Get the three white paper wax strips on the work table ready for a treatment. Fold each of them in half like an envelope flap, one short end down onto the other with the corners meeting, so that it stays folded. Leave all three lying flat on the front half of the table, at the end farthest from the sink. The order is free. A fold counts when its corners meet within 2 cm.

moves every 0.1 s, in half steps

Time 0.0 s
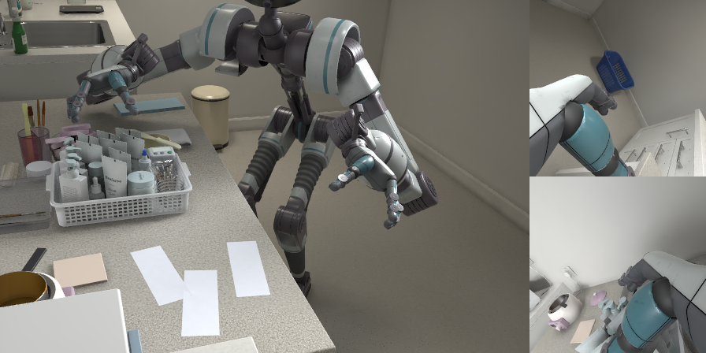C527 R405620572527545415405498469119t521486652i530630654m506630655e359649711 L562643511458525413412465532119t521513652i530370654m506370654e628695621

hold
R500494500 L500494500e471518506
R500482500e504490499 L500482500e418542518
R500468502e506480499 L500468500e379546528
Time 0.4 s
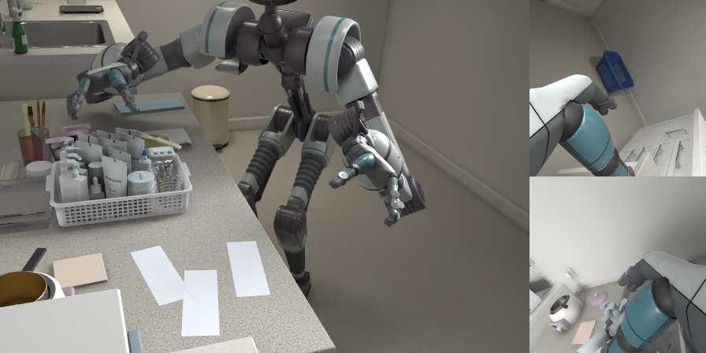C527 R405617571527545415405498469119t521486652i530630654m506630655e359648711 L562640511458525413412465533119t521513652i530370654m506370654e620699622

R500456502e508468501 L500456502498500500500e364530526
R500446502e506460497 L500448502e363514518
R500446500500500500500e503458495 L500446500e374498508
R500454500e504460499 L498454498e400486509
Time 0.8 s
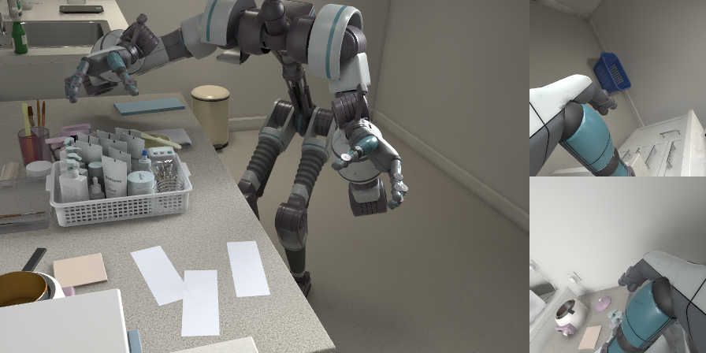C527 R405606572527545415405498468119t521486652i530630654m506630655e361640710 L562629512457525413412465533119t521513652i530370654m506370654e592702625

R500460500e505462503 L500460498e419478512
R500460500e505462503 L500462500e425474513
R500458500e504460501 L500458500e421470510
R500458498e504460501 L500456500e418466508
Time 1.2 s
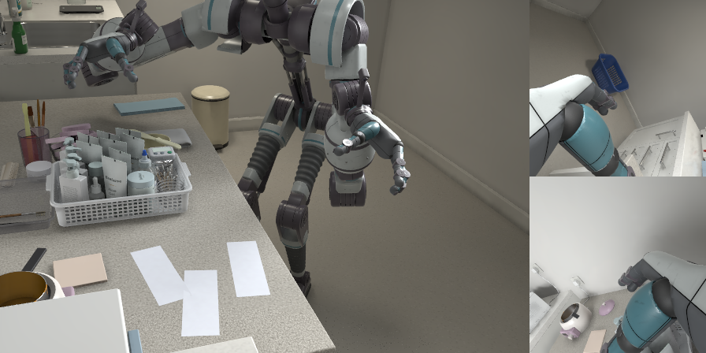C527 R405597572527545415405498468119t521486652i530630654m506630655e361632710 L562620511457525413412465533119t521513652i530370654m506370654e575696627

R500458498e504460501 L500456500e414462509
R500458500e504460501 L500460500e409460511
R500462500e505462503 L500464500e401458515
R500474500e505466507 L498474500e402456523
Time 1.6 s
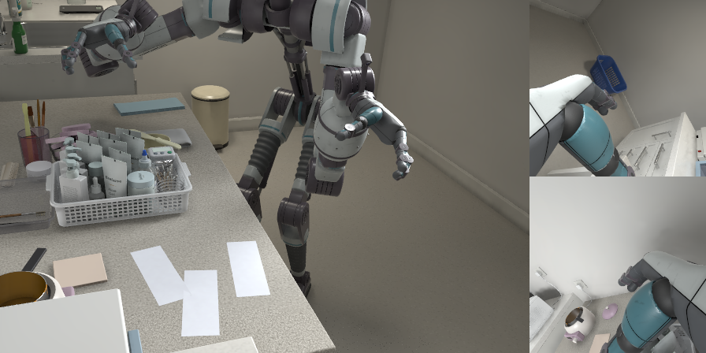C527 R405588572527545415405498468119t521486652i530630654m506630655e362623710 L562612511457525413412465533119t521513652i530370654m506370654e556688629

R498488500e503480508 L498488500e406466520
R498498500 Le435482510
hold
R502498498 L502498498500498500500
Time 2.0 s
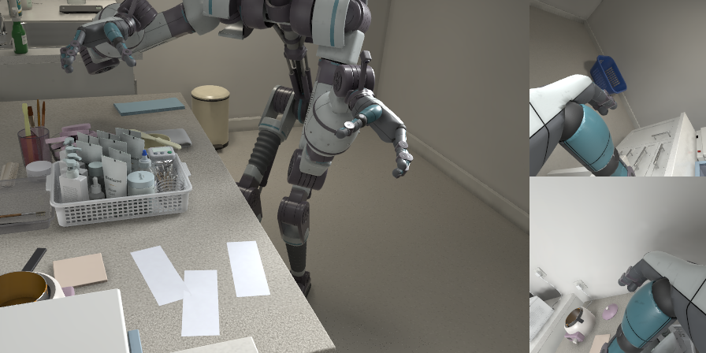C527 R405588571527545415405498468119t521486652i530630654m506630655e363621712 L561611511458525413412465533119t521514652i530370654m506370654e543683632

hold
hold
L488504498503506492500t500497501i500503501m500504500e526504498
L471512492507512481500t500493501i500507501m500507500e570510494
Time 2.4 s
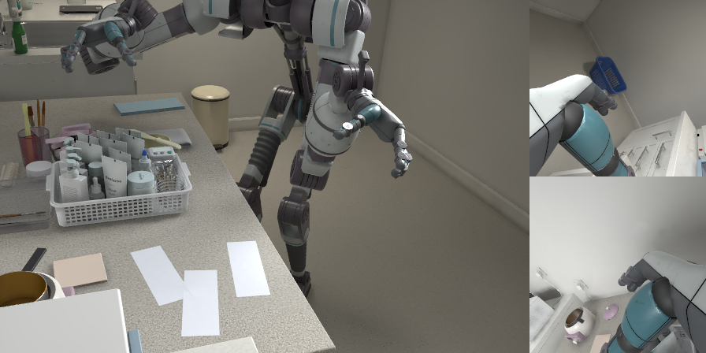C527 R405588571527545415405498468119t521486652i530630654m506630655e363621711 L560612511457528414411469534119t521512652i530372654m506372654e545683632

L462516489508518475500t500490501i500510501m500510500e601508487
L460518488510520472500t500489500i500510500m500511500e592504482
L456518488510520470500t500490500i500509500m500511500e566498480
L454518489510520470500t500490500i500510500m500511500e545494479
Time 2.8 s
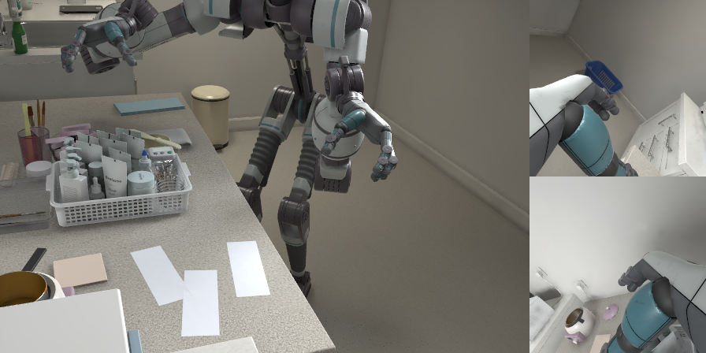C527 R405588571527545415405498468119t521486652i530630654m506630655e363621711 L551617509454543423412485544092t522498653i530386655m506386654e562684629

R498500500 L454518489510520472500t500490500i500510500m500511500e539492476
L456518488510520472500t500489500i500510500m500511500e534490473
L456518488510520472500t500489500i500510500m500510500
L456516488510522470500t500489500i500511500m500510500
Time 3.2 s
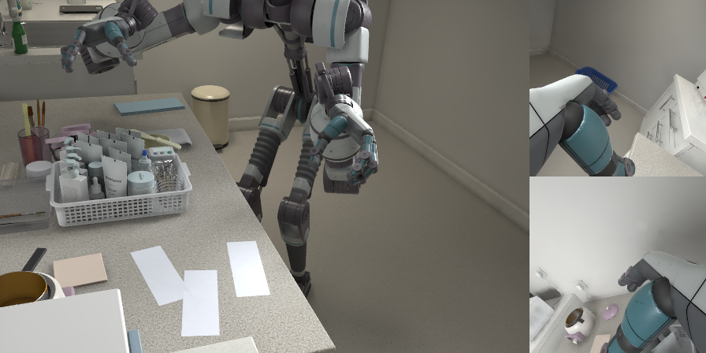C527 R405588571527545415405498468119t521486652i530630654m506630655e363621711 L541622507454559433417499556066t522485653i530399655m506399655e569683623

L454516489510522470500t500490500i500511500m500511500
L456518488510520472500t500491500i500505500m500505500
L454518487510520472500t500498500i500505500m500505500
L454518487510520472500t500498500
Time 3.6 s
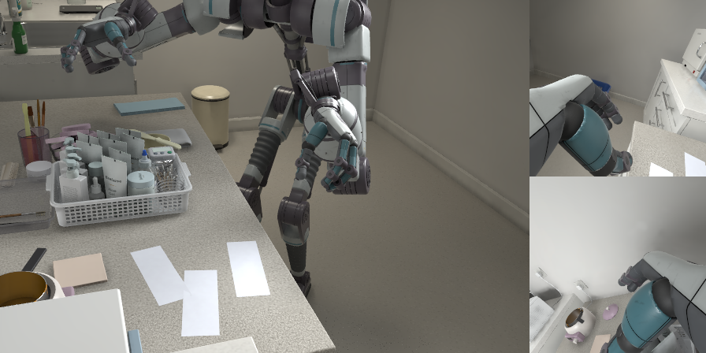C527 R405588571527545415405498468119t521486652i530630654m506630655e363621711 L531626505460573445428512568049t522477653i530408655m506408654e574679616

L454518489510520472500t500501500m500501500
L454518489510520472500t500495499i500504499m500502499e517478461
L454518489510520472500t500498500i500501500m500501500e514476459
L454520487510520472500t500497500i500502500e506476461
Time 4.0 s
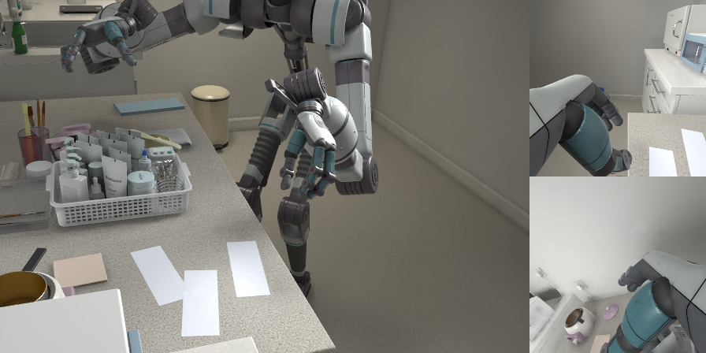C527 R405588571527545415405498469119t521486652i530630654m506630655e363621711 L522631503469584456442520579043t522474653i530411655m506410654e577674608

L452520487510520472500t500500501i500499500e502476461
L452518489508520473500i500499500
L452518489510520472500t500501500
L452520489510520472500
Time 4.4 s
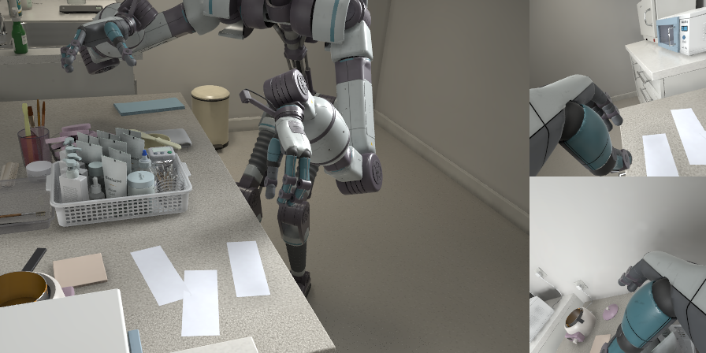C527 R405588571527545415405498469119t521486652i530630654m506630655e363621711 L512636500483592466458525588044t522474654i530410655m506410654e577669600

L452520487510520472500
L452520489510518472500
L452520489508518473500
L450520489508520473500
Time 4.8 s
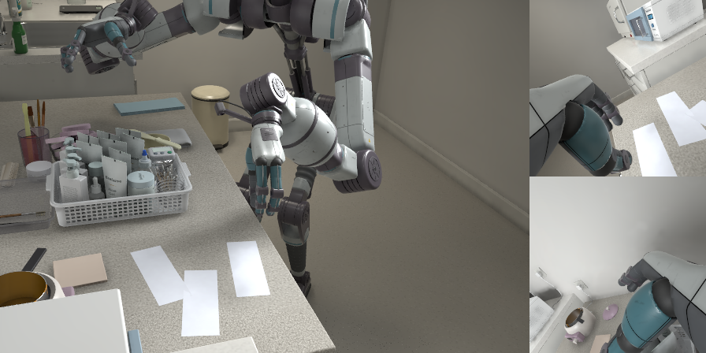C527 R405588571527545415405498469119t521486652i530630654m506630655e363621711 L503641498499596474476525594044t522475653i530410655m506410654e573664592

L464516491507516479500
L483506496
hold
L502500502
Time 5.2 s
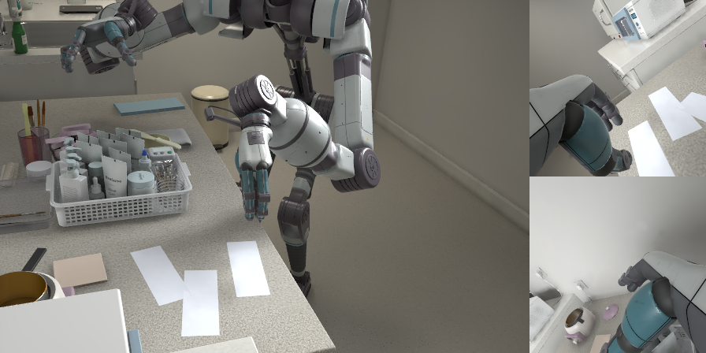C527 R405588571527545415405498468119t521486652i530630654m506630655e363621711 L499642498504597476483525595044t522475653i530410655m506410654e571661589

hold
L500500500
L499508496504500499500
L499536480514500502500e493496495
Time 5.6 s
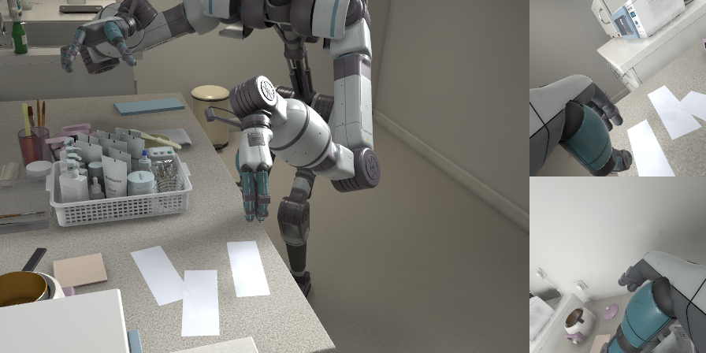C527 R405588572527545415405498468119t521486652i530630654m506630655e363621711 L499643497504597478483522596044t522475653i530410655m506410654e571661589

L501566465527502506500e487496494
L502580457531502507500e481496495
L500580462529502506500e481496495
L498572476517500504500
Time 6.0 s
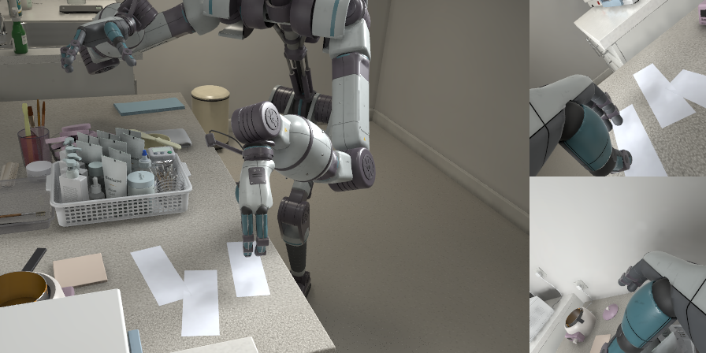C527 R405588571527545415405498469119t521486652i530630654m506630655e363621711 L500660490500600500483500599044t522475653i530410655m506410654e567660587

L501562492
L502540500
L500520502
L498514500
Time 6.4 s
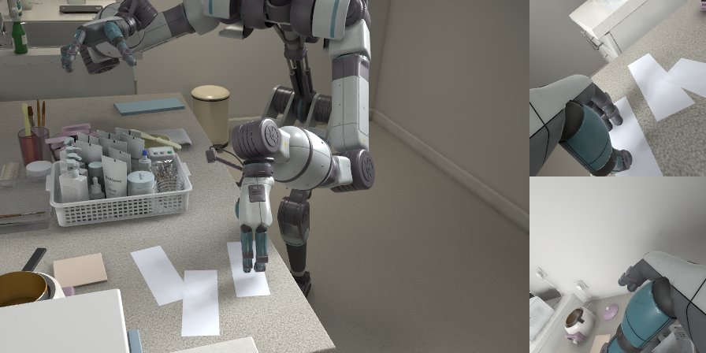C527 R405588571527545415405498468119t521486652i530630654m506630655e363621711 L500668490500600500483500599044t522475653i530410655m506410654e568662590

L498514500
L500512500
L500512500
hold
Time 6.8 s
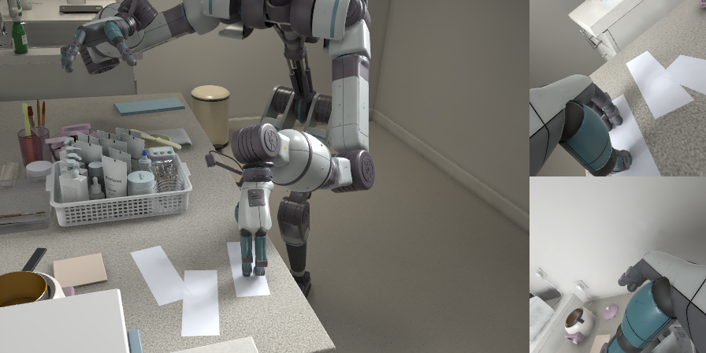C527 R405588572527545415405498468119t521486652i530630654m506630655e363621711 L499670490500600500483500599044t522475653i530410655m506410654e568663591

hold
L500504500
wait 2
L500506500
L502508500500502500500
L504508497500508500500
L507508495500514500500t499499500
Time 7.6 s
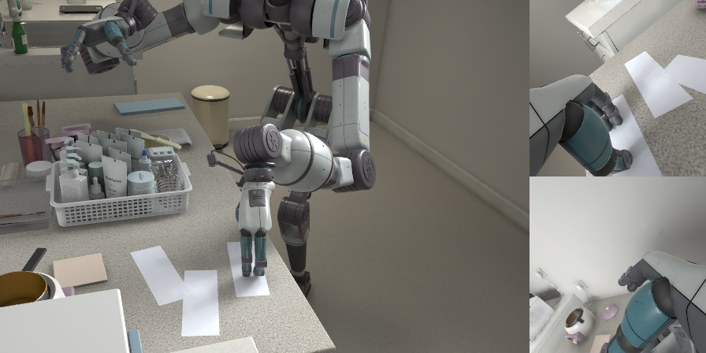C527 R405588572527545415405498468119t521486652i530630654m506630655e363621711 L500670489500600500487500599044t523475653i530410655m506410654e569663591

L513508490500522498500m500499500
L518508487500530498500
L520508487498532500500t498499500
L520506487498532500500i500499500
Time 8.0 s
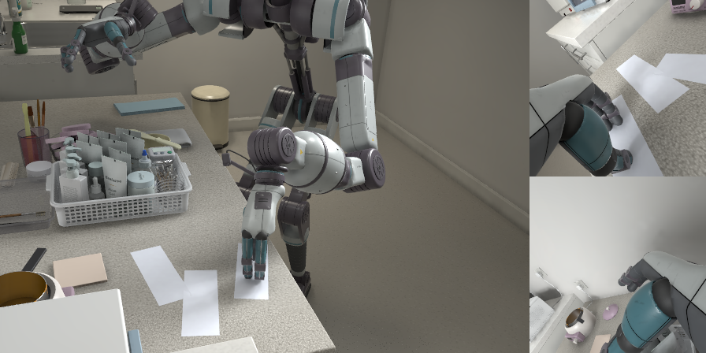C527 R405588572527545415405498468119t521486652i530630654m506630655e363621711 L503670487500600500507500600044t523474653i530410655m506409654e575662590

L518506487500532500500t497499500
L518506487500532500500
L518506487498532500500e544486494
L518506487498534500500
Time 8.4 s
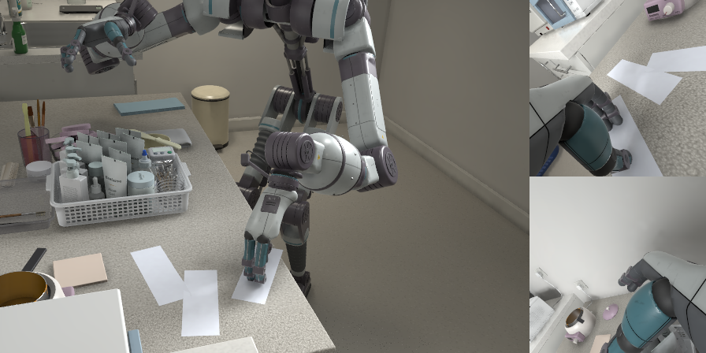C527 R405588572527545415405498468119t521486652i530630654m506630655e363621711 L506670485501600500530500595044t522474653i530410655m506409654e583660589

L518506485498534502500t497500500
L518506485500532502500
L516506486500532502500
L514506486498532500500
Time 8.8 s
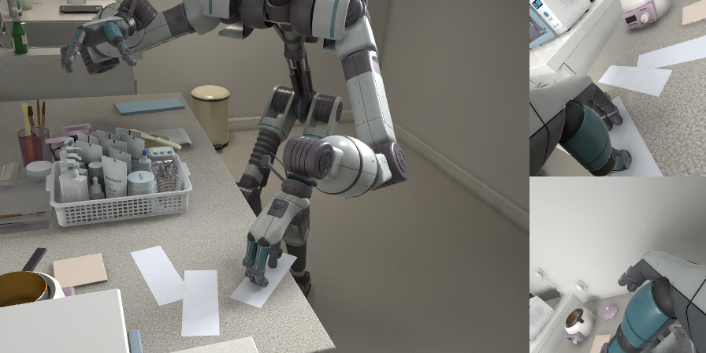C527 R405588572527545415405498468119t521486652i530630654m506630655e363621712 L509670482500600500552500585044t521474653i530410655m506409654e589656586

L512506486498532500500
L512506484498532500500
L512506484498532502500
L510506484500534502500
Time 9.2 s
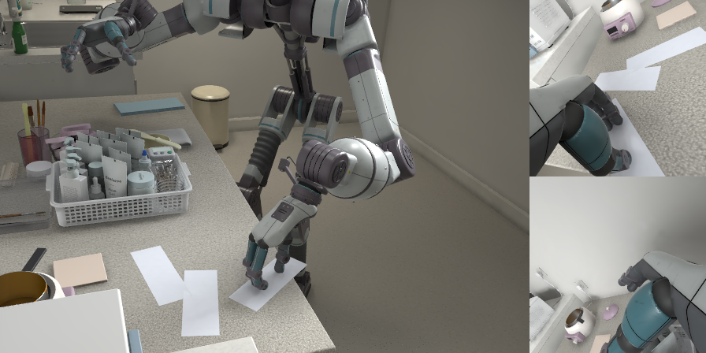C527 R405588572527545415405498468119t521486652i530630654m506630655e363621711 L511670479500600500570500571044t521474653i530410655m506409654e593652583

L510506484500534500500
L510506484498532500500
L510506484498532502500t499501500
L510506484500532502500
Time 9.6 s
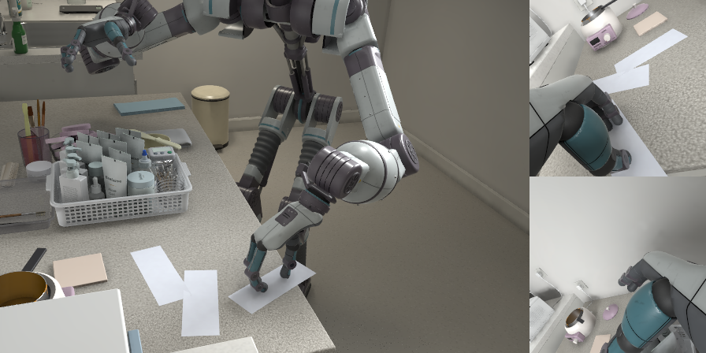C527 R405588572527545415405498468119t521486652i530630654m506630655e363621711 L512670476500600500585500552044t521474653i530410655m506409654e593647579

L510506484500532502500
L508506485498532500500
L508506487498526500500
L507506491500518500500
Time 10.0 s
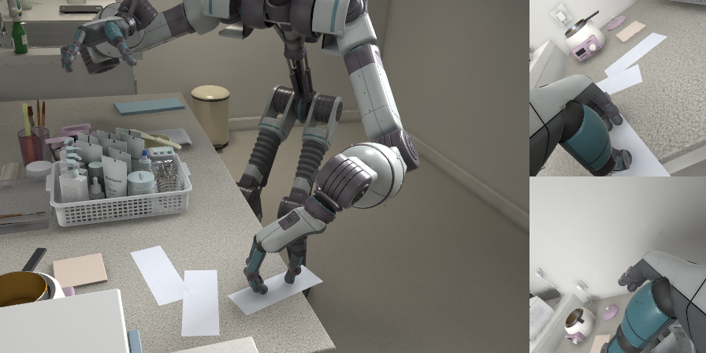C527 R405588572527545415405498468119t521486652i530630654m506630655e363621711 L514670474500600500594500534044t521474653i530410655m506409654e591642575

L505506495500510502500
L504498497t498502500
L506470499497500508500
L510444501494500517500t500501500
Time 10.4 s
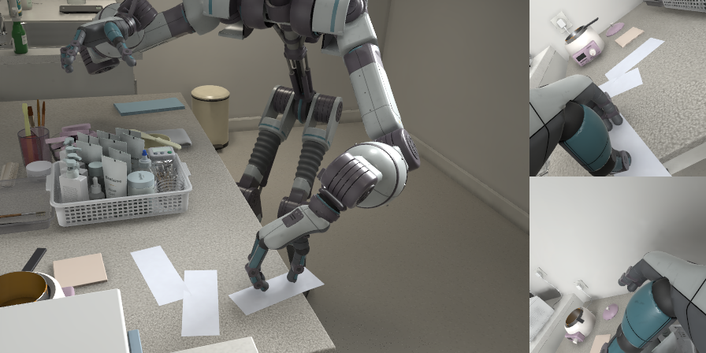C527 R405588571527545415405498468119t521486652i530630654m506630655e363621711 L515666473496600499595504532045t520475653i530410655m506409654e592641574

L524448509491500524500t501500500
L537472515490500530500t501499500
L542484514491500532500t501499500
R502500498 L544486512491500532500
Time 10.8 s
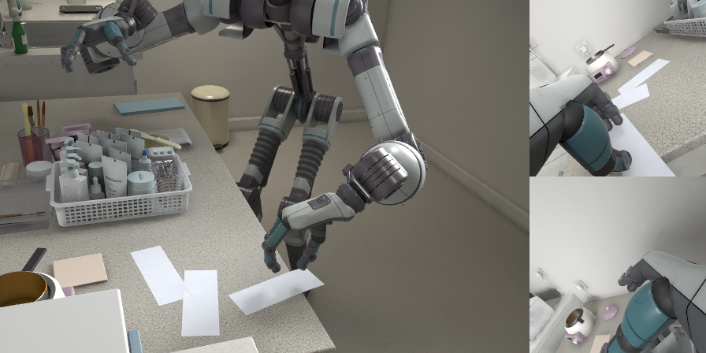C527 R405588572527545415405498468119t521486652i530630654m506630655e363621712 L521659476475597492591526531045t521475653i530410655m506409654e600647581

L542486514489500532500
L543490516489500532500
L547502515489500534500
L551514515489500536500
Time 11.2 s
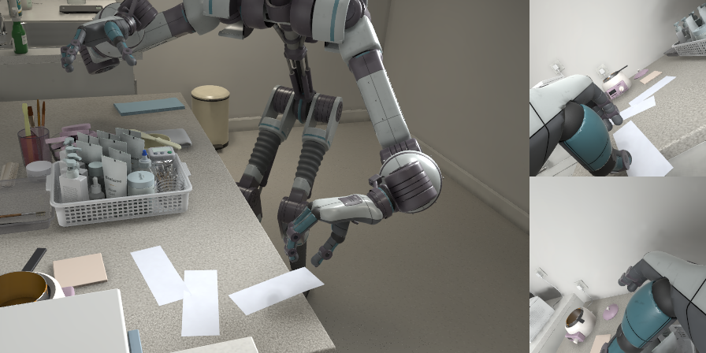C527 R405588572527545415405498468119t521486652i530630654m506630655e363621711 L529658478453587483582550528045t521474653i530410655m506409654e605655591

L551522515489500536500
L549522517489502536500
L549522517489500536500
L545522516491500534500
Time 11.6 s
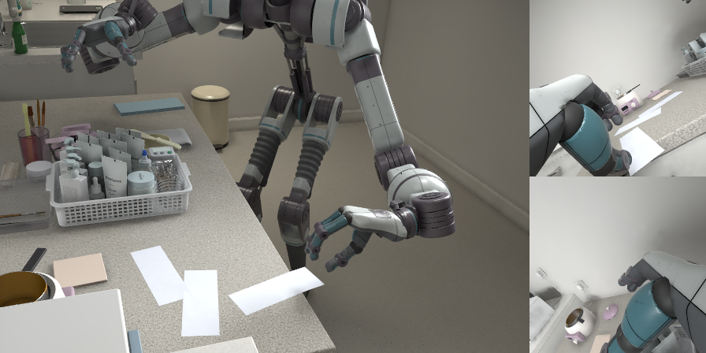C527 R405588571527545415405498468119t521486652i530630654m506630655e363621711 L539661482432570477566572522045t521474653i530410655m506409654e604664603

L528514510493500521500
hold
hold
hold
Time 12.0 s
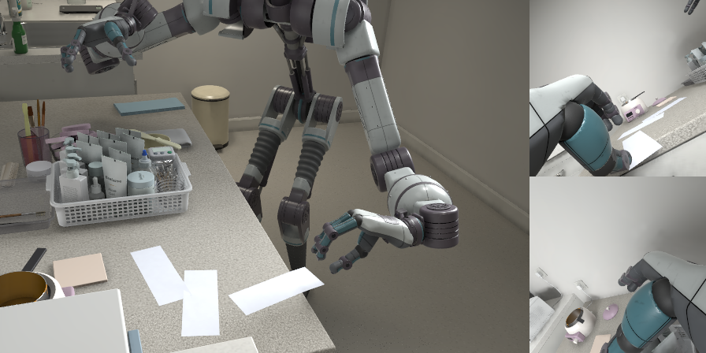C527 R405588571527545415405498468119t521486652i530630654m506630655e363621711 L541662482428565476562576521045t521474653i530410655m506409654e602667606

L502514514496490511500t500498500i500502500m500502500
L508528527489480522500t500494500i500506500m500505500
L509538535488476526500t500491500i500509500m500509500
L509532533488476526500t500496500i500505500m500505500
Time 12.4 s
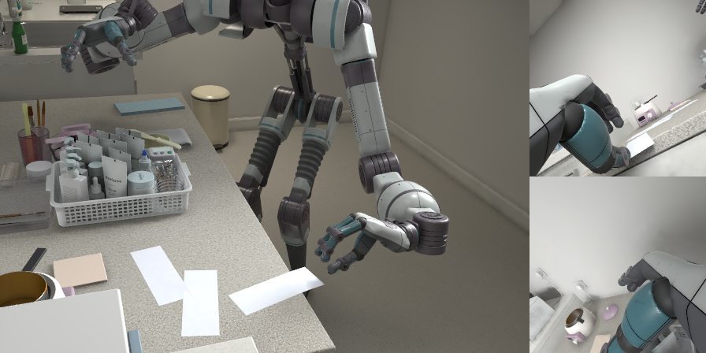C527 R405588571527545415405498468119t521486652i530630654m506630655e363621711 L542666487424552461547585522031t521468653i530417655m506416654e596676617

L507534533488476528500t500496500i500505500m500505500
L507536531488476526500t500496500i500504500m500504500
L492534511492484515500t500499500i500501500m499500500
L476528489t500497499i500503499m500501499
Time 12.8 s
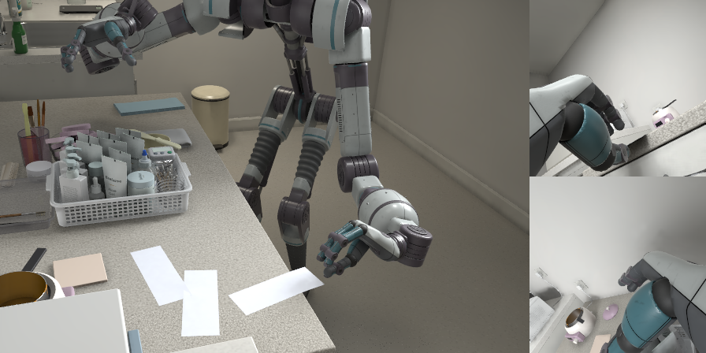C527 R405588572527545415405498468119t521486652i530630654m506630655e363621711 L542672491424537448531593521026t521465653i530420655m506419654e583684631

L468516476t500499500i500501500m500501500
L469508478500500500500t500498500m500501500
L473500484t500497500i500502500m500501500
L480498487t500496499i500503499m500501500
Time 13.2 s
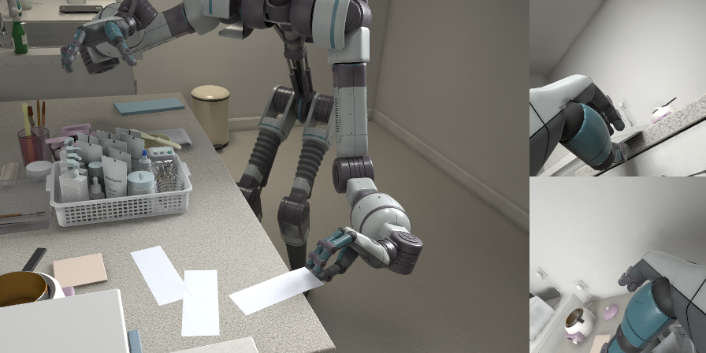C527 R405588571527545415405498468119t521486652i530630654m506630655e363621711 L536674486423537448531593521021t522462653i530422654m506420654e578683627

L489500492t500501500i500499500
Lt500502500
hold
hold
Lt500498500i500503500m500503500
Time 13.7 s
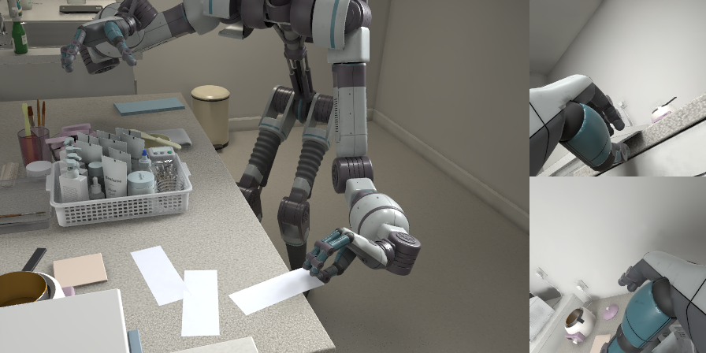C527 R405588571527545415405498468119t521486652i530630654m506630655e363621711 L535674486423537448531593521022t521463653i530421654m506421654e577683626

Lt500496500i500505500m500504500
Lm500505500
Lt500497500i500505500m500505500
Lt500497500i500505500m500505500
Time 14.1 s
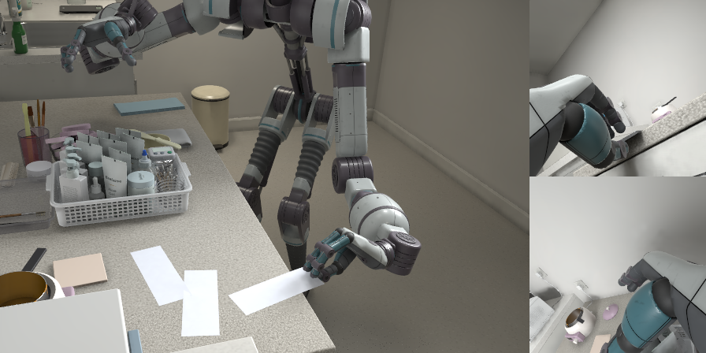C527 R405588571527545415405498468119t521486652i530630654m506630655e363621711 L535674486423537448531593521012t522459653i530427655m506427654e577683626

Lt500497500i500505500m500505500
Lt500497500i500505500m500505500
Lt500497500i500505500m500505500
Lt500497500i500505500m500505500
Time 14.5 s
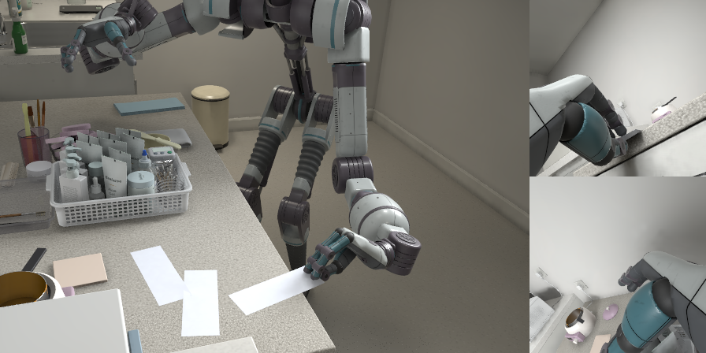C527 R405588571527545415405498468119t521486652i530630654m506630655e363621711 L535674486423537448531593521002t522455653i530433655m506433654e577683626

Lt500497500i500506500m500505500
Lt500496500i500506499m500505500
Lm500504500
Lt500495500
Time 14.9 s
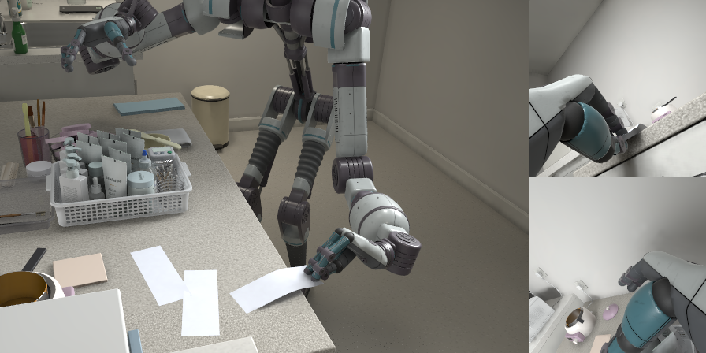C527 R405588571527545415405498468119t521486652i530630654m506630655e363621711 L535674486423537448531593521000t522454654i530437655m506438655e577683626

Lt500496500
Lt500495499i500504499m500502499
Lt500493498i500506498m500503499
hold
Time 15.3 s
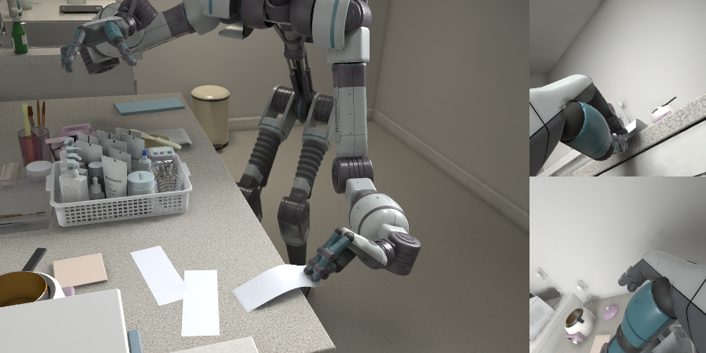C527 R405588571527545415405498468119t521486652i530630654m506630655e363621711 L535674486423537448531593521000t522453654i530437655m505439655e577683626

hold
hold
Li499506498
hold
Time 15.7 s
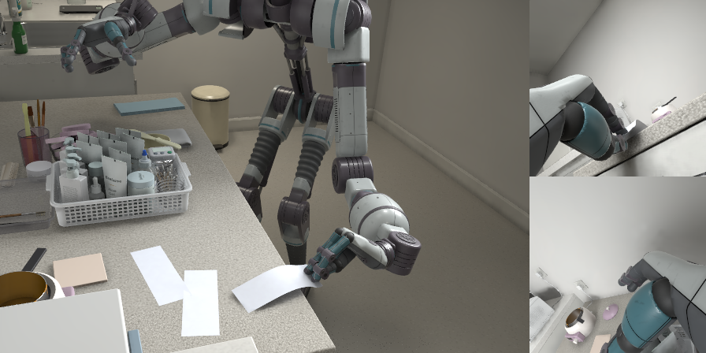C527 R405588571527545415405498468119t521486652i530630654m506630655e363621711 L535674486423537448531593521000t522453654i530437655m505440655e577683626

hold
hold
hold
hold
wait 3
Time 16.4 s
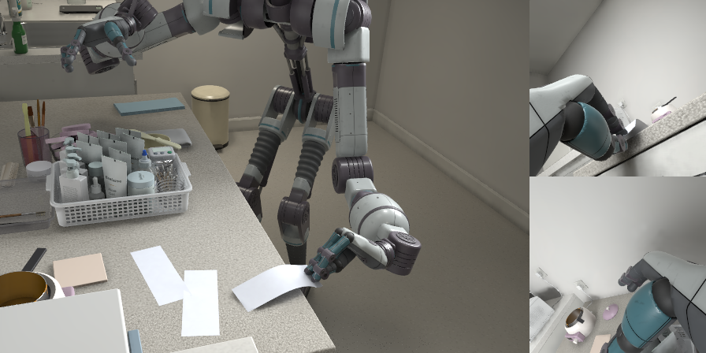C527 R405588571527545415405498468119t521486652i530630654m506630655e363621711 L535674486423537448531593521000t522454654i530438655m505440655e577683626

R519506481500492512500t500501500i500499500m500499500 L493478493508504487500
R539512460500482524500t500504501i500496501m500496500 L486454486517506475500
R549516448500478530500t500507501i500493501m500493500 L485442482520506469500
R547514449499478533500t500509501i500491501m500490500 L484444484522506469500
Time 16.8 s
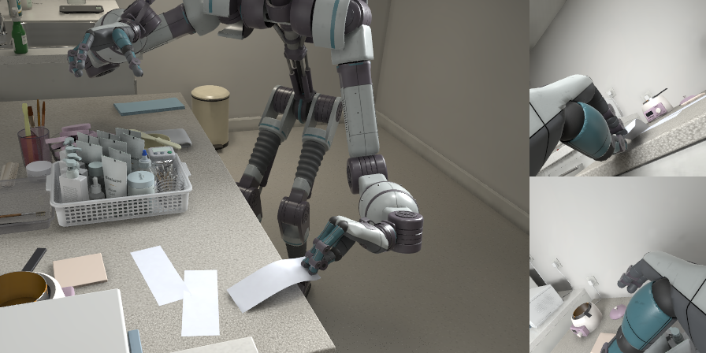C527 R413590563529550419412482457111t522492653i530623655m506625654e364622706 L532666483430556456547583530000t522454654i530438655m505440655e588680622

R547514451499478533500t500510500i500490500m500489500 L484440486519508467500
R547514451498478531500t500510500i500490500m500489500 L484436488517508467500
R547516451498478531500t500510500i500490500m500489500 L484436488517508467500
R547514451498476531500t500511500i500490500m500489500 L482438488519508467500
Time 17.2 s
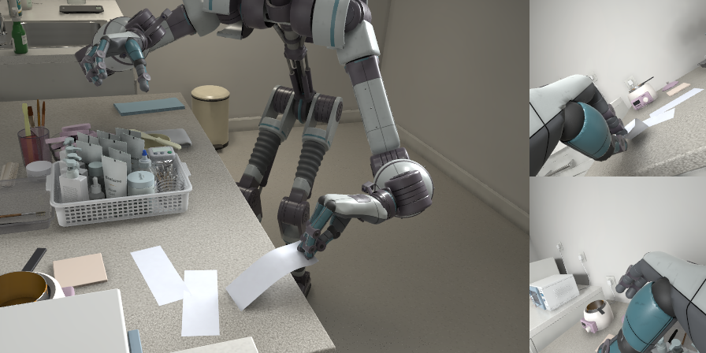C527 R423594553530557423426463444085t522505653i530610655m506610654e365623696 L529654481444577468567564537000t522454654i530437655m505440655e603669608

R547514451498476531500t500511500i500490500m500489500e518518455 L482438488519508467500
R547514451498478531500t500511500i500490500m500490500e527528450 L482438487517508467500
R547516451500478528500t500510500i500489500m500489500e521516452 L484440486517510467500
R547514451498478531500t500510500i500489500m500489500e509494454 L484442488517510467500
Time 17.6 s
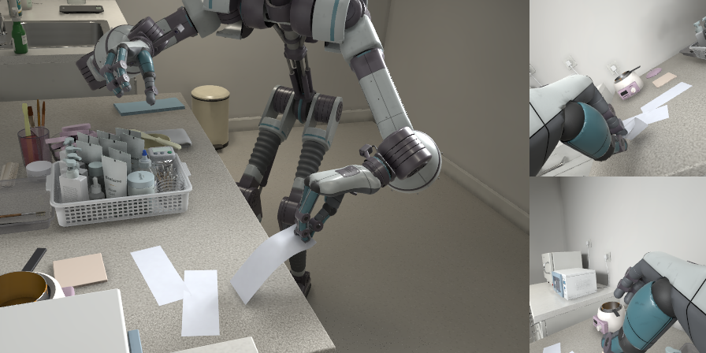C527 R433597543529563428446448433058t522518653i530596655m506597655e369626686 L527642479463591483583541539000t521453654i530437655m505440655e608652590

R547514451498478531500t500509500i500489500m500489500e505484455 L489454492515508465500
R547514451498478531500t500509500i500489500m500489500 L493466495515506465500
R550512452498478531500t500509500i500489500m500489500 L495472497513504466500
R548516453500478530500t500510500i500493500m500495500 L495476497513504466500
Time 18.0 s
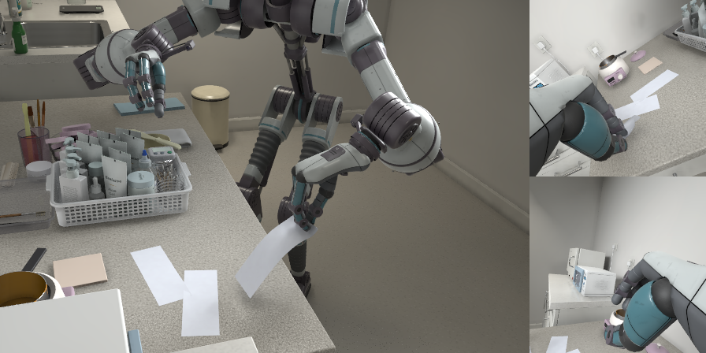C527 R444601532525569432471438427033t522529653i530583655m506583655e371622676 L526636478488599494591514538000t521453654i530437655m505440655e607637576

R547514451500476528500t500510500i500494500m500495500 L495476497513506464500
R547514451500476528500t500501499i500496499m500498499 L495476497515506463500
R549514450498478531500t501508498i500491498m500494499 L495478497515506465500
R547514451498478531500t500501500i500499500m500498500 L495478495513506466500
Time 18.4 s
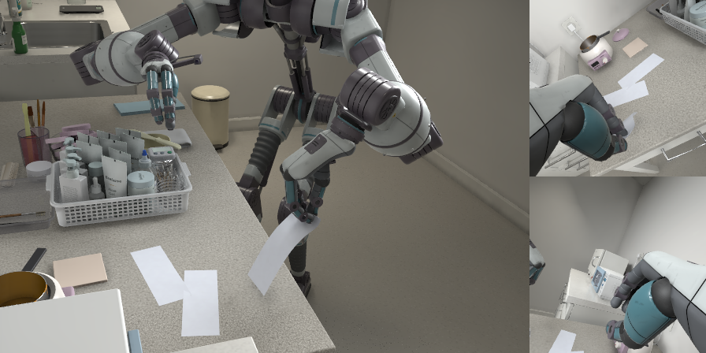C527 R454604522520574435498434425019t522537652i530575654m506578654e373615664 L527631478514599505593486534000t521453654i530437655m505440655e600624566

R549514450498478531500t500501500i500499500m500501500 L495478495513506466500
R546516453500480528500t500508498i500496498m500498499 L495478497511506468500
R540534456505488518500t499500500i500502500m500500501 L496486499507502479500
R530550459509498507500t500501500i500501500m500499500 L500494500503500492500
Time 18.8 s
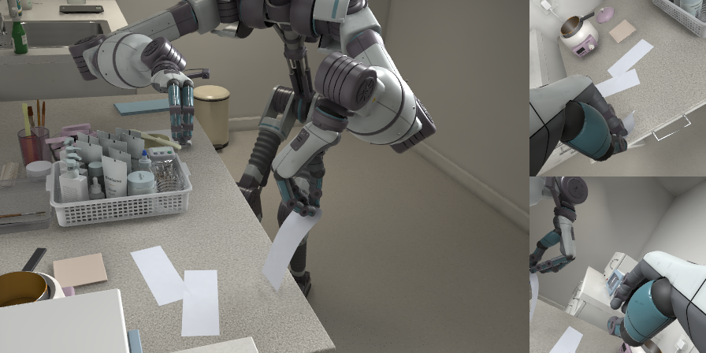C527 R463610512514578439517437424015t522540652i530575653m506578654e376607653 L527627478532594511589466530000t521453654i530437655m505440655e591613559

R527562462512504502500t500504500i500498500m500498500
R527560462512504502500t500498501i500502501m500501500
R525562462510504502500
R525560462510506502500i500504501 L498500500
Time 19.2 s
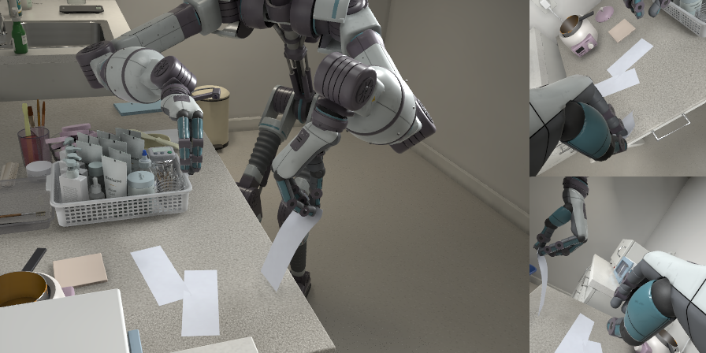C527 R468624504511583446516444418018t522539653i530577655m506578654e384610644 L527627478532594511589466530000t521453654i530437655m505440655e591613558

R525560462512506502500
R527560462512504502500
R527562462510504502500
R525560462510506502500
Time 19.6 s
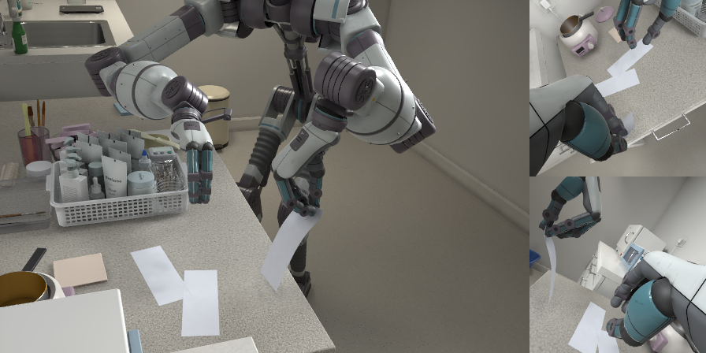C527 R473637496508588453514452413020t521538653i530578655m506579654e392613636 L527627478532594511589466530000t521453654i530437655m505440655e591613558

R525560462510506502500
R523556464510504502500
R515536478
hold
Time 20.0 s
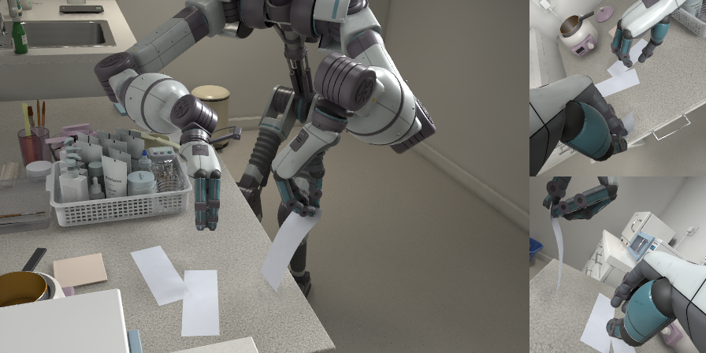C527 R477647490506591458512458410020t521538653i530578655m506579654e401615629 L527627477532594511589466530000t521453654i530437655m505440655e591613558

R500500502500502500500
hold
hold
L500506500504500489500
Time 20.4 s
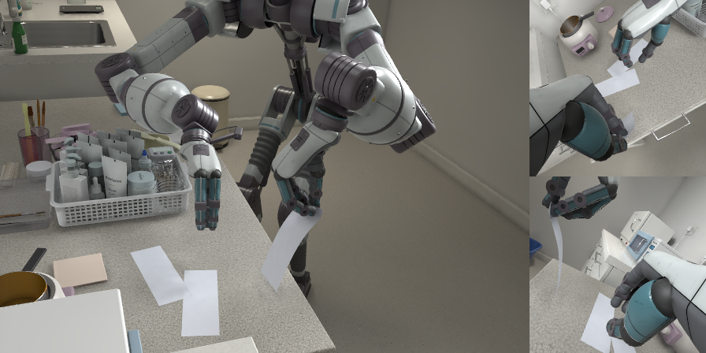C527 R477647491505591458512458410020t521538653i530578655m506579654e401615629 L527627478533594511589465530000t521453654i530437655m505440655e591613558

L498508500507500479500e479470483
L496508501508502473500e481456481
L500508500508500473500e485452480
L502508500508500473500e481454483
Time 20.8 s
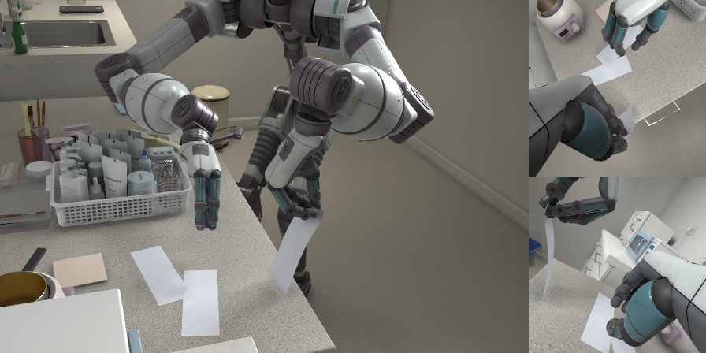C527 R477647491505591458512458410020t521538653i530578655m506579654e401615629 L528629478551585517580447527000t521453654i530437655m505439655e587605555

L500510500508500475500e480456485
L489510496506500485500e482464488
L479512493e483480492
L475514492
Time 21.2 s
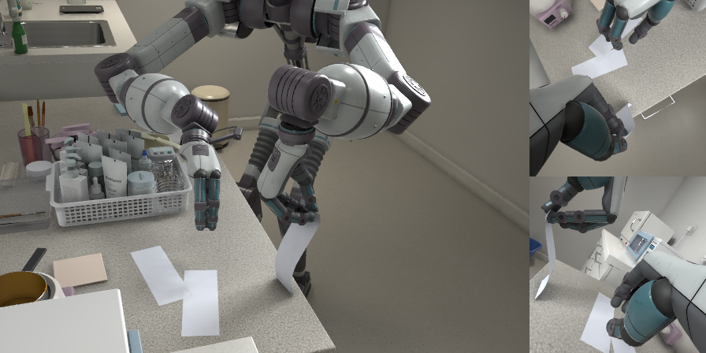C527 R477647491505591458512458410020t521538653i530578655m506579654e401615629 L525631477558579520575438525000t521453654i530437655m505439655e583598552

L470514490498500502500
L459522486495500509500
L449526483492500517500
L456530486492500525500
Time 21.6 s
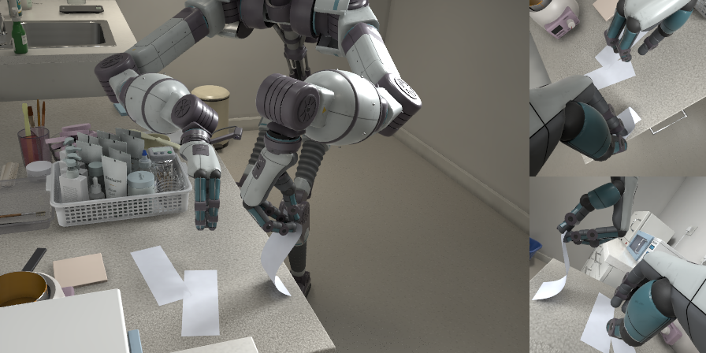C527 R477647491505591458512458410020t521538653i530578655m506579654e401615629 L516636474552584517579446527000t521453654i530437655m505439655e578600552

L466530489490500530500
L474530490490500530500
R502500500 L475530492490500530500
L483530494489500532500e536554523
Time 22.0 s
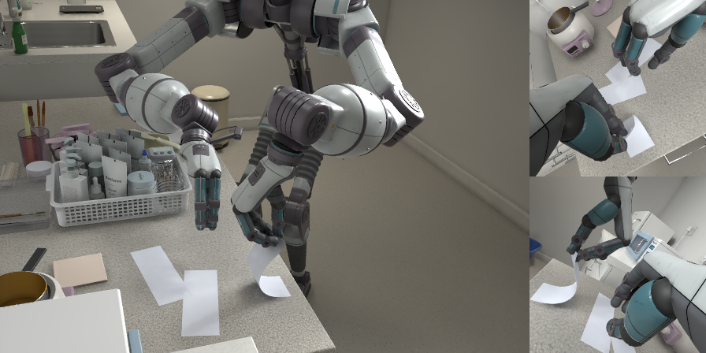C527 R477647491505591458512458410020t521538653i530578655m506579654e401615629 L509642472533594511589466530000t521453654i530438655m505440655e581607555

R500500500 L496528499489500534500e547560529
L504526499489500534500
L504526499489500534500
R500500500 L502528500489500534500
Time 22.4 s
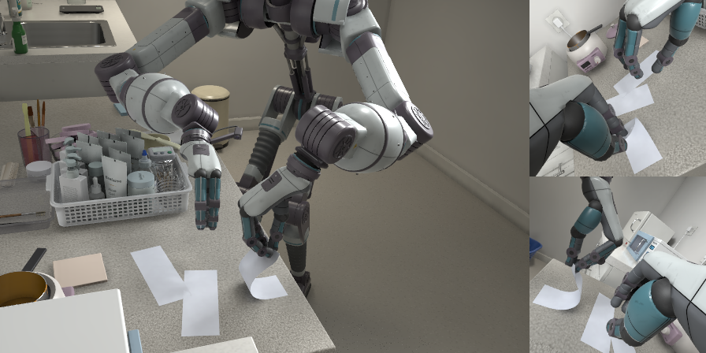C527 R477646491505591458512458410020t521538653i530578655m506579654e401615629 L508648471509600503594491532000t521453654i530438655m505440655e591619561

L502528500489500532500
L500518500493500521500
hold
hold
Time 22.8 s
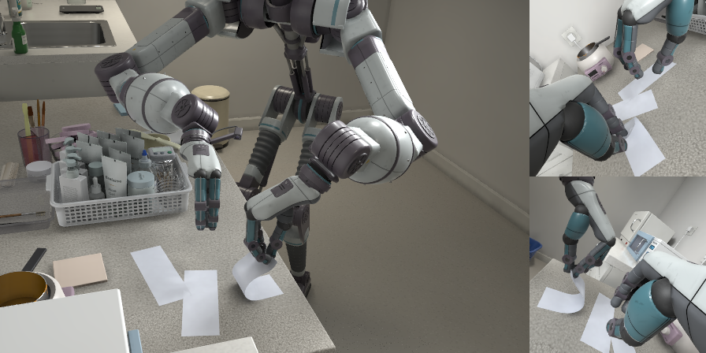C527 R477647491505591458512458410020t521538653i530578655m506579654e401615629 L508651471496600499595504532000t521454654i530438655m505440655e596626565

hold
L507510505496496511500
L511518508489494520500
R502500500 L516524512487492524500
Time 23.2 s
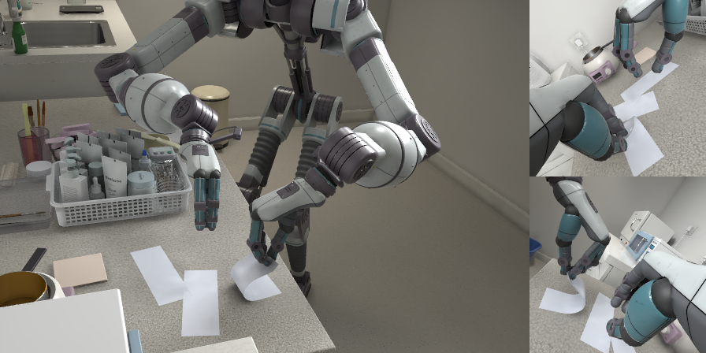C527 R477647491505591458512458410020t521538653i530578655m506579654e401615629 L508654472487599493593514534000t521454654i530438655m505440655e601630569

L514522512488492526500
R500500500 L514524512488492526500
L514524512486492526500
L520528511486496530500
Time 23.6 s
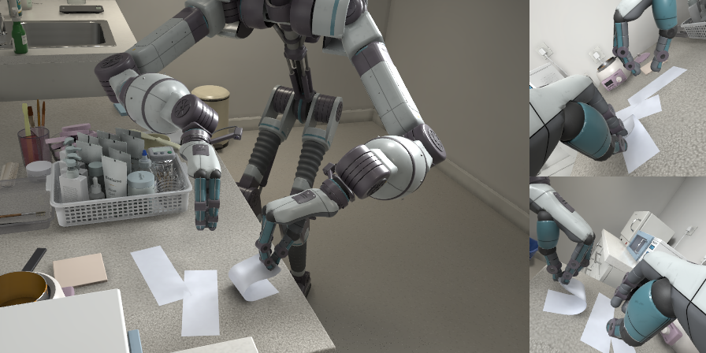C527 R477647491506591458512458410020t521538653i530578655m506579654e401615629 L510658474469594483586535536000t521454654i530438655m505440655e609640580

R500500500 L528532514485500535500
L534534513485500535500
L532534513485500535500
L526528510490500526500
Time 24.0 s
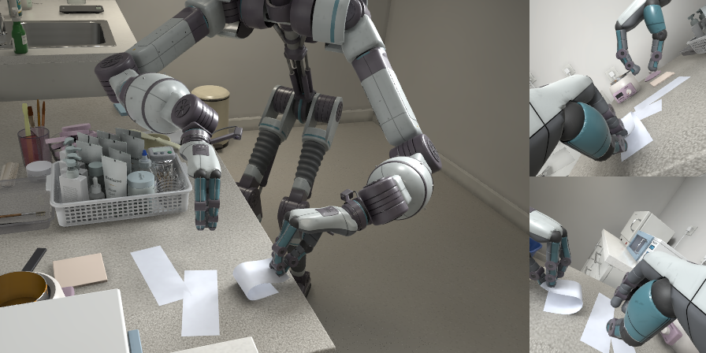C527 R477647491505591458512458410020t521538653i530578655m506579654e401615629 L516664477448581474575558531000t521454654i530438655m505440655e613653593

L517524508492502517500
L515516504494502513500
L511518506496500513500
L508510503497500508500
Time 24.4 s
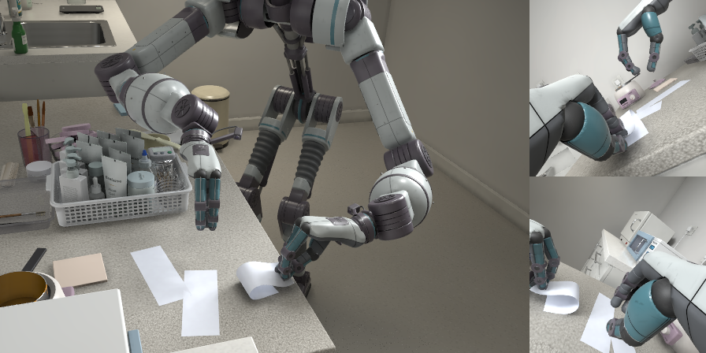C527 R477647491505591458512458410020t521538653i530578655m506579654e401615629 L519667478440574471569567528000t521454654i530438655m505440655e611659600

L502504502
hold
hold
hold
R532506471514498502500 L496500501500496500500
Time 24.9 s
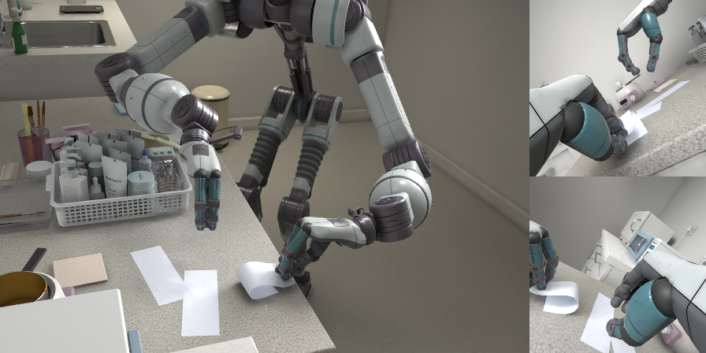C527 R477647491505591458512458410020t521538653i530578655m506579654e401615629 L519667478439574471569567528000t521454654i530438655m505440655e611660600

R562514440531496504500 L492500501500494500500
R582514425537494507500 L494502501500494500500
R579518430537496507500 L496502501500494500500e509500505
R566522440533498505500 L492500503500494500500
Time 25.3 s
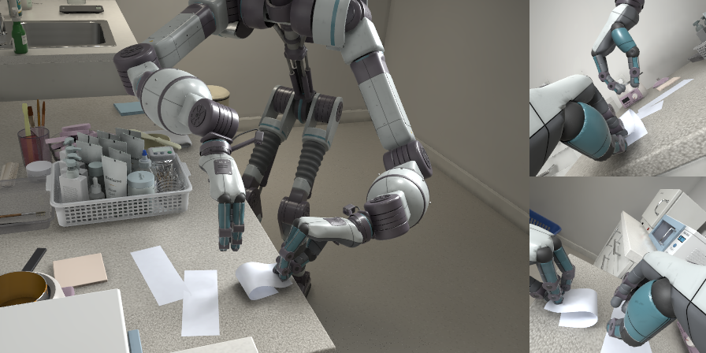C527 R491651478503598482516481403020t521538653i530578655m506579654e422602610 L517667478441574468568567531000t521454654i530438655m505440655e612660602

R553532448529498506500e634446436 L492498503
R540536458523500505500e620450452 L492500501500496500500
R520532473e575470471
R500532488e527498492
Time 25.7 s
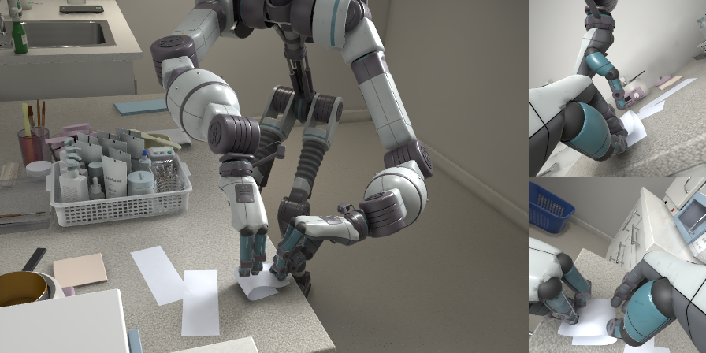C527 R500658470500600499517499401020t521538653i530578655m506579654e446593600 L516667478442574466567567533000t521454654i530438655m505440655e612661602

R487532496
R490532498
R493528497500500500500 L500500500
R495522497
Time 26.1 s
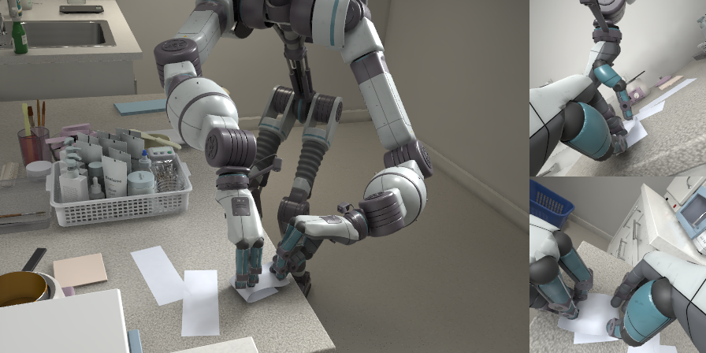C527 R498664469500600498517498401020t521538653i530578655m506579654e448596600 L516667478442574466567567533000t521454654i530438655m505440655e612661602

R495518497
R494516499
R496510499
hold
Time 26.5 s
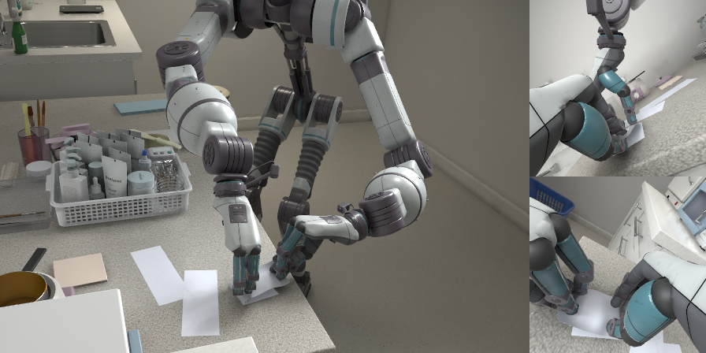C527 R497667469500600498517498401020t521538653i530578655m506579654e449597600 L516667478442574466567567533000t521454654i530438655m506440655e612661602

hold
hold
R491488495
R480478491
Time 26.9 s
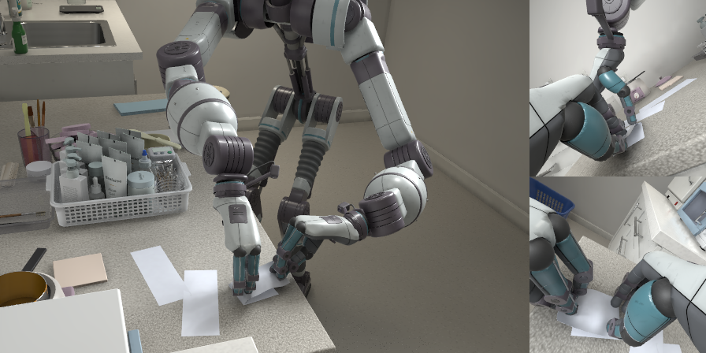C527 R496667468500600498517498401020t521538653i530578655m506579654e449597600 L516667478442574466567567533000t521454654i530438655m506440655e612661602

R469486484
R465504483
R478520487
R491526493
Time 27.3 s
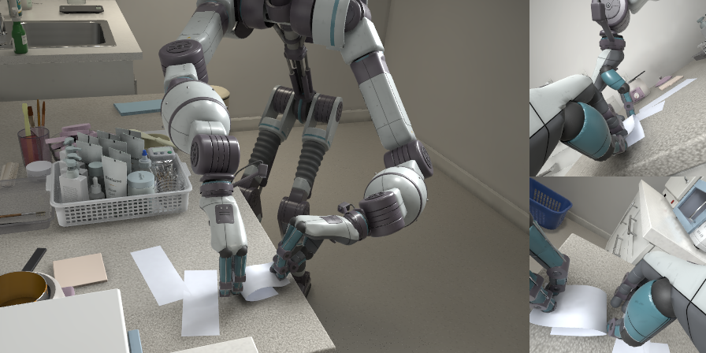C527 R490667465501600498517498401020t521538653i530578655m506579654e452596600 L516667478442574466567567533000t521454654i530438655m506440655e612661602

R500524498
R500516500
R502508502
hold
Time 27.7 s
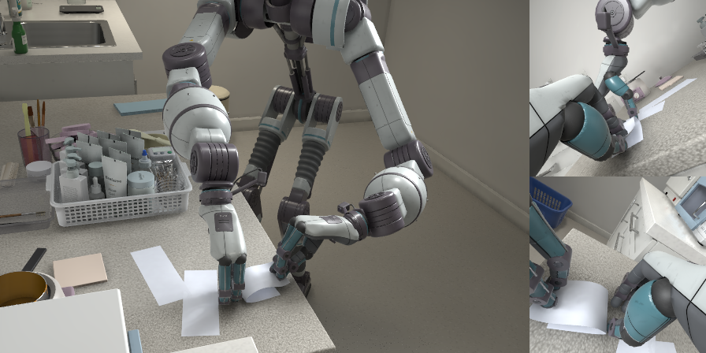C527 R490670465500600498517498401020t521538653i530578655m506579654e453598600 L516667478442574466567567533000t521454654i530438655m506440655e612661602

hold
R502502500500496500500 L497500496499500504500
R506504499500494500500 L495498495497500507500
R508506501500492500500e508488497 L493498495497500507500
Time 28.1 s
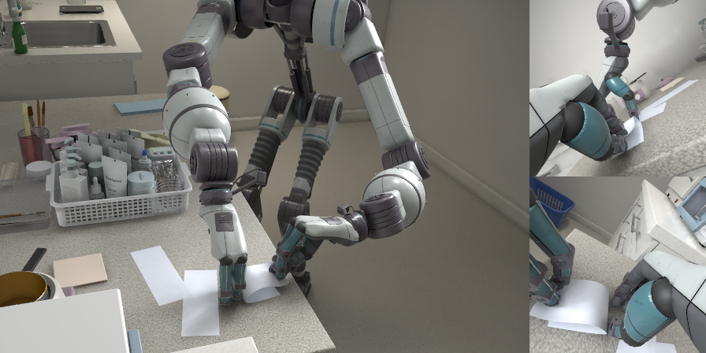C527 R491670465500600498519498402020t521538653i530578655m506579654e454598600 L515667478440572466565569532000t521454654i530438655m506440655e610662603

R506506499500492500500e505474495 L493498493497500507500
Re504480497 L493500493497500507500
L493500493495500507500
Rt503500501 L493500493495500507500
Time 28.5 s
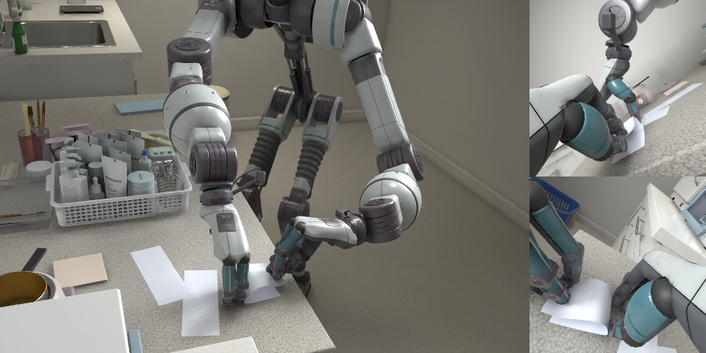C527 R492670465500600499523499403020t520537653i530578655m506579654e455594599 L514666476437568464562573530000t521454654i530438655m506440655e606664603

L491504495497500507500
L491504495497500507500
R500506500t503500500 L493504495497500507500
L491506495497500507500
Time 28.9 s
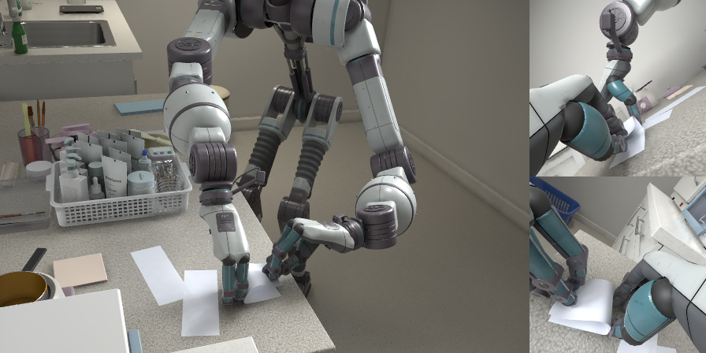C527 R491670465500600499523499403020t520538653i530578655m506579654e455594599 L512666476433564462558577528000t521454654i530438655m506440655e602666604

L491506495497500507500
L495508497497500505500
Rt503499500 L498512498
L500514498
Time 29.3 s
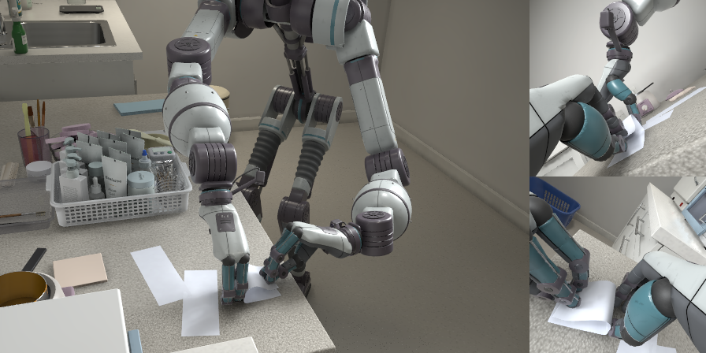C527 R491670465500600499523499403020t521538653i530578655m506579654e455594599 L511668475431561461556579526000t521454654i530438655m506440655e598668605

L500514498
hold
Rt503500501
hold
hold
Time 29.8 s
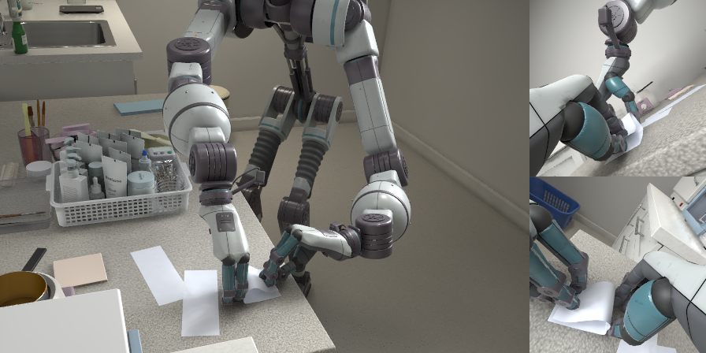C527 R491670465500600499523499403020t522538654i530578655m506579654e455594599 L511669475431561461555579526000t521454654i530438655m506440655e598668605

R500482498500504500500t502499500
R500456498500508500500
R504434499498508500500t499500500
R515436508t498500500
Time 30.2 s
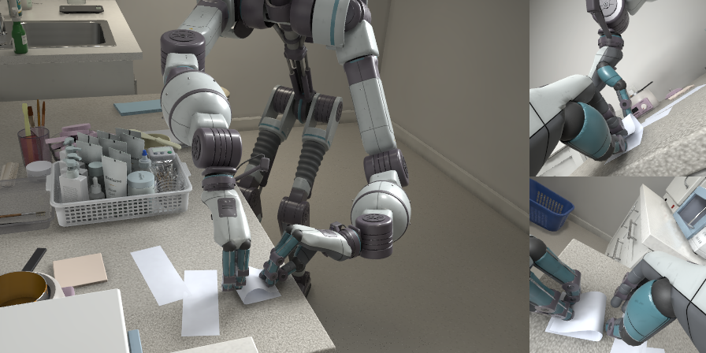C527 R492660465500600498518498402020t523537654i530578655m506579654e451589599 L511669475431561461555579526000t521454654i530438655m506440655e598668605

R531458518
R542484522
R530498514
R511500504
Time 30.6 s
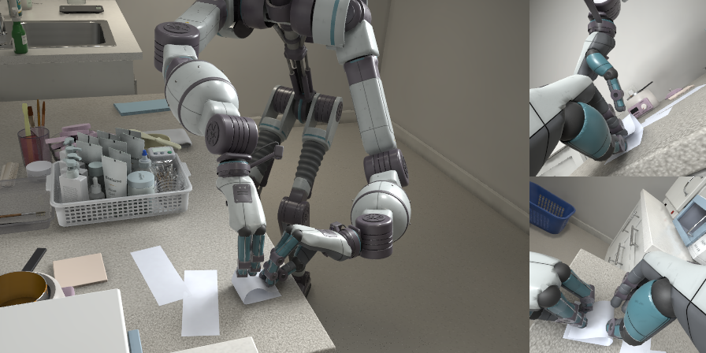C527 R498656469500600498518498402020t522538654i530578655m506579654e446584599 L511669475431561461555579526000t521454654i530438655m506440655e598668605

R500502500
hold
hold
hold
R502510500
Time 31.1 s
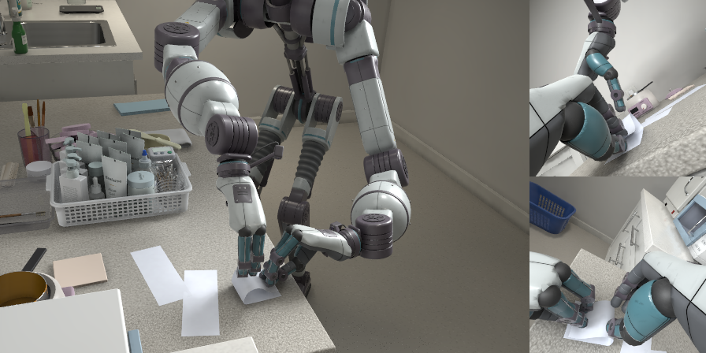C527 R499657469500600498518498402020t522538654i530578655m506579654e447585599 L511669475431561461555579526000t521454654i530438655m506440655e598668605

R502520500
R498524498
R493520497
R491518495
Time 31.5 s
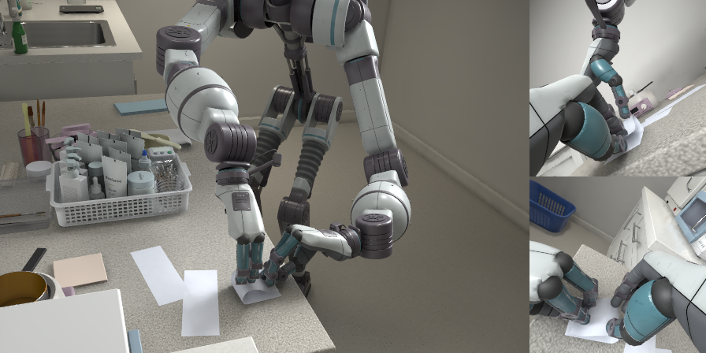C527 R498661469500600498518498402020t522538654i530578655m506579654e448587599 L511669475431561461555579526000t521454654i530438655m505440655e598668605

R491518495
R495512495
hold
R500502500
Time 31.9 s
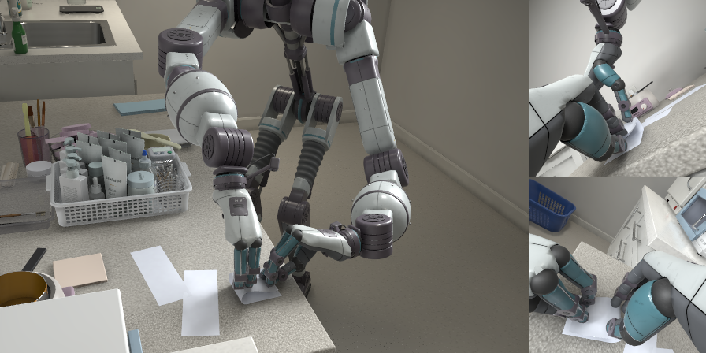C527 R497663468500600498518498402020t522538654i530578655m506579654e449589599 L511669475431561461555579526000t521454654i530438655m505440655e598668605

hold
hold
R495514497
R489524494
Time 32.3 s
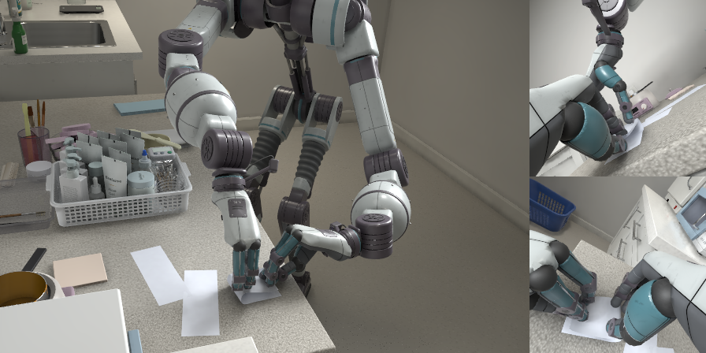C527 R496665468500600498518498402020t522538654i530578655m506579654e449589599 L511669475431561461556579526000t521454654i530438655m505440655e598668605

R489526494
R493518493
R495514497
R495514497
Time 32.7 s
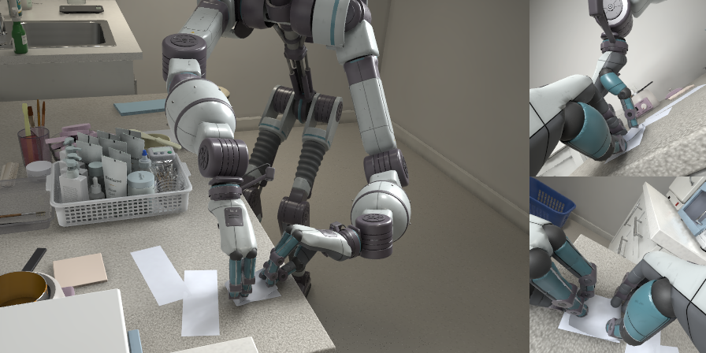C527 R495668467500600498518498402020t523538654i530578655m506579654e451592599 L511669475431561461555579526000t521453654i530438655m506440654e598668605

hold
R496506499t498500499
R496502499500500500500
Rt497501499
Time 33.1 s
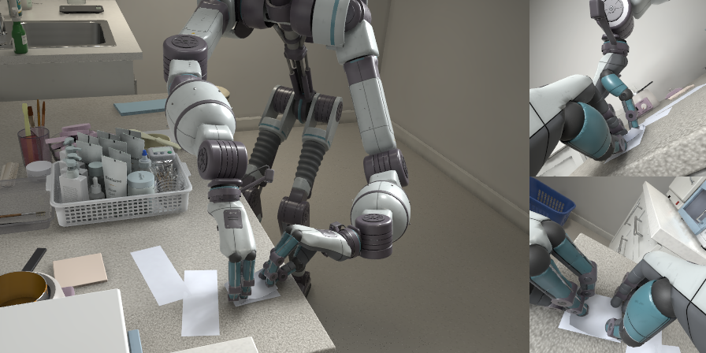C527 R495669467501600498518498402021t523537653i530578655m506579654e452593599 L511669475431561461555579526000t521453654i530438655m506440654e597668605

Rt496501500
Rt497500500i500499500 L500498500t501498499i500500499m500496500
Rt498503499i500497499m500499499 L500492500t500505499i500490500m500488500
Rt500505499i500496499m500498499 L502486500t500510499i500485501m500485500
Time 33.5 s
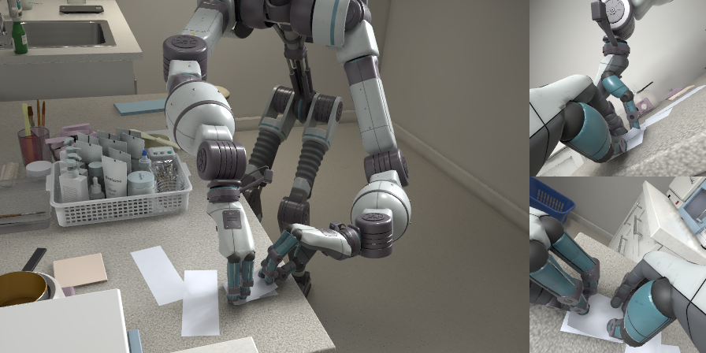C527 R494669466500600498518498402018t521539652i530576654m506578654e452593599 L510668475431561461556579526002t521455653i530433655m505433654e598668605

R502500500t501503500m500498500 L502484500t500512500i500483501m500488500
L502488502t500507500i500490499m500490500
L502492502i500496499
R502500500 L504494501
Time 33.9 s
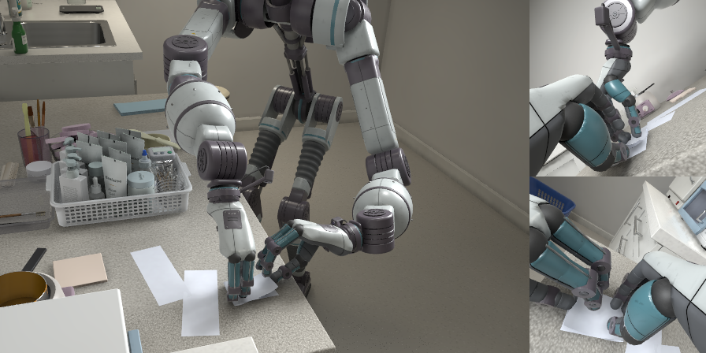C527 R494669466500600498518498402014t522541653i530574654m506577654e452593599 L511666475431561461556579526024t521464653i530420654m505421654e599668604

Rt500499500 L509492505
R502500502i500501501 L529494516
R502498502 L553492529
R502490500t500499500 L568474535502500498500e571490528
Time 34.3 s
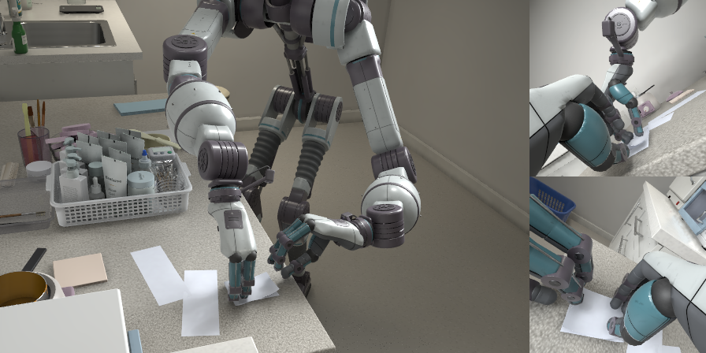C527 R495669467500600498518498402015t522540653i530575655m506577654e452593599 L519664479432562461556579527024t521464653i530419655m505420654e604668608

R498476500 L565456533503500495500
R493450505494500499500 L540466522503502495500
R484432515488500498500 L512488510
R464440532481502497500t500498500i500503500m500502500e379476528 L498500500
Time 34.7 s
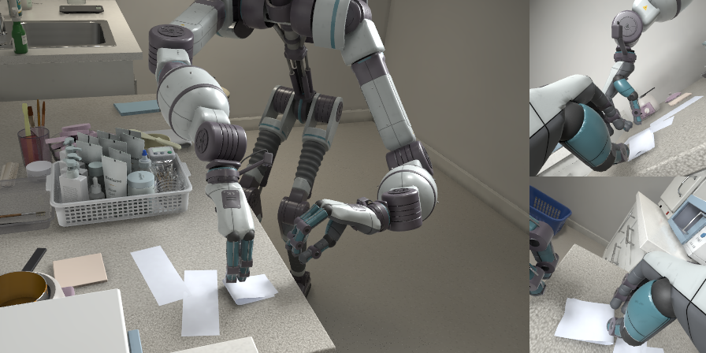C527 R493658468500600492518492402016t522540653i530575655m506577654e442587600 L526658483433564462558577528024t521464653i530419655m505420654e616665611

R452462547477502495500e361496547
R446470559473504494500e357504562 L500500500
R443468565471504492500e365512568
R439470568469504492500e374530577 L500500500
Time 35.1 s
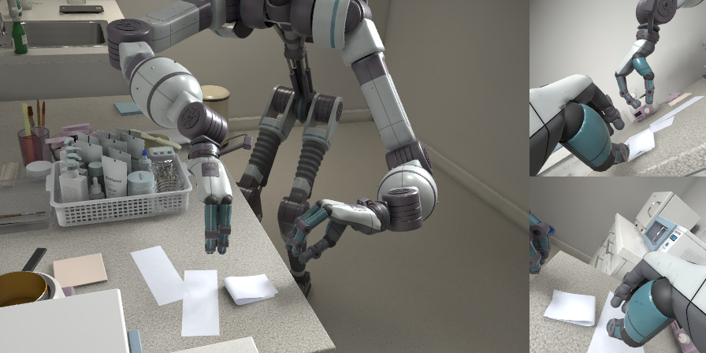C527 R481651480504596471514470406020t521538653i530578655m506578654e413587612 L526658483433564462558577527024t521464653i530419655m505420654e615664611

R437470568469504494500e389548583
R453478549477502495500e423542566
R479492523
hold
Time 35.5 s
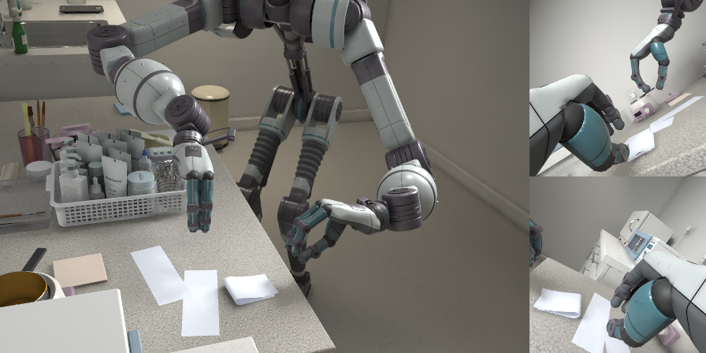C527 R474646488506590458512457410020t521538653i530578655m506578654e397594624 L526658483433564462558577527024t521464653i530419655m505420654e615665610

R502502498 L504502497
hold
L498500502
R494494503 L496498499502496498500t500503500i500498500m500497500
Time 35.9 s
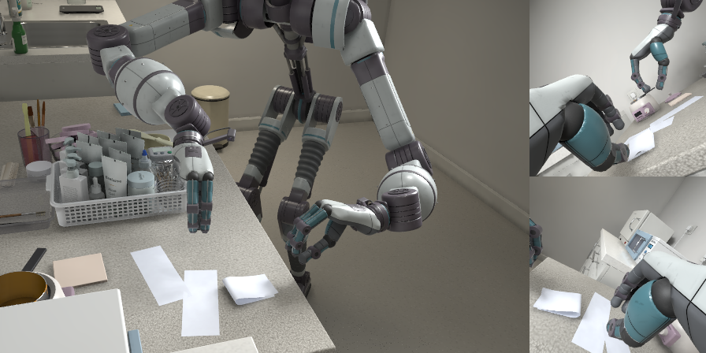C527 R474646488506591458512458410020t521538653i530578655m506578654e397594624 L526659483433564462558577528024t521464653i530419655m505420654e615665610

R476472516496500501500 L485490492507486495500t500506500i500495500m500494500
R454450529494500499500 L470478486511478490500t500509500i500491500m500491500
R443436537494500499500 L462470487510474488500t500508500m500492500
R445436536494500499500 L460468488510472488500
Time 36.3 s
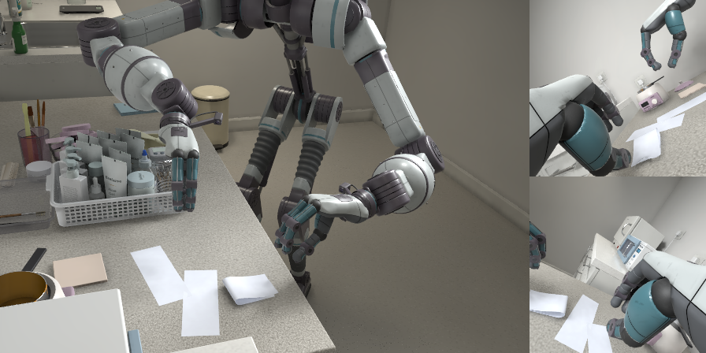C527 R464636493506589454512454412020t521538653i530578655m506578654e389590631 L520655480444572458558570543042t521473653i530411655m505410654e621659607

R448440534494500499500 L462472487511472490500
R446444532496500499500 L463474485511472490500
R435452536496500499500 L461474483512472488500
R425464541494500499500 L459474482512472488500
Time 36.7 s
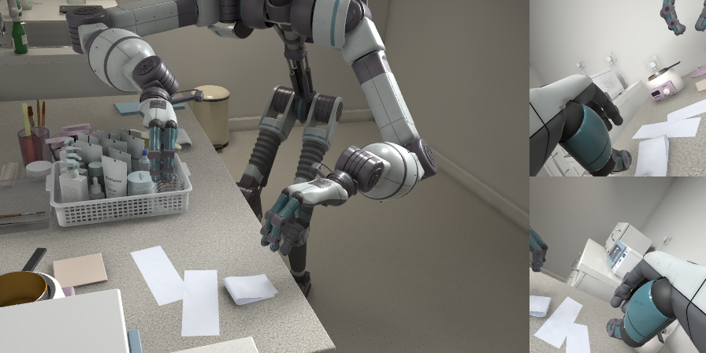C527 R452625501506587451511450414020t521538653i530578655m506578654e378585642 L513650476459579455552561560045t521475653i530410655m505409654e614660602

R420468546494500499500 L457482484513470490500
R420468546494498499500e452480570 L454494487515470492500
R420468544494498499500e453478576 L450502489517470493500
R420470544494500499500e458480573 L448502489517468493500
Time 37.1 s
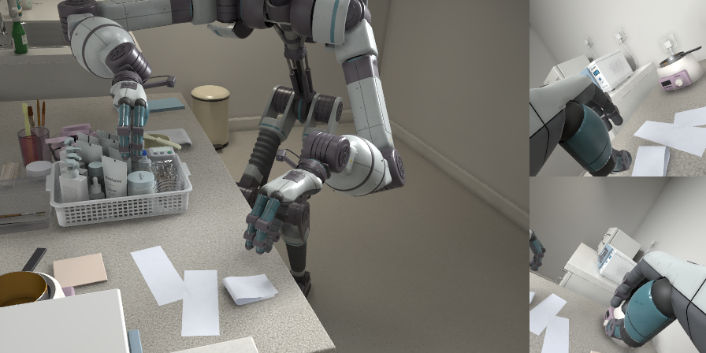C527 R435618510507584446512446417020t521538653i530578655m506578654e368582657 L504648473472586457540551576045t521475653i530410655m505409654e593666599

R420470546494500499500e462482572 L448502489517468493500
R426472543494500499500e466486572 L448502488517470493500
R453482525496500499500e482488541 L450502487517470493500
R485494508 L450502487517470493500
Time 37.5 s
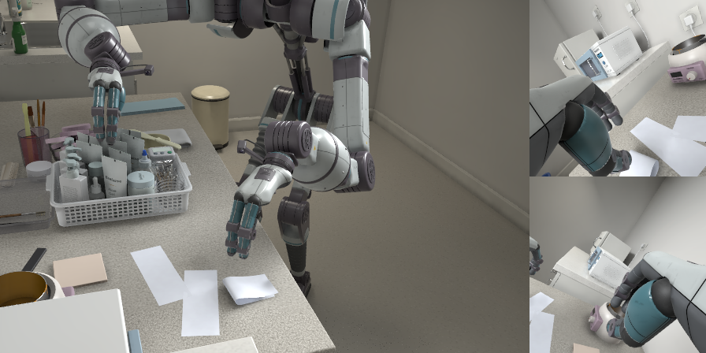C527 R422613517508582443511442419020t521538653i530578655m506578654e361579671 L494649471484592463524539589045t521475653i530410655m505409654e571666595

L450506487519470493500
L450504487519470493500e422466465
L446502488517470493500e443456456
L450500487517470493500e452448450
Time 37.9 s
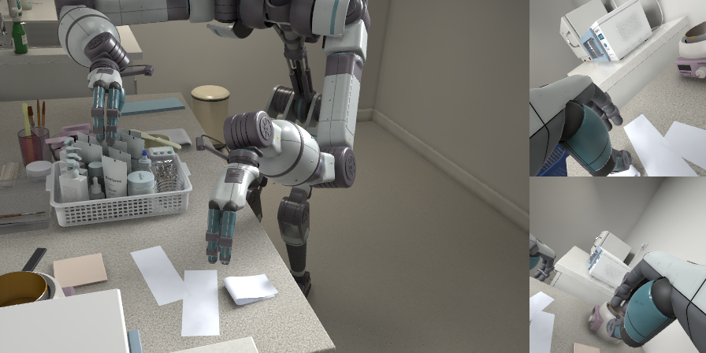C527 R422613517508582443511443419020t521538653i530578655m506578654e361579671 L484650469495596474504526596045t521475653i530410655m505409654e554659588

L450502487517472493500e452442450
R500500500 L454502489515474494500e455442454
L473500494510482497500e472462472
L492498497
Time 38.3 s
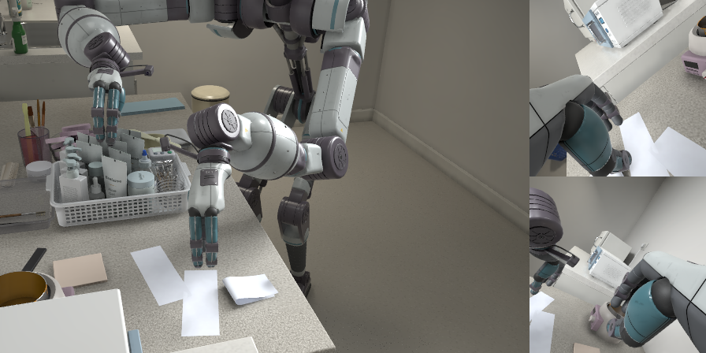C527 R422613517508582443511443419020t521538653i530578655m506578654e361579671 L477650467502598482489518598045t521475653i530410655m505409654e546649579

L500500500
R502500500 L500500500500502500500
hold
hold
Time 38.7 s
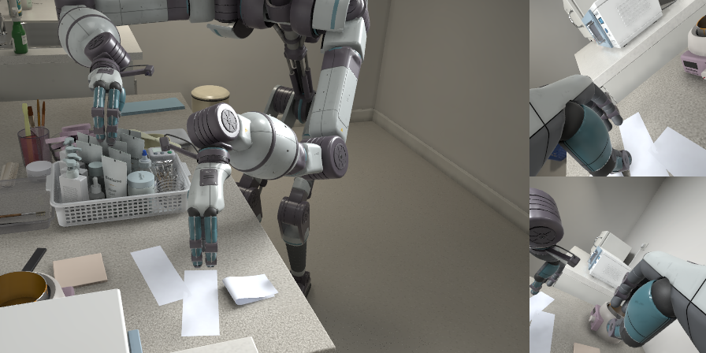C527 R422613517508582443511443419020t521538653i530578655m506578654e361579671 L477650467502598483490518598045t521475653i530410655m505409654e546648579

hold
R524528474512500502500 L501506496504514499500
R547558447523498503500 L503512492506526499500
R563574430529498504500 L506518485508532499500
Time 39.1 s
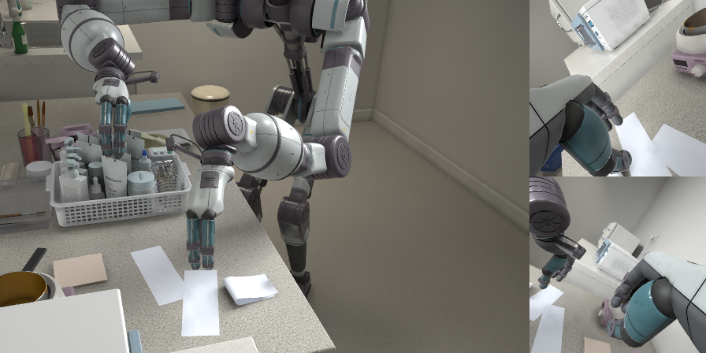C527 R428621511507587452512452413020t521538653i530578655m506578654e364576662 L477652466501599485502515599045t521475653i530410655m505409654e548648578

R559574433529498506500 L504518485508534499500
R557570437529498506500 L501514490508534499500
R558570439529500506500 L501512492506534499500
R559570437529500506500 L502514490506534499500
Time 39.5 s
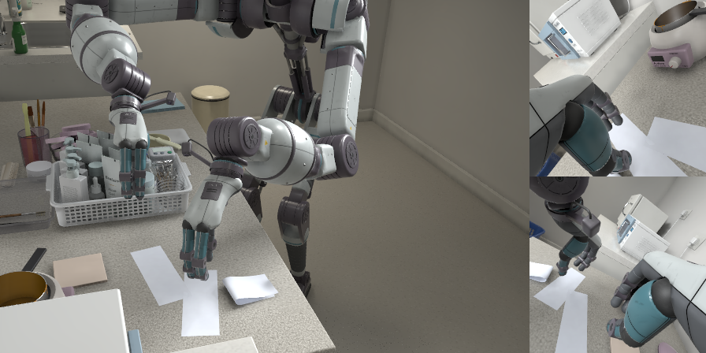C527 R440637498504596473515472405020t521538653i530578655m506578654e379570640 L477655464500600490527509596045t521475653i530410655m505409654e552646576

R559574435529498504500 L502516488508534499500
R557574435529498504500 L502516486510534499500
R553574438527500504500 L500514488508534499500
R539578448521500505500 L501514490508532499500
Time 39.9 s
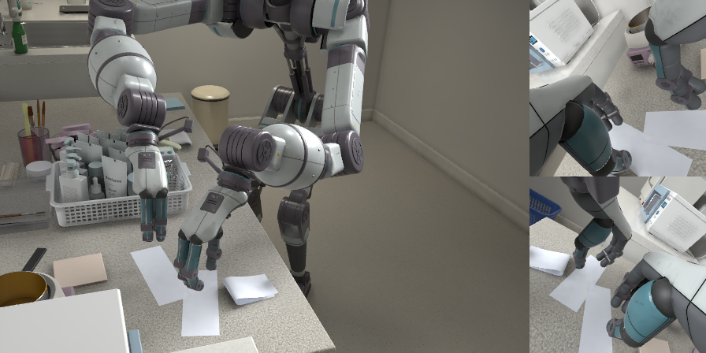C527 R452653486502600494516493402020t521538653i530578655m506578654e400573620 L477658462500600497550503587045t521475653i530410655m505409654e555642572

R521582463515500504500 L503520492508530499500
R505576479 L501538494504520501500
R499562492 L499556496
R498540500 L498552502
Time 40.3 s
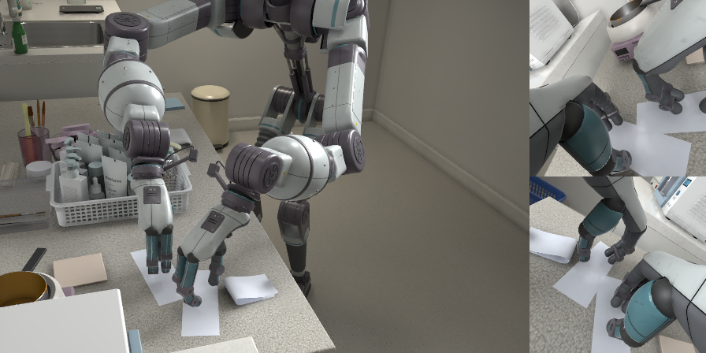C527 R454668482501600499517498401020t521538653i530578655m506578654e411583613 L477668461500600500560500580045t521475653i530410655m505409654e555641571

R498524502 L500528500
R498516500 L500518500
R500516500 L500516500
R500512500 L500512502
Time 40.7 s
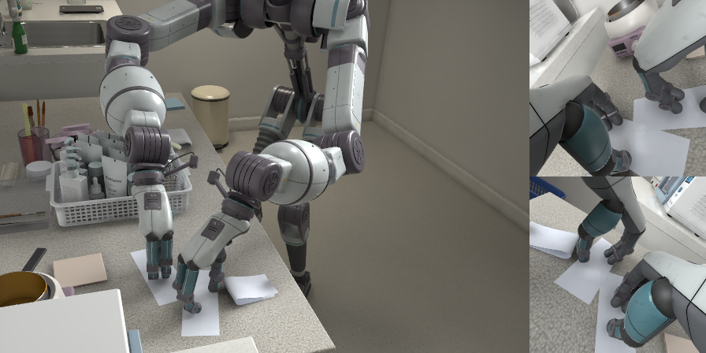C527 R454670482501600498516498401020t521538653i530578655m506578654e412585612 L477670461500600499560501580044t521474653i530410655m505409654e555642572

Rt500500501
Lt501500501
L500510498
hold
R496512501 Lt502501500
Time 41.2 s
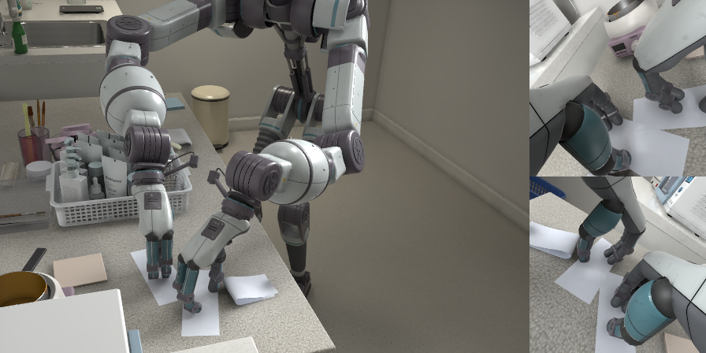C527 R454670482501600498517498401019t521539653i530578655m506578654e412586612 L478670461500600500560500580044t521474653i530410655m505409654e555642572

R490512503
R485512508t500498500
R479512511 Lt502501500
R477510511t498495501
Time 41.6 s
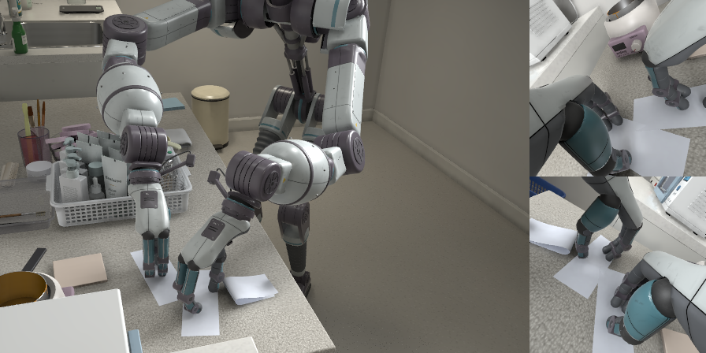C527 R451670484501600498516498401016t524542652i530578655m506578654e409585614 L478670461500600500560500580044t521474653i530410655m505409654e555642572

R477510511t497493502e483494509 Lt501502501
R477510511t496492502 L498510500
R475510512
R475512512t496492501
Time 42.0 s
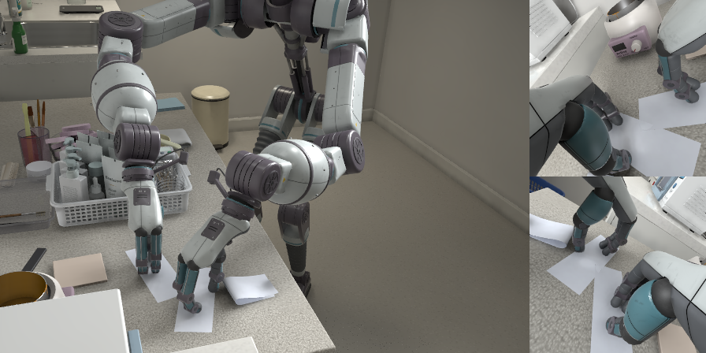C527 R447670486501600498516498401018t523540653i530578655m506578654e406584616 L478670461500600500560500580044t521474653i530410655m505409654e555642572

R477512511t495492501 Lt502502500
R485512508t495492501
Rt495492501
hold
Rt495492501
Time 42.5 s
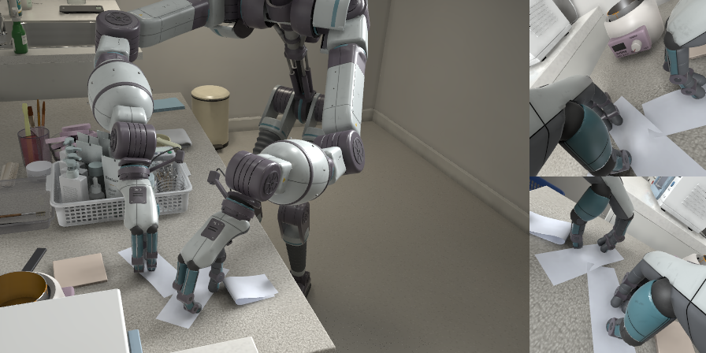C527 R445670487501600498516498401019t522538653i530578655m506578654e404584617 L478670461500600500560500580044t521474653i530410655m505409654e555642572

hold
R494512501t495492501
L498498500
L498478500
L490470516500494500500
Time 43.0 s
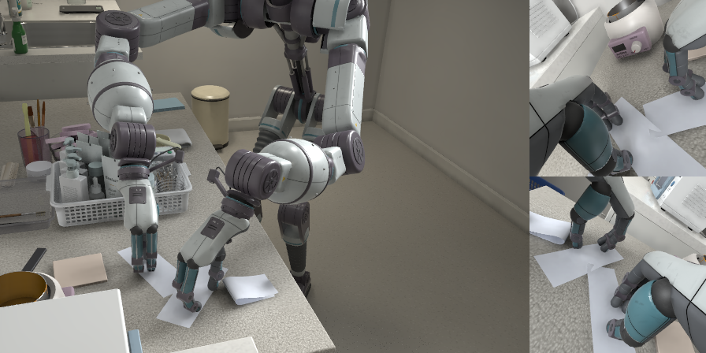C527 R445670487501600498516498401021t521537653i530578655m506578654e404584617 L477669461500600500560500580045t523475653i530410655m505409654e555642572

L476482542500484500500t499499500
L472506545500484498500
L483518521
R496512501t497494502 L496526503502498500500
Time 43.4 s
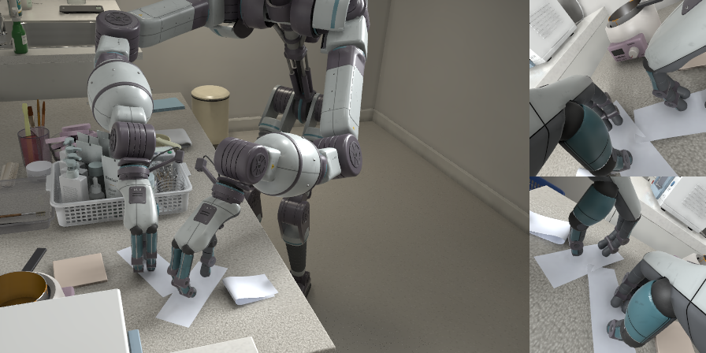C527 R445670487501600498516498401021t520536653i530578655m506578654e404584617 L473667468500600499552501585045t522475653i530410655m505409654e554646575

L502530498t499500500
Rt498496501 L500522498
hold
hold
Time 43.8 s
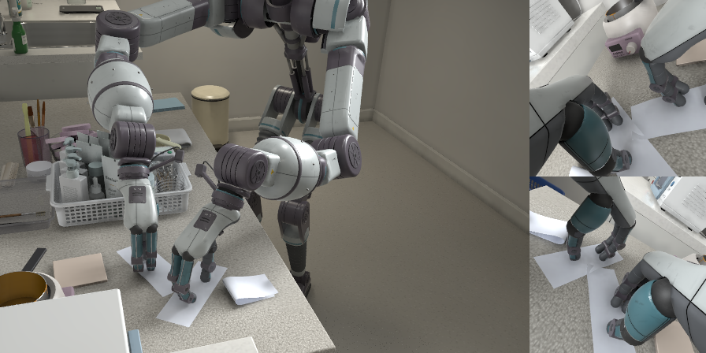C527 R445670487501600498516498401021t520537654i530578655m506578654e404584617 L473670468500600500552500585045t521474653i530410655m505409654e554647576

L500512498
hold
Rt499497500
R481512509
R457512521
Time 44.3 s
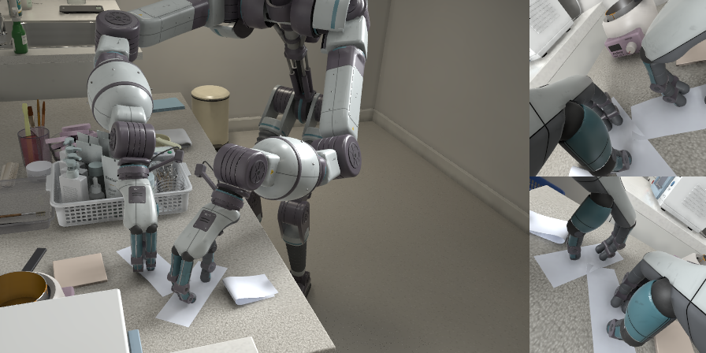C527 R444670488501600498516498401020t521538653i530578655m506578654e403584618 L473670468500600500552500585045t521475653i530410655m505409654e554647576

R437512527t498496501 Li500499500
R432512530 L500512498
R449512524
R473512512
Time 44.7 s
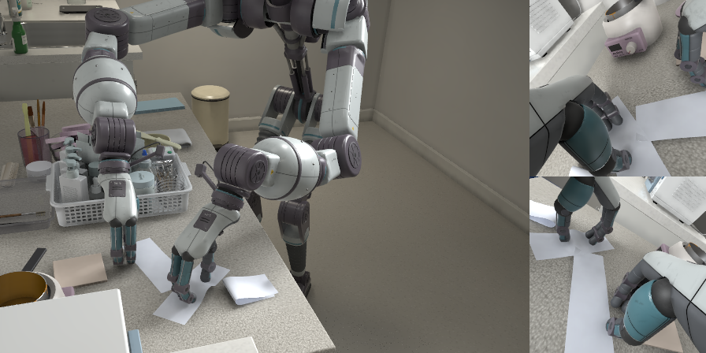C527 R433670493501600498516498401019t523539653i530578655m506578654e395583624 L473670468500600500552500585045t521474653i530410654m505409654e554647576

Rt496494501
R496512501 L502512498t500499500
L500512498
R496484501
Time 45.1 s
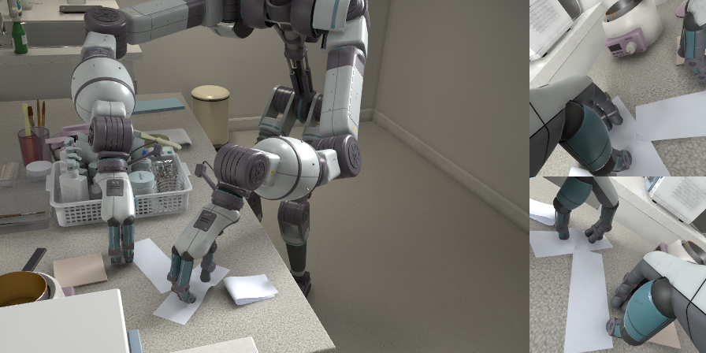C527 R432670494501600498516498401019t522539653i530578655m506578654e394583625 L473670468500600500552500585045t521474653i530410654m505409654e554647576

R496442501t496494501
R496402499496500501500t500499500
R494390499490502499500t502503499e473440520 Lt501498500
R492390499486502498500t502504499e470440527 L500512502498504500500m501501500
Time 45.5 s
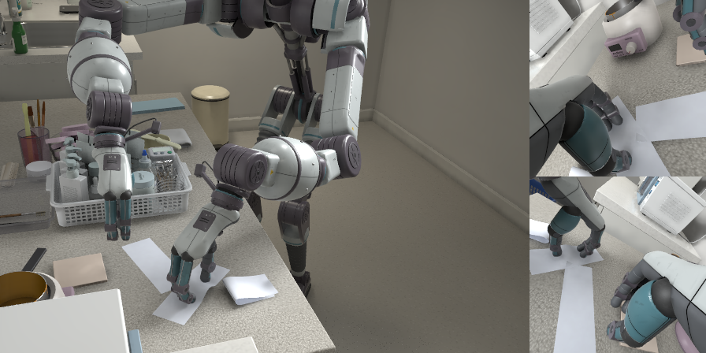C527 R431653494500600494516494401023t520535654i530578655m506578654e390574628 L473670468500600501552499585045t521475653i530410654m505409654e554647576

R490392499485502496500e468446533 L501510506498510500500
R491400509481502497500e462454542 L504508512498520500500i500501500
R492414527477502495500t501501500e450464558 L505508519498528500500
R494424541473502496500 L505508523498532500500
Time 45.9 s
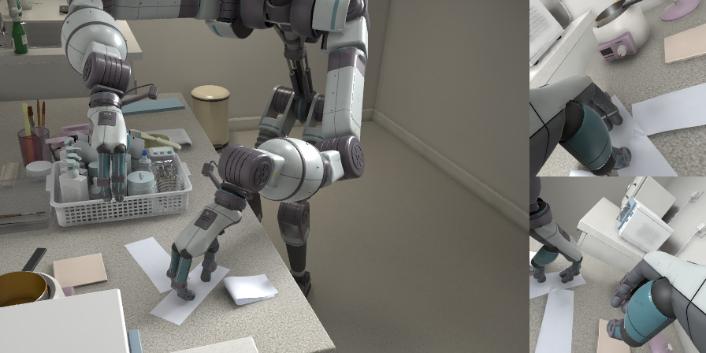C527 R429632496502598480514480403021t521537653i530578655m506578654e381564637 L474671470500600500563500578040t522470653i530410654m506410654e557647576

R493426546473502496500 L506508525500532500500t500504501
R490436558471500494500 L505508523500532502500t499505501
R485450579467500495500 L503508522500534502500t499506501
R486470571473500496500 L500508524500534500500t499507501m499499500
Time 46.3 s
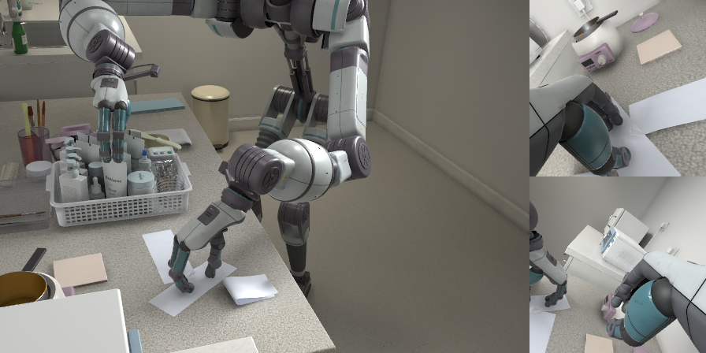C527 R428617508505591458512458410020t521538653i530578655m506578654e368566655 L474670475500600499579501561039t521470653i530410654m506410654e561647575

R491490536 L498508525500532500500t500508501
L499508520502532502500t500507501
R503506493 L500508516502534502500
L497508521500534500500t501505501
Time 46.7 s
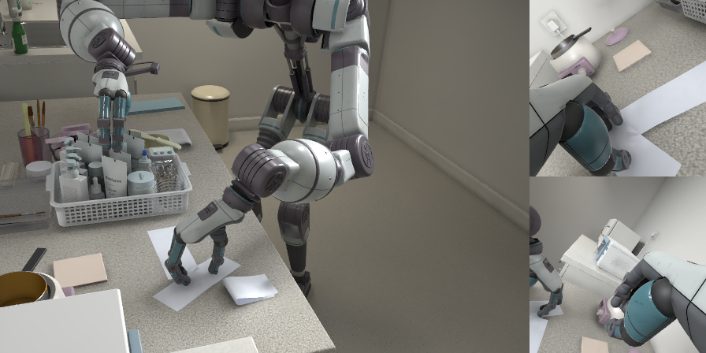C527 R427615512506588453511453413020t521538653i530578655m506578654e365570661 L474670479500600500592500540044t520474653i530410654m505409654e562645574

R498502500 L496508525500532500500
L496508527500532500500
L498510525502534502500t503503500
L498510525502534502500
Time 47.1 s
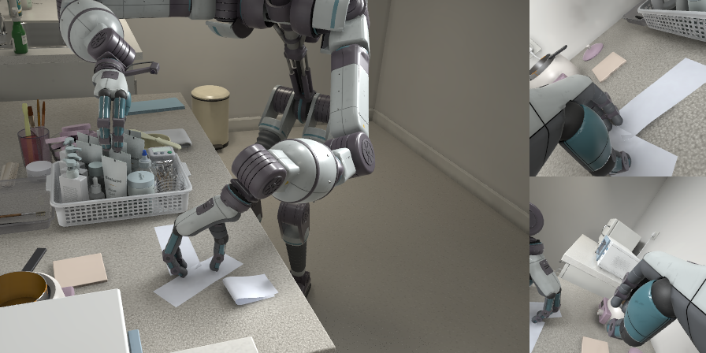C527 R426615512506588453511453412020t521538653i530578655m506578654e365570661 L473670484500600499599500517047t519477654i530410654m505409654e562644573

R500502498 L496510525502532502500t504502500
L495508523500528502500t505501500
L497508519500522502500t504499500
L498508512502514502500t503493500i500503500m500501500
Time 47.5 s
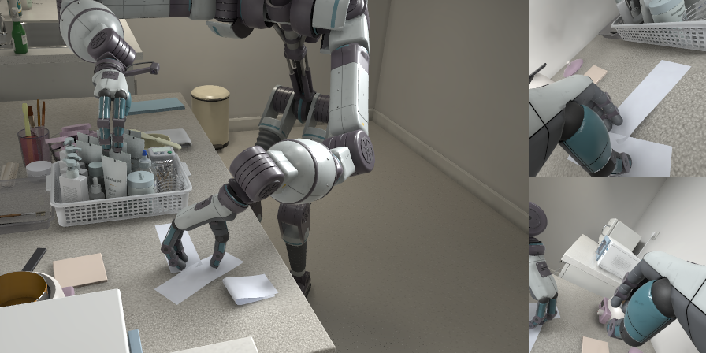C527 R426615512506588453511453412020t521538653i530578655m506578654e365570661 L472671489500600499600500496048t520478653i530410654m505409654e561642571

Lt502489499i500505499m500502500
Lt502489499i500505499
Lt501499500i500497500m500499500
hold
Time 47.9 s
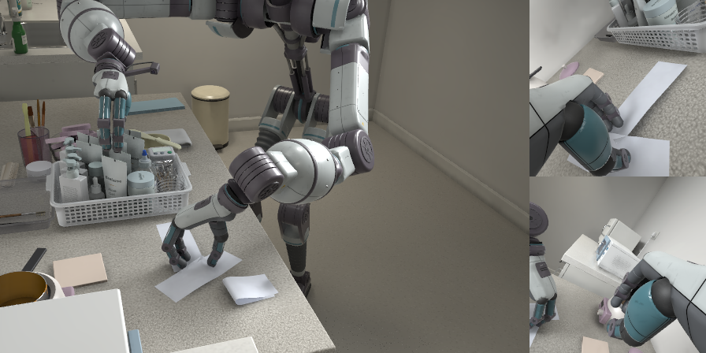C527 R427615512506588453511453412020t521538653i530578655m506578654e365570661 L472671489500600500600500494039t521472653i530414654m505411654e561641571

Lt501503501
hold
R500502498
Lt502503500
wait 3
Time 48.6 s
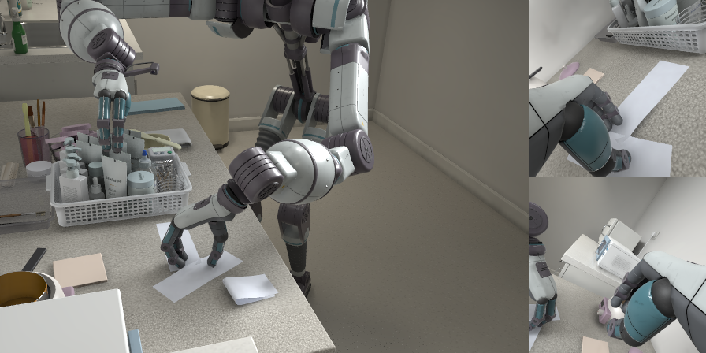C527 R426615512506588453511453412020t521538653i530578655m506578654e365570661 L472671489500600500600500494044t521473653i530410654m505409654e561641571

R484488498 L500484500500500500500t502506501i500497500m500498500
R467474499498500498500 L500464502500496500500t503511501i500493500m500494500
R459464498 L493462507500472500500t500510500i500491500m500491500
R462466502496498501500 L488482516500448500500t499509499i500490500m500490500
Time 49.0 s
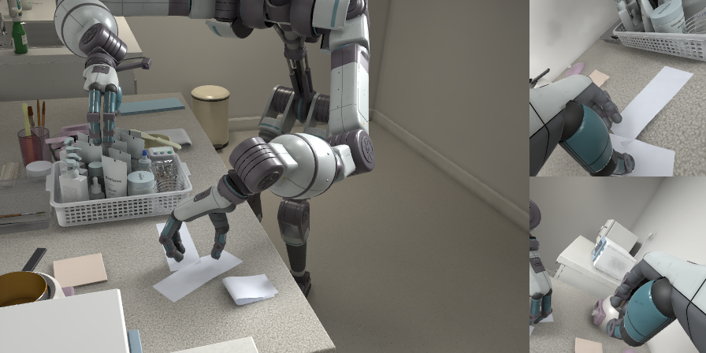C527 R421611511507588453511452413020t521538653i530578655m506578654e364566663 L472665490500600500600500502059t523483654i530404654m505404654e562642571

R462466500 L486494516500436502500t499508499i500489500m500489500
R460470500498500500500 L486496514500434502500t499509500i500489500m500489500
R459470498 L484496516500434500500t499508500i500492500m500492500
R462470500498500498500 L483494519500436500500
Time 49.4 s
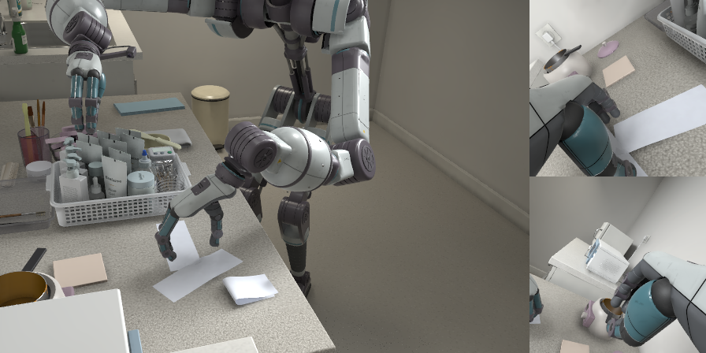C527 R413604511506587451512451414020t521538653i530578655m506578654e363561667 L469664493500600500588500548082t521493653i530391654m505390654e564651579

R476480500 L482492517500436500500t500502500
L484496516500434498500
R500500500 L484500516500434498500
L484504516500436498500
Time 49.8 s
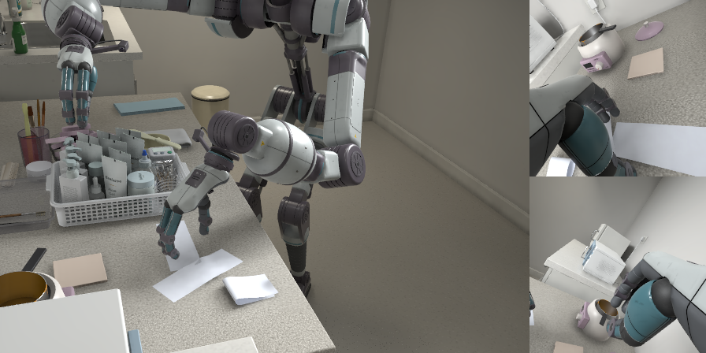C527 R410602511507587451512450414020t521538653i530578655m506578654e362559668 L465663497499600500555500584086t521495653i530389654m505389654e558657585

L482502517500438498500
L482502517500438498500e464498503
L484502516500436498500e480482485
L486502516499436496500e485468470
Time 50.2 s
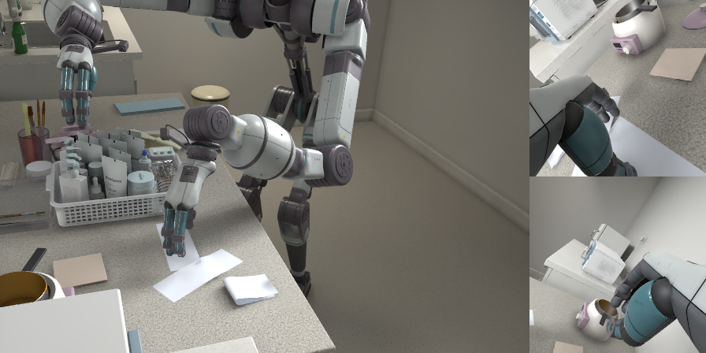C527 R409601511507587450511450414020t521538653i530578655m506578654e362559668 L462663500499600500511500599086t521495653i530389654m505389654e550658587

L484502516502436498500e470468474
L486506514502440498500e452480491
L489520510502462498500
L495534505
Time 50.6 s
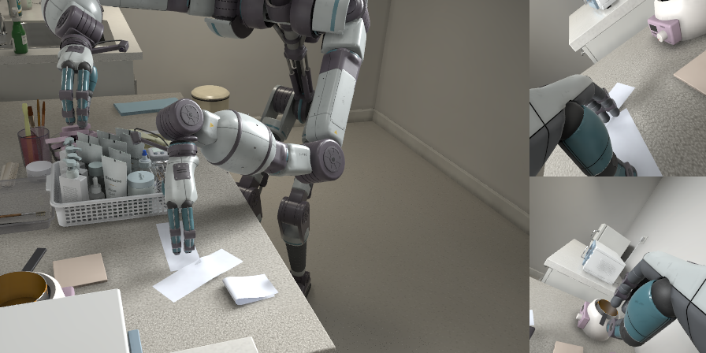C527 R410602511507587450512450414020t521538653i530578655m506578654e362559668 L459665503500600500472500596086t521495653i530389654m505389654e543654584

L500540500
R502500500 L500532500
L500518500
hold
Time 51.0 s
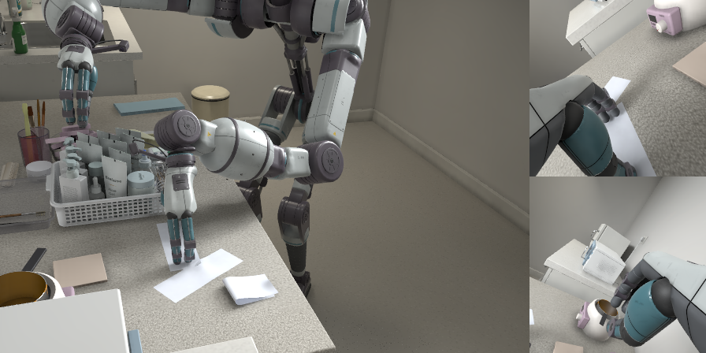C527 R410601511507587450512450414020t521538653i530578655m506578654e362559668 L459670503500600500471501596086t521495653i530389654m505389654e543656586

Lm501499501
hold
hold
L505506503502508502500
L511506508502516502500
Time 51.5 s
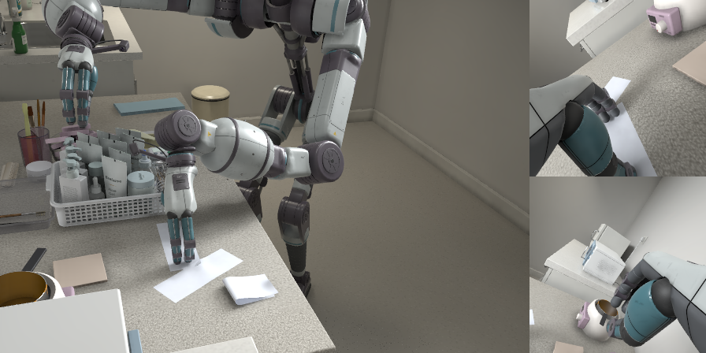C527 R410602511507587450512450414020t521538653i530578655m506578654e362559668 L460670503501600499473501596086t521495653i530389654m506389654e544656586

L520506513502524500500
L525506517502530500500
L527506518502534502500m499500501e565512503
L527506518502534502500e567510502
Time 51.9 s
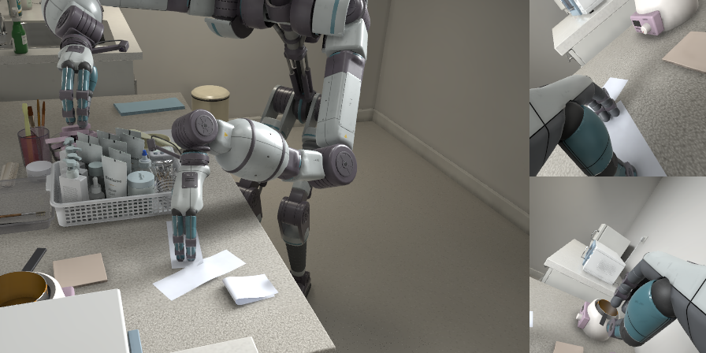C527 R410602511507587450512450414020t521538653i530578655m506578654e362559668 L464670506501600499493501600086t522495653i530389654m507387655e555659587

L529506518502534502500
L527506518502534500500
L527506520502536500500m499502500
L527506520502536500500t499501500
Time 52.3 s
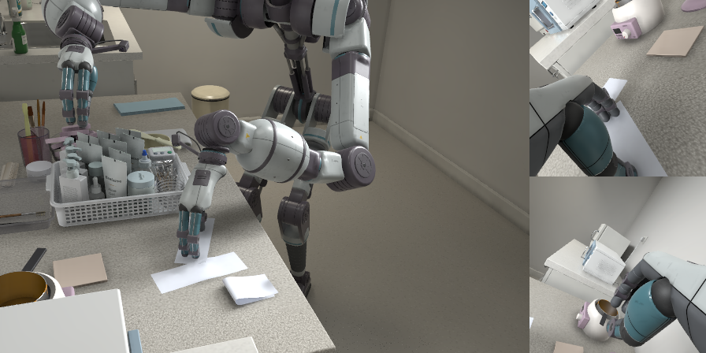C527 R410602511507587450512450414020t521538653i530578655m506578654e362559668 L469670510501600498518502598086t522495653i530389654m506387655e568660587

L527506520502534502500
L527506518502534502500m500502500
L529506518502534500500
L531506516502536500500
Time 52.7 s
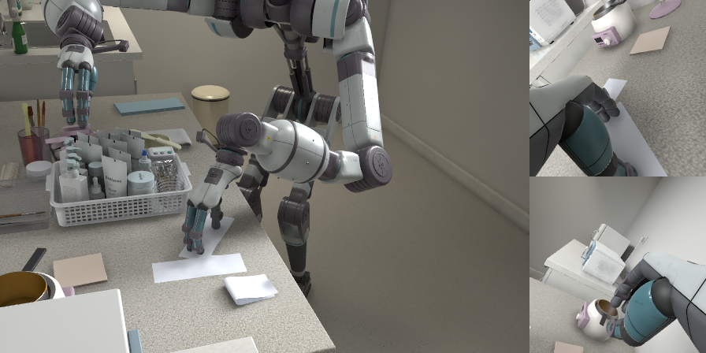C527 R410602511507587450512450414020t521538653i530578655m506578654e362559668 L475670514500600499541501591087t522495653i530389654m505388655e580660588

L530506514502536500500
L530506514502534502500
L531506516502534502500m500502499e559484499
L532506513502534500500t499500500
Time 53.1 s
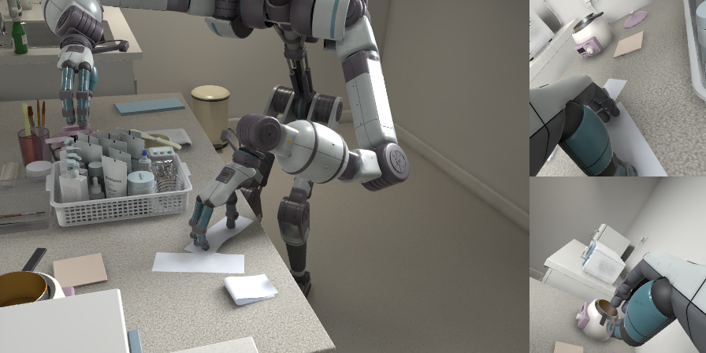C527 R410602511507587450512450414020t521538653i530578655m506578654e362559668 L481670517500600499563501578086t522495653i530389654m505389654e591657588

L531506507502534500500
L529504504500536502500m500499500
L529504502500536502500t498501501
L528504500500534502500m500499501
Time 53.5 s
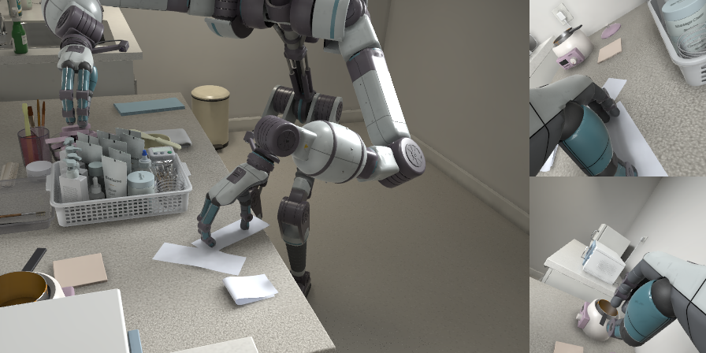C527 R410602511507587450512450414020t521538653i530578655m506578654e362559668 L487671519500600499580500560085t522495653i530389654m505389654e601653587

L530504500500534502500
L528506500500534502500
L524506500500528502500t499501500i500503501m500501500
L516506502500522502500t500497500i500506501m500503500
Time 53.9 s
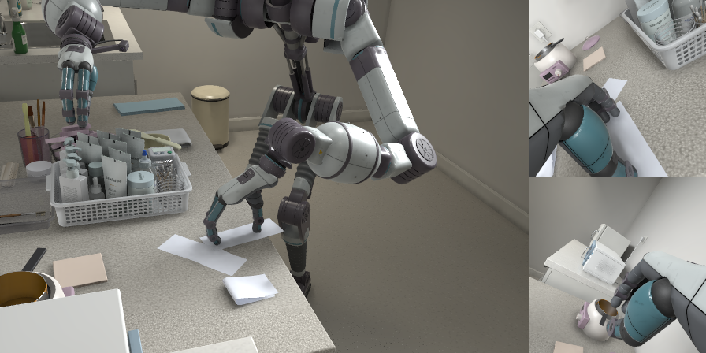C527 R410601511507587450512450414020t521538653i530578655m506578654e362559668 L492670519500600500592500540086t522495654i530390655m505389655e607649586

L510506499t500492500i500508500m500504500
Lt500490500i500507500m500504500
Li500505500m500504500
Lt498495500
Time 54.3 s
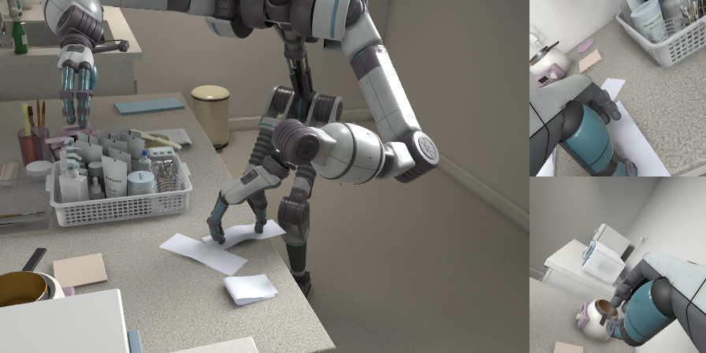C527 R410601511507587450512450414020t521538653i530578655m506578654e362559668 L493670519500600500593500536074t523491654i530399655m505393655e608648585

L498506500t499497499m500503499
Lt499498499
Lm500502500
Lt499497500i500501500m500503501
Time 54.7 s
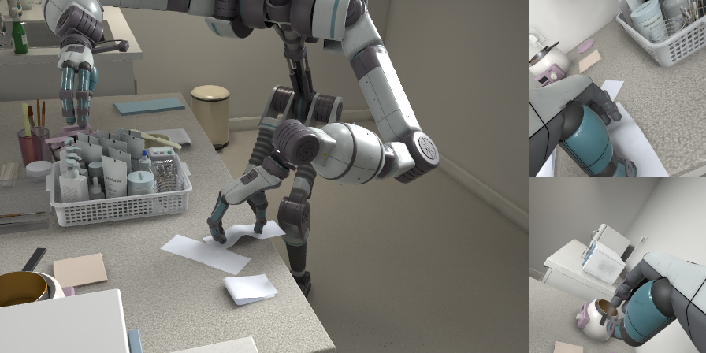C527 R410602511507587450512450414020t521538653i530578655m506578654e362559668 L493670519500600500593500536072t522490653i530400655m505396654e608648586

R506504499t500498500i500502500m500502500 L500500500t499495500i500502499m500504500
R534524497504496501500t500494500i500506500m500506500e508500483 L500470502497500507500t499488500i500507499m500506500
R568544496508492503500t500491500i500509500m500509500e515506465 L505440503494498513500t500479498i500513498m500508499
R588550495508492503500t500489500i500511500m500510500e518512459 L526442512491496522500t501476497i500516498m500510499
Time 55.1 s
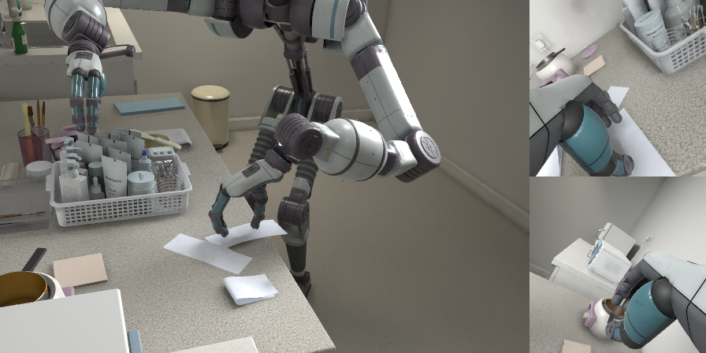C527 R417606511508588453514453413031t521532653i530583655m506584654e364560664 L493664519496600498593505536053t522478653i530408654m506403654e610647586

R590552497508492501500t500489500i500511500m500510500 L546464524488494528500t501480496i500515498m500511498
R589552497508490503500t500489500i500511500m500511500 L555480530487494532500t499507502i500496502m500500501
R586550495508490503500t500489500i500511500m500511500 L557478530487494534500t499510502i500495502m500500501
R586552495510490501500t500489500i500511500m500511500 L555480530487494534500t499506502i500498501m500502501
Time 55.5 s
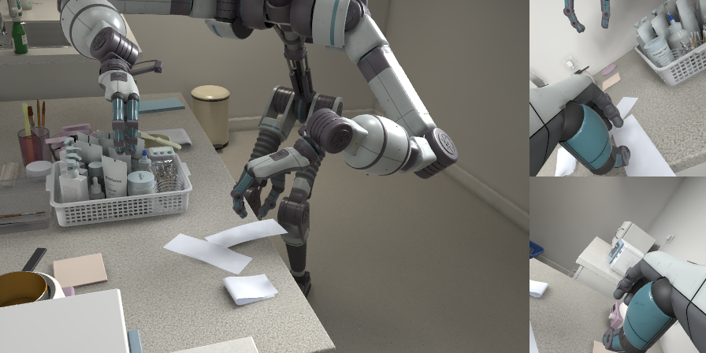C527 R435617511509591459521458412058t521519653i530598655m506598654e368564655 L503657524474596488588529539040t521471653i530413654m505408654e627650600

R582552496510492501500t500489500i500511500m500511500 L553484531487494532500t500497500i500504500m500508500
R550532499506494501500t500490500i500509500m500509500 L535492519491496522500t500495500i500504500m500505500
R518512499 Lt500496500i500503500m500505500
Lt500499500i501500500m500501500
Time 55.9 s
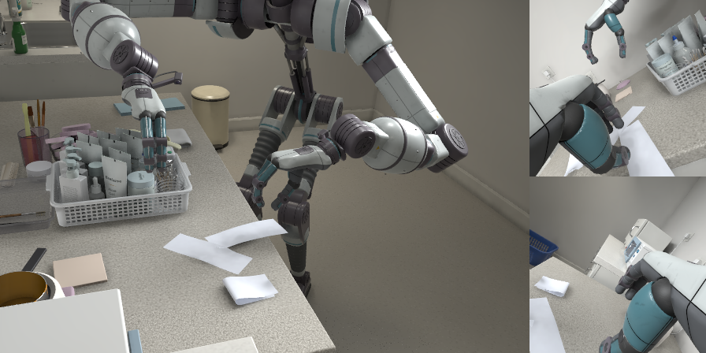C527 R447624510510593464525463411082t521507653i530609655m506609654e372566648 L509655528460589481581545539031t521467653i530418654m506415654e637651613

R496502501 L498504500t501492499i500505499m500503500
Lt500500501i500501500m500501500
R502500500 Lt500499500
R500500500 L500500500t500493498i500505499m500504499
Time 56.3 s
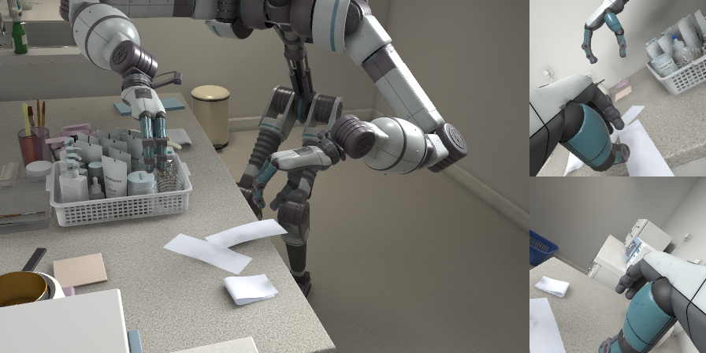C527 R447624510510593464525463411084t521506653i530610655m506610654e372566648 L509655528460590481581544539026t522465653i530419654m506417654e637651613

L500500500t499500500i500499500m500501500
R500500500
R512510498502498500500 L514506512495496509500t500504501i500498501e532488526
R524524497504498501500 L534514527489492520500t500498500i500502500m500501500e572472562
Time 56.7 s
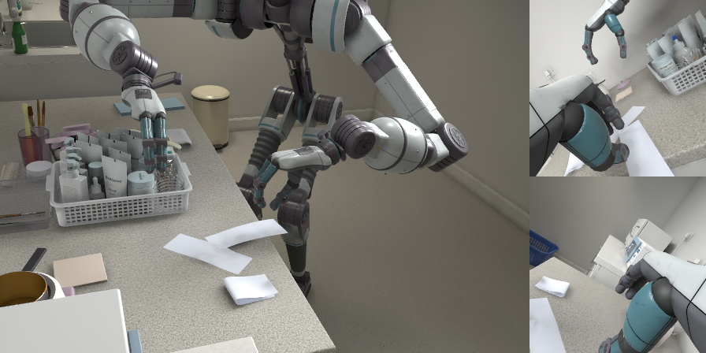C527 R448625510511593465525463411084t521506653i530610655m506610654e373566648 L510655528458589479579546539025t521464653i530419654m506419654e640650615

R532534497504498501500 L550520539484490529500t500501500i500499500m500499500e593454581
R532534497504496501500 L552520541482490531500t500501500i500500501m500501500e584458589
R528534498504496501500 L546520538484490529500t500501500i500499500e565466581
R522528497504498501500 L537518529487492524500
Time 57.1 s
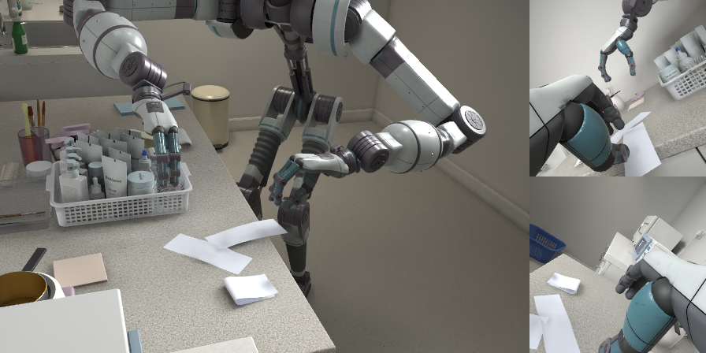C527 R454632510510594468528466410084t521506653i530610655m506610654e376568643 L519658536443575466565566537025t521465653i530419655m506419654e657642632

R520524497 L530514524489494520500e561416505
R518520497502498502500 L527514518490492516500e563378464
R520522497502498502500 L524522513490492518500e547370438
R524528496504498501500 L518536510485496524500e518414441
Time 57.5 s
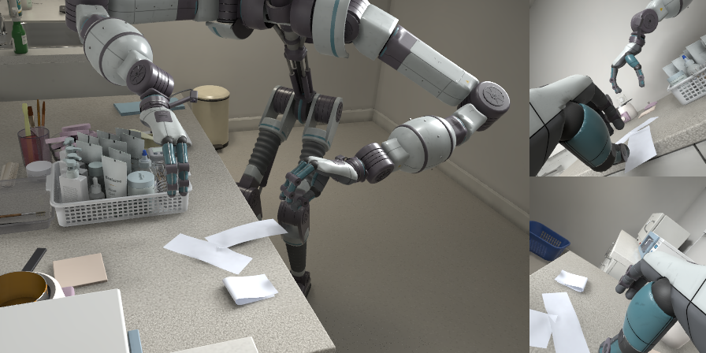C527 R458637509510595470529468410084t521506653i530610655m506610654e378570640 L525661540436564458553577535024t521464653i530420654m506420654e669620627

R532540497506496501500 L513552508480500529500
R536540495506496501500 L509558505480502531500
R532532495504498501500 L498554502484502527500
R518516497 L481542493490500516500
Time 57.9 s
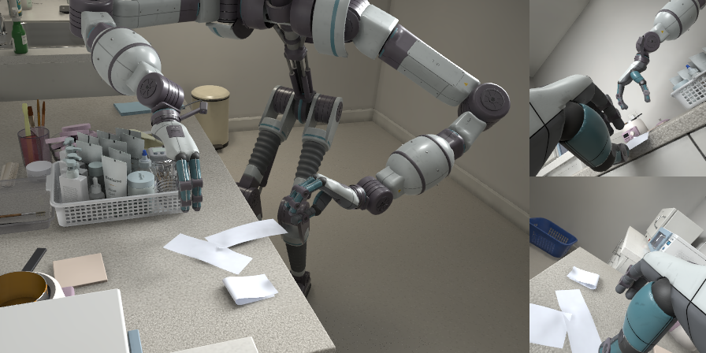C527 R465645509509596474532473409084t521506653i530610655m506610654e383573635 L526671541424543451536590523024t521464653i530420654m506420654e665624624

L467528483497500505500
L462512477
L467502479
L475500483
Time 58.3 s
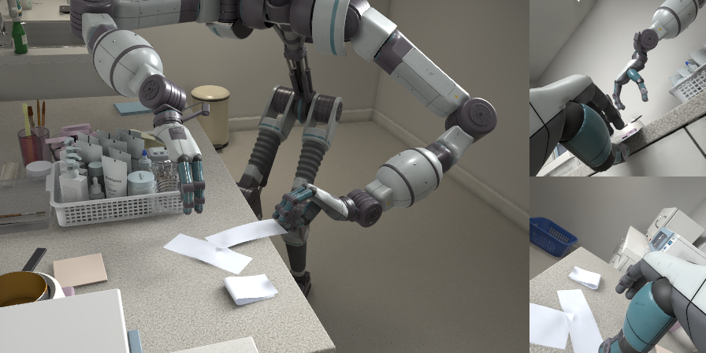C527 R465645509509596474532472409084t521506653i530610655m506610654e383573635 L519674537423540450534592522024t521464653i530420654m506420654e658634623

L484500488
hold
L498500498
hold
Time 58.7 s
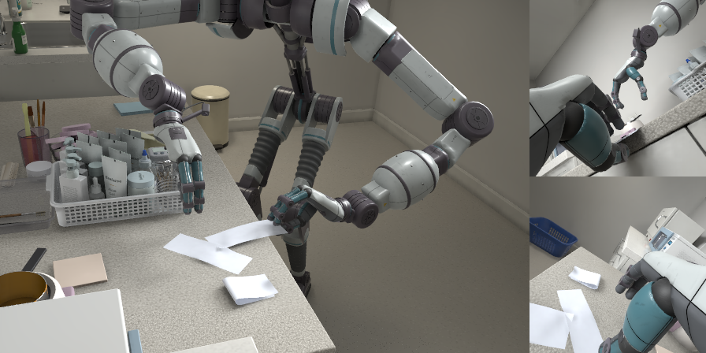C527 R465645509509596474532472409084t521506653i530610655m506610654e383574635 L517675535423540450534591522024t521464653i530420654m506420654e657636622

hold
L500500500
hold
R500500502
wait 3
Lt500498500i500501500m500502500
Lt500496500i500503500m500504500
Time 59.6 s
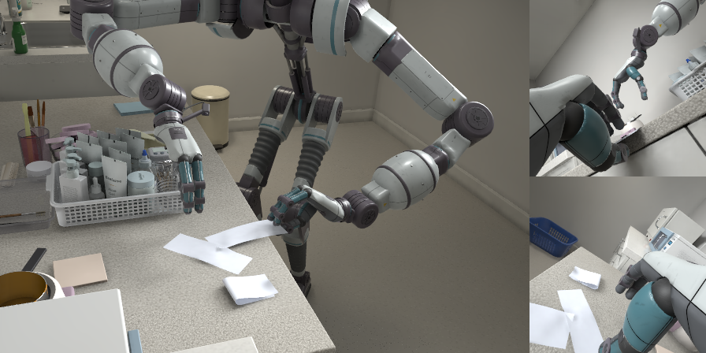C527 R465645509509596474532472409084t521506653i530610655m506610654e383574635 L517675535423540450534591522024t521464653i530420654m506420654e657636622

Lm500504500
Lt500496500i500504500m500504500
Lt500497500i500504500m500504500
Lt500497500i500504500m500504500
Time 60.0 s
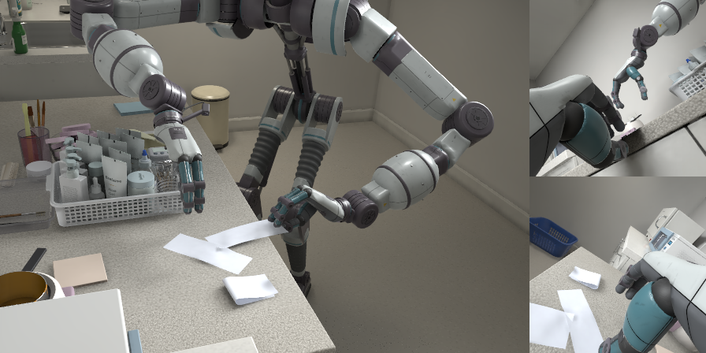C527 R465645509509596474532472409084t521506653i530610655m506610654e383574635 L517675535423540450534591522014t522459653i530424654m506425654e657636622

Lt500497500i500504500m500504500
Lt500497500i500504500m500504500
Lt500497500i500504500m500504500
Lt500497500i500504500m500505500
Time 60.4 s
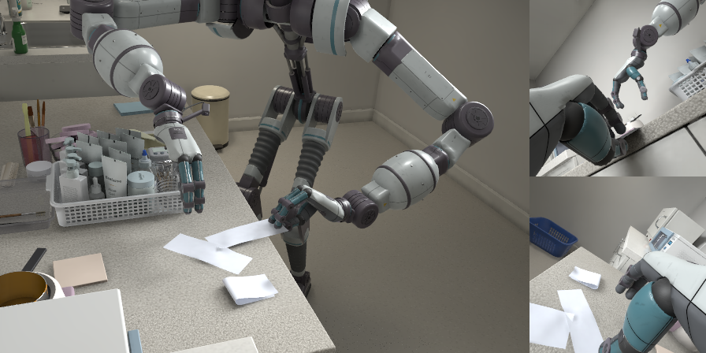C527 R465645509509596474532472409084t521506653i530610655m506610654e383574635 L517675535423540450534591522006t522456653i530429654m506431654e657636622

Lt500496500i500504500m500505500
Li500504500m500505500
Lt499496500i500505500m500505500
Lt499496500i500505500m500505500
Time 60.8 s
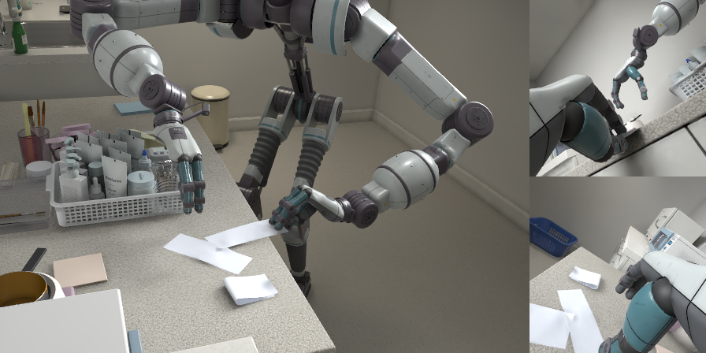C527 R465645509509596474532472409084t521506653i530610655m506610654e383574635 L517675535423540450534591522000t522453653i530433655m505436655e657636622

Lt500495500i500506500
Lt500494499i500506499
Lt500495499i500504499
Lt501490497i499507498m501504498
Lt501485495i499510496m501505497
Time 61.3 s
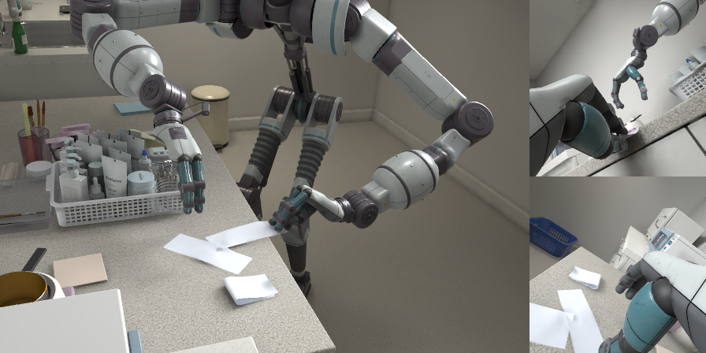C527 R465645509509596474532472409084t521506653i530610655m506610654e383574635 L517675535423540450534591522000t521453654i530435656m505438655e657636622

Lt501483495i499511496m501506497
hold
hold
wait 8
R509514495507496503500 L510498486500510500500
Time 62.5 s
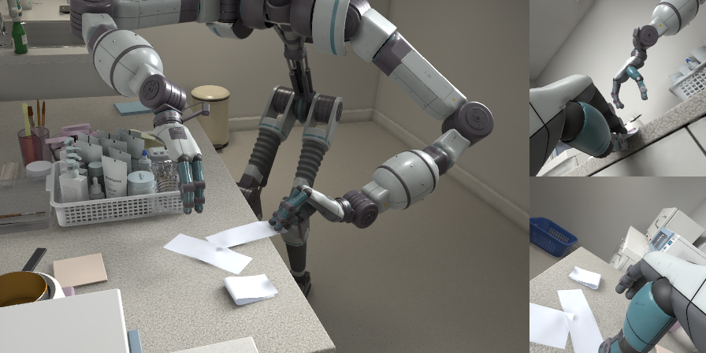C527 R465645509509596474532472409084t521506653i530610655m506610654e383574635 L517675535423540450534591522000t521452654i530435656m506438656e657636622

R518530487513494506500 L520496473500520500500
R526538482517492508500 L527494462500524500500
R526540484517492508500 L525496462500526500500
R522534487515494508500 L521496463500526500500
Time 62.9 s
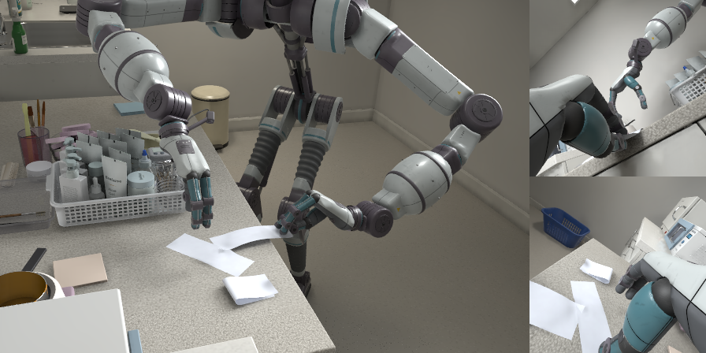C527 R470653506506599485538484409084t521506653i530610655m506610654e391569627 L521674529416540463537592516000t521452654i530435656m506438655e657626610

R523536489515494506500 L517496463500526498500
R522538487517494506500 L517498461500526498500
R522536487515494506500 L517498463500524500500
R515522492509496505500 L509500476502514500500
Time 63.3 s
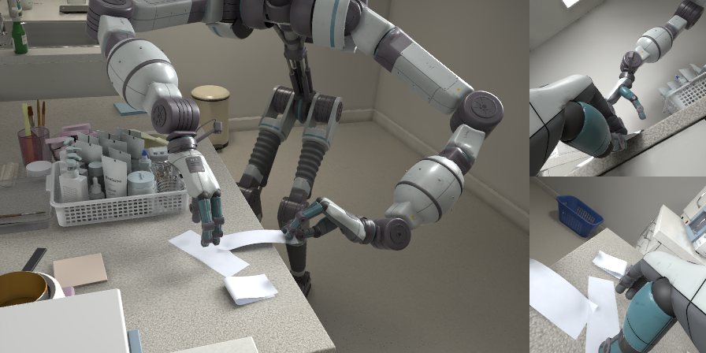C527 R474661504502600497542497409084t521506653i530610655m506610654e400571619 L525673522411540479539592509000t521452654i530435656m506438655e652622601

L503500492
hold
R498498502
hold
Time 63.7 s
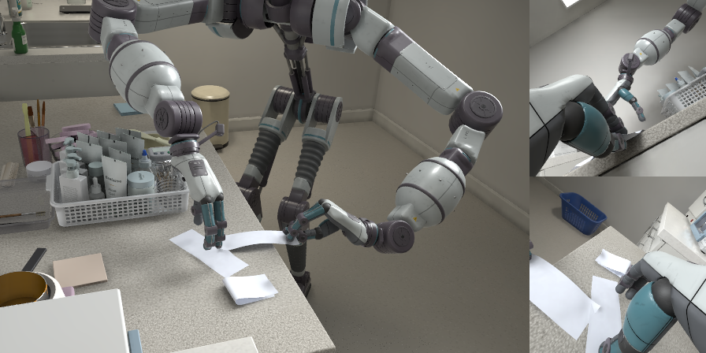C527 R475661504501600498543498410084t521506653i530610655m506610654e401572618 L525673521411540481540591509000t521452654i530435656m506438655e651622600

R502506500500498500500
R510526502500490500500e507514495
R519546505500484500500
R515544504500486500500
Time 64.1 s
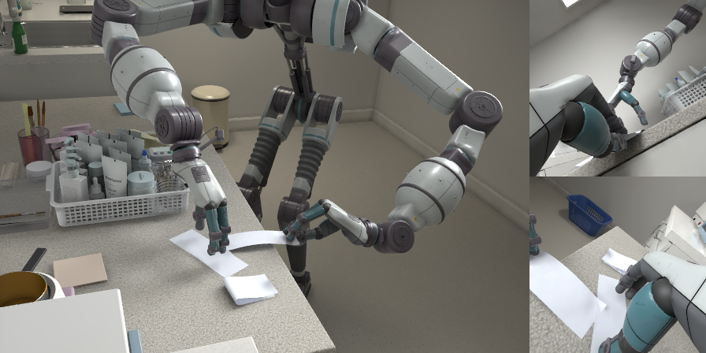C527 R477666505501600499549498413084t521506653i530610655m506610654e403575617 L525673521411541481540591509000t521452654i530435656m506438655e651622600

R506530499
R500520500
R500518500
hold
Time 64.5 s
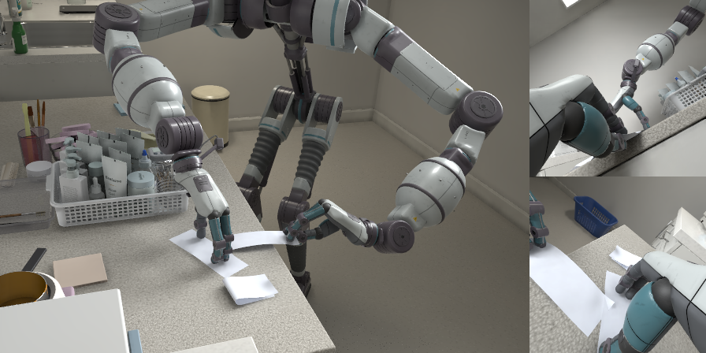C527 R478670505501600499551498414084t521506653i530610655m506610654e404579617 L525673521411540481540591509000t521452654i530435656m506438655e652622600

Rt501500500
R498514500
L507502503
L550500523
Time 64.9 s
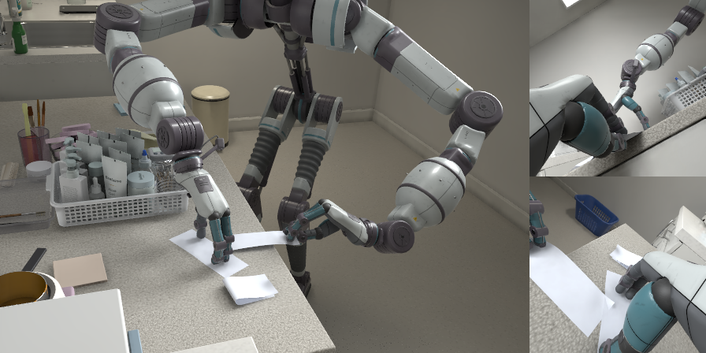C527 R478671505500600500551500414084t520505653i530610655m506610654e404578616 L526673522411540481540591509000t521452654i530435656m506438655e652622600

L591500539
Rt502501501 L573500530
R498514500 L528502512
hold
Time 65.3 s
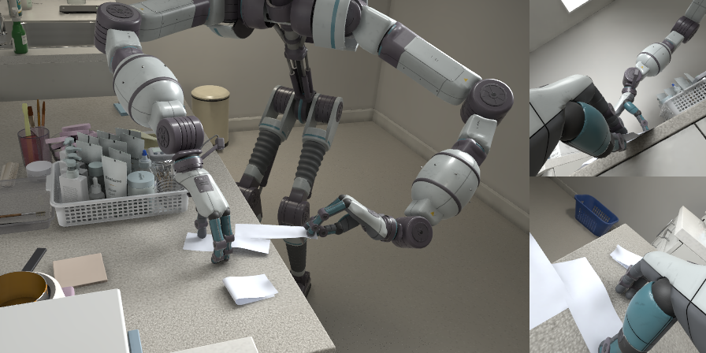C527 R478670505500600500551500414083t522506653i530610655m506610654e404579617 L538673527411540481539591509000t521452654i530435656m506438656e659615605

R498514498 L501504496
L504502497
hold
hold
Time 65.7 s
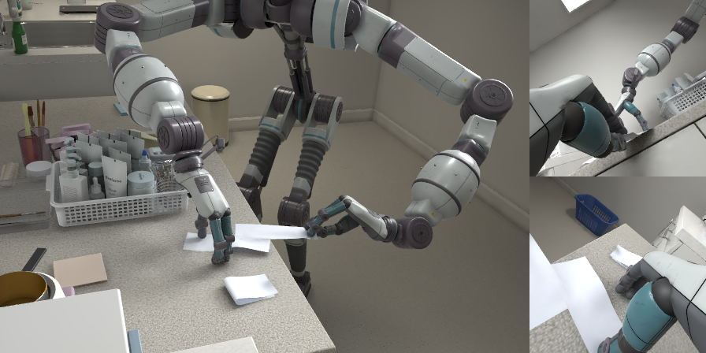C527 R478670505500600500551500414084t522506654i530610655m506610654e404579616 L538673527411540481539592509000t521452654i530435656m506438656e659615605

R494512503491502495500
R494510503482504490500t499500500
R494510503482504490500
hold
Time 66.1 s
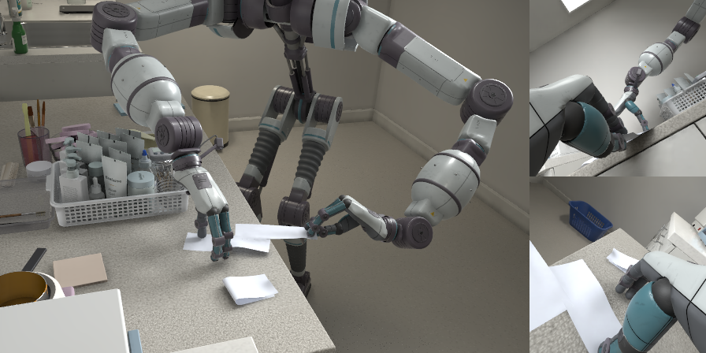C527 R478669505504600493549492413084t522505653i530610655m506610654e401578619 L538673527411540481539592508000t521452654i530435656m506438656e659615605

R496516501 L531500502500504500500
L570496506500510500500
L570496506500510498500
Rt491497499 L539500504
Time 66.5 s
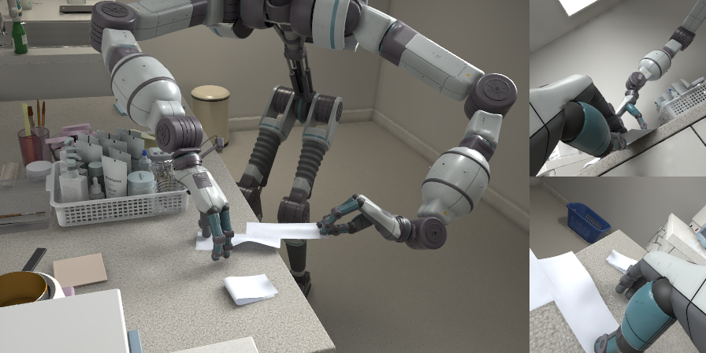C527 R478669505505600493548491413080t530509654i530610655m506610654e401578619 L547672529410540485540592506000t521450654i530434656m506437656e661610605

Rt489496499 Li499513495
Rt486495499
Rt485494499
Rt483494499
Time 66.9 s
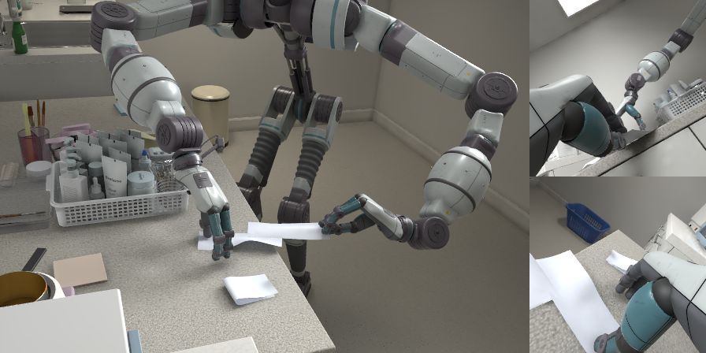C527 R479669505505600493548491413080t529509653i530610655m506610654e401578619 L547672529410540486540592506000t521449654i530433656m506437656e661610605

Rt482493498 L499502496
Rt481493498 L487502494e495500491
R486492498492498499500t480492498 L487502494
R484462500487502496500t481493498
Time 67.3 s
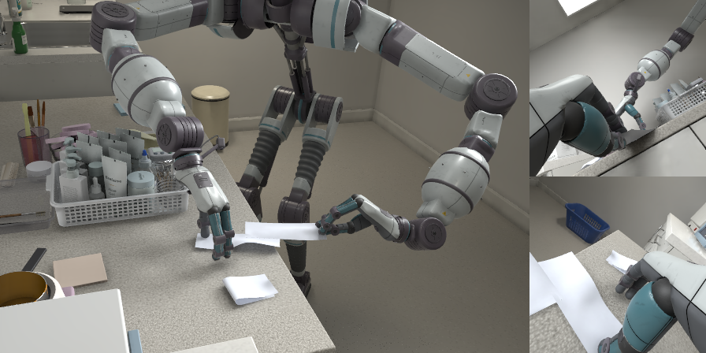C527 R478669505505600492547490412085t516505652i530610655m506610654e400578620 L545672528410540486540591506000t521449654i529434656m506438656e660611604

R512450500487506494500t496498500 L494502499
R550466499489506496500t509503501 L484502500
R578486495491504495500t512504502 L477508497
R579496490493504497500t509503501 L477510493
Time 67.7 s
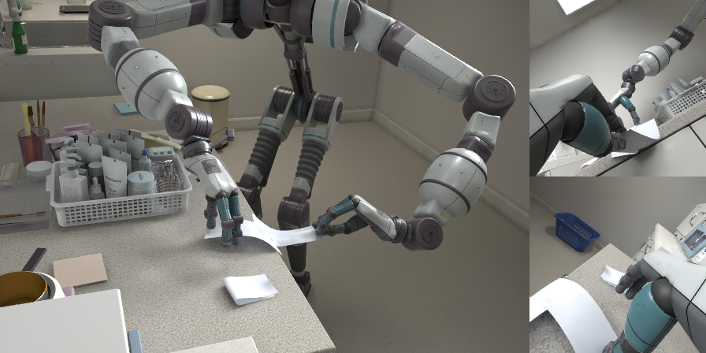C527 R486661504508598483543481412085t517504653i530610655m506610654e400578620 L543673528410541486540591506000t520450654i529435655m506438655e659612603

R575494491492506497500 L481508495
R574492495492506497500
R554492498493504497500
R526496498
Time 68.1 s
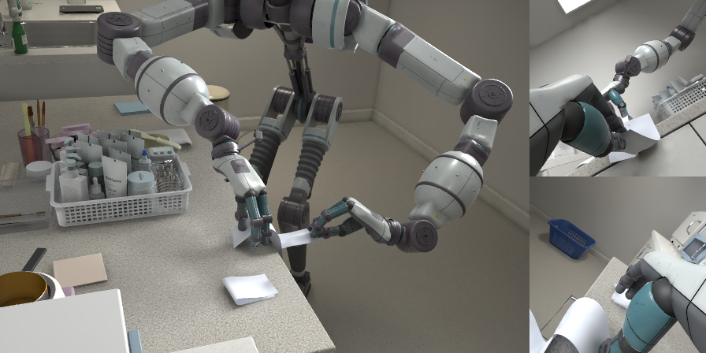C527 R501660503510597478539476411084t521506653i530610655m506610654e406584616 L540674527410541486540591506000t520450654i529435655m506438655e658614603

hold
hold
hold
hold
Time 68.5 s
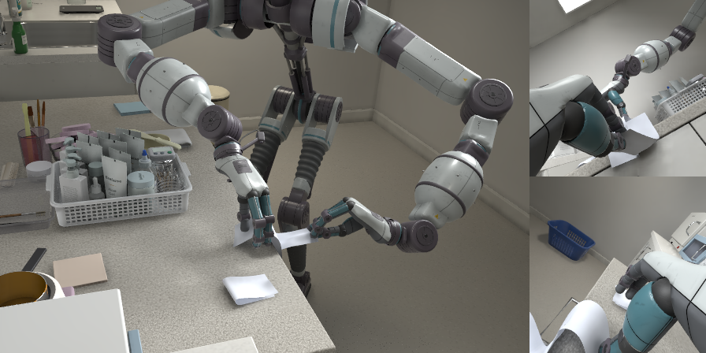C527 R501660502510597478539476411084t521506653i530610655m506610654e406585616 L540674527410541486540591506000t520450654i529435655m506438655e658614603

R504522499
R504542499 L500500500
R504546499 L500498500
R500532498 L500494500
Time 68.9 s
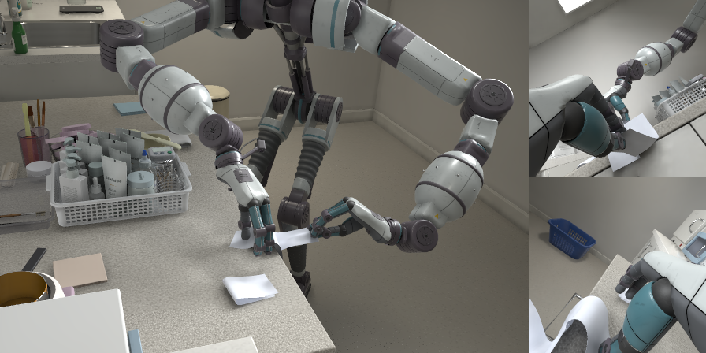C527 R502666502510597478539476411084t521506653i530610655m506610654e407589616 L540674527410541486540591506000t520450654i529435655m506438655e658614603

R493516497e502504500 L500492500
R481512495e494494503 L500494500
R453512483e485490508 L500498498
R425510473
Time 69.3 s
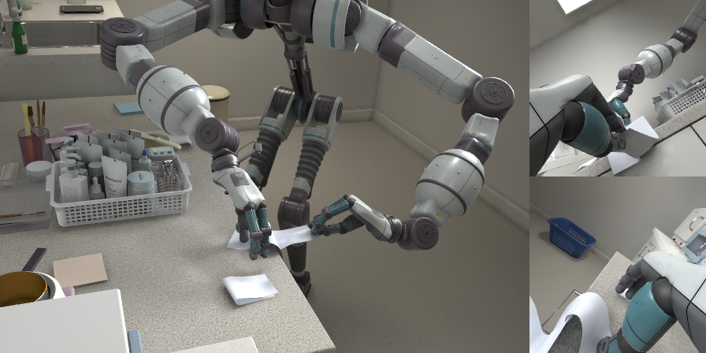C527 R498667501510597479539477411082t525507653i530610655m506610654e407587616 L540672528410541486540591506000t520450654i529435655m506438655e659613603

R410510469t495498500 L495500497
R411510471 L491502495
R413510470t494497500 L470504488
R419510472t494496500 L449508481
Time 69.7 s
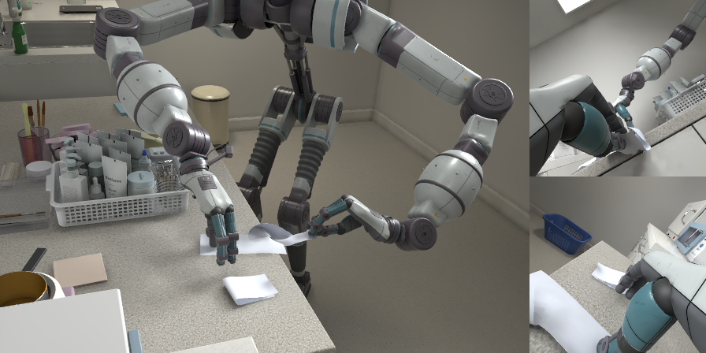C527 R481667495510597479539477411082t526508654i530610655m506610654e403581617 L538672526410541486540591506000t520450654i529435655m506438655e657615602

R427508474t492496500 L442508480
R441508480t491496499 L453506485
R462506487t491496499 L471502492
R481502493t490496499 L487502494
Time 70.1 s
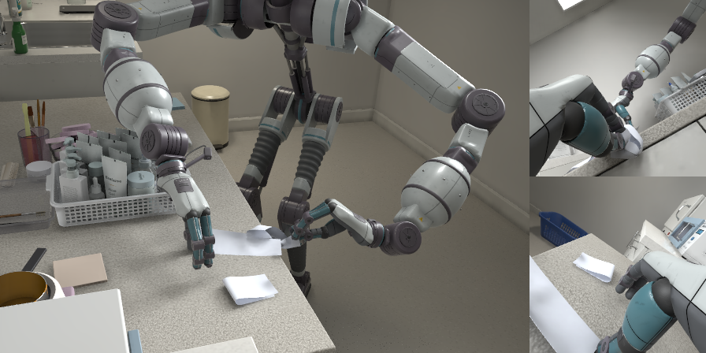C527 R470667492510597479539477411084t522506653i530610655m506610654e402578618 L528673523410541486540591506000t519450654i529435655m506438656e652621600

R504482497t493497499
R522466501498500500500
R545468501t503501500 L500500500
R561486503t506502501 L500500502
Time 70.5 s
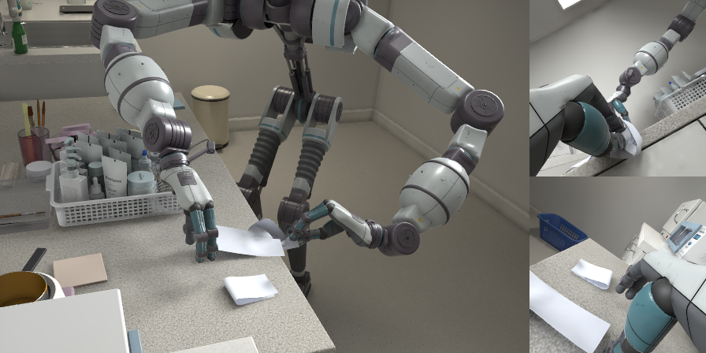C527 R474662491510597478539476411086t516503653i530610655m506610654e402576617 L528674523410541486540591506000t519450654i529435655m506438656e652621600

R569498502
R563500501
R538500500t501501500
R514498502
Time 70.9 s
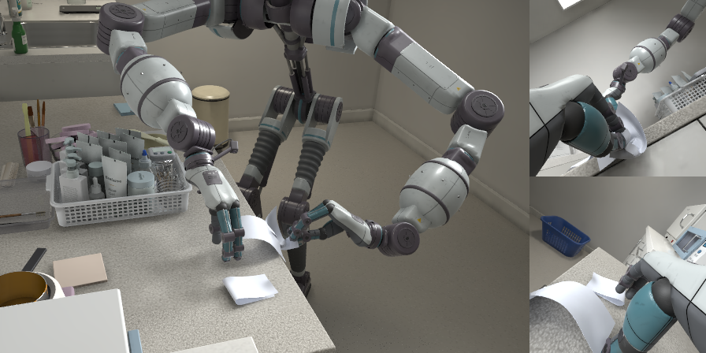C527 R487662492510597478539476411084t521505654i530610655m506610654e407578614 L528674523410541486540591506000t519450654i529435655m506438656e652621600

hold
L498500500
hold
hold
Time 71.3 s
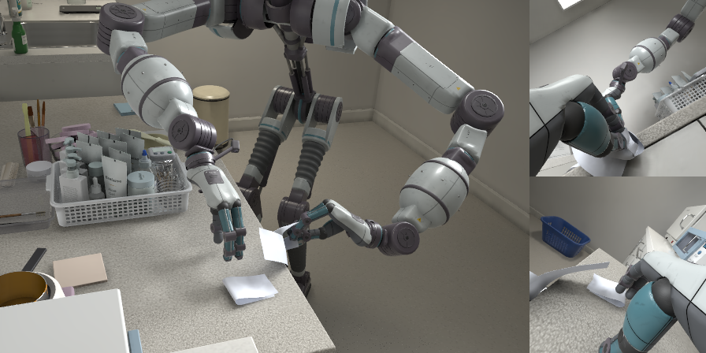C527 R487662492510597478539476411084t521506653i530610655m506610654e407578614 L528674523410541486540591506000t519450654i529435655m506438656e652621600

L500500500
hold
hold
hold
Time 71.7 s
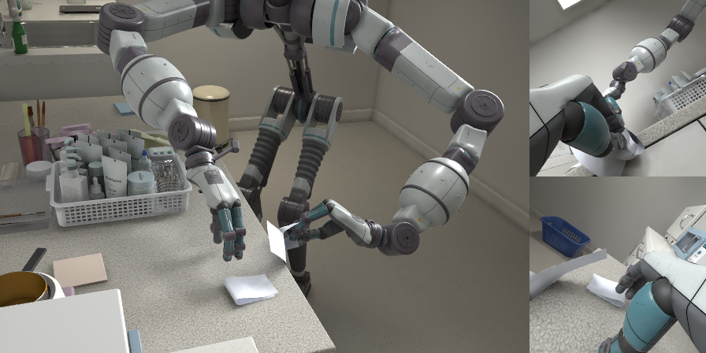C527 R487662492510597478539476411084t521506653i530610655m506610654e407578615 L528674523410541486540591506000t519450654i529435655m506438656e652621600

R496498501 L501500504
R475490508498504500500 L505496519
R452480515496508499500 L512488541500498500500
R438476521495510497500 L523472561502498498500
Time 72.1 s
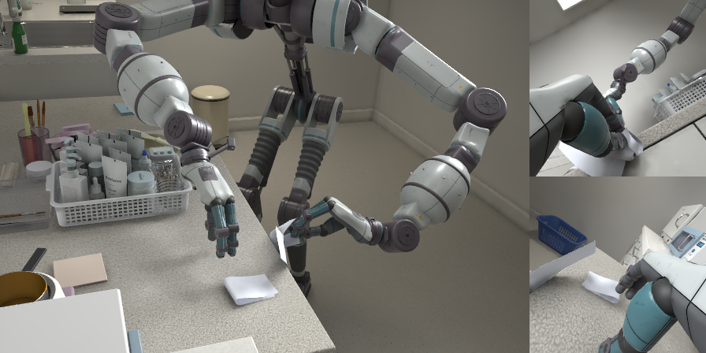C527 R482660493509597476536475410084t521506653i530610655m506610654e402578618 L529673527410541485540591506000t519450654i529435655m506438656e655619602

R441476523495510497500 L533456574501500492500
R450476530494512499500 L538432565502500484500
R459476536492514499500 L531414548504500475500
R461474538492514497500 L514398524506500471500
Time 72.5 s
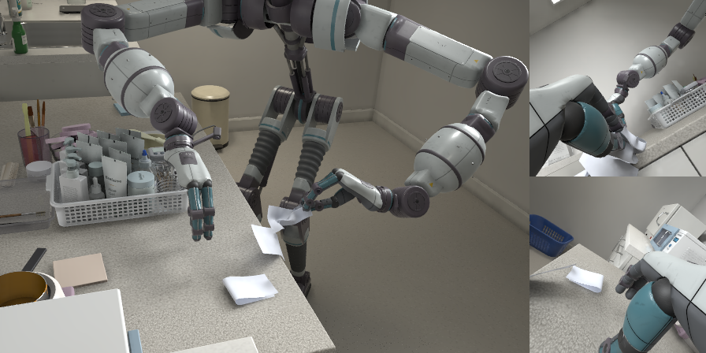C527 R471654499508595471527470409084t521506653i530610655m506610654e391582627 L536660540415551485551586509000t519450654i529435655m506438656e667595607

R461474538492514497500 L497394508507498467500
R463476538492516497500 L490392499507498467500
R469476537492514499500 L490396498507498467500
R481486523496510499500 L485412492506498471500
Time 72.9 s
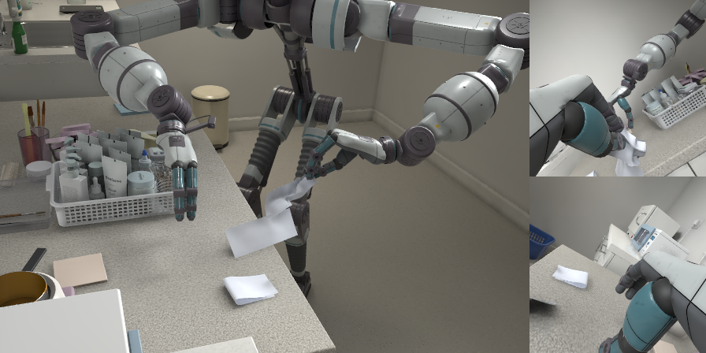C527 R463649507507593464517463409084t521506653i530610655m506610654e381588638 L535638541431571487570570514000t519449654i529435655m506438656e671568609

R493494507 L480430485506496475500
L479448481505496479500e495476495
Re500492498 L481458481504496483500e492482489
L484462484504498485500e487474484
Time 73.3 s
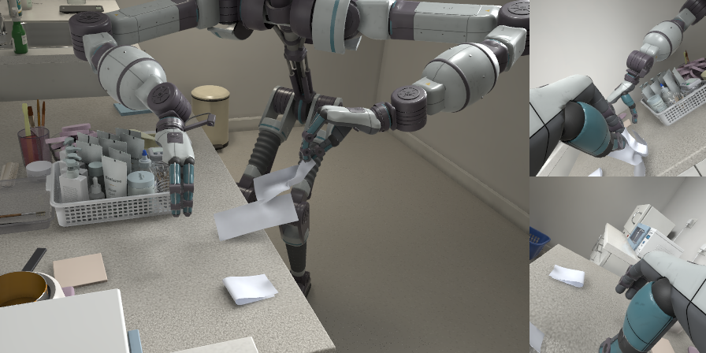C527 R462648508506593464515463408084t521506653i530610655m506610654e380588639 L532627538444582487580557518000t519449654i529435655m506437656e670561608

L486462488504498487500e486452484
L484470488504498487500e476438477
L477474483502498488500e465430469
L475482483502500488500e465436469
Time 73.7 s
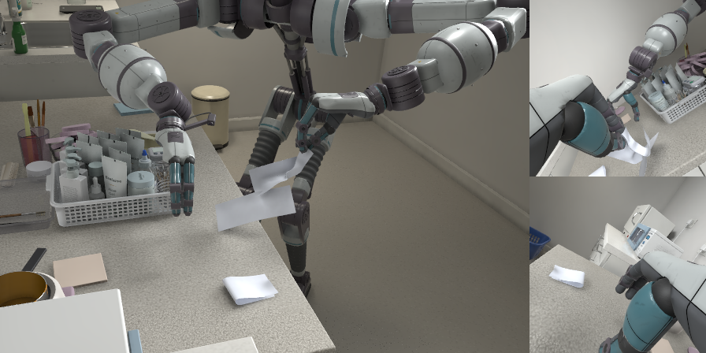C527 R462648508506593463515463408084t521506653i530610655m506610654e381587639 L528620535453588489585548520000t519449654i529435655m506437656e665548603

L484492490e477462481
Le493488495
hold
hold
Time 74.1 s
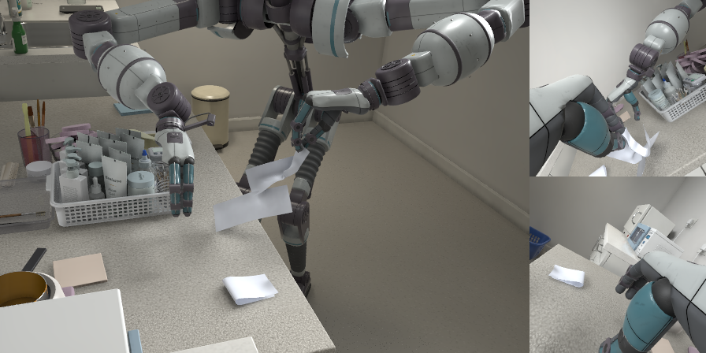C527 R462648508506593463515463408084t521506653i530610655m506610654e381587639 L526619534456589490587546520000t519449654i529435656m506437656e661543600

hold
L498500500
hold
hold
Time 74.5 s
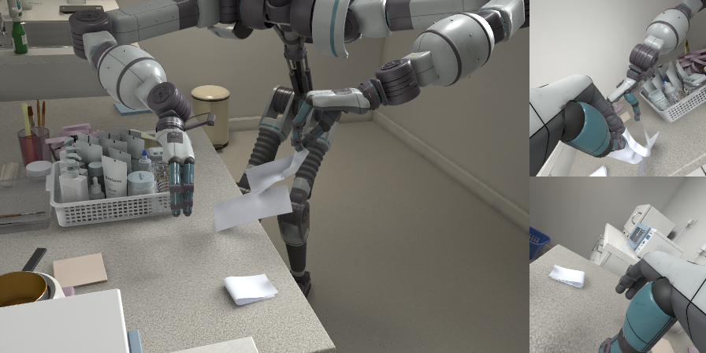C527 R462648508506593463515463408084t521506653i530610655m506610654e381587639 L526619534455589490587546520000t519449654i529435656m506437656e662543600

hold
L484500486500498500500
R502502498500498500500 L465502471500496500500
R509504491502496502500 L456516462500494498500
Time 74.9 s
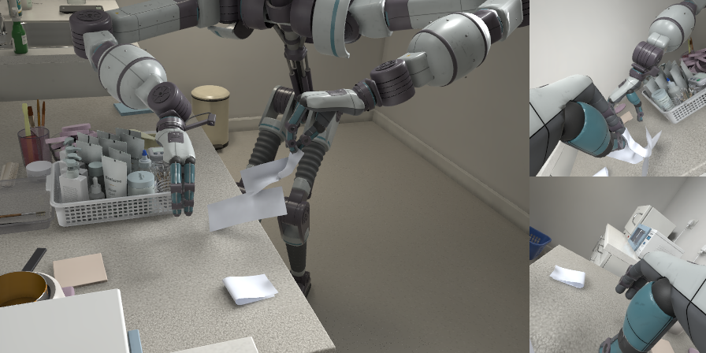C527 R462648508506593463516463408084t521506653i530610655m506610654e381587639 L522619530456589489586545522000t519449654i529435656m506437656e658542597

R518506483504494501500 L458530460500492498500e452488448
R525506480506492501500 L464542463502492498500
R529508478508490503500 L473562470501492496500
R531506475508488503500 L482578476499492496500
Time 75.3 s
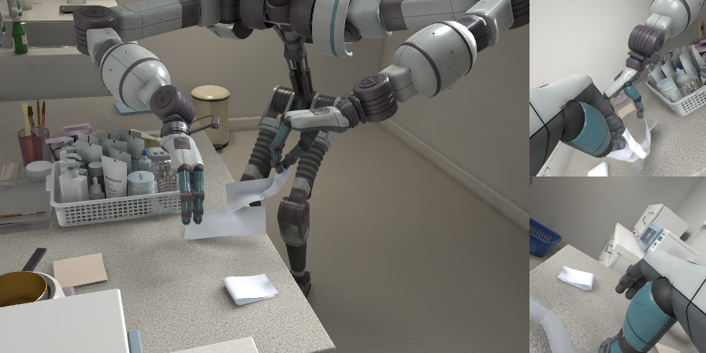C527 R468650503507595469522468408084t521506653i530610655m506610654e385583633 L515630523460591488587542527000t519449654i529435656m506437656e649541586

R534506473508488503500 L496580484499494496500
R534510473510488501500 L505568493
R534508473508488501500 L506548499
R531506477507490503500 L506532501
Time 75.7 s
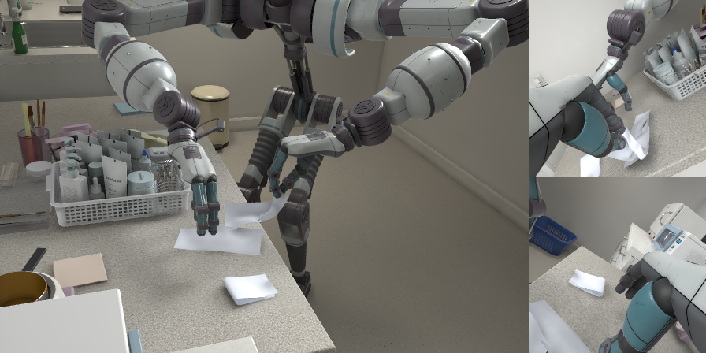C527 R475652498508597476531474408084t521506653i530610655m506610654e394576624 L515643521461591487587541529000t519449654i529435656m506437656e647551581

R518502487504494501500
R505500495 L502504500
hold
hold
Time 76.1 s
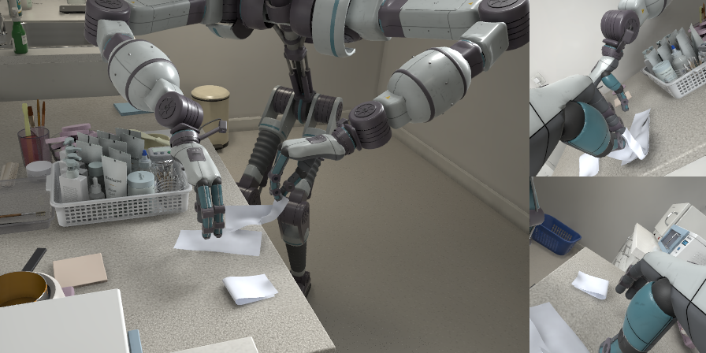C527 R476652497508597477533476409084t521506653i530610655m506610654e397574622 L515644521461591487586541529000t519449654i529435656m506437656e648553581

hold
R523514505
R546528511
R559536516
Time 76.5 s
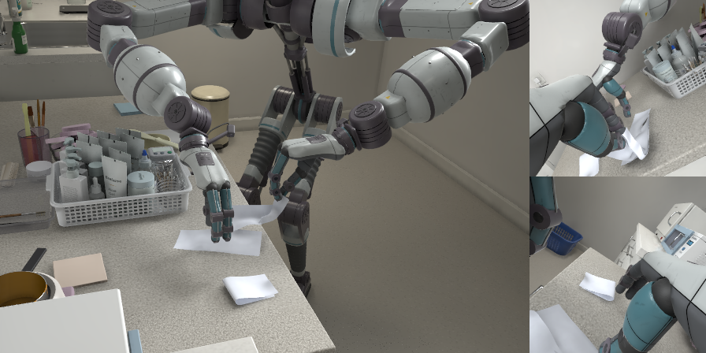C527 R482656498508597477532476409084t521506653i530610655m506610654e398577621 L515644521461591487586541529000t519449654i529435656m506437656e648553581

R555534514 L500500500
R540542508
R523550505
R510548502
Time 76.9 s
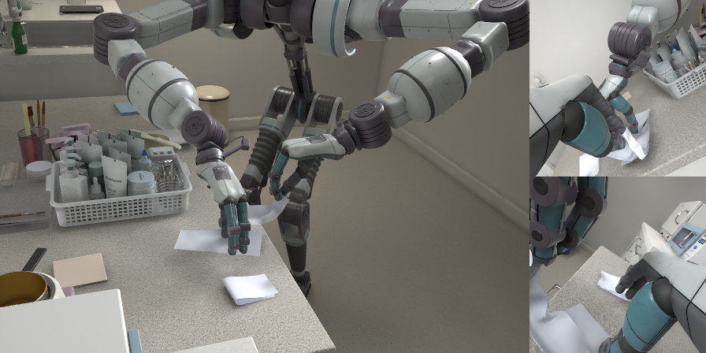C527 R490665500508597477532476409084t521506653i530610655m506610654e402585619 L515644521461591487586541529000t519449654i529435656m506437656e648553581

R502536500e508518497
R500520500500500500500e506506497 Le493488497
hold
Le493484497
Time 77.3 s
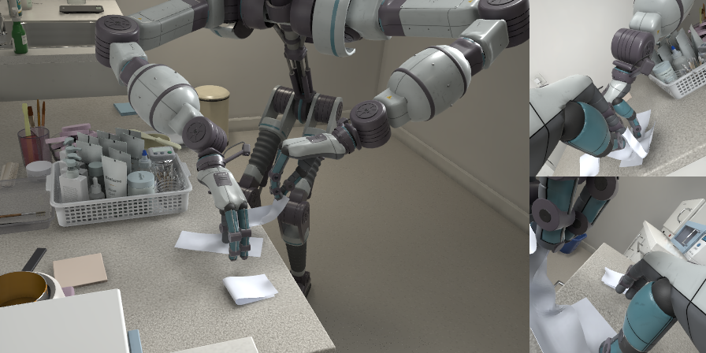C527 R490667500508597478533476408083t521506653i530610655m506610654e403587618 L515644522461591487586541529000t519449654i529435656m506437656e647551581

L498504498
Rt501499500 Le487482494
hold
Le492480497
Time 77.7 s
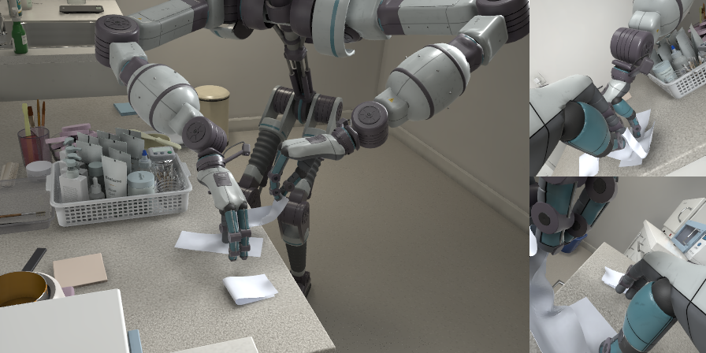C527 R490667500508597478533477408083t521507653i530610655m506610654e403587618 L515644522461591487586541529000t519449654i529435656m506437656e645548580

hold
Rt501498500 Le485474494
hold
Le481474493
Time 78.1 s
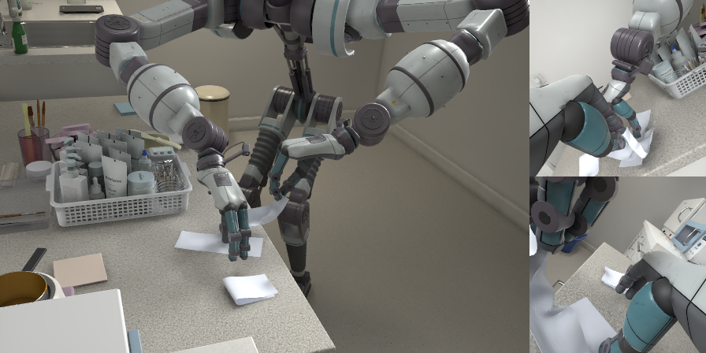C527 R490667500508597478533477408083t521507653i530610655m506610654e403586618 L515644522461591487586541529000t519449654i529435656m506437656e643544579

Rt501498500 Le483470494
Le479468493
Le477464493
Le464456489
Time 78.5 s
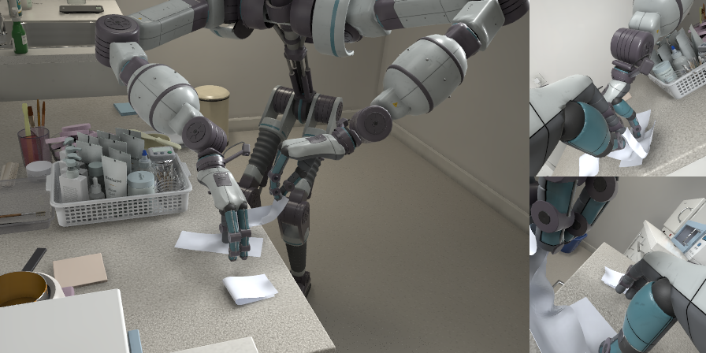C527 R490667500508597478533477408083t521506653i530610655m506610654e403586618 L515644522461591487586541529000t519449654i529435656m506437656e638538578

Rt501497500 Le458450488
R500514500 L507506505499496506500e500494502
R500522500 L519516519494492517500e562564525
R502526500 L530526528491488524500e597612542
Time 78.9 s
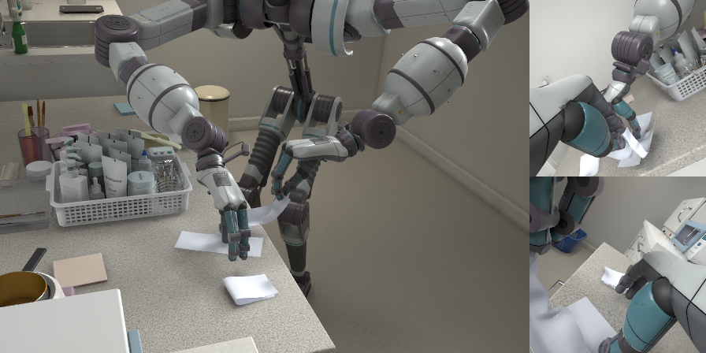C527 R490667500508597478533477408082t521507653i530610655m506610654e404586618 L517646525455587483582548531000t519449654i529435656m506437656e640538579

R502526500 L531532530489486524500e594618549
L522534527489486524500e567598541
R496526499t502496500 L517538530489486522500e543574530
L517536530489486520500e525558521
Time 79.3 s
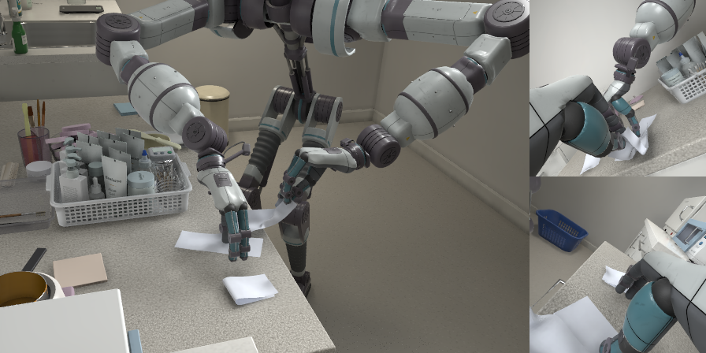C527 R490668500508598479533478408082t521508653i530610655m506610654e404585617 L521652531443577471569564534000t520449654i529435656m506438656e654559587

Rt502495500 L518534528489486522500
Rt501494500 L517540530489486522500
R500524498 L507548535487482524500e463514455
L502556540483480525500e426510426
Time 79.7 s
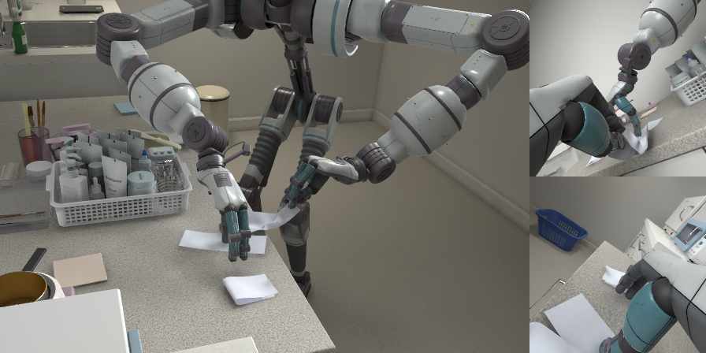C527 R490668500507598479533478408082t521507653i530610655m506610654e404586617 L524660538435563457553577535000t520449654i529435655m506438656e654566585

Rt502493501 L498558543483480523500e406524413
L496556541483480523500e401546416
Rt502493500 L495548535483482521500e405562429
Rt502492500 L492540527486486516500e431564454
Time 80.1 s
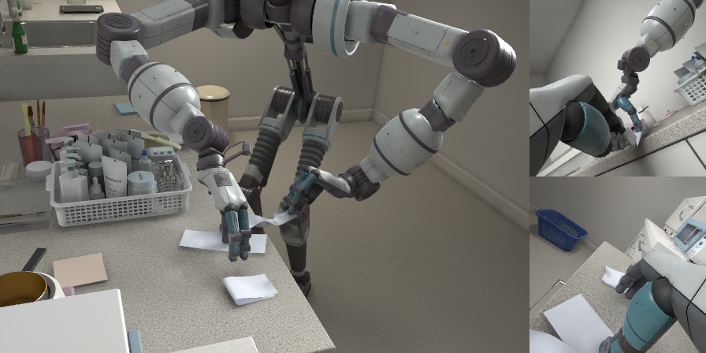C527 R490667500508598480533478408082t521507654i530610655m506610654e404585617 L524669546434547441535589531000t519450654i529435655m506438656e635574569

L492522513
R500526500t502492499 L496508503498498502500
hold
Rt502491499
L497502496
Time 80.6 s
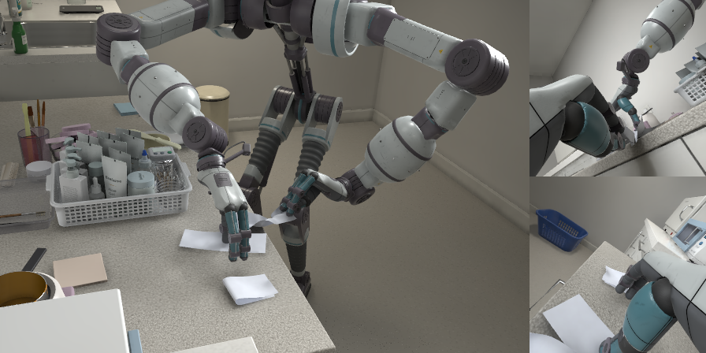C527 R490667500508598479533478408083t521507653i530610655m506610654e404585617 L523670547434544439532590530000t519450654i529435655m506438656e630579567

R498526500
Rt503491499 L497504496
L497504494
hold
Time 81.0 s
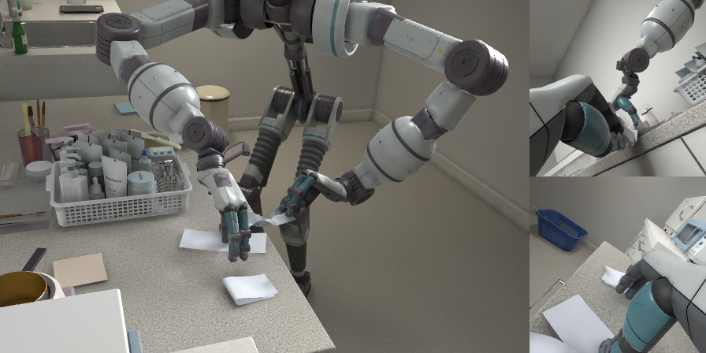C527 R490668500508598479533478408083t521507653i530610655m506610654e404585617 L523670546434544439532590530000t519450654i529435655m506438656e630579566

hold
Rt502490500
hold
L502504500
L505504503
L505504503
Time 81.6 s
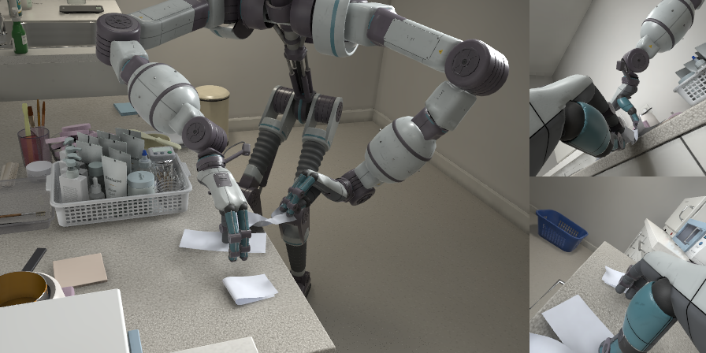C527 R490667500508598479533478408083t521506653i530610655m506610654e404585617 L524671547434544439532590530000t519450654i529435655m506438656e630579567

L504504501
hold
L502502502
Rt502489499 L502502502
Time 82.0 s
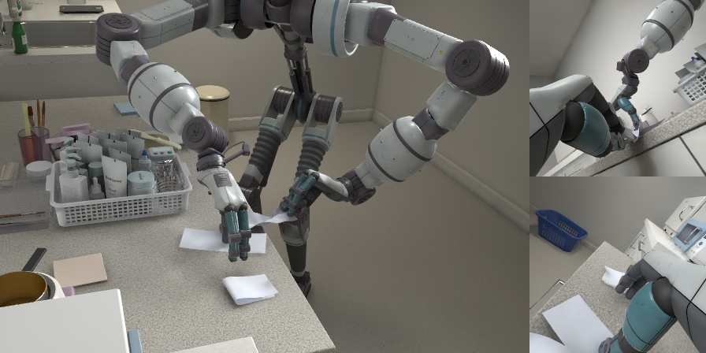C527 R490667500508598479533478408083t521506653i530610655m506610654e404585617 L524671548434544439532590530000t519450654i529435655m506438656e631579567

L504502501
L504504499
L504504499
L502502500
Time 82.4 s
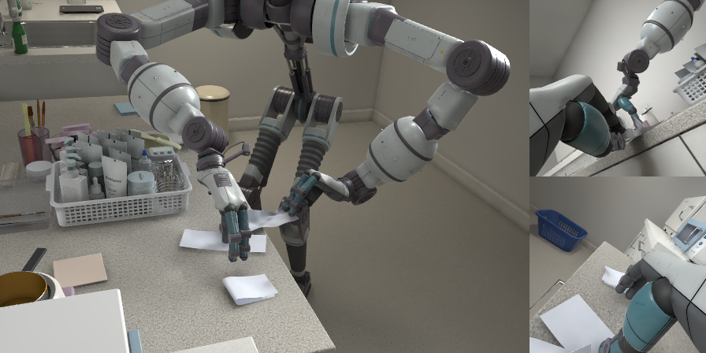C527 R490667500508598479533478408083t521506653i530610655m506610654e404585617 L525671548434544439532590530000t519450654i529435655m506438656e632580567

L500502500
hold
Rt502488499
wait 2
L502502498
Rt502489499 L502502500
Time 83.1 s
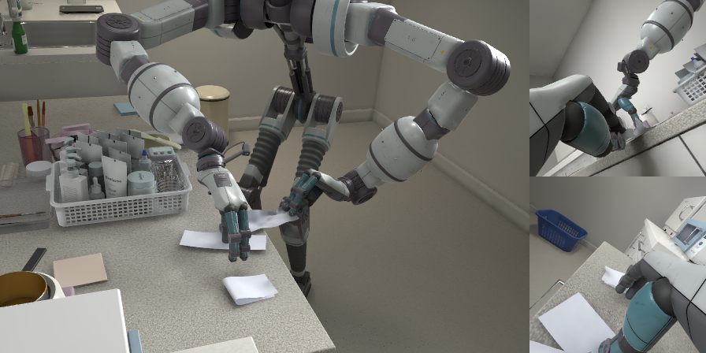C527 R490667500508598479533478408084t521506653i530610655m506610654e404585617 L525671549434544439532590530000t519450654i529435655m506438656e632580567

L502502502
L504502501
Rt502490499 L504502501
L504502501
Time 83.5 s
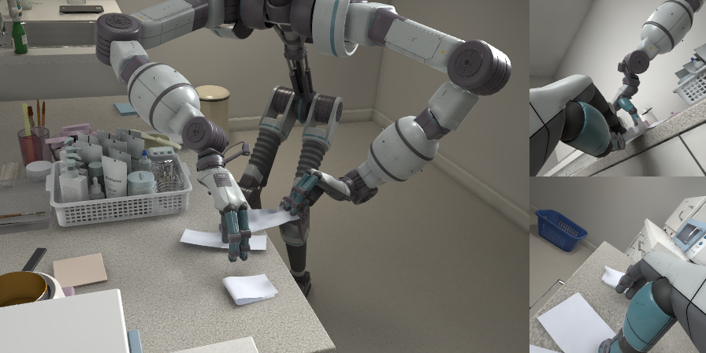C527 R490667500508598479533478408084t522506653i530610655m506610654e404585617 L526671549434544439532590530000t519450654i529435655m506438656e632580568

L505504503
Rt502491499 L505504503
L505502503
Rt502492499 L505502503
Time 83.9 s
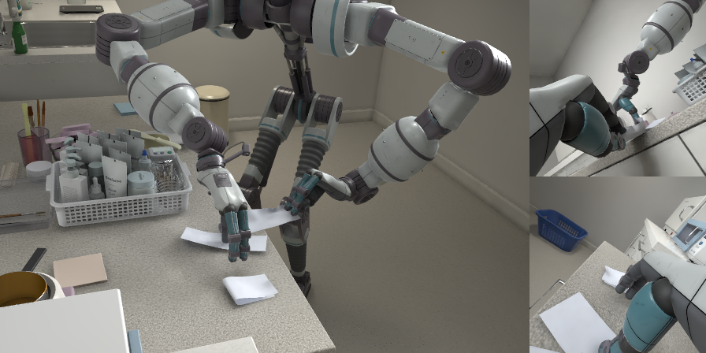C527 R490668500508598479533478408084t522505652i530610655m506610654e404585617 L527671550434544439532590530000t519450654i529435655m506437656e633580568

Rt502493500 L505502503
Rt502494500 L504502501
Rt501496500
Rt501497500
Rt500498500
Rt500499500
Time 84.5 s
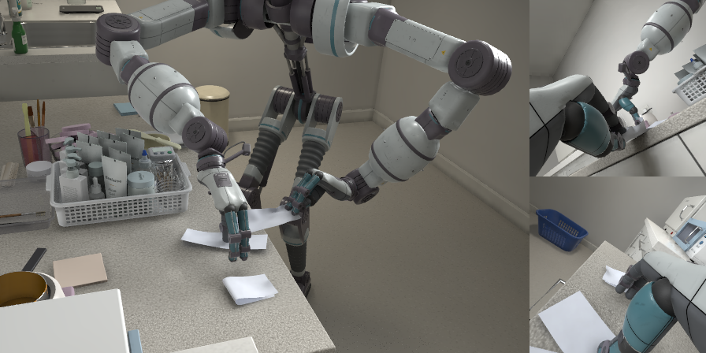C527 R490668500508598480533478408085t523505652i530610655m506610654e404585617 L527671550434544439532590529000t519450654i529435655m506437656e633580568

R499526496 L502502500t503483494i500513495m500507496
R497532496t500500501 L504502501i500514495
R497534496t500501501 L505502503i499514495
Rt499501501 L507502503t503483494
R497534494t499501501 L508504503
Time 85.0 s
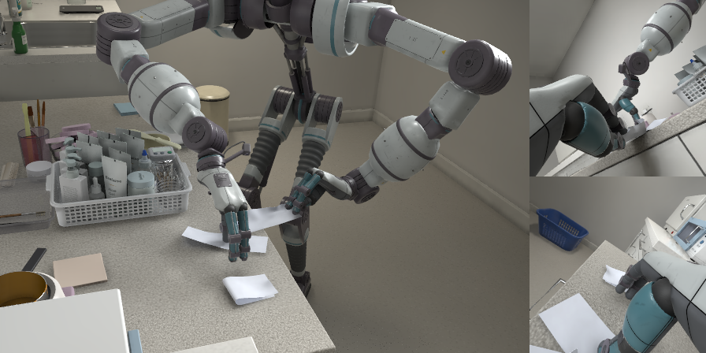C527 R490668501508598480533479408084t523505652i530610655m506610654e404585617 L527671551434544439532590529000t519449653i530435656m505438655e634580569

Rt498502501 L509506505
L509506505
R495534495 L509502505
Rt497503501 L511502506
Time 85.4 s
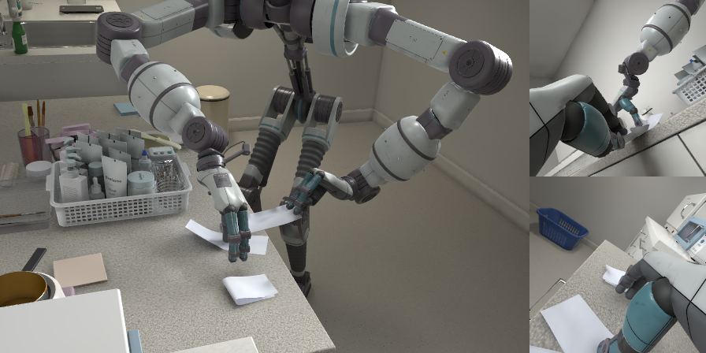C527 R490668500508598481532480408084t524505653i530610655m506610654e405584617 L528671551434544439532590529000t519448653i530435656m505437656e634580569

L511504508
Rt496503500 L511504508
Rt495503500 L511504508
Rt493504500
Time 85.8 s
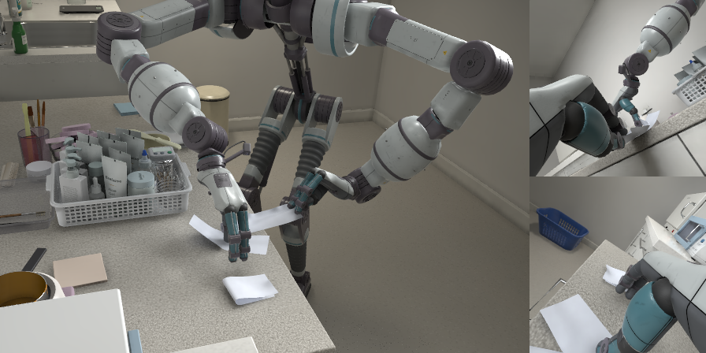C527 R490668500508598481532480407085t525505653i530610655m506610654e405585617 L529671552434543439532590529000t519448653i530435656m505437656e635580569

hold
Rt492504500 L509502505
Rt491505500
hold
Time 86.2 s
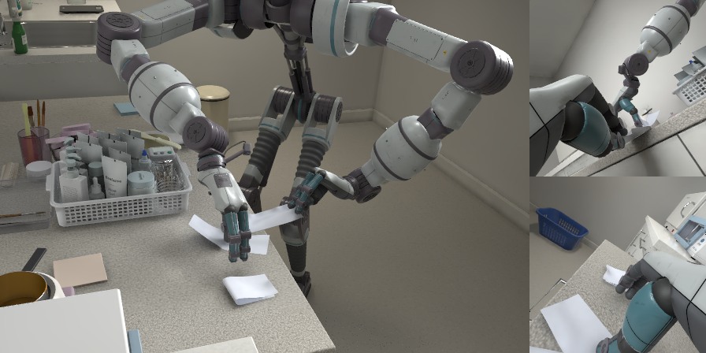C527 R490668501508598482532480407084t524505653i530610655m506610654e405585617 L529671552434543439532590529000t519448653i530435656m505437656e635580570

Rt490505501
R493534493t490505501
R493538493t489506500 L509504505t504481493i499516494m502508496
R493544493 L511504506m502509496
R491548493t489506499 L513504508i499517493
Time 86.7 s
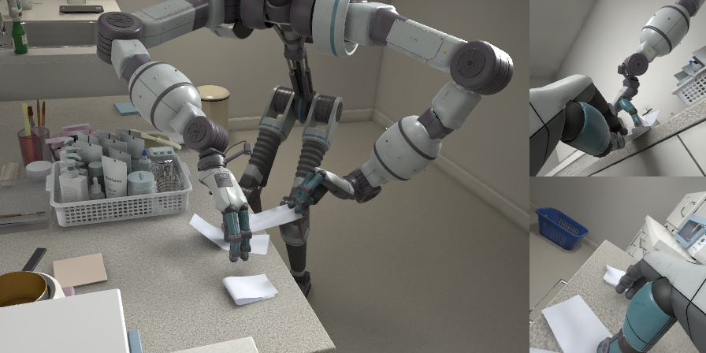C527 R491668501508598482532480407084t523506653i530610655m506610654e405585616 L529671553434543439532590529000t520448653i531435656m506437656e635580570

L513504508
Rt489505500 L513506506
Rt488504500 L511506506
L513504508t504482493
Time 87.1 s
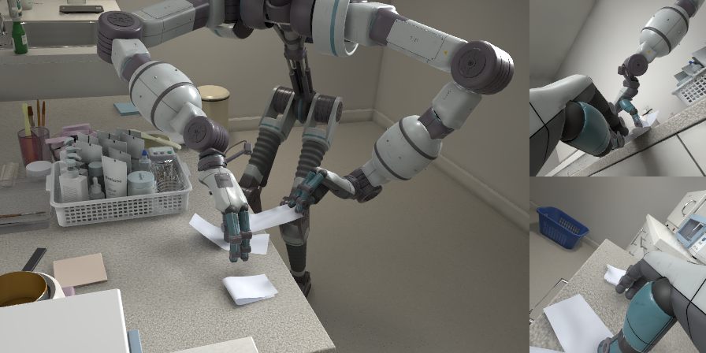C527 R491668501508598483532481407083t523506653i530610655m506610654e405584616 L530671553434543439532590529000t519446653i532435656m506436657e635580570

L515504508
R491548491t488505500 L515506508
L516506510
Rt487505499 L516504510t504485494i497515494m500509495
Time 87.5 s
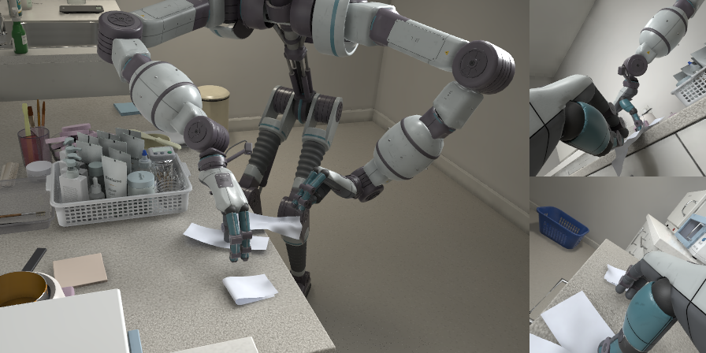C527 R491668501507598483532481407083t522507654i530610655m506610654e406584616 L532672555434544439532590529000t519444652i532437655m506438656e637580571

Rt487504499
L499506494
L499506496t503504501i500501499m501499498
Rt489503499 L502506498i500499499m501498498
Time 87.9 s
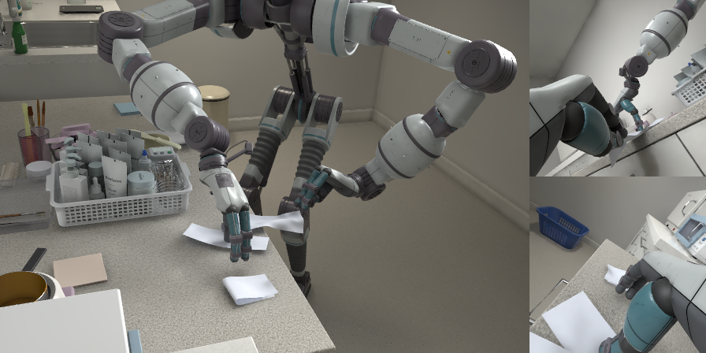C527 R491668501508598483531481407083t521507653i530610655m506610654e406584616 L533671556434544439532590529000t518445652i530436655m505438656e638580572

Lm501498499
Lt503496499i499505498m501502498
Li500505499m500502499
Lt502499500i500503499
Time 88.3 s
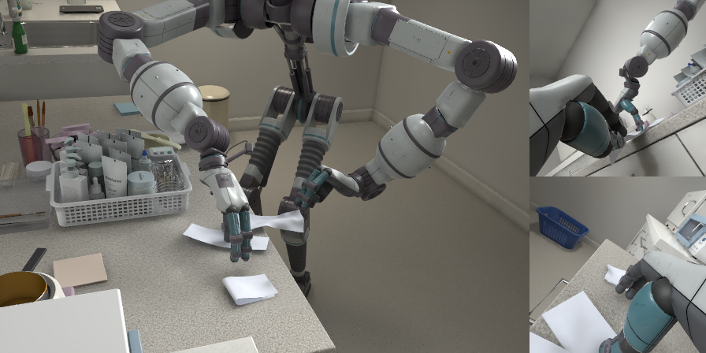C527 R491668501508598483531481407083t521506653i530610655m506610654e406584616 L533671556434544439532590529000t519446652i530435655m506435655e638580572

Lt502500500i500502499m500501499
Rt490503500 Lt502501500
L499506492t502500500
L499508490t502499499
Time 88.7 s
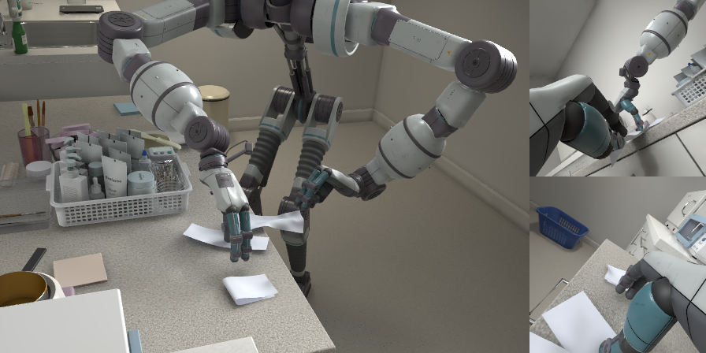C527 R491668501507598483531481407083t521507653i530610655m506610654e406584616 L533672556434544439532590529000t519447652i530435655m506435654e638580572

Rt491503500
hold
hold
R489540492 L514508498498508502500t502499500i500501500e504492501
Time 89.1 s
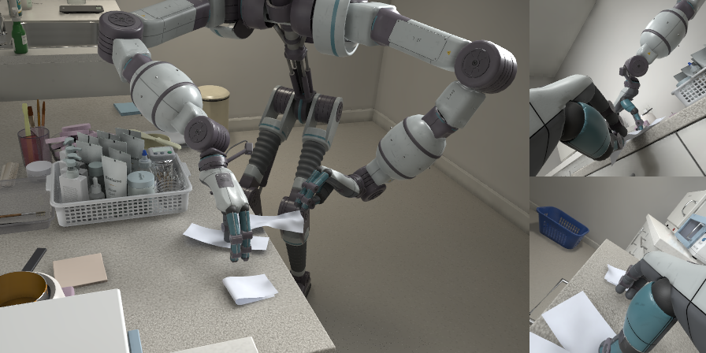C527 R491668501507598483532481407083t521507653i530610655m506610654e406584616 L533672556433543439532590529000t519447652i530435655m506435654e638580572

R491534493t491503500 L530510498498516502500t501504501i501497501m500497501
R495526495t492502500 L538510486499524504500t501516502i501486502m500488502
R495520497 L537508476499530504500t502520501i501478501m500484501
R496512499 L523506476498526502500t501522500i499482500m500481500
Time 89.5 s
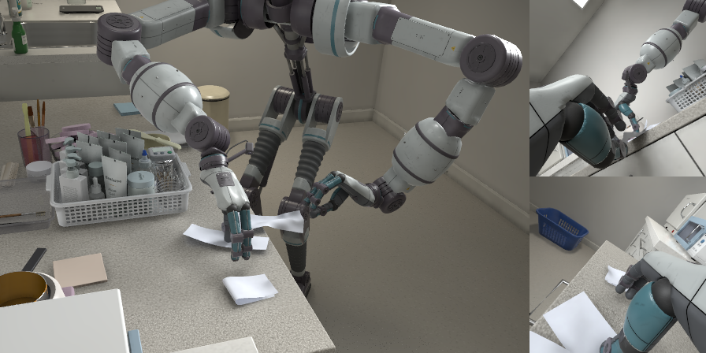C527 R491668501508598481532479407082t520507653i530610655m506610654e405585617 L541673554422540452534591521023t521463653i531418656m506422655e641577574

R496508499t494501500 L507506481500516500500t500514500i499488499m500487499
R496506499t495500500 L500504486500512500500t500507500i499495499
Rt497500500 L500502488500510500500i500498499
Rt499499500 L501502492500506500500m500499500
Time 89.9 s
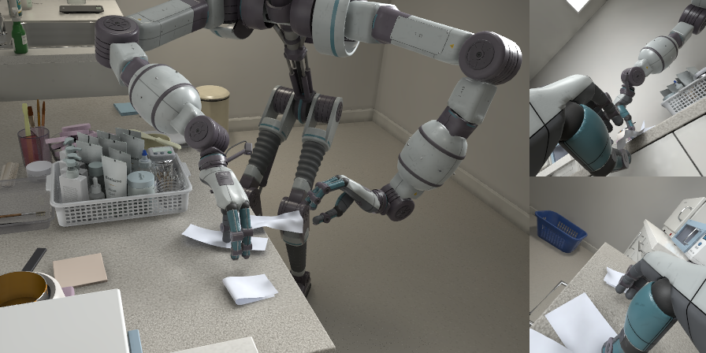C527 R491667501508597478532477408082t517508654i530610655m506610654e403587618 L541673552418540459536592518041t521473653i530411655m506412655e640574573

Rt500499500
Rt501498500 L500502500t500499500i500501500
Rt501498500
Rt502498500
R500510500
Rt503497500
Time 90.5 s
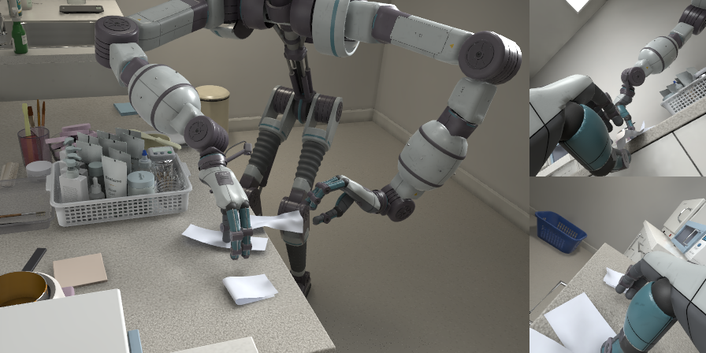C527 R491667501508597478532476408082t518507654i530610655m506610654e403587618 L541673552418540459536592518040t521472653i530412655m506412655e640574573

L501500504
Rt504497499 L501498504
Rt504497499
Rt504496500
Rt505496500 L500502500
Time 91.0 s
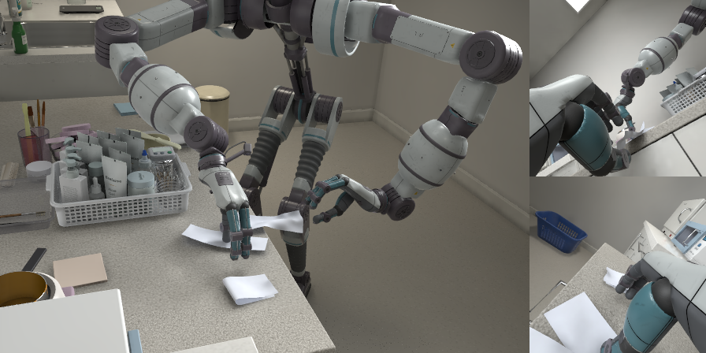C527 R491667501508597478533476409083t519507653i530610655m506610654e403587618 L541673552418540459536592518040t521472653i530412655m506412655e640574573

L500502498i500502500m500501500
Rt505496500 L484500488500502500500t500496500i500505500m500505500e482498487
Rt505496500 L462498477500504500500i500506500e464496473
L450498473t500496500i500506500m500505500
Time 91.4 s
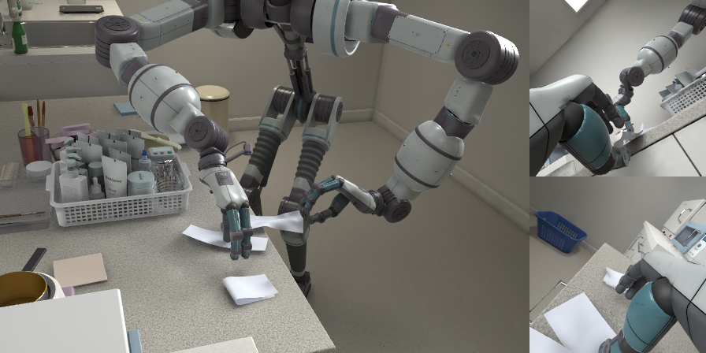C527 R491667501508597478533476409084t521505653i530610655m506610654e403587618 L536673549417540461536592517032t521469653i530417655m506416655e636574570

L450500475t500497501i500506500m500506500
Rt504497501 L461500480t500497501i500506500m500505500
L470500486t500496500i500506500m500506500
L483500492t500494500i500506500m500506500
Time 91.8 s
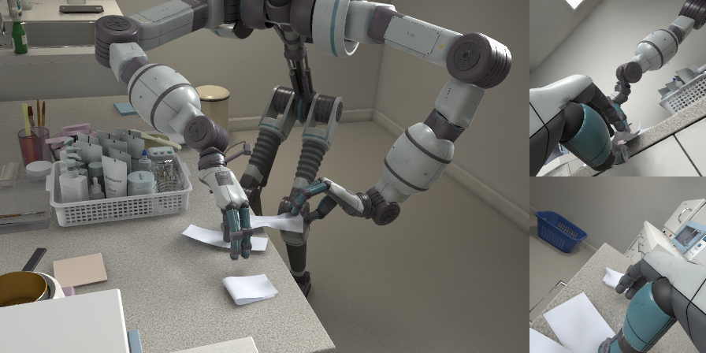C527 R491667501508597478533477409084t521506654i530610655m506610654e403587618 L528673546417540461536592517021t521465654i530425655m506423655e630575566

Rt504497500 Lt500494500i500506500m500506500
L500500498t500494500i500506500m500506500
Lt500494500i500506500m500506500
Lt500494500i500507500m500506500
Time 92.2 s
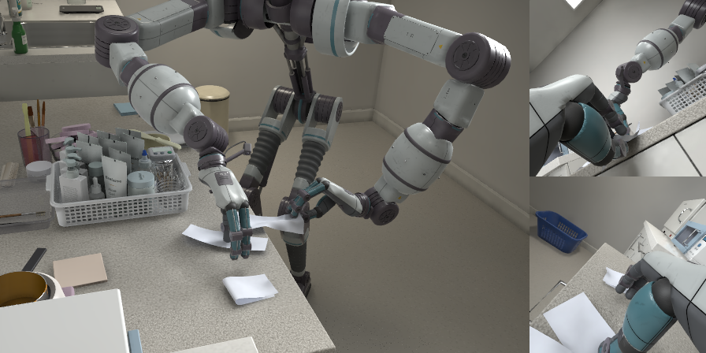C527 R491667501508597478533477409084t522506654i530610655m506610654e403587618 L528673545417540460536592517006t521458654i530432655m506431655e630575566

Lt500494499i500507499m500506499
Lt500494500i500507499m500506500
Lt500495500m500506500
Lt500495500
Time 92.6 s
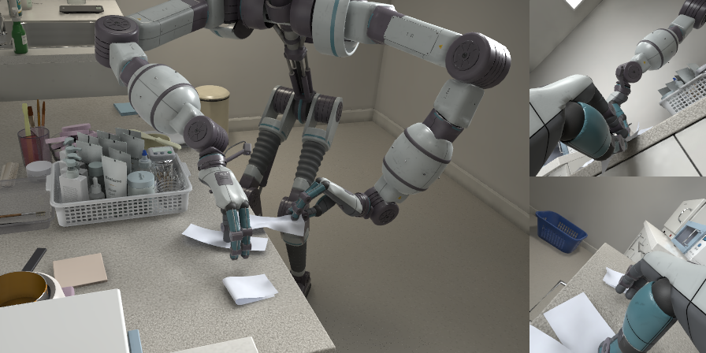C527 R491667501508597478533477409084t522506654i530610655m506610654e403587618 L528673545417540460536592517000t521453654i531437655m506438655e630575566

Rt503497499 Lt500493499
Lt500492499
Lt500493498i499505498m500502499
Lt501489496i499508497m500504498
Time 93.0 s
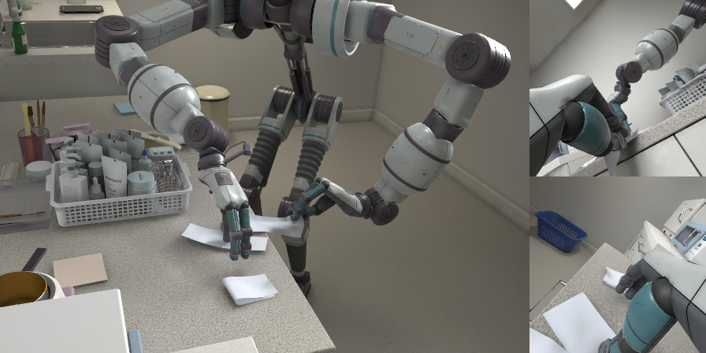C527 R491667501508597478533477409084t522505653i530610655m506610654e403587618 L528673545417540460536592517000t521451654i530437655m505439655e630575566

Lt501485495i499511496m501505497
Rt503497501
hold
Rt502497501
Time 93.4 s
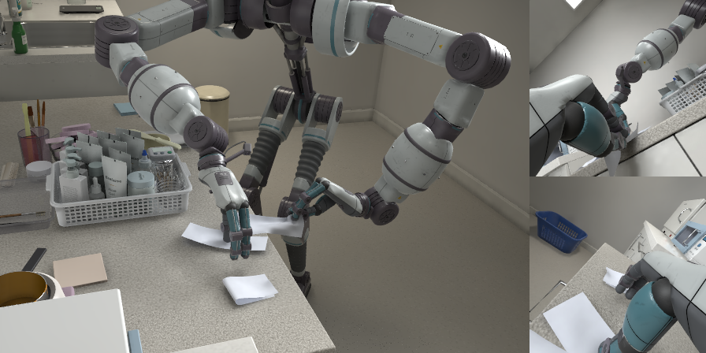C527 R491667501508597478533476409084t522506653i530610655m506610654e403587618 L528673546417540460536592517000t521450654i531438655m506439655e630575566

R500500502498496500500 Lt501489496i499507497m500502498
R501484504498490498500 Lt501501498i500495500m500492499
R481470505498488498500t501498500 Lt501512500i500485501m500483500
R446466506t499502500 Lt500518500i500485499m500477501
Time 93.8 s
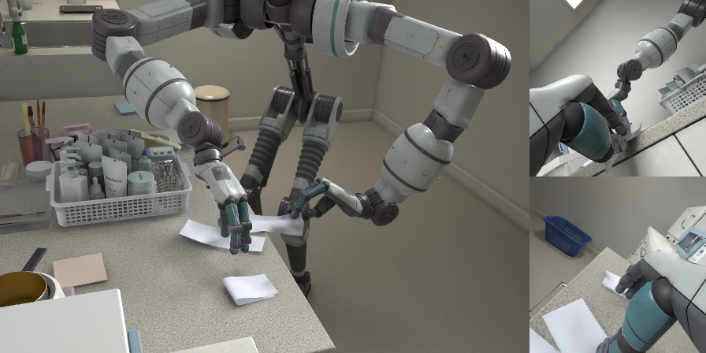C527 R488663502509597477539476411086t524503654i530610655m506610654e401583619 L528673545417540460536592517008t522456653i531429655m506427654e630575566

R421484510t498502500 Lt500517501i499483500
R412508509 Lm500492500
R430526506t499501500
R460536502
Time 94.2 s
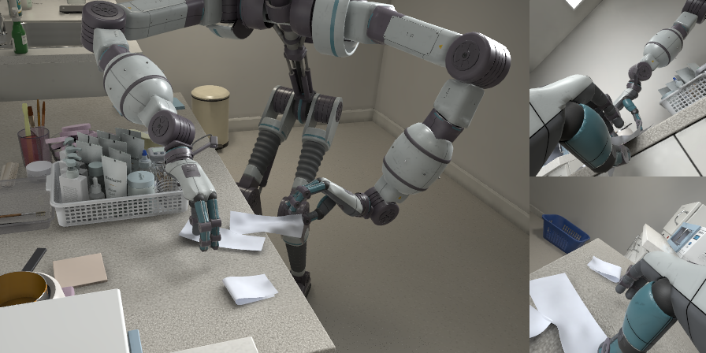C527 R473665504510597477539475411085t522505654i530610655m506610654e393579625 L528673545418540460537591517033t522469654i530416655m506415655e630575566

R486530500 L505502507
L515504522
L512504539502494498500
R500510500500500500500t499500499 L492500554505480491500e520504513
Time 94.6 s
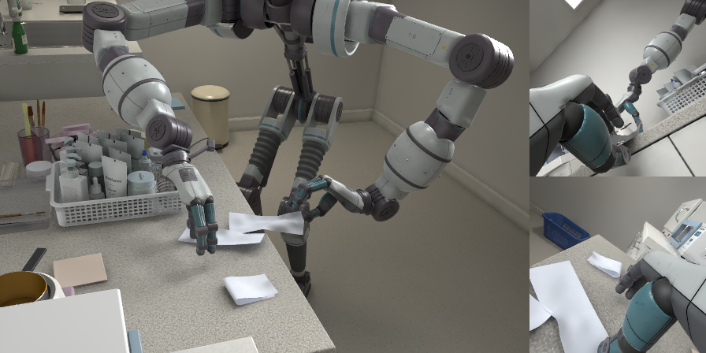C527 R472667504510597478539476411084t522506654i530610655m506610654e393580625 L530673551419542458537591519034t522469654i530415655m506415655e632575568

R498510500t498500499 L470496557508470489500
L449492550508468489500
L439490527508468489500
L442490505510468488500e449518471
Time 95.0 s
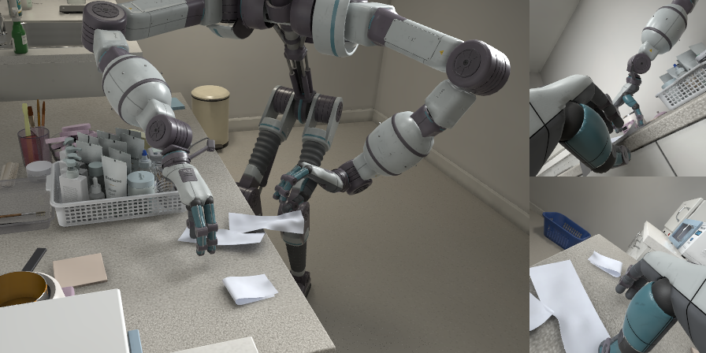C527 R472667504510597479539477411083t522506653i530610655m506610654e393580625 L520672559436551443538586534034t522469654i530415655m506415655e631579567

Rt498499500 L459492494509474491500e447506469
L479496495e471502484
hold
R500508498
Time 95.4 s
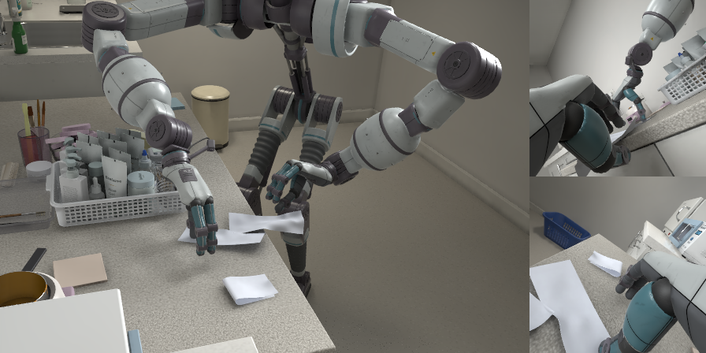C527 R472667504510597479538477411083t522507653i530610655m506610654e393580625 L516671558442555439538584540034t522469654i530415655m506415655e625580563

R500508498t498498500 L500500498
hold
hold
hold
Rt497498501 L500500498
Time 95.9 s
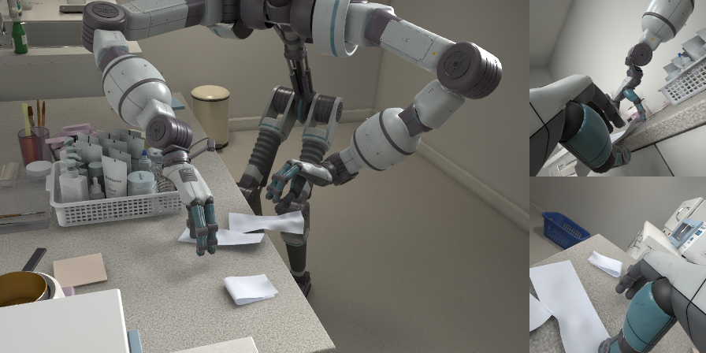C527 R472667504510597479538477411083t522506653i530610655m506610654e393580625 L516671558442554439538584539034t522469654i530415655m506415655e625580563

hold
hold
hold
R498484498t499497499i500499500m500498500 L531506507495514505500
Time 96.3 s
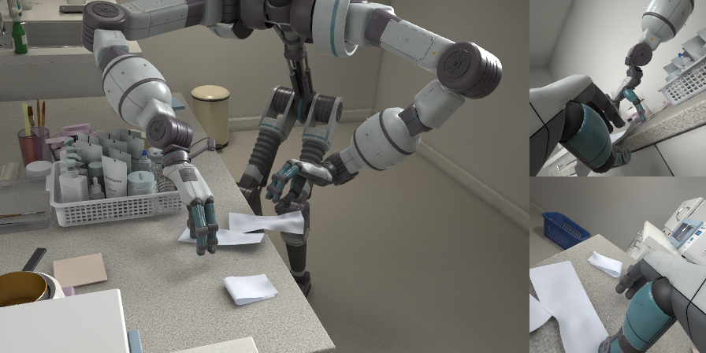C527 R472667504510597479538477411083t521506654i530610655m506610654e393580625 L516671558441554440538584539034t522469654i530415655m506415655e625580563

R498462500t500501499i500495500m500495500 L565510515491526509500
R508456511502502502500t501506499i500492500m500492500 L589512511492532511500e562474537
R516470526507504503500t501510500i500490500m500490500 L593512500492534511500e551472533
R519482532509504505500t500510500i500489500m500489500e500470500 L585512475493536509500e534472523
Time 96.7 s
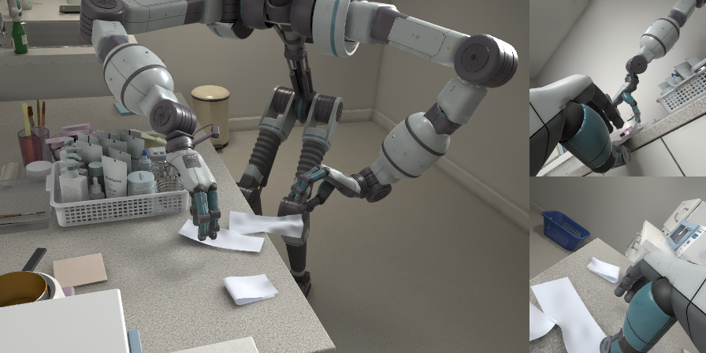C527 R473660507508598481537480409068t521512653i530601655m506600654e392575626 L534673560425545452538589524034t522469654i530415655m506415655e636576570

R517486530511504504500t500511500i500489500m500489500 L572510453495534509500e513472508
R519484530511504504500t500510500i500489500m500489500 L548506444497530507500e489480492
R521488533513504504500t500510500i500489500m500489500 L529506449499526504500
R525488533510504502500t500509500i500489500m500489500 L511502462498518502500
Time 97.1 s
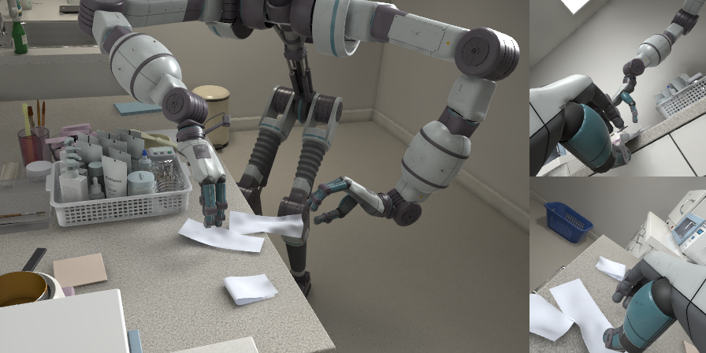C527 R477657514504599489535488407041t521525653i530586655m506586654e392569626 L543673550414541468538591514034t522469654i530415655m506415655e636571570

R530496536510504502500t500510500i500489500m500489500 L503502479500510500500
R534498535508502503500t500510500i500489500m500489500 L499500492500504500500
R534496535509502505500t500511500i500494500m500495500
R534498535511502504500t500511500i500495500m500495500 L500500500500500500500
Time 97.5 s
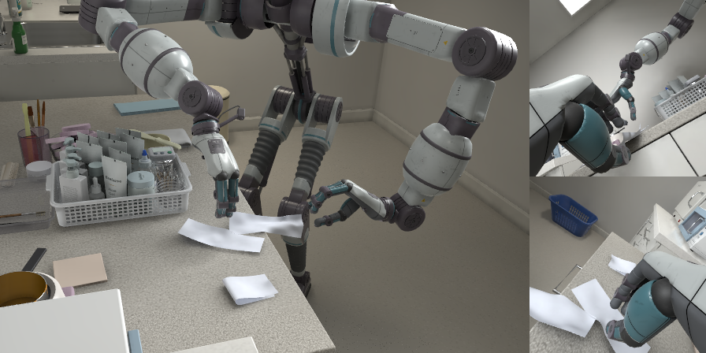C527 R484656522501600495533495406017t521537653i530575655m506575654e394566624 L543674548413540471538591513034t522469654i530415655m506415655e634571569

R533498534510504502500t500501499i500496499m500498499
R532506528t501506498i500492498m500495499
R527512520t500502500i500499500m500499500
R527516516
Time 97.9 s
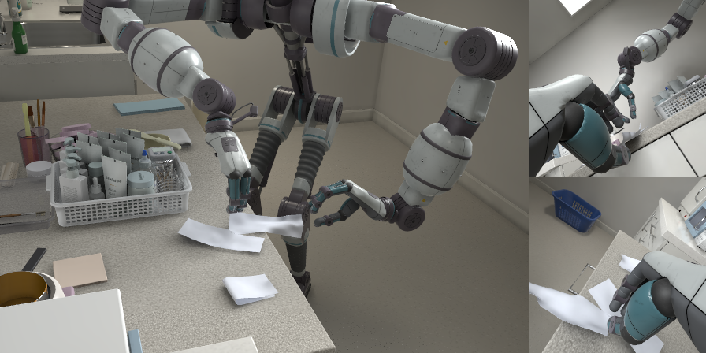C527 R490657528501600498531498405008t522542653i530570654m506571654e396566623 L543674548413541471538591513034t522469654i530415655m506415655e634571569

R524516513t499501501
R515516508t500503499i500498499m500499500
R507516503t500501500i500501500m500501500
R502518502i500501500
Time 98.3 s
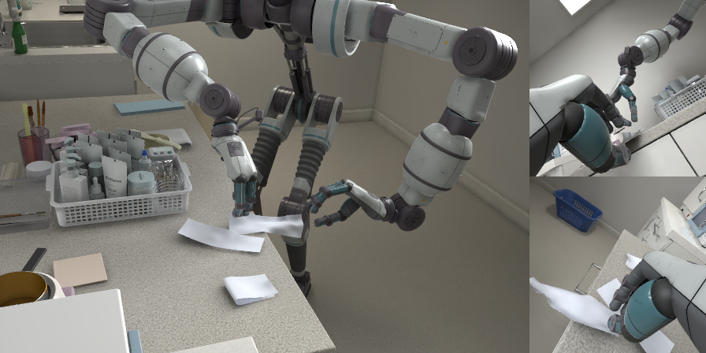C527 R493661529501600498531498405007t522544653i530571654m506572654e397568622 L543674548413541471538591513034t522469654i530415655m506415655e634571569

R502518500
R502512500
hold
Rm500499500
hold
R500500500
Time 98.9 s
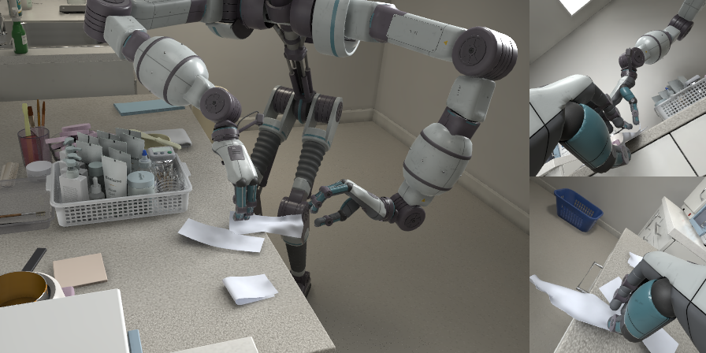C527 R493663529501600498532498405008t521543653i530572654m506572654e397570621 L543674548413541471538591513034t522469654i530415655m506415655e634571569

R506504497e509494493
R512510496e513500490
R512520498
R507530503
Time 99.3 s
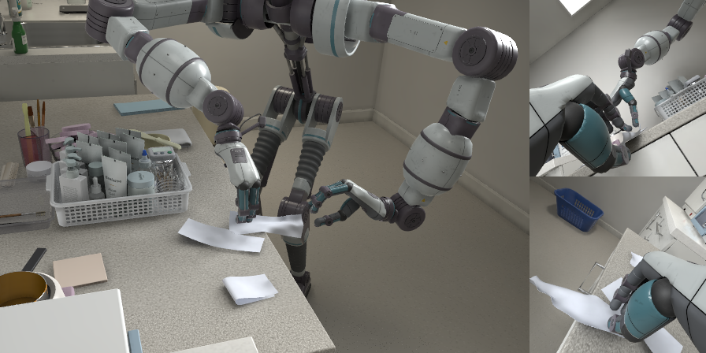C527 R495665529501600499531498405008t521543653i530572654m506572654e399571620 L543674548413540471538591513034t522469654i530415655m506415655e634571569

R501528506
R499516506
R499512506
R497512507
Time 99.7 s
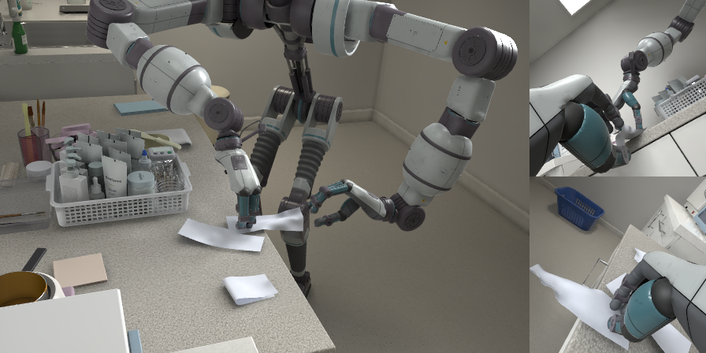C527 R495669530501600498532498405008t521543653i530572654m506572654e399574620 L543674548413541471538591513034t522469654i530415655m506415655e634571569

R497510507
R497508505
hold
hold
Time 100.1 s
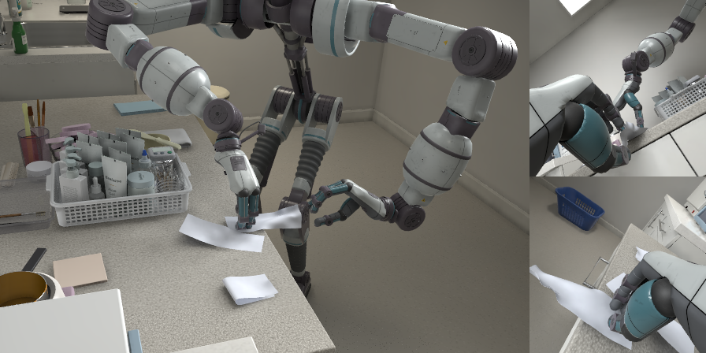C527 R495670531501600498532498405006t522546653i530572654m506572654e398575620 L543674548413540471538591513034t522469654i530415655m506415655e634571569

hold
Rt499497501
hold
Rt499493501i500503500m500503500
Rt499489501i500506500m500507500
Rt499486501i500506500
Rt499486501
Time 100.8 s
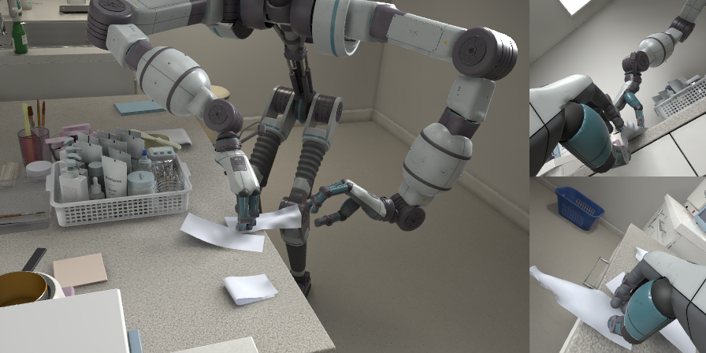C527 R495670531501600498532498405015t521542652i530577654m506578654e398575620 L543674548413541471538591513034t522469654i530415655m506415655e634571569

Rt500487501i500502500
Rt500489502
hold
Rt500500501i500499500
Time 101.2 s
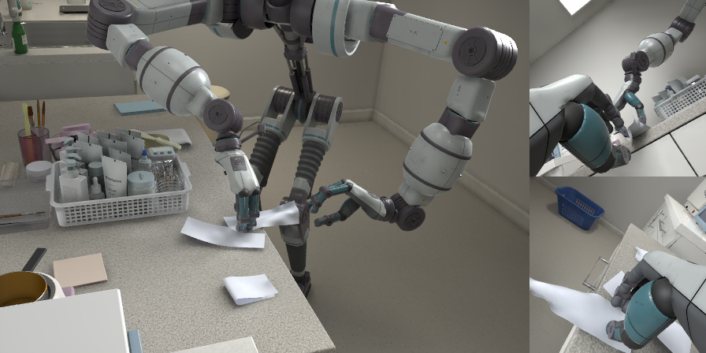C527 R495670531501600498532498405024t521535653i530579654m506579654e398575620 L543674548413540471538591513034t522469654i530415655m506415655e634571569

R498506502t501506499i500496499m500499500
R498498502t501509498i500495498m500498499
R500488500i500496499
R499476496t500503500
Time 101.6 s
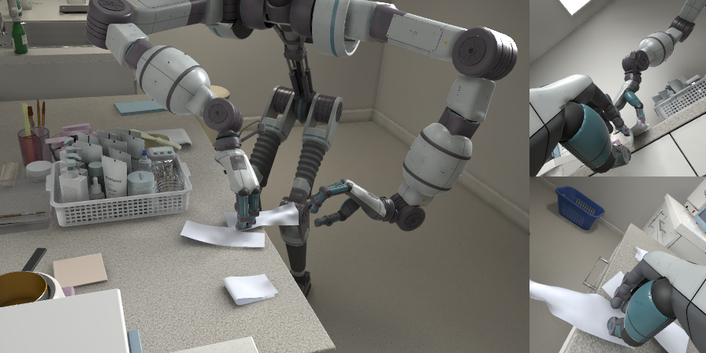C527 R495669531501600499532498405013t522542651i530574653m506577653e398574621 L543674548413541471538591513034t522469654i530415655m506415655e634571569

R500470498i500500501
R502468498t499494502i500505502m500502502
R502472500i500505501m500502501
R502484498
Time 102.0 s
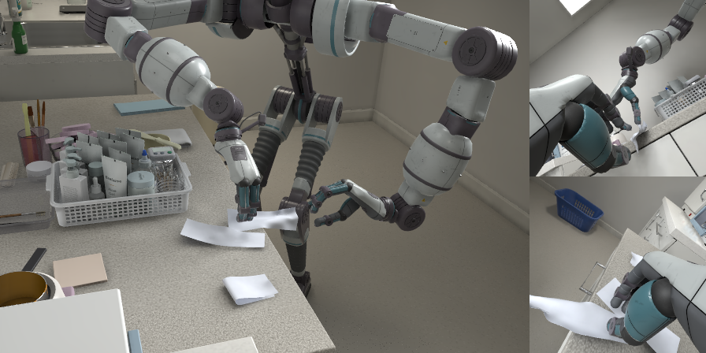C527 R495663531501600498531498405019t521539653i530578655m506578655e398570621 L543674548413540471538591513034t522469654i530415655m506415655e634571569

Rm500501500
hold
hold
hold
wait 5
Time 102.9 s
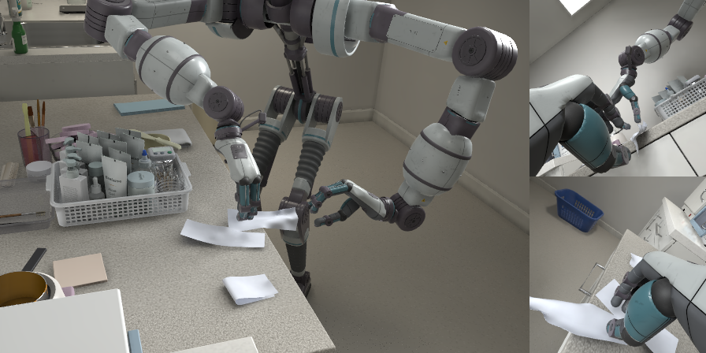C527 R495662530501600498531498405022t521537653i530579654m506579654e398570621 L543674548413541471538591513034t522469654i530415655m506415655e634571569

L500500502485498496500t500497500i500502500m500501500
L499502506470496490500m500503500
L497504508455494482500
L496504511444492478500e511496508
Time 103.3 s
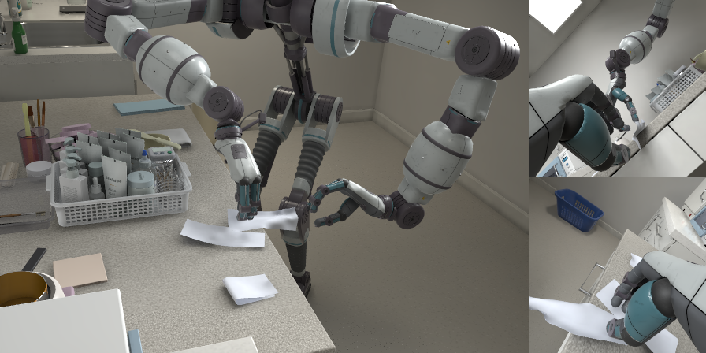C527 R495662530501600498532498405022t521537653i530579654m506579654e398570621 L542674549418539458547588491029t522466654i530417655m506417655e636571570

L496504511438492477500e511496508
L496506511438492477500e516498512
R500500500 L497506508440492475500e518496513
L496506511442492474500e516496512
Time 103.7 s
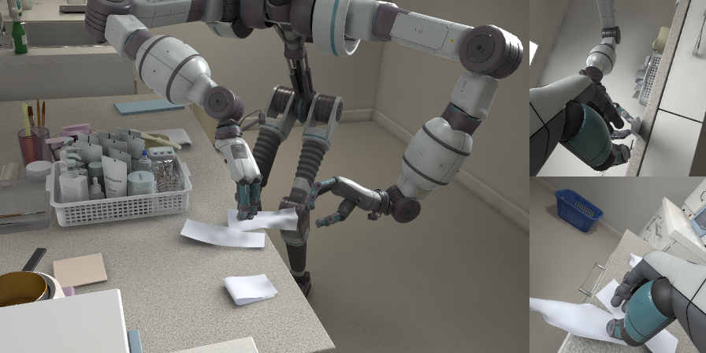C527 R495662531501600498532498405022t521537653i530579654m506579654e398569621 L542675550427529437562567458028t522466654i530417655m506418655e639570572

L495506509441490472500e518496513
L495504507439490473500
L497508507441492470500
L497508508441492470500
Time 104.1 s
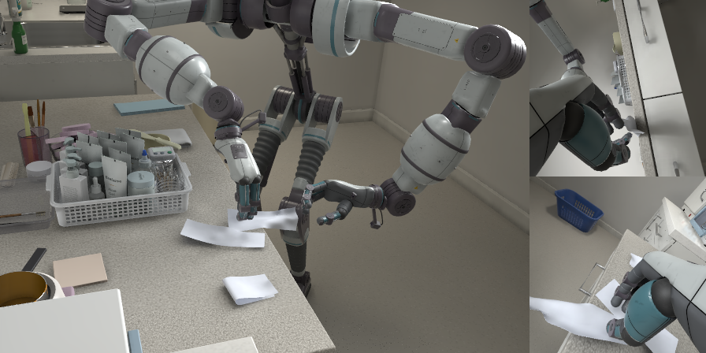C527 R495662531501600498531498405022t521537653i530579654m506579654e398570621 L541675551436511424575530441028t522466654i530417655m506418655e643571575

L497508507441492470500
L497508507443492468500e514506512
L497508507443490468500e512510510
L497508507443490468500e514514512
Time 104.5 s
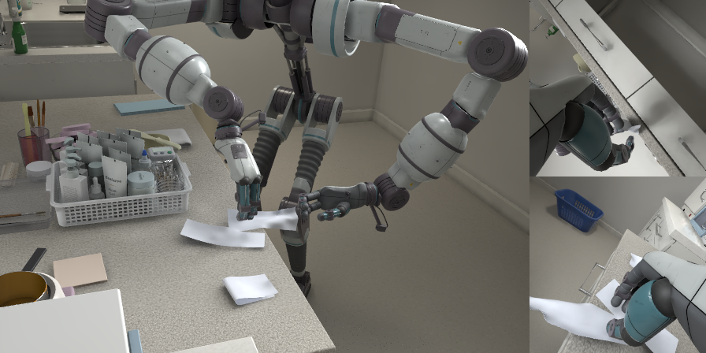C527 R495662531501600498532498405022t521537653i530579654m506579654e398570621 L541676553442489419581486443028t522466654i530417655m506418655e646573578

L499508504444490466500e512516512
L500506502446490465500e509510509
L498504502455492470500
L499506504467494479500
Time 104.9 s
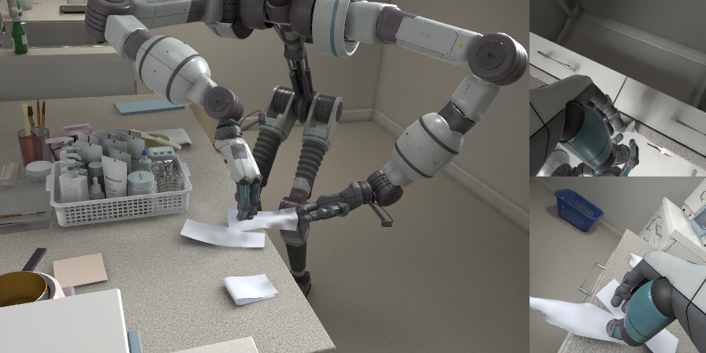C527 R495662531501600498531498405022t521537653i530579654m506579654e398570621 L540677553443473423577450460028t522466654i530417655m506418655e648576580

L498502502482498488500
hold
hold
L500500500500500500500
hold
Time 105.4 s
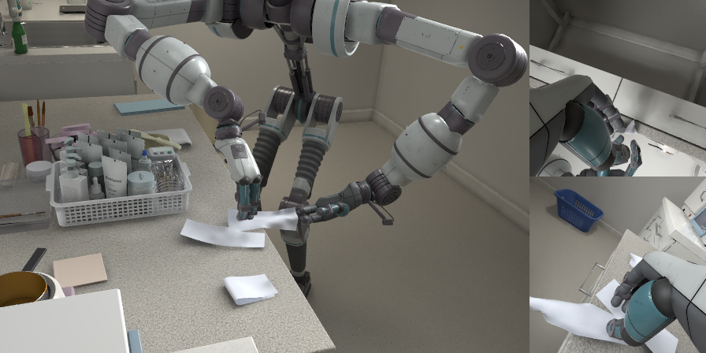C527 R495662531501600498532498405022t521537653i530579654m506579654e398570621 L540677553442471424575446463028t522466654i530417655m506418655e648577580

L498502498
L490508498
L477516495
L463512485
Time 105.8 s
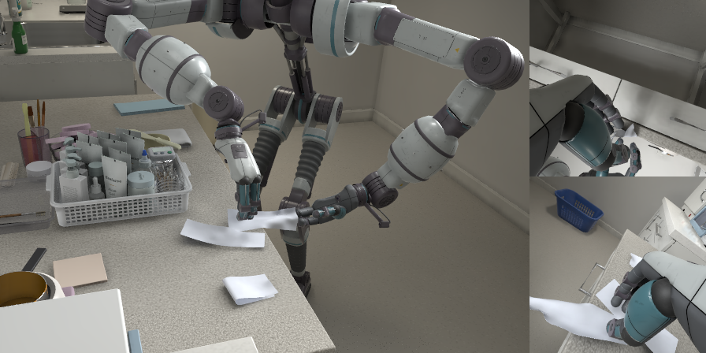C527 R495662531501600498531498405022t521537653i530579654m506579654e398570621 L537679553442471424575446463028t522466654i530417655m506418655e645579577

L454504476
L455498472
L464498477e459496470
L477496483e461488471
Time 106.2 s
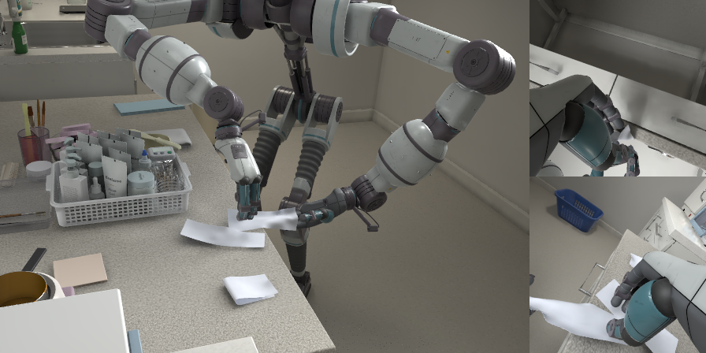C527 R495662531501600498531498405022t521537653i530579654m506579654e398570621 L529679547442471424576446463028t522466654i530417655m506418655e637580571

L489498492e470486478
L497500496
hold
L500500500
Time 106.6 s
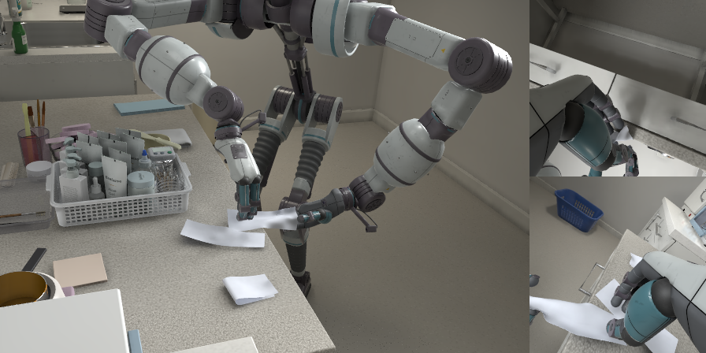C527 R495662531501600498531498405022t521537653i530579654m506579654e398570621 L528679547442471424575446463028t522466654i530417655m506418655e633578568

hold
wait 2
Lt499497500i500504500m500503500
Lt499494500i500507500m500506500
Li500507500
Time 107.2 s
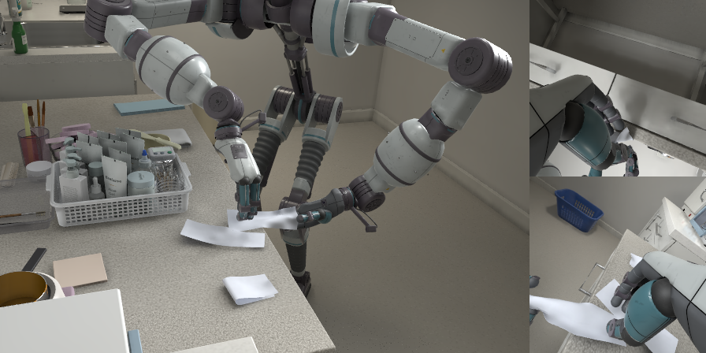C527 R495662531501600498531498405022t521537653i530579654m506579654e398570621 L528679547442471424575446463023t521463654i530421655m506420655e633578568

Lt500494500i500507500m500506500
Lt500494500i500507500m500506500
Lt500494499i500507499m500506499
Lt500494499i500507499m500506499
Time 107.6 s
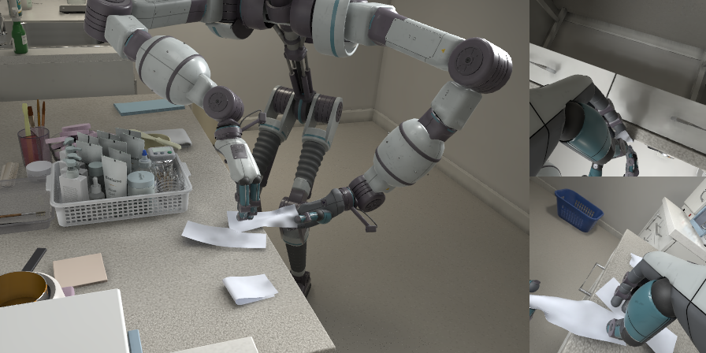C527 R495662531501600498531498405022t521537653i530579654m506579654e398570621 L528679547442471424575446463007t521456654i530430655m506428655e633578568

Lt500495500i500506500m500505500
Lt500496500i500505500m500504500
Lt500496500i500506499m500505500
Lt500495500m500505500
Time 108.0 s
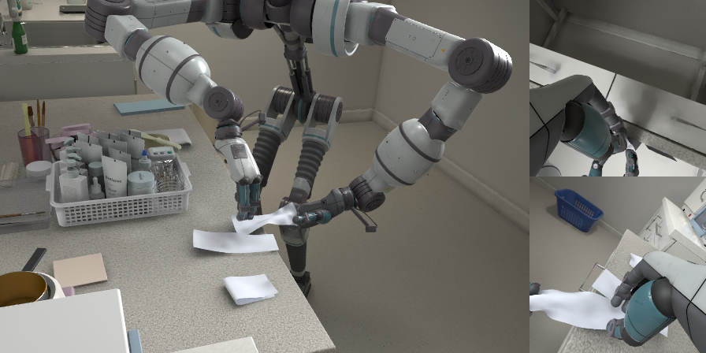C527 R495662531501600498531498405022t521537653i530579654m506579654e398570621 L528679547442471424575446463000t521452654i530435655m506434654e633578568

Lt500494500i500505499m500505500
Lt500493499i500504499m500501500
Lt501492497i500507498m500502499
Lt501486495i499510496m500504498
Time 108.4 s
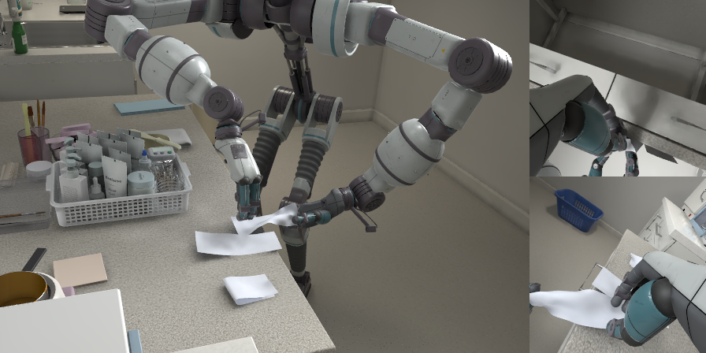C527 R495662531501600498531498405022t521537653i530579654m506579654e398570621 L528679547442471424575446463000t521451655i530436655m506437655e633578568

Lt502483494i499511496m500505498
hold
hold
hold
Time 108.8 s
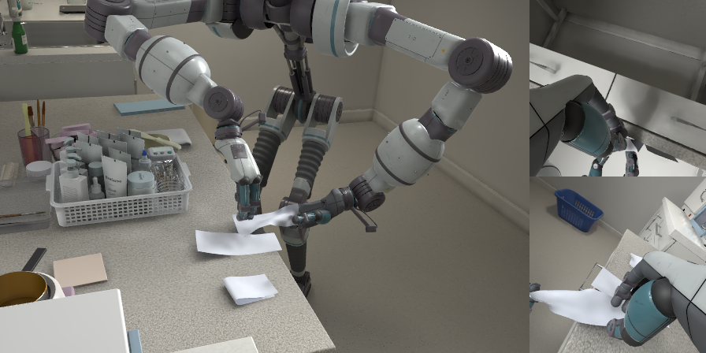C527 R495662531501600498531498405022t521537653i530579654m506579654e398570621 L528679547442471424575446463000t521451654i530437655m505438654e633578568

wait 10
L500498502
hold
hold
R498494500
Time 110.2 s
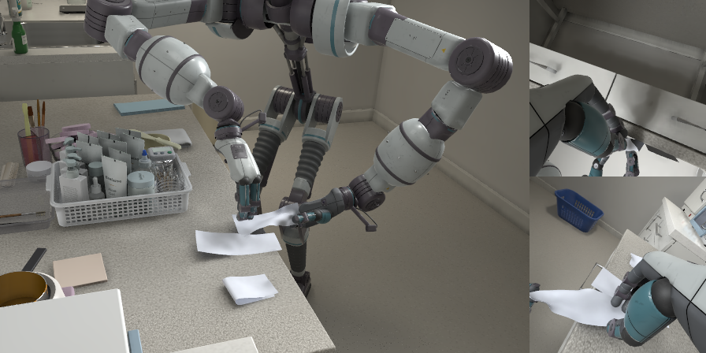C527 R495662531501600498531498405022t521537653i530579654m506579654e398570621 L528678547442471424575446463000t521451654i530437655m505438654e633578568

R494464503
R485430506e486448514 L500498500
R463420508494500499500e465450534 L500478500506500497500
R443430510487502496500e445464553 L502458502509500495500
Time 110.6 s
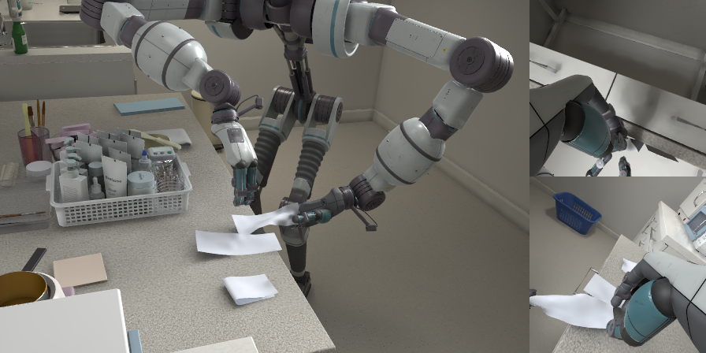C527 R491651531501600497532497405022t521537653i530579654m506579654e394562625 L528677547442473423575446462000t521451654i530437655m505438654e634576569

R441446511487502496500e447480552 L500446500515500494500e557454542
R451460509492502497500 L500446498519500493500e569458555
R462466506493500497500e481494523 L501446496519498493500e562456554
R464470499492500497500e469492535 L501446496519498493500
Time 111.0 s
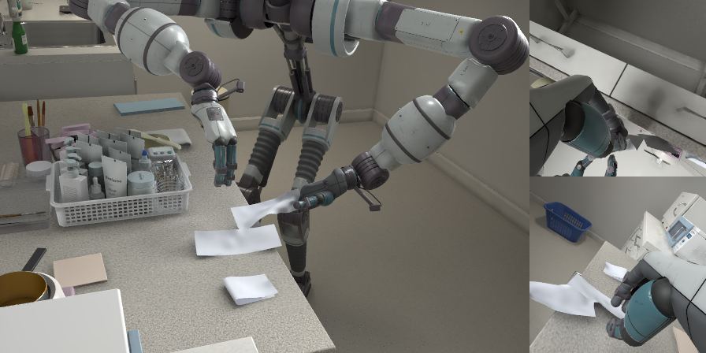C527 R481641533504599489530488405022t521537653i530579654m506579654e384559634 L528666546441485420573447457000t521451654i530437655m505438654e647566579

R459478494492502497500 L499450496519500493500
R456486490493502497500 L497454494517500493500
R458488486493502497500 L499456492517498493500e530472538
R459490484492502497500 L499458492517498493500e518458526
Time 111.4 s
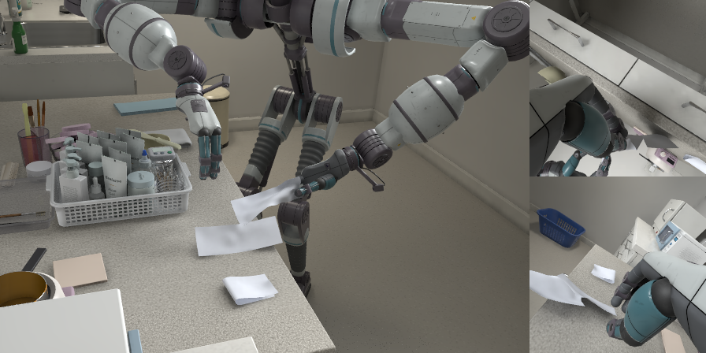C527 R472637531506598483529482406022t521537653i530579654m506579654e379559641 L528657545442499419570449450000t521451654i530437655m505438654e656560589

R455488482492502499500 L497454492521498495500e491430505
R447484482490504498500 L497448490525494494500e466398491
R439484481490504498500 L498444488527494492500e456382492
R445488484490502498500 L498440488529492492500e456382502
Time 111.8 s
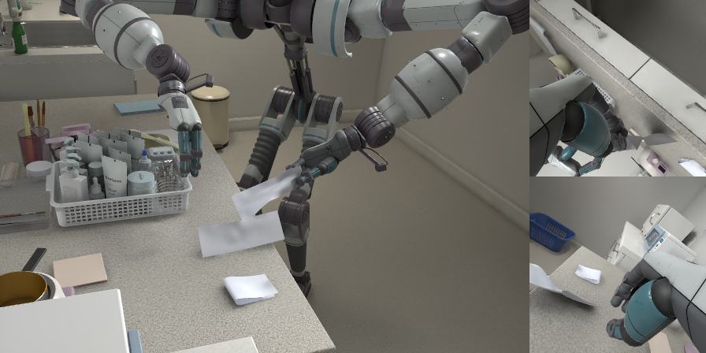C527 R461634527507597476526475407022t521537653i530579654m506579654e374560646 L528647543445517418569455444000t521451654i530437655m505438654e652540589

R470492488 L500432486537488492500e475396524
R493498497 L501426482545482491500e504430544
L500422476549478493500e532476552
L500426476551476492500e541512543
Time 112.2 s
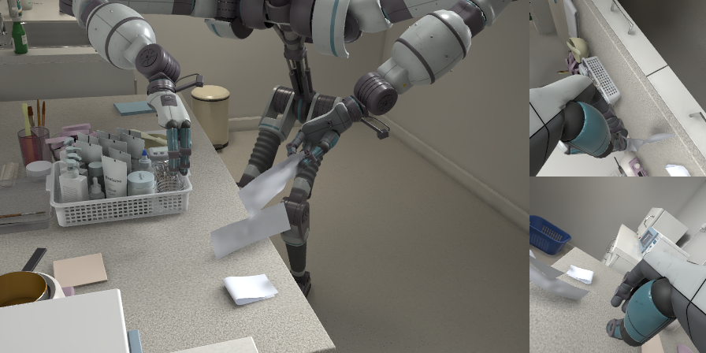C527 R457633525507596473526473407022t521537653i530579654m506579654e373561648 L528633540456545422574469440000t521451654i530437655m505438654e652526597

L500430474549472493500e524508525
R500500498 L496436474546470495500e495480507
L495442468544468494500e471456494
L495446466544466494500e460444490
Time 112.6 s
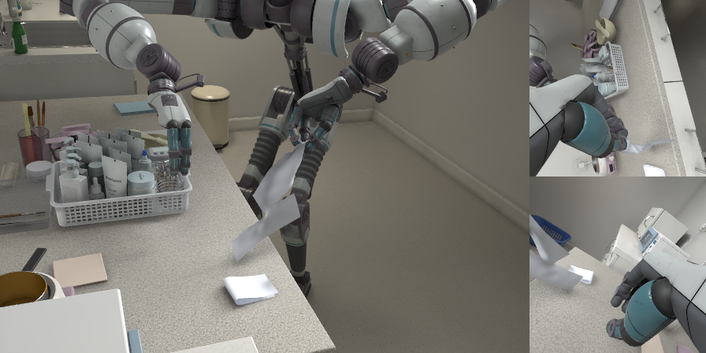C527 R458633525507596474526473407022t521537653i530579654m506579654e373561648 L529620534475572435585484450000t521451654i530437655m505438654e652522600

L497450466542464496500e452440489
L497454466538462496500
L497458468536460497500
L496462472534460497500
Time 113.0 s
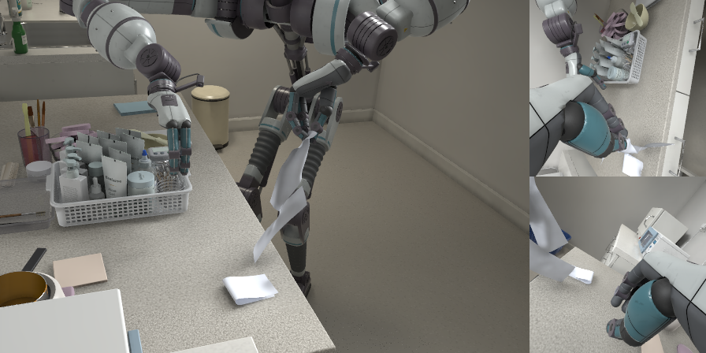C527 R457633525507596474526473407022t521537653i530579654m506579654e373561648 L530611528494589455596493472000t521451654i530437655m505438654e641509598

L499466478532458495500e451452497
L501472482532456495500e459464496
L502476484530454496500e467472495
L500478484526452496500e471476496
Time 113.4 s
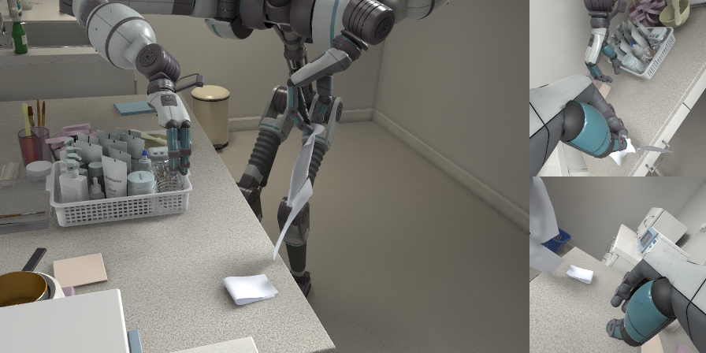C527 R457633525507596473526473407022t521537653i530579654m506579654e373561648 L530605525508597477600492503000t521451654i530437655m505438654e633501597

L500480486524452496500e473478498
L501482490522454497500e475482498
L501486494518462497500e484488498
L501494496512472498500e490494498
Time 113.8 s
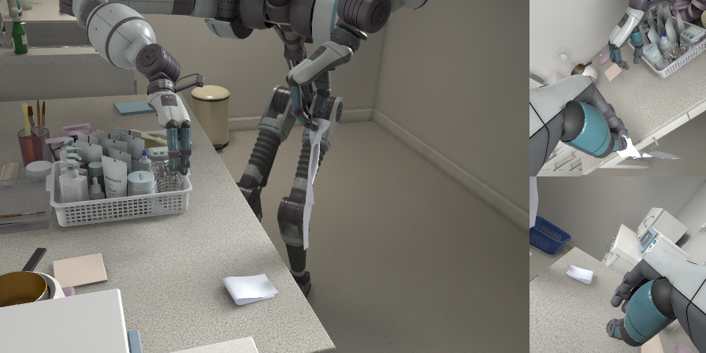C527 R457633525507596473526473407022t521537653i530579654m506579654e373561648 L530601524515599497593487533000t521451654i530437655m505438654e628498596

L502498498506484499500
hold
hold
hold
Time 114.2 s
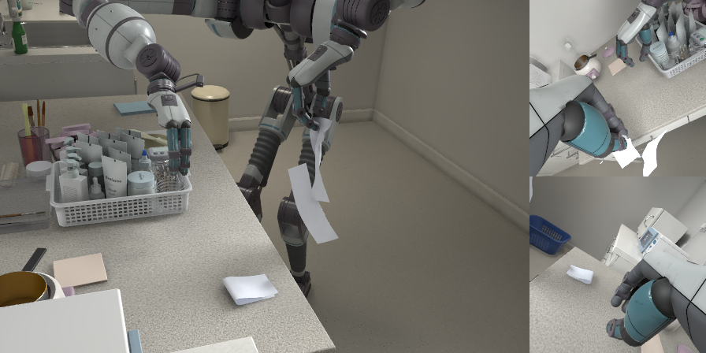C527 R457633525507596474526473407022t521537653i530579654m506579654e373561648 L531601524515599501591486539000t521451654i530437655m505438654e627497596

hold
hold
hold
hold
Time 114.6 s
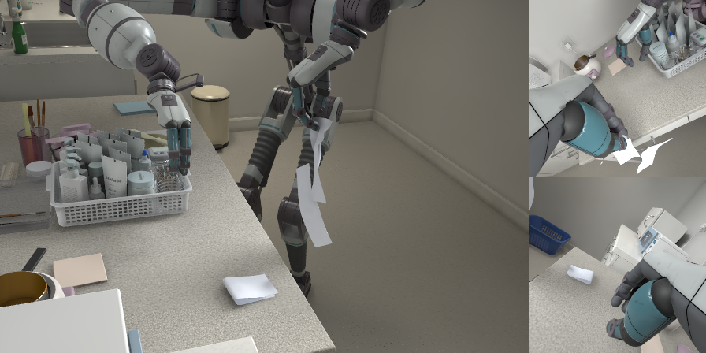C527 R457633525507596474526473407022t521537653i530579654m506579654e373561648 L531601524515599501591486539000t521451654i530437655m505438654e627497596

hold
hold
hold
hold
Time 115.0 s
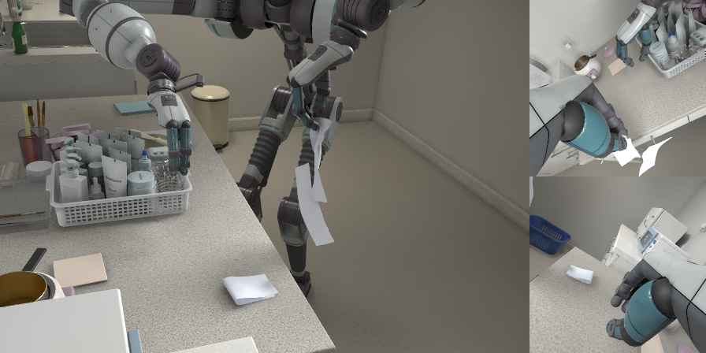C527 R457633525507596474526473407022t521537653i530579654m506579654e373561648 L531601524515599501591486539000t521451654i530437655m505438654e627497596

hold
hold
hold
hold
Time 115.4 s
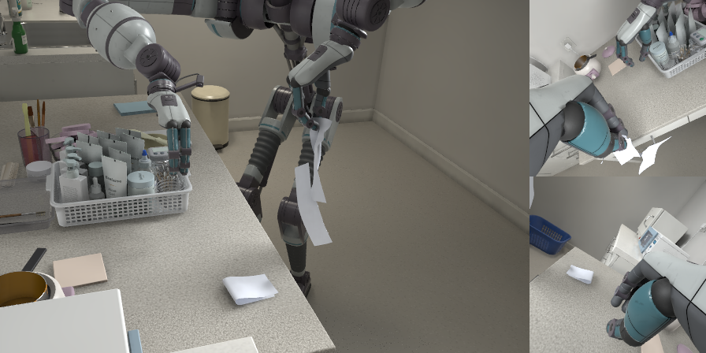C527 R457633525507596474526473407022t521537653i530579654m506579654e373561648 L531601524515599501591486539000t521451654i530437655m505438654e627497596

hold
hold
hold
L496502501502500502500
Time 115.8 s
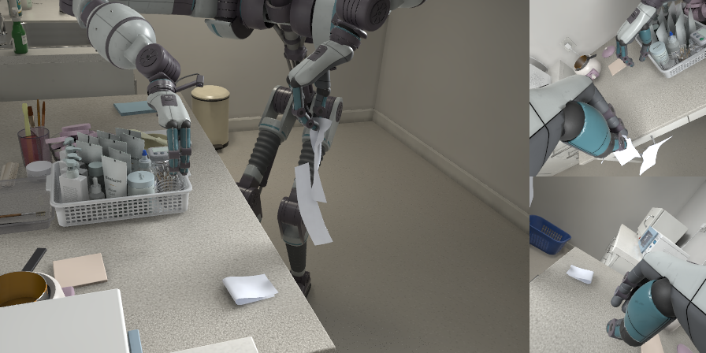C527 R457633525507596474526473407022t521537653i530579654m506579654e373561648 L531601524515599501591486539000t521451654i530437655m505438654e627497596

L486506504509492505500e504518487
L477512507515486506500e505526479
L473516510517484506500e495518479
L473516510515484506500
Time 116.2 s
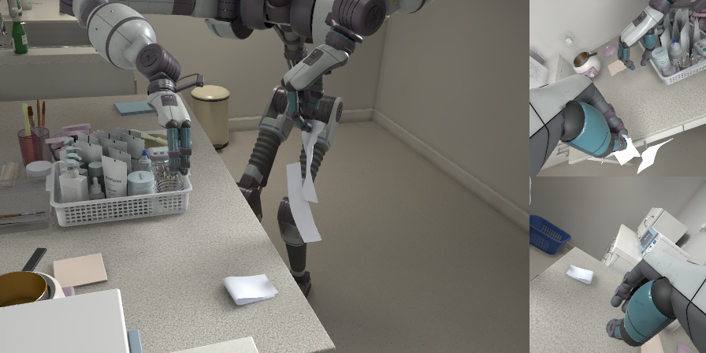C527 R457633525507596473526473407022t521537653i530579654m506579654e373561648 L526603525511599511588485545000t521451654i530437655m505438654e627501593

L473516512515484506500
L471516512515484506500e491516479
L467520511519484505500e494528471
L465526511521482505500e491534465
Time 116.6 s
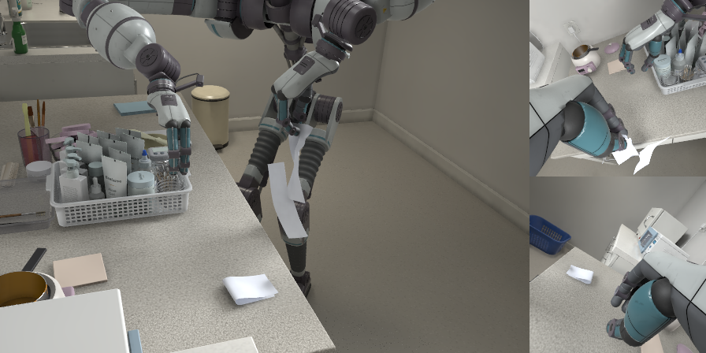C527 R457633525507596473526473407022t521537653i530579654m506579654e373561648 L520607529506597524583482553000t521451654i530437655m505438654e624503588

L467528509520484501500e487532464
L468528503518490499500e478528463
L462524477516494496500e460534451
L457524452513498490500e441538442
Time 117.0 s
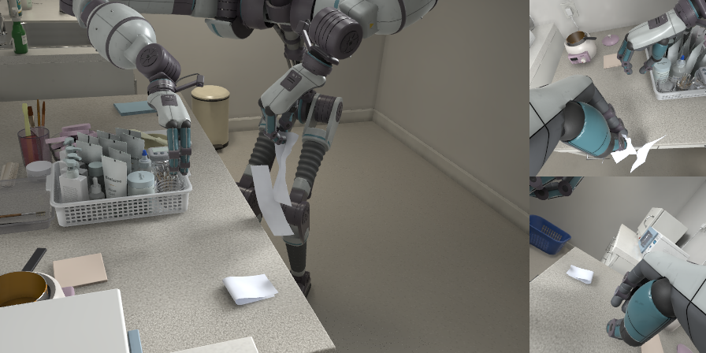C527 R457633525507596473526473407022t521537653i530579654m506579654e373561648 L512612529504593537578474557000t521451654i530437655m505438654e619510579

L448522437510500488500e430542438
L442522438510500488500e428550438
L439520444508500489500e429554442
L440522448509500491500e429560446
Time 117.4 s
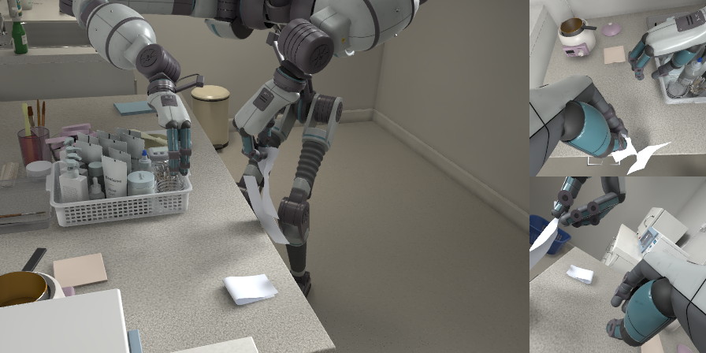C527 R457633525507596474526473407022t521537653i530579654m506579654e373561648 L501617516513589545575462555000t521451654i530437655m505438655e603520566

L440526452505500493500e434566449
L445538454503500495500e438574452
L451546455502500498500e450576461
L455552456e453574467
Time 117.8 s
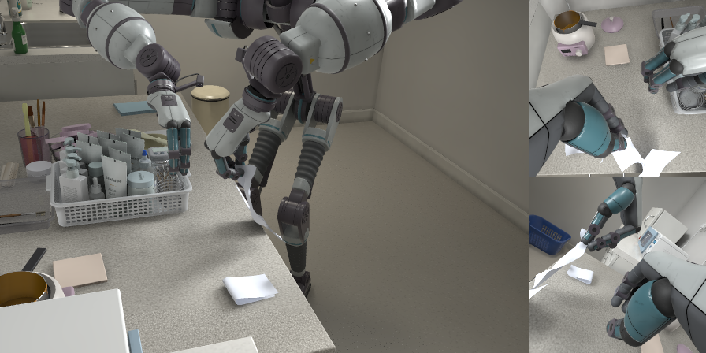C527 R457633525507596474526473407022t521537653i530579654m506579654e373561648 L489624506517586548573456553000t521451654i530437655m505438655e590536556

L460554461496500503500e464562477
L463556469491500509500
L472550478488498512500
L484538484489498510500
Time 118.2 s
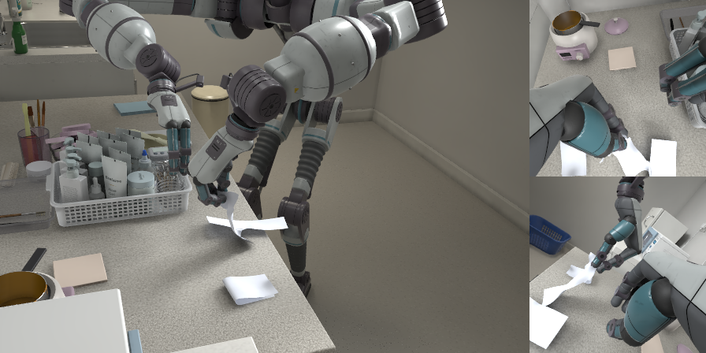C527 R457633525507596474526473407022t521537653i530579654m506579654e373561648 L481636499513588545575462554000t521451654i530437655m505438655e584547552

L493518493493500507500
L498506498
hold
hold
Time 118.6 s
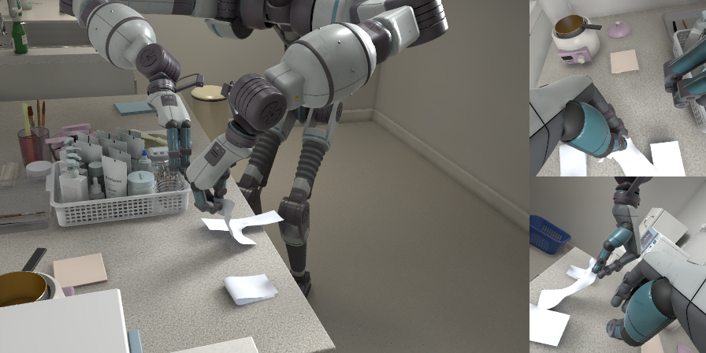C527 R457633525507596473526473407022t521537653i530579654m506579654e373561648 L480639498510590542576465555000t521451654i530437655m505438655e584548552

hold
hold
Le494490501
Le492482503
Le486474504
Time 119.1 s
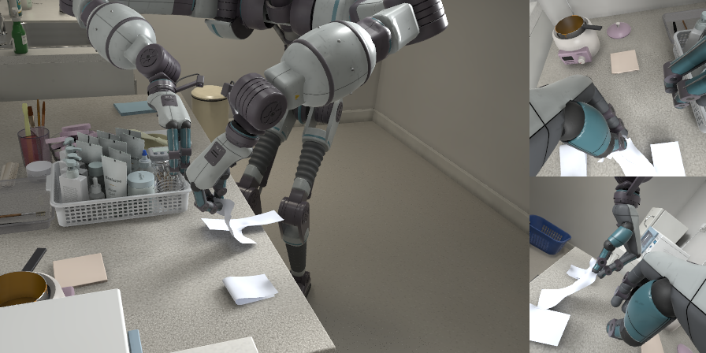C527 R457633525507596474526473407022t521537653i530579654m506579654e373561648 L480639498510590542576466555000t521451654i530437655m505438655e583546552

hold
L502502502495500505500
L505508503490500512500
L507510505483500519500
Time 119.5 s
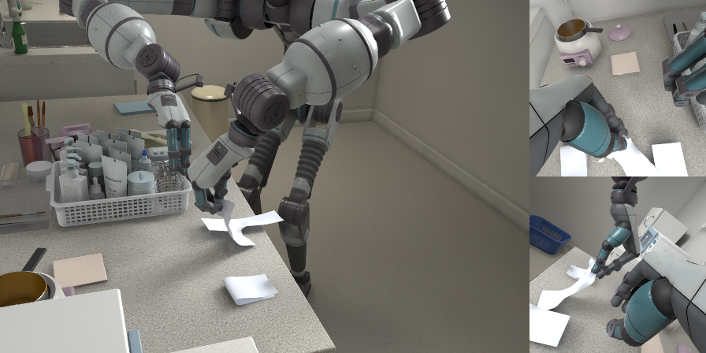C527 R457633525507596474526473407022t521537653i530579654m506579654e373561648 L480639498507592539577470557000t521451654i530437655m505438655e586544553

L509510507479500523500
L510510511477500526500
L512512512478498528500
L512512514478498528500
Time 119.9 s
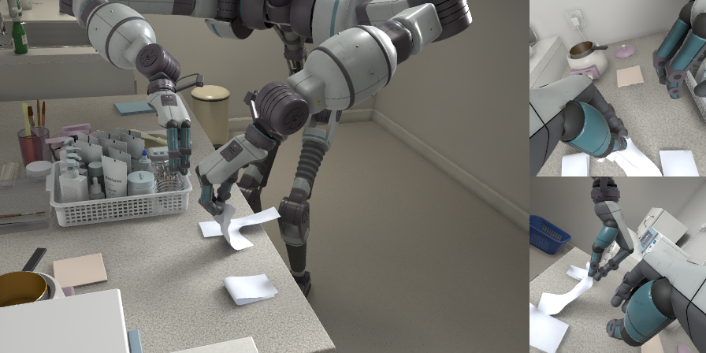C527 R457633525507596473526473407022t521537653i530579654m506579654e373561648 L481642500490597523580494560000t521451654i530437655m505438654e599545556

L514514514477500526500
L516512516477500526500
L519512517477500526500
L519512519477500526500
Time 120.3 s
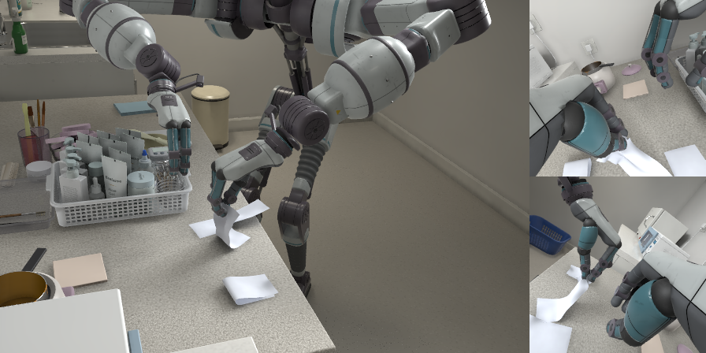C527 R457633525507596474526473407022t521537653i530579654m506579654e373561648 L484644502471596507579519559000t521451654i530437655m505438654e611546559

L522516523479500525500e492446511
L524518525479500525500e485452508
L528526524477500526500e501488504
L532536528477500526500
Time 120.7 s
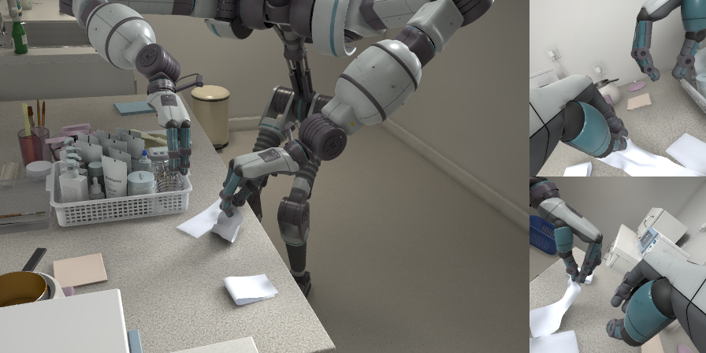C527 R457633525507596473526473407022t521537653i530579654m506579654e373561648 L488647507454588492573543553000t521451654i530438655m505438654e610537561

L534544527479500525500
L530542524483500521500
L519530517488500514500
L507516509493500507500
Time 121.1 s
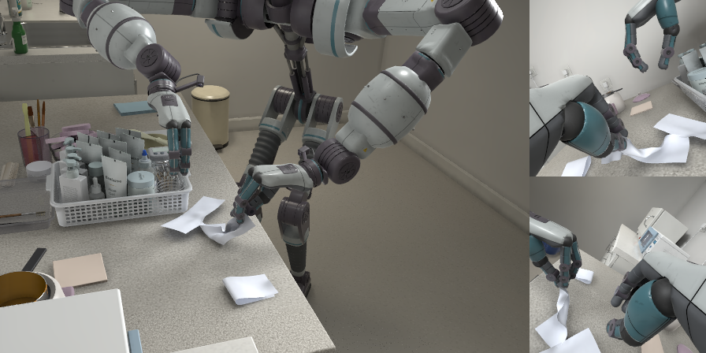C527 R457633525507596474526473407022t521537653i530579654m506579654e373561649 L494655511441579481565560547000t521451654i530438655m505438654e616547561

hold
hold
hold
hold
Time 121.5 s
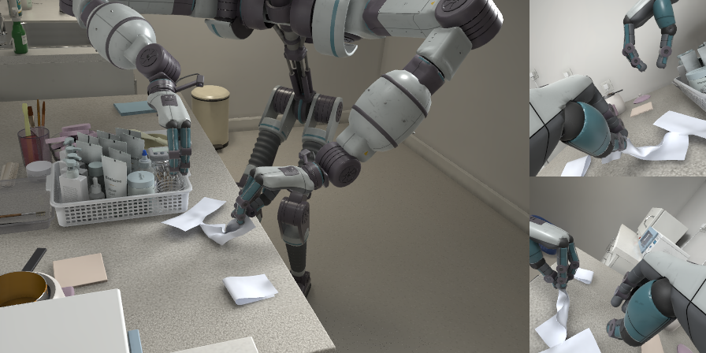C527 R457633525507596474526473407022t521537653i530579654m506579654e373561648 L494655512441578480565561546000t521451654i530438655m505438654e617548561

L500500500
hold
L498500498
hold
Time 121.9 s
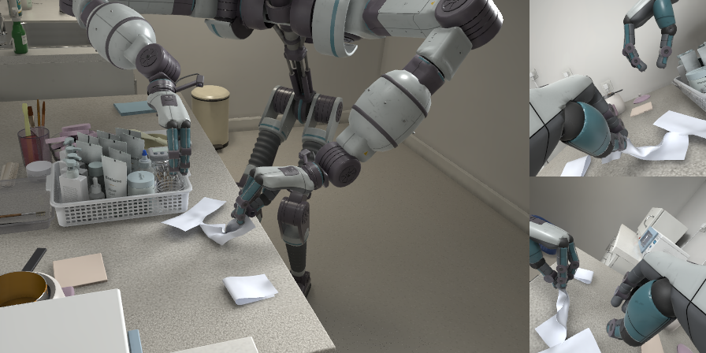C527 R457633525507596473526473407022t521537653i530579654m506579654e373561648 L494655512441578480565561546000t521451654i530438655m505438654e617548561

hold
hold
hold
L500490500505500495500
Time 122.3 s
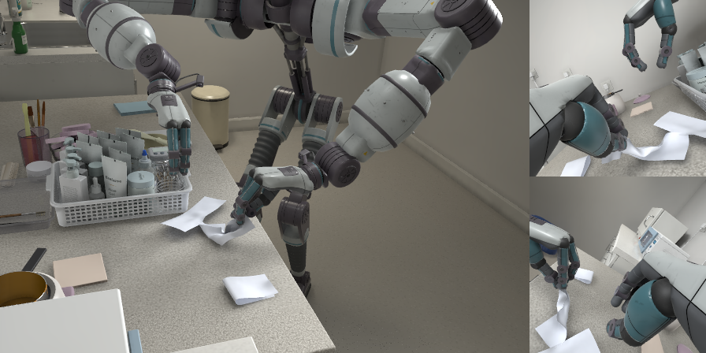C527 R457633525507596474526473407022t521537653i530579654m506579654e373561648 L494655512441578480565561546000t521451654i530438655m505438654e616548561

L498480498510500488500
L496464499517500481500
L496454501523500476500
L498444500524500472500
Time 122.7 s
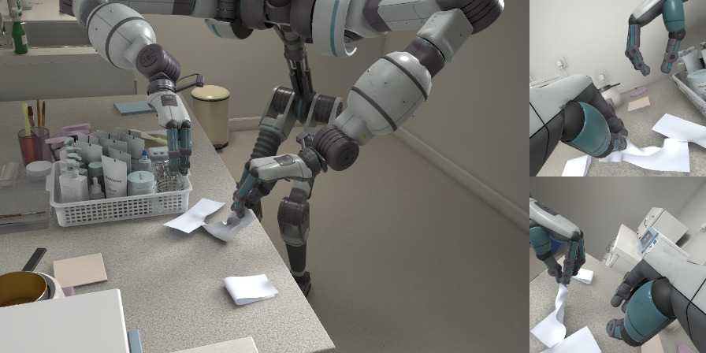C527 R457633525507596474526473407022t521537653i530579654m506579654e373561648 L494649512450586490571547552000t521451654i530438655m505438654e616539564

L500442500524500472500
L502438500523500474500
L508436501523500474500
L517428506523500474500
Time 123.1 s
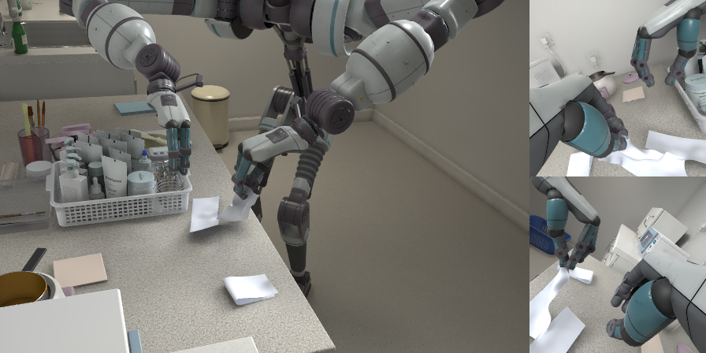C527 R457633525507596474526473407022t521537653i530579654m506579654e373561648 L495637512468595505578523558000t521451654i530437655m505438654e620534568

L524424515523502474500
L528422524521502475500
L531426532519502477500
L535430533517500481500
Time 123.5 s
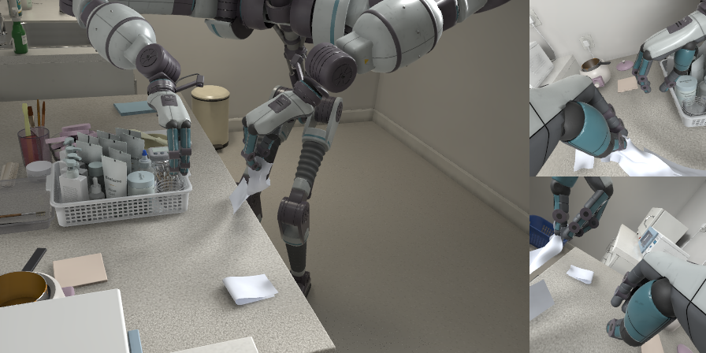C527 R457633525507596474526473407022t521537653i530579654m506579654e373561648 L502621517485597520580500560000t521450654i530437655m505438654e626530572

L539438535516500484500
L544444538512502486500
L549450543510502488500
L551468547510500488500
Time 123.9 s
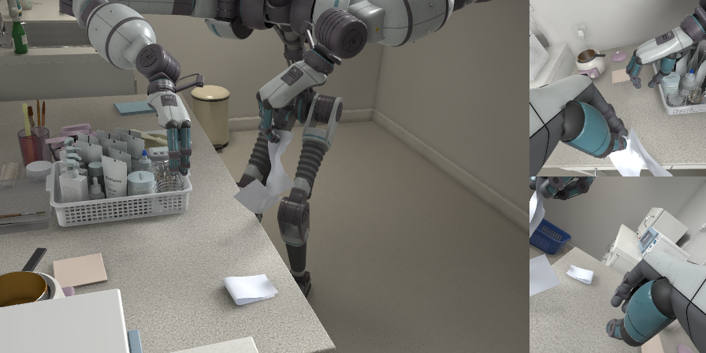C527 R457633525507596474526473407022t521537653i530579654m506579654e373561648 L511608526494596528580487559000t521450654i530437655m505438654e633526579

L552486549510500488500
L544502540509502491500
L535512529
L518512515504500497500
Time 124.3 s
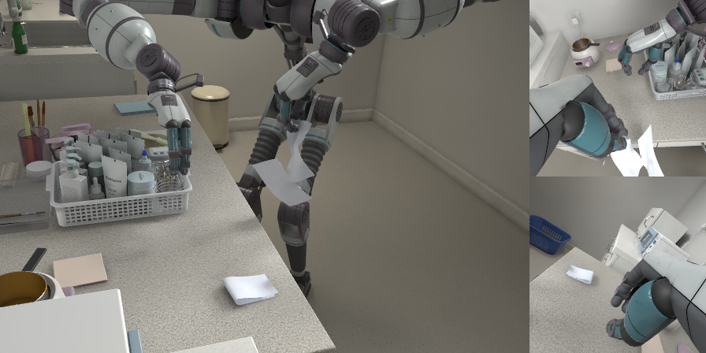C527 R457633525507596473526473407022t521537653i530579654m506579654e373561648 L521607534500594533579480558000t521450654i530437655m505438654e641527585

hold
hold
hold
hold
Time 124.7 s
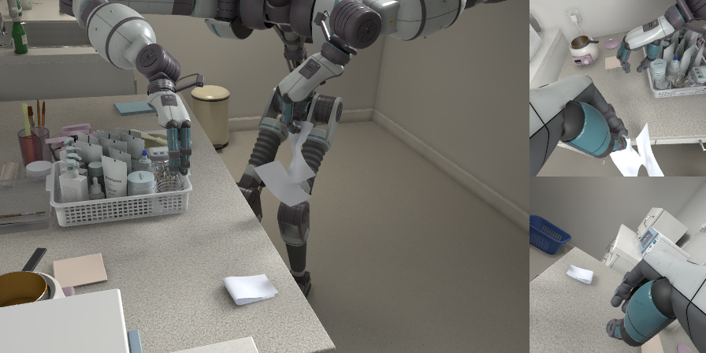C527 R457633525507596474526473407022t521537653i530579654m506579654e373561648 L522607535500594534578479558000t521450654i530437655m505438655e641527585

Rt507489500i500505499m500505499
Rt506483501i499509501m500506500
Rt504478502i499510502m500510503
Rt504479501i500510502m501510503 L500500500
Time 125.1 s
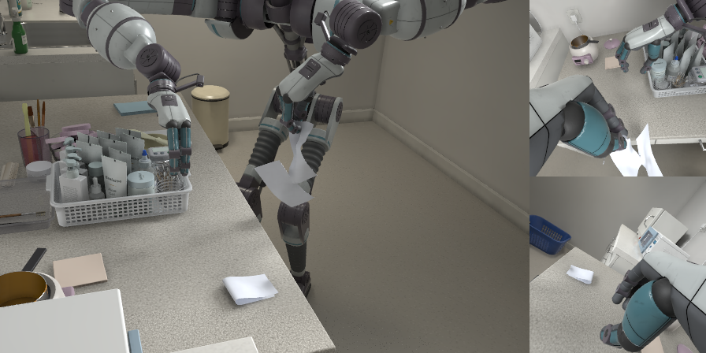C527 R457633525507596474526473407045t527521655i529587655m506586655e373561648 L522607535500594534578479558000t521450654i530437655m505438655e641527585

Rt504478499i502510501m501510502
Rt504478498i502510501m501510502
Rt504480497i502510501m500510502
Rt505484497i501510500m500511501
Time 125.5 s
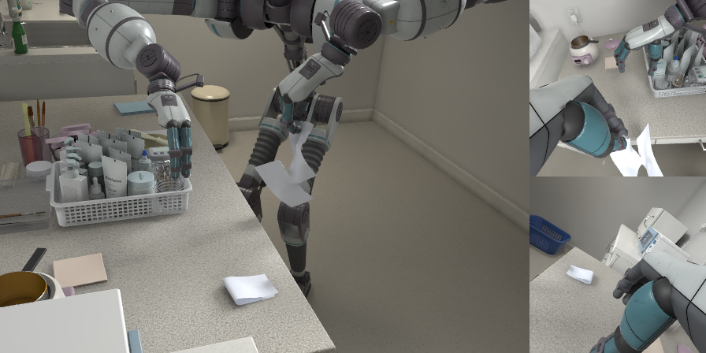C527 R457633525507596474526473407085t532494653i531600657m507599658e373561648 L522607535500594534578479558000t521450654i530437655m505438655e641527585

Rt505485496i501511500m500511501
Rt505487496i500511499m500511501
Rt506488495i500511499m500511500
Rt507488494i501511498m500511499
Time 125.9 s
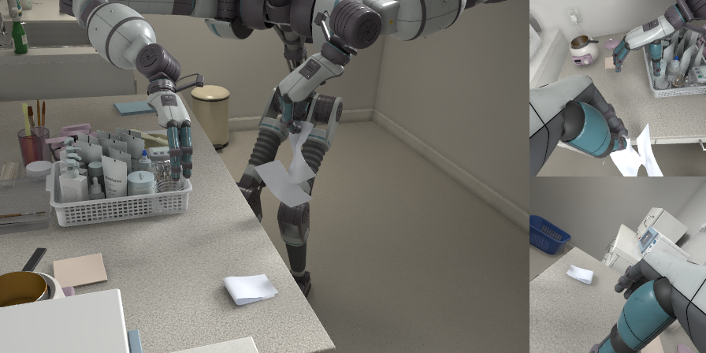C527 R457633525507596474526473407117t538477648i532614656m507613659e373561648 L522607535500594534578479558000t521450654i530437655m505438655e641527585

Rt506489494i501510498m500511499
Rt503490495i501510498m500511499 L500502500498492500500
Rt504491494i501510497m500511498 L498504500494482503500e506484513
Rt506493495i501510497m500511498 L493506497492472503500
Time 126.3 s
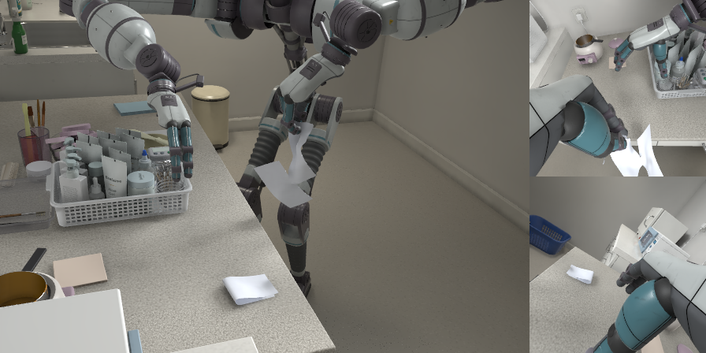C527 R457633525507596474526473407119t545467643i533627654m507628658e373561648 L521608535497595532575480563000t521450654i530437655m505438655e642526586

Rt507494495i501510497m500511498 L489508492492468503500
Rt507497496i500510496m500511497 L482514488494468503500
Rt507497496i500509496m500511497 L477516481496472503500
Ri500507497m500511497 L472518476498476500500
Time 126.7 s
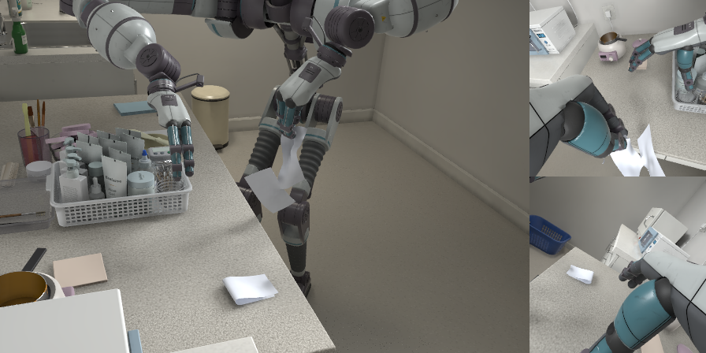C527 R457633525507596474526473407119t554461637i533640649m507642655e373561648 L518610532489596527559485579000t521450654i530437655m505438654e638519587

Ri501509495m500511496 L465518467498478500500
Rt502500500m500510496 L455522456502482498500
Rt502500500i501505497m500510496 L446524447503486493500
Rt502500500i501508495m500510495 L441524444505492491500
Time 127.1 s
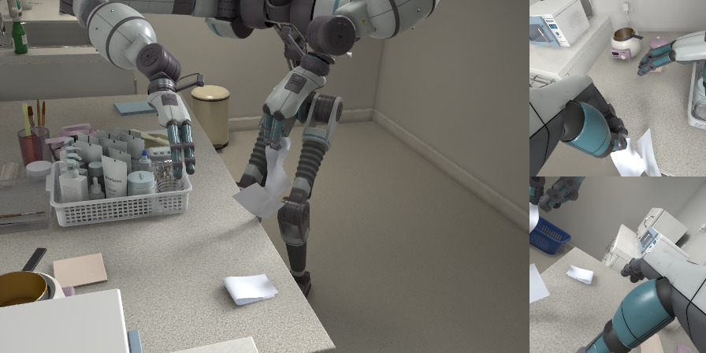C527 R458633525507596473526473407119t558461637i534649644m507656650e373561648 L509615523487596527548482586000t521450654i530437655m505438654e622512580

Rt507500498i501508495m500510495 L440522446507498491500
Rt509499496i500507495m500510494 L444522450507500491500e422518451
Rt510499496i500507495m500510494 L445524454505500493500e438540450
Rt507499497i501507495m500510494 L447530453505500495500e452560448
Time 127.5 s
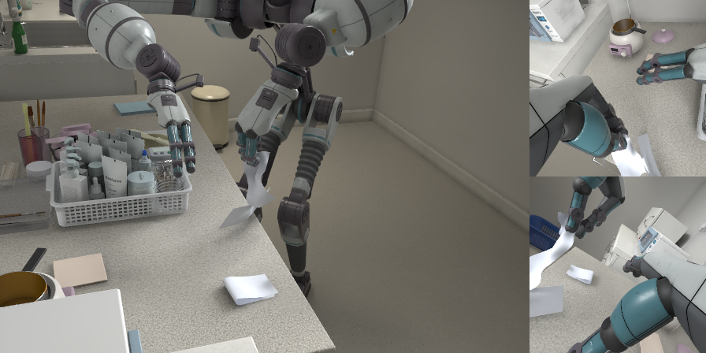C527 R457633525507596473526473407119t567461634i535658638m507669643e373561648 L496620513493595532545474585000t521450654i530437655m505438654e605516569

Ri501507494m500509493 L451538455503500495500e451560453
Rt507500496i501505495m500509493 L455546456e455560458
Rt508499495i500505495m500507494 L458550462500500500500e462562463
Rt505499497i501507493 L463554467497504505500e477574465
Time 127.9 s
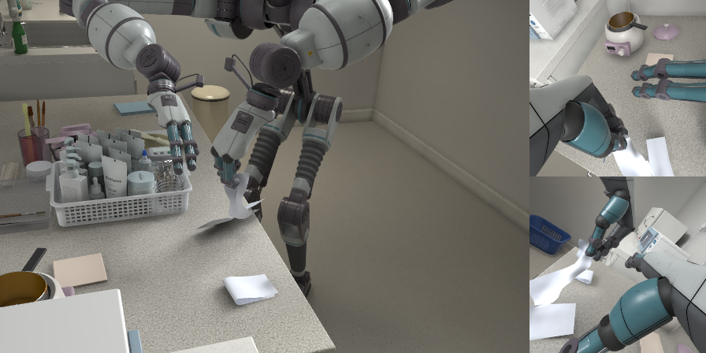C527 R457633525507596473526473407119t576461630i536666631m507680634e373561648 L486629504496594534545471585000t521450654i530437655m505438654e596529560

Rt502500499i501508492m500503497 L467558470495510507500e486570472
Rt502500499 L478552477493510509500e495552482
Rt504500498i500503498m500502499 L486538486493510509500
Rt503500499 L495520495
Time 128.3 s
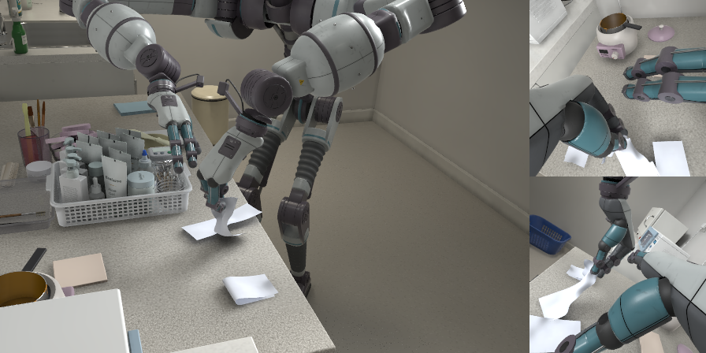C527 R457633525507596474526473407119t580461628i537674623m507684631e373561648 L481640499494595531552476582000t521450654i530437655m505438654e593541555

Rt504501499m500501500 L498504498
Rt506501497i500501498m500501499
Rt508500495i500503496
Rt507500496
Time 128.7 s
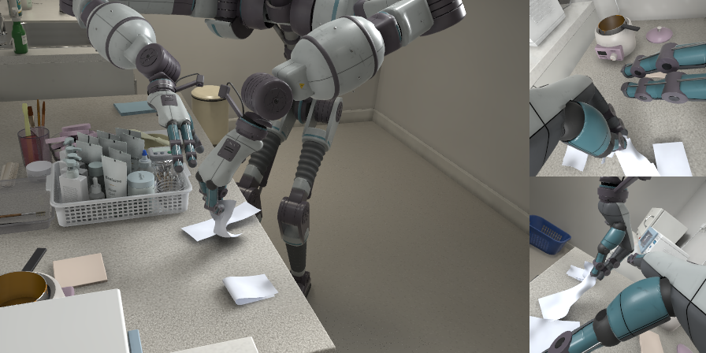C527 R457633525507596473526473407119t587463626i537673625m507685631e373561648 L480640498493595531553477582000t521450654i530437655m505438654e593542555

Ri500503496
Rt506500496
Rt508499494i501503496 L502500502
Rt507499494i501503496
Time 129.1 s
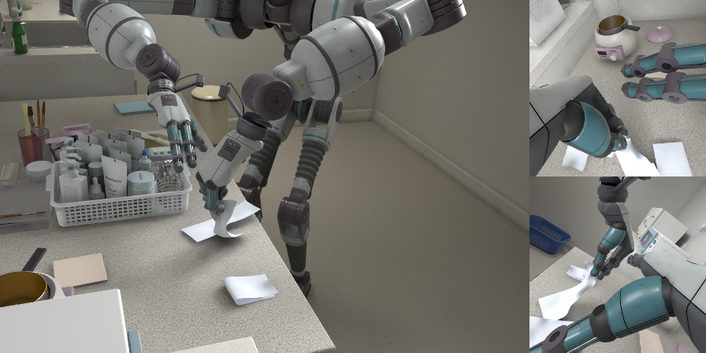C527 R457633525507596474526473407119t596466623i536673625m507685630e373561648 L481640498493595531553477582000t521450654i530437655m505438654e593542555

Rt506499494
Rt506497493
Rt506500495i500503496
Rt505500495
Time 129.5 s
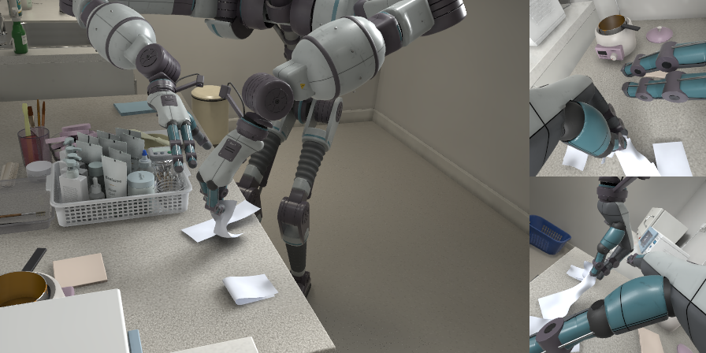C527 R457633525507596474526473407119t605468617i537673625m507685630e373561648 L481640499493595531553477582000t521450654i530437655m505438654e593542555

Rt492496503i500502498m500501499
Rt491496504i500502498
Rt488497507i500501499
Rt487498508i500499501
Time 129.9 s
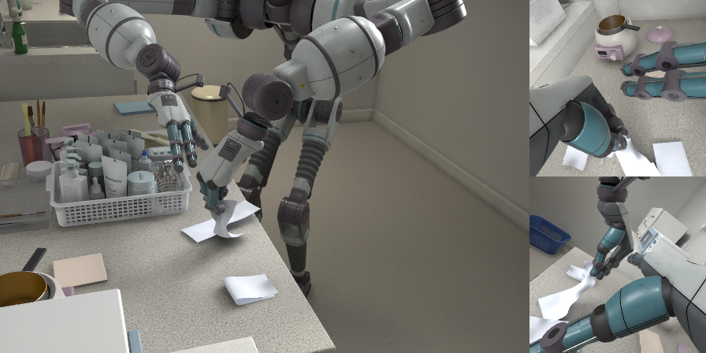C527 R457633525507596474526473407119t596464620i537674624m507686630e373561648 L481640499493595531553477582000t521450654i530437655m505438654e593542555

Rt487498507
Rt488498506i499499501
Rt489498505i499498502
Rt487498505
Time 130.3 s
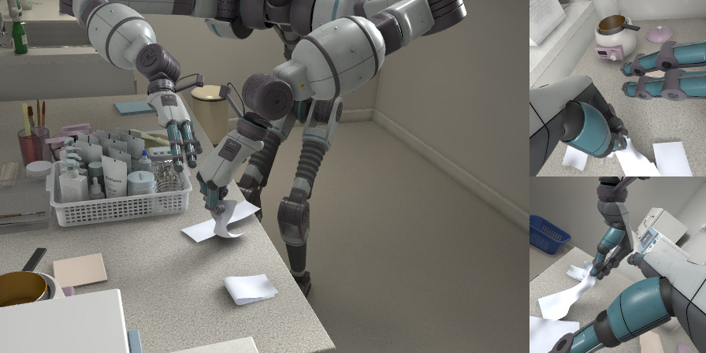C527 R457633525507596474526473407119t581463629i536672626m507686630e373561648 L481640499493595531553477582000t521450654i530437655m505438654e593542555

Rt489498503i500498502
Rt489497502i500498501
Rt488498503i500499501
Rt485499504
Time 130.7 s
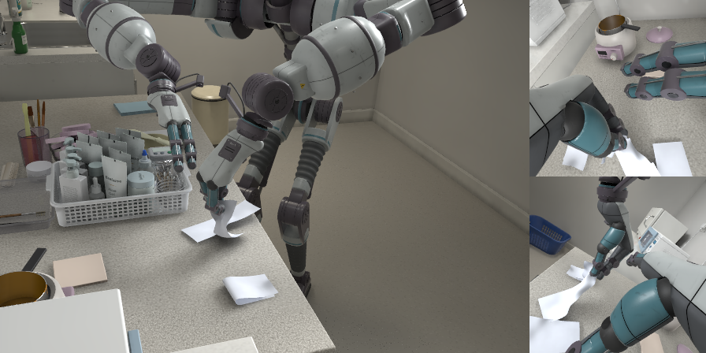C527 R457633525507596474526473407119t566461634i536669628m507686630e373561648 L481640499493595531553477582000t521450654i530437655m505438654e593542555

Rt487499503
R503502508502502500500t489499502
R507504523504502499500t489500502 L500502498
R514508542506504501500t490500501 L499506496502498502500
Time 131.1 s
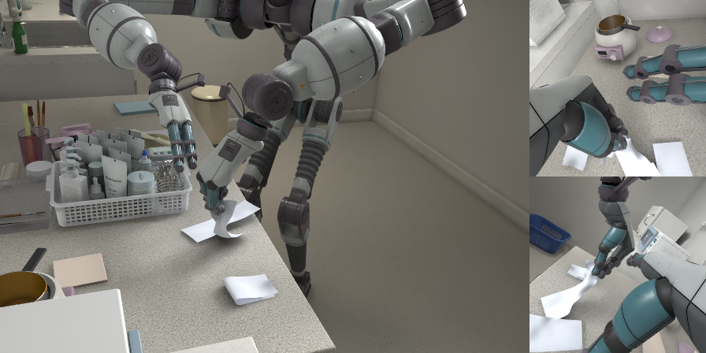C527 R458633527507597475525474407119t550461638i536670628m507686630e372561649 L481641498493595531553477582000t521450654i530437655m505438654e593542555

R521516558510504502500t490500501 L497508496504498501500
R527524559513504504500t488500501 L499508494
R526528553513504504500t484501501e502496498 L499508492504498499500
R527536547512506502500t486501501e508496489 L499510494
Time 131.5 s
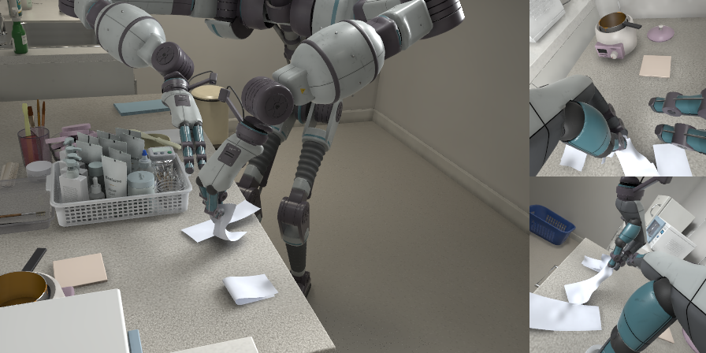C527 R463638539504598482522482404119t534461640i536670628m507686630e371561650 L480642497492594533552475582000t521450654i530437655m505438654e592544554

R528542538514506502500t490501500e512504482 L499512494504498501500
R533550532514504502500 L499510494504498501500
R536560523513502504500t498500500 L501510492
R535568515513502504500 L499510494502498500500
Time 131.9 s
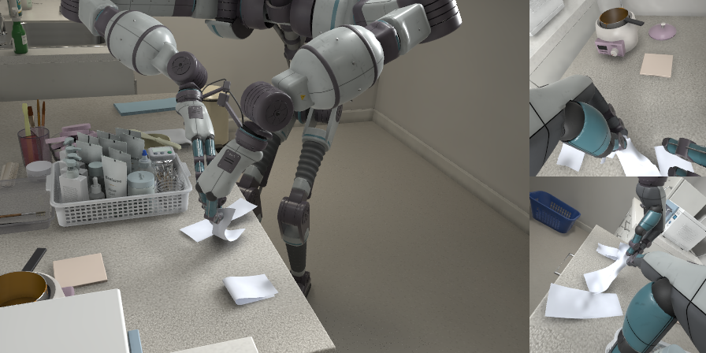C527 R469648547502600491519491402119t524462640i536670628m507686630e374564646 L480644496492593536551473582000t521450654i530437655m505438655e591546553

R529570508510502502500 L499510494504496501500
R520570501508502501500 L499510494504496501500
R514570498508500501500e522532472 L499510494
R507562495506500501500e517528479 L497508496502498500500
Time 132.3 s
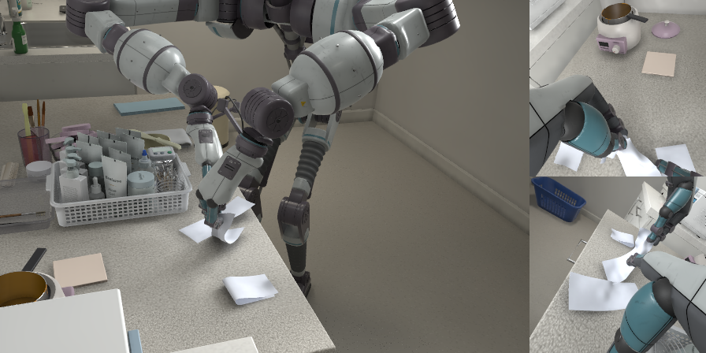C527 R474663548500600499518499402119t524462641i536670628m507686630e379572639 L480646495490592538549472582000t521450654i530437655m505438655e590548553

R505548495e512524486 L497506496
R501532496 L500504498502500500500
R500512498500500500500
hold
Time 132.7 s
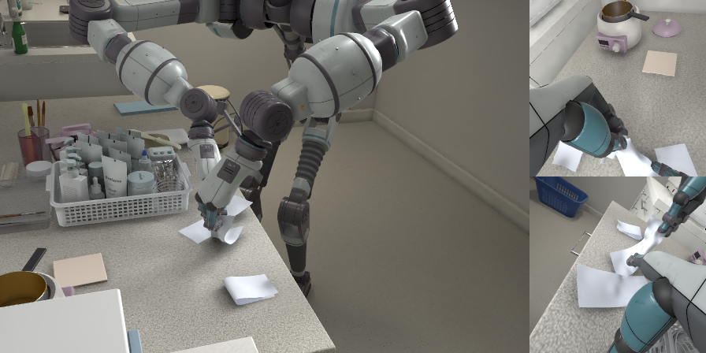C527 R475671547500600500518500402119t524462641i536670628m507686630e381576637 L480647495490592539549470582000t521450654i530437655m505438655e590549553

hold
hold
R499494496502500500500 L497508494506498497500
R499488494506500501500 L494514489511498494500
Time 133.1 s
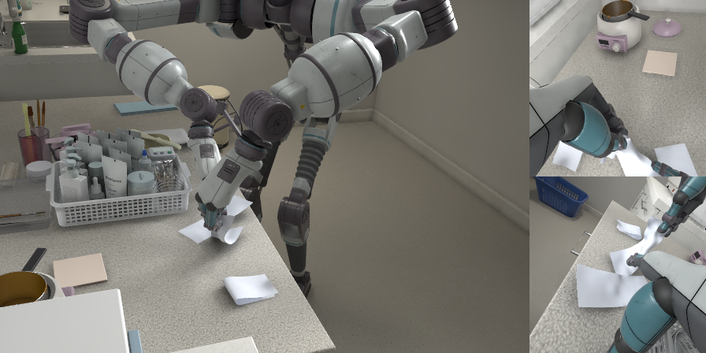C527 R475670547500600500518500402119t524462641i536670628m507686630e381575637 L480648494491591540548469582000t521450654i530437655m505438655e589549552

R499486490508500501500 L492518485513498494500
R497488490508500501500 L494518485513498494500
R496496488508500501500 L492518487513498494500
R496502486508500503500 L492514489512498496500
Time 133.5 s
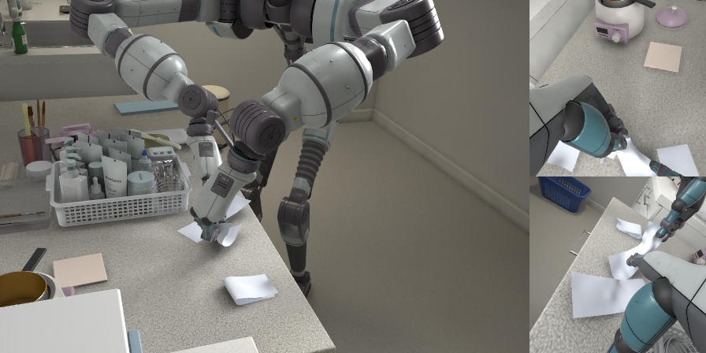C527 R474668545499600506518506402119t524462641i536670628m507686630e383571634 L478651492494587549546459579000t521450654i530437655m505438655e581554550

R499510490 L495510493506500497500
R499516494
R498520498 L500500500500500500500
R498518498
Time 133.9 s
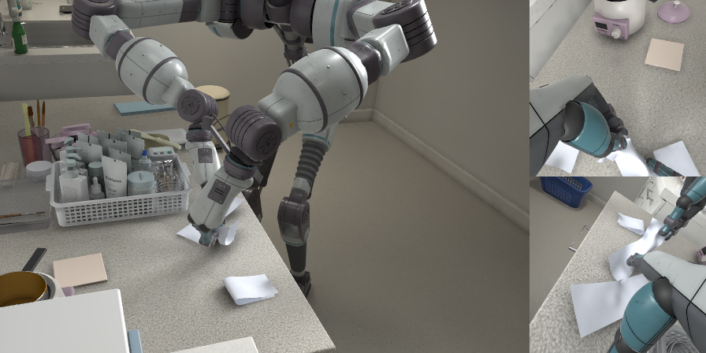C527 R473671544498600509518509402119t524462641i536670628m507686630e385572632 L478653491495586552545456578000t521450654i530437655m505438655e579556550

R500514500
R502512500
R502512500
R500512500
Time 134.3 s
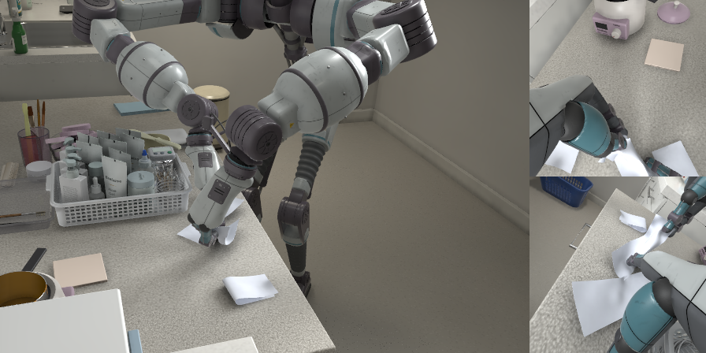C527 R474674544498600509518509402119t524462641i536670628m506686629e385574632 L478653491495586552545456578000t521450654i530437655m505438655e579556550

hold
hold
L500500500
hold
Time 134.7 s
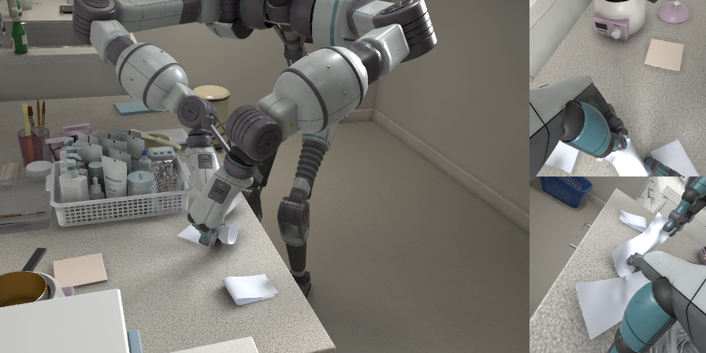C527 R474674544498600508518508402119t524462641i536670628m506686629e385575632 L478652491495586551545456578000t521450654i530437655m505438655e579556550

hold
hold
hold
hold
L503500504494500503500
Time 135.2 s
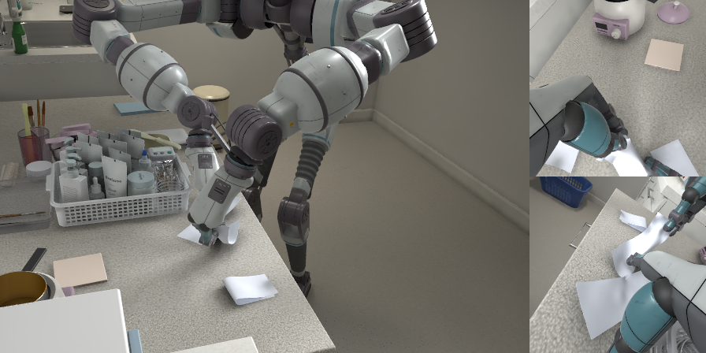C527 R474674544498600508518508402119t524462641i536670628m506686629e385575632 L478652491495586551545456578000t521450654i530437655m505438655e579556550

L505498509486500504500
L509496517477500507500
L509494523470500513500
Rm500501500 L512496527468498515500
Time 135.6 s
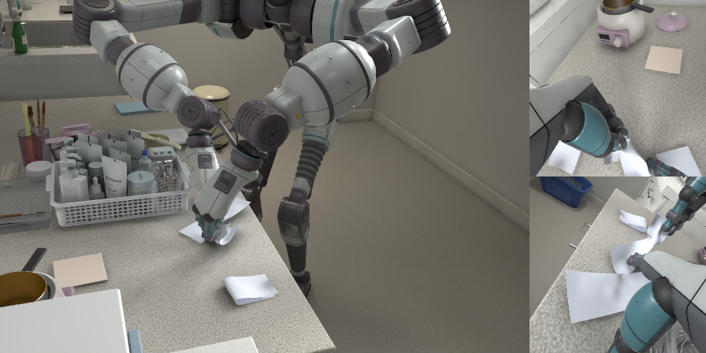C527 R473674544499600508518508402119t524462641i536670628m506686629e385575632 L479652493490592537547471583000t521450654i530437655m505438655e587550552

L512498529470498513500e549466517
Rm500499500 L510502527471498512500e549484515
Rm500501498 L510504525471498512500e548498513
L510504527473498512500e556518512
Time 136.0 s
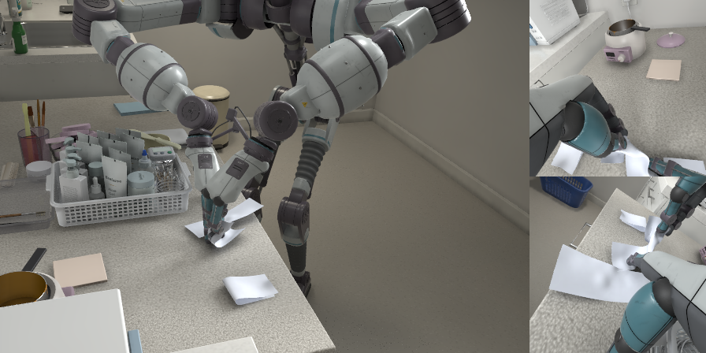C527 R474675544498600508518508402119t524462641i536670628m506686629e385575632 L481652498480597516548495588000t521450654i530437655m505438654e598545555

Rm500500499 L512504527475498510500e560542509
L512508527473496512500
L512510525472494514500
Rm501500501 L514514526470494515500
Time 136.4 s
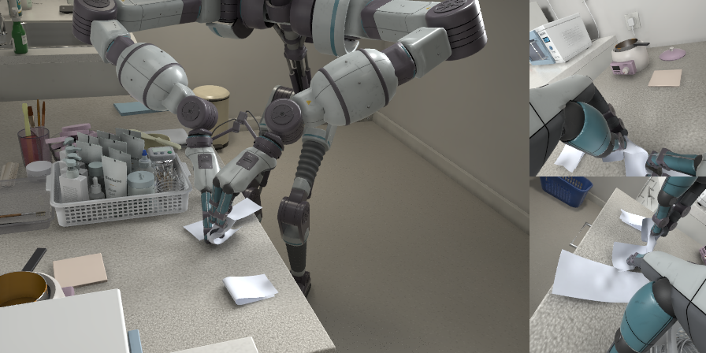C527 R473675544498600508518509402119t524462641i536671627m506685629e385575632 L483653503472596496545517588000t521450654i530437655m505438654e611557558

Rm501497504 L514514526468496515500
Rm502497504 L514518528468496515500e543570516
Rm502498503 L514520526468494515500e528554512
Rm503500500 L512520527468496517500e518548510
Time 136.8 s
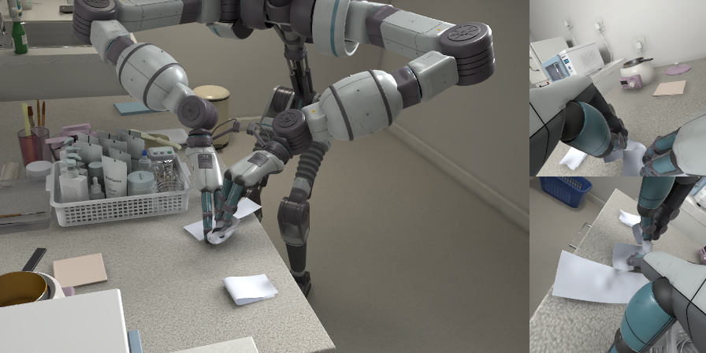C527 R474674544498600508518508402119t524462641i536670628m506684632e385575632 L485655509462589474539541582000t521450654i530437655m505438654e621571561

Rm503502498 L512522525468496517500e511544506
Rm503504495 L513524522472496514500e503542504
Rm502505494 L511520517477496511500e498530500
Rm500503496 L508514511483498509500e494520499
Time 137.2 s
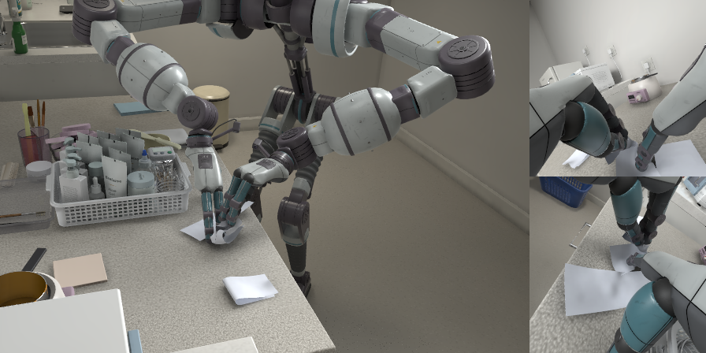C527 R474675544498600508518508402119t524462641i536670628m509688627e385575632 L487658514454577457532560573000t521451654i530438655m505438654e622578562

Rm498500500
Rm498498503
hold
Rm499498502
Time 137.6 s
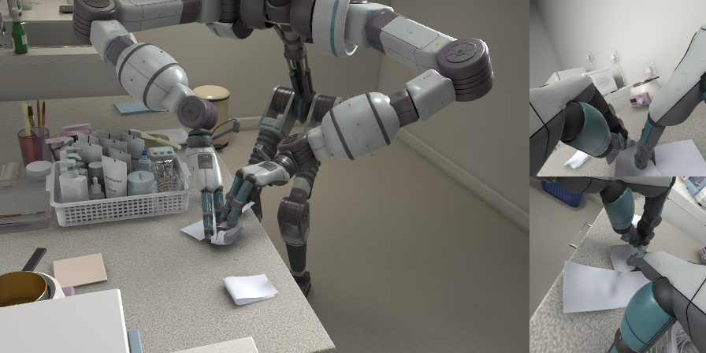C527 R474675544498600508518509402119t524462641i536670628m507688628e385575632 L487658514452575453531564571000t521451654i530438655m505438654e622579562

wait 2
Rm499499501
L502502502498500500500
Rm499498502 L505508507e496500499
Rm500498502 L510514513496500503500e493496497
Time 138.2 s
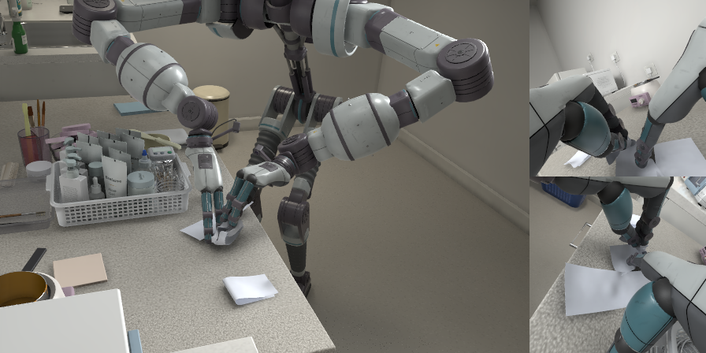C527 R474675544498600508518508402119t524462641i536670628m506686629e385575632 L488659515452574453531564570000t521451654i530438655m505438654e622579562

L511518519496500503500e487492494
R498498502m501499501 L509522523496500501500e480490491
R495488505 L506522525496500501500e478490489
R486482512m501500500 L504522530496500501500e470490486
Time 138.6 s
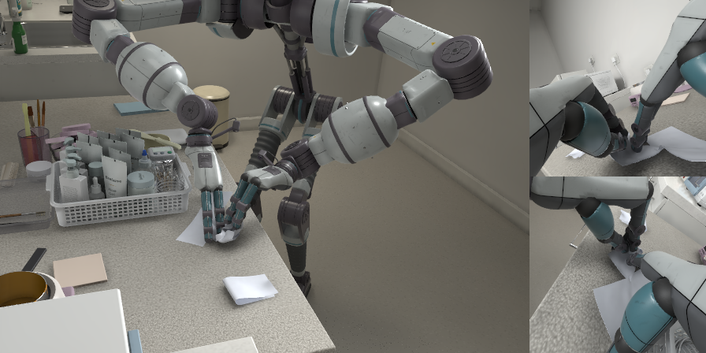C527 R473674544498600508518509402119t524462641i536670628m506685630e385574633 L490663519451572450530567568000t521451654i530438655m505438654e619577560

R477482526m500501499 L502522530496500501500e465492485
R471482537 L498518531496500501500e461490483
R471474535498500498500 L498516529e468492487
R475466522496500499500 L500512524e483496492
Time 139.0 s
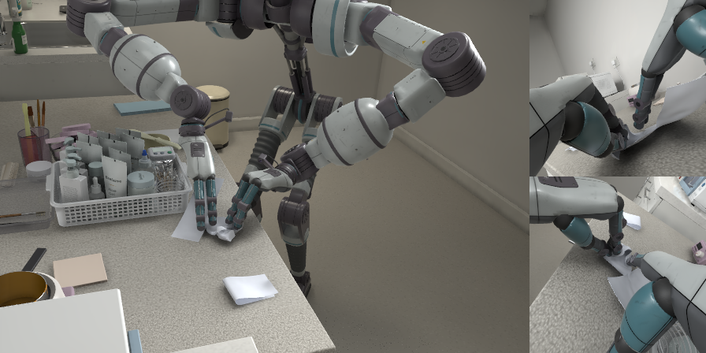C527 R468669550499600508518508402119t524462641i536670628m507686629e379571640 L490667525451570448529569566000t521451654i530438655m505439654e612575557

R479458505494500499500 L503508518e492502497
R486456490492500499500 L504504512
R493462481492500499500
R497474482494500499500 L498500500
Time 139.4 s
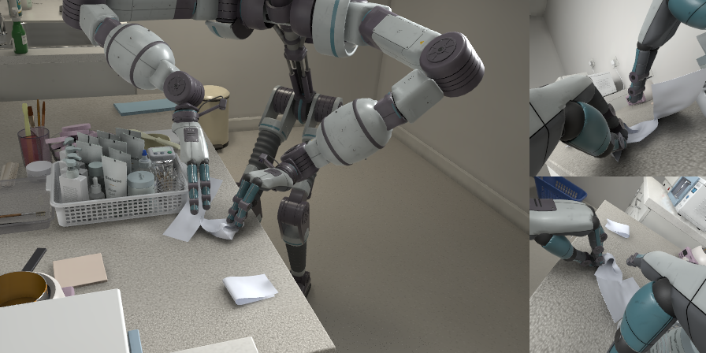C527 R465660549500600502518502402119t524462641i536670628m507686629e375567644 L491668528451570448529569566000t521451654i530438655m505439654e611575557

R500488488
hold
R500500500
hold
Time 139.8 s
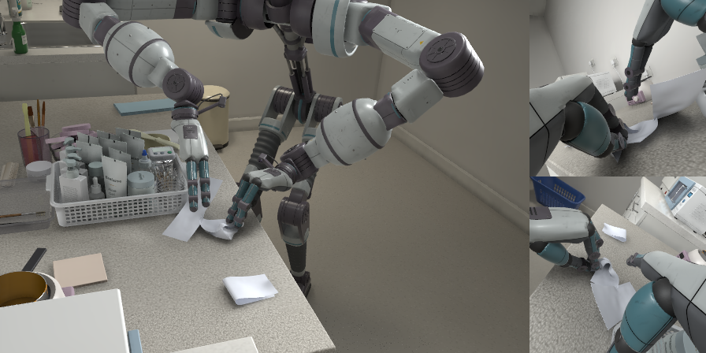C527 R464659548500600501518501402119t524462641i536670628m507686629e375567644 L490668528451570449529569566000t521451654i530438655m505439654e611575557

hold
hold
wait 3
R510500499502502500500e507494491 L507496495
R520502499502504500500e517494479 L515494490
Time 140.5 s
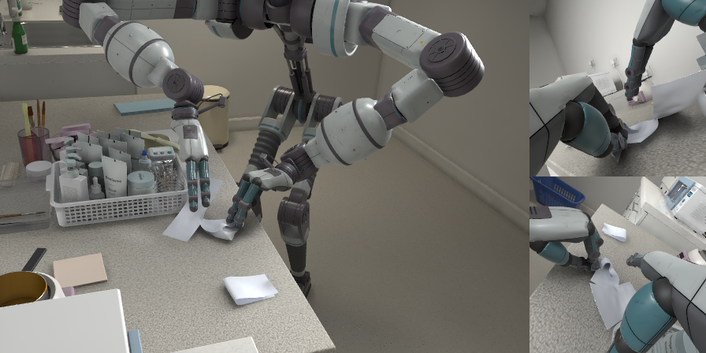C527 R465659548500600501518501402119t524462641i536670628m507686629e376567643 L491667528451570449529569566000t521451654i530438655m505439654e612575557

R524504498504502501500e519496477 L524494484
R522508499504500501500 L529494480
R520512497504500501500 L531494477
R520512499504500501500 L531494477
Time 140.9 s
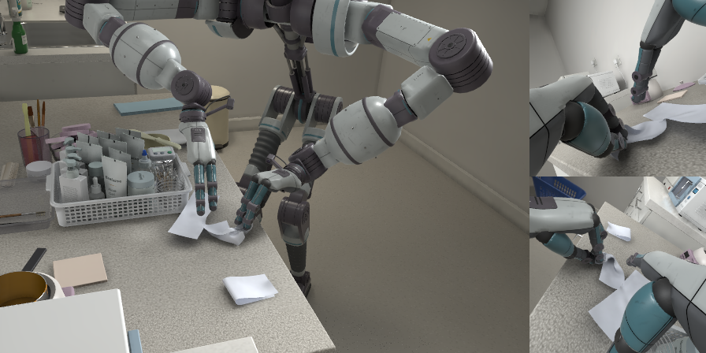C527 R470660547499600504517504401119t524462641i536670628m507686629e379567639 L496666524451570449529569566000t521451654i530438655m505439654e618573559

R520510499504500501500 L525496480
R518510497504500499500 L518500487
R512508498504500499500
L502500498
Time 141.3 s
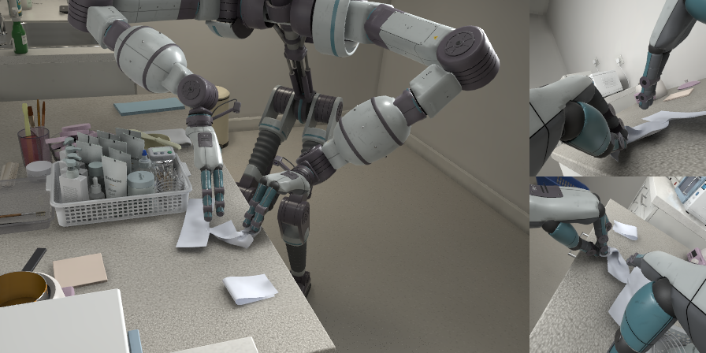C527 R473663547499600507517507402119t524462641i536670628m507686629e382567636 L500666521451570449529569566000t521451654i530438655m505439654e622572561

hold
hold
R500498500
hold
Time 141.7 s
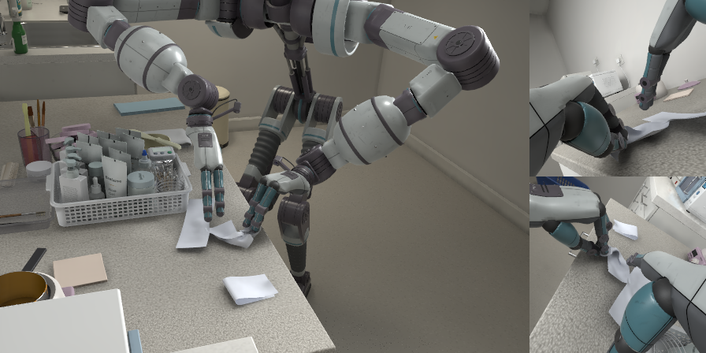C527 R473662547499600507516507402119t524462641i536670628m507686629e382567636 L500666521451570449529569566000t521451654i530438655m505439654e622572561

hold
hold
hold
hold
R498504500
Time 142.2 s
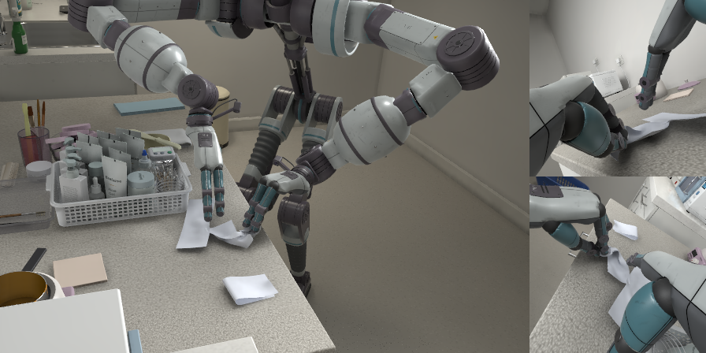C527 R473662547499600507516507402119t524462641i536670628m507686629e382567636 L500666521451570449529569566000t521451654i530438655m505439654e622572561

R482522501502498500500
R466542501502496502500
R470548502
R486544502
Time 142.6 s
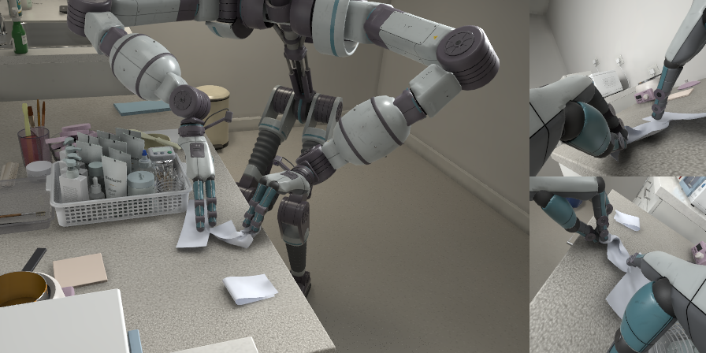C527 R468670548498600508518509402119t524462641i536670628m507686629e381571637 L500666521451570449529569566000t521451654i530438655m505439654e622572561

R496530501
R500516500500500500500
R502512500
R500512500
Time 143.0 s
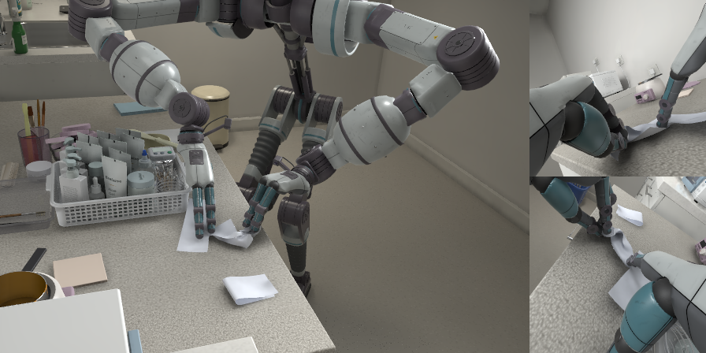C527 R468674548498600508518509402119t524462641i536670628m506686629e381574637 L500666521451570449529569566000t521451654i530438655m505439654e622572561

R500508500
L498498498
L491486493501504494500
L482474488502510488500
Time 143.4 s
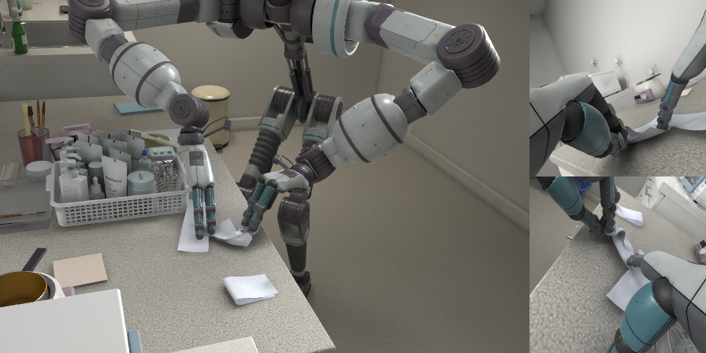C527 R468675548498600508518508402119t524462641i536670628m506687628e381575638 L499664520452572450533568566000t521451654i530438655m505439654e622571561

L467470485500512486500
L455478484498512486500
L448488488496510488500
R500502500502500500500e503490495 L448496491497508492500
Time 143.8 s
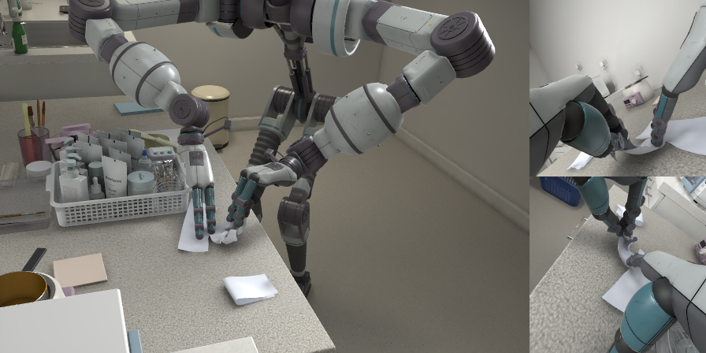C527 R468675548498600508518508402119t524462641i536670628m506687628e381575638 L490660517455575452544565562000t521450654i530438655m505439654e616564559

L461502498495504497500
L476506502
L488506504
hold
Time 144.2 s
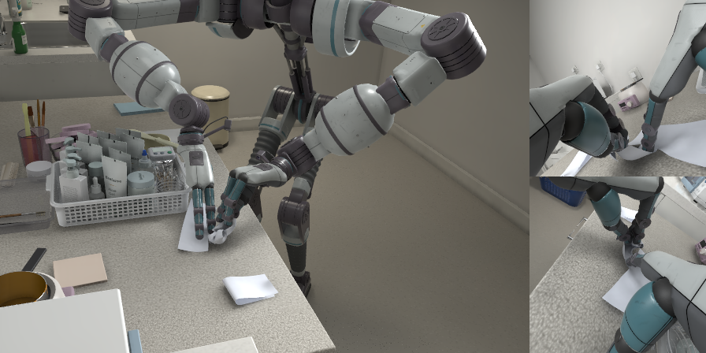C527 R468675548499600508518508402119t524462641i536670628m506687628e381574637 L485661517455575452545566560000t521450654i530438655m505439654e610564556

hold
hold
L499488490510498501500e496478501
L495476481520494499500e498460502
Re502496498 L488470473526490498500e492454503
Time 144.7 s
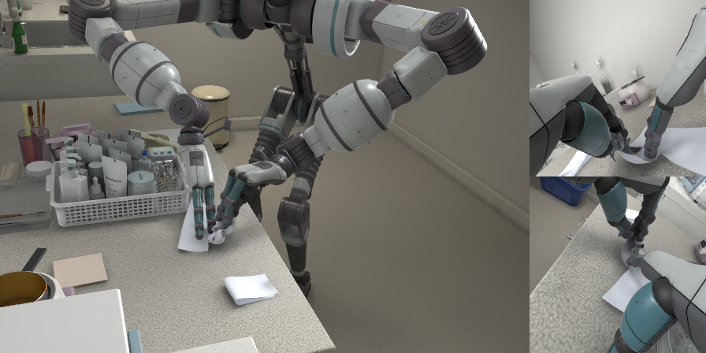C527 R468675548498600508518508402119t524462641i536670628m506687628e381574637 L485659516456578456544562565000t521450654i530438655m505439654e609561556

L484472474528488500500e486454500
L482482485525488502500
L483488492514488502500
L490498498506492501500
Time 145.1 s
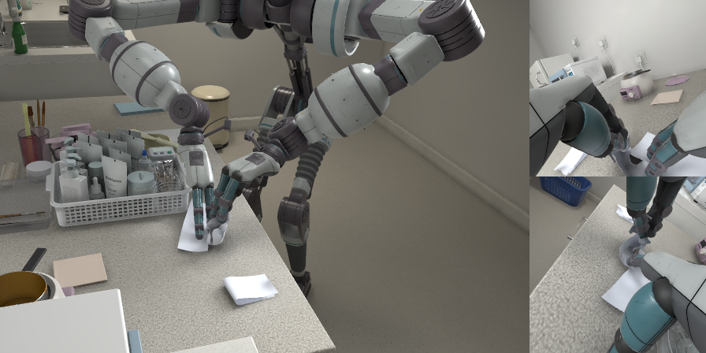C527 R468675548498600508518508402119t524462641i536670628m506687628e381574637 L481655512458584466537550578000t521450654i530437655m505439654e606554556

hold
hold
hold
R498484502500500500500
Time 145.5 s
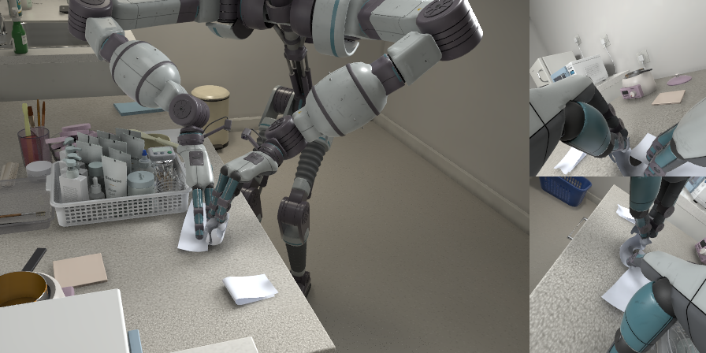C527 R468675548498600508518508402119t524462641i536670628m506687628e381574637 L481655512458584466536550579000t521450654i530437655m505439654e605554556

R497466505498500498500
R491444505494500499500
R485430508490500498500 L500498500502500500500
R480422513486498498500 L500490500506502497500
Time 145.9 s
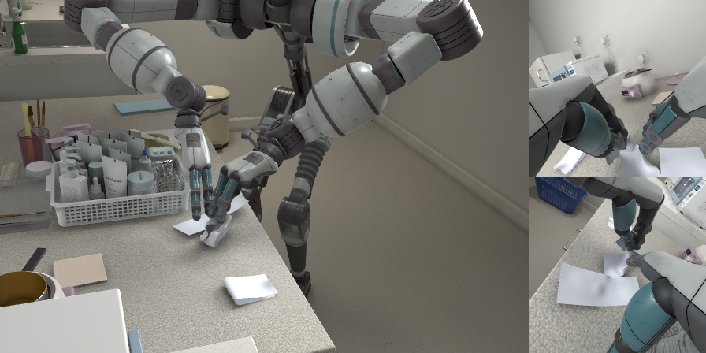C527 R466662549500600501518501402119t524462641i536670628m506686629e377569642 L481655512458585467536549579000t521450654i530437655m505439654e605554556

R474426516485496496500 L500480498511502492500
R474426514483496496500 L501466496521504489500
R474426514483498496500e469472553 L501454496526506486500
R472426514483496496500 L502444498528506484500
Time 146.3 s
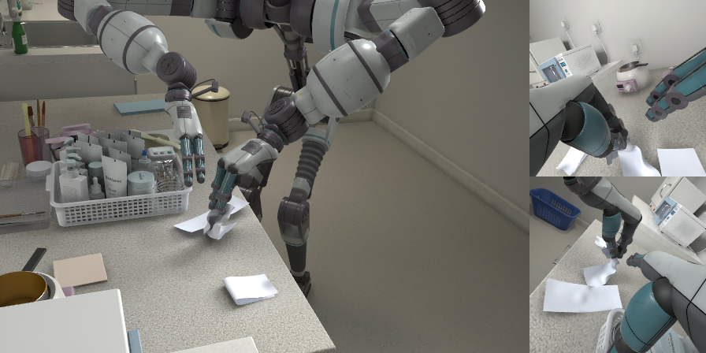C527 R460646551502599489520489403119t524462641i536670628m506686629e369564654 L481648512465592482543533584000t521450654i530437655m505438654e604541558

R473428512485496496500 L502438498530506483500e470388529
R479448511487496496500 L502434502530506483500e469392535
R487462506490496497500 L503430504528506486500e448376544
R490478503 L505436503523506489500e434376548
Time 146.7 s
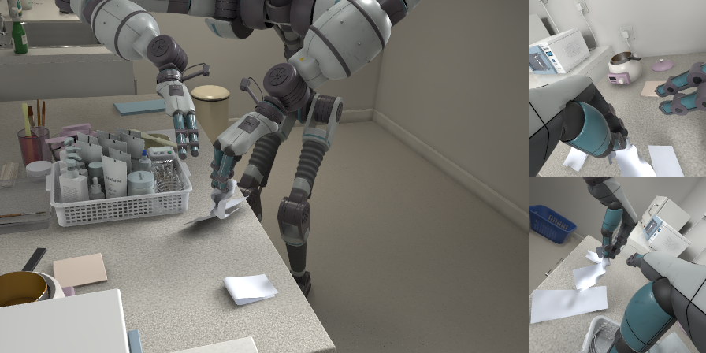C527 R456635553505598480523479405119t524462641i536670628m506686629e364561664 L483634513474597502549511587000t521450654i530437655m505438654e597518565

L504450501517504491500e439404541
L505462503513504492500e464438532
L507466503511504494500e485462522
L511462504509504495500e505472519
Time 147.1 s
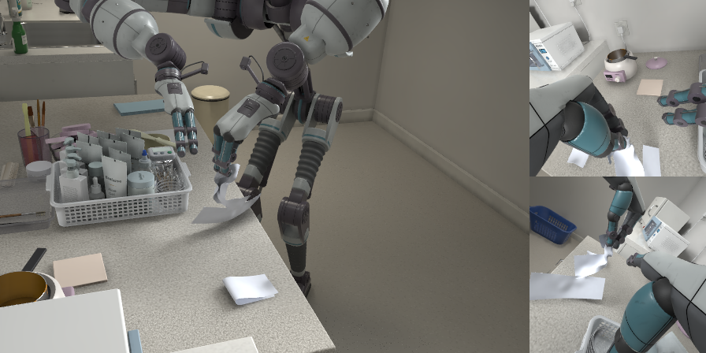C527 R456635553505598480523480405119t524462641i536670628m506686629e364560665 L484625514479597512552501586000t521450654i530437655m505438654e590504572

L519456505509504495500e539494515
L527452508509506495500e579530504
L544450508510508497500e609556500
L561446503510510497500
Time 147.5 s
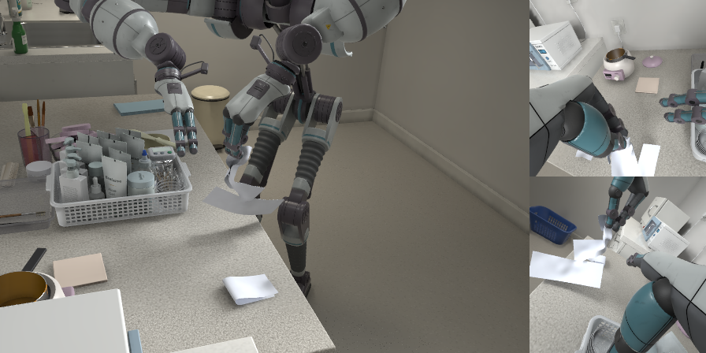C527 R456635553505598480523480405119t524462641i536670628m506686629e364560665 L491615516482597519555494583000t521450654i530437655m505438654e605508574

L571450504510510497500
L572456508508510497500
L570466512504510497500
L567478516504508497500
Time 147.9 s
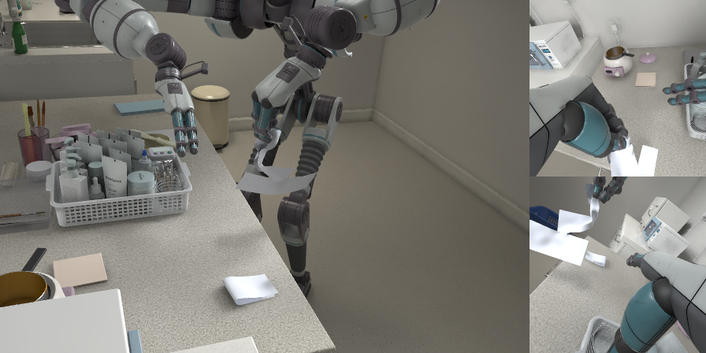C527 R456635553505598480523480405119t524462641i536670628m506686629e364560665 L506606518485596523561490579000t521450654i530437655m505438654e625516579

L566488525502508498500
L564494533502506500500
L563496541502506500500
L559496546502506498500
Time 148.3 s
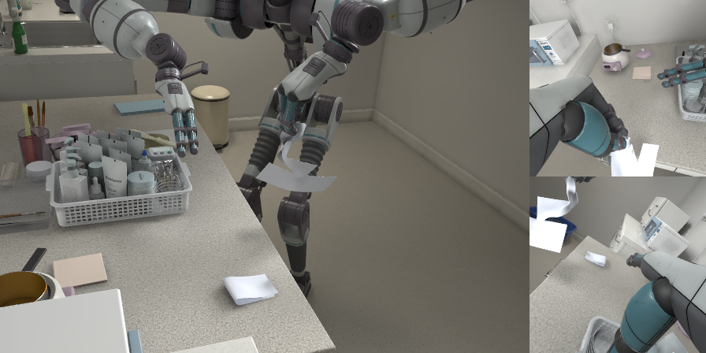C527 R456635553505598480523480405119t524462641i536670628m506686629e364560665 L520604525486596525564490576000t521450654i530437655m505438655e640523586

L551498541
L535500531500502498500
L519502517
hold
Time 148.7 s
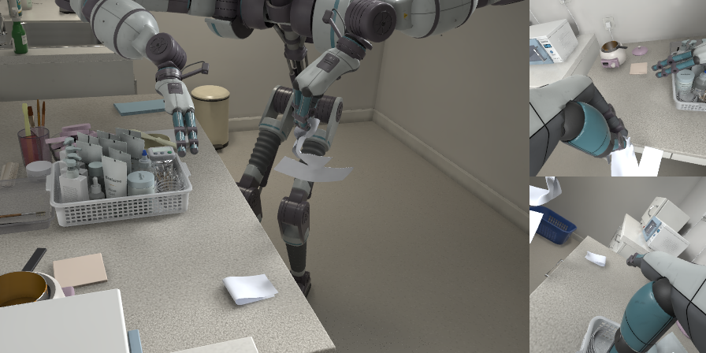C527 R456635553505598480523480405119t524462641i536670628m506686629e364560665 L526604531487596524565490575000t521450654i530437655m505438654e650529592

hold
L500502500502502500500
L500500500
hold
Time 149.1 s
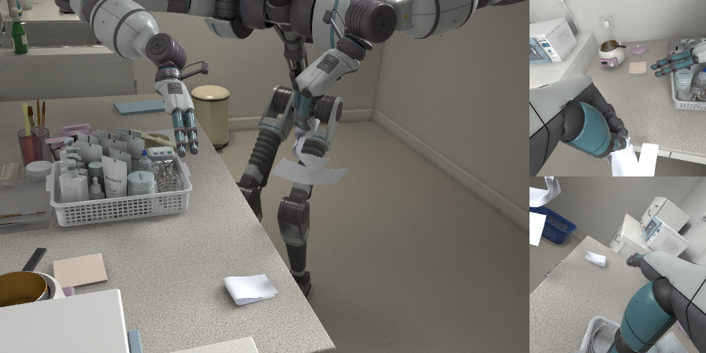C527 R456635553505598480523480405119t524462641i536670628m506686629e364560665 L526604531488596525566489574000t521450654i530437655m505438655e650530592

hold
hold
hold
hold
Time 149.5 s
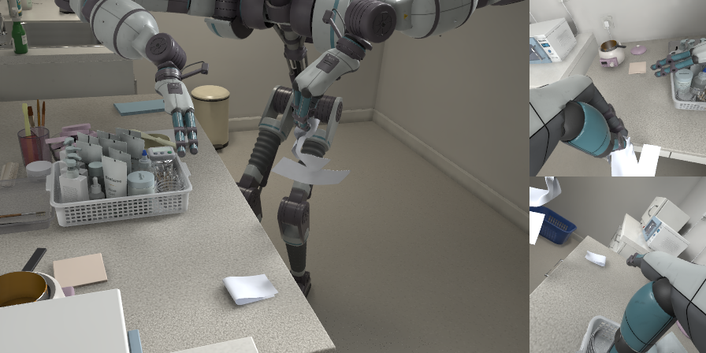C527 R456635553505598480523480405119t524462641i536670628m506686629e364560665 L526604531488596525566489574000t521450654i530437655m505438655e650530592

hold
hold
hold
hold
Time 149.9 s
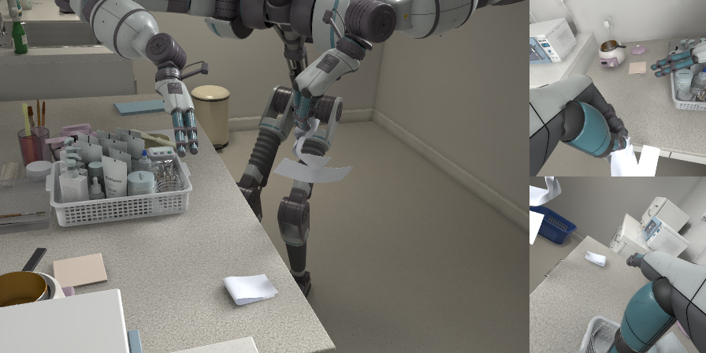C527 R456635553505598480523480405119t524462641i536670628m506686629e364560665 L526604531488596525566489574000t521450654i530437655m505438655e650530592

hold
hold
hold
hold
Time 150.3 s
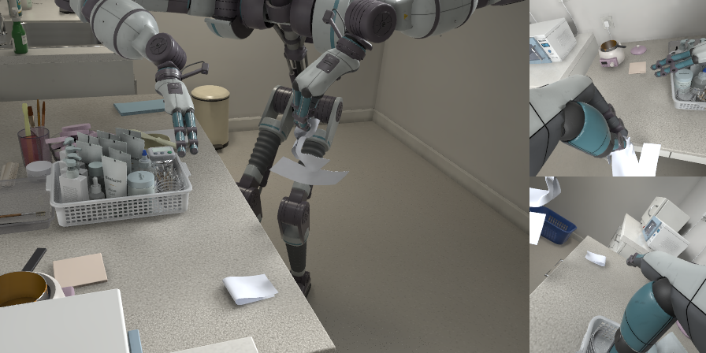C527 R456635553505598480523480405119t524462641i536670628m506686629e364560665 L526604531488596525566489574000t521450654i530437655m505438655e650530592

L488502490500502500500
L474506477500504498500
L460510463501506496500
L449514453503508495500
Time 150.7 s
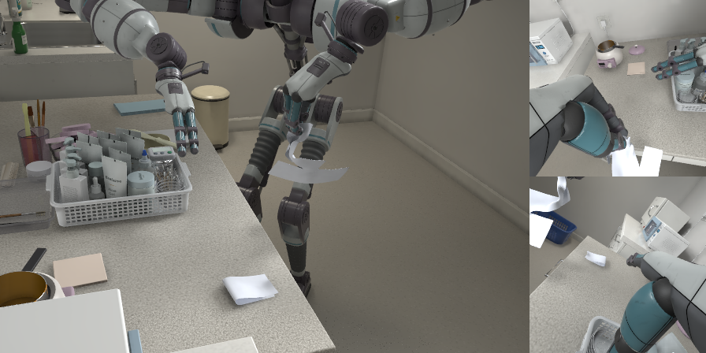C527 R456635553505598480523480405119t524462641i536670628m506686629e364560665 L520606526490596527568487572000t521450654i530437655m505438655e643526587

L442518450504508497500
L442522452504506497500
L446524451505504495500
L448528451505504493500
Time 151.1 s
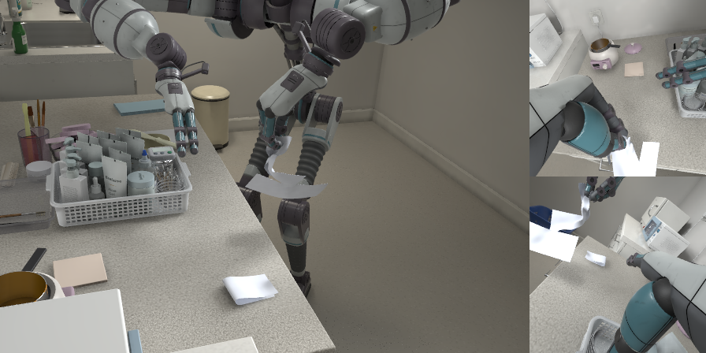C527 R456635553505598480523480405119t524462641i536670628m506686629e364560665 L509610515495595531571481568000t521450654i530437655m505438655e626523576

L449534453505504493500
L449536455505502495500
L449538457503502495500
R502502500 L453540456503502495500
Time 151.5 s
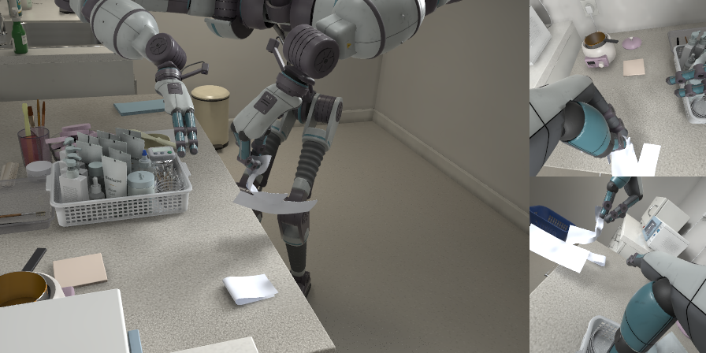C527 R456635553505598480523480405119t524462641i536670628m506686629e364560665 L498618506500594535572475565000t521450654i530437655m505438655e609525566

R507512493502502500500 L453544458503502495500
R514524486506502501500 L456550460504500497500
R517530481510502503500 L460554463502502498500e451548469
R519530481510502503500 L465556467e461556471
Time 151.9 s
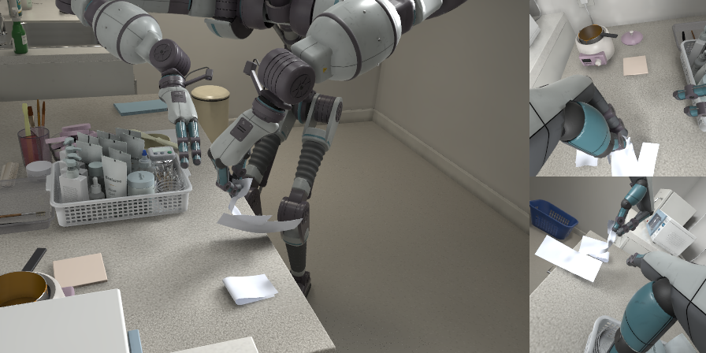C527 R459640550503599485522485404119t524462641i536670628m506686629e366561659 L489629498503592538572471563000t521450654i530437655m505438655e595533558

R519528481508502503500 L469560470496502503500e464550475
R518528483508502503500 L472560474
R518528483508502501500 L479552481497500505500
R516526484508502501500 L486540488497500505500
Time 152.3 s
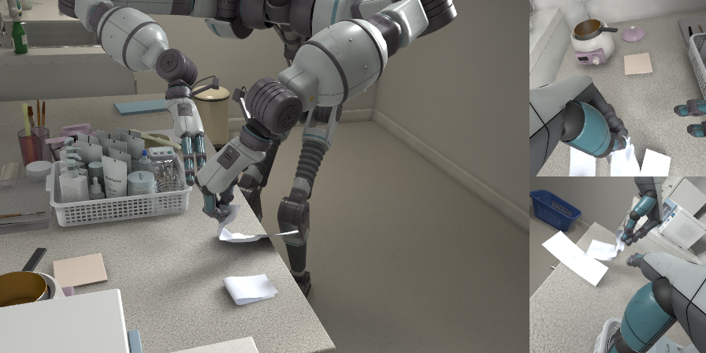C527 R462646547502600492521492402119t524462641i536670628m506686629e371562651 L483641493502593537573474563000t521450654i530437655m505438655e588543553

R511516490504502501500 L493520493
R506504497
L500498502498500500500
hold
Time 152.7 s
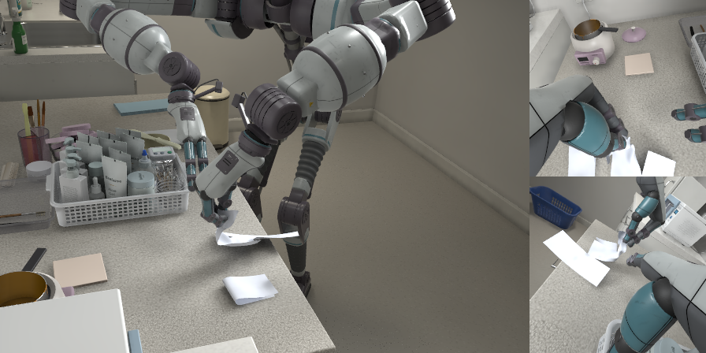C527 R463647546501600493520493402119t524462641i536670628m506686629e373562648 L483642493501593535573475563000t521450654i530437655m505438655e587544553

L500500500
hold
hold
L500500500
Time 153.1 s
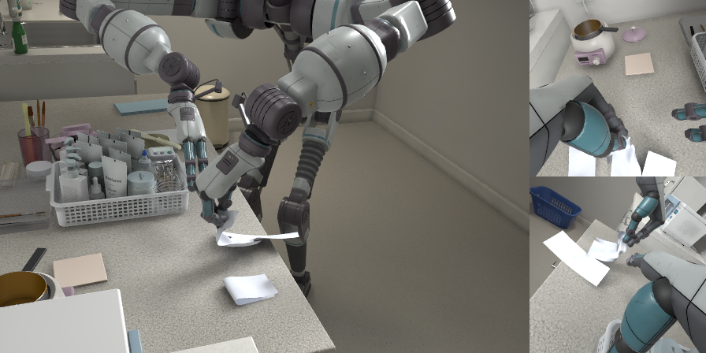C527 R463648546502600493520493402119t524462641i536670628m506686629e373562648 L483642492501593535573475563000t521450654i530437655m505438655e587544553

hold
hold
hold
R514510496504498501500 L501510506498492500500e510500502
R525520490506496501500 L502518512496484503500e519500503
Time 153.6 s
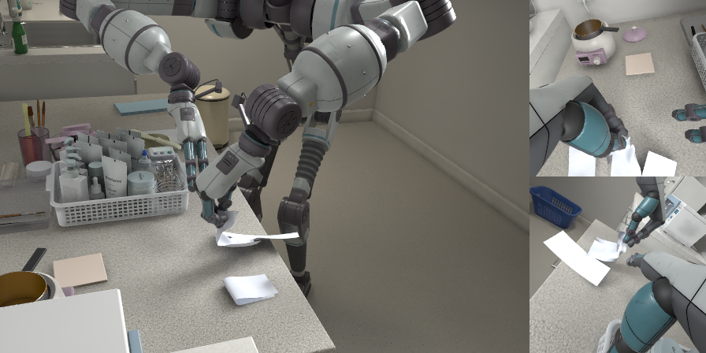C527 R464648546501600494521494402119t524462641i536670628m506686629e374562647 L483643493500594535572476565000t521450654i530437655m505438655e588544553

R530524487506496501500 L504524514496480503500e517492506
R531524489506496501500 L504522512494478503500e517490506
R529526490507496503500 L500524512494482501500e512500502
R529524490507494503500 L499524508496486501500e506502501
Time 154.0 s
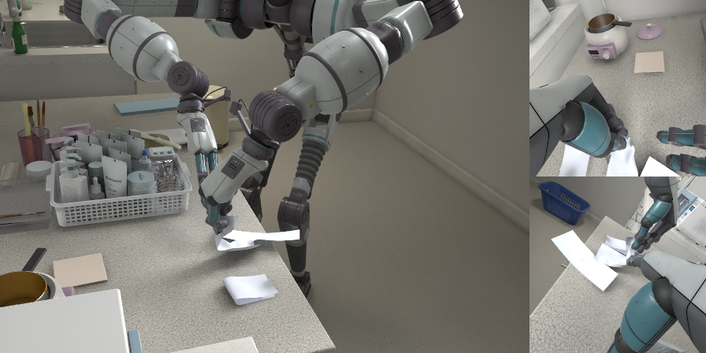C527 R470653544500600499523499403119t524462641i536670628m506686629e379563640 L483648495494595531562480576000t521450654i530437655m505438655e591543554

R531524489506494501500 L501526506496488503500e502502500
R527522490506496501500 L501522504496490503500e508506501
R519514493 L501512504498494502500e508506501
hold
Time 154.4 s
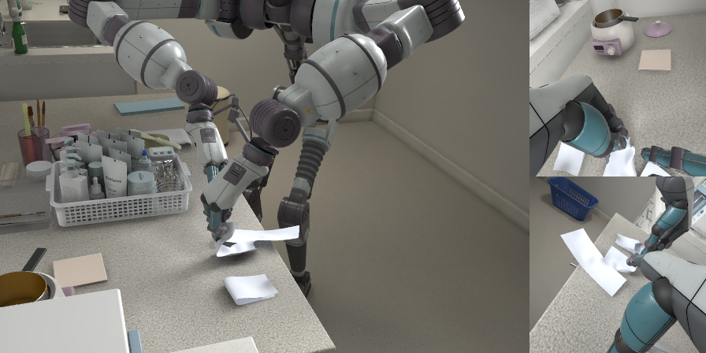C527 R476658542499600504527504404119t524462641i536670628m506686629e384564634 L483652496490595529557482580000t521450654i530437655m505438655e592545554

hold
hold
hold
R520510487502510500500
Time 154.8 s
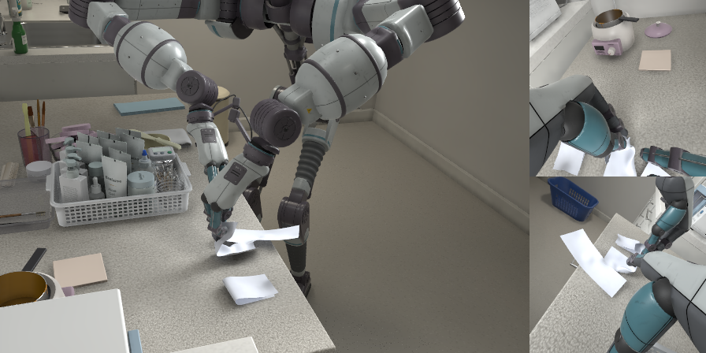C527 R476658542499600503527503404119t524462641i536670628m506686629e384564634 L483652496490595528557482580000t521450654i530437655m505438655e592545554

R541520476504518501500e540512458
R550526470506522501500e553514448
R546526471504522501500 L502502498
R533534475504518501500 L500504500498504502500
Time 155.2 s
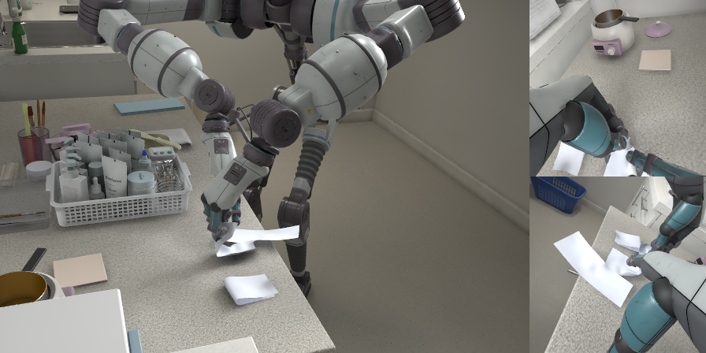C527 R485663537500600507512507401119t524462641i536670628m506686629e394568624 L483652496490595529557482580000t521450654i530437655m505438655e592544554

R519540481504512501500 L496504501496508503500
R508544489502506500500 L496506501496510503500
R503540493 L496508501497510505500
R500530498 L496508503497510505500
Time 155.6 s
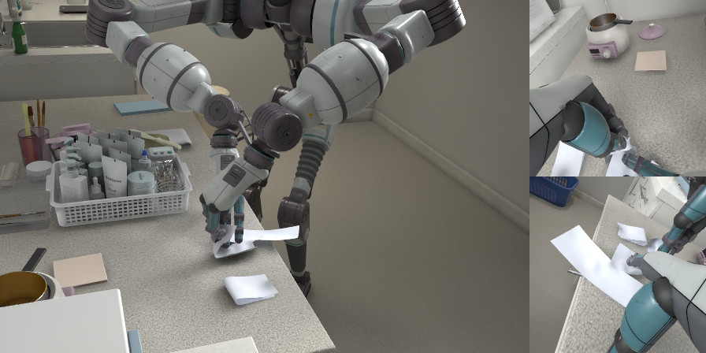C527 R488671534500600509506509401119t524462641i536670628m506686629e399574620 L482654496490596527563485577000t521450654i530437655m505438655e594547554

R500520500 L494506503497510505500
R498512500 L496506503499510504500
R496512501 L498508502499510504500
R488508498500492500500 L498504500499502504500
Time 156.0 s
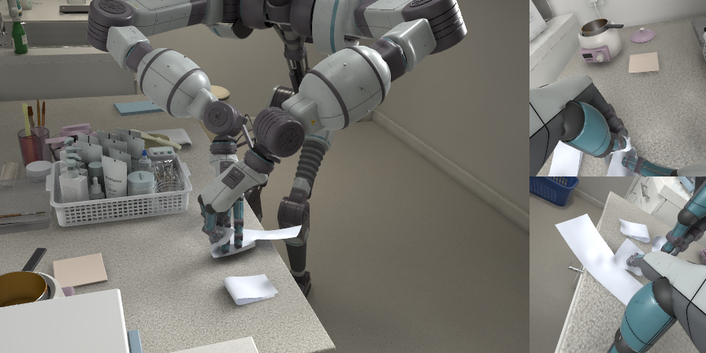C527 R487674534500600509506509401119t524462641i536670628m507687629e399576620 L481655497489596526569489572000t521450654i530437655m505438655e595552553

R477504497500482500500 L500500500499494504500
R471502496500478500500 L498500500497490505500
R471502496502478500500 L500500500497490505500
R471502496502478500500 L500500498499488504500
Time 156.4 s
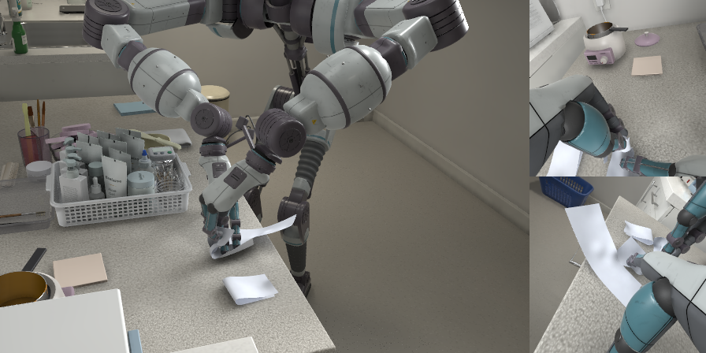C527 R482675533498600508521508403119t524462641i536670628m507687628e395575623 L481655497484596523565492576000t521450654i530437655m505438655e596549554

R469502496502478500500 L502502498499488504500
R471500496502478500500e489482510 L502500498497490505500e499484504
R473500496502480500500e491482507 L500500500496490503500e502492502
R483502496 L500500500498494502500
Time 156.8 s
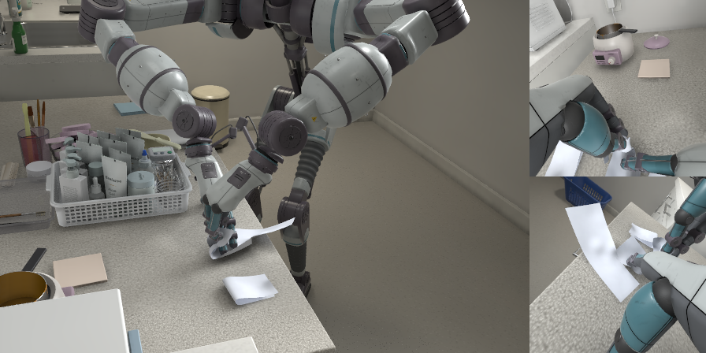C527 R476675532497600508537508407119t524462641i536670628m507687628e392572626 L481655496480596520559495581000t521450654i530437655m505438654e596546554

hold
R500500500
hold
hold
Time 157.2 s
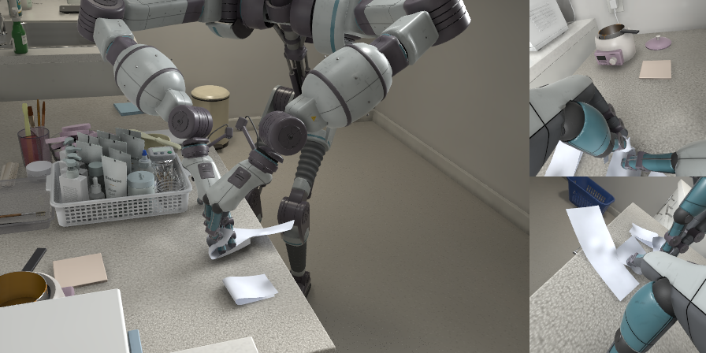C527 R475675532497600508538508408119t524462641i536670628m507687628e392572626 L481655496479596520558496581000t521450654i530437655m505438655e596546554

R500502500
hold
hold
hold
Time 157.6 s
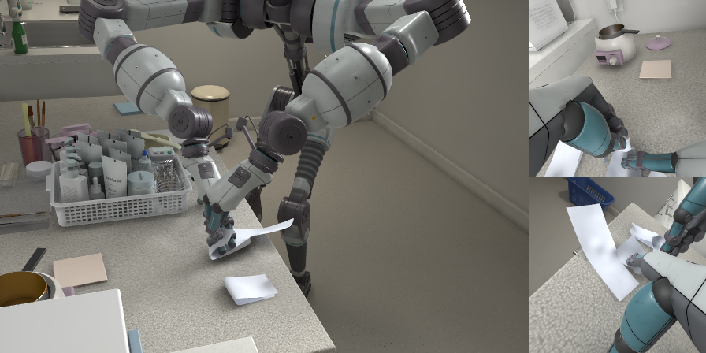C527 R475675532497600508538508408119t524462641i536670628m507687628e392572626 L481655496479596520558496581000t521450654i530437655m505438655e596546554

hold
hold
hold
L504500501495502505500
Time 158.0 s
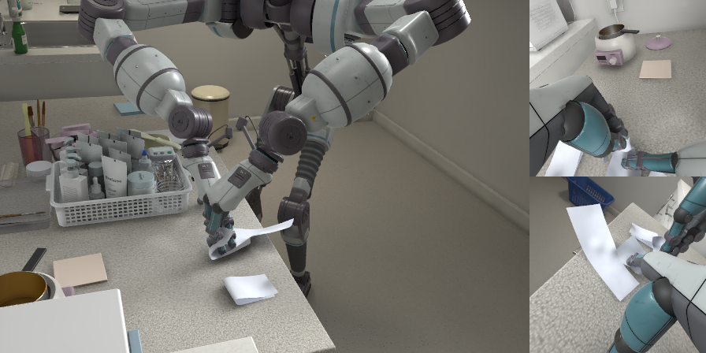C527 R475675532497600508538508408119t524462641i536670628m507687628e392572626 L481655496479596520558496581000t521450654i530437655m505438655e596546554

L511500504489504510500e529510506
L518500510484504516500e560532511
L520502515481506521500e585568516
Re502500498 L523502517477506524500e601594524
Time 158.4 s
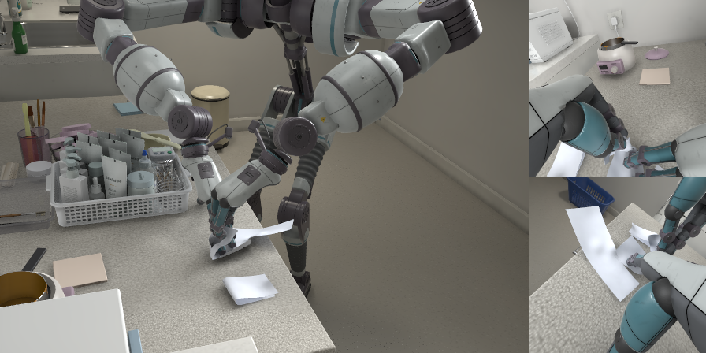C527 R475675532497600507538508408119t524462641i536670628m507687628e392572626 L483655498470595510561511579000t521450654i530437655m505438654e607553557

R502502500 L527504516477502526500e604610533
L525502517479500523500e588606536
L524502515483500521500e577596539
L522504513485500520500e560590538
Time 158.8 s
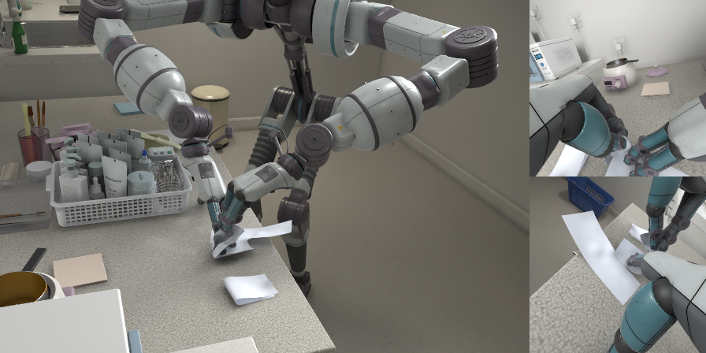C527 R475675532497600507538508408119t524462641i536670628m507688628e392572626 L487655500455589496558532575000t521450654i530438655m505438654e626574564

R498502500 L522510509487500518500e543564530
L517510508488500514500e527534520
L511506506490500512500e518516513
L511508508490500512500e514508510
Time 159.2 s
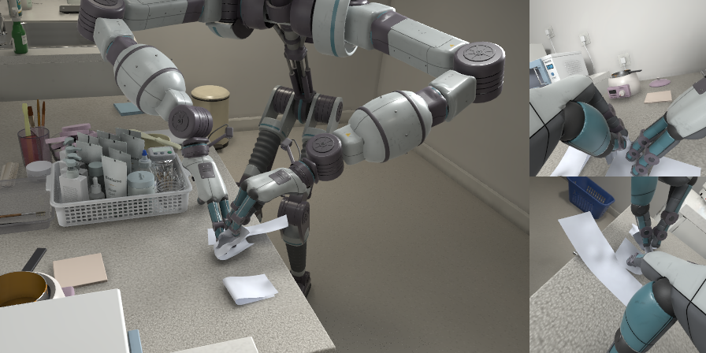C527 R475675532497600507538508408119t524462641i536670628m508688627e392572626 L491656502446584488554545571000t521450654i530438655m505438654e633582568

R500502500502500502500 L511510508490500512500e509504507
L513512506490500512500e505500503
L513514506490500512500e502498502
L513512506490500514500e505502503
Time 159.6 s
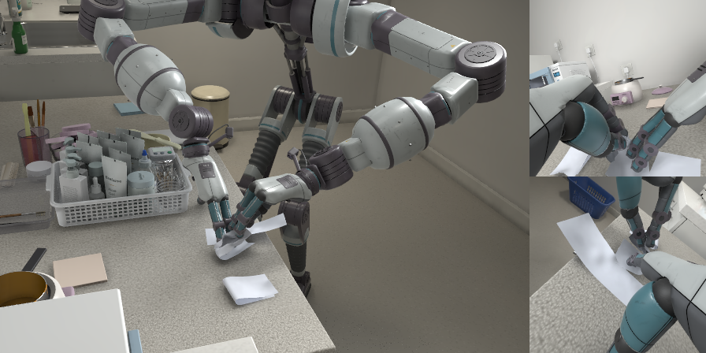C527 R476675532497600507538508408119t524462641i536670628m508688627e392571626 L493658503440578482550554568000t521450654i530438655m505438654e634582569

L513512508490500514500e505506503
L513514506488500514500e502506502
R498502500 L511514504490502512500e498510500
L505510503493502507500e498508500
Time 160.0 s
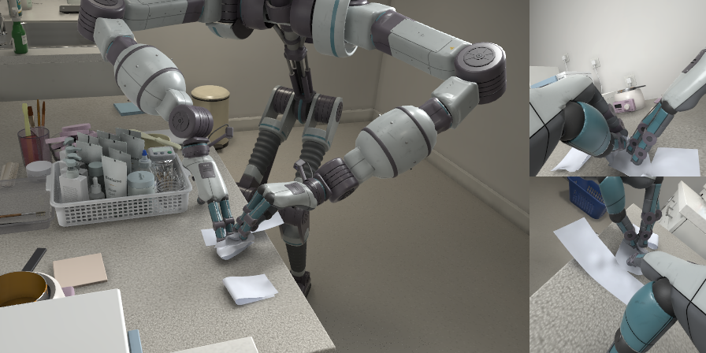C527 R475675532497600507538508408119t524462641i536670628m508688627e392572626 L495660504432570476544564563000t521450654i530438655m505438654e635583570

Le500502500
L500500502
hold
hold
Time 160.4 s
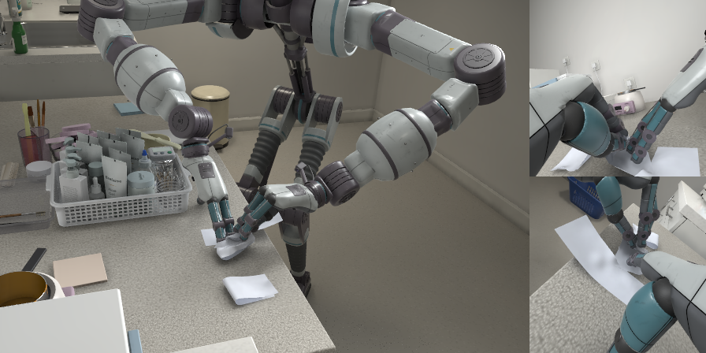C527 R475675532497600507538508408119t524462641i536670628m508688627e392572626 L496661505431569476544566562000t521450654i530438655m505438654e635584570

hold
hold
hold
L501510506497496492500e495486495
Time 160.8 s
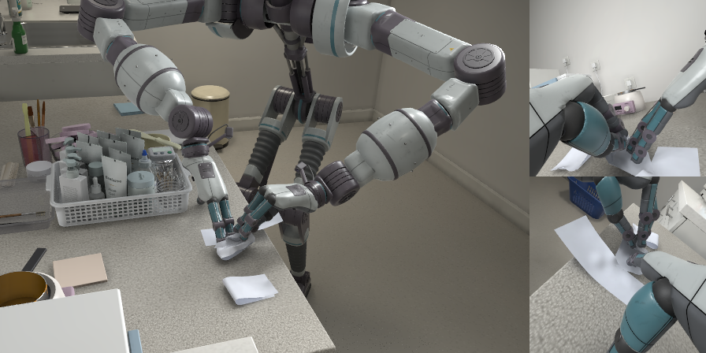C527 R475675532497600507538508408119t524462641i536670628m508688627e392572626 L496661505432569475544565562000t521450654i530438655m505438654e635584570

L504520512492492487500e484472486
L506526511494494489500e484472486
L509530507499498492500e482478487
L507526503e486486490
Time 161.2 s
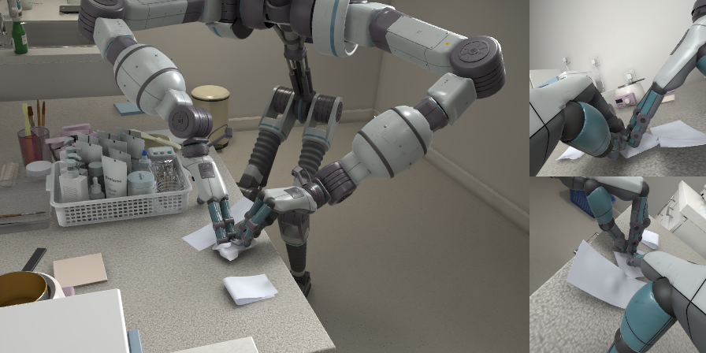C527 R475675532497600507539508408119t524462641i536670628m509688627e392572626 L497667507438573471546564561000t521450654i530438655m505438655e631579567

L504520501e484492490
L502518502502500500500e484492490
L500516502e484492490
L500514500
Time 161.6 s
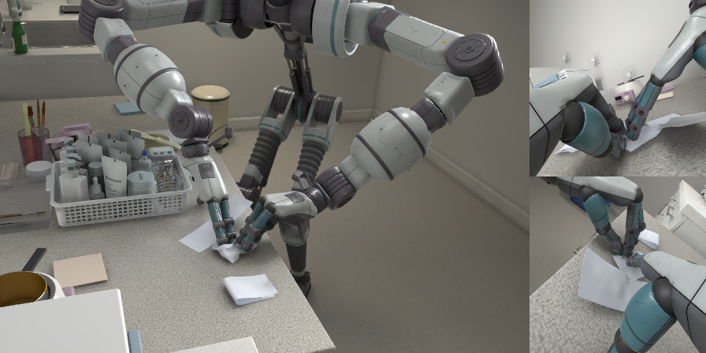C527 R475675532496600508539509408119t524462641i535669629m509688627e392571626 L498669507437572471546564561000t521450654i530438655m505438655e628577565

L500508500
hold
hold
hold
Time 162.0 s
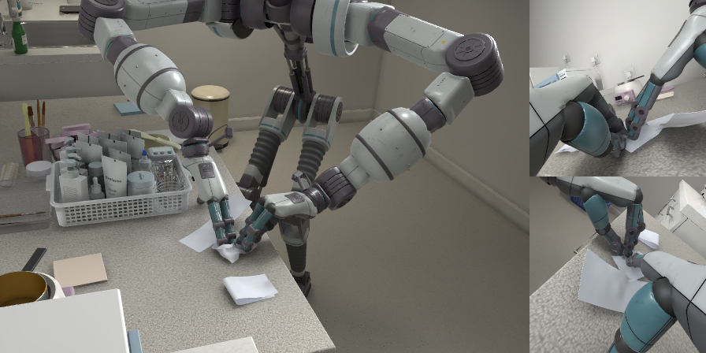C527 R475675532496600508539509408119t524462641i536669629m509688627e392571626 L498669507437572471546564561000t521450654i530438655m505438655e628577565

hold
hold
hold
L498490498
L495472495
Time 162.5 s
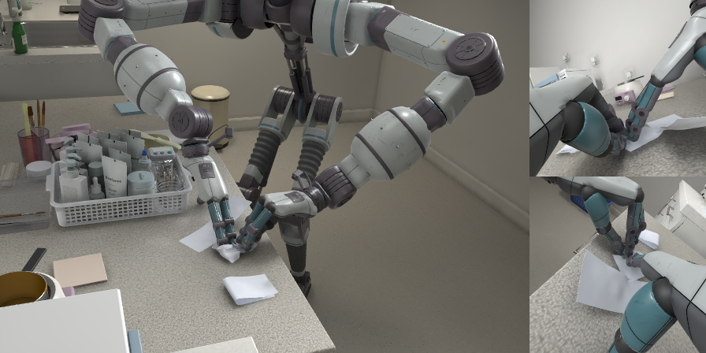C527 R475675532496600508538508408119t524462641i536669629m508688627e392571626 L497668507438573471546564562000t521450654i530438655m505438655e628576565

L489456492502502498500
L484452488503502495500
L477458483513502490500
R500500502 L473470480520502483500
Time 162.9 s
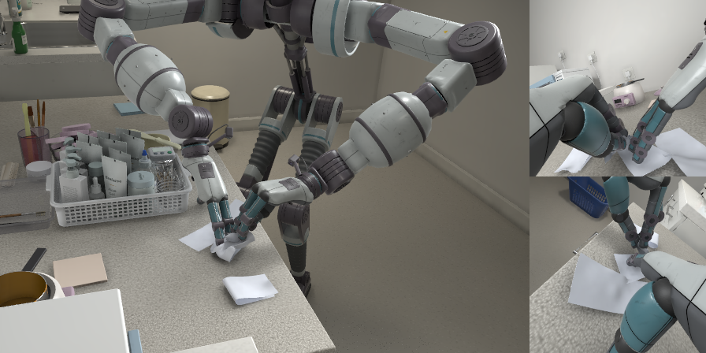C527 R475675532497600508538509408119t524462641i536670628m507687628e392571626 L494659504441578477550557565000t520450654i530438655m505438655e628570565

R494486511 L473478482520502483500
R487468524 L478484487518502483500
R484446541499502504500 L482484488516500486500e455440484
R487434550496502511500 L482482487516500486500e451440485
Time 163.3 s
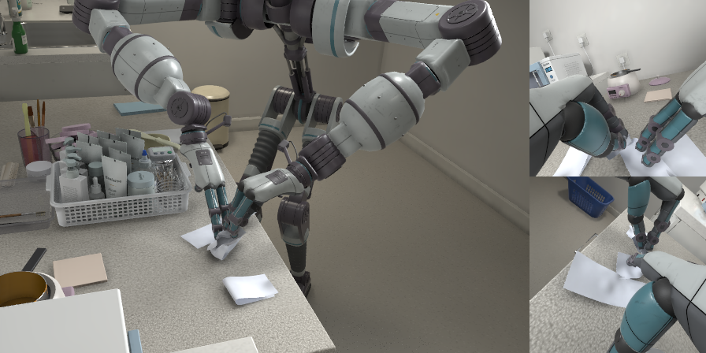C527 R472667538494600507537508407119t524462641i536670628m506686629e388567630 L490657501450586488556542571000t520450654i530437655m505438655e619558561

R492444540496502511500 L473478484519502481500e427414483
R495462521497502507500 L462464477521502477500e396386483
R496476513497502507500 L460454476521500477500e384372493
R496476511 L467448481521498479500e385376505
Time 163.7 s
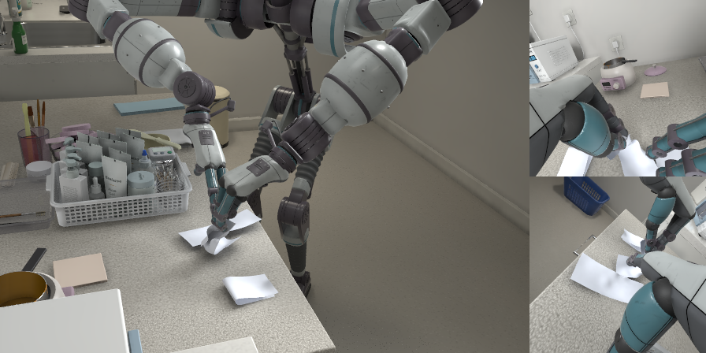C527 R471659543489599503535507407119t524462641i536670628m506686629e385560634 L483649497463593502562523575000t521450654i530437655m505438655e602538558

R499482508499500504500 L478446487516498484500
L489458496508500489500
R502500500 L496490499503500493500
L495520497
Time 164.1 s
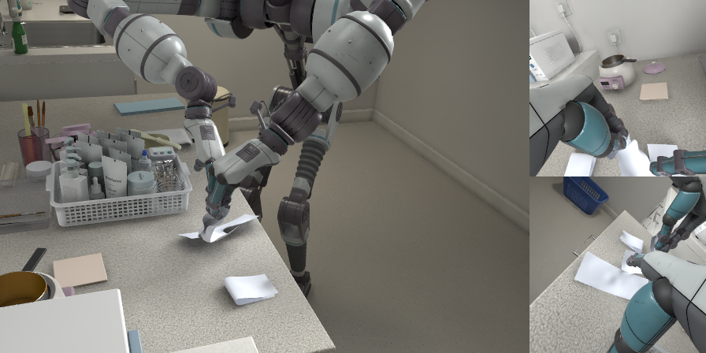C527 R471657544488599503535507407119t524462641i536670628m506686629e385558634 L481643497470595508563514577000t521450654i530437655m505438655e588523560

L495536497
L496536499
L496532501500500500500
R500498502 L498530500
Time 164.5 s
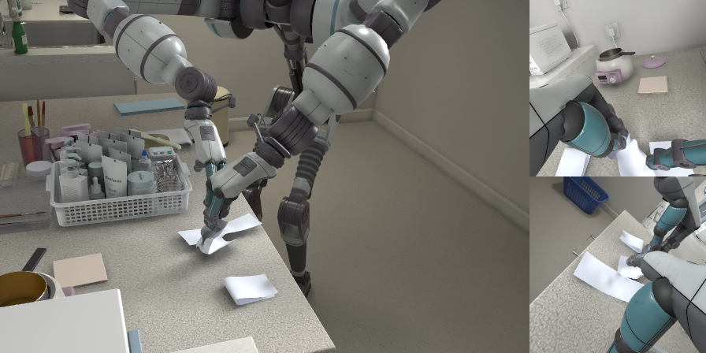C527 R471657544487599503535507407119t524462641i536670628m507686629e385558634 L480651496470595508563513577000t521450654i530437655m505438655e587528558

L498518500
L500508500
hold
hold
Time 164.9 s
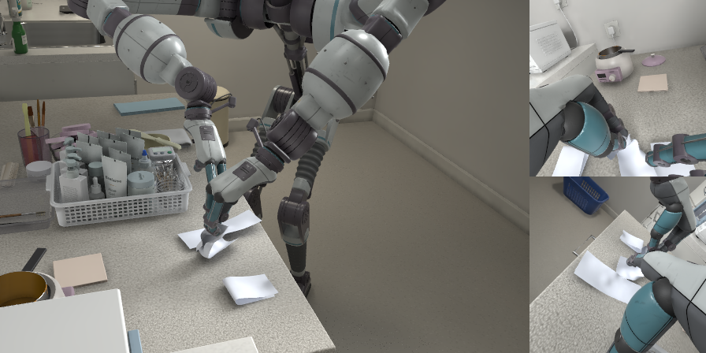C527 R471657544488599503535507407119t524462641i536670628m506686629e385558634 L480652496470595508563513577000t521450654i530437655m505438655e587530557

hold
hold
L498500500
hold
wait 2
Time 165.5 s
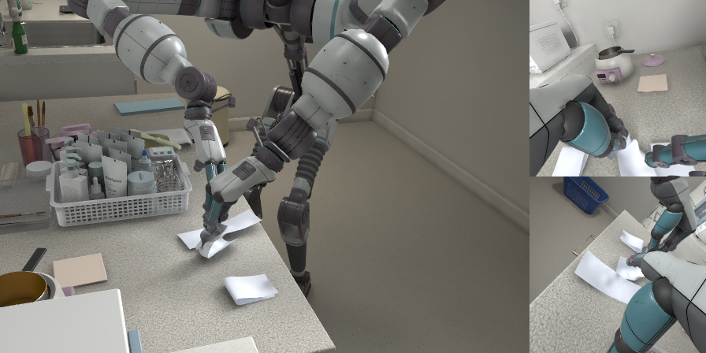C527 R471657544488599503535507407119t524462641i536670628m506686629e385558634 L480652496470595508563513577000t521450654i530437655m505438655e587530557

R499508496500500502500 L503496508498510498500
R497514494503500504500 L508494513497518496500
R499516492503500506500 L517498518497518496500
R499516492503500506500 L519506519498516498500
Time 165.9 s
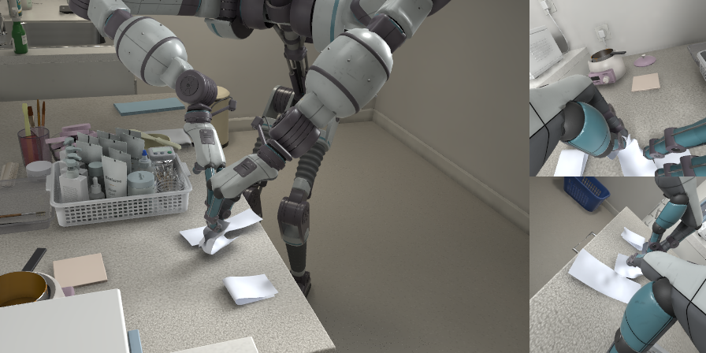C527 R471659543485599504535509407119t524462641i536670628m506686629e386558632 L482651499473596509570513570000t520450654i530437655m505438655e590531558

R500516486 L516512514
R501516480502500502500 L508514503
R501516478502500502500 L502514500
R499516478 L500514500502500500500
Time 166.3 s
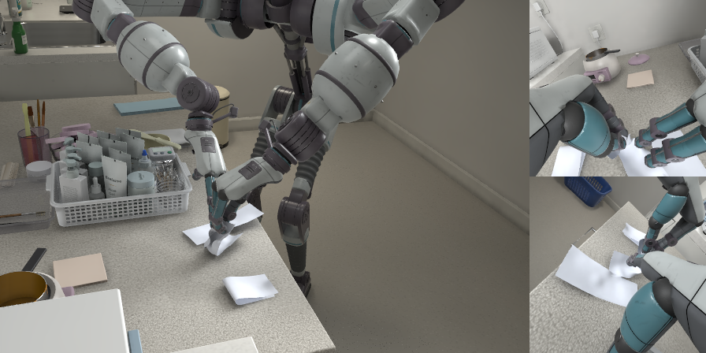C527 R470663539483598506535512407119t524462641i536670628m506686629e389560629 L484654500473596510573514567000t520450654i530437655m505438655e593534557

R500510486
L500502500
hold
hold
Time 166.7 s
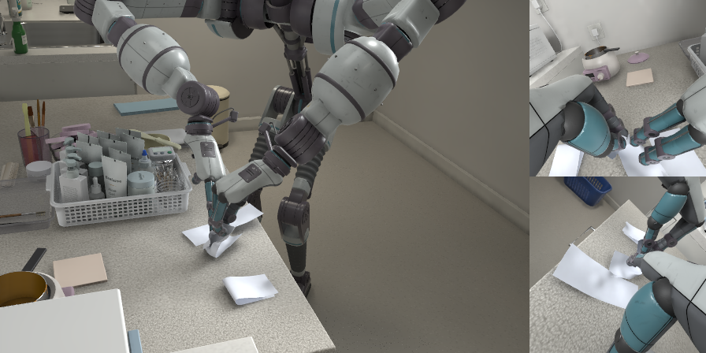C527 R470664537483598506535512407119t524462641i536670628m506686629e390561628 L484655501473596510573513567000t520450654i530437655m505438655e593535557

hold
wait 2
L500500500
R498502500
R493516493 L498502498498498500500
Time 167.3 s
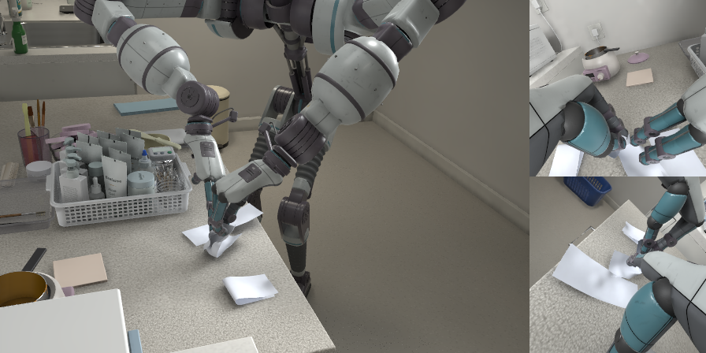C527 R470664537483598506535512407119t524462641i536670628m507686629e390561628 L484655500473596510573513567000t520450654i530437655m505438655e593535557

R487530484 L496504499498496502500
R489536483 L493506497498494502500
R496534486 L495506497498494502500
R501526492 L493504497496494503500
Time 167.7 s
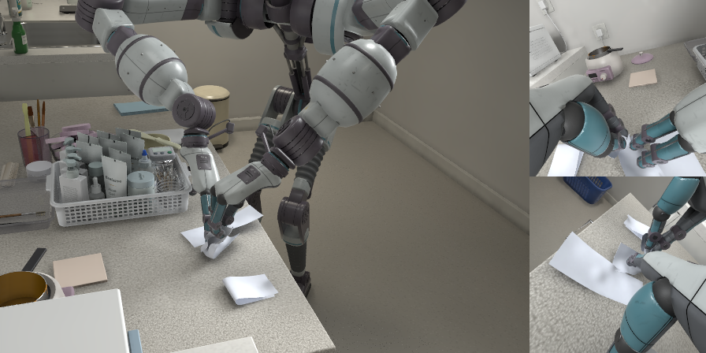C527 R468671534483598507535512407119t524462641i536670628m506686629e391566627 L483656500471595508570516570000t520450654i530437655m505438655e593536557

R502520498e507506493 L496504499496494503500
R500518502
R500516500 L500502500500498500500
R500512500
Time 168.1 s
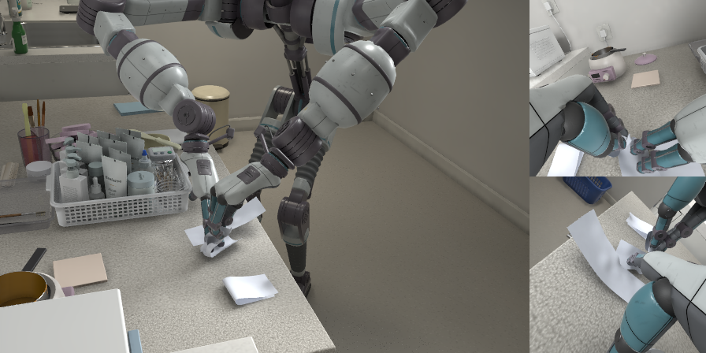C527 R469674534483598505535511407119t524462641i535671627m506686629e392567626 L482657500470595506568517572000t520450654i530437655m505438655e593536556

hold
hold
hold
hold
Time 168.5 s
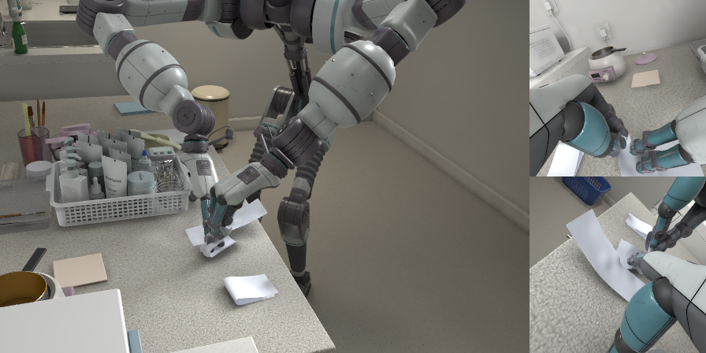C527 R469674534484599504535510407119t524462641i535671627m506687629e391568626 L482657500470595506568517572000t520450654i530437655m505438655e593536556

hold
hold
hold
hold
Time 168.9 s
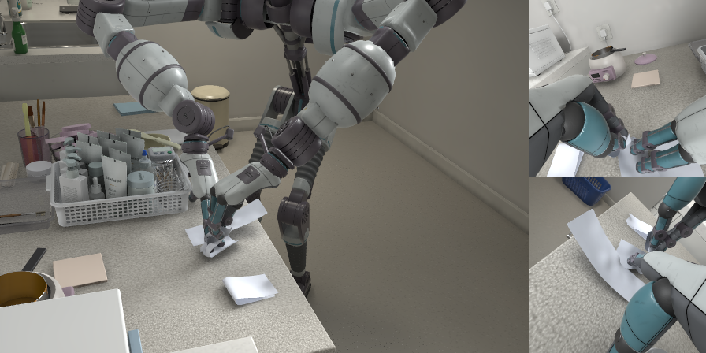C527 R469675534484599504535510407119t524462641i535671627m506687629e391568626 L482657500470595506568517572000t520450654i530437655m505438655e593536556

hold
hold
L503502504496496503500
L507502509491490507500
L513504516486486514500
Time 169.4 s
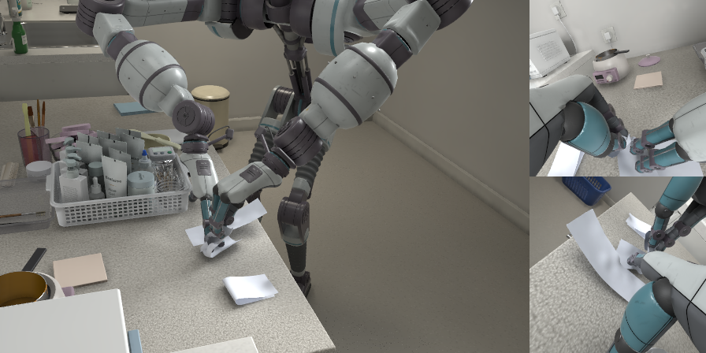C527 R469675534484599504535510407119t524462641i535671627m506687629e391568626 L483657501467594500564523574000t520450654i530437655m505438655e596538557

L517504520483484519500e570554506
L520506523481486519500e576568509
L516504524479490519500e581582512
L518508524475496520500e577594515
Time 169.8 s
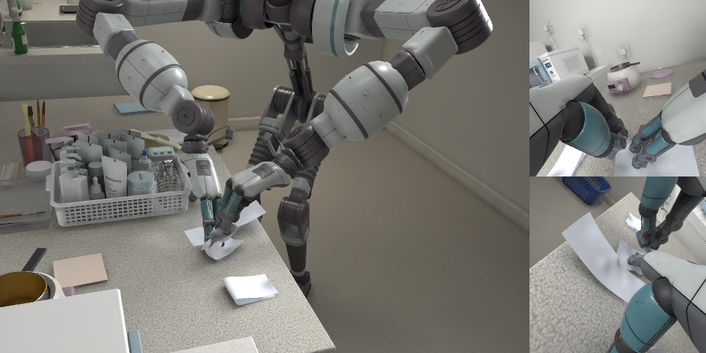C527 R469675534484599504535510407119t524462641i535671627m506687629e391568626 L486657505455588483553542574000t521450654i530437655m505438655e611551558

L517510522473500520500
L518516524475500520500
R498504500 L518520524477500520500
L519528521480500517500
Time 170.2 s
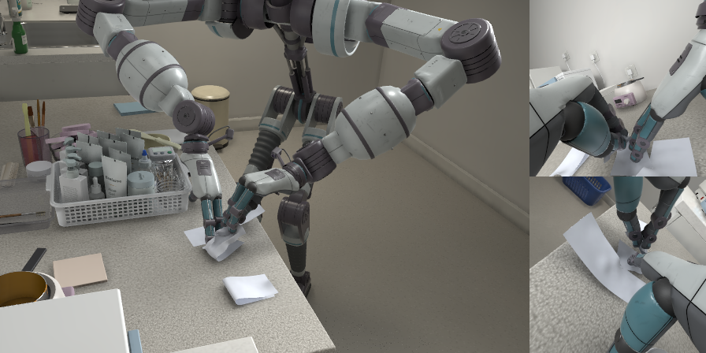C527 R469675534484599504535510407119t524462641i535671627m508687628e391568626 L489660509444576467546561565000t521450654i530437655m505438655e623568562

L519532517488502512500
L512524510
L505512505498500502500
hold
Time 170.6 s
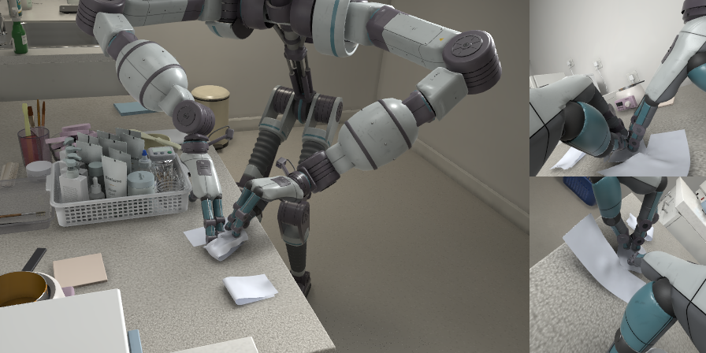C527 R469675534484599504536510407119t524462641i535671627m509687628e391568626 L491663511441573464543566562000t521450654i530438655m505437655e625575563

hold
hold
L501512492502500498500
L502520488504500497500
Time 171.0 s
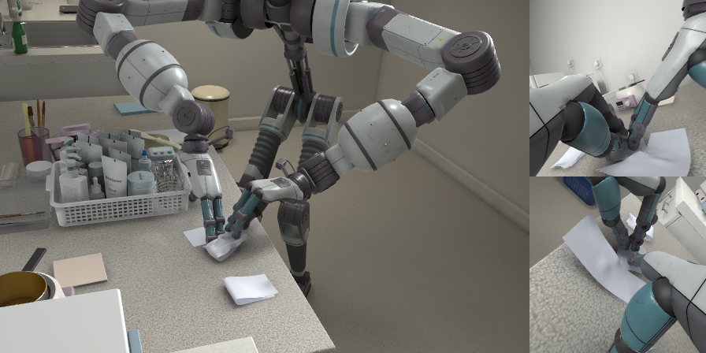C527 R469675534484599504536510407119t524462641i535672627m509687628e391568626 L491664510442573465543565562000t521450654i530438655m505437655e625575563

L502526488
L503524493
L502520498
L500514498
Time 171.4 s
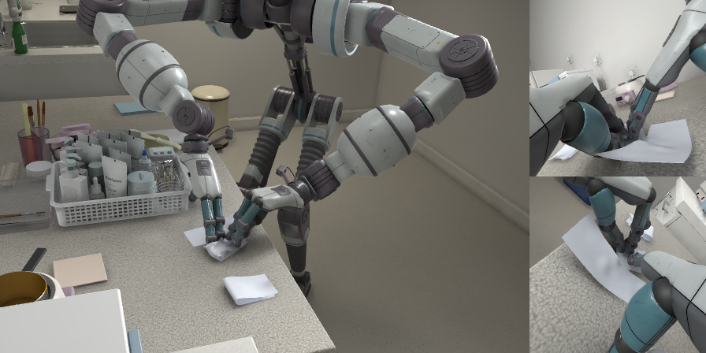C527 R469675534484599504536510407119t524462641i535671627m509687628e391568626 L491668509442573465544564563000t520450654i530438655m505437655e624577563

L498514498e489496494
L500514500e487490492
Le491494495
hold
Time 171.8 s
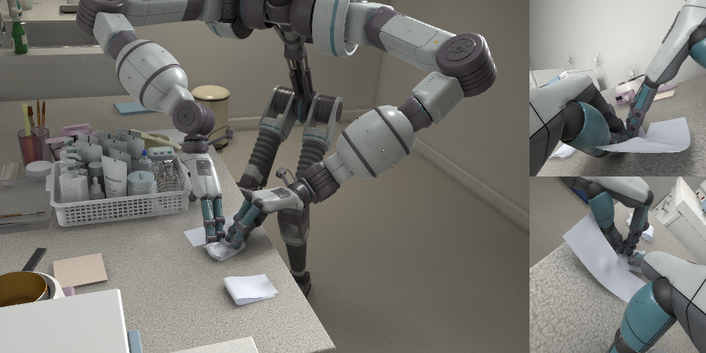C527 R469674534484599505535510407119t524462641i535672627m509687628e392568626 L491669509441573465543565563000t520450654i530438655m505437655e622576562

hold
hold
hold
R498494500
R496484503
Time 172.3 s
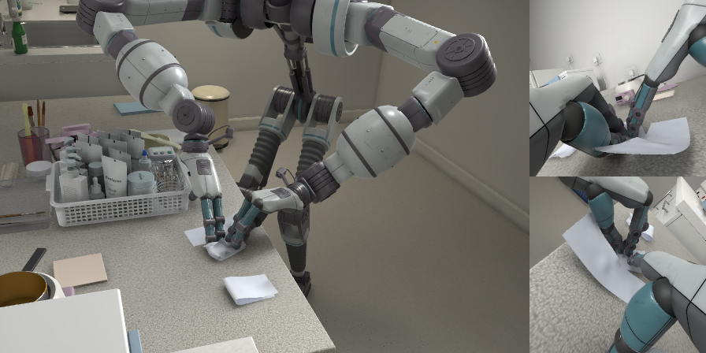C527 R469674534483598505535511407119t524462641i535670628m509687628e392567626 L491669509441573465543565563000t521450654i530438655m505437655e622576562

R496482511504504501500 L500508500
R493486521502510500500
R488486530502514498500
R483480533501516496500
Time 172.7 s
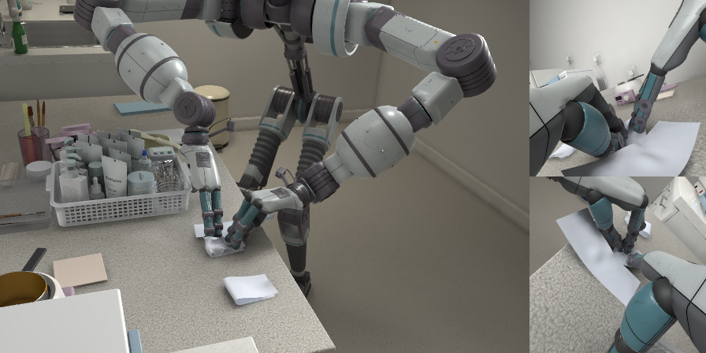C527 R468671539484598508531513406119t524462641i536670628m513687628e389565628 L491669509441573465543565563000t521450654i530438655m505437655e622576561

R480464529499516494500 L502508500502500498500
R477448520497516492500
R478432501496510488500
R473426482499502490500t495497498
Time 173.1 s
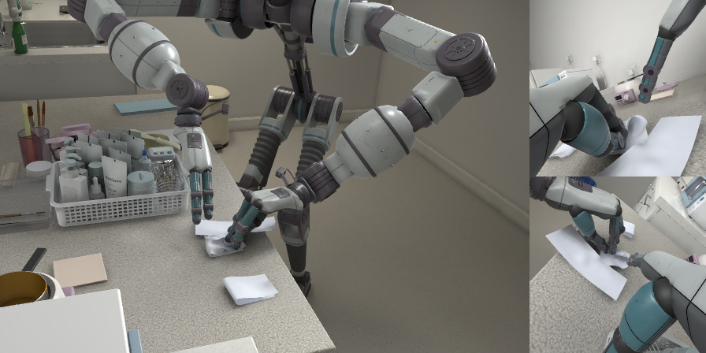C527 R464659542491599507524509403119t530463641i536670628m507686629e383561635 L491670509442574466544564563000t521449654i530437655m505437655e622576561

R472436462499494492500t492498498
R477460455499492492500
R487484468499494494500t499499499e504490497
R496494486t501500500e504492497
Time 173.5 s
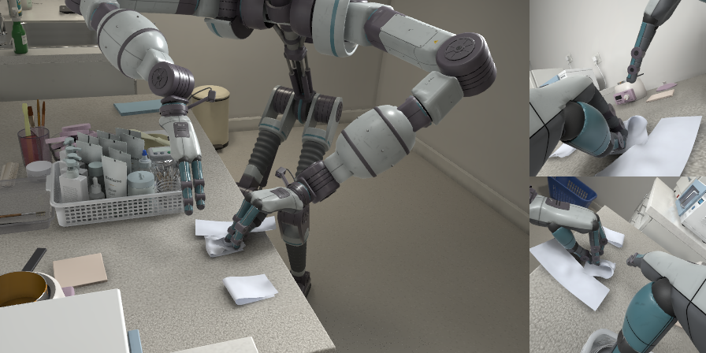C527 R460652535495600506528507404119t522462640i536670628m506686629e382557637 L491670509442574466544564563000t521449654i530437655m505437655e622576561

Rt502500500e500500500
hold
hold
R500500498
hold
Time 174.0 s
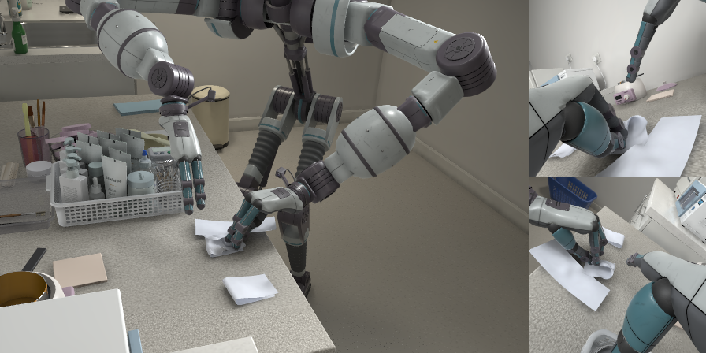C527 R460652535495600506528507404119t524462640i536670628m507686629e382557638 L491670509442574466544564563000t521449654i530437655m505437655e622576561

hold
R502480490
R507462477
R513466450500498500500
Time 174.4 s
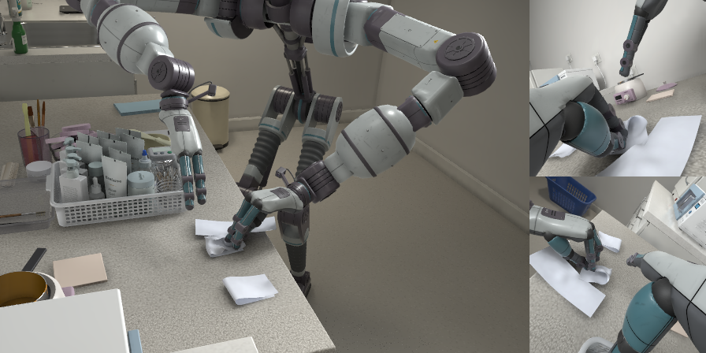C527 R461646532495600506529507404119t524462640i536670628m507686629e383555637 L491670509442574466544564563000t520449654i530437655m505437655e622576561

R517488427502496500500
R519496412502496498500
R519496410502496498500
R519496412502496498500
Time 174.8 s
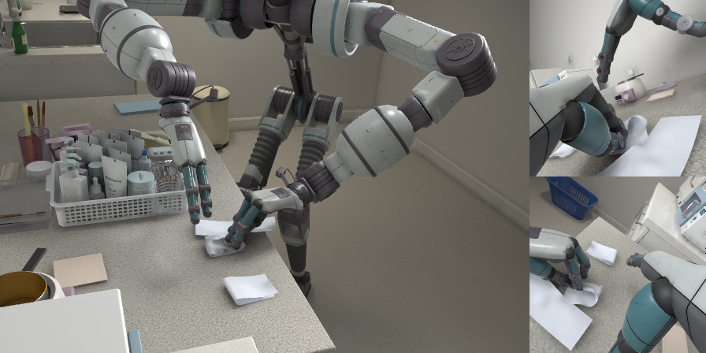C527 R465645514496600508532509406119t524462640i536670628m507686629e393558626 L491670509442574466544564563000t520449654i530437655m505437655e622576561

R519496412500496498500e561522447
R519498410500496500500e567520448
R518496416500496500500
R512500448
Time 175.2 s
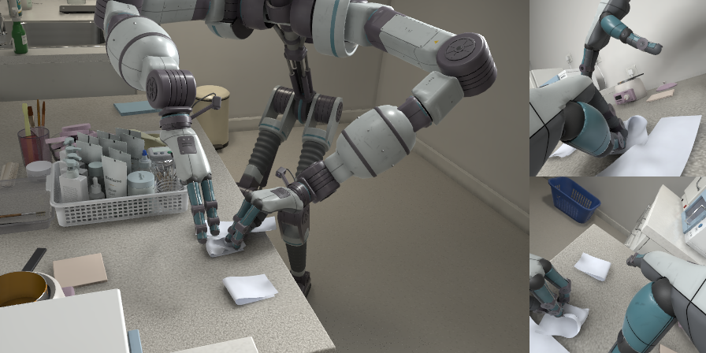C527 R469644497497599510535510407119t524462640i536670628m506686629e407564615 L491670509442574466544564563000t521449654i530437655m505437655e622576561

hold
R496500499
hold
hold
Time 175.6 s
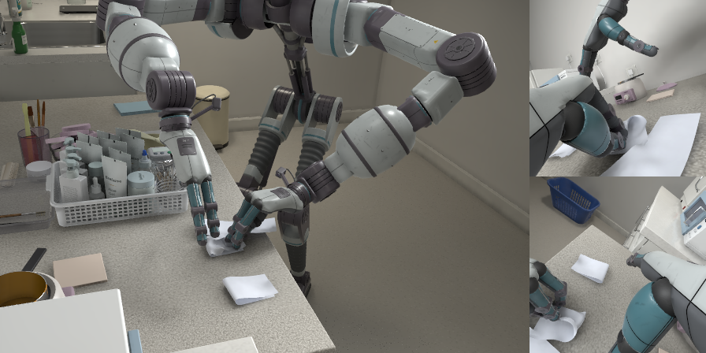C527 R469644496497600509535509407119t524462640i536670628m507686629e408564614 L491670509442574466544564563000t521449654i530437655m505437655e622576562

R502502498t499506504i499493506m500492508
Rt498517509i497496504m499491508
Rt496515508i496492507m499491508
Rt494514506i498492506m498491507
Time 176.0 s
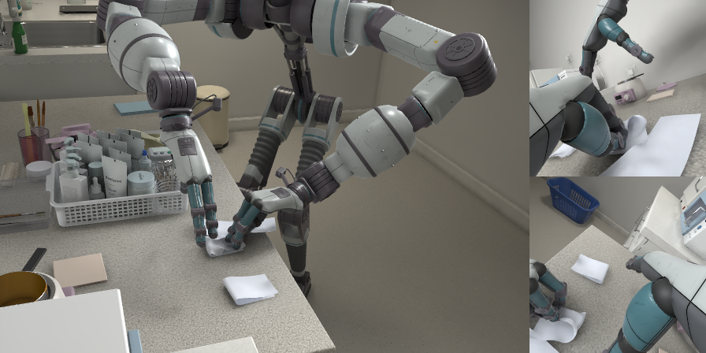C527 R469644496497600509535509407119t520476648i532663635m506677638e408564614 L491670509442574466544564563000t520449654i530437655m505437655e622576561

Rt494521507i500491507m498491507
Rt496521506i502491506m497490507
Rt499521505i501491506m498490506
Rt501521504i500491506m499490506
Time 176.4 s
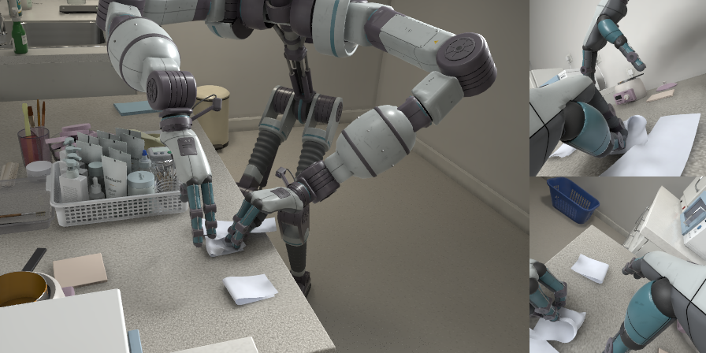C527 R469644496497600508535509407119t516501655i534651643m503664647e408564614 L491670509442574466544564563000t520449654i530437655m505437655e622576561

Ri499491505m500490505
Rt501508501i499490505m500490505
Ri500490505m500490505
Ri500490504m501489504
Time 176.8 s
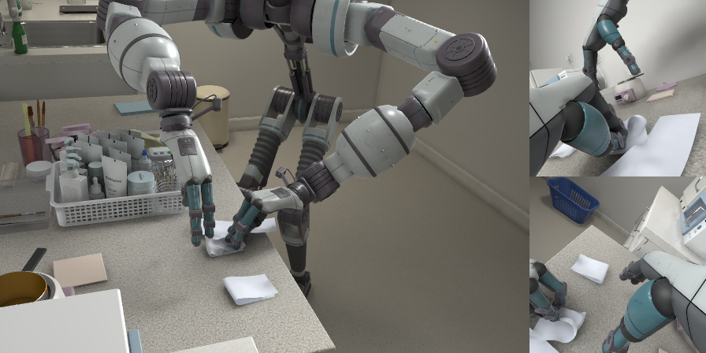C527 R469644496497600508535509407112t517512657i533639650m503651653e408564614 L491670509442574466544564563000t521449654i530437655m505437655e622576561

Rt500498500i500490504m501489504
Rt500499500i499490504m501489504
Rt500502500i499490503m500489503
R500502498t501504500i499490503m500489503
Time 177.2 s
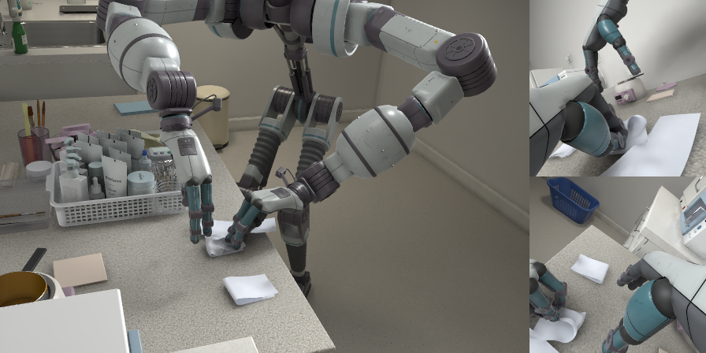C527 R469644496497600508535509407098t517513657i532625655m504636658e408564614 L491670509442574466544564563000t521449654i530437655m505437655e622576561

Rt501506500i499490503m500489503
Rt501507500i499489502m500489502
Rt501507500i499489502m500489502
Rt501506499i500489501m500489501
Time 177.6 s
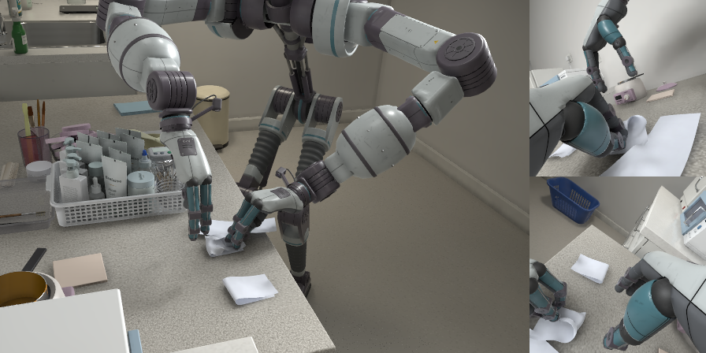C527 R469644495497600508535509407076t518521657i531612657m504622661e408564614 L491670509442574466544564563000t521449654i530437655m505437655e622576561

R500506512498502498500t501504499i500489501m501489501
R500518538496508499500t501504499i500489500m501489500
R499524559494512499500t501505499i499489500m501489500
R499526565493514497500t501506500i499489500m500489500
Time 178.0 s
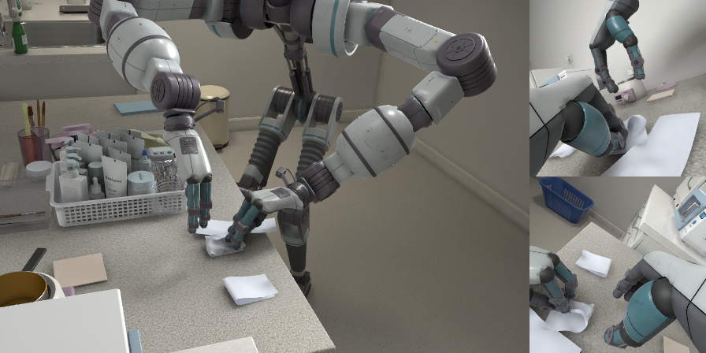C527 R469647504498600505529505404056t520527655i530598658m505608661e403562618 L491670509442574466544564563000t520449654i530437655m505437655e622576562

R499526563495514497500t501506499i499489499m500489499
R499528563496514499500t501505499i500489499m500489499
R502528552498512498500i500491499m500489499
R508532537498508498500t501504499i500493499m501489498
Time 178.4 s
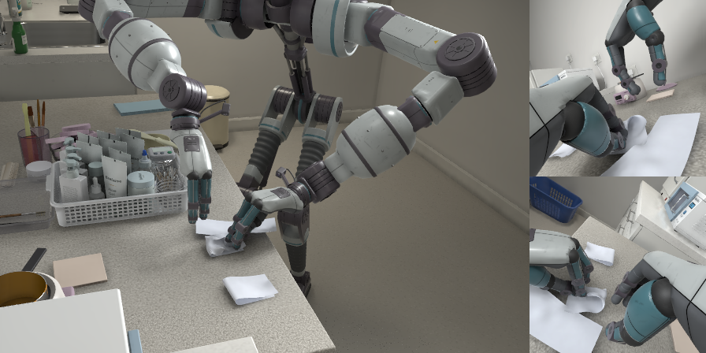C527 R469653516500600501519501402036t521533654i530584657m505594660e394560624 L491670509442574466544564563000t520449654i530437655m505437655e622576561

R510536525500506500500t501504499i500496499m501489498
R511536521500504500500m501491498
R509534521500504500500i500498499m500493497
R509536523500504500500i500498499
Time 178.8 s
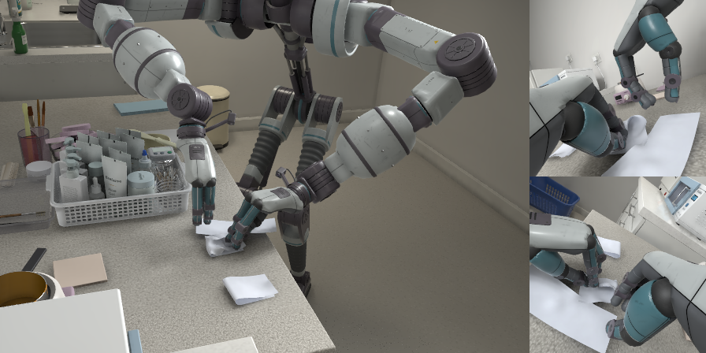C527 R471660521500600500516500401025t522536654i530581656m506582657e393564625 L491670509442574466544564563000t520449654i530437655m505437655e622576561

R507532517500504500500i500498499m500497498e496514503
R505528509m500498498e502512498
R502524502e502514498
R500526500m500499499e502516498
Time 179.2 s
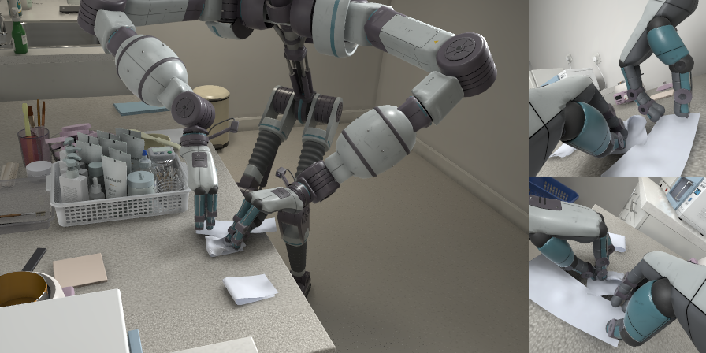C527 R472666523500600500515500401022t522537654i530579655m506580654e393567625 L491670509442574466544564563000t521449654i530437655m505437655e622576561

R500524498e505512495
R502520498
R501516496
R502516498
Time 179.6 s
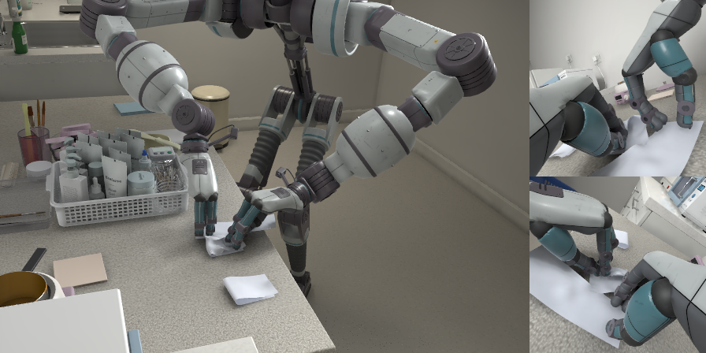C527 R473670523500600500515500401022t522537654i530579655m506580654e394570624 L491670509442574466544564563000t520449654i530437655m505437655e622576561

R502512498
hold
Rt500501499
R500508498
Rt500502499
Rt500503500
Rt500504500 L500506500
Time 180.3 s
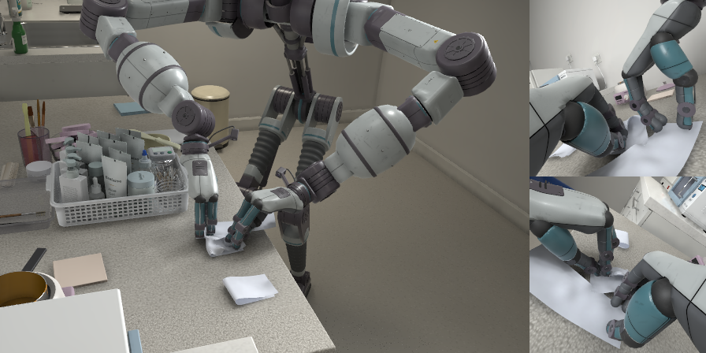C527 R473670523500600500515500401022t521536653i530579655m506580654e394570624 L491670509442574466544564563000t520449654i530437655m505437655e622576561

Ri499502500 L498498498
Rt501504500 L496494499
Rt501504500 L491494507
Ri501500500 L488498516
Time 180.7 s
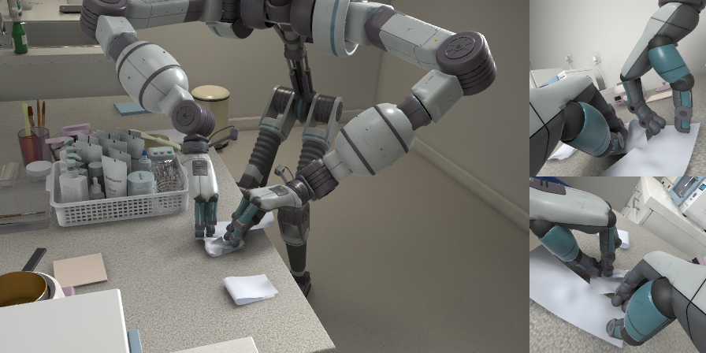C527 R473670523500600501515501401022t521537654i529580655m506580654e394570624 L490669510442574466544564563000t520449654i530437655m505437655e621575561

Rt502504500i501499500 L488500518
Rt502503499 L490502516
L493506509
Rt502502498 L497510505
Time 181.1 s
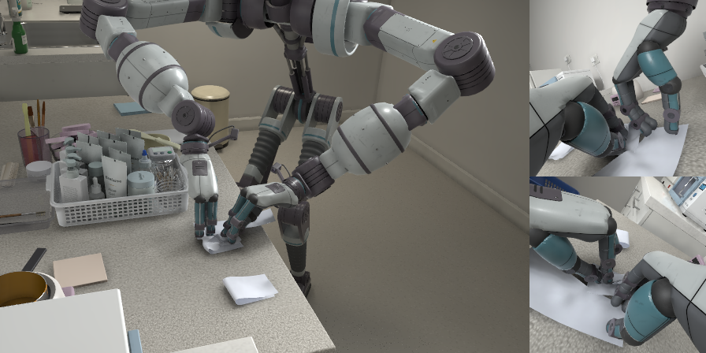C527 R473670523500600501515501401021t522538653i530579655m506580654e394570624 L488669513442574466544564563000t520449654i530437655m505437655e620576561

Rt501502498 L498510500
Rt501500498 L500510500
Rt499498500
Rt499498501i499502501
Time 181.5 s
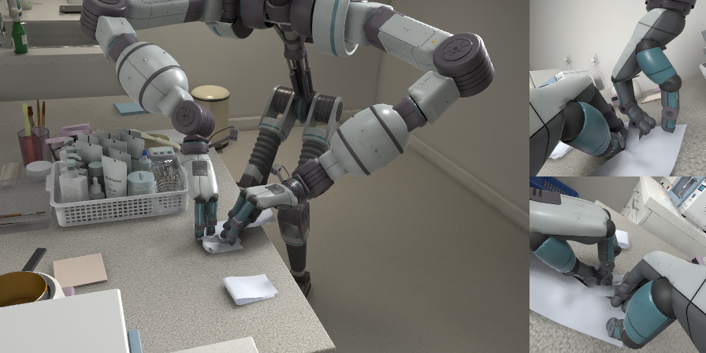C527 R473670522500600500515500401020t522538652i530578654m506579654e394570624 L488670513442574465544564563000t520449654i530437655m505437655e620576561

Rt499498502
hold
Rt499499501
Rt499498501i501503501
Rt498497501i502503501
Rt498496501i502504500
Rt497495501i502504500
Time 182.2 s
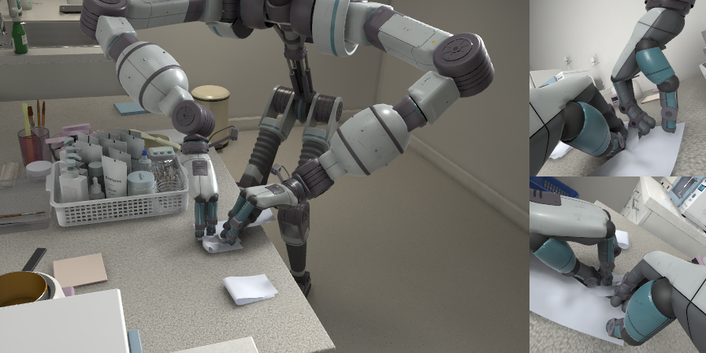C527 R473670522500600500515500401021t522538653i531580655m506579654e394570624 L488670513442574465544564563000t520449654i530437655m505437655e620576561

Rt497494501i501503500
Rt496493501i499499500
hold
R496502501i499498500
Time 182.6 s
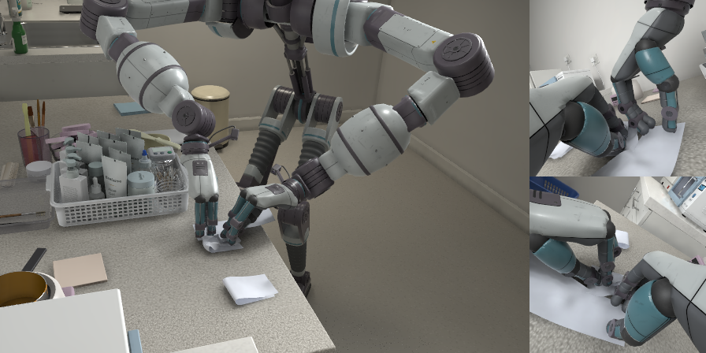C527 R473670522500600500515500401023t521536654i530580655m506580654e394570624 L488670513442574465544564563000t520449654i530437655m505437655e620576561

R494486503t498494500
R494468499500498500500t500497499
R494452487500496500500t502503499
R493448479502494500500t502505500
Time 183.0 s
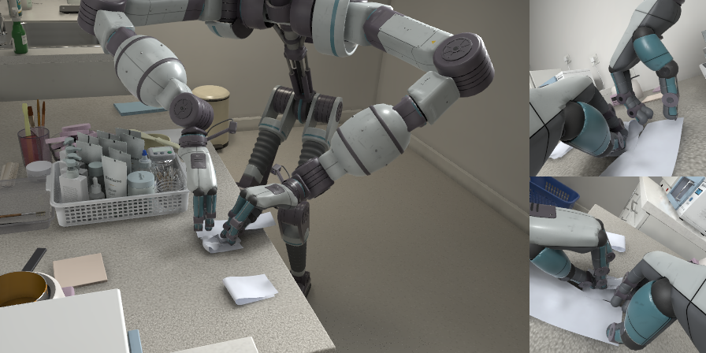C527 R472664522500600500516500401027t519532653i530579655m506579654e393566625 L488670513442574466544564563000t520449654i530437655m505437655e620576561

R492448475502492500500t502505500
R491458469502492502500
R496474456504490501500
R500488445504486501500e534494473
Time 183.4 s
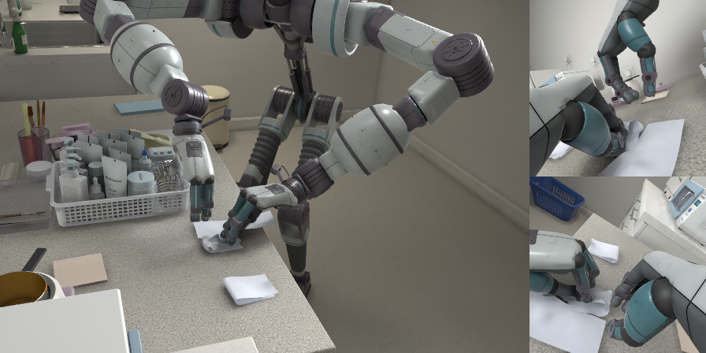C527 R470655515499600503522503403022t521537653i530579655m506579654e396561623 L488670513442574465544564563000t520449654i530437655m505437655e620576561

R501492441504486501500
R499490441504486501500
R500490443504486501500
R499494454502490500500
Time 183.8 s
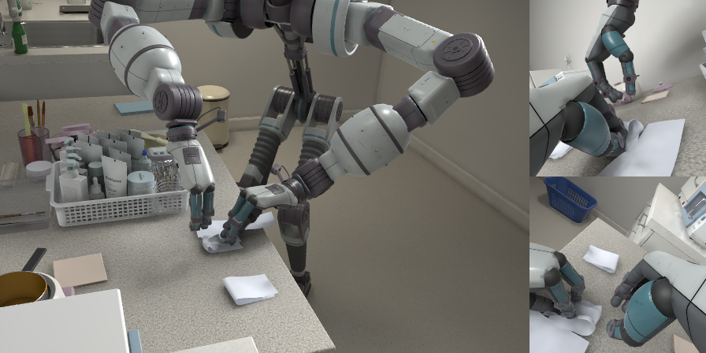C527 R470653503498600506533507406022t521537653i530579655m506579654e404564617 L488670513442574466544564563000t520449654i530437655m505437655e620576561

R500496476500494500500
hold
R500500500
hold
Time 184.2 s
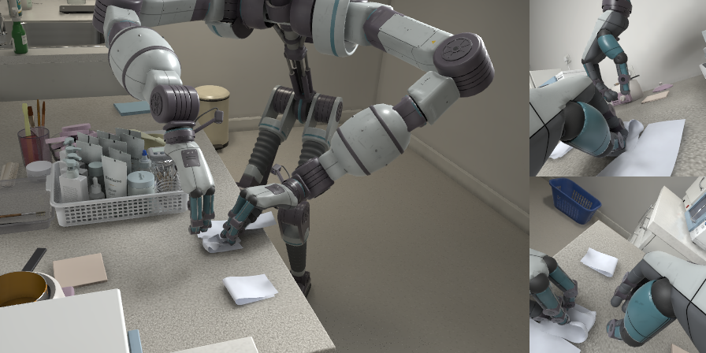C527 R470653500498600507535507407022t521537653i530579655m506580654e406566615 L488670513442574466544564563000t520449654i530437655m505437655e620576561

hold
L498508502493502491500
L497508505483504482500
L495508505479506479500
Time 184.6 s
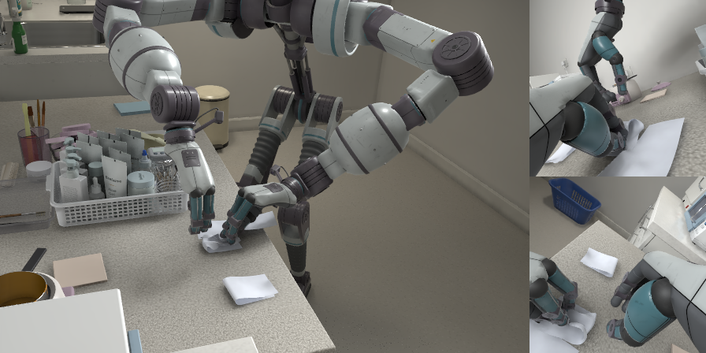C527 R471653500498600506535507407022t521537653i530579655m506580654e406565615 L488670514446575462549565558000t520449654i530437655m505437655e618575560

L495508505479506479500
R500502498 L497508505478504477500
L497510505478504477500
L497510505480504477500
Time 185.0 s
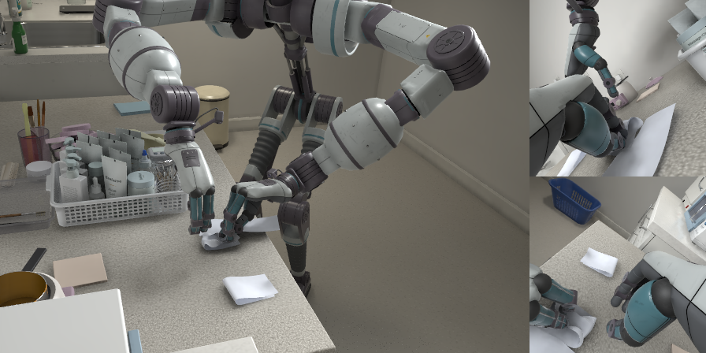C527 R470653500498600506535507407022t521537653i530579655m506580654e406566615 L487669515456575451560565546000t520448653i530437655m505437655e614571558

L497510505480504477500
L498510502478506477500
L498510502478506477500
L498510502478504477500
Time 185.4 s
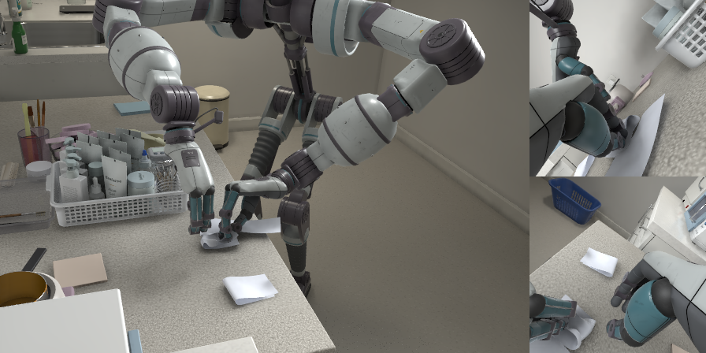C527 R470653500498600506535507407022t521537653i530579655m506580654e406566615 L486670515465573441572561533000t520448653i530437655m505437655e609567556

L498510502481504479500
L498508502488502486500
hold
hold
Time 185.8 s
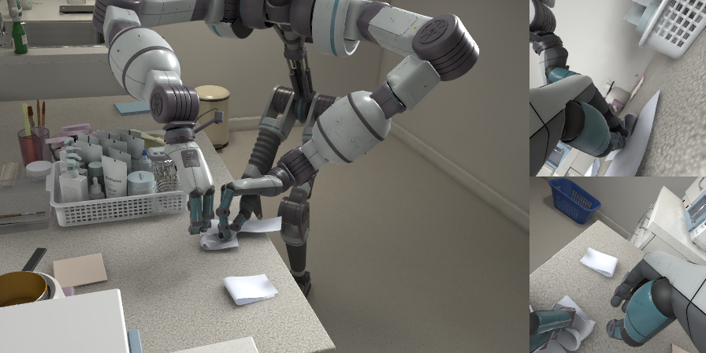C527 R470653500498600506535507407022t521537653i530579655m506580654e406566615 L486670516471570435578557526000t520448653i530437655m505437655e605565554

hold
R501506506498512500500i500499500
R504510514496524499500t500504500i500496500m500496500
R505512518496530499500t500505500i500495500m500495500
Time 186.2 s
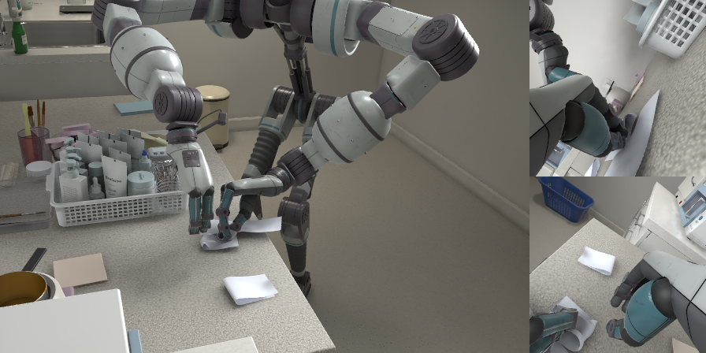C527 R471654502498600505527505404020t521538653i530578655m506579654e405563616 L486670516471570435578557526000t520448653i530437655m505437655e605565554

R504510516496530499500t500505500i500495500m500495500
R504512516496530501500t500505500i500495500m500495500e504478499
R504512516496530501500t500504500i500495500m500495500e504482499 Le496496499
R505512518496530499500t500504500i500494500m500495500e502490500
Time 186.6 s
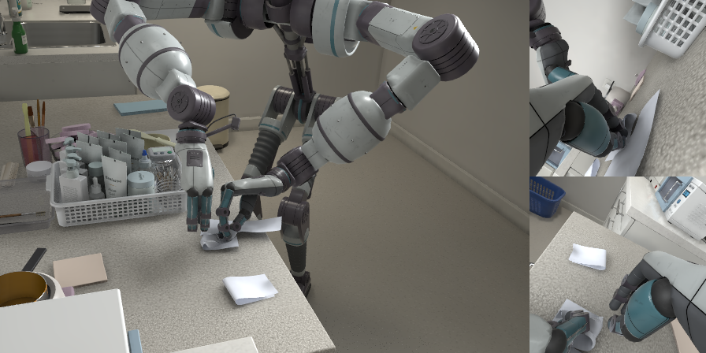C527 R472656505499600502505502400007t521544653i530571655m506572654e405559616 L486670516471570435578557526000t520448653i530437655m505437655e605565554

R504512516498526498500t500504500i500494500m500495500
R508516511498516500500t500505500i500495500m500495500
R512518502t500505500m500496500
R514522500t500501500m500499500
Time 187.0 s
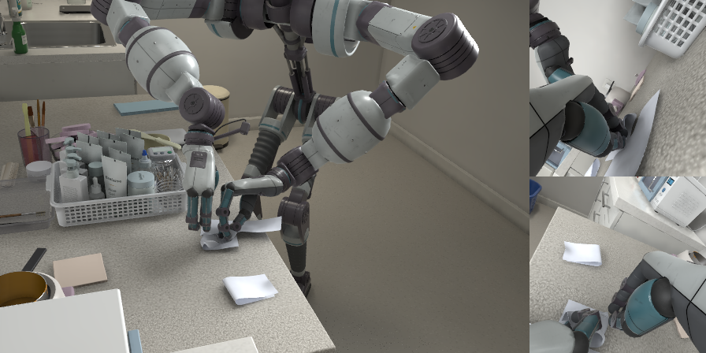C527 R473659507500600500492500400000t521549654i530566655m506566655e406560616 L486670516471570435578557526000t520448653i530437655m505437655e604565554

R510518501t500505498i500496498m500498499
R506512501t501509497i499493497m500497499
Rt501512496i499492497m500496498
Rt501505499i500496499m500499500
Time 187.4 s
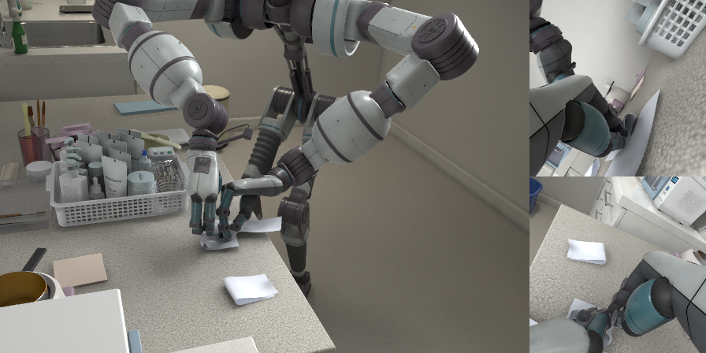C527 R475661507500600500493500400000t521551653i530565655m506563653e407561615 L486670516471570435578557526000t520448653i530437655m505437655e604565554

Rt501502499i500497499m500501500
R500502498t501501499i500498499
R502512500
R504522501
R500524502
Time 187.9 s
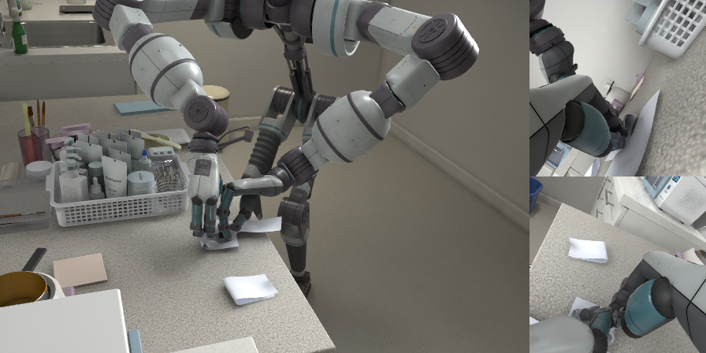C527 R475664508500600500493500400000t521550652i530565655m506564654e407563614 L486670516471570435578557526000t520448653i530437655m505437655e604565554

R494518501
R490514501
R492514501
R492514501t501506499i500493499m500499500
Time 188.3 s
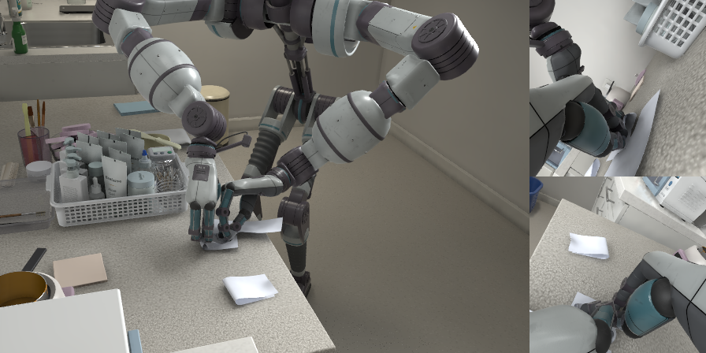C527 R474666508500600500493500400000t521550652i530565654m506564654e407564615 L486670516471570435578557526000t520448653i530437655m505437655e604565554

R490516499t502511497i499490497m500497499
R488518500t502512497
R490518499
R494512499
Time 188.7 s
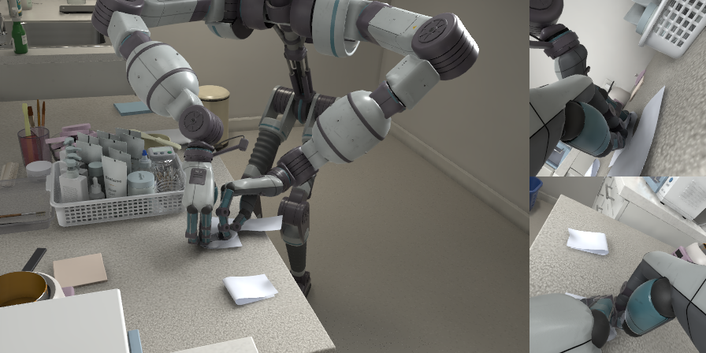C527 R472669508500600500493500400000t520549653i530561654m506562653e406566615 L486670516471570435578557526000t520448653i530437655m505437655e604565554

Rm500498500
Rt503513496i500493498
R500502500
Rt503514496i500492497
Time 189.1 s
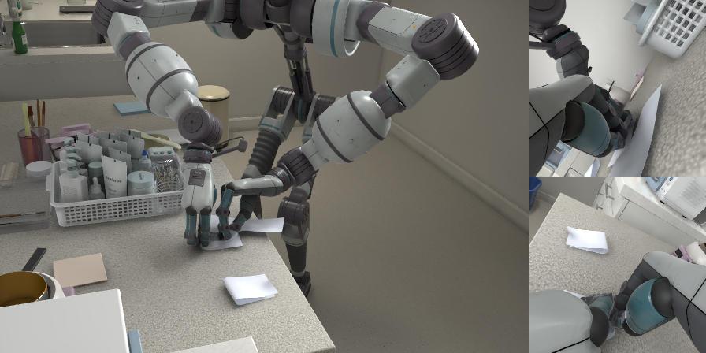C527 R472670508500600500493500400000t520551653i530562655m505561654e406566615 L486670516471570435578557526000t520448653i530437655m505437655e604565554

hold
hold
Rm501498499
hold
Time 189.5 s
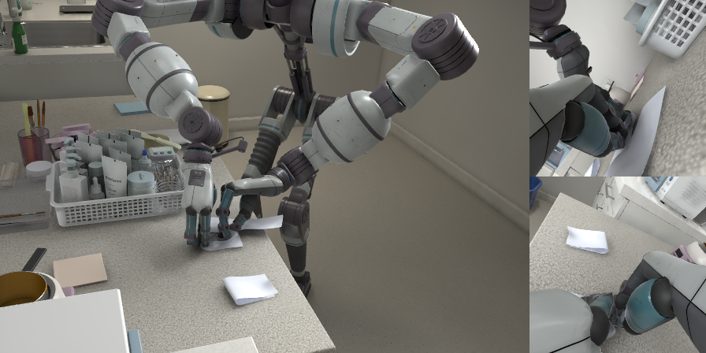C527 R472670508500600500493500400000t520551653i531562655m506562654e406566615 L486670516471570435578557526000t520448653i530437655m505437655e604565554

hold
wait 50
R500504500
R500508500 L502506498502502502500
L504504497511502508500
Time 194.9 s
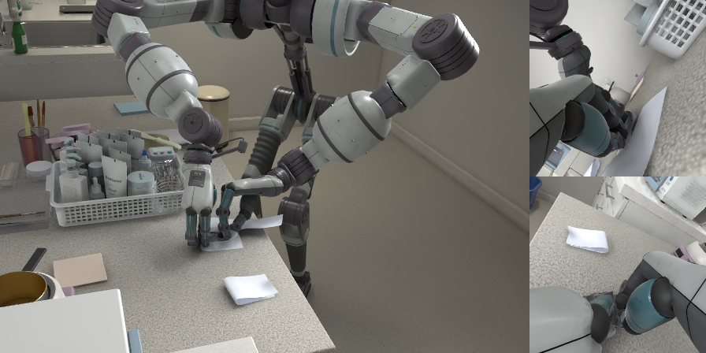C527 R472670508500600500493500400000t520551653i531562655m506562654e406567615 L486670516470571436578557527000t519448653i530437655m505437655e605565554

L505504495520504515500
L508502497525506519500
L506502497527506518500
L504502497527506520500
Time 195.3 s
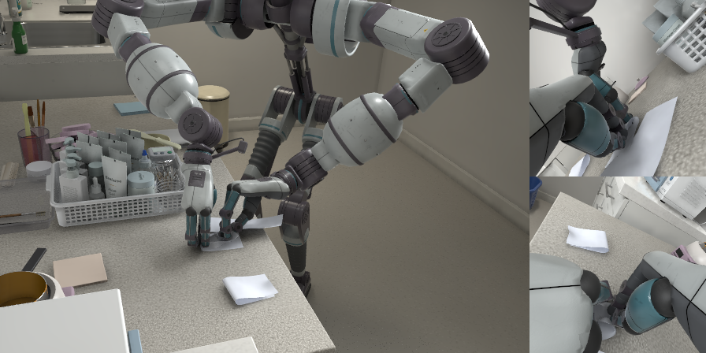C527 R472670508500600500493500400000t520551653i531562655m506562654e406567615 L487669516459576450571561534000t520448653i530437655m505437655e612567557

L504502497527506520500
L506500497527506520500e530518514
L505500495527504520500
L503500495525504521500
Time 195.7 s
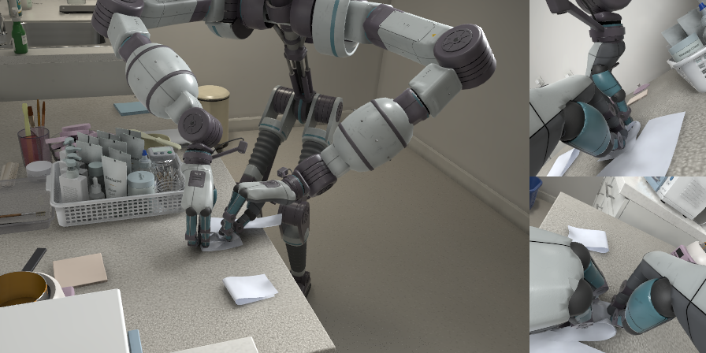C527 R472670508500600500493500400000t520551653i531562655m506562654e406567615 L487669516446577466563563544000t520449653i530437655m505437655e619571560

L504500497523506519500t503487496i499509496
L504506499516504512500t503486495i499510496
L500510500
L498508500t503486496
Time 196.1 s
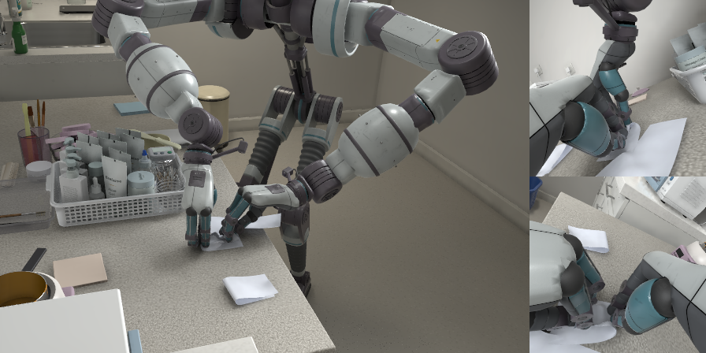C527 R472670508500600500493500400000t520552653i531562655m506562654e406567615 L487670516440576475560563549000t520448653i530436655m505437655e623575562

hold
hold
hold
hold
Rt502498500
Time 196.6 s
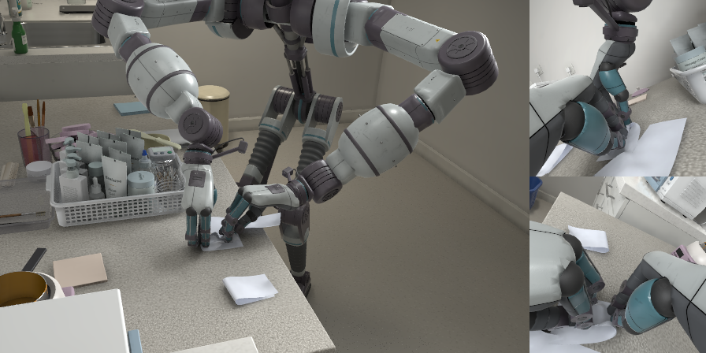C527 R472670508500600500493500400000t520552653i531562655m506562654e406567615 L487670516440576475560563549000t520447654i530436655m505436655e623575562

Rt503498500
Rt503497500
Rt502496500m500498499
Rt502495500
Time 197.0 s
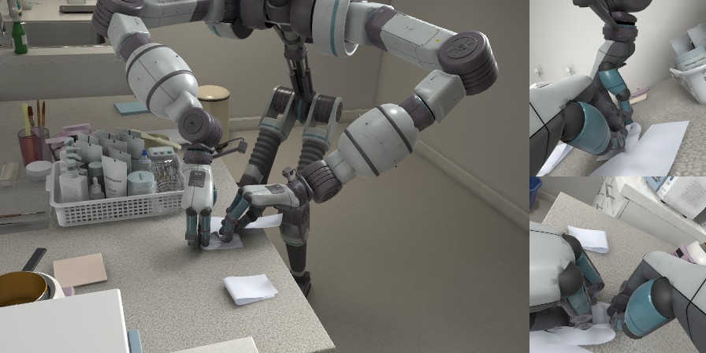C527 R472670508500600500493500400000t519547653i530559654m506560653e406567615 L487670516440576475560563549000t520447654i530436655m505436655e623575562

Rt501494500
Rt501493501
Rt501491501
Rt501491502
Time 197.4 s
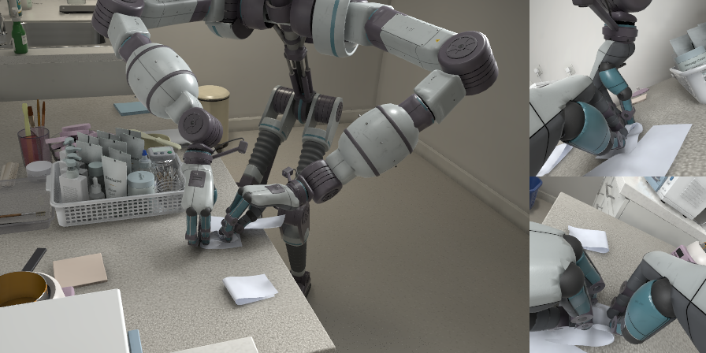C527 R472670508500600500493500400000t519541653i530555652m506559653e406567615 L487670516440576475560563549000t520447654i530436655m505436655e623575562

Rt501491501
Rt500490501
hold
Rt500490501
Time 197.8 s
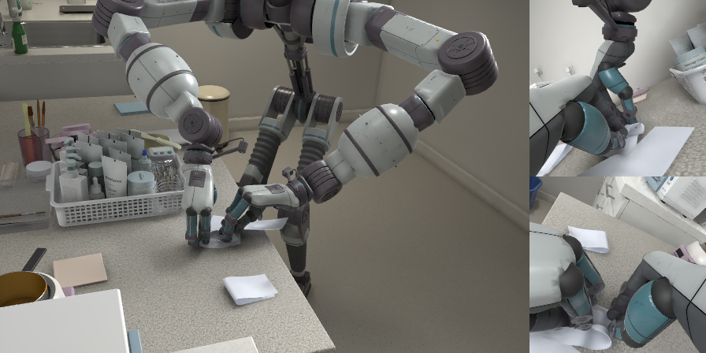C527 R472670508500600500493500400001t518535653i530553651m506559653e406567615 L487670516440576475560563549000t520447654i530436655m505436656e623575562

R500504500t500490501
Rt499490501
Rt499490501
Rt499490501
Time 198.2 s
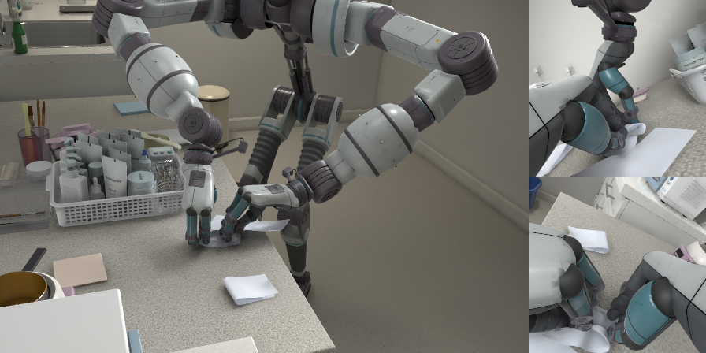C527 R472670508500600500493500400006t518530654i530553651m506559653e406567615 L487670517440576475560563549000t520447654i530436655m505436656e623575562

Rt499490500
hold
Rt499491500
hold
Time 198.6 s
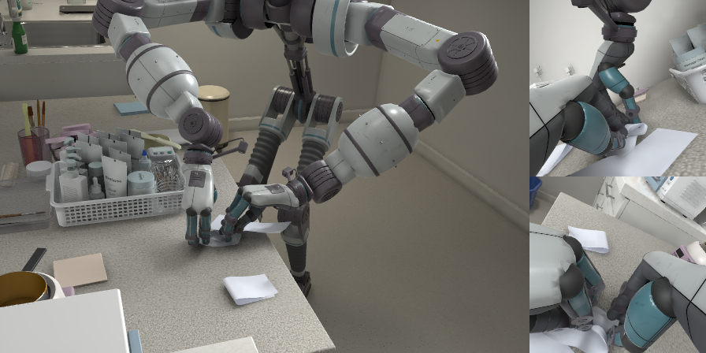C527 R472670508500600500493500400010t518525653i530553651m506559652e406567615 L487670517440576475560563549000t520447654i530436655m505436656e623575562

hold
hold
R498492498
R496480499502500500500
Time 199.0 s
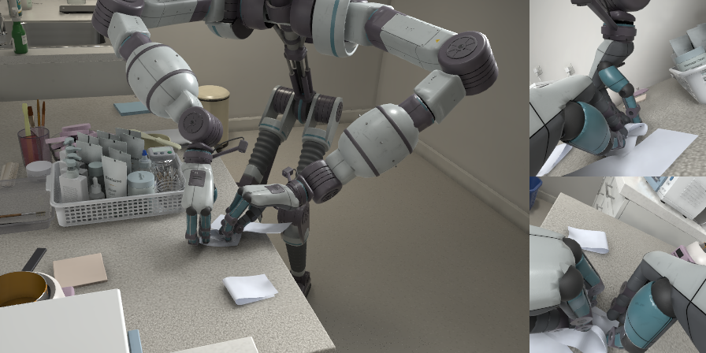C527 R472669508500600500492500400013t517522654i530553651m506559652e406566615 L487670517440576475560563549000t520447654i530436655m505436656e623575562

R493472505504500499500
R488472512508500499500t500498500
R486472514512500500500
R486476514512500500500
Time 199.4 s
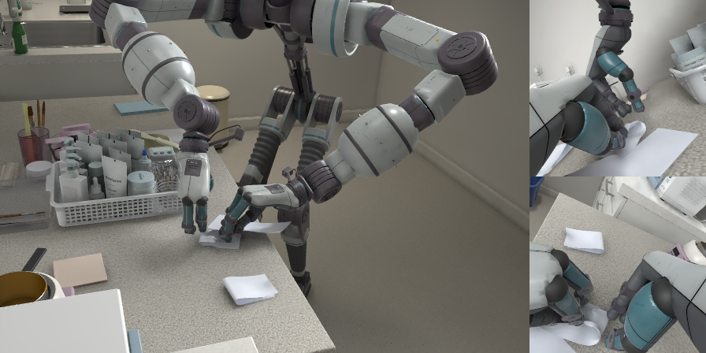C527 R470663511500600506493506400016t517520654i530553651m506559652e404562617 L487670517440576475560563549000t520447654i530436655m505436656e623575562

R493486507508500499500
hold
R500500500
hold
Rt500507500i500503501m500503500
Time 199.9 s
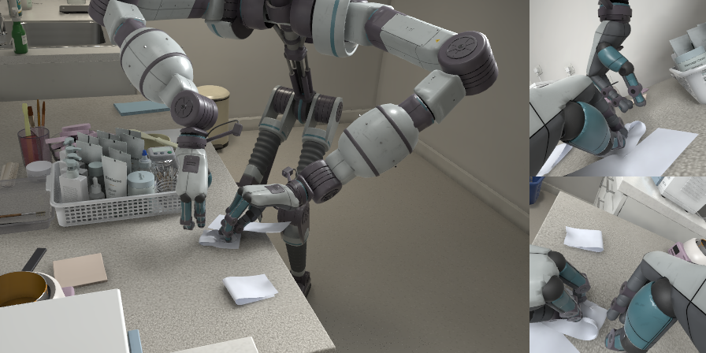C527 R469662512501600509493509401016t517520654i530553651m506559652e404560617 L487670517440576475560563549000t520447654i530436655m505436656e623575562

R500502498t500508500
Rt500508500i500503501m500503500
Rt501508500i500503501m500503500
Rt501507500i500503501m500503500
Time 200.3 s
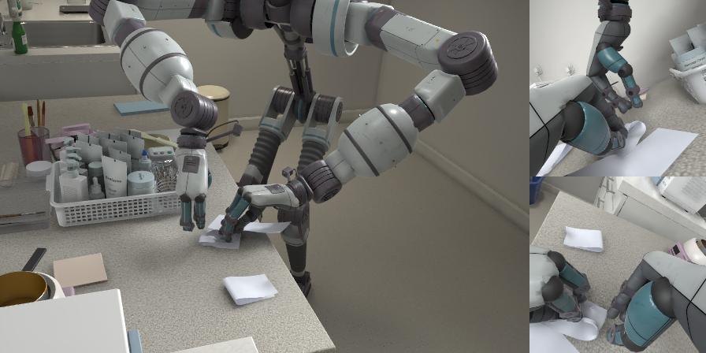C527 R469662512501600509493509401010t517529654i530557653m506563652e404560617 L487670517440576475560563549000t520447654i530436655m505436656e623575562

Rt501508500i499503501m500503500
Rt501508500i499503501m500503500
Rt501508499i500503501m500503500
Rt502509499i500503501m500503500
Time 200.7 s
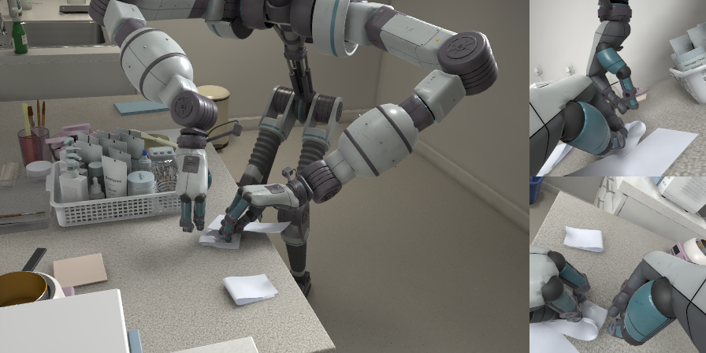C527 R469662512501600509493509401004t519538654i529560654m506566652e404560617 L487670517440576475560563549000t520447654i530436655m505436656e623575562

Rt502509499i500503501m500503500
Rt502508499i500503501m500504500
Rt502508498i500503500m500504500
Rt502509498i500503501m500504501
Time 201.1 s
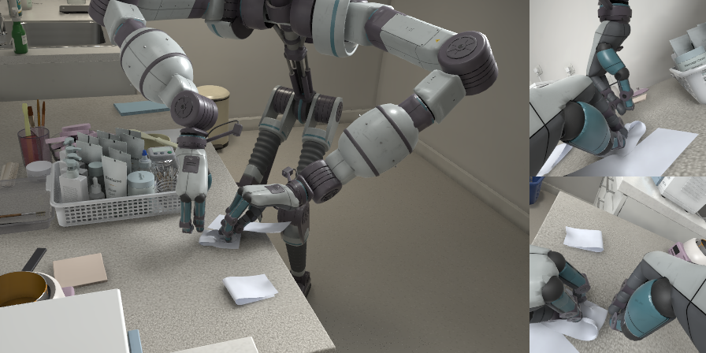C527 R469662512501600509493509401000t521548652i529564655m506571652e404560617 L487670517440576475560563549000t520447654i530436655m505436656e623575562

R500502500t502509498i500503501m500505502
R505504505505500503500i500503500m500505501e513490492
R510508511509500507500i500503501m500505501
R516508512509500509500i500503501m500505501
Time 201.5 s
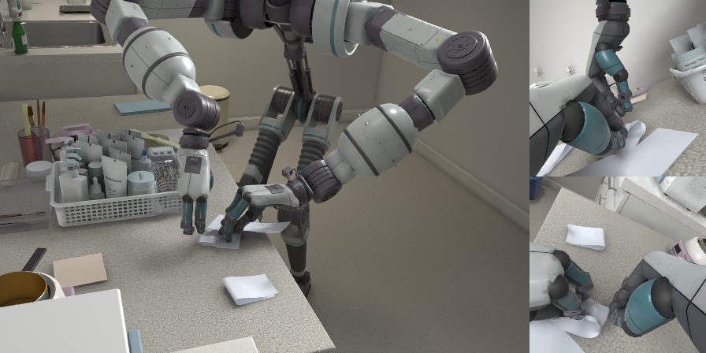C527 R470662513499599512492511401000t522554651i529570656m506577654e406559616 L487670517440576475560563549000t520447654i530436655m505436656e622575562

R514512512509498509500t501503499i500503501 L502504498
R509512507507498505500i500503500
R503516506
R503518506i500503501
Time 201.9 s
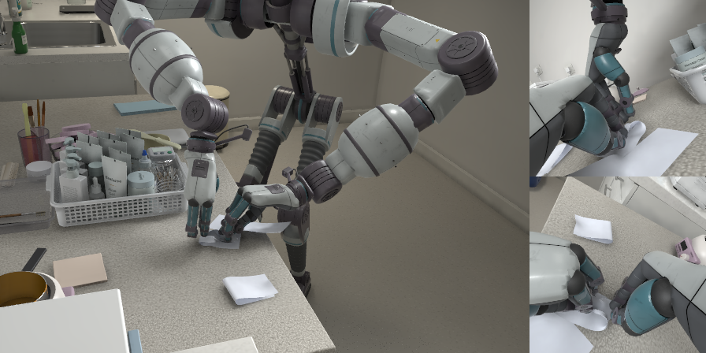C527 R471665515495599516492516402000t522557650i529574657m506580655e409559614 L487670517440576475560563549000t520447654i530436655m505436656e623575562

R505518503i500503501 L500504498
R502518502i500503500
R500516502i500503501
R500516502
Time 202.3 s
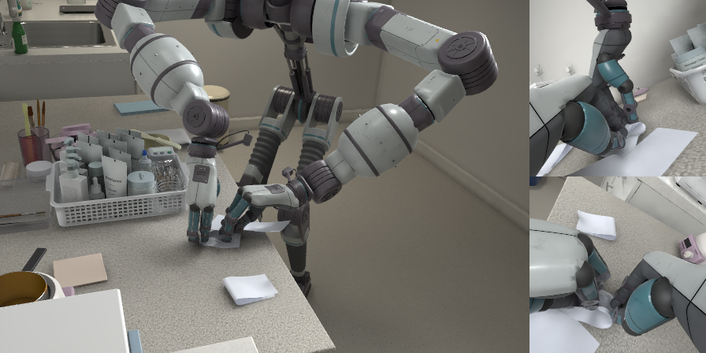C527 R472668516495599516492516402001t522557650i529578658m506580655e409561614 L487670517440576475560563549000t520447654i530436655m505436656e622575562

R502516502i501503500e496520501
R502516500i501503500e496522501
Re498514500
hold
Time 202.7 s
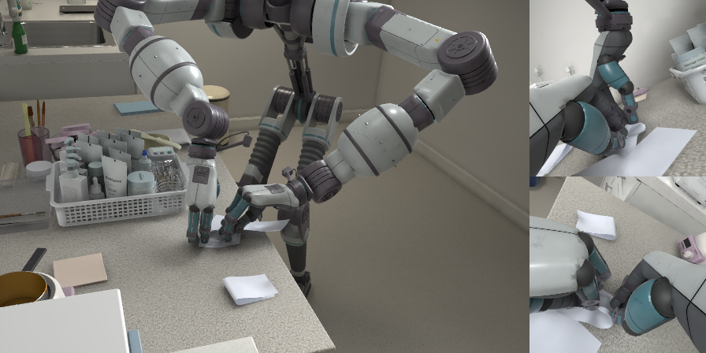C527 R472669515495599515492515401001t522557650i529577657m506580655e408563614 L487670517440576475560563549000t520447654i530436655m505436656e623575562

hold
Ri500503501
hold
R503514504500510502500
R505514505498522502500
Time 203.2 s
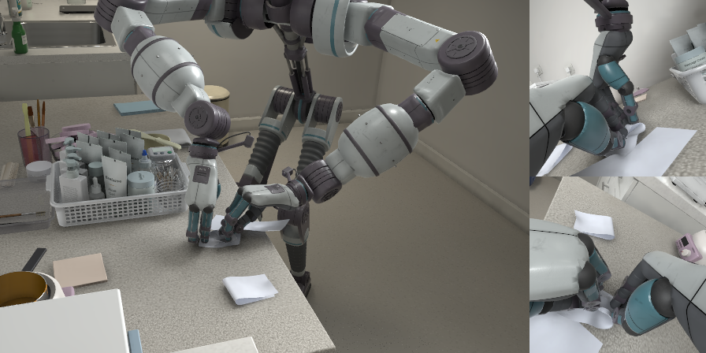C527 R472669516495599514487513402001t521557650i529577658m506580655e409563614 L487670517440576475560563549000t520447654i530436655m505436656e623576562

R509514505496530501500
R509514505496532501500i500502500
R507514503498524502500
hold
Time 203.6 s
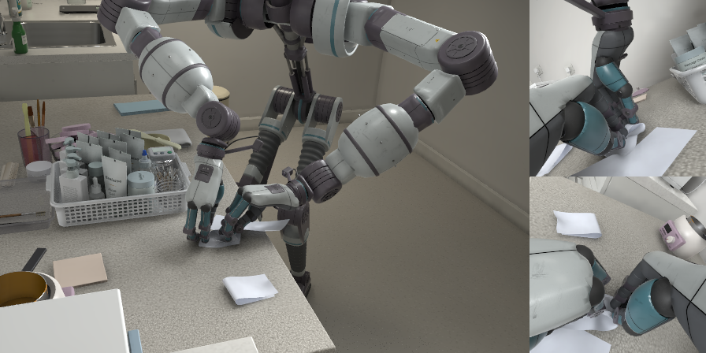C527 R473669516497599511469510405000t521558650i529577657m506580655e411563612 L487670517440576475560563549000t520447654i530436655m505436656e623576562

hold
R502512502502500500500t500493503
Rt501493502
Rt502494501
Rt502496500
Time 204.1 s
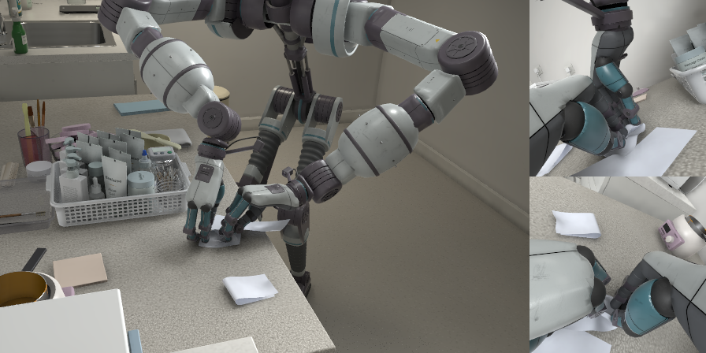C527 R473669516497599511468509406005t521553651i529577657m506580655e411563612 L487670517440576475560563549000t520447654i530436655m505436656e623576562

R502512502t501494501
Rt500493501
Rt500493501i500501500
Rt499493501
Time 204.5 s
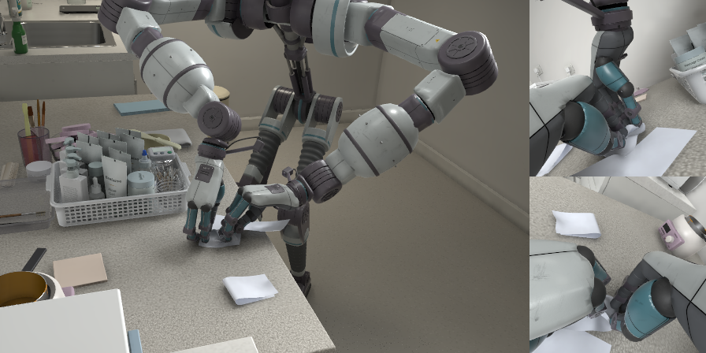C527 R473669516497599511468509406010t521547651i529577657m506580655e411563612 L487670517440576475560563549000t520447654i530436655m505436656e623576562

Rt499492502
Rt499491502
hold
Rt499492501
Rt499492501
Rt498491501
hold
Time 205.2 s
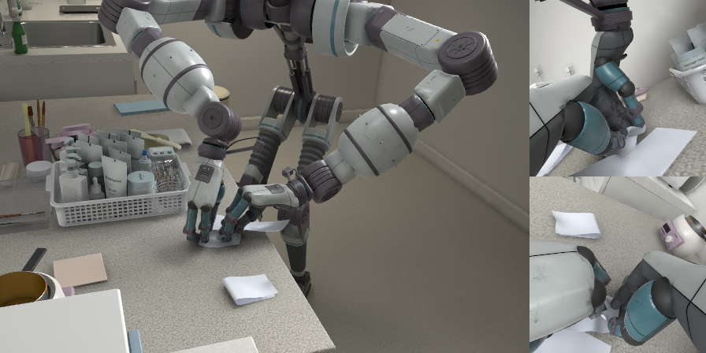C527 R473669516497599511468509406019t520539653i529577657m506580655e411563612 L487670517440576475560563549000t520447654i530436655m505436656e623576562

hold
hold
hold
R501514504498498500500e496514501
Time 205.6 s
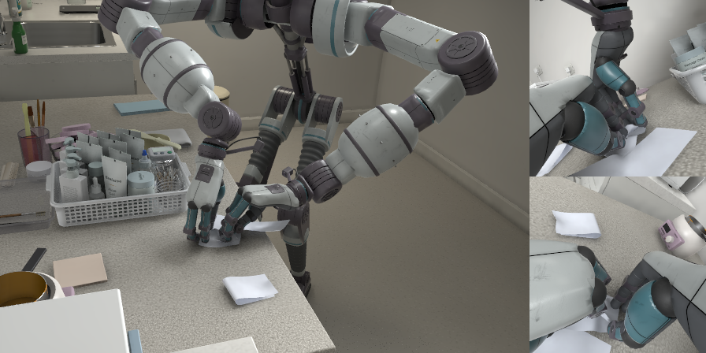C527 R473669516496599511468509406022t519536653i529577657m506580655e411563612 L487670517440576475560563549000t520447654i530436655m505436656e623576562

R501514506492498503500e487524506
R501516506488496504500e483526509
R501516506488496504500e487526506
R501516506488496504500e489520506
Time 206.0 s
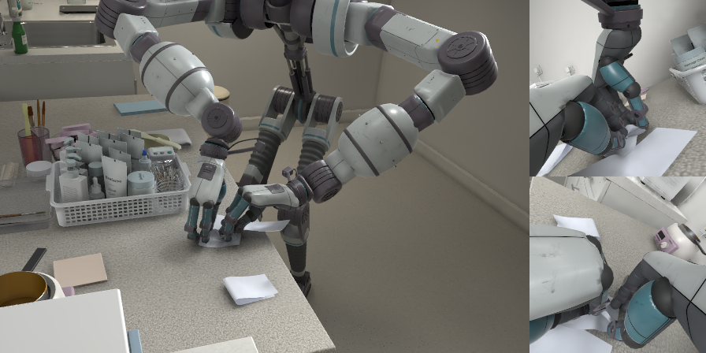C527 R473670516494600501470499405023t519535653i529577657m506580655e408566614 L487670517440576475560563549000t520447654i530436655m505436656e623576562

R501514504490498503500
R500514502494498503500
hold
Rt501500500
Rt501500501
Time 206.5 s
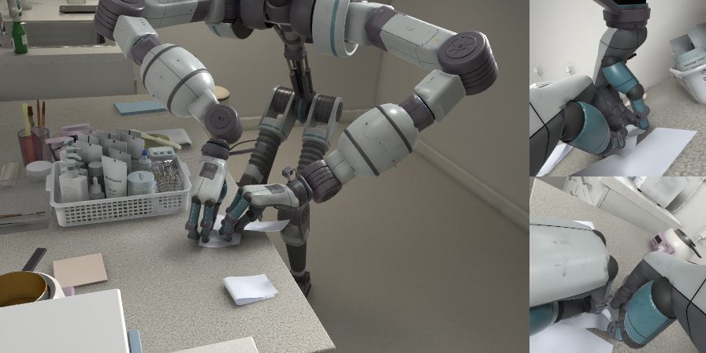C527 R474670517492600496471494404023t519536653i529577657m506580655e407567614 L487670517440576475560563549000t520447654i530436655m505436656e623576562

Rt502501501
R501514504494500503500
R501514506488500504500t503501500
R501514504490500503500t503500500
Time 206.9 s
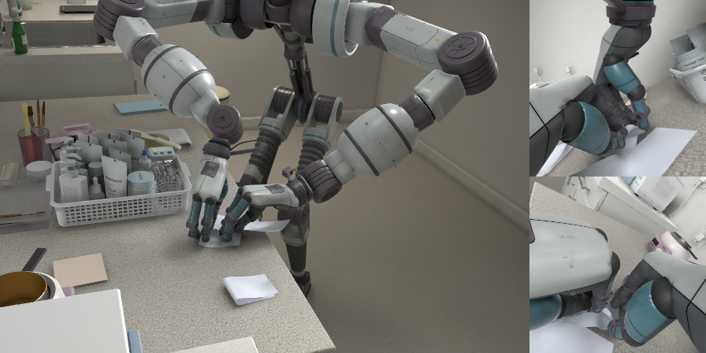C527 R474669517491599492472489405021t519538653i529578657m506580655e406568615 L487670517440576475560563549000t520447654i530436655m505436656e623576562

Rt503497500i500499500
Rt503495501
Rt503494501
Rt502496501 Lt501502500i499497501m501497500
Lt502502500
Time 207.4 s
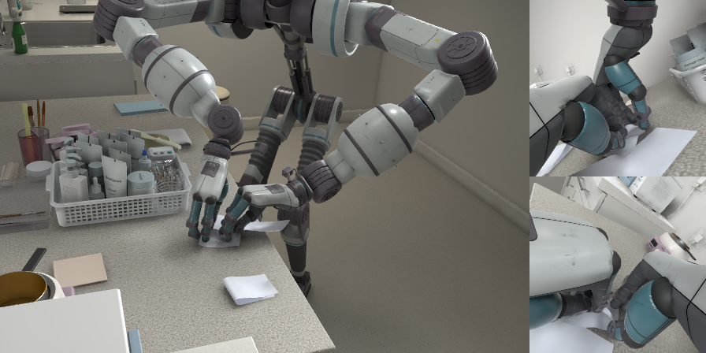C527 R474669517490599491472489405022t519536653i529577657m506580655e406568615 L487670517440576475560563549000t520448653i530434656m506434656e623576562

Li499497501m501497500
Lt503502500i499497501m501497500
Lm500497500
Rt502497501 Lt503503500i500497501m500497500
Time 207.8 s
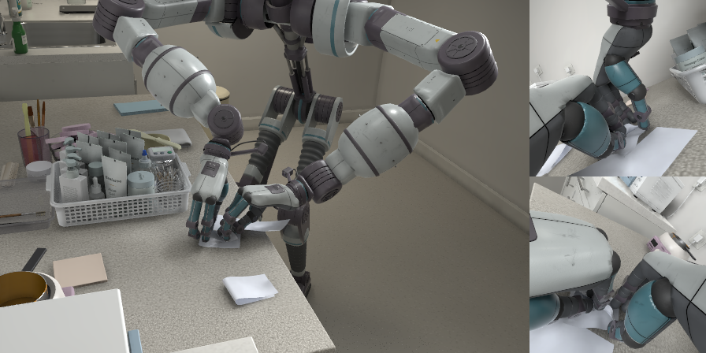C527 R474669517490599491472489405022t519536653i529577657m506580655e406568615 L487670517440576475560563549000t521448653i529430657m506431655e623576562

L500504498t503503500i500497501m500497500
Li500497501m500497500
Lt501504500i500497501m500497500
Lt500507501i500497501m500497500
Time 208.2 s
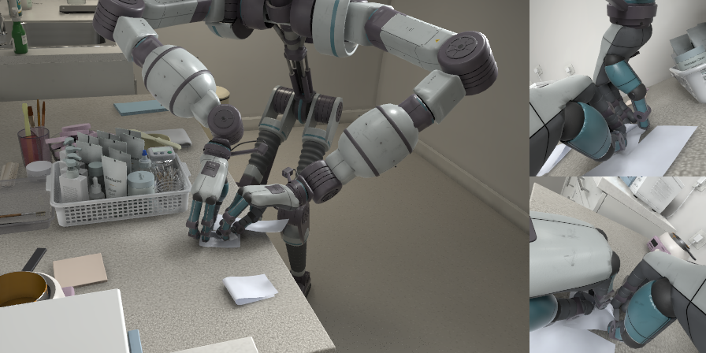C527 R474669517490599491472489405022t519536653i529577657m506580655e406568615 L487670517440576475560563549003t523450652i529427658m506427655e623576562

Rt501498501 Lt499509502m500497500
Lt498507503i500497501m500497500
Lt498504502m500497500
Lt498503502m500497500
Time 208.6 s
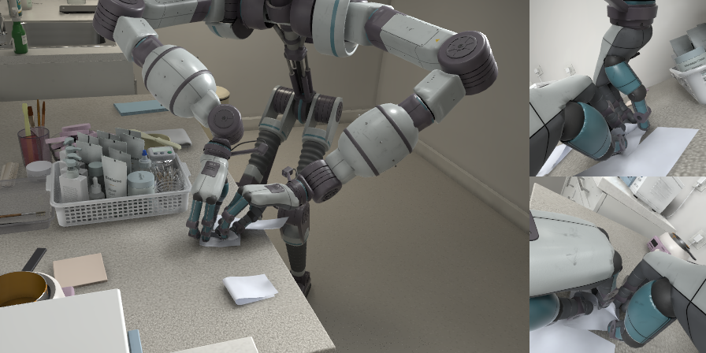C527 R474669517490599491472489405021t519537653i529577657m506580655e406568615 L487670517440576475560564549007t523451653i529424658m506423655e623575562

Lt498504501i500497500m500497499
Rt501498500 Lt497506501i500497500m500497499
Lt497507501i500497500m500497499
Li500497500m500497499
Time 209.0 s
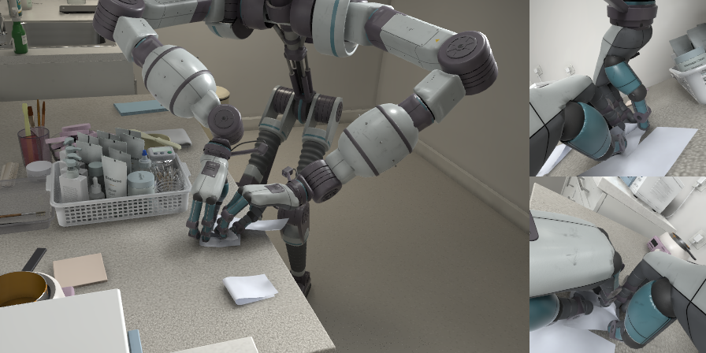C527 R474670517490599491472489405022t519537652i529577657m506580655e406568615 L487670517440576475560564549010t522451653i529421658m506420654e623575562

Lt496506500i500497500m500497499
Li500497500m500497499
R496506499502496498500 L501506496500500500500t496505500i500497500m500496500
R492490497509488493500 Lt497503501i500497500m500495501
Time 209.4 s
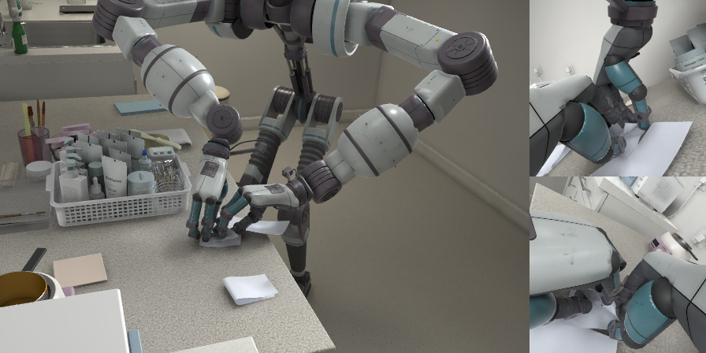C527 R473670517492599493473491404022t520537652i529577657m506580655e406568615 L487670517440576475560564549015t521451652i529417658m506415653e623576562

R483470494513478490500 Lt497501501i500497500m500495501
R471452494511472490500 Li500497500m500495500
R463446495511468492500 L500498500i500497500m500495500
R459444494511466492500 L500490500i500497500m500495500
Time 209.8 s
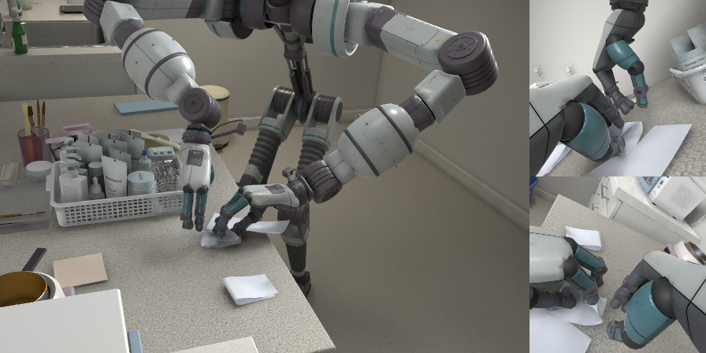C527 R468660517498600501494501400023t520535653i529577657m506580655e399561620 L487669517440576475560563549020t519451652i529413658m506409654e623576562

R464450491509470495500 L511486504i500497500m500495501
R472462490506476497500 L532486513i500497500m500495501
R478470489502480498500 L554486522i500497500m500495500
R480474491502482500500 L569484528i500497500m500496500
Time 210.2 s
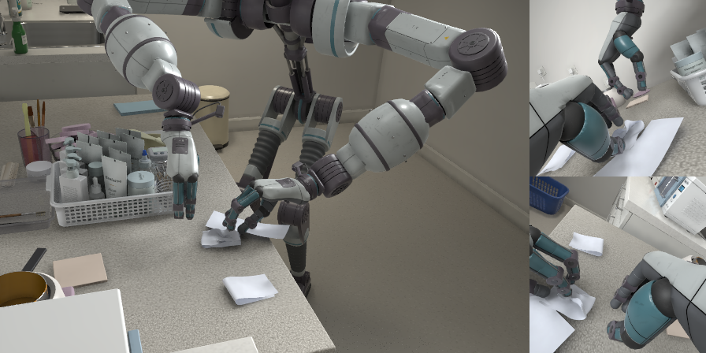C527 R462653515499600504511504401023t520535653i529577657m506580655e395556625 L495666520440576474560564549026t518452653i529410658m506403655e630574566

R485482492502486500500e497488505 L571470532i500497500
R493492497e500494500 L569452530i500497500
R498498498500498500500e498498500 L556440524i500497500
L537440517i500497500
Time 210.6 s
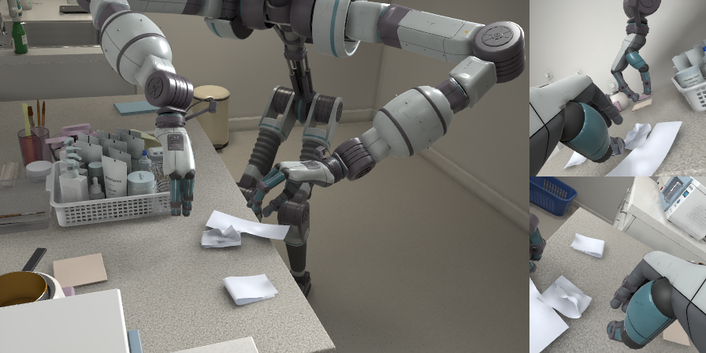C527 R460651514499600505516505401023t520535653i529577657m506580655e394554626 L508656526440576474560564549029t518452653i529406658m506401655e647572579

L520454509i500497500
L507478503i500497500
R498502500 Li500497500
Li500497499
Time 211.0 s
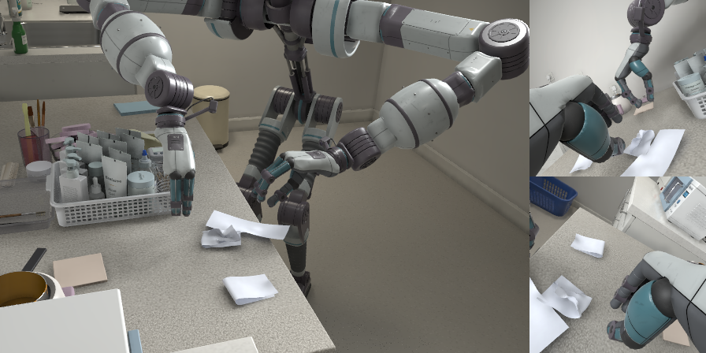C527 R460651514499600505516505401023t520535653i529577657m506580655e394554626 L510652526440576475560563549030t518452653i529402658m506401655e652571584

Li500497499
L500500500i501497499
R500500500 Li501497499
R500500502 L500500500i500497499
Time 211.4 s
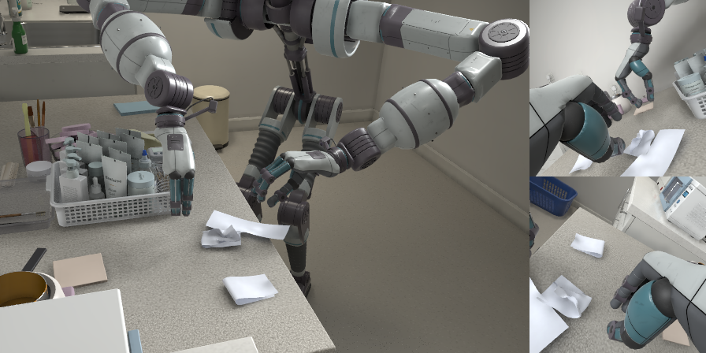C527 R460651514499600505516505401023t520535653i529577657m506580655e394554626 L510652526440576475560563549032t518452653i530399656m506401655e652571584

R500500502 Li500497499
Li500499499
hold
Li500502500
L502500498i500503500
R505502495500506500500 L513492482502498500500
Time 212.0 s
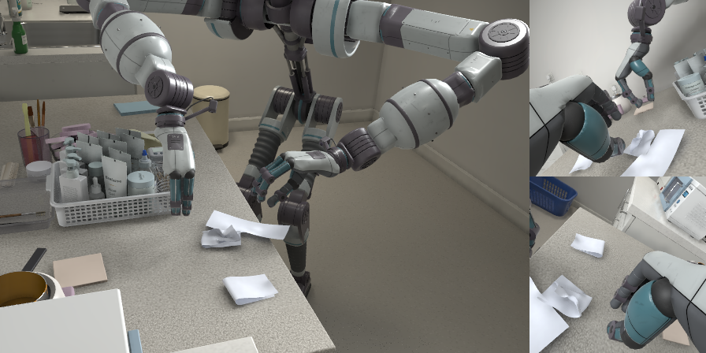C527 R460651515499600505516505401023t520535653i529577657m506580655e394554626 L510652526440576475560563549032t518452653i530399655m506401655e652571584

R513504492500512500500 L525486464504496497500
R517506491500514500500 L532482455504496497500
R517508491500516500500 L531482453504496497500i500500499
R519514493502524502500 L529482453504494497500
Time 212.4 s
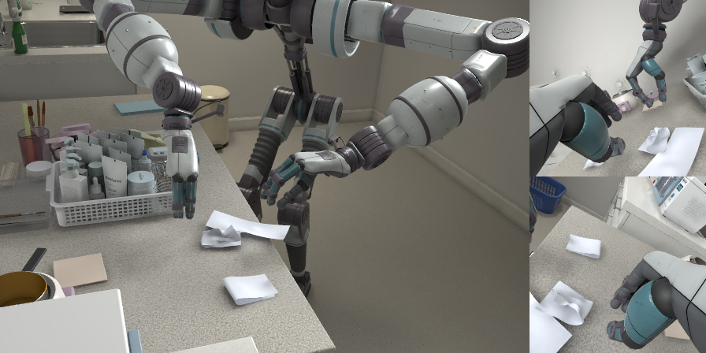C527 R463652513500600505506505400023t520535653i529577657m506580655e397554623 L516648518442578475560561552032t518452653i530400655m506401655e655570586

R525518494505532503500 L530482455503494495500i500500499
R530522496507536503500 L532482455
R530522496507538505500 L530484457502496498500
R528522496507538505500 L520492473502496498500
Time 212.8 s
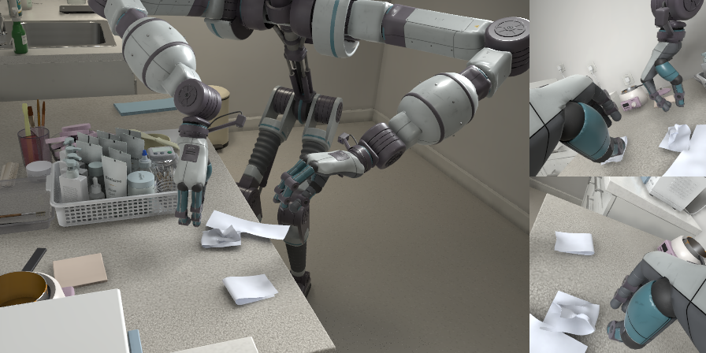C527 R469656512500600510481509402023t520535653i529577657m506580655e406555616 L523645508445580475559559555031t518453653i530400654m506401655e657570589

R528522496505538505500
R526522496505538505500e560504465 L500500498
R526520496505536505500
R518512497505522503500
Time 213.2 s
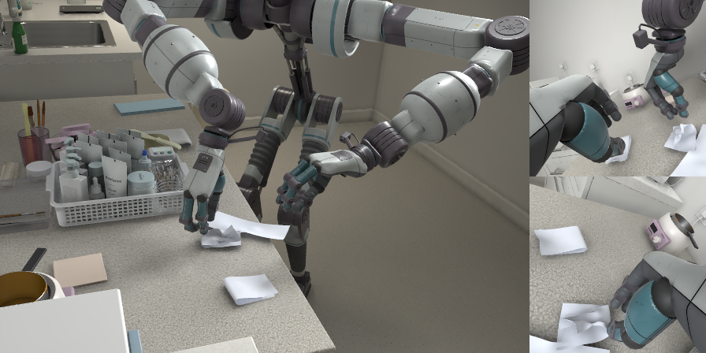C527 R474660511500599513454512412023t520535653i529577657m506580655e418556609 L523644507446580474559558556031t518453653i530400654m506401655e657569589

hold
R500498500500502500500
hold
R500500500
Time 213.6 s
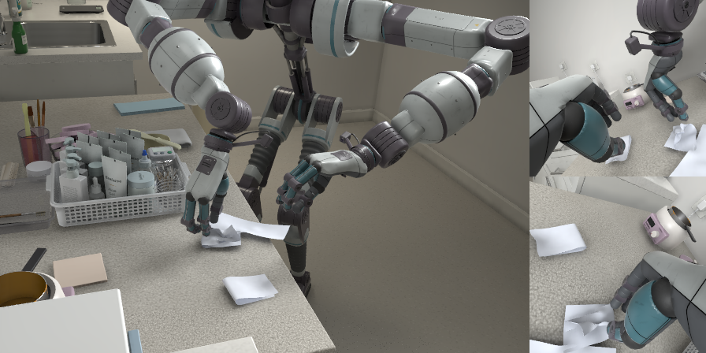C527 R475661511500599514451512414023t520535653i529577657m506580655e419557608 L523644507446580474559558556031t518453653i530400654m506401655e657569589

L502502500
hold
L500500500
R500500498
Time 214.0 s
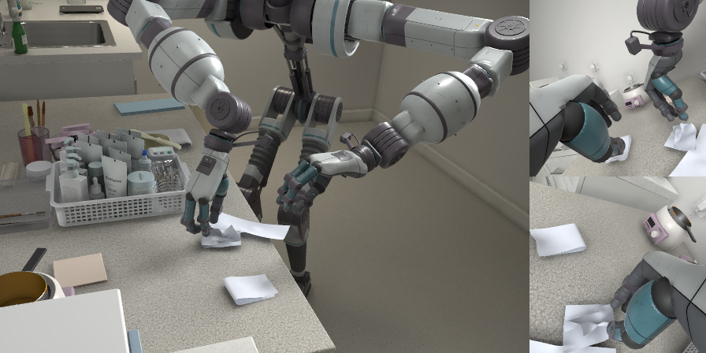C527 R475661511500599514451512414023t520535653i529577657m506580655e419557608 L523644507446580474559558556031t518453653i530400654m506401655e657569589

hold
L500500500
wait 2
Rt500503501
Rt500505501
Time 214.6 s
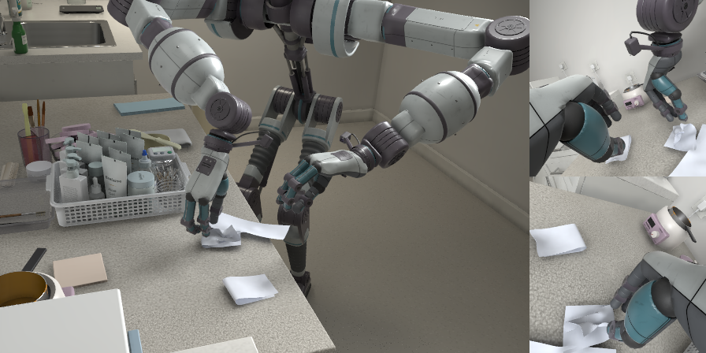C527 R475661511500599514451512414022t520536653i529577657m506580655e420557608 L523644507446580474559558556031t518453653i530400654m506401655e657569589

Rt500506500
Rt501508499
Rt501509498
Rt501509499
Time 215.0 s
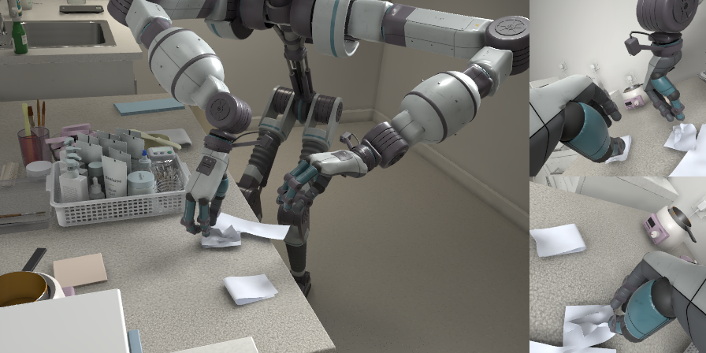C527 R475661511500599514451512414012t521546652i529577657m506580655e420557608 L523644507446580474559558556031t518453653i530400654m506401655e657569589

Rt501508499
Rt501508499
Rt501508498
hold
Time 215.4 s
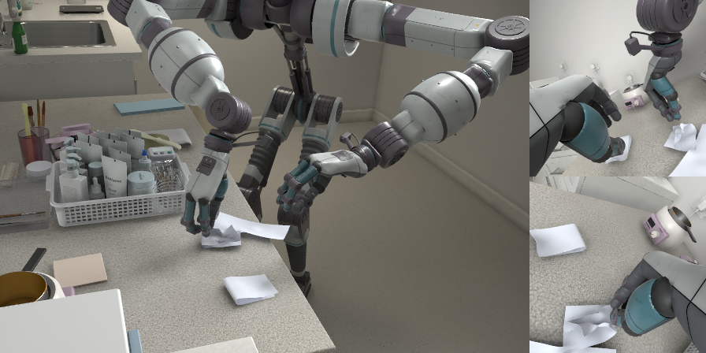C527 R475661511500599514451512414002t522556651i529577657m506580655e420557608 L523644507446580474559558556031t518453653i530400654m506401655e657569589

hold
hold
hold
R502500500
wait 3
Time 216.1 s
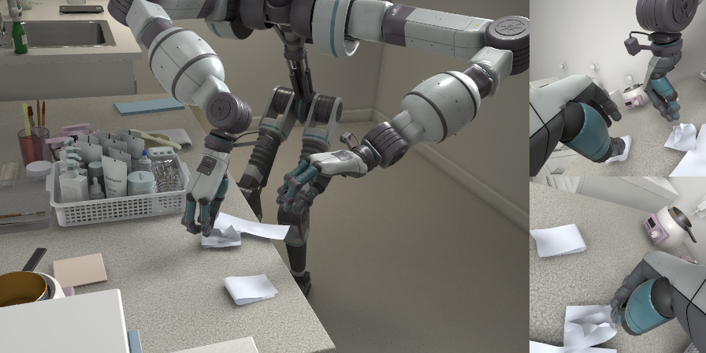C527 R475661511500599514451512414001t523557650i529577657m506580655e420557608 L523644507446580474559558556031t518453653i530400654m506401655e657569589

R500508502
R501518504
R501522504
R501522504
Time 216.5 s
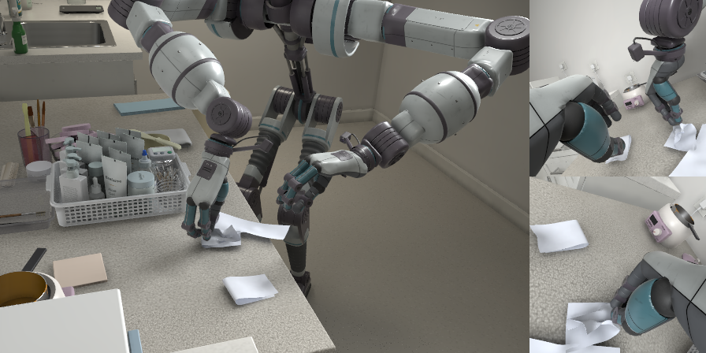C527 R475665511500599514451512414001t523557650i529577657m506580655e420559608 L523644507446580474559558556031t518453653i530400654m506401655e657569589

R503522510496500503500
R506524515494500503500e490520503
R504518512494500503500e486528504
R501514506496500503500e488528504
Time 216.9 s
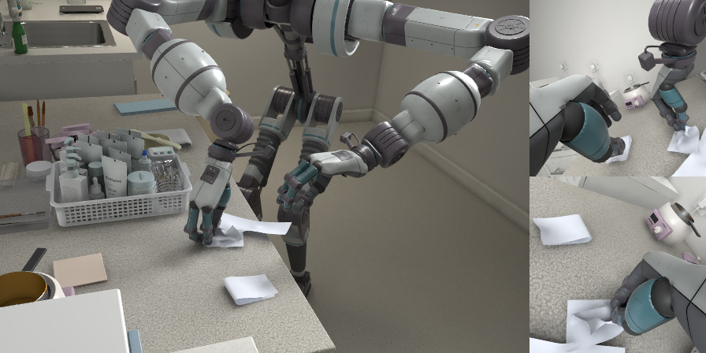C527 R476669514498599511451508413001t523557650i529577657m506580655e418563608 L523644507446580474559558556031t518453653i530400654m506401655e657569589

R500512502
R500510500498500500500
R500512502
hold
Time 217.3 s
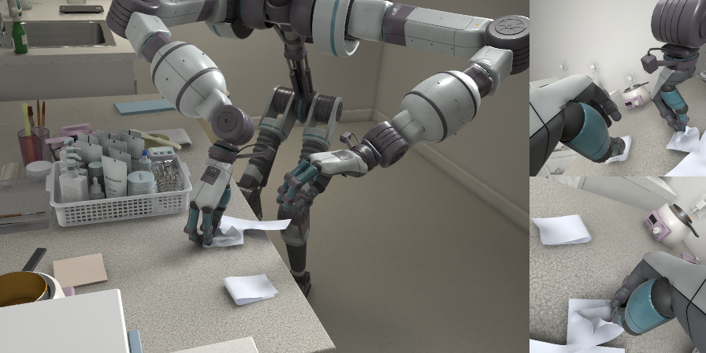C527 R476669514498600509450506413000t523557650i529576657m506580655e417565609 L523644507446580474559558556031t518453653i530400654m506401655e657569589

hold
hold
Rt499493502
Rt500494501
Rt500493501
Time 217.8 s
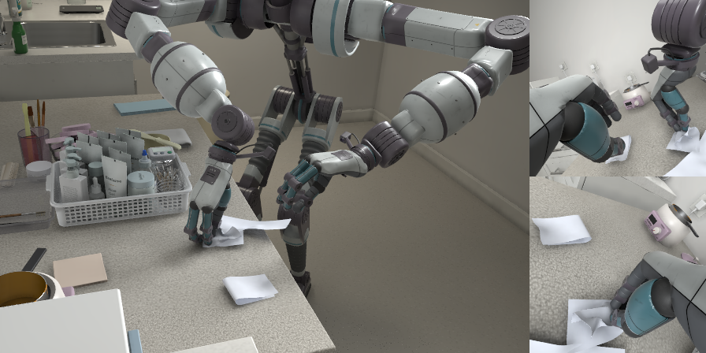C527 R476669514498600508450506413005t522552651i529576657m506580655e417565609 L523644507446580474559558556031t518453653i530400654m506401655e657569589

Rt500493501
Rt499492501
R500510502t499492501
Rt499492501
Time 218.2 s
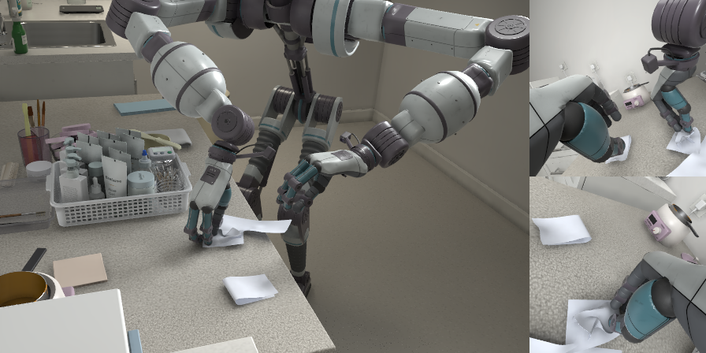C527 R476669514498600508450506413013t521544652i529576657m506580655e417565609 L523644507446580474559558556031t518453653i530400654m506401655e657569589

Rt499491501
Rt499491501
Rt499491501
Rt498491501
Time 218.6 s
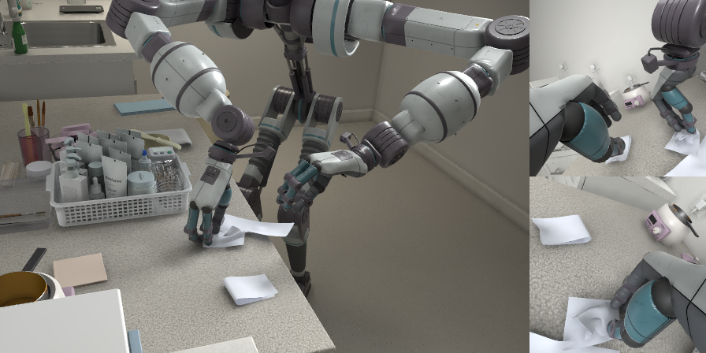C527 R476669513498600508450506413021t520536653i529576657m506580655e417565609 L523644507446580474559558556031t518453653i530400654m506401655e657569589

Rt498491500
Rt499492500i500501500
Rt499495500
hold
Rt500499500
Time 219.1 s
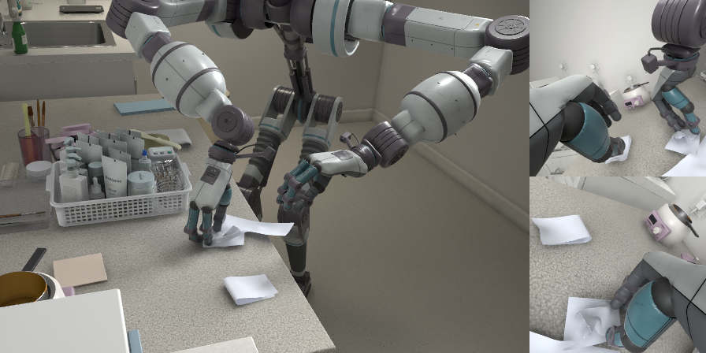C527 R476669514498600509450506413031t518527653i528576657m506580655e417565609 L523644507446580474559558556031t518453653i530400654m506401655e657569589

R500510502500496502500 L487512508498500502500
R498512502496490503500 L465530521495500505500
R497512505494488503500 L450544530493502507500
R497512505494486501500 L446546532493502507500
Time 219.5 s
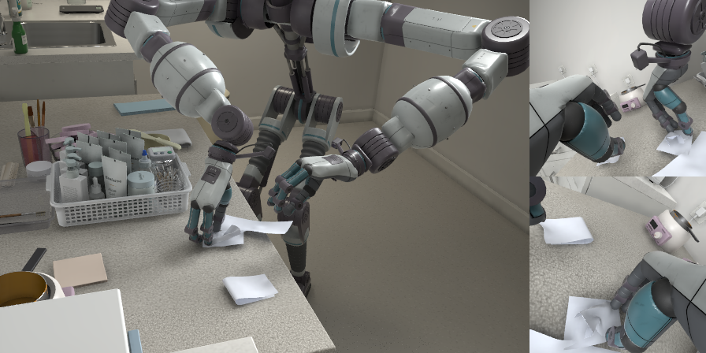C527 R476669514496600505455502411031t518526653i529576657m506580655e416564609 L517649511443577472557562554032t518453653i530400654m506401655e653570584

R498512502494486501500 L448546534493502507500
R499512504496486503500 L448546534491502507500
R499512504496488503500i500501500 L451544525491502505500
R496512503494488503500e479516511 L458538516495502505500
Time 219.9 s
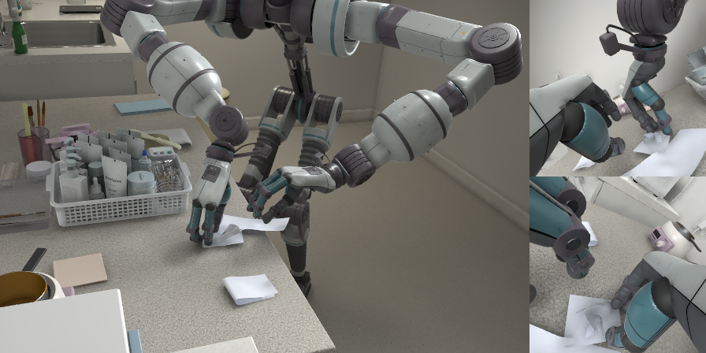C527 R476670514494600499464497407032t518526653i528576657m506580655e413564611 L506658518439572468555568549032t518453653i530400654m506401655e643573576

R496512503496490501500e481520509 L463534509495502505500e455514466
Re491512505 L465534507495502505500e448504461
Rt500499500i500499500 L470530502e453500467
L480522499e464502477
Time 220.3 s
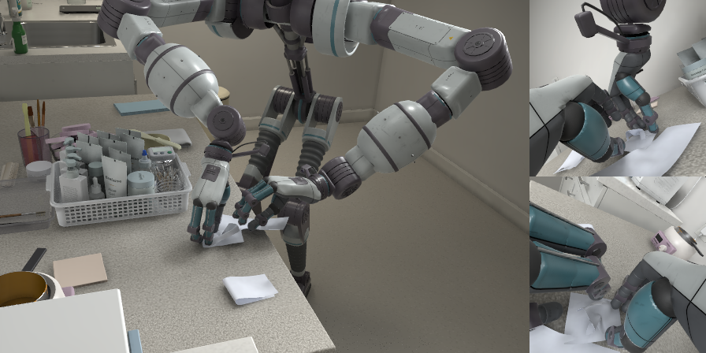C527 R476670514494600497468495405031t519527653i528576657m506580655e411566612 L499665519436569467553571546032t518453653i530400654m506401655e633574568

Rt501500500 L488518498500500500500
Rt501502500 L489516496
Rt501503500 L490512498
Rt502504500 L494506499
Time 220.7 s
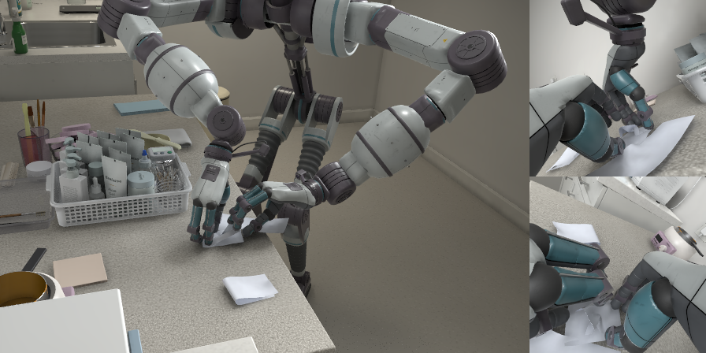C527 R476670514494600497468495405031t520527653i528576657m506580655e410566612 L496668519436569467553571546032t518453653i530400654m506401655e629575566

Rt502505500
hold
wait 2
L500502498
L499502496
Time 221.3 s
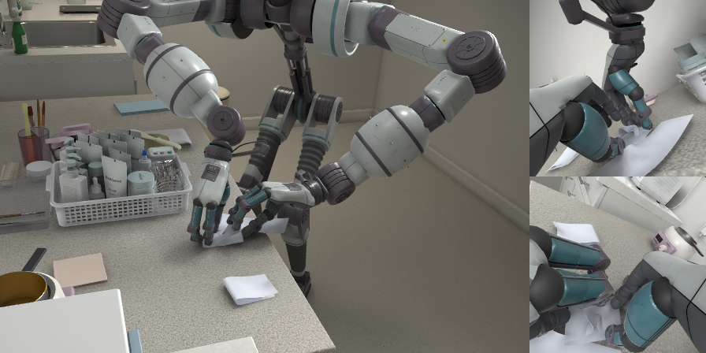C527 R476670514494600497468495405029t520529653i528576657m506580655e410566612 L496668519436569467553571546032t518453653i530400654m506401655e629575566

hold
hold
Lt502502501m500501500
L502494500t503500501i500504501m500504500
L504486501t503498501i500505501m500505500
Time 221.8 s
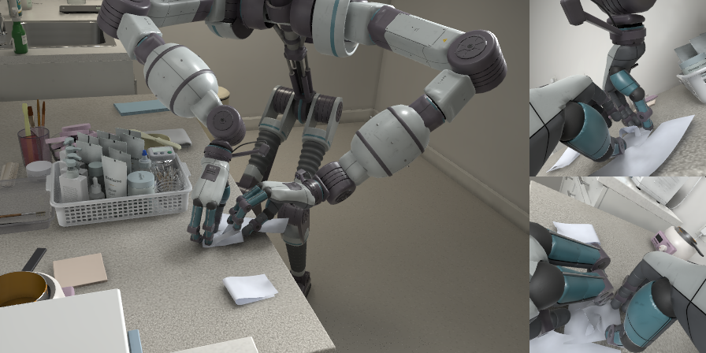C527 R476670514494600497468495405029t520529653i528576657m506580655e410566612 L496667519436569467553571546030t520453654i530402655m506404655e629575566

L506482501t502496500i500505500m500505500
L504482501t501495500i500506500m500505500
L498484498504500497500t500495500i500506500m500505500
L492486497505500495500t500495500i500505500m500505500
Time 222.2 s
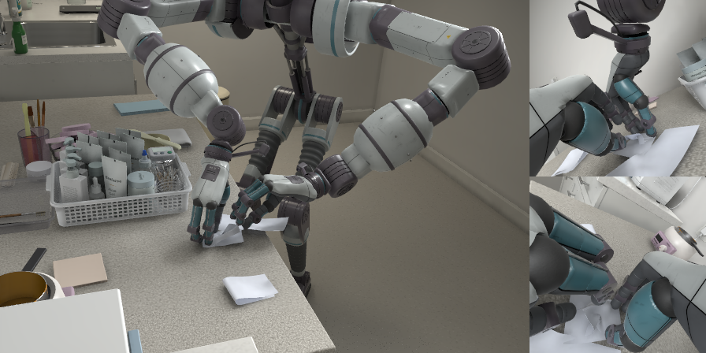C527 R476670514494600497468495405029t520529653i528576657m506580655e410566612 L497663519437570468554570547018t521448654i530410655m506410655e632573567

L490486498507500495500t500500499i500506500m500505500
L488486500507500493500i500506500m500505500
L490486498507500493500i500506500m500505500
L488488498507500495500t500501500i500506500m500505500
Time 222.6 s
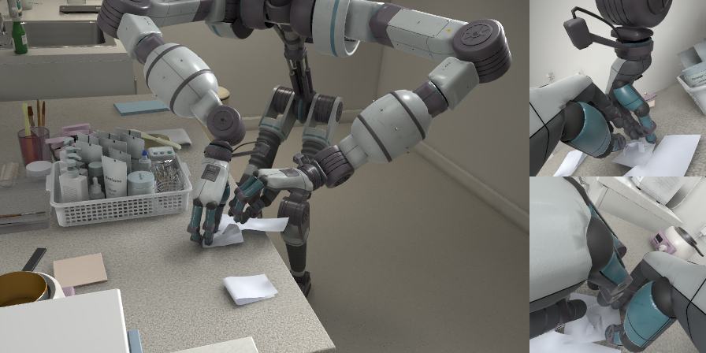C527 R476670514494600497468495405029t520529653i528576657m506580655e410566612 L495660519440575471557565550011t521448653i530417655m506416655e631569567

L486494498i500506500m500505500
L481500497502500498500i500506500m500505500
L481504497i500506500m499505500
L481504497i500506500m499505500
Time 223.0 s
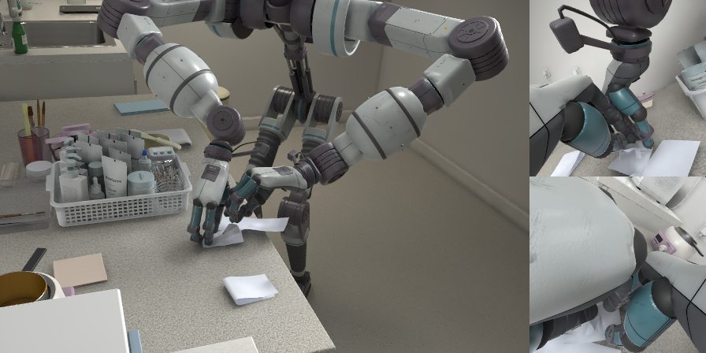C527 R476670514494600497468495405029t520529653i528576657m506580655e410566612 L491660519441576472558563551005t521448653i530424655m506423655e628567565

L481502497i500506500m500506500
L481502497i500507499m500506499
L488508498i500506499m500506499
L492516497i500505500m500505500
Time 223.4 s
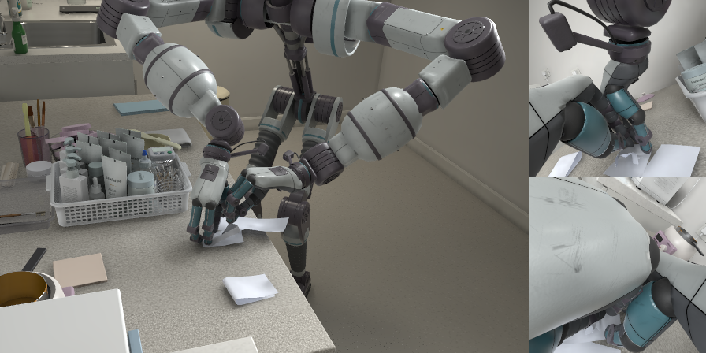C527 R475670514495600497468495405029t521529653i528576657m506580655e410566613 L489660519441576472557564551000t521449653i530432654m506430654e625568563

L494522499i500504500m500504500
R500510498501500504500 L496520499m500504500
L500520500t500497499m500500499
Rt500497500 L504518499t501495499i500503499m501500500
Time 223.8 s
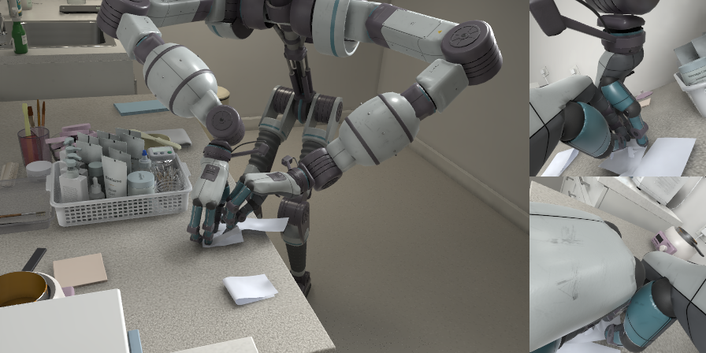C527 R475670514494600497469495405029t521529653i528576657m506580655e410566613 L488664519441576473558564551000t521449653i530434655m506433654e624569562

Rt499494501 L506518499t501491498i500505498m500501500
Rt499493500 L508516497t501487496i500508497m500503499
L506512497i500509497
Rt499493500
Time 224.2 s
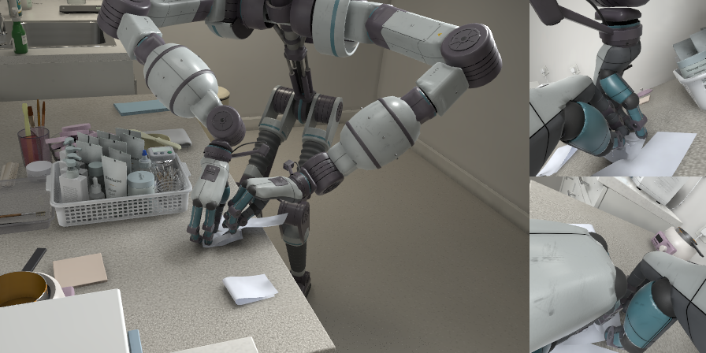C527 R475670514494600497468495405031t520526653i528575657m506580655e410566612 L489666519441576472558564551000t521446653i530434655m506435653e624571562

Rt500496500
Rt500500501
Rt501503500
Rt501505500
Rt502505500
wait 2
Rt501497501
hold
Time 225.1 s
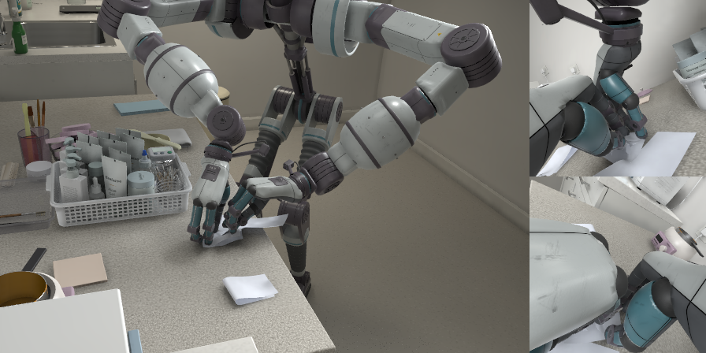C527 R475670514494600497469495405030t521528653i528576657m506580655e410566612 L489666519441576472558564551000t521446653i530434655m506435653e624571562

Rt501496501
Rt500495501
Rt500494500
Rt500492500
Rt500492500
Rt501494500
Rt501497501
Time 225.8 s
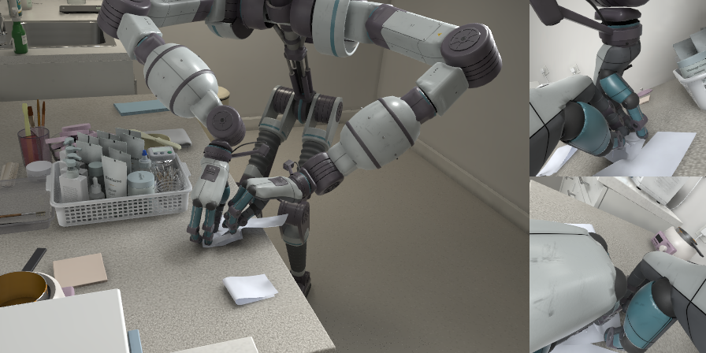C527 R475670514494600497468495405032t521525653i528575657m506580655e411566612 L489666519441576472558564551000t521446653i530434655m506435653e624571562

Rt502501501
Rt502504501
Rt503505501
Rt503503501 Lt502489496
Rt502501501
Rt502498500
Rt502496500 L500500498t502490496
Rt501494499 L500494498t501496498i499504498m500498500
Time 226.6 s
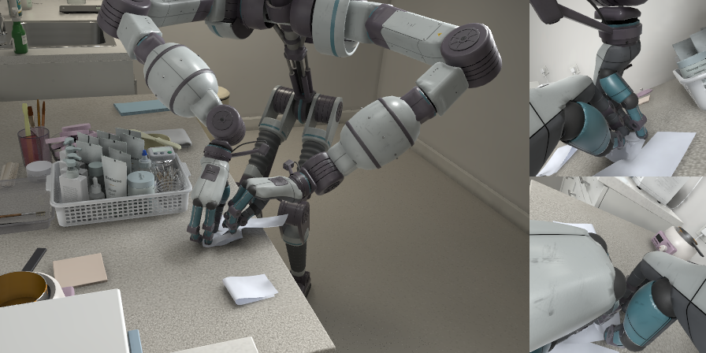C527 R475670514494600498468496405031t521526654i528576657m506580655e411566612 L489666519441576472558564551000t521446653i530434655m506435653e624571562

Rt501493500 L502486498t501507500i499496499m500492501
Rt501493500 L502480500t500514501i500489501m500492501
Rt501494500 L504480501t500513501i500488501m500491501
Rt501496500 L512488500495500505500i500493500
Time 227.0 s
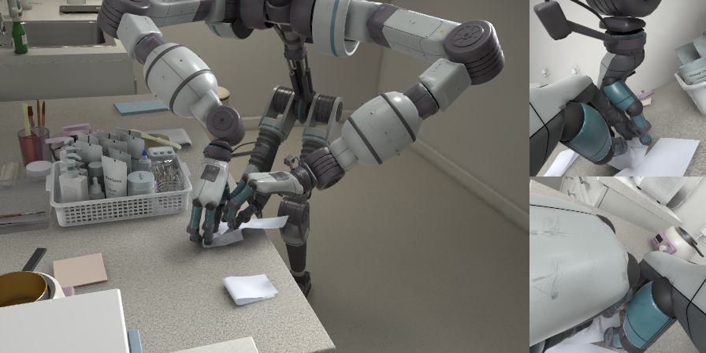C527 R475670514494600497468496405033t521524653i528575657m506580655e411566612 L490662519441576472558564551012t521458653i530425655m506426654e626569564

Rt502499501 L522498501491500507500
Rt502504501 L528504500489500510500
Rt502505501 L524504500491500509500m500499500
L518514499495500507500
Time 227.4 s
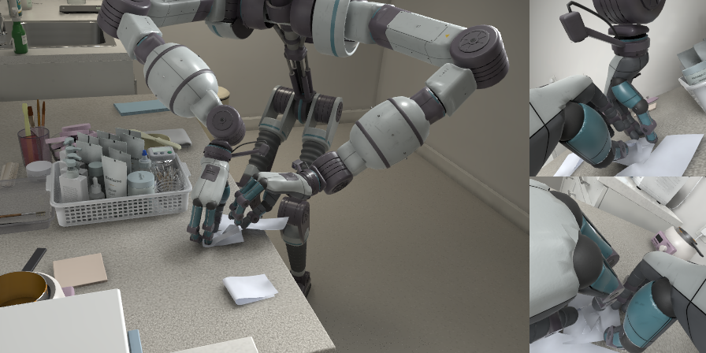C527 R475670514494600497468496405032t521526654i528575657m506580655e410566612 L495662519437570467554570546018t521461653i530423655m506423654e631573567

L508524499
Rt502501501 L506530497
Rt502500500 L504526497
Rt502498500 L504518499
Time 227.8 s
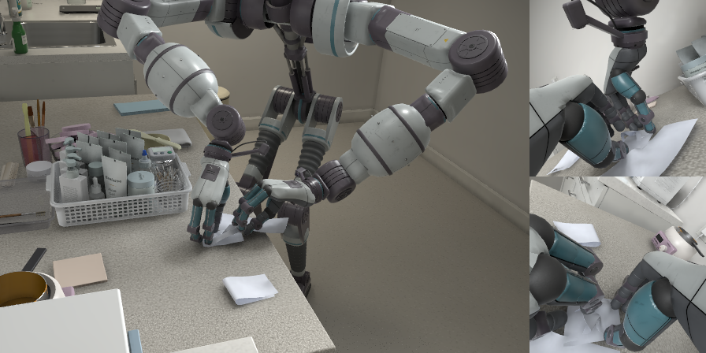C527 R475670514494600498469496405031t521526654i528576657m506580655e410565612 L496667519436569467553571546018t521461653i530423655m506423654e630576566

Rt502496500
Rt502495500
R500512500t501495500
Rt501495500
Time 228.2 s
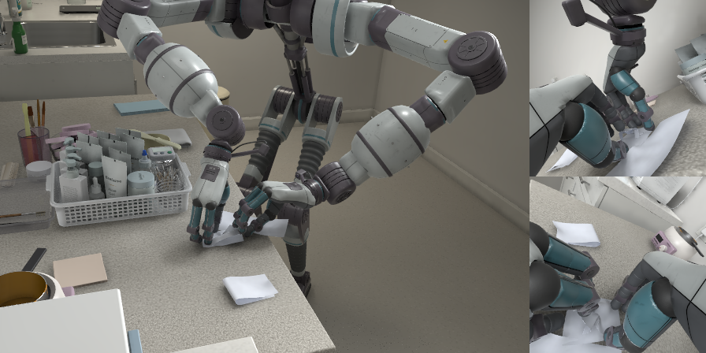C527 R475670514494600498468496405032t521525653i528575657m506580655e411566612 L496667519436569467553571546018t521461653i530423655m506423654e630576566

hold
Rt502498501
Rt502501501
R498512502498500498500t503503501 L498502498
R496512501497498490500 L494500499
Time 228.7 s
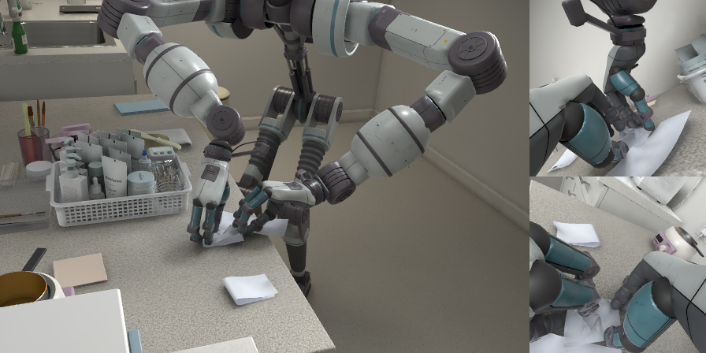C527 R475670514494600497469496405032t521526654i528575657m506580655e410566613 L496667519436569467553571546018t521461653i530423655m506423654e630576566

R494512501496494484500 L488500500
R492514501493494481500t503500500 L486500500
R492514501493494481500t503499500 L486500500
R494514499493494481500t502498500 L488500500t501500500
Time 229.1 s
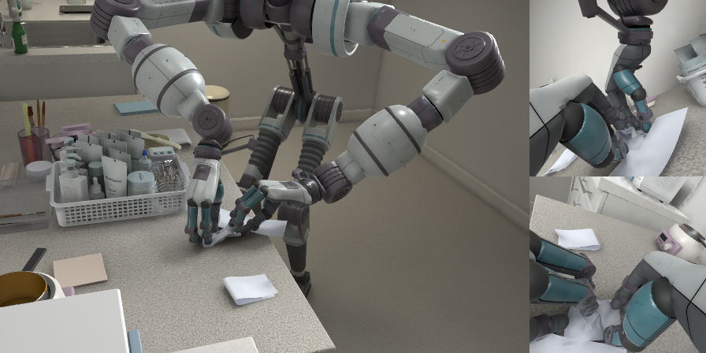C527 R475670514507600495472497404031t522526654i528575657m506580655e403569617 L494667519436569467553571546018t521461654i530423655m506423654e628576565

R494514499493492481500t500498500 L486502500498502498500
R494516501493492481500m499501500 L484502502495508493500
R494516501495494482500t499499500m499503500 L482500503494514487500t501500499
R496516501496498488500m499504501 L484500502491516483500
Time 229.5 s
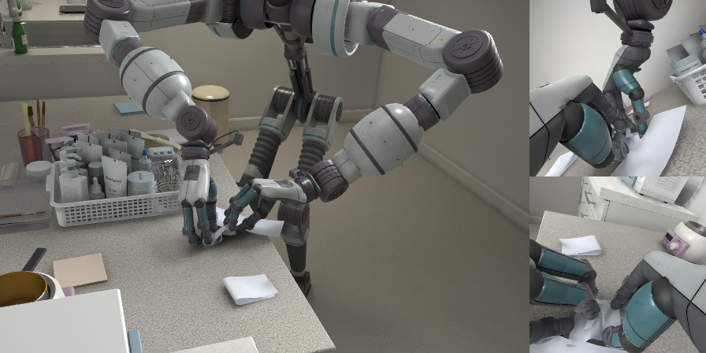C527 R474670514521597492477497403032t523524654i528575657m506579653e396572622 L491667520437571468559570541019t521462653i530423655m506423654e626574564

Rt499500500m499504502 L486502502493514483500
R498516500500500498500t498502500m500504502 L488502500500510484500
Rt498503500m500503502 L492502497506508483500i500501500
L493502497510506482500t500496499i500503499m500501499
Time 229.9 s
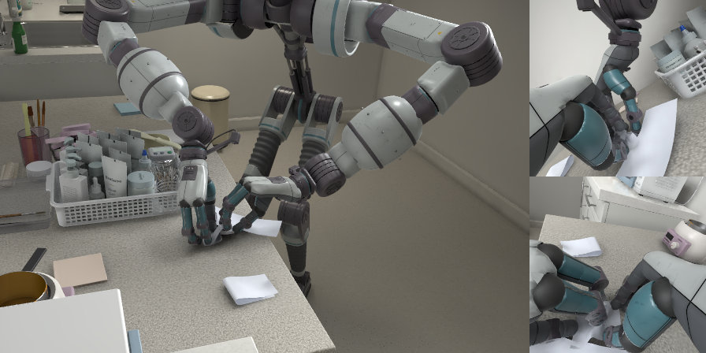C527 R474670514523597491477497403032t523525654i528575657m506580653e395573623 L489667521444578472570563534019t522462653i530423655m506423654e623569562

L493504497510506482500t500494499i500505499m500502500
L491504495510506482500m500501500
L491504495510506482500
L491504495508506483500t500499500
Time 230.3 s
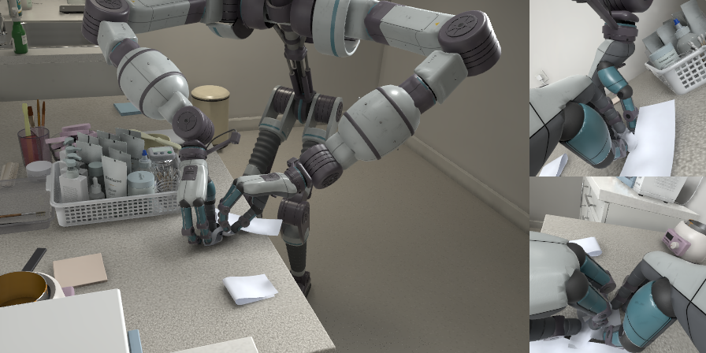C527 R474670514523597491476496403032t523525654i528576657m506580653e395573623 L488668521453586479579551535010t522457652i530427654m506426653e620563561

L491504495508506483500t500501500i500499500m500499501
L491504495510506482500t500502501
L493504497508504485500t500503501
L495504497504502489500i500499501
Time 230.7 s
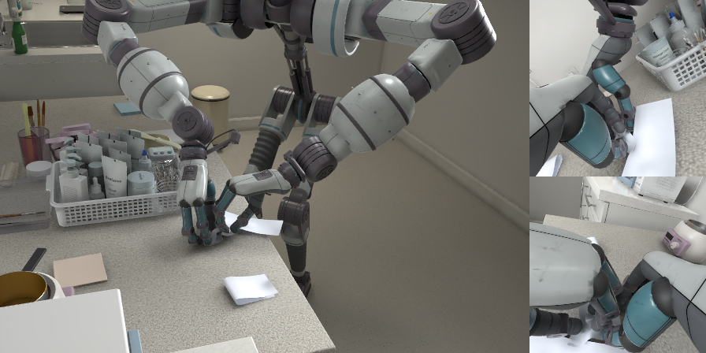C527 R474670514523597491476496403032t523525654i528576657m506580653e395573623 L487668521463592485585540534011t521458652i530427654m506427653e614556559

L497504496
hold
hold
Lm500499501
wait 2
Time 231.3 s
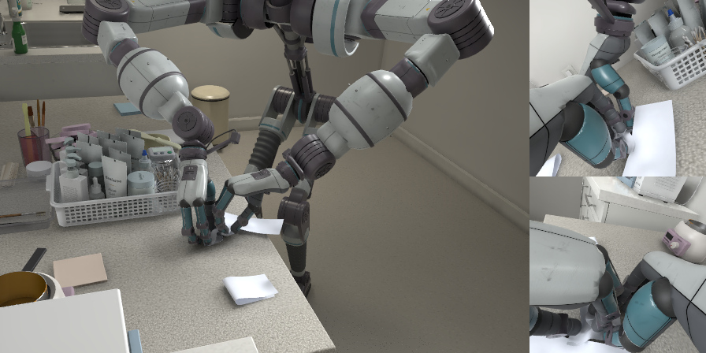C527 R474670514523597491476496403032t523525654i528577657m506580653e395573623 L487668520465593486586538534012t521459653i530426654m506426654e612554558

L498504498500500502500
L504502499497498507500
L512500498494496513500
L516498500494494517500
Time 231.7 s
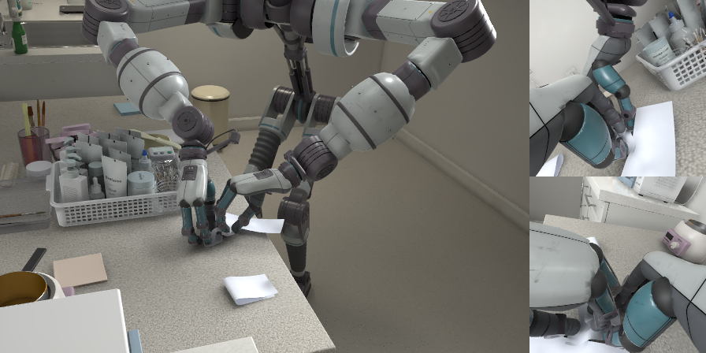C527 R474670514523597491476496403032t523525654i528576657m506580653e395573623 L488667521461591483584542534013t521459653i530426655m506426654e616557560

L518498499495492519500e545540518
L516498500493494519500e539536517
L514496500493494519500e537536517
L516500500495490519500e533534515
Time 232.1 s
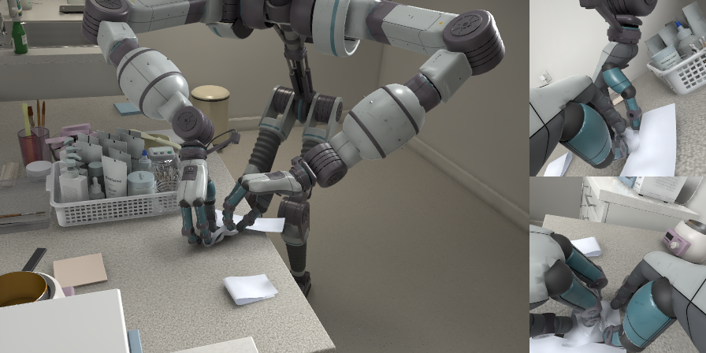C527 R474670514523597491476496403032t523525654i528576657m506580653e395573623 L491666521450584477576555536013t521459653i530426655m506425654e624565563

L518500495499486520500t500502500i500497500m500497500e531536516
L517500493499486522500e524532513
L515500494499486522500e520530511
L516502496499486520500
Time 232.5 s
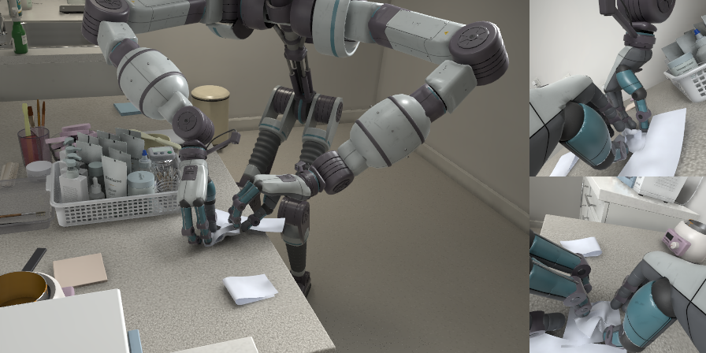C527 R474670514523597491476497403032t523525654i528576657m506580653e395573623 L494665520441575471563566542018t521461653i530423655m506423654e630571566

L515502494501486520500
L509502495500492514500
hold
hold
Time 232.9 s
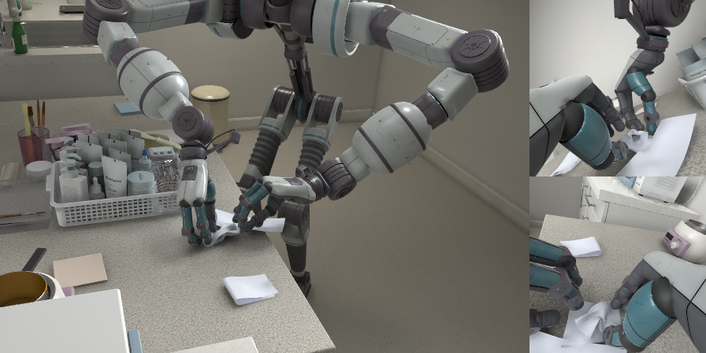C527 R474670514523597491476497403032t523525654i528576657m506580653e395573623 L496664519435569467553572546018t521461653i530423655m506423654e631575567

hold
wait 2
L498504498
hold
hold
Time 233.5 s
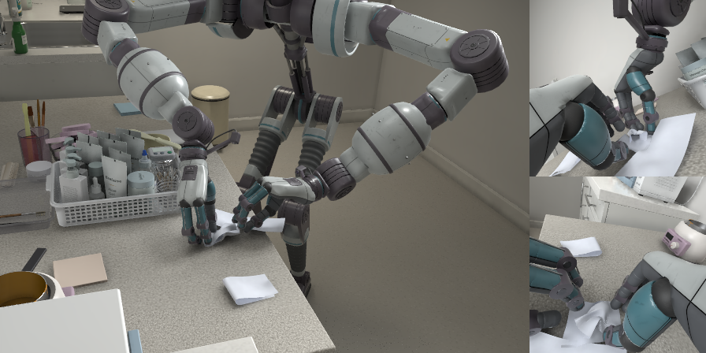C527 R474670514523597491476496403032t523525654i528576657m506580653e395573623 L496665519436569467553572545018t521461653i530423655m506423654e631575567

hold
R498508498502500502500
R498498498503500504500
R498488498503500504500t499500499m500501501
R496478499505500503500m500501501
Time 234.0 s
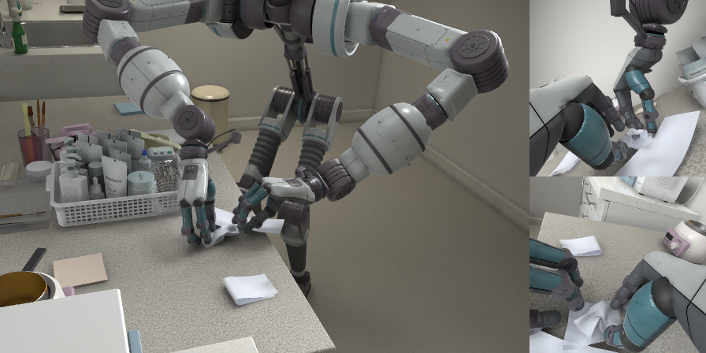C527 R474669514521598493477498403031t521527653i528576657m506581655e396571623 L496665519436569467553571546018t521461653i530423655m506423654e631575567

R492468499503498506500
R490464501503496508500
R486462502503496510500
R486462500503496510500e506452499
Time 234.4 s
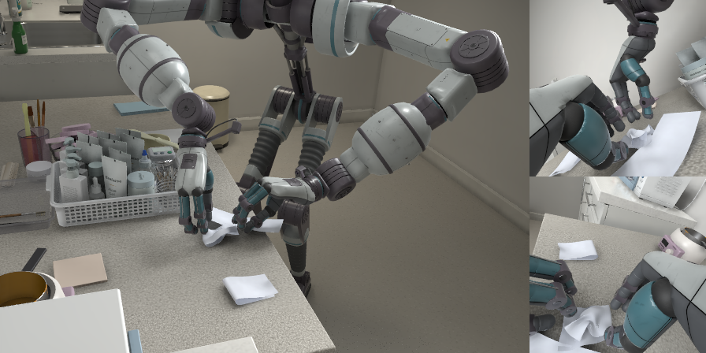C527 R471662514516599495479499402032t521526653i528576657m506581655e396564623 L496665519436569467553572545018t521461653i530423655m506423654e631575567

R486464500505494509500e504458501
R488466502505494507500e504462501
R492478501e504478499
R496494501500500502500e502490500
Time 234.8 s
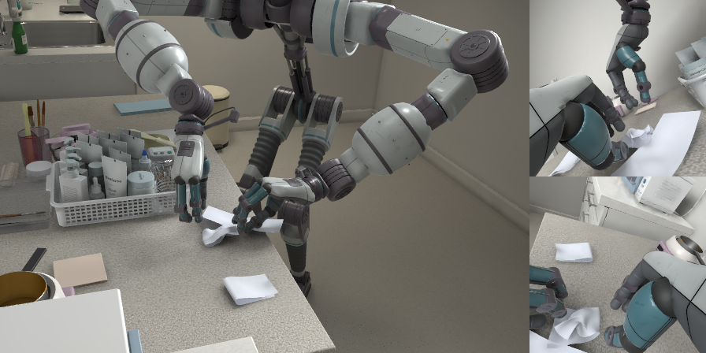C527 R469655515511599498482500402032t521526653i528576657m506581655e397557623 L496665519436569467553571546018t521461653i530423655m506423654e631575567

hold
hold
R510502501500486502500 L503498504
R516508502498470502500 L503498510
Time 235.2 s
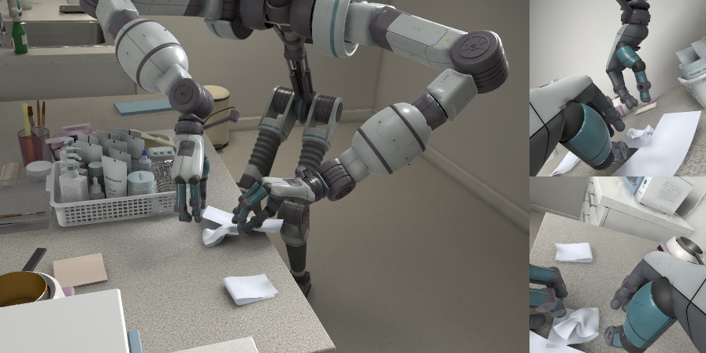C527 R469655515510599498485500401032t521526653i528576657m506581655e397556623 L496665519436569467553571545018t521461653i530423655m506423654e632575567

R521512503498464502500 L504498514
R518514501498464502500 L504498514
R518512501498466502500 L504498512
R518512501498466500500 L504498512
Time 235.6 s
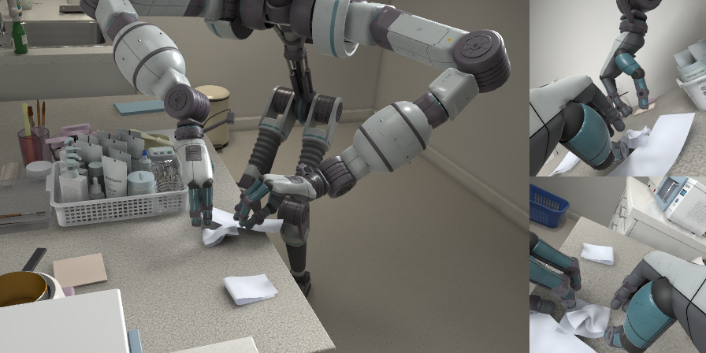C527 R473658515508600500512499401032t521526653i528576657m506581655e397557622 L497664522436569467553572546018t521461653i530423655m506423654e633575568

R521512503500464500500 L504498512
R518514501498466502500 L502498512
R514518500496476503500 L499500510
R510526501498486500500 L497502508
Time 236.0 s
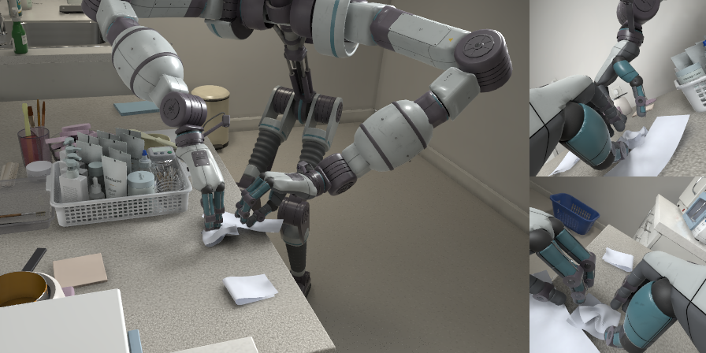C527 R477661516506600500534498406032t521526653i528576657m506581655e398559621 L497664524436569467553572546018t521461653i530423655m506423654e634575569

R506528499498490500500 L495502507
R506528499498492500500e507516493 L493500505
R506526501498496500500e505512495 L493500505
R504524501e505510495 L495502507
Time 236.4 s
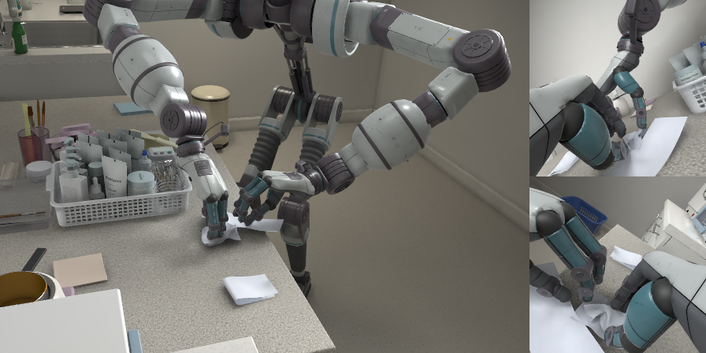C527 R478667515506600499540497408032t521526653i528576657m506581655e400562620 L496664525436569467553572545018t521461653i530423655m506423654e633575568

R502526502 L497504508
R502522500 L495500505
R502516500
hold
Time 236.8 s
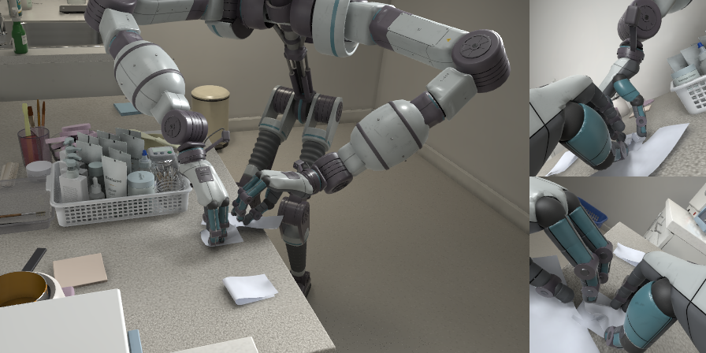C527 R479670516506600499539497408032t521526653i528575657m506581655e400565619 L495664527436569467553572545018t521461653i530423655m506423654e632575568

Rt500502501
Rt501505500 L500502500
hold
Rt501504501
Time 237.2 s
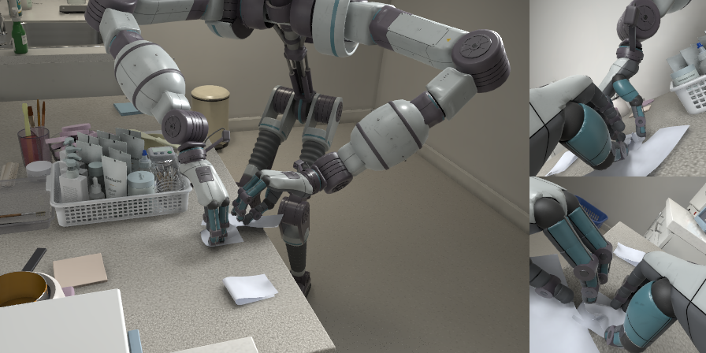C527 R479670516506600499539497408031t520527653i528576657m506581655e401564619 L495664527436569467553572545018t521461653i530423655m506423654e632575568

L500500500
Rt502503501
Rt501499500
Rt501496500
Rt501495499
hold
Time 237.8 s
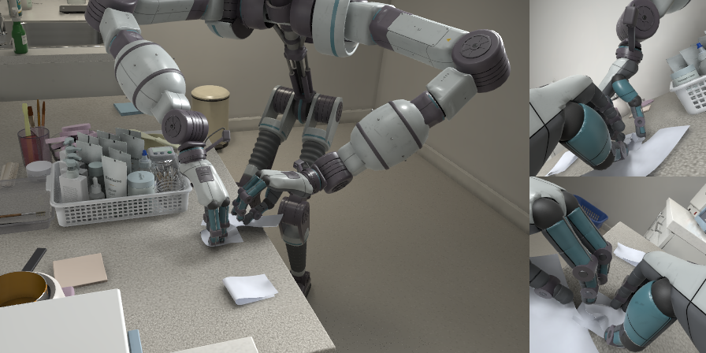C527 R479670516506600500540497408032t520526654i528576657m506581655e401564619 L495664527436569467553572545018t521461653i530423655m506423654e633575568

Rt501495499
L498500500500502498500t500499500i500502500m500502500
Rt502496500 L492496503501506490500i500501500m500501500
Rt503501501 L487494506500512484500t501495499i500503499m500501499
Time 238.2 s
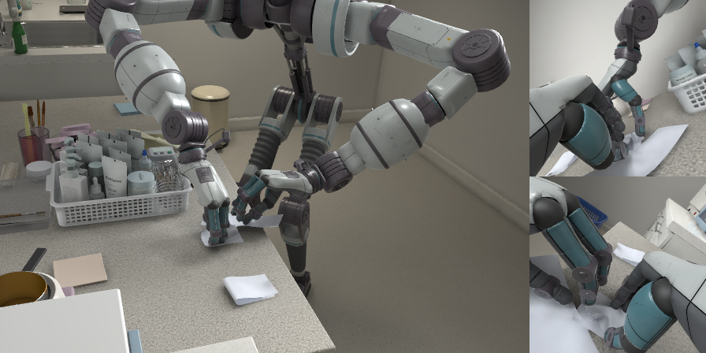C527 R479670515506600499539497408033t520525652i528575657m506581655e401565619 L495664527437571468556570544016t521461653i530424655m506424654e632574568

Rt503504501 L483492509499516482500t500498500i500501500m500502500
L483496509499516482500i500502500m500501500
Rt503504501 L481494509499516482500t500496499i500504499m500502500
L483496507499516482500t500502500i500499500m500499500
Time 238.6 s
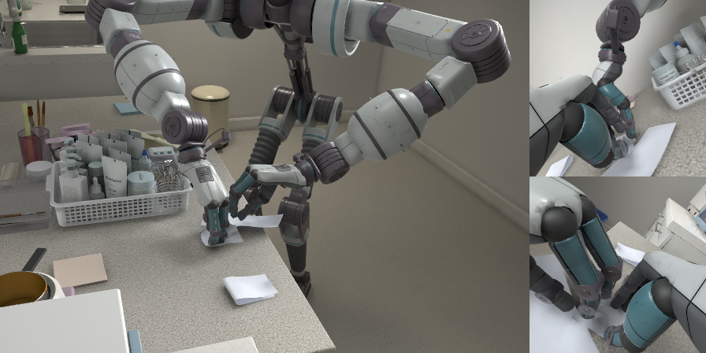C527 R479670516506600499540497408032t521526653i528576657m506581655e401564619 L491663530444578474569562536012t521458652i530427654m506425654e630568566

L486502502503510481500t500498500i500501500m500501500
Rt503501501 L490508498505506481500t500502501i500498501
Rt503499501 L487510496508506483500t500500501i500501500
Rt503497500 L489512494508504483500i500499500
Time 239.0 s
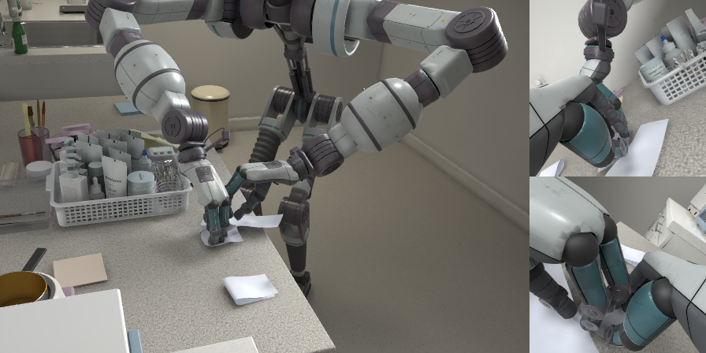C527 R479670516506600500540497408031t521527654i528576657m506581655e401564619 L489664530453586480579551533012t521458653i530427654m506426654e624561563

Rt502494500 L489512494508504483500
Rt502495499 L491510493508504483500m500499500
Rt502494499 L493508493t500501500
L495508493
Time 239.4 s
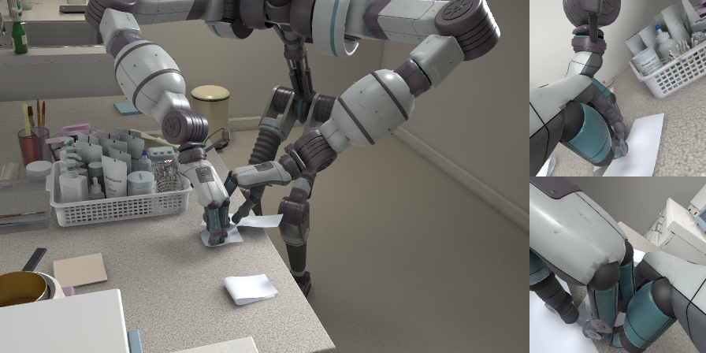C527 R479670516506600499540497408033t521525653i528576657m506581655e401564619 L488667529462591485585541533012t521458653i530426654m506425654e617554560

Rt502496500 L497508490
Rt501500501 L496506488
Rt500501501 L495504491
Rt500504501 L495504493
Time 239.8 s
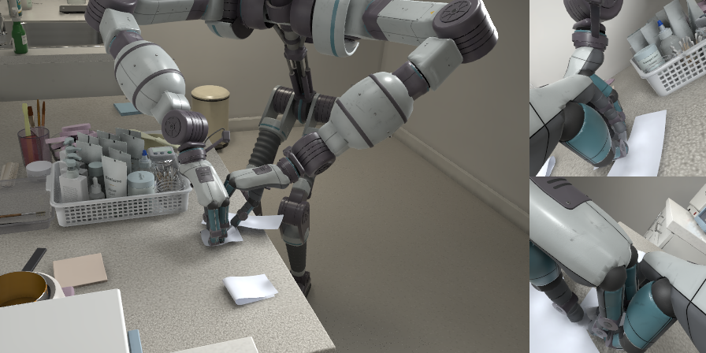C527 R479670516506600499540497408033t521525653i528576657m506581655e401564619 L487668527462591485585541534013t521459653i530426654m506425654e616556560

Rt500505501 L497504490m500500501
L497504490
hold
Rt500502500
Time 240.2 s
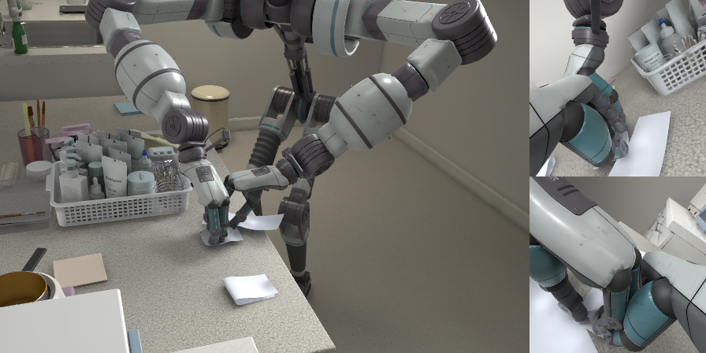C527 R479670516506600500540497408032t521526654i528576657m506581655e401564619 L486668526462591485585541533012t521459653i530426654m506426654e615557559

Rt501500500
Rt500499500 L499502496i500499501
Rt500497499
Rt499496499 Lm500498501
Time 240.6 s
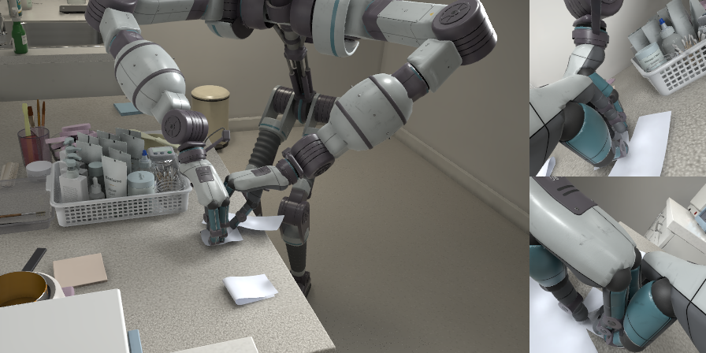C527 R479670516506600500540497408033t521525654i528576657m506581655e401564619 L486668526462591485585541533013t521459653i530426655m506426654e615557559

Li500499500
hold
Rt500499501
Rt500503501 Lm500497501
Rt501505501 L503500504497498507500t500504500i500496499m500493500
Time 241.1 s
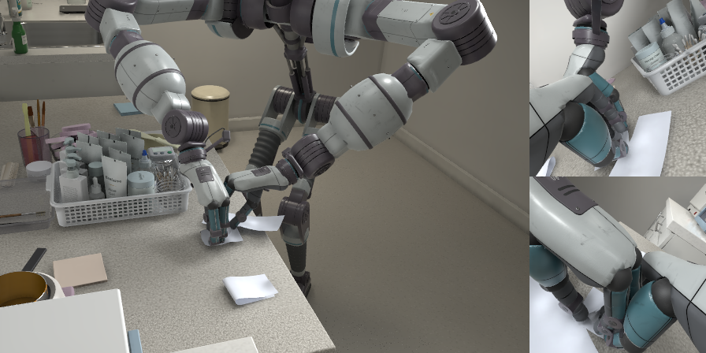C527 R479670516506600500539497408033t521525653i528576657m506581655e401564619 L486668526461591485585542533014t521459653i530425655m506425655e615557559

L506496511494496515500t500507500i500491499m500489500e534530509
L510492515491494522500t500507500i500490500
Rt500502500 L510490515491492524500i500491500m500497500
Rt500501500 L505494509493490521500m500501500
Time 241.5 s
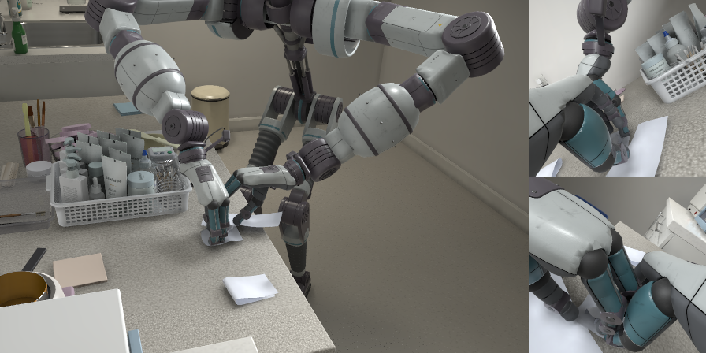C527 R479670516506600500540497408032t521526654i528576657m506581655e400564619 L488666529449583477576555535031t521466653i530415654m506416655e623564562

Rt500499500 L501500504497486521500i500500501m500502500
Rt500498500 L498504500501484522500i500503501
Rt500497500 L498506498501484522500i500504500
Rt500496499 L498506500499484522500
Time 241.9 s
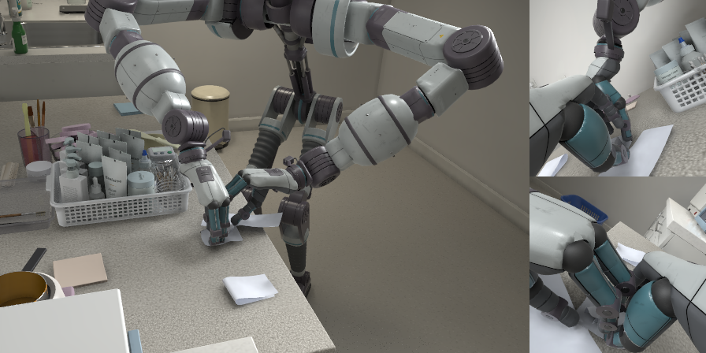C527 R479670516506600500539497408033t521525654i528576657m506581655e401564619 L487666529440575471562566542029t521466653i530417655m506417655e626572563

L498504500499486522500e491524495
L498504500500490514500
Rt500499500
Rt501502501
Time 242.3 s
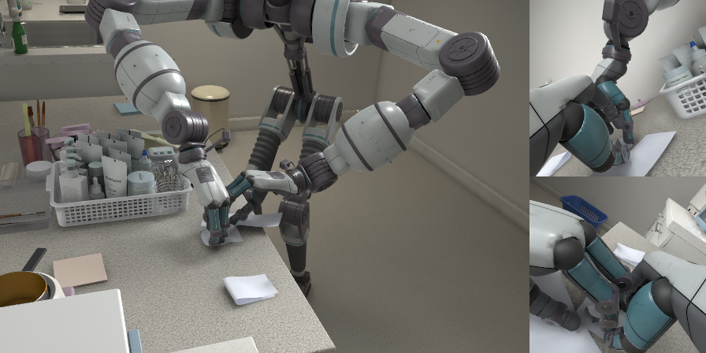C527 R479670516506600499539497408034t521524653i528575657m506581655e401564619 L486666529436569467553571546029t521466653i530418654m506417655e624576563

Rt501505501
hold
L499502494
L496502488
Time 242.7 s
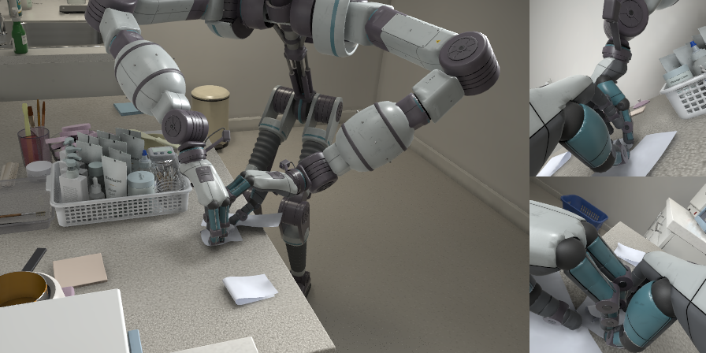C527 R479670516506600500539497408032t521526654i528576657m506581655e401564619 L486666528436569467553571546029t521466653i530418654m506417655e624576563

L494500485
Rt501502501 L495500482
Rt501501501 L497502482
Rt501500500 L500502484
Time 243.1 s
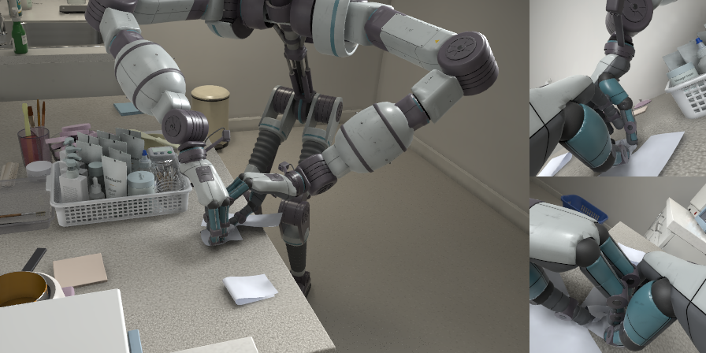C527 R479670516506600500540497408032t521526654i528576657m506581655e401564619 L485666525436569467554571546028t521466653i530419654m506417655e623576562

Rt500498500 L502502486i500498501
Rt500497499 L504500485i500499501
Rt500497499 L504500485
L506500485i500501500
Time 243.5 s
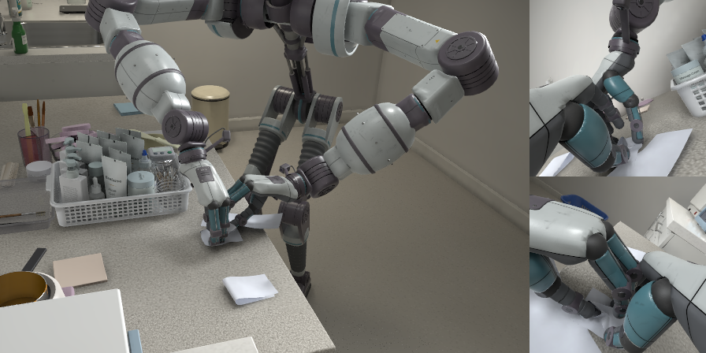C527 R479670516506600500540497408033t521525653i528576657m506581655e401564619 L486666522436569467554571546029t521466653i530417655m506417655e623576562

Rt500498499 L506502485
Rt500499500 L508502485
Rt501501500 L506500487
Rt500502500 L504500489
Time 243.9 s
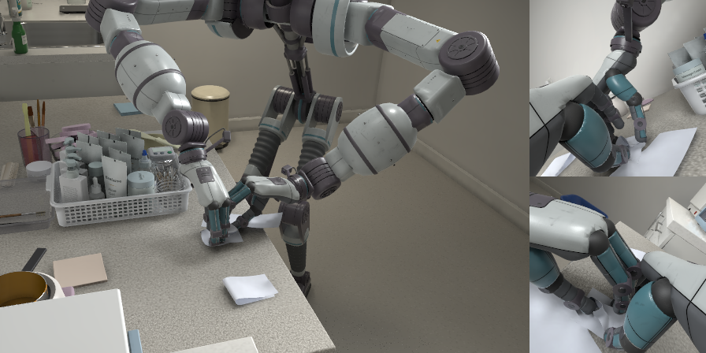C527 R479670515506600500539497408034t521524653i528576657m506581655e401564619 L487666521436569467554571545028t521467653i530418655m507419654e623575562

Lm498499500
hold
L503502492500498502500t500499500i500501500m498500500
L505502493495502505500t500497499i500503499m499500500
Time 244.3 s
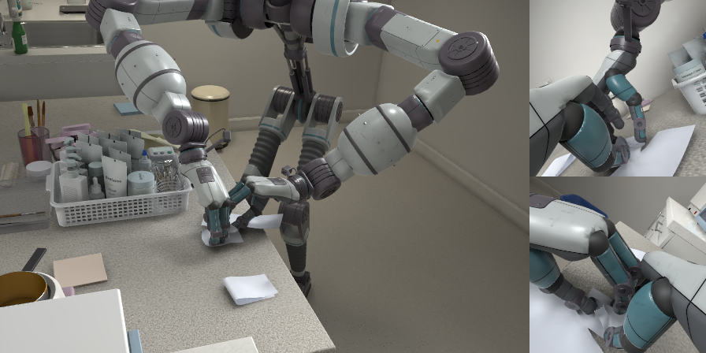C527 R479670515506600500539498408033t521525653i528576657m506581655e401564619 L487666521435569467554572544027t521467653i530418655m507420654e623576562

L510502497489506508500t500499500i500501500e496506499
L512504498485510510500t500499500e485498492
L508502501484512513500t500499500e476492487
L507504503484514513500m499499501e469492484
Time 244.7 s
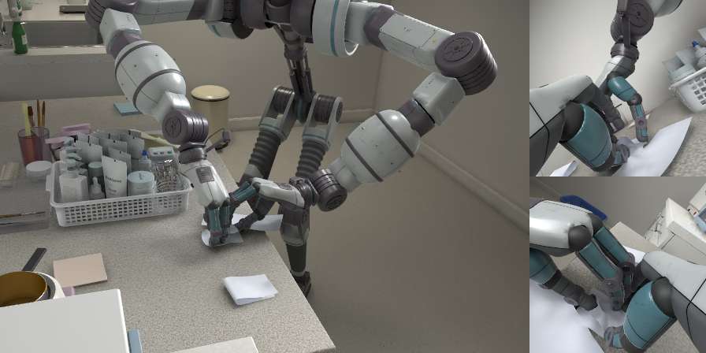C527 R479670516506600499539497408033t521525653i528576657m506582655e401565619 L489665521428560465551580531026t522465653i530419655m506419654e621575561

Rt500501501 L505504505483514511500
L505506503489508506500
Rt500504501
hold
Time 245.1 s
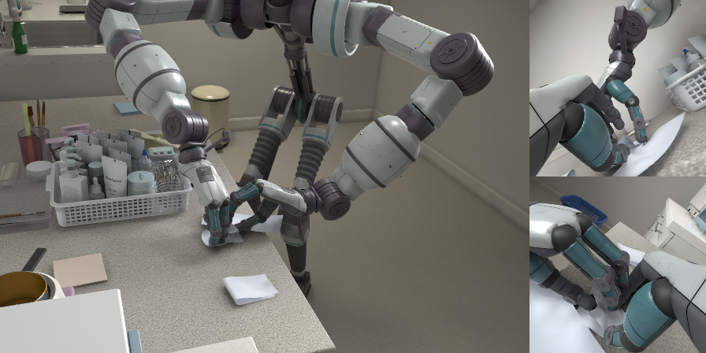C527 R479670516506600499539497408032t521527654i528577657m506582655e401565619 L489666522424555465550584523026t522465653i530419655m505419655e618576560

Rt500502501 L498500500500502500500
Rt499500501
Rt499498500
Rt499495500
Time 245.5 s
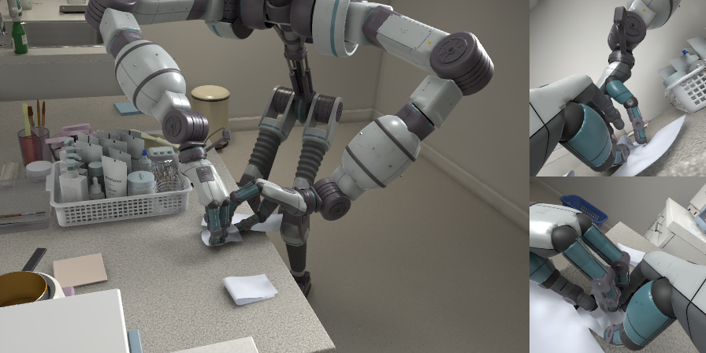C527 R479670516506600500539497408032t521527654i528576657m506581655e401564619 L489666522423554466550584522026t522465653i530419655m505419655e618575560

Rt499496499
Rt505495500
Rt504495499
Rt504495500
Rt505497500
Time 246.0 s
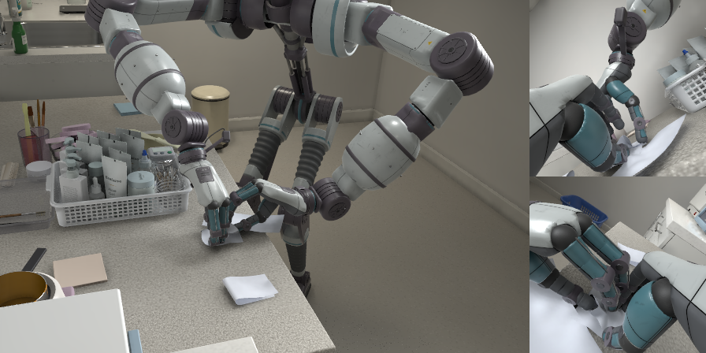C527 R479670515506600499539497408034t524524653i528576657m506581655e401565619 L489666522424555466550584522026t522465653i530419655m505419655e618575560

Rt505500501
hold
Rt505501501
hold
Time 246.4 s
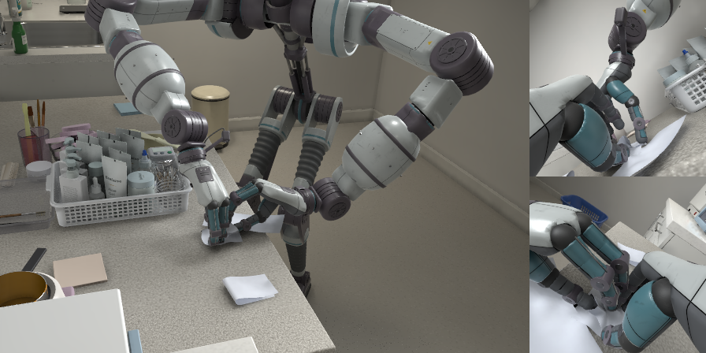C527 R479670516506600499540497408033t525525654i528576657m506581655e401564619 L489666522424555466550584522026t522465653i530419655m505419655e618575560

hold
Rt503500500
hold
Rt502500501
Rt501501501
R500508500500500500500
R502508500503500504500t501500500
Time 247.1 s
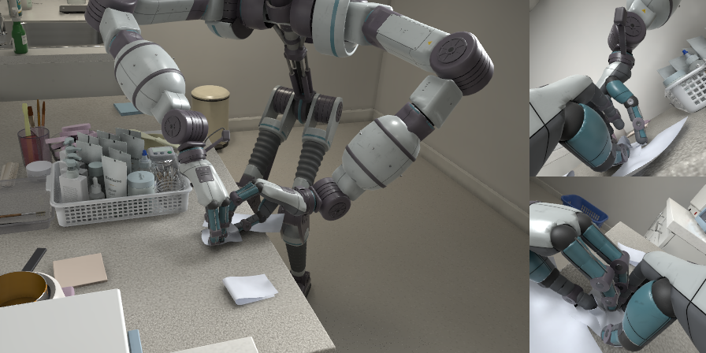C527 R479670516506600500540498408033t525526654i528576657m506581655e401564619 L489666522424555466550584522026t522465653i530419655m505419655e618575560

R502508500503500508500t502499500
R502506500505500507500t504499500e509506493
R500506500505500505500
Rt504500499
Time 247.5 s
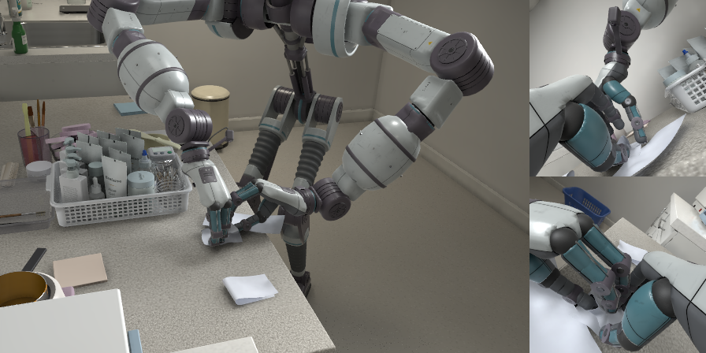C527 R479670515501600503540502408033t529525654i528576657m506581655e403564618 L489666522424555466550584522026t522465653i530419655m505419655e618575560

Rt504500499
hold
Rt503499500
hold
Rt502500500
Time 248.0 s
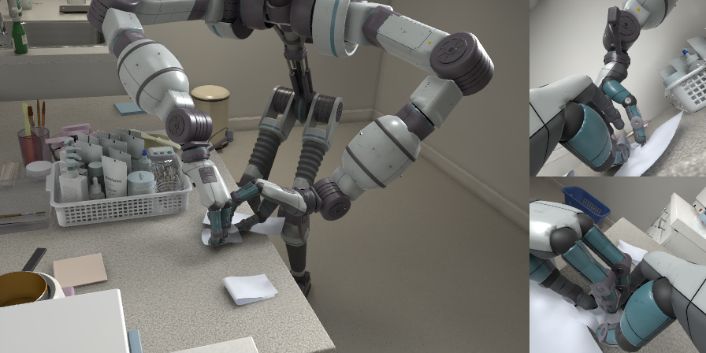C527 R479670515501600503540502408034t534524654i528575657m506581655e403564617 L489666522424555466550584522026t522465653i530419655m505419655e618575560

Rt502500500
Rt502500500
Rt502500500
Rt502500500
hold
Rt502500500
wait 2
Rt502506501
hold
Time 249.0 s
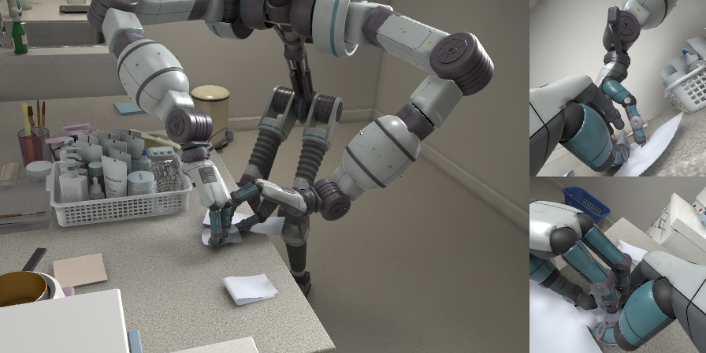C527 R479670515501600503540502408033t538525654i528575657m506581655e403564618 L489666522424555466550584522026t522465653i530419655m505419655e618575560

Rt502507500
Rt502508499
hold
hold
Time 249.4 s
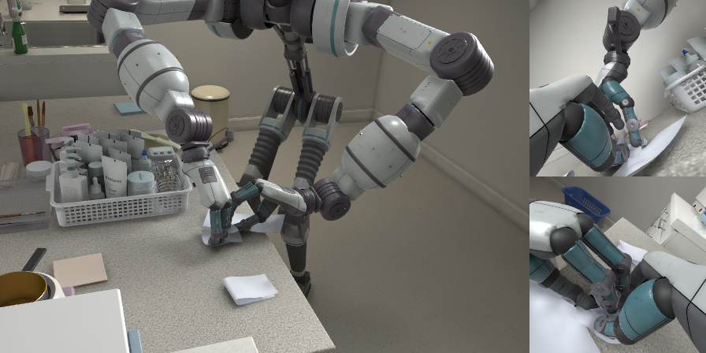C527 R479670515501600503540502408024t541534654i528575657m506581655e403564618 L489666522424555466550584522026t522465653i530419655m505419655e618575560

Rt501502500
hold
hold
Rt501501500
hold
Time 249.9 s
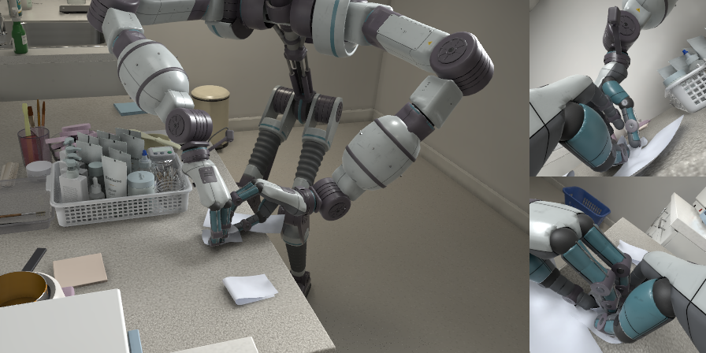C527 R479670515501600503540502408023t541535654i528576657m506581655e403564618 L489666522424555466550584522026t522465653i530419655m505419655e618575560

hold
hold
L501502496
L505502491
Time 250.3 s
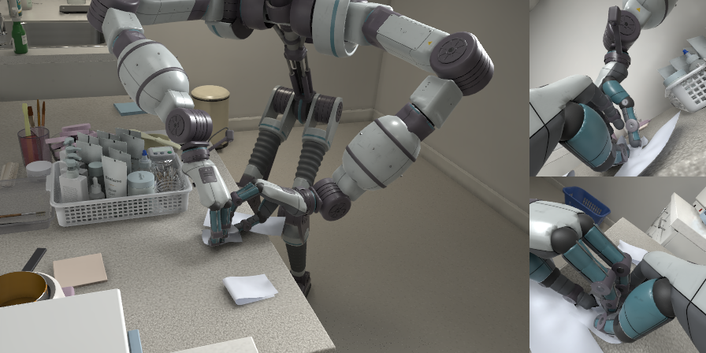C527 R479670515501600503540502408023t542535654i528576657m506581655e403564618 L489666521424555466550584522026t522465653i530419655m505419655e618575560

L505500491
Rt501501500 L505500491
L505502491
L504502489
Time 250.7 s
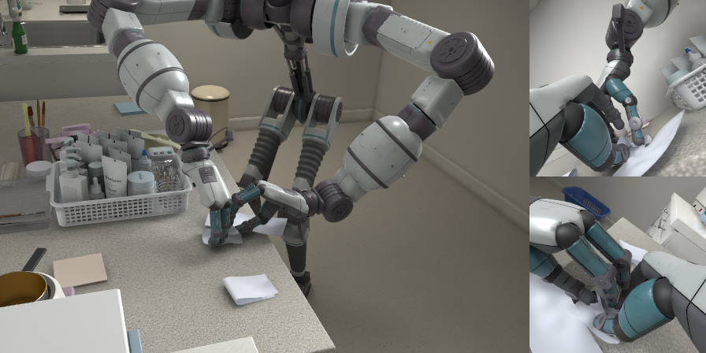C527 R479670515501600503540502408023t543535654i528576657m506581655e403564618 L490666520423555466550584522026t522465653i530419655m505419655e618575560

Rt501501500
L502500498
Rt501500499
Lt499500501
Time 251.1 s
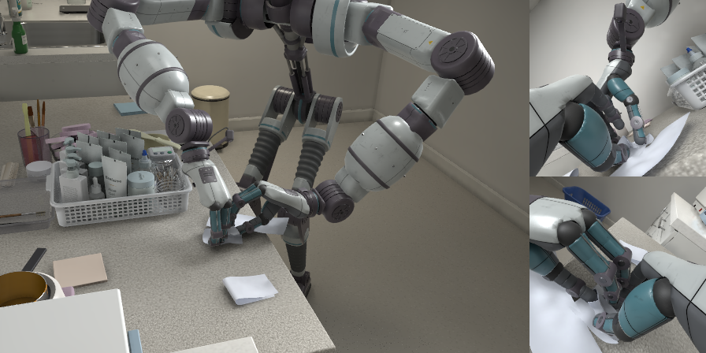C527 R479670515501600503540502408022t544536653i528576657m506581655e403564618 L491666519424555466550584522026t522465653i530419655m505419655e619575560

R500506502
Rt501500500
Lt499500500
hold
Rt492505501
Lt500499499
Rt493506501
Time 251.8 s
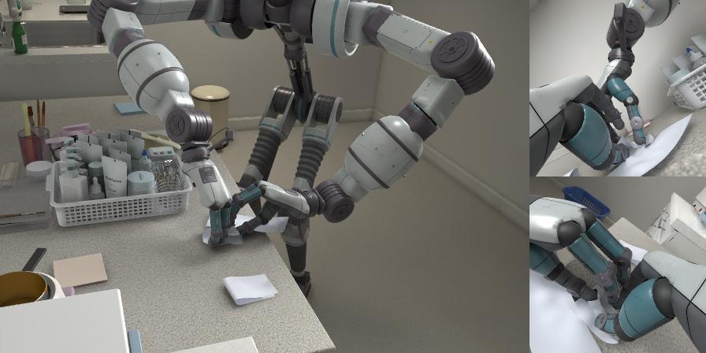C527 R479670515501600503540502408020t539538654i528576657m506581655e403564618 L491666519424555466550584522026t521465654i530419655m505419655e619575560

Rt497507500
Rt498505500
hold
hold
Lt500501500
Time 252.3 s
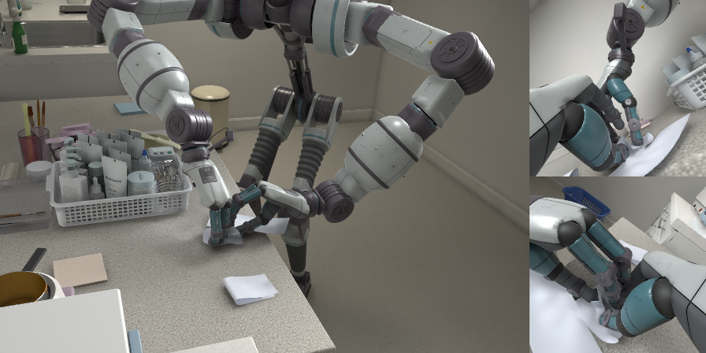C527 R479670515501600503540502408015t536543655i528576657m506581655e403564618 L491666519424555466550584522025t521464653i530419655m505419655e619575560

hold
hold
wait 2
R498508502496500501500 L500502500502496498500t500499500i500503499m500502499
R499510504492500501500 L500504500503494495500t500496500i500506499m500506499
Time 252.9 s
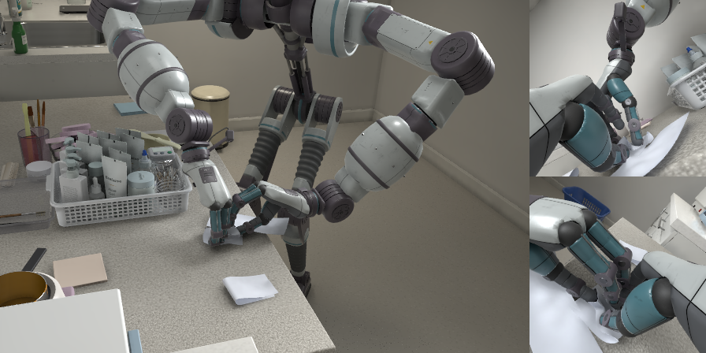C527 R479670515501600501540501408015t536543655i528575657m506581655e402564618 L491666519424555465550583523025t521465653i530420655m505419655e619575560

R499510504490500501500 L500502500503492493500i500505500
R498512502490500501500 L500502500503494493500t500496500i500503500
R500512502 L500502498t501500500i500499500m500499500
R500512500496500501500 L501504492t501496499i500502499m500501500
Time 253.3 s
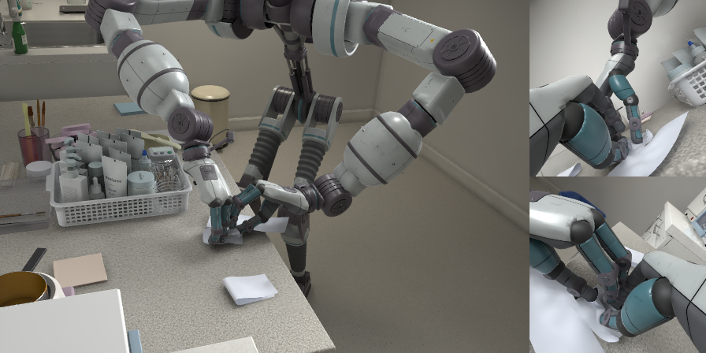C527 R479670516501600495540496408014t536544654i528576657m506581655e400565619 L491666520428559463552581526017t521461653i530424654m505425654e620574560

L501504490500498500500t500499500i500501500
L501504490i500499500m500499500
L499502490t500496499i500502500m501500500
L498502488t500491498i500505499m500502500
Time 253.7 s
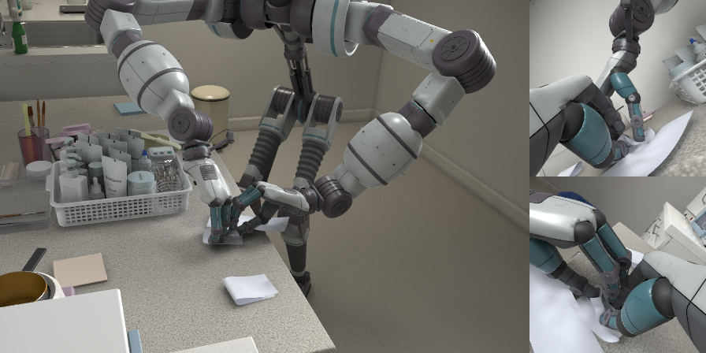C527 R479670516501600495540495408015t536544654i528577657m506581655e400565619 L491667518428559463552581527014t522459653i530425654m506426653e619574560

L498502488t500490497i500507498m500502500
L499504490t499503501i500498501m499498501
Lt499504501i500497501m500498501
Lt500501501i500499501m500498501
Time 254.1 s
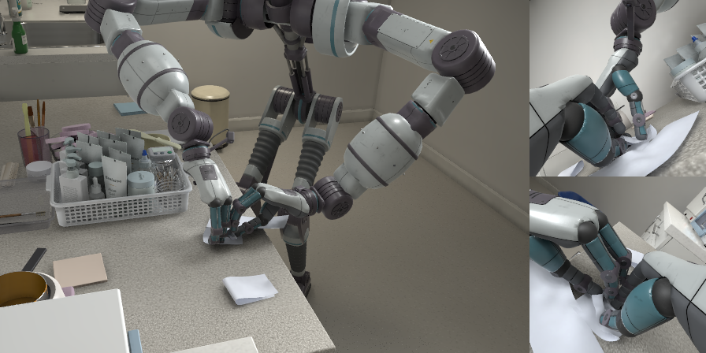C527 R479670516501600495540495408015t536544654i528577657m506581655e400565619 L491667517428558463552581527009t521457652i530427654m506428653e619574560

Lt500502501i500499501m500496502
Lt500503501
Lt500503501i500498500m499495502
L497502496
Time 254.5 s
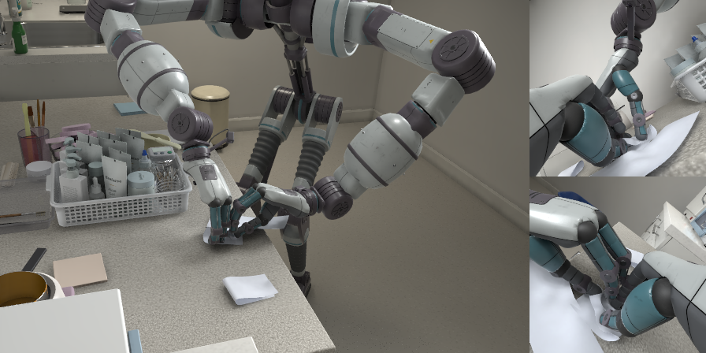C527 R479670516501600495540495408015t536544654i528577657m506581655e400565619 L491667517428558462552581527011t522457653i530426655m506427654e619574560

Lt500502501
Lt499503500m500495501
hold
Lm500494502
hold
Lt500502501
R500512500502500502500
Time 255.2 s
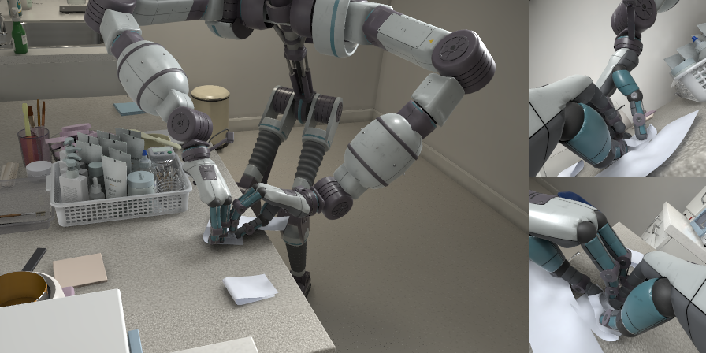C527 R479670516501600495539495408014t536544654i528577657m506581655e400565619 L491667517428558462552581527013t521459653i530425654m506426654e619574560

R501510496511500506500 Lm499494502
R503508493520502509500e533494477
R503504493524502511500e527514480
R501504496524502509500 Lt499502501
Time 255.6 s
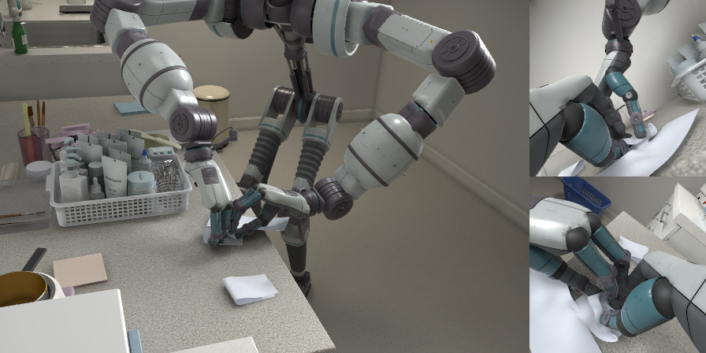C527 R479669515497600509538510408014t536544654i528575657m506581655e404565616 L492667516428559462552581527014t522459653i530425654m505424655e619574560

R502504500517508508500
R502506502513514506500 Lm500497501
R502506502511516504500 Lm500499500
R502506502511516504500 Lm501500500
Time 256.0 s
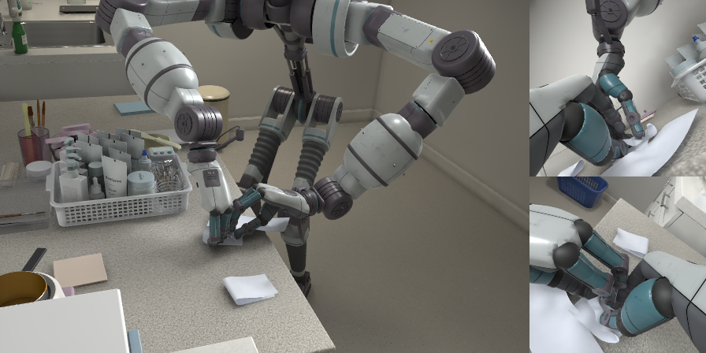C527 R479669515496598518528519406014t536544654i528575657m506581655e409564613 L491667517428559463552581527016t521459654i530425654m505421656e619574560

R502506502511518504500 Lm501502499
R502506502511516504500 Lt501502500m500503499
Lm500503499
hold
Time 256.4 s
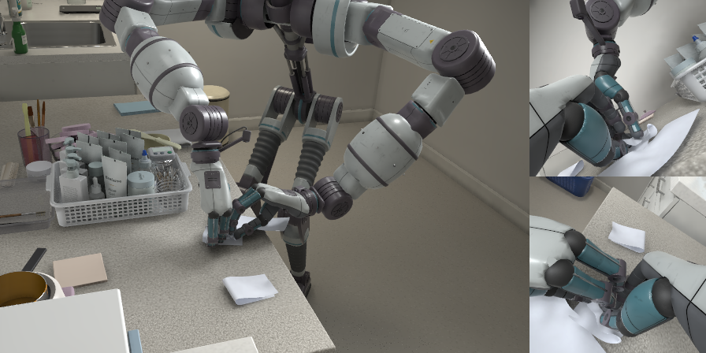C527 R480669515496597523519524405014t536544654i528575657m506581655e412563611 L491667517428559463552581527014t521459653i530425654m506425655e619574560

Lt501501500
hold
Rt501501500
Lt501501500
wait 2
Rt501501500
hold
Lt501500500
hold
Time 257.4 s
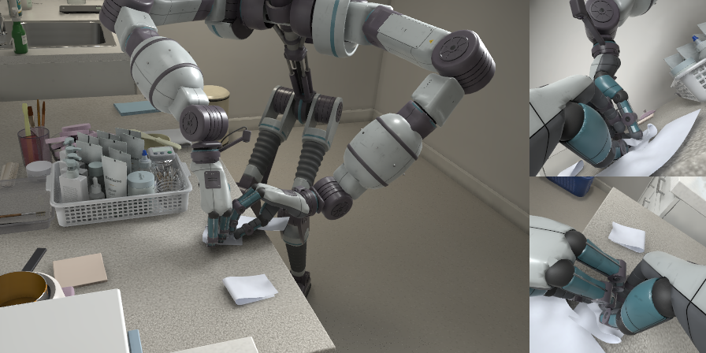C527 R480669515495597523519524405012t537546654i528575657m506581655e412563611 L491667517428559463552581527014t522459653i530425654m506425655e619574560

hold
hold
L502502498511492504500t499500500
L503502495520484511500
L504502497524482513500
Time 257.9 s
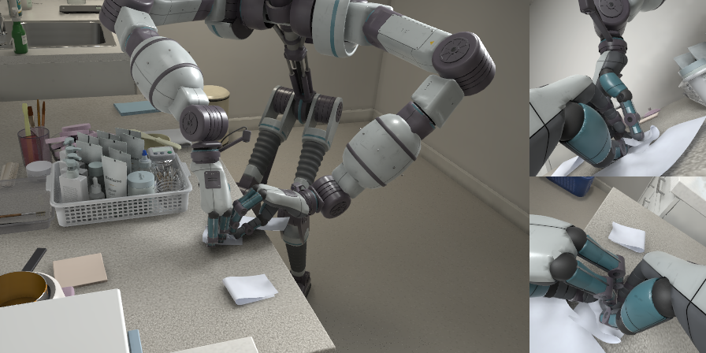C527 R480669515495597523519524405012t537546654i528575657m506581655e413563611 L491667516428559463546580538014t521459653i530425654m506425655e620576560

L504504497524480513500
L503502495522480513500
L503502495522480513500
L503504495524480513500
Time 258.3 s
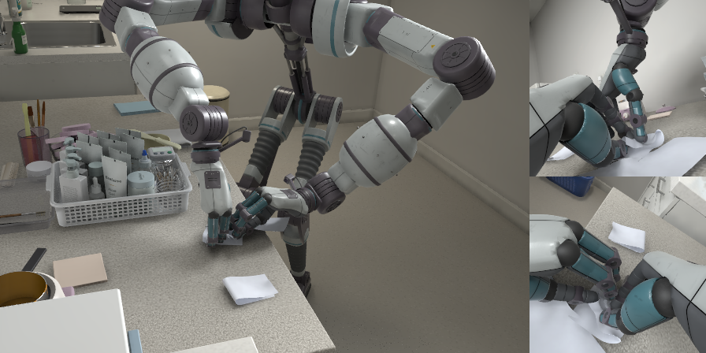C527 R480669515495597523519524405012t537546654i528575657m506581655e413563611 L492667515428558463532575557013t521458653i530425654m506425655e621578561

L503502495524480513500
L504502497522480511500
L504502497522482511500
L502502498
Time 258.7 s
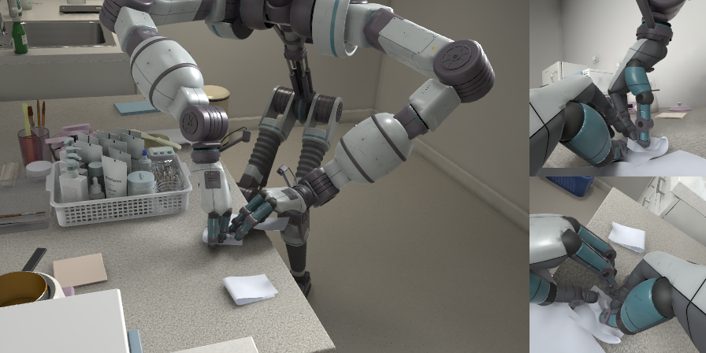C527 R480669515495597523519524405012t537546654i528575657m506581655e413563611 L493668515428558463517567573014t521459653i530425654m506425655e621580561

L500502498504496501500
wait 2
Lt501500500
Rt495499499
hold
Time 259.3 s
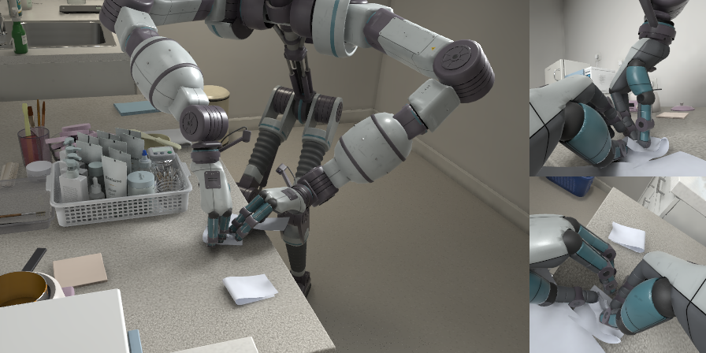C527 R480669515495597523519524405012t536546654i528575657m506581655e413563611 L493668515428559463516566573013t521458653i530425654m506425655e621580561

Rt496498499
Rt498496500 Lt500501501
Rt499494500
hold
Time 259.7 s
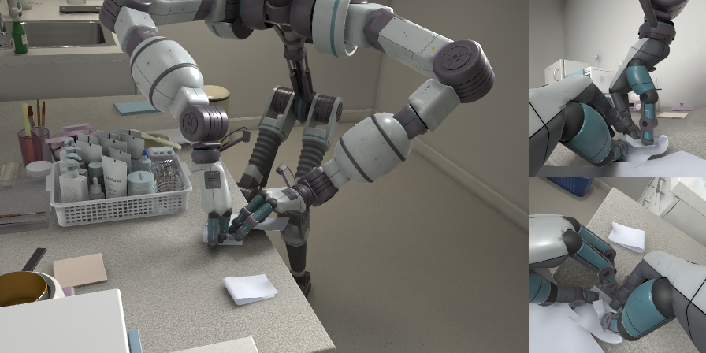C527 R480669515495597523519524405016t532542653i528575657m506581655e413563611 L493668515428559463516566573014t522459653i530425654m506425655e621580561

Rt499497500
hold
hold
Lt500501500
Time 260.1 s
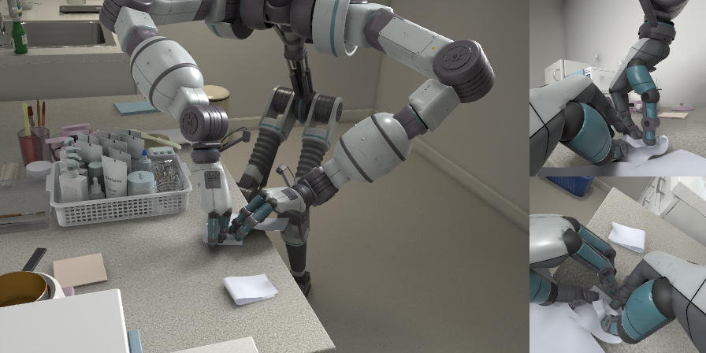C527 R480669515495597523519524405019t531539653i528575657m506581655e413563611 L493668515428559463516566573013t522459654i530425654m506425655e621580561

hold
hold
R502506502504514501500
R503506504508528501500
R505506503510534501500 Lt500501500
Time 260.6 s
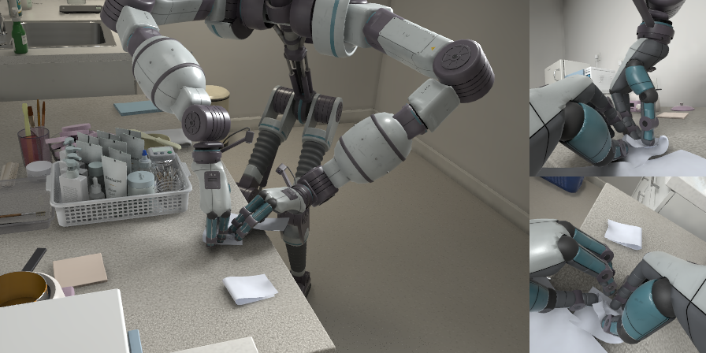C527 R480669515498597526510526404018t531539653i528575657m506581655e414562610 L493668515428559463517566573014t521459653i530425654m506425655e621580561

R505506503510536501500e517502491
R505504503508536501500e511516492
R505504503508534501500
R504506501504532501500
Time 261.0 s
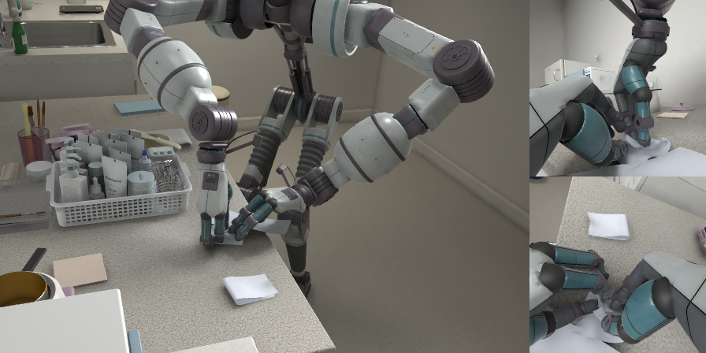C527 R481669516505595531485531406018t531539653i528574656m506581655e417564609 L493668515428559463516566573014t521459653i530425654m506425655e621580561

R505506503500530502500
R505504503499528504500
R505506503499528504500
R507506503496528503500
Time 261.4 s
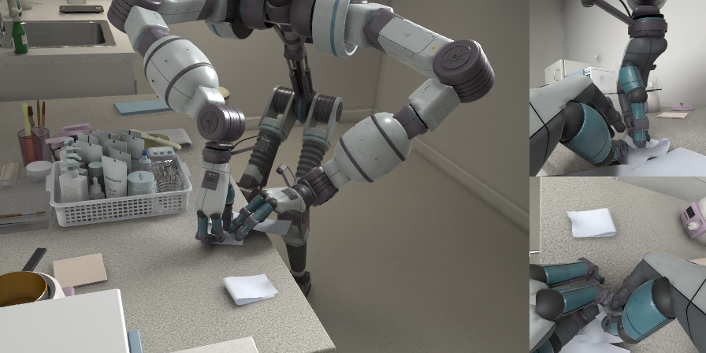C527 R482669516510596528465530411018t530539653i528573656m506581655e419562608 L493668515428559463516566573014t521459653i530425654m506425655e621580561

R507506505494526503500
R505508505487512508500e502496500
R505510507480500513500e490510503
R503512510476494516500e483520507
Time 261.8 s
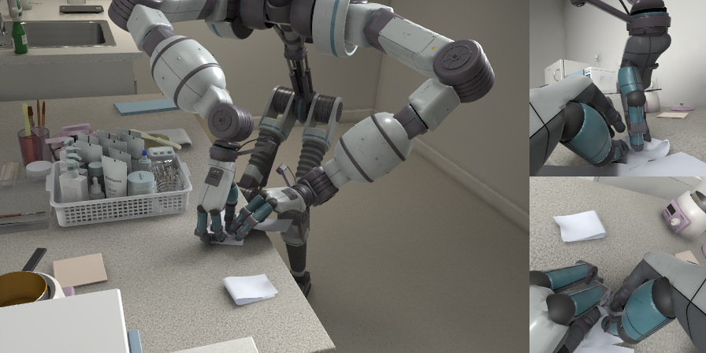C527 R482669517507598517455518413017t530539653i528572656m506581655e419561608 L493668515428559463517566573014t521459653i530425654m506425655e621580561

R503512510474492516500e481528507
R503514510472492516500e485522506 Lt500500499
R501516508474492514500e488526504
R501514506485496510500e492520503 Lt500501500
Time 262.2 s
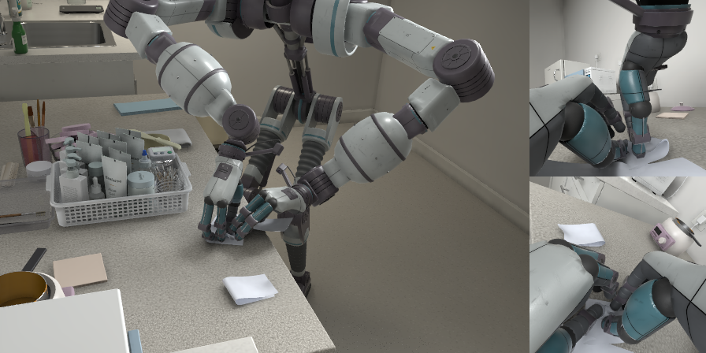C527 R483670517496600497459495409019t531538653i528574656m506581655e415565610 L493667515428559463516567573014t521459653i530425654m506425655e621580561

Lt500500501
R498514498500500502500t501499501
Rt501498502
hold
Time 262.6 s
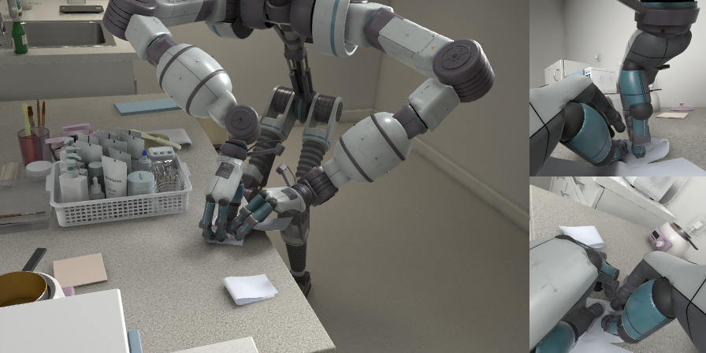C527 R483670518495600495460494409018t531540654i528575657m506582655e415566610 L493668515428559463516567573013t521459653i530425654m506425655e621580561

hold
Rt500496501
R497514496504500499500t500495500 L504502497
R495512495513498494500t500496500 L510500501
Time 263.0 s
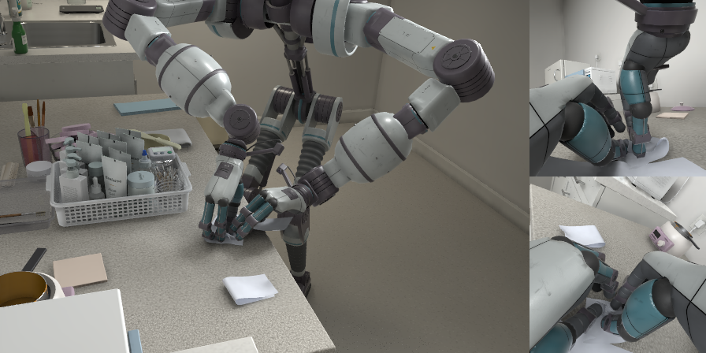C527 R483670517496600498460497408019t531539654i528575657m506582655e415566610 L494668515428559463516566573014t521459653i530425654m506425655e621580561

R495508495521498491500 L514498502
R495506495525498488500t500499500 L514496502
R495506497523496489500t500501500 L514496502498502498500
R496506499515488494500 L510494502493508493500
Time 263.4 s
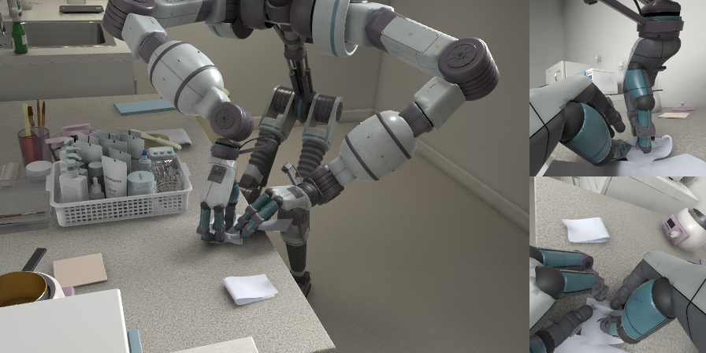C527 R482669517504599513464514408021t531537654i528575657m506581655e414566610 L497667516428559463518567572014t521459654i530425654m506425655e624579563

R496508499510482497500t500502500 L507492503488514488500
R498508500506482497500 L507492503487516484500
R496508501506482497500 L506492501487516484500
R498506500508480499500 L506492501488516486500
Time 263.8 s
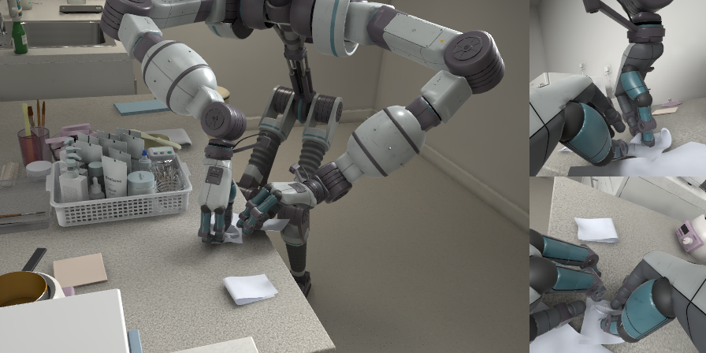C527 R481669516503598517477518404020t532538654i528575657m506581655e412567611 L498665516431563465533571562014t521459654i530425654m506425655e627575565

R498506500508480499500 L506490501488516486500
R498506500506482497500 L507492503488516486500
R496506501506482497500 L505490503487516484500
R496506501508480499500 L507492503487516484500
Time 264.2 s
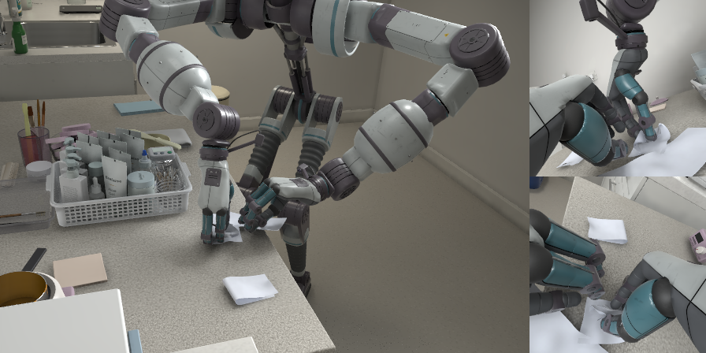C527 R481669516502598522490522403020t532538654i528575657m506581655e411568612 L499663517435568466548572550014t521459654i530425654m506425655e630571566

R498506500506484499500 L506494501490514487500
R498506500504492499500
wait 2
L500500500
hold
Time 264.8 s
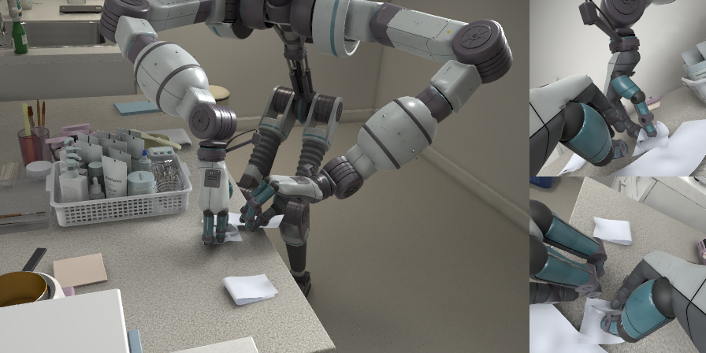C527 R481669516501597524496524403019t532538654i528575657m506581655e411569612 L500663517436569467553571546014t521459654i530425654m506425655e632569567

R499508504496500501500
R499508506490500501500
R499508506488500500500
R499508506488500500500e487496508
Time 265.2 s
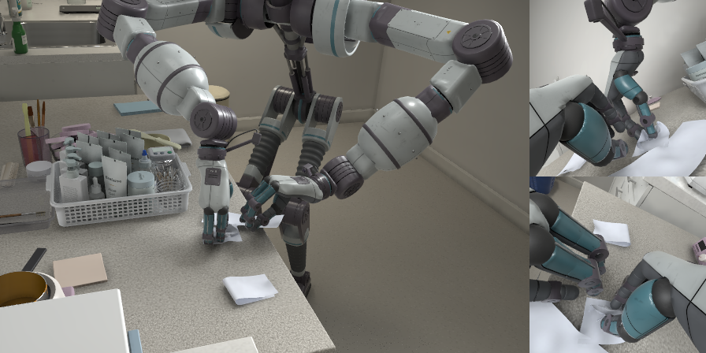C527 R481669516501599517496517402019t532538654i528575657m506581655e409568613 L500662517436569467553571546014t521459654i530425654m506425655e632569567

Re493494505
Le498494498
hold
hold
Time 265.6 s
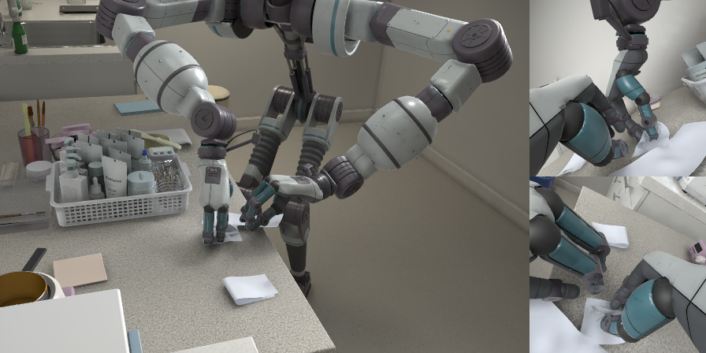C527 R481669516501599514496514401019t532538654i528574656m506581655e408567614 L500662517436569467553571546014t521459654i530425654m506425655e631569567

hold
Rt502496499
Rt503494500
Rt502493500
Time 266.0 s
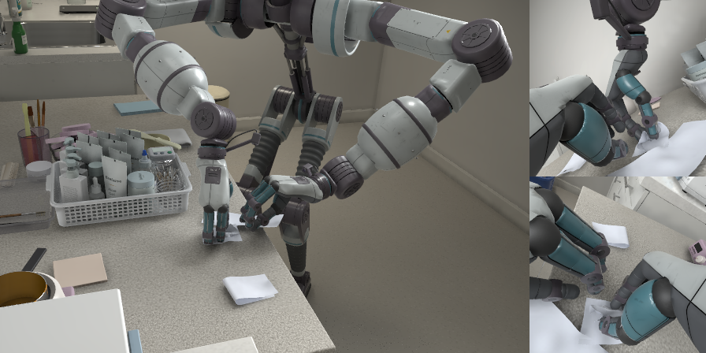C527 R481669517501599514496514401023t534534654i528575656m506581655e408567614 L500662517436569467553571546014t521459654i530425654m506425655e631569567

Rt502492500
Rt502492500
Rt501492500
Rt501492500
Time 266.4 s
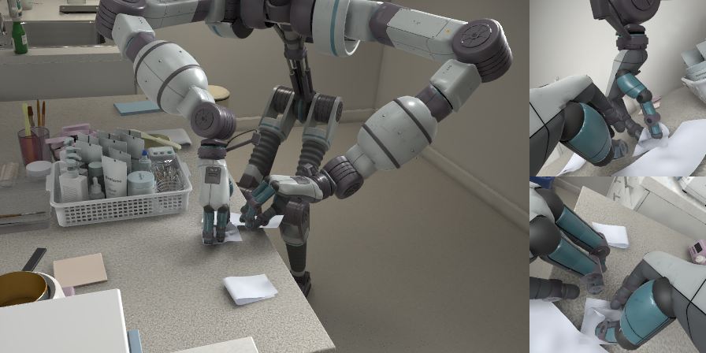C527 R481669517501599514496514401033t535525654i528575656m506581655e408567614 L500662517436569467553571546014t521459654i530425654m506425655e631569567

Rt501493500
hold
Rt502498500
hold
hold
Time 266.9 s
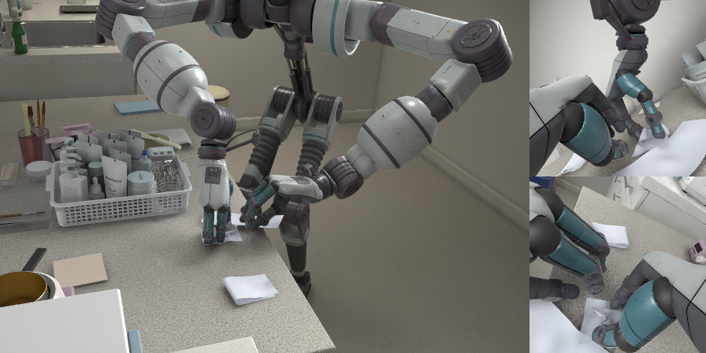C527 R481669517501599514496514401038t537519654i528575656m506581655e408567614 L500662517436569467553571546014t521459654i530425654m506425655e631569567

R500508502498500502500t502500500
R501508504494500503500
R501508506492500503500t501500499i500501500
R499508504492500503500t501500499
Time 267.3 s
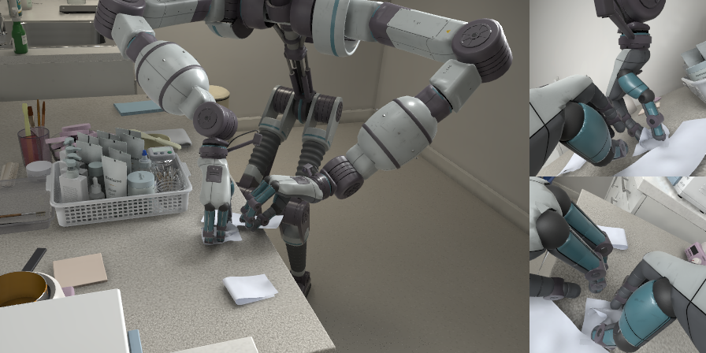C527 R481669517500600509495509400038t539519654i528574656m506581655e407567614 L500662517436569467553571546014t521459654i530425654m506425655e631569567

R499508504494500503500t501500499
R498508502494500501500t501500500
Rt502500500
hold
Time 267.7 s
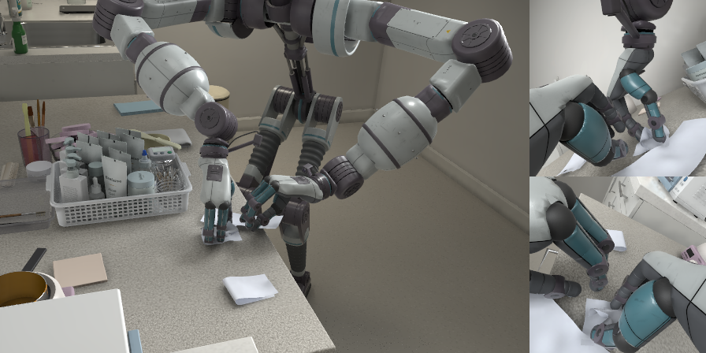C527 R481670517499600505496505400038t541519653i528574656m506581655e406568615 L500662517436569467553571546014t521459654i530425654m506425655e631569567

R500506502
Rt501500500
Rt501500500 L498500498
Rt501500500 L495502497507492507500
Rt501500500 L493504493514486516500
Rt501500500 L493506493517482520500
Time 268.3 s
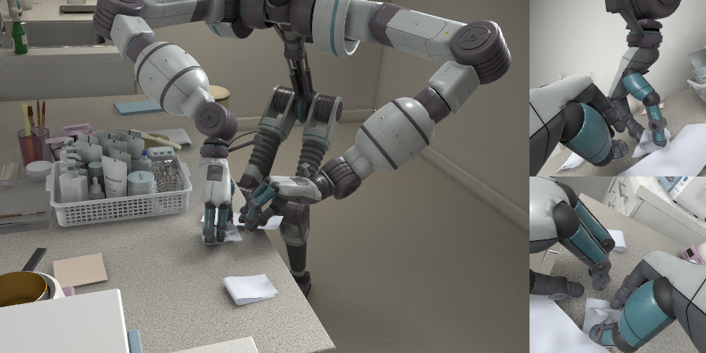C527 R481670517499600505495505400038t542519653i528574656m506581655e406568615 L499663517434567467547571552014t521459654i530425654m506425655e630570566

L491504491517482520500
L491504493519482519500
L491504493517482518500
L492510497510488511500
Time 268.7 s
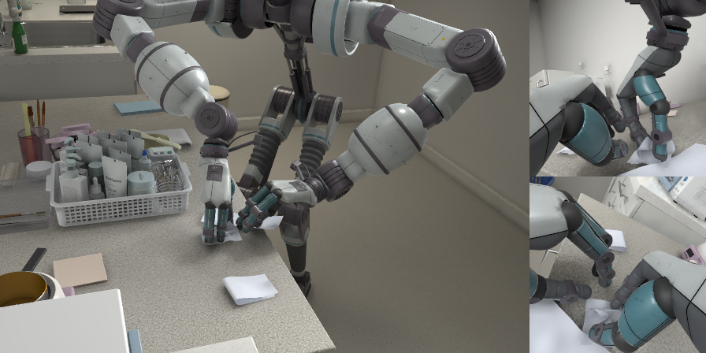C527 R481670517499600505495505400038t543519653i528574656m506581655e406568615 L497663515429562467529569567014t521459654i530425654m506425655e628574565

L490512499
L492516499
L492516499
L494516501
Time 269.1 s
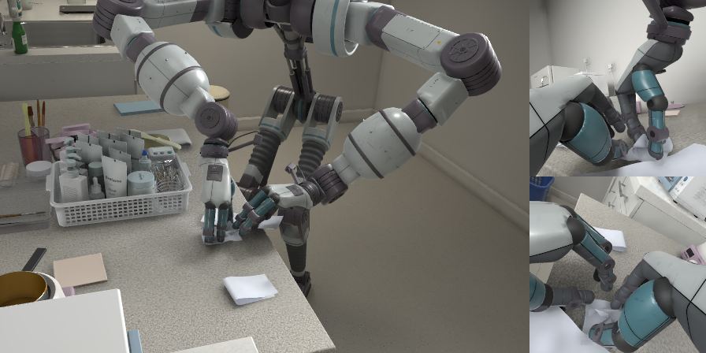C527 R481670517499600505495505400038t543519653i528574656m506581655e406568615 L495666515429561466527568568014t521459654i530425654m506425655e625577563

L498516500
L500518500
L498516498
L498510498t500501500
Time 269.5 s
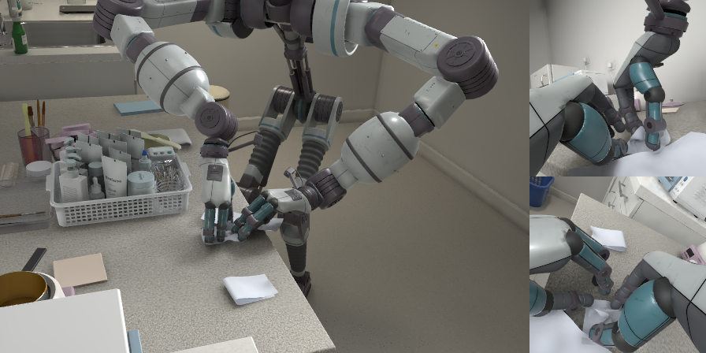C527 R481670517499600505495505400038t543519653i528574656m506581655e406568615 L495669515429561466527569568011t522456653i530425654m506425655e623578562

L500508498
Lt499504501
Lt499505501
Lt498506501
R498506500 Lt498507501
R498498502504498501500 Lt498508501
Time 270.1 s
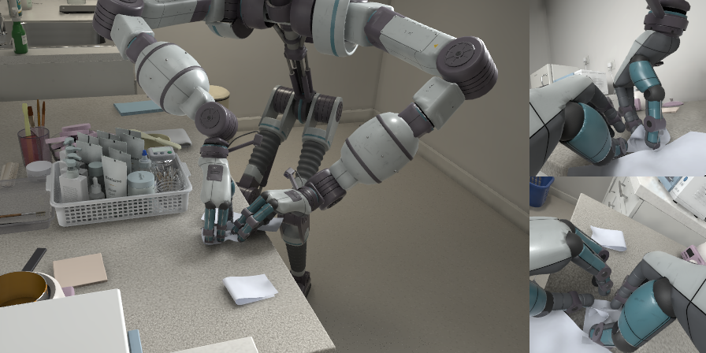C527 R481670517499600505495505400038t543519653i528575656m506581655e406568615 L495669515429561466527569568010t522455652i530425654m506425655e623578562

R496488503507496503500 Lt498508502
R496480503508494503500i500499500 Lt498509502
R494476503508494503500
R493480509507496503500 L500506500t497509502
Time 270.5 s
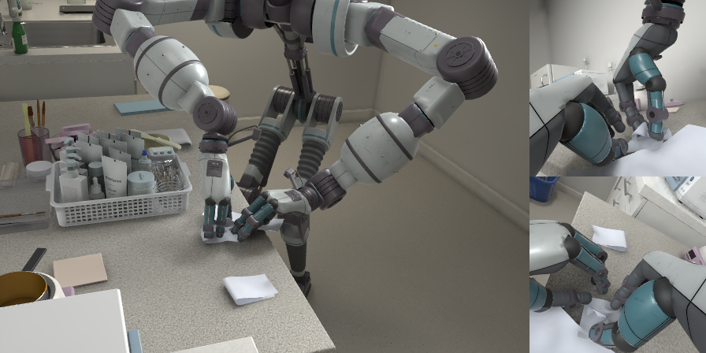C527 R480666518497599510499510400038t543519653i528574656m506581655e406564615 L495669515429561466527569568011t522456652i530425654m506425655e623578562

R492482513503496504500 Lt497510502
R492484515502494502500
R492486515502494502500 Lt497511502
R498492512502494502500
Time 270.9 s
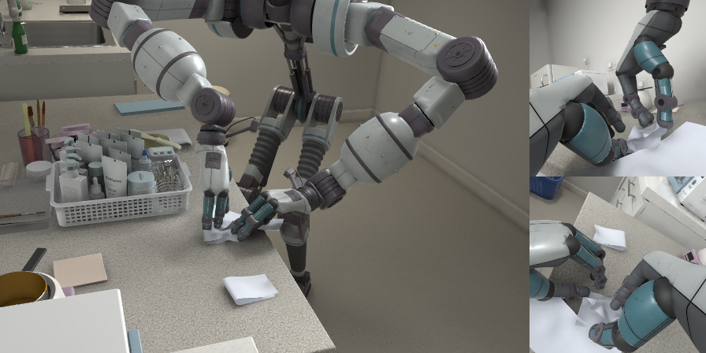C527 R478663521495599511502512401038t543519653i528574656m506581655e404561617 L495669515428561466526569568011t522457652i530425654m506425655e623578562

R504496512502492500500 Lt497512502
R512500510 Lt497512503
R513502508
R517502508 Lt497512503
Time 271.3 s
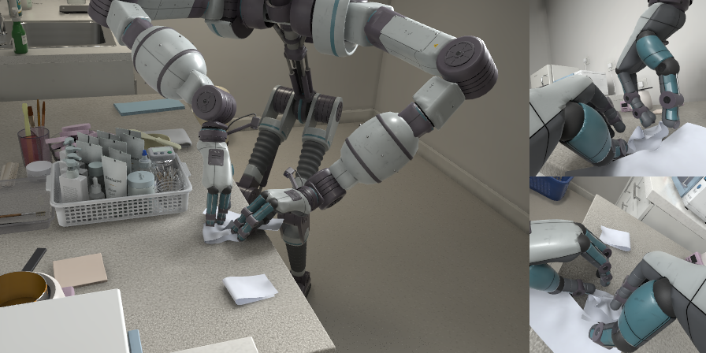C527 R480662524494599512506512401038t543519653i528574656m506581655e403560617 L495669515428561466526569568012t522457653i530425654m506425655e623578562

R517504508
R517506506 Lt497513502
R513510504
R511510504 Lt497514502
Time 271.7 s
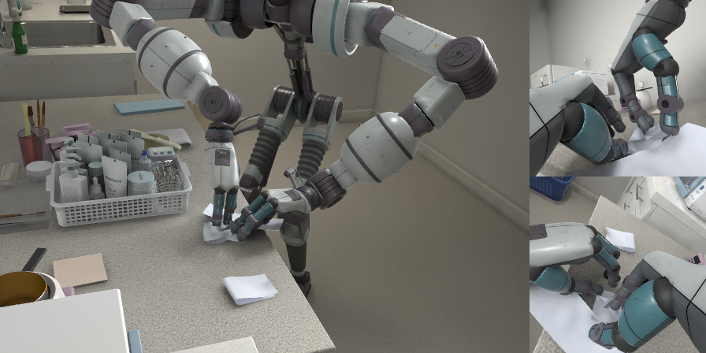C527 R483663525494599512506512401038t543519653i528574656m506581655e405561616 L495669515428561466526569568012t522457653i530425654m506425655e623578562

R511510504
hold
R502504500 Lt496514502
hold
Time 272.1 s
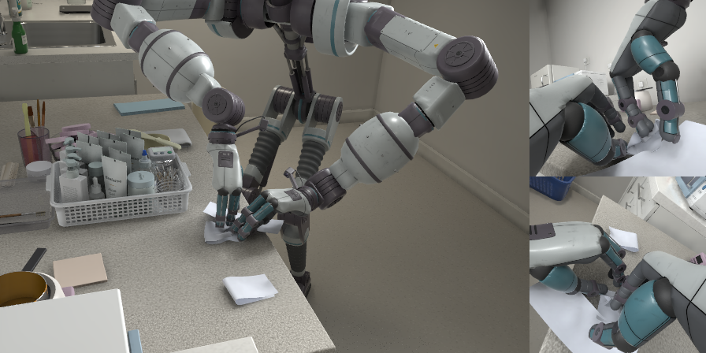C527 R485664526494599512506512401038t543519653i528574656m506581655e405561616 L495668515428561466526569568012t522457653i530425654m506425655e623578562

Lt496515501
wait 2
Lt496515502
R500502498
Lt496515503
hold
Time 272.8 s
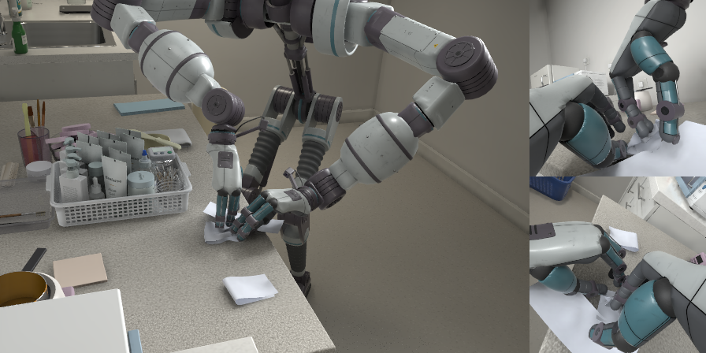C527 R485664526494599512506512401038t543519653i528574656m506581655e405562616 L495668515428561466526569568013t521459653i530425654m506425655e623578562

hold
hold
R501504494
R500508488
R501512490
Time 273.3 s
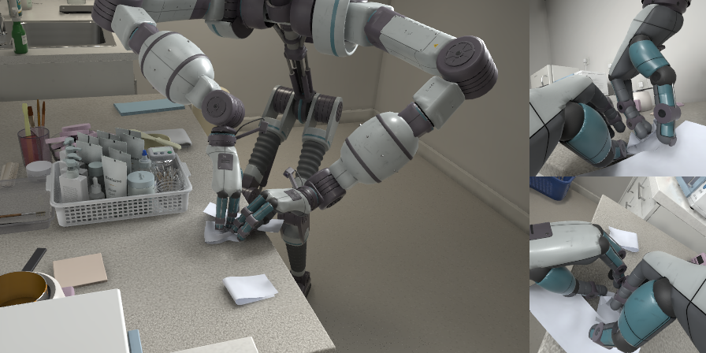C527 R485665525494599512506512401038t543519653i528574656m506581655e406562615 L495668515428561466526569568013t521458653i530425654m506425655e623578562

R501516494e507502495
R499516496
R499514496 Lt497516503
R500512498
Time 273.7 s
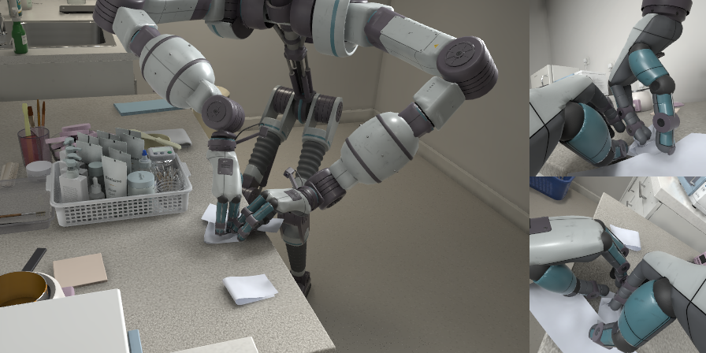C527 R485668524495599512506512401037t543519653i528573656m506581655e407563615 L495668515428561466526569568013t522458653i530426654m506425655e623578562

R500512498i500501500
R500512498
R500512500 Lt496516502
R499510504
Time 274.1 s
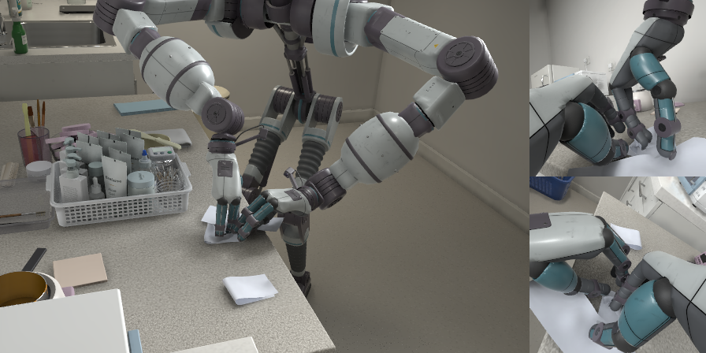C527 R485669524495599511506512401037t543519653i528572656m506581655e407564615 L495668515428561466526569568012t522458653i529426654m506425655e623578562

R498508510 Li501499501
R496508513 Lt496517502
R496506513
R496506515
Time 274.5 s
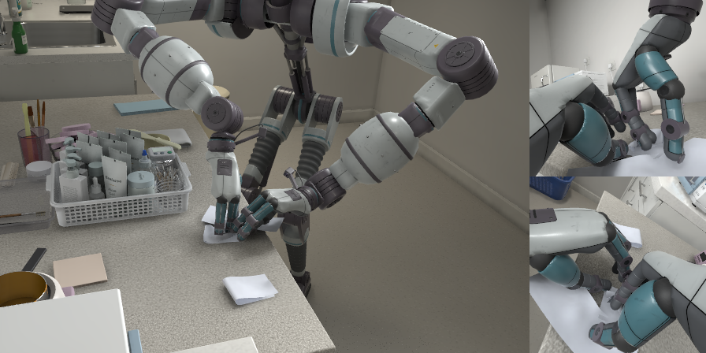C527 R484669527495599511506512401038t543519653i528575656m506581655e406564615 L495668515428561466526569568013t522458653i530425655m506425655e623578562

R496506515 Lt496516502
R495506509 Li499500499
hold
hold
hold
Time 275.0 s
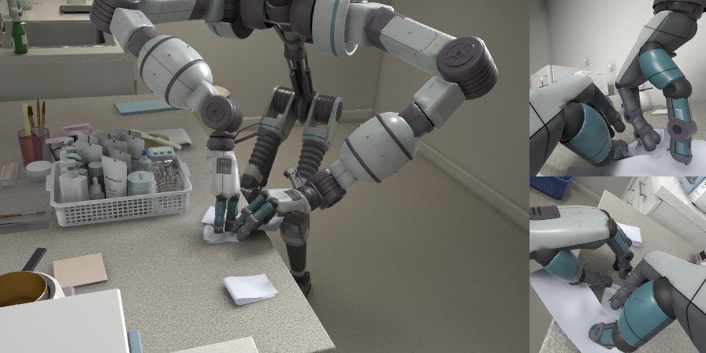C527 R484669528495599511506512401038t543519653i528575656m506581655e404564616 L495668515428561466526569568013t521458653i529425654m506425655e623578562

R497506505
R497506508
R496506513
R496506513
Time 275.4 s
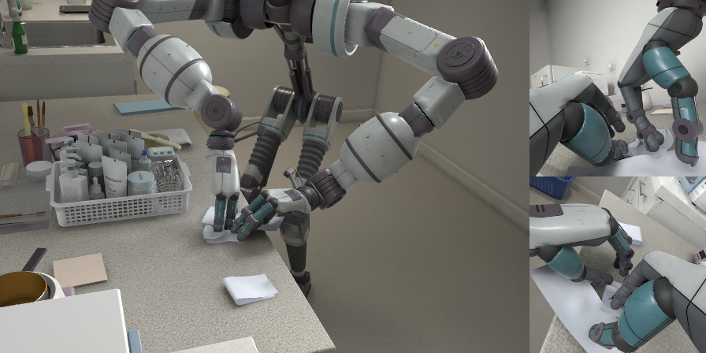C527 R484669530495599511506512401039t543519653i528575656m506581655e404563617 L495668515428561466526569568013t521458653i529425654m506425655e623578562

R498506510
R498506510
R498506512
R498506512
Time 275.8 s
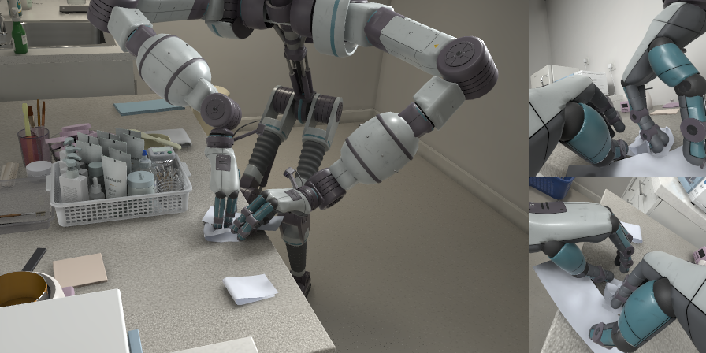C527 R483669532495599511506511401040t543519653i528578657m506581655e402563618 L495668515428561466526569568014t522459653i529425654m506425655e623578562

Lt496515502
R499508504502500502500
hold
Ri500497499
hold
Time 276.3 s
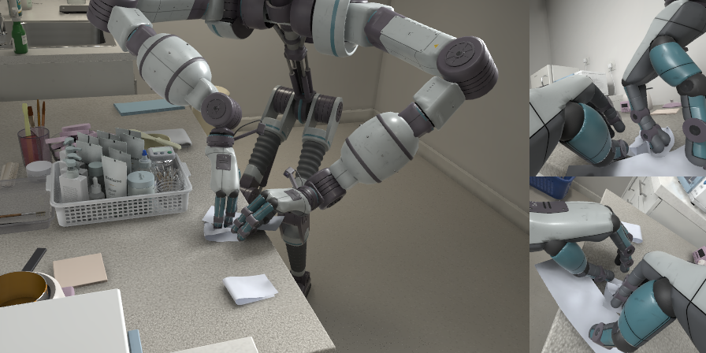C527 R483669532495599511506511401041t543519653i528579657m506581655e402563618 L495668515428561466526569568014t522459653i529425654m506425655e623578562

R496508503498500500500 L502504500504496499500
R496510503492500499500 L502498498506492501500
R497510505490500498500 L501492496508490503500
R497510505492500497500i500497500 L501488496507490503500t496511501
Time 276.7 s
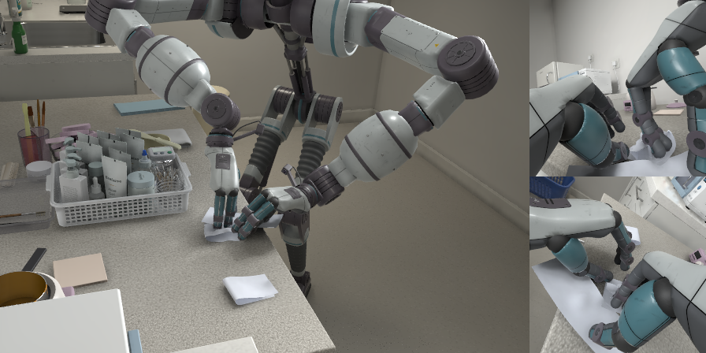C527 R483669532496600506506506400040t543519653i529578657m506581655e400564620 L495667515429561465522567571019t521464654i529425654m506425655e623578562

R498510502496500499500i500499500 L498492500504492501500t497507501
Ri500499500 L494496503t498502500
L491498505t499499500
L493500505t501496499
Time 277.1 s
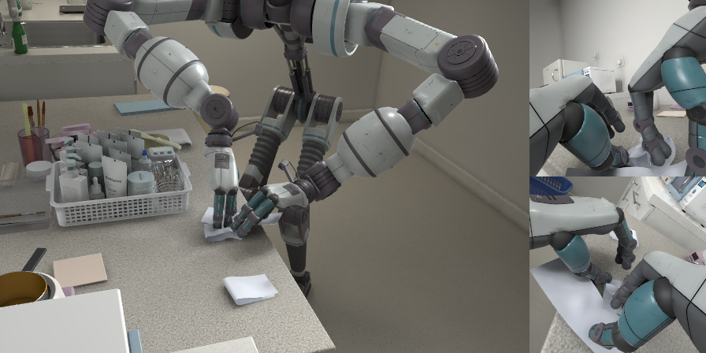C527 R483670532497600503506503400039t543519653i528576657m506581655e399566620 L494666515430561464519565573025t518470655i529425654m506425655e623577562

L493500509t503491499
L496498513t503491499
L498498514
L498500514
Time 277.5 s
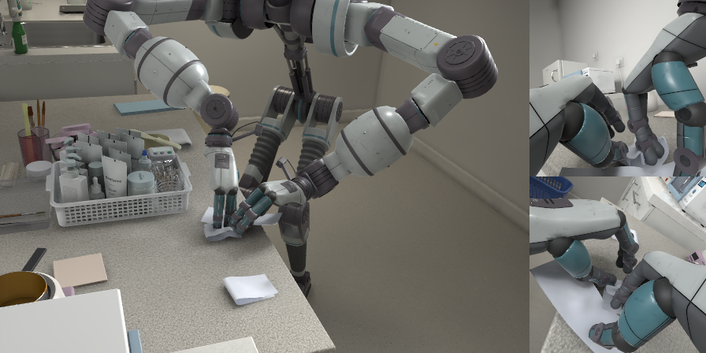C527 R483670532497600503506503400039t543519653i528576657m506581655e399566620 L493665518430561463519565573015t520460654i529425654m506425655e623578562

L496500513
L496500513t501499500
hold
hold
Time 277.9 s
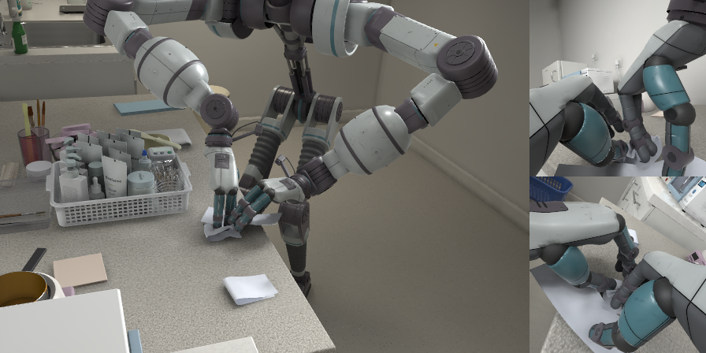C527 R483670532497600503506503400039t543519653i528576657m506581655e399566620 L493665520430561464519565573014t521459653i529425654m506425655e623578562

hold
R496508501501500496500 L498504500505496503500
R496510501501500490500 L498508502509490505500
R494510501500500486500 L497510505509486505500
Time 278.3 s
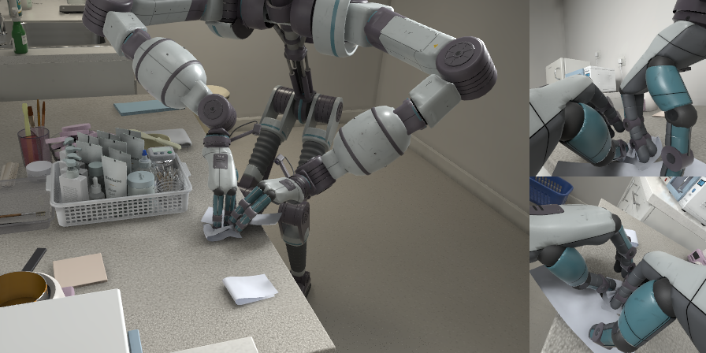C527 R483670532500600502506502400039t543519653i528576656m506581655e397567622 L492666520430561463515563576014t521459653i529425654m506425655e622579562

R494510503500500486500 L497510505509486505500
L496512503
L498512500
R502508500 L498514500
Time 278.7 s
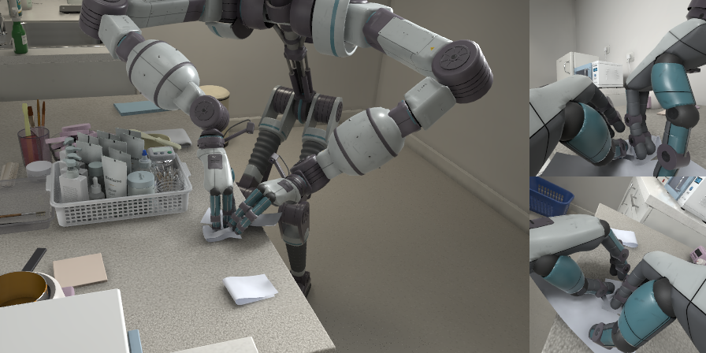C527 R483670532507600502506501400039t543519653i529576657m506581654e394569624 L492667521431561461509561579012t522457653i529425654m506425655e620581561

L498514500t499502500
R500508500 L499510496t499503500
L503508492t498505501
L504504489
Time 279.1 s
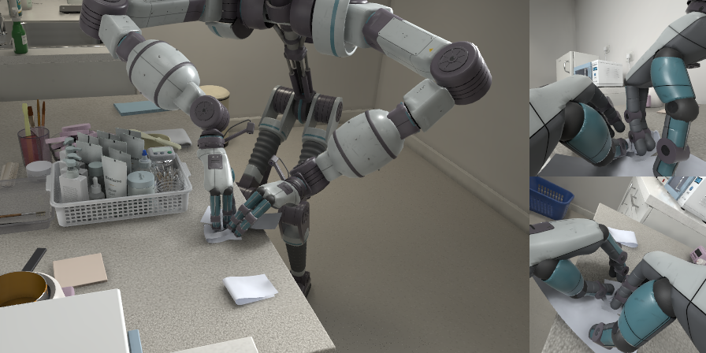C527 R483670532507600502506501400039t543519653i529576656m506581654e394569624 L492669521431561461509561579011t522456652i529425654m506425655e619581561

L505504491t498505501
L505504491
L504504489t497504501
L506504487t496504501
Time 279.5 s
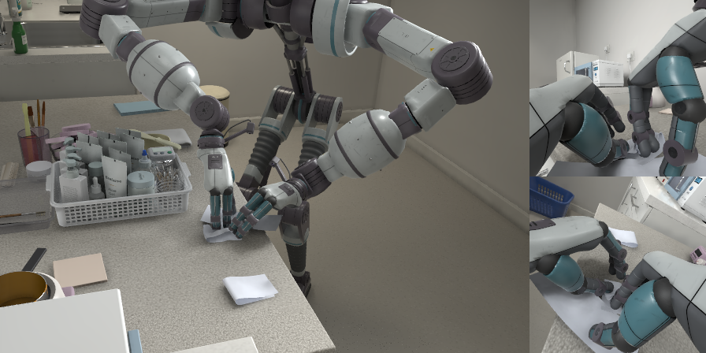C527 R483670532507600502506501400039t543519653i529576656m506581654e394569624 L493669519431561461509561579013t523458653i529425654m506425655e620581561

L506504487
L506504487
L504506487t495504500
L504506489
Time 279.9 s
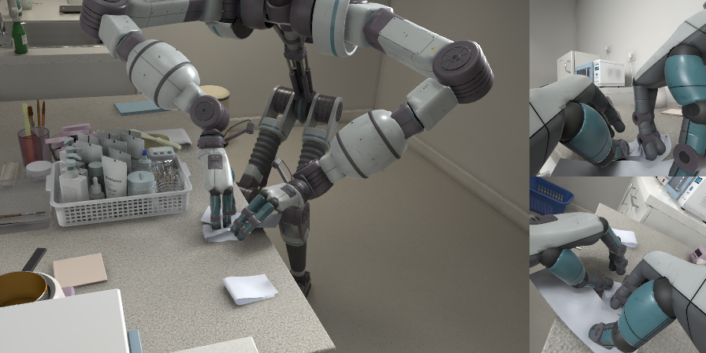C527 R483670532507600502506501400039t543519653i529576656m506581654e394569624 L494669517431561461509561579014t523459653i529425654m506425655e621581561

L504506489
Lt495504501
Lt494503501
hold
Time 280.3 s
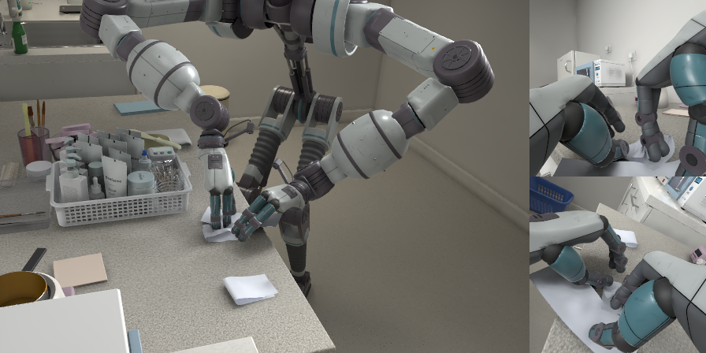C527 R483670532507600502506501400039t543519653i529576656m506581654e394569624 L494668516431561461509561579013t522458653i529425654m506425655e621581561

hold
Lt494504500
R500508502
R503508506502500502500 L501506496
R505508507503500504500 L503506493
R508506511503500506500m500499500 L503506492
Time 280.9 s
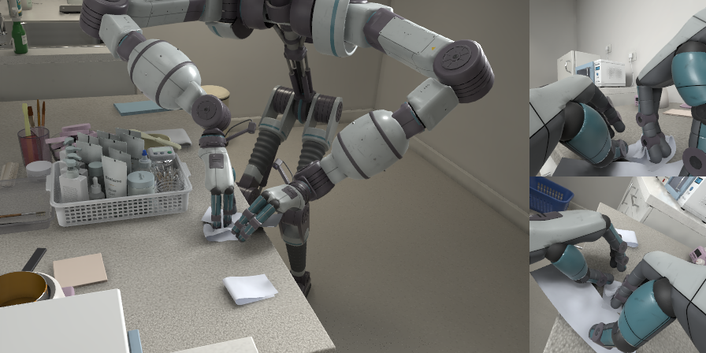C527 R483670533505600502506502400040t543519653i528578657m506581655e394569624 L494669515431561461509561579013t521458653i529425654m506425655e621580561

R508506511505500507500i500499500 L503506492
R508506511505500507500 L502506490t495505501
R508506511503498508500e513486490 L502506490
R506506513503498508500e513486490 L502506490e495494497
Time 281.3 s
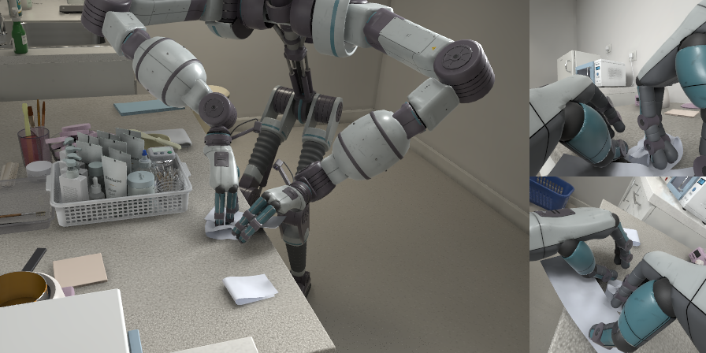C527 R484669535500600503506503400040t543519653i528579657m506581655e396567622 L495668514431561461509561579013t521458653i529425654m506425655e621580562

R506506511505500505500 L503506492
R503508508505500503500
hold
R500508502i500499500
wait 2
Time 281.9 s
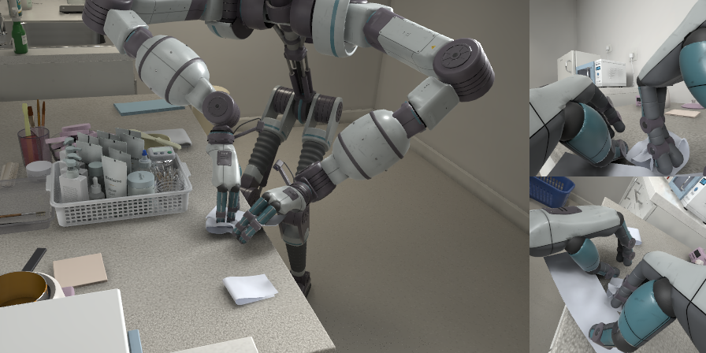C527 R485669536498600504506504400040t543519653i528579657m506580655e398565621 L495668514431561461509561579014t521459653i529425654m506425655e621579561

L502500498
L502494498
L500488500
L498486502t498503500
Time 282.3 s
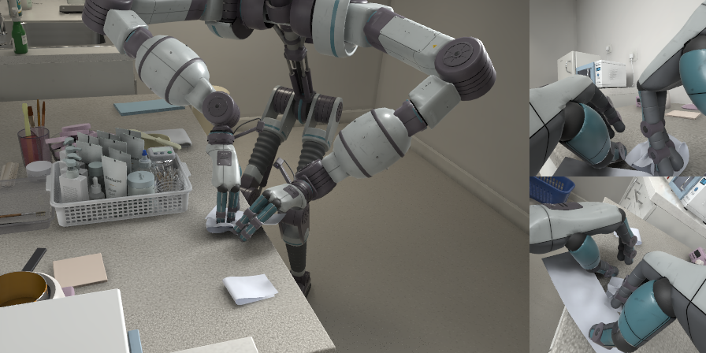C527 R485669536498600504506504400040t543519653i528578657m506581655e398565621 L495667514431561461509561579017t517462654i529425654m506425655e622579562

L496492511t502499500
L494500517t504497499
L496510513t504496499
L497516505
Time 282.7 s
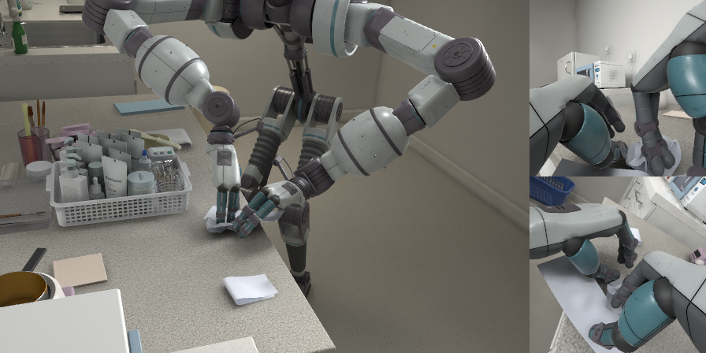C527 R485669536498600504506504400040t543519653i528578657m506580655e398565621 L494667516431561461509561579014t520460653i529425654m506425655e621579561

R502504502502496502500 L498520500t501499500
R502498500504492501500 L500520500
R504494499504490501500 L500512500
R504490497504490499500
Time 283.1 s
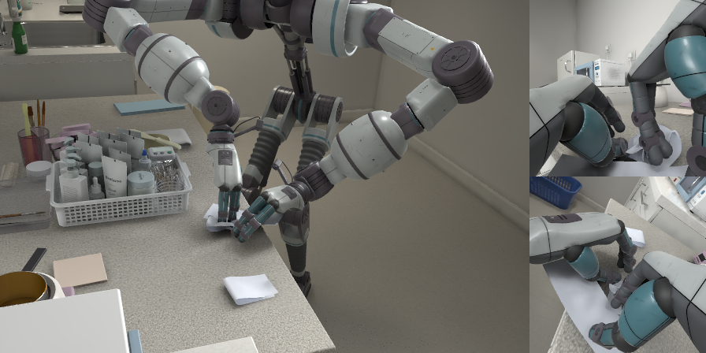C527 R485668536497600506511506401040t543519653i528578657m506580655e398564621 L494669517431561461509561579010t523455652i529425654m506425655e620580561

R504490497504490499500 Lt498505501
R501490496504492499500 Lt498506502
R503492492502492500500
R502496486500494500500 Lt497507502
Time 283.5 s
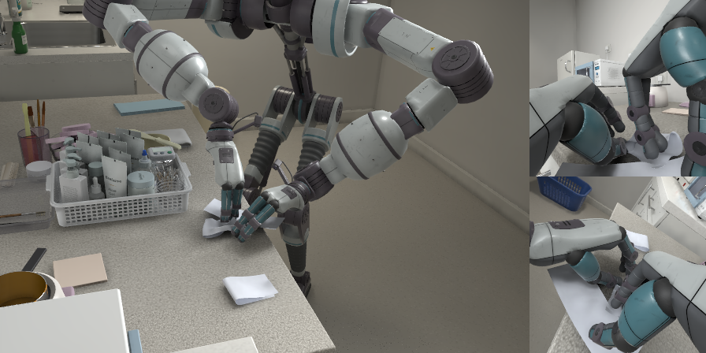C527 R486666535497600508518508402040t543519653i528578657m506580655e399561621 L494669517431561461509561579010t523455653i529425654m506425655e620580561

R502498484500496500500 Lt497508502
R502500484500496500500
R502502486 Lt496509502
R502506488 Lt496510502
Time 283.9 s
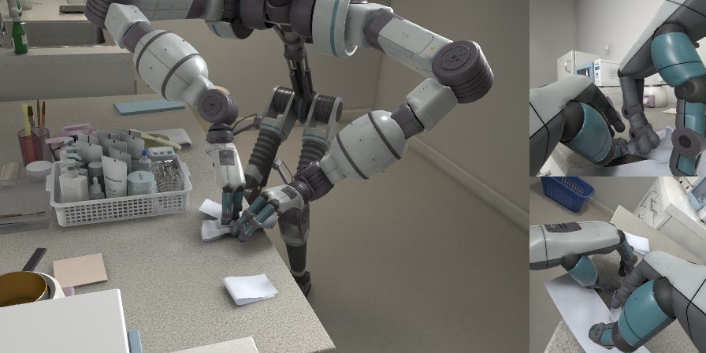C527 R486666532497600508520508402040t543519653i528578657m506580655e400561620 L494669516431561461509561579011t523456653i529425654m506425655e620580561

R502506488
R502506488 Lt496511502
R501508490
R499510494 Lt495512502
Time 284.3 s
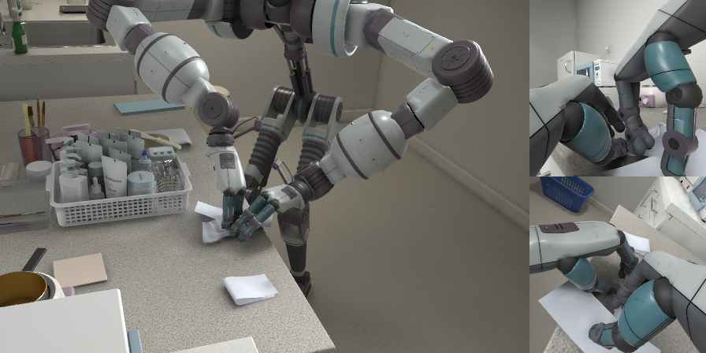C527 R487668530497600508520508402040t543519653i528578657m506580655e402562618 L494669516431561461509561579011t522456653i529425654m506425655e620580561

R499512496
R500512498 Lt495513502
R500512498
R500510498 Lt495514502
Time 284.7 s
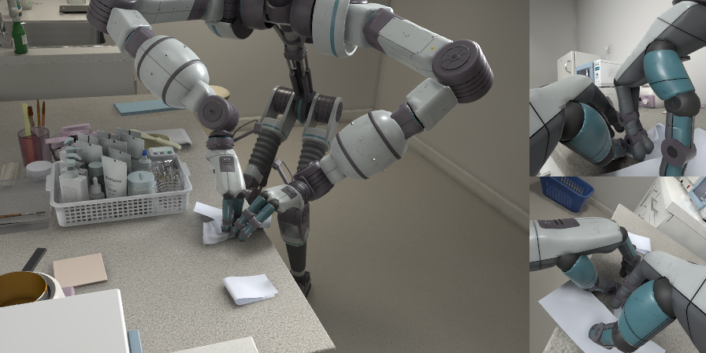C527 R487669530497600507520508402039t543519653i528577657m506580655e402564618 L494669516431561461509561579012t522457653i529425654m506425655e620580561

R500510498
Lt495514502
Lt495514502
Lt495515502
R498508502
R497500507504500501500 Lt495515502
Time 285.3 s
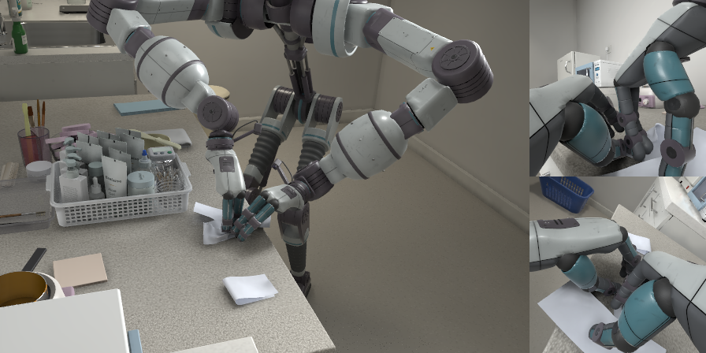C527 R487669530497600507520508402039t543519653i528577657m506580655e402564618 L494669516431561461509561579012t522457653i529425654m506425655e620580561

R494492513i500501500 Lt495515502
R492484515504500501500e493478507 Lt495516502
R490478516e491474509
R487476510502504500500
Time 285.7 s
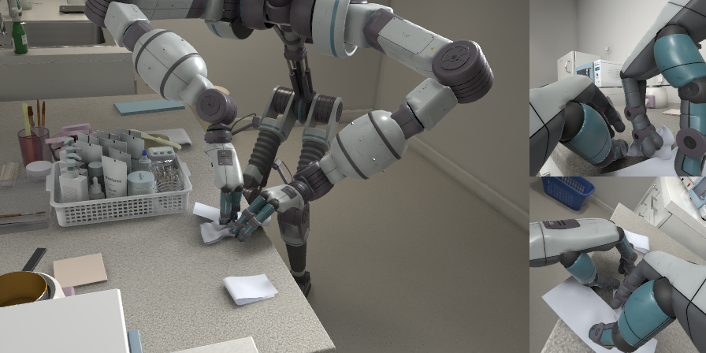C527 R485665533496599509519510402039t543519653i528577657m506580655e400561620 L494669516431561461509561579013t522458653i529425654m506425655e620580561

R484474502500508498500 L500508502t494516502
R482476499500508498500 L502502502
R481472497500508498500 L504492501
R482472499500510498500 L507486503
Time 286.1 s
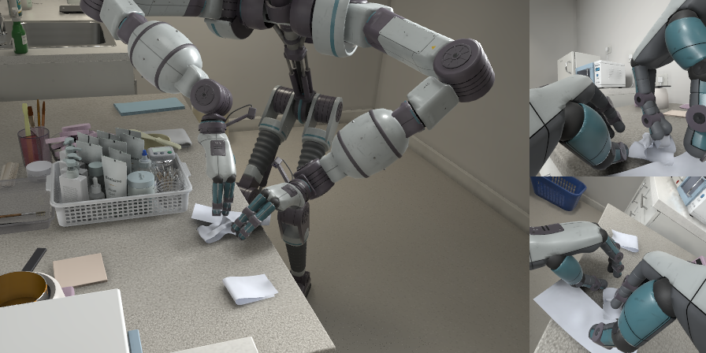C527 R481660533499600509513509401039t543519653i528577657m506580655e397557622 L494667516431561461509561579020t520465654i529425654m506425655e621580561

R481472497498510498500 L508484503500502498500
R477480483497512496500 L513484506495508493500t498506501
R473488470497514494500 L520482509488514488500t500500501
R472494464497516494500 L522482511486518484500t503491499
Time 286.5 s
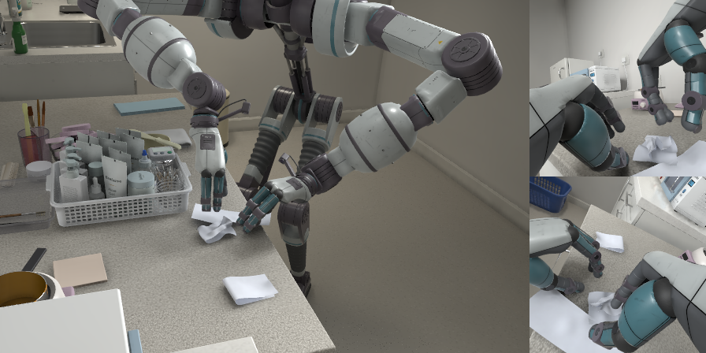C527 R476656529503600507504507400039t543519653i528577657m506580655e395556625 L498664518432563462519564574026t517471655i529425654m506425655e626576564

R472492462495516495500e502504498 L522482511484518484500t504488498
R472492462495516495500 L522480511484518484500t504490498
R475492465495516495500 L522482511486518486500t502494499
R485496480495510497500 L513490508493512491500
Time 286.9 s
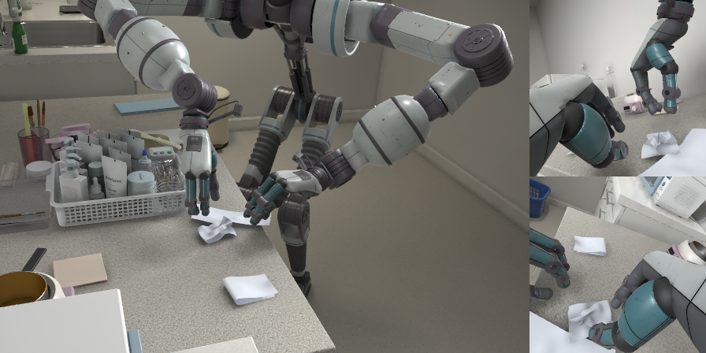C527 R471654521507600504492504400039t543519653i528577657m506580655e395558625 L502660520435566463535569563015t521460653i529425654m506425655e633572568

L505496503497504496500
hold
hold
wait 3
R500500502 L500498500
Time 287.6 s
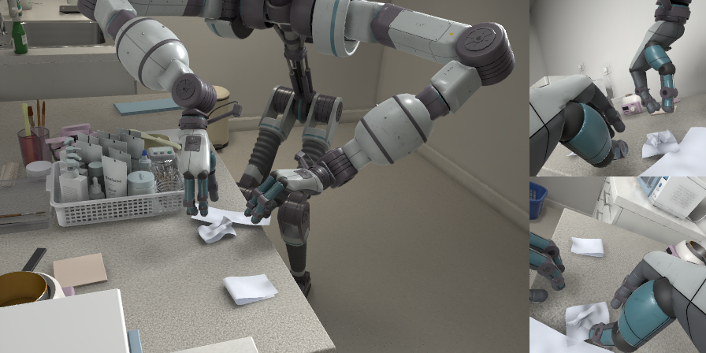C527 R471654521507600503492503400039t543519653i528577657m506580655e394558625 L502660521435567463536569563014t521459653i529425654m506425655e634571569

hold
hold
hold
Lt505498500i501494502m500499500
Lt534484496i502473503m500485505
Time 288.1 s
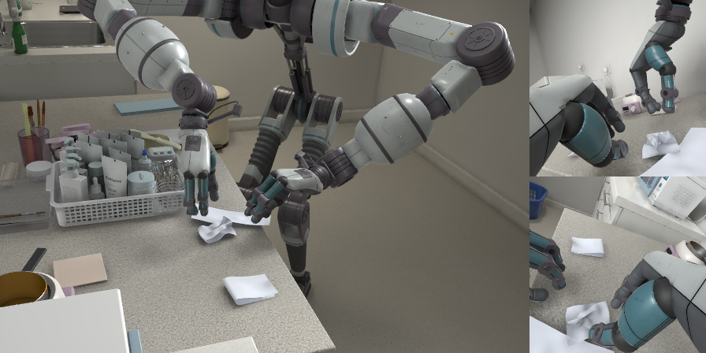C527 R471654521507600503492503400039t543519653i528577657m506580655e394558625 L502660521435567464536569563014t522459653i530424655m506425655e635571569

Lt556463481i505434491m499441505
Lt555444462i506415471m500408487
Lt526436449i506433466m501412470
Lt496448456i503467477m501449471
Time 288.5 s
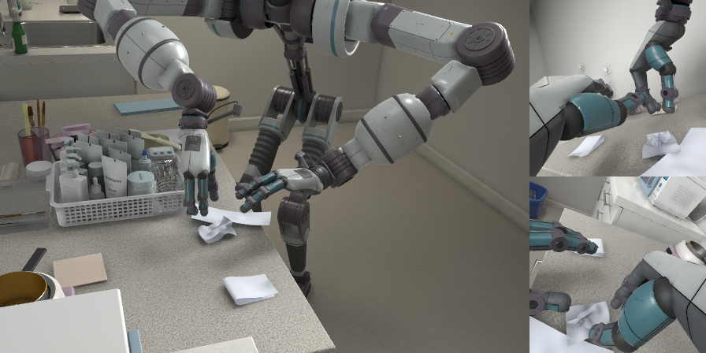C527 R471654521507600503492503400039t543519653i528577657m506580655e394558625 L502660521435567463536569563048t589403617i536337633m506334647e635571569

Lt490472475i501489490
Lt494491491i500501500m500497496
Lt500501500i498520512m500511508
Lt503504503i497548515m501540517
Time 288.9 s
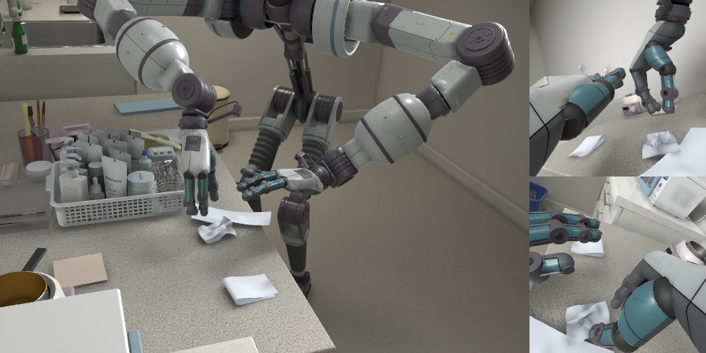C527 R471654521507600503492503400039t543519653i528577657m506580655e394558625 L502660521435567463536569563029t579376593i537334629m506319634e635571569

Lt504506505i497553505m501561510
Lt504504503i498544495m501557498
Li499524494m500535492
Lm500514496
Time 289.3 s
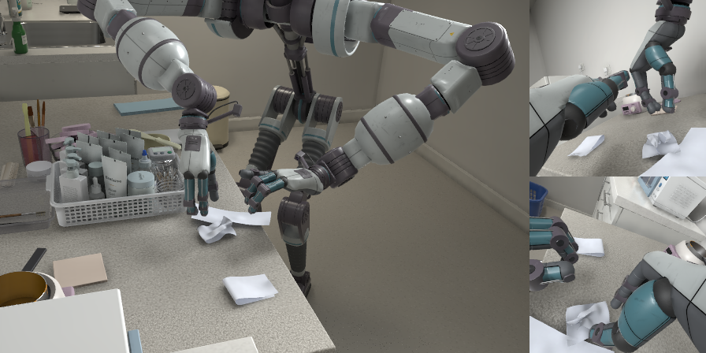C527 R471654521507600503492503400039t543519653i528577657m506580655e394558625 L502660521435567464536569563000t583381597i533393633m507387641e635571569

Lt500501501i500506497m500507496
Lm500504497
R500500498500498500500t479507500i502498498m500496500 L498500500504500501500
R499502496500494498500t479510500m500495500 L496498503510498502500
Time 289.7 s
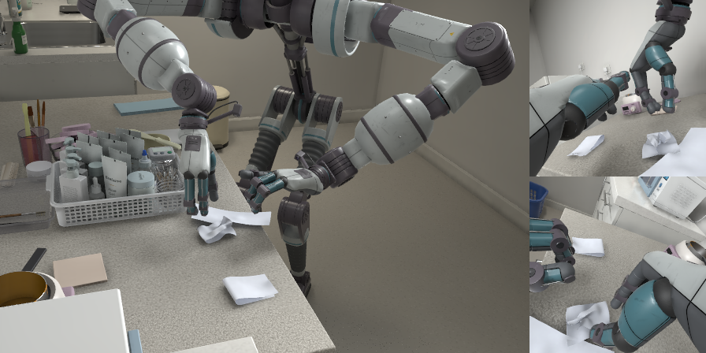C527 R471654521507600503493503400037t538520653i529576656m506580655e394558625 L502660521435567464535568564000t583382598i533399630m507394638e635571569

R499502494500492498500t484513500i501499498 L493496507519496505500
R497502496500492498500t495512500 L490494512527496508500
R497502496500490498500t499512500 L488494514531496507500
R497504496500490498500t500502500i500499500m500499500 L490494514533494507500
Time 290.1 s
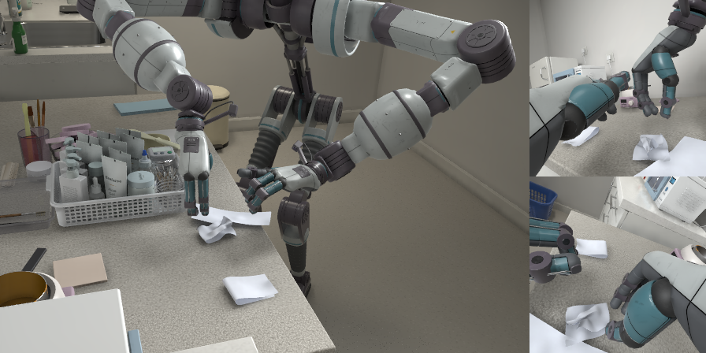C527 R471655520508600503499503400019t522536653i530575654m506576655e393559625 L500659523433569475530557576000t583382598i533399630m507395638e635569569

R497504494498490498500t500504498i500496499m500498499 L490494514536494509500
R497502494498492498500t500502500i500500501m500500499 L488494514534494509500
R497502494500492498500t500503500i500499500m500499500 L488496514534494509500
R499502494500490498500t500506499i500498499m500499500 L490496514533496507500
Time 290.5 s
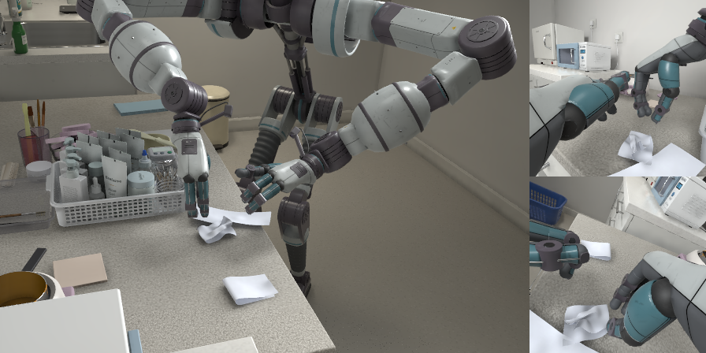C527 R470655519509600503506503400015t522539653i530574655m506575654e393560626 L497658527429569489523538590000t583382598i533399630m507395638e635567570

R499502496500490500500t500500501i500501500m500501501 L490496514533496507500e507500505
R499502496498492500500t499500500 L490496514534494509500e509510507
R497502494498492498500 L490496514534494509500e509512507
R497502494500490498500 L488494512534496509500e505504503
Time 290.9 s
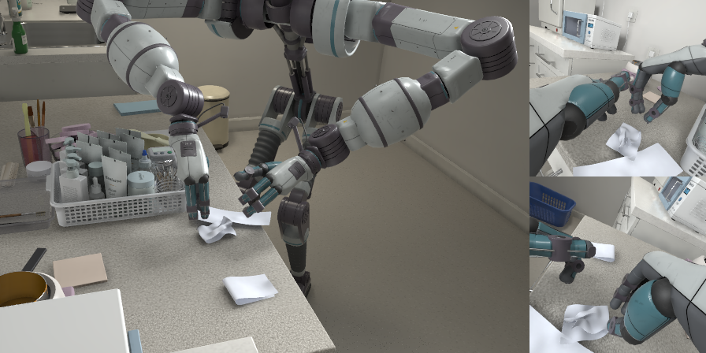C527 R470656518509600503513502401014t521540653i530575655m506575655e392561626 L495657530425565503518515597000t583382598i533399630m507395638e637568571

R497502494500490498500 L488496514534496509500e502500502
R499504496500492498500 L488498514533494507500e504500501
R499500494498492498500 L490496514533494507500e502502502
R499502496500490498500 L490498516534496509500e502506502
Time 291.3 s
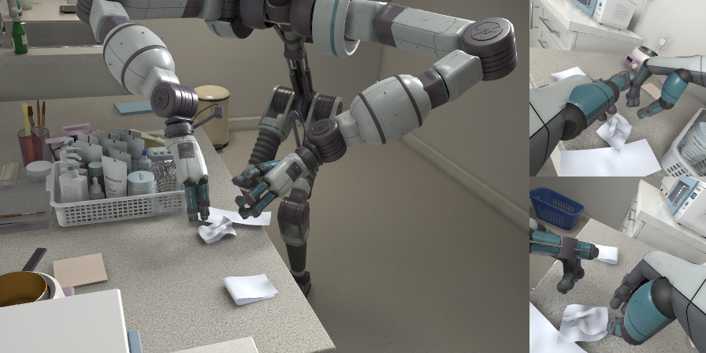C527 R470656517510599503520501402014t521540653i530575655m506575655e392562626 L492656534420558516513491599000t583382598i533399630m507395638e637568571

R497504496500490498500 L490498514534496509500e500504500
R497504494500490498500 L488498514533494507500e498502498
R497502494498492498500 L490496512529494508500e498500498
R499502494498492498500 L494498511523496507500e493498497
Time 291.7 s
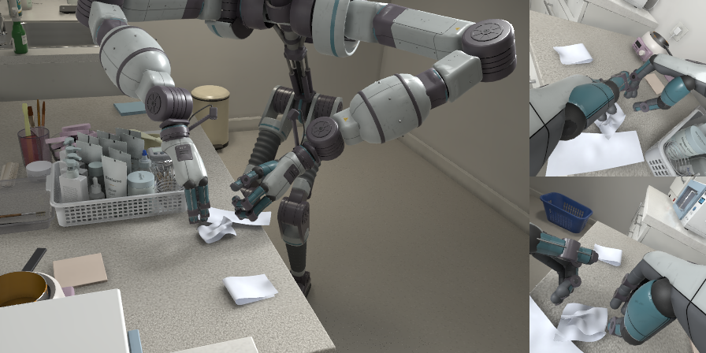C527 R469657516511599503527500404014t521540653i530575655m506575655e392564626 L490655537416548526511469594000t583382598i533399630m507395638e637569571

R499502496500492498500 L497500507515498504500e498498498
hold
hold
hold
Li499502502m499503502
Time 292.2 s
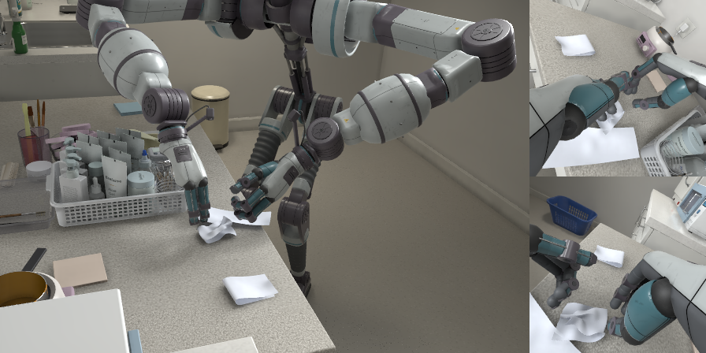C527 R469657515512599504530500405014t521540653i530575655m506575655e392565626 L489655538415545528510463592000t583382598i533399630m507395638e637569571

Li500503502m498503502
hold
Li500503502m499503502
Li500503502
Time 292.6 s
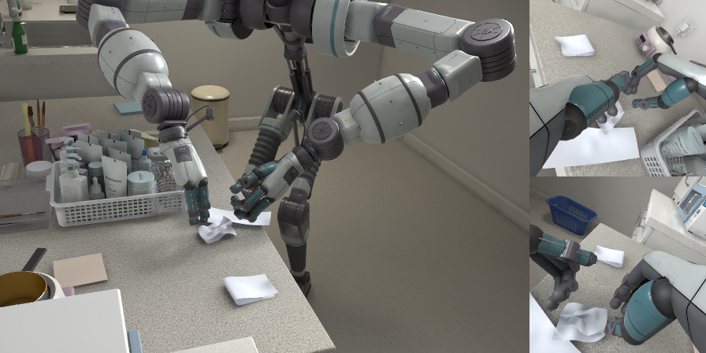C527 R469657515512599504530500405014t521540653i530575655m506575655e392565626 L489655538415545528511463592000t583382598i533402632m505398640e637569571

Lm500503502
Li500503501m500503502
Li500503501m500503502
Li500503501m500503502
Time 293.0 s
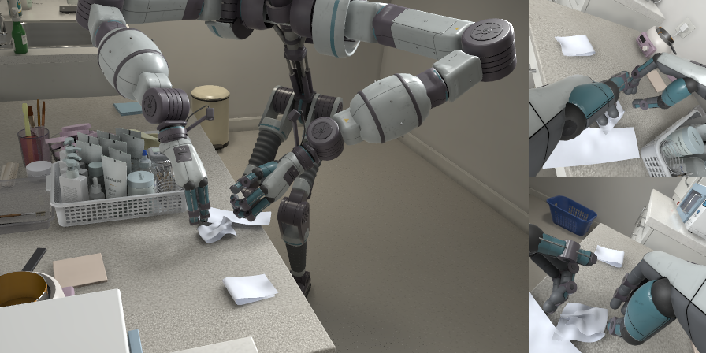C527 R469657515512599504530500405014t521540653i530575655m506575655e392565626 L489655538415545528511463592000t583382598i533406634m505402643e637569571

Li500503501m500503501
Li500503501m500503501
Lm500503501
Li499503501m501503501
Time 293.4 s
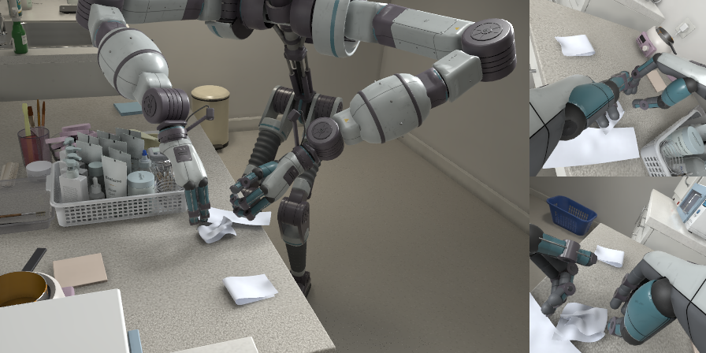C527 R469657515512599504530500405014t521540653i530575655m506575655e392565626 L489655538415545528511463592000t583382598i533410635m505405644e637569571

Lm501503501
Li500503501m500503501
L500502502i500503501m500503501
Li500503501m500503501
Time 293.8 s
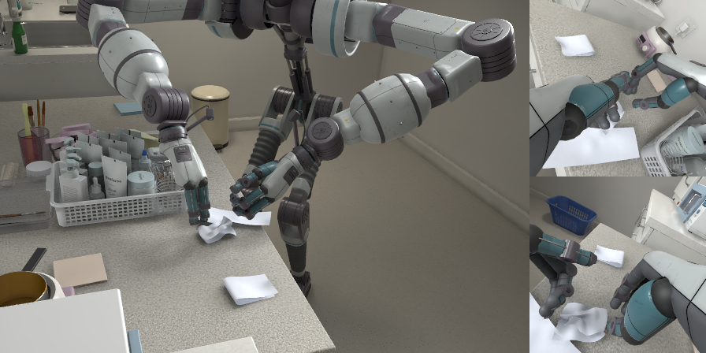C527 R469657515512599504530500405014t521540653i530575655m506575655e392565626 L489655538415545528511463592000t583382598i532413637m506409646e637569571

L500500500i500503501m500503501
Li500503501m500503501
Li500503501m500503501
R500506500 L500500498502502502500i499503501m500503501
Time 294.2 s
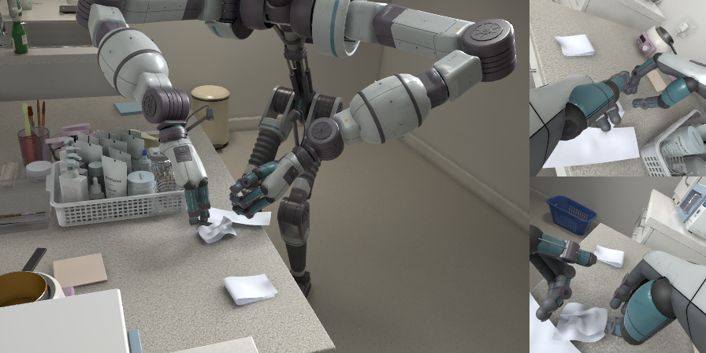C527 R469657515512599504530500405014t521540653i530575655m506575655e392565626 L489655538415545528511463592000t583382598i532417638m506413647e637569571

R502518500498496500500e504500497 L501500496503506504500i499503501m500503501
R504526499496494501500e503510495 L501502492503510508500i500503501m500503501e500508502
R504528499496494503500 L500504488506514511500i500503501m500503501e500512500
R502528500496494501500 L502506486508516513500i500503501m500503501e491502493
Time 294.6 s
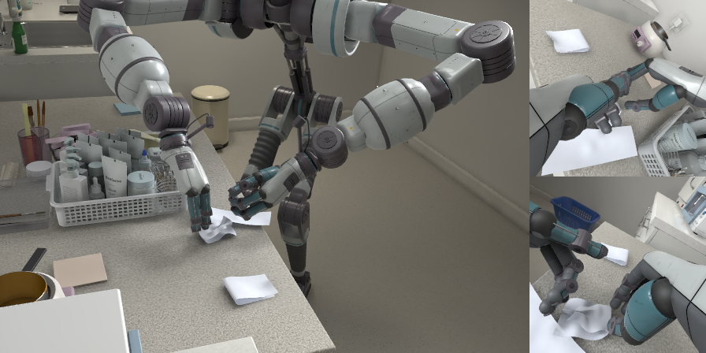C527 R470662515511599502534498406014t521540653i530575655m506575655e392567626 L489655537415538537521460589000t583382598i532421640m506417649e637570571

R502526500496494501500 L500502484508518513500i500503501m500503501e484494488
R500530502498496500500 L500504486508518513500i500503501m500503501e475490483
R502526500498498498500 L500502484506516513500i500503501m500503501e467482479
R500530500 L500502484506514511500i499503501m500503501
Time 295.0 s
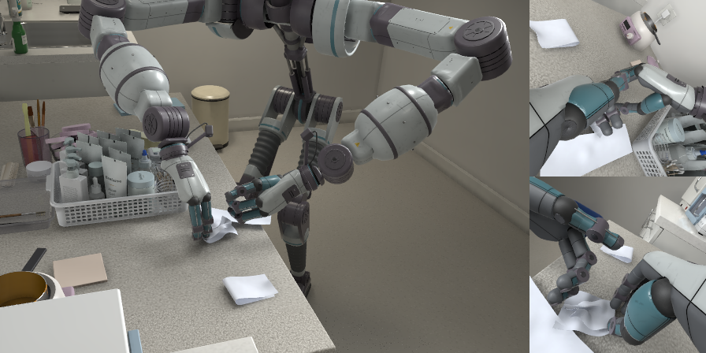C527 R470668515512599500536496407014t521540653i530575655m506575655e393571625 L490655534417528549536459584000t583382598i532425641m506421650e632567567

R498532500498500500500 L501502490505512509500i499503501m500503501
R500520498 L499500494503508506500i500503500
R500516502498500500500t500501500 L502502498i500503500m500500501
Li500503500m500499501
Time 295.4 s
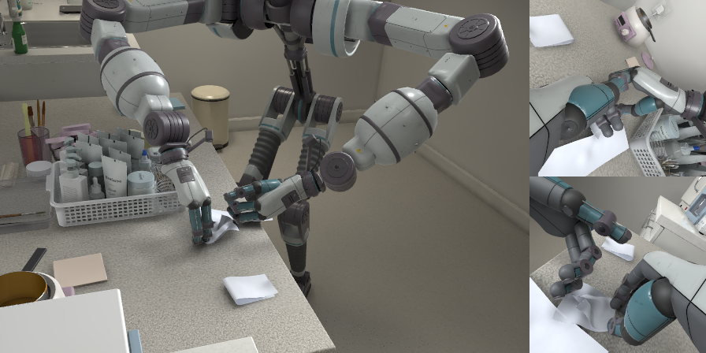C527 R470670515511599499536495407014t521540653i530575655m506575655e393573625 L490655533419524553541458581000t583382598i531428642m506422651e628566565

Li500503500m500499502
Rt500501501 Li500503500
Li500503500m500499501
L500502498i499503500m500498502
L499502496i499503500
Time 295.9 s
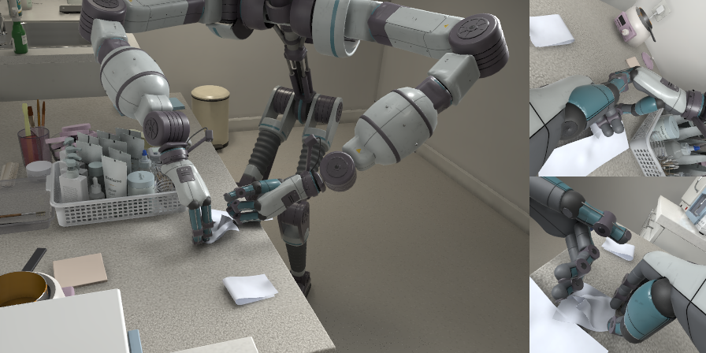C527 R470670515511599499536495407014t521541653i530575655m506576655e393573625 L490655533419524553541458581000t583382598i530433642m506420654e628566565

Rt501500500 Li500503500
Li500503500
Li500503500
Li500503500
R500516500i500497500m500498500 Li500503500
R500510500500502498500i500494500m500494500 L498502498498498500500i500503500
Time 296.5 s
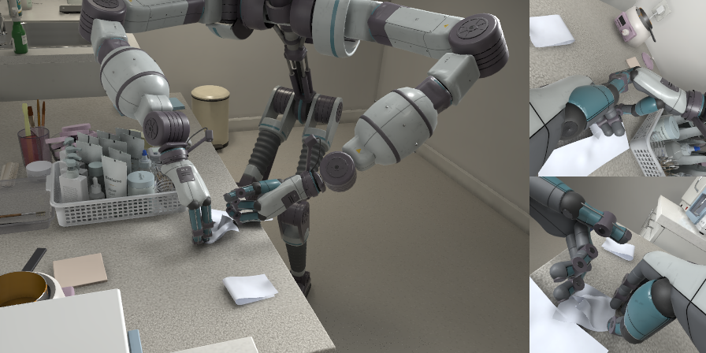C527 R470670515511599499536495407013t521541653i530574655m506575655e393573625 L490655533419524553541458581000t583382598i530438642m506419655e628566565

R500502502500504498500i500494500 L496502499496494501500i500503500
R500494502500504500500i500494500m500494500 L494500501494494501500i499503500
R501488504498506500500i500493500m500494500 L496498503492494501500i499503500
R501488506495514497500i500493499m500494500 L494496503492492501500i500503500
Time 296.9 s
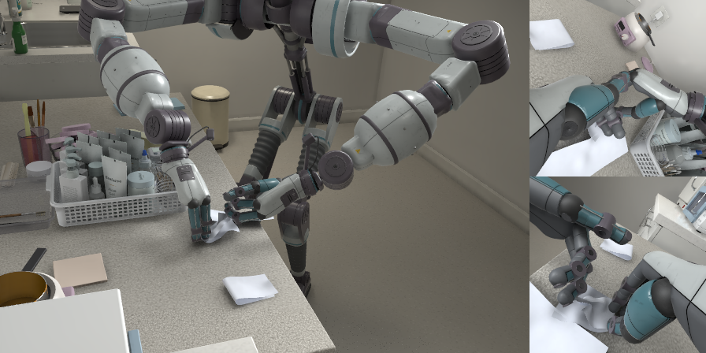C527 R470669515511599499533495406006t522541653i530567656m506568655e392572626 L488655533417526549538462584000t583382598i530442642m506419655e631570567

R503494508491520493500i500493499m500494500 L497498505494492501500i500503500
R505498507489524494500t500503499m500499499 L496498503494492501500i500503500
R503498506489524494500t500508498i500495498m500499498 L494498501494494501500i500503500
R503498506489524492500t501512497i499493498m500498498 L489502496496496501500i500503500
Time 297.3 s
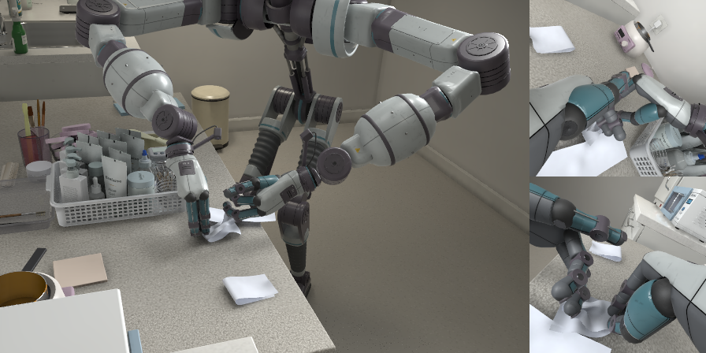C527 R471668516515598490517487402000t522544653i530560654m506563654e387578630 L487655533414528543533466588000t583382598i530445642m506419655e636578570

R503500506489522492500t501512497i499493498m500497499 L483506492i500503500
R501508504491514495500 L478508491
R500516502495506497500i500492497 L478508489i500500501
R498520500t502510497m500498500 L480508489
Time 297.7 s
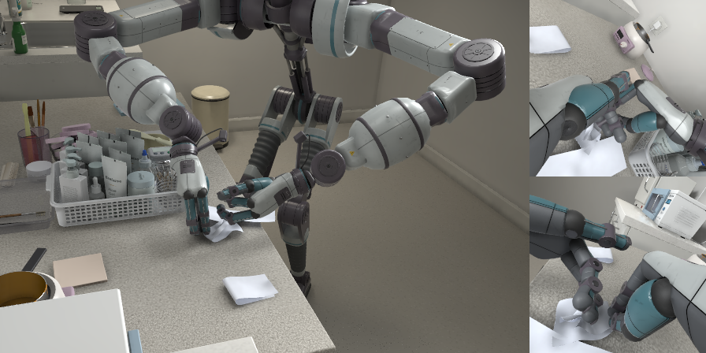C527 R472669517518597482506480402000t521546652i529559654m506560653e385588634 L483656531414528543533467588000t583382598i530448642m506419655e633581568

R498520500498500498500 L480510491i500499502
L487514492i500499502
L491520495i500498502
Rt501510497 L495526497i500498502e492514497
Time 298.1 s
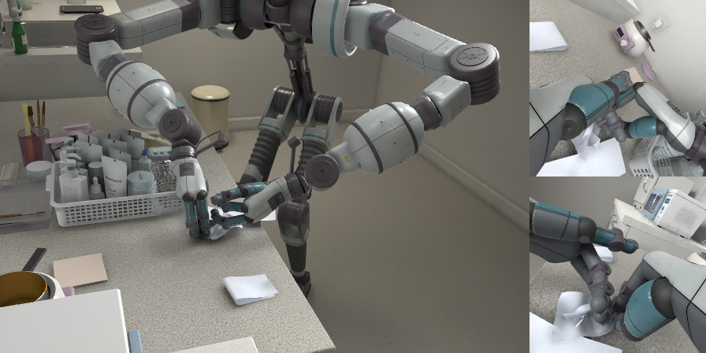C527 R472670517519596481505479402000t521547652i530559654m506559653e385590635 L480659530414528543533467588000t583382598i530446645m506419655e630583566

R500510500 L495526497i500498502e487508494
L497520496i500498502e491504495
L500520498i500498501e493508497
R500510498 L500516498e493504497
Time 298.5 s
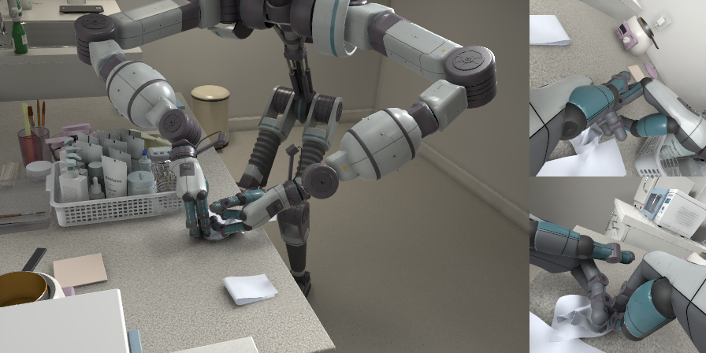C527 R472670517519596481505479402000t521547652i530560654m506559653e385590635 L480663530414528543533467588000t583382598i530444647m506419655e627585565

L500516498e495498497
L504510501e498498498
L509504505e507496503
L513502504e507492503
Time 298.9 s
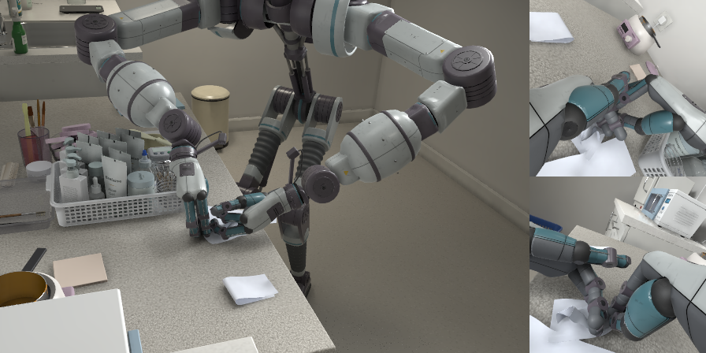C527 R472670517519596481505479402000t521547652i530560654m506559653e385590635 L480665530414528543533467588000t583382598i530443647m506419655e627584565

L513502504e507492503
L511502504e504490501
L511502504e504490501
L513502504e507490503
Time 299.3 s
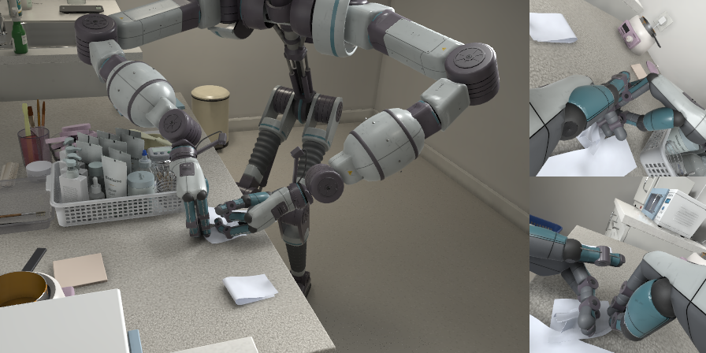C527 R472670517519596481505479402000t521547652i530560654m506559653e385590635 L483665532414528543533467588000t583382598i530443647m506419655e628583566

L513502504e507490503
L513502504e504488501
L511502504e504488501
Le504490501
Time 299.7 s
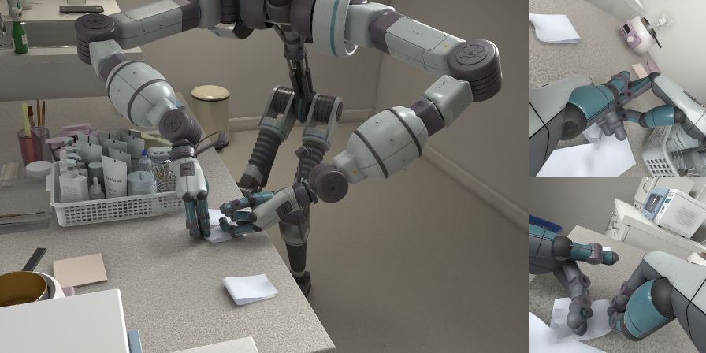C527 R472670517519596481505479402000t521547652i530560654m506559653e385590635 L486665533414528543533467588000t583382598i530443647m506419655e630581566

hold
hold
hold
R500504498503500504500
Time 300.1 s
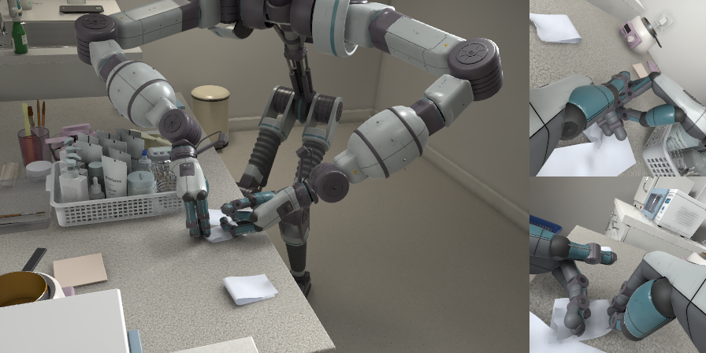C527 R472670517518596481505480402000t521547652i530560654m506559653e385590635 L486665533414528543533467588000t583382598i530443647m506419655e630580566

R502496498503500508500 Le495494497
R504488497503502510500 L500504498e493490495
R504484499503502510500 Le493492495
R510488502506500511500
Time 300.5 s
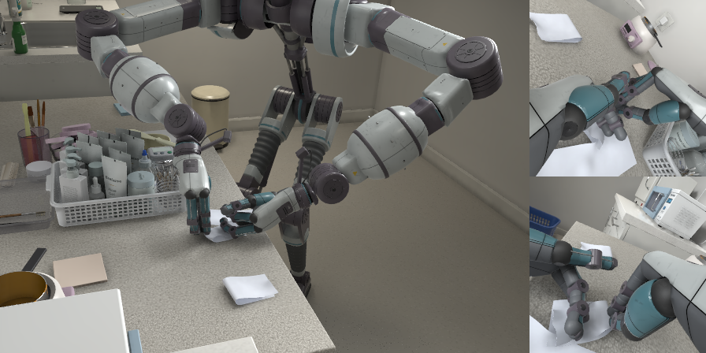C527 R472668517512598483506483402000t521547652i530559654m506559653e386586632 L486666533414528543533467588000t583382598i530443647m506420655e629579565

R517498504508498513500e522464472
R520500501510496513500e528466470
R519502503510496513500e523472476
R510508502505498509500e519486481
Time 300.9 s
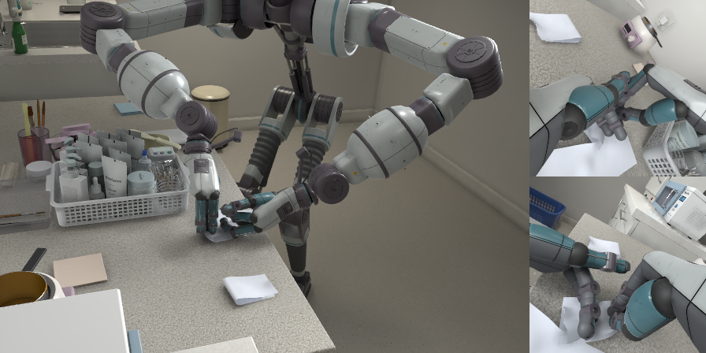C527 R475668518503599490509489401000t521547652i530559654m506559653e391580627 L486666533414528543533467588000t583382598i530443647m506420655e628578565

R504514501503500506500
R500518500
R500518500502500502500
R500512500 L505500503e500496500
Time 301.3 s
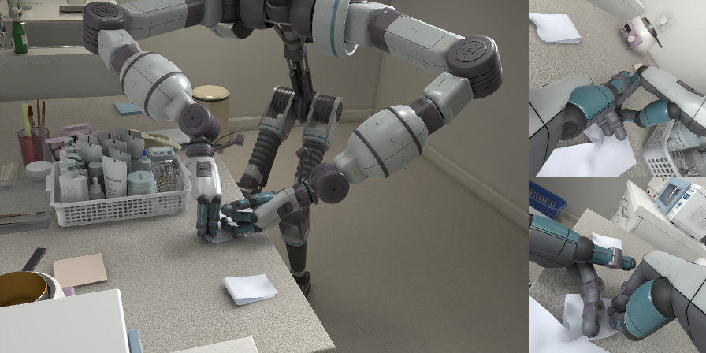C527 R476670518501600491510491401000t520548652i530559654m506559653e393580625 L486665533414528543533467588000t583382598i530443647m506420655e629579565

L507500505e504488501
L509500505e504486501
L509502505e504486501
L509502507e500490500
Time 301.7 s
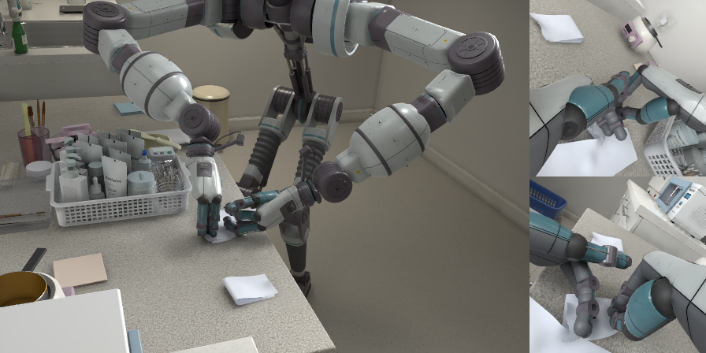C527 R476670518501600491510491401000t520548652i530559654m506559653e393580625 L488665534414528543533467588000t583382598i530443647m506419655e629576566

L509500507e500488500
L509502507e500490500
L509500505e500488500
L509502505e500490500
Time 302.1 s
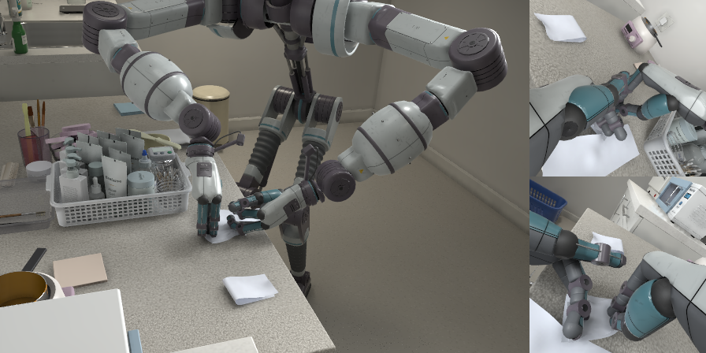C527 R476670518501600491510491401000t520548652i530559654m506559653e394580625 L490665536414528543533467588000t583382598i530443647m506419655e630574566

L509502505e500490500
L509502507e500488500
L507500505e500490500
L505504503e498492498
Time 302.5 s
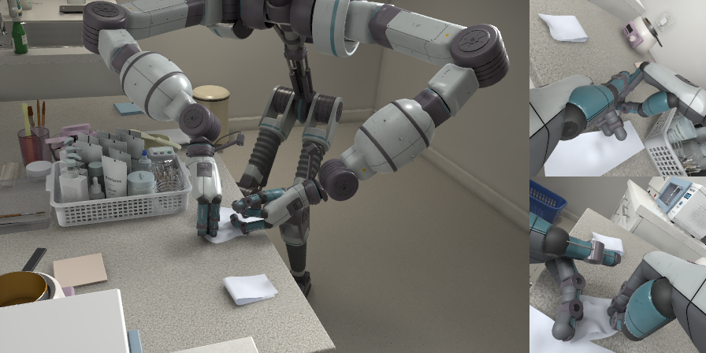C527 R476670518501600491510491401000t520548652i530559654m506559653e393580625 L492665537414528543533467588000t583382598i530443647m506419655e630572566

L502506500e498496498
L500508498e498500498
L500510498e498504498
Le498500498
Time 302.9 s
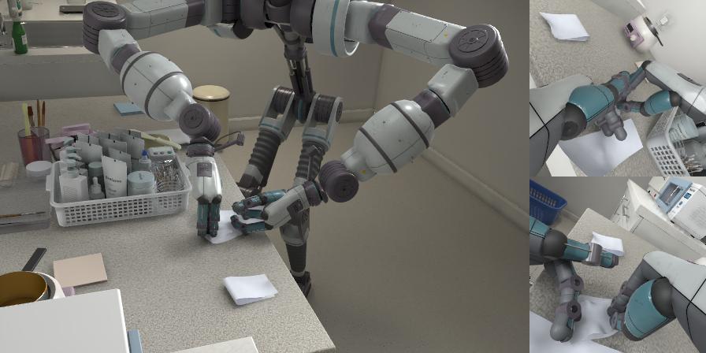C527 R476670518501600491510491401000t520548652i530559654m506559653e393580625 L492666537414528543533467588000t583382598i530443647m506420654e630572566

hold
hold
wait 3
L500496500
L500490500
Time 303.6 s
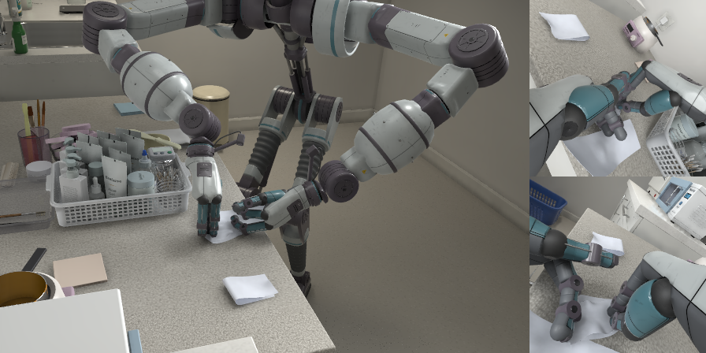C527 R476670518501600491510491401000t520548652i530559654m506559653e393580625 L492666537414528543533467588000t583382598i530443647m506420655e630572566

L500484498
L500484498
L500478498
L502474500
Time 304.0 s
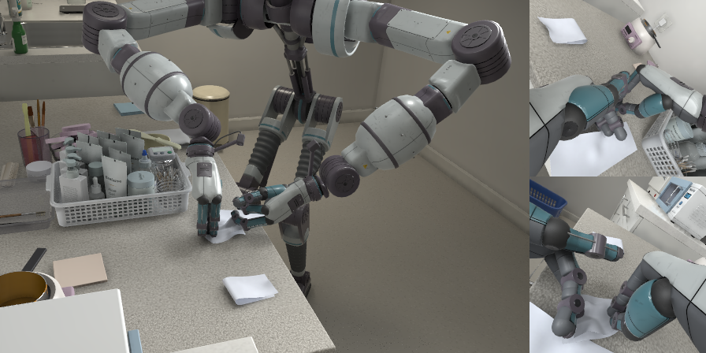C527 R476670518501600491510491401000t520548652i530559654m506559653e393580625 L492662537414528543533467588000t583382598i530443647m506420655e631569567

R496500499502500498500 L504472501
R496490499 L508472499
R493478497501500496500 L520476497
R494470499503500495500 L528478500
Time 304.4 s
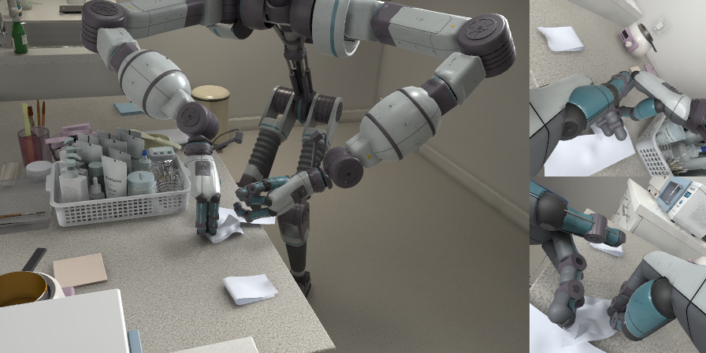C527 R475668518503600493509493401000t520548652i530559654m506559653e393578625 L494656537414528543533467588000t583382598i530443647m506420655e634565569

R490462499503498495500 L535482503
R488458500503496495500 L535484501
R484456498505494495500 L536484497
R483458496505494495500 L532486497
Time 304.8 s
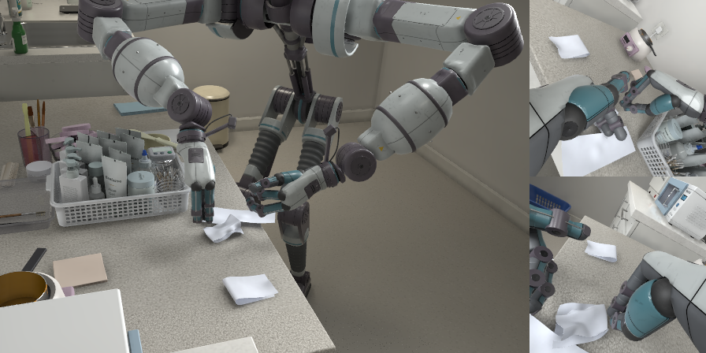C527 R472660518506600496512495401000t520548652i530559654m506559653e390572627 L502652537414528542533467588000t583382598i530443647m506420655e639560573

R490474498i499497498m501501500 L520490499
R496490501i499497498
R500500500t502506499i499499499m500502500
Rt502500500i500503500m500503500
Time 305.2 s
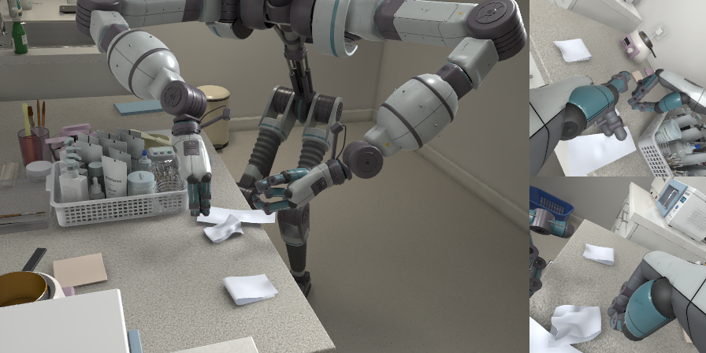C527 R471656518508600497513496401000t519547652i529559654m506561653e389570628 L505651537414528543533467588000t583382598i530443647m506420655e640557574

Rm500503501
Rt502500500i501504501
Ri501504500 L500500502
Ri501504500 L500500502
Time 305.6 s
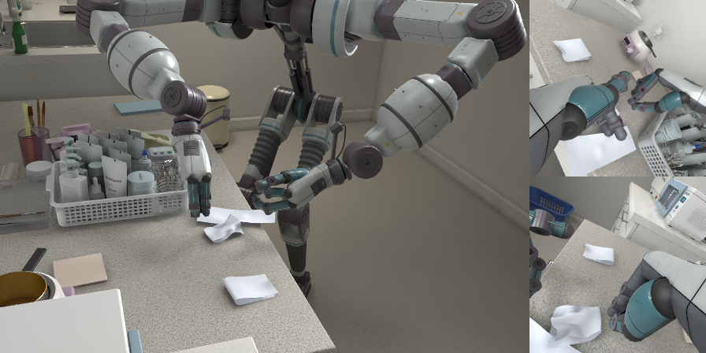C527 R471656518508600497513496401000t520545653i530559654m506563654e389570628 L505651537414528543533467588000t583382598i530443647m506420655e640557574

Ri501504500
Rt501502499i500504500
Ri500504500
hold
Lt498504506
hold
Lt498504506
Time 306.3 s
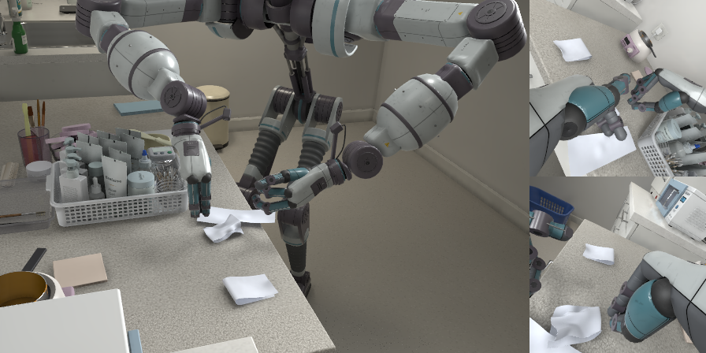C527 R471656518508600497513496401000t519546652i530559654m506563654e389570628 L505651537414528543533467588000t581385603i530443647m506420655e640557574

Lt499504505
Lt499504504
Lt500504503
Lt501504503
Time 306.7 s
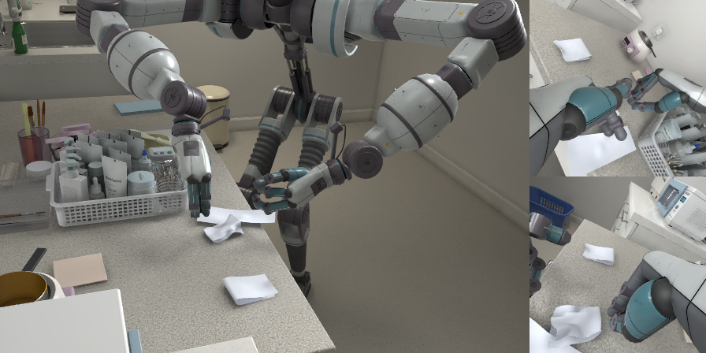C527 R471656518508600497513496401000t519546652i530559654m506563654e389570628 L505651537414528543533467588000t580389608i530443647m506420655e640557574

Lt502504502
Lt502504502
Lt503504502
Lt503504502
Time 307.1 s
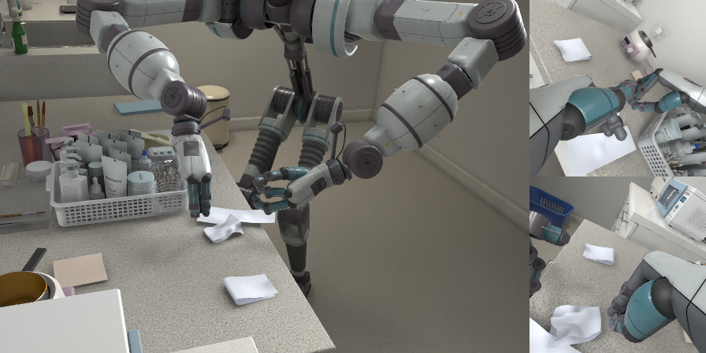C527 R471656518508600497513496401000t519546652i530559654m506563654e389570628 L505651537414528543533467588000t582394611i530443647m506420655e640557574

Lt503504502
Lt503504502
R502500502t501499500i501508501m499503500 L504500501t503504502
R503502506500500502500t501488501i501519502m499514501 L514504502t503504501
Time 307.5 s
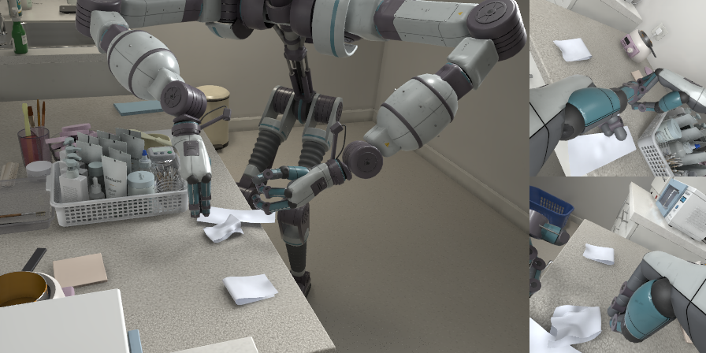C527 R471656518508600497513496401000t519545652i530560654m506564654e389570628 L505651537414528543533467588000t586399613i530443647m506420655e640557574

R508504511t501477501i502532502m500524501 L531506502t503504501
R510504515500502502500t501476500i500531499m500526500 L543510502t503504501
R513504518501502504500i499522499 L551510503500502500500t503504501
R513504518t500493500i499509499m500510500 L553512502t503504501
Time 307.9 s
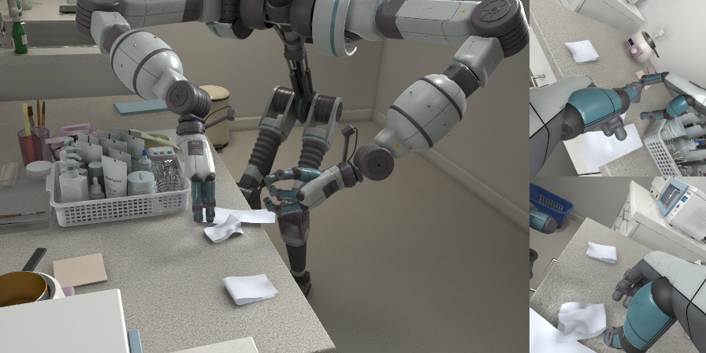C527 R473657521506600497512497401051t521521653i531594655m506592654e389570628 L513653537414528543533467588000t590404614i530443647m506420655e643555577

R513506516498500502500t500498500m500504500e500496500 L551512503500504500500t504503500
R511508519501500504500 L551514503t504503500
R511506519501500504500t501501501i500499500 L551512503t503503499
R513504518501502504500 L551512503500502500500t503502499
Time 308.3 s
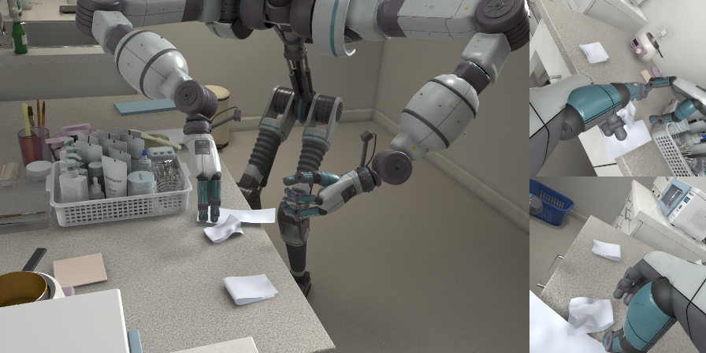C527 R475658524503600497512497401057t521519653i530597655m506596655e390569628 L524655538415528544534467588000t594408614i530443647m506420655e647553581

R513504518t501501500 L545510503
R513506516500500502500 L535508501502502500500t503502499
R510506515500500502500 L522506501t502501499
R508504513 L508502499500502500500t502501499
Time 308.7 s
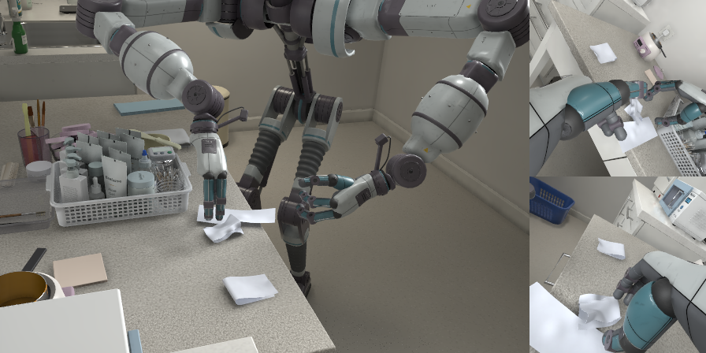C527 R478659528501600497511497401055t522520653i530596655m506596655e390570628 L532657539415528545535466587000t598410613i530443647m506420655e648552583

R505508509500500502500 Lt502501499
R503514504 L500500500t502501499
R500520500 Lt502501499
R500522498 Lt502501499
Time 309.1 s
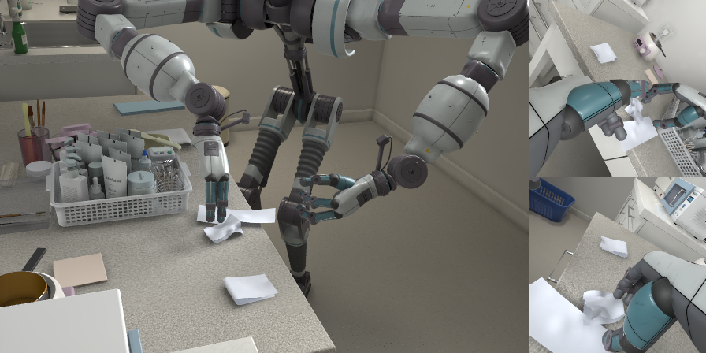C527 R478662529500600497511497401055t522520653i530596655m506596655e390571627 L532657539415528545536467587000t600411612i530443647m506420655e648551582

R500522500 Lt502501499
R500522500 Lt502502499
R500520500 Lt502502499
R500516500 Lt503502499
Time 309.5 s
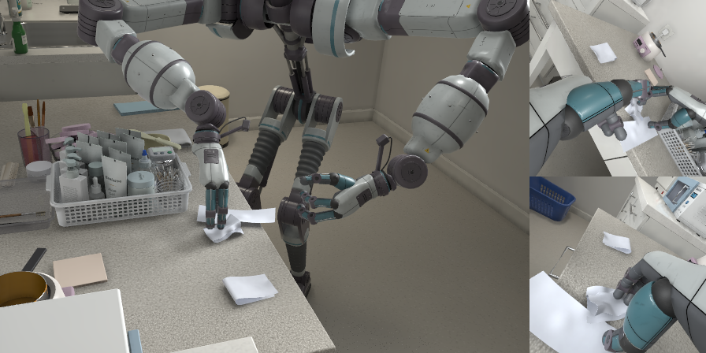C527 R479667529501600497512497401055t522520653i530596655m506596655e391575627 L532657539415528545536466587000t602413611i530443647m506420655e648551582

R500514500 Lt503502499
R500514500 Lt503502499
R500514500 Lt503502499
R500512500 Lt503502499
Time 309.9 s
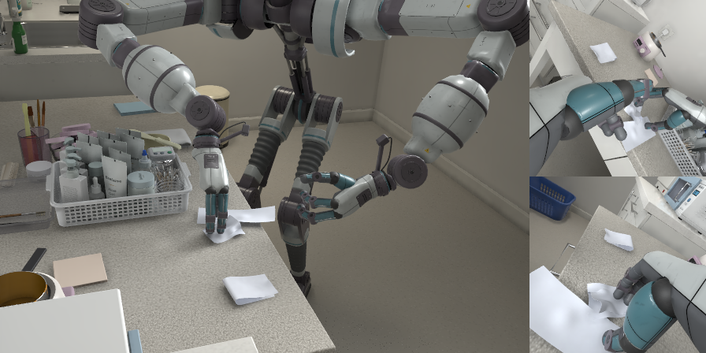C527 R479669529501600497512497401055t522520653i530596655m506596655e391577627 L532657539415528545536466587000t606415609i530443647m506420655e648551582

R500510500 Lt503502499
Lt502502499
Lt502503499
Lt503503499
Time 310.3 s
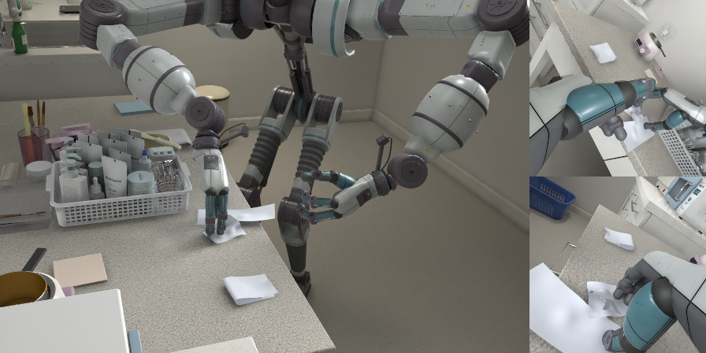C527 R479670529501600497511497401055t522520653i530596655m506596655e391577627 L532657539415528545536467587000t609417608i530443647m506420655e648551582

Ri499500500 Lt503503499
Rt500500501 Lt503503499
Lt503503499
Lt503504499
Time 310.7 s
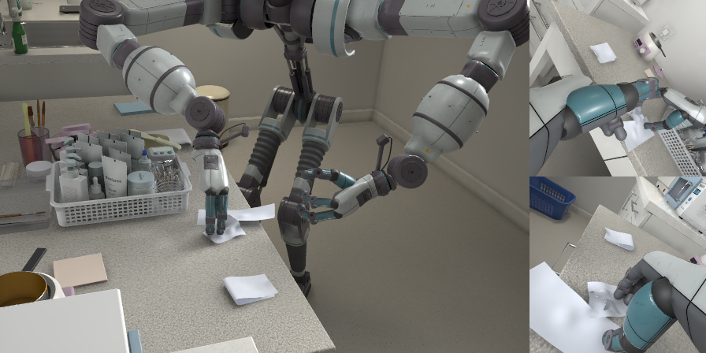C527 R479670529501600497511497401055t521520653i529596655m506596655e391577627 L532657539415528545536467587000t613421607i530443647m506420655e648551582

Lt503504499
Lt503504499
R500506498i501500500 Lt503504500
R503506492498498500500 Lt502504500
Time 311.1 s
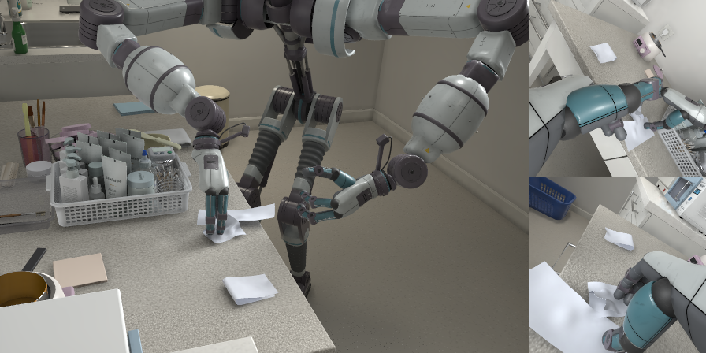C527 R479670529501600497512497401055t522520654i529596655m506596655e391577627 L532657539415528545536467587000t616426606i530443647m506420655e648551582

R507504481498492500500t499500500 Lt502504500
R512504470498488500500 Lt502504500
R517504461498486500500t500503499e525492478 Lt502504500
R518504457498484500500 Lt502504500
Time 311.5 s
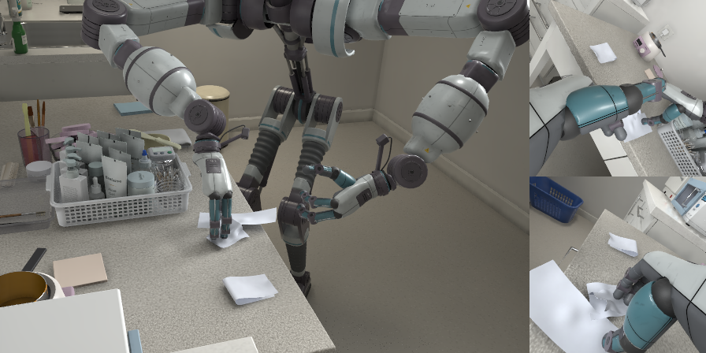C527 R481670524500600497519497402058t521518654i530595655m506596655e395575623 L532657539415528545536467587000t619431606i530443647m506420655e648551582

R520504455498482500500t501504499 Lt502504500
R518504455498482498500 Lt502504500
R518504455498482498500t501504500 Lt502504500
R518502455498482500500 Lt502504500
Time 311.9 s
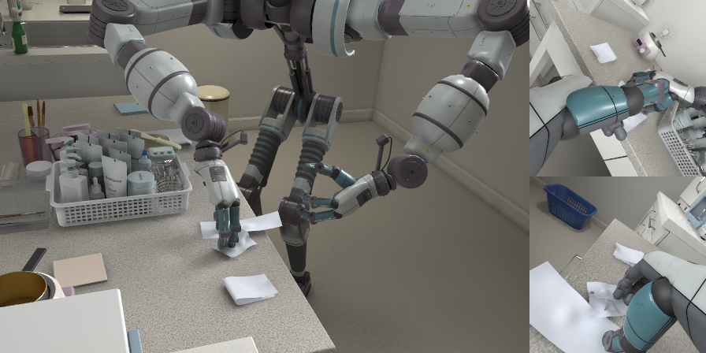C527 R485670514501600497532497405056t521520653i530595655m506596654e401574618 L532657539415528545536467587000t621435606i530443647m506420655e648551582

R520502457498482500500i499500500 Lt502504500
R518502459498484498500 Lt502504500
R515502463498486498500 Lt502504500
R512502472498488500500t500501500 Lt502504500
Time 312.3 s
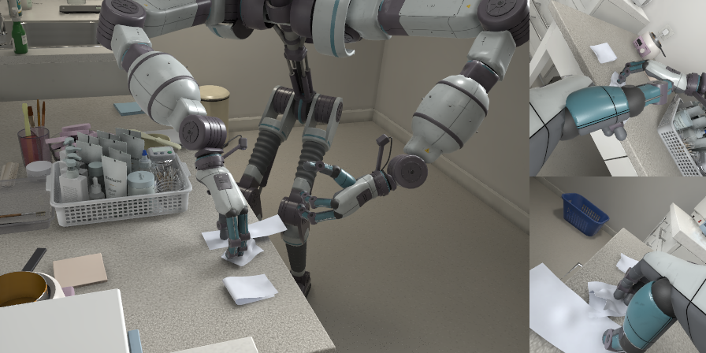C527 R489670506501600497543497410054t522521653i529595655m506596654e408575613 L532657539415528545536467587000t624440605i530443647m506420655e648551582

R507502481498492500500 Lt502504500
Ri501500500 Lt501504500
R500498498t499501500 Lt501504500
R500486500t499500500 Lt501504500
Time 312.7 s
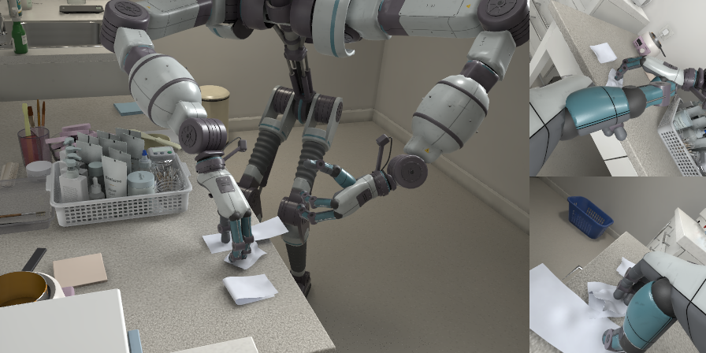C527 R490670504501600497546497411054t522522653i530595655m506596654e410575612 L532657539415528545536467587000t625445605i530443647m506420655e648551582

R498472498500502500500 Lt501504500
R493464497500504500500t500499500e496470503 Lt501504500
R492462497500506500500 Lt501504500
R490460498500506500500t500499500 Lt501504500
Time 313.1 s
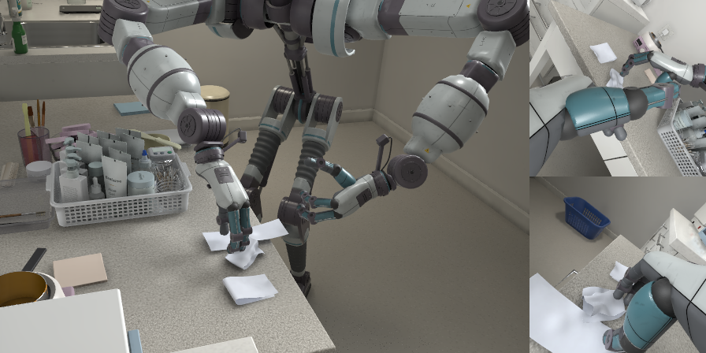C527 R488663503501600497544496410054t521521653i530595655m506596654e409570613 L532657539415528546536467587000t627449605i530443647m506420655e648551582

R492468497500506500500 Lt501504500
R496482499 Lt501504500
Lt501504500
Lt501504500
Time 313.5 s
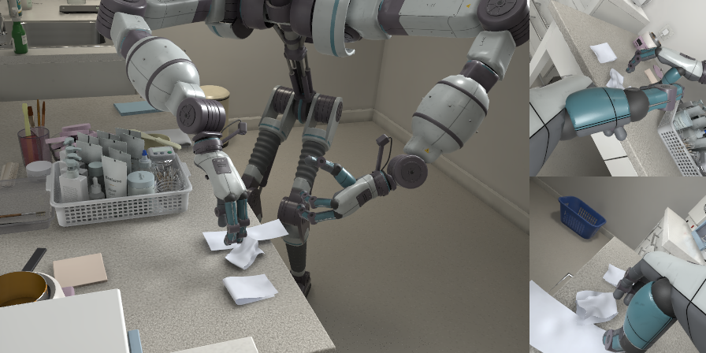C527 R487659503501600497541496409054t521521653i530595655m506596654e408568613 L532657539415528546536466587003t628454605i530443647m506420655e648551582

Lt501504500
Lt500505501i500498501
Lt490516515i500485506m500494501
Lt462535536i500459511m500484503
Lt424545543i500445508m500466502
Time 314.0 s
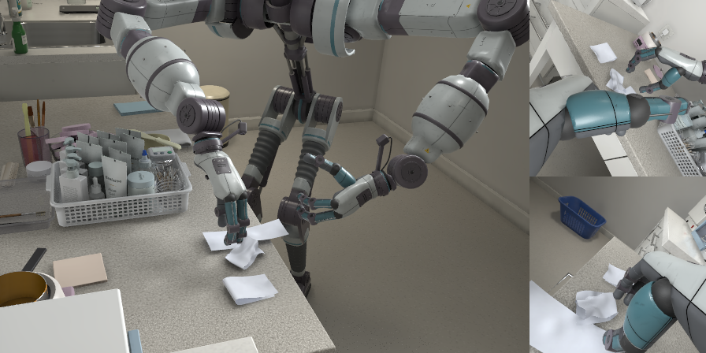C527 R487659503501600497541496409054t521521653i530595655m506596654e408568613 L532657539415528545536467587036t616475623i530425655m506413656e648551582

Lt409538530i500456502m500463500
Lt435523511i500475497
Lt472510500i500483496m500484498
Lt489504499m500491498
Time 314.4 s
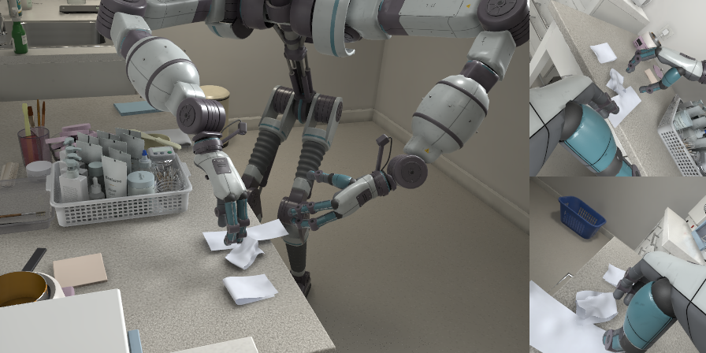C527 R487659503501600497542496409054t521521653i530595655m506596654e409568613 L532657539415528545536467587115t528513652i530380656m506376656e648551582

Lt494501499
Lt495500500
Rt500499500i499501500
Rt500493501i498508501m500491496
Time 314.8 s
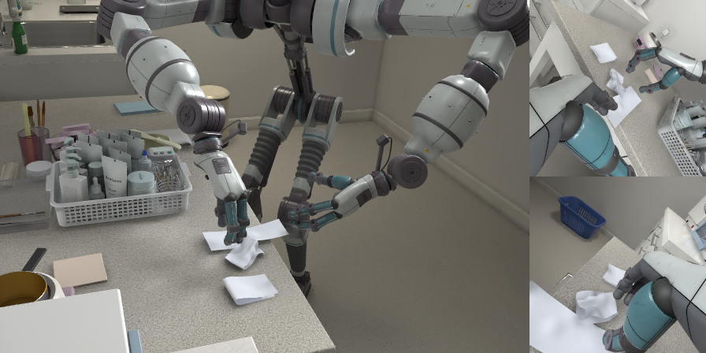C527 R487659503501600497542496409055t521521653i530596655m506596654e409568613 L532657539415528545536466587119t522514652i530373654m506370655e648551582

Rt500482502i496519502m501470478
Rt500473500i493528499m502465459
Rt501478499i494524496m503472447
Rt501483497m502487467
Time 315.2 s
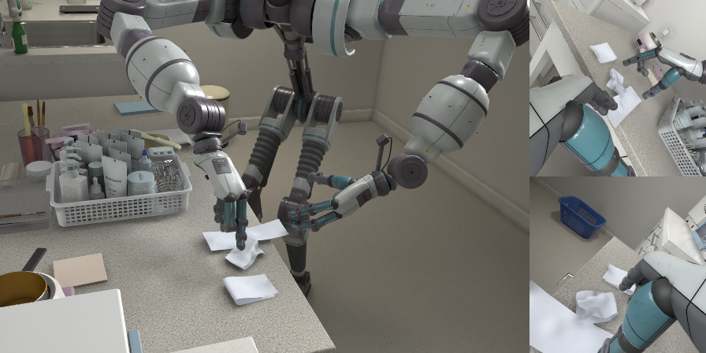C527 R487659503501600497541496409076t521495654i523625654m508558612e409568613 L532657539415528545536466587119t522514652i530373654m506370655e648551582

Rm501496482
Rm500500494
hold
hold
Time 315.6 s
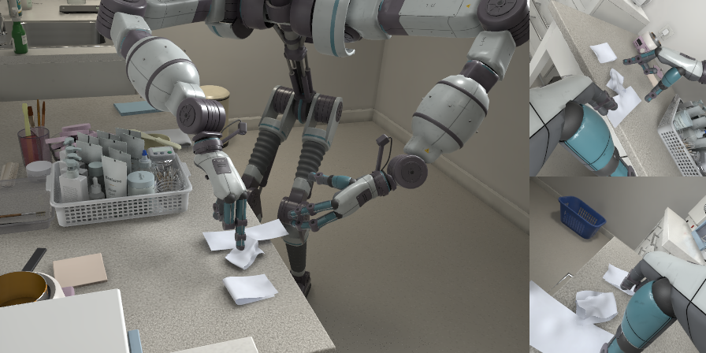C527 R487659503501600497542496409083t522486652i522624655m509555593e408568613 L532657539415528545536466587119t522514652i530373654m506370655e648551582

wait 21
R498500502502500498500i499500500 L500500502t499497501i499500500
R499500504503500493500t500504501i499496500 Lt499494501i500503500m500504500
R501500508503502492500t499507501i499493500 L500502502t500491501i500507500m500507500
R501502510504502489500t500510501i500491500 L500502502t500490501i500509500m500510500
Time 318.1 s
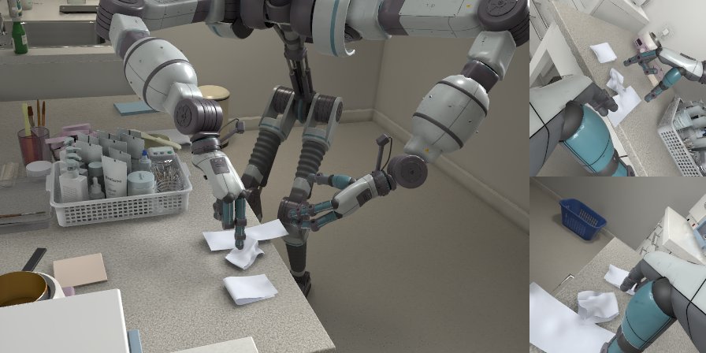C527 R487659504505600498541496409076t522490653i521619655m509555593e407569614 L532657539415528545536466587112t521508653i530377655m506374655e648551582

R501502510504500487500t500510500i500491499 L501502504t500490500i500509500m500511500
R501502510504500487500t500510500i500490500 Lt500490500i500510500m500511500
R501500510504500487500t500510500i500490500 L500500502t500489500i500510500m500511500
R501500510504502487500t500511500i500489500 L500500502t500489500i500511500m500511500
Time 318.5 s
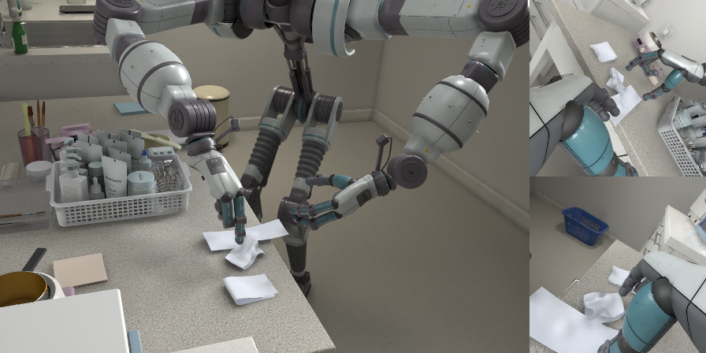C527 R488659506514599501540496409057t522503653i521606655m509555593e404572616 L533657539415528545536466587086t522495653i530390655m506388655e649552583

R502502512506502487500t500511500i500489500 Lt500489500i500511500m500511500
R504502512506500487500t499511500i500489500 L500500502t500490500i500511500m500511500
R501502510504500489500t500511500i501489500 L501502504t500491500i500511500m500510500
R499504510504502489500t500510500i501489500 Lt500491500i500510500m500511500
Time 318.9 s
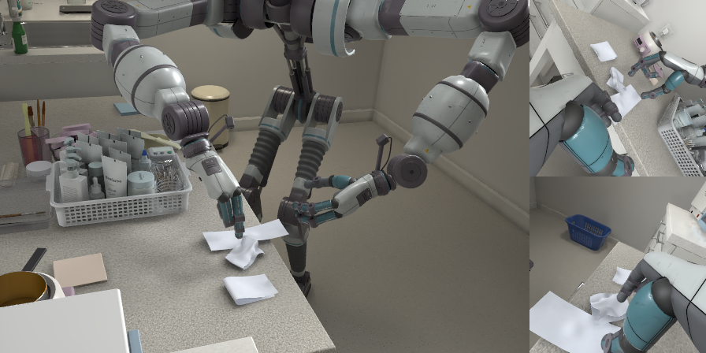C527 R489659508522597505539496408036t521517653i522592655m509555593e401577619 L533658540415528545536466587059t522482653i529404655m506402655e649552583

R501502510504502487500t500510500i501489500 L500500502t500491500i500511500m500511500
R503500510504500487500t500510500i501489500 L500500502t500491500i500511500m500511500
R504502512504500487500t500510500i501489500 L500506502t500490500i500506500m500511500
R502502512504500487500t500510500i501495500 L500510500t500491500i500505500m500505500
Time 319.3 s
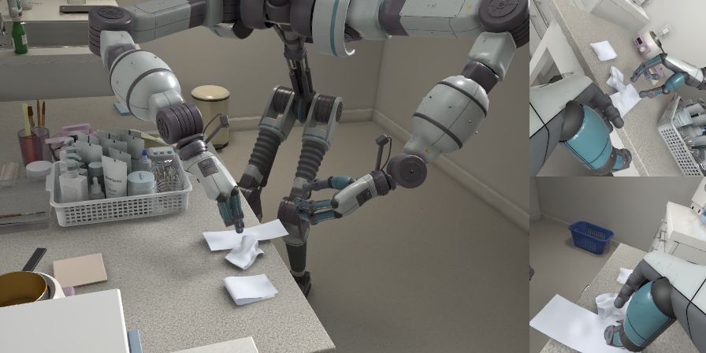C527 R490659511531595508538495408017t521529653i523579655m509555593e398581621 L533658541415528546536466587035t522471654i529417655m506416655e649552583

R499502510504502487500t500511500i500496500 L500516500t500496500m500504500
R501502510506502487500t500501500i500498500 L498520500i500501500m500501500
R503502510506500487500t500502499i501494499m500500498 L498520500t500497499i500503499m500503499
R501502510504500489500t500501500i500499500m500500499 L500520500t500499500i500501500m500501500
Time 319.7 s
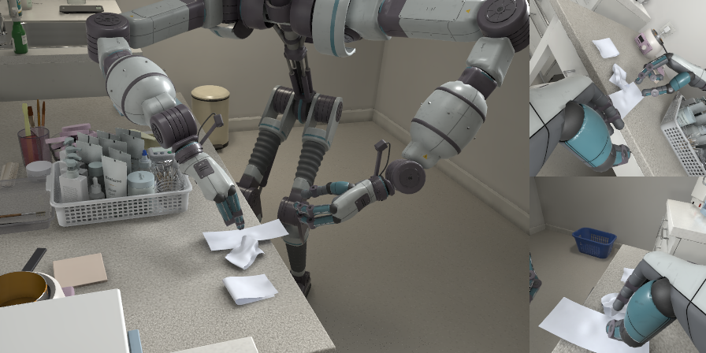C527 R491659513540591511537495407008t521536653i524574655m509555593e396587623 L532662541416528546536466587026t522466653i529419655m506419655e648555582

R502504512504502487500t500505500 L500520500t500498500
R502502512504502487500m500500501 L498520500
R504504512504500487500t500501500i500499500 L498518500
R503500510504500487500t501504499i501495499m500500499 L498516500
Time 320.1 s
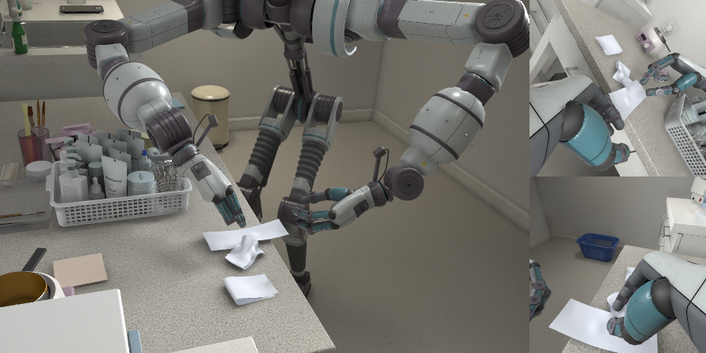C527 R492660516548587513536495407004t521540653i524574655m509555593e394592626 L532666541415528546536466587024t522464653i529420655m506420655e647558580

R501502508505500491500t500502500i500501500m500499500 L498518500
R501502506503500493500 L496516501
R503506504501500496500m500500501e498504502 L496516501
R505510503 L496516501
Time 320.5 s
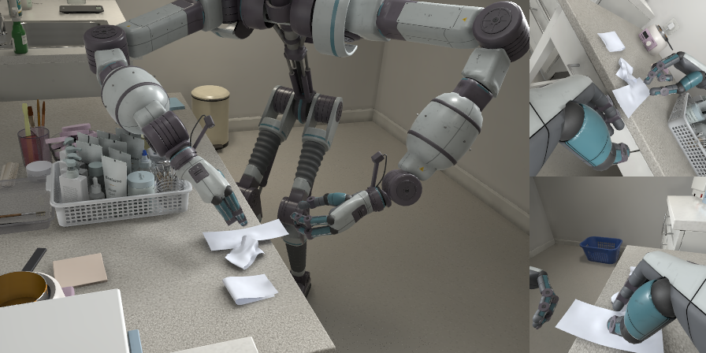C527 R492660517552584515535495407002t522542653i524574655m509554593e394595627 L531670541416528546536466587024t522464653i529420655m506420655e646560579

R505510503 L498514500
R505512505 L498514500
R505512505 L496512501
R507512503 L494512499
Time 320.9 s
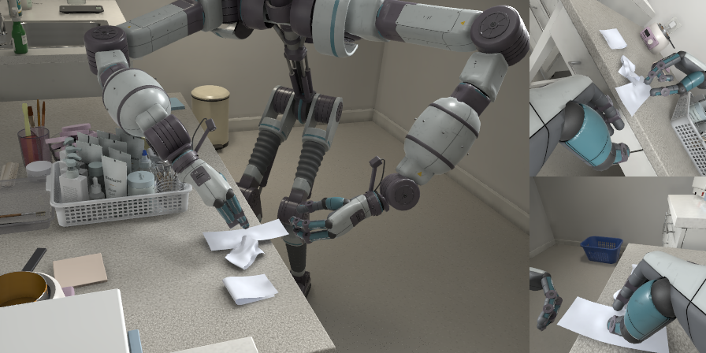C527 R494663518552584515535495407002t522542653i524575655m509554593e394596627 L531672541415528546536466587024t522464653i529420655m506420655e645562577

R507512503 L492512497
R505512503 L487512496
R505510503 L485512494
R505510503 L485510494
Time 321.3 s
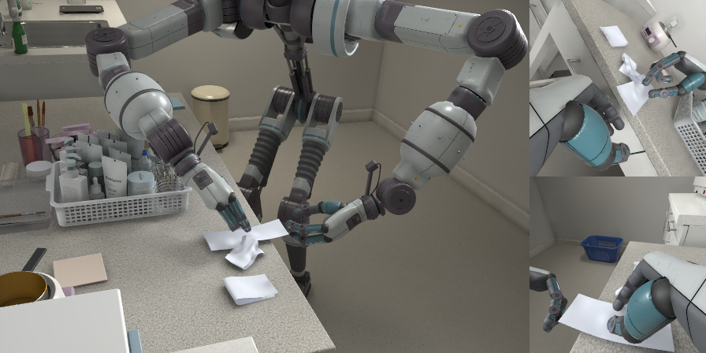C527 R495665519552584515535495407002t522542653i524575655m509554593e394597627 L528675540415528546536466587024t522464653i529420655m506420655e642564575

R505510503 L487508494
R505510503 L491506495
hold
L498500500
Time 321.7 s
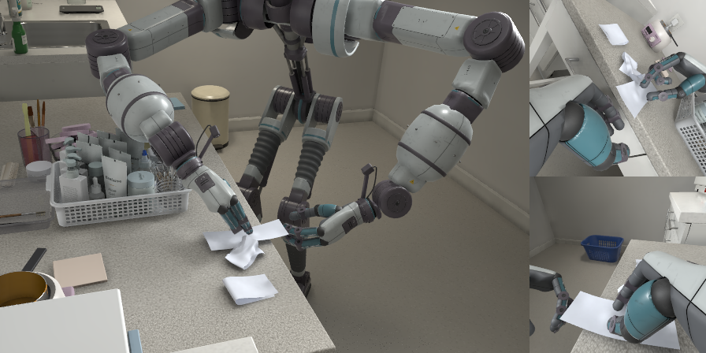C527 R496667520553584515535495407002t522542653i524575655m509554593e395598627 L526676539416528546536466587024t522464653i529420655m506420655e640565573

R500500500
hold
hold
R500506498504506501500 L495498495500504500500
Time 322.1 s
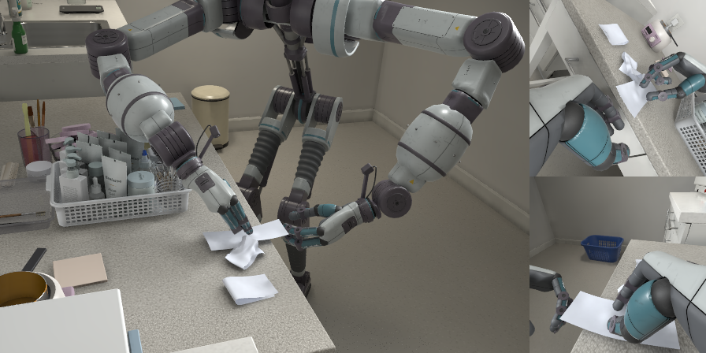C527 R496667520552584515535495406002t522542653i524575655m509554593e395598627 L526676539416528546536466587024t522464653i529420655m506420655e640565573

R500510498508510503500 L491498491500508500500
R500510498508512503500 L486498488500510500500
R500512498508510503500 L486500490500508500500
R502510498504506501500 L484496490
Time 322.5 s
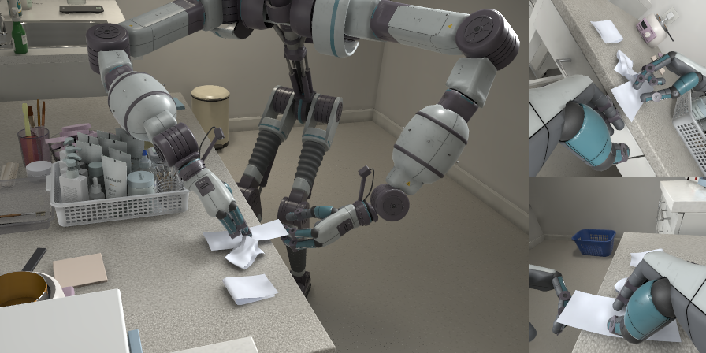C527 R496669519552584516527502404002t522542653i524575655m509554593e396594625 L523676537419528551541466585024t522464653i529420655m506420655e634563569

R502510500 L484494490500502500500
R500510502 L482492490
R498508500 L481490493
R500508500 L483480494
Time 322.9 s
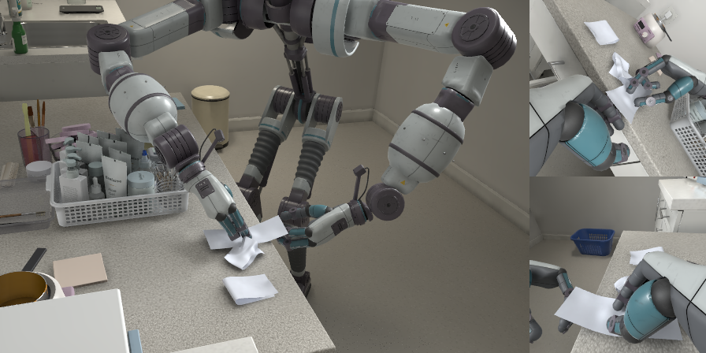C527 R495671519552584516527502404002t523542653i524575655m509554593e396594625 L520674536419528551542466584024t522464653i529420655m506420655e631562567

L487468494
Rt498500500 L489462496
L489462496
Rt497500500 L483468494
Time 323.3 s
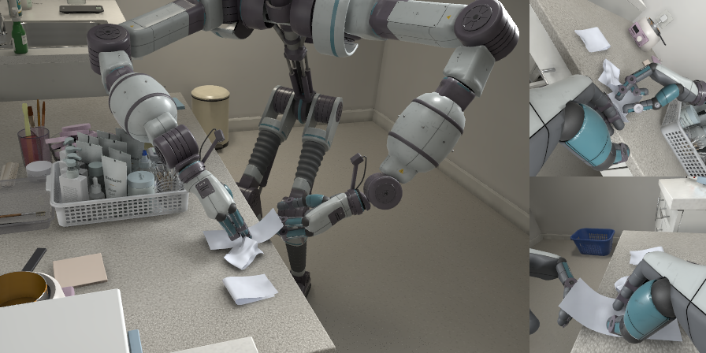C527 R495671519552584516527502404002t523542653i524575655m509554593e396595625 L517666535419528551542467585024t522464653i529420655m506420655e632557568

L478476491
L474486490
Rt497500500i500499500 L472494488
L474498490
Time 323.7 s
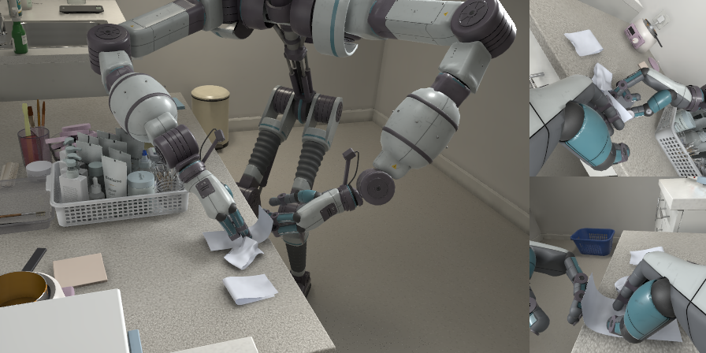C527 R496671519552584516527502404002t522542653i524575655m509554593e396594625 L512663533419528551542467584024t522464653i529420655m506420655e629555567

L476500489
L480498491
Rt496500500 L483498492
L485500494
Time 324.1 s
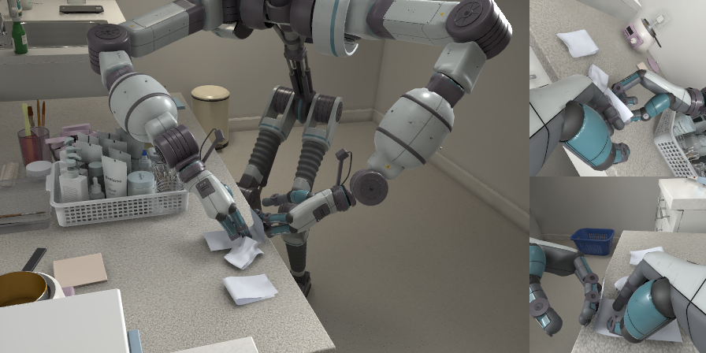C527 R496670519552584516527502404002t522542653i524574655m509554593e396594625 L507663531419528551542467584024t522464653i529420655m506420655e625555565

L485500494
L487500496
L491500495
L493502495
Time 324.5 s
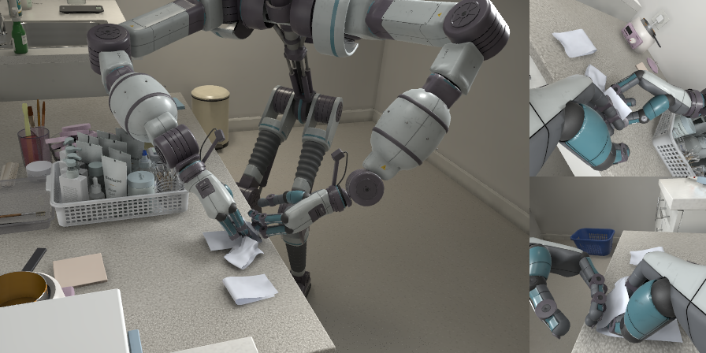C527 R496670519552584516527502404002t522542653i524574655m509554593e396594625 L505663530419528551542467584024t522464653i529420655m506420655e624556564

Ri500501500 L495502497
hold
Rt496500500 L500500498
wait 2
Rt496500499
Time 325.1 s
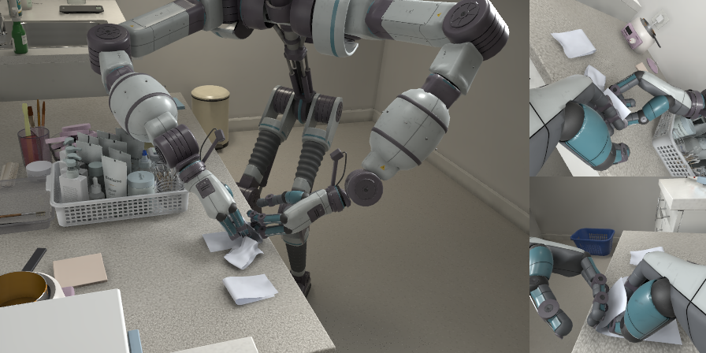C527 R496670519552584516527502404002t522542654i524575655m509554593e396594625 L505663530419528551542467584024t522464653i529420655m506420655e623556563

hold
Rt495500499 L500502498
hold
L500502498
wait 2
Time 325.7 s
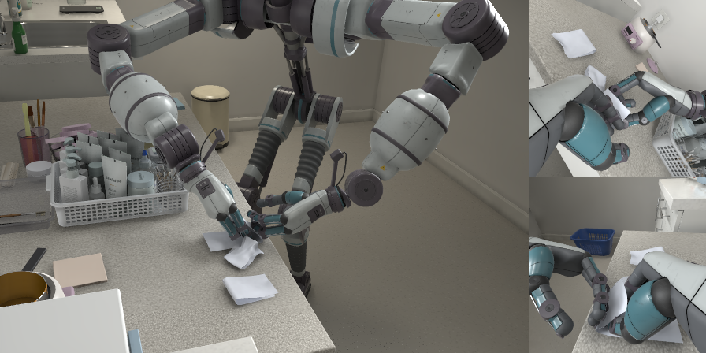C527 R496670519552584516527502404003t521542653i524575655m509554593e396594625 L505663530419528551542467584024t522464653i529420655m506420655e623556563

R498508500 L510500502
L523498507e522498513
L534500513e531500518
Rt495500500 L541504516e533502519
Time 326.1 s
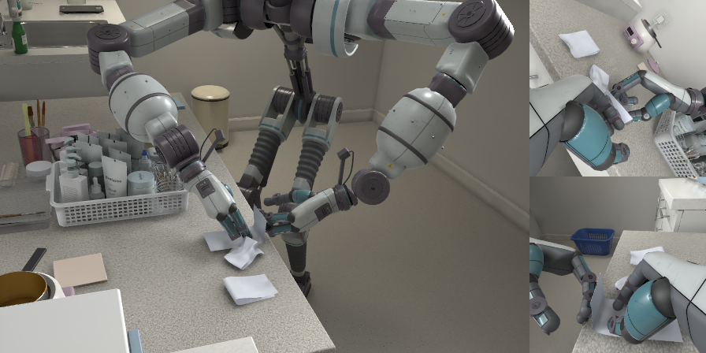C527 R496670519552584516527502404002t521542653i524575655m509554593e396595625 L510663532419528551542467585024t522464653i529420655m506420655e627556565

Ri500499500 L545506516
L545506516
L538508513
L528510510
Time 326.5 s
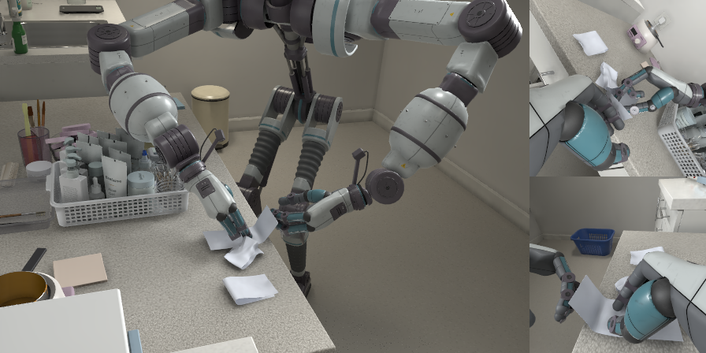C527 R496670519552584516527502404002t521542653i524574655m509554593e396594625 L519664535419528551542467585024t522464653i529420655m506420655e634556570

Rt495499500 L515508504
hold
hold
hold
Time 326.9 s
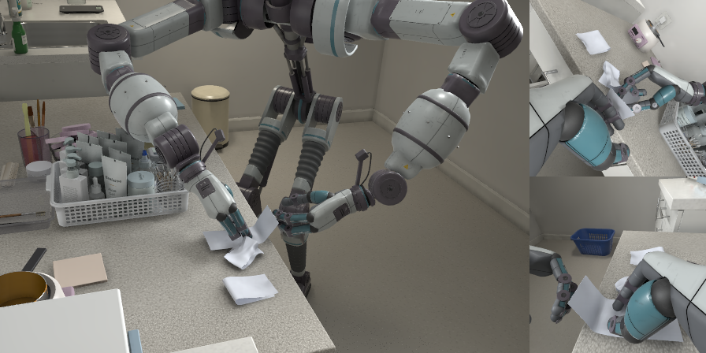C527 R496670519552584516527502404002t521542653i524574655m509554593e396594625 L520665535419528551542467585024t522464653i529420655m506420655e635556570

L500500500
L500498500
L502492500
L506482501
L508470503
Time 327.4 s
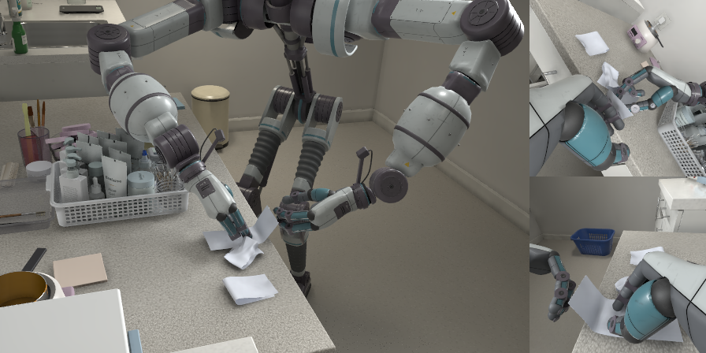C527 R496670519552584516527502404002t521542653i524574655m509554593e396594625 L521662536419528551542467584024t522464653i529420655m506420655e636554571

L508460503
L504452501
R500508500 L498448498
R507508503500502502500 L491452495
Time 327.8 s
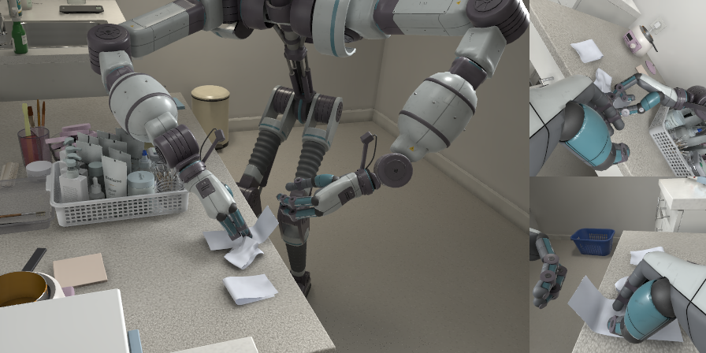C527 R496670519552584516527502404002t521542653i524574655m509554593e396594625 L522653536419528551541467585024t522464653i529420655m506420655e639547575

R515508506 L487462494
R522508509500502500500t497499501 L478484487500506500500
R524510511500504498500 L469508482500508500500
R524510509t501497501e505478491 L471526484500506500500
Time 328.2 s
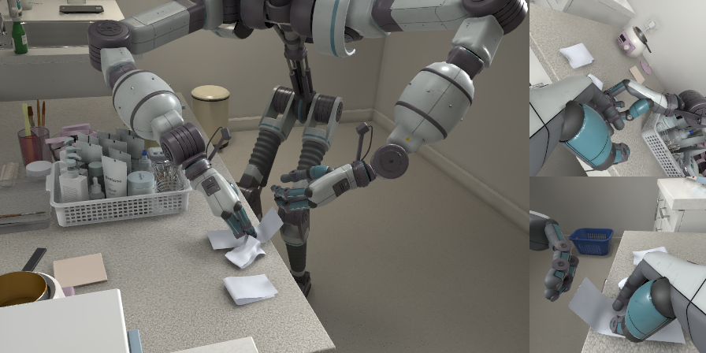C527 R499670520552584515525502403000t518544653i524574655m509554593e397591624 L517648534420528553544467583024t522464653i529420655m506420655e634543572

R522512509500504500500e507478491 L482534490
R517510508t502496501 L493540495
R511510506 L495546497
Rt501496501 L495544497
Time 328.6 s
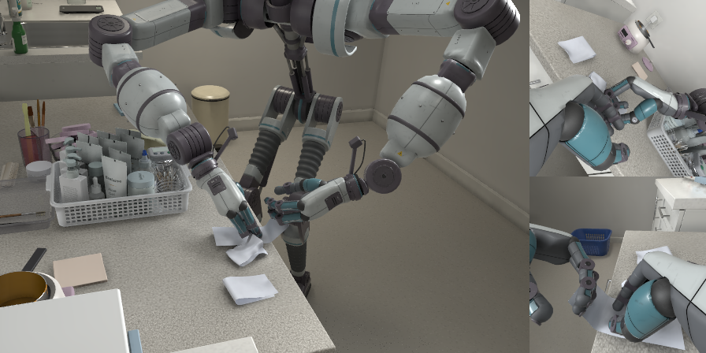C527 R502670521552584514523502403001t520543653i524574655m509554593e397588623 L515657533421528555545467583024t522464653i529420655m506420655e629549568

Rt501496501 L498534498
Rt500496501 L506526501
Rt499496501 L515522504
L517522504
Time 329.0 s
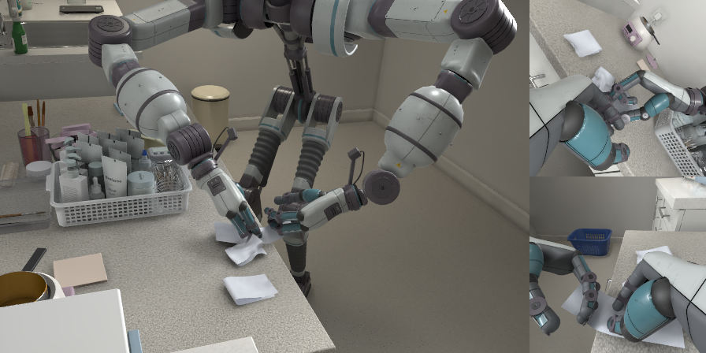C527 R502670521553584514523502403001t522543653i524574655m509554593e397588623 L516663533421528554545467583024t522464653i529420655m506420655e629554567

L513522504
Rt499495500 L508524503
R502508502 L504524499
L500520498
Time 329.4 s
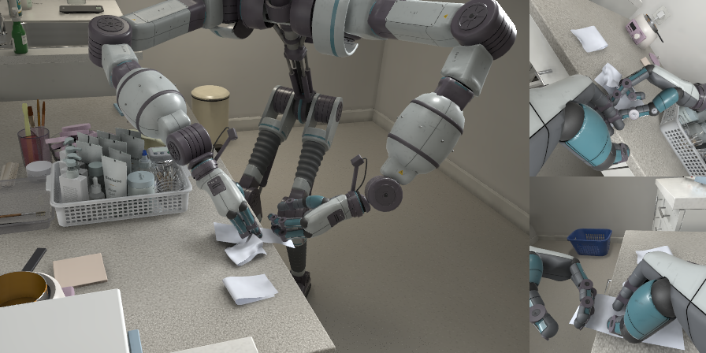C527 R502671521553584514523502403002t522542653i524574655m509554593e397588623 L518667534421528554545467583024t522464653i529420655m506420655e629557566

L498518498
Rt498496501i500501500 L496512499
L498508500
Lm500499500
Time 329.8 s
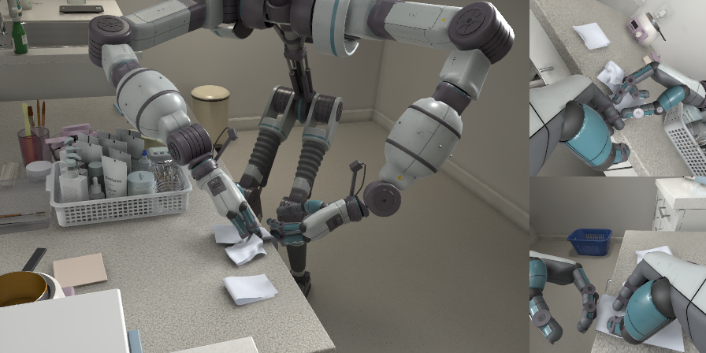C527 R502671521553584514523502403002t522541653i524574655m509554593e397588623 L517670534421528554545467583024t522464653i529420655m506420655e628559566

hold
hold
hold
Rt497496502 L512496502
L529492508
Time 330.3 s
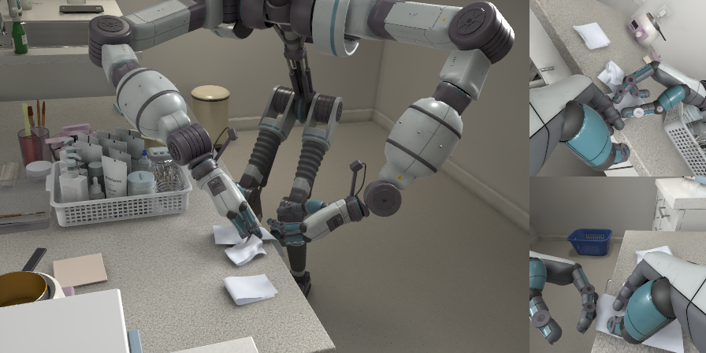C527 R502671521553584514523502403003t522541653i524575655m509554593e397588623 L518670534421528554545467583024t522464653i529420655m506420655e629558566

Rt497496501 L549492515
L561496519
L564504521
L558514520
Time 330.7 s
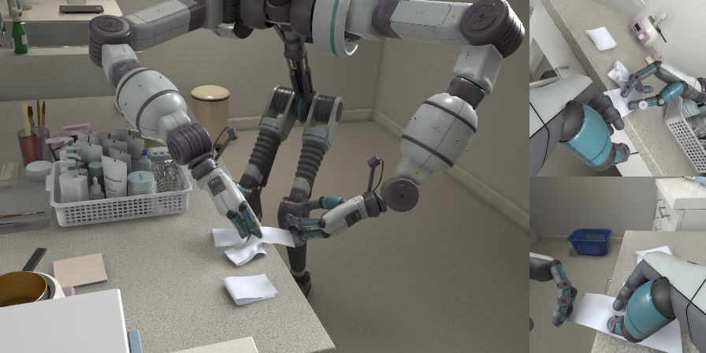C527 R502670521553584514523502403002t522542653i524575655m509554593e397588623 L530669538421528554545467583024t522464653i529420655m506419655e637557572

L538528513
L517540504
L498538498
L489530496
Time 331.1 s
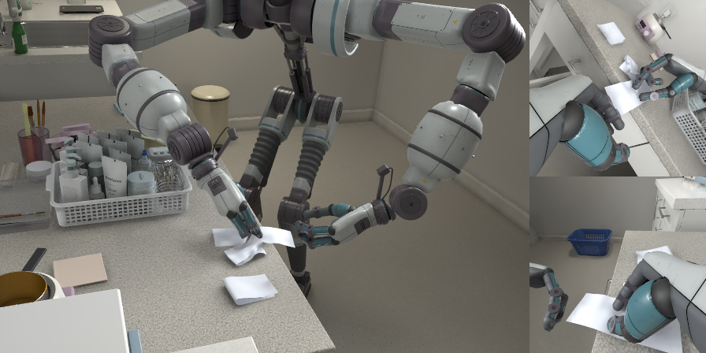C527 R502670521553584514523502403003t521542653i524575655m509554593e397588623 L535676539421528554545467583024t522464653i529420655m506419655e638561572

L489514496
hold
hold
hold
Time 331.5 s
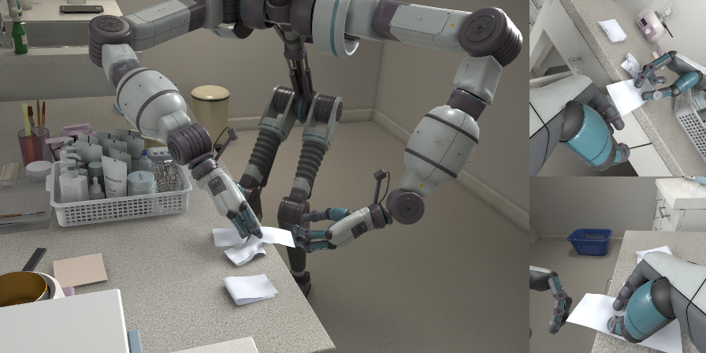C527 R502670521553584514523502403003t521542653i524575655m509554593e397588623 L533677539421528554545467583024t522464653i529420655m506419655e636562571

R502498502 L495504497
R500490502 L493508493
R494488501500508500500t498497500 L492510489
R488494502502516500500t501502499 L493508491500502500500
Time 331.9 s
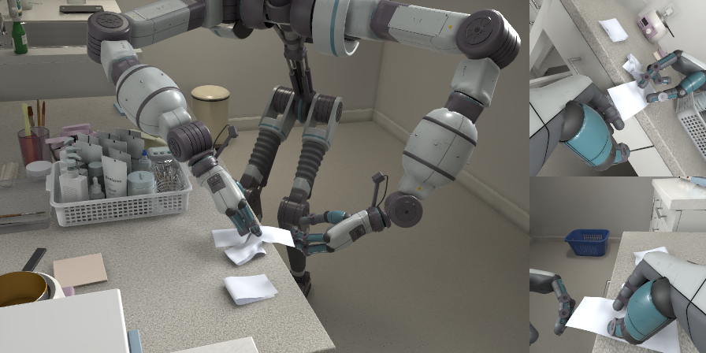C527 R501669521553584512519503402006t519538654i524575655m509554593e397586623 L532679537421528555545467583024t522464653i529420655m506419655e634563569

R488498504504520499500t502504499 L491508493
R488502504504518501500 L491508491
R492506501502510502500e500476498 L493510491
R498512500e505494495 L493508491
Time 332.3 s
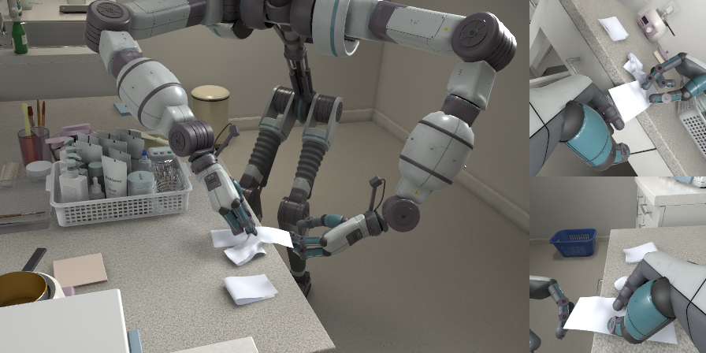C527 R499670522554584509509505400003t521541653i524575655m509554593e396578622 L530681536421528555546467582024t522464653i529420655m506419655e631564567

R500512500 L491504493
R500510498 L489498496
R500508498500496500500 L490500499
R501508496500492500500e505506495 L490500498
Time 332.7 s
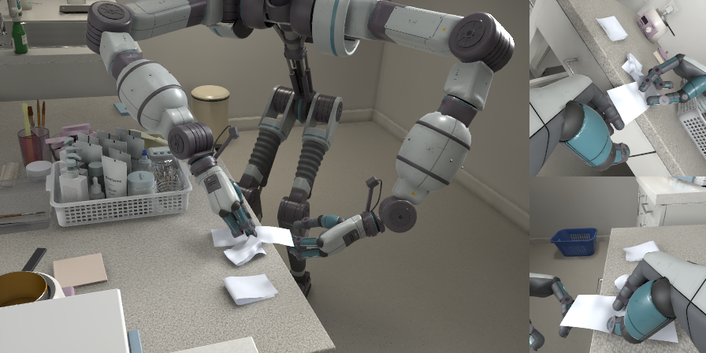C527 R499671522554584510511505401003t522541653i524574655m509554593e397579622 L528681535421528555546467582024t522464653i529420655m506419655e630565566

R503508492500488500500e507512495 L491500495
R503508492500488502500 L491498493
R503508492500488500500t498502500 L489498494
R501508494500488500500 L489500496
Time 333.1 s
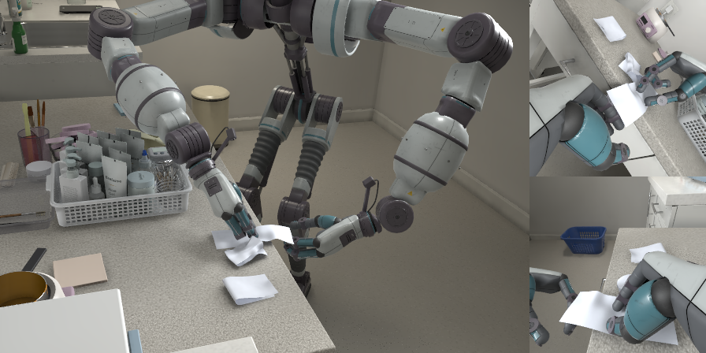C527 R500671520553584515519505402003t523540654i524573655m509554593e398583621 L526680534421528555546467582024t522464653i529420655m506419655e628565565

R499508496500492500500 L490500498
Rt497503499 L489498496
Ri499503501
Rt496503499
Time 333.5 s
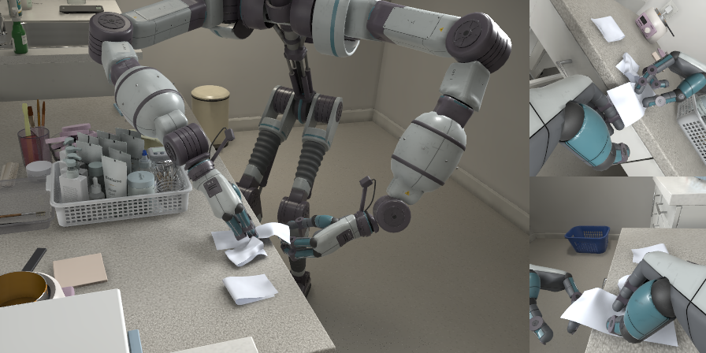C527 R500671520552584516521505402001t522542653i524573655m509554593e398586622 L524680534421528555546467582024t522464653i529420655m506419655e627565565

hold
Ri499504501
Rt496502499 L500504500
L500512500
Ri499505501 L500518500
L494512499
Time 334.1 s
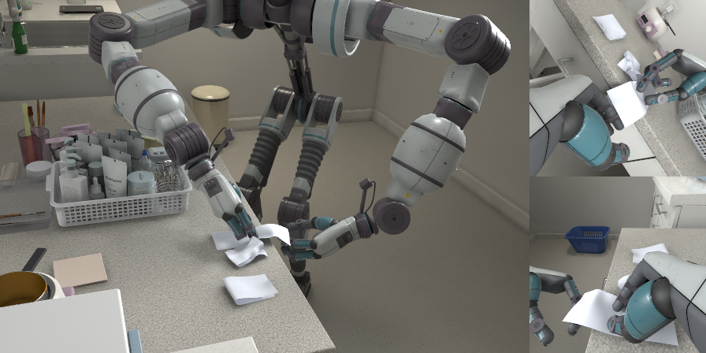C527 R500671520552584516521505402001t522542653i524573655m509554593e398586622 L524682534421528555546467582024t522464653i529420655m506419655e627566564

Rt496501500 L489500496
L489484496
Ri499505501 L493470497
L493460497
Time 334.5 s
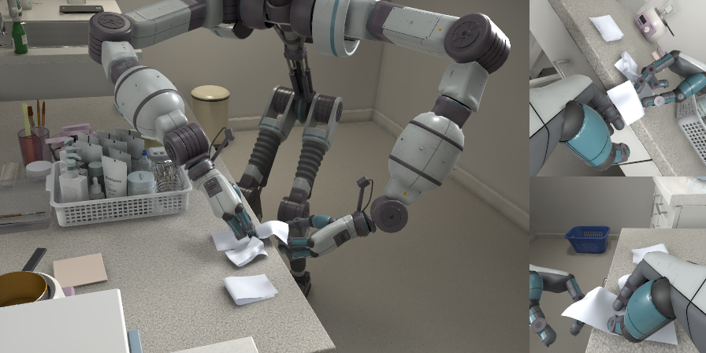C527 R500671520552584516521505402002t522542653i524575655m509554593e398586622 L523679533421528555546467582024t522464653i529420655m506419655e627564564

L491456495
Rt496500499 L483458494
L476462491
L475470492502502500500
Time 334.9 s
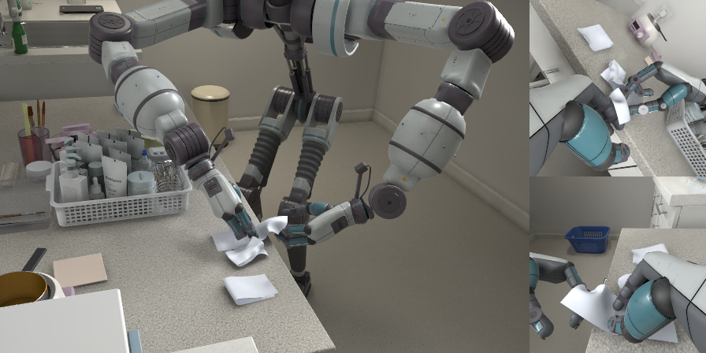C527 R500671520553584516521505402001t521543653i524575655m509554593e398586622 L519670532421528555546467583024t522464653i529420655m506419655e627558565

L476476491
L476482491
Rt497499500 L481490493
L483496494
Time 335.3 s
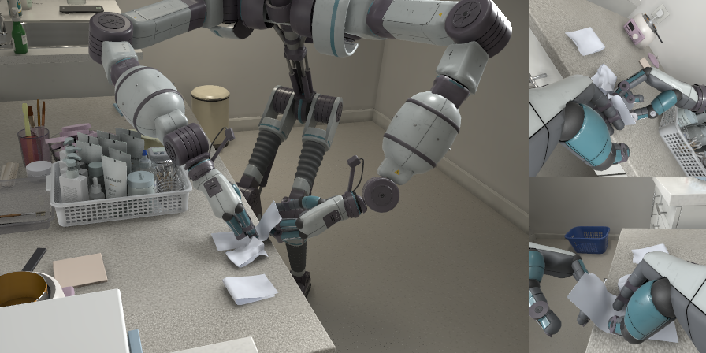C527 R500671520553584516521505402002t521542653i524575655m509554593e398586622 L515665531422528556546466582024t522464653i529420655m506419655e625555564

L487498494
Rt497499501
hold
hold
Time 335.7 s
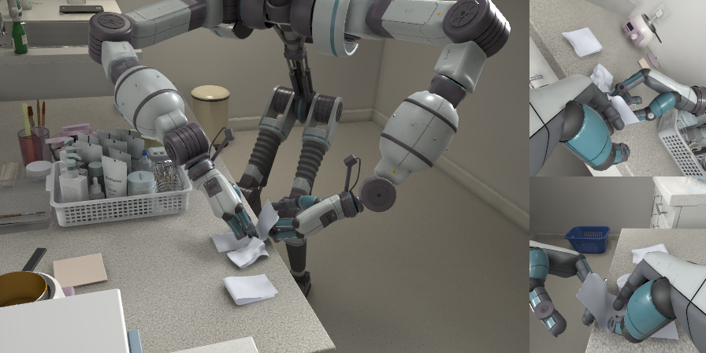C527 R500670520553584516521505402002t521543653i524576655m509554593e398586622 L513665530422528556546466582024t522464653i529420655m506419655e623555564

hold
Rt497498500i499502500
L498500498
Ri499501500 L495498495
L491498491
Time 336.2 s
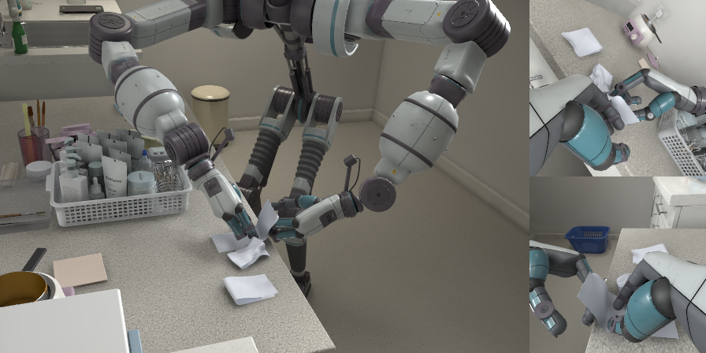C527 R500670520552584516521505402002t521542653i524576655m509554593e398586622 L512665530422528556546466582024t522464653i529420655m506419655e623555563

L487498492
Rt498498500i499500500 L485500494
L487502496
L491504495
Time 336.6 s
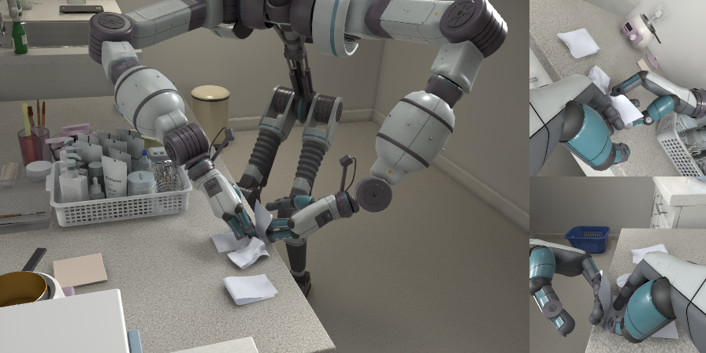C527 R500671520552584516521505402003t521542653i524576655m509554593e398586622 L510665529422528556546466582024t522464653i529420655m506419655e621555562

Rt498498500i499500500 L495502497
hold
Ri500499500
hold
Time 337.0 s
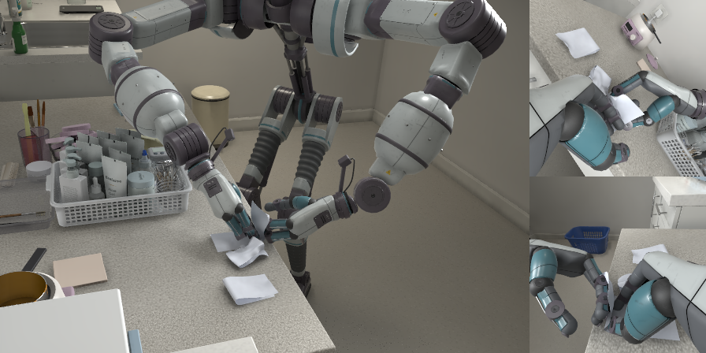C527 R500671520552584515521505402003t521541653i524575655m509554593e398586622 L509665529422528556546466582024t522464653i529420655m506419655e621555562

hold
L510502502m500501500
L523504507
R500508502 L538512513
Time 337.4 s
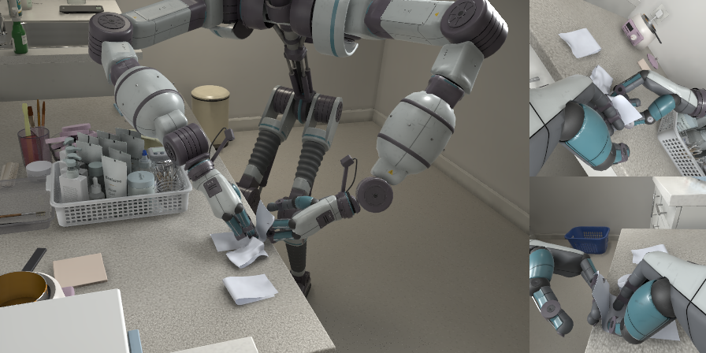C527 R500671520553584515521505402003t521541653i524575655m509554593e398586622 L512665529422528556546466582024t522464653i529420655m506420655e622555563

L547522517
Ri500499500 L545532516m500499500
L534536509
Rt498499501 L519526503
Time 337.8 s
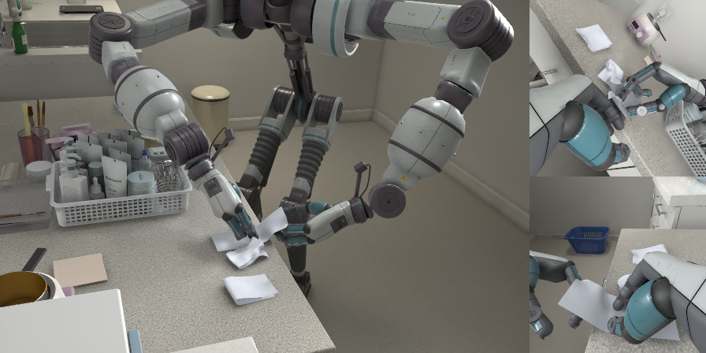C527 R500671520552584515521504402003t521541653i524575655m509554593e398586622 L520671532422528556546466582024t522464653i529420655m506420655e627558565

R498508502
Ri500499500
hold
L500504498
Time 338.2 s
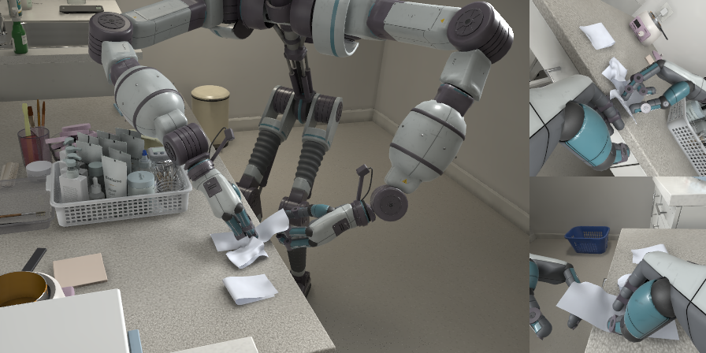C527 R499671520552584516521505402001t522542654i524574655m509554593e398586622 L521672533422528556546466582024t522464653i529420655m506419655e627559565

L504516499
Ri500500499 L508526503
L513530504
L515526504
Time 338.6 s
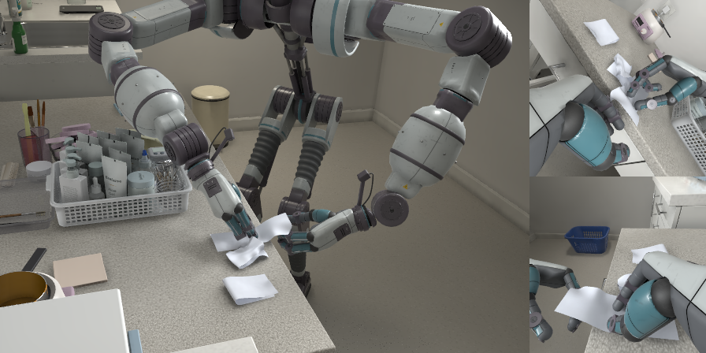C527 R499671520552584516521505402001t522542654i524574654m509554593e398586622 L523676533422528556546466582024t522464653i529420655m506419655e627562565

Rt497497500 L510514501
Ri500501501
hold
Rt497497500 L498500500
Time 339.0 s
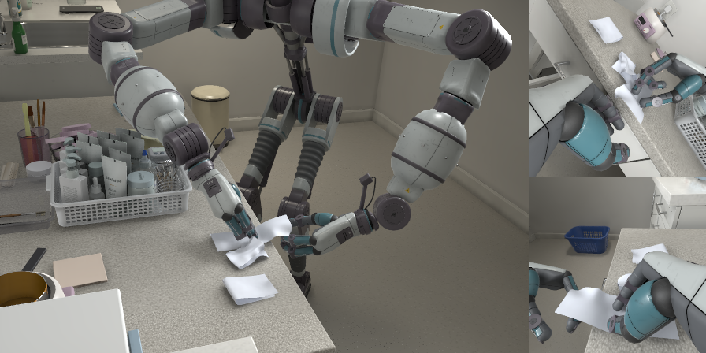C527 R499671520552584516521505402002t522542653i524574655m509554593e398586622 L524678533422528556546466582024t522464653i529420655m506419655e627563565

hold
hold
R494508499 L505502495
R485508496 L511504490
R473508492t496498500i499501500 L514506488
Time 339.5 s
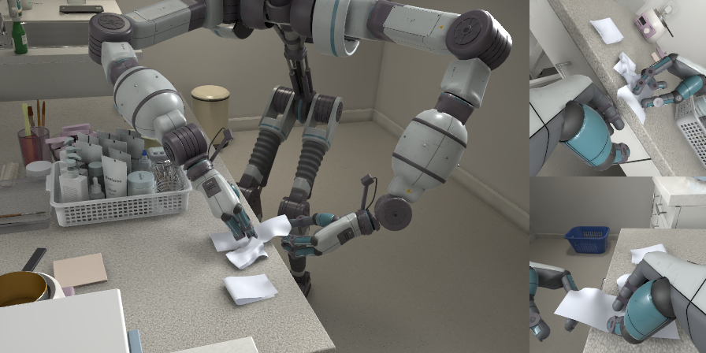C527 R498671520552584516521505402003t522541653i524574655m509554593e398587622 L525678533422528556546466582024t522464653i529420655m506419655e627563565

R464508489 L512506488500498500500
R460508490i499502500 L506504483500492500500
R460508490 L501502478500486500500
R464508491 L498502476500482500500
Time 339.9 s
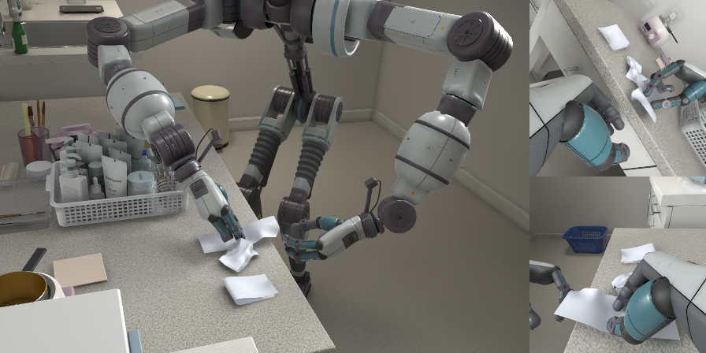C527 R491671517552584516521505402003t522540653i524574655m509554593e395590625 L526679529419528551542467584024t522464653i529420655m506419655e628564565

R475508494t498500500i500501500 L498502476500482500500
Rt499504499i500496499m500500498 L500502476500482500500
R494504499t500507498i501494498m500499496 L498500474500482500500
R498490500t500508498i501494498e498484498 L498500474500482500500
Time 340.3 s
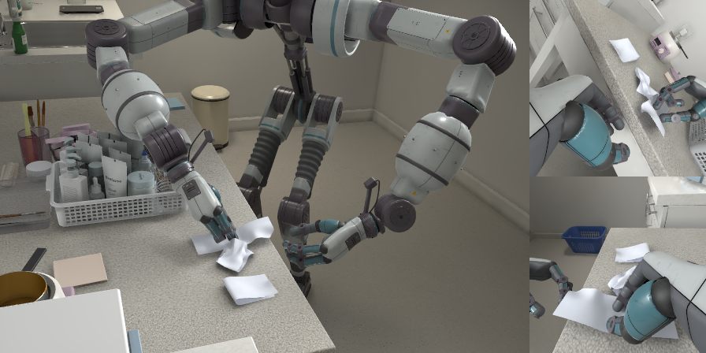C527 R488671517552584516521505402000t523543653i524571654m509554591e394591626 L526679523413528540531467589024t522464653i529420655m506419655e633567568

R506470499t499505499m500500496e497470496 L499500478500484500500
R529452504m500500496 L500500488500488500500
R552452509t500501500m500500496 L501500496
R574464511t499494502i499507503m500499504
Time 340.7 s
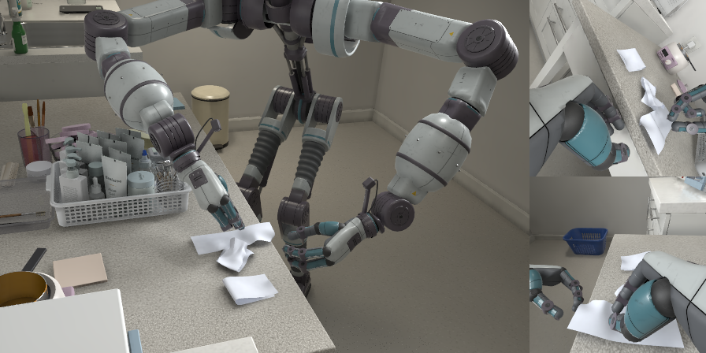C527 R493663517552584516521505402000t522547652i525568652m509554586e395584624 L526679520410528533523467591024t522464653i529420655m506419655e636569570

R583482512m500499505
R569500512
R546506509i500501500m500501502e525482480
R521506503m500501502e513490490 Le505504505
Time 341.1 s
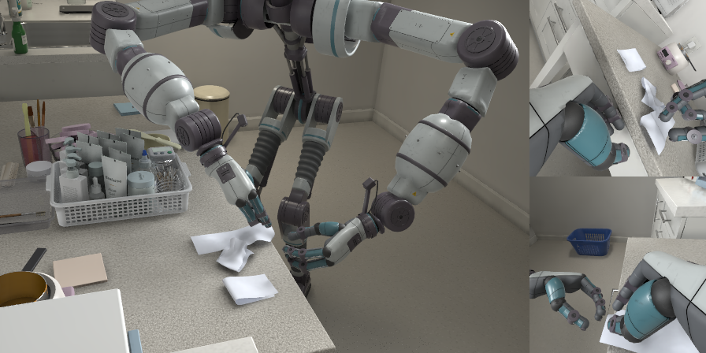C527 R507661520552584516521505402002t521542653i524574655m509553591e401577618 L526679520410528533523466591024t522464653i529420655m506419655e636569570

R506500501
Rm500501501
hold
R500504498
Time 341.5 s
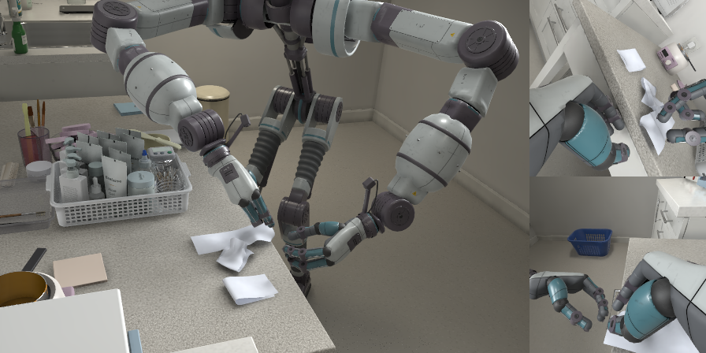C527 R508661520552584516521505402002t521542654i524574655m509554593e402577618 L526679520410528533523467591024t522464653i529420655m506419655e636570570

R497514496 L496500499
R497526494 L490500498
R499532494 L485500496
R504532497 L485500496
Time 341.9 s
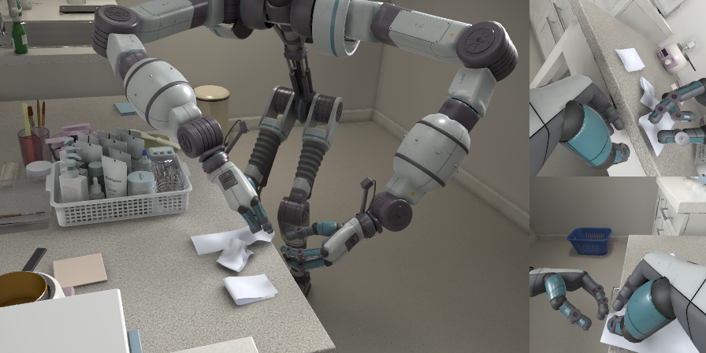C527 R508666519552584516521505402002t521542654i524574655m509555593e403581617 L524679519410528533523466591024t522464653i529420655m506419655e635570570

R504528501 L487500496
R502522502 L488500498
R498514500 L488500498
R496510499 L487500496
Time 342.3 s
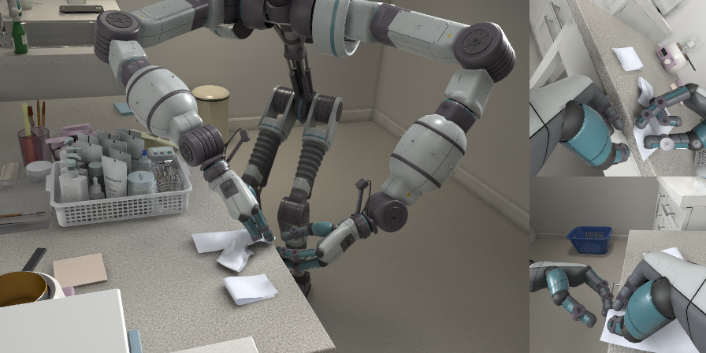C527 R508670519552584516522505402002t521542654i524574655m509555593e404584617 L521679519410528533523466591024t522464653i529420655m506419655e634571568

R496506499
R496506499
R494506499t498501499
R492506499i499501500 Li501499500
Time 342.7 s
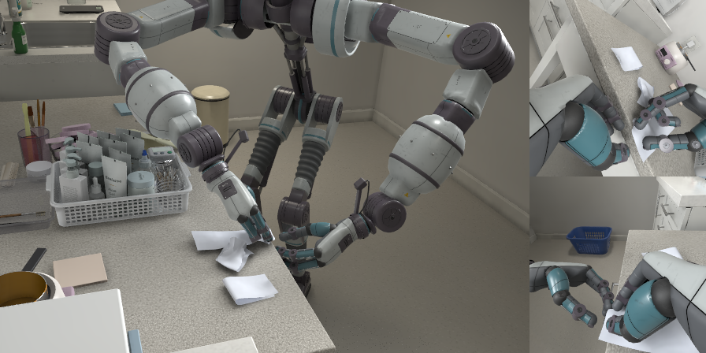C527 R508671519552584516521505402002t523541654i524574655m509555593e403585618 L520679518410528533523467591024t522464653i529421655m506419655e633571568

R494506499
Rt497500500 L498500500i501498500
hold
hold
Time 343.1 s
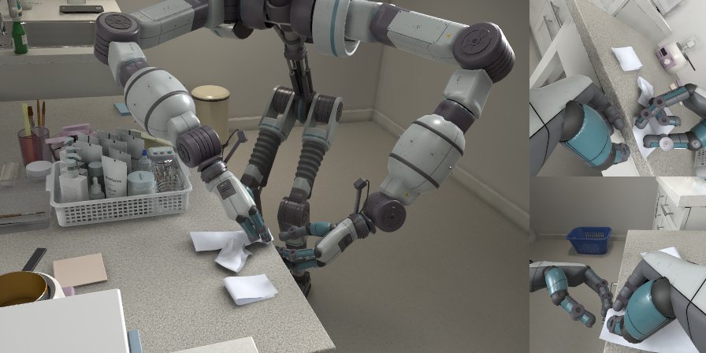C527 R507671519553584516521505402001t522542653i524573655m509555593e403585618 L520679518410528533523467591024t522464653i530420654m506419655e633571568

R507506503i499502501 L508504501
R515506504 L517506504
R519506505t497499500i499502501 L523508507
R519506507e509490493 L523508507i499501500
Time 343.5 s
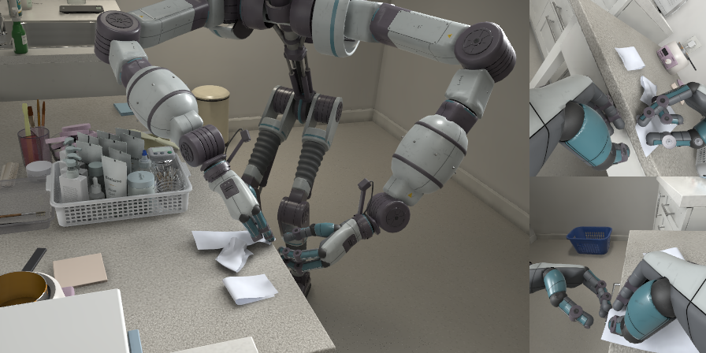C527 R509670519552584516521505402002t520543653i524575656m509555593e404584617 L524680520410528533523467591025t522464653i530419655m506419655e635571569

R513508506e509492493 L515506504
R508508503t500498500i500501499
R504508501i500500499
Rt501498501i500499500
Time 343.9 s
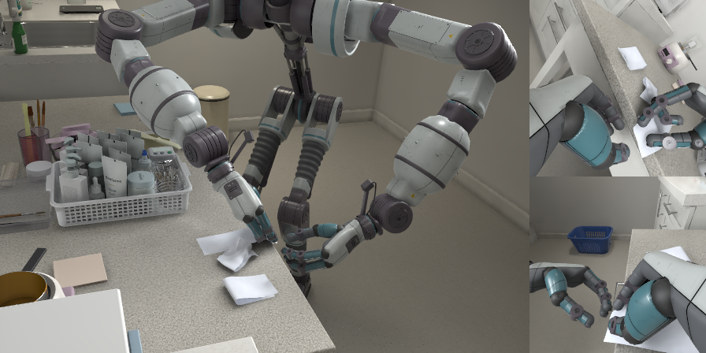C527 R511671520552584516522505402003t520542653i524575655m509555593e405583616 L525681520410528533523467591024t522464653i529420654m506419655e635571570

Ri500499500
hold
Rt501500500
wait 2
R498500498 L498500500
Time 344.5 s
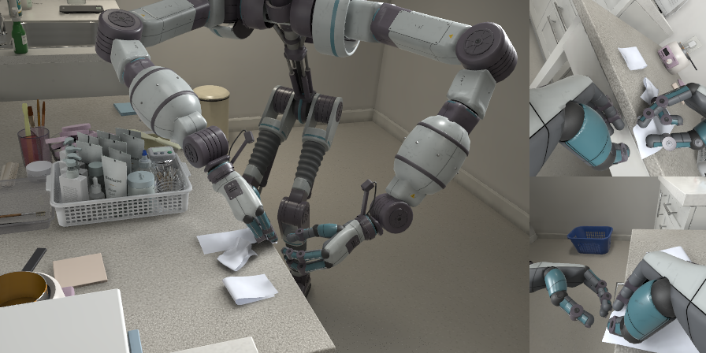C527 R511671520552584516522505402003t521541653i524574655m509555593e405583616 L525681520410528533523467591024t522464653i529420654m506419655e635571570

Rt500501500
hold
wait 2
R498500500
R496498499i500501500
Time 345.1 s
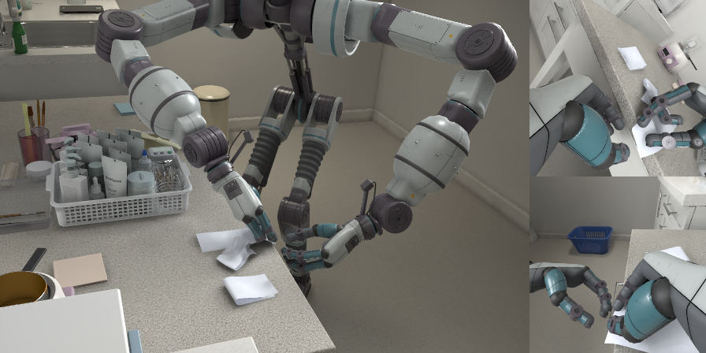C527 R511671520552584516522505402002t521542653i524574655m509555593e405583616 L525680520410528533523467591024t522464653i529420654m506419655e635571570

R493498497
R492498497
R490500498
R487502496i499501501
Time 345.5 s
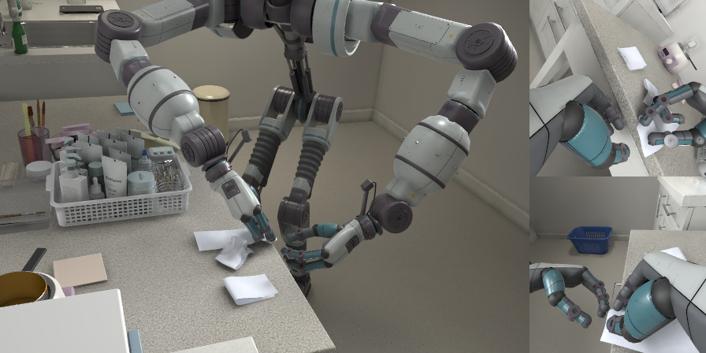C527 R509671519552584516522505402002t523542654i524574655m509555593e404583617 L525680520410528533523467591024t522464653i529420654m506419655e635571570

R487504496
R492504497
R494506499i499502500
R496506499t498500500
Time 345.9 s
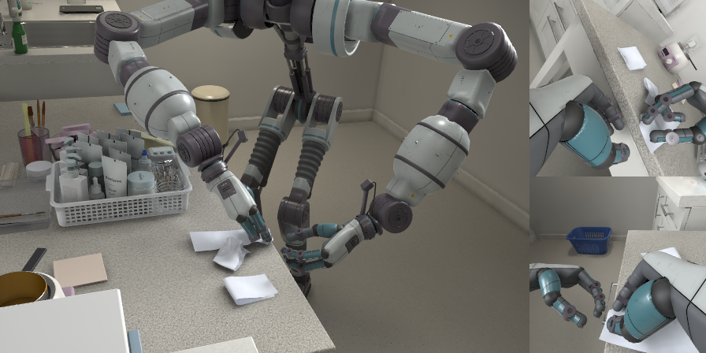C527 R507671519552584515521505402002t522542653i524574655m509555593e403584618 L525680520410528533523467591024t522464653i529420654m506419655e635571570

hold
hold
hold
R498488500 L499502508500506500500
R496474501498500502500t497499499 L499502518500512500500
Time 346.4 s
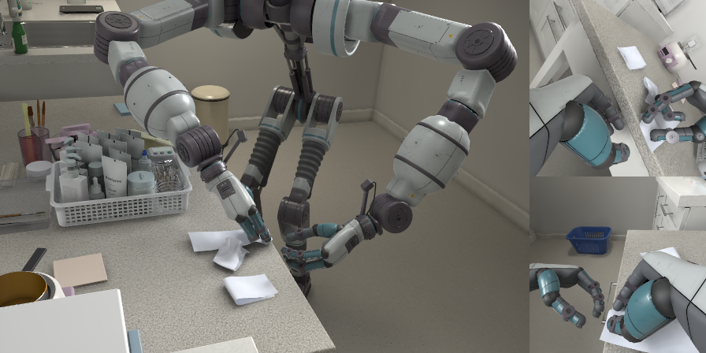C527 R507670518552584516521505402002t521542653i524575655m509555593e403584618 L525681521410528534525467591024t522464653i529420654m506419655e635571569

R494472499496498511500t499499500 L497500523500514500500
R492482501493498521500t501500500i500499500 L497500523500514500500
R492486501492500525500 L499502522500514500500
R490488501492500527500e522432485 L497504521500516500500
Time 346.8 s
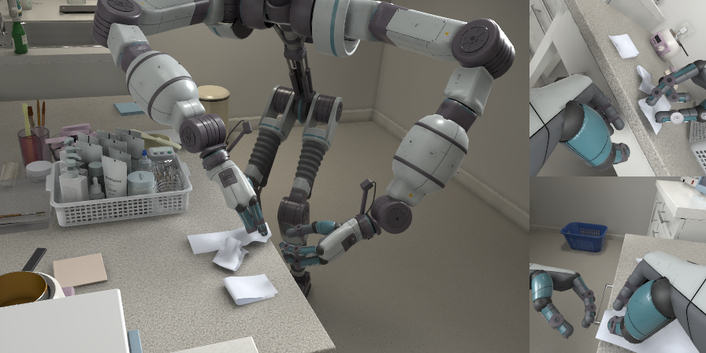C527 R504666518542590512521503402003t521542653i524575655m509555593e405571616 L524681526414528543534467588024t522464653i529420654m506419655e632568567

R488490500492498527500e515456492 L497504521500516500500
R486492500492498527500e515468492 L495502523500514500500
R482504499492500525500e511478494 L497500523500514500500
R477518497493500523500e504504497 L499502522500514500500
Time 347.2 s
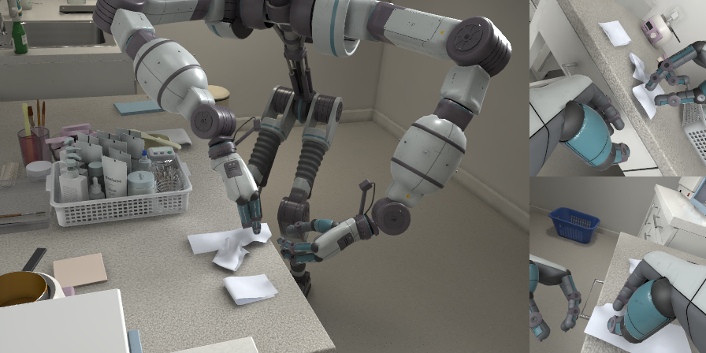C527 R500665518523597506522501402002t521542653i524575655m509555593e408563614 L524681531419528552543467584024t522464653i529420654m506419655e628567565

R483524496496500515500e494526503 L496502513
R492522497e496532501 L492502503
R498520500e498522500 L494500499
R502518502e500514500 L496500499
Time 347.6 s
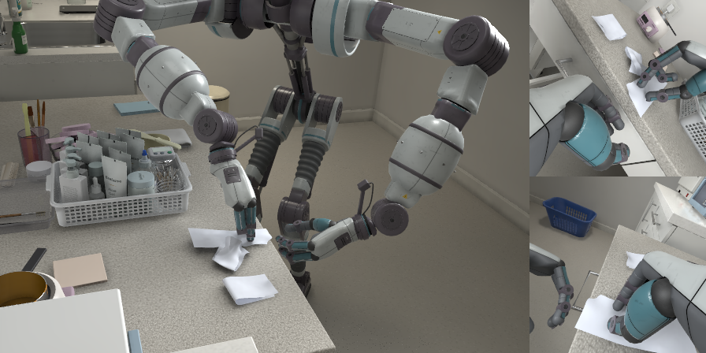C527 R498670517517598504521501402002t521542653i524575655m509555593e407569614 L523682533421528555546467582024t522464653i529420654m506419655e626566564

R508510503e504508497 L496498499
R517506506e507508495 L494500499
R529506508 L493502497
R536506511 L495502497
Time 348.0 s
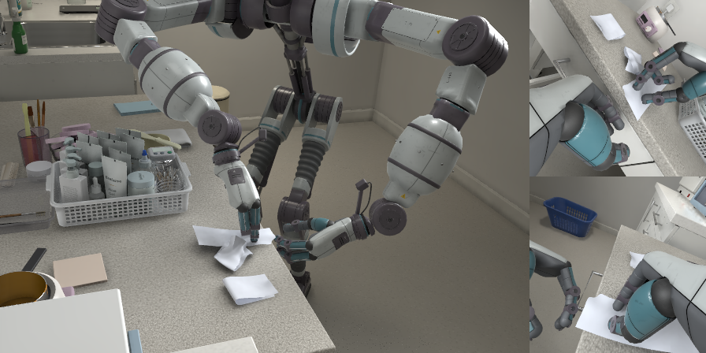C527 R501670518517598504521500402002t520543653i524575655m509555593e408570613 L522681532421528555546467582024t522464653i529420654m506419655e625566563

R534506511
R526506510t502498501
hold
hold
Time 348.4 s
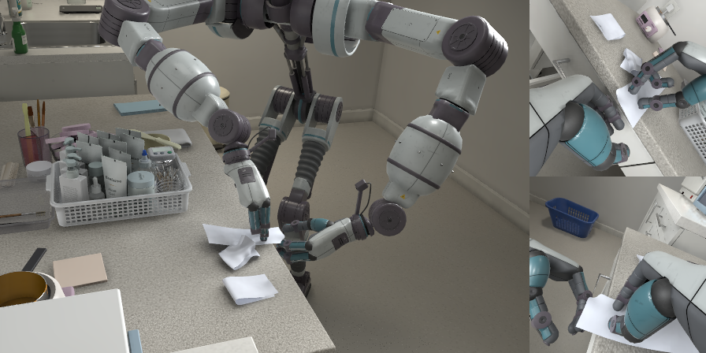C527 R505670520517599504522500402001t520543653i524575655m509555593e410570612 L522681532421528555546467582024t522464653i529420654m506419655e625566563

hold
Rt502497501 L500500498
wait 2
Rt503497500
hold
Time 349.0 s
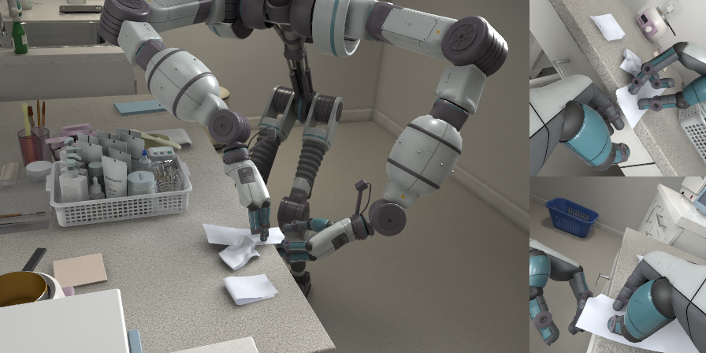C527 R505670520517599504522500402002t521542653i524574655m509555593e410570612 L522681532421528555546467582024t522464653i529420654m506419655e625566563

hold
hold
Rt500498501
hold
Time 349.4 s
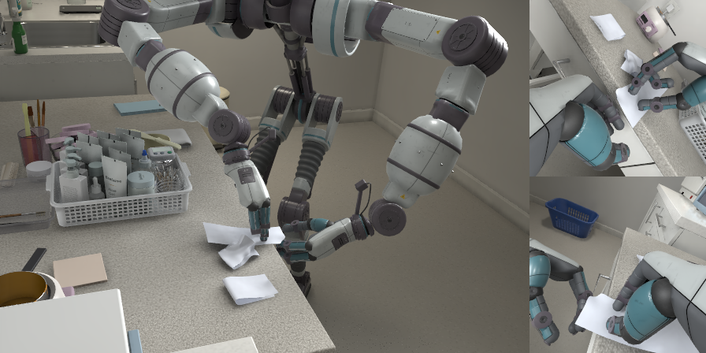C527 R505670520517599504521500402003t523541653i524574655m509555593e410571612 L522681532421528555546467582024t522464653i529420654m506419655e625566563

Rt499499501
R502506502
L500500498500498500500
Rt499498500 L495500493500492500500
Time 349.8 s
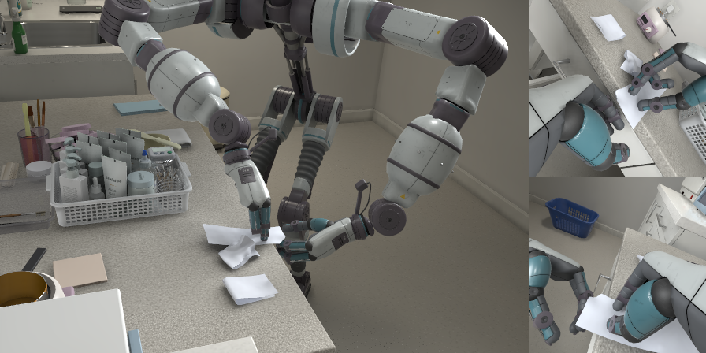C527 R506670520517599504522500402003t522541654i524574655m509555593e410570612 L521681532421528554545467583024t522464653i529420654m506419655e625566563

L492500489500484500500
L490500487500482500500
L490498487500484500500
L494490487500490500500
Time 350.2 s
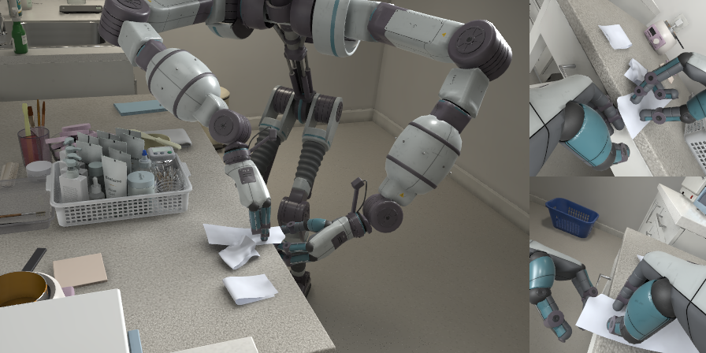C527 R506670520517599504522500402003t522541653i524574655m509555593e410570612 L519681529415528545535467587024t522464653i529420654m506419655e630569566

L496484488
Rt499499501 L499476492
L500476498
L500474498
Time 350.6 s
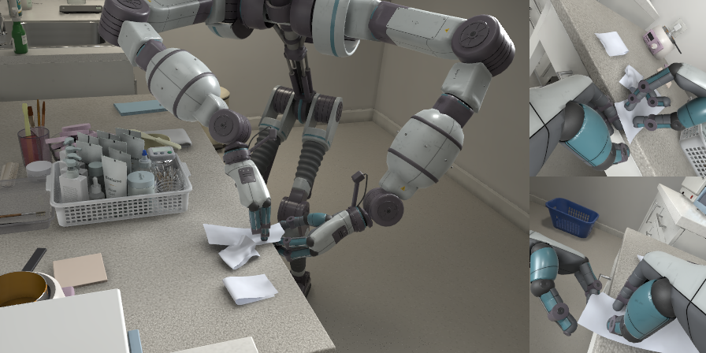C527 R506670520517599504522500402002t522542654i524574655m509555593e410570612 L519676528415528544534467588024t522464653i529420654m506419655e631566567

Rt498499500 L500478500
L498480498
L498482498
L495482497
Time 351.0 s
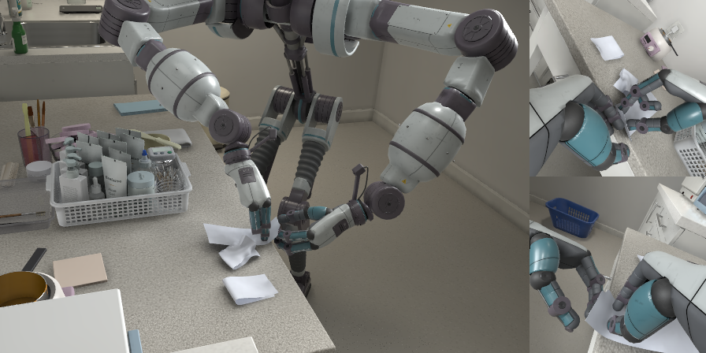C527 R506670520517598504522500402002t522542653i524574655m509555593e410570612 L519671527415528544534467588024t522464653i529420654m506419655e633563568

L494488499
L496494499
hold
Rt498499500
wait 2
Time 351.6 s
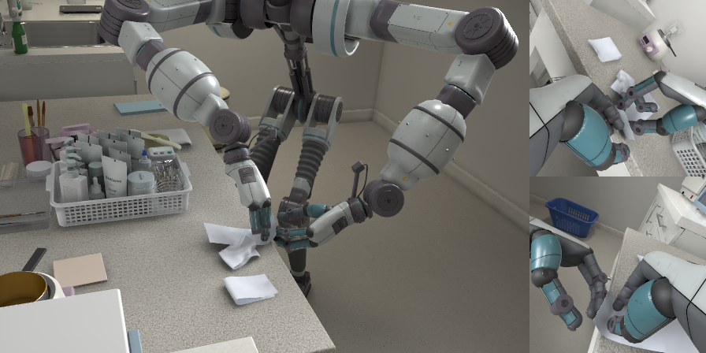C527 R506670520517598504521500402002t521542653i524574655m509555593e410570612 L518670527415528544534467588024t522464653i529420654m506419655e633562568

L496496499
L493488495
L495482493
L497482490
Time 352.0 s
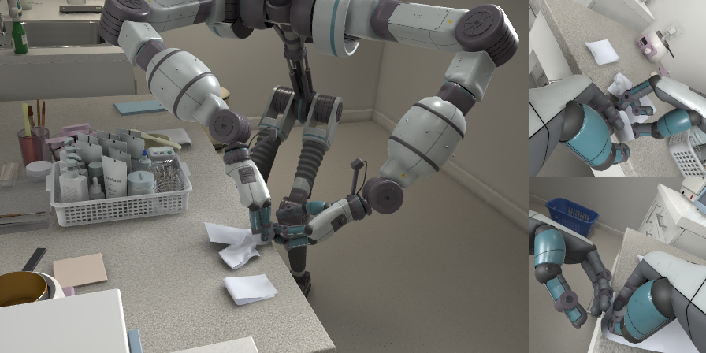C527 R506670520517598504521500402002t521542653i524574655m509555593e410570612 L517667526415528544534467588024t522464653i529420654m506419655e633561568

L498480488
L498480486
L500482486
L500482488
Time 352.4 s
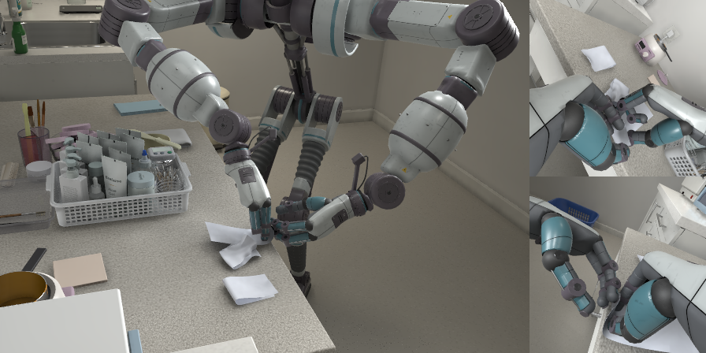C527 R506670520517598504521500402002t521542653i524574655m509555593e410570612 L517663523415528544534467588024t522464653i529420654m506419655e632558568

L501490492
hold
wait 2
Rt499499500
L500500500
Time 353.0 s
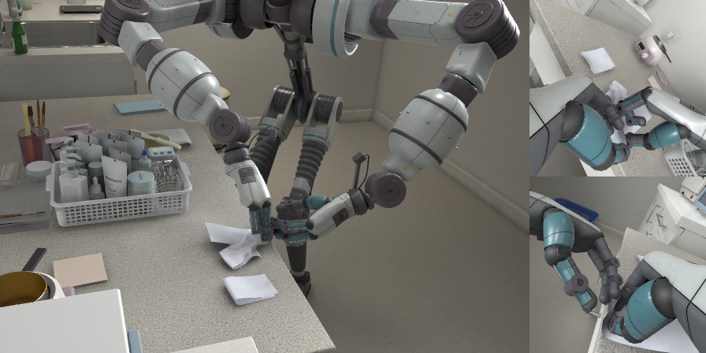C527 R506670520517598504521500402002t521542653i524574655m509555593e410570612 L517662523415528544534467588024t522464653i529420654m506419655e632556568

L508498499
L518498499
L537502507
L553510516
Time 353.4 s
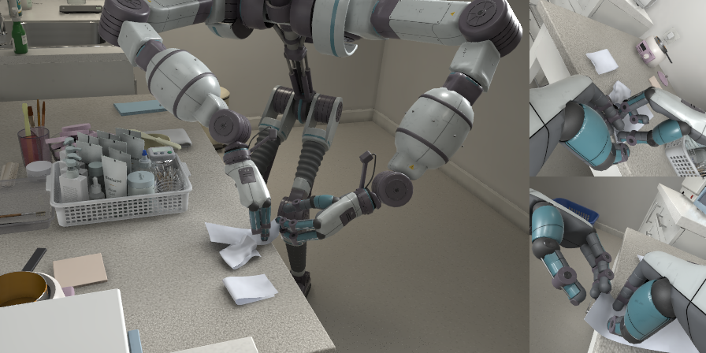C527 R506670520517598504522500402003t522542653i524574655m509555593e410570612 L523662524415528544534467588024t522464653i529420654m506419655e634556570

L559520520
Rt498499500 L554530520
L539542518
L524546515
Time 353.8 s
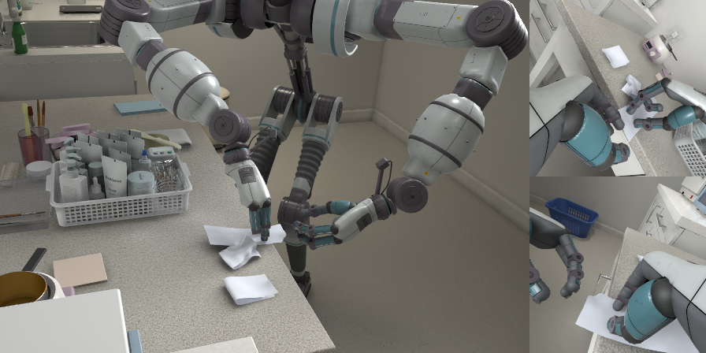C527 R506670520517598504521500402002t521542653i524574655m509555593e410571612 L533669528415528544534467588024t522464653i529420654m506419655e640558574

L511532508
hold
hold
Rt499500500
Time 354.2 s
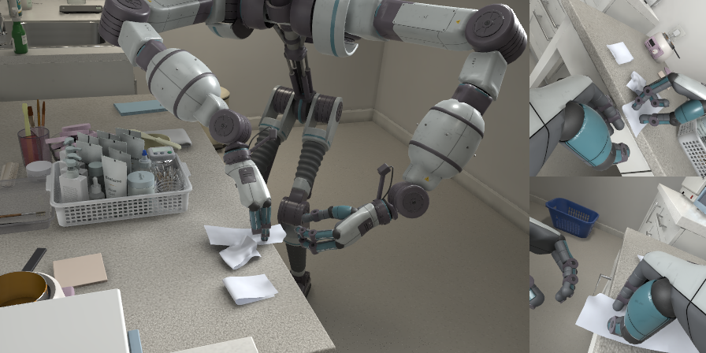C527 R506670520517599504522500402003t521541653i524574655m509555593e410571612 L533672529415528544534467588024t522464653i529420654m506419655e640561574

hold
hold
L498502498
hold
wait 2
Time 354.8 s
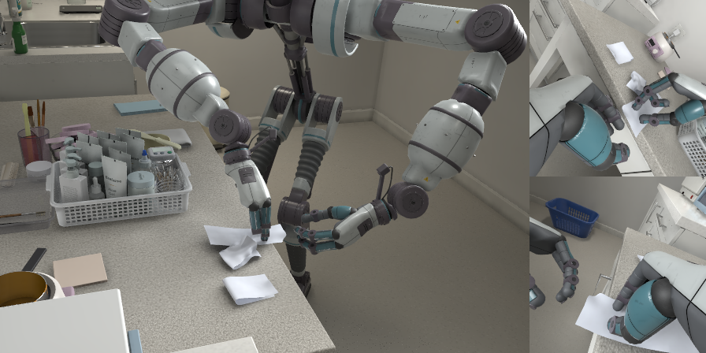C527 R506670520517598504522500402002t521542653i524574655m509555593e410571612 L533672529415528544534467588024t522464653i529420654m506419655e640561574

R496506501 L494466499
R494506499i500501499 L483436496
R490506498 L460436488500508500500
R488506498 L441464480500514500500
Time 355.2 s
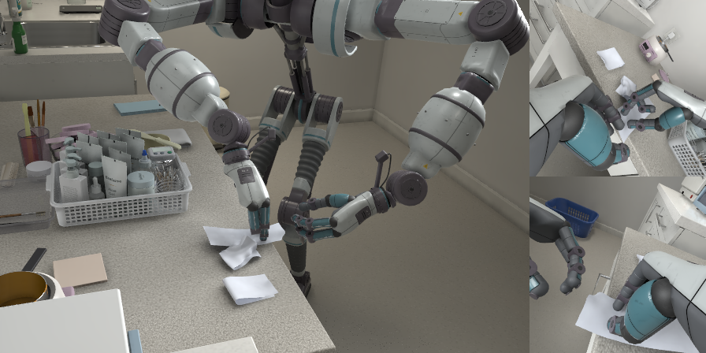C527 R505670520517599504521500402002t521542653i524575654m509555593e410571613 L529662528415528545536467587024t522464653i529420654m506419655e639554574

R487506496i500500501 L432494476500512500500
R489506496 L442516480
L464524487
L481524493
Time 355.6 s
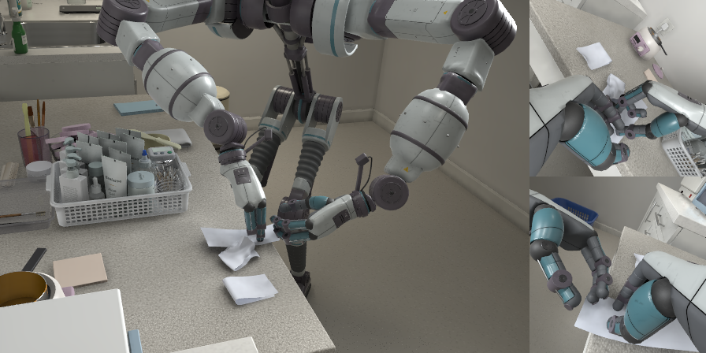C527 R503670519517598504521500402002t522542653i524574655m509555593e409570613 L518663524418528550541467585024t522464653i529420654m506419655e628555566

L492518497
Rt498500501
R494506501 L500502500
R492506501t497500501 L498500502
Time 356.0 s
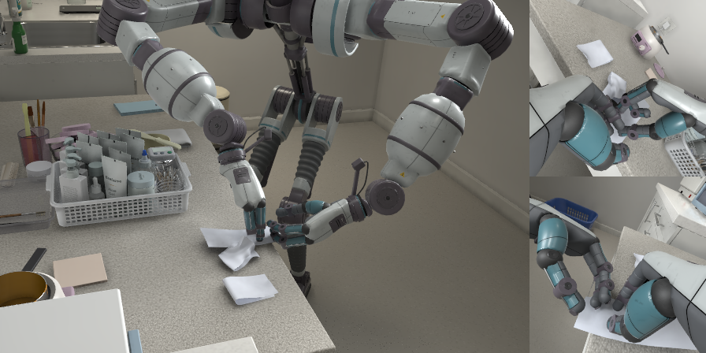C527 R503670519517598504521500402001t522543654i524575655m509555593e409570613 L516665524418528550541467585024t522464653i529420654m506419655e627557565

R490506499t497499500
R488506500t496498500 L498502502
R488506500t496497500 L498500502
R488506502 L498500502
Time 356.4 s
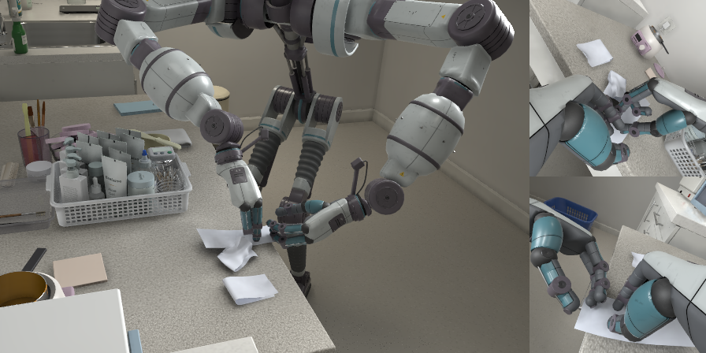C527 R501670519517598504521500402001t521543654i524575655m509555593e408570614 L516665525418528550540467585024t522464653i529420654m506419655e627557565

R488506502t497497500 L498500502
R488506502 L496502503
R490506501 L496500503
R492506501t498497500 L498500502
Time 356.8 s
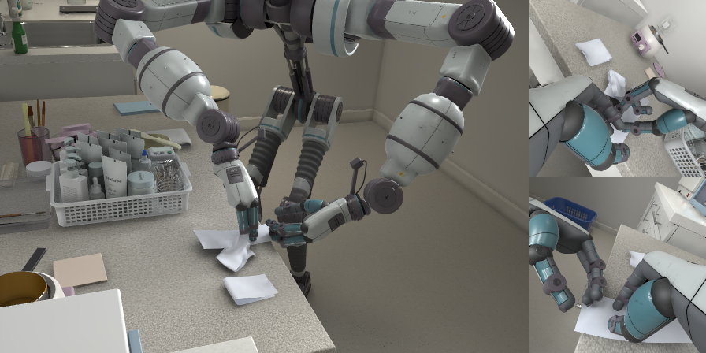C527 R499670519517598504521500402002t521542653i524575655m509555593e406570615 L516665525418528550540467585024t522464653i529420654m506419655e627557565

R492506501
R492506501t498497500 L500502502
R494506501
hold
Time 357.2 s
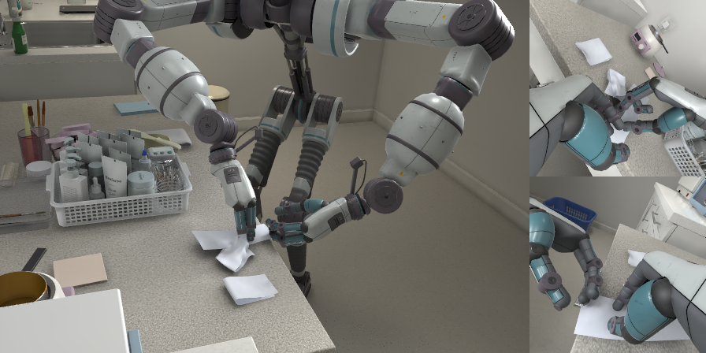C527 R498670519517598504522500402003t521541653i524575655m509555593e406570615 L516665526418528550540467585024t522464653i529420654m506419655e627557566

hold
L506492497
L516488498
Rt499498501 L538496500500492500500e542504526
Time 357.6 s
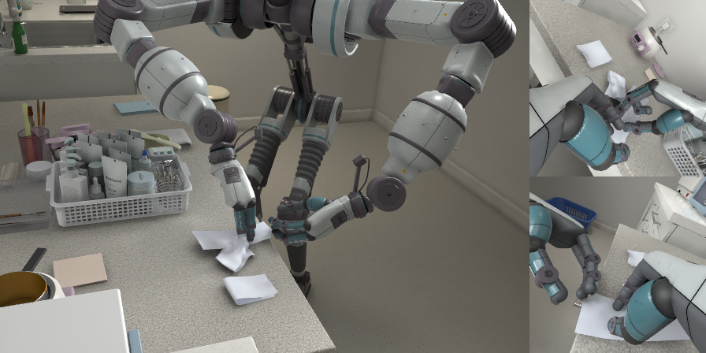C527 R498670519517598504522500402003t521541653i524574655m509555593e406570615 L518664525418528549540467585024t522464653i529420654m506419655e629556566

Ri500500499 L555512502500484500500e567524541
L553536500500476500500
L536558499502472500500
Ri500500501 L516568498502480500500
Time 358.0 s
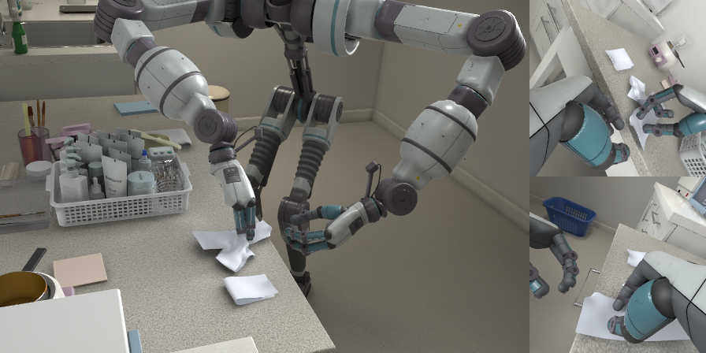C527 R497670519517598504521500402002t521541653i524574654m509555593e406570615 L527672525410528535525466591024t522464653i529420654m506419655e641564574

L501562494
R498506500 L493538495
hold
R500506502t500499500 L500502500
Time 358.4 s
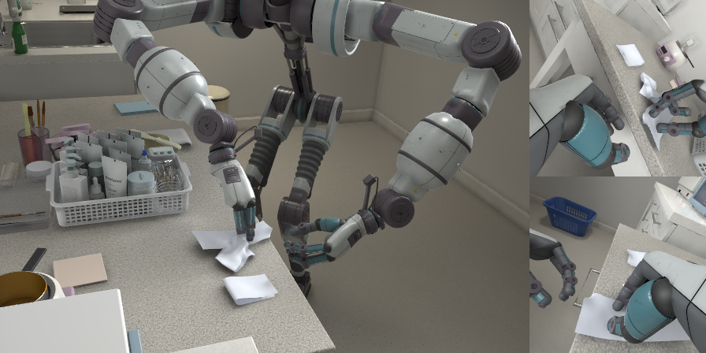C527 R497670519517598504522501402003t521541653i524574655m509555593e406569615 L527679524410528534524466591024t522464653i529420654m506419655e640570573

hold
L500500498
hold
R506506501498500500500i500501500
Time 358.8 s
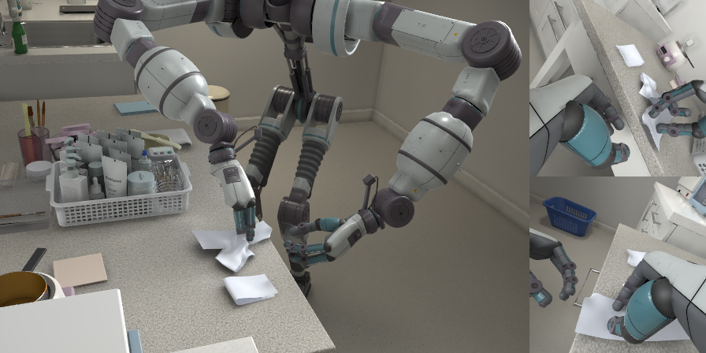C527 R497670519517599504521500402003t521541653i524574655m509555593e406570615 L526679524410528534524466591024t522464653i529420654m506419655e640570573

R510506501
R514506500498500498500t500500501
R514506500496500499500t502500501
R510508501
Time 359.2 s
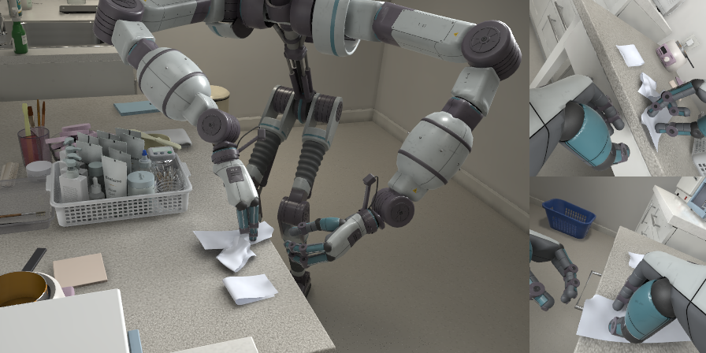C527 R499670519517599502521498402004t518540654i524575655m509555593e406571615 L526679524410528534524466591024t522464653i529420654m506419655e640570573

R508506501t504501500
R508490501
R510476501499500496500t505501500
R517472504502500490500t502501500
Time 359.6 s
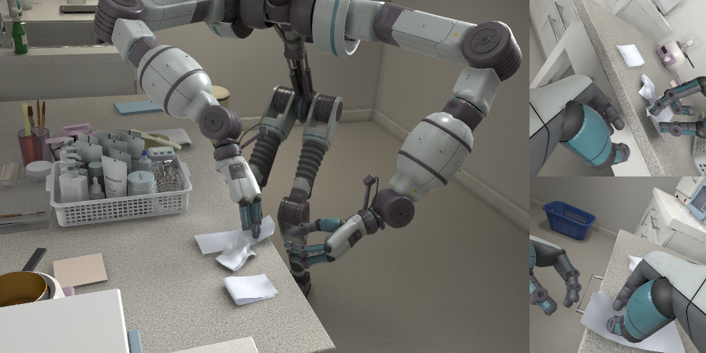C527 R501667519518598502521498402003t523541654i524575655m509555593e406570615 L527679524410528534524466591024t522464653i529420654m506419655e640570573

R528480512507498481500t500501500
R535488515509498478500t499500500
R534494511507500479500e498510500
R529502508504500485500
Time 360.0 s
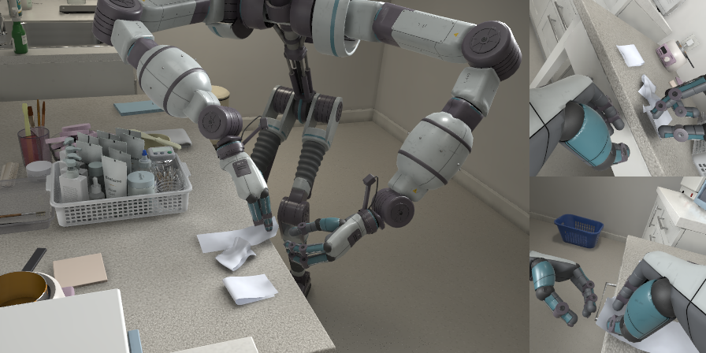C527 R508665522532594507522500402003t522542654i524575655m509555593e405571615 L526679524410528534524466591024t522464653i529420654m506419655e640570573

R521508507
R511506504
hold
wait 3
R502500502
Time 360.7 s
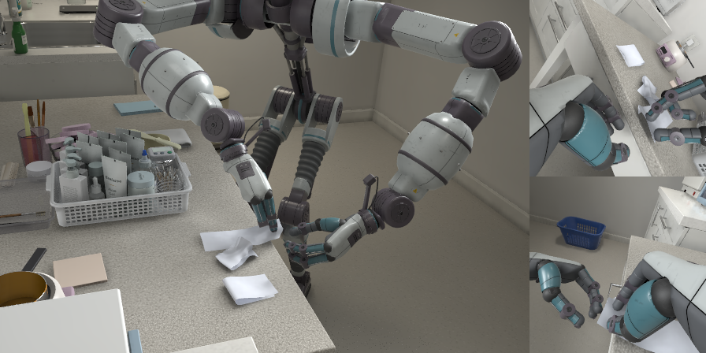C527 R511666523533594507522500402003t522542654i524575655m509555593e406572615 L527679524410528534524466591024t522464653i529420654m506419655e640571573

hold
hold
hold
R495498493
R490498485
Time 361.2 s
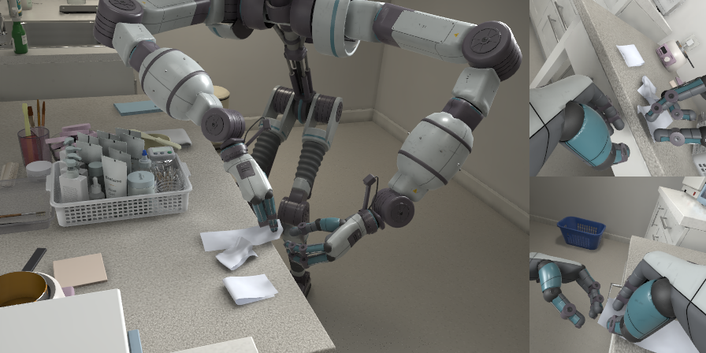C527 R510666522533594507522500402003t522542654i524575655m509555593e406572615 L527679524410528534524466591024t522464653i529420654m506419655e640571573

R488508486
R490522489
R495528495
R500528498
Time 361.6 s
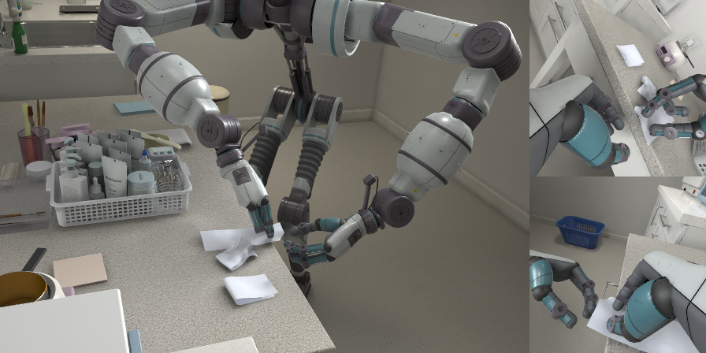C527 R509669520533594508522500402003t522542654i524575655m509555593e407574615 L527679524410528534524466591024t522464653i529420654m506419655e640571573

R500518500
R496508501
R494508499500498500500t499500500
R490508498500496500500
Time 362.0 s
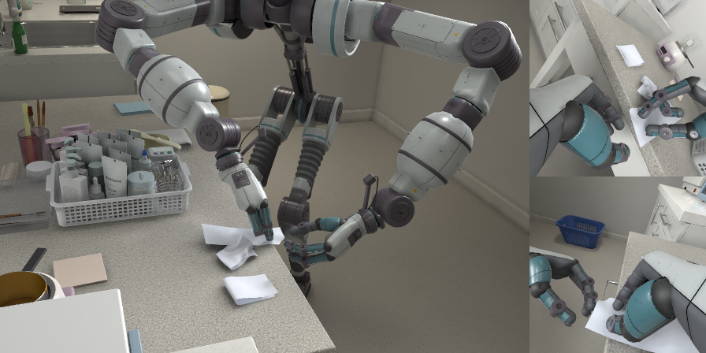C527 R508670520534594508523500403002t524542654i524575655m509555593e407575615 L527679524410528534524466591024t522464653i529420654m506419655e640571573

R486506498500494500500t497499500
R484506498500494500500t495499499
R490506499500496500500t494499499
R494500501
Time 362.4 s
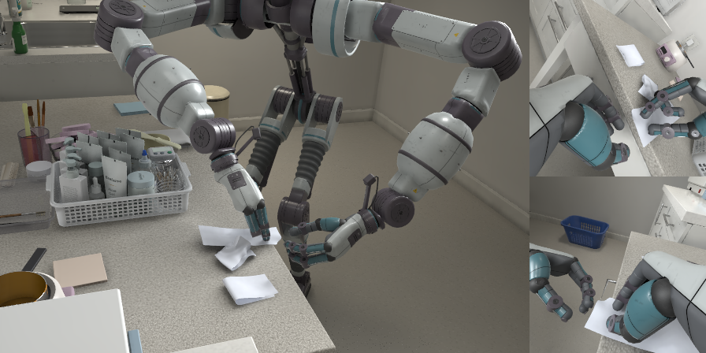C527 R506670520534594509526500403001t523543653i524575655m509555593e406575615 L527679524410528534524466591024t522464653i529420654m506419655e640571573

R496474501500504502500t495498500i500499499
R496448499500510502500e493458505
R508448497t501499501e504460497
R518470497t502500501
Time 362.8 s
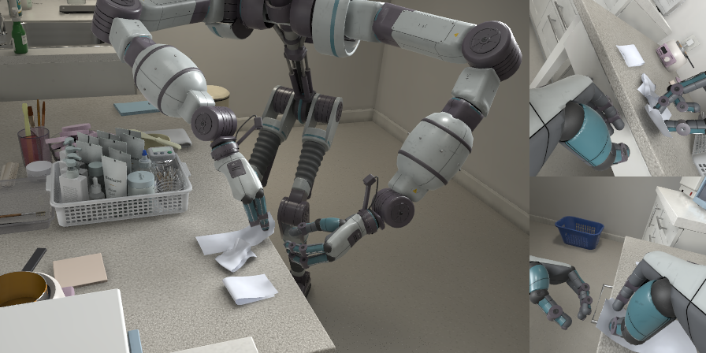C527 R506662519533594508522500402003t519541653i524574654m509555593e405569615 L527679524410528534524466591024t522464653i529420654m506419655e640570573

R526494496500500500500i500501501
R523502495t502501500
R516504498
hold
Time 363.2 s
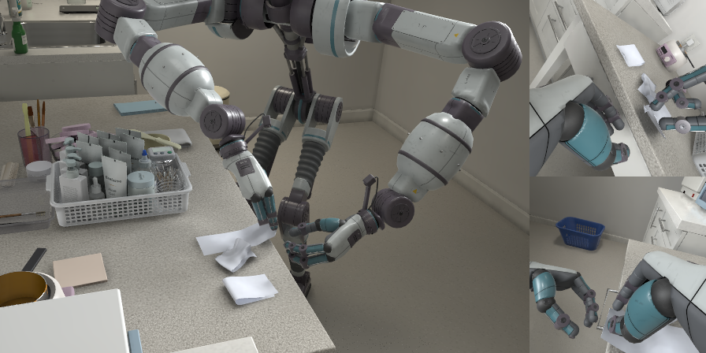C527 R511662519533594508522500402003t521542653i524575655m509555593e408569614 L526679524410528534524466591024t522464653i529420654m506419655e640571573

hold
hold
R496498499
R494496499
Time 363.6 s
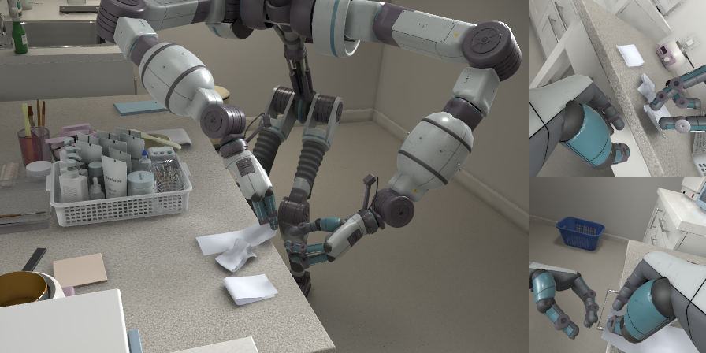C527 R510662519533594508522500402002t522542653i524575655m509555593e408569614 L527679524410528534524466591024t522464653i529420654m506419655e640571573

R492500497
R493508497
R500520500
R507528503
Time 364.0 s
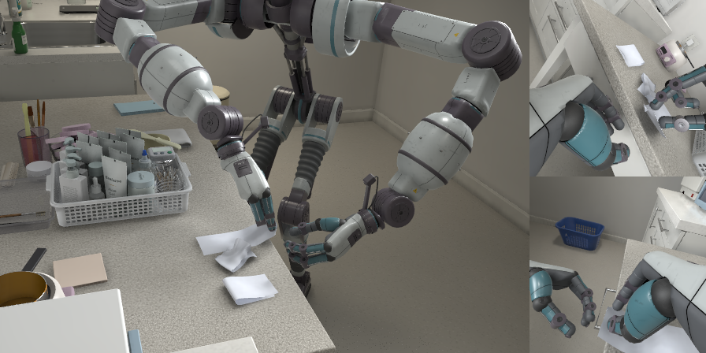C527 R509663518533594508522500402002t522542653i524575655m509555593e408570614 L527679524410528534524466591024t522464653i529420654m506419655e640571573

R510532502
R508530503
R505526503
R500520502
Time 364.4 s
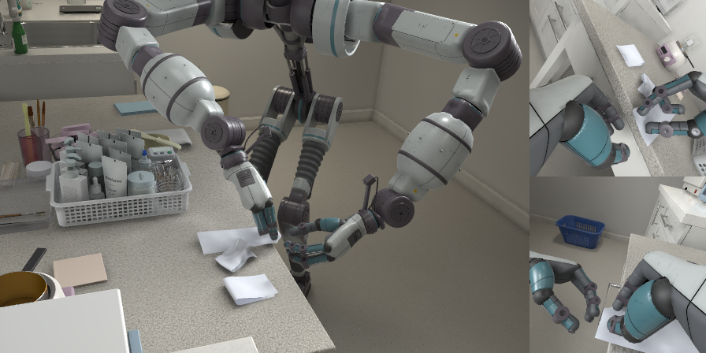C527 R511670519533594508522500402002t522542653i524575655m509555593e409574613 L527679524410528534524466591024t522464653i529420654m506419655e640571573

R500512500
hold
Rt499500500
hold
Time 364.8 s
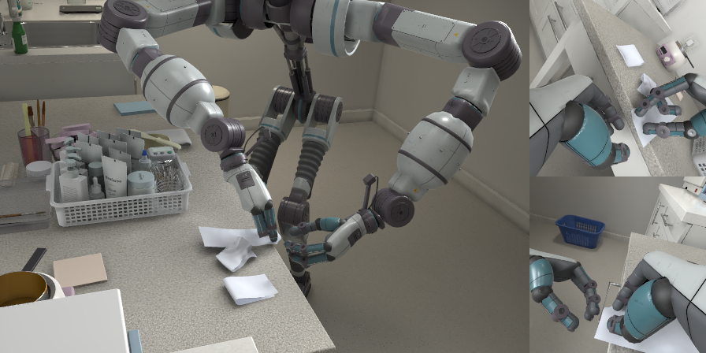C527 R511670519533594508522500402002t522542653i524575655m509555593e409575613 L527679524410528534524466591024t522464653i529420654m506419655e640571573

hold
R498506498
R493506497t499499500
R491506495
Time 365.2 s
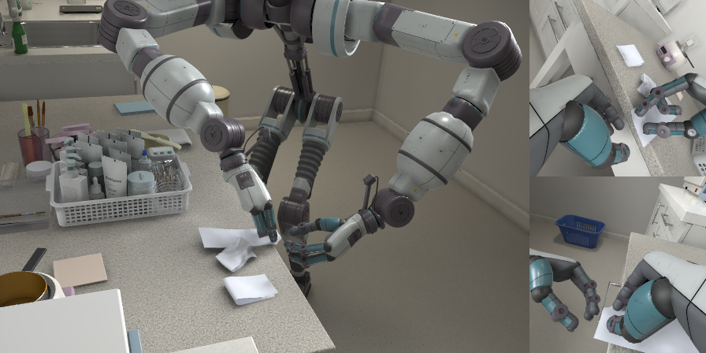C527 R510670519533594508522500402002t523542653i524575655m509555593e409575613 L527679524410528534524466591024t522464653i529420654m506419655e640571573

R491506495
Rt496500500
R494500499
R494480499t495500500e498480500
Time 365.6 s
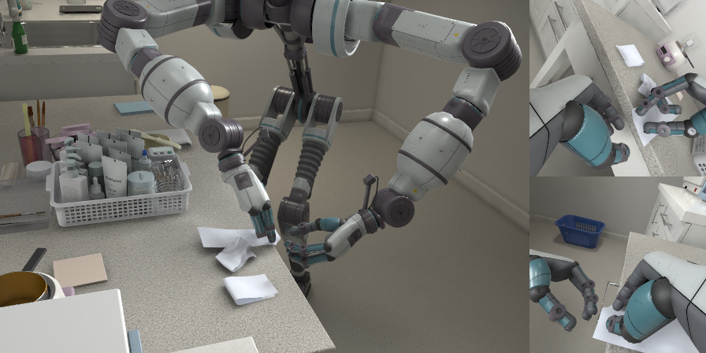C527 R510670519533594508522500402002t523542653i524575655m509555593e408575613 L527679524410528534524466591024t522464653i529420654m506419655e640571573

R492458497
R492446497t500499500
R494452499t502500500
R504470501
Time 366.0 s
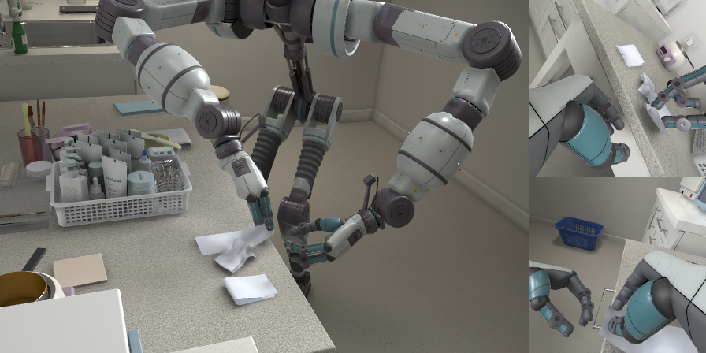C527 R508661518533594507522500402003t520541653i524575655m509555593e407568615 L527679524410528534524466591024t522464653i529420654m506419655e640570573

R515494504
R515520504
R508538503
R505544503
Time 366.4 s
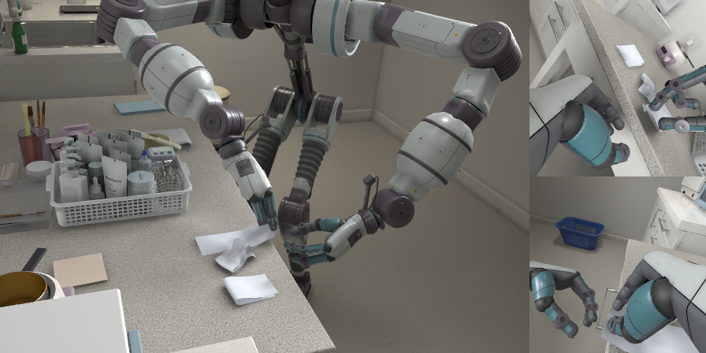C527 R510664519533594508522500402003t521541653i524575655m509555593e408570614 L527679524410528534524466591024t522464653i529420654m506419655e640570573

R504540501
R504530499e509514495
R504522501
R502512502
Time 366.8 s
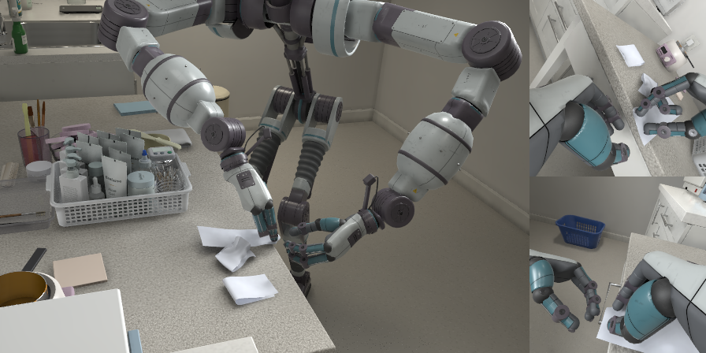C527 R511670519533594508522500402003t521541653i524575655m509555593e409574613 L527679524410528534524466591024t522464653i529420654m506419655e640570573

hold
hold
hold
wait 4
R498506500
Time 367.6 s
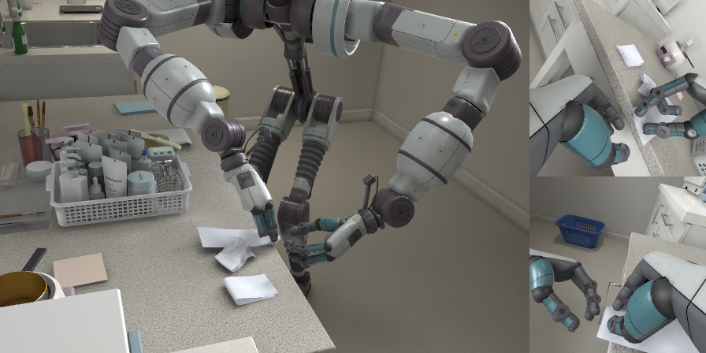C527 R511670519533594508522500402002t521542653i524575655m509555593e409574613 L526679524410528534524466591024t522464653i529420654m506419655e640570573

R494506501
R492506499
R492506499t498498501
R490506499
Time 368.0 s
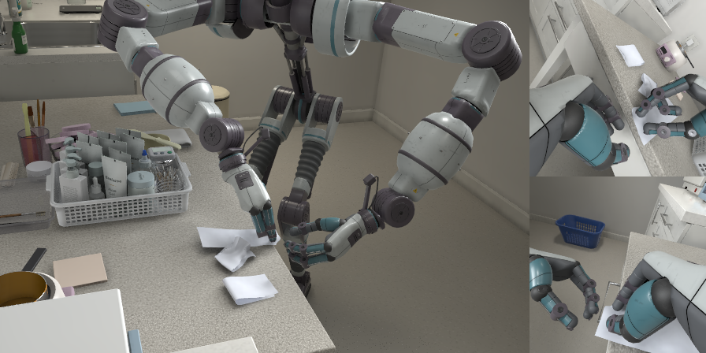C527 R510670519533594508522500402001t524543653i524575655m509555593e409574613 L527679524410528534524466591024t522464653i529420654m506419655e640570573

R488506500
R488506500t495497500
R490506499
R492506501t494496500
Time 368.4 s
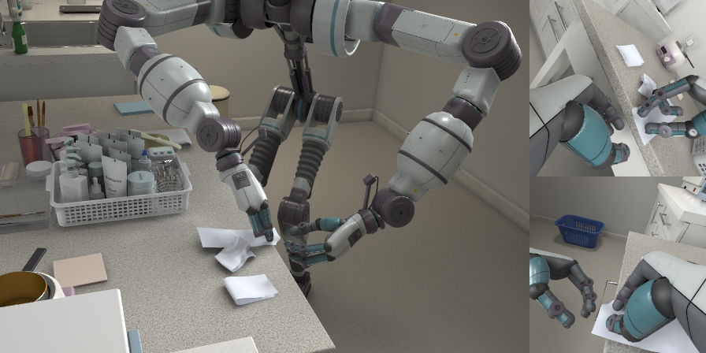C527 R508670519533594508522500402001t524543653i524575655m509555593e408574614 L527679524410528534524466591024t522464653i529420654m506419655e640570573

hold
Rt494496500
hold
Rt494496501 L500496500
L505466505
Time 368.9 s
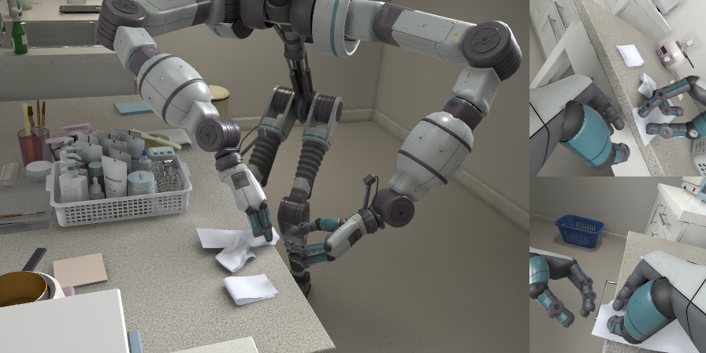C527 R508670519533594508522500402002t522542653i524575655m509555593e407574614 L527679524410528534524466591024t522464653i529420654m506419655e640570573

L507432509500502500500
L497418508500514500500
R496508501 L484428504500526500500
L467458493500528500500
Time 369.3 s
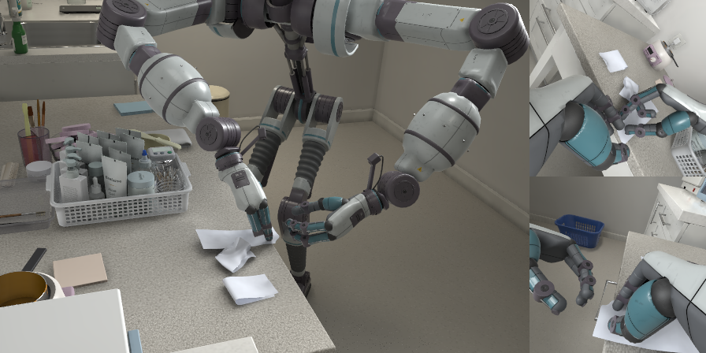C527 R508670520533594508522500402002t520542653i524575655m509555593e407574614 L526664526413528541531467589024t522464653i529420654m506419655e641559575

R496510499t496496500 L454490487500522500500
L460514488500514500500
L475522492
R494510501 L488516498
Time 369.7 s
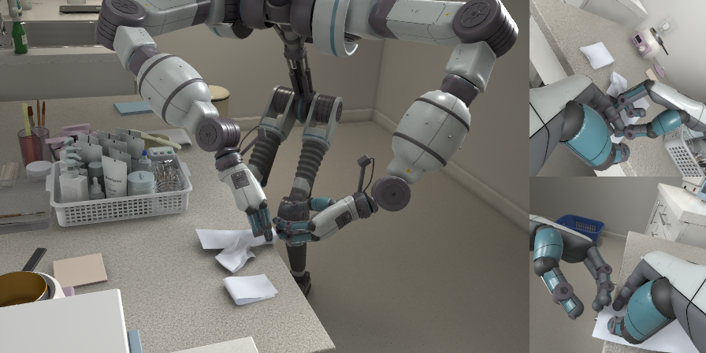C527 R508670519533594508522500402003t521541653i524575655m509555593e408574614 L519664525418528550541467585024t522464653i529420654m506419655e630556567

R490508503500498500500t496497501 L490506501
R486508504500496500500t496497501 L490502503
R486508504500496500500 L490502503
R488508504500496500500 L490502503
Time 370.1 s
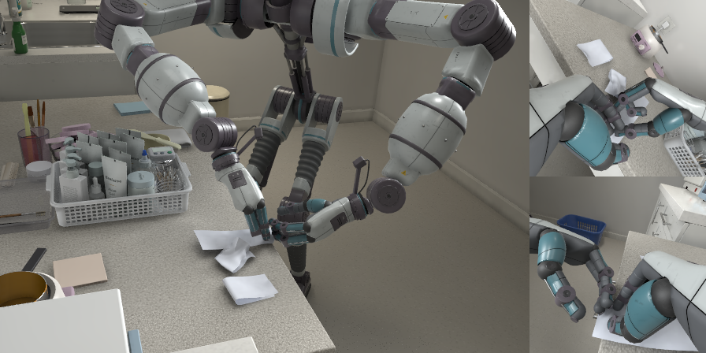C527 R506670520533594508524500403002t521542653i524575655m509555593e406573615 L517665525418528550541467585024t522464653i529420654m506419655e629557566

R489508506500496500500 L492500503
R487508506500496500500 L491500505
R487508506500496500500 L491502505
R486508504500496500500 L492502503
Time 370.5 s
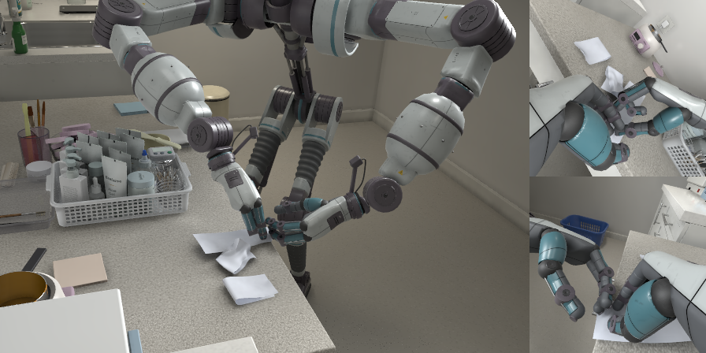C527 R504670521533594509526500404002t521543653i524575655m509555593e405573616 L515665527418528550541467585024t522464653i529420654m506419655e629558566

R486508504500496500500t496495501 L496502503
R486508504500494500500 L497502505
R486508504 L497502505
R490508501500496500500
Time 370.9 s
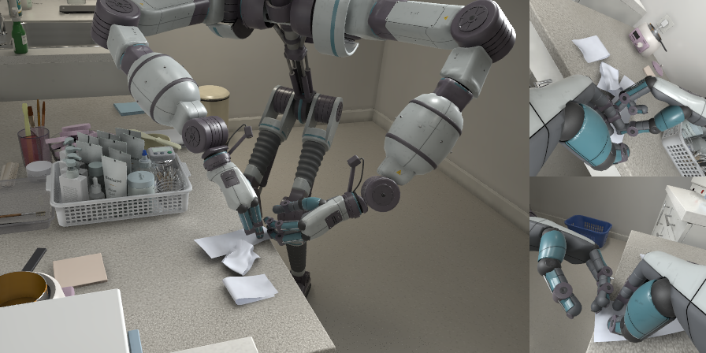C527 R502670522533594510529500404002t522543653i524575655m509555593e403574617 L514665528418528550541467585024t522464653i529420654m506419655e629558566

Rt496494500
hold
hold
R498508500
hold
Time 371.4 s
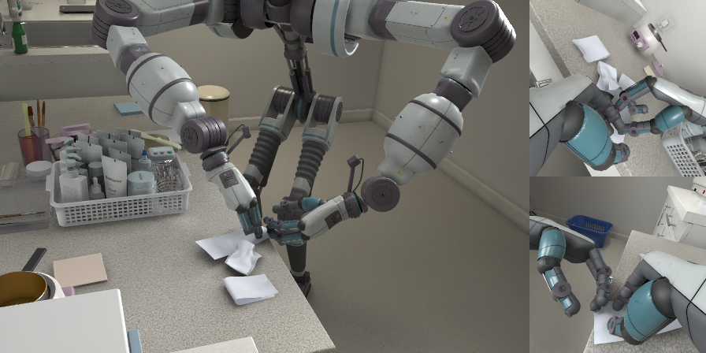C527 R502670522533594511530500405003t521541653i524575655m509555593e403574617 L514665528418528550541467585024t522464653i529420654m506419655e629558566

Rt496496501 L504496497
L512490496
L532494497500494500500
L554504498500486500500
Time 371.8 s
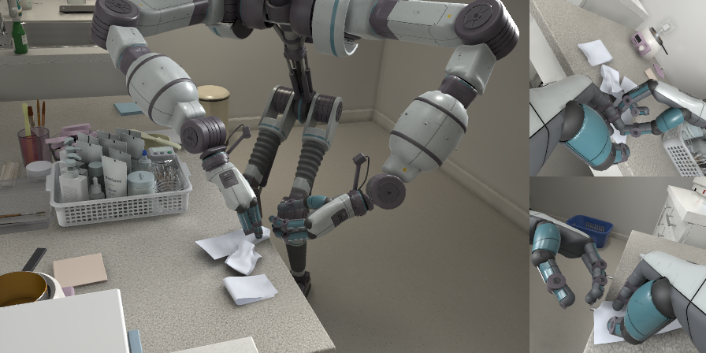C527 R502670522533594511530500405003t521541653i524575655m509555593e403574617 L519664527417528547538467586024t522464653i529420654m506419655e632557568

L556528498502478500500
Rt496496501 L540552494500472500500
L519566493500478500500
R498508500 L507566493
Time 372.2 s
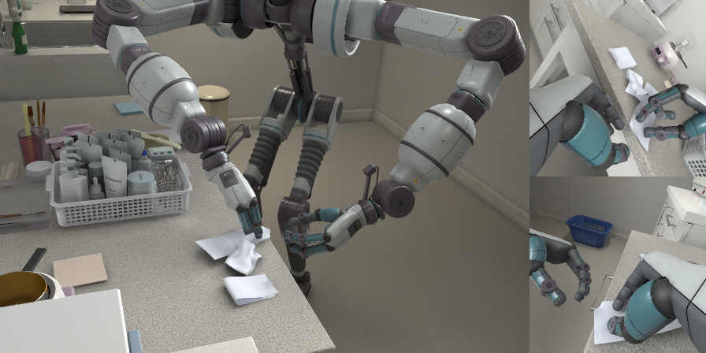C527 R502670522533594511530500405003t521541653i524575655m509555593e403574617 L526674526410528534524467591024t522464653i529420654m506419655e642567575

Rt496496501 L497546494
R496508501t497497501 L498522498500498500500
hold
R498510500
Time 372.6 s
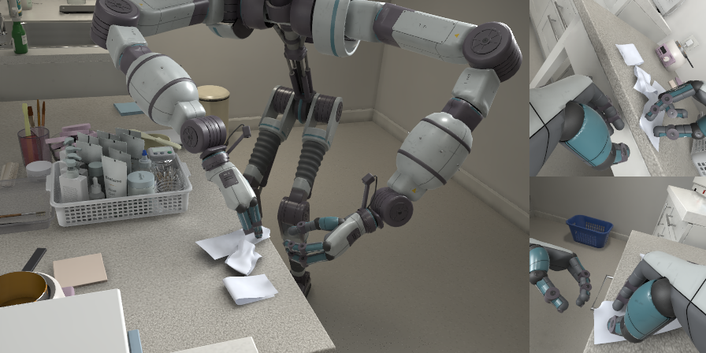C527 R502670522533594511530500405002t521542653i524575655m509555593e403574617 L526679525410528533523467591024t522464653i529420654m506419655e640571573

hold
R505508503
R511508508e509488493
R520508513e507488495
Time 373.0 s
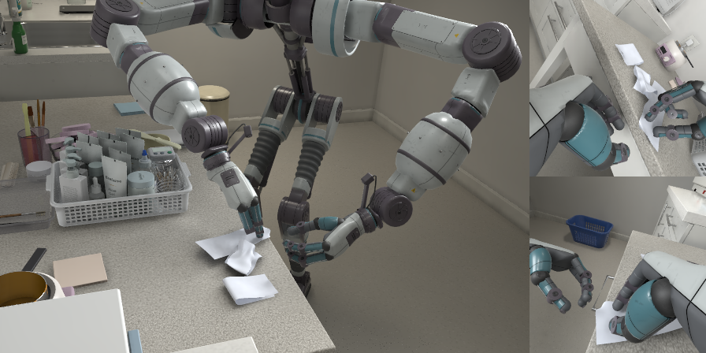C527 R503670522533594511530500405002t518542653i524575655m509555593e403573617 L526679525410528533523467591024t522464653i529420654m506419655e640571573

R525508517t500496501e507496495
R525510519t502496501e507498495
R525510517t503496501e507502495
R518510512500500500500t504496501e504506497
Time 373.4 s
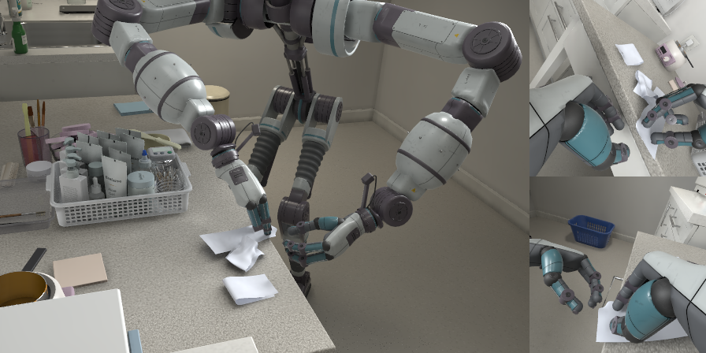C527 R507670525532594511530500405002t518542653i524575655m509555593e405571616 L526679525410528533523467591024t522464653i529420654m506419655e640571573

R511508506t504495501
R505508503t504495502
Rt504496501
hold
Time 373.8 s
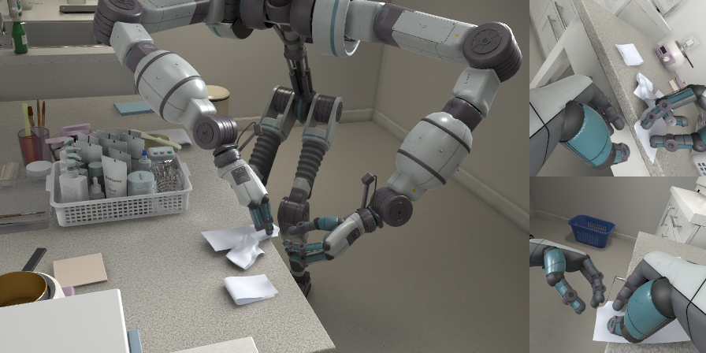C527 R508670526532594511530500405003t522541653i524575655m509555593e405571616 L526679525410528533523467591024t522464653i529420654m506419655e641571573

hold
hold
R495478497500504500500
R491454493500510500500t501493501i499504500
R493454491500520502500t499497500
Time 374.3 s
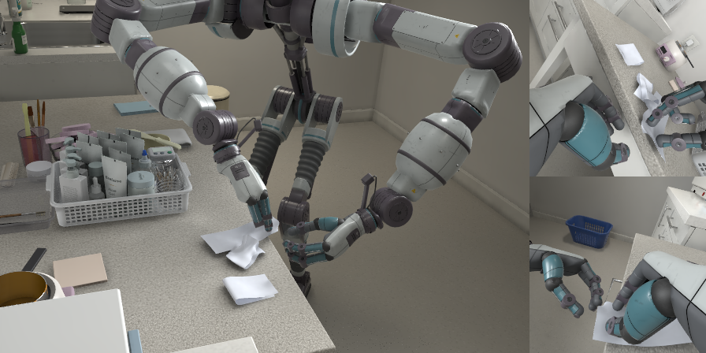C527 R507666525533594510527500404007t523538654i524575655m509555593e404569616 L526679525410528533523467591024t522464653i529420654m506419655e641571573

R496480499501528506500t498500499
R499490496501532506500
R499492496501532506500
R499492496501530506500
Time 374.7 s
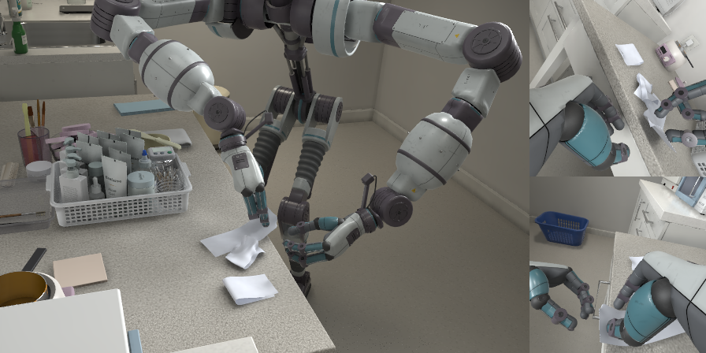C527 R506662524531595503505502400008t521538653i523578655m509555593e404568616 L526679525410528533523467591024t522464653i529420654m506419655e641571573

R502492498501530506500
R500494498501528506500e517496489
R500494498501526506500
R502494498501526506500
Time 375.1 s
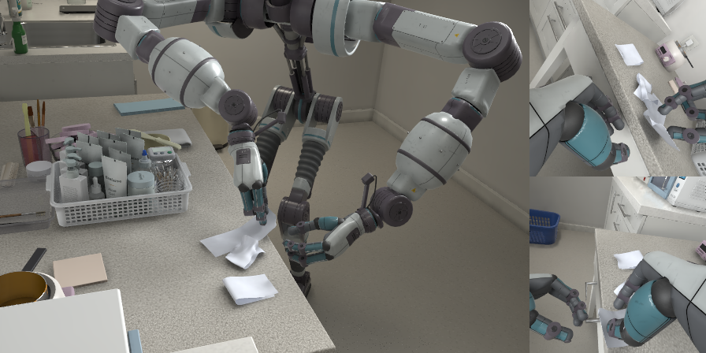C527 R506660523527596498484502401008t521538653i523578655m509555593e407568615 L526679525410528533523467591024t522464653i529420654m506419655e640571573

R502498498501526506500
R502496498501524506500
R502496498501522504500
R502496498501522504500
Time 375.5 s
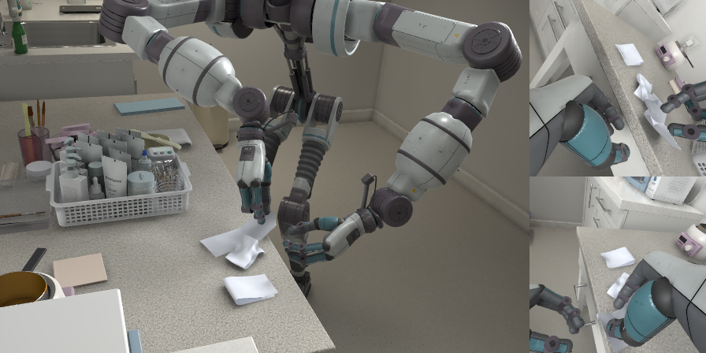C527 R506659522524597493467502406008t521538653i523578655m509555593e411568612 L526679525410528533523467591024t522464653i529420654m506419655e640571573

R502498498501522506500
R504496497501526506500
R506496497501530506500
R506496497501530508500
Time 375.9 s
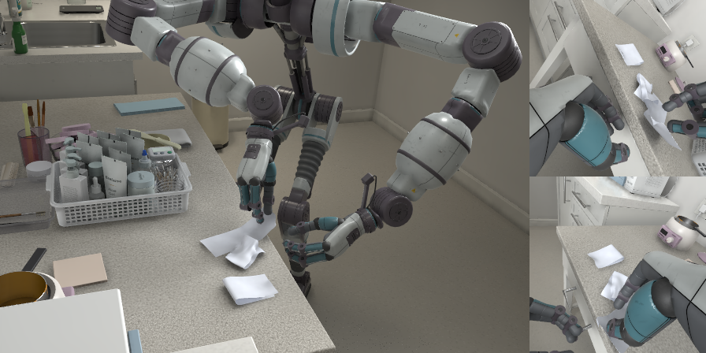C527 R506658521519598490449501414008t521538653i523578655m509555593e417568609 L526679525410528533523467591024t522464653i529420654m506419655e640571573

R508498497501526506500
R508498497501522506500
R508500497501516504500
R508500497501512504500
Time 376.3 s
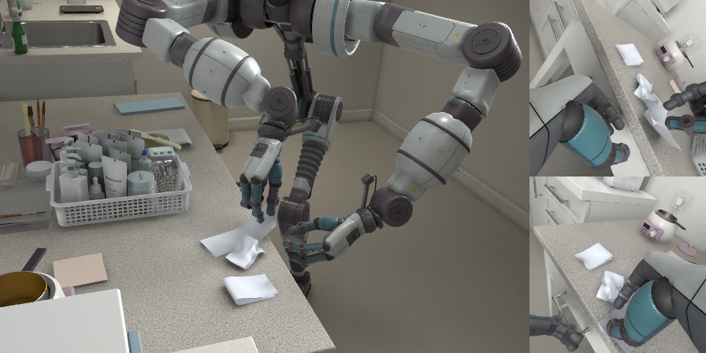C527 R507658521513598487436499423008t521538653i523578655m509555593e424568605 L526679525410528533523467591024t522464653i529420654m506419655e640571573

R510500499500508502500
R517502506
R522504513
R518504512
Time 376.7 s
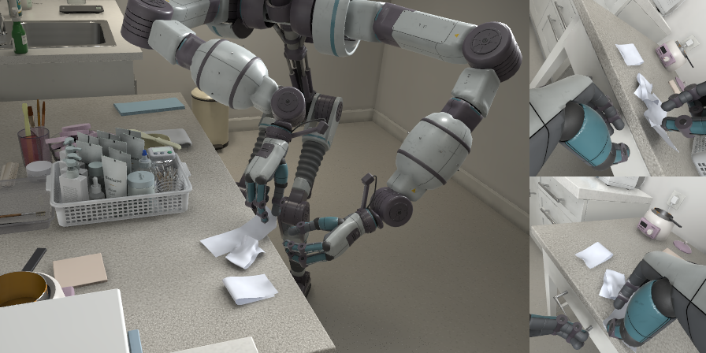C527 R511658522512598487433498426008t521538653i523578655m509555593e427569604 L526679525410528533523467591024t522464653i529420654m506419655e640571573

hold
hold
R498500500
hold
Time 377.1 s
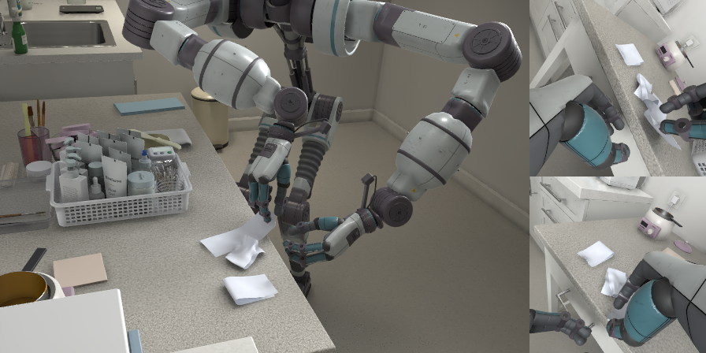C527 R512659522512598487433498426008t521538653i523578655m509555593e428569604 L526679525410528533523467591024t522464653i529420654m506419655e640571573

hold
R500482500t500503500i500496500
R500464500t500502500i500496499
R500450500t501506499i501492498m500500497
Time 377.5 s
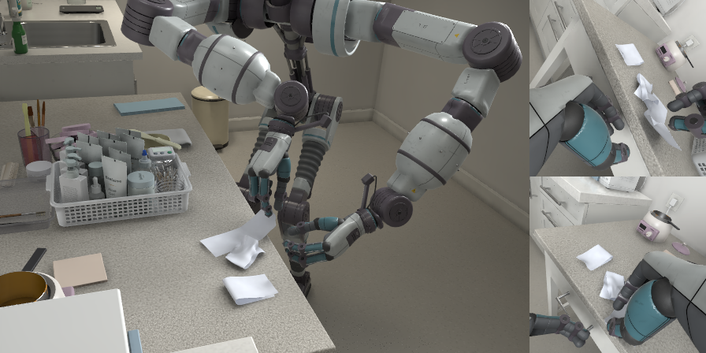C527 R511654522512598487433498426005t521540653i524575655m509555593e427567604 L526679525410528533523467591024t522464653i529420654m506419655e640571573

R500450500t500502500i500499500m500499500
R498466498500498500500t500502500i500498500
R494490499500494498500t500505499i501495499m500500498
R487502496500488498500t500499500i500501500m500501500
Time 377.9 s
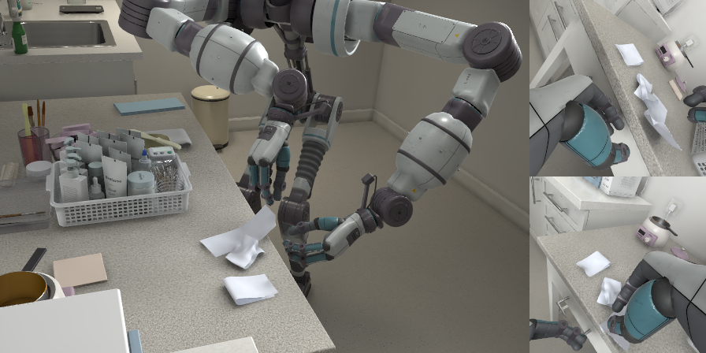C527 R511648522513598487435499424000t522544652i525570654m509554591e425563605 L526679525410528533523467591024t522464653i529420654m506419655e640571573

R483502492499484496500t500499501
R476500491499478494500m500500502
R475498492497474494500
R468498489497472492500
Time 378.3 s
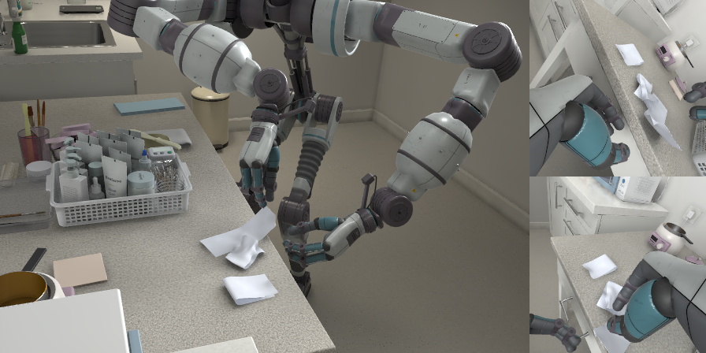C527 R506648520518598489449499414002t522542654i524574655m509554593e417563609 L526679525410528533523467591024t522464653i529420654m506419655e640571573

R468500489497468492500
R466502487499466492500
R466502487499466490500e448504532
R464500487499464490500e448504534
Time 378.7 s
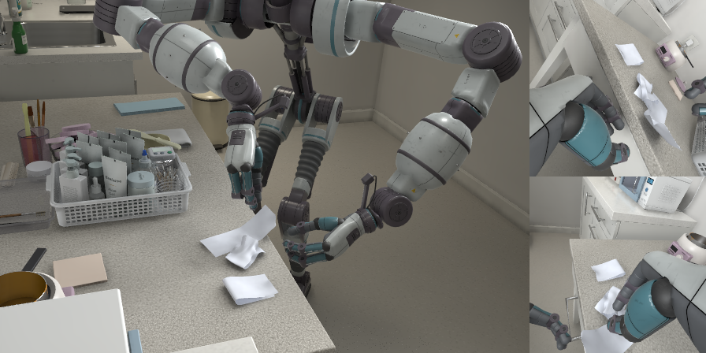C527 R499649518526596493472501404002t522542654i524574655m509554593e406564615 L526679525410528533523467591024t522464653i529420654m506419655e640571573

R464500487497464490500e454508531
R468498487497464490500e462504528
R470502488499466490500
R474500488499468492500
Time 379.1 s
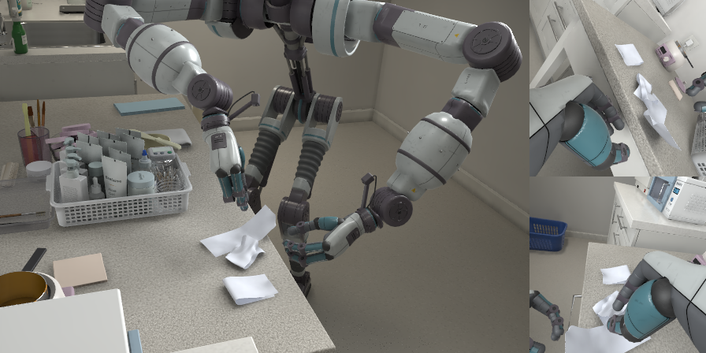C527 R493648516532595500497501400002t522542654i524574655m509554593e398565621 L526679525410528533523467591024t522464653i529420654m506419655e640571573

R476504489499472492500
R480504491499472492500
R481508493501474492500
R480512491501474494500
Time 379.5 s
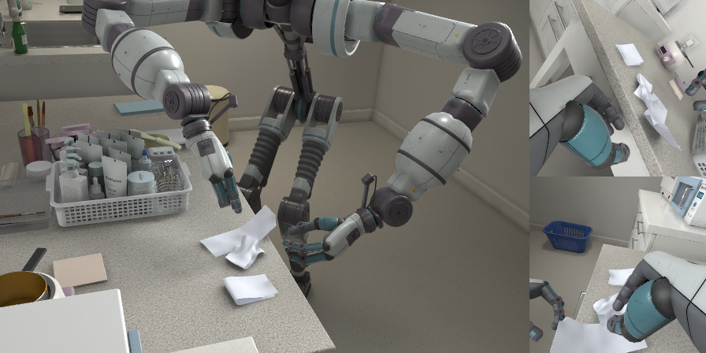C527 R489650514536593507517501402002t522542654i524574655m509554593e395568623 L526679525410528533523467591024t522464653i529420654m506419655e640571573

R482516490501474494500
R485520492503472493500
R487522494503472493500
R495516495501476496500e510590502
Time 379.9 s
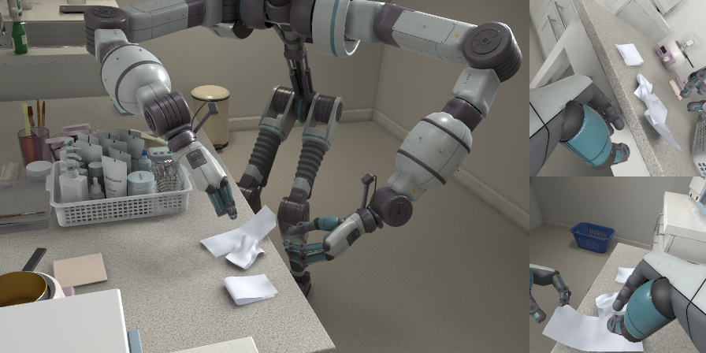C527 R486653513538591516537501407002t522542654i524574655m509554593e395581623 L526679525410528533523467591024t522464653i529420654m506419655e640571573

R493512497502484498500e512608510
R492510499e508578511
Re503530506
R500500500500500500500
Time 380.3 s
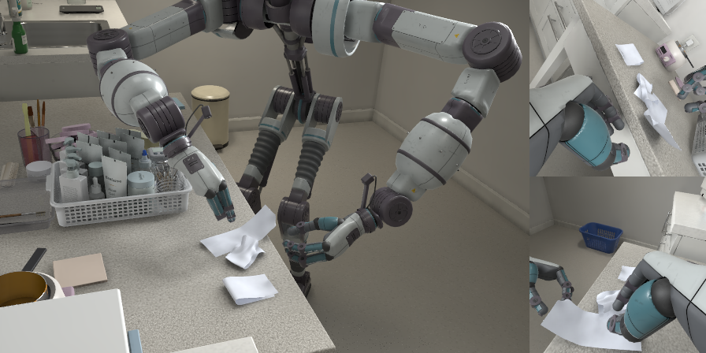C527 R485655513538591519541502409002t522542654i524574655m509554593e397597625 L526679525410528533523467591024t522464653i529420654m506419655e641571573

hold
R500500500500502500500t500499499i500501500
R500500502500512502500t500498499i500502500
R500498502501522504500t500498500
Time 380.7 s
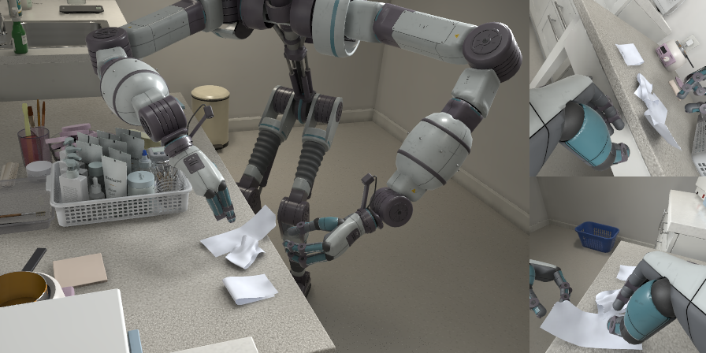C527 R486655513538591517536502407003t522541653i524575655m509554593e396596625 L526679525410528533523467591024t522464653i529420654m506419655e641571573

R503496504499526506500
R503500504501528506500
R502500502501528506500
R502500502501528506500
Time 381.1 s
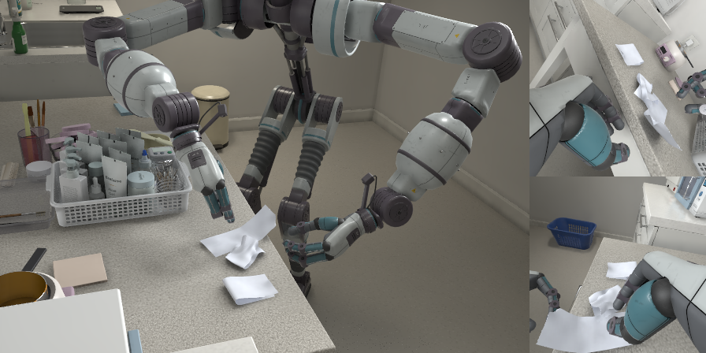C527 R486655513537593509516504401005t521540653i524576655m509554593e394589626 L526679525410528533523467591024t522464653i529420654m506419655e640571573

R502498502501526506500e497466496
R502500502501524506500
R504500501501524506500
R504500501501524506500
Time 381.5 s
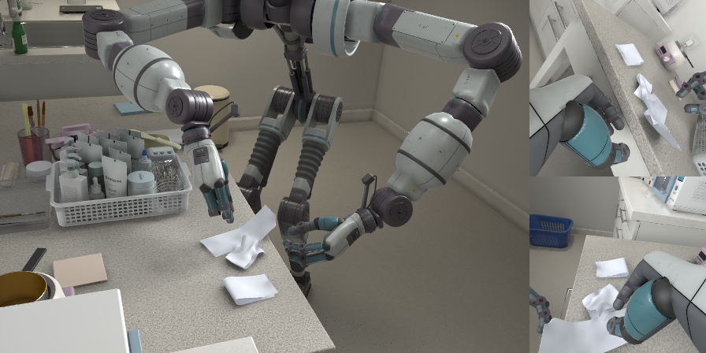C527 R486655513534594503497504400005t521540653i524576655m509554593e394584625 L526679525410528533523467591024t522464653i529420654m506419655e641571573

R504500501501524508500
R506500501501524506500
R508500501501522506500
R506500501501522506500
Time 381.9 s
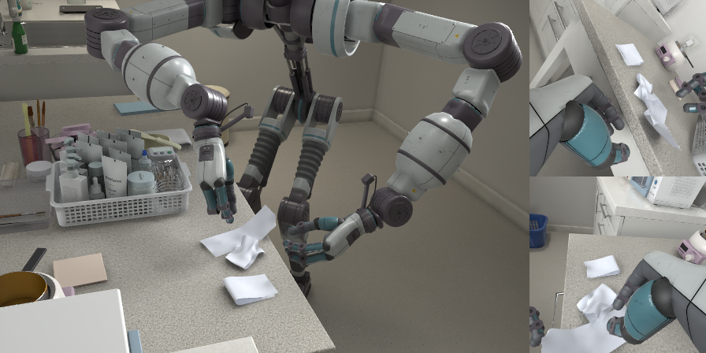C527 R487655513530595498480504402005t521540653i524576655m509554593e396583623 L526679525410528533523467591024t522464653i529420654m506419655e641571573

R506500501501520506500
R504502501501520506500
R506500501501520506500
R508500503501520506500
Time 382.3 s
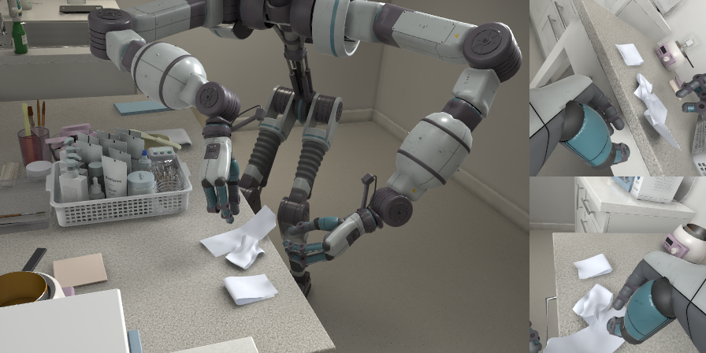C527 R488654513526596494465504406005t521540653i524576655m509554593e399582620 L526679525410528533523467591024t522464653i529420654m506419655e641571573

R510500502501524506500
R512500502501530506500
R516500502501532508500
R518500501501530508500
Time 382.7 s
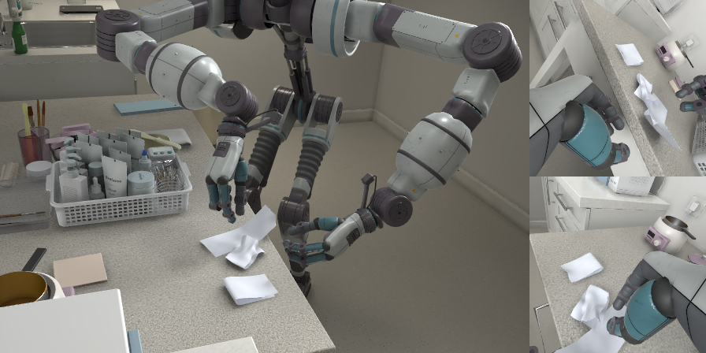C527 R491654513520597489446502416005t521540653i524576655m509554593e405582616 L526679525410528533523467591024t522464653i529420654m506419655e641571573

R521502503501526508500
R519502503501524508500
R519500503501522506500
R521500503501518504500
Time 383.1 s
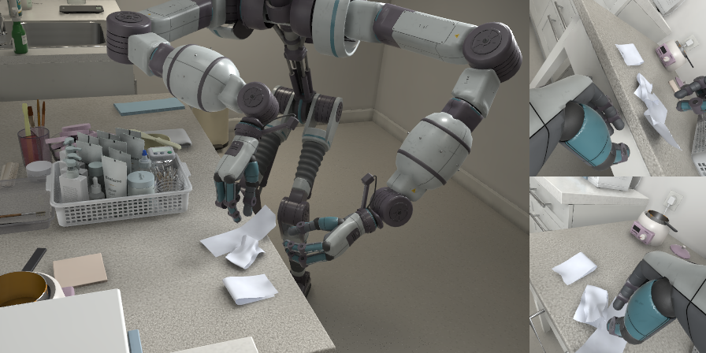C527 R494654514514598487432500426005t521540653i524576655m509554593e413582611 L526679525410528533523467591024t522464653i529420654m506419655e641571573

R521502503501516504500
R521502505501512504500
R523500505503508504500
R523500505502506502500
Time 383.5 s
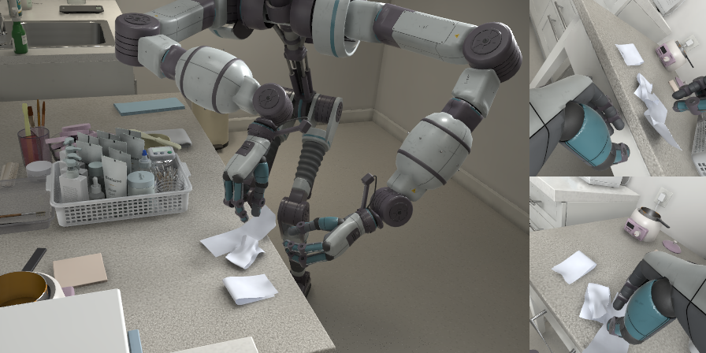C527 R499655515511598486426499432005t521540653i524576655m509554593e420582608 L526679525410528533523467591024t522464653i529420654m506419655e641571573

R525508508500504502500
R530516514
R531524518
R527526516
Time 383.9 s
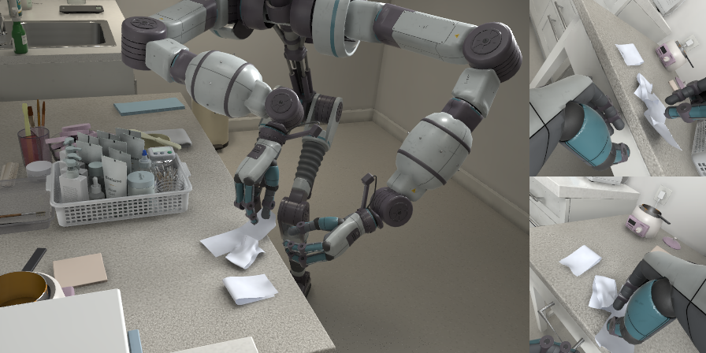C527 R505658518510599486426498433005t521540653i524576655m509554593e424584606 L526679525410528533523467591024t522464653i529420654m506419655e641571573

R516518512
R505506503
R500500500
hold
R502500500
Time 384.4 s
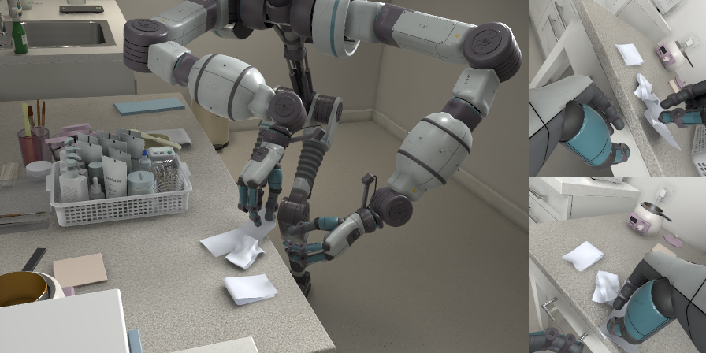C527 R506660519510598486426498433005t521540653i524576655m509554593e425585605 L526679525410528533523467591024t522464653i529420654m506419655e641571573

R504508501
R509514505
R511516506
R511514508
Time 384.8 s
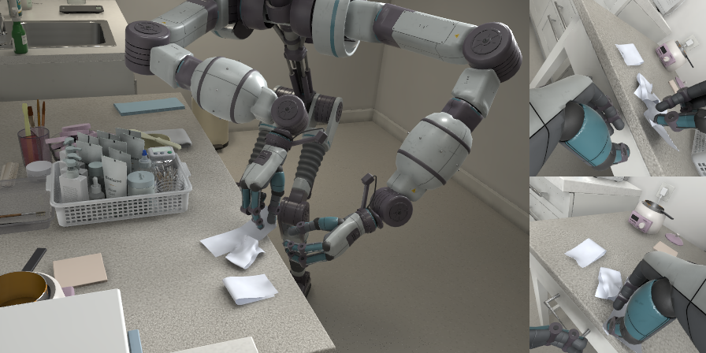C527 R508662520510598486426498433005t521540653i524576655m509554593e426586605 L526679525410528533523467591024t522464653i529420654m506419655e641571573

R509514509
R507512509
R507514509
R507514509
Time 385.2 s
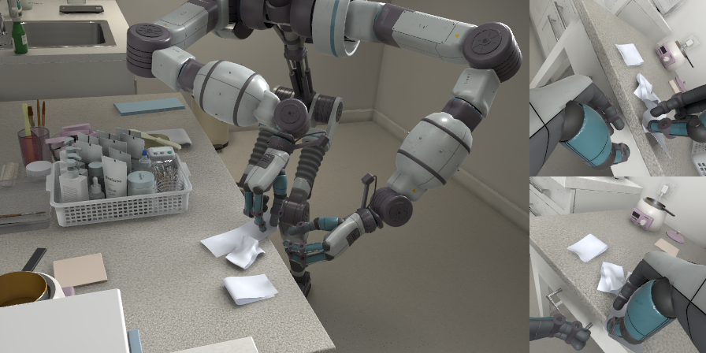C527 R510665521510598486426498433005t521540653i524576655m509554593e427588605 L526679525410528533523467591024t522464653i529420654m506419655e641571573

R507516509
R507514509
R505512507
R503510506
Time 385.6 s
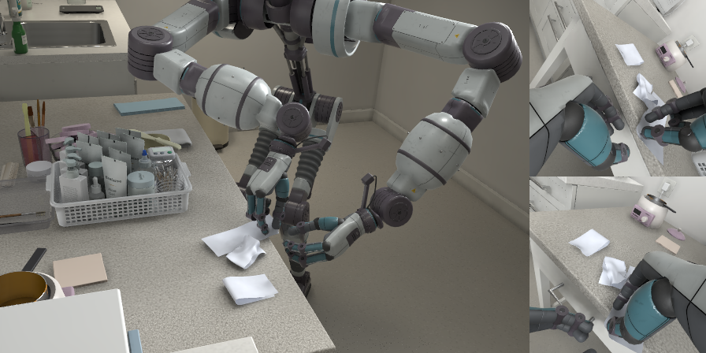C527 R511668523510598486426498433005t521540653i524576655m509554593e428590605 L526679525410528533523467591024t522464653i529420654m506419655e641571573

R503512506
R503512506
R503510504
R500508502
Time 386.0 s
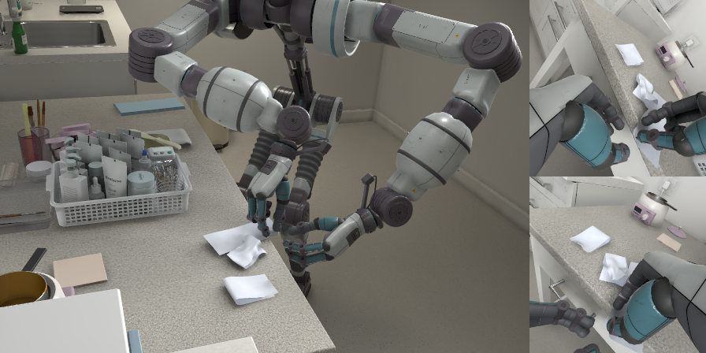C527 R512670524510598486426498433005t521540653i524576655m509554593e428591605 L526679525410528533523467591024t522464653i529420654m506419655e641571573

R500508500
R500510500
Ri499501501
hold
hold
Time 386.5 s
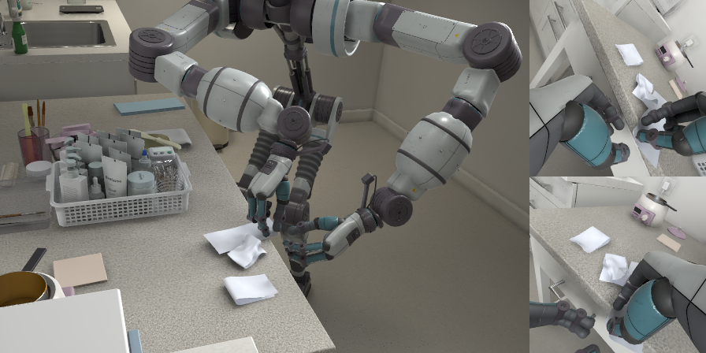C527 R512670524510598485426498433005t521540653i524575655m509554593e428591605 L526679525410528533523467591024t522464653i529420654m506419655e641571573

R500510502i499502500
Rt500499500i499503500 L500502498500502500500
R500510502t500498500i499505500 L499508496500514500500
R500510502 L499514496500528500500
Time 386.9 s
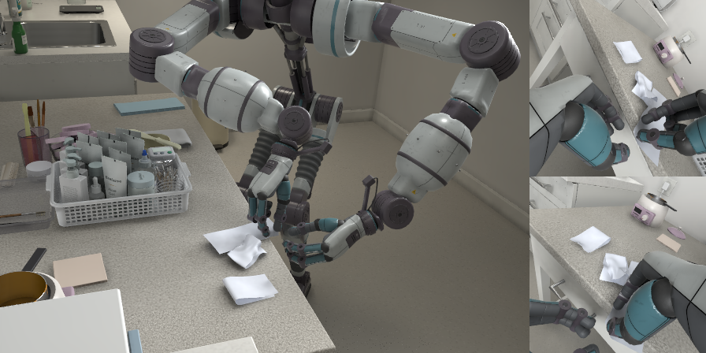C527 R512670524510598485426497433007t521539653i523577655m509554593e428591605 L526680525412528539529467590024t522464653i529420654m506419655e638570571

R500510502i499504500 L497516496500536500500
L496516499500534500500
Ri499503501 L491510505500522498500
R500508502i499503501 L488504514
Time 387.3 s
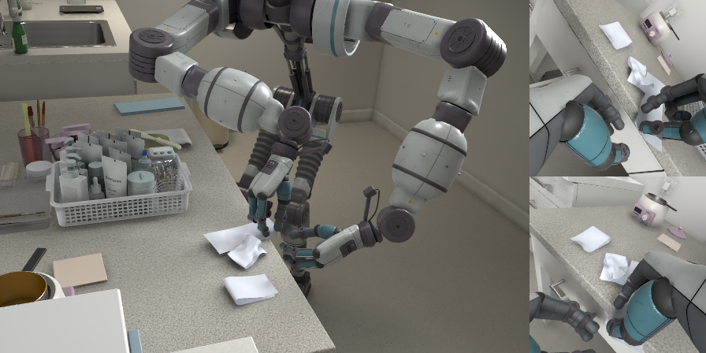C527 R512670524510598485426498433008t521538653i523578654m509554593e429591605 L525682527422528556546467582024t522464653i529420654m506419655e624567563

L485500518
R500510500 L484500516
L484500516
R498510500 L486500512
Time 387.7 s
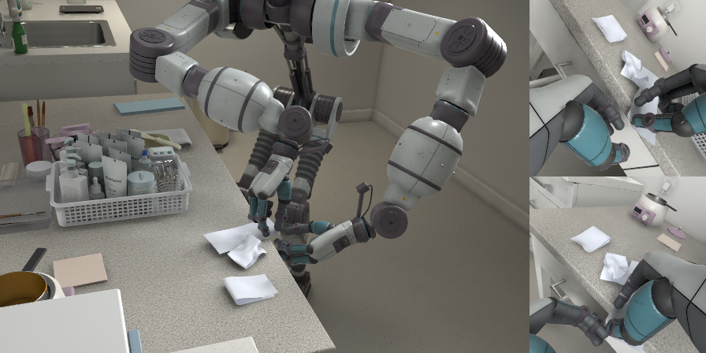C527 R512670524510598485426498433008t521538653i523579655m509554593e429591605 L522682531422528555546467582024t522464653i529420654m506419655e624567563

L488500512
L490498512
L493494507
L496488501
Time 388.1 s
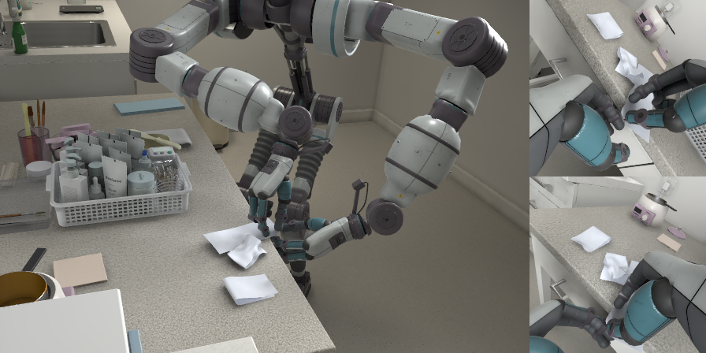C527 R512670524510598485426497433008t521538653i523579655m509554593e429591605 L520681533422528555546467582024t522464653i529420654m506419655e625567563

L500486498
Ri499502501 L500488500
L500492500
hold
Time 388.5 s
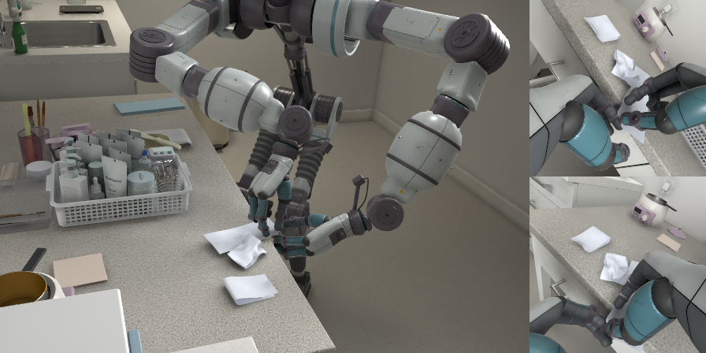C527 R512670525510598485426497433008t521538653i523579655m509554593e429591605 L520679533422528555546467582024t522464653i529420654m506419655e626565564

hold
hold
L500508498
L500514498
L500518498
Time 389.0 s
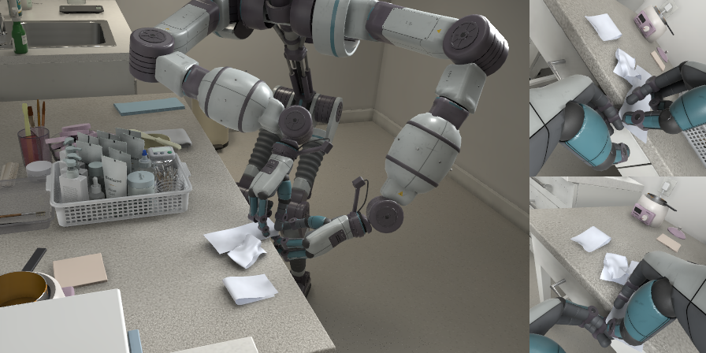C527 R512670525510598485426497433008t521538653i523579655m509554593e429591605 L520680532422528555546467582024t522464653i529420654m506419655e625566563

L500516500502498500500
Ri499502500 L496510503502490500500
L492504503500482502500
L491502505500476500500
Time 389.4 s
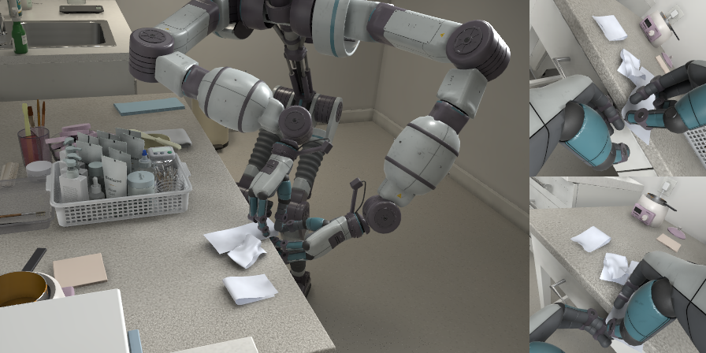C527 R512670524510598485426497433008t521538653i523579655m509554593e429591605 L519682533417528549539467586024t522464653i529420654m506419655e628569565

L491502505500476500500
L491500505500476500500
L493500505500478500500e536528527
L496496503500486500500e520510515
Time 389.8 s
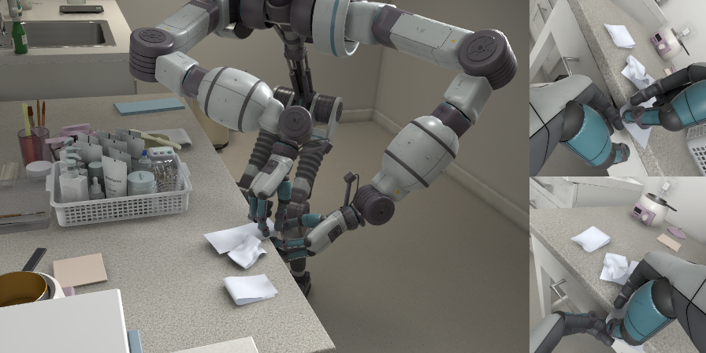C527 R512670524510598485426497433008t521538653i523579655m509554593e429591605 L516682534410528535525466591024t522464653i529420654m506419655e638575571

L498490500500494500500
L498488498
Ri500501501 L500488498
L500490500
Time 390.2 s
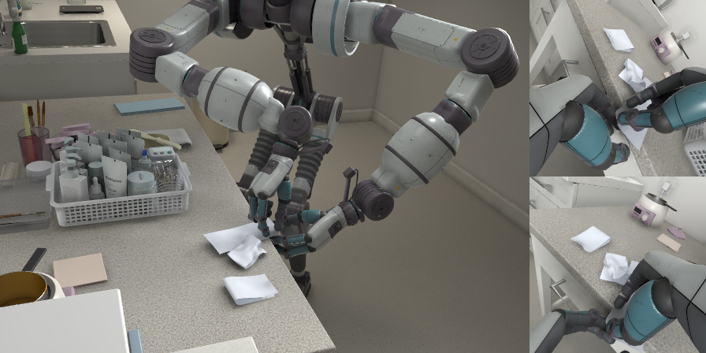C527 R512670524510598485426497433008t521538653i523579655m509554593e429591605 L516679533410528533523467591024t522464653i529420654m506419655e640574573

L502490500
L504492497
L508498499
L508500499
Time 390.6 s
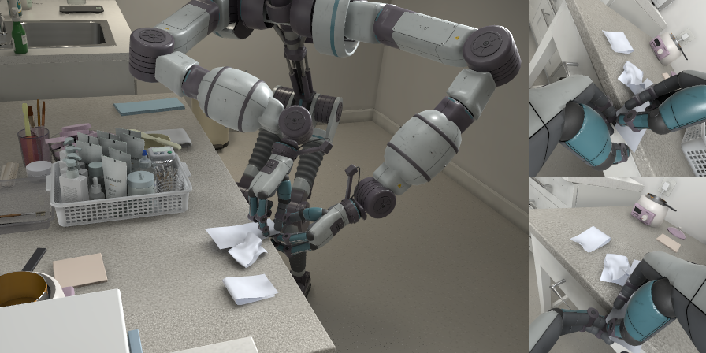C527 R512670525510598485426497433008t521538653i524578655m509554593e429591605 L517678533410528533523467591024t522464653i529420655m506419655e641573574

Rt500499500i499502500 L510502499
L510502499
L510502499
L508500497
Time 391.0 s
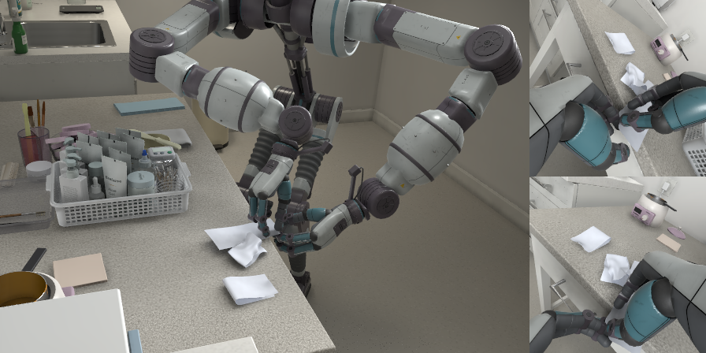C527 R512670524510598485426497433009t521537653i523579655m509554593e429591605 L519678533410528533523467591024t522464653i529420655m506419655e642573575

L508500497
hold
hold
hold
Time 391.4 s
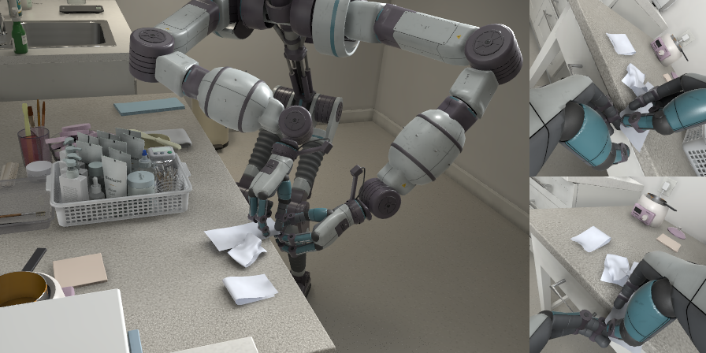C527 R512670524510598485426497433009t521537653i523579655m509554593e429591605 L520678533410528533524467591024t522464653i529420655m506419655e642573575

Li501500500
Rt500501500
L502502500
L504502499
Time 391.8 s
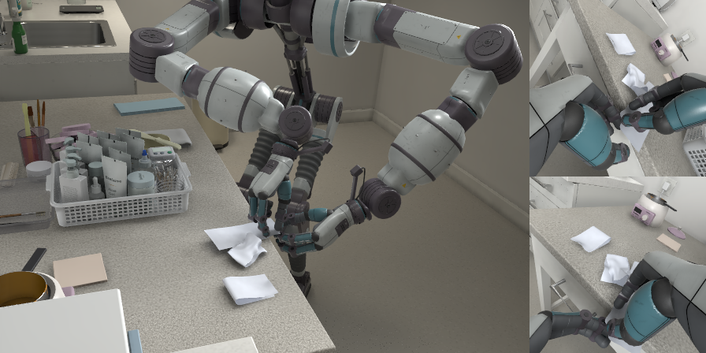C527 R512670524510598485426498433008t522538653i523579655m509554593e429591605 L520678533410528533524467591025t522464653i530419655m506419655e642573575

L506502499
L508500499
L506500499
L506502499i499501500
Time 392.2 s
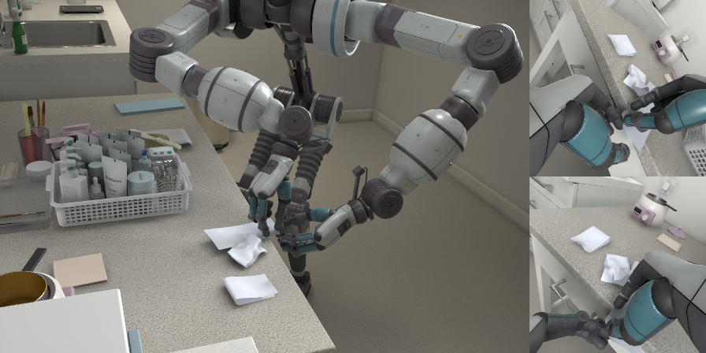C527 R512670524510598485426498433008t522538653i523579655m509554593e429591605 L522678533410528533524467591025t522464653i530419655m506419655e643572575

Rt499500499 L504502499
L504500499
Rt500499500 L502500500
Ri499501500
L500502500
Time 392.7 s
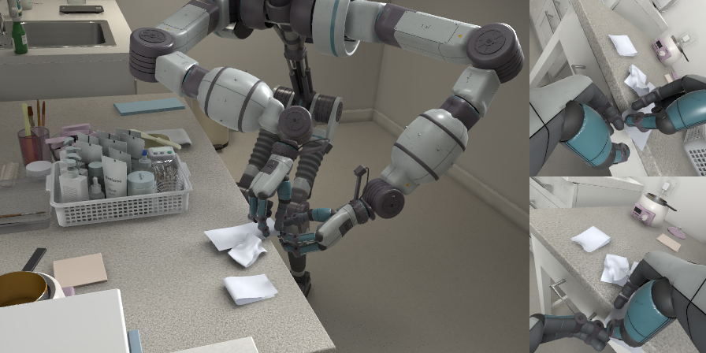C527 R512670524510598485426497433009t521537653i523579655m509554593e429591605 L522678533410528533523467591024t522464653i529420655m506419655e643572576

hold
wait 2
L506510497
L512518498
L523524503
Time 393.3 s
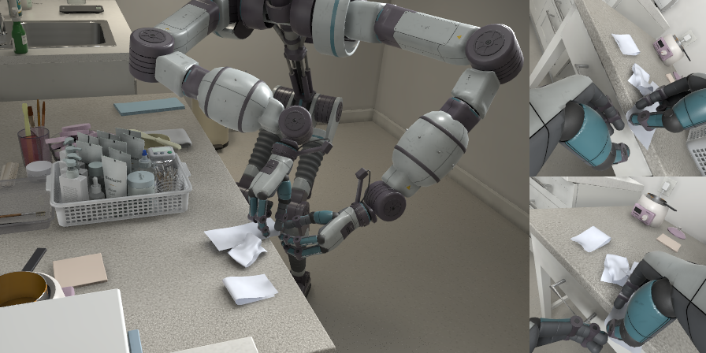C527 R512670524510598485426497433009t521537653i523579655m509554593e429591605 L524680533410528534524467591024t522464653i529420655m506419655e643573575

L531526507
Ri499501501 L538528511
L536528511
L523534507
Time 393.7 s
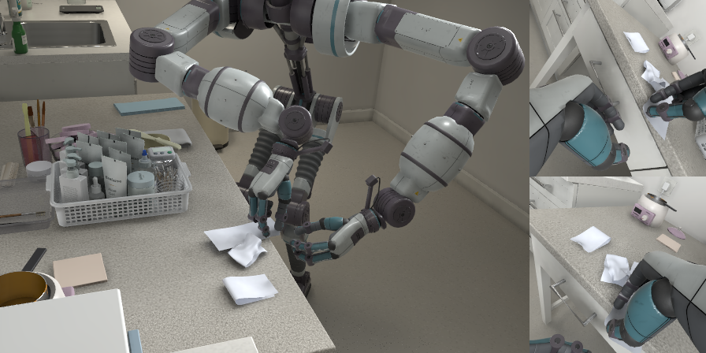C527 R512670524510598485426497433009t521537653i523578655m509554593e429591605 L531686536410528533524467591024t522464653i529420655m506419655e645574577

L512540502
L506542501e475514479
L506540501e468506474
L506540501e468510476
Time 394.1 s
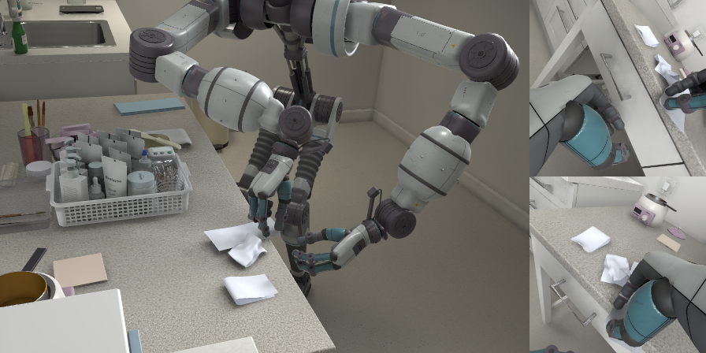C527 R512670524510598485426497433009t521537653i523578655m509554593e429591605 L533694536410528534524467591024t522464653i529420655m506419655e640577573

L506540501e466514477
L508542503e464510475
Ri499502500 L507538503e471512480
L502524502
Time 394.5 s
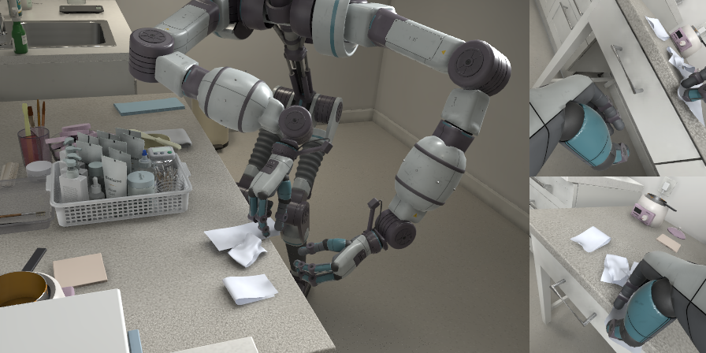C527 R512670524510598485426497433009t521537653i523578655m509554593e429591605 L535702537410528534524466591024t522464653i529420655m506419655e633580568

hold
Ri499502500 L502502498
hold
L500498498
L495476497
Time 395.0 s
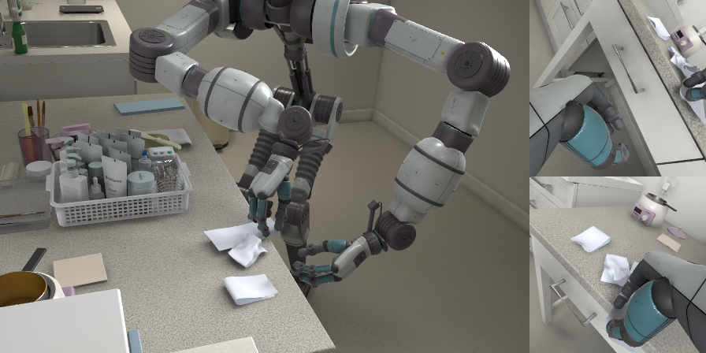C527 R512670524510598485426497433009t521537653i523579655m509554593e429591605 L535702537410528534524466591024t522464653i529420655m506419655e632581568

L493452493
L491440491
L491440493
L491440493
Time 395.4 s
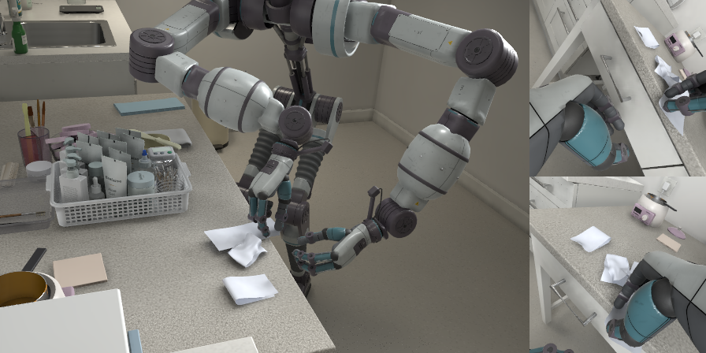C527 R512670524510598485426497433009t521537653i523579655m509554593e429591605 L533691535410528533523466591024t522464653i529420655m506419655e638573571

L488444490
L475458479
L459472468
L452480461
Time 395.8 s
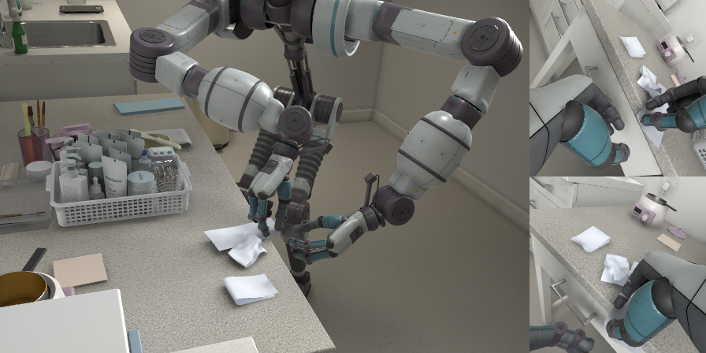C527 R512670525510598485426497433009t521537653i523579655m509554593e429591605 L528681531410528533523467591024t522464653i529420655m506419655e638568571

L454484462
L466488475
L480494485
L487498492
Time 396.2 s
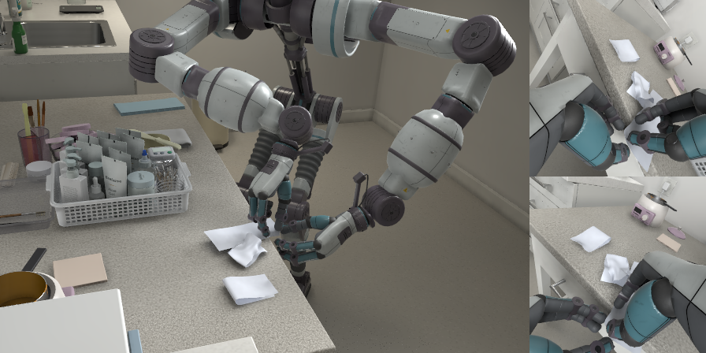C527 R512670524510598485426497433009t521537653i523579655m509554593e429591605 L520679526410528534524466591024t522464653i529420655m506419655e632566568

L489498494
L490498503
L492498513
L492500517
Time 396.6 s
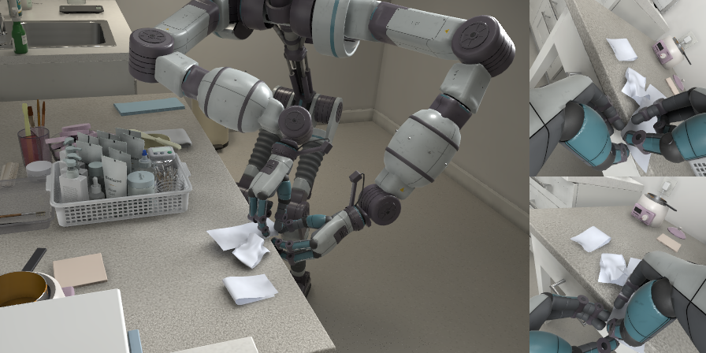C527 R512670524510598485426498433008t521538653i523579655m509554593e429591605 L518678527410528534524466591024t521464653i529420655m506419655e632567567

L494500517t500501500
Ri499501501 L492502517
L493502519
L494502517
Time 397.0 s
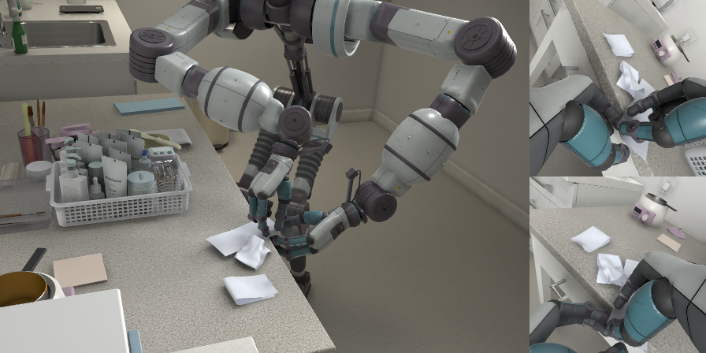C527 R512670524510598485426497433008t521537653i523578655m509554593e429591605 L517678530410528533523467591025t521465653i529420655m506419655e634568569

L496502517
L499502510
L505502503
L506504501
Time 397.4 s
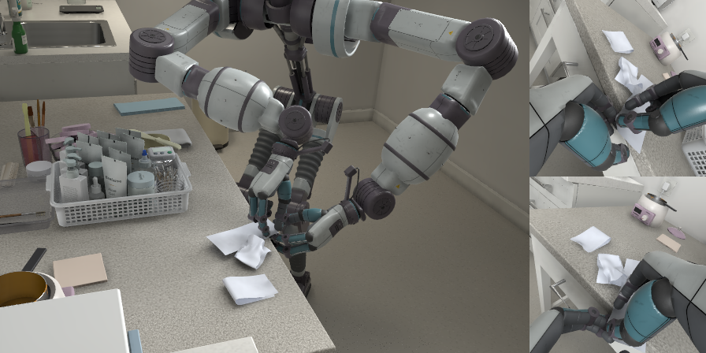C527 R512670524510598485426497433009t521537653i523578655m509554593e429591605 L517678533410528533523467591025t521465653i529420655m506419655e635568569

L506504499i501500500
L506506497
Ri500502500 L506506497
hold
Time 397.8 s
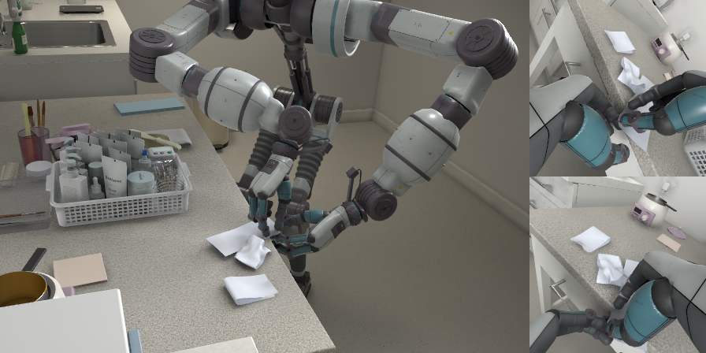C527 R512670524510598485426497433009t521537653i523578655m509554593e429591605 L518679533410528533523466591025t521465653i530420655m506419655e635569570

L504502499
L506502499
Ri499502500 L506502499
L506502497i499500500
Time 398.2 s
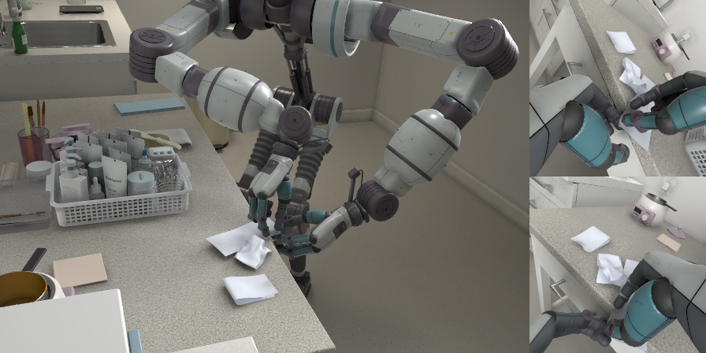C527 R512670525510598485426497433009t521537653i523579655m509554593e429591605 L519679533410528533524467591025t521465653i530420655m506419655e636569570

L506500499
L506500499
Rt500503500i500499500 L504500499
Rt501506499i501495499m500500496 L504500499
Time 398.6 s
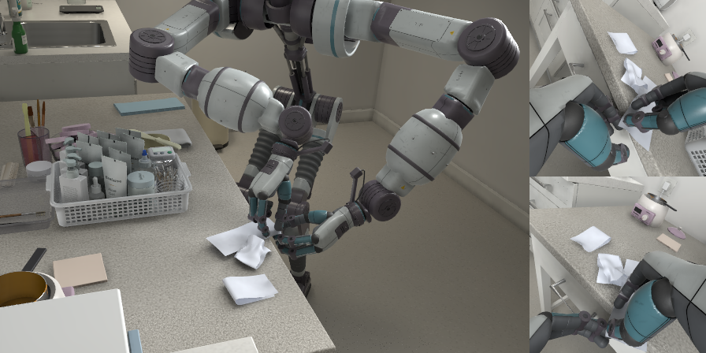C527 R512670524510598485426497433008t521538653i523579654m509554593e429591605 L520679533410528533523467591025t521465653i529420655m506419655e636568570

Rt501506499 L506500499
Rt500504499m500500496 L504500499
Rt499501500i500497500m500500496
Rt499495501i499502501m500500503
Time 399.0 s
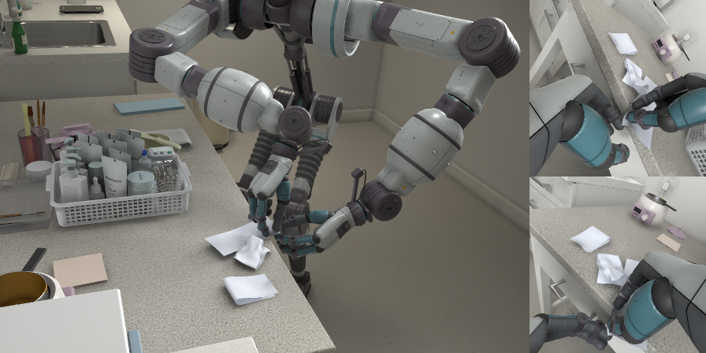C527 R512670524510598485426497433002t522543652i524577654m509555588e429591605 L521679533410528533524466591025t521465653i529420655m506419655e637568571

Rm500500503
hold
Rt500498500m500500502
Rt500498500i499502500m500500502
Rt500498500 L502500498
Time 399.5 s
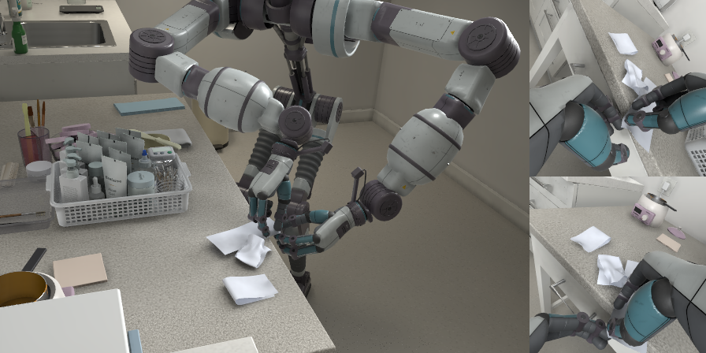C527 R512670524510598485426497433007t521539653i523578655m509554592e429591605 L521679533410528533524466591025t521465653i529420655m506419655e637568571

R498510500502496498500 L504498497
R498510500502492498500t500498501i499502501 L506496497
R498510502502492500500t500498501 L508494497
R498510502502492500500t500499500 L508494497
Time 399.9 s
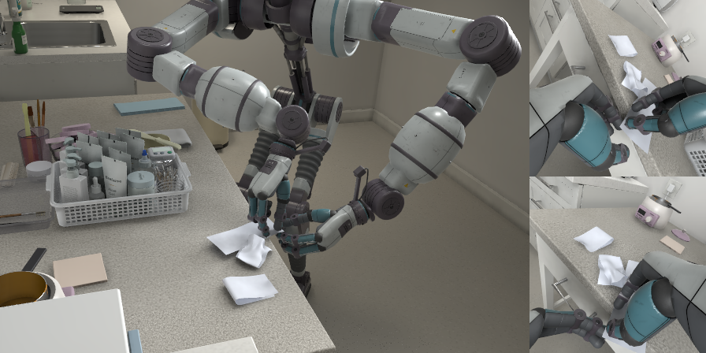C527 R512670525511598486429498429009t521537654i523578655m509554593e427591605 L522678532410528533523467591025t521465653i529420655m506419655e638567571

R498510500502492500500i499503501 L508498499
Rt500501500 L506498499
L506496497
R500510500502498498500i499504501 L506496497
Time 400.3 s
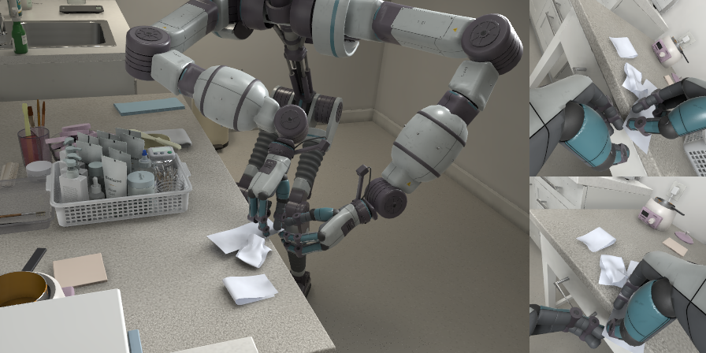C527 R512670525511598486431498427008t521537654i523578655m509554593e426590606 L524677532410528533523467591025t521465653i529420655m506419655e639566572

L506496497
R498510500 L504496499
L504496499
L504496499
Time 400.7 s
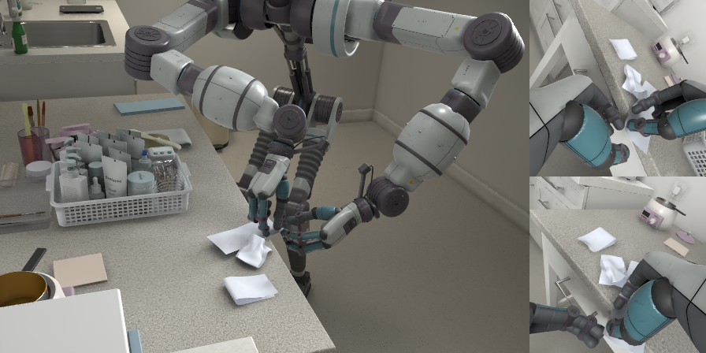C527 R512670525512598486432498427008t521538654i523578655m509554593e426590606 L525676532410528533523467591025t521465653i529420655m506419655e640566573

L502494498
Ri499504500 L500494498
L500494498
L500496500
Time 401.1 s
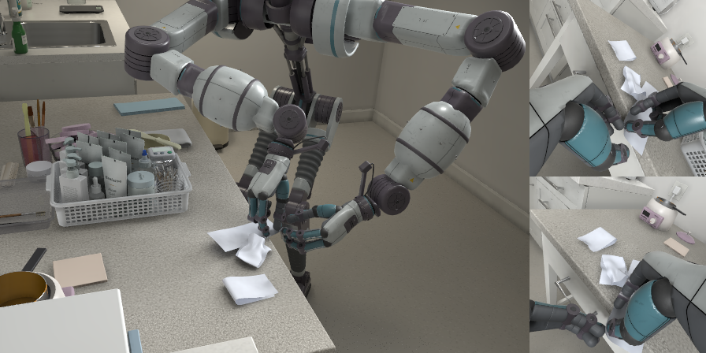C527 R512670525512598487432498427008t521538654i523579654m509554593e426590606 L525674532410528533523467591025t521465653i529420655m506419655e641565574

hold
hold
Li501500500
hold
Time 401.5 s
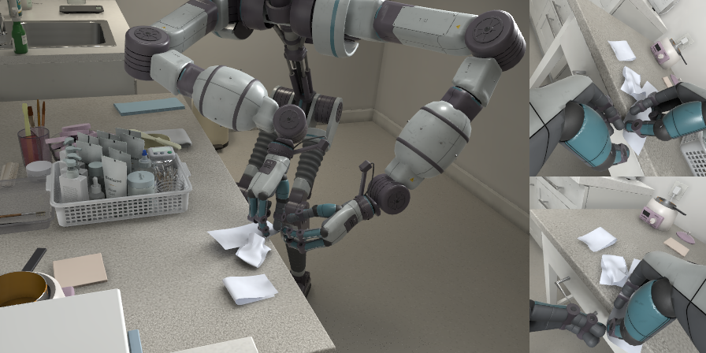C527 R512670525512598487432498427008t521538653i523579654m509554593e425590606 L525674532410528533523466591025t521465653i530420655m506419655e641565574

Rt501499499
Ri499504501
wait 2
Rt501499501
L504504497
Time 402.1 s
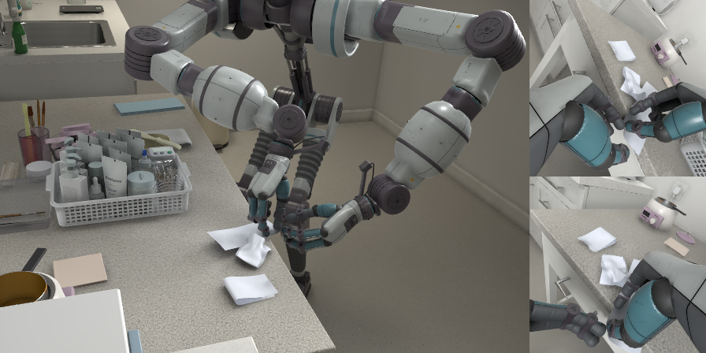C527 R512670525512598487432498427008t521538652i523579654m509554593e425590606 L525674532410528533523467591025t521465653i530420655m506419655e641565574

Ri499504502 L514508498
L518512499
L514516502
Rt499501500 L508520503
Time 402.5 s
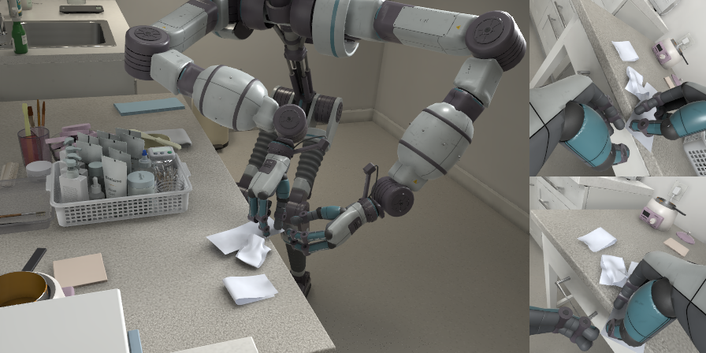C527 R512670525512598486432498427009t522537653i523578656m509554593e425590606 L528676532410528533524467591025t521465653i530420655m506419655e641565574

L507522503
Ri499504500 L508522503
L508520503
L507514503
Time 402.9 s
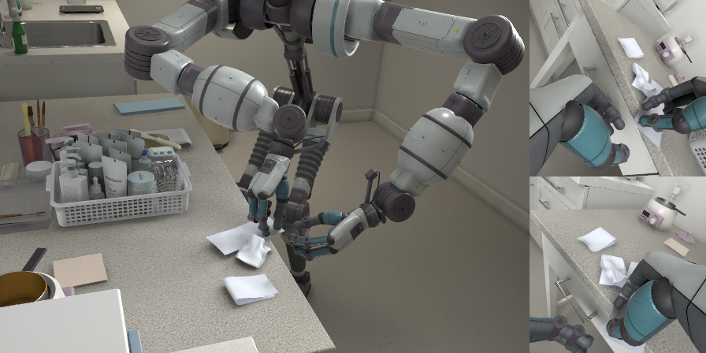C527 R512670525512598486432498427008t521538653i523578655m509554593e426590606 L530680533410528533524467591025t521465653i530420655m506419655e641567573

L502508502
hold
hold
hold
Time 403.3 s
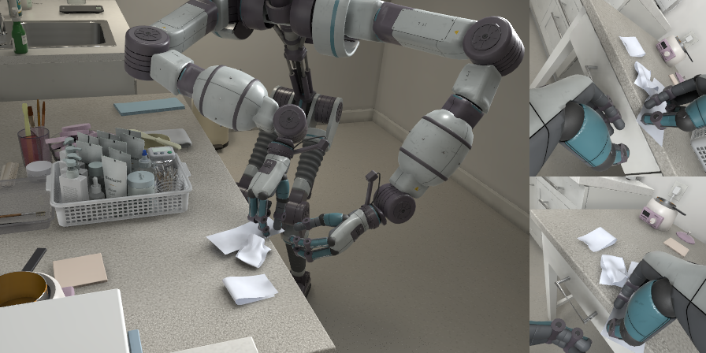C527 R512670525512598486432498427008t521538653i523579655m509554593e426590606 L530681534410528533524467591025t521465653i530420655m506419655e640568573

Re506488497
R500510498e511460490
Re518438485
Re522430485
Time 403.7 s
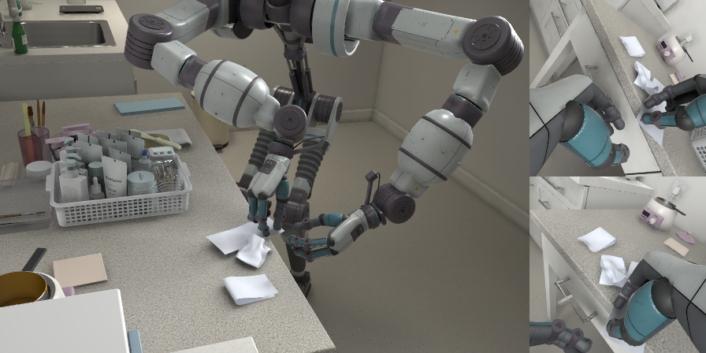C527 R512670525512598486432498427008t521538653i523578655m509554593e427582604 L530681534410528533524467591025t521465653i530420655m506419655e640568573

Re526428486 L500500498
Re529430488
Re535430489
Ri499505501e537434490
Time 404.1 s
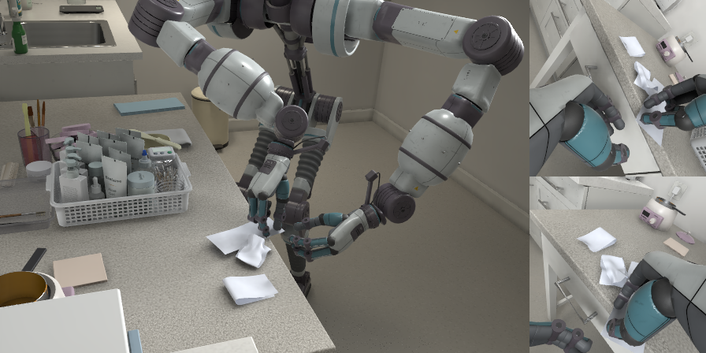C527 R512670525512598486432498427008t521538653i523578655m509554593e433567602 L530681534410528533524467591025t521465653i530420655m506419655e640567573

R502510500e541436492
Re547434493
Re554438494
Re556442496
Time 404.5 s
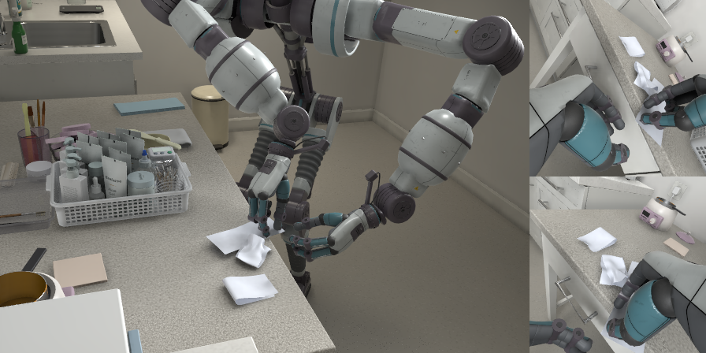C527 R512670525511598486432498427009t521538653i523579655m509554593e443552600 L530681534410528533524467591025t521465653i530420655m506419655e640567573

Re559440499
Re561444501
R500506500t500503500i500500501e547456503
R500494498t500504500i500496500e516482502
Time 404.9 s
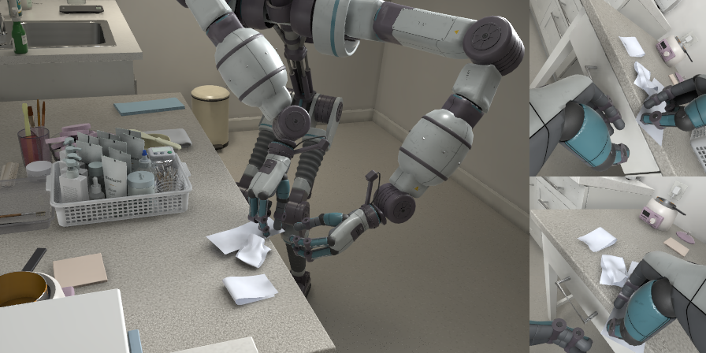C527 R512670525512598487432498427007t521539653i523579655m509554593e454540601 L530681534410528533524467591025t521465653i530420655m506419655e640567573

R495480493t500502499i500498499
R486462486t501507498i501493498m500500498
R481452481t501510497i502491497m500499496
R479456481500498500500t500497501i500503501m500500499
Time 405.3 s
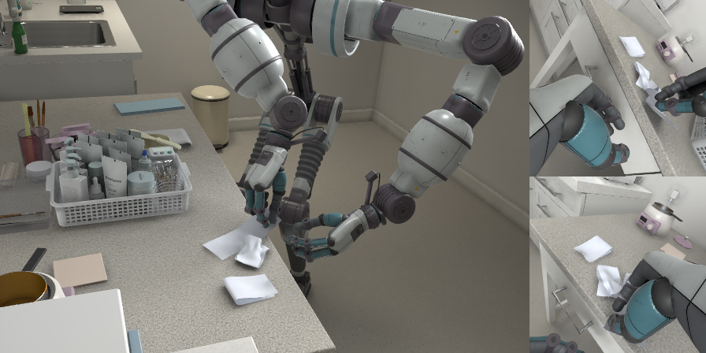C527 R509662522512598487432499427000t522547651i525570653m509554590e452536602 L530681534410528533524466591025t521465653i530420655m506419655e640567573

R477464481498494498500t499496502i499503502m500500502
R476470485497486494500t499497501i499503501
R476474487495478493500t500499500i500501500
R475480492495472493500i500499500
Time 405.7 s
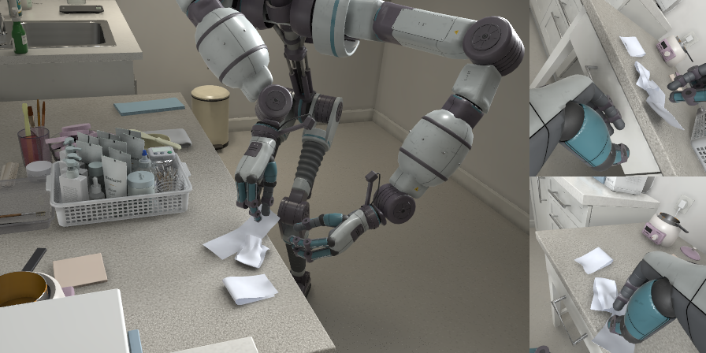C527 R504656518517598486441499419002t521542653i524575655m509554593e444532606 L530681534410528533524466591025t521465653i530420655m506419655e640567573

R477486493495470493500
R479492493495472491500e446498518
R481498493497474490500
R481500493497476492500
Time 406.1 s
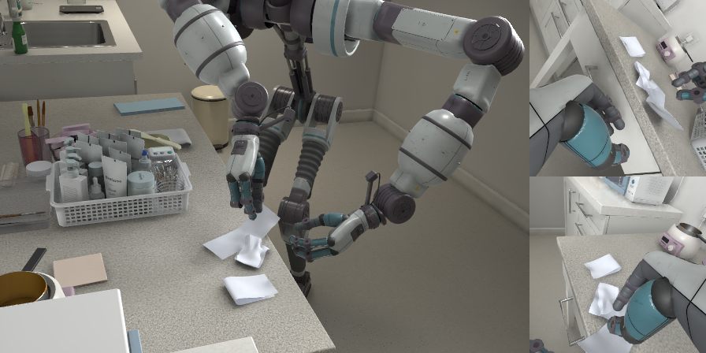C527 R500655517525596488459499409002t521542653i524574655m509554593e433531609 L530681534410528533524466591025t521465653i530420655m506419655e640567573

R481500493497476494500
R481500495499476492500
R481500493499476492500
R481502493499476492500
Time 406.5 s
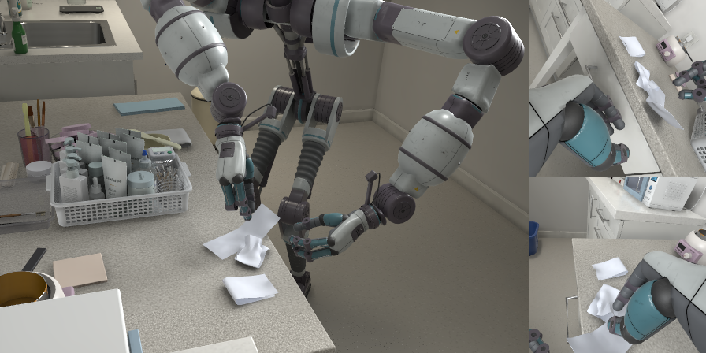C527 R497655516531595492476500403002t521542653i524574655m509554593e424533612 L530681534410528533524466591025t521465653i530420655m506419655e640567573

R480502491499476492500
R482502490499476492500e489500506
R483502492499478494500e501490504
R483502492499478494500
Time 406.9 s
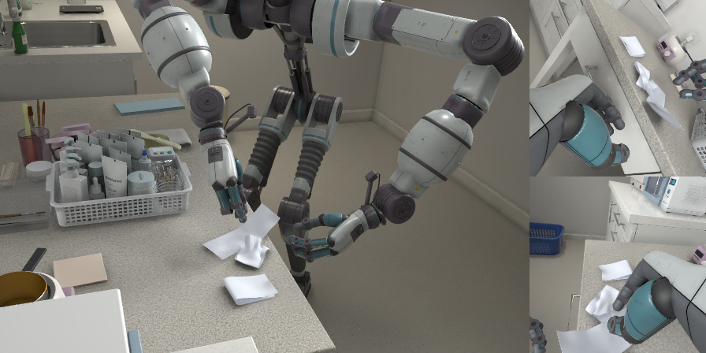C527 R493655514536593497493500400002t521542653i524574655m509554593e422533613 L530681534410528533524466591025t521465653i530420655m506419655e640568573

R485502492501476492500
R485502492501476492500
R487500492499478494500e531486491
R489502496501482496500e507504495
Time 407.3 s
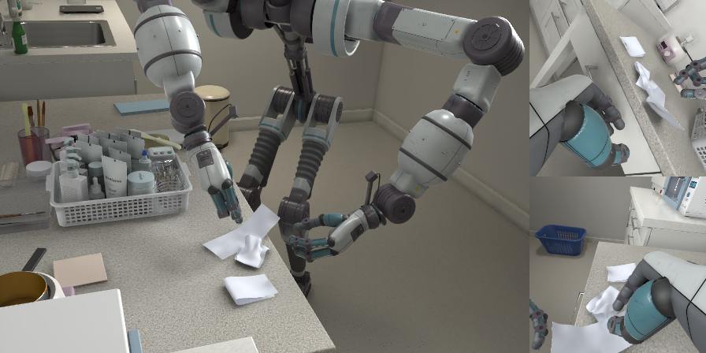C527 R490655513541591504510500400002t521542653i524574655m509554593e427529612 L530681534410528533524466591025t521465653i530420655m506419655e640567573

R492504497502484498500e490518498
R488506500504486497500e486520498
R487504496503484495500e492518497
R491504493501480496500
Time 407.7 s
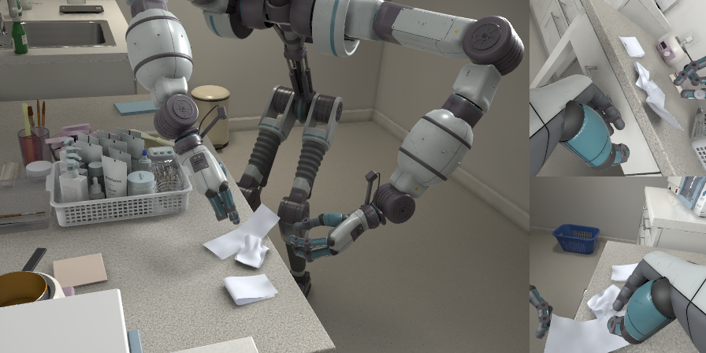C527 R488656513542590511521501402002t521542653i524574655m509554593e426533612 L530681534410528533523466591025t521465653i530420655m506419655e640567573

R489510496501478494500
R489508494503476493500e491538491
R487508494503476493500e495538491
R489508496503476495500e498540488
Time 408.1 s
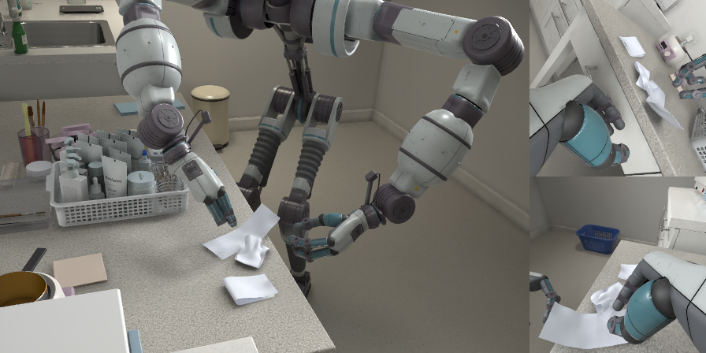C527 R486658512543588520538502408002t521542653i524574655m509554593e425540610 L530681534410528533523466591025t521465653i530420655m506419655e640567573

R491508495503478495500
R493508497503482495500
R496506499502490498500
hold
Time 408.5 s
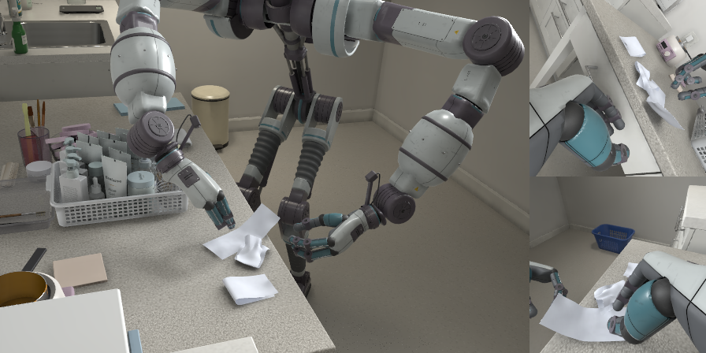C527 R485659512542587526548503412002t521542653i524574655m509554593e425546608 L530681534410528533523466591025t521465653i530420655m506419655e640568573

hold
R500498500500500500500
hold
hold
R500510498502494498500 L484494514500494500500
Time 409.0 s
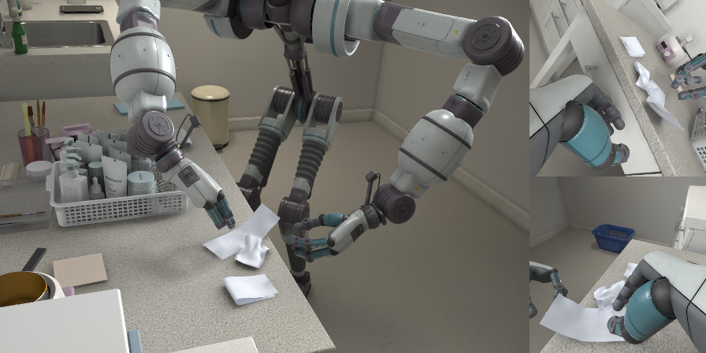C527 R484659512542587526548503412002t521542653i524574655m509554593e425546608 L530681534410528533524466591025t521465653i530420655m506419655e640568573

R501518496502488498500 L468488529500486500500
R503522495502486498500 L461486538500484500500
R503520493502488498500e505544491 L461484536500484500500
R501522494504488497500e504552489 L459484536500486500500
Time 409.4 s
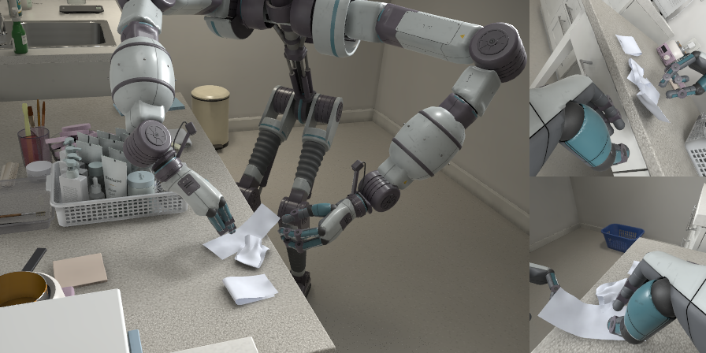C527 R485663511541586531556503417002t521542653i524574655m509554593e427554605 L522678540407528524514467593025t521465653i530420655m506419655e646572578

R499522494504486497500e511550490 L459486538500486500500
R501522494502486498500e522546485 L459486536500484500500
R501520494502488498500 L463486534500484500500
R501518496502492498500 L475486520
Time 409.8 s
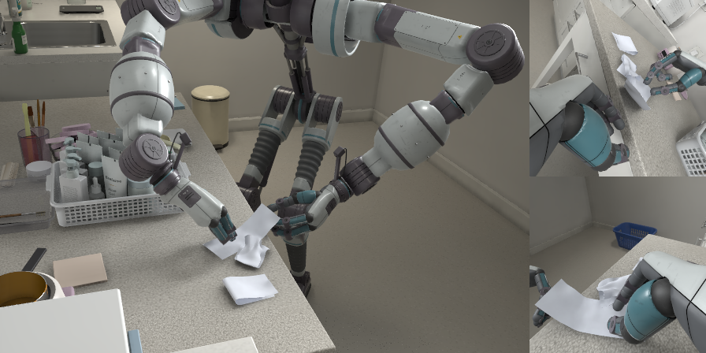C527 R485667510539584537564504423002t521542653i524574655m509554593e431564603 L514675547405528513503467594025t521465653i530420655m506419655e643572575

R502514500 L488484504e500496500
R500512500 L495480495e509498509
R500510500 L495478495e509492507
R500508500 L493476493
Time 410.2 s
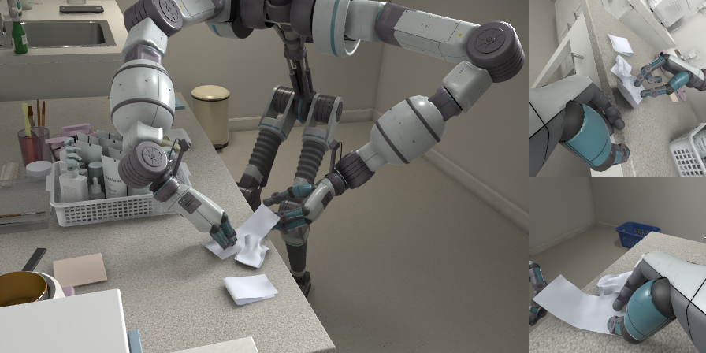C527 R485670510539584538565504424002t521542653i524574655m509554593e432568602 L512671547405528512503467594025t521465653i530420655m506419655e643571576

R500508500 L493474491
R498506498 L490472489
R500508500 L491476491
Rt499500501i500501500 L486484486
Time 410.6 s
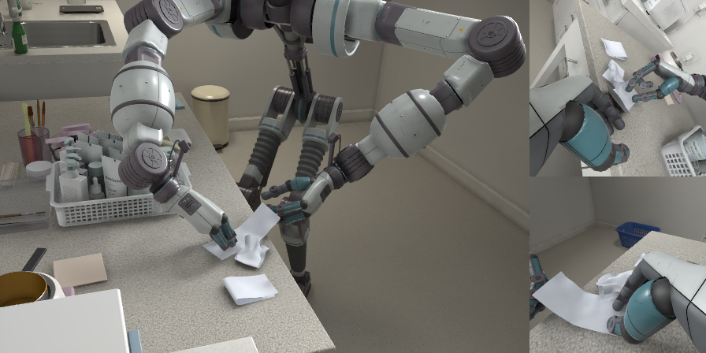C527 R485671510539584538565503424002t522542653i524574655m509554593e432569602 L510665546405528513503467594025t521465653i530420655m506419655e644568576

L481492481
L478498477
Rt498500500 L481500479
Rt497499500 L481498479
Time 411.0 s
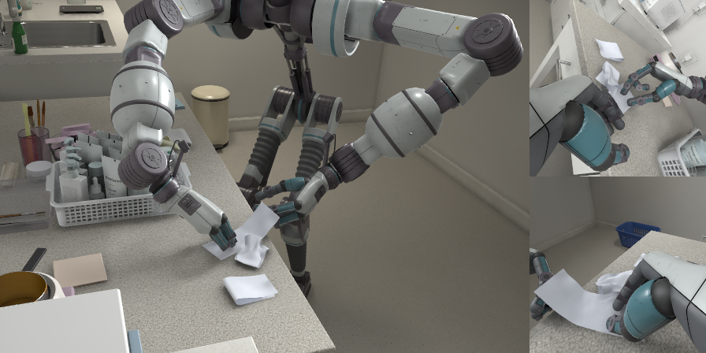C527 R485671510539584538565504424002t523542654i524574655m509554593e432569602 L506664541405528513503467594025t521465653i530420655m506419655e639566573

L480498477
Rt496499500 L478498477
L478498477
L478498477
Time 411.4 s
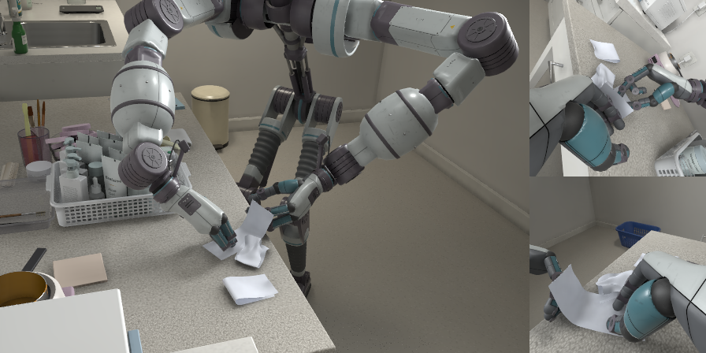C527 R485671510539584538565504424002t523542654i524574655m509554593e432568602 L501664537405528513503467594025t521465653i530420655m506419655e634565569

L478498477
Rt496499499 L478498477
L478498477
Rt495499499 L483498482
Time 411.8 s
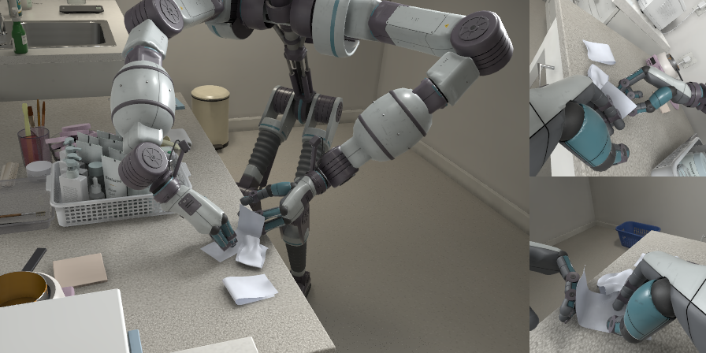C527 R485671510539584538565504424002t522542653i524574655m509554593e432568602 L497663532405528513503467594025t521465653i530420655m506419655e629564566

L488500488
Rt498502500i500498500 L490502489
Rt500505499i501495499m500500497 L490502489
Rt500508498i501492498m500499496 L490500489
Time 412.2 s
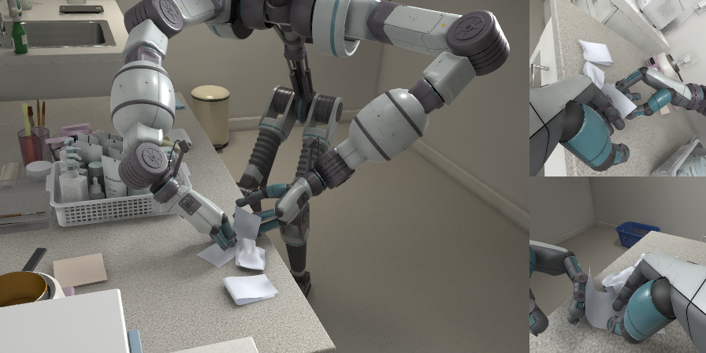C527 R485671510539584538565504424001t522542653i524572655m509554592e432568602 L494663530405528513503467594025t521465653i530420655m506419655e626564564

Ri501494498 L490500489
Rt498498501i499505501m500500503
Rt497494502
Rt497493502
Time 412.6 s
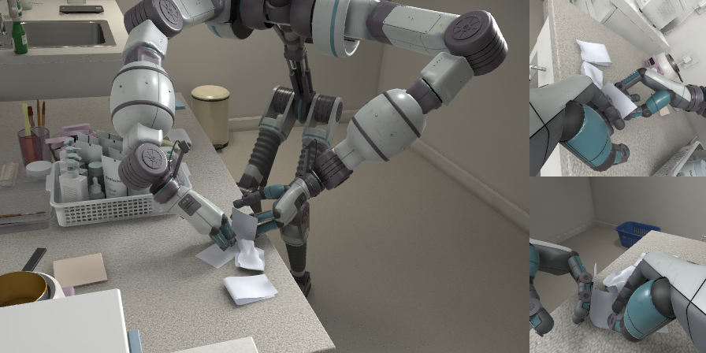C527 R485671510539584538565504424000t523546652i524571654m509554592e432569602 L493663528405528513503467594025t521465653i530420655m506419655e625564563

Rt496493502i499504501
Rt496493502 L500502500
Ri499503501 L512502512
Rt496493501 L524504525
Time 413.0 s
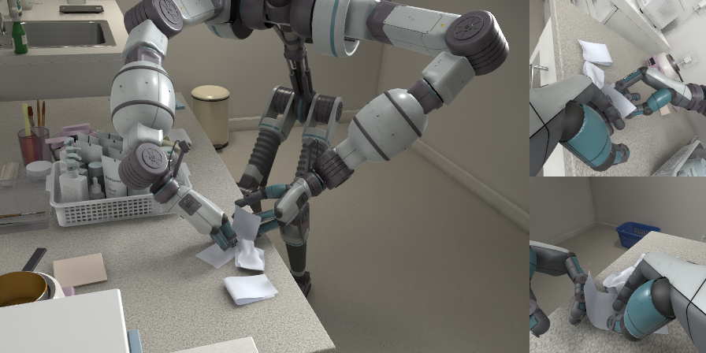C527 R485671510540584538565504424000t523544653i524574655m509554593e432569602 L495663530405528512502467594025t521465653i530420655m506419655e626564564

R500510502i500503501 L531506532
Rt495493501 L531508532
R498512502t495493501 L529506532
R499512504500502500500 L527506532
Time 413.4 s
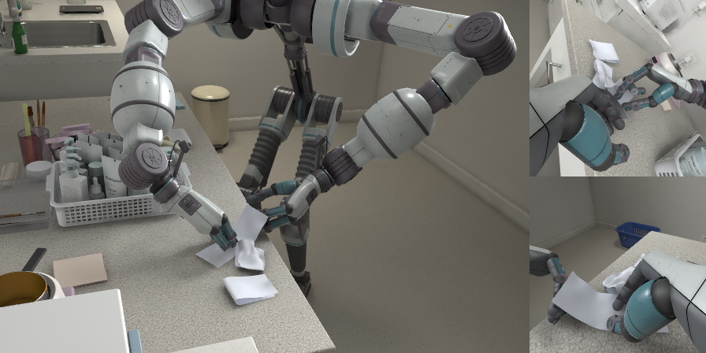C527 R485671510540584538565503424002t523542653i524575655m509554593e432569602 L501664537405528512502467594025t521465653i530420655m506419655e633565568

R497512507500504500500 L526506537e538512525
R495512509500508500500 L523506533e534514523
R496512513500510500500t495492501i499501500 L515504522e518506513
R494512513500510500500t495492501 L505502509e507500505
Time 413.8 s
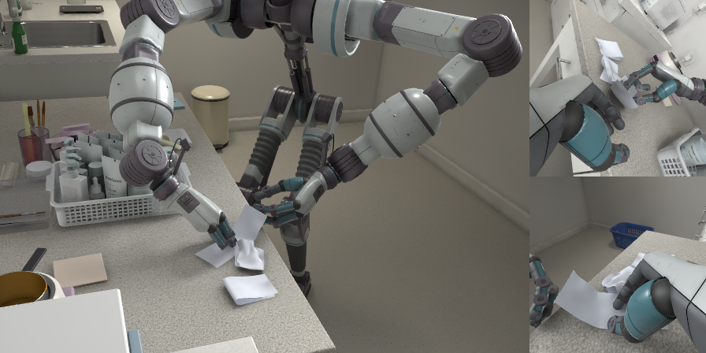C527 R485671511542584535560503420002t521543653i524577656m509554593e429566603 L505665543405528512502467594025t521465653i530420655m506419655e639566572

R494514513500510500500 L499502504
R494514513500510500500i500499500 L498502502
R496514513500510500500i500498500 L498500502
R496510513502510500500 L499500504
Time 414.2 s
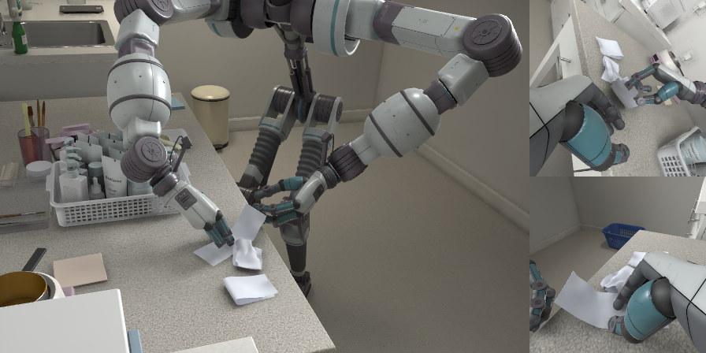C527 R484671512545584531554503416002t521543653i524576656m509554593e425562605 L505665544405528512503467594025t521465653i530420655m506419655e639567572

R498494510i500498499 L499500504
R497472505500502502500
R490452485496502503500t499497501 L501500504
R480444471497500505500t503504499 L501500506
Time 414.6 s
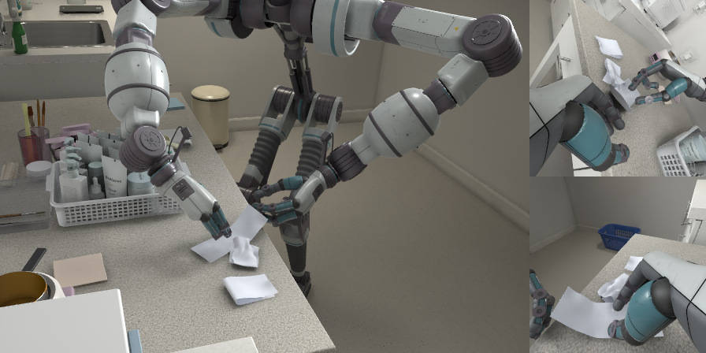C527 R482664511544585530552503414008t518535654i524574655m509554593e423556607 L505665545405528513503467594025t521465653i530420655m506419655e639567572

R472444462497500505500t504506499
R474450461497500505500 L498502502
R482470476
R495488493498500502500 L500500502
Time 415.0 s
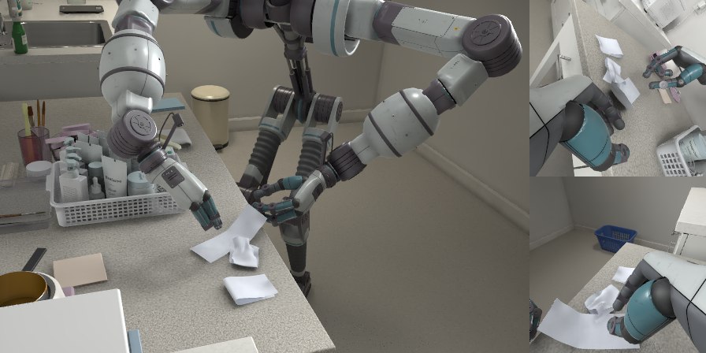C527 R477655505542586528552503415003t521541653i524574655m509554593e426552606 L505665546405528513503467594025t521465653i530420655m506419655e639567572

Rt500501500
R500500500
hold
hold
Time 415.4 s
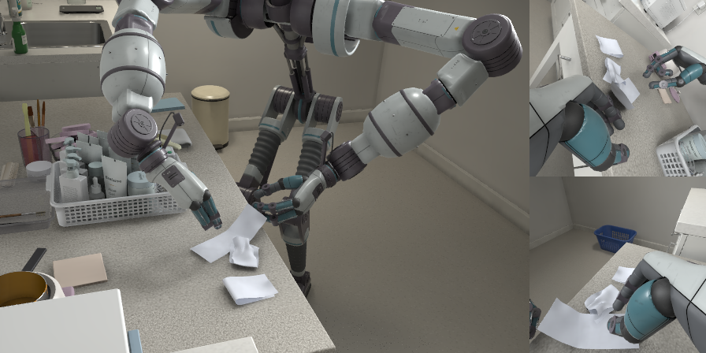C527 R477655505541587528552503415002t521541653i524574655m509554593e426552606 L505665546405528513503467594025t521465653i530420655m506419655e639567572

hold
R500502500
hold
hold
hold
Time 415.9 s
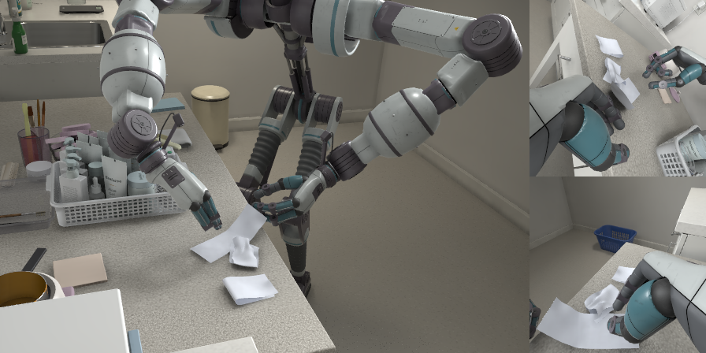C527 R477656505541587528552503415002t521541653i524574655m509554593e426552606 L505665546405528513503467594025t521465653i530420655m506419655e639567572

R493512491503500495500 L499500496
R486522484505500493500e502556490 L499500494500498500500
R483532478507500491500e506572489 L497502492e497500496
R482530476507500491500e512574488 L497502490500498500500
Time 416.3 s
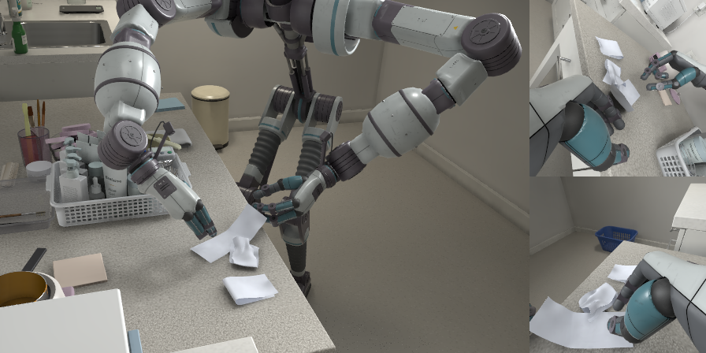C527 R475660501546583531552503415002t521541653i524574655m509554593e427561604 L505665544405528512502467594025t521465653i530420655m506419655e638566572

R485536480509500491500 L499502492
R485524480507500493500 L499494490
R490528489503500495500 L499500494
R497528496 L499500492
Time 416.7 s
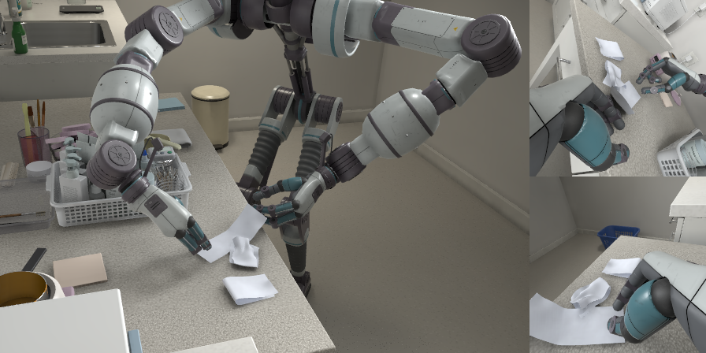C527 R472666498549580535552504415002t521541653i524574655m509554593e432577602 L505665543405528511501467594025t521465653i530420655m506419655e638567572

R500526500 L497500492
R500526500 L497498490
R500520500 L499500490500498500500
R500516500 L499500490
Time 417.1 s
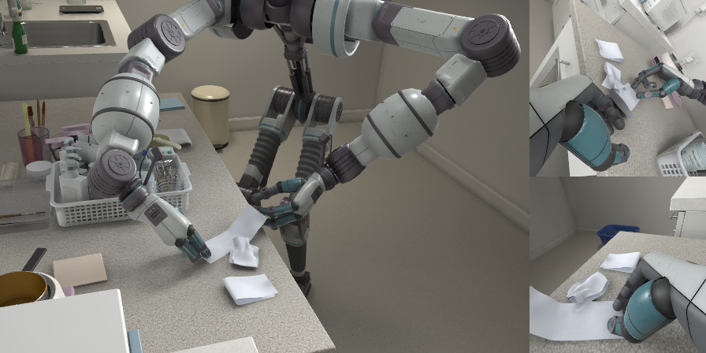C527 R472671498549580535552504415002t521541653i524574655m509554593e433582602 L504665541405528511501467594025t521465653i530420655m506419655e637566571

R500514500 L497498492
R502516502 L493498491
L493500491
L490500489
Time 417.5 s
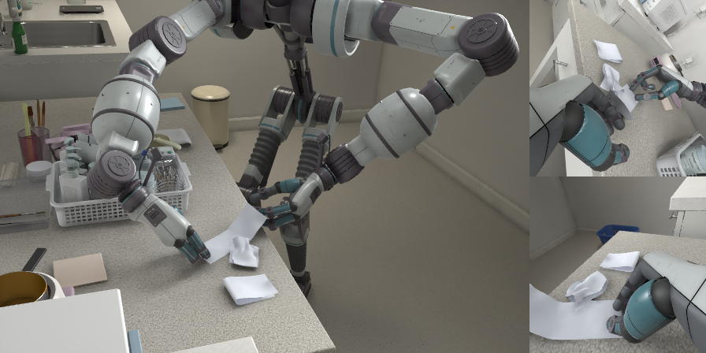C527 R472671498549580534552504415002t523542653i524574655m509554593e434583602 L503665539405528510501467594025t521465653i530420655m506419655e636566570

Rt498500500 L488490486
L485478482
R502516502i500500501 L483470482
Rt497500500 L481464481
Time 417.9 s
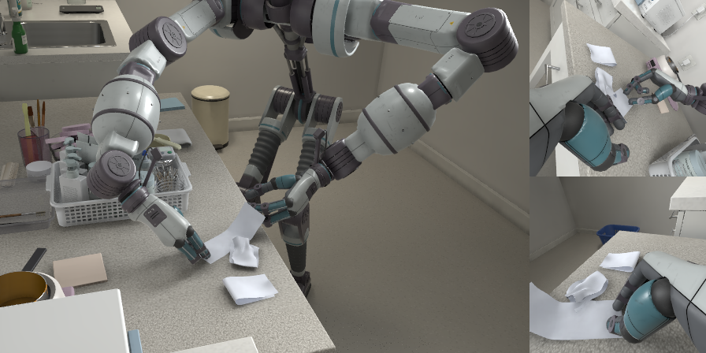C527 R472671498549580534552504415002t523541653i524574655m509554593e434584602 L500659536405528510501467594025t521465653i530420655m506419655e634563569

L481464479
Ri499502500 L478464475
Rt496501500 L474466472
L471470470
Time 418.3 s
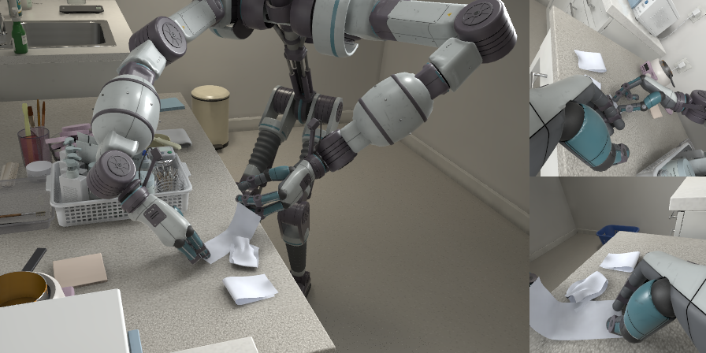C527 R472671498550580534552504415002t523542653i524574655m509554593e434584602 L495652531405528511501467594025t521465653i530420655m506419655e631557567

L471474468
Rt495500499 L471480468
L473486468
L476492471
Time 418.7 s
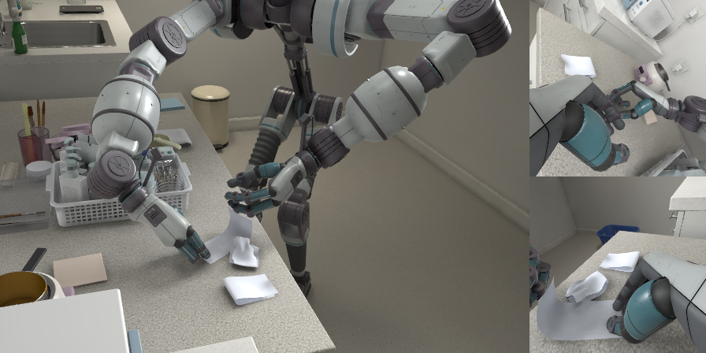C527 R472671498550580534552504415002t523541653i524574655m509554593e434584602 L489647524405528511501467594025t521465653i530420655m506419655e625553565

L485496482
L493500493
Rt494501500i499502501
hold
Ri499503501
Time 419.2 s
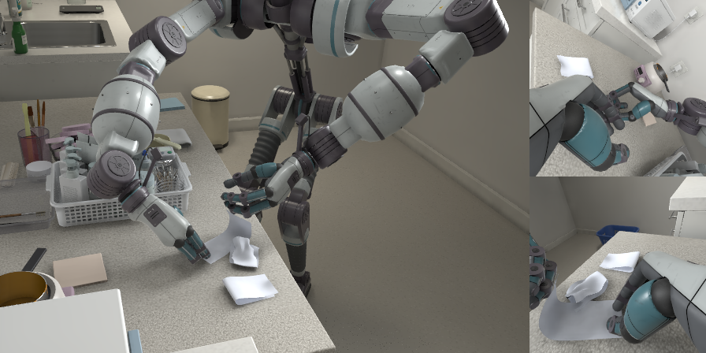C527 R472671498550580534552504415002t522542653i524574655m509554593e434584602 L487647523405528510501467594025t521465653i530420655m506419655e623553564

hold
L501502496
Rt493501499
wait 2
L509504509
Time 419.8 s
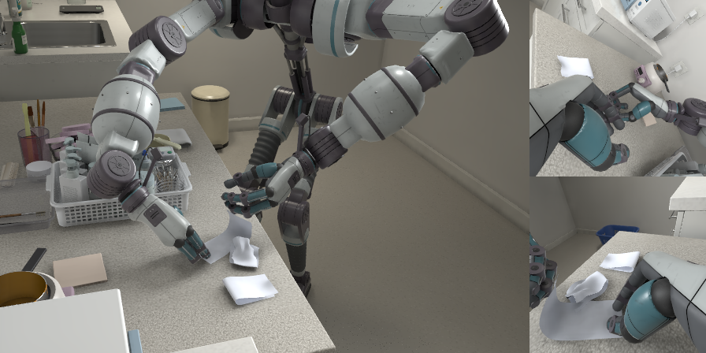C527 R472671498550580534552504415002t522542653i524574655m509554593e434583602 L488647523405528510500467594025t521465653i530420655m506419655e623553564

Ri499504500 L521504521
Rt493501499 L535510533
L542520540
Rt492500500 L543528544
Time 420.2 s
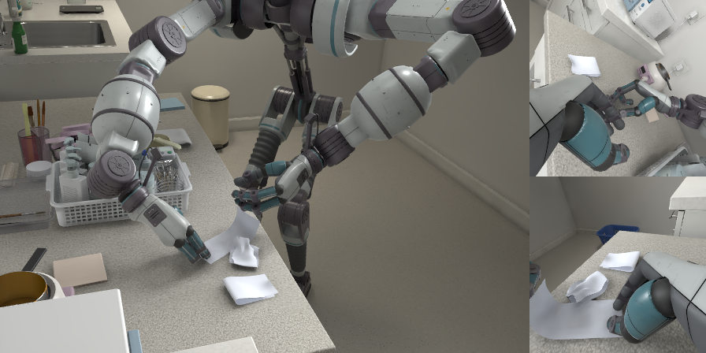C527 R472671498550580534552504415002t522542653i524575655m509554593e434584602 L494649530405528510500467594025t521465653i530420655m506419655e630554567

Rt497502500i500499500 L541534543
Rt499505499i501495499m500500497 L534542541
Rt500506498i501494498m500499496 L530548540
Ri500496499m500499496 L525550531e524542511
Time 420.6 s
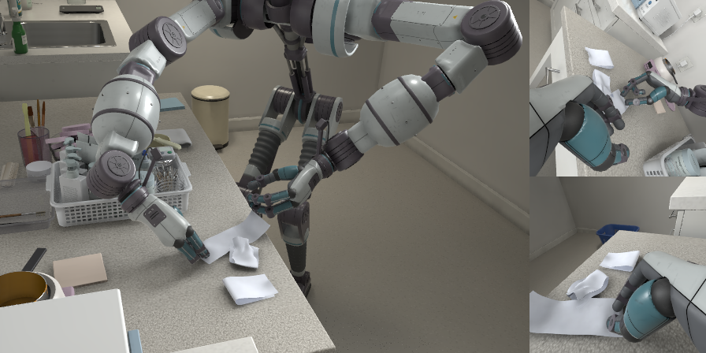C527 R472671498549580535552505415000t524543653i525571654m509554590e434584602 L502656539405528510500467594025t521465653i530420655m506419655e637560571

Rt498503499m500500496 L519548519e515536508
Rm500500496 L511540506e500526498
Rt497502500m500500496 L497528494
Ri500502501m500500497 L485516484
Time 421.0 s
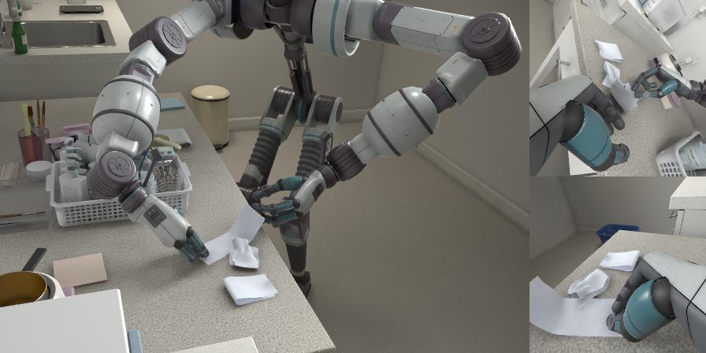C527 R472671498549580534552505415000t525545652i525569653m509554586e434584602 L504665542405528510501467594025t521465653i530420655m506419655e637566571

Rt497501500i500503501m500501498 L478504477
Rt497500500m500501500 L478490475
Ri499503501m500500502 L478480477
Ri499503501m500500504 L478476475
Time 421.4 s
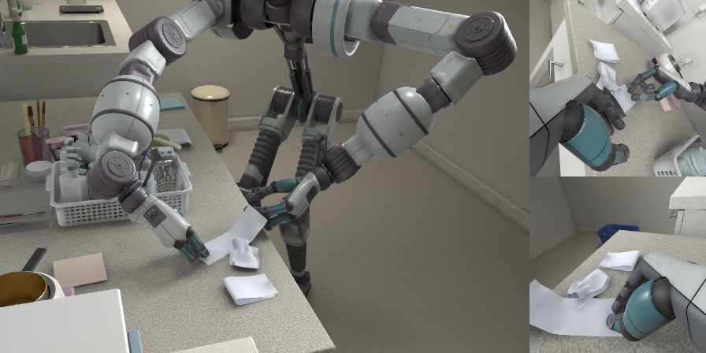C527 R472671498549580535552505415000t525545653i525569653m509554585e434584602 L500663537405528511501467594025t521465653i530420655m506419655e633564568

Rt497499500m500500504 L474476472
Rt497499500i499504501m500500503 L469484466
Rm500500502 L468490464
Rm500500502 L469488466
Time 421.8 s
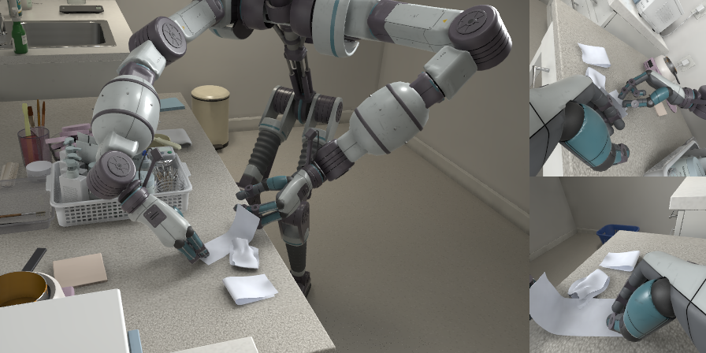C527 R472671498549580534552504415000t525545653i525569653m509554589e434584602 L494659531405528511501467594025t521465653i530420655m506419655e627561565

L471484468
Rt497499500m500500502 L471484470
L476488471
L480492477
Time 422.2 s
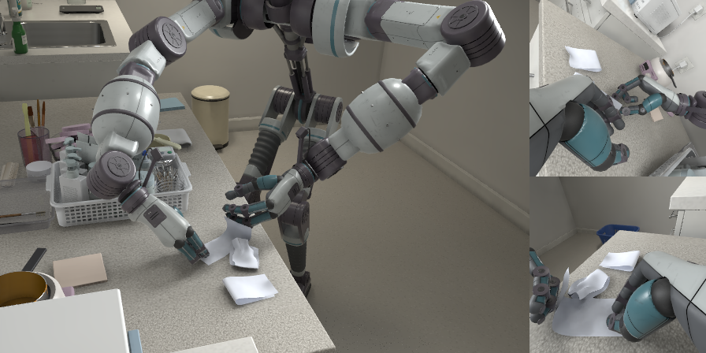C527 R472671498549580534552504415000t525545653i525569653m509554591e434584602 L488655525405528511501467594025t521465653i530420655m506419655e621558562

L485496482
hold
hold
L500502498
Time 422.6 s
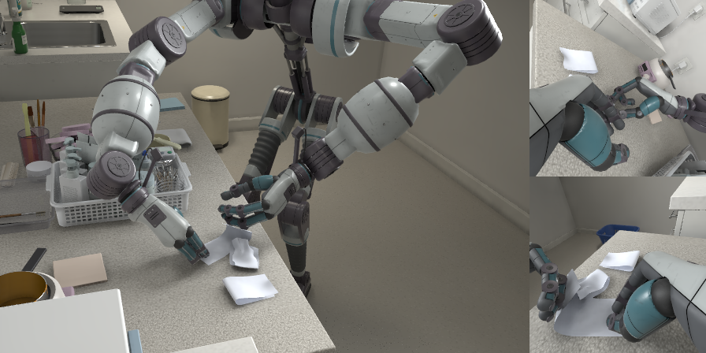C527 R472671498549580534552504415000t525545652i525569653m509554591e434584602 L486655523405528510501467594025t521465653i530420655m506419655e619558561

hold
L502500500500502500500
L517496508500506500500
L535492517500512500500
L547494530500520502500
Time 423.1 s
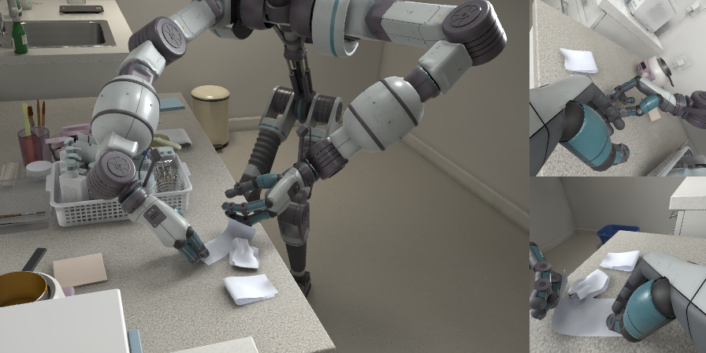C527 R472671498550580534552504415000t525545652i525569653m509554591e434584602 L489654525405528515505467594025t521465653i530420655m506419655e625558564

R504512501 L547498533500524502500
L536504527502520500500
L522504515500514500500
R502512500 L514504510500512500500
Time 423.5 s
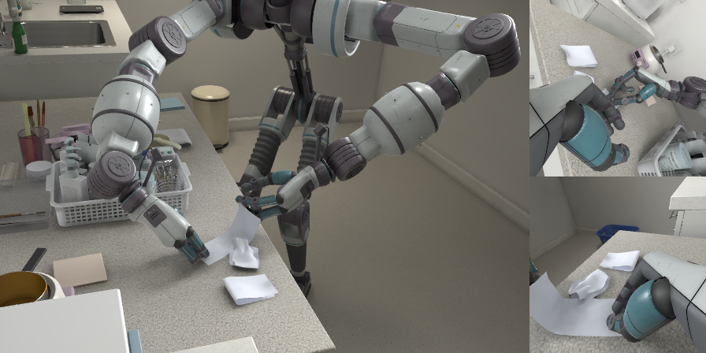C527 R472671498549580534552504415000t524545652i525570653m509554591e434584602 L497653531408528527518467593025t521465653i530420655m506419655e639567573

L516506510500510500500
L517508508500508500500
R504512501 L515508506500508500500
L513506506500510500500e505500505
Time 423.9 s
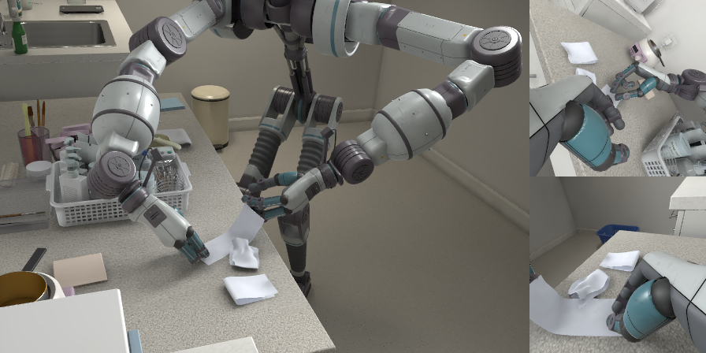C527 R472671498549580534552504415000t524545652i525570653m509554591e434584602 L501655533410528533523467591025t521465653i530420655m506419655e645574577

L516510514500514500500e493476495
L528522522500516500500e484456486
L532526524500518500500e479450483
L531532522502514500500e484470488
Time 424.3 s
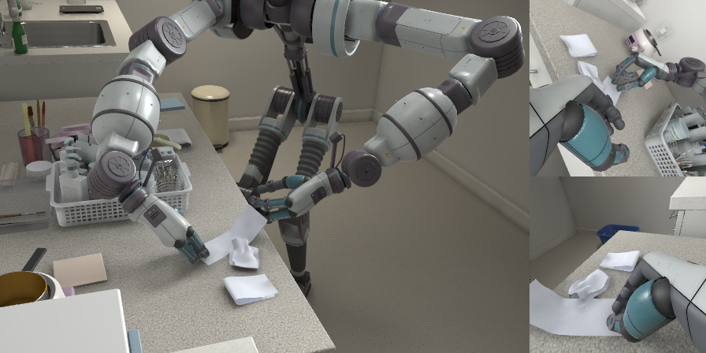C527 R472671498549580534552504415000t524545652i525570654m509554591e434584602 L506658538414528542533467589025t521465653i530420655m506419655e643568576

L527538520502508500500
L518536512
L504528499
L488516488
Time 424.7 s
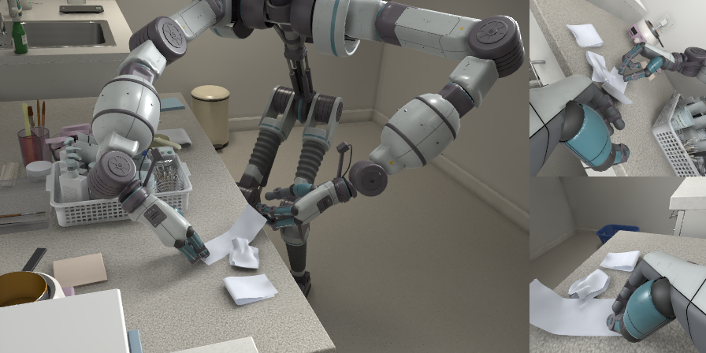C527 R472671498549580534552504415000t524545652i525570654m509554591e434584602 L510664541415528546536466587025t521465653i530420655m506419655e642568575

R502512500 L479506481
L476496477
L477488479
L477486479
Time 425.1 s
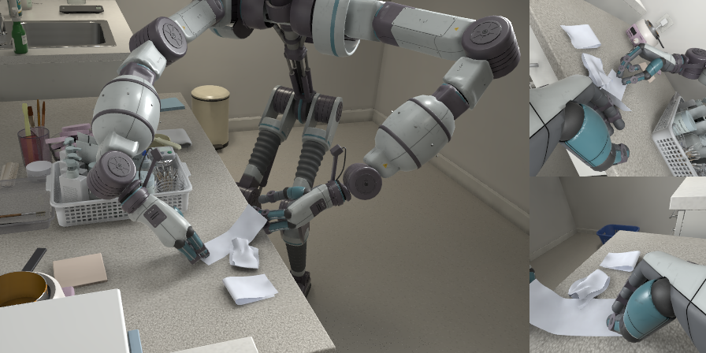C527 R472671498549580534552504415000t524545653i525570653m509554591e434584602 L505664537416528546536467587025t521465653i530420655m506419655e638568571

L475488479
L474492477
L474494477
L472496476
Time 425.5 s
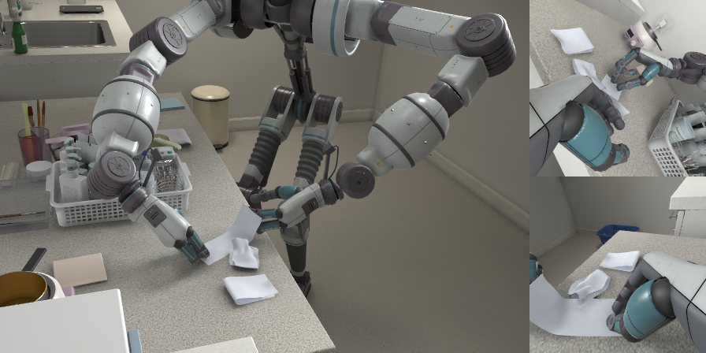C527 R472671498550580534552504415000t524545653i525570653m509554591e434584602 L500661532416528546536466587025t521465653i530420655m506419655e633566568

L470498476
L470498474
L472498474
L472496474
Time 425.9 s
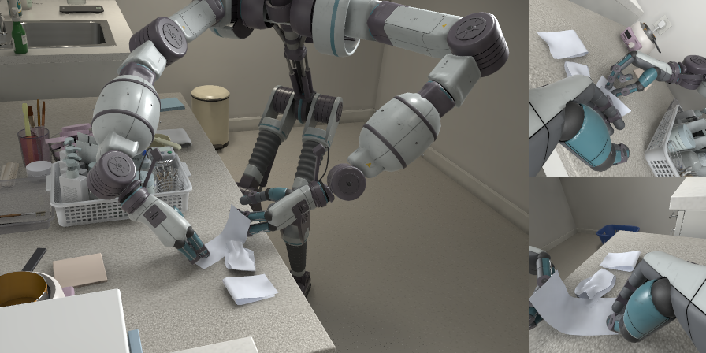C527 R472671498549580534552504415000t524545653i525570653m509554591e434584602 L494661527416528546536466587025t521465653i530420655m506419655e626565564

L474496474
L481498483
hold
R504512501 L500502498
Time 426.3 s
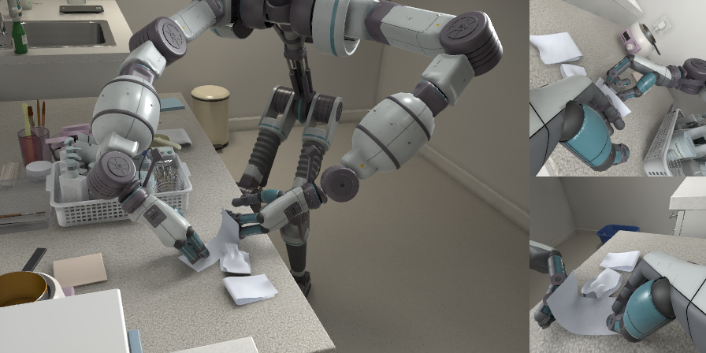C527 R472671498550580534552504415000t524545653i525570654m509554591e434584602 L490660524416528546536466587025t521465653i530420655m506419655e622564562

hold
hold
hold
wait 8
L497496494
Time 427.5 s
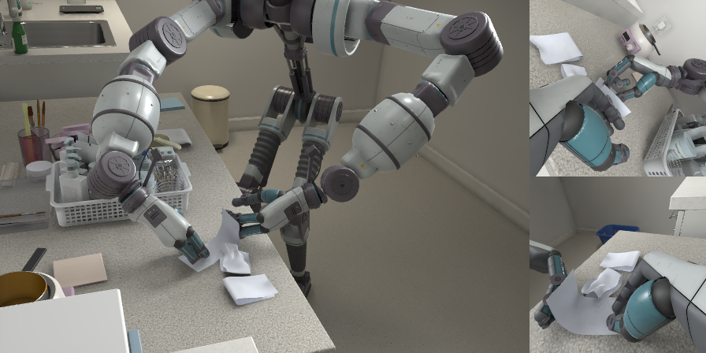C527 R472671498549580534552504415000t524545652i525570654m509554591e434584602 L490660524416528546536467587025t521465653i530420655m506419655e622565562

L493492491
L488490490
L488490488
L488490486
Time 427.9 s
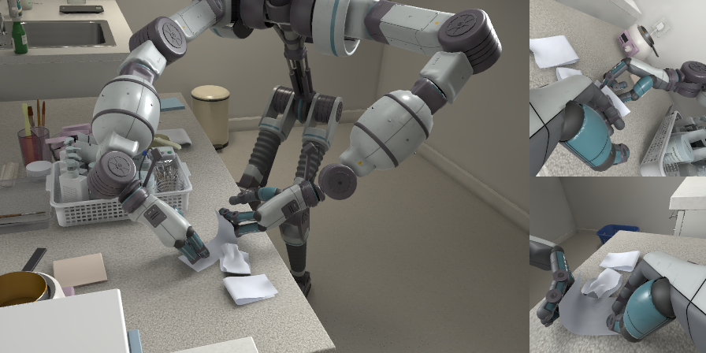C527 R472671498549580534552504415000t524545653i525570654m509554591e434584602 L488658522416528546536467587025t521465653i530420655m506419655e620563561

L488492486
L488496486
L488496486
L491500491
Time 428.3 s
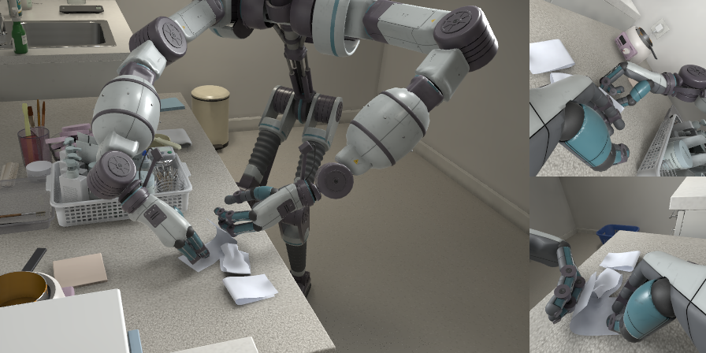C527 R472671498549580534552504415000t524545653i525570653m509554591e434584602 L485656520416528546536467587025t521465653i530420655m506419655e617561560

hold
L502502498
hold
L500502498
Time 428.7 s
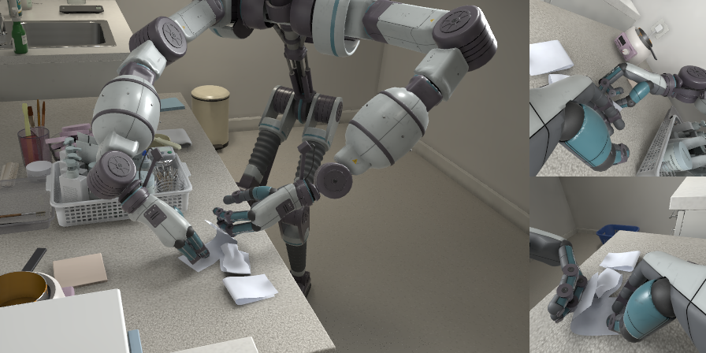C527 R472671498549580534552504415000t524545652i525570654m509554591e434584602 L485656519415528546536467587025t521465653i530420655m506419655e617561559

hold
L507506505
L518510515
L526516523
L528520522e530520514
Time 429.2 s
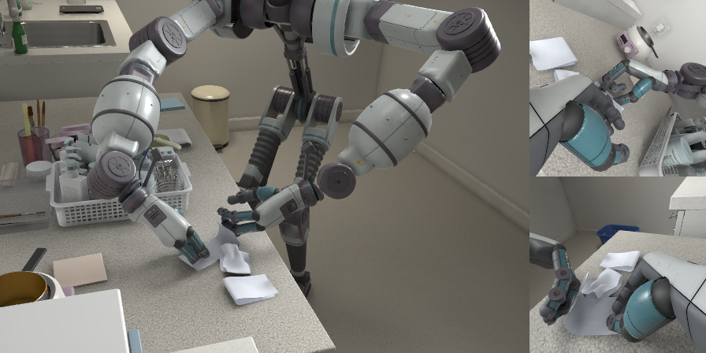C527 R472671498549580534552504415000t524545652i525570654m509554591e434584602 L488658522415528545536467587025t521465653i530420655m506419655e620563561

R497488496 L528522524e533522515
R490456489 L530524526
R484434490492504503500t498497501i499503501m500500502 L528520524
R484436502485508506500 L524516525
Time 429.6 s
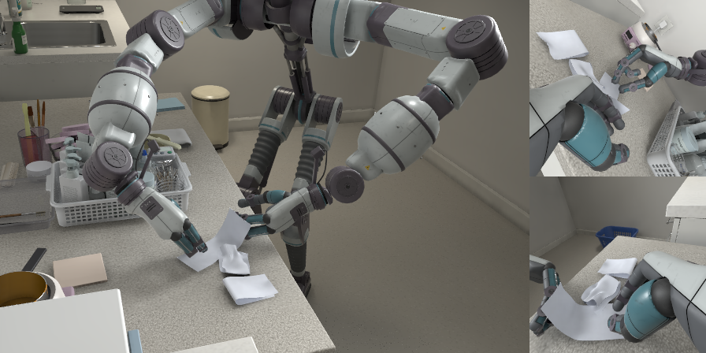C527 R470664496549581533551503414000t522544653i524574655m509554592e431576602 L494662527415528546536466587025t521465653i530420655m506419655e627567564

R482440513477512507500i500501500 L519512521
R482442515475514510500t500499500 L510508513
R482442513473514510500 L505504503
R484440513473514510500
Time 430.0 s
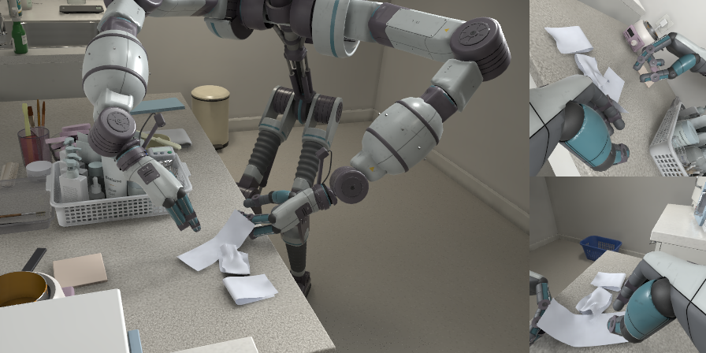C527 R466652498545588513543491410002t521542653i524574655m509554593e416553611 L497664530415528546536467587025t521465653i530420655m506419655e630568566

R482440515473514510500 L502502502
R482438515473512510500e447438550
R482442515473512510500e453446549
R482444513473514510500e450462548 L502500500
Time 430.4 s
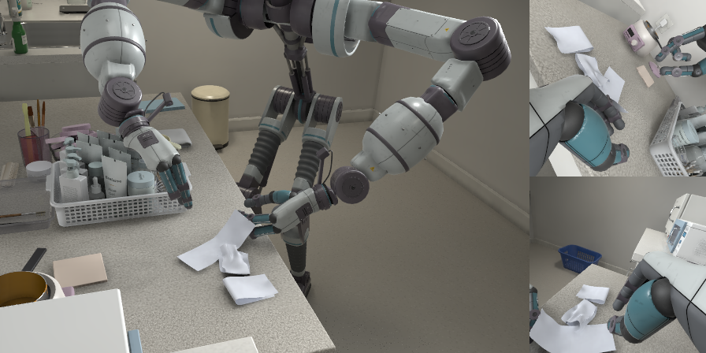C527 R462639500538592490536475410002t521542653i524574655m509554593e404539622 L497664531415528546536467587025t521465653i530420655m506419655e630568566

R484446513473514510500e441478555
R482442513473514510500e432500559
R484452513477510507500 L500500502
R491476507486506504500
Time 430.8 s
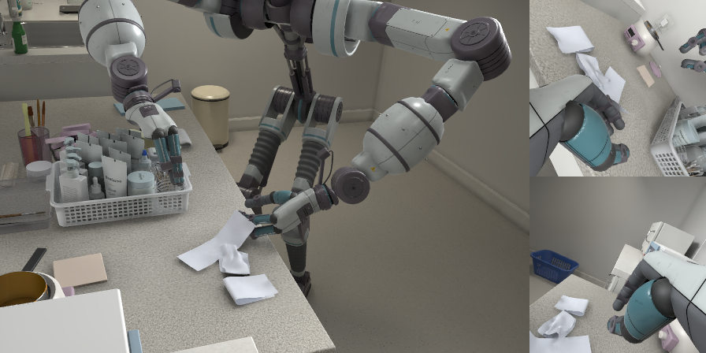C527 R458627502530590469529461413002t521542653i524574655m509554593e391538633 L498664531416528546536466587025t521465653i530420655m506419655e630568566

hold
hold
hold
hold
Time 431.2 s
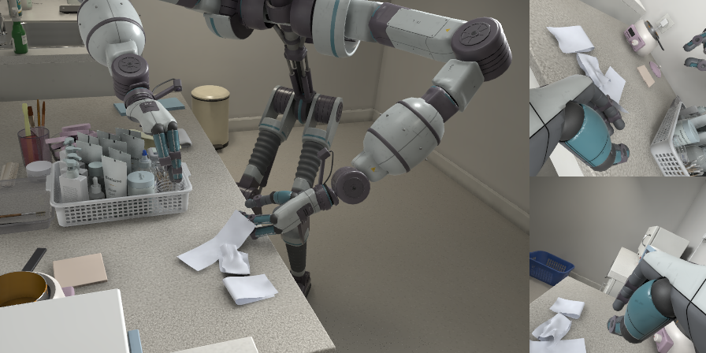C527 R458626502529590467529459413002t521542653i524574655m509554593e389540634 L498664531415528546536466587025t521465653i530420655m506419655e630568566

R498500500
R498498500 L498498502
L498498502
L500498502
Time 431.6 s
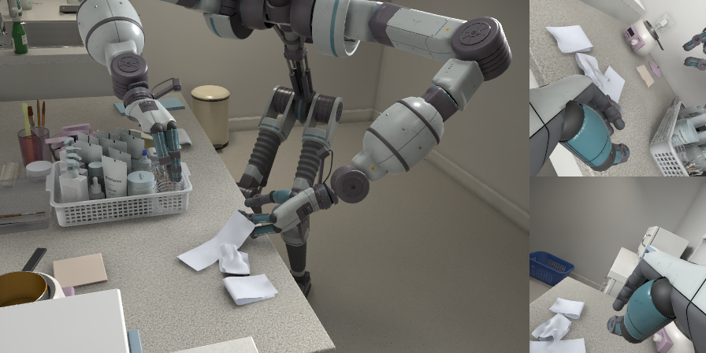C527 R458626502529590467529459413002t521542653i524574655m509554593e389539634 L497664531415528546536466587025t521465653i530420655m506419655e630568566

R500500502
hold
hold
hold
R502500500502500498500
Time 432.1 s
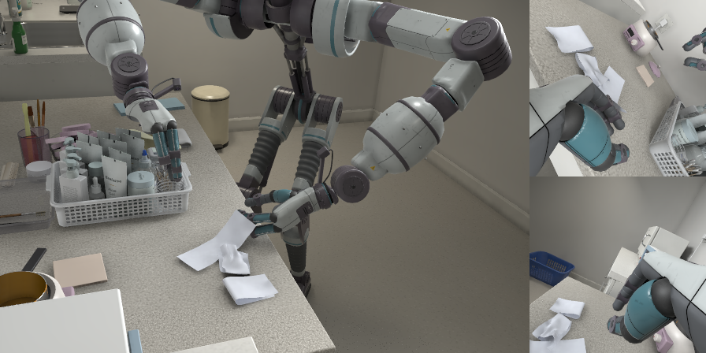C527 R458626502529590467529459413002t521542653i524574655m509554593e389539634 L497664531415528546536466587025t521465653i530420655m506419655e631568567

R502500502503502495500
R502500502503502493500
R505500503505504491500
R505500503506506489500
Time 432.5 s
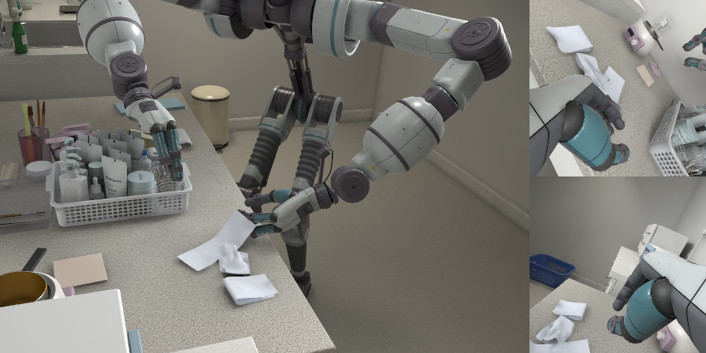C527 R459626503533589469525460412002t521542653i524574655m509554593e389539634 L497664531415528546536466587025t521465653i530420655m506419655e631568566

R507500505508506487500
R509500505508506485500
R509498505509508480500
R509498507511510478500
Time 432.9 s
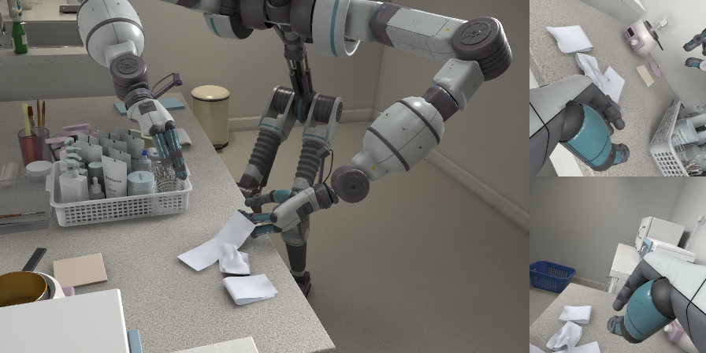C527 R461626504541587473516464408002t521542653i524574655m509554593e389540635 L498664531415528546536466587025t521465653i530420655m506419655e631568566

R511496506515512476500
R513496506514512474500
R513494506516514471500
R511494506516514469500e500498500
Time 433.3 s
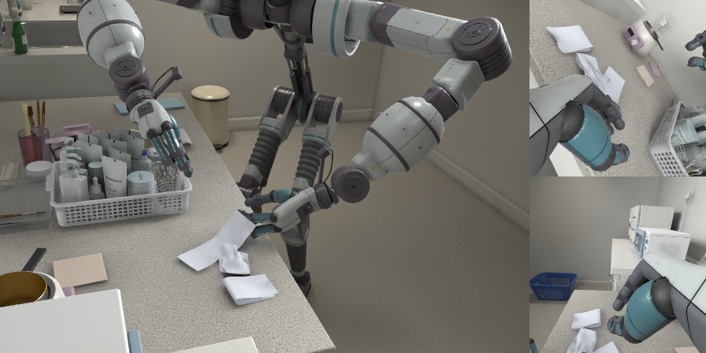C527 R464625505555580477501472404002t521542653i524574655m509554593e388540635 L498664531415528546536466587025t521465653i530420655m506419655e631568566

R508490503517516467500e500498500
R510490502519518463500e498500502
R510492502520518461500e498502502
R508488501520520461500e496504503
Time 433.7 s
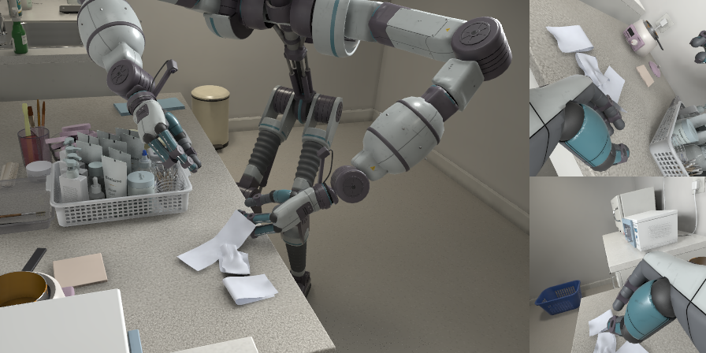C527 R467622506572567480484488402002t521542653i524574655m509554593e388540635 L498664531416528546536466587025t521465653i530420655m506419655e631568566

R506484499520520461500e496502503
R504484499522522458500e496502503
R502486498524522456500e496504503
R499486494524524454500e494508503
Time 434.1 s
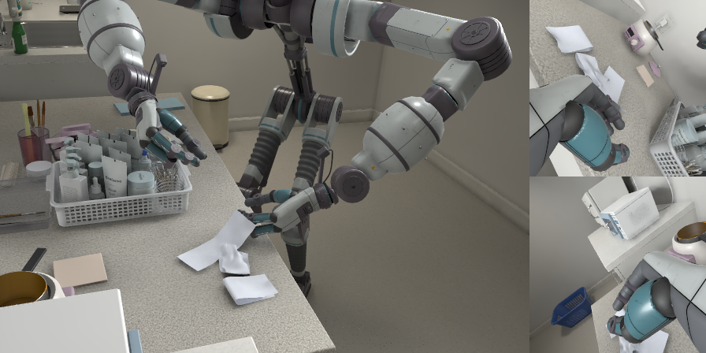C527 R469618506586546476468511406002t521542653i524574655m509554593e388540636 L497664531416528546536466587025t521465653i530420655m506419655e631568566

R495484491523526452500e496502503
R491484491523526450500e495502505
R486488490525528450500e496504503
R482492488527528450500e496504503
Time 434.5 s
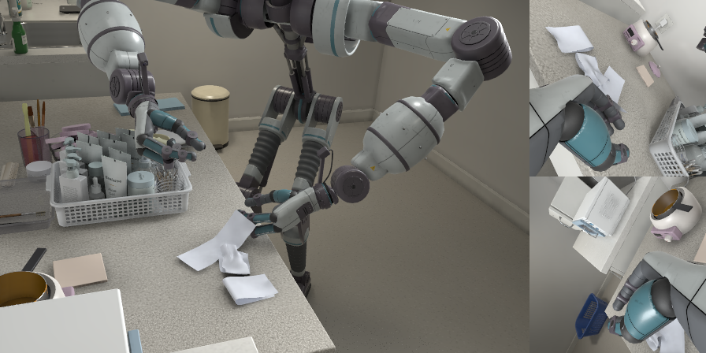C527 R467614504591518464460541418002t521542653i524574655m509554593e387541636 L498664531416528546536466587025t521465653i530420655m506419655e630568566

R478490487525530450500e498500502
R474494488525532448500e498500502
R470500488527532448500e498500502
R466500487527532448500e498498502
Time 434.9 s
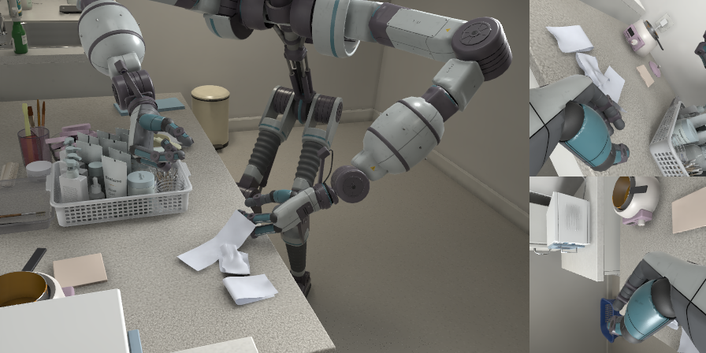C527 R462611500583493445465570438002t521542653i524574655m509554593e386542637 L498664531415528546536466587025t521465653i530420655m506419655e631568567

R460508488526534446500e498498502
R458512490526536446500e498498502
R456518492528538445500e498500502
R455520495528538445500e498500502
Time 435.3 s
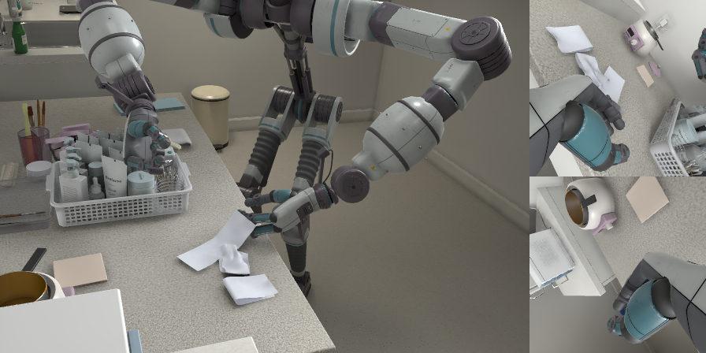C527 R452613497559477422484591462002t521542653i524574655m509554593e385543638 L497664531415528546536466587025t521465653i530420655m506419655e630568566

R453524497527538448500e498500502
R453526499527538448500
R456532500526540446500
R458530500526540444500e500500500
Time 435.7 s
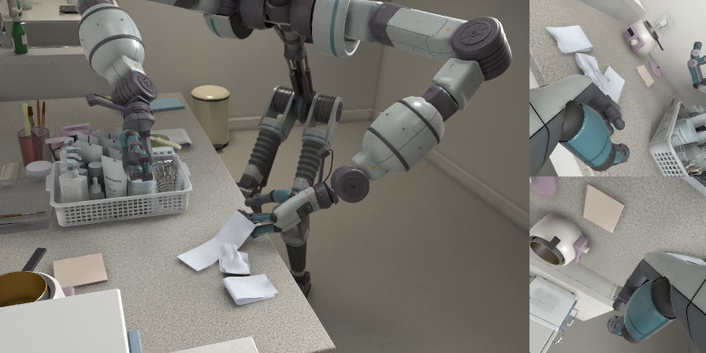C527 R440619496524478406515597481002t521542653i524574655m509554593e384543638 L497664531415528546536466587025t521465653i530420655m506419655e631568567

R462530502528540443500e502500498
R466530505526540444500e502500498
R473530506526540444500e504496497
R477530507526540444500e505496495
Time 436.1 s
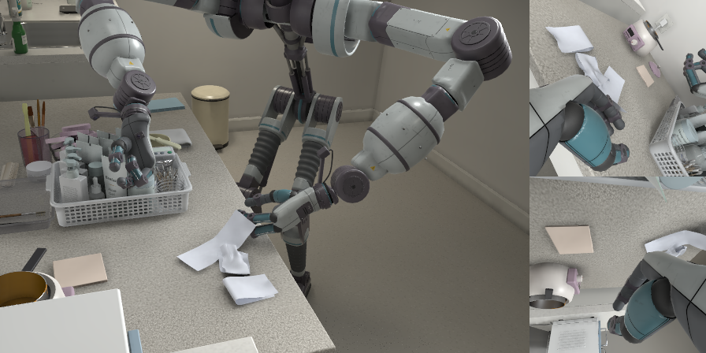C527 R431626497488494401550586489002t521542653i524574655m509554593e384544638 L497664531415528546536466587025t521465653i530420655m506419655e630568566

R483528509524540444500e505496495
R489526510522538446500e504496497
R496526511522538446500e504498497
R500524512522538446500e504498497
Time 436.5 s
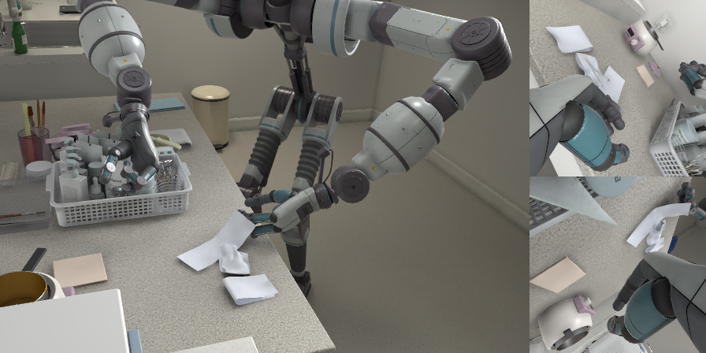C527 R428633499463521409576562483002t521542653i524574655m509554593e385543637 L497664531415528546536466587025t521465653i530420655m506419655e630568566

R504522514522536446500e504496497
R508518515520536446500e504496497
R513518516521534448500e502500498
R516516516519534451500e502500498
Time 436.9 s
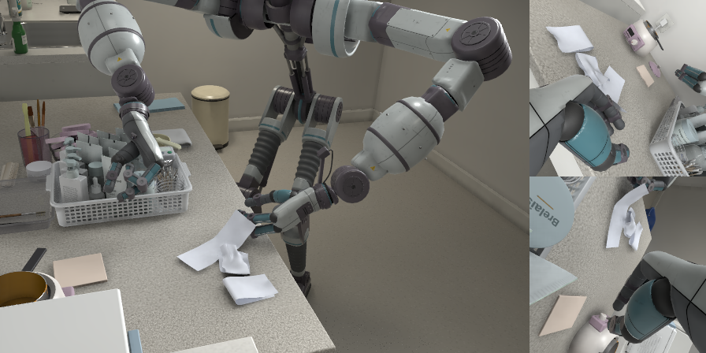C527 R429639503455551427589533468002t521542653i524574655m509554593e385544637 L498664531416528546536466587025t521465653i530420655m506419655e631568566

R518510512519534453500e504496497
R522512513520532455500
R524506513518530457500
R526502512516528457500 L500500500
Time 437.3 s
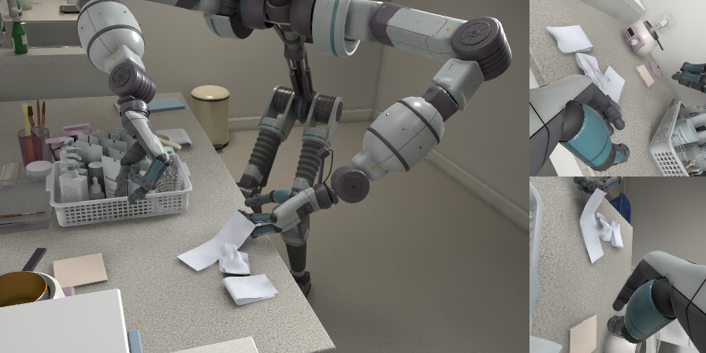C527 R434641507460574446586509449002t521542653i524574655m509554593e386543636 L497664531415528546536466587025t521465653i530420655m506419655e630568566

R526502510516528459500e504496497
R525500508517526461500
R527496506515524463500
R525498508515524465500e500502500
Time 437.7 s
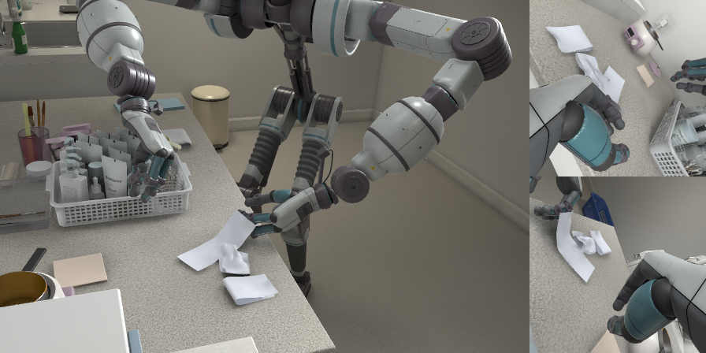C527 R440642509475589462574493433002t521542653i524574655m509554593e386544636 L498664531415528546536466587025t521465653i530420655m506419655e630568566

R523496507514522470500e505496495
R523492505512520472500e503500495
R523490503512518472500e500500500
R521494503512518474500e500502500
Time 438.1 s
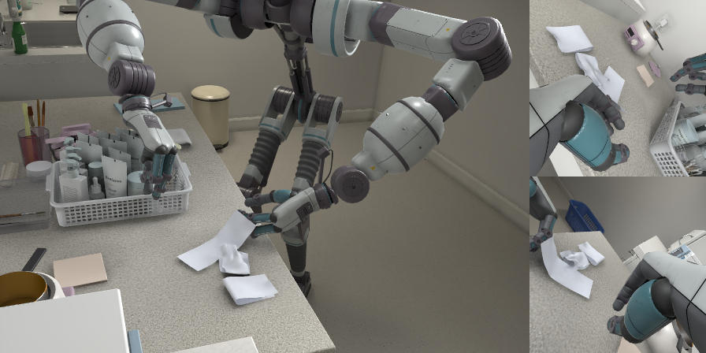C527 R445641511491596475560485422002t521542653i524574655m509554593e387543636 L498664531416528546536466587025t521465653i530420655m506419655e630568566

R518492501511516478500
R517494504509514480500e500500500
R514492502508512483500e500496502
R512492500506510485500e502500498
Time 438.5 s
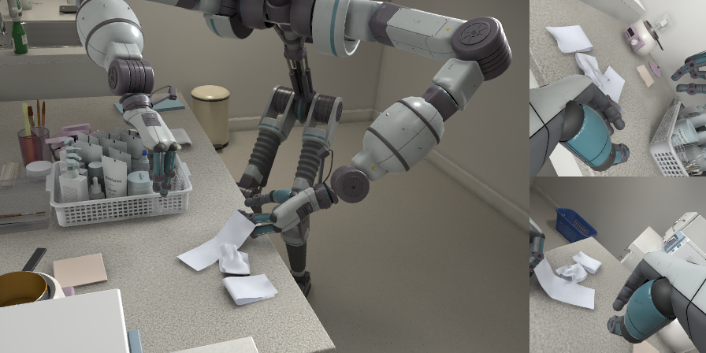C527 R450639512503598482549483414002t521542653i524574655m509554593e387543636 L497664531415528546536466587025t521465653i530420655m506419655e630568566

R510498501506508487500e500502500
R508494499504506489500
R506498501503504492500
R504498499501504496500
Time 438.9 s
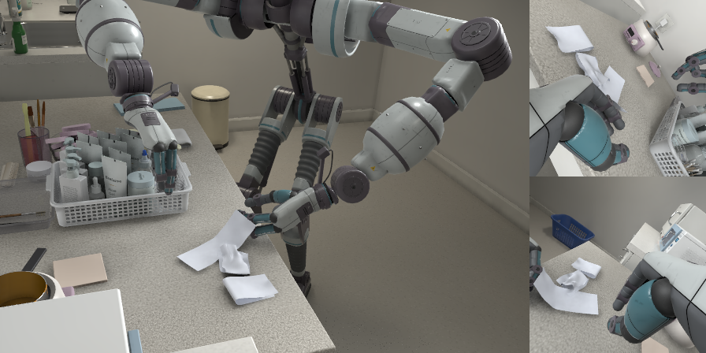C527 R452638512510598485543482411002t521542653i524574655m509554593e387544636 L497664531415528546536466587025t521465653i530420655m506419655e631568566

R502498500
hold
hold
hold
Rt499504500i501503500m499497499
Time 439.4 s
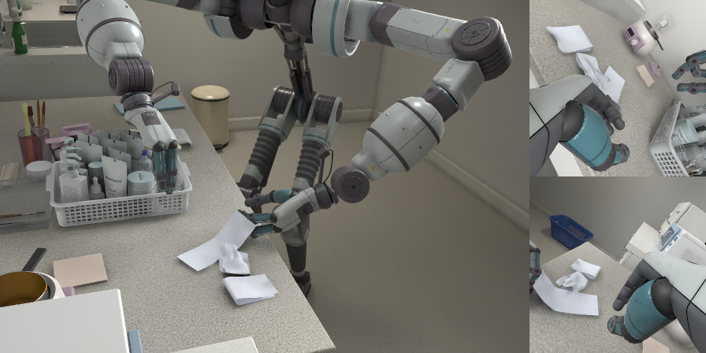C527 R452638512511598485542482411002t521542653i524574655m509554593e387543635 L497664531415528546536466587025t521465653i530420655m506419655e631568567

Rt502513496m499501504
Rt502513496i501507502m499501504
Rt503513496i501507502m499501504
Rt502512495i501507502m499501504
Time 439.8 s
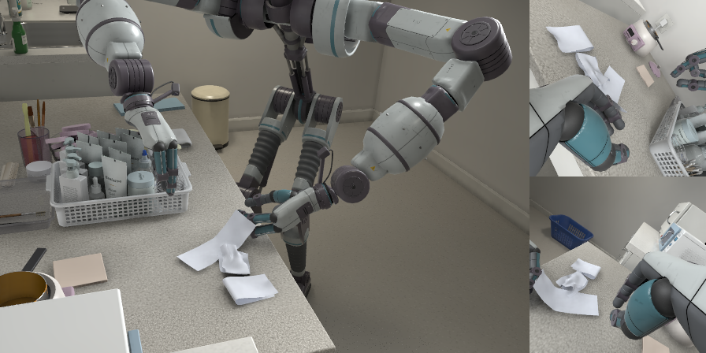C527 R452638512511598485542482411000t523555650i525581656m508554597e387543635 L498664531415528546536466587025t521465653i530420655m506419655e631568567

Rt503512494i502507501m500501504
Rt503512494i502507501m500502504
Rt503512493i502507501m500502504
Rt502511493i502507501m500502504
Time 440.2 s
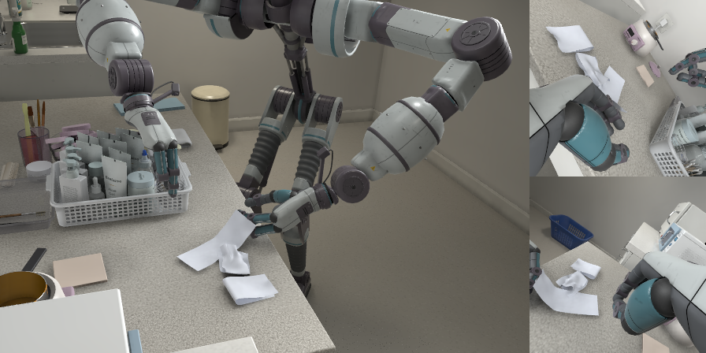C527 R452638512511598485542482411000t527570642i528590658m507556602e387543635 L498664531415528546536466587025t521465653i530420655m506419655e631568567

Rt502511493i502507501m500502504
Rt503510492i503507500m500502504
Rt503509493i502507500m500502504
R498502500t502508494i501507500m500502504
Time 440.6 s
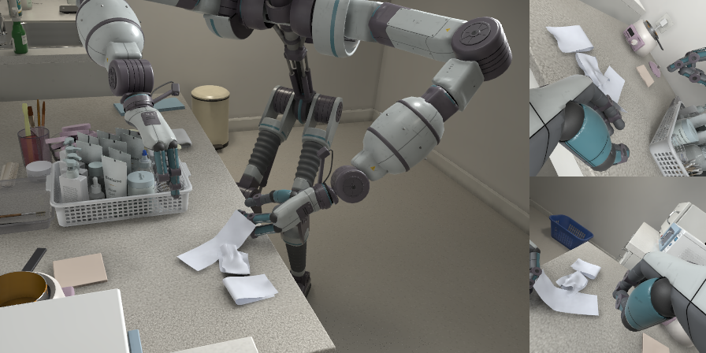C527 R452638512511598485542482411000t530582633i531599658m507558607e387543635 L498664531415528546536466587025t521465653i530420655m506419655e631568567

R494506503507492505500t501506496i500507500m500502504
R488510504512484510500t501506496i500507499m500502504
R484516504514482510500t501506495i500507499m500503504
R487516506514482510500t502508491i501507499m500503504
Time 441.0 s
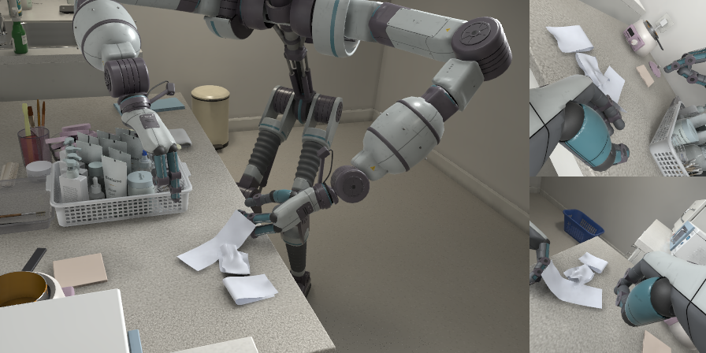C527 R450640513506600492551491414000t531589629i531609658m507561612e385551635 L497664531415528546536466587025t521465653i530420655m506419655e631568567

R491518505514482510500t502505493i501507499m500503504
R491518505514482512500t501502498i501507499m500503504
R489534506516480514500t501500500i501507499m499503504e521524475
R488544504516480514500i500507498m500503504e526526470
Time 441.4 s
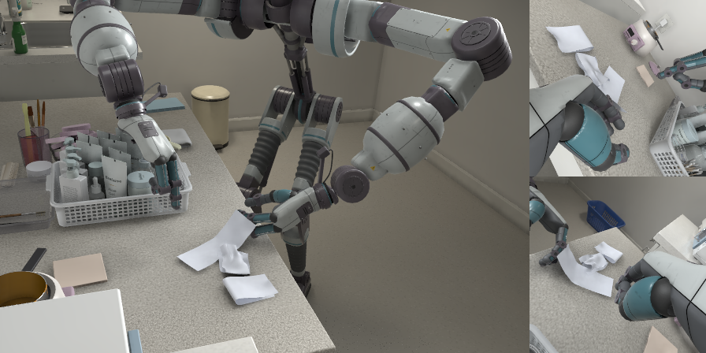C527 R447645515498600503562504422000t533593624i532618656m507565617e388557631 L497664531415528546536466587025t521465653i530420655m506419655e631568567

R491556505514484510500t501499500i500507498m500503504e524526472
R494556503509488507500i500507498m500503504e517528481
R499564504505494505500i501507498m500504504e513538482
R504568501t501500500i501507498m500504503e510540486
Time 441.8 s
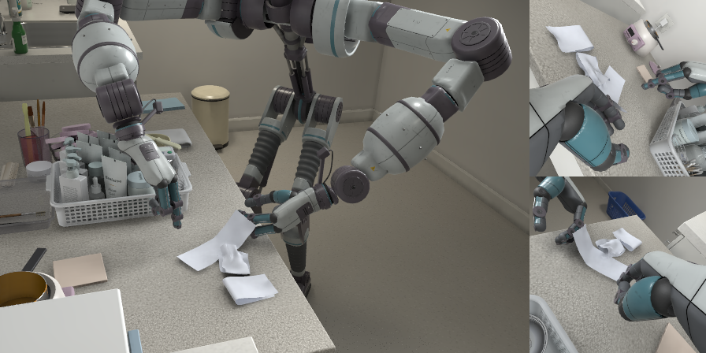C527 R445658516491599510569514429000t534592624i532627654m507569622e392564626 L498664531416528546536466587025t521465653i530420655m506419655e631568566

R506560499i501507498m500504503e509530491
R506550499i500507498m500504503e507526493
R504524497i500506498m500504503e505512495
R502508500t501500500m500504503
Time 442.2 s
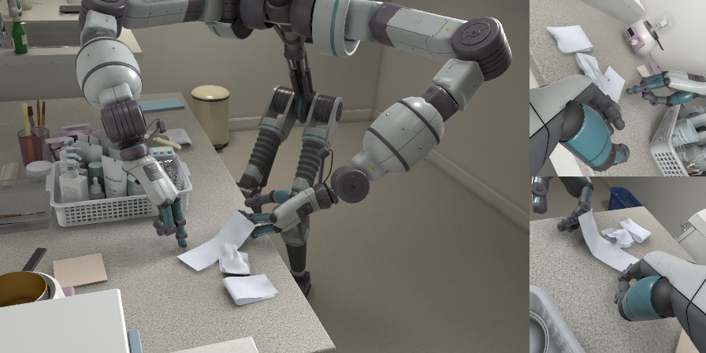C527 R447668516491599511569514429000t535592624i533636651m507574626e393569625 L497664531415528546536466587025t521465653i530420655m506419655e631568566

R500498500i500503499m500504503
Ri500503499m500504503
Ri500503499m500504503
Rt501500500i500503499m500505503
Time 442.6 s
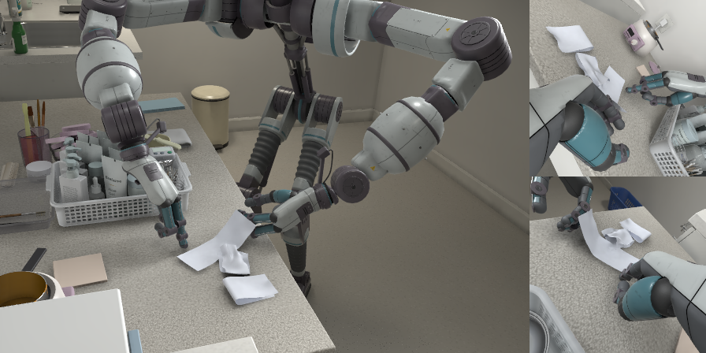C527 R447668516491599510569514428000t535592624i533640650m507579630e393569625 L497664531415528546536466587025t521465653i530420655m506419655e630568566

Ri500503499m500505503
R500500500m500505503
Ri501503499m500505503
Rt501500500m500505502
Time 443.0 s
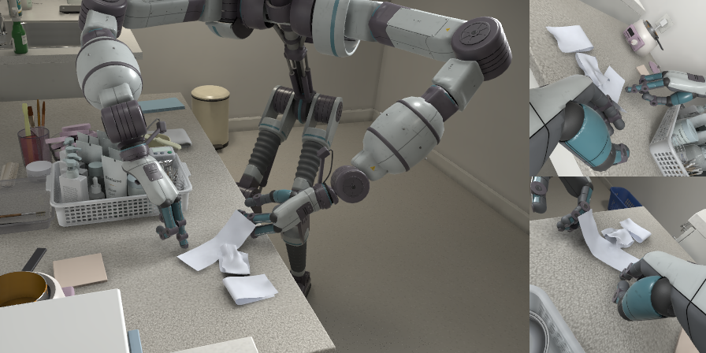C527 R447668516491599510569514428001t536592624i533642649m507586634e393569625 L497664531415528546536466587025t521465653i530420655m506419655e630568566

R500502500i500503499m500505502
Ri500503499m500505502
Ri500503499m500505502
Rm500505502
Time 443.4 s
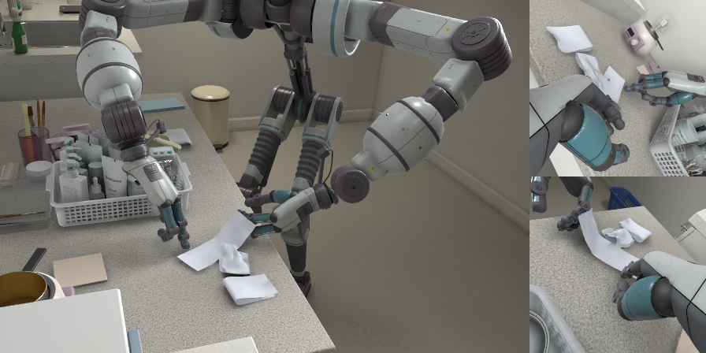C527 R447668516491599510569514428006t537592624i534646647m507592637e393569625 L497664531415528546536466587025t521465653i530420655m506419655e630568566

Ri500503499m500505502
Rt501500500i500503499m500506502
Rt501499500m500506502
Rt502497502i500503498m500506502
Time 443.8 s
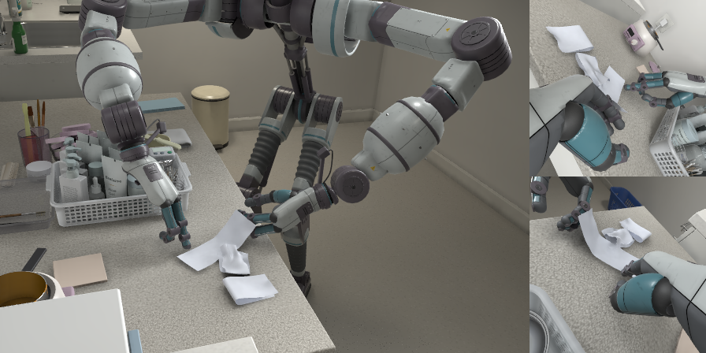C527 R447668516491599510569514428012t538592624i534649645m507599639e393569625 L497664531415528546536466587025t521465653i530420655m506419655e630568566

Rt502497502i500503498m500506501
Rt502497502i500503498m500506501
Rt502497502m500506501
R500502500t502497502m500506501
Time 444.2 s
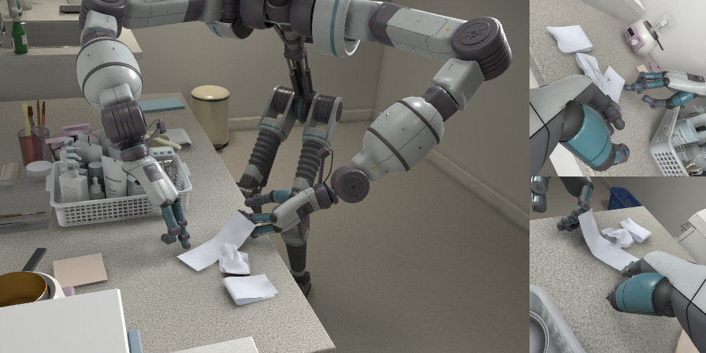C527 R447668516491599510569514428019t541588627i534648645m507607641e393569625 L497664531415528546536466587025t521465653i530420655m506419655e630568566

Rt502497502m500506501
Rt502497502m500506501
Rt502497502m500506501
Rt502497502m500506500
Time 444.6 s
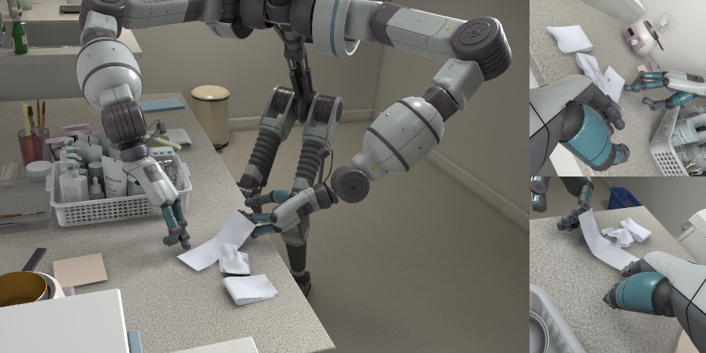C527 R447668516491599510569514428027t543584630i534648645m507614642e393569625 L497664531415528546536466587025t521465653i530420655m506419655e630568566

Rt502497502m500506500
Rt502497502m500506500
Rt502497502m500506500
Rt502497502m500506500
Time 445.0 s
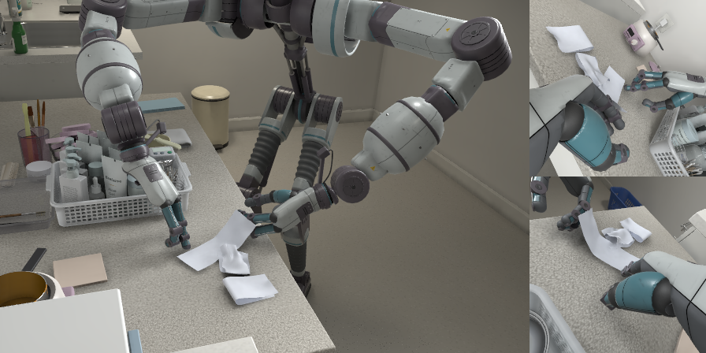C527 R447668516491599510569514428034t546580632i534648645m507622642e393569625 L497664531415528546536466587025t521465653i530420655m506419655e630568566

Rt502497502m500506500
R500502500t502497502m500506499
Rt502497502m500506499
Rt502497502m500506499
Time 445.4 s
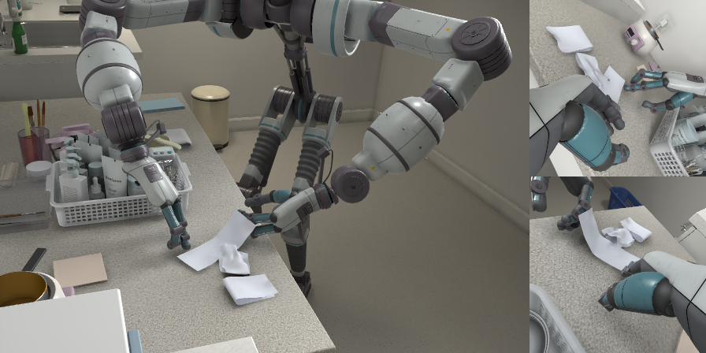C527 R447668516491599510569514428041t548577634i534648645m507630642e393570625 L497664531415528546536466587025t521465653i530420655m506419655e630568566

Rt502497502
Rm500503500
Rm500502501
Rt501499501m500502501
Rt501500501m500502501
Rt501500501m500502501
Rt501499501m500502500
R500502500t501499501m500503500
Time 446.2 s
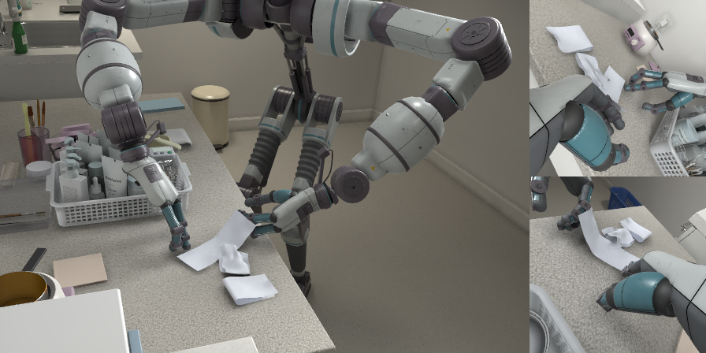C527 R447668516491599510569514428048t551574637i534648645m507637643e393570625 L497664531415528546536466587025t521465653i530420655m506419655e630568566

hold
Rt501499501
Rm500502501
Rt501500501
Rm500502501
Rm500502500
Rt501499501m500502500
Rm500502500
Rt501499501m500502500
Rt501499501m500502500
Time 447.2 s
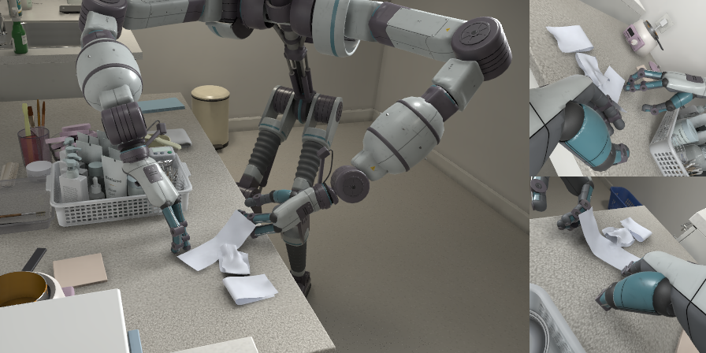C527 R447669516491599510569514428055t555571641i534648645m507645644e393570625 L497664531415528546536466587025t521465653i530420655m506419655e630568566

Rm500502500
hold
Rm500498502
Rt501500500m500503500
Rm500504499
Rm500505498
Rt501500500m500504499
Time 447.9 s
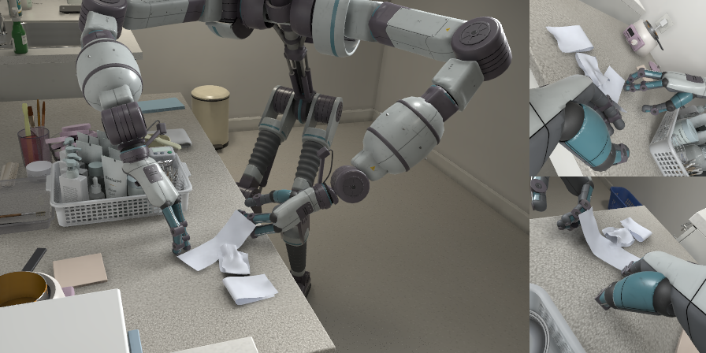C527 R447669516491599510569514428058t556571641i534648645m506650643e393570625 L497664531415528546536466587025t521465653i530420655m506419655e630568566

Rt501500500
Rm500502500
Rt501501500m500502500
Rm500502500
Rm500502500
Rt501499499m500502500
Rt501500499m500502500
Rt501501499m500502500
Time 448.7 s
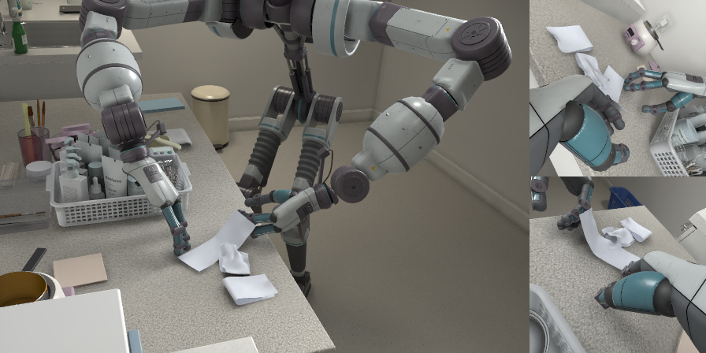C527 R447669516491599510569514428060t558571640i534648645m506655643e393570625 L497664531415528546536466587025t521465653i530420655m506419655e630568566

Rt500502499m500502500
Rt501501499m500502500
Rm500502500
Rm500502500
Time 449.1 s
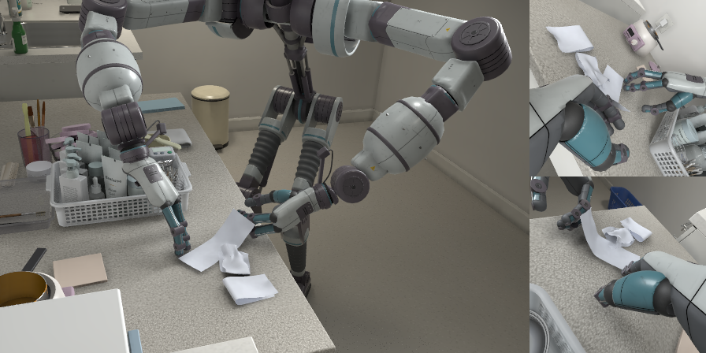C527 R447669516491599510569514428060t559573639i534649645m506658643e393570625 L497664531415528546536466587025t521465653i530420655m506419655e630568566

Rt501500500m500502499
Rm500503499
Rt501500500
Rt501499500
Rt501499500m500502500
hold
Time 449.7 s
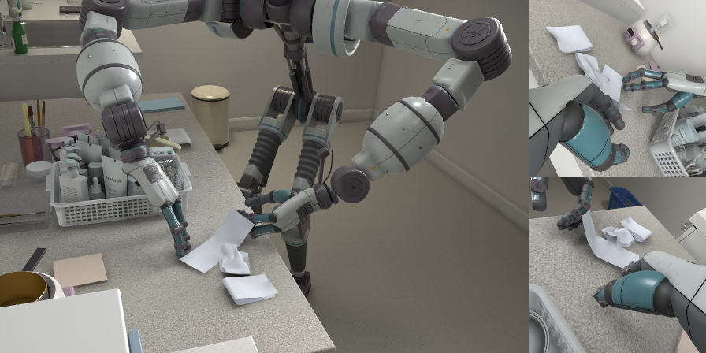C527 R447669516491599510569514428063t561572639i534649645m506663642e393570625 L497664531415528546536466587025t521465653i530420655m506419655e630568566

R500494500t501500500m500502500
R498484500m500502499
R498476502m500502499
R498476502t501499500m500502499
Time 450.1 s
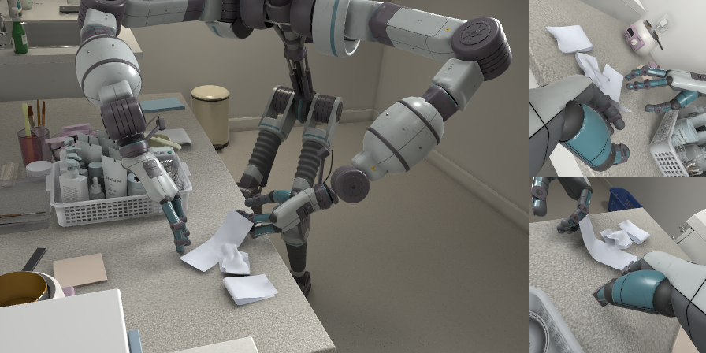C527 R446665516491599510569514428064t562572639i534649645m506665641e393568625 L497664531415528546536466587025t521465653i530420655m506419655e630568566

R498482502i501503498
R500492500t501500499m500502500
Rt500501499
Rm500502500
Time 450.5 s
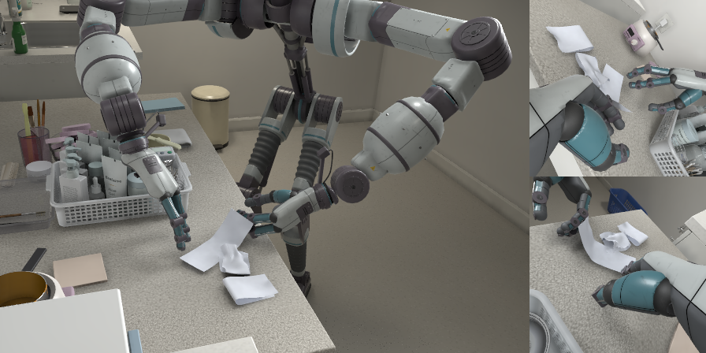C527 R446664516491599510568514428065t563572638i534649645m506667641e392567626 L497664531415528546536466587025t521465653i530420655m506419655e630568566

R500498500t500501500m500502499
R500498500m500503499
Rt501500500m500503499
Rt501499500m500502499
R502500498m500503499
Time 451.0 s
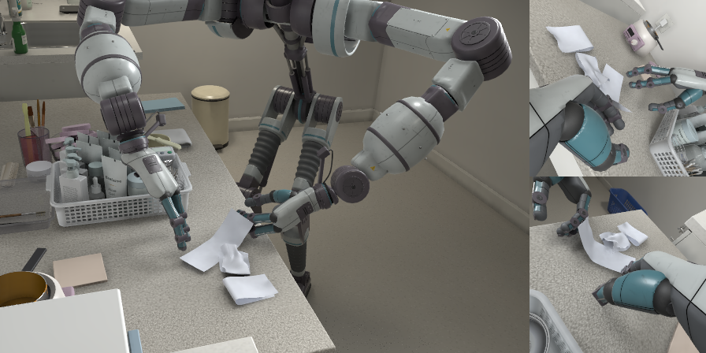C527 R446663516491599510569514428067t563573638i534649645m506671640e392567626 L497664531415528546536466587025t521465653i530420655m506419655e630568566

Rt501499500m500503499
Rt501500500m500503499
Rm500503498
Rm500503498
Rt501500500m500503498
R502500500m500503498
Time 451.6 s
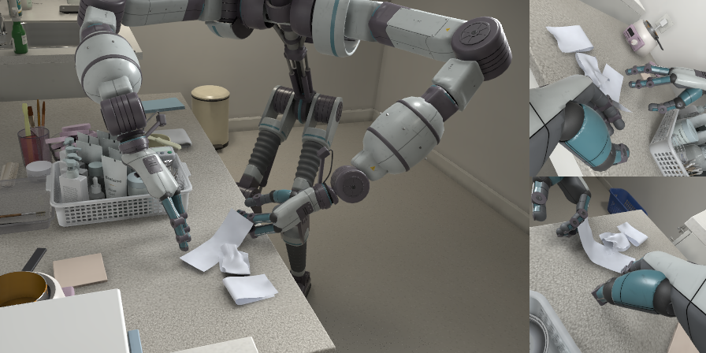C527 R447663516491599510569514428070t565572638i534649645m506677637e393567625 L497664531415528546536466587025t521465653i530420655m506419655e630568566

hold
R502498498m500502498
Rt501501499m500502499
hold
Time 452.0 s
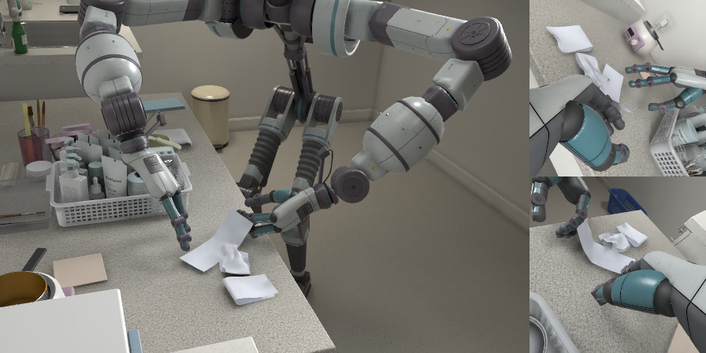C527 R447663515491599510568514428072t566572638i534649645m506680634e393567625 L497664531415528546536466587025t521465653i530420655m506419655e630568566

Rm500501499
Rm500502498
hold
Rm500501499
Rt501500500m500501500
hold
R506492497
R513480490t501500500e511482492
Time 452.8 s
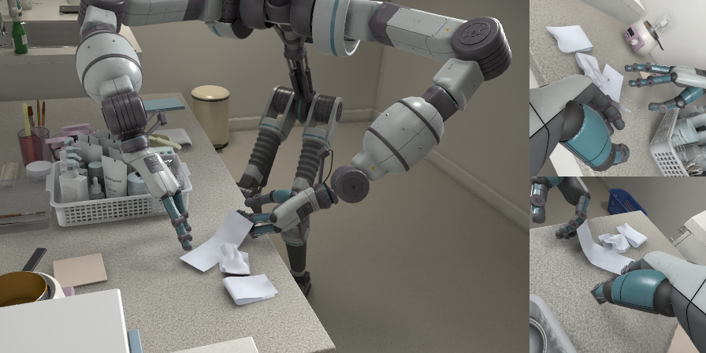C527 R448662515491599510569514428073t567573637i534649645m506683633e393567625 L497664531415528546536466587025t521465653i530420655m506419655e630568566

R516470486
R518468485
R518468485
R516468486t501500499
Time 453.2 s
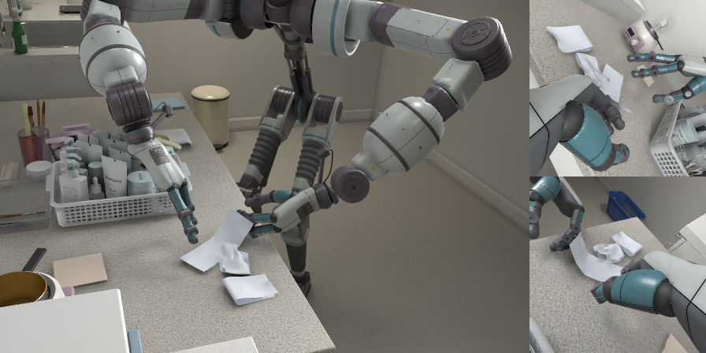C527 R451655512491599510569514428073t568573637i534649645m506683633e396563623 L497664531415528546536466587025t521465653i530420655m506419655e631568566

R512476488
hold
Rt500501499
Rt500501499
hold
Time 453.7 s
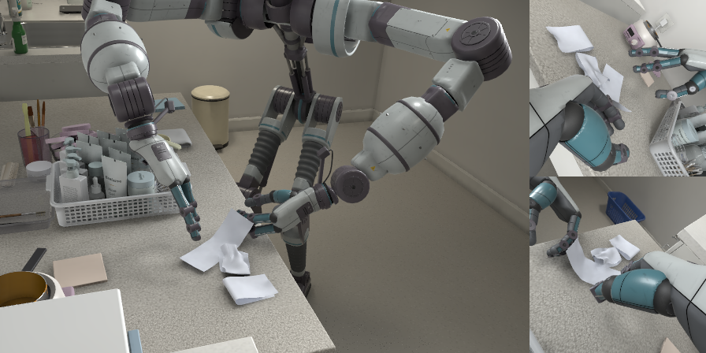C527 R452653510491599510568514428072t569574636i534649645m506683633e397562622 L497664531415528546536466587025t521465653i530420655m506419655e631568566

Rt501497501i500501499m500499500
Rt497481511i498496502m500492506
Rt481451520i497489506m499474516
Rt461429516i496486506m499469516
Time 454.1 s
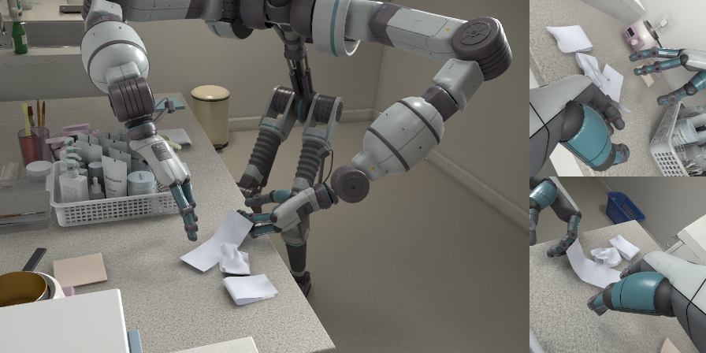C527 R452653511491599510568514428091t559541652i532640650m506665645e397562622 L497664531415528546536466587025t521465653i530420655m506419655e631568566

Rt461442507i497488505m500461514
Rt475462498m500474507
Rt491480496m500483503
Rt493489497m500493501
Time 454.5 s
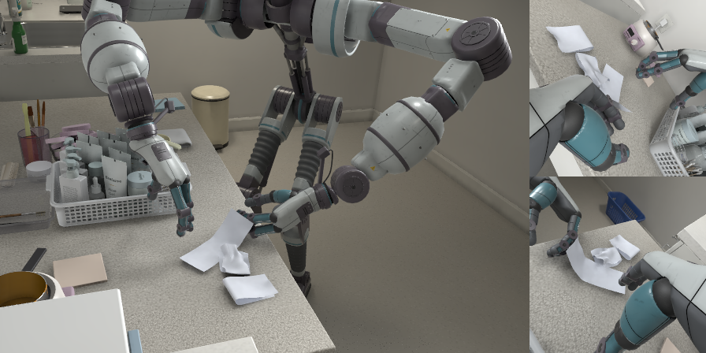C527 R452653511491599510568514428119t527490653i530630654m506632654e397562622 L497664531415528546536466587025t521465653i530420655m506419655e631568566

Rt499496499i501504499m500503500
Rt495499499i502503499m500507498
Rt496511502i503503499m501507498
Rt495515503i503503499m501507498
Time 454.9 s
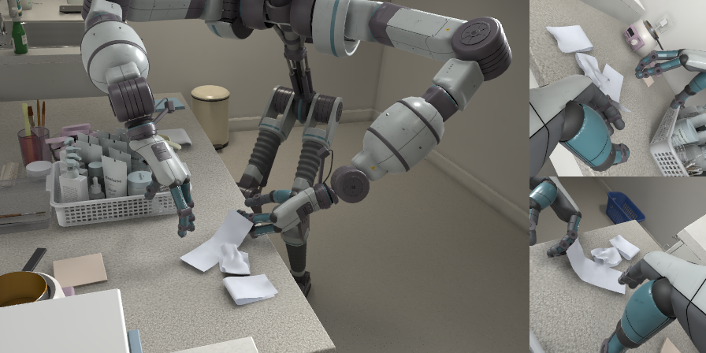C527 R452653511491599510568514428119t521493653i532632653m506638653e397562622 L497664531415528546536466587025t521465653i530420655m506419655e631568566

Rt496514503m500507498
Rt499514503i501503499m500507498
Rt501514502i500503499m500507498
Rt499515501m500507497
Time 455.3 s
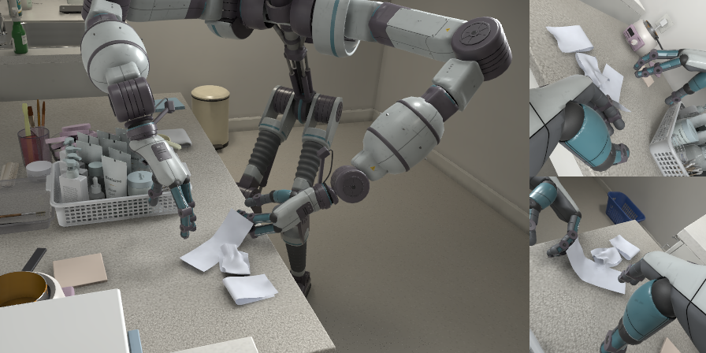C527 R452653511491599510568514428110t519511657i533635652m506648650e397562622 L497664531415528546536466587025t521465653i530420655m506419655e631568566

Rt498515501i500503499m500507498
Rt499515500m500507497
Rt501514500i500503499m500507497
Rt502514500i500503499m500507497
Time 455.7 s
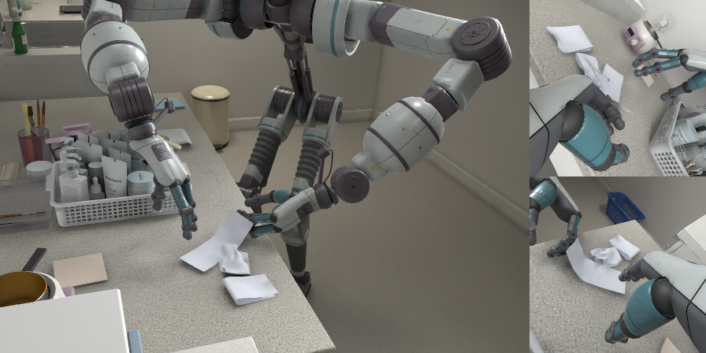C527 R452653511491599510568514428098t518529657i533638650m506657646e397562622 L497664531415528546536466587025t521465653i530420655m506419655e631568566

Rt502514499i500503499m500507497
Rt502514498m500507496
R500502500t502514498i500503499m500507496
R498504502t503514497m500506496
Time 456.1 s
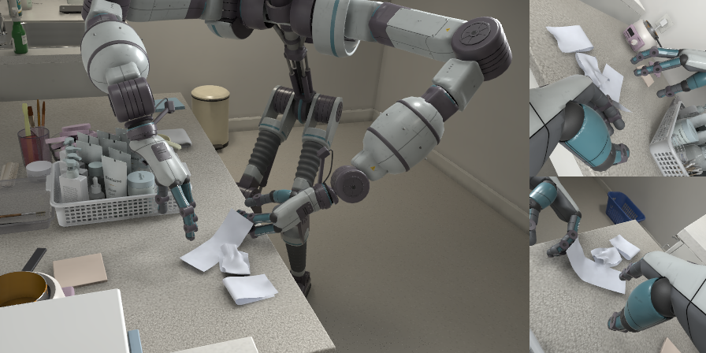C527 R452653511491599510568514428086t521547656i533641649m506666642e397562622 L497664531415528546536466587025t521465653i530420655m506419655e631568566

R498508502t503513497m500504498
R498508502t503513496i500503498m500503498
R498508500t503513495m500502499
R496506501t503513495i500503498m500502499
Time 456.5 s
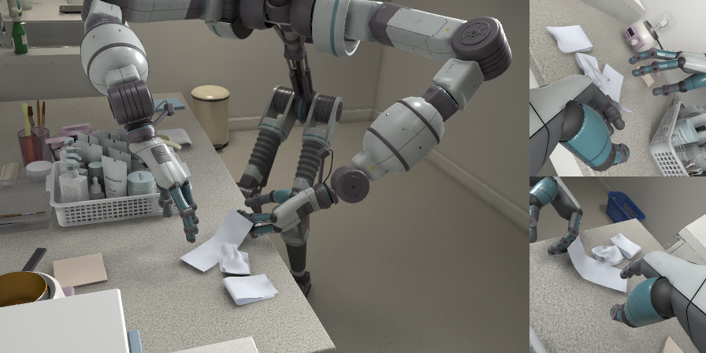C527 R452655511491599510568514428073t525563650i534644647m506669640e397563622 L497664531415528546536466587025t521465653i530420655m506419655e631568566

R496506503t503513495i501505498
R498506502t502511495i501505497m500501500
R498508502t501507496i501504498m500501500
R498508502i500503498m500502499
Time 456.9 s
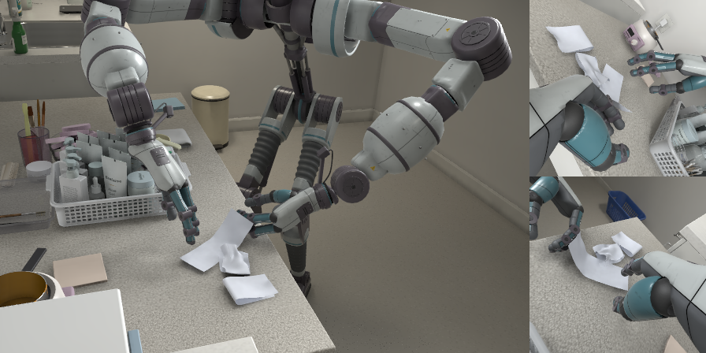C527 R451656511491599510568514428064t527576645i535650644m506671639e397564622 L497664531415528546536466587025t521465653i530420655m506419655e631568566

R498508502t501501498i500504497m500502499e500498500
R498506502t501500499i500503498m500502499e500498500
R498506500t501498500i500504497
R496508501t501499500i500505496m500502499
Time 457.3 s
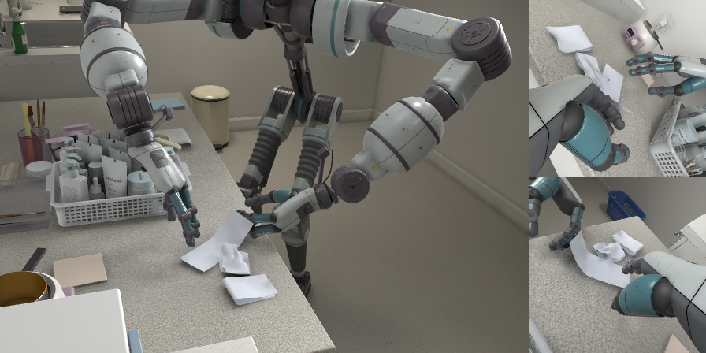C527 R451658512491599510568514428068t528575644i535654641m506673638e396564622 L498664531415528546536466587025t521465653i530420655m506419655e631568567

R496508503t501499500
R496506503t501499500i501506496m500502499
R498506502t501499500i501506496
Ri501506495m500502499
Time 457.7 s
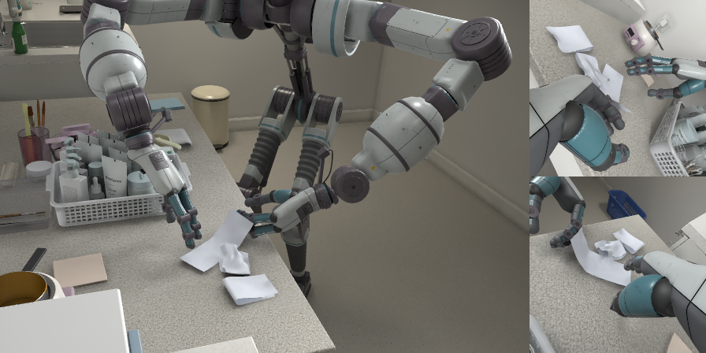C527 R451659512491599510569514428074t529574644i535661636m506676637e396565622 L498664531415528546536466587025t521465653i530420655m506419655e631568567

Rt501500499
Rt501501499i500504496m500502499
Rt501502498i500506495
R498500500500498500500t501502498i501505495m500502499
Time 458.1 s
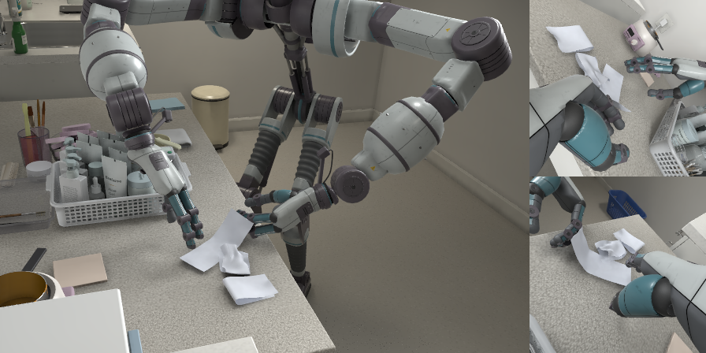C527 R451659512491599510569514429077t530576642i536668630m506678636e396565622 L497664531415528546536466587025t521465653i530420655m506419655e631568566

R494504501i501505495m500502499
R492506501500496500500t501502498i501504496m500502499
R492508501500496500500t501502498i500502499m500502499
R494508501500496500500i500501499m500502498
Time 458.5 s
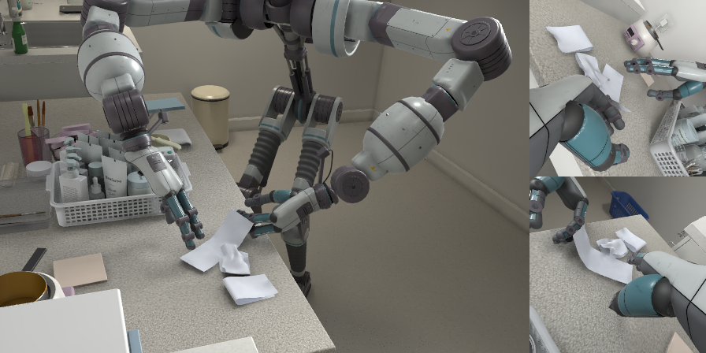C527 R449661512490599510571514430078t531578640i537672626m506681634e395567623 L497664531416528546536466587025t521465653i530420655m506419655e631568566

R492506503500496500500t501500500m500502498
R492506501500496500500t501499501i500501499
R492506501500496500500t501497502i500501500
R494508501500496500500t501497502
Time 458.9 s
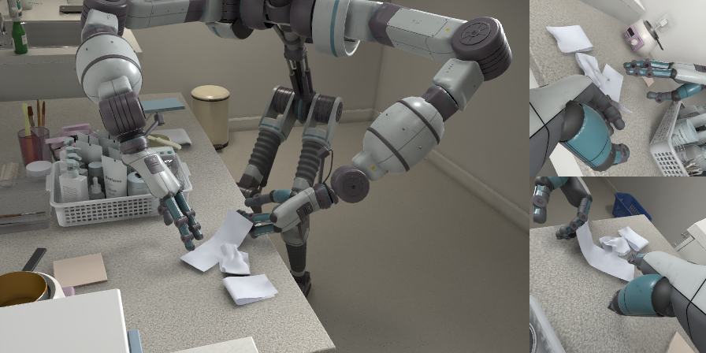C527 R447662513490599509573514433081t533576641i537673625m506683632e395569623 L497664531415528546536466587025t521465653i530420655m506419655e631568566

R492506501500496500500t501497502i500501498e500502500
R492506503500496500500t501497502i500502498
R492506503500496500500
hold
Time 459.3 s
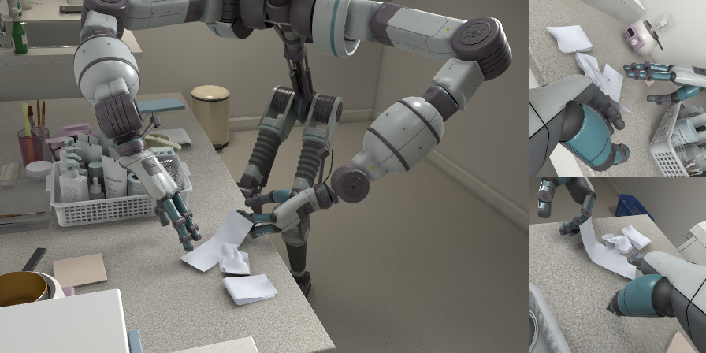C527 R446663513490599509575514435085t534573643i537674624m506683632e394570624 L498664531415528546536466587025t521465653i530420655m506419655e630568566

R498502500t501499501i500502498
Ri500502498
Ri500502498
Rt501499500
Rt501500500
Rt500506496i499495505
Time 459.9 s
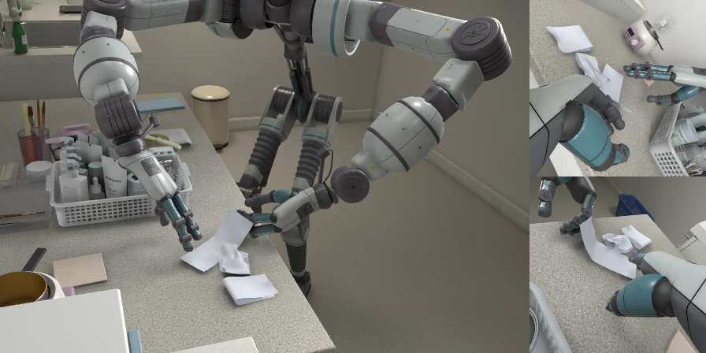C527 R446663513490599509575514435087t535572644i537676622m506683632e394570624 L497664531415528546536466587025t521465653i530420655m506419655e630568566

Rt500508495
Ri499495505
Rt501505496i499497503
Ri499497503
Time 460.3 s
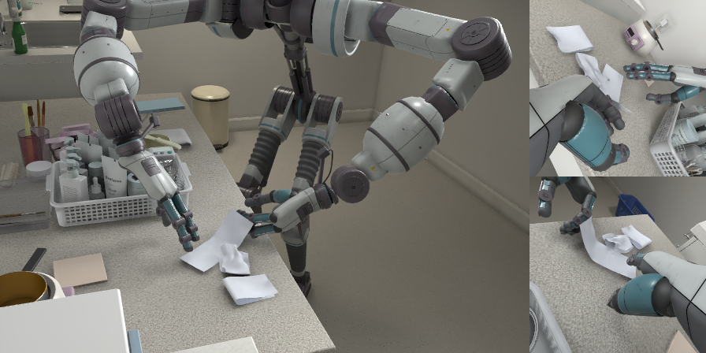C527 R446663513490599509575514435076t535580638i536670628m506683632e394570624 L497664531415528546536466587025t521465653i530420655m506419655e630568566

Ri500497503
Rt501500500i500497503
Ri500497503
Rt501499501
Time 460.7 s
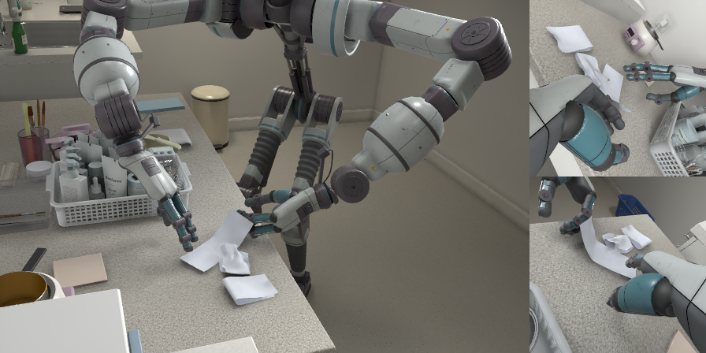C527 R446663513490599509575514435073t537581637i535666632m506683632e394570624 L497664531415528546536466587025t521465653i530420655m506419655e630568566

Rt501498502
Rt501498502
Rt501498502
Rt502498501
R502502500
R506506501500506502500
R511508504501512506500t501500499
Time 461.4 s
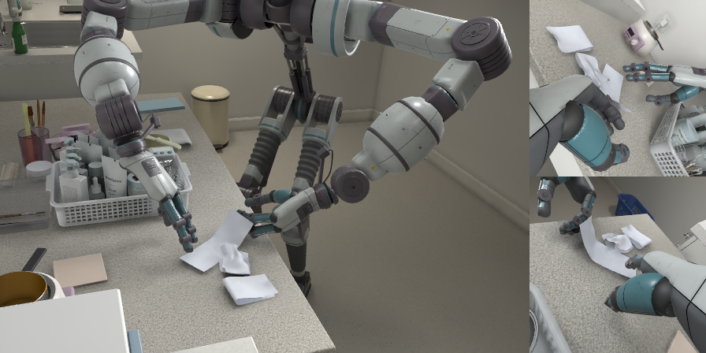C527 R446664513489599509573514434076t539578640i535665633m506683632e395570623 L497664531415528546536466587025t521465653i530420655m506419655e631568566

R513508504501516506500t501501499
R513510504499516506500
R513510504499514508500t501502499
R511510504501512506500t501501499e517468489
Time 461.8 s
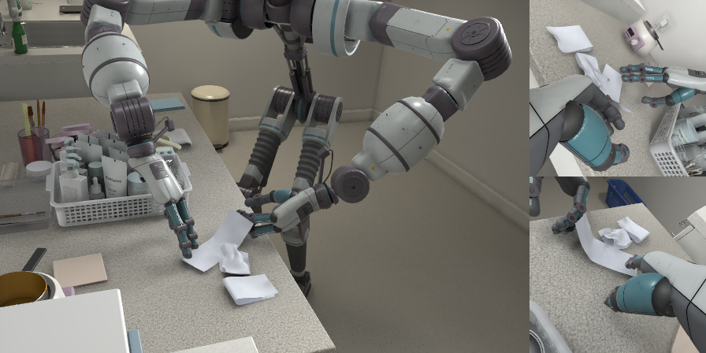C527 R449666514486598511565518426075t540579639i535665633m506683632e397565622 L497664531415528546536466587025t521465653i530420655m506419655e630568566

R508512503501508504500e513480492
R502516500t501500500 L498500500500498500500
R500518500 L494502501500492500500
R498516500t501499501 L490502501500484500500
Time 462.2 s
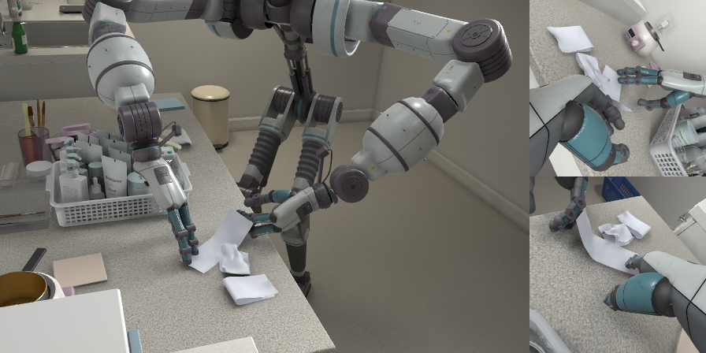C527 R450669515484598512562519424074t542579638i535665633m506683632e399563621 L497664531414528544534466588025t521465653i530420655m506419655e632570567

R500512500t501499501 L492502501500484500500e536560527
R500510500 L496502503500486500500e530548524
R500510500t501499500 L494500501498488500500
L493502505500490500500
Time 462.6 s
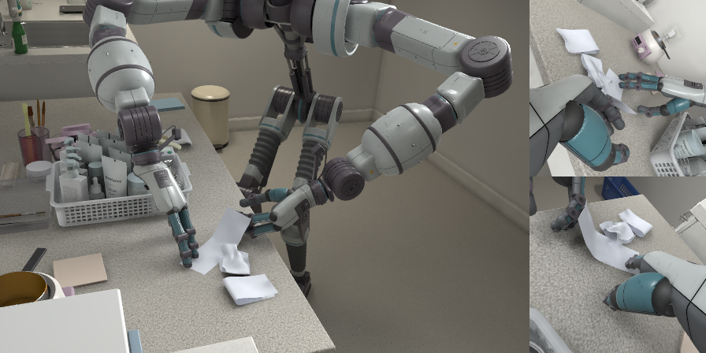C527 R450671515485598511562518423076t543578639i535665633m506684631e398565621 L495664531410528534525467591025t521465653i530420655m506419655e639581573

Rt501500500m500499502 L494502501500488502500e500504500
R500506500m500498503 L490502501500488502500
L492504501500490500500
Rt501500500m500496503 L495502497500494498500e491484491
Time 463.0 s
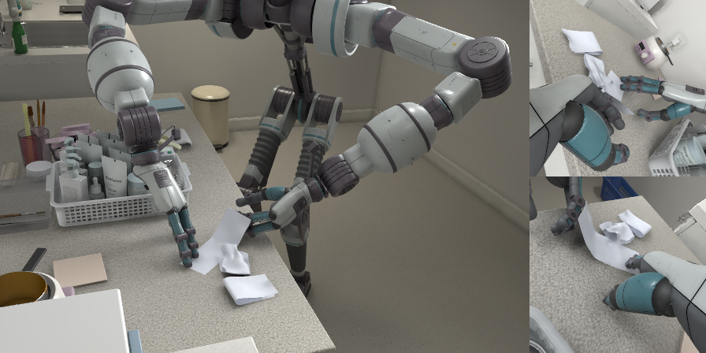C527 R450671515485598510562517423076t544578639i535665633m506684632e398565621 L493664532408528527518467593025t521465653i530420655m506419655e637579571

Rm501498502 L500504498
Rm501499501
R500504500t501500500m501498502
Rm501499501
hold
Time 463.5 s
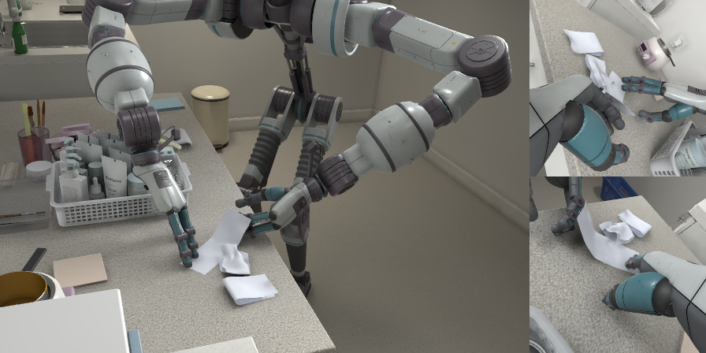C527 R450671515485598510562517423076t545578639i535665633m506684631e398565621 L493665532408528527517467593025t521465653i530420655m506419655e637579571

Rt501500500m500499501 L500502498
hold
hold
L492500487e486492490
Rt501500499 L485498478e475486481
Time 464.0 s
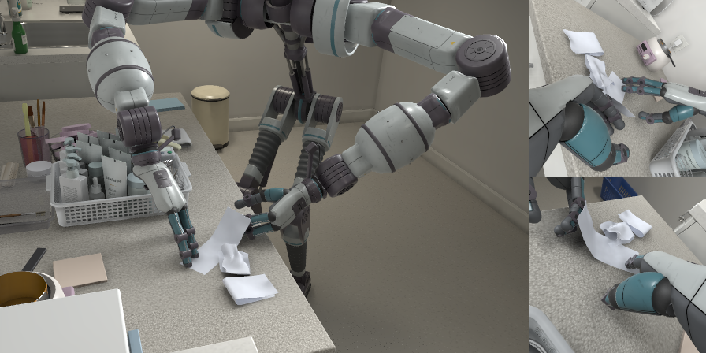C527 R450671515485598510562517423076t546578639i535665633m506684631e398565621 L492665530408528527517466593025t521465653i530420655m506419655e636579570

Rm500499501 L484496476e473488482
L489498481e480490487
Rt501501499 L489496483e480488487
Rm499498501 L491498483e482490488
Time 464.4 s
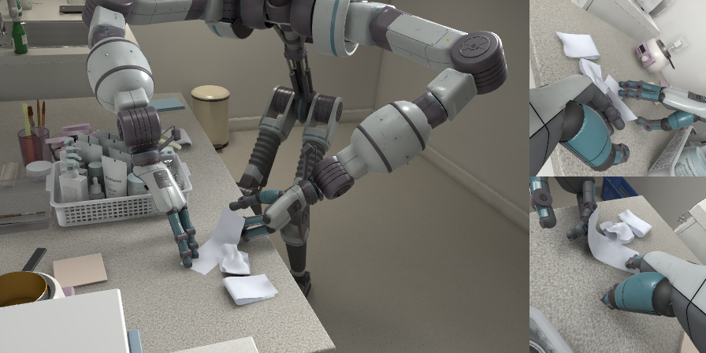C527 R450671515485598510562517423076t547579638i535665632m506684631e398565621 L489664526408528527517467593025t521465653i530420655m506419655e631576567

Rm499498502 L492498485e482488488
Rt501500500m500497503 L490498485e482488488
L490498485e482486488
Rm501496504 L492500485e480490489
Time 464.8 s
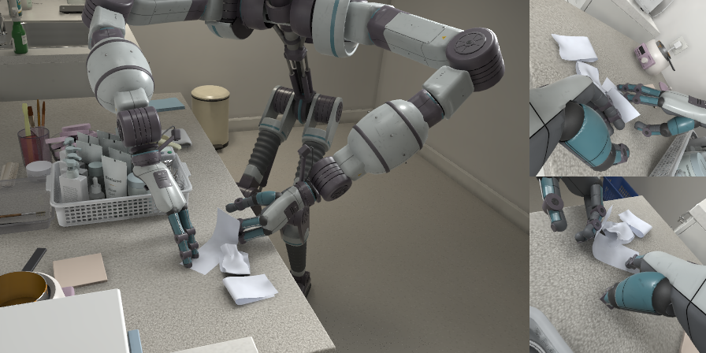C527 R450671515485598510562517423076t548579638i535665632m506684631e398565621 L488664523408528527517467593025t521465653i530420655m506419655e628574565

Rt501499501m501495505 L490500485e480490489
Rm501495505 L490500485e480490489
Rt501499501m501495505 L492502487e482490490
Rt501499500 L492500487e482488490
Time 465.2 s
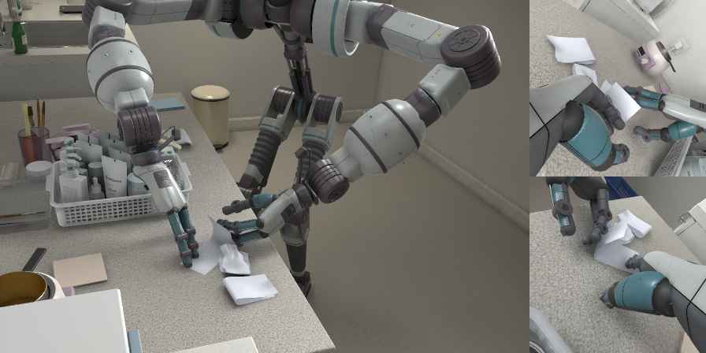C527 R450671515485598510562517423076t549578639i535665633m506683632e398565621 L486663520408528527517466593025t521465653i530420655m506419655e624572562

Rm501496504 L490498485e478490489
Rt501500500m500497503 L490502487e478490489
Rt501501499m500498502 L495500491
Rm500499500
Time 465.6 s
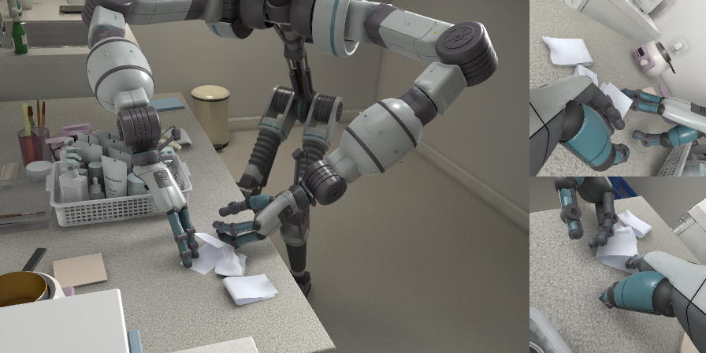C527 R450671515485598510562517423076t551578638i535665633m506683632e398565621 L484663518408528527517466593025t521465653i530420655m506419655e620570561

Rt501501499m500500499
hold
Rm500499502
Rt501500500m500499502
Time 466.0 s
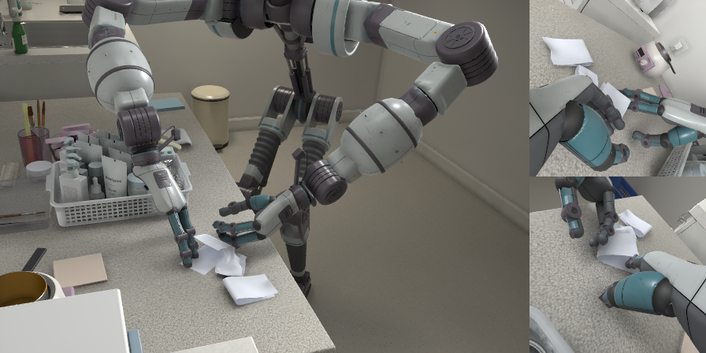C527 R450671515485598510562517423076t551578637i535666632m506684631e398565621 L484663518408528527517467593025t521465653i530420655m506419655e620570561

hold
Rt501500500m500497502 L497502494
Rt501500500m500498502 L492502489
Rt501500500m500497503 L490500485
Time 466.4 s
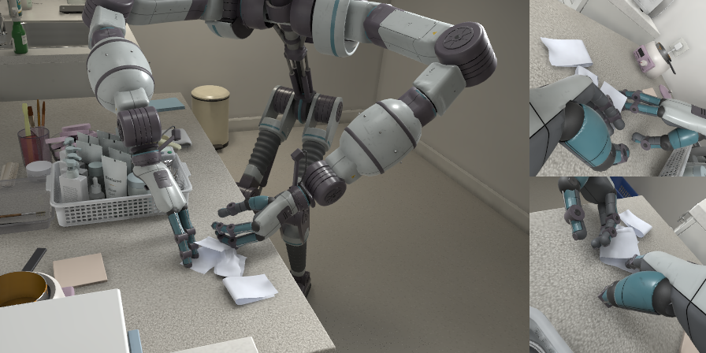C527 R450671515485598510562517423076t553578637i535665632m506684631e398565621 L483663517408528527517467593025t521465653i530420655m506420654e619570560

Rt501500500m501496504 L490500485
Rt501500500 L492502489
Rt501500500m501496504 L495504491e487494494
Rt501500500m501495504 L495504491e480488491
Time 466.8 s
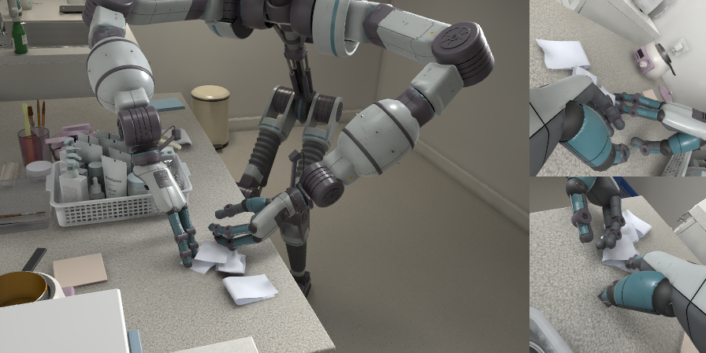C527 R450671515485598510562517423076t554578637i535665633m506683632e398565621 L482663515408528527517467593024t521465653i530420655m506422654e617570559

L495502493e483486492
Rt501500500 L495504493e485492494
Rm501496504 L495502493m499497501e489496496
Rm501498503 L497504494m499497501
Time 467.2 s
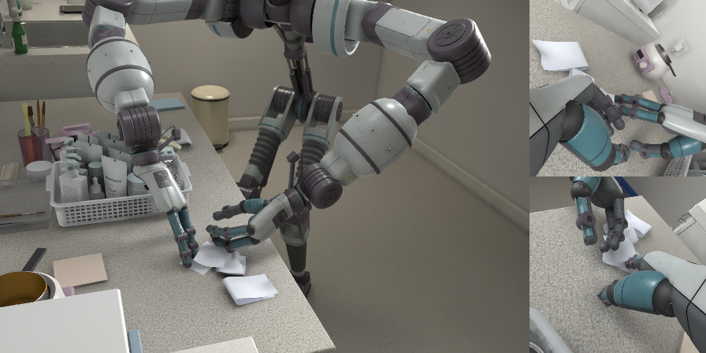C527 R450671514485598510562517423075t555578638i535665633m506682633e398565621 L481663513408528527517467593024t521465653i530420655m506421654e614568558

Rt501500500
Rm501499502
Rt501500499m501499501
Rm500500499
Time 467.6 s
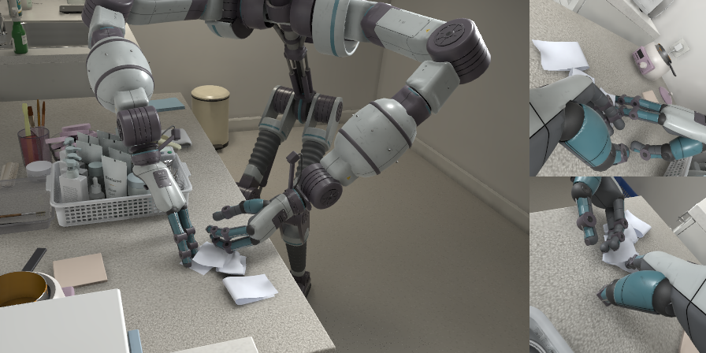C527 R450671515485598510562517423076t556578637i535665633m506683633e398565621 L481663513408528527517467593025t521465653i530420655m505420655e614568558

Rm500502497
Rt501501499
Rm500501499 Lm500498501
Rm500499501
R500502500t501500500m500498502
R500496500 Lm500499500
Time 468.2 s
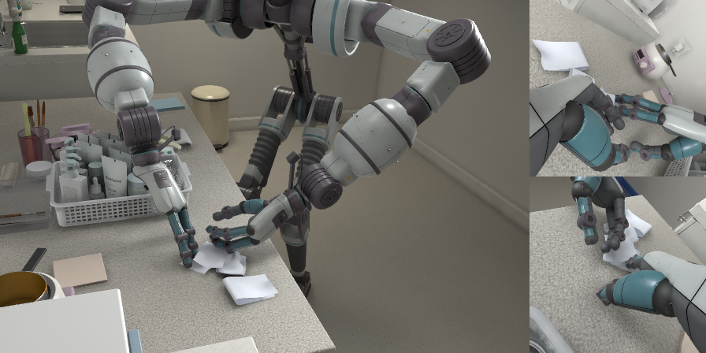C527 R450671515485598511562518423076t557579636i535666632m506685630e398565621 L481664513408528527517467593025t521465653i530420655m506419655e614568558

R500492500t501500500
R500488500t501500500 Lm500499499
R496486503
R487486508t501500500 Lm501500500
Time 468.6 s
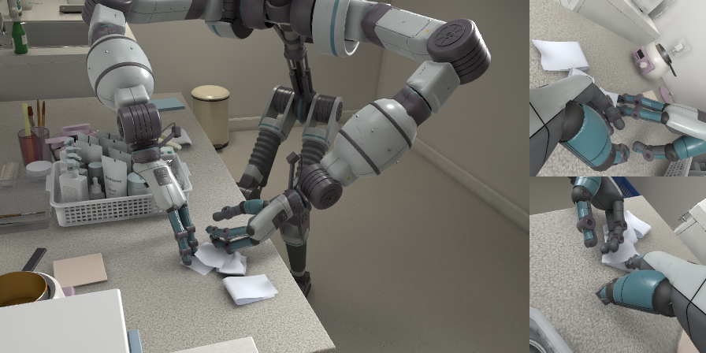C527 R449669515484598512562519424075t558578636i535665633m506683632e398564621 L481664513408528527517467593025t521465653i530420655m506419654e614568558

R482488513
R480490513t501500500
R482492513t501500500e488486512 Lm499500500
R479492511 Lm499501500
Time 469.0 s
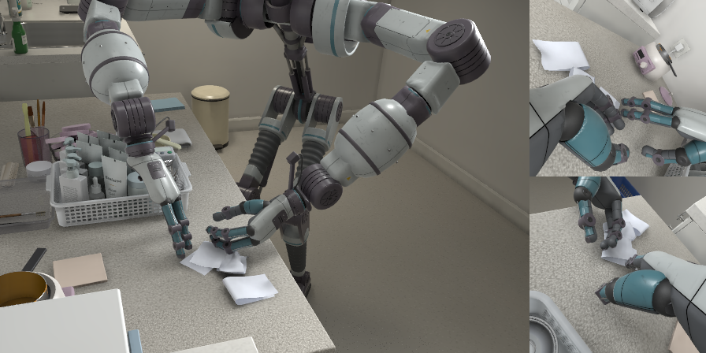C527 R445667518484598512562519424075t559578636i535665633m506683632e395562624 L481664513408528527516467593025t521465653i530420655m506419655e614568558

R479492511t501500500
R480494513
R483494511t501500499
hold
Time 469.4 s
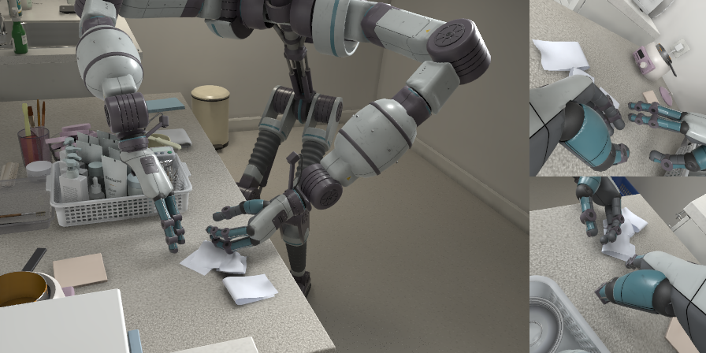C527 R441665520484598512562519424075t560578636i535665633m506683632e391560627 L481664513408528527516467593025t521465653i530420655m506420655e614568558

Rt501500499
Rt501501499
hold
hold
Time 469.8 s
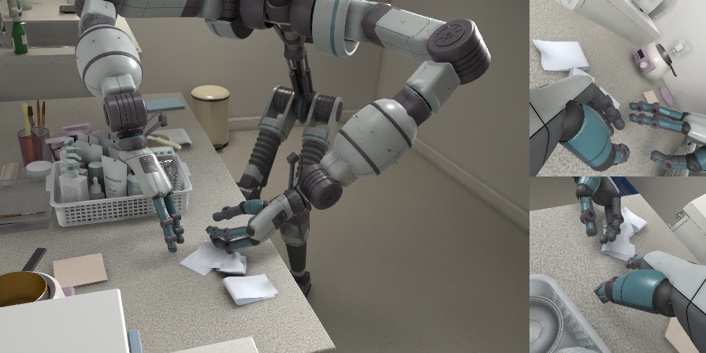C527 R441665520484598512562519424075t561579635i535665633m506683632e391560627 L481664513408528527517467593025t521465653i530420655m506420655e614568558

R505500491500492500500t501500500
R511498480500484500500
R515498476500480500500
R515498476500480500500t501499500
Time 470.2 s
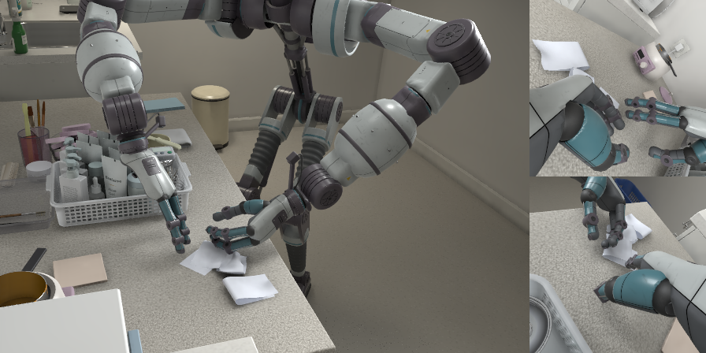C527 R443665516483598510570519431075t562579635i535665633m506683632e393564625 L481664513408528527516467593025t521465653i530420655m506420655e614568558

R515498478500480500500
R515498478500480500500t501500500e523520480
R517502475500478500500e527522480
R519506475500478500500t501500500e529524480 L500500500
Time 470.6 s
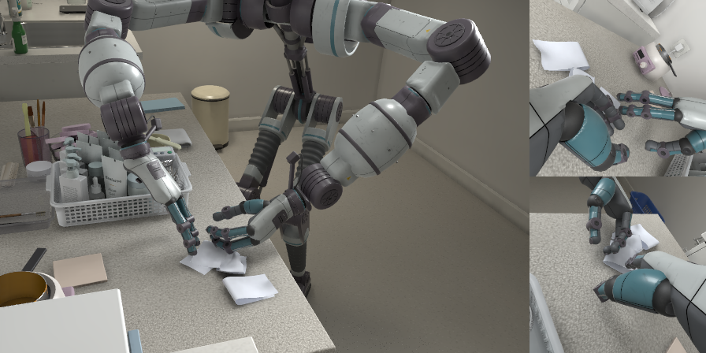C527 R447665511482598507580519443075t563578635i535665633m506683632e398570621 L481664513408528527516467593025t521465653i530420655m506420655e614568558

R519510475500480500500t501499500
R515510476500482500500
R510512484500488500500t501500499
R505514495t500501499
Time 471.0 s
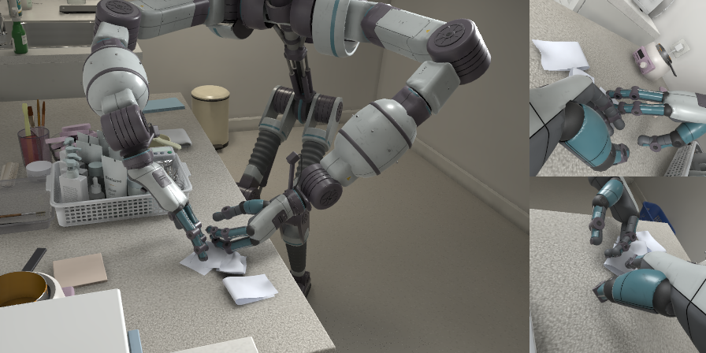C527 R449667507481598505586519452076t565578634i535665633m506683632e404576616 L481664513408528527516467593025t521465653i530420655m506420655e614568558

R500514500
R498512500t500501499
R500512500
R500508500t501501500
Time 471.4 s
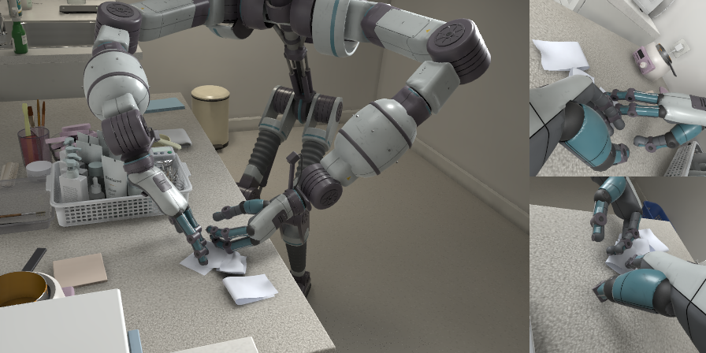C527 R449670507481598505586519452075t564579633i535665633m506683632e405577616 L481664513408528527516467593025t521465653i530420655m506420655e614568558

R500508500 L500496502
R500506500t501500500 L503492506
R500504500t502499500 L505490505
L505490505
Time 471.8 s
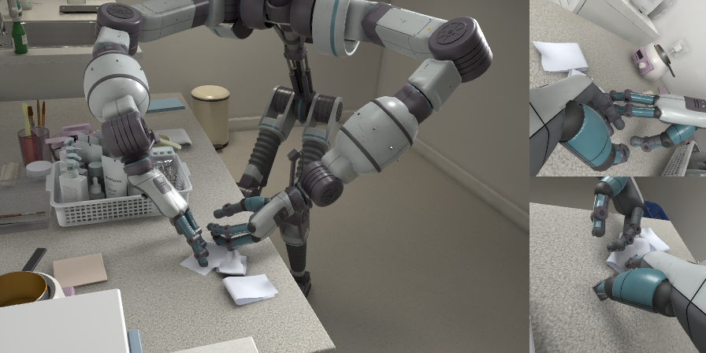C527 R449671507481598505586519452075t566579633i535665633m506683632e405578616 L481662514408528526516467593025t521465653i530420655m506420655e615567558

L503490506
Rt501500500 L503492506
R498500502500504500500
R499500504500508500500 L502498500
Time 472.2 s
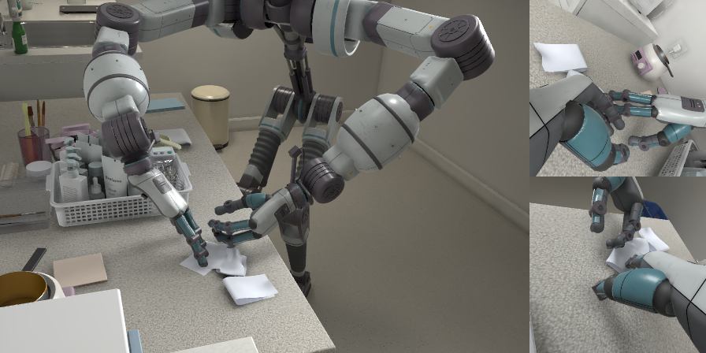C527 R449671507482598505585518450075t568578634i535665633m506683632e405578616 L482661515408528527516467593025t521465653i530420655m506420655e616566559

R497500507500508500500t501500499
R499500506500508502500 L500500500
R499500506500510502500e494484503
R499502506500510500500t501501499
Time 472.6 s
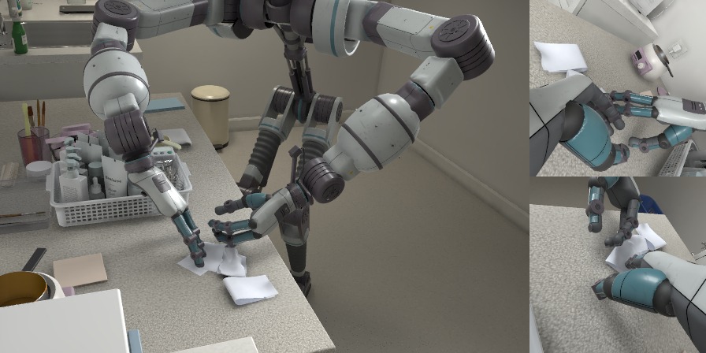C527 R449671509481598507581519445075t568579632i535665633m506683632e403576617 L482660515408528527517467593025t521465653i530420655m506420655e616566559

R499502506500510500500
R497500505500510500500
R497500507500510500500t501500500
R497500507500508500500
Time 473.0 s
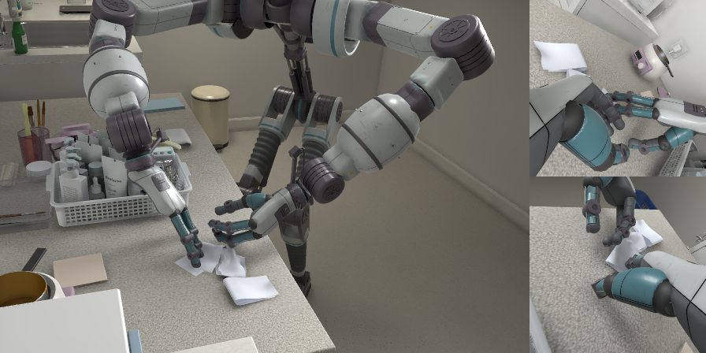C527 R448671510482598507577518439074t570579632i535665633m506683632e401574619 L482661515408528527517466593025t521465653i530420655m506420655e616566559

R499500506500508500500
R501500506500508500500t501500500
R501502504500506500500
hold
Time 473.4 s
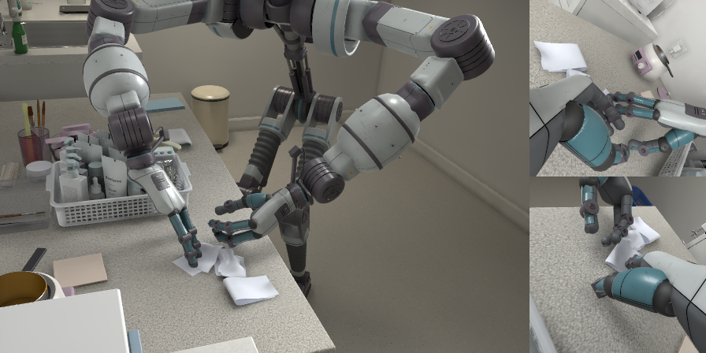C527 R448671511483598508574518435074t571579632i535665633m506683632e399572620 L482660515408528527517467593025t521465653i530420655m506420655e616566559

Rt501500499
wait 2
Rt501501499 L500502500500506502500e500506500
L500506500500512502500e498512498
Re503496495 L502510498500514500500
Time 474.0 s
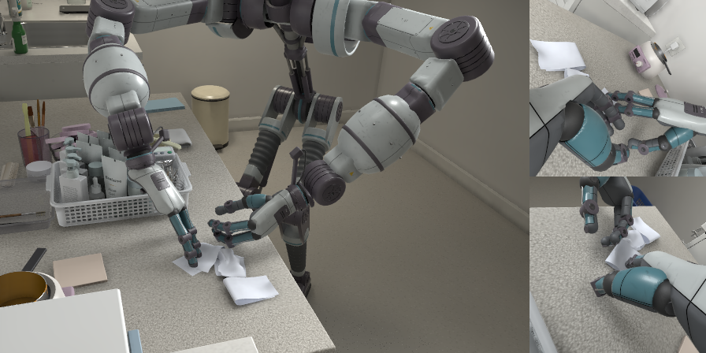C527 R448671511483598508574518435074t572580630i535665633m506683632e399572620 L482661515409527530521467592025t521465653i530420655m506420655e616567559

Rt501500500 L500510498500516500500e483498492
L500506498500516500500e474488490
R500500500t502499500 L500510500500516500500
L495504497
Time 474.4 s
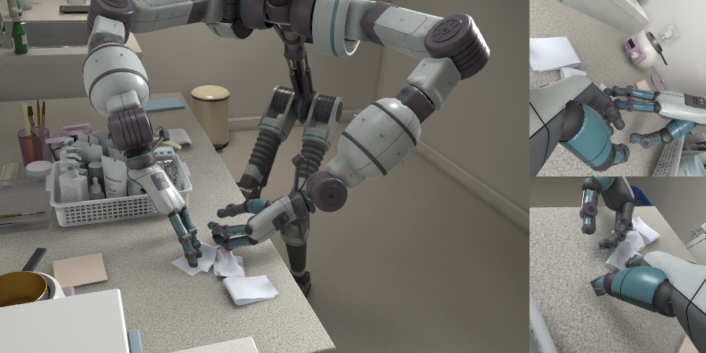C527 R448671511483598508574518435074t573580630i535665633m506683632e400572620 L482663515413527541531467589025t521465653i530420655m506420655e611564557

Rt501500499 L493502495500504498500
Rt501500499 L493498493
L493498491
Rt500501499 L493502493
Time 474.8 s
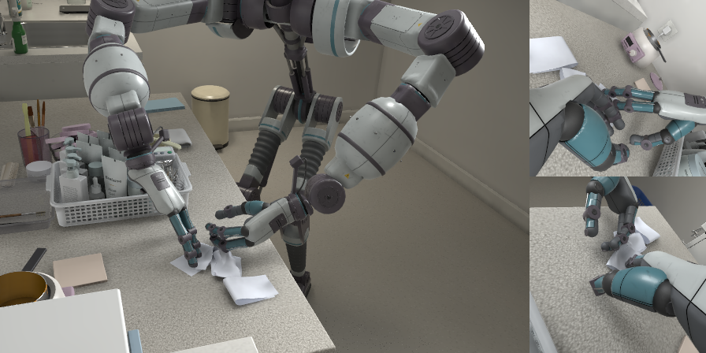C527 R448671511483598508574518435074t575580629i535665633m506683632e400572619 L481663514414528542532466588025t521465653i530420655m506420655e607563555

Rt500501499 L493502493
L495502495
Rt501500500 L495502495
R500496500t501500500
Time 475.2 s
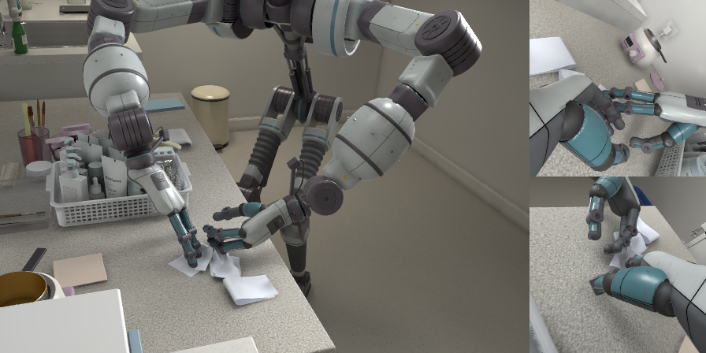C527 R448671511483598508574518435073t575581628i535665633m506683632e400572619 L480663512414528542532467589025t521465653i530420655m506420655e606563555

R500492500t502500500 Lm500499500
R500490500t502499500
R498490500
R492490503t502499500 L500502500
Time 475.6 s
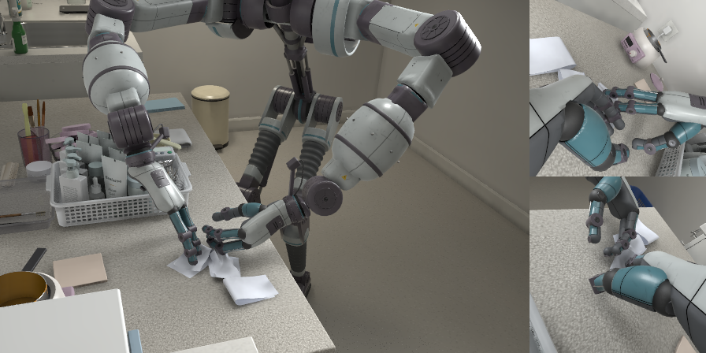C527 R448669511483598508574518435074t577580628i535665633m506683632e399571620 L480663512414528542532467589025t521465653i530420655m506419655e605563555

R485490506t501500499
R479490507 L498504498
R479490507
R481490507t500501499 L498504498
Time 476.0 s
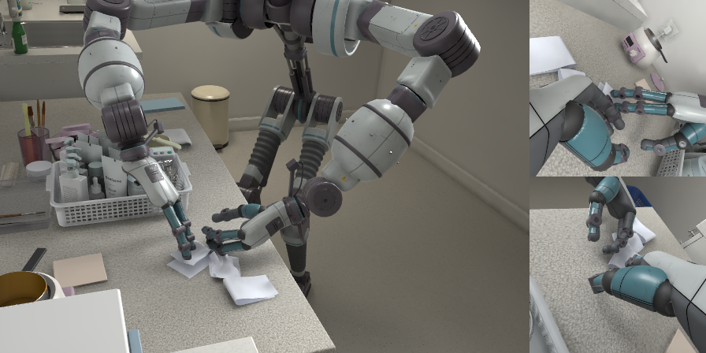C527 R444667512483598508574518435074t578580628i535665633m506683632e397570622 L479664512414528542532467589025t521465653i530420655m506419655e605564555

R483490509e491490505
R489494506t500501499e495488505 L500502498
hold
Rt501501500
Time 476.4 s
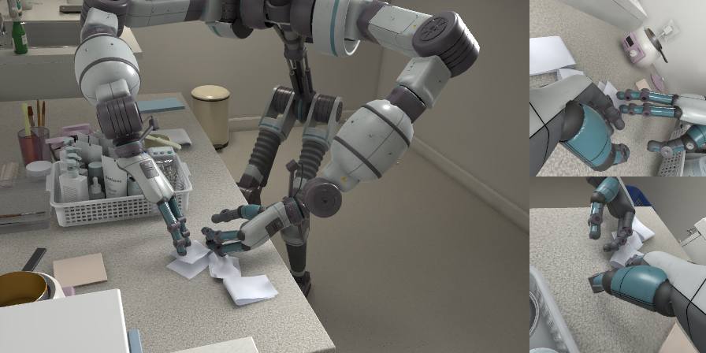C527 R442665514483598508574518435073t578581626i535665633m506683632e395568623 L479664512414528542532467589025t521465653i530420655m506419655e605564554

hold
Rt501500500
Rt502499500
R498500498 L500498502
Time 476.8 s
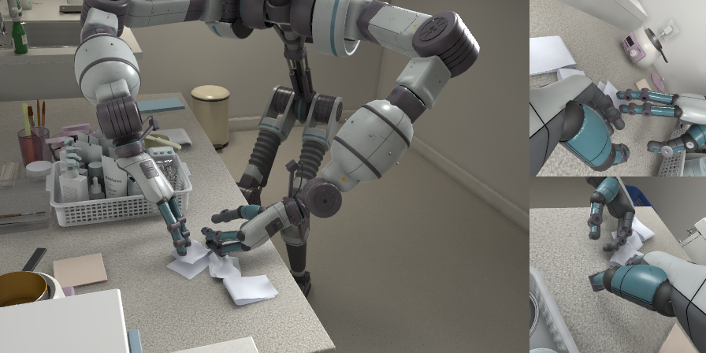C527 R442665513483598508574518435073t580581627i535665633m506683632e395568623 L479664512414528542532467589025t521465653i530420655m506419655e605564554

R498504498t502499499 L503494504
R498508498 L505492503
R498508498t500501499 L505492505
R498508498t500501499 L503492504
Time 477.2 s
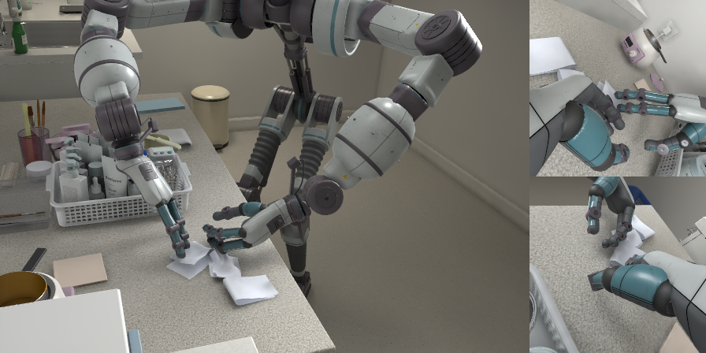C527 R442667513483598508574518435073t581581626i535665633m506683632e395569623 L480663513414528542532467589025t521465653i530420655m506419655e606563555

R498508498 L500488500
R497508496t500501499 L497486496
R497508496 L495486495
R498506498t501501499 L495490495
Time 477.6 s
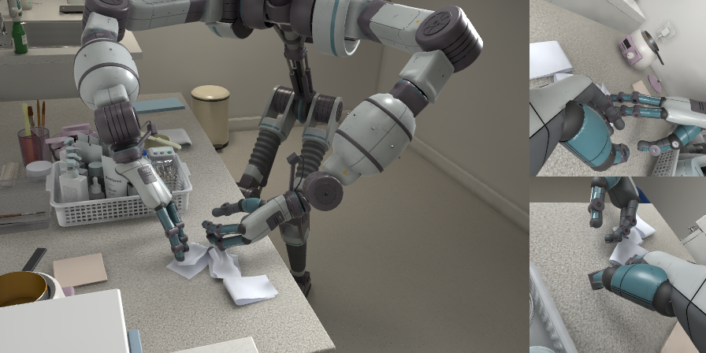C527 R441668512483598508574518435072t581582625i535665633m506683632e396571622 L479660512414528542532467589025t521465653i530420655m506419655e606561555

R498506500 L495494497
R498504498t501500499 L495496497
R500506498t501500499 L493496495
R500504498t501500499
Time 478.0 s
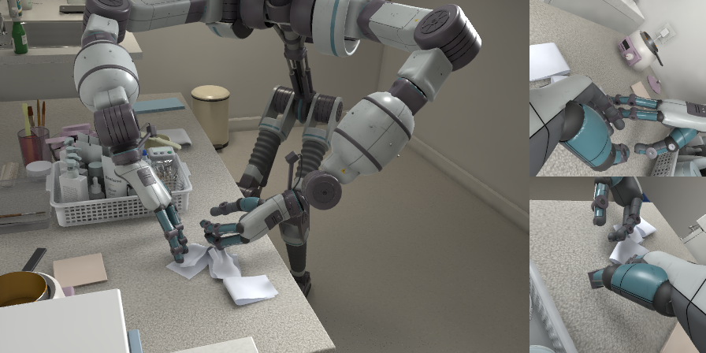C527 R441669512483598508574518435071t583582623i535665633m506683632e396571622 L478659511414528542532467589025t521465653i530420655m506419655e605560555

hold
Rt501500499
hold
hold
R500502500 L492500499500496500500
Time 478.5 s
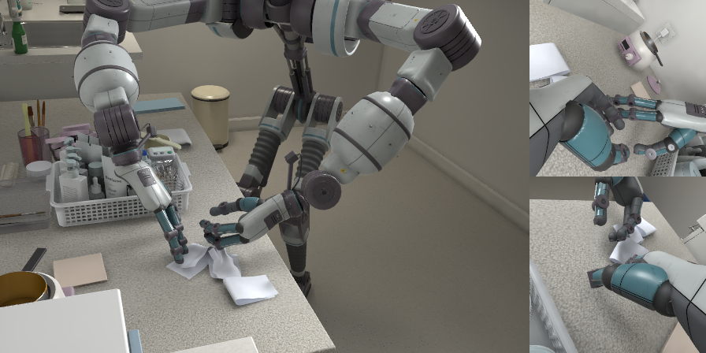C527 R441669512483598508574518435071t584583622i535665633m506683632e396572622 L478659511414528542532467589025t521465653i530420655m506419655e605560555

R500504500 L484500498500492500500
R500506498t501500500 L482502501500490500500
R498506498 L484500500500490500500
R498506500t501500500 L486504500
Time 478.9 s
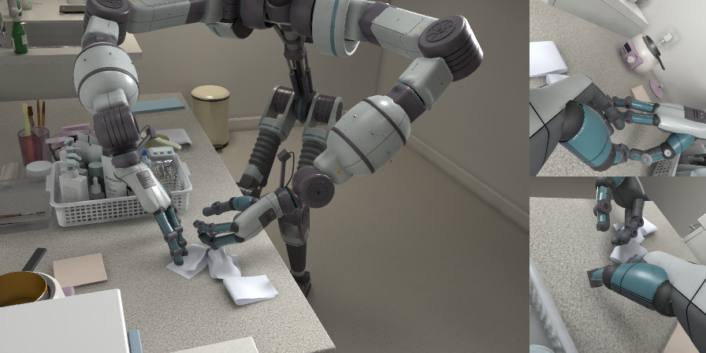C527 R440671512483598508574518435071t585582622i535665633m506683632e396573622 L474659511411528536526467591025t521465653i530420655m506419655e608566556

R500506500t501500500 L486506500
L490510499
R500504500 L496510499
Rt501500499 L500510498
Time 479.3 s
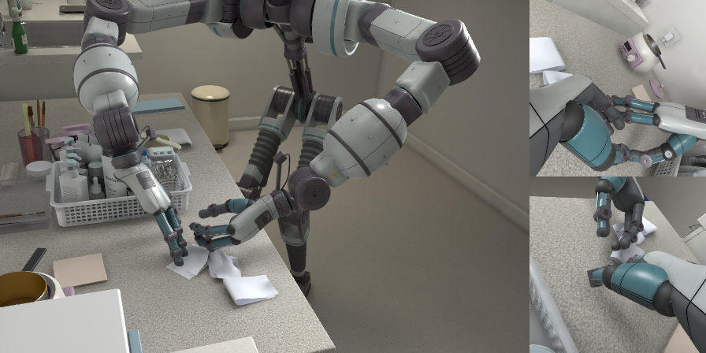C527 R441671512483598508574518435071t586582622i535665633m506683632e396573622 L472661511411528536526467591025t521465653i530420655m506419655e607568555

L500510500
R500502500502500502500t501501499 L500510500
Rt500501499 L500510500
Rt500501499 L500508498
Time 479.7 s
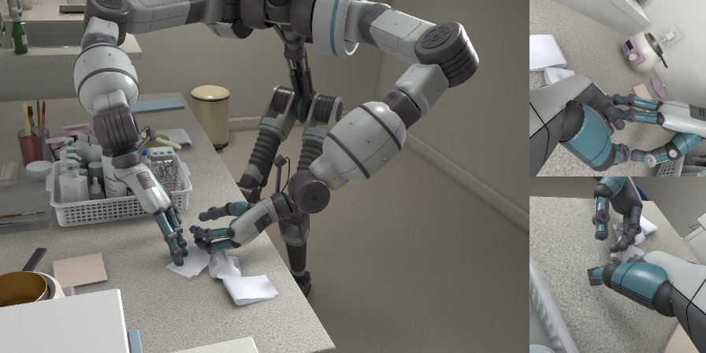C527 R440671512483598508574518435071t586583621i535665633m506684631e396573622 L472663511411528536526467591025t521465653i530420655m506419655e606569555

Rt501501499 L500508500m500501500
Rt501501499 L500506500
L500508500
Rt501500499 L500508500
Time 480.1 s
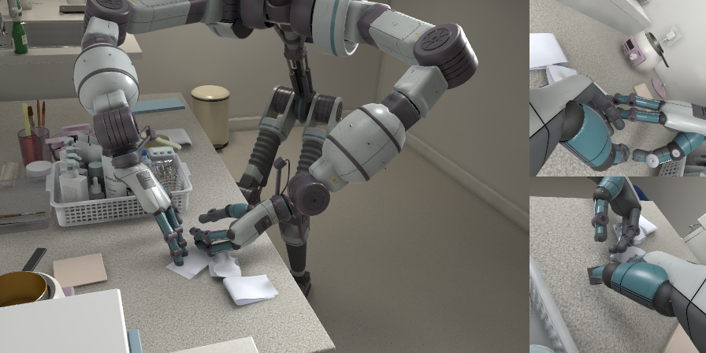C527 R441671512483598508574518435070t587584620i535665633m506684631e396573622 L472664511411528536526467591024t521465653i530420655m506420654e606570555

Rt501500499 L500508500
Lm500499500
Rt500501499 L500506500
hold
Rt500501500 Lm499498500
Rt501501500
hold
Rt501500500 Lm499498501
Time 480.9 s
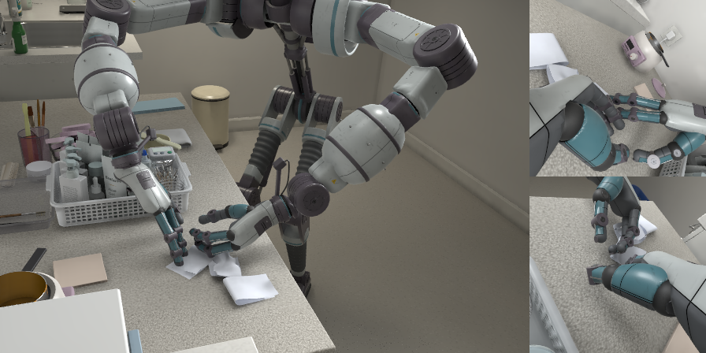C527 R441671512483598508574518435068t589586618i535665633m506684631e396573622 L472665511411528536526467591024t521465653i530420655m506420654e606571555

Rt502499500 L500502500
Rt501500500 L500496502
L500490502m500498501
Rt501500500 L498486502
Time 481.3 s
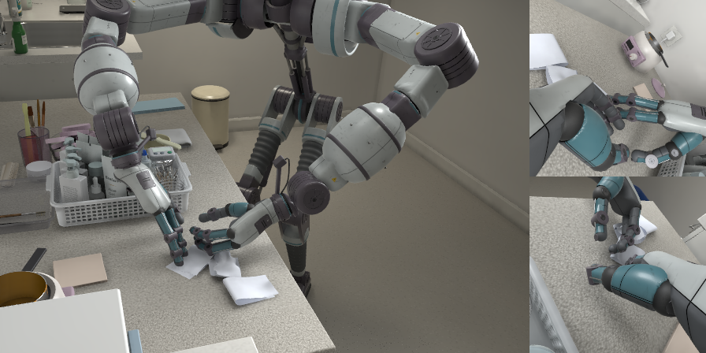C527 R441671512483598508574518435068t590586618i535665633m506684631e396573622 L472663511411528536526467591025t521465653i530420655m505419655e606570555

L493486505
Rt500500499 L487488510m500501500
L484496514m500501499
Rt500501499 L484502516
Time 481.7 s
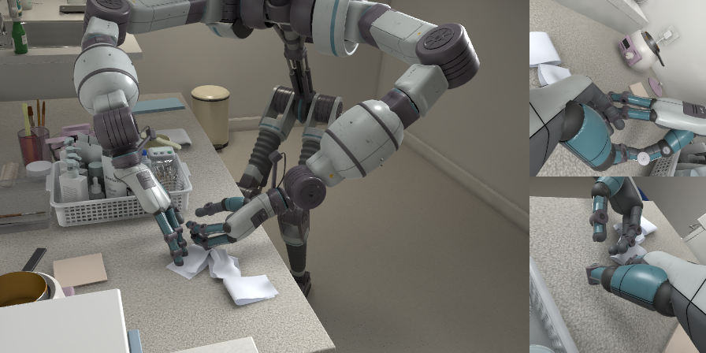C527 R441671512483598508574518435068t591586617i535665633m506684631e396573622 L470661513411528536526467591025t521465653i530420655m505419655e607570555

Rt499502499 L488508512e489506496
Rt500501499 L493512505e487496496
L498514500e487496496
L500514498e492502497
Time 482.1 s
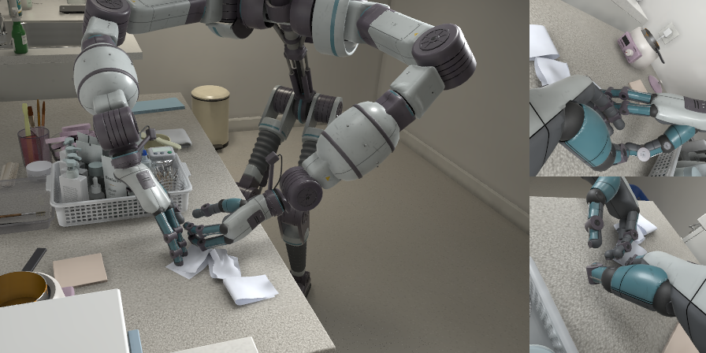C527 R440671512483598508574518435067t590587616i535665633m506684631e396573622 L468664514411528536526467591025t521465653i530420655m506419654e605571554

L502514500e496506499
L500506500e500504500
L500506500e500502500
L500508500e496502499
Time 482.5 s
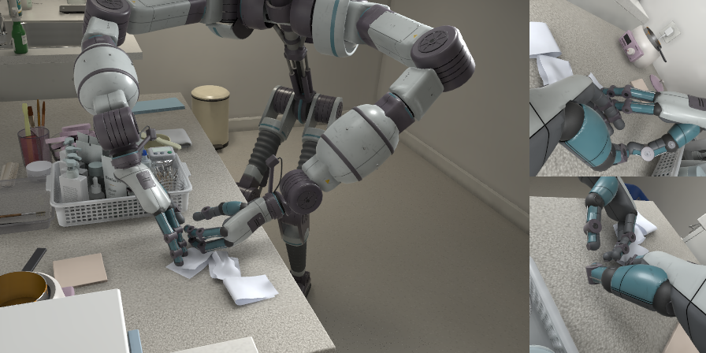C527 R441671512483598508574518435067t591587616i535665633m506684631e396573622 L468665514411528536526467591025t521465653i530420655m506419654e605572554

L500508500
L500508500m500501501
L500508500
hold
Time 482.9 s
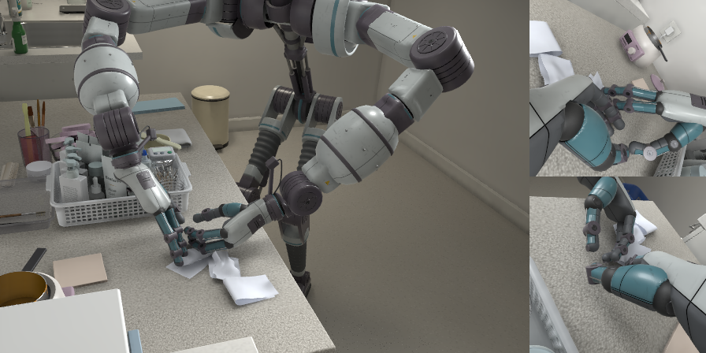C527 R441671512483598508574518435067t591587616i535665633m506684631e396573622 L469666514411529536526467591025t521465653i530420655m506420655e604572554

hold
hold
R500496500 Lm500500499
R500490500
R500486498 Lm500499499
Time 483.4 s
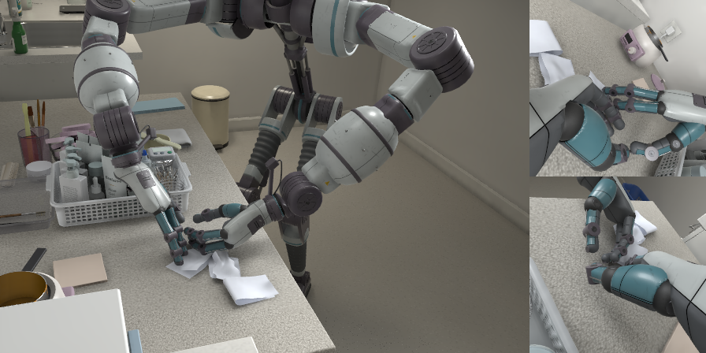C527 R441670512483598508574518435067t591587616i535665633m506683632e396573622 L468666514411528536526467591024t521465653i530420655m506421654e604572554

R498484498
R495476495e502480500 L500500500
R490466489
R488460486 Lm499499501
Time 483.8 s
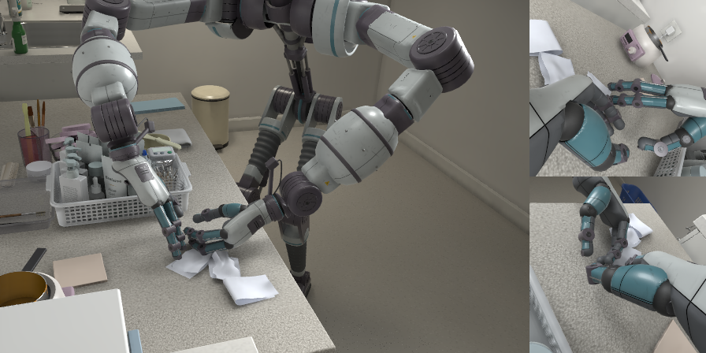C527 R439665511483598509574519435067t591587616i535665633m506683632e396569622 L468666514411528536526467591025t521465653i530420655m506420654e604572554

R488462486 L500502500
R489468477 L500504500m499499501
R489474467
R490478461 Lm500499500
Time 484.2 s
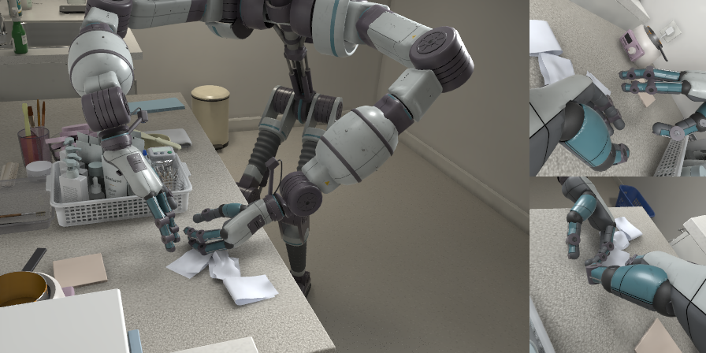C527 R437658506483598509574519435067t591587616i535665633m506683632e399569620 L468666514411528536526467591025t521465653i530420655m506420655e604572554

R490478459e533500477
R490478461 L500504500
R491478465
R495488477
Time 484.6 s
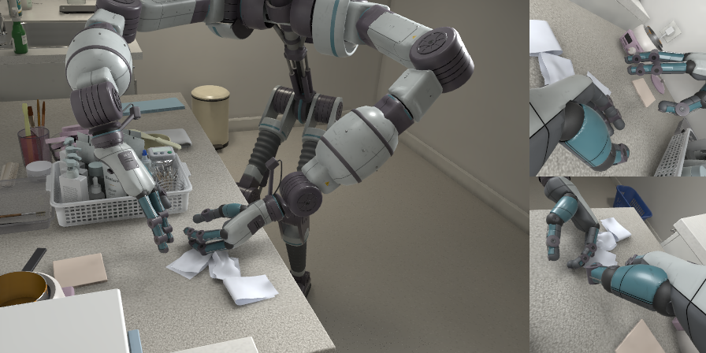C527 R435653498483598509574519435067t591587616i535665633m506683632e406570615 L468666514411528536526467591025t521465653i530420655m506420654e604572554

hold
Lm500498501
hold
hold
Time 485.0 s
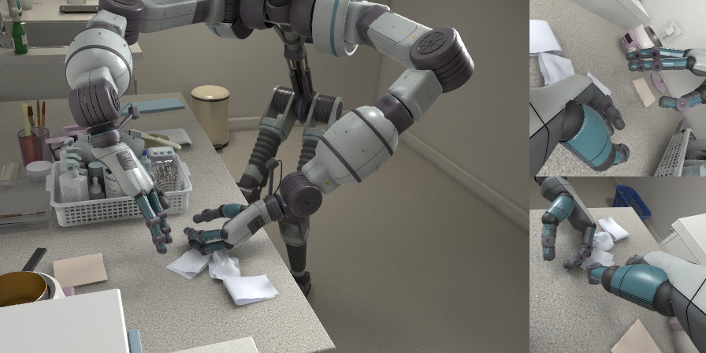C527 R434652497482598509574519435067t591587616i535665633m506683632e407570614 L469667514411528536526467591025t521465653i530420655m506420655e604572554

hold
R500502498 Lm499498500
hold
hold
R500500498 Lm499497501
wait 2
L500498500
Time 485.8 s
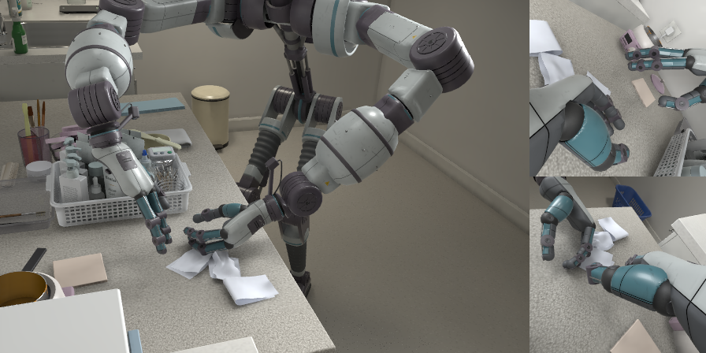C527 R434652497482598509574519435067t591587616i535665633m506683632e407570614 L468666514411528536526467591025t521465653i530420655m506420654e604572554

L500490500
L500484500
L500480500m501500500
L501476504m501502500
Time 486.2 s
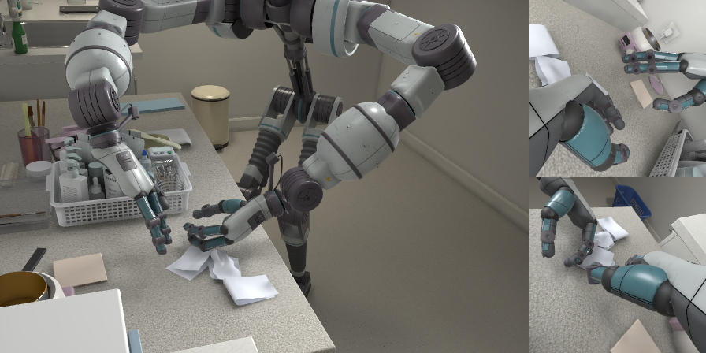C527 R434653496482598509574519435067t591587616i535665633m506683632e407570614 L468663514411528536526467591026t521465653i530420655m506418655e605570554

L503472508m501502499
L505470507
L506470511
L516476526e513470506
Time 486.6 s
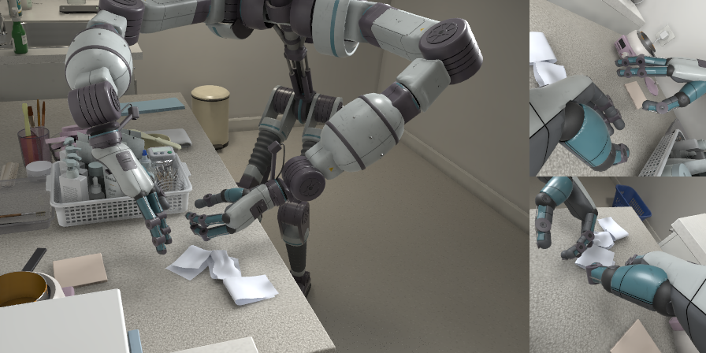C527 R434653496482598509574519435067t591587616i535665633m506683632e407570614 L470657517411528536526467591025t521465653i530420655m506420654e609567556

L530480538e526464512
L535484545e537474517
L535486547e541480518
L533496548
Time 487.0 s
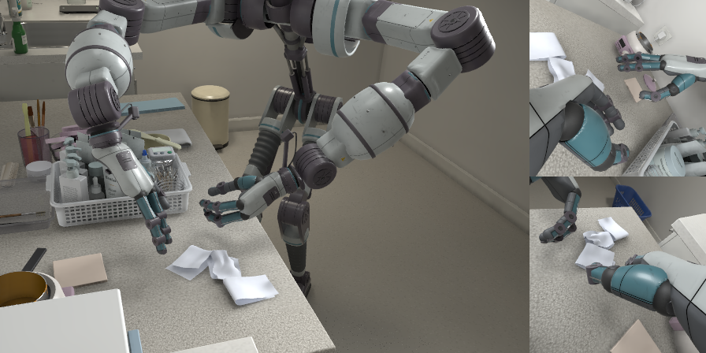C527 R435653497482598509574519435067t591587616i535665633m506683632e407570614 L477654526411528535525467591025t521465653i530420655m506420654e615561559

L528500542
L527504543
L529508544
L530506542
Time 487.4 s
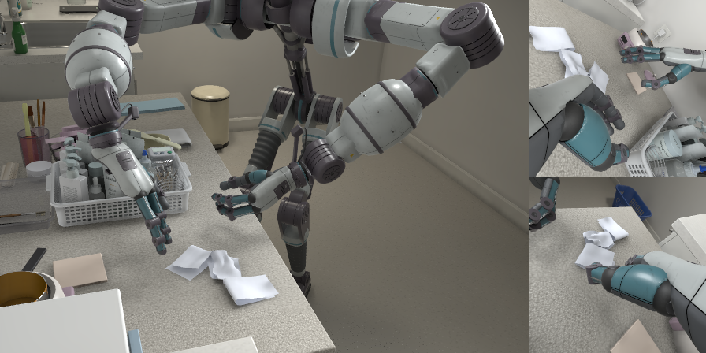C527 R434653497482598509574519435067t591587616i535665633m506683632e407570614 L483654535411528536526467591025t521465653i530420655m506420654e621559562

L528504538
L516502526
hold
hold
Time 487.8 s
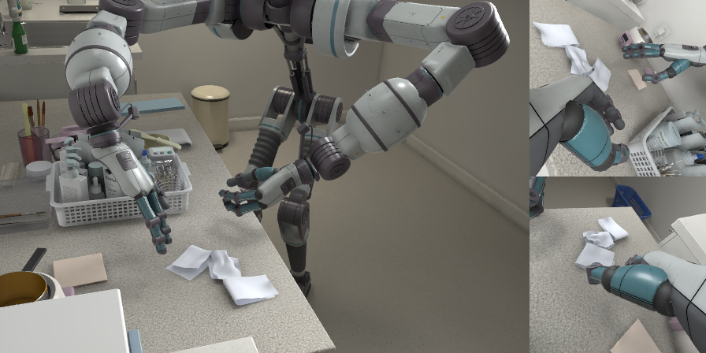C527 R434653497482598509574519435067t591587616i535665633m506683632e407570614 L486655540411528536526467591025t521465653i530420655m506420654e625559564

hold
R517502489 L493504493
R533504477e537506478 L484504486
R542508472e547506475 L479506483
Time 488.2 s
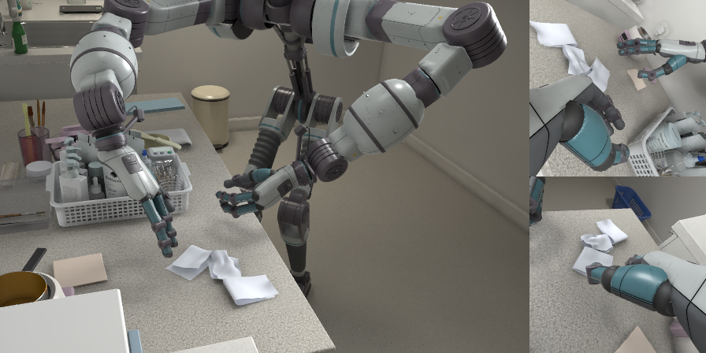C527 R439653494483598509574519435067t591587616i535665633m506683632e411571612 L484655538411528536526467591025t521465653i530420655m506420654e623559563

R540508472 L481506481
R539508474 L482506485
R539506474 L482504485
R538506472 L481504483
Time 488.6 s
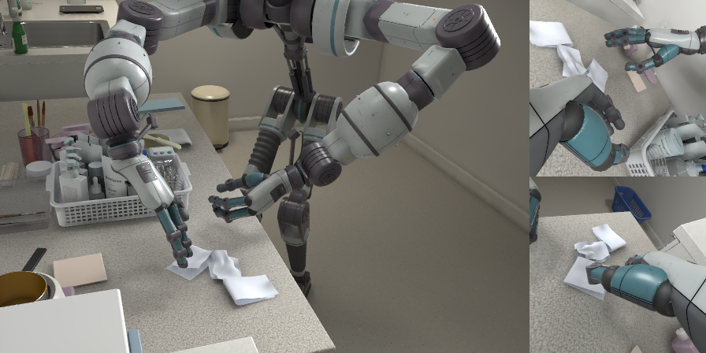C527 R447655488483598509574519435067t591587616i535665633m506683632e421574607 L480656534411528536526467591025t521465653i530420655m506420654e619560560

R540506472 L481506483
R540504472 L481506483
R541506474 L482506485
R538506472 L481504483
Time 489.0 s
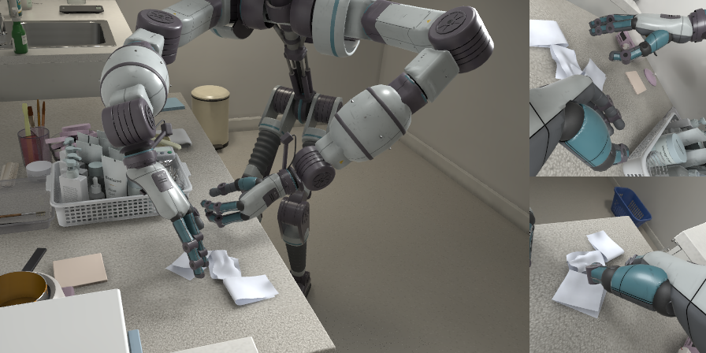C527 R456656482483598509574519435067t591587616i535665633m506683632e434578602 L476658531411528536526467591025t521465653i530420655m506420654e614561558

R535506475e576530479 L484504484
R524506484 L488502490
L495502497
hold
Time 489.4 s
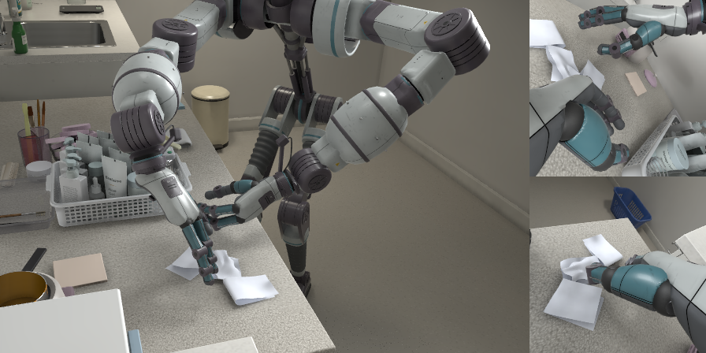C527 R459657479482598509574519435067t591587616i535665633m506683632e445582599 L474658529411528536526467591025t521465653i530420655m506420654e611562557

hold
hold
hold
R502500512500506500500 L512498512
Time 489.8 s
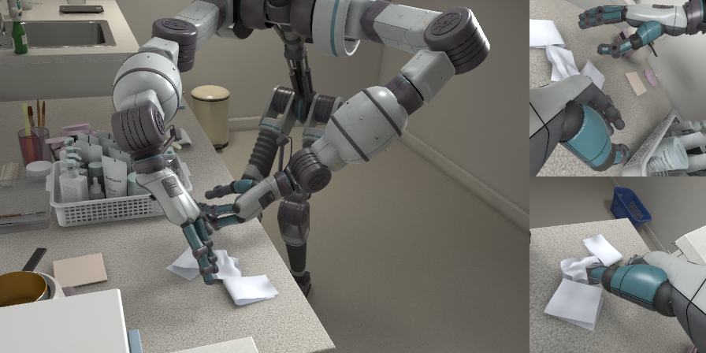C527 R460657479482598509574519435067t591587616i535665633m506683632e444582599 L474658529411528536526467591025t521465653i530420655m506420654e611562557

R504500528500512500500e405492526 L524496527
R503496546500516500500 L529494534
R508496557500518498500 L527494534
R507496562500520498500 L527496532
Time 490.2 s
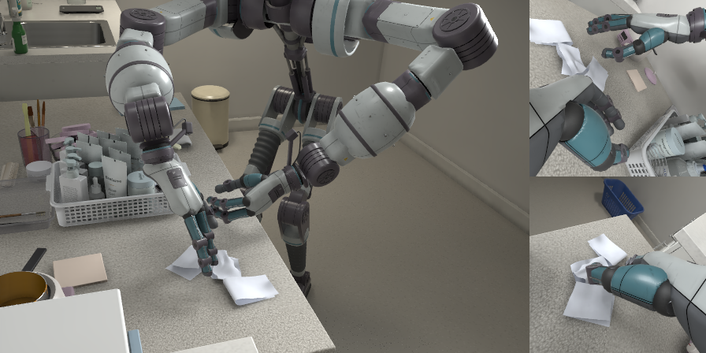C527 R461656489483598511565519426067t591587616i535665633m506683632e423578606 L480657536411528536526467591025t521465653i530420655m506420654e617560560

R507502564500518498500 L527496532
R505500562500514498500e432468534 L529496534
R503502562502510498500e444468532 L527496534
R501502561e450476532 L517496520
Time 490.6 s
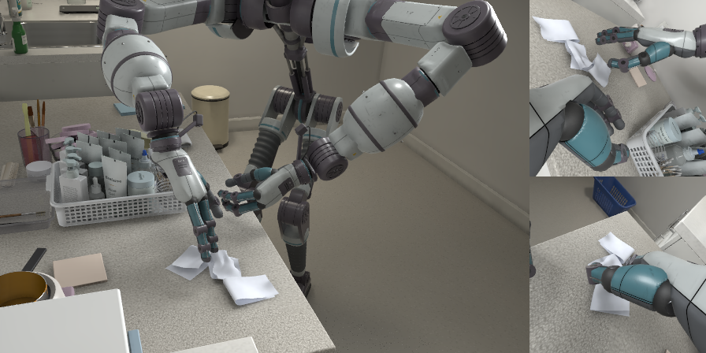C527 R462656503485598512558518420067t591587616i535665633m506683632e408571614 L486656543411528536526467591025t521465653i530420655m506420654e623558563

R499510559e456486529 L507500507
R496520555e460488530
R494528553e464496528 Le503506504
R495526545
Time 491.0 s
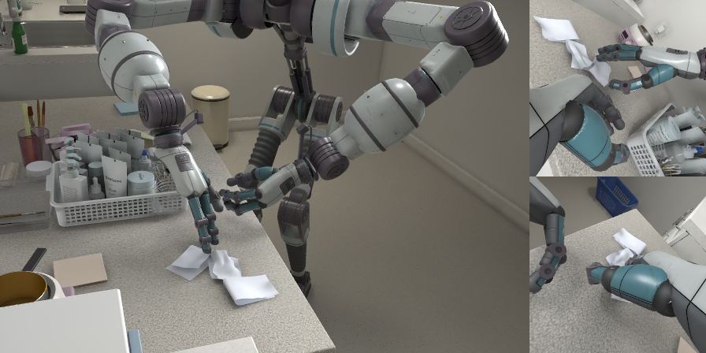C527 R462661515485598512558518421067t591587616i535665633m506683632e399568620 L486656543411528536526467591025t521465653i530420655m506420654e624559563

R495524535
R496514517
R499516506
R500514500
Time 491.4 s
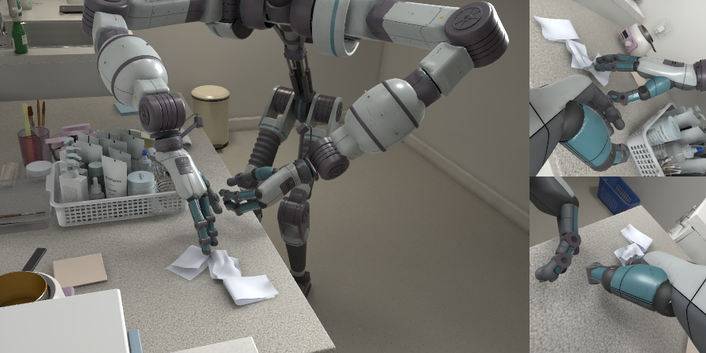C527 R461664518485598512558519421067t591587616i535665633m506683632e396570623 L486656543411528536526467591025t521465653i530420655m506420654e624559564

R500512498 L500500500
R497508496
R495506495
R495504491
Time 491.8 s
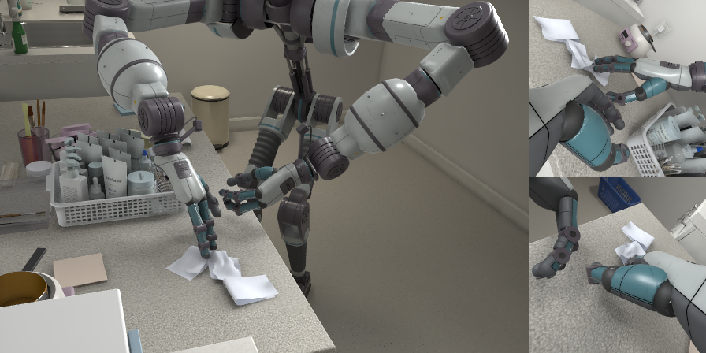C527 R460666517485598512558519421067t591587616i535665633m506683632e396571622 L486656543411528536526467591025t521465653i530420655m506420654e624559564

R495504491
R495506491
R495510493
R497510494
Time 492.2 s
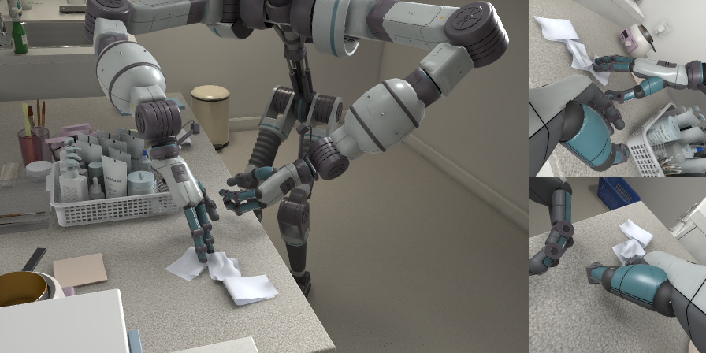C527 R459668515485598513558519421067t591587616i535665633m506683632e397573622 L486656543411528536526467591025t521465653i530420655m506420654e624559564

R497510494
R497508496
R500510498
R500508498
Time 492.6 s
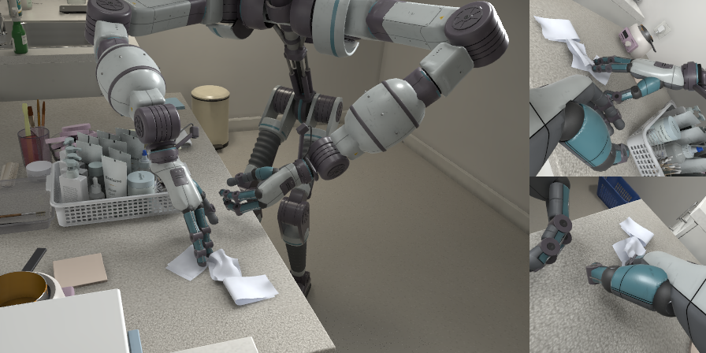C527 R459670515486598512558518421067t591587616i535665632m506683632e397575621 L486656543411528536526467591025t521465653i530420655m506420654e624559564

R500510500
R500510500
R500510500
Re505494495
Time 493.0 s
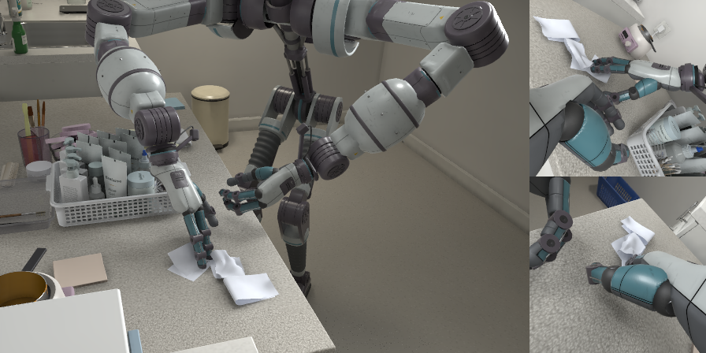C527 R459671515486598512558518420067t591587616i535665632m506683632e397576621 L486656543411528536526467591025t521465653i530420655m506420654e624559564

R500506500
hold
hold
R498504500
hold
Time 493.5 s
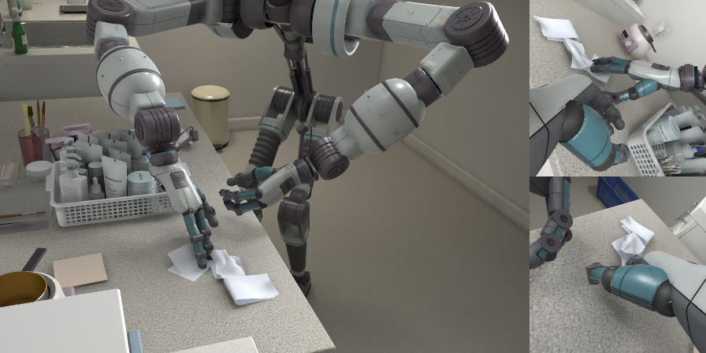C527 R459671515486598511558517420067t591587616i535665632m506684631e398575621 L486656543411528536526467591025t521465653i530420655m506420654e624559564

R498498500
R498494500
R498490500
R498488500
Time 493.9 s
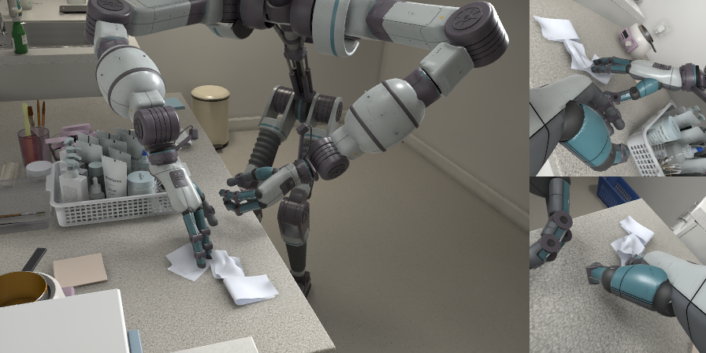C527 R459670515486598512558518421067t591587616i535665632m506683632e397575621 L486656543411528536526467591025t521465653i530420655m506420654e624559564

R494480501
R492474503
R492470503
R494472501
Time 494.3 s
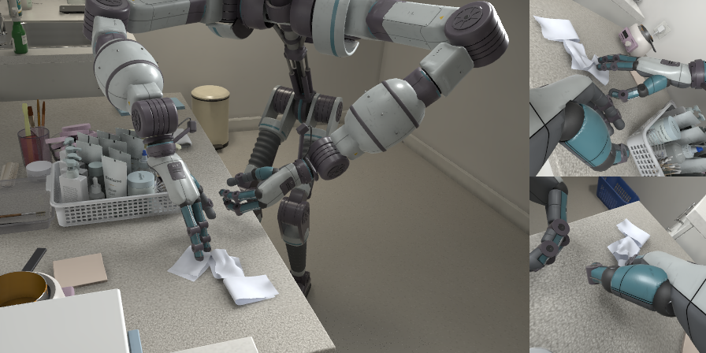C527 R457665515485598512558518421067t591587616i535665633m506683632e396572622 L486656543411528536526467591025t521465653i530420655m506420654e624559564

R494474487
R496476470
R498476462e525492480
R500476458
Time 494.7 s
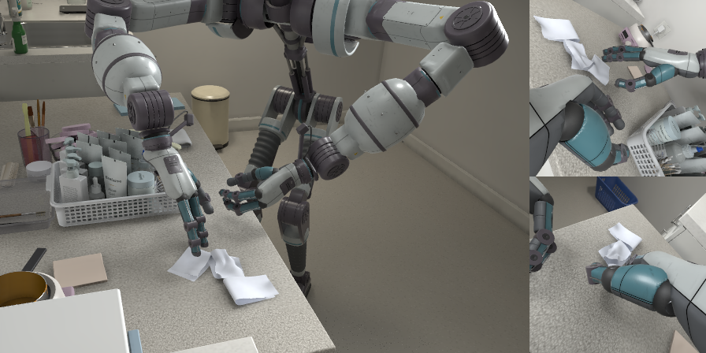C527 R456660510486598513558519421067t591587616i535665633m506683632e399571620 L486656543411528536526467591025t521465653i530420655m506420654e624559563

R500482445500494502500
R502492431500484500500
R503502423498480500500
R503504423498480500500
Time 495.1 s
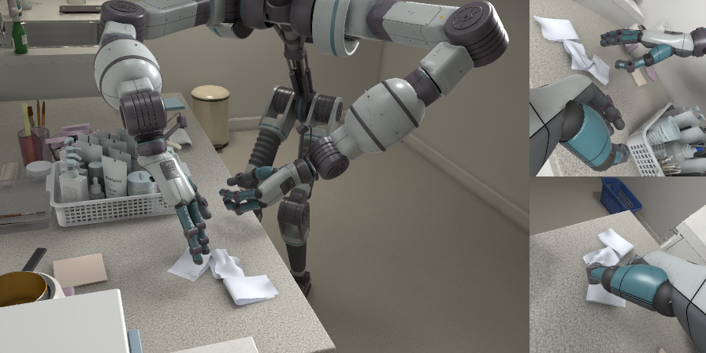C527 R456657496485598511565519426067t591587616i535665633m506683632e411577612 L486656543411528536526467591025t521465653i530420655m506420654e624559563

R504502431498482502500
R503500439498484502500
R503498449498486502500
R502500471
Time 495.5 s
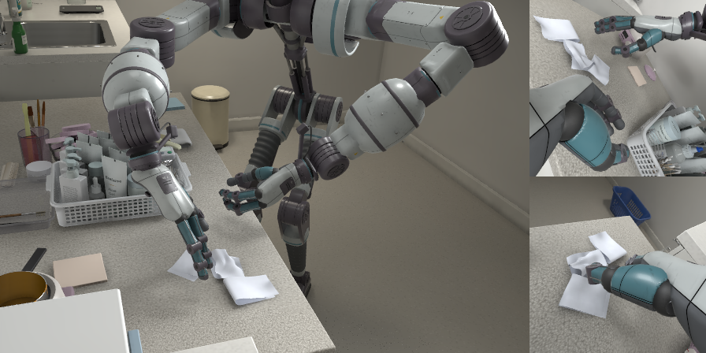C527 R457657483483598509574519435067t591587616i535665633m506683632e433583602 L486656543411528536526467591025t521465653i530420655m506420654e624559563

hold
hold
R498498500
Lt501508500i499497499m500497499
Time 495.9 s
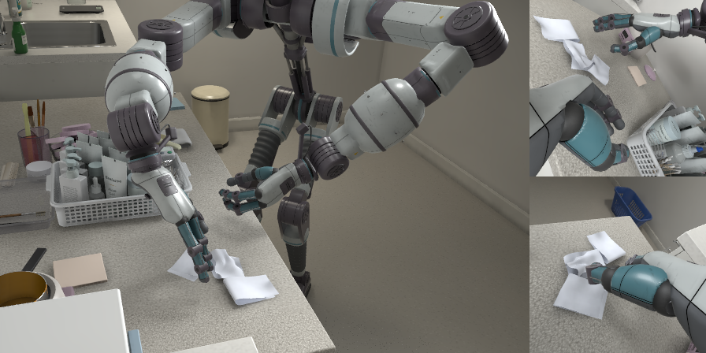C527 R457657482482598509574519435067t591587616i535665633m506683632e436583601 L486656543411528536526467591025t521465653i530420655m506420654e624559564

R502500500500500500500 Lt503511501i499493501m500495500
Lt503514502i499493501m500493502
R498500500 Lt503514501i500493501m500493502
Lt502514501i501493501m501493502
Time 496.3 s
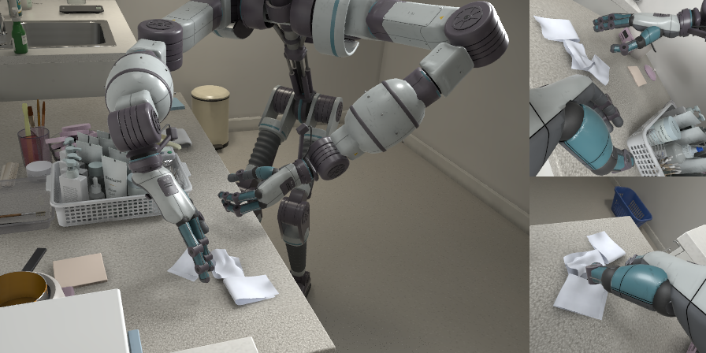C527 R457657482482598509574519435067t591587616i535665633m506683632e436583601 L486656543411528536526467591047t524479655i529412656m506412655e624559564

Lt502514500i501493501m501493502
Lt502514500i501493501m500493502
Lt501514499i501493501m500493502
Lt500514498i500493500m500493501
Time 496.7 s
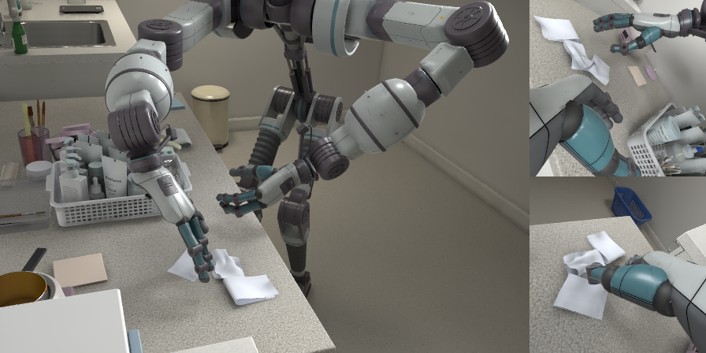C527 R457657482482598509574519435067t591587616i535665633m506683632e436584601 L486656543411528536526467591074t527497655i531403657m507403658e624559564

Lt499514497i500493500m500493501
Lt499513497i500493500m500493501
Lt499510498i501493500m500493501
Lt499507498i501493499m500493500
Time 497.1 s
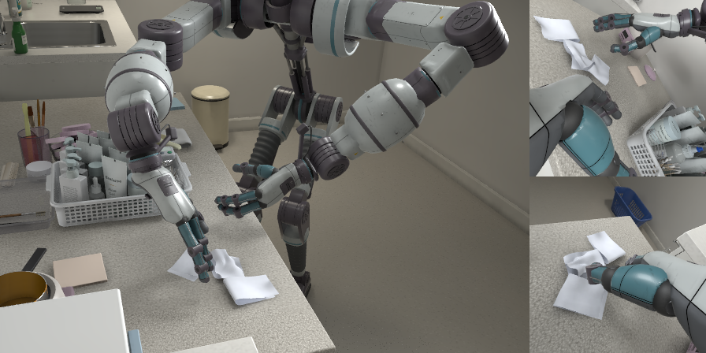C527 R457657482482598509574519435067t591587616i535665633m506683632e436584601 L486656543411528536526467591099t525513652i531394657m507394659e624559564

R508502501500502498500 L500498500t499507498i500493499m500493500
R532508509500508498500 L502490502495502497500t499508497i500493499m500493500
R553514516497514496500 L503482506491504493500i500493499m500493500
R563514519497518496500 L503472510486508488500t499507497i501493499m500493500
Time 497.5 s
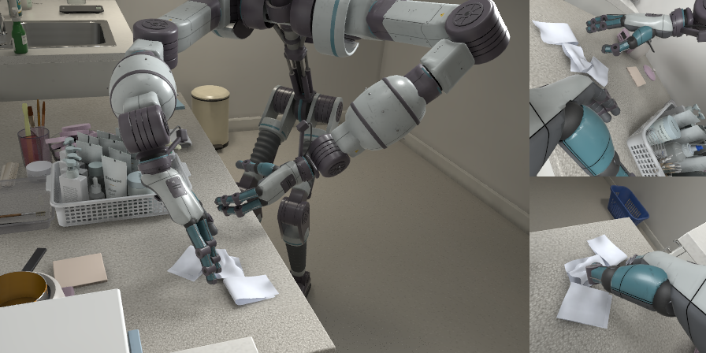C527 R463659483484598509570518431067t591587616i535665633m506683632e431584603 L487654543412531536527469591117t524522649i531385656m507386659e624556564

R564514521497518494500 L503470510484510484500t499506498i501493499m500493500
R566514521497516494500 L503474506484510484500t499505498i500493499m500493500
R559518520497516494500 L502484502484510484500t500504498i500493498m500493499
R558522522497516496500 L504492499482510485500t500504498i500493498m500493499
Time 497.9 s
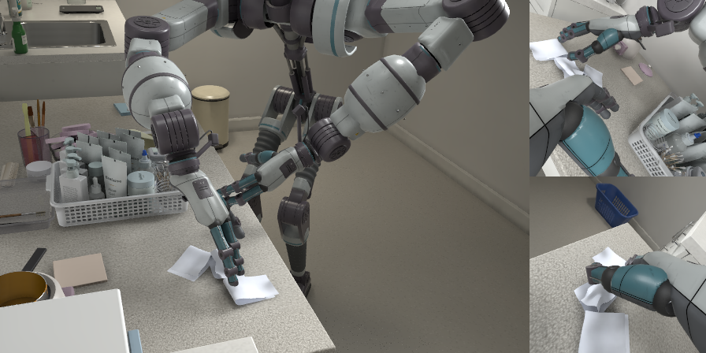C527 R477662488489599509561514422067t591587616i535665633m506683632e426583605 L488650545419545537530477593119t523527647i532376654m507377659e620542564

R552528525495514497500 L506496497482510485500t500503498i501493498m500493499
R548528525495514497500 L506498497484510484500t499505498i501493498m500493499
R542526522495512497500 L505498495483510482500i500493498m500493499
R526522512498506498500 L509498495481510483500i500493497m500493498
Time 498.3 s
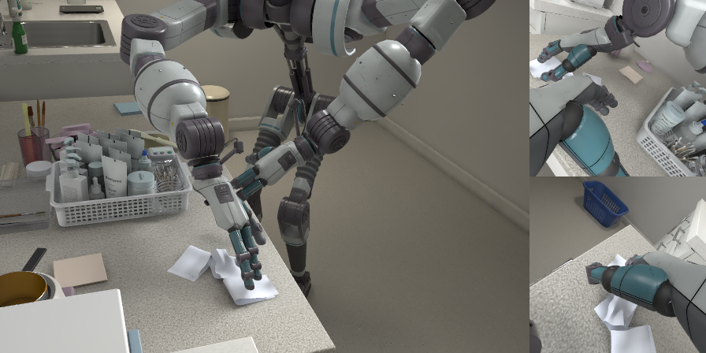C527 R488668493491599507553511416067t591587616i535665633m506683632e423582606 L490650544428559536535486593119t523532644i533367652m507368658e611531564

R509518505 L511498492482510485500i500493497m500493498e462452506
R500516500 L513500492482510485500i501493497m500493498e477464507
R500516500 L513500492484510484500i501493497m500493498e483472507
R500514500 L515500490484510484500i501493497m500493498e483474507
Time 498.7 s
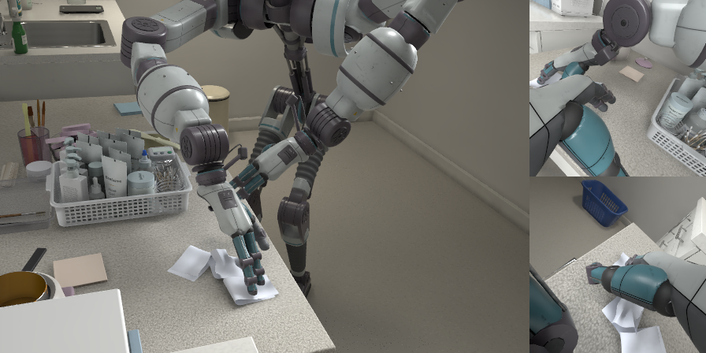C527 R489672493492599507553510416067t591587616i535665633m506683632e424584606 L493650542437571532540494591119t523531645i533358648m507359655e606522566

R500512498 L517502489482510485500i500493497m500493498e481472507
R499510490 L519506489482510485500i500494497m500493498e473470506
R501502482 L518506487482508485500i500496498m500493497e473470506
R501502478 L520508485483508482500i500497498m500493497e477478505
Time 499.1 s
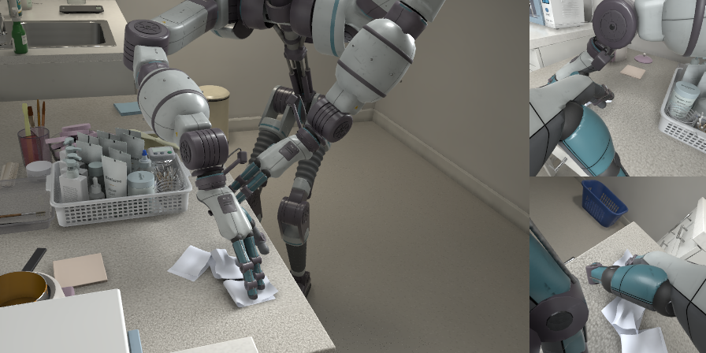C527 R489673492492599507553510416067t591587616i535665633m506683632e426586605 L497651539448581526546501589119t523531645i533351645m507350653e601517567

R501502478 L522510485483510482500i500497498m500493497e482480505
R503502479 L524510484482510485500i500497499m500493497e484484504
R501502480 L524512484482510485500m500493496e482488503
R501502480e525520494 L526516482484510484500i500497498m500493496e480488501
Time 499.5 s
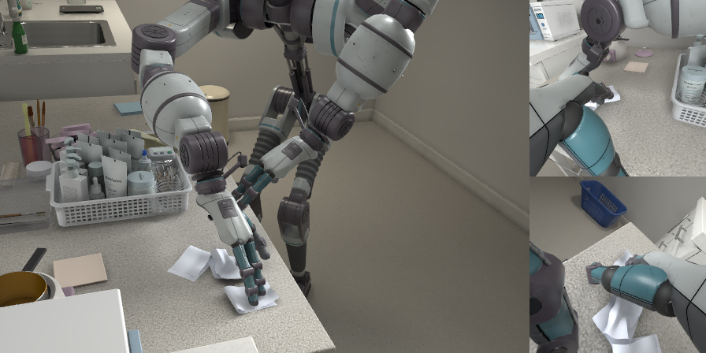C527 R489673487492599507553510416067t591587616i535665633m507683632e431588604 L503654536460590518553507585119t523531645i534349643m507341648e598513568

R501502478e527524494 L525516478484510484500i501495497m500493496e474486500
R501502478e529522494 L529520478482510485500i501495497m500493496e475490498
R501502480e531518493 L529522478482508485500m500493496e481496497
R503500479e535516493 L531524477482508485500i500497498m500494496e485502494
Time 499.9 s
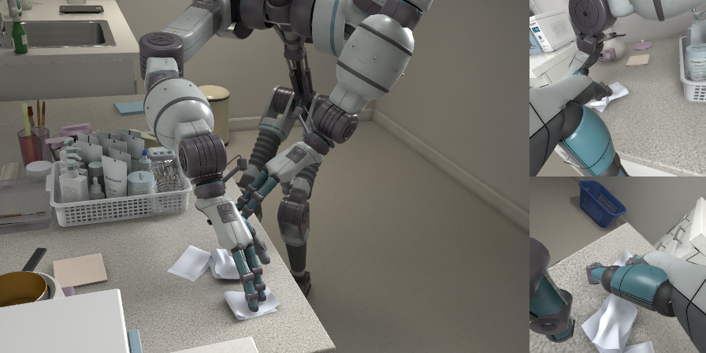C527 R489673482492599507553510416067t591587616i535665633m506683632e437593602 L509658531471595508560511579119t523531645i534343639m507331643e594512568

R501500482 L533528477483510482500m500494495e489506494
R501492490 L532530473483510482500i500498498m500494495e491512491
R499484496 L530532473484508484500i500498498m500494495e492516489
R498478498 L525526478486506488500e501518490
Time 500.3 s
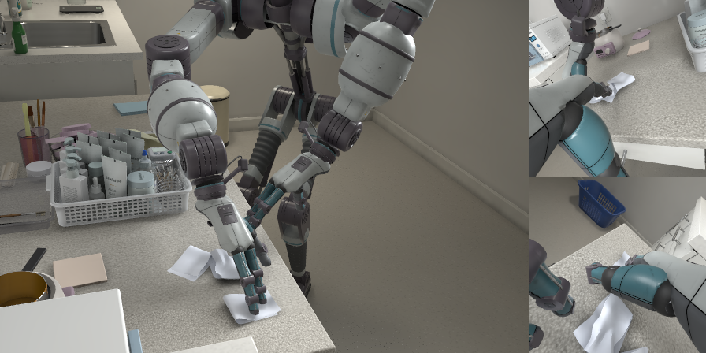C527 R489672480492599507553510416067t591587616i535665633m506683632e440593601 L517664525483598498567513573119t523531645i534343640m506324637e593514566

R498474502 L518518485491504491500i500497498m500497498e507516493
R491468507 L509508493495502497500i500497498e506508497
R484462513 Lm500498499
R480456515 Li500498498m500498499
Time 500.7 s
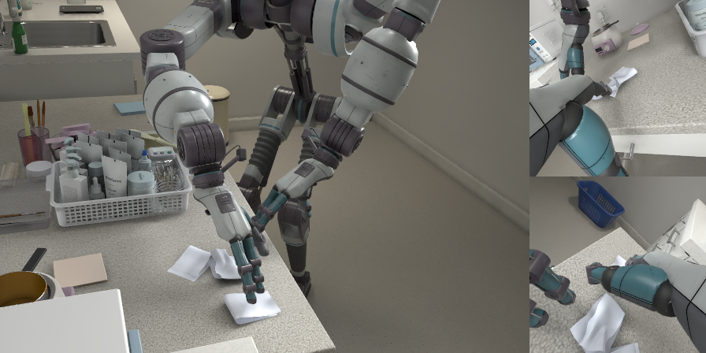C527 R488665481491599507553510416067t591587616i535665633m506683632e436590602 L519667523486599494569514571119t523532645i534341638m506320635e594517565

R476460516 Li500498498m500498498
R463476522502494502500 Lm500498498
R448488528505490503500 L502502500i500497498m500498498
R442494533507488503500 Lm500499500
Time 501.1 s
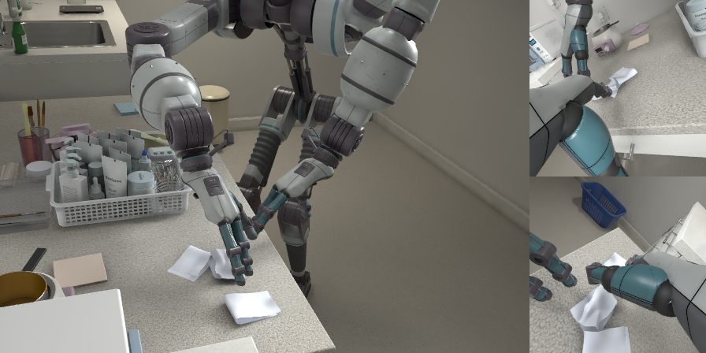C527 R480659486490599507556512418067t591587616i535665633m506683632e426587605 L519667523486599494569514571119t523532644i534343639m506318633e594517565

R442492533507488503500e454490519 Lm500499500
R444494532505488503500 Li501498498
R442492531505488505500 Li501498498
R444494532505488505500
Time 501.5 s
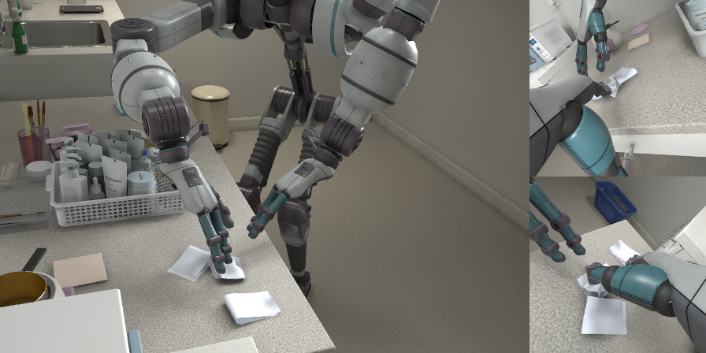C527 R467658493486599509562516424067t591587616i535665633m506683632e416585610 L519667523486599494569514571119t523532644i535342638m506317632e594517565

R451494527505490503500 Li500497498
R470498517 Li500497498
R491500505
Li500498498
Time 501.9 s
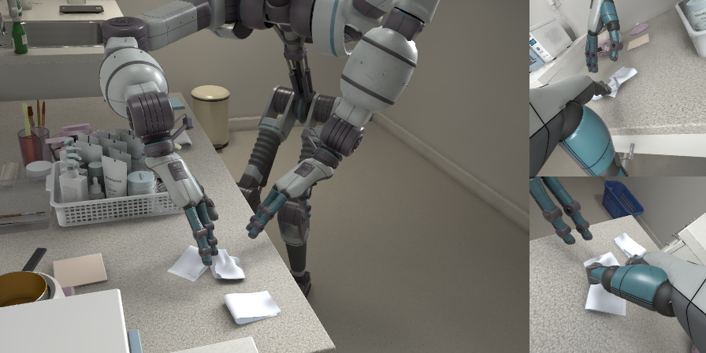C527 R460657497484598510566518427067t591587616i535665633m506683632e410585613 L519667523486599494569514571119t523532644i535340637m506317633e594517565

Li500498498
Li500498498
Li500496497
Li500497497
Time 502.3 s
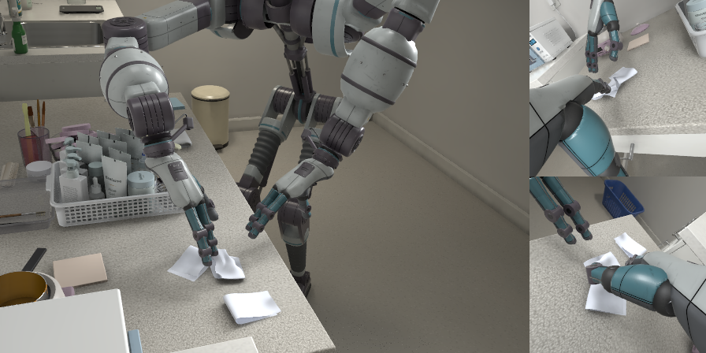C527 R460657497484598511565518427067t591587616i535665633m506683632e411585613 L519667523486599494569514571119t523532644i535337634m506317633e594517565

L500500500
Li500498498
Li500497498
hold
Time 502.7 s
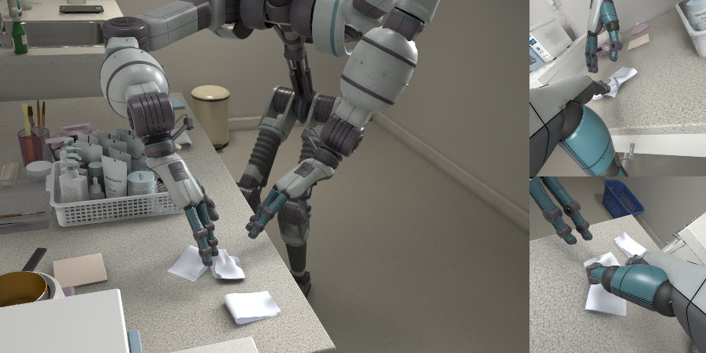C527 R461657497484598511565519427067t591587616i535665633m506683632e411585613 L519667523486599494569514571119t523532644i535336634m506317633e594517565

R500500502 Li500498498
R492502513500498500500e485496508 L495504495i500498498
R480508527500496500500e468496519 L488508488i500499499
R471512537500496500500 L484512484500500502500i500501500
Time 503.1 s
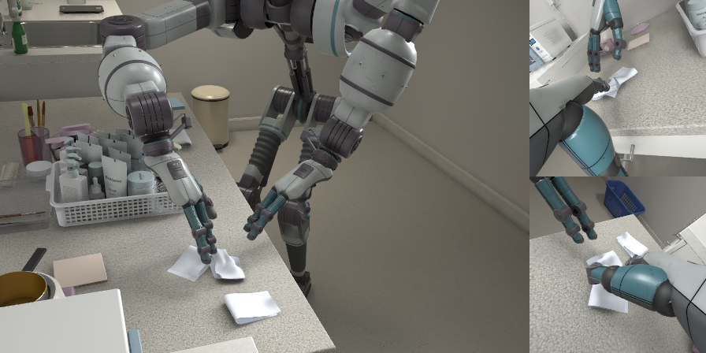C527 R459657500484598510566519428067t591587616i535665633m506683632e408585615 L518668521486599494569514571119t523532644i535334632m506317633e593518564

R470514541500496500500 L483514482i500501501
R472512541502496500500 L485514482502500502500
R473510538502494500500 L485512482502502502500
R473512538 L485512482
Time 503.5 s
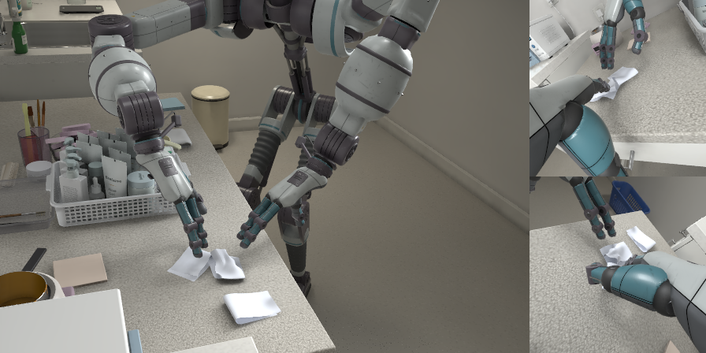C527 R453660508483598510569519430067t591587616i535665633m506683632e398586622 L515671518485599496569514571119t523532644i535335632m506317633e592522562

R471512539500496500500e462498530 L485512482500500502500
R478514531e471500524 L486514486
R487514520 L490516489500500502500
R494518515 L492516489
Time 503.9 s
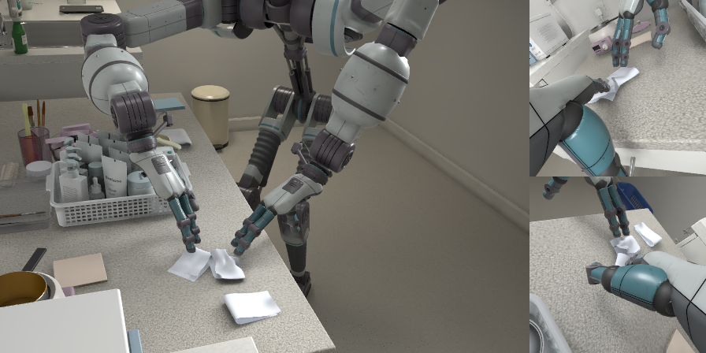C527 R448663515483598509570519431067t591587616i535665633m506683632e392587627 L512674515484599496569514571119t523532644i535335633m506317633e591526560

R498520512 L494518489
R497520508 L495516493
R497518505 L499516496
R498518500 L500516500
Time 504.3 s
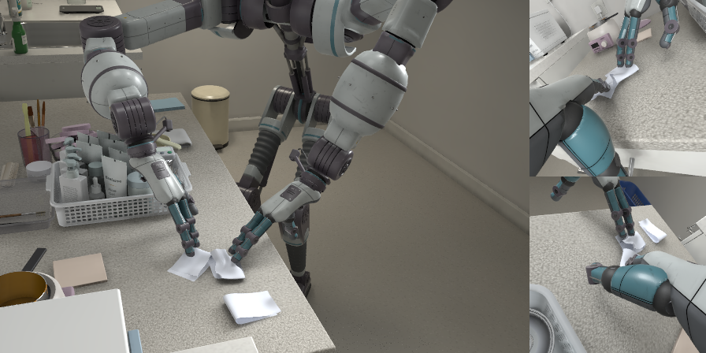C527 R448667517483598509570519431067t591587616i535665633m506683632e391589628 L511677513484599496569514571119t523532644i535335633m506317633e590530558

R500518500 L500516500
R500518500 L500516500
R500518500 L500516500
R500514500 L500512500
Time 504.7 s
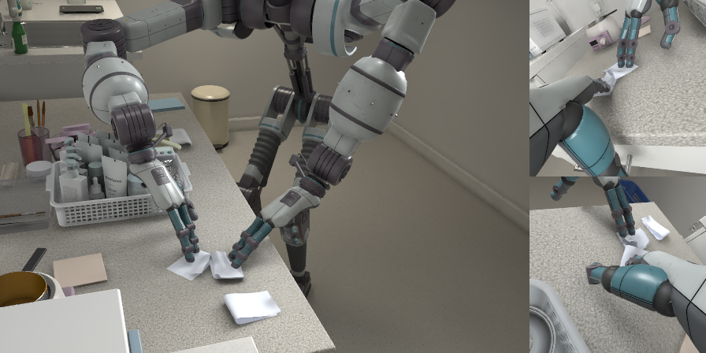C527 R448671517483598509570518431067t591587616i535665633m506683632e391591628 L511681513484599496569514571119t523532644i535335633m507316632e589532557

hold
hold
L502504498
L504504497
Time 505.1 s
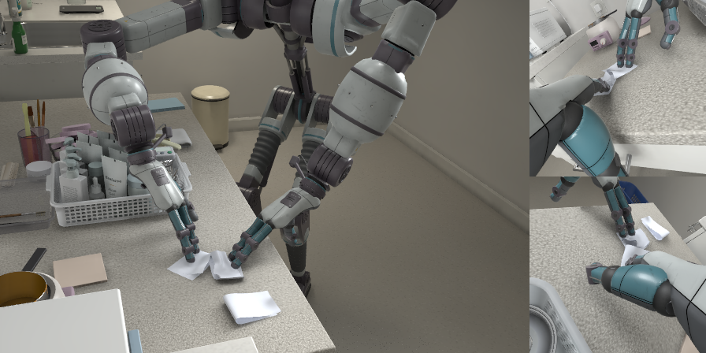C527 R448671517484598508570517431067t591587616i535665633m506684631e391592629 L511681513483598495569515571119t523532644i535334632m507316631e590533557

L506502497m499501501
L508502497
L508502497
L508502497
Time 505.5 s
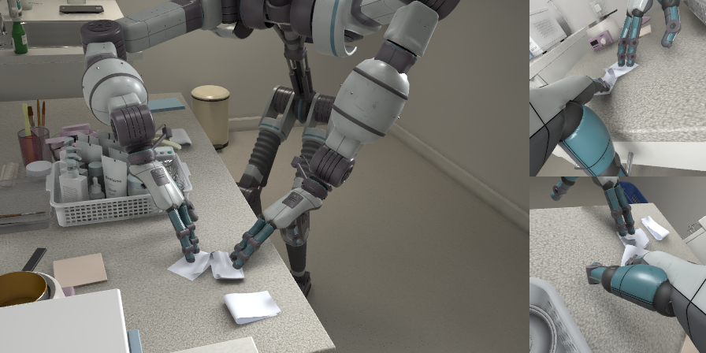C527 R448671517484598508570517431067t591587616i535665633m506684631e391592629 L512681513483598495569515571119t523532644i535334632m507315631e591533557

L508502497
L505502495
L505504495
L506504497
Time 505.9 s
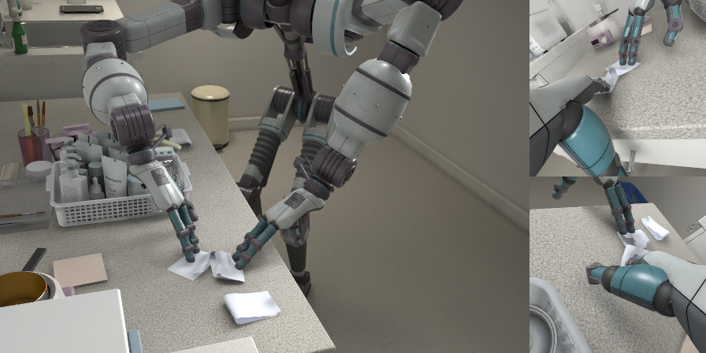C527 R448671517484598508570517431067t591587616i535665633m506684631e391592629 L513681512483598495569515571119t523532644i535334632m507315631e593534557

L508502497
L506502497
L506502497
L506502497
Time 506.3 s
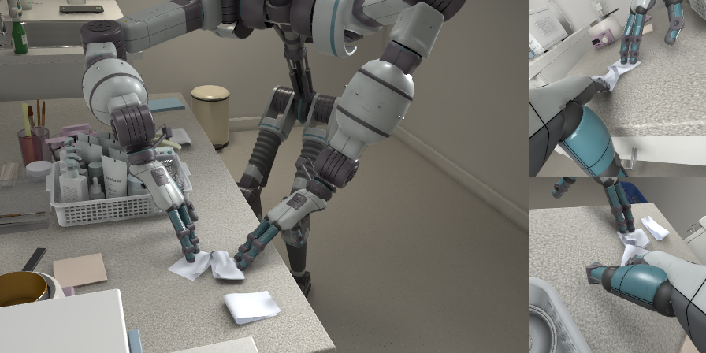C527 R448671517484598508570517431067t591587616i535665633m506684631e391592629 L515681512483598495569515571119t523532644i536334632m507315631e594534557

L508502497
L505502495
L505502495i499501501
L506502497i499501500
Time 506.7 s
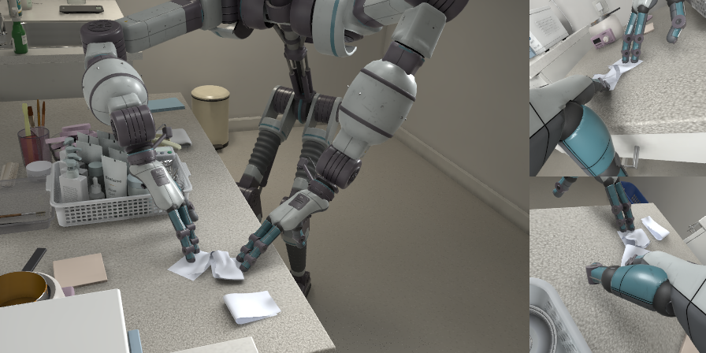C527 R448671517484598508570517431067t591587616i535665633m506684631e391592629 L516681511483598496569515571119t523532644i536333631m506316632e595534558

Li499500500
Li500501500m500500499
Li500502501m500499498
hold
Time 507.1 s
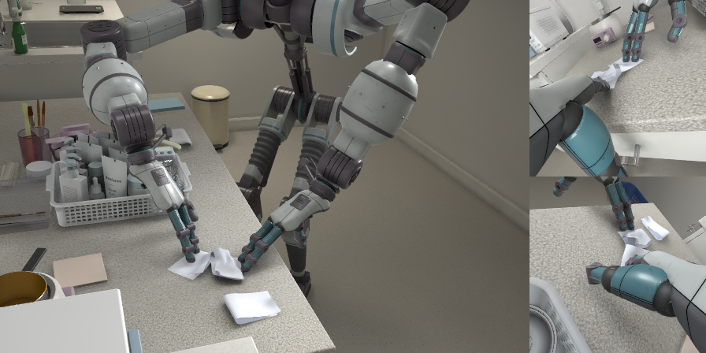C527 R448671517484598508570517431067t591587616i535665633m506684631e391592629 L516681511483599496569515571119t523532644i535334631m506316631e596534558

Li500502502m500501501
L502492500i500502502
L502482502
R500504500 L500476502i499502502m500501501
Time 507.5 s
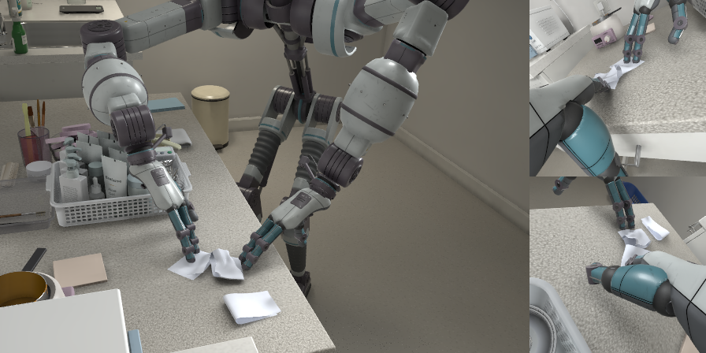C527 R448671517484598508570517431067t591587616i535665633m506684631e391592629 L517679511483599496569515571119t523532644i535336633m506317632e596533558

L500476502i500501501
L492478503i500499500
L484482504i500498498e493480505
L481482507
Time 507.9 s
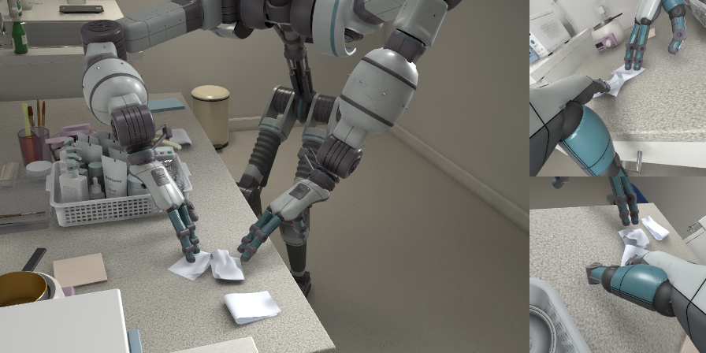C527 R448671517484598508570517431067t591587616i535665633m506684631e391592629 L515675512484599496569514571119t523532644i535335633m506317632e595528560

L481482505
L481490505
L480502503i500501501
L480506503
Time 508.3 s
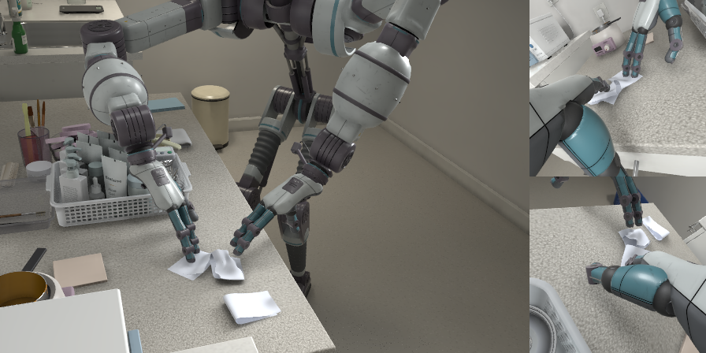C527 R448671517484598508570517431067t591587616i535665633m506684631e391592629 L511672513484599496569514571119t523532644i535335632m506317632e591526560

L482506501
L488506500i500499500
L496508499
L500508498
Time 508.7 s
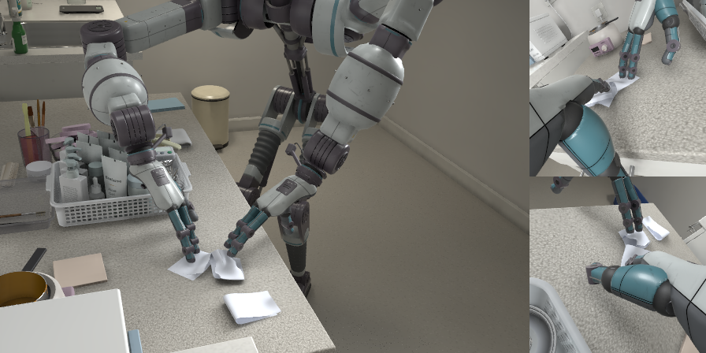C527 R448671517484598508570517431067t591587616i535665633m506684631e391592629 L508674513484599496569514571119t523532644i535334632m506317632e588526559

L498510498i500499499
L494508499i500498498
L492506499
L492504497i500501500
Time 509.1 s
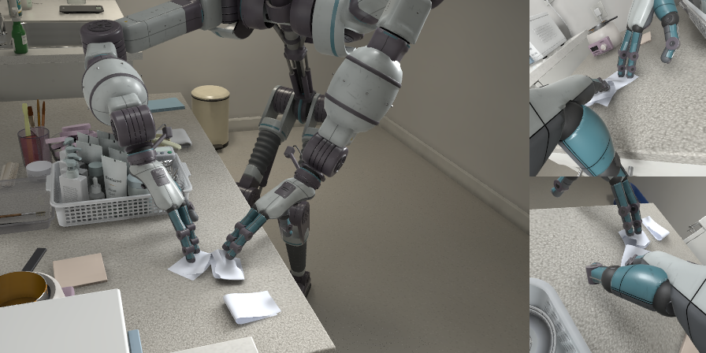C527 R448671517484598508570517431067t591587616i535665633m506684631e391592629 L507675513484599496569514571119t523532644i535333631m506317632e587528558

L492504497i500502501
L492506497i500501501
L492508497i500501501
L493508497
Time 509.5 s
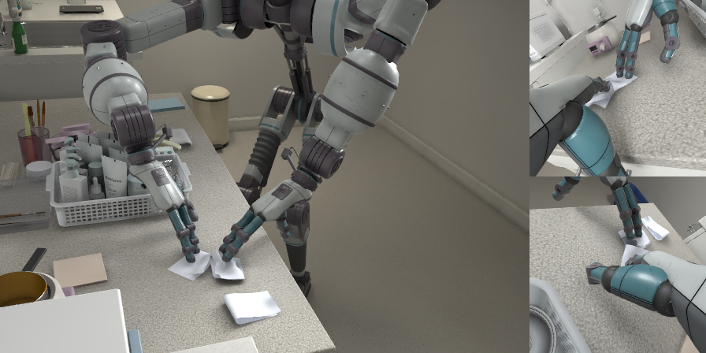C527 R448671517484598508570517431067t591587616i535665633m506684631e391592629 L506676513484599496569514571119t523532644i535335632m506317632e584529557

L494508499i501500500
L496510499i500499500
L498512498
L500514498
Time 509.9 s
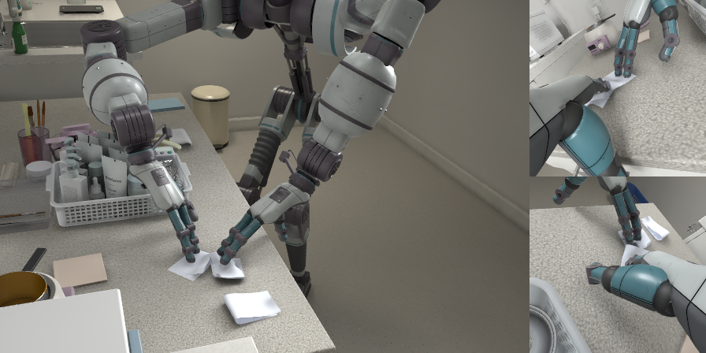C527 R448671517484598508570517431067t591587616i535665633m506684631e391592629 L505678512484599496569514571119t523532644i535334632m506317632e583530557

L500514498i500499499
L498512498i500498498
L498512500i500499499
Li500501500
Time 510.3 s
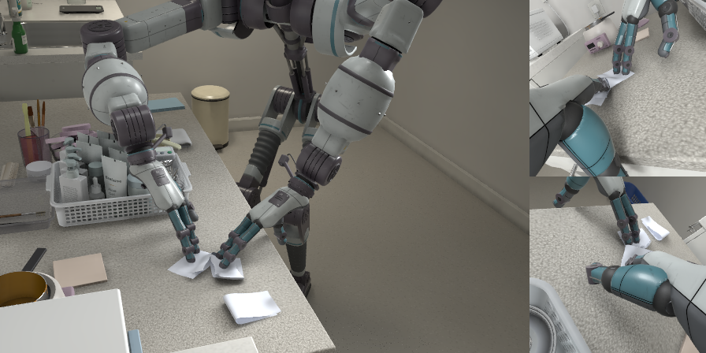C527 R448671517484598508570517431067t591587616i535665633m506684631e391592629 L504681512483599496569515571119t523532644i535333631m506317632e583532556

L500504500i500502502
hold
hold
Li501499499
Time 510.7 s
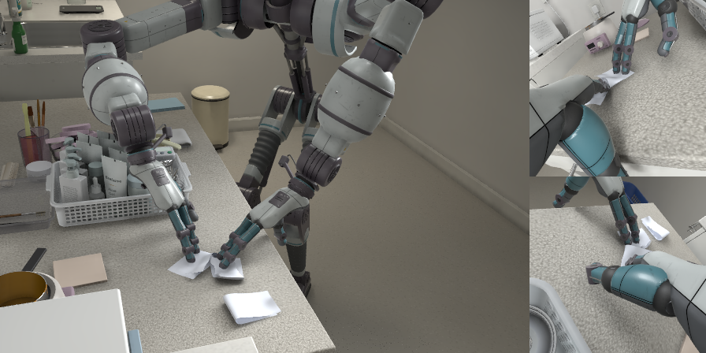C527 R448671517484598508570517431067t591587616i535665633m506684631e391592629 L504681512483598495569515571119t523532644i534334632m506316631e583533556

Li501498498
L502502498
L504502497
L506502497i500498498
L506502497
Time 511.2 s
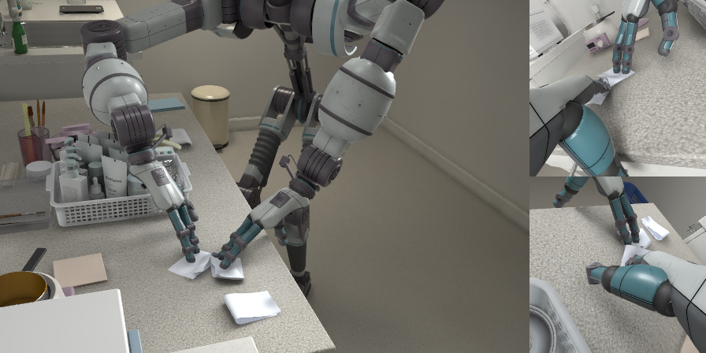C527 R448671517484598508570517431067t591587616i535665633m506684631e391592629 L505681512483598496569515571119t523532644i535334632m507316631e583533556

L506502497
L506502497
L506502497
L506502497
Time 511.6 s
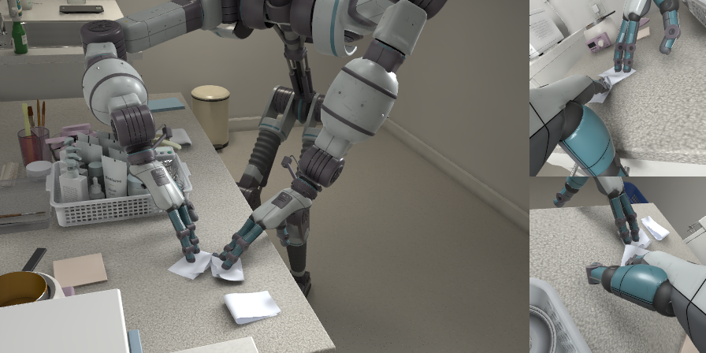C527 R448671517484598508570517431067t591587616i535665633m506684631e391592629 L506681512483598496569515571119t523532644i535334632m507316631e585533556

L506502497
L506502497
L506502499
L506502499i500498498
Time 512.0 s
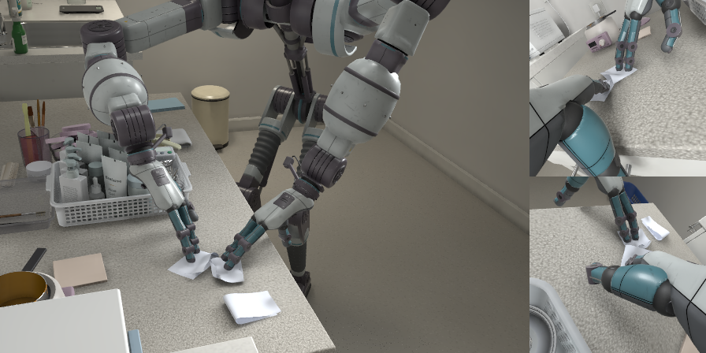C527 R448671517484598508570517431067t591587616i535665633m506684631e391592629 L507681511483598496569515571119t523532644i535334632m507316631e586533556

L506502497
L506502497
L506502497
L506502497
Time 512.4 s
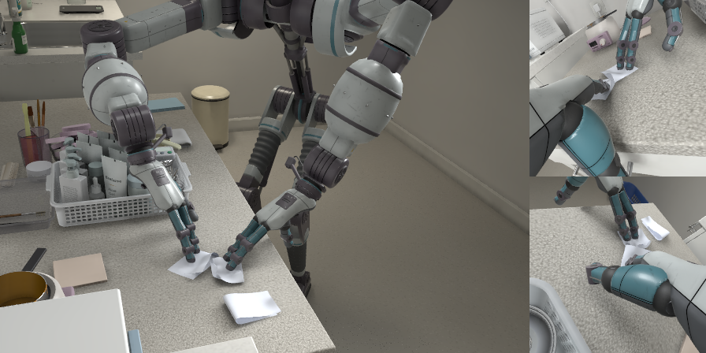C527 R448671517484598508570517431067t591587616i535665633m506684631e391592629 L508681511483599496569515571119t523532644i535334632m507316631e587533556

hold
hold
Li500498498
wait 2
L500498500
L496496501
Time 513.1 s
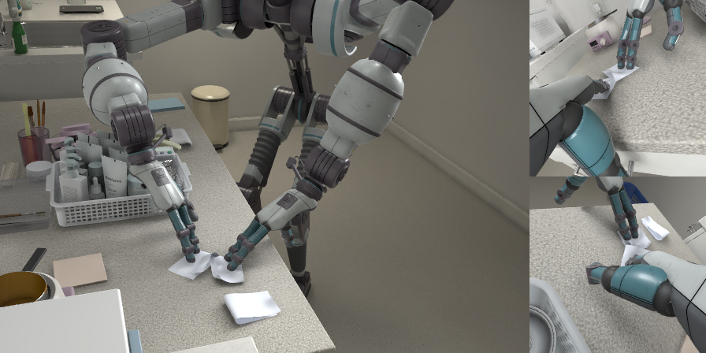C527 R448671517484598508570517431067t591587616i535665633m506684631e391592629 L509681511483599496569515571119t523532644i535333631m507316631e588533556

L494494501
L494494501
L494496501
L494498501
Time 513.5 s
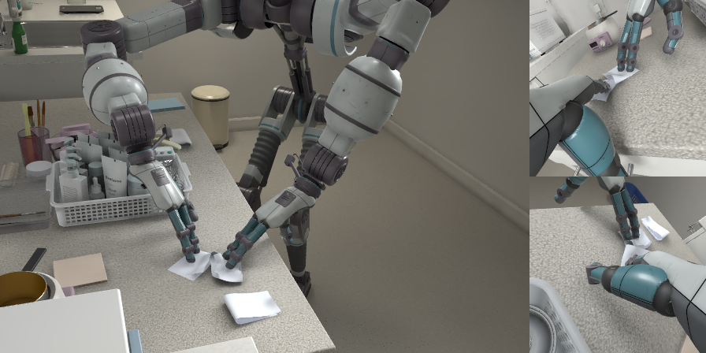C527 R448671517484598508570517431067t591587616i535665633m506684631e391592629 L508680511484599496569514571119t523532644i535333632m506317632e586532557

L494498503
L492498503
L492498501
L492498501
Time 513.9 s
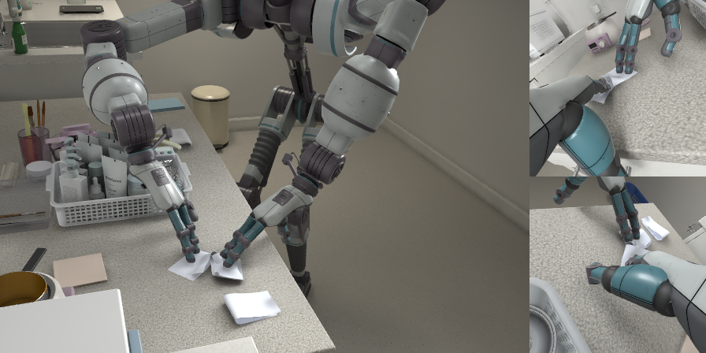C527 R448671517484598508570517431067t591587616i535665633m506684631e391592629 L506679512484599496569514571119t523533644i535333632m506317632e585531557

L494500501
L494500501
L496496501
L498494500
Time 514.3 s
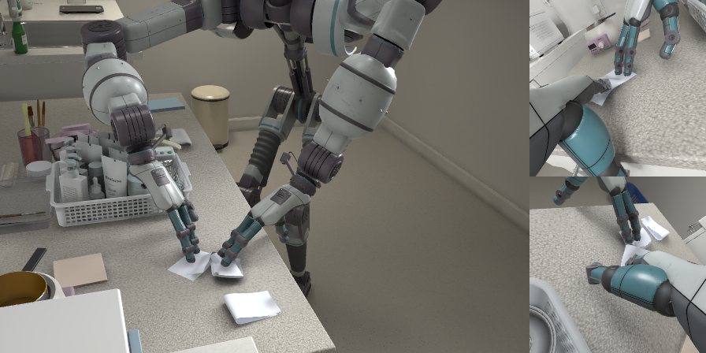C527 R448671516484598508570517431067t591587616i535665633m506684631e391592629 L505679512484599496569514571119t523533644i535333632m506317632e583530557

L500494500
L500494498
L500494498
L502492500
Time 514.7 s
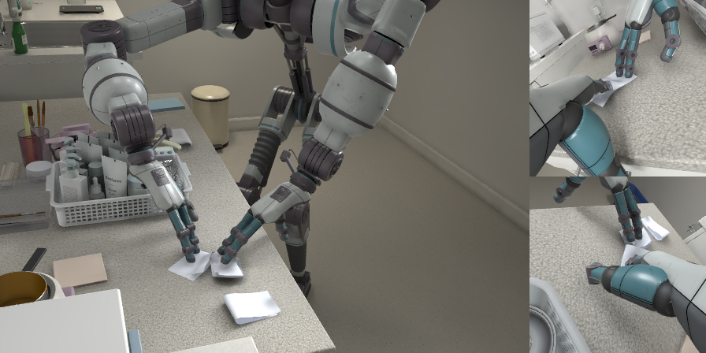C527 R448671517484598508570517431067t591587616i535665633m506684631e391592629 L505677512484599496569514571119t523533644i535333631m506317632e584529557

L504486501
L506480499e517488508
L508478499
L510478499
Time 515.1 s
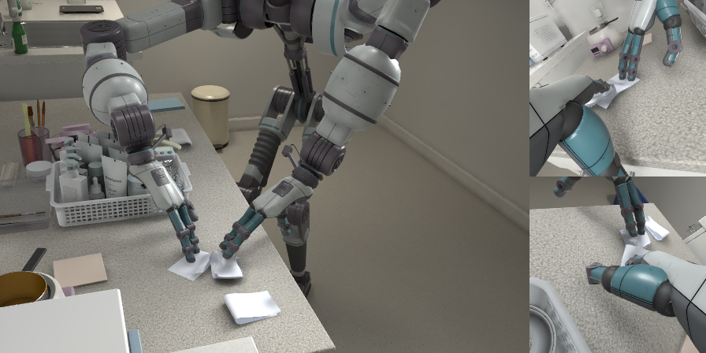C527 R448671517484598508570517431067t591587616i535665633m506684631e391592629 L506673512484599496569514571119t523533644i535333631m506317632e586526559

L520486499
L532492499
L540496498i500498498
L542498498
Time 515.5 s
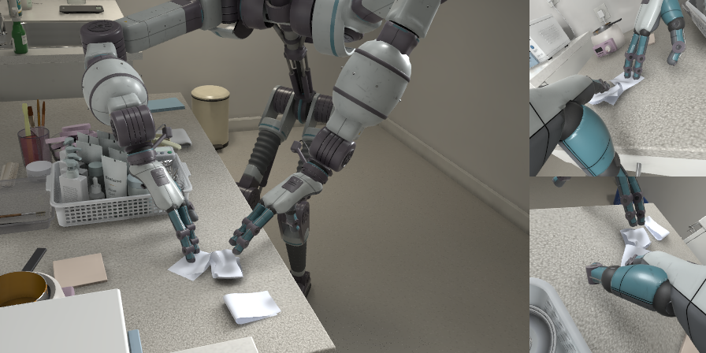C527 R448671517484598508570517431067t591587616i535665633m506684631e391592629 L512671512484599496569514571119t523533644i535333631m506317632e593525561

L540496498
L536496497
L522498499
hold
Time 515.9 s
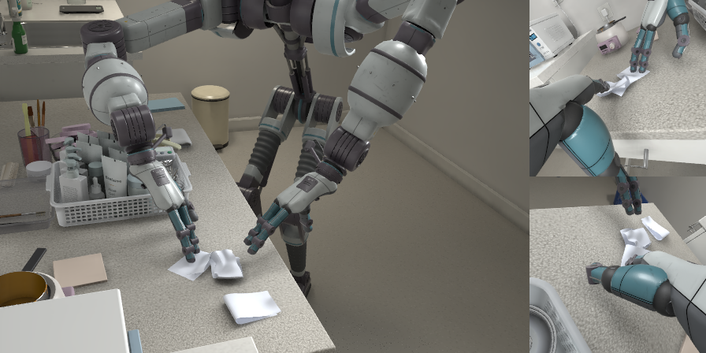C527 R448671517484598508570517431067t591587616i535665633m506684631e391592629 L520670512483599496569515571119t523533644i535333631m506317632e601526563

hold
R498504500
L501500496
R500504500 L504498485502508498500
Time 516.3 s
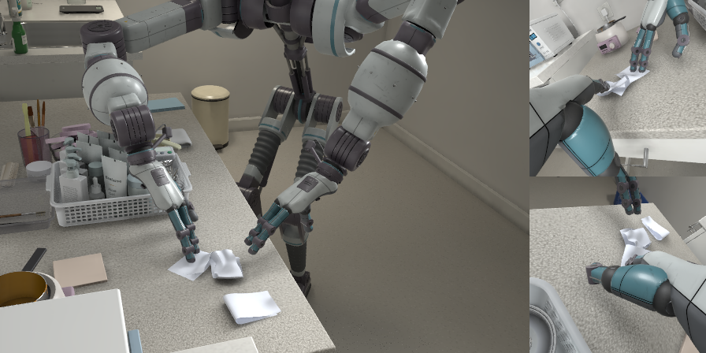C527 R448671517484598508571517431067t591587616i535665633m506684631e391592629 L520670512484599496569514571119t523533644i535333631m506317632e601525563

L504496471502516498500
L505494455503524495500
L508492442503530493500
L510488434503534492500e594622508
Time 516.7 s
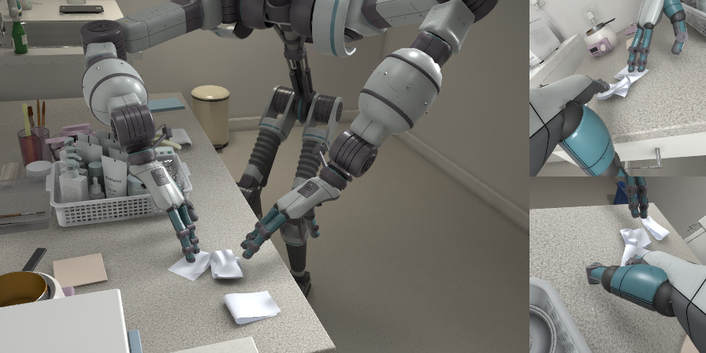C527 R448671517484598508570517431068t591587616i535665632m506684631e391592629 L520669503488599500581510558119t523533644i535333631m506317632e616539564

L516488431501534494500e568616506
L514486433501534496500e532598497
R498504500 L512488433503534493500e498576486
Re503494495 L509488436503534493500e470554478
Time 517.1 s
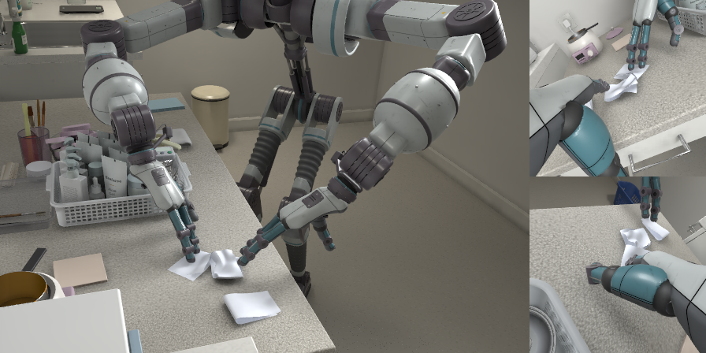C527 R448671516484598508570518431067t591587616i535665633m506684631e391592629 L524666489494600505593504536119t523533644i535333631m506317632e623559563

L507490436503534493500i500498498
L507490436501534494500
R500504500 L507492436503534492500
L507490436503534492500
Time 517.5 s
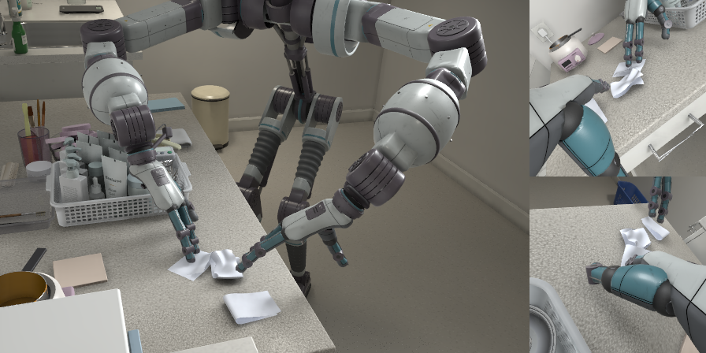C527 R448671517484598508570518431067t591587616i535665633m506684631e391591629 L526664476501600508599498511119t523533644i535333631m506317632e610567556

L505490439503532492500
L507494448501526492500
L503496463501520494500
L503498481499510496500
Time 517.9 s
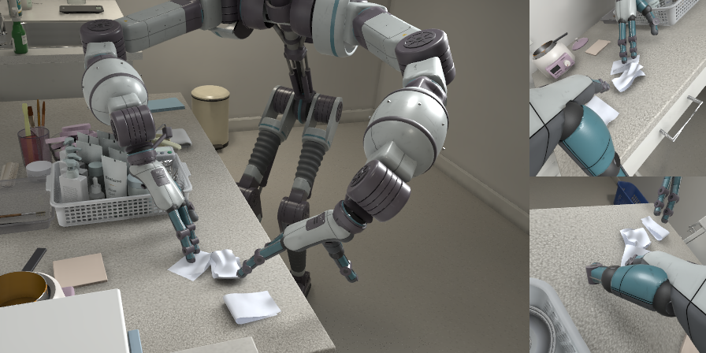C527 R448671516484598508571517431067t591587616i535665633m506684631e391591629 L528662465506599509599494491119t523533644i535333631m506317632e592573551

hold
hold
hold
L494500511502498498500
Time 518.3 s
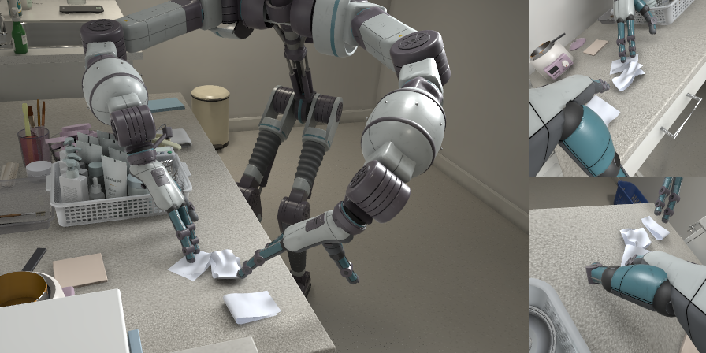C527 R448671516484598508570518431068t591587616i535665633m506684631e391591629 L528662465507599508599494490119t523533644i535333631m506317632e591573550

L488500526506498497500
L480498543507496495500
L477500552509492495500
L474500558511492494500
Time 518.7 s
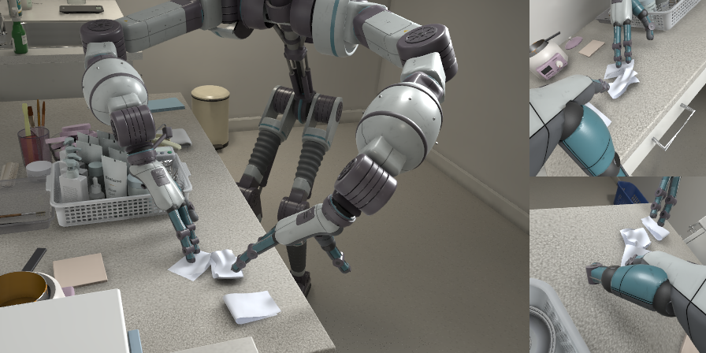C527 R448671516484598508570517431067t591587616i535665633m506684631e391591629 L524662473510599513599490493119t523533644i535333631m506317632e595569551

L474500558513492494500i500498498
L475498560513492494500
R498504500 L476498558512492496500
L477500560512492496500
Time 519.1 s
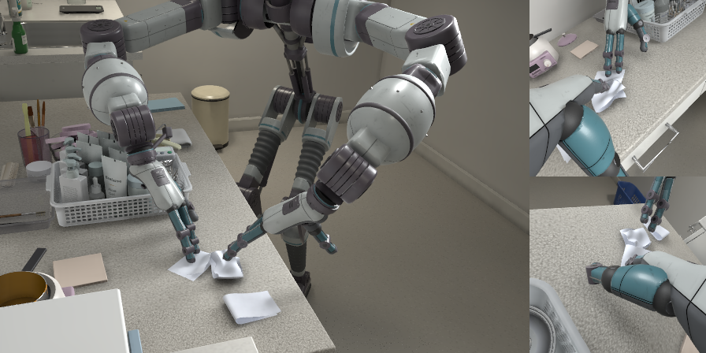C527 R448671516484598508570517431068t591587616i535665632m506684631e391592629 L519661486514597522599486498119t523533644i535333631m506317632e599565553

L474500556511492494500
L479500548509494495500
L485500533508496497500
L494500517
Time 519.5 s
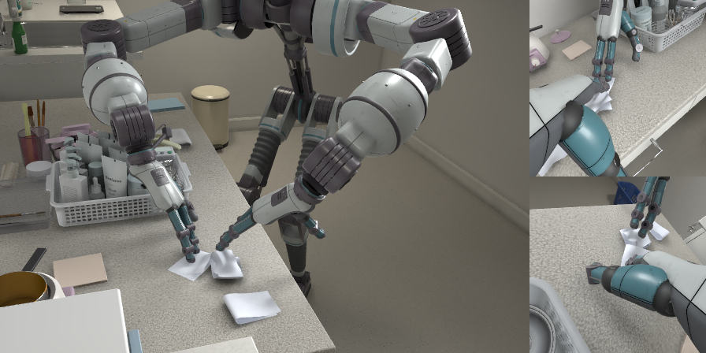C527 R448671516484598508571517431068t591587616i535665632m506685630e391592629 L515661497516594529598483502119t523533644i535333631m506317632e601561553

R500504500
Le496494499
hold
L498500498
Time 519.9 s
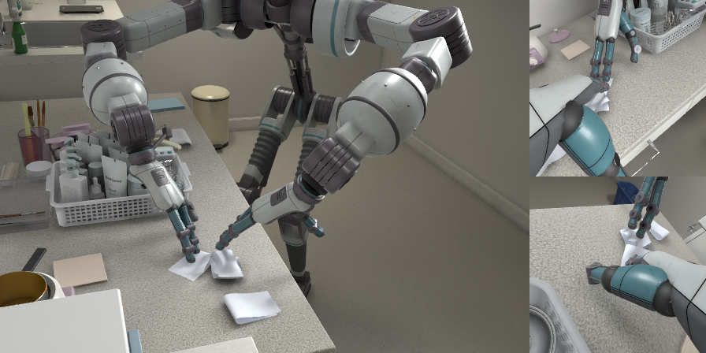C527 R448671516484598508570517431068t591587616i535665632m506685630e391592629 L515661497516594530598483502119t523533644i535333631m506317632e601560553

hold
hold
L497510507
L496518511
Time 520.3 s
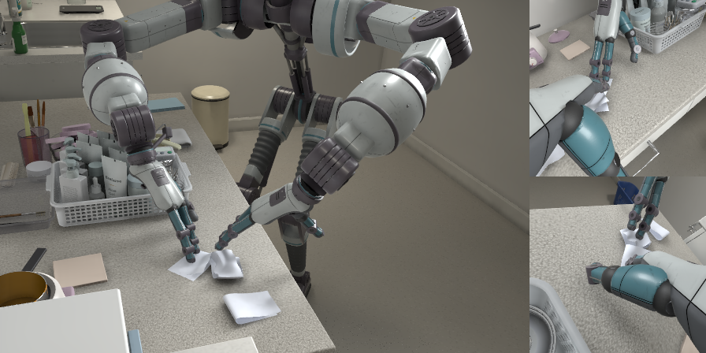C527 R448671516484598508570517431068t591587616i535665632m506684630e391592629 L514662498516594530598483501119t523533644i535333631m506317632e601561553

L495522509
L494520503
L494522503
L496520503
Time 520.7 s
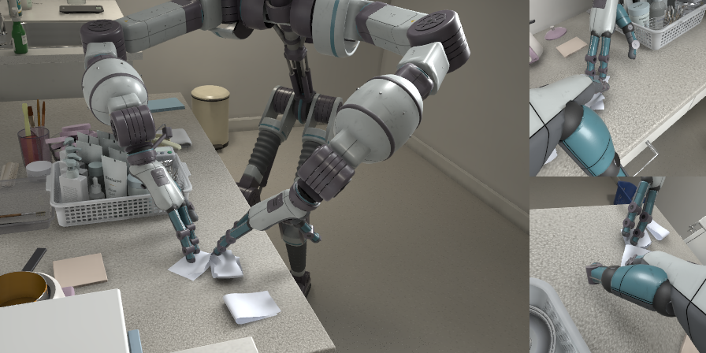C527 R448671516484598508570517431068t591587616i535665633m506684631e391592629 L513667499516594530599483502119t523533644i535333631m506317632e600563553

L496516501
L498514500
L498510498
L500510498
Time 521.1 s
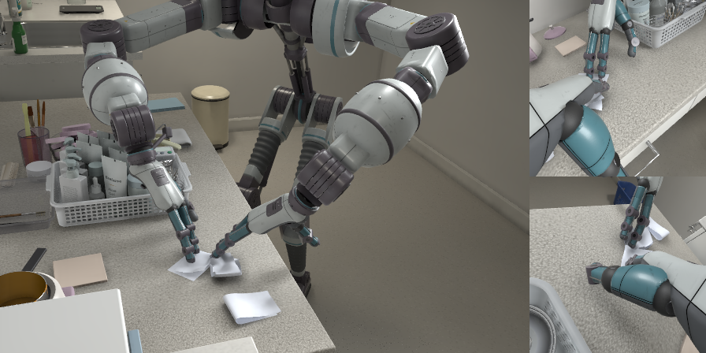C527 R448671516484598508570517431068t591587616i535665633m506684631e391592629 L513669499515594530599484501119t523533644i535333631m507316631e599564553

L498512498
L498512500
hold
hold
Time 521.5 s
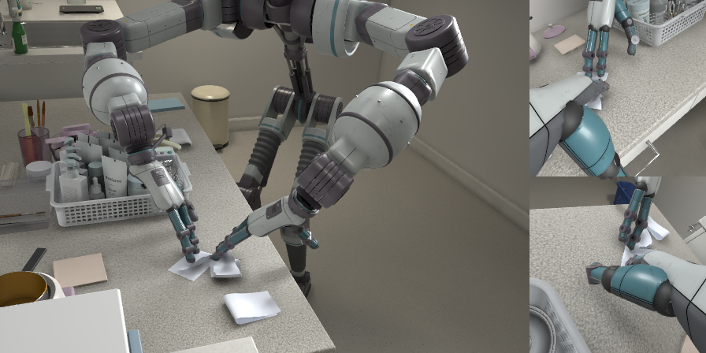C527 R448671516484598508570517431067t591587616i535665633m506684631e391592629 L513670499515594530599484502119t523533644i535333631m506316631e599565553

hold
L500502498
hold
L503502495
L507502491
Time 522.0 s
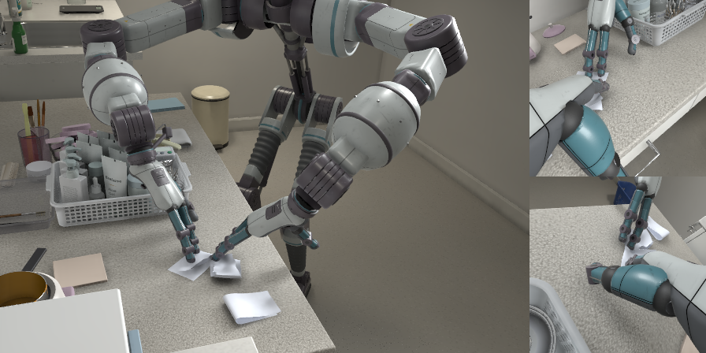C527 R448671516484598508570517431068t591587616i535665633m506684631e391592629 L513670499515594530599483502119t523533644i535333631m507317632e599565553

L508502489
L506502489
L506500489
L508500489
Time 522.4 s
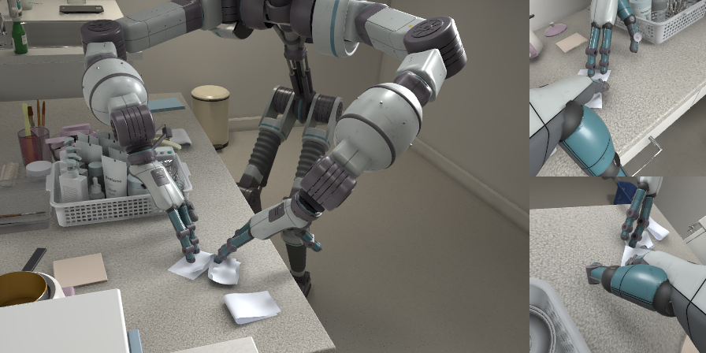C527 R448671516484598508570517431068t591587616i535665633m506684631e391592629 L515670497516594530599483501119t523533644i535333631m507317631e598566552

L508502489
L506502489
hold
hold
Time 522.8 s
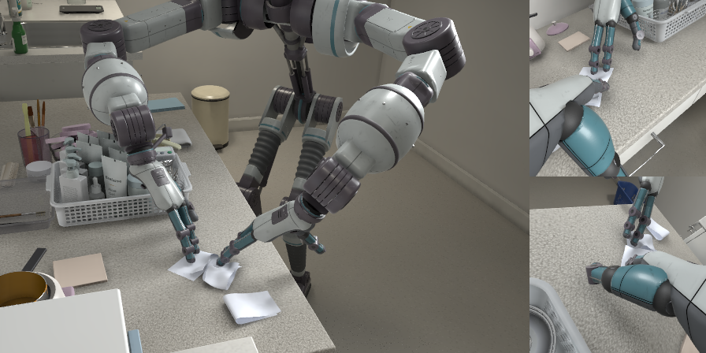C527 R448671516484598508570517431068t591587616i535665633m506684631e391592629 L516670495516594530599483501119t523533644i535333631m507317632e598567552

L502502500
hold
hold
hold
L501502496
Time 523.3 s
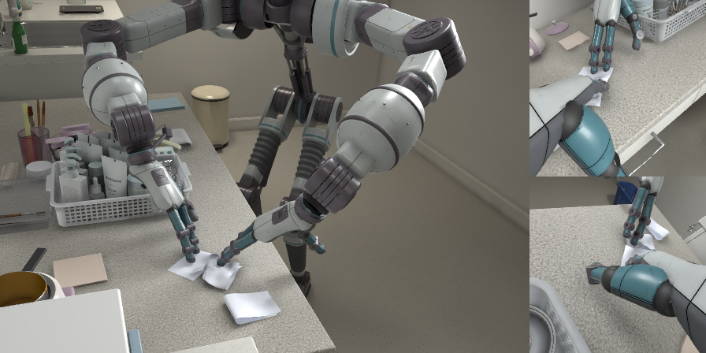C527 R448671516484598508570517431068t591587616i535665633m506684631e391592629 L516670495516594530599483501119t523533644i535333631m507317632e598567552

L505502493
L507502493
L509500493
hold
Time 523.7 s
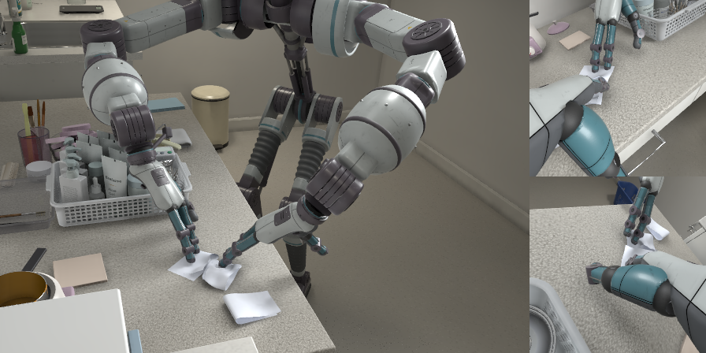C527 R448671516484598508570517431068t591587616i535665633m506684631e391592629 L517670494516594530599483501119t523533644i535333631m507317632e598567552

hold
hold
L500502498
L500500498
L500498500
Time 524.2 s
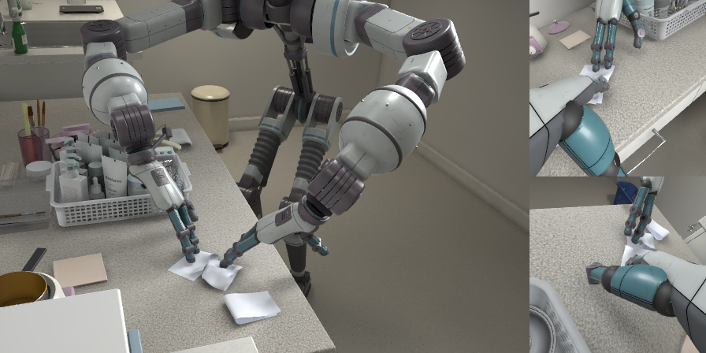C527 R448671516484598508570517431068t591587616i535665633m506684631e391592629 L518670493516594530599483501119t523533644i535333631m507317632e598567552

L498494500
L498494500
L498492502
L499488504
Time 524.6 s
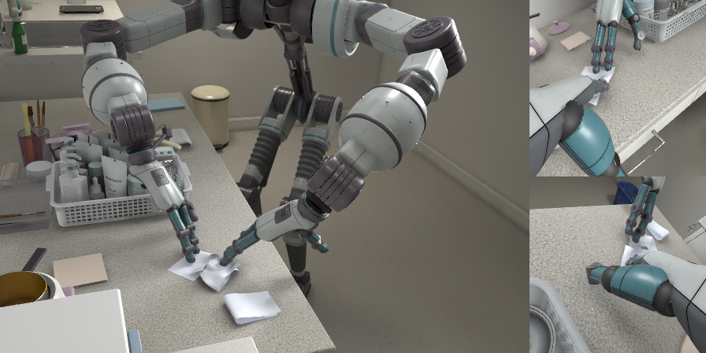C527 R448671516484598508571517431068t591587616i535665633m506684631e391592629 L517668494516594530598483502119t523533644i535333631m506317632e598566552

L497486505
L495484507
L499476504
L504460497
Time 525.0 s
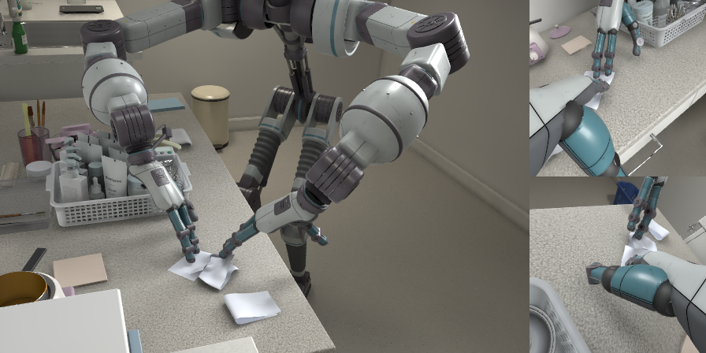C527 R448671516484598508571517431068t591587616i535665633m506684631e391592629 L517664495516594530598483502119t523533644i535333631m506317632e600564553

L508456489
L513462476
L522478460
L530488441498500500500
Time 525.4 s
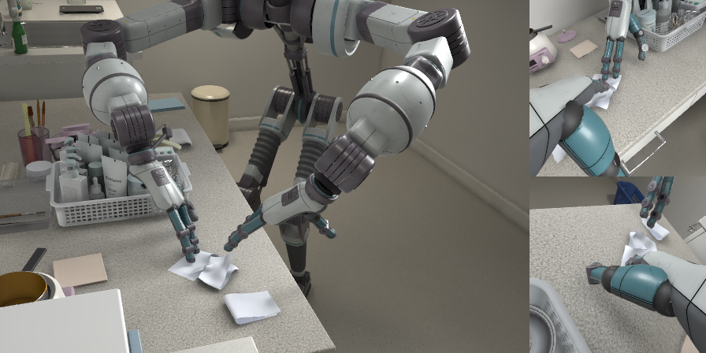C527 R448671516484598508570518431068t591587616i535665633m506684630e391592629 L521657488516594529599483502119t523533644i535332631m506317632e600561553

L534498430492504503500
L536506426485508506500
L535514434481508509500
L529516447481508509500
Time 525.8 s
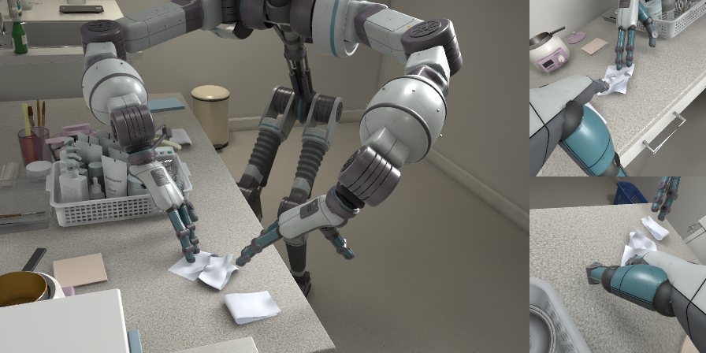C527 R448671516484598508571517431068t591587616i535665633m506684631e391592629 L528658474512597519599489498119t523533644i535332631m506317632e597567552

L517514467486506504500
L506506485492504501500
hold
hold
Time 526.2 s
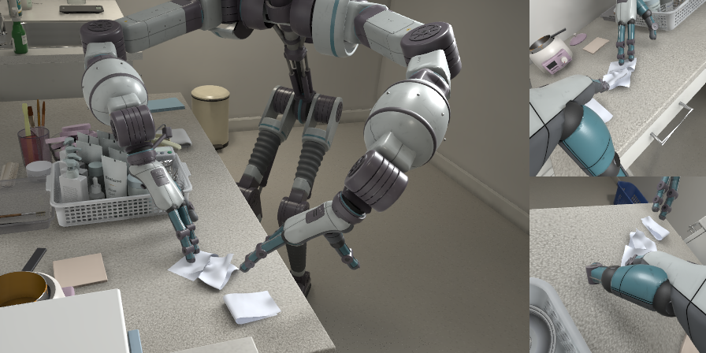C527 R448671516484598508571517431068t591587616i535665633m506684631e391592629 L529659470511598514599490496119t523533644i535332631m506317632e597569552

hold
R500498500 L497498507493498497500
R500494500 L490494516487496496500
R500490502 L483488525479494495500
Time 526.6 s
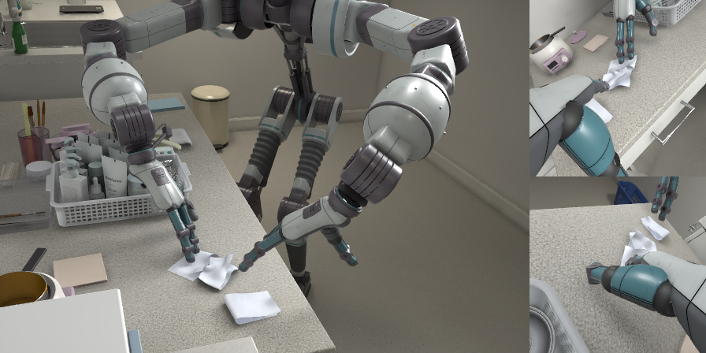C527 R448671516484598509570518431067t591587616i535665633m506683632e391591629 L528659472513599508599487499119t523533644i535332631m506317632e600566553

R500484502e502496498 L479488533475492494500e547442519
R502472500e499480496 L475490536477494495500
R508466497500504500500e499472494 L473492536481496497500
R519470491500508500500e506476489 L473498534485496496500
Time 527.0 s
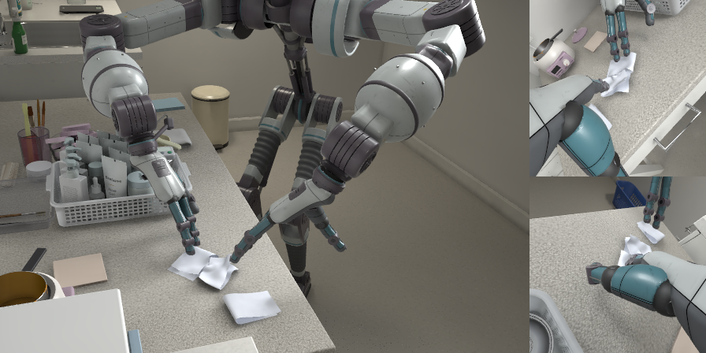C527 R449665516483598510569519430067t591587616i535665633m506683632e391588628 L523657479517598493598483506119t523533644i535332631m506317632e608555557

R530480485502512500500e516484484 L474500530490498498500
R545486473500516500500e528488474 L472506530
R554496468500516500500e538494468 L472512530
R552498468500514500500e540494468 L477514522
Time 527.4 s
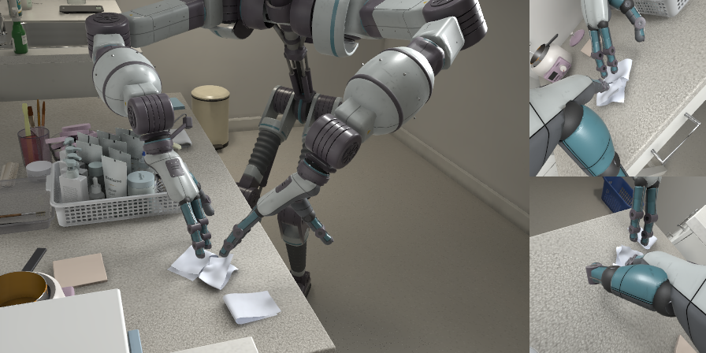C527 R458662511485598512561519423067t591587616i535665633m506683632e397585623 L517658485518598489598483507119t523533644i535332631m506317632e608550557

R541500474500512500500e533498475 L482514517
R522500485e518498485 L491510509
R507500495498502500500
hold
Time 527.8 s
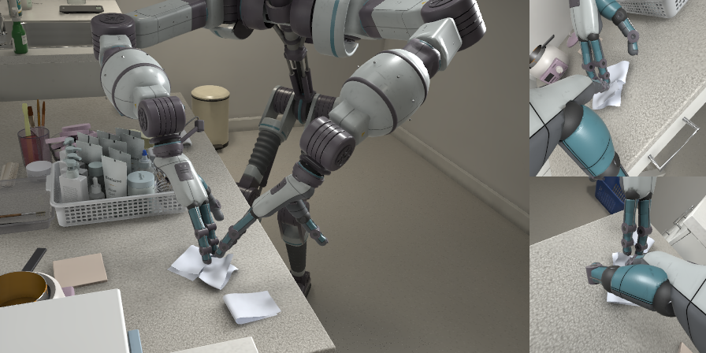C527 R463662508485598513558519420067t591587616i535665633m506683632e401585619 L515660487518598489598483507119t523533644i535332631m506317632e607550557

L500498500
hold
hold
R500510502 L498510500
R500518502 L498518500
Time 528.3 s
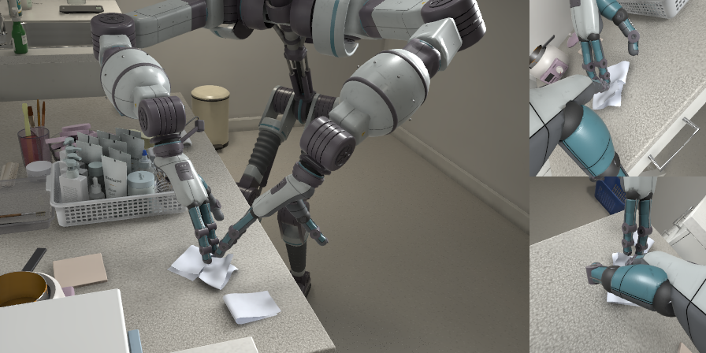C527 R463663508485598512558519420067t591587616i535665633m506683632e401585619 L515660487518598489598483506119t523533644i535332631m506317632e607551557

R498524502 L498524500
R498522502 L498522500
R500516502 L504518497
R500510500 L507512495
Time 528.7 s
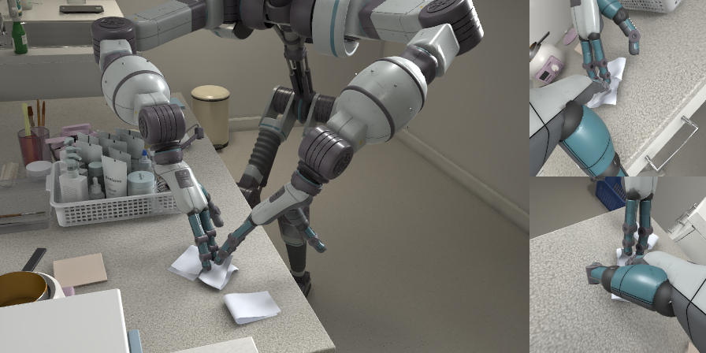C527 R462667509485598512558519420067t591587616i535665633m506683632e401588619 L515665487518598490598483506119t523533644i535332631m506317632e606553556

R500508500 L511510494
R500510500 L509512495
R500508500 L507514495
R500506500 L506514497
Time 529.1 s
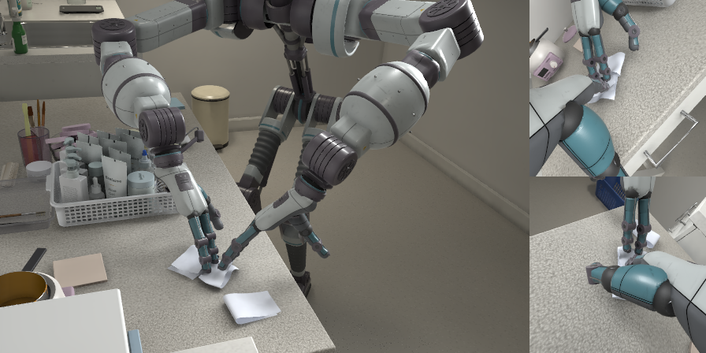C527 R462669509485598512558519420067t591587616i535665633m506683632e401589620 L517668485518598490598483506119t523533644i535332631m506317632e606555556

R500504500 L506514497
R500506502 L506514497
R500508500 L504512499
R498508500 L502510500
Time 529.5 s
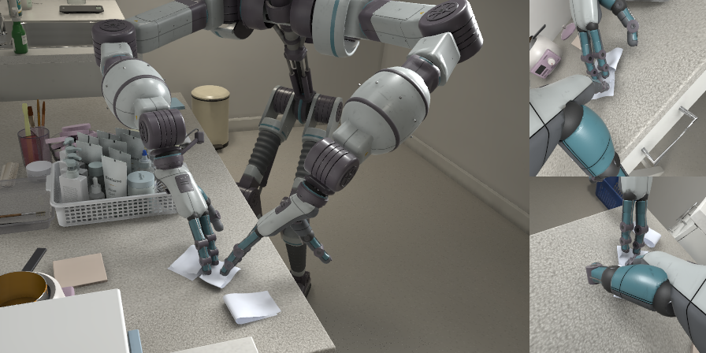C527 R462670509485598512558519420067t591587616i535665633m506683632e402589620 L518670485518598490598483506119t523533644i535332631m506317632e606557556

R500508500 L500510500
R500508500 L500508500
R500508500 L500506500
Rm500499502
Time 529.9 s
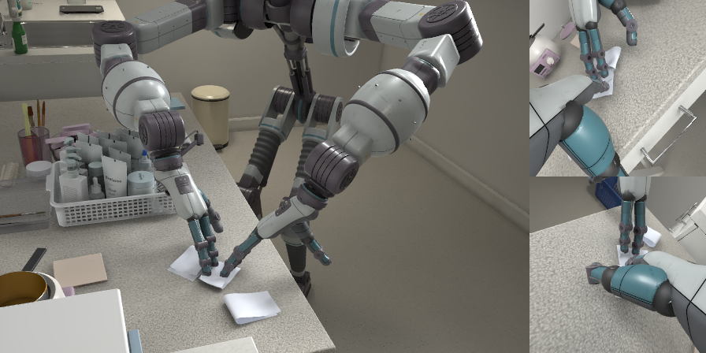C527 R462671509486598511558518420067t591587616i535665633m506683632e401590620 L518672485517598489598483506119t523533644i535332631m506317632e606558556

Rm499498503
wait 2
Rm499500500
Rm499502498
Rm498502498 L500504498
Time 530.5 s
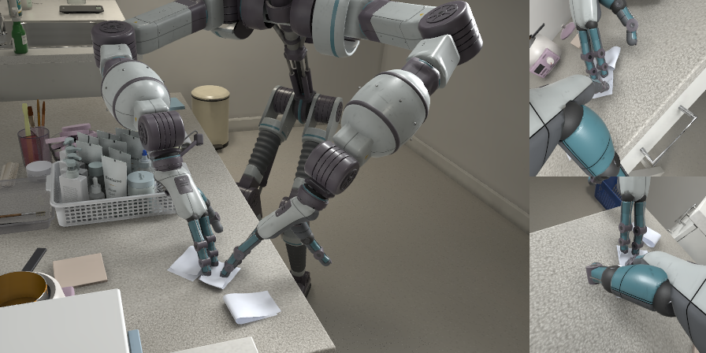C527 R462671509486598511558517420067t591587616i535665632m506684632e401590620 L518672485517598489598483507119t523533644i535332631m506317632e606558556

Rm499502497
Rm499502497
hold
Rm500499501
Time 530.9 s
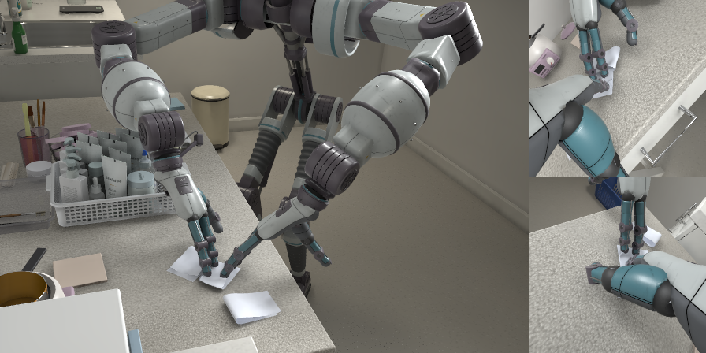C527 R462671509486598511558517420068t591587616i535666632m505686629e401590620 L518672485517598489598484506119t523533644i535332630m506317632e607558556

L500496500
Rm501498503 L500486500
L498480500
Rm501498502 L492482501
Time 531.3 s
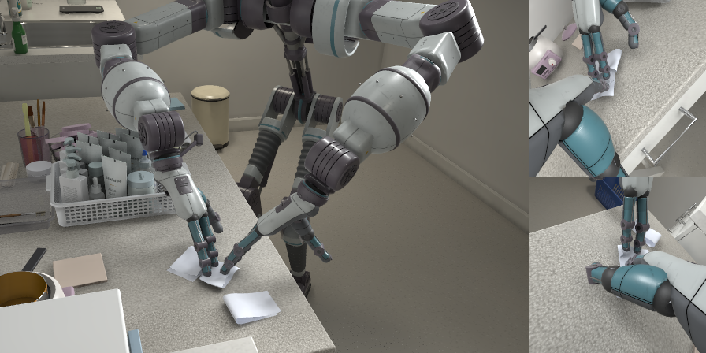C527 R462671509486598511558517420068t591587616i535665632m506685631e401590620 L518669485517598489598483506119t523533644i535332630m506317632e607557556

Rm501499501 L488486502
R500504500 L488488502
Rm501498502 L492494501
L498506500
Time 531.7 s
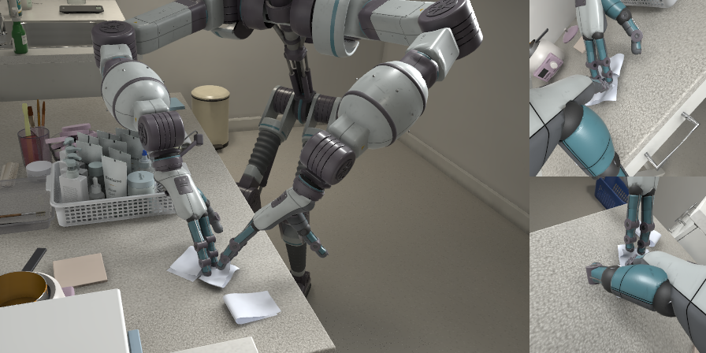C527 R462671509486598511558517420068t591587616i535666632m506685631e401590620 L516667486518598489598483506119t523533644i535332630m506317632e606555556

L502514498
L504516497
L504514497
L504508497
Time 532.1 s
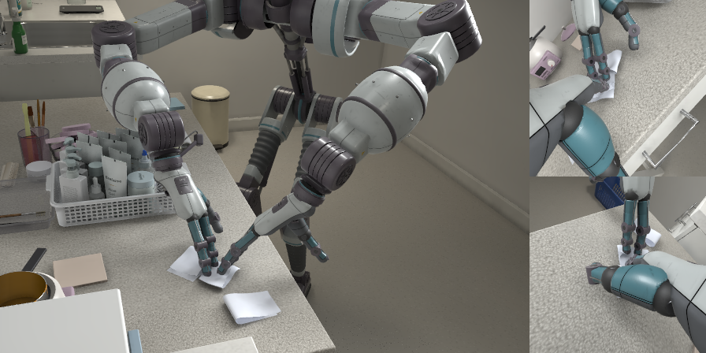C527 R462671509486598511558517420068t591587616i535665632m506685631e401590620 L517670486518598490598483506119t523533644i535332630m506317632e606557555

L505504495
L505504495
L504506497
L502506500
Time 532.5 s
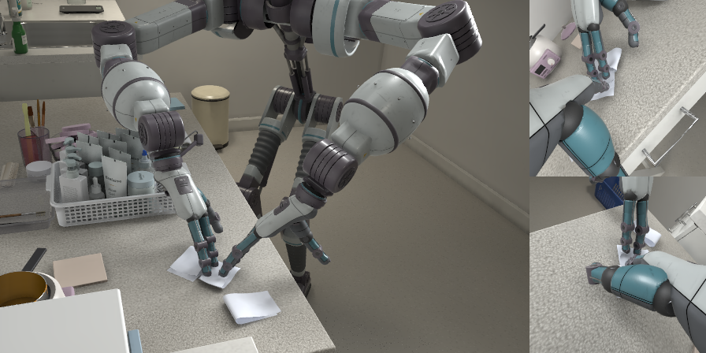C527 R462671509486598511558517420068t591587616i535665632m506685631e401590620 L518671485518598490598483506119t523533644i535332630m506317632e606558555

L502508500
L500508500
L500508498
hold
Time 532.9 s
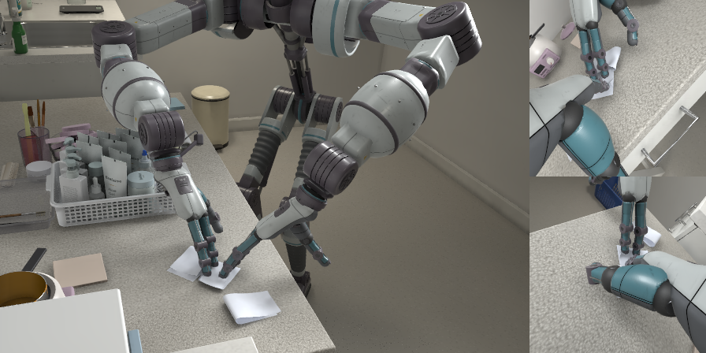C527 R462671509486598511558517420068t591587616i535666632m506685631e401590620 L518672485517598489598484506119t523533644i535332630m506317632e606558555

L500504500
hold
hold
R500500500
R500496500
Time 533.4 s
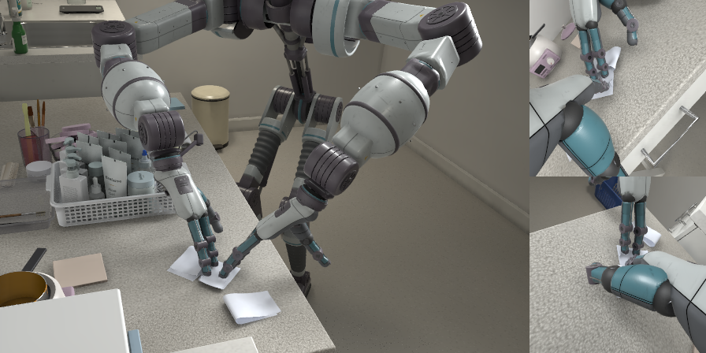C527 R462671509486598511558518420068t591587616i535665632m506684631e401590620 L518672485517598489598484506119t523533644i535332630m506317632e606559556

R500494500
R500492500m500499501
R499494504
R497498507e494490503
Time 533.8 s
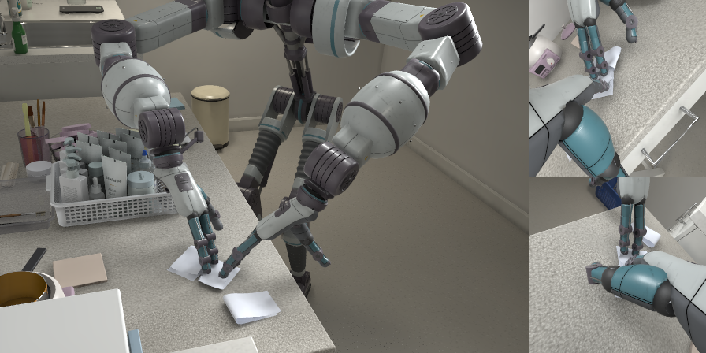C527 R462670509485598512558518420067t591587616i535665633m506683632e401589620 L518672485517598489599484506119t523533644i535332630m506317632e606559556

R493502507
R493500507
R495504505
R498508500 L500498500
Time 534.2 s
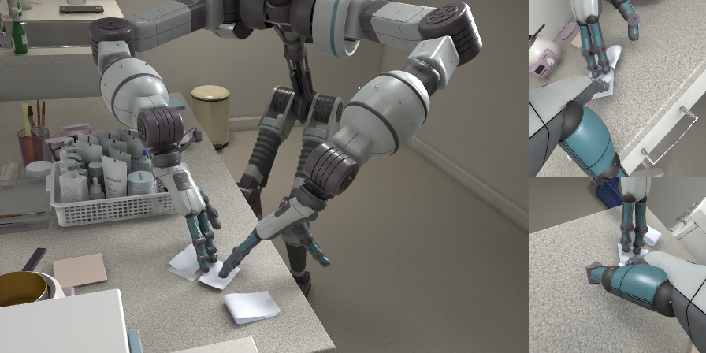C527 R461670511485598512558519420067t591587616i535665633m506683632e400588621 L518672485517598489598484506119t523533644i535332630m506317631e606559556

R500510500 L500486500
R500510500 L498470500
L491460505e494466503
L485462510e494466503
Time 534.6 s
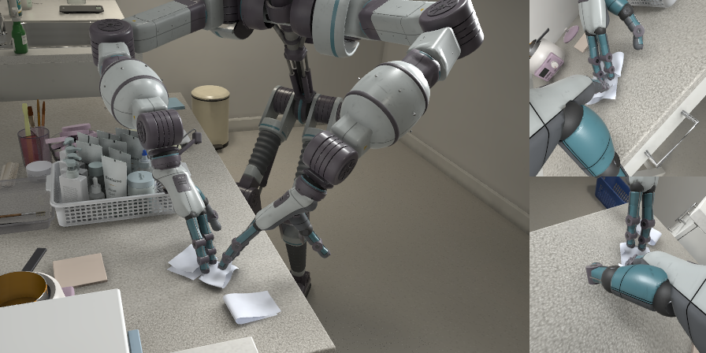C527 R461671511486598511558517420067t591587616i535666632m506684632e399590621 L517666486517598489598483506119t523533644i535332630m506317632e606555556

L480482515
L482506513
L489524510
L494524503
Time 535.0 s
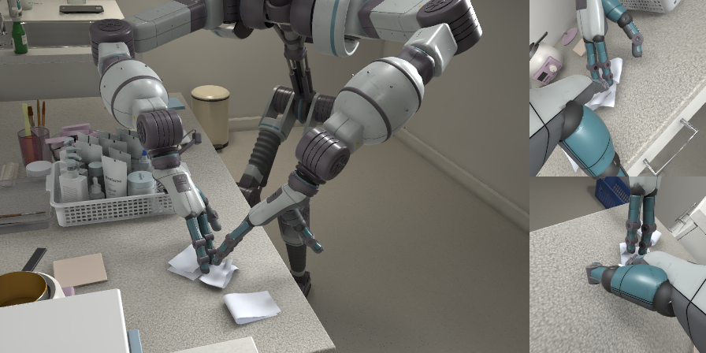C527 R461671510486598511558517420067t591587616i535666632m506684631e399590621 L514667488518598490598483507119t523533644i535332630m506317632e605553556

L498522500
L498520498
L500516498
L502510498
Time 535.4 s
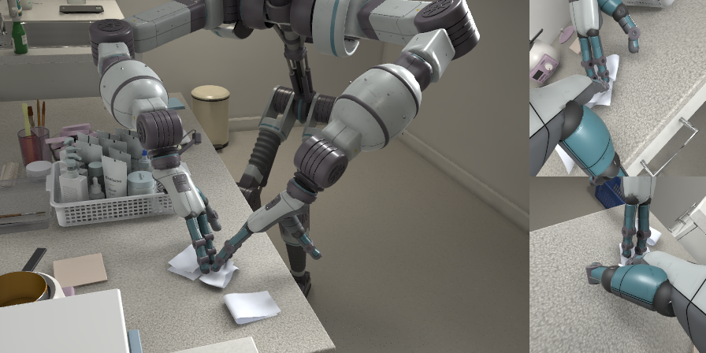C527 R461671510486598511558517420067t591587616i535666632m506684631e399590622 L513670488518598489598483506119t523533644i535332630m506317632e604555555

L504506497
L506506497
L506504497
L507502495
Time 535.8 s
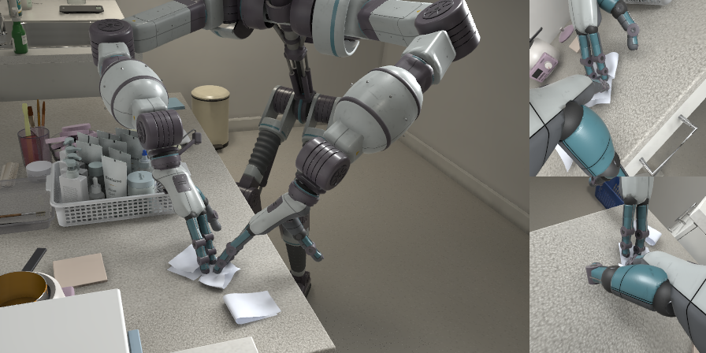C527 R461671510486598511558517420068t591587616i535666632m506684631e399590622 L514671488518598489598483506119t523533644i535332630m506317632e604556555

L507502493
L507502493
L507502493
L507502493
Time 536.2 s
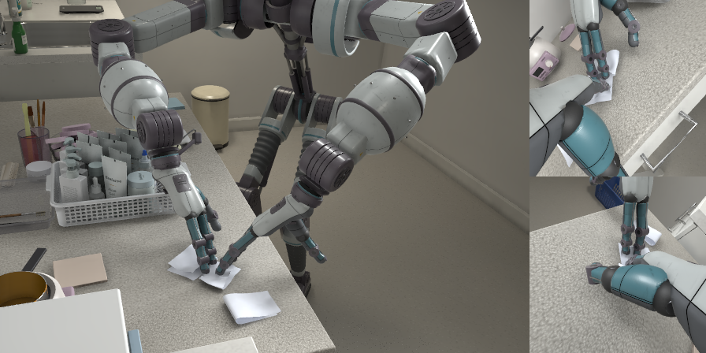C527 R461671510486598511558517420068t591587616i535666632m506684631e399590622 L516671486517598489598483506119t523533644i535332630m506317632e605557555

L507502493
L507502493
L505504495
L504508497
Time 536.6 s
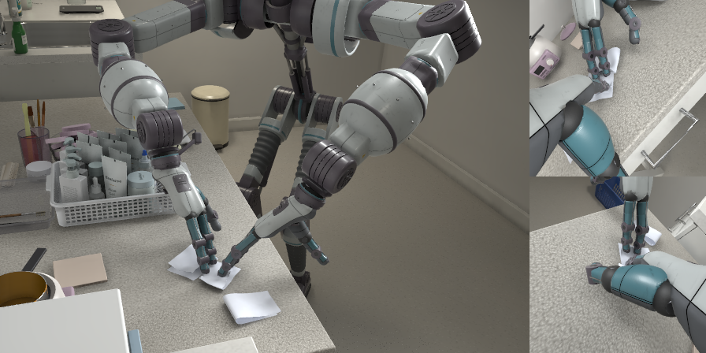C527 R461671510486598511558517420068t591587616i535666632m506684631e399590622 L517672485517598489598483506119t523533644i535332630m506317632e605557555

hold
hold
hold
L496502501
L494502503
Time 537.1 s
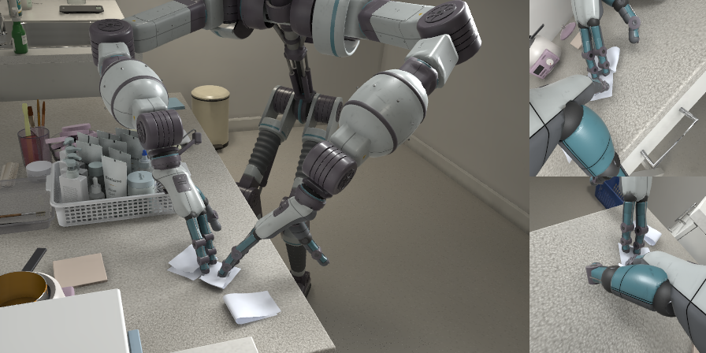C527 R461671511486598511558517420068t591587616i535666632m506684631e399590622 L517672486517598489598483506119t523533644i535332630m506317632e605558555

L492502503
L492502503
L492502503
L492502503
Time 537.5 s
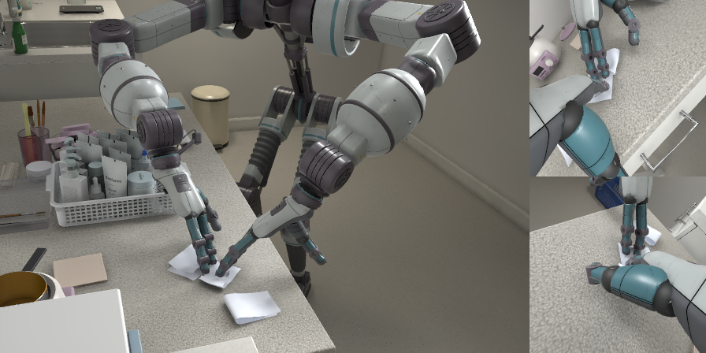C527 R461671511486598511558517420068t591587616i535666632m506684631e399590622 L516672486517598489598483507119t523533644i535332630m505317632e605557555

hold
hold
hold
L500498498
L500494498
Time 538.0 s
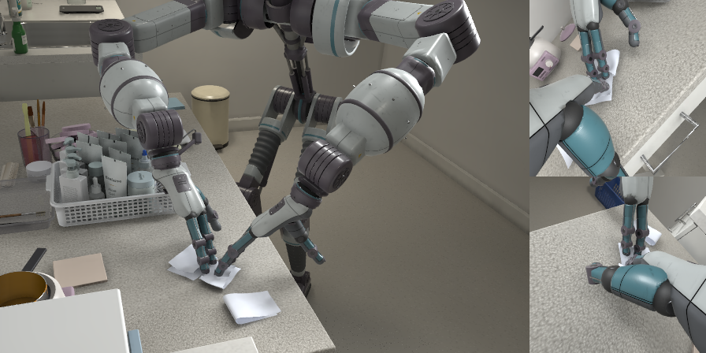C527 R461671510486598511558517420068t591587616i535666632m506684631e399590622 L515672487517598489598483507119t523533644i535332630m506317632e604557555

L500490500
R500504500 L500488500
R500500500 L502480498
R500494500 L502474498
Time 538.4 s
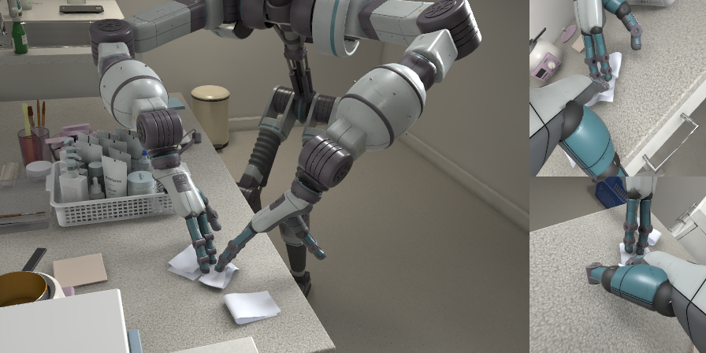C527 R461671511486598511558517420068t591587616i535666632m506684632e399590621 L515668486518598489598483507119t523533644i535332630m506317632e605555555

R502490500 L502470498
R502486500 L502470498
R500478498 L505470493
R500472498 L510474486
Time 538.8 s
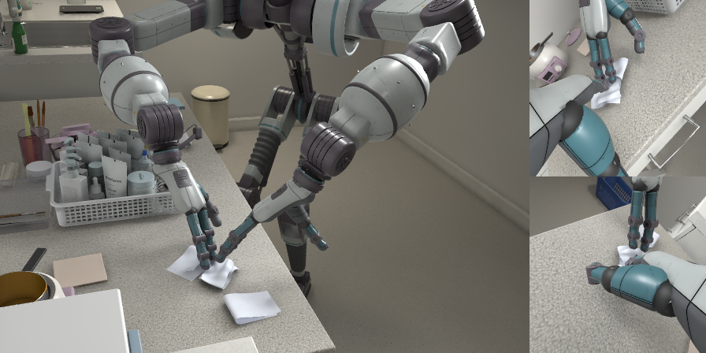C527 R461667510485598512558518420067t591587616i535665633m506683632e399588621 L516662485518598489598483506119t523533644i535332630m506317632e607552556

R500470498 L512476484
R496472499 L512478482
R476476502e487482508 L511486478
R456484506e478486515 L512494472
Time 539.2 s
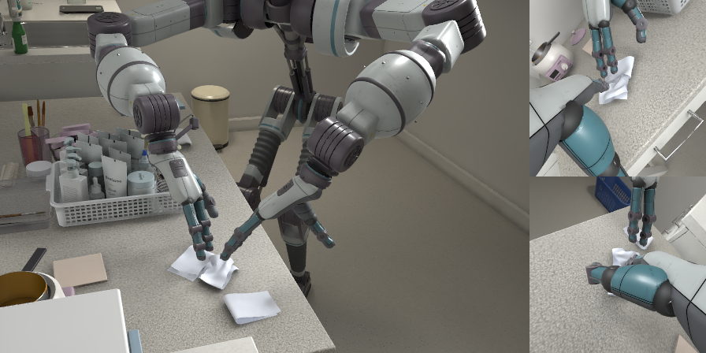C527 R458661510485598512558519420067t591587616i535665633m506683632e398585622 L519658481517598490598483506119t523533644i535332630m506317632e607552557

R445488508e474492518 L512500470
R449492508 L512502472
R468492503 L507500481
R490498501
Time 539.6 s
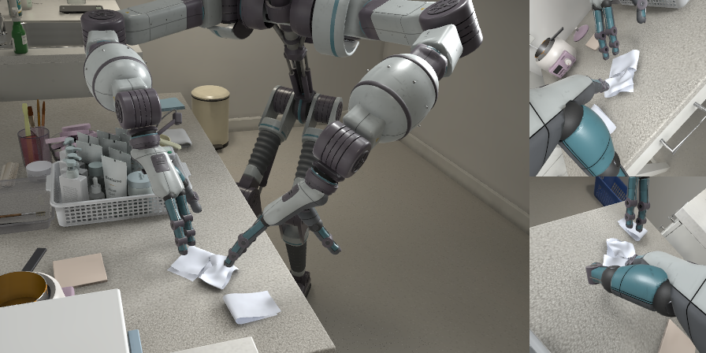C527 R449660512485598512558518420067t591587616i535665633m506683632e393584625 L521658476518598490598483506119t523533644i535332630m506317632e606555556

L502500500
R500500500
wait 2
L500500500
R500500500 L500498500
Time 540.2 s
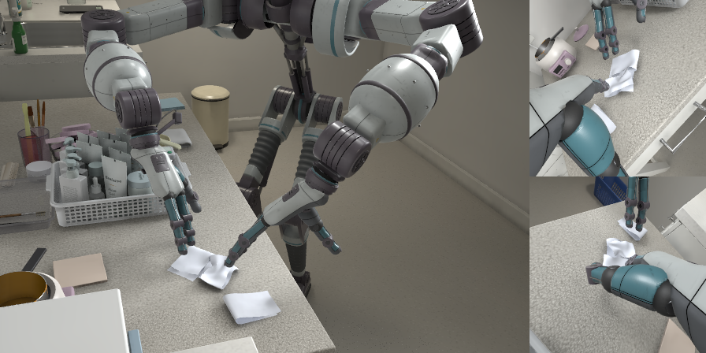C527 R449660512485598512558519420067t591587616i535665633m506683632e393584625 L521658476518598490598483506119t523533644i535332630m506317632e606555556

hold
hold
hold
R514500500500502500500
R532500499500504500500
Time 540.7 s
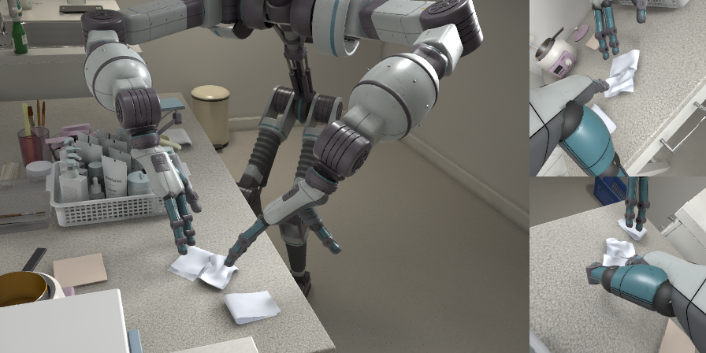C527 R450660512485598512557519420067t591587616i535665633m506683632e394584625 L521658476518598490598483506119t523533644i535332630m506317632e606554556

R548500497500506500500
R554502496500506500500e523492478
R554504494500504500500
R546508493
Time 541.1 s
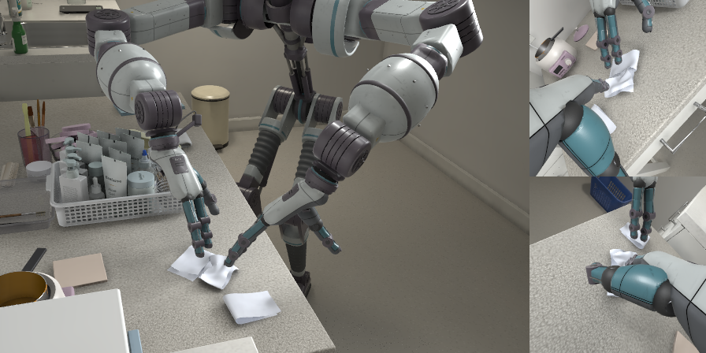C527 R461660511486598513554519418067t591587616i535665633m506683632e398583621 L521658476518598490598483506119t523533644i535332630m506317632e606554556

R533518493500502500500
R519524495
R508526497
R502526500
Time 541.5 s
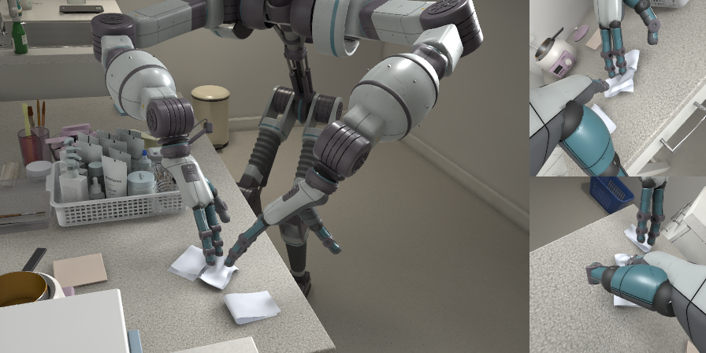C527 R466665510486598513553519417067t591587616i535665633m506683632e401585619 L521658476518598490598483506119t523533644i535332630m506317632e606554556

R500528500
R500526500
R500520500
R500512500e502500498
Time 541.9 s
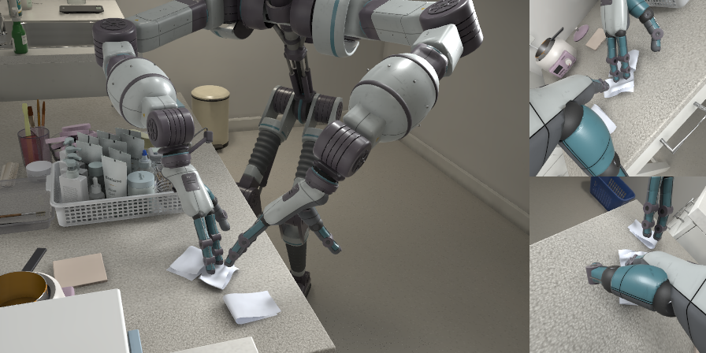C527 R466670510486598513553519417067t591587616i535665633m506683632e402589619 L521658476518598490598483506119t523533644i535332630m506317632e606554556

R500510500
R500510500
hold
hold
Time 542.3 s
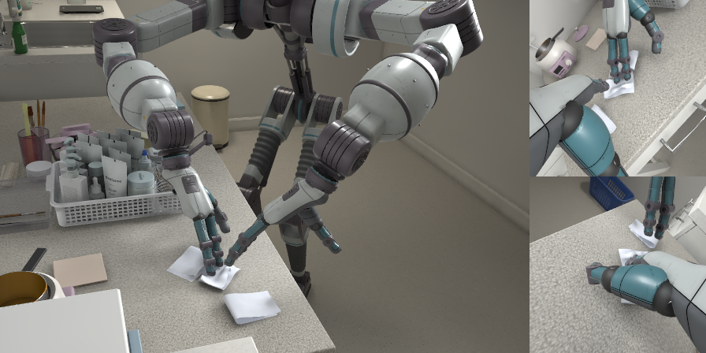C527 R466671510486598512553517417067t591587616i535665633m506684632e402589619 L521658476518598489598483506119t523533644i535332630m506317632e606555556

hold
hold
L511500506500496500500
L524498513500490500500
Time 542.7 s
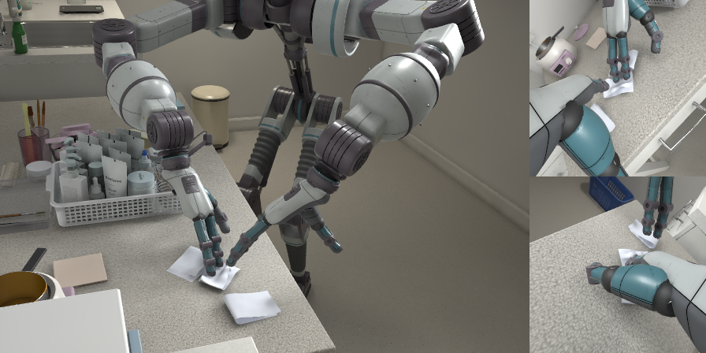C527 R466671509487598512553517417067t591587616i535665633m506684631e402589619 L522658477518598490598483509119t523533644i535332630m506317632e607554556

L539496520500484500500e537474519
L548498525500480500500e544470524
R502506498504496501500 L551498529500478500500e549466529
R503506495502490502500 L549498533500478500500
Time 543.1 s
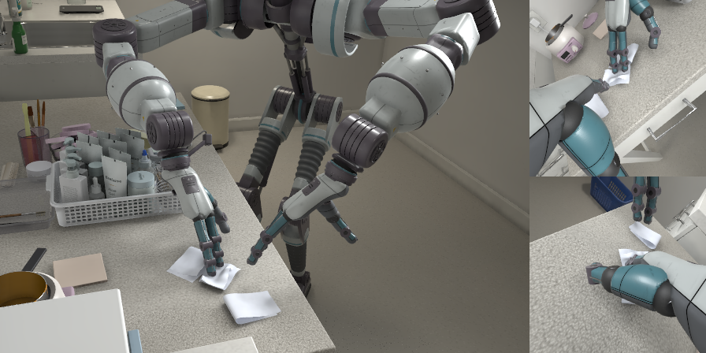C527 R466671509487598512555517418067t591587616i535665633m506684631e402589619 L532657483519598492596483523119t523533644i535332630m506317632e616548561

R509506495502486502500 L547498533502478500500
R514504496504482501500 L544502536502478500500
R518504495504480501500 L538502539500480500500
R518504495502478502500 L534500541500480500500
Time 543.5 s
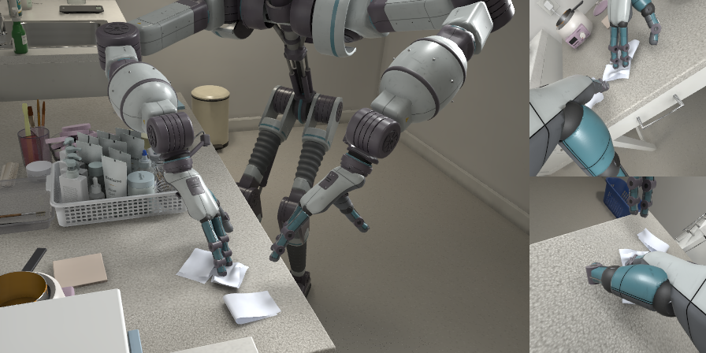C527 R469671508485598510565517426068t591587616i535665633m505684631e405591618 L541657491520598495591484538119t523533644i535332630m506317632e625542567

R518504495502480502500 L529500544502478500500
R518504495503480504500 L525502547502478500500
R519504495505478503500 L525504549502478498500e501448520
R521504495504478501500 L525506547502478498500e490442518
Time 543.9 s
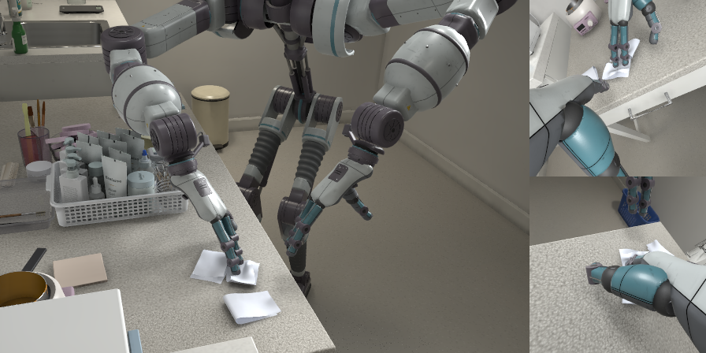C527 R473671507483598507575518436067t591587616i535665633m505684631e408592616 L547657501520598499583483552119t523533644i535332630m506317632e628533573

R521506495502480502500 L523508547500478498500
R519506493502480502500 L526512551502478500500
R523504493502478502500 L526512551502478500500
R525504492503478504500 L527514549502480500500
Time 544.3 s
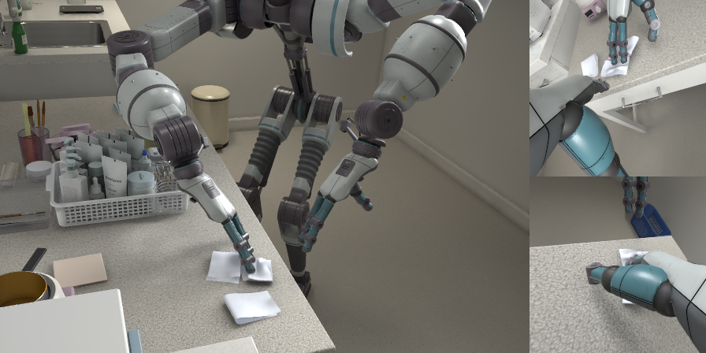C527 R477671505483598505584517448068t591587616i535665633m505684631e414595613 L553659512520598502574483565119t523533644i535332630m506317632e626522576

R525504490503480504500e537496478 L522512539502482500500
R525504490502480502500 L514508528500486500500
R523504491502478502500 L508506515
R523504493503478504500
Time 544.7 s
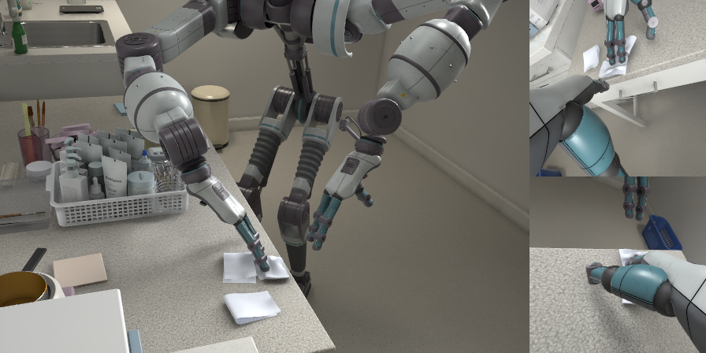C527 R482671503482598502590517461067t591587616i535665633m505684631e420595610 L555661518520598503569484571119t523533644i535332630m506317632e634525580

R525504492503480504500
R525504492502480502500
R521506493502484502500 L500500500
R518504495503488504500
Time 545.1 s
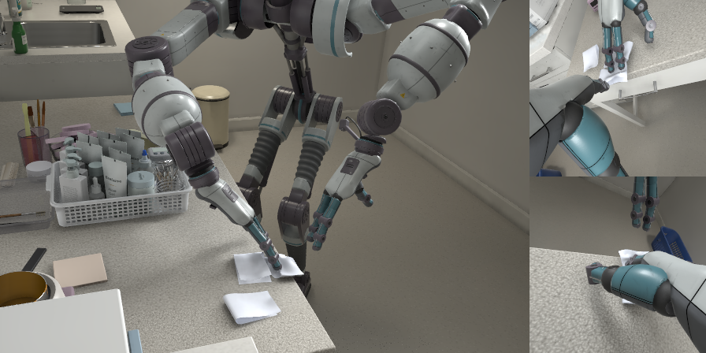C527 R486671501482598500594517472067t591587616i535665633m505684631e427597607 L555661518520598504569483571119t523533644i535332630m506317632e634525580

R510504499
R504504499501496504500
hold
hold
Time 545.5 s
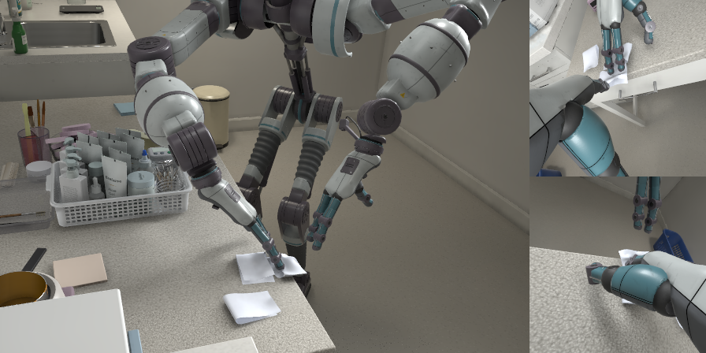C527 R487671501482598499595517474067t591587616i535665633m505684631e429597606 L555661518520598504569483571119t523533644i535332630m506317632e634525580

R504504501 L492504499
R508504503 L484506500
R511506504 L480506501
R511504504 L480506501
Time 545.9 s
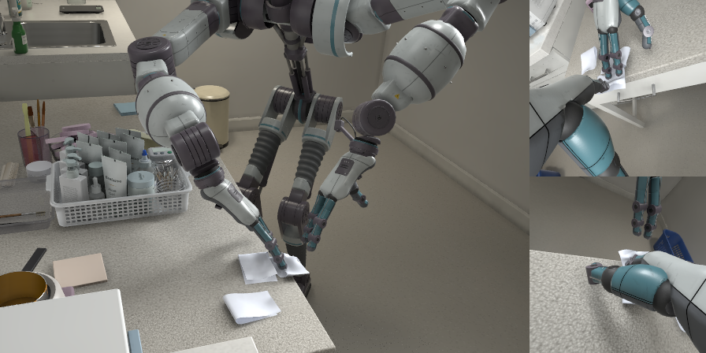C527 R488671501482598499595517474067t591587616i535665633m505684631e429597606 L552662518520598504569483571119t523533644i535332630m506317632e632526578

R509504505 L480506501
R508504503 L480506499500500500500
L480508501
R502506502 L482506499
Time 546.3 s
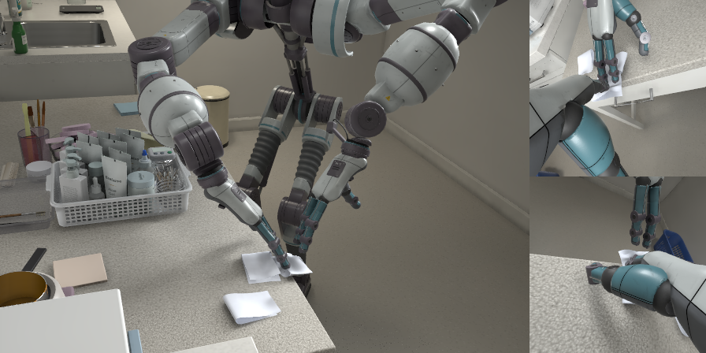C527 R490671502482598499595517474067t591587616i535665633m505684631e429597606 L548663518520598504569483571119t523533644i535332630m506317632e629527576

L490504499
R500504502
L500500500
hold
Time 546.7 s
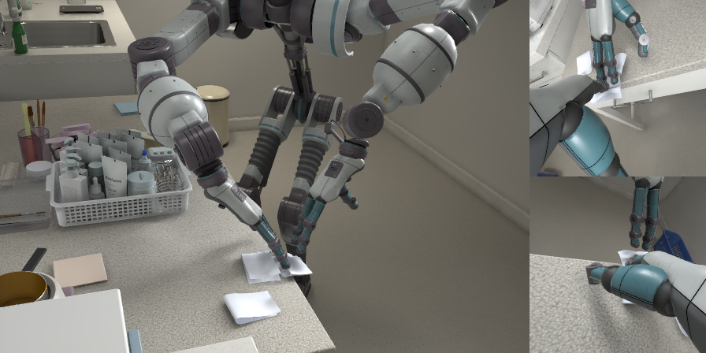C527 R490671502482598499595517474067t591587616i535665633m505684631e429597606 L547663518520598504569483571119t523533644i535332630m506317632e628528575

L498500498
L494506499
L490512499
L488514500
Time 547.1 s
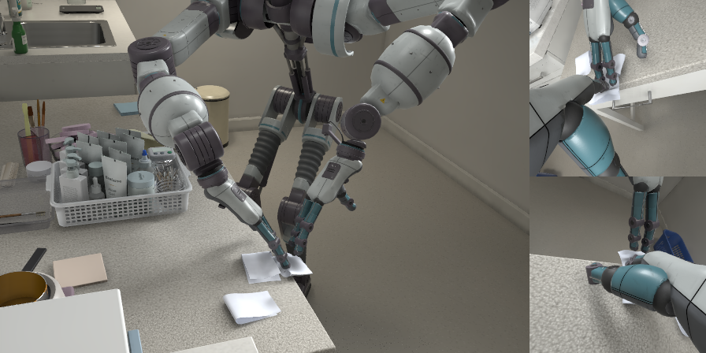C527 R490671502482598499595517474067t591587616i535665633m505684631e429597606 L545665518520598504569483571119t523533644i535332630m506317632e628529574

L488516500
L494516499
L500518500
L502520500
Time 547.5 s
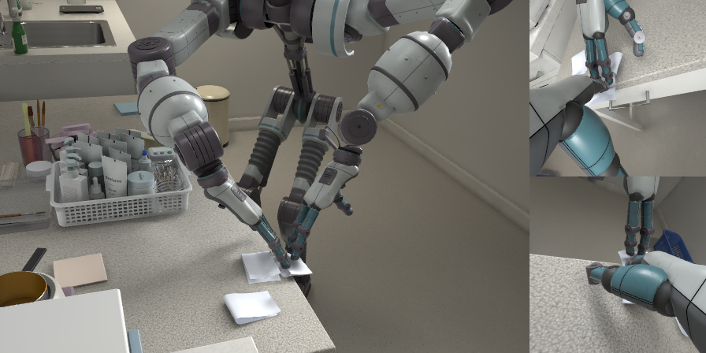C527 R490671502482598499595517474068t591587616i535665633m505684631e429597606 L544668518520598504569483571119t523533644i535332630m506317632e626531572

L502520500
L502518500
L500514500
L500514500
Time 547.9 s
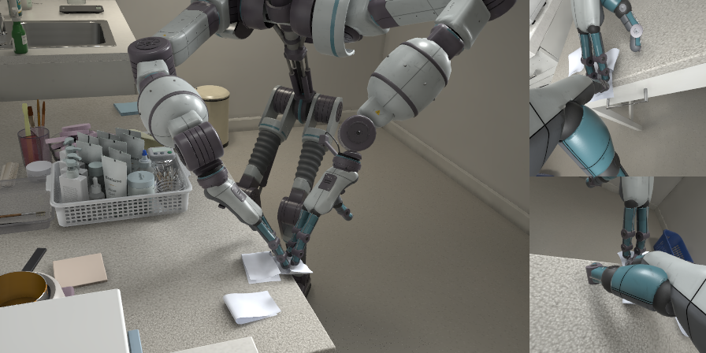C527 R490671502482598499595517474068t591587616i535665633m505684631e429597606 L544672518520598504569483571119t523533644i535332630m506317632e626534571

L500516500
L500518498
L498518498
L495518497
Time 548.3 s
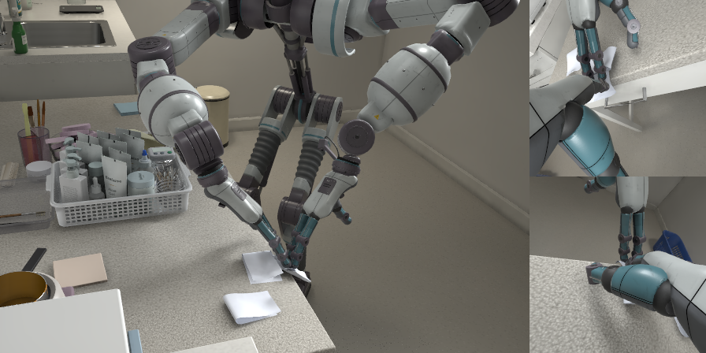C527 R490670502482598499595517474068t591587616i535666632m505685630e429597606 L544674518519598502569485571119t523533644i535332631m506316631e627537570

L495518497
hold
hold
Li501498498
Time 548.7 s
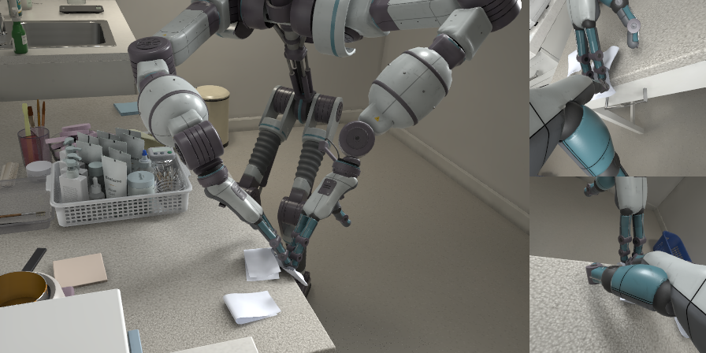C527 R490671502483598499595517474069t591587616i535666632m506685630e429597606 L544675518518598501569487571119t523533644i534333631m506316631e629540571

hold
hold
L502506500
L504500501
L506496501
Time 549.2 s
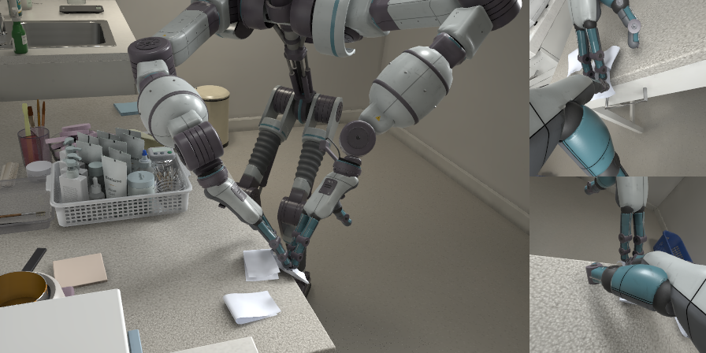C527 R490671502482598499595517474068t591587616i535666632m506685630e429597606 L544674518518598502569486571119t523533644i535333631m506316630e629540571

L507494503
L509486505
L509480505
L508474503
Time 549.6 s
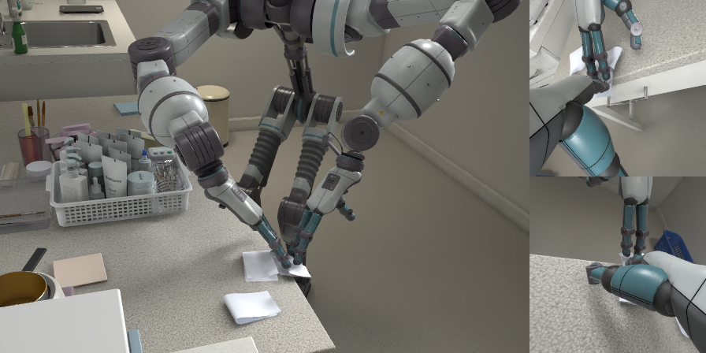C527 R490671502482598499595517474068t591587616i535666632m506685631e429597606 L546671519520598503569484571119t523533644i535333631m506317632e629535572

L508476503
L512476500
L516478498
L516478498
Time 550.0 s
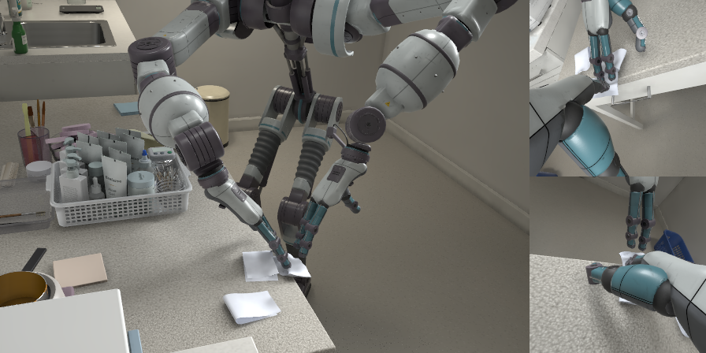C527 R490671502482598499595518474068t591587616i535666632m506685631e429597606 L549666519520598503569484571119t523533644i535333631m506317632e631531575

L516480496
L518480495
L516480498e500476512
L510486499
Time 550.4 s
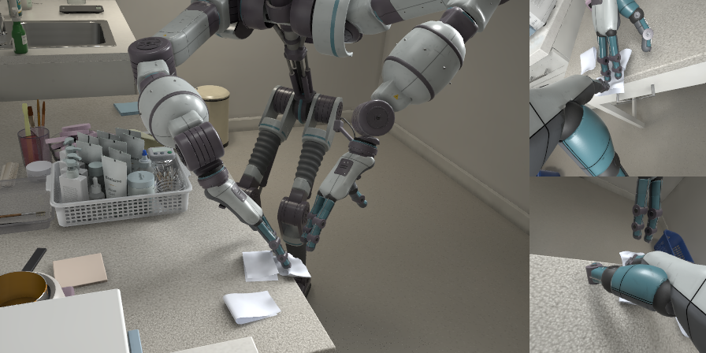C527 R490671502482598499595518474068t591587616i535666632m506685631e429597606 L552661518520598504569483571119t523533644i535333631m506317632e632527578

hold
hold
hold
hold
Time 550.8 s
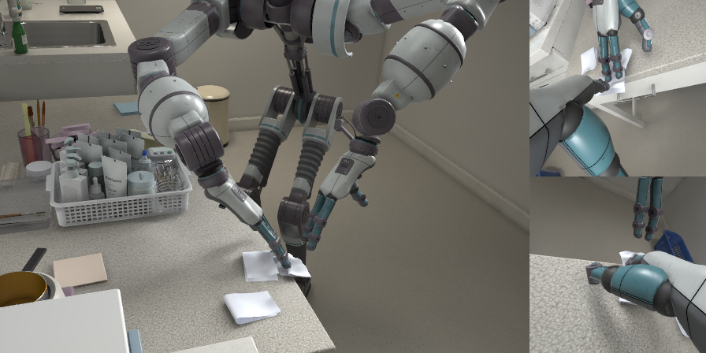C527 R490671502482598499595518474068t591587616i535666632m506685631e429597606 L553661518520598504569483571119t523533644i535333631m506317632e632526578

L486510500
L472518500
L464522499
L465522499
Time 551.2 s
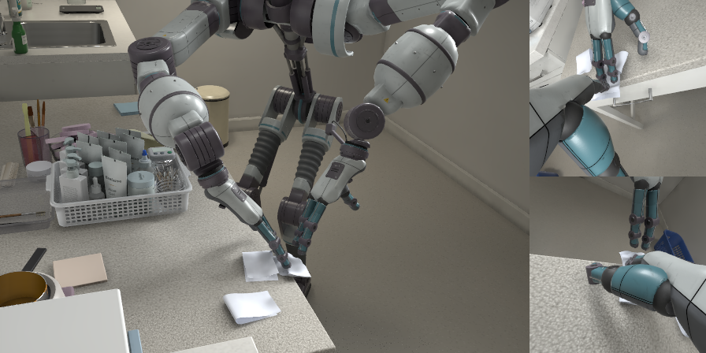C527 R490671502482598499595518474068t591587616i535666632m506685631e429597606 L547665518520598504569483571119t523533644i535332631m506317632e629528575

L480522501
L492524501
R500504500 L498524502
L498524502
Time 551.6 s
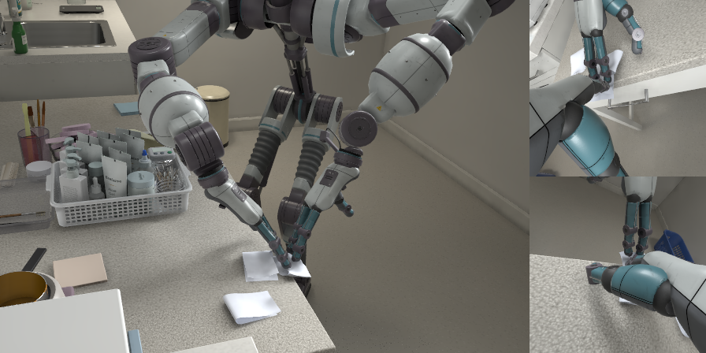C527 R490671502482598499595517474068t591587616i535665632m506685631e429597606 L545670519520598504569483571119t523533644i535332631m506317632e627532572

R498504500 L500520502
L502518500
L504514499
L504516501
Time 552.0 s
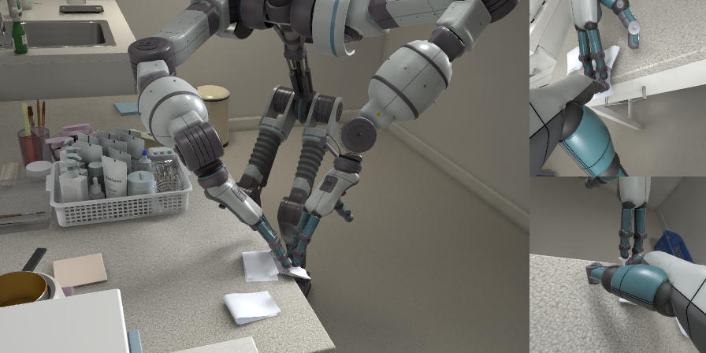C527 R490671502482598499595517474068t591587616i535665632m506685631e429597606 L545673519520598504569483571119t523533644i535332631m506317632e627535571

L502518500
L500520498
L498516498
L496512499
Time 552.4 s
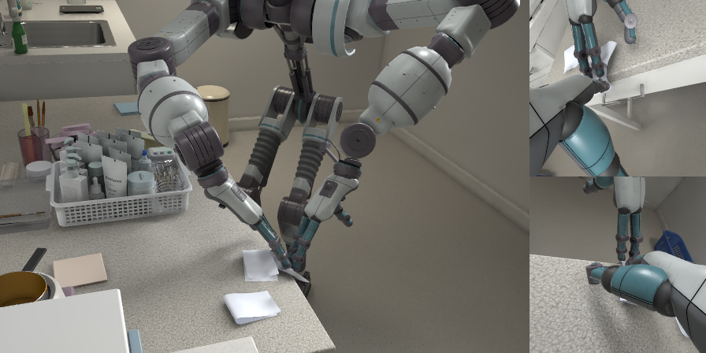C527 R490671502482598499595517474068t591587616i535666632m506685631e429597606 L545676519520598503569484571119t523533644i535332631m506317632e628539570

L493506497
L493506497
hold
hold
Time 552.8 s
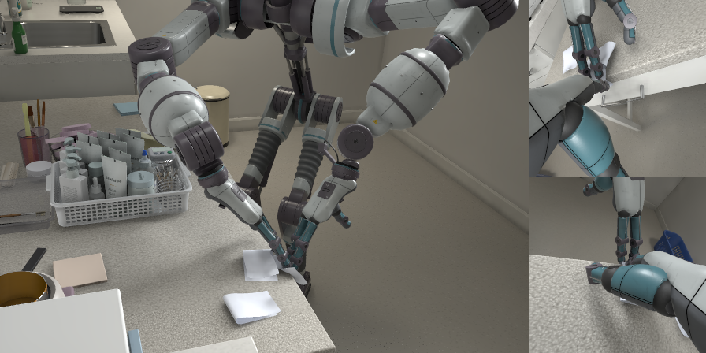C527 R490671502482598499595517474068t591587616i535666632m506685631e429597606 L544677518520598503569484571119t523533644i535332631m506316631e627539569

hold
hold
L504500501
L511498504
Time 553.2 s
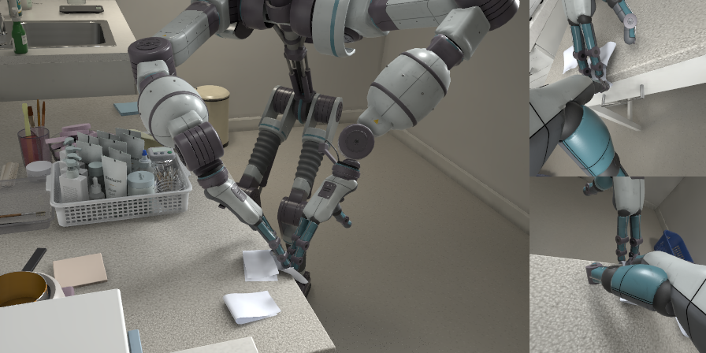C527 R490671502482598499595517474068t591587616i535666632m506685631e429597606 L545677519520598503569484571119t523533644i535332631m506317631e628539570

L515498506
L517496504
L514484502
L514474502
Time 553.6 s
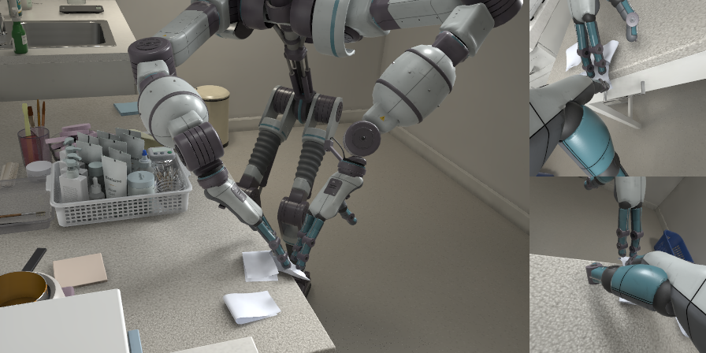C527 R490671502482598499595517474068t591587616i535666632m506685631e429597606 L548674519520598503569484571119t523533644i535332631m506317632e630538572

L515470504
L515470504
L514472498
L513474492
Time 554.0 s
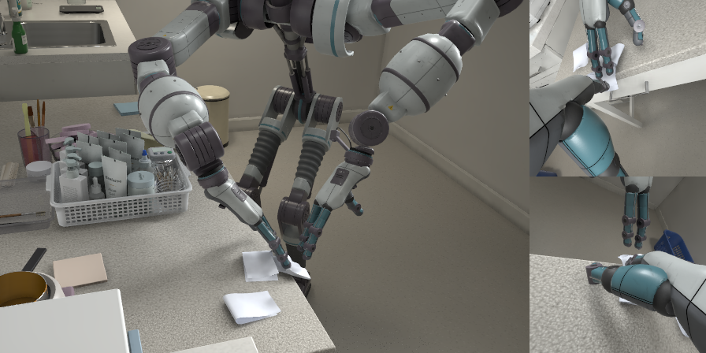C527 R490671502482598499595517474068t591587616i535666632m506685631e429597606 L551668520520598503569484571119t523533644i535332631m506317632e633533576

L511474490
L511476490
L511474490e487466508
L511476490e487466508
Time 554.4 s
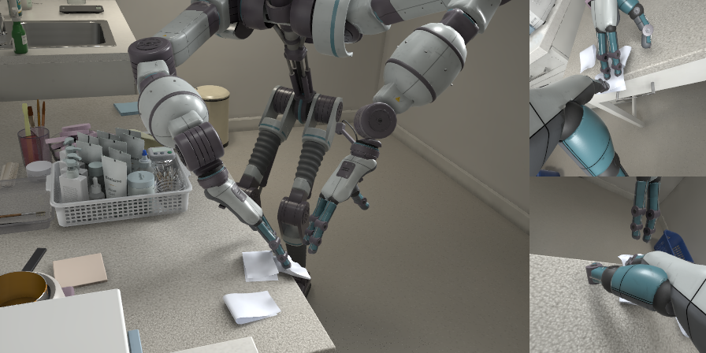C527 R490671502482598499595517474068t591587616i535666632m506685631e429597606 L554662518520598504569483571119t523533644i535332631m506317632e632527578

L505484493e490480503
L502496498e496494501
Le498500498
hold
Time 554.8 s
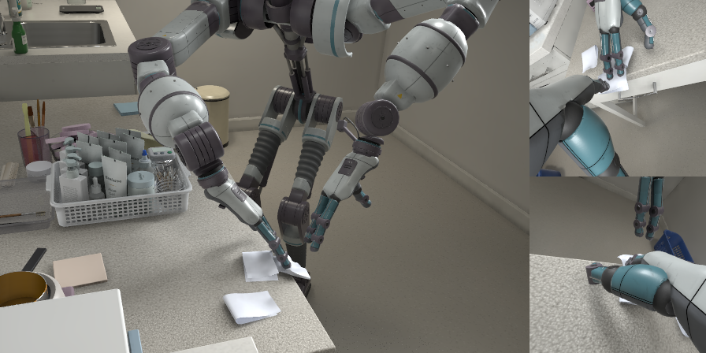C527 R490671502482598499595517474068t591587616i535666632m506685631e429597606 L554661517520598504569483571119t523533644i535332631m506317632e631524579

hold
hold
R494504499 L495500495
R485504496 L490498489500502500500
R475504496 L485498484500504500500
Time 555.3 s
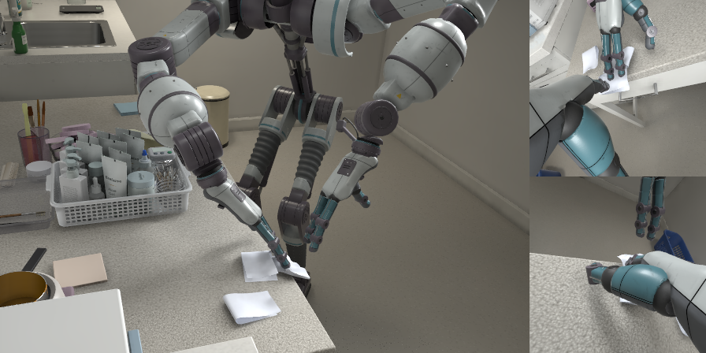C527 R489671502482598499595518475068t591587616i535666632m506685630e429597606 L553661516520598504569483570119t523533644i535332631m506317632e630524578

R469504494 L481496481500506500500
R467504493e498492498 L481496479500506500500
R469504493e499490496 L481496479500506500500
R469502492 L481498479500506500500
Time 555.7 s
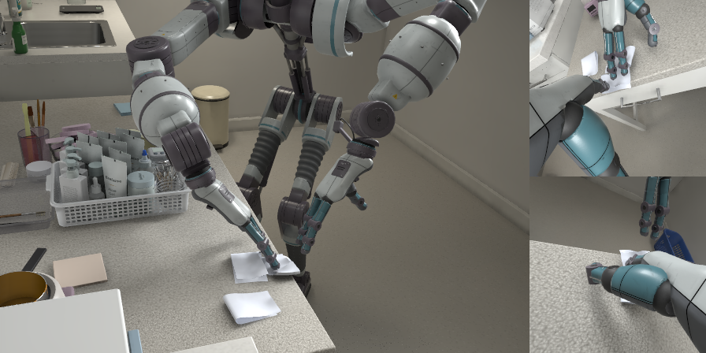C527 R483671500482598499595518475068t591587616i535666632m506686630e428596606 L549660512520598503572483567119t523533644i535332631m506317632e623521575

R469504493 L480496477500506500500
R467504493 L480496477500506500500e480500489
R469504494 L481496479500506500500e493510491
R469504492 L483496480500506500500e503518492
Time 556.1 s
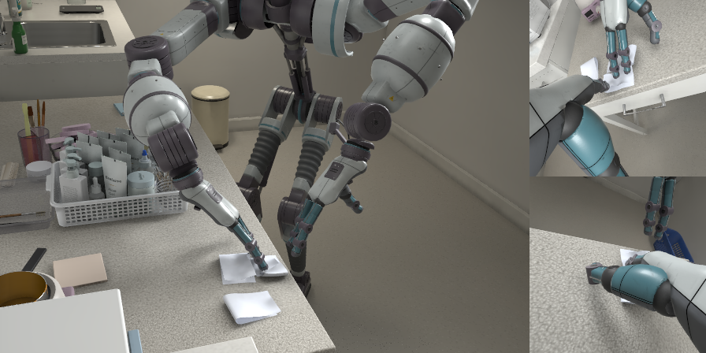C527 R477671499482598499595517475068t591587616i535666632m506686630e427596607 L545659508521598502575482564119t523533644i535332631m506317632e618521572

R469504493 L483494478500506500500e505520491
R469504493 L480496477500506500500
R469504494 L481498479500506502500
R469504493 L481496479498506502500
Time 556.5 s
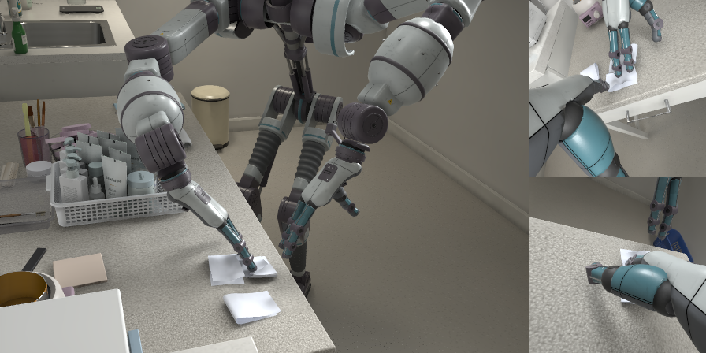C527 R471671498482598499595517475068t591587616i535666632m506686630e427596607 L541658503521598502578482560119t523533644i535332631m506317632e618525570

R469502493 L483496478498506500500
R475502496 L485496482
R479504497 L490500487500502500500
L493498493
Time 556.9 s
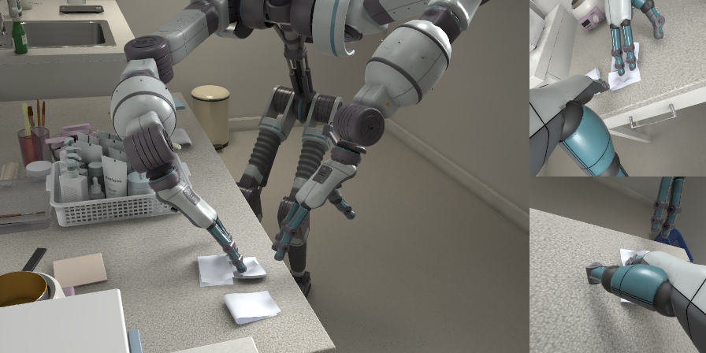C527 R465671496482598499595518475068t591587616i535666632m506686630e427596607 L538658499521598500579483558119t523533644i535332631m506317632e616527568

R496504499
L500500500
hold
R498502498
R498500498
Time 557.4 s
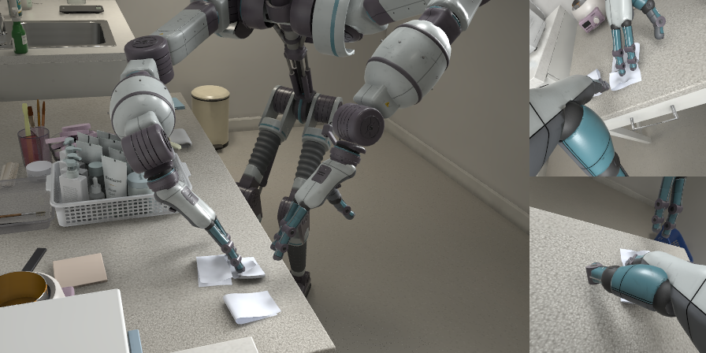C527 R465671496482598499595518475068t591587616i535666632m506685630e427596607 L538658499521598500580483558119t523533644i535332631m506317632e616527568

R498496500
R500492500
R500490500
R500488500
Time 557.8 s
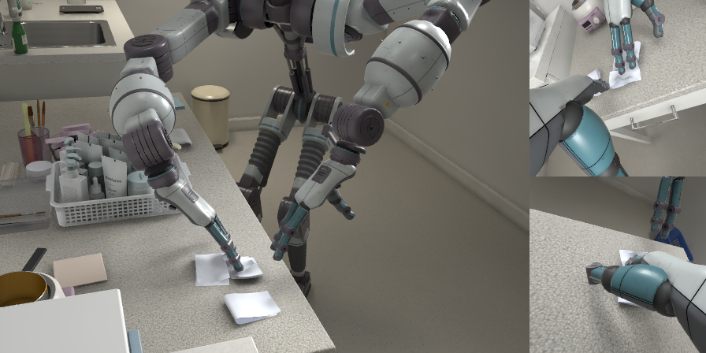C527 R465669496481598500595519474067t591587616i535665633m506683632e427595607 L538658499521598500580483558119t523533644i535332631m506317632e616527568

R500484500
R500482500
R500482500
R498478500
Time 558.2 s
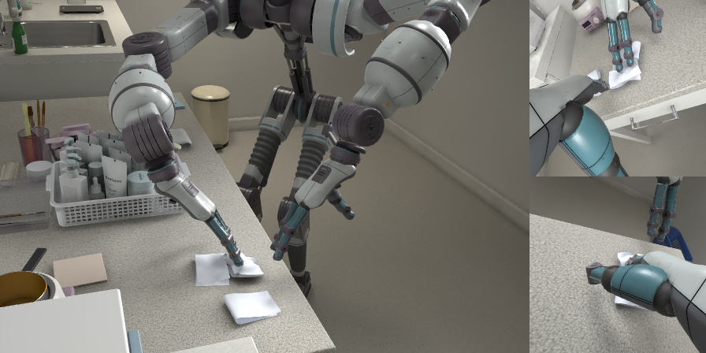C527 R465666496480598500595519475067t591587616i535665633m506683632e426594607 L538658499521598500580483558119t523533644i535332631m506317632e616527568

R498474498
R498474498
R498476498e494482501
R490480499502506500500
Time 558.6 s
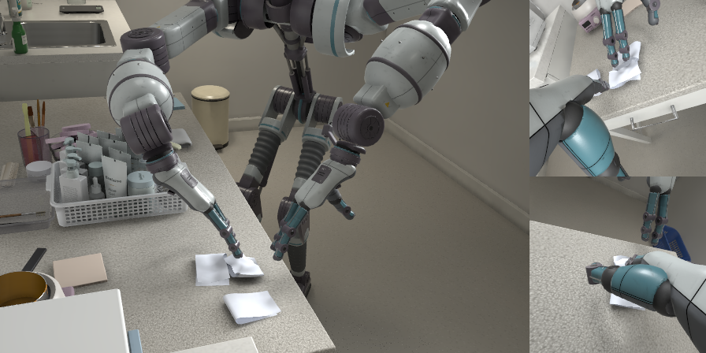C527 R464660496480598500595519474067t591587616i535665633m506683632e425591607 L538658499521598500580483558119t523533644i535332631m506317632e616527568

R480484499502514500500
R469488498500522500500
R461490498498526500500
R459494496500528500500
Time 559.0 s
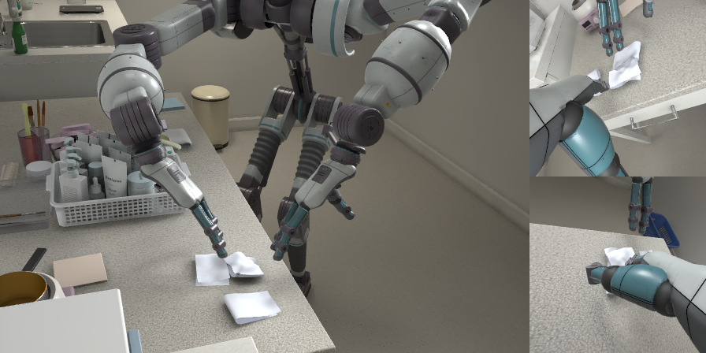C527 R457658496481598503589519459067t591587616i535665633m506683632e419589609 L538658499521598500580483558119t523533644i535332631m506317632e617527568

R463498493500528498500
R471502494500524500500
R479502497500518500500
R490500497
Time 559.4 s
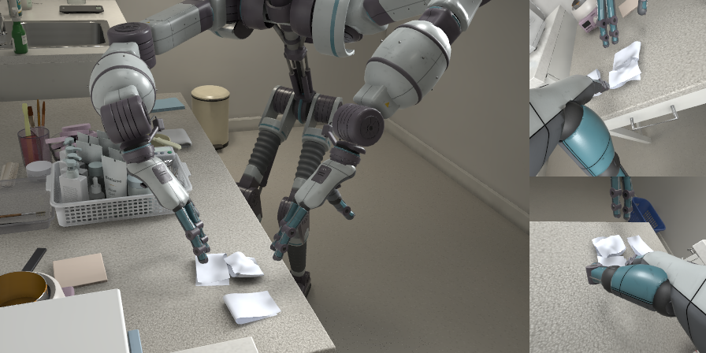C527 R451658495482598507581519445067t591587616i535665633m506683632e415588611 L538658499521598500580483558119t523533644i535332631m506317632e617527568

R494500499
hold
hold
R500506502e498494500 L487502506
R503512504 L471502512
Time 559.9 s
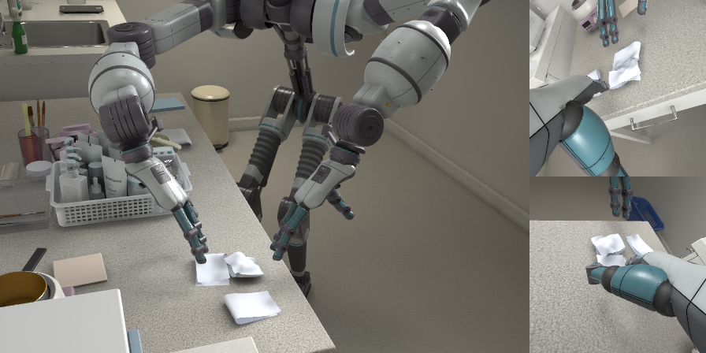C527 R451658495482598507581519445067t591587616i535665633m506683632e414588611 L537658499520598500580483558119t523533644i535332631m506317632e616527568

R503518504 L456506519
R501524506 L449512522e474506486
R501526504 L447516522e487526484
R502526502 L454522519e491532483
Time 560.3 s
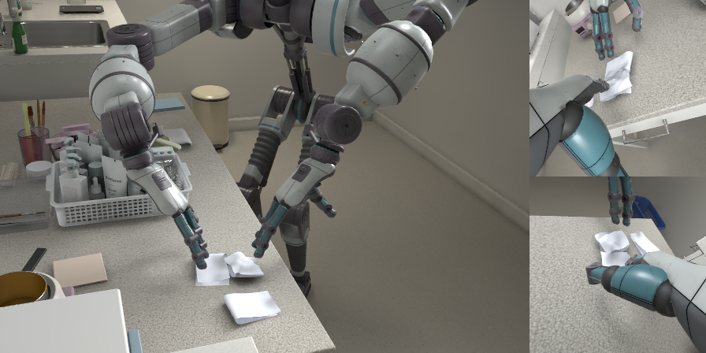C527 R451663496482598507581519445067t591587616i535665633m506683632e414590612 L527660504521598500579483558119t523533644i535332631m506317632e610528565

R504524501 L456526515e479526481
R502524502 L459528512e481532481
R500520502 L467528509e496538484
R500518502 L481528505e498532488
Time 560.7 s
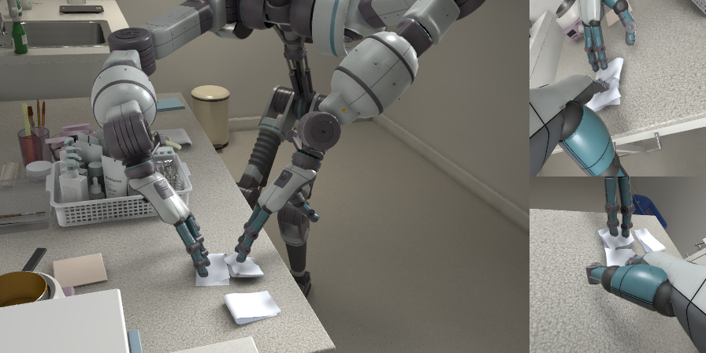C527 R452668496482598507582519445067t591587616i535665633m506683632e415593612 L518666506521598500579483558119t523533644i535332631m506317632e606534561

R500514500 L492524501e495522491
R500516500 L496520501
R500512500 L500518500
R500510500 L500514500
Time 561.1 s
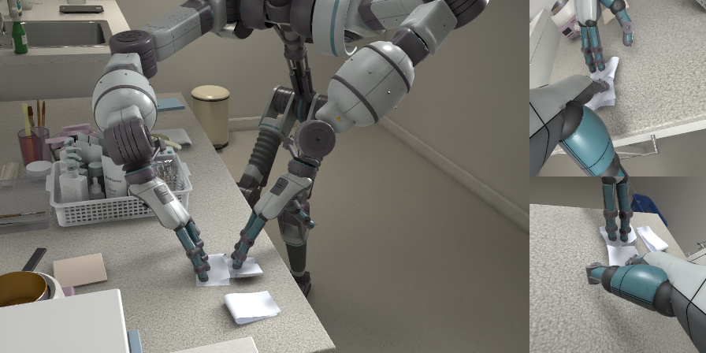C527 R452671496482598506582518445067t591587616i535665633m506684632e415594612 L517670507521598500580483558119t523533644i535332631m506317632e605538559

L502510498
hold
R500506500
L500500500
hold
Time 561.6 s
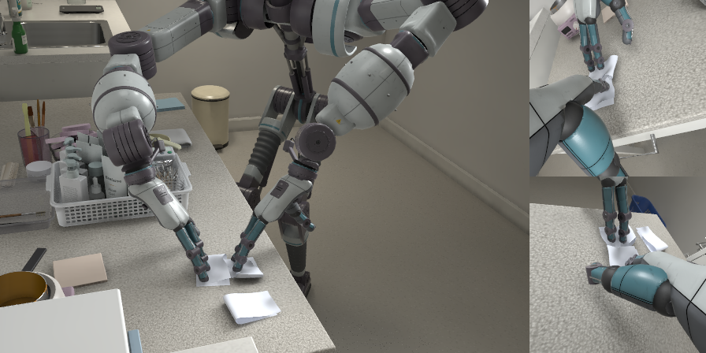C527 R452671496483598506582517445067t591587616i535665633m506684631e415595612 L517671506520598500580483558119t523533644i535332631m506317632e605539559

L504500499
L508502501
L512502502
L512502502
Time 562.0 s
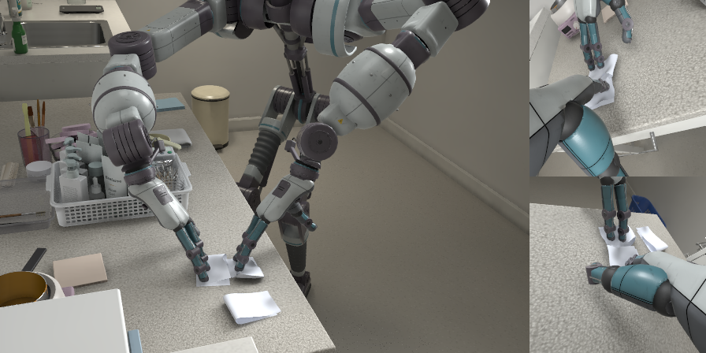C527 R452671496483598505582517445067t591587616i535665633m506684631e415595612 L519671507520598500580483558119t523533644i535332631m506317632e606539560

L512500502
L512500500
hold
L502502500
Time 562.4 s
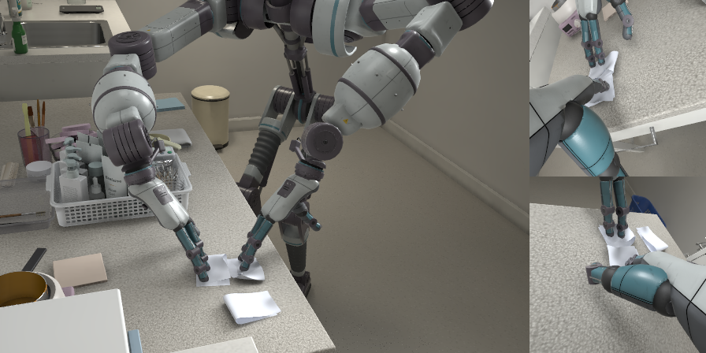C527 R452671496483598506582517445067t591587616i535665633m506684631e415595612 L521671507520598500580483558119t523533644i535332631m506317632e608538560

hold
hold
L500496500
R500504500 L500492500
R500502500 L500490498
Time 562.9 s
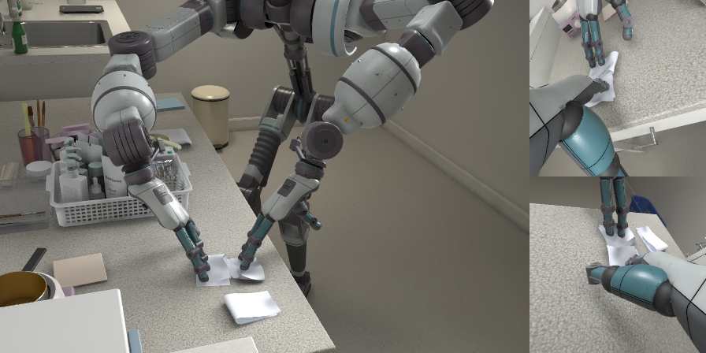C527 R452671496483598506582517445067t591587616i535665633m506684631e415595612 L521671507520598500580483558119t523533644i535332631m506317632e609538561

R500498500 L502488498
R500494500 L504482499
R500488500 L506480499
R500484500 L510476497
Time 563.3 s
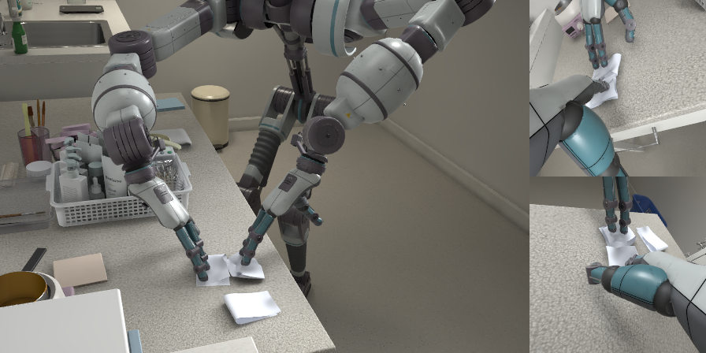C527 R452670496482598506582518445067t591587616i535665633m506683632e415594612 L522667507520598500580483558119t523533644i535332631m506317632e610536562

R500480498 L517472491
R498474498 L530468485
R497466496 L541470480
R497464496 L549472475
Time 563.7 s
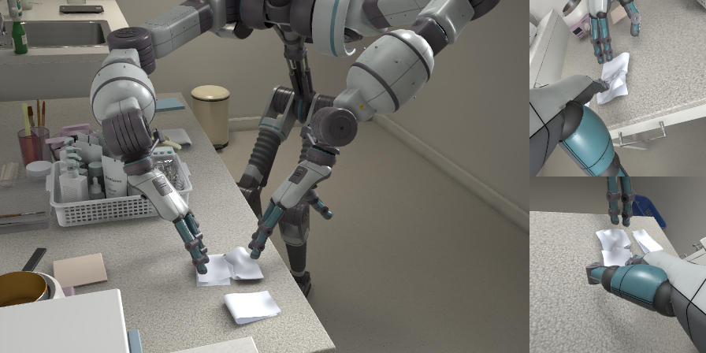C527 R452664496482598507581519445067t591587616i535665633m506683632e414591612 L527661504520598500580483558119t523533644i535332631m506317632e616534565

R499466494 L553480474
R499472494e501476496 L547488477
R499480496e500482498 L536496483
R498490498 L519498489
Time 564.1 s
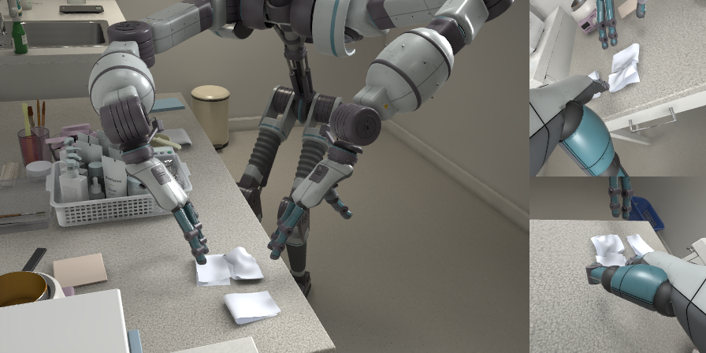C527 R451658495482598506581519445067t591587616i535665633m506683632e414587611 L537658499520598500580483558119t523533644i535332631m506317632e624536569

R498498500
hold
hold
L500500500
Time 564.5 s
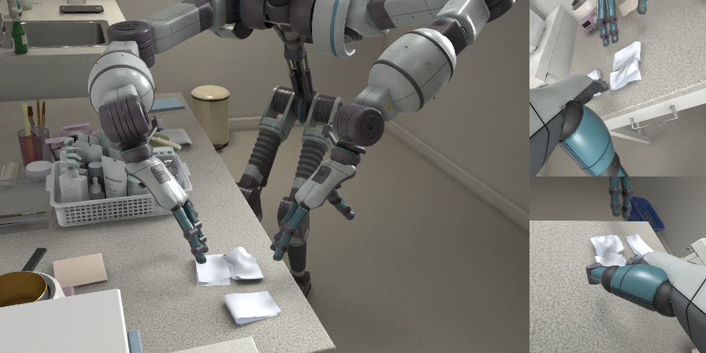C527 R451658495482598507581519445067t591587616i535665633m506683632e415587611 L538658499521598500580483558119t523533644i535332631m506317632e624536569

R500500500
L495500505
L484500516
L472500528
L461502540
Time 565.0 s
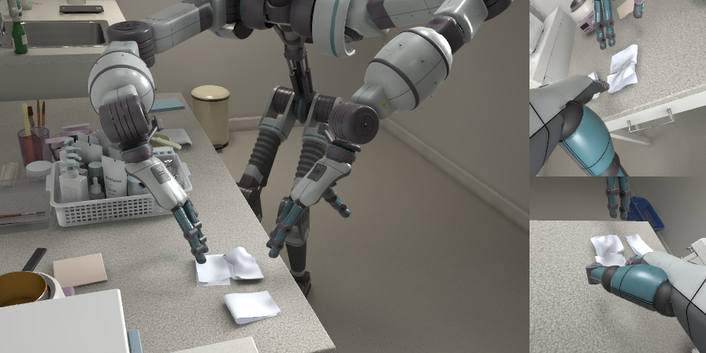C527 R451658495482598507581519445067t591587616i535665633m506683632e414587611 L535658502521598500580483558119t523533644i535332631m506317632e622534569

L456504545
L454506545
L456510543
L458514543
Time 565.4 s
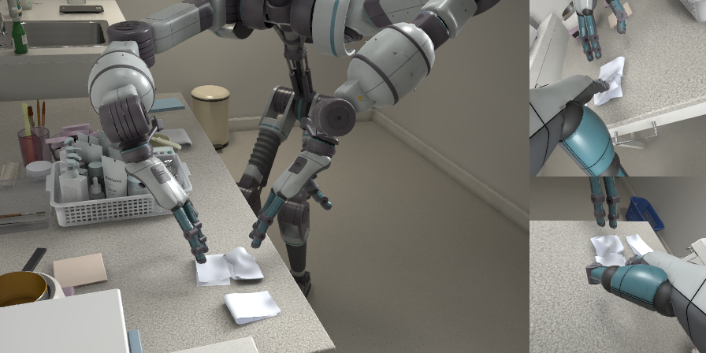C527 R451658495482598507581519445067t591587616i535665633m506683632e415587611 L525659511521598500580483558119t523533644i535332631m506317632e617531567

L463516536
L472518526
L482522517
L493526507
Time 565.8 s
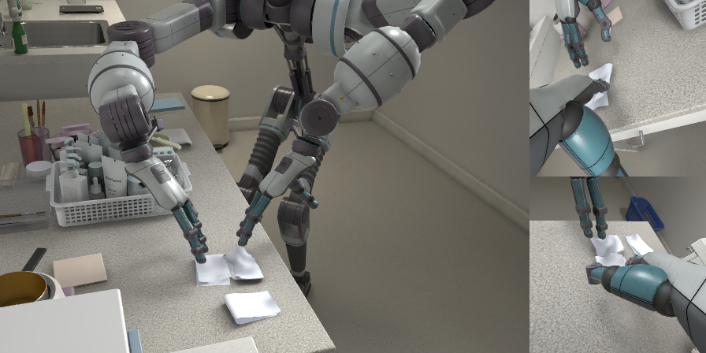C527 R451658495482598507581519445067t591587616i535665633m506683632e414587611 L519663517521598500580483558119t523533644i535332631m506317632e612533564

L500528500
L504530499
L502526500
L502522502
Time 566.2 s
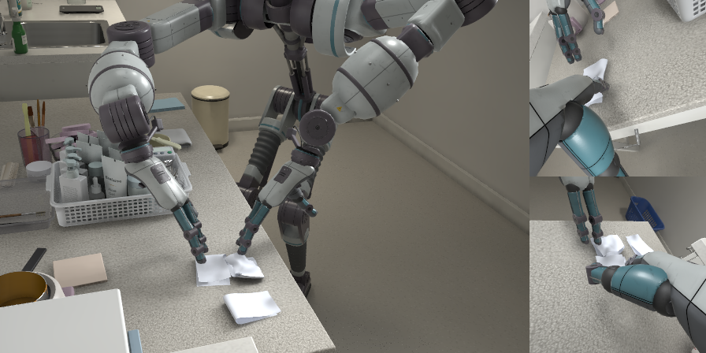C527 R451658495482598507581519445067t591587616i535665633m506683632e414587611 L519669518521598500580483558119t523533644i535332631m506317632e611536562

L502516500
L502512500
L500508500
hold
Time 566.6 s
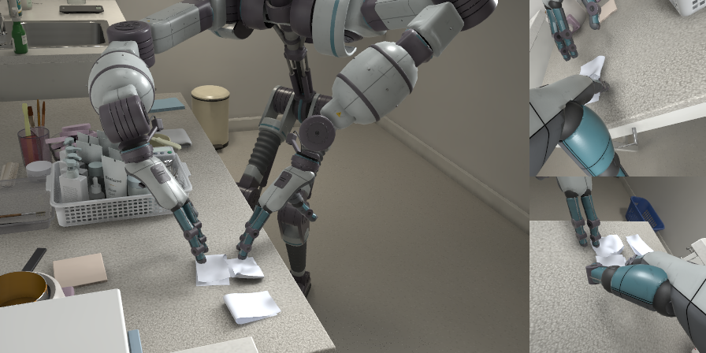C527 R451658495482598507581519445067t591587616i535665633m506683632e414587611 L519672518521598500580483558119t523533644i535332631m506317632e611538562

hold
hold
L500498500
L500494500
L500490500
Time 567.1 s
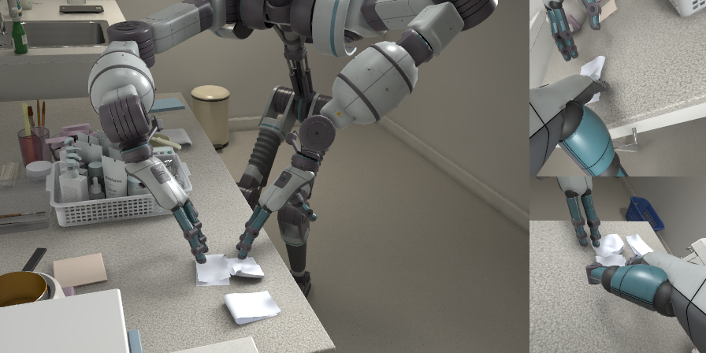C527 R451658495482598507581519445067t591587616i535665633m506683632e415587611 L519671518520598500580483558119t523533644i535332631m506317632e611538562

L500488500
L500484502
L502482502
L502478500
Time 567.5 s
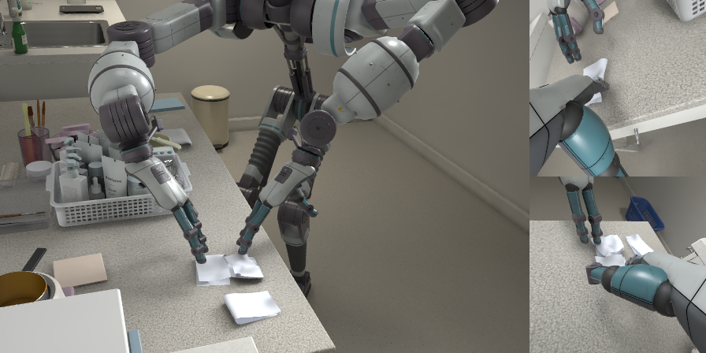C527 R451658495482598507581519445067t591587616i535665633m506683632e415587611 L520668518520598500580483558119t523533644i535332631m506317632e612536563

L504476497
L511470490
L521468479
L535470464
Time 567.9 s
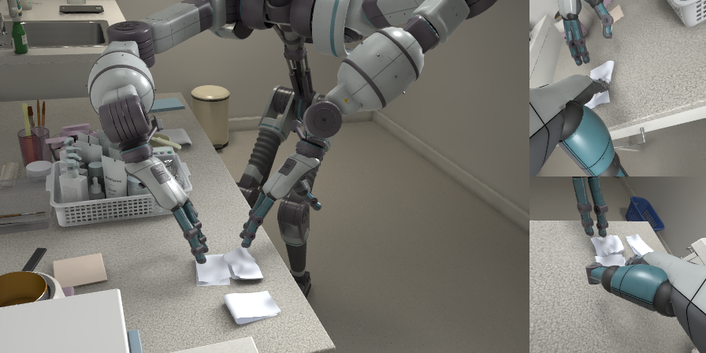C527 R451658495482598507581519445067t591587616i535665633m506683632e415587611 L522662515520598500580483558119t523533644i535332631m506317632e614532565

L545474451
L554484441
L556492439
L551496448
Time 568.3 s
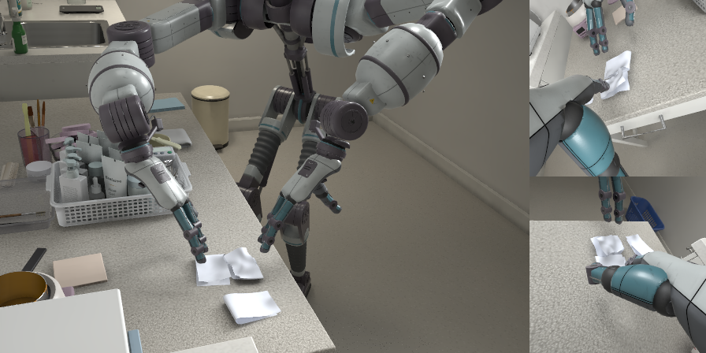C527 R451658495482598507581519445067t591587616i535665633m506683632e414587611 L533658504520598500580483558119t523533644i535332631m506317632e620532568

L539498462
L521500479
hold
hold
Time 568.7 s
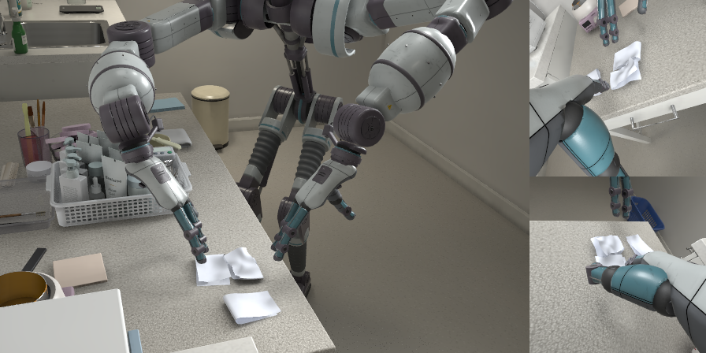C527 R451658495482598507581519445067t591587616i535665633m506683632e415587611 L538658499520598500580483558119t523533644i535332631m506317632e623534569

hold
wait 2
R500500500
L498500500
hold
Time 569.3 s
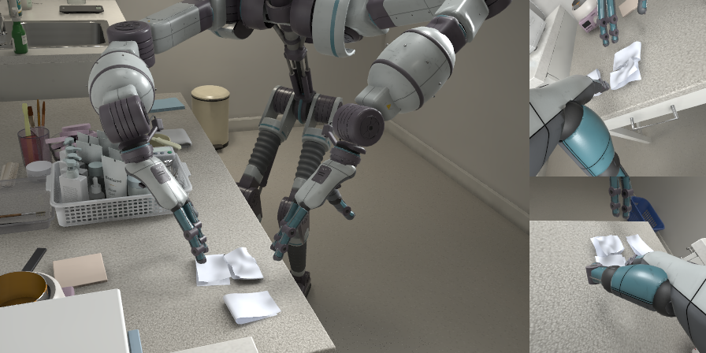C527 R451658495482598507581519445067t591587616i535665633m506683632e415587611 L538658499521598500580483558119t523533644i535332631m506317632e623534569

hold
hold
R490496501 L493498495494500499500
R478490501 L484498488488498500500
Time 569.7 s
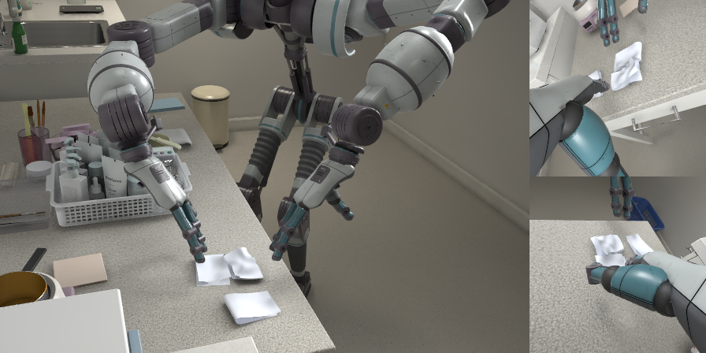C527 R450657495482598507581519445067t591587616i535665633m506683632e414587611 L537658498521598497579485559119t523533644i535332631m506317632e622533568

R464484501 L475498483482494499500
R456482502 L469498480476492500500
R452480503 L464496477473494498500
R452480505 L466498475471494498500
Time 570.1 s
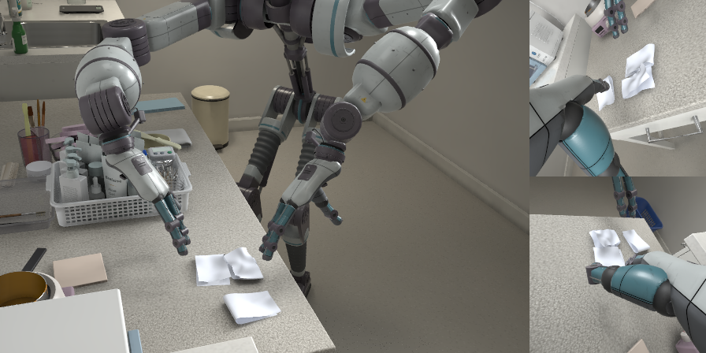C527 R441653496482598507582519445067t591587616i535665633m506683632e411586613 L530657493522596482576494564119t523533644i535332631m506317632e617533566

R452480503 L468498472470492500500
R452480503e487482506 L466498475470492500500
R462482502 L466496475472492500500
R472488502 L466496475471494498500
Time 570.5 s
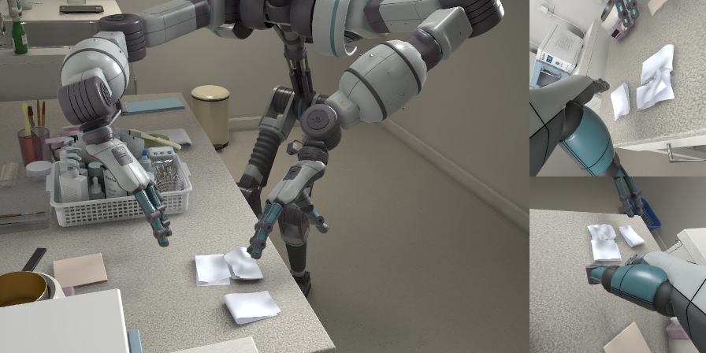C527 R432649496482598507582519445067t591587616i535665633m506683632e408583614 L523656486524590464572508569119t523533644i535332631m506317632e617543563

R486496502 L466500475469494498500
L466500473470492500500
L466500473472492500500
L466500473471494498500
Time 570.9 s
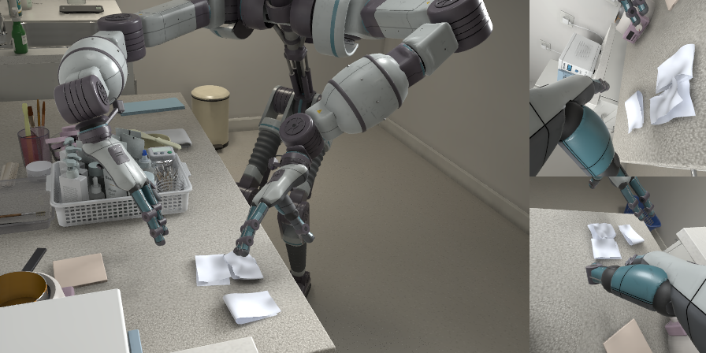C527 R431649496482598507581519445067t591587616i535665633m506683632e408583614 L515655480526581448569522569119t523533644i535332631m506317632e611550559

L466500475471494498500
R498500500 L466500475471492498500
L466500473471492498500
L466502475471494498500
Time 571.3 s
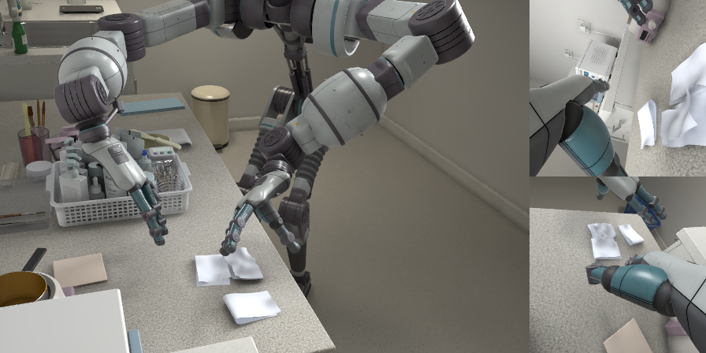C527 R430649496482598507581519445067t591587616i535665633m506683632e408583614 L508655474530569434565536567119t523533644i535332631m506317632e600556554

L473502480476494500500
L480500485482496499500
hold
L498500498
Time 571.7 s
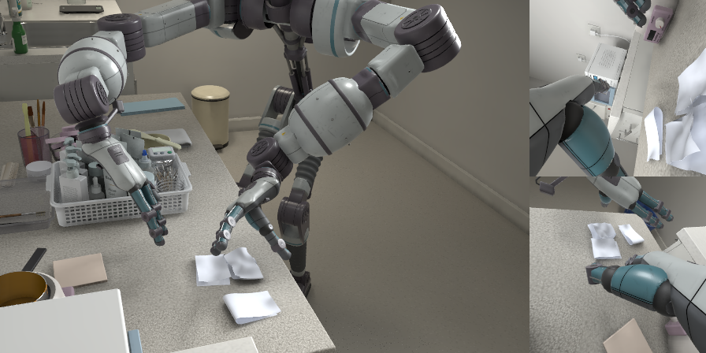C527 R430649496482598507581519445067t591587616i535665633m506683632e408583614 L505654471532561428564542564119t523533644i535332631m506317632e593560551

hold
R502500500
hold
hold
L505500509503502506500
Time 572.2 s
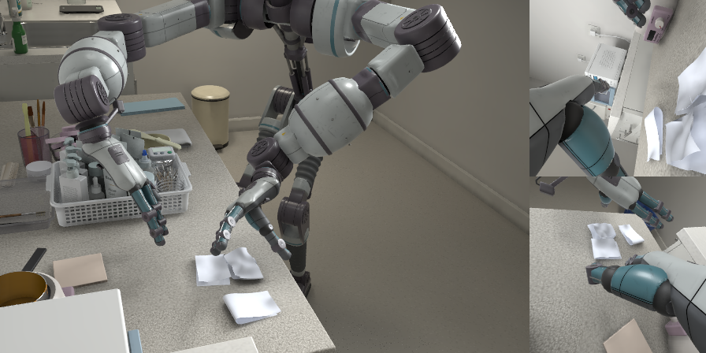C527 R431649496482598507581519445067t591587616i535665633m506683632e408583614 L505654471532561428564543564119t523533644i535332631m506317632e593560551

L509498519508506513500
L517498530513510518500
L520498540518512524500
L522500541520512525500
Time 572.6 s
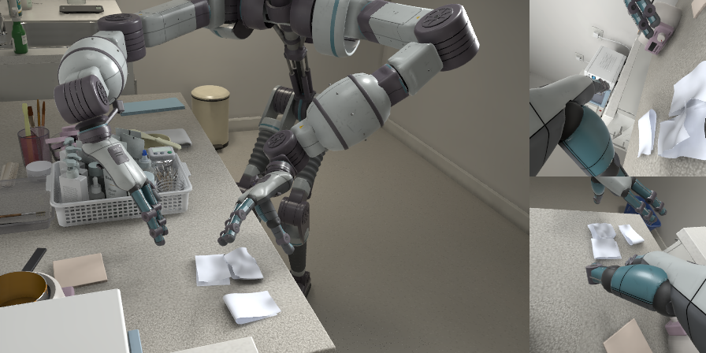C527 R430649496482598507581519445067t591587616i535665633m506683632e408583614 L507654478517572433562545564119t523533644i535332631m506317632e604560555

L522498539522512525500
L520500540522514525500
R500500500 L520500538522514525500
L520500538522512525500
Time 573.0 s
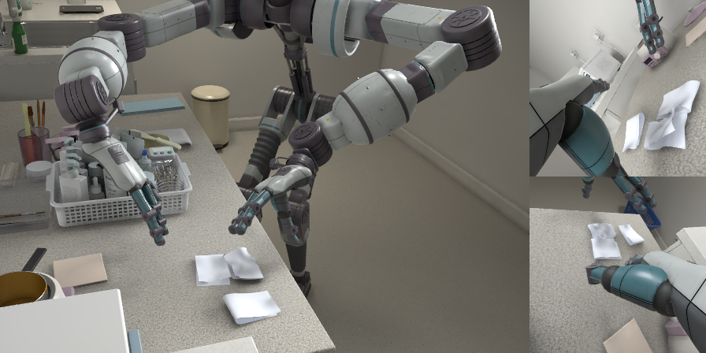C527 R430649496482598507581519445067t591587616i535665633m506683632e408583614 L511655487498583444560546566119t523533644i535332631m506317632e621561562

L519500536524512525500
L519500534524512525500
L519498532524510525500
L519500532524510523500
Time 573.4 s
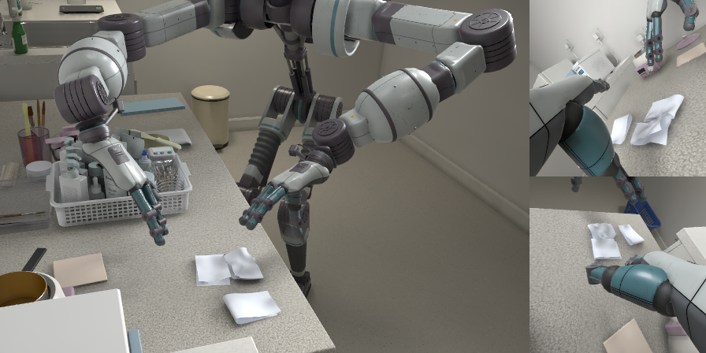C527 R430649496482598507581519445067t591587616i535665633m506683632e408583614 L514655495479589460557544569119t523533644i535332631m506317632e634563569

L519500530524508523500
L518502528524508523500
L516502526524508523500
R506504501 L516500524525506521500
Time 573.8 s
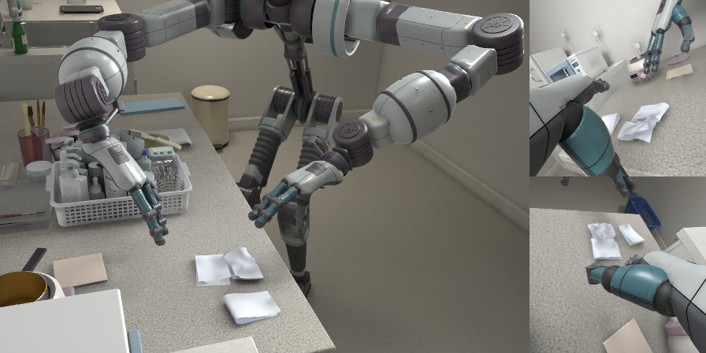C527 R431649496482598507581519445067t591587616i535665633m506683632e408583614 L517655502463590477554541573119t523533644i535332631m506317632e644566576

R512506500 L515500522525506521500
R520510501 L513502520525506521500
R526512500 L515502520527504520500
R530514500 L515502518527504518500
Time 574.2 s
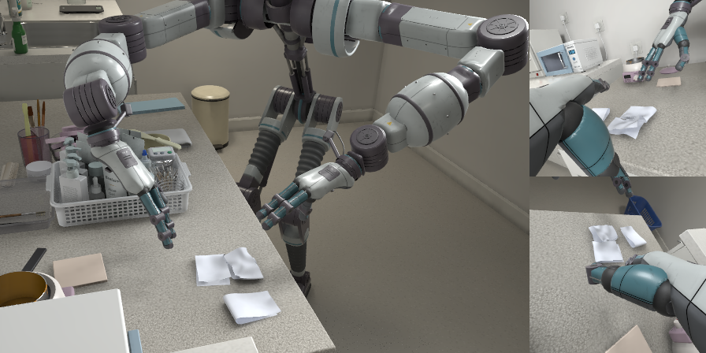C527 R435651496482598507581519445067t591587616i535665633m506683632e408584614 L519655507450586495551534579119t523533644i535332631m506317632e649568580

R531514502 L513502518527504518500
R529514502 L513502516527504518500
R529514502 L513502516527504518500
R528514500 L513502516527504518500
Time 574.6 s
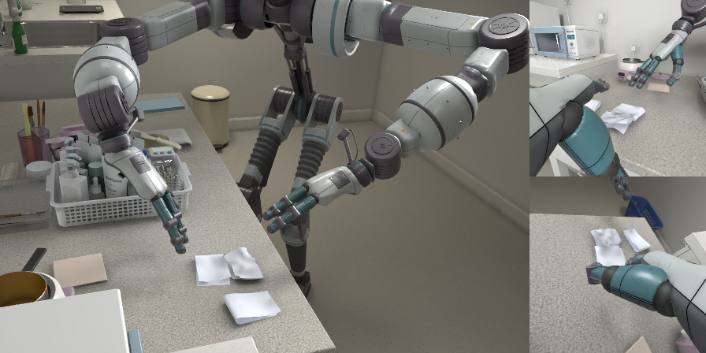C527 R442654497482598507581519445067t591587616i535665633m506683632e409586614 L521655512439578513550525583119t523533644i535332631m506317632e651567582

R530514500 L513504516527504516500
R531512502 L512504514527506516500
R531512502e506500497 L510502515529506516500
R529514502 L510504515529506516500
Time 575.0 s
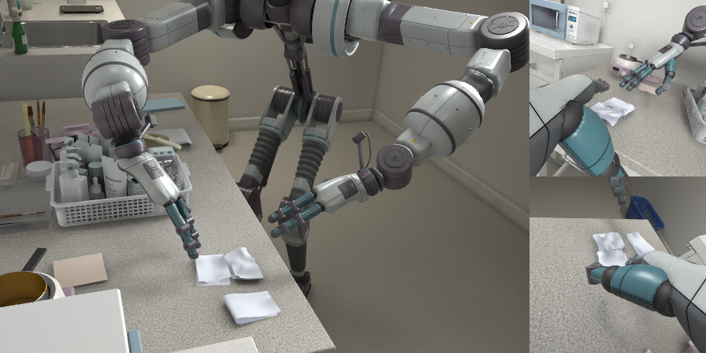C527 R448657497481598507581519445067t591587616i535665633m506683632e411587613 L523655516431565531550514585119t523533644i535332631m506317632e650566582

R528512500 L510504513529506518500
R522512501 L510506513529506518500
R516508500 L508504511529506516500
R508504501 L508504511529506516500
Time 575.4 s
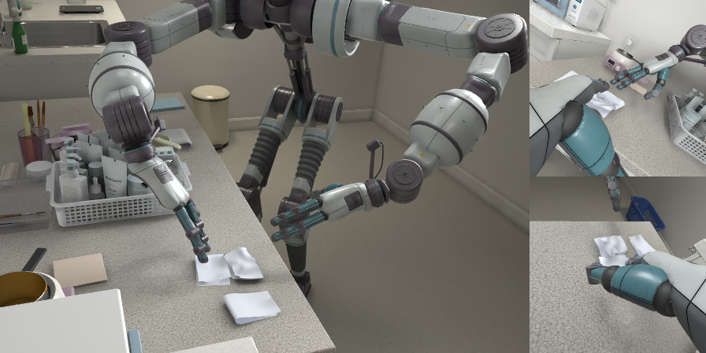C527 R452659497482598507581519445067t591587616i535665633m506683632e412588612 L525655519425548546553502585119t523533644i535332631m506317632e648567580

L508504513529508516500e488514490
L508504511529508516500e484518484
L505506509529506516500e482512485
L505506507529506516500
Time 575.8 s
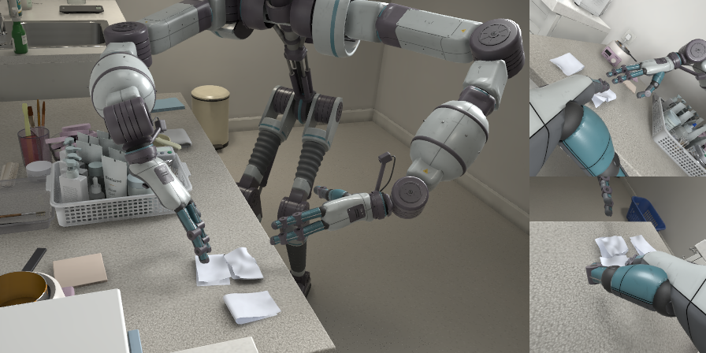C527 R452659497482598507581519445067t591587616i535665633m506683632e412588612 L527655522423528558558491581119t523533644i535332631m506317632e644570577

L505504507527508516500
L503506508524506513500
L503502504518504510500
L502502502509502505500
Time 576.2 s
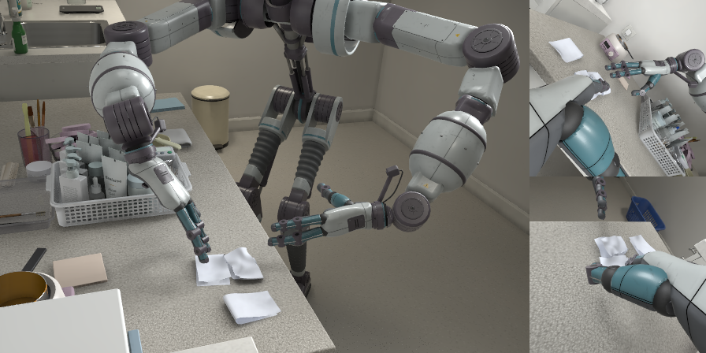C527 R452659497482598507581519445067t591587616i535665633m506683632e412588612 L527656524424513564562484577119t523533644i535332631m506317632e640572573

hold
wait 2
Li499503503
Li497505505
Li497505505
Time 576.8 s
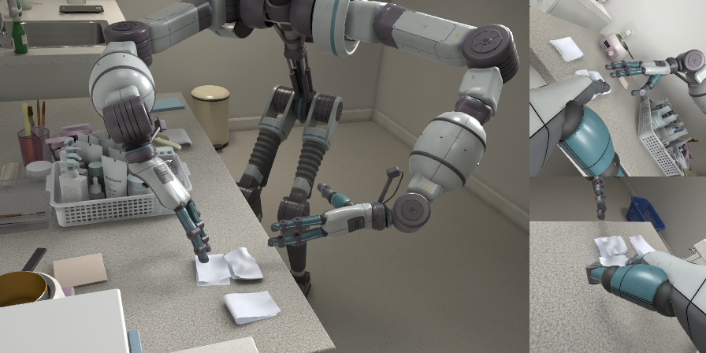C527 R452659497482598507581519445067t591587616i535665633m506683632e412588612 L527655524424512564562484577119t523533644i534335633m506317632e640573573

Li498506504
Li501506504
Li504506504
Li504506504
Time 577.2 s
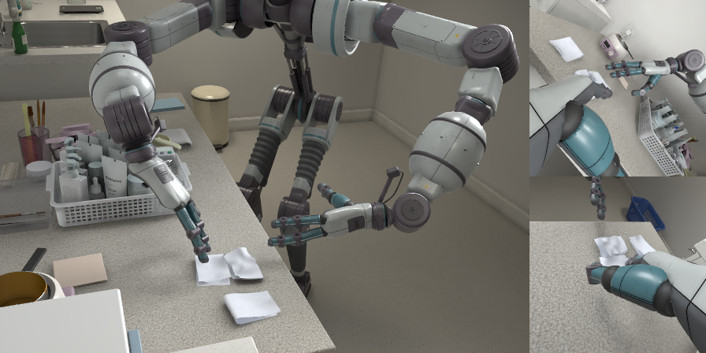C527 R452659497482598507581519445067t591587616i535665633m506683632e412588612 L527655524424512564562484577119t523533644i534347642m506317632e640573573

Li504506504
Li504506504
Li504507503
Li503507503
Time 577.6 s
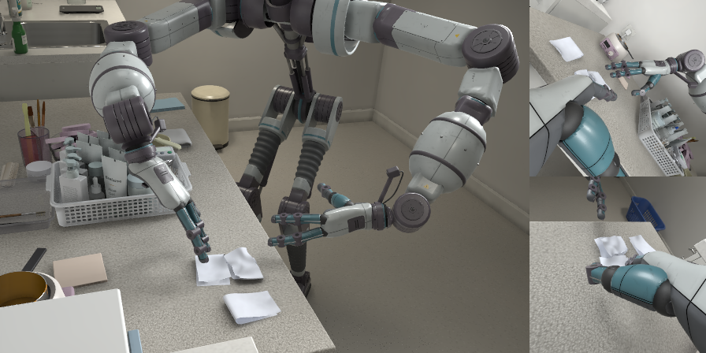C527 R452659497482598507581519445067t591587616i535665633m506683632e412588612 L527655524424512564562484577119t523533644i539358648m506317632e640573573

Li503507503
L498502500i501507503
L492512501i500507503
L488524500i499507502e480502485
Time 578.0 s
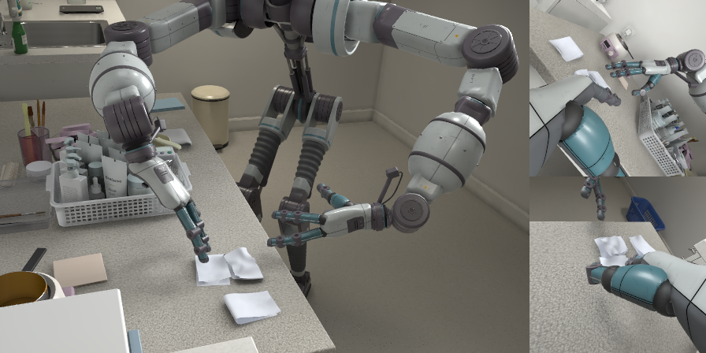C527 R452659497482598507581519445067t591587616i535665633m506683632e412588613 L527656524424512564562484577119t523533644i540370653m506317632e639573572

L484528498i499507502e468500476
L481524497i499507502
L485514496i499507502
L494510499i499507502
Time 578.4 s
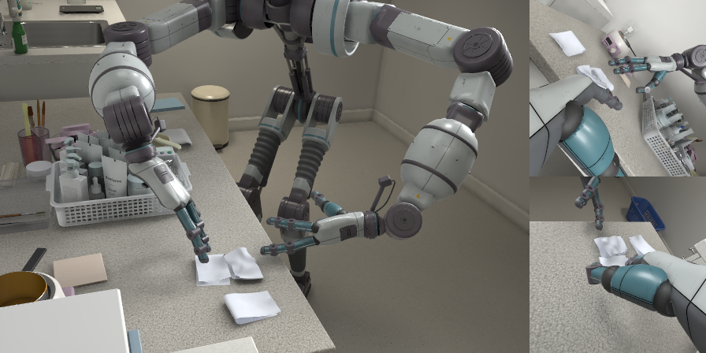C527 R452659497482598507581519445067t591587616i535665633m506683632e412588612 L523661523424512564562484577119t523533644i539379656m506317632e633574568

L496504501i499507501
L496504501i499507501
Li499507501
Li499507501
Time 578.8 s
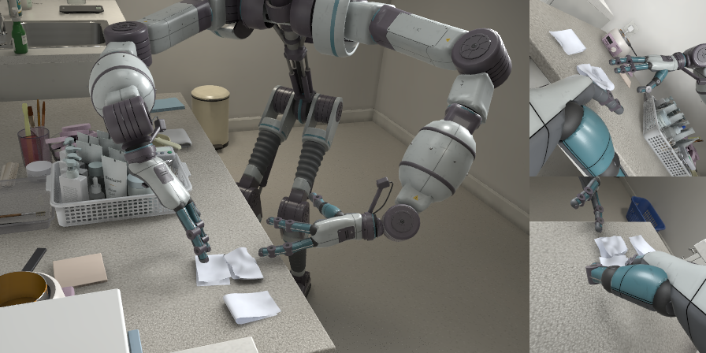C527 R452659497482598507581519445067t591587616i535665633m506683632e412588612 L523662523424512564562484577119t523533644i538388658m506317632e633574568

Li499507501
Li499507501
L498500500i499507500
L492504501i499507500
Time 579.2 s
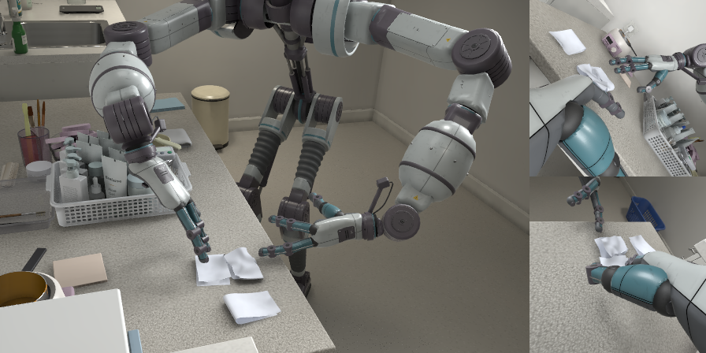C527 R452659497482598507581519445067t591587616i535665633m506683632e412588612 L523662523424512564562484577119t523533644i537397659m506317632e633574568

L484506504i499507500
L480506503i499507500
L478504501i499507500
L479502497i499507499
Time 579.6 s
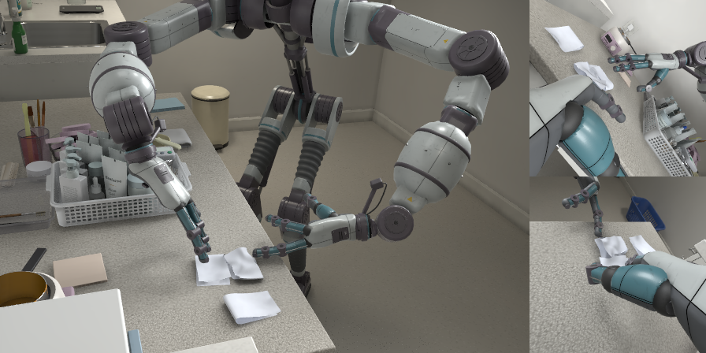C527 R452659497482598507581519445067t591587616i535665633m506683632e412588612 L519663524424512564562484577119t523533644i535406659m506317632e630575566

L481502495i499507499
L483500492i499507499
L483498494i499507499
L483496494i499507499
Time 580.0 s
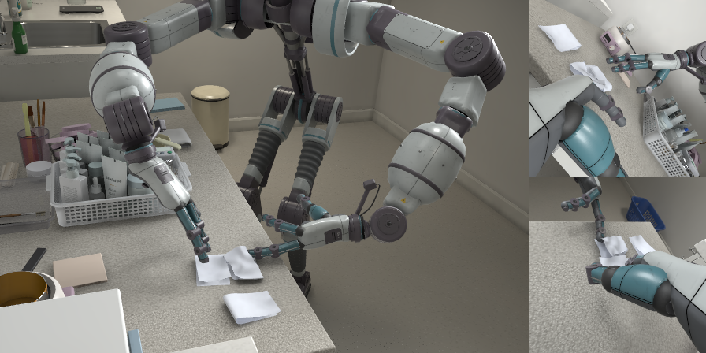C527 R452659497482598507581519445067t591587616i535665633m506683632e412588612 L515663523424512564562484577119t523533644i534415658m506317632e628575565

L483494492i499507499
L482494490i499507498
L484494490i499507498
Li499507498
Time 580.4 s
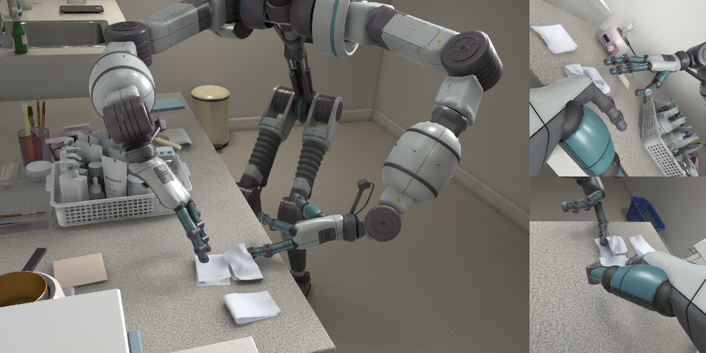C527 R452659497482598507581519445067t591587616i535665633m506683632e412588612 L511662521424512564562484577119t523533644i533425655m506317632e625575563

L496498499i499507498
Li499507498
Li499507498
Li499507497
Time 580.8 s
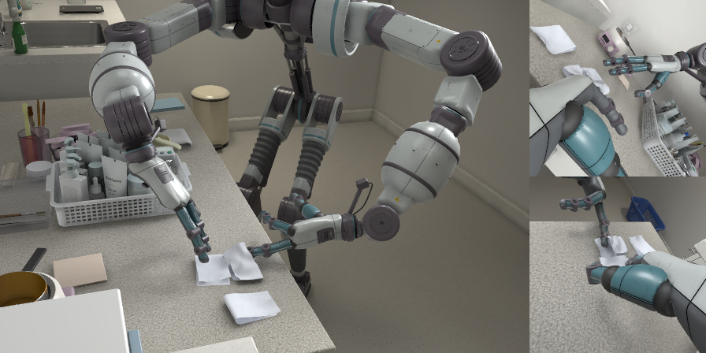C527 R452659497482598507581519445067t591587616i535665633m506683632e412588612 L511662521424512564562484577119t523533644i532433653m506317632e625575563

Li499507497
L499502494i499506497
L496502486i499506497
L495502481i499506497
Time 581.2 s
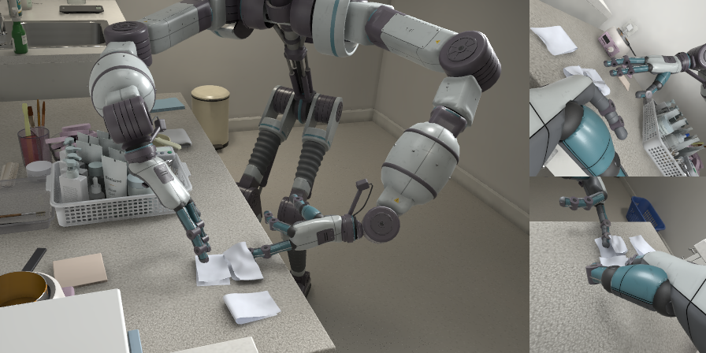C527 R452659497482598507581519445067t591587616i535665633m506683632e412588612 L510662519424512564562484577119t523533644i530442649m506317632e624575562

L495502479i499506497
L497504478i499506497
L495504479i500504497
L496504476
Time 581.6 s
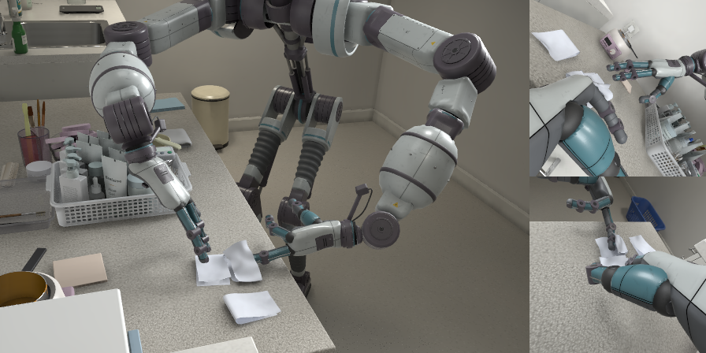C527 R452659497482598507581519445067t591587616i535665633m506683632e412588612 L510663515424512564562484577119t523533644i529449645m506317632e620576561

L496502476i500502498
L499502480i500502498
L500502484
L501502490i500502498
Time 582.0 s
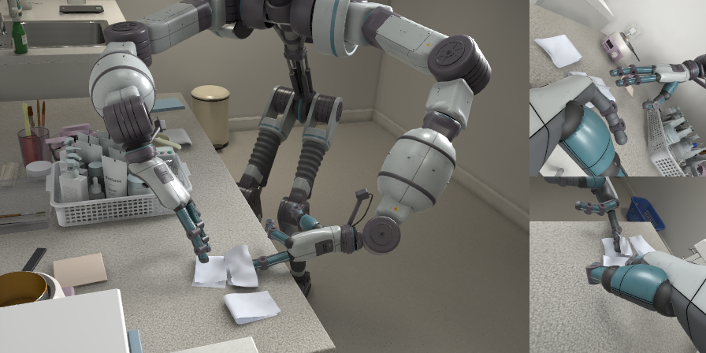C527 R452659497482598507581519445067t591587616i535665633m506683632e412588612 L509663510424512564562484577119t523533644i530451643m506317632e617577559

hold
Li499502498
hold
Li500501498
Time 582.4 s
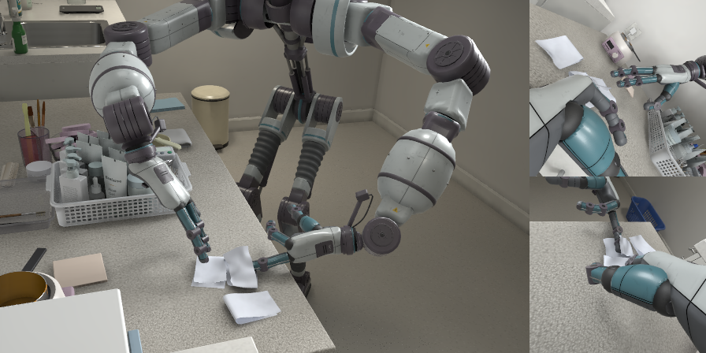C527 R452659497482598507581519445067t591587616i535665633m506683632e412588612 L509663510424512564562484577119t523533644i529453641m506317632e616577559

Li500501498
hold
L502500500i500502498
hold
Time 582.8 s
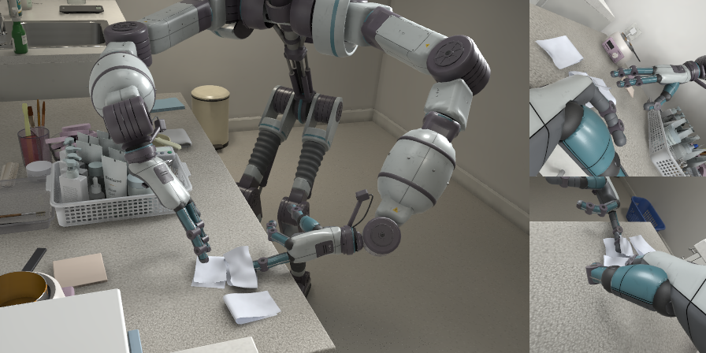C527 R452659497482598507581519445067t591587616i535665633m506683632e412588612 L509663510424512564562484577119t523533644i529455638m506317632e616577559

Li500501498
Li500501498
hold
L500504500i500501498
L500508500
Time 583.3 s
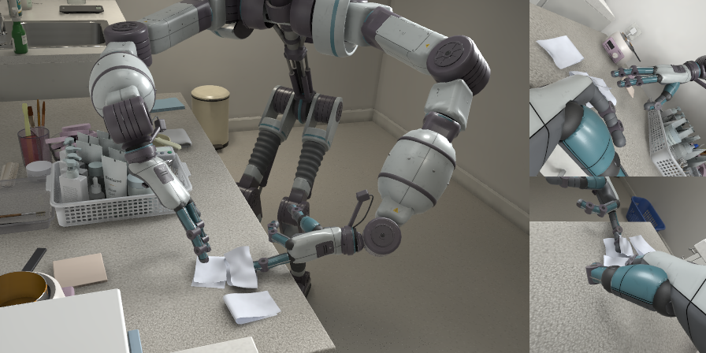C527 R452659497482598507581519445067t591587616i535665633m506683632e412588612 L509664510424512564562484577119t523533644i529457635m506317632e616577559

L500510500i500501498
L500508500i500501498
L499506504
L496502511i500501498
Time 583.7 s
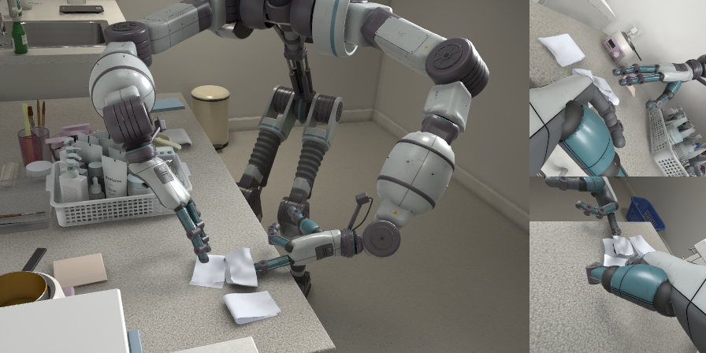C527 R452659497482598507581519445067t591587616i535665633m506683632e412588612 L509665510424512564562484577119t523533644i529458633m507317632e616578559

L494500515
L494500517i500501498
L494500517i499501498
L496500513
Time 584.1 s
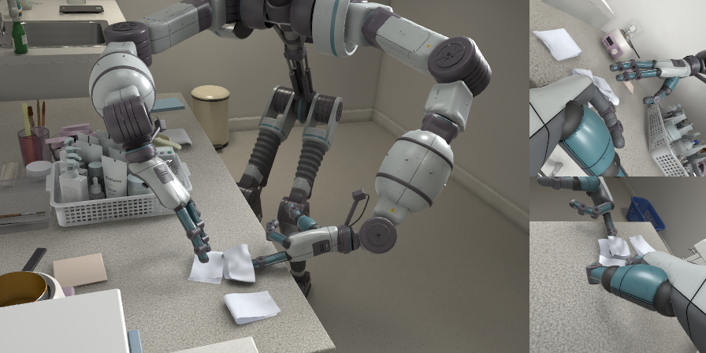C527 R452659497482598507581519445067t591587616i535665633m506683632e412588612 L508665514424512564562484577119t523533644i528459630m507317632e617578559

L497500508i500501498
Li500501498
hold
Li500501498
hold
R503500508 Li500500498
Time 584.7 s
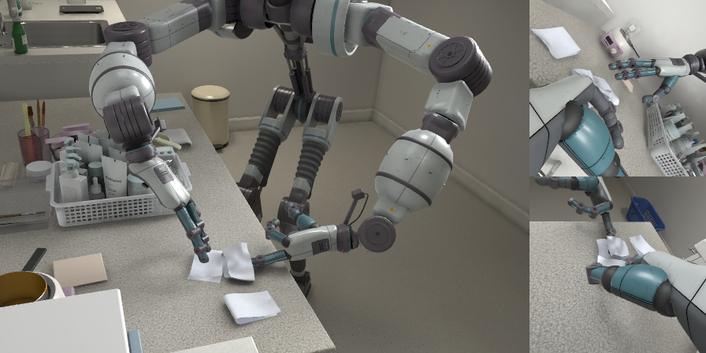C527 R452659497482598507581519445067t591587616i535665633m506683632e412588612 L508665515424512564562484577119t523533644i528461627m507317632e618578560

R511500523 Li500500498
R520500540
R528498552e454492529 Li500501498
R531498556e455488527 Li500501498
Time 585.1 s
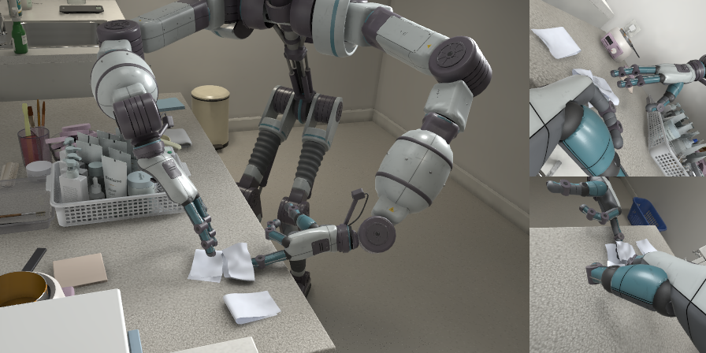C527 R456659505481598506581519445067t591587616i535665633m506683632e405588617 L508665515424512564562484577119t523533644i528461625m507317632e618578560

R532498552 Li500501498
R537508543 Li500500498
R539518533 Li500500498
R538528523 Li500500498
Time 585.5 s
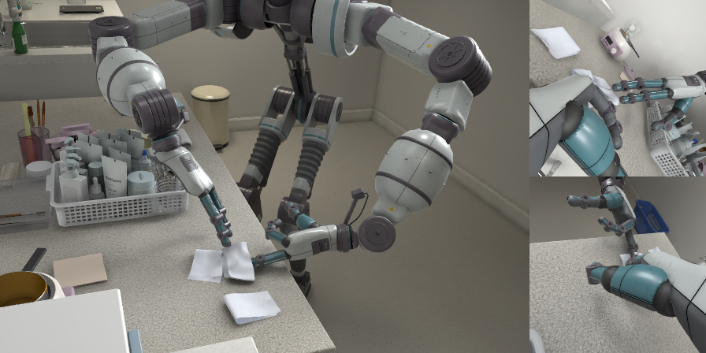C527 R464661514482598506581519445067t591587616i535665633m506683632e399587621 L508665515424512564562484577119t523533644i528462622m507317632e618578560

R532528511 Li500501498
R523530503 Li500501498
R514532498e511510494 Li500501498
R505530495 Li500500498
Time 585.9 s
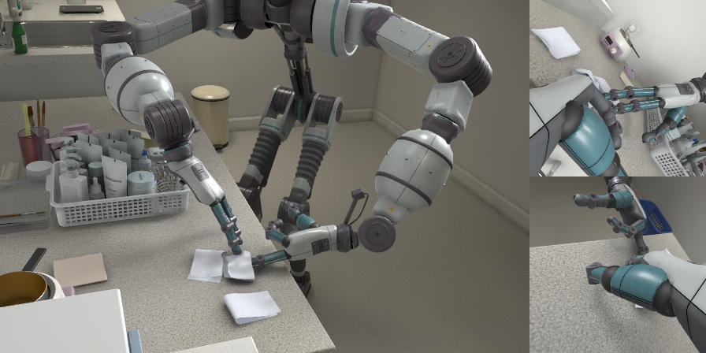C527 R469667516482598507581519445067t591587616i535665633m506683632e401590620 L508665515424512564562484577119t523533644i528463619m507317632e618578560

R503522495
R500518498 Li500500498
R500512498 Li500500498
R498508500 L500500498
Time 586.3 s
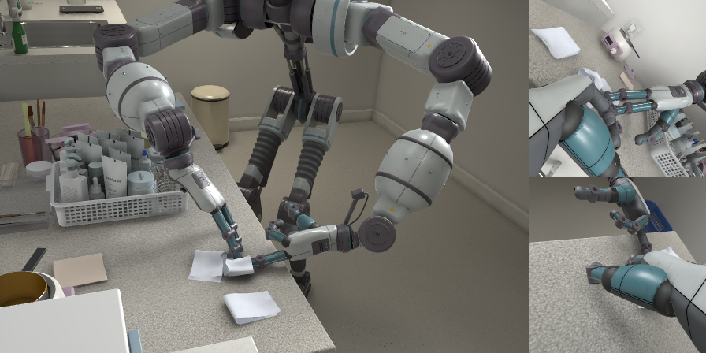C527 R469671515482598506582518445067t591587616i535665633m506684632e402592620 L508665515424512564562484577119t523533644i528463617m507317632e618578560

L500496498i500500498
L497496494i500500498
L497498490i500500498
R500504500 L498500488i500500498
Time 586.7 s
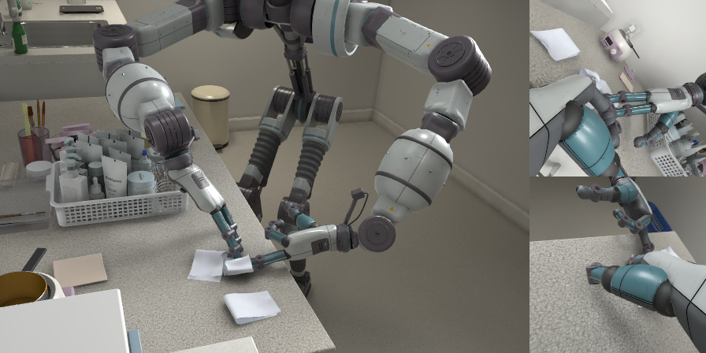C527 R469671515483598506582518445067t591587616i535665633m506684631e402593620 L507665513424512564562484577119t523533644i528463614m506317632e617578559

L498500486i500500498
L500500486i500500498
L500500488i500500498
Li500500498
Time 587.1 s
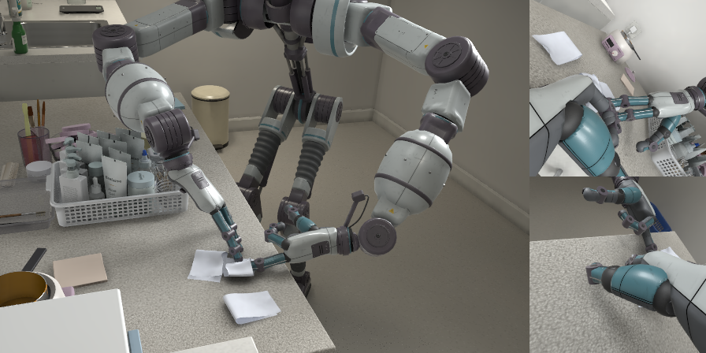C527 R469671515483598506582517445068t591587616i535665633m506684631e402593620 L507665511424512564562483577119t523533644i528463611m506317632e615578558

L499500496i500500498
Li500500498
Li500500498
Li500500498
L498500498500498500500i500500498
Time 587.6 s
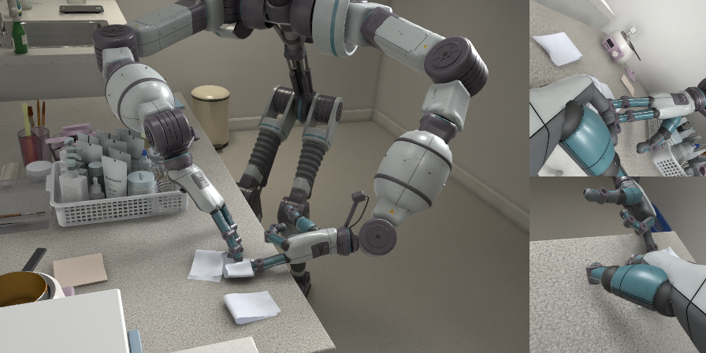C527 R469671515483598506582517445068t591587616i535665633m506685631e402593620 L507665510424512564562484577119t523533644i528463608m506317632e615578558

L495500497500494500500i500500498
L493500497500492500500i500500498
L492502497500490500500e500490500
L491500495500490500500i500500498e495490497
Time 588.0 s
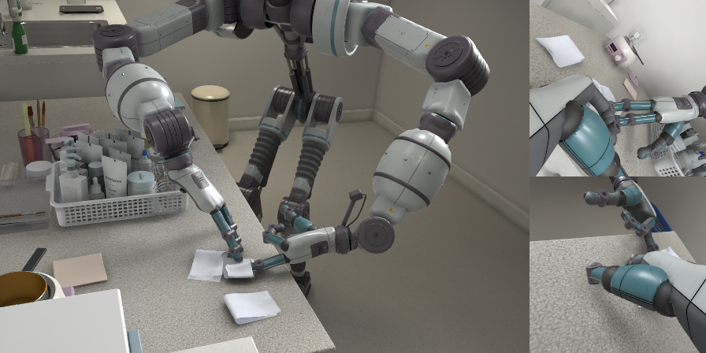C527 R469671515483598506582518445067t591587616i535665633m506684631e402593620 L505665509420512559557484581119t523533644i528463606m506317632e616577559

L489500494500490500500e498492498
L492502497i500499498e500496500
L496500499500496500500e500496500
Li500499498e500498500
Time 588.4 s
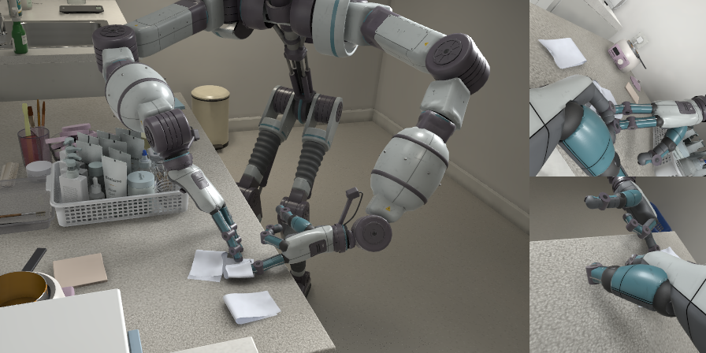C527 R469671515483598506582517445068t591587616i535665633m506685631e402593620 L504665509418512555553483583119t523533644i528462603m506317632e615576558

L500500498500500500500i500500498
Li500500498
Li500500498
hold
Li500499498
L499500496
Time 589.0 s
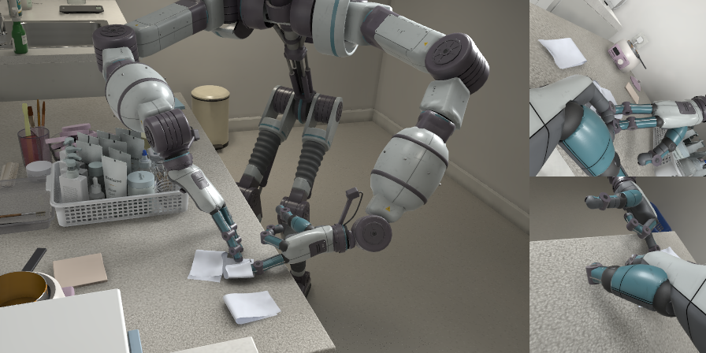C527 R469671515483598506582517445068t591587616i535665633m506685631e402593620 L504665509418512556554483583119t523533644i528461600m506317632e615576558

L499500492i500499498
L497500490i500499498
L497502492
L499506496i500499498
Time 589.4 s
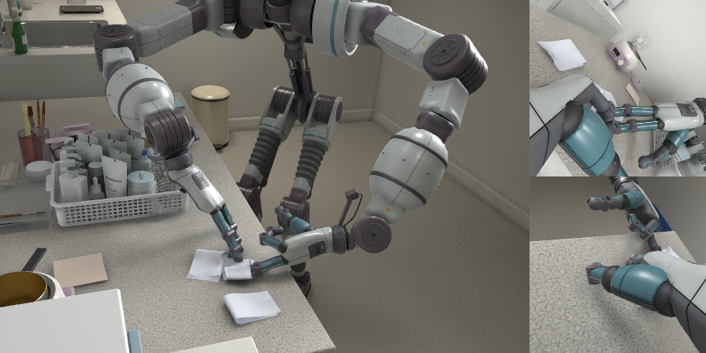C527 R469671515483598506582518445068t591587616i535665633m505685631e402593620 L503665507418512556554483583119t523533644i528460597m506318633e614576558

L502508498
L502508498i500499498
R500502500 Li500499498
hold
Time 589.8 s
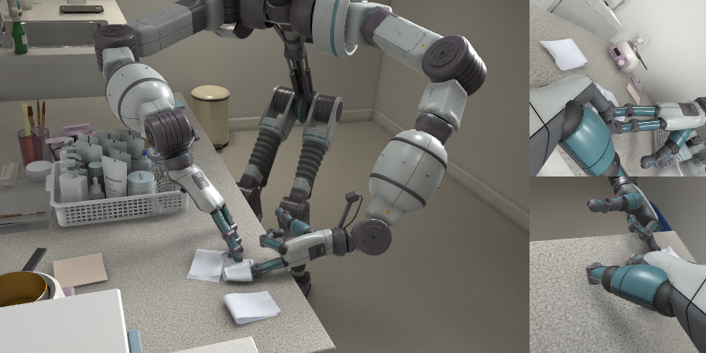C527 R469671515483598506582518445068t591587616i535665633m505685631e402593620 L504666507418512556554484583119t523533644i528459595m508319634e613577558

Li500499498
hold
R500498498 L498500500i500499498
R502494498 L498500502i500499498
R502488498
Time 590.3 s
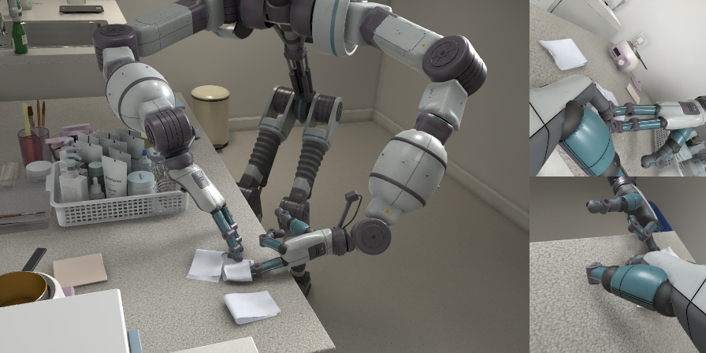C527 R470670515482598506582518445067t591587616i535665633m506684632e402592620 L503666507418512556554484583119t523533644i528457592m508318633e614577558

R500480500 Li500499498
R496470499
R492464497 Li500499498
R487462492
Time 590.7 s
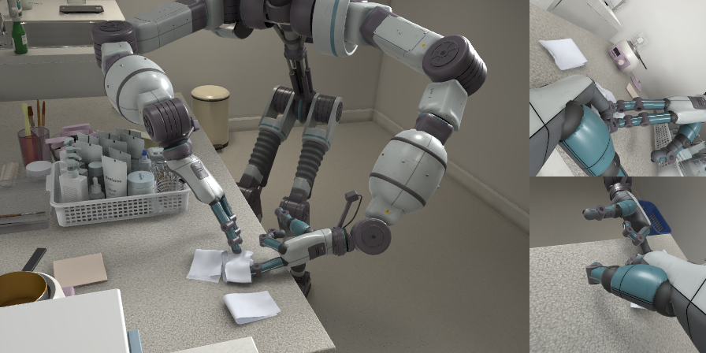C527 R468664514482598506582519445067t591587616i535665633m506683632e402590620 L503666507418512556554484583119t523533644i528456589m508318633e614577558

R482464487e498478498 Li501499498
R474474477e505482493
R467486466e513492490 Li500499498
R459494454e524500484
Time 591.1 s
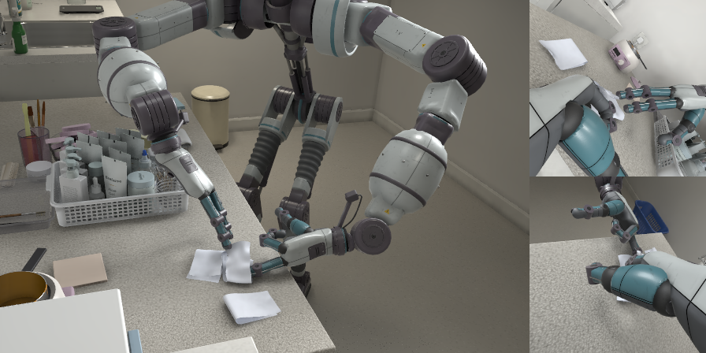C527 R462659509482598507582519445067t591587616i535665633m506683632e403587618 L503666507418512556554484583119t523533644i529455587m508318633e614577558

R452496446e531502479
R458496452 Li500499499
R468500462
R483500478 Li500499499
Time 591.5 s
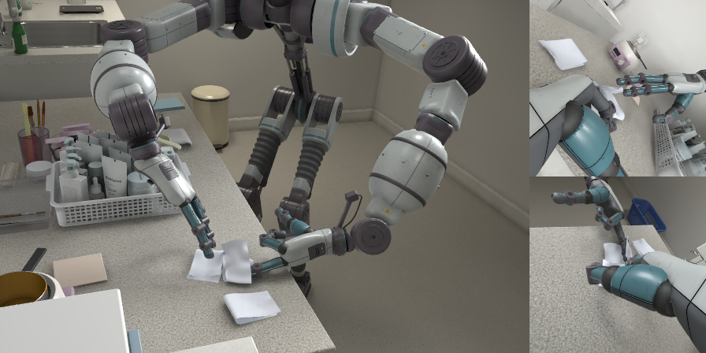C527 R454658499482598507582519445067t591587616i535665633m506683632e409588614 L503666507418512556554484583119t523533644i529454586m508318633e614577558

Li500499499
Li501499499
Li501499499
R502498498 Li500499499
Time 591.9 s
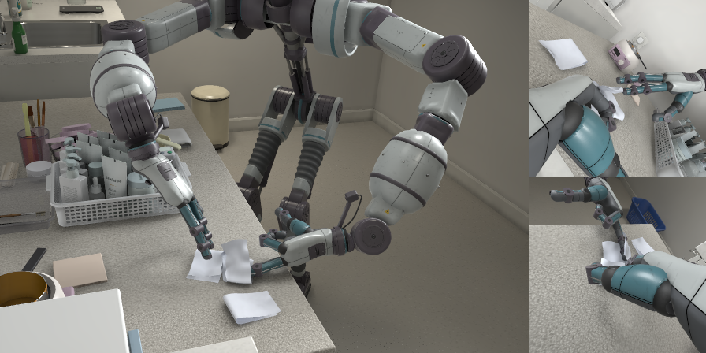C527 R454658499482598507581519445067t591587616i535665633m506683632e410588614 L503666507418512556554484583119t523533644i530453585m508318633e614577558

R503488495 Li500499499
R507476493 Li500499499
R513464492 L500500500i500499499
R521462489 Li500499499
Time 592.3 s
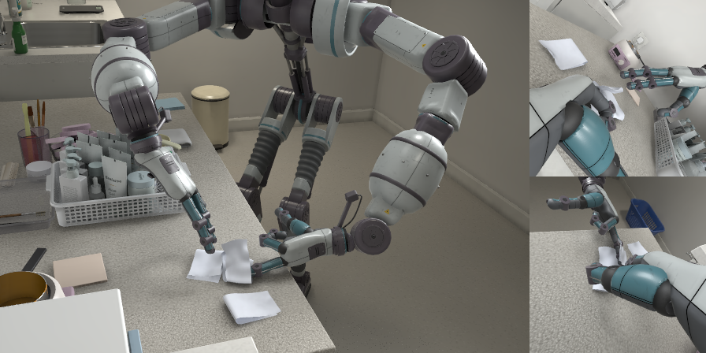C527 R456653498482598507582519445067t591587616i535665633m506683632e411586613 L503666507418512556554484583119t523533644i529452583m508318633e614577558

R524472486 Li500499499
R530486487e522486487 Li500499499
R541496490e524488486 Li500499499
R549498493 Li500499499
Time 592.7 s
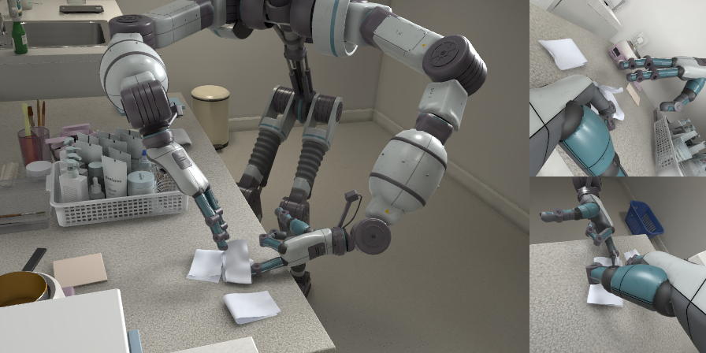C527 R463650495482598507581519445067t591587616i535665633m506683632e416583610 L503666507418512556554484583119t523533644i529450582m508318633e614577558

R550502499 Li500499499
R543504506 Li500499499
R528516514 Li500499499
R515526522
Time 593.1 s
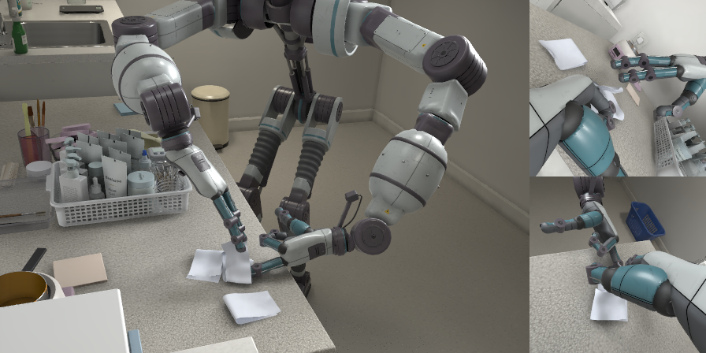C527 R471652497481598507581519445067t591587616i535665633m506683632e418583609 L503666507418512556554484583119t523533644i529449581m508318633e614577558

R504534528 Li501499499
R498536529
R496538529e472512518 Li500499499
R494534527
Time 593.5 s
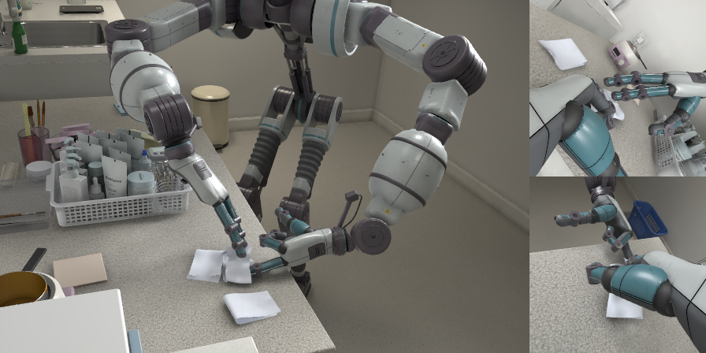C527 R471659503482598506581519445067t591587616i535665633m506683632e413587612 L503666507418512556554484583119t523533644i530448580m508318633e614577558

R495526521
R496524517
R498526512
R498532512
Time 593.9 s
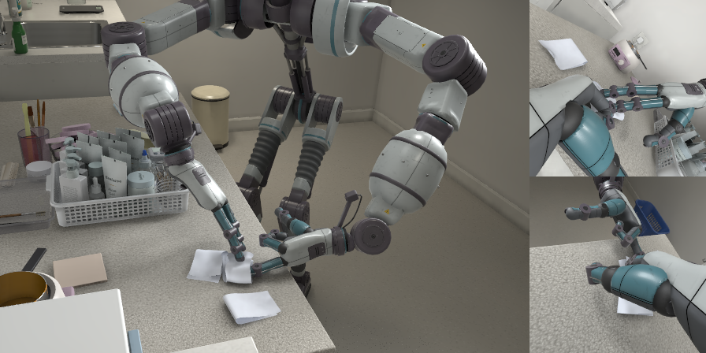C527 R471665507482598506582519445067t591587616i535665633m506683632e409589614 L503666507418512556554484583119t523533644i530448580m508318633e614577558

R498530510
R499522508
R501516504
R500512502
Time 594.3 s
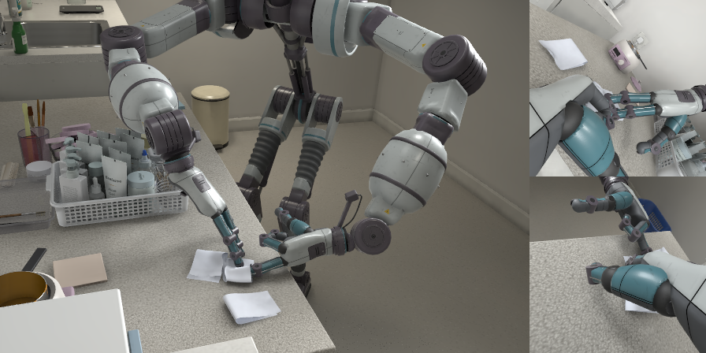C527 R470669508482598507581519445067t591587616i535665633m506683632e408592616 L503666507418512556554484583119t523533644i530448580m508318633e614577558

hold
hold
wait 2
R500506500 L498498502
R500510500 L501494504
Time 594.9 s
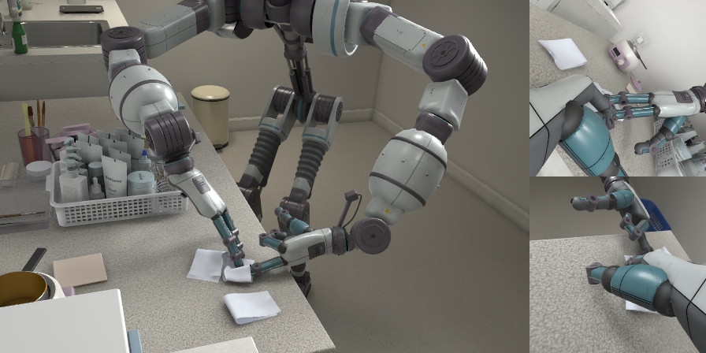C527 R470670508482598506582519445067t591587616i535665633m506684632e408593616 L503665508418512556554484583119t523533644i530448580m507317632e614577558

R500508500 L509494507
R500504500 L517496508
L527498508
L538498509
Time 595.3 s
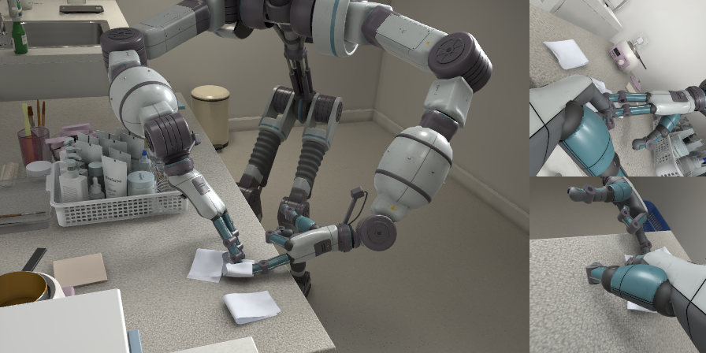C527 R470671508483598506582518445067t591587616i535665633m506684631e408594616 L508664509418512556553483583119t523533644i530448580m506317632e617575559

L544500510
L546498511
L548498511
L550496513
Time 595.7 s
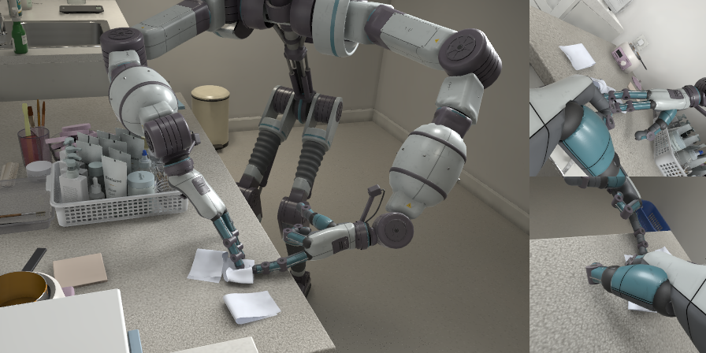C527 R470671508483598506582518445067t591587616i535665633m506684631e408594616 L518664512418512555553483583119t523533644i530448580m506317632e624574562

R500496500 L553492516500502500500
R500490500 L553484518500504500500
R500480500e499480496 L550476523500508500500
R498472500 L541472530500510500500
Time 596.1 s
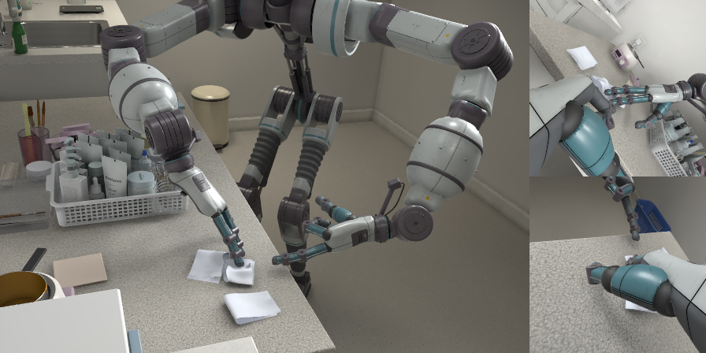C527 R470668508482598506582519445067t591587616i535665633m506683632e408592616 L529660516420513558556483581119t523533644i530448580m506317632e632570567

R492464499 L524474539500510500500
R485458496 L509478545500510500500e527490518
R470462486 L495486547500510500500
R454474478 L490492544
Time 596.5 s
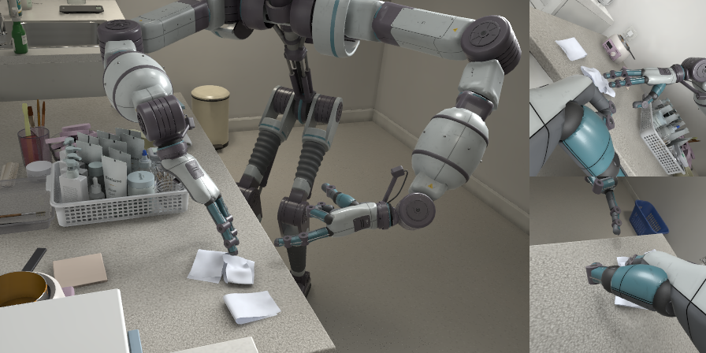C527 R466660506482598506582519445067t591587616i535665633m506683632e407588616 L530656526423513563561484578119t523533644i530448580m506317632e638567572

R440484466 L489494534500504502500
R433490457e520494487 L492500525
R441498458e526494484 L496500513
R454498464
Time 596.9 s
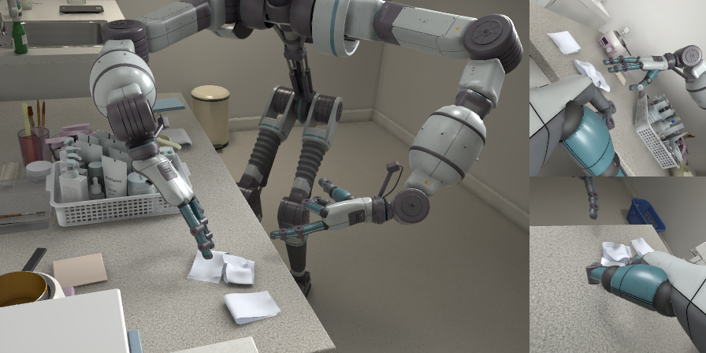C527 R453659498482598507582519445067t591587616i535665633m506683632e410587614 L529655531424512564562484577119t523533644i530448580m506317632e640567573

R475500481
L500500500
R498500500
hold
R500502500 L498500498
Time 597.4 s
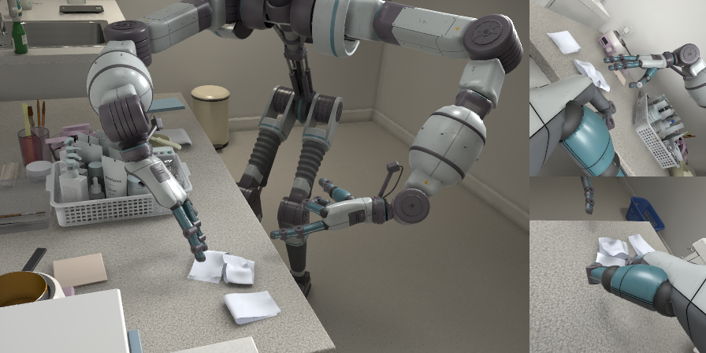C527 R451658497482598507582519445067t591587616i535665633m506683632e412587612 L529655531424512564562484577119t523533644i530448580m506317632e640567573

R501506504 L491500491
R499510508 L479498483
R500516512 L464496473
R500520514 L453496467
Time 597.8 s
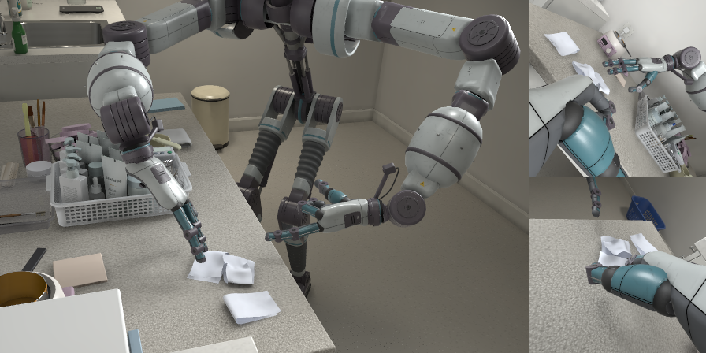C527 R451660498482598507581519445067t591587616i535665633m506683632e410588614 L525655527424512564562484577119t523533644i530448580m506317632e635567570

R500524514 L449498467
R500526512 L449500467
R499526510 L449504469
R501524508 L450510473
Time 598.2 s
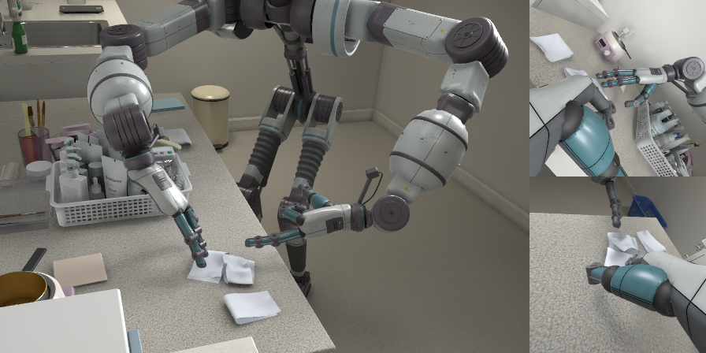C527 R451665501482598507581519445067t591587616i535665633m506683632e408591615 L514655520424512564562484576119t523533644i530448580m506317632e625568563

R501520506 L459514480
R500518502 L470516486
R500516500 L487522494
R502514500 L498524500
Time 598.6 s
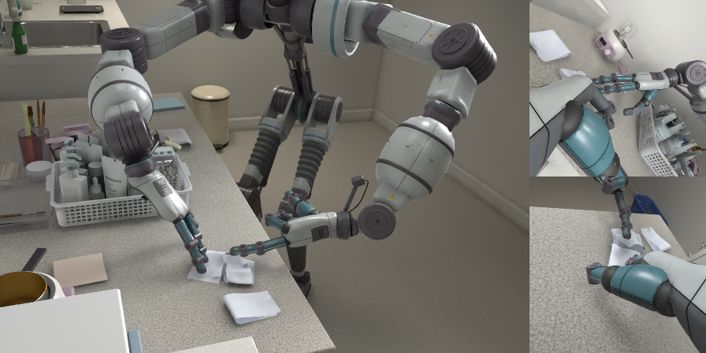C527 R451670502482598507581519445067t591587616i535665633m506683632e408594616 L507659517424512564562484576119t523533644i530448580m506317632e618571560

R502512500e502498500 L502526502e500520500
R500510500 L502526502
L502522502
L500518500
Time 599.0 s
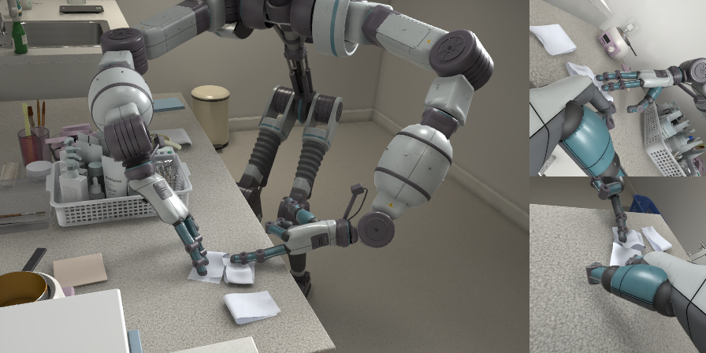C527 R451671502483598506582518445067t591587616i535665633m506684632e408594616 L508664518424512564562484577119t523533644i530448580m506317632e617574559

L504510499
L512504500
L516502502
L514502502
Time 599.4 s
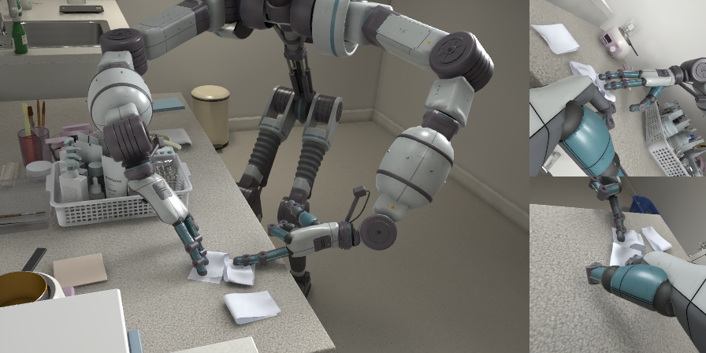C527 R451671502483598506582517445067t591587616i535665633m506684631e408594616 L510665518424512564562484577119t523533644i530448580m507317632e618575560

L510500501
Rm500498501 L510500501
hold
hold
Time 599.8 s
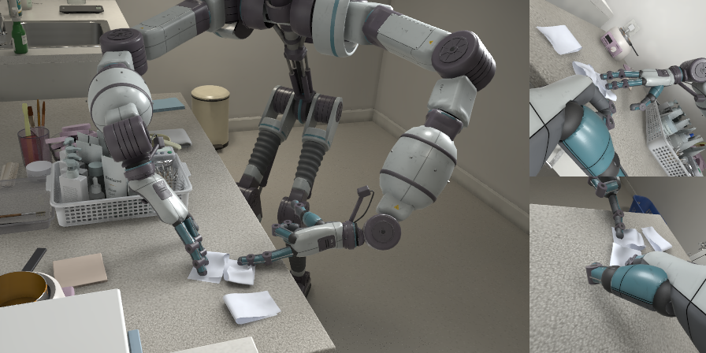C527 R451671502483598506582518445067t591587616i535665633m506684631e408594616 L512665518424512564562484577119t523533644i530448580m507317632e619575560

Rm500499502
hold
hold
L500498500
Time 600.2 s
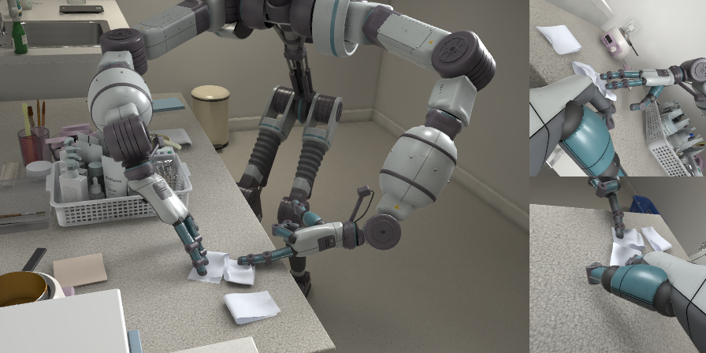C527 R451671502483598506582517445067t591587616i535665633m506684632e408594616 L511665518424512564562484577119t523533644i530448580m507317632e619575560

Rm500499501 L500496500
Rm500500499 L502492500
Rm500501499 L502492500
R500502500m500499500 L502490500
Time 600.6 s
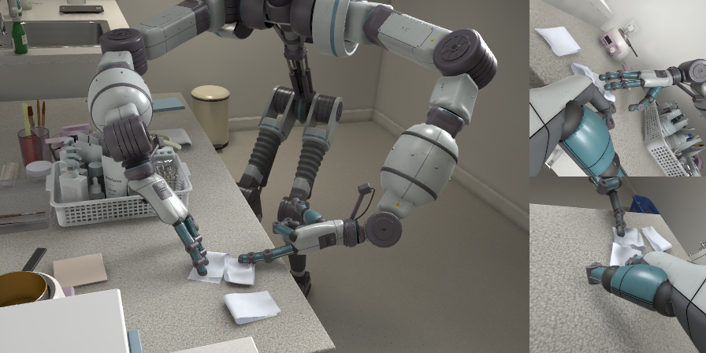C527 R451671502483598506582518445068t591587616i535666632m506685630e408594616 L512664518424512564562484577119t523533644i530448580m506317632e620574561

R500498500m500499502 L500488502
R500492500m500498502 L503486504
R500486500 L505482505
R500482500 L512474510
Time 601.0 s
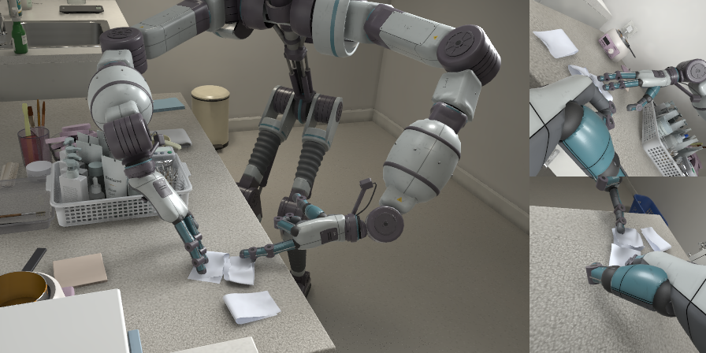C527 R451669501482598506582519445067t591587616i535665633m506683633e408593616 L513660519424512564562484577119t523533644i530448580m506317632e622572562

R498478498 L517466522
R493472495 L530468538
R487466494 L540470553
R482466490 L549478561
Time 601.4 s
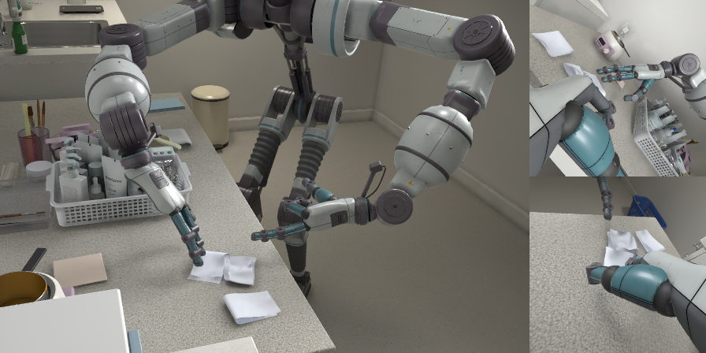C527 R449663500482598507581519445067t591587616i535665633m506683633e408591616 L519653528424512563561484577119t523533644i530448580m506317632e632566568

R478468489 L550484567e572492552
R480476491 L541492559e562498548
R483484494 L531498544
R489492496 L516500524
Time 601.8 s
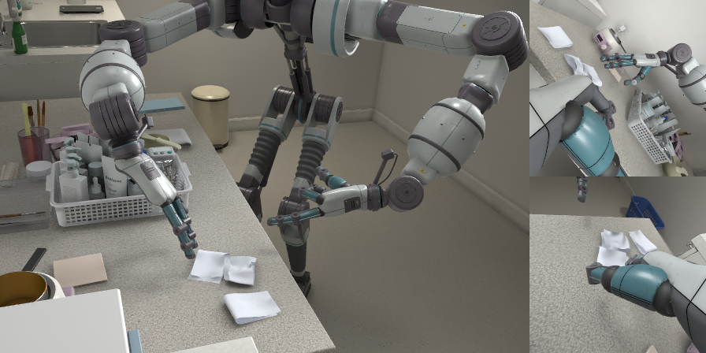C527 R445658499482598507581519445067t591587616i535665633m506683633e408588615 L527652539424512563561484577119t523533644i530448580m506317632e645565577

hold
R500502498 L500500500
hold
R502500502 L499500496
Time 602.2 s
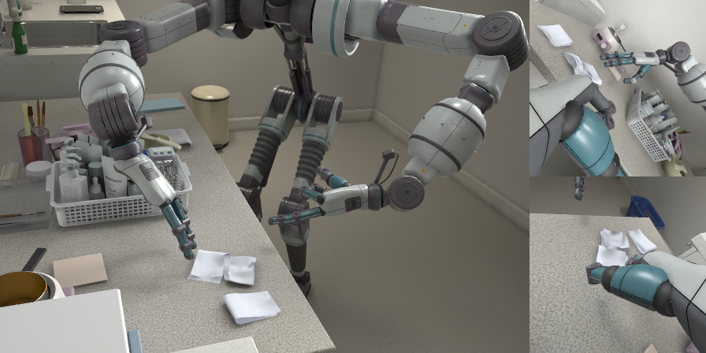C527 R445658498482598507581519445067t591587616i535665633m506683633e409588615 L528652540424512564562484577119t523533644i530448580m506317632e646565578

R507504503 L492500485
R513512504 L484502472
R517524508 L472504458
R522530509 L464506447
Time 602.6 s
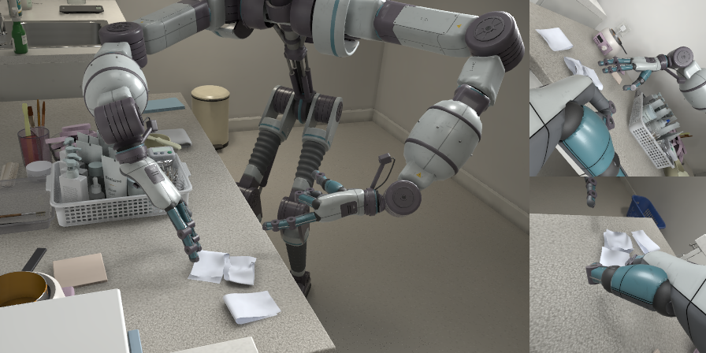C527 R448662500482598507581519445067t591587616i535665633m506683633e408589615 L523652533424512564562484577119t523533644i530448580m506317632e641565574

R520532509e498510502 L460508445
R515532508e498508502 L460512449
R509528507 L461520457
R507522505 L462524461
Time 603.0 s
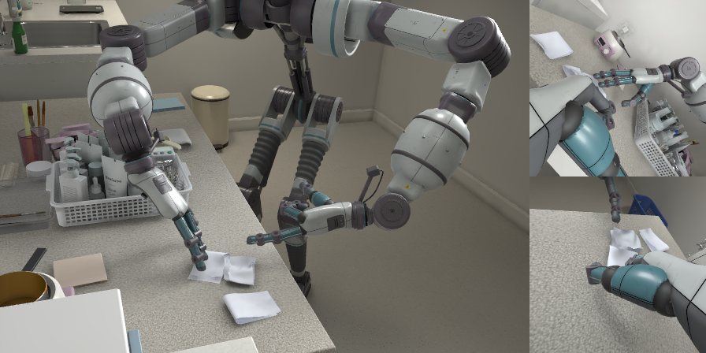C527 R451668501482598507581519445067t591587616i535665633m506683633e408592616 L515656523424512564563484576119t523533644i530448580m506317632e628567565

R502518502 L469528470
R500518502 L477528481
R500514500 L489526492
R500510500 L497524496
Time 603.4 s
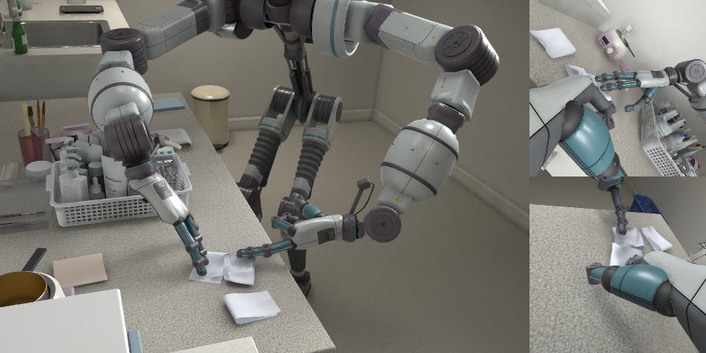C527 R451671501482598506582518445067t591587616i535665633m506683632e408594616 L511661519424512564562484577119t523533644i530448580m506317632e621571561

L502522500
L500516500
Rm499498502 L496508501
L492504501
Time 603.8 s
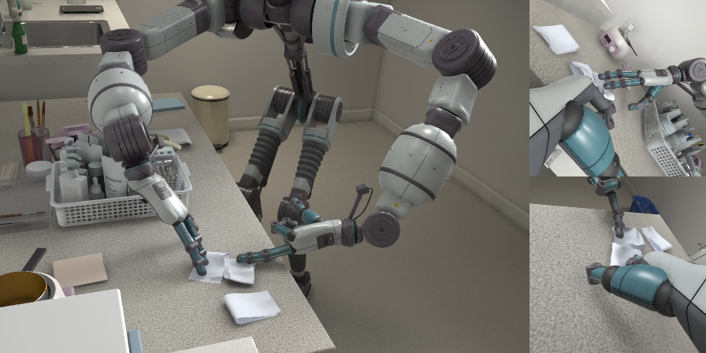C527 R451671502483598506582517445067t591587616i535665633m506684632e408595616 L511664519424512564562484577119t523533644i530448580m506317632e619574560

Rm499497503 L490500501
Rm499496504 L490500503
L494498501
L498496500
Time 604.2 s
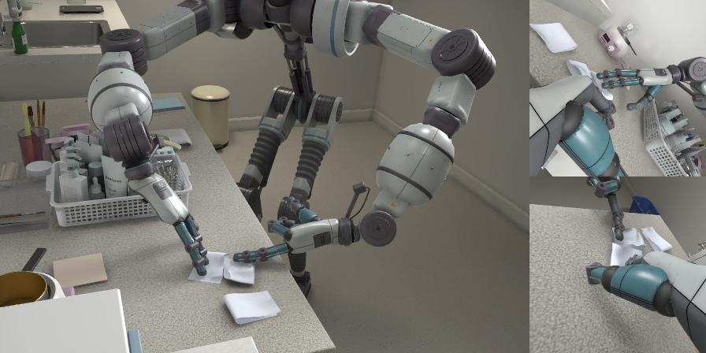C527 R451671502483598505582517445067t591587616i535665633m506683632e408595616 L509664519424512564562484577119t523533644i530448580m506317632e619574560

Rm500497503 L500492498
L500490500
R500496500m501497503 L502486500
R500488500 L505482503
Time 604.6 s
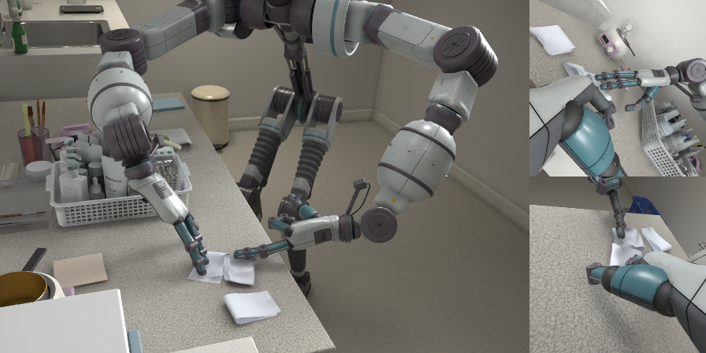C527 R451670502483598506582517445066t591587616i535665633m506682634e408594616 L509661520424512564562484577119t523533644i530448580m506317632e620572560

R498482498m501499501 L512472514
R498478498m500501499 L522466527e544480524
R493470497m500502498 L537466545e564480537
R489464494 L547472562
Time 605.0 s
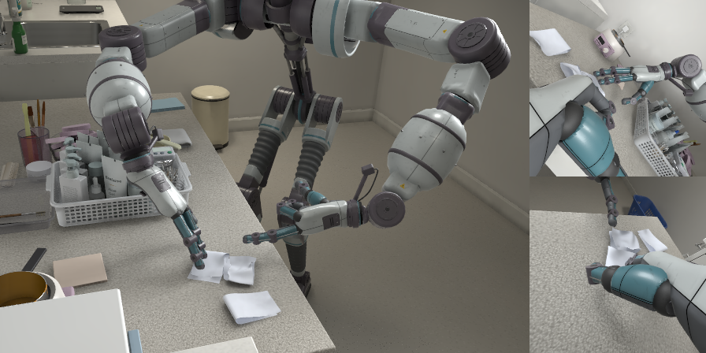C527 R450665501482598507582519445066t591587616i535665633m507682633e408592616 L515655527424512564562484577119t523533644i530448580m506317632e629568565

R482464490e501476496 L554480575
R478464489 L552486579
R480474491 L543494571
R483488494 L532498554
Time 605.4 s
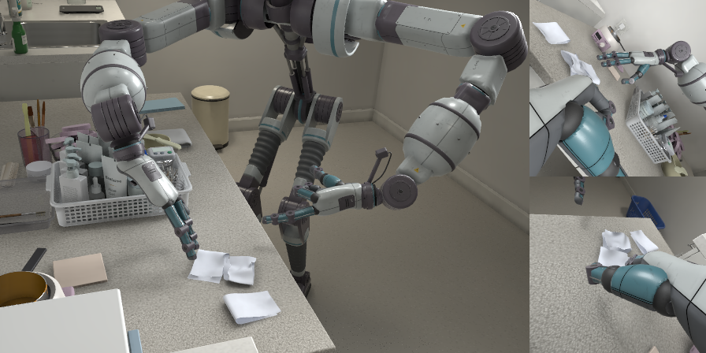C527 R446659499482598507582519445066t591587616i535665633m507682633e408588615 L525652542423512563561484577119t523533644i530448580m506317632e644565577

R489494494 L516500528
hold
R500500500
hold
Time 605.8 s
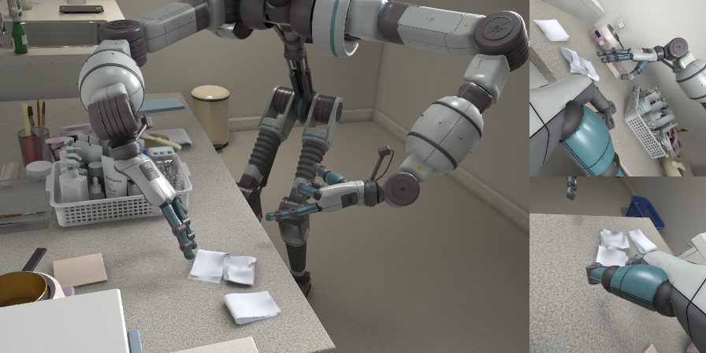C527 R445658499482598507582519445066t591587616i535665633m507682633e408588615 L526652544424512564562484577119t523533644i530448580m506317632e647566579

hold
R500500500
L500500500
R494498499 L500500498498500498500
R486492500 L501502496491498495500
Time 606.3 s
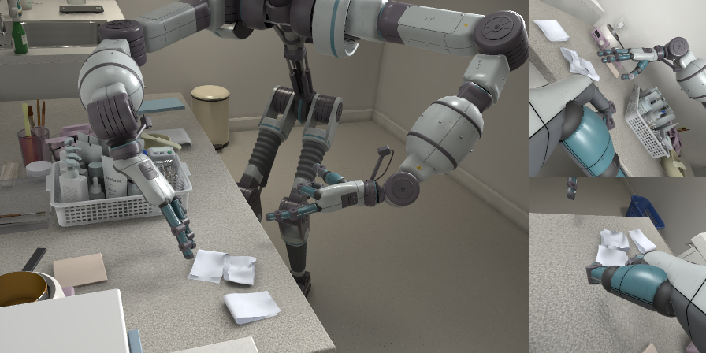C527 R444658499482598507581519445066t591587616i535665633m507682633e408587615 L526652544424514564562484577119t523533644i530448580m506317632e647565579

R474484502 L503504492481498493500
R464476503 L502504490472496490500
R458472504 L500502484468496489500
R456472504 L499504482468496487500
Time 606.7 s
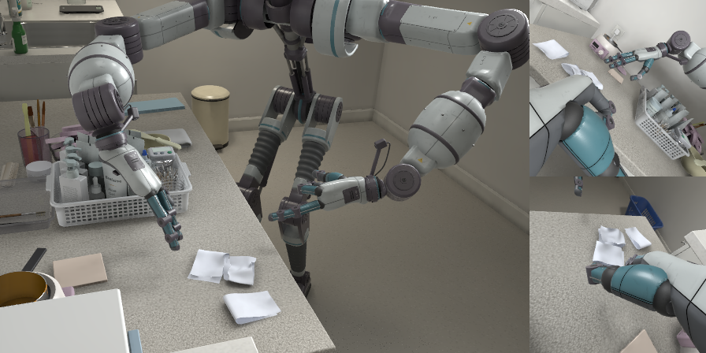C527 R436653499482598507582519445066t591587616i535665633m507682633e405586616 L526654541424531557559496581119t523533644i530448580m506317632e650565582

R456472504 L499504480468496487500
R456474502e487480510 L499504478468496487500
R460476504 L497504478469496484500e518508515
R470480502 L495502477469496484500e514508514
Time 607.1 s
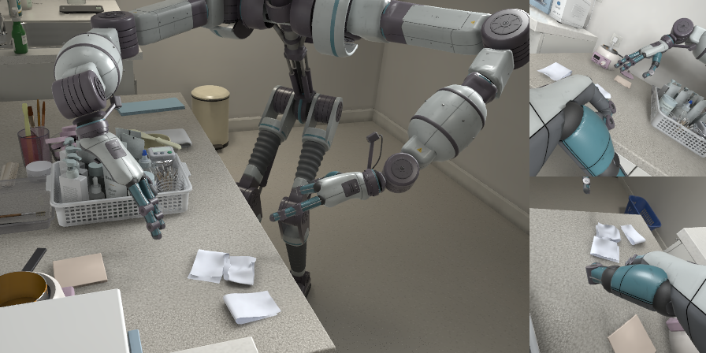C527 R428648500482598507581519445066t591587616i535665633m507682633e402582618 L526655536427551546557509582119t523533644i530448580m506317632e653565585

R482490503 L495504477469496484500e512504510
R492496499 L494502473469494484500e507502507
L492502473469496484500
R500500500 L492502473469496484500
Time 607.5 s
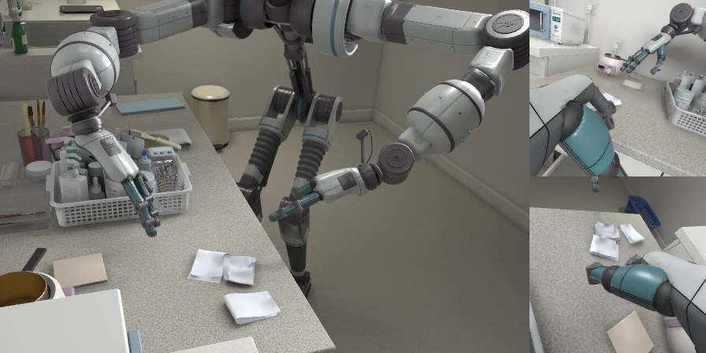C527 R426647500482598507581519445066t591587616i535665633m507682633e402582618 L525657529433568530557521580119t523533644i530448580m506317632e655566587

L490500473469496484500
L490498471471496482500
L490498471471498482500
L489498469471498482500
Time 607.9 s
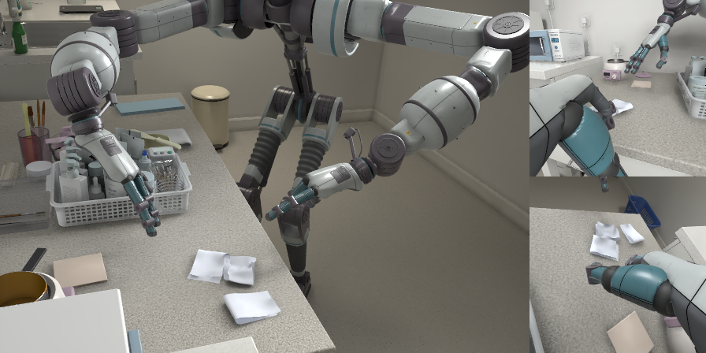C527 R426647500482598507581519445066t591587616i535665633m507682633e402582618 L523657522442581513559530575119t523533644i530448580m506317632e655567586

R500500500 L489498467471496482500
L487496466471496482500
L485498464473496480500
L482498460473496480500
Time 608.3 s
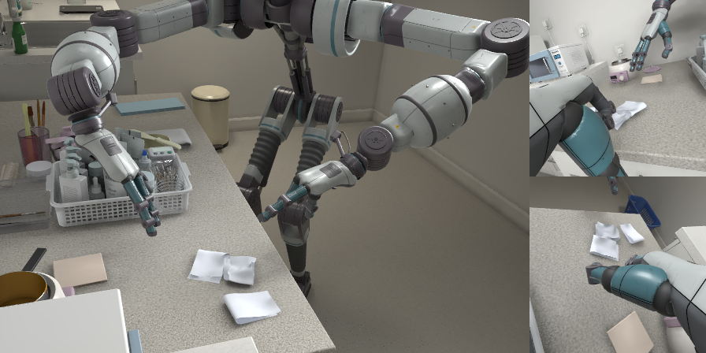C527 R426646500482598507581519445066t591587616i535665633m507682633e402582618 L520657514454589494562537570119t523533644i530448580m506317632e653570585

L482498458471496480500
L483500456471496480500
L481498454473496480500
L477498453473496480500e458492464
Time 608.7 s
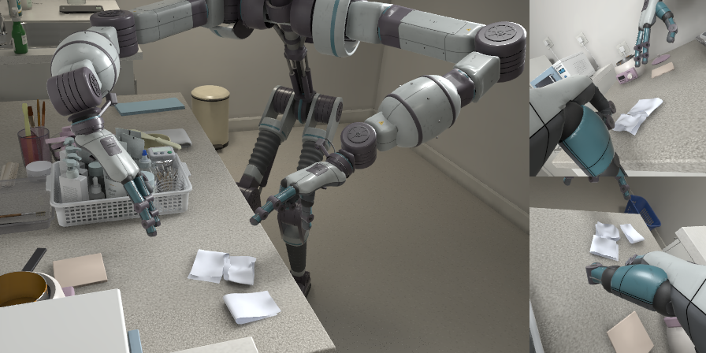C527 R426647500482598507581519445066t591587616i535665633m507682633e402582618 L517657503468591475566541563119t523533644i530448580m506317632e647571579

L474498449473496480500e454484460
L476498447471496480500
L476502445473494480500
L473498443473494480500
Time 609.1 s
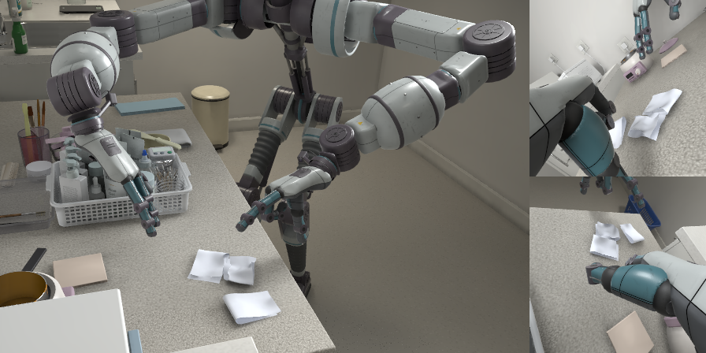C527 R426646500482598507581519445066t591587616i535665633m507682633e402582618 L512657491482588456570543557119t523533644i530448580m506317632e637570571

L473498441472494478500
L473500441470494478500
L471500438472494478500
L470500436472494478500
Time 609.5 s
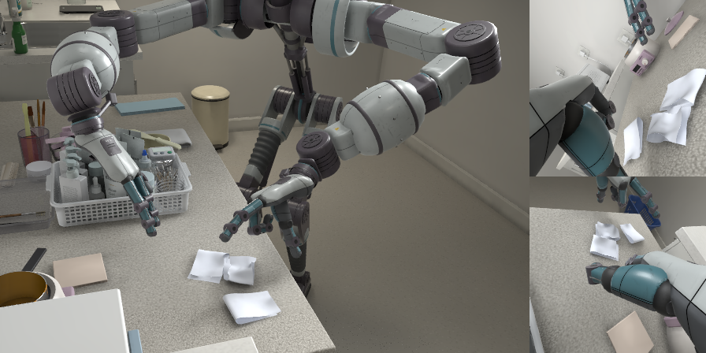C527 R426647500482598507581519445066t591587616i535665633m507682633e402582618 L507656477498579438575542551119t523533644i530448580m506317632e624569563

L471498444475494479500
L479500457482496485500
L488500471488496490500
hold
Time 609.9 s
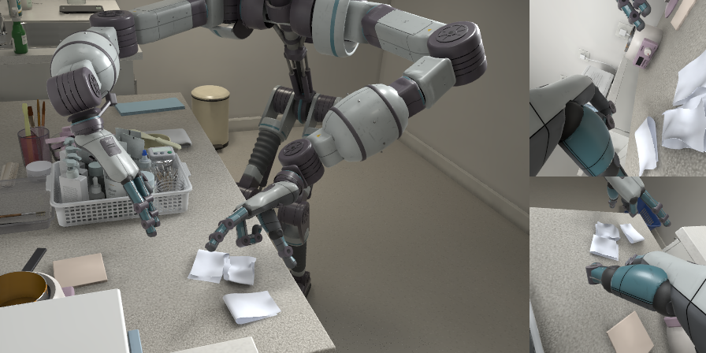C527 R426647500482598507581519445066t591587616i535665633m507682633e402582618 L503656468507571429578540548119t523533644i530448580m506317632e613569558

L500500498
hold
hold
L496498501498496498500
L492494501498488498500
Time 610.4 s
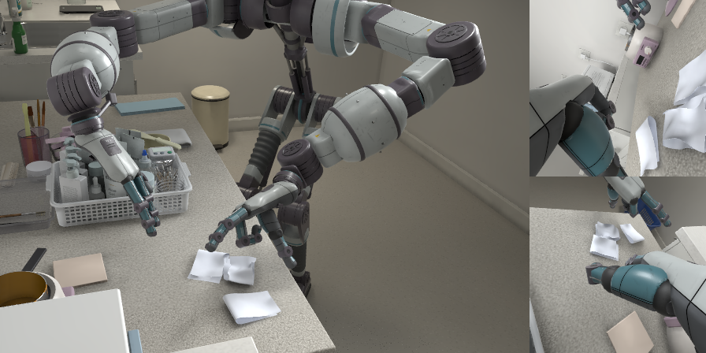C527 R426647500482598507581519445066t591587616i535665633m507682633e402582618 L503655468508570429577540549119t523533644i530448580m506317632e612569557

L486490502497480496500
R498500500 L484488502495476495500
L482486503495474493500
L484486502495472493500
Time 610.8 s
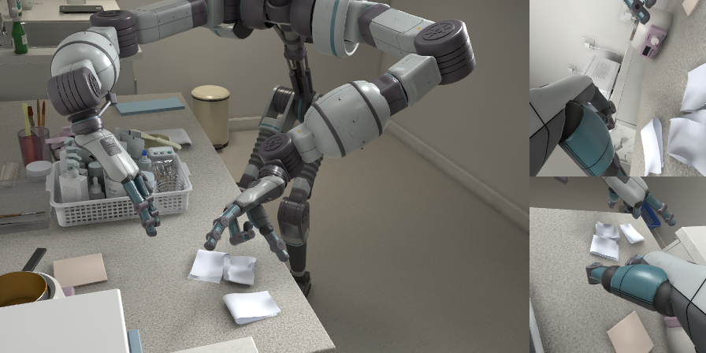C527 R426647500482598507581519445066t591587616i535665633m507682633e402582618 L501653468522568430570540560119t523533644i530448580m506317632e603567554

L482486503495472493500
L482488503495474495500
L486490502495478495500
L490492501497484496500
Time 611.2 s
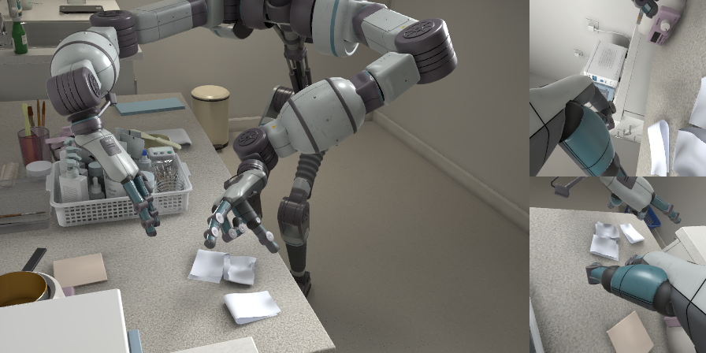C527 R426647500482598507581519445066t591587616i535665633m507682633e402582618 L498650469537564433559540570119t523533644i530448580m506317632e592567551

R502500500 L494496501497490496500
L498498500
L500500500500500500500
hold
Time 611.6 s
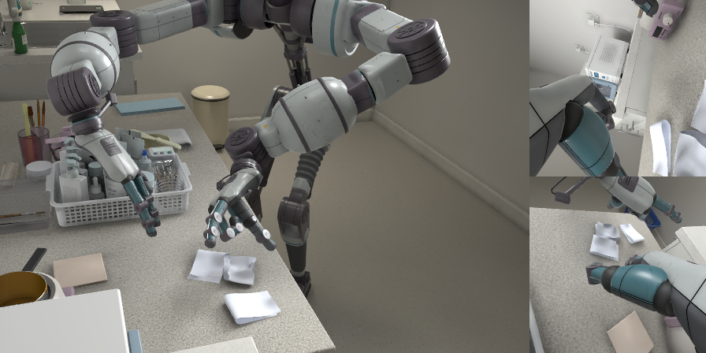C527 R426647500482598507581519445066t591587616i535665633m507682633e402582618 L498649469540563434557540572119t523533644i530448580m506317632e589567550

hold
R498484502 L511494519505500503500
R499466504 L524488539509500509500
R501444508 L542480563516498514500
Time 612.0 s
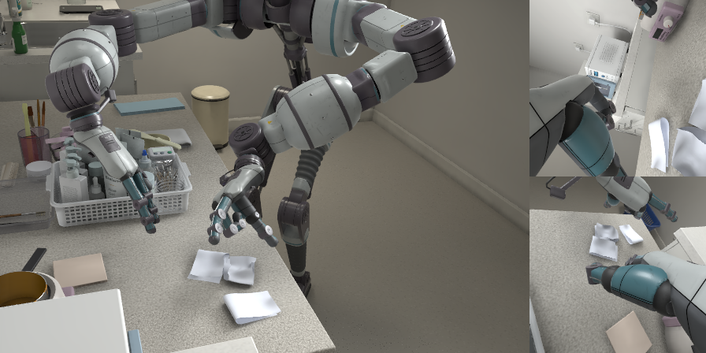C527 R425643500482598507581519445066t591587616i535665633m507682633e401580619 L500648473538567436556539573119t523533644i530448580m506317632e594566551

R505432509 L550476580523498519500e591486527
R503424510 L553472587525498521500e604488535
R503428508 L555476587525498521500
R499444506 L555478587525498521500
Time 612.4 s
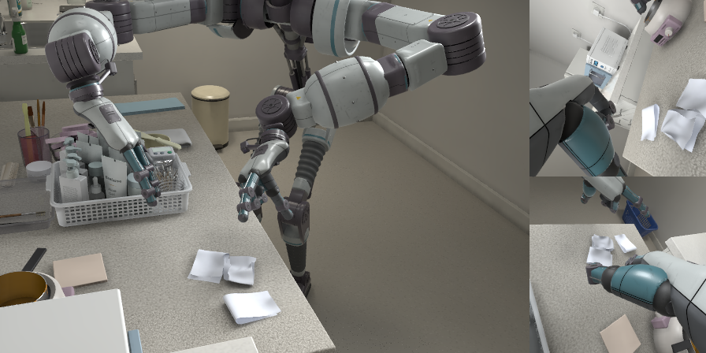C527 R426628502482598506581519445066t591587616i535665633m507682633e399573620 L510644491528581448550534580119t523533644i530448580m506317632e614563558

R499458504e495474507 L553476585525498521500
R501478504 L553476587525498521500
L555476587525498521500
L555476587527498520500
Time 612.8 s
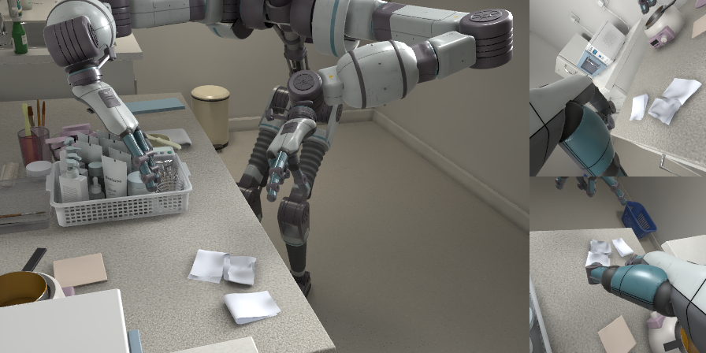C527 R426623503482598507581519445067t591587616i535665633m507682633e398570621 L521639510515592463544527586119t523533644i530448580m506317632e635562570

L553478583527498520500e591512571
L542482569521498517500e572516562
L532488550516498512500e551512547
L516494526
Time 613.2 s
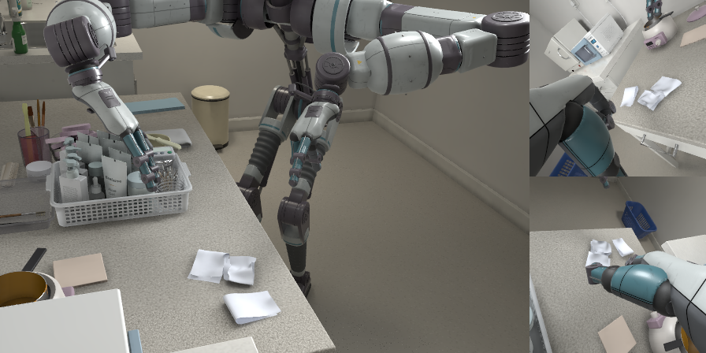C527 R426623503482598507581519445067t591587616i535665633m507682633e398570621 L530635525504597477540519590119t523533644i530448580m506317632e651564583

L505498507504500501500
hold
hold
Lt499479508i500505515m500528517
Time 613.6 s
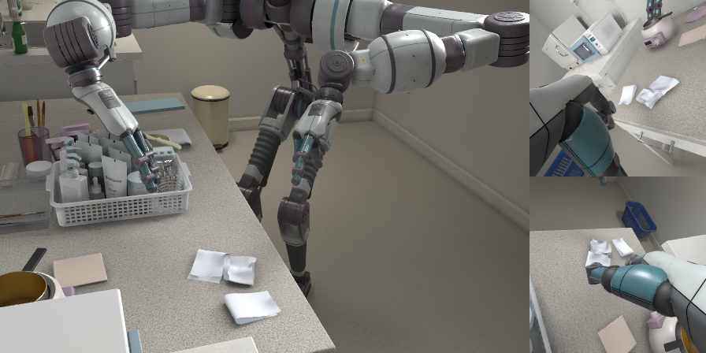C527 R426623503482598507581519445067t591587616i535665633m507682633e398570621 L531635526504598479540518590119t523533644i530448580m506317632e652564584

Lt499477509i501496551m499548521
Lt499484506i501462571m499539515
Lt500496502i505419554m500523506
Li501430522m500510502
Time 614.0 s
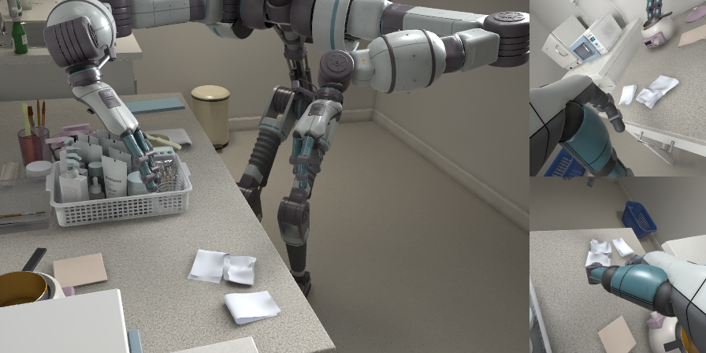C527 R426623503482598507581519445067t591587616i535665633m507682633e398570621 L531635526504598479540518590105t521513652i532411655m505363653e652564584

Li497460499
Li497488497m500503501
hold
hold
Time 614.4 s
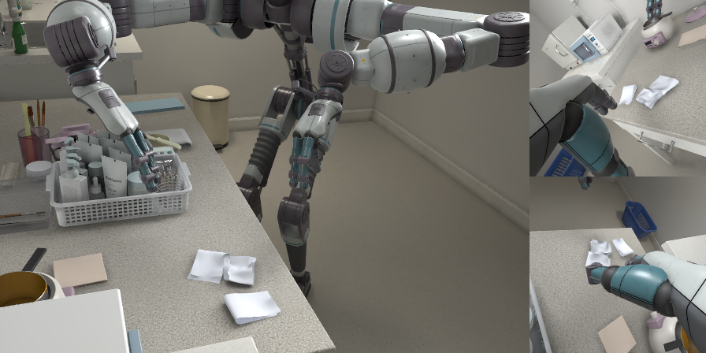C527 R426623503482598507581519445067t591587616i535665633m507682633e398570621 L531635527504598479540518590119t522514652i530370654m506369655e652564584

Rt501485511i497479514m499473516
Rt484448532i495462522m499449521
Rt446414536i496469517m499462516
Rt434420522m500480506
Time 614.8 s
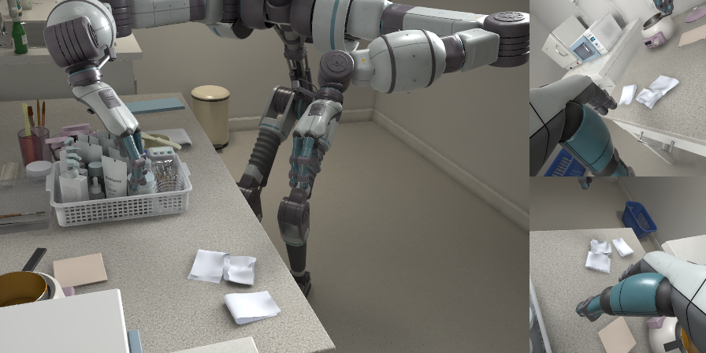C527 R426623503482598507581519445093t560521654i531631653m506638654e398570621 L531635527504598479540518590119t522514652i530370654m506369655e652564584

Rt448452504m500491501
Rt480481497
Rt492491497
hold
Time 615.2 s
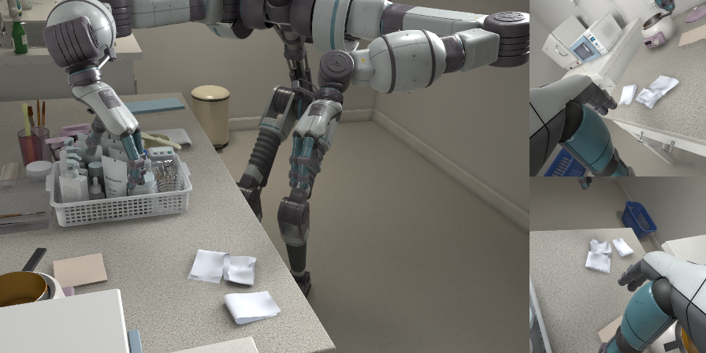C527 R426623503482598507581519445119t524488652i530630653m506630654e398570621 L531635526504598479540518590119t522514652i530370654m506369655e652564584

hold
hold
hold
hold
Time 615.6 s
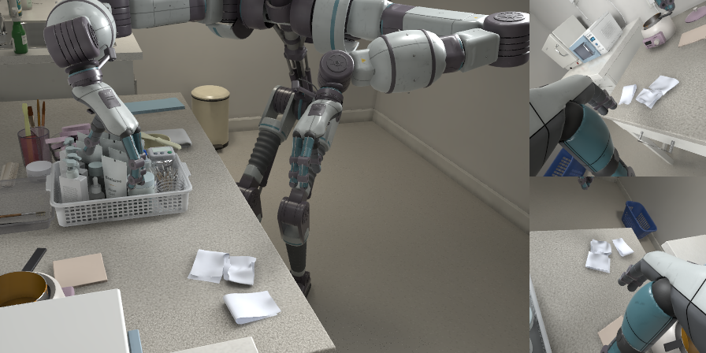C527 R426623503482598507581519445119t522486652i530630653m506630654e398570621 L531635526504598479540518590119t522514652i530370654m506369655e652564584

hold
hold
hold
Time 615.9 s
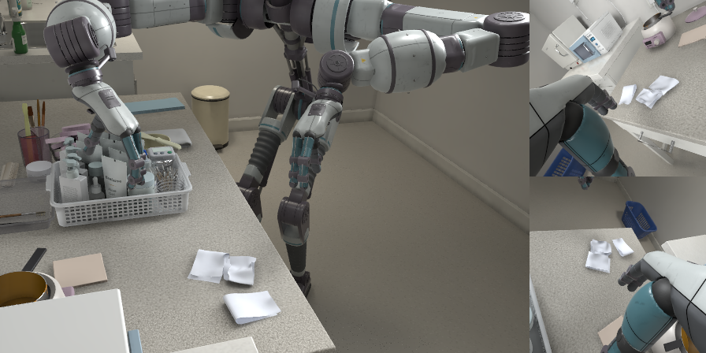C527 R426623503482598507581519445119t522486652i530630653m506630654e398570621 L531635526504598479540518590119t522514652i530370654m506369655e652564584

hold
hold
hold
hold
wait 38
done
